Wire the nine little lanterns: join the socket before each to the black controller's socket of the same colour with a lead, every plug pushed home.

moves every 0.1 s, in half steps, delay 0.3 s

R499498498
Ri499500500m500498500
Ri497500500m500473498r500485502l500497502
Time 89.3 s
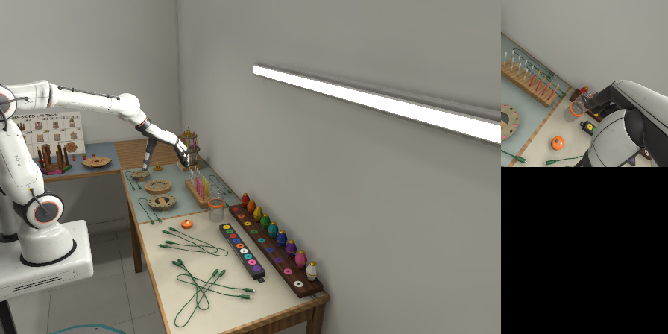C522 R416638574500600500588500548136t521485675i530648677m506649678r482650673l460647646e325555474

Ri494500500m501437479r501441491l502469509
Ri493500499m502425446r502417458l509424494
Rm503448440r503433425l510416453
Rm502480460r502472437l506450436
Rl501488453
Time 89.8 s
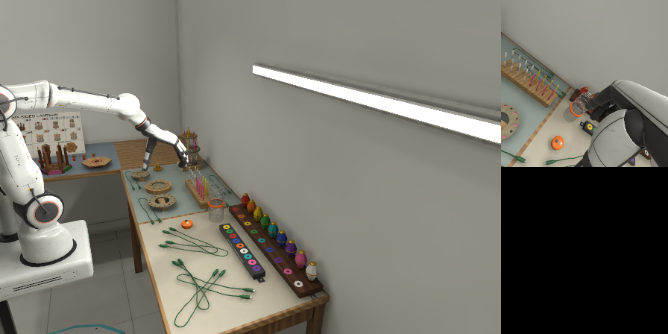C522 R416638574500600500588500548117t521484675i525648677m506596664r483603669l462623654e325555474

Rm500499492l500502481
Ri500501500m500500494r500500497l501501494
R501492497t500506501i500496500l501501496
R501482497t500511501i500490500
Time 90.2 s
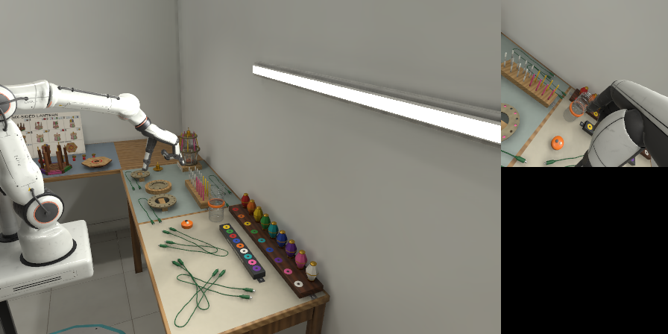C522 R416637574500600500588500548097t521484675i522643678m509562612r485557596l469554592e325555474

R499480498t500514501i500488500
Rt500513500i500489500
Rt500512500i500488500
Rt500512500i500489500
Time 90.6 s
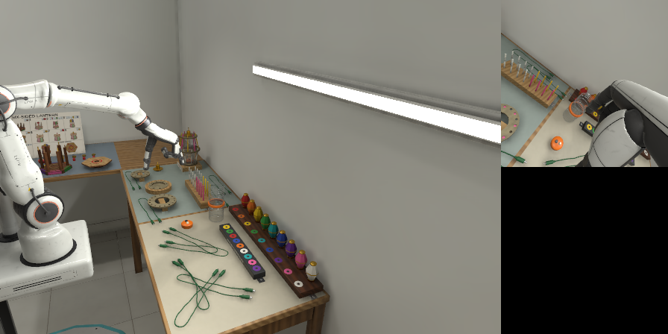C522 R416636574500600500588500548087t522491676i522637678m509562606r485557594l470555585e325555474

Rt500512500i500489500
Rt500511500i500488494
Rt500509498i500488488
R501498497t500509492i501489480
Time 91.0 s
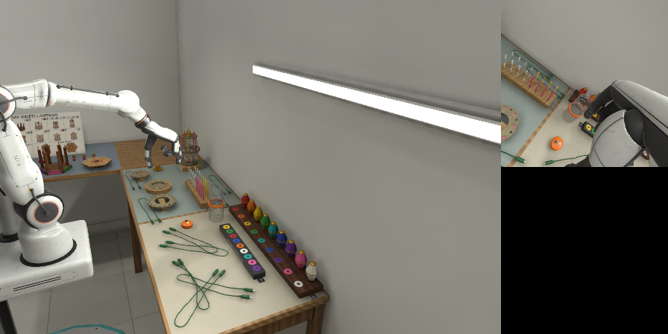C522 R416635574500600500588500548060t522510677i522620678m509562606r486557593l470555584e324555473

Rt501510484i502490485
Rt500506488i502490492
Rt500504491i501490499
Rt501507492i500495500
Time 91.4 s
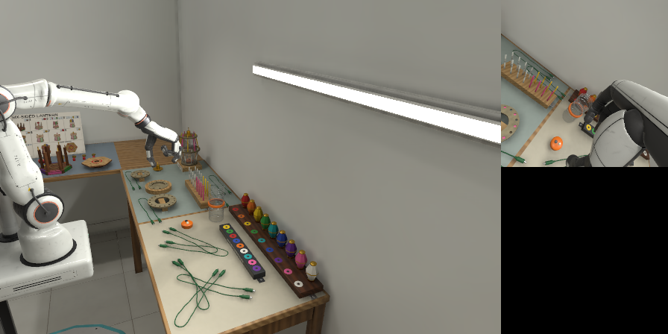C522 R416635574500600500588500548037t522524671i523602660m509562606r486557593l470555584e324555474

Rt502512494i501495500
hold
Rt501507499
Ri500499500
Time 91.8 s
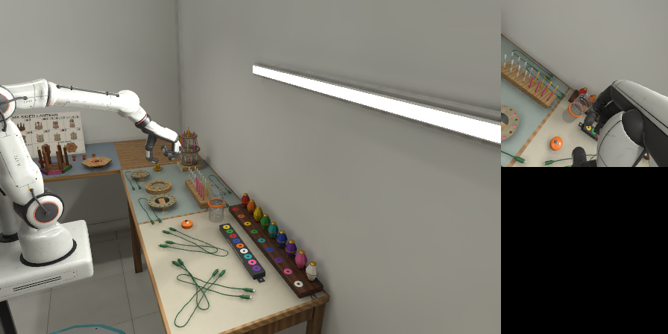C522 R416635574500600500588500548025t523531658i524593657m509561606r486557593l470555584e324555474

hold
Rt500502500
R499502498500498500500t500502499i500495498m500500498r500501499l500500499
R501504497500496500500t500501500i499500500m500501500r500500501l501500500
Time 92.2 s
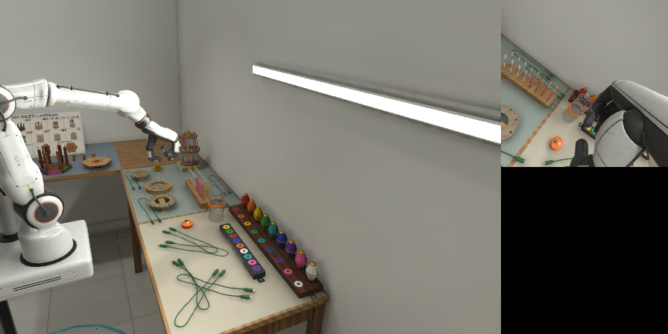C522 R416635574500600500588500548012t524542655i525590657m509561606r485557593l470555584e324555474

R502506499501496502500i500501500r500500501
R502510499501494502500m500500501
R502514499501492502500
R501516497500490500500
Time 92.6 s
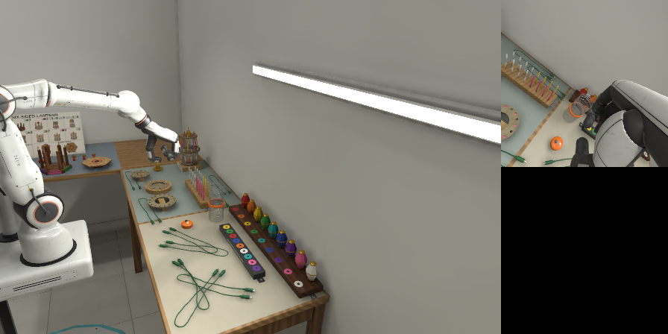C522 R416635574500600500587500550010t524544654i525589656m509562605r486557594l470555584e324555474

R503516497500490500500
R503518497501490502500
R506520498503488501500
R507522497502486499500
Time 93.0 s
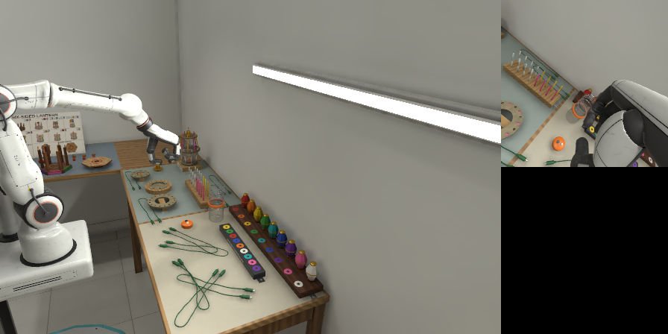C522 R416638574499600500584501554011t524544655i525590657m509562605r486557594l470555585e325555475

R511522496503488497500
R513522495503488497500
R519522493505488496500
R522524490504488494500
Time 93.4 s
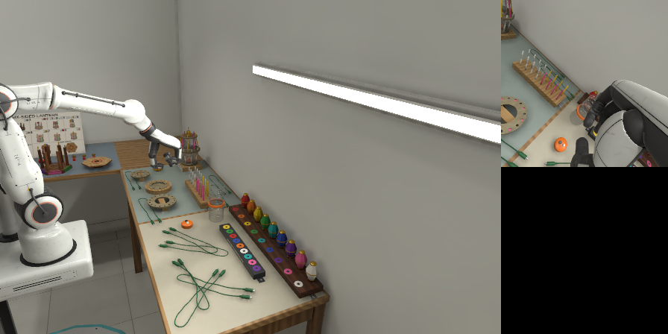C522 R417643574498600500578501562011t524544655i525590657m509562605r486557594l470555585e325555476

R525524486503488492500
R529524485505490490500
R533524481504492488500
R539524474501494487500
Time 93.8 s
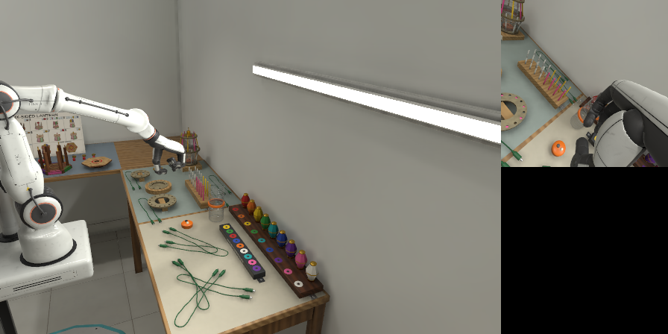C522 R422649572502600503571497570011t524544655i525590657m509562605r486557594l470555585e326554479

R544524469501498485500
R547526461500500483500
R551524455497502482500
R555522447495504481500
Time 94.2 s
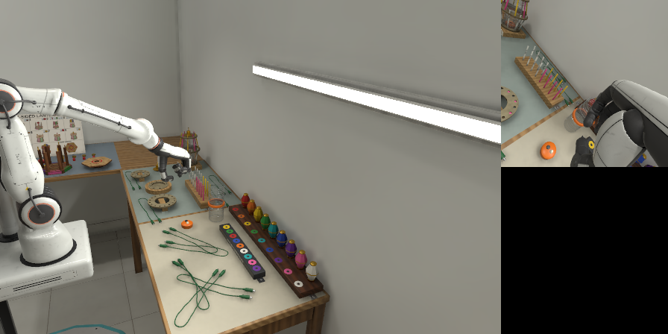C522 R431654568511599505566489574011t524544655i525590657m509562605r486557594l470555585e328554481

R556522440495508481500
R558520433493512481500
R560518428491516482500
R559514424489520483500
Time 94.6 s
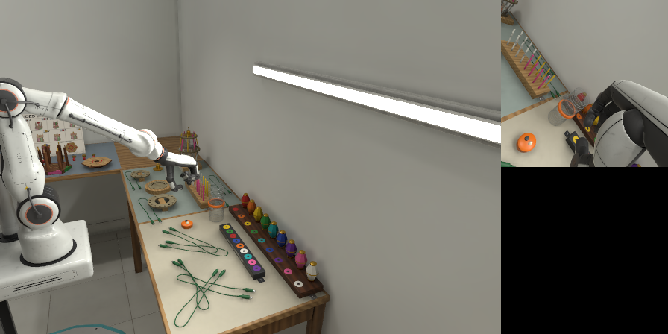C522 R442659560522597503566483573011t524544655i525590657m509562605r486557594l470555585e330554482

R556512421490522485500
R555508419489526487500
R552506418489528489500
R545504417488530492500
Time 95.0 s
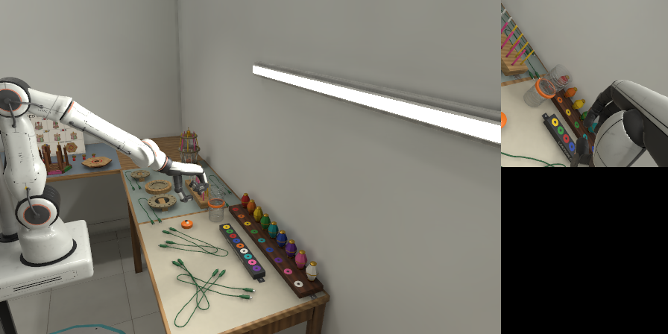C522 R455662544534594494572478566011t524544655i525590657m509562605r486557594l470555585e332554484

R541502416492532495500
R534500421492534497500
R529500425493534498500
R523498429496534500500
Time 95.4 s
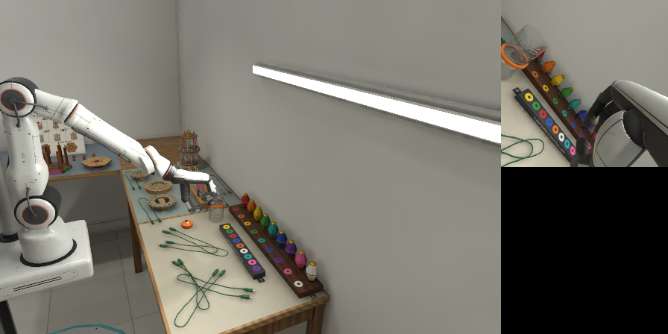C522 R468663523538590479583477550011t524544655i525590657m509562605r486557594l470555585e337554486

R516498434496534501500
R510500441497534503500
R505500447500532504500
R501502452503530507500
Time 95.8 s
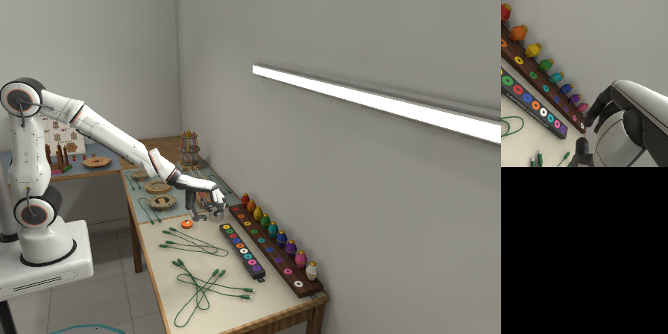C522 R473664508532590469592478531011t524544655i525590657m509562605r486557594l470555585e341554487

R498500460505530507500
R495502470505528509500
R495502476507526508500
R493502481507526508500
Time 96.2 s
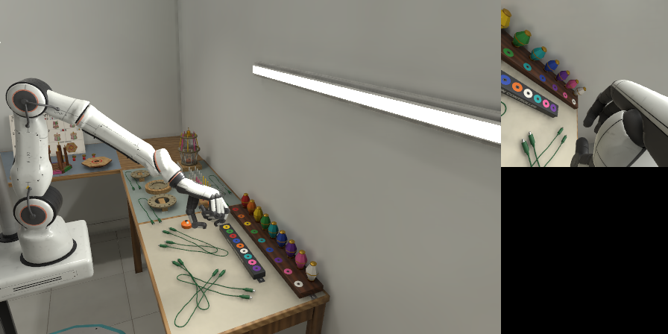C522 R473665495519591463598482508011t524544655i525590657m509562605r486557594l470555585e344554488

R491504486508524510500
R488506492508522510500
R487504494510520509500
R487502499510518509500
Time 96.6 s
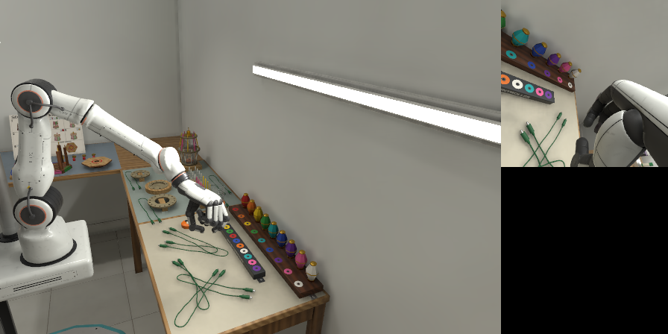C522 R471666489506594466598489487011t524544655i525590657m509562605r486557594l470555585e347555488

R487504501511516511500
R489506504511516511500
R487504505508514510500
R488502507507512508500
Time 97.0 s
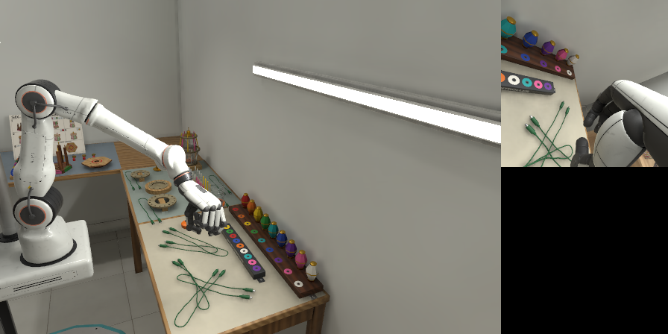C522 R468668488494596473596497471011t524544655i525590657m509562605r486557594l470555585e350555489

R489502506507510508500
R489502506507508508500
R491502505507506506500
R492502507507506506500
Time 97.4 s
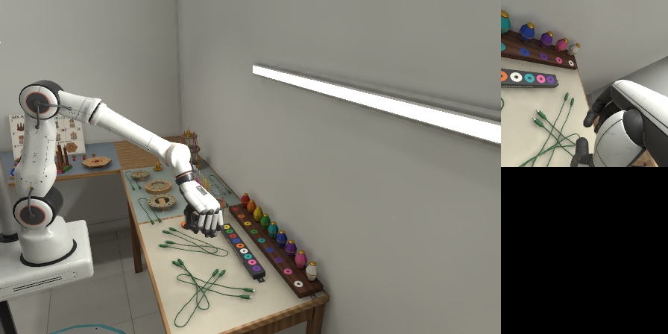C522 R465669491484597482591507460011t524544655i525590657m509562605r486557594l470555585e353556489

R493500505506506504500
R495500504503504503500
R497498503503502503500
hold
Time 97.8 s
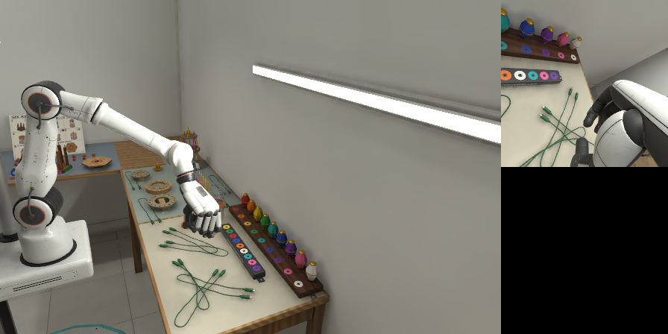C522 R463670492479597487589513457011t524544655i525590657m509562605r486557594l470555585e354556489

hold
hold
hold
hold
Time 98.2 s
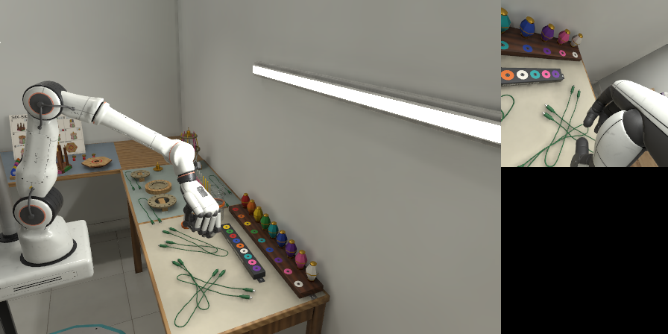C522 R462670493477597490588516455011t524544655i525590657m509562605r486557594l470555585e354556489

R496500500
hold
R498498501
hold
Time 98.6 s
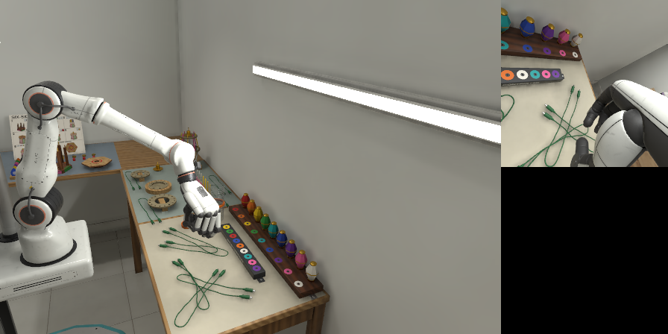C522 R462670493477597490588516455011t524544655i525590657m509562605r486557594l470555585e354556489

hold
R508510499
R518526502502500499500
R529550502504502499500
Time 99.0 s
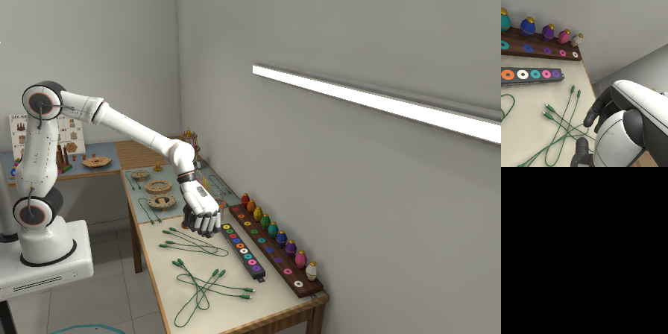C522 R462670493477597490588516455011t524544655i525590657m509562605r486557594l470555585e354556489

R535566502505502496500
R542576503509502495500
R546578504510502492500
R541578502514502491500
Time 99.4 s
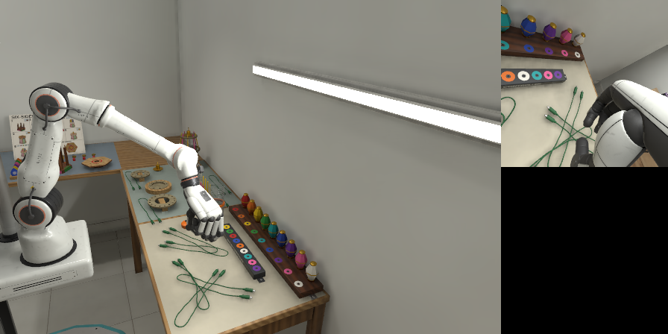C522 R466676494477597491588516455011t524544655i525590657m509562605r486557594l470555585e360558490

R530576499515502490500
R518566497515504488500
R510554498515504488500
R506540500514502491500
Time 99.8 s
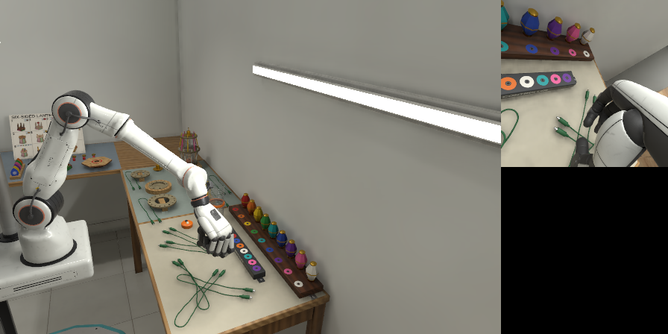C522 R476695495481598500588517455011t524544655i525590657m509562605r486557594l470555585e376565491

R501530497510502492500
R499514498506502493500
hold
hold
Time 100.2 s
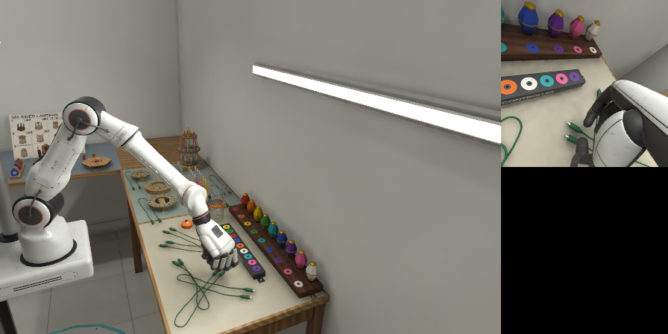C522 R479706495486599509588517455011t524544655i525590657m509562605r486557594l470555585e380567490

hold
R511508496
R524516491500498500500
R524522489
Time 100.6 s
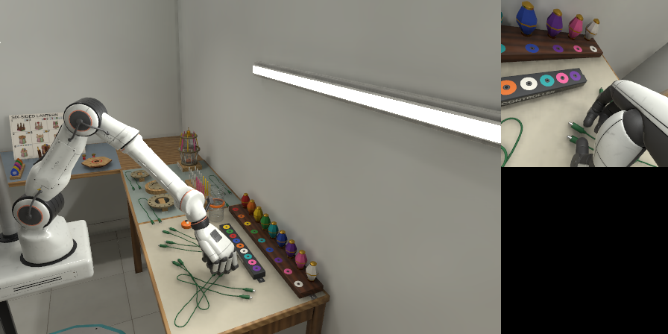C522 R479708495488599512588516455011t524544655i525590657m509562605r486557594l470555585e381567490

R516522492
R507522497
R502516499
R500508500
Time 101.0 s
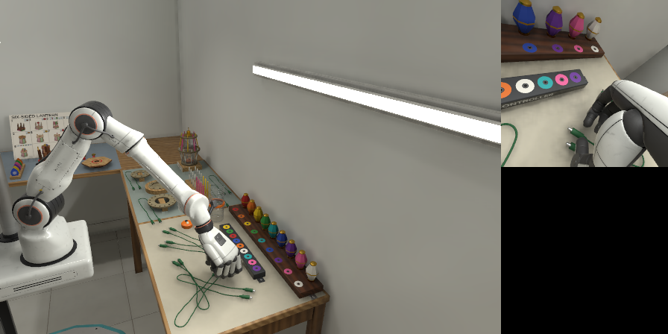C522 R483711494488599512588516456011t524544655i525590657m509562605r486557594l470555585e385570489

hold
R496502500
Ri499500500
hold
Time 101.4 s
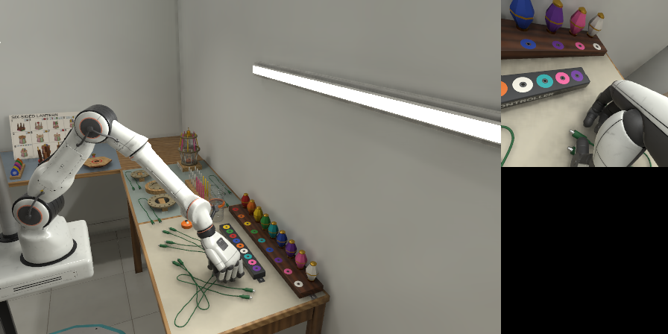C522 R485715493488599512588516456010t524544654i525589656m509562605r486557594l470555585e388572489

Rt500502501i500498501
Rt500504501i501495501
Ri501495500
Rt500503500i501495500
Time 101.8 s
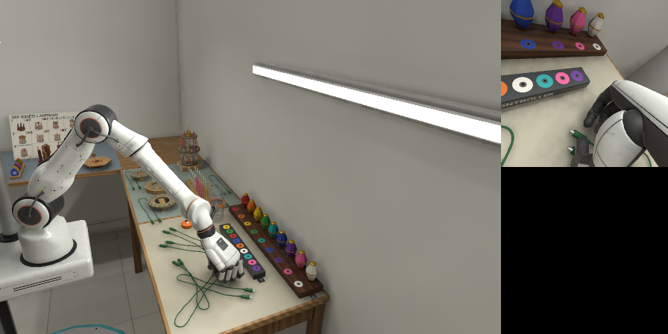C522 R485715493488599512588516455010t524545654i525589656m509562605r486557594l470555585e388572489

Rt500502500i500495500
Rt500502500i500495500
Rt499503501i500495500
Rt500498501i501494500
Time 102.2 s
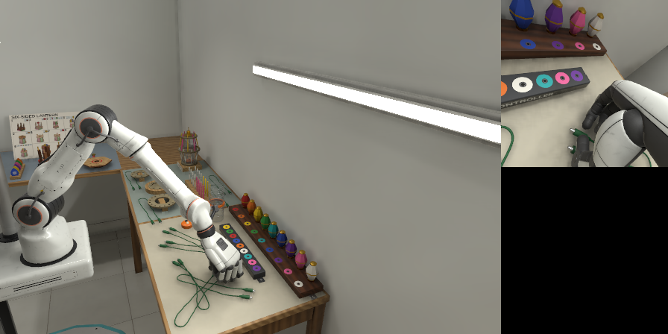C522 R485715493488599512588516455003t525549654i526584657m509561605r486557594l470555585e388572489

Rt500497500i501494499
Rt500502499i500497498m500500499r500500499l500500499
Rt500506498i500499498m500500497r500501497l500501497
Rt500507498i500498498m500500496r500500496
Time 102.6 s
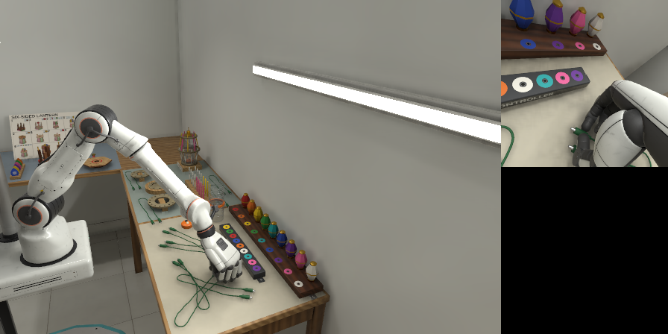C522 R485715493488599512588516455000t525550655i526578658m509561605r486557594l470555585e388572489

Rt501507498i501496498m500500495r500500496l501501496
Ri501494497m500500496r500500496l501501497
Rt501507498m500500496r500501496l500501497
Ri501493496m500500496r500501497l500501497
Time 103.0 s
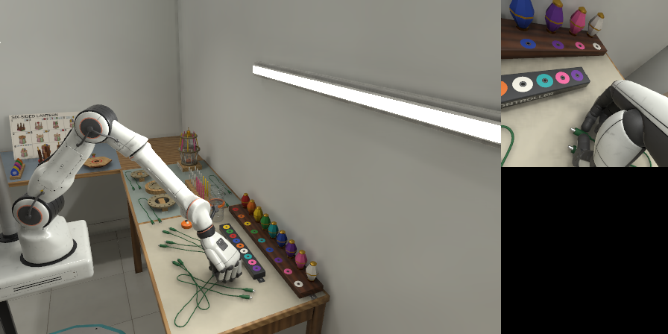C522 R485715493488599512588516455000t524551654i526578657m509562602r486557591l470556582e388572489

Rt501508497m500500496r500501497l500500497
hold
Rt501509496i502491495m500501497r500501497l501501498
hold
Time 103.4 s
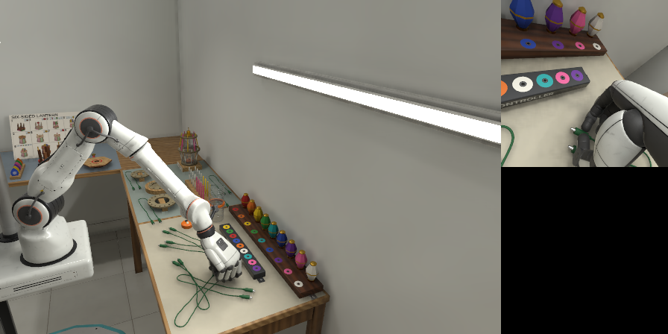C522 R485715493488599512588516455000t524552654i526578657m509562597r486558586l469558578e388572489

Rt501510496i502490495m500501497r500501497l500501498
hold
Rm500501498r499502498l500501498
hold
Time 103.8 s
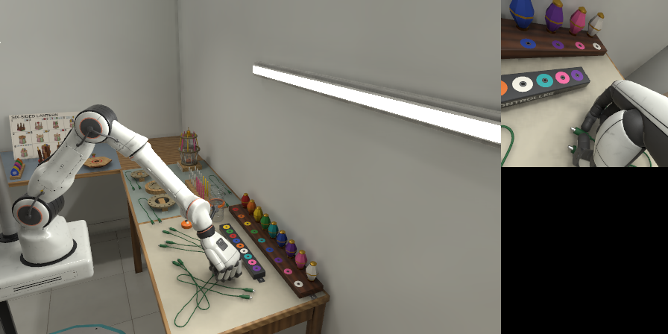C522 R485715493488599512588516455000t525552654i526578657m509563593r486559583l470559575e388572489

hold
R497494497m500500499r500501499
R497488493
R499490481
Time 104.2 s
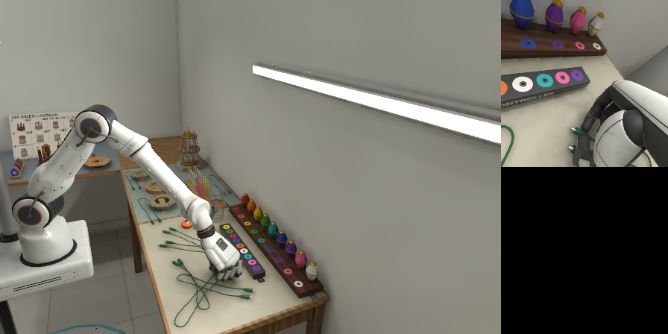C522 R485715493488599512588516455000t525552655i526578657m509564590r486560581l469560573e388572489

R499496470
R499504475
R498510490
R497508499
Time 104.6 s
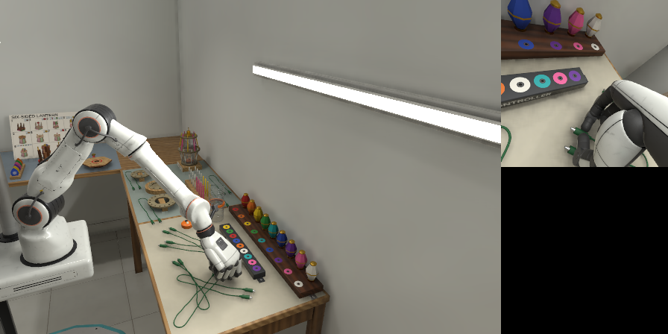C522 R484714491488599512588516455000t525552655i526578657m509564589r486561580l469560573e387572488

hold
hold
hold
R498488501491492504500
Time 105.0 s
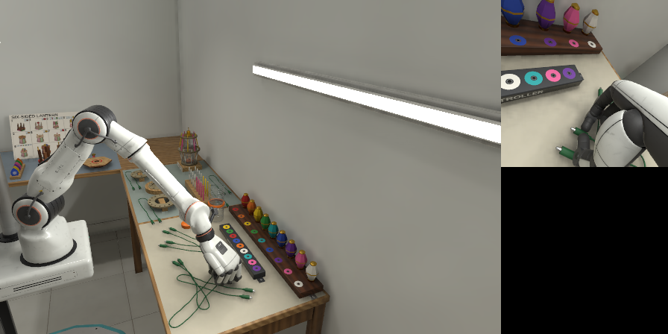C522 R485715488488599512588516456000t524552655i526578657m509564589r486561580l469560573e388572487

R499472503481484507500
R500462504478478508500
R500464504476476509500
R500472504475474507500
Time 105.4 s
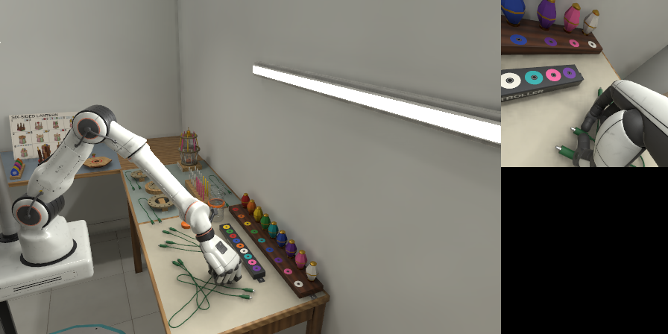C522 R484714488487599509589515457000t524552655i526578657m509564589r486561580l469560573e388572487

R500480504474472505500
R498486505475472503500
R498488505477470502500
R497492503478470500500
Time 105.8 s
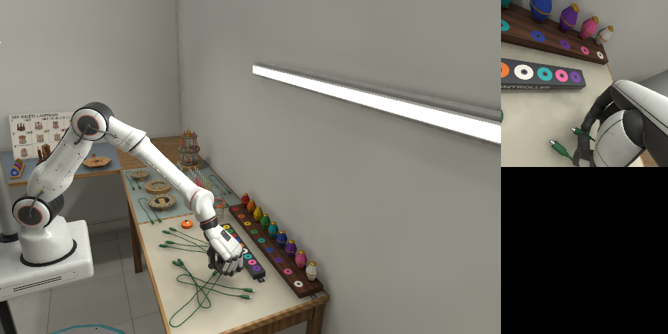C522 R484707488482598488595514471000t524552655i526578657m509564589r486561580l469560573e386570491

R497494503480470499500
R494496502482470498500
R494494502481468496500
R494494502483466494500t502510495r500500499
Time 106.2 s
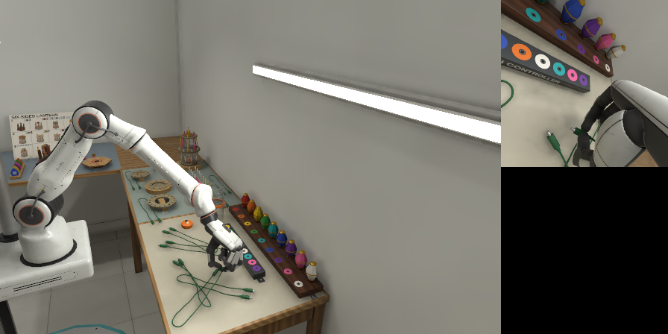C522 R485705488486593465599512493000t524552655i526578657m509564589r486561580l469560573e384570494

R494494502485466493500
R494494500486466492500
R496492500489466493500
R495492498491468493500
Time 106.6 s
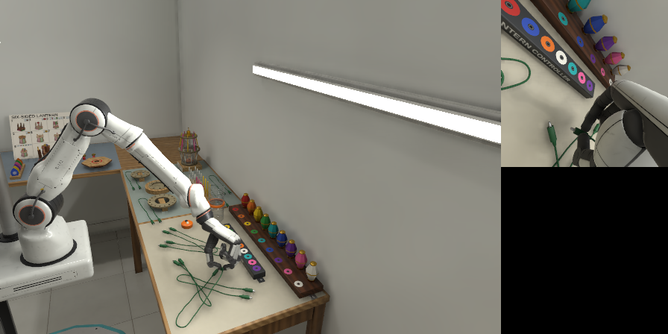C522 R485703488500587451598510516000t525552655i526578657m509564589r486561580l469560572e381568494

R495488498491470493500
R494488500493470492500
R496484500495470491500
R496484500495472493500
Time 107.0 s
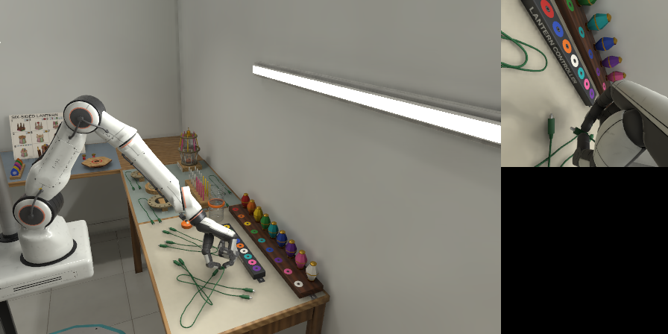C522 R485702487515583446593507537000t525552655i526578657m509564589r486561580l469560572e378566493

R496480500496472495500
R496478500498474494500
R497476497498476494500
R497472499498474494500
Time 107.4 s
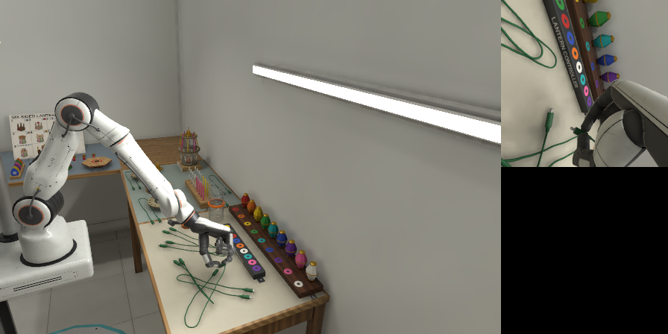C522 R485699488532578447583505556000t525552655i526578657m509564589r486561580l469560572e374564490

R496470500500474496500
R496466500500476496500
R498462501500476496500
R496458501499478496500
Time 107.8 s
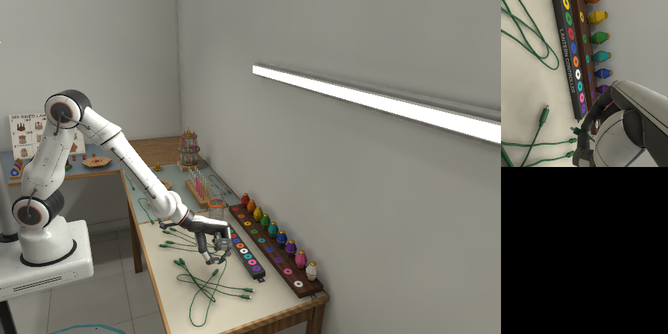C522 R485694488545576452571503571000t525552655i526578657m509564589r486561580l469560572e369561487

R494450502499478498500
R495444504501478497500
R496434506501478497500
R495424508501480497500
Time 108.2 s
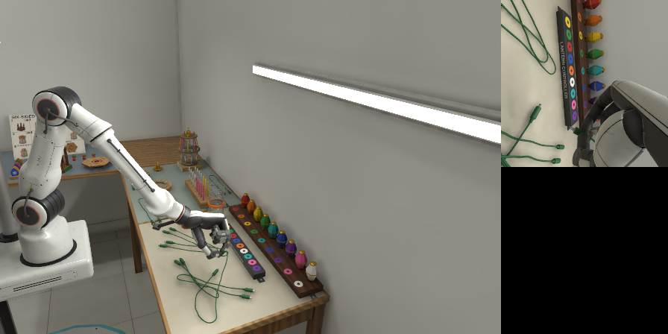C522 R485684489556573462555501583000t525552655i526578657m509564589r486561580l469560572e361558484

R495412508499482498500
R494402513499484498500
R491396516499486498500
R492392518499490498500
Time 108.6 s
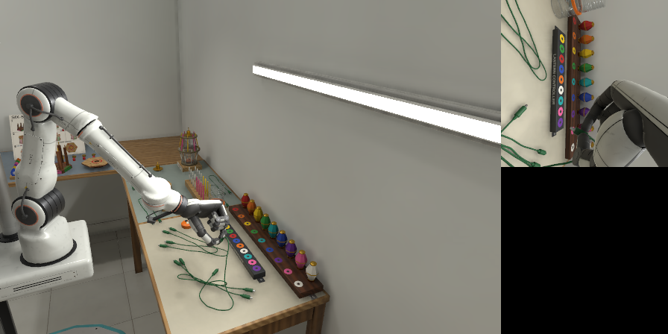C522 R484669491563572472541500591000t525552655i526578657m509564589r486561580l469560572e350555484

R492392518499494498500
R493392520
R493392520502498499500
R493390520501500497500
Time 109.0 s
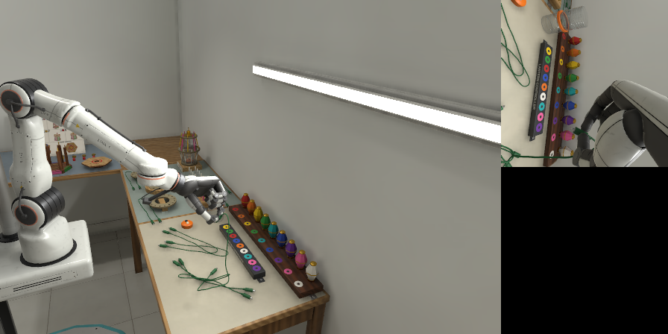C522 R482647494567571477533500594000t525552655i526578657m509564589r486561580l469560572e337554485

R493394520499502498500
R493394520499504498500
R493396520499506498500
R491392521499508498500
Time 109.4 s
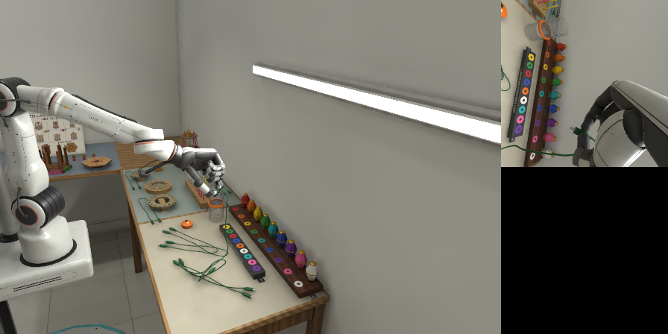C522 R480624499568570477532500595000t525552655i526578657m509564589r486561580l469560572e327554485

R491396521500510500500
R492400518499512498500
R493410515499512498500
R495424515499510498500
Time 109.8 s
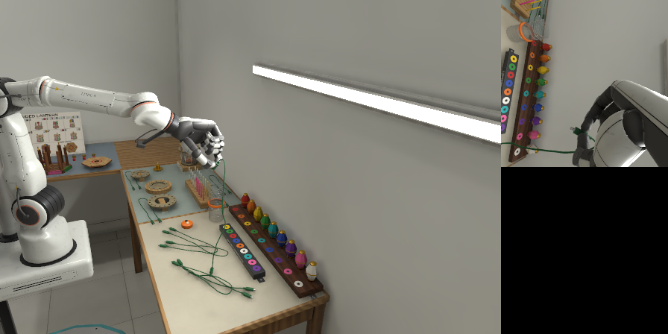C522 R479604502567569474536500593000t525552655i526578657m509564589r486561580l469560572e323554485

R495446510499508498500i501491496
R498474505
hold
R499500498
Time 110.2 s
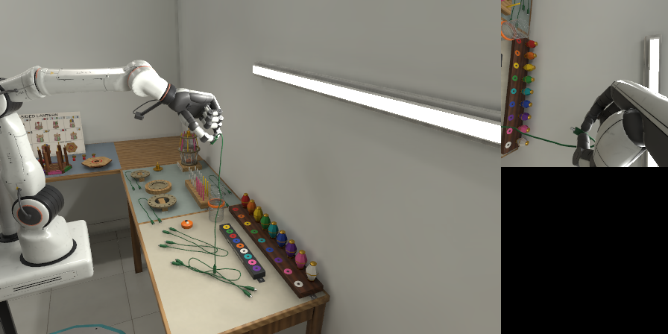C522 R477584506565568468544501590000t525552655i526578657m509564589r486561580l469560572e322554484

hold
hold
hold
hold
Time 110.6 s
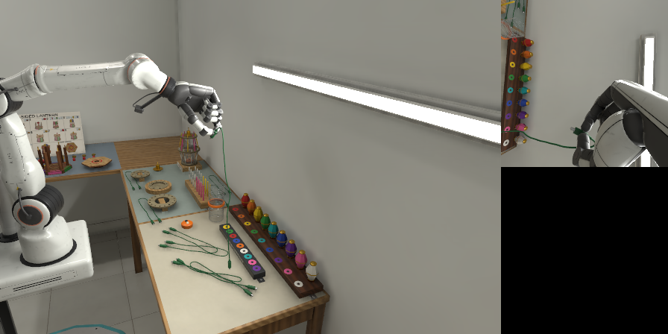C522 R477581506565568466545501589000t525552655i526578658m509564589r486561580l469560572e323554484

hold
hold
hold
hold
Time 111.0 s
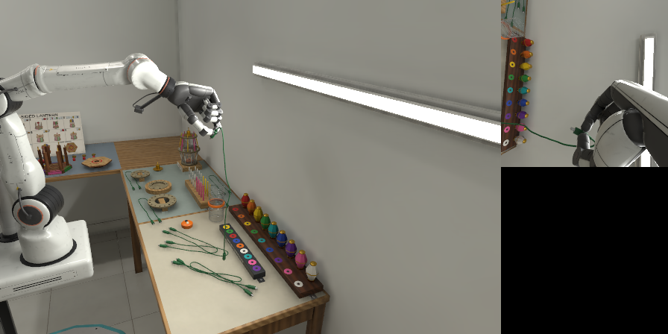C522 R477581506565568466545500589000t525552655i526578658m509564589r486561580l469560572e322554484

hold
hold
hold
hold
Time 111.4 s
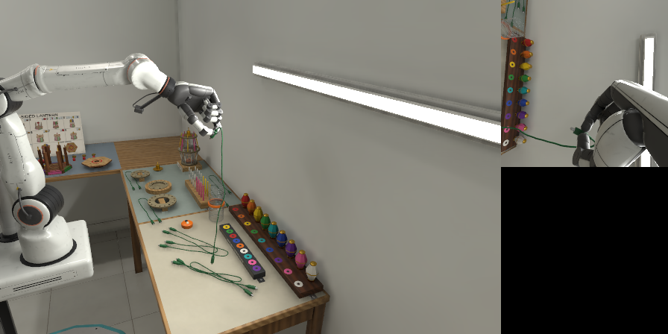C522 R477581506565568466545500589000t525552655i526578658m509564589r486561580l469560572e322554484

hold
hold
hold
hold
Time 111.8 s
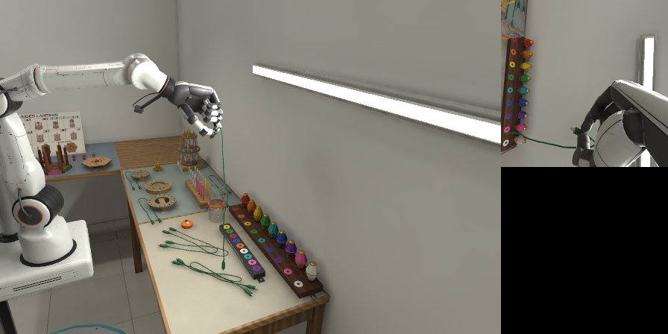C522 R477581506565568466545500589000t525552655i526578658m509564589r486561580l469560572e322554484

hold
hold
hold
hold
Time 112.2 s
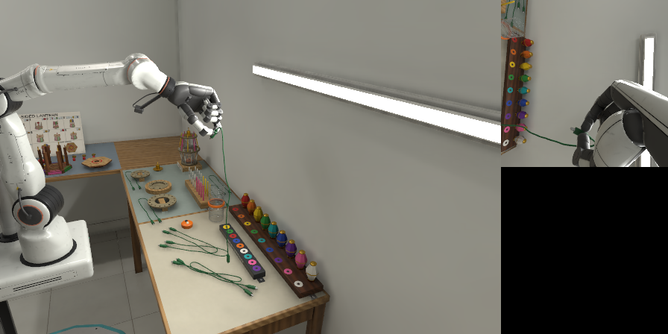C522 R477581506565568466545500589000t525552655i526578658m509564589r486561580l469560572e322554484

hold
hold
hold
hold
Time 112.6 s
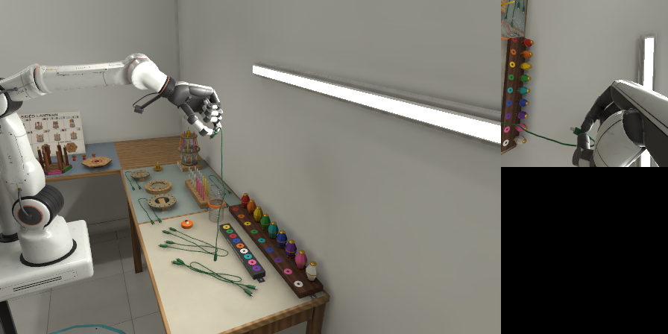C522 R477581506565568466545500589000t525552655i526578658m509564589r486561580l469560572e322554484

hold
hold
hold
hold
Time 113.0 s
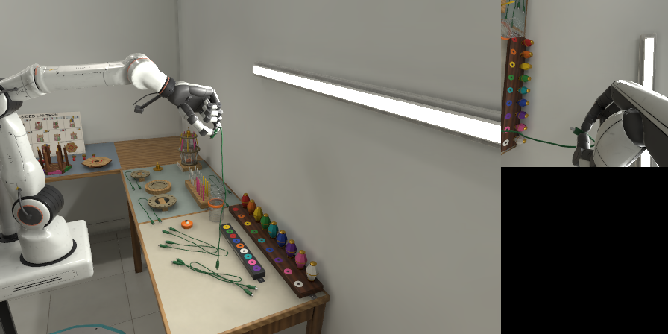C522 R477581506565568466545500589000t525552655i526578658m509564589r486561580l469560572e322554484

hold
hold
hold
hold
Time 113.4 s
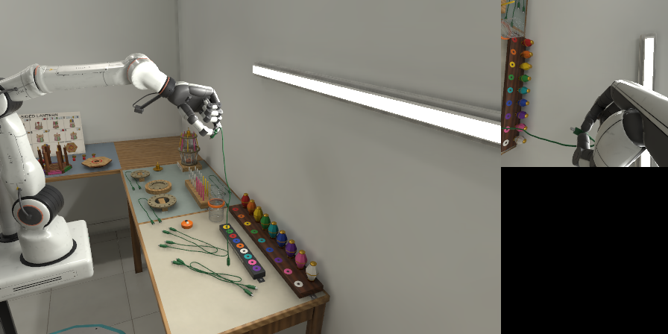C522 R477581506565568466545500589000t525552655i526578658m509564589r486561580l469560572e322554484

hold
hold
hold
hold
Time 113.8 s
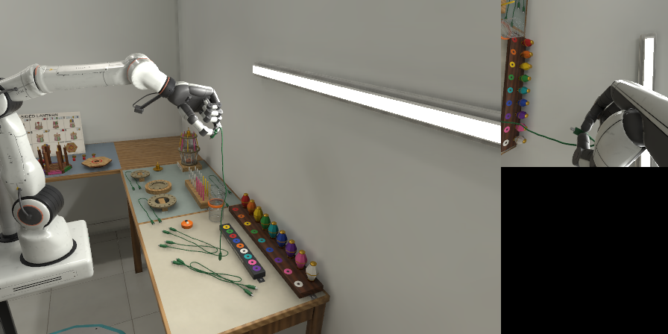C522 R477581506565568466545500589000t525552655i526578658m509564589r486561580l469560572e322554484

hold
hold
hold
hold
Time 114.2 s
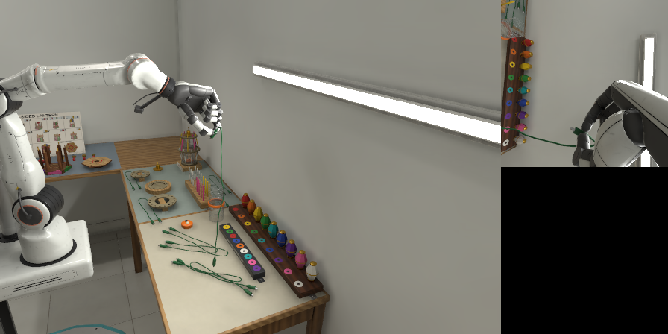C522 R477581506565568466545500589000t525552655i526578658m509564589r486561580l469560572e322554484

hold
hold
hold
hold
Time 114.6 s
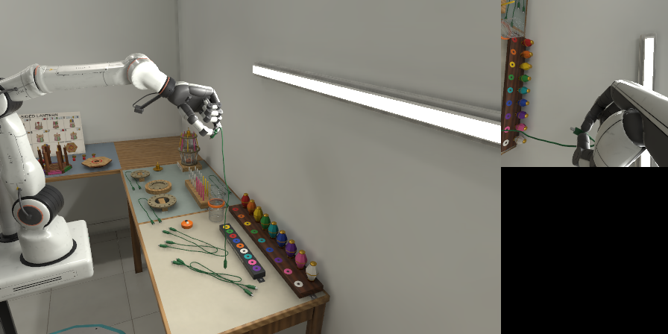C522 R477581506565568466545500589000t525552655i526578658m509564589r486561580l469560572e322554484

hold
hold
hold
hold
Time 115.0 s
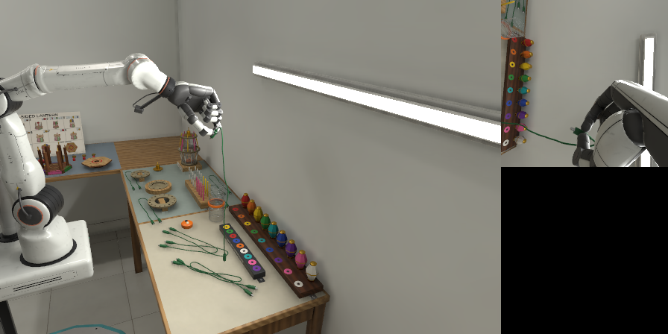C522 R477581506565568466545500589000t525552655i526578658m509564589r486561580l469560572e322554484

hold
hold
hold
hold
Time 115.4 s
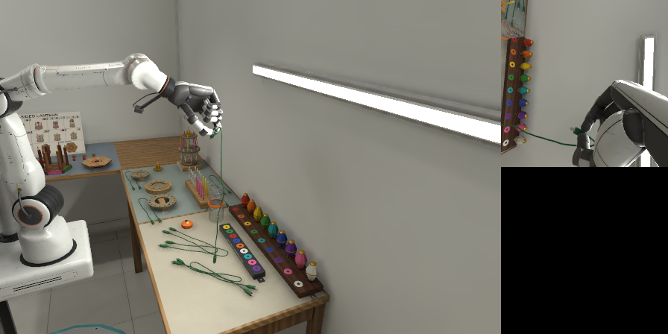C522 R477581506565568466545500589000t525552655i526578658m509564589r486561580l469560572e322554484

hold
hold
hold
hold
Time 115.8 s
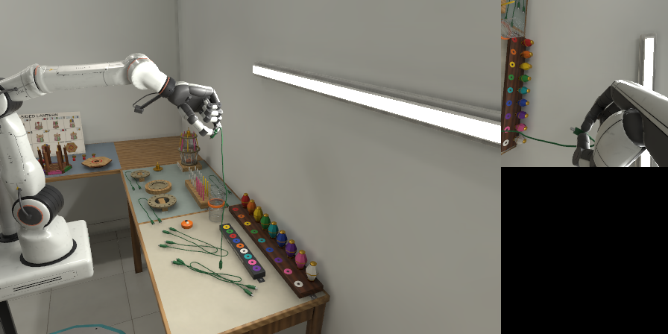C522 R477581506565568466545500589000t525552655i526578658m509564589r486561580l469560572e322554484

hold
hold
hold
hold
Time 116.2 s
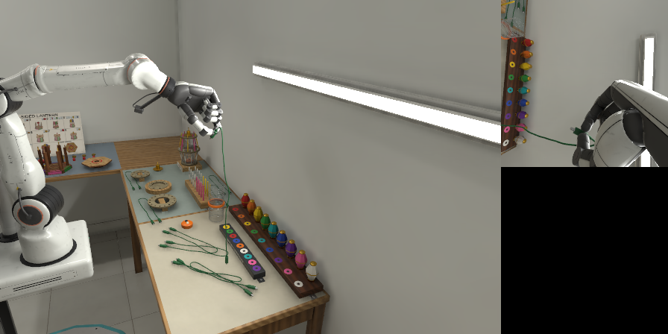C522 R477581506565568466545500589000t525552655i526578658m509564589r486561580l469560572e322554484

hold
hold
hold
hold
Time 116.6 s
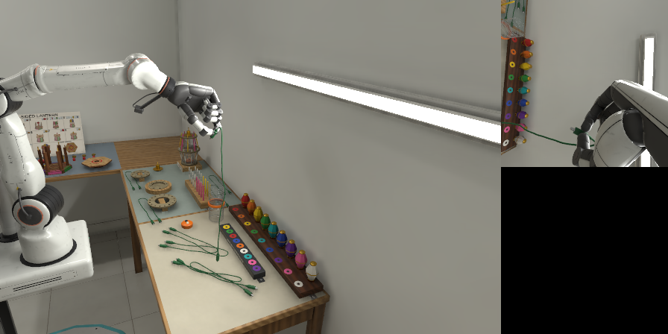C522 R477581506565568466545500589000t525552655i526578658m509564589r486561580l469560572e322554484

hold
Rt502511494
hold
hold
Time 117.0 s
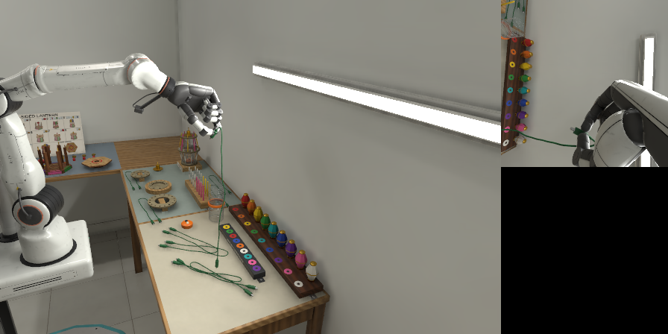C522 R477581506565568466545500589000t525552655i526578658m509564589r486561580l469560572e322554484

hold
hold
hold
hold
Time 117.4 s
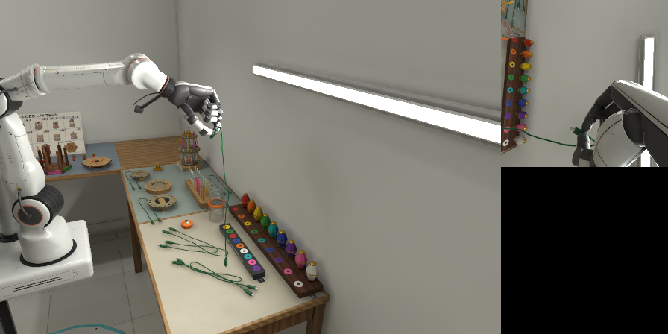C522 R477581506565568466545500589000t525552655i526578658m509564589r486561580l469560572e322554484

hold
hold
hold
hold
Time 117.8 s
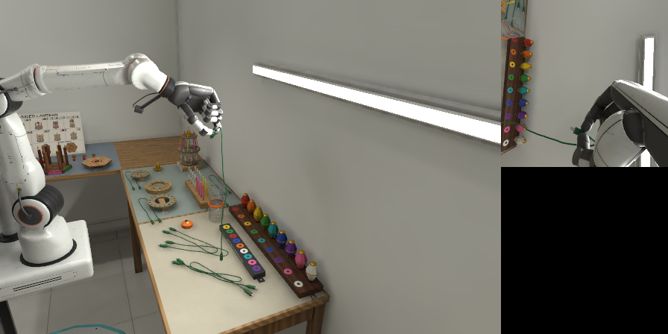C522 R477581506565568466545500589000t525552655i526578658m509564589r486561580l469560572e322554484

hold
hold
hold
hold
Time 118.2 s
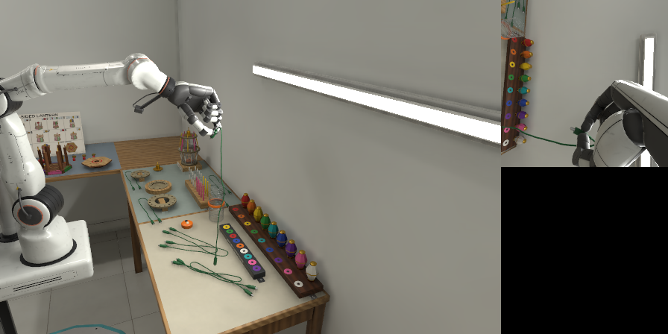C522 R477581506565568466545500589000t525552655i526578658m509564589r486561580l469560572e322554484

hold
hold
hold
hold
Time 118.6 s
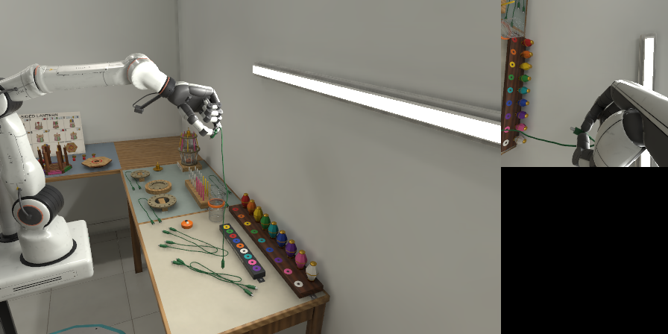C522 R477581506565568466545500589000t525552655i526578658m509564589r486561580l469560572e322554484

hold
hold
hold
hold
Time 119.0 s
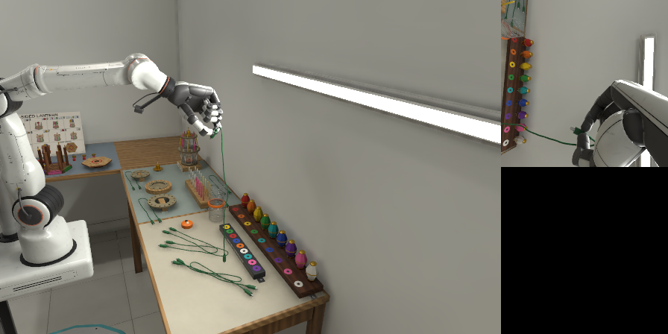C522 R477581506565568466545500589000t525552655i526578658m509564589r486561580l469560572e322554484

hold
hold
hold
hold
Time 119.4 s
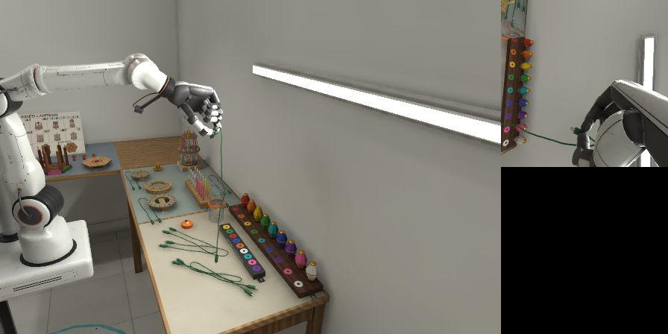C522 R477581506565568466545500589000t525552655i526578658m509564589r486561580l469560572e322554484

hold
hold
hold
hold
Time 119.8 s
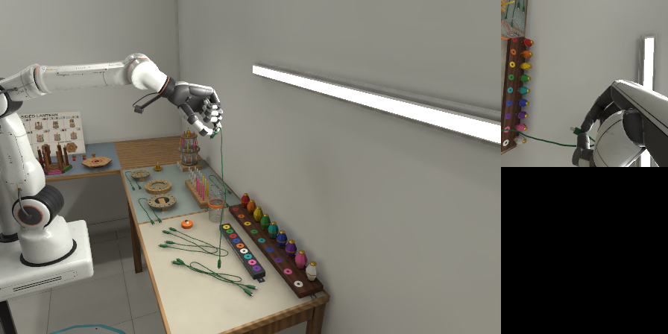C522 R477581506565568466545500589000t525552655i526578658m509564589r486561580l469560572e322554484

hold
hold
Rt501511494i502491495
hold
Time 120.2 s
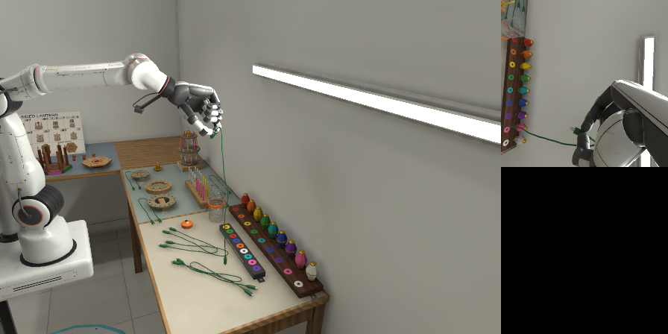C522 R477581506565568466545500589000t525552655i526578658m509564589r486561580l469560572e322554484

hold
hold
hold
hold
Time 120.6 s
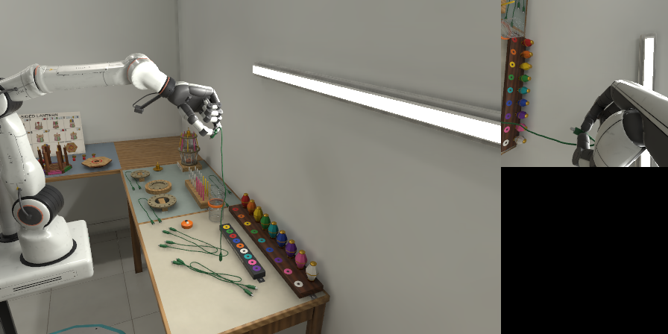C522 R477581506565568466545500589000t525552655i526578658m509564589r486561580l469560572e322554484

hold
hold
hold
hold
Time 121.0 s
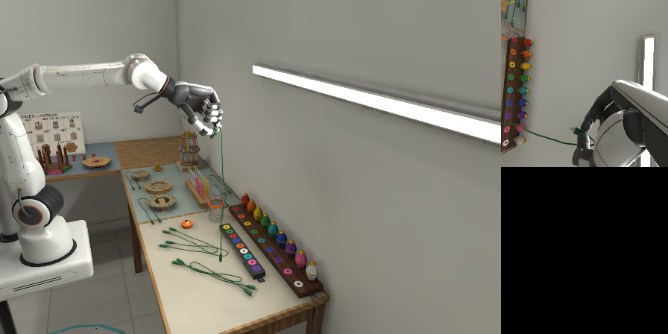C522 R477581506565568466545500589000t525552655i526578658m509564589r486561580l469560572e322554484

hold
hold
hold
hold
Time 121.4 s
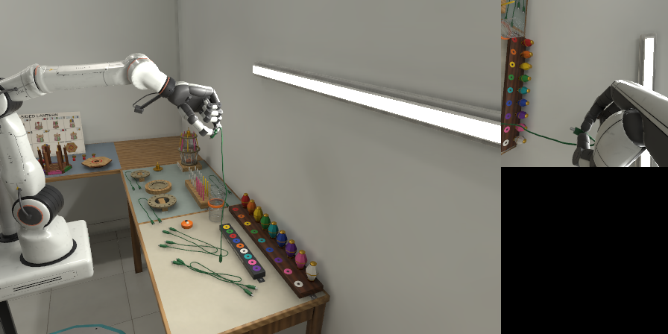C522 R477581506565568466545500589000t525552655i526578658m509564589r486561580l469560572e322554484

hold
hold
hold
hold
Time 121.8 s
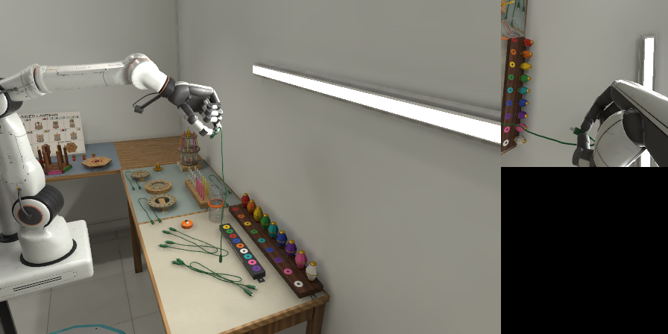C522 R477581506565568466545500589000t525552655i526578658m509564589r486561580l469560572e322554484

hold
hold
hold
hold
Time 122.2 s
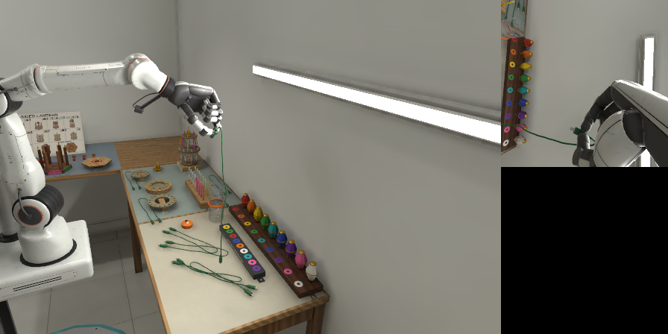C522 R477581506565568466545500589000t525552655i526578658m509564589r486561580l469560572e322554484

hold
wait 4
R484500497
R468500495
R454498492502500499500
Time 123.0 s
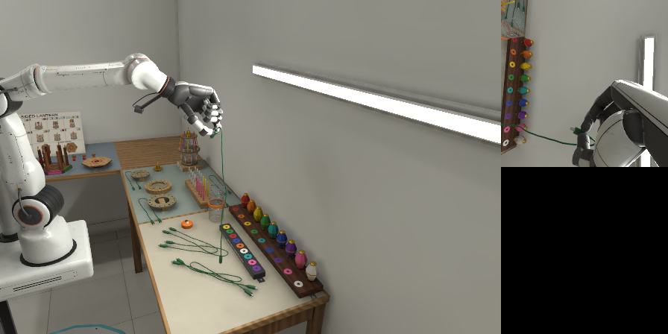C522 R477581506565568466545500589000t525552655i526578658m509564589r486561580l469560572e322554484

R452498491
R467498493
hold
hold
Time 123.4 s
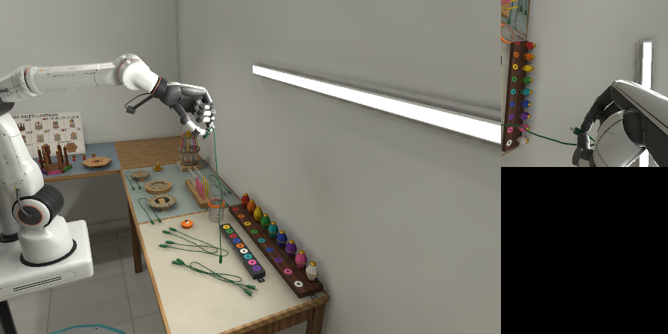C522 R470581505566568467545499589000t525552655i526578658m509564589r486561580l469560572e316555483

hold
hold
hold
hold
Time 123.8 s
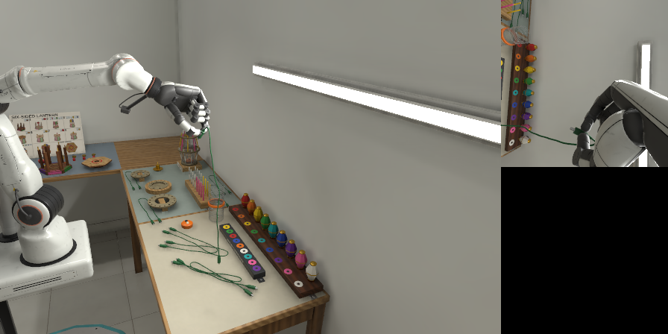C522 R467581505565568467545500589000t525552655i526578658m509564589r486561580l469560572e313556483

hold
hold
hold
B502506500
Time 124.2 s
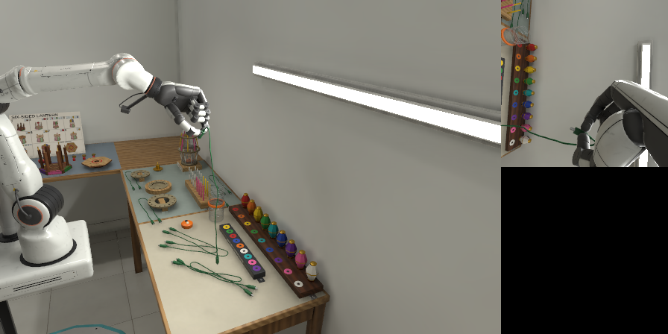C522 R467581505565568467545500589000t525552655i526578658m509564589r486561580l469560572e313556483

B506519500
B511534500
B514546500
B516552500
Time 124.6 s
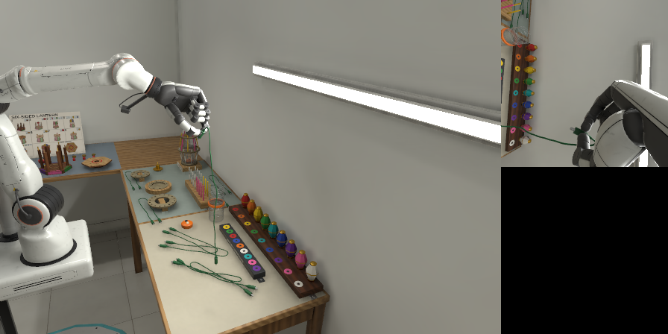C522 R467581506565568467545499589000t525552655i526578658m509564589r486561580l469560572e313556483

B516552499
B515548499
B511537500
B507522500
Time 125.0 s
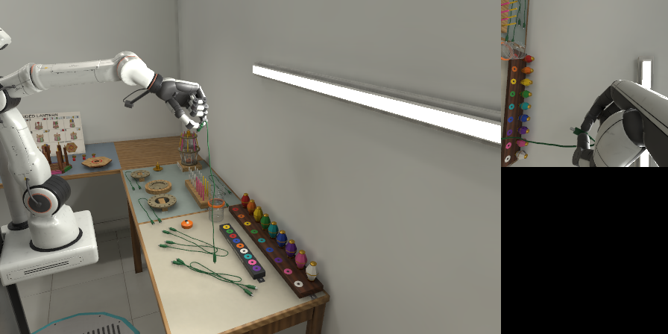C522 R462581530565568467545500589000t525552655i526578658m509564589r486561580l469560572e308556508

hold
hold
hold
hold
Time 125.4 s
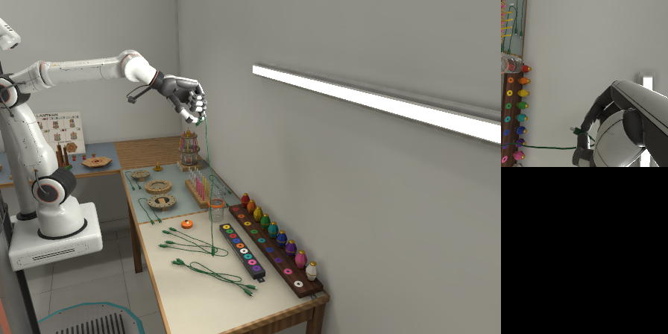C522 R460581542565568466546500589000t525552655i526578658m509564589r486561580l469560572e306556519

hold
hold
hold
hold
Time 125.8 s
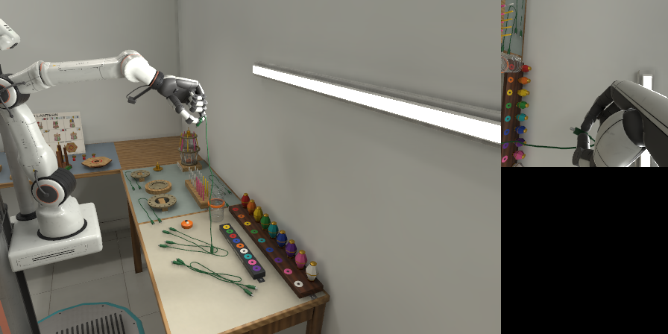C522 R460581541565568467546500589000t525552655i526578658m509564589r486561580l469560572e306556519

hold
hold
hold
R490500480501494504500
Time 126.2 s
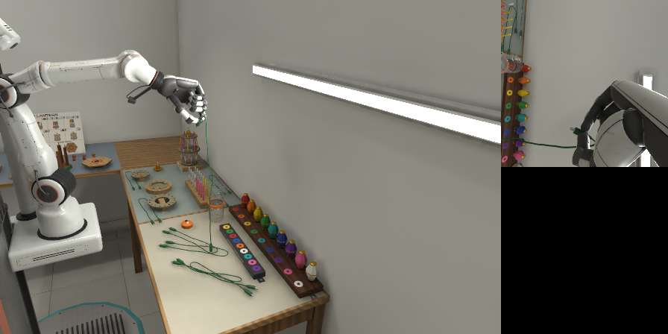C522 R460581541565568467546500589000t525552655i526578658m509564589r486561580l469560572e306556519

R480500458503486507500
R469498435504480509500
R462498422504476511500
R459496413504476511500
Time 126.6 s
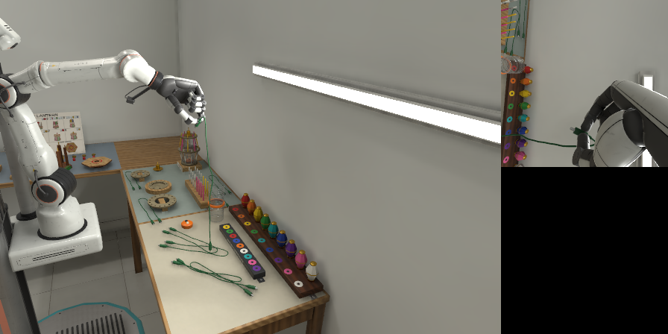C522 R458581537565570471541500591000t525552655i526578658m509564589r486561580l469560572e305556521

R458496405504478509500
R454500402501482508500
R454500402500486506500
R453502404500490506500
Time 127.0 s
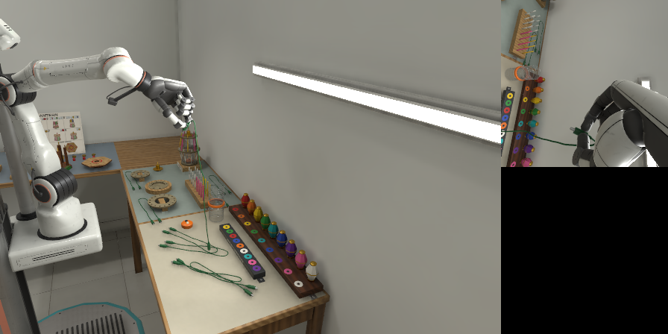C522 R450581522565574483526499597000t525552655i526578658m509564589r486561580l469560572e306556526

R453502404498492505500
R455504404496494501500
R459510409497496499500
R472524431
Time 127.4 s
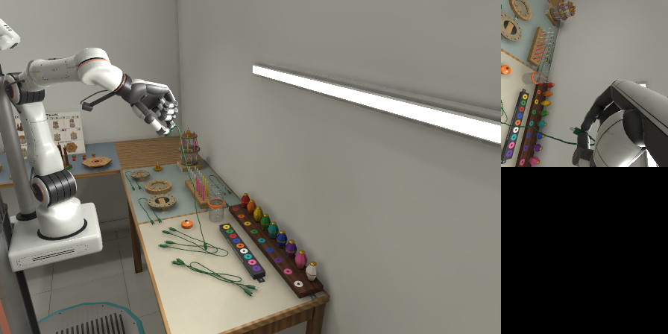C522 R440581502565575491515499599000t525552655i526578658m509564589r486561580l469560572e313555530

R487534456498500501500
R497534475498500501500
R499526485497500499500
R500520489
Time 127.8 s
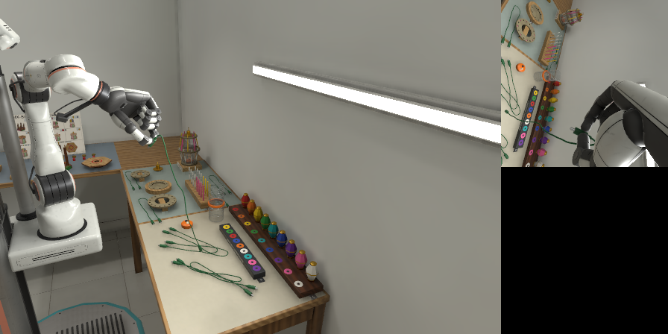C522 R433585485567574493512499599000t525552655i526578658m509564589r486561580l469560572e319554529

R502520493
R507520497
R511520502499500498500
R512520504
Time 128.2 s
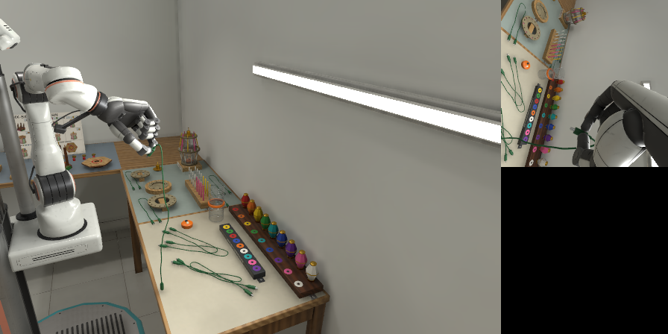C522 R433591481567573493511500599000t525552655i526578658m509564589r486561580l469560572e320554528

R510520505499500498500
R510518505
R512520504499500498500
R517528504
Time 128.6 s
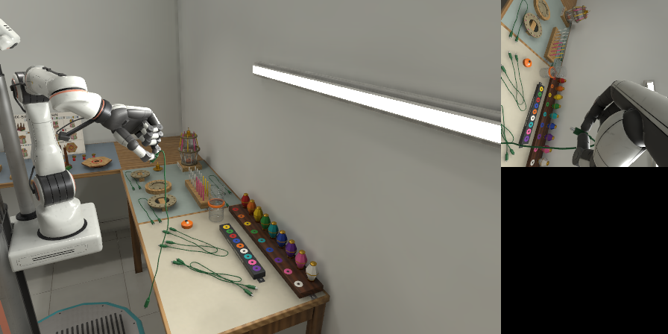C522 R435595482568573493511500599000t525552655i526578658m509564589r486561580l469560572e321554528

R524536506500500496500
R538554509500500494500
R550570513500498494500
R557578515500498494500
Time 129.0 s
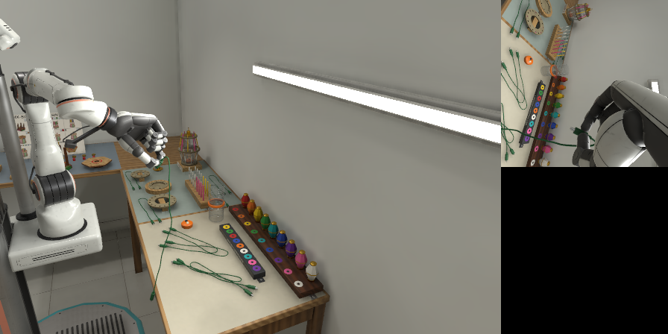C522 R439600483569572492511500599000t525552655i526578658m509564589r486561580l469560572e321554527

R557580515499500492500
R557578515499500492500
R559580516497500493500
R561580515498500494500
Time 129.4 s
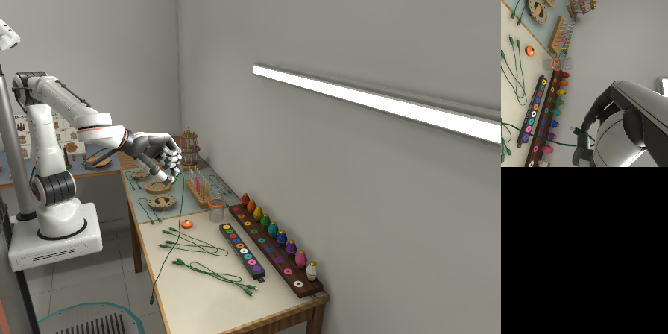C522 R452618486572569493510500599000t525552655i526578658m509564589r486561580l469560572e326554522

R561578515500500494500
R566576516
R568572515500500496500
R574568515500498496500
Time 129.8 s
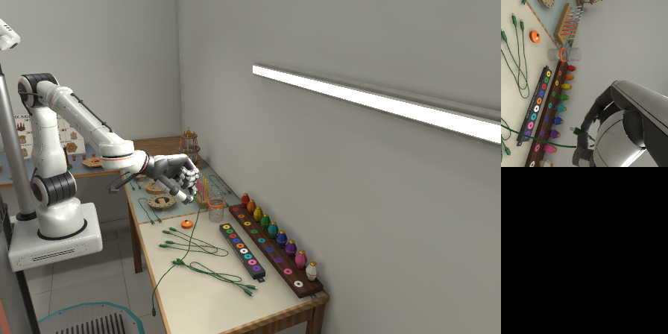C522 R464633489575566492510500600000t525552655i526578658m509564589r486561580l469560572e333554517

R578566513
R580562513499500496500
R580558513
R581556512500500496500
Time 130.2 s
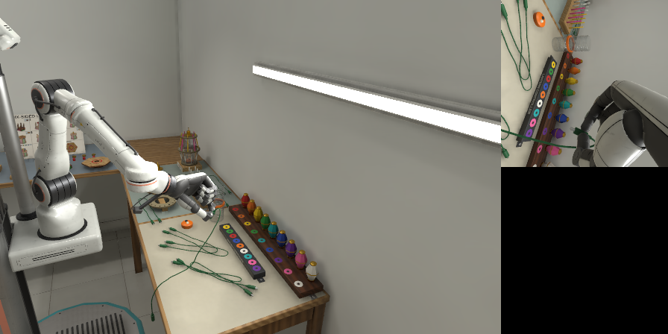C522 R480650492576565493509500600000t525552655i526578658m509564589r486561580l469560572e348557509

R581554512500500496500
R582558514
R580560513
R575566512500500496500
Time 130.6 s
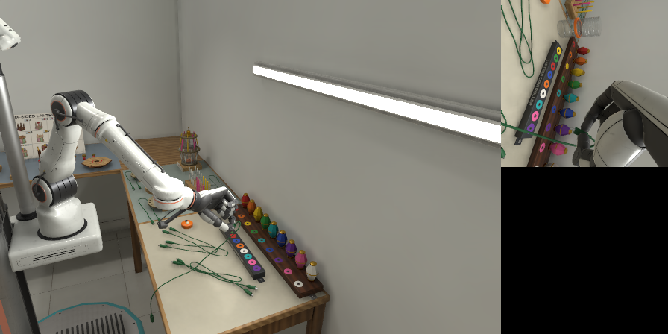C522 R498663495577564493509500600000t525552655i526578658m509564589r486561580l469560572e365564503

R566570509
R546578508
R528576506
R512548504t501511495i502489494
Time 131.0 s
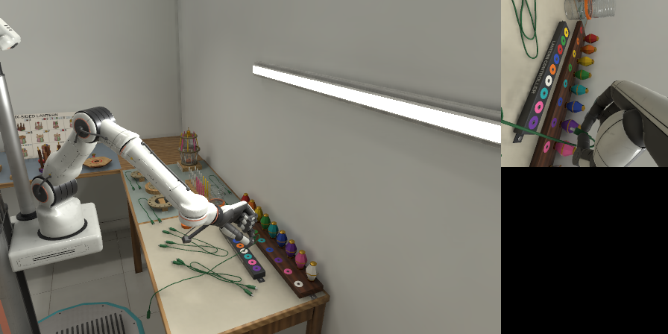C522 R515678497577563493509500600000t525552655i526578658m509564589r486561580l469560572e381576499

R503512501
R497496499499500498500
hold
R498498501
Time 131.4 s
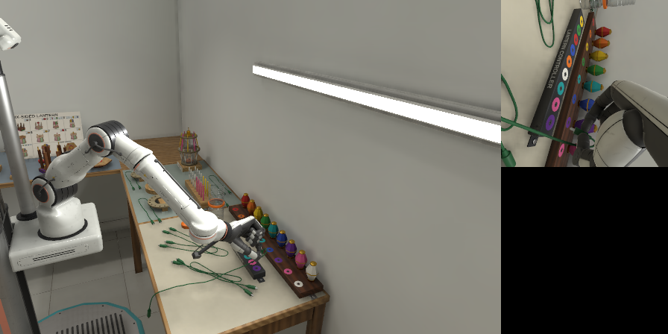C522 R521691498578562493509500600000t525552655i526578657m509564589r486561580l469560572e391586497

hold
hold
hold
R501520502
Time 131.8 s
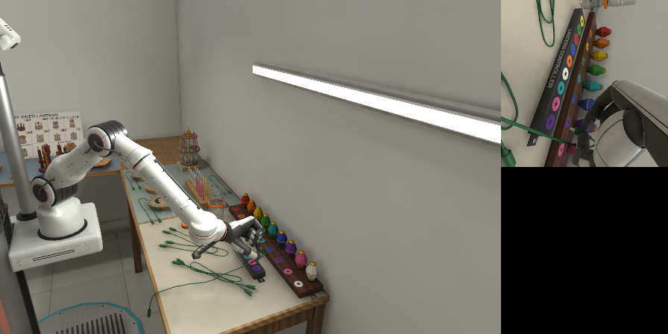C522 R520691498578562493509500600000t525552655i527578657m509564589r486561580l469560572e391586497

R503542501
R501544502
R500530500
R498514501
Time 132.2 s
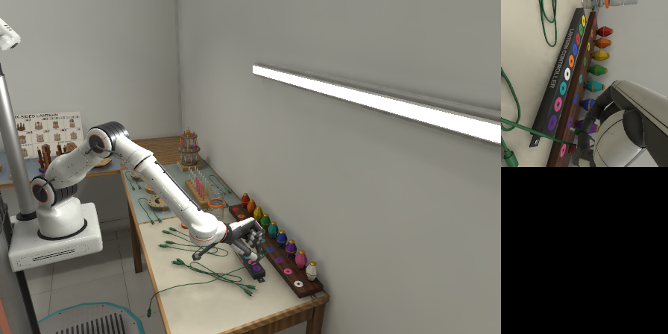C522 R521694498578562493509500600000t525552655i527578657m509564589r486561580l469560572e392587497

hold
hold
hold
hold
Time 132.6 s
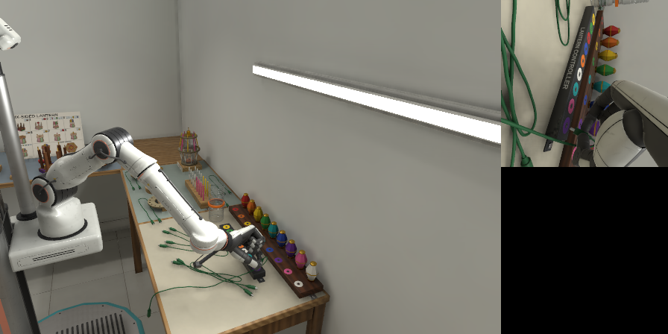C522 R521701498578562493509500600000t525552655i527578657m509564589r486561580l469560572e395591496

hold
R496496501
hold
R498496501
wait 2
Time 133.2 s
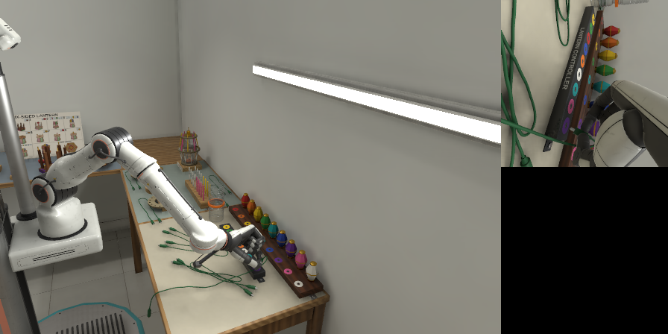C522 R521700499578562493509500600000t525552655i527578657m509564589r486561580l469560572e395591496

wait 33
R495502504
R496508506
R496510506
R496508501
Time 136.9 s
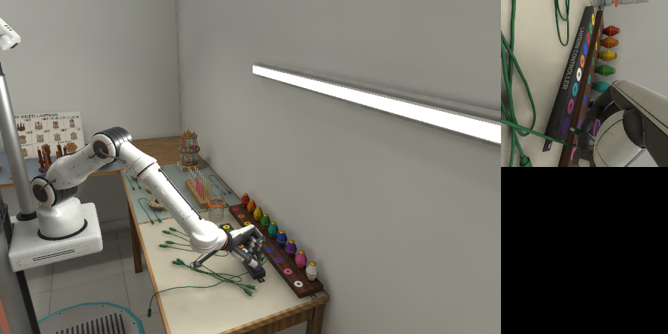C522 R521700499578562493509500600000t525552655i527578657m509564589r486561580l469560572e395591496

R496504500
R496504500
R492502501
R485498501
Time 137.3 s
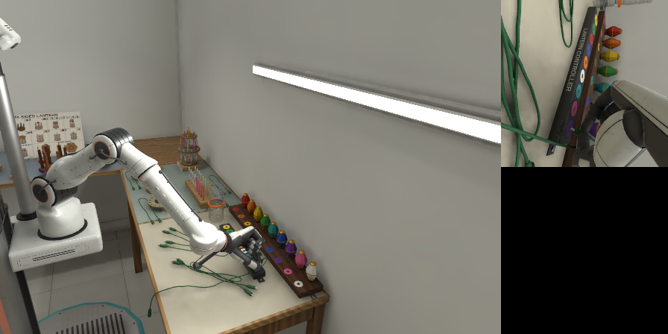C522 R521703499578562493509500600000t525552655i527578657m509564589r486561580l469560572e396592496

R483496500
R483496500
R483498500
R483498500
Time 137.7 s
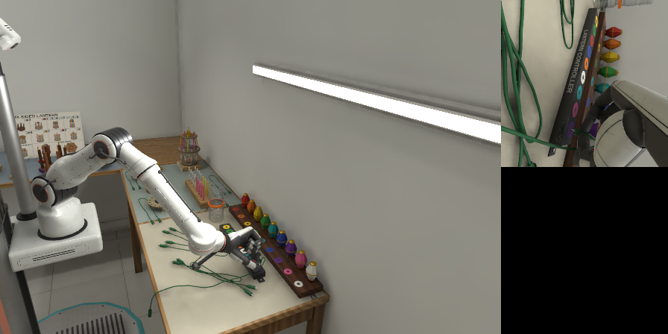C522 R519703499578562493509500600000t524552655i526578658m509564589r486561580l469560572e395591496

R489498500
R496500500
hold
hold
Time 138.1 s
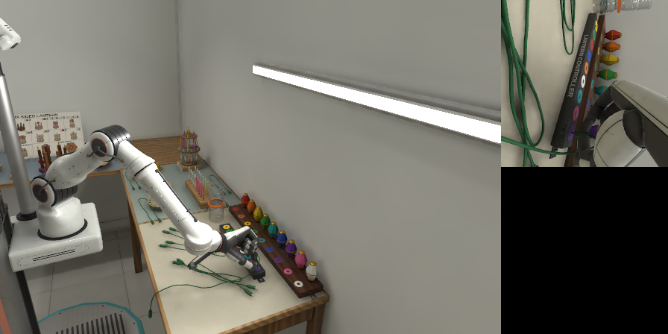C522 R517703499578562493509500600000t524552655i526578658m509564589r486561580l469560572e394589496

hold
hold
hold
hold
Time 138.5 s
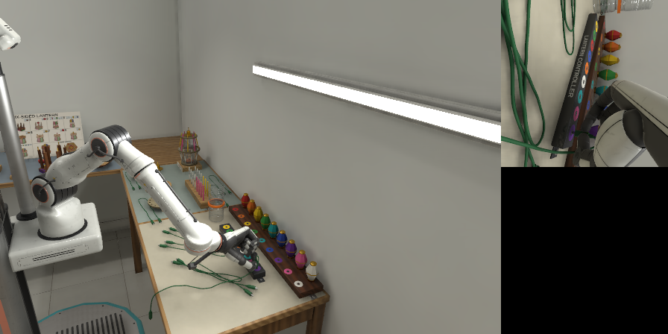C522 R517703499578562493509500600000t524552655i526578658m509564589r486561580l469560572e394589496

hold
hold
hold
hold
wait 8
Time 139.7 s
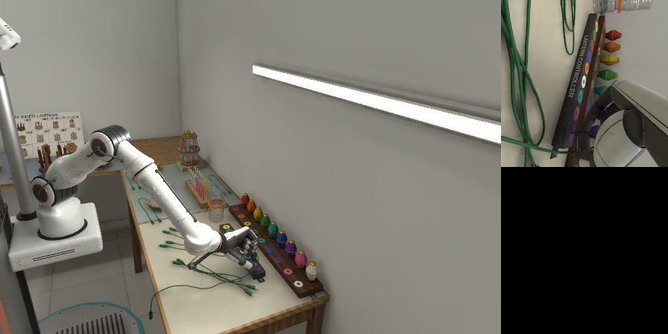C522 R517703499578562493509500600000t524552655i526578658m509564589r486561580l469560572e394590496

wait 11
R502496499t502513494i503486492
R504496499t503521489i504479487m500500501r500500501l501499501
Rt504525486i504476483
R499498498499500498500i503475483r499500500
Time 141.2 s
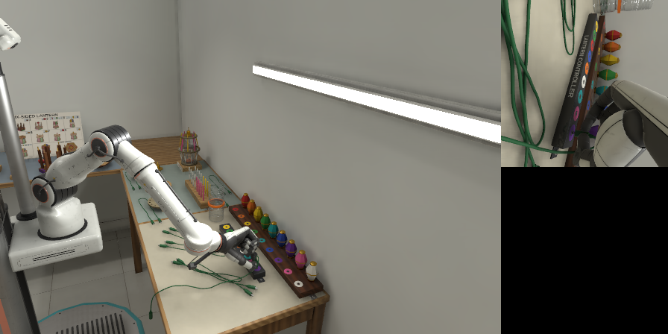C522 R517703499578562493509500600000t524552655i527578658m509564589r486561580l469560572e394590496

R499500498t504525486m500500499l500500499
R498502501r500501499
R498504501
R498506501
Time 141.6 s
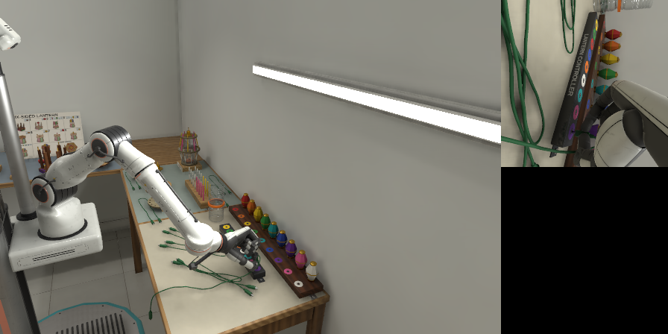C522 R517703499578562493509500600000t523553655i526578658m509564590r486561581l469559573e394590496

R497508499
R496508500
R496508500
hold
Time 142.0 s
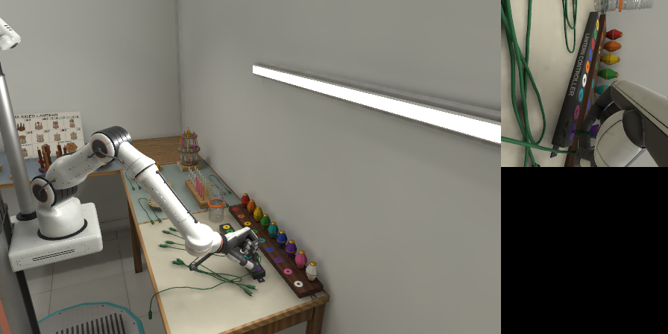C522 R518703499579561493508500600000t523553655i526578658m509564589r486561580l469559572e394591496

hold
hold
hold
hold
hold
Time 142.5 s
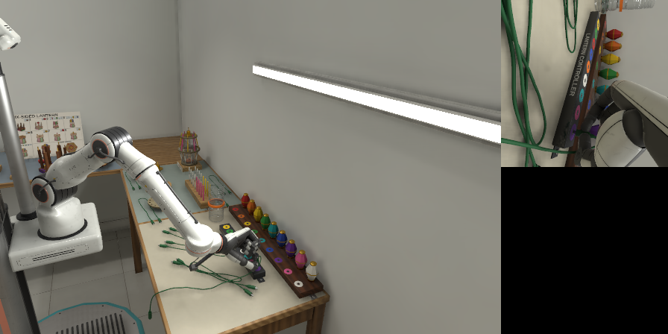C522 R518704499579561493509500600000t522553655i526578658m509564589r486561580l469559572e395591496

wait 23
R494504496504500500500t506526485i506473481
R492504495509500501500t506528484i506471480
R492506495508498499500t506528483i506471479
R492510497t507529483
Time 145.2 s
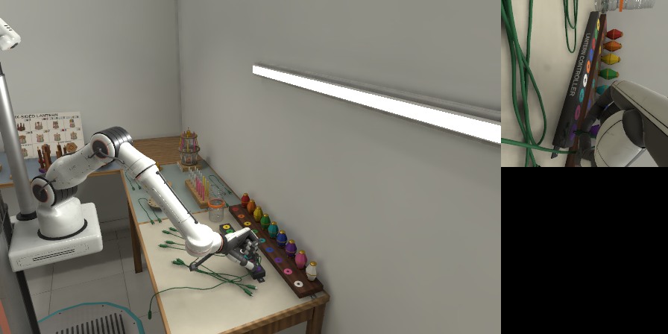C522 R518704499579561493509500600000t522553655i526578658m509564589r486561580l469559572e395591496

hold
R495512498
hold
hold
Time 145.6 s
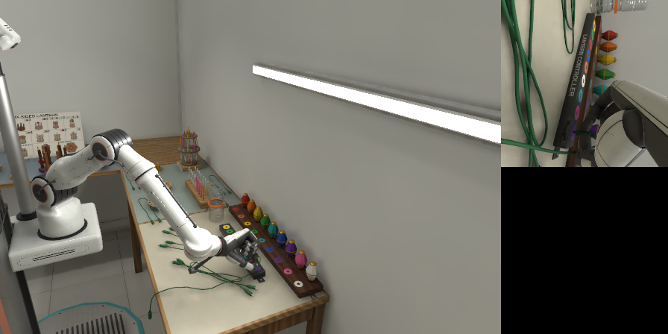C522 R517704499579561497508495600000t522554655i526579659m509564589r486561580l469559572e395592494

R493508498
hold
hold
hold
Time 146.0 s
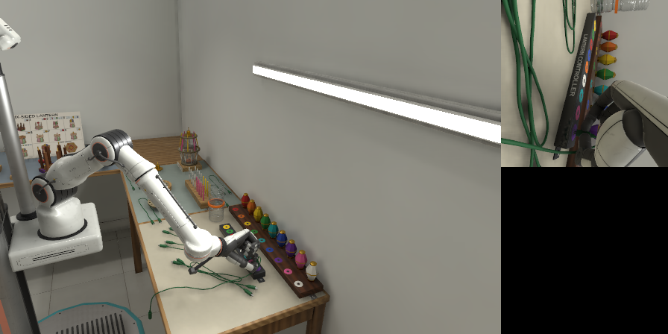C522 R517704499579561497508495600000t522554655i526579659m509564589r486561580l469559572e395593494

hold
hold
hold
hold
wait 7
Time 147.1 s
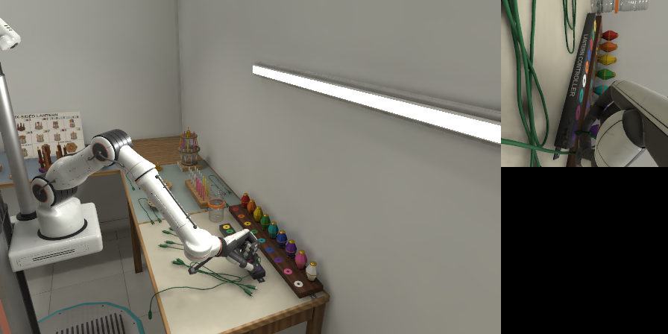C522 R517704499579561497508495600000t522554655i526579659m509564589r486561580l469559572e395592494

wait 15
R493504498t507528483i506470479
R493500498t505520488i504478485m500499504r500499502l501499502
Rt503505495i501494493m500499508r500495505l501497508
R495498498t502494499i499506497m500497512r500497511l501498507
R497492499t503493500i499508498m500497508r500498510l500499504
R500482500t502492501i499508500m500498505l500500502
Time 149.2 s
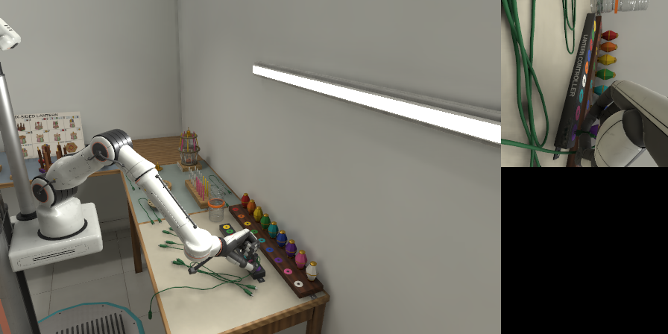C522 R517704499579561497508495600000t522554655i526579658m509562593r486559583l469557575e395592494

R503478501t500497501i499504501m499500503r500500503l500500502
R504480500i500500501r500500502l501500502
R503488501i500499500m500501502l501500502
Rm500502502l501500502
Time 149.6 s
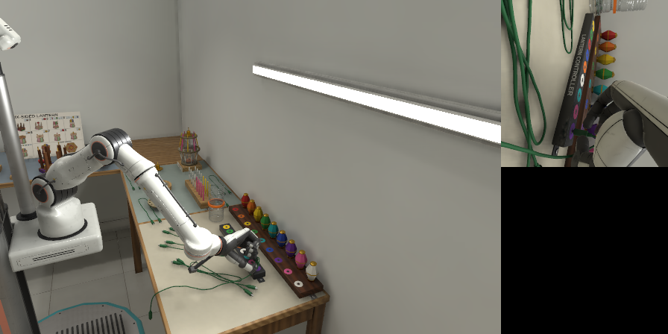C522 R517702498579561497508495600007t525546654i525588656m509560603r486557593l469556581e394591495

Rl500500502
R498496501l500499502
Rt500503500i500497500
Rt500505500i500495500
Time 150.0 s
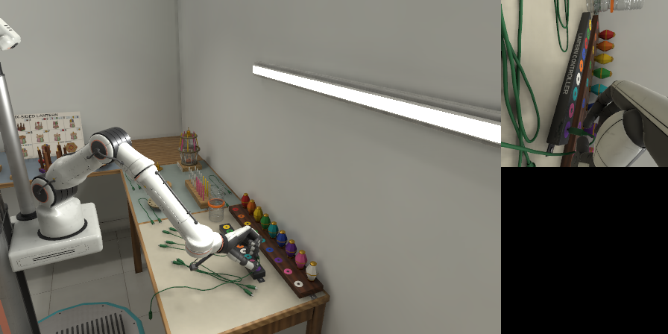C522 R518701499579561497508495600006t524546655i525587657m509561605r486557594l470556583e394591495

hold
Rt500503500i501495500
Rt500503500i501495500
Ri501495500
Rt500503500i500495500
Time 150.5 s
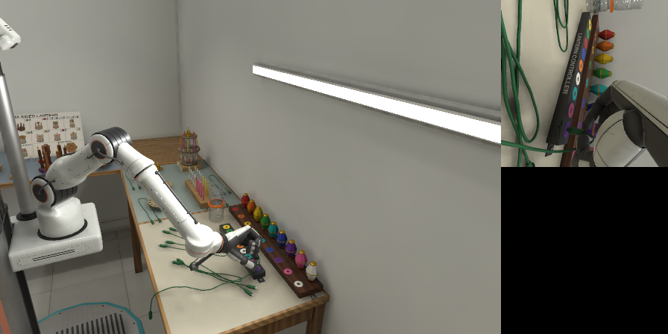C522 R518700499579561497508495600000t524551655i525583657m509561605r486557594l470555584e394591495

Rt500503498i500496498r500500499
Rt501504498i501495497m500500498r500500498l501501498
Rt501504498m500500497r500501497
Ri501495498m500500497r500501497l500501498
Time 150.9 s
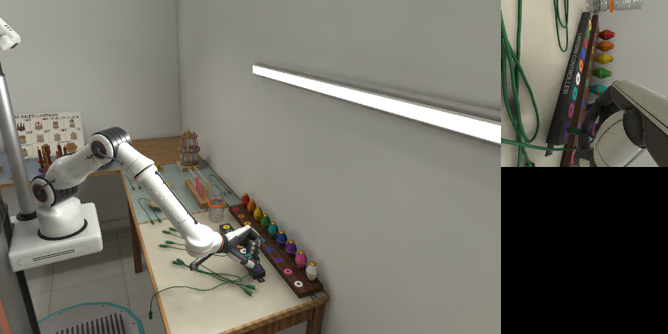C522 R518700499579561497508495600000t524553655i526579658m509562605r486557594l470555584e394591495

Rt501505498m500500497l500500498
Rt501506497i501494497r500500498
hold
Rt500503498i500497498m500500501r499500500
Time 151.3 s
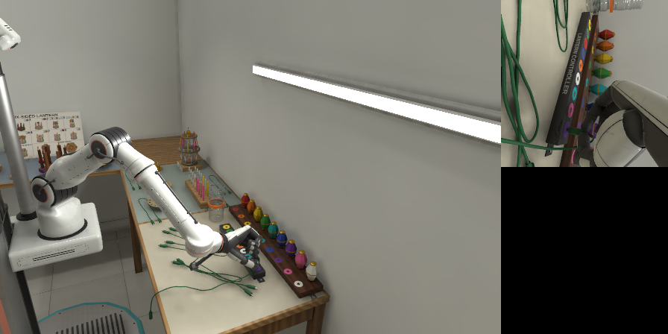C522 R518700499579561497508495600000t524553655i526578657m509562602r486558591l470556582e394591495

R498498501t500498499i499504499m500500503r500500503l500500502
Rt500494500i499508500r500500503
Rt500493500i499509500m500500503r500500503l500500503
Ri499505501m500500502
R497498499
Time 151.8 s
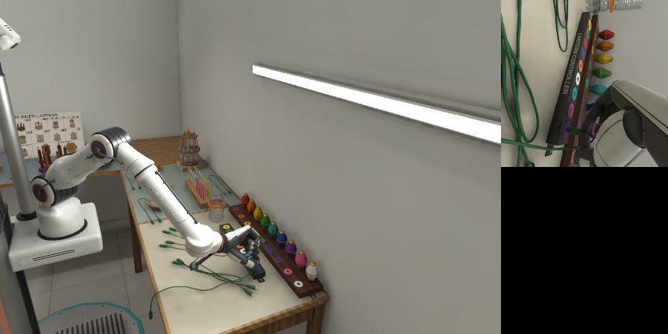C522 R518700499579561497508495600000t524553654i526579656m509562602r486557590l470556582e394591495

Rt500499501
hold
hold
Rt500503500i500497499
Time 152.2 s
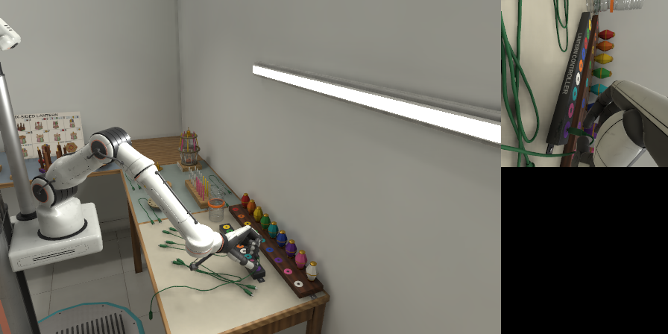C522 R518700498579561497508495600007t524546654i525587657m509562605r486558593l469556584e394591495

Rt500505500i501494500
Rt500505500
Ri500495500
Rt500503500i500494500
Rt500503500i501494500
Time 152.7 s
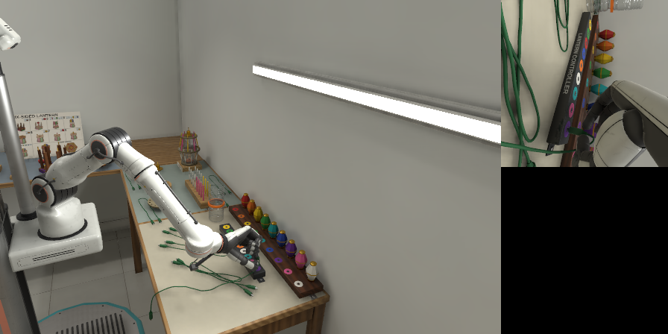C522 R518700498579561497508495600000t524551655i526582657m509562605r486558593l469556584e394591495

Rt500500499i500498499
Rt501504498i501495497m500500499r500500499l501500499
Rt501505498m500500498r500500498l501500498
Rm500500497r500500497
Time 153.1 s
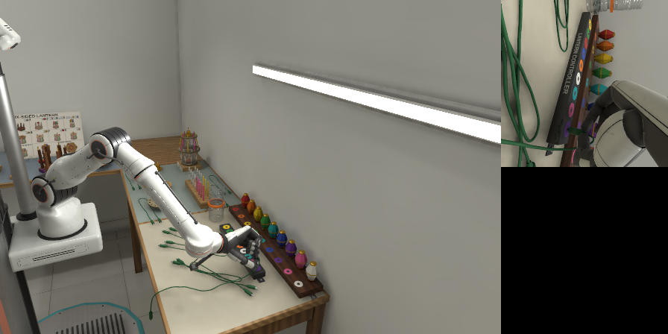C522 R518700498579561497508495600000t524552655i526579658m509562605r486558593l469556584e394591495

Ri501495498l500500498
hold
hold
R498498501t500503498i500497498
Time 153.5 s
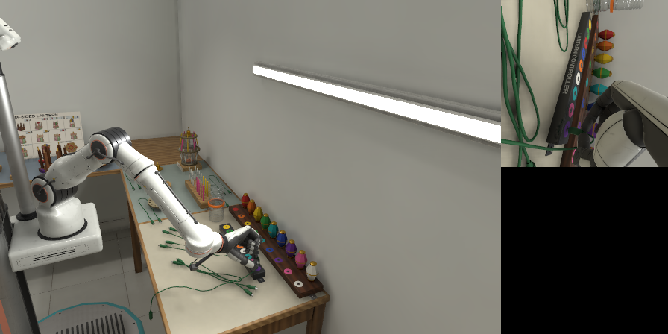C522 R518700498579561497508495600000t524553655i526578657m509562602r486557590l470556582e394591495

Rt500500499i500502499m499500501r500500501l501500501
Rt500495499i499507499m499500503r500500503l500500502
Rt500494500i499508500l500500503
R500496500i499507500m500500502r500500502
R501498497i499503500
Ri500501500
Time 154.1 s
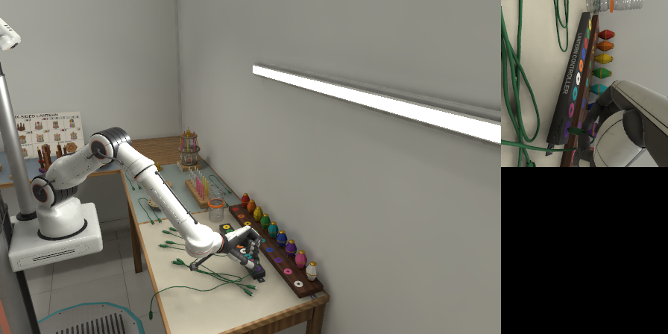C522 R518700498579561497508495600003t524549654i526584656m509562604r486557593l469556584e394591495

hold
R498496501
hold
Rt500502500i500498500
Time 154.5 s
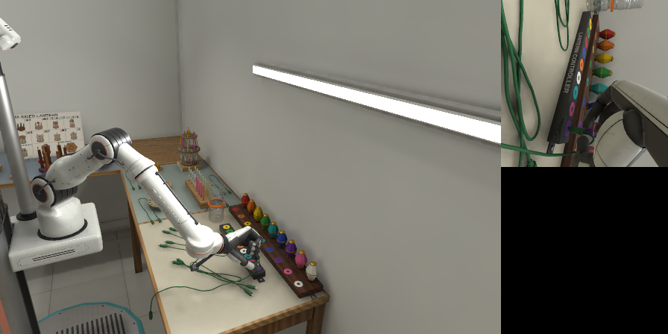C522 R519701498579561497508495600006t524547654i525587656m509562605r486557594l469556585e394591495

Rt500505500i500495500
hold
Ri500495500
Rt500502500i500495500
Rt500502500i501495500
Rt500503500i500499499
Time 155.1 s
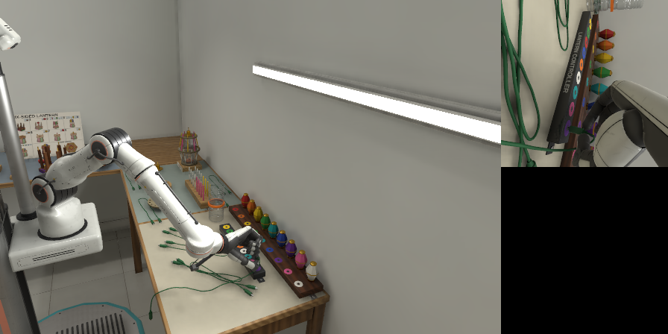C522 R519701498579561497508495600000t524552654i525583657m509561605r486557594l469556585e394591495

Rt501507497i502491496m500500499r500500498l501500498
Rt502516491i503483490m500500496r500500496l501500496
Rt504523487i505476485m500500495r500500496
Rt504524486i505476485m500500495r500500496l501501496
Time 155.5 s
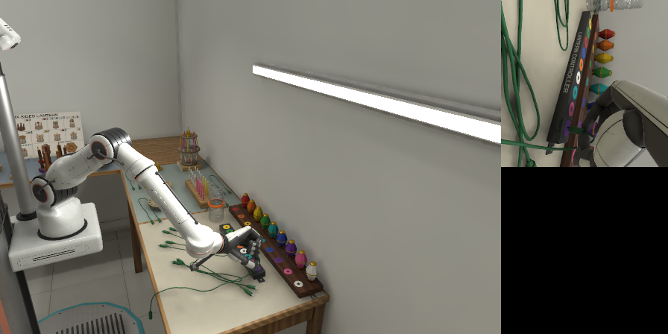C522 R519700498579561497508495600000t524553655i526580657m509561605r486557593l469556585e394591495

Rt504525485i506475484m500500495r500500496l501501496
Rt504526485m500500496r500501496
Rm500500496r500501496l500501497
Ri506475483m500500496r499501496l500501497
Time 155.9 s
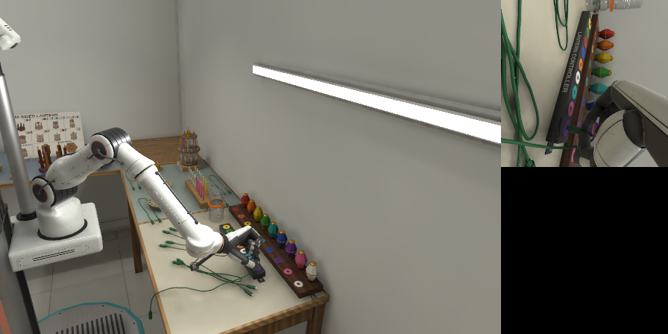C522 R519700498579561497508495600000t525555654i526577656m509561599r486557588l470557579e394591495

Rt504526484i506474483m500500496r499501496l500501497
R497500503m500501496l500501497
R498502505r500502498l500501498
R497504503t504527484m500502498r500502498
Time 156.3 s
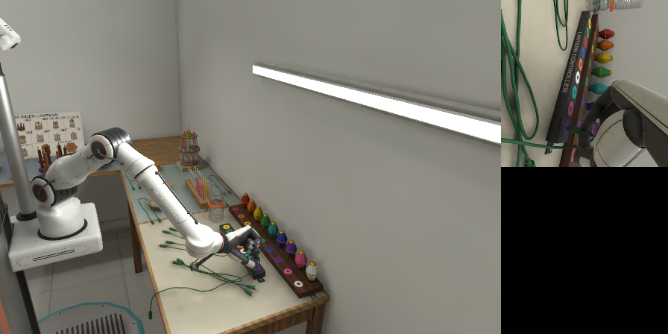C522 R519700498579561497508495600000t525555654i526577657m509562593r486558583l470558575e394591495

R497508503
R496512501
R496516501
R496518501
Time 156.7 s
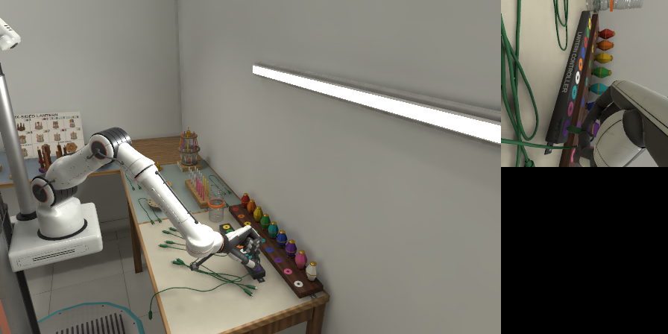C522 R519700498579561497508495600000t525555654i526577657m509563589r486560580l469559573e394591495

R496520501
R494524500
R494526500
hold
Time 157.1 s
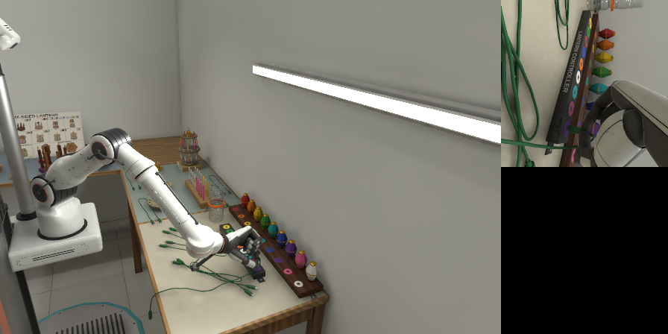C522 R519701498579561497508495600000t524556654i526577656m509564589r486560580l469559573e395592495

hold
R494512500
R494508500
hold
hold
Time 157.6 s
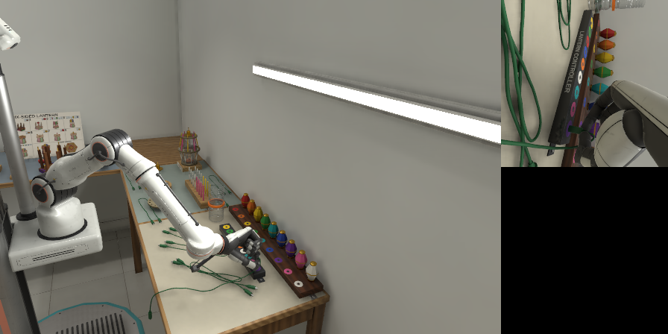C522 R519702499579561497508495600000t523556654i526577656m509564589r486560580l469559573e395592495

R498498501500500500500
hold
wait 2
R498498501
hold
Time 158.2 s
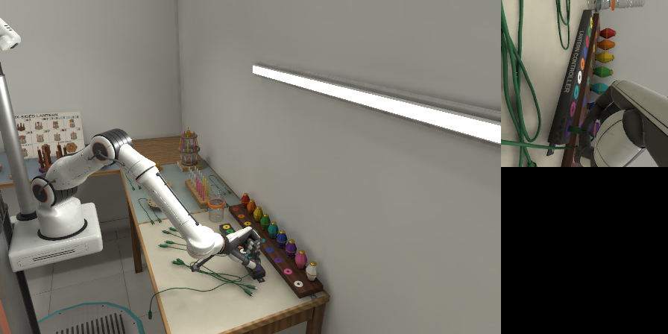C522 R519701499579561497508495600000t524556655i526577656m509564589r486560580l469559573e395592495

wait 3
Rt504523486i505478485m500500501r499501500
Rt502507496i502494494m500500503r500498503l501498505
Rt500489500i498513499m500500508r500498509l502496507
Rt500481500i498519500m500498509r500498507l501498506
Rt500479501i497520502m500499506r500499504l500499503
Rt500484501i499509501m499500508r500500503l500500502
Rt500490501m499500507r500500503l500500502
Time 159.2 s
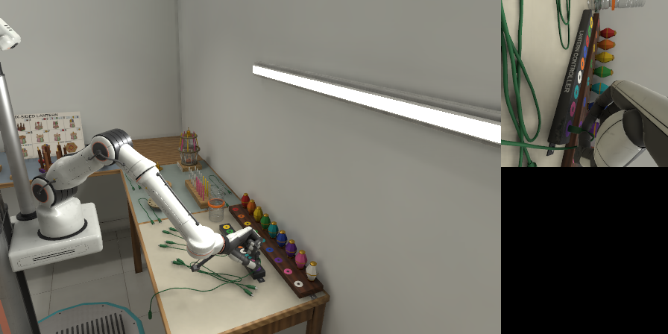C522 R519702499579561497508495600002t524551654i526584655m509563595r486558586l470556578e395592495

Ri500499500r500500503l501500502
R489490500500506500500r500500503l501500503
R472478500499516503500t500499500r500500503
R458458501499526503500t500501500l500500502
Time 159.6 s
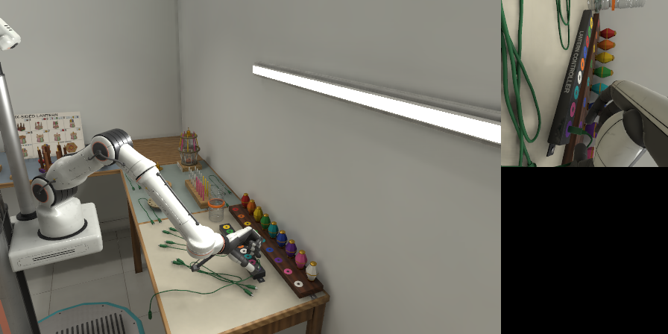C522 R519702499579561497508495600026t524533654i524598656m508562604r486558590l469556581e395592495

R452444499499532503500t500502500
R450444493500536504500t500504500
R444460483500538504500t500504500
R440476478501538504500t500503500
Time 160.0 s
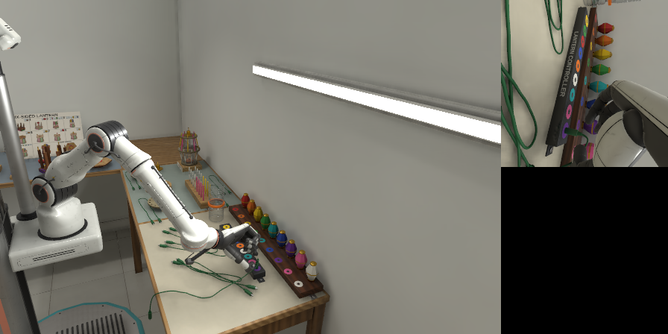C522 R513696498577562485522496597027t524532655i524597656m508562606r486557594l470556585e386580500

R440488478501538504500t500502500
R442494477500536504500
R444498476500536504500
R447498477500538504500
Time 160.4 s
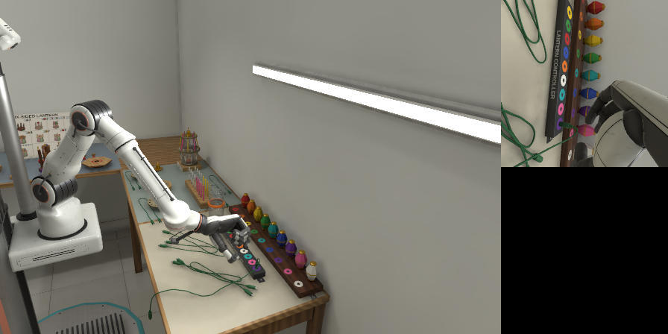C522 R501688493568565465549495587023t524536655i524597656m508562606r486557594l469556585e374569506

R450498480500538506500
R454498481502538506500
R459498481502536506500
R461500481504534505500
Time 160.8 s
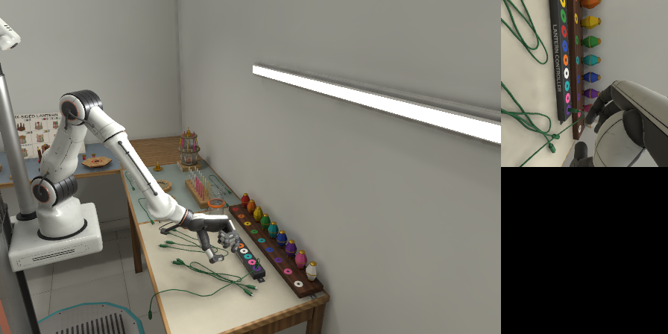C522 R490688487556567451568496573022t524536655i524597656m508562606r486557594l470556585e368564510

R464500484504534505500
R468498482504536505500
R468500484507534506500
R470500482508534505500
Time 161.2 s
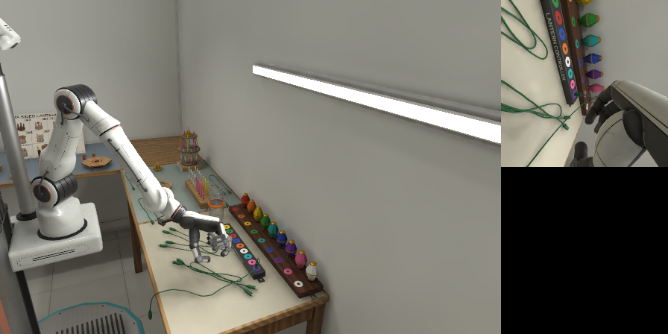C522 R478689482536571440587498549022t524536655i524597656m508562606r486557594l470556585e361561514

R472502483510536505500
R473504485510536505500
R475506484512536504500
R477506483511534502500
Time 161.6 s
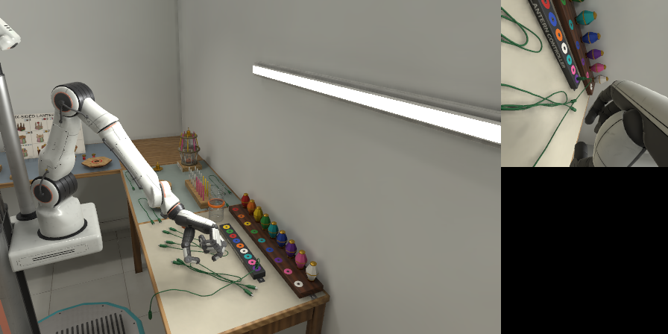C522 R470689478517576438597499525022t524536655i524597656m508562606r486557594l470556585e359560516

R479508484513534501500
R480508486515534501500
R482510486515534501500
R484512487515532499500
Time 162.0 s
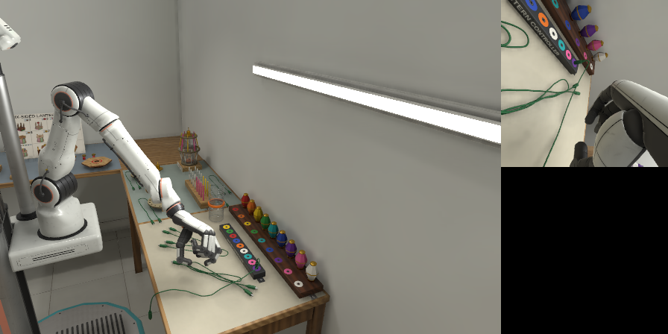C522 R463691475500583444600500499022t524536655i524597656m508562606r486557594l470556585e359560517

R485512489516532496500
R485512489516532496500
R485514489517532494500
R488514492517532494500
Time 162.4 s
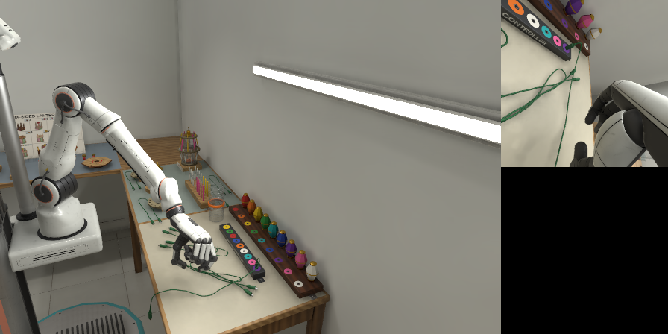C522 R459694473488589457597501474022t524537655i524597656m508562606r486557594l470556585e361561516

R488514492516532492500
R491514493517530489500
R491516493517528487500
R492514495517528487500
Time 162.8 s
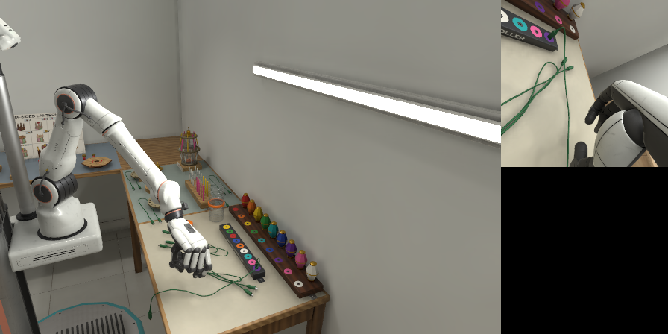C522 R456698472484594471589501454022t524536655i524597656m508562606r486557594l470556585e362561515

R490514495516530485500
R492514495517530483500
R492516497517528483500
R492514497514528482500
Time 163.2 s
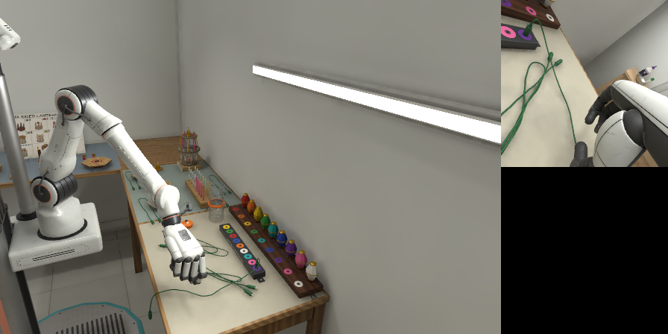C522 R455702471489599489575501433022t524537655i524597656m508562606r486557594l470556585e363562512

R492514497514526480500
R493514498513526478500
R493516498513528478500
R496516500510528477500
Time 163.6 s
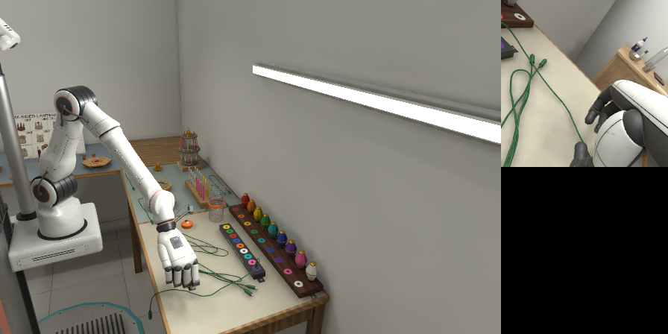C522 R454705471499600501560501420022t524537655i524597656m508562606r486557594l470556585e364562511

R494516500510526477500
R494514500509526478500
R494516500508526476500
R496516501506524476500
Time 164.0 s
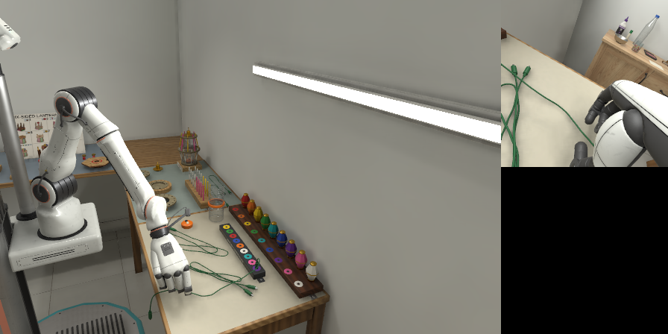C522 R454709471517598509543501410022t524537655i524597656m508562606r486557594l470556585e364563510

R498510501504516483500
hold
hold
hold
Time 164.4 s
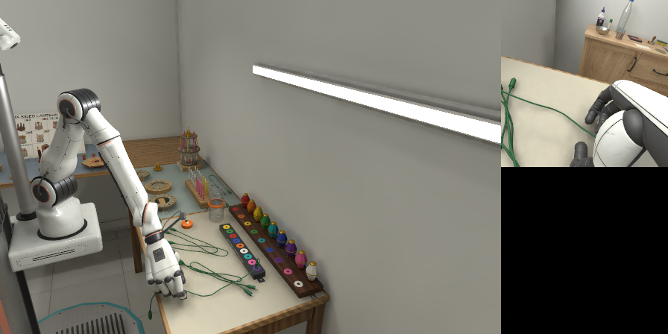C522 R454712471535593510526500403022t524537655i524597656m508562606r486557594l470556585e367564510

hold
hold
R500500500
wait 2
R497500499
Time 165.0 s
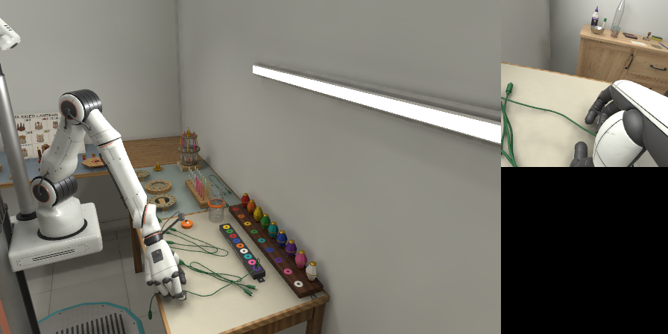C522 R454712471539592510523501403022t524537655i524597656m508562606r486557594l470556585e368565509

hold
R498500501
R498504501
R500510500
R500512500
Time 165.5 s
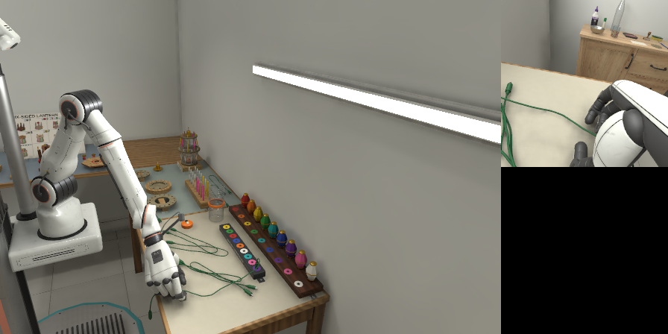C522 R454713471539592510523501403022t524537655i524597656m508562606r486557594l470556585e368565509

R500510500
R498512501
R498512501
hold
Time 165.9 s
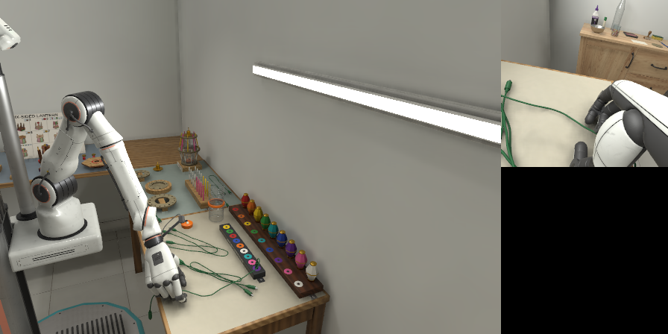C522 R454715471538592510524501403022t524537655i524597656m508562606r486557594l470556585e370566509

Rt499502500i500498500m500500499r500500499l501500499
Rt500507499i501494499m501500496r500500496l501500496
Rt500511497i501490497m501500495
Rt500510498i501491498m500500495r500500496l501501496
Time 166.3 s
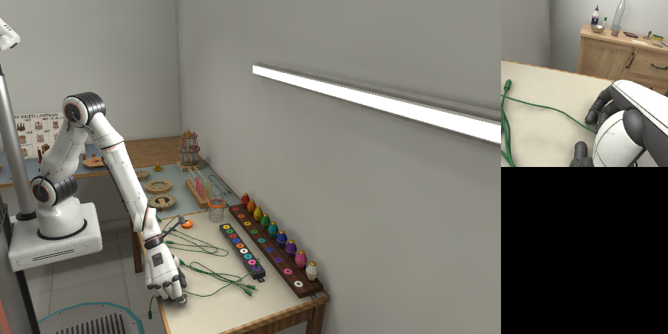C522 R454716471539592510524500403022t525536654i524597655m508562605r486557594l470556585e371567508

Rt499504500i500497500m500500495r500500496l501501496
R498504501t499500502m500500496r500500496
Ri499502502m500500496r500501496l500501497
Rt499501501i500499501m500500496r500501496l500501497
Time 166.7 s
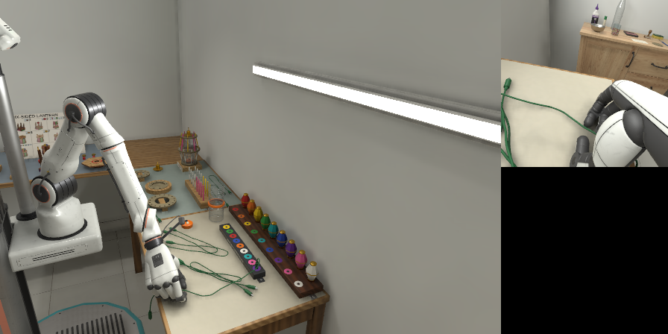C522 R454716471539592510523501403007t526547651i526587653m509562599r486557589l470556580e371567508

Rt500505500i501495500m500500496r499501496l500501497
Rt500506499i501494499m500501496r499501497l500501497
Rt500506499i501495499m500501497r499501497
Rt499505500i500496500m500502498r500502498l500501498
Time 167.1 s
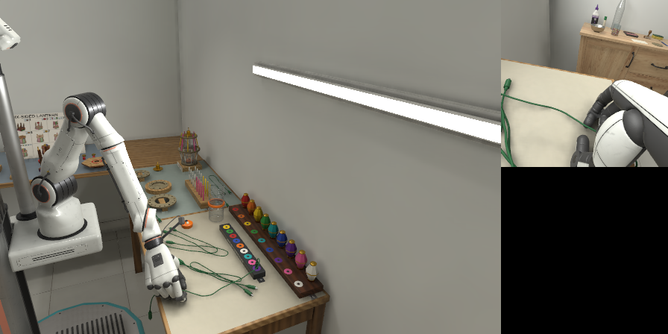C522 R454716471539592510523500403004t526548652i526585654m509562593r486558583l470558575e371567508

Ri500497500
Rt499503500i500497500m500501499r500502499
Rt499504500i500496500
hold
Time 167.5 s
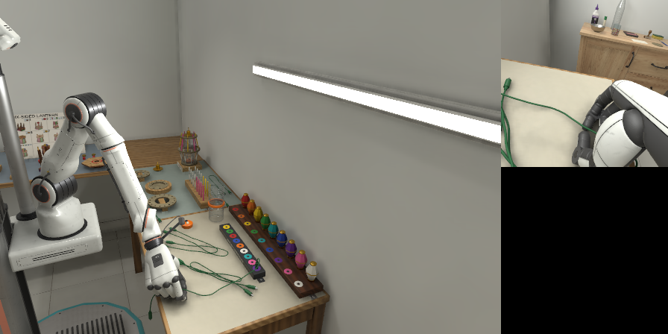C522 R454716471539592510523500403000t526554651i526579653m509564590r486560580l469559573e372567508

Rt499504500i500497500
Ri501496500
R504496500t500504499
R511484500
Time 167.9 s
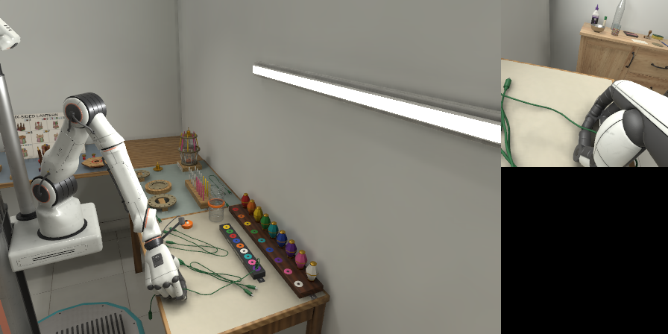C522 R454716471539592510523500403000t526557651i527577653m509564589r486561580l469559572e372567508

R527468498t500506499i501495498
R544456496t499503500i500497499
R567462492t499502500i500498500
R589474488t499503499i500496499
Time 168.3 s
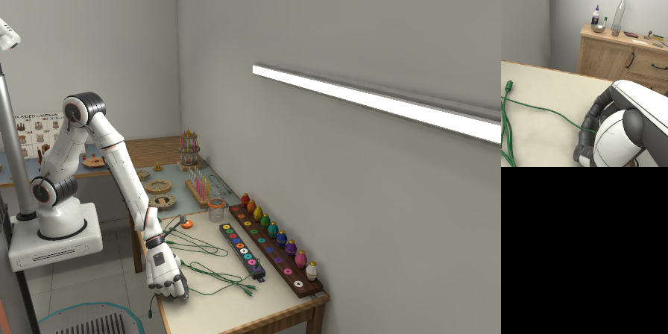C522 R457713471539592510523500403000t526558652i527576655m509564589r486561580l469559572e370566509

R603486485498500501500t500505498i501495498
R604494482t500506497i501494497
R606498481t500507497i501493497
R604498482
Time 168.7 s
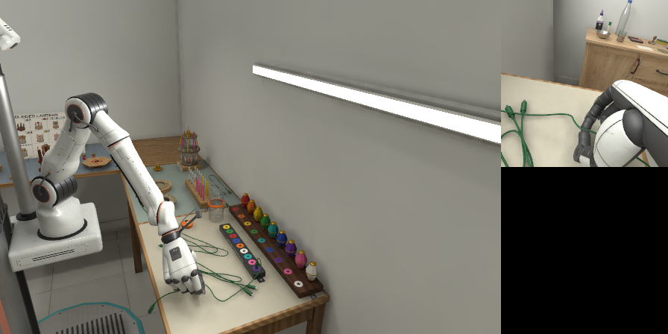C522 R472708469538592510523501403000t525557653i527576656m509564589r486561580l469559572e372567509

R596498483
R584498485
R566498488
R550496490
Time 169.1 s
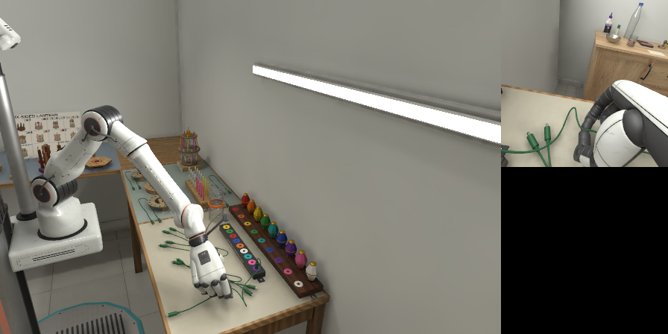C522 R495708465537592510523501403000t526558653i526576656m509564589r486561580l469559572e385576507

R531496492
hold
Rt500506498i501494498
Rt499503499i500497499
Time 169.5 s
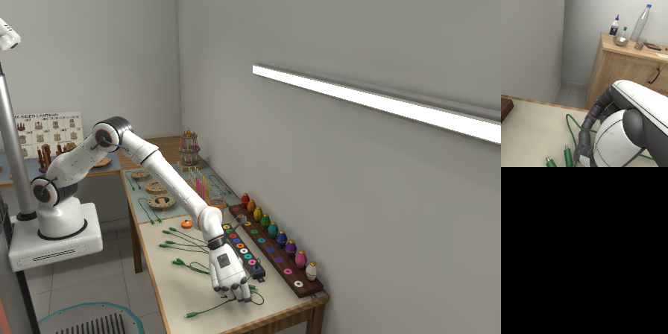C522 R509708462537592510523501403000t526558653i526576656m509564589r486561580l469559572e393585505

Rt499502499
R498498501m500499501l500500501
hold
hold
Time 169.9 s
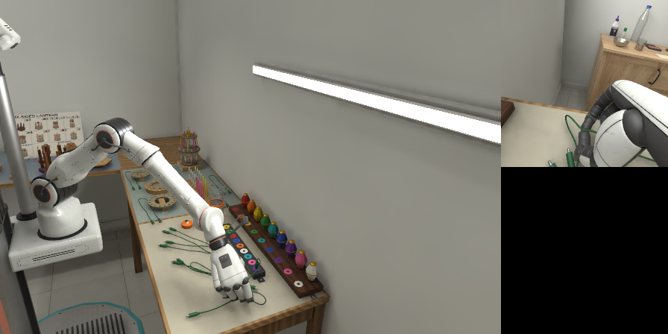C522 R510708462538592509523500403000t525557654i526576656m509564589r486561580l469559572e393586505

hold
hold
Rm500500501r500500501l501499501
Rt499499500i500502500m500500503r500499502l501499502
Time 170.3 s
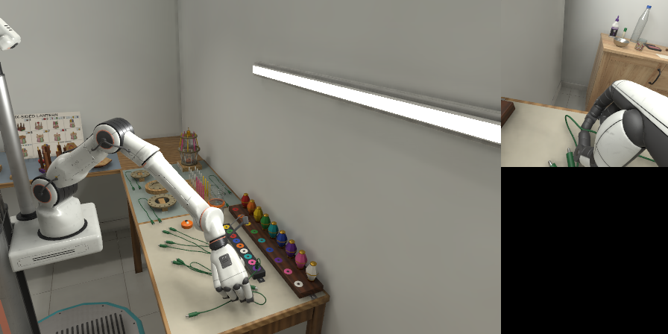C522 R510708462538592509523500403000t525557654i526576656m509563590r486561580l468559573e394586505

Rt499491500i499508500m500499506r500499506l501497507
Rt499487501i498512501m500499512r500497510l501497509
Rm500499507r500498506
Ri499505500r500500503l501499505
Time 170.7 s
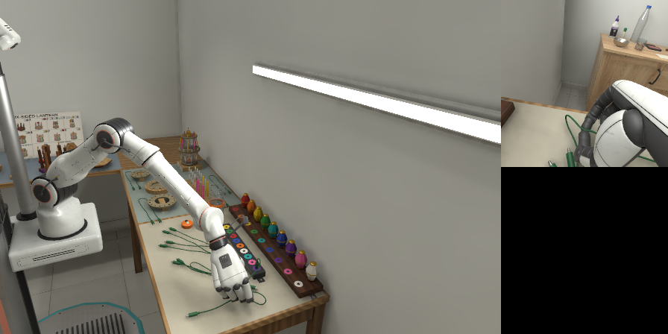C522 R510708462538592509523500403000t525556654i526578656m509563592r486560582l469558574e394586505

Rm499500503r500500503
hold
Rm500500503r500500503
Rm500500503r500499502
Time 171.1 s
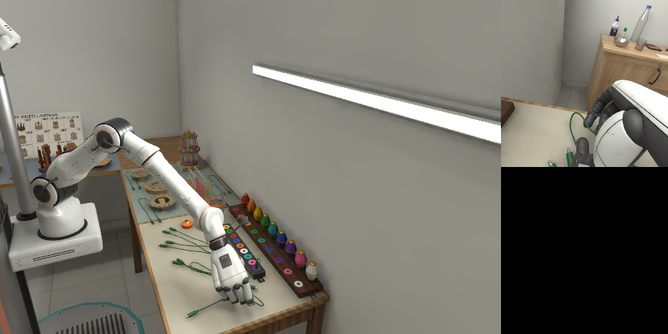C522 R510708462538592509523500403010t524544655i525589657m509562601r486558590l470555584e394586505

R498494501
R498480501
R498464501
R496446501
R496436501
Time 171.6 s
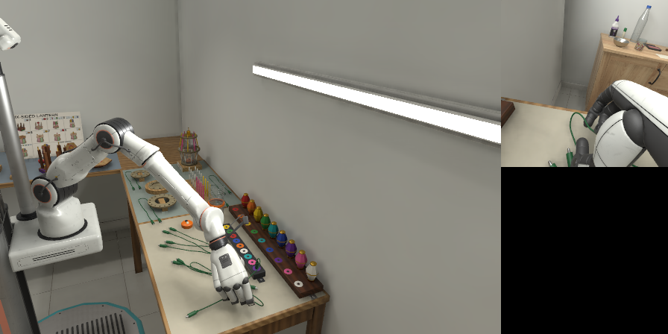C522 R510707462538592509523500403011t524544655i525590657m509561605r486557594l470555585e393586505

R498434501
R498444501501500502500
R498466501
hold
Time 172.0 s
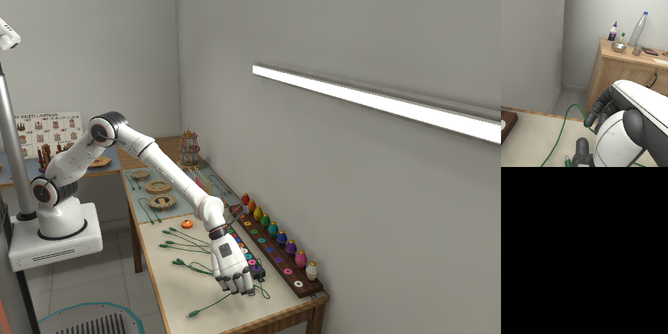C522 R510696462538592509523500403011t524544655i525590657m509561605r486557594l470555585e389581506

R498498501
hold
hold
hold
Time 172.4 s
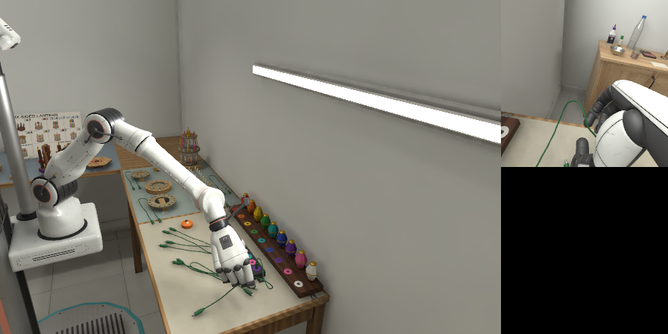C522 R510690462537592509523500403011t524544655i525590657m509561605r486557594l470555585e387578507

R498496501
hold
R496496501
hold
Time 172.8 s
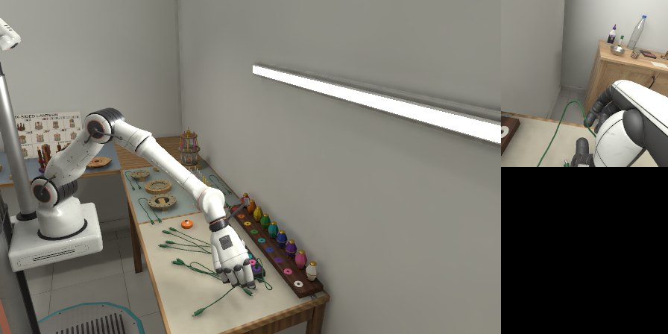C522 R510690462538592509523500403011t524544655i525590657m509561605r486557594l470555585e387578507

hold
hold
hold
B500495500
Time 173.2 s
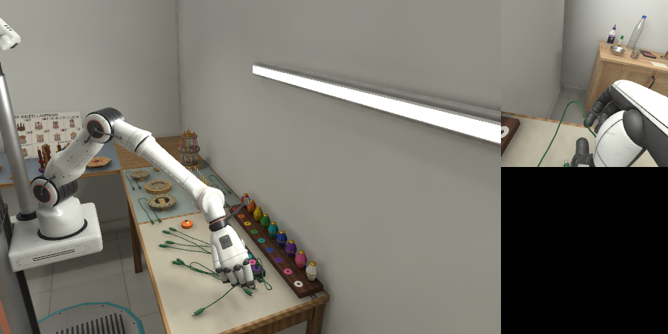C522 R510690462538592509523500403011t524544655i525590657m509561605r486557594l470555585e387578507

B499482500
B498470500
B497467500
R499500498500500500500 B498477500
hold
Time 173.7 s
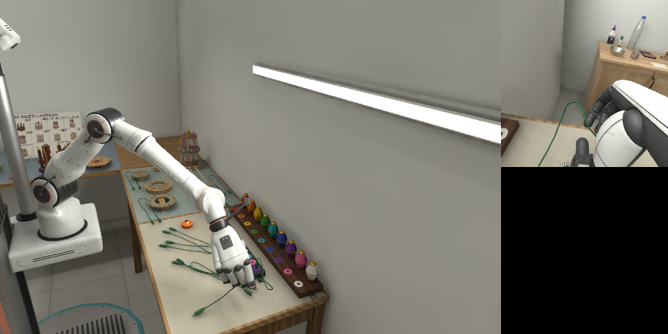C522 R511690460538592509523500403011t524544655i525590657m509561605r486557594l470555585e388578504

hold
hold
hold
R499500496
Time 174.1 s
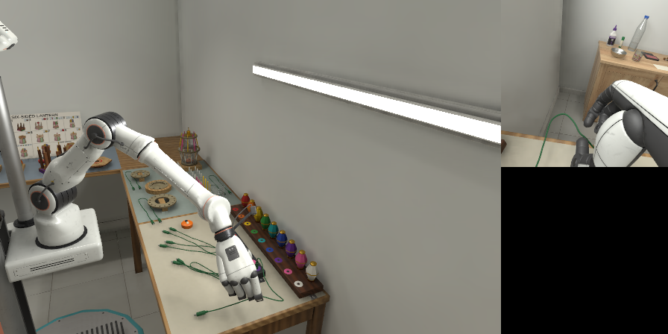C522 R515690451538592509523500403011t524544655i525590657m509561605r486557594l470555585e392578496

hold
hold
R487492499497488510500
R475490497493476522500
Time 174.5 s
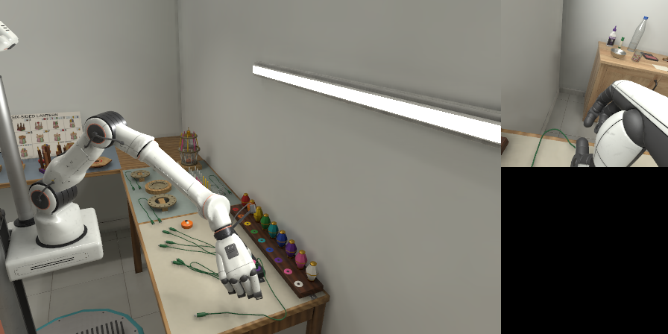C522 R515690451538592509523500403011t524544655i525590657m509561605r486557594l470555585e392578496

R470494494492474524500
R466502496490472525500
R466506496490472523500
R467508498490472523500
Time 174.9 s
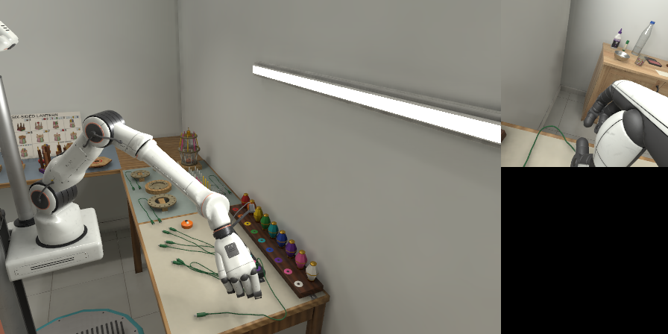C522 R512690450530595509531500405011t524544655i525590657m509561605r486557594l470555585e391577495

R467510498487472522500
R467510498484474521500
R465510498484474521500
R465508498484472521500
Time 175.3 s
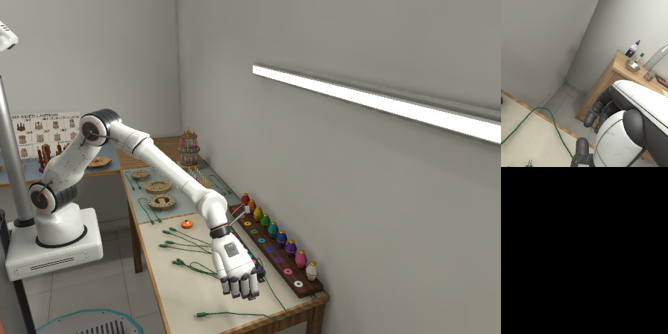C522 R504691449510599506550500414011t524544655i525590657m509561605r486557594l470555585e389576494

R463506499484472519500
R461506500483472517500
R463506499482472515500
R463506499482472515500
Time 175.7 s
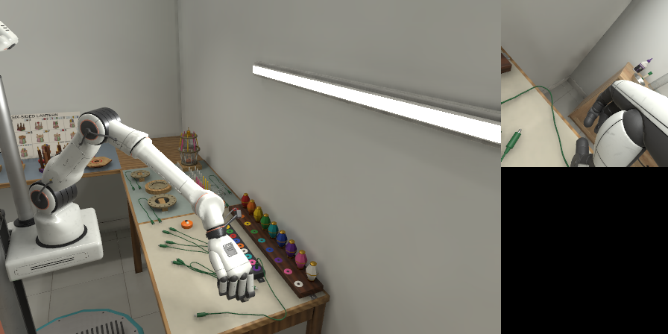C522 R496694448494600494567500426011t524544655i525590657m509561605r486557594l470555585e388575495

R463506499482470513500
R463506499481470512500
R463510499480470510500
R468512499480470510500
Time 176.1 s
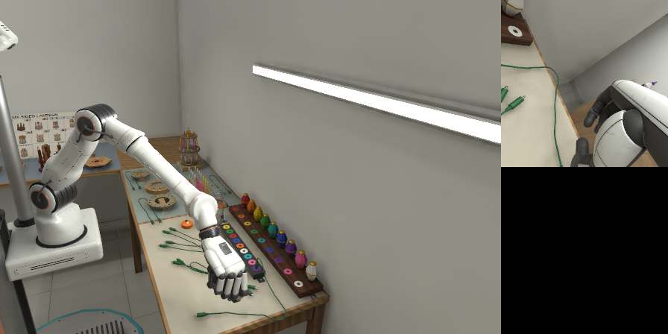C522 R487695446485596477583500445011t524544655i525590657m509561605r486557594l470555585e384572496

R470514501481470507500
R472512500481470507500
R474512499482468504500
R476514498484468504500
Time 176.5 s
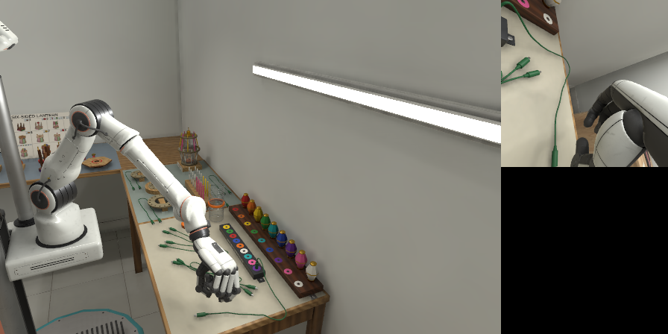C522 R481697445485591460593500463011t524544655i525590657m509561605r486557594l470555585e381570497

R478512500485468501500
R483510500485468501500
R485510501487468501500
R487508499489468500500
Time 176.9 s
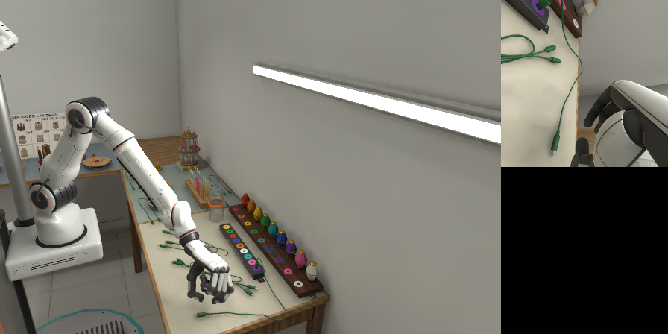C522 R476700444494583444599500489011t524544655i525590657m509561605r486557594l470555585e378567497

R489506500491468499500
R491504499492468497500
R491504499493468498500
R493504498495468498500
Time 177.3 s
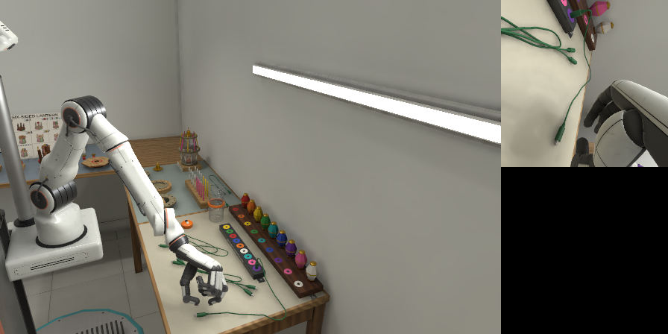C522 R474702444506578437599500511011t524544655i525590657m509561605r486557594l470555585e376567495

R495502498497468497500
R495502498500468500500
R497500497500466500500
R497498497503466501500
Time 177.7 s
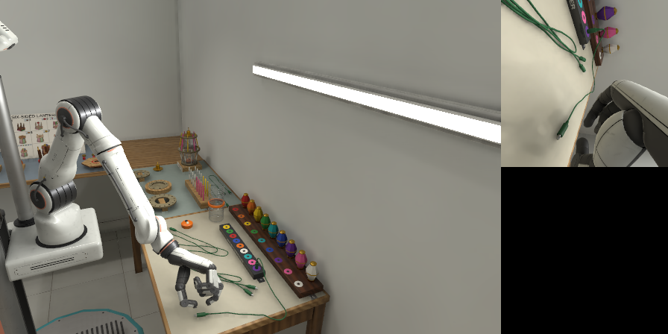C522 R473703444525574437593500537011t524544655i525590657m509561605r486557594l470555585e374567491

R497498497505468502500
R499498496508468503500
R500498496508466505500
R500498496509466507500
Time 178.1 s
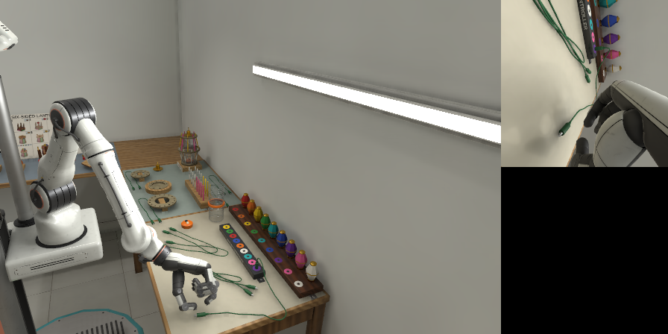C522 R473704444539574445581501559011t524544655i525590657m509561605r486557594l470555585e372567485

R500496496511466511500
R500496496511468513500
R502496495510468515500
R502496495511468517500
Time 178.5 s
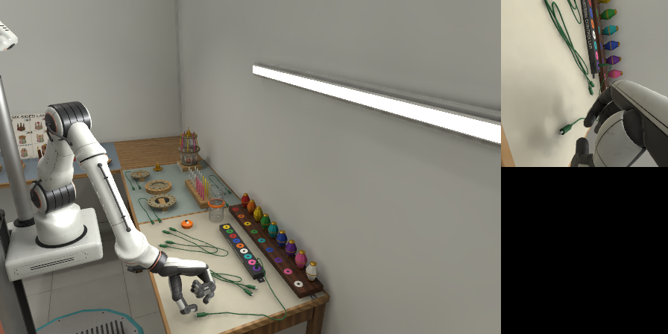C522 R473704444547578459566500575011t524544655i525590657m509561605r486557594l470555585e372569480

R502496495510468520500
R502496495510470522500
R505496496509472524500
R503498497507472525500
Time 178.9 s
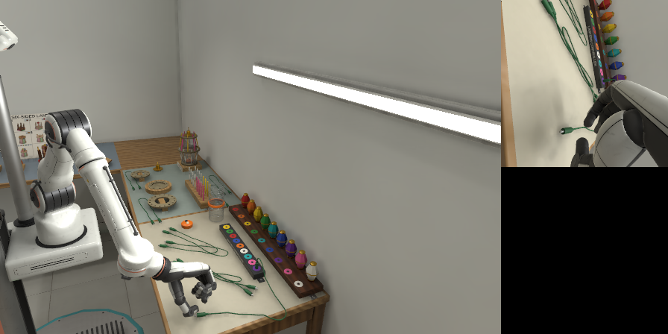C522 R473704444545587479543500590011t524544655i525590657m509561605r486557594l470555585e376575473

R504498499507472523500
R504498499505472524500
R504500500504472526500
R504502500503474525500
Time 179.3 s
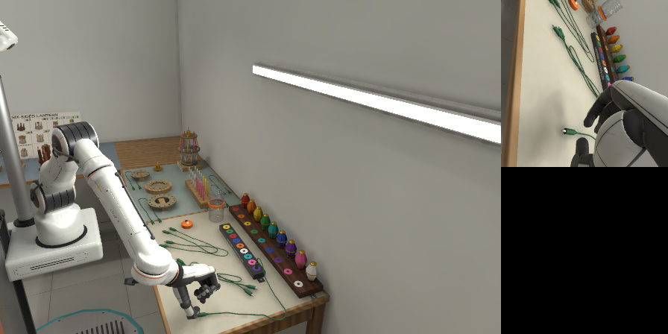C522 R472704444533594491525500597011t524544655i525590657m509561605r486557594l470555585e382581469

hold
R501498502501496504500
R499496503500500500500
hold
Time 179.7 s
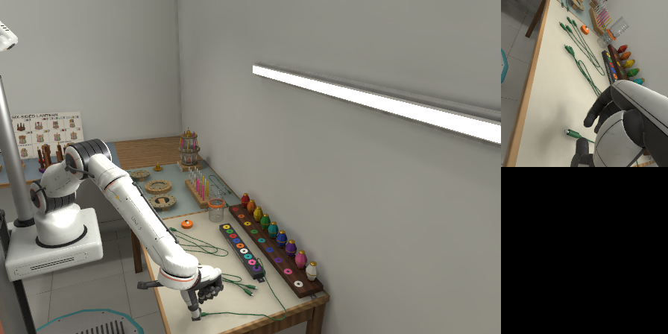C522 R472705444516599499504500600011t524544655i525590657m509561605r486557594l470555585e391593466

hold
hold
hold
hold
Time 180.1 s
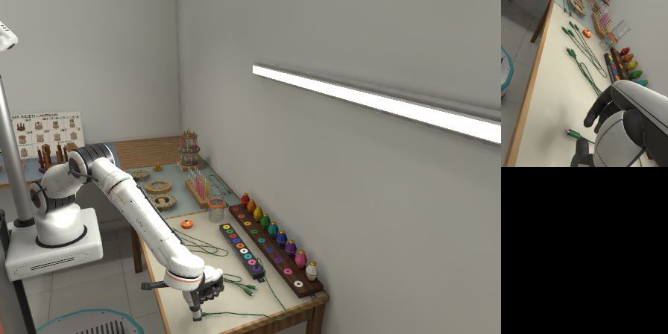C522 R472705444514599500503500600011t524544655i525590657m509561605r486557594l470555585e392594465

R499498503
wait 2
R498498501501498502500
R500500500500488511500
R503504501499478520500
R503506501497472527500
R501506502497474525500
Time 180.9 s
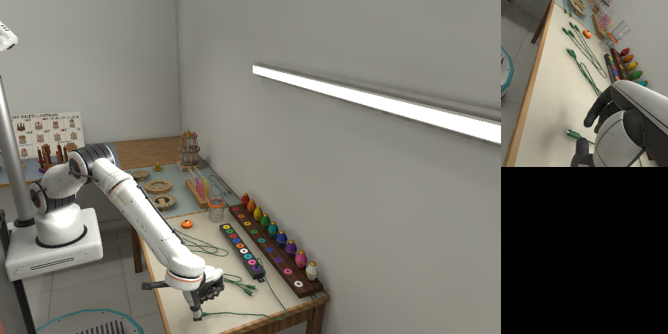C522 R472705444513599500501499600011t524544655i525590657m509561605r486557594l470555585e392595465

R501504502497484516500
R498502501
hold
hold
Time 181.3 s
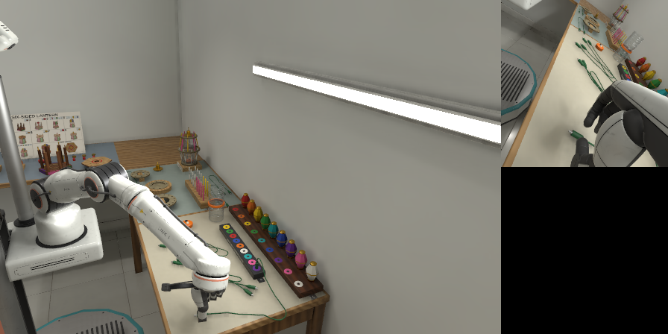C522 R472706445496600500483500599011t524544655i525590657m509561605r486557594l470555585e401608465

R503512507500498500500
R508528514500496500500
R506534515
R501528508
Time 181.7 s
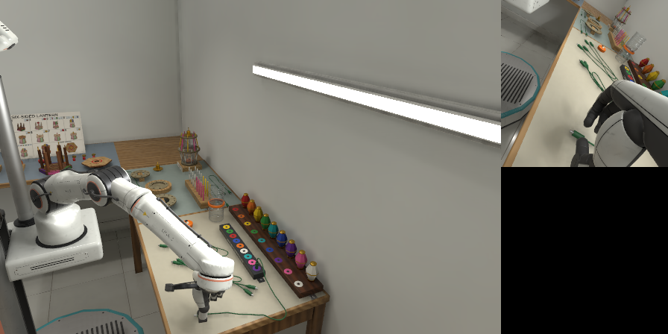C522 R472707445495600499482500598011t524544655i525590657m509561605r486557594l470555585e402611465

R499522503499498498500
R499518503
hold
R498500501
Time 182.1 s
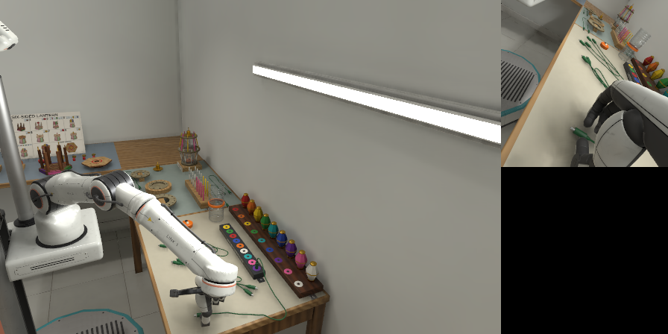C522 R473715447495600499479500598011t524544655i525590657m509561605r486557594l470555585e404616466

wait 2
Rt500503500i500497500
Rt500505500i500495500
hold
Rt500503500i500495500
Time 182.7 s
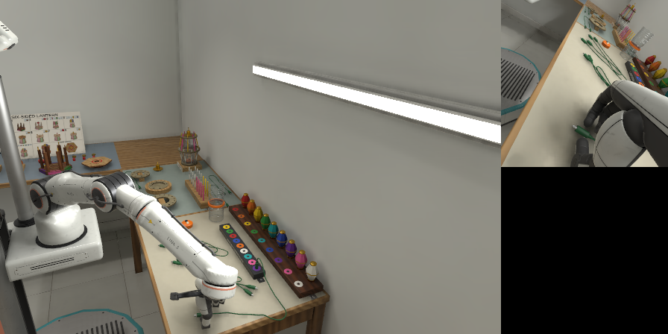C522 R473716447495600499479500598010t524544655i525590656m509561605r486557594l470555585e405616466

Rt500502500i500495500
Rt500502500
Rt500503500i500495501
Rt500504500
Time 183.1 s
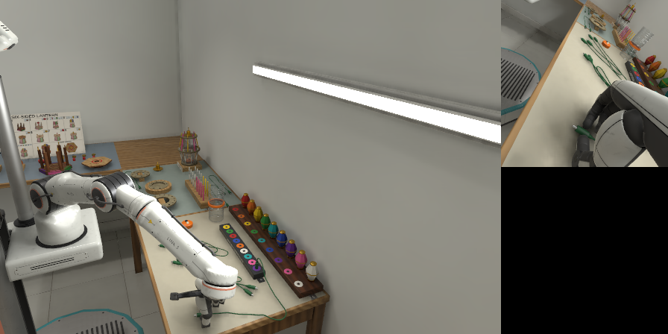C522 R473716447495600499479500598003t524549655i525584656m509561605r486557594l470555585e405616466

Rt500504500i500499500
Rt501502498i501497498m500501499r500500499l500501499
Rt501505496i501494496m500500496r500500496l501501497
Rt502508495i502491495m500500495r500500496l501501496
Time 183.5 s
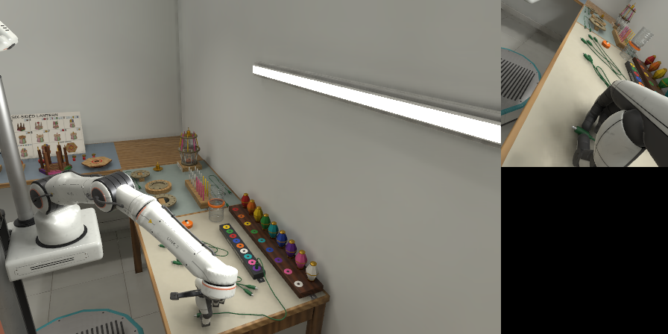C522 R473716447495600499479500598000t524552656i526581657m509561605r486557594l470555585e404616466

Rt501508496m500500495r500500496l501501496
Rt501508497i501492497m500500495r500500496l501501496
Rm500500496r500500496l501501497
Rt501509496m500500496r500501496l500501497
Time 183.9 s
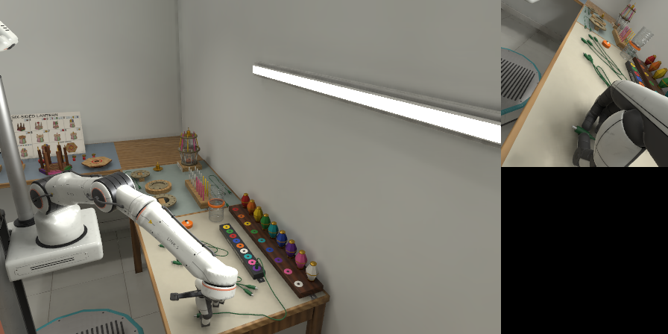C522 R473716447495600499479500598000t524553654i526579656m509562601r486557590l470556581e405617466

Rm500500496r499501496l500500497
R498496501m500500496r499501496l500501497
R498482501500500496500i502492496m500500496r499501496l500501497
R496464501502500489500
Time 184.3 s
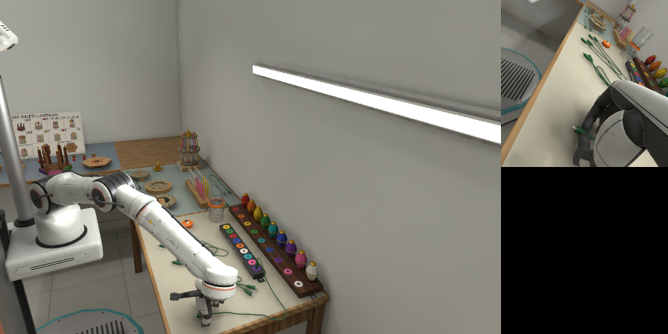C522 R473716447495600499479500598000t524553654i526579656m509562595r486557585l470558577e404616466

R497444503505498479500m500502498r500502498l500501498
R498428507506498472500
R505414513508498469500
R513408523507498467500m500501499r499502499
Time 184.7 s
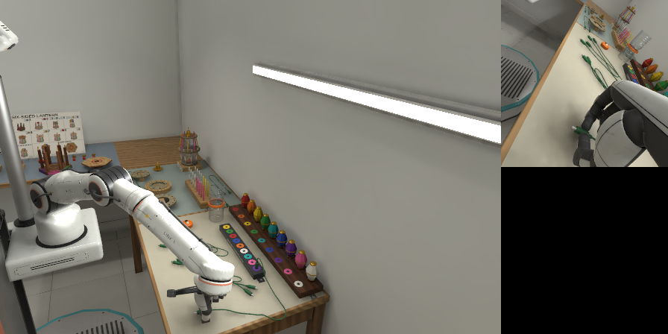C522 R473711447501600500479500598000t524553654i527579656m509562591r486558581l469559573e403612466

R529418538508498469500
R543432552508498471500
R554456565509498473500
R562472573507498474500
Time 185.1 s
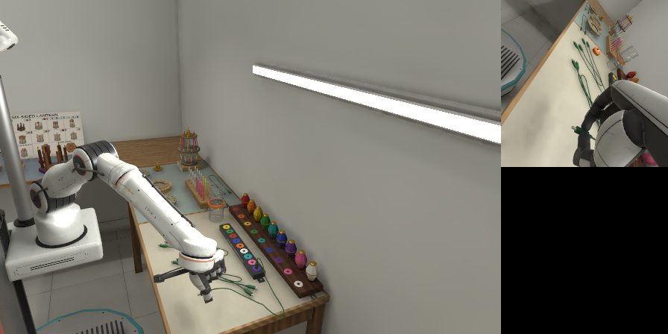C522 R477692451525597505477501597000t524553654i527579656m509564589r486560580l469559572e394593469

R565486576506498476500
R565492576506498476500
R565496576507498478500
R568494577507498480500
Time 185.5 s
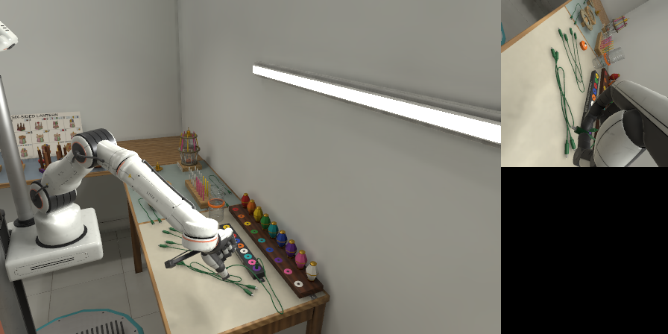C522 R491683466543590510476501597000t524553654i527579656m509564589r485561579l469559572e391586475

R568490577506498481500
R565488576504498481500
R568484577504498483500
R567484575505500485500
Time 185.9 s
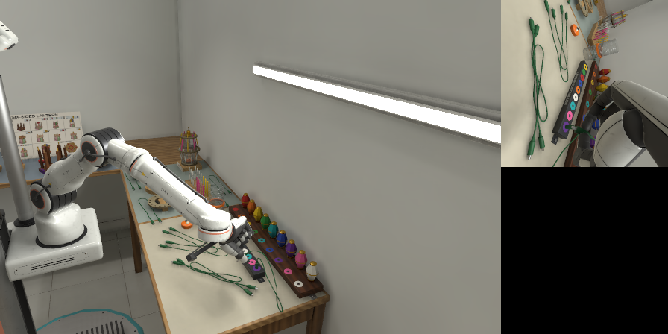C522 R507682482556582515475500597000t524553654i527579656m509564589r485561579l469559572e395587480

R567482575505500485500
R564482572503498486500
R563504566503498486500
R560532556503498486500
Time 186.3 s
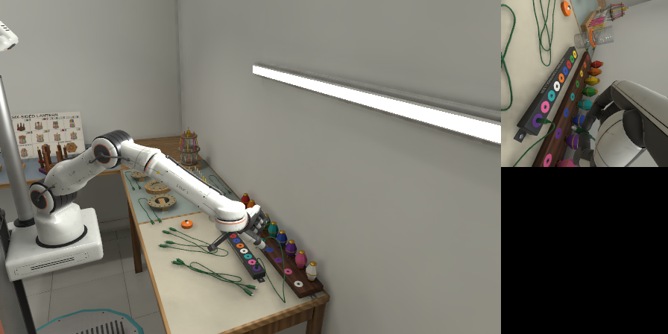C522 R524678501565574518474500597000t524553654i527579656m509564589r485561579l469559572e401592487

R550564537505498485500t503508497
R534578517505498485500
R520576503504500488500
R513562501502500489500t501509496i501491495
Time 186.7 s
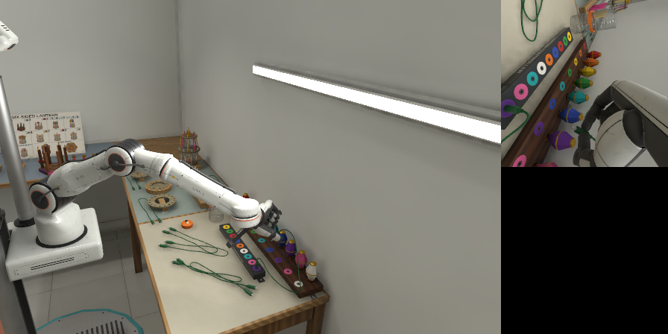C522 R538684513571567520472500596000t524553654i527579656m509564589r485561579l469559572e409602491

R507546502503500490500
R504534500
R502518499501500497500
hold
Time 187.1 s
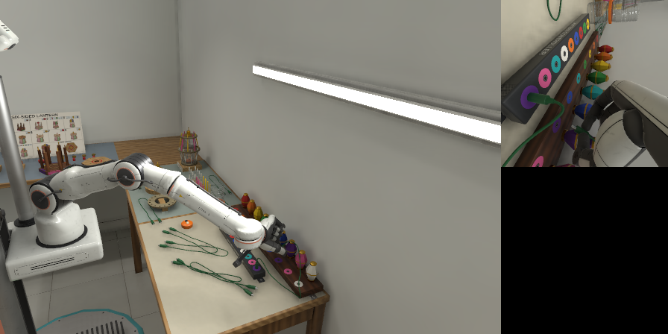C522 R541697514575562522472500596000t525553654i526579656m509564589r485561579l469559572e412610490

hold
hold
hold
hold
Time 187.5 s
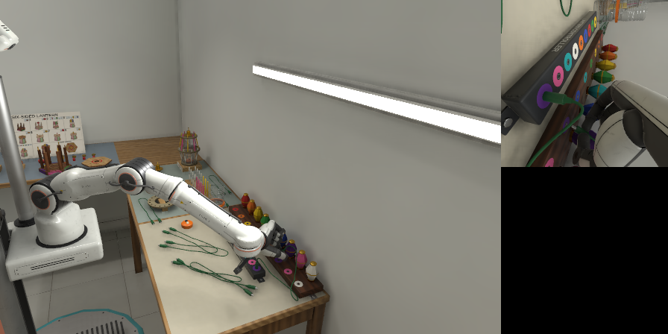C522 R542700514576560523472500596000t525553654i526579656m509564589r485561579l469559572e414614490

hold
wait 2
R498506501
R500514500
R498514501
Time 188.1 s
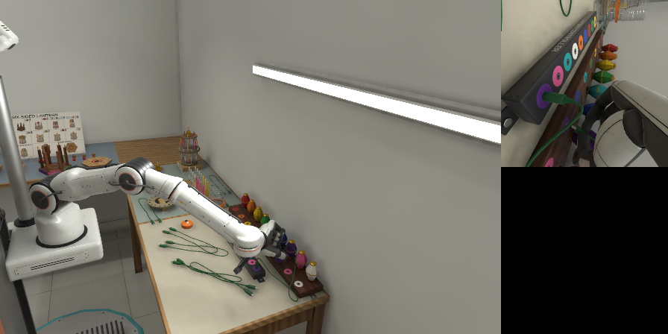C522 R542700514576560523472500596000t525553654i526579656m509564589r485561579l469559572e414614490

R496508501
R496506501
R496506500
R494502500
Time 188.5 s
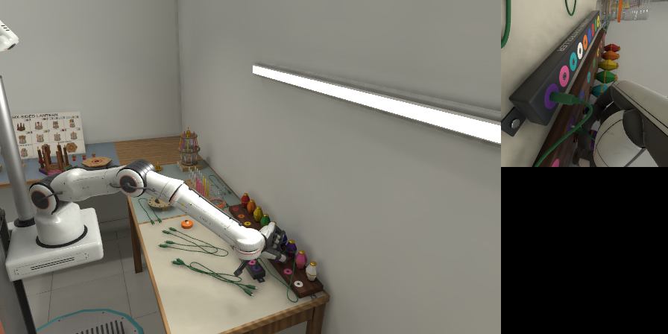C522 R542703514576560523472500596000t525553654i526579656m509564589r485561579l469559572e414616489

R493500498
R490498497
R490498497
R488498496
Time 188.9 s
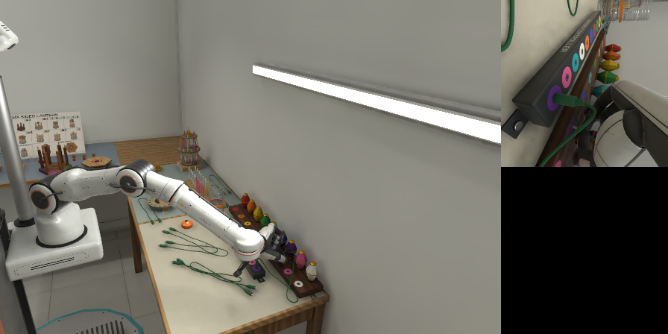C522 R542704514577560523472500596000t524553654i526579656m509564589r485561579l469559572e414616489

R486498497
R483496496
R485496495
R485496495
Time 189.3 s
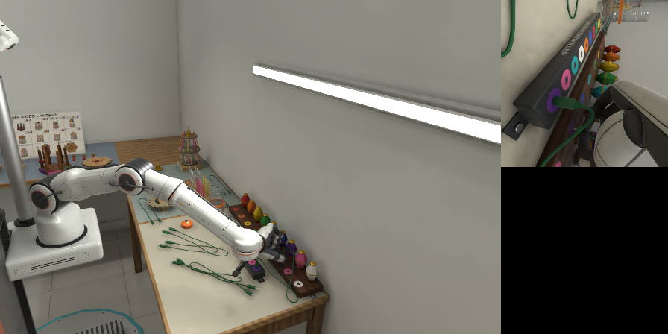C522 R540703513577560523472500596000t524553654i526579656m509564589r485561579l469559572e413613489

R489496498
hold
R498498501
hold
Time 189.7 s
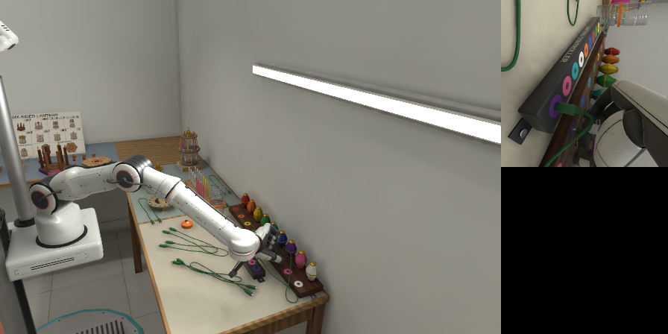C522 R538703512576560523472500596000t525553654i526579656m509564589r485561579l469559572e412611489

hold
R498490501
R499484503
R505484502
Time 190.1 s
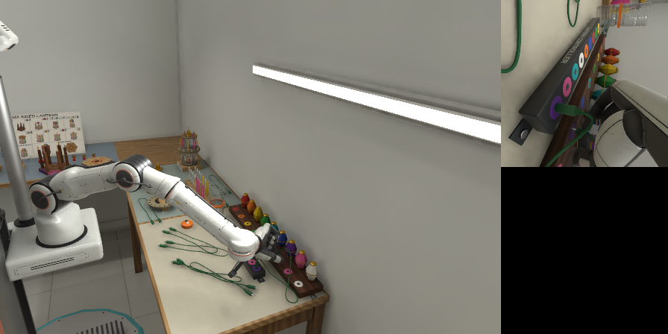C522 R538703512576560523472500596000t525553654i526579656m509564589r485561579l469559572e412611489

R508492505
R506496504
R501496502
hold
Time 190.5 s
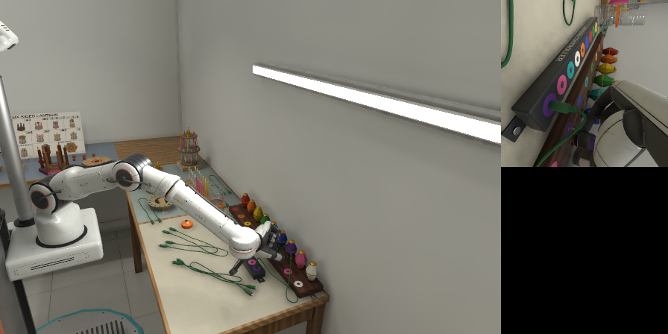C522 R539701512576560523472500596000t525553654i526579656m509564589r485561579l469559572e412610489

hold
R506502504
R512506508
R507510508
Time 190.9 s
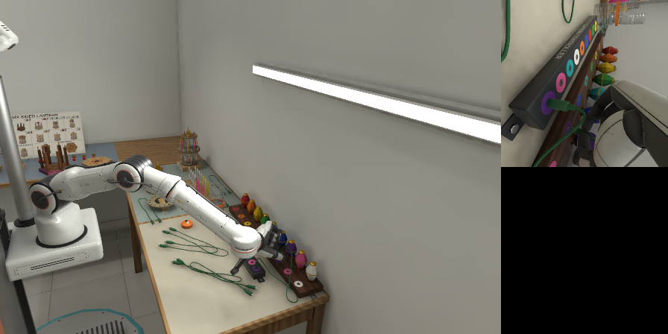C522 R540701513576561523472500596000t525553654i526579656m509564589r485561579l469559572e413611489

R501506504
R498504501
R496504500
R489502498
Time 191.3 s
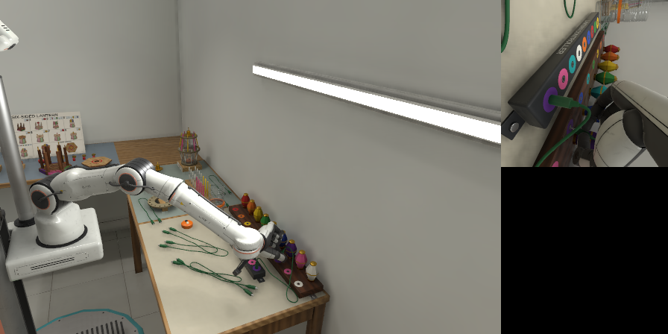C522 R541703514576561523472500596000t525553654i526579656m509564589r485561579l469559572e414614489

R483498494
R480498493
R483500496
hold
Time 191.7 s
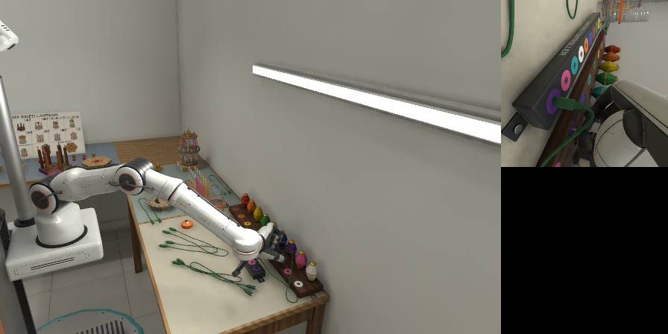C522 R541703513576560523472500596000t524553654i526579656m509564589r485561579l469559572e414614489

R496502500
hold
hold
hold
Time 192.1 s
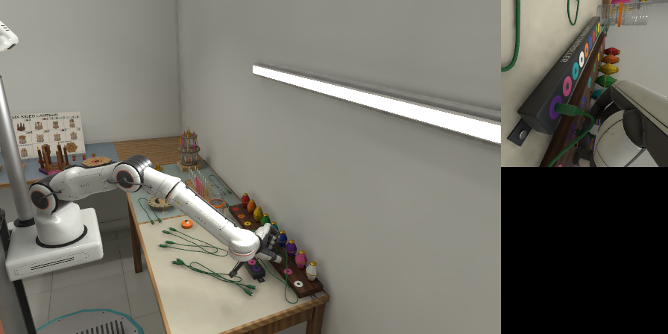C522 R538703513577560523472500596000t525553654i526579656m509564589r485561579l469559572e413612489

hold
hold
Rt502515493i503485492m500499501r500500501l501500501
R500498500t504523488i505478486
hold
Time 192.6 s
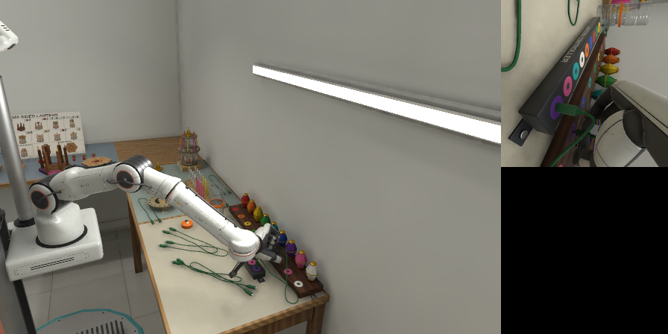C522 R538704512576560523472500596000t525553654i526579656m509564589r485561579l469559572e413612489

Rt504524487i505477485r500501499
R498500501m500501499l500500499
R498502501
R498506501
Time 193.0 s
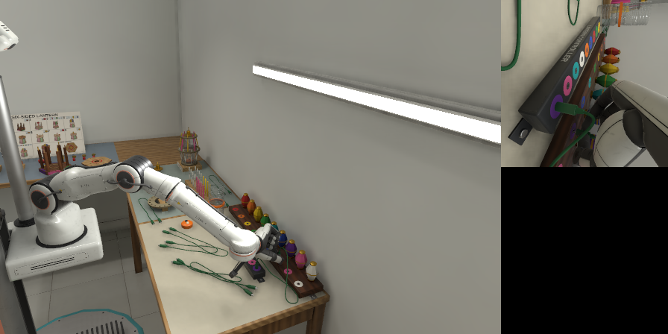C522 R539704512576560523472500596000t525553655i526579657m509563590r486561580l469559573e413612489

R498508501
R498508501
R497510499
hold
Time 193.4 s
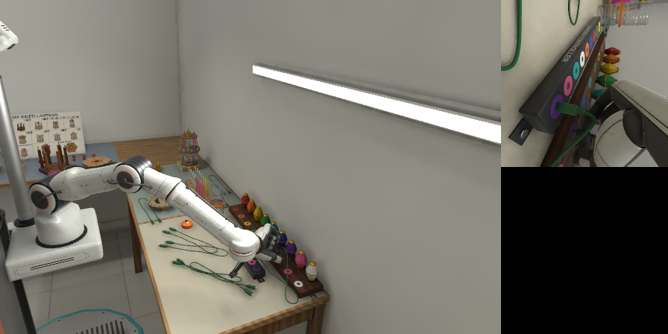C522 R539704512576560523472500596000t525553655i526580657m509564589r486561580l468559572e413612489

hold
hold
R496502500t502512494i503487493
R496498500t500499500i500499500
Ri500501500
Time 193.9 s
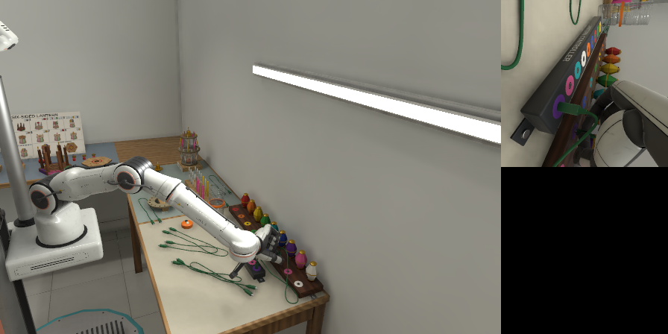C522 R539704513576560523472500596000t524554655i526580657m509564589r486561580l468559572e413613489

R497498499t500498500i499502500
R500490500t500498500i499503500
R501482502t500497500i499503500
R501478502t500495500i499505500m500498506r500497504l501498504
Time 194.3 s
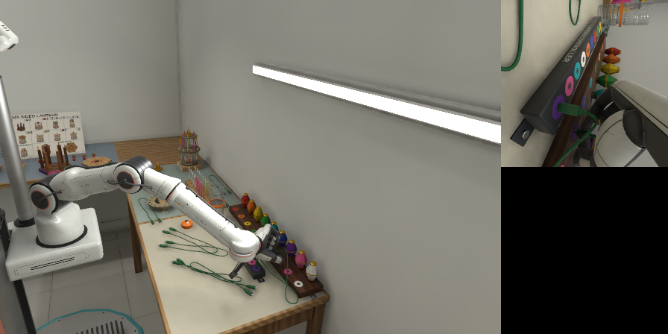C522 R538704512576561523472500596000t524553655i526580657m509564589r486561580l468559572e413612489

R501480502m500497510r500498504
R501486502m500497511r500497509l501497508
Ri500500499m500500504l500499505
Rm500500503r500500505l500500504
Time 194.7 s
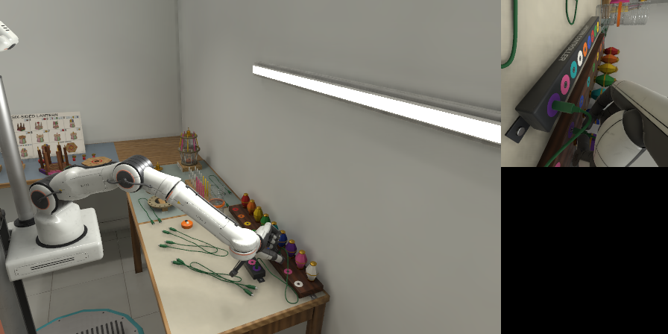C522 R539702512576560523472500596003t524549655i525584657m509564590r486560581l469559573e413611489

Rm500500503r500500503l501500502
Rt500504500i500497500m500501506r500499504l501499504
Rt500505500i500495500
Rr500500502
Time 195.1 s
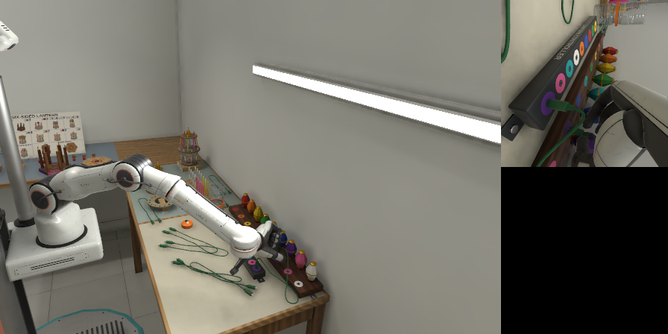C522 R539701513576561523472500596006t524547655i525587656m509561600r486558590l469556581e412611489

Rt500503500i501495500
Rt500503500i501495500
Rt500503500i500495500
Rt500499500i500499500
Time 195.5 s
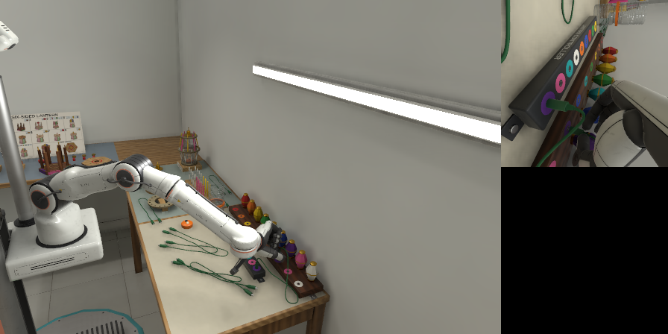C522 R539701513576560523472500596000t524551655i525583657m509562605r486557593l469555584e412611489

Rt502509495i502491495m500500498r500500498l501500498
Rt503519489i504482488m500499495r500500496l501501496
Rt504526484i505476483r500500496
Rm500500495r500500496l501501496
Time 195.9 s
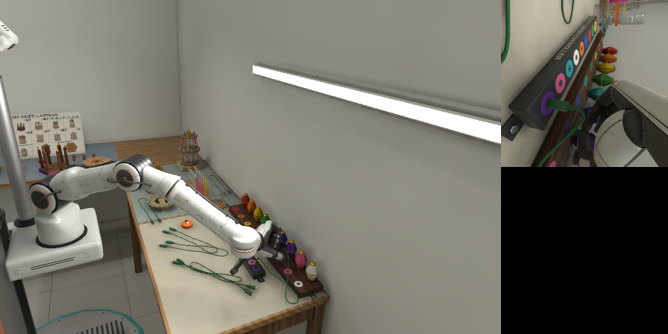C522 R539700513576560523472500596000t524553655i526579657m509562605r486557594l469555585e412611489

Rt505527484i506475483m500500495r500500496l501501497
Rm500500496r500501496l501501497
Rm500500496r500501496l500501497
Rm500500496r500501496l500501497
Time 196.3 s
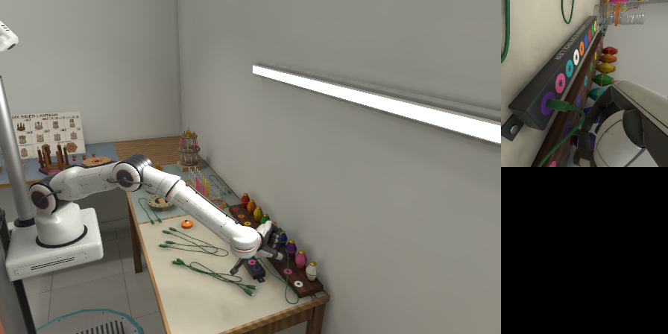C522 R539701513576560523472500596000t524553655i526579657m509561600r486557589l470556580e412611489

Rm500500496r499501496l500501497
R496498501m500501496r499501496l500501497
R494498502
R494502502m500502498r500502498
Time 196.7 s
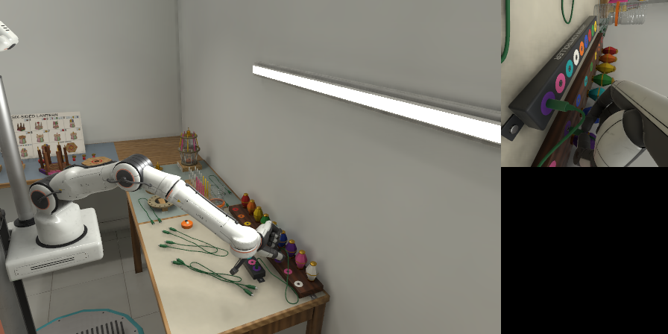C522 R539701513576560523472500596000t524553655i526578657m510562594r486558584l470558576e412611489

R494506502
R496510500
R496514500
R496518500
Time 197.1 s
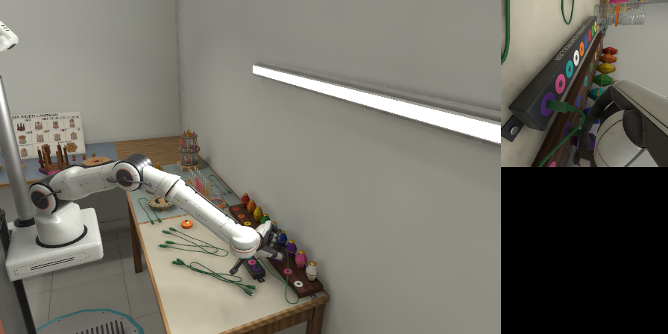C522 R539701513577560523472500596000t524553655i526578657m510564590r486560580l469559573e412610489

R496522500
R496524500
R496524500
hold
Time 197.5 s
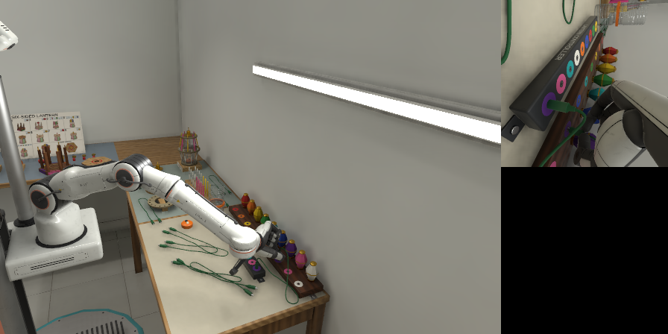C522 R539701513577560523472500596000t523553655i526578656m510564589r486560580l469559573e412611489

hold
R495510498
R496506500
hold
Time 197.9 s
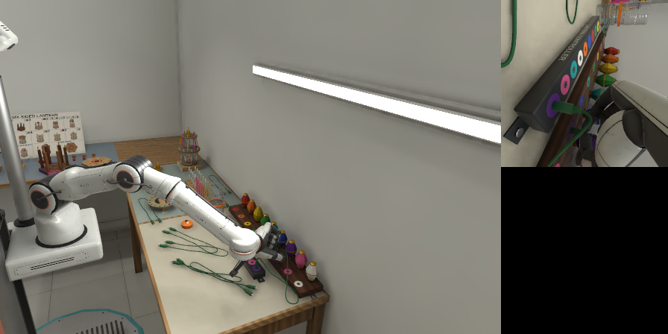C522 R539703513577560523472500596000t521554654i526579656m510564589r486560580l469559573e413612489

hold
R498498501
hold
R497498499
hold
R498498501
hold
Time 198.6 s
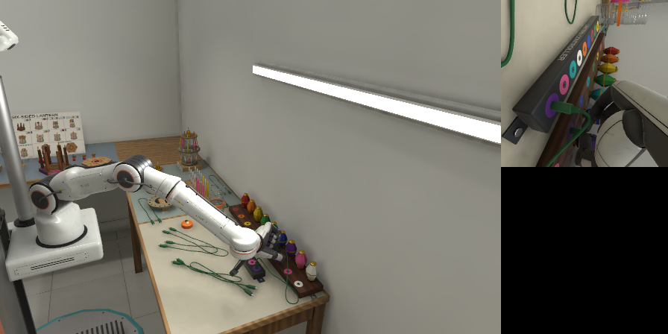C522 R539702513576560523472500596000t521554655i526578656m510564589r486560580l469559573e413612489

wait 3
Rt506524486i505477486m500500501r499501500
Rt505511493i502490493m499501505r500498503l500500503
Rt503496499i499505499m499498507r500498507l502496507
Rt503490500i499511500m500498513r500498512l501498506
Rt502489501i498513501r500499509l500499504
Rt501493501i499507501m500500507r500499506l500499502
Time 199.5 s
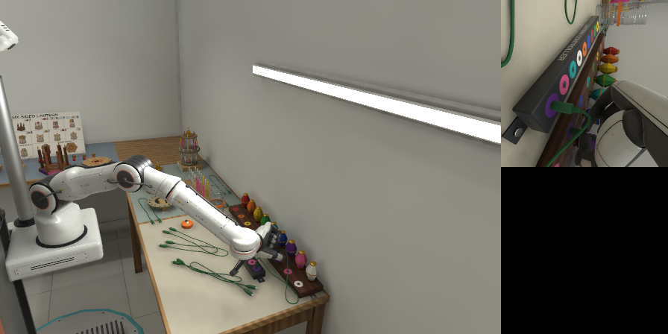C522 R539702513576560523472500596000t522553654i526578656m509564593r486559582l469559575e413612489

Rt500498500l500500502
Rt500501500i500499500l500500502
R489490498499502503500l501500503
R474478493498508507500l501500502
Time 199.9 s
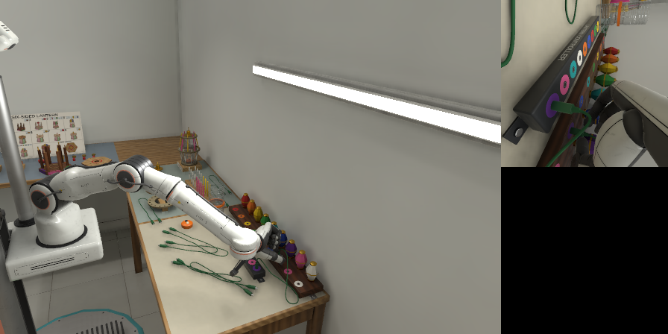C522 R539702513576561523472500596012t525543655i525590656m509562605r486557593l469556581e413612489

R460456491499514513500l501500502
R453434494499518520500
R438432495500520522500
R418450497500520523500
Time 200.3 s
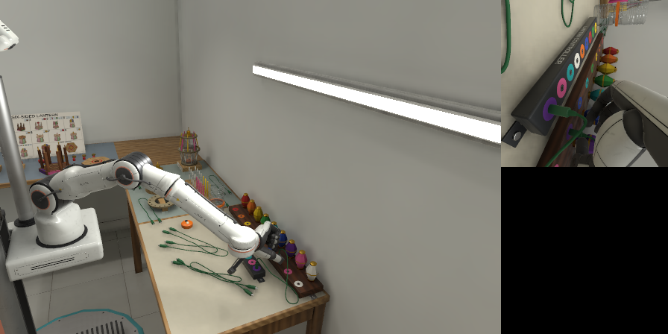C522 R537701512575562520474500597011t525544655i525590656m509562605r486557594l470556584e411607489

R402474496501520525500
R398488496502518527500
R398494496504516526500
R400496495504514526500
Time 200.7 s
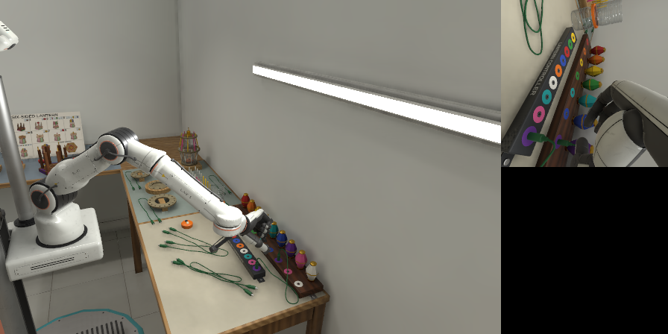C522 R523689510567573510489497599011t525544655i525590656m509562605r486557594l470556584e400588492

R398498496504512526500
R398500496506510528500
R397500494507508529500
R401502493506506532500
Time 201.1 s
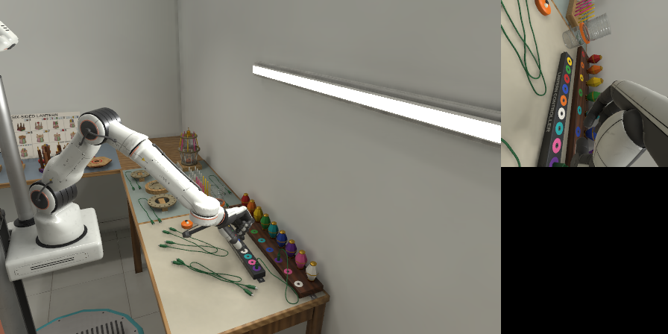C522 R501688508554584503503494600011t525544655i525590656m509562605r486557594l470556584e387574495

R405504493506504534500
R412508493509502535500
R421512494510502537500
R430518495509502535500
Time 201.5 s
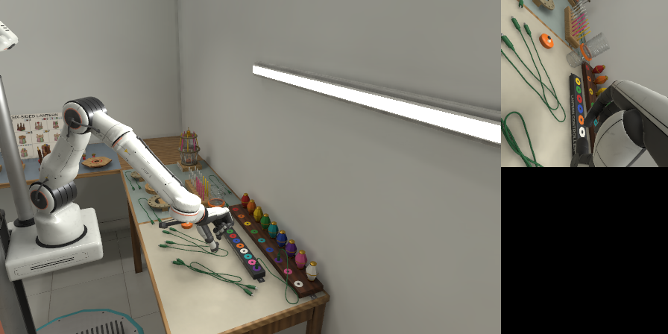C522 R478688507536593504512491599011t525544655i525590656m509562605r486557594l470556584e377567495

R438524494509504535500
R442528494509504535500
R449532496511504534500
R456538495510506533500
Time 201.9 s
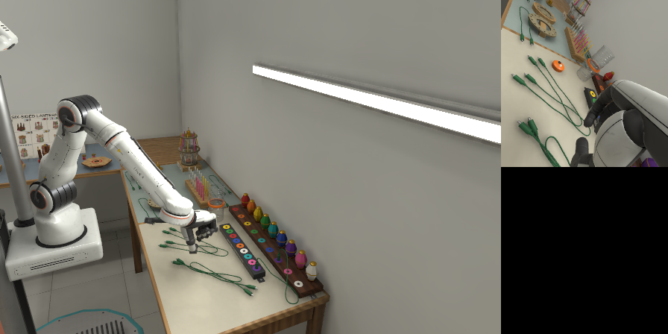C522 R459691506512599510517488598011t525544655i525590656m509562605r486557594l470556584e375566494

R462542495510508533500
R467542498511508530500
R476540498510506526500
R484536497508506521500
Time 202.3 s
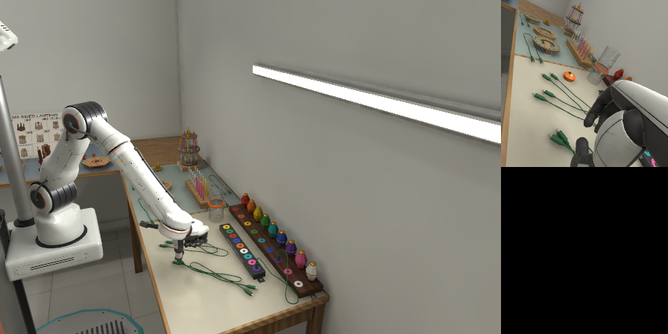C522 R447698505488598517524486596011t525544655i525590656m509562605r486557594l470556584e380571490

R491526499505504513500
R496510500502502506500
hold
hold
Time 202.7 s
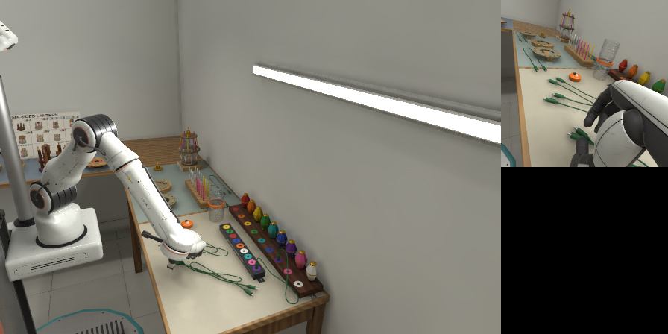C522 R440708505469591526533484593011t525544655i525590656m509562605r486557594l470556584e390580483

hold
R480502510490496502500
R464506518482492504500
R459512522479490506500
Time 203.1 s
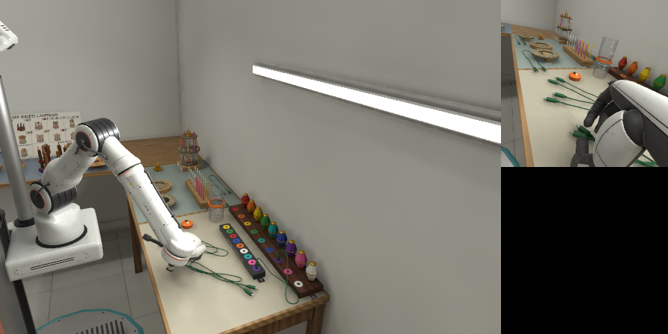C522 R440708505468591527533484593011t525544655i525590656m509562605r486557594l470556584e390581483

R466516517481492505500
R476520511488496502500
R491520504
R506512500
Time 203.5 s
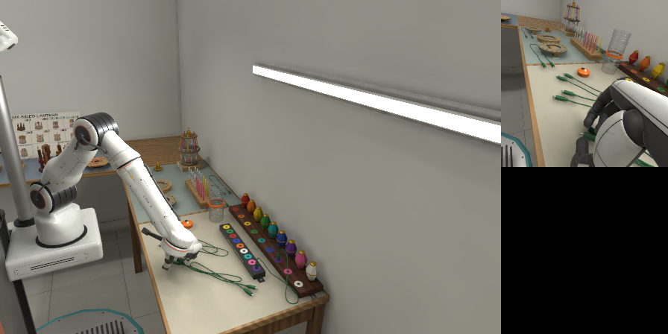C522 R433711507463592514528497596011t524544655i525590656m509562605r486557594l470556584e387576489

R520504497
R526500495
R528498494
R529498493
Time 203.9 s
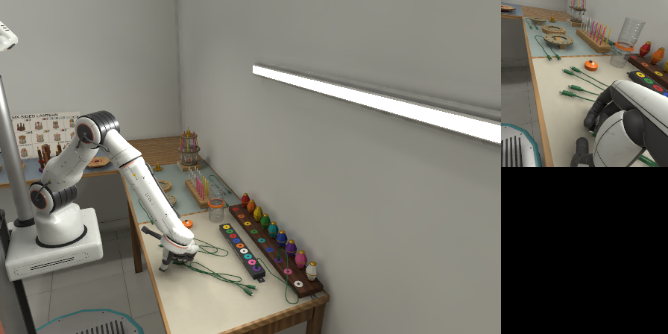C522 R431714508463592510527500596011t524544655i525590656m509562605r486557594l470556584e388577489

R528500494
R516504498
R504506500
Ri500500501
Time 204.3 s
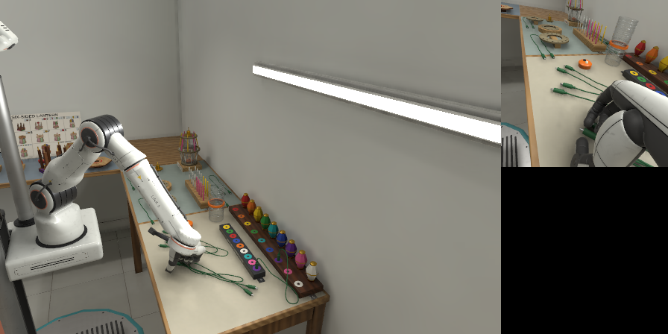C522 R438714507463592510527500596011t524544655i525590656m509562605r486557594l470556584e391580489

hold
Ri499501502
hold
hold
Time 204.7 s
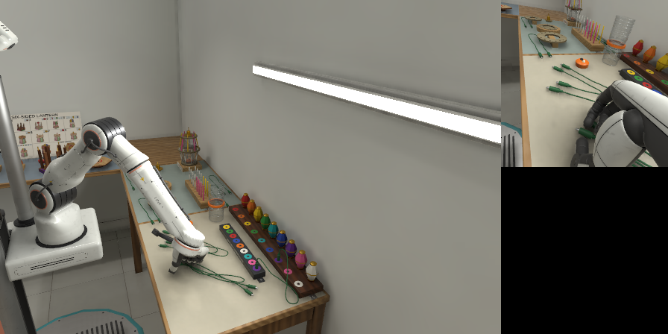C522 R440715506463592511527500596010t525544655i525589655m509562605r486557594l470556584e393581488

hold
hold
hold
hold
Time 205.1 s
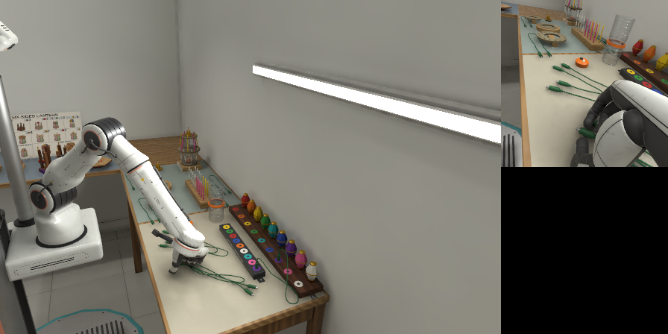C522 R440715506463592511527500596010t525544655i525589657m509562605r486557594l470556584e393582488

hold
hold
R509496496i500500499
R519494493
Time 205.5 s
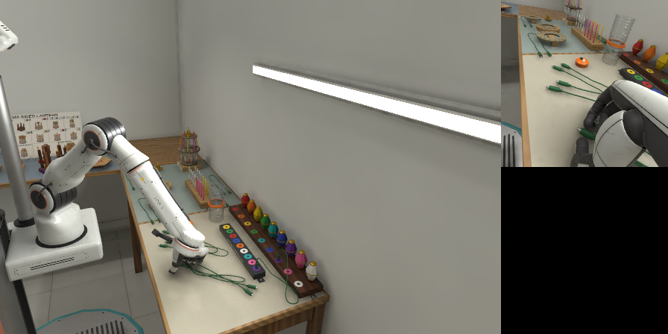C522 R440715506463592511527500596010t525544655i525589657m509562605r486557594l470556584e393581488

R517498494
R504502499
R500502500
hold
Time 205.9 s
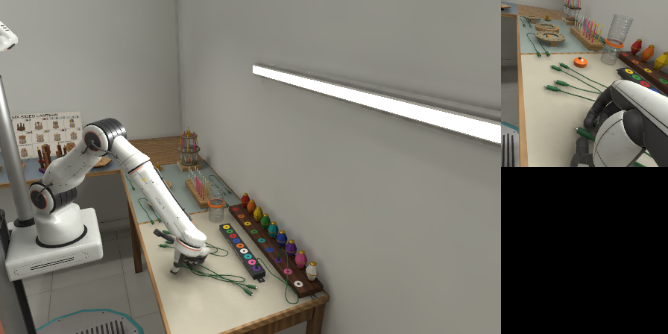C522 R443715505463592510527500596010t525544655i525589656m509562605r486557594l470556584e394583488

Ri500500501
R498500501
Rt500503500i500498501
Rt500505500i500495500
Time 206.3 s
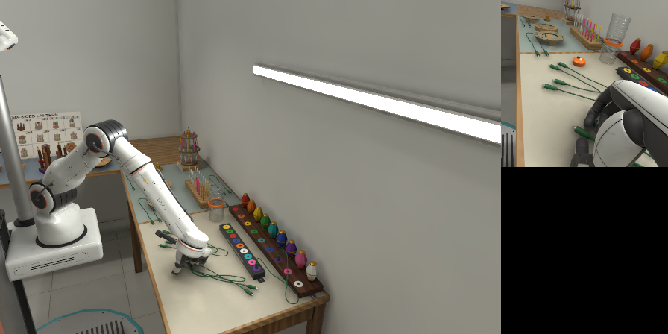C522 R443715505463592511527500596010t525544655i525589656m509562605r486557594l470556584e394583488

Ri501495500
Rt500503500i501494500
Rt500502500i501494500
Rt500503500i500494500
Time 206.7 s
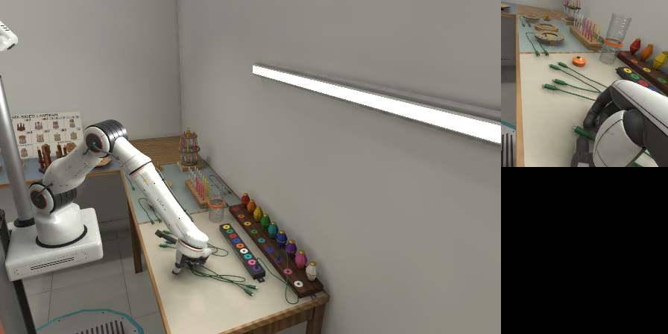C522 R443715505463592511527500596005t525548655i525586657m509562605r486557594l470556584e394583488

Rt500503500i500498500
Rt500502499i500497498m500500499r500501499l500500499
Rt501505497i501494496m500500496r500500496l500500496
Rt501506496i502492495m500500495r500500496l501500496
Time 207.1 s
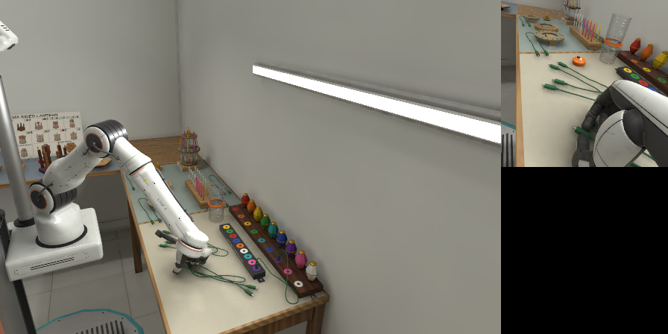C522 R443715505463592510527500596000t524550655i526580658m509562605r486557594l470556584e394583488

Rt501503498i501496498m500500495r500500496l501501496
Rt500503499m500500496r500500496l501501496
Rm500500496r500500496
Rm500500496r500501496l500501497
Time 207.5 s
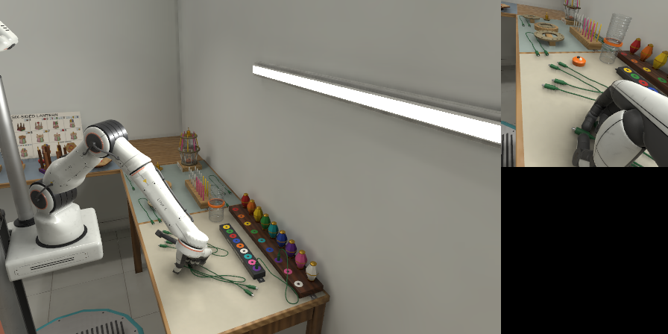C522 R443715505463592510527500596000t525551654i527579656m509562600r486557590l470556581e394583488

Rt501504499i500496499m500500496r500501496l500501497
Rm500500496r500501496l500501497
Rm500500496r499501497l500501497
hold
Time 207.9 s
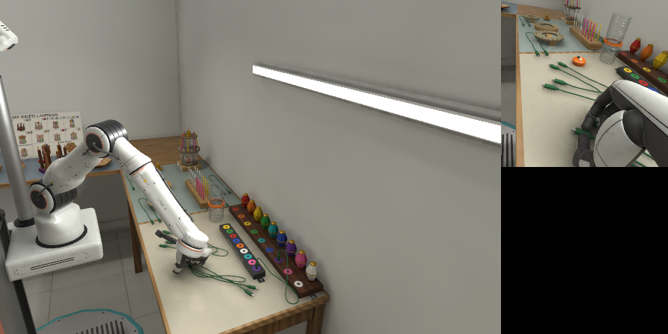C522 R443715505463592510527500596000t524551654i526579656m509562595r486557585l470558576e394583488

Rm500502498r499502498
hold
hold
Rt501505498i501495498r500502499
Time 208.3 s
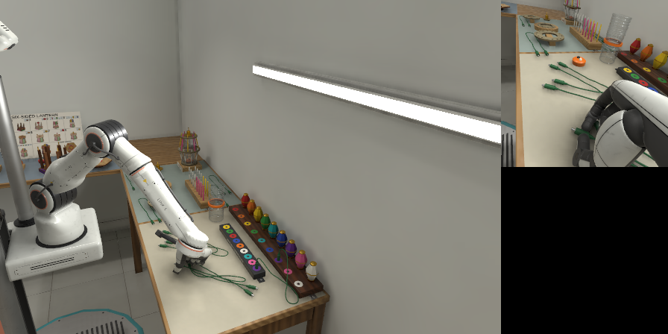C522 R443715505463592510527500596000t524551654i526579657m509562591r486558581l469559573e394583488

Rm500500499
Rt501506498
hold
hold
R497482499
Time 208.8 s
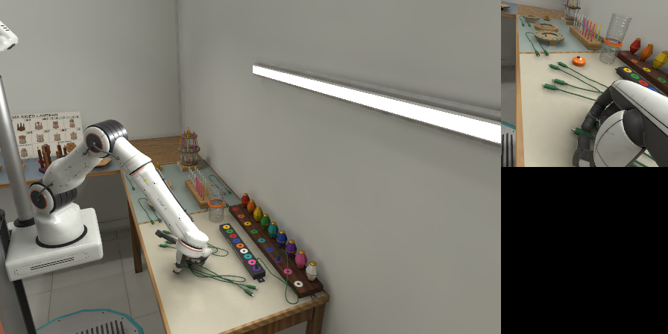C522 R443715505463592510527500596000t524551654i526578657m509564589r486561580l469559573e394583488

R497464499
R498442501499502498500
R499424503
R503408501499502498500i501494497
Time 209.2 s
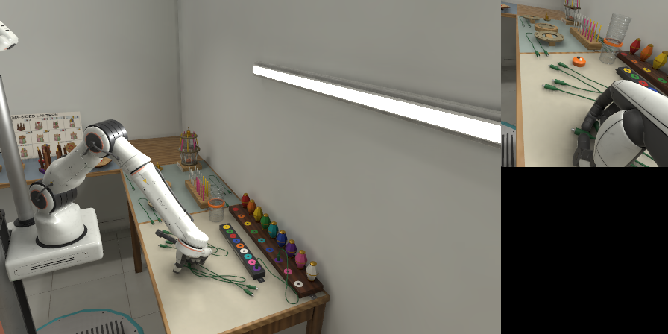C522 R443714505463592510527500596000t524552654i526579657m509564589r486561580l469559573e394582488

R505400502499502498500t501507497i501493496
R508396503500504496500t501508496i501491495
R511394507500506496500t502509496i502491495
R513396506499506496500t502511495i502490494
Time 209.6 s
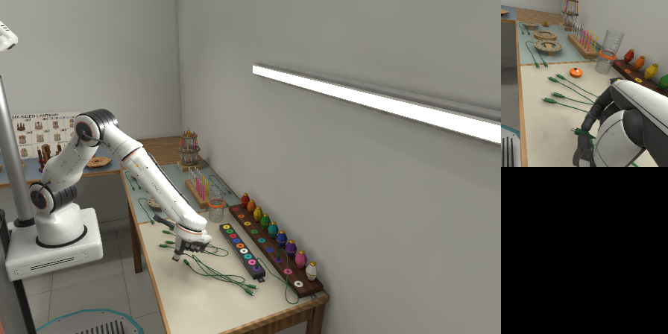C522 R444696505465593510529501596000t524552654i526578657m509564589r486561580l469559573e383572492

R517396506499506496500t502512495i502489494
R520396507498506494500
R522396509497506493500
R523396510496506491500
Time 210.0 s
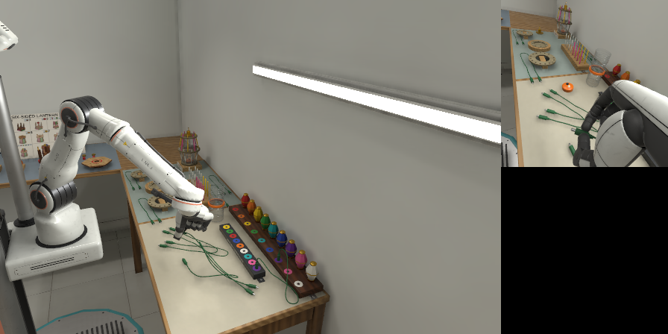C522 R446676506469594510532500595000t524552654i526578657m509564589r486561580l469559573e375566495

R524400508496506491500
R524400508496508489500
R525398510494508485500
R523396510494506483500
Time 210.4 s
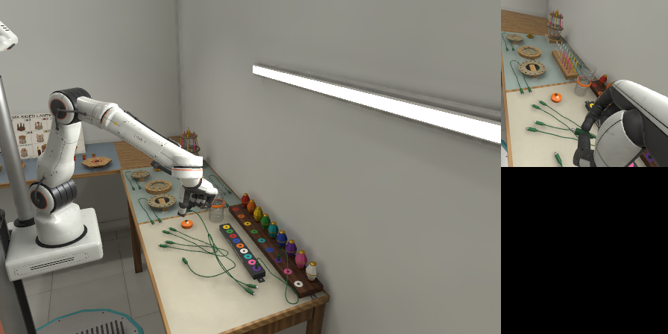C522 R452654508475596509537501593000t524553654i526578657m509564589r486561580l469559573e366561499

R523400510493504481500
R523398510492504478500
R521398509488502475500
R521402509485502471500
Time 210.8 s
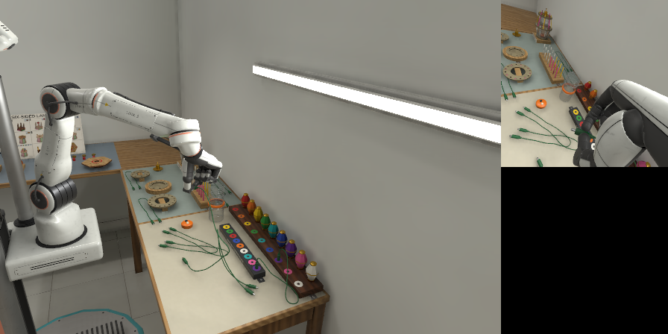C522 R459629510488599505542500591000t524553654i526578657m509564589r486561580l469559573e357558503

R519408510484504470500
R516414509484504468500
R514420510483504466500
R514428508483504466500
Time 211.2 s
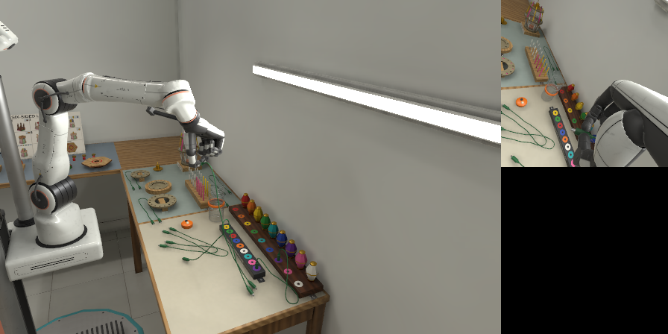C522 R465607511508600496544501590000t524553654i526578657m509564589r486561580l469559573e349555506

R512432508483506466500t503510495i502490495l500501499
R511438507483508466500t503511495i502489494
R512440508481508467500
R511444507481508467500
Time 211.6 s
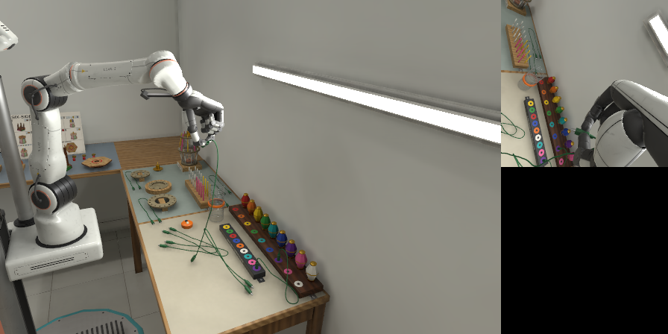C522 R470590513531594483547501588000t524553654i526578657m509564589r486561580l469559573e338554509

R511446507482510468500
R509448507480512469500
R509454507481512473500
R506474504489506483500
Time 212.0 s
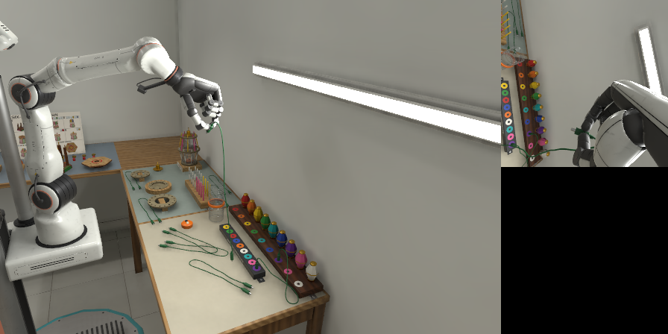C522 R474578513548582470552500585000t524552654i526578657m509564589r486561579l469560572e330554510

R503492501
Rt502510496i502490495
Rt501506497i501494497
Rt501505498i501495498
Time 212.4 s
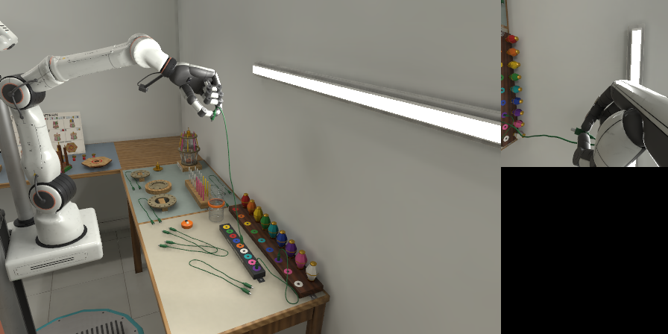C522 R476568514559569457559500581000t524552654i526578657m509564589r486561579l469560572e324554510

hold
R499500498
hold
R499500498
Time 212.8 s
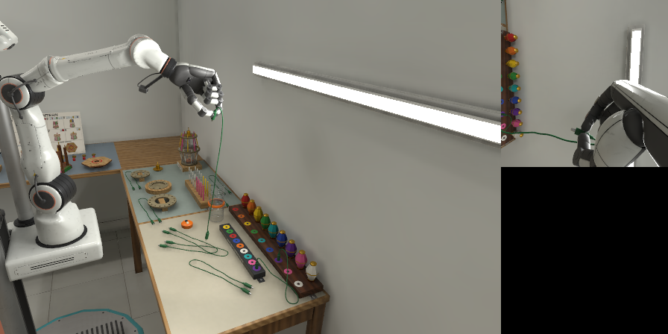C522 R476568514559568457559500581000t525552654i526578657m509564589r486561579l469560572e323554510

hold
hold
hold
hold
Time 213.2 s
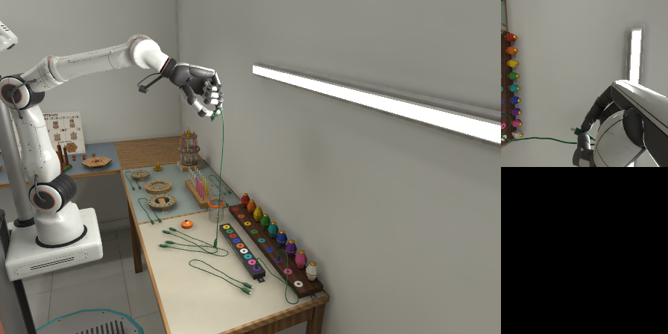C522 R476568514559568457558500581000t525552654i526578657m509564589r486561579l469560572e323554510

hold
hold
hold
hold
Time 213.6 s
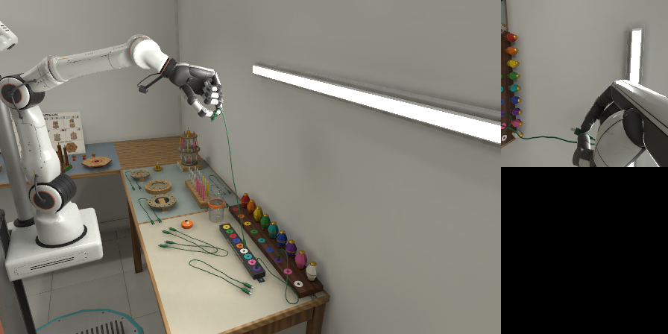C522 R476568514559568457558500581000t525552654i526578657m509564589r486561579l469560572e323554510

hold
hold
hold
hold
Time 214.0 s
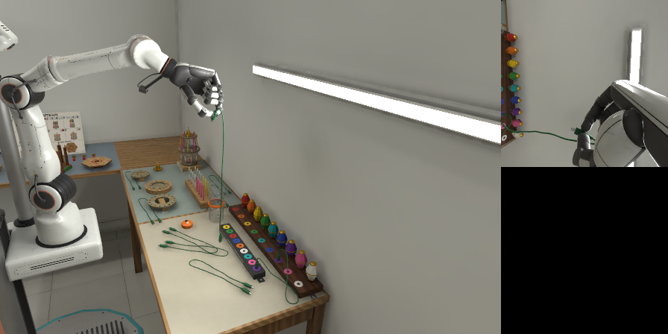C522 R476568514559568457558500581000t525552654i526578657m509564589r486561579l469560572e323554510

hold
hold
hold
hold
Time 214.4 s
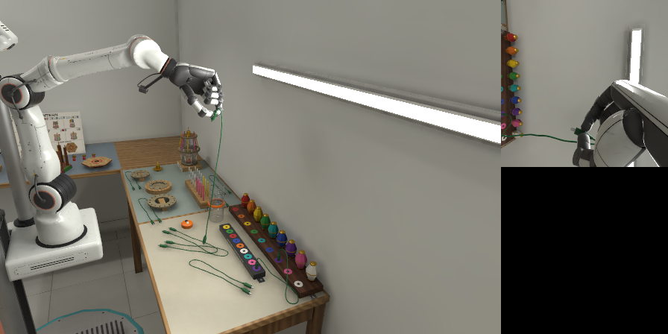C522 R476568514559568457558500581000t525552654i526578657m509564589r486561579l469560572e323554510

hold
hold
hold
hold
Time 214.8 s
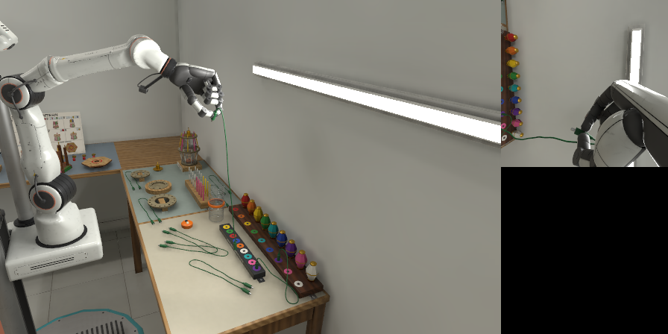C522 R476568514559568457558500581000t525552654i526578657m509564589r486561579l469560572e323554510

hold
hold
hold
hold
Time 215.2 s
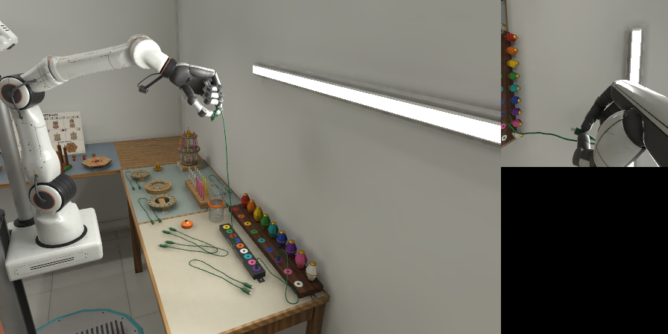C522 R476568514559568457558500581000t525552654i526578657m509564589r486561579l469560572e323554510

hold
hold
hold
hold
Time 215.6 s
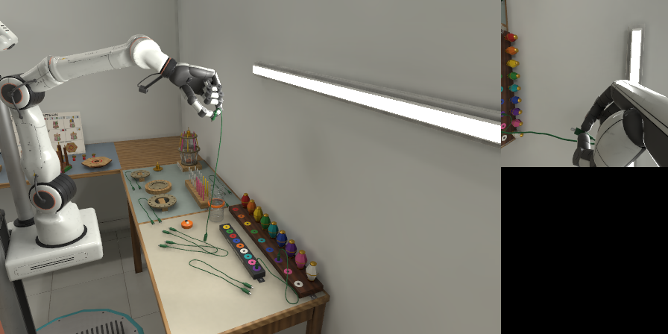C522 R476568514559568457558500581000t525552654i526578657m509564589r486561579l469560572e323554510

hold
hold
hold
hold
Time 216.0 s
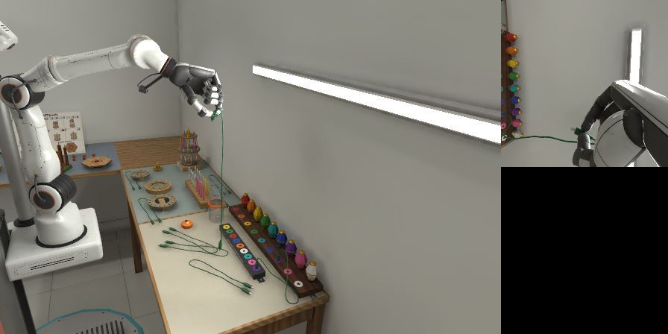C522 R476568514559568457558500581000t525552654i526578657m509564589r486561579l469560572e323554510

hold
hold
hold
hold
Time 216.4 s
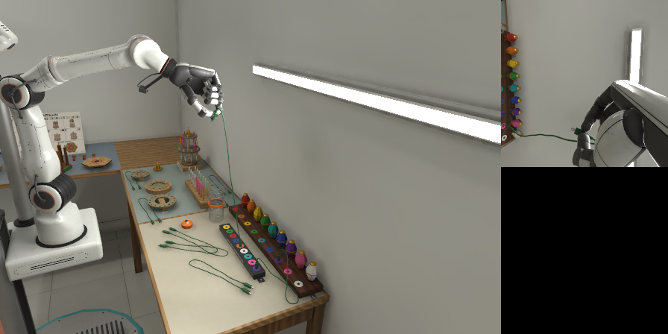C522 R476568514559568457558500581000t525552654i526578657m509564589r486561579l469560572e323554510

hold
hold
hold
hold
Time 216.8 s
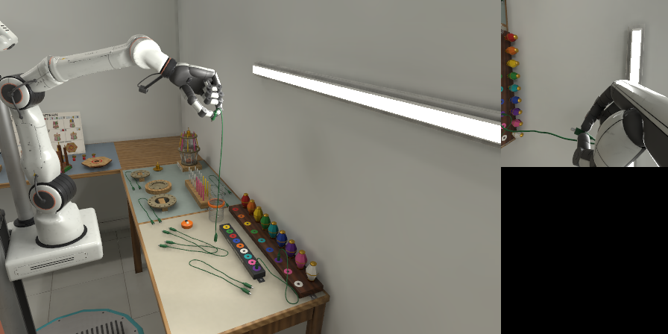C522 R476568514559568457558500581000t525552654i526578657m509564589r486561579l469560572e323554510

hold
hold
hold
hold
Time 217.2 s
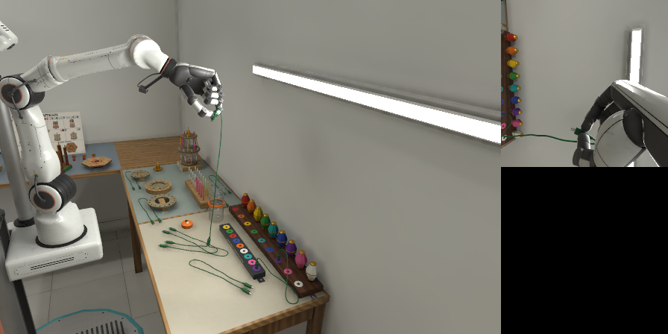C522 R476568514559568457558500581000t525552654i526578657m509564589r486561579l469560572e323554510

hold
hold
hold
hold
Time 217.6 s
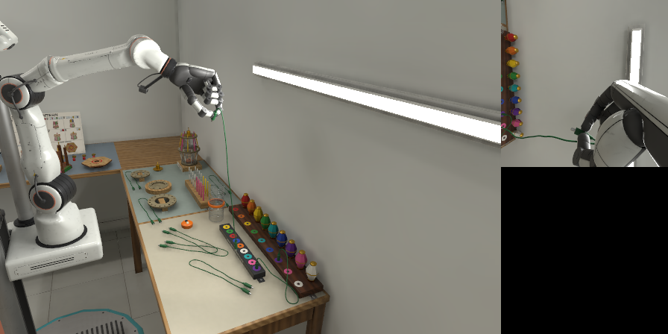C522 R476568514559568457558500581000t525552654i526578657m509564589r486561579l469560572e323554510

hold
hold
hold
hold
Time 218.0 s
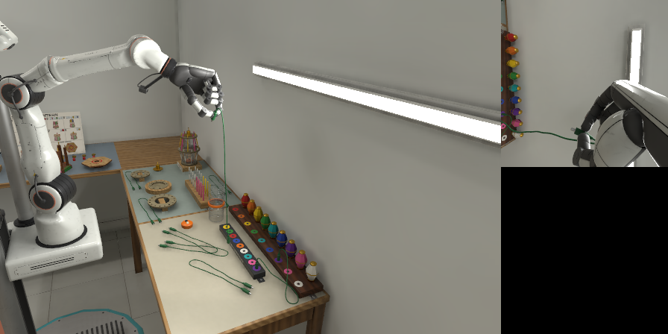C522 R476568514559568457558500581000t525552654i526578657m509564589r486561579l469560572e323554510

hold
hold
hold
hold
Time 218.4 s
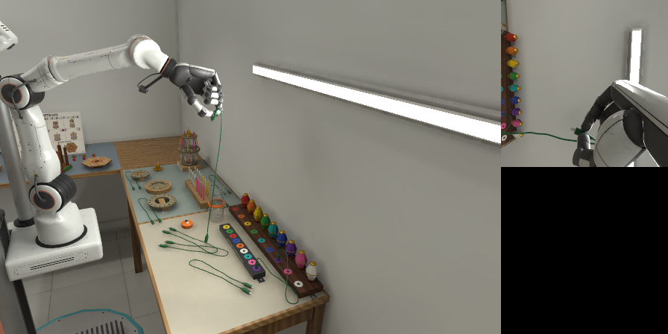C522 R476568514559568457558500581000t525552654i526578657m509564589r486561579l469560572e323554510

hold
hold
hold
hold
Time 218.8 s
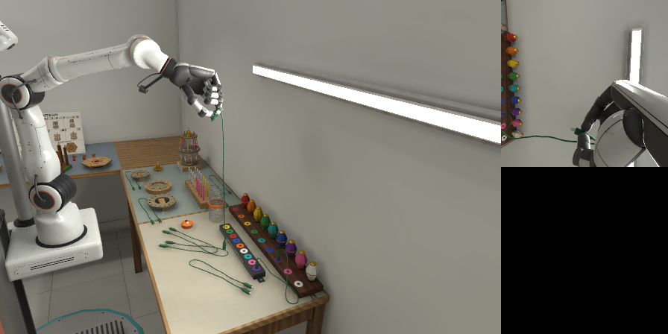C522 R476568514559568457558500581000t525552654i526578657m509564589r486561579l469560572e323554510

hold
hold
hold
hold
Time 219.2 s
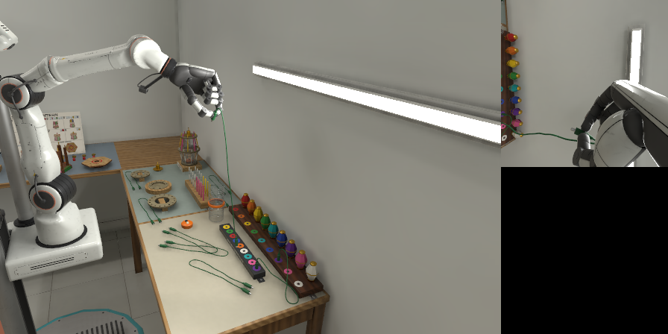C522 R476568514559568457558500581000t525552654i526578657m509564589r486561579l469560572e323554510

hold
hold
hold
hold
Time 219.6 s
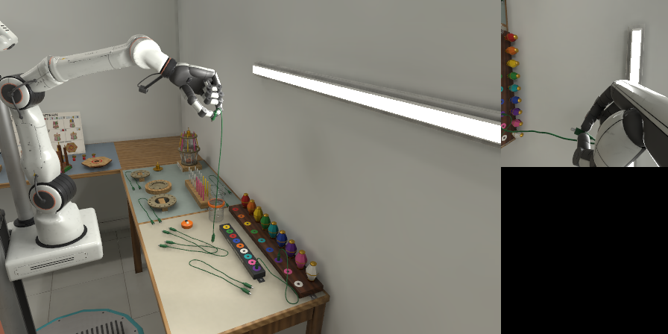C522 R476568514559568457558500581000t525552654i526578657m509564589r486561579l469560572e323554510

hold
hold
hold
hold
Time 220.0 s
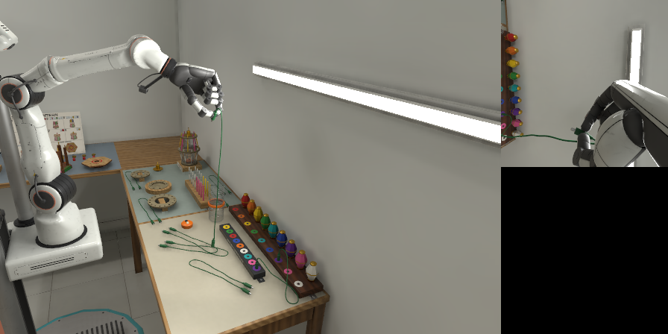C522 R476568514559568457558500581000t525552654i526578657m509564589r486561579l469560572e323554510

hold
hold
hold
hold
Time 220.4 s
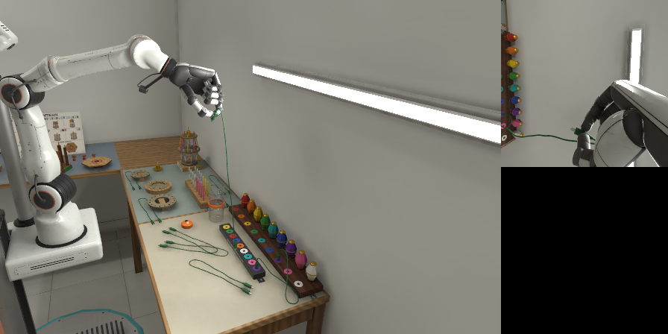C522 R476568514559568457558500581000t525552654i526578657m509564589r486561579l469560572e323554510

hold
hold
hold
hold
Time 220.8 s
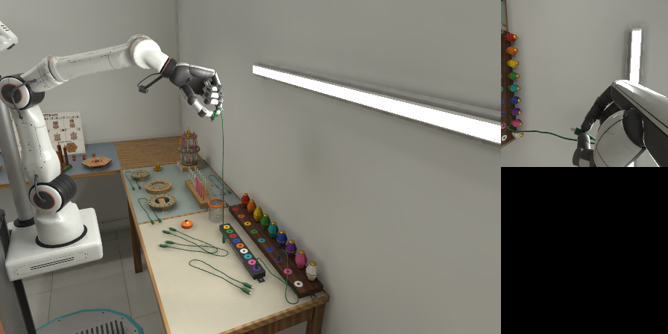C522 R476568514559568457558500581000t525552654i526578657m509564589r486561579l469560572e323554510

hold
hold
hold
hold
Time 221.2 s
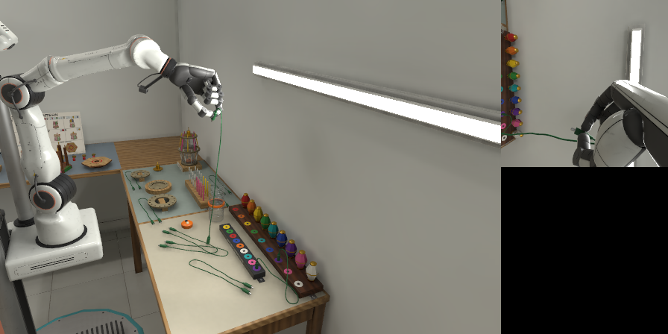C522 R476568514559568457558500581000t525552654i526578657m509564589r486561579l469560572e323554510

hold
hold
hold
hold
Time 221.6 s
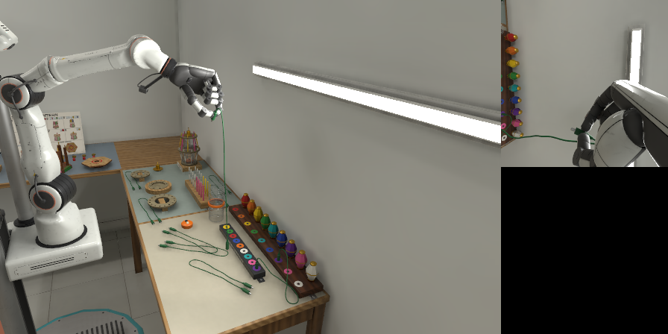C522 R476568514559568457558500581000t525552654i526578657m509564589r486561579l469560572e323554510

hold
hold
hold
R484500485500492500500
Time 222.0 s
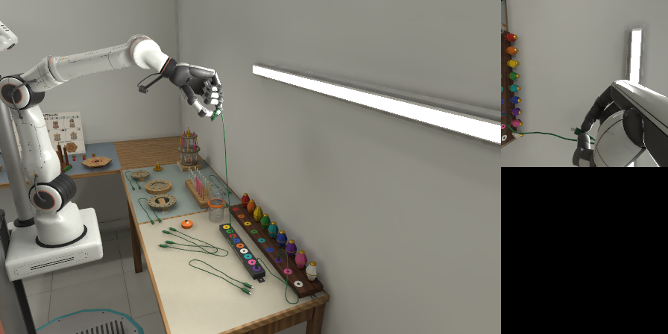C522 R476568514559568457558500581000t525552654i526578657m509564589r486561579l469560572e323554510

R466502468500480500500
R449500449499472498500i501494497
R438498438499468498500t501507497i501493496
R430498433500466500500t502508496i502492495
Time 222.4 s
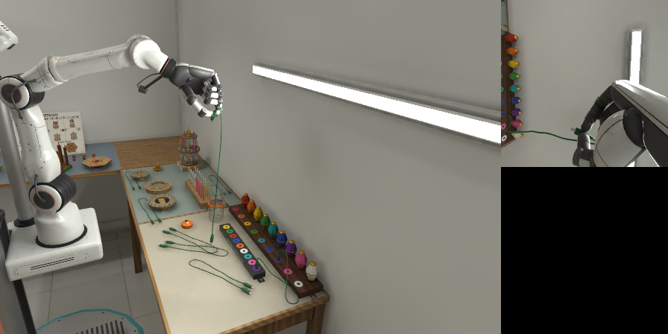C522 R474569512561568460555500584000t525552654i526578657m509564589r486561579l469560572e320554511

R426500428500468500500t502509496i502491495
R424502424500472500500t502510495i502490494
R427506425499478503500t502512495i502488494
R433522429499484503500
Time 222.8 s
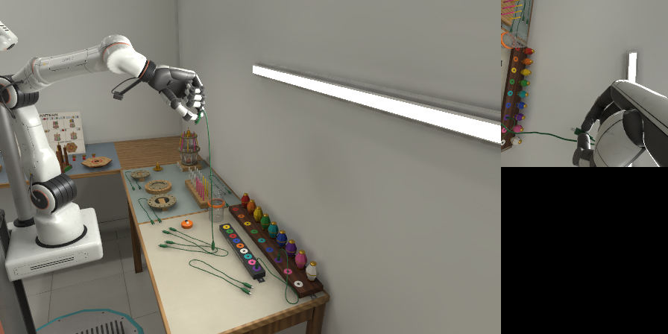C522 R461568500571566476533500594000t525552654i527578657m509564589r486561579l469560572e315556517

R442544436499488503500t501512495i502489494
R465562458499490503500t501512494
R486572480500492504500
R500566494
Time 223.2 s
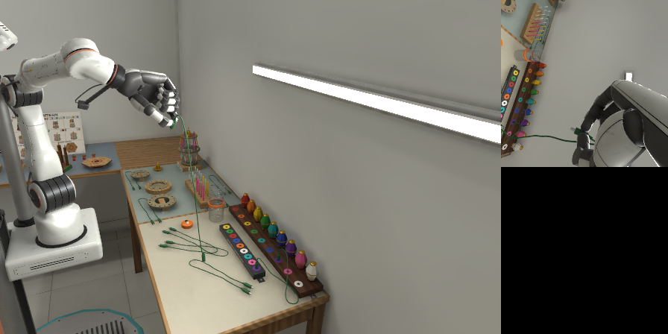C522 R446572485576564487517499599000t525552655i527577657m509564589r486561579l469560572e318556522

R504548500499498503500
R505532502
R505524502t501510495i501490494
R508518503t501509496i501492495
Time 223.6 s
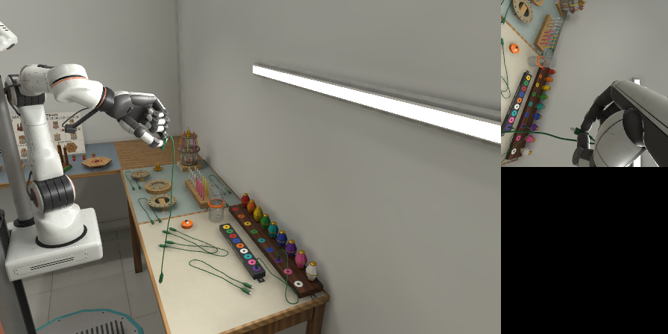C522 R443584480576565491512499599000t525552655i527578657m509564589r486561579l469560572e319556522

R508518505t501505497i501495497r500501499
R508518505500498500500
R508518503
R507520502
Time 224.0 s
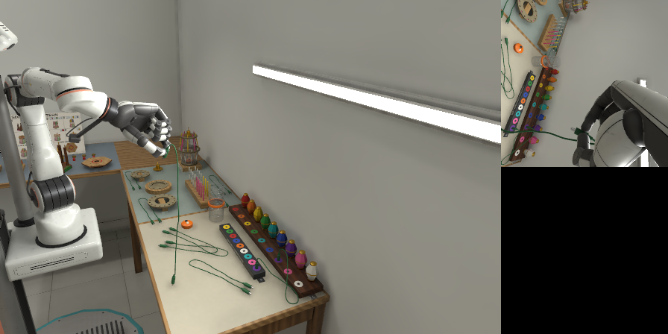C522 R444590481575565491512500599000t525552655i526578657m509564589r486561579l469560572e319556522

R506520504
R508520505
R510520505499498498500
R515526507
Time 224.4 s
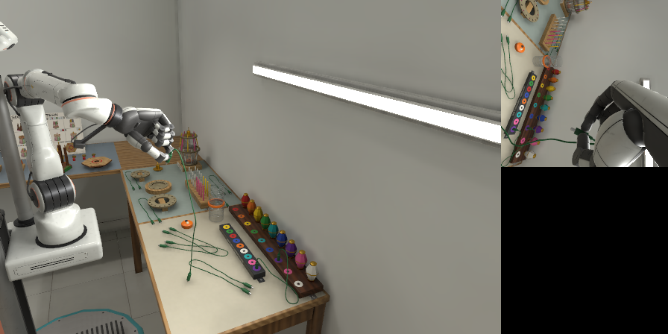C522 R446595482575565492511500599000t525552655i527578657m509564589r486562579l469560572e319555521

R521534509
R532552516
R545568522t501507497i501494497r499500500
R552578525499498498500t501508496i501493496
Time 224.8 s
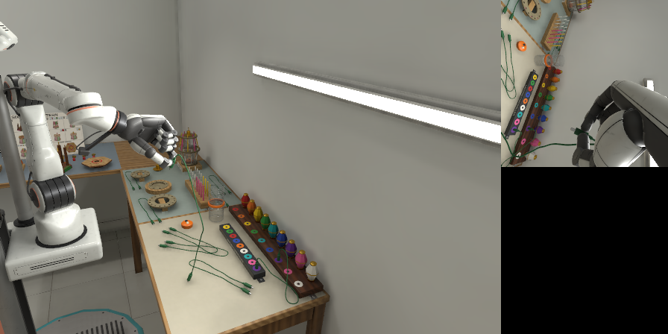C522 R449601483576565492510500600000t525552655i527578657m509564589r486562579l469560572e320555519

R555580526t501509496i501492496
R557580526t501510495i501491495
R559580527t501512495i502490495
R559578525500500496500i502489494
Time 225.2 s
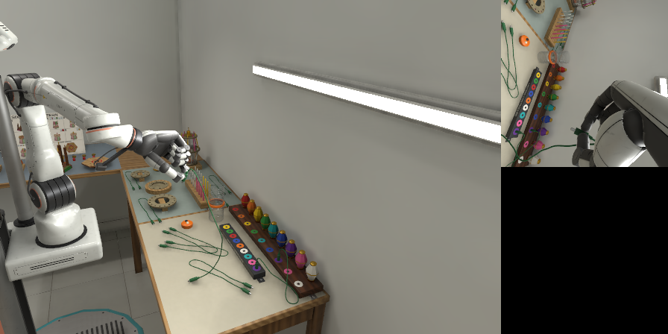C522 R459616488576565493509500600000t525552654i526578657m509564589r485561579l469560572e326554514

R560578524
R562578523
R564576523499498498500
R566576522
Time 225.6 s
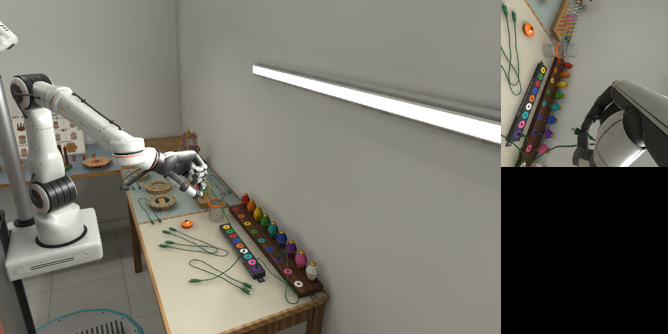C522 R471631493576564493509500600000t525552655i526578657m509564589r485561579l469560572e334554509

R565574520500500496500
R567574519
R567572518
R567574518
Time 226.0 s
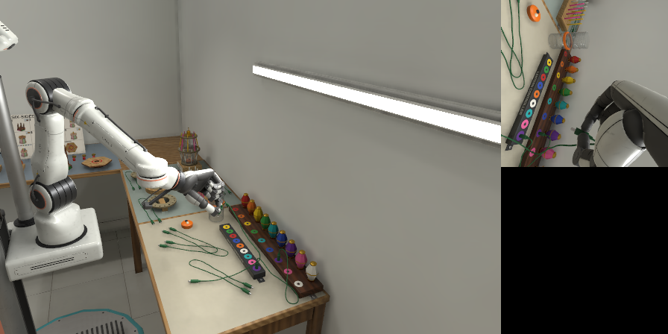C522 R485649498577564493508501600000t525552655i526578657m509564589r485561579l469560572e350556503

R565576518
R558578517500500496500
R551582517
R541586512
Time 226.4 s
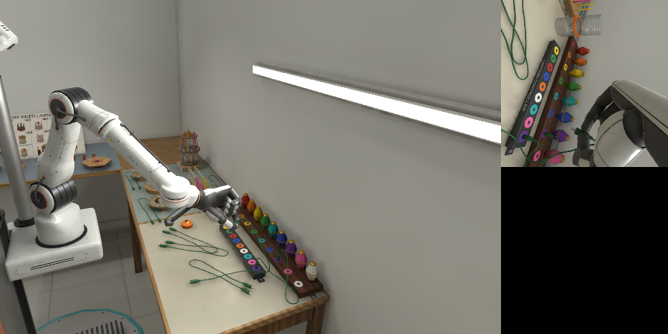C522 R500666502577563493508500600000t525552655i526578657m509564589r485561579l469560572e369563498

R527582509
R513572506
R505556502
R500530500
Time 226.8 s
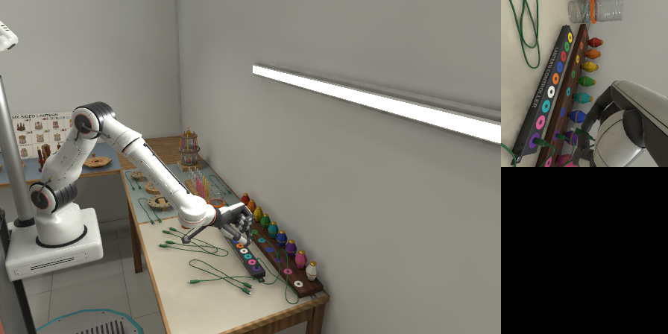C522 R512684506578563493508500600000t525552655i526578657m509564589r485561579l469560572e385573496

Rt501510495i502491495
R498496501t501511494i502489494
Rt501508496i501493496
Rt501505497i501495497
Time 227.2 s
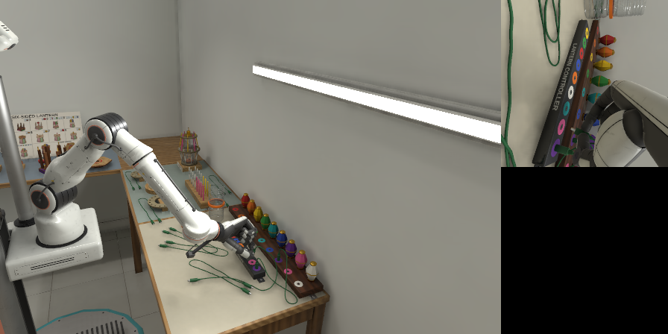C522 R514697507578562493509500600000t525552655i526578657m509564589r485561579l469560572e393579495

hold
R497496499
R498494501i501495498
hold
hold
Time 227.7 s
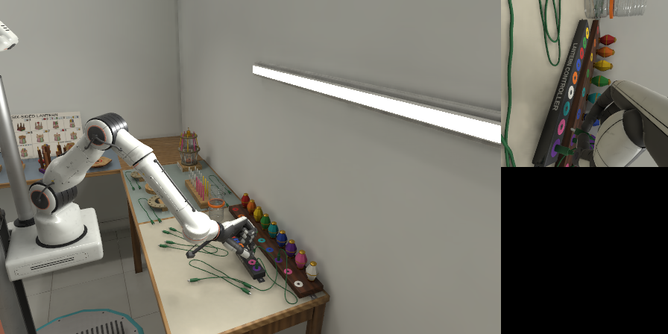C522 R514697507578562493509500600000t525552654i526578657m509564589r485561579l469560572e393579495

hold
hold
hold
R497510499499498498500
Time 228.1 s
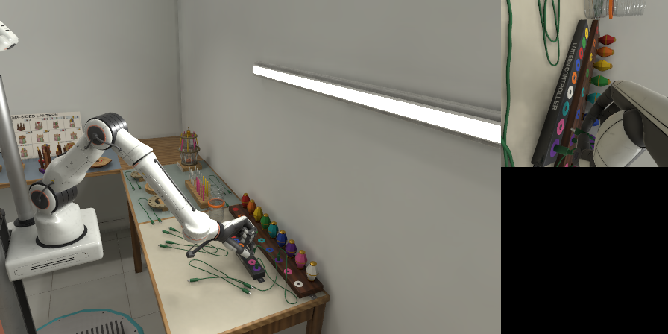C522 R514697507578562493509500600000t525552654i526578657m509564589r485561579l469560572e392579495

R498522501
R498518501t500506497i501495497
R498504501t500506498
hold
hold
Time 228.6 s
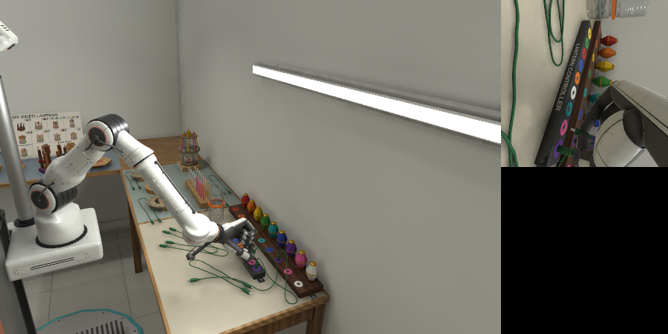C522 R514699507579561494508500600000t525552654i526578657m509564589r485561579l468560572e394581494

R503504503
R508510503
R506512504
R501508502
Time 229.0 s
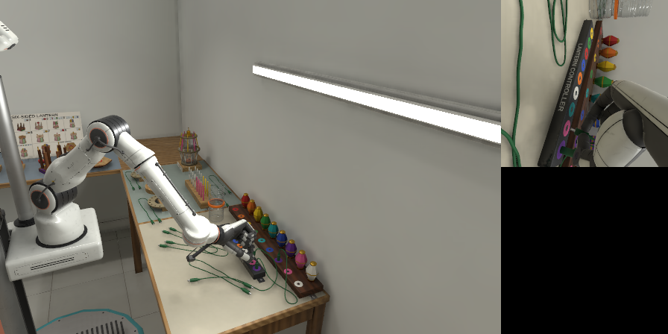C522 R514700507579561494508500600000t525552655i526578657m509564589r485561579l468560572e394581494

R498504501
R496504500
R491502499
R485500499t501506497i501494497
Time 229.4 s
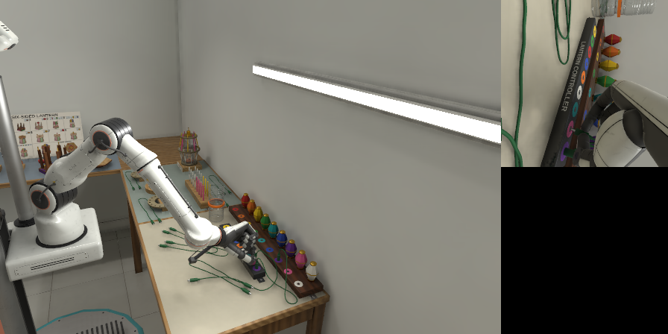C522 R516703508579561494508500600000t525552655i526578657m509564589r485561579l469560572e396583494

R483498500t501508496i501493496
R483498500t502509496i502491496
R491500499t502508496i502492496
Rt501506497i501494496
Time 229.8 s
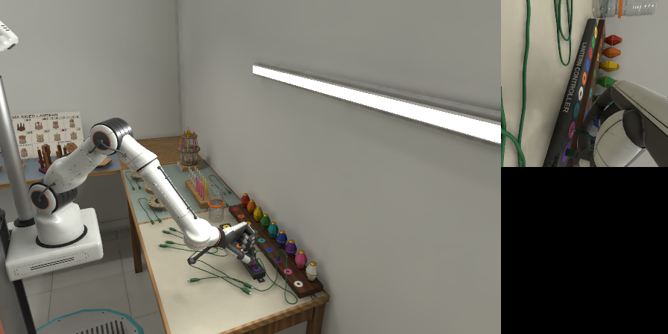C522 R514703508579561494508500600000t524552655i526578657m509564589r485561579l468560572e396583494

Ri501493496
Rt501507496i501492495
Rt501505498i501494497
Rt501507497i501492496
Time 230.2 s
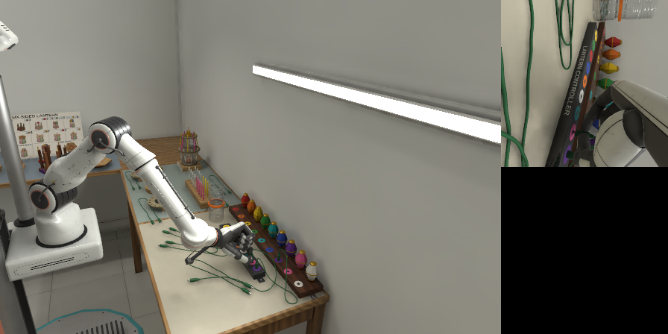C522 R513703508579561494508500600000t524552655i526579657m509564589r485561579l468560572e395582494

Rt501506498i501494497
Rt501507497i501492496
Rt502510495i502490494m500500501r500500501l501499501
R500498500t502516492i503484491m500500502r500499501
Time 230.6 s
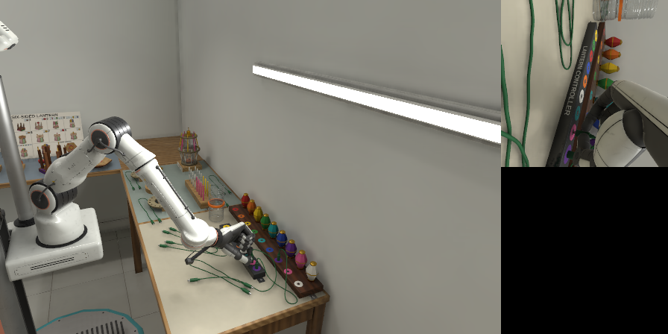C522 R513703507579561494508500600000t524552655i526579657m509564589r485561579l468560572e395582494

R502498499t503518490i504482489m500500501
Rt502514493i503486492m500501499r500501499l500501499
Rt502511495i502488494
R499500498t502513493i503486492m500500499
R499502498t502513494i503487493
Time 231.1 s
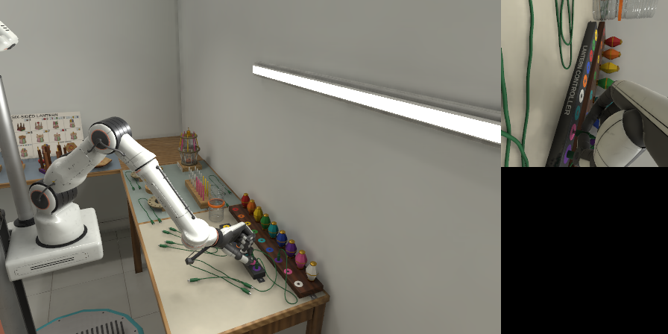C522 R513703507579561494508500600000t524552655i526579657m509564590r486560580l469559573e395582494

R497506499i503486492
R497508499t502515492i503484490l501499500
R497508499t503518491i503481489
R497508499t504520490i501479487
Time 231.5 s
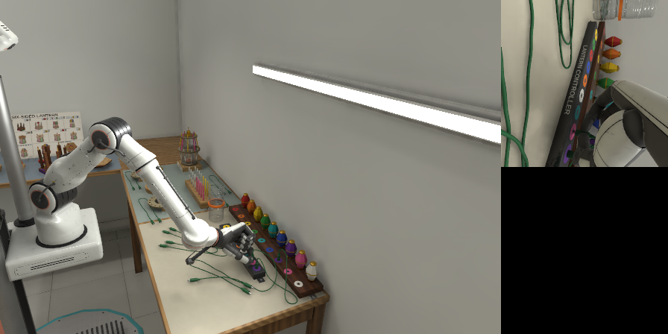C522 R513704507579561494508500600000t524553654i527579657m509564589r486562579l468560572e396583494

R499504496t505521488i500477484
Rt506523487i505476483
hold
hold
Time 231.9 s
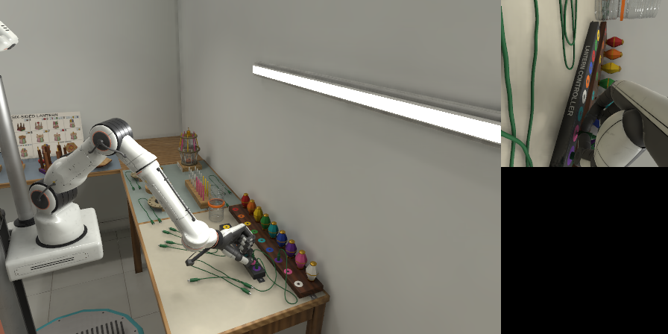C522 R513705508579561494508500600000t523553655i526579658m509564589r486562579l469559572e396583494

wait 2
Rt503512494i503487493
R497498499t500499500i500499500
Ri500501500
R497496499t499498500i499502500
R502488499t500497500i500503500
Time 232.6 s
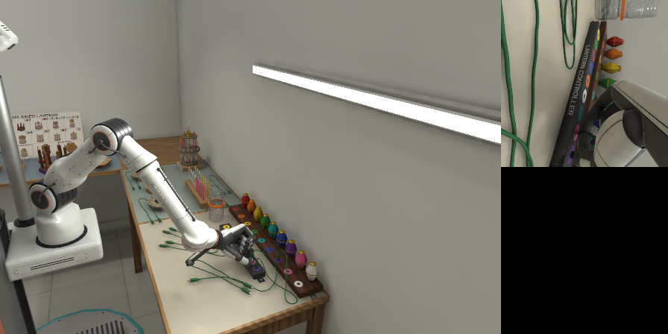C522 R513705507579561494508500600000t524553655i526579658m509564589r486562579l469559572e396583494

R502480499t500497500i499503500
R502476499t500495500i499508499m500498506r500498505l501498505
R502478499t500497500i499505499m500497510l500498504
R502486499t501498500m500497511r500497509l501498508
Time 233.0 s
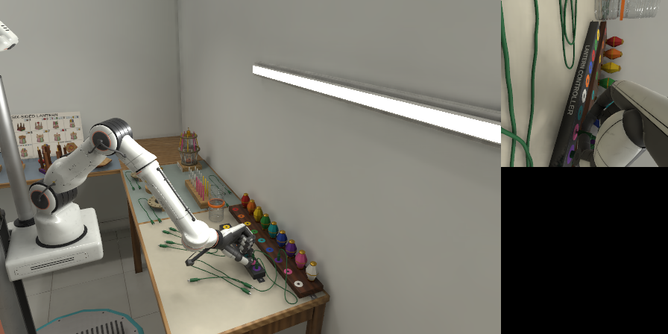C522 R513704507579561494508500600002t524550655i526582658m509564589r486562579l469559572e396583494

Rm499500509r500499506l501499504
Ri500499499m500500503r500501505
Rm500501503r500500503l500500502
Rt500503500i501496500m500501503r500498505l501499505
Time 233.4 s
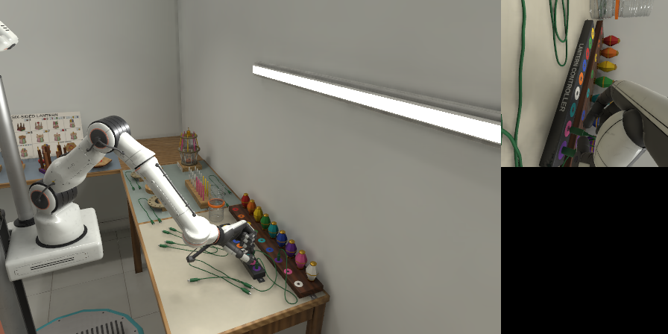C522 R514701507579561494508500600006t524547655i525587657m509561598r486559585l469557577e394581494

Rt500505500i501495500
Ri501495500r500499502
Rt500503500i500495500
Rt500503500i500495500
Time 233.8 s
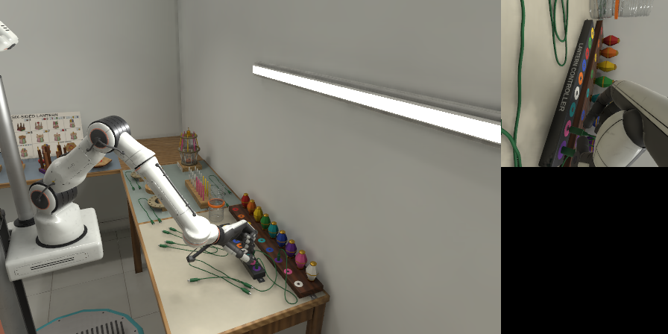C522 R514701507579561494508500600004t524548655i525585657m509562604r486557593l470555583e395581494

Rt500503500i500495500
Rt500504500i500500499
Rt500504498i501495497r500500499
Rt502513492i503485491m500500497r500501496l500501497
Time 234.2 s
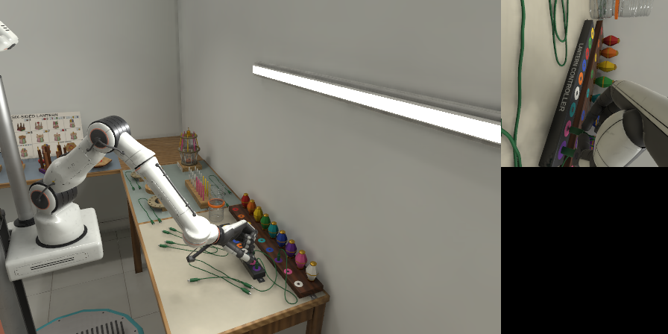C522 R514701507579561494508500600000t524552655i526580657m509562605r486557594l470555584e395581494

Rt504522486i505477485m500500495r500500496l501500496
Rt504526484i506475484r500500496l501501496
Rt504527483i506474483m500500495r500500496l501501496
Rm500500496r500500496
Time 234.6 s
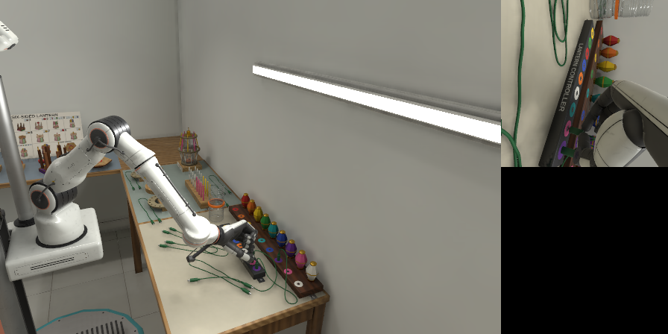C522 R514700507579561494508500600000t524553655i526579656m509562603r486557591l470556583e394581494

Rm500500496r500501496l500501497
Rm500500496r500501496l500501497
hold
R494498502m500500496r499501496l500501497
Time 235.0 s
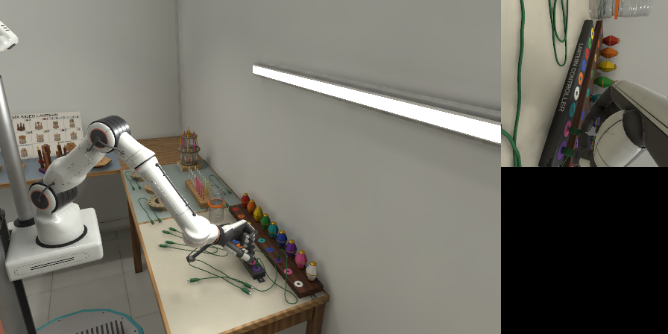C522 R514700507579561494508500600000t524553655i526578657m509562597r486557587l470557578e394581494

R493498503
R494502502m500501497r500501497l500501498
R496506501m500502498r500502498
R496510501
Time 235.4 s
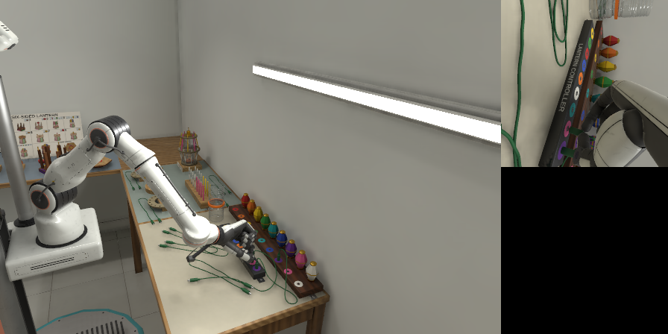C522 R514700507579561494508500600000t524553655i526578657m509562592r486558582l469558574e394581494

R496514500
R497518499
R497520499
R497518499
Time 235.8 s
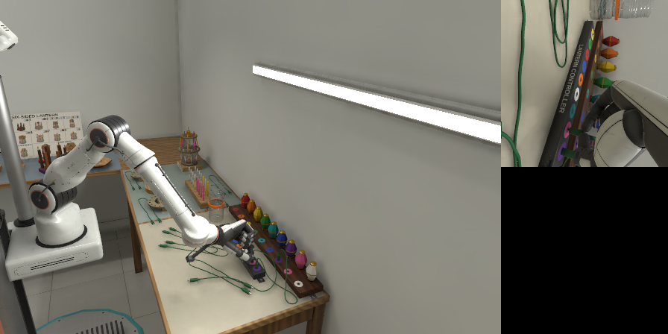C522 R513701507579561494508500600000t524553655i526578657m509564590r486560580l469559573e394581494

R495518498
R495520498
R495518498
R496514500
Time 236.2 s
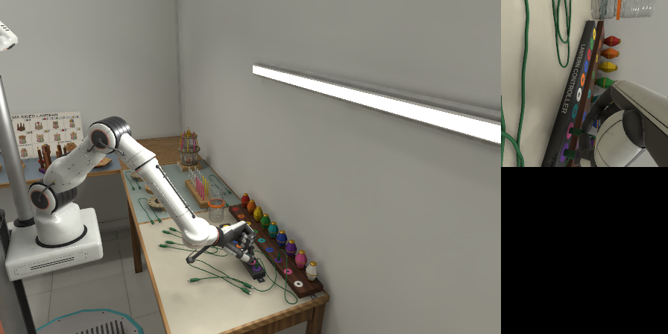C522 R514702508579561494508500600000t523554655i526578657m509564590r486560580l469559573e395582494

R496510500
hold
hold
R498498501
hold
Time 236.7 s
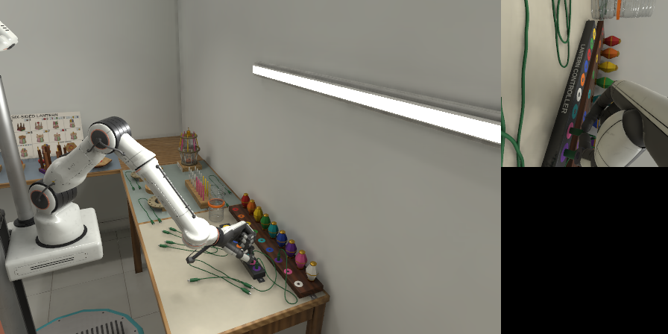C522 R514702507579561494508500600000t523554655i526578657m509564590r486560580l469559573e395582494

hold
hold
hold
hold
hold
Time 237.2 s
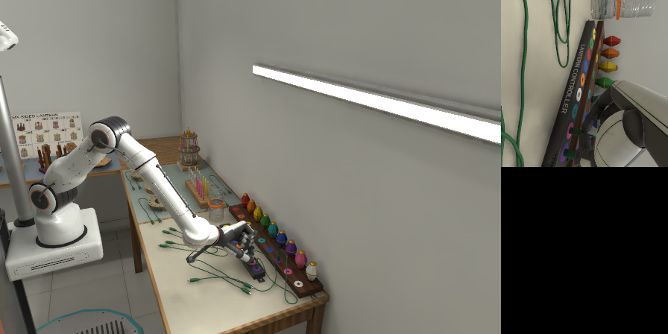C522 R514702508579561494508500600000t523554655i526578657m509564590r486560580l469559573e395582494

hold
Rt506527484r499501500
Rt504518489i504483489m500500503r500499502l501499502
Rt502501497i500500496m500498509r500498505l501498505
Rt502491500i499510500r500497511l501498506
Rt501490500i498512500m499499511l500498505
Rt500490501i498510502l500499502
Rt500497501i500503501m500499505r500500503l500500502
Rm500500502r500500503l501500502
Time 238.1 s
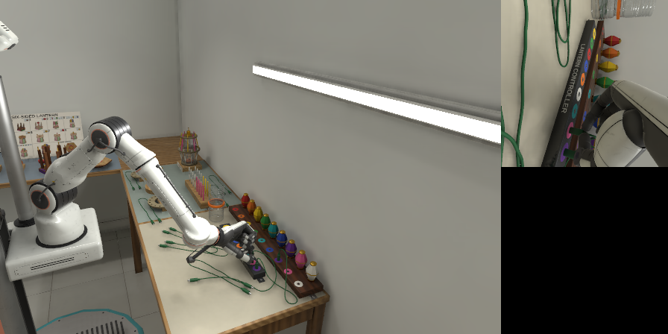C522 R514702507579561494508500600000t524552653i526581655m509562597r486558586l469557577e395582494

R496494500t500501500i500499500l501500502
R485488499l501500502
R472478500l500500502
R461458500l500500502
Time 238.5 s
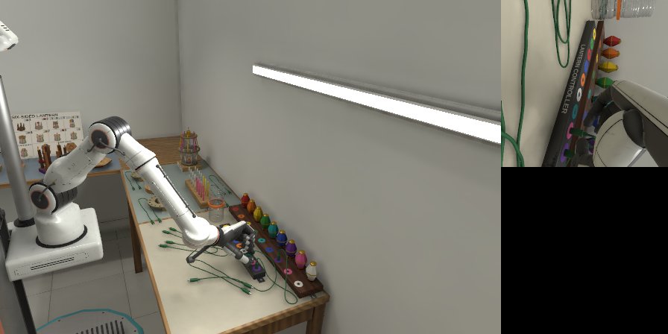C522 R514702508579561494508500600011t524543655i525590657m509561605r486557593l469556581e395582494

R459440498
R465434498l501499501
R474442499
R487464499
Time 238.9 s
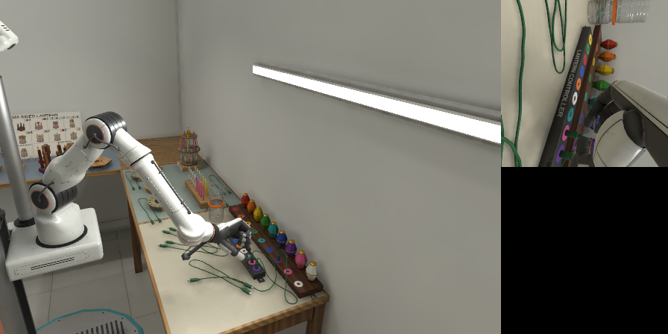C522 R509697507579561494508500600011t524544655i525590657m509562605r486557594l469556584e390577495

R496488500
hold
hold
R498500501
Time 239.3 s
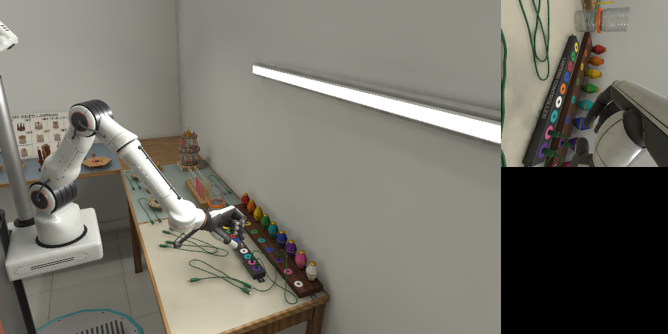C522 R503686507579561494508500600011t524544655i525590657m509562605r486557594l470555585e381570496

R498510501e500512500
R498526501e498530501
R498540501e498542501
R498540501e498542501
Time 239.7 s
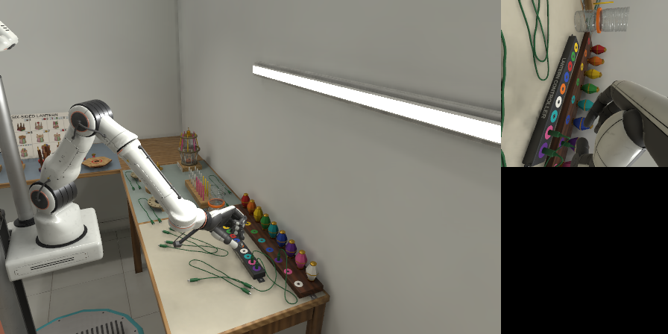C522 R503686507579561494508500600011t524544655i525590657m509562605r486557594l470555585e381570496

R498534501e498538501
R498518501e498522501
hold
hold
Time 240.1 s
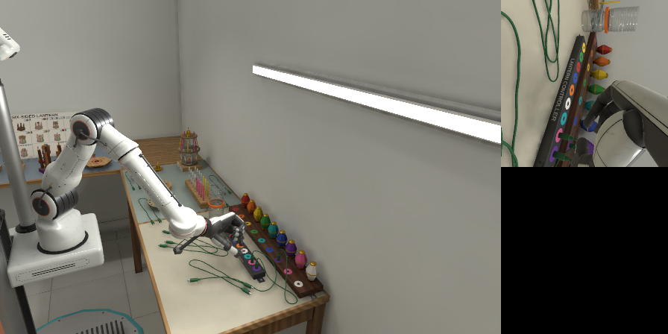C522 R503694507579561494508500600011t524544655i525590657m509562605r486557594l470555585e381578496

hold
hold
R497496499501500502500
R487480494502500512500
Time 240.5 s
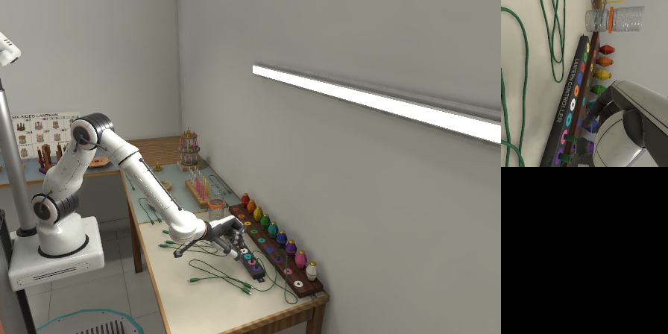C522 R503696507579561494508500600011t524544655i525590657m509562605r486557594l470555585e381580496

R475464486502498523500
R461458476501498532500
R452464469503498535500
R447472467502498538500
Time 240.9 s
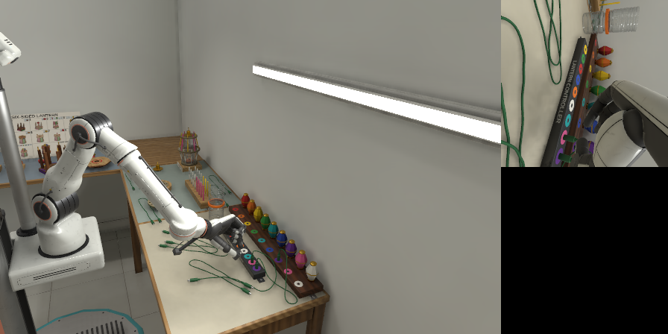C522 R501693506573568495507500600011t524544655i525590657m509562605r486557594l470555585e378578497

R446480465502498540500
R445488463502496540500
R446498465500496540500
R447504467500496540500
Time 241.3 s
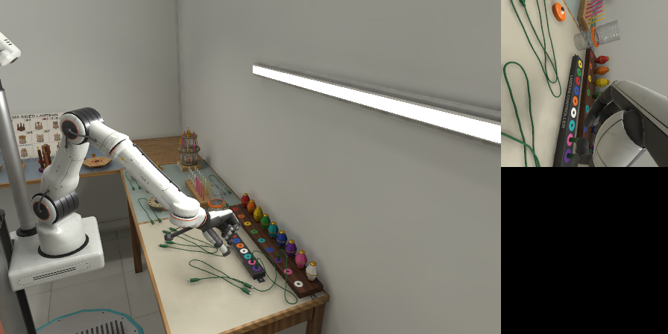C522 R489688499553585497505500600011t524544655i525590657m509562605r486557594l470555585e373576495

R449506468500496539500
R452510469500494539500
R455514470500492540500
R459522475498492539500
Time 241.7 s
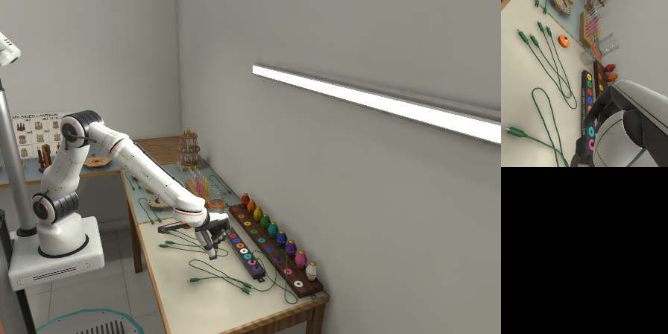C522 R478688493531595499502500600011t524544655i525590657m509562605r486557594l470555585e375578493

R464528477498492539500
R473536485498490539500
R481544488497490537500
R489550493496488536500
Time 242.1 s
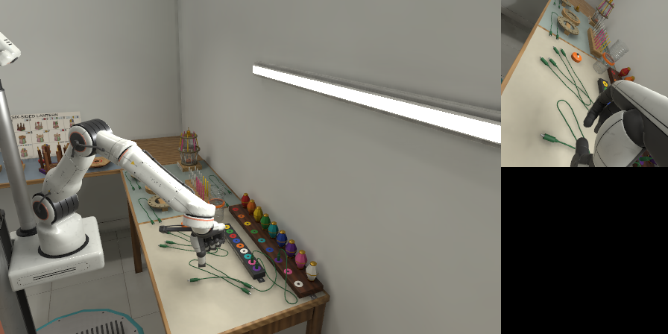C522 R466693486500600500496500600011t524544655i525590657m509562605r486557594l470555585e385586488

R494548496496488536500
R497542499495488532500
R498536501495490526500
R498520501497494514500
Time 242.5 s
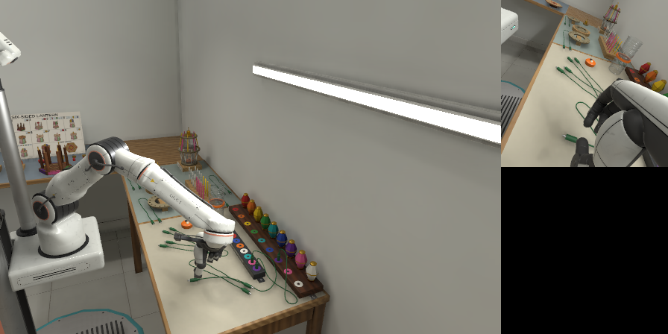C522 R463702484476597497488500599011t524544655i525590657m509562605r486557594l470555585e396596486

hold
hold
hold
hold
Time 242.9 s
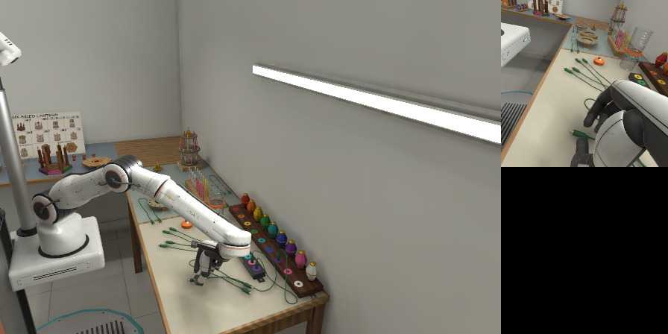C522 R462708483461592493482500598011t524544655i525590657m509562605r486557594l470555585e406610485

hold
R495512508500498500500
R493526515500494500500
R492530514500494500500
R496524506500496500500
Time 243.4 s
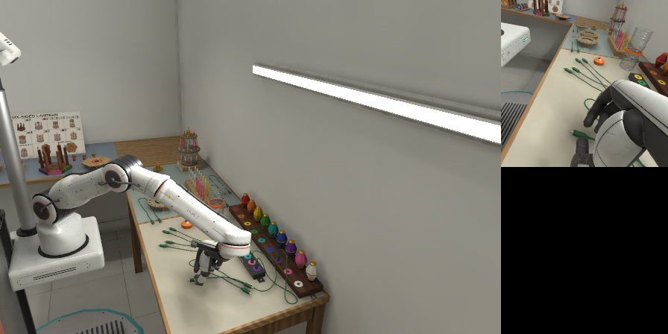C522 R462709484462592493481500598011t524544655i525590657m509562605r486557594l470555585e406610486

R497518503
R499514503
R498508501
hold
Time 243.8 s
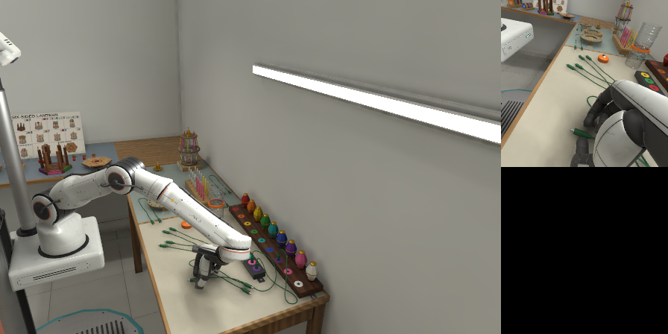C522 R461715486461592491478500598011t524544655i525590657m509562605r486557594l470555585e408613486

hold
Rt500504500i501495500
hold
Rt500504500i500495500
Ri500496500
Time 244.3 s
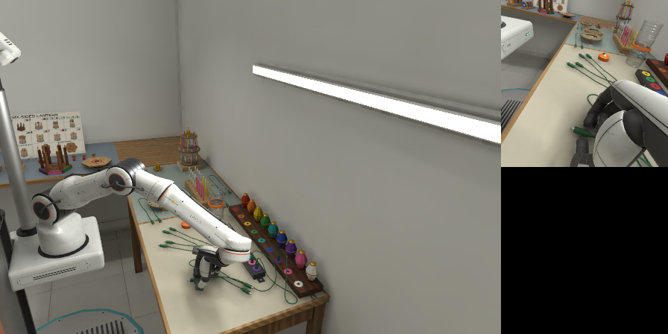C522 R461716486462592491478500598010t525544654i525589656m509562605r486557594l470555585e408613486

Rt499502500i500496500
Rt499503500i500496500
Rt499503500i500496500
Rt499503501i500496501
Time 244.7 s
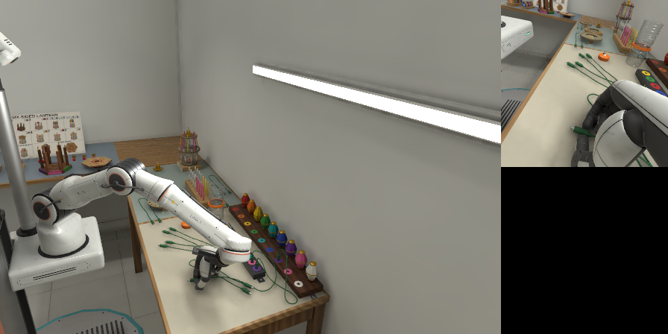C522 R461716486462592491478500598003t525548654i526583656m509562605r486557594l470555585e408613486

Rt500499500i500500501
Rt500502499i500498498m500500499r500501499l500500499
Rt500506497i501494496m500500496r500500496l501501497
Rt501509496i502492495m500500495r500500496l501501496
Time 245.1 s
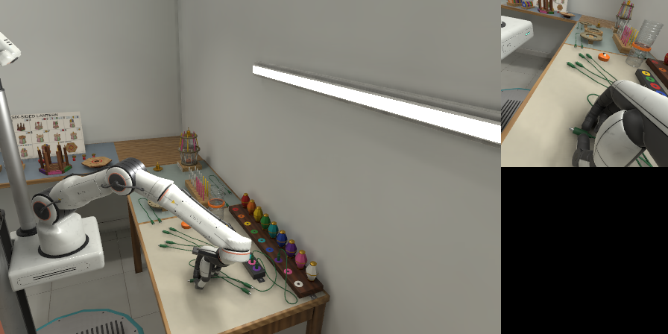C522 R461716486462592491478500598000t525551655i526580657m509561605r486557594l470555585e408613486

Rm500500495r500500496l501501496
Rt501508497i501492497m500500495r500500496l501501496
Rt500505499i500495499m500500496r500500496
Rt500504499i500496499m500500496r500501496l500501497
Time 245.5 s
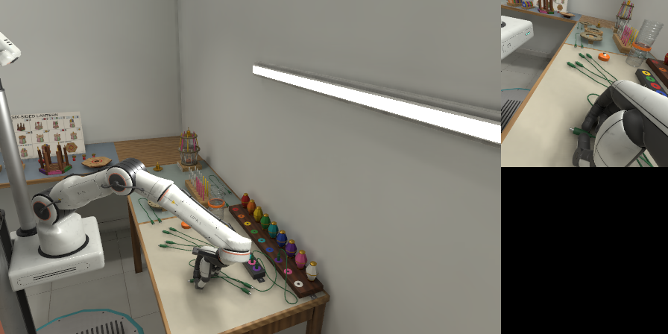C522 R461716486462592491478500598000t525552653i527578655m509562600r486557590l470556580e408613486

Rt501505498i501495498m500500496r500501496l500501497
R498494501t501507497i501493496m500500496r500501496l500501497
R498482501t501508497m500501496r500501496l500501497
R498472501t501507497i501494497m500501497
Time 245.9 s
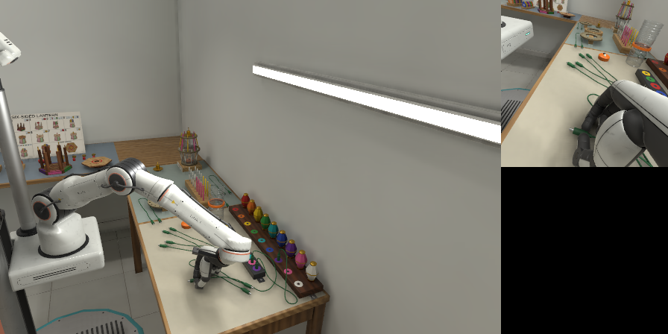C522 R461716486462592491478500598000t525552654i526578656m509562594r486557584l470558576e408613486

R496468501t501504499i501497499m500501497r499502498l500501498
R496474501t500503499m500501498
Rr499502499
Ri500497498m500501500r500502499
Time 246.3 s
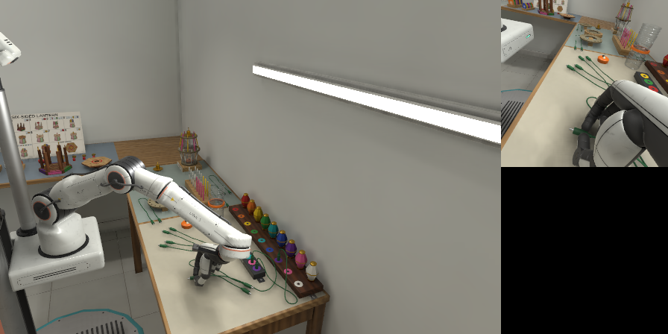C522 R461711486462592491478500598000t525552654i526578656m509563590r486559581l469559573e407611487

hold
hold
hold
hold
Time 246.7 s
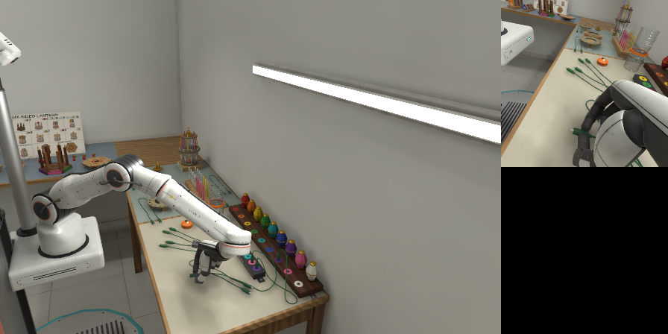C522 R461710486462592491478500598000t524552654i526579656m509564589r486561579l469559572e406610487

R497498503 B500498500
R493498509t501504498i501496498 B500495500
R490498514 B499492500
R490498519 B499490500
R489496521 B499488500
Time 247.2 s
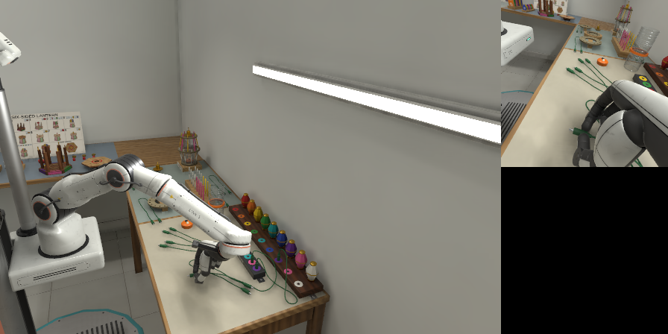C522 R461710486462592491478500598000t524552654i526579656m509564589r486561579l469559572e407610486

R486498525 B500486500
R486498525 B500486500
R488498524 B499487500
R487498522i500496499 B499488500
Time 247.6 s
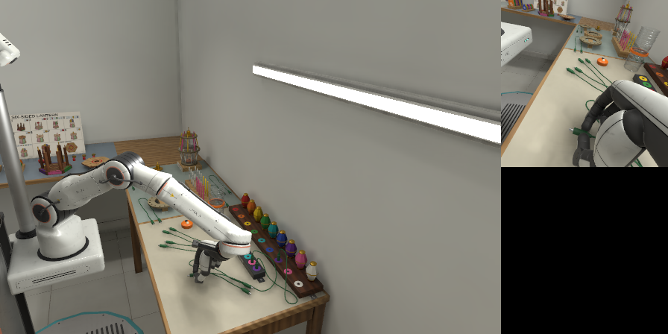C522 R461710486462592491478500598000t525552654i526579656m509564589r486561579l469559572e407607484

R490498519 B499490500
R492496514 B500493500
R495496508 B500496500
hold
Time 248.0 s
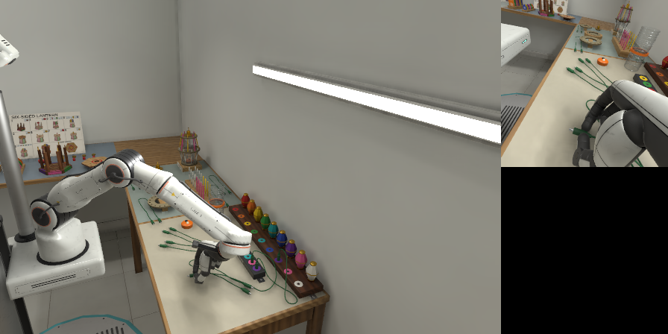C522 R461710486462592491478500598000t525552654i526579657m509564589r486561579l469559572e408604481

hold
R496482501502500493500
R498462501503500486500
R500438500505500479500t501505499i501495498
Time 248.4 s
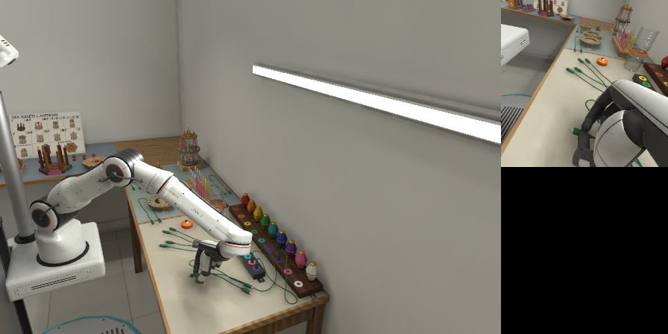C522 R461710486462592491478500598000t525552654i526578657m509564589r486561579l469559572e409603481

R502426499505502474500i501496498
R513418501508502469500
R527420503508500465500
R545434506507500463500
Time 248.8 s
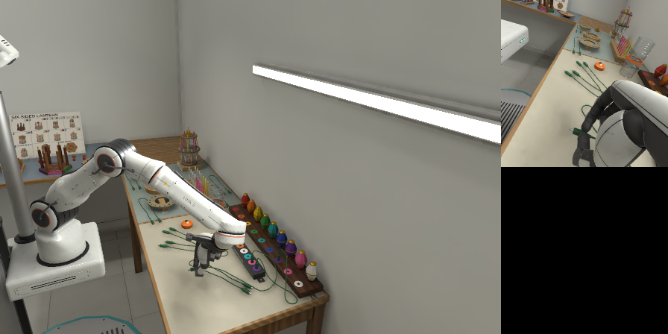C522 R462701486473596494478500598000t525552654i526578657m509564589r486561579l469559572e403596481

R559458508508500465500
R571478507508502465500t501505497i501495497
R573488507507502463500t501505498
R572494509509500460500t501506497
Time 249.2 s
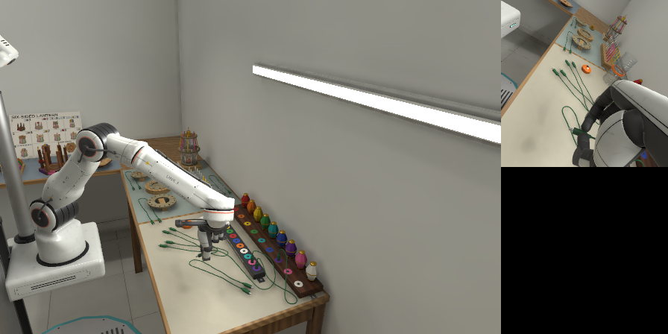C522 R471686487499600499479500598000t525552655i526578657m509564589r486561579l469559572e391584483

R572496509509500460500t501507497i501494497
R574500510507500463500t501508496i501493496
R581502510507500461500t501509496i501492496
R585502511507500461500t501510495i502491495
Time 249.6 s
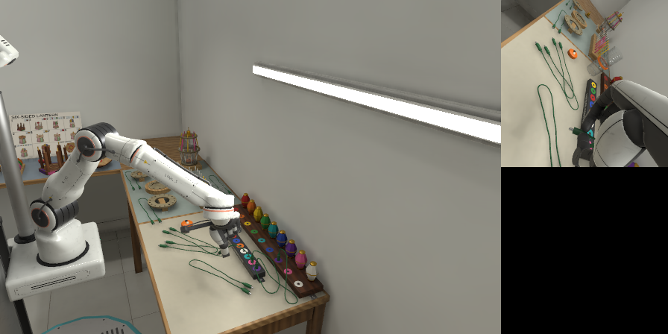C522 R491683490529595506480500598000t525552655i526578657m509564589r486561579l469559572e391584482

R590500511507500461500i502491495
R597502513507498463500
R601504513508498465500
R601506513508496469500
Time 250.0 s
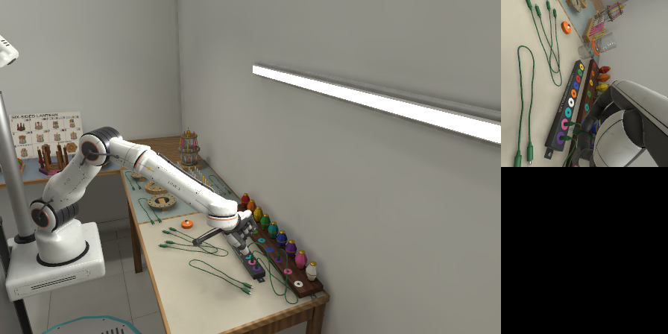C522 R511683492554584511479500598000t525552655i527578657m509564589r486561579l469559572e395588481

R600510511505492474500
R592526510505490479500
R578542509506490481500
R550554507505490485500
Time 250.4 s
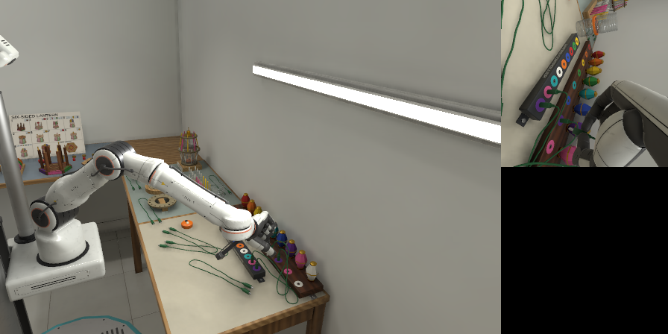C522 R534683495569570518475500597000t525552655i526578657m509564589r486561579l469559572e407602479

R523558504504490488500
R506550500503492490500
R500538500t501509496i501492496
R498518501501498497500t501506497i501495497
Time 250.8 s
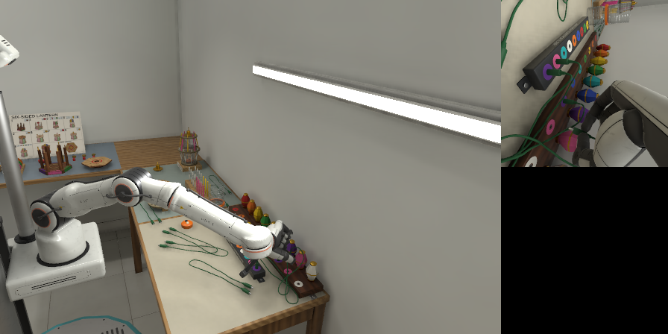C522 R546692497574563524469500595000t525552655i526578657m509564589r486561579l469559572e415617477

Rt500504498i500496498
hold
hold
R503506503t501505498
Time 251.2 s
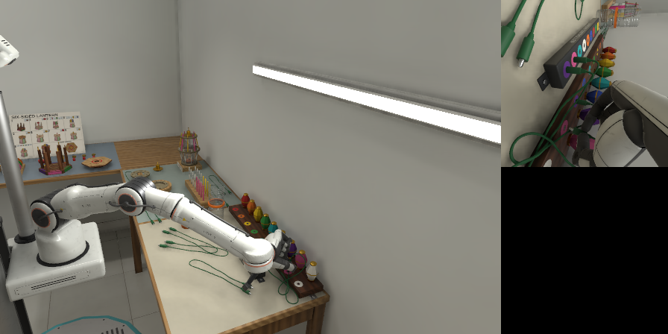C522 R547699497575560528465499594000t525552655i526578657m509564589r486561579l469559572e418624475

R507512508i501495498
R505512507
R499506503t500506497i501494497
R497504499499500498500
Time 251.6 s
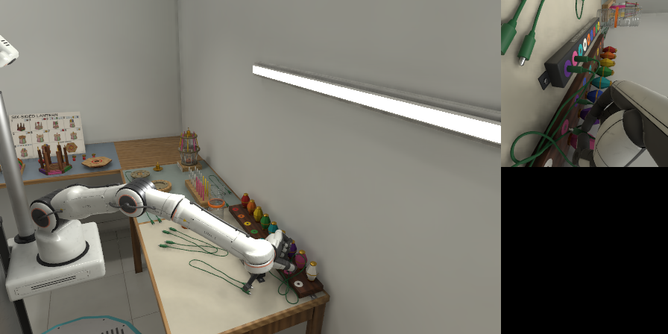C522 R548700497575560528465499594000t525552655i526578657m509564589r486561579l469559572e418625475

R497504499
R493502498t500506498
R486500497t500506497
R483498496t501508497i502492496
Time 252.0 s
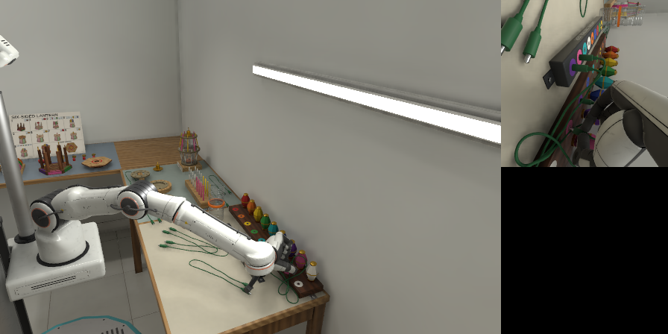C522 R548702498575560528465500594000t525552655i526578657m509564589r486561579l469559572e419628475

R485500495t501509496i502491495
Rt501510495i502490494
Rt502511495i502489494
R498500501t502512494i502487493
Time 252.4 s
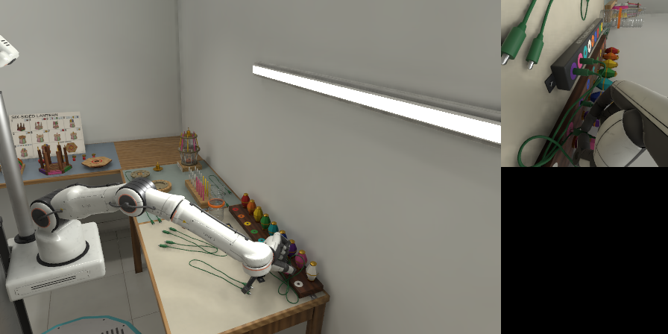C522 R546702497575560528466500594000t524552655i526578657m509564589r486561579l469559572e418625475

hold
hold
Rt502515493i503485492
Rt504522488i505478486m500500501r499500500l500500501
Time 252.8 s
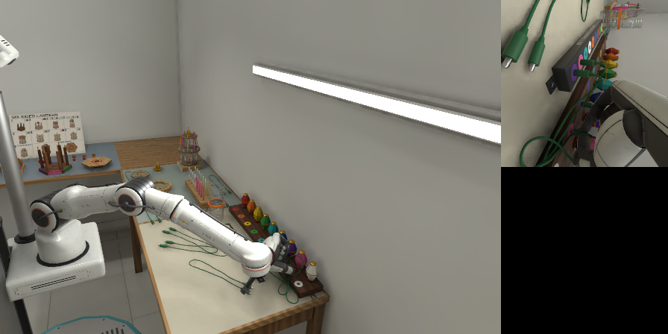C522 R546702497575560528465500594000t524552655i526578657m509564589r486561579l469559572e418624475

R500500500t504524487i505477485
Rt504525486i505476484
R497500499l501500500
R497502499m500500499
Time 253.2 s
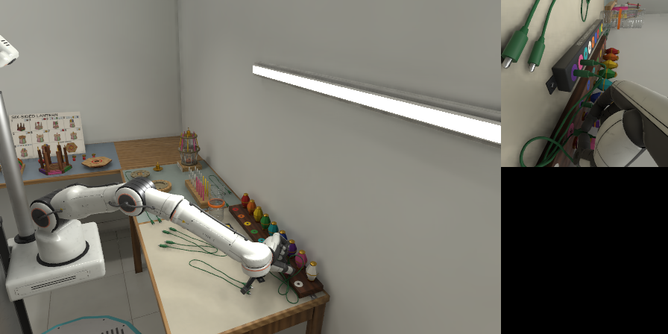C522 R546702497575560528465500594000t524553655i526579657m509564589r485561580l468559573e418625475

R497504499
R497506499
R497508499
R497510499
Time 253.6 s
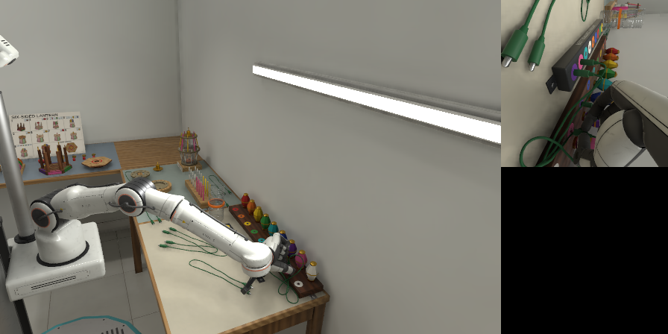C522 R546702497575560528465500594000t524553655i526579658m509564589r485561580l469560572e418625475

hold
hold
R497502499
R497498499
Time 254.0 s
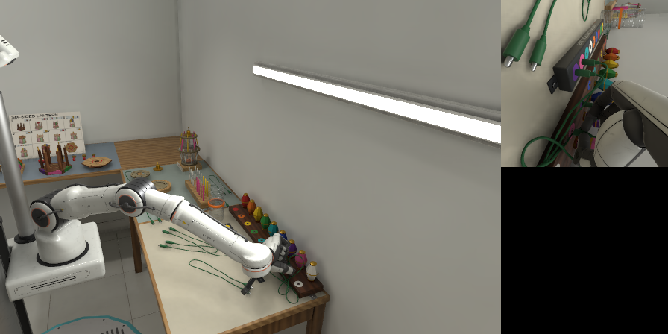C522 R546703497575560528465500594000t524553655i526579658m509564589r485561580l469560572e418625475

R497494499
R497488499
R497484499
R497482499
hold
Rt504520489i504479487r500501499l500500499
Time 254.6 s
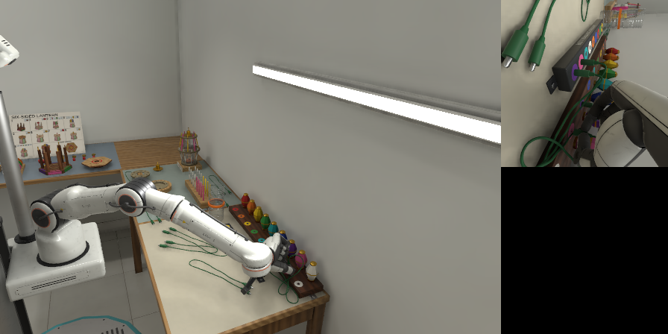C522 R546702497575560528465500594000t524553655i527579658m509564589r485561580l469560572e418624475

Rt503516492i503483490m500501498r500502497l500501498
Rt502512494i502487492
Rt502511494i503488493m500500499r500500499l501500500
Rm500499501
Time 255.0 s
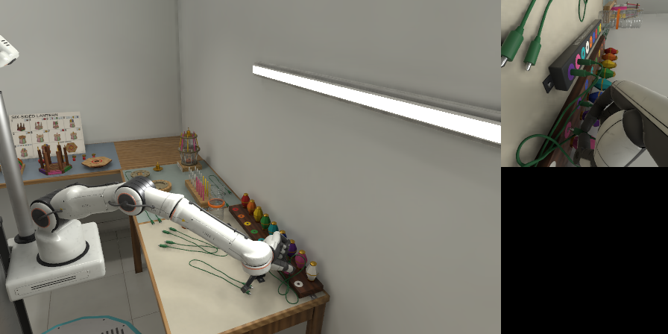C522 R546701496575560528465500594000t524553655i526578658m509564589r485561579l468560572e418624475

hold
hold
hold
Rm500500501r500500501
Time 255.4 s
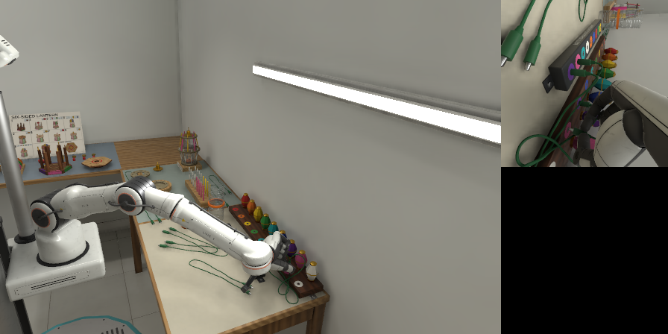C522 R546701497575560528465500594000t524553655i528578658m509564588r486562578l468560571e418624475

hold
R502498506
R509502512
R510502509
R505500502
R505498496500500500500
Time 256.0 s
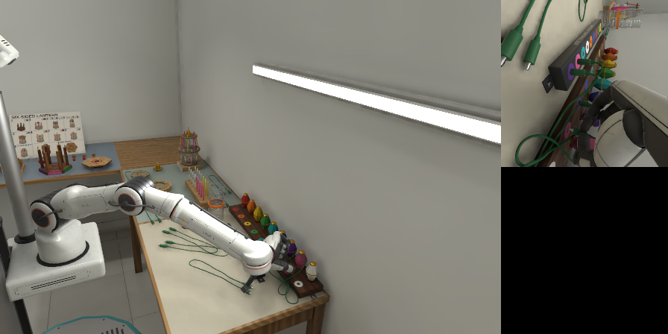C522 R547701497575560528465500594000t524553655i528578658m509564589r486561579l469560571e418625475

R508498493
R511496489
R513498489
R514496491
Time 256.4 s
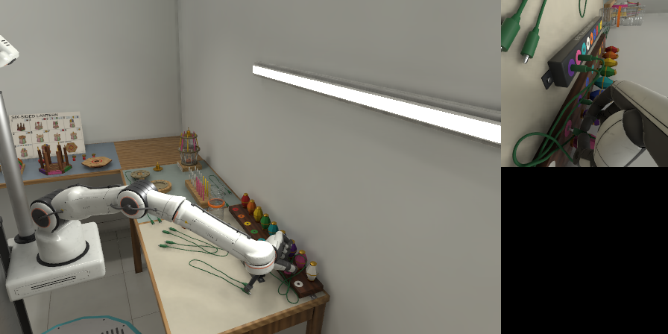C522 R548702498575560528465500594000t524553655i528578658m509564589r486561579l469560571e419628475

R512498491
R505496496
R498494501
R488490509
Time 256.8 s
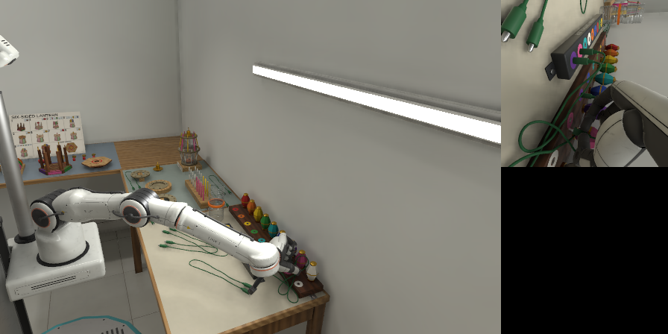C522 R552702495575560528465500594000t524553655i528578658m509564589r486561579l469560571e421635474

R480492514
R478494515
R479496512
R484496508
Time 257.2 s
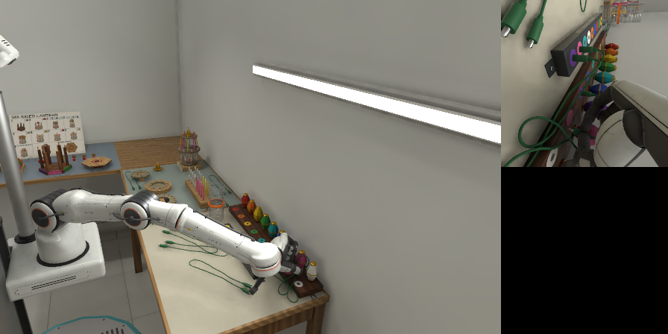C522 R551701496575560528465500594000t524553655i528578658m509564589r486561579l469560571e420631475

hold
hold
hold
hold
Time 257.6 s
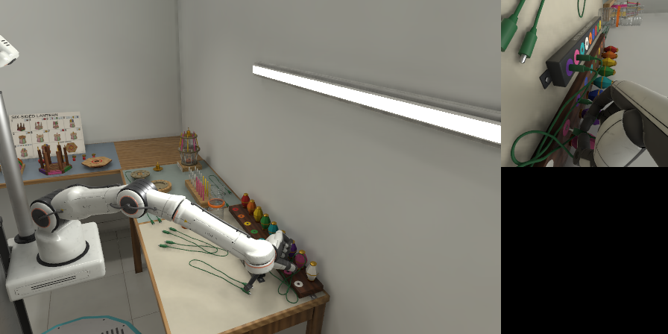C522 R548700498575560528465500594000t524553655i528578658m509564589r486561579l469560571e419626476

hold
hold
R500498500507500502500
R502500499512500504500
R499504498510500503500t502513493i501486492l501499501
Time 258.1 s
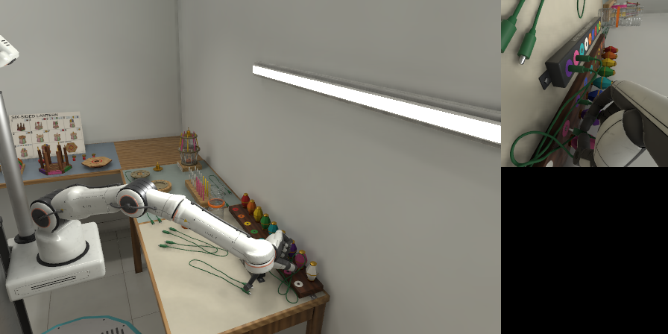C522 R548700498575560528465500594000t524553655i528578658m509564589r486561579l469560571e419626476

R498504501t502512494i501488493
R498504501
R498504501500500500500
R492502497
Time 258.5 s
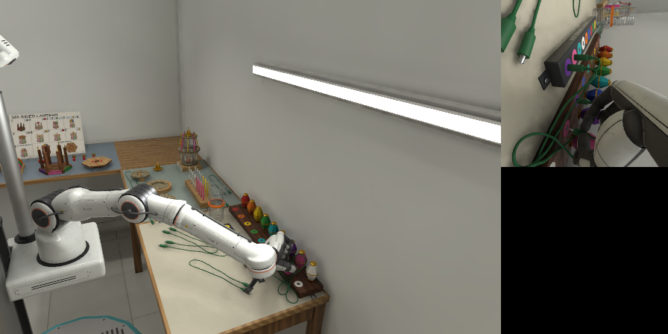C522 R548701498574560531465493594000t524553655i527578658m509564589r486561579l469559572e420631474

R485498495
R483498494t502513493i501486492
R485498495t503516492i502484491
R491500499t503515492
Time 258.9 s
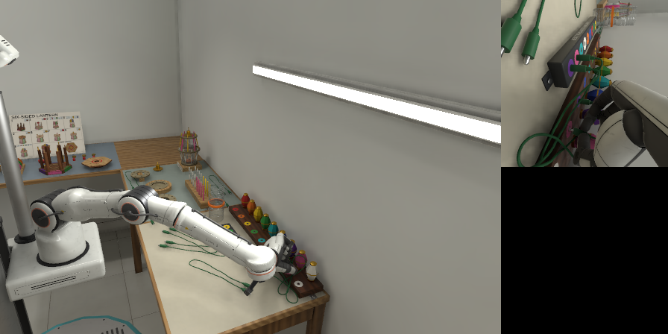C522 R548702498574560531465493594000t524553655i527578658m509564589r486561579l469559572e420631474

Rt502512494i502487492l500501500
Rt502514493i501485491
Rt503517491i503483489
Rt503515493i503485491
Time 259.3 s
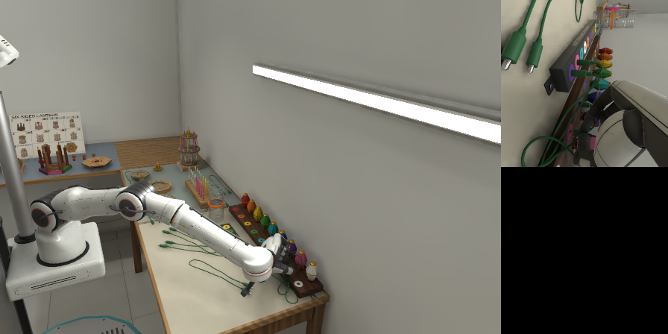C522 R546702497574560531466493594000t524553655i528578658m509564589r486561579l469559572e419628474

Rt504517491i504482489
Rt504519490i504480488
Rt504522488i505478486
Rt505525486i506475483
Ri505475483
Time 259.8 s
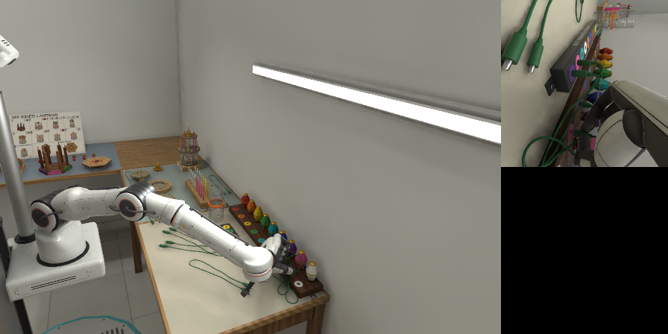C522 R546702497574560531465493594000t523553655i526578658m509564589r486561579l468560572e419628474

hold
R496502500
R496506500
R496508500
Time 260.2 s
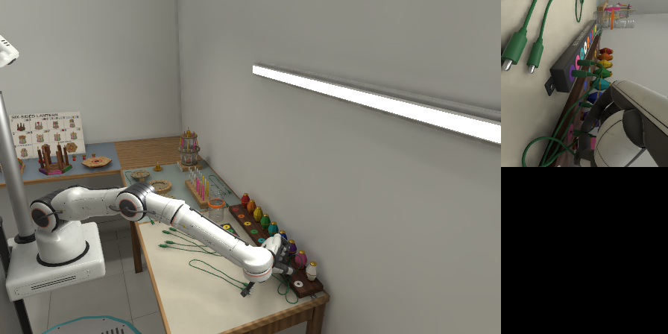C522 R546702497574560531465493594000t523553655i526578658m509564589r486561579l468560572e419628474

R497508499
R497508499
hold
hold
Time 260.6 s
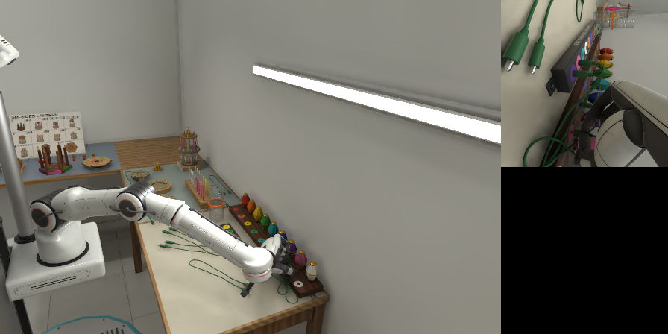C522 R546703497574560532465493594000t523553655i526578658m509564589r486561579l468560572e419628474

hold
R496504500
hold
Rt506526485i506473481
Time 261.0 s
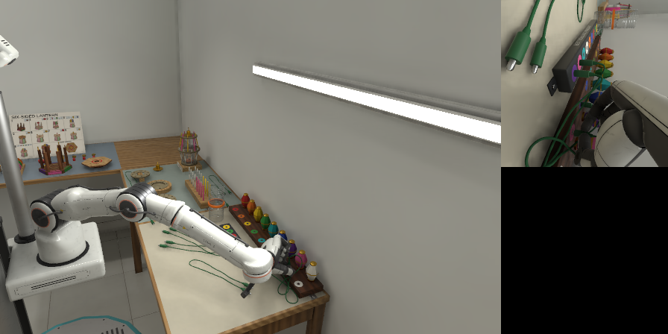C522 R546703497574560532465493594000t522553655i526578658m509564589r486561579l468560572e419629474

R496506500t506527484i506472480
R496510500
R496512500
R496514500
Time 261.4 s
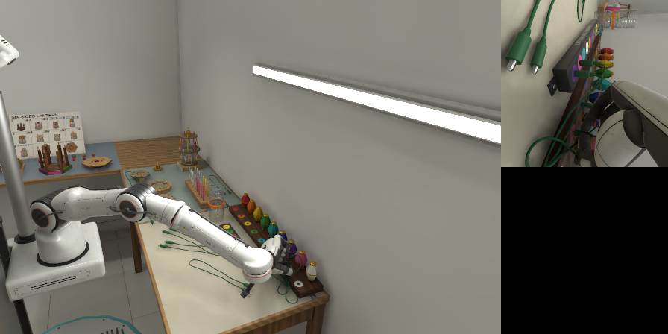C522 R546703497574560531466493594000t522553655i526578658m509564589r486561579l468560572e419629474

R497512499
R496512500
hold
hold
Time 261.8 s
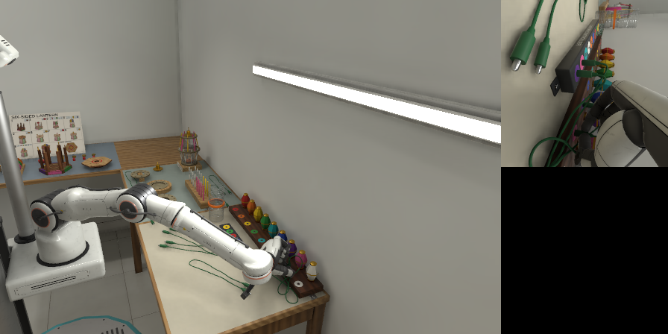C522 R546705497574560532466493594000t522553655i526579658m509564589r486561579l468560572e419630473

R496508500
R496504500
hold
hold
R498498501
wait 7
Rt504520489i504479486
Rt501506498i501493497
Rt500499500i499500500
R496498501t499498500i499502500
Rt500498500i500502500
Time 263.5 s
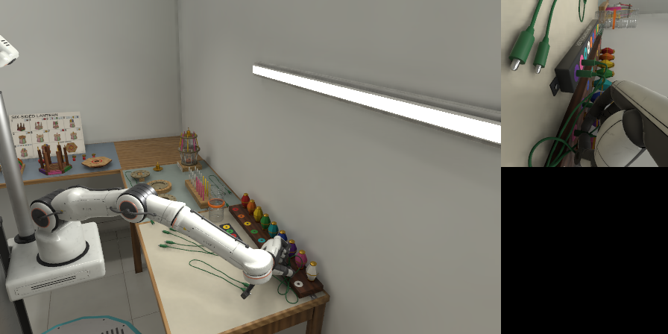C522 R546704497574560531466493594000t523553655i527578658m509564589r486561579l468560572e419629474

Rt500497500i500503500
Rt501494500i499508500m500499503r500499502l500499502
R498496501t502491500i499510499m500498509r500496505l500499504
Rt501495500i499506499m500497511r500497509l501497507
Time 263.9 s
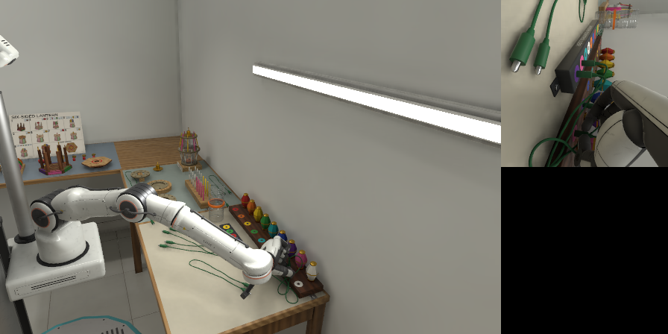C522 R546705497574560531466493594001t522551655i526581658m509564589r486561579l468560572e419629474

Rt501498500i500502499m500499510r500500506l502496506
Rm500500507r500499504l501498506
Rm500500503r500500503l501499505
R496494500m499501502r500500503l501500503
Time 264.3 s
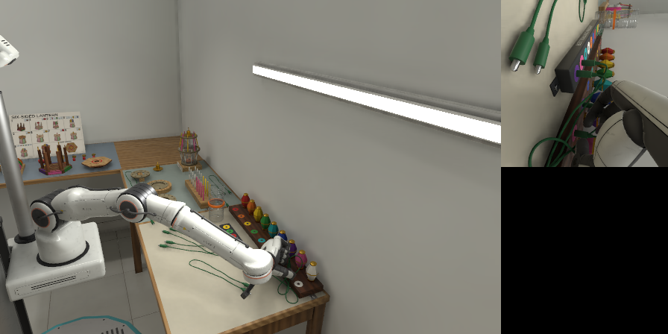C522 R546705497574560531465493594011t523543655i525590657m509561599r486558587l469557578e419629474

R490488495r500500503l501500502
R483476494497500499500r500500503
R483456494496500500500m500500501r500499502
R489438498496500500500
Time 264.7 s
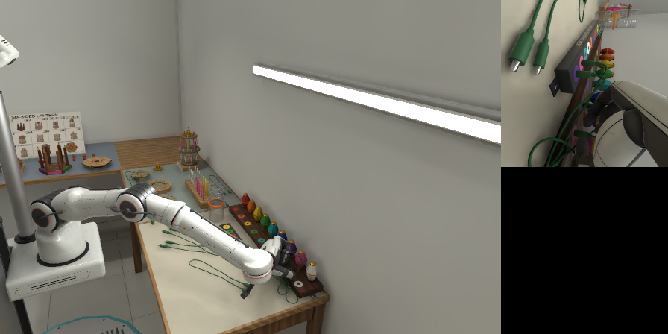C522 R545704496574560531466493594011t524543655i525590657m509562604r486558591l470555584e419628473

R498426501495500498500
R506422504493500498500
R509428507
R509444507496498500500
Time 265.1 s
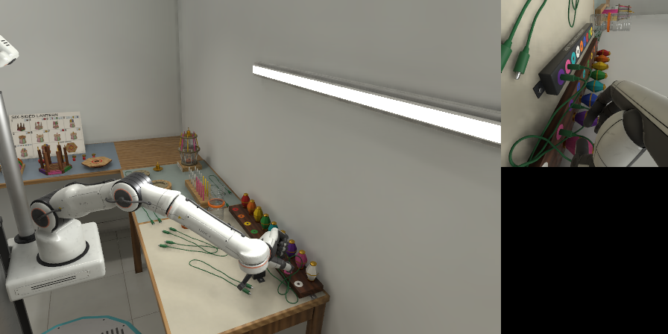C522 R543694495574560530466496594011t524543655i525590657m509562605r486557593l470555584e416620474

R506470504
hold
hold
hold
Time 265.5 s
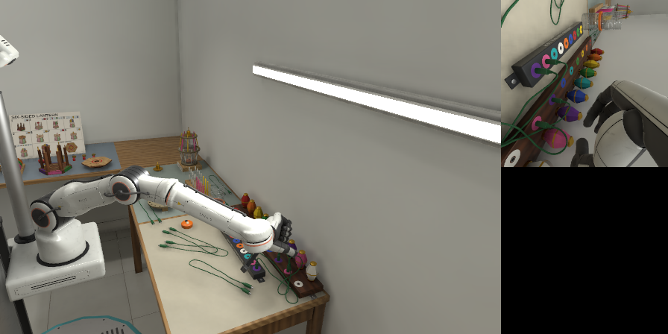C522 R546680496575561528465500594011t524543655i525590657m509561605r486557593l470555584e414616476

hold
B500497500
B499490500
B499480500
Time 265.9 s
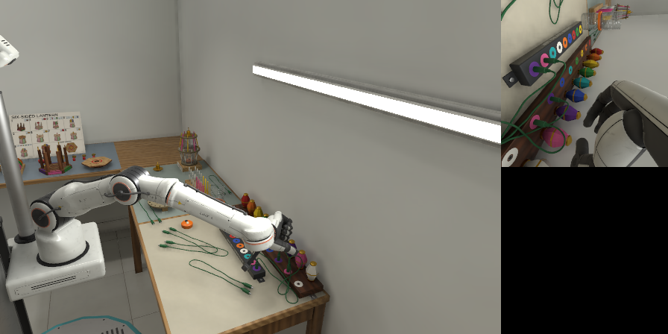C522 R546680496575560528465500594011t524543655i525590657m509561605r486557593l470555584e414616476

B499470500
B498461500
B497453500
R497498499 B497447500
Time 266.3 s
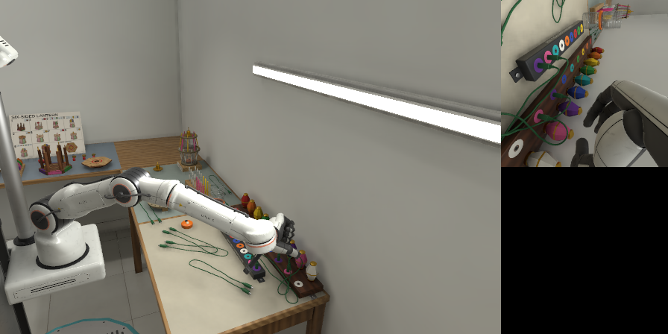C522 R549680490575560528465501594011t524543655i525590657m509562605r486557593l470555584e418615469

B497442500
B497438501
B497433501
B496431500
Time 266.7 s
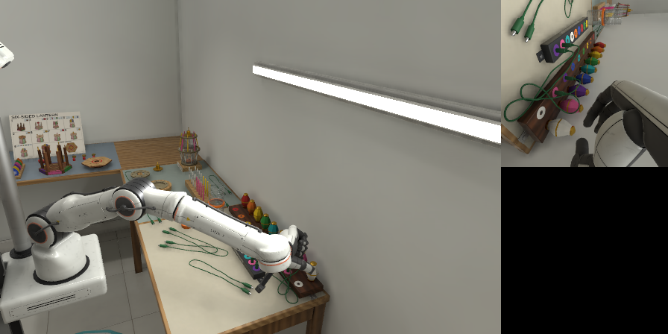C522 R557680472575560528465500594011t524543655i525590657m509562605r486557593l470555584e425616454

B496432500
B497433500
B497438500
B497442500
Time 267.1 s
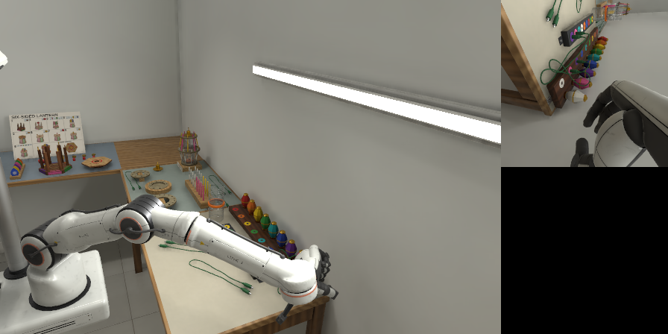C522 R571680442575560528465500594011t524543655i525590657m509562605r486557593l470555584e440616421

B497447501
B498453500
B498462500
B498471500
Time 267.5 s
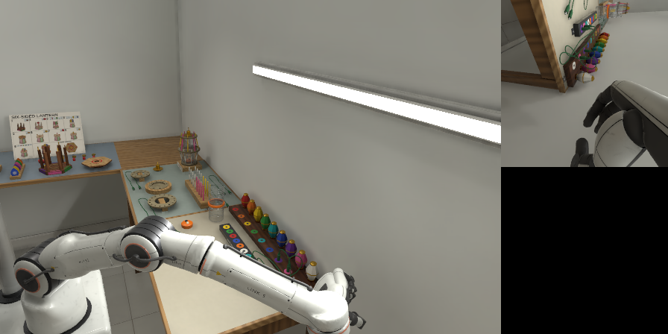C522 R582680419575560528465500594011t524543655i525590657m509562605r486557593l470555584e451616398

B499480500
B500490500
hold
hold
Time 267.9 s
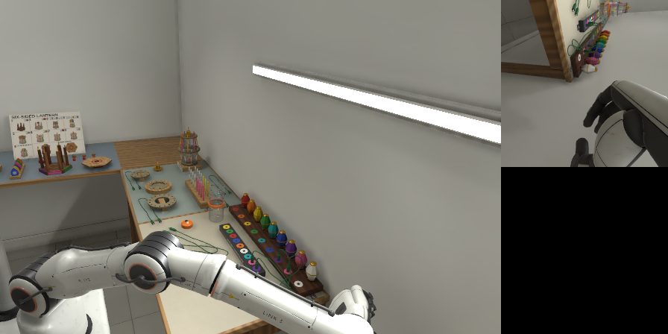C522 R588680407575560528464500593011t524543655i525590657m509562605r486557593l470555584e457616386

hold
hold
hold
hold
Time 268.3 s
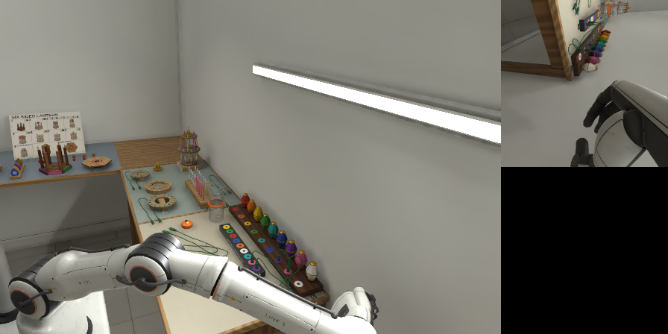C522 R588680407575560528465500594011t524543655i525590657m509562605r486557593l470555584e457616386

R495496504
R480492516496496501500
R464490529493490503500
R451494540486482503500
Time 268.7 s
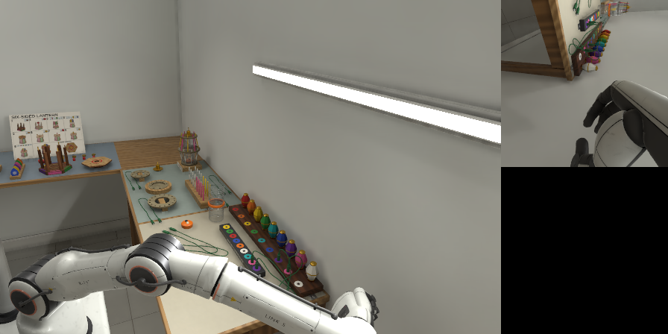C522 R588680406575560528465500594011t524543655i525590657m509562605r486557593l470555584e457616386

R447504546481478505500
R444508551479476506500
R444508549479474506500
R445508546478472504500
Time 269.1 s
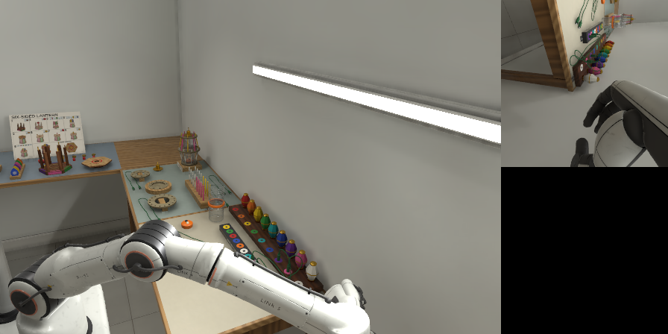C522 R579680414570565530454508588011t524543655i525590657m509562605r486557593l470555584e454607390

R447508546480472503500
R447506546481474505500
R447504546481474505500
R447504546480472503500
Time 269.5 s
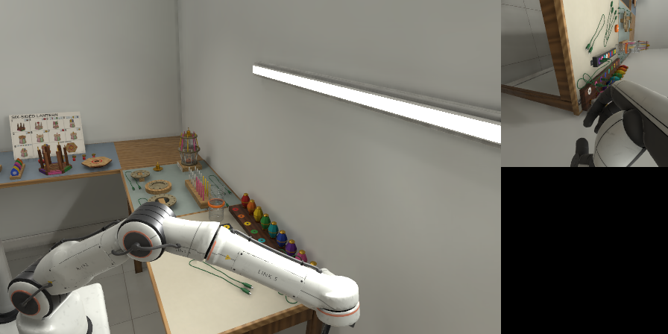C522 R569683423563570532440519577011t524543655i525590657m509562605r486557593l470555584e452602395

R449506545482472503500
R450504544482472503500
R450504544482470503500
R450502543482470503500
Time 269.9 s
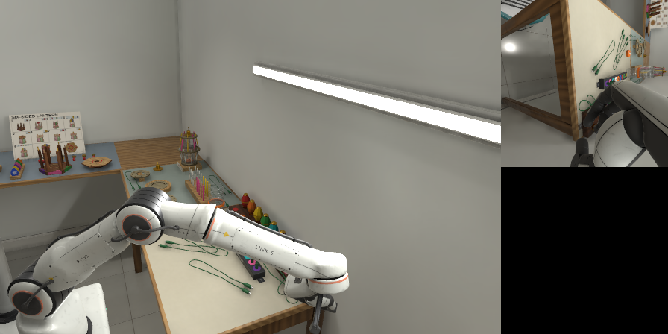C522 R557685433555576533425528560011t524543655i525590657m509562605r486557593l470555584e448597402

R452502542482472503500
R452500542484472502500
R452500542484470502500
R452500542484470502500
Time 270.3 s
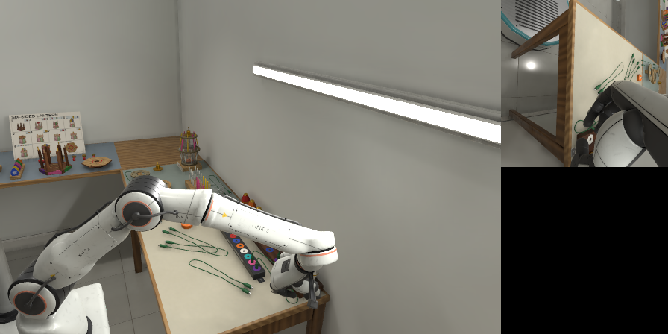C522 R545686444546582534413535535011t524543655i525590657m509562605r486557593l470555584e445592410

R452500542481470501500
R454500541483470500500
R455498539483472500500
R455500539484470502500
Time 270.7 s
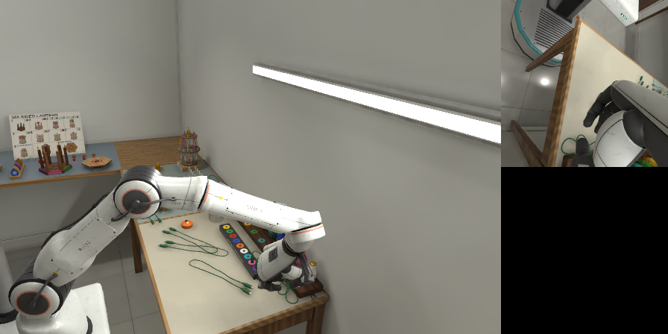C522 R534687453539586532408538510011t524543655i525590657m509562605r486557593l470555584e441589417

R455500539484470502500
R455498540483470500500
R455498539483470500500
R457502538485470499500
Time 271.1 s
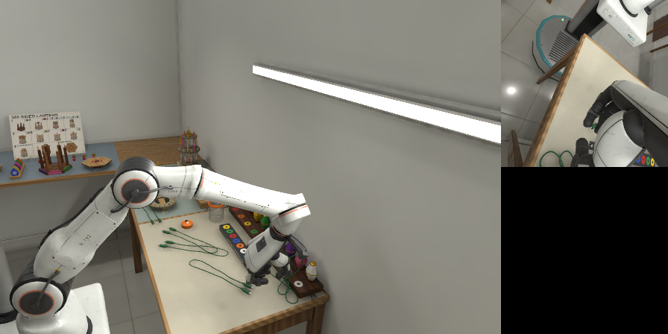C522 R526687460533590530408538487011t524543655i525590657m509562605r486557593l470555584e438588423

R458504537485470501500
R458512535484470502500
R463522531482470503500
R471536526480470503500
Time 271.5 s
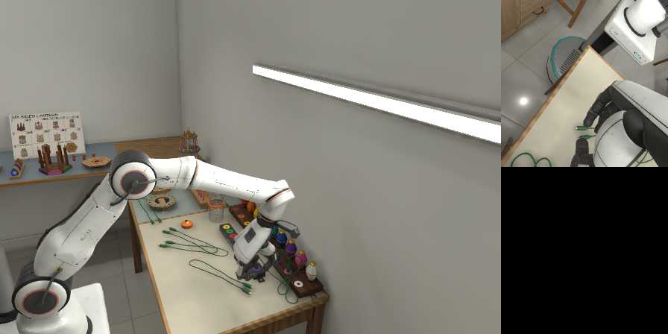C522 R515688470526593525416535459011t524543655i525590657m509562605r486557593l470555584e433586431

R482548520481474505500
R488554513482476504500
R492552507484480504500
R494544502489486504500
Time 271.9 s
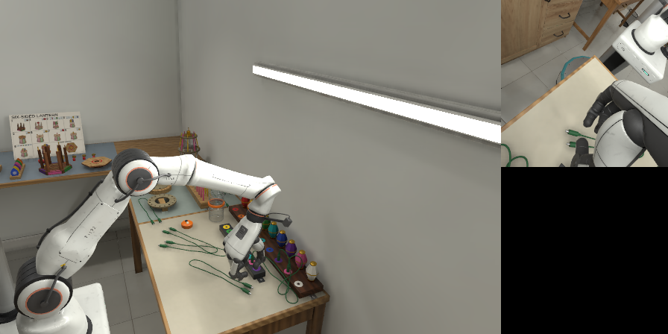C522 R508694475520596517425526439011t524543655i525590657m509562605r486557593l470555584e432588437

R498532501493492503500
R497516499
R497504499
R499498498500500500500
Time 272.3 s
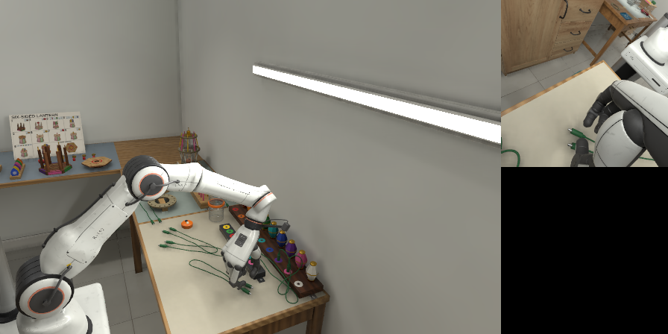C522 R507705476515598509433517427011t524543655i525590657m509562605r486557593l470555584e436595444

hold
hold
hold
hold
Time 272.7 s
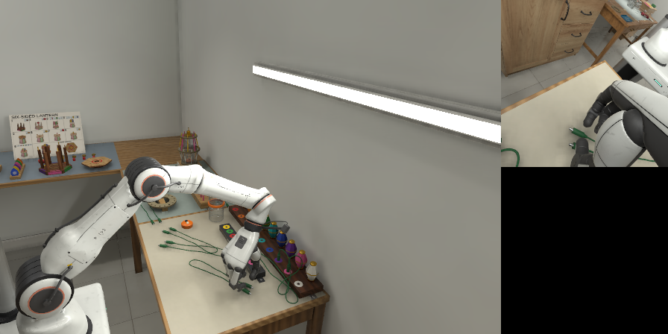C522 R507707476514599508434516427011t524543655i525590657m509562605r486557593l470555584e437596446

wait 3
R493506494500496500500
R486514490499490498500
R483518489499488498500
R486516492500490500500
R491520493501492502500
R494522496500494500500
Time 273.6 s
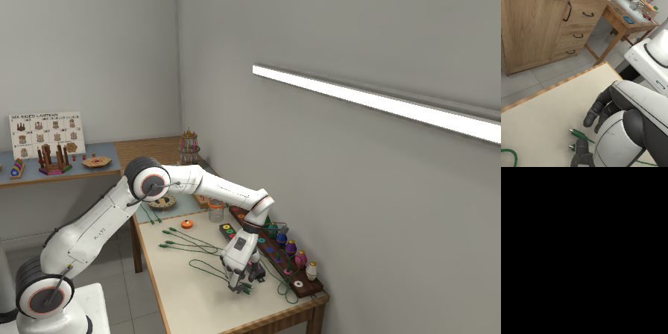C522 R505709475514599509437516424011t524543655i525590657m509562605r486557593l470555584e435595445

R495520498500498500500
R497516497
hold
hold
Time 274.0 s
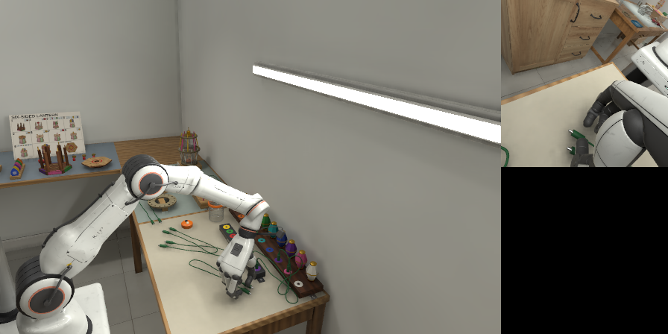C522 R503713474514599510441516421011t524543655i525590657m509562605r486557593l470555584e435595446

hold
Rt500504500i500495500
hold
Ri500495500
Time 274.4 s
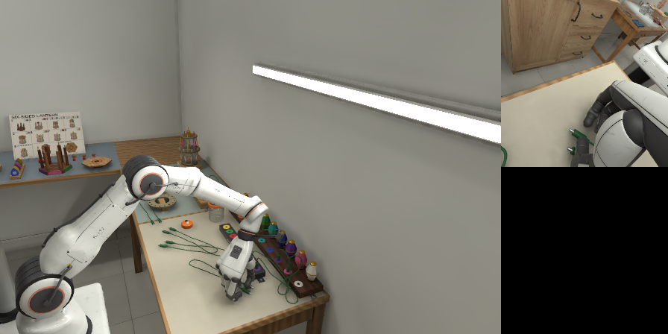C522 R503715474514599510442516420010t524544654i525589657m509562605r486557593l470555584e435595446

Rt500502500i500495500
hold
Rt500502501i500495500
Rt500503501i500495500
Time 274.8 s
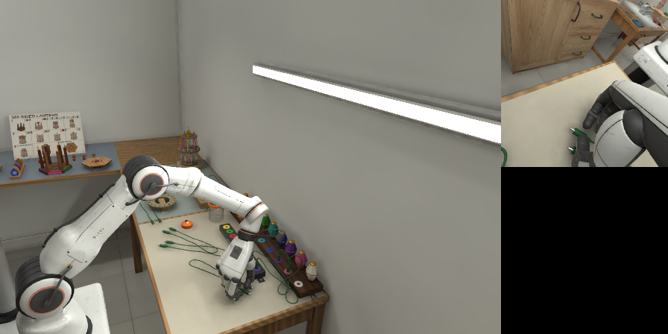C522 R503715474514599510442516420004t524548654i525585656m509561605r486557593l470555584e436595446

Rt500503501
Rt500498500i501495500
Rt501502498i501497498m500500499
Rt501505497i501496497m500500496r500500496l500501497
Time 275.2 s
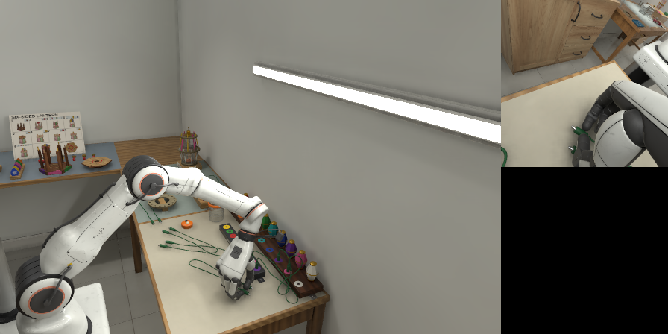C522 R503715474514599510442516420000t524551654i526580657m509561605r486557593l470555584e436595446

Rt501504499i500499499m500500495l501500496
Rt500505499i500497499m500500496r500500496l501500496
Ri500496499m500500496r500501496l500501497
Rt501506498i501495498m500500496l500501497
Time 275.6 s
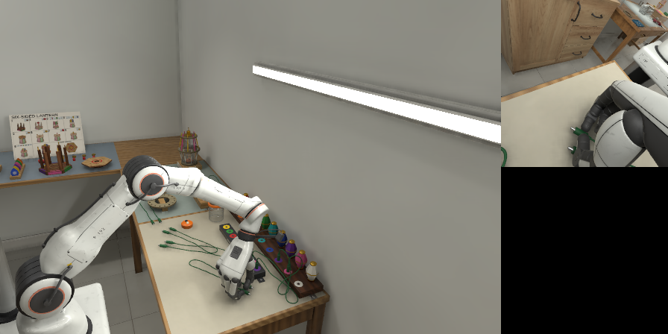C522 R503715474514599510442516420000t524551654i527578656m509562603r486557592l470556583e436595446

Ri501494497m500501496r500501497l500501497
Rt501507497i501493497m500501497r499501497
Rt501508497i501493496m500501497r499501497l500501498
R497498499
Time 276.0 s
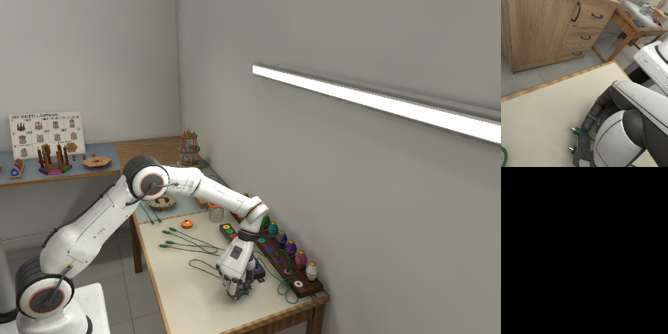C522 R503715474514599510442516420000t524552654i526578657m509562597r486558587l470557578e436595446

R494492500t502509497i502492496m500500497r500502498l500501498
R484488502
R472492504t502510495i502491495m500501497r500501497l501501498
R471502502
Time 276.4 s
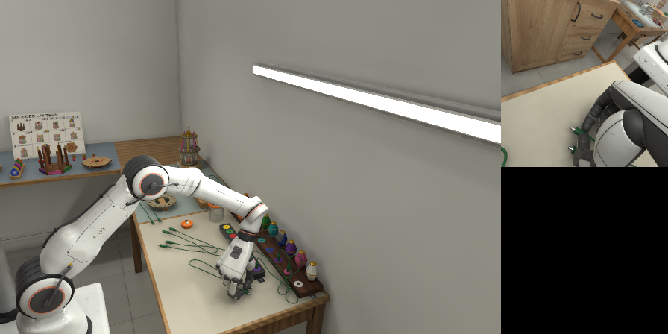C522 R503715474513599510442516420000t524552654i526578657m509563593r486559583l469558576e435595446

R485510501
R497512499i501490495m500500499r500501498l500500499
hold
hold
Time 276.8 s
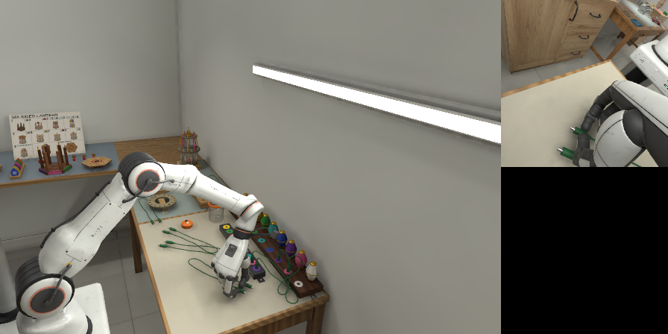C522 R498714475514599510442516420000t525552655i527578657m509564590r486560581l469559573e433593446

hold
R498488501503506503500
R500468500505512507500
R501444497507518508500
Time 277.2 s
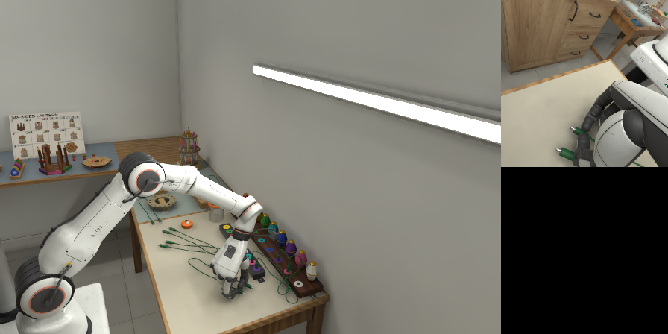C522 R498715475514599509442515420000t524552654i526578657m509564589r486561579l469559572e433593446

R500430496509524512500
R500426496510528515500
R503428497513530517500
R503434497514530514500
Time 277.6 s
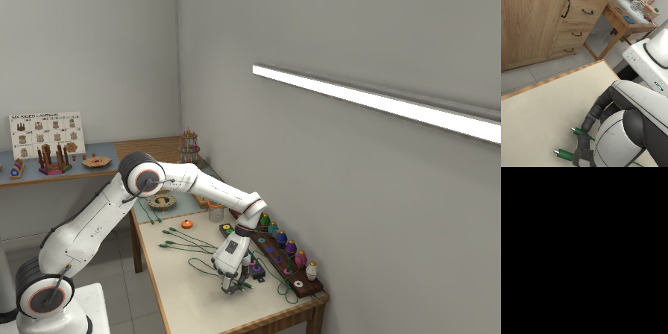C522 R498709475511599511435516426000t525552654i526578657m509564589r486561579l469559572e433592444

R503438497514532514500
R501444497514532514500
R501446497513530512500
R501448497514532510500
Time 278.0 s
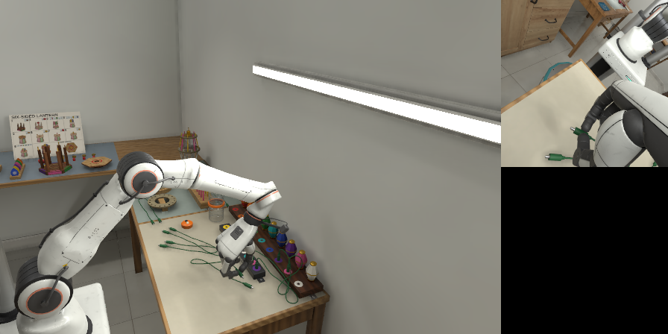C522 R498694475504598518419514443000t525552654i526578657m509564589r486561579l469559572e434590438

R501450497514534510500
R500450496514534510500
R501448497514532508500
R499450498514532508500
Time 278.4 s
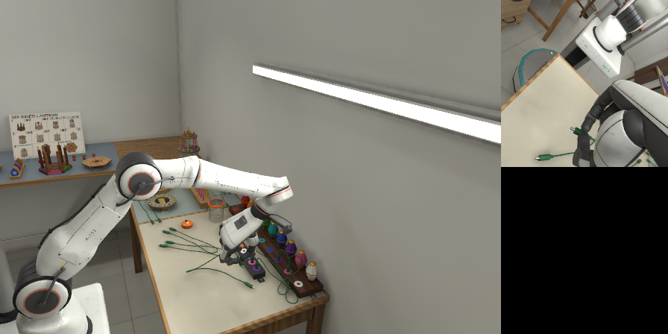C522 R498682476502596527407511466000t525552654i526578657m509564589r486561579l469559572e435588433

R499450498513534506500
R499450498513534506500
R499446498514532503500
R497446499514532503500
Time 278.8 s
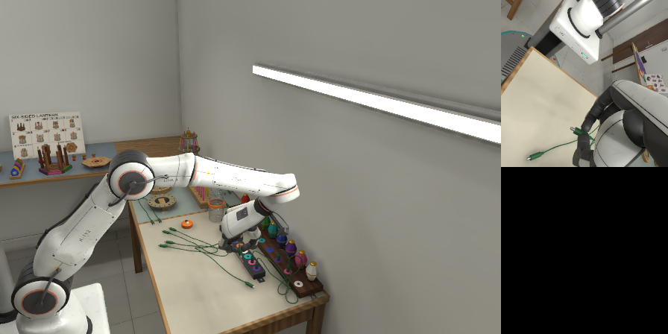C522 R499671476504593535401508491000t525552654i526578657m509564589r486561579l469559572e433585427

R498442501513532501500
R500442500513532501500
R500438500515534499500
R500436500514532497500
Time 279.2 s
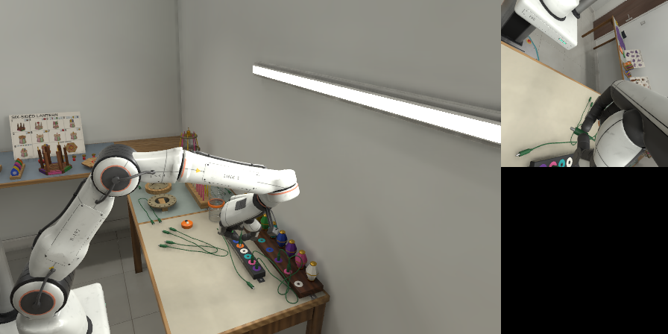C522 R499659476512590542402505517000t525552654i526578657m509564589r486561579l469559572e427579421

R498432501514532497500
R498428501514532497500
R498422501511532496500
R499412503511532496500
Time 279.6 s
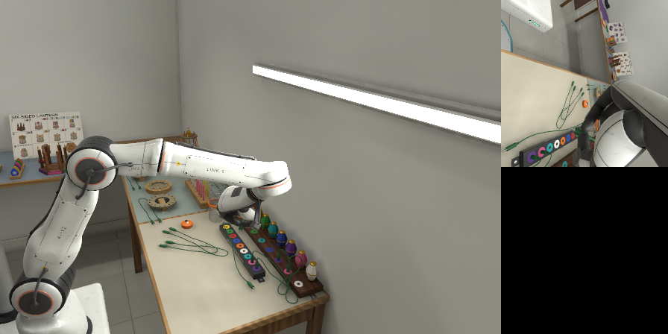C522 R501646477523586546409502542000t525552654i526578657m509564589r486561579l469559572e417573416

R499408503509532495500
R501406502507534495500
R501402504505534496500
R500402506505534496500
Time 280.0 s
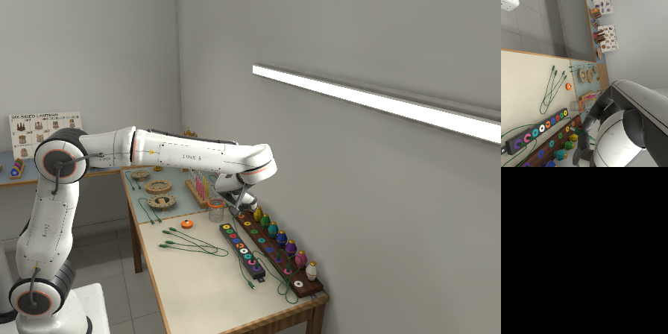C522 R501629478537581546422500563000t525552654i526578657m509564589r486561579l469559572e404568412

R500406504503534497500
R500410504503536497500
R501414504502536495500
R501420504502536493500
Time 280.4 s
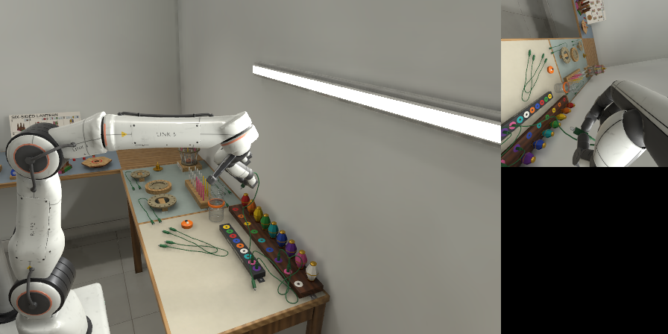C522 R503605478551578536444499583000t525552654i526578657m509564589r486561579l469559572e390565410

R500424504502534493500
R500428504502534493500
R501434504501536491500
R501440504500534489500
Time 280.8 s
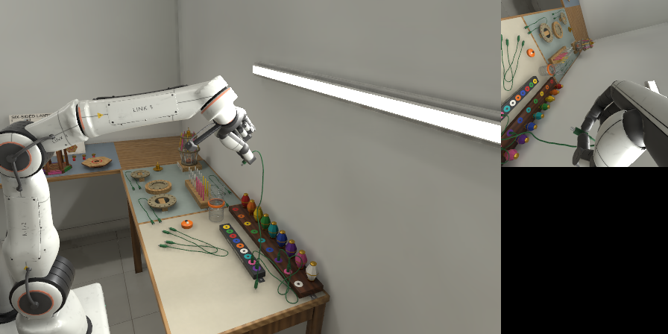C522 R504587479561577521468499595000t525552654i526578657m509564589r486561579l469559572e383565409

R500440504499534487500
R500442504498532488500
R500446504498528488500
R501468502498518490500
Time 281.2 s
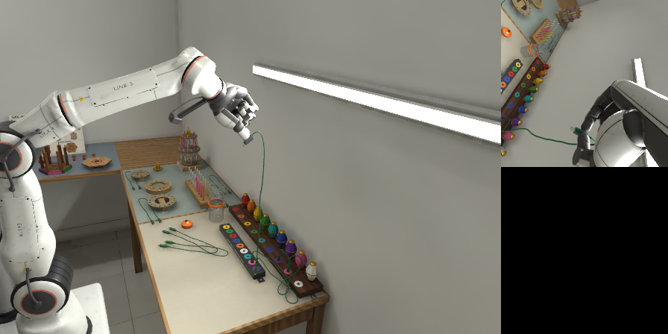C522 R505575479567574507491499600000t525552654i526578657m509564589r486561579l469559572e379564408

hold
hold
hold
hold
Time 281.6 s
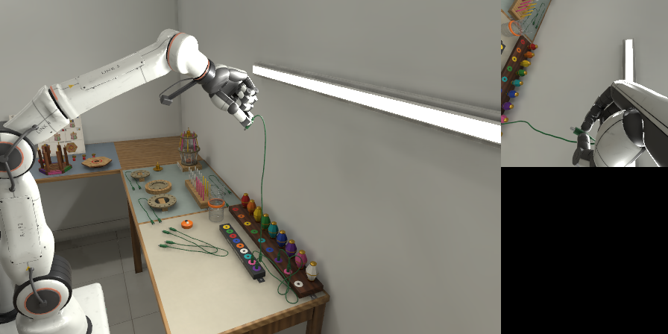C522 R505564479572569491512500599000t525552654i526578657m509564589r486561579l469559572e378564407

hold
hold
hold
R499500498
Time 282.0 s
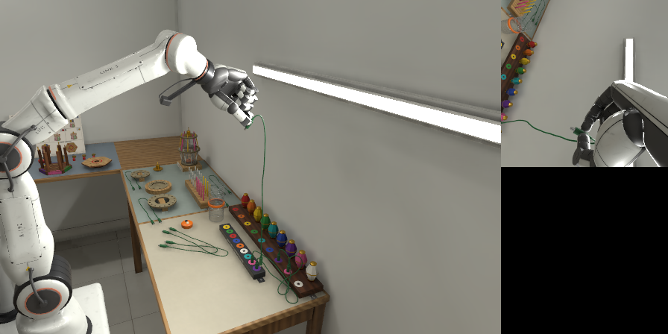C522 R505564479573568492511500599000t525552654i526578657m509564589r486561579l469559572e378564407

hold
hold
hold
hold
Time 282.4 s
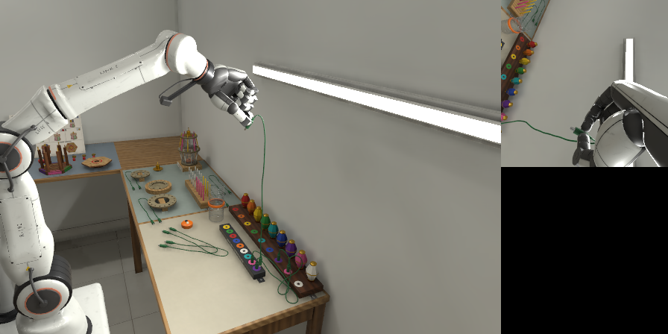C522 R505564479573568492511500599000t525552654i526578657m509564589r486561579l469559572e378564407

hold
hold
R481498505501494504500
R460498513501486508500
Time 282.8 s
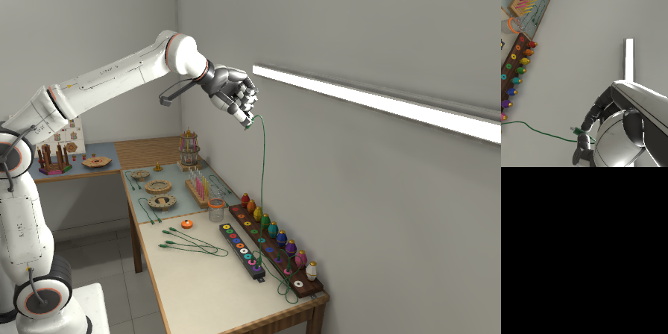C522 R505564479573568492511500599000t525552654i526578657m509564589r486561579l469559572e378564407

R437496520500478511500
R423498527501474515500
R411498531499470515500
R409498532499466515500
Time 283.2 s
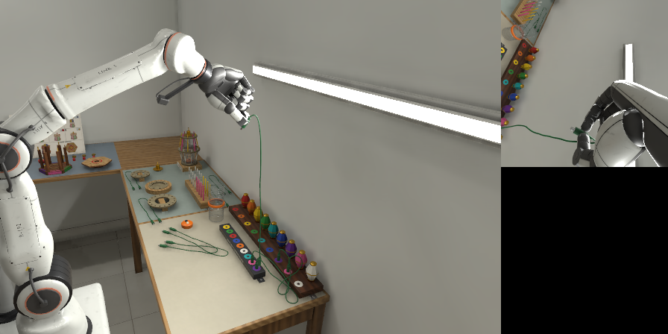C522 R501564481571570495506500600000t525552654i526578657m509564589r486561579l469559572e377565406

R406498533499464513500
R404498534498464511500
R406500533497466510500
R404500534499466509500
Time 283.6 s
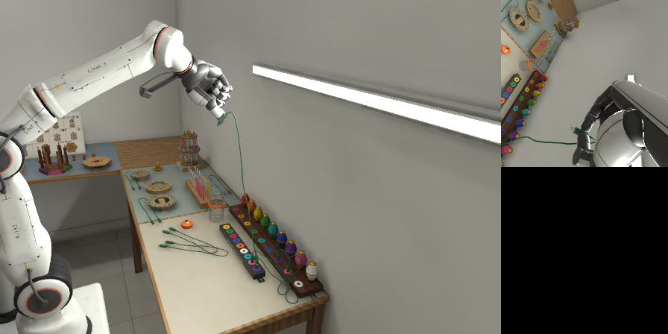C522 R480564490563577512481500598000t525552654i526578657m509564589r486561579l469559572e373565404

R404500534498468507500
R408504535498472507500
R413518535500474506500
R418534533500478504500
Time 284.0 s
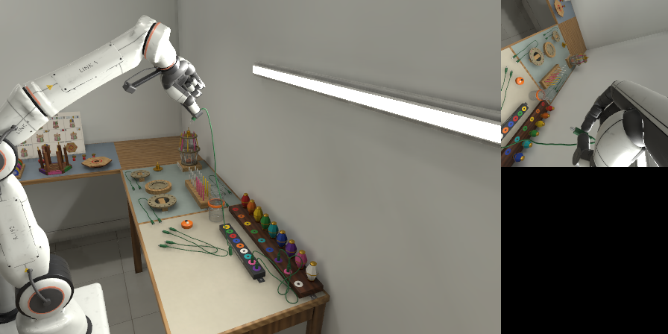C522 R461564497556580524460501591000t525552654i526578657m509564589r486561579l469559572e371565402

R439558525500482504500
R467578519501484504500
R491580510501488502500
R506566504501494502500
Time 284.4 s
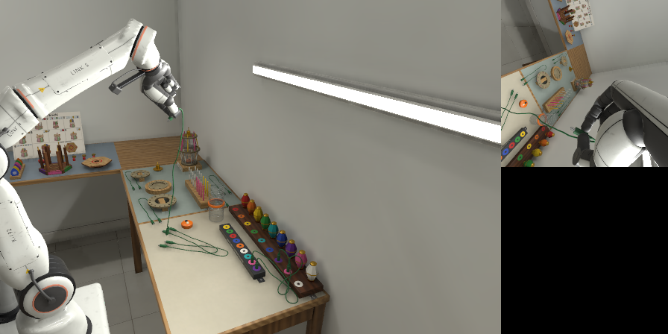C522 R442568505549581532444501583000t525552654i526578657m509564589r486561579l469559572e368566397

R511546500501496502500
R510532498
R506524500
R506520500500498500500
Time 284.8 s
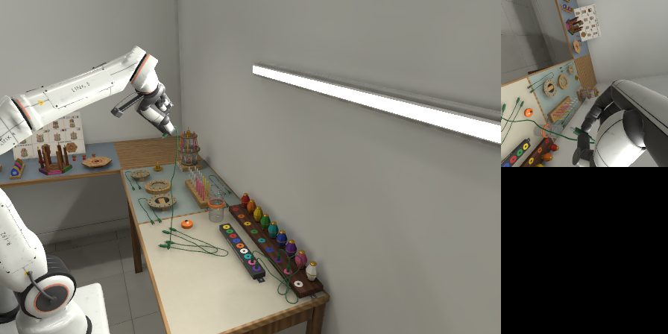C522 R437584508546581536437501578000t525552654i526578657m509564589r486561579l469559572e365567393

R506518500
R508520499
R510520498
R511518500
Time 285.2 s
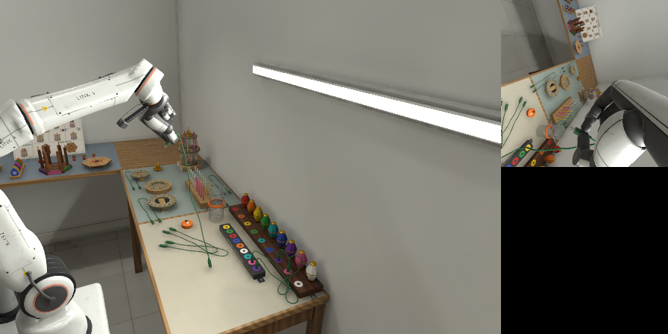C522 R439591509545581537435500576000t525552654i526578657m509564589r486561579l469559572e364567393

R511518500
R511518500
R511520500502498499500
R515526501
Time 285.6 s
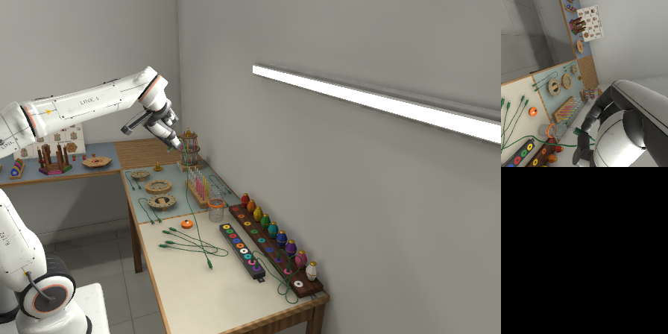C522 R441595509544581537435500576000t525552654i526578657m509564589r486561579l469559572e365567394

R524538502501500497500
R534550504501500497500
R548568508503500497500
R559578510504502494500
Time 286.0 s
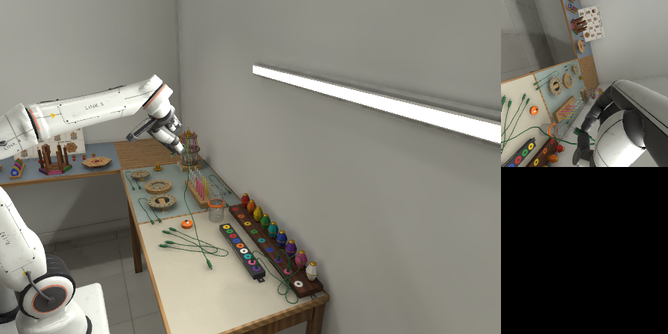C522 R444600510544581539435500576000t525552654i526578657m509564589r486561579l469559572e365567395

R561580509505504492500
R560580507509504490500
R562580506510506488500
R562580506511510485500
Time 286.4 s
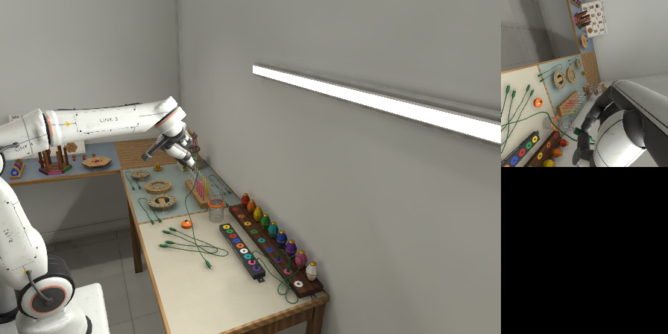C522 R454613512547579540435500576000t525552654i526578657m509564589r486561579l469559572e368566399

R562580505513514482500
R561578503514518480500
R558574501513522478500
R553566499512524481500
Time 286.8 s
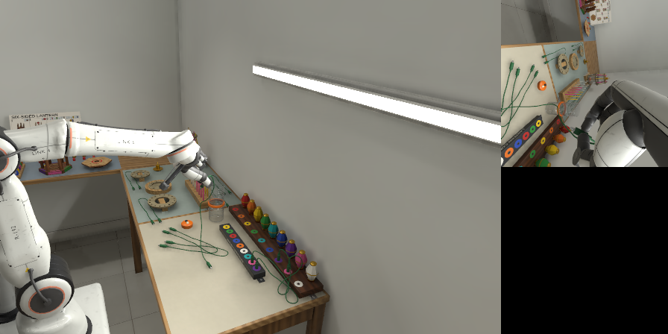C522 R468631514554572542439500579000t525552654i526578657m509564589r486561579l469559572e373565403

R548558497509524484500
R542548497505524485500
R534542500504524488500
R530536499503522490500
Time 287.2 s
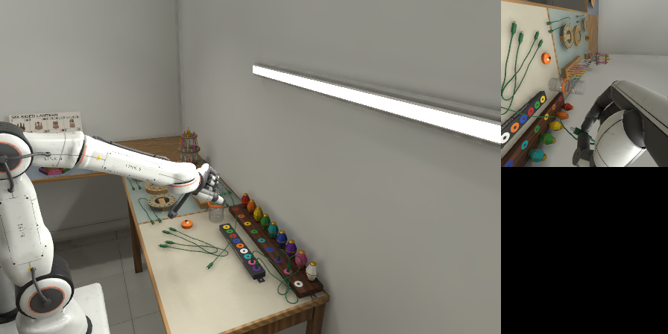C522 R481647515569560539451499587000t525552654i526578657m509564589r486561579l469559572e378565407

R528532500503520492500
R525530499502520495500
R526528501502520495500
R520520501500516496500
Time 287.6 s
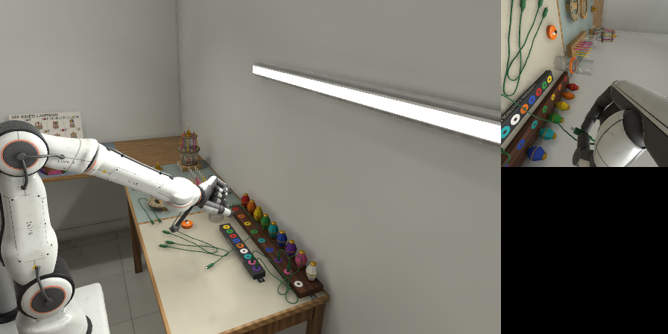C522 R491657514580553528467500595000t525552654i526578657m509564589r486561579l469559572e383565411

R508508499
hold
R499496498
hold
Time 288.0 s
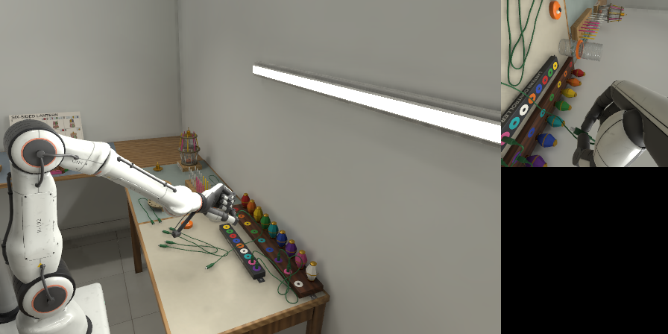C522 R496663514584551516481500598000t525552654i526578657m509564589r486561579l469559572e388565415

hold
hold
R499496498
hold
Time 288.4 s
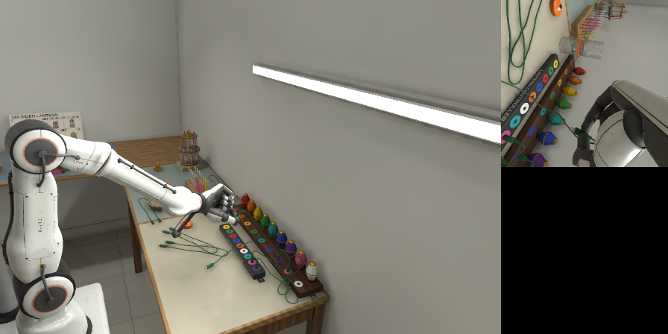C522 R496663514585550516482500598000t525552654i526578657m509564589r486561579l469559572e388565415

hold
hold
hold
hold
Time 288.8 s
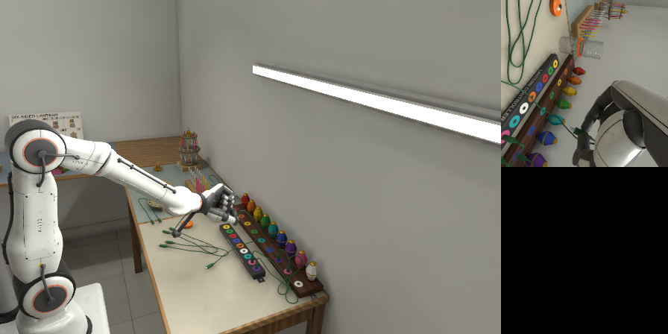C522 R496663514585550516481500598000t525552654i526578657m509564589r486561579l469559572e388565415

hold
R511512500500510500500
R524526502500518500500
R530536501501522502500
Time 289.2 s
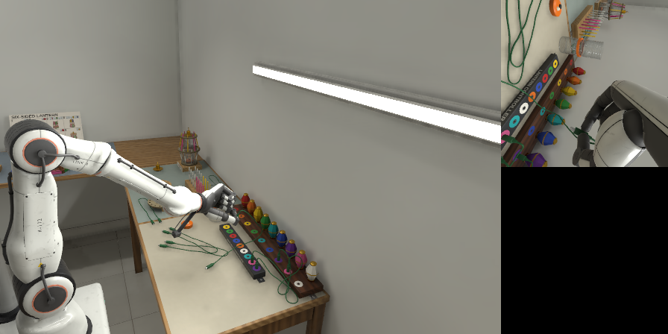C522 R496663514585550516481500598000t525552654i526578657m509564589r486561579l469559572e388565415

R530538501501524502500
R532544501501528502500
R535556502500530504500
R535568502500532506500
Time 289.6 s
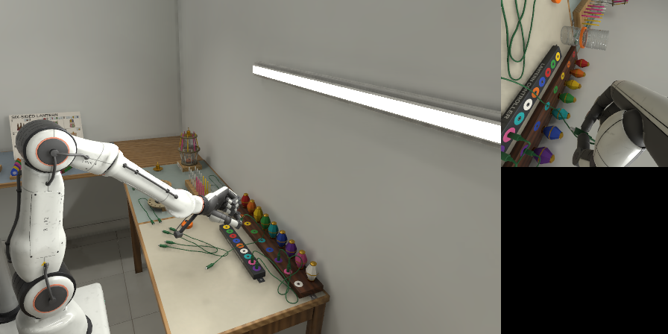C522 R502669514586552505495500600000t525552654i526578657m509564589r486561579l469559572e394567422

R531578503501532508500
R522580502501530508500
R513570501503522507500
R505554502502516506500
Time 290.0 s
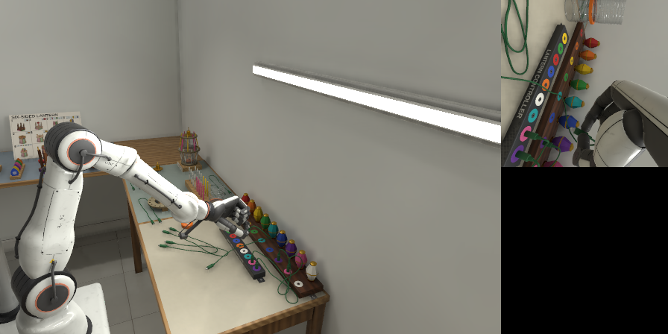C522 R509683514582556486517500598000t525552654i526578657m509564589r486561579l469559572e405572435

R502540499501512504500
R500528500501508504500
R499512498
hold
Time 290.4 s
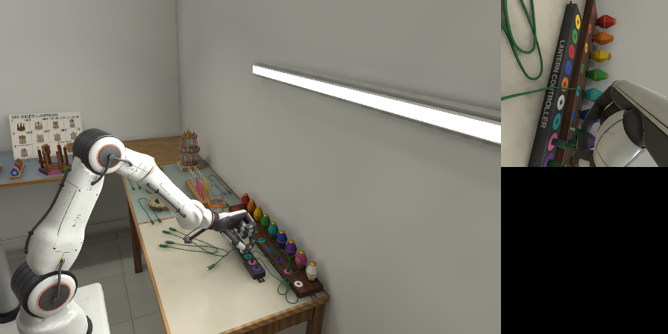C522 R512696514576560474532500595000t525552654i526578657m509564589r486561579l469559572e410577443

hold
R499498498
hold
hold
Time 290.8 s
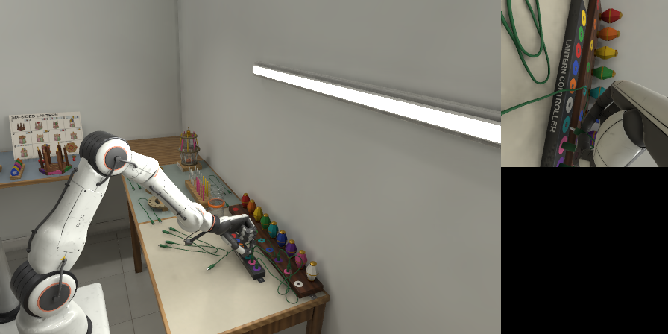C522 R512700514574561472535500594000t525552654i526578657m509564589r486561579l469559572e412579445

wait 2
R498504501
R498508505
R498510505
R498508501
R499506496
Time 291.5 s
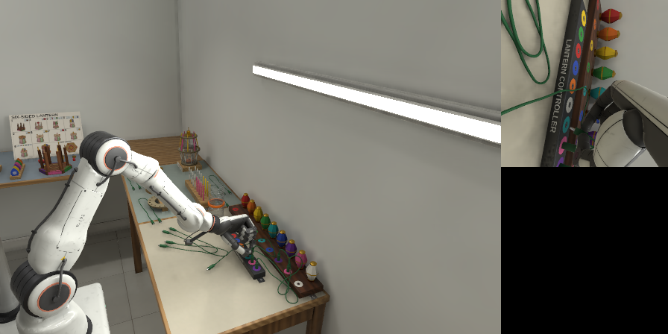C522 R512701514574561472535500594000t525552654i526578657m509564589r486561579l469559572e412579446

R499502496
R493500498
R487498501
R485498501
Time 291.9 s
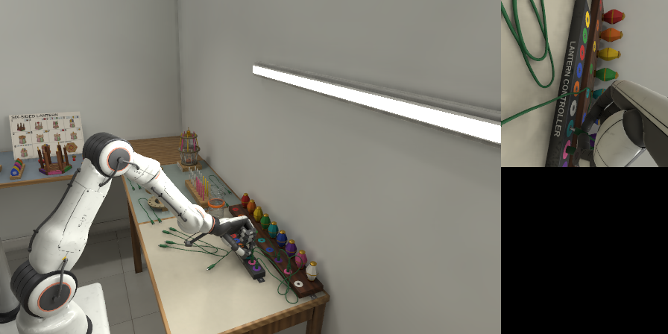C522 R512703515574561472535500594000t525552654i526578657m509564589r486561579l469559572e413581447

R486498503
R488498502
R487498501
R491500499
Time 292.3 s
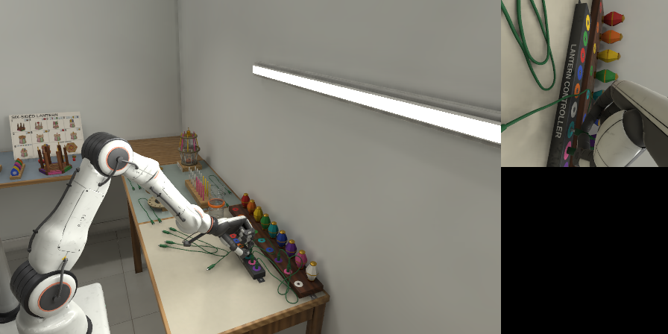C522 R510703515574561472535500594000t525552654i526578657m509564589r486561579l469559572e411580447

hold
hold
hold
hold
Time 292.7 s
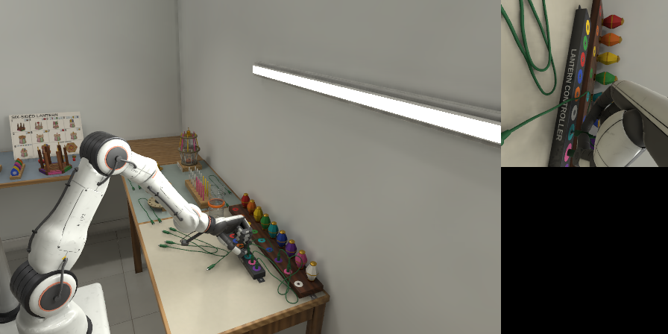C522 R508703516574561472535500594000t525552655i526578657m509564589r486561579l469559572e411580448

hold
hold
R500498496t502516492i503485491m500500501r499500501l501500501
R502498495t503523487i505478485
R502498495t503524487
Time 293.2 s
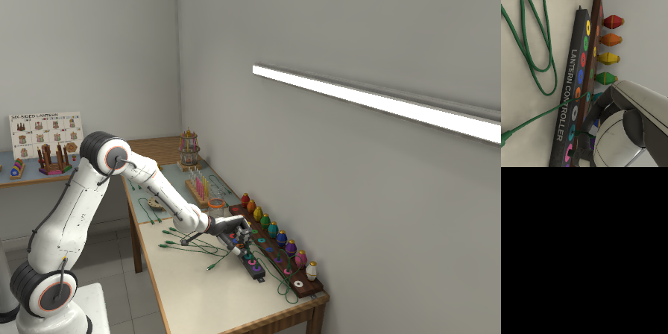C522 R508703516574561472535500594000t525552655i526578657m509564589r486561579l469559572e411580448

Rt503525486i505477484r500501499l500500499
R499500496m500500499
R499504496i505476484
R499506496
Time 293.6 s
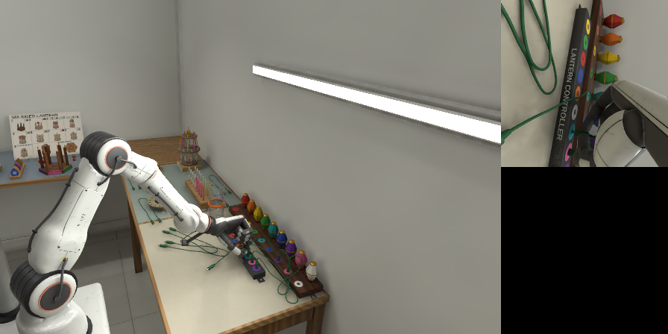C522 R508703516574561472535500594000t525552655i526578657m509564590r485561580l469559573e411580447

R499508496
R499508496
R499510496
hold
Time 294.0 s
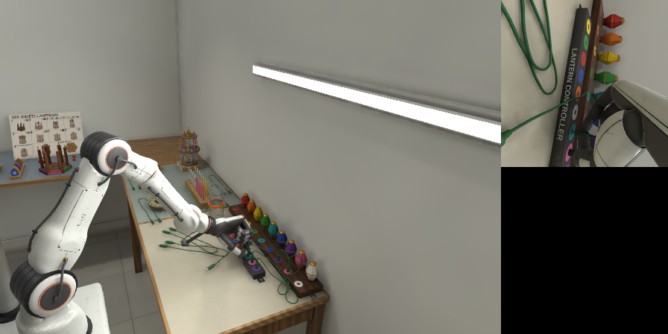C522 R508703516574561472535500594000t524552655i526578657m509564589r486561579l468559572e411580448

hold
hold
hold
hold
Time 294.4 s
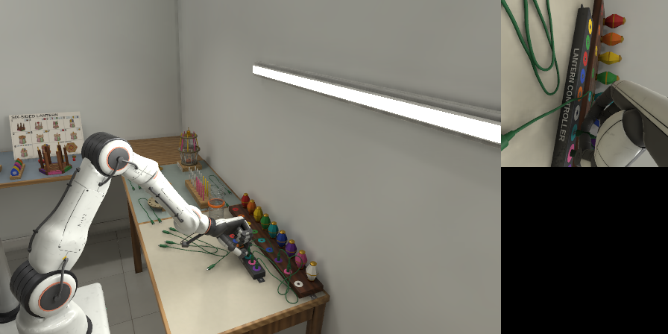C522 R508704516574561472535500594000t522553654i526579658m509564589r486561579l468559572e412581448

R498502494504500499500t507526485i506473481
R495504493507500497500t507527485
R495506493
R498508494i506473480
R499512496
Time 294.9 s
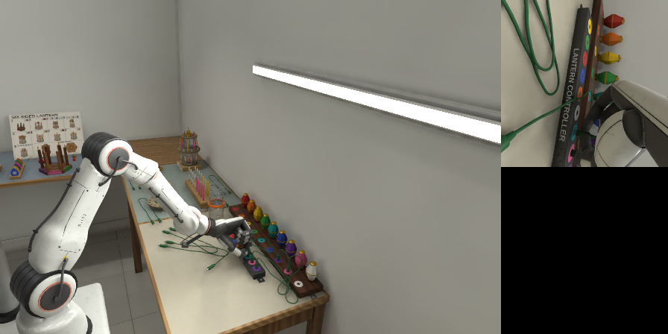C522 R508704516575561474535497594000t522553654i526579658m509564589r486561579l468559572e412581448

R499516496
R496518495
R496514495
hold
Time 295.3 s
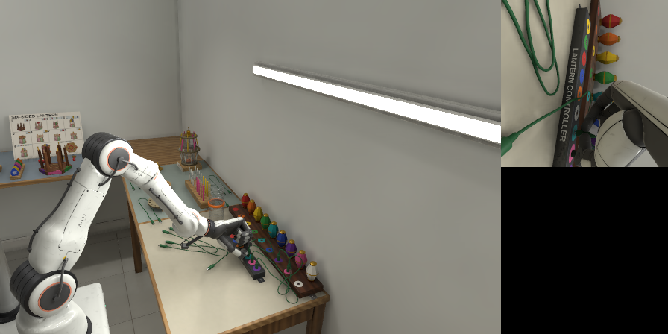C522 R508705516575561474535496594000t523554655i526579658m509564589r486561579l468559572e412581449

hold
R496508495
R496504495
hold
hold
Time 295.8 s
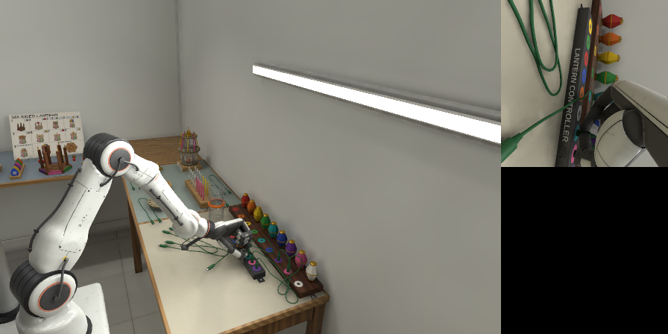C522 R508705516575561474535496594000t522553655i526579658m509564589r486561579l468559572e412581449

R499498498500500500500
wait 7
Rt505519490i504480487
Rt502506498i501494497
Rt500499500i500501500
Rt500498500i500502500
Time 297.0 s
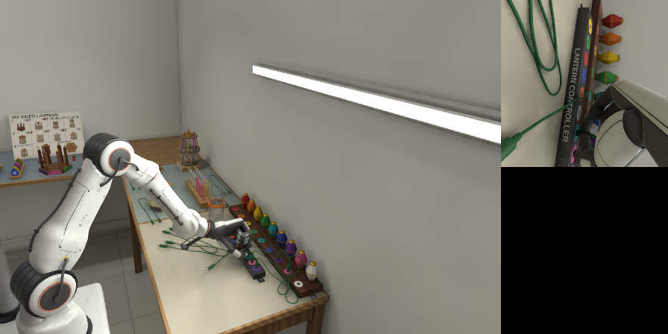C522 R508705516575561474535496594000t523553655i526579658m509564589r486561579l468559572e412581449

Rt500498500i500502500
Rt500497500i500503500
Rt500494500i499508500m500499503r500499502l500499502
Rt501492500i499510499m500499508r500497505l501498505
Rt502495500i499506499m500499508r500497509l502496506
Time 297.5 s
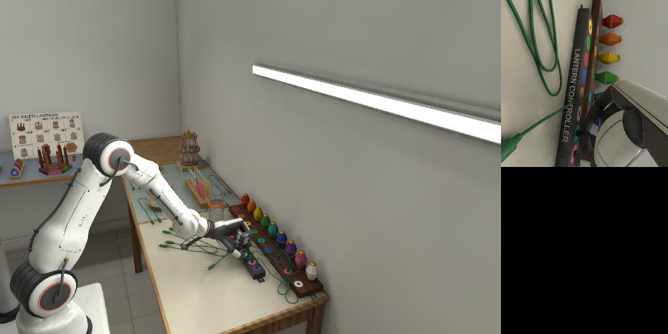C522 R508705516575561474535496594000t523551655i526581658m509564589r486561579l468559572e412581449

Rm500500509r500500506l501498507
Rm500500508r500500505
Rm500500506l500501504
R497494497500496500500r500500503l501500502
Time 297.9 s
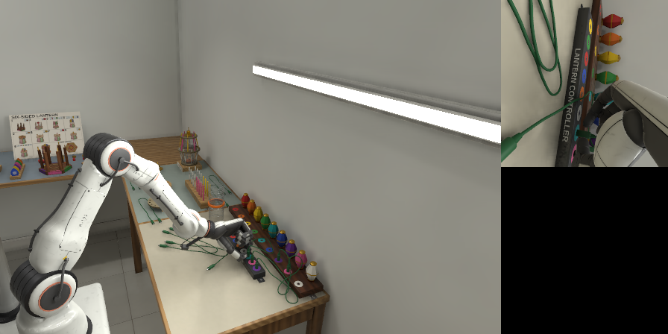C522 R508705516575561474535496594011t524544655i525590657m509562596r486558585l469556577e412581449

R485486499501484502500m500500502r500500503l501500502
R476476498501470502500l501500502
R475468497500466504500r500499502
R480468497500466504500
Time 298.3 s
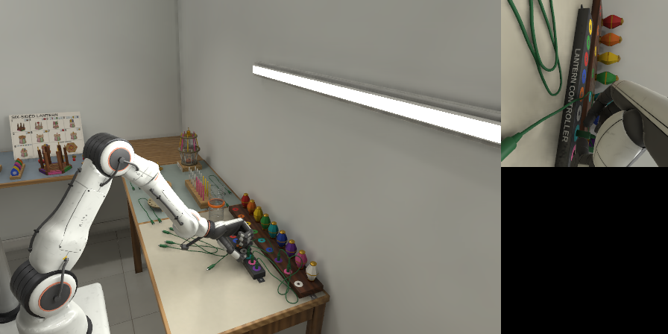C522 R508705516575561476533497594011t524544655i525590657m509562604r486559591l469556583e412580447

R484468497500470506500r500499501
R485468495500474506500
R488468492500476506500
R490472491501478508500
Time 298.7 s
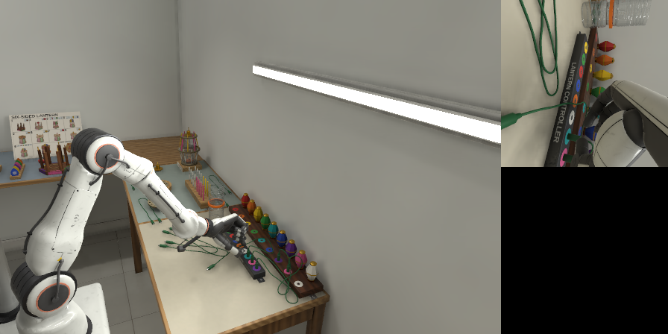C522 R503699517578562493511497599011t524544655i525590657m509562605r486558593l470556585e409575439

R492474490499480509500
R489476489499482509500
R487478488499482509500
R482482487498482511500
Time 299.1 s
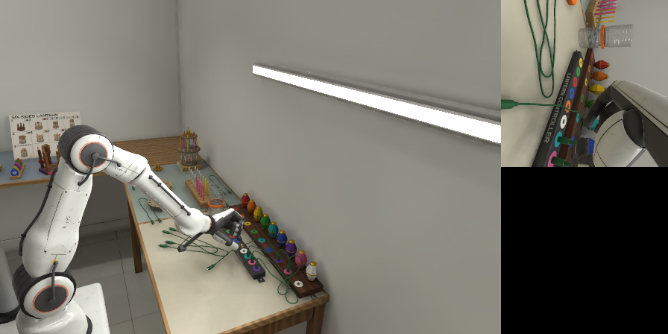C522 R500693517575565507493498600011t524544655i525590657m509562605r486557594l470556585e406572432

R480484486496482512500
R477488483495482515500
R472492483494482519500
R471494481493482522500
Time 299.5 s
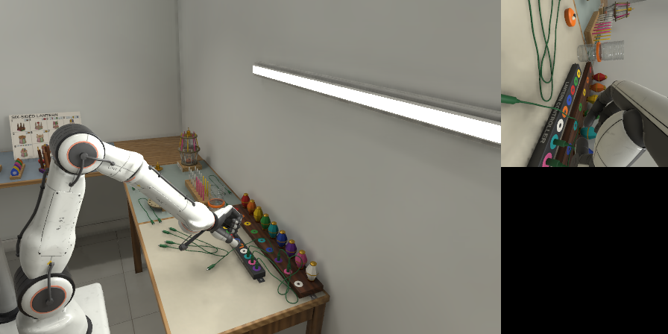C522 R497689516569570516479498598011t524544655i525590657m509562605r486557594l470556585e404570426

R466496479490480525500
R464498477487478528500
R466502479484480532500
R470504482483484534500
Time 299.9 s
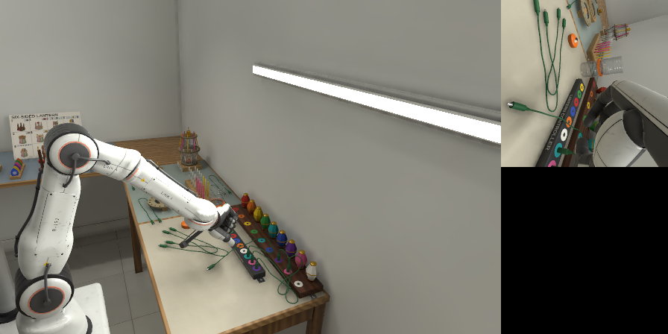C522 R491688513558579522466499594011t524544655i525590657m509562605r486557594l470556585e402569423

R472508483480484533500
R477514485480484533500
R483522489480486531500
R488526492478486532500
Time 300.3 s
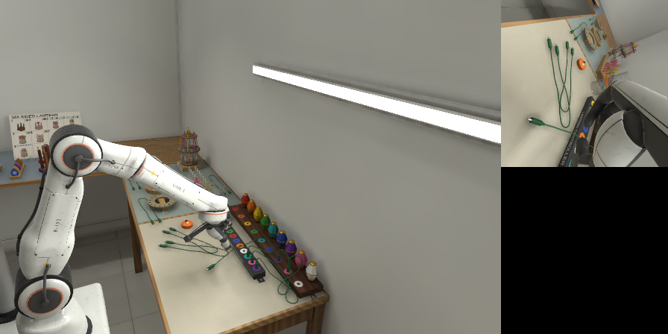C522 R482688509536591520452499588011t524544655i525590657m509562605r486557594l470556585e406570424

R492528495478486532500
R494530496479486529500
R497532497478486527500
R498532501476486528500
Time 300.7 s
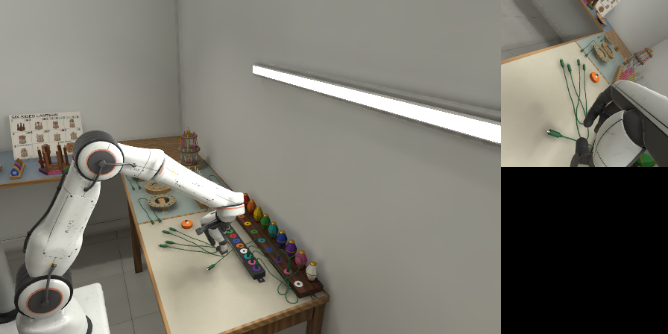C522 R477694505509599507441500581011t524544655i525590657m509562605r486557594l470556585e420578432

R498534501476486526500
R498534501476486526500
R499532503475486524500
R501530502478488521500
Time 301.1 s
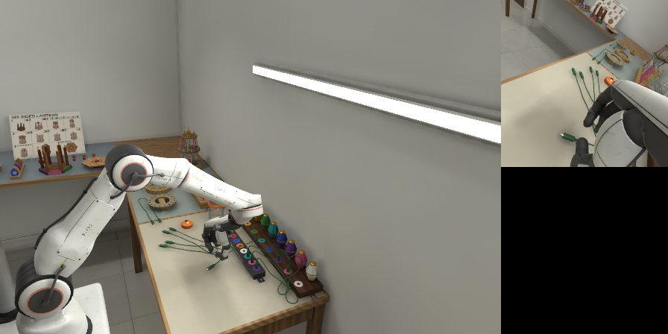C522 R475700504491599492434500575011t524544655i525590657m509562605r486557594l470556585e430587439

R500520500486492514500
hold
hold
hold
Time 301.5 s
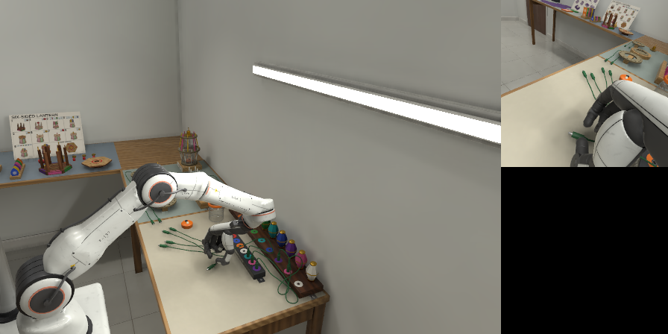C522 R474707504475593472426501568011t524544655i525590657m509562605r486557594l470556585e441604449

R494510502502498499500
R489522506504494499500
R489526504
R494522500501496497500
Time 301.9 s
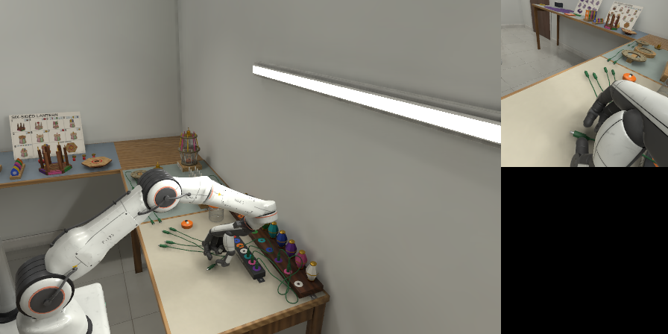C522 R474708504474592470425500567011t524544655i525590657m509562605r486557594l470556585e442607451

R497518499
R498514501
hold
R499500498
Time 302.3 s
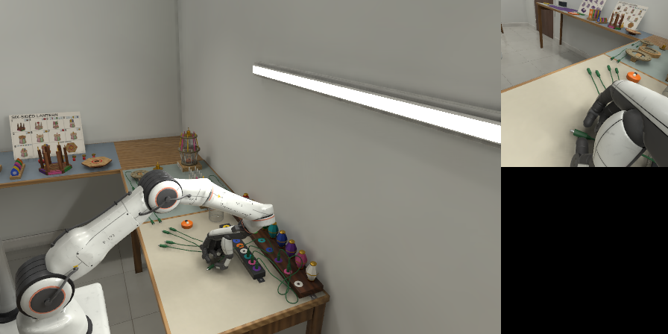C522 R473714505476592470423500564011t524544655i525590657m509562605r486557594l470556585e443609452

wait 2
Rt500505500i500495500
hold
Ri501495500
Rt500502500i501495500
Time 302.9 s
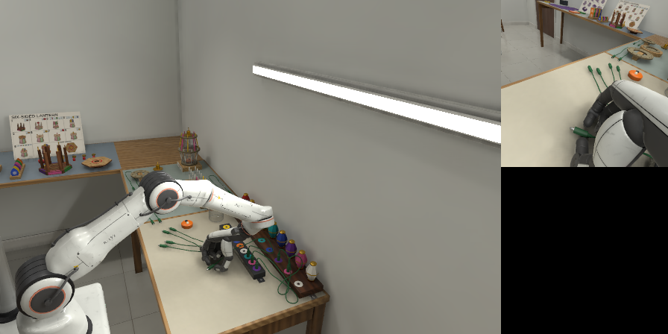C522 R473716505476592470423500564011t525544655i525590657m509562605r486557594l470556585e443609453

Rt500502500i501495500
Rt500503500i500495500
Rt499503500i500495500
Rt500504500i500499500
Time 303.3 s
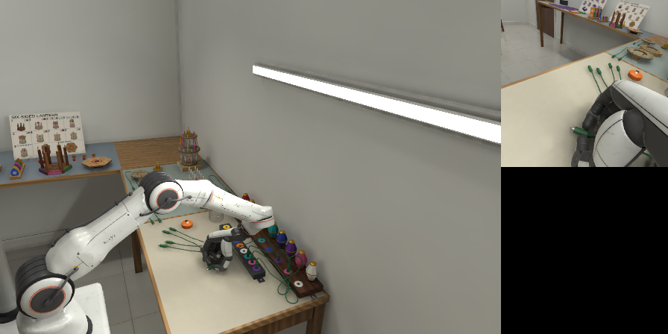C522 R473716505476592470423500564003t525549655i526584657m509562605r486557594l470556585e443609453

Rt500502498i500497498m500500499r500500499l500500499
Rt501505497i501494496m500500496r500500496l500500496
Rt501508496i502490495m500499495r500500496l501501496
Rt501505498i501494497m500500495r500500496l501501496
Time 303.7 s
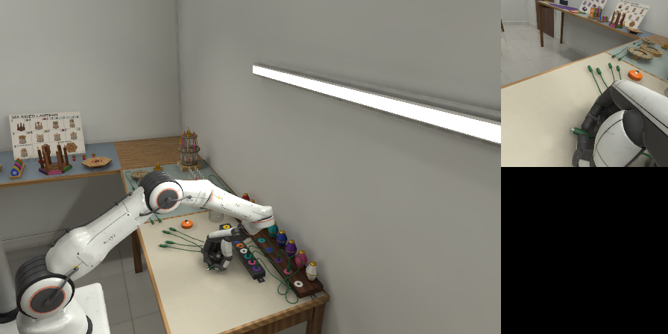C522 R473715505476592470423500564000t524551655i526580657m509562605r486557594l470556585e443609453

Rt500502499i500498499m500500495r500500496l501501497
Rm500500496r500500496l501501497
Rm500500496r500501496l500501497
Rt501504499i501496499m500500496r500501496l500501497
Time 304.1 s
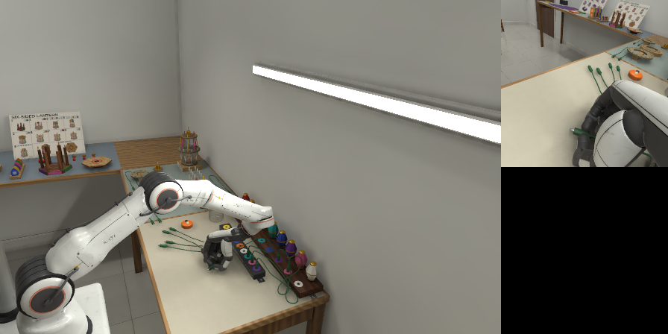C522 R473716505476592470423500564000t525552654i526578656m509562600r486557589l470557580e443609453

Rm500500496r500501496l500501497
Rt501505498i501495498m500500496r499501496l500501497
Rm500501497l500501497
Rt501506498i501494497m500502498r499502498
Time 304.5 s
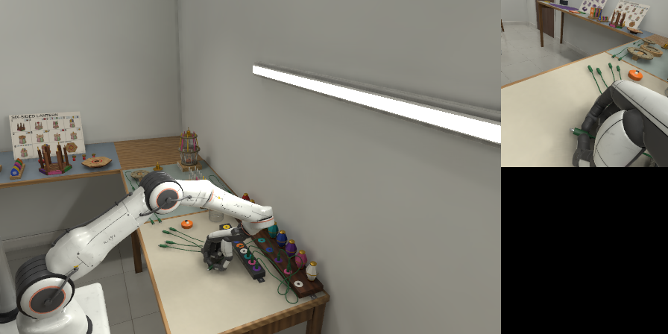C522 R473716505476592470423500564000t525551654i526578657m510562594r486558584l470558576e443609453

Rm500502498
Rr500502499
hold
hold
hold
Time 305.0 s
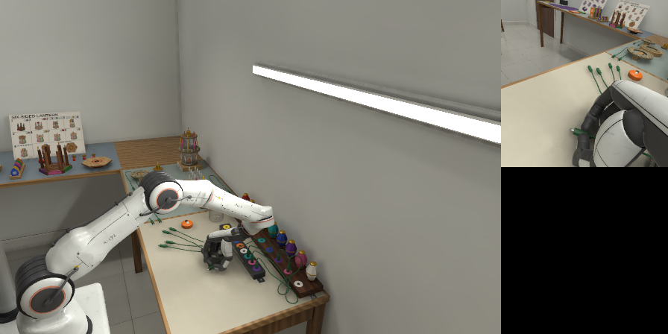C522 R473716505476592470423500564000t525552654i526578657m510564589r486561580l469559572e443609453

hold
R499500496
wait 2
R497484497507504495500t501508497i501493497
R497464497513508489500t501509496i501491496
R498444494520512484500t501508497i501493496
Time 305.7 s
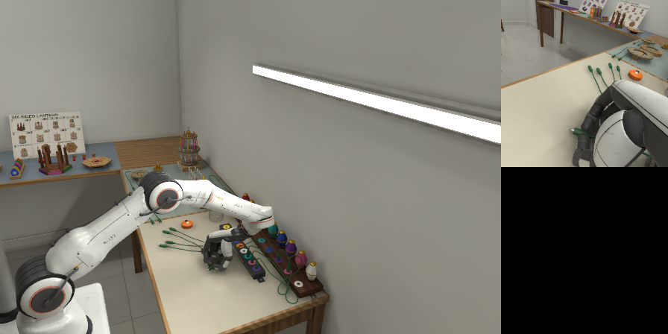C522 R473716505476592470423500564000t525552654i526578657m510564589r486561580l469559572e443609452

R500434496523514481500t501506497
R501430497523514476500i501494497
R502430499524512474500t501508496i501493496
R504430500524510474500t501509496i502492496
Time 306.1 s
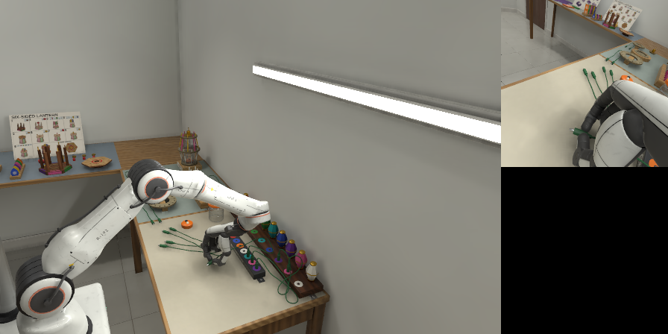C522 R473708505483597482428500569000t525552655i526578657m510564589r486561580l469559572e438598447

R508432503524508474500t501508496i501493496
R517442511524508474500t501509496i501492496
R527450520524508472500t502510496i502491495
R536468527524508472500t501509496
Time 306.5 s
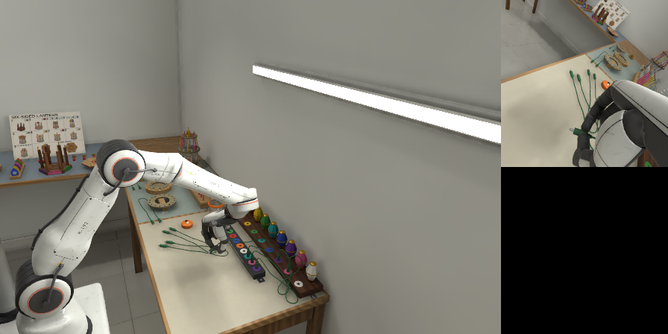C522 R475693507501600501434500575000t525552654i526578657m510564589r486561580l469559572e424582436

R542484533524508472500t501510495
R546494536523508470500t501511495i501489494
R546498536523508470500t502513494i502488493
R546500536521510471500
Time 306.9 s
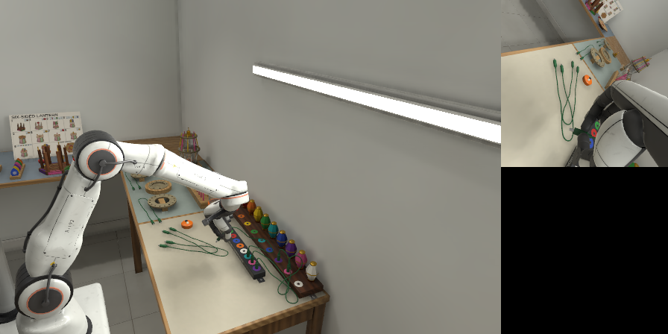C522 R483684513522596517439500579000t525552654i527578657m510564589r486561580l469559572e415574429

R546500538520514469500
R546500538520516469500
R546500538518516470500
R546502538517518470500
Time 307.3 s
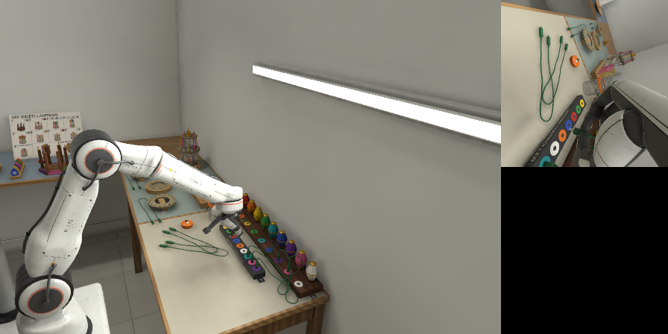C522 R494683522544585529445500584000t525552654i527578657m510564589r486561580l469559572e413574429

R545502539514520474500
R544502537510522477500
R541502536509522479500
R539504535506522483500
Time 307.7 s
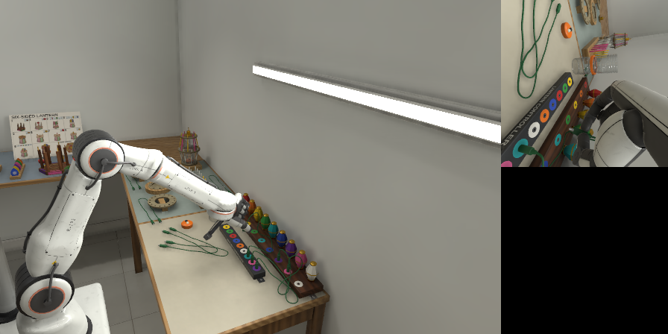C522 R506683531564570531457500590000t525552654i527578657m510564589r486561580l469559572e413574431

R537508531504522488500
R535512530503522490500
R530518527503520492500
R522526524502520495500
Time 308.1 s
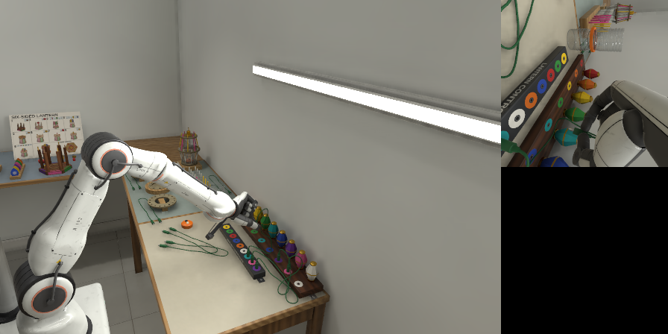C522 R516684538577560522473500596000t525552654i527578657m510564589r486561580l469559572e416578438

R517534517501522497500
R511540511503522501500
R505542509501522502500
R501538504501520502500
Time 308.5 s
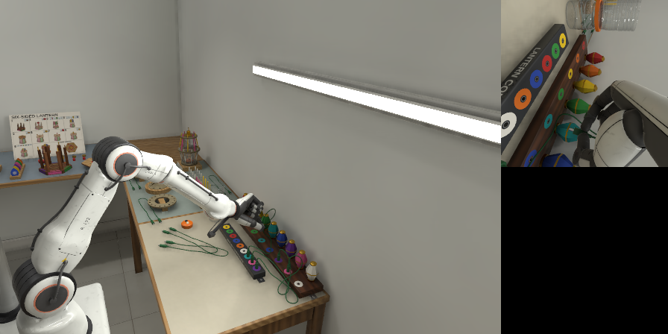C522 R523690543582557508491500600000t525552654i527578657m510564589r486561580l469559572e419584447

R499528503501516502500
R500514500501510502500
hold
Rt502511495i501490495
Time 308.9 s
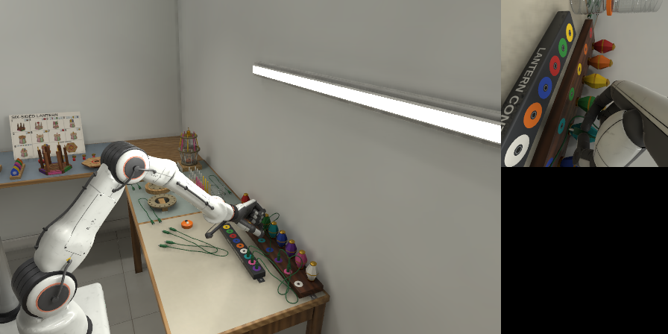C522 R523698543580559497504500600000t525552654i527578657m510564589r486561580l469559572e421588452

R499498498t502507497i500494497r500501499
R502500499502500499500t502506497
R509506501508500499500
R512510504510500498500t501506497
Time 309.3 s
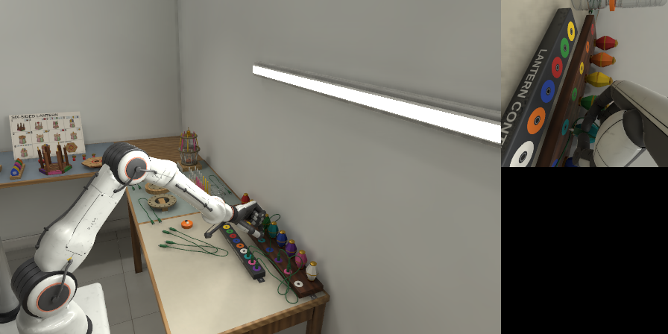C522 R523699543580560495507500600000t525552655i527578657m510564589r486561579l469559572e421589454

R509510501t501507497
R502508499
R499504498502498499500
R497504497
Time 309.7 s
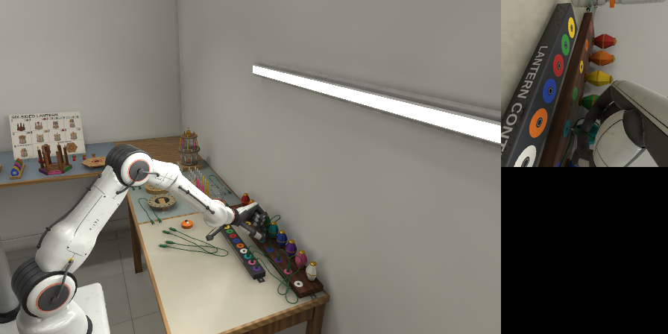C522 R525701544580560497507495600000t526552654i526578657m510564589r486561579l469559572e423590454

R492504497t501509496i501492496
R486502497t502510496i502491496
R483502496t503511495i502490495
R486502497t503512494i502488494
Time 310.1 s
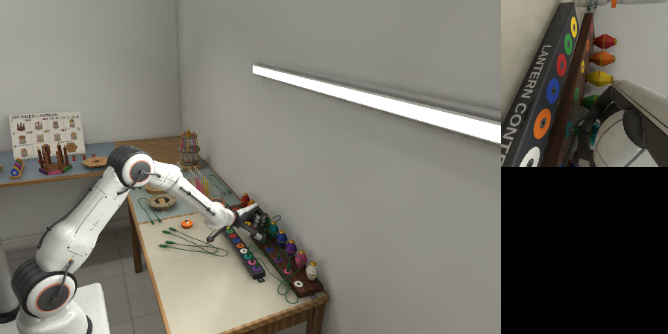C522 R525702544581559498506494600000t525552654i526578657m510564589r486561579l469559572e423591455

R493500498t502511494i501490494
Rt502513494i502489494
Rt503514493i503488493
hold
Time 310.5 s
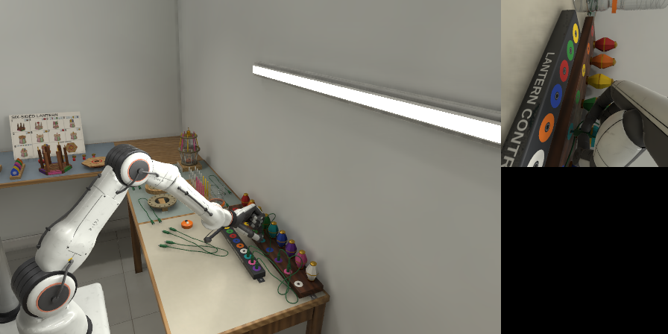C522 R523702544581559498506495600000t525552655i526578657m510564589r486561579l469559572e422591455

hold
hold
hold
hold
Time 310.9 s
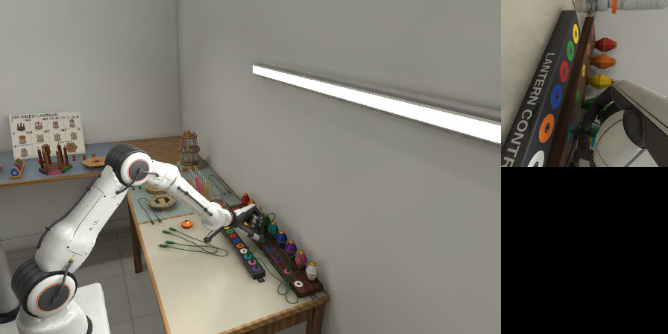C522 R523702544581559498506495600000t525552655i528578657m510564589r486561579l469559572e422591455

hold
hold
R499500496503500501500t503516492i501485491m500500501r499500500
R498500494504500500500t505523487i503478485
Rt505524486
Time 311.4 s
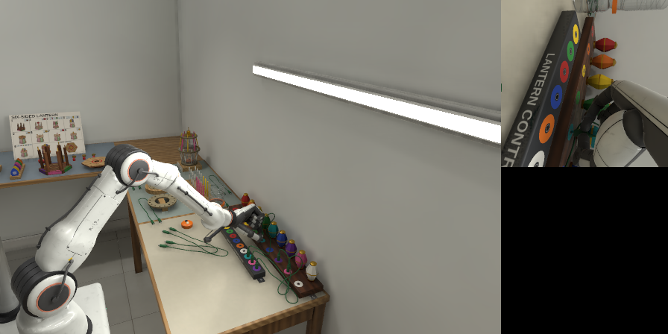C522 R523702544580559498506495600000t525552655i528578657m510564589r486561579l469559572e422591455

R499500496502500499500t505525486i505477485
Rm500500499
R499502496
R499504496
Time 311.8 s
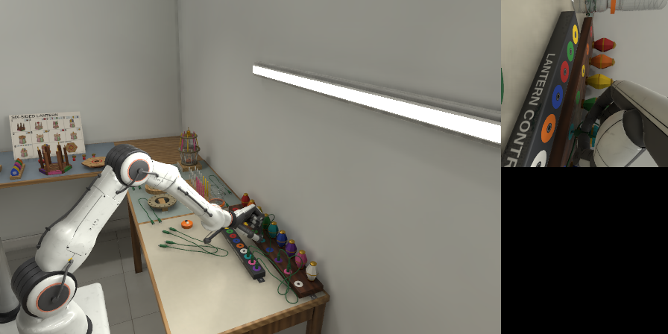C522 R523703544580560500506493600000t524552655i526578657m510564590r485561579l469559572e422590454

R499506496
R497508497
R499508496
hold
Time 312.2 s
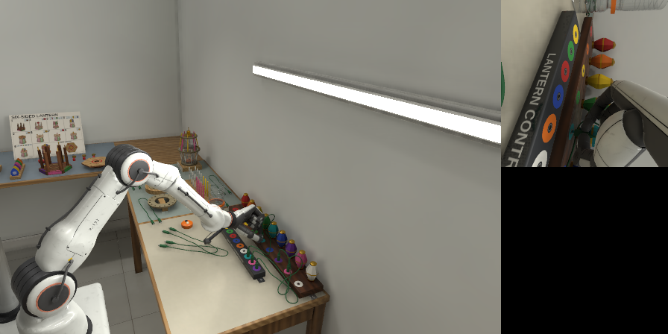C522 R523703544581559500506492600000t524553655i526578658m510564589r485561579l469559572e422591455

hold
R497506497
hold
Rt507526485i506475483
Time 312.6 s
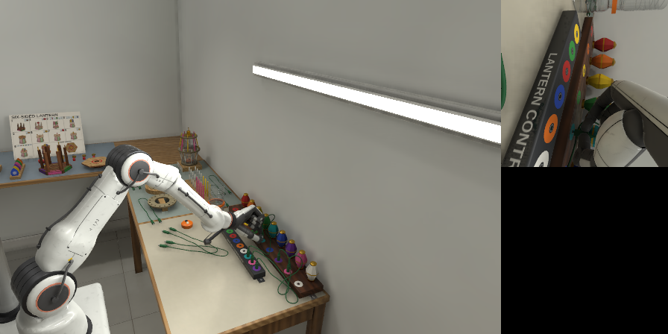C522 R523703544581559500506492600000t524553655i526578658m510564589r485561579l469559572e423591455

R497506497t507528484i506474482
R495506498
R495510498
R497512497
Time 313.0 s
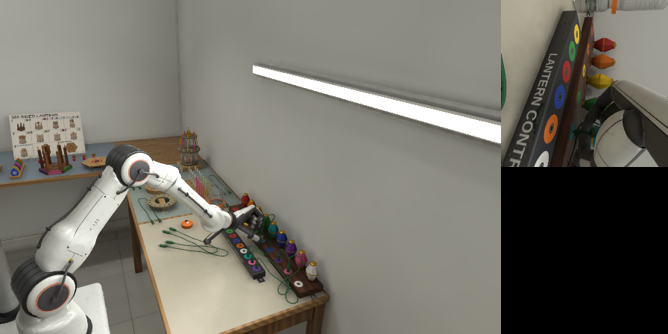C522 R523703544581559500506492600000t524553655i526578657m510564589r485561579l469559572e423591455

R497514497
R497516497
R497518497
R497514497
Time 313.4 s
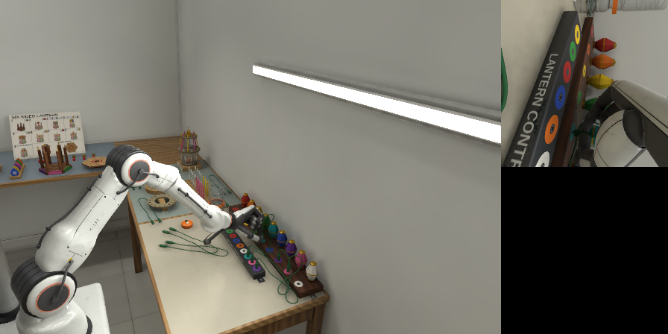C522 R523703544581559500506492600000t524553655i526578658m510564589r485561579l469559572e423591455

R497514497
hold
R497510497
R497506497
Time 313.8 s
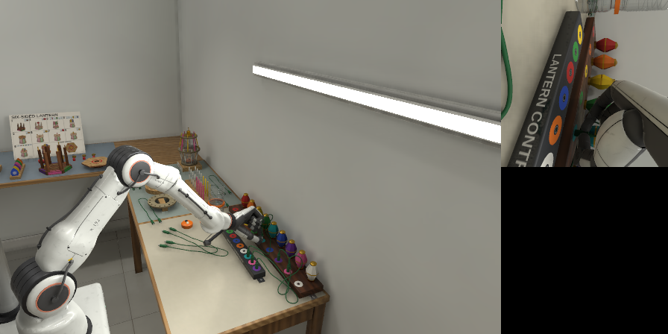C522 R522705544581559500506492600000t524553655i526578658m510564589r485561579l469559572e423592455

hold
hold
R499498498500500500500
hold
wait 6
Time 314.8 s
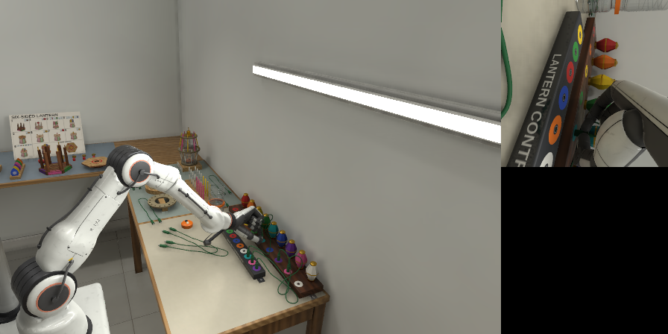C522 R522704544581559500506493600000t524553655i526578658m510564589r486561579l468559572e423591455

Rt505520490i504480488
Rt501506497i501494497r501500500l499500500
R499498498t500499500i500501500
Rt500498500
Rt500498500i499502500
Rt500497500i499503500r499500500l501500500
Rt500494500i499508500m500499503r499499502l501500502
Rt501492500i499511499m500498509r499499505l502496504
Rt500496500i499507499m499497511r500498505l501498505
Rm499499510r500497509l501498507
Rm499500507r500498507l501499506
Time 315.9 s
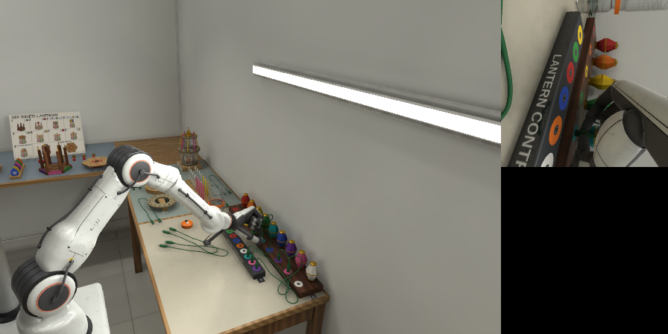C522 R522705544581559500506493600004t524548655i525583658m510564589r486561580l468559573e423591455

Ri500499500m500500503r500499507l500501504
R495494498500498500500m500501503r500500503l501500502
R481482496501492497500r500500502l501500502
R467468493502484493500r500500501
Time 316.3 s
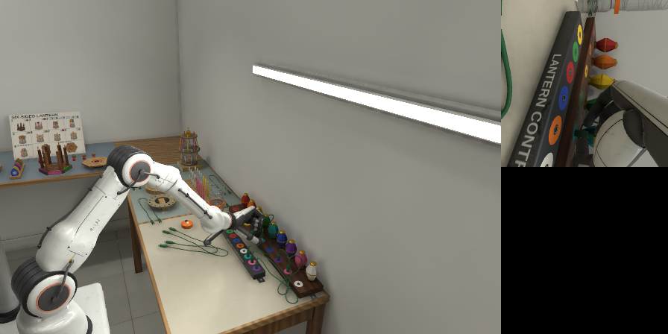C522 R522705544581559500506492600011t524544655i524590657m509561602r486557590l469556581e423591455

R460448491502474493500t501500500m500500501l501499502
R459436492502470495500
R451440489502468499500
R439456487500468506500
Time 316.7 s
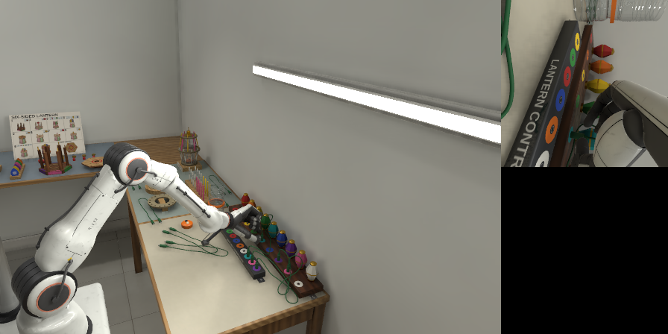C522 R518700544582556507497492600011t524544655i525590657m509562605r486557594l470556584e420586451

R434474484497472514500
R432488485494476519500
R435494486494480524500
R440496488493486526500
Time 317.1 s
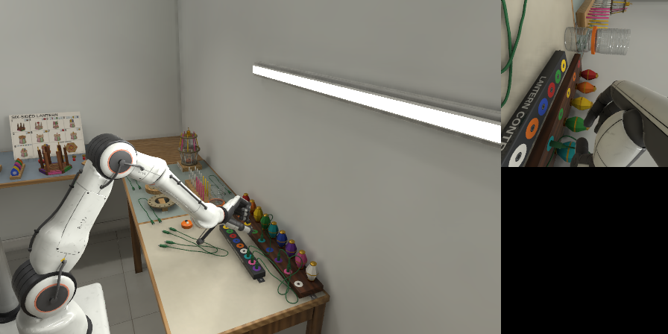C522 R507689543579556525476491597011t525544655i525590657m509562605r486557594l470555585e415579443

R444496489492490529500
R445496491490494530500
R445498491489496532500
R443498491489500532500
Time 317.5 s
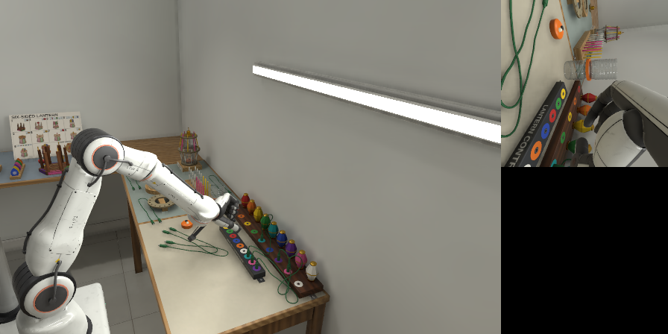C522 R491688541564570533463490592011t525544655i525590657m509562605r486557594l470555585e409574436

R443498490489504534500
R439498491489506534500
R437500492489508534500
R437502492489510534500
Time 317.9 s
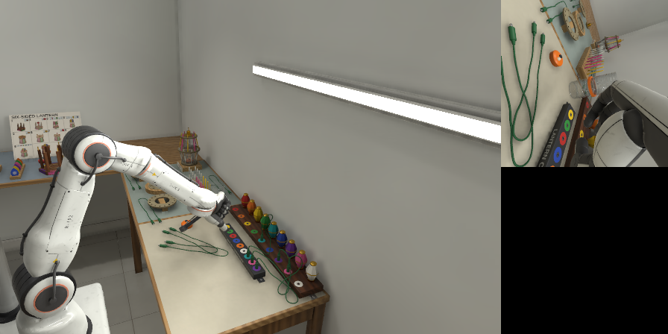C522 R478688540546584528463489592011t525544655i525590657m509562605r486557594l470555585e406572433

R434504491491512533500
R434504489493514533500
R430506490495514532500
R429510488497514531500
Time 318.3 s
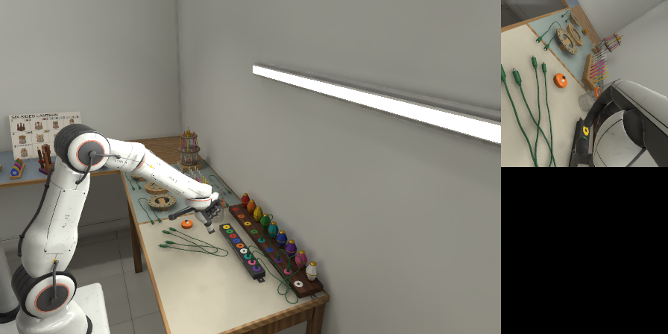C522 R463690537525595519473488595011t525544655i525590657m509562605r486557594l470555585e403571432

R430512490497514531500
R431516488499514530500
R434522489501516530500
R434526489501516530500
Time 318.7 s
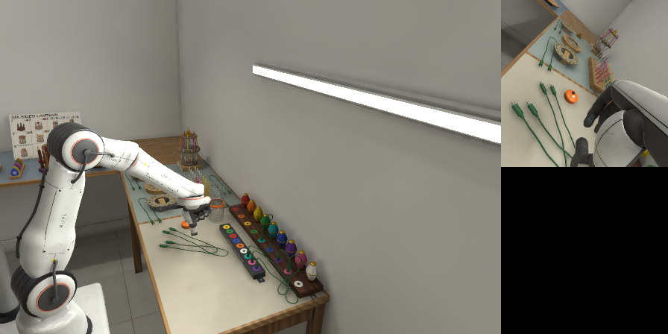C522 R449692535507599514485487598011t525544655i525590657m509562605r486557594l470555585e401570431

R438530489502518529500
R446534488504518528500
R453540488504516526500
R460540491505516524500
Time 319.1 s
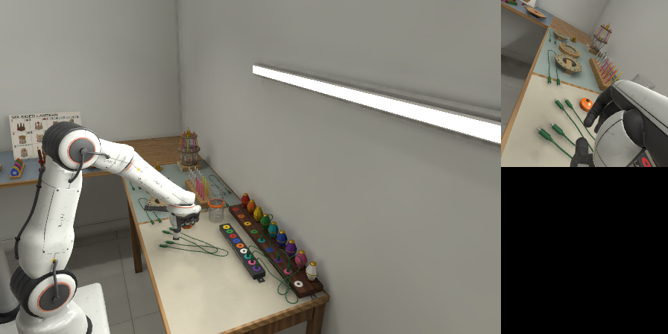C522 R433696533486598514499486599011t525544655i525590657m509562605r486557594l470555585e399570431

R474536495505514519500
R487530494503510514500
R497516497501506508500
hold
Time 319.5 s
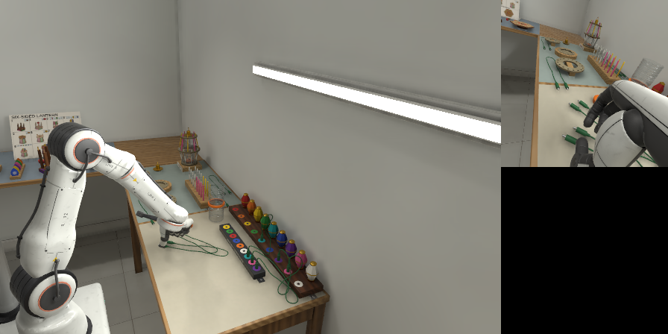C522 R422704532469593519515485598011t525544655i525590657m509562605r486557594l470555585e401571434

hold
hold
R500504500501498497500
R499510503501494497500
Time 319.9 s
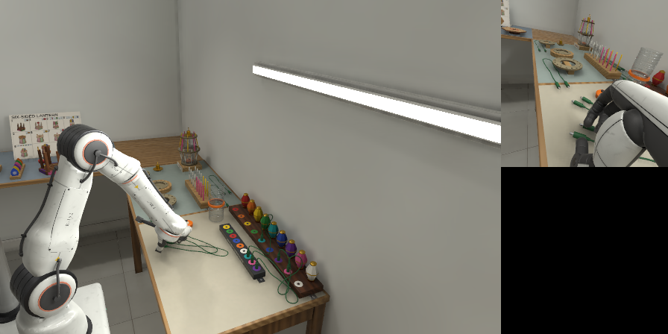C522 R420708532464591522521485597011t525544655i525590657m509562605r486557594l470555585e403573437

R499512503502492499500
R501512502502494499500
R503514501502496499500
R502516499
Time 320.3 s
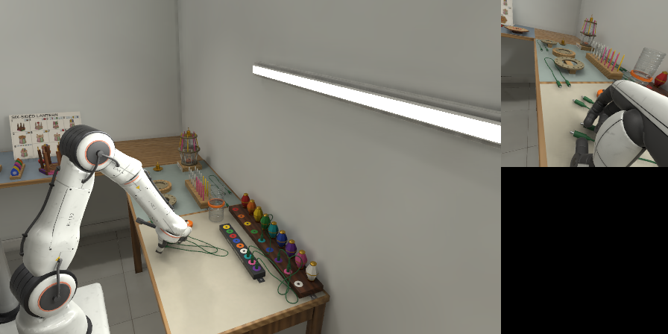C522 R420710532464591521518485597011t525544655i525590657m509562605r486557594l470555585e404573438

R502516499
R499512498500500500500
R499506498
Rt499499500
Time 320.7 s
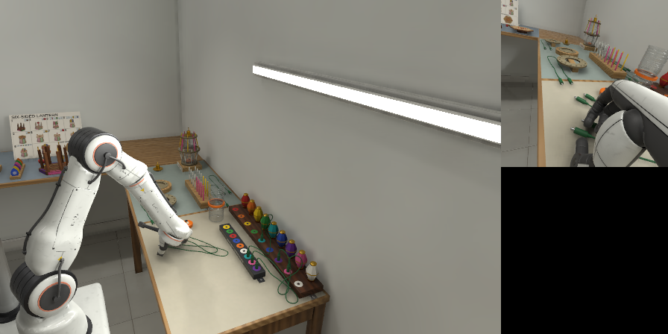C522 R420714533464591521516484597011t525544655i525590657m509562605r486557594l470555585e408576442

hold
Rt498499501
hold
hold
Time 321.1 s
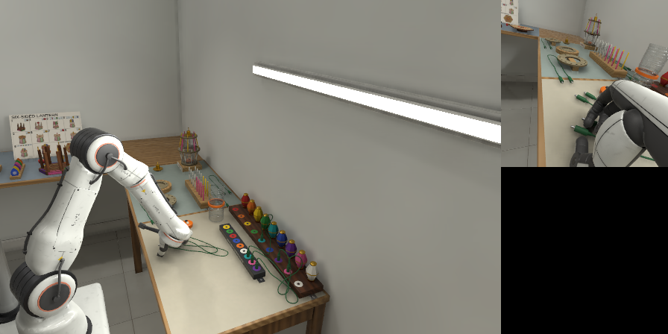C522 R420715533464591521515484597010t526545654i525589657m509562605r486557594l470555585e408576443

Rt498501501i500497500
Rt499504501i501495500
Ri501495500
Rt499503501i500495500
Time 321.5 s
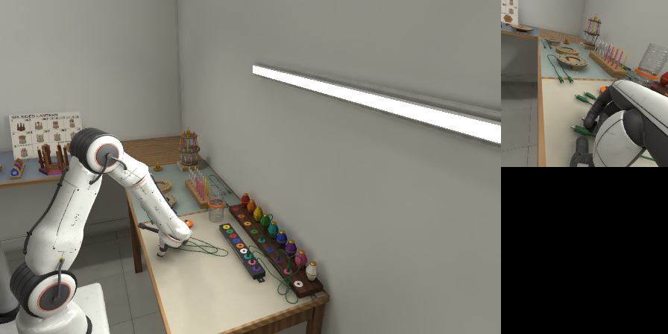C522 R420715533464591521516484597010t525545654i525589657m509562605r486557594l470555585e408576443

Rt499502501i500495500
Ri500501500
Rt499502501i500502500
Rt499503501
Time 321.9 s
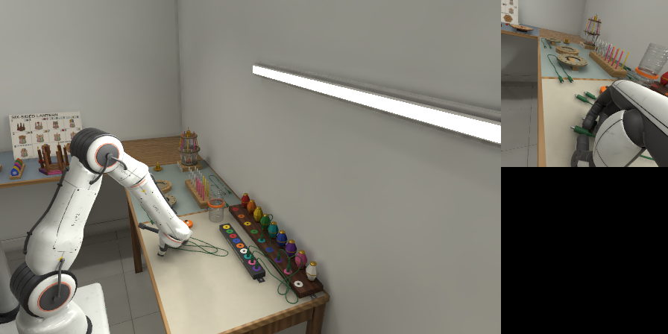C522 R420715533464591521516484597002t525549654i525584657m509562605r486557594l470555585e408576443

Rt499503501
Rt499503500
Rt499503500
hold
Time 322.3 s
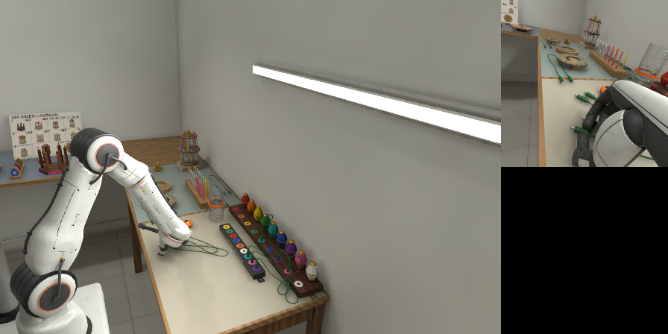C522 R420715533464591521515484597000t526553654i526585657m509562606r486557594l470555585e408576443

Rt499502501
Rt499502501
Rt499498500i500499499
Rt500501499i501495498m500500498r500500499l500501499
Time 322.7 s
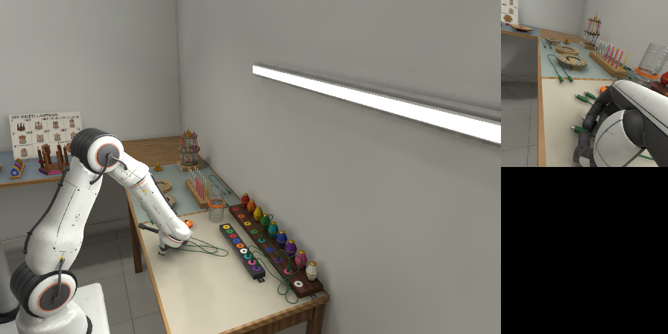C522 R420715533464591521516484597000t525556654i526585657m509562606r486557594l470555585e408576443

Rm500500496r500501496l500501497
Ri500497499m500500496r500500496l501500496
Rt500503499i500497499m500500496r500500496l501501496
Ri500496498m500500496r500501496l500501497
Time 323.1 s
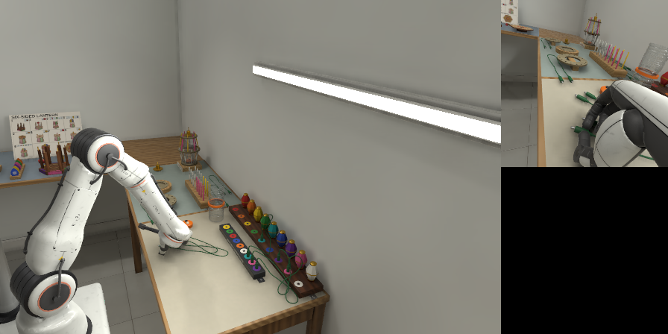C522 R420715533464591521516484597000t525556654i526583656m509562604r486557593l470556584e408577443

Rt500504498i501495498m500500496r500501496l500501497
R499498498t500505498m500500496r500501497l500501497
R499484498499496496500i501494498m500501496r500501497
R499466498498492490500t501506497i501493497m500501496r500501497l500501497
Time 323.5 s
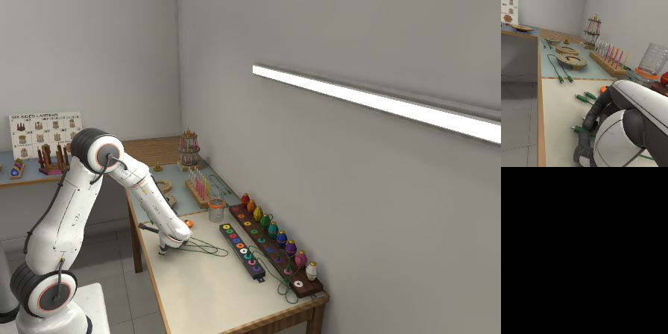C522 R420715533464591521516484597000t525556654i526583656m509562598r486558587l469557579e408577443

R499442498497490486500i501494497m500501496r500501497l500501497
R497424497496486482500i501495498m500501496r499501497l500501497
R501406497496484478500i501494497r499501497
R504398494495482476500t501507496i501493497r500502498
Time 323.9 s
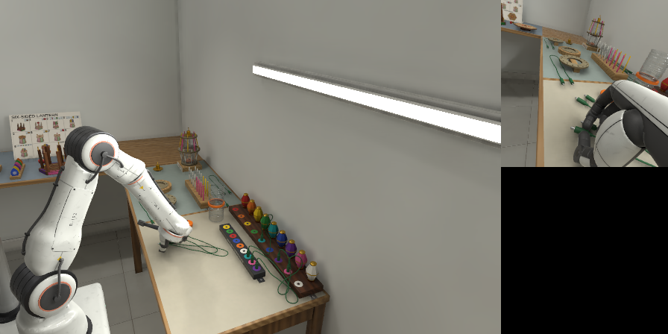C522 R420709533469593518510485598000t525556654i526582656m509563593r486559583l469558575e404573438

R507392491496482478500t501508495i501492496m500500499r500502498
R511394489497484482500t501509495l501500499
R517394487496486484500
R520394484497488486500
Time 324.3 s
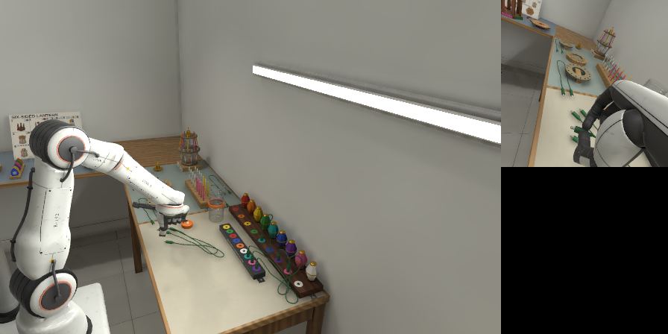C522 R421690532482597513497486599000t525556654i526582656m509564590r486561580l469559573e394568428

R521396481496492489500
R523398481496494491500
R526396479497494493500
R526396479497496493500
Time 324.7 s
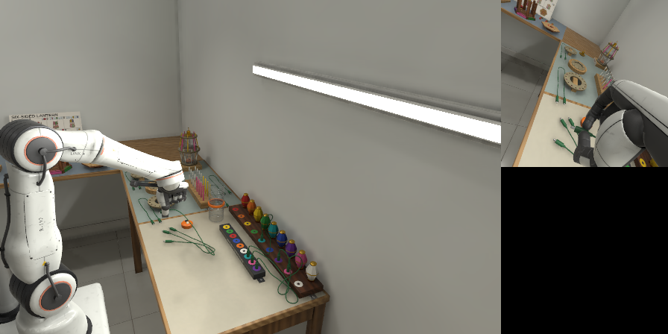C522 R425668529492599510486489598000t525556654i526582656m509564589r486561579l469559572e385565416

R526400479497498493500
R526398479496498491500
R526398479496498491500
R526398479498498488500
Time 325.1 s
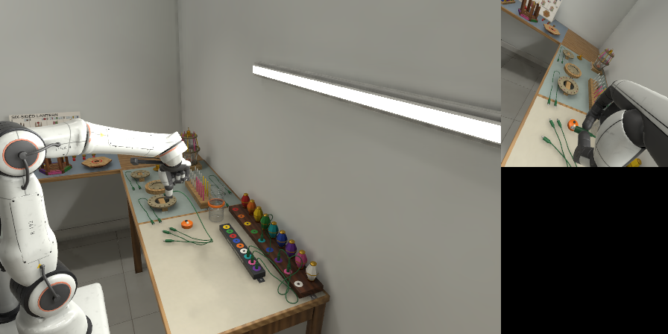C522 R431646525499600509483491598000t525556654i526582656m509564589r486561579l469559572e380564409

R526398477498500484500
R526398477499500479500
R524400478501500474500
R522402479502502471500
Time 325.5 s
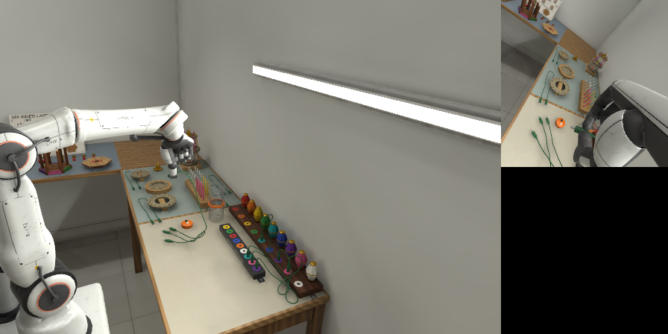C522 R437624521507599508481494598000t525556654i526582656m509564589r486561579l469559572e378565405

R520408480502502467500
R518416480502500465500
R515428484502500465500
R514432486504500464500t500508496i501493497
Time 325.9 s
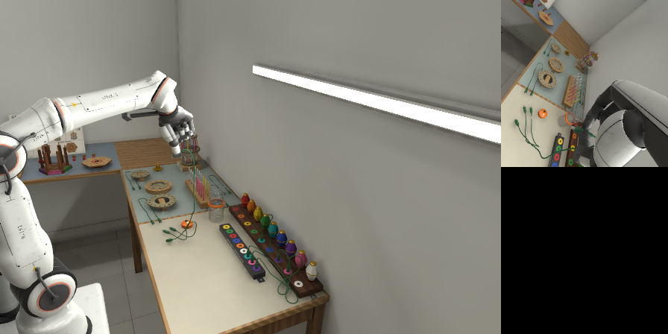C522 R444603517527596509481496598000t525556654i526582656m509564589r486561579l469559572e374565402

R514440486502500467500t500507497i501494498
R512448487504500471500t500504498i500497499m500500499
R507468491502500482500
Rt501505497i501496498
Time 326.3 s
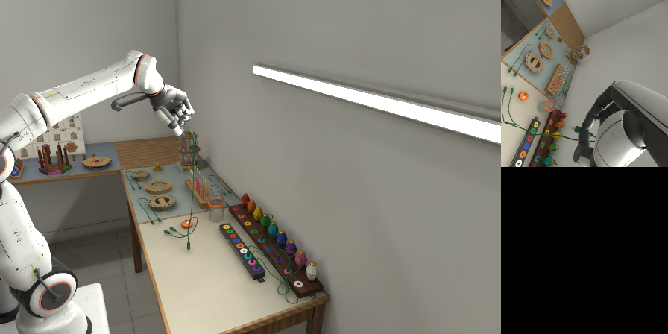C522 R448586514550586511480499598000t525556654i526583656m509564589r486561579l469559572e371566396

Rt501504498
hold
Ri500497499m500500501
hold
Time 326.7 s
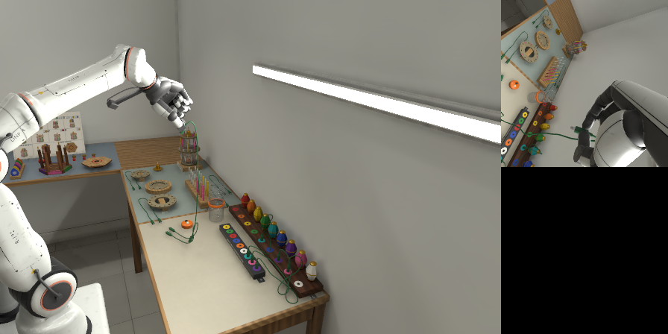C522 R450581513559580511480500598000t525556654i526583657m509564588r486561579l469559572e370566394

hold
R501500497
hold
hold
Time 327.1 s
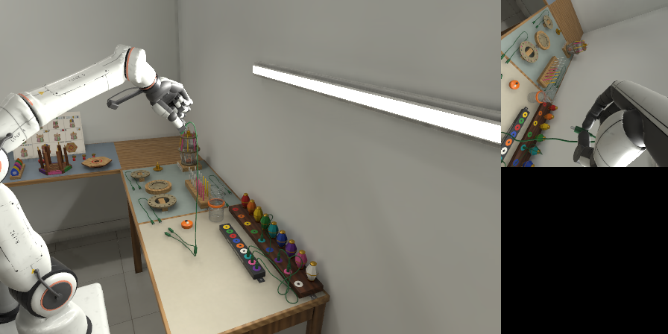C522 R450581513559580511480501598000t525556654i525583657m509564589r486561579l469559572e370566394

hold
hold
hold
hold
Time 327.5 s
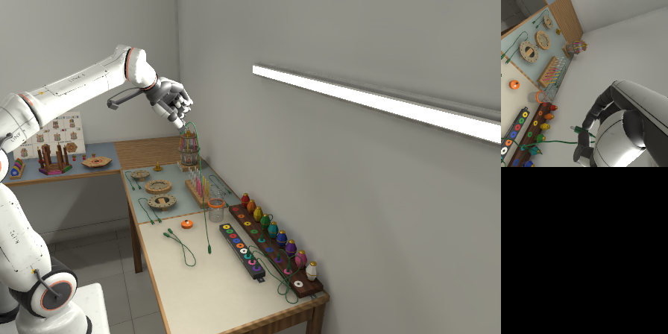C522 R450581513559580511480501598000t525556654i525583657m509564589r486561579l469559572e370566394

hold
hold
hold
hold
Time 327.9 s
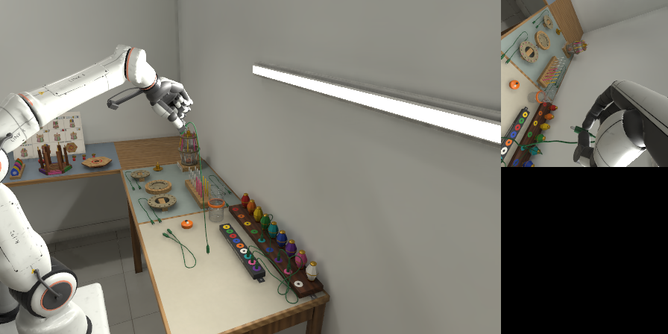C522 R450581513559580511480501598000t525556654i525583657m509564589r486561579l469559572e370566394

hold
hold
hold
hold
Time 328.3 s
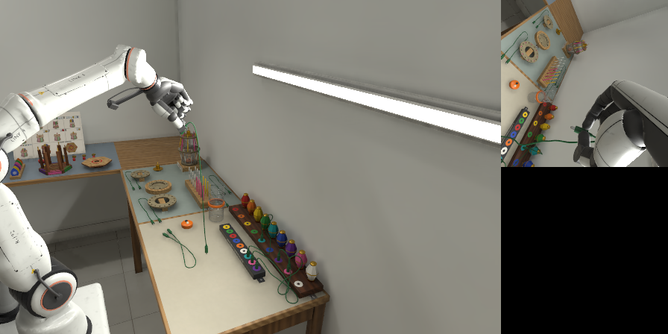C522 R450581513559580511480501598000t525556654i525583657m509564589r486561579l469559572e370566394

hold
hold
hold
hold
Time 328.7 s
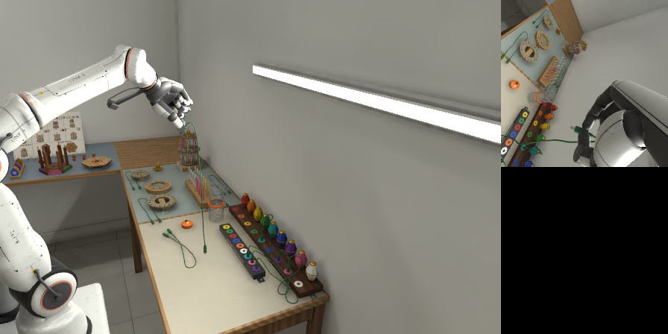C522 R450581513559580511480501598000t525556654i525583657m509564589r486561579l469559572e370566394

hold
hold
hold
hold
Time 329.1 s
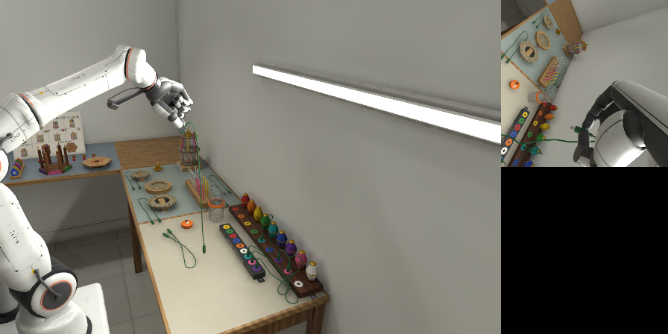C522 R450581513559580511480501598000t525556654i525583657m509564589r486561579l469559572e370566394

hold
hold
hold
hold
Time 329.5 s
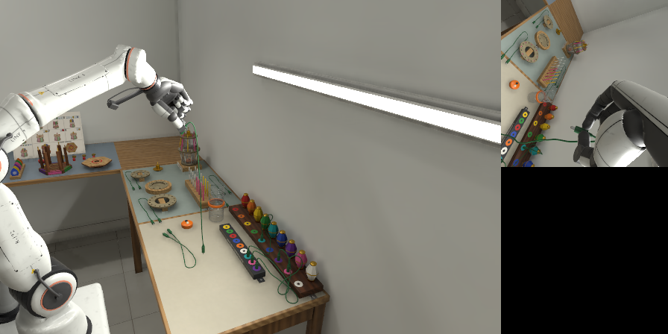C522 R450581513559580511480501598000t525556654i525583657m509564589r486561579l469559572e370566394

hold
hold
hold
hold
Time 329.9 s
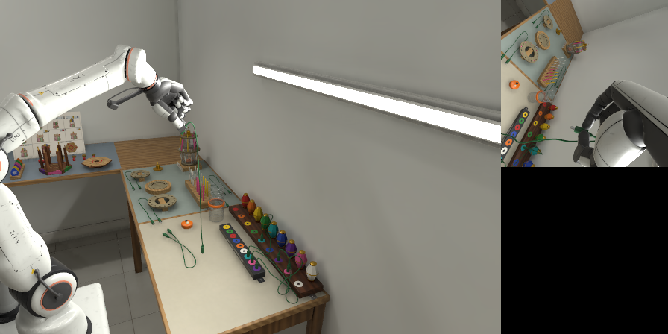C522 R450581513559580511480501598000t525556654i525583657m509564589r486561579l469559572e370566394

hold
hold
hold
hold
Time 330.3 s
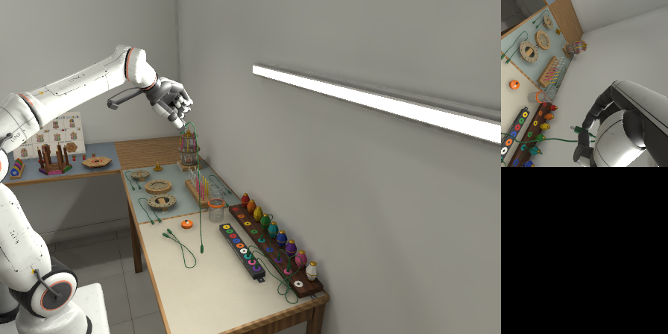C522 R450581513559580511480501598000t525556654i525583657m509564589r486561579l469559572e370566394

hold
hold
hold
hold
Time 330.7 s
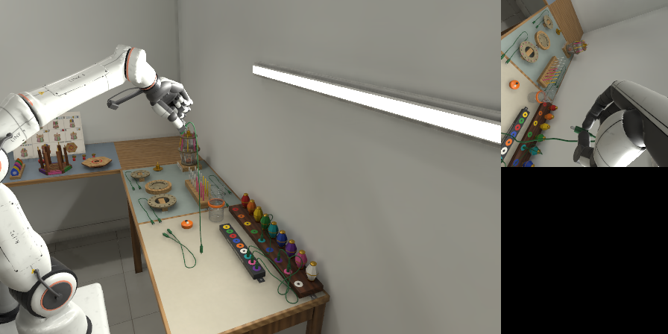C522 R450581513559580511480501598000t525556654i525583657m509564589r486561579l469559572e370566394

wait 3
R496500478500494504500
R491500452497484510500
R485500427497478514500i501496498
R482506417496474517500t500506497i501495498
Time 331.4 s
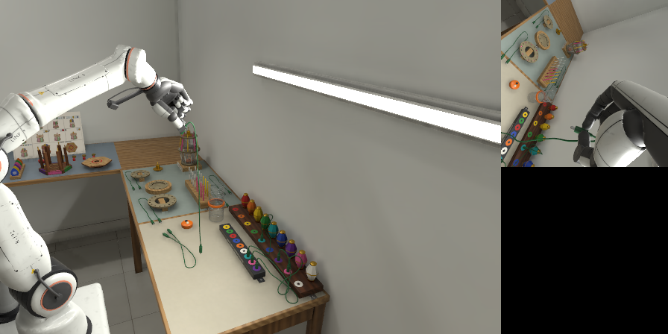C522 R450581513559580511480501598000t525556654i525583657m509564589r486561579l469559572e370566394

R487520432497478514500i501494497
R499534458495484510500t501508496i501493497
R503536475495490508500
R503528484496494506500t501509495i502492496
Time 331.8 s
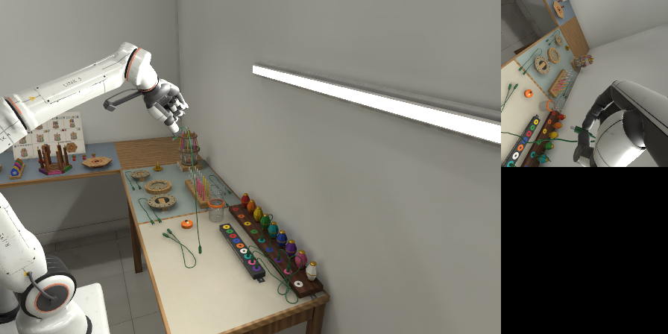C522 R447582500550585518466500594000t525556654i526583657m509564589r486561579l469559572e363568392

R503522490497496503500t501508496i501493497m500500499
R505520496t500505497i500496498
R509522501496498501500t500504498i500497499
R511520502
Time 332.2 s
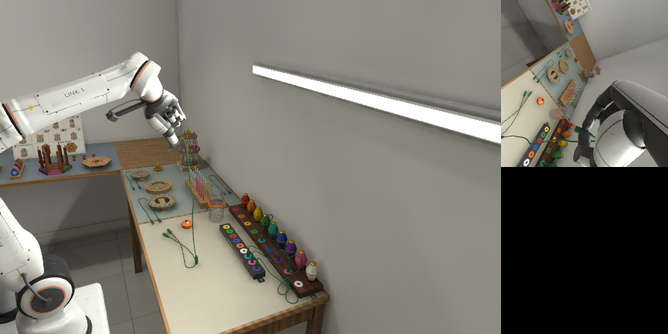C522 R446589493544587521457499590000t525556654i526583657m509564589r486561579l469559572e360568393

R511518507500498500500m500500501
R511518507501498502500
R510520505500498500500
R510522505500498500500
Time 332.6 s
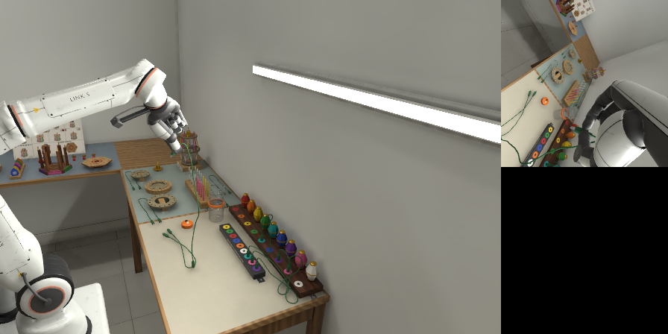C522 R448593493543588521455501590000t525556654i525583657m509564589r486561579l469559572e360568394

R512526508500496500500
R520536514502496499500
R532556522503496497500
R539570530504496494500
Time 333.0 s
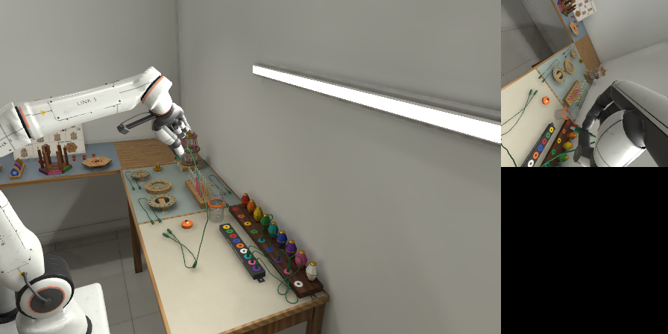C522 R450599495542588521454500589000t525556654i525583657m509564589r486561579l469559572e362567396

R546582536505498490500t501505497i501496498
R548584537508500486500t501506497i501495498
R549586535510500481500t501507496i501494497
R551586532512502476500t501508496i501493497
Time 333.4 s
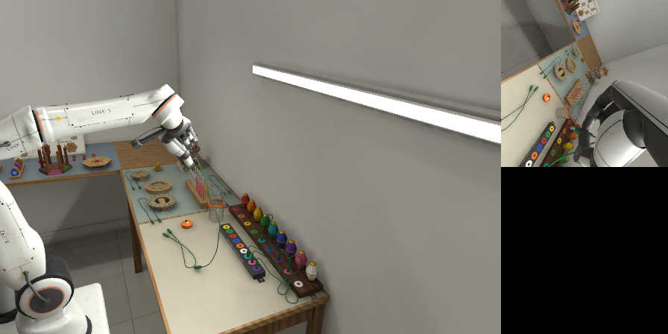C522 R457612501543587524451500587000t525556654i525583657m509564589r486561579l469559572e367566399

R549582528515504473500t501509495i501492496
R548578525517506470500
R543568518515508473500t501510495i501491496
R537560512514508475500
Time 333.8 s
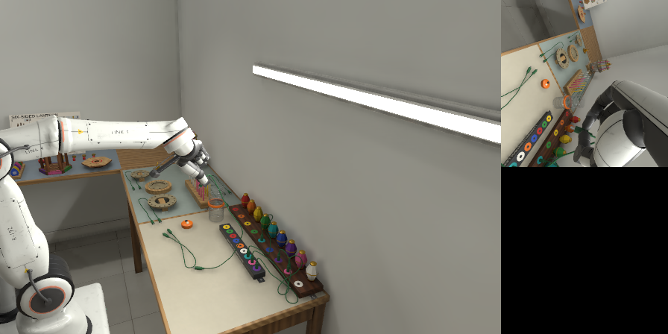C522 R468628509553580529452501588000t525556654i525583657m509564589r486561579l469559572e370565401

R531550510510510477500
R529544508507512480500
R524538508507514485500
R522534507506514487500
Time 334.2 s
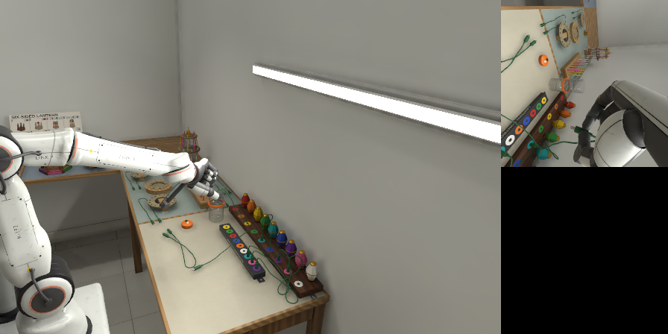C522 R478643514568565533457500590000t525556654i525583657m509564589r486561579l469559572e374565404

R519528506505512490500
R519526504503512492500
R517522504502512493500
R515522505502514493500
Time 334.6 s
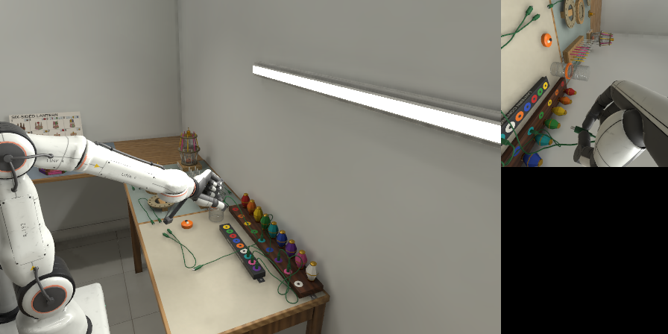C522 R484651516578555528466500594000t525556654i525583657m509564589r486561579l469559572e378564407

R515522505502514495500
R517522504500514496500
R517520506500516496500
R517522506501516497500
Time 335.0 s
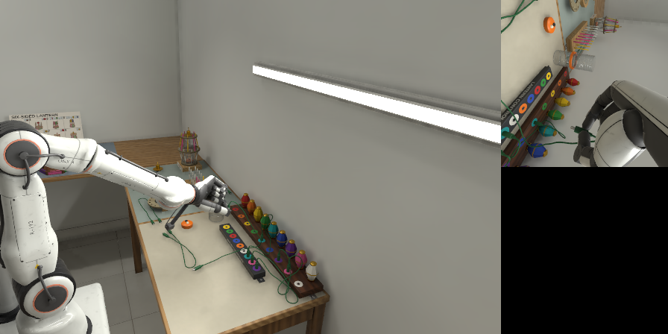C522 R489657517583551521475500597000t525556654i525583657m509564589r486561579l469559572e383565411

R517524506501518497500
R520526507501522497500
R521530509500524500500
R523534510500526500500
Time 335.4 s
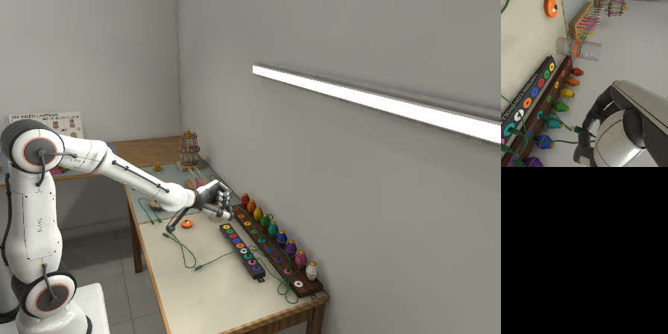C522 R493663518586550510488500599000t525556654i525583657m509564589r486561579l469559572e389565418

R524536512501528502500
R524542512501532504500
R526546512502534506500
R524556512503536507500
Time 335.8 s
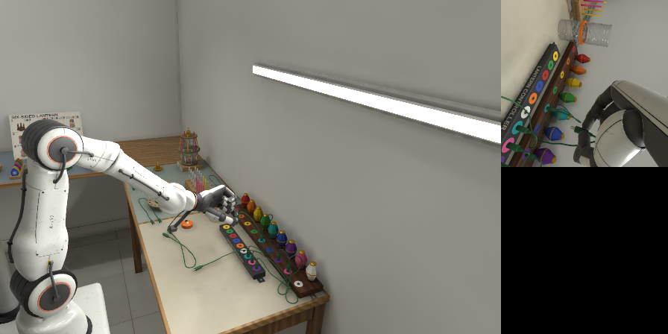C522 R497669519587550496504500600000t525556654i525583657m509564589r486561579l469559572e393567425

R520564514503536507500
R514566514503534507500
R510560509505528507500
R506544504504518505500
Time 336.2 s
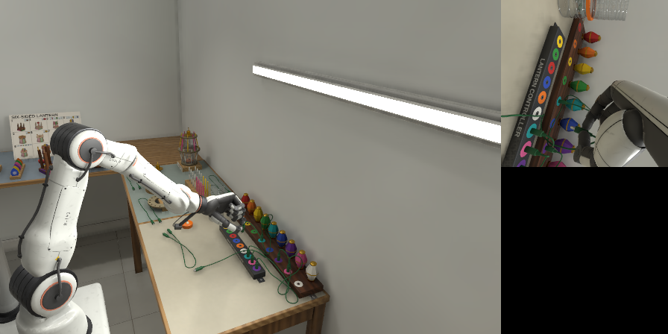C522 R503681521580555475530500595000t525556654i525583657m509564589r486561579l469559572e401573439

R503520501503508501500
Rt501508495i501492496m500500499
R500496500502500499500t501505497i501495498
Rt501504498i501496498
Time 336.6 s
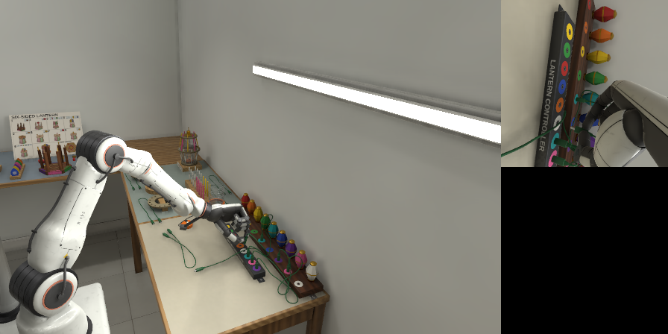C522 R505695522570560460549501587000t525556654i525583657m509564589r486561579l469559572e407581452

hold
hold
Rm500500501
R499494496
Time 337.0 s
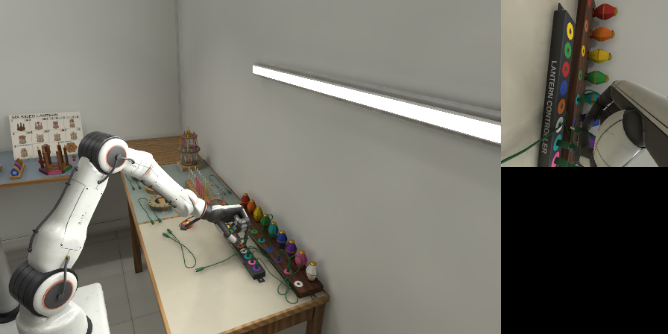C522 R505696522569560460550500586000t525556654i526583657m509564589r486561579l469559572e407582453

hold
hold
hold
R499512498501504502500
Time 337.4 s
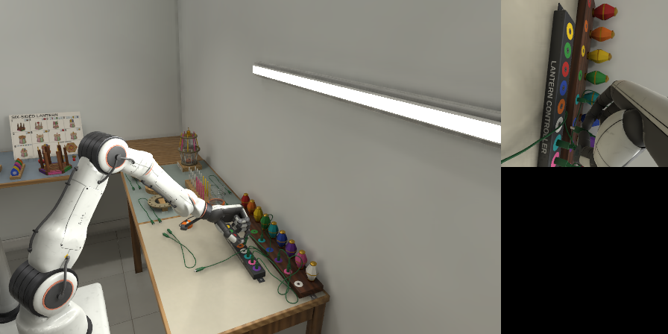C522 R505695522569560460550500587000t525556654i526583657m509564589r486561579l469559572e407581452

R500524500503508503500
R500518500
R499504498500502500500
hold
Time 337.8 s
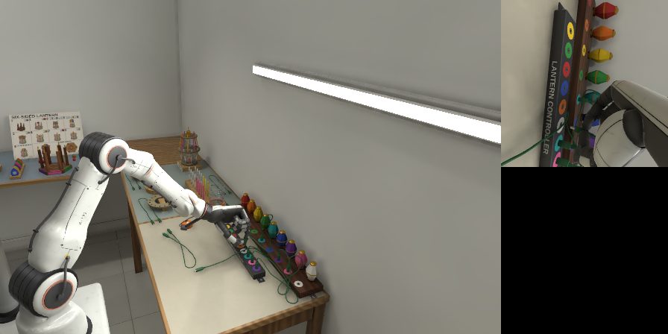C522 R504697522568561458552501586000t525556654i526583657m509564589r486561579l469559572e408582453

hold
R504500505t500505497
R509506512t500506497i500495498
R507510508
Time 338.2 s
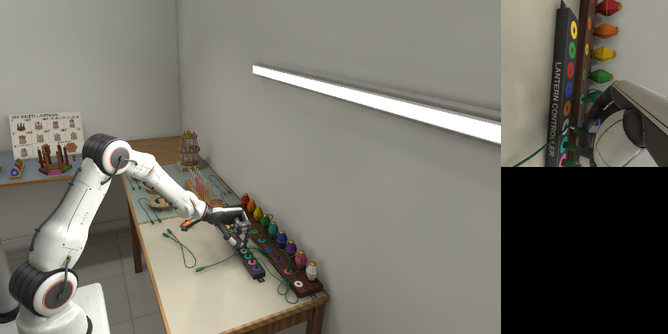C522 R504699522567561457553500585000t525556654i526583657m509564589r486561579l469559572e408583455

R503510501i501495498
R499504496t501506497
R499500492
R498498484
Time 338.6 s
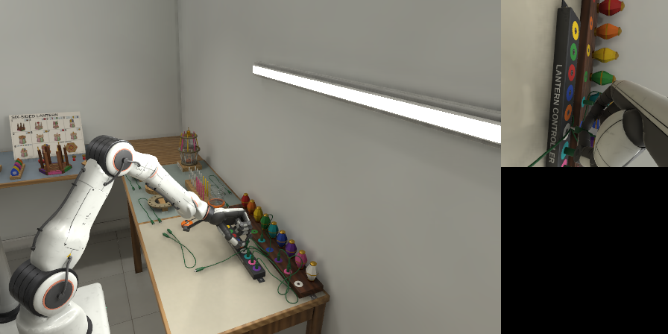C522 R506701524567561457554501584000t525556654i525583657m509564589r486561579l469559572e410586457

R498498477
R496498474
R496498474
R498498473
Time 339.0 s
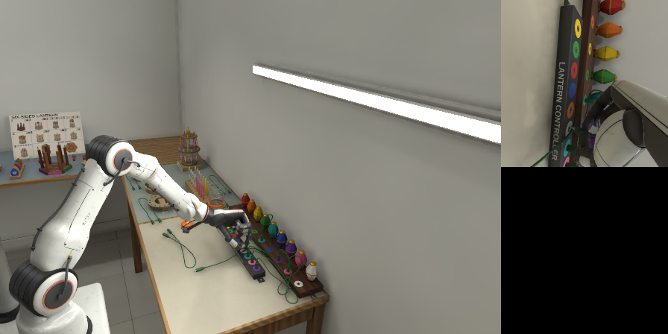C522 R506702522567561458553500585000t525556654i526583657m509564589r486561579l469559572e410585457

R499498475
R499496485
R498492501
R501492513
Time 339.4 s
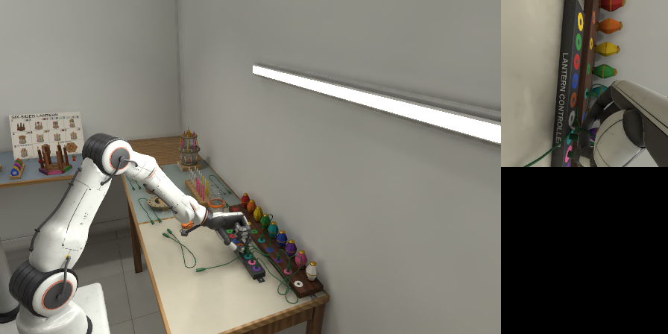C522 R505702517567561458553500585000t525556654i526583657m509564589r486561579l469559572e409583454

R501494521
R501496521
R501498519
R500496511
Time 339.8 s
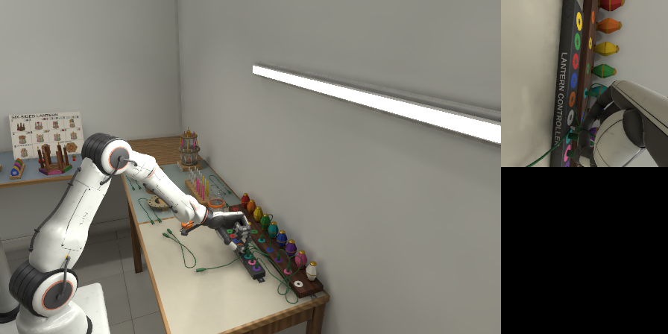C522 R505701518567561458553500585000t525556654i526583657m509564589r486561579l469559572e409583453

hold
hold
hold
R501500497
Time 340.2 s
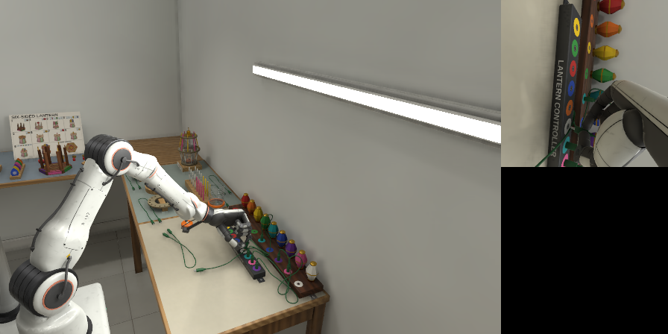C522 R506701522567561457554501584000t525556654i526583657m509564589r486561579l469559572e409584456

R501504497
R499506498
R499504498
R499504496
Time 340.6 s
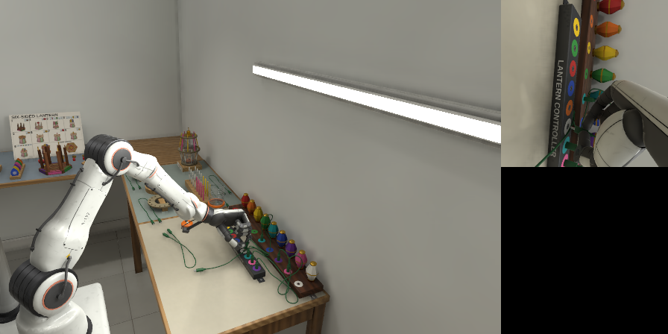C522 R506701522567561457553501585000t525556654i526583657m509564589r486561579l469559572e409584456

R499504496
R493504498
R488500502t501507496i501493497
R486500503t502508495i501492496
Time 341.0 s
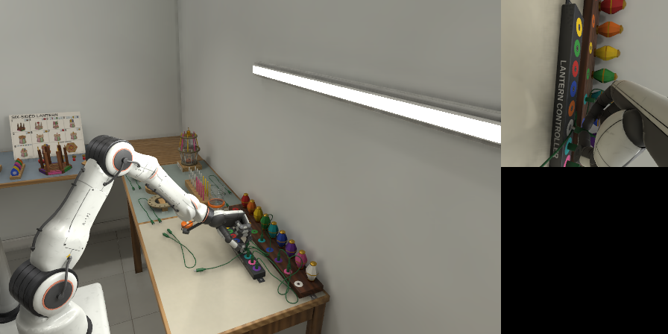C522 R506702522567561457553500585000t525556654i526583657m509564589r486561579l469559572e410585456

R488500502t502510495i502491496
R491500499t502511494i502490495
R497502497t502512494i502489494
hold
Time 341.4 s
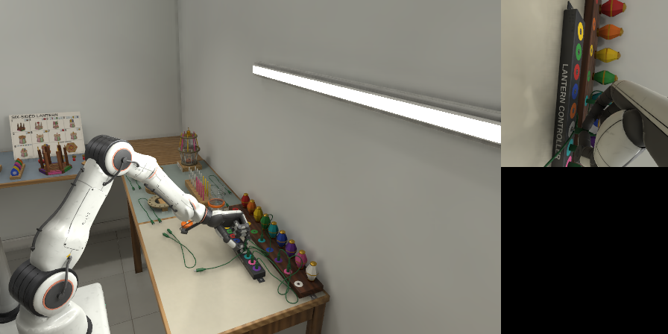C522 R504703523567561457553500585000t525556654i525583657m509564589r486561579l469559572e409585457

Rm500500499
hold
hold
R498500494504500499500t504518490i504483491m500500501r500500501l500500501
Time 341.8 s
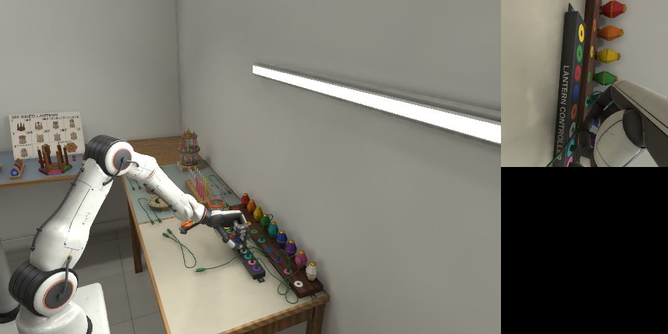C522 R503703523567561458553500585000t524556654i525583657m509564589r486561579l469559572e409585457

R496500495506500498500t505523486i505478487
Rr499500500
Rt505523486i504477486l501500500
R499500496m500500499l501500499
R500502496
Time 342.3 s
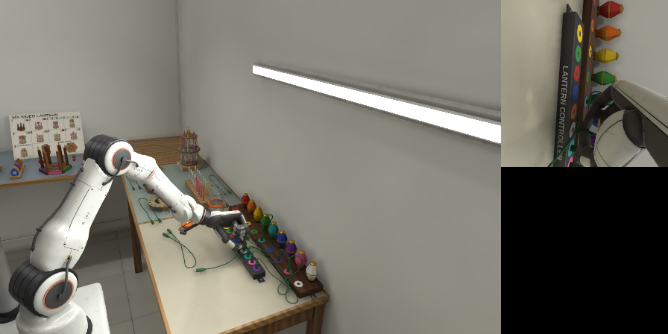C522 R503703523568561459553498585000t524557654i525583657m509564590r486561580l468559573e409585457

R500504496
R499506496
R499508496
hold
R498508494
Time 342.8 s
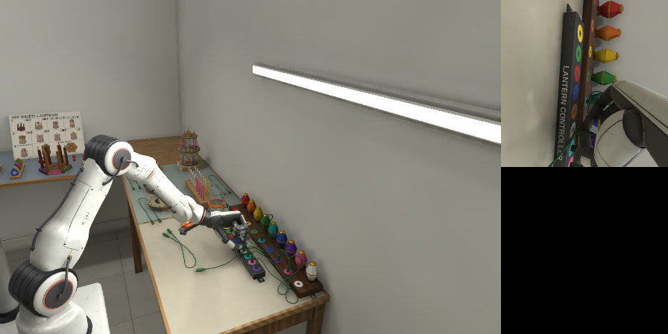C522 R503703523568561459553498585000t524557654i525583657m509564589r485561580l469559572e409585457

hold
hold
R500506494502500499500t506525485i505475485
R498506494504500499500t507526484i506474484
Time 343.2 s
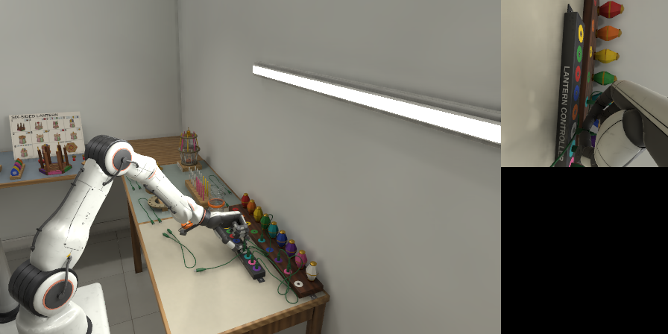C522 R503703523568561459553497585000t524557654i525583657m509564589r485561580l469559572e409585457

R498510494i506474483
R498512494
R500514494
R500516494
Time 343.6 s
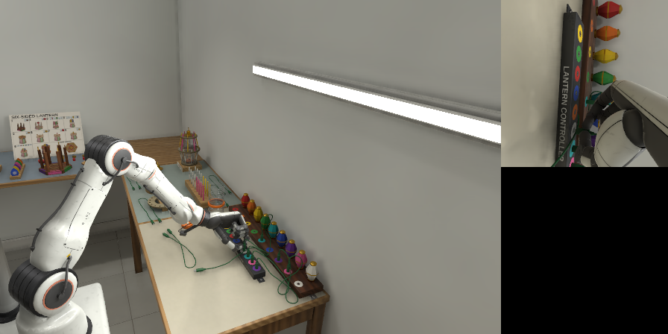C522 R503704523568561460553495584000t523557654i525583657m509564589r485561580l469559572e409585457

R498518494
R498520494
hold
hold
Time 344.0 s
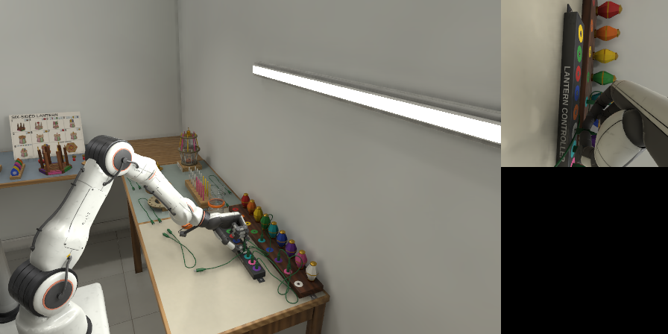C522 R503704523569561461553495585000t523557654i525583657m509564589r485561580l469559572e409585458

R498508494
R498504494
hold
hold
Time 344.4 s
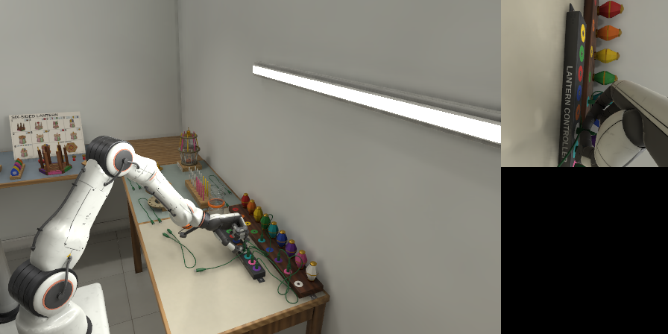C522 R503705523569561461553495584000t523557654i525583657m509564589r485561580l469559572e410586458

R499498498500500500500
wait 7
Rt506519489i504481489
Rt502506497i501494497r501500500l499500500
Rt500499500i500501500
hold
Rt500498500i500502500
Rt500497500i500503500r499500500l501500500
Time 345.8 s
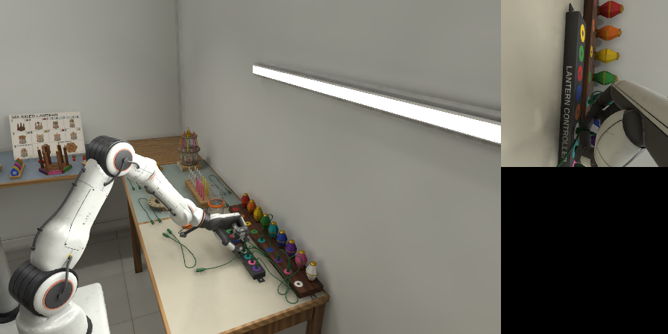C522 R503705523568561460553495584000t524557654i526583657m509564589r486561580l468559572e409586458

Rt500491500i499506500m500499503r499499502l501500502
Rt501490500i499507499m500499508l502496504
Rt501492500i500503499m500499508r500497508l501499505
Ri500499499m500500509r500498505l502497505
R497494499500496500500i500498500m500500508l501499507
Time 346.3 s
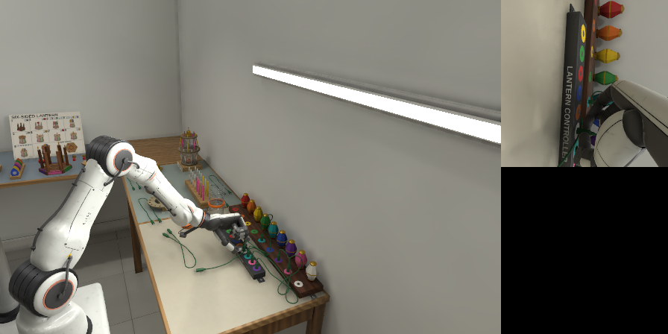C522 R503705523568561460553495585002t523552654i525587657m509563589r486560580l468559573e409586458

R487486501500484500500m500500507r500500503
R477478502500470500500m500500503l500501504
R475472501500464500500m500500502r500500503l501500502
R478468500501462502500r500500503l501500502
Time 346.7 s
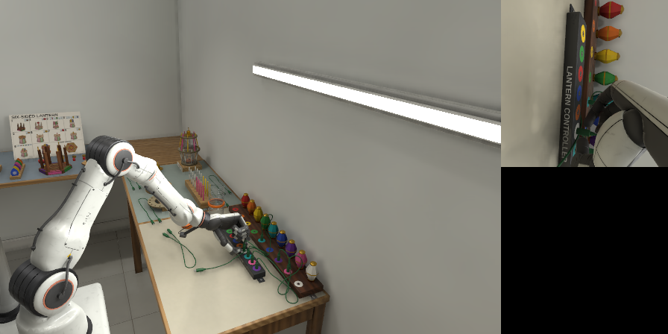C522 R503704523569561462551495586011t524544654i525590656m509562603r486558587l469555581e409584456

R483466494500462504500r500500503
R488466490500466506500
R490470485500470506500r500499502
R493476481500472506500
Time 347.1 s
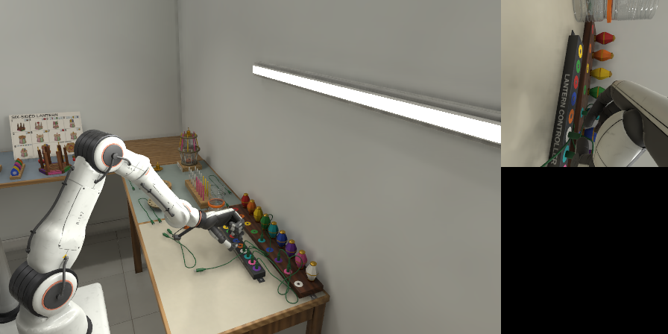C522 R498698525577561482526496596011t524544654i525590657m509562605r486558591l470555585e406577445

R492480479500476506500
R492482478499480509500
R492488478499482509500
R491492476499482509500
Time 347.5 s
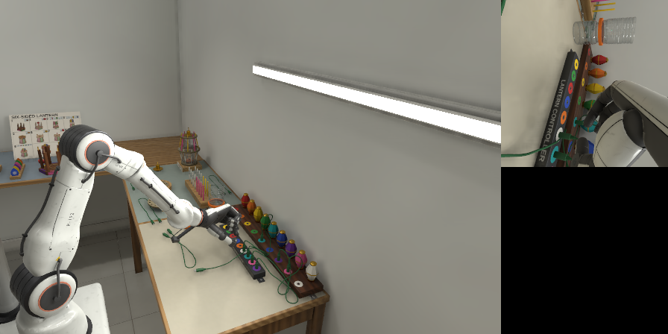C522 R496692524577564499504497600011t524544654i525590657m509562605r486557594l470555585e403572435

R491494476500484511500
R492494478499488513500
R492496478497488514500
R494498479497490514500
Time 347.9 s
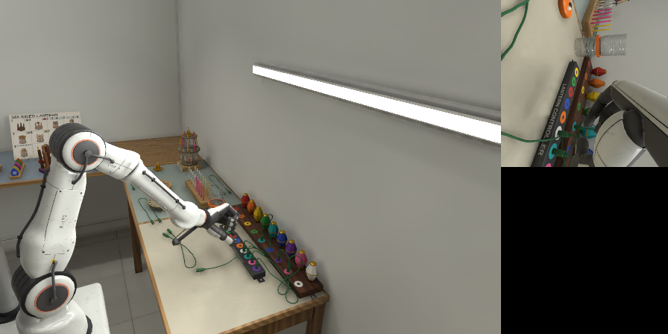C522 R494691520574567508491498600011t524544654i525590657m509562605r486557594l470555585e402570430

R494498479497490514500
R493498481496492517500
R491498482496492519500
R493500481496492523500
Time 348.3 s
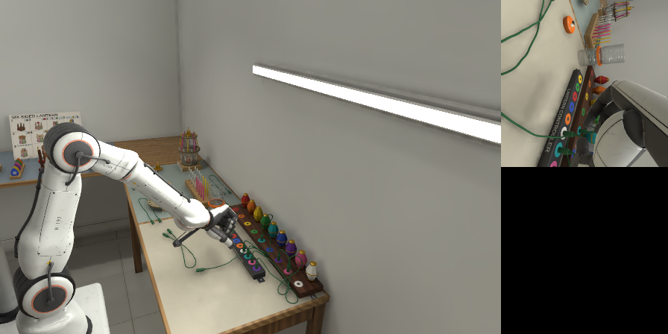C522 R492690516566574513482498598011t524544654i525590657m509562605r486557594l470555585e401569426

R493502481494492528500
R495502481490494531500
R495502481489496534500
R496502482488496537500
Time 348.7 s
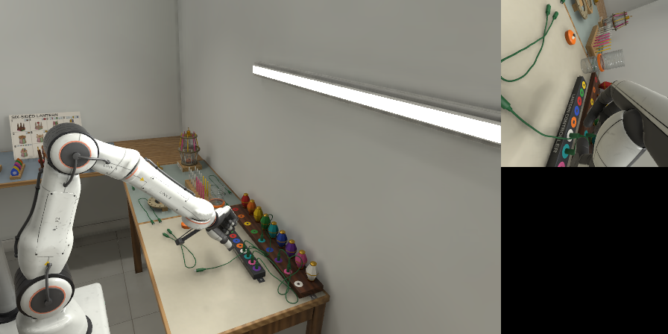C522 R490691512552584515475498597011t524544654i525590657m509562605r486557594l470555585e403569424

R497504486488498537500
R498502490489500538500
R501502491489500538500
R502502493489500538500
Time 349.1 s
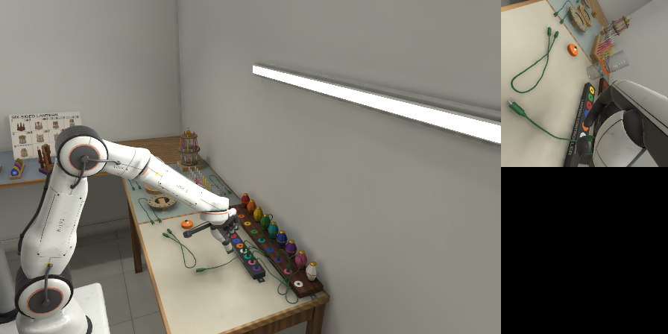C522 R487692508529595509471499596011t524544654i525590657m509562605r486557594l470555585e411572426

R500502494488500537500
R500502494488500537500
R500502496488500537500
R503504497490500536500
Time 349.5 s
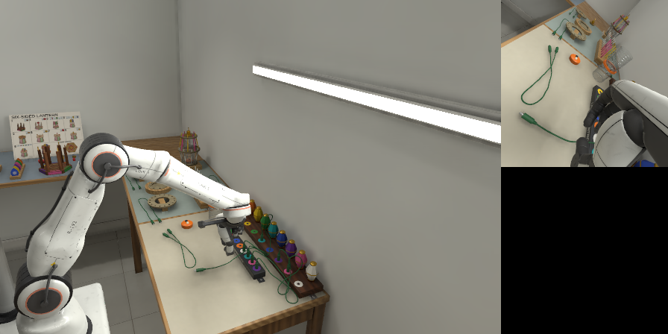C522 R486693506505600502471500596011t524544654i525590657m509562605r486557594l470555585e419577430

R503506497491500538500
R501506497490502536500
R501504497493502522500
hold
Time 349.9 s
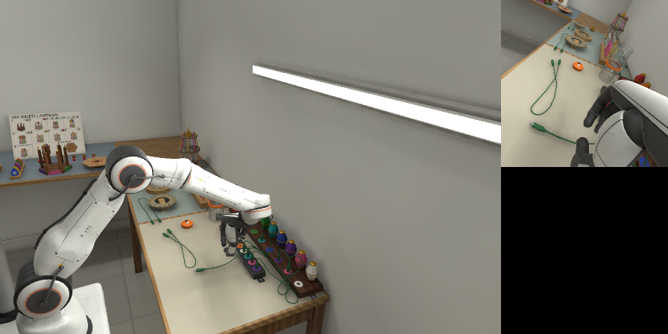C522 R485694504479597493471501596011t524544654i525590657m509562605r486557594l470555585e431586435

hold
hold
hold
hold
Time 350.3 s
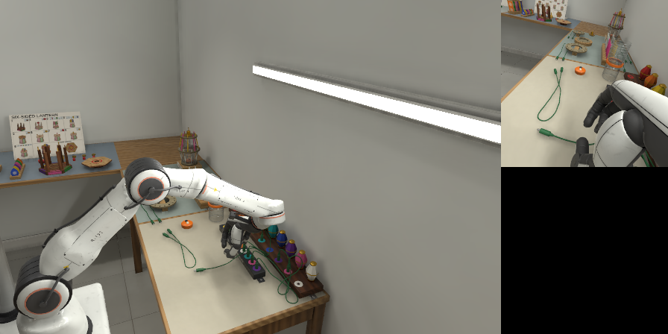C522 R485695504462592488472501596011t524544654i525590657m509562605r486557594l470555585e439594437

R498498501
R496498501
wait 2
R497498497
R485494493
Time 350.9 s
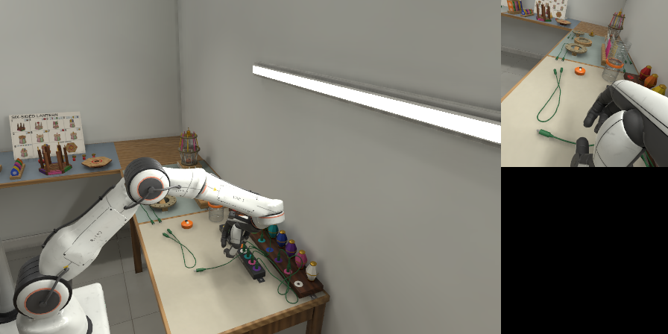C522 R484694504463592488472500596011t524544654i525590657m509562605r486557594l470555585e439593437

R470490488500498500500
R449496483
R432508479
R428524478502498499500
R437536481
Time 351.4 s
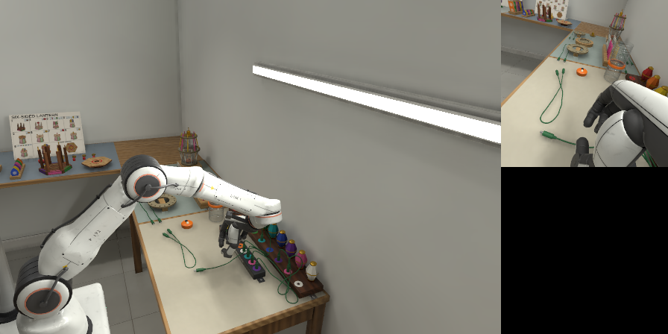C522 R481694503463592488471500596011t524544654i525590657m509562605r486557594l470555585e436591437

R458542486
R478542491501498502500
R490538495
R495528498
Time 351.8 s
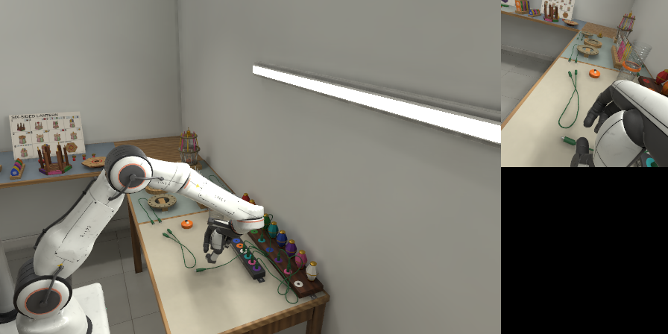C522 R466700499463592488470500595011t524544654i525590657m509562605r486557594l470555585e429584434

R497514499
hold
R499498498
hold
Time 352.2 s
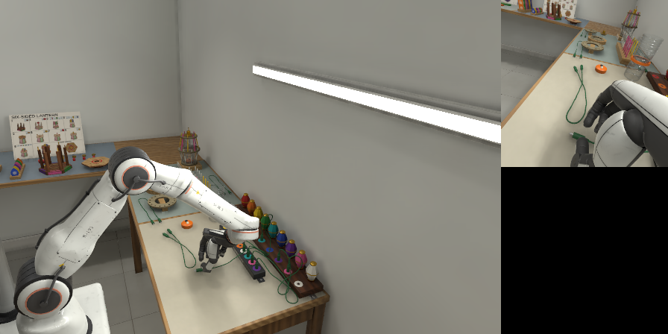C522 R464707498463592488469500595011t524544654i525590657m509562605r486557594l470555585e431586435

hold
hold
hold
R499498496
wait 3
R500512504
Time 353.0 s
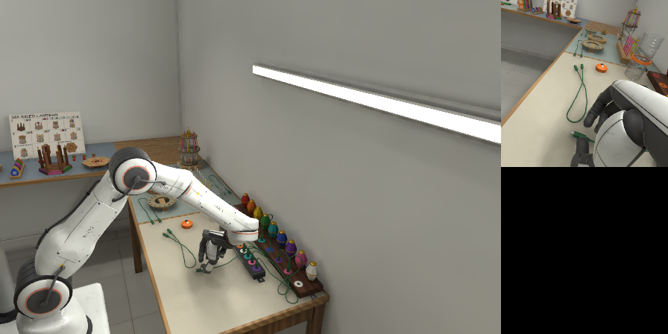C522 R464708498463592488469500595011t524544654i525590657m509562605r486557594l470555585e431586435

R497526510
R496530506
R496524501
R498520501
R500516500
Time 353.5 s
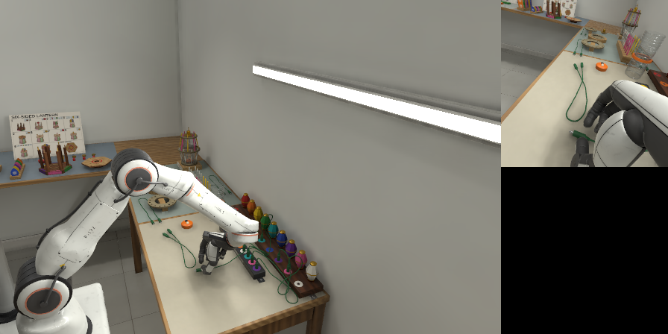C522 R464711499463592488469500595011t524544654i525590657m509562605r486557594l470555585e433588437

R499508498
hold
hold
Rt500504501i501496501
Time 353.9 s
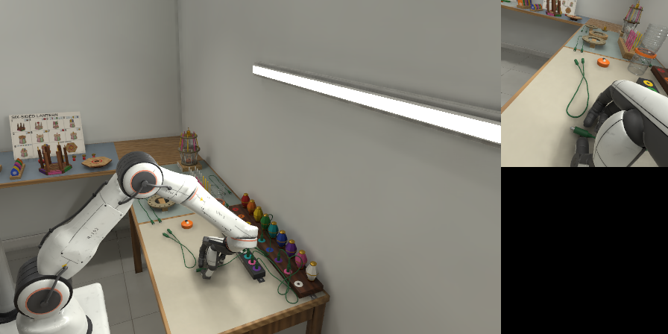C522 R463716499462592488469500595010t524544654i525589656m509562605r486557594l470555585e435590438

hold
Ri500495500
Rt499503500i500495500
Ri500495500
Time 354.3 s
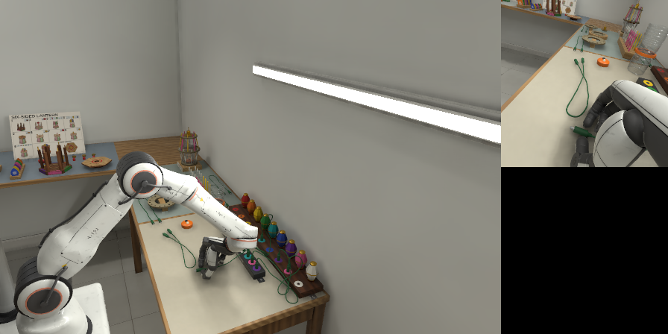C522 R463716499463592488469499595006t525547655i526586657m509562605r486557594l470555585e434590438

Rt499503500i500495500
R499500498500498500500t499503500i500495500
Rt500503500i501495500
Rt500500499i501498499
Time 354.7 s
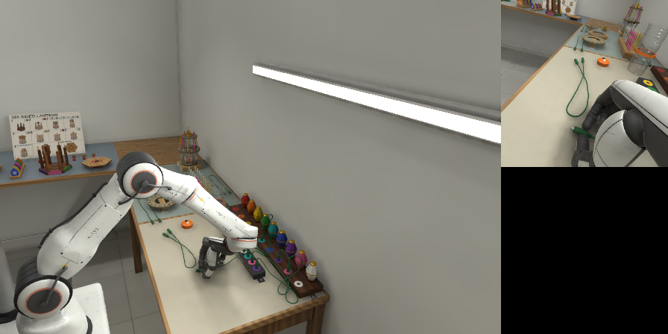C522 R464716499463592488469500595001t525549654i526581657m509562605r486557594l470555585e434590438

Rt500504498i501496497m500500496r500501497l500501497
Rt500508496i501493495m500499495r500500496l501500496
Ri501493496m500500495r500500496l501501496
Ri501493497m500500495r500500496l501501496
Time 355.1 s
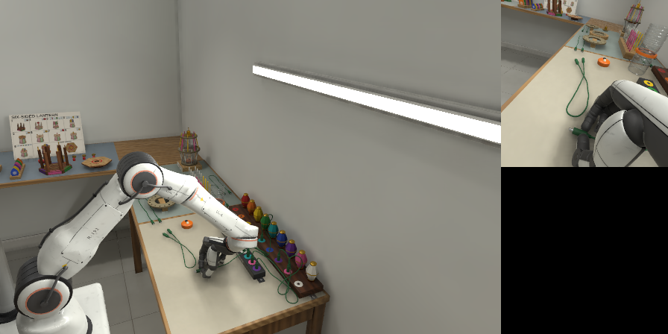C522 R464716499463592488468500595000t525550654i527578656m509562604r486557593l470556584e435590438

Rt501504499i501496499m500500496r500500496l501501496
Rt500503499i500497499m500500496r500501496
Rm500500496r500501496l500501497
Rm500500496r500501496l500501497
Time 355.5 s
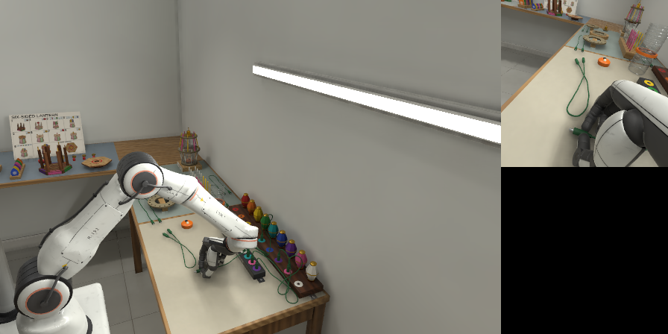C522 R464716499463592488468500595000t525551653i526578656m509562598r486557588l470557579e435590438

R497490499501500497500t501503499m500500496r500501496l500501497
R497476499502500493500
R499452496503502486500m500501497r499502498l500501498
R500432496506502481500
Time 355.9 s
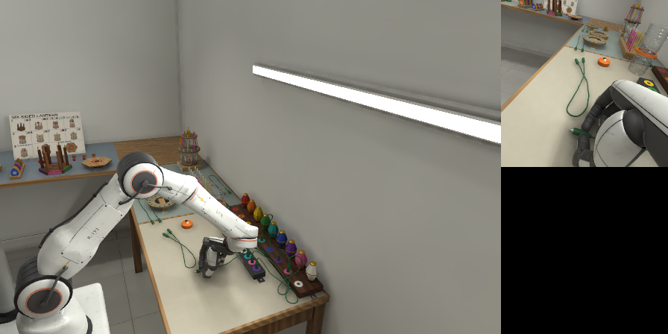C522 R464716499463592488468500595000t524551654i526578656m510562593r486558583l470558575e435590438

R505414496510500475500t501505499i501495498m500502499r499502499
R509402495510500470500t501506498r500502499
R524404489510500469500t501507497i501494497
R547418484511500466500t501508497i502493496
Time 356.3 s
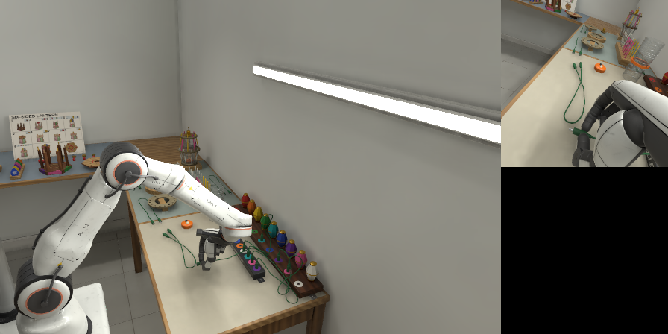C522 R464704499474596492469500595000t525551654i526578656m510563589r486560580l469559573e427582434

R569446480511500466500i502492496
R585470476510500464500t501507497i501493496m500500499
R591490474510500464500t501508497i501492496
R595498475510500464500t501509496i501491495
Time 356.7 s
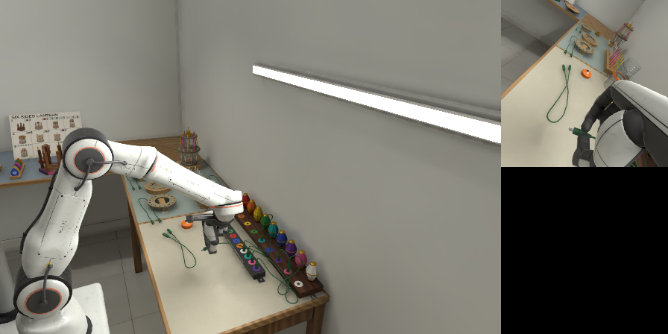C522 R474686497499600500470499595000t525552654i527578657m510564589r486561580l469559573e411572425

R597500474510502464500
R597500474510502464500t501510496
R599502473510500464500
R599502473509500467500
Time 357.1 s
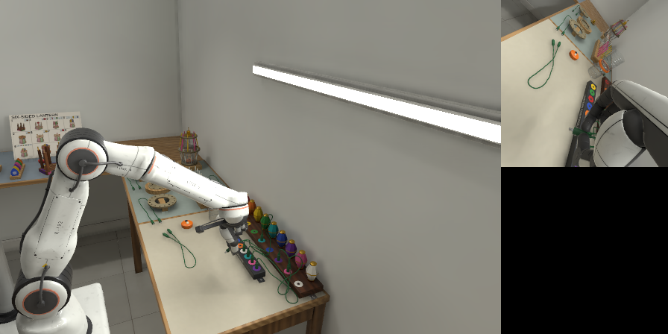C522 R498683492528596509470500595000t525552654i526578656m510564589r486561580l469559573e411571421

R602502474510502469500
R600502475508502471500
R600504475508500471500
R600506475508502471500
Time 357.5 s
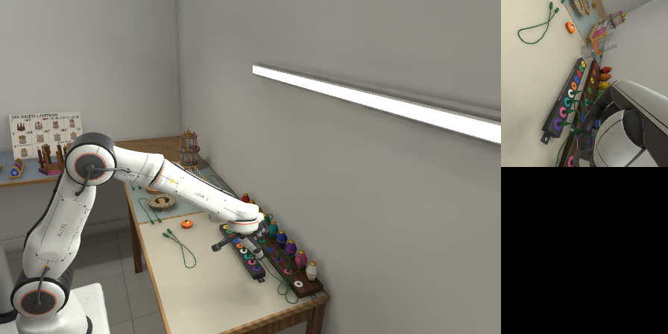C522 R521683487550585516470500596000t524552654i526578656m510564589r486561580l469559573e418574420

R594518477507502474500
R586534478508500476500
R562550483507500478500
R533558492506502481500
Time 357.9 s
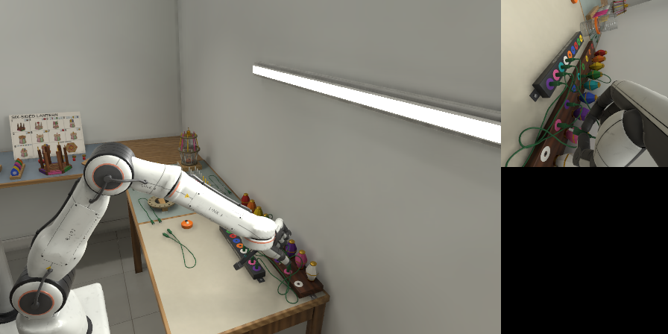C522 R544684482565573520471500596000t524552654i526578656m510564589r486561580l469559573e429580419

R512554498504502483500
R502544499504500488500
R497530499503500492500
R497512499t502508496i501492496
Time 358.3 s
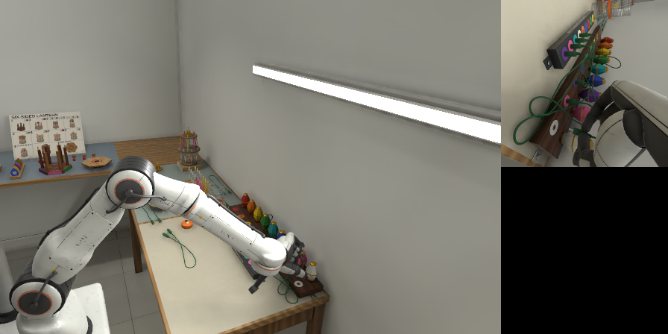C522 R554694480574564522471500596000t524552654i526578656m510564589r486561580l469559573e437586419

R497502499499500498500t502505498i501495498r499500499l500500499
Rt502504498i501496499
hold
Rl501500500
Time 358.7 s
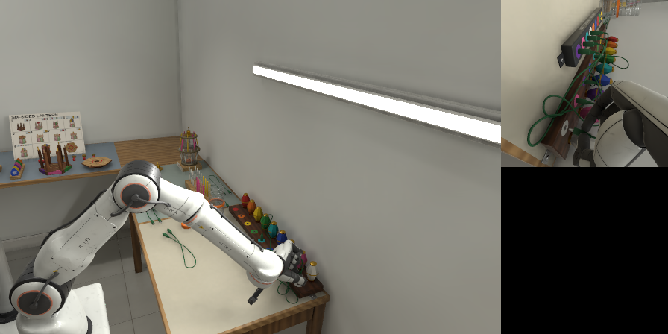C522 R554699480577560523471500596000t525552654i526578656m510564589r486561580l469559572e440588419

R498498501m500500501
R496498501
hold
R498498501
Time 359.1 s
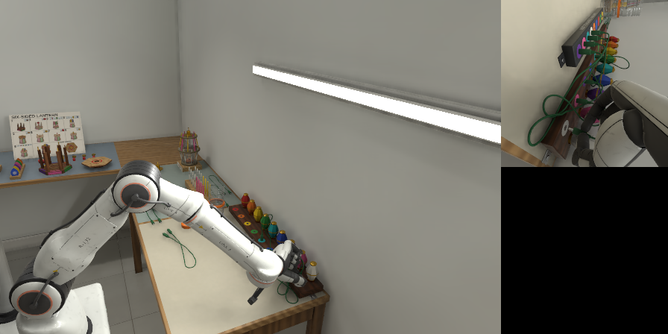C522 R554699480577560523471500596000t526552654i526578657m510564589r485561579l469559572e440588419

hold
hold
R506504504t500505498i500495497
R513510506i501494497
R510512505
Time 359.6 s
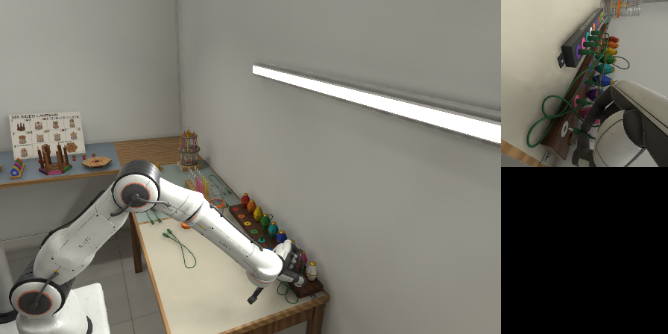C522 R554699481577560523471500596000t526552654i526578657m510564589r485561579l469559572e440588419

R503506501t501506497
R497504499
R497504499t500506498i501494497
R492502497
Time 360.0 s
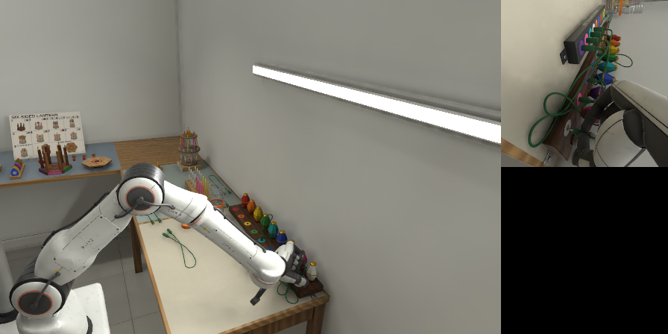C522 R556701482577560523471501596000t525552655i527578657m510564589r485561579l469559572e442591420

R487502494
R485500493t501508497i501492496
R486500492t501509496i501491495
Rt501510495i502489494
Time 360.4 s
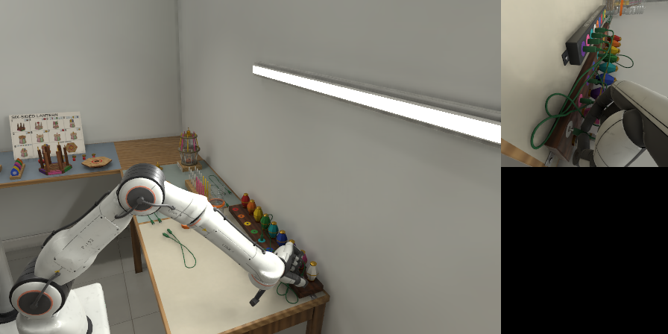C522 R555702481577560523471500596000t524552655i526578657m510564589r485561579l469559572e441590420

R497502497t502512494i503488493
Rt502513494i503487493
Rt502514493i502486492
hold
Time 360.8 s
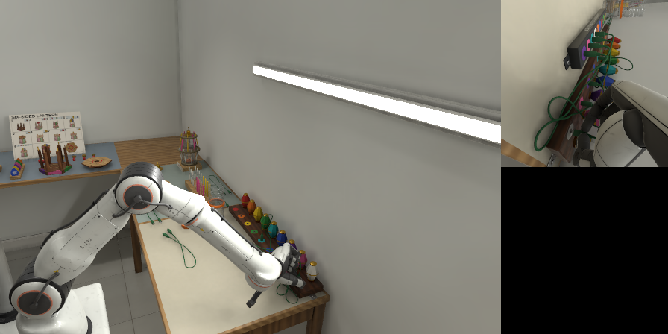C522 R553702481577560523471500596000t524552655i526578657m510564589r485561579l469559572e441589420

hold
Rt502512494i503487493m500500499r500501500
Rt502513494i503486492
hold
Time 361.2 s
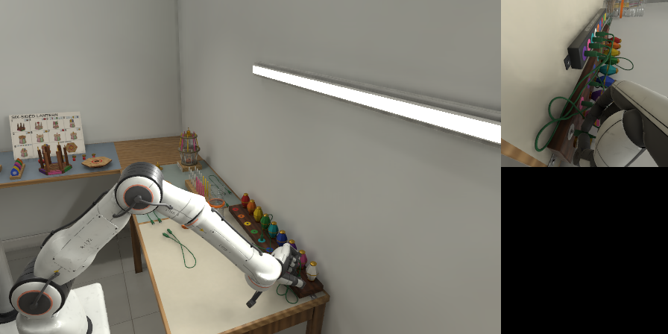C522 R553702481577560523471500596000t524552655i526578658m510564589r485561579l469559572e441590420

hold
hold
hold
R501498497t502516492i503483490m500500501l500500501
R503498497t504523487i505476485
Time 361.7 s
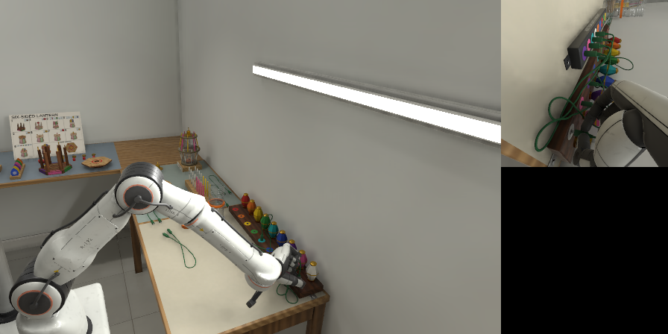C522 R553702481577560523471500596000t524552655i526578658m510564589r485561579l469559572e441590420

Rt504524486i505475483
Rt504525486l501500500
R499500498
R499502498
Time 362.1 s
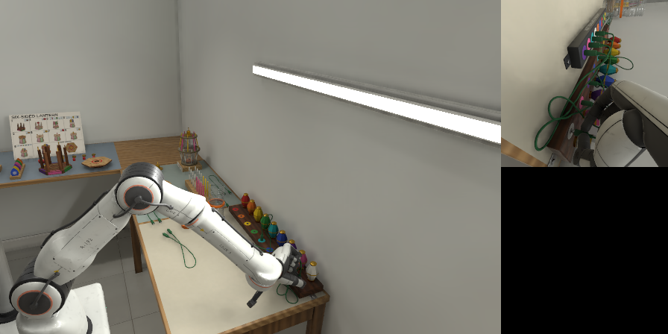C522 R553702481577560523471500596000t524553655i526578658m510564589r485561579l468559572e441590420

R499504498
R499508498
R499508498
R499508498
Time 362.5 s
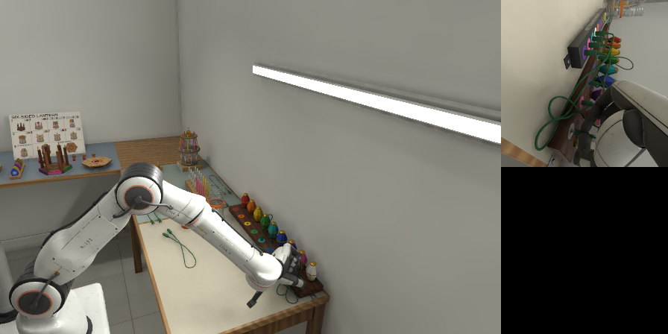C522 R553703480577560523471500596000t524553655i526578658m510564589r485561579l469559572e441590420

R499508498
hold
R499508496
hold
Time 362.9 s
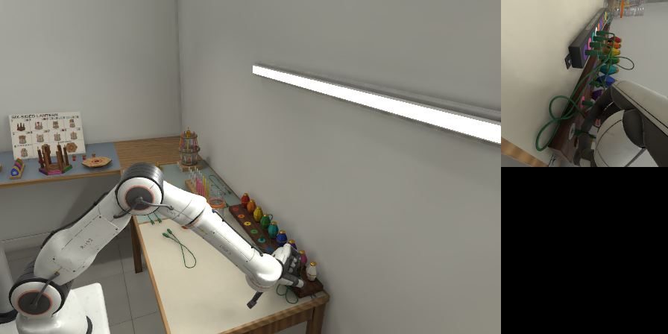C522 R554703481577560523471500596000t523553655i526578658m510564589r485561579l469559572e442590420

Rt505526485i506473482
R496506495503500501500t505528483i506472480
R493506492505500502500i507471480
R495508493
R496510495
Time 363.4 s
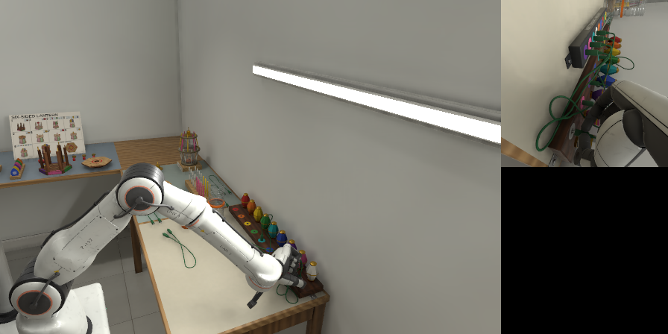C522 R554703481577560523471500596000t523553655i526578658m510564589r485561579l469559572e442590420

R496512495
hold
hold
R496514495
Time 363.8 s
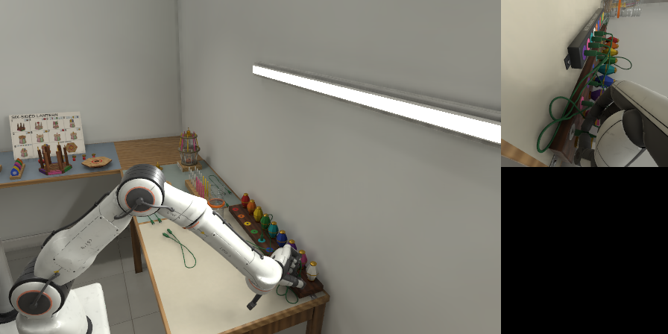C522 R553703481576560524471497596000t523554655i526579658m510564589r485561579l469559572e442591419

R497518493
R497522493
R496524495
R496522495
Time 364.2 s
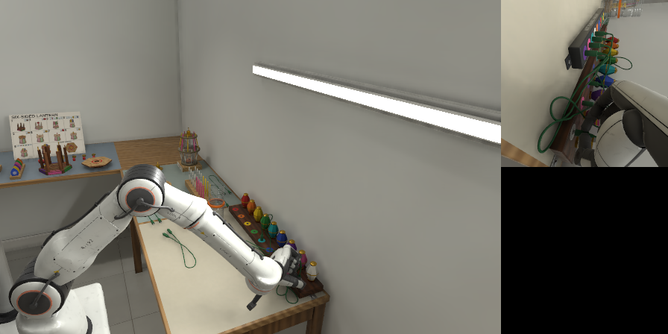C522 R553704481577559525471497596000t522554655i526579658m510564589r485561579l469559572e442591419

hold
R496510495
R496506495
hold
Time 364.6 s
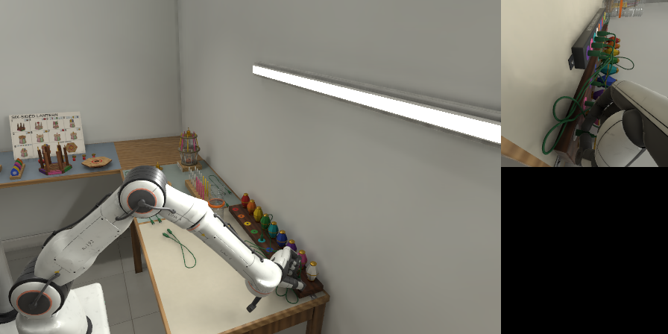C522 R553705480576560524471497596000t521554655i526579659m510564589r485561579l469559572e443592419

hold
R499498498500500500500
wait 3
R497498499
R497498499500500500500
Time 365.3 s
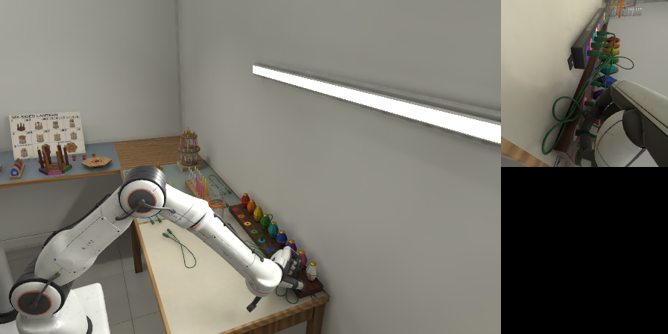C522 R553705480576560524472497596000t521554655i526579659m510564589r485561579l469559572e443592419

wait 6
Rt507527484
Rt506520488i505478484m500499502r500499502l501499502
Rt504505496i502495493m499498509r500497508l502496504
Rt503492499i499508497m499500509r500498508l501497510
Rt502490500i498511498m500499506r500499505l500498506
Rt501489502i498511501m500500503r500500503l500500503
Rt500495501i499505501m500500503r500500503l501500503
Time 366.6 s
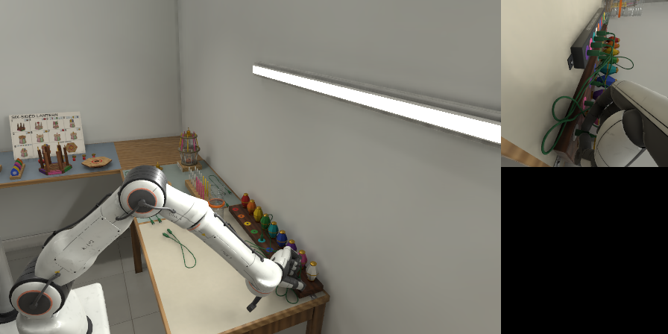C522 R553705480576560524472497596000t524553653i526580655m509562597r486559586l470556578e443592419

Rt500499500i500500501m500500503r500500503
Rt500501500i500499500m500500503r500500503
R492490497m500500503r500499502l500500502
R484480491m500500503r500499502
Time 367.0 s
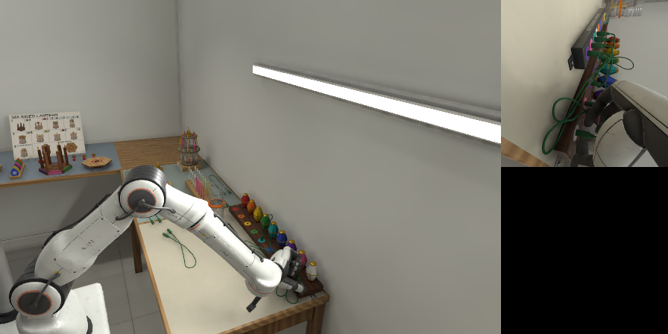C522 R553705480576560524472497596013t524543655i525591657m509562601r486559591l470555583e443591419

R484460491497500499500
R487444494r500499501l501500500
R497428499
R505422502498500501500
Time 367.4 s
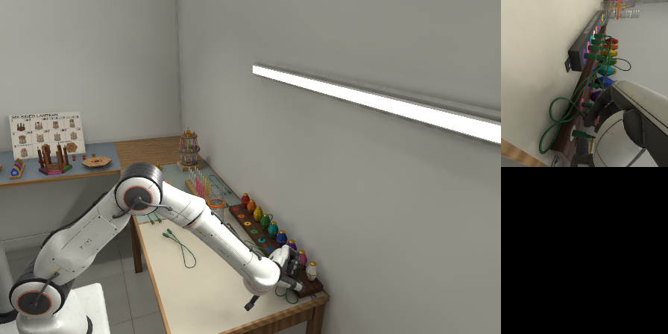C522 R551702479576560524472497596011t524544655i525590656m509562604r486558593l469555585e441590419

R512428504
R512440504497500499500
R508464503
R503484501
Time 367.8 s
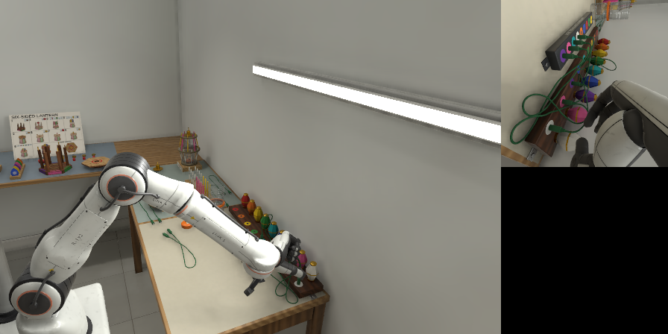C522 R552685479577560523471499596011t524544655i525590656m509562605r486557594l470555585e432582417

hold
hold
hold
hold
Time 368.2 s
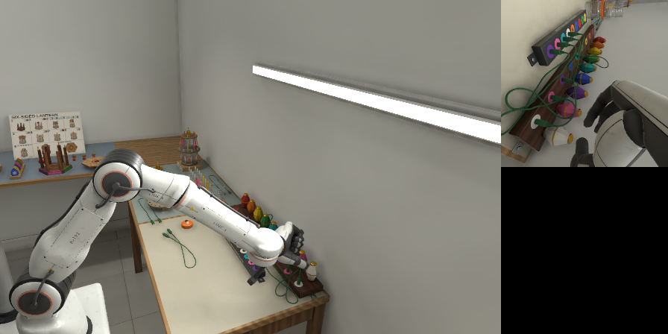C522 R553681480577560523471500596011t524544655i525590656m509562605r486557594l470555585e431581417

B500502500
B500509500
B501520500
B502531500
B502540501
B502549501
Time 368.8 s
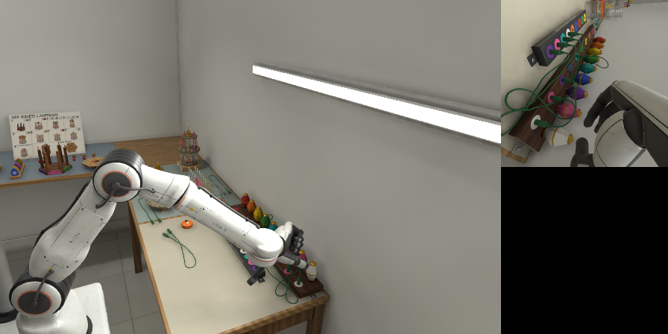C522 R552681482577560523471500596011t524544655i525590656m509562605r486557594l470555585e429581421

B503555500
B503561500
B503564501
B503567501
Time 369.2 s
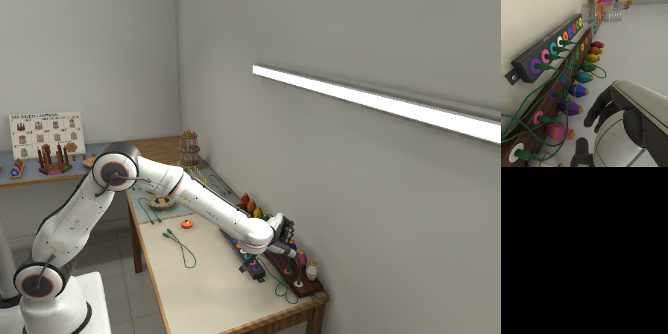C522 R544681499577560523471500596011t524544655i525590656m509562605r486557594l470555585e420581440

B503566501
B503564501
B503560501
B503554500
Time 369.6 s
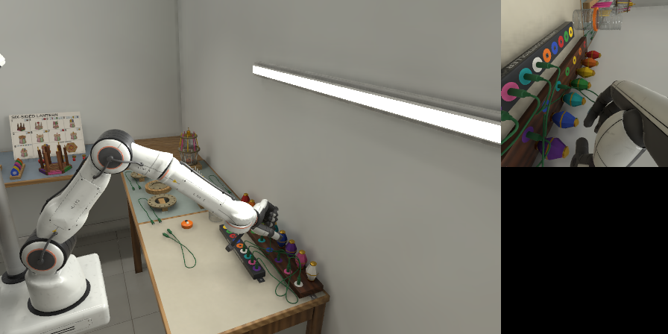C522 R531681525577560523471500596011t524544655i525590656m509562605r486557594l470555585e408581465

B502547500
B502538501
B501529501
B501518500
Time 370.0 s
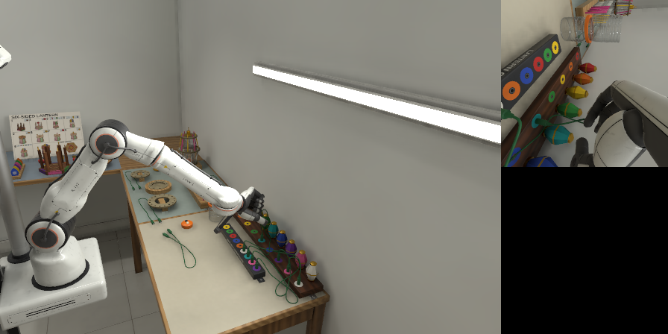C522 R520681548577560523471500596011t524544655i525590656m509562605r486557594l470555585e397581487

hold
B500501500
B500501500
B500503500
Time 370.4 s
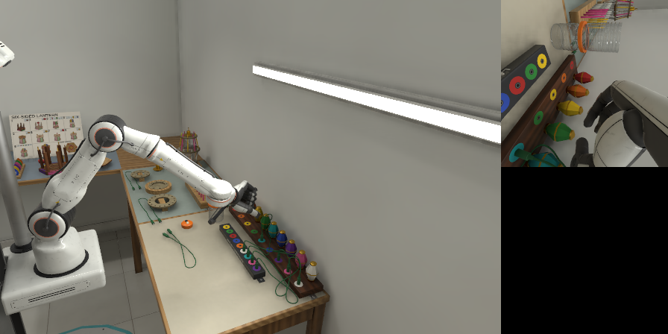C522 R515681559577560523471500596011t524544655i525590656m509562605r486557594l470555585e393581495

B500504500
B500505500
B501505500
B501506500
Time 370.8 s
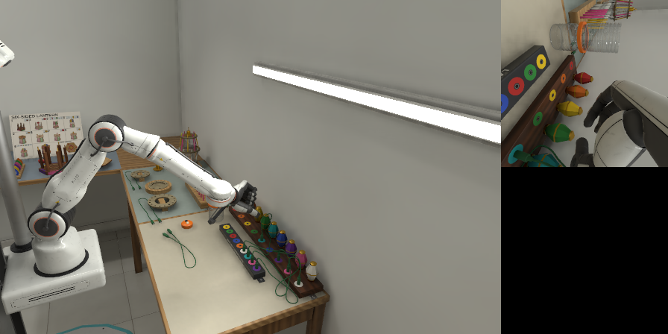C522 R515681559577560523471500596011t524544655i525590656m509562605r486557594l470555585e393581495

B500507500
B500508500
B500509500
B501509500
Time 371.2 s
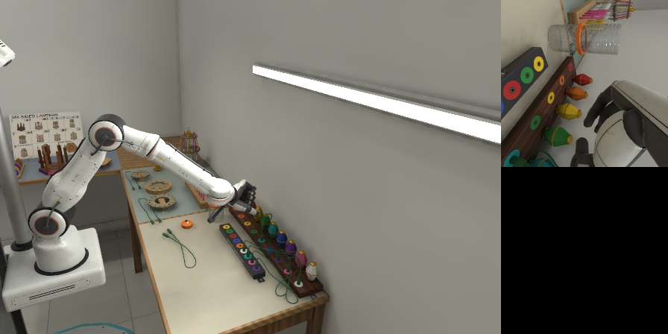C522 R514681561577560523471500596011t524544655i525590656m509562605r486557594l470555585e393581497

B501510500
B501510501
B500510501
B500510500
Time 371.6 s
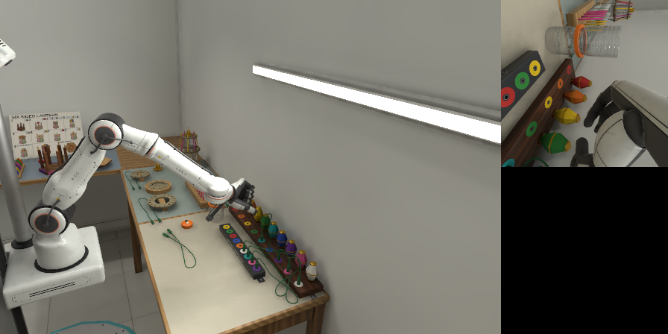C522 R512681564577560523471500596011t524544655i525590656m509562605r486557594l470555585e391581501

B500511500
B501511500
B501511500
B500510500
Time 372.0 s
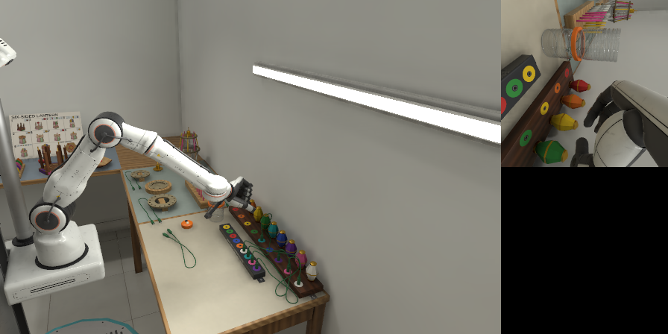C522 R510681569577560523471500596011t524544655i525590656m509562605r486557594l470555585e388581506

B500510500
B501510500
B501509500
B500508500
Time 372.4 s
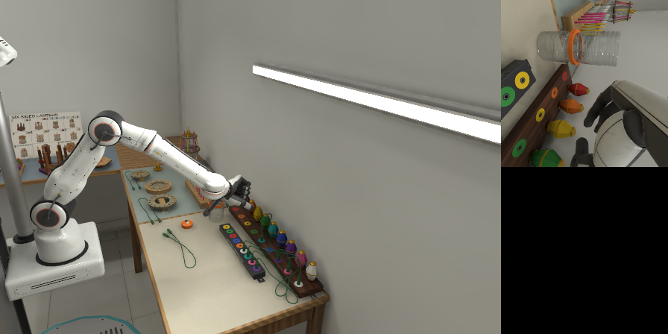C522 R508681573577560523471500596011t524544655i525590656m509562605r486557594l470555585e387581509

B500508500
B500507500
B500506500
B500506500
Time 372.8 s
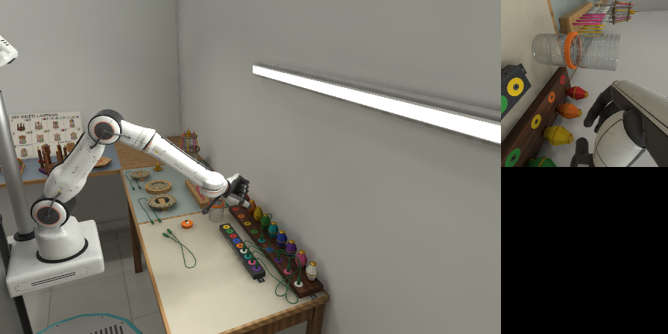C522 R506681576577560523471500596011t524544655i525590656m509562605r486557594l470555585e385581513

B501505500
B501504500
hold
hold
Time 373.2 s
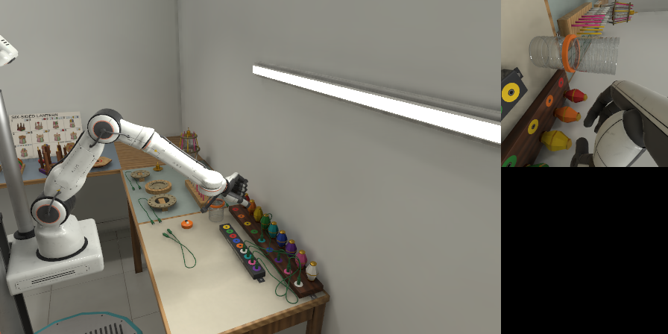C522 R505681579577560524471500596011t524544655i525590656m509562605r486557594l470555585e384581516

hold
B500501500
hold
hold
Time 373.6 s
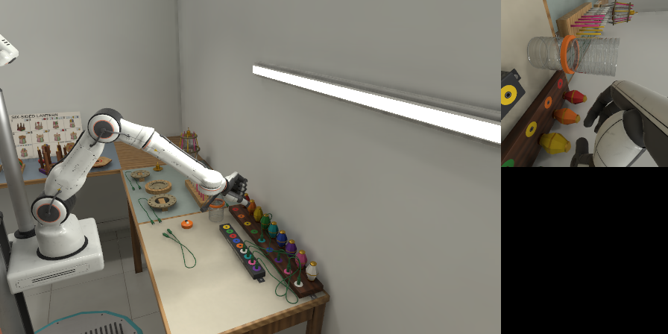C522 R505681580577560523471500596011t524544655i525590656m509562605r486557594l470555585e383581516

B500501500
B500502500
B500503500
B500503500
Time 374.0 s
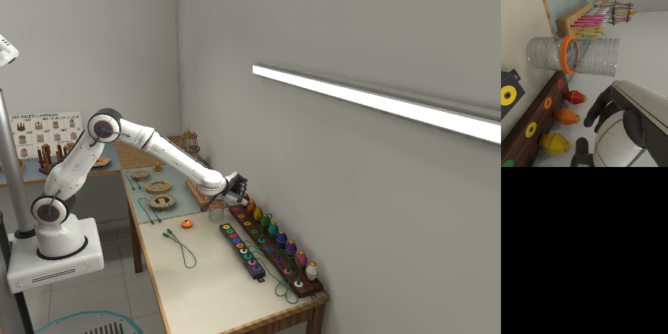C522 R505681580577560523471500596011t524544655i525590656m509562605r486557594l470555585e383581517

B500503500
B500503500
B500504500
B500504500
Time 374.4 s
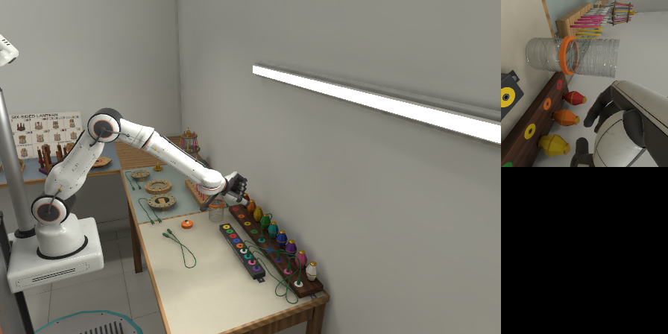C522 R504681581577560524471500596011t524544655i525590656m509562605r486557594l470555585e383581517

B500504500
B500504501
B500505501
B501505500
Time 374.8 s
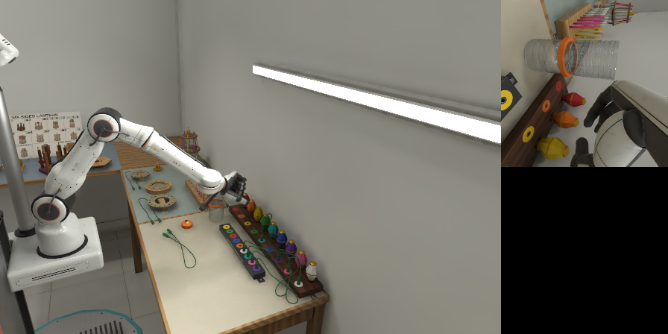C522 R504681582577560524471500596011t524544655i525590656m509562605r486557594l470555585e382581519

B501505499
B500505500
B500506500
B500506500
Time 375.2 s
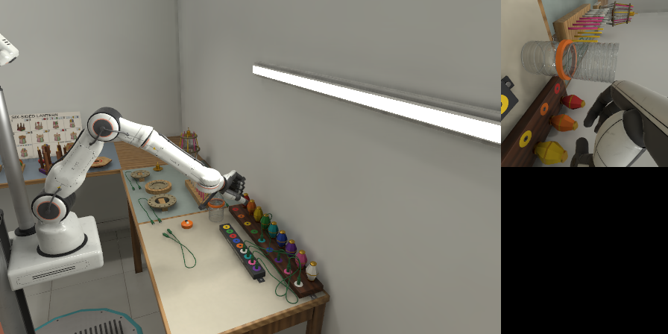C522 R503681584577560524471500596011t524544655i525590656m509562605r486557594l470555585e381581521

B500505500
B500505500
B501505500
B501506500
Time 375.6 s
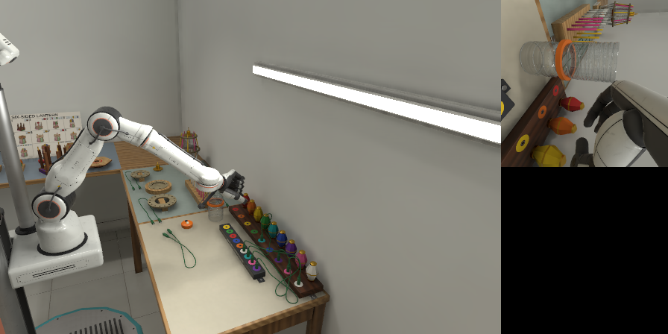C522 R502681586577560524471500596011t524544655i525590656m509562605r486557594l470555585e380581523

B500506500
B500505500
B500505500
B500505500
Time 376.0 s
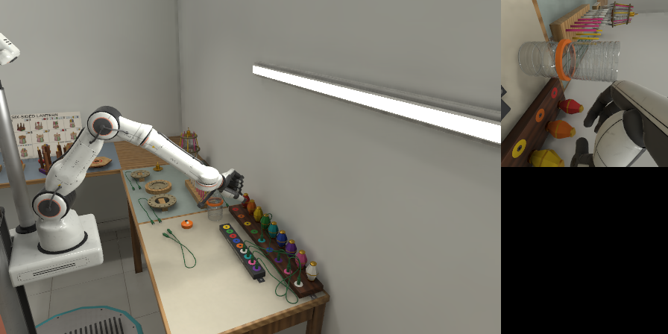C522 R501681588577560524471500596011t524544655i525590656m509562605r486557594l470555585e379581525

B500505500
B500504501
B500504500
B500504500
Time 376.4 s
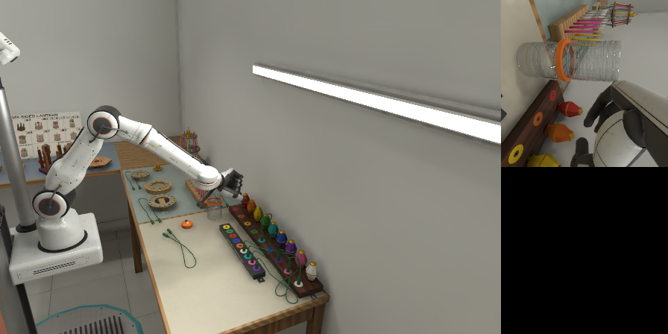C522 R499681591577560524471500596011t524544655i525590656m509562605r486557594l470555585e378581527

B501504500
B501503500
B500502500
B500502500
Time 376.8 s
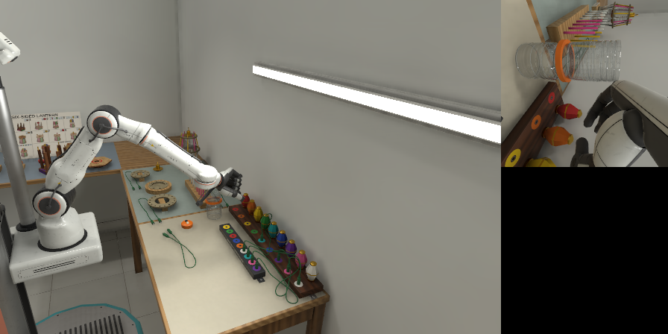C522 R499681592577560524470500596011t524544655i525590656m509562605r486557594l470555585e377581529

B500502500
B500502500
B500502500
hold
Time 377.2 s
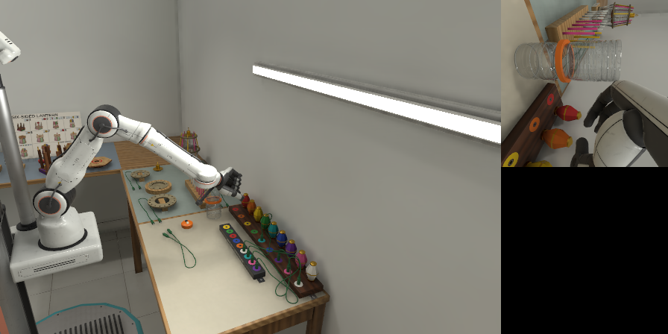C522 R498681593577560524471500596011t524544655i525590656m509562605r486557594l470555585e377581530

hold
hold
hold
R492482501498510511500t500496500i500503500
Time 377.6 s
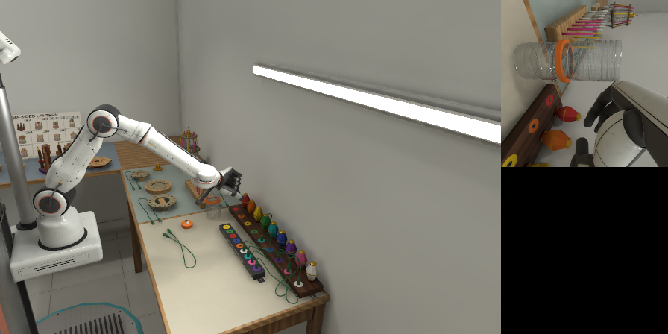C522 R498681594577560524471500596011t524544655i525590656m509562605r486557594l470555585e376581530

R484468502495518521500t499491500i499509500
R477458502493522526500t498486505i498513505
R475466501494522528500t495485514i497516516
R475468501495522527500t498486519i498516520
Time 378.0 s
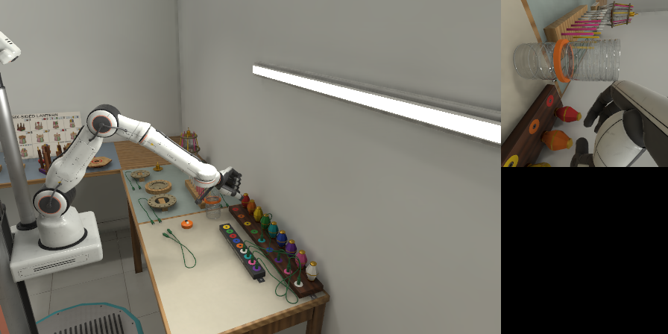C522 R497679594574564519475499597014t524541655i525592656m509562605r486557594l470555585e373579531

R472472500497522527500t501484514i499512512
R470474501500522528500t501484507i500515505
R470478501500522528500t500486502i500515501
R468484499501522530500t501489500
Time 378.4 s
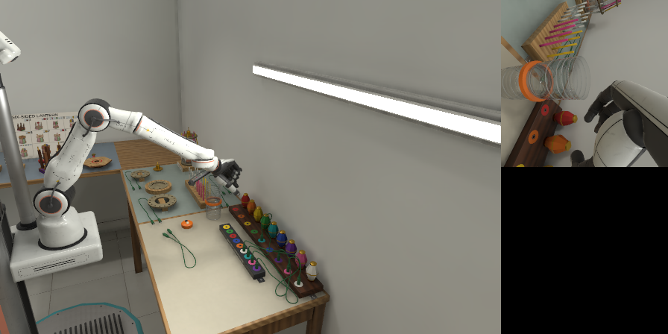C522 R491673593561579505491500600045t521522673i521614676m509562605r486557594l470555585e367575532

R466486500502522529500t502493500
R470484499504522528500t499497500
R470482499504522528500
R470480499504522528500
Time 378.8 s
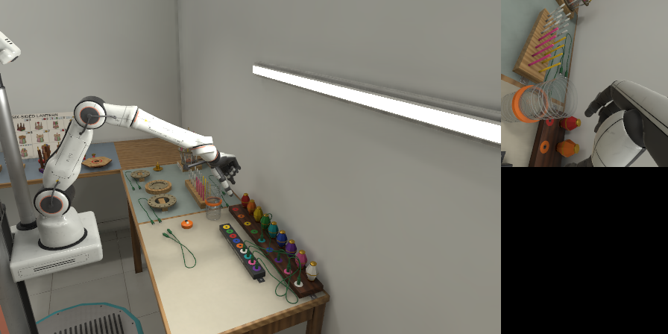C522 R485670593546589497505500600069t522505677i521630678m509562605r486557594l470555585e365574532

R470478499506522528500
R469480497508522527500
R471484496508520527500
R475496497509520524500
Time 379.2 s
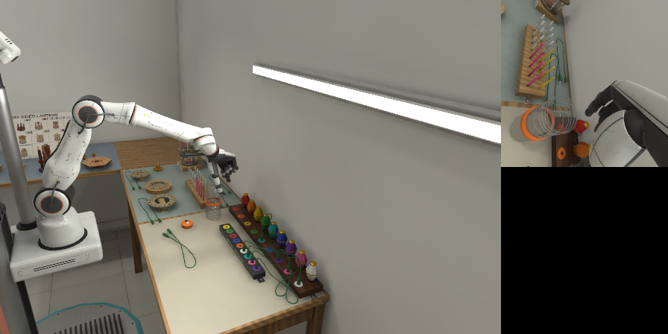C522 R477667593526596494522500598073t521502677i521630678m509562605r486557594l470555585e363574532

R480508499508518521500
R489510498505510513500
R496502500
hold
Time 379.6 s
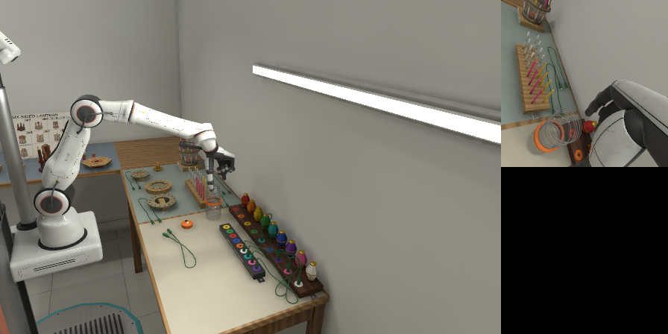C522 R470664593506600498537500593073t521502677i521630678m509562605r486557594l470555585e363573532

hold
R487500511t500503500i500497500
R479504523i500498500
R476510528t500506500i500495500m500500497r500501497l500501497
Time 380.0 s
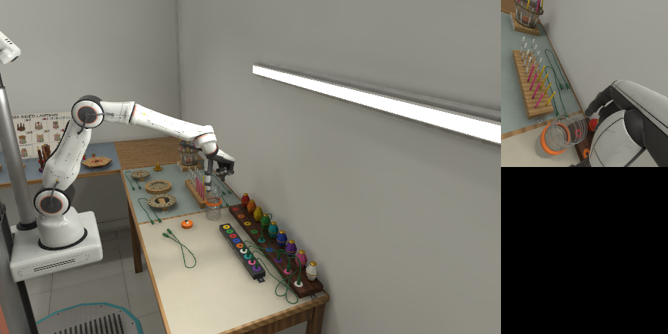C522 R468666593500600500541500591073t521502677i521630678m509562605r486557594l470555585e363574532

R481518524t500501500i500499500m500500501r500501500l500500499
R486522514t500505500i500495500m500500499r500500499l500500499
R494520502t500499500i500499500m500500502r500499502l500499502
R497512499t500499500i500501500
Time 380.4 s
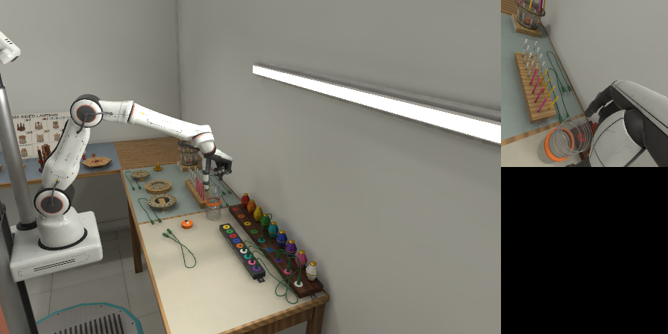C522 R465667597500600500541500591068t521506677i521627678m509562604r486557593l470556584e362573533

Ri500502500r500500501
R499498498
hold
hold
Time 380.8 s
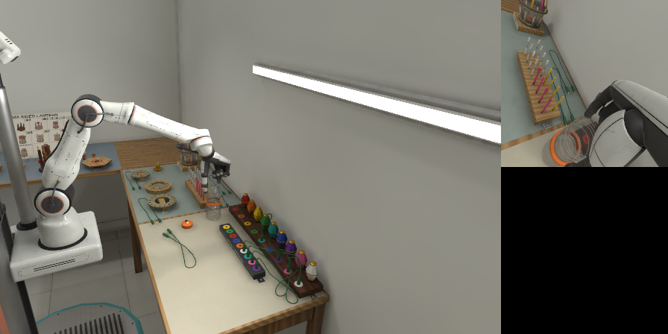C522 R463671599500600500541501591065t521507677i521625678m509562605r486557594l469555585e362573533

hold
Rt500505500i500495500
hold
Rt500505500i500495500
Rt500505500i500495500
Ri500495500
Rt500504500i500495500
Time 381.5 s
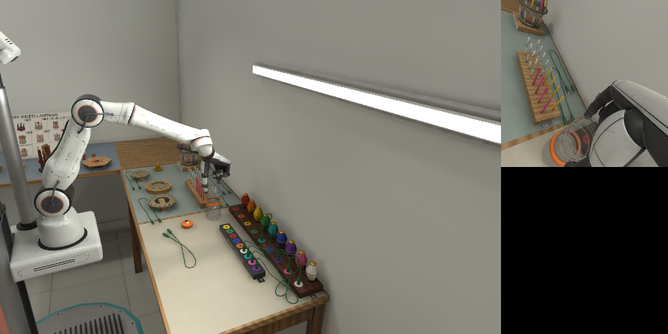C522 R464671599500600500541500591060t521511677i521621678m509562606r486557594l469555585e362573533

Rt500504500i500495499
Rt500504500i500495496
Rt500504499i500494492
Rt500504497i500495491
Rt500504494i500496491
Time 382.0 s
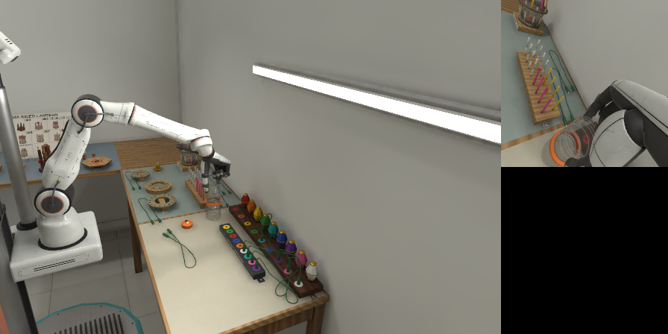C522 R464671599500600500541500591051t522516677i521614678m509562606r486557594l469555585e362573533

Rt500503500i500499502m500500499r500500499l501501499
Rt500504503i501498505m500500496r500500496l501501497
Ri501497504m500499495l501501496
Rt500505501i500495498m500500495r500500496l501500496
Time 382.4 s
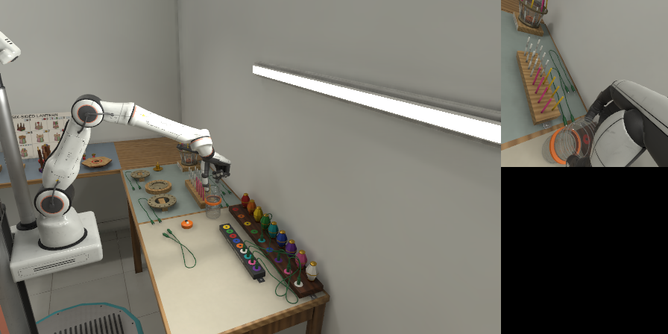C522 R464671599500600500541500591044t522520673i521608666m509562605r486557594l469555585e362573533

Ri500495497m500500495r500500496l500501496
Rm500500496r500500496
Rm500500496r500501497l500501497
Rm500501497r500501498
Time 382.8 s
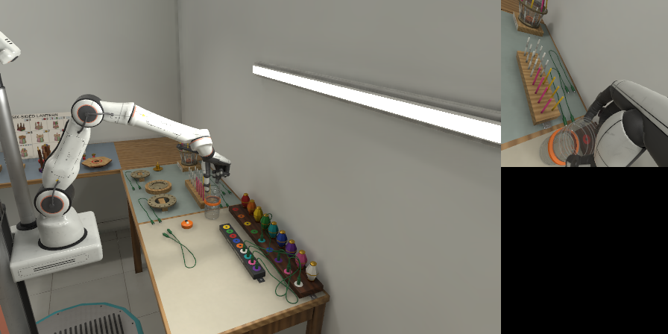C522 R464671599500600500541500591043t521521677i521608671m509562599r486557589l470556580e362573533

R499496496r500502498
R498494494
R497492486
R496494478
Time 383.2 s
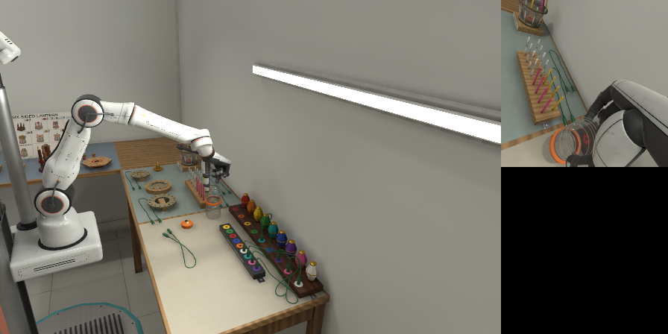C522 R464671599500600500541500591044t521520677i521608670m509563594r486558585l470557577e362573533

R496496472
R494498468
R494498468
R495500470
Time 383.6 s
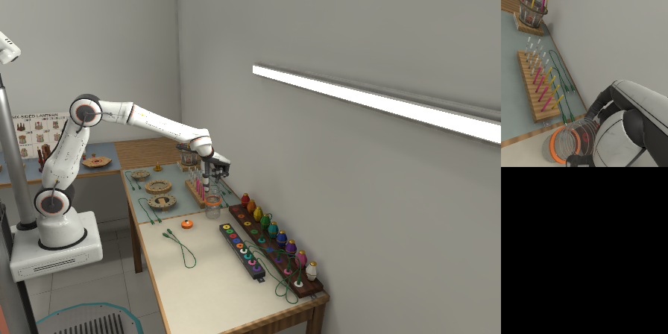C522 R463670596500600500541500591044t521520677i521608670m509563594r486559584l470557577e361572532

R496504478
R497506486
R499504492
hold
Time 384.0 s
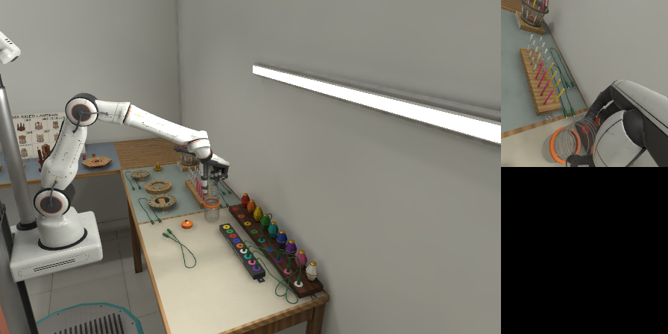C522 R463670590500600500541500591044t521520677i521608670m509563594r486559584l470557577e359572530

hold
hold
R497498493
R496496484
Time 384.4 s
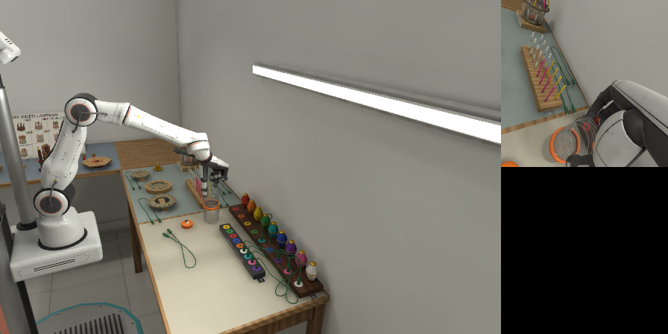C522 R463671588500600500541500591044t521520677i521607670m509563594r486559584l470557577e359572530

R496498484
R498500488
R497500493
hold
hold
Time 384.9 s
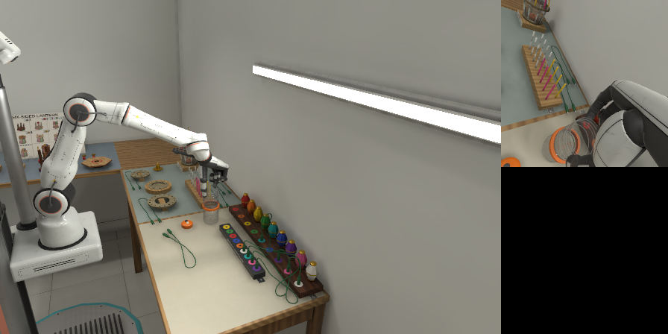C522 R462671586500600500541500591044t521520677i521607669m509563594r486559584l470557577e359571529

hold
R498500501t500503500i500498500
R500500504t501500500i500499500
R499500509t501499501i500501502
R499498509t501498501i500502504
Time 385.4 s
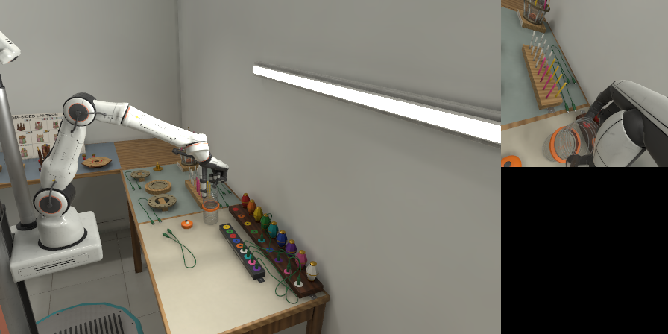C522 R462671585500600500541500591044t521520677i521607669m509563594r486559584l470557577e359571529

R499494509t500498501i500502506
R501488508t499497500i500502506
R500474504t499493499i500509504m500499505r500499503l500499502
R497458499t499488499i500514502m500499508l500500504
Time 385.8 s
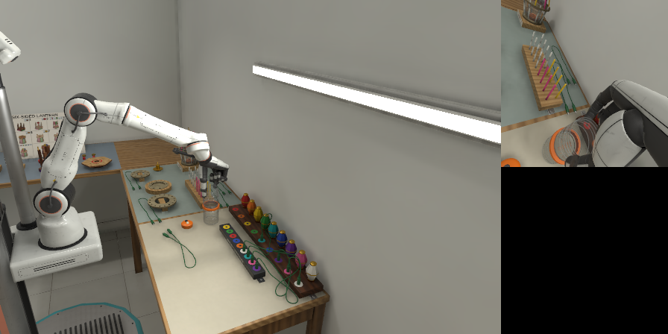C522 R462671587500600500541501591048t522518678i521611674m509563594r486559584l470557577e359572529

R497440497t500489499i500513500m500500508l500500504
R499436498t500494500m500500505r499500503l500500504
R500458500m500500503
Rr500500503
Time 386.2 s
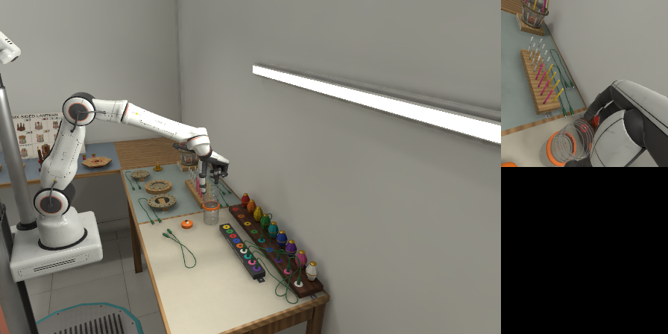C522 R462665588500600500541500591063t521508677i521623678m509562601r486558587l469557579e358571529

R497498499r500500503l501499502
Rr500500503
Rm500500501r500500503
Rr500499502
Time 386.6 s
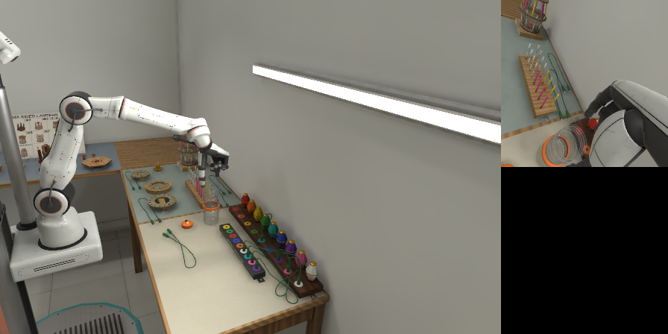C522 R463658588500600500541500591069t521505677i521627678m509562605r486558590l469557583e356570529

R491494493503502501500t500504500i500494500
R478484483503506503500t500510500i500488500
R461482465507508506500t500511500i500487500
R440488450510510509500t500510500i500488491
R430500439511510511500t500509496i501488483
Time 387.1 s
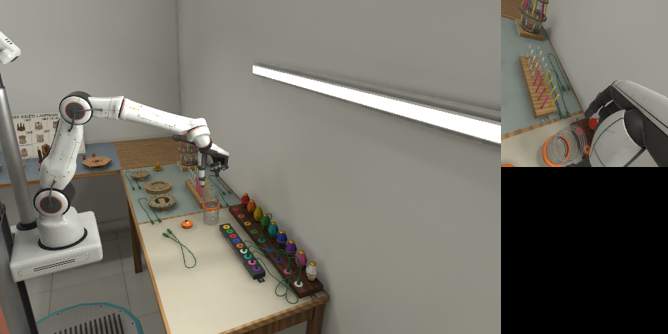C522 R462658588499600500542500591067t521506677i521625678m509562606r486557594l470556584e355570528

R422506435511510511500t500509490i502489481
R421516433510508509500t501510482i502490488
R424526435509506507500t501505488i502490496
R430542439507506508500t501504490i501494499
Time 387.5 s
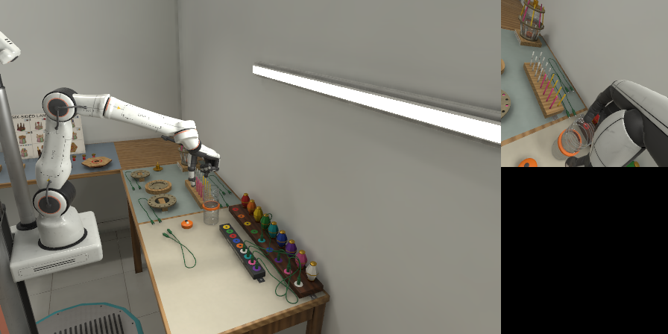C522 R448655577493599508549496587040t521522674i522604664m509562606r486557594l470556584e340566523

R434558444508506510500t502508494i501495500
R443572451507504508500t502511496i501496500
R453582456507504508500t501510498i500497500
R460590462507504508500
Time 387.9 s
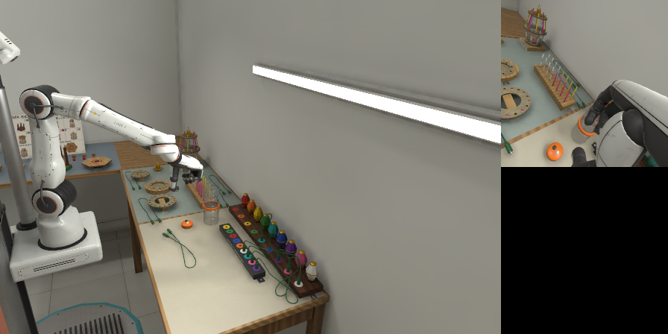C522 R432662563490598516555492583026t523531658i524593656m509562606r486557594l470556584e328565521

R467594470509506507500t500502500
R471596475509506507500
R477592479509508507500t500501500
R483584483509508507500t500500499i500498499m500500499
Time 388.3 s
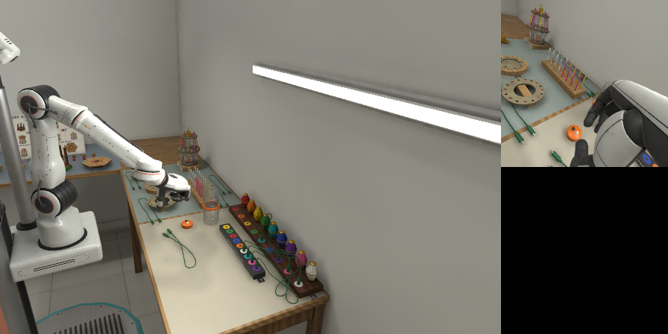C522 R423678555486596523558489581013t524541655i525590656m509562606r486557594l470556584e330565520

R489568487509508507500t501503498i501495498m500500497r500501497l501500498
R493552492507506506500t500501500i500499500m499500500r500501500l501500500
R496540495505504502500t500505499i500497499m500500499r500500498l500500499
R497526497503504501500t500500501i500502501m500500502r500500501l500500501
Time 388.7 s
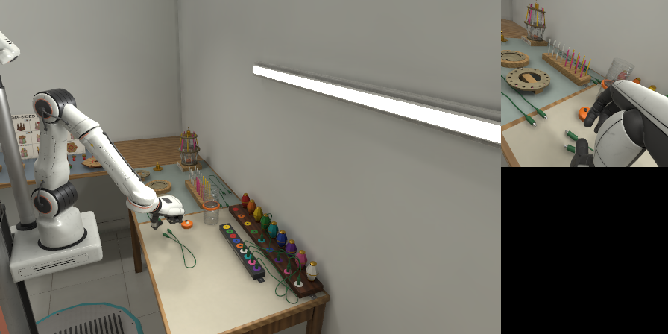C522 R418698551483593532563486577012t524543655i525590656m509562605r486557594l470556584e345567516

Ri500502501l500500501
hold
hold
hold
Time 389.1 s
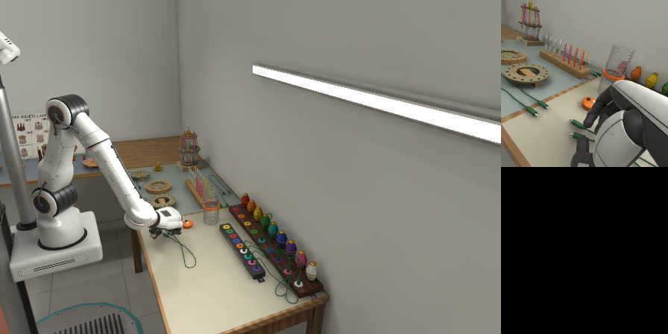C522 R417707550481591537566484573007t524546654i525587655m509561604r486557592l470556583e355570513

R503506501500496500500
R503514503500492500500
R504516505500490500500
R503516503500492500500
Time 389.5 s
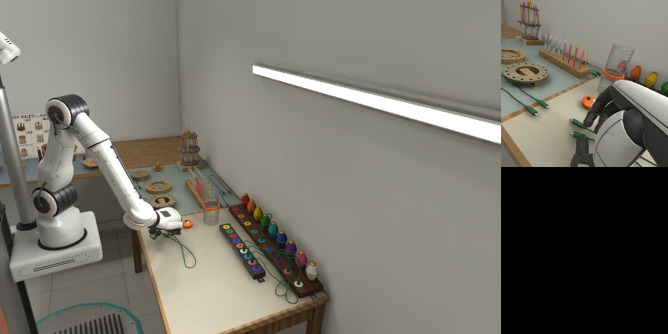C522 R417707550481591537566484573010t525544655i525589657m509562605r486557593l470556584e355570513

R503518501500494500500
R501520502500496500500
R501518502
R500514500
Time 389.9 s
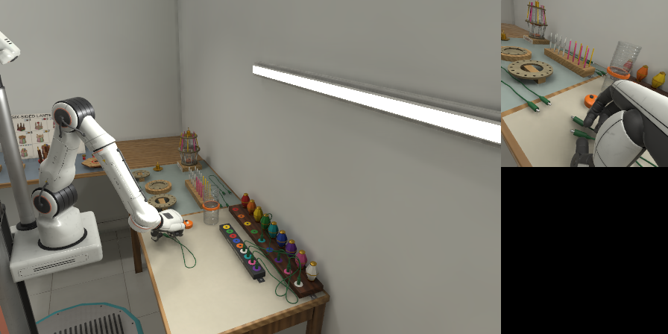C522 R418711551478591535561484577010t525544655i525589657m509562605r486557593l470556584e362573512

hold
R497504499
R498504501t499499501
Rt498498501
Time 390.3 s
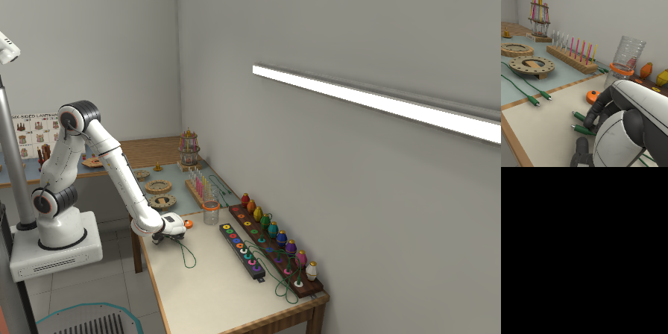C522 R418715551478591535560485578010t525545654i525589657m509562605r486557593l470556584e365574511

Rt499501501i500497500
Rt499504501i500495500
Ri500495500
Ri500501500
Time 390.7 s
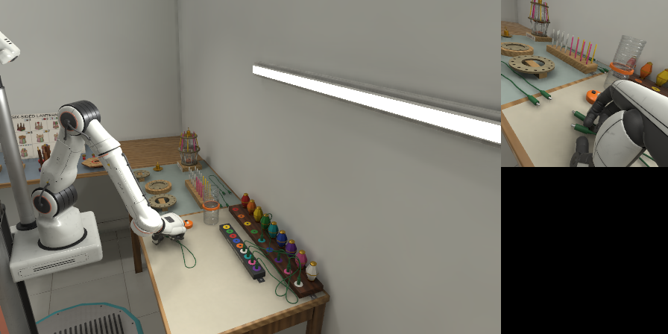C522 R418715551478591535560485578009t525545653i525589657m509562605r486557593l470556584e365574511

Rt499502501
hold
Rt499502501
Rt499503501
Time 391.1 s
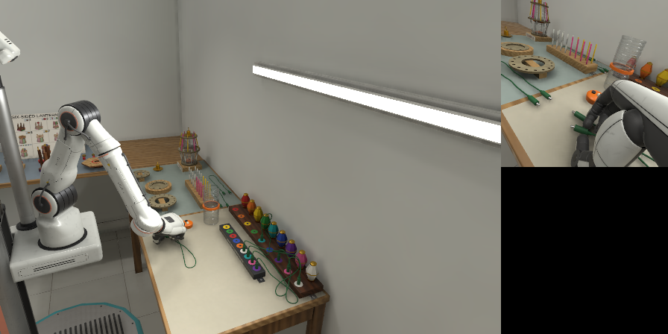C522 R418715551478591535560485578004t525549654i525587657m509562605r486557593l470556584e365574511

hold
Rt499502501
Rt499502501
hold
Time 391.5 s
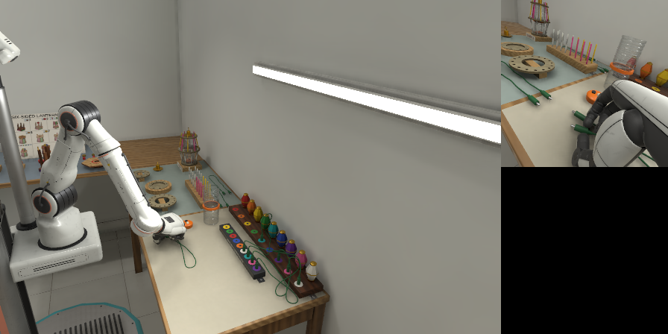C522 R418715551478591535560485578002t525552654i525588657m509562606r486557593l470556584e365574511

Rt499502500
Rt499502500
Rt499502500
hold
Rt499502501
hold
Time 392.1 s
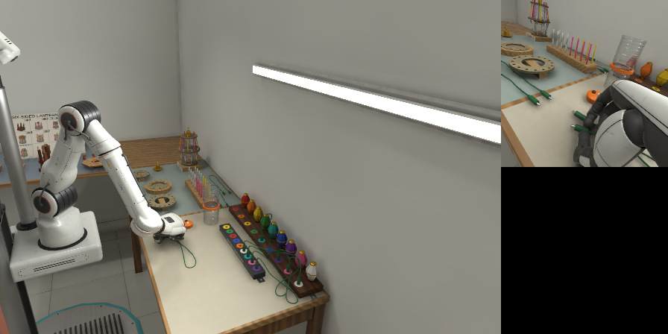C522 R418715551478591535560485578000t525557654i525588657m509562606r486557593l470556584e365574511

Rt499498500i500499499
Rt500501498i501495498m500500498r500500499l501500499
Rt500504497i501492497m500499495r500500496l501500496
Rt501506497i501492497
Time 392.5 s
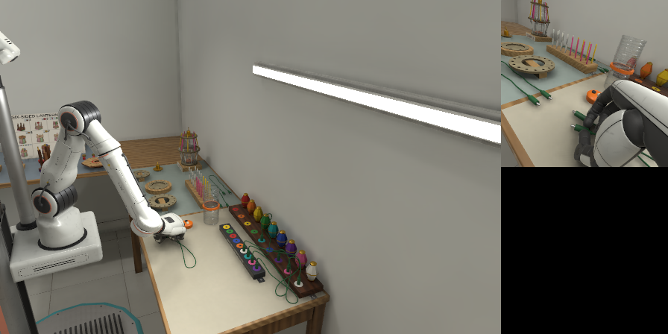C522 R418715551478591535560484578000t525559654i525588657m509562606r486557593l470556584e365574511

Rt500504498i500495498m500500495r500500496l501501496
Rm500500495r500500496l501501496
Rt500502499i500497499m500500496r500500496
Rt500503499m500500496r500501496l500501497
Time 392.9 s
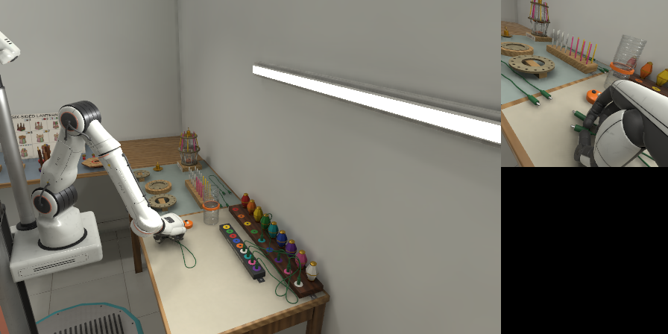C522 R418715551478591535560485578000t525558654i525585656m509561600r486557589l470556580e365574511

Rm500500496r500501496l500501497
R500496500499500498500t501504498i501495498m500500496r499501496l500501497
R498482501495498493500t501505497i501494498m500501497r499501497l500501497
R500466500491496488500t500502498i500497499m500501497r499501497
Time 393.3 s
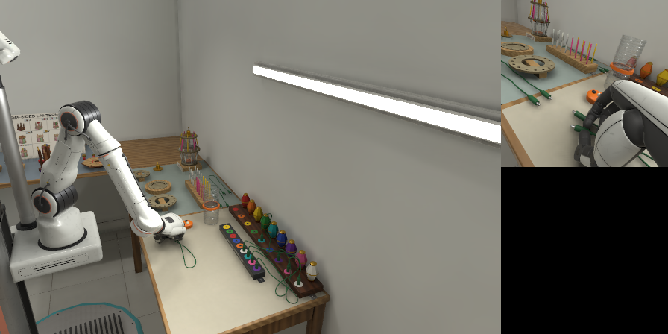C522 R418715551478591535560485578000t525558654i525586656m509561595r486558585l470558576e365574511

R504444500485494482500m500502498r500502498l500501499
R515430499481492477500t500504498m500502498
R530426495477492474500t501505498i501496499r500502499
R546434491477494474500t501506497i501495498
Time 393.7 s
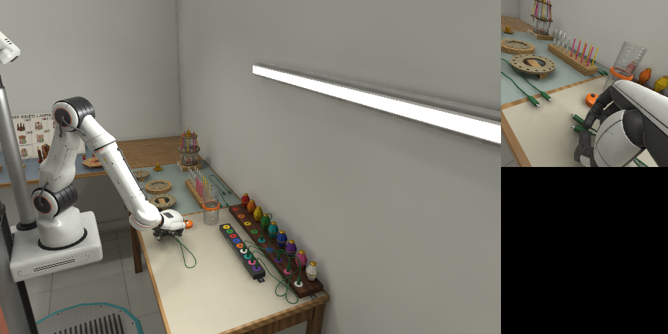C522 R418710551483594530558485580000t525558654i525585656m509562590r486559580l469559573e360572513

R566440488479496472500t501507497
R578450486479496472500t500504498i500497499l500500499
R589460481479498472500
R595466479480498471500
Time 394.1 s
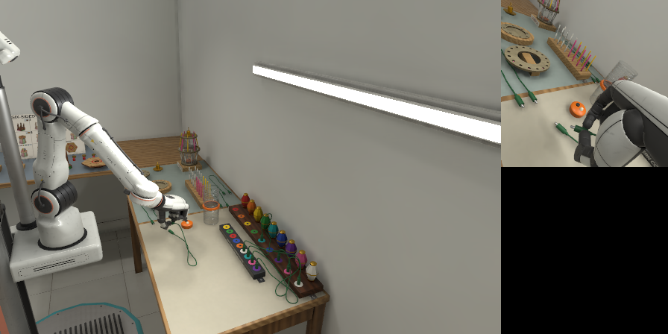C522 R428695549501599514551488585000t525558654i526585656m509564589r486561580l469559573e341566518

R597472478480498471500t501505497i501495498l501500500
R598478478480498471500t501506496i501495497
R600484477480496471500t501507496i501494497
R600490477483494472500t501508496i501493497
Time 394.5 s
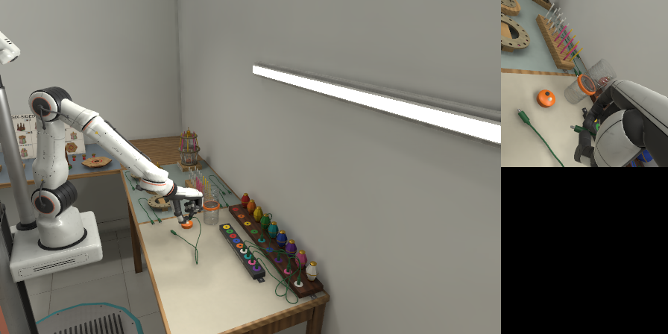C522 R448687544522598499547491588000t524558654i525585656m509564589r486561579l468559572e339565519

R600494477483494472500
R600498477482494470500t501509496i501492497
R598504478484494468500
R594512477484494468500
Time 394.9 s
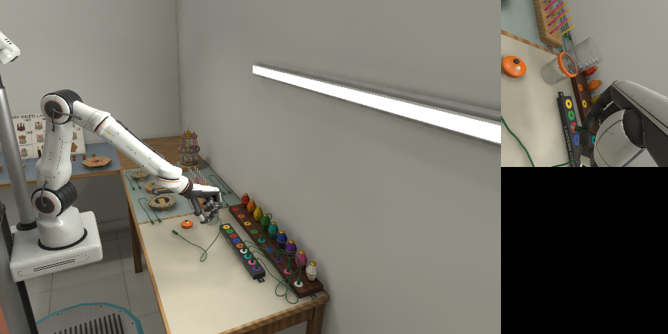C522 R475683538543589485542495591000t525558654i525585656m509564589r486561579l469559572e351568519

R576528480485496471500
R553542487488496475500
R529552493489498476500
R513556495490498478500
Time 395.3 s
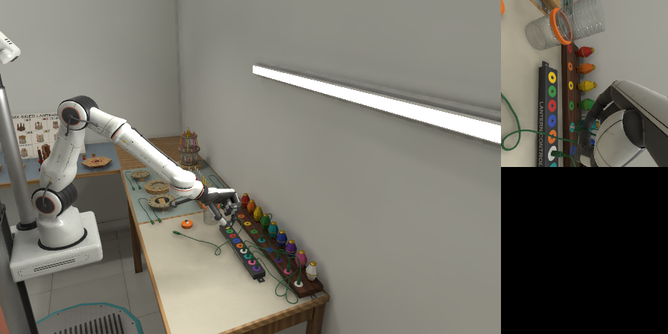C522 R496686533561576477537498593000t525558654i525585656m509564589r486561579l469559572e364573519

R500550496491498482500
R499540496492500486500
R497522499t501508496i501493497
Ri501492496
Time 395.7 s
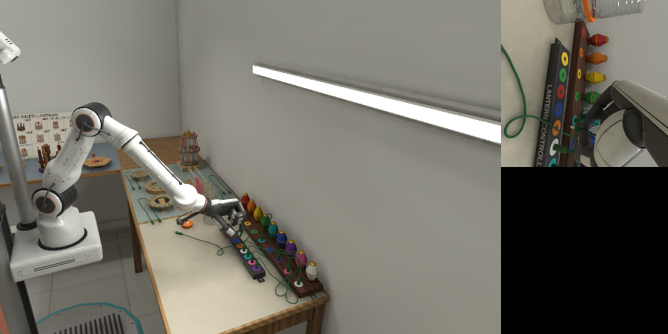C522 R501695532571566474535500594000t525558654i525585656m509564589r486561579l469559572e371577519

Rt501506497i501495498
R497498499t501504498i501497499
hold
R503504497t501505497i501496498
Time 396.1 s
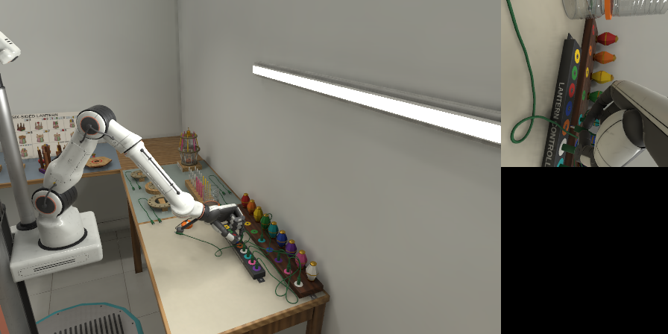C522 R501699532573562472536500593000t525558654i525585656m509564589r486561579l469559572e374579519

R509510495
R507512495
R501508497
R497504499
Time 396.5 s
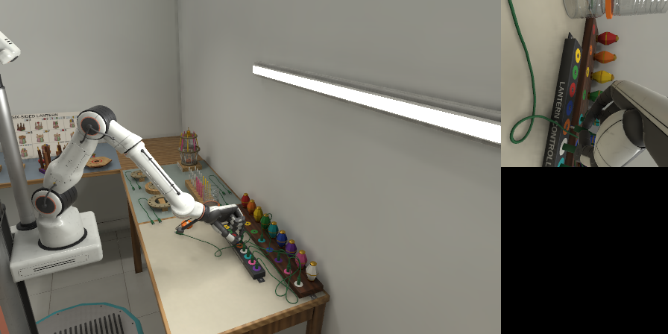C522 R502700531573562472536500593000t525558654i526585656m509564589r486561579l469559572e375579519

R496504500
R492502501
R486502503t501506497i500495498
R484500504t501507497i500494498
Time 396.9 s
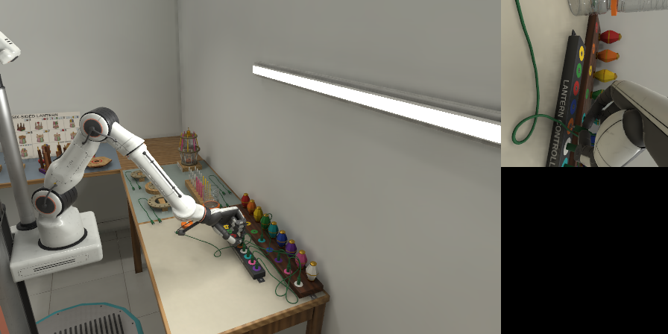C522 R503702531574562472535500594000t525558654i526585656m509564589r486561579l469559572e377581518

R485500501t502508496i501493497
Rt502509495i502492496
R496502500t502508496
Rt502509495
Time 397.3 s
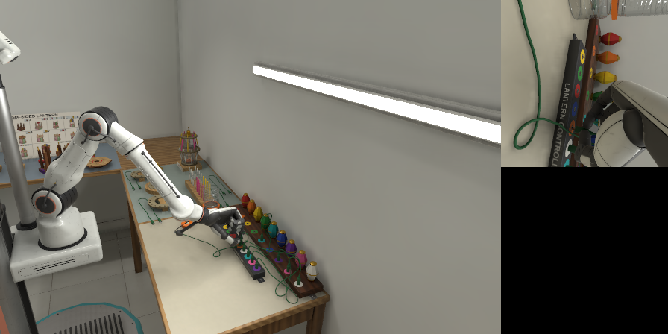C522 R500702531574562472536500593000t524558654i525585657m509564589r486561579l469559572e376580519

Rt502510495i501490496
R498502501500500500500t502511494i501489495
hold
Ri502489495
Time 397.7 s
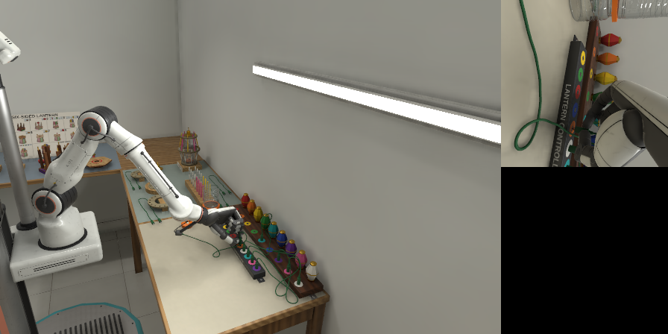C522 R500702531574562472535500594000t524558654i525585656m509564589r486561579l469559572e376580519

R497500499t503514492i502487493l500500501
R499500498t504521487i504480489m500500501
R500500496t505523486i505478488
Rl501500500
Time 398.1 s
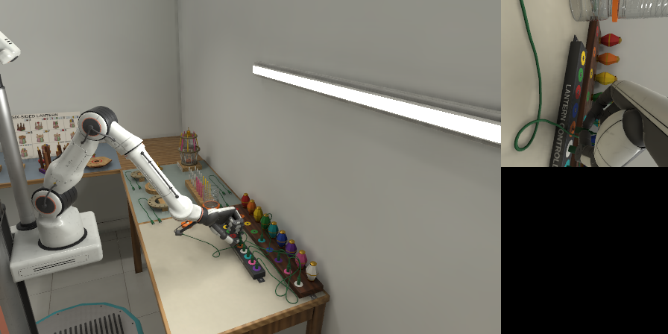C522 R500702531574561472535500594000t524559654i525585657m509564589r486561579l469559572e376580519

Rm500500499
R499502498
R499504498
R497506499
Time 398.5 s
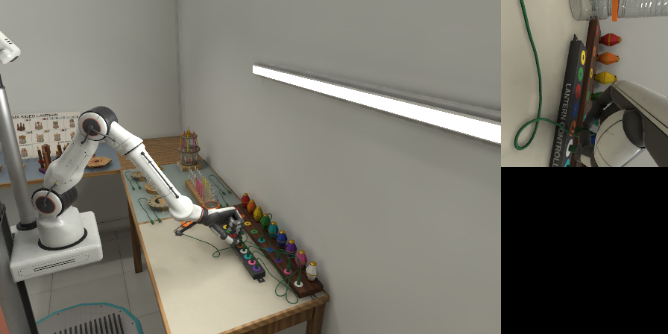C522 R500702531574562472535500594000t524559654i525585657m509564590r486561580l469560572e376580519

R497508499
hold
R497510497
hold
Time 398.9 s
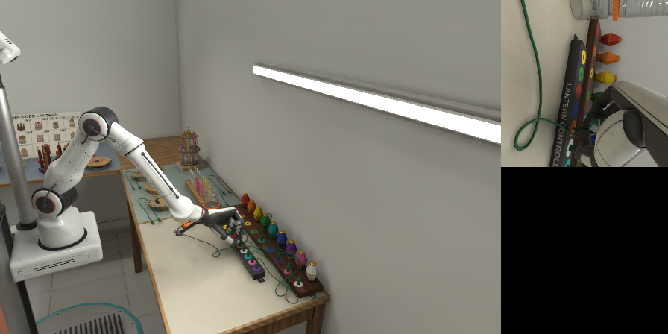C522 R500703531574561472535500594000t524559654i525585657m509564589r486561580l469560572e376580519

hold
R495512498t505524485i505476486
R495516498t505525483i505475485
R495520498t506525483
R495520498i505474485
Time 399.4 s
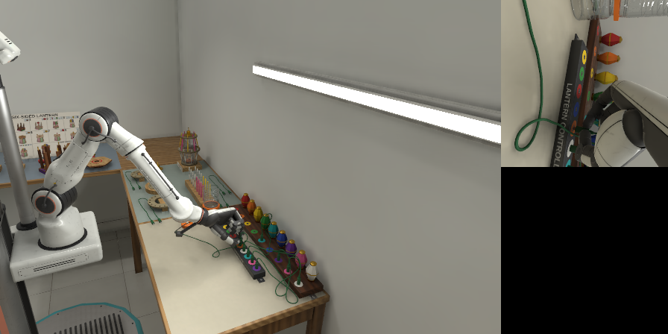C522 R500703531574561472535500594000t524559654i525585657m509564589r486561580l469560572e377581518

hold
hold
R495506498
R495504498
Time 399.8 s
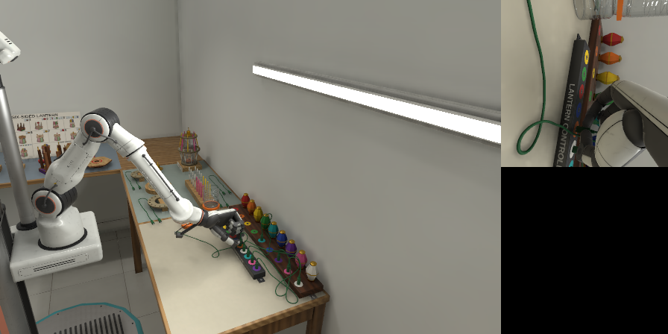C522 R501705531574561472535499594000t522560654i526586657m509564589r486561580l469560572e378582518

R495502498
hold
hold
R497498499500500500500
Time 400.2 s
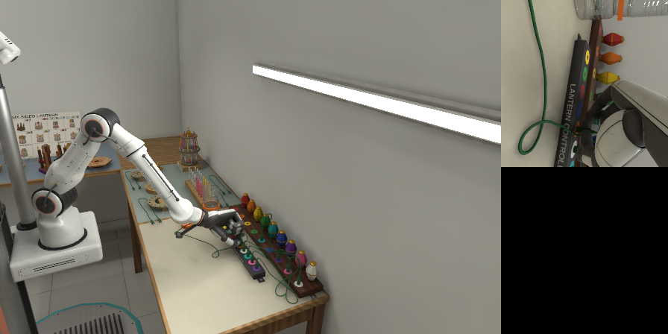C522 R500705531574561472535500594000t522560654i526586657m509564589r486561580l469560572e378581518

hold
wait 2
R497498499
hold
hold
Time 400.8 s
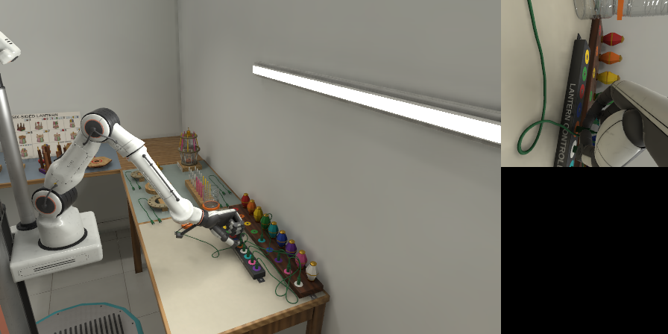C522 R501705531574561472536500593000t523560654i526585657m509564589r486561580l469560572e378581518

hold
hold
Rt509525484
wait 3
Rt507523485i504477486
Rt503511494i501489494
Rt500499500i500500501r501500500l499500500
Ri500501500
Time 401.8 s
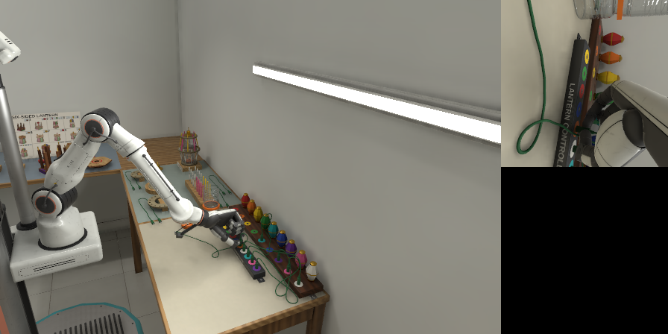C522 R501705531574561472535500593000t523560654i526585657m509564589r486561580l469560572e378581518

Rt500498500i500502500
Rt500498500i500502500r499500500l501500500
R500498500t500496500i500504500
Rt501488500i500508499m500498507r499500504l501500502
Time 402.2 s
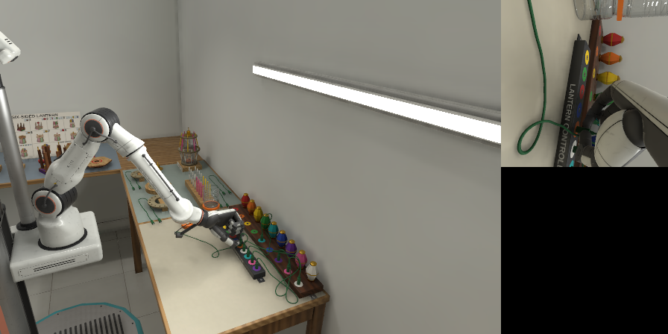C522 R500705531574562472535500594000t523558654i525587657m509564589r487561580l468559572e378581518

Rt501488500i499505499m500499508r500498505l502496505
Ri499500500m500500508r500497510l501497508
Ri499496500m500500509l500499504
R488488502501498502500i500496500m500499508r499500505l500500502
R472472506502494506500m500500503r500500503l501500502
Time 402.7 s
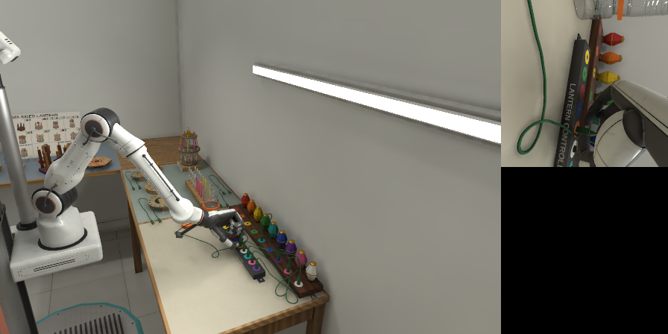C522 R501705531574562472535500593010t524547654i525594656m509562595r486560583l469558575e378581518

R465450509506490511500m500500502r500500503
R461434510508488514500l501500502
R452432514507488519500r500499501l500500503
R437442520507488525500r500499501
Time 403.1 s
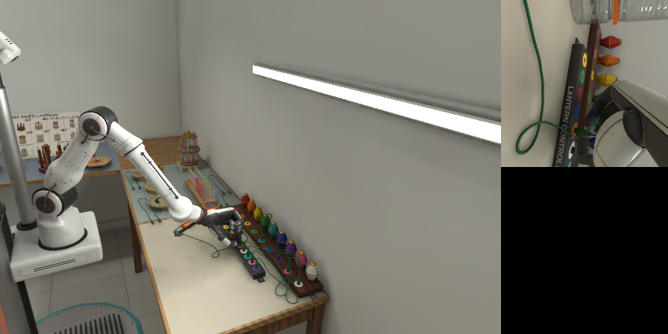C522 R497701532573564475532500595011t524544654i525590656m509562603r486558592l469556581e372577518

R426462524509490529500l500499502
R416480527510492533500l501499501
R417494529511492534500
R424498526510494537500
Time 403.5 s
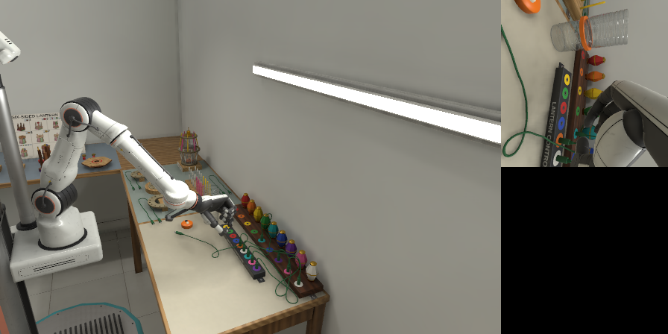C522 R487690536567573484525499597010t524544654i525590656m509562605r486557594l469556584e361572518

R429502522510496537500
R434502523510498537500
R436506522510498537500
R441508520510500537500
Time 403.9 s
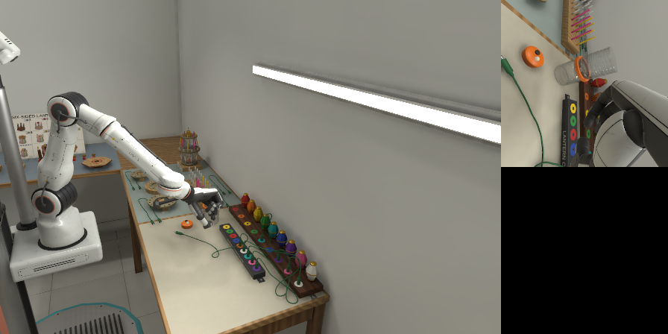C522 R469688542548587493519497598010t524544654i525590656m509562605r486557594l470555585e353569519

R444514521510500537500
R448518520510502537500
R451522518510502537500
R455526517511504534500
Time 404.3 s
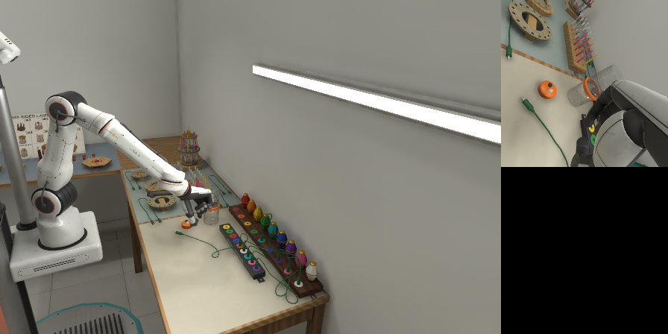C522 R453690548521598501520495598010t524544654i525590656m509562605r486557594l470555585e353569519

R459532516511506534500
R460536513511506534500
R466540511512506532500
R471540509511508530500
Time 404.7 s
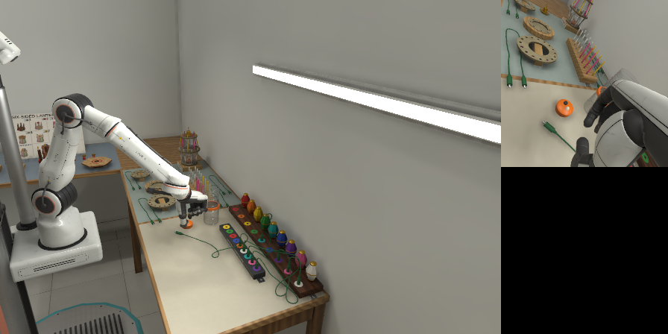C522 R442695552498600506523494597010t524544654i525590656m509562605r486557594l470555585e358571519

R477538507510508526500
R486534503508506521500
R494522500505504513500
hold
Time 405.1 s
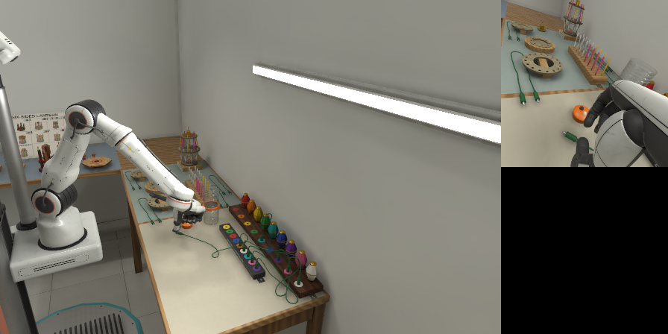C522 R433703555475596515529493595010t524544654i525590656m509562605r486557594l470555585e368575517

hold
R501510508501502497500
R504522516
R503526514500502500500
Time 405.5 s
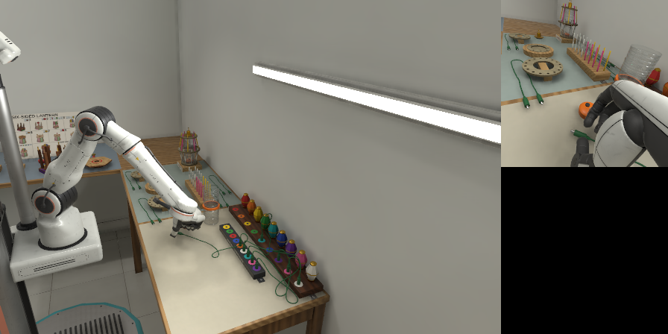C522 R431708555465592520533492594010t524544654i525590656m509562605r486557594l470555585e375579516

R500524506
R499520503499502498500
R500514500
R500506500
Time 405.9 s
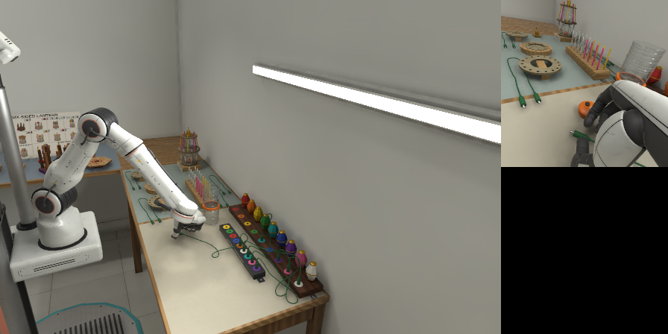C522 R432712558466592520534492594010t524544654i525590656m509562605r486557594l470555585e378582517

Rt500499501
hold
hold
R497502499t499504501i500495500
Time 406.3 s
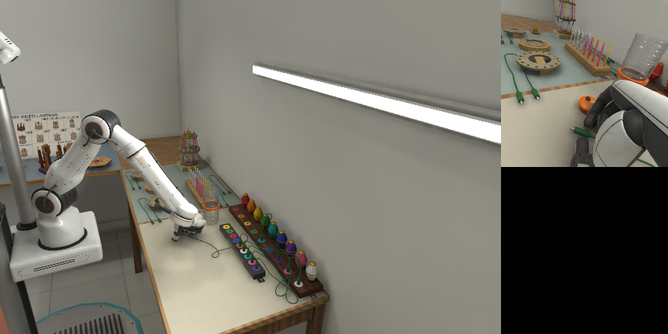C522 R432715558466592520535492593010t525545654i525590656m509562605r486557594l470555585e379582517

Ri501495500
Ri500495500
Rt499502500i500495500
Rt499502500i500495500
Rt500502500i501495500
Rt500503501i501495500
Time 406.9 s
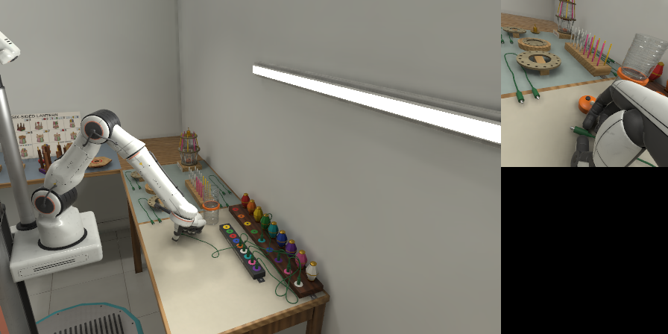C522 R432715558466592520535492593004t525548654i525585657m509562605r486557594l470555585e379582517

Rt499503501i500495500
Rt499499500i500499499
Rt500502498i501496497m499500499r500501498l500500499
Rt500506497i501493496m500500496r500500496l501500496
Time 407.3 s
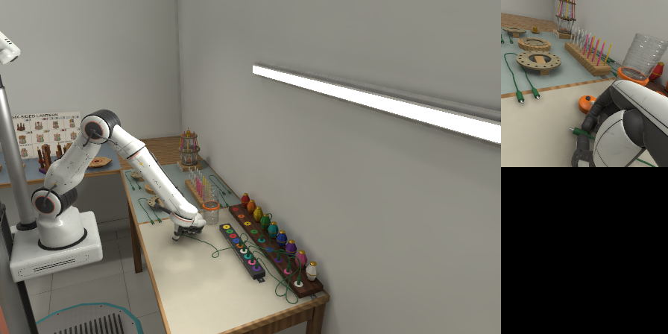C522 R432715558466592520535492593000t525550654i526579657m509562605r486557594l470555585e379582517

R498500501t500509497i501491496m500500495r500500496
Ri501493496m500500495r500500496l501501496
Rt501510496i502492496m500500496r500500496l501501496
Rm500500496r500500496
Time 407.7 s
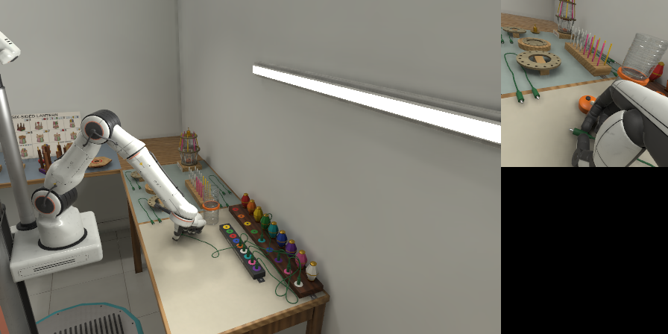C522 R432715558466592520535492593000t525551653i526577656m509562603r486557592l470555583e379582517

Rm500500496r500501496l500501497
Rm500500496r500501496l500501497
R498490501499498498500m500500496r500501496l500501497
R498474501498494494500m500500496r499501497l500501497
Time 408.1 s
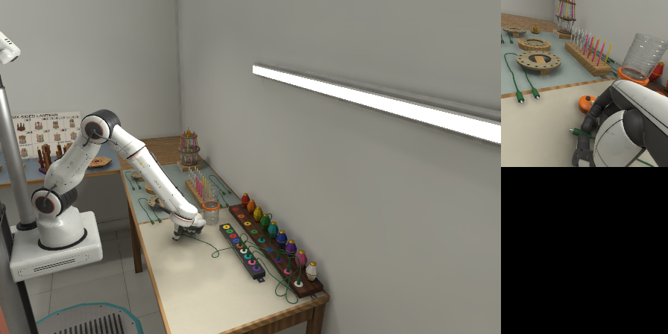C522 R432715558466592520535492593000t525551654i527577656m509562597r486557587l471556578e379582517

R499452503496492491500t500507497i500494497m500501497r499501497
R501430502494488485500t500504499i500496499m500502498r499502498l500501498
R503410501495484481500t500505498m500502498l500501499
R503396501494480479500t501506498i501495498m500501499r500502499
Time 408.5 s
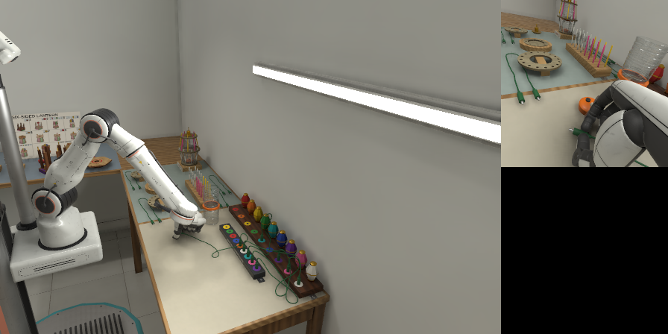C522 R432712558468593518532492594000t525551654i527577656m509562591r486558581l470558573e375579517

R504392499494480479500t501507497i501494497r500502499
R503392497493478477500t501508496i501493496
R509396495495476476500t501509496i501492496
R516404492497476475500t502510495i502491495
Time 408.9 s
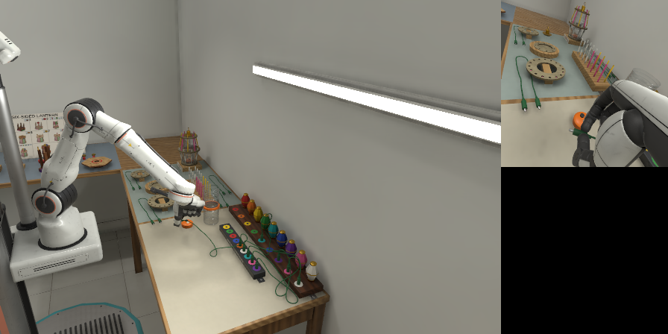C522 R434695558480597512521492597000t525551654i526577657m509564589r486560580l469559572e363573519

R530424484497476475500
R547454476499474475500t502511495i502490495
R561478475501474474500t501511495
R564494478503476473500
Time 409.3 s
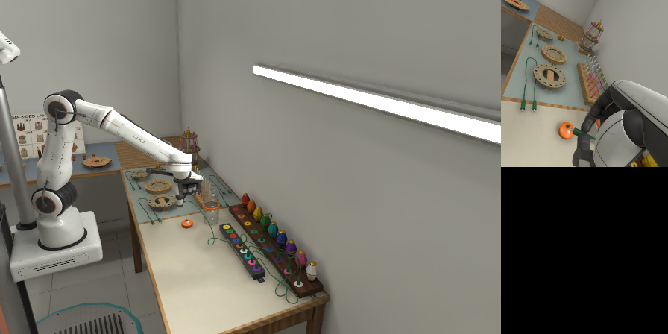C522 R438670557500600506500494600000t525551654i527577657m509564589r486561579l469559572e347567520

R562500489503476473500
R562500506505476473500
R562500523505476473500t501510496i501491496
R563500536506474472500t501511495i501490495
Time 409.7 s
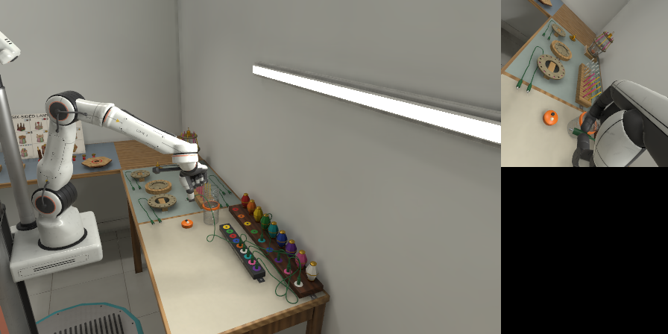C522 R450666552516598508482495598000t525551654i527577657m509564589r486561579l469559572e352569519

R564500546509474473500
R567502554510476475500
R572504560510476475500
R574506566510476477500
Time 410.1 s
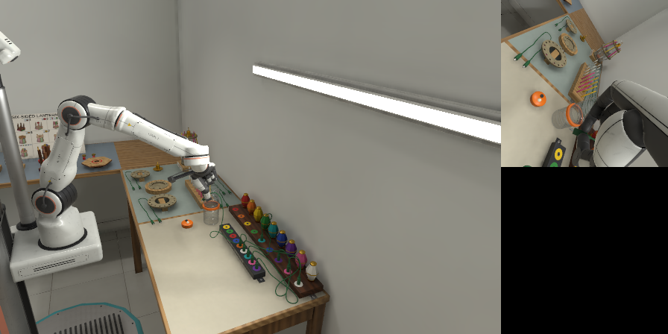C522 R465666557533593517463497593000t525552655i526577657m509564589r486561579l469559572e362572519

R576510570513476478500
R573516569512478481500
R567534564513480482500
R554558557513480484500
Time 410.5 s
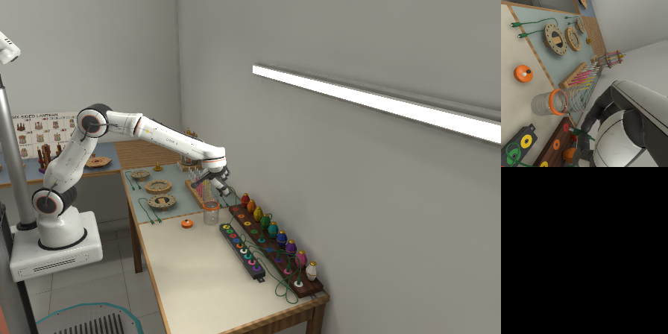C522 R482667571544584531445498584000t525552655i526577657m509564589r486561579l469559572e376580522

R537580546515480484500
R522592535516482481500
R511588524515484484500
R504576518512486487500
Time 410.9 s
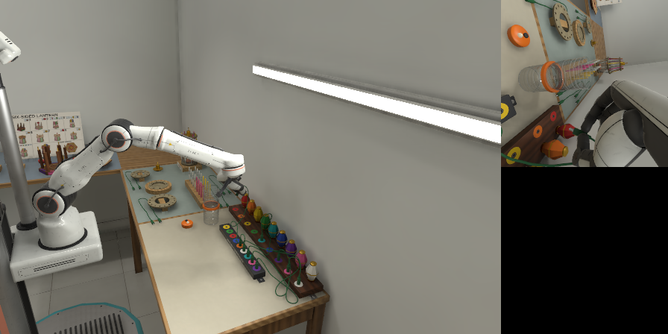C522 R496674586547575545432499573000t525552655i526577657m509564589r486561579l469559572e392594526

R502558512511490489500
R498544507510494492500t502510495i502492495
R497528503505496496500t501507496i501494497
Rt501505497i501496498
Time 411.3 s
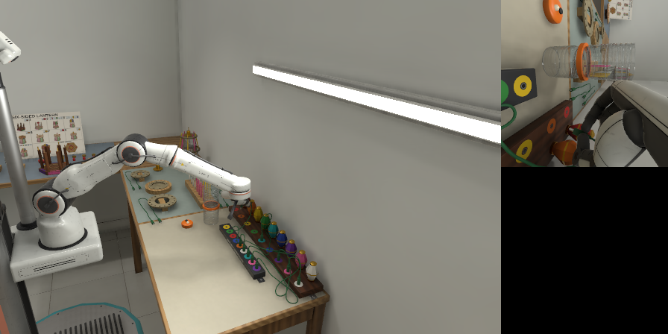C522 R500692593548565559423500564000t525552655i526577657m509564589r486561579l469559572e401607527

hold
hold
hold
R498506505t501507497i501495498
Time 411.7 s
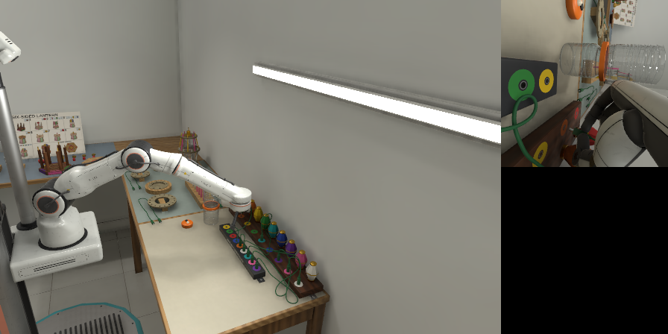C522 R500699595548560564421500561000t525551655i526577657m509564589r486561579l469559572e404612527

R499514509
R498514507t500507497i501493496
R498508501
R497506499
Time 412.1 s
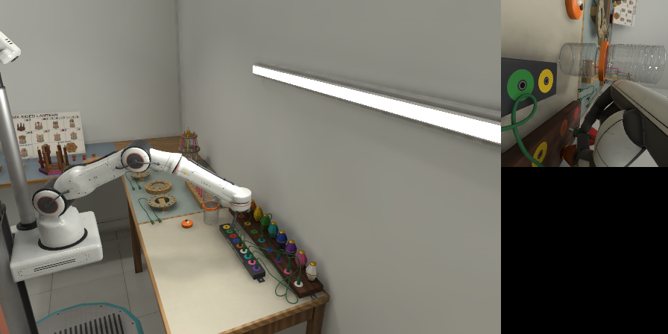C522 R500700595548560563421500561000t525551655i527577657m509564589r486561579l469559572e404613528

R497506499
R496502495
R491500488
R488498485t501509497i502491496
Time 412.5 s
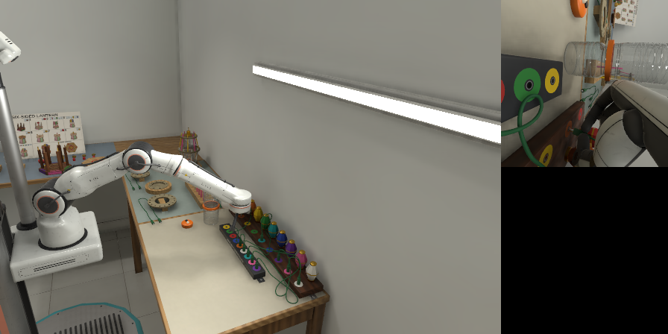C522 R500702596548560564421500561000t525551655i526577657m509564589r486561579l469559572e405613528

R489500487t501510496i502490495
R495500491t502511495i502489494
R499502496t502513494i502487492
Rt503514494i503486492
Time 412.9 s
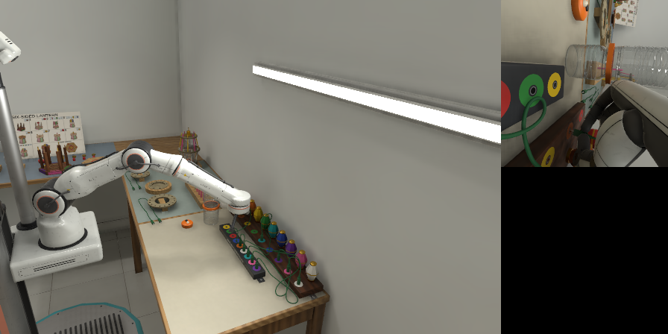C522 R499702594549560564421500561000t524551655i526577658m509564589r486561579l469559572e404612527

R499502498500500500500t502514493
hold
hold
hold
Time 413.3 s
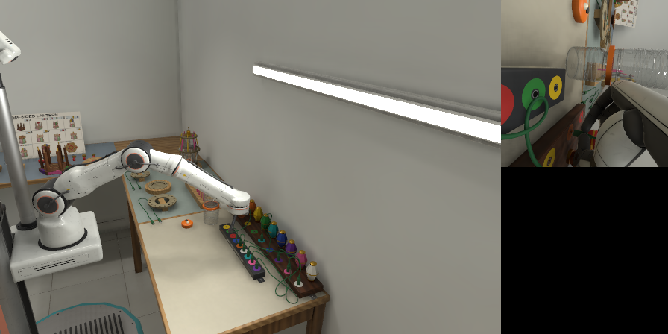C522 R499702594548560564421500561000t524552655i527577658m509564589r486561579l469559572e404612527

hold
hold
hold
hold
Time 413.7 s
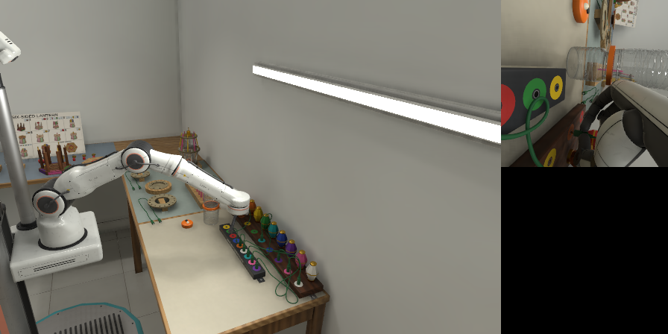C522 R499703594548560564421500561000t523552655i528578658m509564589r486561579l469559572e404612527

hold
hold
hold
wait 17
R500498494503500503500t504520490i502479487m500500501
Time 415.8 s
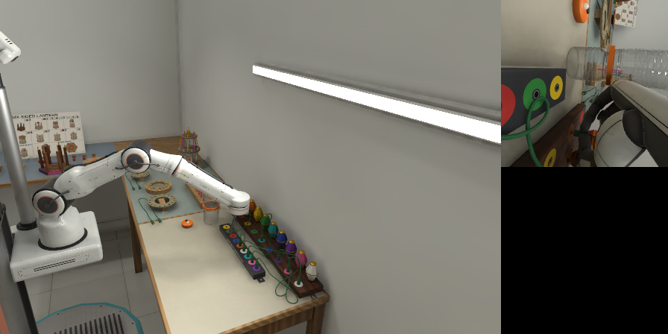C522 R499703594548560564421500561000t523552655i528578658m509564589r486561579l469559572e404612527

R501498491507500506500t505524487i504475483
R502500493504500505500t505525486
Ri505474482
R499500498m500500499
R499502498
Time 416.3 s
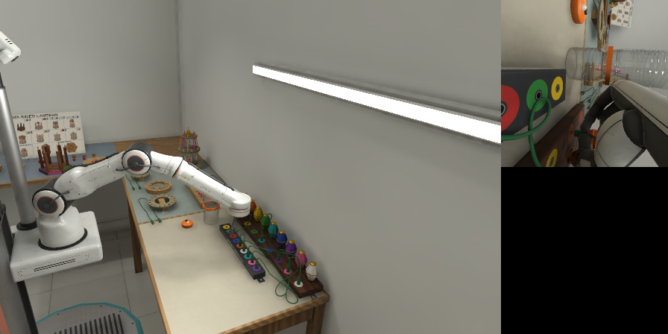C522 R499703593547560565421495561000t523553655i526578659m509564590r486561579l469559572e405614526

R499504498
R499506498
R499506498
R499508498
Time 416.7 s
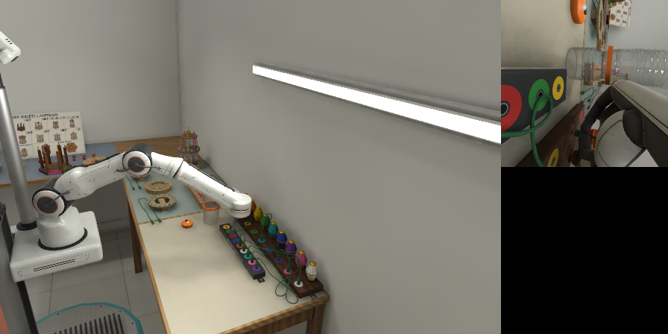C522 R499703593547560565421495561000t523553655i526578659m509564589r486561579l469559572e405614526

R499506498500500500500
hold
hold
hold
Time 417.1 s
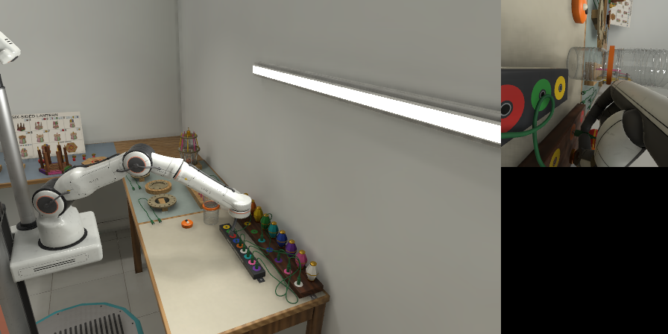C522 R499703593547560565421495561000t523553655i526578659m509564589r486561579l469559572e406615526

hold
hold
hold
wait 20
R497506499t505527485i506472481
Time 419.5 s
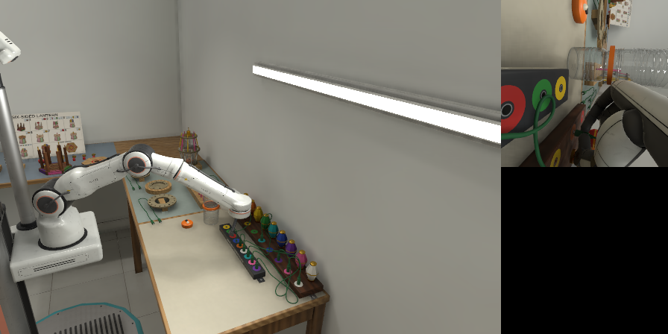C522 R499704593546560565421495561000t523553655i526578659m509564589r486561579l469559572e406615526

R497510497t505528484i506471480
R497512497i507471479
R499516498
R499518498
R499520496
hold
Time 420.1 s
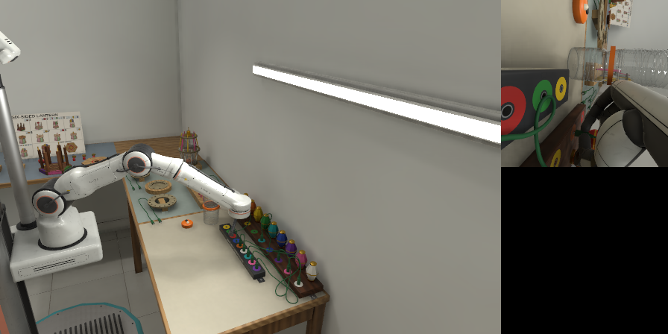C522 R499704593547559565421495561000t522553655i526578659m509564589r486561579l469559572e406615526

hold
R497506497
R497504497
R499502496
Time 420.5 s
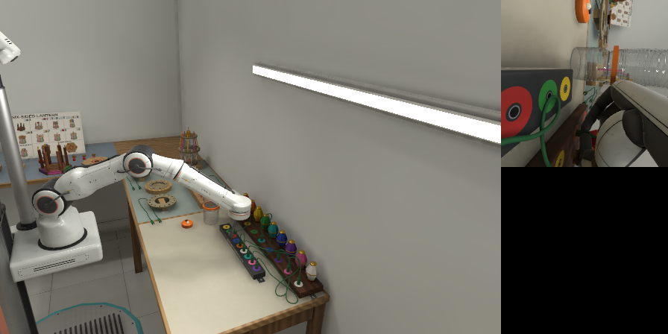C522 R499705593547559565421495561000t521554655i526578659m509564589r486561579l469559572e406616526

hold
hold
R497498499
hold
hold
hold
R497498499
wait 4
Rt506518490i505481486m500498504r500499502l501499502
Rt504502497i501499494m500499505r500497509l501497507
Rt503491501i499510498m500499509r500499509l502496508
Rt503490501i499512499m500499507r500499506l501498509
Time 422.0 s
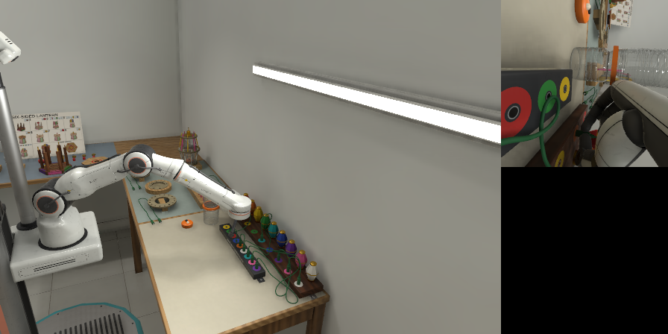C522 R499705593547560565421495561000t521553655i526578659m509564589r486561579l469559572e406615526

Rt501490501m500500504r500500503
Rt500497500i499503500m499500503r500500503l500500503
Rm499500507r500500503
R499492498i500499500m500500503l500500501
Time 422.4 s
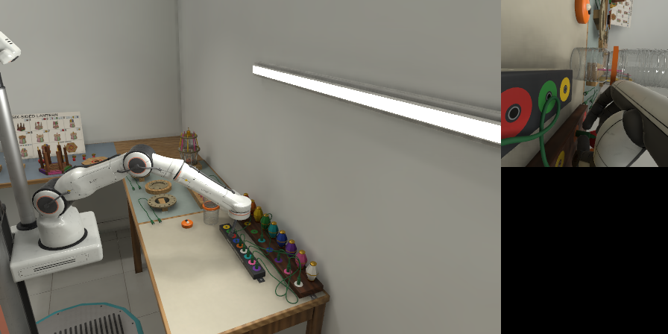C522 R499705593546560565421495561009t525545655i525588657m509562598r486558589l470555582e406615526

R498476494497500503500m500500503r500499502
R498452490491500505500m500500502
R497424486486500508500
R497406486482498509500
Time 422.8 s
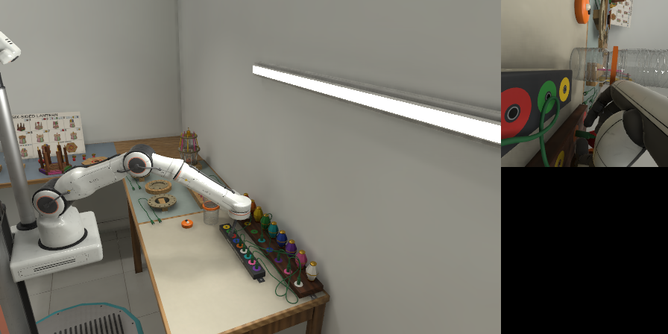C522 R499705593546560565421495561011t524543655i525590657m509562603r486558592l470555584e406615526

R496394491481498512500
R491394499479500512500
R476400509479500512500
R454416520481498512500
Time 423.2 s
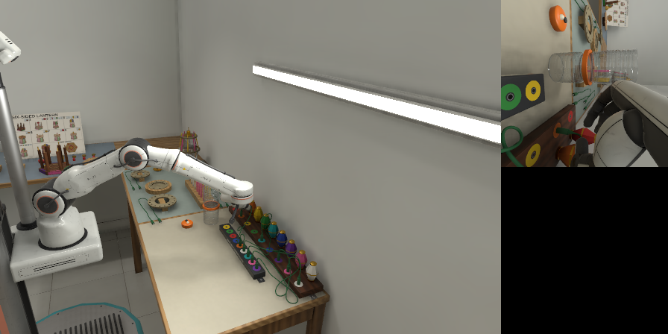C522 R498688590542569558421497561011t524544655i525590657m509561605r486557593l470555585e401607526

R429442522480498510500
R407466520480498510500
R395484512482498509500
R393492504484496508500
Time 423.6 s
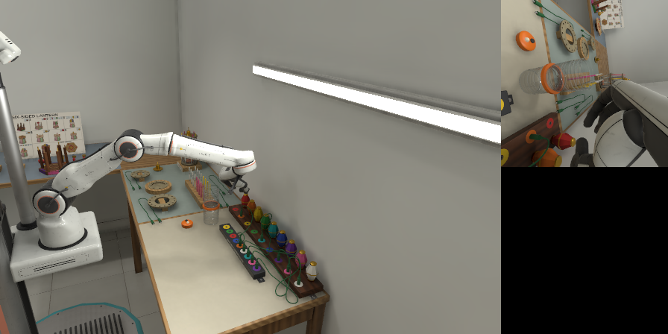C522 R493670591536580548421499561011t524544655i525590657m509561605r486557593l470555585e397601529

R395496499486492509500
R394498497486490508500
R395502495489488506500
R394506491491484505500
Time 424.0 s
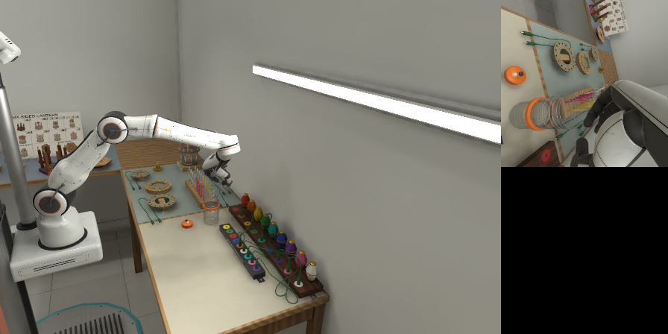C522 R472666593531588537420503560011t524544655i525590657m509561605r486557593l470555585e382585532

R394512486491478504500
R399518487493474503500
R405526487493470503500
R411534485492466501500
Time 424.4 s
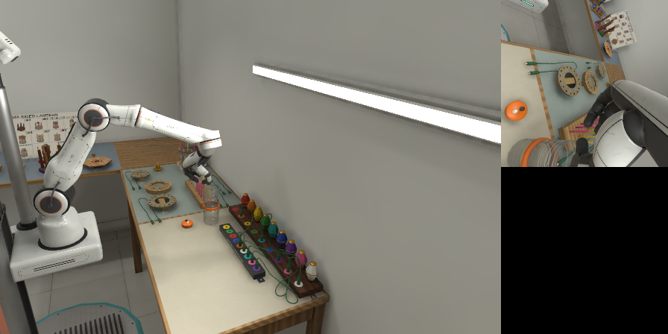C522 R449667592526591531415506552011t524544655i525590657m509561605r486557593l470555585e367575532

R422538485492464501500
R435538486492466501500
R444540489490466502500
R452540491488466502500
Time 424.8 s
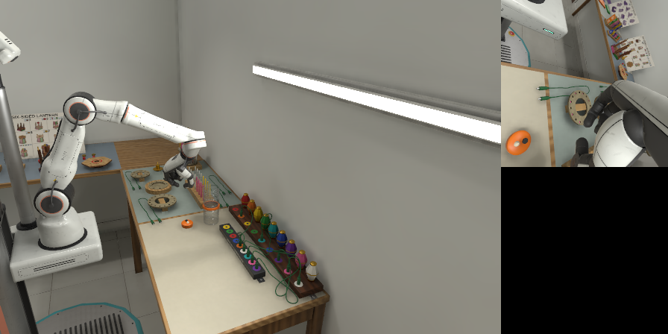C522 R428672589520593530406509533011t524544655i525590657m509561605r486557593l470555585e356571531

R456540491485468501500
R459540492485470499500
R461538493483470496500
R465538492481472496500
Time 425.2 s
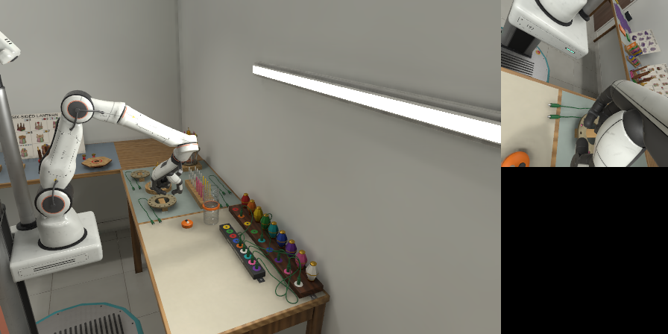C522 R415681586513595528401511507011t524544655i525590657m509561605r486557593l470555585e354570533

R467538491481472494500
R469538492480474493500
R470536494480476493500
R471538496479476491500
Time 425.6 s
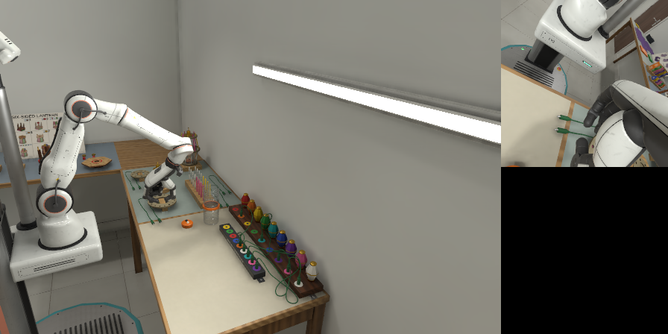C522 R406690584510598518402513483011t524544655i525590657m509561605r486557593l470555585e354571537

R473540495479476489500
R474538495481478488500
R479534495483482489500
R485528495488486490500
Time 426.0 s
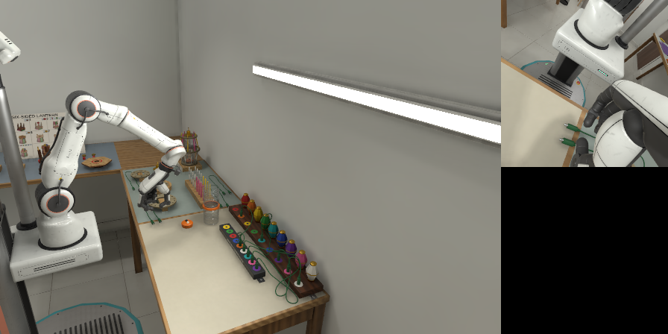C522 R400700582515599503410515460011t524544655i525590657m509561605r486557593l470555585e353572544

R492514497493492494500
hold
hold
hold
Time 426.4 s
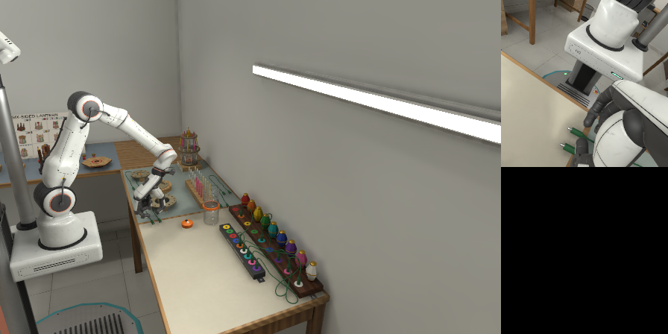C522 R396707581522597495416516448011t524544655i525590657m509561605r486557593l470555585e353573549

hold
hold
R501500497
hold
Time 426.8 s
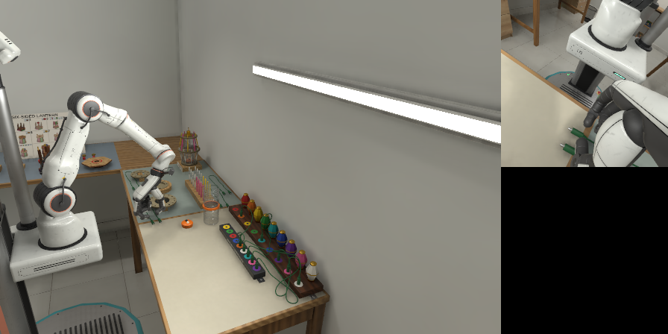C522 R396707581523597494417516447011t524544655i525590657m509561605r486557593l470555585e352573549

hold
R499500496
R496508495
R491518493500502500500
R492524495
R493526494500502500500
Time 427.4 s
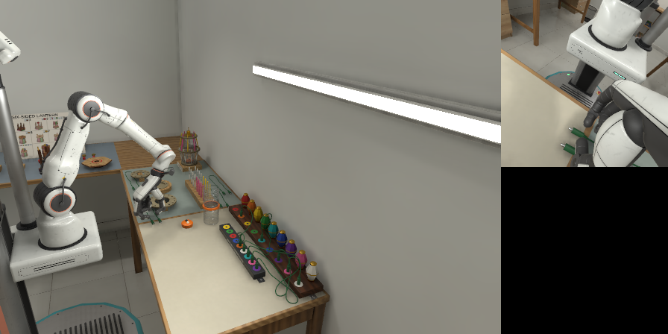C522 R396708581523597494417516447011t524544655i525590657m509561605r486557593l470555585e353574549

R497524497
R497518497
R499508498
R499504498
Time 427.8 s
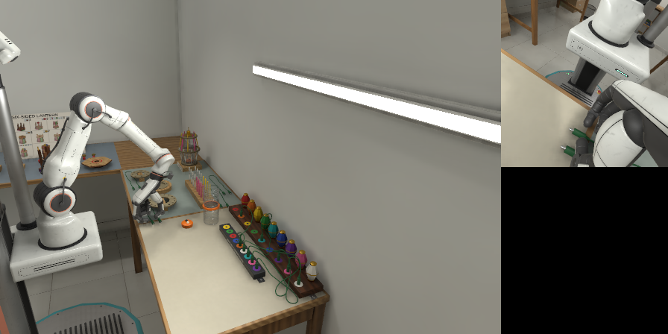C522 R395713580523597493416516448011t524544655i525590657m509561605r486557593l470555585e354575551

hold
Ri500501501
hold
hold
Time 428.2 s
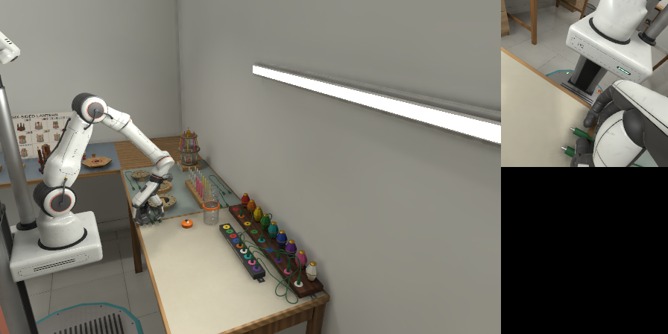C522 R394715580523597493416516448010t524544655i525589656m509561605r486557593l470555585e355575552

hold
Rt500500499i499502501
Rt500503500i500498501
Rt500505500i500496501
hold
Rt500503500i500496501
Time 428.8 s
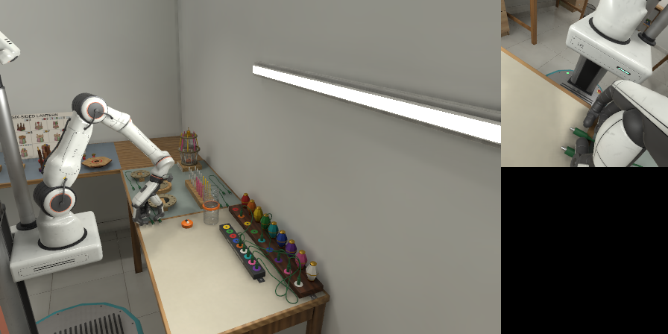C522 R394715580522597493416516448010t524544654i525589656m509561605r486557593l470555585e355575552

Rt500502500i500496501
Rt500502500i500496501
Rt500503500i501496500
Rt500504500i501495500
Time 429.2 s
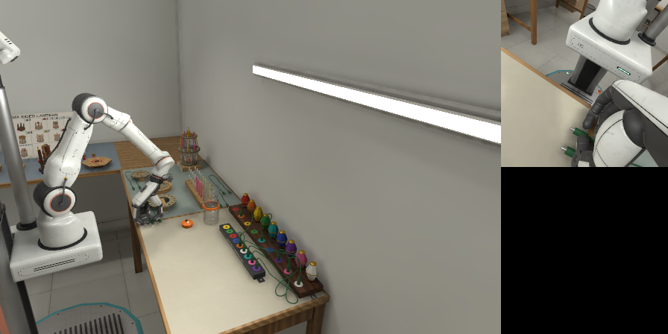C522 R394715580522597493416516448002t525549655i526584656m509561605r486557593l470555585e355575552

Rt500499500
Rt500501499i500499500
Rt500503498i500498498m500500498r500500498l501501498
Rm500500496r500500496l501501496
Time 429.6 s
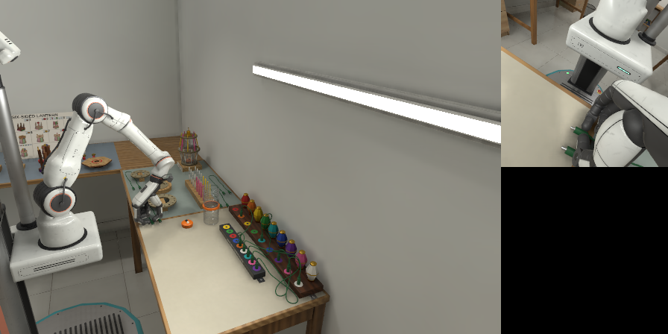C522 R394715580522597493416516448000t525551655i526579656m509561605r486557593l470555585e355575552

Rt500504499i500497499m500500496r500500496
Rm500500496r500501497l500500497
Rr500501498
hold
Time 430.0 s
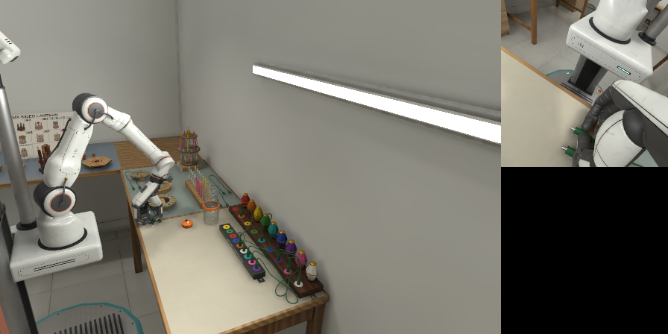C522 R395715580523597493416516448000t524551654i526579656m509562603r486558591l470556583e355575552

Rm500500499
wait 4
R508486493501500502500t501504499
R518474485503500503500
R536472471505500507500
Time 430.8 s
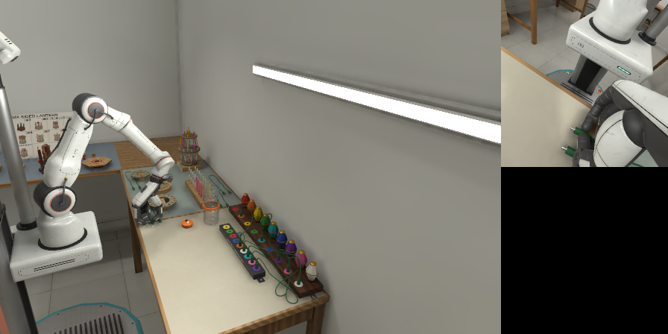C522 R395715580523597494416516448000t524552654i526578656m509562599r486558588l470556580e355575552

R555476458505498509500
R574484446507498508500
R584488440507500506500
R589488434505500507500
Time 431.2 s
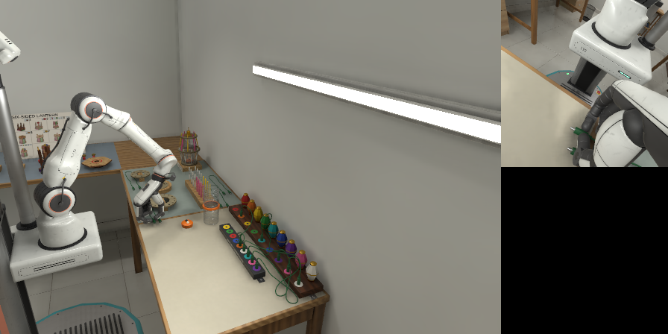C522 R399711577520598496416515448000t524552655i526579657m509562599r486558588l470556580e355574548

R587488437503498507500
R587488437502498506500
R586490438500500504500
R586490438499500503500
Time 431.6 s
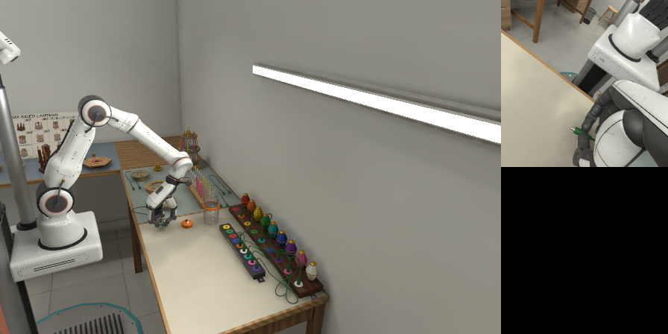C522 R416708565513599501415512448000t524552655i526579657m509562599r486558588l470556580e364576543

R587490437499498503500
R587488437499498503500
R586488440497500503500
R586488440496500501500
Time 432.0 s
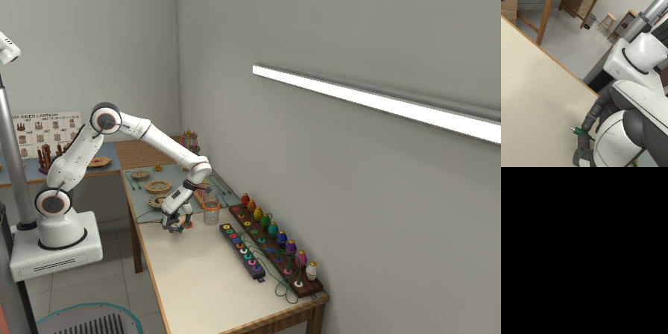C522 R437706550507600503415507448000t524552655i526579657m509562599r486558588l470556580e378584538

R588490439496500501500
R584490440496500501500
R578490445496500501500
R566490454
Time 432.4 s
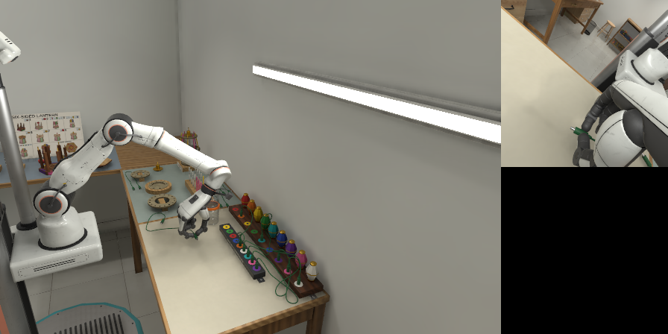C522 R454704538503600503415504447000t524552655i526579657m509562599r486558588l470556580e388591535

R549494466497500499500
R528496483
hold
hold
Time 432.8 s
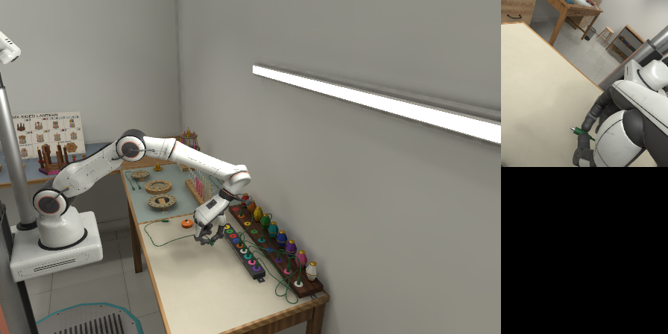C522 R470702526499600501415500448000t524552655i526579657m509562599r486558588l470556580e399604531

hold
hold
hold
R499498503
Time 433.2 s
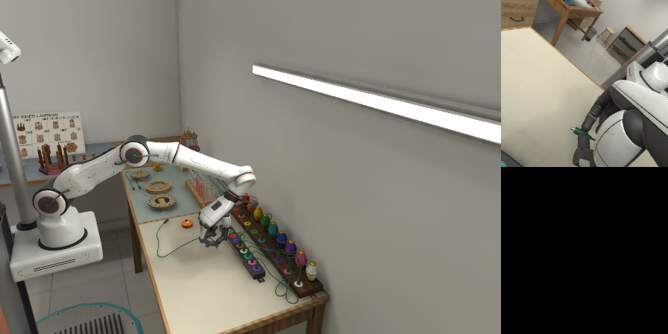C522 R474702523500600501415500448000t524552655i526579657m509562599r486558588l470556580e401608531

hold
Ri501496498
hold
hold
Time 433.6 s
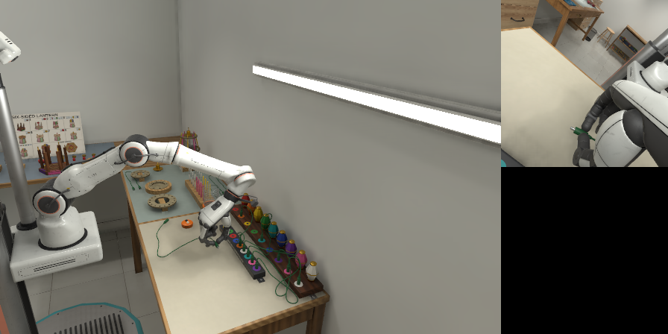C522 R474701524500600500415500448000t524552655i526579657m509562599r486558588l470556580e401608531

R496480500499500498500
R496458500500500496500t501505498i501495497m500500499r499500499l500501499
R496438500503504490500
R495434498503510486500t501506498i501493497m500501498r500501498l500501498
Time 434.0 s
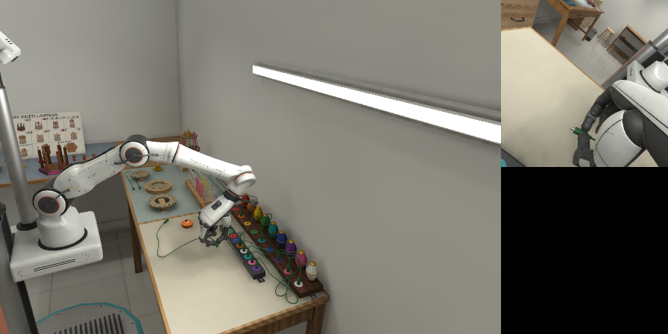C522 R474701524500600500415500448000t525552655i526579657m509562599r486558588l470556580e401607531

R495436498505516485500
R493442498505522485500t500507497i501492496m500501497r500501498l501500498
R493448498507526485500t500508496i501492495r500500498l501500498
R493450498509528484500t501509496i502491495m500500498r500500498
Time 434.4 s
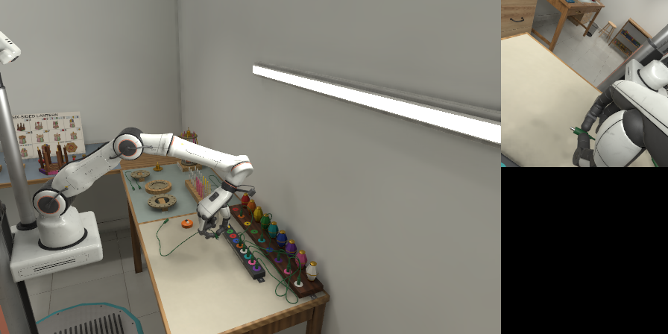C522 R474690524507600501413507451000t525552655i526578657m509562597r486558587l469557579e396599530

R490450497509528484500t501510496m500500498r499501498l500501498
R490452497507526485500i502490494m500500498r499501498
R491452499508526486500t501506497i501493496m500501497r500501497l500501498
R490452497510528486500t501505498i501494496m500501497r500501497l500501498
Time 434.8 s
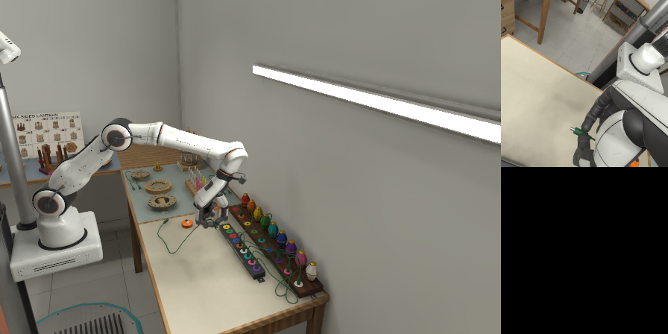C522 R474678524520598504407520468000t524552655i526578657m509563594r486559584l470557576e388591526

R490452497510528486500t501506498i501493496m500501497l500501498
R490450497510528488500
R490450497510528488500r500501499
R490452497510526488500
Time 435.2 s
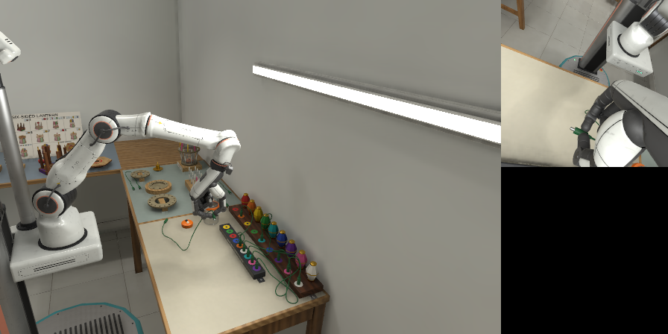C522 R473667523534594504406534492000t524553655i527578657m509564590r486560581l469559573e378581523

R488450496510528486500t501508496i502491495
R488452496510528488500t501509496i502490495
R488452496510526488500t501510495i502489494
R490452495511526489500t501511495i502488493
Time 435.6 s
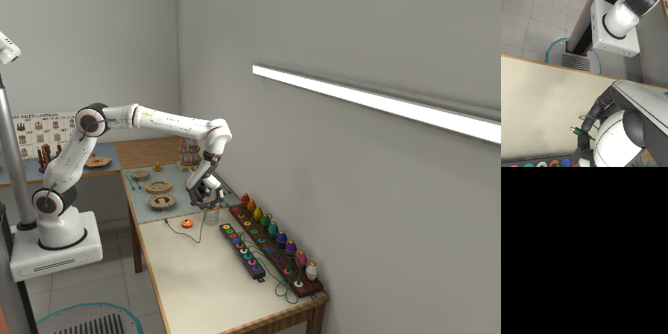C522 R472657523543590502410542512000t524553655i526578657m509564589r486561580l469560573e372577521

R488452496513528489500t501512495
R489452498513528489500
R488450496513528489500
R489450498513526489500
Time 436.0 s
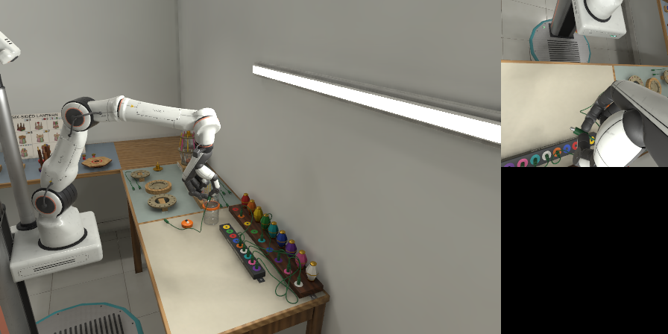C522 R471647522551586499419549534000t524553655i526578657m509564589r486561580l469560573e362572519

R488452496513526489500
R488452496513526489500
R488450496515528488500
R489452498515526490500
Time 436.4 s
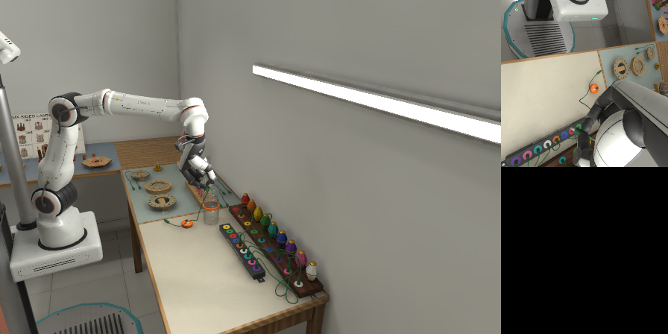C522 R469636521558581495433551554000t524553655i526578657m509564589r486561580l469560573e353569518

R490452495515526490500
R490452497515526490500
R488450496515526490500
R489450498515526490500
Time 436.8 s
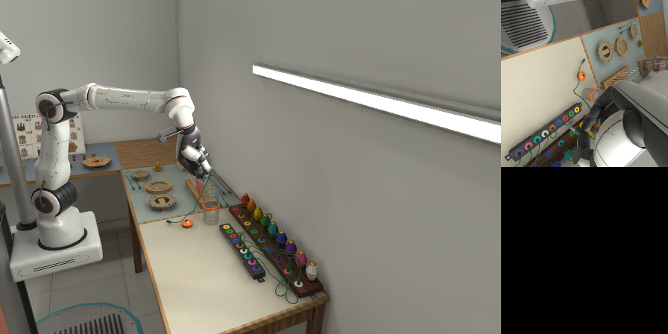C522 R467625520563577491450549572000t524553655i526578657m509564589r486561580l469560573e344566518

R488450496517526489500
R490452495517524489500
R490450497517524489500
R490452497518524491500
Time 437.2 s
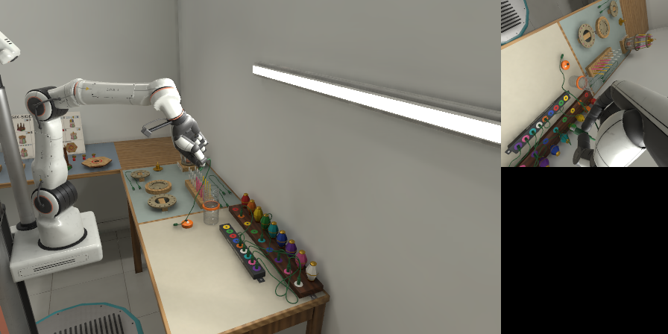C522 R465613519566574486472541587000t524553655i526578657m509564589r486561580l469560573e333565519

R490450495520524490500
R490450495520522490500
R490450495518522491500
R490450497520522490500
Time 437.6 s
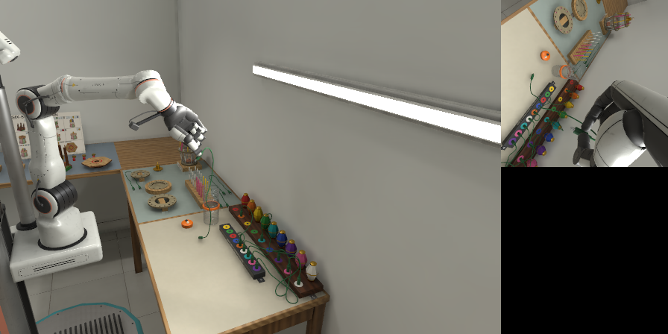C522 R463604518569571484490531594000t524553655i526578657m509564589r486561580l469560573e327564520

R490448497520522490500
R490448495520522490500
R490450495519520488500
R490452497517516489500
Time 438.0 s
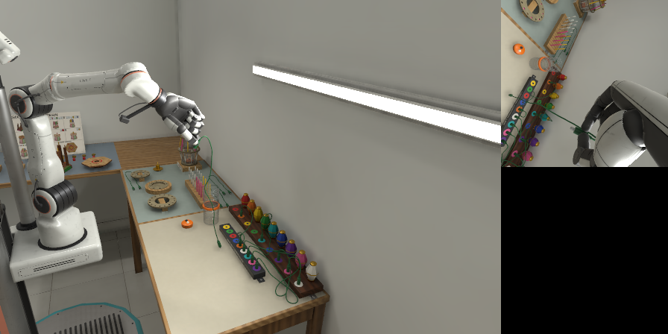C522 R461591517570569482511514598000t524553655i526578657m509564589r486561580l469560573e319565523

R493470498509510495500
R497490499
R500500500499500498500t501510495i502489493
Rt501506497i502492495m500500499r499501499l501500499
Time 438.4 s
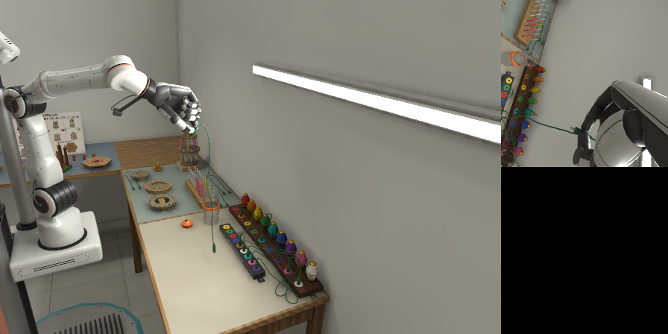C522 R459582516572567482523501597000t524553655i526578657m509564589r486561580l469560573e314565524

Rt500505498i501493496
Rr500500499
hold
Rm500500501
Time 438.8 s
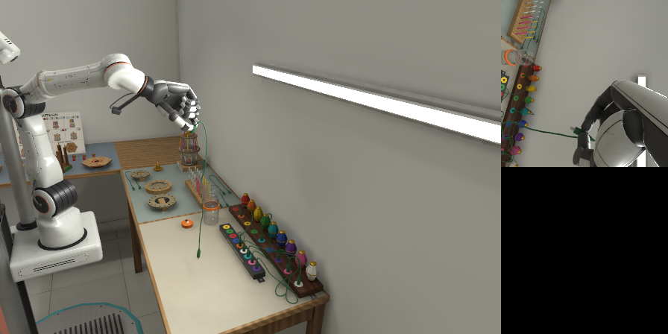C522 R459581516573566481525500597000t524553655i526578657m509564589r485561579l469560572e313565525

hold
R499500492
R498500473
R496498450
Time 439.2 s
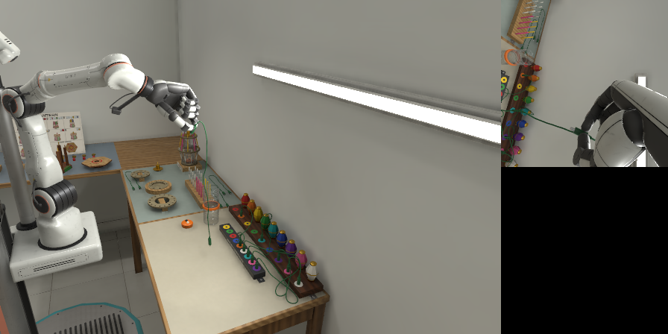C522 R459581516573566481525500597000t524553655i526578657m509564589r486561579l469560572e313565525

R497498429
R496500412t501506498l500500501
R497500401499500498500t501507497i502492495
R495500397t501508496i502490494
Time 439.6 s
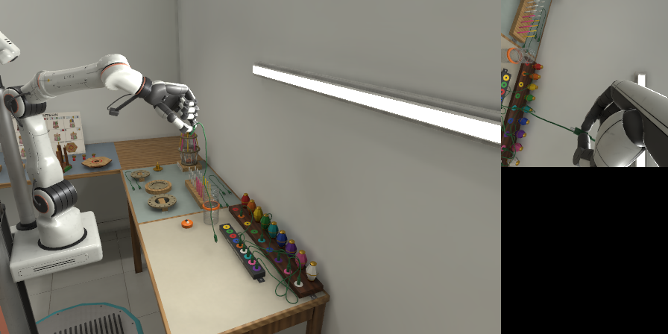C522 R459580508573566482525500597000t524553655i526578657m509564589r486561579l469560572e316565525

R495502395t501509496i502489494
R497508396t501511495i502488493
R499520400t502512495i503487492
R500530421498500501500
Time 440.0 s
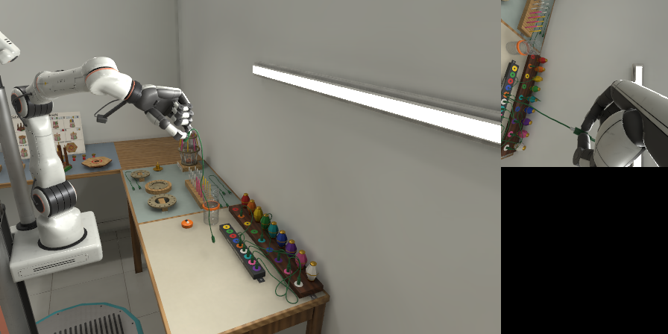C522 R458580490574565482524499597000t524553655i526578657m509564589r486561579l468560572e323565523

R502532461t501512495
R502528495497502499500t501511495i502488493l501500500
R502522510
R502520510t501511495i501487492
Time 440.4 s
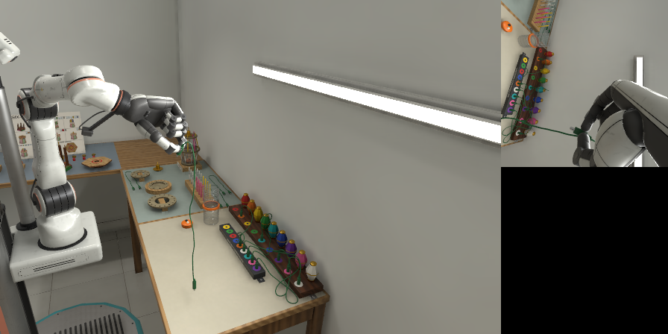C522 R457584469574565483523499597000t525553655i527578657m509564589r486561579l468560572e331565515

R501520508t501510495i501488492
R501518508t500507497i500491494m500500499
R502518510t500504498i501493496
R504518509
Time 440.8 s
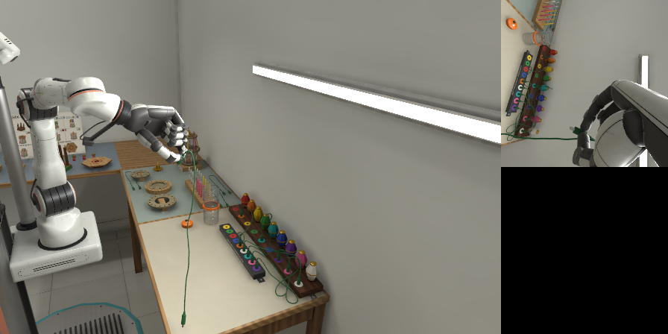C522 R458591469574564482524500597000t525553655i527578657m509564589r486561579l469560572e330565516

R504520509
R502520512
R504522516
R506528521
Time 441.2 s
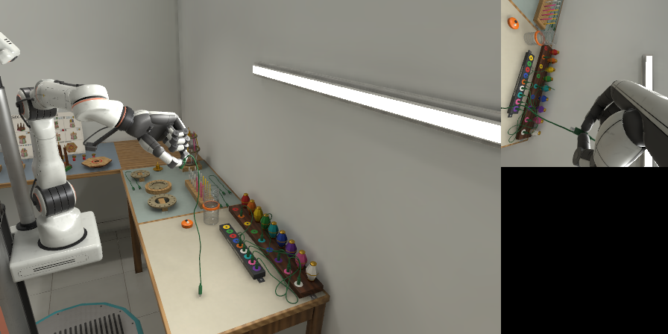C522 R459595471574564481524500597000t524552655i526578657m509564588r486561579l469560572e329565517

R509544531
R512558543499498498500t501506498m500500501
R516572554i501492495
R518578559t501508497
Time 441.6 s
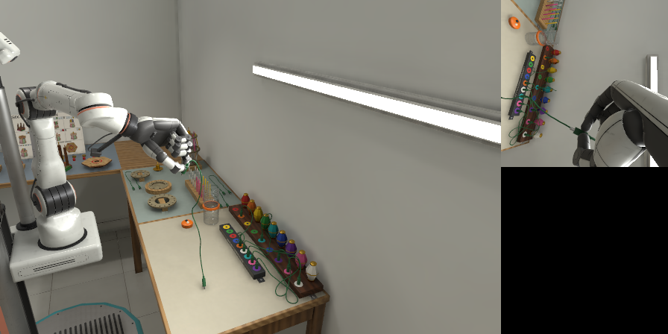C522 R460600474574565481524500597000t524552655i526578657m509564588r486561579l469560572e328565518

R519580561t501509497i502490494
R521580561t501510496i502489493
R521580562501498497500t501511495i502488492
R523578562t501512495
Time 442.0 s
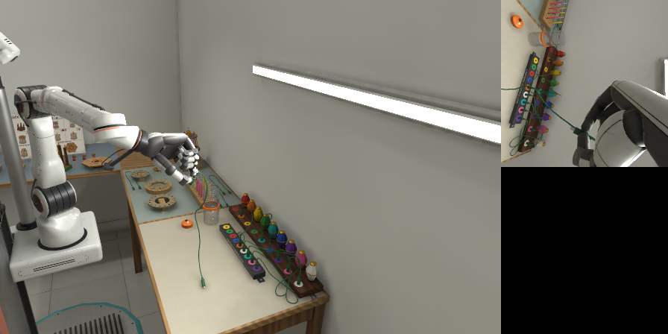C522 R464615484575564482524500597000t525552655i526578657m509564589r486561579l469560572e325564521

R525576561
R532576561i503487492
R537572563499498498500
R541570564
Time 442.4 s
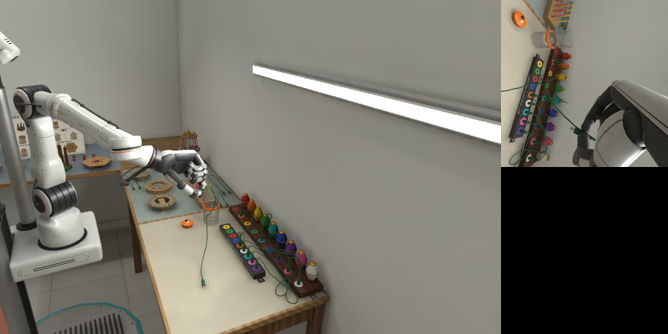C522 R470634499575563482524500597000t525553655i526578657m509564589r486561579l469560572e326564520

R545566562501498497500
R549566561
R551566562
R549566563501498497500
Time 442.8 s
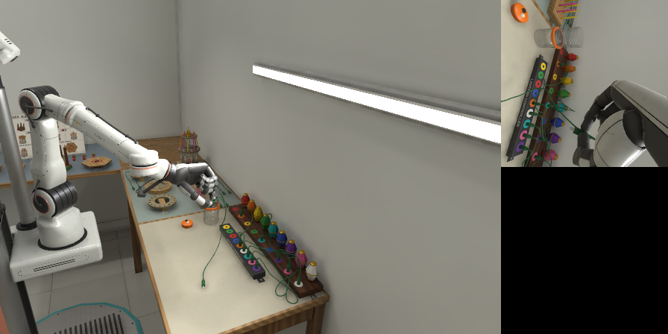C522 R477649511575563481523501597000t525553655i527578657m509564589r486561579l469560572e332565518

R549566561
R547568557
R542574555
R533580547500498496500
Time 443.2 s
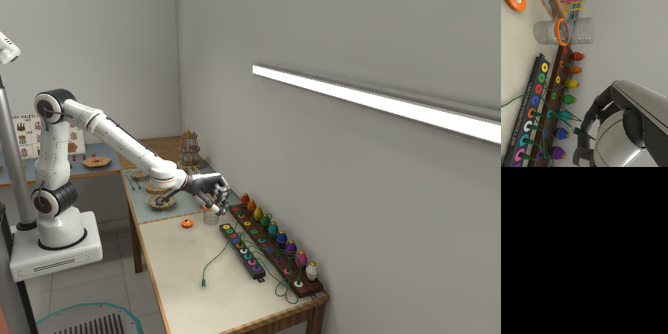C522 R488664525575563482523501597000t525553655i527578657m509564589r486561579l469560572e346567517

R522584535
R513582523
R506568511
R500554506
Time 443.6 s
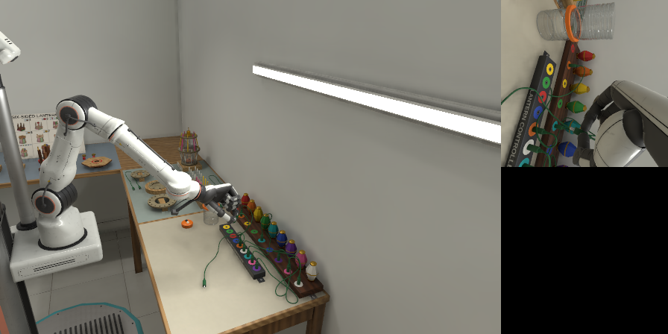C522 R497683537576562482522501597000t525553655i527578657m509564589r486561579l469560572e365574519

R499540503
R498528501t501509496i501490493m500500499
R500512500t500505498i500493496
hold
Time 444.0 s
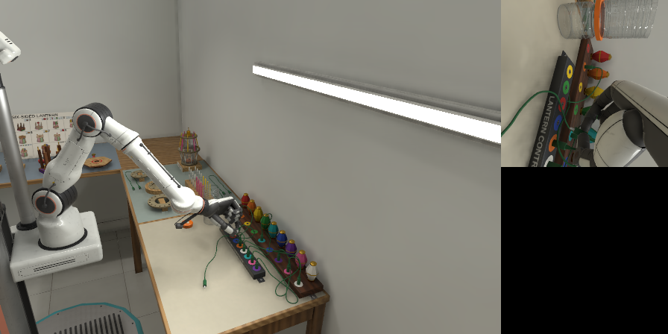C522 R499696540577562482522500598000t525553655i527578657m509564589r486561579l469560572e372578519

Rt501505498
hold
R498500501
R503506503
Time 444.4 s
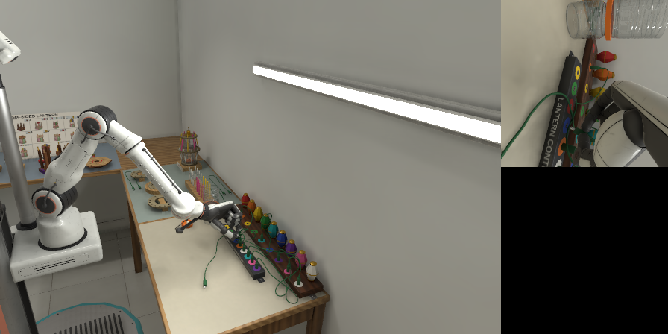C522 R499700540577562483522500598000t525553655i526578657m509564588r486561579l469560572e375580519

R505512507
R504510505
R500506500
R497504499
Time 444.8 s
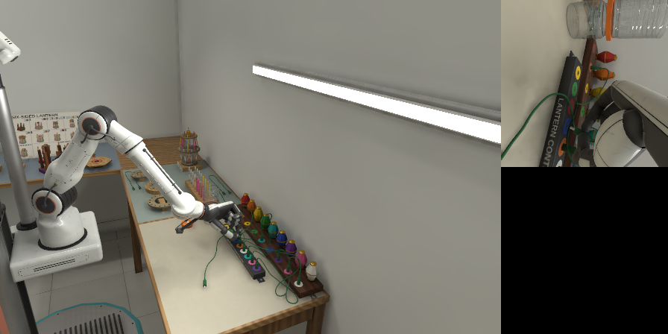C522 R500701541577562483522500598000t525552655i526578657m509564588r486561579l469560572e377581519

R496504500
R492500501m500500501
R486500503t501507497i502492495
R484500504t501508497i502490494
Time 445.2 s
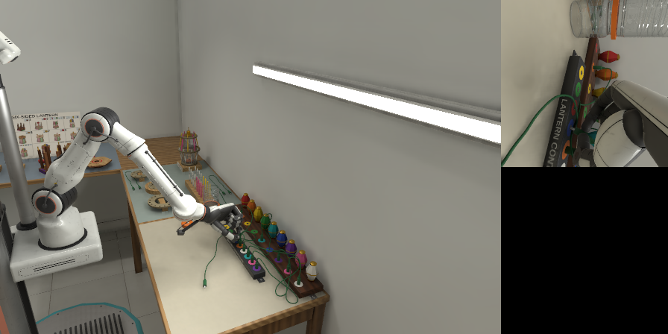C522 R500703541577562483522500598000t525552655i526578657m509564588r486561579l469560572e378581519

R485498501t501510496i502489493
R485498501t501511495i502488493
R488500502t502511495
Rt501507497i502492495m500500499
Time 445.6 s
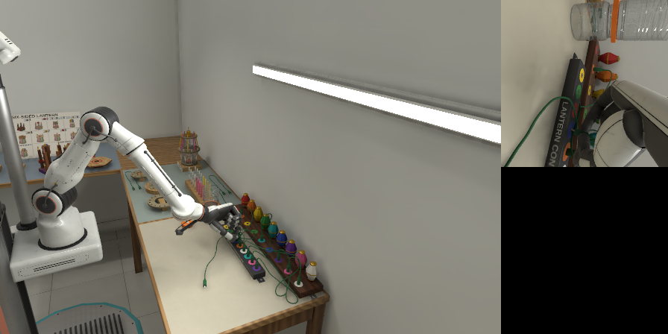C522 R498703542577562483522500598000t524552656i526578657m509564589r486561579l469560572e376580520

R497502499t501506497i502493495
Ri502493496
Rt501507497i501492496
Rt501508496i501491495m500500501
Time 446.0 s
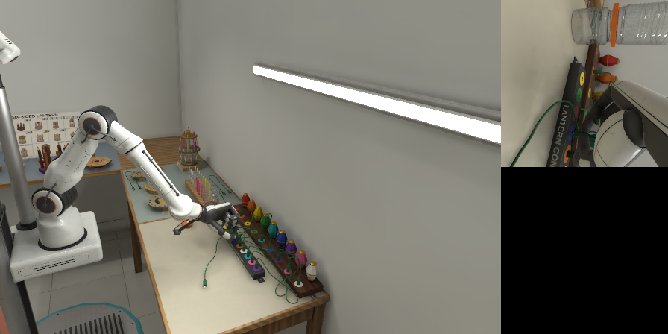C522 R496703542577561483522500598000t524552656i526578657m509564589r486561579l469560572e375580520

Rt501510496i501490494
Rt502508497i502491495
Rt502509496i502490494
Rt502513494i503487492m500500501r500500501l501499501
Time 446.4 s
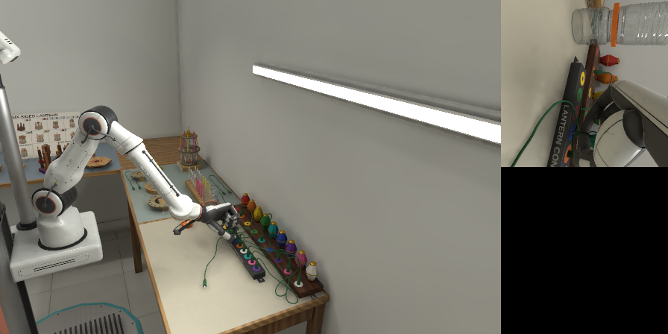C522 R496703542577562483522500598000t524552655i526578657m509564589r486561579l469560572e376580520

Rt503521489i504480487
R497498499t504525487i505477484
hold
Rt504524487m500500499r499500499l500501499
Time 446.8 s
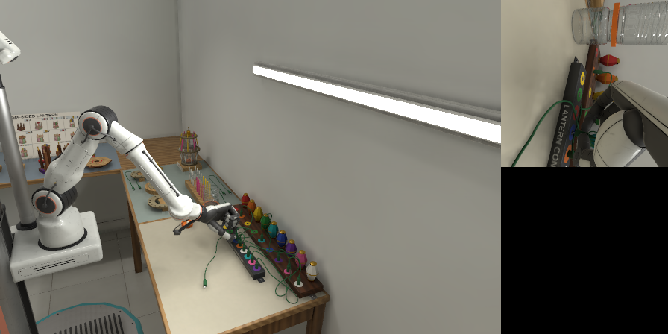C522 R496703542577562483522500598000t524552655i527578657m509564590r486561580l469559573e376580520

Rt503520490i504481488m500500498r499501498
Rt502515492i503484490m500501497r499501497l500501498
R499500498t502512494i503488493r500501498
R499504496t502513493i500485491m499500500r500501500l501500500
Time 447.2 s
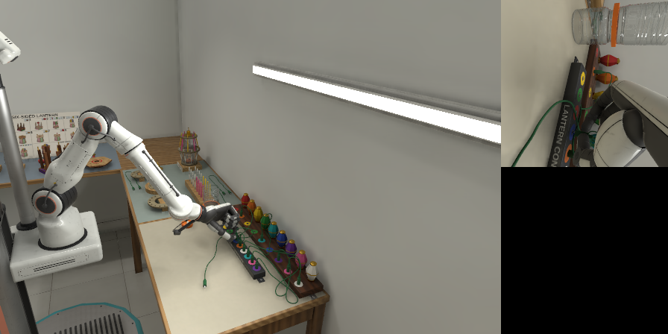C522 R496703542577562483522500598000t524552656i526578657m509564589r486561580l469559572e376580520

R497506497t503516492i498484490m500499501r500500501
R497506499t504518491i501482489
R498506501t504522488i504481488m500500501
R498506501t505524487i505479487
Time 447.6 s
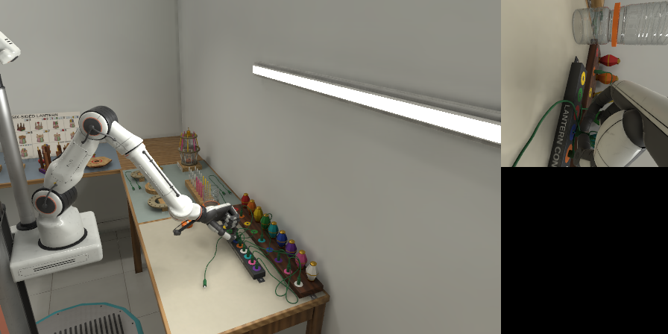C522 R496703541577562483522500598000t523552656i527578657m509565587r486562578l468560571e376580520

Rt505526485i505477485l501500501
hold
hold
R497504503496500501500
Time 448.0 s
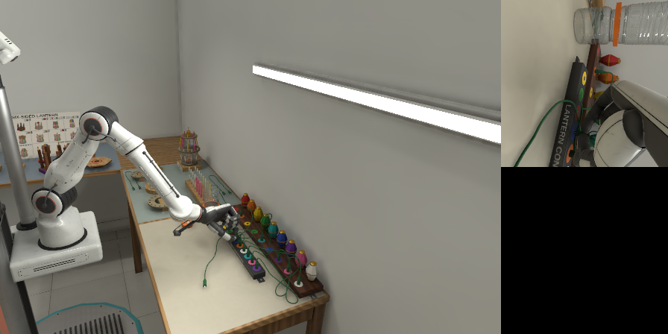C522 R496704541577561483522500598000t524551656i526578656m509564588r486562579l469560571e376580520

R495504504493500503500
R495506504
R495508504498500501500
R497510503
hold
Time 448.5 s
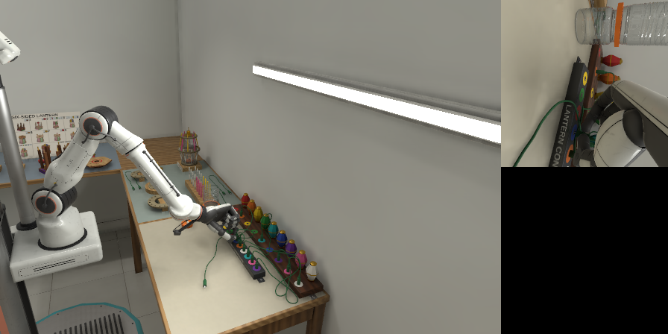C522 R496704542576562481522503598000t524551656i526578656m509564588r486562579l469560572e376580520

hold
R496504501t505520489i504483490
R496498501t501507497i501494497
Rt500499500i500501500l500500501
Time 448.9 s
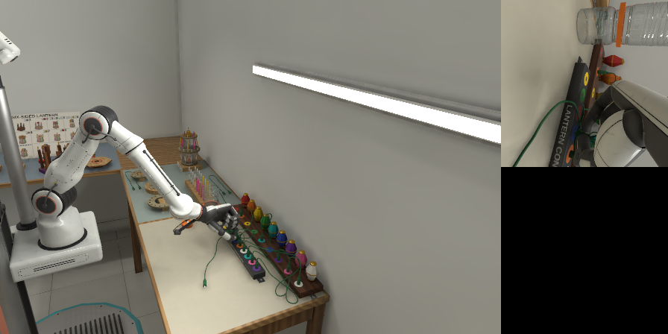C522 R496704542577561480522504597000t523551656i526578656m509564588r486562579l469560572e376580521

R496496501t500498500l500500501
R499490498t500497500i500502500l501500500
R504484494t500497500i500503500l501500500
R506482493t500495499i499507500m500498506r500497504l501497503
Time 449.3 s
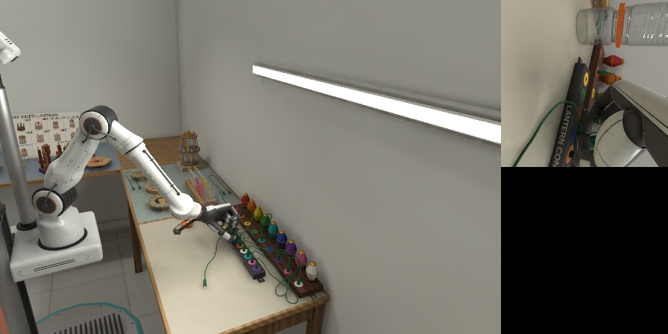C522 R496704542576562480522504597000t523551656i526578657m509564588r486562579l469560572e376580521

R504482494t501497499m500497510r500498504l500498505
R502486495t501499499i499504500m500497511r500497509l500499506
Rm500500504r500499505l501499503
Rm500500503l502497505
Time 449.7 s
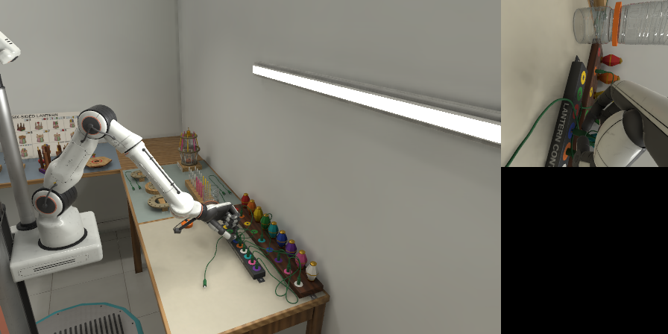C522 R497701541576562481522504598006t523546656i526584656m509563592r486560582l469558574e374579520

Rm500500503r500500503l502498504
Rt500504500i500497500m500501506r500499506l501499505
Rt500505500i501495500
Rt500505500i501495500
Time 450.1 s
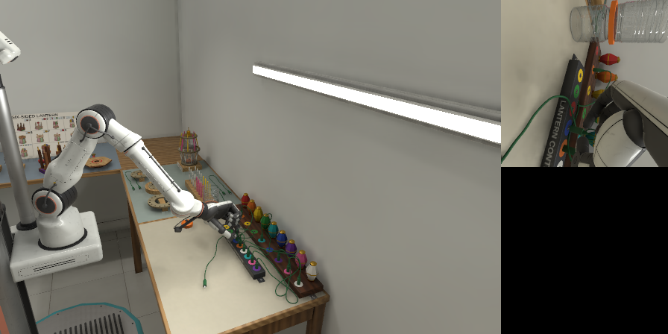C522 R497700541576562481522504598007t524546655i525587657m509561599r486558588l469556580e374579520

Rt500504500i501495500
Ri500499500
Rt500503500
Rt500504500
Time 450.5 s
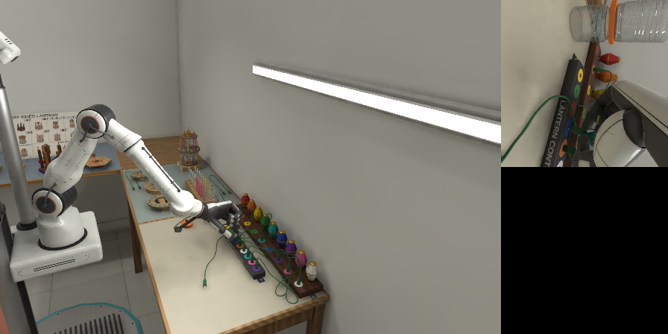C522 R497700541576562481522504598000t524551655i526582657m509562605r486557593l470555585e374579520

Rt500504500
Rt501503498i501495498
Rt502512492i503485492m500500496r500501497l500501497
Rt504522486i505477486r500500496l501501496
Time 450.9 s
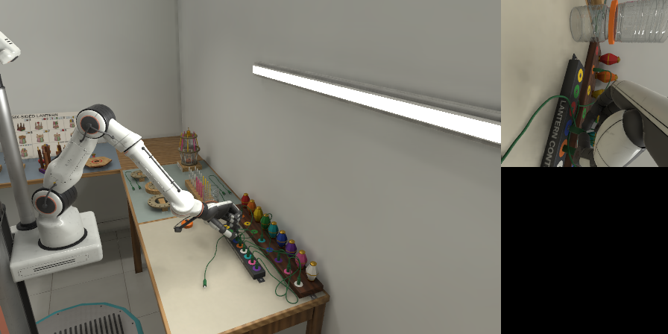C522 R497700541576562481522504598000t524554655i526582657m509562605r486557593l470555585e374579520

Rt504526483i505474483m500500495r500500496
Rm500500495r500500496l501501496
Rt505527483r500500496
Rm500500496r500501496l501501497
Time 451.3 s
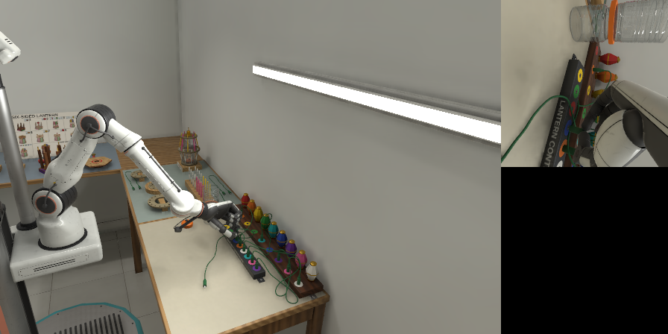C522 R497700541576562481522504598000t524555655i526580657m509562602r486557591l470556582e374579520

Rm500500496r500501496l500501497
hold
Rm500500496r500501496l500501497
R497502499
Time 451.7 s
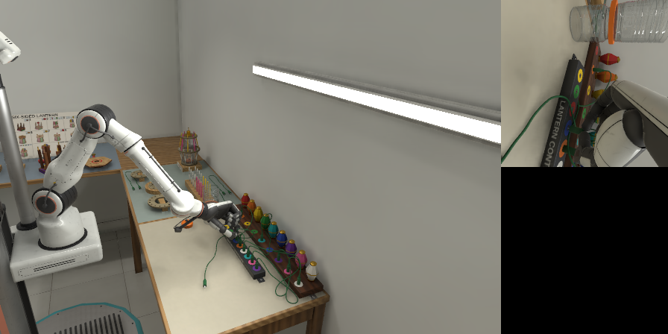C522 R497700541576562481522504598000t524556655i526580656m509562597r486558586l470557578e374579520

R496506500m500501497r499501497l500501497
R496510500
R497514499m500501498r499502499l500501499
R497518497
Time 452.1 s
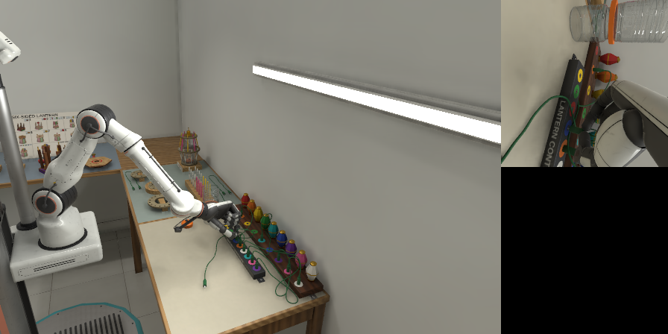C522 R497700541576562481522503598000t524556655i526580656m509563591r486559581l469558574e374579520

R497520497
R497520497
R494520496
hold
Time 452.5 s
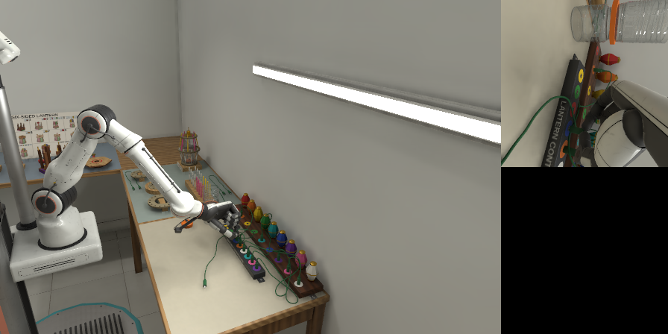C522 R497702541577561481522503598000t523556655i526580656m509564589r485560580l469560572e375580520

hold
R495514498
R495510498
hold
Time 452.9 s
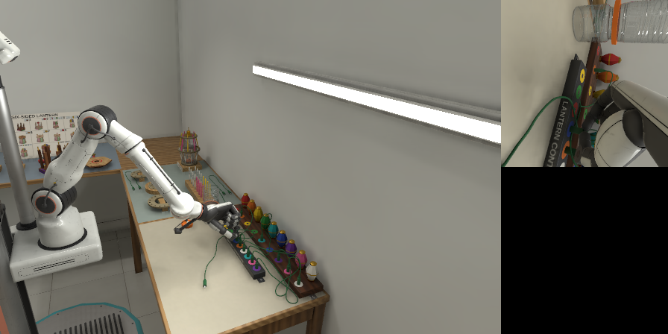C522 R497702541577561481522503598000t523556655i526581656m509564589r485560580l469560572e375580520

hold
R500498500500500500500
hold
hold
hold
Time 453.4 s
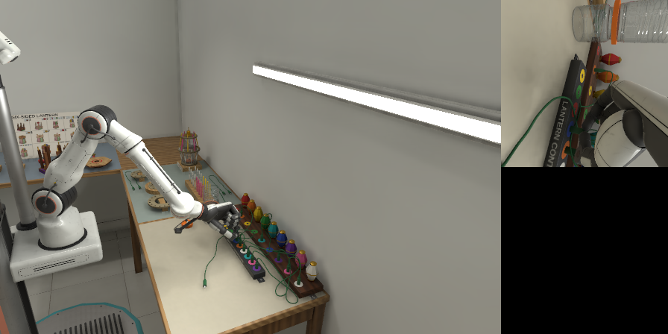C522 R497702541577561481522503598000t523556655i526580656m509564589r485560580l469560572e375580520

Rt505525484i505476484m500500501
Rt503513491i503486491m500499506r500499502l501499502
Rt501497499i500501498m500498512r500497509l501498506
R497500499t501488501i499509500m499501511r500497512l501497511
Rt501487501i499511501m499500509l501497508
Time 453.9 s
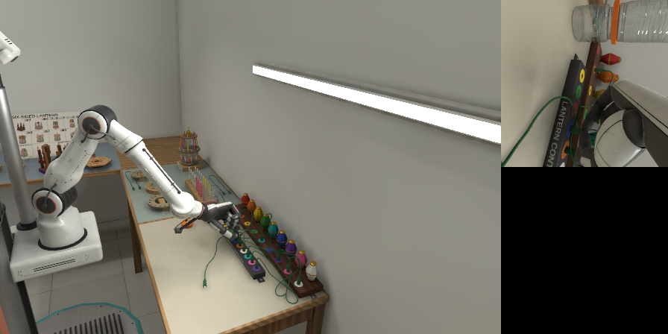C522 R497702541577561481522503598000t523556655i526580656m509564590r485560580l469560572e375579520

R497498499t500491500m500499505r500500505l501499505
Rt500498499i499502500m500500502
Rm500500501l500500501
R492492501500496500500i500499500r500500501
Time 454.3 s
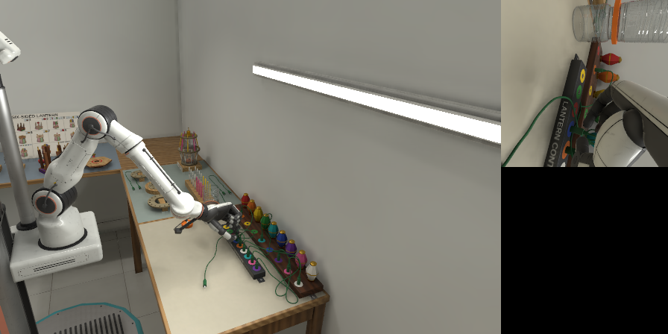C522 R497702541576561481522503598012t525543655i525590656m509562604r486557592l470556583e375580520

R477480500499486503500
R466464496500476506500
R467450487501470508500i500499500
R473444474502466510500
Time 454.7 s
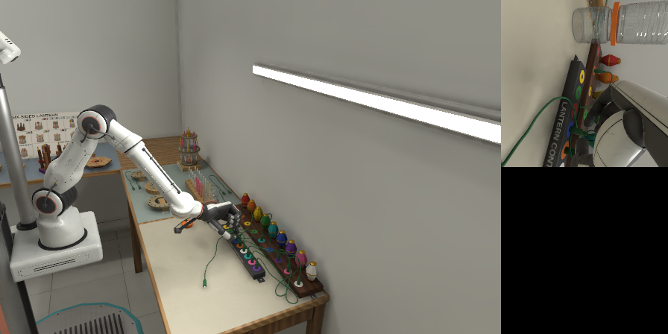C522 R496701541577562483519504598011t524544654i525590656m509562605r486557594l469556584e375579520

R476456453502464510500
R478474436501464513500
R480488431499464515500
R480494431497464516500
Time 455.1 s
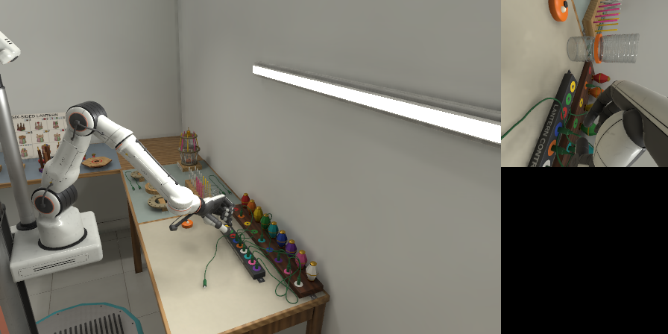C522 R489690537575566503493504600011t524544654i525590657m509562605r486557594l469556584e368576514

R480498435497464516500
R483498438495466515500
R484500440493466515500
R483500444493466515500
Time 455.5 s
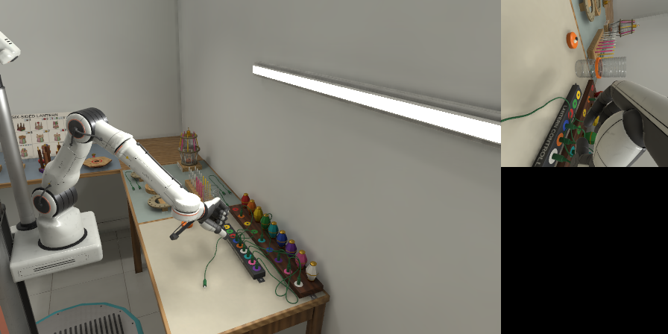C522 R484688524565573522466502594011t525544654i525590657m509562605r486557594l469556584e374581505

R483500444491466516500
R486502445489466517500
R488504451487468518500
R487506454485468516500
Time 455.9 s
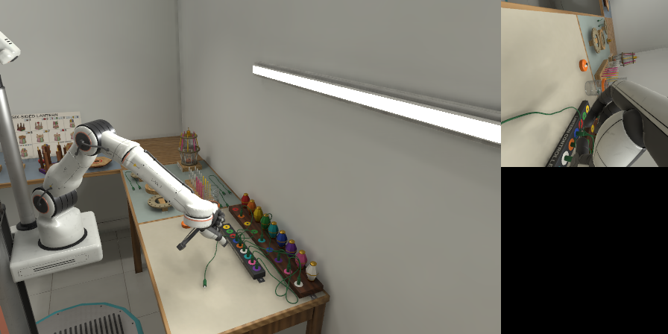C522 R481688513551580532445502583011t525544654i525590657m509562605r486557594l469556584e380587500

R486508456484468515500
R486512458482468515500
R490516463482470515500
R492518467480470514500
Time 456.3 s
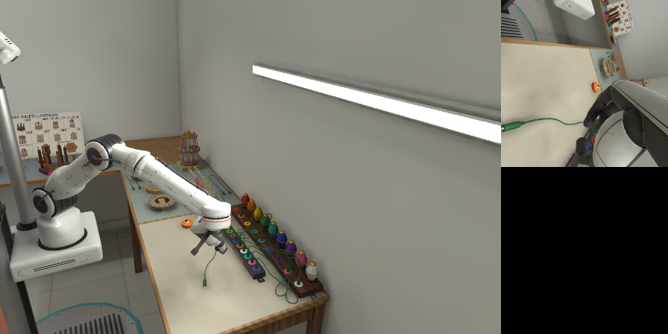C522 R477690502533588535426501567011t525544654i525590657m509562605r486557594l469556584e390597496

R491520469479468512500
R491522476478468510500
R492522478478470508500
R493522481478470508500
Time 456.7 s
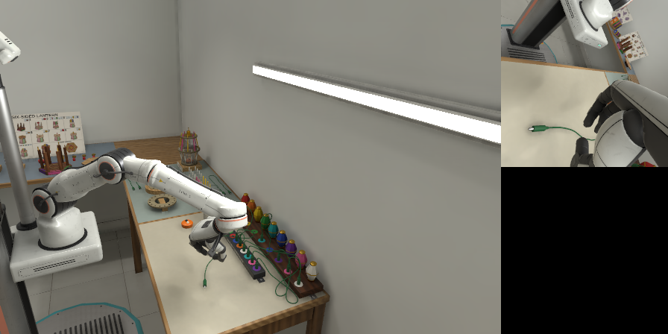C522 R474694493516595528412501548011t525544654i525590657m509562605r486557594l469556584e398608495

R492522484477470507500
R493520488476470505500
R494518489476470505500
R493520492475468503500
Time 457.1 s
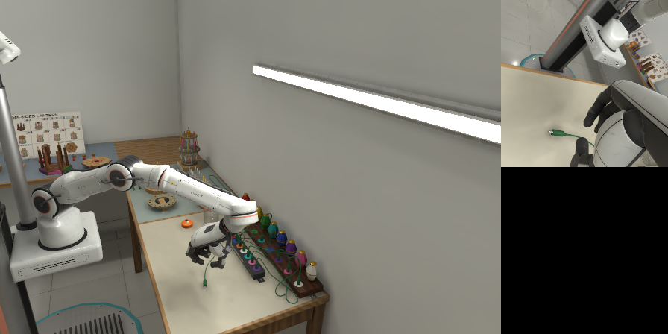C522 R472699487504599516403500526011t525544654i525590657m509562605r486557594l469556584e403616499

R493520494477468500500
R493516494476468498500
R494518496476468498500
R496516500477472496500
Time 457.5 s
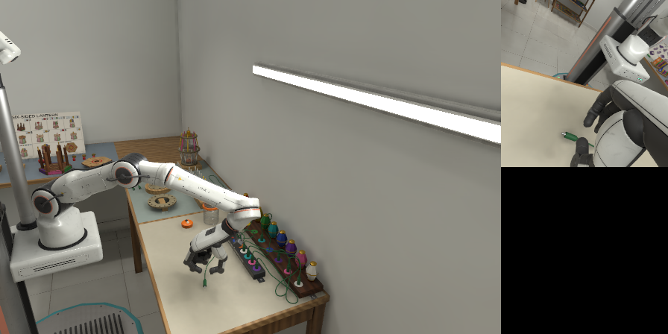C522 R470704484500600499400500503011t525544654i525590657m509562605r486557594l469556584e405616505

R496508501486484497500
hold
hold
hold
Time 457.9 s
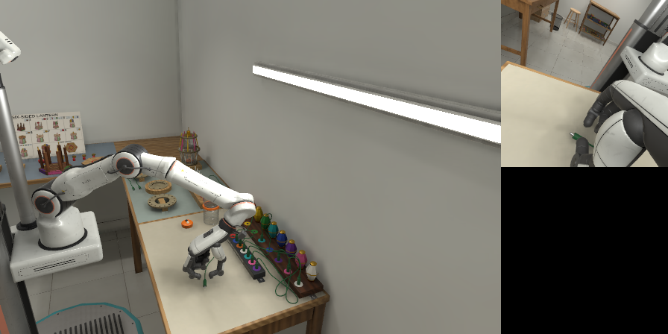C522 R470708482503599483402500482011t525544654i525590657m509562605r486557594l469556584e403610513

hold
hold
R496500501
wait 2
R499498503
R498510507500504500500
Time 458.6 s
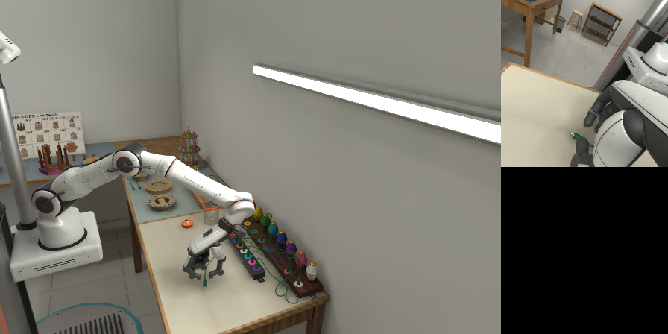C522 R470709482503599483402500482011t525544654i525590657m509562605r486557594l469556584e402609513

R495522510500508500500
R497526508500508500500
R498524505
R499518503
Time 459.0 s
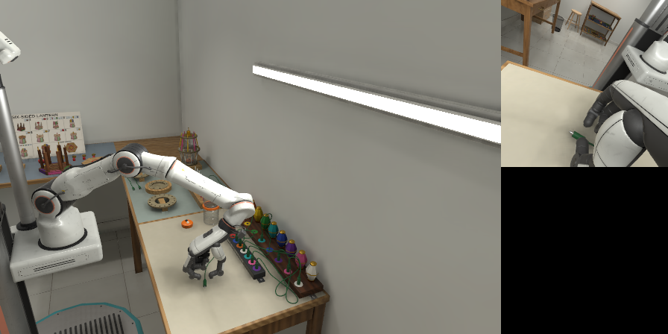C522 R470711483503598483401500484011t525544654i525590657m509562605r486557594l469556584e403611513

R498514501
hold
hold
hold
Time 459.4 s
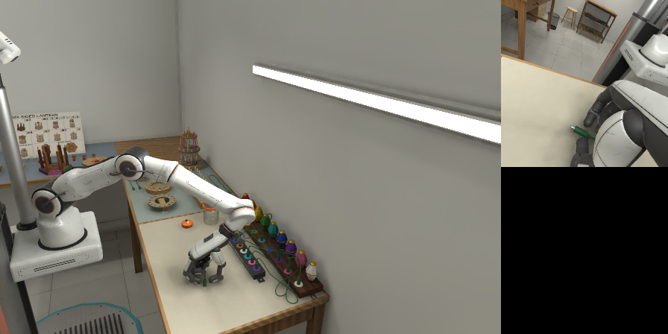C522 R470716484502598483401500486011t525544654i525590657m509562605r486557594l469556584e405613513

R498502501
hold
R498502501
Rt500500501
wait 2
Rt500504501i500495501
hold
Rt500504500i501495500
Rt500503500i501495500
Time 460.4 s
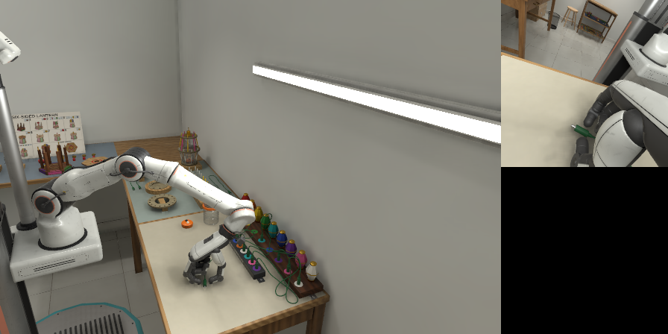C522 R470716484503598483401500486010t525544654i525590656m509562605r486557594l469556584e405614513

Ri500495500
Rt499502500i500495500
Rt499503500i500495500
Rt500503500i500500501
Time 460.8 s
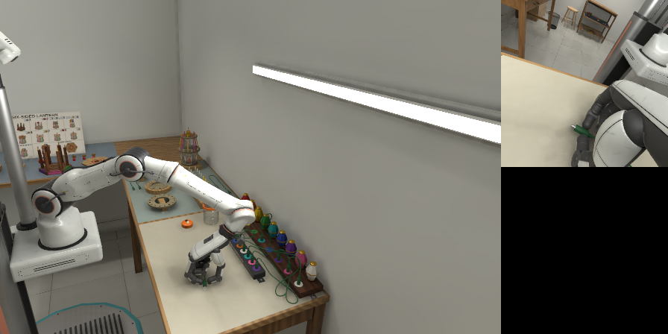C522 R470716484502598483401500486002t525549654i526583656m509562605r486557594l469556584e405614513

Rt500501499i500498499r500500499
Rt501505498i501494497m500500496r500500496l501501496
Rt501508496i501491495
Rm500500495r500500496l501501496
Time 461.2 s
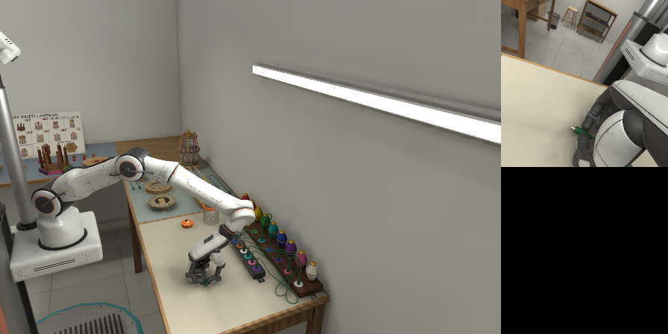C522 R470716484503598483401500486000t524551654i526580657m509562605r486557594l469556584e405614513

Rt501509497i501492496m500500495r500500496l501501497
Rr500501496l501501497
Rm500500496r500501496l500501497
Rt501508497m500500496r500501496l500501497
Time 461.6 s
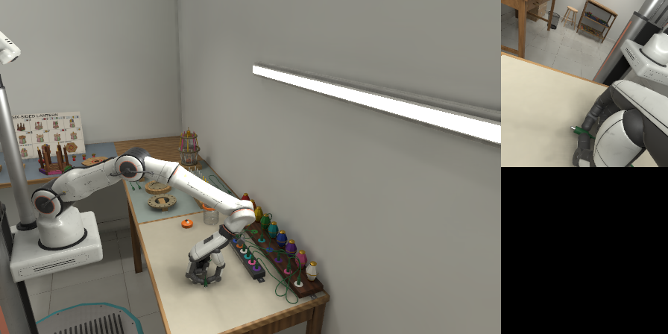C522 R470716484502598483401500486000t525552653i526578655m509562600r486557589l470557580e405614513

hold
R496494500504506500500m500500496r500501496l500501497
R497482499513516501500
R500468496522524502500m500501497r500501497l500501498
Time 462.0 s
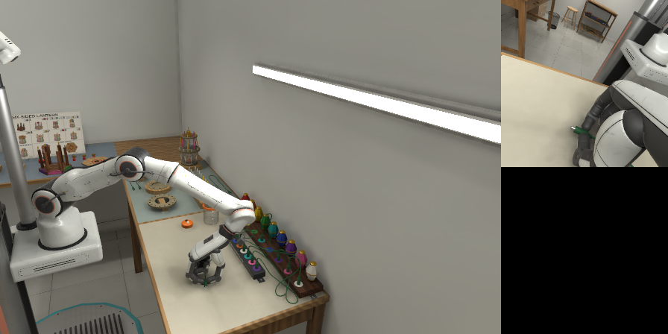C522 R470716484502598483401500486000t525552654i526579656m509562594r486558584l470558576e405614513

R500464496526526501500m500502498r499502498
R500466496527528498500
R499468498527528498500
R499466498525528497500
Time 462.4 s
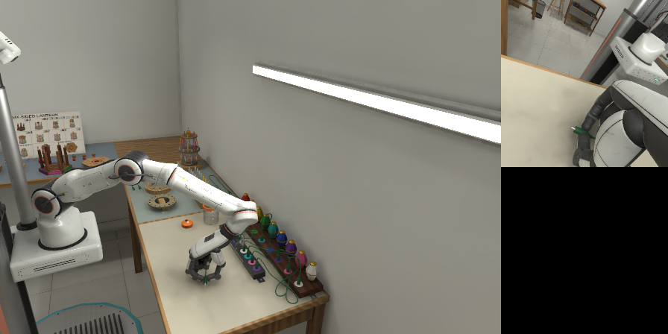C522 R470712484500600494400500499000t524552654i526579656m509563590r486559580l469560573e405615509

R500466500524530495500
R500466500526530495500
R500466500525528493500
R503466501522528492500
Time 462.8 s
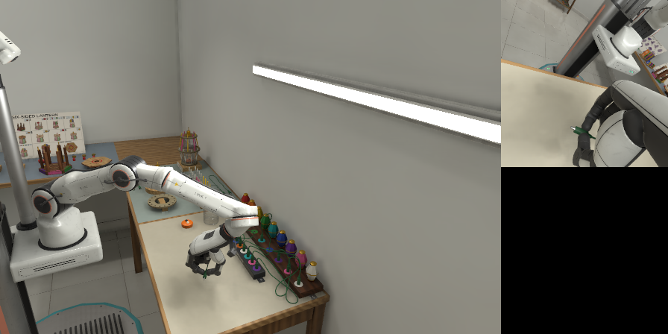C522 R471704485504599514403500523000t524552654i526579656m509564589r485560580l469560573e404616499

R501464504522530492500t501507497i501493497r500501499
R505464507522530490500i501492497
R508462510523528487500t502508497i502491496
R513462512523528487500t502509497
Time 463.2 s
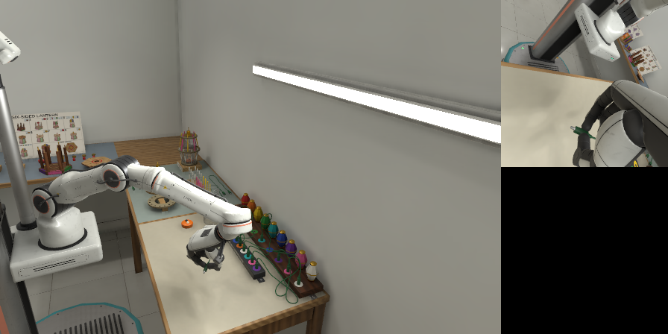C522 R472697486514595528410500544000t524552654i526579656m509564589r486560580l469560573e400613493

R519464516520528486500i502491495
R528470524520528484500t501508497i501492496
R535474532519526482500t501509496i501491495
R546480538518526480500
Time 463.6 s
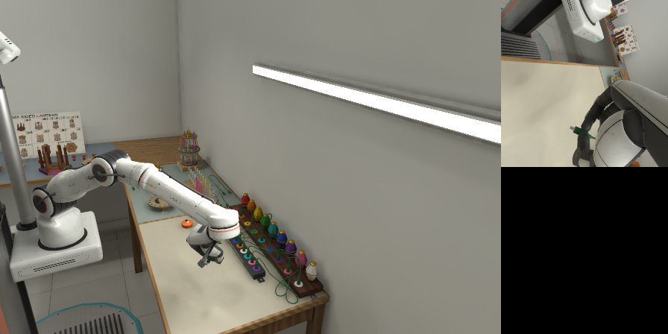C522 R476690489528589537420500560000t525552654i527578657m509564589r486561579l469560572e395608490

R556486545518526480500
R567492554516524479500
R574496560514522480500
R580498564513520482500
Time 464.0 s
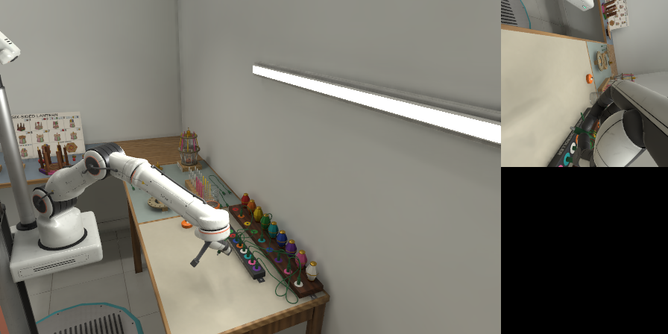C522 R486684496547578541434500575000t525552654i526578657m509564589r486561579l469560572e391602489

R582500563509516484500
R582502563506510487500
R582502563505508490500
R579506562503506492500
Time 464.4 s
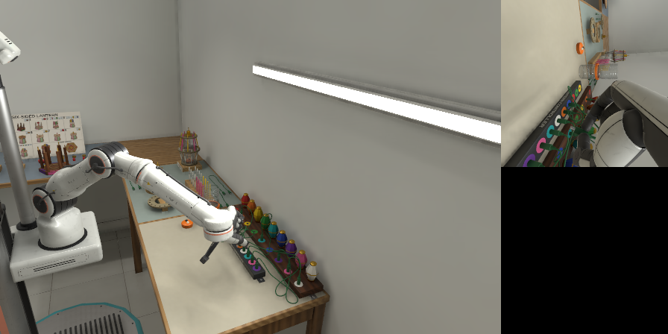C522 R506683510563567539448499585000t525552654i526578657m509564589r486561579l469560572e394603494

R576510561503504492500
R567520554502504493500
R552528540
R531530525500502496500
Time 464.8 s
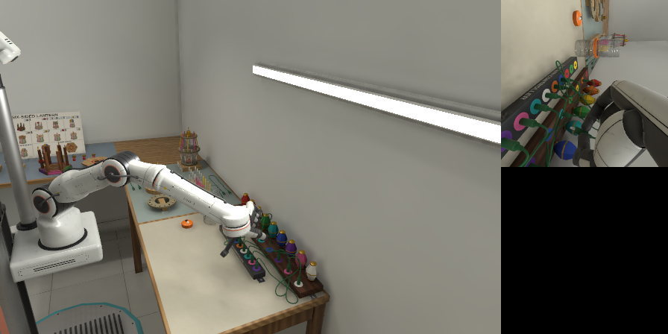C522 R524685523568563539451499587000t524552654i526578657m509564589r486561579l469560572e403615498

R516530513
R505524507
hold
hold
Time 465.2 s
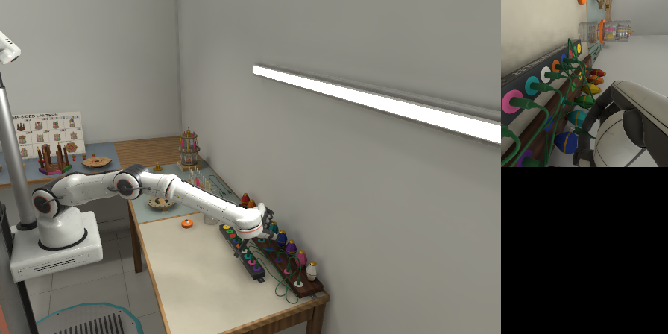C522 R532692529569561538453499588000t524552654i526578657m509564589r486561579l469560572e408626500

hold
hold
R501510502
R502520506
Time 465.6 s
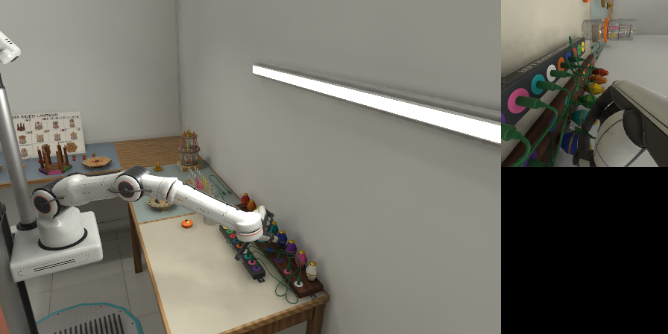C522 R532693530570561538453500588000t524552654i526578657m509564589r486561579l469560572e408626500

R503526507
R502524506
R500526504
R502522506
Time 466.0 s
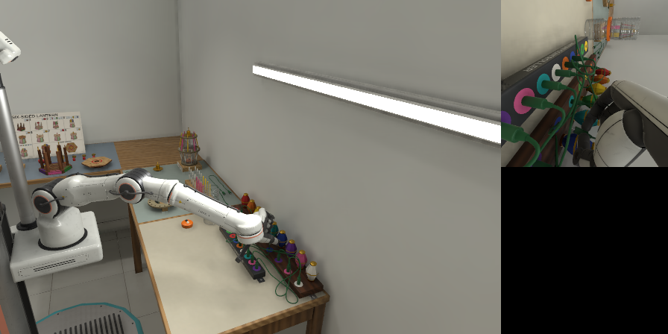C522 R533696530570561538452500588000t524552654i526578657m509564589r486561579l469560572e408628500

R500514504
R498510501
R498504501
R496504500
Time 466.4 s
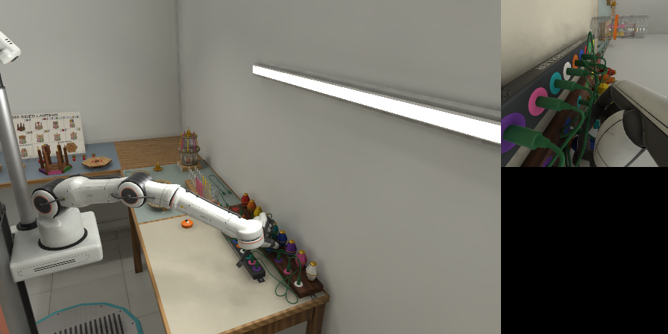C522 R534702531570561538453500588000t524552654i526578657m509564589r486561579l469560572e410632501

R492500497t501508497i502492496
R489498493t501507497
R486496492t501508497
R486498490t501509496i501490495
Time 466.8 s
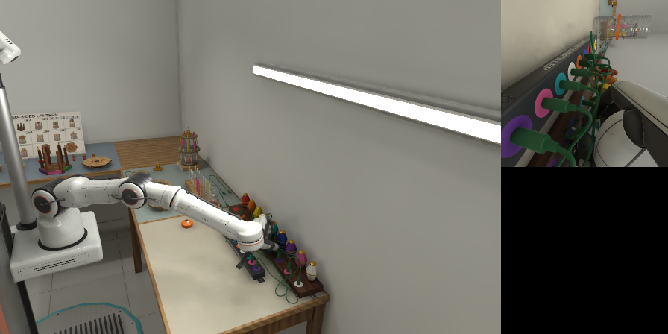C522 R534703531570561538453500588000t524552654i526578657m509564589r486561579l469560572e410633501

R486498490
R486498492t502509496
hold
R496500500
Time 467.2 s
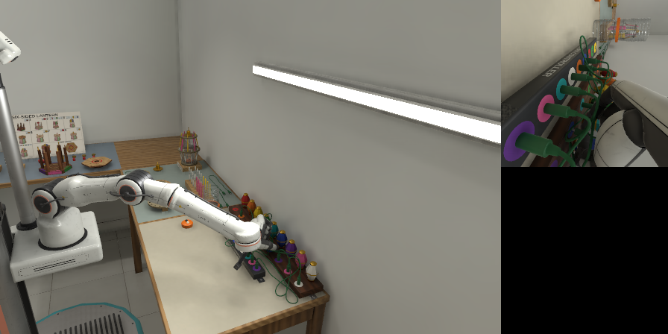C522 R532703530570560538453500588000t524553654i526578657m509564589r486561579l469560572e409629500

R498500501
hold
hold
R497494499
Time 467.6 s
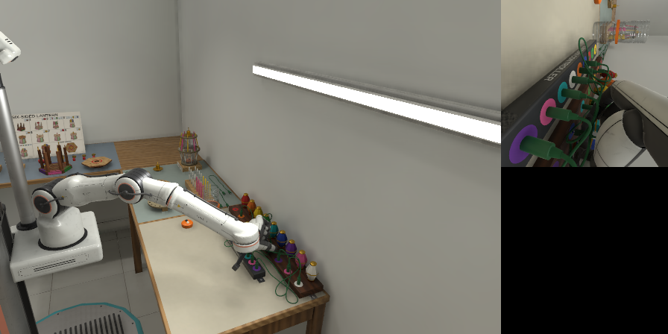C522 R531703529570560538453500588000t524553654i526579657m509564589r486561579l469560572e408628500

R497490499
R498486501
R498486501
Rt501508496i502491495
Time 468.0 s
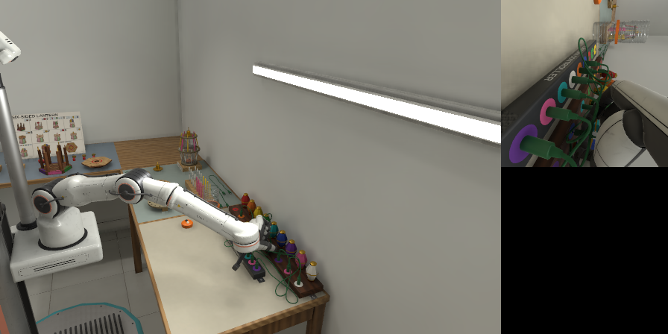C522 R531703529570561538453500588000t524553654i526579657m509564589r486561579l469560572e408628500

Rt501505498i501494497m500500499
hold
R496496501
Rt501505498m500500501
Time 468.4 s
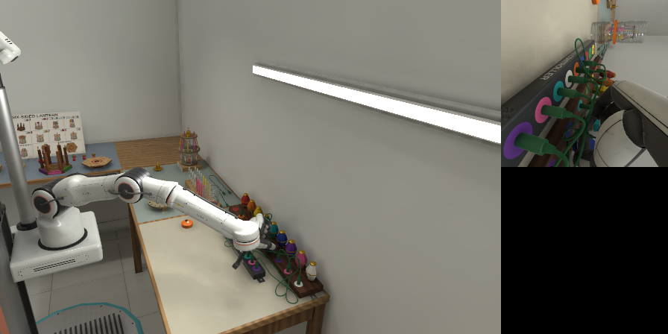C522 R531701529570561538453500588000t524552654i526578657m509564589r486561579l469560572e408627500

hold
hold
hold
R502502506t501507497i501493496
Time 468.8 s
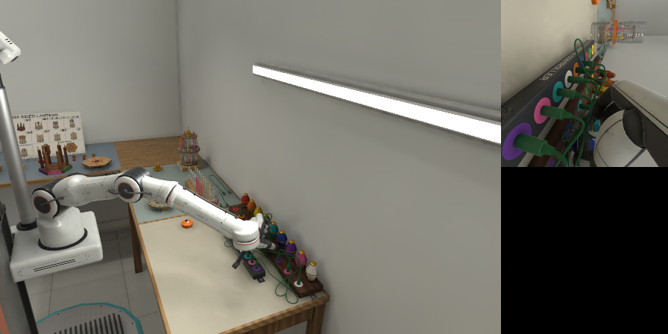C522 R531701529570561538453500588000t524552655i526578657m509564589r486561579l469560572e408627500

R505506509
R500504506i501492496
R494500502
R487496501
R482498503
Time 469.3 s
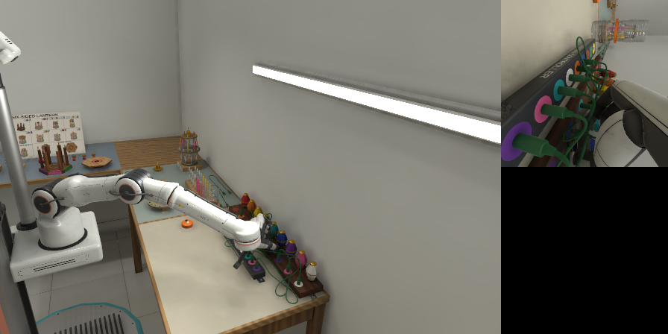C522 R532702530570561538452500588000t524552655i526578657m509564589r486561579l469560572e408629500

R479496501
R479498501
R481498501
R482498503
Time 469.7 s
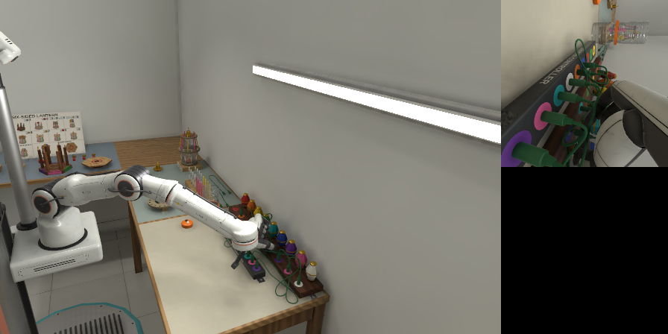C522 R529702530570561538453500588000t524552655i526578657m509564589r486561579l469560572e407624500

R490494502
R501492502
R513492499
R521494499
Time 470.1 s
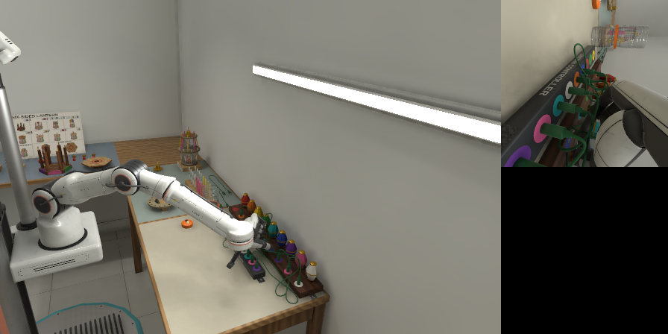C522 R526702530570560538453500588000t524552655i526578657m509564589r486561579l469560572e405620500

R523496498t501506498i501494497m500500499
R519496499
R511496500
Rt501506497
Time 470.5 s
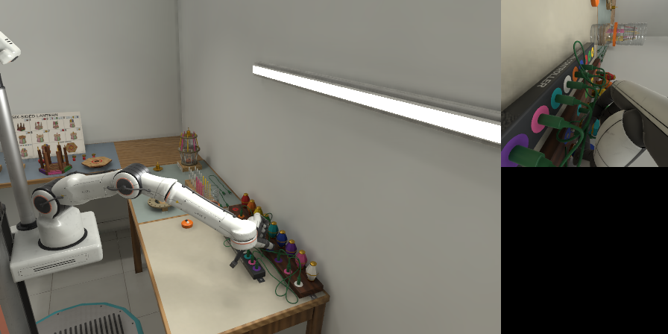C522 R530701530570561538452500588000t524552655i526578657m509564589r486561579l469560572e408626500

hold
hold
hold
hold
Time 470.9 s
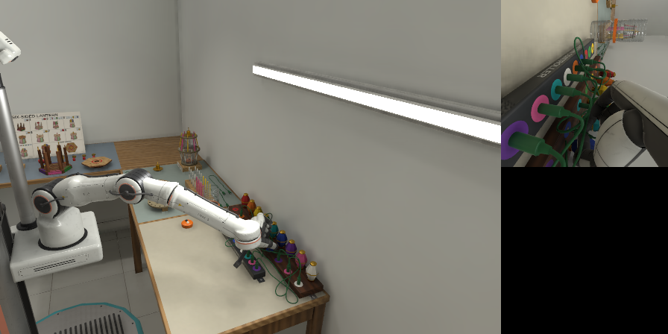C522 R531701530570561538452500588000t524552655i526578657m509564588r486561579l469560572e408628500

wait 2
R497498499
R497500499
R497502499
R496504501
R496504501
R496504501
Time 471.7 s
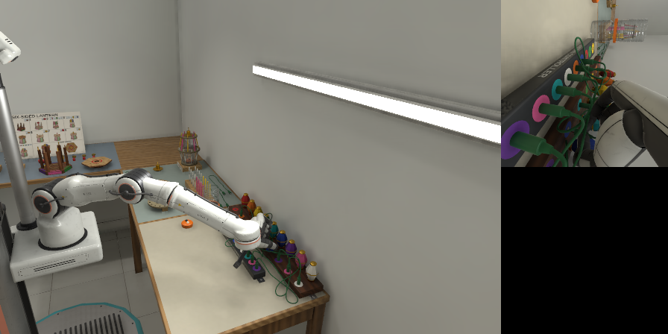C522 R532701530570561538453500588000t524552655i526578657m509564588r486561579l469560572e408628500

R492502497
R488502492
hold
R496500500t501507497i501492496
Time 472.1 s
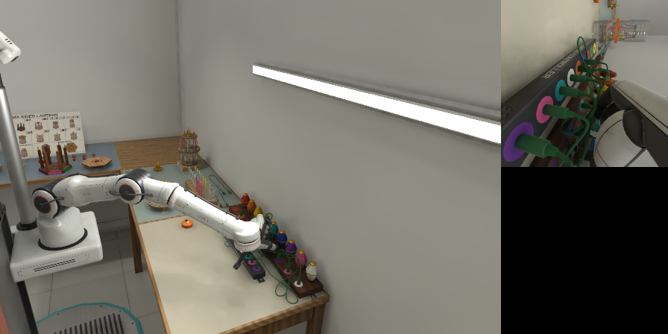C522 R531703530570561538453500588000t524552655i526578657m509564588r486561579l469560572e408628500

Rt501508496i502491495m500500501
R498500501t502510496i502490495
Rt502511495i502488494
Rt502512494i502487493
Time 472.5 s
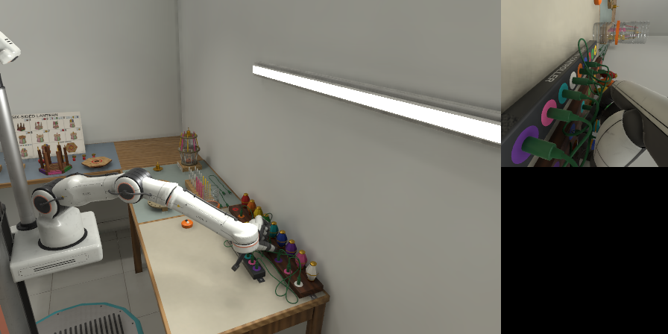C522 R530703529570561538453500588000t524552655i526579658m509564588r486561579l469560572e408627500

Rt502513493i503486492
Rt503516492i504483490
Rt504523487i505477485r500500501
Rt504524486i505476484
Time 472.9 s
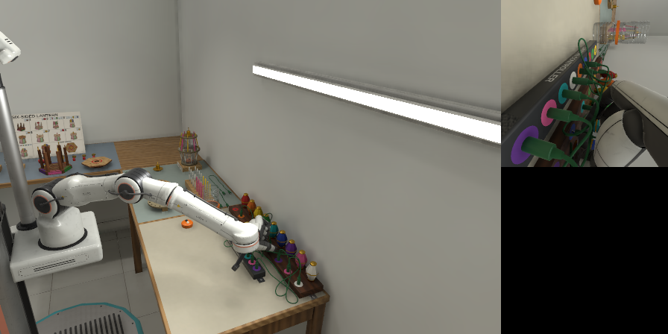C522 R530703529570561538453500588000t524552655i526579658m509564589r486561579l469560572e408628500

Rr500501500
Rt504525486
R499500498
R499502498
R499504498
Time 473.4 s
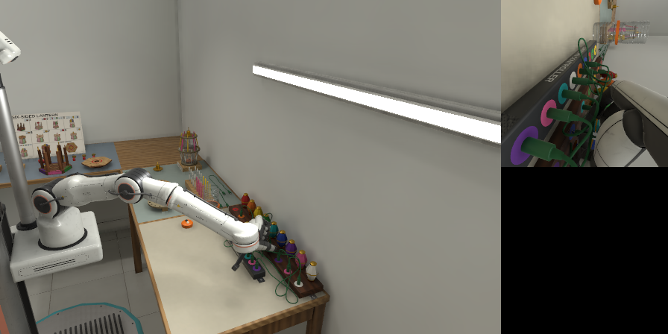C522 R530703529570561538453500588000t524553655i526579658m509564589r486561580l469560573e408628500

R497506499
R497508499
hold
R499506498
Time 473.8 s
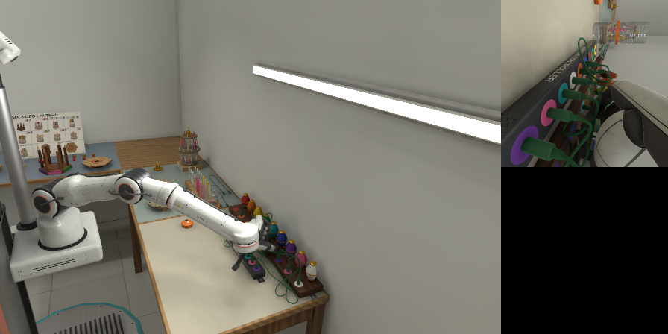C522 R530703529570561538453500588000t524553655i526579658m509564589r486561580l469560573e408628500

hold
hold
R497510497t504526485i505473482
R497512497t505527484i506472481
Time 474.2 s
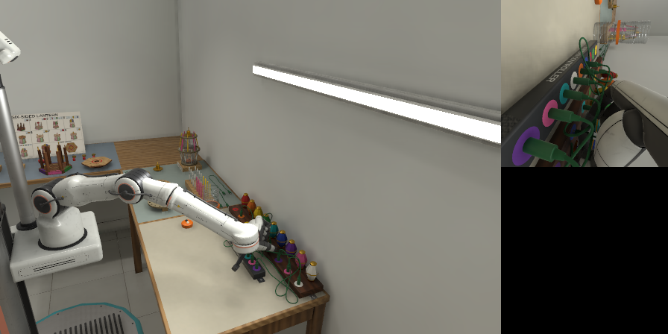C522 R530704529570561538453500588000t524553655i526579658m509564589r486561580l469560573e408628500

R499514496
R499516498
R499516498
R497514499
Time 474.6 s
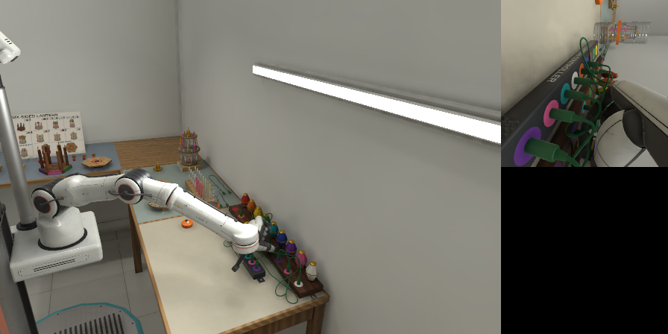C522 R530704529570560538453500588000t523553655i526579658m509564589r486561580l469560573e408628500

hold
hold
R497510499
R497506499
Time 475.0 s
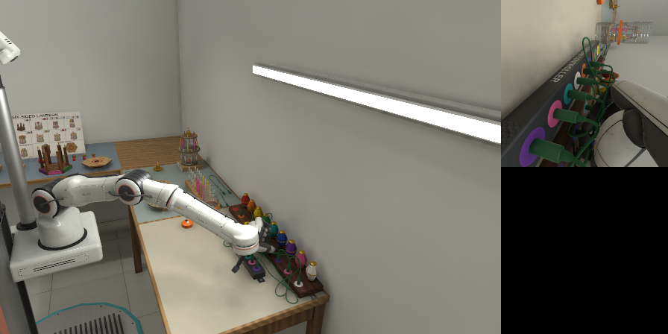C522 R530705529570560538453500588000t523553655i526579658m509564589r486561580l469560573e408629499

hold
hold
R498498501
hold
hold
hold
R498496501
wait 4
Rt503518489i504482487m500500503r500499502l501499502
Rt502502497i501499495m500498509r500498506l501497507
Rt501491500i499510498m500496511r500498508
R496498500t500490501i498511499l501498509
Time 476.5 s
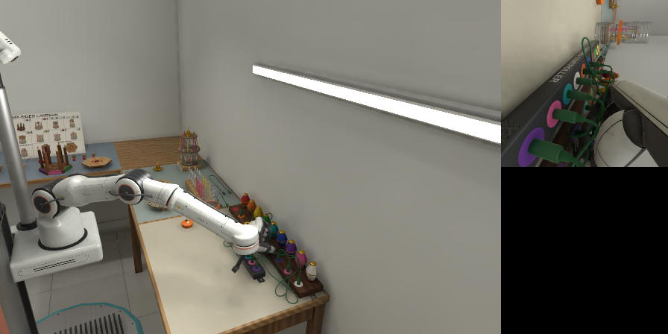C522 R530705529570561538453500588000t523553655i526579658m509564589r486561580l469560573e408628500

Rt500490501i498510501m500499505
Rt500494500i500503501m500500504r500500503l501499504
Rm500501503
R494494500i500499500m499501502r500500503
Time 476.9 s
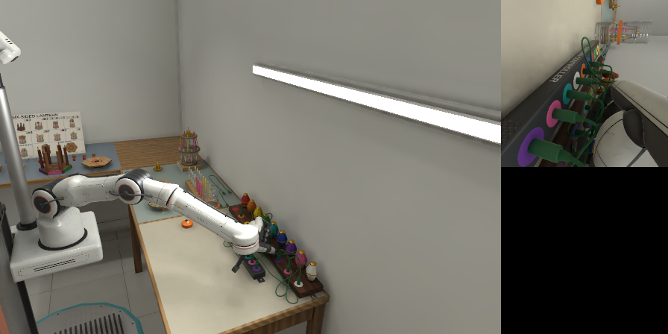C522 R530705529570561538453500588008t524545655i525589656m509560601r486559588l470556582e408628500

R480478493501502502500m499502502r500499502
R465456486500502504500t500501500m500502502r500499502
R450432487498500507500t500503500
R437426496496498512500r500499501
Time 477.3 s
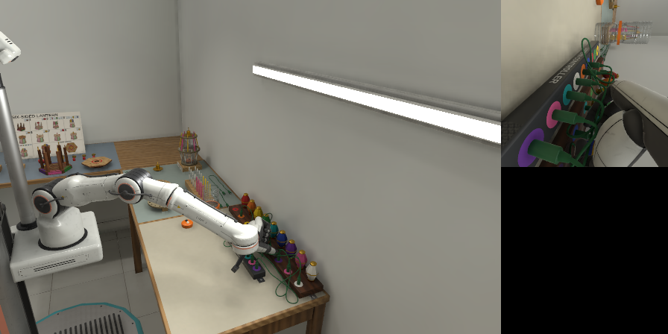C522 R530704529570561538453500588013t524541655i525590657m509561604r486559592l470555585e408628500

R418442510496498519500
R403466522498496522500
R399484534497492525500
R400490542497490525500
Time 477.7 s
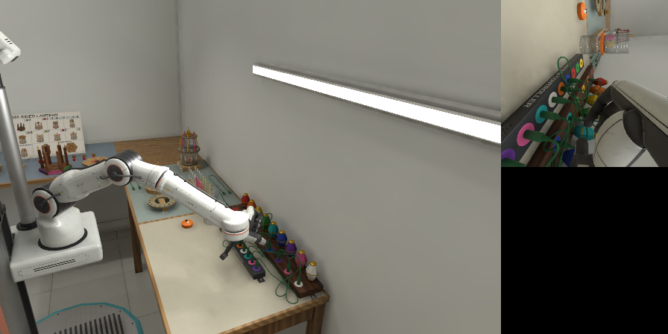C522 R518691526566566536453498588012t525543655i525590656m509562606r486557593l470555585e401612500

R401494550496488523500
R405496553496488523500
R408496556496486523500
R407496559495484521500
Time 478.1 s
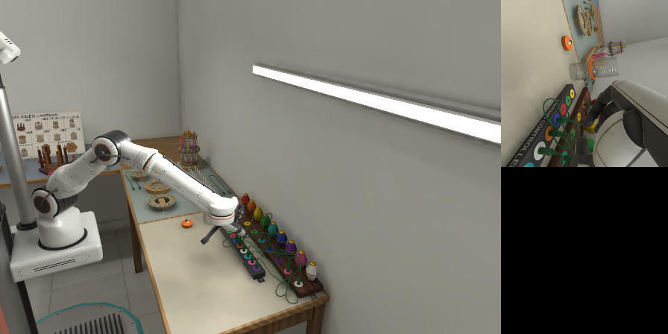C522 R496688534553576537450492586011t525544654i525590656m509562606r486557593l470555585e391596504

R407498559493484520500
R409498560493482520500
R408500563493480520500
R411500564492480518500
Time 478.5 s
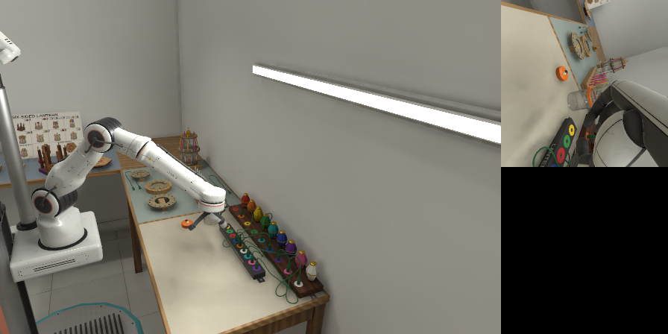C522 R476688546538585538444489582011t525544654i525590656m509562606r486557593l470555585e384587510

R411500564492478518500
R413500563491478516500
R411502566491476516500
R414502567489474515500
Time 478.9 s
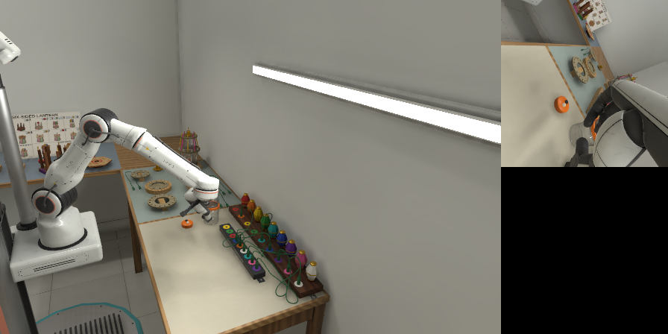C522 R453689561520591536433486573011t525544654i525590656m509562606r486557593l470555585e376580519

R414504567488472513500
R416504566490472512500
R420504565489472511500
R422504566488470509500
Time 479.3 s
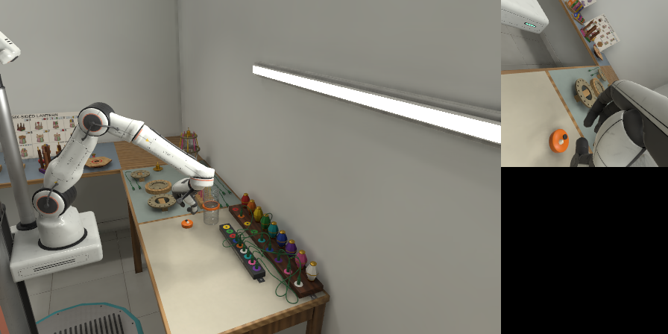C522 R434690574505596529422485561011t525544654i525590656m509562606r486557593l470555585e372578527

R424506565488470509500
R425506562488470507500
R427506562489470506500
R429506561489470504500
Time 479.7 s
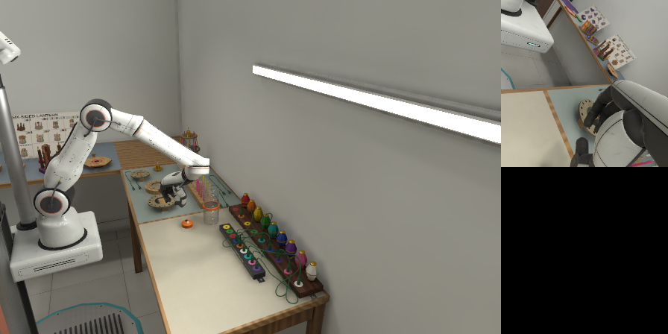C522 R418691586495598521413486547011t525544654i525590656m509562606r486557593l470555585e369577533

R432508562490468502500
R431508560489468500500
R431508560489470500500
R432508562491470499500
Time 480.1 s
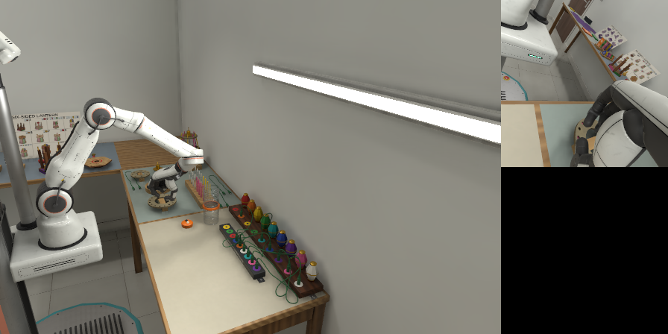C522 R400693601489599508404487524011t525544654i525590656m509562606r486557593l470555585e366578546

R433508562490470497500
R433508562492468495500
R432510564493470494500
R432510564493472494500
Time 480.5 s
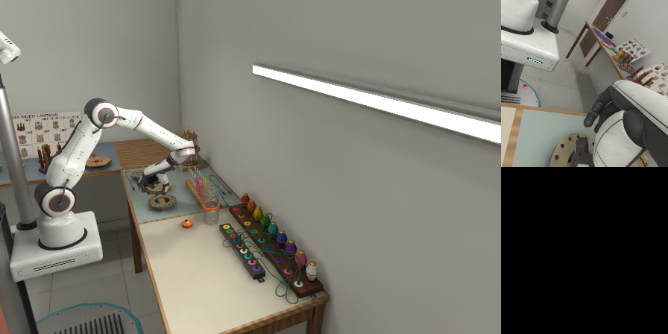C522 R387695613489599498401490504011t525544654i525590656m509562606r486557593l470555585e364580554

R431510567495470491500
R432510569496470491500
R433512570498472488500
R430514576498472488500
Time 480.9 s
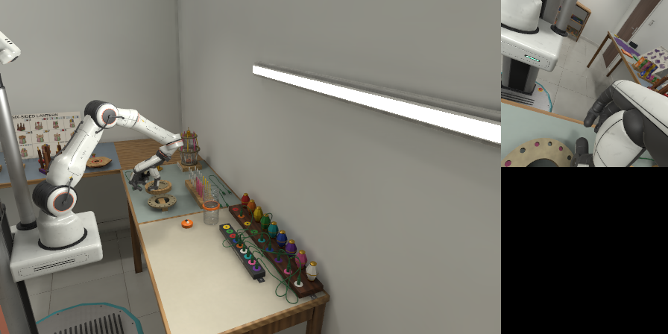C522 R373697627497599489402495481011t525544654i525590656m509562606r486557593l470555585e358585567

R432514579501474487500
R437514582503476486500
R447512580505480485500
R458514576508484486500
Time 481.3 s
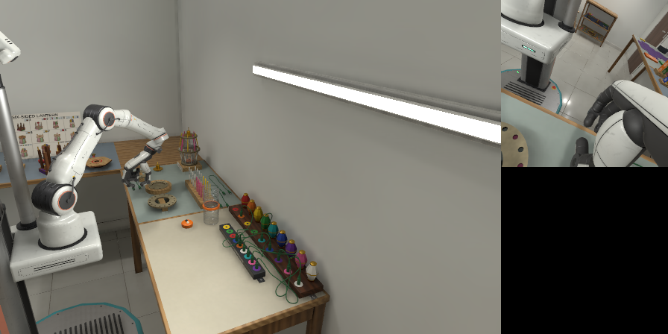C522 R358701643508599486408502460011t525544654i525590656m509562606r486557593l470555585e350592580

R474514561507490491500
R487512544507494495500
R496508523
hold
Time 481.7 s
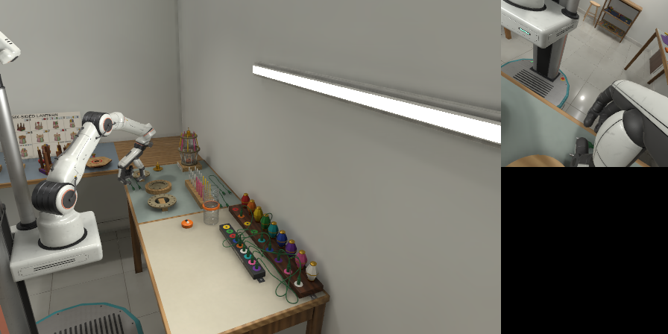C522 R348704662521597491416513447011t525544654i525590656m509562606r486557593l470555585e341604593

hold
hold
R499496498502500499500
hold
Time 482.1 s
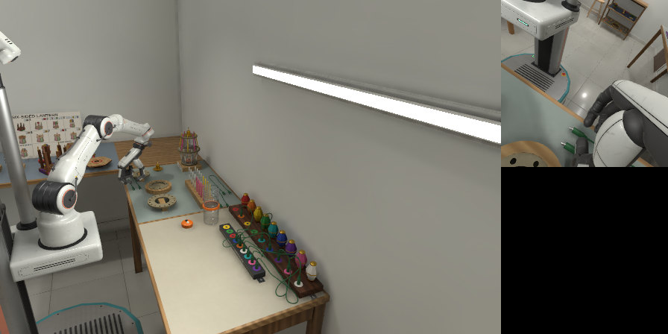C522 R347706665522597493417515447011t525544654i525590656m509562606r486557593l470555585e340606595

R501504502
R501514508499498498500
R499514509
hold
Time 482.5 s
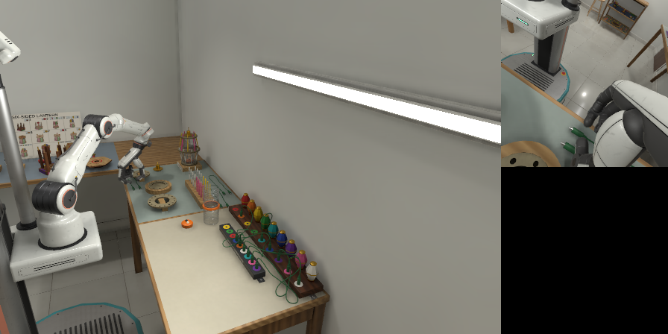C522 R347706665522597494417515447011t525544654i525590656m509562606r486557593l470555585e340606594

R499498498
hold
hold
hold
hold
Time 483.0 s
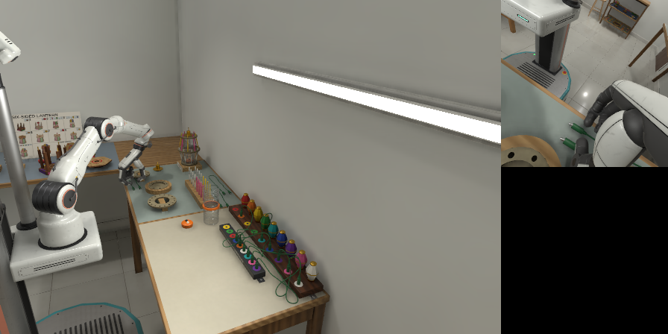C522 R347708667523597494417516446011t525544654i525590656m509562606r486557593l470555585e340609596

R500498496
hold
R501498497
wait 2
R495504491502504499500
R489512487503506501500
R486514486503506501500
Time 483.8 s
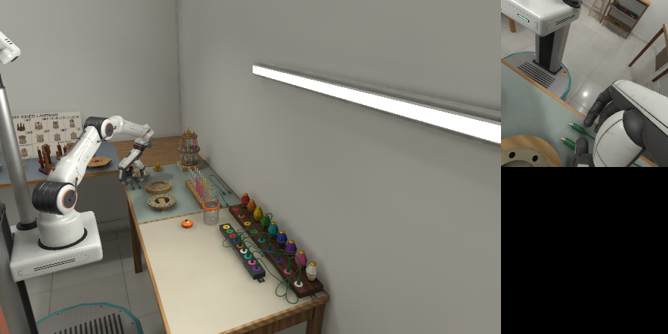C522 R347708667523597494417516446011t525544654i525590656m509562606r486557593l470555585e340608596

R489514489500506500500
R493516492500506500500
R495520493
R498518494
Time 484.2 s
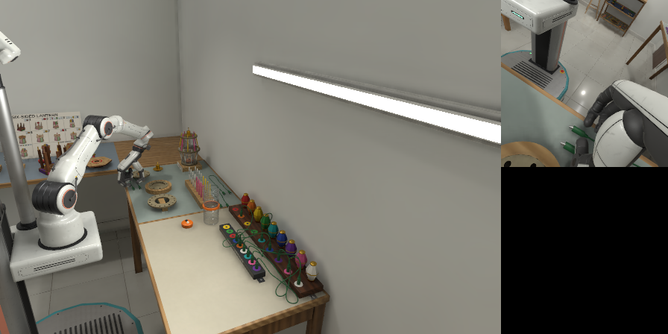C522 R345711665522597494415516449011t525544654i525590656m509562606r486557593l470555585e340606595

R499514496
R499508498
Ri500500501
hold
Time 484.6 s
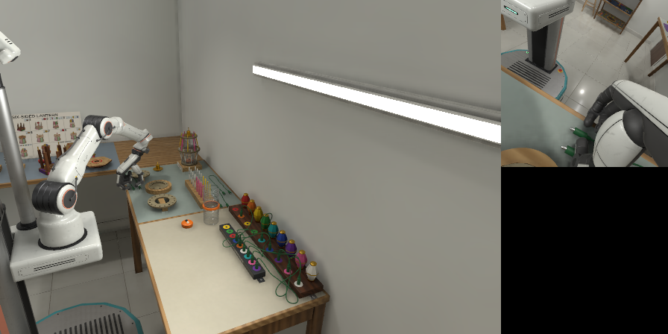C522 R344715664522597493414516451011t525544654i525590656m509562606r486557593l470555585e340607595

hold
hold
Ri499501502m500500499
hold
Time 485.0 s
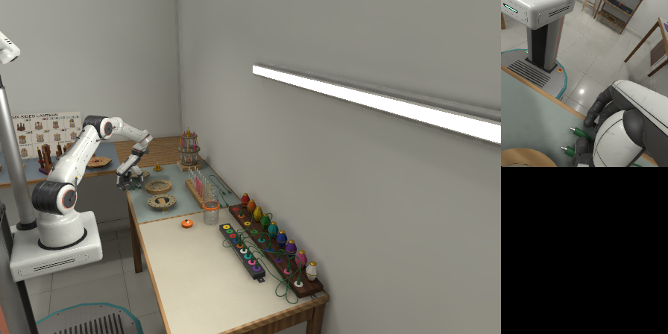C522 R344715664522597493414516451010t525544654i525589655m509562606r486557593l470555585e340607595

Rt499500501
Rt500502501i500499502
Rt500505500i500496501
Rt500505500
Ri500496501
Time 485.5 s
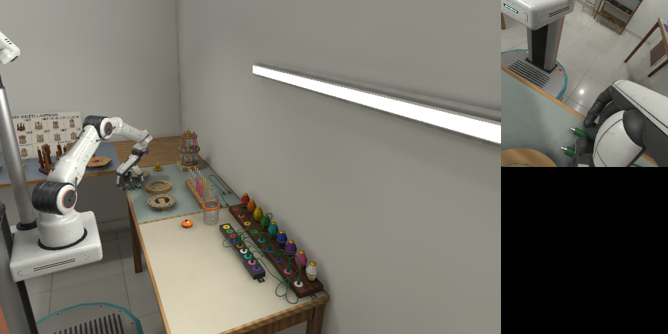C522 R344715664522597493414516451010t524544655i525589656m509562605r486557593l470555585e340607595

Rt500503500i500496501
Ri500496501
Rt500503500i501496501
R501502497t500498500i501496501
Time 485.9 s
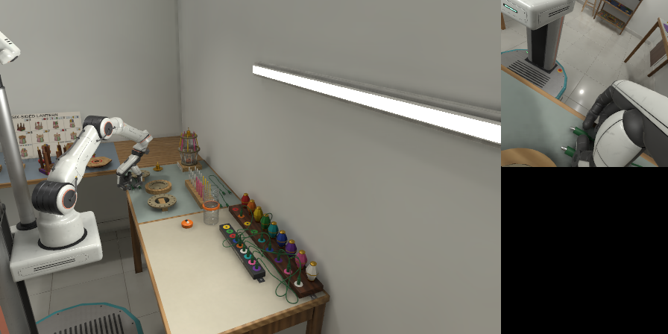C522 R344715664522597493414516451002t525549655i525583656m509562605r486557593l470555585e340607595

Rt500499500i500501501
Rt500504498i500499499m500500499r500500499l500500499
Rm500500497r499501497l500501497
Rt500505498i500498499m500500495r500500496l500500497
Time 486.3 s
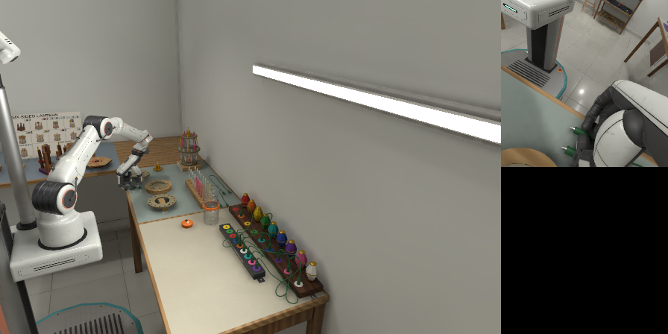C522 R344716664522597493414516451000t525549655i527578656m509562605r486557593l470555585e340607595

Rr500501496l500501497
Rm500500497l500501497
Rt501503499
R501498497500502500500r500500499
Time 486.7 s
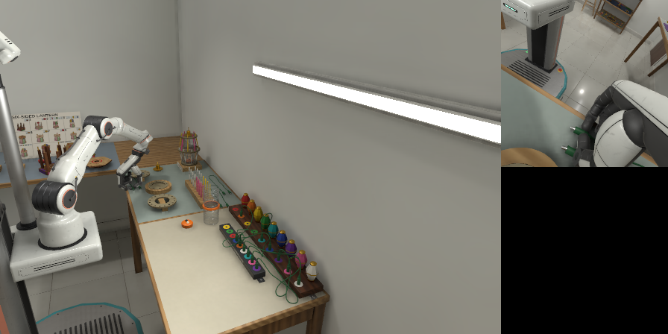C522 R344716664522597493414516451000t524552654i526579655m509562600r486557589l470556581e340607595

R503488490503504501500
R507478480506508504500
R518472463508514505500
R528474444509518507500
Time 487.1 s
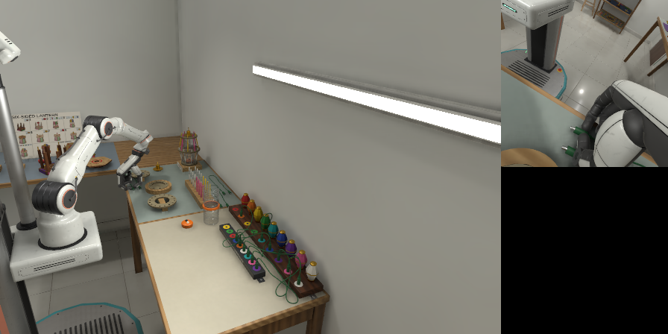C522 R344716664522597493414516452000t525552654i526579656m509562599r486558588l469557579e340607595

R536480426511518511500
R541484412511520511500
R544488406508520510500
R544488406507516508500
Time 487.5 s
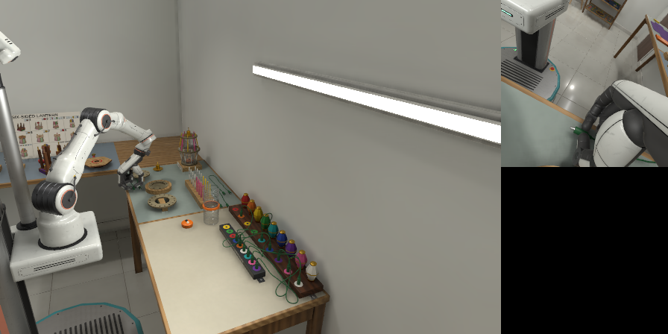C522 R350710653516599498408514464000t525552654i526579656m509562599r486558587l469557579e344592583

R543488409505512507500
R543488409503510507500
R544490408502508506500
R544490408501506504500
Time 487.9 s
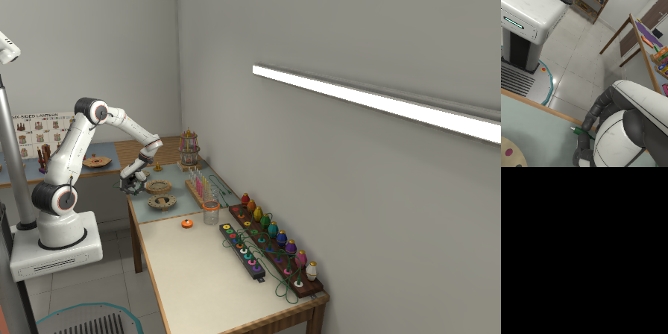C522 R359708633509599503403510477000t525552654i526579656m509562599r486558587l469557579e348581567

R543488409501502504500
R543488409502502506500
R544490408502502506500
R544490408503500503500
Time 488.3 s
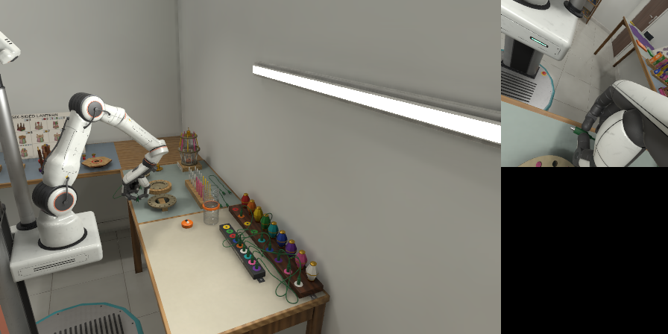C522 R368706616506600506402507482000t525552654i526579656m509562599r486558587l469557579e350576557

R544488408503500503500
R544488408504500505500
R543490411506500504500
R541490416506500504500
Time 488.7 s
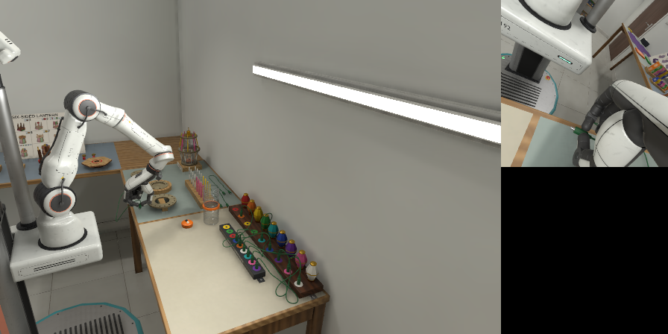C522 R378703594502599511401503484000t525552654i526579656m509562599r486558587l469557579e351571544

R534492432505498502500
R526494450503498501500
R515496471
R505498490498500501500
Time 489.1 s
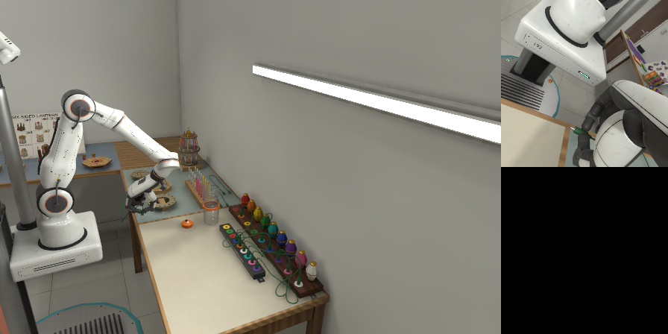C522 R386702578498599517401500484000t525552654i526579656m509562599r486558587l469557579e352570537

hold
hold
hold
hold
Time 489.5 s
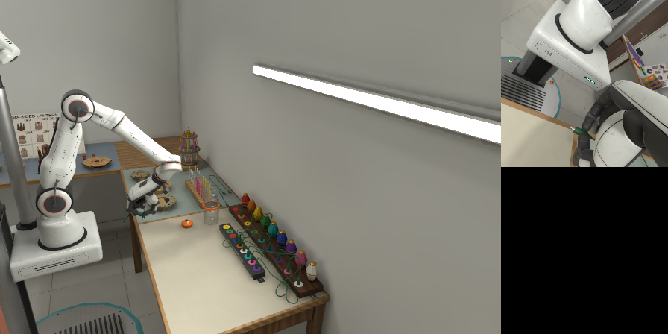C522 R388701573497598518401500484000t525552654i526579656m509562599r486558587l469557579e353570535

R502500499
hold
hold
hold
R502500499
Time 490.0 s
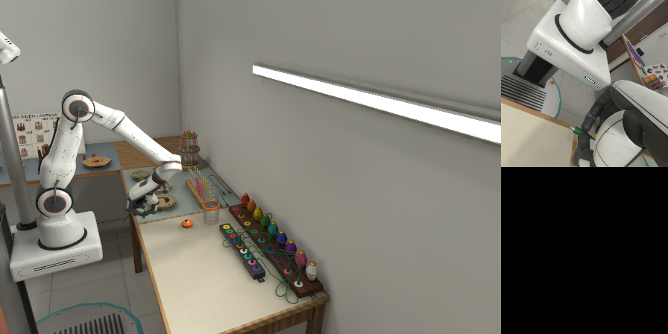C522 R389701574497598518401500484000t525552654i526579656m509562599r486558587l469557579e353570535

R504500499i500496499m500500499 B499501500
R506498498 B498502500
R507498497 B497503500
R511498496t501504499i501496498m500500499r499501499l501500499 B495504500
R512500493 B494506500
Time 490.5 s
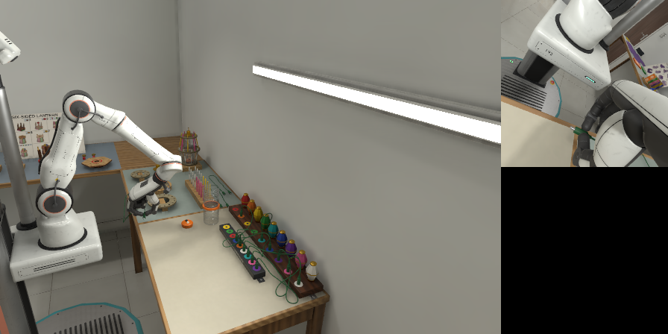C522 R389702574497598518401500484000t525552654i526579656m509562599r486558587l469557579e353570535

R514498492t501505499i501494497m500500498r500501498l500500498 B494507500
R518498496t500506498m500500497r500501497l500501498 B493507500
R521500494i501493496l500501498 B492507500
R522500492t501507497i502492496m500501497r500501497l501501498 B491509500
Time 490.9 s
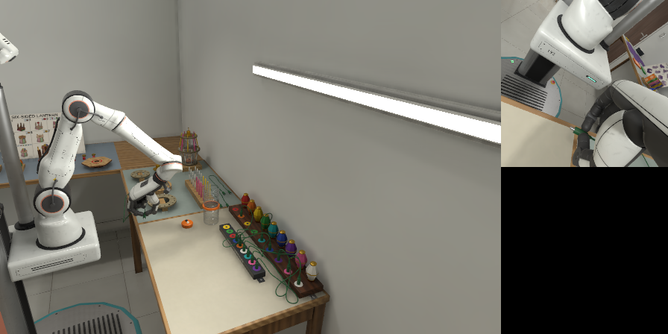C522 R389701574497598518401500484000t525552654i526579656m509562597r486558587l470557579e352571536

R526498490t501505498i501494497m500501496r500501497l501501497 B490510500
R525498493t501504498i501495497r500501497 B490510500
R527498492m500500497r499501497l500501498 B489510500
R531500491499500498500 B489511500
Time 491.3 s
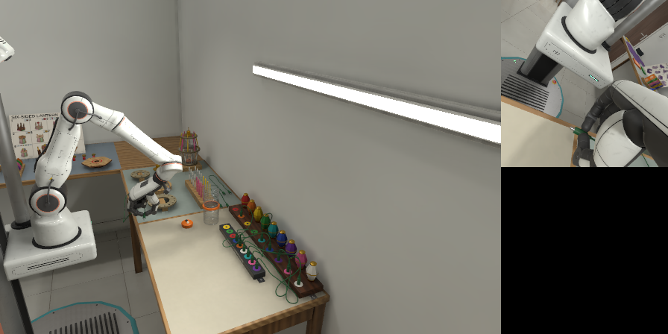C522 R389701574497598518401500484000t525552655i526578657m510563593r486560583l469558576e350572538

R528500489t500504499 B489511500
R529498491 B488511500
R531498491 B488512500
R530498489 B488512500
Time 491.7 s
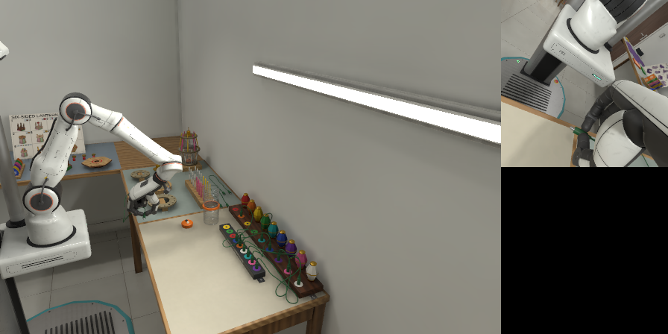C522 R389701574497598518401500484000t525552655i526578656m510563590r485561580l469559573e348574540

R531498491 B488511500
R529500491 B488511500
R529500491 B489511500
R529498491 B489511499
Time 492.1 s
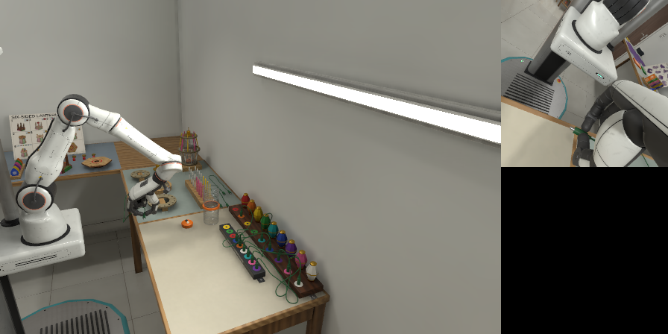C522 R389701574497598518401500484000t525552655i526578656m510563590r485561580l469559573e345576542

R527498492 B490510499
R524498491 B490509500
R522500492 B491509501
R521500492 B492508500
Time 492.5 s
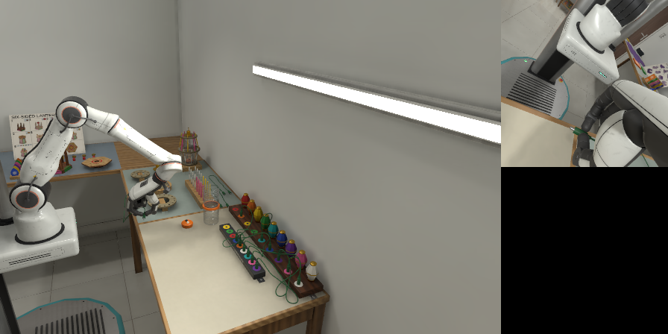C522 R389701574497598518401500484000t525552655i526578656m510563590r485561580l469559573e342578544

R519498495 B493507500
R517498494 B493506500
R513498495 B494506500
R509498495 B496505500
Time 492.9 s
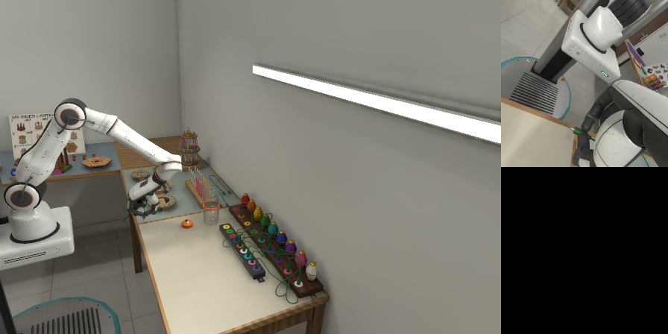C522 R389701574497598518401500484000t525552655i526578656m510563590r485561580l469559573e340580545

R507498497 B497503500
R506500498 B498502500
hold
R499498498
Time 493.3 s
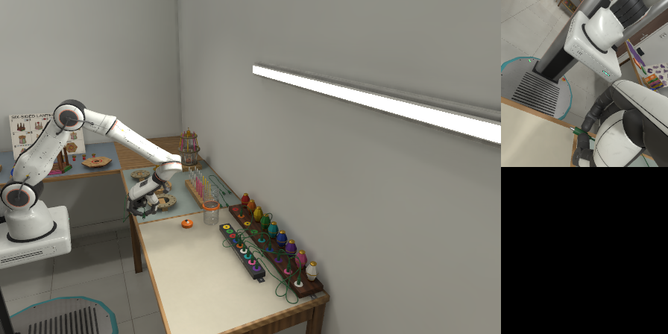C522 R389701574497598518401500484000t525552655i526578656m510563590r485561580l469559573e339581546

hold
hold
hold
R497482499504504500500
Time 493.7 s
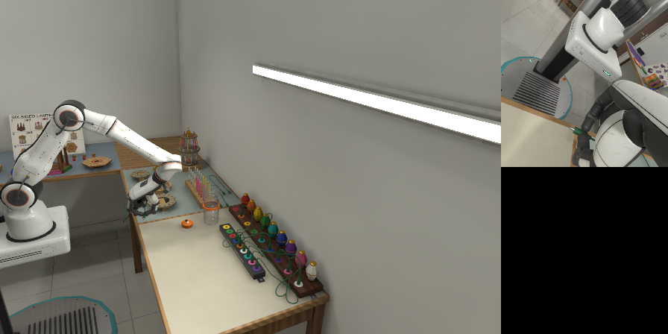C522 R389701574497598517401500484000t525552655i526578656m510563590r485561580l469559573e339582546

R499464498509510501500
R498444494513516501500m500501500
R499432496518520502500t500506498i501494496r500501499
R499422496520526501500t500507498i501493496l500500499
R497418497520530501500t501508497i502492495
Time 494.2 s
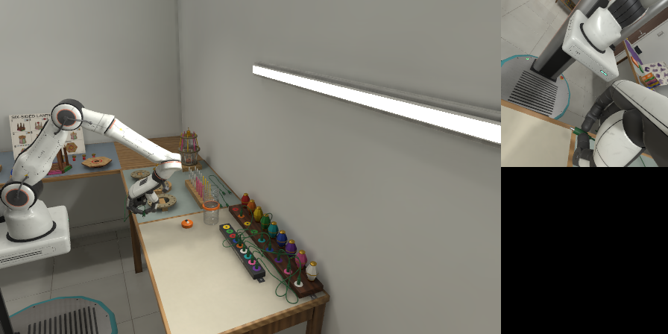C522 R389698574498598521401500488000t525552655i526578656m510563590r485561580l469559573e337580545

R494416496519532499500i502491495m500500499
R495418498518532497500t501509496i502490494
R495420498516532498500
R497422499515534499500
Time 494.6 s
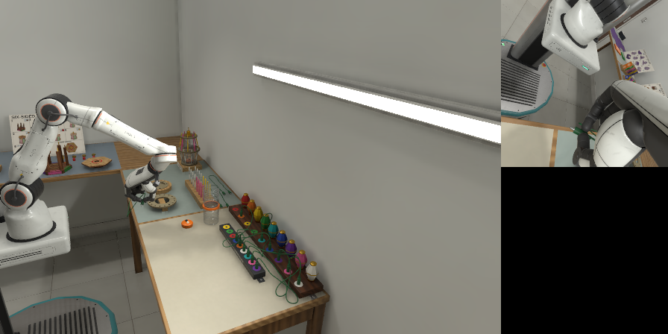C522 R389681574503594533400501507000t525553655i526578657m510564590r485561579l468560572e329574538

R497420499512536498500
R496418500508536499500
R494414500506536498500
R496410501506536498500
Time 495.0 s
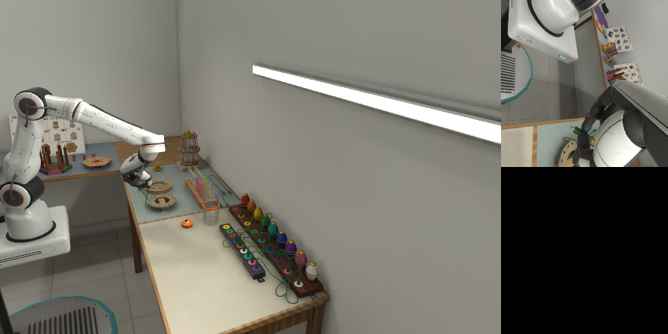C522 R389663574515590542405501531000t525553655i526578656m510564589r485561579l468560572e315569533

R496404501506536498500
R496402501504534499500
R496398501503532497500
R496398501503530497500
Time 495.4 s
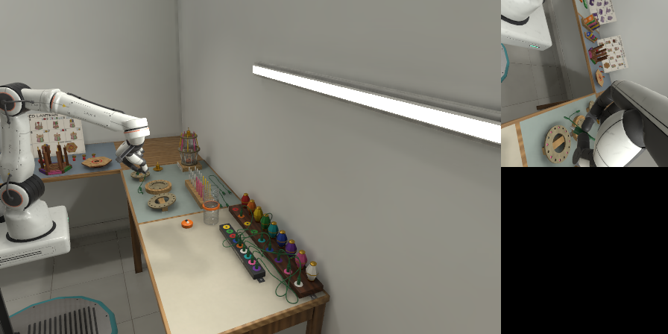C522 R389644574528587540418501557000t525553655i526578656m510564589r485561579l468560572e300565531

R498394501505530496500
R498398501505528496500
R498398501504526494500
R496398501505526492500
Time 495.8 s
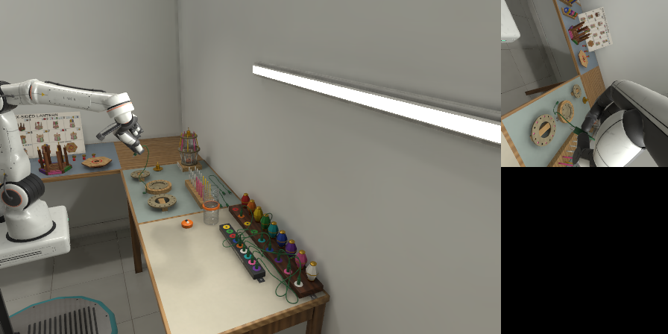C522 R389619574540586532437501577000t525553655i526578656m510564589r485561579l468560572e283565531

R496400501506526487500
R496408500508524486500
R497422499506520487500
R500442500504516488500
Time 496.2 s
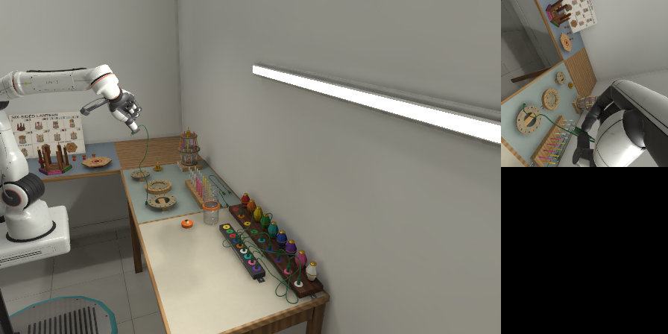C522 R389597574550582526454500589000t525553655i526578656m510564589r485561579l468560572e274566531

R501468502
hold
Rt500506498i502492496
Rt499503499i501495497
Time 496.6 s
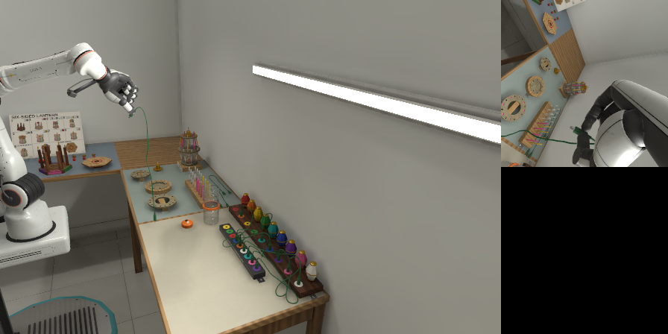C522 R389582574560577521466500594000t525553655i526578656m510564589r485561579l468560572e270567531

hold
hold
hold
hold
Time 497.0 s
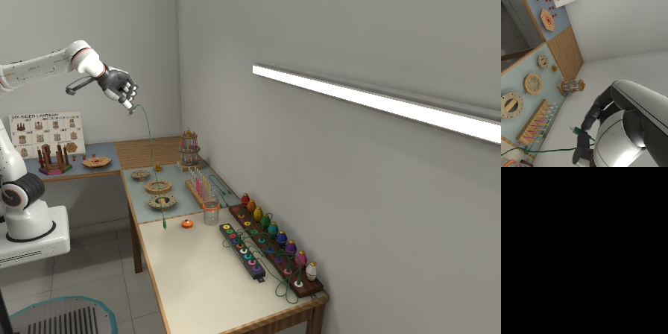C522 R389581574561577521467500594000t525553655i527578657m510564589r485561579l468560572e269567531

hold
hold
R512498481501504497500
R523498459
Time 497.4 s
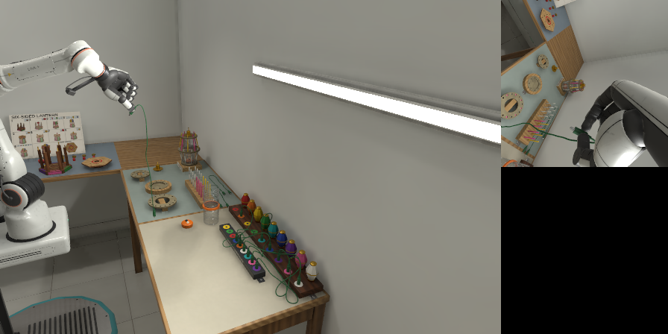C522 R389581574561576521467500594000t524552655i526578657m510564589r485561579l468560572e269567531

R537500439502506495500
R549502426502508493500t500505498i501493496
R554502416501510491500t501506498
R554502411503512490500t501507497i502492495
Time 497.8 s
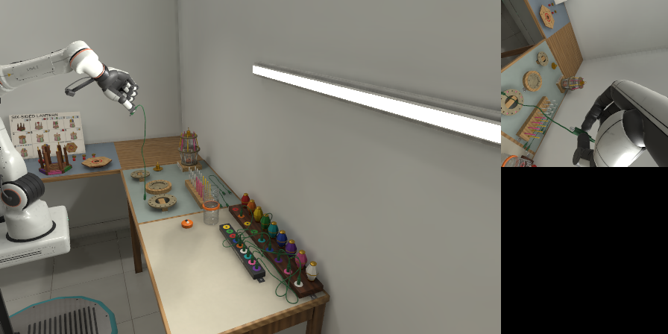C522 R392581570562576521468500595000t524552655i526578657m510564589r485561579l468560572e270566532

R554500411502516489500t501508497i502491495
R555500413501516487500i502490494
R555500413501518485500t501509496
R557500412500518483500i502489494
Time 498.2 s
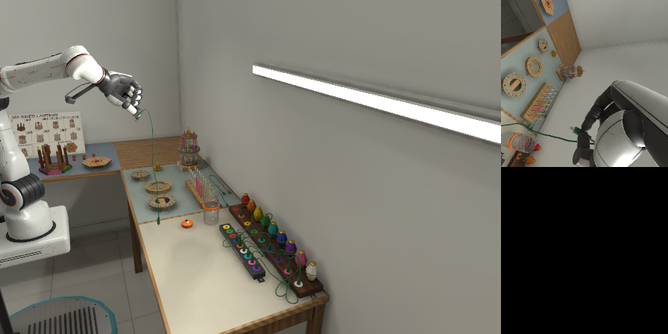C522 R405581550569571518476499597000t525553655i526578657m510564589r485561579l468560572e279565534

R555500413498518484500
R554500411499520485500
R554500411499520485500
R555500413499518485500
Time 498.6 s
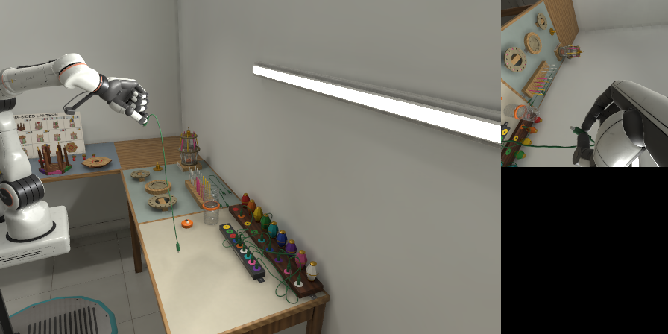C522 R417581530577563511487499599000t525553655i526578657m510564589r485561579l468560572e286565532

R557500412498518488500
R555500415498518490500
R555498415497516493500
R557498412497516493500
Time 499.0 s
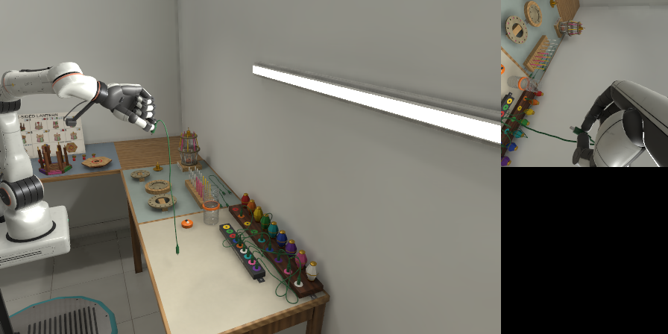C522 R430581510583555501500499600000t525553655i526578657m510564589r485561579l468560572e294565528

R557498412498514494500
R555498415499512496500
R557500412499512498500
R556504417499512498500
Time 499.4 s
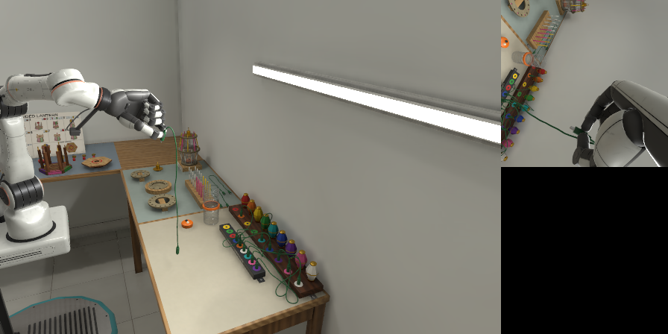C522 R442581491585552491511500599000t525553655i526578657m510564589r485561579l468560572e305567519

R551518432499510498500
R543530450498508501500
R530530472498506501500
R517522489
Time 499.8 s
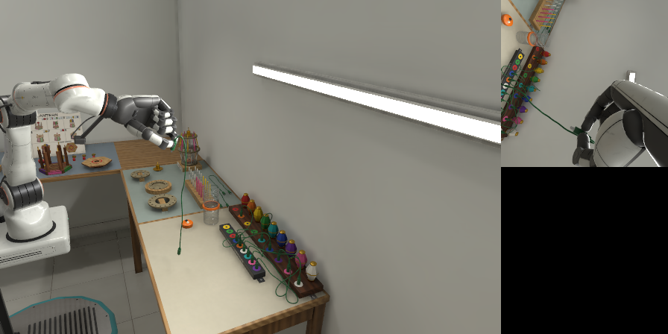C522 R455582472584552485518499598000t525553655i526578657m510564589r485561579l468560572e319573508

R508518503499504498500
R504520509t500507497i502491494
R501518513t500506498i502492495
R499518513501502502500t500505498
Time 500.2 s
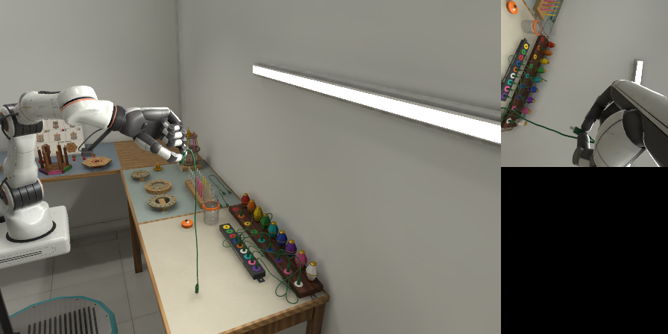C522 R460588465583552482521500598000t525553655i526578657m510564589r485561579l468560572e322575505

R499518515t500503499i501495497
R501518515
R501516513
R501518513499500503500
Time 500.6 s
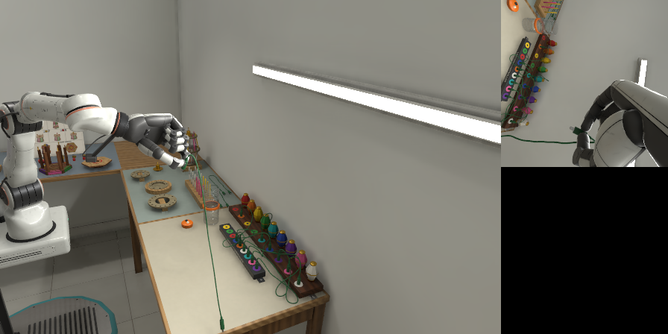C522 R461593467583553481523500597000t525553655i527578657m510564589r485561579l468560572e321574507

R502522516
R503530525501502502500
R505546537501502502500
R508562548501502504500t500504498i500494496
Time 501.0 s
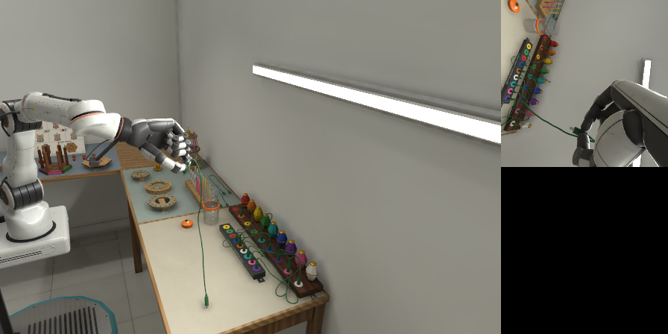C522 R462598470582554480523500597000t525552655i527578657m510564589r485561579l468560572e320573509

R511574558502502506500
R513578562500502506500
R511580564500502506500t500506498
R512580566t500507498i501493496
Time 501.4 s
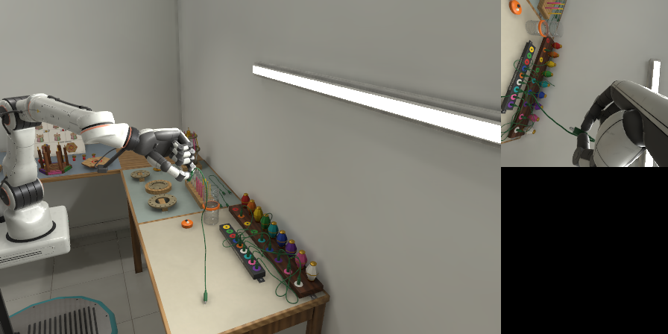C522 R464610479580556480525500597000t525552655i526578656m510564589r485561579l468560572e318571513

R512580566501500504500t501508497i502492495
R515580567501500504500t501508496i502491494
R519576568501500504500t501509496i502490494
R524572568
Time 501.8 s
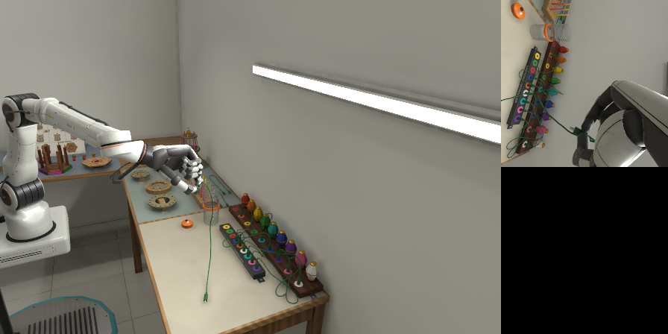C522 R467628492578559479526500597000t525552655i526578656m510564589r485561579l468560572e318571517

R529568570503500501500
R529562566
R517536540500500500500
R504508516
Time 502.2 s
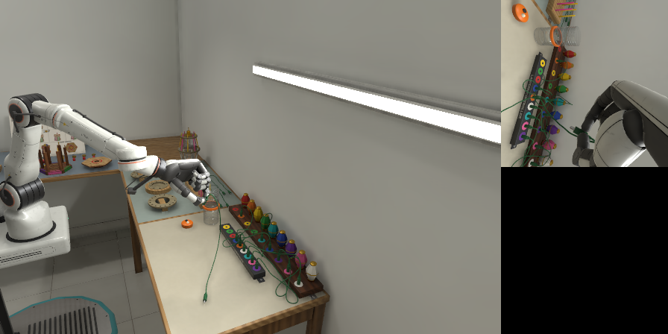C522 R471643505576561479527501596000t525552655i526578656m510564589r485561579l468560572e322572519

hold
R497496499t500506498i502493496
Rt499504499i501495497
hold
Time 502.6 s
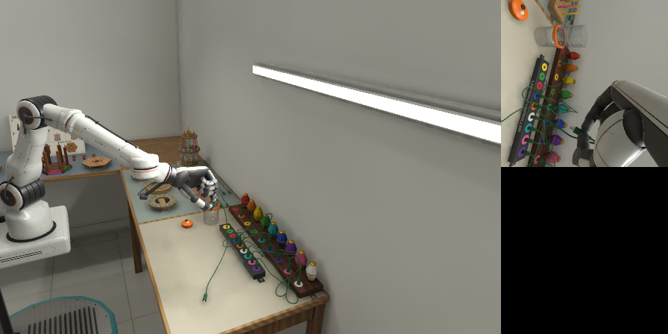C522 R475652515576562478527501596000t525552655i526578656m510564589r485561579l468560572e326573521

R496496500
hold
R496496501
hold
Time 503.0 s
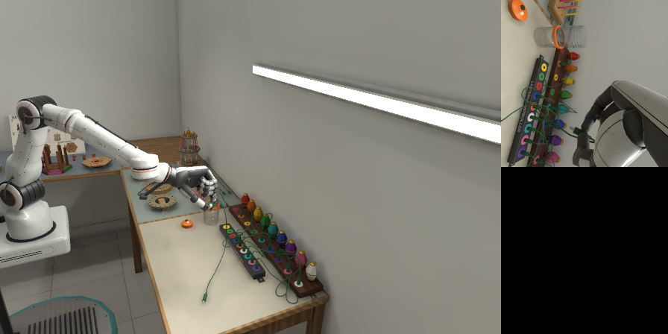C522 R475652515576562479527500596000t525552655i526578656m510564589r485561579l468560572e326573520

hold
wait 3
R518522530
R537548563500502500500
R545562579t500505498i501494496
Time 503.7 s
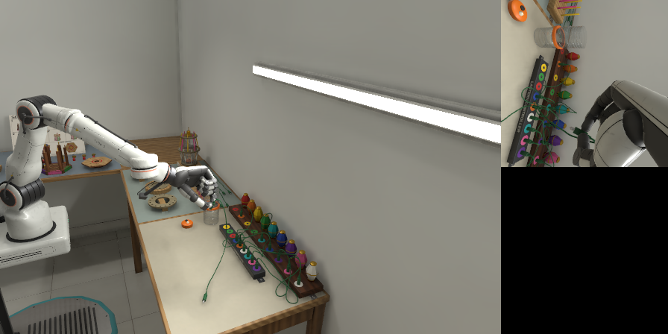C522 R475652515576562479527500596000t525552655i526578656m510564589r485561579l468560572e326573521

R544558577t501506498i502493496
R541558574t501507497i502492495
R540562572t501508497i502491495
R537566569501500497500t500509496i501490494
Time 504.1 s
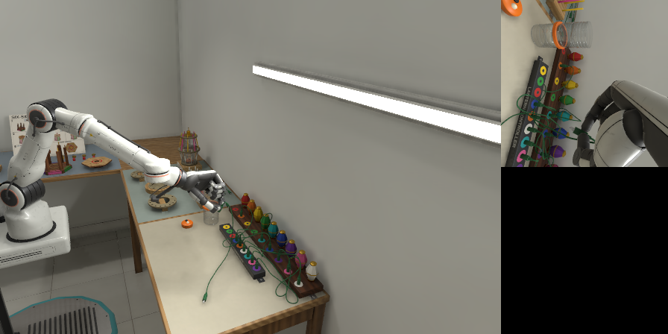C522 R483662527575562478528501596000t525552655i526578656m510564589r485561579l468559572e333576523

R532574561
R520580546
R511584530
R504572518
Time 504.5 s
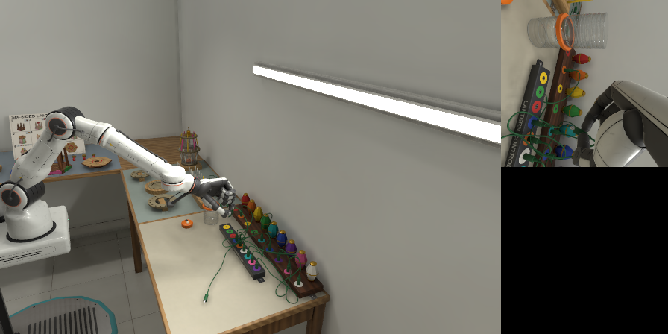C522 R492677542575562477529500596000t525553655i526578656m510564589r485561579l468559572e344583527

R499558509499500498500
R498544505
R499532503t500507497i502491495
R498516501t500504498i501494496
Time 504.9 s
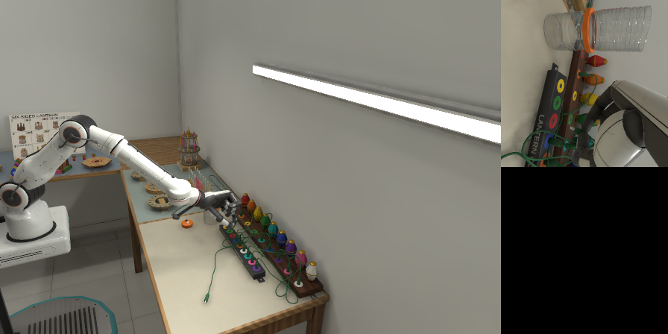C522 R494693548575562477529500596000t525553655i526578656m510564589r485561579l468559572e352591530

Rt500503499i501495497
hold
hold
R503506503t500504498i501494496
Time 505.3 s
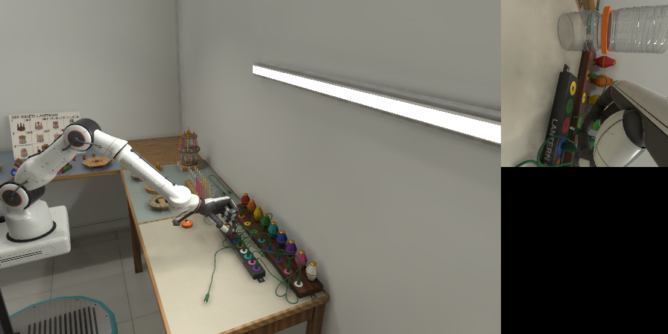C522 R494700549575562477529501596000t525552655i526578656m510564589r485561579l468559572e355594530

R509512507t500505498
R507514506
R501506502
R498504501
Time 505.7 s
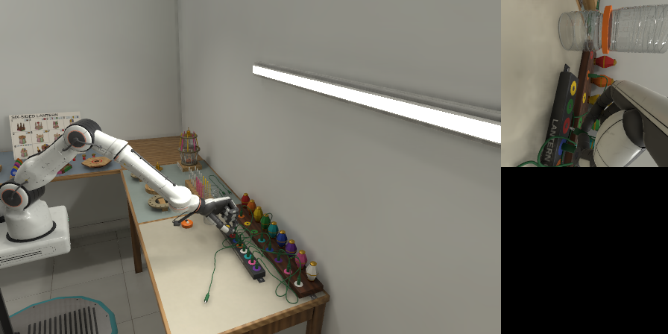C522 R495701549575562477529501596000t525552655i526578656m510564589r485561579l468559572e357596530

R496504500
R492502501
R488498502
R486498503i502493496
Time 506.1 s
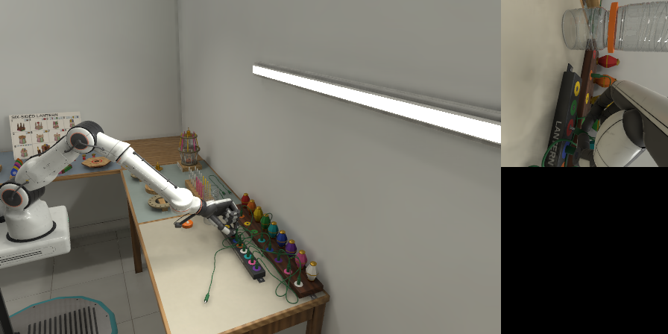C522 R496703550575562477529500596000t525552655i526578656m510564589r485561579l468559572e357597530

R486498503t501507497i502492495
R487498505t502508497i502491495
R487498505t502510496i502490494
Rt501508497i501491495
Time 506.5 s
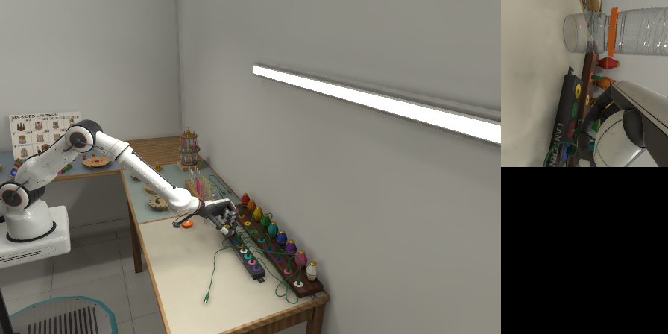C522 R494703550575562477529500596000t524552655i527578656m510564589r485561579l468559572e356595531

R497500499t500505498i500494497
Rt501505498
hold
hold
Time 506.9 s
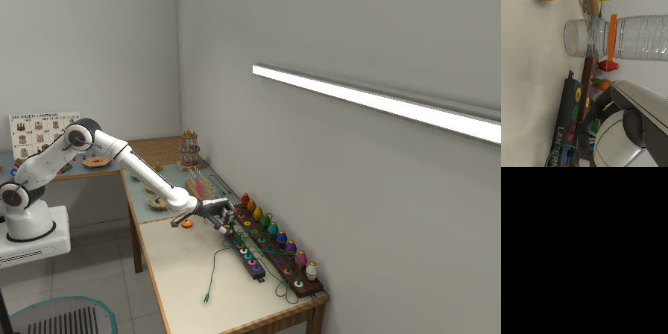C522 R492703551575562477529500596000t524552656i526578656m510564589r485561579l468559572e356595531

Rt501506497i501493496
R497498499t501510495i502489493m500500502r500500501l501499501
Rt502516492i503484490
R497498497t502513494i503487492m499500500l501500500
Rt502511495i503488493r500500499
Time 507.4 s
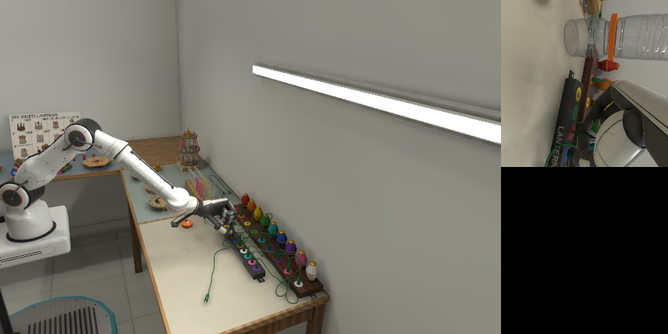C522 R492703551575562477529501596000t524552655i526578657m510564589r485561579l468559572e356595531

Rt502512494i503487492m500500499
R497500499t501515493i502485491
R497502499t502517491i502483489
R497502499t502520490i503481488
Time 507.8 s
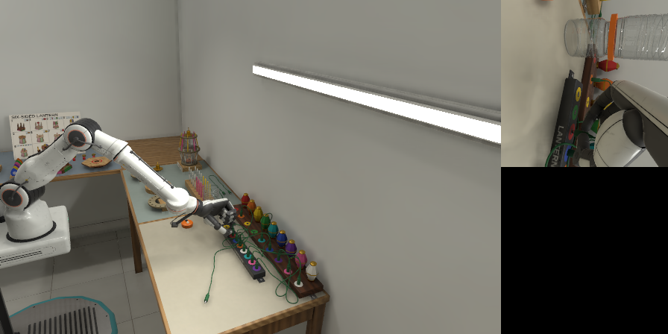C522 R492703550575562477528500596000t525552656i527579657m509564589r486561580l469559572e355594531

R497504499t504522488i505479486
R497506499t504524486i505477484
R497508499
R497508499i505477485
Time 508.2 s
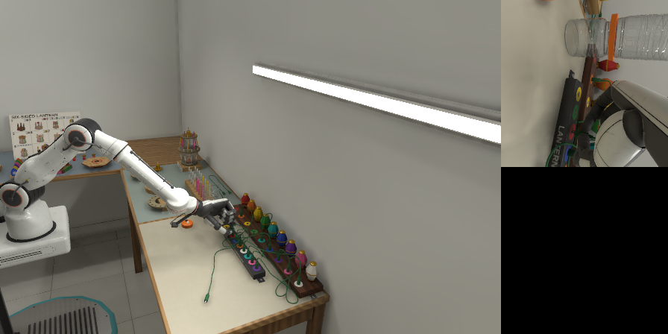C522 R492703550575562477529500596000t524552656i526579656m509564589r486561579l469559572e356595531

R497508499
R497508499
hold
hold
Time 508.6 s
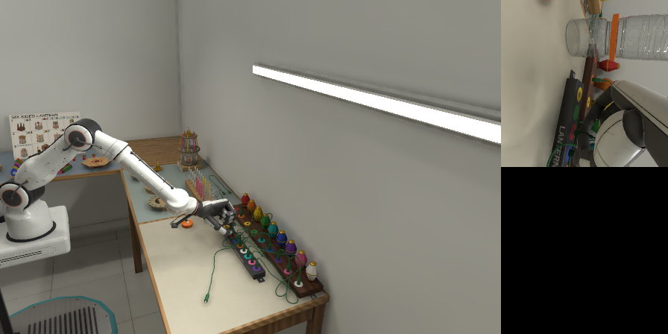C522 R492703550576561477529500596000t524552656i526579656m509564589r486561579l469559572e356595531

R499510498t505527485i506475483
R500514500t505527484i506474482
R498514501
R498516501
R497520499
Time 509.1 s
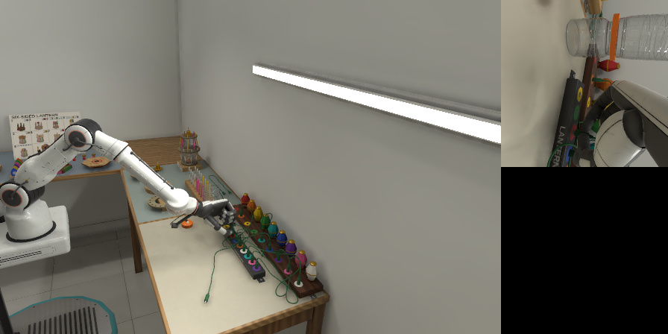C522 R492704550576561477529500596000t524552656i526579656m509564589r486561579l469559572e356595531

R497520499
hold
hold
R497510499
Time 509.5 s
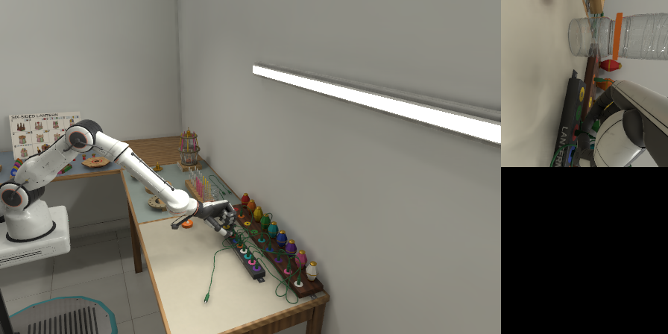C522 R492705550576561477529500596000t524552655i526579656m509564589r486561579l469559572e357596531

R497506499
hold
hold
R498498501
hold
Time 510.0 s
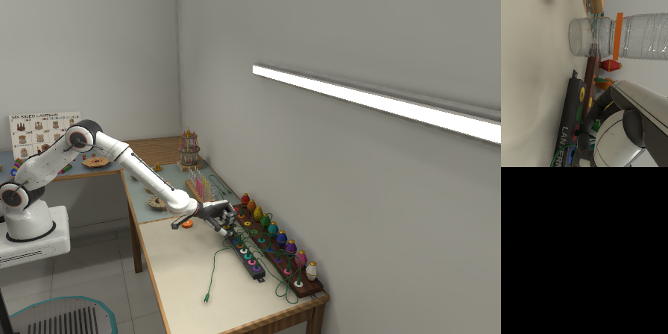C522 R492705550576561477529501596000t524552655i526579656m509564589r486561579l469559572e357596531

hold
hold
hold
hold
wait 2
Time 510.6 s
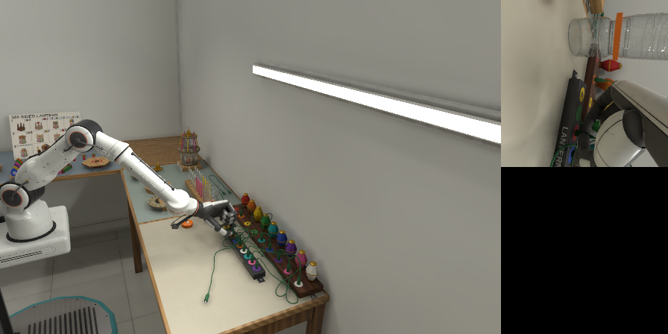C522 R492705550575562477529501596000t524552655i526579657m509564589r486561579l469559572e356596531

Rt504520489i504481488
Rt501506497i501494497
Rt500499500i500501500
R497498499t500498500
Rt500497500i500502500
Rt500497500i499503500
Rt500494500i499507500m500499503r500499502l500499502
Rt500494500i499508500m500499508r500498506l501498505
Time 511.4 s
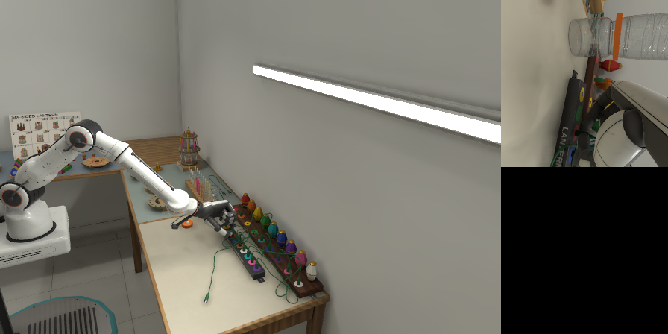C522 R492705550575562477529501596000t524551655i526580657m509564589r486561579l469559572e356596531

Rt500496499m500499508r500498504
Rm500500509r500498508l501498507
Ri500501500m499499508r500499507l500500505
Rm500499505r500499506l500500504
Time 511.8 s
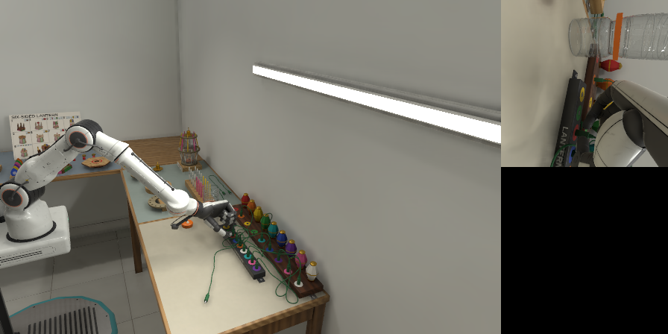C522 R492705550575562477529501596009t524545655i525588657m509563595r486559584l469557576e356596531

R496496501m500500503r500500503l501500502
R491488504m500500502r500500503l501500502
R484478504r500500502l501500502
R484458504l500499502
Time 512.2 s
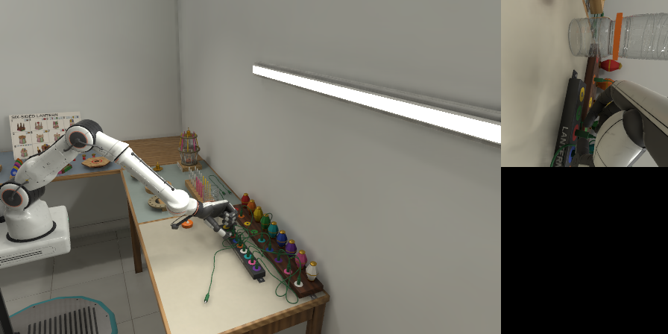C522 R492705550575562477529501596011t524544654i525590657m509561603r486558591l469557582e356596531

R488442502
R497426499
R505422496l501500500
R513428495502500499500
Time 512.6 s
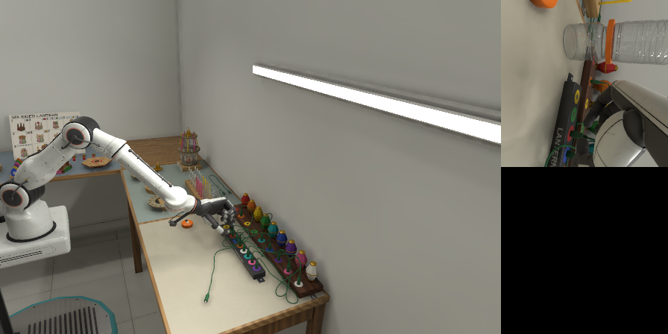C522 R490700551576561477528500596011t524544654i525590657m509561605r486557594l470556584e353592531

R513444495
R506470498
hold
R498498501
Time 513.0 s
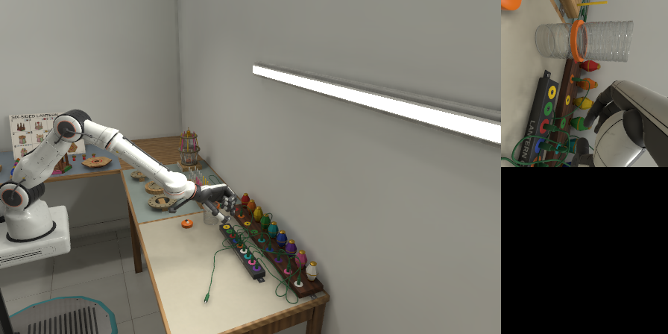C522 R491684551576561478528500596011t524544654i525590657m509561605r486557594l470555585e347587531

hold
B501499500
B504493500
B509482500
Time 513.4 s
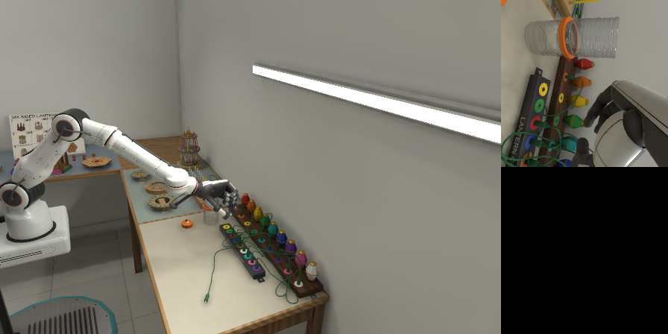C522 R492681550576562478528500596011t524544654i525590657m509561605r486557594l470555585e347586531

B515470501
B521460501
B525453500
B527448500
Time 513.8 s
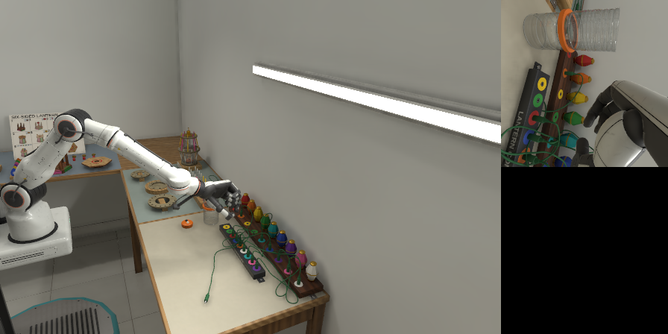C522 R496680548576561478528500596011t524544654i525590657m509561605r486557594l470555585e350586529

B528446501
B528447501
B527449501
B524456501
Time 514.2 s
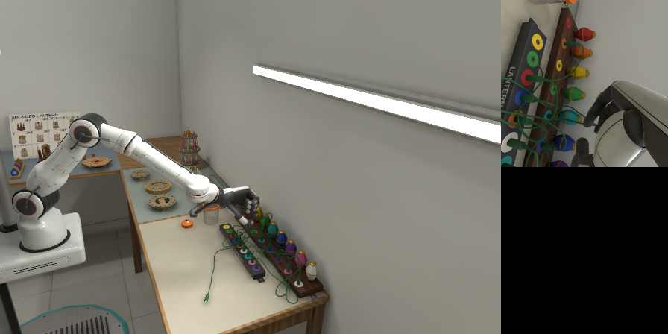C522 R520681533576561478528500596011t524544654i525590657m509561605r486557594l470555585e374586513

B519464501
B514474500
B507485500
hold
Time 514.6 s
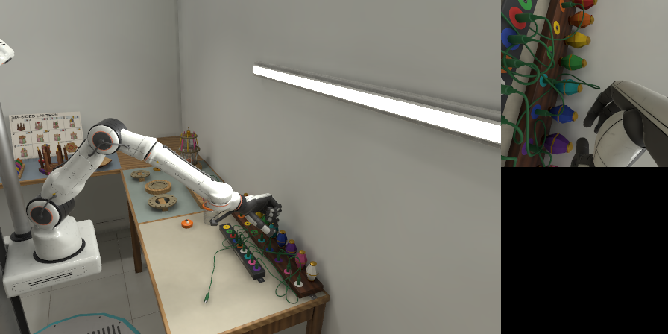C522 R539681521576562478528499596011t524544654i525590657m509561605r486557594l470555585e393586501

hold
hold
hold
hold
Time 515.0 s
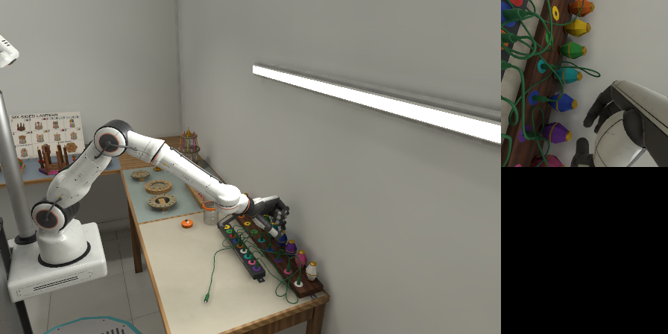C522 R541681519576561478528500596011t524544654i525590657m509561605r486557594l470555585e396586498

hold
hold
R484492487501488504500
R466490472502478510500
R454496458503470514500
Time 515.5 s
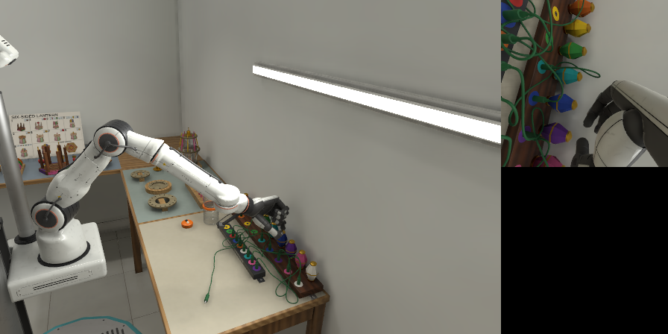C522 R542681519576561478528500596011t524544654i525590657m509561605r486557594l470555585e396586498

R446510454502466516500
R442516449502466516500
R442514449502466516500
R439512446500464517500
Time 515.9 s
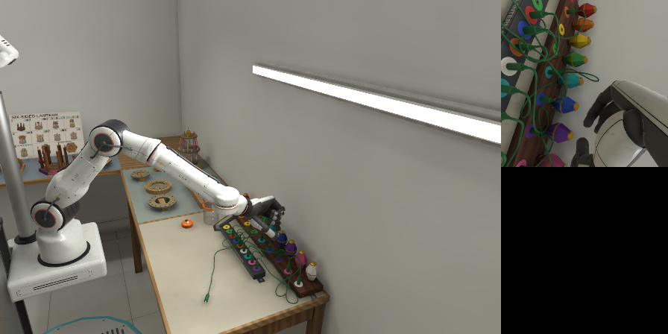C522 R536680515575565490514500599011t524544654i525590657m509561605r486557594l470555585e395585494

R439512446497464516500
R436512445497464516500
R436508445496466517500
R436508445494466517500
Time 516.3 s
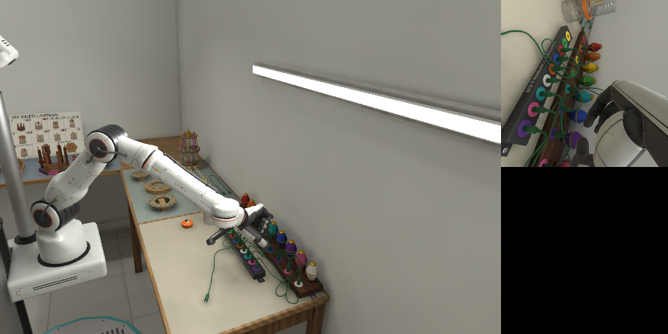C522 R523683505568573509488500599011t524544654i525590657m509561605r486557594l470555585e396587486

R437504447493466520500
R440504450491468521500
R444502453489470521500
R447502456487470522500
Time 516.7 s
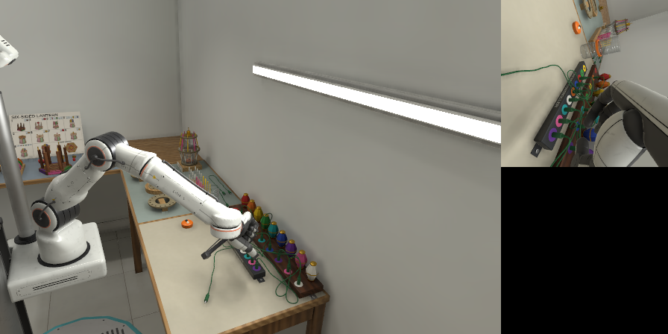C522 R509686494556580522463500593011t524544654i525590657m509561605r486557594l470555585e398591479

R451502461485470523500
R455504466483472522500
R458504469480472520500
R462506472480472520500
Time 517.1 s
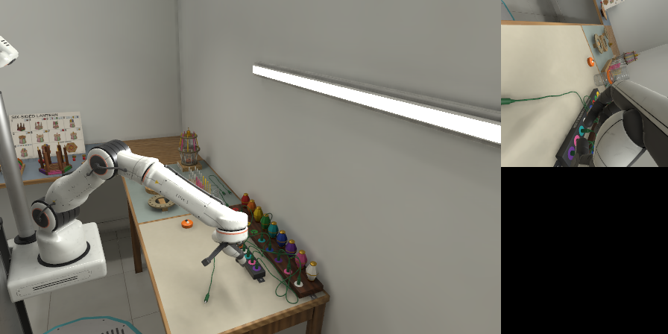C522 R495687483536590527440500580011t524544654i525590657m509561605r486557594l470555585e403597475

R465508475480474520500
R467512476477474519500
R471514479477474517500
R472518483476474516500
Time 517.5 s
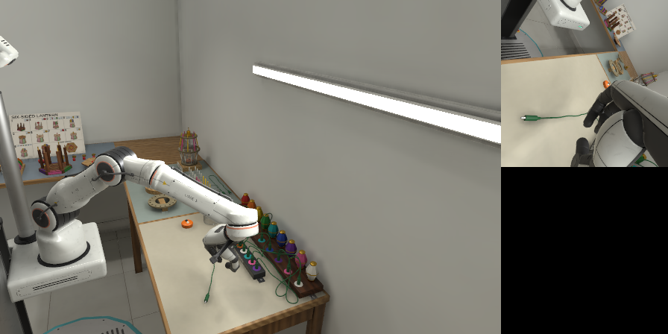C522 R487688476520596521426500567011t524544654i525590657m509561605r486557594l470555585e406601475

R475522486476474516500
R479526489473472514500
R484528491473472512500
R485528495472474511500
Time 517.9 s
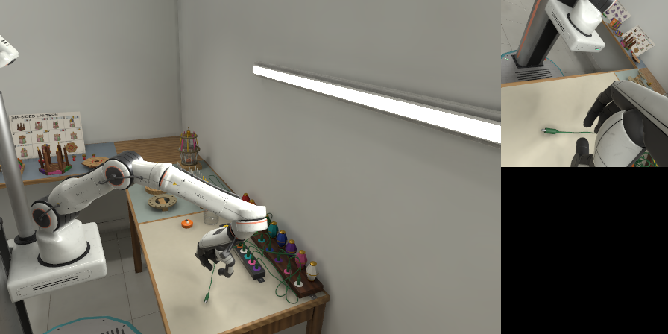C522 R479693470503600505413500550011t524544654i525590657m509561605r486557594l470555585e411605480

R489528498474474510500
R489530500473474508500
R492530501472474506500
R493530503472474504500
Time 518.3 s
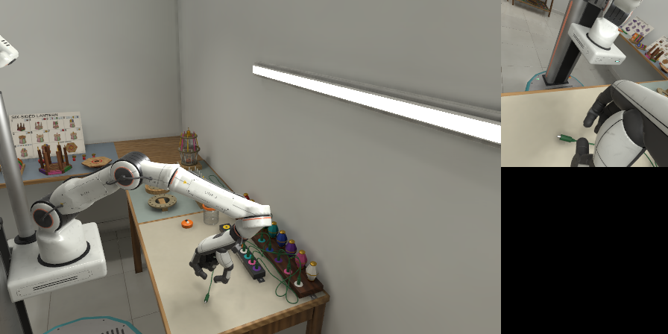C522 R476699467495599486405500531011t524544654i525590657m509561605r486557594l470555585e414608487

R495528504475476503500
R497518503485486501500
hold
R497496499499500498500
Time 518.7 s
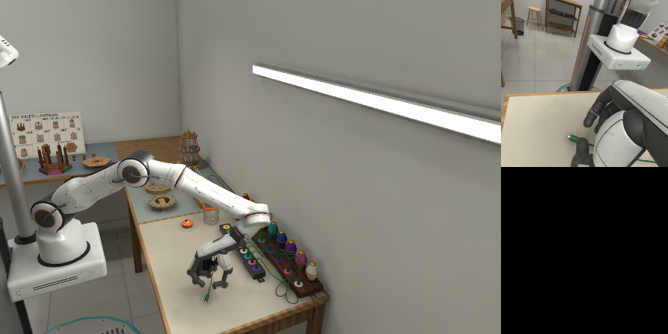C522 R475706466495594466401500512011t524544654i525590657m509561605r486557594l470555585e415609494

hold
hold
hold
hold
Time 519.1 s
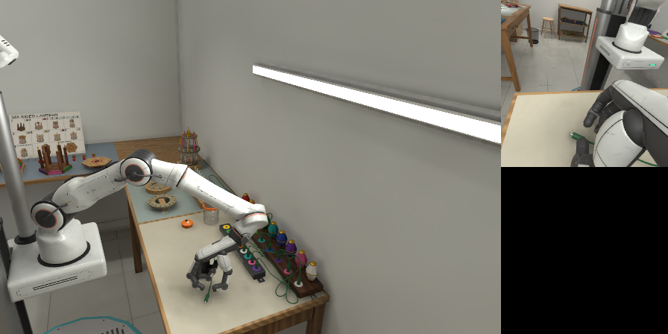C522 R475707466497592461400500508011t524544654i525590657m509561605r486557594l470555585e415609495

R496500501
hold
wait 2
R496514500500502500500
R493528498500506500500
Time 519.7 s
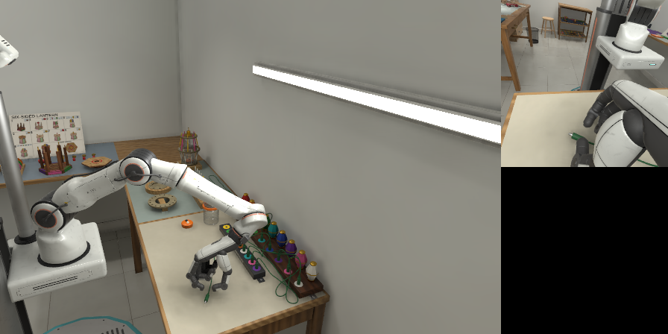C522 R474708466497592461400500508011t524544654i525590657m509561605r486557594l470555585e415608495

R495532498500506500500
R497526499
R496520501
R498516501
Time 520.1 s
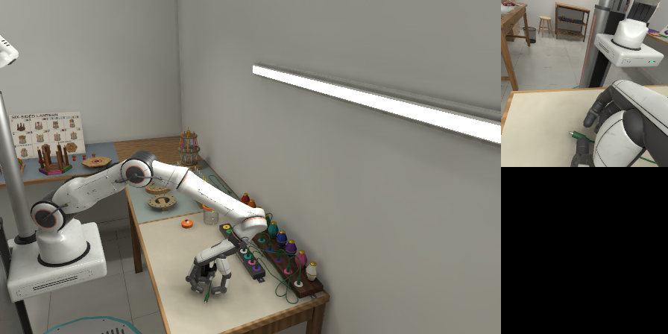C522 R474712466495592461401500511011t524544654i525590657m509561605r486557594l470555585e416611495

hold
hold
Rt500502501i500498501
Rt500504501i500495501
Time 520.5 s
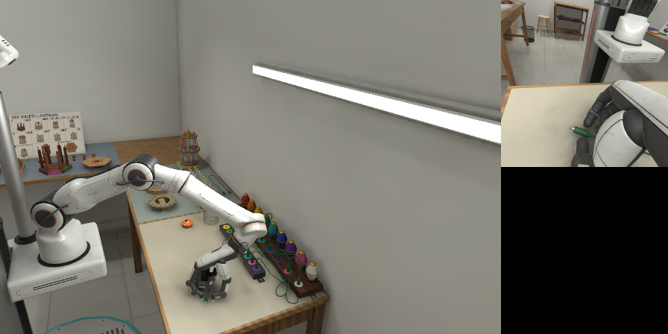C522 R474716466496592461401500511010t524544654i525589656m509561605r486557594l470555585e417613495

Ri500495500
Rt500503500i500495500
Rt500503500i501495500
R496502500i501495500
Rt500503500i501495500
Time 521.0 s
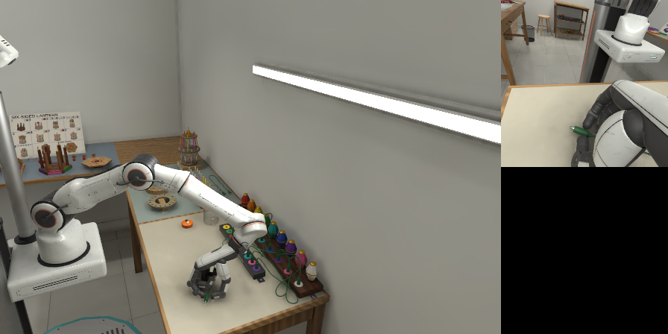C522 R474716466496592462401500511004t525548655i525585657m509561605r486557594l470555585e417612495

Rt499503500i500495500
Rt499499500i499500500
Rt500502499i500497498m500500499r500500498l500500499
Rt500506497i501494496m500500495r500500496l500500496
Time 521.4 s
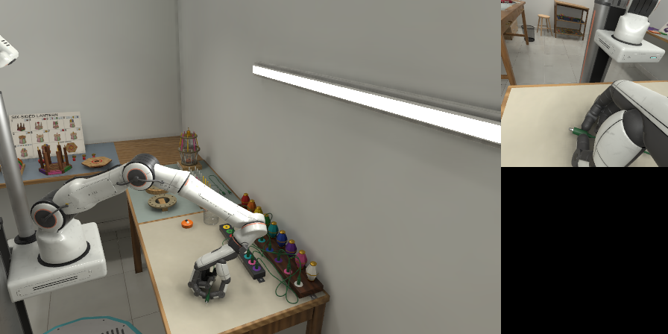C522 R474716466496592462401500511000t525550654i526579657m509561605r486557594l470555585e417612495

Rt501508497i502492496r500500496l501501496
Rm500500495r500500496l501501496
Rt500509497i501492497m500500495r500500496l501501496
Rr500500496
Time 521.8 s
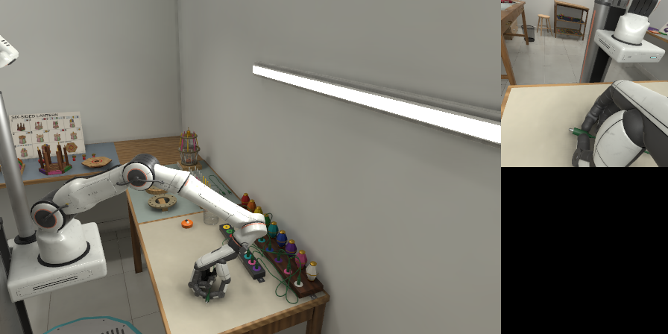C522 R474716466496592462401500511000t525551653i526578656m509561602r486557591l470556582e417612495

Ri501492496m500500496r500501496l500501497
Rt501509497m500500496r500501496l500501497
R497498499500502500500
R497484499508510499500m500501496r499501496l500501497
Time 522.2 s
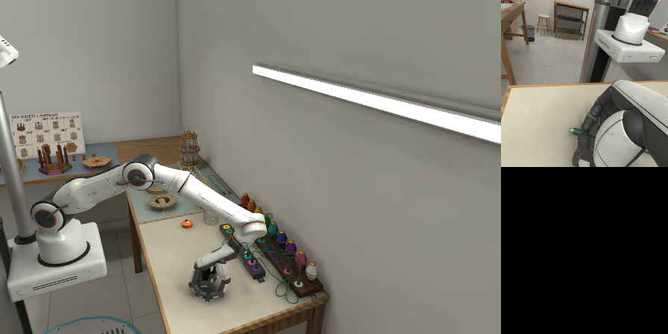C522 R474716466496592462401500511000t525551654i526577656m509562596r486557585l470557577e417612495

R497466499516516498500t501508497i502493497
R499450498521522494500t501507497i501494497m500501497r499502498l500501498
R500444500525526493500i501493497m500502498r500502499
R498444501527528492500t501509496i501492496r500502499
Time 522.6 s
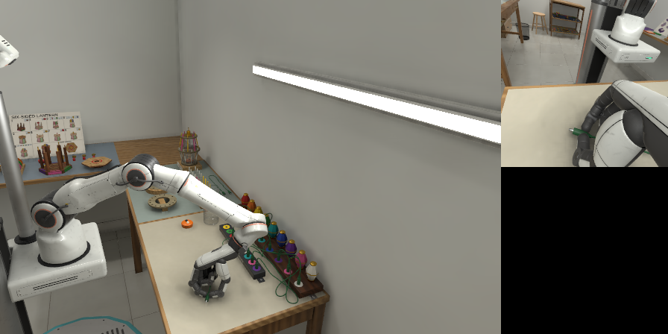C522 R474713466494594467402500518000t525552654i526577656m509563590r486558581l469559573e417611492

R499444503527528492500
R498446507524528491500t501510495i502491495
R499446509524528491500t501510496
R499450515525528488500
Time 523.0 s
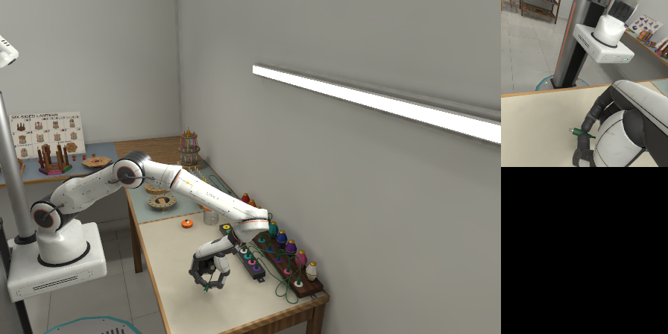C522 R474701468495599487407501537000t525552654i526578656m509564588r486560580l469559572e412606485

R501452521525528486500
R502456529524528484500
R505464537523528483500
R506472545521528483500
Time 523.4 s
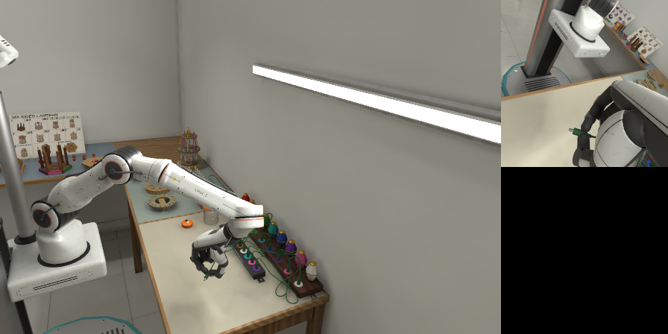C522 R475691472504600504417500556000t525552655i527578656m509564588r486561580l469559572e406599480

R508476548521526481500
R508482550520526480500
R507486553519528478500
R507488553517526478500
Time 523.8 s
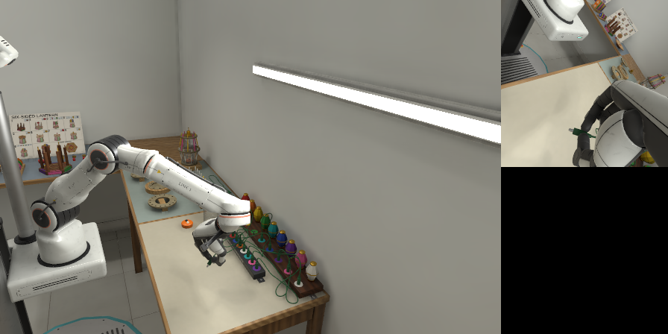C522 R477685480516597516428500570000t524552655i527578656m509564588r486561580l469559572e400592479

R507488553517526477500
R506490551515526477500
R505492552514528475500
R506492551514528474500
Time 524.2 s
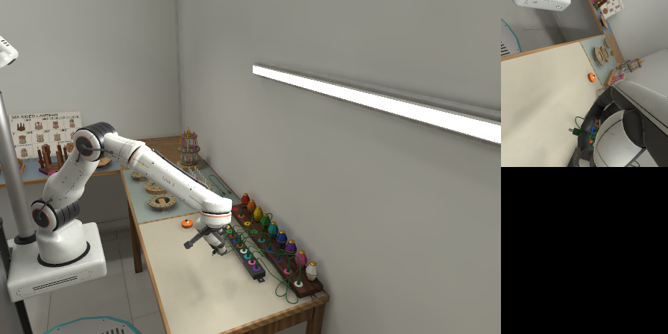C522 R481682492535591523444500583000t524552655i527578656m509564588r486561580l469559572e390583481

R506494551512528474500
R505494552510528475500
R505494554507528474500
R507492553505528474500
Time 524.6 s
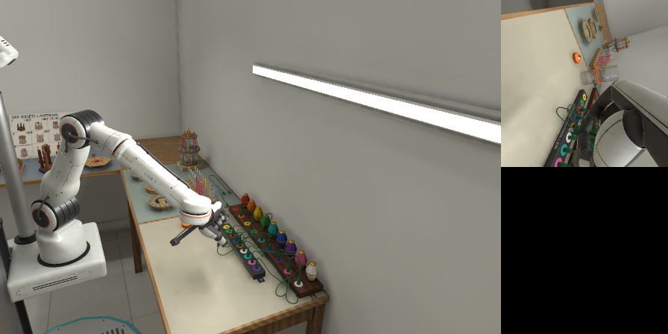C522 R484680503556580522463500593000t524552655i527578656m509564588r486561580l469559572e379576485

R507492553505528474500
R509494557503528475500
R509494558502530476500
R509492558501528480500
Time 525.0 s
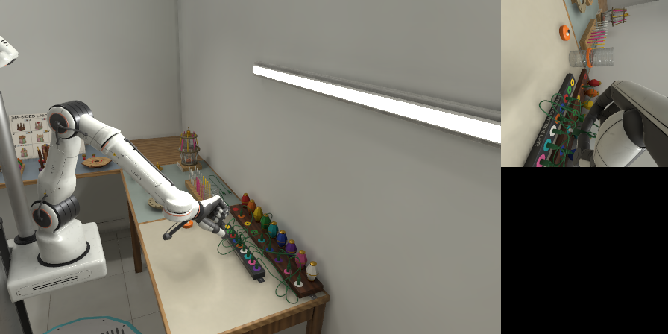C522 R488678513573568511484500599000t524552655i527578656m509564588r486561580l469559572e369570491

R509492558500526483500t502510495i501491496
R511490558499524485500
R510492556498522488500
R510492554498520490500
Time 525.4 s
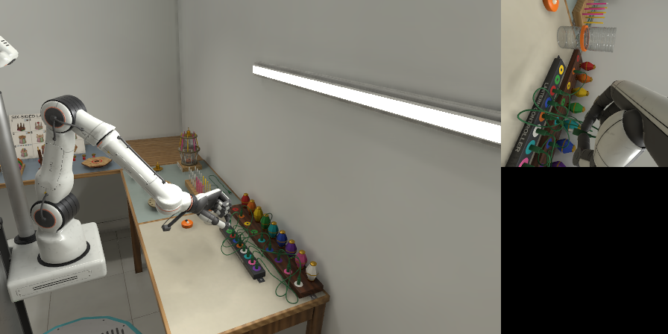C522 R491676526583555493509500600000t524552655i526578656m509564588r486561580l469559572e360567498

R510490556499518492500
R512488560498516494500
R512488560498516494500
R513488563499516496500
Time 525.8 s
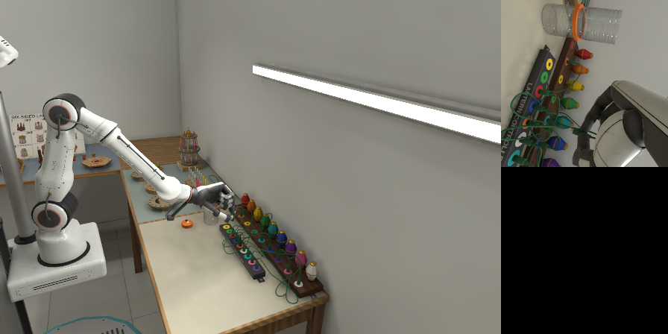C522 R494674536584549479524500597000t525552654i526577657m509564588r486561580l469559572e359567501

R513486568499514498500
R512486572500514500500
R511486575503512501500
R508484578503512503500
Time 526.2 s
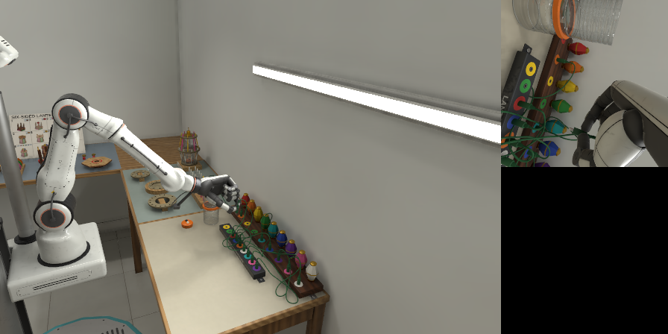C522 R497672548582547468536500593000t525552654i526577657m509564588r486561580l469559572e362568507

R505482586503512503500
R500482590501510504500
R496482596504510505500
R488484603505510507500t501507497i501494497
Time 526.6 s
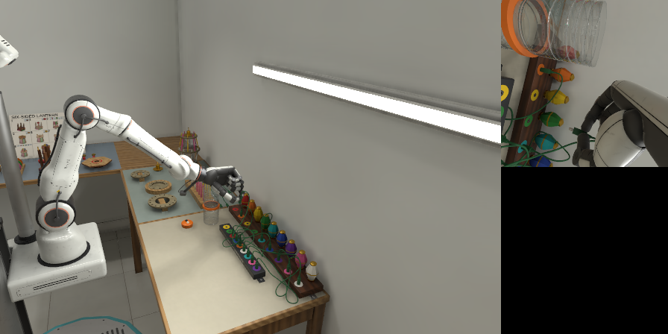C522 R499669564577549460546500589000t525552654i526577657m509564588r486561580l469559572e366570514

R478488605505508507500t501506498i501495498r499501499
R471494603506506504500t501505498i501496498
R467504598506506504500
R466526586504504505500m500500501
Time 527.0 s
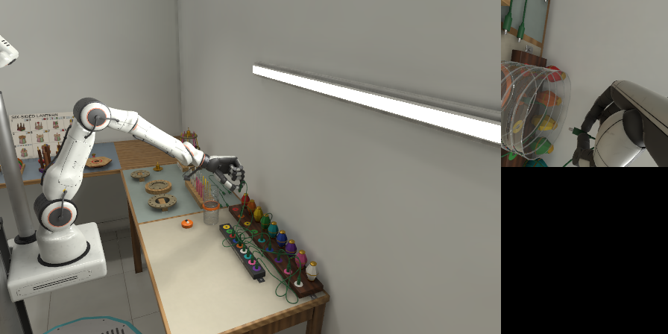C522 R497666589571554455554501584000t525552655i526578657m509564588r486561579l469559572e370575527

R478556555503502503500
R489570528503502501500
R498544507
R500512500
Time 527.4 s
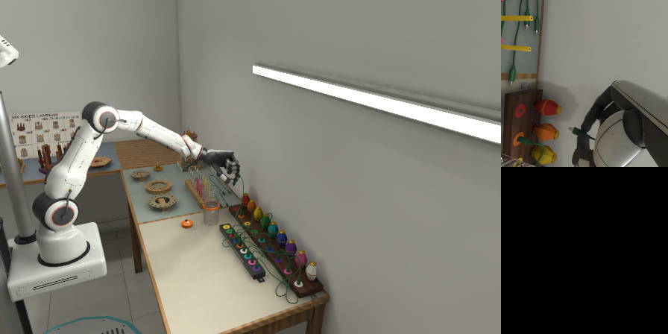C522 R490671606567558453557501582000t525552655i526578657m509564589r485561579l469559572e371579535

hold
hold
hold
R499496496501500502500
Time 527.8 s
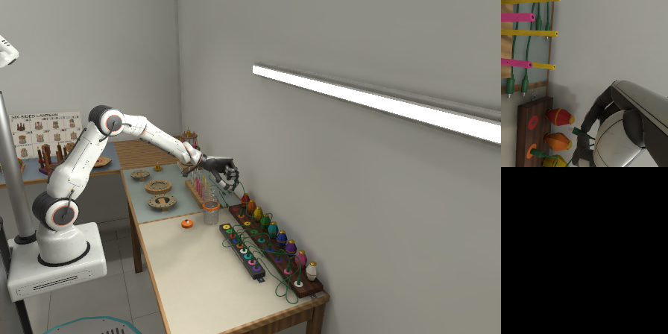C522 R489679609566558453558500582000t525552655i526578657m509564589r485561579l469559572e374584540

R500496496
R502496495
hold
hold
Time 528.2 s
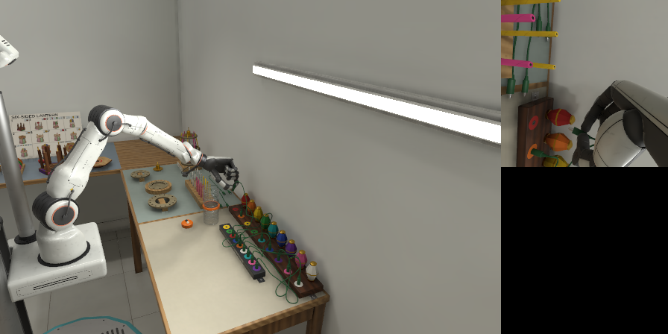C522 R490679609566559453557500582000t525552655i526578657m509564589r485561579l469559572e374583540

R506538493
R511576489503502501500
R513584489
R510558492t501506497i501494497
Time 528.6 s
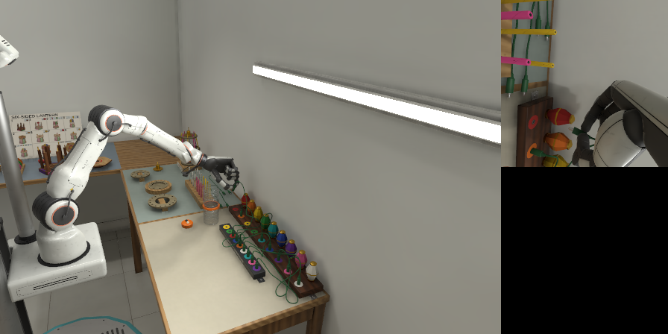C522 R490679608566559454557500582000t525552655i526578657m509564589r485561579l469559572e374583540

R505544492t501507496
R503534492t500505498i500496498
R503516497
R501504497i501496498
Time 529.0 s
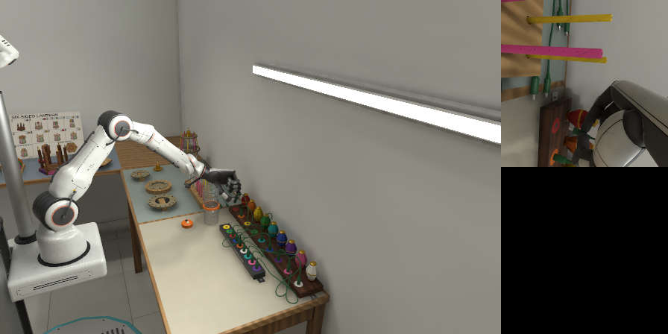C522 R493697606565560453558500581000t525552655i526578657m509564589r485561579l469559572e380590545

Ri501496498
Rt501506497i501495497
Rt501508496i501494496
Rt501509496i501492496
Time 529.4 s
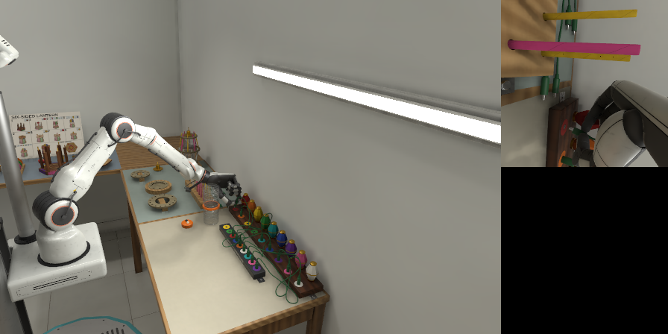C522 R493699606566560454558500581000t525552655i526577657m509564589r485561579l469559572e381591546

R507504495t501510495
R511510496i502491496
R511514494
R510514492
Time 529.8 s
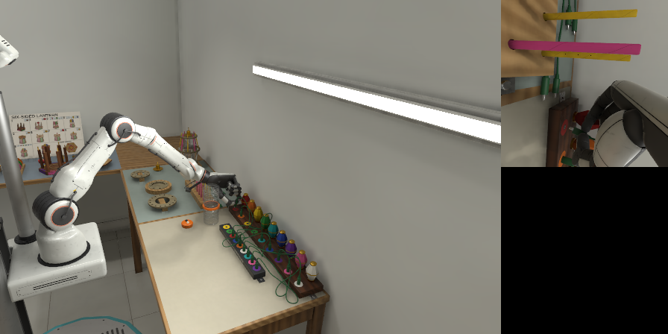C522 R493699606566560454558500582000t525552655i526577657m509564589r485561579l469559572e381591546

R509508490
R507508491
R503506492
R500504494
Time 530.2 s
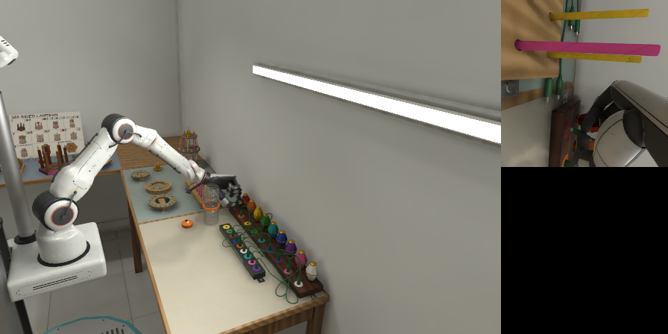C522 R493701607566560455557499582000t526551655i527576657m509564589r485561579l469559572e382593546

R497502497
R495502498
R492502501
R490502502
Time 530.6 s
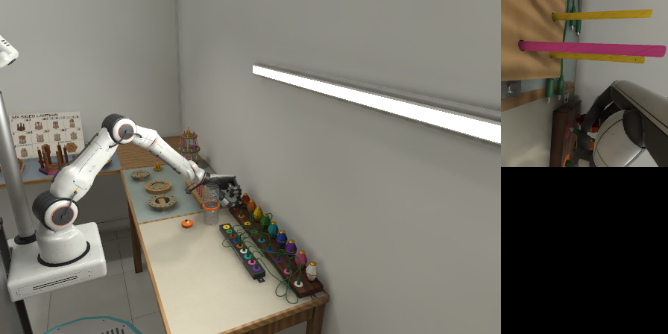C522 R493702607566560454557499582000t525551655i527577657m509564589r485561579l469559572e382593547

hold
R497502497
hold
hold
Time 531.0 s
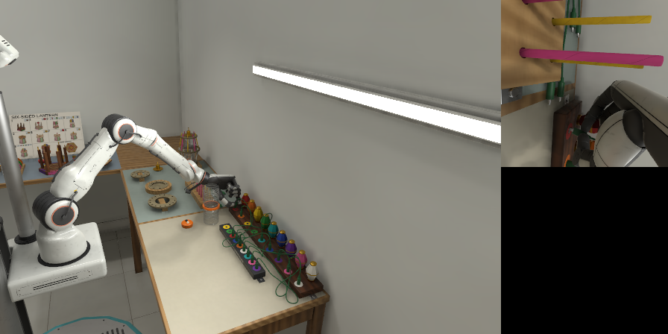C522 R492702608565560454558500581000t525552655i527577657m509564589r485561579l469559572e381593547

R499494496
R500488496
R506486493t502509496i501493496
R508488493t501506497i500496497m500500499
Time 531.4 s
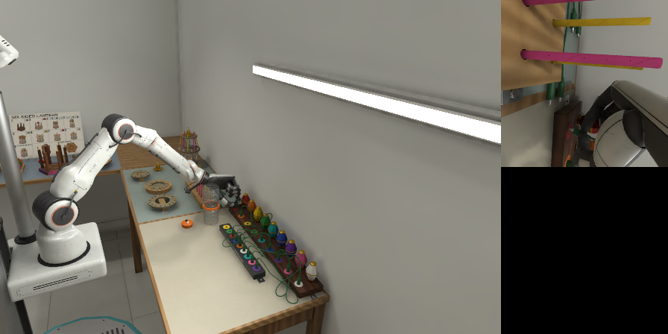C522 R492702608565560454558500581000t525552655i527577657m509564589r485561579l469559572e381593547

R506494493i500497498
R502496495
Rt501507497i501495498
Rt501508496i501494497
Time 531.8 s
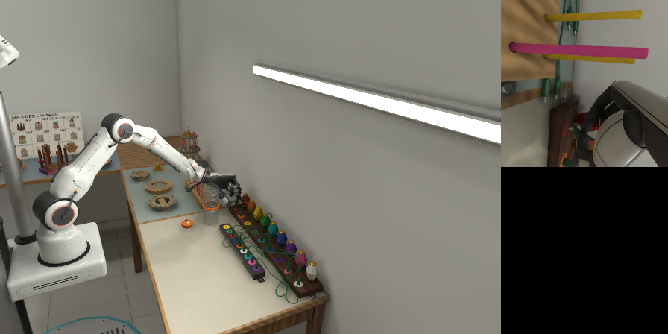C522 R493700607565560454558500581000t525551655i526577657m509564589r485561579l469559572e381592546

Rt501509495i501493496m500500501
R510500492t501510495i501492496
R517504489t501511495
R517506487
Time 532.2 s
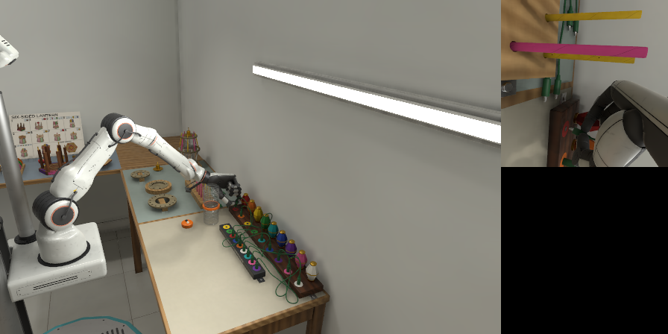C522 R493700607565560454558500582000t525551655i526577657m509564588r485561579l469559572e381592546

R514508486t500511495i502492495
R512512487
R513512489
R507510491
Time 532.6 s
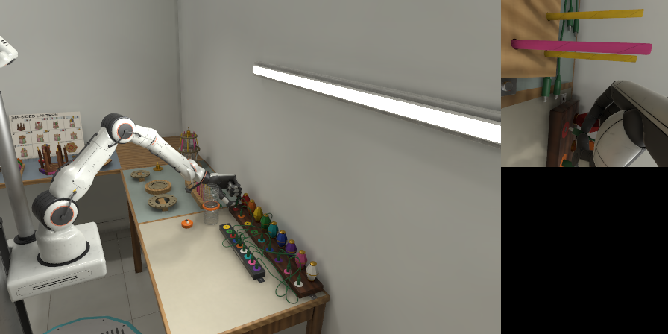C522 R494700607567560455556499583000t525551655i526576656m509564589r485561579l469559572e382592546

R502504493
R498504494
R497502497
R494500500
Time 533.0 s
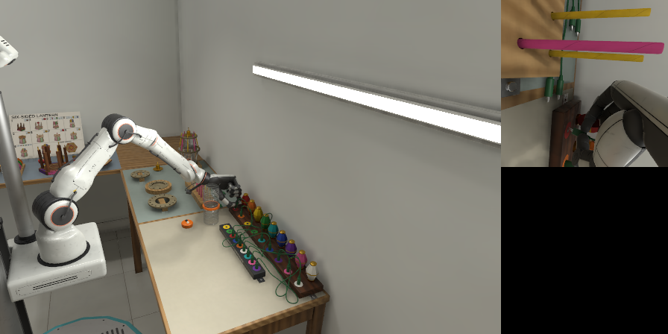C522 R494702607567560455557499582000t525551655i527576656m509564589r485561579l469559572e382593546

R492500501
hold
hold
R499500498
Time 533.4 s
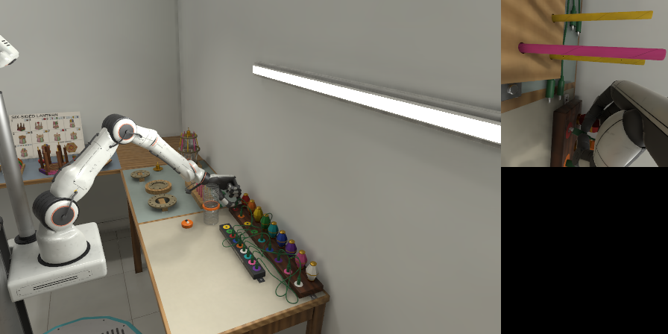C522 R493702607566560454558500582000t525551655i527577657m509564589r485561579l469559572e382593547

hold
hold
R499500496
hold
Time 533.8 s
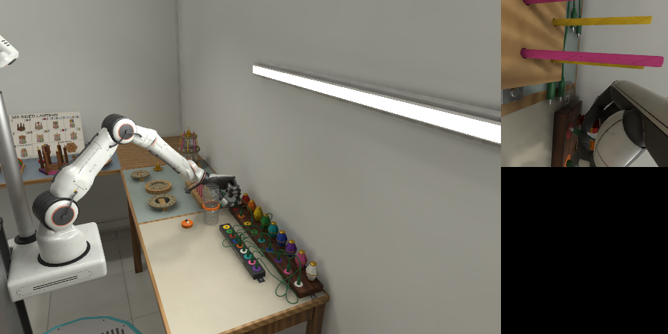C522 R492702607565560453558500581000t525551655i527577657m509564589r485561579l469559572e381593547

hold
R500492496
R504484494
R510484492t501508497i501492495
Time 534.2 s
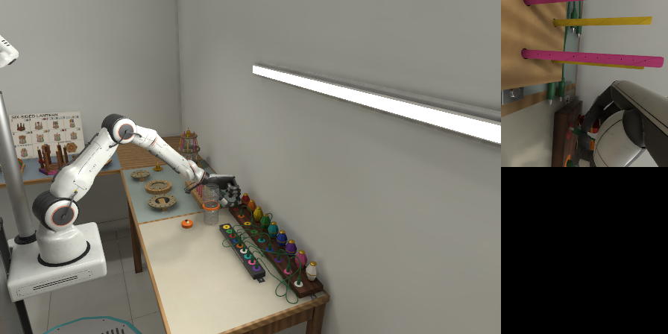C522 R492702607565560454558500581000t524552654i527577657m509564589r485561579l469559572e381593547

R512490491t501505498i500494497m500500499
R510494492t501504499i500496498
R508494493501502497500t501505498i501495497
Rt500507497i501494496
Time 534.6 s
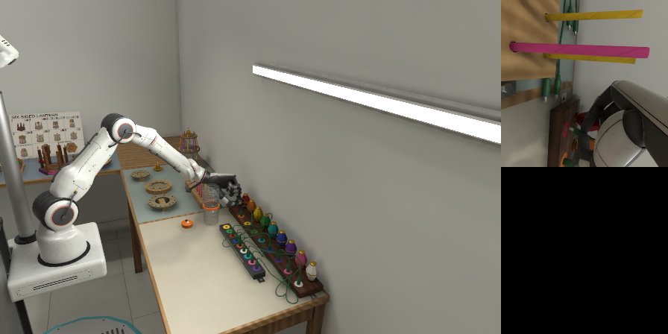C522 R493700607565560454558500581000t525551655i527577657m509564589r485561579l469559572e381592546

Rt501508497i501493496
R507494491t501509496i501492495
R511496489t501510496i502491495
R514500486
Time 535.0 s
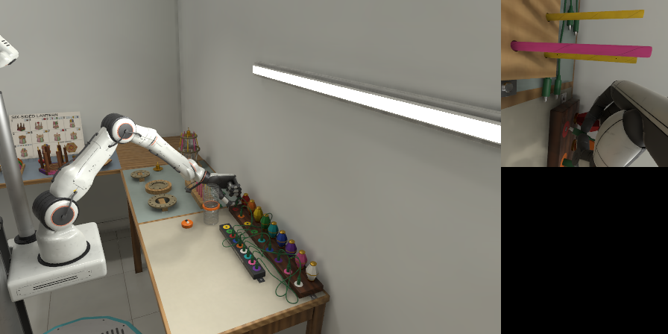C522 R493700607566560454558500582000t525551655i526576656m509564588r485561579l469559572e381592546

R514502486
R512508487
R512512487
R510512488
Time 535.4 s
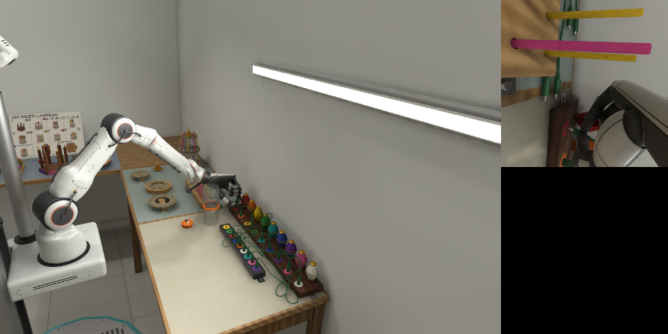C522 R494700607567559455557499582000t525551655i527576656m509564588r485561579l469559572e382592546

R509508490
R508506493
R504504494
R500502496
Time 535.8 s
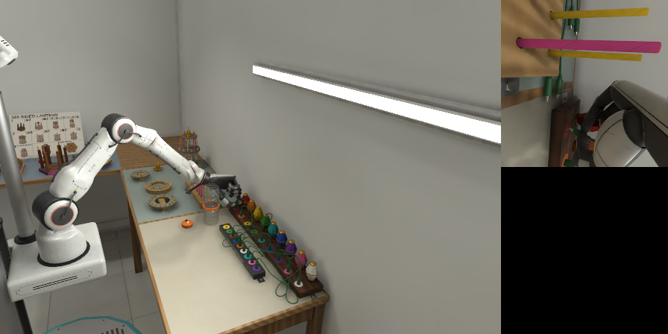C522 R494701607567559455557498582000t525551655i527576656m509564588r485561579l469559572e382593546

R499500498
R497500499
R497500499
Rt500509496i501493496
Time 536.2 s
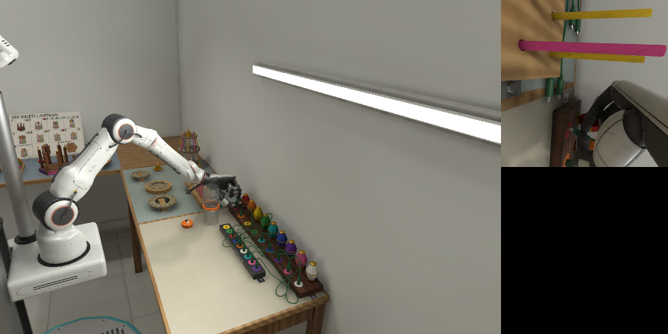C522 R493702607566559454558499582000t525551655i527576657m509564588r485561579l469559572e382593547

Rt500506497i500495497
Rt500505498i500496498
hold
Rm500500501
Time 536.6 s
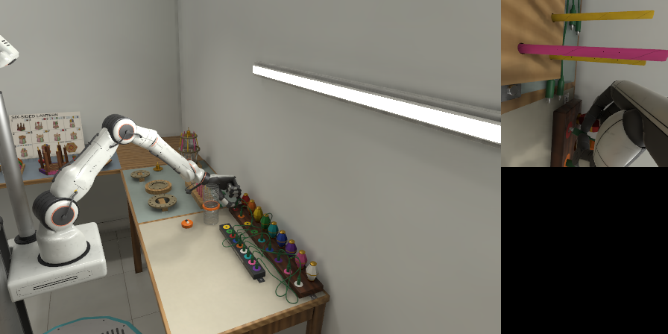C522 R493702607566560453559499581000t525551655i527577657m509564588r485561579l469559572e382593547

R501498497i501495497
R504490494
R507484491500502500500
R509482490
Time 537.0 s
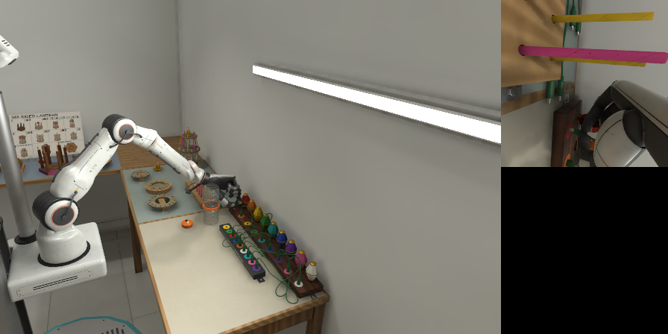C522 R493702607565560453559499581000t524551655i526577657m509564589r485561579l469559572e382593547

R511486489t501506497i501494496
R511490489t501507497
Rt501508497i501493496
Rt501510496i501492496
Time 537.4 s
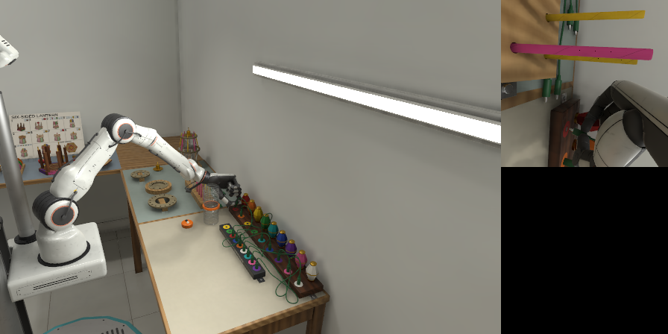C522 R493700607565560453558500581000t525551655i527576657m509564589r485561579l469559572e381592546

Ri502491495
R511494489
R517496487
R521502488502504499500t501511495
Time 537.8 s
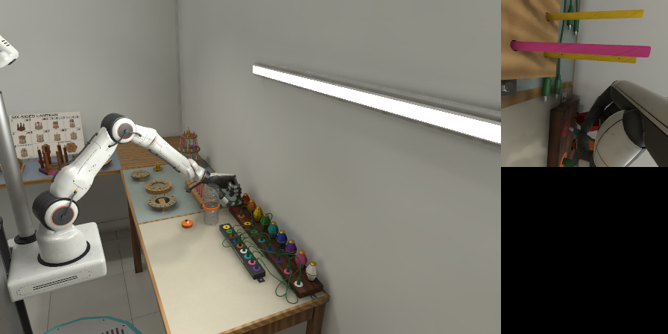C522 R493700607566559454558500582000t525551655i527576657m509564589r485561579l469559572e381592546

R521506488
R520510486
R518512487
R516514485
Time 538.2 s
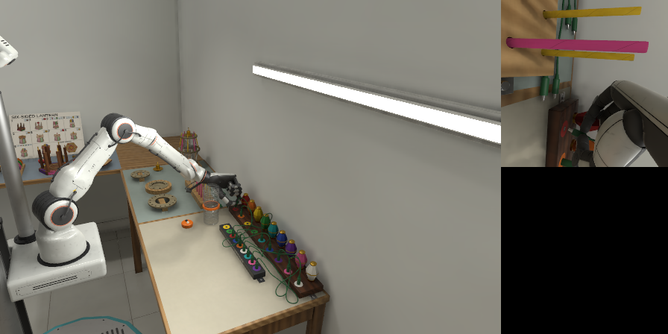C522 R494700607566560455557499582000t525549655i528574656m509564589r485561579l469559572e382592546

R510512488
R503508490
R498506494
R497504497
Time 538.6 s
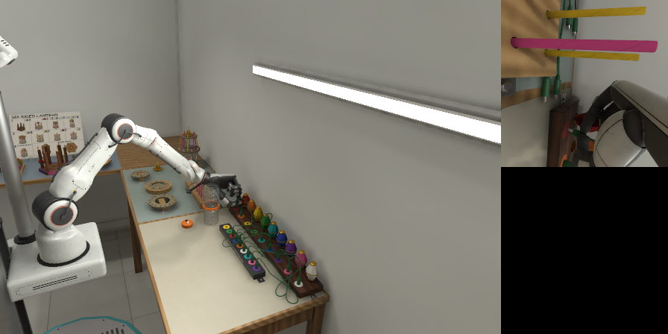C522 R494701607567559455557498582000t525550655i528575656m509564589r485561579l469559572e382593546

hold
R500500496
hold
hold
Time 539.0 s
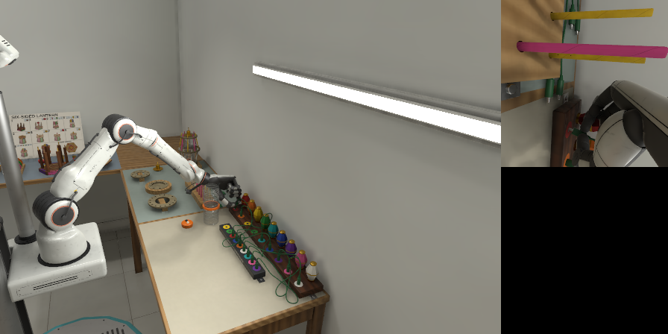C522 R493702607566559454559499581000t525551655i528576657m509564589r485561579l469559572e382593547

R497500499t502516492i502486491m500499501r500500501l501500501
R494500500t503524487i504479485
hold
Rt503521489i500481487m500501499r500501499l500500499
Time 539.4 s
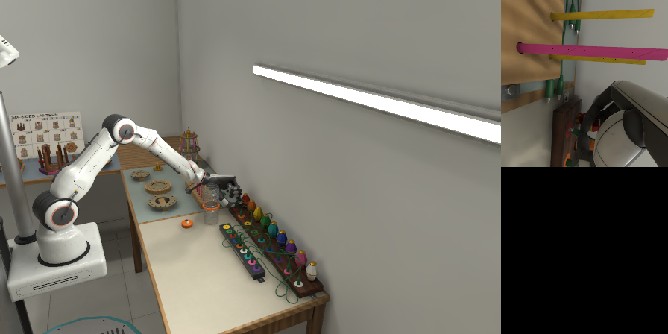C522 R493702607565559453559499581000t525551655i530576657m509564590r485561580l469559572e382593547

R499500498t503516493i503484491m500501497r500501497l500501498
R499502498t502512495i503488494
R499504498m500500499
R499506498t502514493i503486491r499500500l501500501
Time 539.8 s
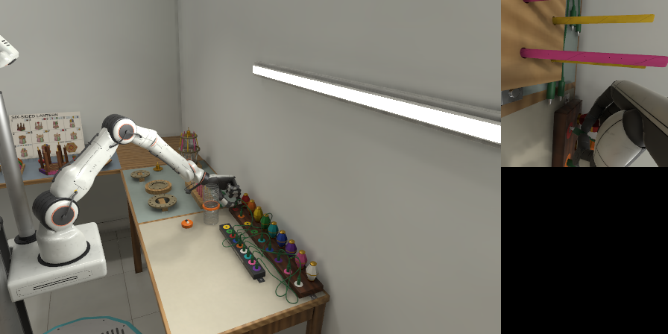C522 R492702607565559453559499581000t524551655i526576657m509564589r486561580l469559572e382593547

R497510497t502516492i501484489m500500501r500500501l501499501
R497510497t503519491i499482488
Rt505521489i498481487
Rt508523488i503478484
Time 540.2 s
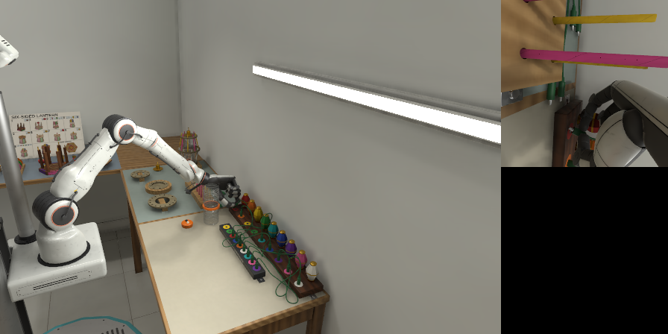C522 R492703607565560453559499580000t524552655i533575657m509564588r485561578l468560571e382594548

Rt508524487i505476482
Rt508524488
R500500496t507522489i504478484
R506490493502502499500t507518492i504481487
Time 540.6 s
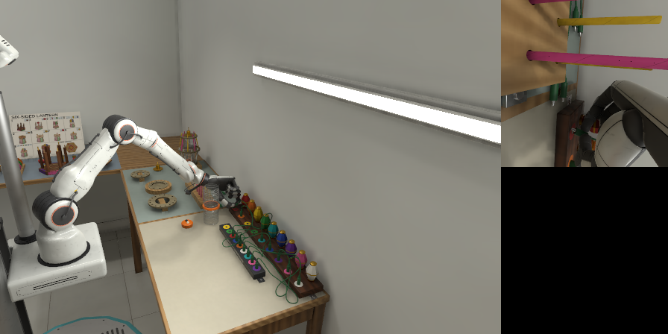C522 R492703607565560453559499581000t521552654i527577658m509564588r486561579l469559572e382594548

R511482489502504499500t507516493i503483488
R517482487t506513494i503486490
R520484486501502497500t504513494i503488491
R521486488i502488492
Rt501514494i501490494
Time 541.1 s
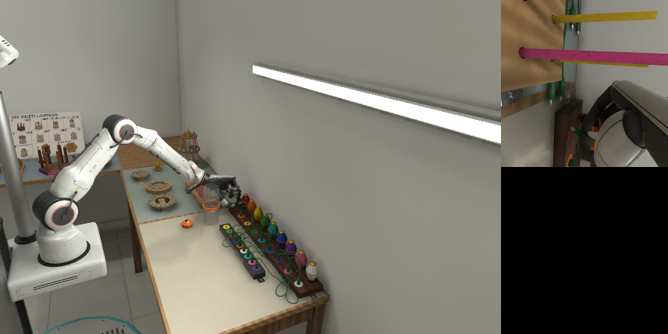C522 R493702607564560453560498580000t523551655i526576657m509564588r486561579l469559572e382593547

Rt501513494
Ri502491495
Ri502492495
Rt501513495
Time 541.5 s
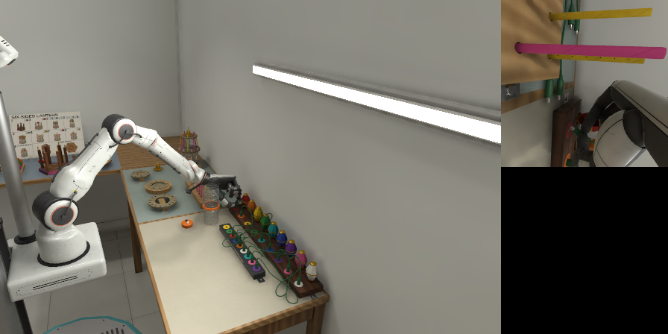C522 R493702607565560454559498581000t525550655i526575656m509564588r486561579l469559572e382593547

hold
hold
hold
hold
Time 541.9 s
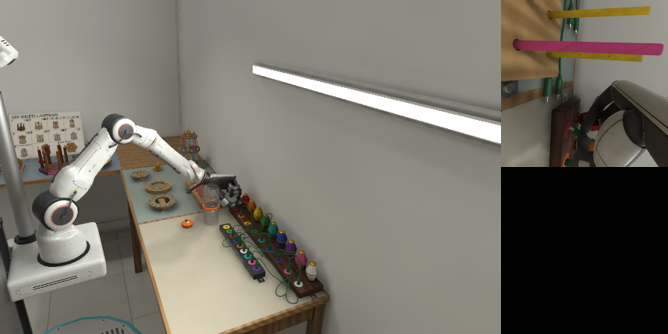C522 R494701606566560454559498581000t524550655i528574656m509564588r486561579l469559572e382593546

hold
R510492492498506501500
R504490494498504501500
R500486494497494499500
R495480493496482495500
R495482493497474493500
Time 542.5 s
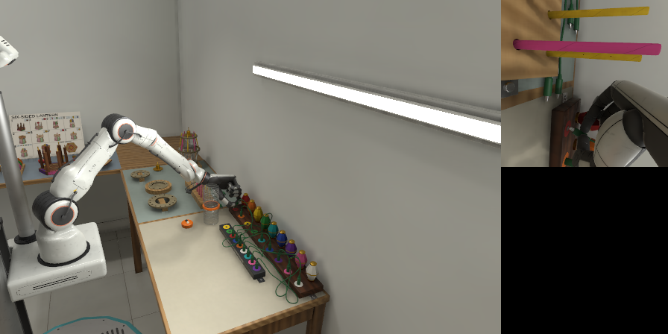C522 R493701606565560453559499581000t524550655i528575657m509564588r486561579l469559572e382593546

R494492496497472493500
R497496497499482496500
hold
Rt502509496i501492495
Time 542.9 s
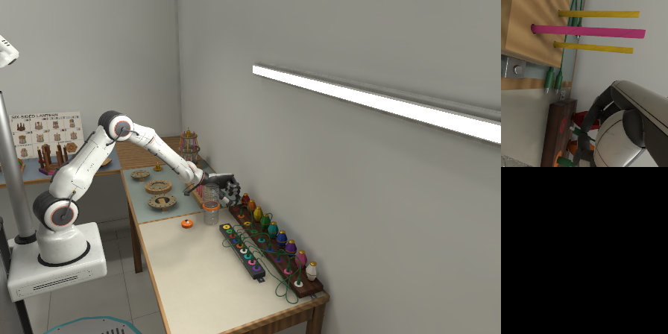C522 R493698606574555462546499589000t524551655i527577657m509564588r486561579l469559572e381589543

Rt501506498i500494497
Rt501505498i500495497
hold
hold
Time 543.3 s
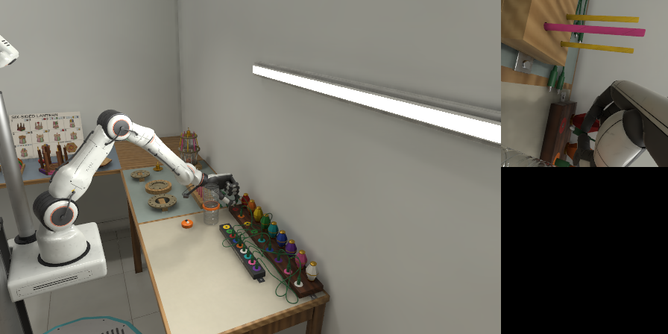C522 R493698606577555466541499591000t524551655i527577657m509564588r486561579l469559572e380588541

Rm500500501
hold
R502500499498502494500
R505508502494508483500
R505514502492510479500i501494496
R501516502t501506497i501493495
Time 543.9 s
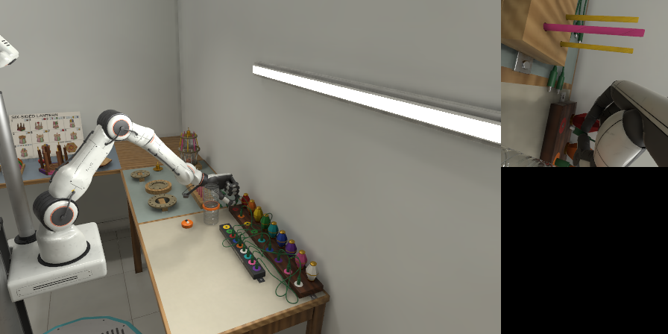C522 R493698606576555466541499591000t524551655i526577657m509564589r486561579l469559572e380588541

R499510498t501507497i502492495
R499508498497500499500
R499506498t501505498i501494497
R499506498
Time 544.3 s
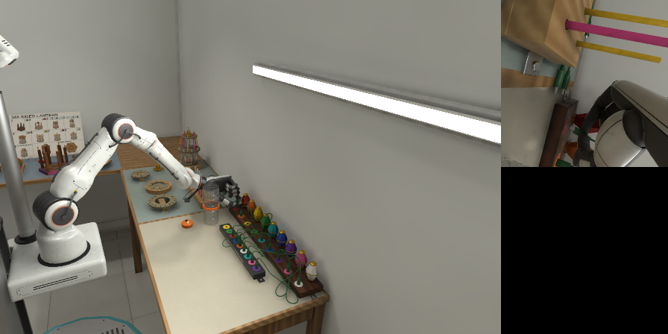C522 R494700607580545460546498589000t524551655i526577657m509564589r486561579l469559572e382593547

R499502498503500501500
R496500500503502503500
R494498500505502507500
R492498501503502507500t501506498i501493496
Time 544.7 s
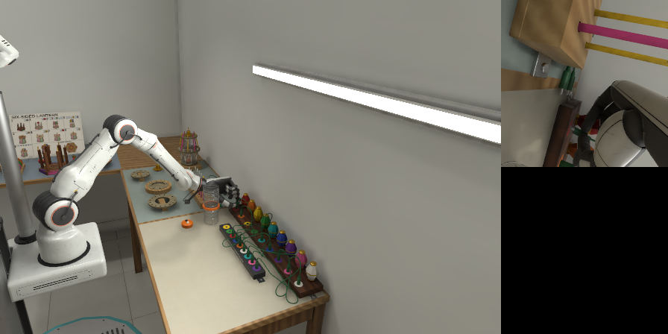C522 R494702607580545460546499589000t523551655i526577657m509564589r486561579l469559572e382594547

R492498501503504507500t501505498i501494496
R493498503505504509500i501493496
R494498502505504509500i501494496
R494498500505504507500
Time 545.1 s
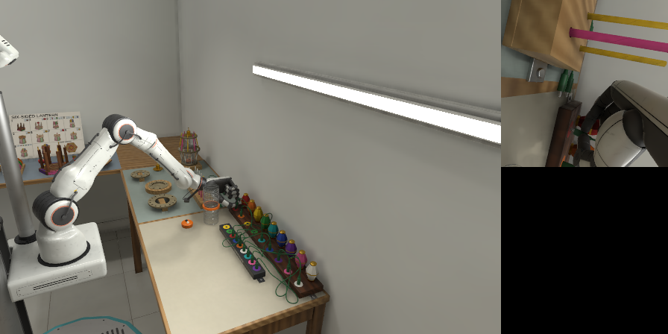C522 R493702607577549460547499588000t523551655i526577657m509564589r486561579l469559572e382593547

R494498500505502507500
R497498499t501506498i502493496
Rt501505498
Ri501493496
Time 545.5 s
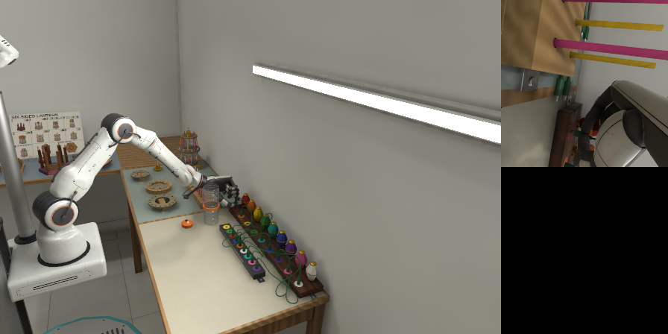C522 R492702608573554459550499587000t523551655i526577657m509564589r486561579l469559572e381592546

Rt501506498i501492496
Rt501505498i501494496
hold
Rt501507497i501492495m500499501r500499501l501500501
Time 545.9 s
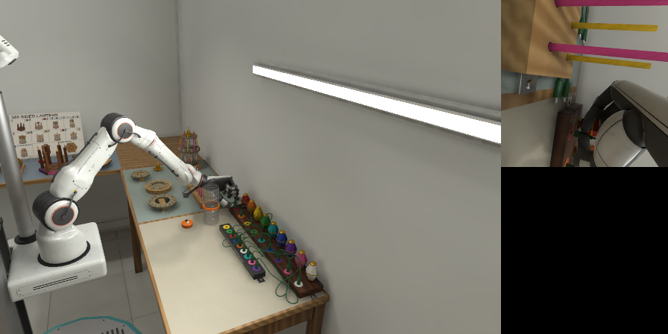C522 R491702608572556459550499587000t523551655i527577657m509564589r486561579l469559572e381592546

R500498496t501511495i502488493
Rt502512495
Rr499501499
Rm500501499
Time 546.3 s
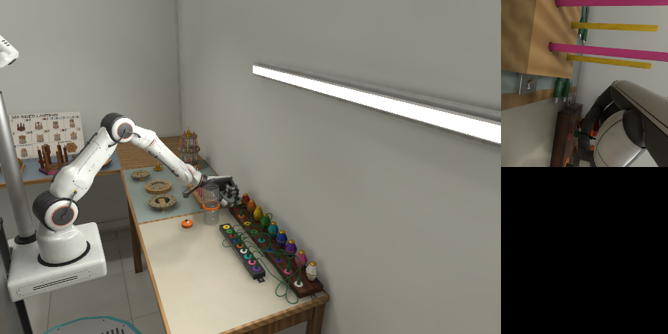C522 R491703608572556459550499587000t523551655i526577657m509564590r486561580l469559572e381592546

hold
hold
R499502498
hold
R499506496t502513494i503487492
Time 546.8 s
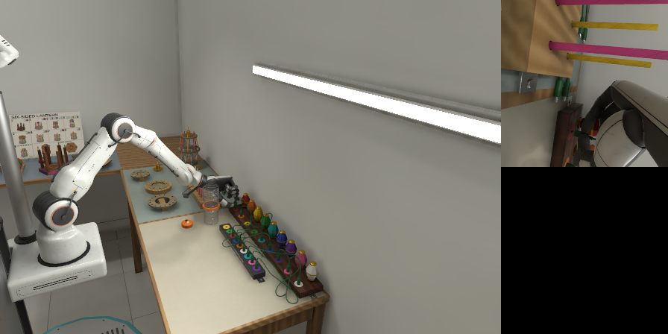C522 R492703608572556459550499587000t523551655i526577657m509564589r485561580l469559573e381592546

R499508496t502516493i503484491
R499510496t503518491i504482489
R499508496t504519490i502479486
Rt505521489i502477484
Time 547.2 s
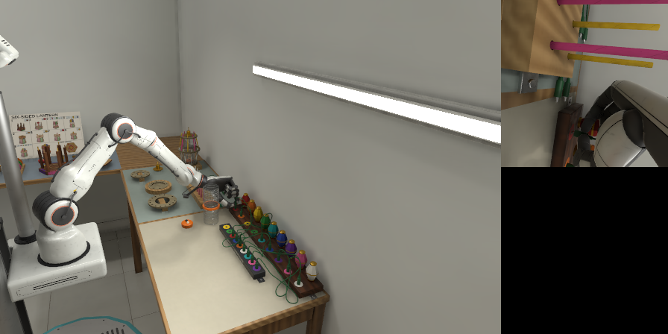C522 R492703608572556459550499587000t523552655i529577657m509564589r485561580l469559573e381592546

Rt505523487i506475482
hold
hold
R497506497t505525486i506473480
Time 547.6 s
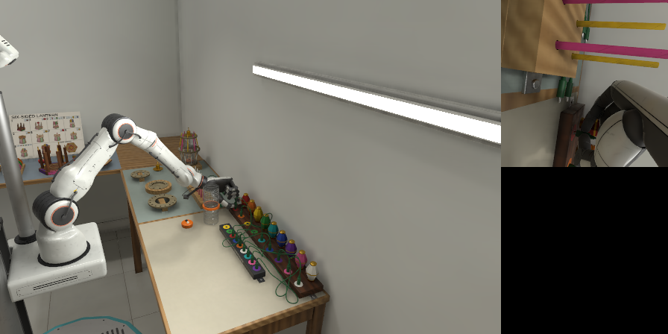C522 R492704608572556459550499587000t523552655i526578658m509564589r485561580l469559573e382592546

R497510497t505526485i506472479
R497514497
R499518496i506472479
R496522495
R496522495
hold
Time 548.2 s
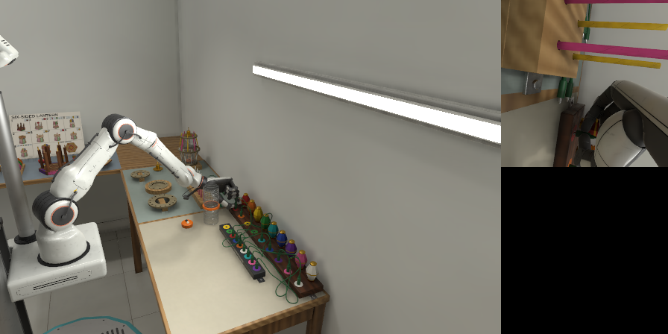C522 R492704608573556460550498587000t522552655i526578658m509564589r485561580l469559573e382593547

hold
R497512497
R496508495
hold
hold
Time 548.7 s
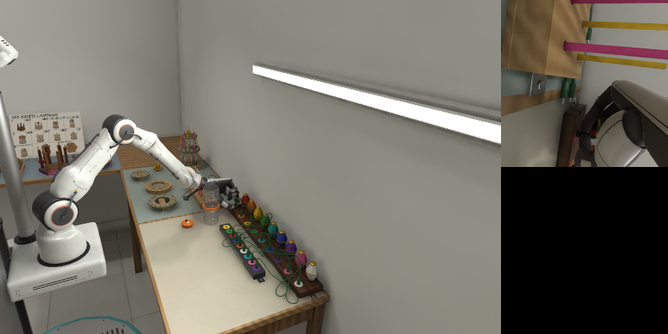C522 R492705608573556460550498587000t522552655i526578658m509564589r485561580l469559573e382594547

R499498498500500500500
hold
hold
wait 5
Rt504519491i504479486
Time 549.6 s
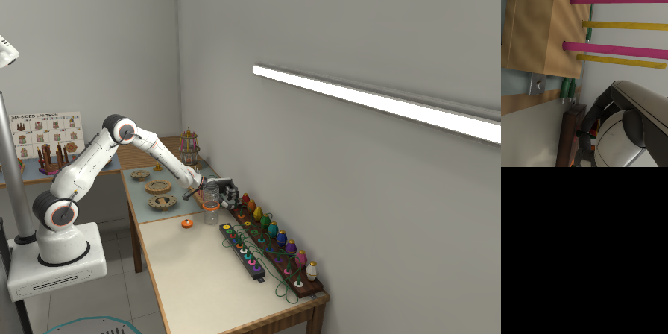C522 R492705608573556460550498587000t522552655i526578658m509564589r486561580l468560572e382593547

Rt501506498i501493497l500501500
R499498498t500499500i500501500r501500500l499500500
Rt500498500i500502500
Rt500497500i500503500
Rt500497500
Rt501494500i499507500m500499503r499499502l501500502
Rt502493500i499510499m500498509l502496504
Rt502496500i499508499m500497511r500497508l501498504
Ri499503499m499499510r500498505l501498507
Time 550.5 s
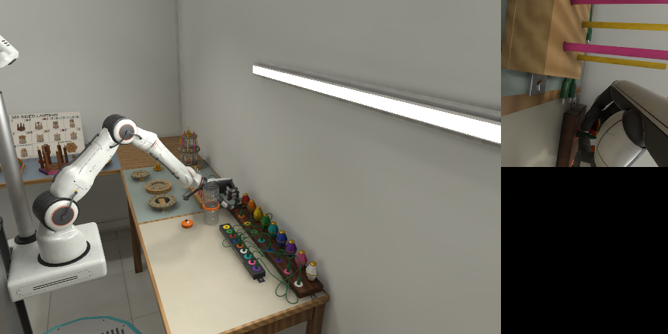C522 R492705608573556460550499587005t522547655i526582658m509564590r486561580l468559573e382593547

Rm499500507l501499506
Rr500500503l501499506
R497494499l501500503
R494478500501504504500m500500501r500500503l501500502
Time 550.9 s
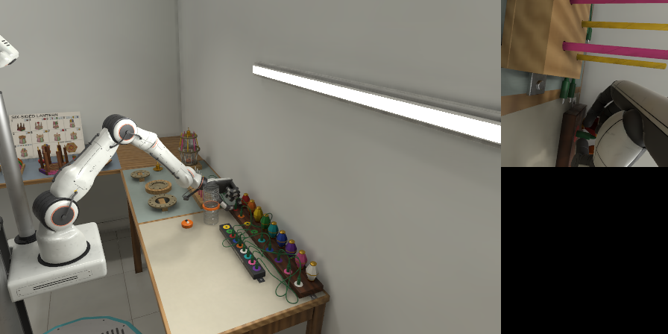C522 R492705608573556460550498587011t524543655i525590657m509561602r486558587l469556580e382593547

R490460502503508507500r500500503
R489444504508514514500r500500503l500500501
R489440506512522521500
R493442509517524523500r500499502
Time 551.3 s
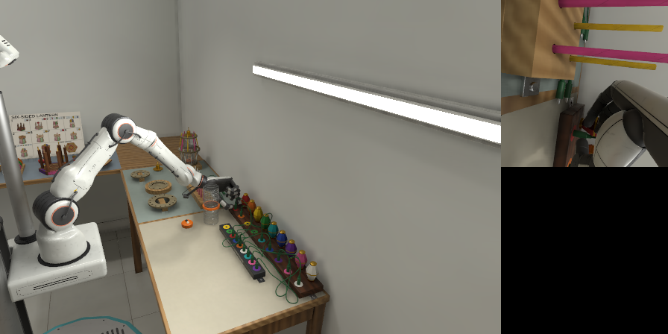C522 R491701608570558458552499585011t524543655i525590657m509561605r486558591l470555584e380591546

R493450509517524523500
R492452507519526521500
R489456511520528520500m500501501
R487472516518528519500
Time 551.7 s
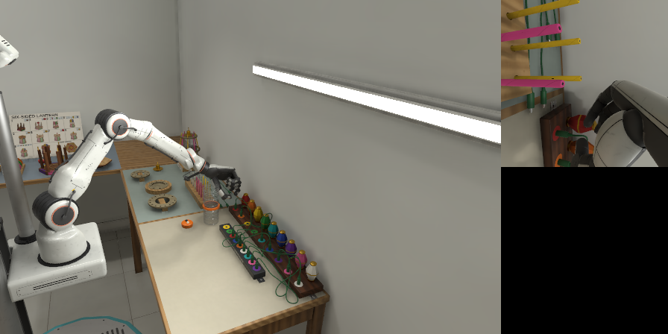C522 R488692610555571455564499577011t524543655i525590657m509561605r486557593l469556585e378588543

R487490518517528517500
R489508517518530514500
R492516514518532513500
R492522512517532511500
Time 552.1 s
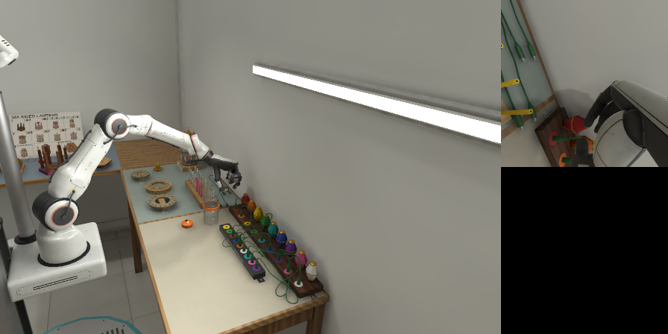C522 R485685613534584457578500562011t524543655i525590657m509562605r486557594l469556585e377587543

R492522514518532508500
R489520517520530507500
R486522520522528509500
R486528518524528506500
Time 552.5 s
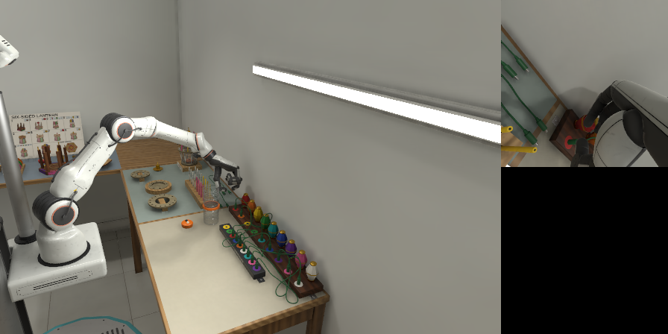C522 R482690617516591463591501542011t524543655i525590657m509562605r486557594l469556585e380592547

R489540515521528505500
R489548515514530503500
R490550514509528501500
R492544512504520500500
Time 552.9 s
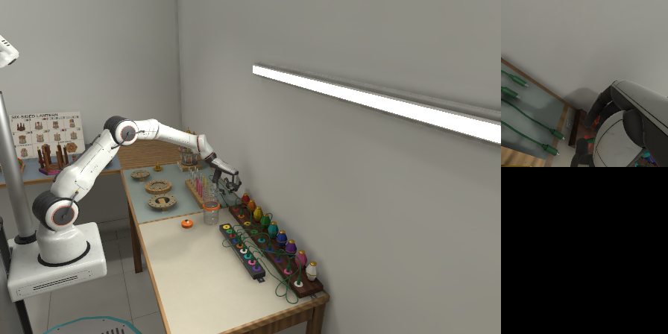C522 R478698623503598478598501518011t524543655i525590657m509562605r486557594l469556585e383597550

R495532504503512501500
R498516501
R499502498
hold
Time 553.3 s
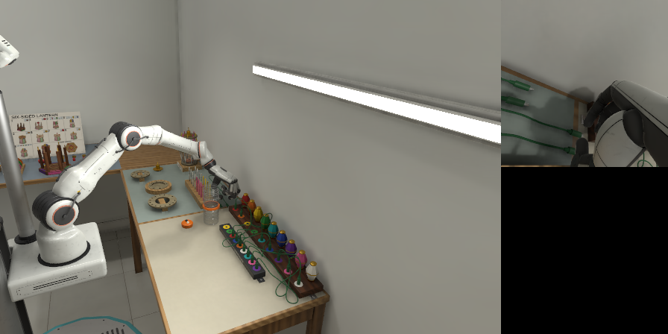C522 R476707626499598482600501502011t524543655i525590657m509562605r486557594l470556585e384603555

hold
R512512498499498498500
R522524500501496497500
R519530499501496497500
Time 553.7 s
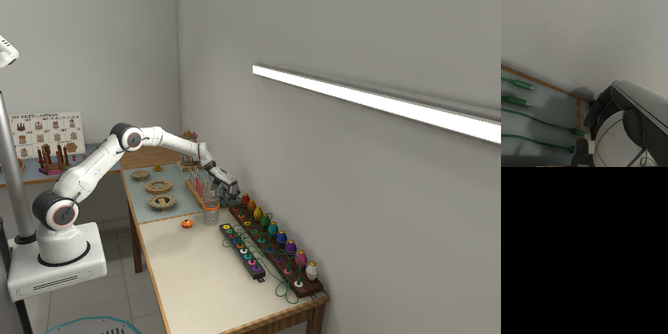C522 R476708626499598483600501502011t524543655i525590657m509562605r486557594l470556585e385604556

R509532496
R504524499t500500499
R501516497
hold
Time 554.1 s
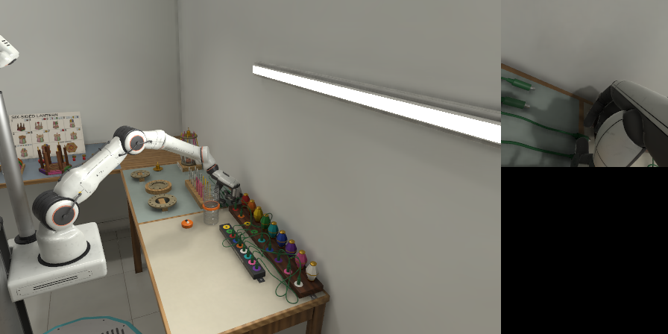C522 R480714626500598482600500504011t524544655i525590657m509562605r486557594l470556585e387608557

R499508496
hold
Rt501499501
hold
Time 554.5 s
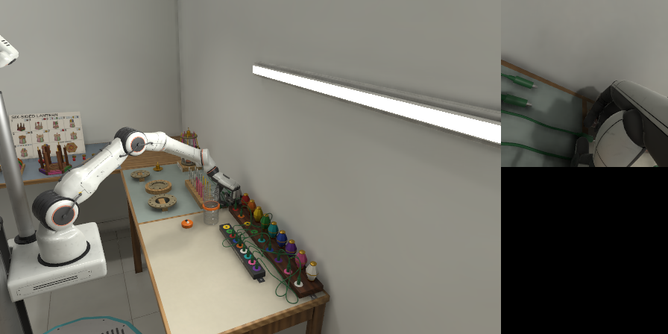C522 R481715627501599483600500504010t524544654i525589656m509562605r486557594l470556585e387608557

Rt500499501
hold
hold
Rt499504500i500497501
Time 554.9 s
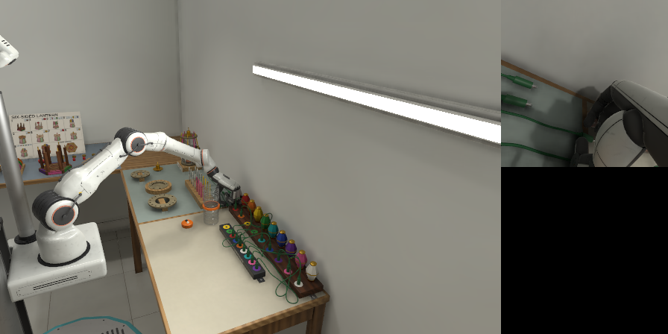C522 R481716626501599483600500504010t525544654i525589656m509562605r486557594l470556585e388608557

Rt499505500i500496501
hold
Rt500503500i500496501
Rt500502500i500496501
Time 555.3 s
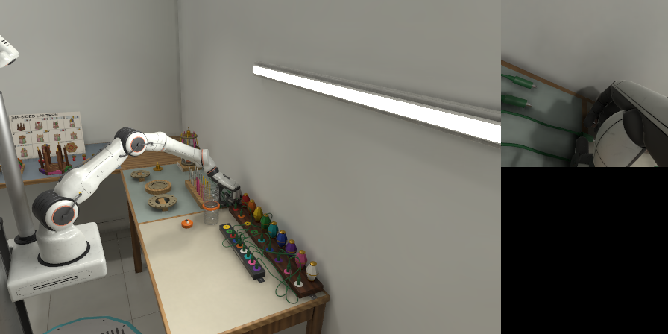C522 R481716626501599483600499504008t524546654i525588656m509562605r486557594l470556585e387608557

Rt500502500i500496501
Rt500503500i500496501
Rt500504500i500496501
Ri500496501
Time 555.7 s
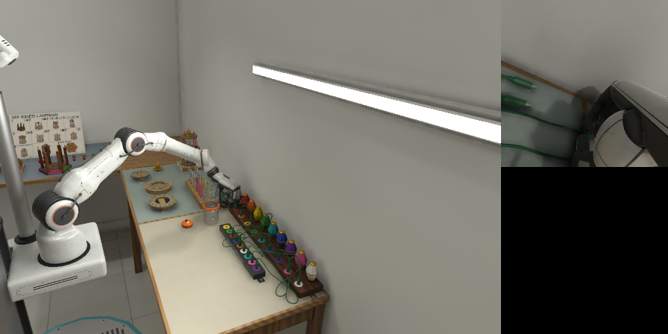C522 R481716626501599483600499504002t524550654i526583656m509562605r486557594l470556585e388608557

Rt500500499i500499499
Rt501503498i501496498m500500497r500500497l501500498
Rt501507496i501493496m500499495r500500496l501501496
Rt501508496i501492497m500500495r500500496
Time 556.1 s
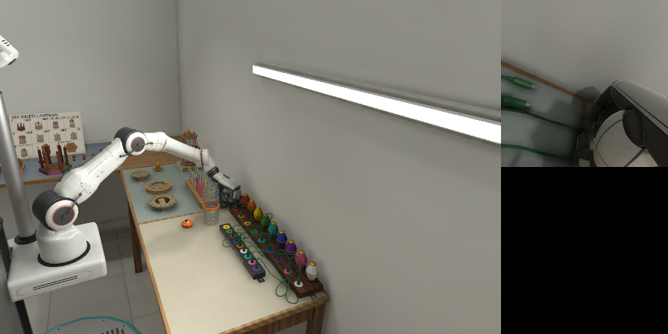C522 R481715627501599483600499504000t524552655i526581656m509562605r486557594l470556585e388608557

Rm500500495r500500496l501501496
Rm500500496r500500496l501501497
Rm500500496r500501496l501501497
Rm500500496r500501496l500501497
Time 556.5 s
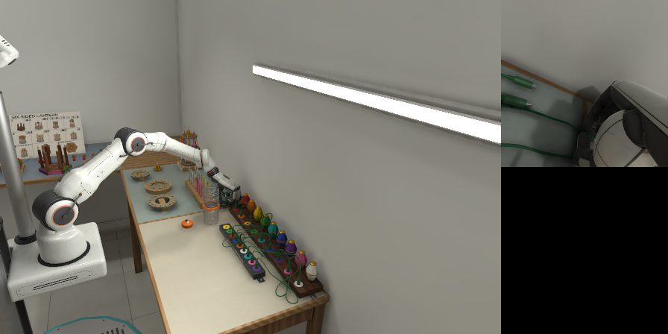C522 R481716626501599483600499504000t525553653i526580655m509562599r486557589l470557580e388608557

R497502497i501492497m500500496r500501496l500500497
R497492497m500500496r499501496l500501497e501492502
R497478497m500501496r499501497l500501497e501476502
R497458499t500505498i501494497r499501497e500462500
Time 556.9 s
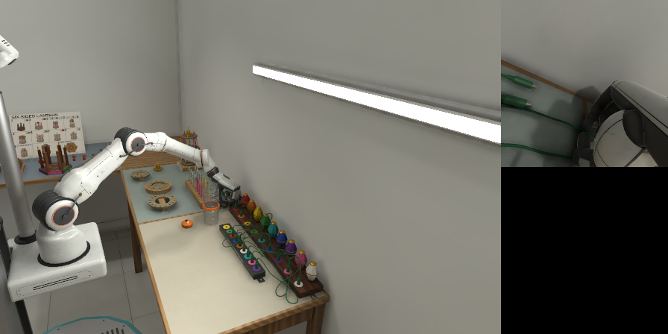C522 R481716626501599483600499504000t525553653i526580655m509562594r486558584l470558576e388608557

R499446498t500502500i501497499m500502498r500502498l500501498e499456498
R499446496e499456498
R499456496r500502499e500460500
R499460498t500504499i500496498e501462502
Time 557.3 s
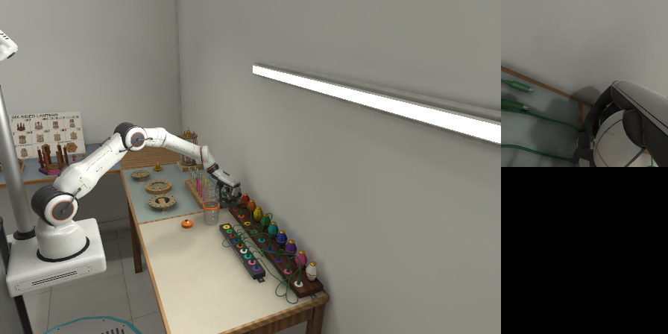C522 R480710626501599483600500504000t525553653i526580656m509563590r486559580l469559573e387603557

R499456498e501460502
R499454498e500460500
R499458498e501462502
R499462498e503462501
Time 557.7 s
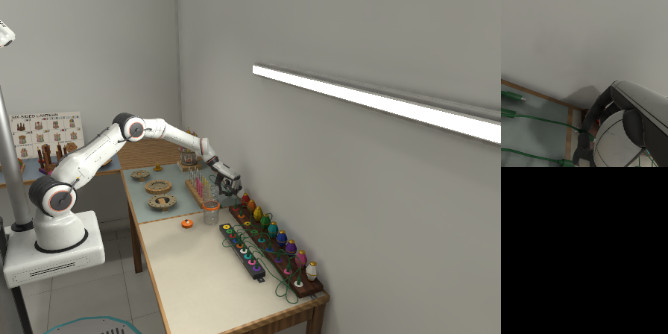C522 R480699626501598483600500504000t525553654i526580656m509564589r486561579l469560572e387591557

R499470496e503466503
R499484496e503482503
hold
hold
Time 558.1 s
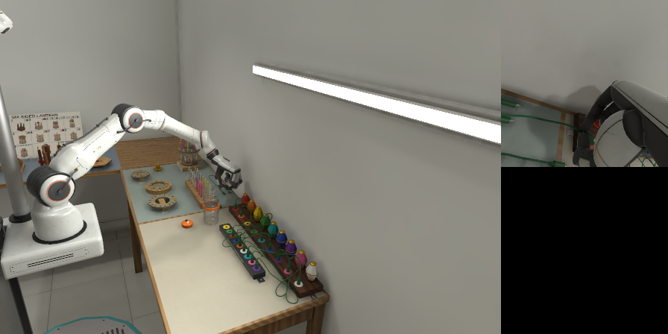C522 R480691626501598483600500504000t525553654i526580656m509564589r486561579l469560572e387585557

hold
hold
hold
R499480498496492500500
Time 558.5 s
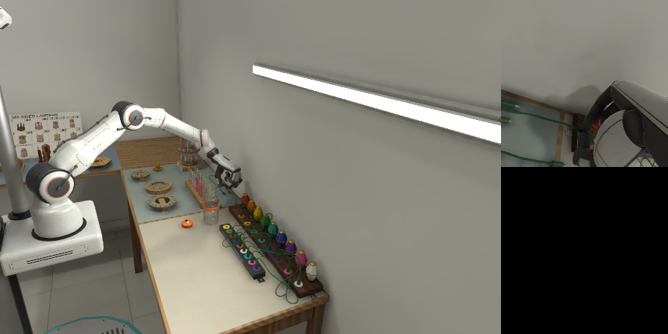C522 R480691626501598483600500504000t525553654i526580656m509564589r486561579l469560572e388582557

R499462498489484500500i501495497
R498446501484476497500t500505498i501494497
R496444501481470496500t500504498
R496444500481470496500t500506498
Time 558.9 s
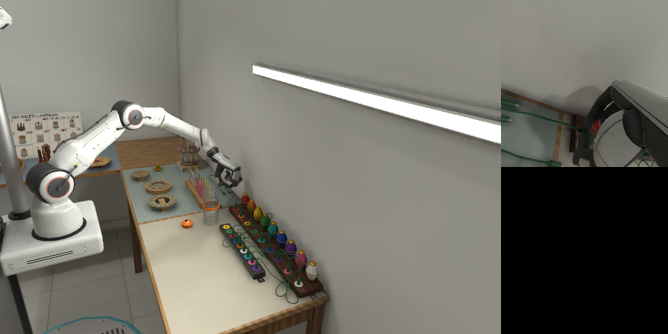C522 R481688626502598480600500508000t525553654i526580656m509564589r486561579l469560572e387582557

R497450497479470495500t500507497i501492496
R497456499478470493500t501508497i502491496
R496462500480470493500t501509496i502490495
R496464500481470490500t501510495i502489494
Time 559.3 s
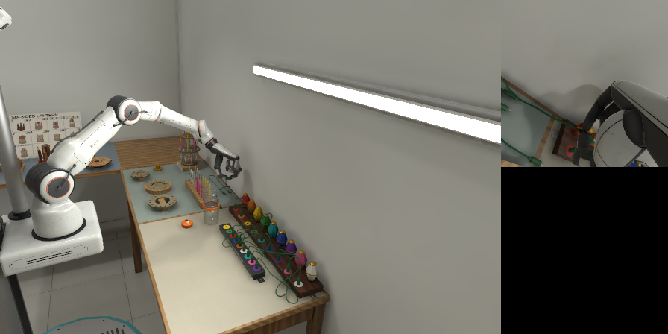C522 R480676626510594468596500529000t525553654i526580656m509564589r486561579l469560572e384577556

R495468498481472488500t501511495
R496472500480472486500i503488493
R495474498480472486500
R495474498482472486500
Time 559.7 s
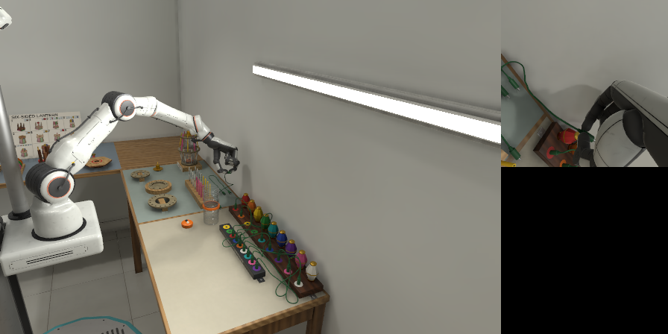C522 R481667626527586456585500553000t525553654i526580656m509564589r486561579l469560572e380572554

R495474498484472485500
R494474496483472483500
R493476494485470482500
R494476496487470482500t500509496i500490494
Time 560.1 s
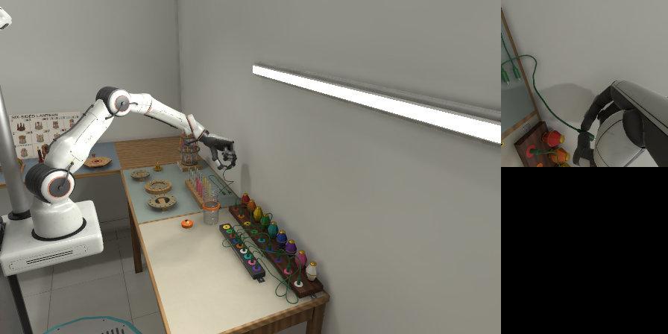C522 R481662626544576453574500568000t525554654i528579657m509564589r486561579l469560572e377568553

R496474495487470482500t500508497i500491495
R495472493489470483500t501507497i501492495
R495470493489470483500t501505498i502493496
R497468493491468482500t501507497i502492495
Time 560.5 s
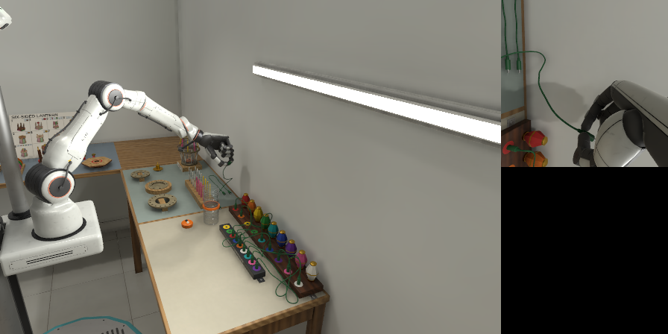C522 R481656626564563457556500583000t524554654i526580657m509564589r486561579l469560572e373563549

R497468493494468483500t501508497i502491495
R496464491496468484500t501509496i501489494
R495460493497466486500t501510495i501488493
R497460493498468488500t501511495i502488493
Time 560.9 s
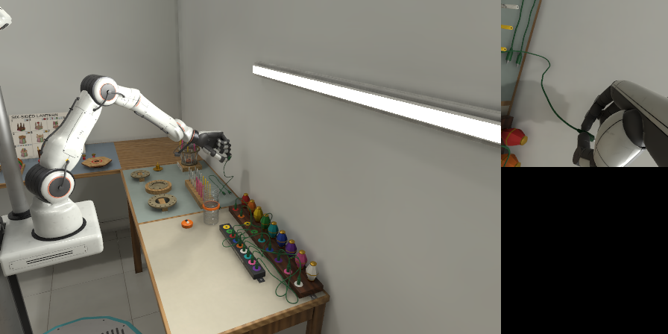C522 R481649626581550470535500594000t525553654i527580657m509564589r486561579l469560572e370557542

R499460492498470490500
R499460492499472492500
R499460492500474496500
R499460492502476495500
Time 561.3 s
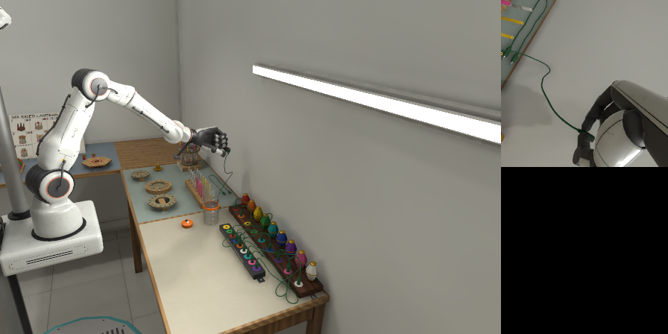C522 R480641626591541489511500599000t525553654i526579656m509564589r486561579l469560572e367551534

R499458492502476495500
R498456494501476497500
R500454494500478500500
R500450494502480499500
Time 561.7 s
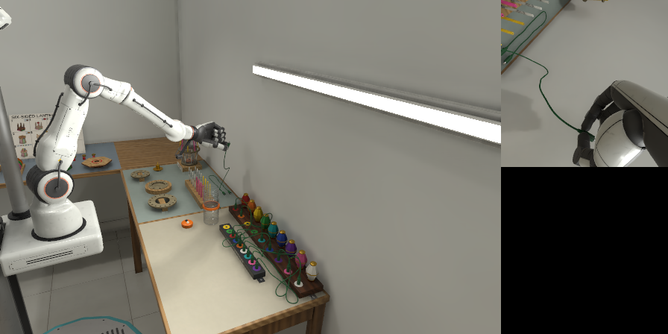C522 R480633626593536508492500600000t525554654i527579657m509564589r486561579l469560572e365547526

R500448496502480499500
R499440496502480499500
R498434494502480499500
R496422495500480500500
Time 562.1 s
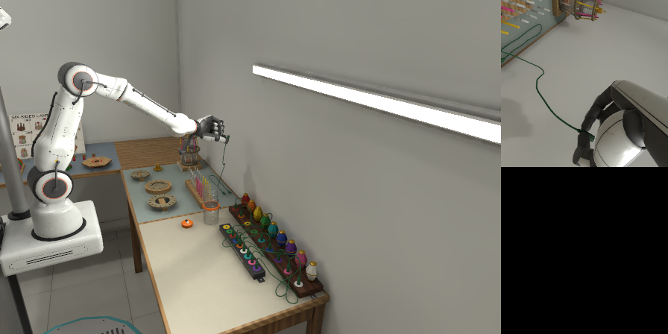C522 R479622626590535524474500597000t525554654i527579657m509564589r486561579l469560572e363544519

R498410494500480500500
R498398494501484502500
R496392495501486502500
R494388496499490503500
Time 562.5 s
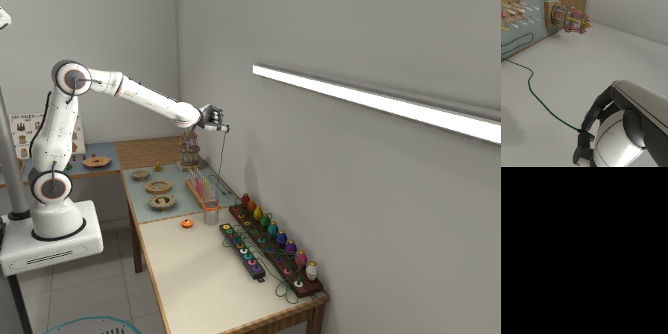C522 R479606626586534538460501592000t525554654i527579657m509564589r486561579l469560572e360542514

R494390496498496505500
R492388497498502505500
R492388497498506505500
R490388497498510507500
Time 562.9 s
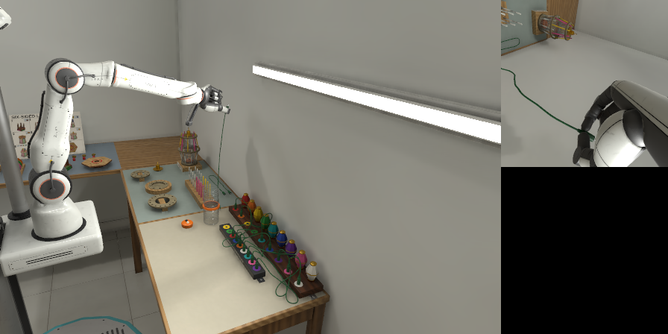C522 R478586626582536543453501588000t525554654i527579657m509564589r486561579l469560572e358541511

R491390499499516509500t501509496i502489493
R493396498497520510500t501510496i502488493
R494402500497522510500
R493414498497524510500
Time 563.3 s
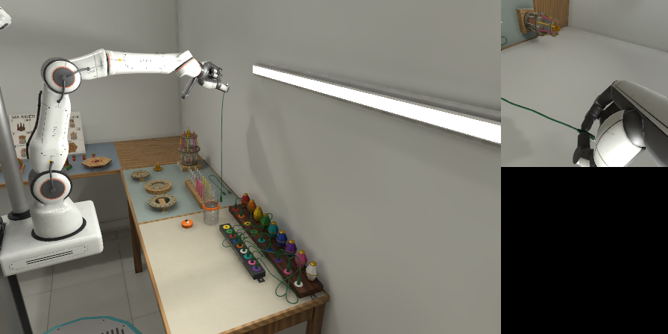C522 R476563626583541538458501591000t525554654i527579657m509564589r486561579l469560572e356541510

R493428498499522509500
R497450497500516506500
R499478496501508502500
hold
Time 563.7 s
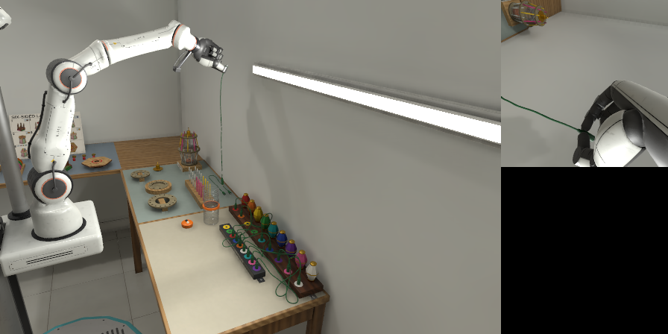C522 R475543625584549523474501596000t525554655i527579656m509564589r486561579l469560572e358542514

hold
hold
hold
hold
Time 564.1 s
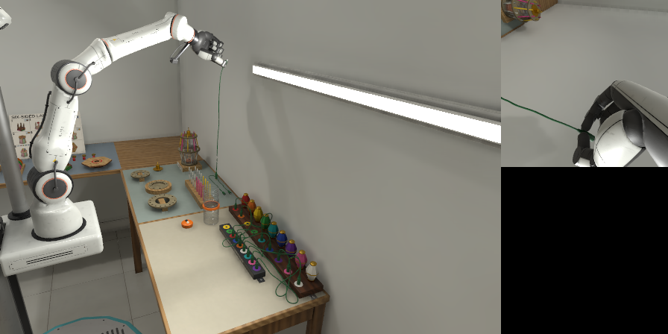C522 R475539625584550518479500598000t525554655i527579656m509564589r486561579l469560572e360543517

R497498497
hold
hold
hold
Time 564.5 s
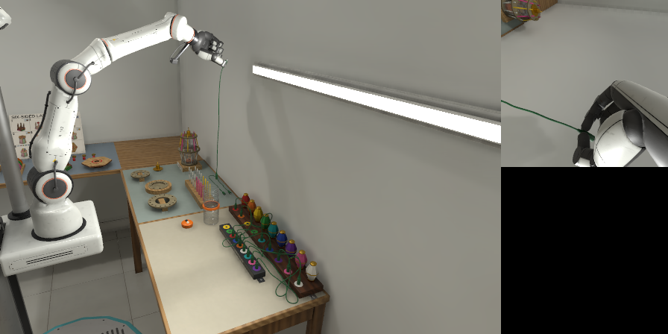C522 R475539625585550518479500598000t525554655i527579656m509564589r486561579l469560572e360543517

hold
hold
hold
hold
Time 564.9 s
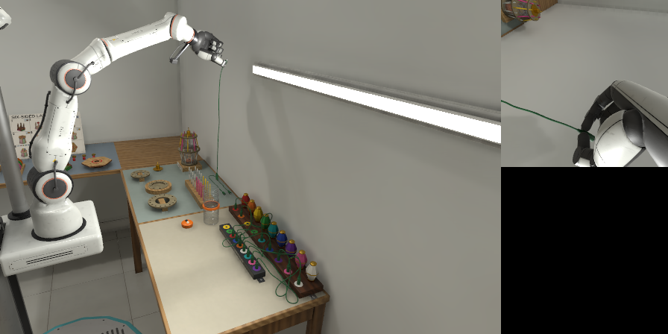C522 R475539625585550518479500598000t525554655i527579656m509564589r486561579l469560572e360543517

hold
hold
hold
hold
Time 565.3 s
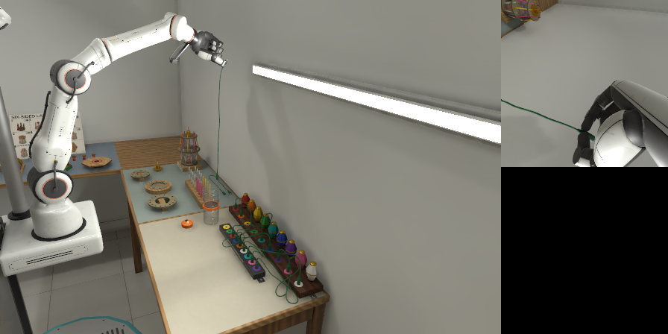C522 R475539625585550518479500598000t525554655i527579656m509564589r486561579l469560572e360543517

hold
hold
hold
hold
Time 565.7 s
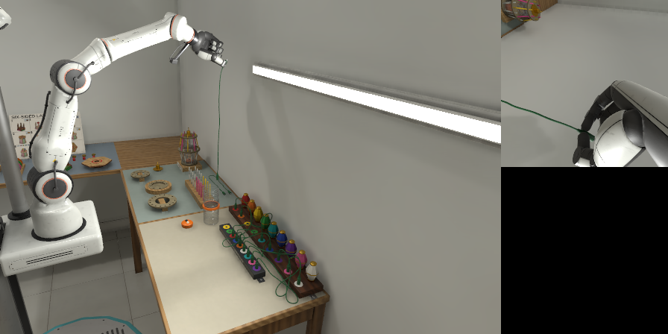C522 R475539625585550518479500598000t525554655i527579656m509564589r486561579l469560572e360543517

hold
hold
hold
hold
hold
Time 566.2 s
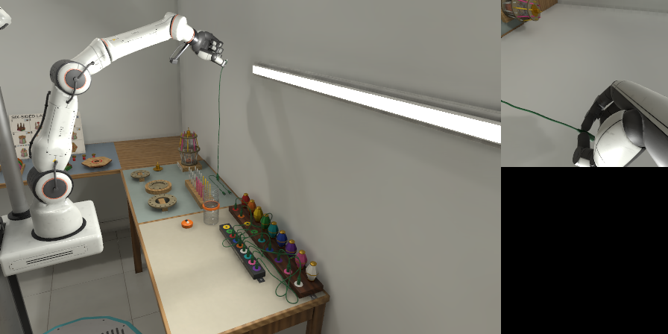C522 R475539625585550518479500598000t525554655i527579656m509564589r486561579l469560572e360543517

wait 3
R513498478501500497500
R531498458502500493500
R549498437503500490500
R557500425503500490500
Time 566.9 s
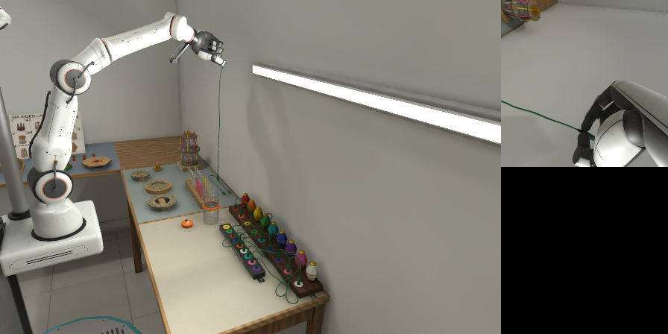C522 R475539625585550519479500598000t525554655i527579656m509564589r486561579l469560572e359543516

R565500418502500489500
R567500417500500489500
R568500414501500491500
R563498412502500493500
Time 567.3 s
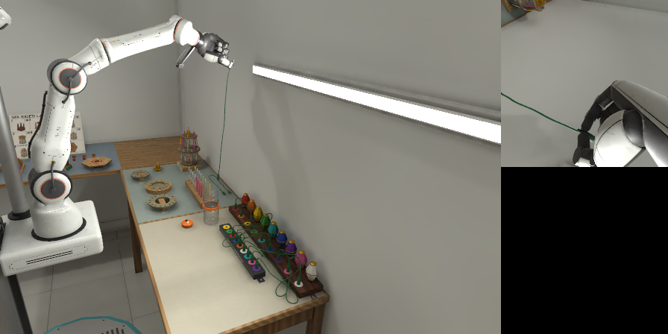C522 R487539612588543520478500598000t525554655i527579656m509564589r486561579l469560572e359542511

R553500407502500495500
R540498402500500496500
R525498396500502496500
R511498393
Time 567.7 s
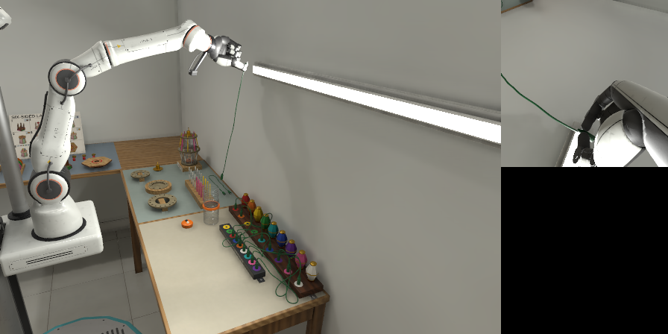C522 R501539593590538521477500597000t525554655i527579656m509564589r486561579l469560572e363542508

R496500394499502498500
R488500395
R486500394
R483500393
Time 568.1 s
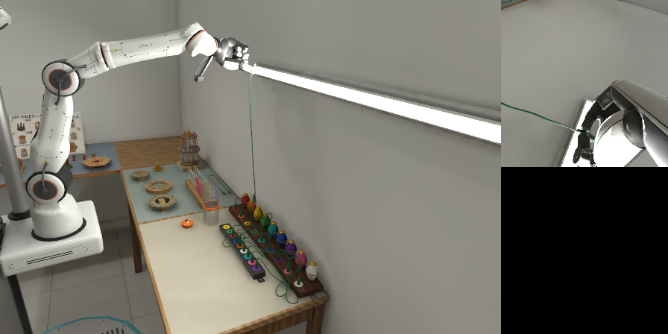C522 R506539571591535521477500597000t525554655i527579656m509564589r486561579l469560572e359541502

R483500393498500501500
R483500393
R483500393
R485500397
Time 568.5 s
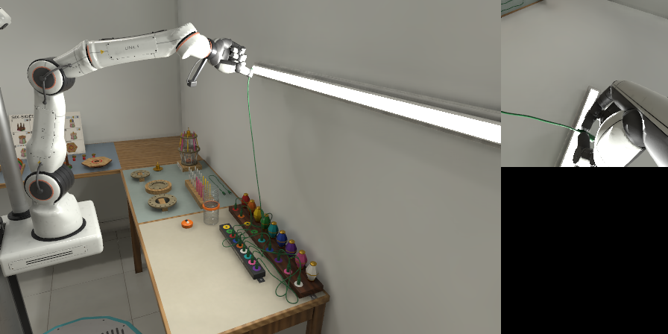C522 R504539547592534522477500597000t525554655i527579656m509564589r486561579l469560572e354540498

R484502395
R484502395499500503500
R486500394
R486500394
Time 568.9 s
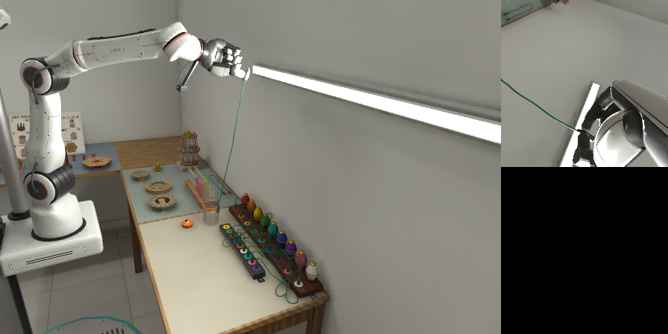C522 R500538524592533522477500597000t525554655i527579656m509564589r486561579l469560572e352539495

R486502394499500503500
R484502395
R486502394498500505500t502510496i502487492
R486502396498498505500
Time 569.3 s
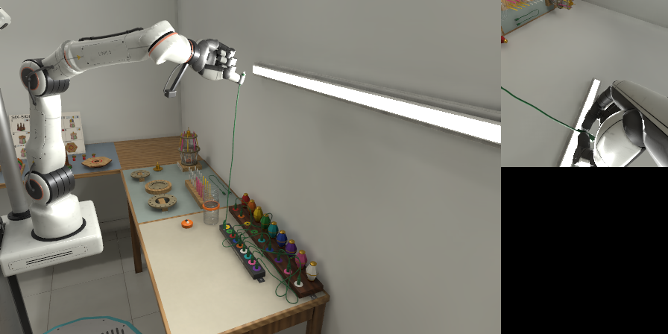C522 R497538504592533523476500597000t525554655i527579656m509564589r486561579l469560572e355540492

R486510396
R486522401500498504500
R486544418498496505500
R489568438498494507500
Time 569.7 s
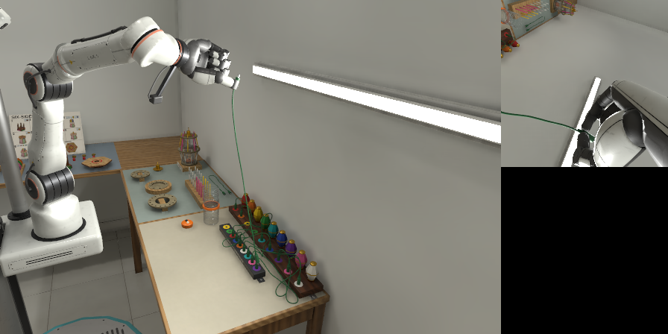C522 R494539481591535524474500597000t525553655i526579656m509564589r486561579l469560572e361542484

R493588464497494510500
R494602483495494510500
R496606500496494512500
R497602508497494514500t501509496i502489493
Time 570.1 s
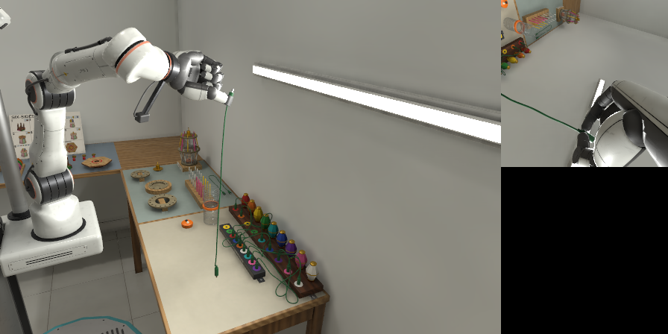C522 R491550461589537527471500596000t525553655i526579656m509564589r486561579l469560572e367546475

R496596512493494515500t501510496i502488493
R494588513493494515500
R492564512495496515500
R493542509495496510500
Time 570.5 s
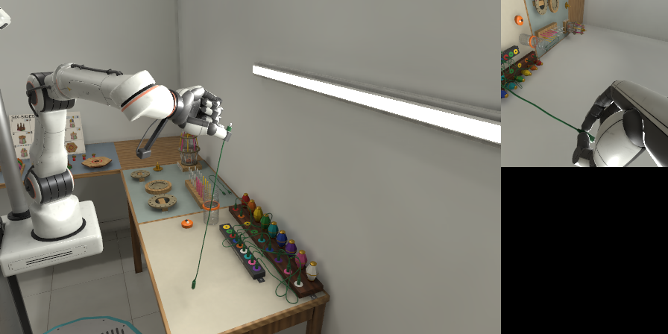C522 R490570460585544530467500594000t525553655i526579656m509564589r486561579l469560572e368547474

R495528508497498508500
R496522506t501507498i502491495
R494518507498498505500t500504499i501494497m500500499
R493516509498498505500
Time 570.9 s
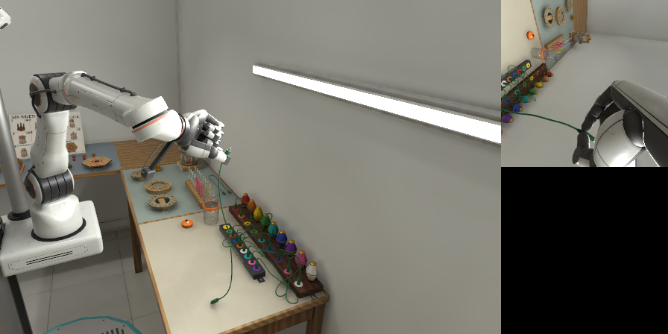C522 R489586463579552531463501593000t525553655i526579656m509564589r486561579l469560572e370547474

R495516510498500505500
R495518510498500505500
R495518510498498505500
R495516508
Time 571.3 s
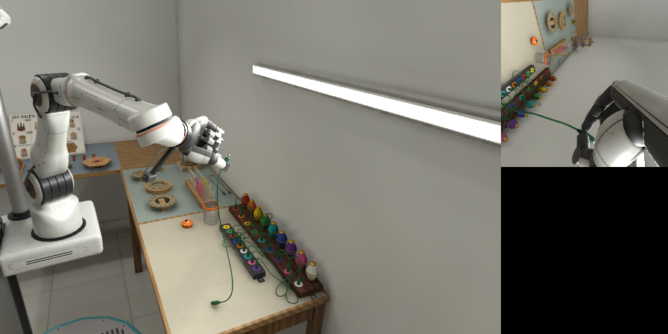C522 R488591464577556531462500593000t525553655i526579656m509564588r486561579l469560572e370547475

R496510506499500503500
hold
hold
hold
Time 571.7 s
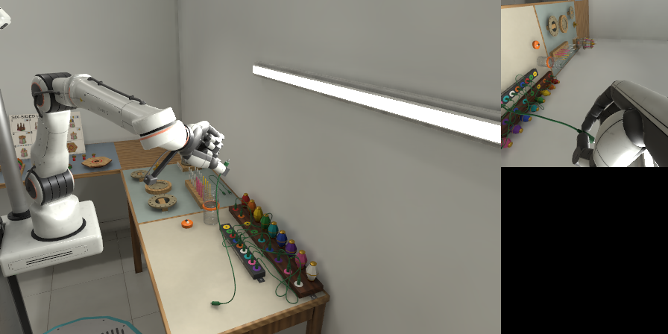C522 R488595466575559531461500592000t525553655i526579656m509564588r486561579l469560572e370547475

hold
hold
R498498505
hold
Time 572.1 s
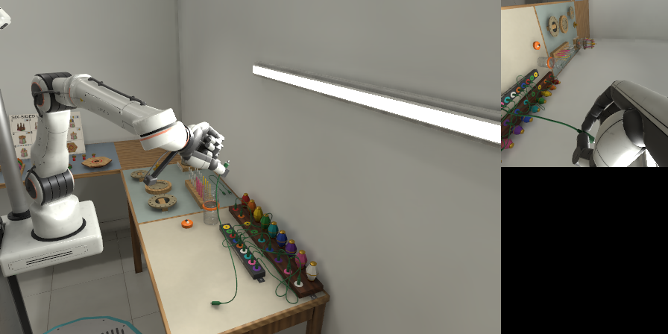C522 R488596466574559531462500592000t525553655i526579656m509564588r486561579l469560572e370547476

hold
hold
hold
hold
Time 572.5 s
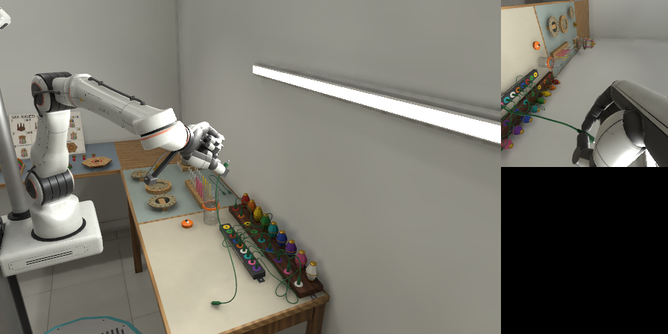C522 R488596466574559531462500592000t525553655i526579656m509564588r486561579l469560572e370547476

hold
R496506506499498503500
R495516510498498505500
R493528515498498505500
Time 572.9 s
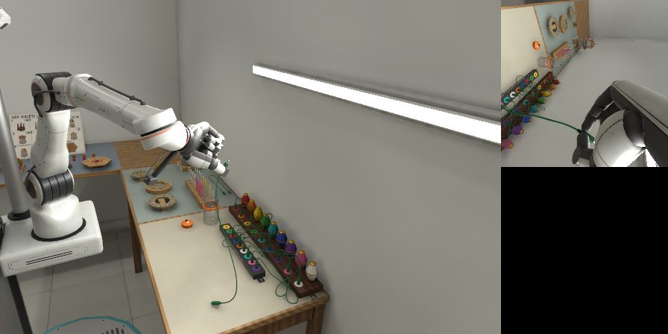C522 R488596466574559531462500592000t525553655i526579656m509564588r486561579l469560572e370547476

R488538524497498508500
R482554537493498515500
R478570549491498521500t499506497i501493496m500500501
R474580557491498521500i501494496
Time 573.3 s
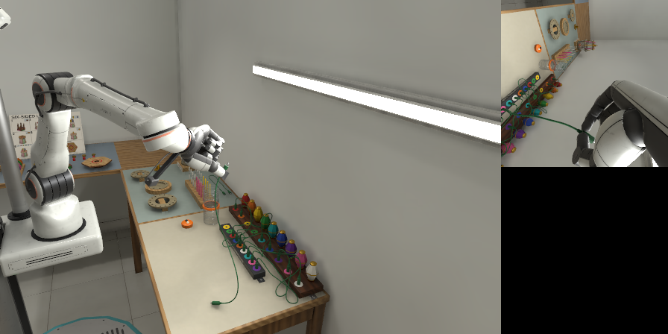C522 R487600468572562531460500592000t525553655i526579656m509564588r486561579l469560572e370547476

R471580560491498521500t500507497i502493496
R471578560492498518500t500508496i502491495
R471580560494498517500t500509496i502490494
R469580561493500515500t501510495i502489493
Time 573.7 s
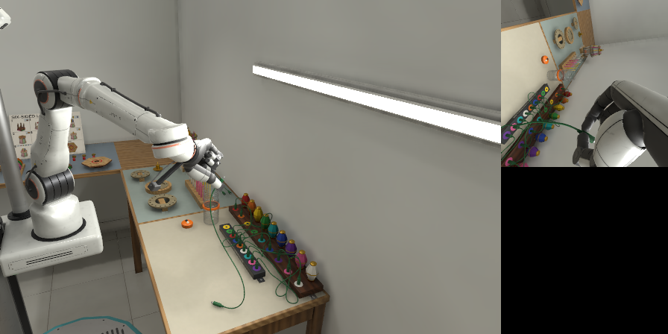C522 R481617479562574528459500591000t525553655i526579656m509564589r486561579l469560572e369545482

R469580561492500514500t500511495i502488493
R468576561494498513500
R466574562496498512500
R462574564497500510500
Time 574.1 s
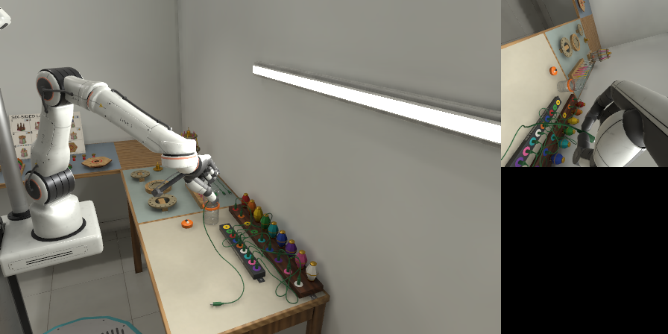C522 R475636492552582523459500591000t525553655i526579656m509564589r486561579l469560572e369544486

R456572566497500510500
R455566566497500508500
R453562567497498508500
R449562568495498510500
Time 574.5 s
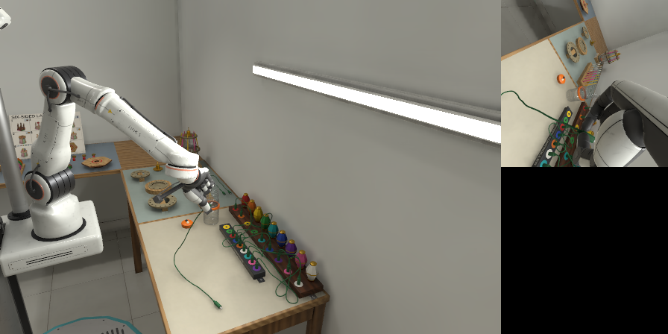C522 R467653506545587520458500591000t525553655i526579656m509564589r486561579l469560572e369544490

R448560567495500510500
R448560567497500510500
R449562568498498511500
R453562567496498512500
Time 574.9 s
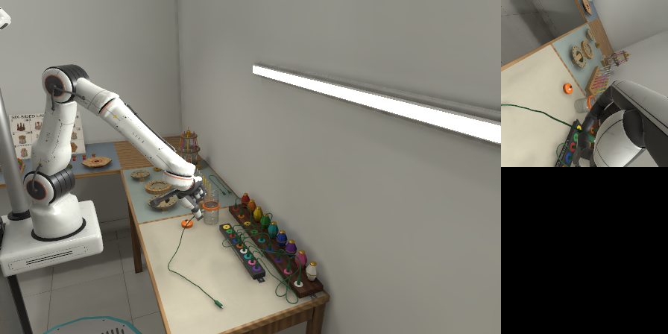C522 R457668521538591517458501591000t525553655i526579656m509564589r486561579l469560572e369544494

R452564565496500512500
R457570561496500512500
R461576555496500512500
R474582540498500511500
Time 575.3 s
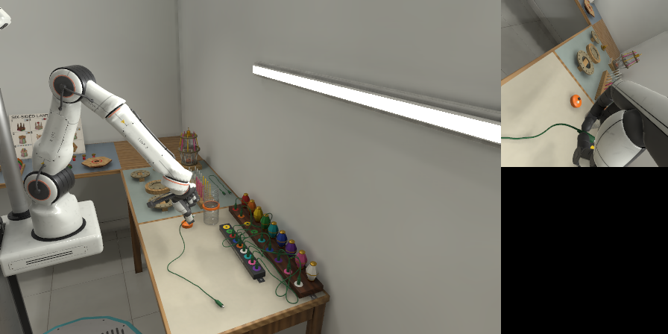C522 R447681533531594514457501590000t525553655i526579656m509564589r486561579l469560572e372545497

R485584527498500511500
R493572515499500509500
R497558508498500507500
R499542503
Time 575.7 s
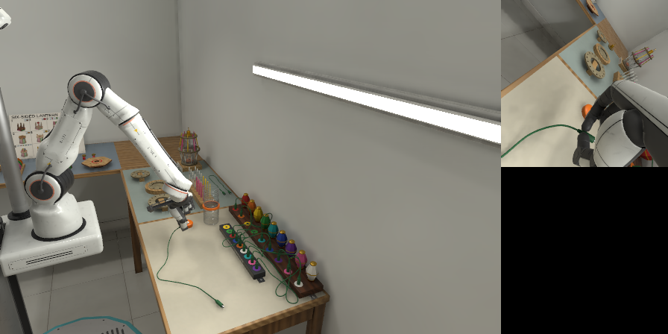C522 R438698545522597509457501590000t525553655i526579656m509564589r486561579l469560572e382550503

R500530500499500503500
R499516498
Rt500507496i502491495
Rt499504498i501494497m500500499
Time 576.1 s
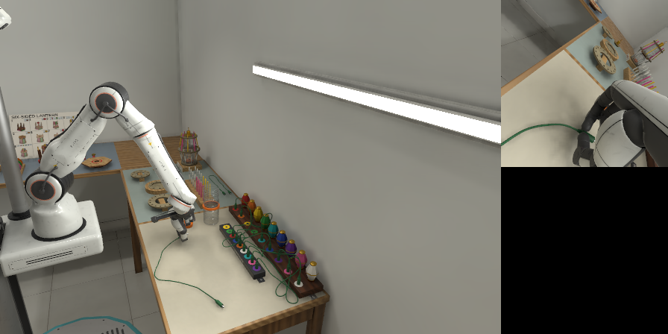C522 R437712547516598507457500590000t525553655i526579656m509564589r486561579l469560572e394558506

hold
hold
Rt500505498
hold
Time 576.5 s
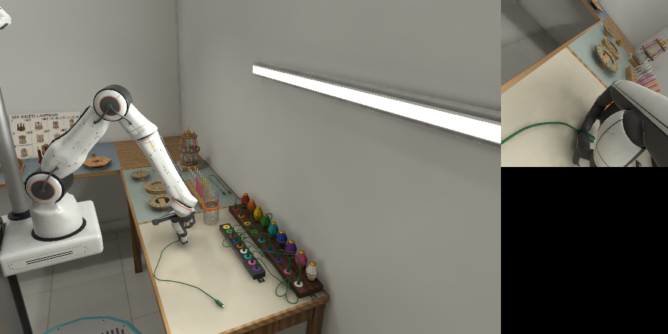C522 R437714547515599507457500590000t525553655i526579656m509564589r486561579l469560572e396559506

R499498498
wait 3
Rt500502499i501497498
Rt500501500i500499500
Rt500499500i500501500
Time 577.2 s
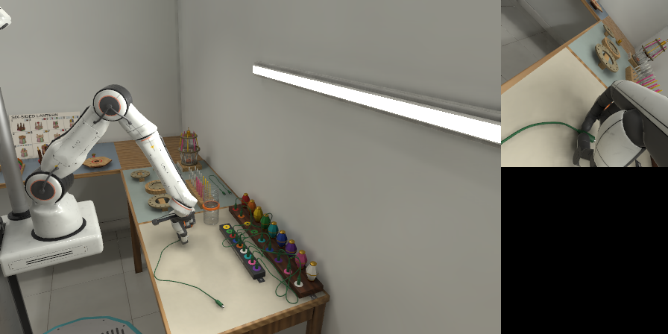C522 R437714547516599507457500590000t524553655i526579657m509564588r486561579l469560572e395559506

Rt500498500i500502500
Rt500497500i500503500
Rt500494500i499506500m500499506r500498503l500499502
Rt500493500i499508500m500499508r500497509l501497508
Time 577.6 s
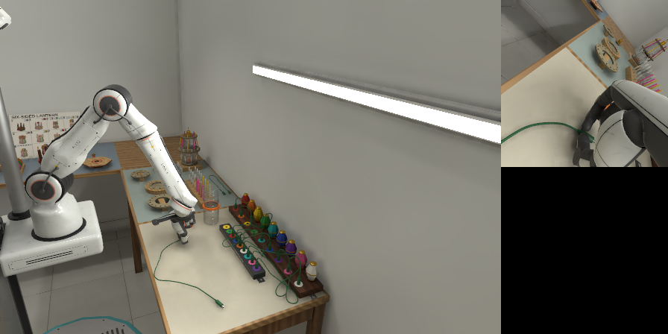C522 R437714547516599507457500590000t524552655i526580657m509564588r486561579l469560572e395559506

Rm500499508r500499507l500498505
Rm500500509r500499504l501497505
Rm500499508r500500503l501498504
Rm500499506l501498504
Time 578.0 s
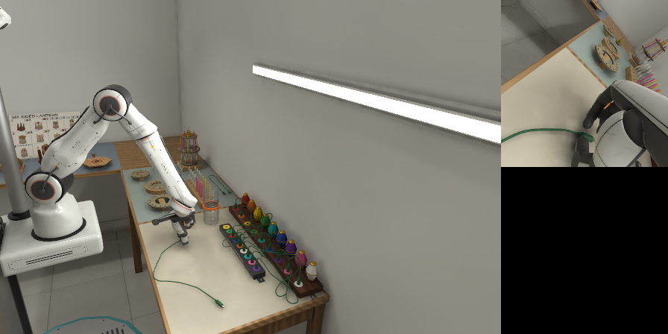C522 R437714547516599507457500590009t524545655i525588657m509563595r486558586l469557577e395559506

Rr500500503l501500503
R500492500501508502500r500500503l501500502
R503480501500522504500m499500501r500500503l500501502
R506474504498534505500
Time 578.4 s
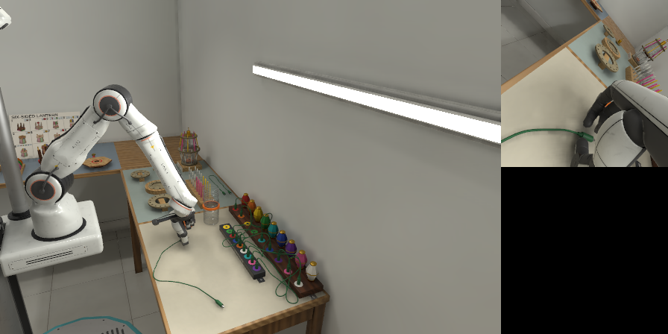C522 R437714547516599507457500590011t524544655i525590657m509562604r486558590l470555582e395559506

R508476505498536507500r500499502
R514480508498536507500
R514486510499536509500
R514490510500536511500
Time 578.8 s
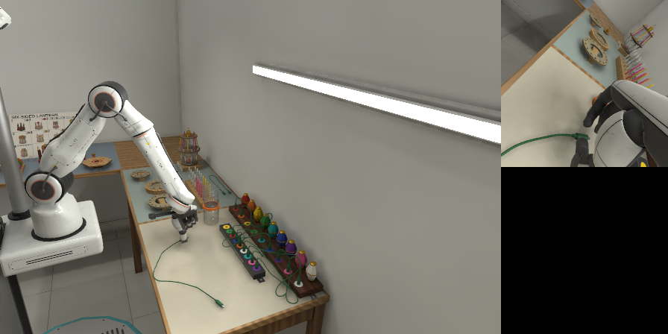C522 R438710548512599503478500597011t524544655i525590657m508561605r486558593l469556584e391556506

R514492508500536511500
R513492506502534510500
R511494507502534512500
R510496505502534512500
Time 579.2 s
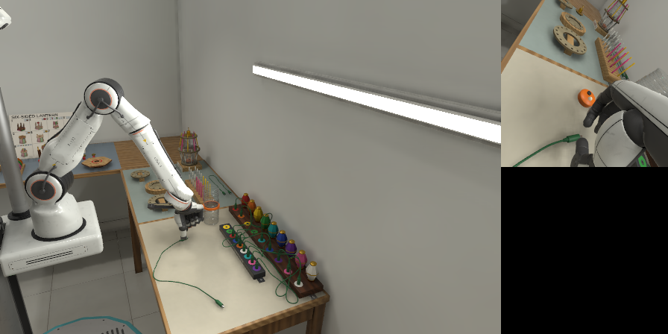C522 R441708549505600500502500600011t524544655i525590657m508561605r486557594l470556584e389555506

R510496503504534511500
R509496501505534513500
R509496501505534513500
R507498502506534511500
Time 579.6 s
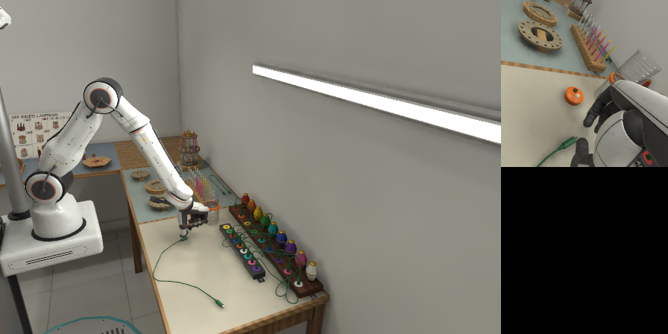C522 R443707551496600501528500596011t524544655i525590657m508561605r486557594l470556584e389554507

R504498500508534510500
R503498501508534510500
R504498500508534510500
R504498500507536508500
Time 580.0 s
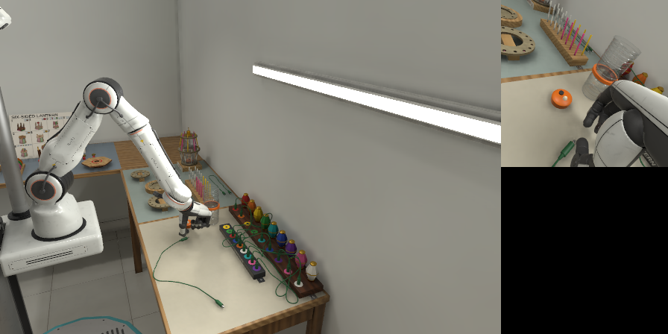C522 R445707552486599509555500584011t524544655i525590657m508561605r486557594l470556584e389554506

R504498500509536507500
R503498501508534505500
R502500499507536506500
R503498501506536504500
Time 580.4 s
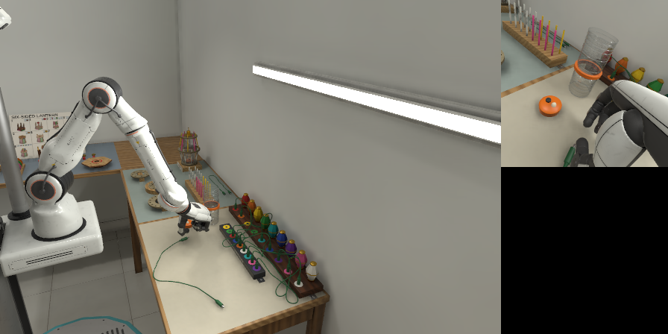C522 R446706553483597520575500566011t524544655i525590657m508561605r486557594l470556584e388554506

R505498502507536502500
R505498502507536502500
R505498502505536502500
R506498504503536501500
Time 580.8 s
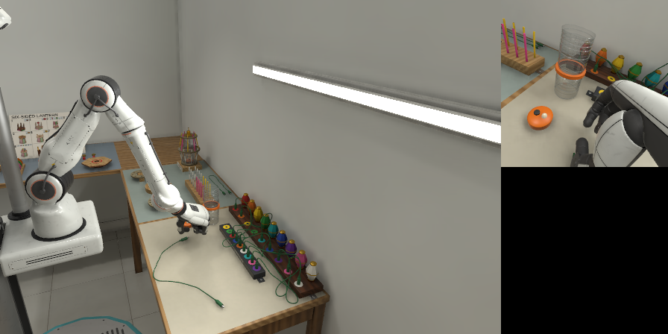C522 R447706554485595528589500546011t524544655i525590657m508561605r486557594l470556584e387553507

R506498504502536499500
R504498505502538499500
R506498504502538499500
R506498504502538499500
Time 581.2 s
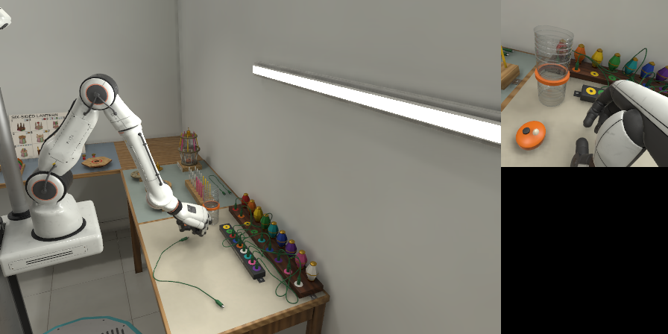C522 R449706555494593535599500517011t524544655i525590657m508561605r486557594l470556584e384552511

R507498506501536497500
R504498505499536498500
R497498503500538500500
R491496499500538500500
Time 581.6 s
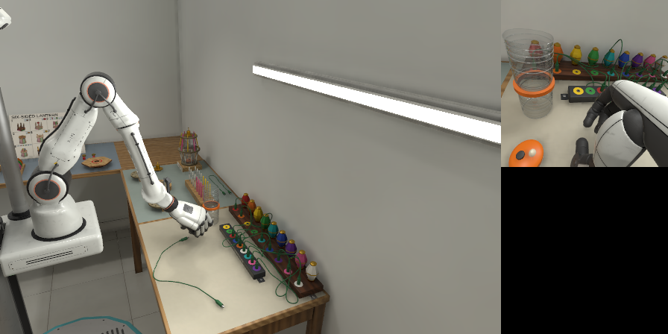C522 R451706556503593538600500492011t524544655i525590657m508561605r486557594l470556584e382551515

R485496495499538498500
R480498493499538498500
R476498492499536498500
R474498493498536501500
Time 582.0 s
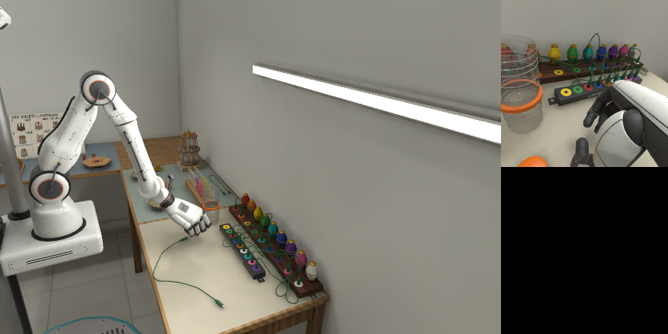C522 R450705556515592536592500460011t524544655i525590657m508561605r486557594l470556584e377551522

R470496490498538501500
R468496489500538500500
R465498486500536500500
R462500484500536500500
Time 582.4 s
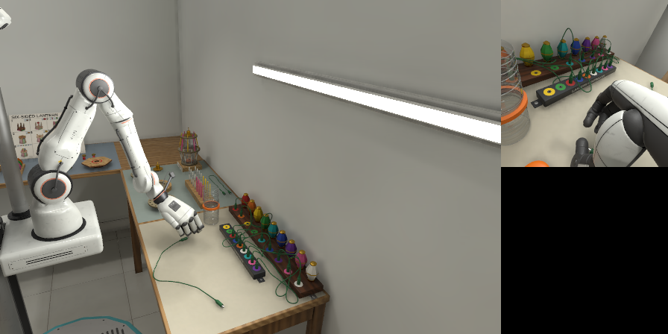C522 R446705554523592531579500439011t524544655i525590657m508561605r486557594l470556584e374551526

R459502483500536500500
R462508484498534501500
R470516488498530501500
R483516494500520500500
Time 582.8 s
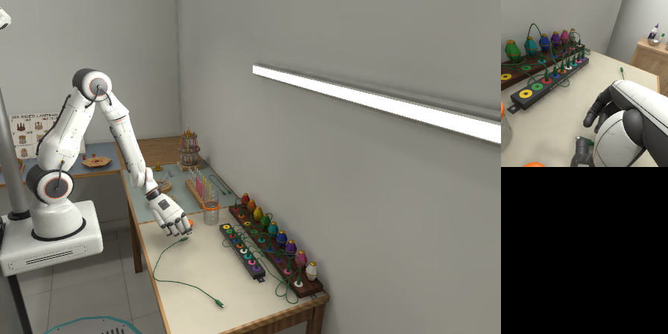C522 R438704550531592524559500420011t524544655i525590657m508561605r486557594l470556584e370551531

R495508498500508500500
hold
R501498497
hold
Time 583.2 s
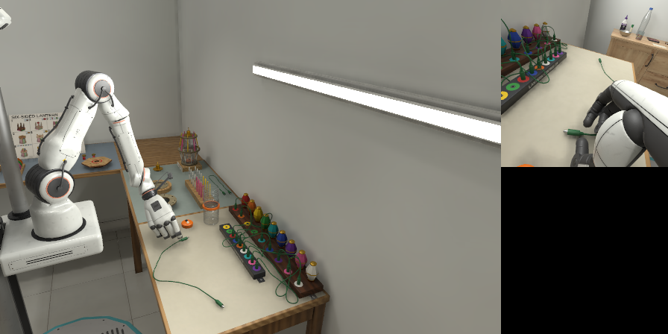C522 R432707548536592517543500410011t524544655i525590657m508561605r486557594l470556584e369553537

hold
R509506496500488500500
R519512493500474500500
R518518491500470500500
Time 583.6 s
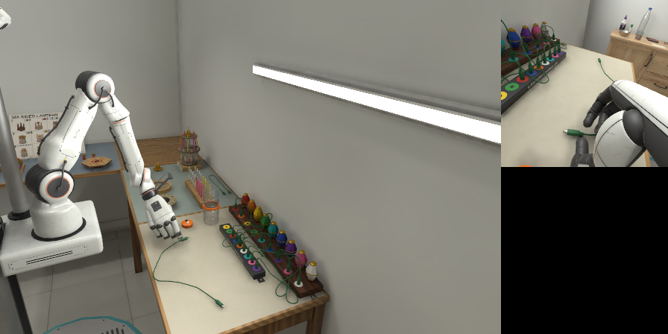C522 R433707548535592517543500410011t524544655i525590657m508561605r486557594l470556584e369553537

R514520492500470500500
R509522496500476500500
R506520498502486499500
R501518497502494499500
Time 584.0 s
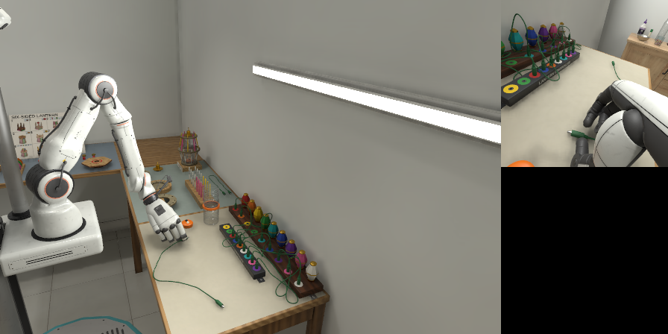C522 R436711547532592522558500419011t524544655i525590657m508561605r486557594l470556584e372554535

R499516498
R499508498
hold
hold
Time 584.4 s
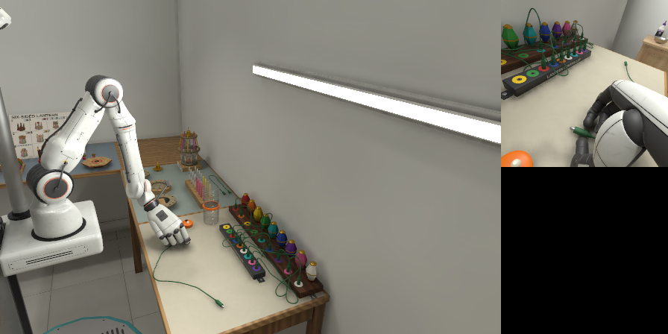C522 R437715547529592526566500425011t524544655i525589657m508561605r486557594l470556584e377557536

Rt500504500i500495500
hold
Rt500504500i500495500
Rt499503500i500495500
Ri500495500
Rt500503500i501495500
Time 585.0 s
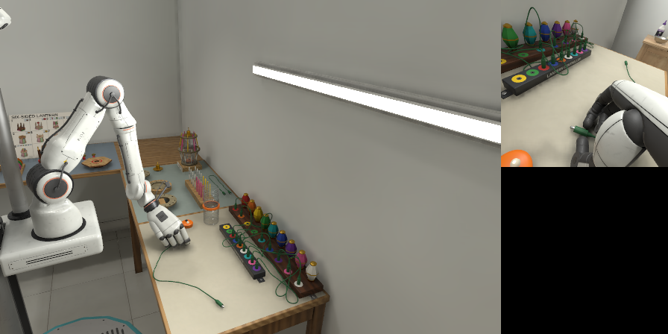C522 R437716547529592526566500425006t525547654i525586657m508561605r486557594l470556584e378557537

Rt500503500i501495500
Rt500503500i501495500
Rt500500499i500499499
Rt500504498i500496497m500501497r500501497l501500498
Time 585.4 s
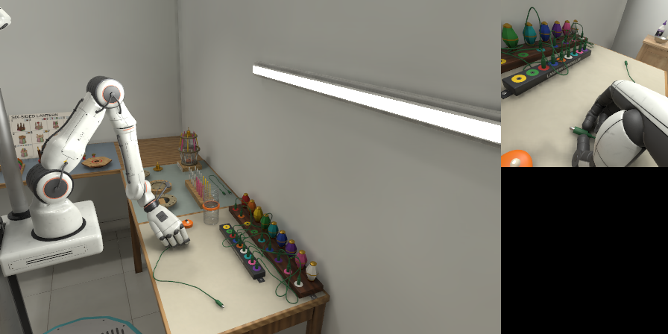C522 R437716547529592526566500425000t525550654i526581657m508561605r486557594l470556584e378557537

Rt501507496i501493495m501500495r500500496l501501496
Rt501508497i502492496r500500496
Rt500506498i501495498m500500495r500500496l501501496
Rt500503499i500497499m500500496r500500496l501501497
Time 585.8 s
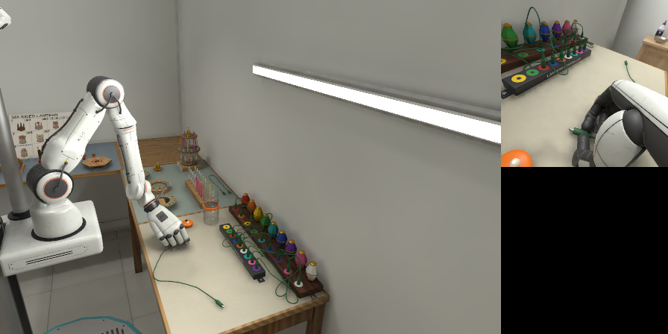C522 R437716547529592526566500425000t525551654i526579656m509562603r486557592l470556583e378557537

Rm500500496r499500496l500501497
Rm500500496r499501496l500500497
Rt500503499m500500496r500501496l500501497
R502492499497496503500m500500496r500501496l500501497
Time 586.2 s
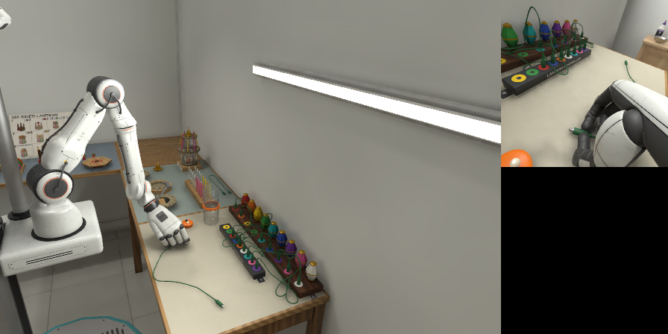C522 R437716547529592526566500425000t525552654i526578656m509562597r486557588l470557579e378557537

R504476500492488507500m500501497r500501497l500501497
R511462502487482511500
R519452504484478515500t501504499m500502498r499502498
R524452506483474517500t501505499i501496499
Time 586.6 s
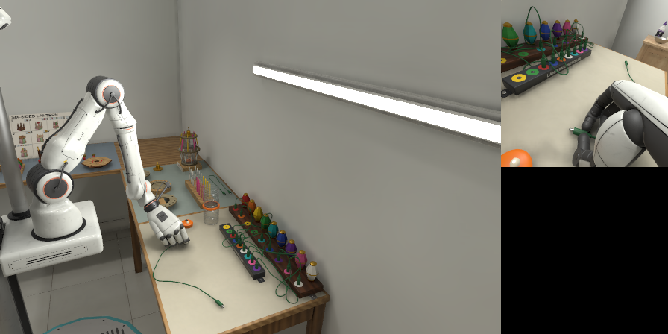C522 R437715547527593525567500426000t524551654i526578656m509562592r486558582l469559574e376555534

R526452507480472516500r499502499
R528456506478472515500t501504498
R529458508478472515500t501504498i501495497
R529460508477472513500r500501499
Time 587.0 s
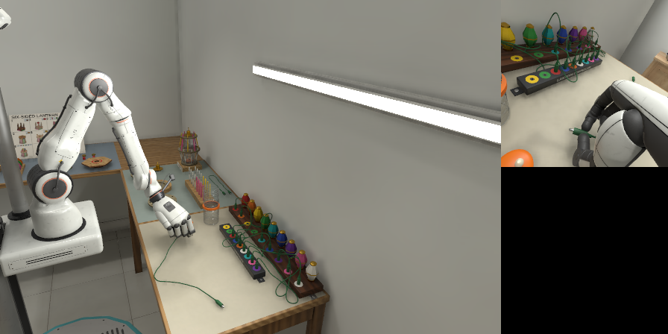C522 R441705548513598517579500439000t525552654i526579657m509564589r486560580l469559573e370548525

R529462508478472510500
R531466508478472508500t500505498
R531468508478472508500t500506497i500494497
R529472508477472507500t501507497i501493497
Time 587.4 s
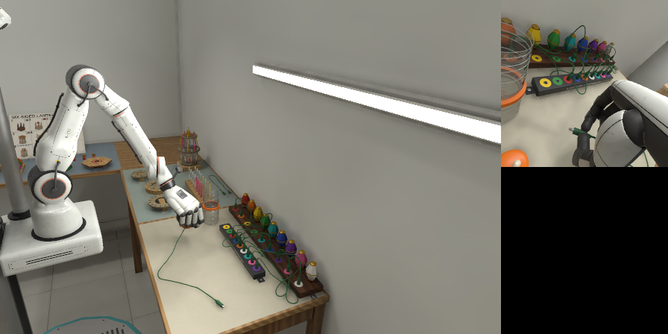C522 R446697549502600503589500454000t525552654i527578656m509564589r485560580l469559573e368547521

R531474508478472504500t501508496i501492496
R531476510478470504500t501509496
R531480510479470501500
R531482510481470501500t501510496i502491496
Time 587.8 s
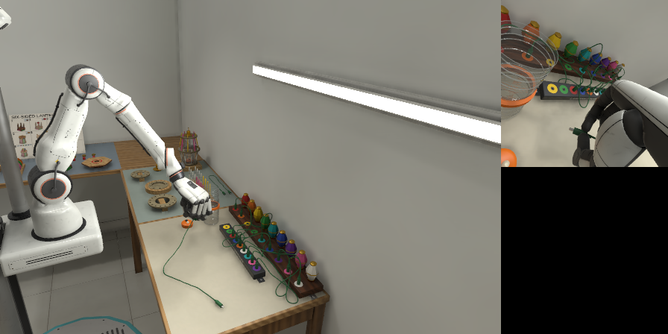C522 R453690550496599484597500477000t525552654i526578656m509564589r486561580l469559573e369547522

R531484508480470499500
R531488508480470499500
R529492508482468498500
R531492508483468496500
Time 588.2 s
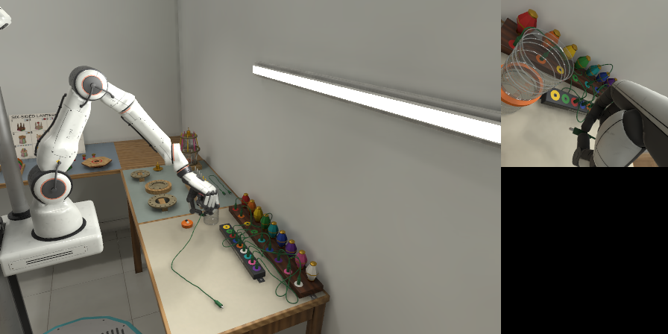C522 R461686552500595468600500499000t525552654i526578657m509564589r486561580l469559573e371548523

R528496506485468495500
R529498508485466495500
R528498506486466492500
R526498505488468492500
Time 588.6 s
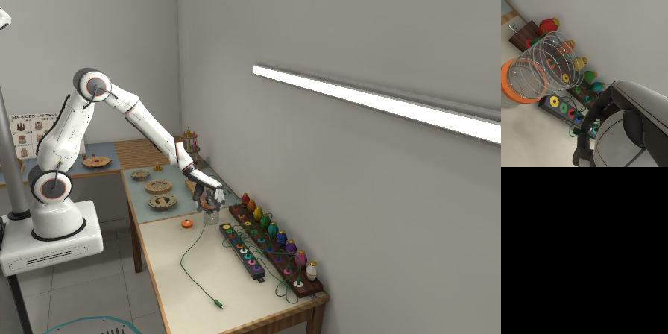C522 R467684553509590456598500520000t525552655i527578657m509564589r486561580l469559573e373549525

R525500503489466493500
R525502503491466493500
R525506503493466492500
R525508503492464490500
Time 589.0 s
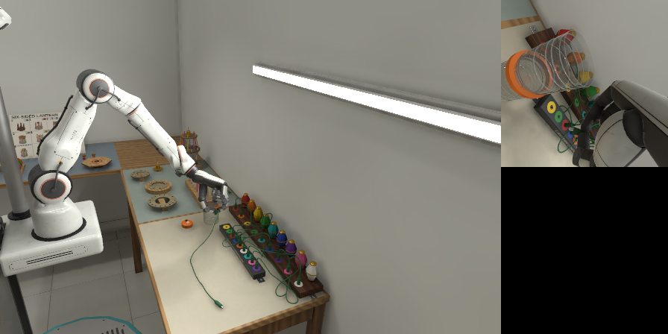C522 R474684555524583450590500544000t525552655i527578657m509564589r486561580l469559573e375551525

R525510503492464490500
R522514502495466491500
R520520501495466491500
R513526499495466491500
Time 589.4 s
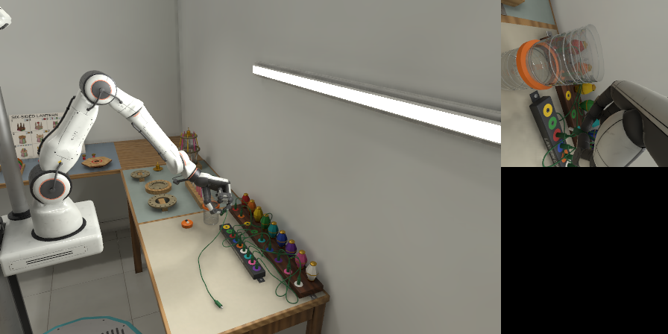C522 R482685556544577453573500568000t525552655i527578657m509564589r486561580l469559573e378552524

R508530499496466491500
R505532496498466490500
R501536497498464488500
R499538496498464488500
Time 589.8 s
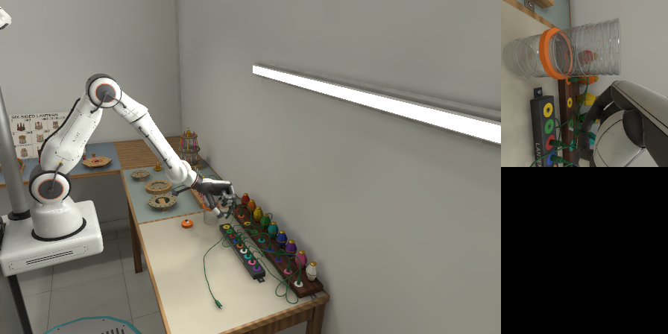C522 R487688557558571460556501583000t525552655i527578657m509564589r486561580l469559573e382554523

R499536496498468488500
R496528495499476492500
hold
R497502499502496499500t501508496i501492496
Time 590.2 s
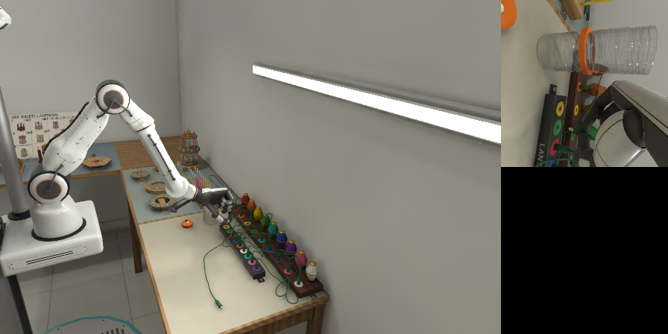C522 R489696558572564475532500595000t525552655i527578657m509564589r486561580l469559573e390559521

Rt500505497i500495497m500500499l500501499
R499500498501500502500t500504498i500496498
hold
Rl501500500
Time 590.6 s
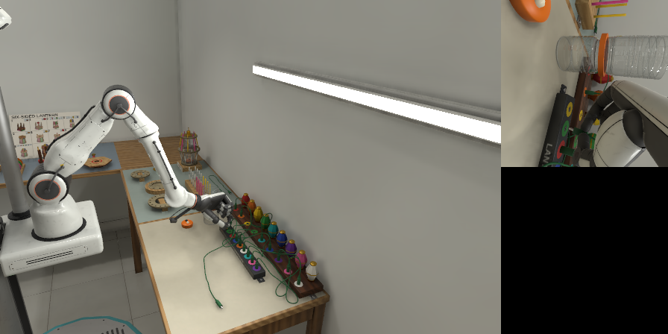C522 R489699558577561483522500598000t525552655i527578657m509564589r486561580l469559573e395562520

R502500499t501506497i501495497m500500501
R510504498
R513508499
R508508499
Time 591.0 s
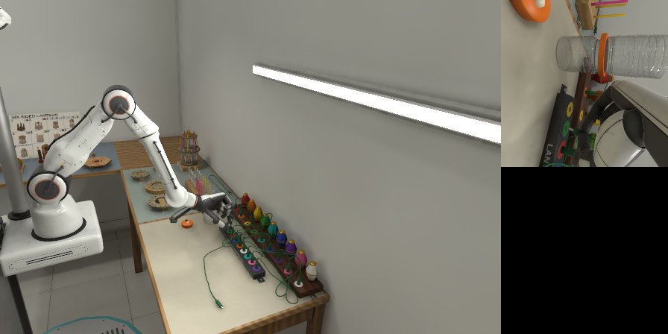C522 R489700558577562483522500598000t525552655i526578657m509564588r486561579l469560572e395562519

R500506500
R497504499
R496504500
R494502500
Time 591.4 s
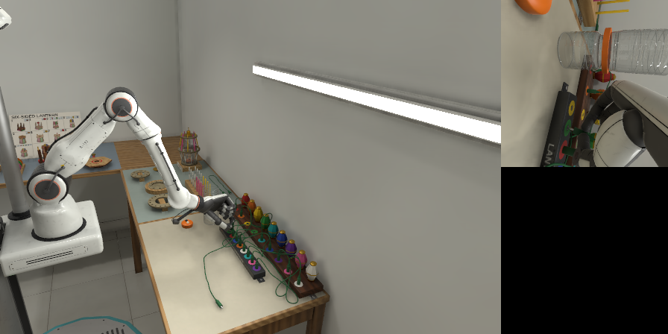C522 R491701558577562483522500598000t525552654i526578657m509564589r486561579l469560572e397564520

R487500501t501507497i501494497
R485500501t501508497i501493497
R485500501t502509496i502492496
R487500501t502510495i502490495
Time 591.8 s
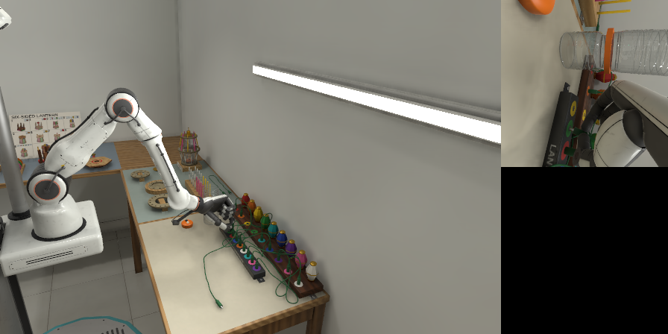C522 R491702558577562483522500598000t525552654i526578657m509564589r486561579l469560572e397564520

R490500497t502512495i502489494
R495500498t502513494i502488493
hold
hold
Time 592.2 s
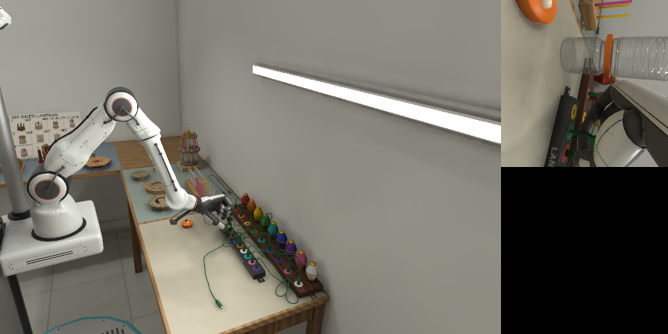C522 R488702559577562483521500598000t524552654i526578657m509564589r486561579l469560572e396563520

hold
R497500497502500499500t503515492i503485491
R496500495506500498500t504522488i505478486r500500501l501499501
Rt504523487i505477485
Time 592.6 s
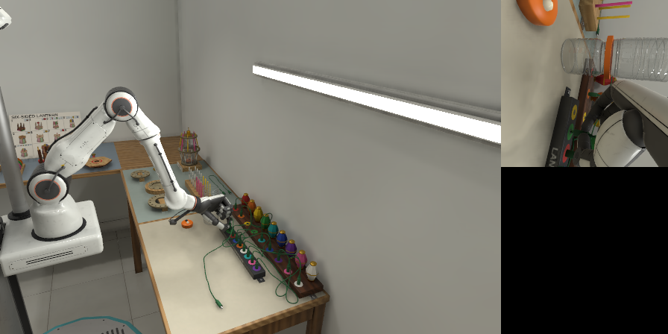C522 R488702559577562483522500598000t524552655i526578657m509564589r486561579l469560572e396563520

Rt504525487i505476485
R497502497r500501499
R499504496
R499508496
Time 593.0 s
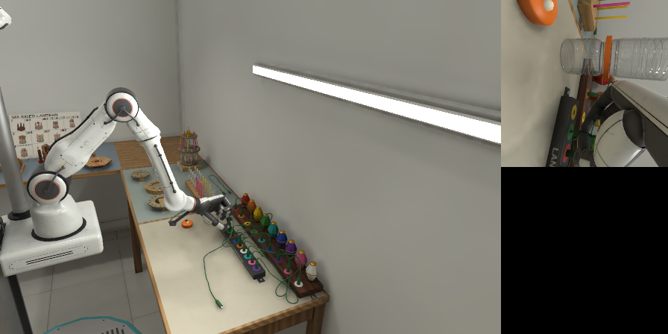C522 R488702559578561485521497598000t524553655i526578657m509564589r486561580l469559573e397564520

R497510497
R495510498
R494512496
hold
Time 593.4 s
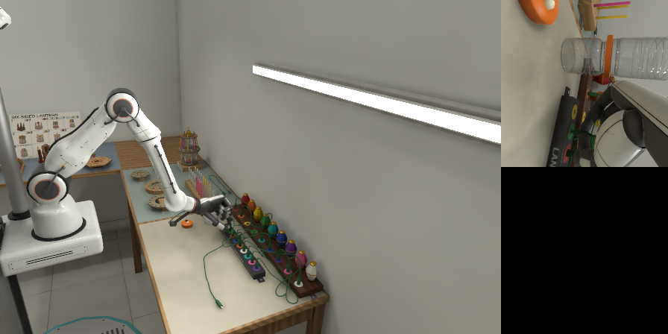C522 R488703559578561485521497598000t524554655i526579658m509564589r486561580l469559573e397564520

hold
hold
R494508496503500501500t506526484i506473481
R493510494504500500500i506472480
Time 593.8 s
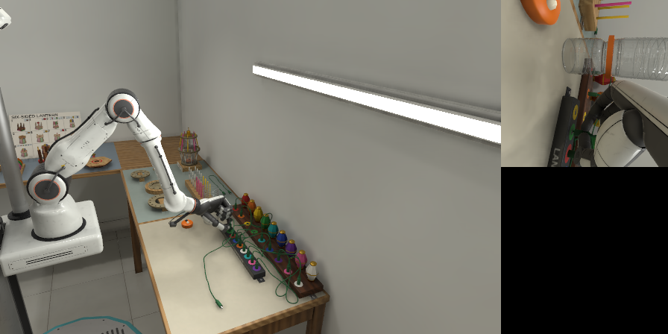C522 R488703559578561485521497598000t523554655i526579658m509564589r486561580l469559573e398565520

R493512494504500500500
R494516496
R496520495
R494522496
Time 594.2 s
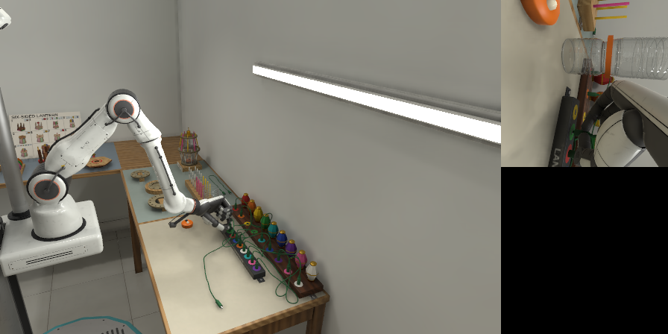C522 R488703558578561487521494598000t523554655i526579658m509564589r486561580l469559573e399565520

hold
hold
R495508498
R495506498
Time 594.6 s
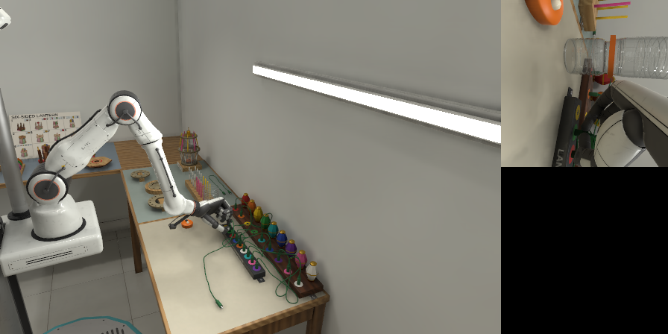C522 R488705558578561487521493598000t523554655i526579658m509564589r486561580l469559573e399566520

hold
hold
R494504496
R492506497
R492508497
R492510497
R492514497
R492516497
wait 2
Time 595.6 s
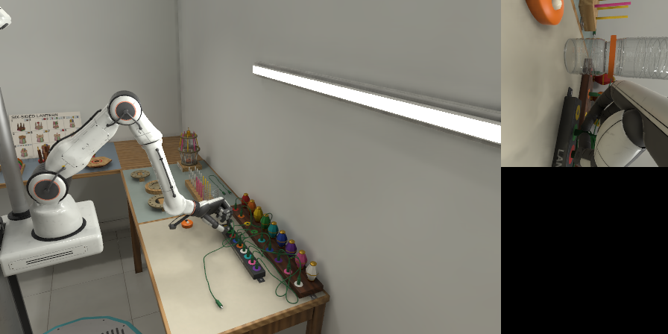C522 R488705558578561487521493598000t523554655i526579658m509564589r486561580l469559573e400566520

R494512496
R492508497
R492506497
hold
hold
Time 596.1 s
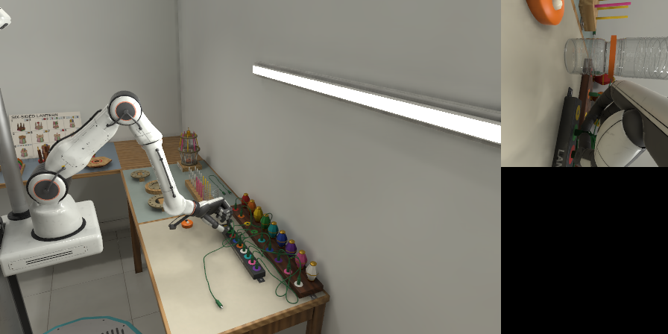C522 R488705558578561487521493598000t523554655i526579658m509564589r486561580l469559573e399566520

R497498499500500500500
hold
hold
hold
R497498499
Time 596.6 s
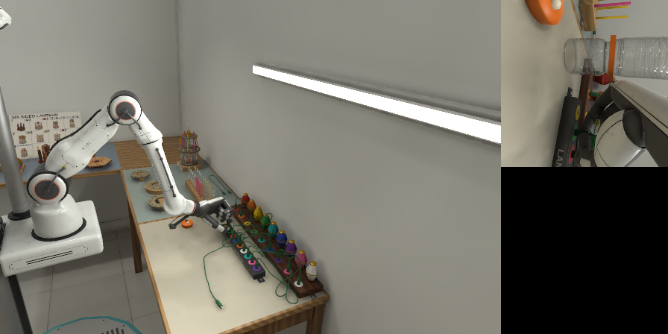C522 R488704558578561487521494597000t523554655i526579658m509564589r486561580l469559573e399566520

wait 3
Rt503519489i504480487
Rt501506497i501494497
Rt500499500i500501500
Rt500498500
Rt500498500i500502500
Rt500497500i500503500
Rt500494500i499508499m500499503r500499502l500499502
Rt501492500i499510499m500499508r500497505
Rt501495500i499506499m500499508r500495506l501498507
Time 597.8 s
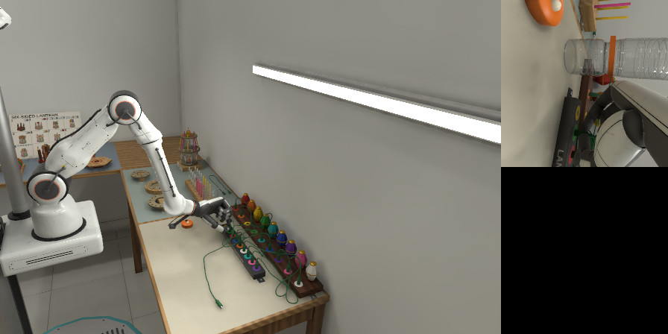C522 R488704558578561487521494598000t523551655i526581658m509564589r486561580l469559573e399566520

Rm499500509r500498508l501499505
Rm499499508
Ri500499500m500500503r500501505l500500502
R499494498m500500503r500500503l500500502
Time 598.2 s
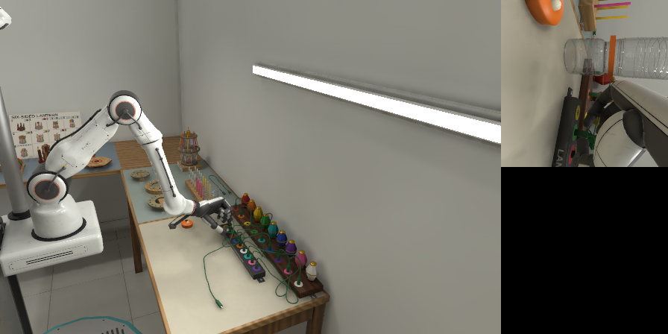C522 R488704558578561487521494598011t524544655i525590657m509562599r486557587l469557579e399566520

R495482493498500501500r500500503l500500502
R493462488l500500502
R494434485496500501500m500500501l501500502
R497412486494500502500r500500501
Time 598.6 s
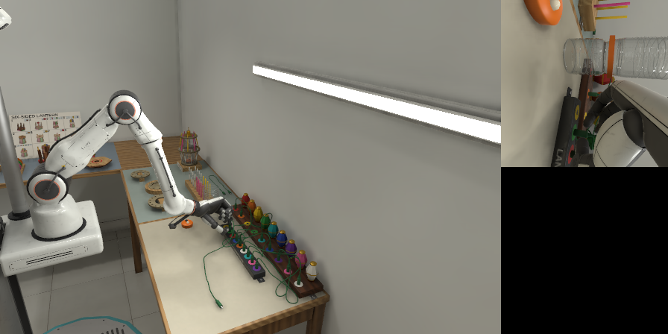C522 R488704558578561487521494598011t524544655i525590657m509562604r486557592l469557581e399566520

R498398490494502502500l501499501
R499398498494502502500l500499501
R500408511l500499501
R500428517496500501500
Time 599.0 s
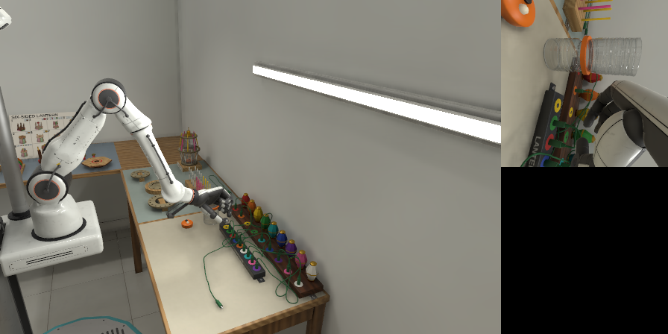C522 R487688556578561485521497598010t524544655i525590657m509562605r486557594l470557583e389556516

R501460513
hold
hold
R499498498
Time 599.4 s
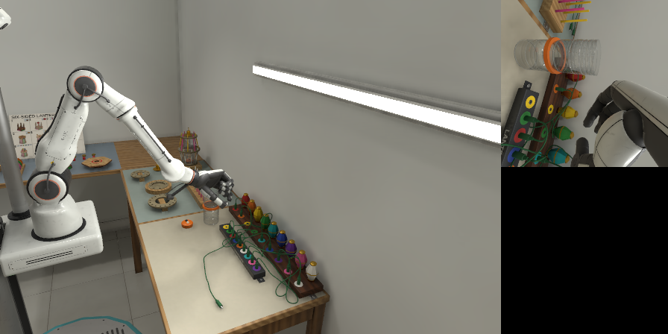C522 R487671558577561483521501598010t524544655i525590657m509562605r486557594l470556584e374547512

B500499500
B499494499
B496484498
B494473497
B492464496
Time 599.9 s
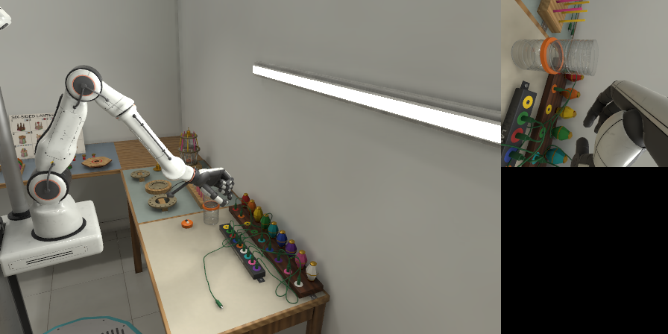C522 R487671558577562483522501598010t524544655i525590657m509562605r486557594l470556584e373546511

B490456495
B488448494
B487442494
B486438493
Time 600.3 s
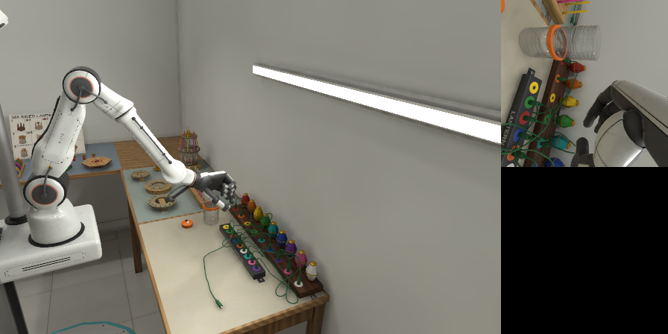C522 R491670546577561482523501597010t524544655i525590657m509562605r486557594l470556584e376546500

B486435492
B485435492
B485436493
B486440493
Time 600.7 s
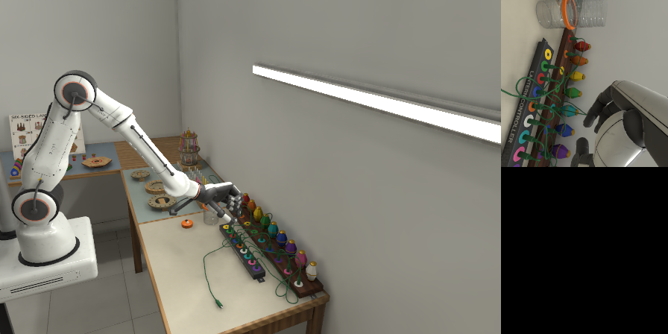C522 R500671515576562480525501597010t524544655i525590657m509562605r486557594l470556584e385546468

B488443494
B489449494
B490457495
B492466496
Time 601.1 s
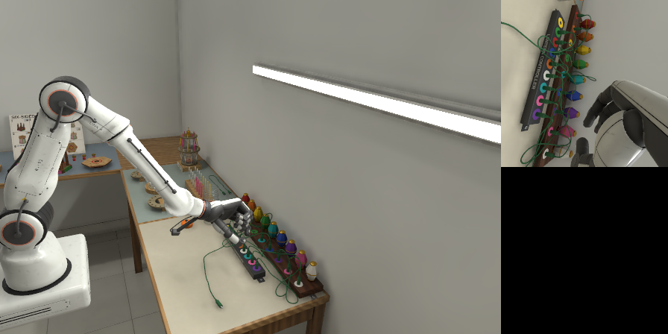C522 R507671487576562479526500596010t524544655i525590657m509562605r486557594l470556584e391546447

B494476497
B497487498
hold
hold
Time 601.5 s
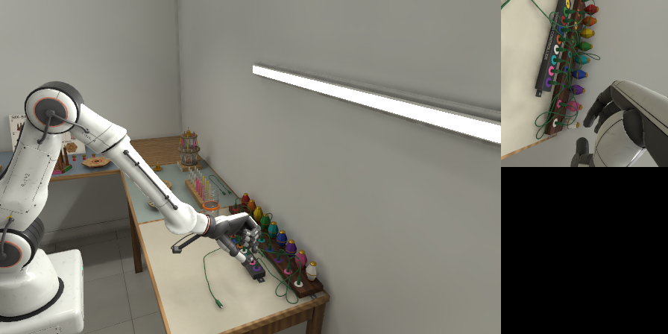C522 R513671464576562478528500596010t524544655i525590657m509562605r486557594l470556584e396546424

hold
hold
hold
R497496497501488502500
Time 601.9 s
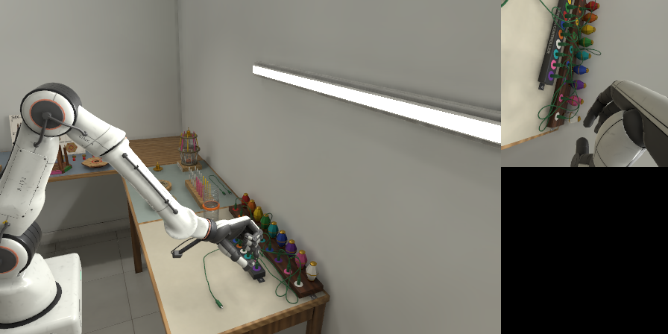C522 R514671462575562478528501596010t524544655i525590657m509562605r486557594l470556584e397546423

R492494497501476502500
R491496493501468504500
R489504493502466506500
R489508493501464508500
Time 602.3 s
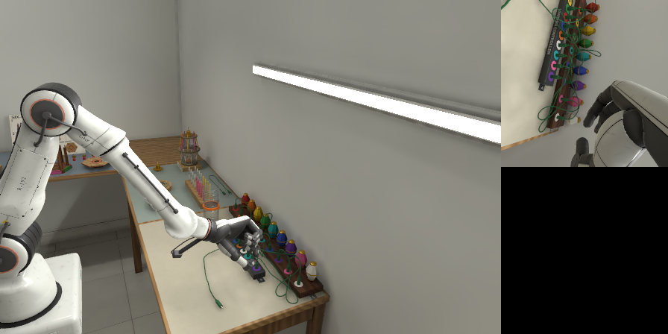C522 R514670462576562482523501597010t524544655i525590657m509562605r486557594l470556584e396546421

R489510493501462508500
R488512492499462509500
R489512493500462511500
R490512495498462511500
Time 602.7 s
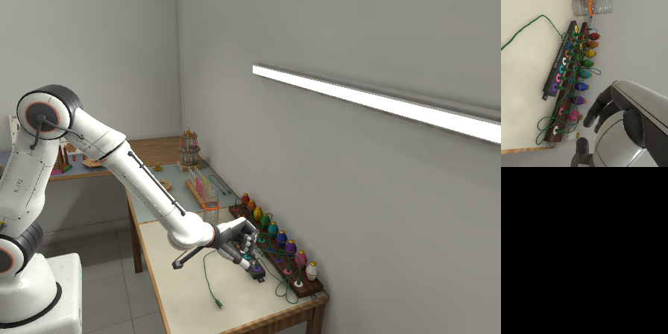C522 R511671462576565502497501600010t524544655i525590657m509562605r486557594l470556584e400547417

R489514493496462512500
R489514493496462512500
R489514493496464512500
R488516496494464513500
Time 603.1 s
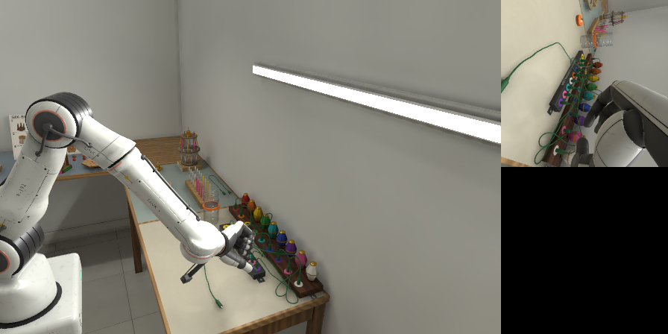C522 R509674462568570522468501595010t524544655i525590657m509562605r486557594l470556584e408551414

R488516496492464514500
R488516496490464514500
R486516497488464513500
R484518497488464513500
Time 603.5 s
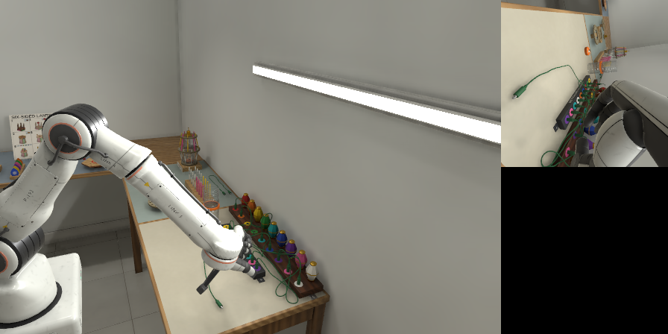C522 R506678462554576536444500583010t524544655i525590657m509562605r486557594l470556584e416557412

R484516497487466511500
R484516497486466509500
R480514499486466509500
R478512500485466510500
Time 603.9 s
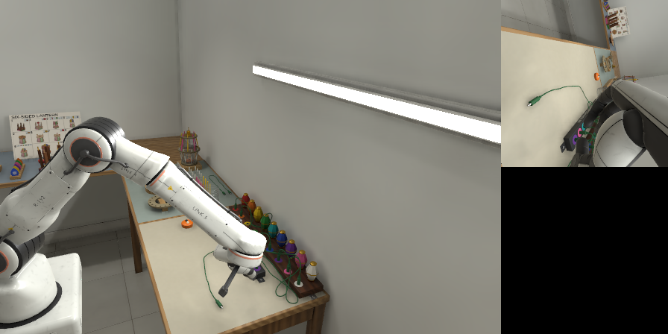C522 R502682462535584542423500564010t524544655i525590657m509562605r486557594l470556584e424565414

R478508500484466508500
R477508500483466506500
R477512500483466506500
R479514501482466504500
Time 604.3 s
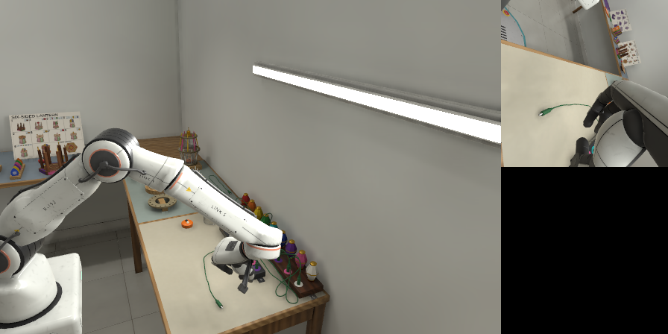C522 R497685461519590540409500542010t524544655i525590657m509562605r486557594l470556584e430571418

R481518501482466504500
R482520503482466503500
R484522502483466500500
R484522502483466500500
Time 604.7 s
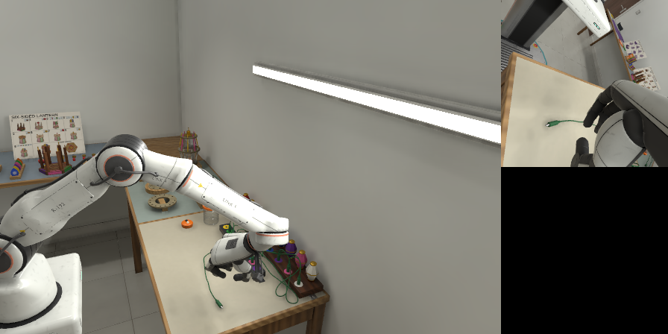C522 R492688461507594532402500520010t524544655i525590657m509562605r486557594l470556584e432574423

R484524502482466498500
R485526501482466498500
R485526501481466496500
R487528501483466494500
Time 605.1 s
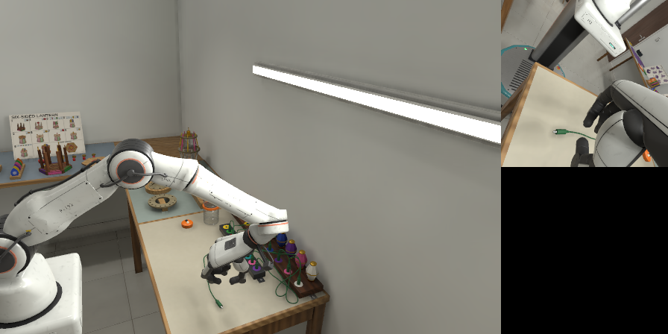C522 R488693460499598521400500494010t524544655i525590657m509562605r486557594l470556584e434579430

R488528502483466494500
R490530502483466494500
R493530503484468491500
R494524502488474492500
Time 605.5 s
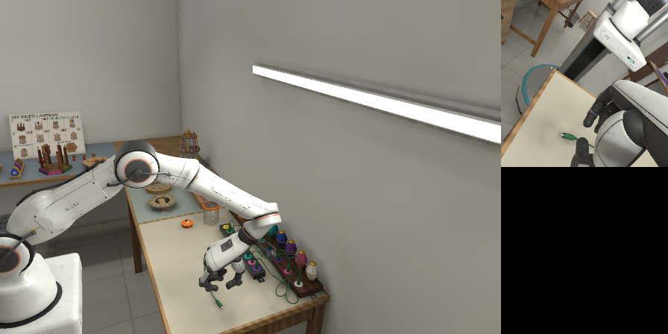C522 R486700460498600507405500468010t524544655i525590657m509562605r486557594l470556584e433582439

hold
hold
hold
R499498498500500500500
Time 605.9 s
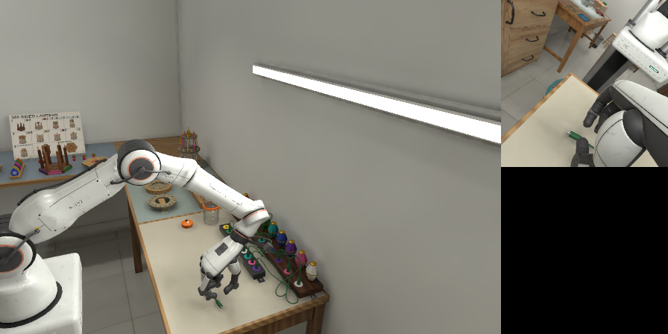C522 R484707460502600496416500446010t524544655i525590657m509562605r486557594l470556584e431584446

R497506497
R491524499
R487536501500498500500
R489534500
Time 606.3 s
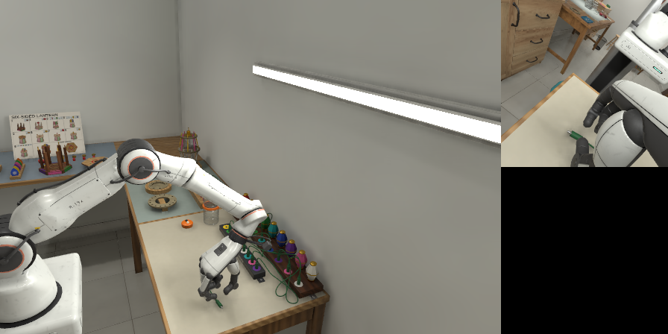C522 R484707460503600495416500446010t524544655i525590657m509562605r486557594l470556584e431584446

R494528500
R497522499
R499514498
R499506498
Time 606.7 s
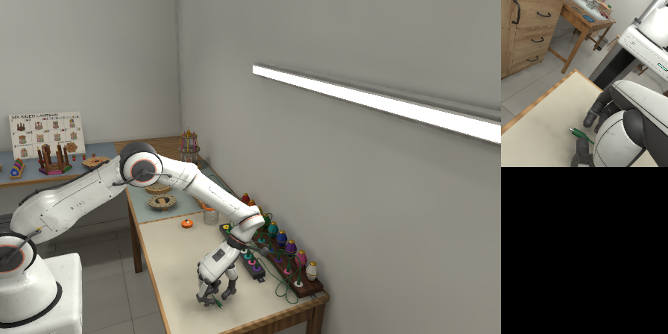C522 R483713460503600495417499445010t524544655i525590657m509562605r486557594l470556584e432587448

hold
hold
Rt500504500i500496501
hold
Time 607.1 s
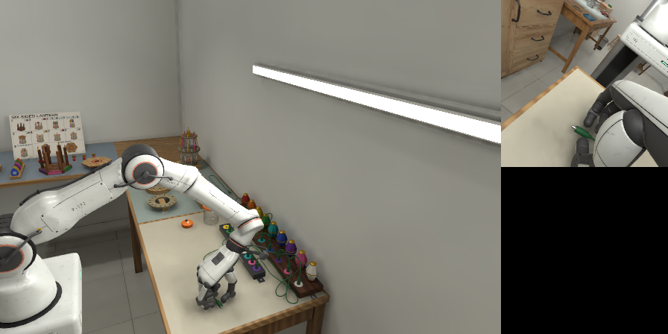C522 R482716460503600495417500445010t524544654i525589656m509562605r486557594l470556584e433588448

Ri500496501
Rt500503500i500496501
Ri500496501
Rt500503501i500496501
Rt500503501i500496501
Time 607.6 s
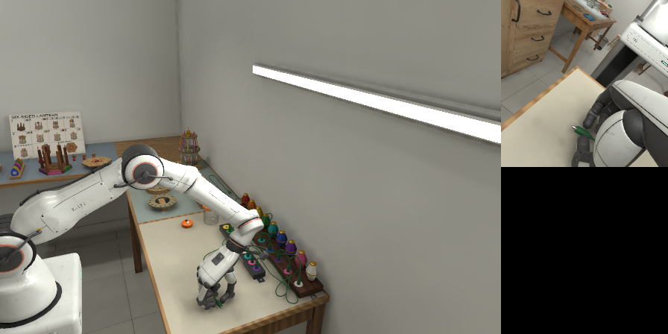C522 R482716460503600495417499445004t524548654i525585656m509562605r486557594l470556584e433588448

Rt500503500i500496501
Rt501499500i500501500
Rt501502499i500498499m500500499r500500498l501500499
Rt501505497i501495497m500500496r500500496l501501496
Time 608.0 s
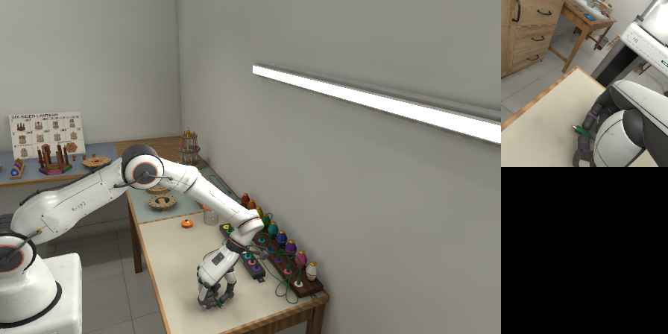C522 R482716460503600495417500445000t524551655i526581656m509562605r486557594l470556584e433588448

Rt501508497i501492497m500500495r500500496
Rm500500495r500500496l501501496
Rm500500496r500500496l501501497
Ri501493498m500500496r500500496l500501497
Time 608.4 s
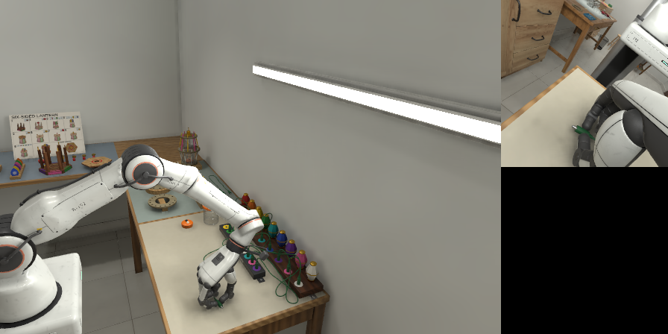C522 R482716460503600495417500445000t524552653i526580655m509562601r486557590l470556581e433588448

Rt501508497m500500496r499501496l500501497
Rm500500496r499501496l500501497
R499496498504502500500m500500496r500501496l500501497
R499480498510510505500m500500496r500501496l500501497
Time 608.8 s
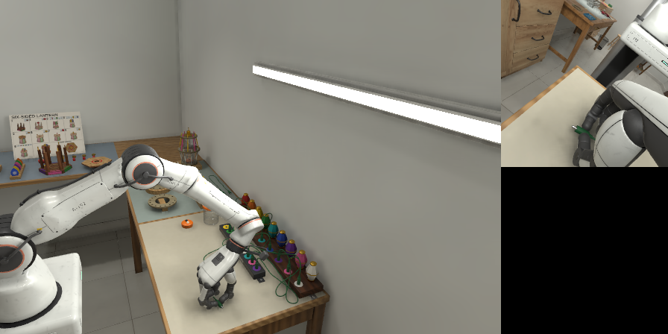C522 R482716460503600495417500445000t524552653i526579655m509562596r486557586l470558577e433588448

R501464497516518509500t501509497i501492497m500501497r500501497
R503452497521522511500
R501448497524524512500i502491495m500502498r499502499l500500499
R502448499526526512500
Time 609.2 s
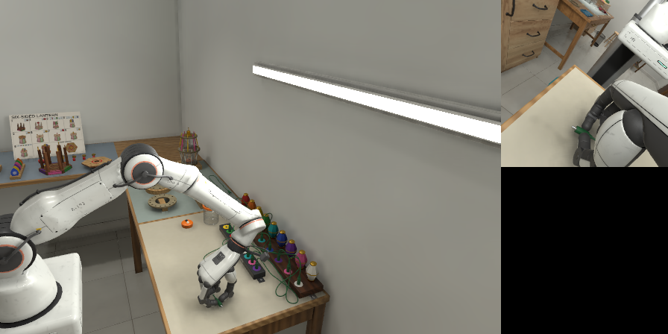C522 R482714460500600500414500449000t524553653i526579656m509562591r486559581l469559573e433587446

R503450501526526512500
R503450503527524509500
R503450507529524508500
R502450512528526506500
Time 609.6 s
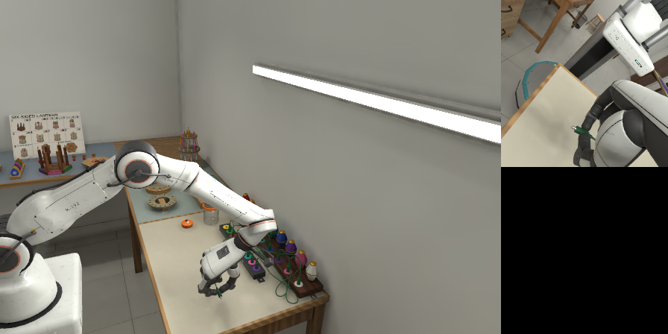C522 R483703461494598518406501466000t524553654i526579656m509564589r485560580l469559572e434582438

R505454519528526506500
R511460530527524505500
R513466540529526502500
R515474550528526500500
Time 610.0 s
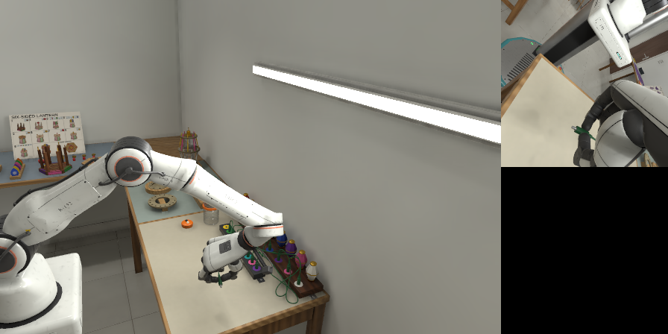C522 R484692465495592538401501485000t524553654i526579656m509564589r485560580l469559572e433577430

R517482558528526500500
R522490569527526498500
R523494579526528496500
R525494589524528495500
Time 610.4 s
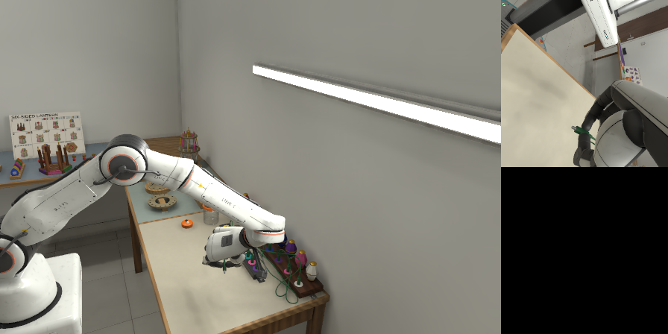C522 R487685475503583556400501504000t524553654i526579656m509564589r485560580l469559572e432575425

R526496593521526494500
R528498596518526496500
R528498596513526495500
R530498596511526494500
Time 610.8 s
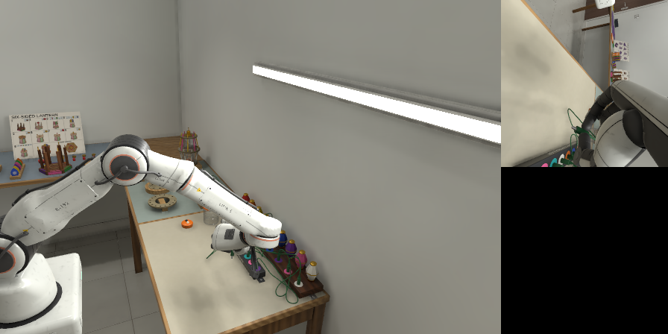C522 R494684494517572567403500524000t524553654i526579656m509564589r485560580l469559572e432575427

R529498598509526495500
R529500600507528495500
R529500600507530495500
R526498597505534496500
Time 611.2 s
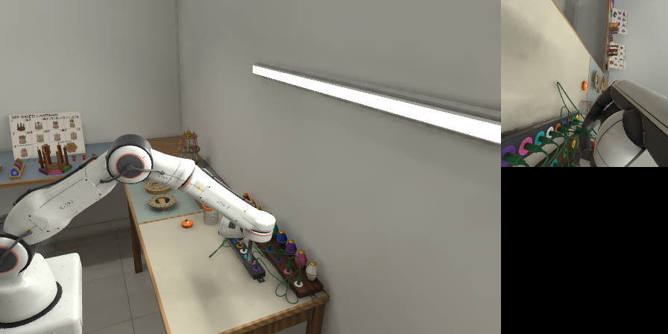C522 R502683515532566568409500542000t524553654i526579656m509564589r485560580l469559572e432577433

R526500597503536497500
R525502593503536497500
R524506585504538494500
R522510581502538495500
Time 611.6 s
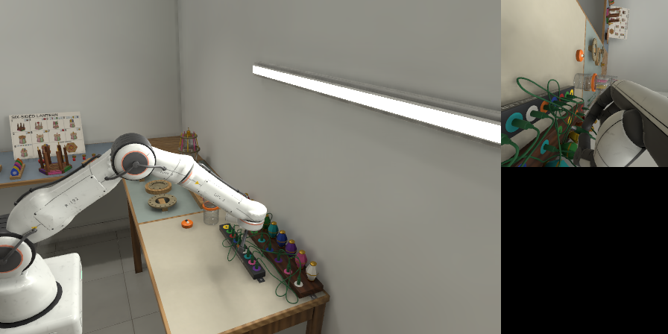C522 R510684539550563559424500565000t524553654i526579656m509564589r485560580l469559572e429579445

R517516573502536495500
R514524559502532495500
R509530540501526497500
R504530522501520497500
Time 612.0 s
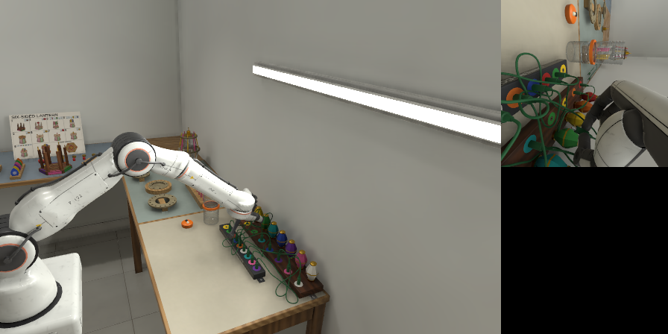C522 R516686555564562546442500581000t524553654i526579656m509564589r485560580l469559572e426581452

R498524507503514497500
hold
R497500499
hold
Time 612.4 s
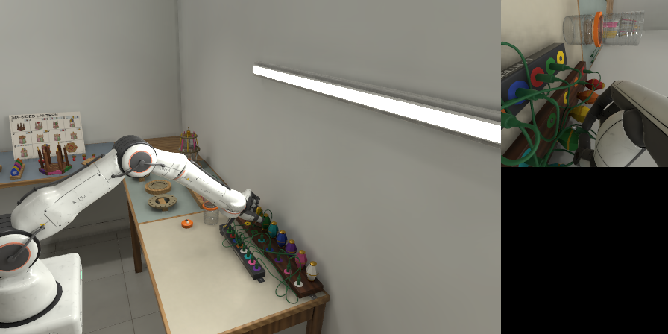C522 R518693562573561533459500591000t524553654i526579656m509564589r485560580l469559572e424586461

hold
R499510498503500501500
R500520500505500502500
R502528499505500502500
R502524499507500502500
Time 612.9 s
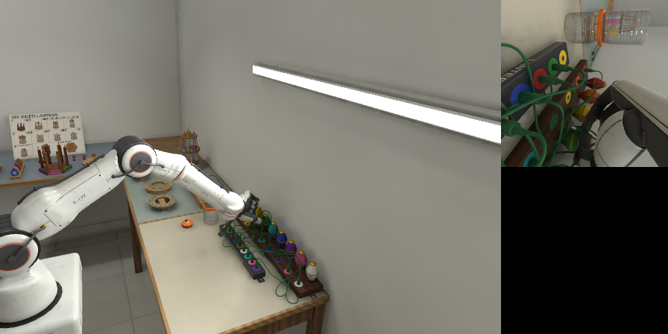C522 R518694562573560533459500591000t524553654i526579656m509564589r485560580l469559572e424587461

R499526498507500502500
R499524498507500502500
R499518498
R499510496
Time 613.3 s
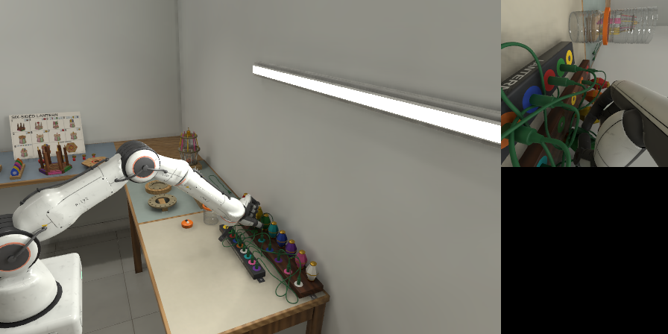C522 R518699563572560535459496591000t523553654i526579656m509564589r485560580l469559572e426591462

R499504496
R497506497
R497504497
R496502495
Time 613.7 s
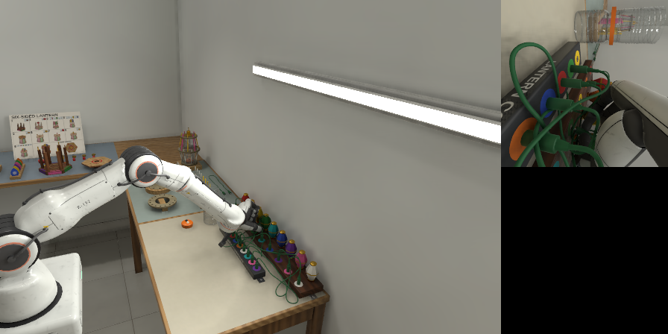C522 R518703563572560536459493591000t523553654i526579656m509564589r485560580l469559572e427594462

R493500494
R491500493
R488498492
R488498490
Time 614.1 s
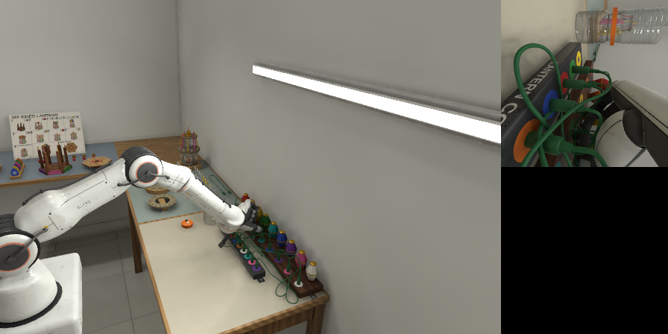C522 R518704563572560536459493591000t523553654i526579656m509564589r485560580l469559572e427594462

R488498492
R488496492
R488496492
R488498492
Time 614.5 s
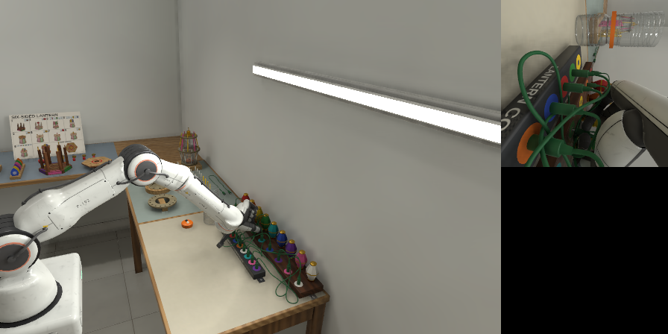C522 R516703562572560537459493591000t523553654i526579656m509564589r485560580l469559572e427592462

hold
R497500497
hold
hold
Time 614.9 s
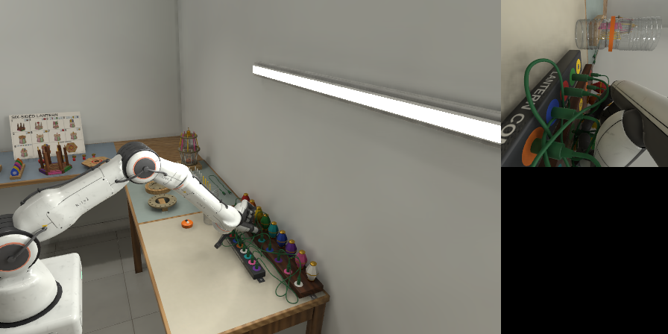C522 R514703560572560537459493591000t523553654i526579656m509564589r485560580l469559572e426591461

hold
hold
hold
hold
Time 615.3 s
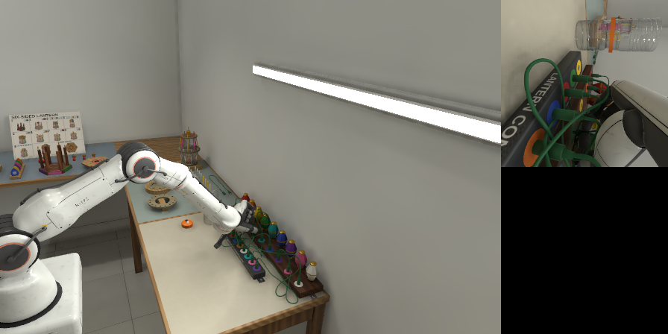C522 R514703560571560536459493591000t523553654i526579656m509564589r485560580l469559572e426591461

hold
R500498496503500501500t503512495i502488494m500500501l501500501
R500498494505500502500t504519490i504482489m500499502r500500501
Rt504523487i504478486m500499501r500501500
Ri505477486
R499500498t504523487m500501499r500501499
R499502498t504524487l500500499
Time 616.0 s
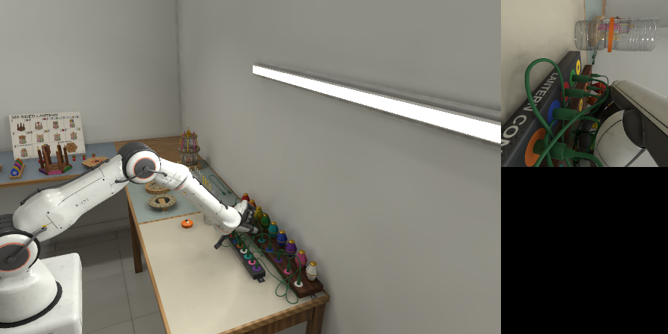C522 R514703560571560538459491591000t523553654i526579657m509564590r485560580l469559573e426591461

R499504496
R499506496
R500508496
R501508497
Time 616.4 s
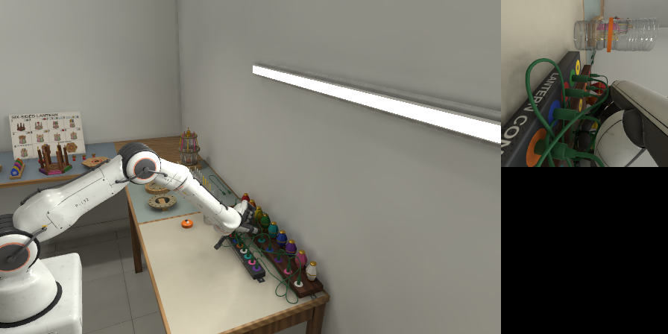C522 R514703560571560538459491591000t523554654i526579657m509564589r486561580l469559572e426591461

hold
R499506496
Ri505476485
hold
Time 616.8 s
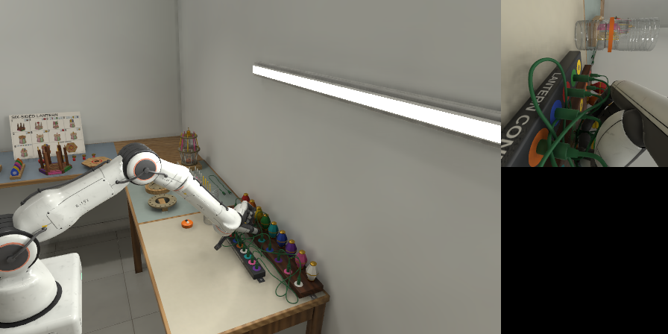C522 R514704560571560538459491591000t523554654i526580657m509564589r486561580l468559572e427592461

hold
hold
R496506495
R496508495
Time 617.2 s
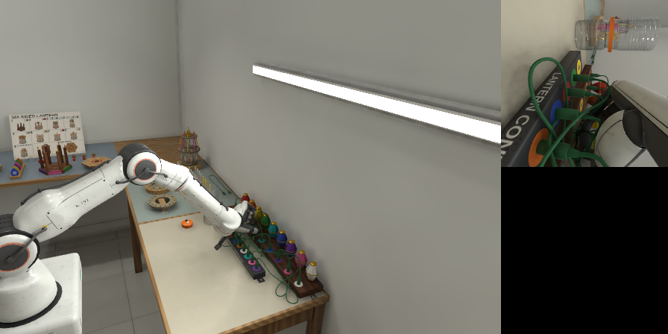C522 R514704560571560538459491591000t523554654i526580658m509564589r486561580l468559572e427592461

R498510494
hold
R498512494
hold
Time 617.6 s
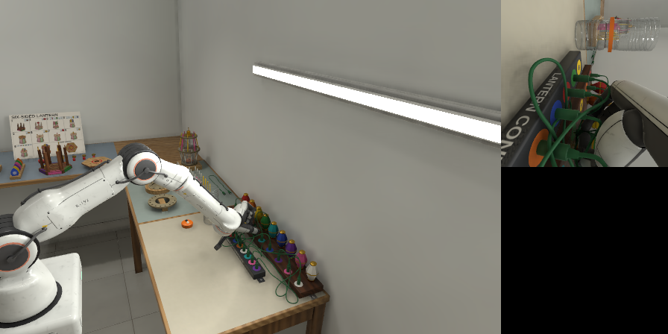C522 R514704560571560538459491591000t523554654i526580658m509564589r486561580l468559572e427592461

hold
hold
R496504495t505521489i504478486m500499501l501500501
R496500495t503510494i502489492m500498507r500498506l501500504
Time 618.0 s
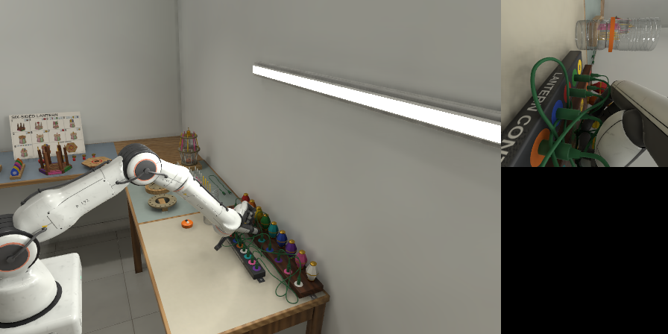C522 R514704560571560538459491591000t522555654i526580658m509564589r486561580l468559572e427592461

Rt502497499i499502497m500499508r500495508l501497509
R499500496t502492500i499507499m500498511r500498506l501497510
R499492498t502492501i499507500m499499510r500500503
R502484499t500493501r500500503l501499504
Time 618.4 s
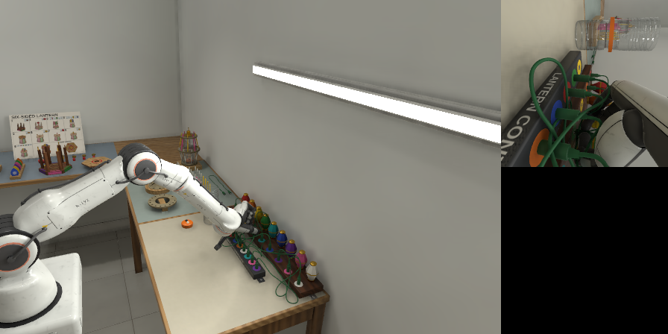C522 R514704560571560538459491591000t523554654i526580658m509563592r486561581l469559574e427592461

R503480501t500496501i500501500m500501503r500500503
R503480501t500499500r500500503
Rt500501500i500499500r500500503
Rt500502500
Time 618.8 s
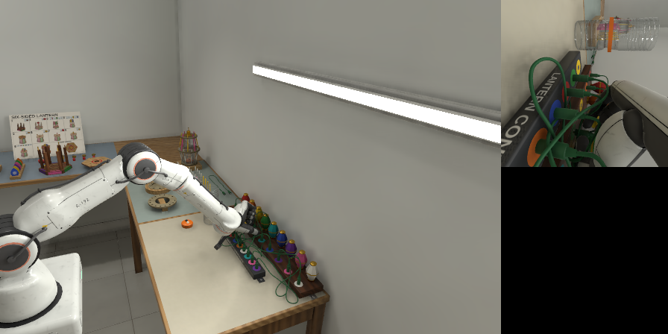C522 R514703560571560538459491591008t524546655i525587656m509561605r486558590l470556584e426591461

R499498498r500499502
hold
Rt500502500i500497500
Rt500504500i501495500
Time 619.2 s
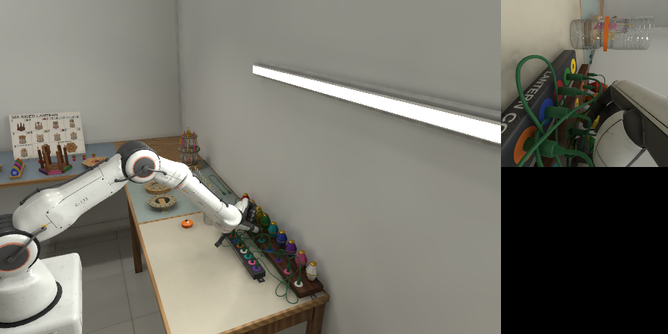C522 R515701561571560538459491591007t525546655i525587657m509562605r486557593l470555585e426590461

Rt500504500i501495500
Rt500504500i501495500
Rt500503500i500495500
Rt500503500i500495500
Rt500502498i500496498
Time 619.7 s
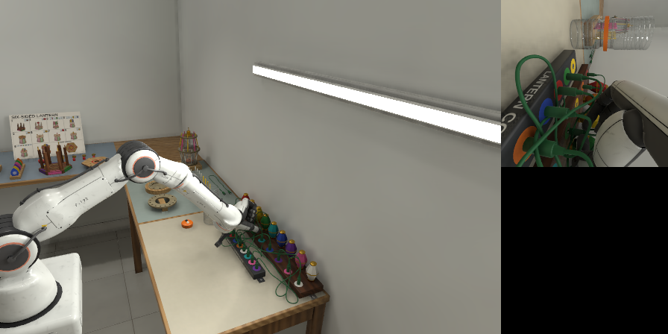C522 R515701561571560538459491591000t525550655i526581657m509562605r486557594l470555585e426590461

Rt501511494i502489493m500500496r500501497l500501497
Rt503520488i504481487m500499495r500500496l501500496
Rt503521489i504481488m500500495r500500496l501501496
Rt503522488i504479488m500500495r500500496l501501496
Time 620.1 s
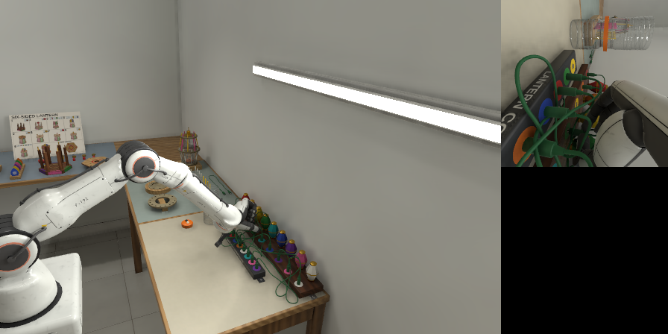C522 R515701561571560538459491591000t524552654i526578656m509562604r486557593l470556584e426590461

Rt503523488i504479487m500500496r500500496
Rt504523487i504478486m500500496r500501496l500501497
Rt504524486m500500496r500501496l500501497
Ri505477485m500500496r500501496l500501497
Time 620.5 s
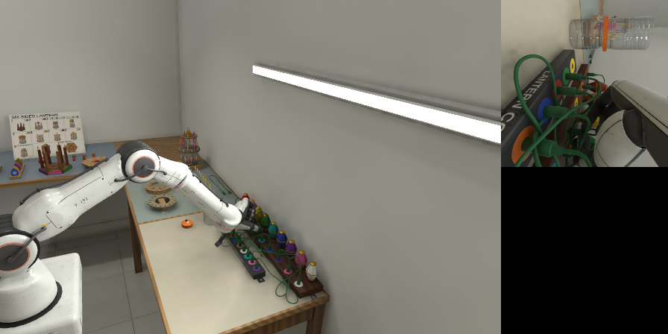C522 R515701561571560538459491591000t524553654i527578656m509562598r486557588l470557579e426590461

Rt504525485m500501496r499501497l500501497
R502500499
Rt505526485i506476484m500502498r499502498l500501498
R502504499
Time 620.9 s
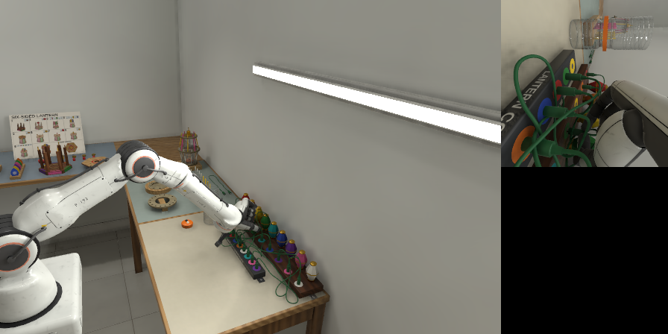C522 R515701561571560538459491591000t524553655i526578656m509562592r486558582l470558575e426590461

R499508498
R499510498t505527484i506474483m500500499r500502498
R499514498
R499518496
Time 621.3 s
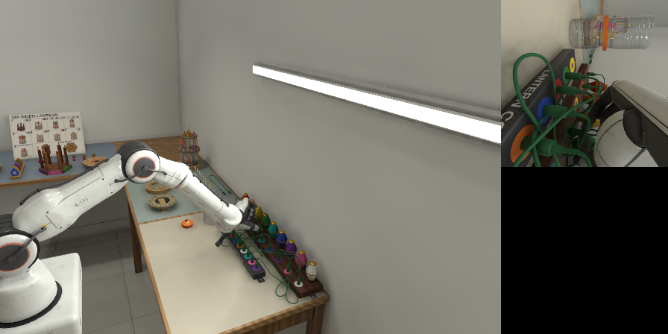C522 R515701561571560538459491591000t524553654i526578657m509564590r485560581l469559573e426590461

R499520496
R500522496
R500518494
hold
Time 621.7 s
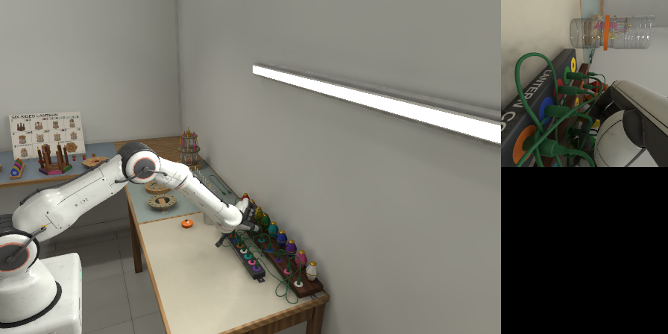C522 R515702561571560538459491591000t523553655i526577656m509564589r486561579l469559572e426591461

hold
R498514494
R498510494
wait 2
R499498498500500500500
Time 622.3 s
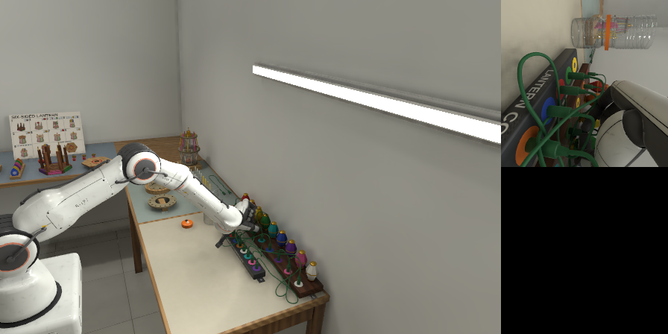C522 R515702561571559538459490591000t522554655i526577656m509564589r486561579l469559572e427592461

hold
hold
hold
R499496498t506528483
hold
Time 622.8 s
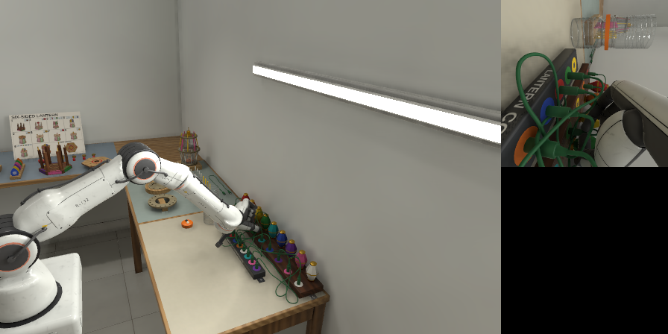C522 R515702561571560538459491591000t523553655i526576656m509564589r486561579l469559572e426591461

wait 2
Rt506527483
Rt504518489i503484489m500500503r500499502l501499502
Rt502502496i500501497m499499510r500497509l501498504
Rt502491500i498512500m499500511r500498509l501497510
Rt501490500i496514501m500500509r500499506l500498506
R497498497t501490502m500498506r500500503
Rt500497500i499503500m500499505r500500503l500500503
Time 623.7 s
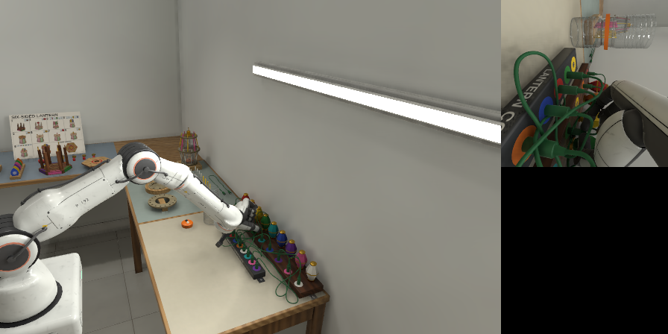C522 R516702562571560538459491591000t523553654i527578655m509563596r486559585l469557576e426591461

Rm500500502r500500503
R496496495t500501500i500499500m500500501r500500503
R488490490498500501500r500499502l501500501
R478478483
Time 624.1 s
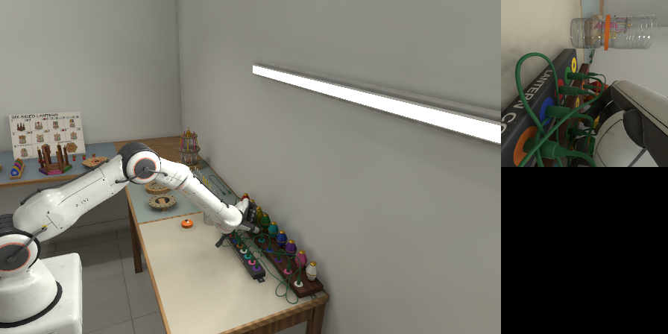C522 R515702561571560538459491591012t524543655i525590657m509562605r486558591l469556583e426591461

R471456475497500499500r500499501
R465438468495500498500
R461424465493500498500
R463420465493500498500
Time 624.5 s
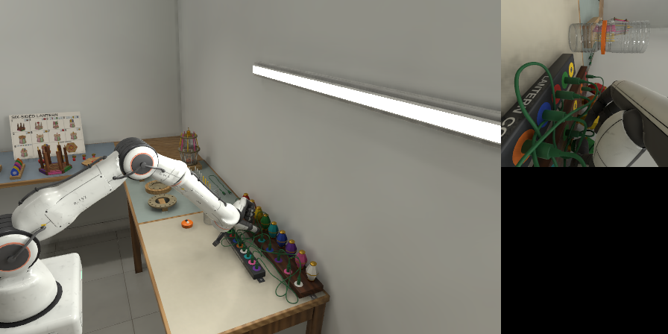C522 R512699559571560537459491591011t524544655i525590657m509561605r486557593l470556584e425588460

R465416464493500498500
R465418464493500498500
R469426469493500498500
R476442475
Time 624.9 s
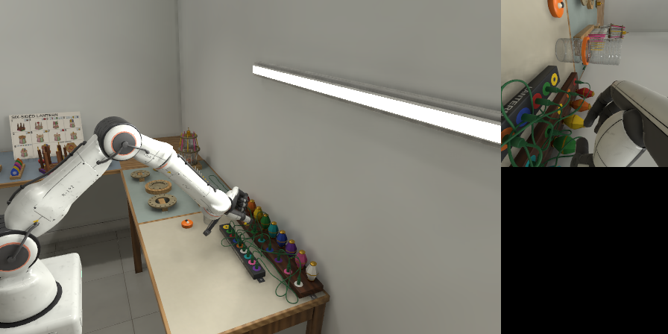C522 R504680551572560535459497591011t524544655i525590657m509561605r486557594l470556584e414568452

R488468485
hold
R499500498
hold
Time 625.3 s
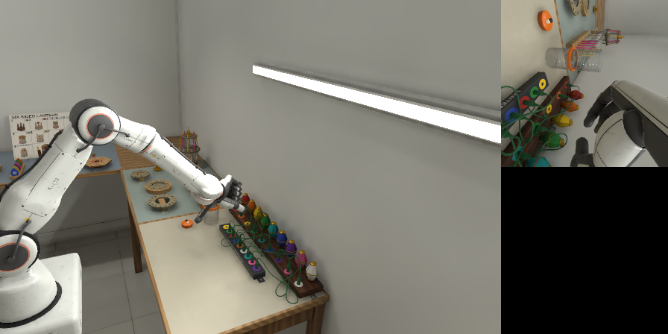C522 R499668546573560533459500591011t524544655i525590657m509561605r486557594l470556584e407559447

hold
hold
R499498496
hold
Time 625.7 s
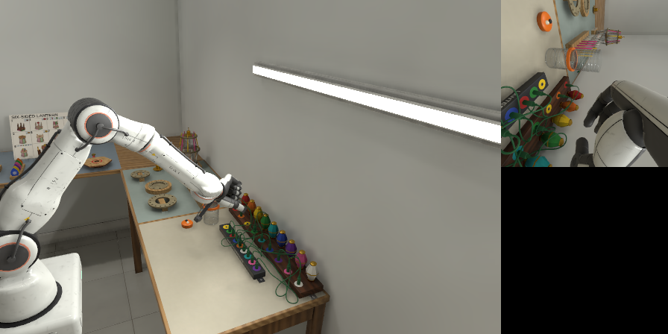C522 R499668546573560533459500591011t524544655i525590657m509561605r486557594l470556584e406558446

R499496496
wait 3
B501503500
B502511500
B503521500
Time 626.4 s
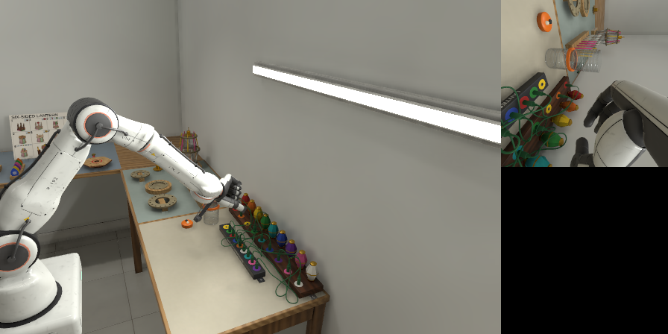C522 R499668545573560533459500591011t524544655i525590657m509561605r486557594l470556584e406558446

B505532500
B507542500
B509550500
B510555500
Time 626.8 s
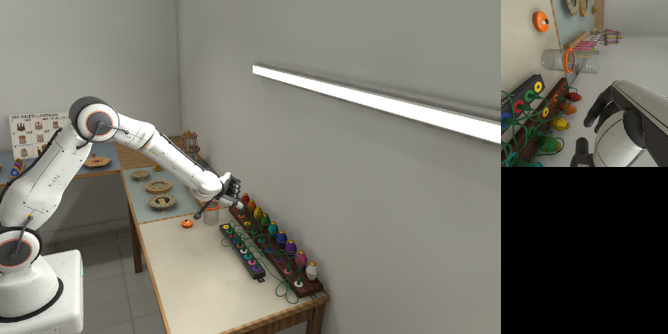C522 R496668553573560533459500591011t524544655i525590657m509561605r486557594l470556584e404558454

B511560500
B511563500
B511566501
B511566501
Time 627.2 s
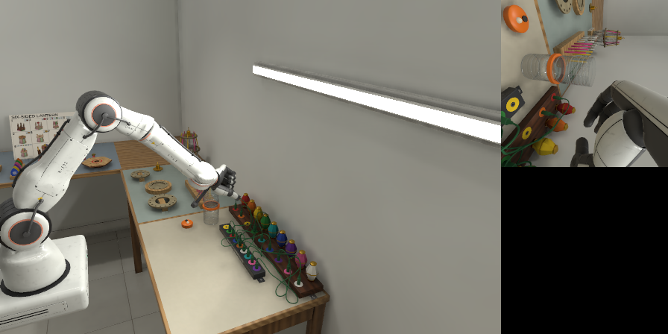C522 R491668573573560533459500591011t524544655i525590657m509561605r486557594l470556584e399558471

B511564500
B510559500
B509554500
B508547500
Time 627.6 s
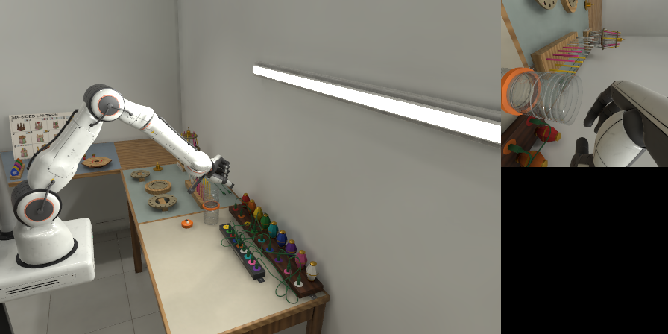C522 R482668605573560533459500591011t524544655i525590657m509561605r486557594l470556584e390558505

B507538500
B505529500
B503520500
B501509500
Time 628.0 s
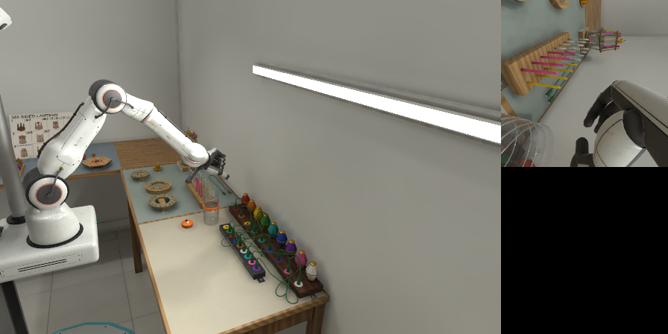C522 R477668624573560533459500591011t524544655i525590657m509561605r486557594l470556584e385558522

hold
hold
R497476503506504500500 B500500500
R496454512511510500500
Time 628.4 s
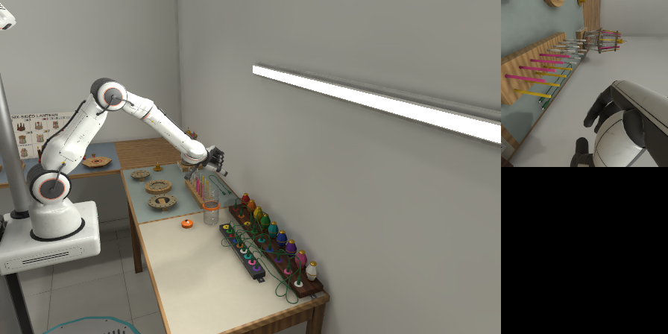C522 R475668631573560533459500591011t524544655i525590657m509561605r486557594l470556584e382558531

R495444515515516501500
R496446517519520504500
R496446517519520504500
R496446519519520504500
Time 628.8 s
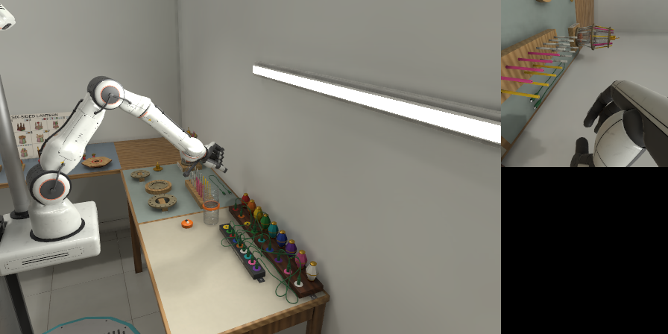C522 R475662632574559532463495593011t524544655i525590657m509561605r486557594l470556584e380556530

R497446520519522506500
R494448524520522507500
R494452530519520506500
R493464539520518507500
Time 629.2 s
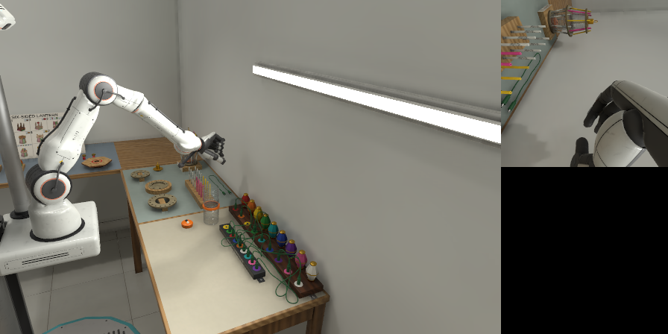C522 R474649637577558528481478596011t525544655i525590657m509561605r486557594l470556584e374553530

R494494541517520511500
R494522536512520515500
R495540526510520515500
R496546519509520518500
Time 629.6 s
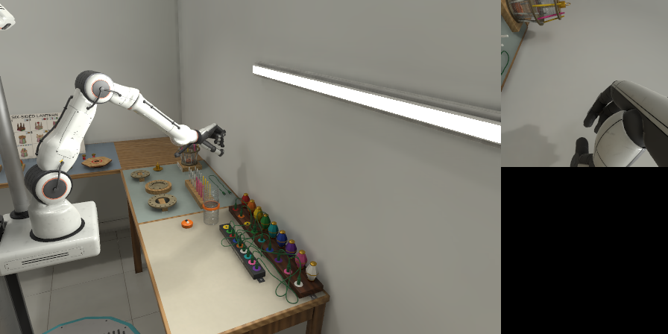C522 R473642644576559525496466594011t524544655i525590657m509561605r486557594l470556584e371552531

R498550511507520519500
R500550511507520519500
R498552507507522519500
R498550507507522519500
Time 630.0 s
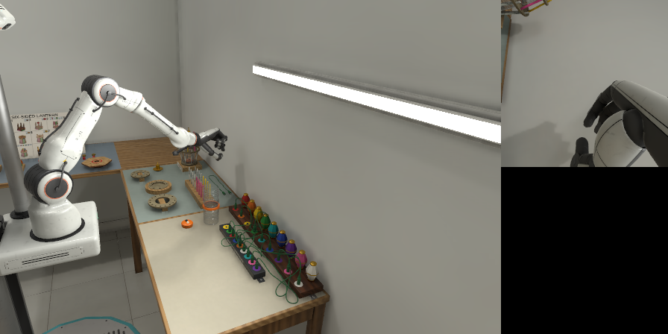C522 R472652650571568518515460590011t525544655i525590657m509561605r486557594l470556584e372557539

R499548509507520519500
R501548508508520521500
R500548506508520521500
R498548505508522521500
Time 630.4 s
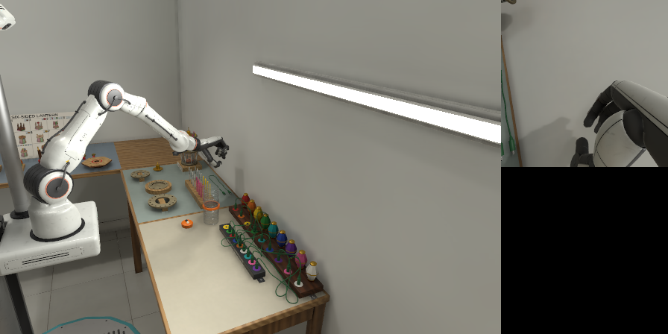C522 R472664652562578511536460584011t525544655i525590657m509561605r486557594l470556584e374562545

R498548507508520521500
R500548506508520521500
R501546504508520521500
R500546504508520521500
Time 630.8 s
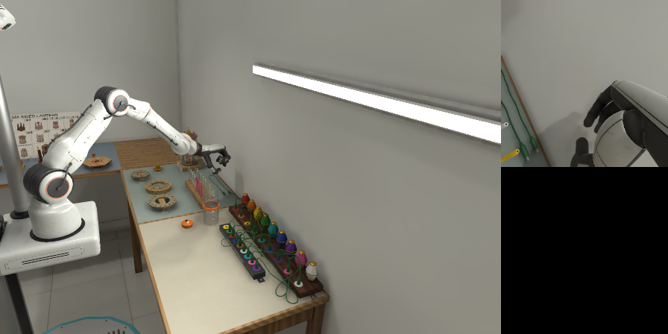C522 R471677654548587506557463574011t525544655i525590657m509561605r486557594l470556584e377570552

R500546506510520520500
R502546506510520522500
R501546504510520522500
R501544502510518522500
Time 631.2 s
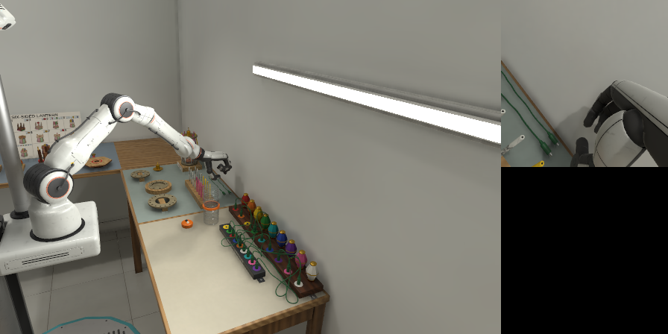C522 R471687655536593505571469563011t525544655i525590657m509561605r486557594l470556584e379575556

R501546502512518521500
R503542503511516517500
R501538502507512512500
R498528501503506507500
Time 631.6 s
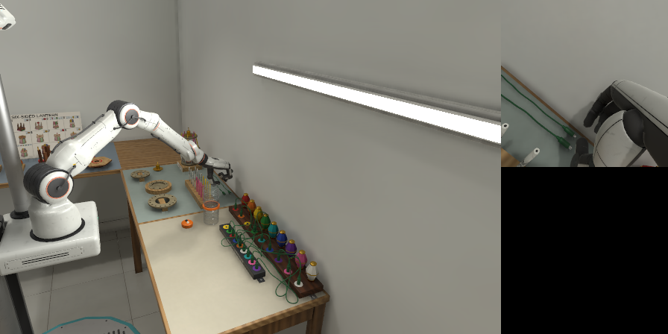C522 R470698656521597508584478550011t525544655i525590657m509561605r486557594l470556584e382582559

R499516498501502504500
hold
hold
hold
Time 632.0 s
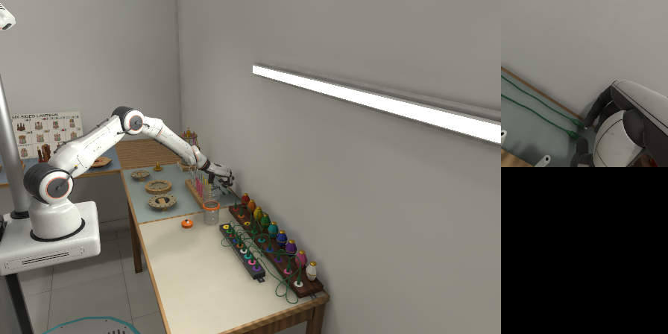C522 R470707657512599511589484543011t525544655i525590657m509561605r486557594l470556584e385589562

R503512501
R506526504500498500500
R506532504
R505526502502498499500
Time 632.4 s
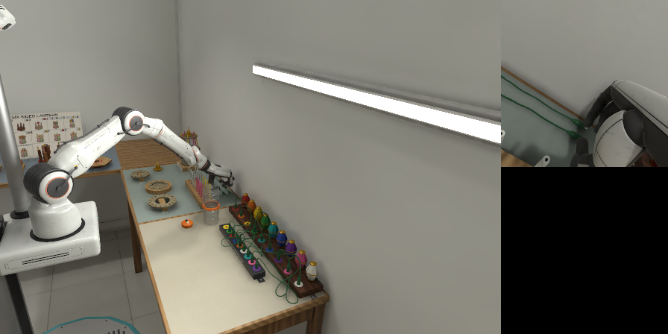C522 R470707657512599512589484543011t525544655i525590657m509561605r486557594l470556584e385589562

R502524499
R502518499
R499508498
hold
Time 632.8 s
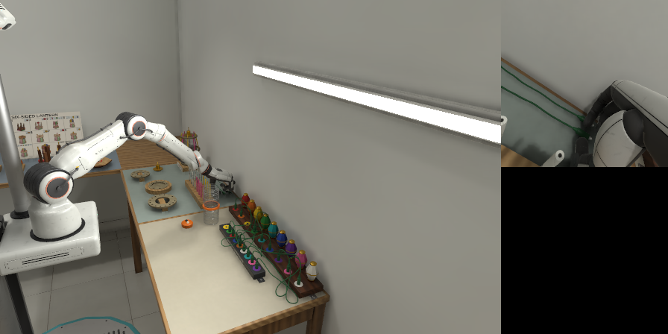C522 R471715658512599512588484544011t525544655i525590657m509561605r486557594l470556584e387595563

hold
R499504498t500501501i500497500
Rt500503501i501495500
Ri501495500
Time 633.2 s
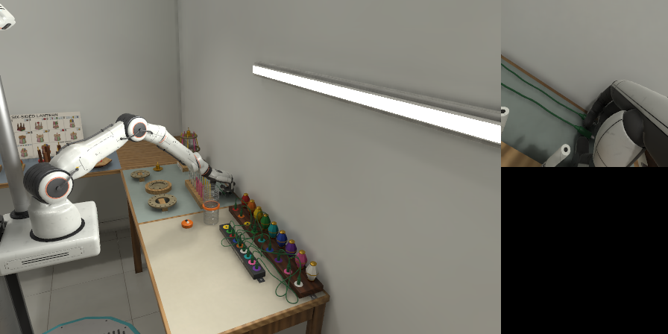C522 R471715659512599512588484544010t524545654i525590657m509561605r486557594l470556584e388596564

Rt500503501i500494500
Ri500495500
Rt500502501i500498500
Rt500503500i500501499
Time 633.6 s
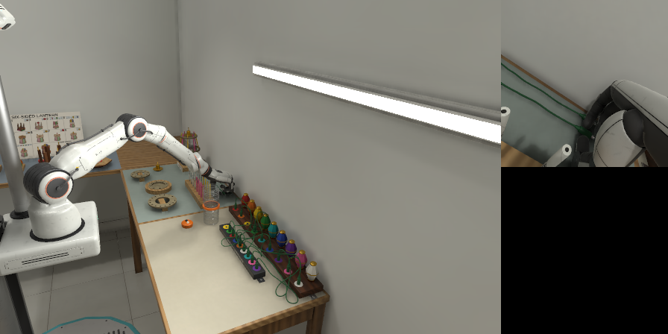C522 R471715659512599512588484544005t524548654i526585657m509561605r486557594l470556584e388596564

Rt500503500
Rt500503501
Rt500503501
Rt500503501
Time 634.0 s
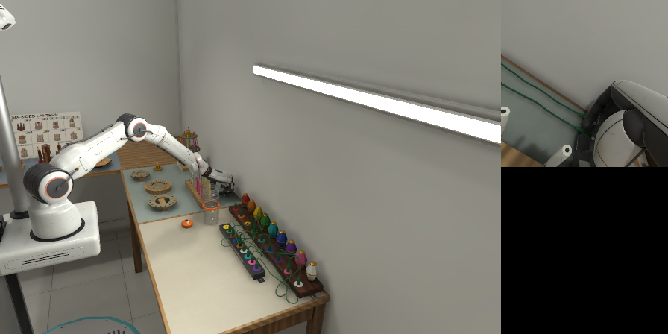C522 R471716659512599512588484544000t524551654i526583656m509561605r486557594l470556584e388596564

Rt500503501
Rt500500499i500497499m500500499r500500499
Rm500500496r500500496l500500498
Rt501501499i501496499l500500496
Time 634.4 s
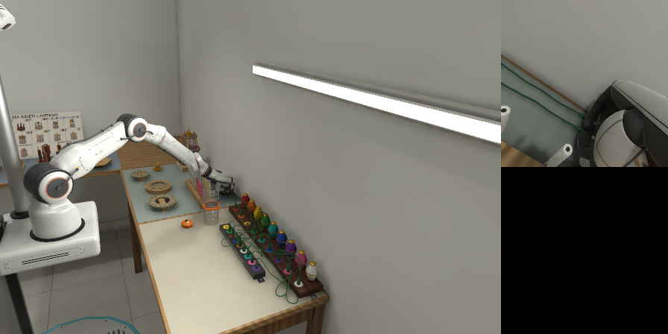C522 R471716659512599512588484544000t524555654i525584656m509562605r486557594l470556584e388596564

Rm500500496r500500496
Rm500500497r500501497l501501497
Rm500500497
hold
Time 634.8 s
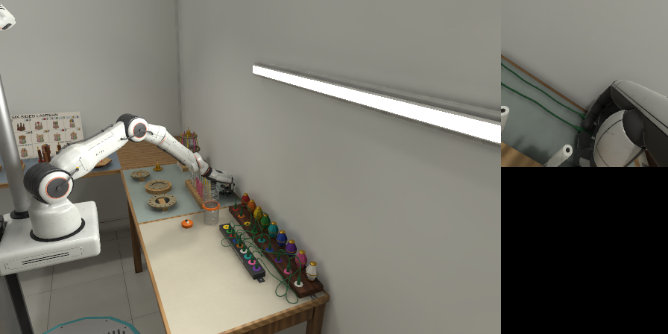C522 R472716659512599512588484544000t525554653i526582656m509562602r486557590l469556581e388596564

hold
hold
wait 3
R497484497493494498500
R492466497485490495500
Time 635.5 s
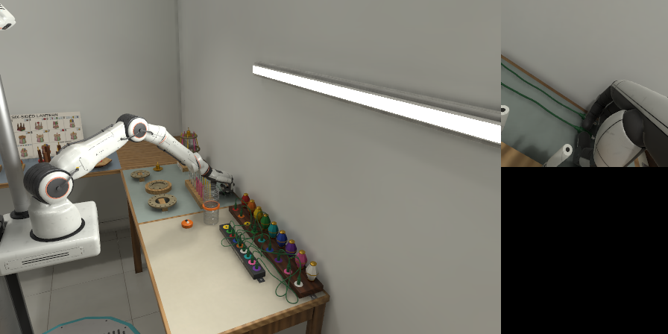C522 R472716659512599512588484544000t525554654i526582656m509562598r486558588l470557579e388596564

R490446497481484490500
R490440495476482488500m500500501
R492442497474480486500
R490448497473480485500
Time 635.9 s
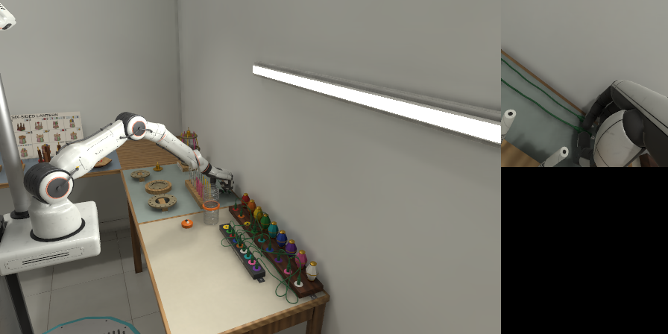C522 R471711658515599506585484549000t525554654i526582656m509562598r486558588l470557579e387594564

R492450497474480482500
R490454497476480481500
R493458498478480481500
R494460496478482481500
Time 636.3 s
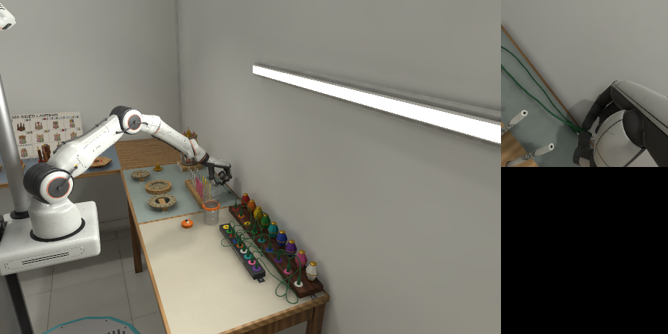C522 R470699657526596490575486565000t525554654i526582656m509562599r486558588l470557579e383588563

R494456496477482479500
R492456497479482478500
R492458497480480475500
R494458496482480475500
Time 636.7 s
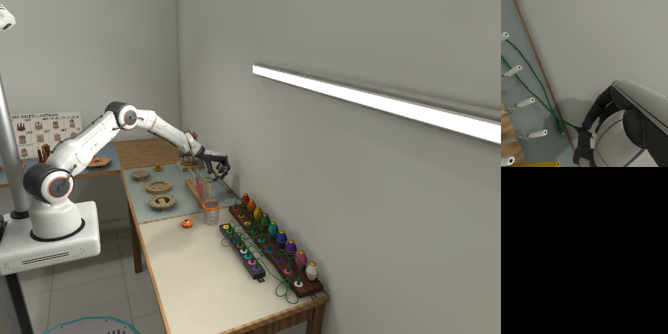C522 R470689656545586478561489579000t525554654i526582656m509562599r486558588l470557579e378583563

R495458493482482475500
R495458493482480475500
R495458493484480476500
R495456493486478475500
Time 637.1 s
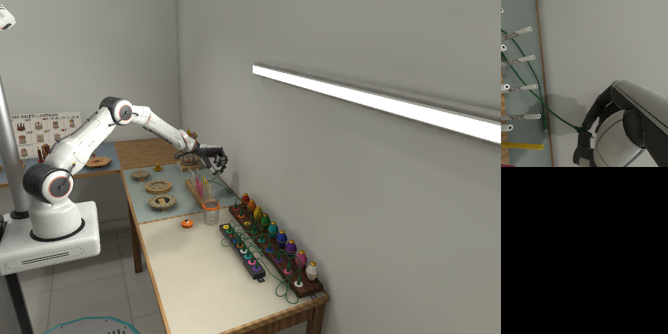C522 R470680656562575475548490587000t525554654i526582656m509562599r486558588l470557579e375580562

R496456491488478475500t500503499i500497499
R496456491491478476500m500500499
R498454490491476476500t500504499i500496499r500501499
R500454489491474476500i501496498m500501498l500500499
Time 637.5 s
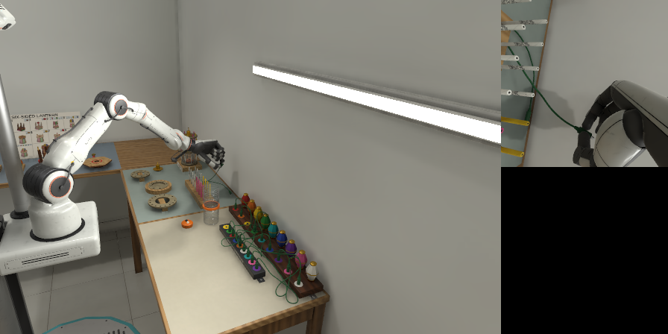C522 R470670655578558478531493595000t525554654i526582656m509562599r486558588l470557579e372574560

R500454489493472477500t501505498i501495498r499501498
R500452489495472481500t501506497i501494497m500500498l500500498
R502448489497470482500t501507497m500500498r500500498
R502444489497470482500i501493497m500500498
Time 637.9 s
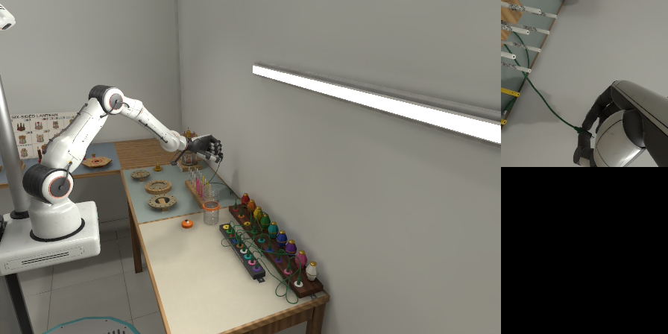C522 R470660655591541491512495599000t525555654i526581656m509562597r486559587l470557579e370568555

R504442488499468485500t501508496r500501498l501501499
R504436488500468489500t501509496i502492496m500500498l500501498
R503434486500470494500
R504434488499470496500t501510495i501491495m500501498r500501498
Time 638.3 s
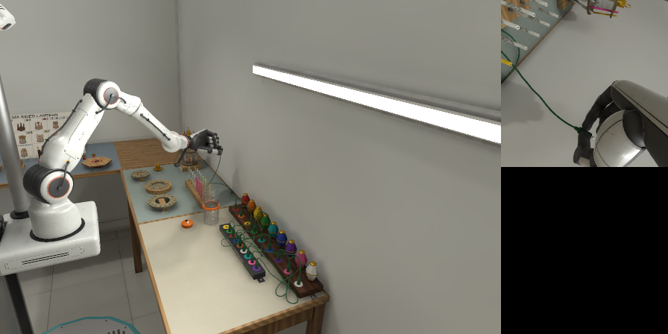C522 R470646654595526515485498599000t525555654i526581656m509562595r486559585l470557577e370559544

R507430489497472499500t501510495i501490495m500501498l501500499
R508428488499476503500
R507420489498478505500t502512494i502489494m500500498r499501498l500501498
R506414487498480505500
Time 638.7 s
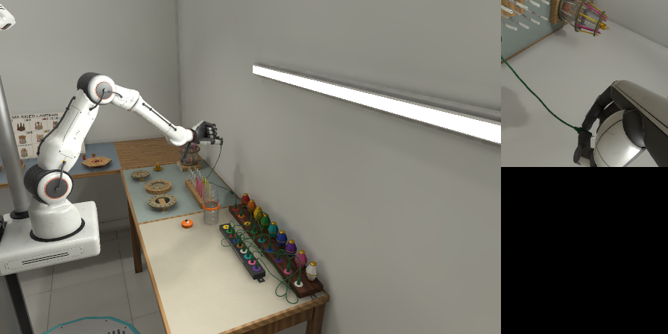C522 R470632653590523536463500593000t524555654i526581656m509563592r486560583l469558575e370553534

R506410487496484506500
R508402488497488508500
R508394488497492508500i503488494m500501499r500501498
R506390487497496508500
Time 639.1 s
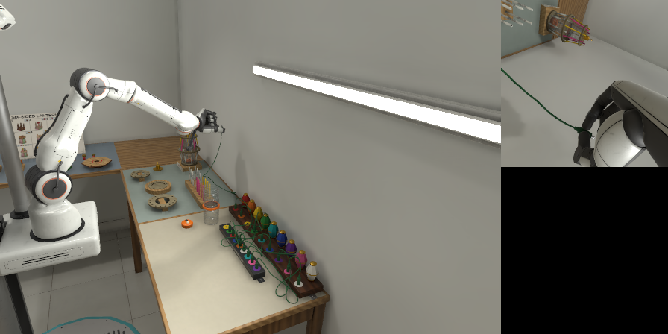C522 R471617652584526548450501587000t524555654i526581656m509563590r485561581l469559573e369550528

R504386488497498508500
R504386488497502508500
R505392490498506505500
R503390490500510504500
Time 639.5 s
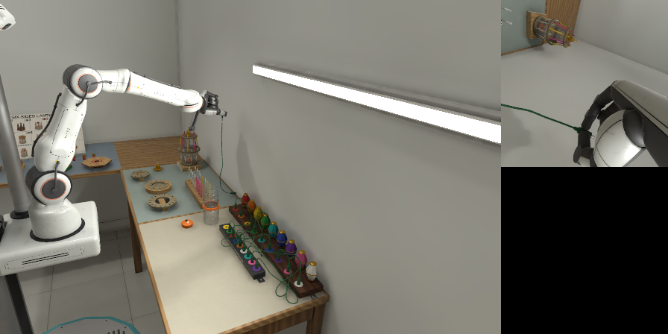C522 R472595651580532551446501584000t525555654i527581657m509564590r486561580l469559573e366547522

R501390491500514504500
R500390489499516503500
R501390491499520503500
R499394492501522502500
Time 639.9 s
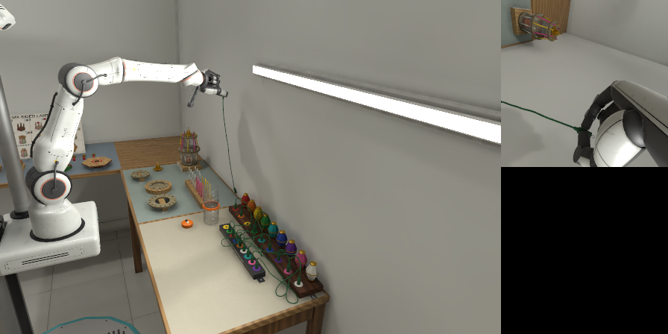C522 R473569649581537545451501587000t525555654i527581657m509564590r486561580l469559573e363545520

R499404492501524502500
R500422494501520502500
R500442496500516500500
R500472496
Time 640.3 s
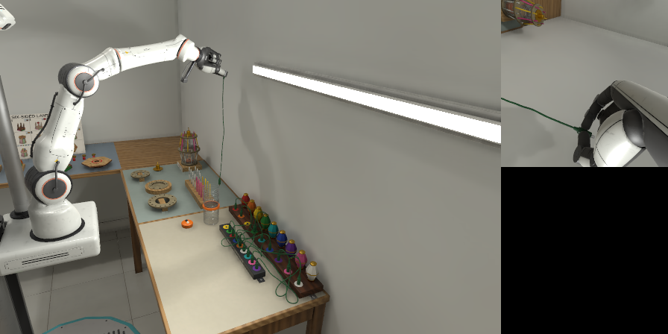C522 R474547647586539532465501594000t525555654i527581657m509564590r486561580l469559573e363546523

hold
R498498494
hold
hold
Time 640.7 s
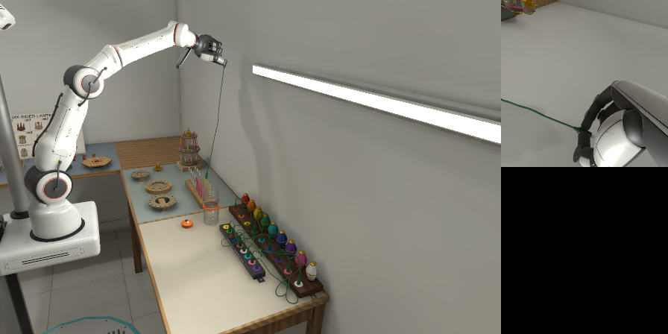C522 R474540646588539525472501596000t525555654i527581657m509564590r486561580l469559573e365548526

hold
hold
hold
hold
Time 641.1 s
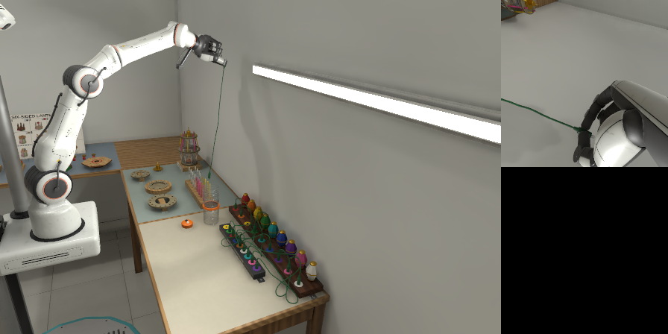C522 R474540646588539526472501596000t525555654i527581657m509564590r486561580l469559573e364547526

hold
hold
hold
hold
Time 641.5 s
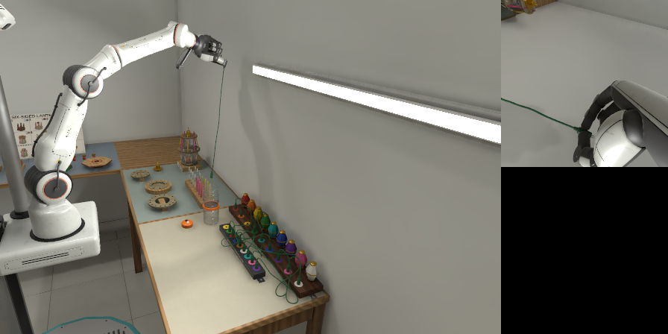C522 R474540646588539526472501596000t525555654i527581657m509564590r486561580l469559573e364547526

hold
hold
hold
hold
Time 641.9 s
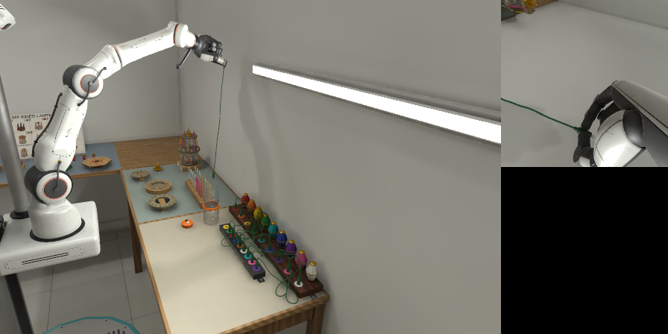C522 R474540646588539526472501596000t525555654i527581657m509564590r486561580l469559573e364547526

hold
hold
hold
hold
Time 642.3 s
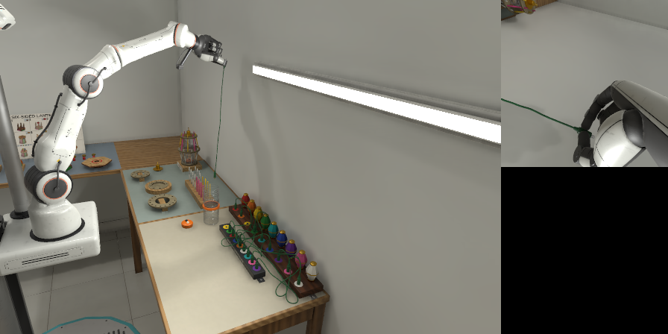C522 R474540646588539526472501596000t525555654i527581657m509564590r486561580l469559573e364547526

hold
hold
Rt503512494i501489494m500500499l501500499
hold
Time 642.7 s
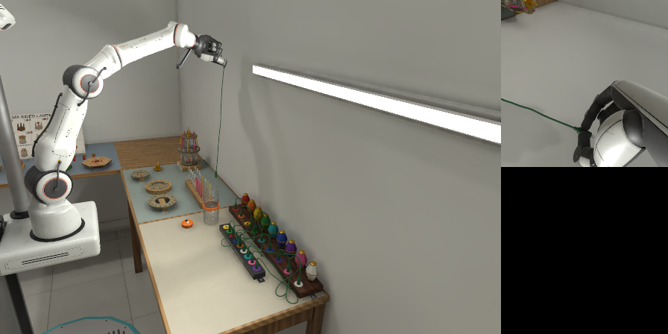C522 R474540646588539526472501596000t525555654i527581657m509564590r486561580l469559573e364547526

hold
hold
hold
hold
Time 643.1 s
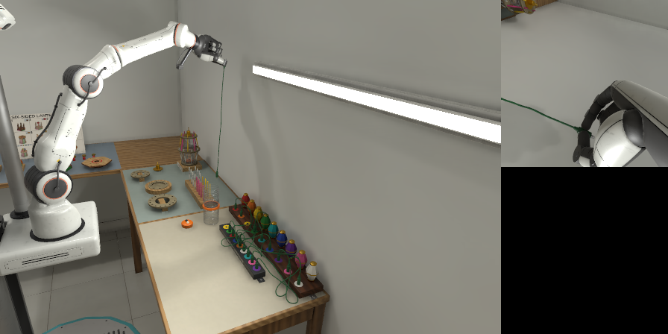C522 R474540646588539526472501596000t526556654i527581657m509564589r486561579l469559572e364547526

hold
hold
hold
hold
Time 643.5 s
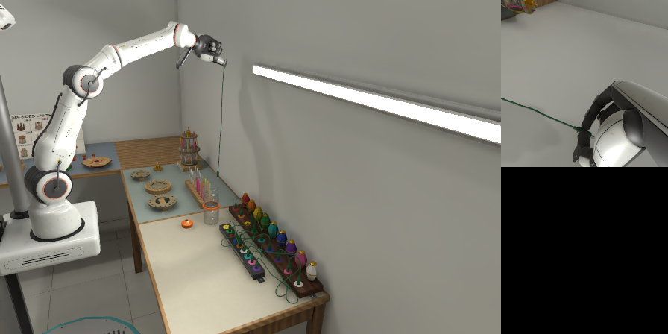C522 R474540646588539526472501596000t526556654i527581656m509564589r486561579l469559572e364547526

hold
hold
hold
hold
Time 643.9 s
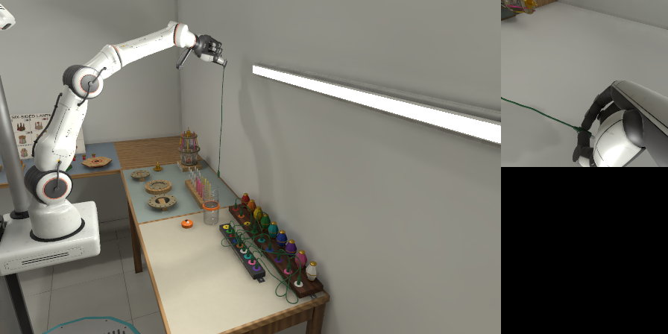C522 R474540646588539526472501596000t526555654i527581656m509564589r486561579l469559572e364547526

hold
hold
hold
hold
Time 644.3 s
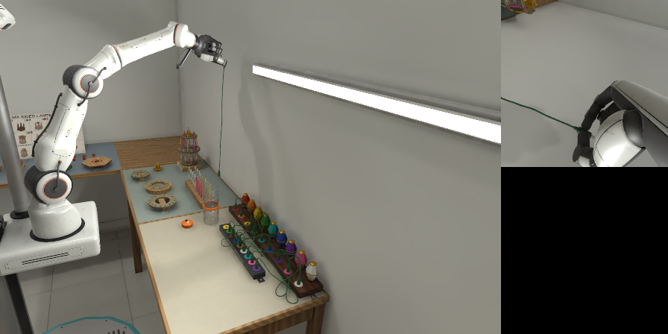C522 R474540646588539526472501596000t526555654i527581656m509564589r486561579l469559572e364547526

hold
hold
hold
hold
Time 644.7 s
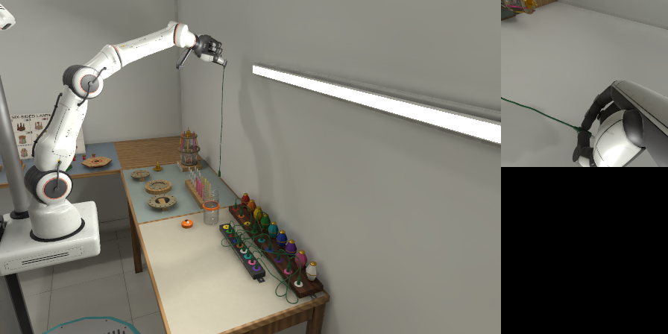C522 R474540646588539526472501596000t526555654i527581656m509564589r486561579l469559572e364547526

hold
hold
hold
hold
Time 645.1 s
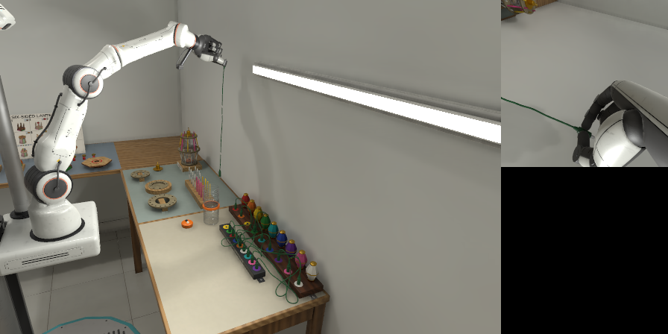C522 R474540646588539526472501596000t526555654i527581656m509564589r486561579l469559572e364547526

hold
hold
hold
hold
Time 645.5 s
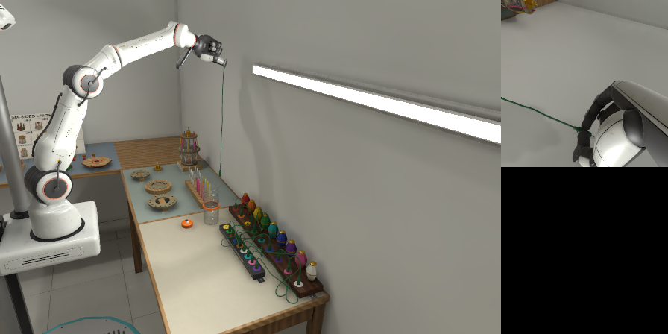C522 R474540646588539526472501596000t526555654i527581656m509564589r486561579l469559572e364547526

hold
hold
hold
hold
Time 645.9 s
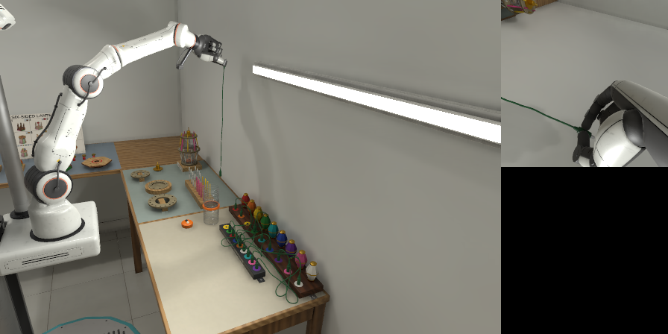C522 R474540646588539526472501596000t526555654i527581656m509564589r486561579l469559572e364547526

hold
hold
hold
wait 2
R505496474
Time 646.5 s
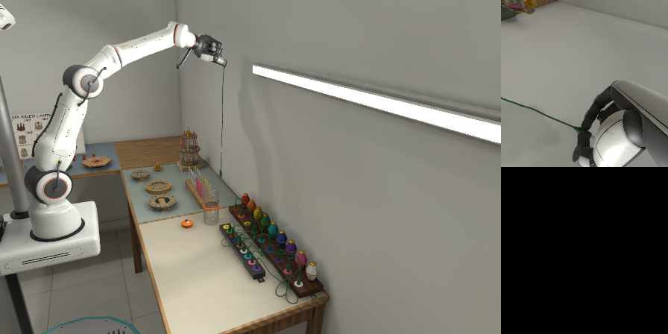C522 R474540646588539526472501596000t526555654i527581656m509564589r486561579l469559572e364547526

R515496449
R522496423
R528500410
R532498403
R533498400
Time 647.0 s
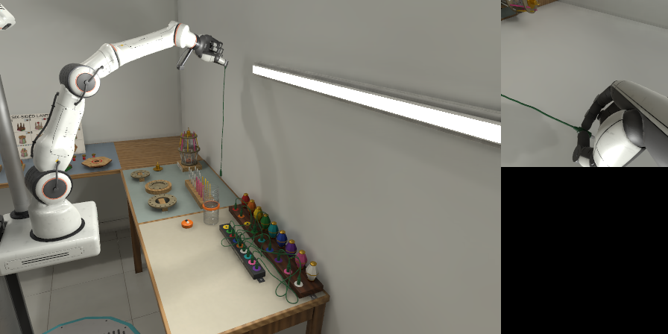C522 R477539637589539526472501596000t526555654i527581656m509564589r486561579l469559572e362545520

R532500398
R533498400
R534498397
R532500398
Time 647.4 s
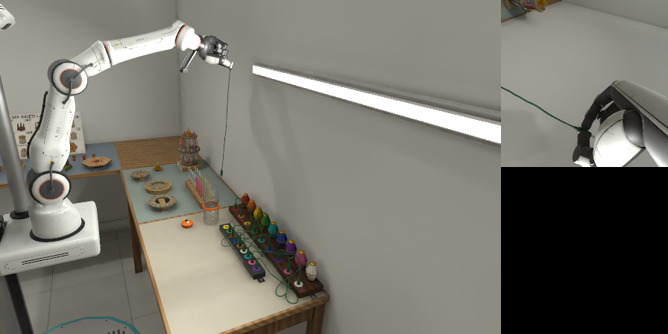C522 R484539619588538526471500596000t526555654i527581656m509564589r486561579l469559572e359542513

R533500400
R533500400
R533500400498504501500
R534498397500504500500
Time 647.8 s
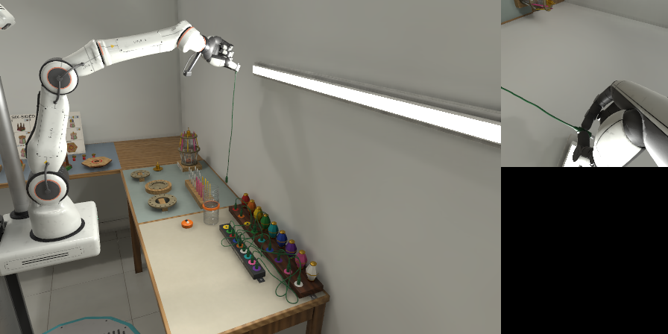C522 R492539594588538527471500596000t526555654i527581656m509564589r486561579l469559572e357541505

R530498399
R528500398
R523500397
R519500397499502498500
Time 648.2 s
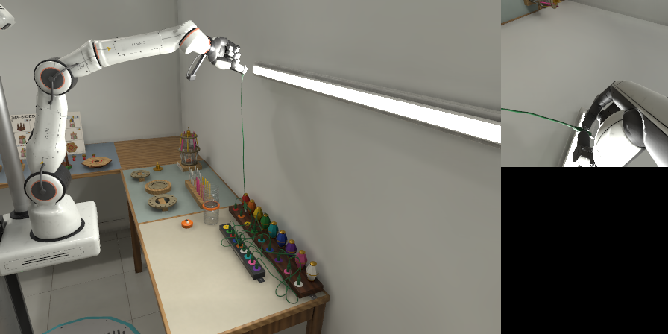C522 R499539575589538526472500596000t526555654i527581656m509564589r486561579l469559572e357540502

R514500394
R507500395499502498500
R503500396499502498500
R502500397499502496500
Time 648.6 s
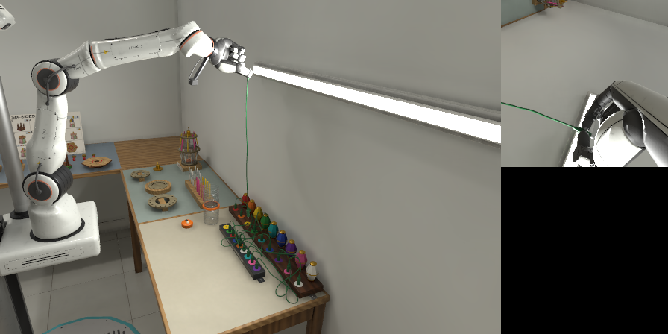C522 R504539553589537526472500596000t526555654i527581656m509564589r486561579l469559572e358541499

R499500396500502496500
R499502396
R499502396501500497500
R501502395500500496500
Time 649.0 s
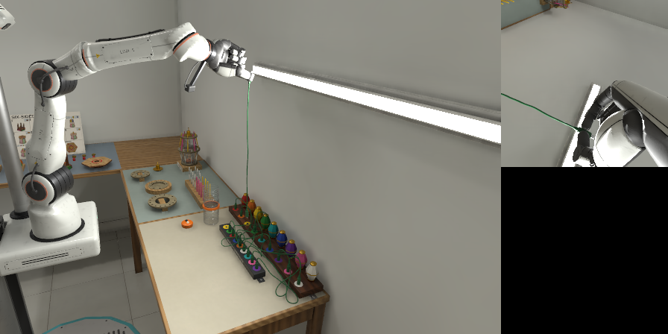C522 R505539527591533526472500596000t526555654i527581656m509564589r486561579l469559572e358541494

R502502397500502496500
R501502395
R501502395499502498500
R502504397
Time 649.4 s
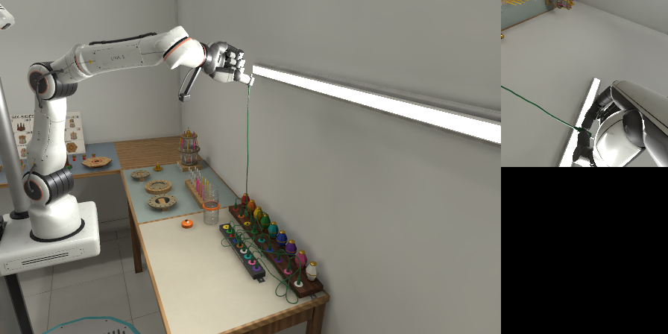C522 R505539507592530527472500596000t526555654i527581656m509564589r486561579l469559572e361542490

R500518399
R500534408
R497558430
R497578452498500505500
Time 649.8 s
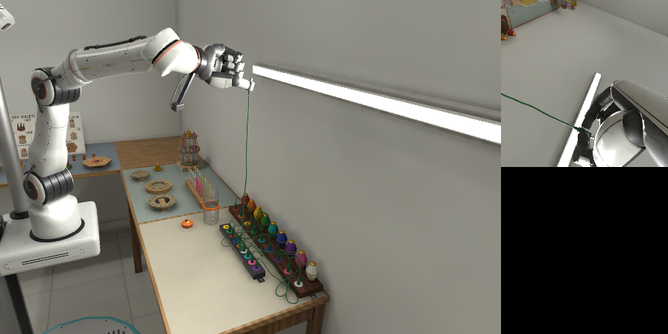C522 R505540484592528526473500596000t526555654i527581656m509564589r486561579l469559572e367544483

R495592476497500508500
R495598493497502510500
R493602505496502512500
R493598509495500515500
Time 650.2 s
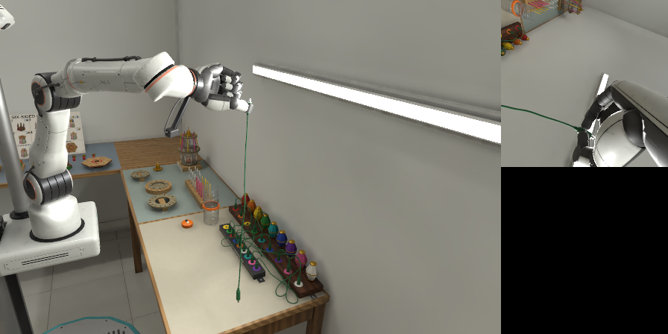C522 R505553470592530527472500596000t526555654i527581656m509564589r486561579l469559572e370547476

R493588511496500517500
R492574512496500517500
R491552510496500512500
R492534507497500508500
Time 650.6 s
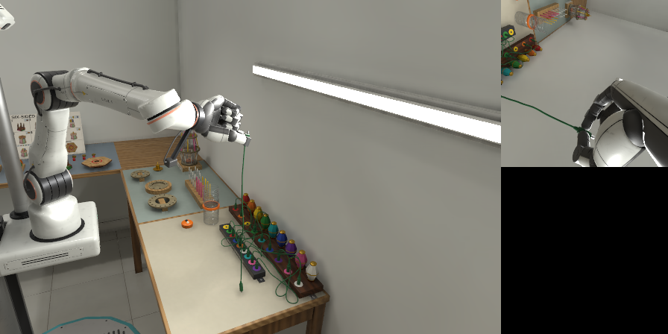C522 R504576471589538525473500596000t526555654i527581656m509564589r486561579l469559572e369546477

R494524507498500507500
R494518507498500507500
R494518507498500505500
R494518507498500505500
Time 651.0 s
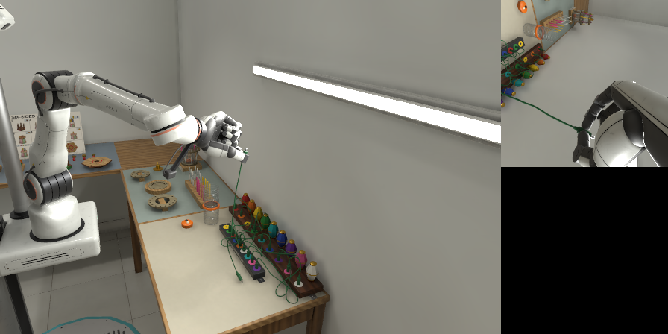C522 R502588473586546524473500596000t526555654i527581656m509564589r486561579l469559572e369546478

R494516507498500505500
R492514507498500505500
R494508507
R497502503
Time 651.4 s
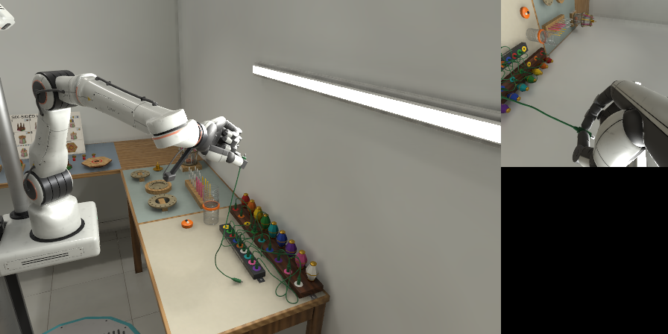C522 R502592474584549524473500596000t526555654i527581656m509564589r486561579l469559572e369546478

hold
hold
hold
hold
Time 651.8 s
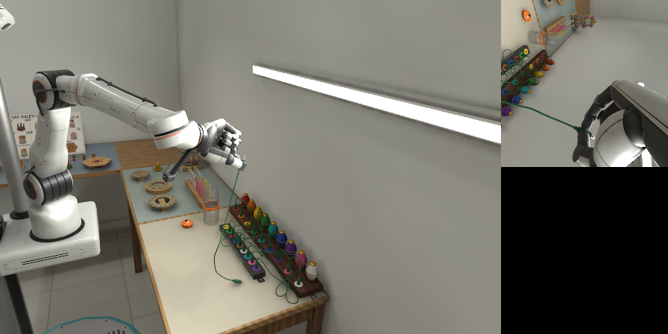C522 R501594474583551523473500596000t526555654i527581656m509564589r486561579l469559572e369546479

R497498503
R496500506
hold
hold
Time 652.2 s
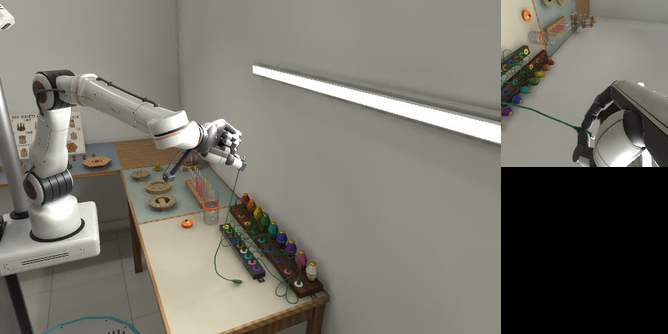C522 R501594474583551523473500596000t526555654i527581656m509564589r486561579l469559572e369546479

hold
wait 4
R495506504501500502500
R494514507500500504500
R493518509498500507500
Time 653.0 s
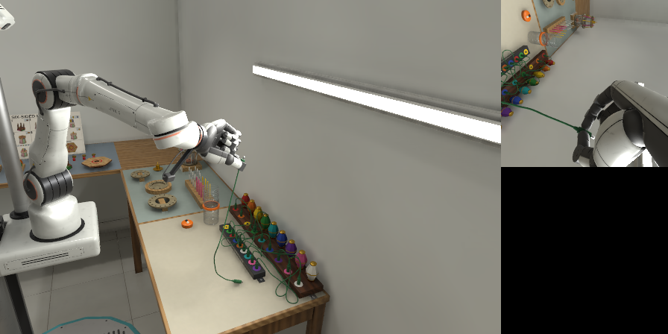C522 R501594475583551523473500596000t526555654i527581656m509564589r486561579l469559572e369546479

R492522512497500508500
R488532519497502510500
R482544526497502514500
R474560538493500522500
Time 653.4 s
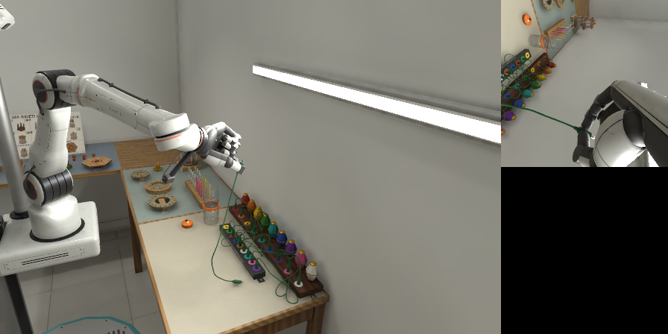C522 R500599477580555523473500596000t526555654i527581656m509564589r486561579l469559572e369546480

R468572546492500529500
R465578554490500531500
R465576554491500533500
R466576556491500533500
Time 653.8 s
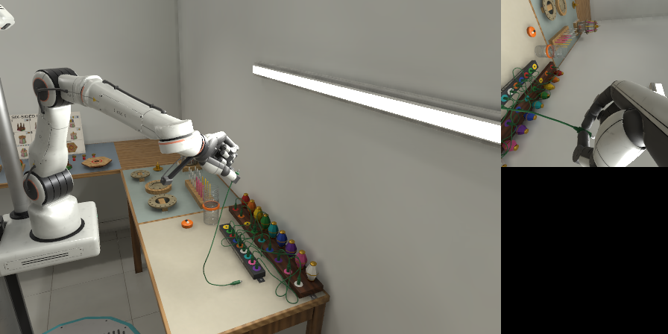C522 R494612484571568519474500596000t526555654i527581656m509564589r486561579l469559572e368545483

R467576553491500533500
R465576554492500531500
R465576554492500531500t502513493i501490495
R461576555492500531500
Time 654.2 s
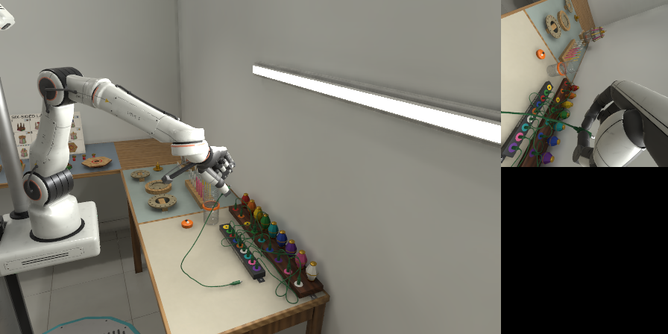C522 R487629494555582515474500597000t526555654i527581656m509564589r486561579l469559572e369545485

R457574555492500531500
R455568556494500528500
R451568557495500526500
R447566557496500523500
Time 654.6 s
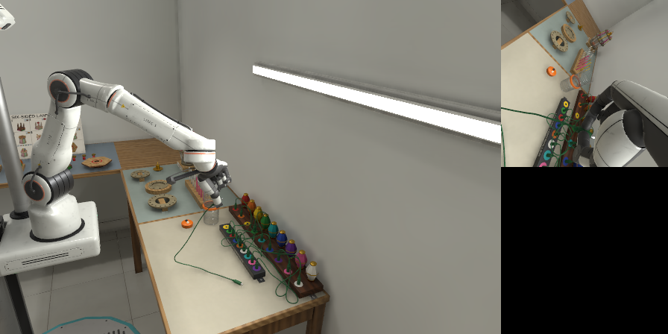C522 R478646506534594509474501597000t526556654i527581656m509564589r486561579l469559572e374547488

R444564555495500521500
R443562558496500519500
R443562558497500516500
R442562556497500514500
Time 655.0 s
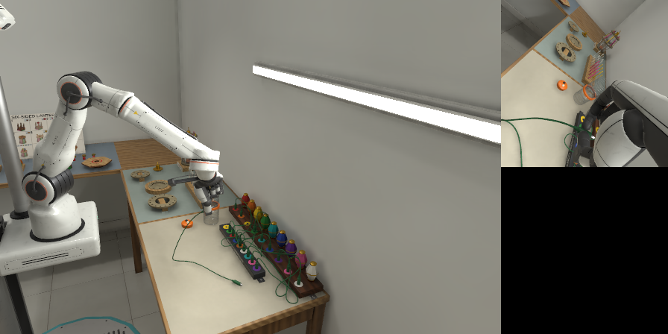C522 R465664519513599503474500597000t526556654i527581656m509564589r486561579l469559572e379549493

R442562556498500511500
R444562555499500509500
R445566553499500509500
R450574549500500506500
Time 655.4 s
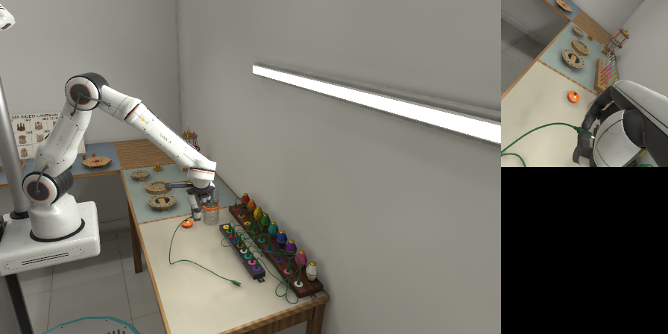C522 R454676531503600500474501597000t526556654i527581656m509564589r486561579l469559572e381550497

R458576542501500504500
R469580531
R482580520501500502500
R491568510
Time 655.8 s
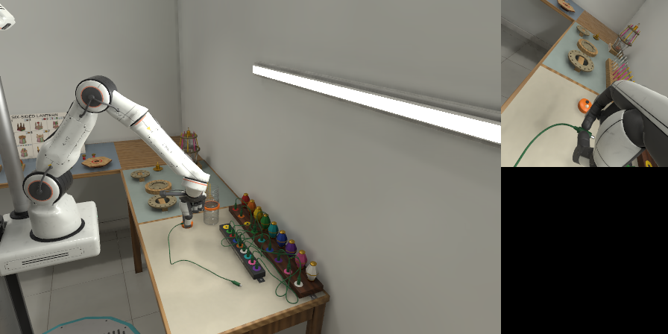C522 R441694543496600498474501597000t526556654i527581656m509564589r486561579l469559572e387554503

R496554506
R498540501
R497530499
R499512498
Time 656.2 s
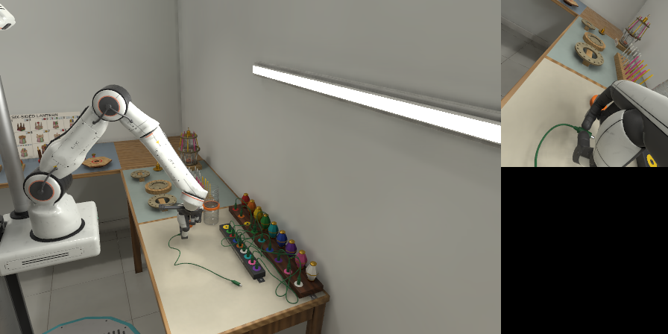C522 R438709546495600498474501597000t526556654i527581656m509564589r486561579l469559572e395560506

R499502498
hold
hold
hold
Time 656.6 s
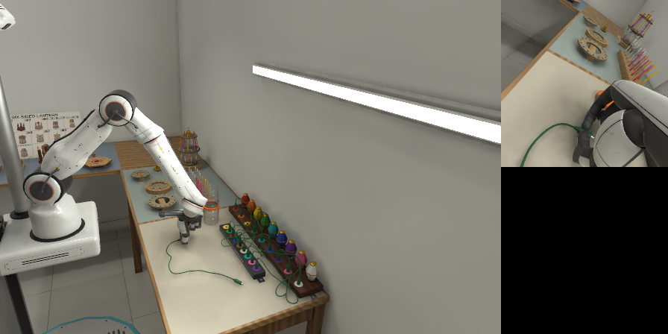C522 R438714546495600498474500597000t526556654i527581656m509564589r486561579l469559572e399563507

hold
hold
hold
hold
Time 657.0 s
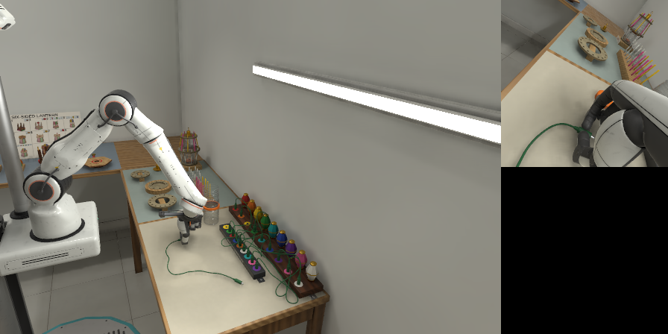C522 R438714546496600498474500597000t526556654i527581656m509564589r486561579l469559572e399563507

hold
hold
hold
Rt500507497i500495498
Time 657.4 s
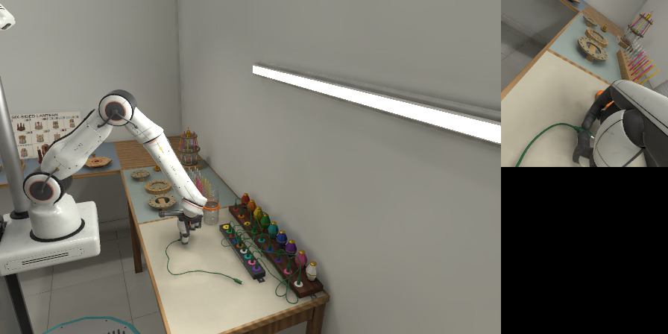C522 R438714546496600498474500597000t526556654i527581656m509564589r486561579l469559572e399563506

Rt499500500i500499500
Rt500499500i500501500
Rt501498500i500502500
Rt501498500i500502500
Rt500496500i500503500m500500501r500500501l500500501
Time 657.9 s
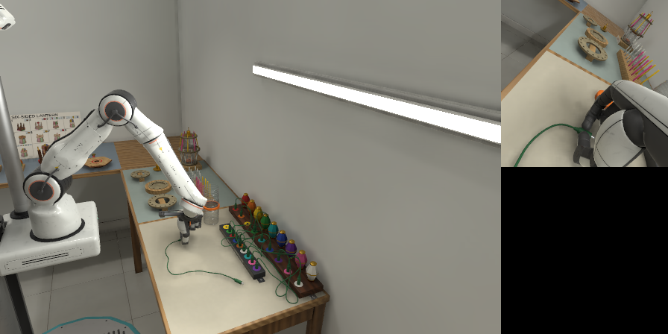C522 R438714546496600498474500597000t525555655i526581657m509564589r486561579l469559572e399563506

Rt499490500i499508500m500499507r500499502l500499502
Rt499485500i498513499m500499508r500497509l501497507
Rt498483501i497516502m500500508r500498505l502496507
Rt494483510i496516512m499500508r500498509l501498507
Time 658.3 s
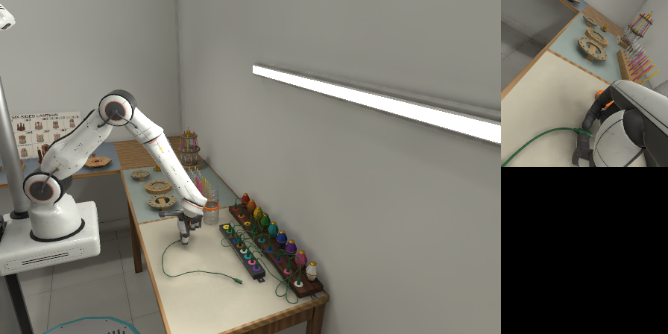C522 R438714546496600498474500597002t526551655i526585657m509564589r486561580l469559572e399563506

Rt496486517i498513520m499499507r500499507l501500505
Rt499487517i499513516m500499505r500498504l500501504
Rt502480512i499527512m500499503r500500503l501500502
Rt498473506i498540506
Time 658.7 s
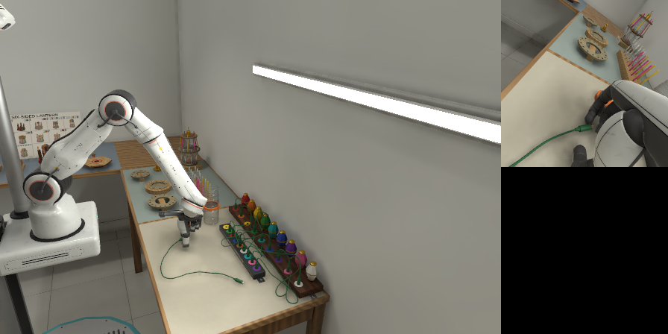C522 R438714546495600499474500597031t521530662i523600663m509563601r486558590l469555581e399563506

Rt500469503i498539502l500500501
Rt499475499i498535498
Rt502495499i498534496
Rt501501500i499502499l501500500
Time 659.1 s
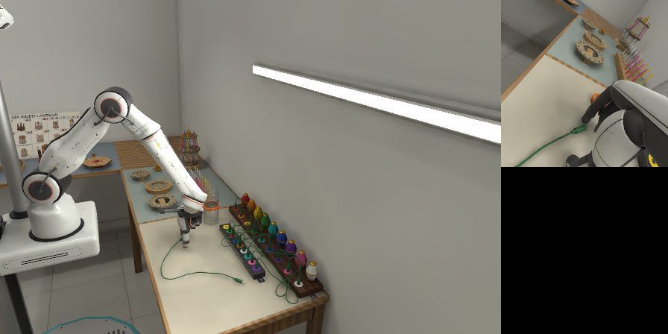C522 R439710546496600501474498596061t520505677i523612680m509562605r486557594l470555584e397561505

Rt501506501i500492501
Ri501484502
Rt501508501i501489503m500500499r500500499l500500499
Rt501511501i501488503m500500496r500500496l500500496
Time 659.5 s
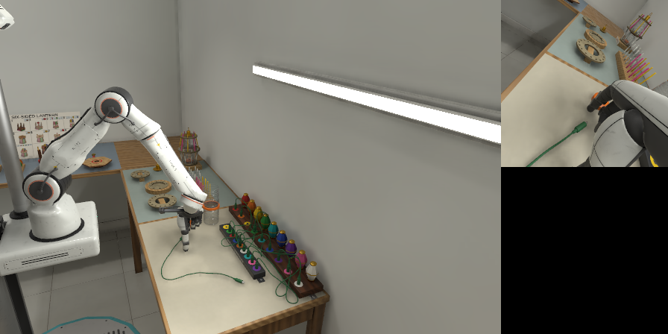C522 R439711546497600498474501597082t520499676i521644676m509562605r486557594l470556585e397561507

R496516495m500500495
R495496498501502502500m500500495r500500496l501501496
R496464501503504501500m500500496r500500496l501501496
R501430508502506499500t500505500i500493501m501500496r500500496
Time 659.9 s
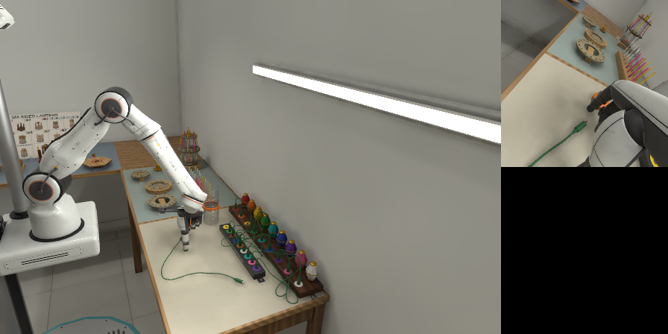C522 R439711546496600498474501597082t520500676i521644676m509562603r486557591l470556582e397561507

R502406512500508500500t500502500i500496500m501500496r500501496l500501497
R502402516500508500500t500496500i500502499m500500508r500500507l500499507
R504404522500510500500t500495500i500499499
R505406530500512500500i500498500
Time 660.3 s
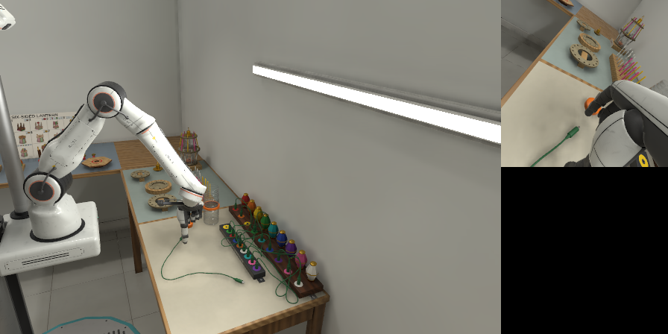C522 R439698548496600499478500598064t521511677i521629679m509562596r486557586l470557577e388554505

R508408538502514499500i500497500
R511412547502518499500
R518420553500522500500
R525424561499526498500
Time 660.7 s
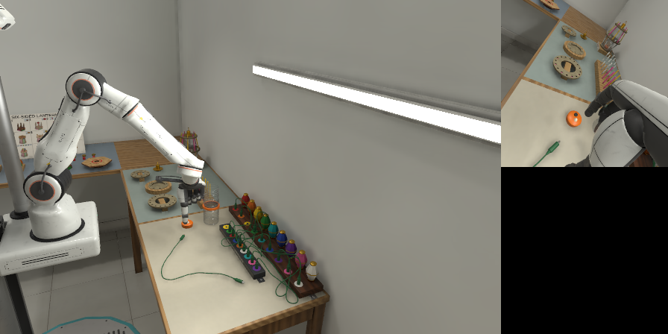C522 R440679553497600499486501599068t521506677i521628678m509562605r486557594l470556585e377548505

R531436565501530497500
R541450570503532497500
R547466568501534497500
R550480564501536497500
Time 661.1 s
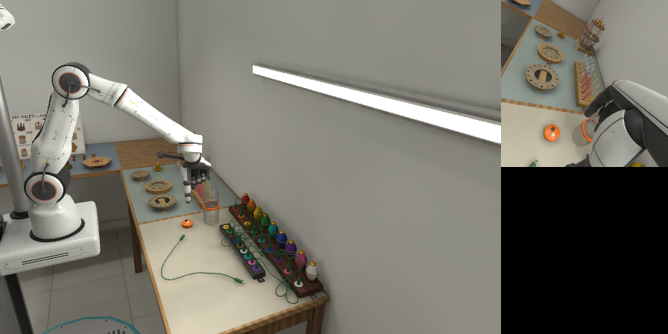C522 R445662566498600499504501600068t521506677i521628678m509562605r486557594l470556585e367544506

R547490557501534497500
R541496546502530495500
R532504533502526495500
R518516519500520496500
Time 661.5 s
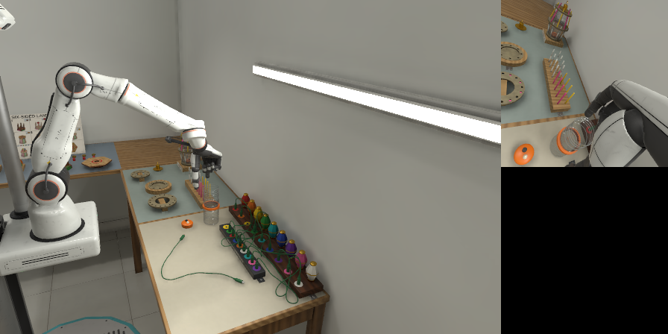C522 R456656581498600499530501596068t521506677i521628678m509562605r486557594l470556585e367544509

R507518508500512496500
R500512500
hold
R499498496500500500500
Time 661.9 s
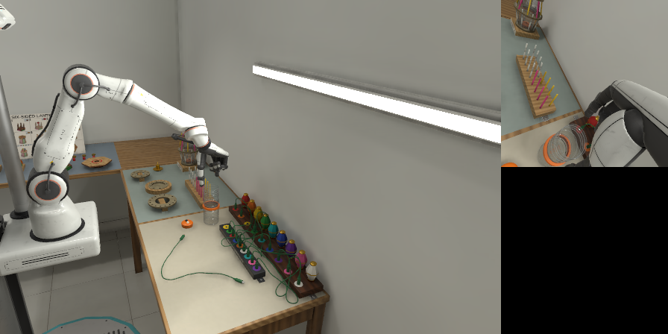C522 R462658588500600500547501589068t521506677i521628678m509562605r486557594l470556585e369546513

hold
hold
hold
hold
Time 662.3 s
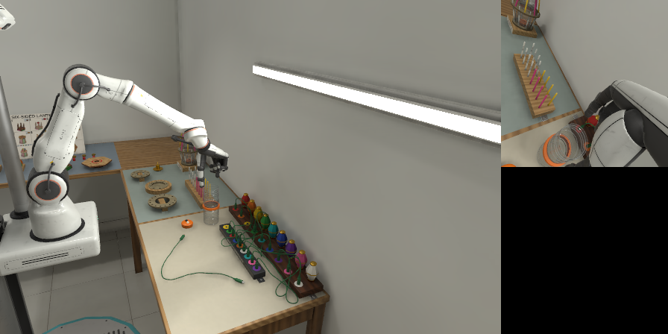C522 R462659588500600500547500588068t521506677i521628678m509562605r486557594l470556585e369546513

R499514498t500502500i500497500
R499530498t500503500m500500499r500500499l500500499
R497544499t500506500i500495500m500500496r500500496l501500496
R497544499t500501500i500498500m500500501r499500500l501500500
R497540499i500501500m500500502r500500502
R499528498l500500502
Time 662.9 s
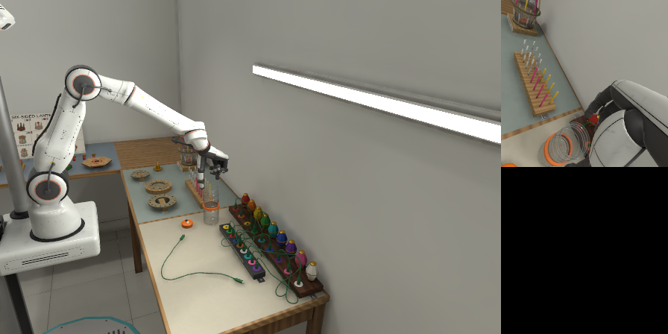C522 R462663588500600499547501588064t521508677i521625678m509562605r486557593l470556584e372547514

R499514496i500501500
hold
hold
hold
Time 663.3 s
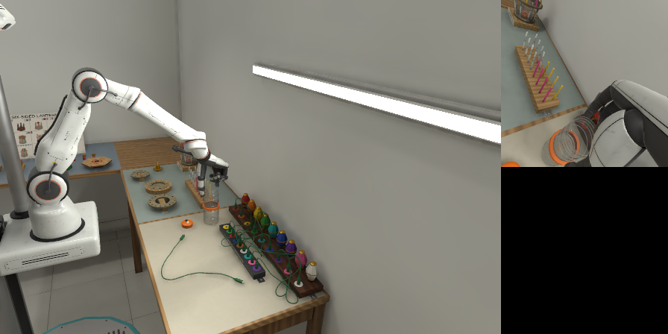C522 R462671588500600499546501589063t521509677i521625678m509562606r486557594l470556584e375548516

Rt500503500i500497500
Rt500505500i500495500
Rt500505500i500495500
Rt500505500i500495500
Rt500504500i500495500
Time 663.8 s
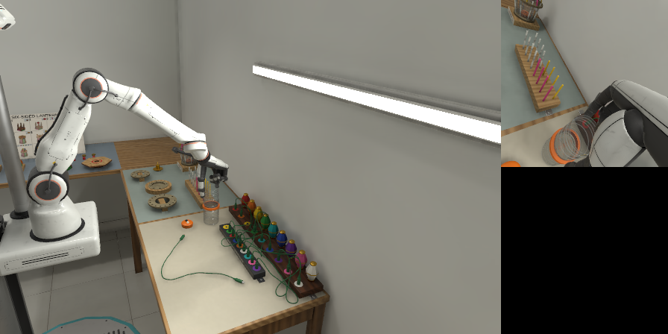C522 R462671588500600500547500588061t521510677i521623678m509562606r486557594l470556584e375549516

Rt500504500i500495500
Rt500504500i500495498
Rt500504499i500495495
Rt500504497i500494491
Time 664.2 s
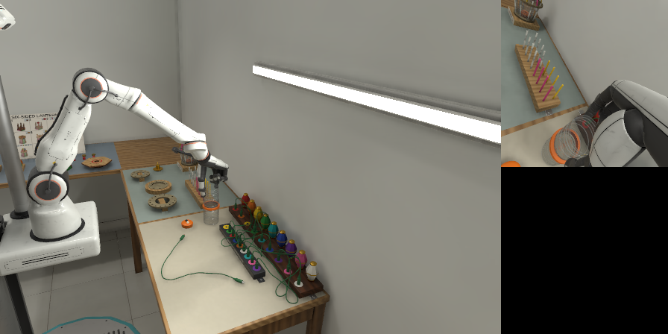C522 R462671588500600500547500588051t521517677i521615678m509562606r486557594l470556584e375549516

Rt500504494i500496491
Rt500503498i500500501
Rt500504503i500497504m500500497r500500497l500500498
Rm500499495r500500496l501500496
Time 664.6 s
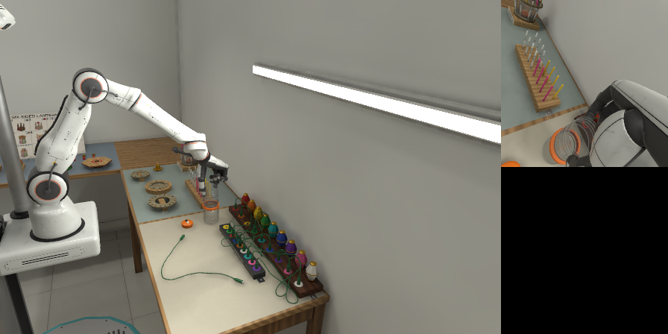C522 R462671588500600500547500588044t522520675i521609670m509562606r486557594l470556584e375549516

Ri500495499r500500496
Rt500504500m500500495r500500496l501501496
Rm500500495r499500496l500501497
Rt500505499m500500496r499501496l500501497
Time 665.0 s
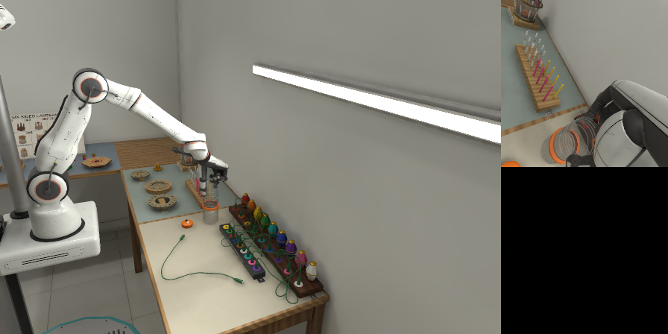C522 R462671588500600500547500588043t522521676i521609673m509561602r486557591l470556582e375549516

Ri501497500m500501497l500501498
R500494500
R501490502r500502498l500501499
R502490506
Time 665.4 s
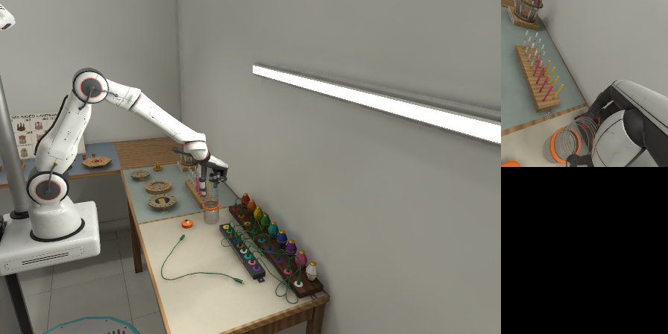C522 R462671588500600499547500588043t521521676i521609672m509562596r486558585l470557577e375549516

R504490511
R509494518
R510496522
R510500522
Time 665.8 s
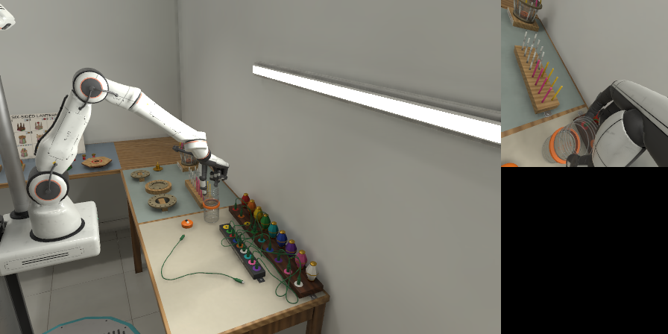C522 R463670589500600500547500588043t521522676i521609672m509562595r486559584l469558576e375549516

R510502520
R508504514
R504504509
R501502504
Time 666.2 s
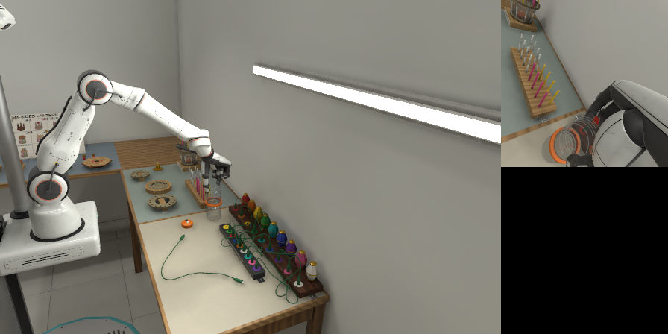C522 R465670594500600499546501589043t521522676i521609672m509562595r486559584l469558576e378551519

R500502500
hold
hold
hold
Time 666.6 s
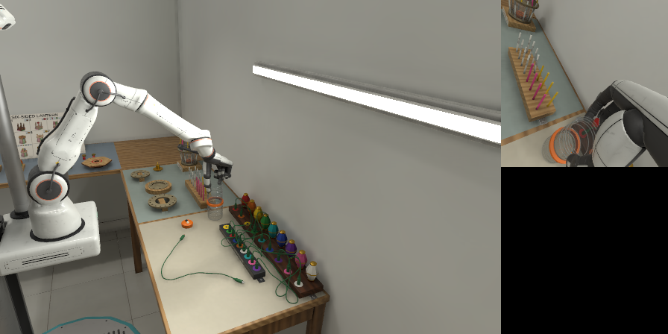C522 R466671596500600499546501589043t521522676i521609672m509562595r486559584l469558576e379552520

Rt500502500i500498500
Rt500501500i500499500
Rt501499501i500501502
Rt501498500i500502504
Rt501497500i500502505
Rt499497500i500502503
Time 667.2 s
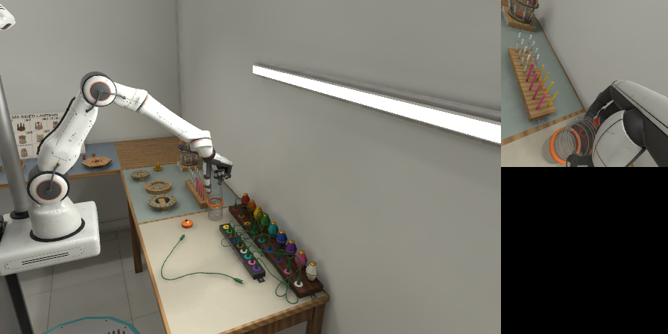C522 R466672596500600500547500588044t521521676i521610673m509562595r486559584l469558576e379552520

Rt499492500i500508501m500499505r500498504l500499502
Rt499487500i500514500m500499507r500497505l500500504
Rm500500508r500497505l500500504
Rr500500503l500500502
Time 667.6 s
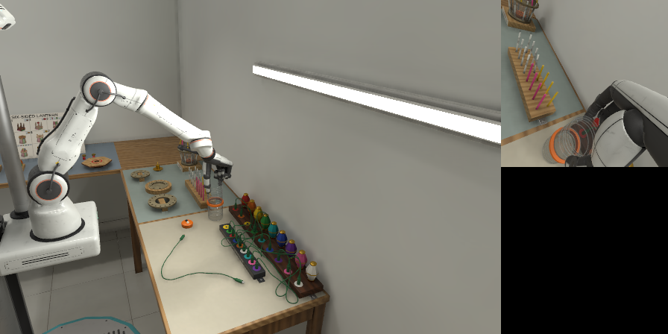C522 R466672596500600500547500588049t522518676i521614678m509562595r486559584l469558576e379552520

Ri500502500m500500503r500500503l500500502
Rr500500503
Rm500500501r500500503l501500502
Rr500501502l501499501
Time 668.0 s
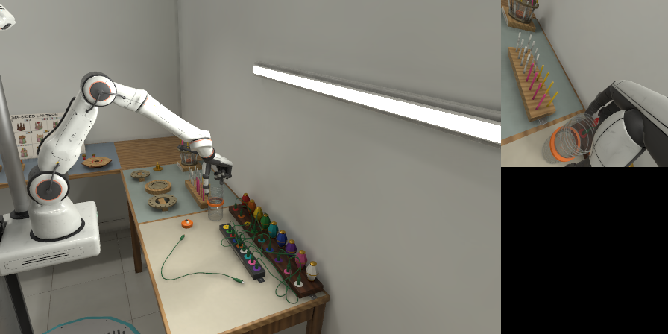C522 R466672596500600500547500588067t521506676i521627678m509562604r486556590l469558580e379552520

Rl501499501
Rl500499501
Rl500499501
R499496496
R499490496l501499501
R499484498
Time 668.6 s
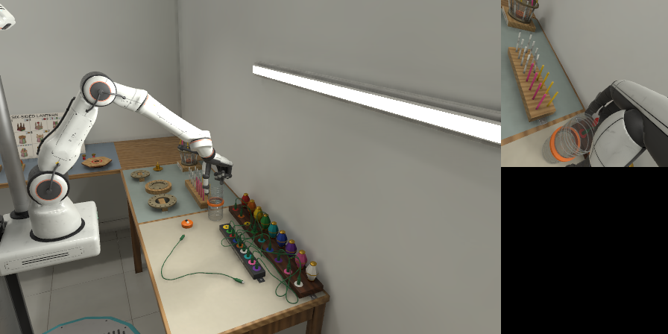C522 R466672596500600500547500588068t521505676i521627678m509562605r486557594l469557583e379552520

R499474498
R497462499
R499450498
R499446498
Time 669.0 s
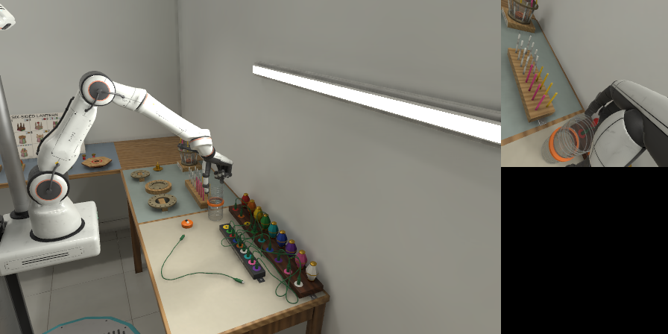C522 R466669596500600500547500588068t521505676i521627678m509562605r486557594l470555584e378551519

R499456498
R499478498
R499494498
hold
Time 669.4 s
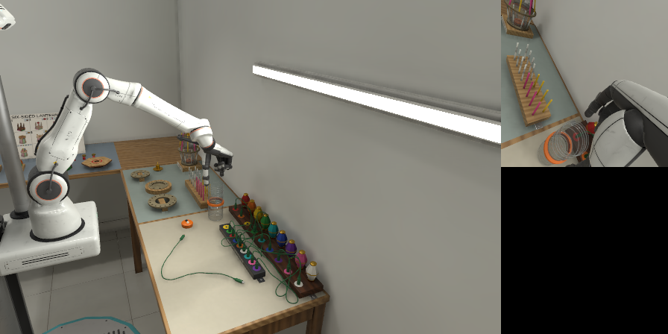C522 R466659596500600500547500588068t521505676i521627678m509562605r486557594l470555584e375549518

hold
hold
R503498480505512509500t500504500i500497500
R511498462511524517500t500510500i500491500
R515506449513530518500t500513500i500488500
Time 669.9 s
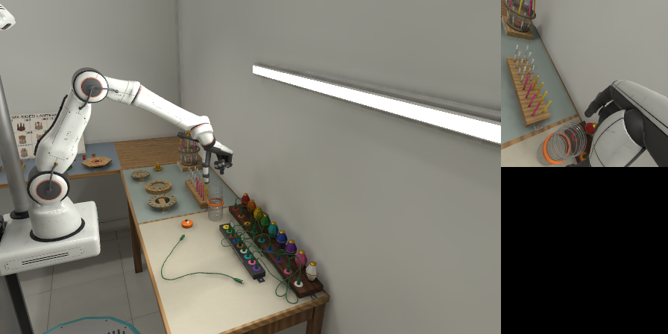C522 R466658596500600500547500588068t521505676i521627678m509562605r486557594l470555584e374548517

R515514449515530518500t500511499i500488497
R511520451515530518500t500510493i500488488
R512520453515530518500t501510486i502487480
R512520453516530515500i502489484
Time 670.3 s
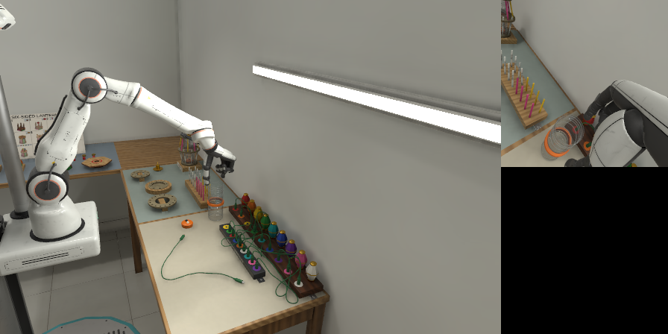C522 R468659587488599510564500577049t521518676i521614677m509562605r486557594l470555584e375548513

R512518453516532513500t500503492i502490492
R508518454515532511500t501506491i501490498
R509518456515532511500t502512492i501494499
R508518454516534509500i501495500
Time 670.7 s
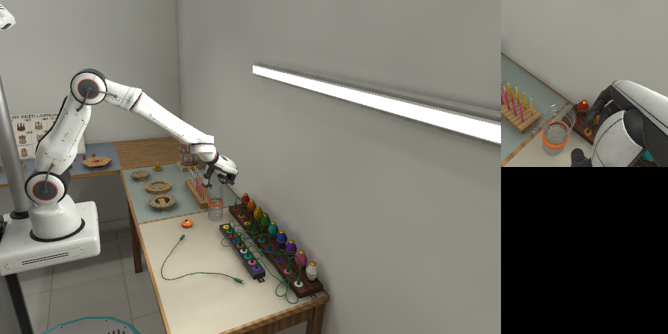C522 R471663579480595524578500563031t522528663i523599658m509562605r486557594l470555584e377548510

R508518454515534507500t501507499
R506516455513534506500t501504500i500498500
R509518456512536504500
R508518454511536502500t500502500
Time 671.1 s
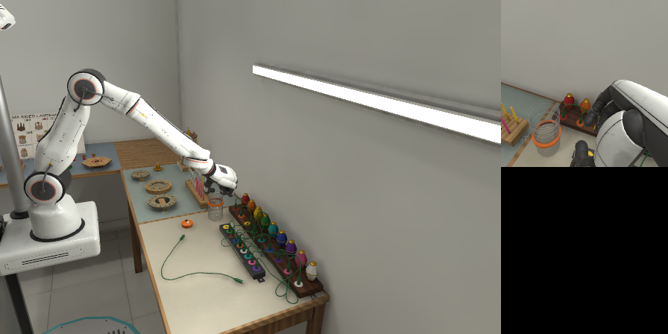C522 R473667570481589541591500541016t524540654i525591657m509562605r486557594l470555584e377548507

R508516452509536501500t500499499i500498499
R508514452506538500500t500502498i501495498m500500497r500500497l500500498
R508516452506538500500t500500499i500499500m500500501r499500500l501500500
R508516452504536500500t500501501i500501501r500500501l500500501
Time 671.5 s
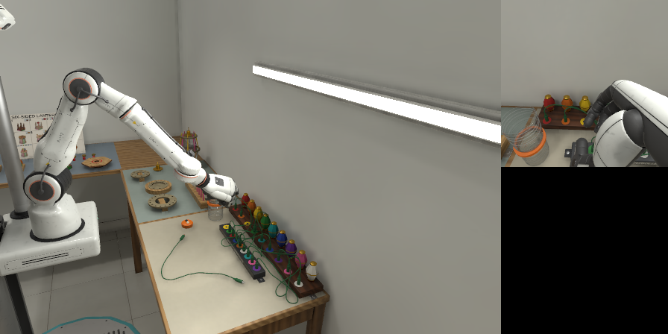C522 R476671560493584554599500512012t525543654i525590657m509562605r486557594l470555584e376547503

R508514452502536499500m500500502
R509510456502534499500
R509510456502532499500
R509510456499532498500
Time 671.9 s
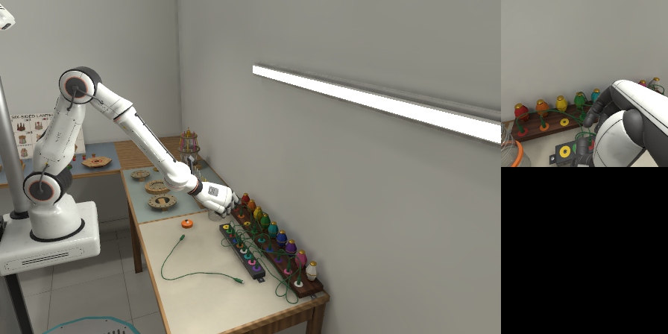C522 R479674551507582557599501487010t525544654i525589657m509561605r486557594l470555585e374546503

R509506456497532499500
R509506456498532501500
R511504455500532500500
R513506455497534499500
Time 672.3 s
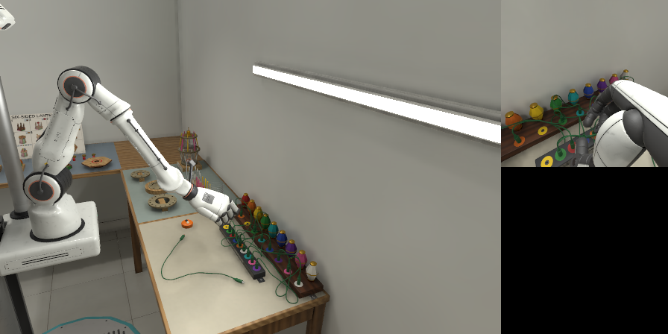C522 R482677540521581555593501463010t525544655i525589657m509561605r486557594l470555585e373546503

R512504453497534499500
R511504451498534501500
R514504448498536501500
R516504447496538500500
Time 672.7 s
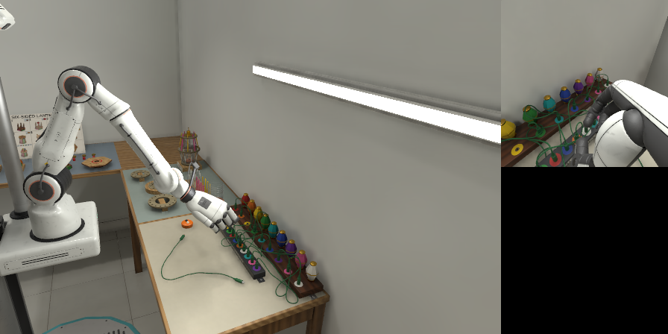C522 R485678530534581548581501441010t525544655i525589657m509561605r486557594l470555585e373546503

R516504445496540500500
R516504445496540501500
R516504445496540501500
R516504447496540501500
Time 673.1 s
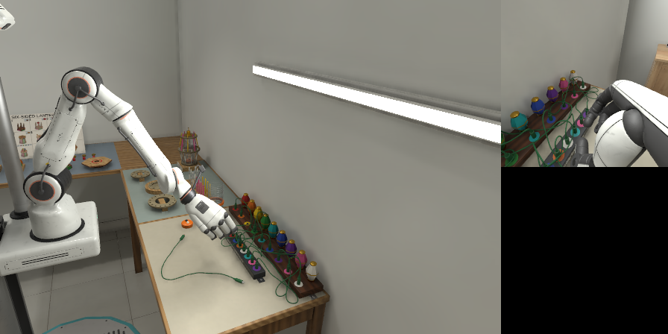C522 R489680518545582537562501422010t525544655i525589657m509561605r486557594l470555585e375547504

R515508449497538503500
R518512451497538503500
R517520455497540503500
R515528460498540505500
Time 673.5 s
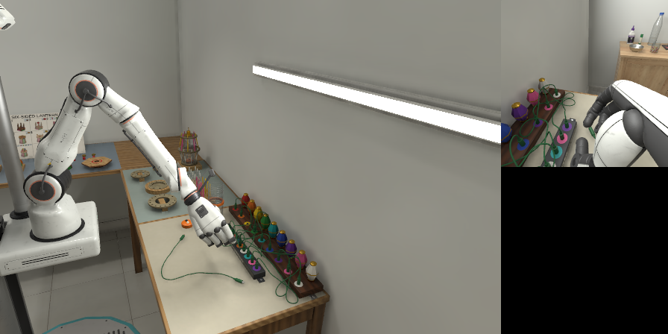C522 R492681505552583522537501407010t525544655i525589657m509561605r486557594l470555585e379549506

R511534468496538506500
R510538477497538508500
R509542484498538507500
R508544488499538509500
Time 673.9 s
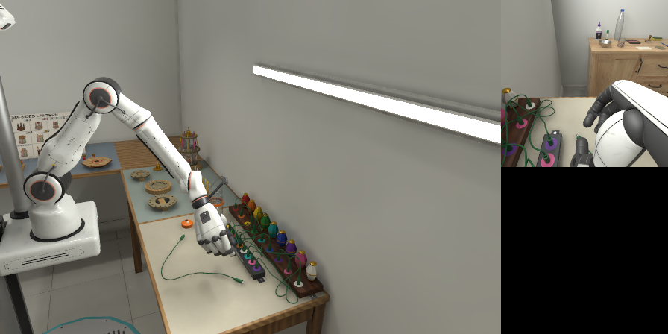C522 R495688494552585504505501400010t525544655i525589657m509561605r486557594l470555585e390556509

R505546492502538510500
R506544493502536510500
R504542494502534510500
R503538497504532509500
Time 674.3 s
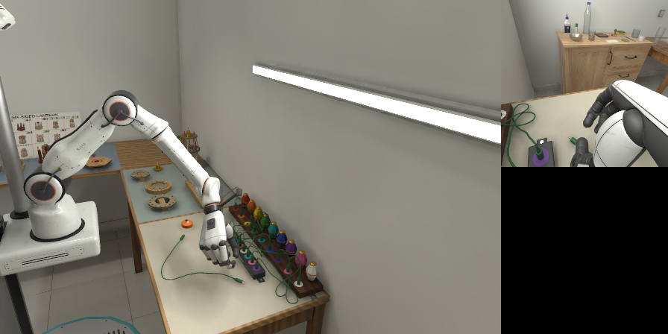C522 R496699490545589490476501403010t525544655i525589657m509561605r486557594l470555585e402568513

R502528499505524507500
R500512500
hold
hold
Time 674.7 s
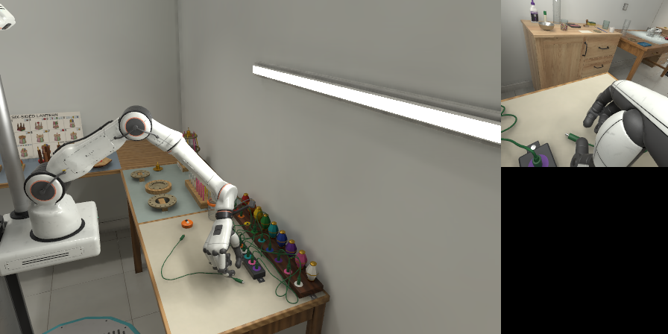C522 R496707489536592483456500410010t525544655i525589657m509561605r486557594l470555585e409577514

hold
R504514494500500500500
R507528491
R505532492500502500500
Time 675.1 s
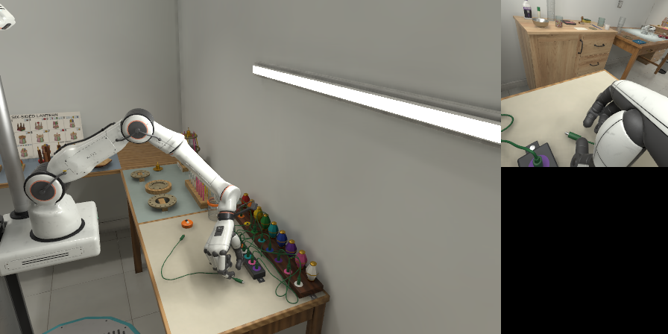C522 R496707489535592482454501411010t525544655i525589657m509561605r486557594l470555585e411580514

R503524497
R499520498500500500500
R499516498
R500508500
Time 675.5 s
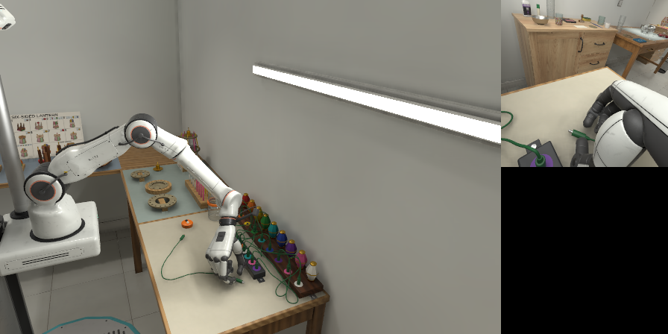C522 R498714488534592482453500412010t525544655i525589657m509561605r486557594l470555585e414585514

R498502501
Ri499501500
hold
Rt500503500i500498500
Rt500505500i501496500
hold
Ri500496501
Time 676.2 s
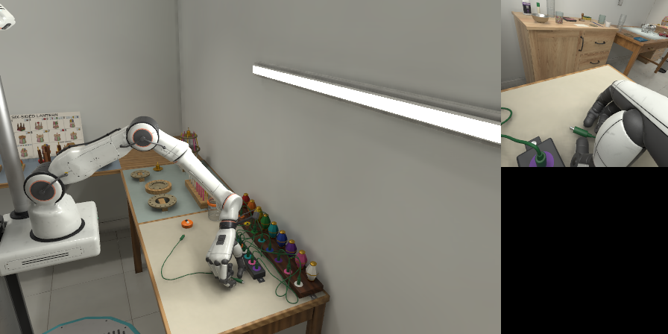C522 R498716488534592482453500412009t525545654i525589656m509561605r486557594l470555585e415586514

Rt499502501i500496501
Ri500496501
Rt499503500i500495500
Rt500503500i501495500
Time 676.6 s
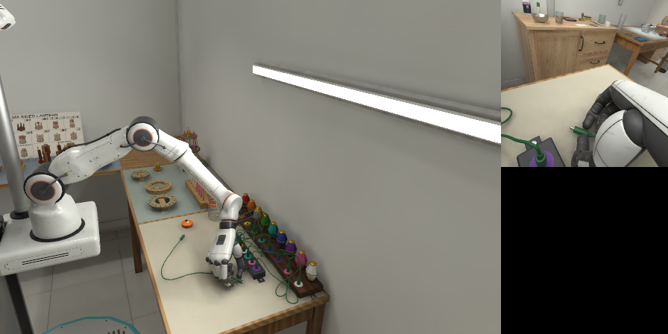C522 R498716488534592482453500412003t525549654i526584656m509561605r486557594l470555585e415586514

Rt500504500i500498500
Rt500502499i500497498m500500499r500500499l501500499
Rt501505497i501494496m500500496r500500496l501500496
Rt501508496i502491495m500499495
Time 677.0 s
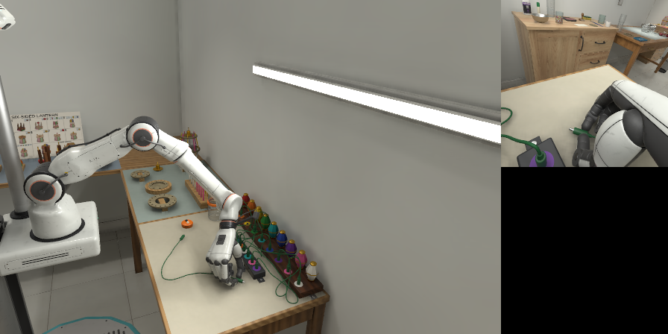C522 R498716488534592482453500412000t525551655i526580657m509561605r486557594l470555585e415586514

Rm500500495r500500496l501501496
Rt500508497i501492496m500500495r500500496l501501496
Rt500509497m500500495r500500496
Rm500500496r500501496l500501497
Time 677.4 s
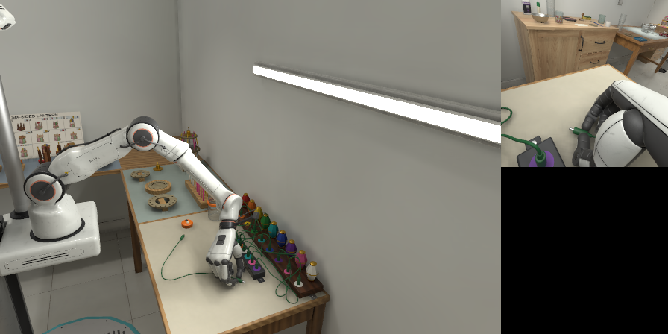C522 R498716488534592482453500412000t525552654i527578656m509561600r486557590l470556581e415586514

Rm500500496r499501496l500501497
R497498499m500500496r499501496l500501497
R497482499498494501500m500501496r499501496l500501497
R497464499494488500500t500507497i501493497
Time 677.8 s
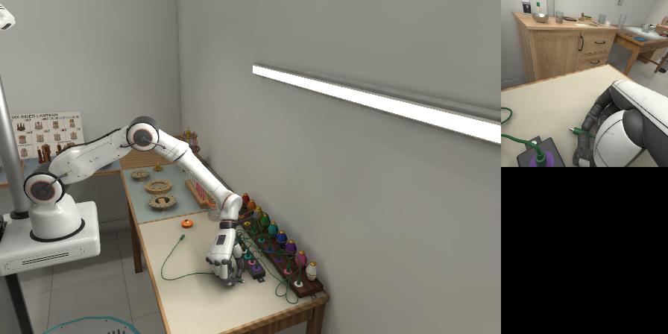C522 R498716488534592482453500412000t525552654i526579656m509561595r486557585l470557577e415586514

R499452503490478502500t501506497i501494497m500502498r500502498l500501498
R495454504489472504500t501507497i501493497m500502498
R497454503487470505500t502508496i502492496r500502499
R497456503485470506500i502491496r499502499
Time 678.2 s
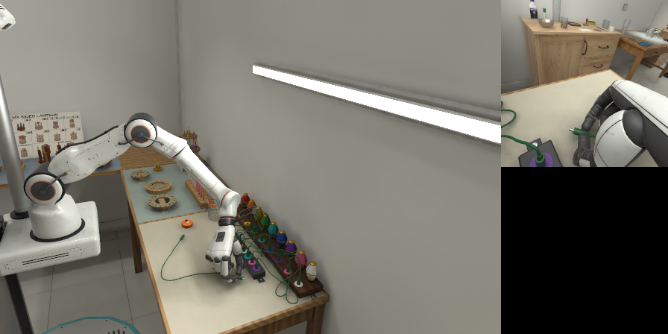C522 R498710488535592482462496408000t524553654i526579656m509563590r486559581l469559573e412581514

R498458505485470506500t502509496
R498458505485470506500
R498458505485470506500
R497458508485470506500
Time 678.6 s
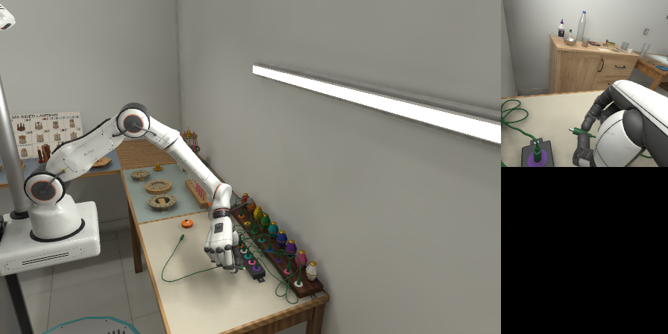C522 R498700489535592481485485402000t525552654i527578656m509564589r485561579l469559572e406573515

R495458510484470504500
R494460513484470504500
R494462517485470506500
R493468522485470506500
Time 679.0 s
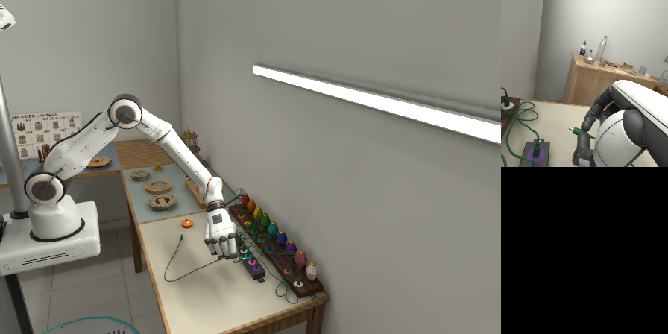C522 R498693490536591479505476403000t525552654i527578657m509564589r485561579l469559572e402568515

R494476528485470506500
R493484533486470508500
R492490535484470508500
R489494534484470508500
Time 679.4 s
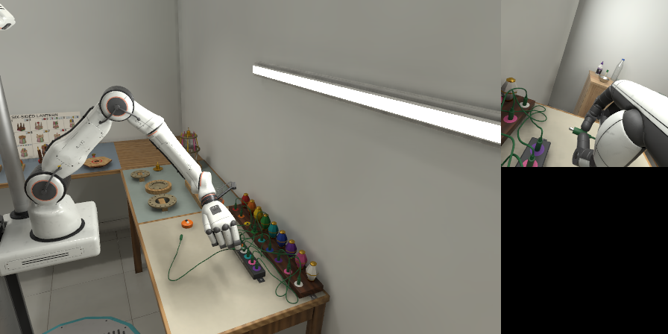C522 R497685494537590477529465411000t525552654i527578657m509564589r485561579l469559572e395562515

R490496536486470508500
R490496536486470508500
R490498536486470508500
R491498538486468508500
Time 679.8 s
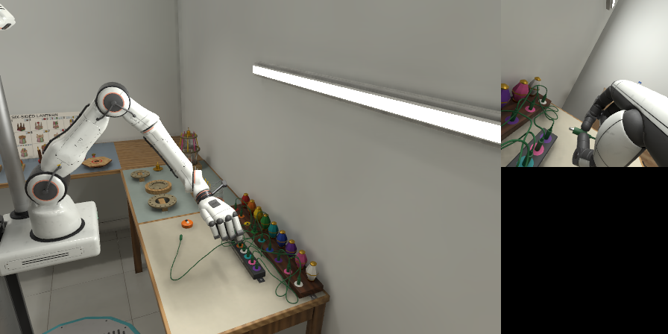C522 R495683502537589474550458425000t525552654i527578657m509564589r485561579l469559572e391559517

R490498536485470506500
R490498536485470506500
R491496538485470506500
R491496538485470506500
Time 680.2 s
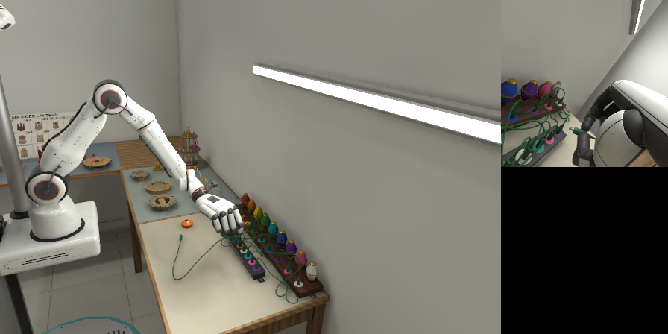C522 R493683510537588472569453444000t525552654i527578657m509564589r485561579l469559572e389557518

R490496536485470506500
R490496536485470506500
R489494538485470506500
R489496538484470504500
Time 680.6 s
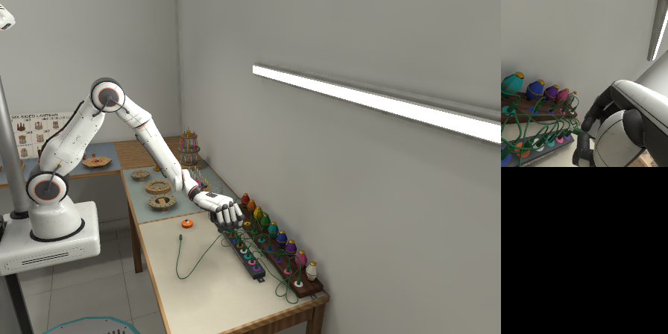C522 R492683520540586469582451470000t525552654i527578657m509564589r485561579l469559572e386556520

R491494538484470504500
R489494538486468503500
R489490538485470501500
R488492537484470502500
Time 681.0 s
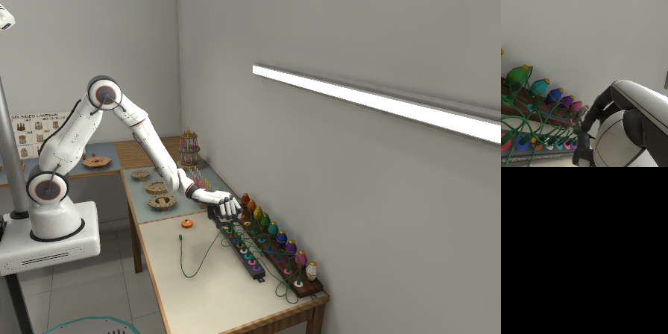C522 R490682527544584468587452493000t525552654i527578657m509564589r485561579l469559572e384555520

R491492538485470501500
R491490538485470501500
R489488538485470499500
R489488538484470497500
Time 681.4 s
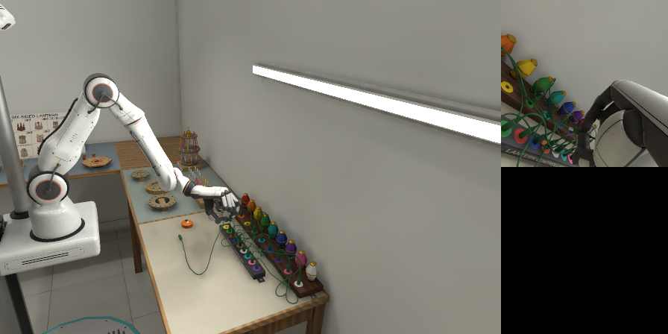C522 R488680536550580467587454519000t525552654i527578657m509564589r485561579l469559572e381553520

R489488538482470498500
R489488538482470498500
R488488537484472497500
R490492536484470497500
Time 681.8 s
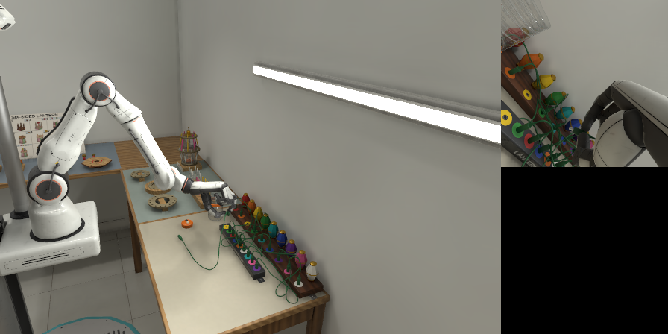C522 R486678546559575469578459547000t525552654i527578657m509564589r485561579l469559572e378551519

R492500535482470498500
R494512534483472500500
R494524530483472500500
R497532525481472501500
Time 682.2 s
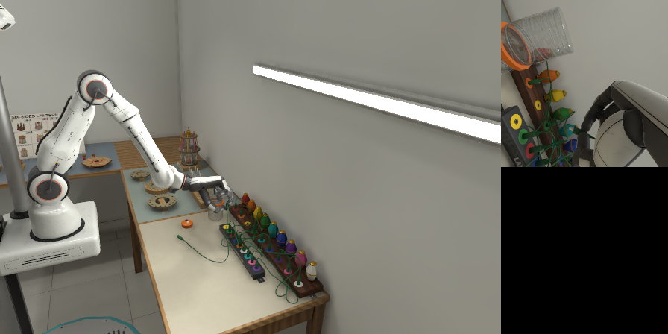C522 R485676555566569472564466568000t525552654i527578657m509564589r485561579l469559572e377550519

R496538519479474501500
R497538514481476501500
R498522507489484500500
hold
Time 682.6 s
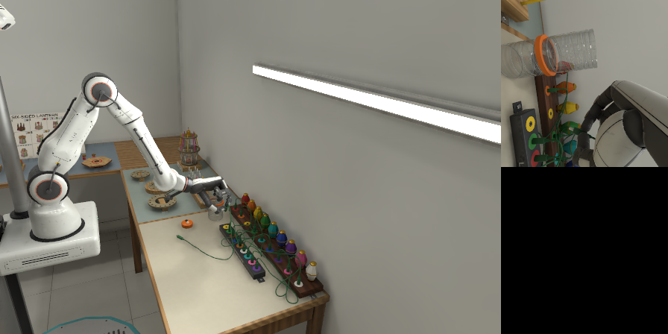C522 R484682561571566476551476583000t525552654i527578657m509564589r485561579l469559572e380552520

R499498498
Rt501507497i501494497
Rt501504498i500496498
hold
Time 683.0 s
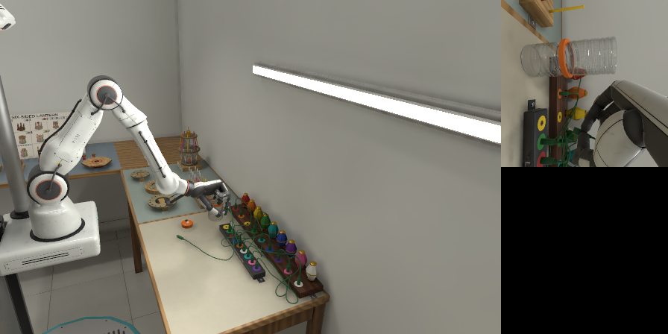C522 R484686562573564477543483589000t525552654i527578657m509564589r485561579l469559572e383555522

hold
hold
hold
R497516503492490501500
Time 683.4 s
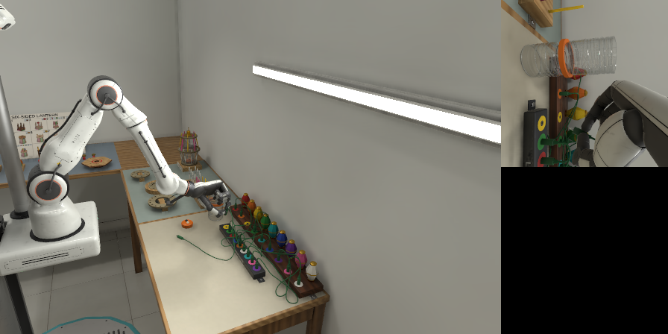C522 R484686562573564478543482589000t526552654i526578657m509564589r485561579l469559572e383555521

R497536510483478500500
R500546511478474500500t500505498m500500501
R499544509480476499500t500506497i501495498
R498536507487482501500t500507497i501494498
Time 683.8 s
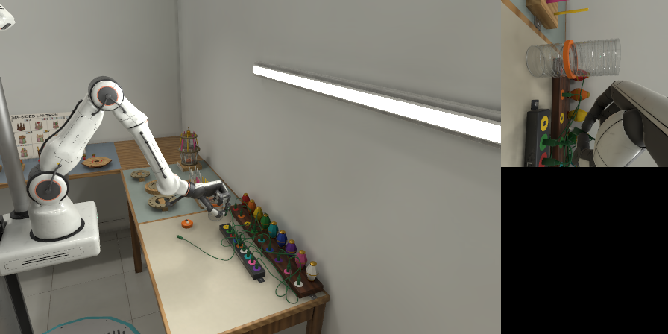C522 R484689563574564478538487591000t526552654i526578657m509564589r485561579l469559572e384555522

R498530505493488503500t501508497i501493497
R499514503t501509496i501492496
R498504501t501508496i501493496m500500499
Rt501507497i501494497
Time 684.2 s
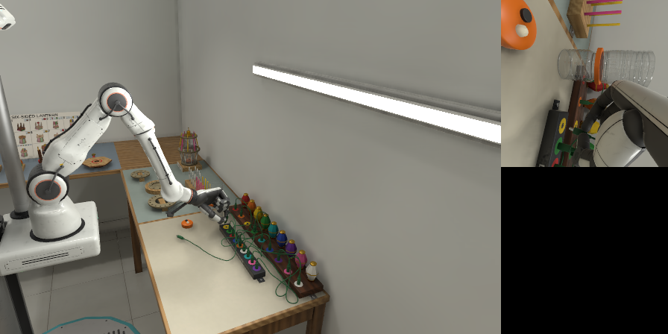C522 R484698566577561482524499597000t525552654i526578657m509564589r485561579l469559572e390560523

Rt501504498i501496498
R501500497t501505498
R508504499t501505497
R513508501
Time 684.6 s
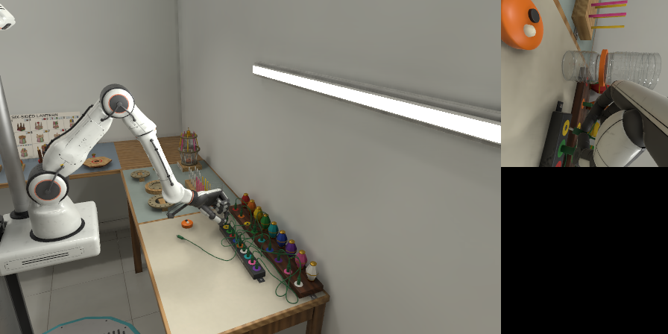C522 R484699566577561483522500597000t525552655i526578657m509564589r485561579l469559572e392562524

R510510503
R503506501
R499504498
R497504499
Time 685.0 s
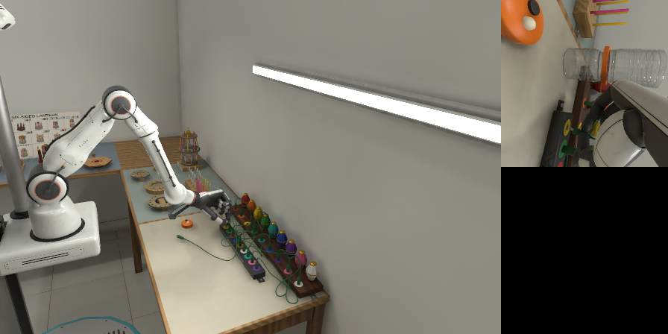C522 R487701567577562483522500597000t525552654i526578657m509564589r485561579l469559572e394564524

R491502499
R485500501t501506497i501495497
R483500500t501507497i501494497
R485502501t501509496i501492496
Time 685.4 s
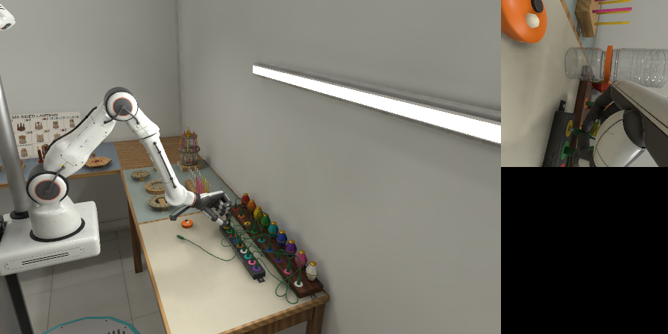C522 R486702567577561483522499597000t525552654i526578657m509564589r485561579l469559572e394564525

Rt501510495i501491495
Rt502511495i502490495
Rt502512494i502489494
hold
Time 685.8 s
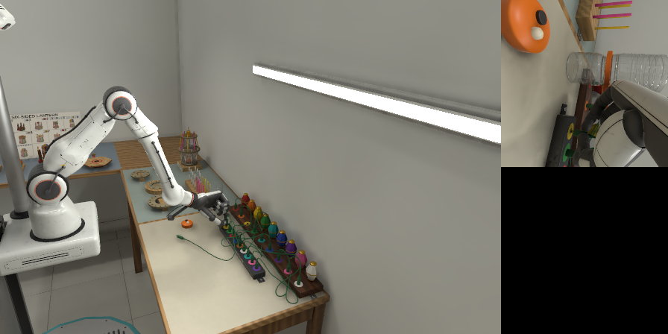C522 R484702567577561483522499597000t525552654i526579657m509564589r485561579l469559572e393564525

hold
R497500497t503518491i504483490m500500501l501500501
R498500494t504523487i505478486
Rt504524487
Ri505477485
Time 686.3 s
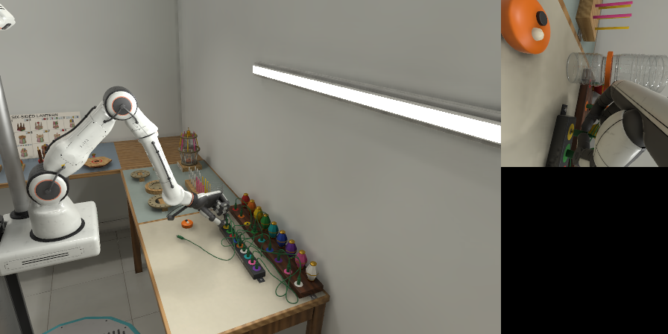C522 R484702567577561483522499597000t525552654i526579657m509564589r485561579l469559572e393564525

R497502497t503524486
R497504497l500500499
R497506497
R497508497
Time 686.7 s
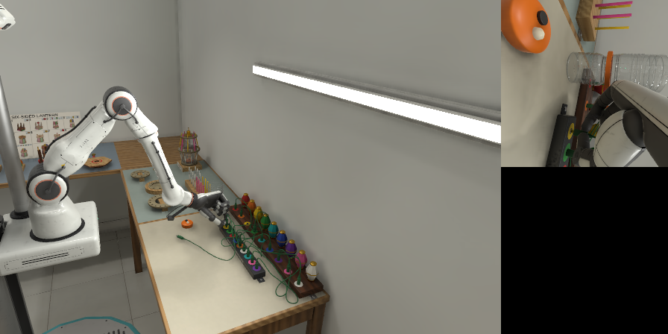C522 R484702567577561483522499597000t525553655i526579657m509564589r485561580l469559573e393564525

R497510497
hold
R496508495
hold
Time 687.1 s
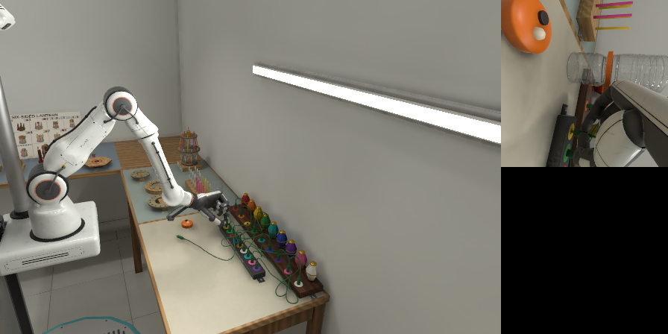C522 R484703567577561483522499598000t525553655i526579657m509564589r485561579l468559572e394564525

hold
R498512494t504527485i506474483
R498514494t504527484i506473482
R496516495t505527484
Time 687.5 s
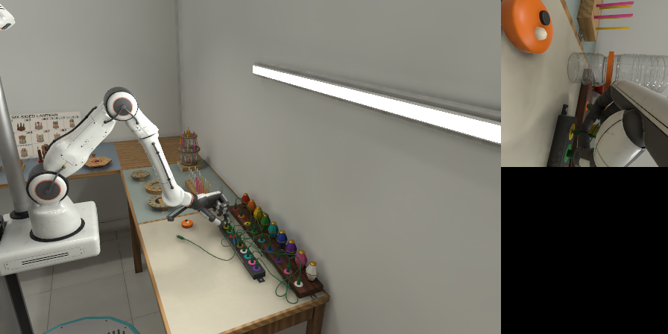C522 R484703567577561483522499598000t525553655i526579657m509564589r485561579l468559572e394564525

R496514495
R496516495
R496518495
hold
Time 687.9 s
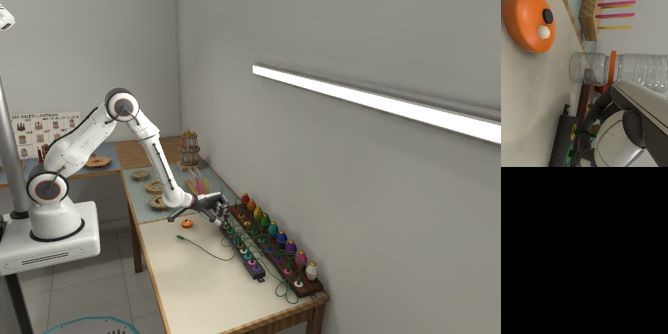C522 R484704567578561483522499598000t523554654i526579658m509564589r485561579l468559572e395565526

hold
R496508495
R496504495
hold
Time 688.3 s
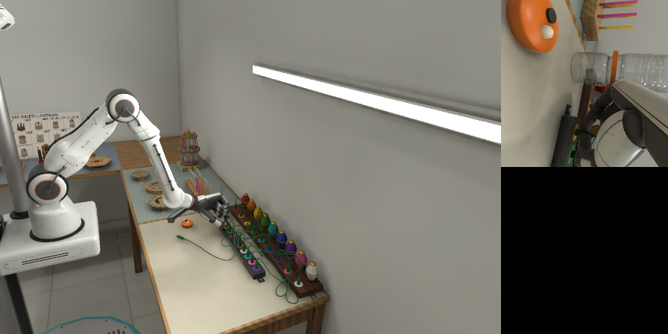C522 R484705567577561483522499598000t522554654i526579658m509564589r485561579l468559572e395566526

R494504496
hold
hold
R493504494502500499500
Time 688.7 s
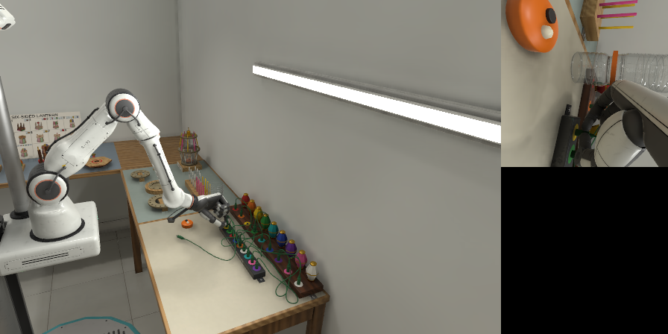C522 R484705567577561483522499598000t523554654i526579658m509564589r485561579l468559572e395566526

R492504495506500500500
R493506494
R494510496
R494514496
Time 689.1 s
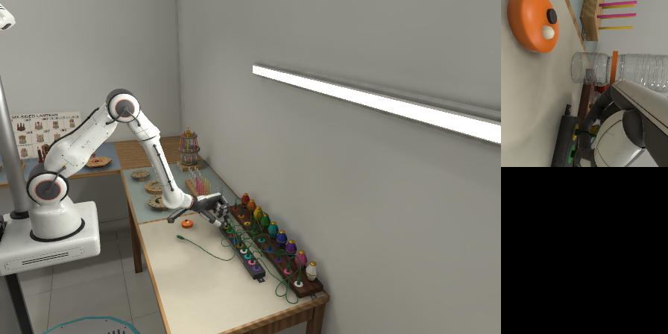C522 R484705567578561484522498598000t523554654i526579658m509564589r485561579l468559572e395566526

R494516496
hold
hold
R494512496
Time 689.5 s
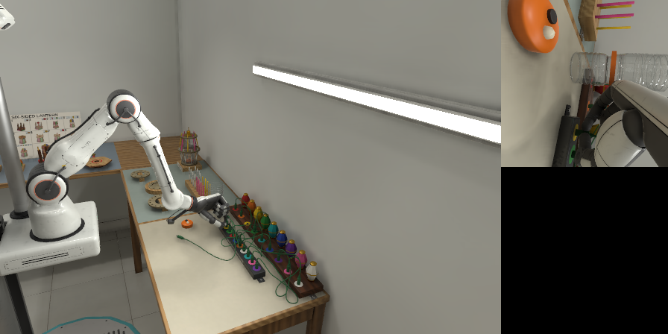C522 R484705567578561485522496597000t522554654i526579658m509564589r485561579l468559572e396566526

R494508496
hold
hold
R499498498500500500500
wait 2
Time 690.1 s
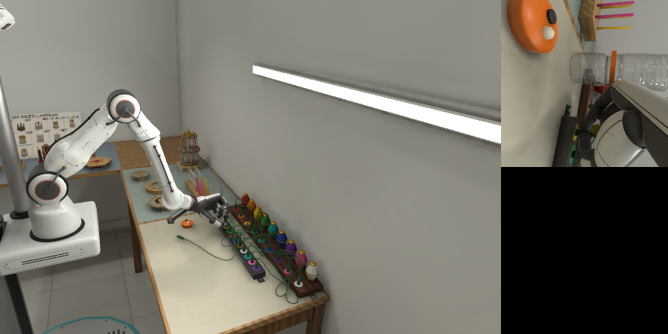C522 R484705567578561485522496597000t522554654i526579658m509564589r485561579l468559572e396566526

hold
Rt503517492i503483490
Rt501503499i501497499
Rt500499500i500501500
Rt500498500i500502500
Rt500497500i500502500
Rt500497500i499503500
Rt501493500i499508499m500499505r501498503l500498503
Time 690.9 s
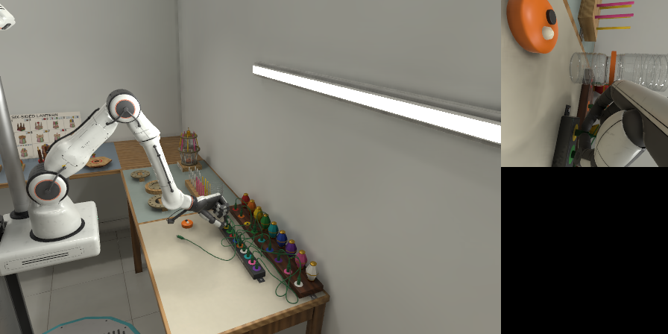C522 R484705567578561485522496597000t523552655i526580658m509564589r485561579l468559572e396566526

Rt501493500i499509499m500499508r501499505l500498505
Ri499506499m499500508r501496507l501498508
Rt501498500i500501500m499500508r500498508l502499506
Rm500500503r499500505l501500504
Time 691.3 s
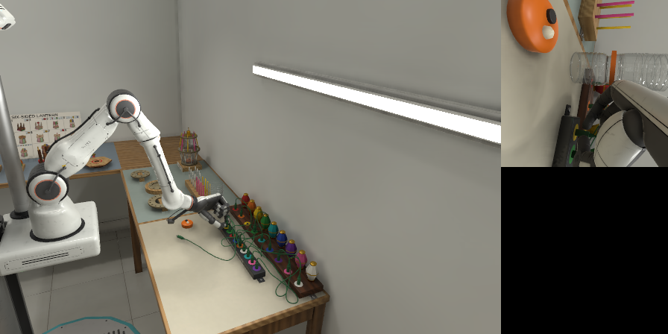C522 R484705567578561485522496597009t523546655i525588657m509563594r486559582l468557575e396566526

Rm500500503r499501505l501500502
R497492497501500502500m500500503r500500503l500500502
R495476491500500504500r500500503l500500502
R492454484501502508500m500500502r500499502l500499502
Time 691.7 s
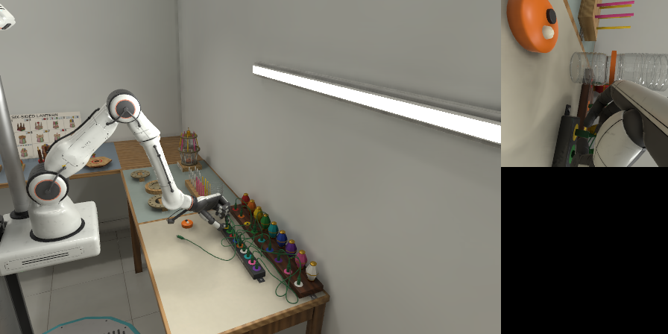C522 R484705567578561485522496597012t524544655i525590657m509563601r486558590l469557581e396566526

R492428478502502512500m500499502l501499501
R486416473504500516500l501499501
R472412470503500520500
R453434466503502525500m500500501
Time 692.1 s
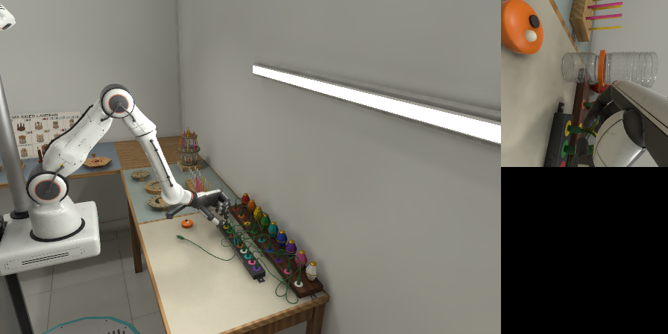C522 R482696564574565485523497597011t524544655i525590657m509562604r486557594l469556584e389558520

R432478466505504530500
R421514468506504534500
R424524473508502533500
R431520477508502533500
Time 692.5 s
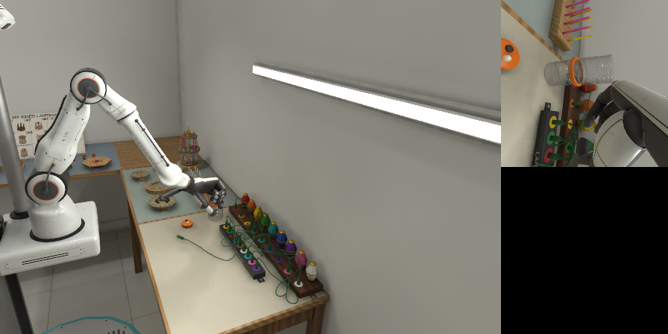C522 R474683559564576487523497597011t524544655i525590657m509561605r486557594l470555584e376548512

R439518480507504536500
R446514482507504536500
R449516483509504535500
R451518482510506537500
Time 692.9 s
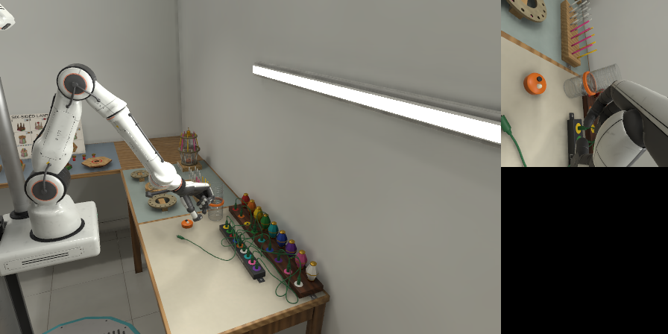C522 R458688553544589490526498597011t524544655i525590657m509561605r486557594l470555584e369545507

R455520483510506537500
R458522484510506537500
R463524486510508537500
R468528489512508536500
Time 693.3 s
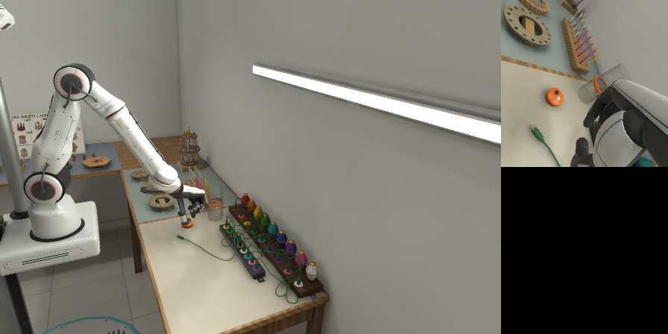C522 R445693550517599496530498595011t524544655i525590657m509561605r486557594l470555584e370545504

R472532489511508534500
R479536491510510533500
R489538493512512532500
R493538494514512531500
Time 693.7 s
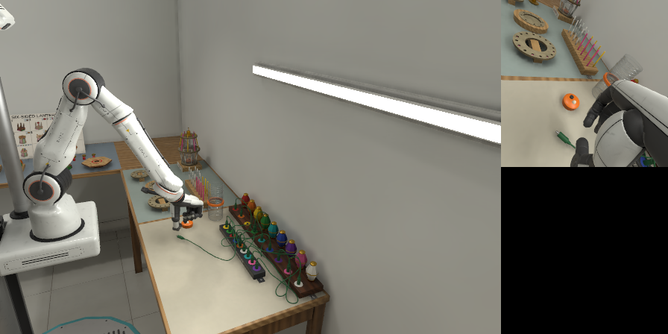C522 R437698548494600503535499594011t524544655i525590657m509561605r486557594l470555584e376547503

R498536494512510527500
R499528496510508520500
R499514498506506511500
hold
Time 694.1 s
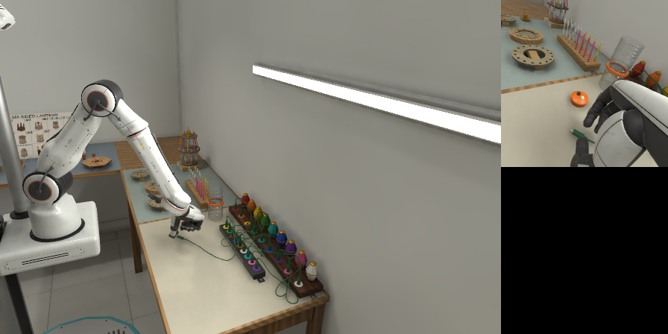C522 R434706547471595513543500591011t524544655i525590657m509561605r486557594l470555584e390555501

hold
R501510508499504498500
R506520517499506498500
R506524515499506498500
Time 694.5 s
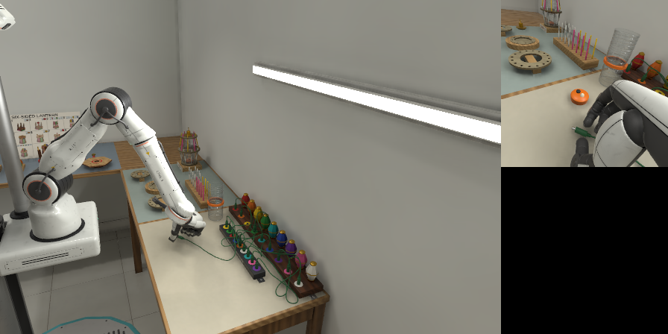C522 R433709547464592518545500589011t524544655i525590657m509561605r486557594l470555584e396560500

R505522507
R501520502499502498500
R500514500
R498506501
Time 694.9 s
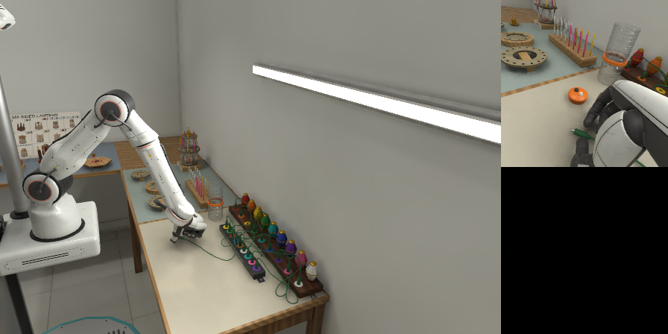C522 R435713550466592519549501587011t524544655i525590657m509561605r486557594l470555584e398562502

hold
R497502499
hold
Rt500502500i500497500
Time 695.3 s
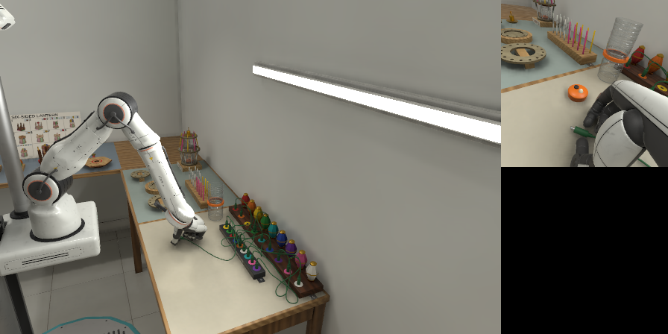C522 R435716550466592519549500587010t524544654i525589656m509561605r486557594l470555584e400564502

Rt500505500i500495500
hold
Ri500496500
Rt499502500i500496500
Rt499502500i500496500
Rt499503500i500496500
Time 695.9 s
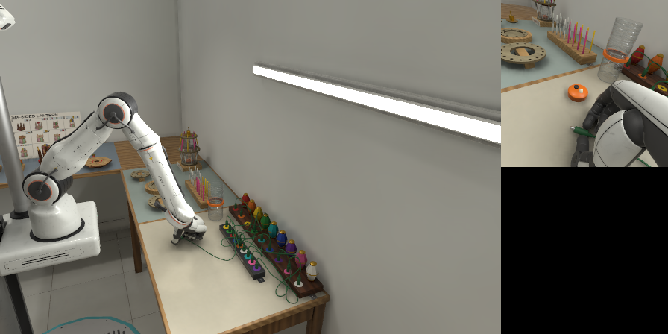C522 R435716550467592519549500587004t525548654i525585656m509561605r486557594l470555584e400564502

Rt500503501i501496501
Rt500503501i501496501
Rt500500499i500499499
Rt500504498i500496497m500500496r500501497l500501497
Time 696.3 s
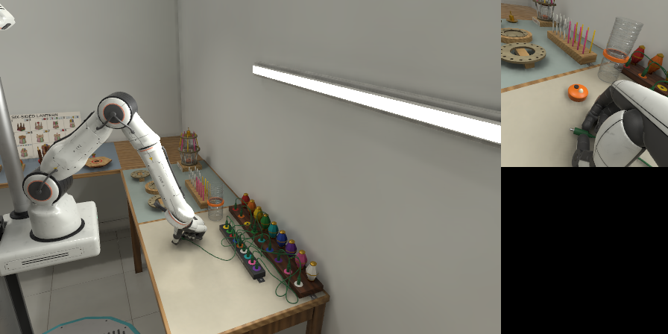C522 R435716550466592518549500587000t525550654i526581656m509561605r486557594l470555584e400564502

Rt501508496i501493495r500500496l501501496
Rm500500495r500500496
Rt501509496i502492496m500500495r500500496l501501496
Rt500508497i501493497r500500496
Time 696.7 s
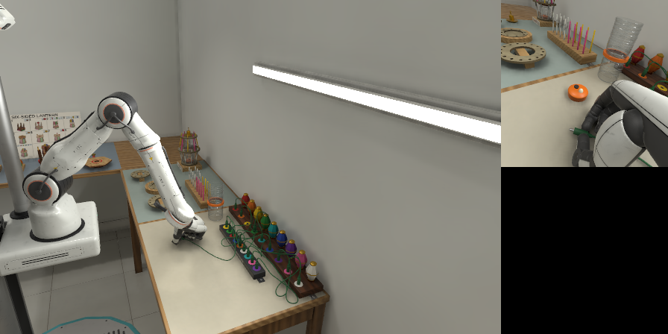C522 R435716550466592518549500587000t525551654i526579656m509562603r486557592l469556582e400564502

Rt500506498i501494498m500500496r500501496l501501497
Rt501507497i501493497m500500496r500501496l500501497
R500498500t501508497i502492496m500500496r500501496l500501497
R498486501497494493500i501492496m500500496r500501496l500501497
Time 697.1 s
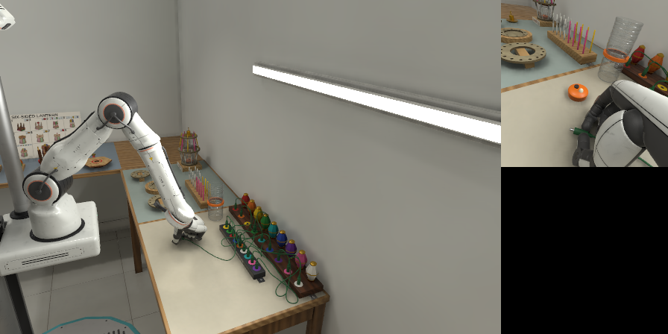C522 R435716550466592518549501587000t525552654i526578656m509562597r486557586l470557577e400564502

R498470501493488488500i501493497m500501496r500501497l500501497
R497452503491482482500t500505498i500496498m500501497r499501497
R499444503489478476500t500504499m500502498r499502498
R501438504490476474500t501505498i501495498
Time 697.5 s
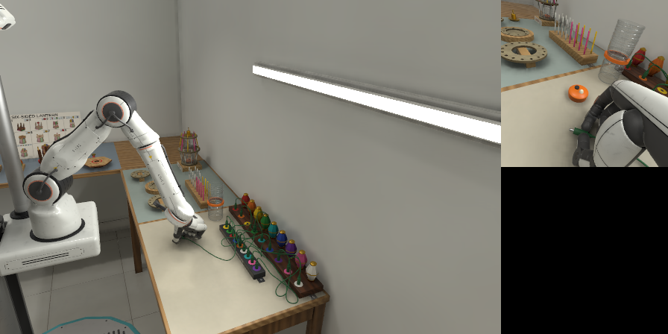C522 R435714550469594516547500588000t525552654i526578656m509562592r486558582l469559574e399563502

R504438505491476476500t501506497i501494497m500501499r500502499
R508436505493476475500t501508497i501493497
R514438508493478475500t501509496i501492496
R528438513494478472500t501505498i501495498
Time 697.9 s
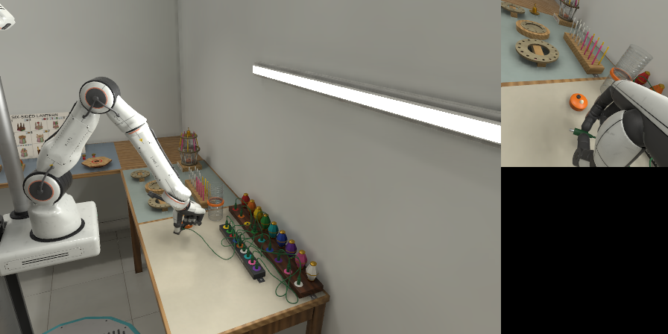C522 R436702550485599505532500595000t525552654i526578656m509564589r486560580l469559572e387554504

R543444518494478472500t501504498i501496498
R562458523496482472500
R577472529498484471500
R587484533499484470500t501506497i501494497
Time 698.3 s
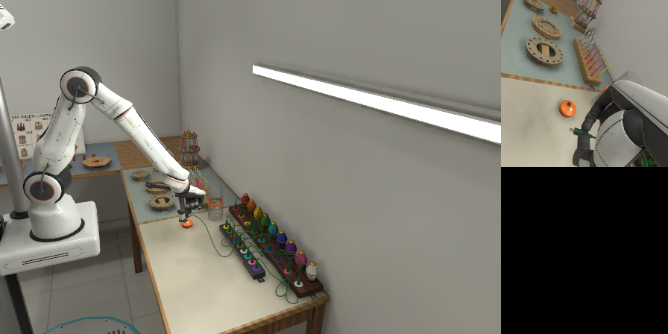C522 R442689552505600499515500599000t525552654i526578657m509564589r486561579l469559572e374546504

R587492533499486470500t500507497
R589498533499488470500t500508497i501493496
R589500533501488470500t501509496i502492495
R589500533503486469500
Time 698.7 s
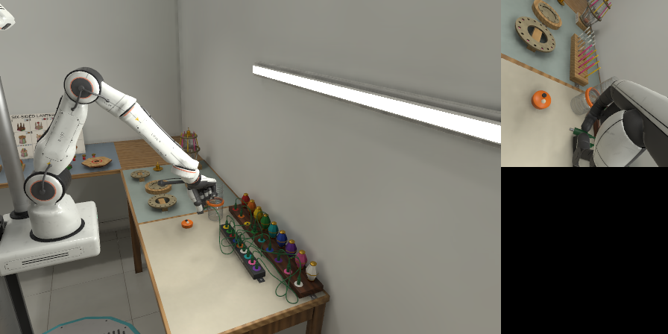C522 R461683559527596499503501600000t525552654i526578657m509564589r486561579l469559572e375547506

R589500531504486466500t501510496i501491496
R586504529504484466500i501491496
R578508526505482468500
R571510523507482467500
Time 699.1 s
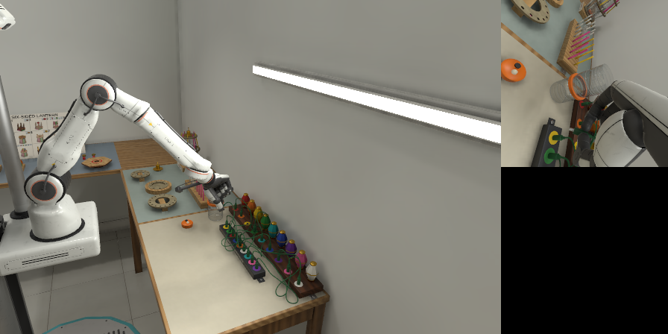C522 R482683567547588503492501600000t525552654i527578656m509564589r486561579l469559572e384552510

R563514519509480467500
R552524514510480469500
R542532510509482473500
R526534505507484478500
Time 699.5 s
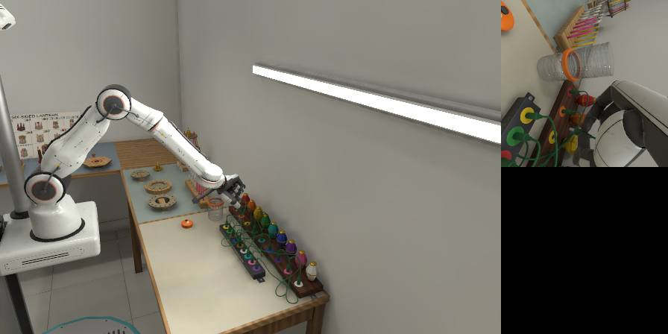C522 R501685574567573515477501597000t525553655i526578657m509564589r486561579l469559572e397563513

R511530500507488485500
R501518497505494492500t501508496
Rt501505498i501494498
hold
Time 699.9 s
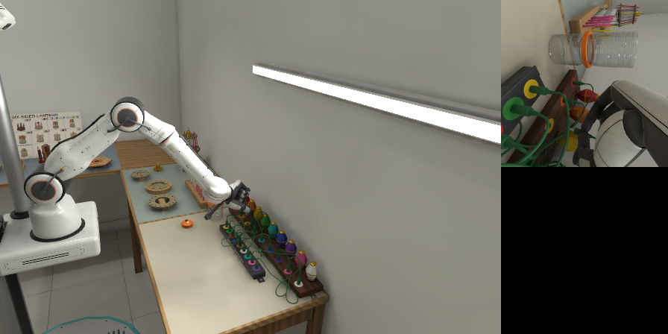C522 R508691577575561527466501594000t525553655i526578657m509564589r486561579l469559572e405571513

Rt500505498i500495498
hold
Ri501495497
R500504500t500506497i501494497
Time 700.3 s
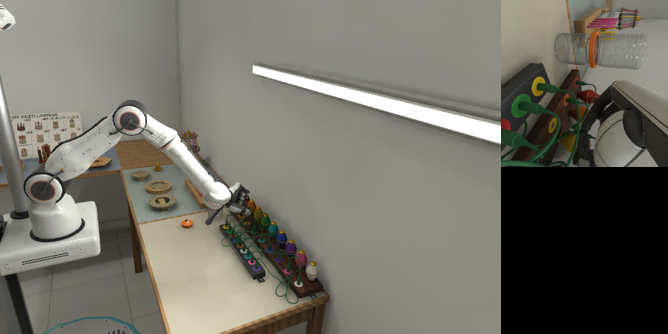C522 R508692577575560528465500594000t525552655i526578657m509564589r486561579l469559572e406572512

R503516501502500499500i501493497
R503524503504500500500t501507497
R503524503504500500500
R504524500504500500500
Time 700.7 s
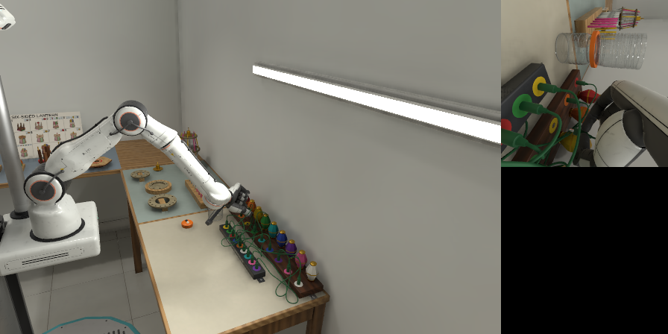C522 R508694577575560528465500594000t524552655i526578657m509564589r486561579l469559572e407574513

R504524500504500500500
R503522501
R501512502
R497506499
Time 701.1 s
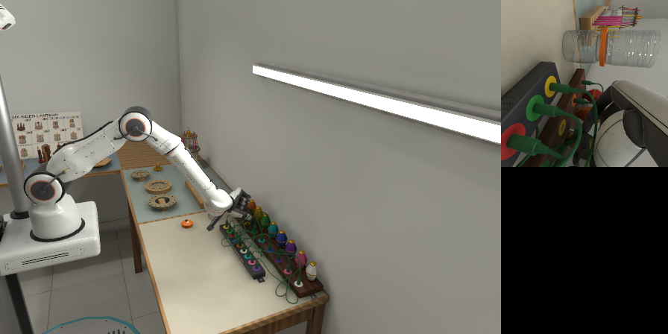C522 R509699578575560530466497594000t524552655i526578657m509564589r486561579l469559572e410578513

R497504499
R495504498
R490502495
R485500493t501508497i501493496
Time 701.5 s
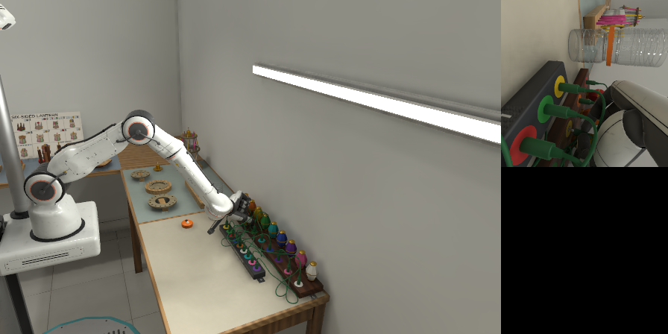C522 R510702578575559530466496594000t524552655i526578657m509564589r486561579l469559572e412581513

R485500493t502509496i502491495
R490500495t502510495i502490494
Rt502512495i502489494
R497502497501500502500t502513494i503487493
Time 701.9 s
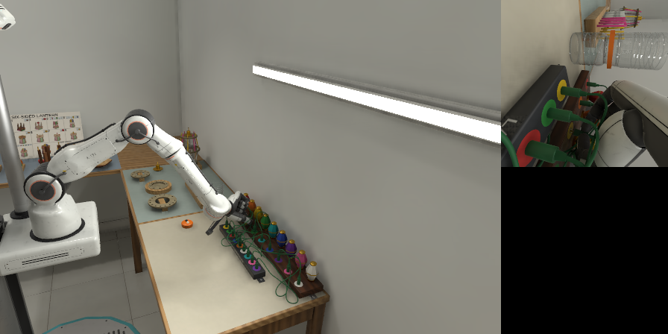C522 R508702577575559530465496594000t524552655i526578658m509564589r486561579l469559572e411580513

Rt502514493i503486492
hold
hold
hold
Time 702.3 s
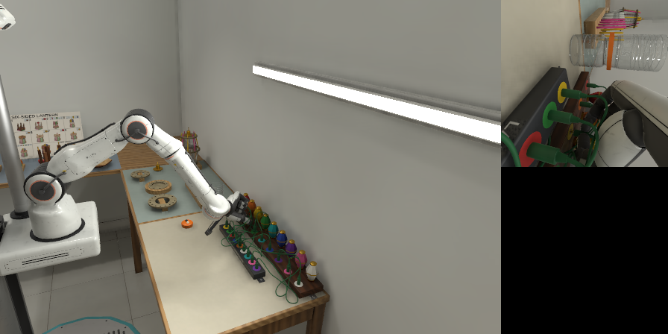C522 R507702577574559530465496594000t524553655i527578658m509564589r486561579l469559572e411580513

hold
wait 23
R498500494t504520489i504480487m500500501r499500500
Rt504525486i504476484
Ri505476484
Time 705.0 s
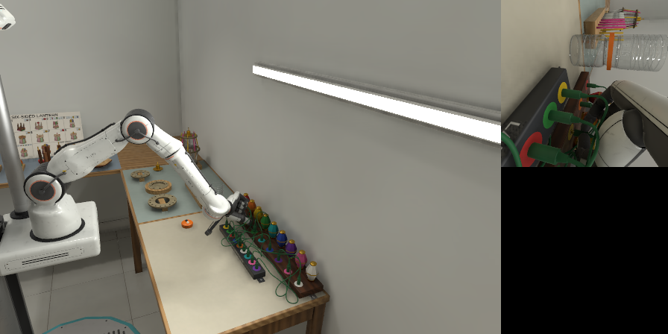C522 R507703577574560530465496594000t523553655i527578658m509564589r486561579l469559572e411580513

R497502497r500501500
R497504497i505475483m500500499
R497506497
R499508496
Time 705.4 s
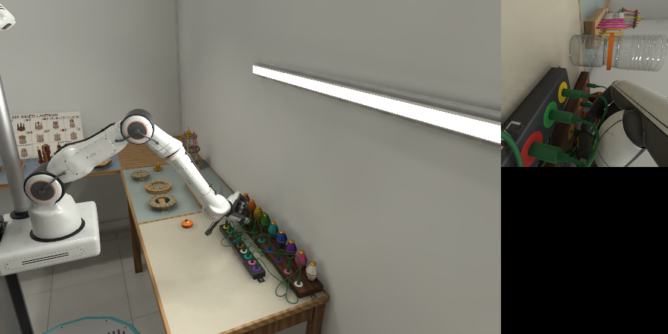C522 R507702577574559530465495594000t523553655i526579658m509564590r485561580l469559572e411580512

R499508496
R497510497
hold
hold
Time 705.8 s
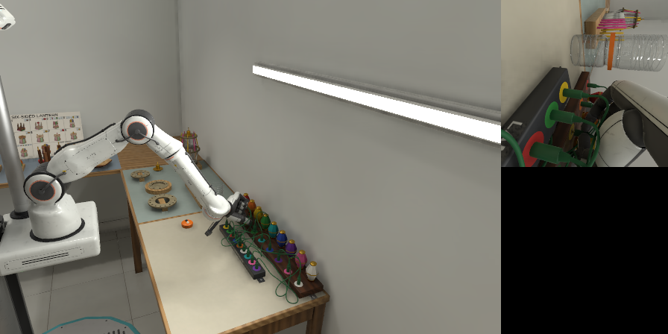C522 R507703577574559531465495594000t523553655i526579658m509564589r486561580l469559572e412580512

hold
R496508495t505528484i506472481
Rt506528483
R496512495i507472480r500500499
R496514495t506528483i506471480
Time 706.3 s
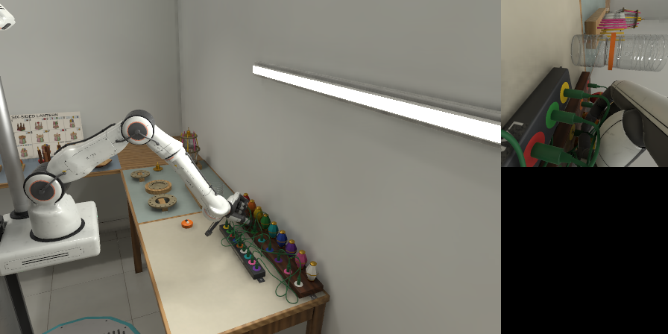C522 R507703577574559530465495594000t523553655i526579658m509564589r486561580l469559572e412580513

R496518495
R496522495
hold
hold
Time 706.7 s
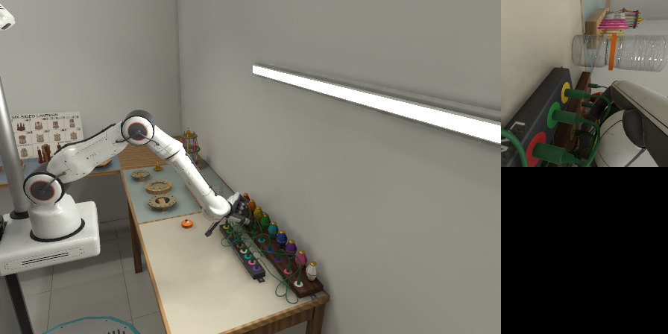C522 R507704577575559531465495594000t522554655i526579659m509564589r486561579l469559572e412581512

R496508495
R496504495
hold
hold
R497498499500500500500
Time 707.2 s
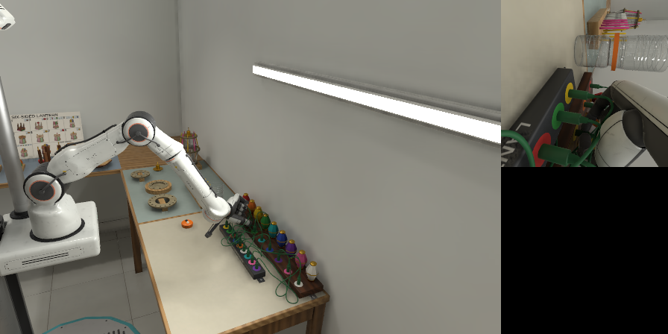C522 R507705576574560531465495594000t522554655i526579659m509564589r486561579l469559572e412581512

hold
hold
hold
R497498499
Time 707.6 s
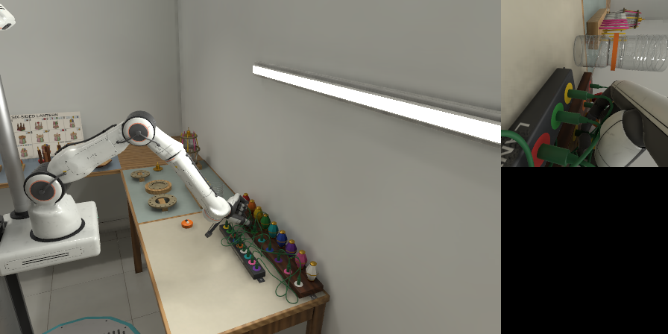C522 R507705577574560531465495594000t522554655i526579659m509564589r486561579l469559572e412581512

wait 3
R497498499500500500500
Rt505516491i504483487m500499504r500499502l501499502
Rt503497498i500504495m500499508r500497509l501498505
Rt502483500i498518498m500498513r500499509l501497510
R497498499t501480501i498520499m500499507r500499506l501498506
Rt500481501i498514501m500500503r500500503l500499502
Rt500489500i499504500m499500505r500500503l500500503
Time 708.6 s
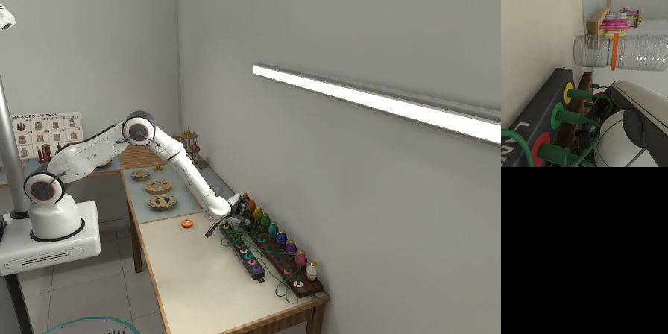C522 R507705576574560531465495594000t524552654i526581655m509563595r486558585l469557576e412581512

Rr500500503
Ri500499500r500500503
Rt500501499m500500501r500499502l501500502
Rt500502499
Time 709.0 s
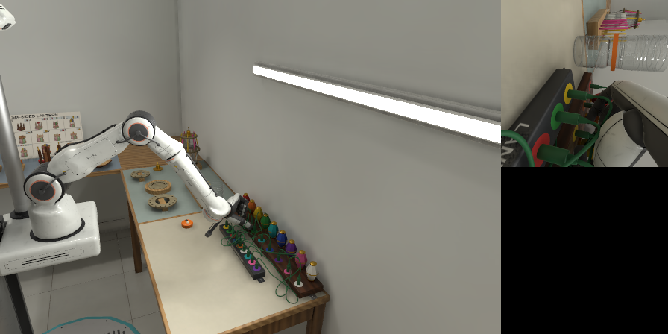C522 R507705577574560531465496594029t524530655i524599656m509562604r486559591l469556582e412581512

Rt500503500r500499501
Rt500503500
Rt500503500
R495494498t500503500
R482482492499502498500t500503500
R470462483
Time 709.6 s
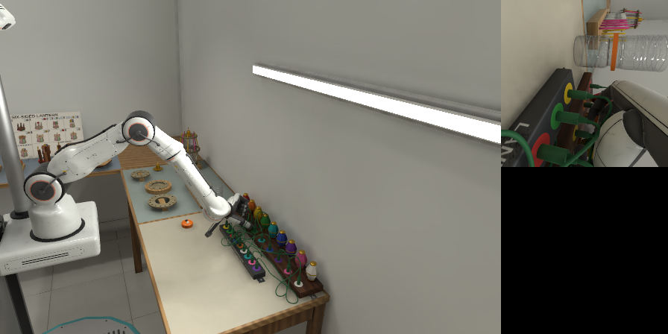C522 R507705576574560530465496594026t524532654i524598656m509562605r486557594l470556585e412581512

R467434476499502498500
R468416467500504500500
R469414452498504501500t500499500
R466426434498506501500
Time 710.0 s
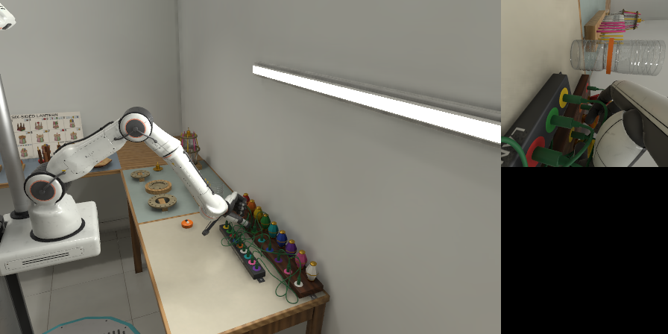C522 R504701575575560530466496594023t524536654i524598656m509562605r486557594l470556585e409576512

R461450419498506501500
R456470407498506501500
R455484404498508501500
R454490402498512501500
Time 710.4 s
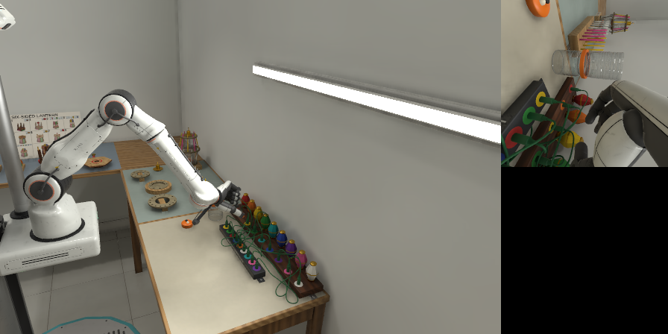C522 R496682562576559526470497595023t524535654i524598656m509562605r486557594l470556585e394559504

R452490403498514501500
R453488404498518501500
R454486402496522501500
R456484406496524501500
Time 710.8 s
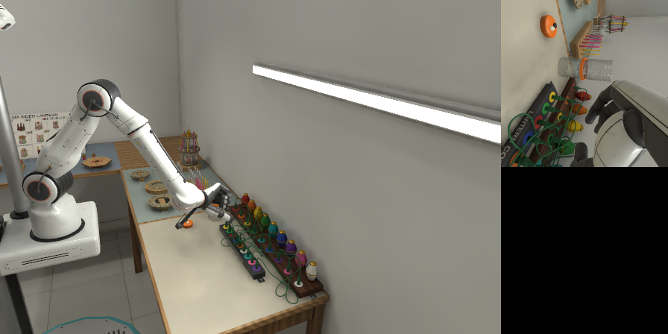C522 R487679543577559522475498597023t524535654i524598656m509562605r486557594l470556585e388554497

R457480409496526501500
R459476413496528501500
R465478430496526501500
R474482448498520501500
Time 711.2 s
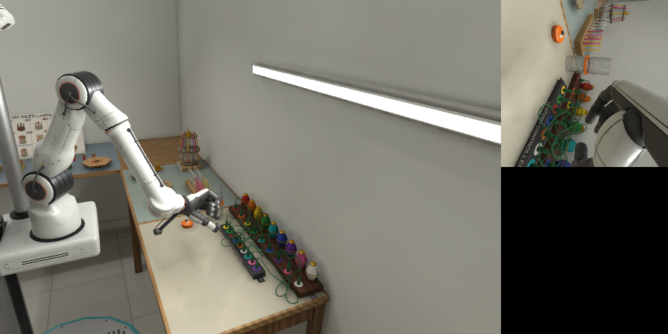C522 R478676522580560510489499599023t524535654i524598656m509562605r486557594l470556585e377547491

R487490471498512501500
hold
hold
hold
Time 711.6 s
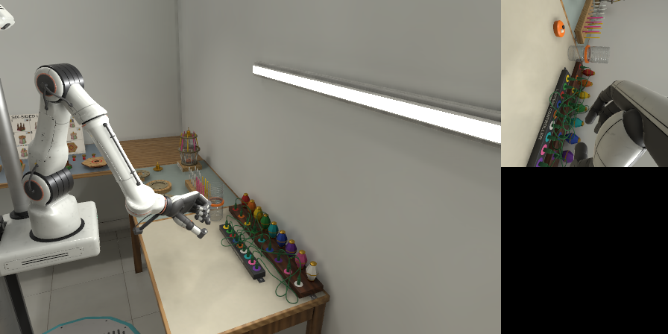C522 R470672506580560495506500600023t524535654i524598656m509562605r486557594l470556585e365543490

hold
hold
hold
hold
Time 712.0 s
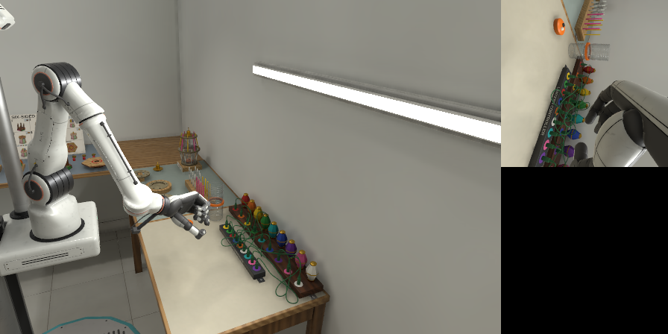C522 R470671505580560493508500600023t524535654i524598656m509562605r486557594l470556585e364542490

hold
hold
hold
hold
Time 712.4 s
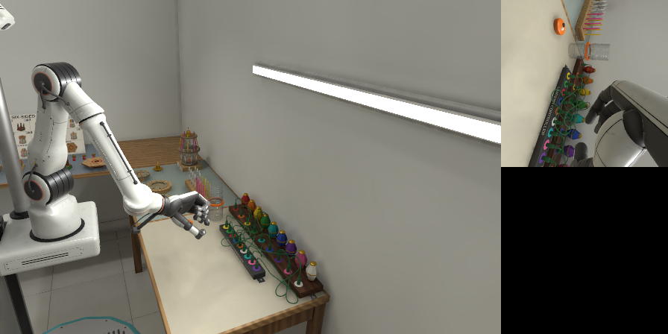C522 R470671505580560493508500600023t524535654i524598656m509562605r486557594l470556585e363542490

hold
hold
hold
hold
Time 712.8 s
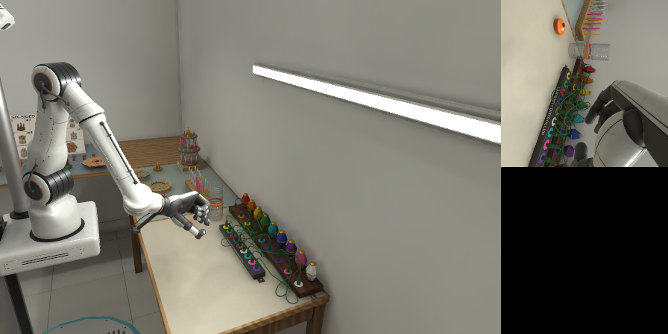C522 R470671505580560493508500600023t524535654i524598656m509562605r486557594l470556585e363542490

done
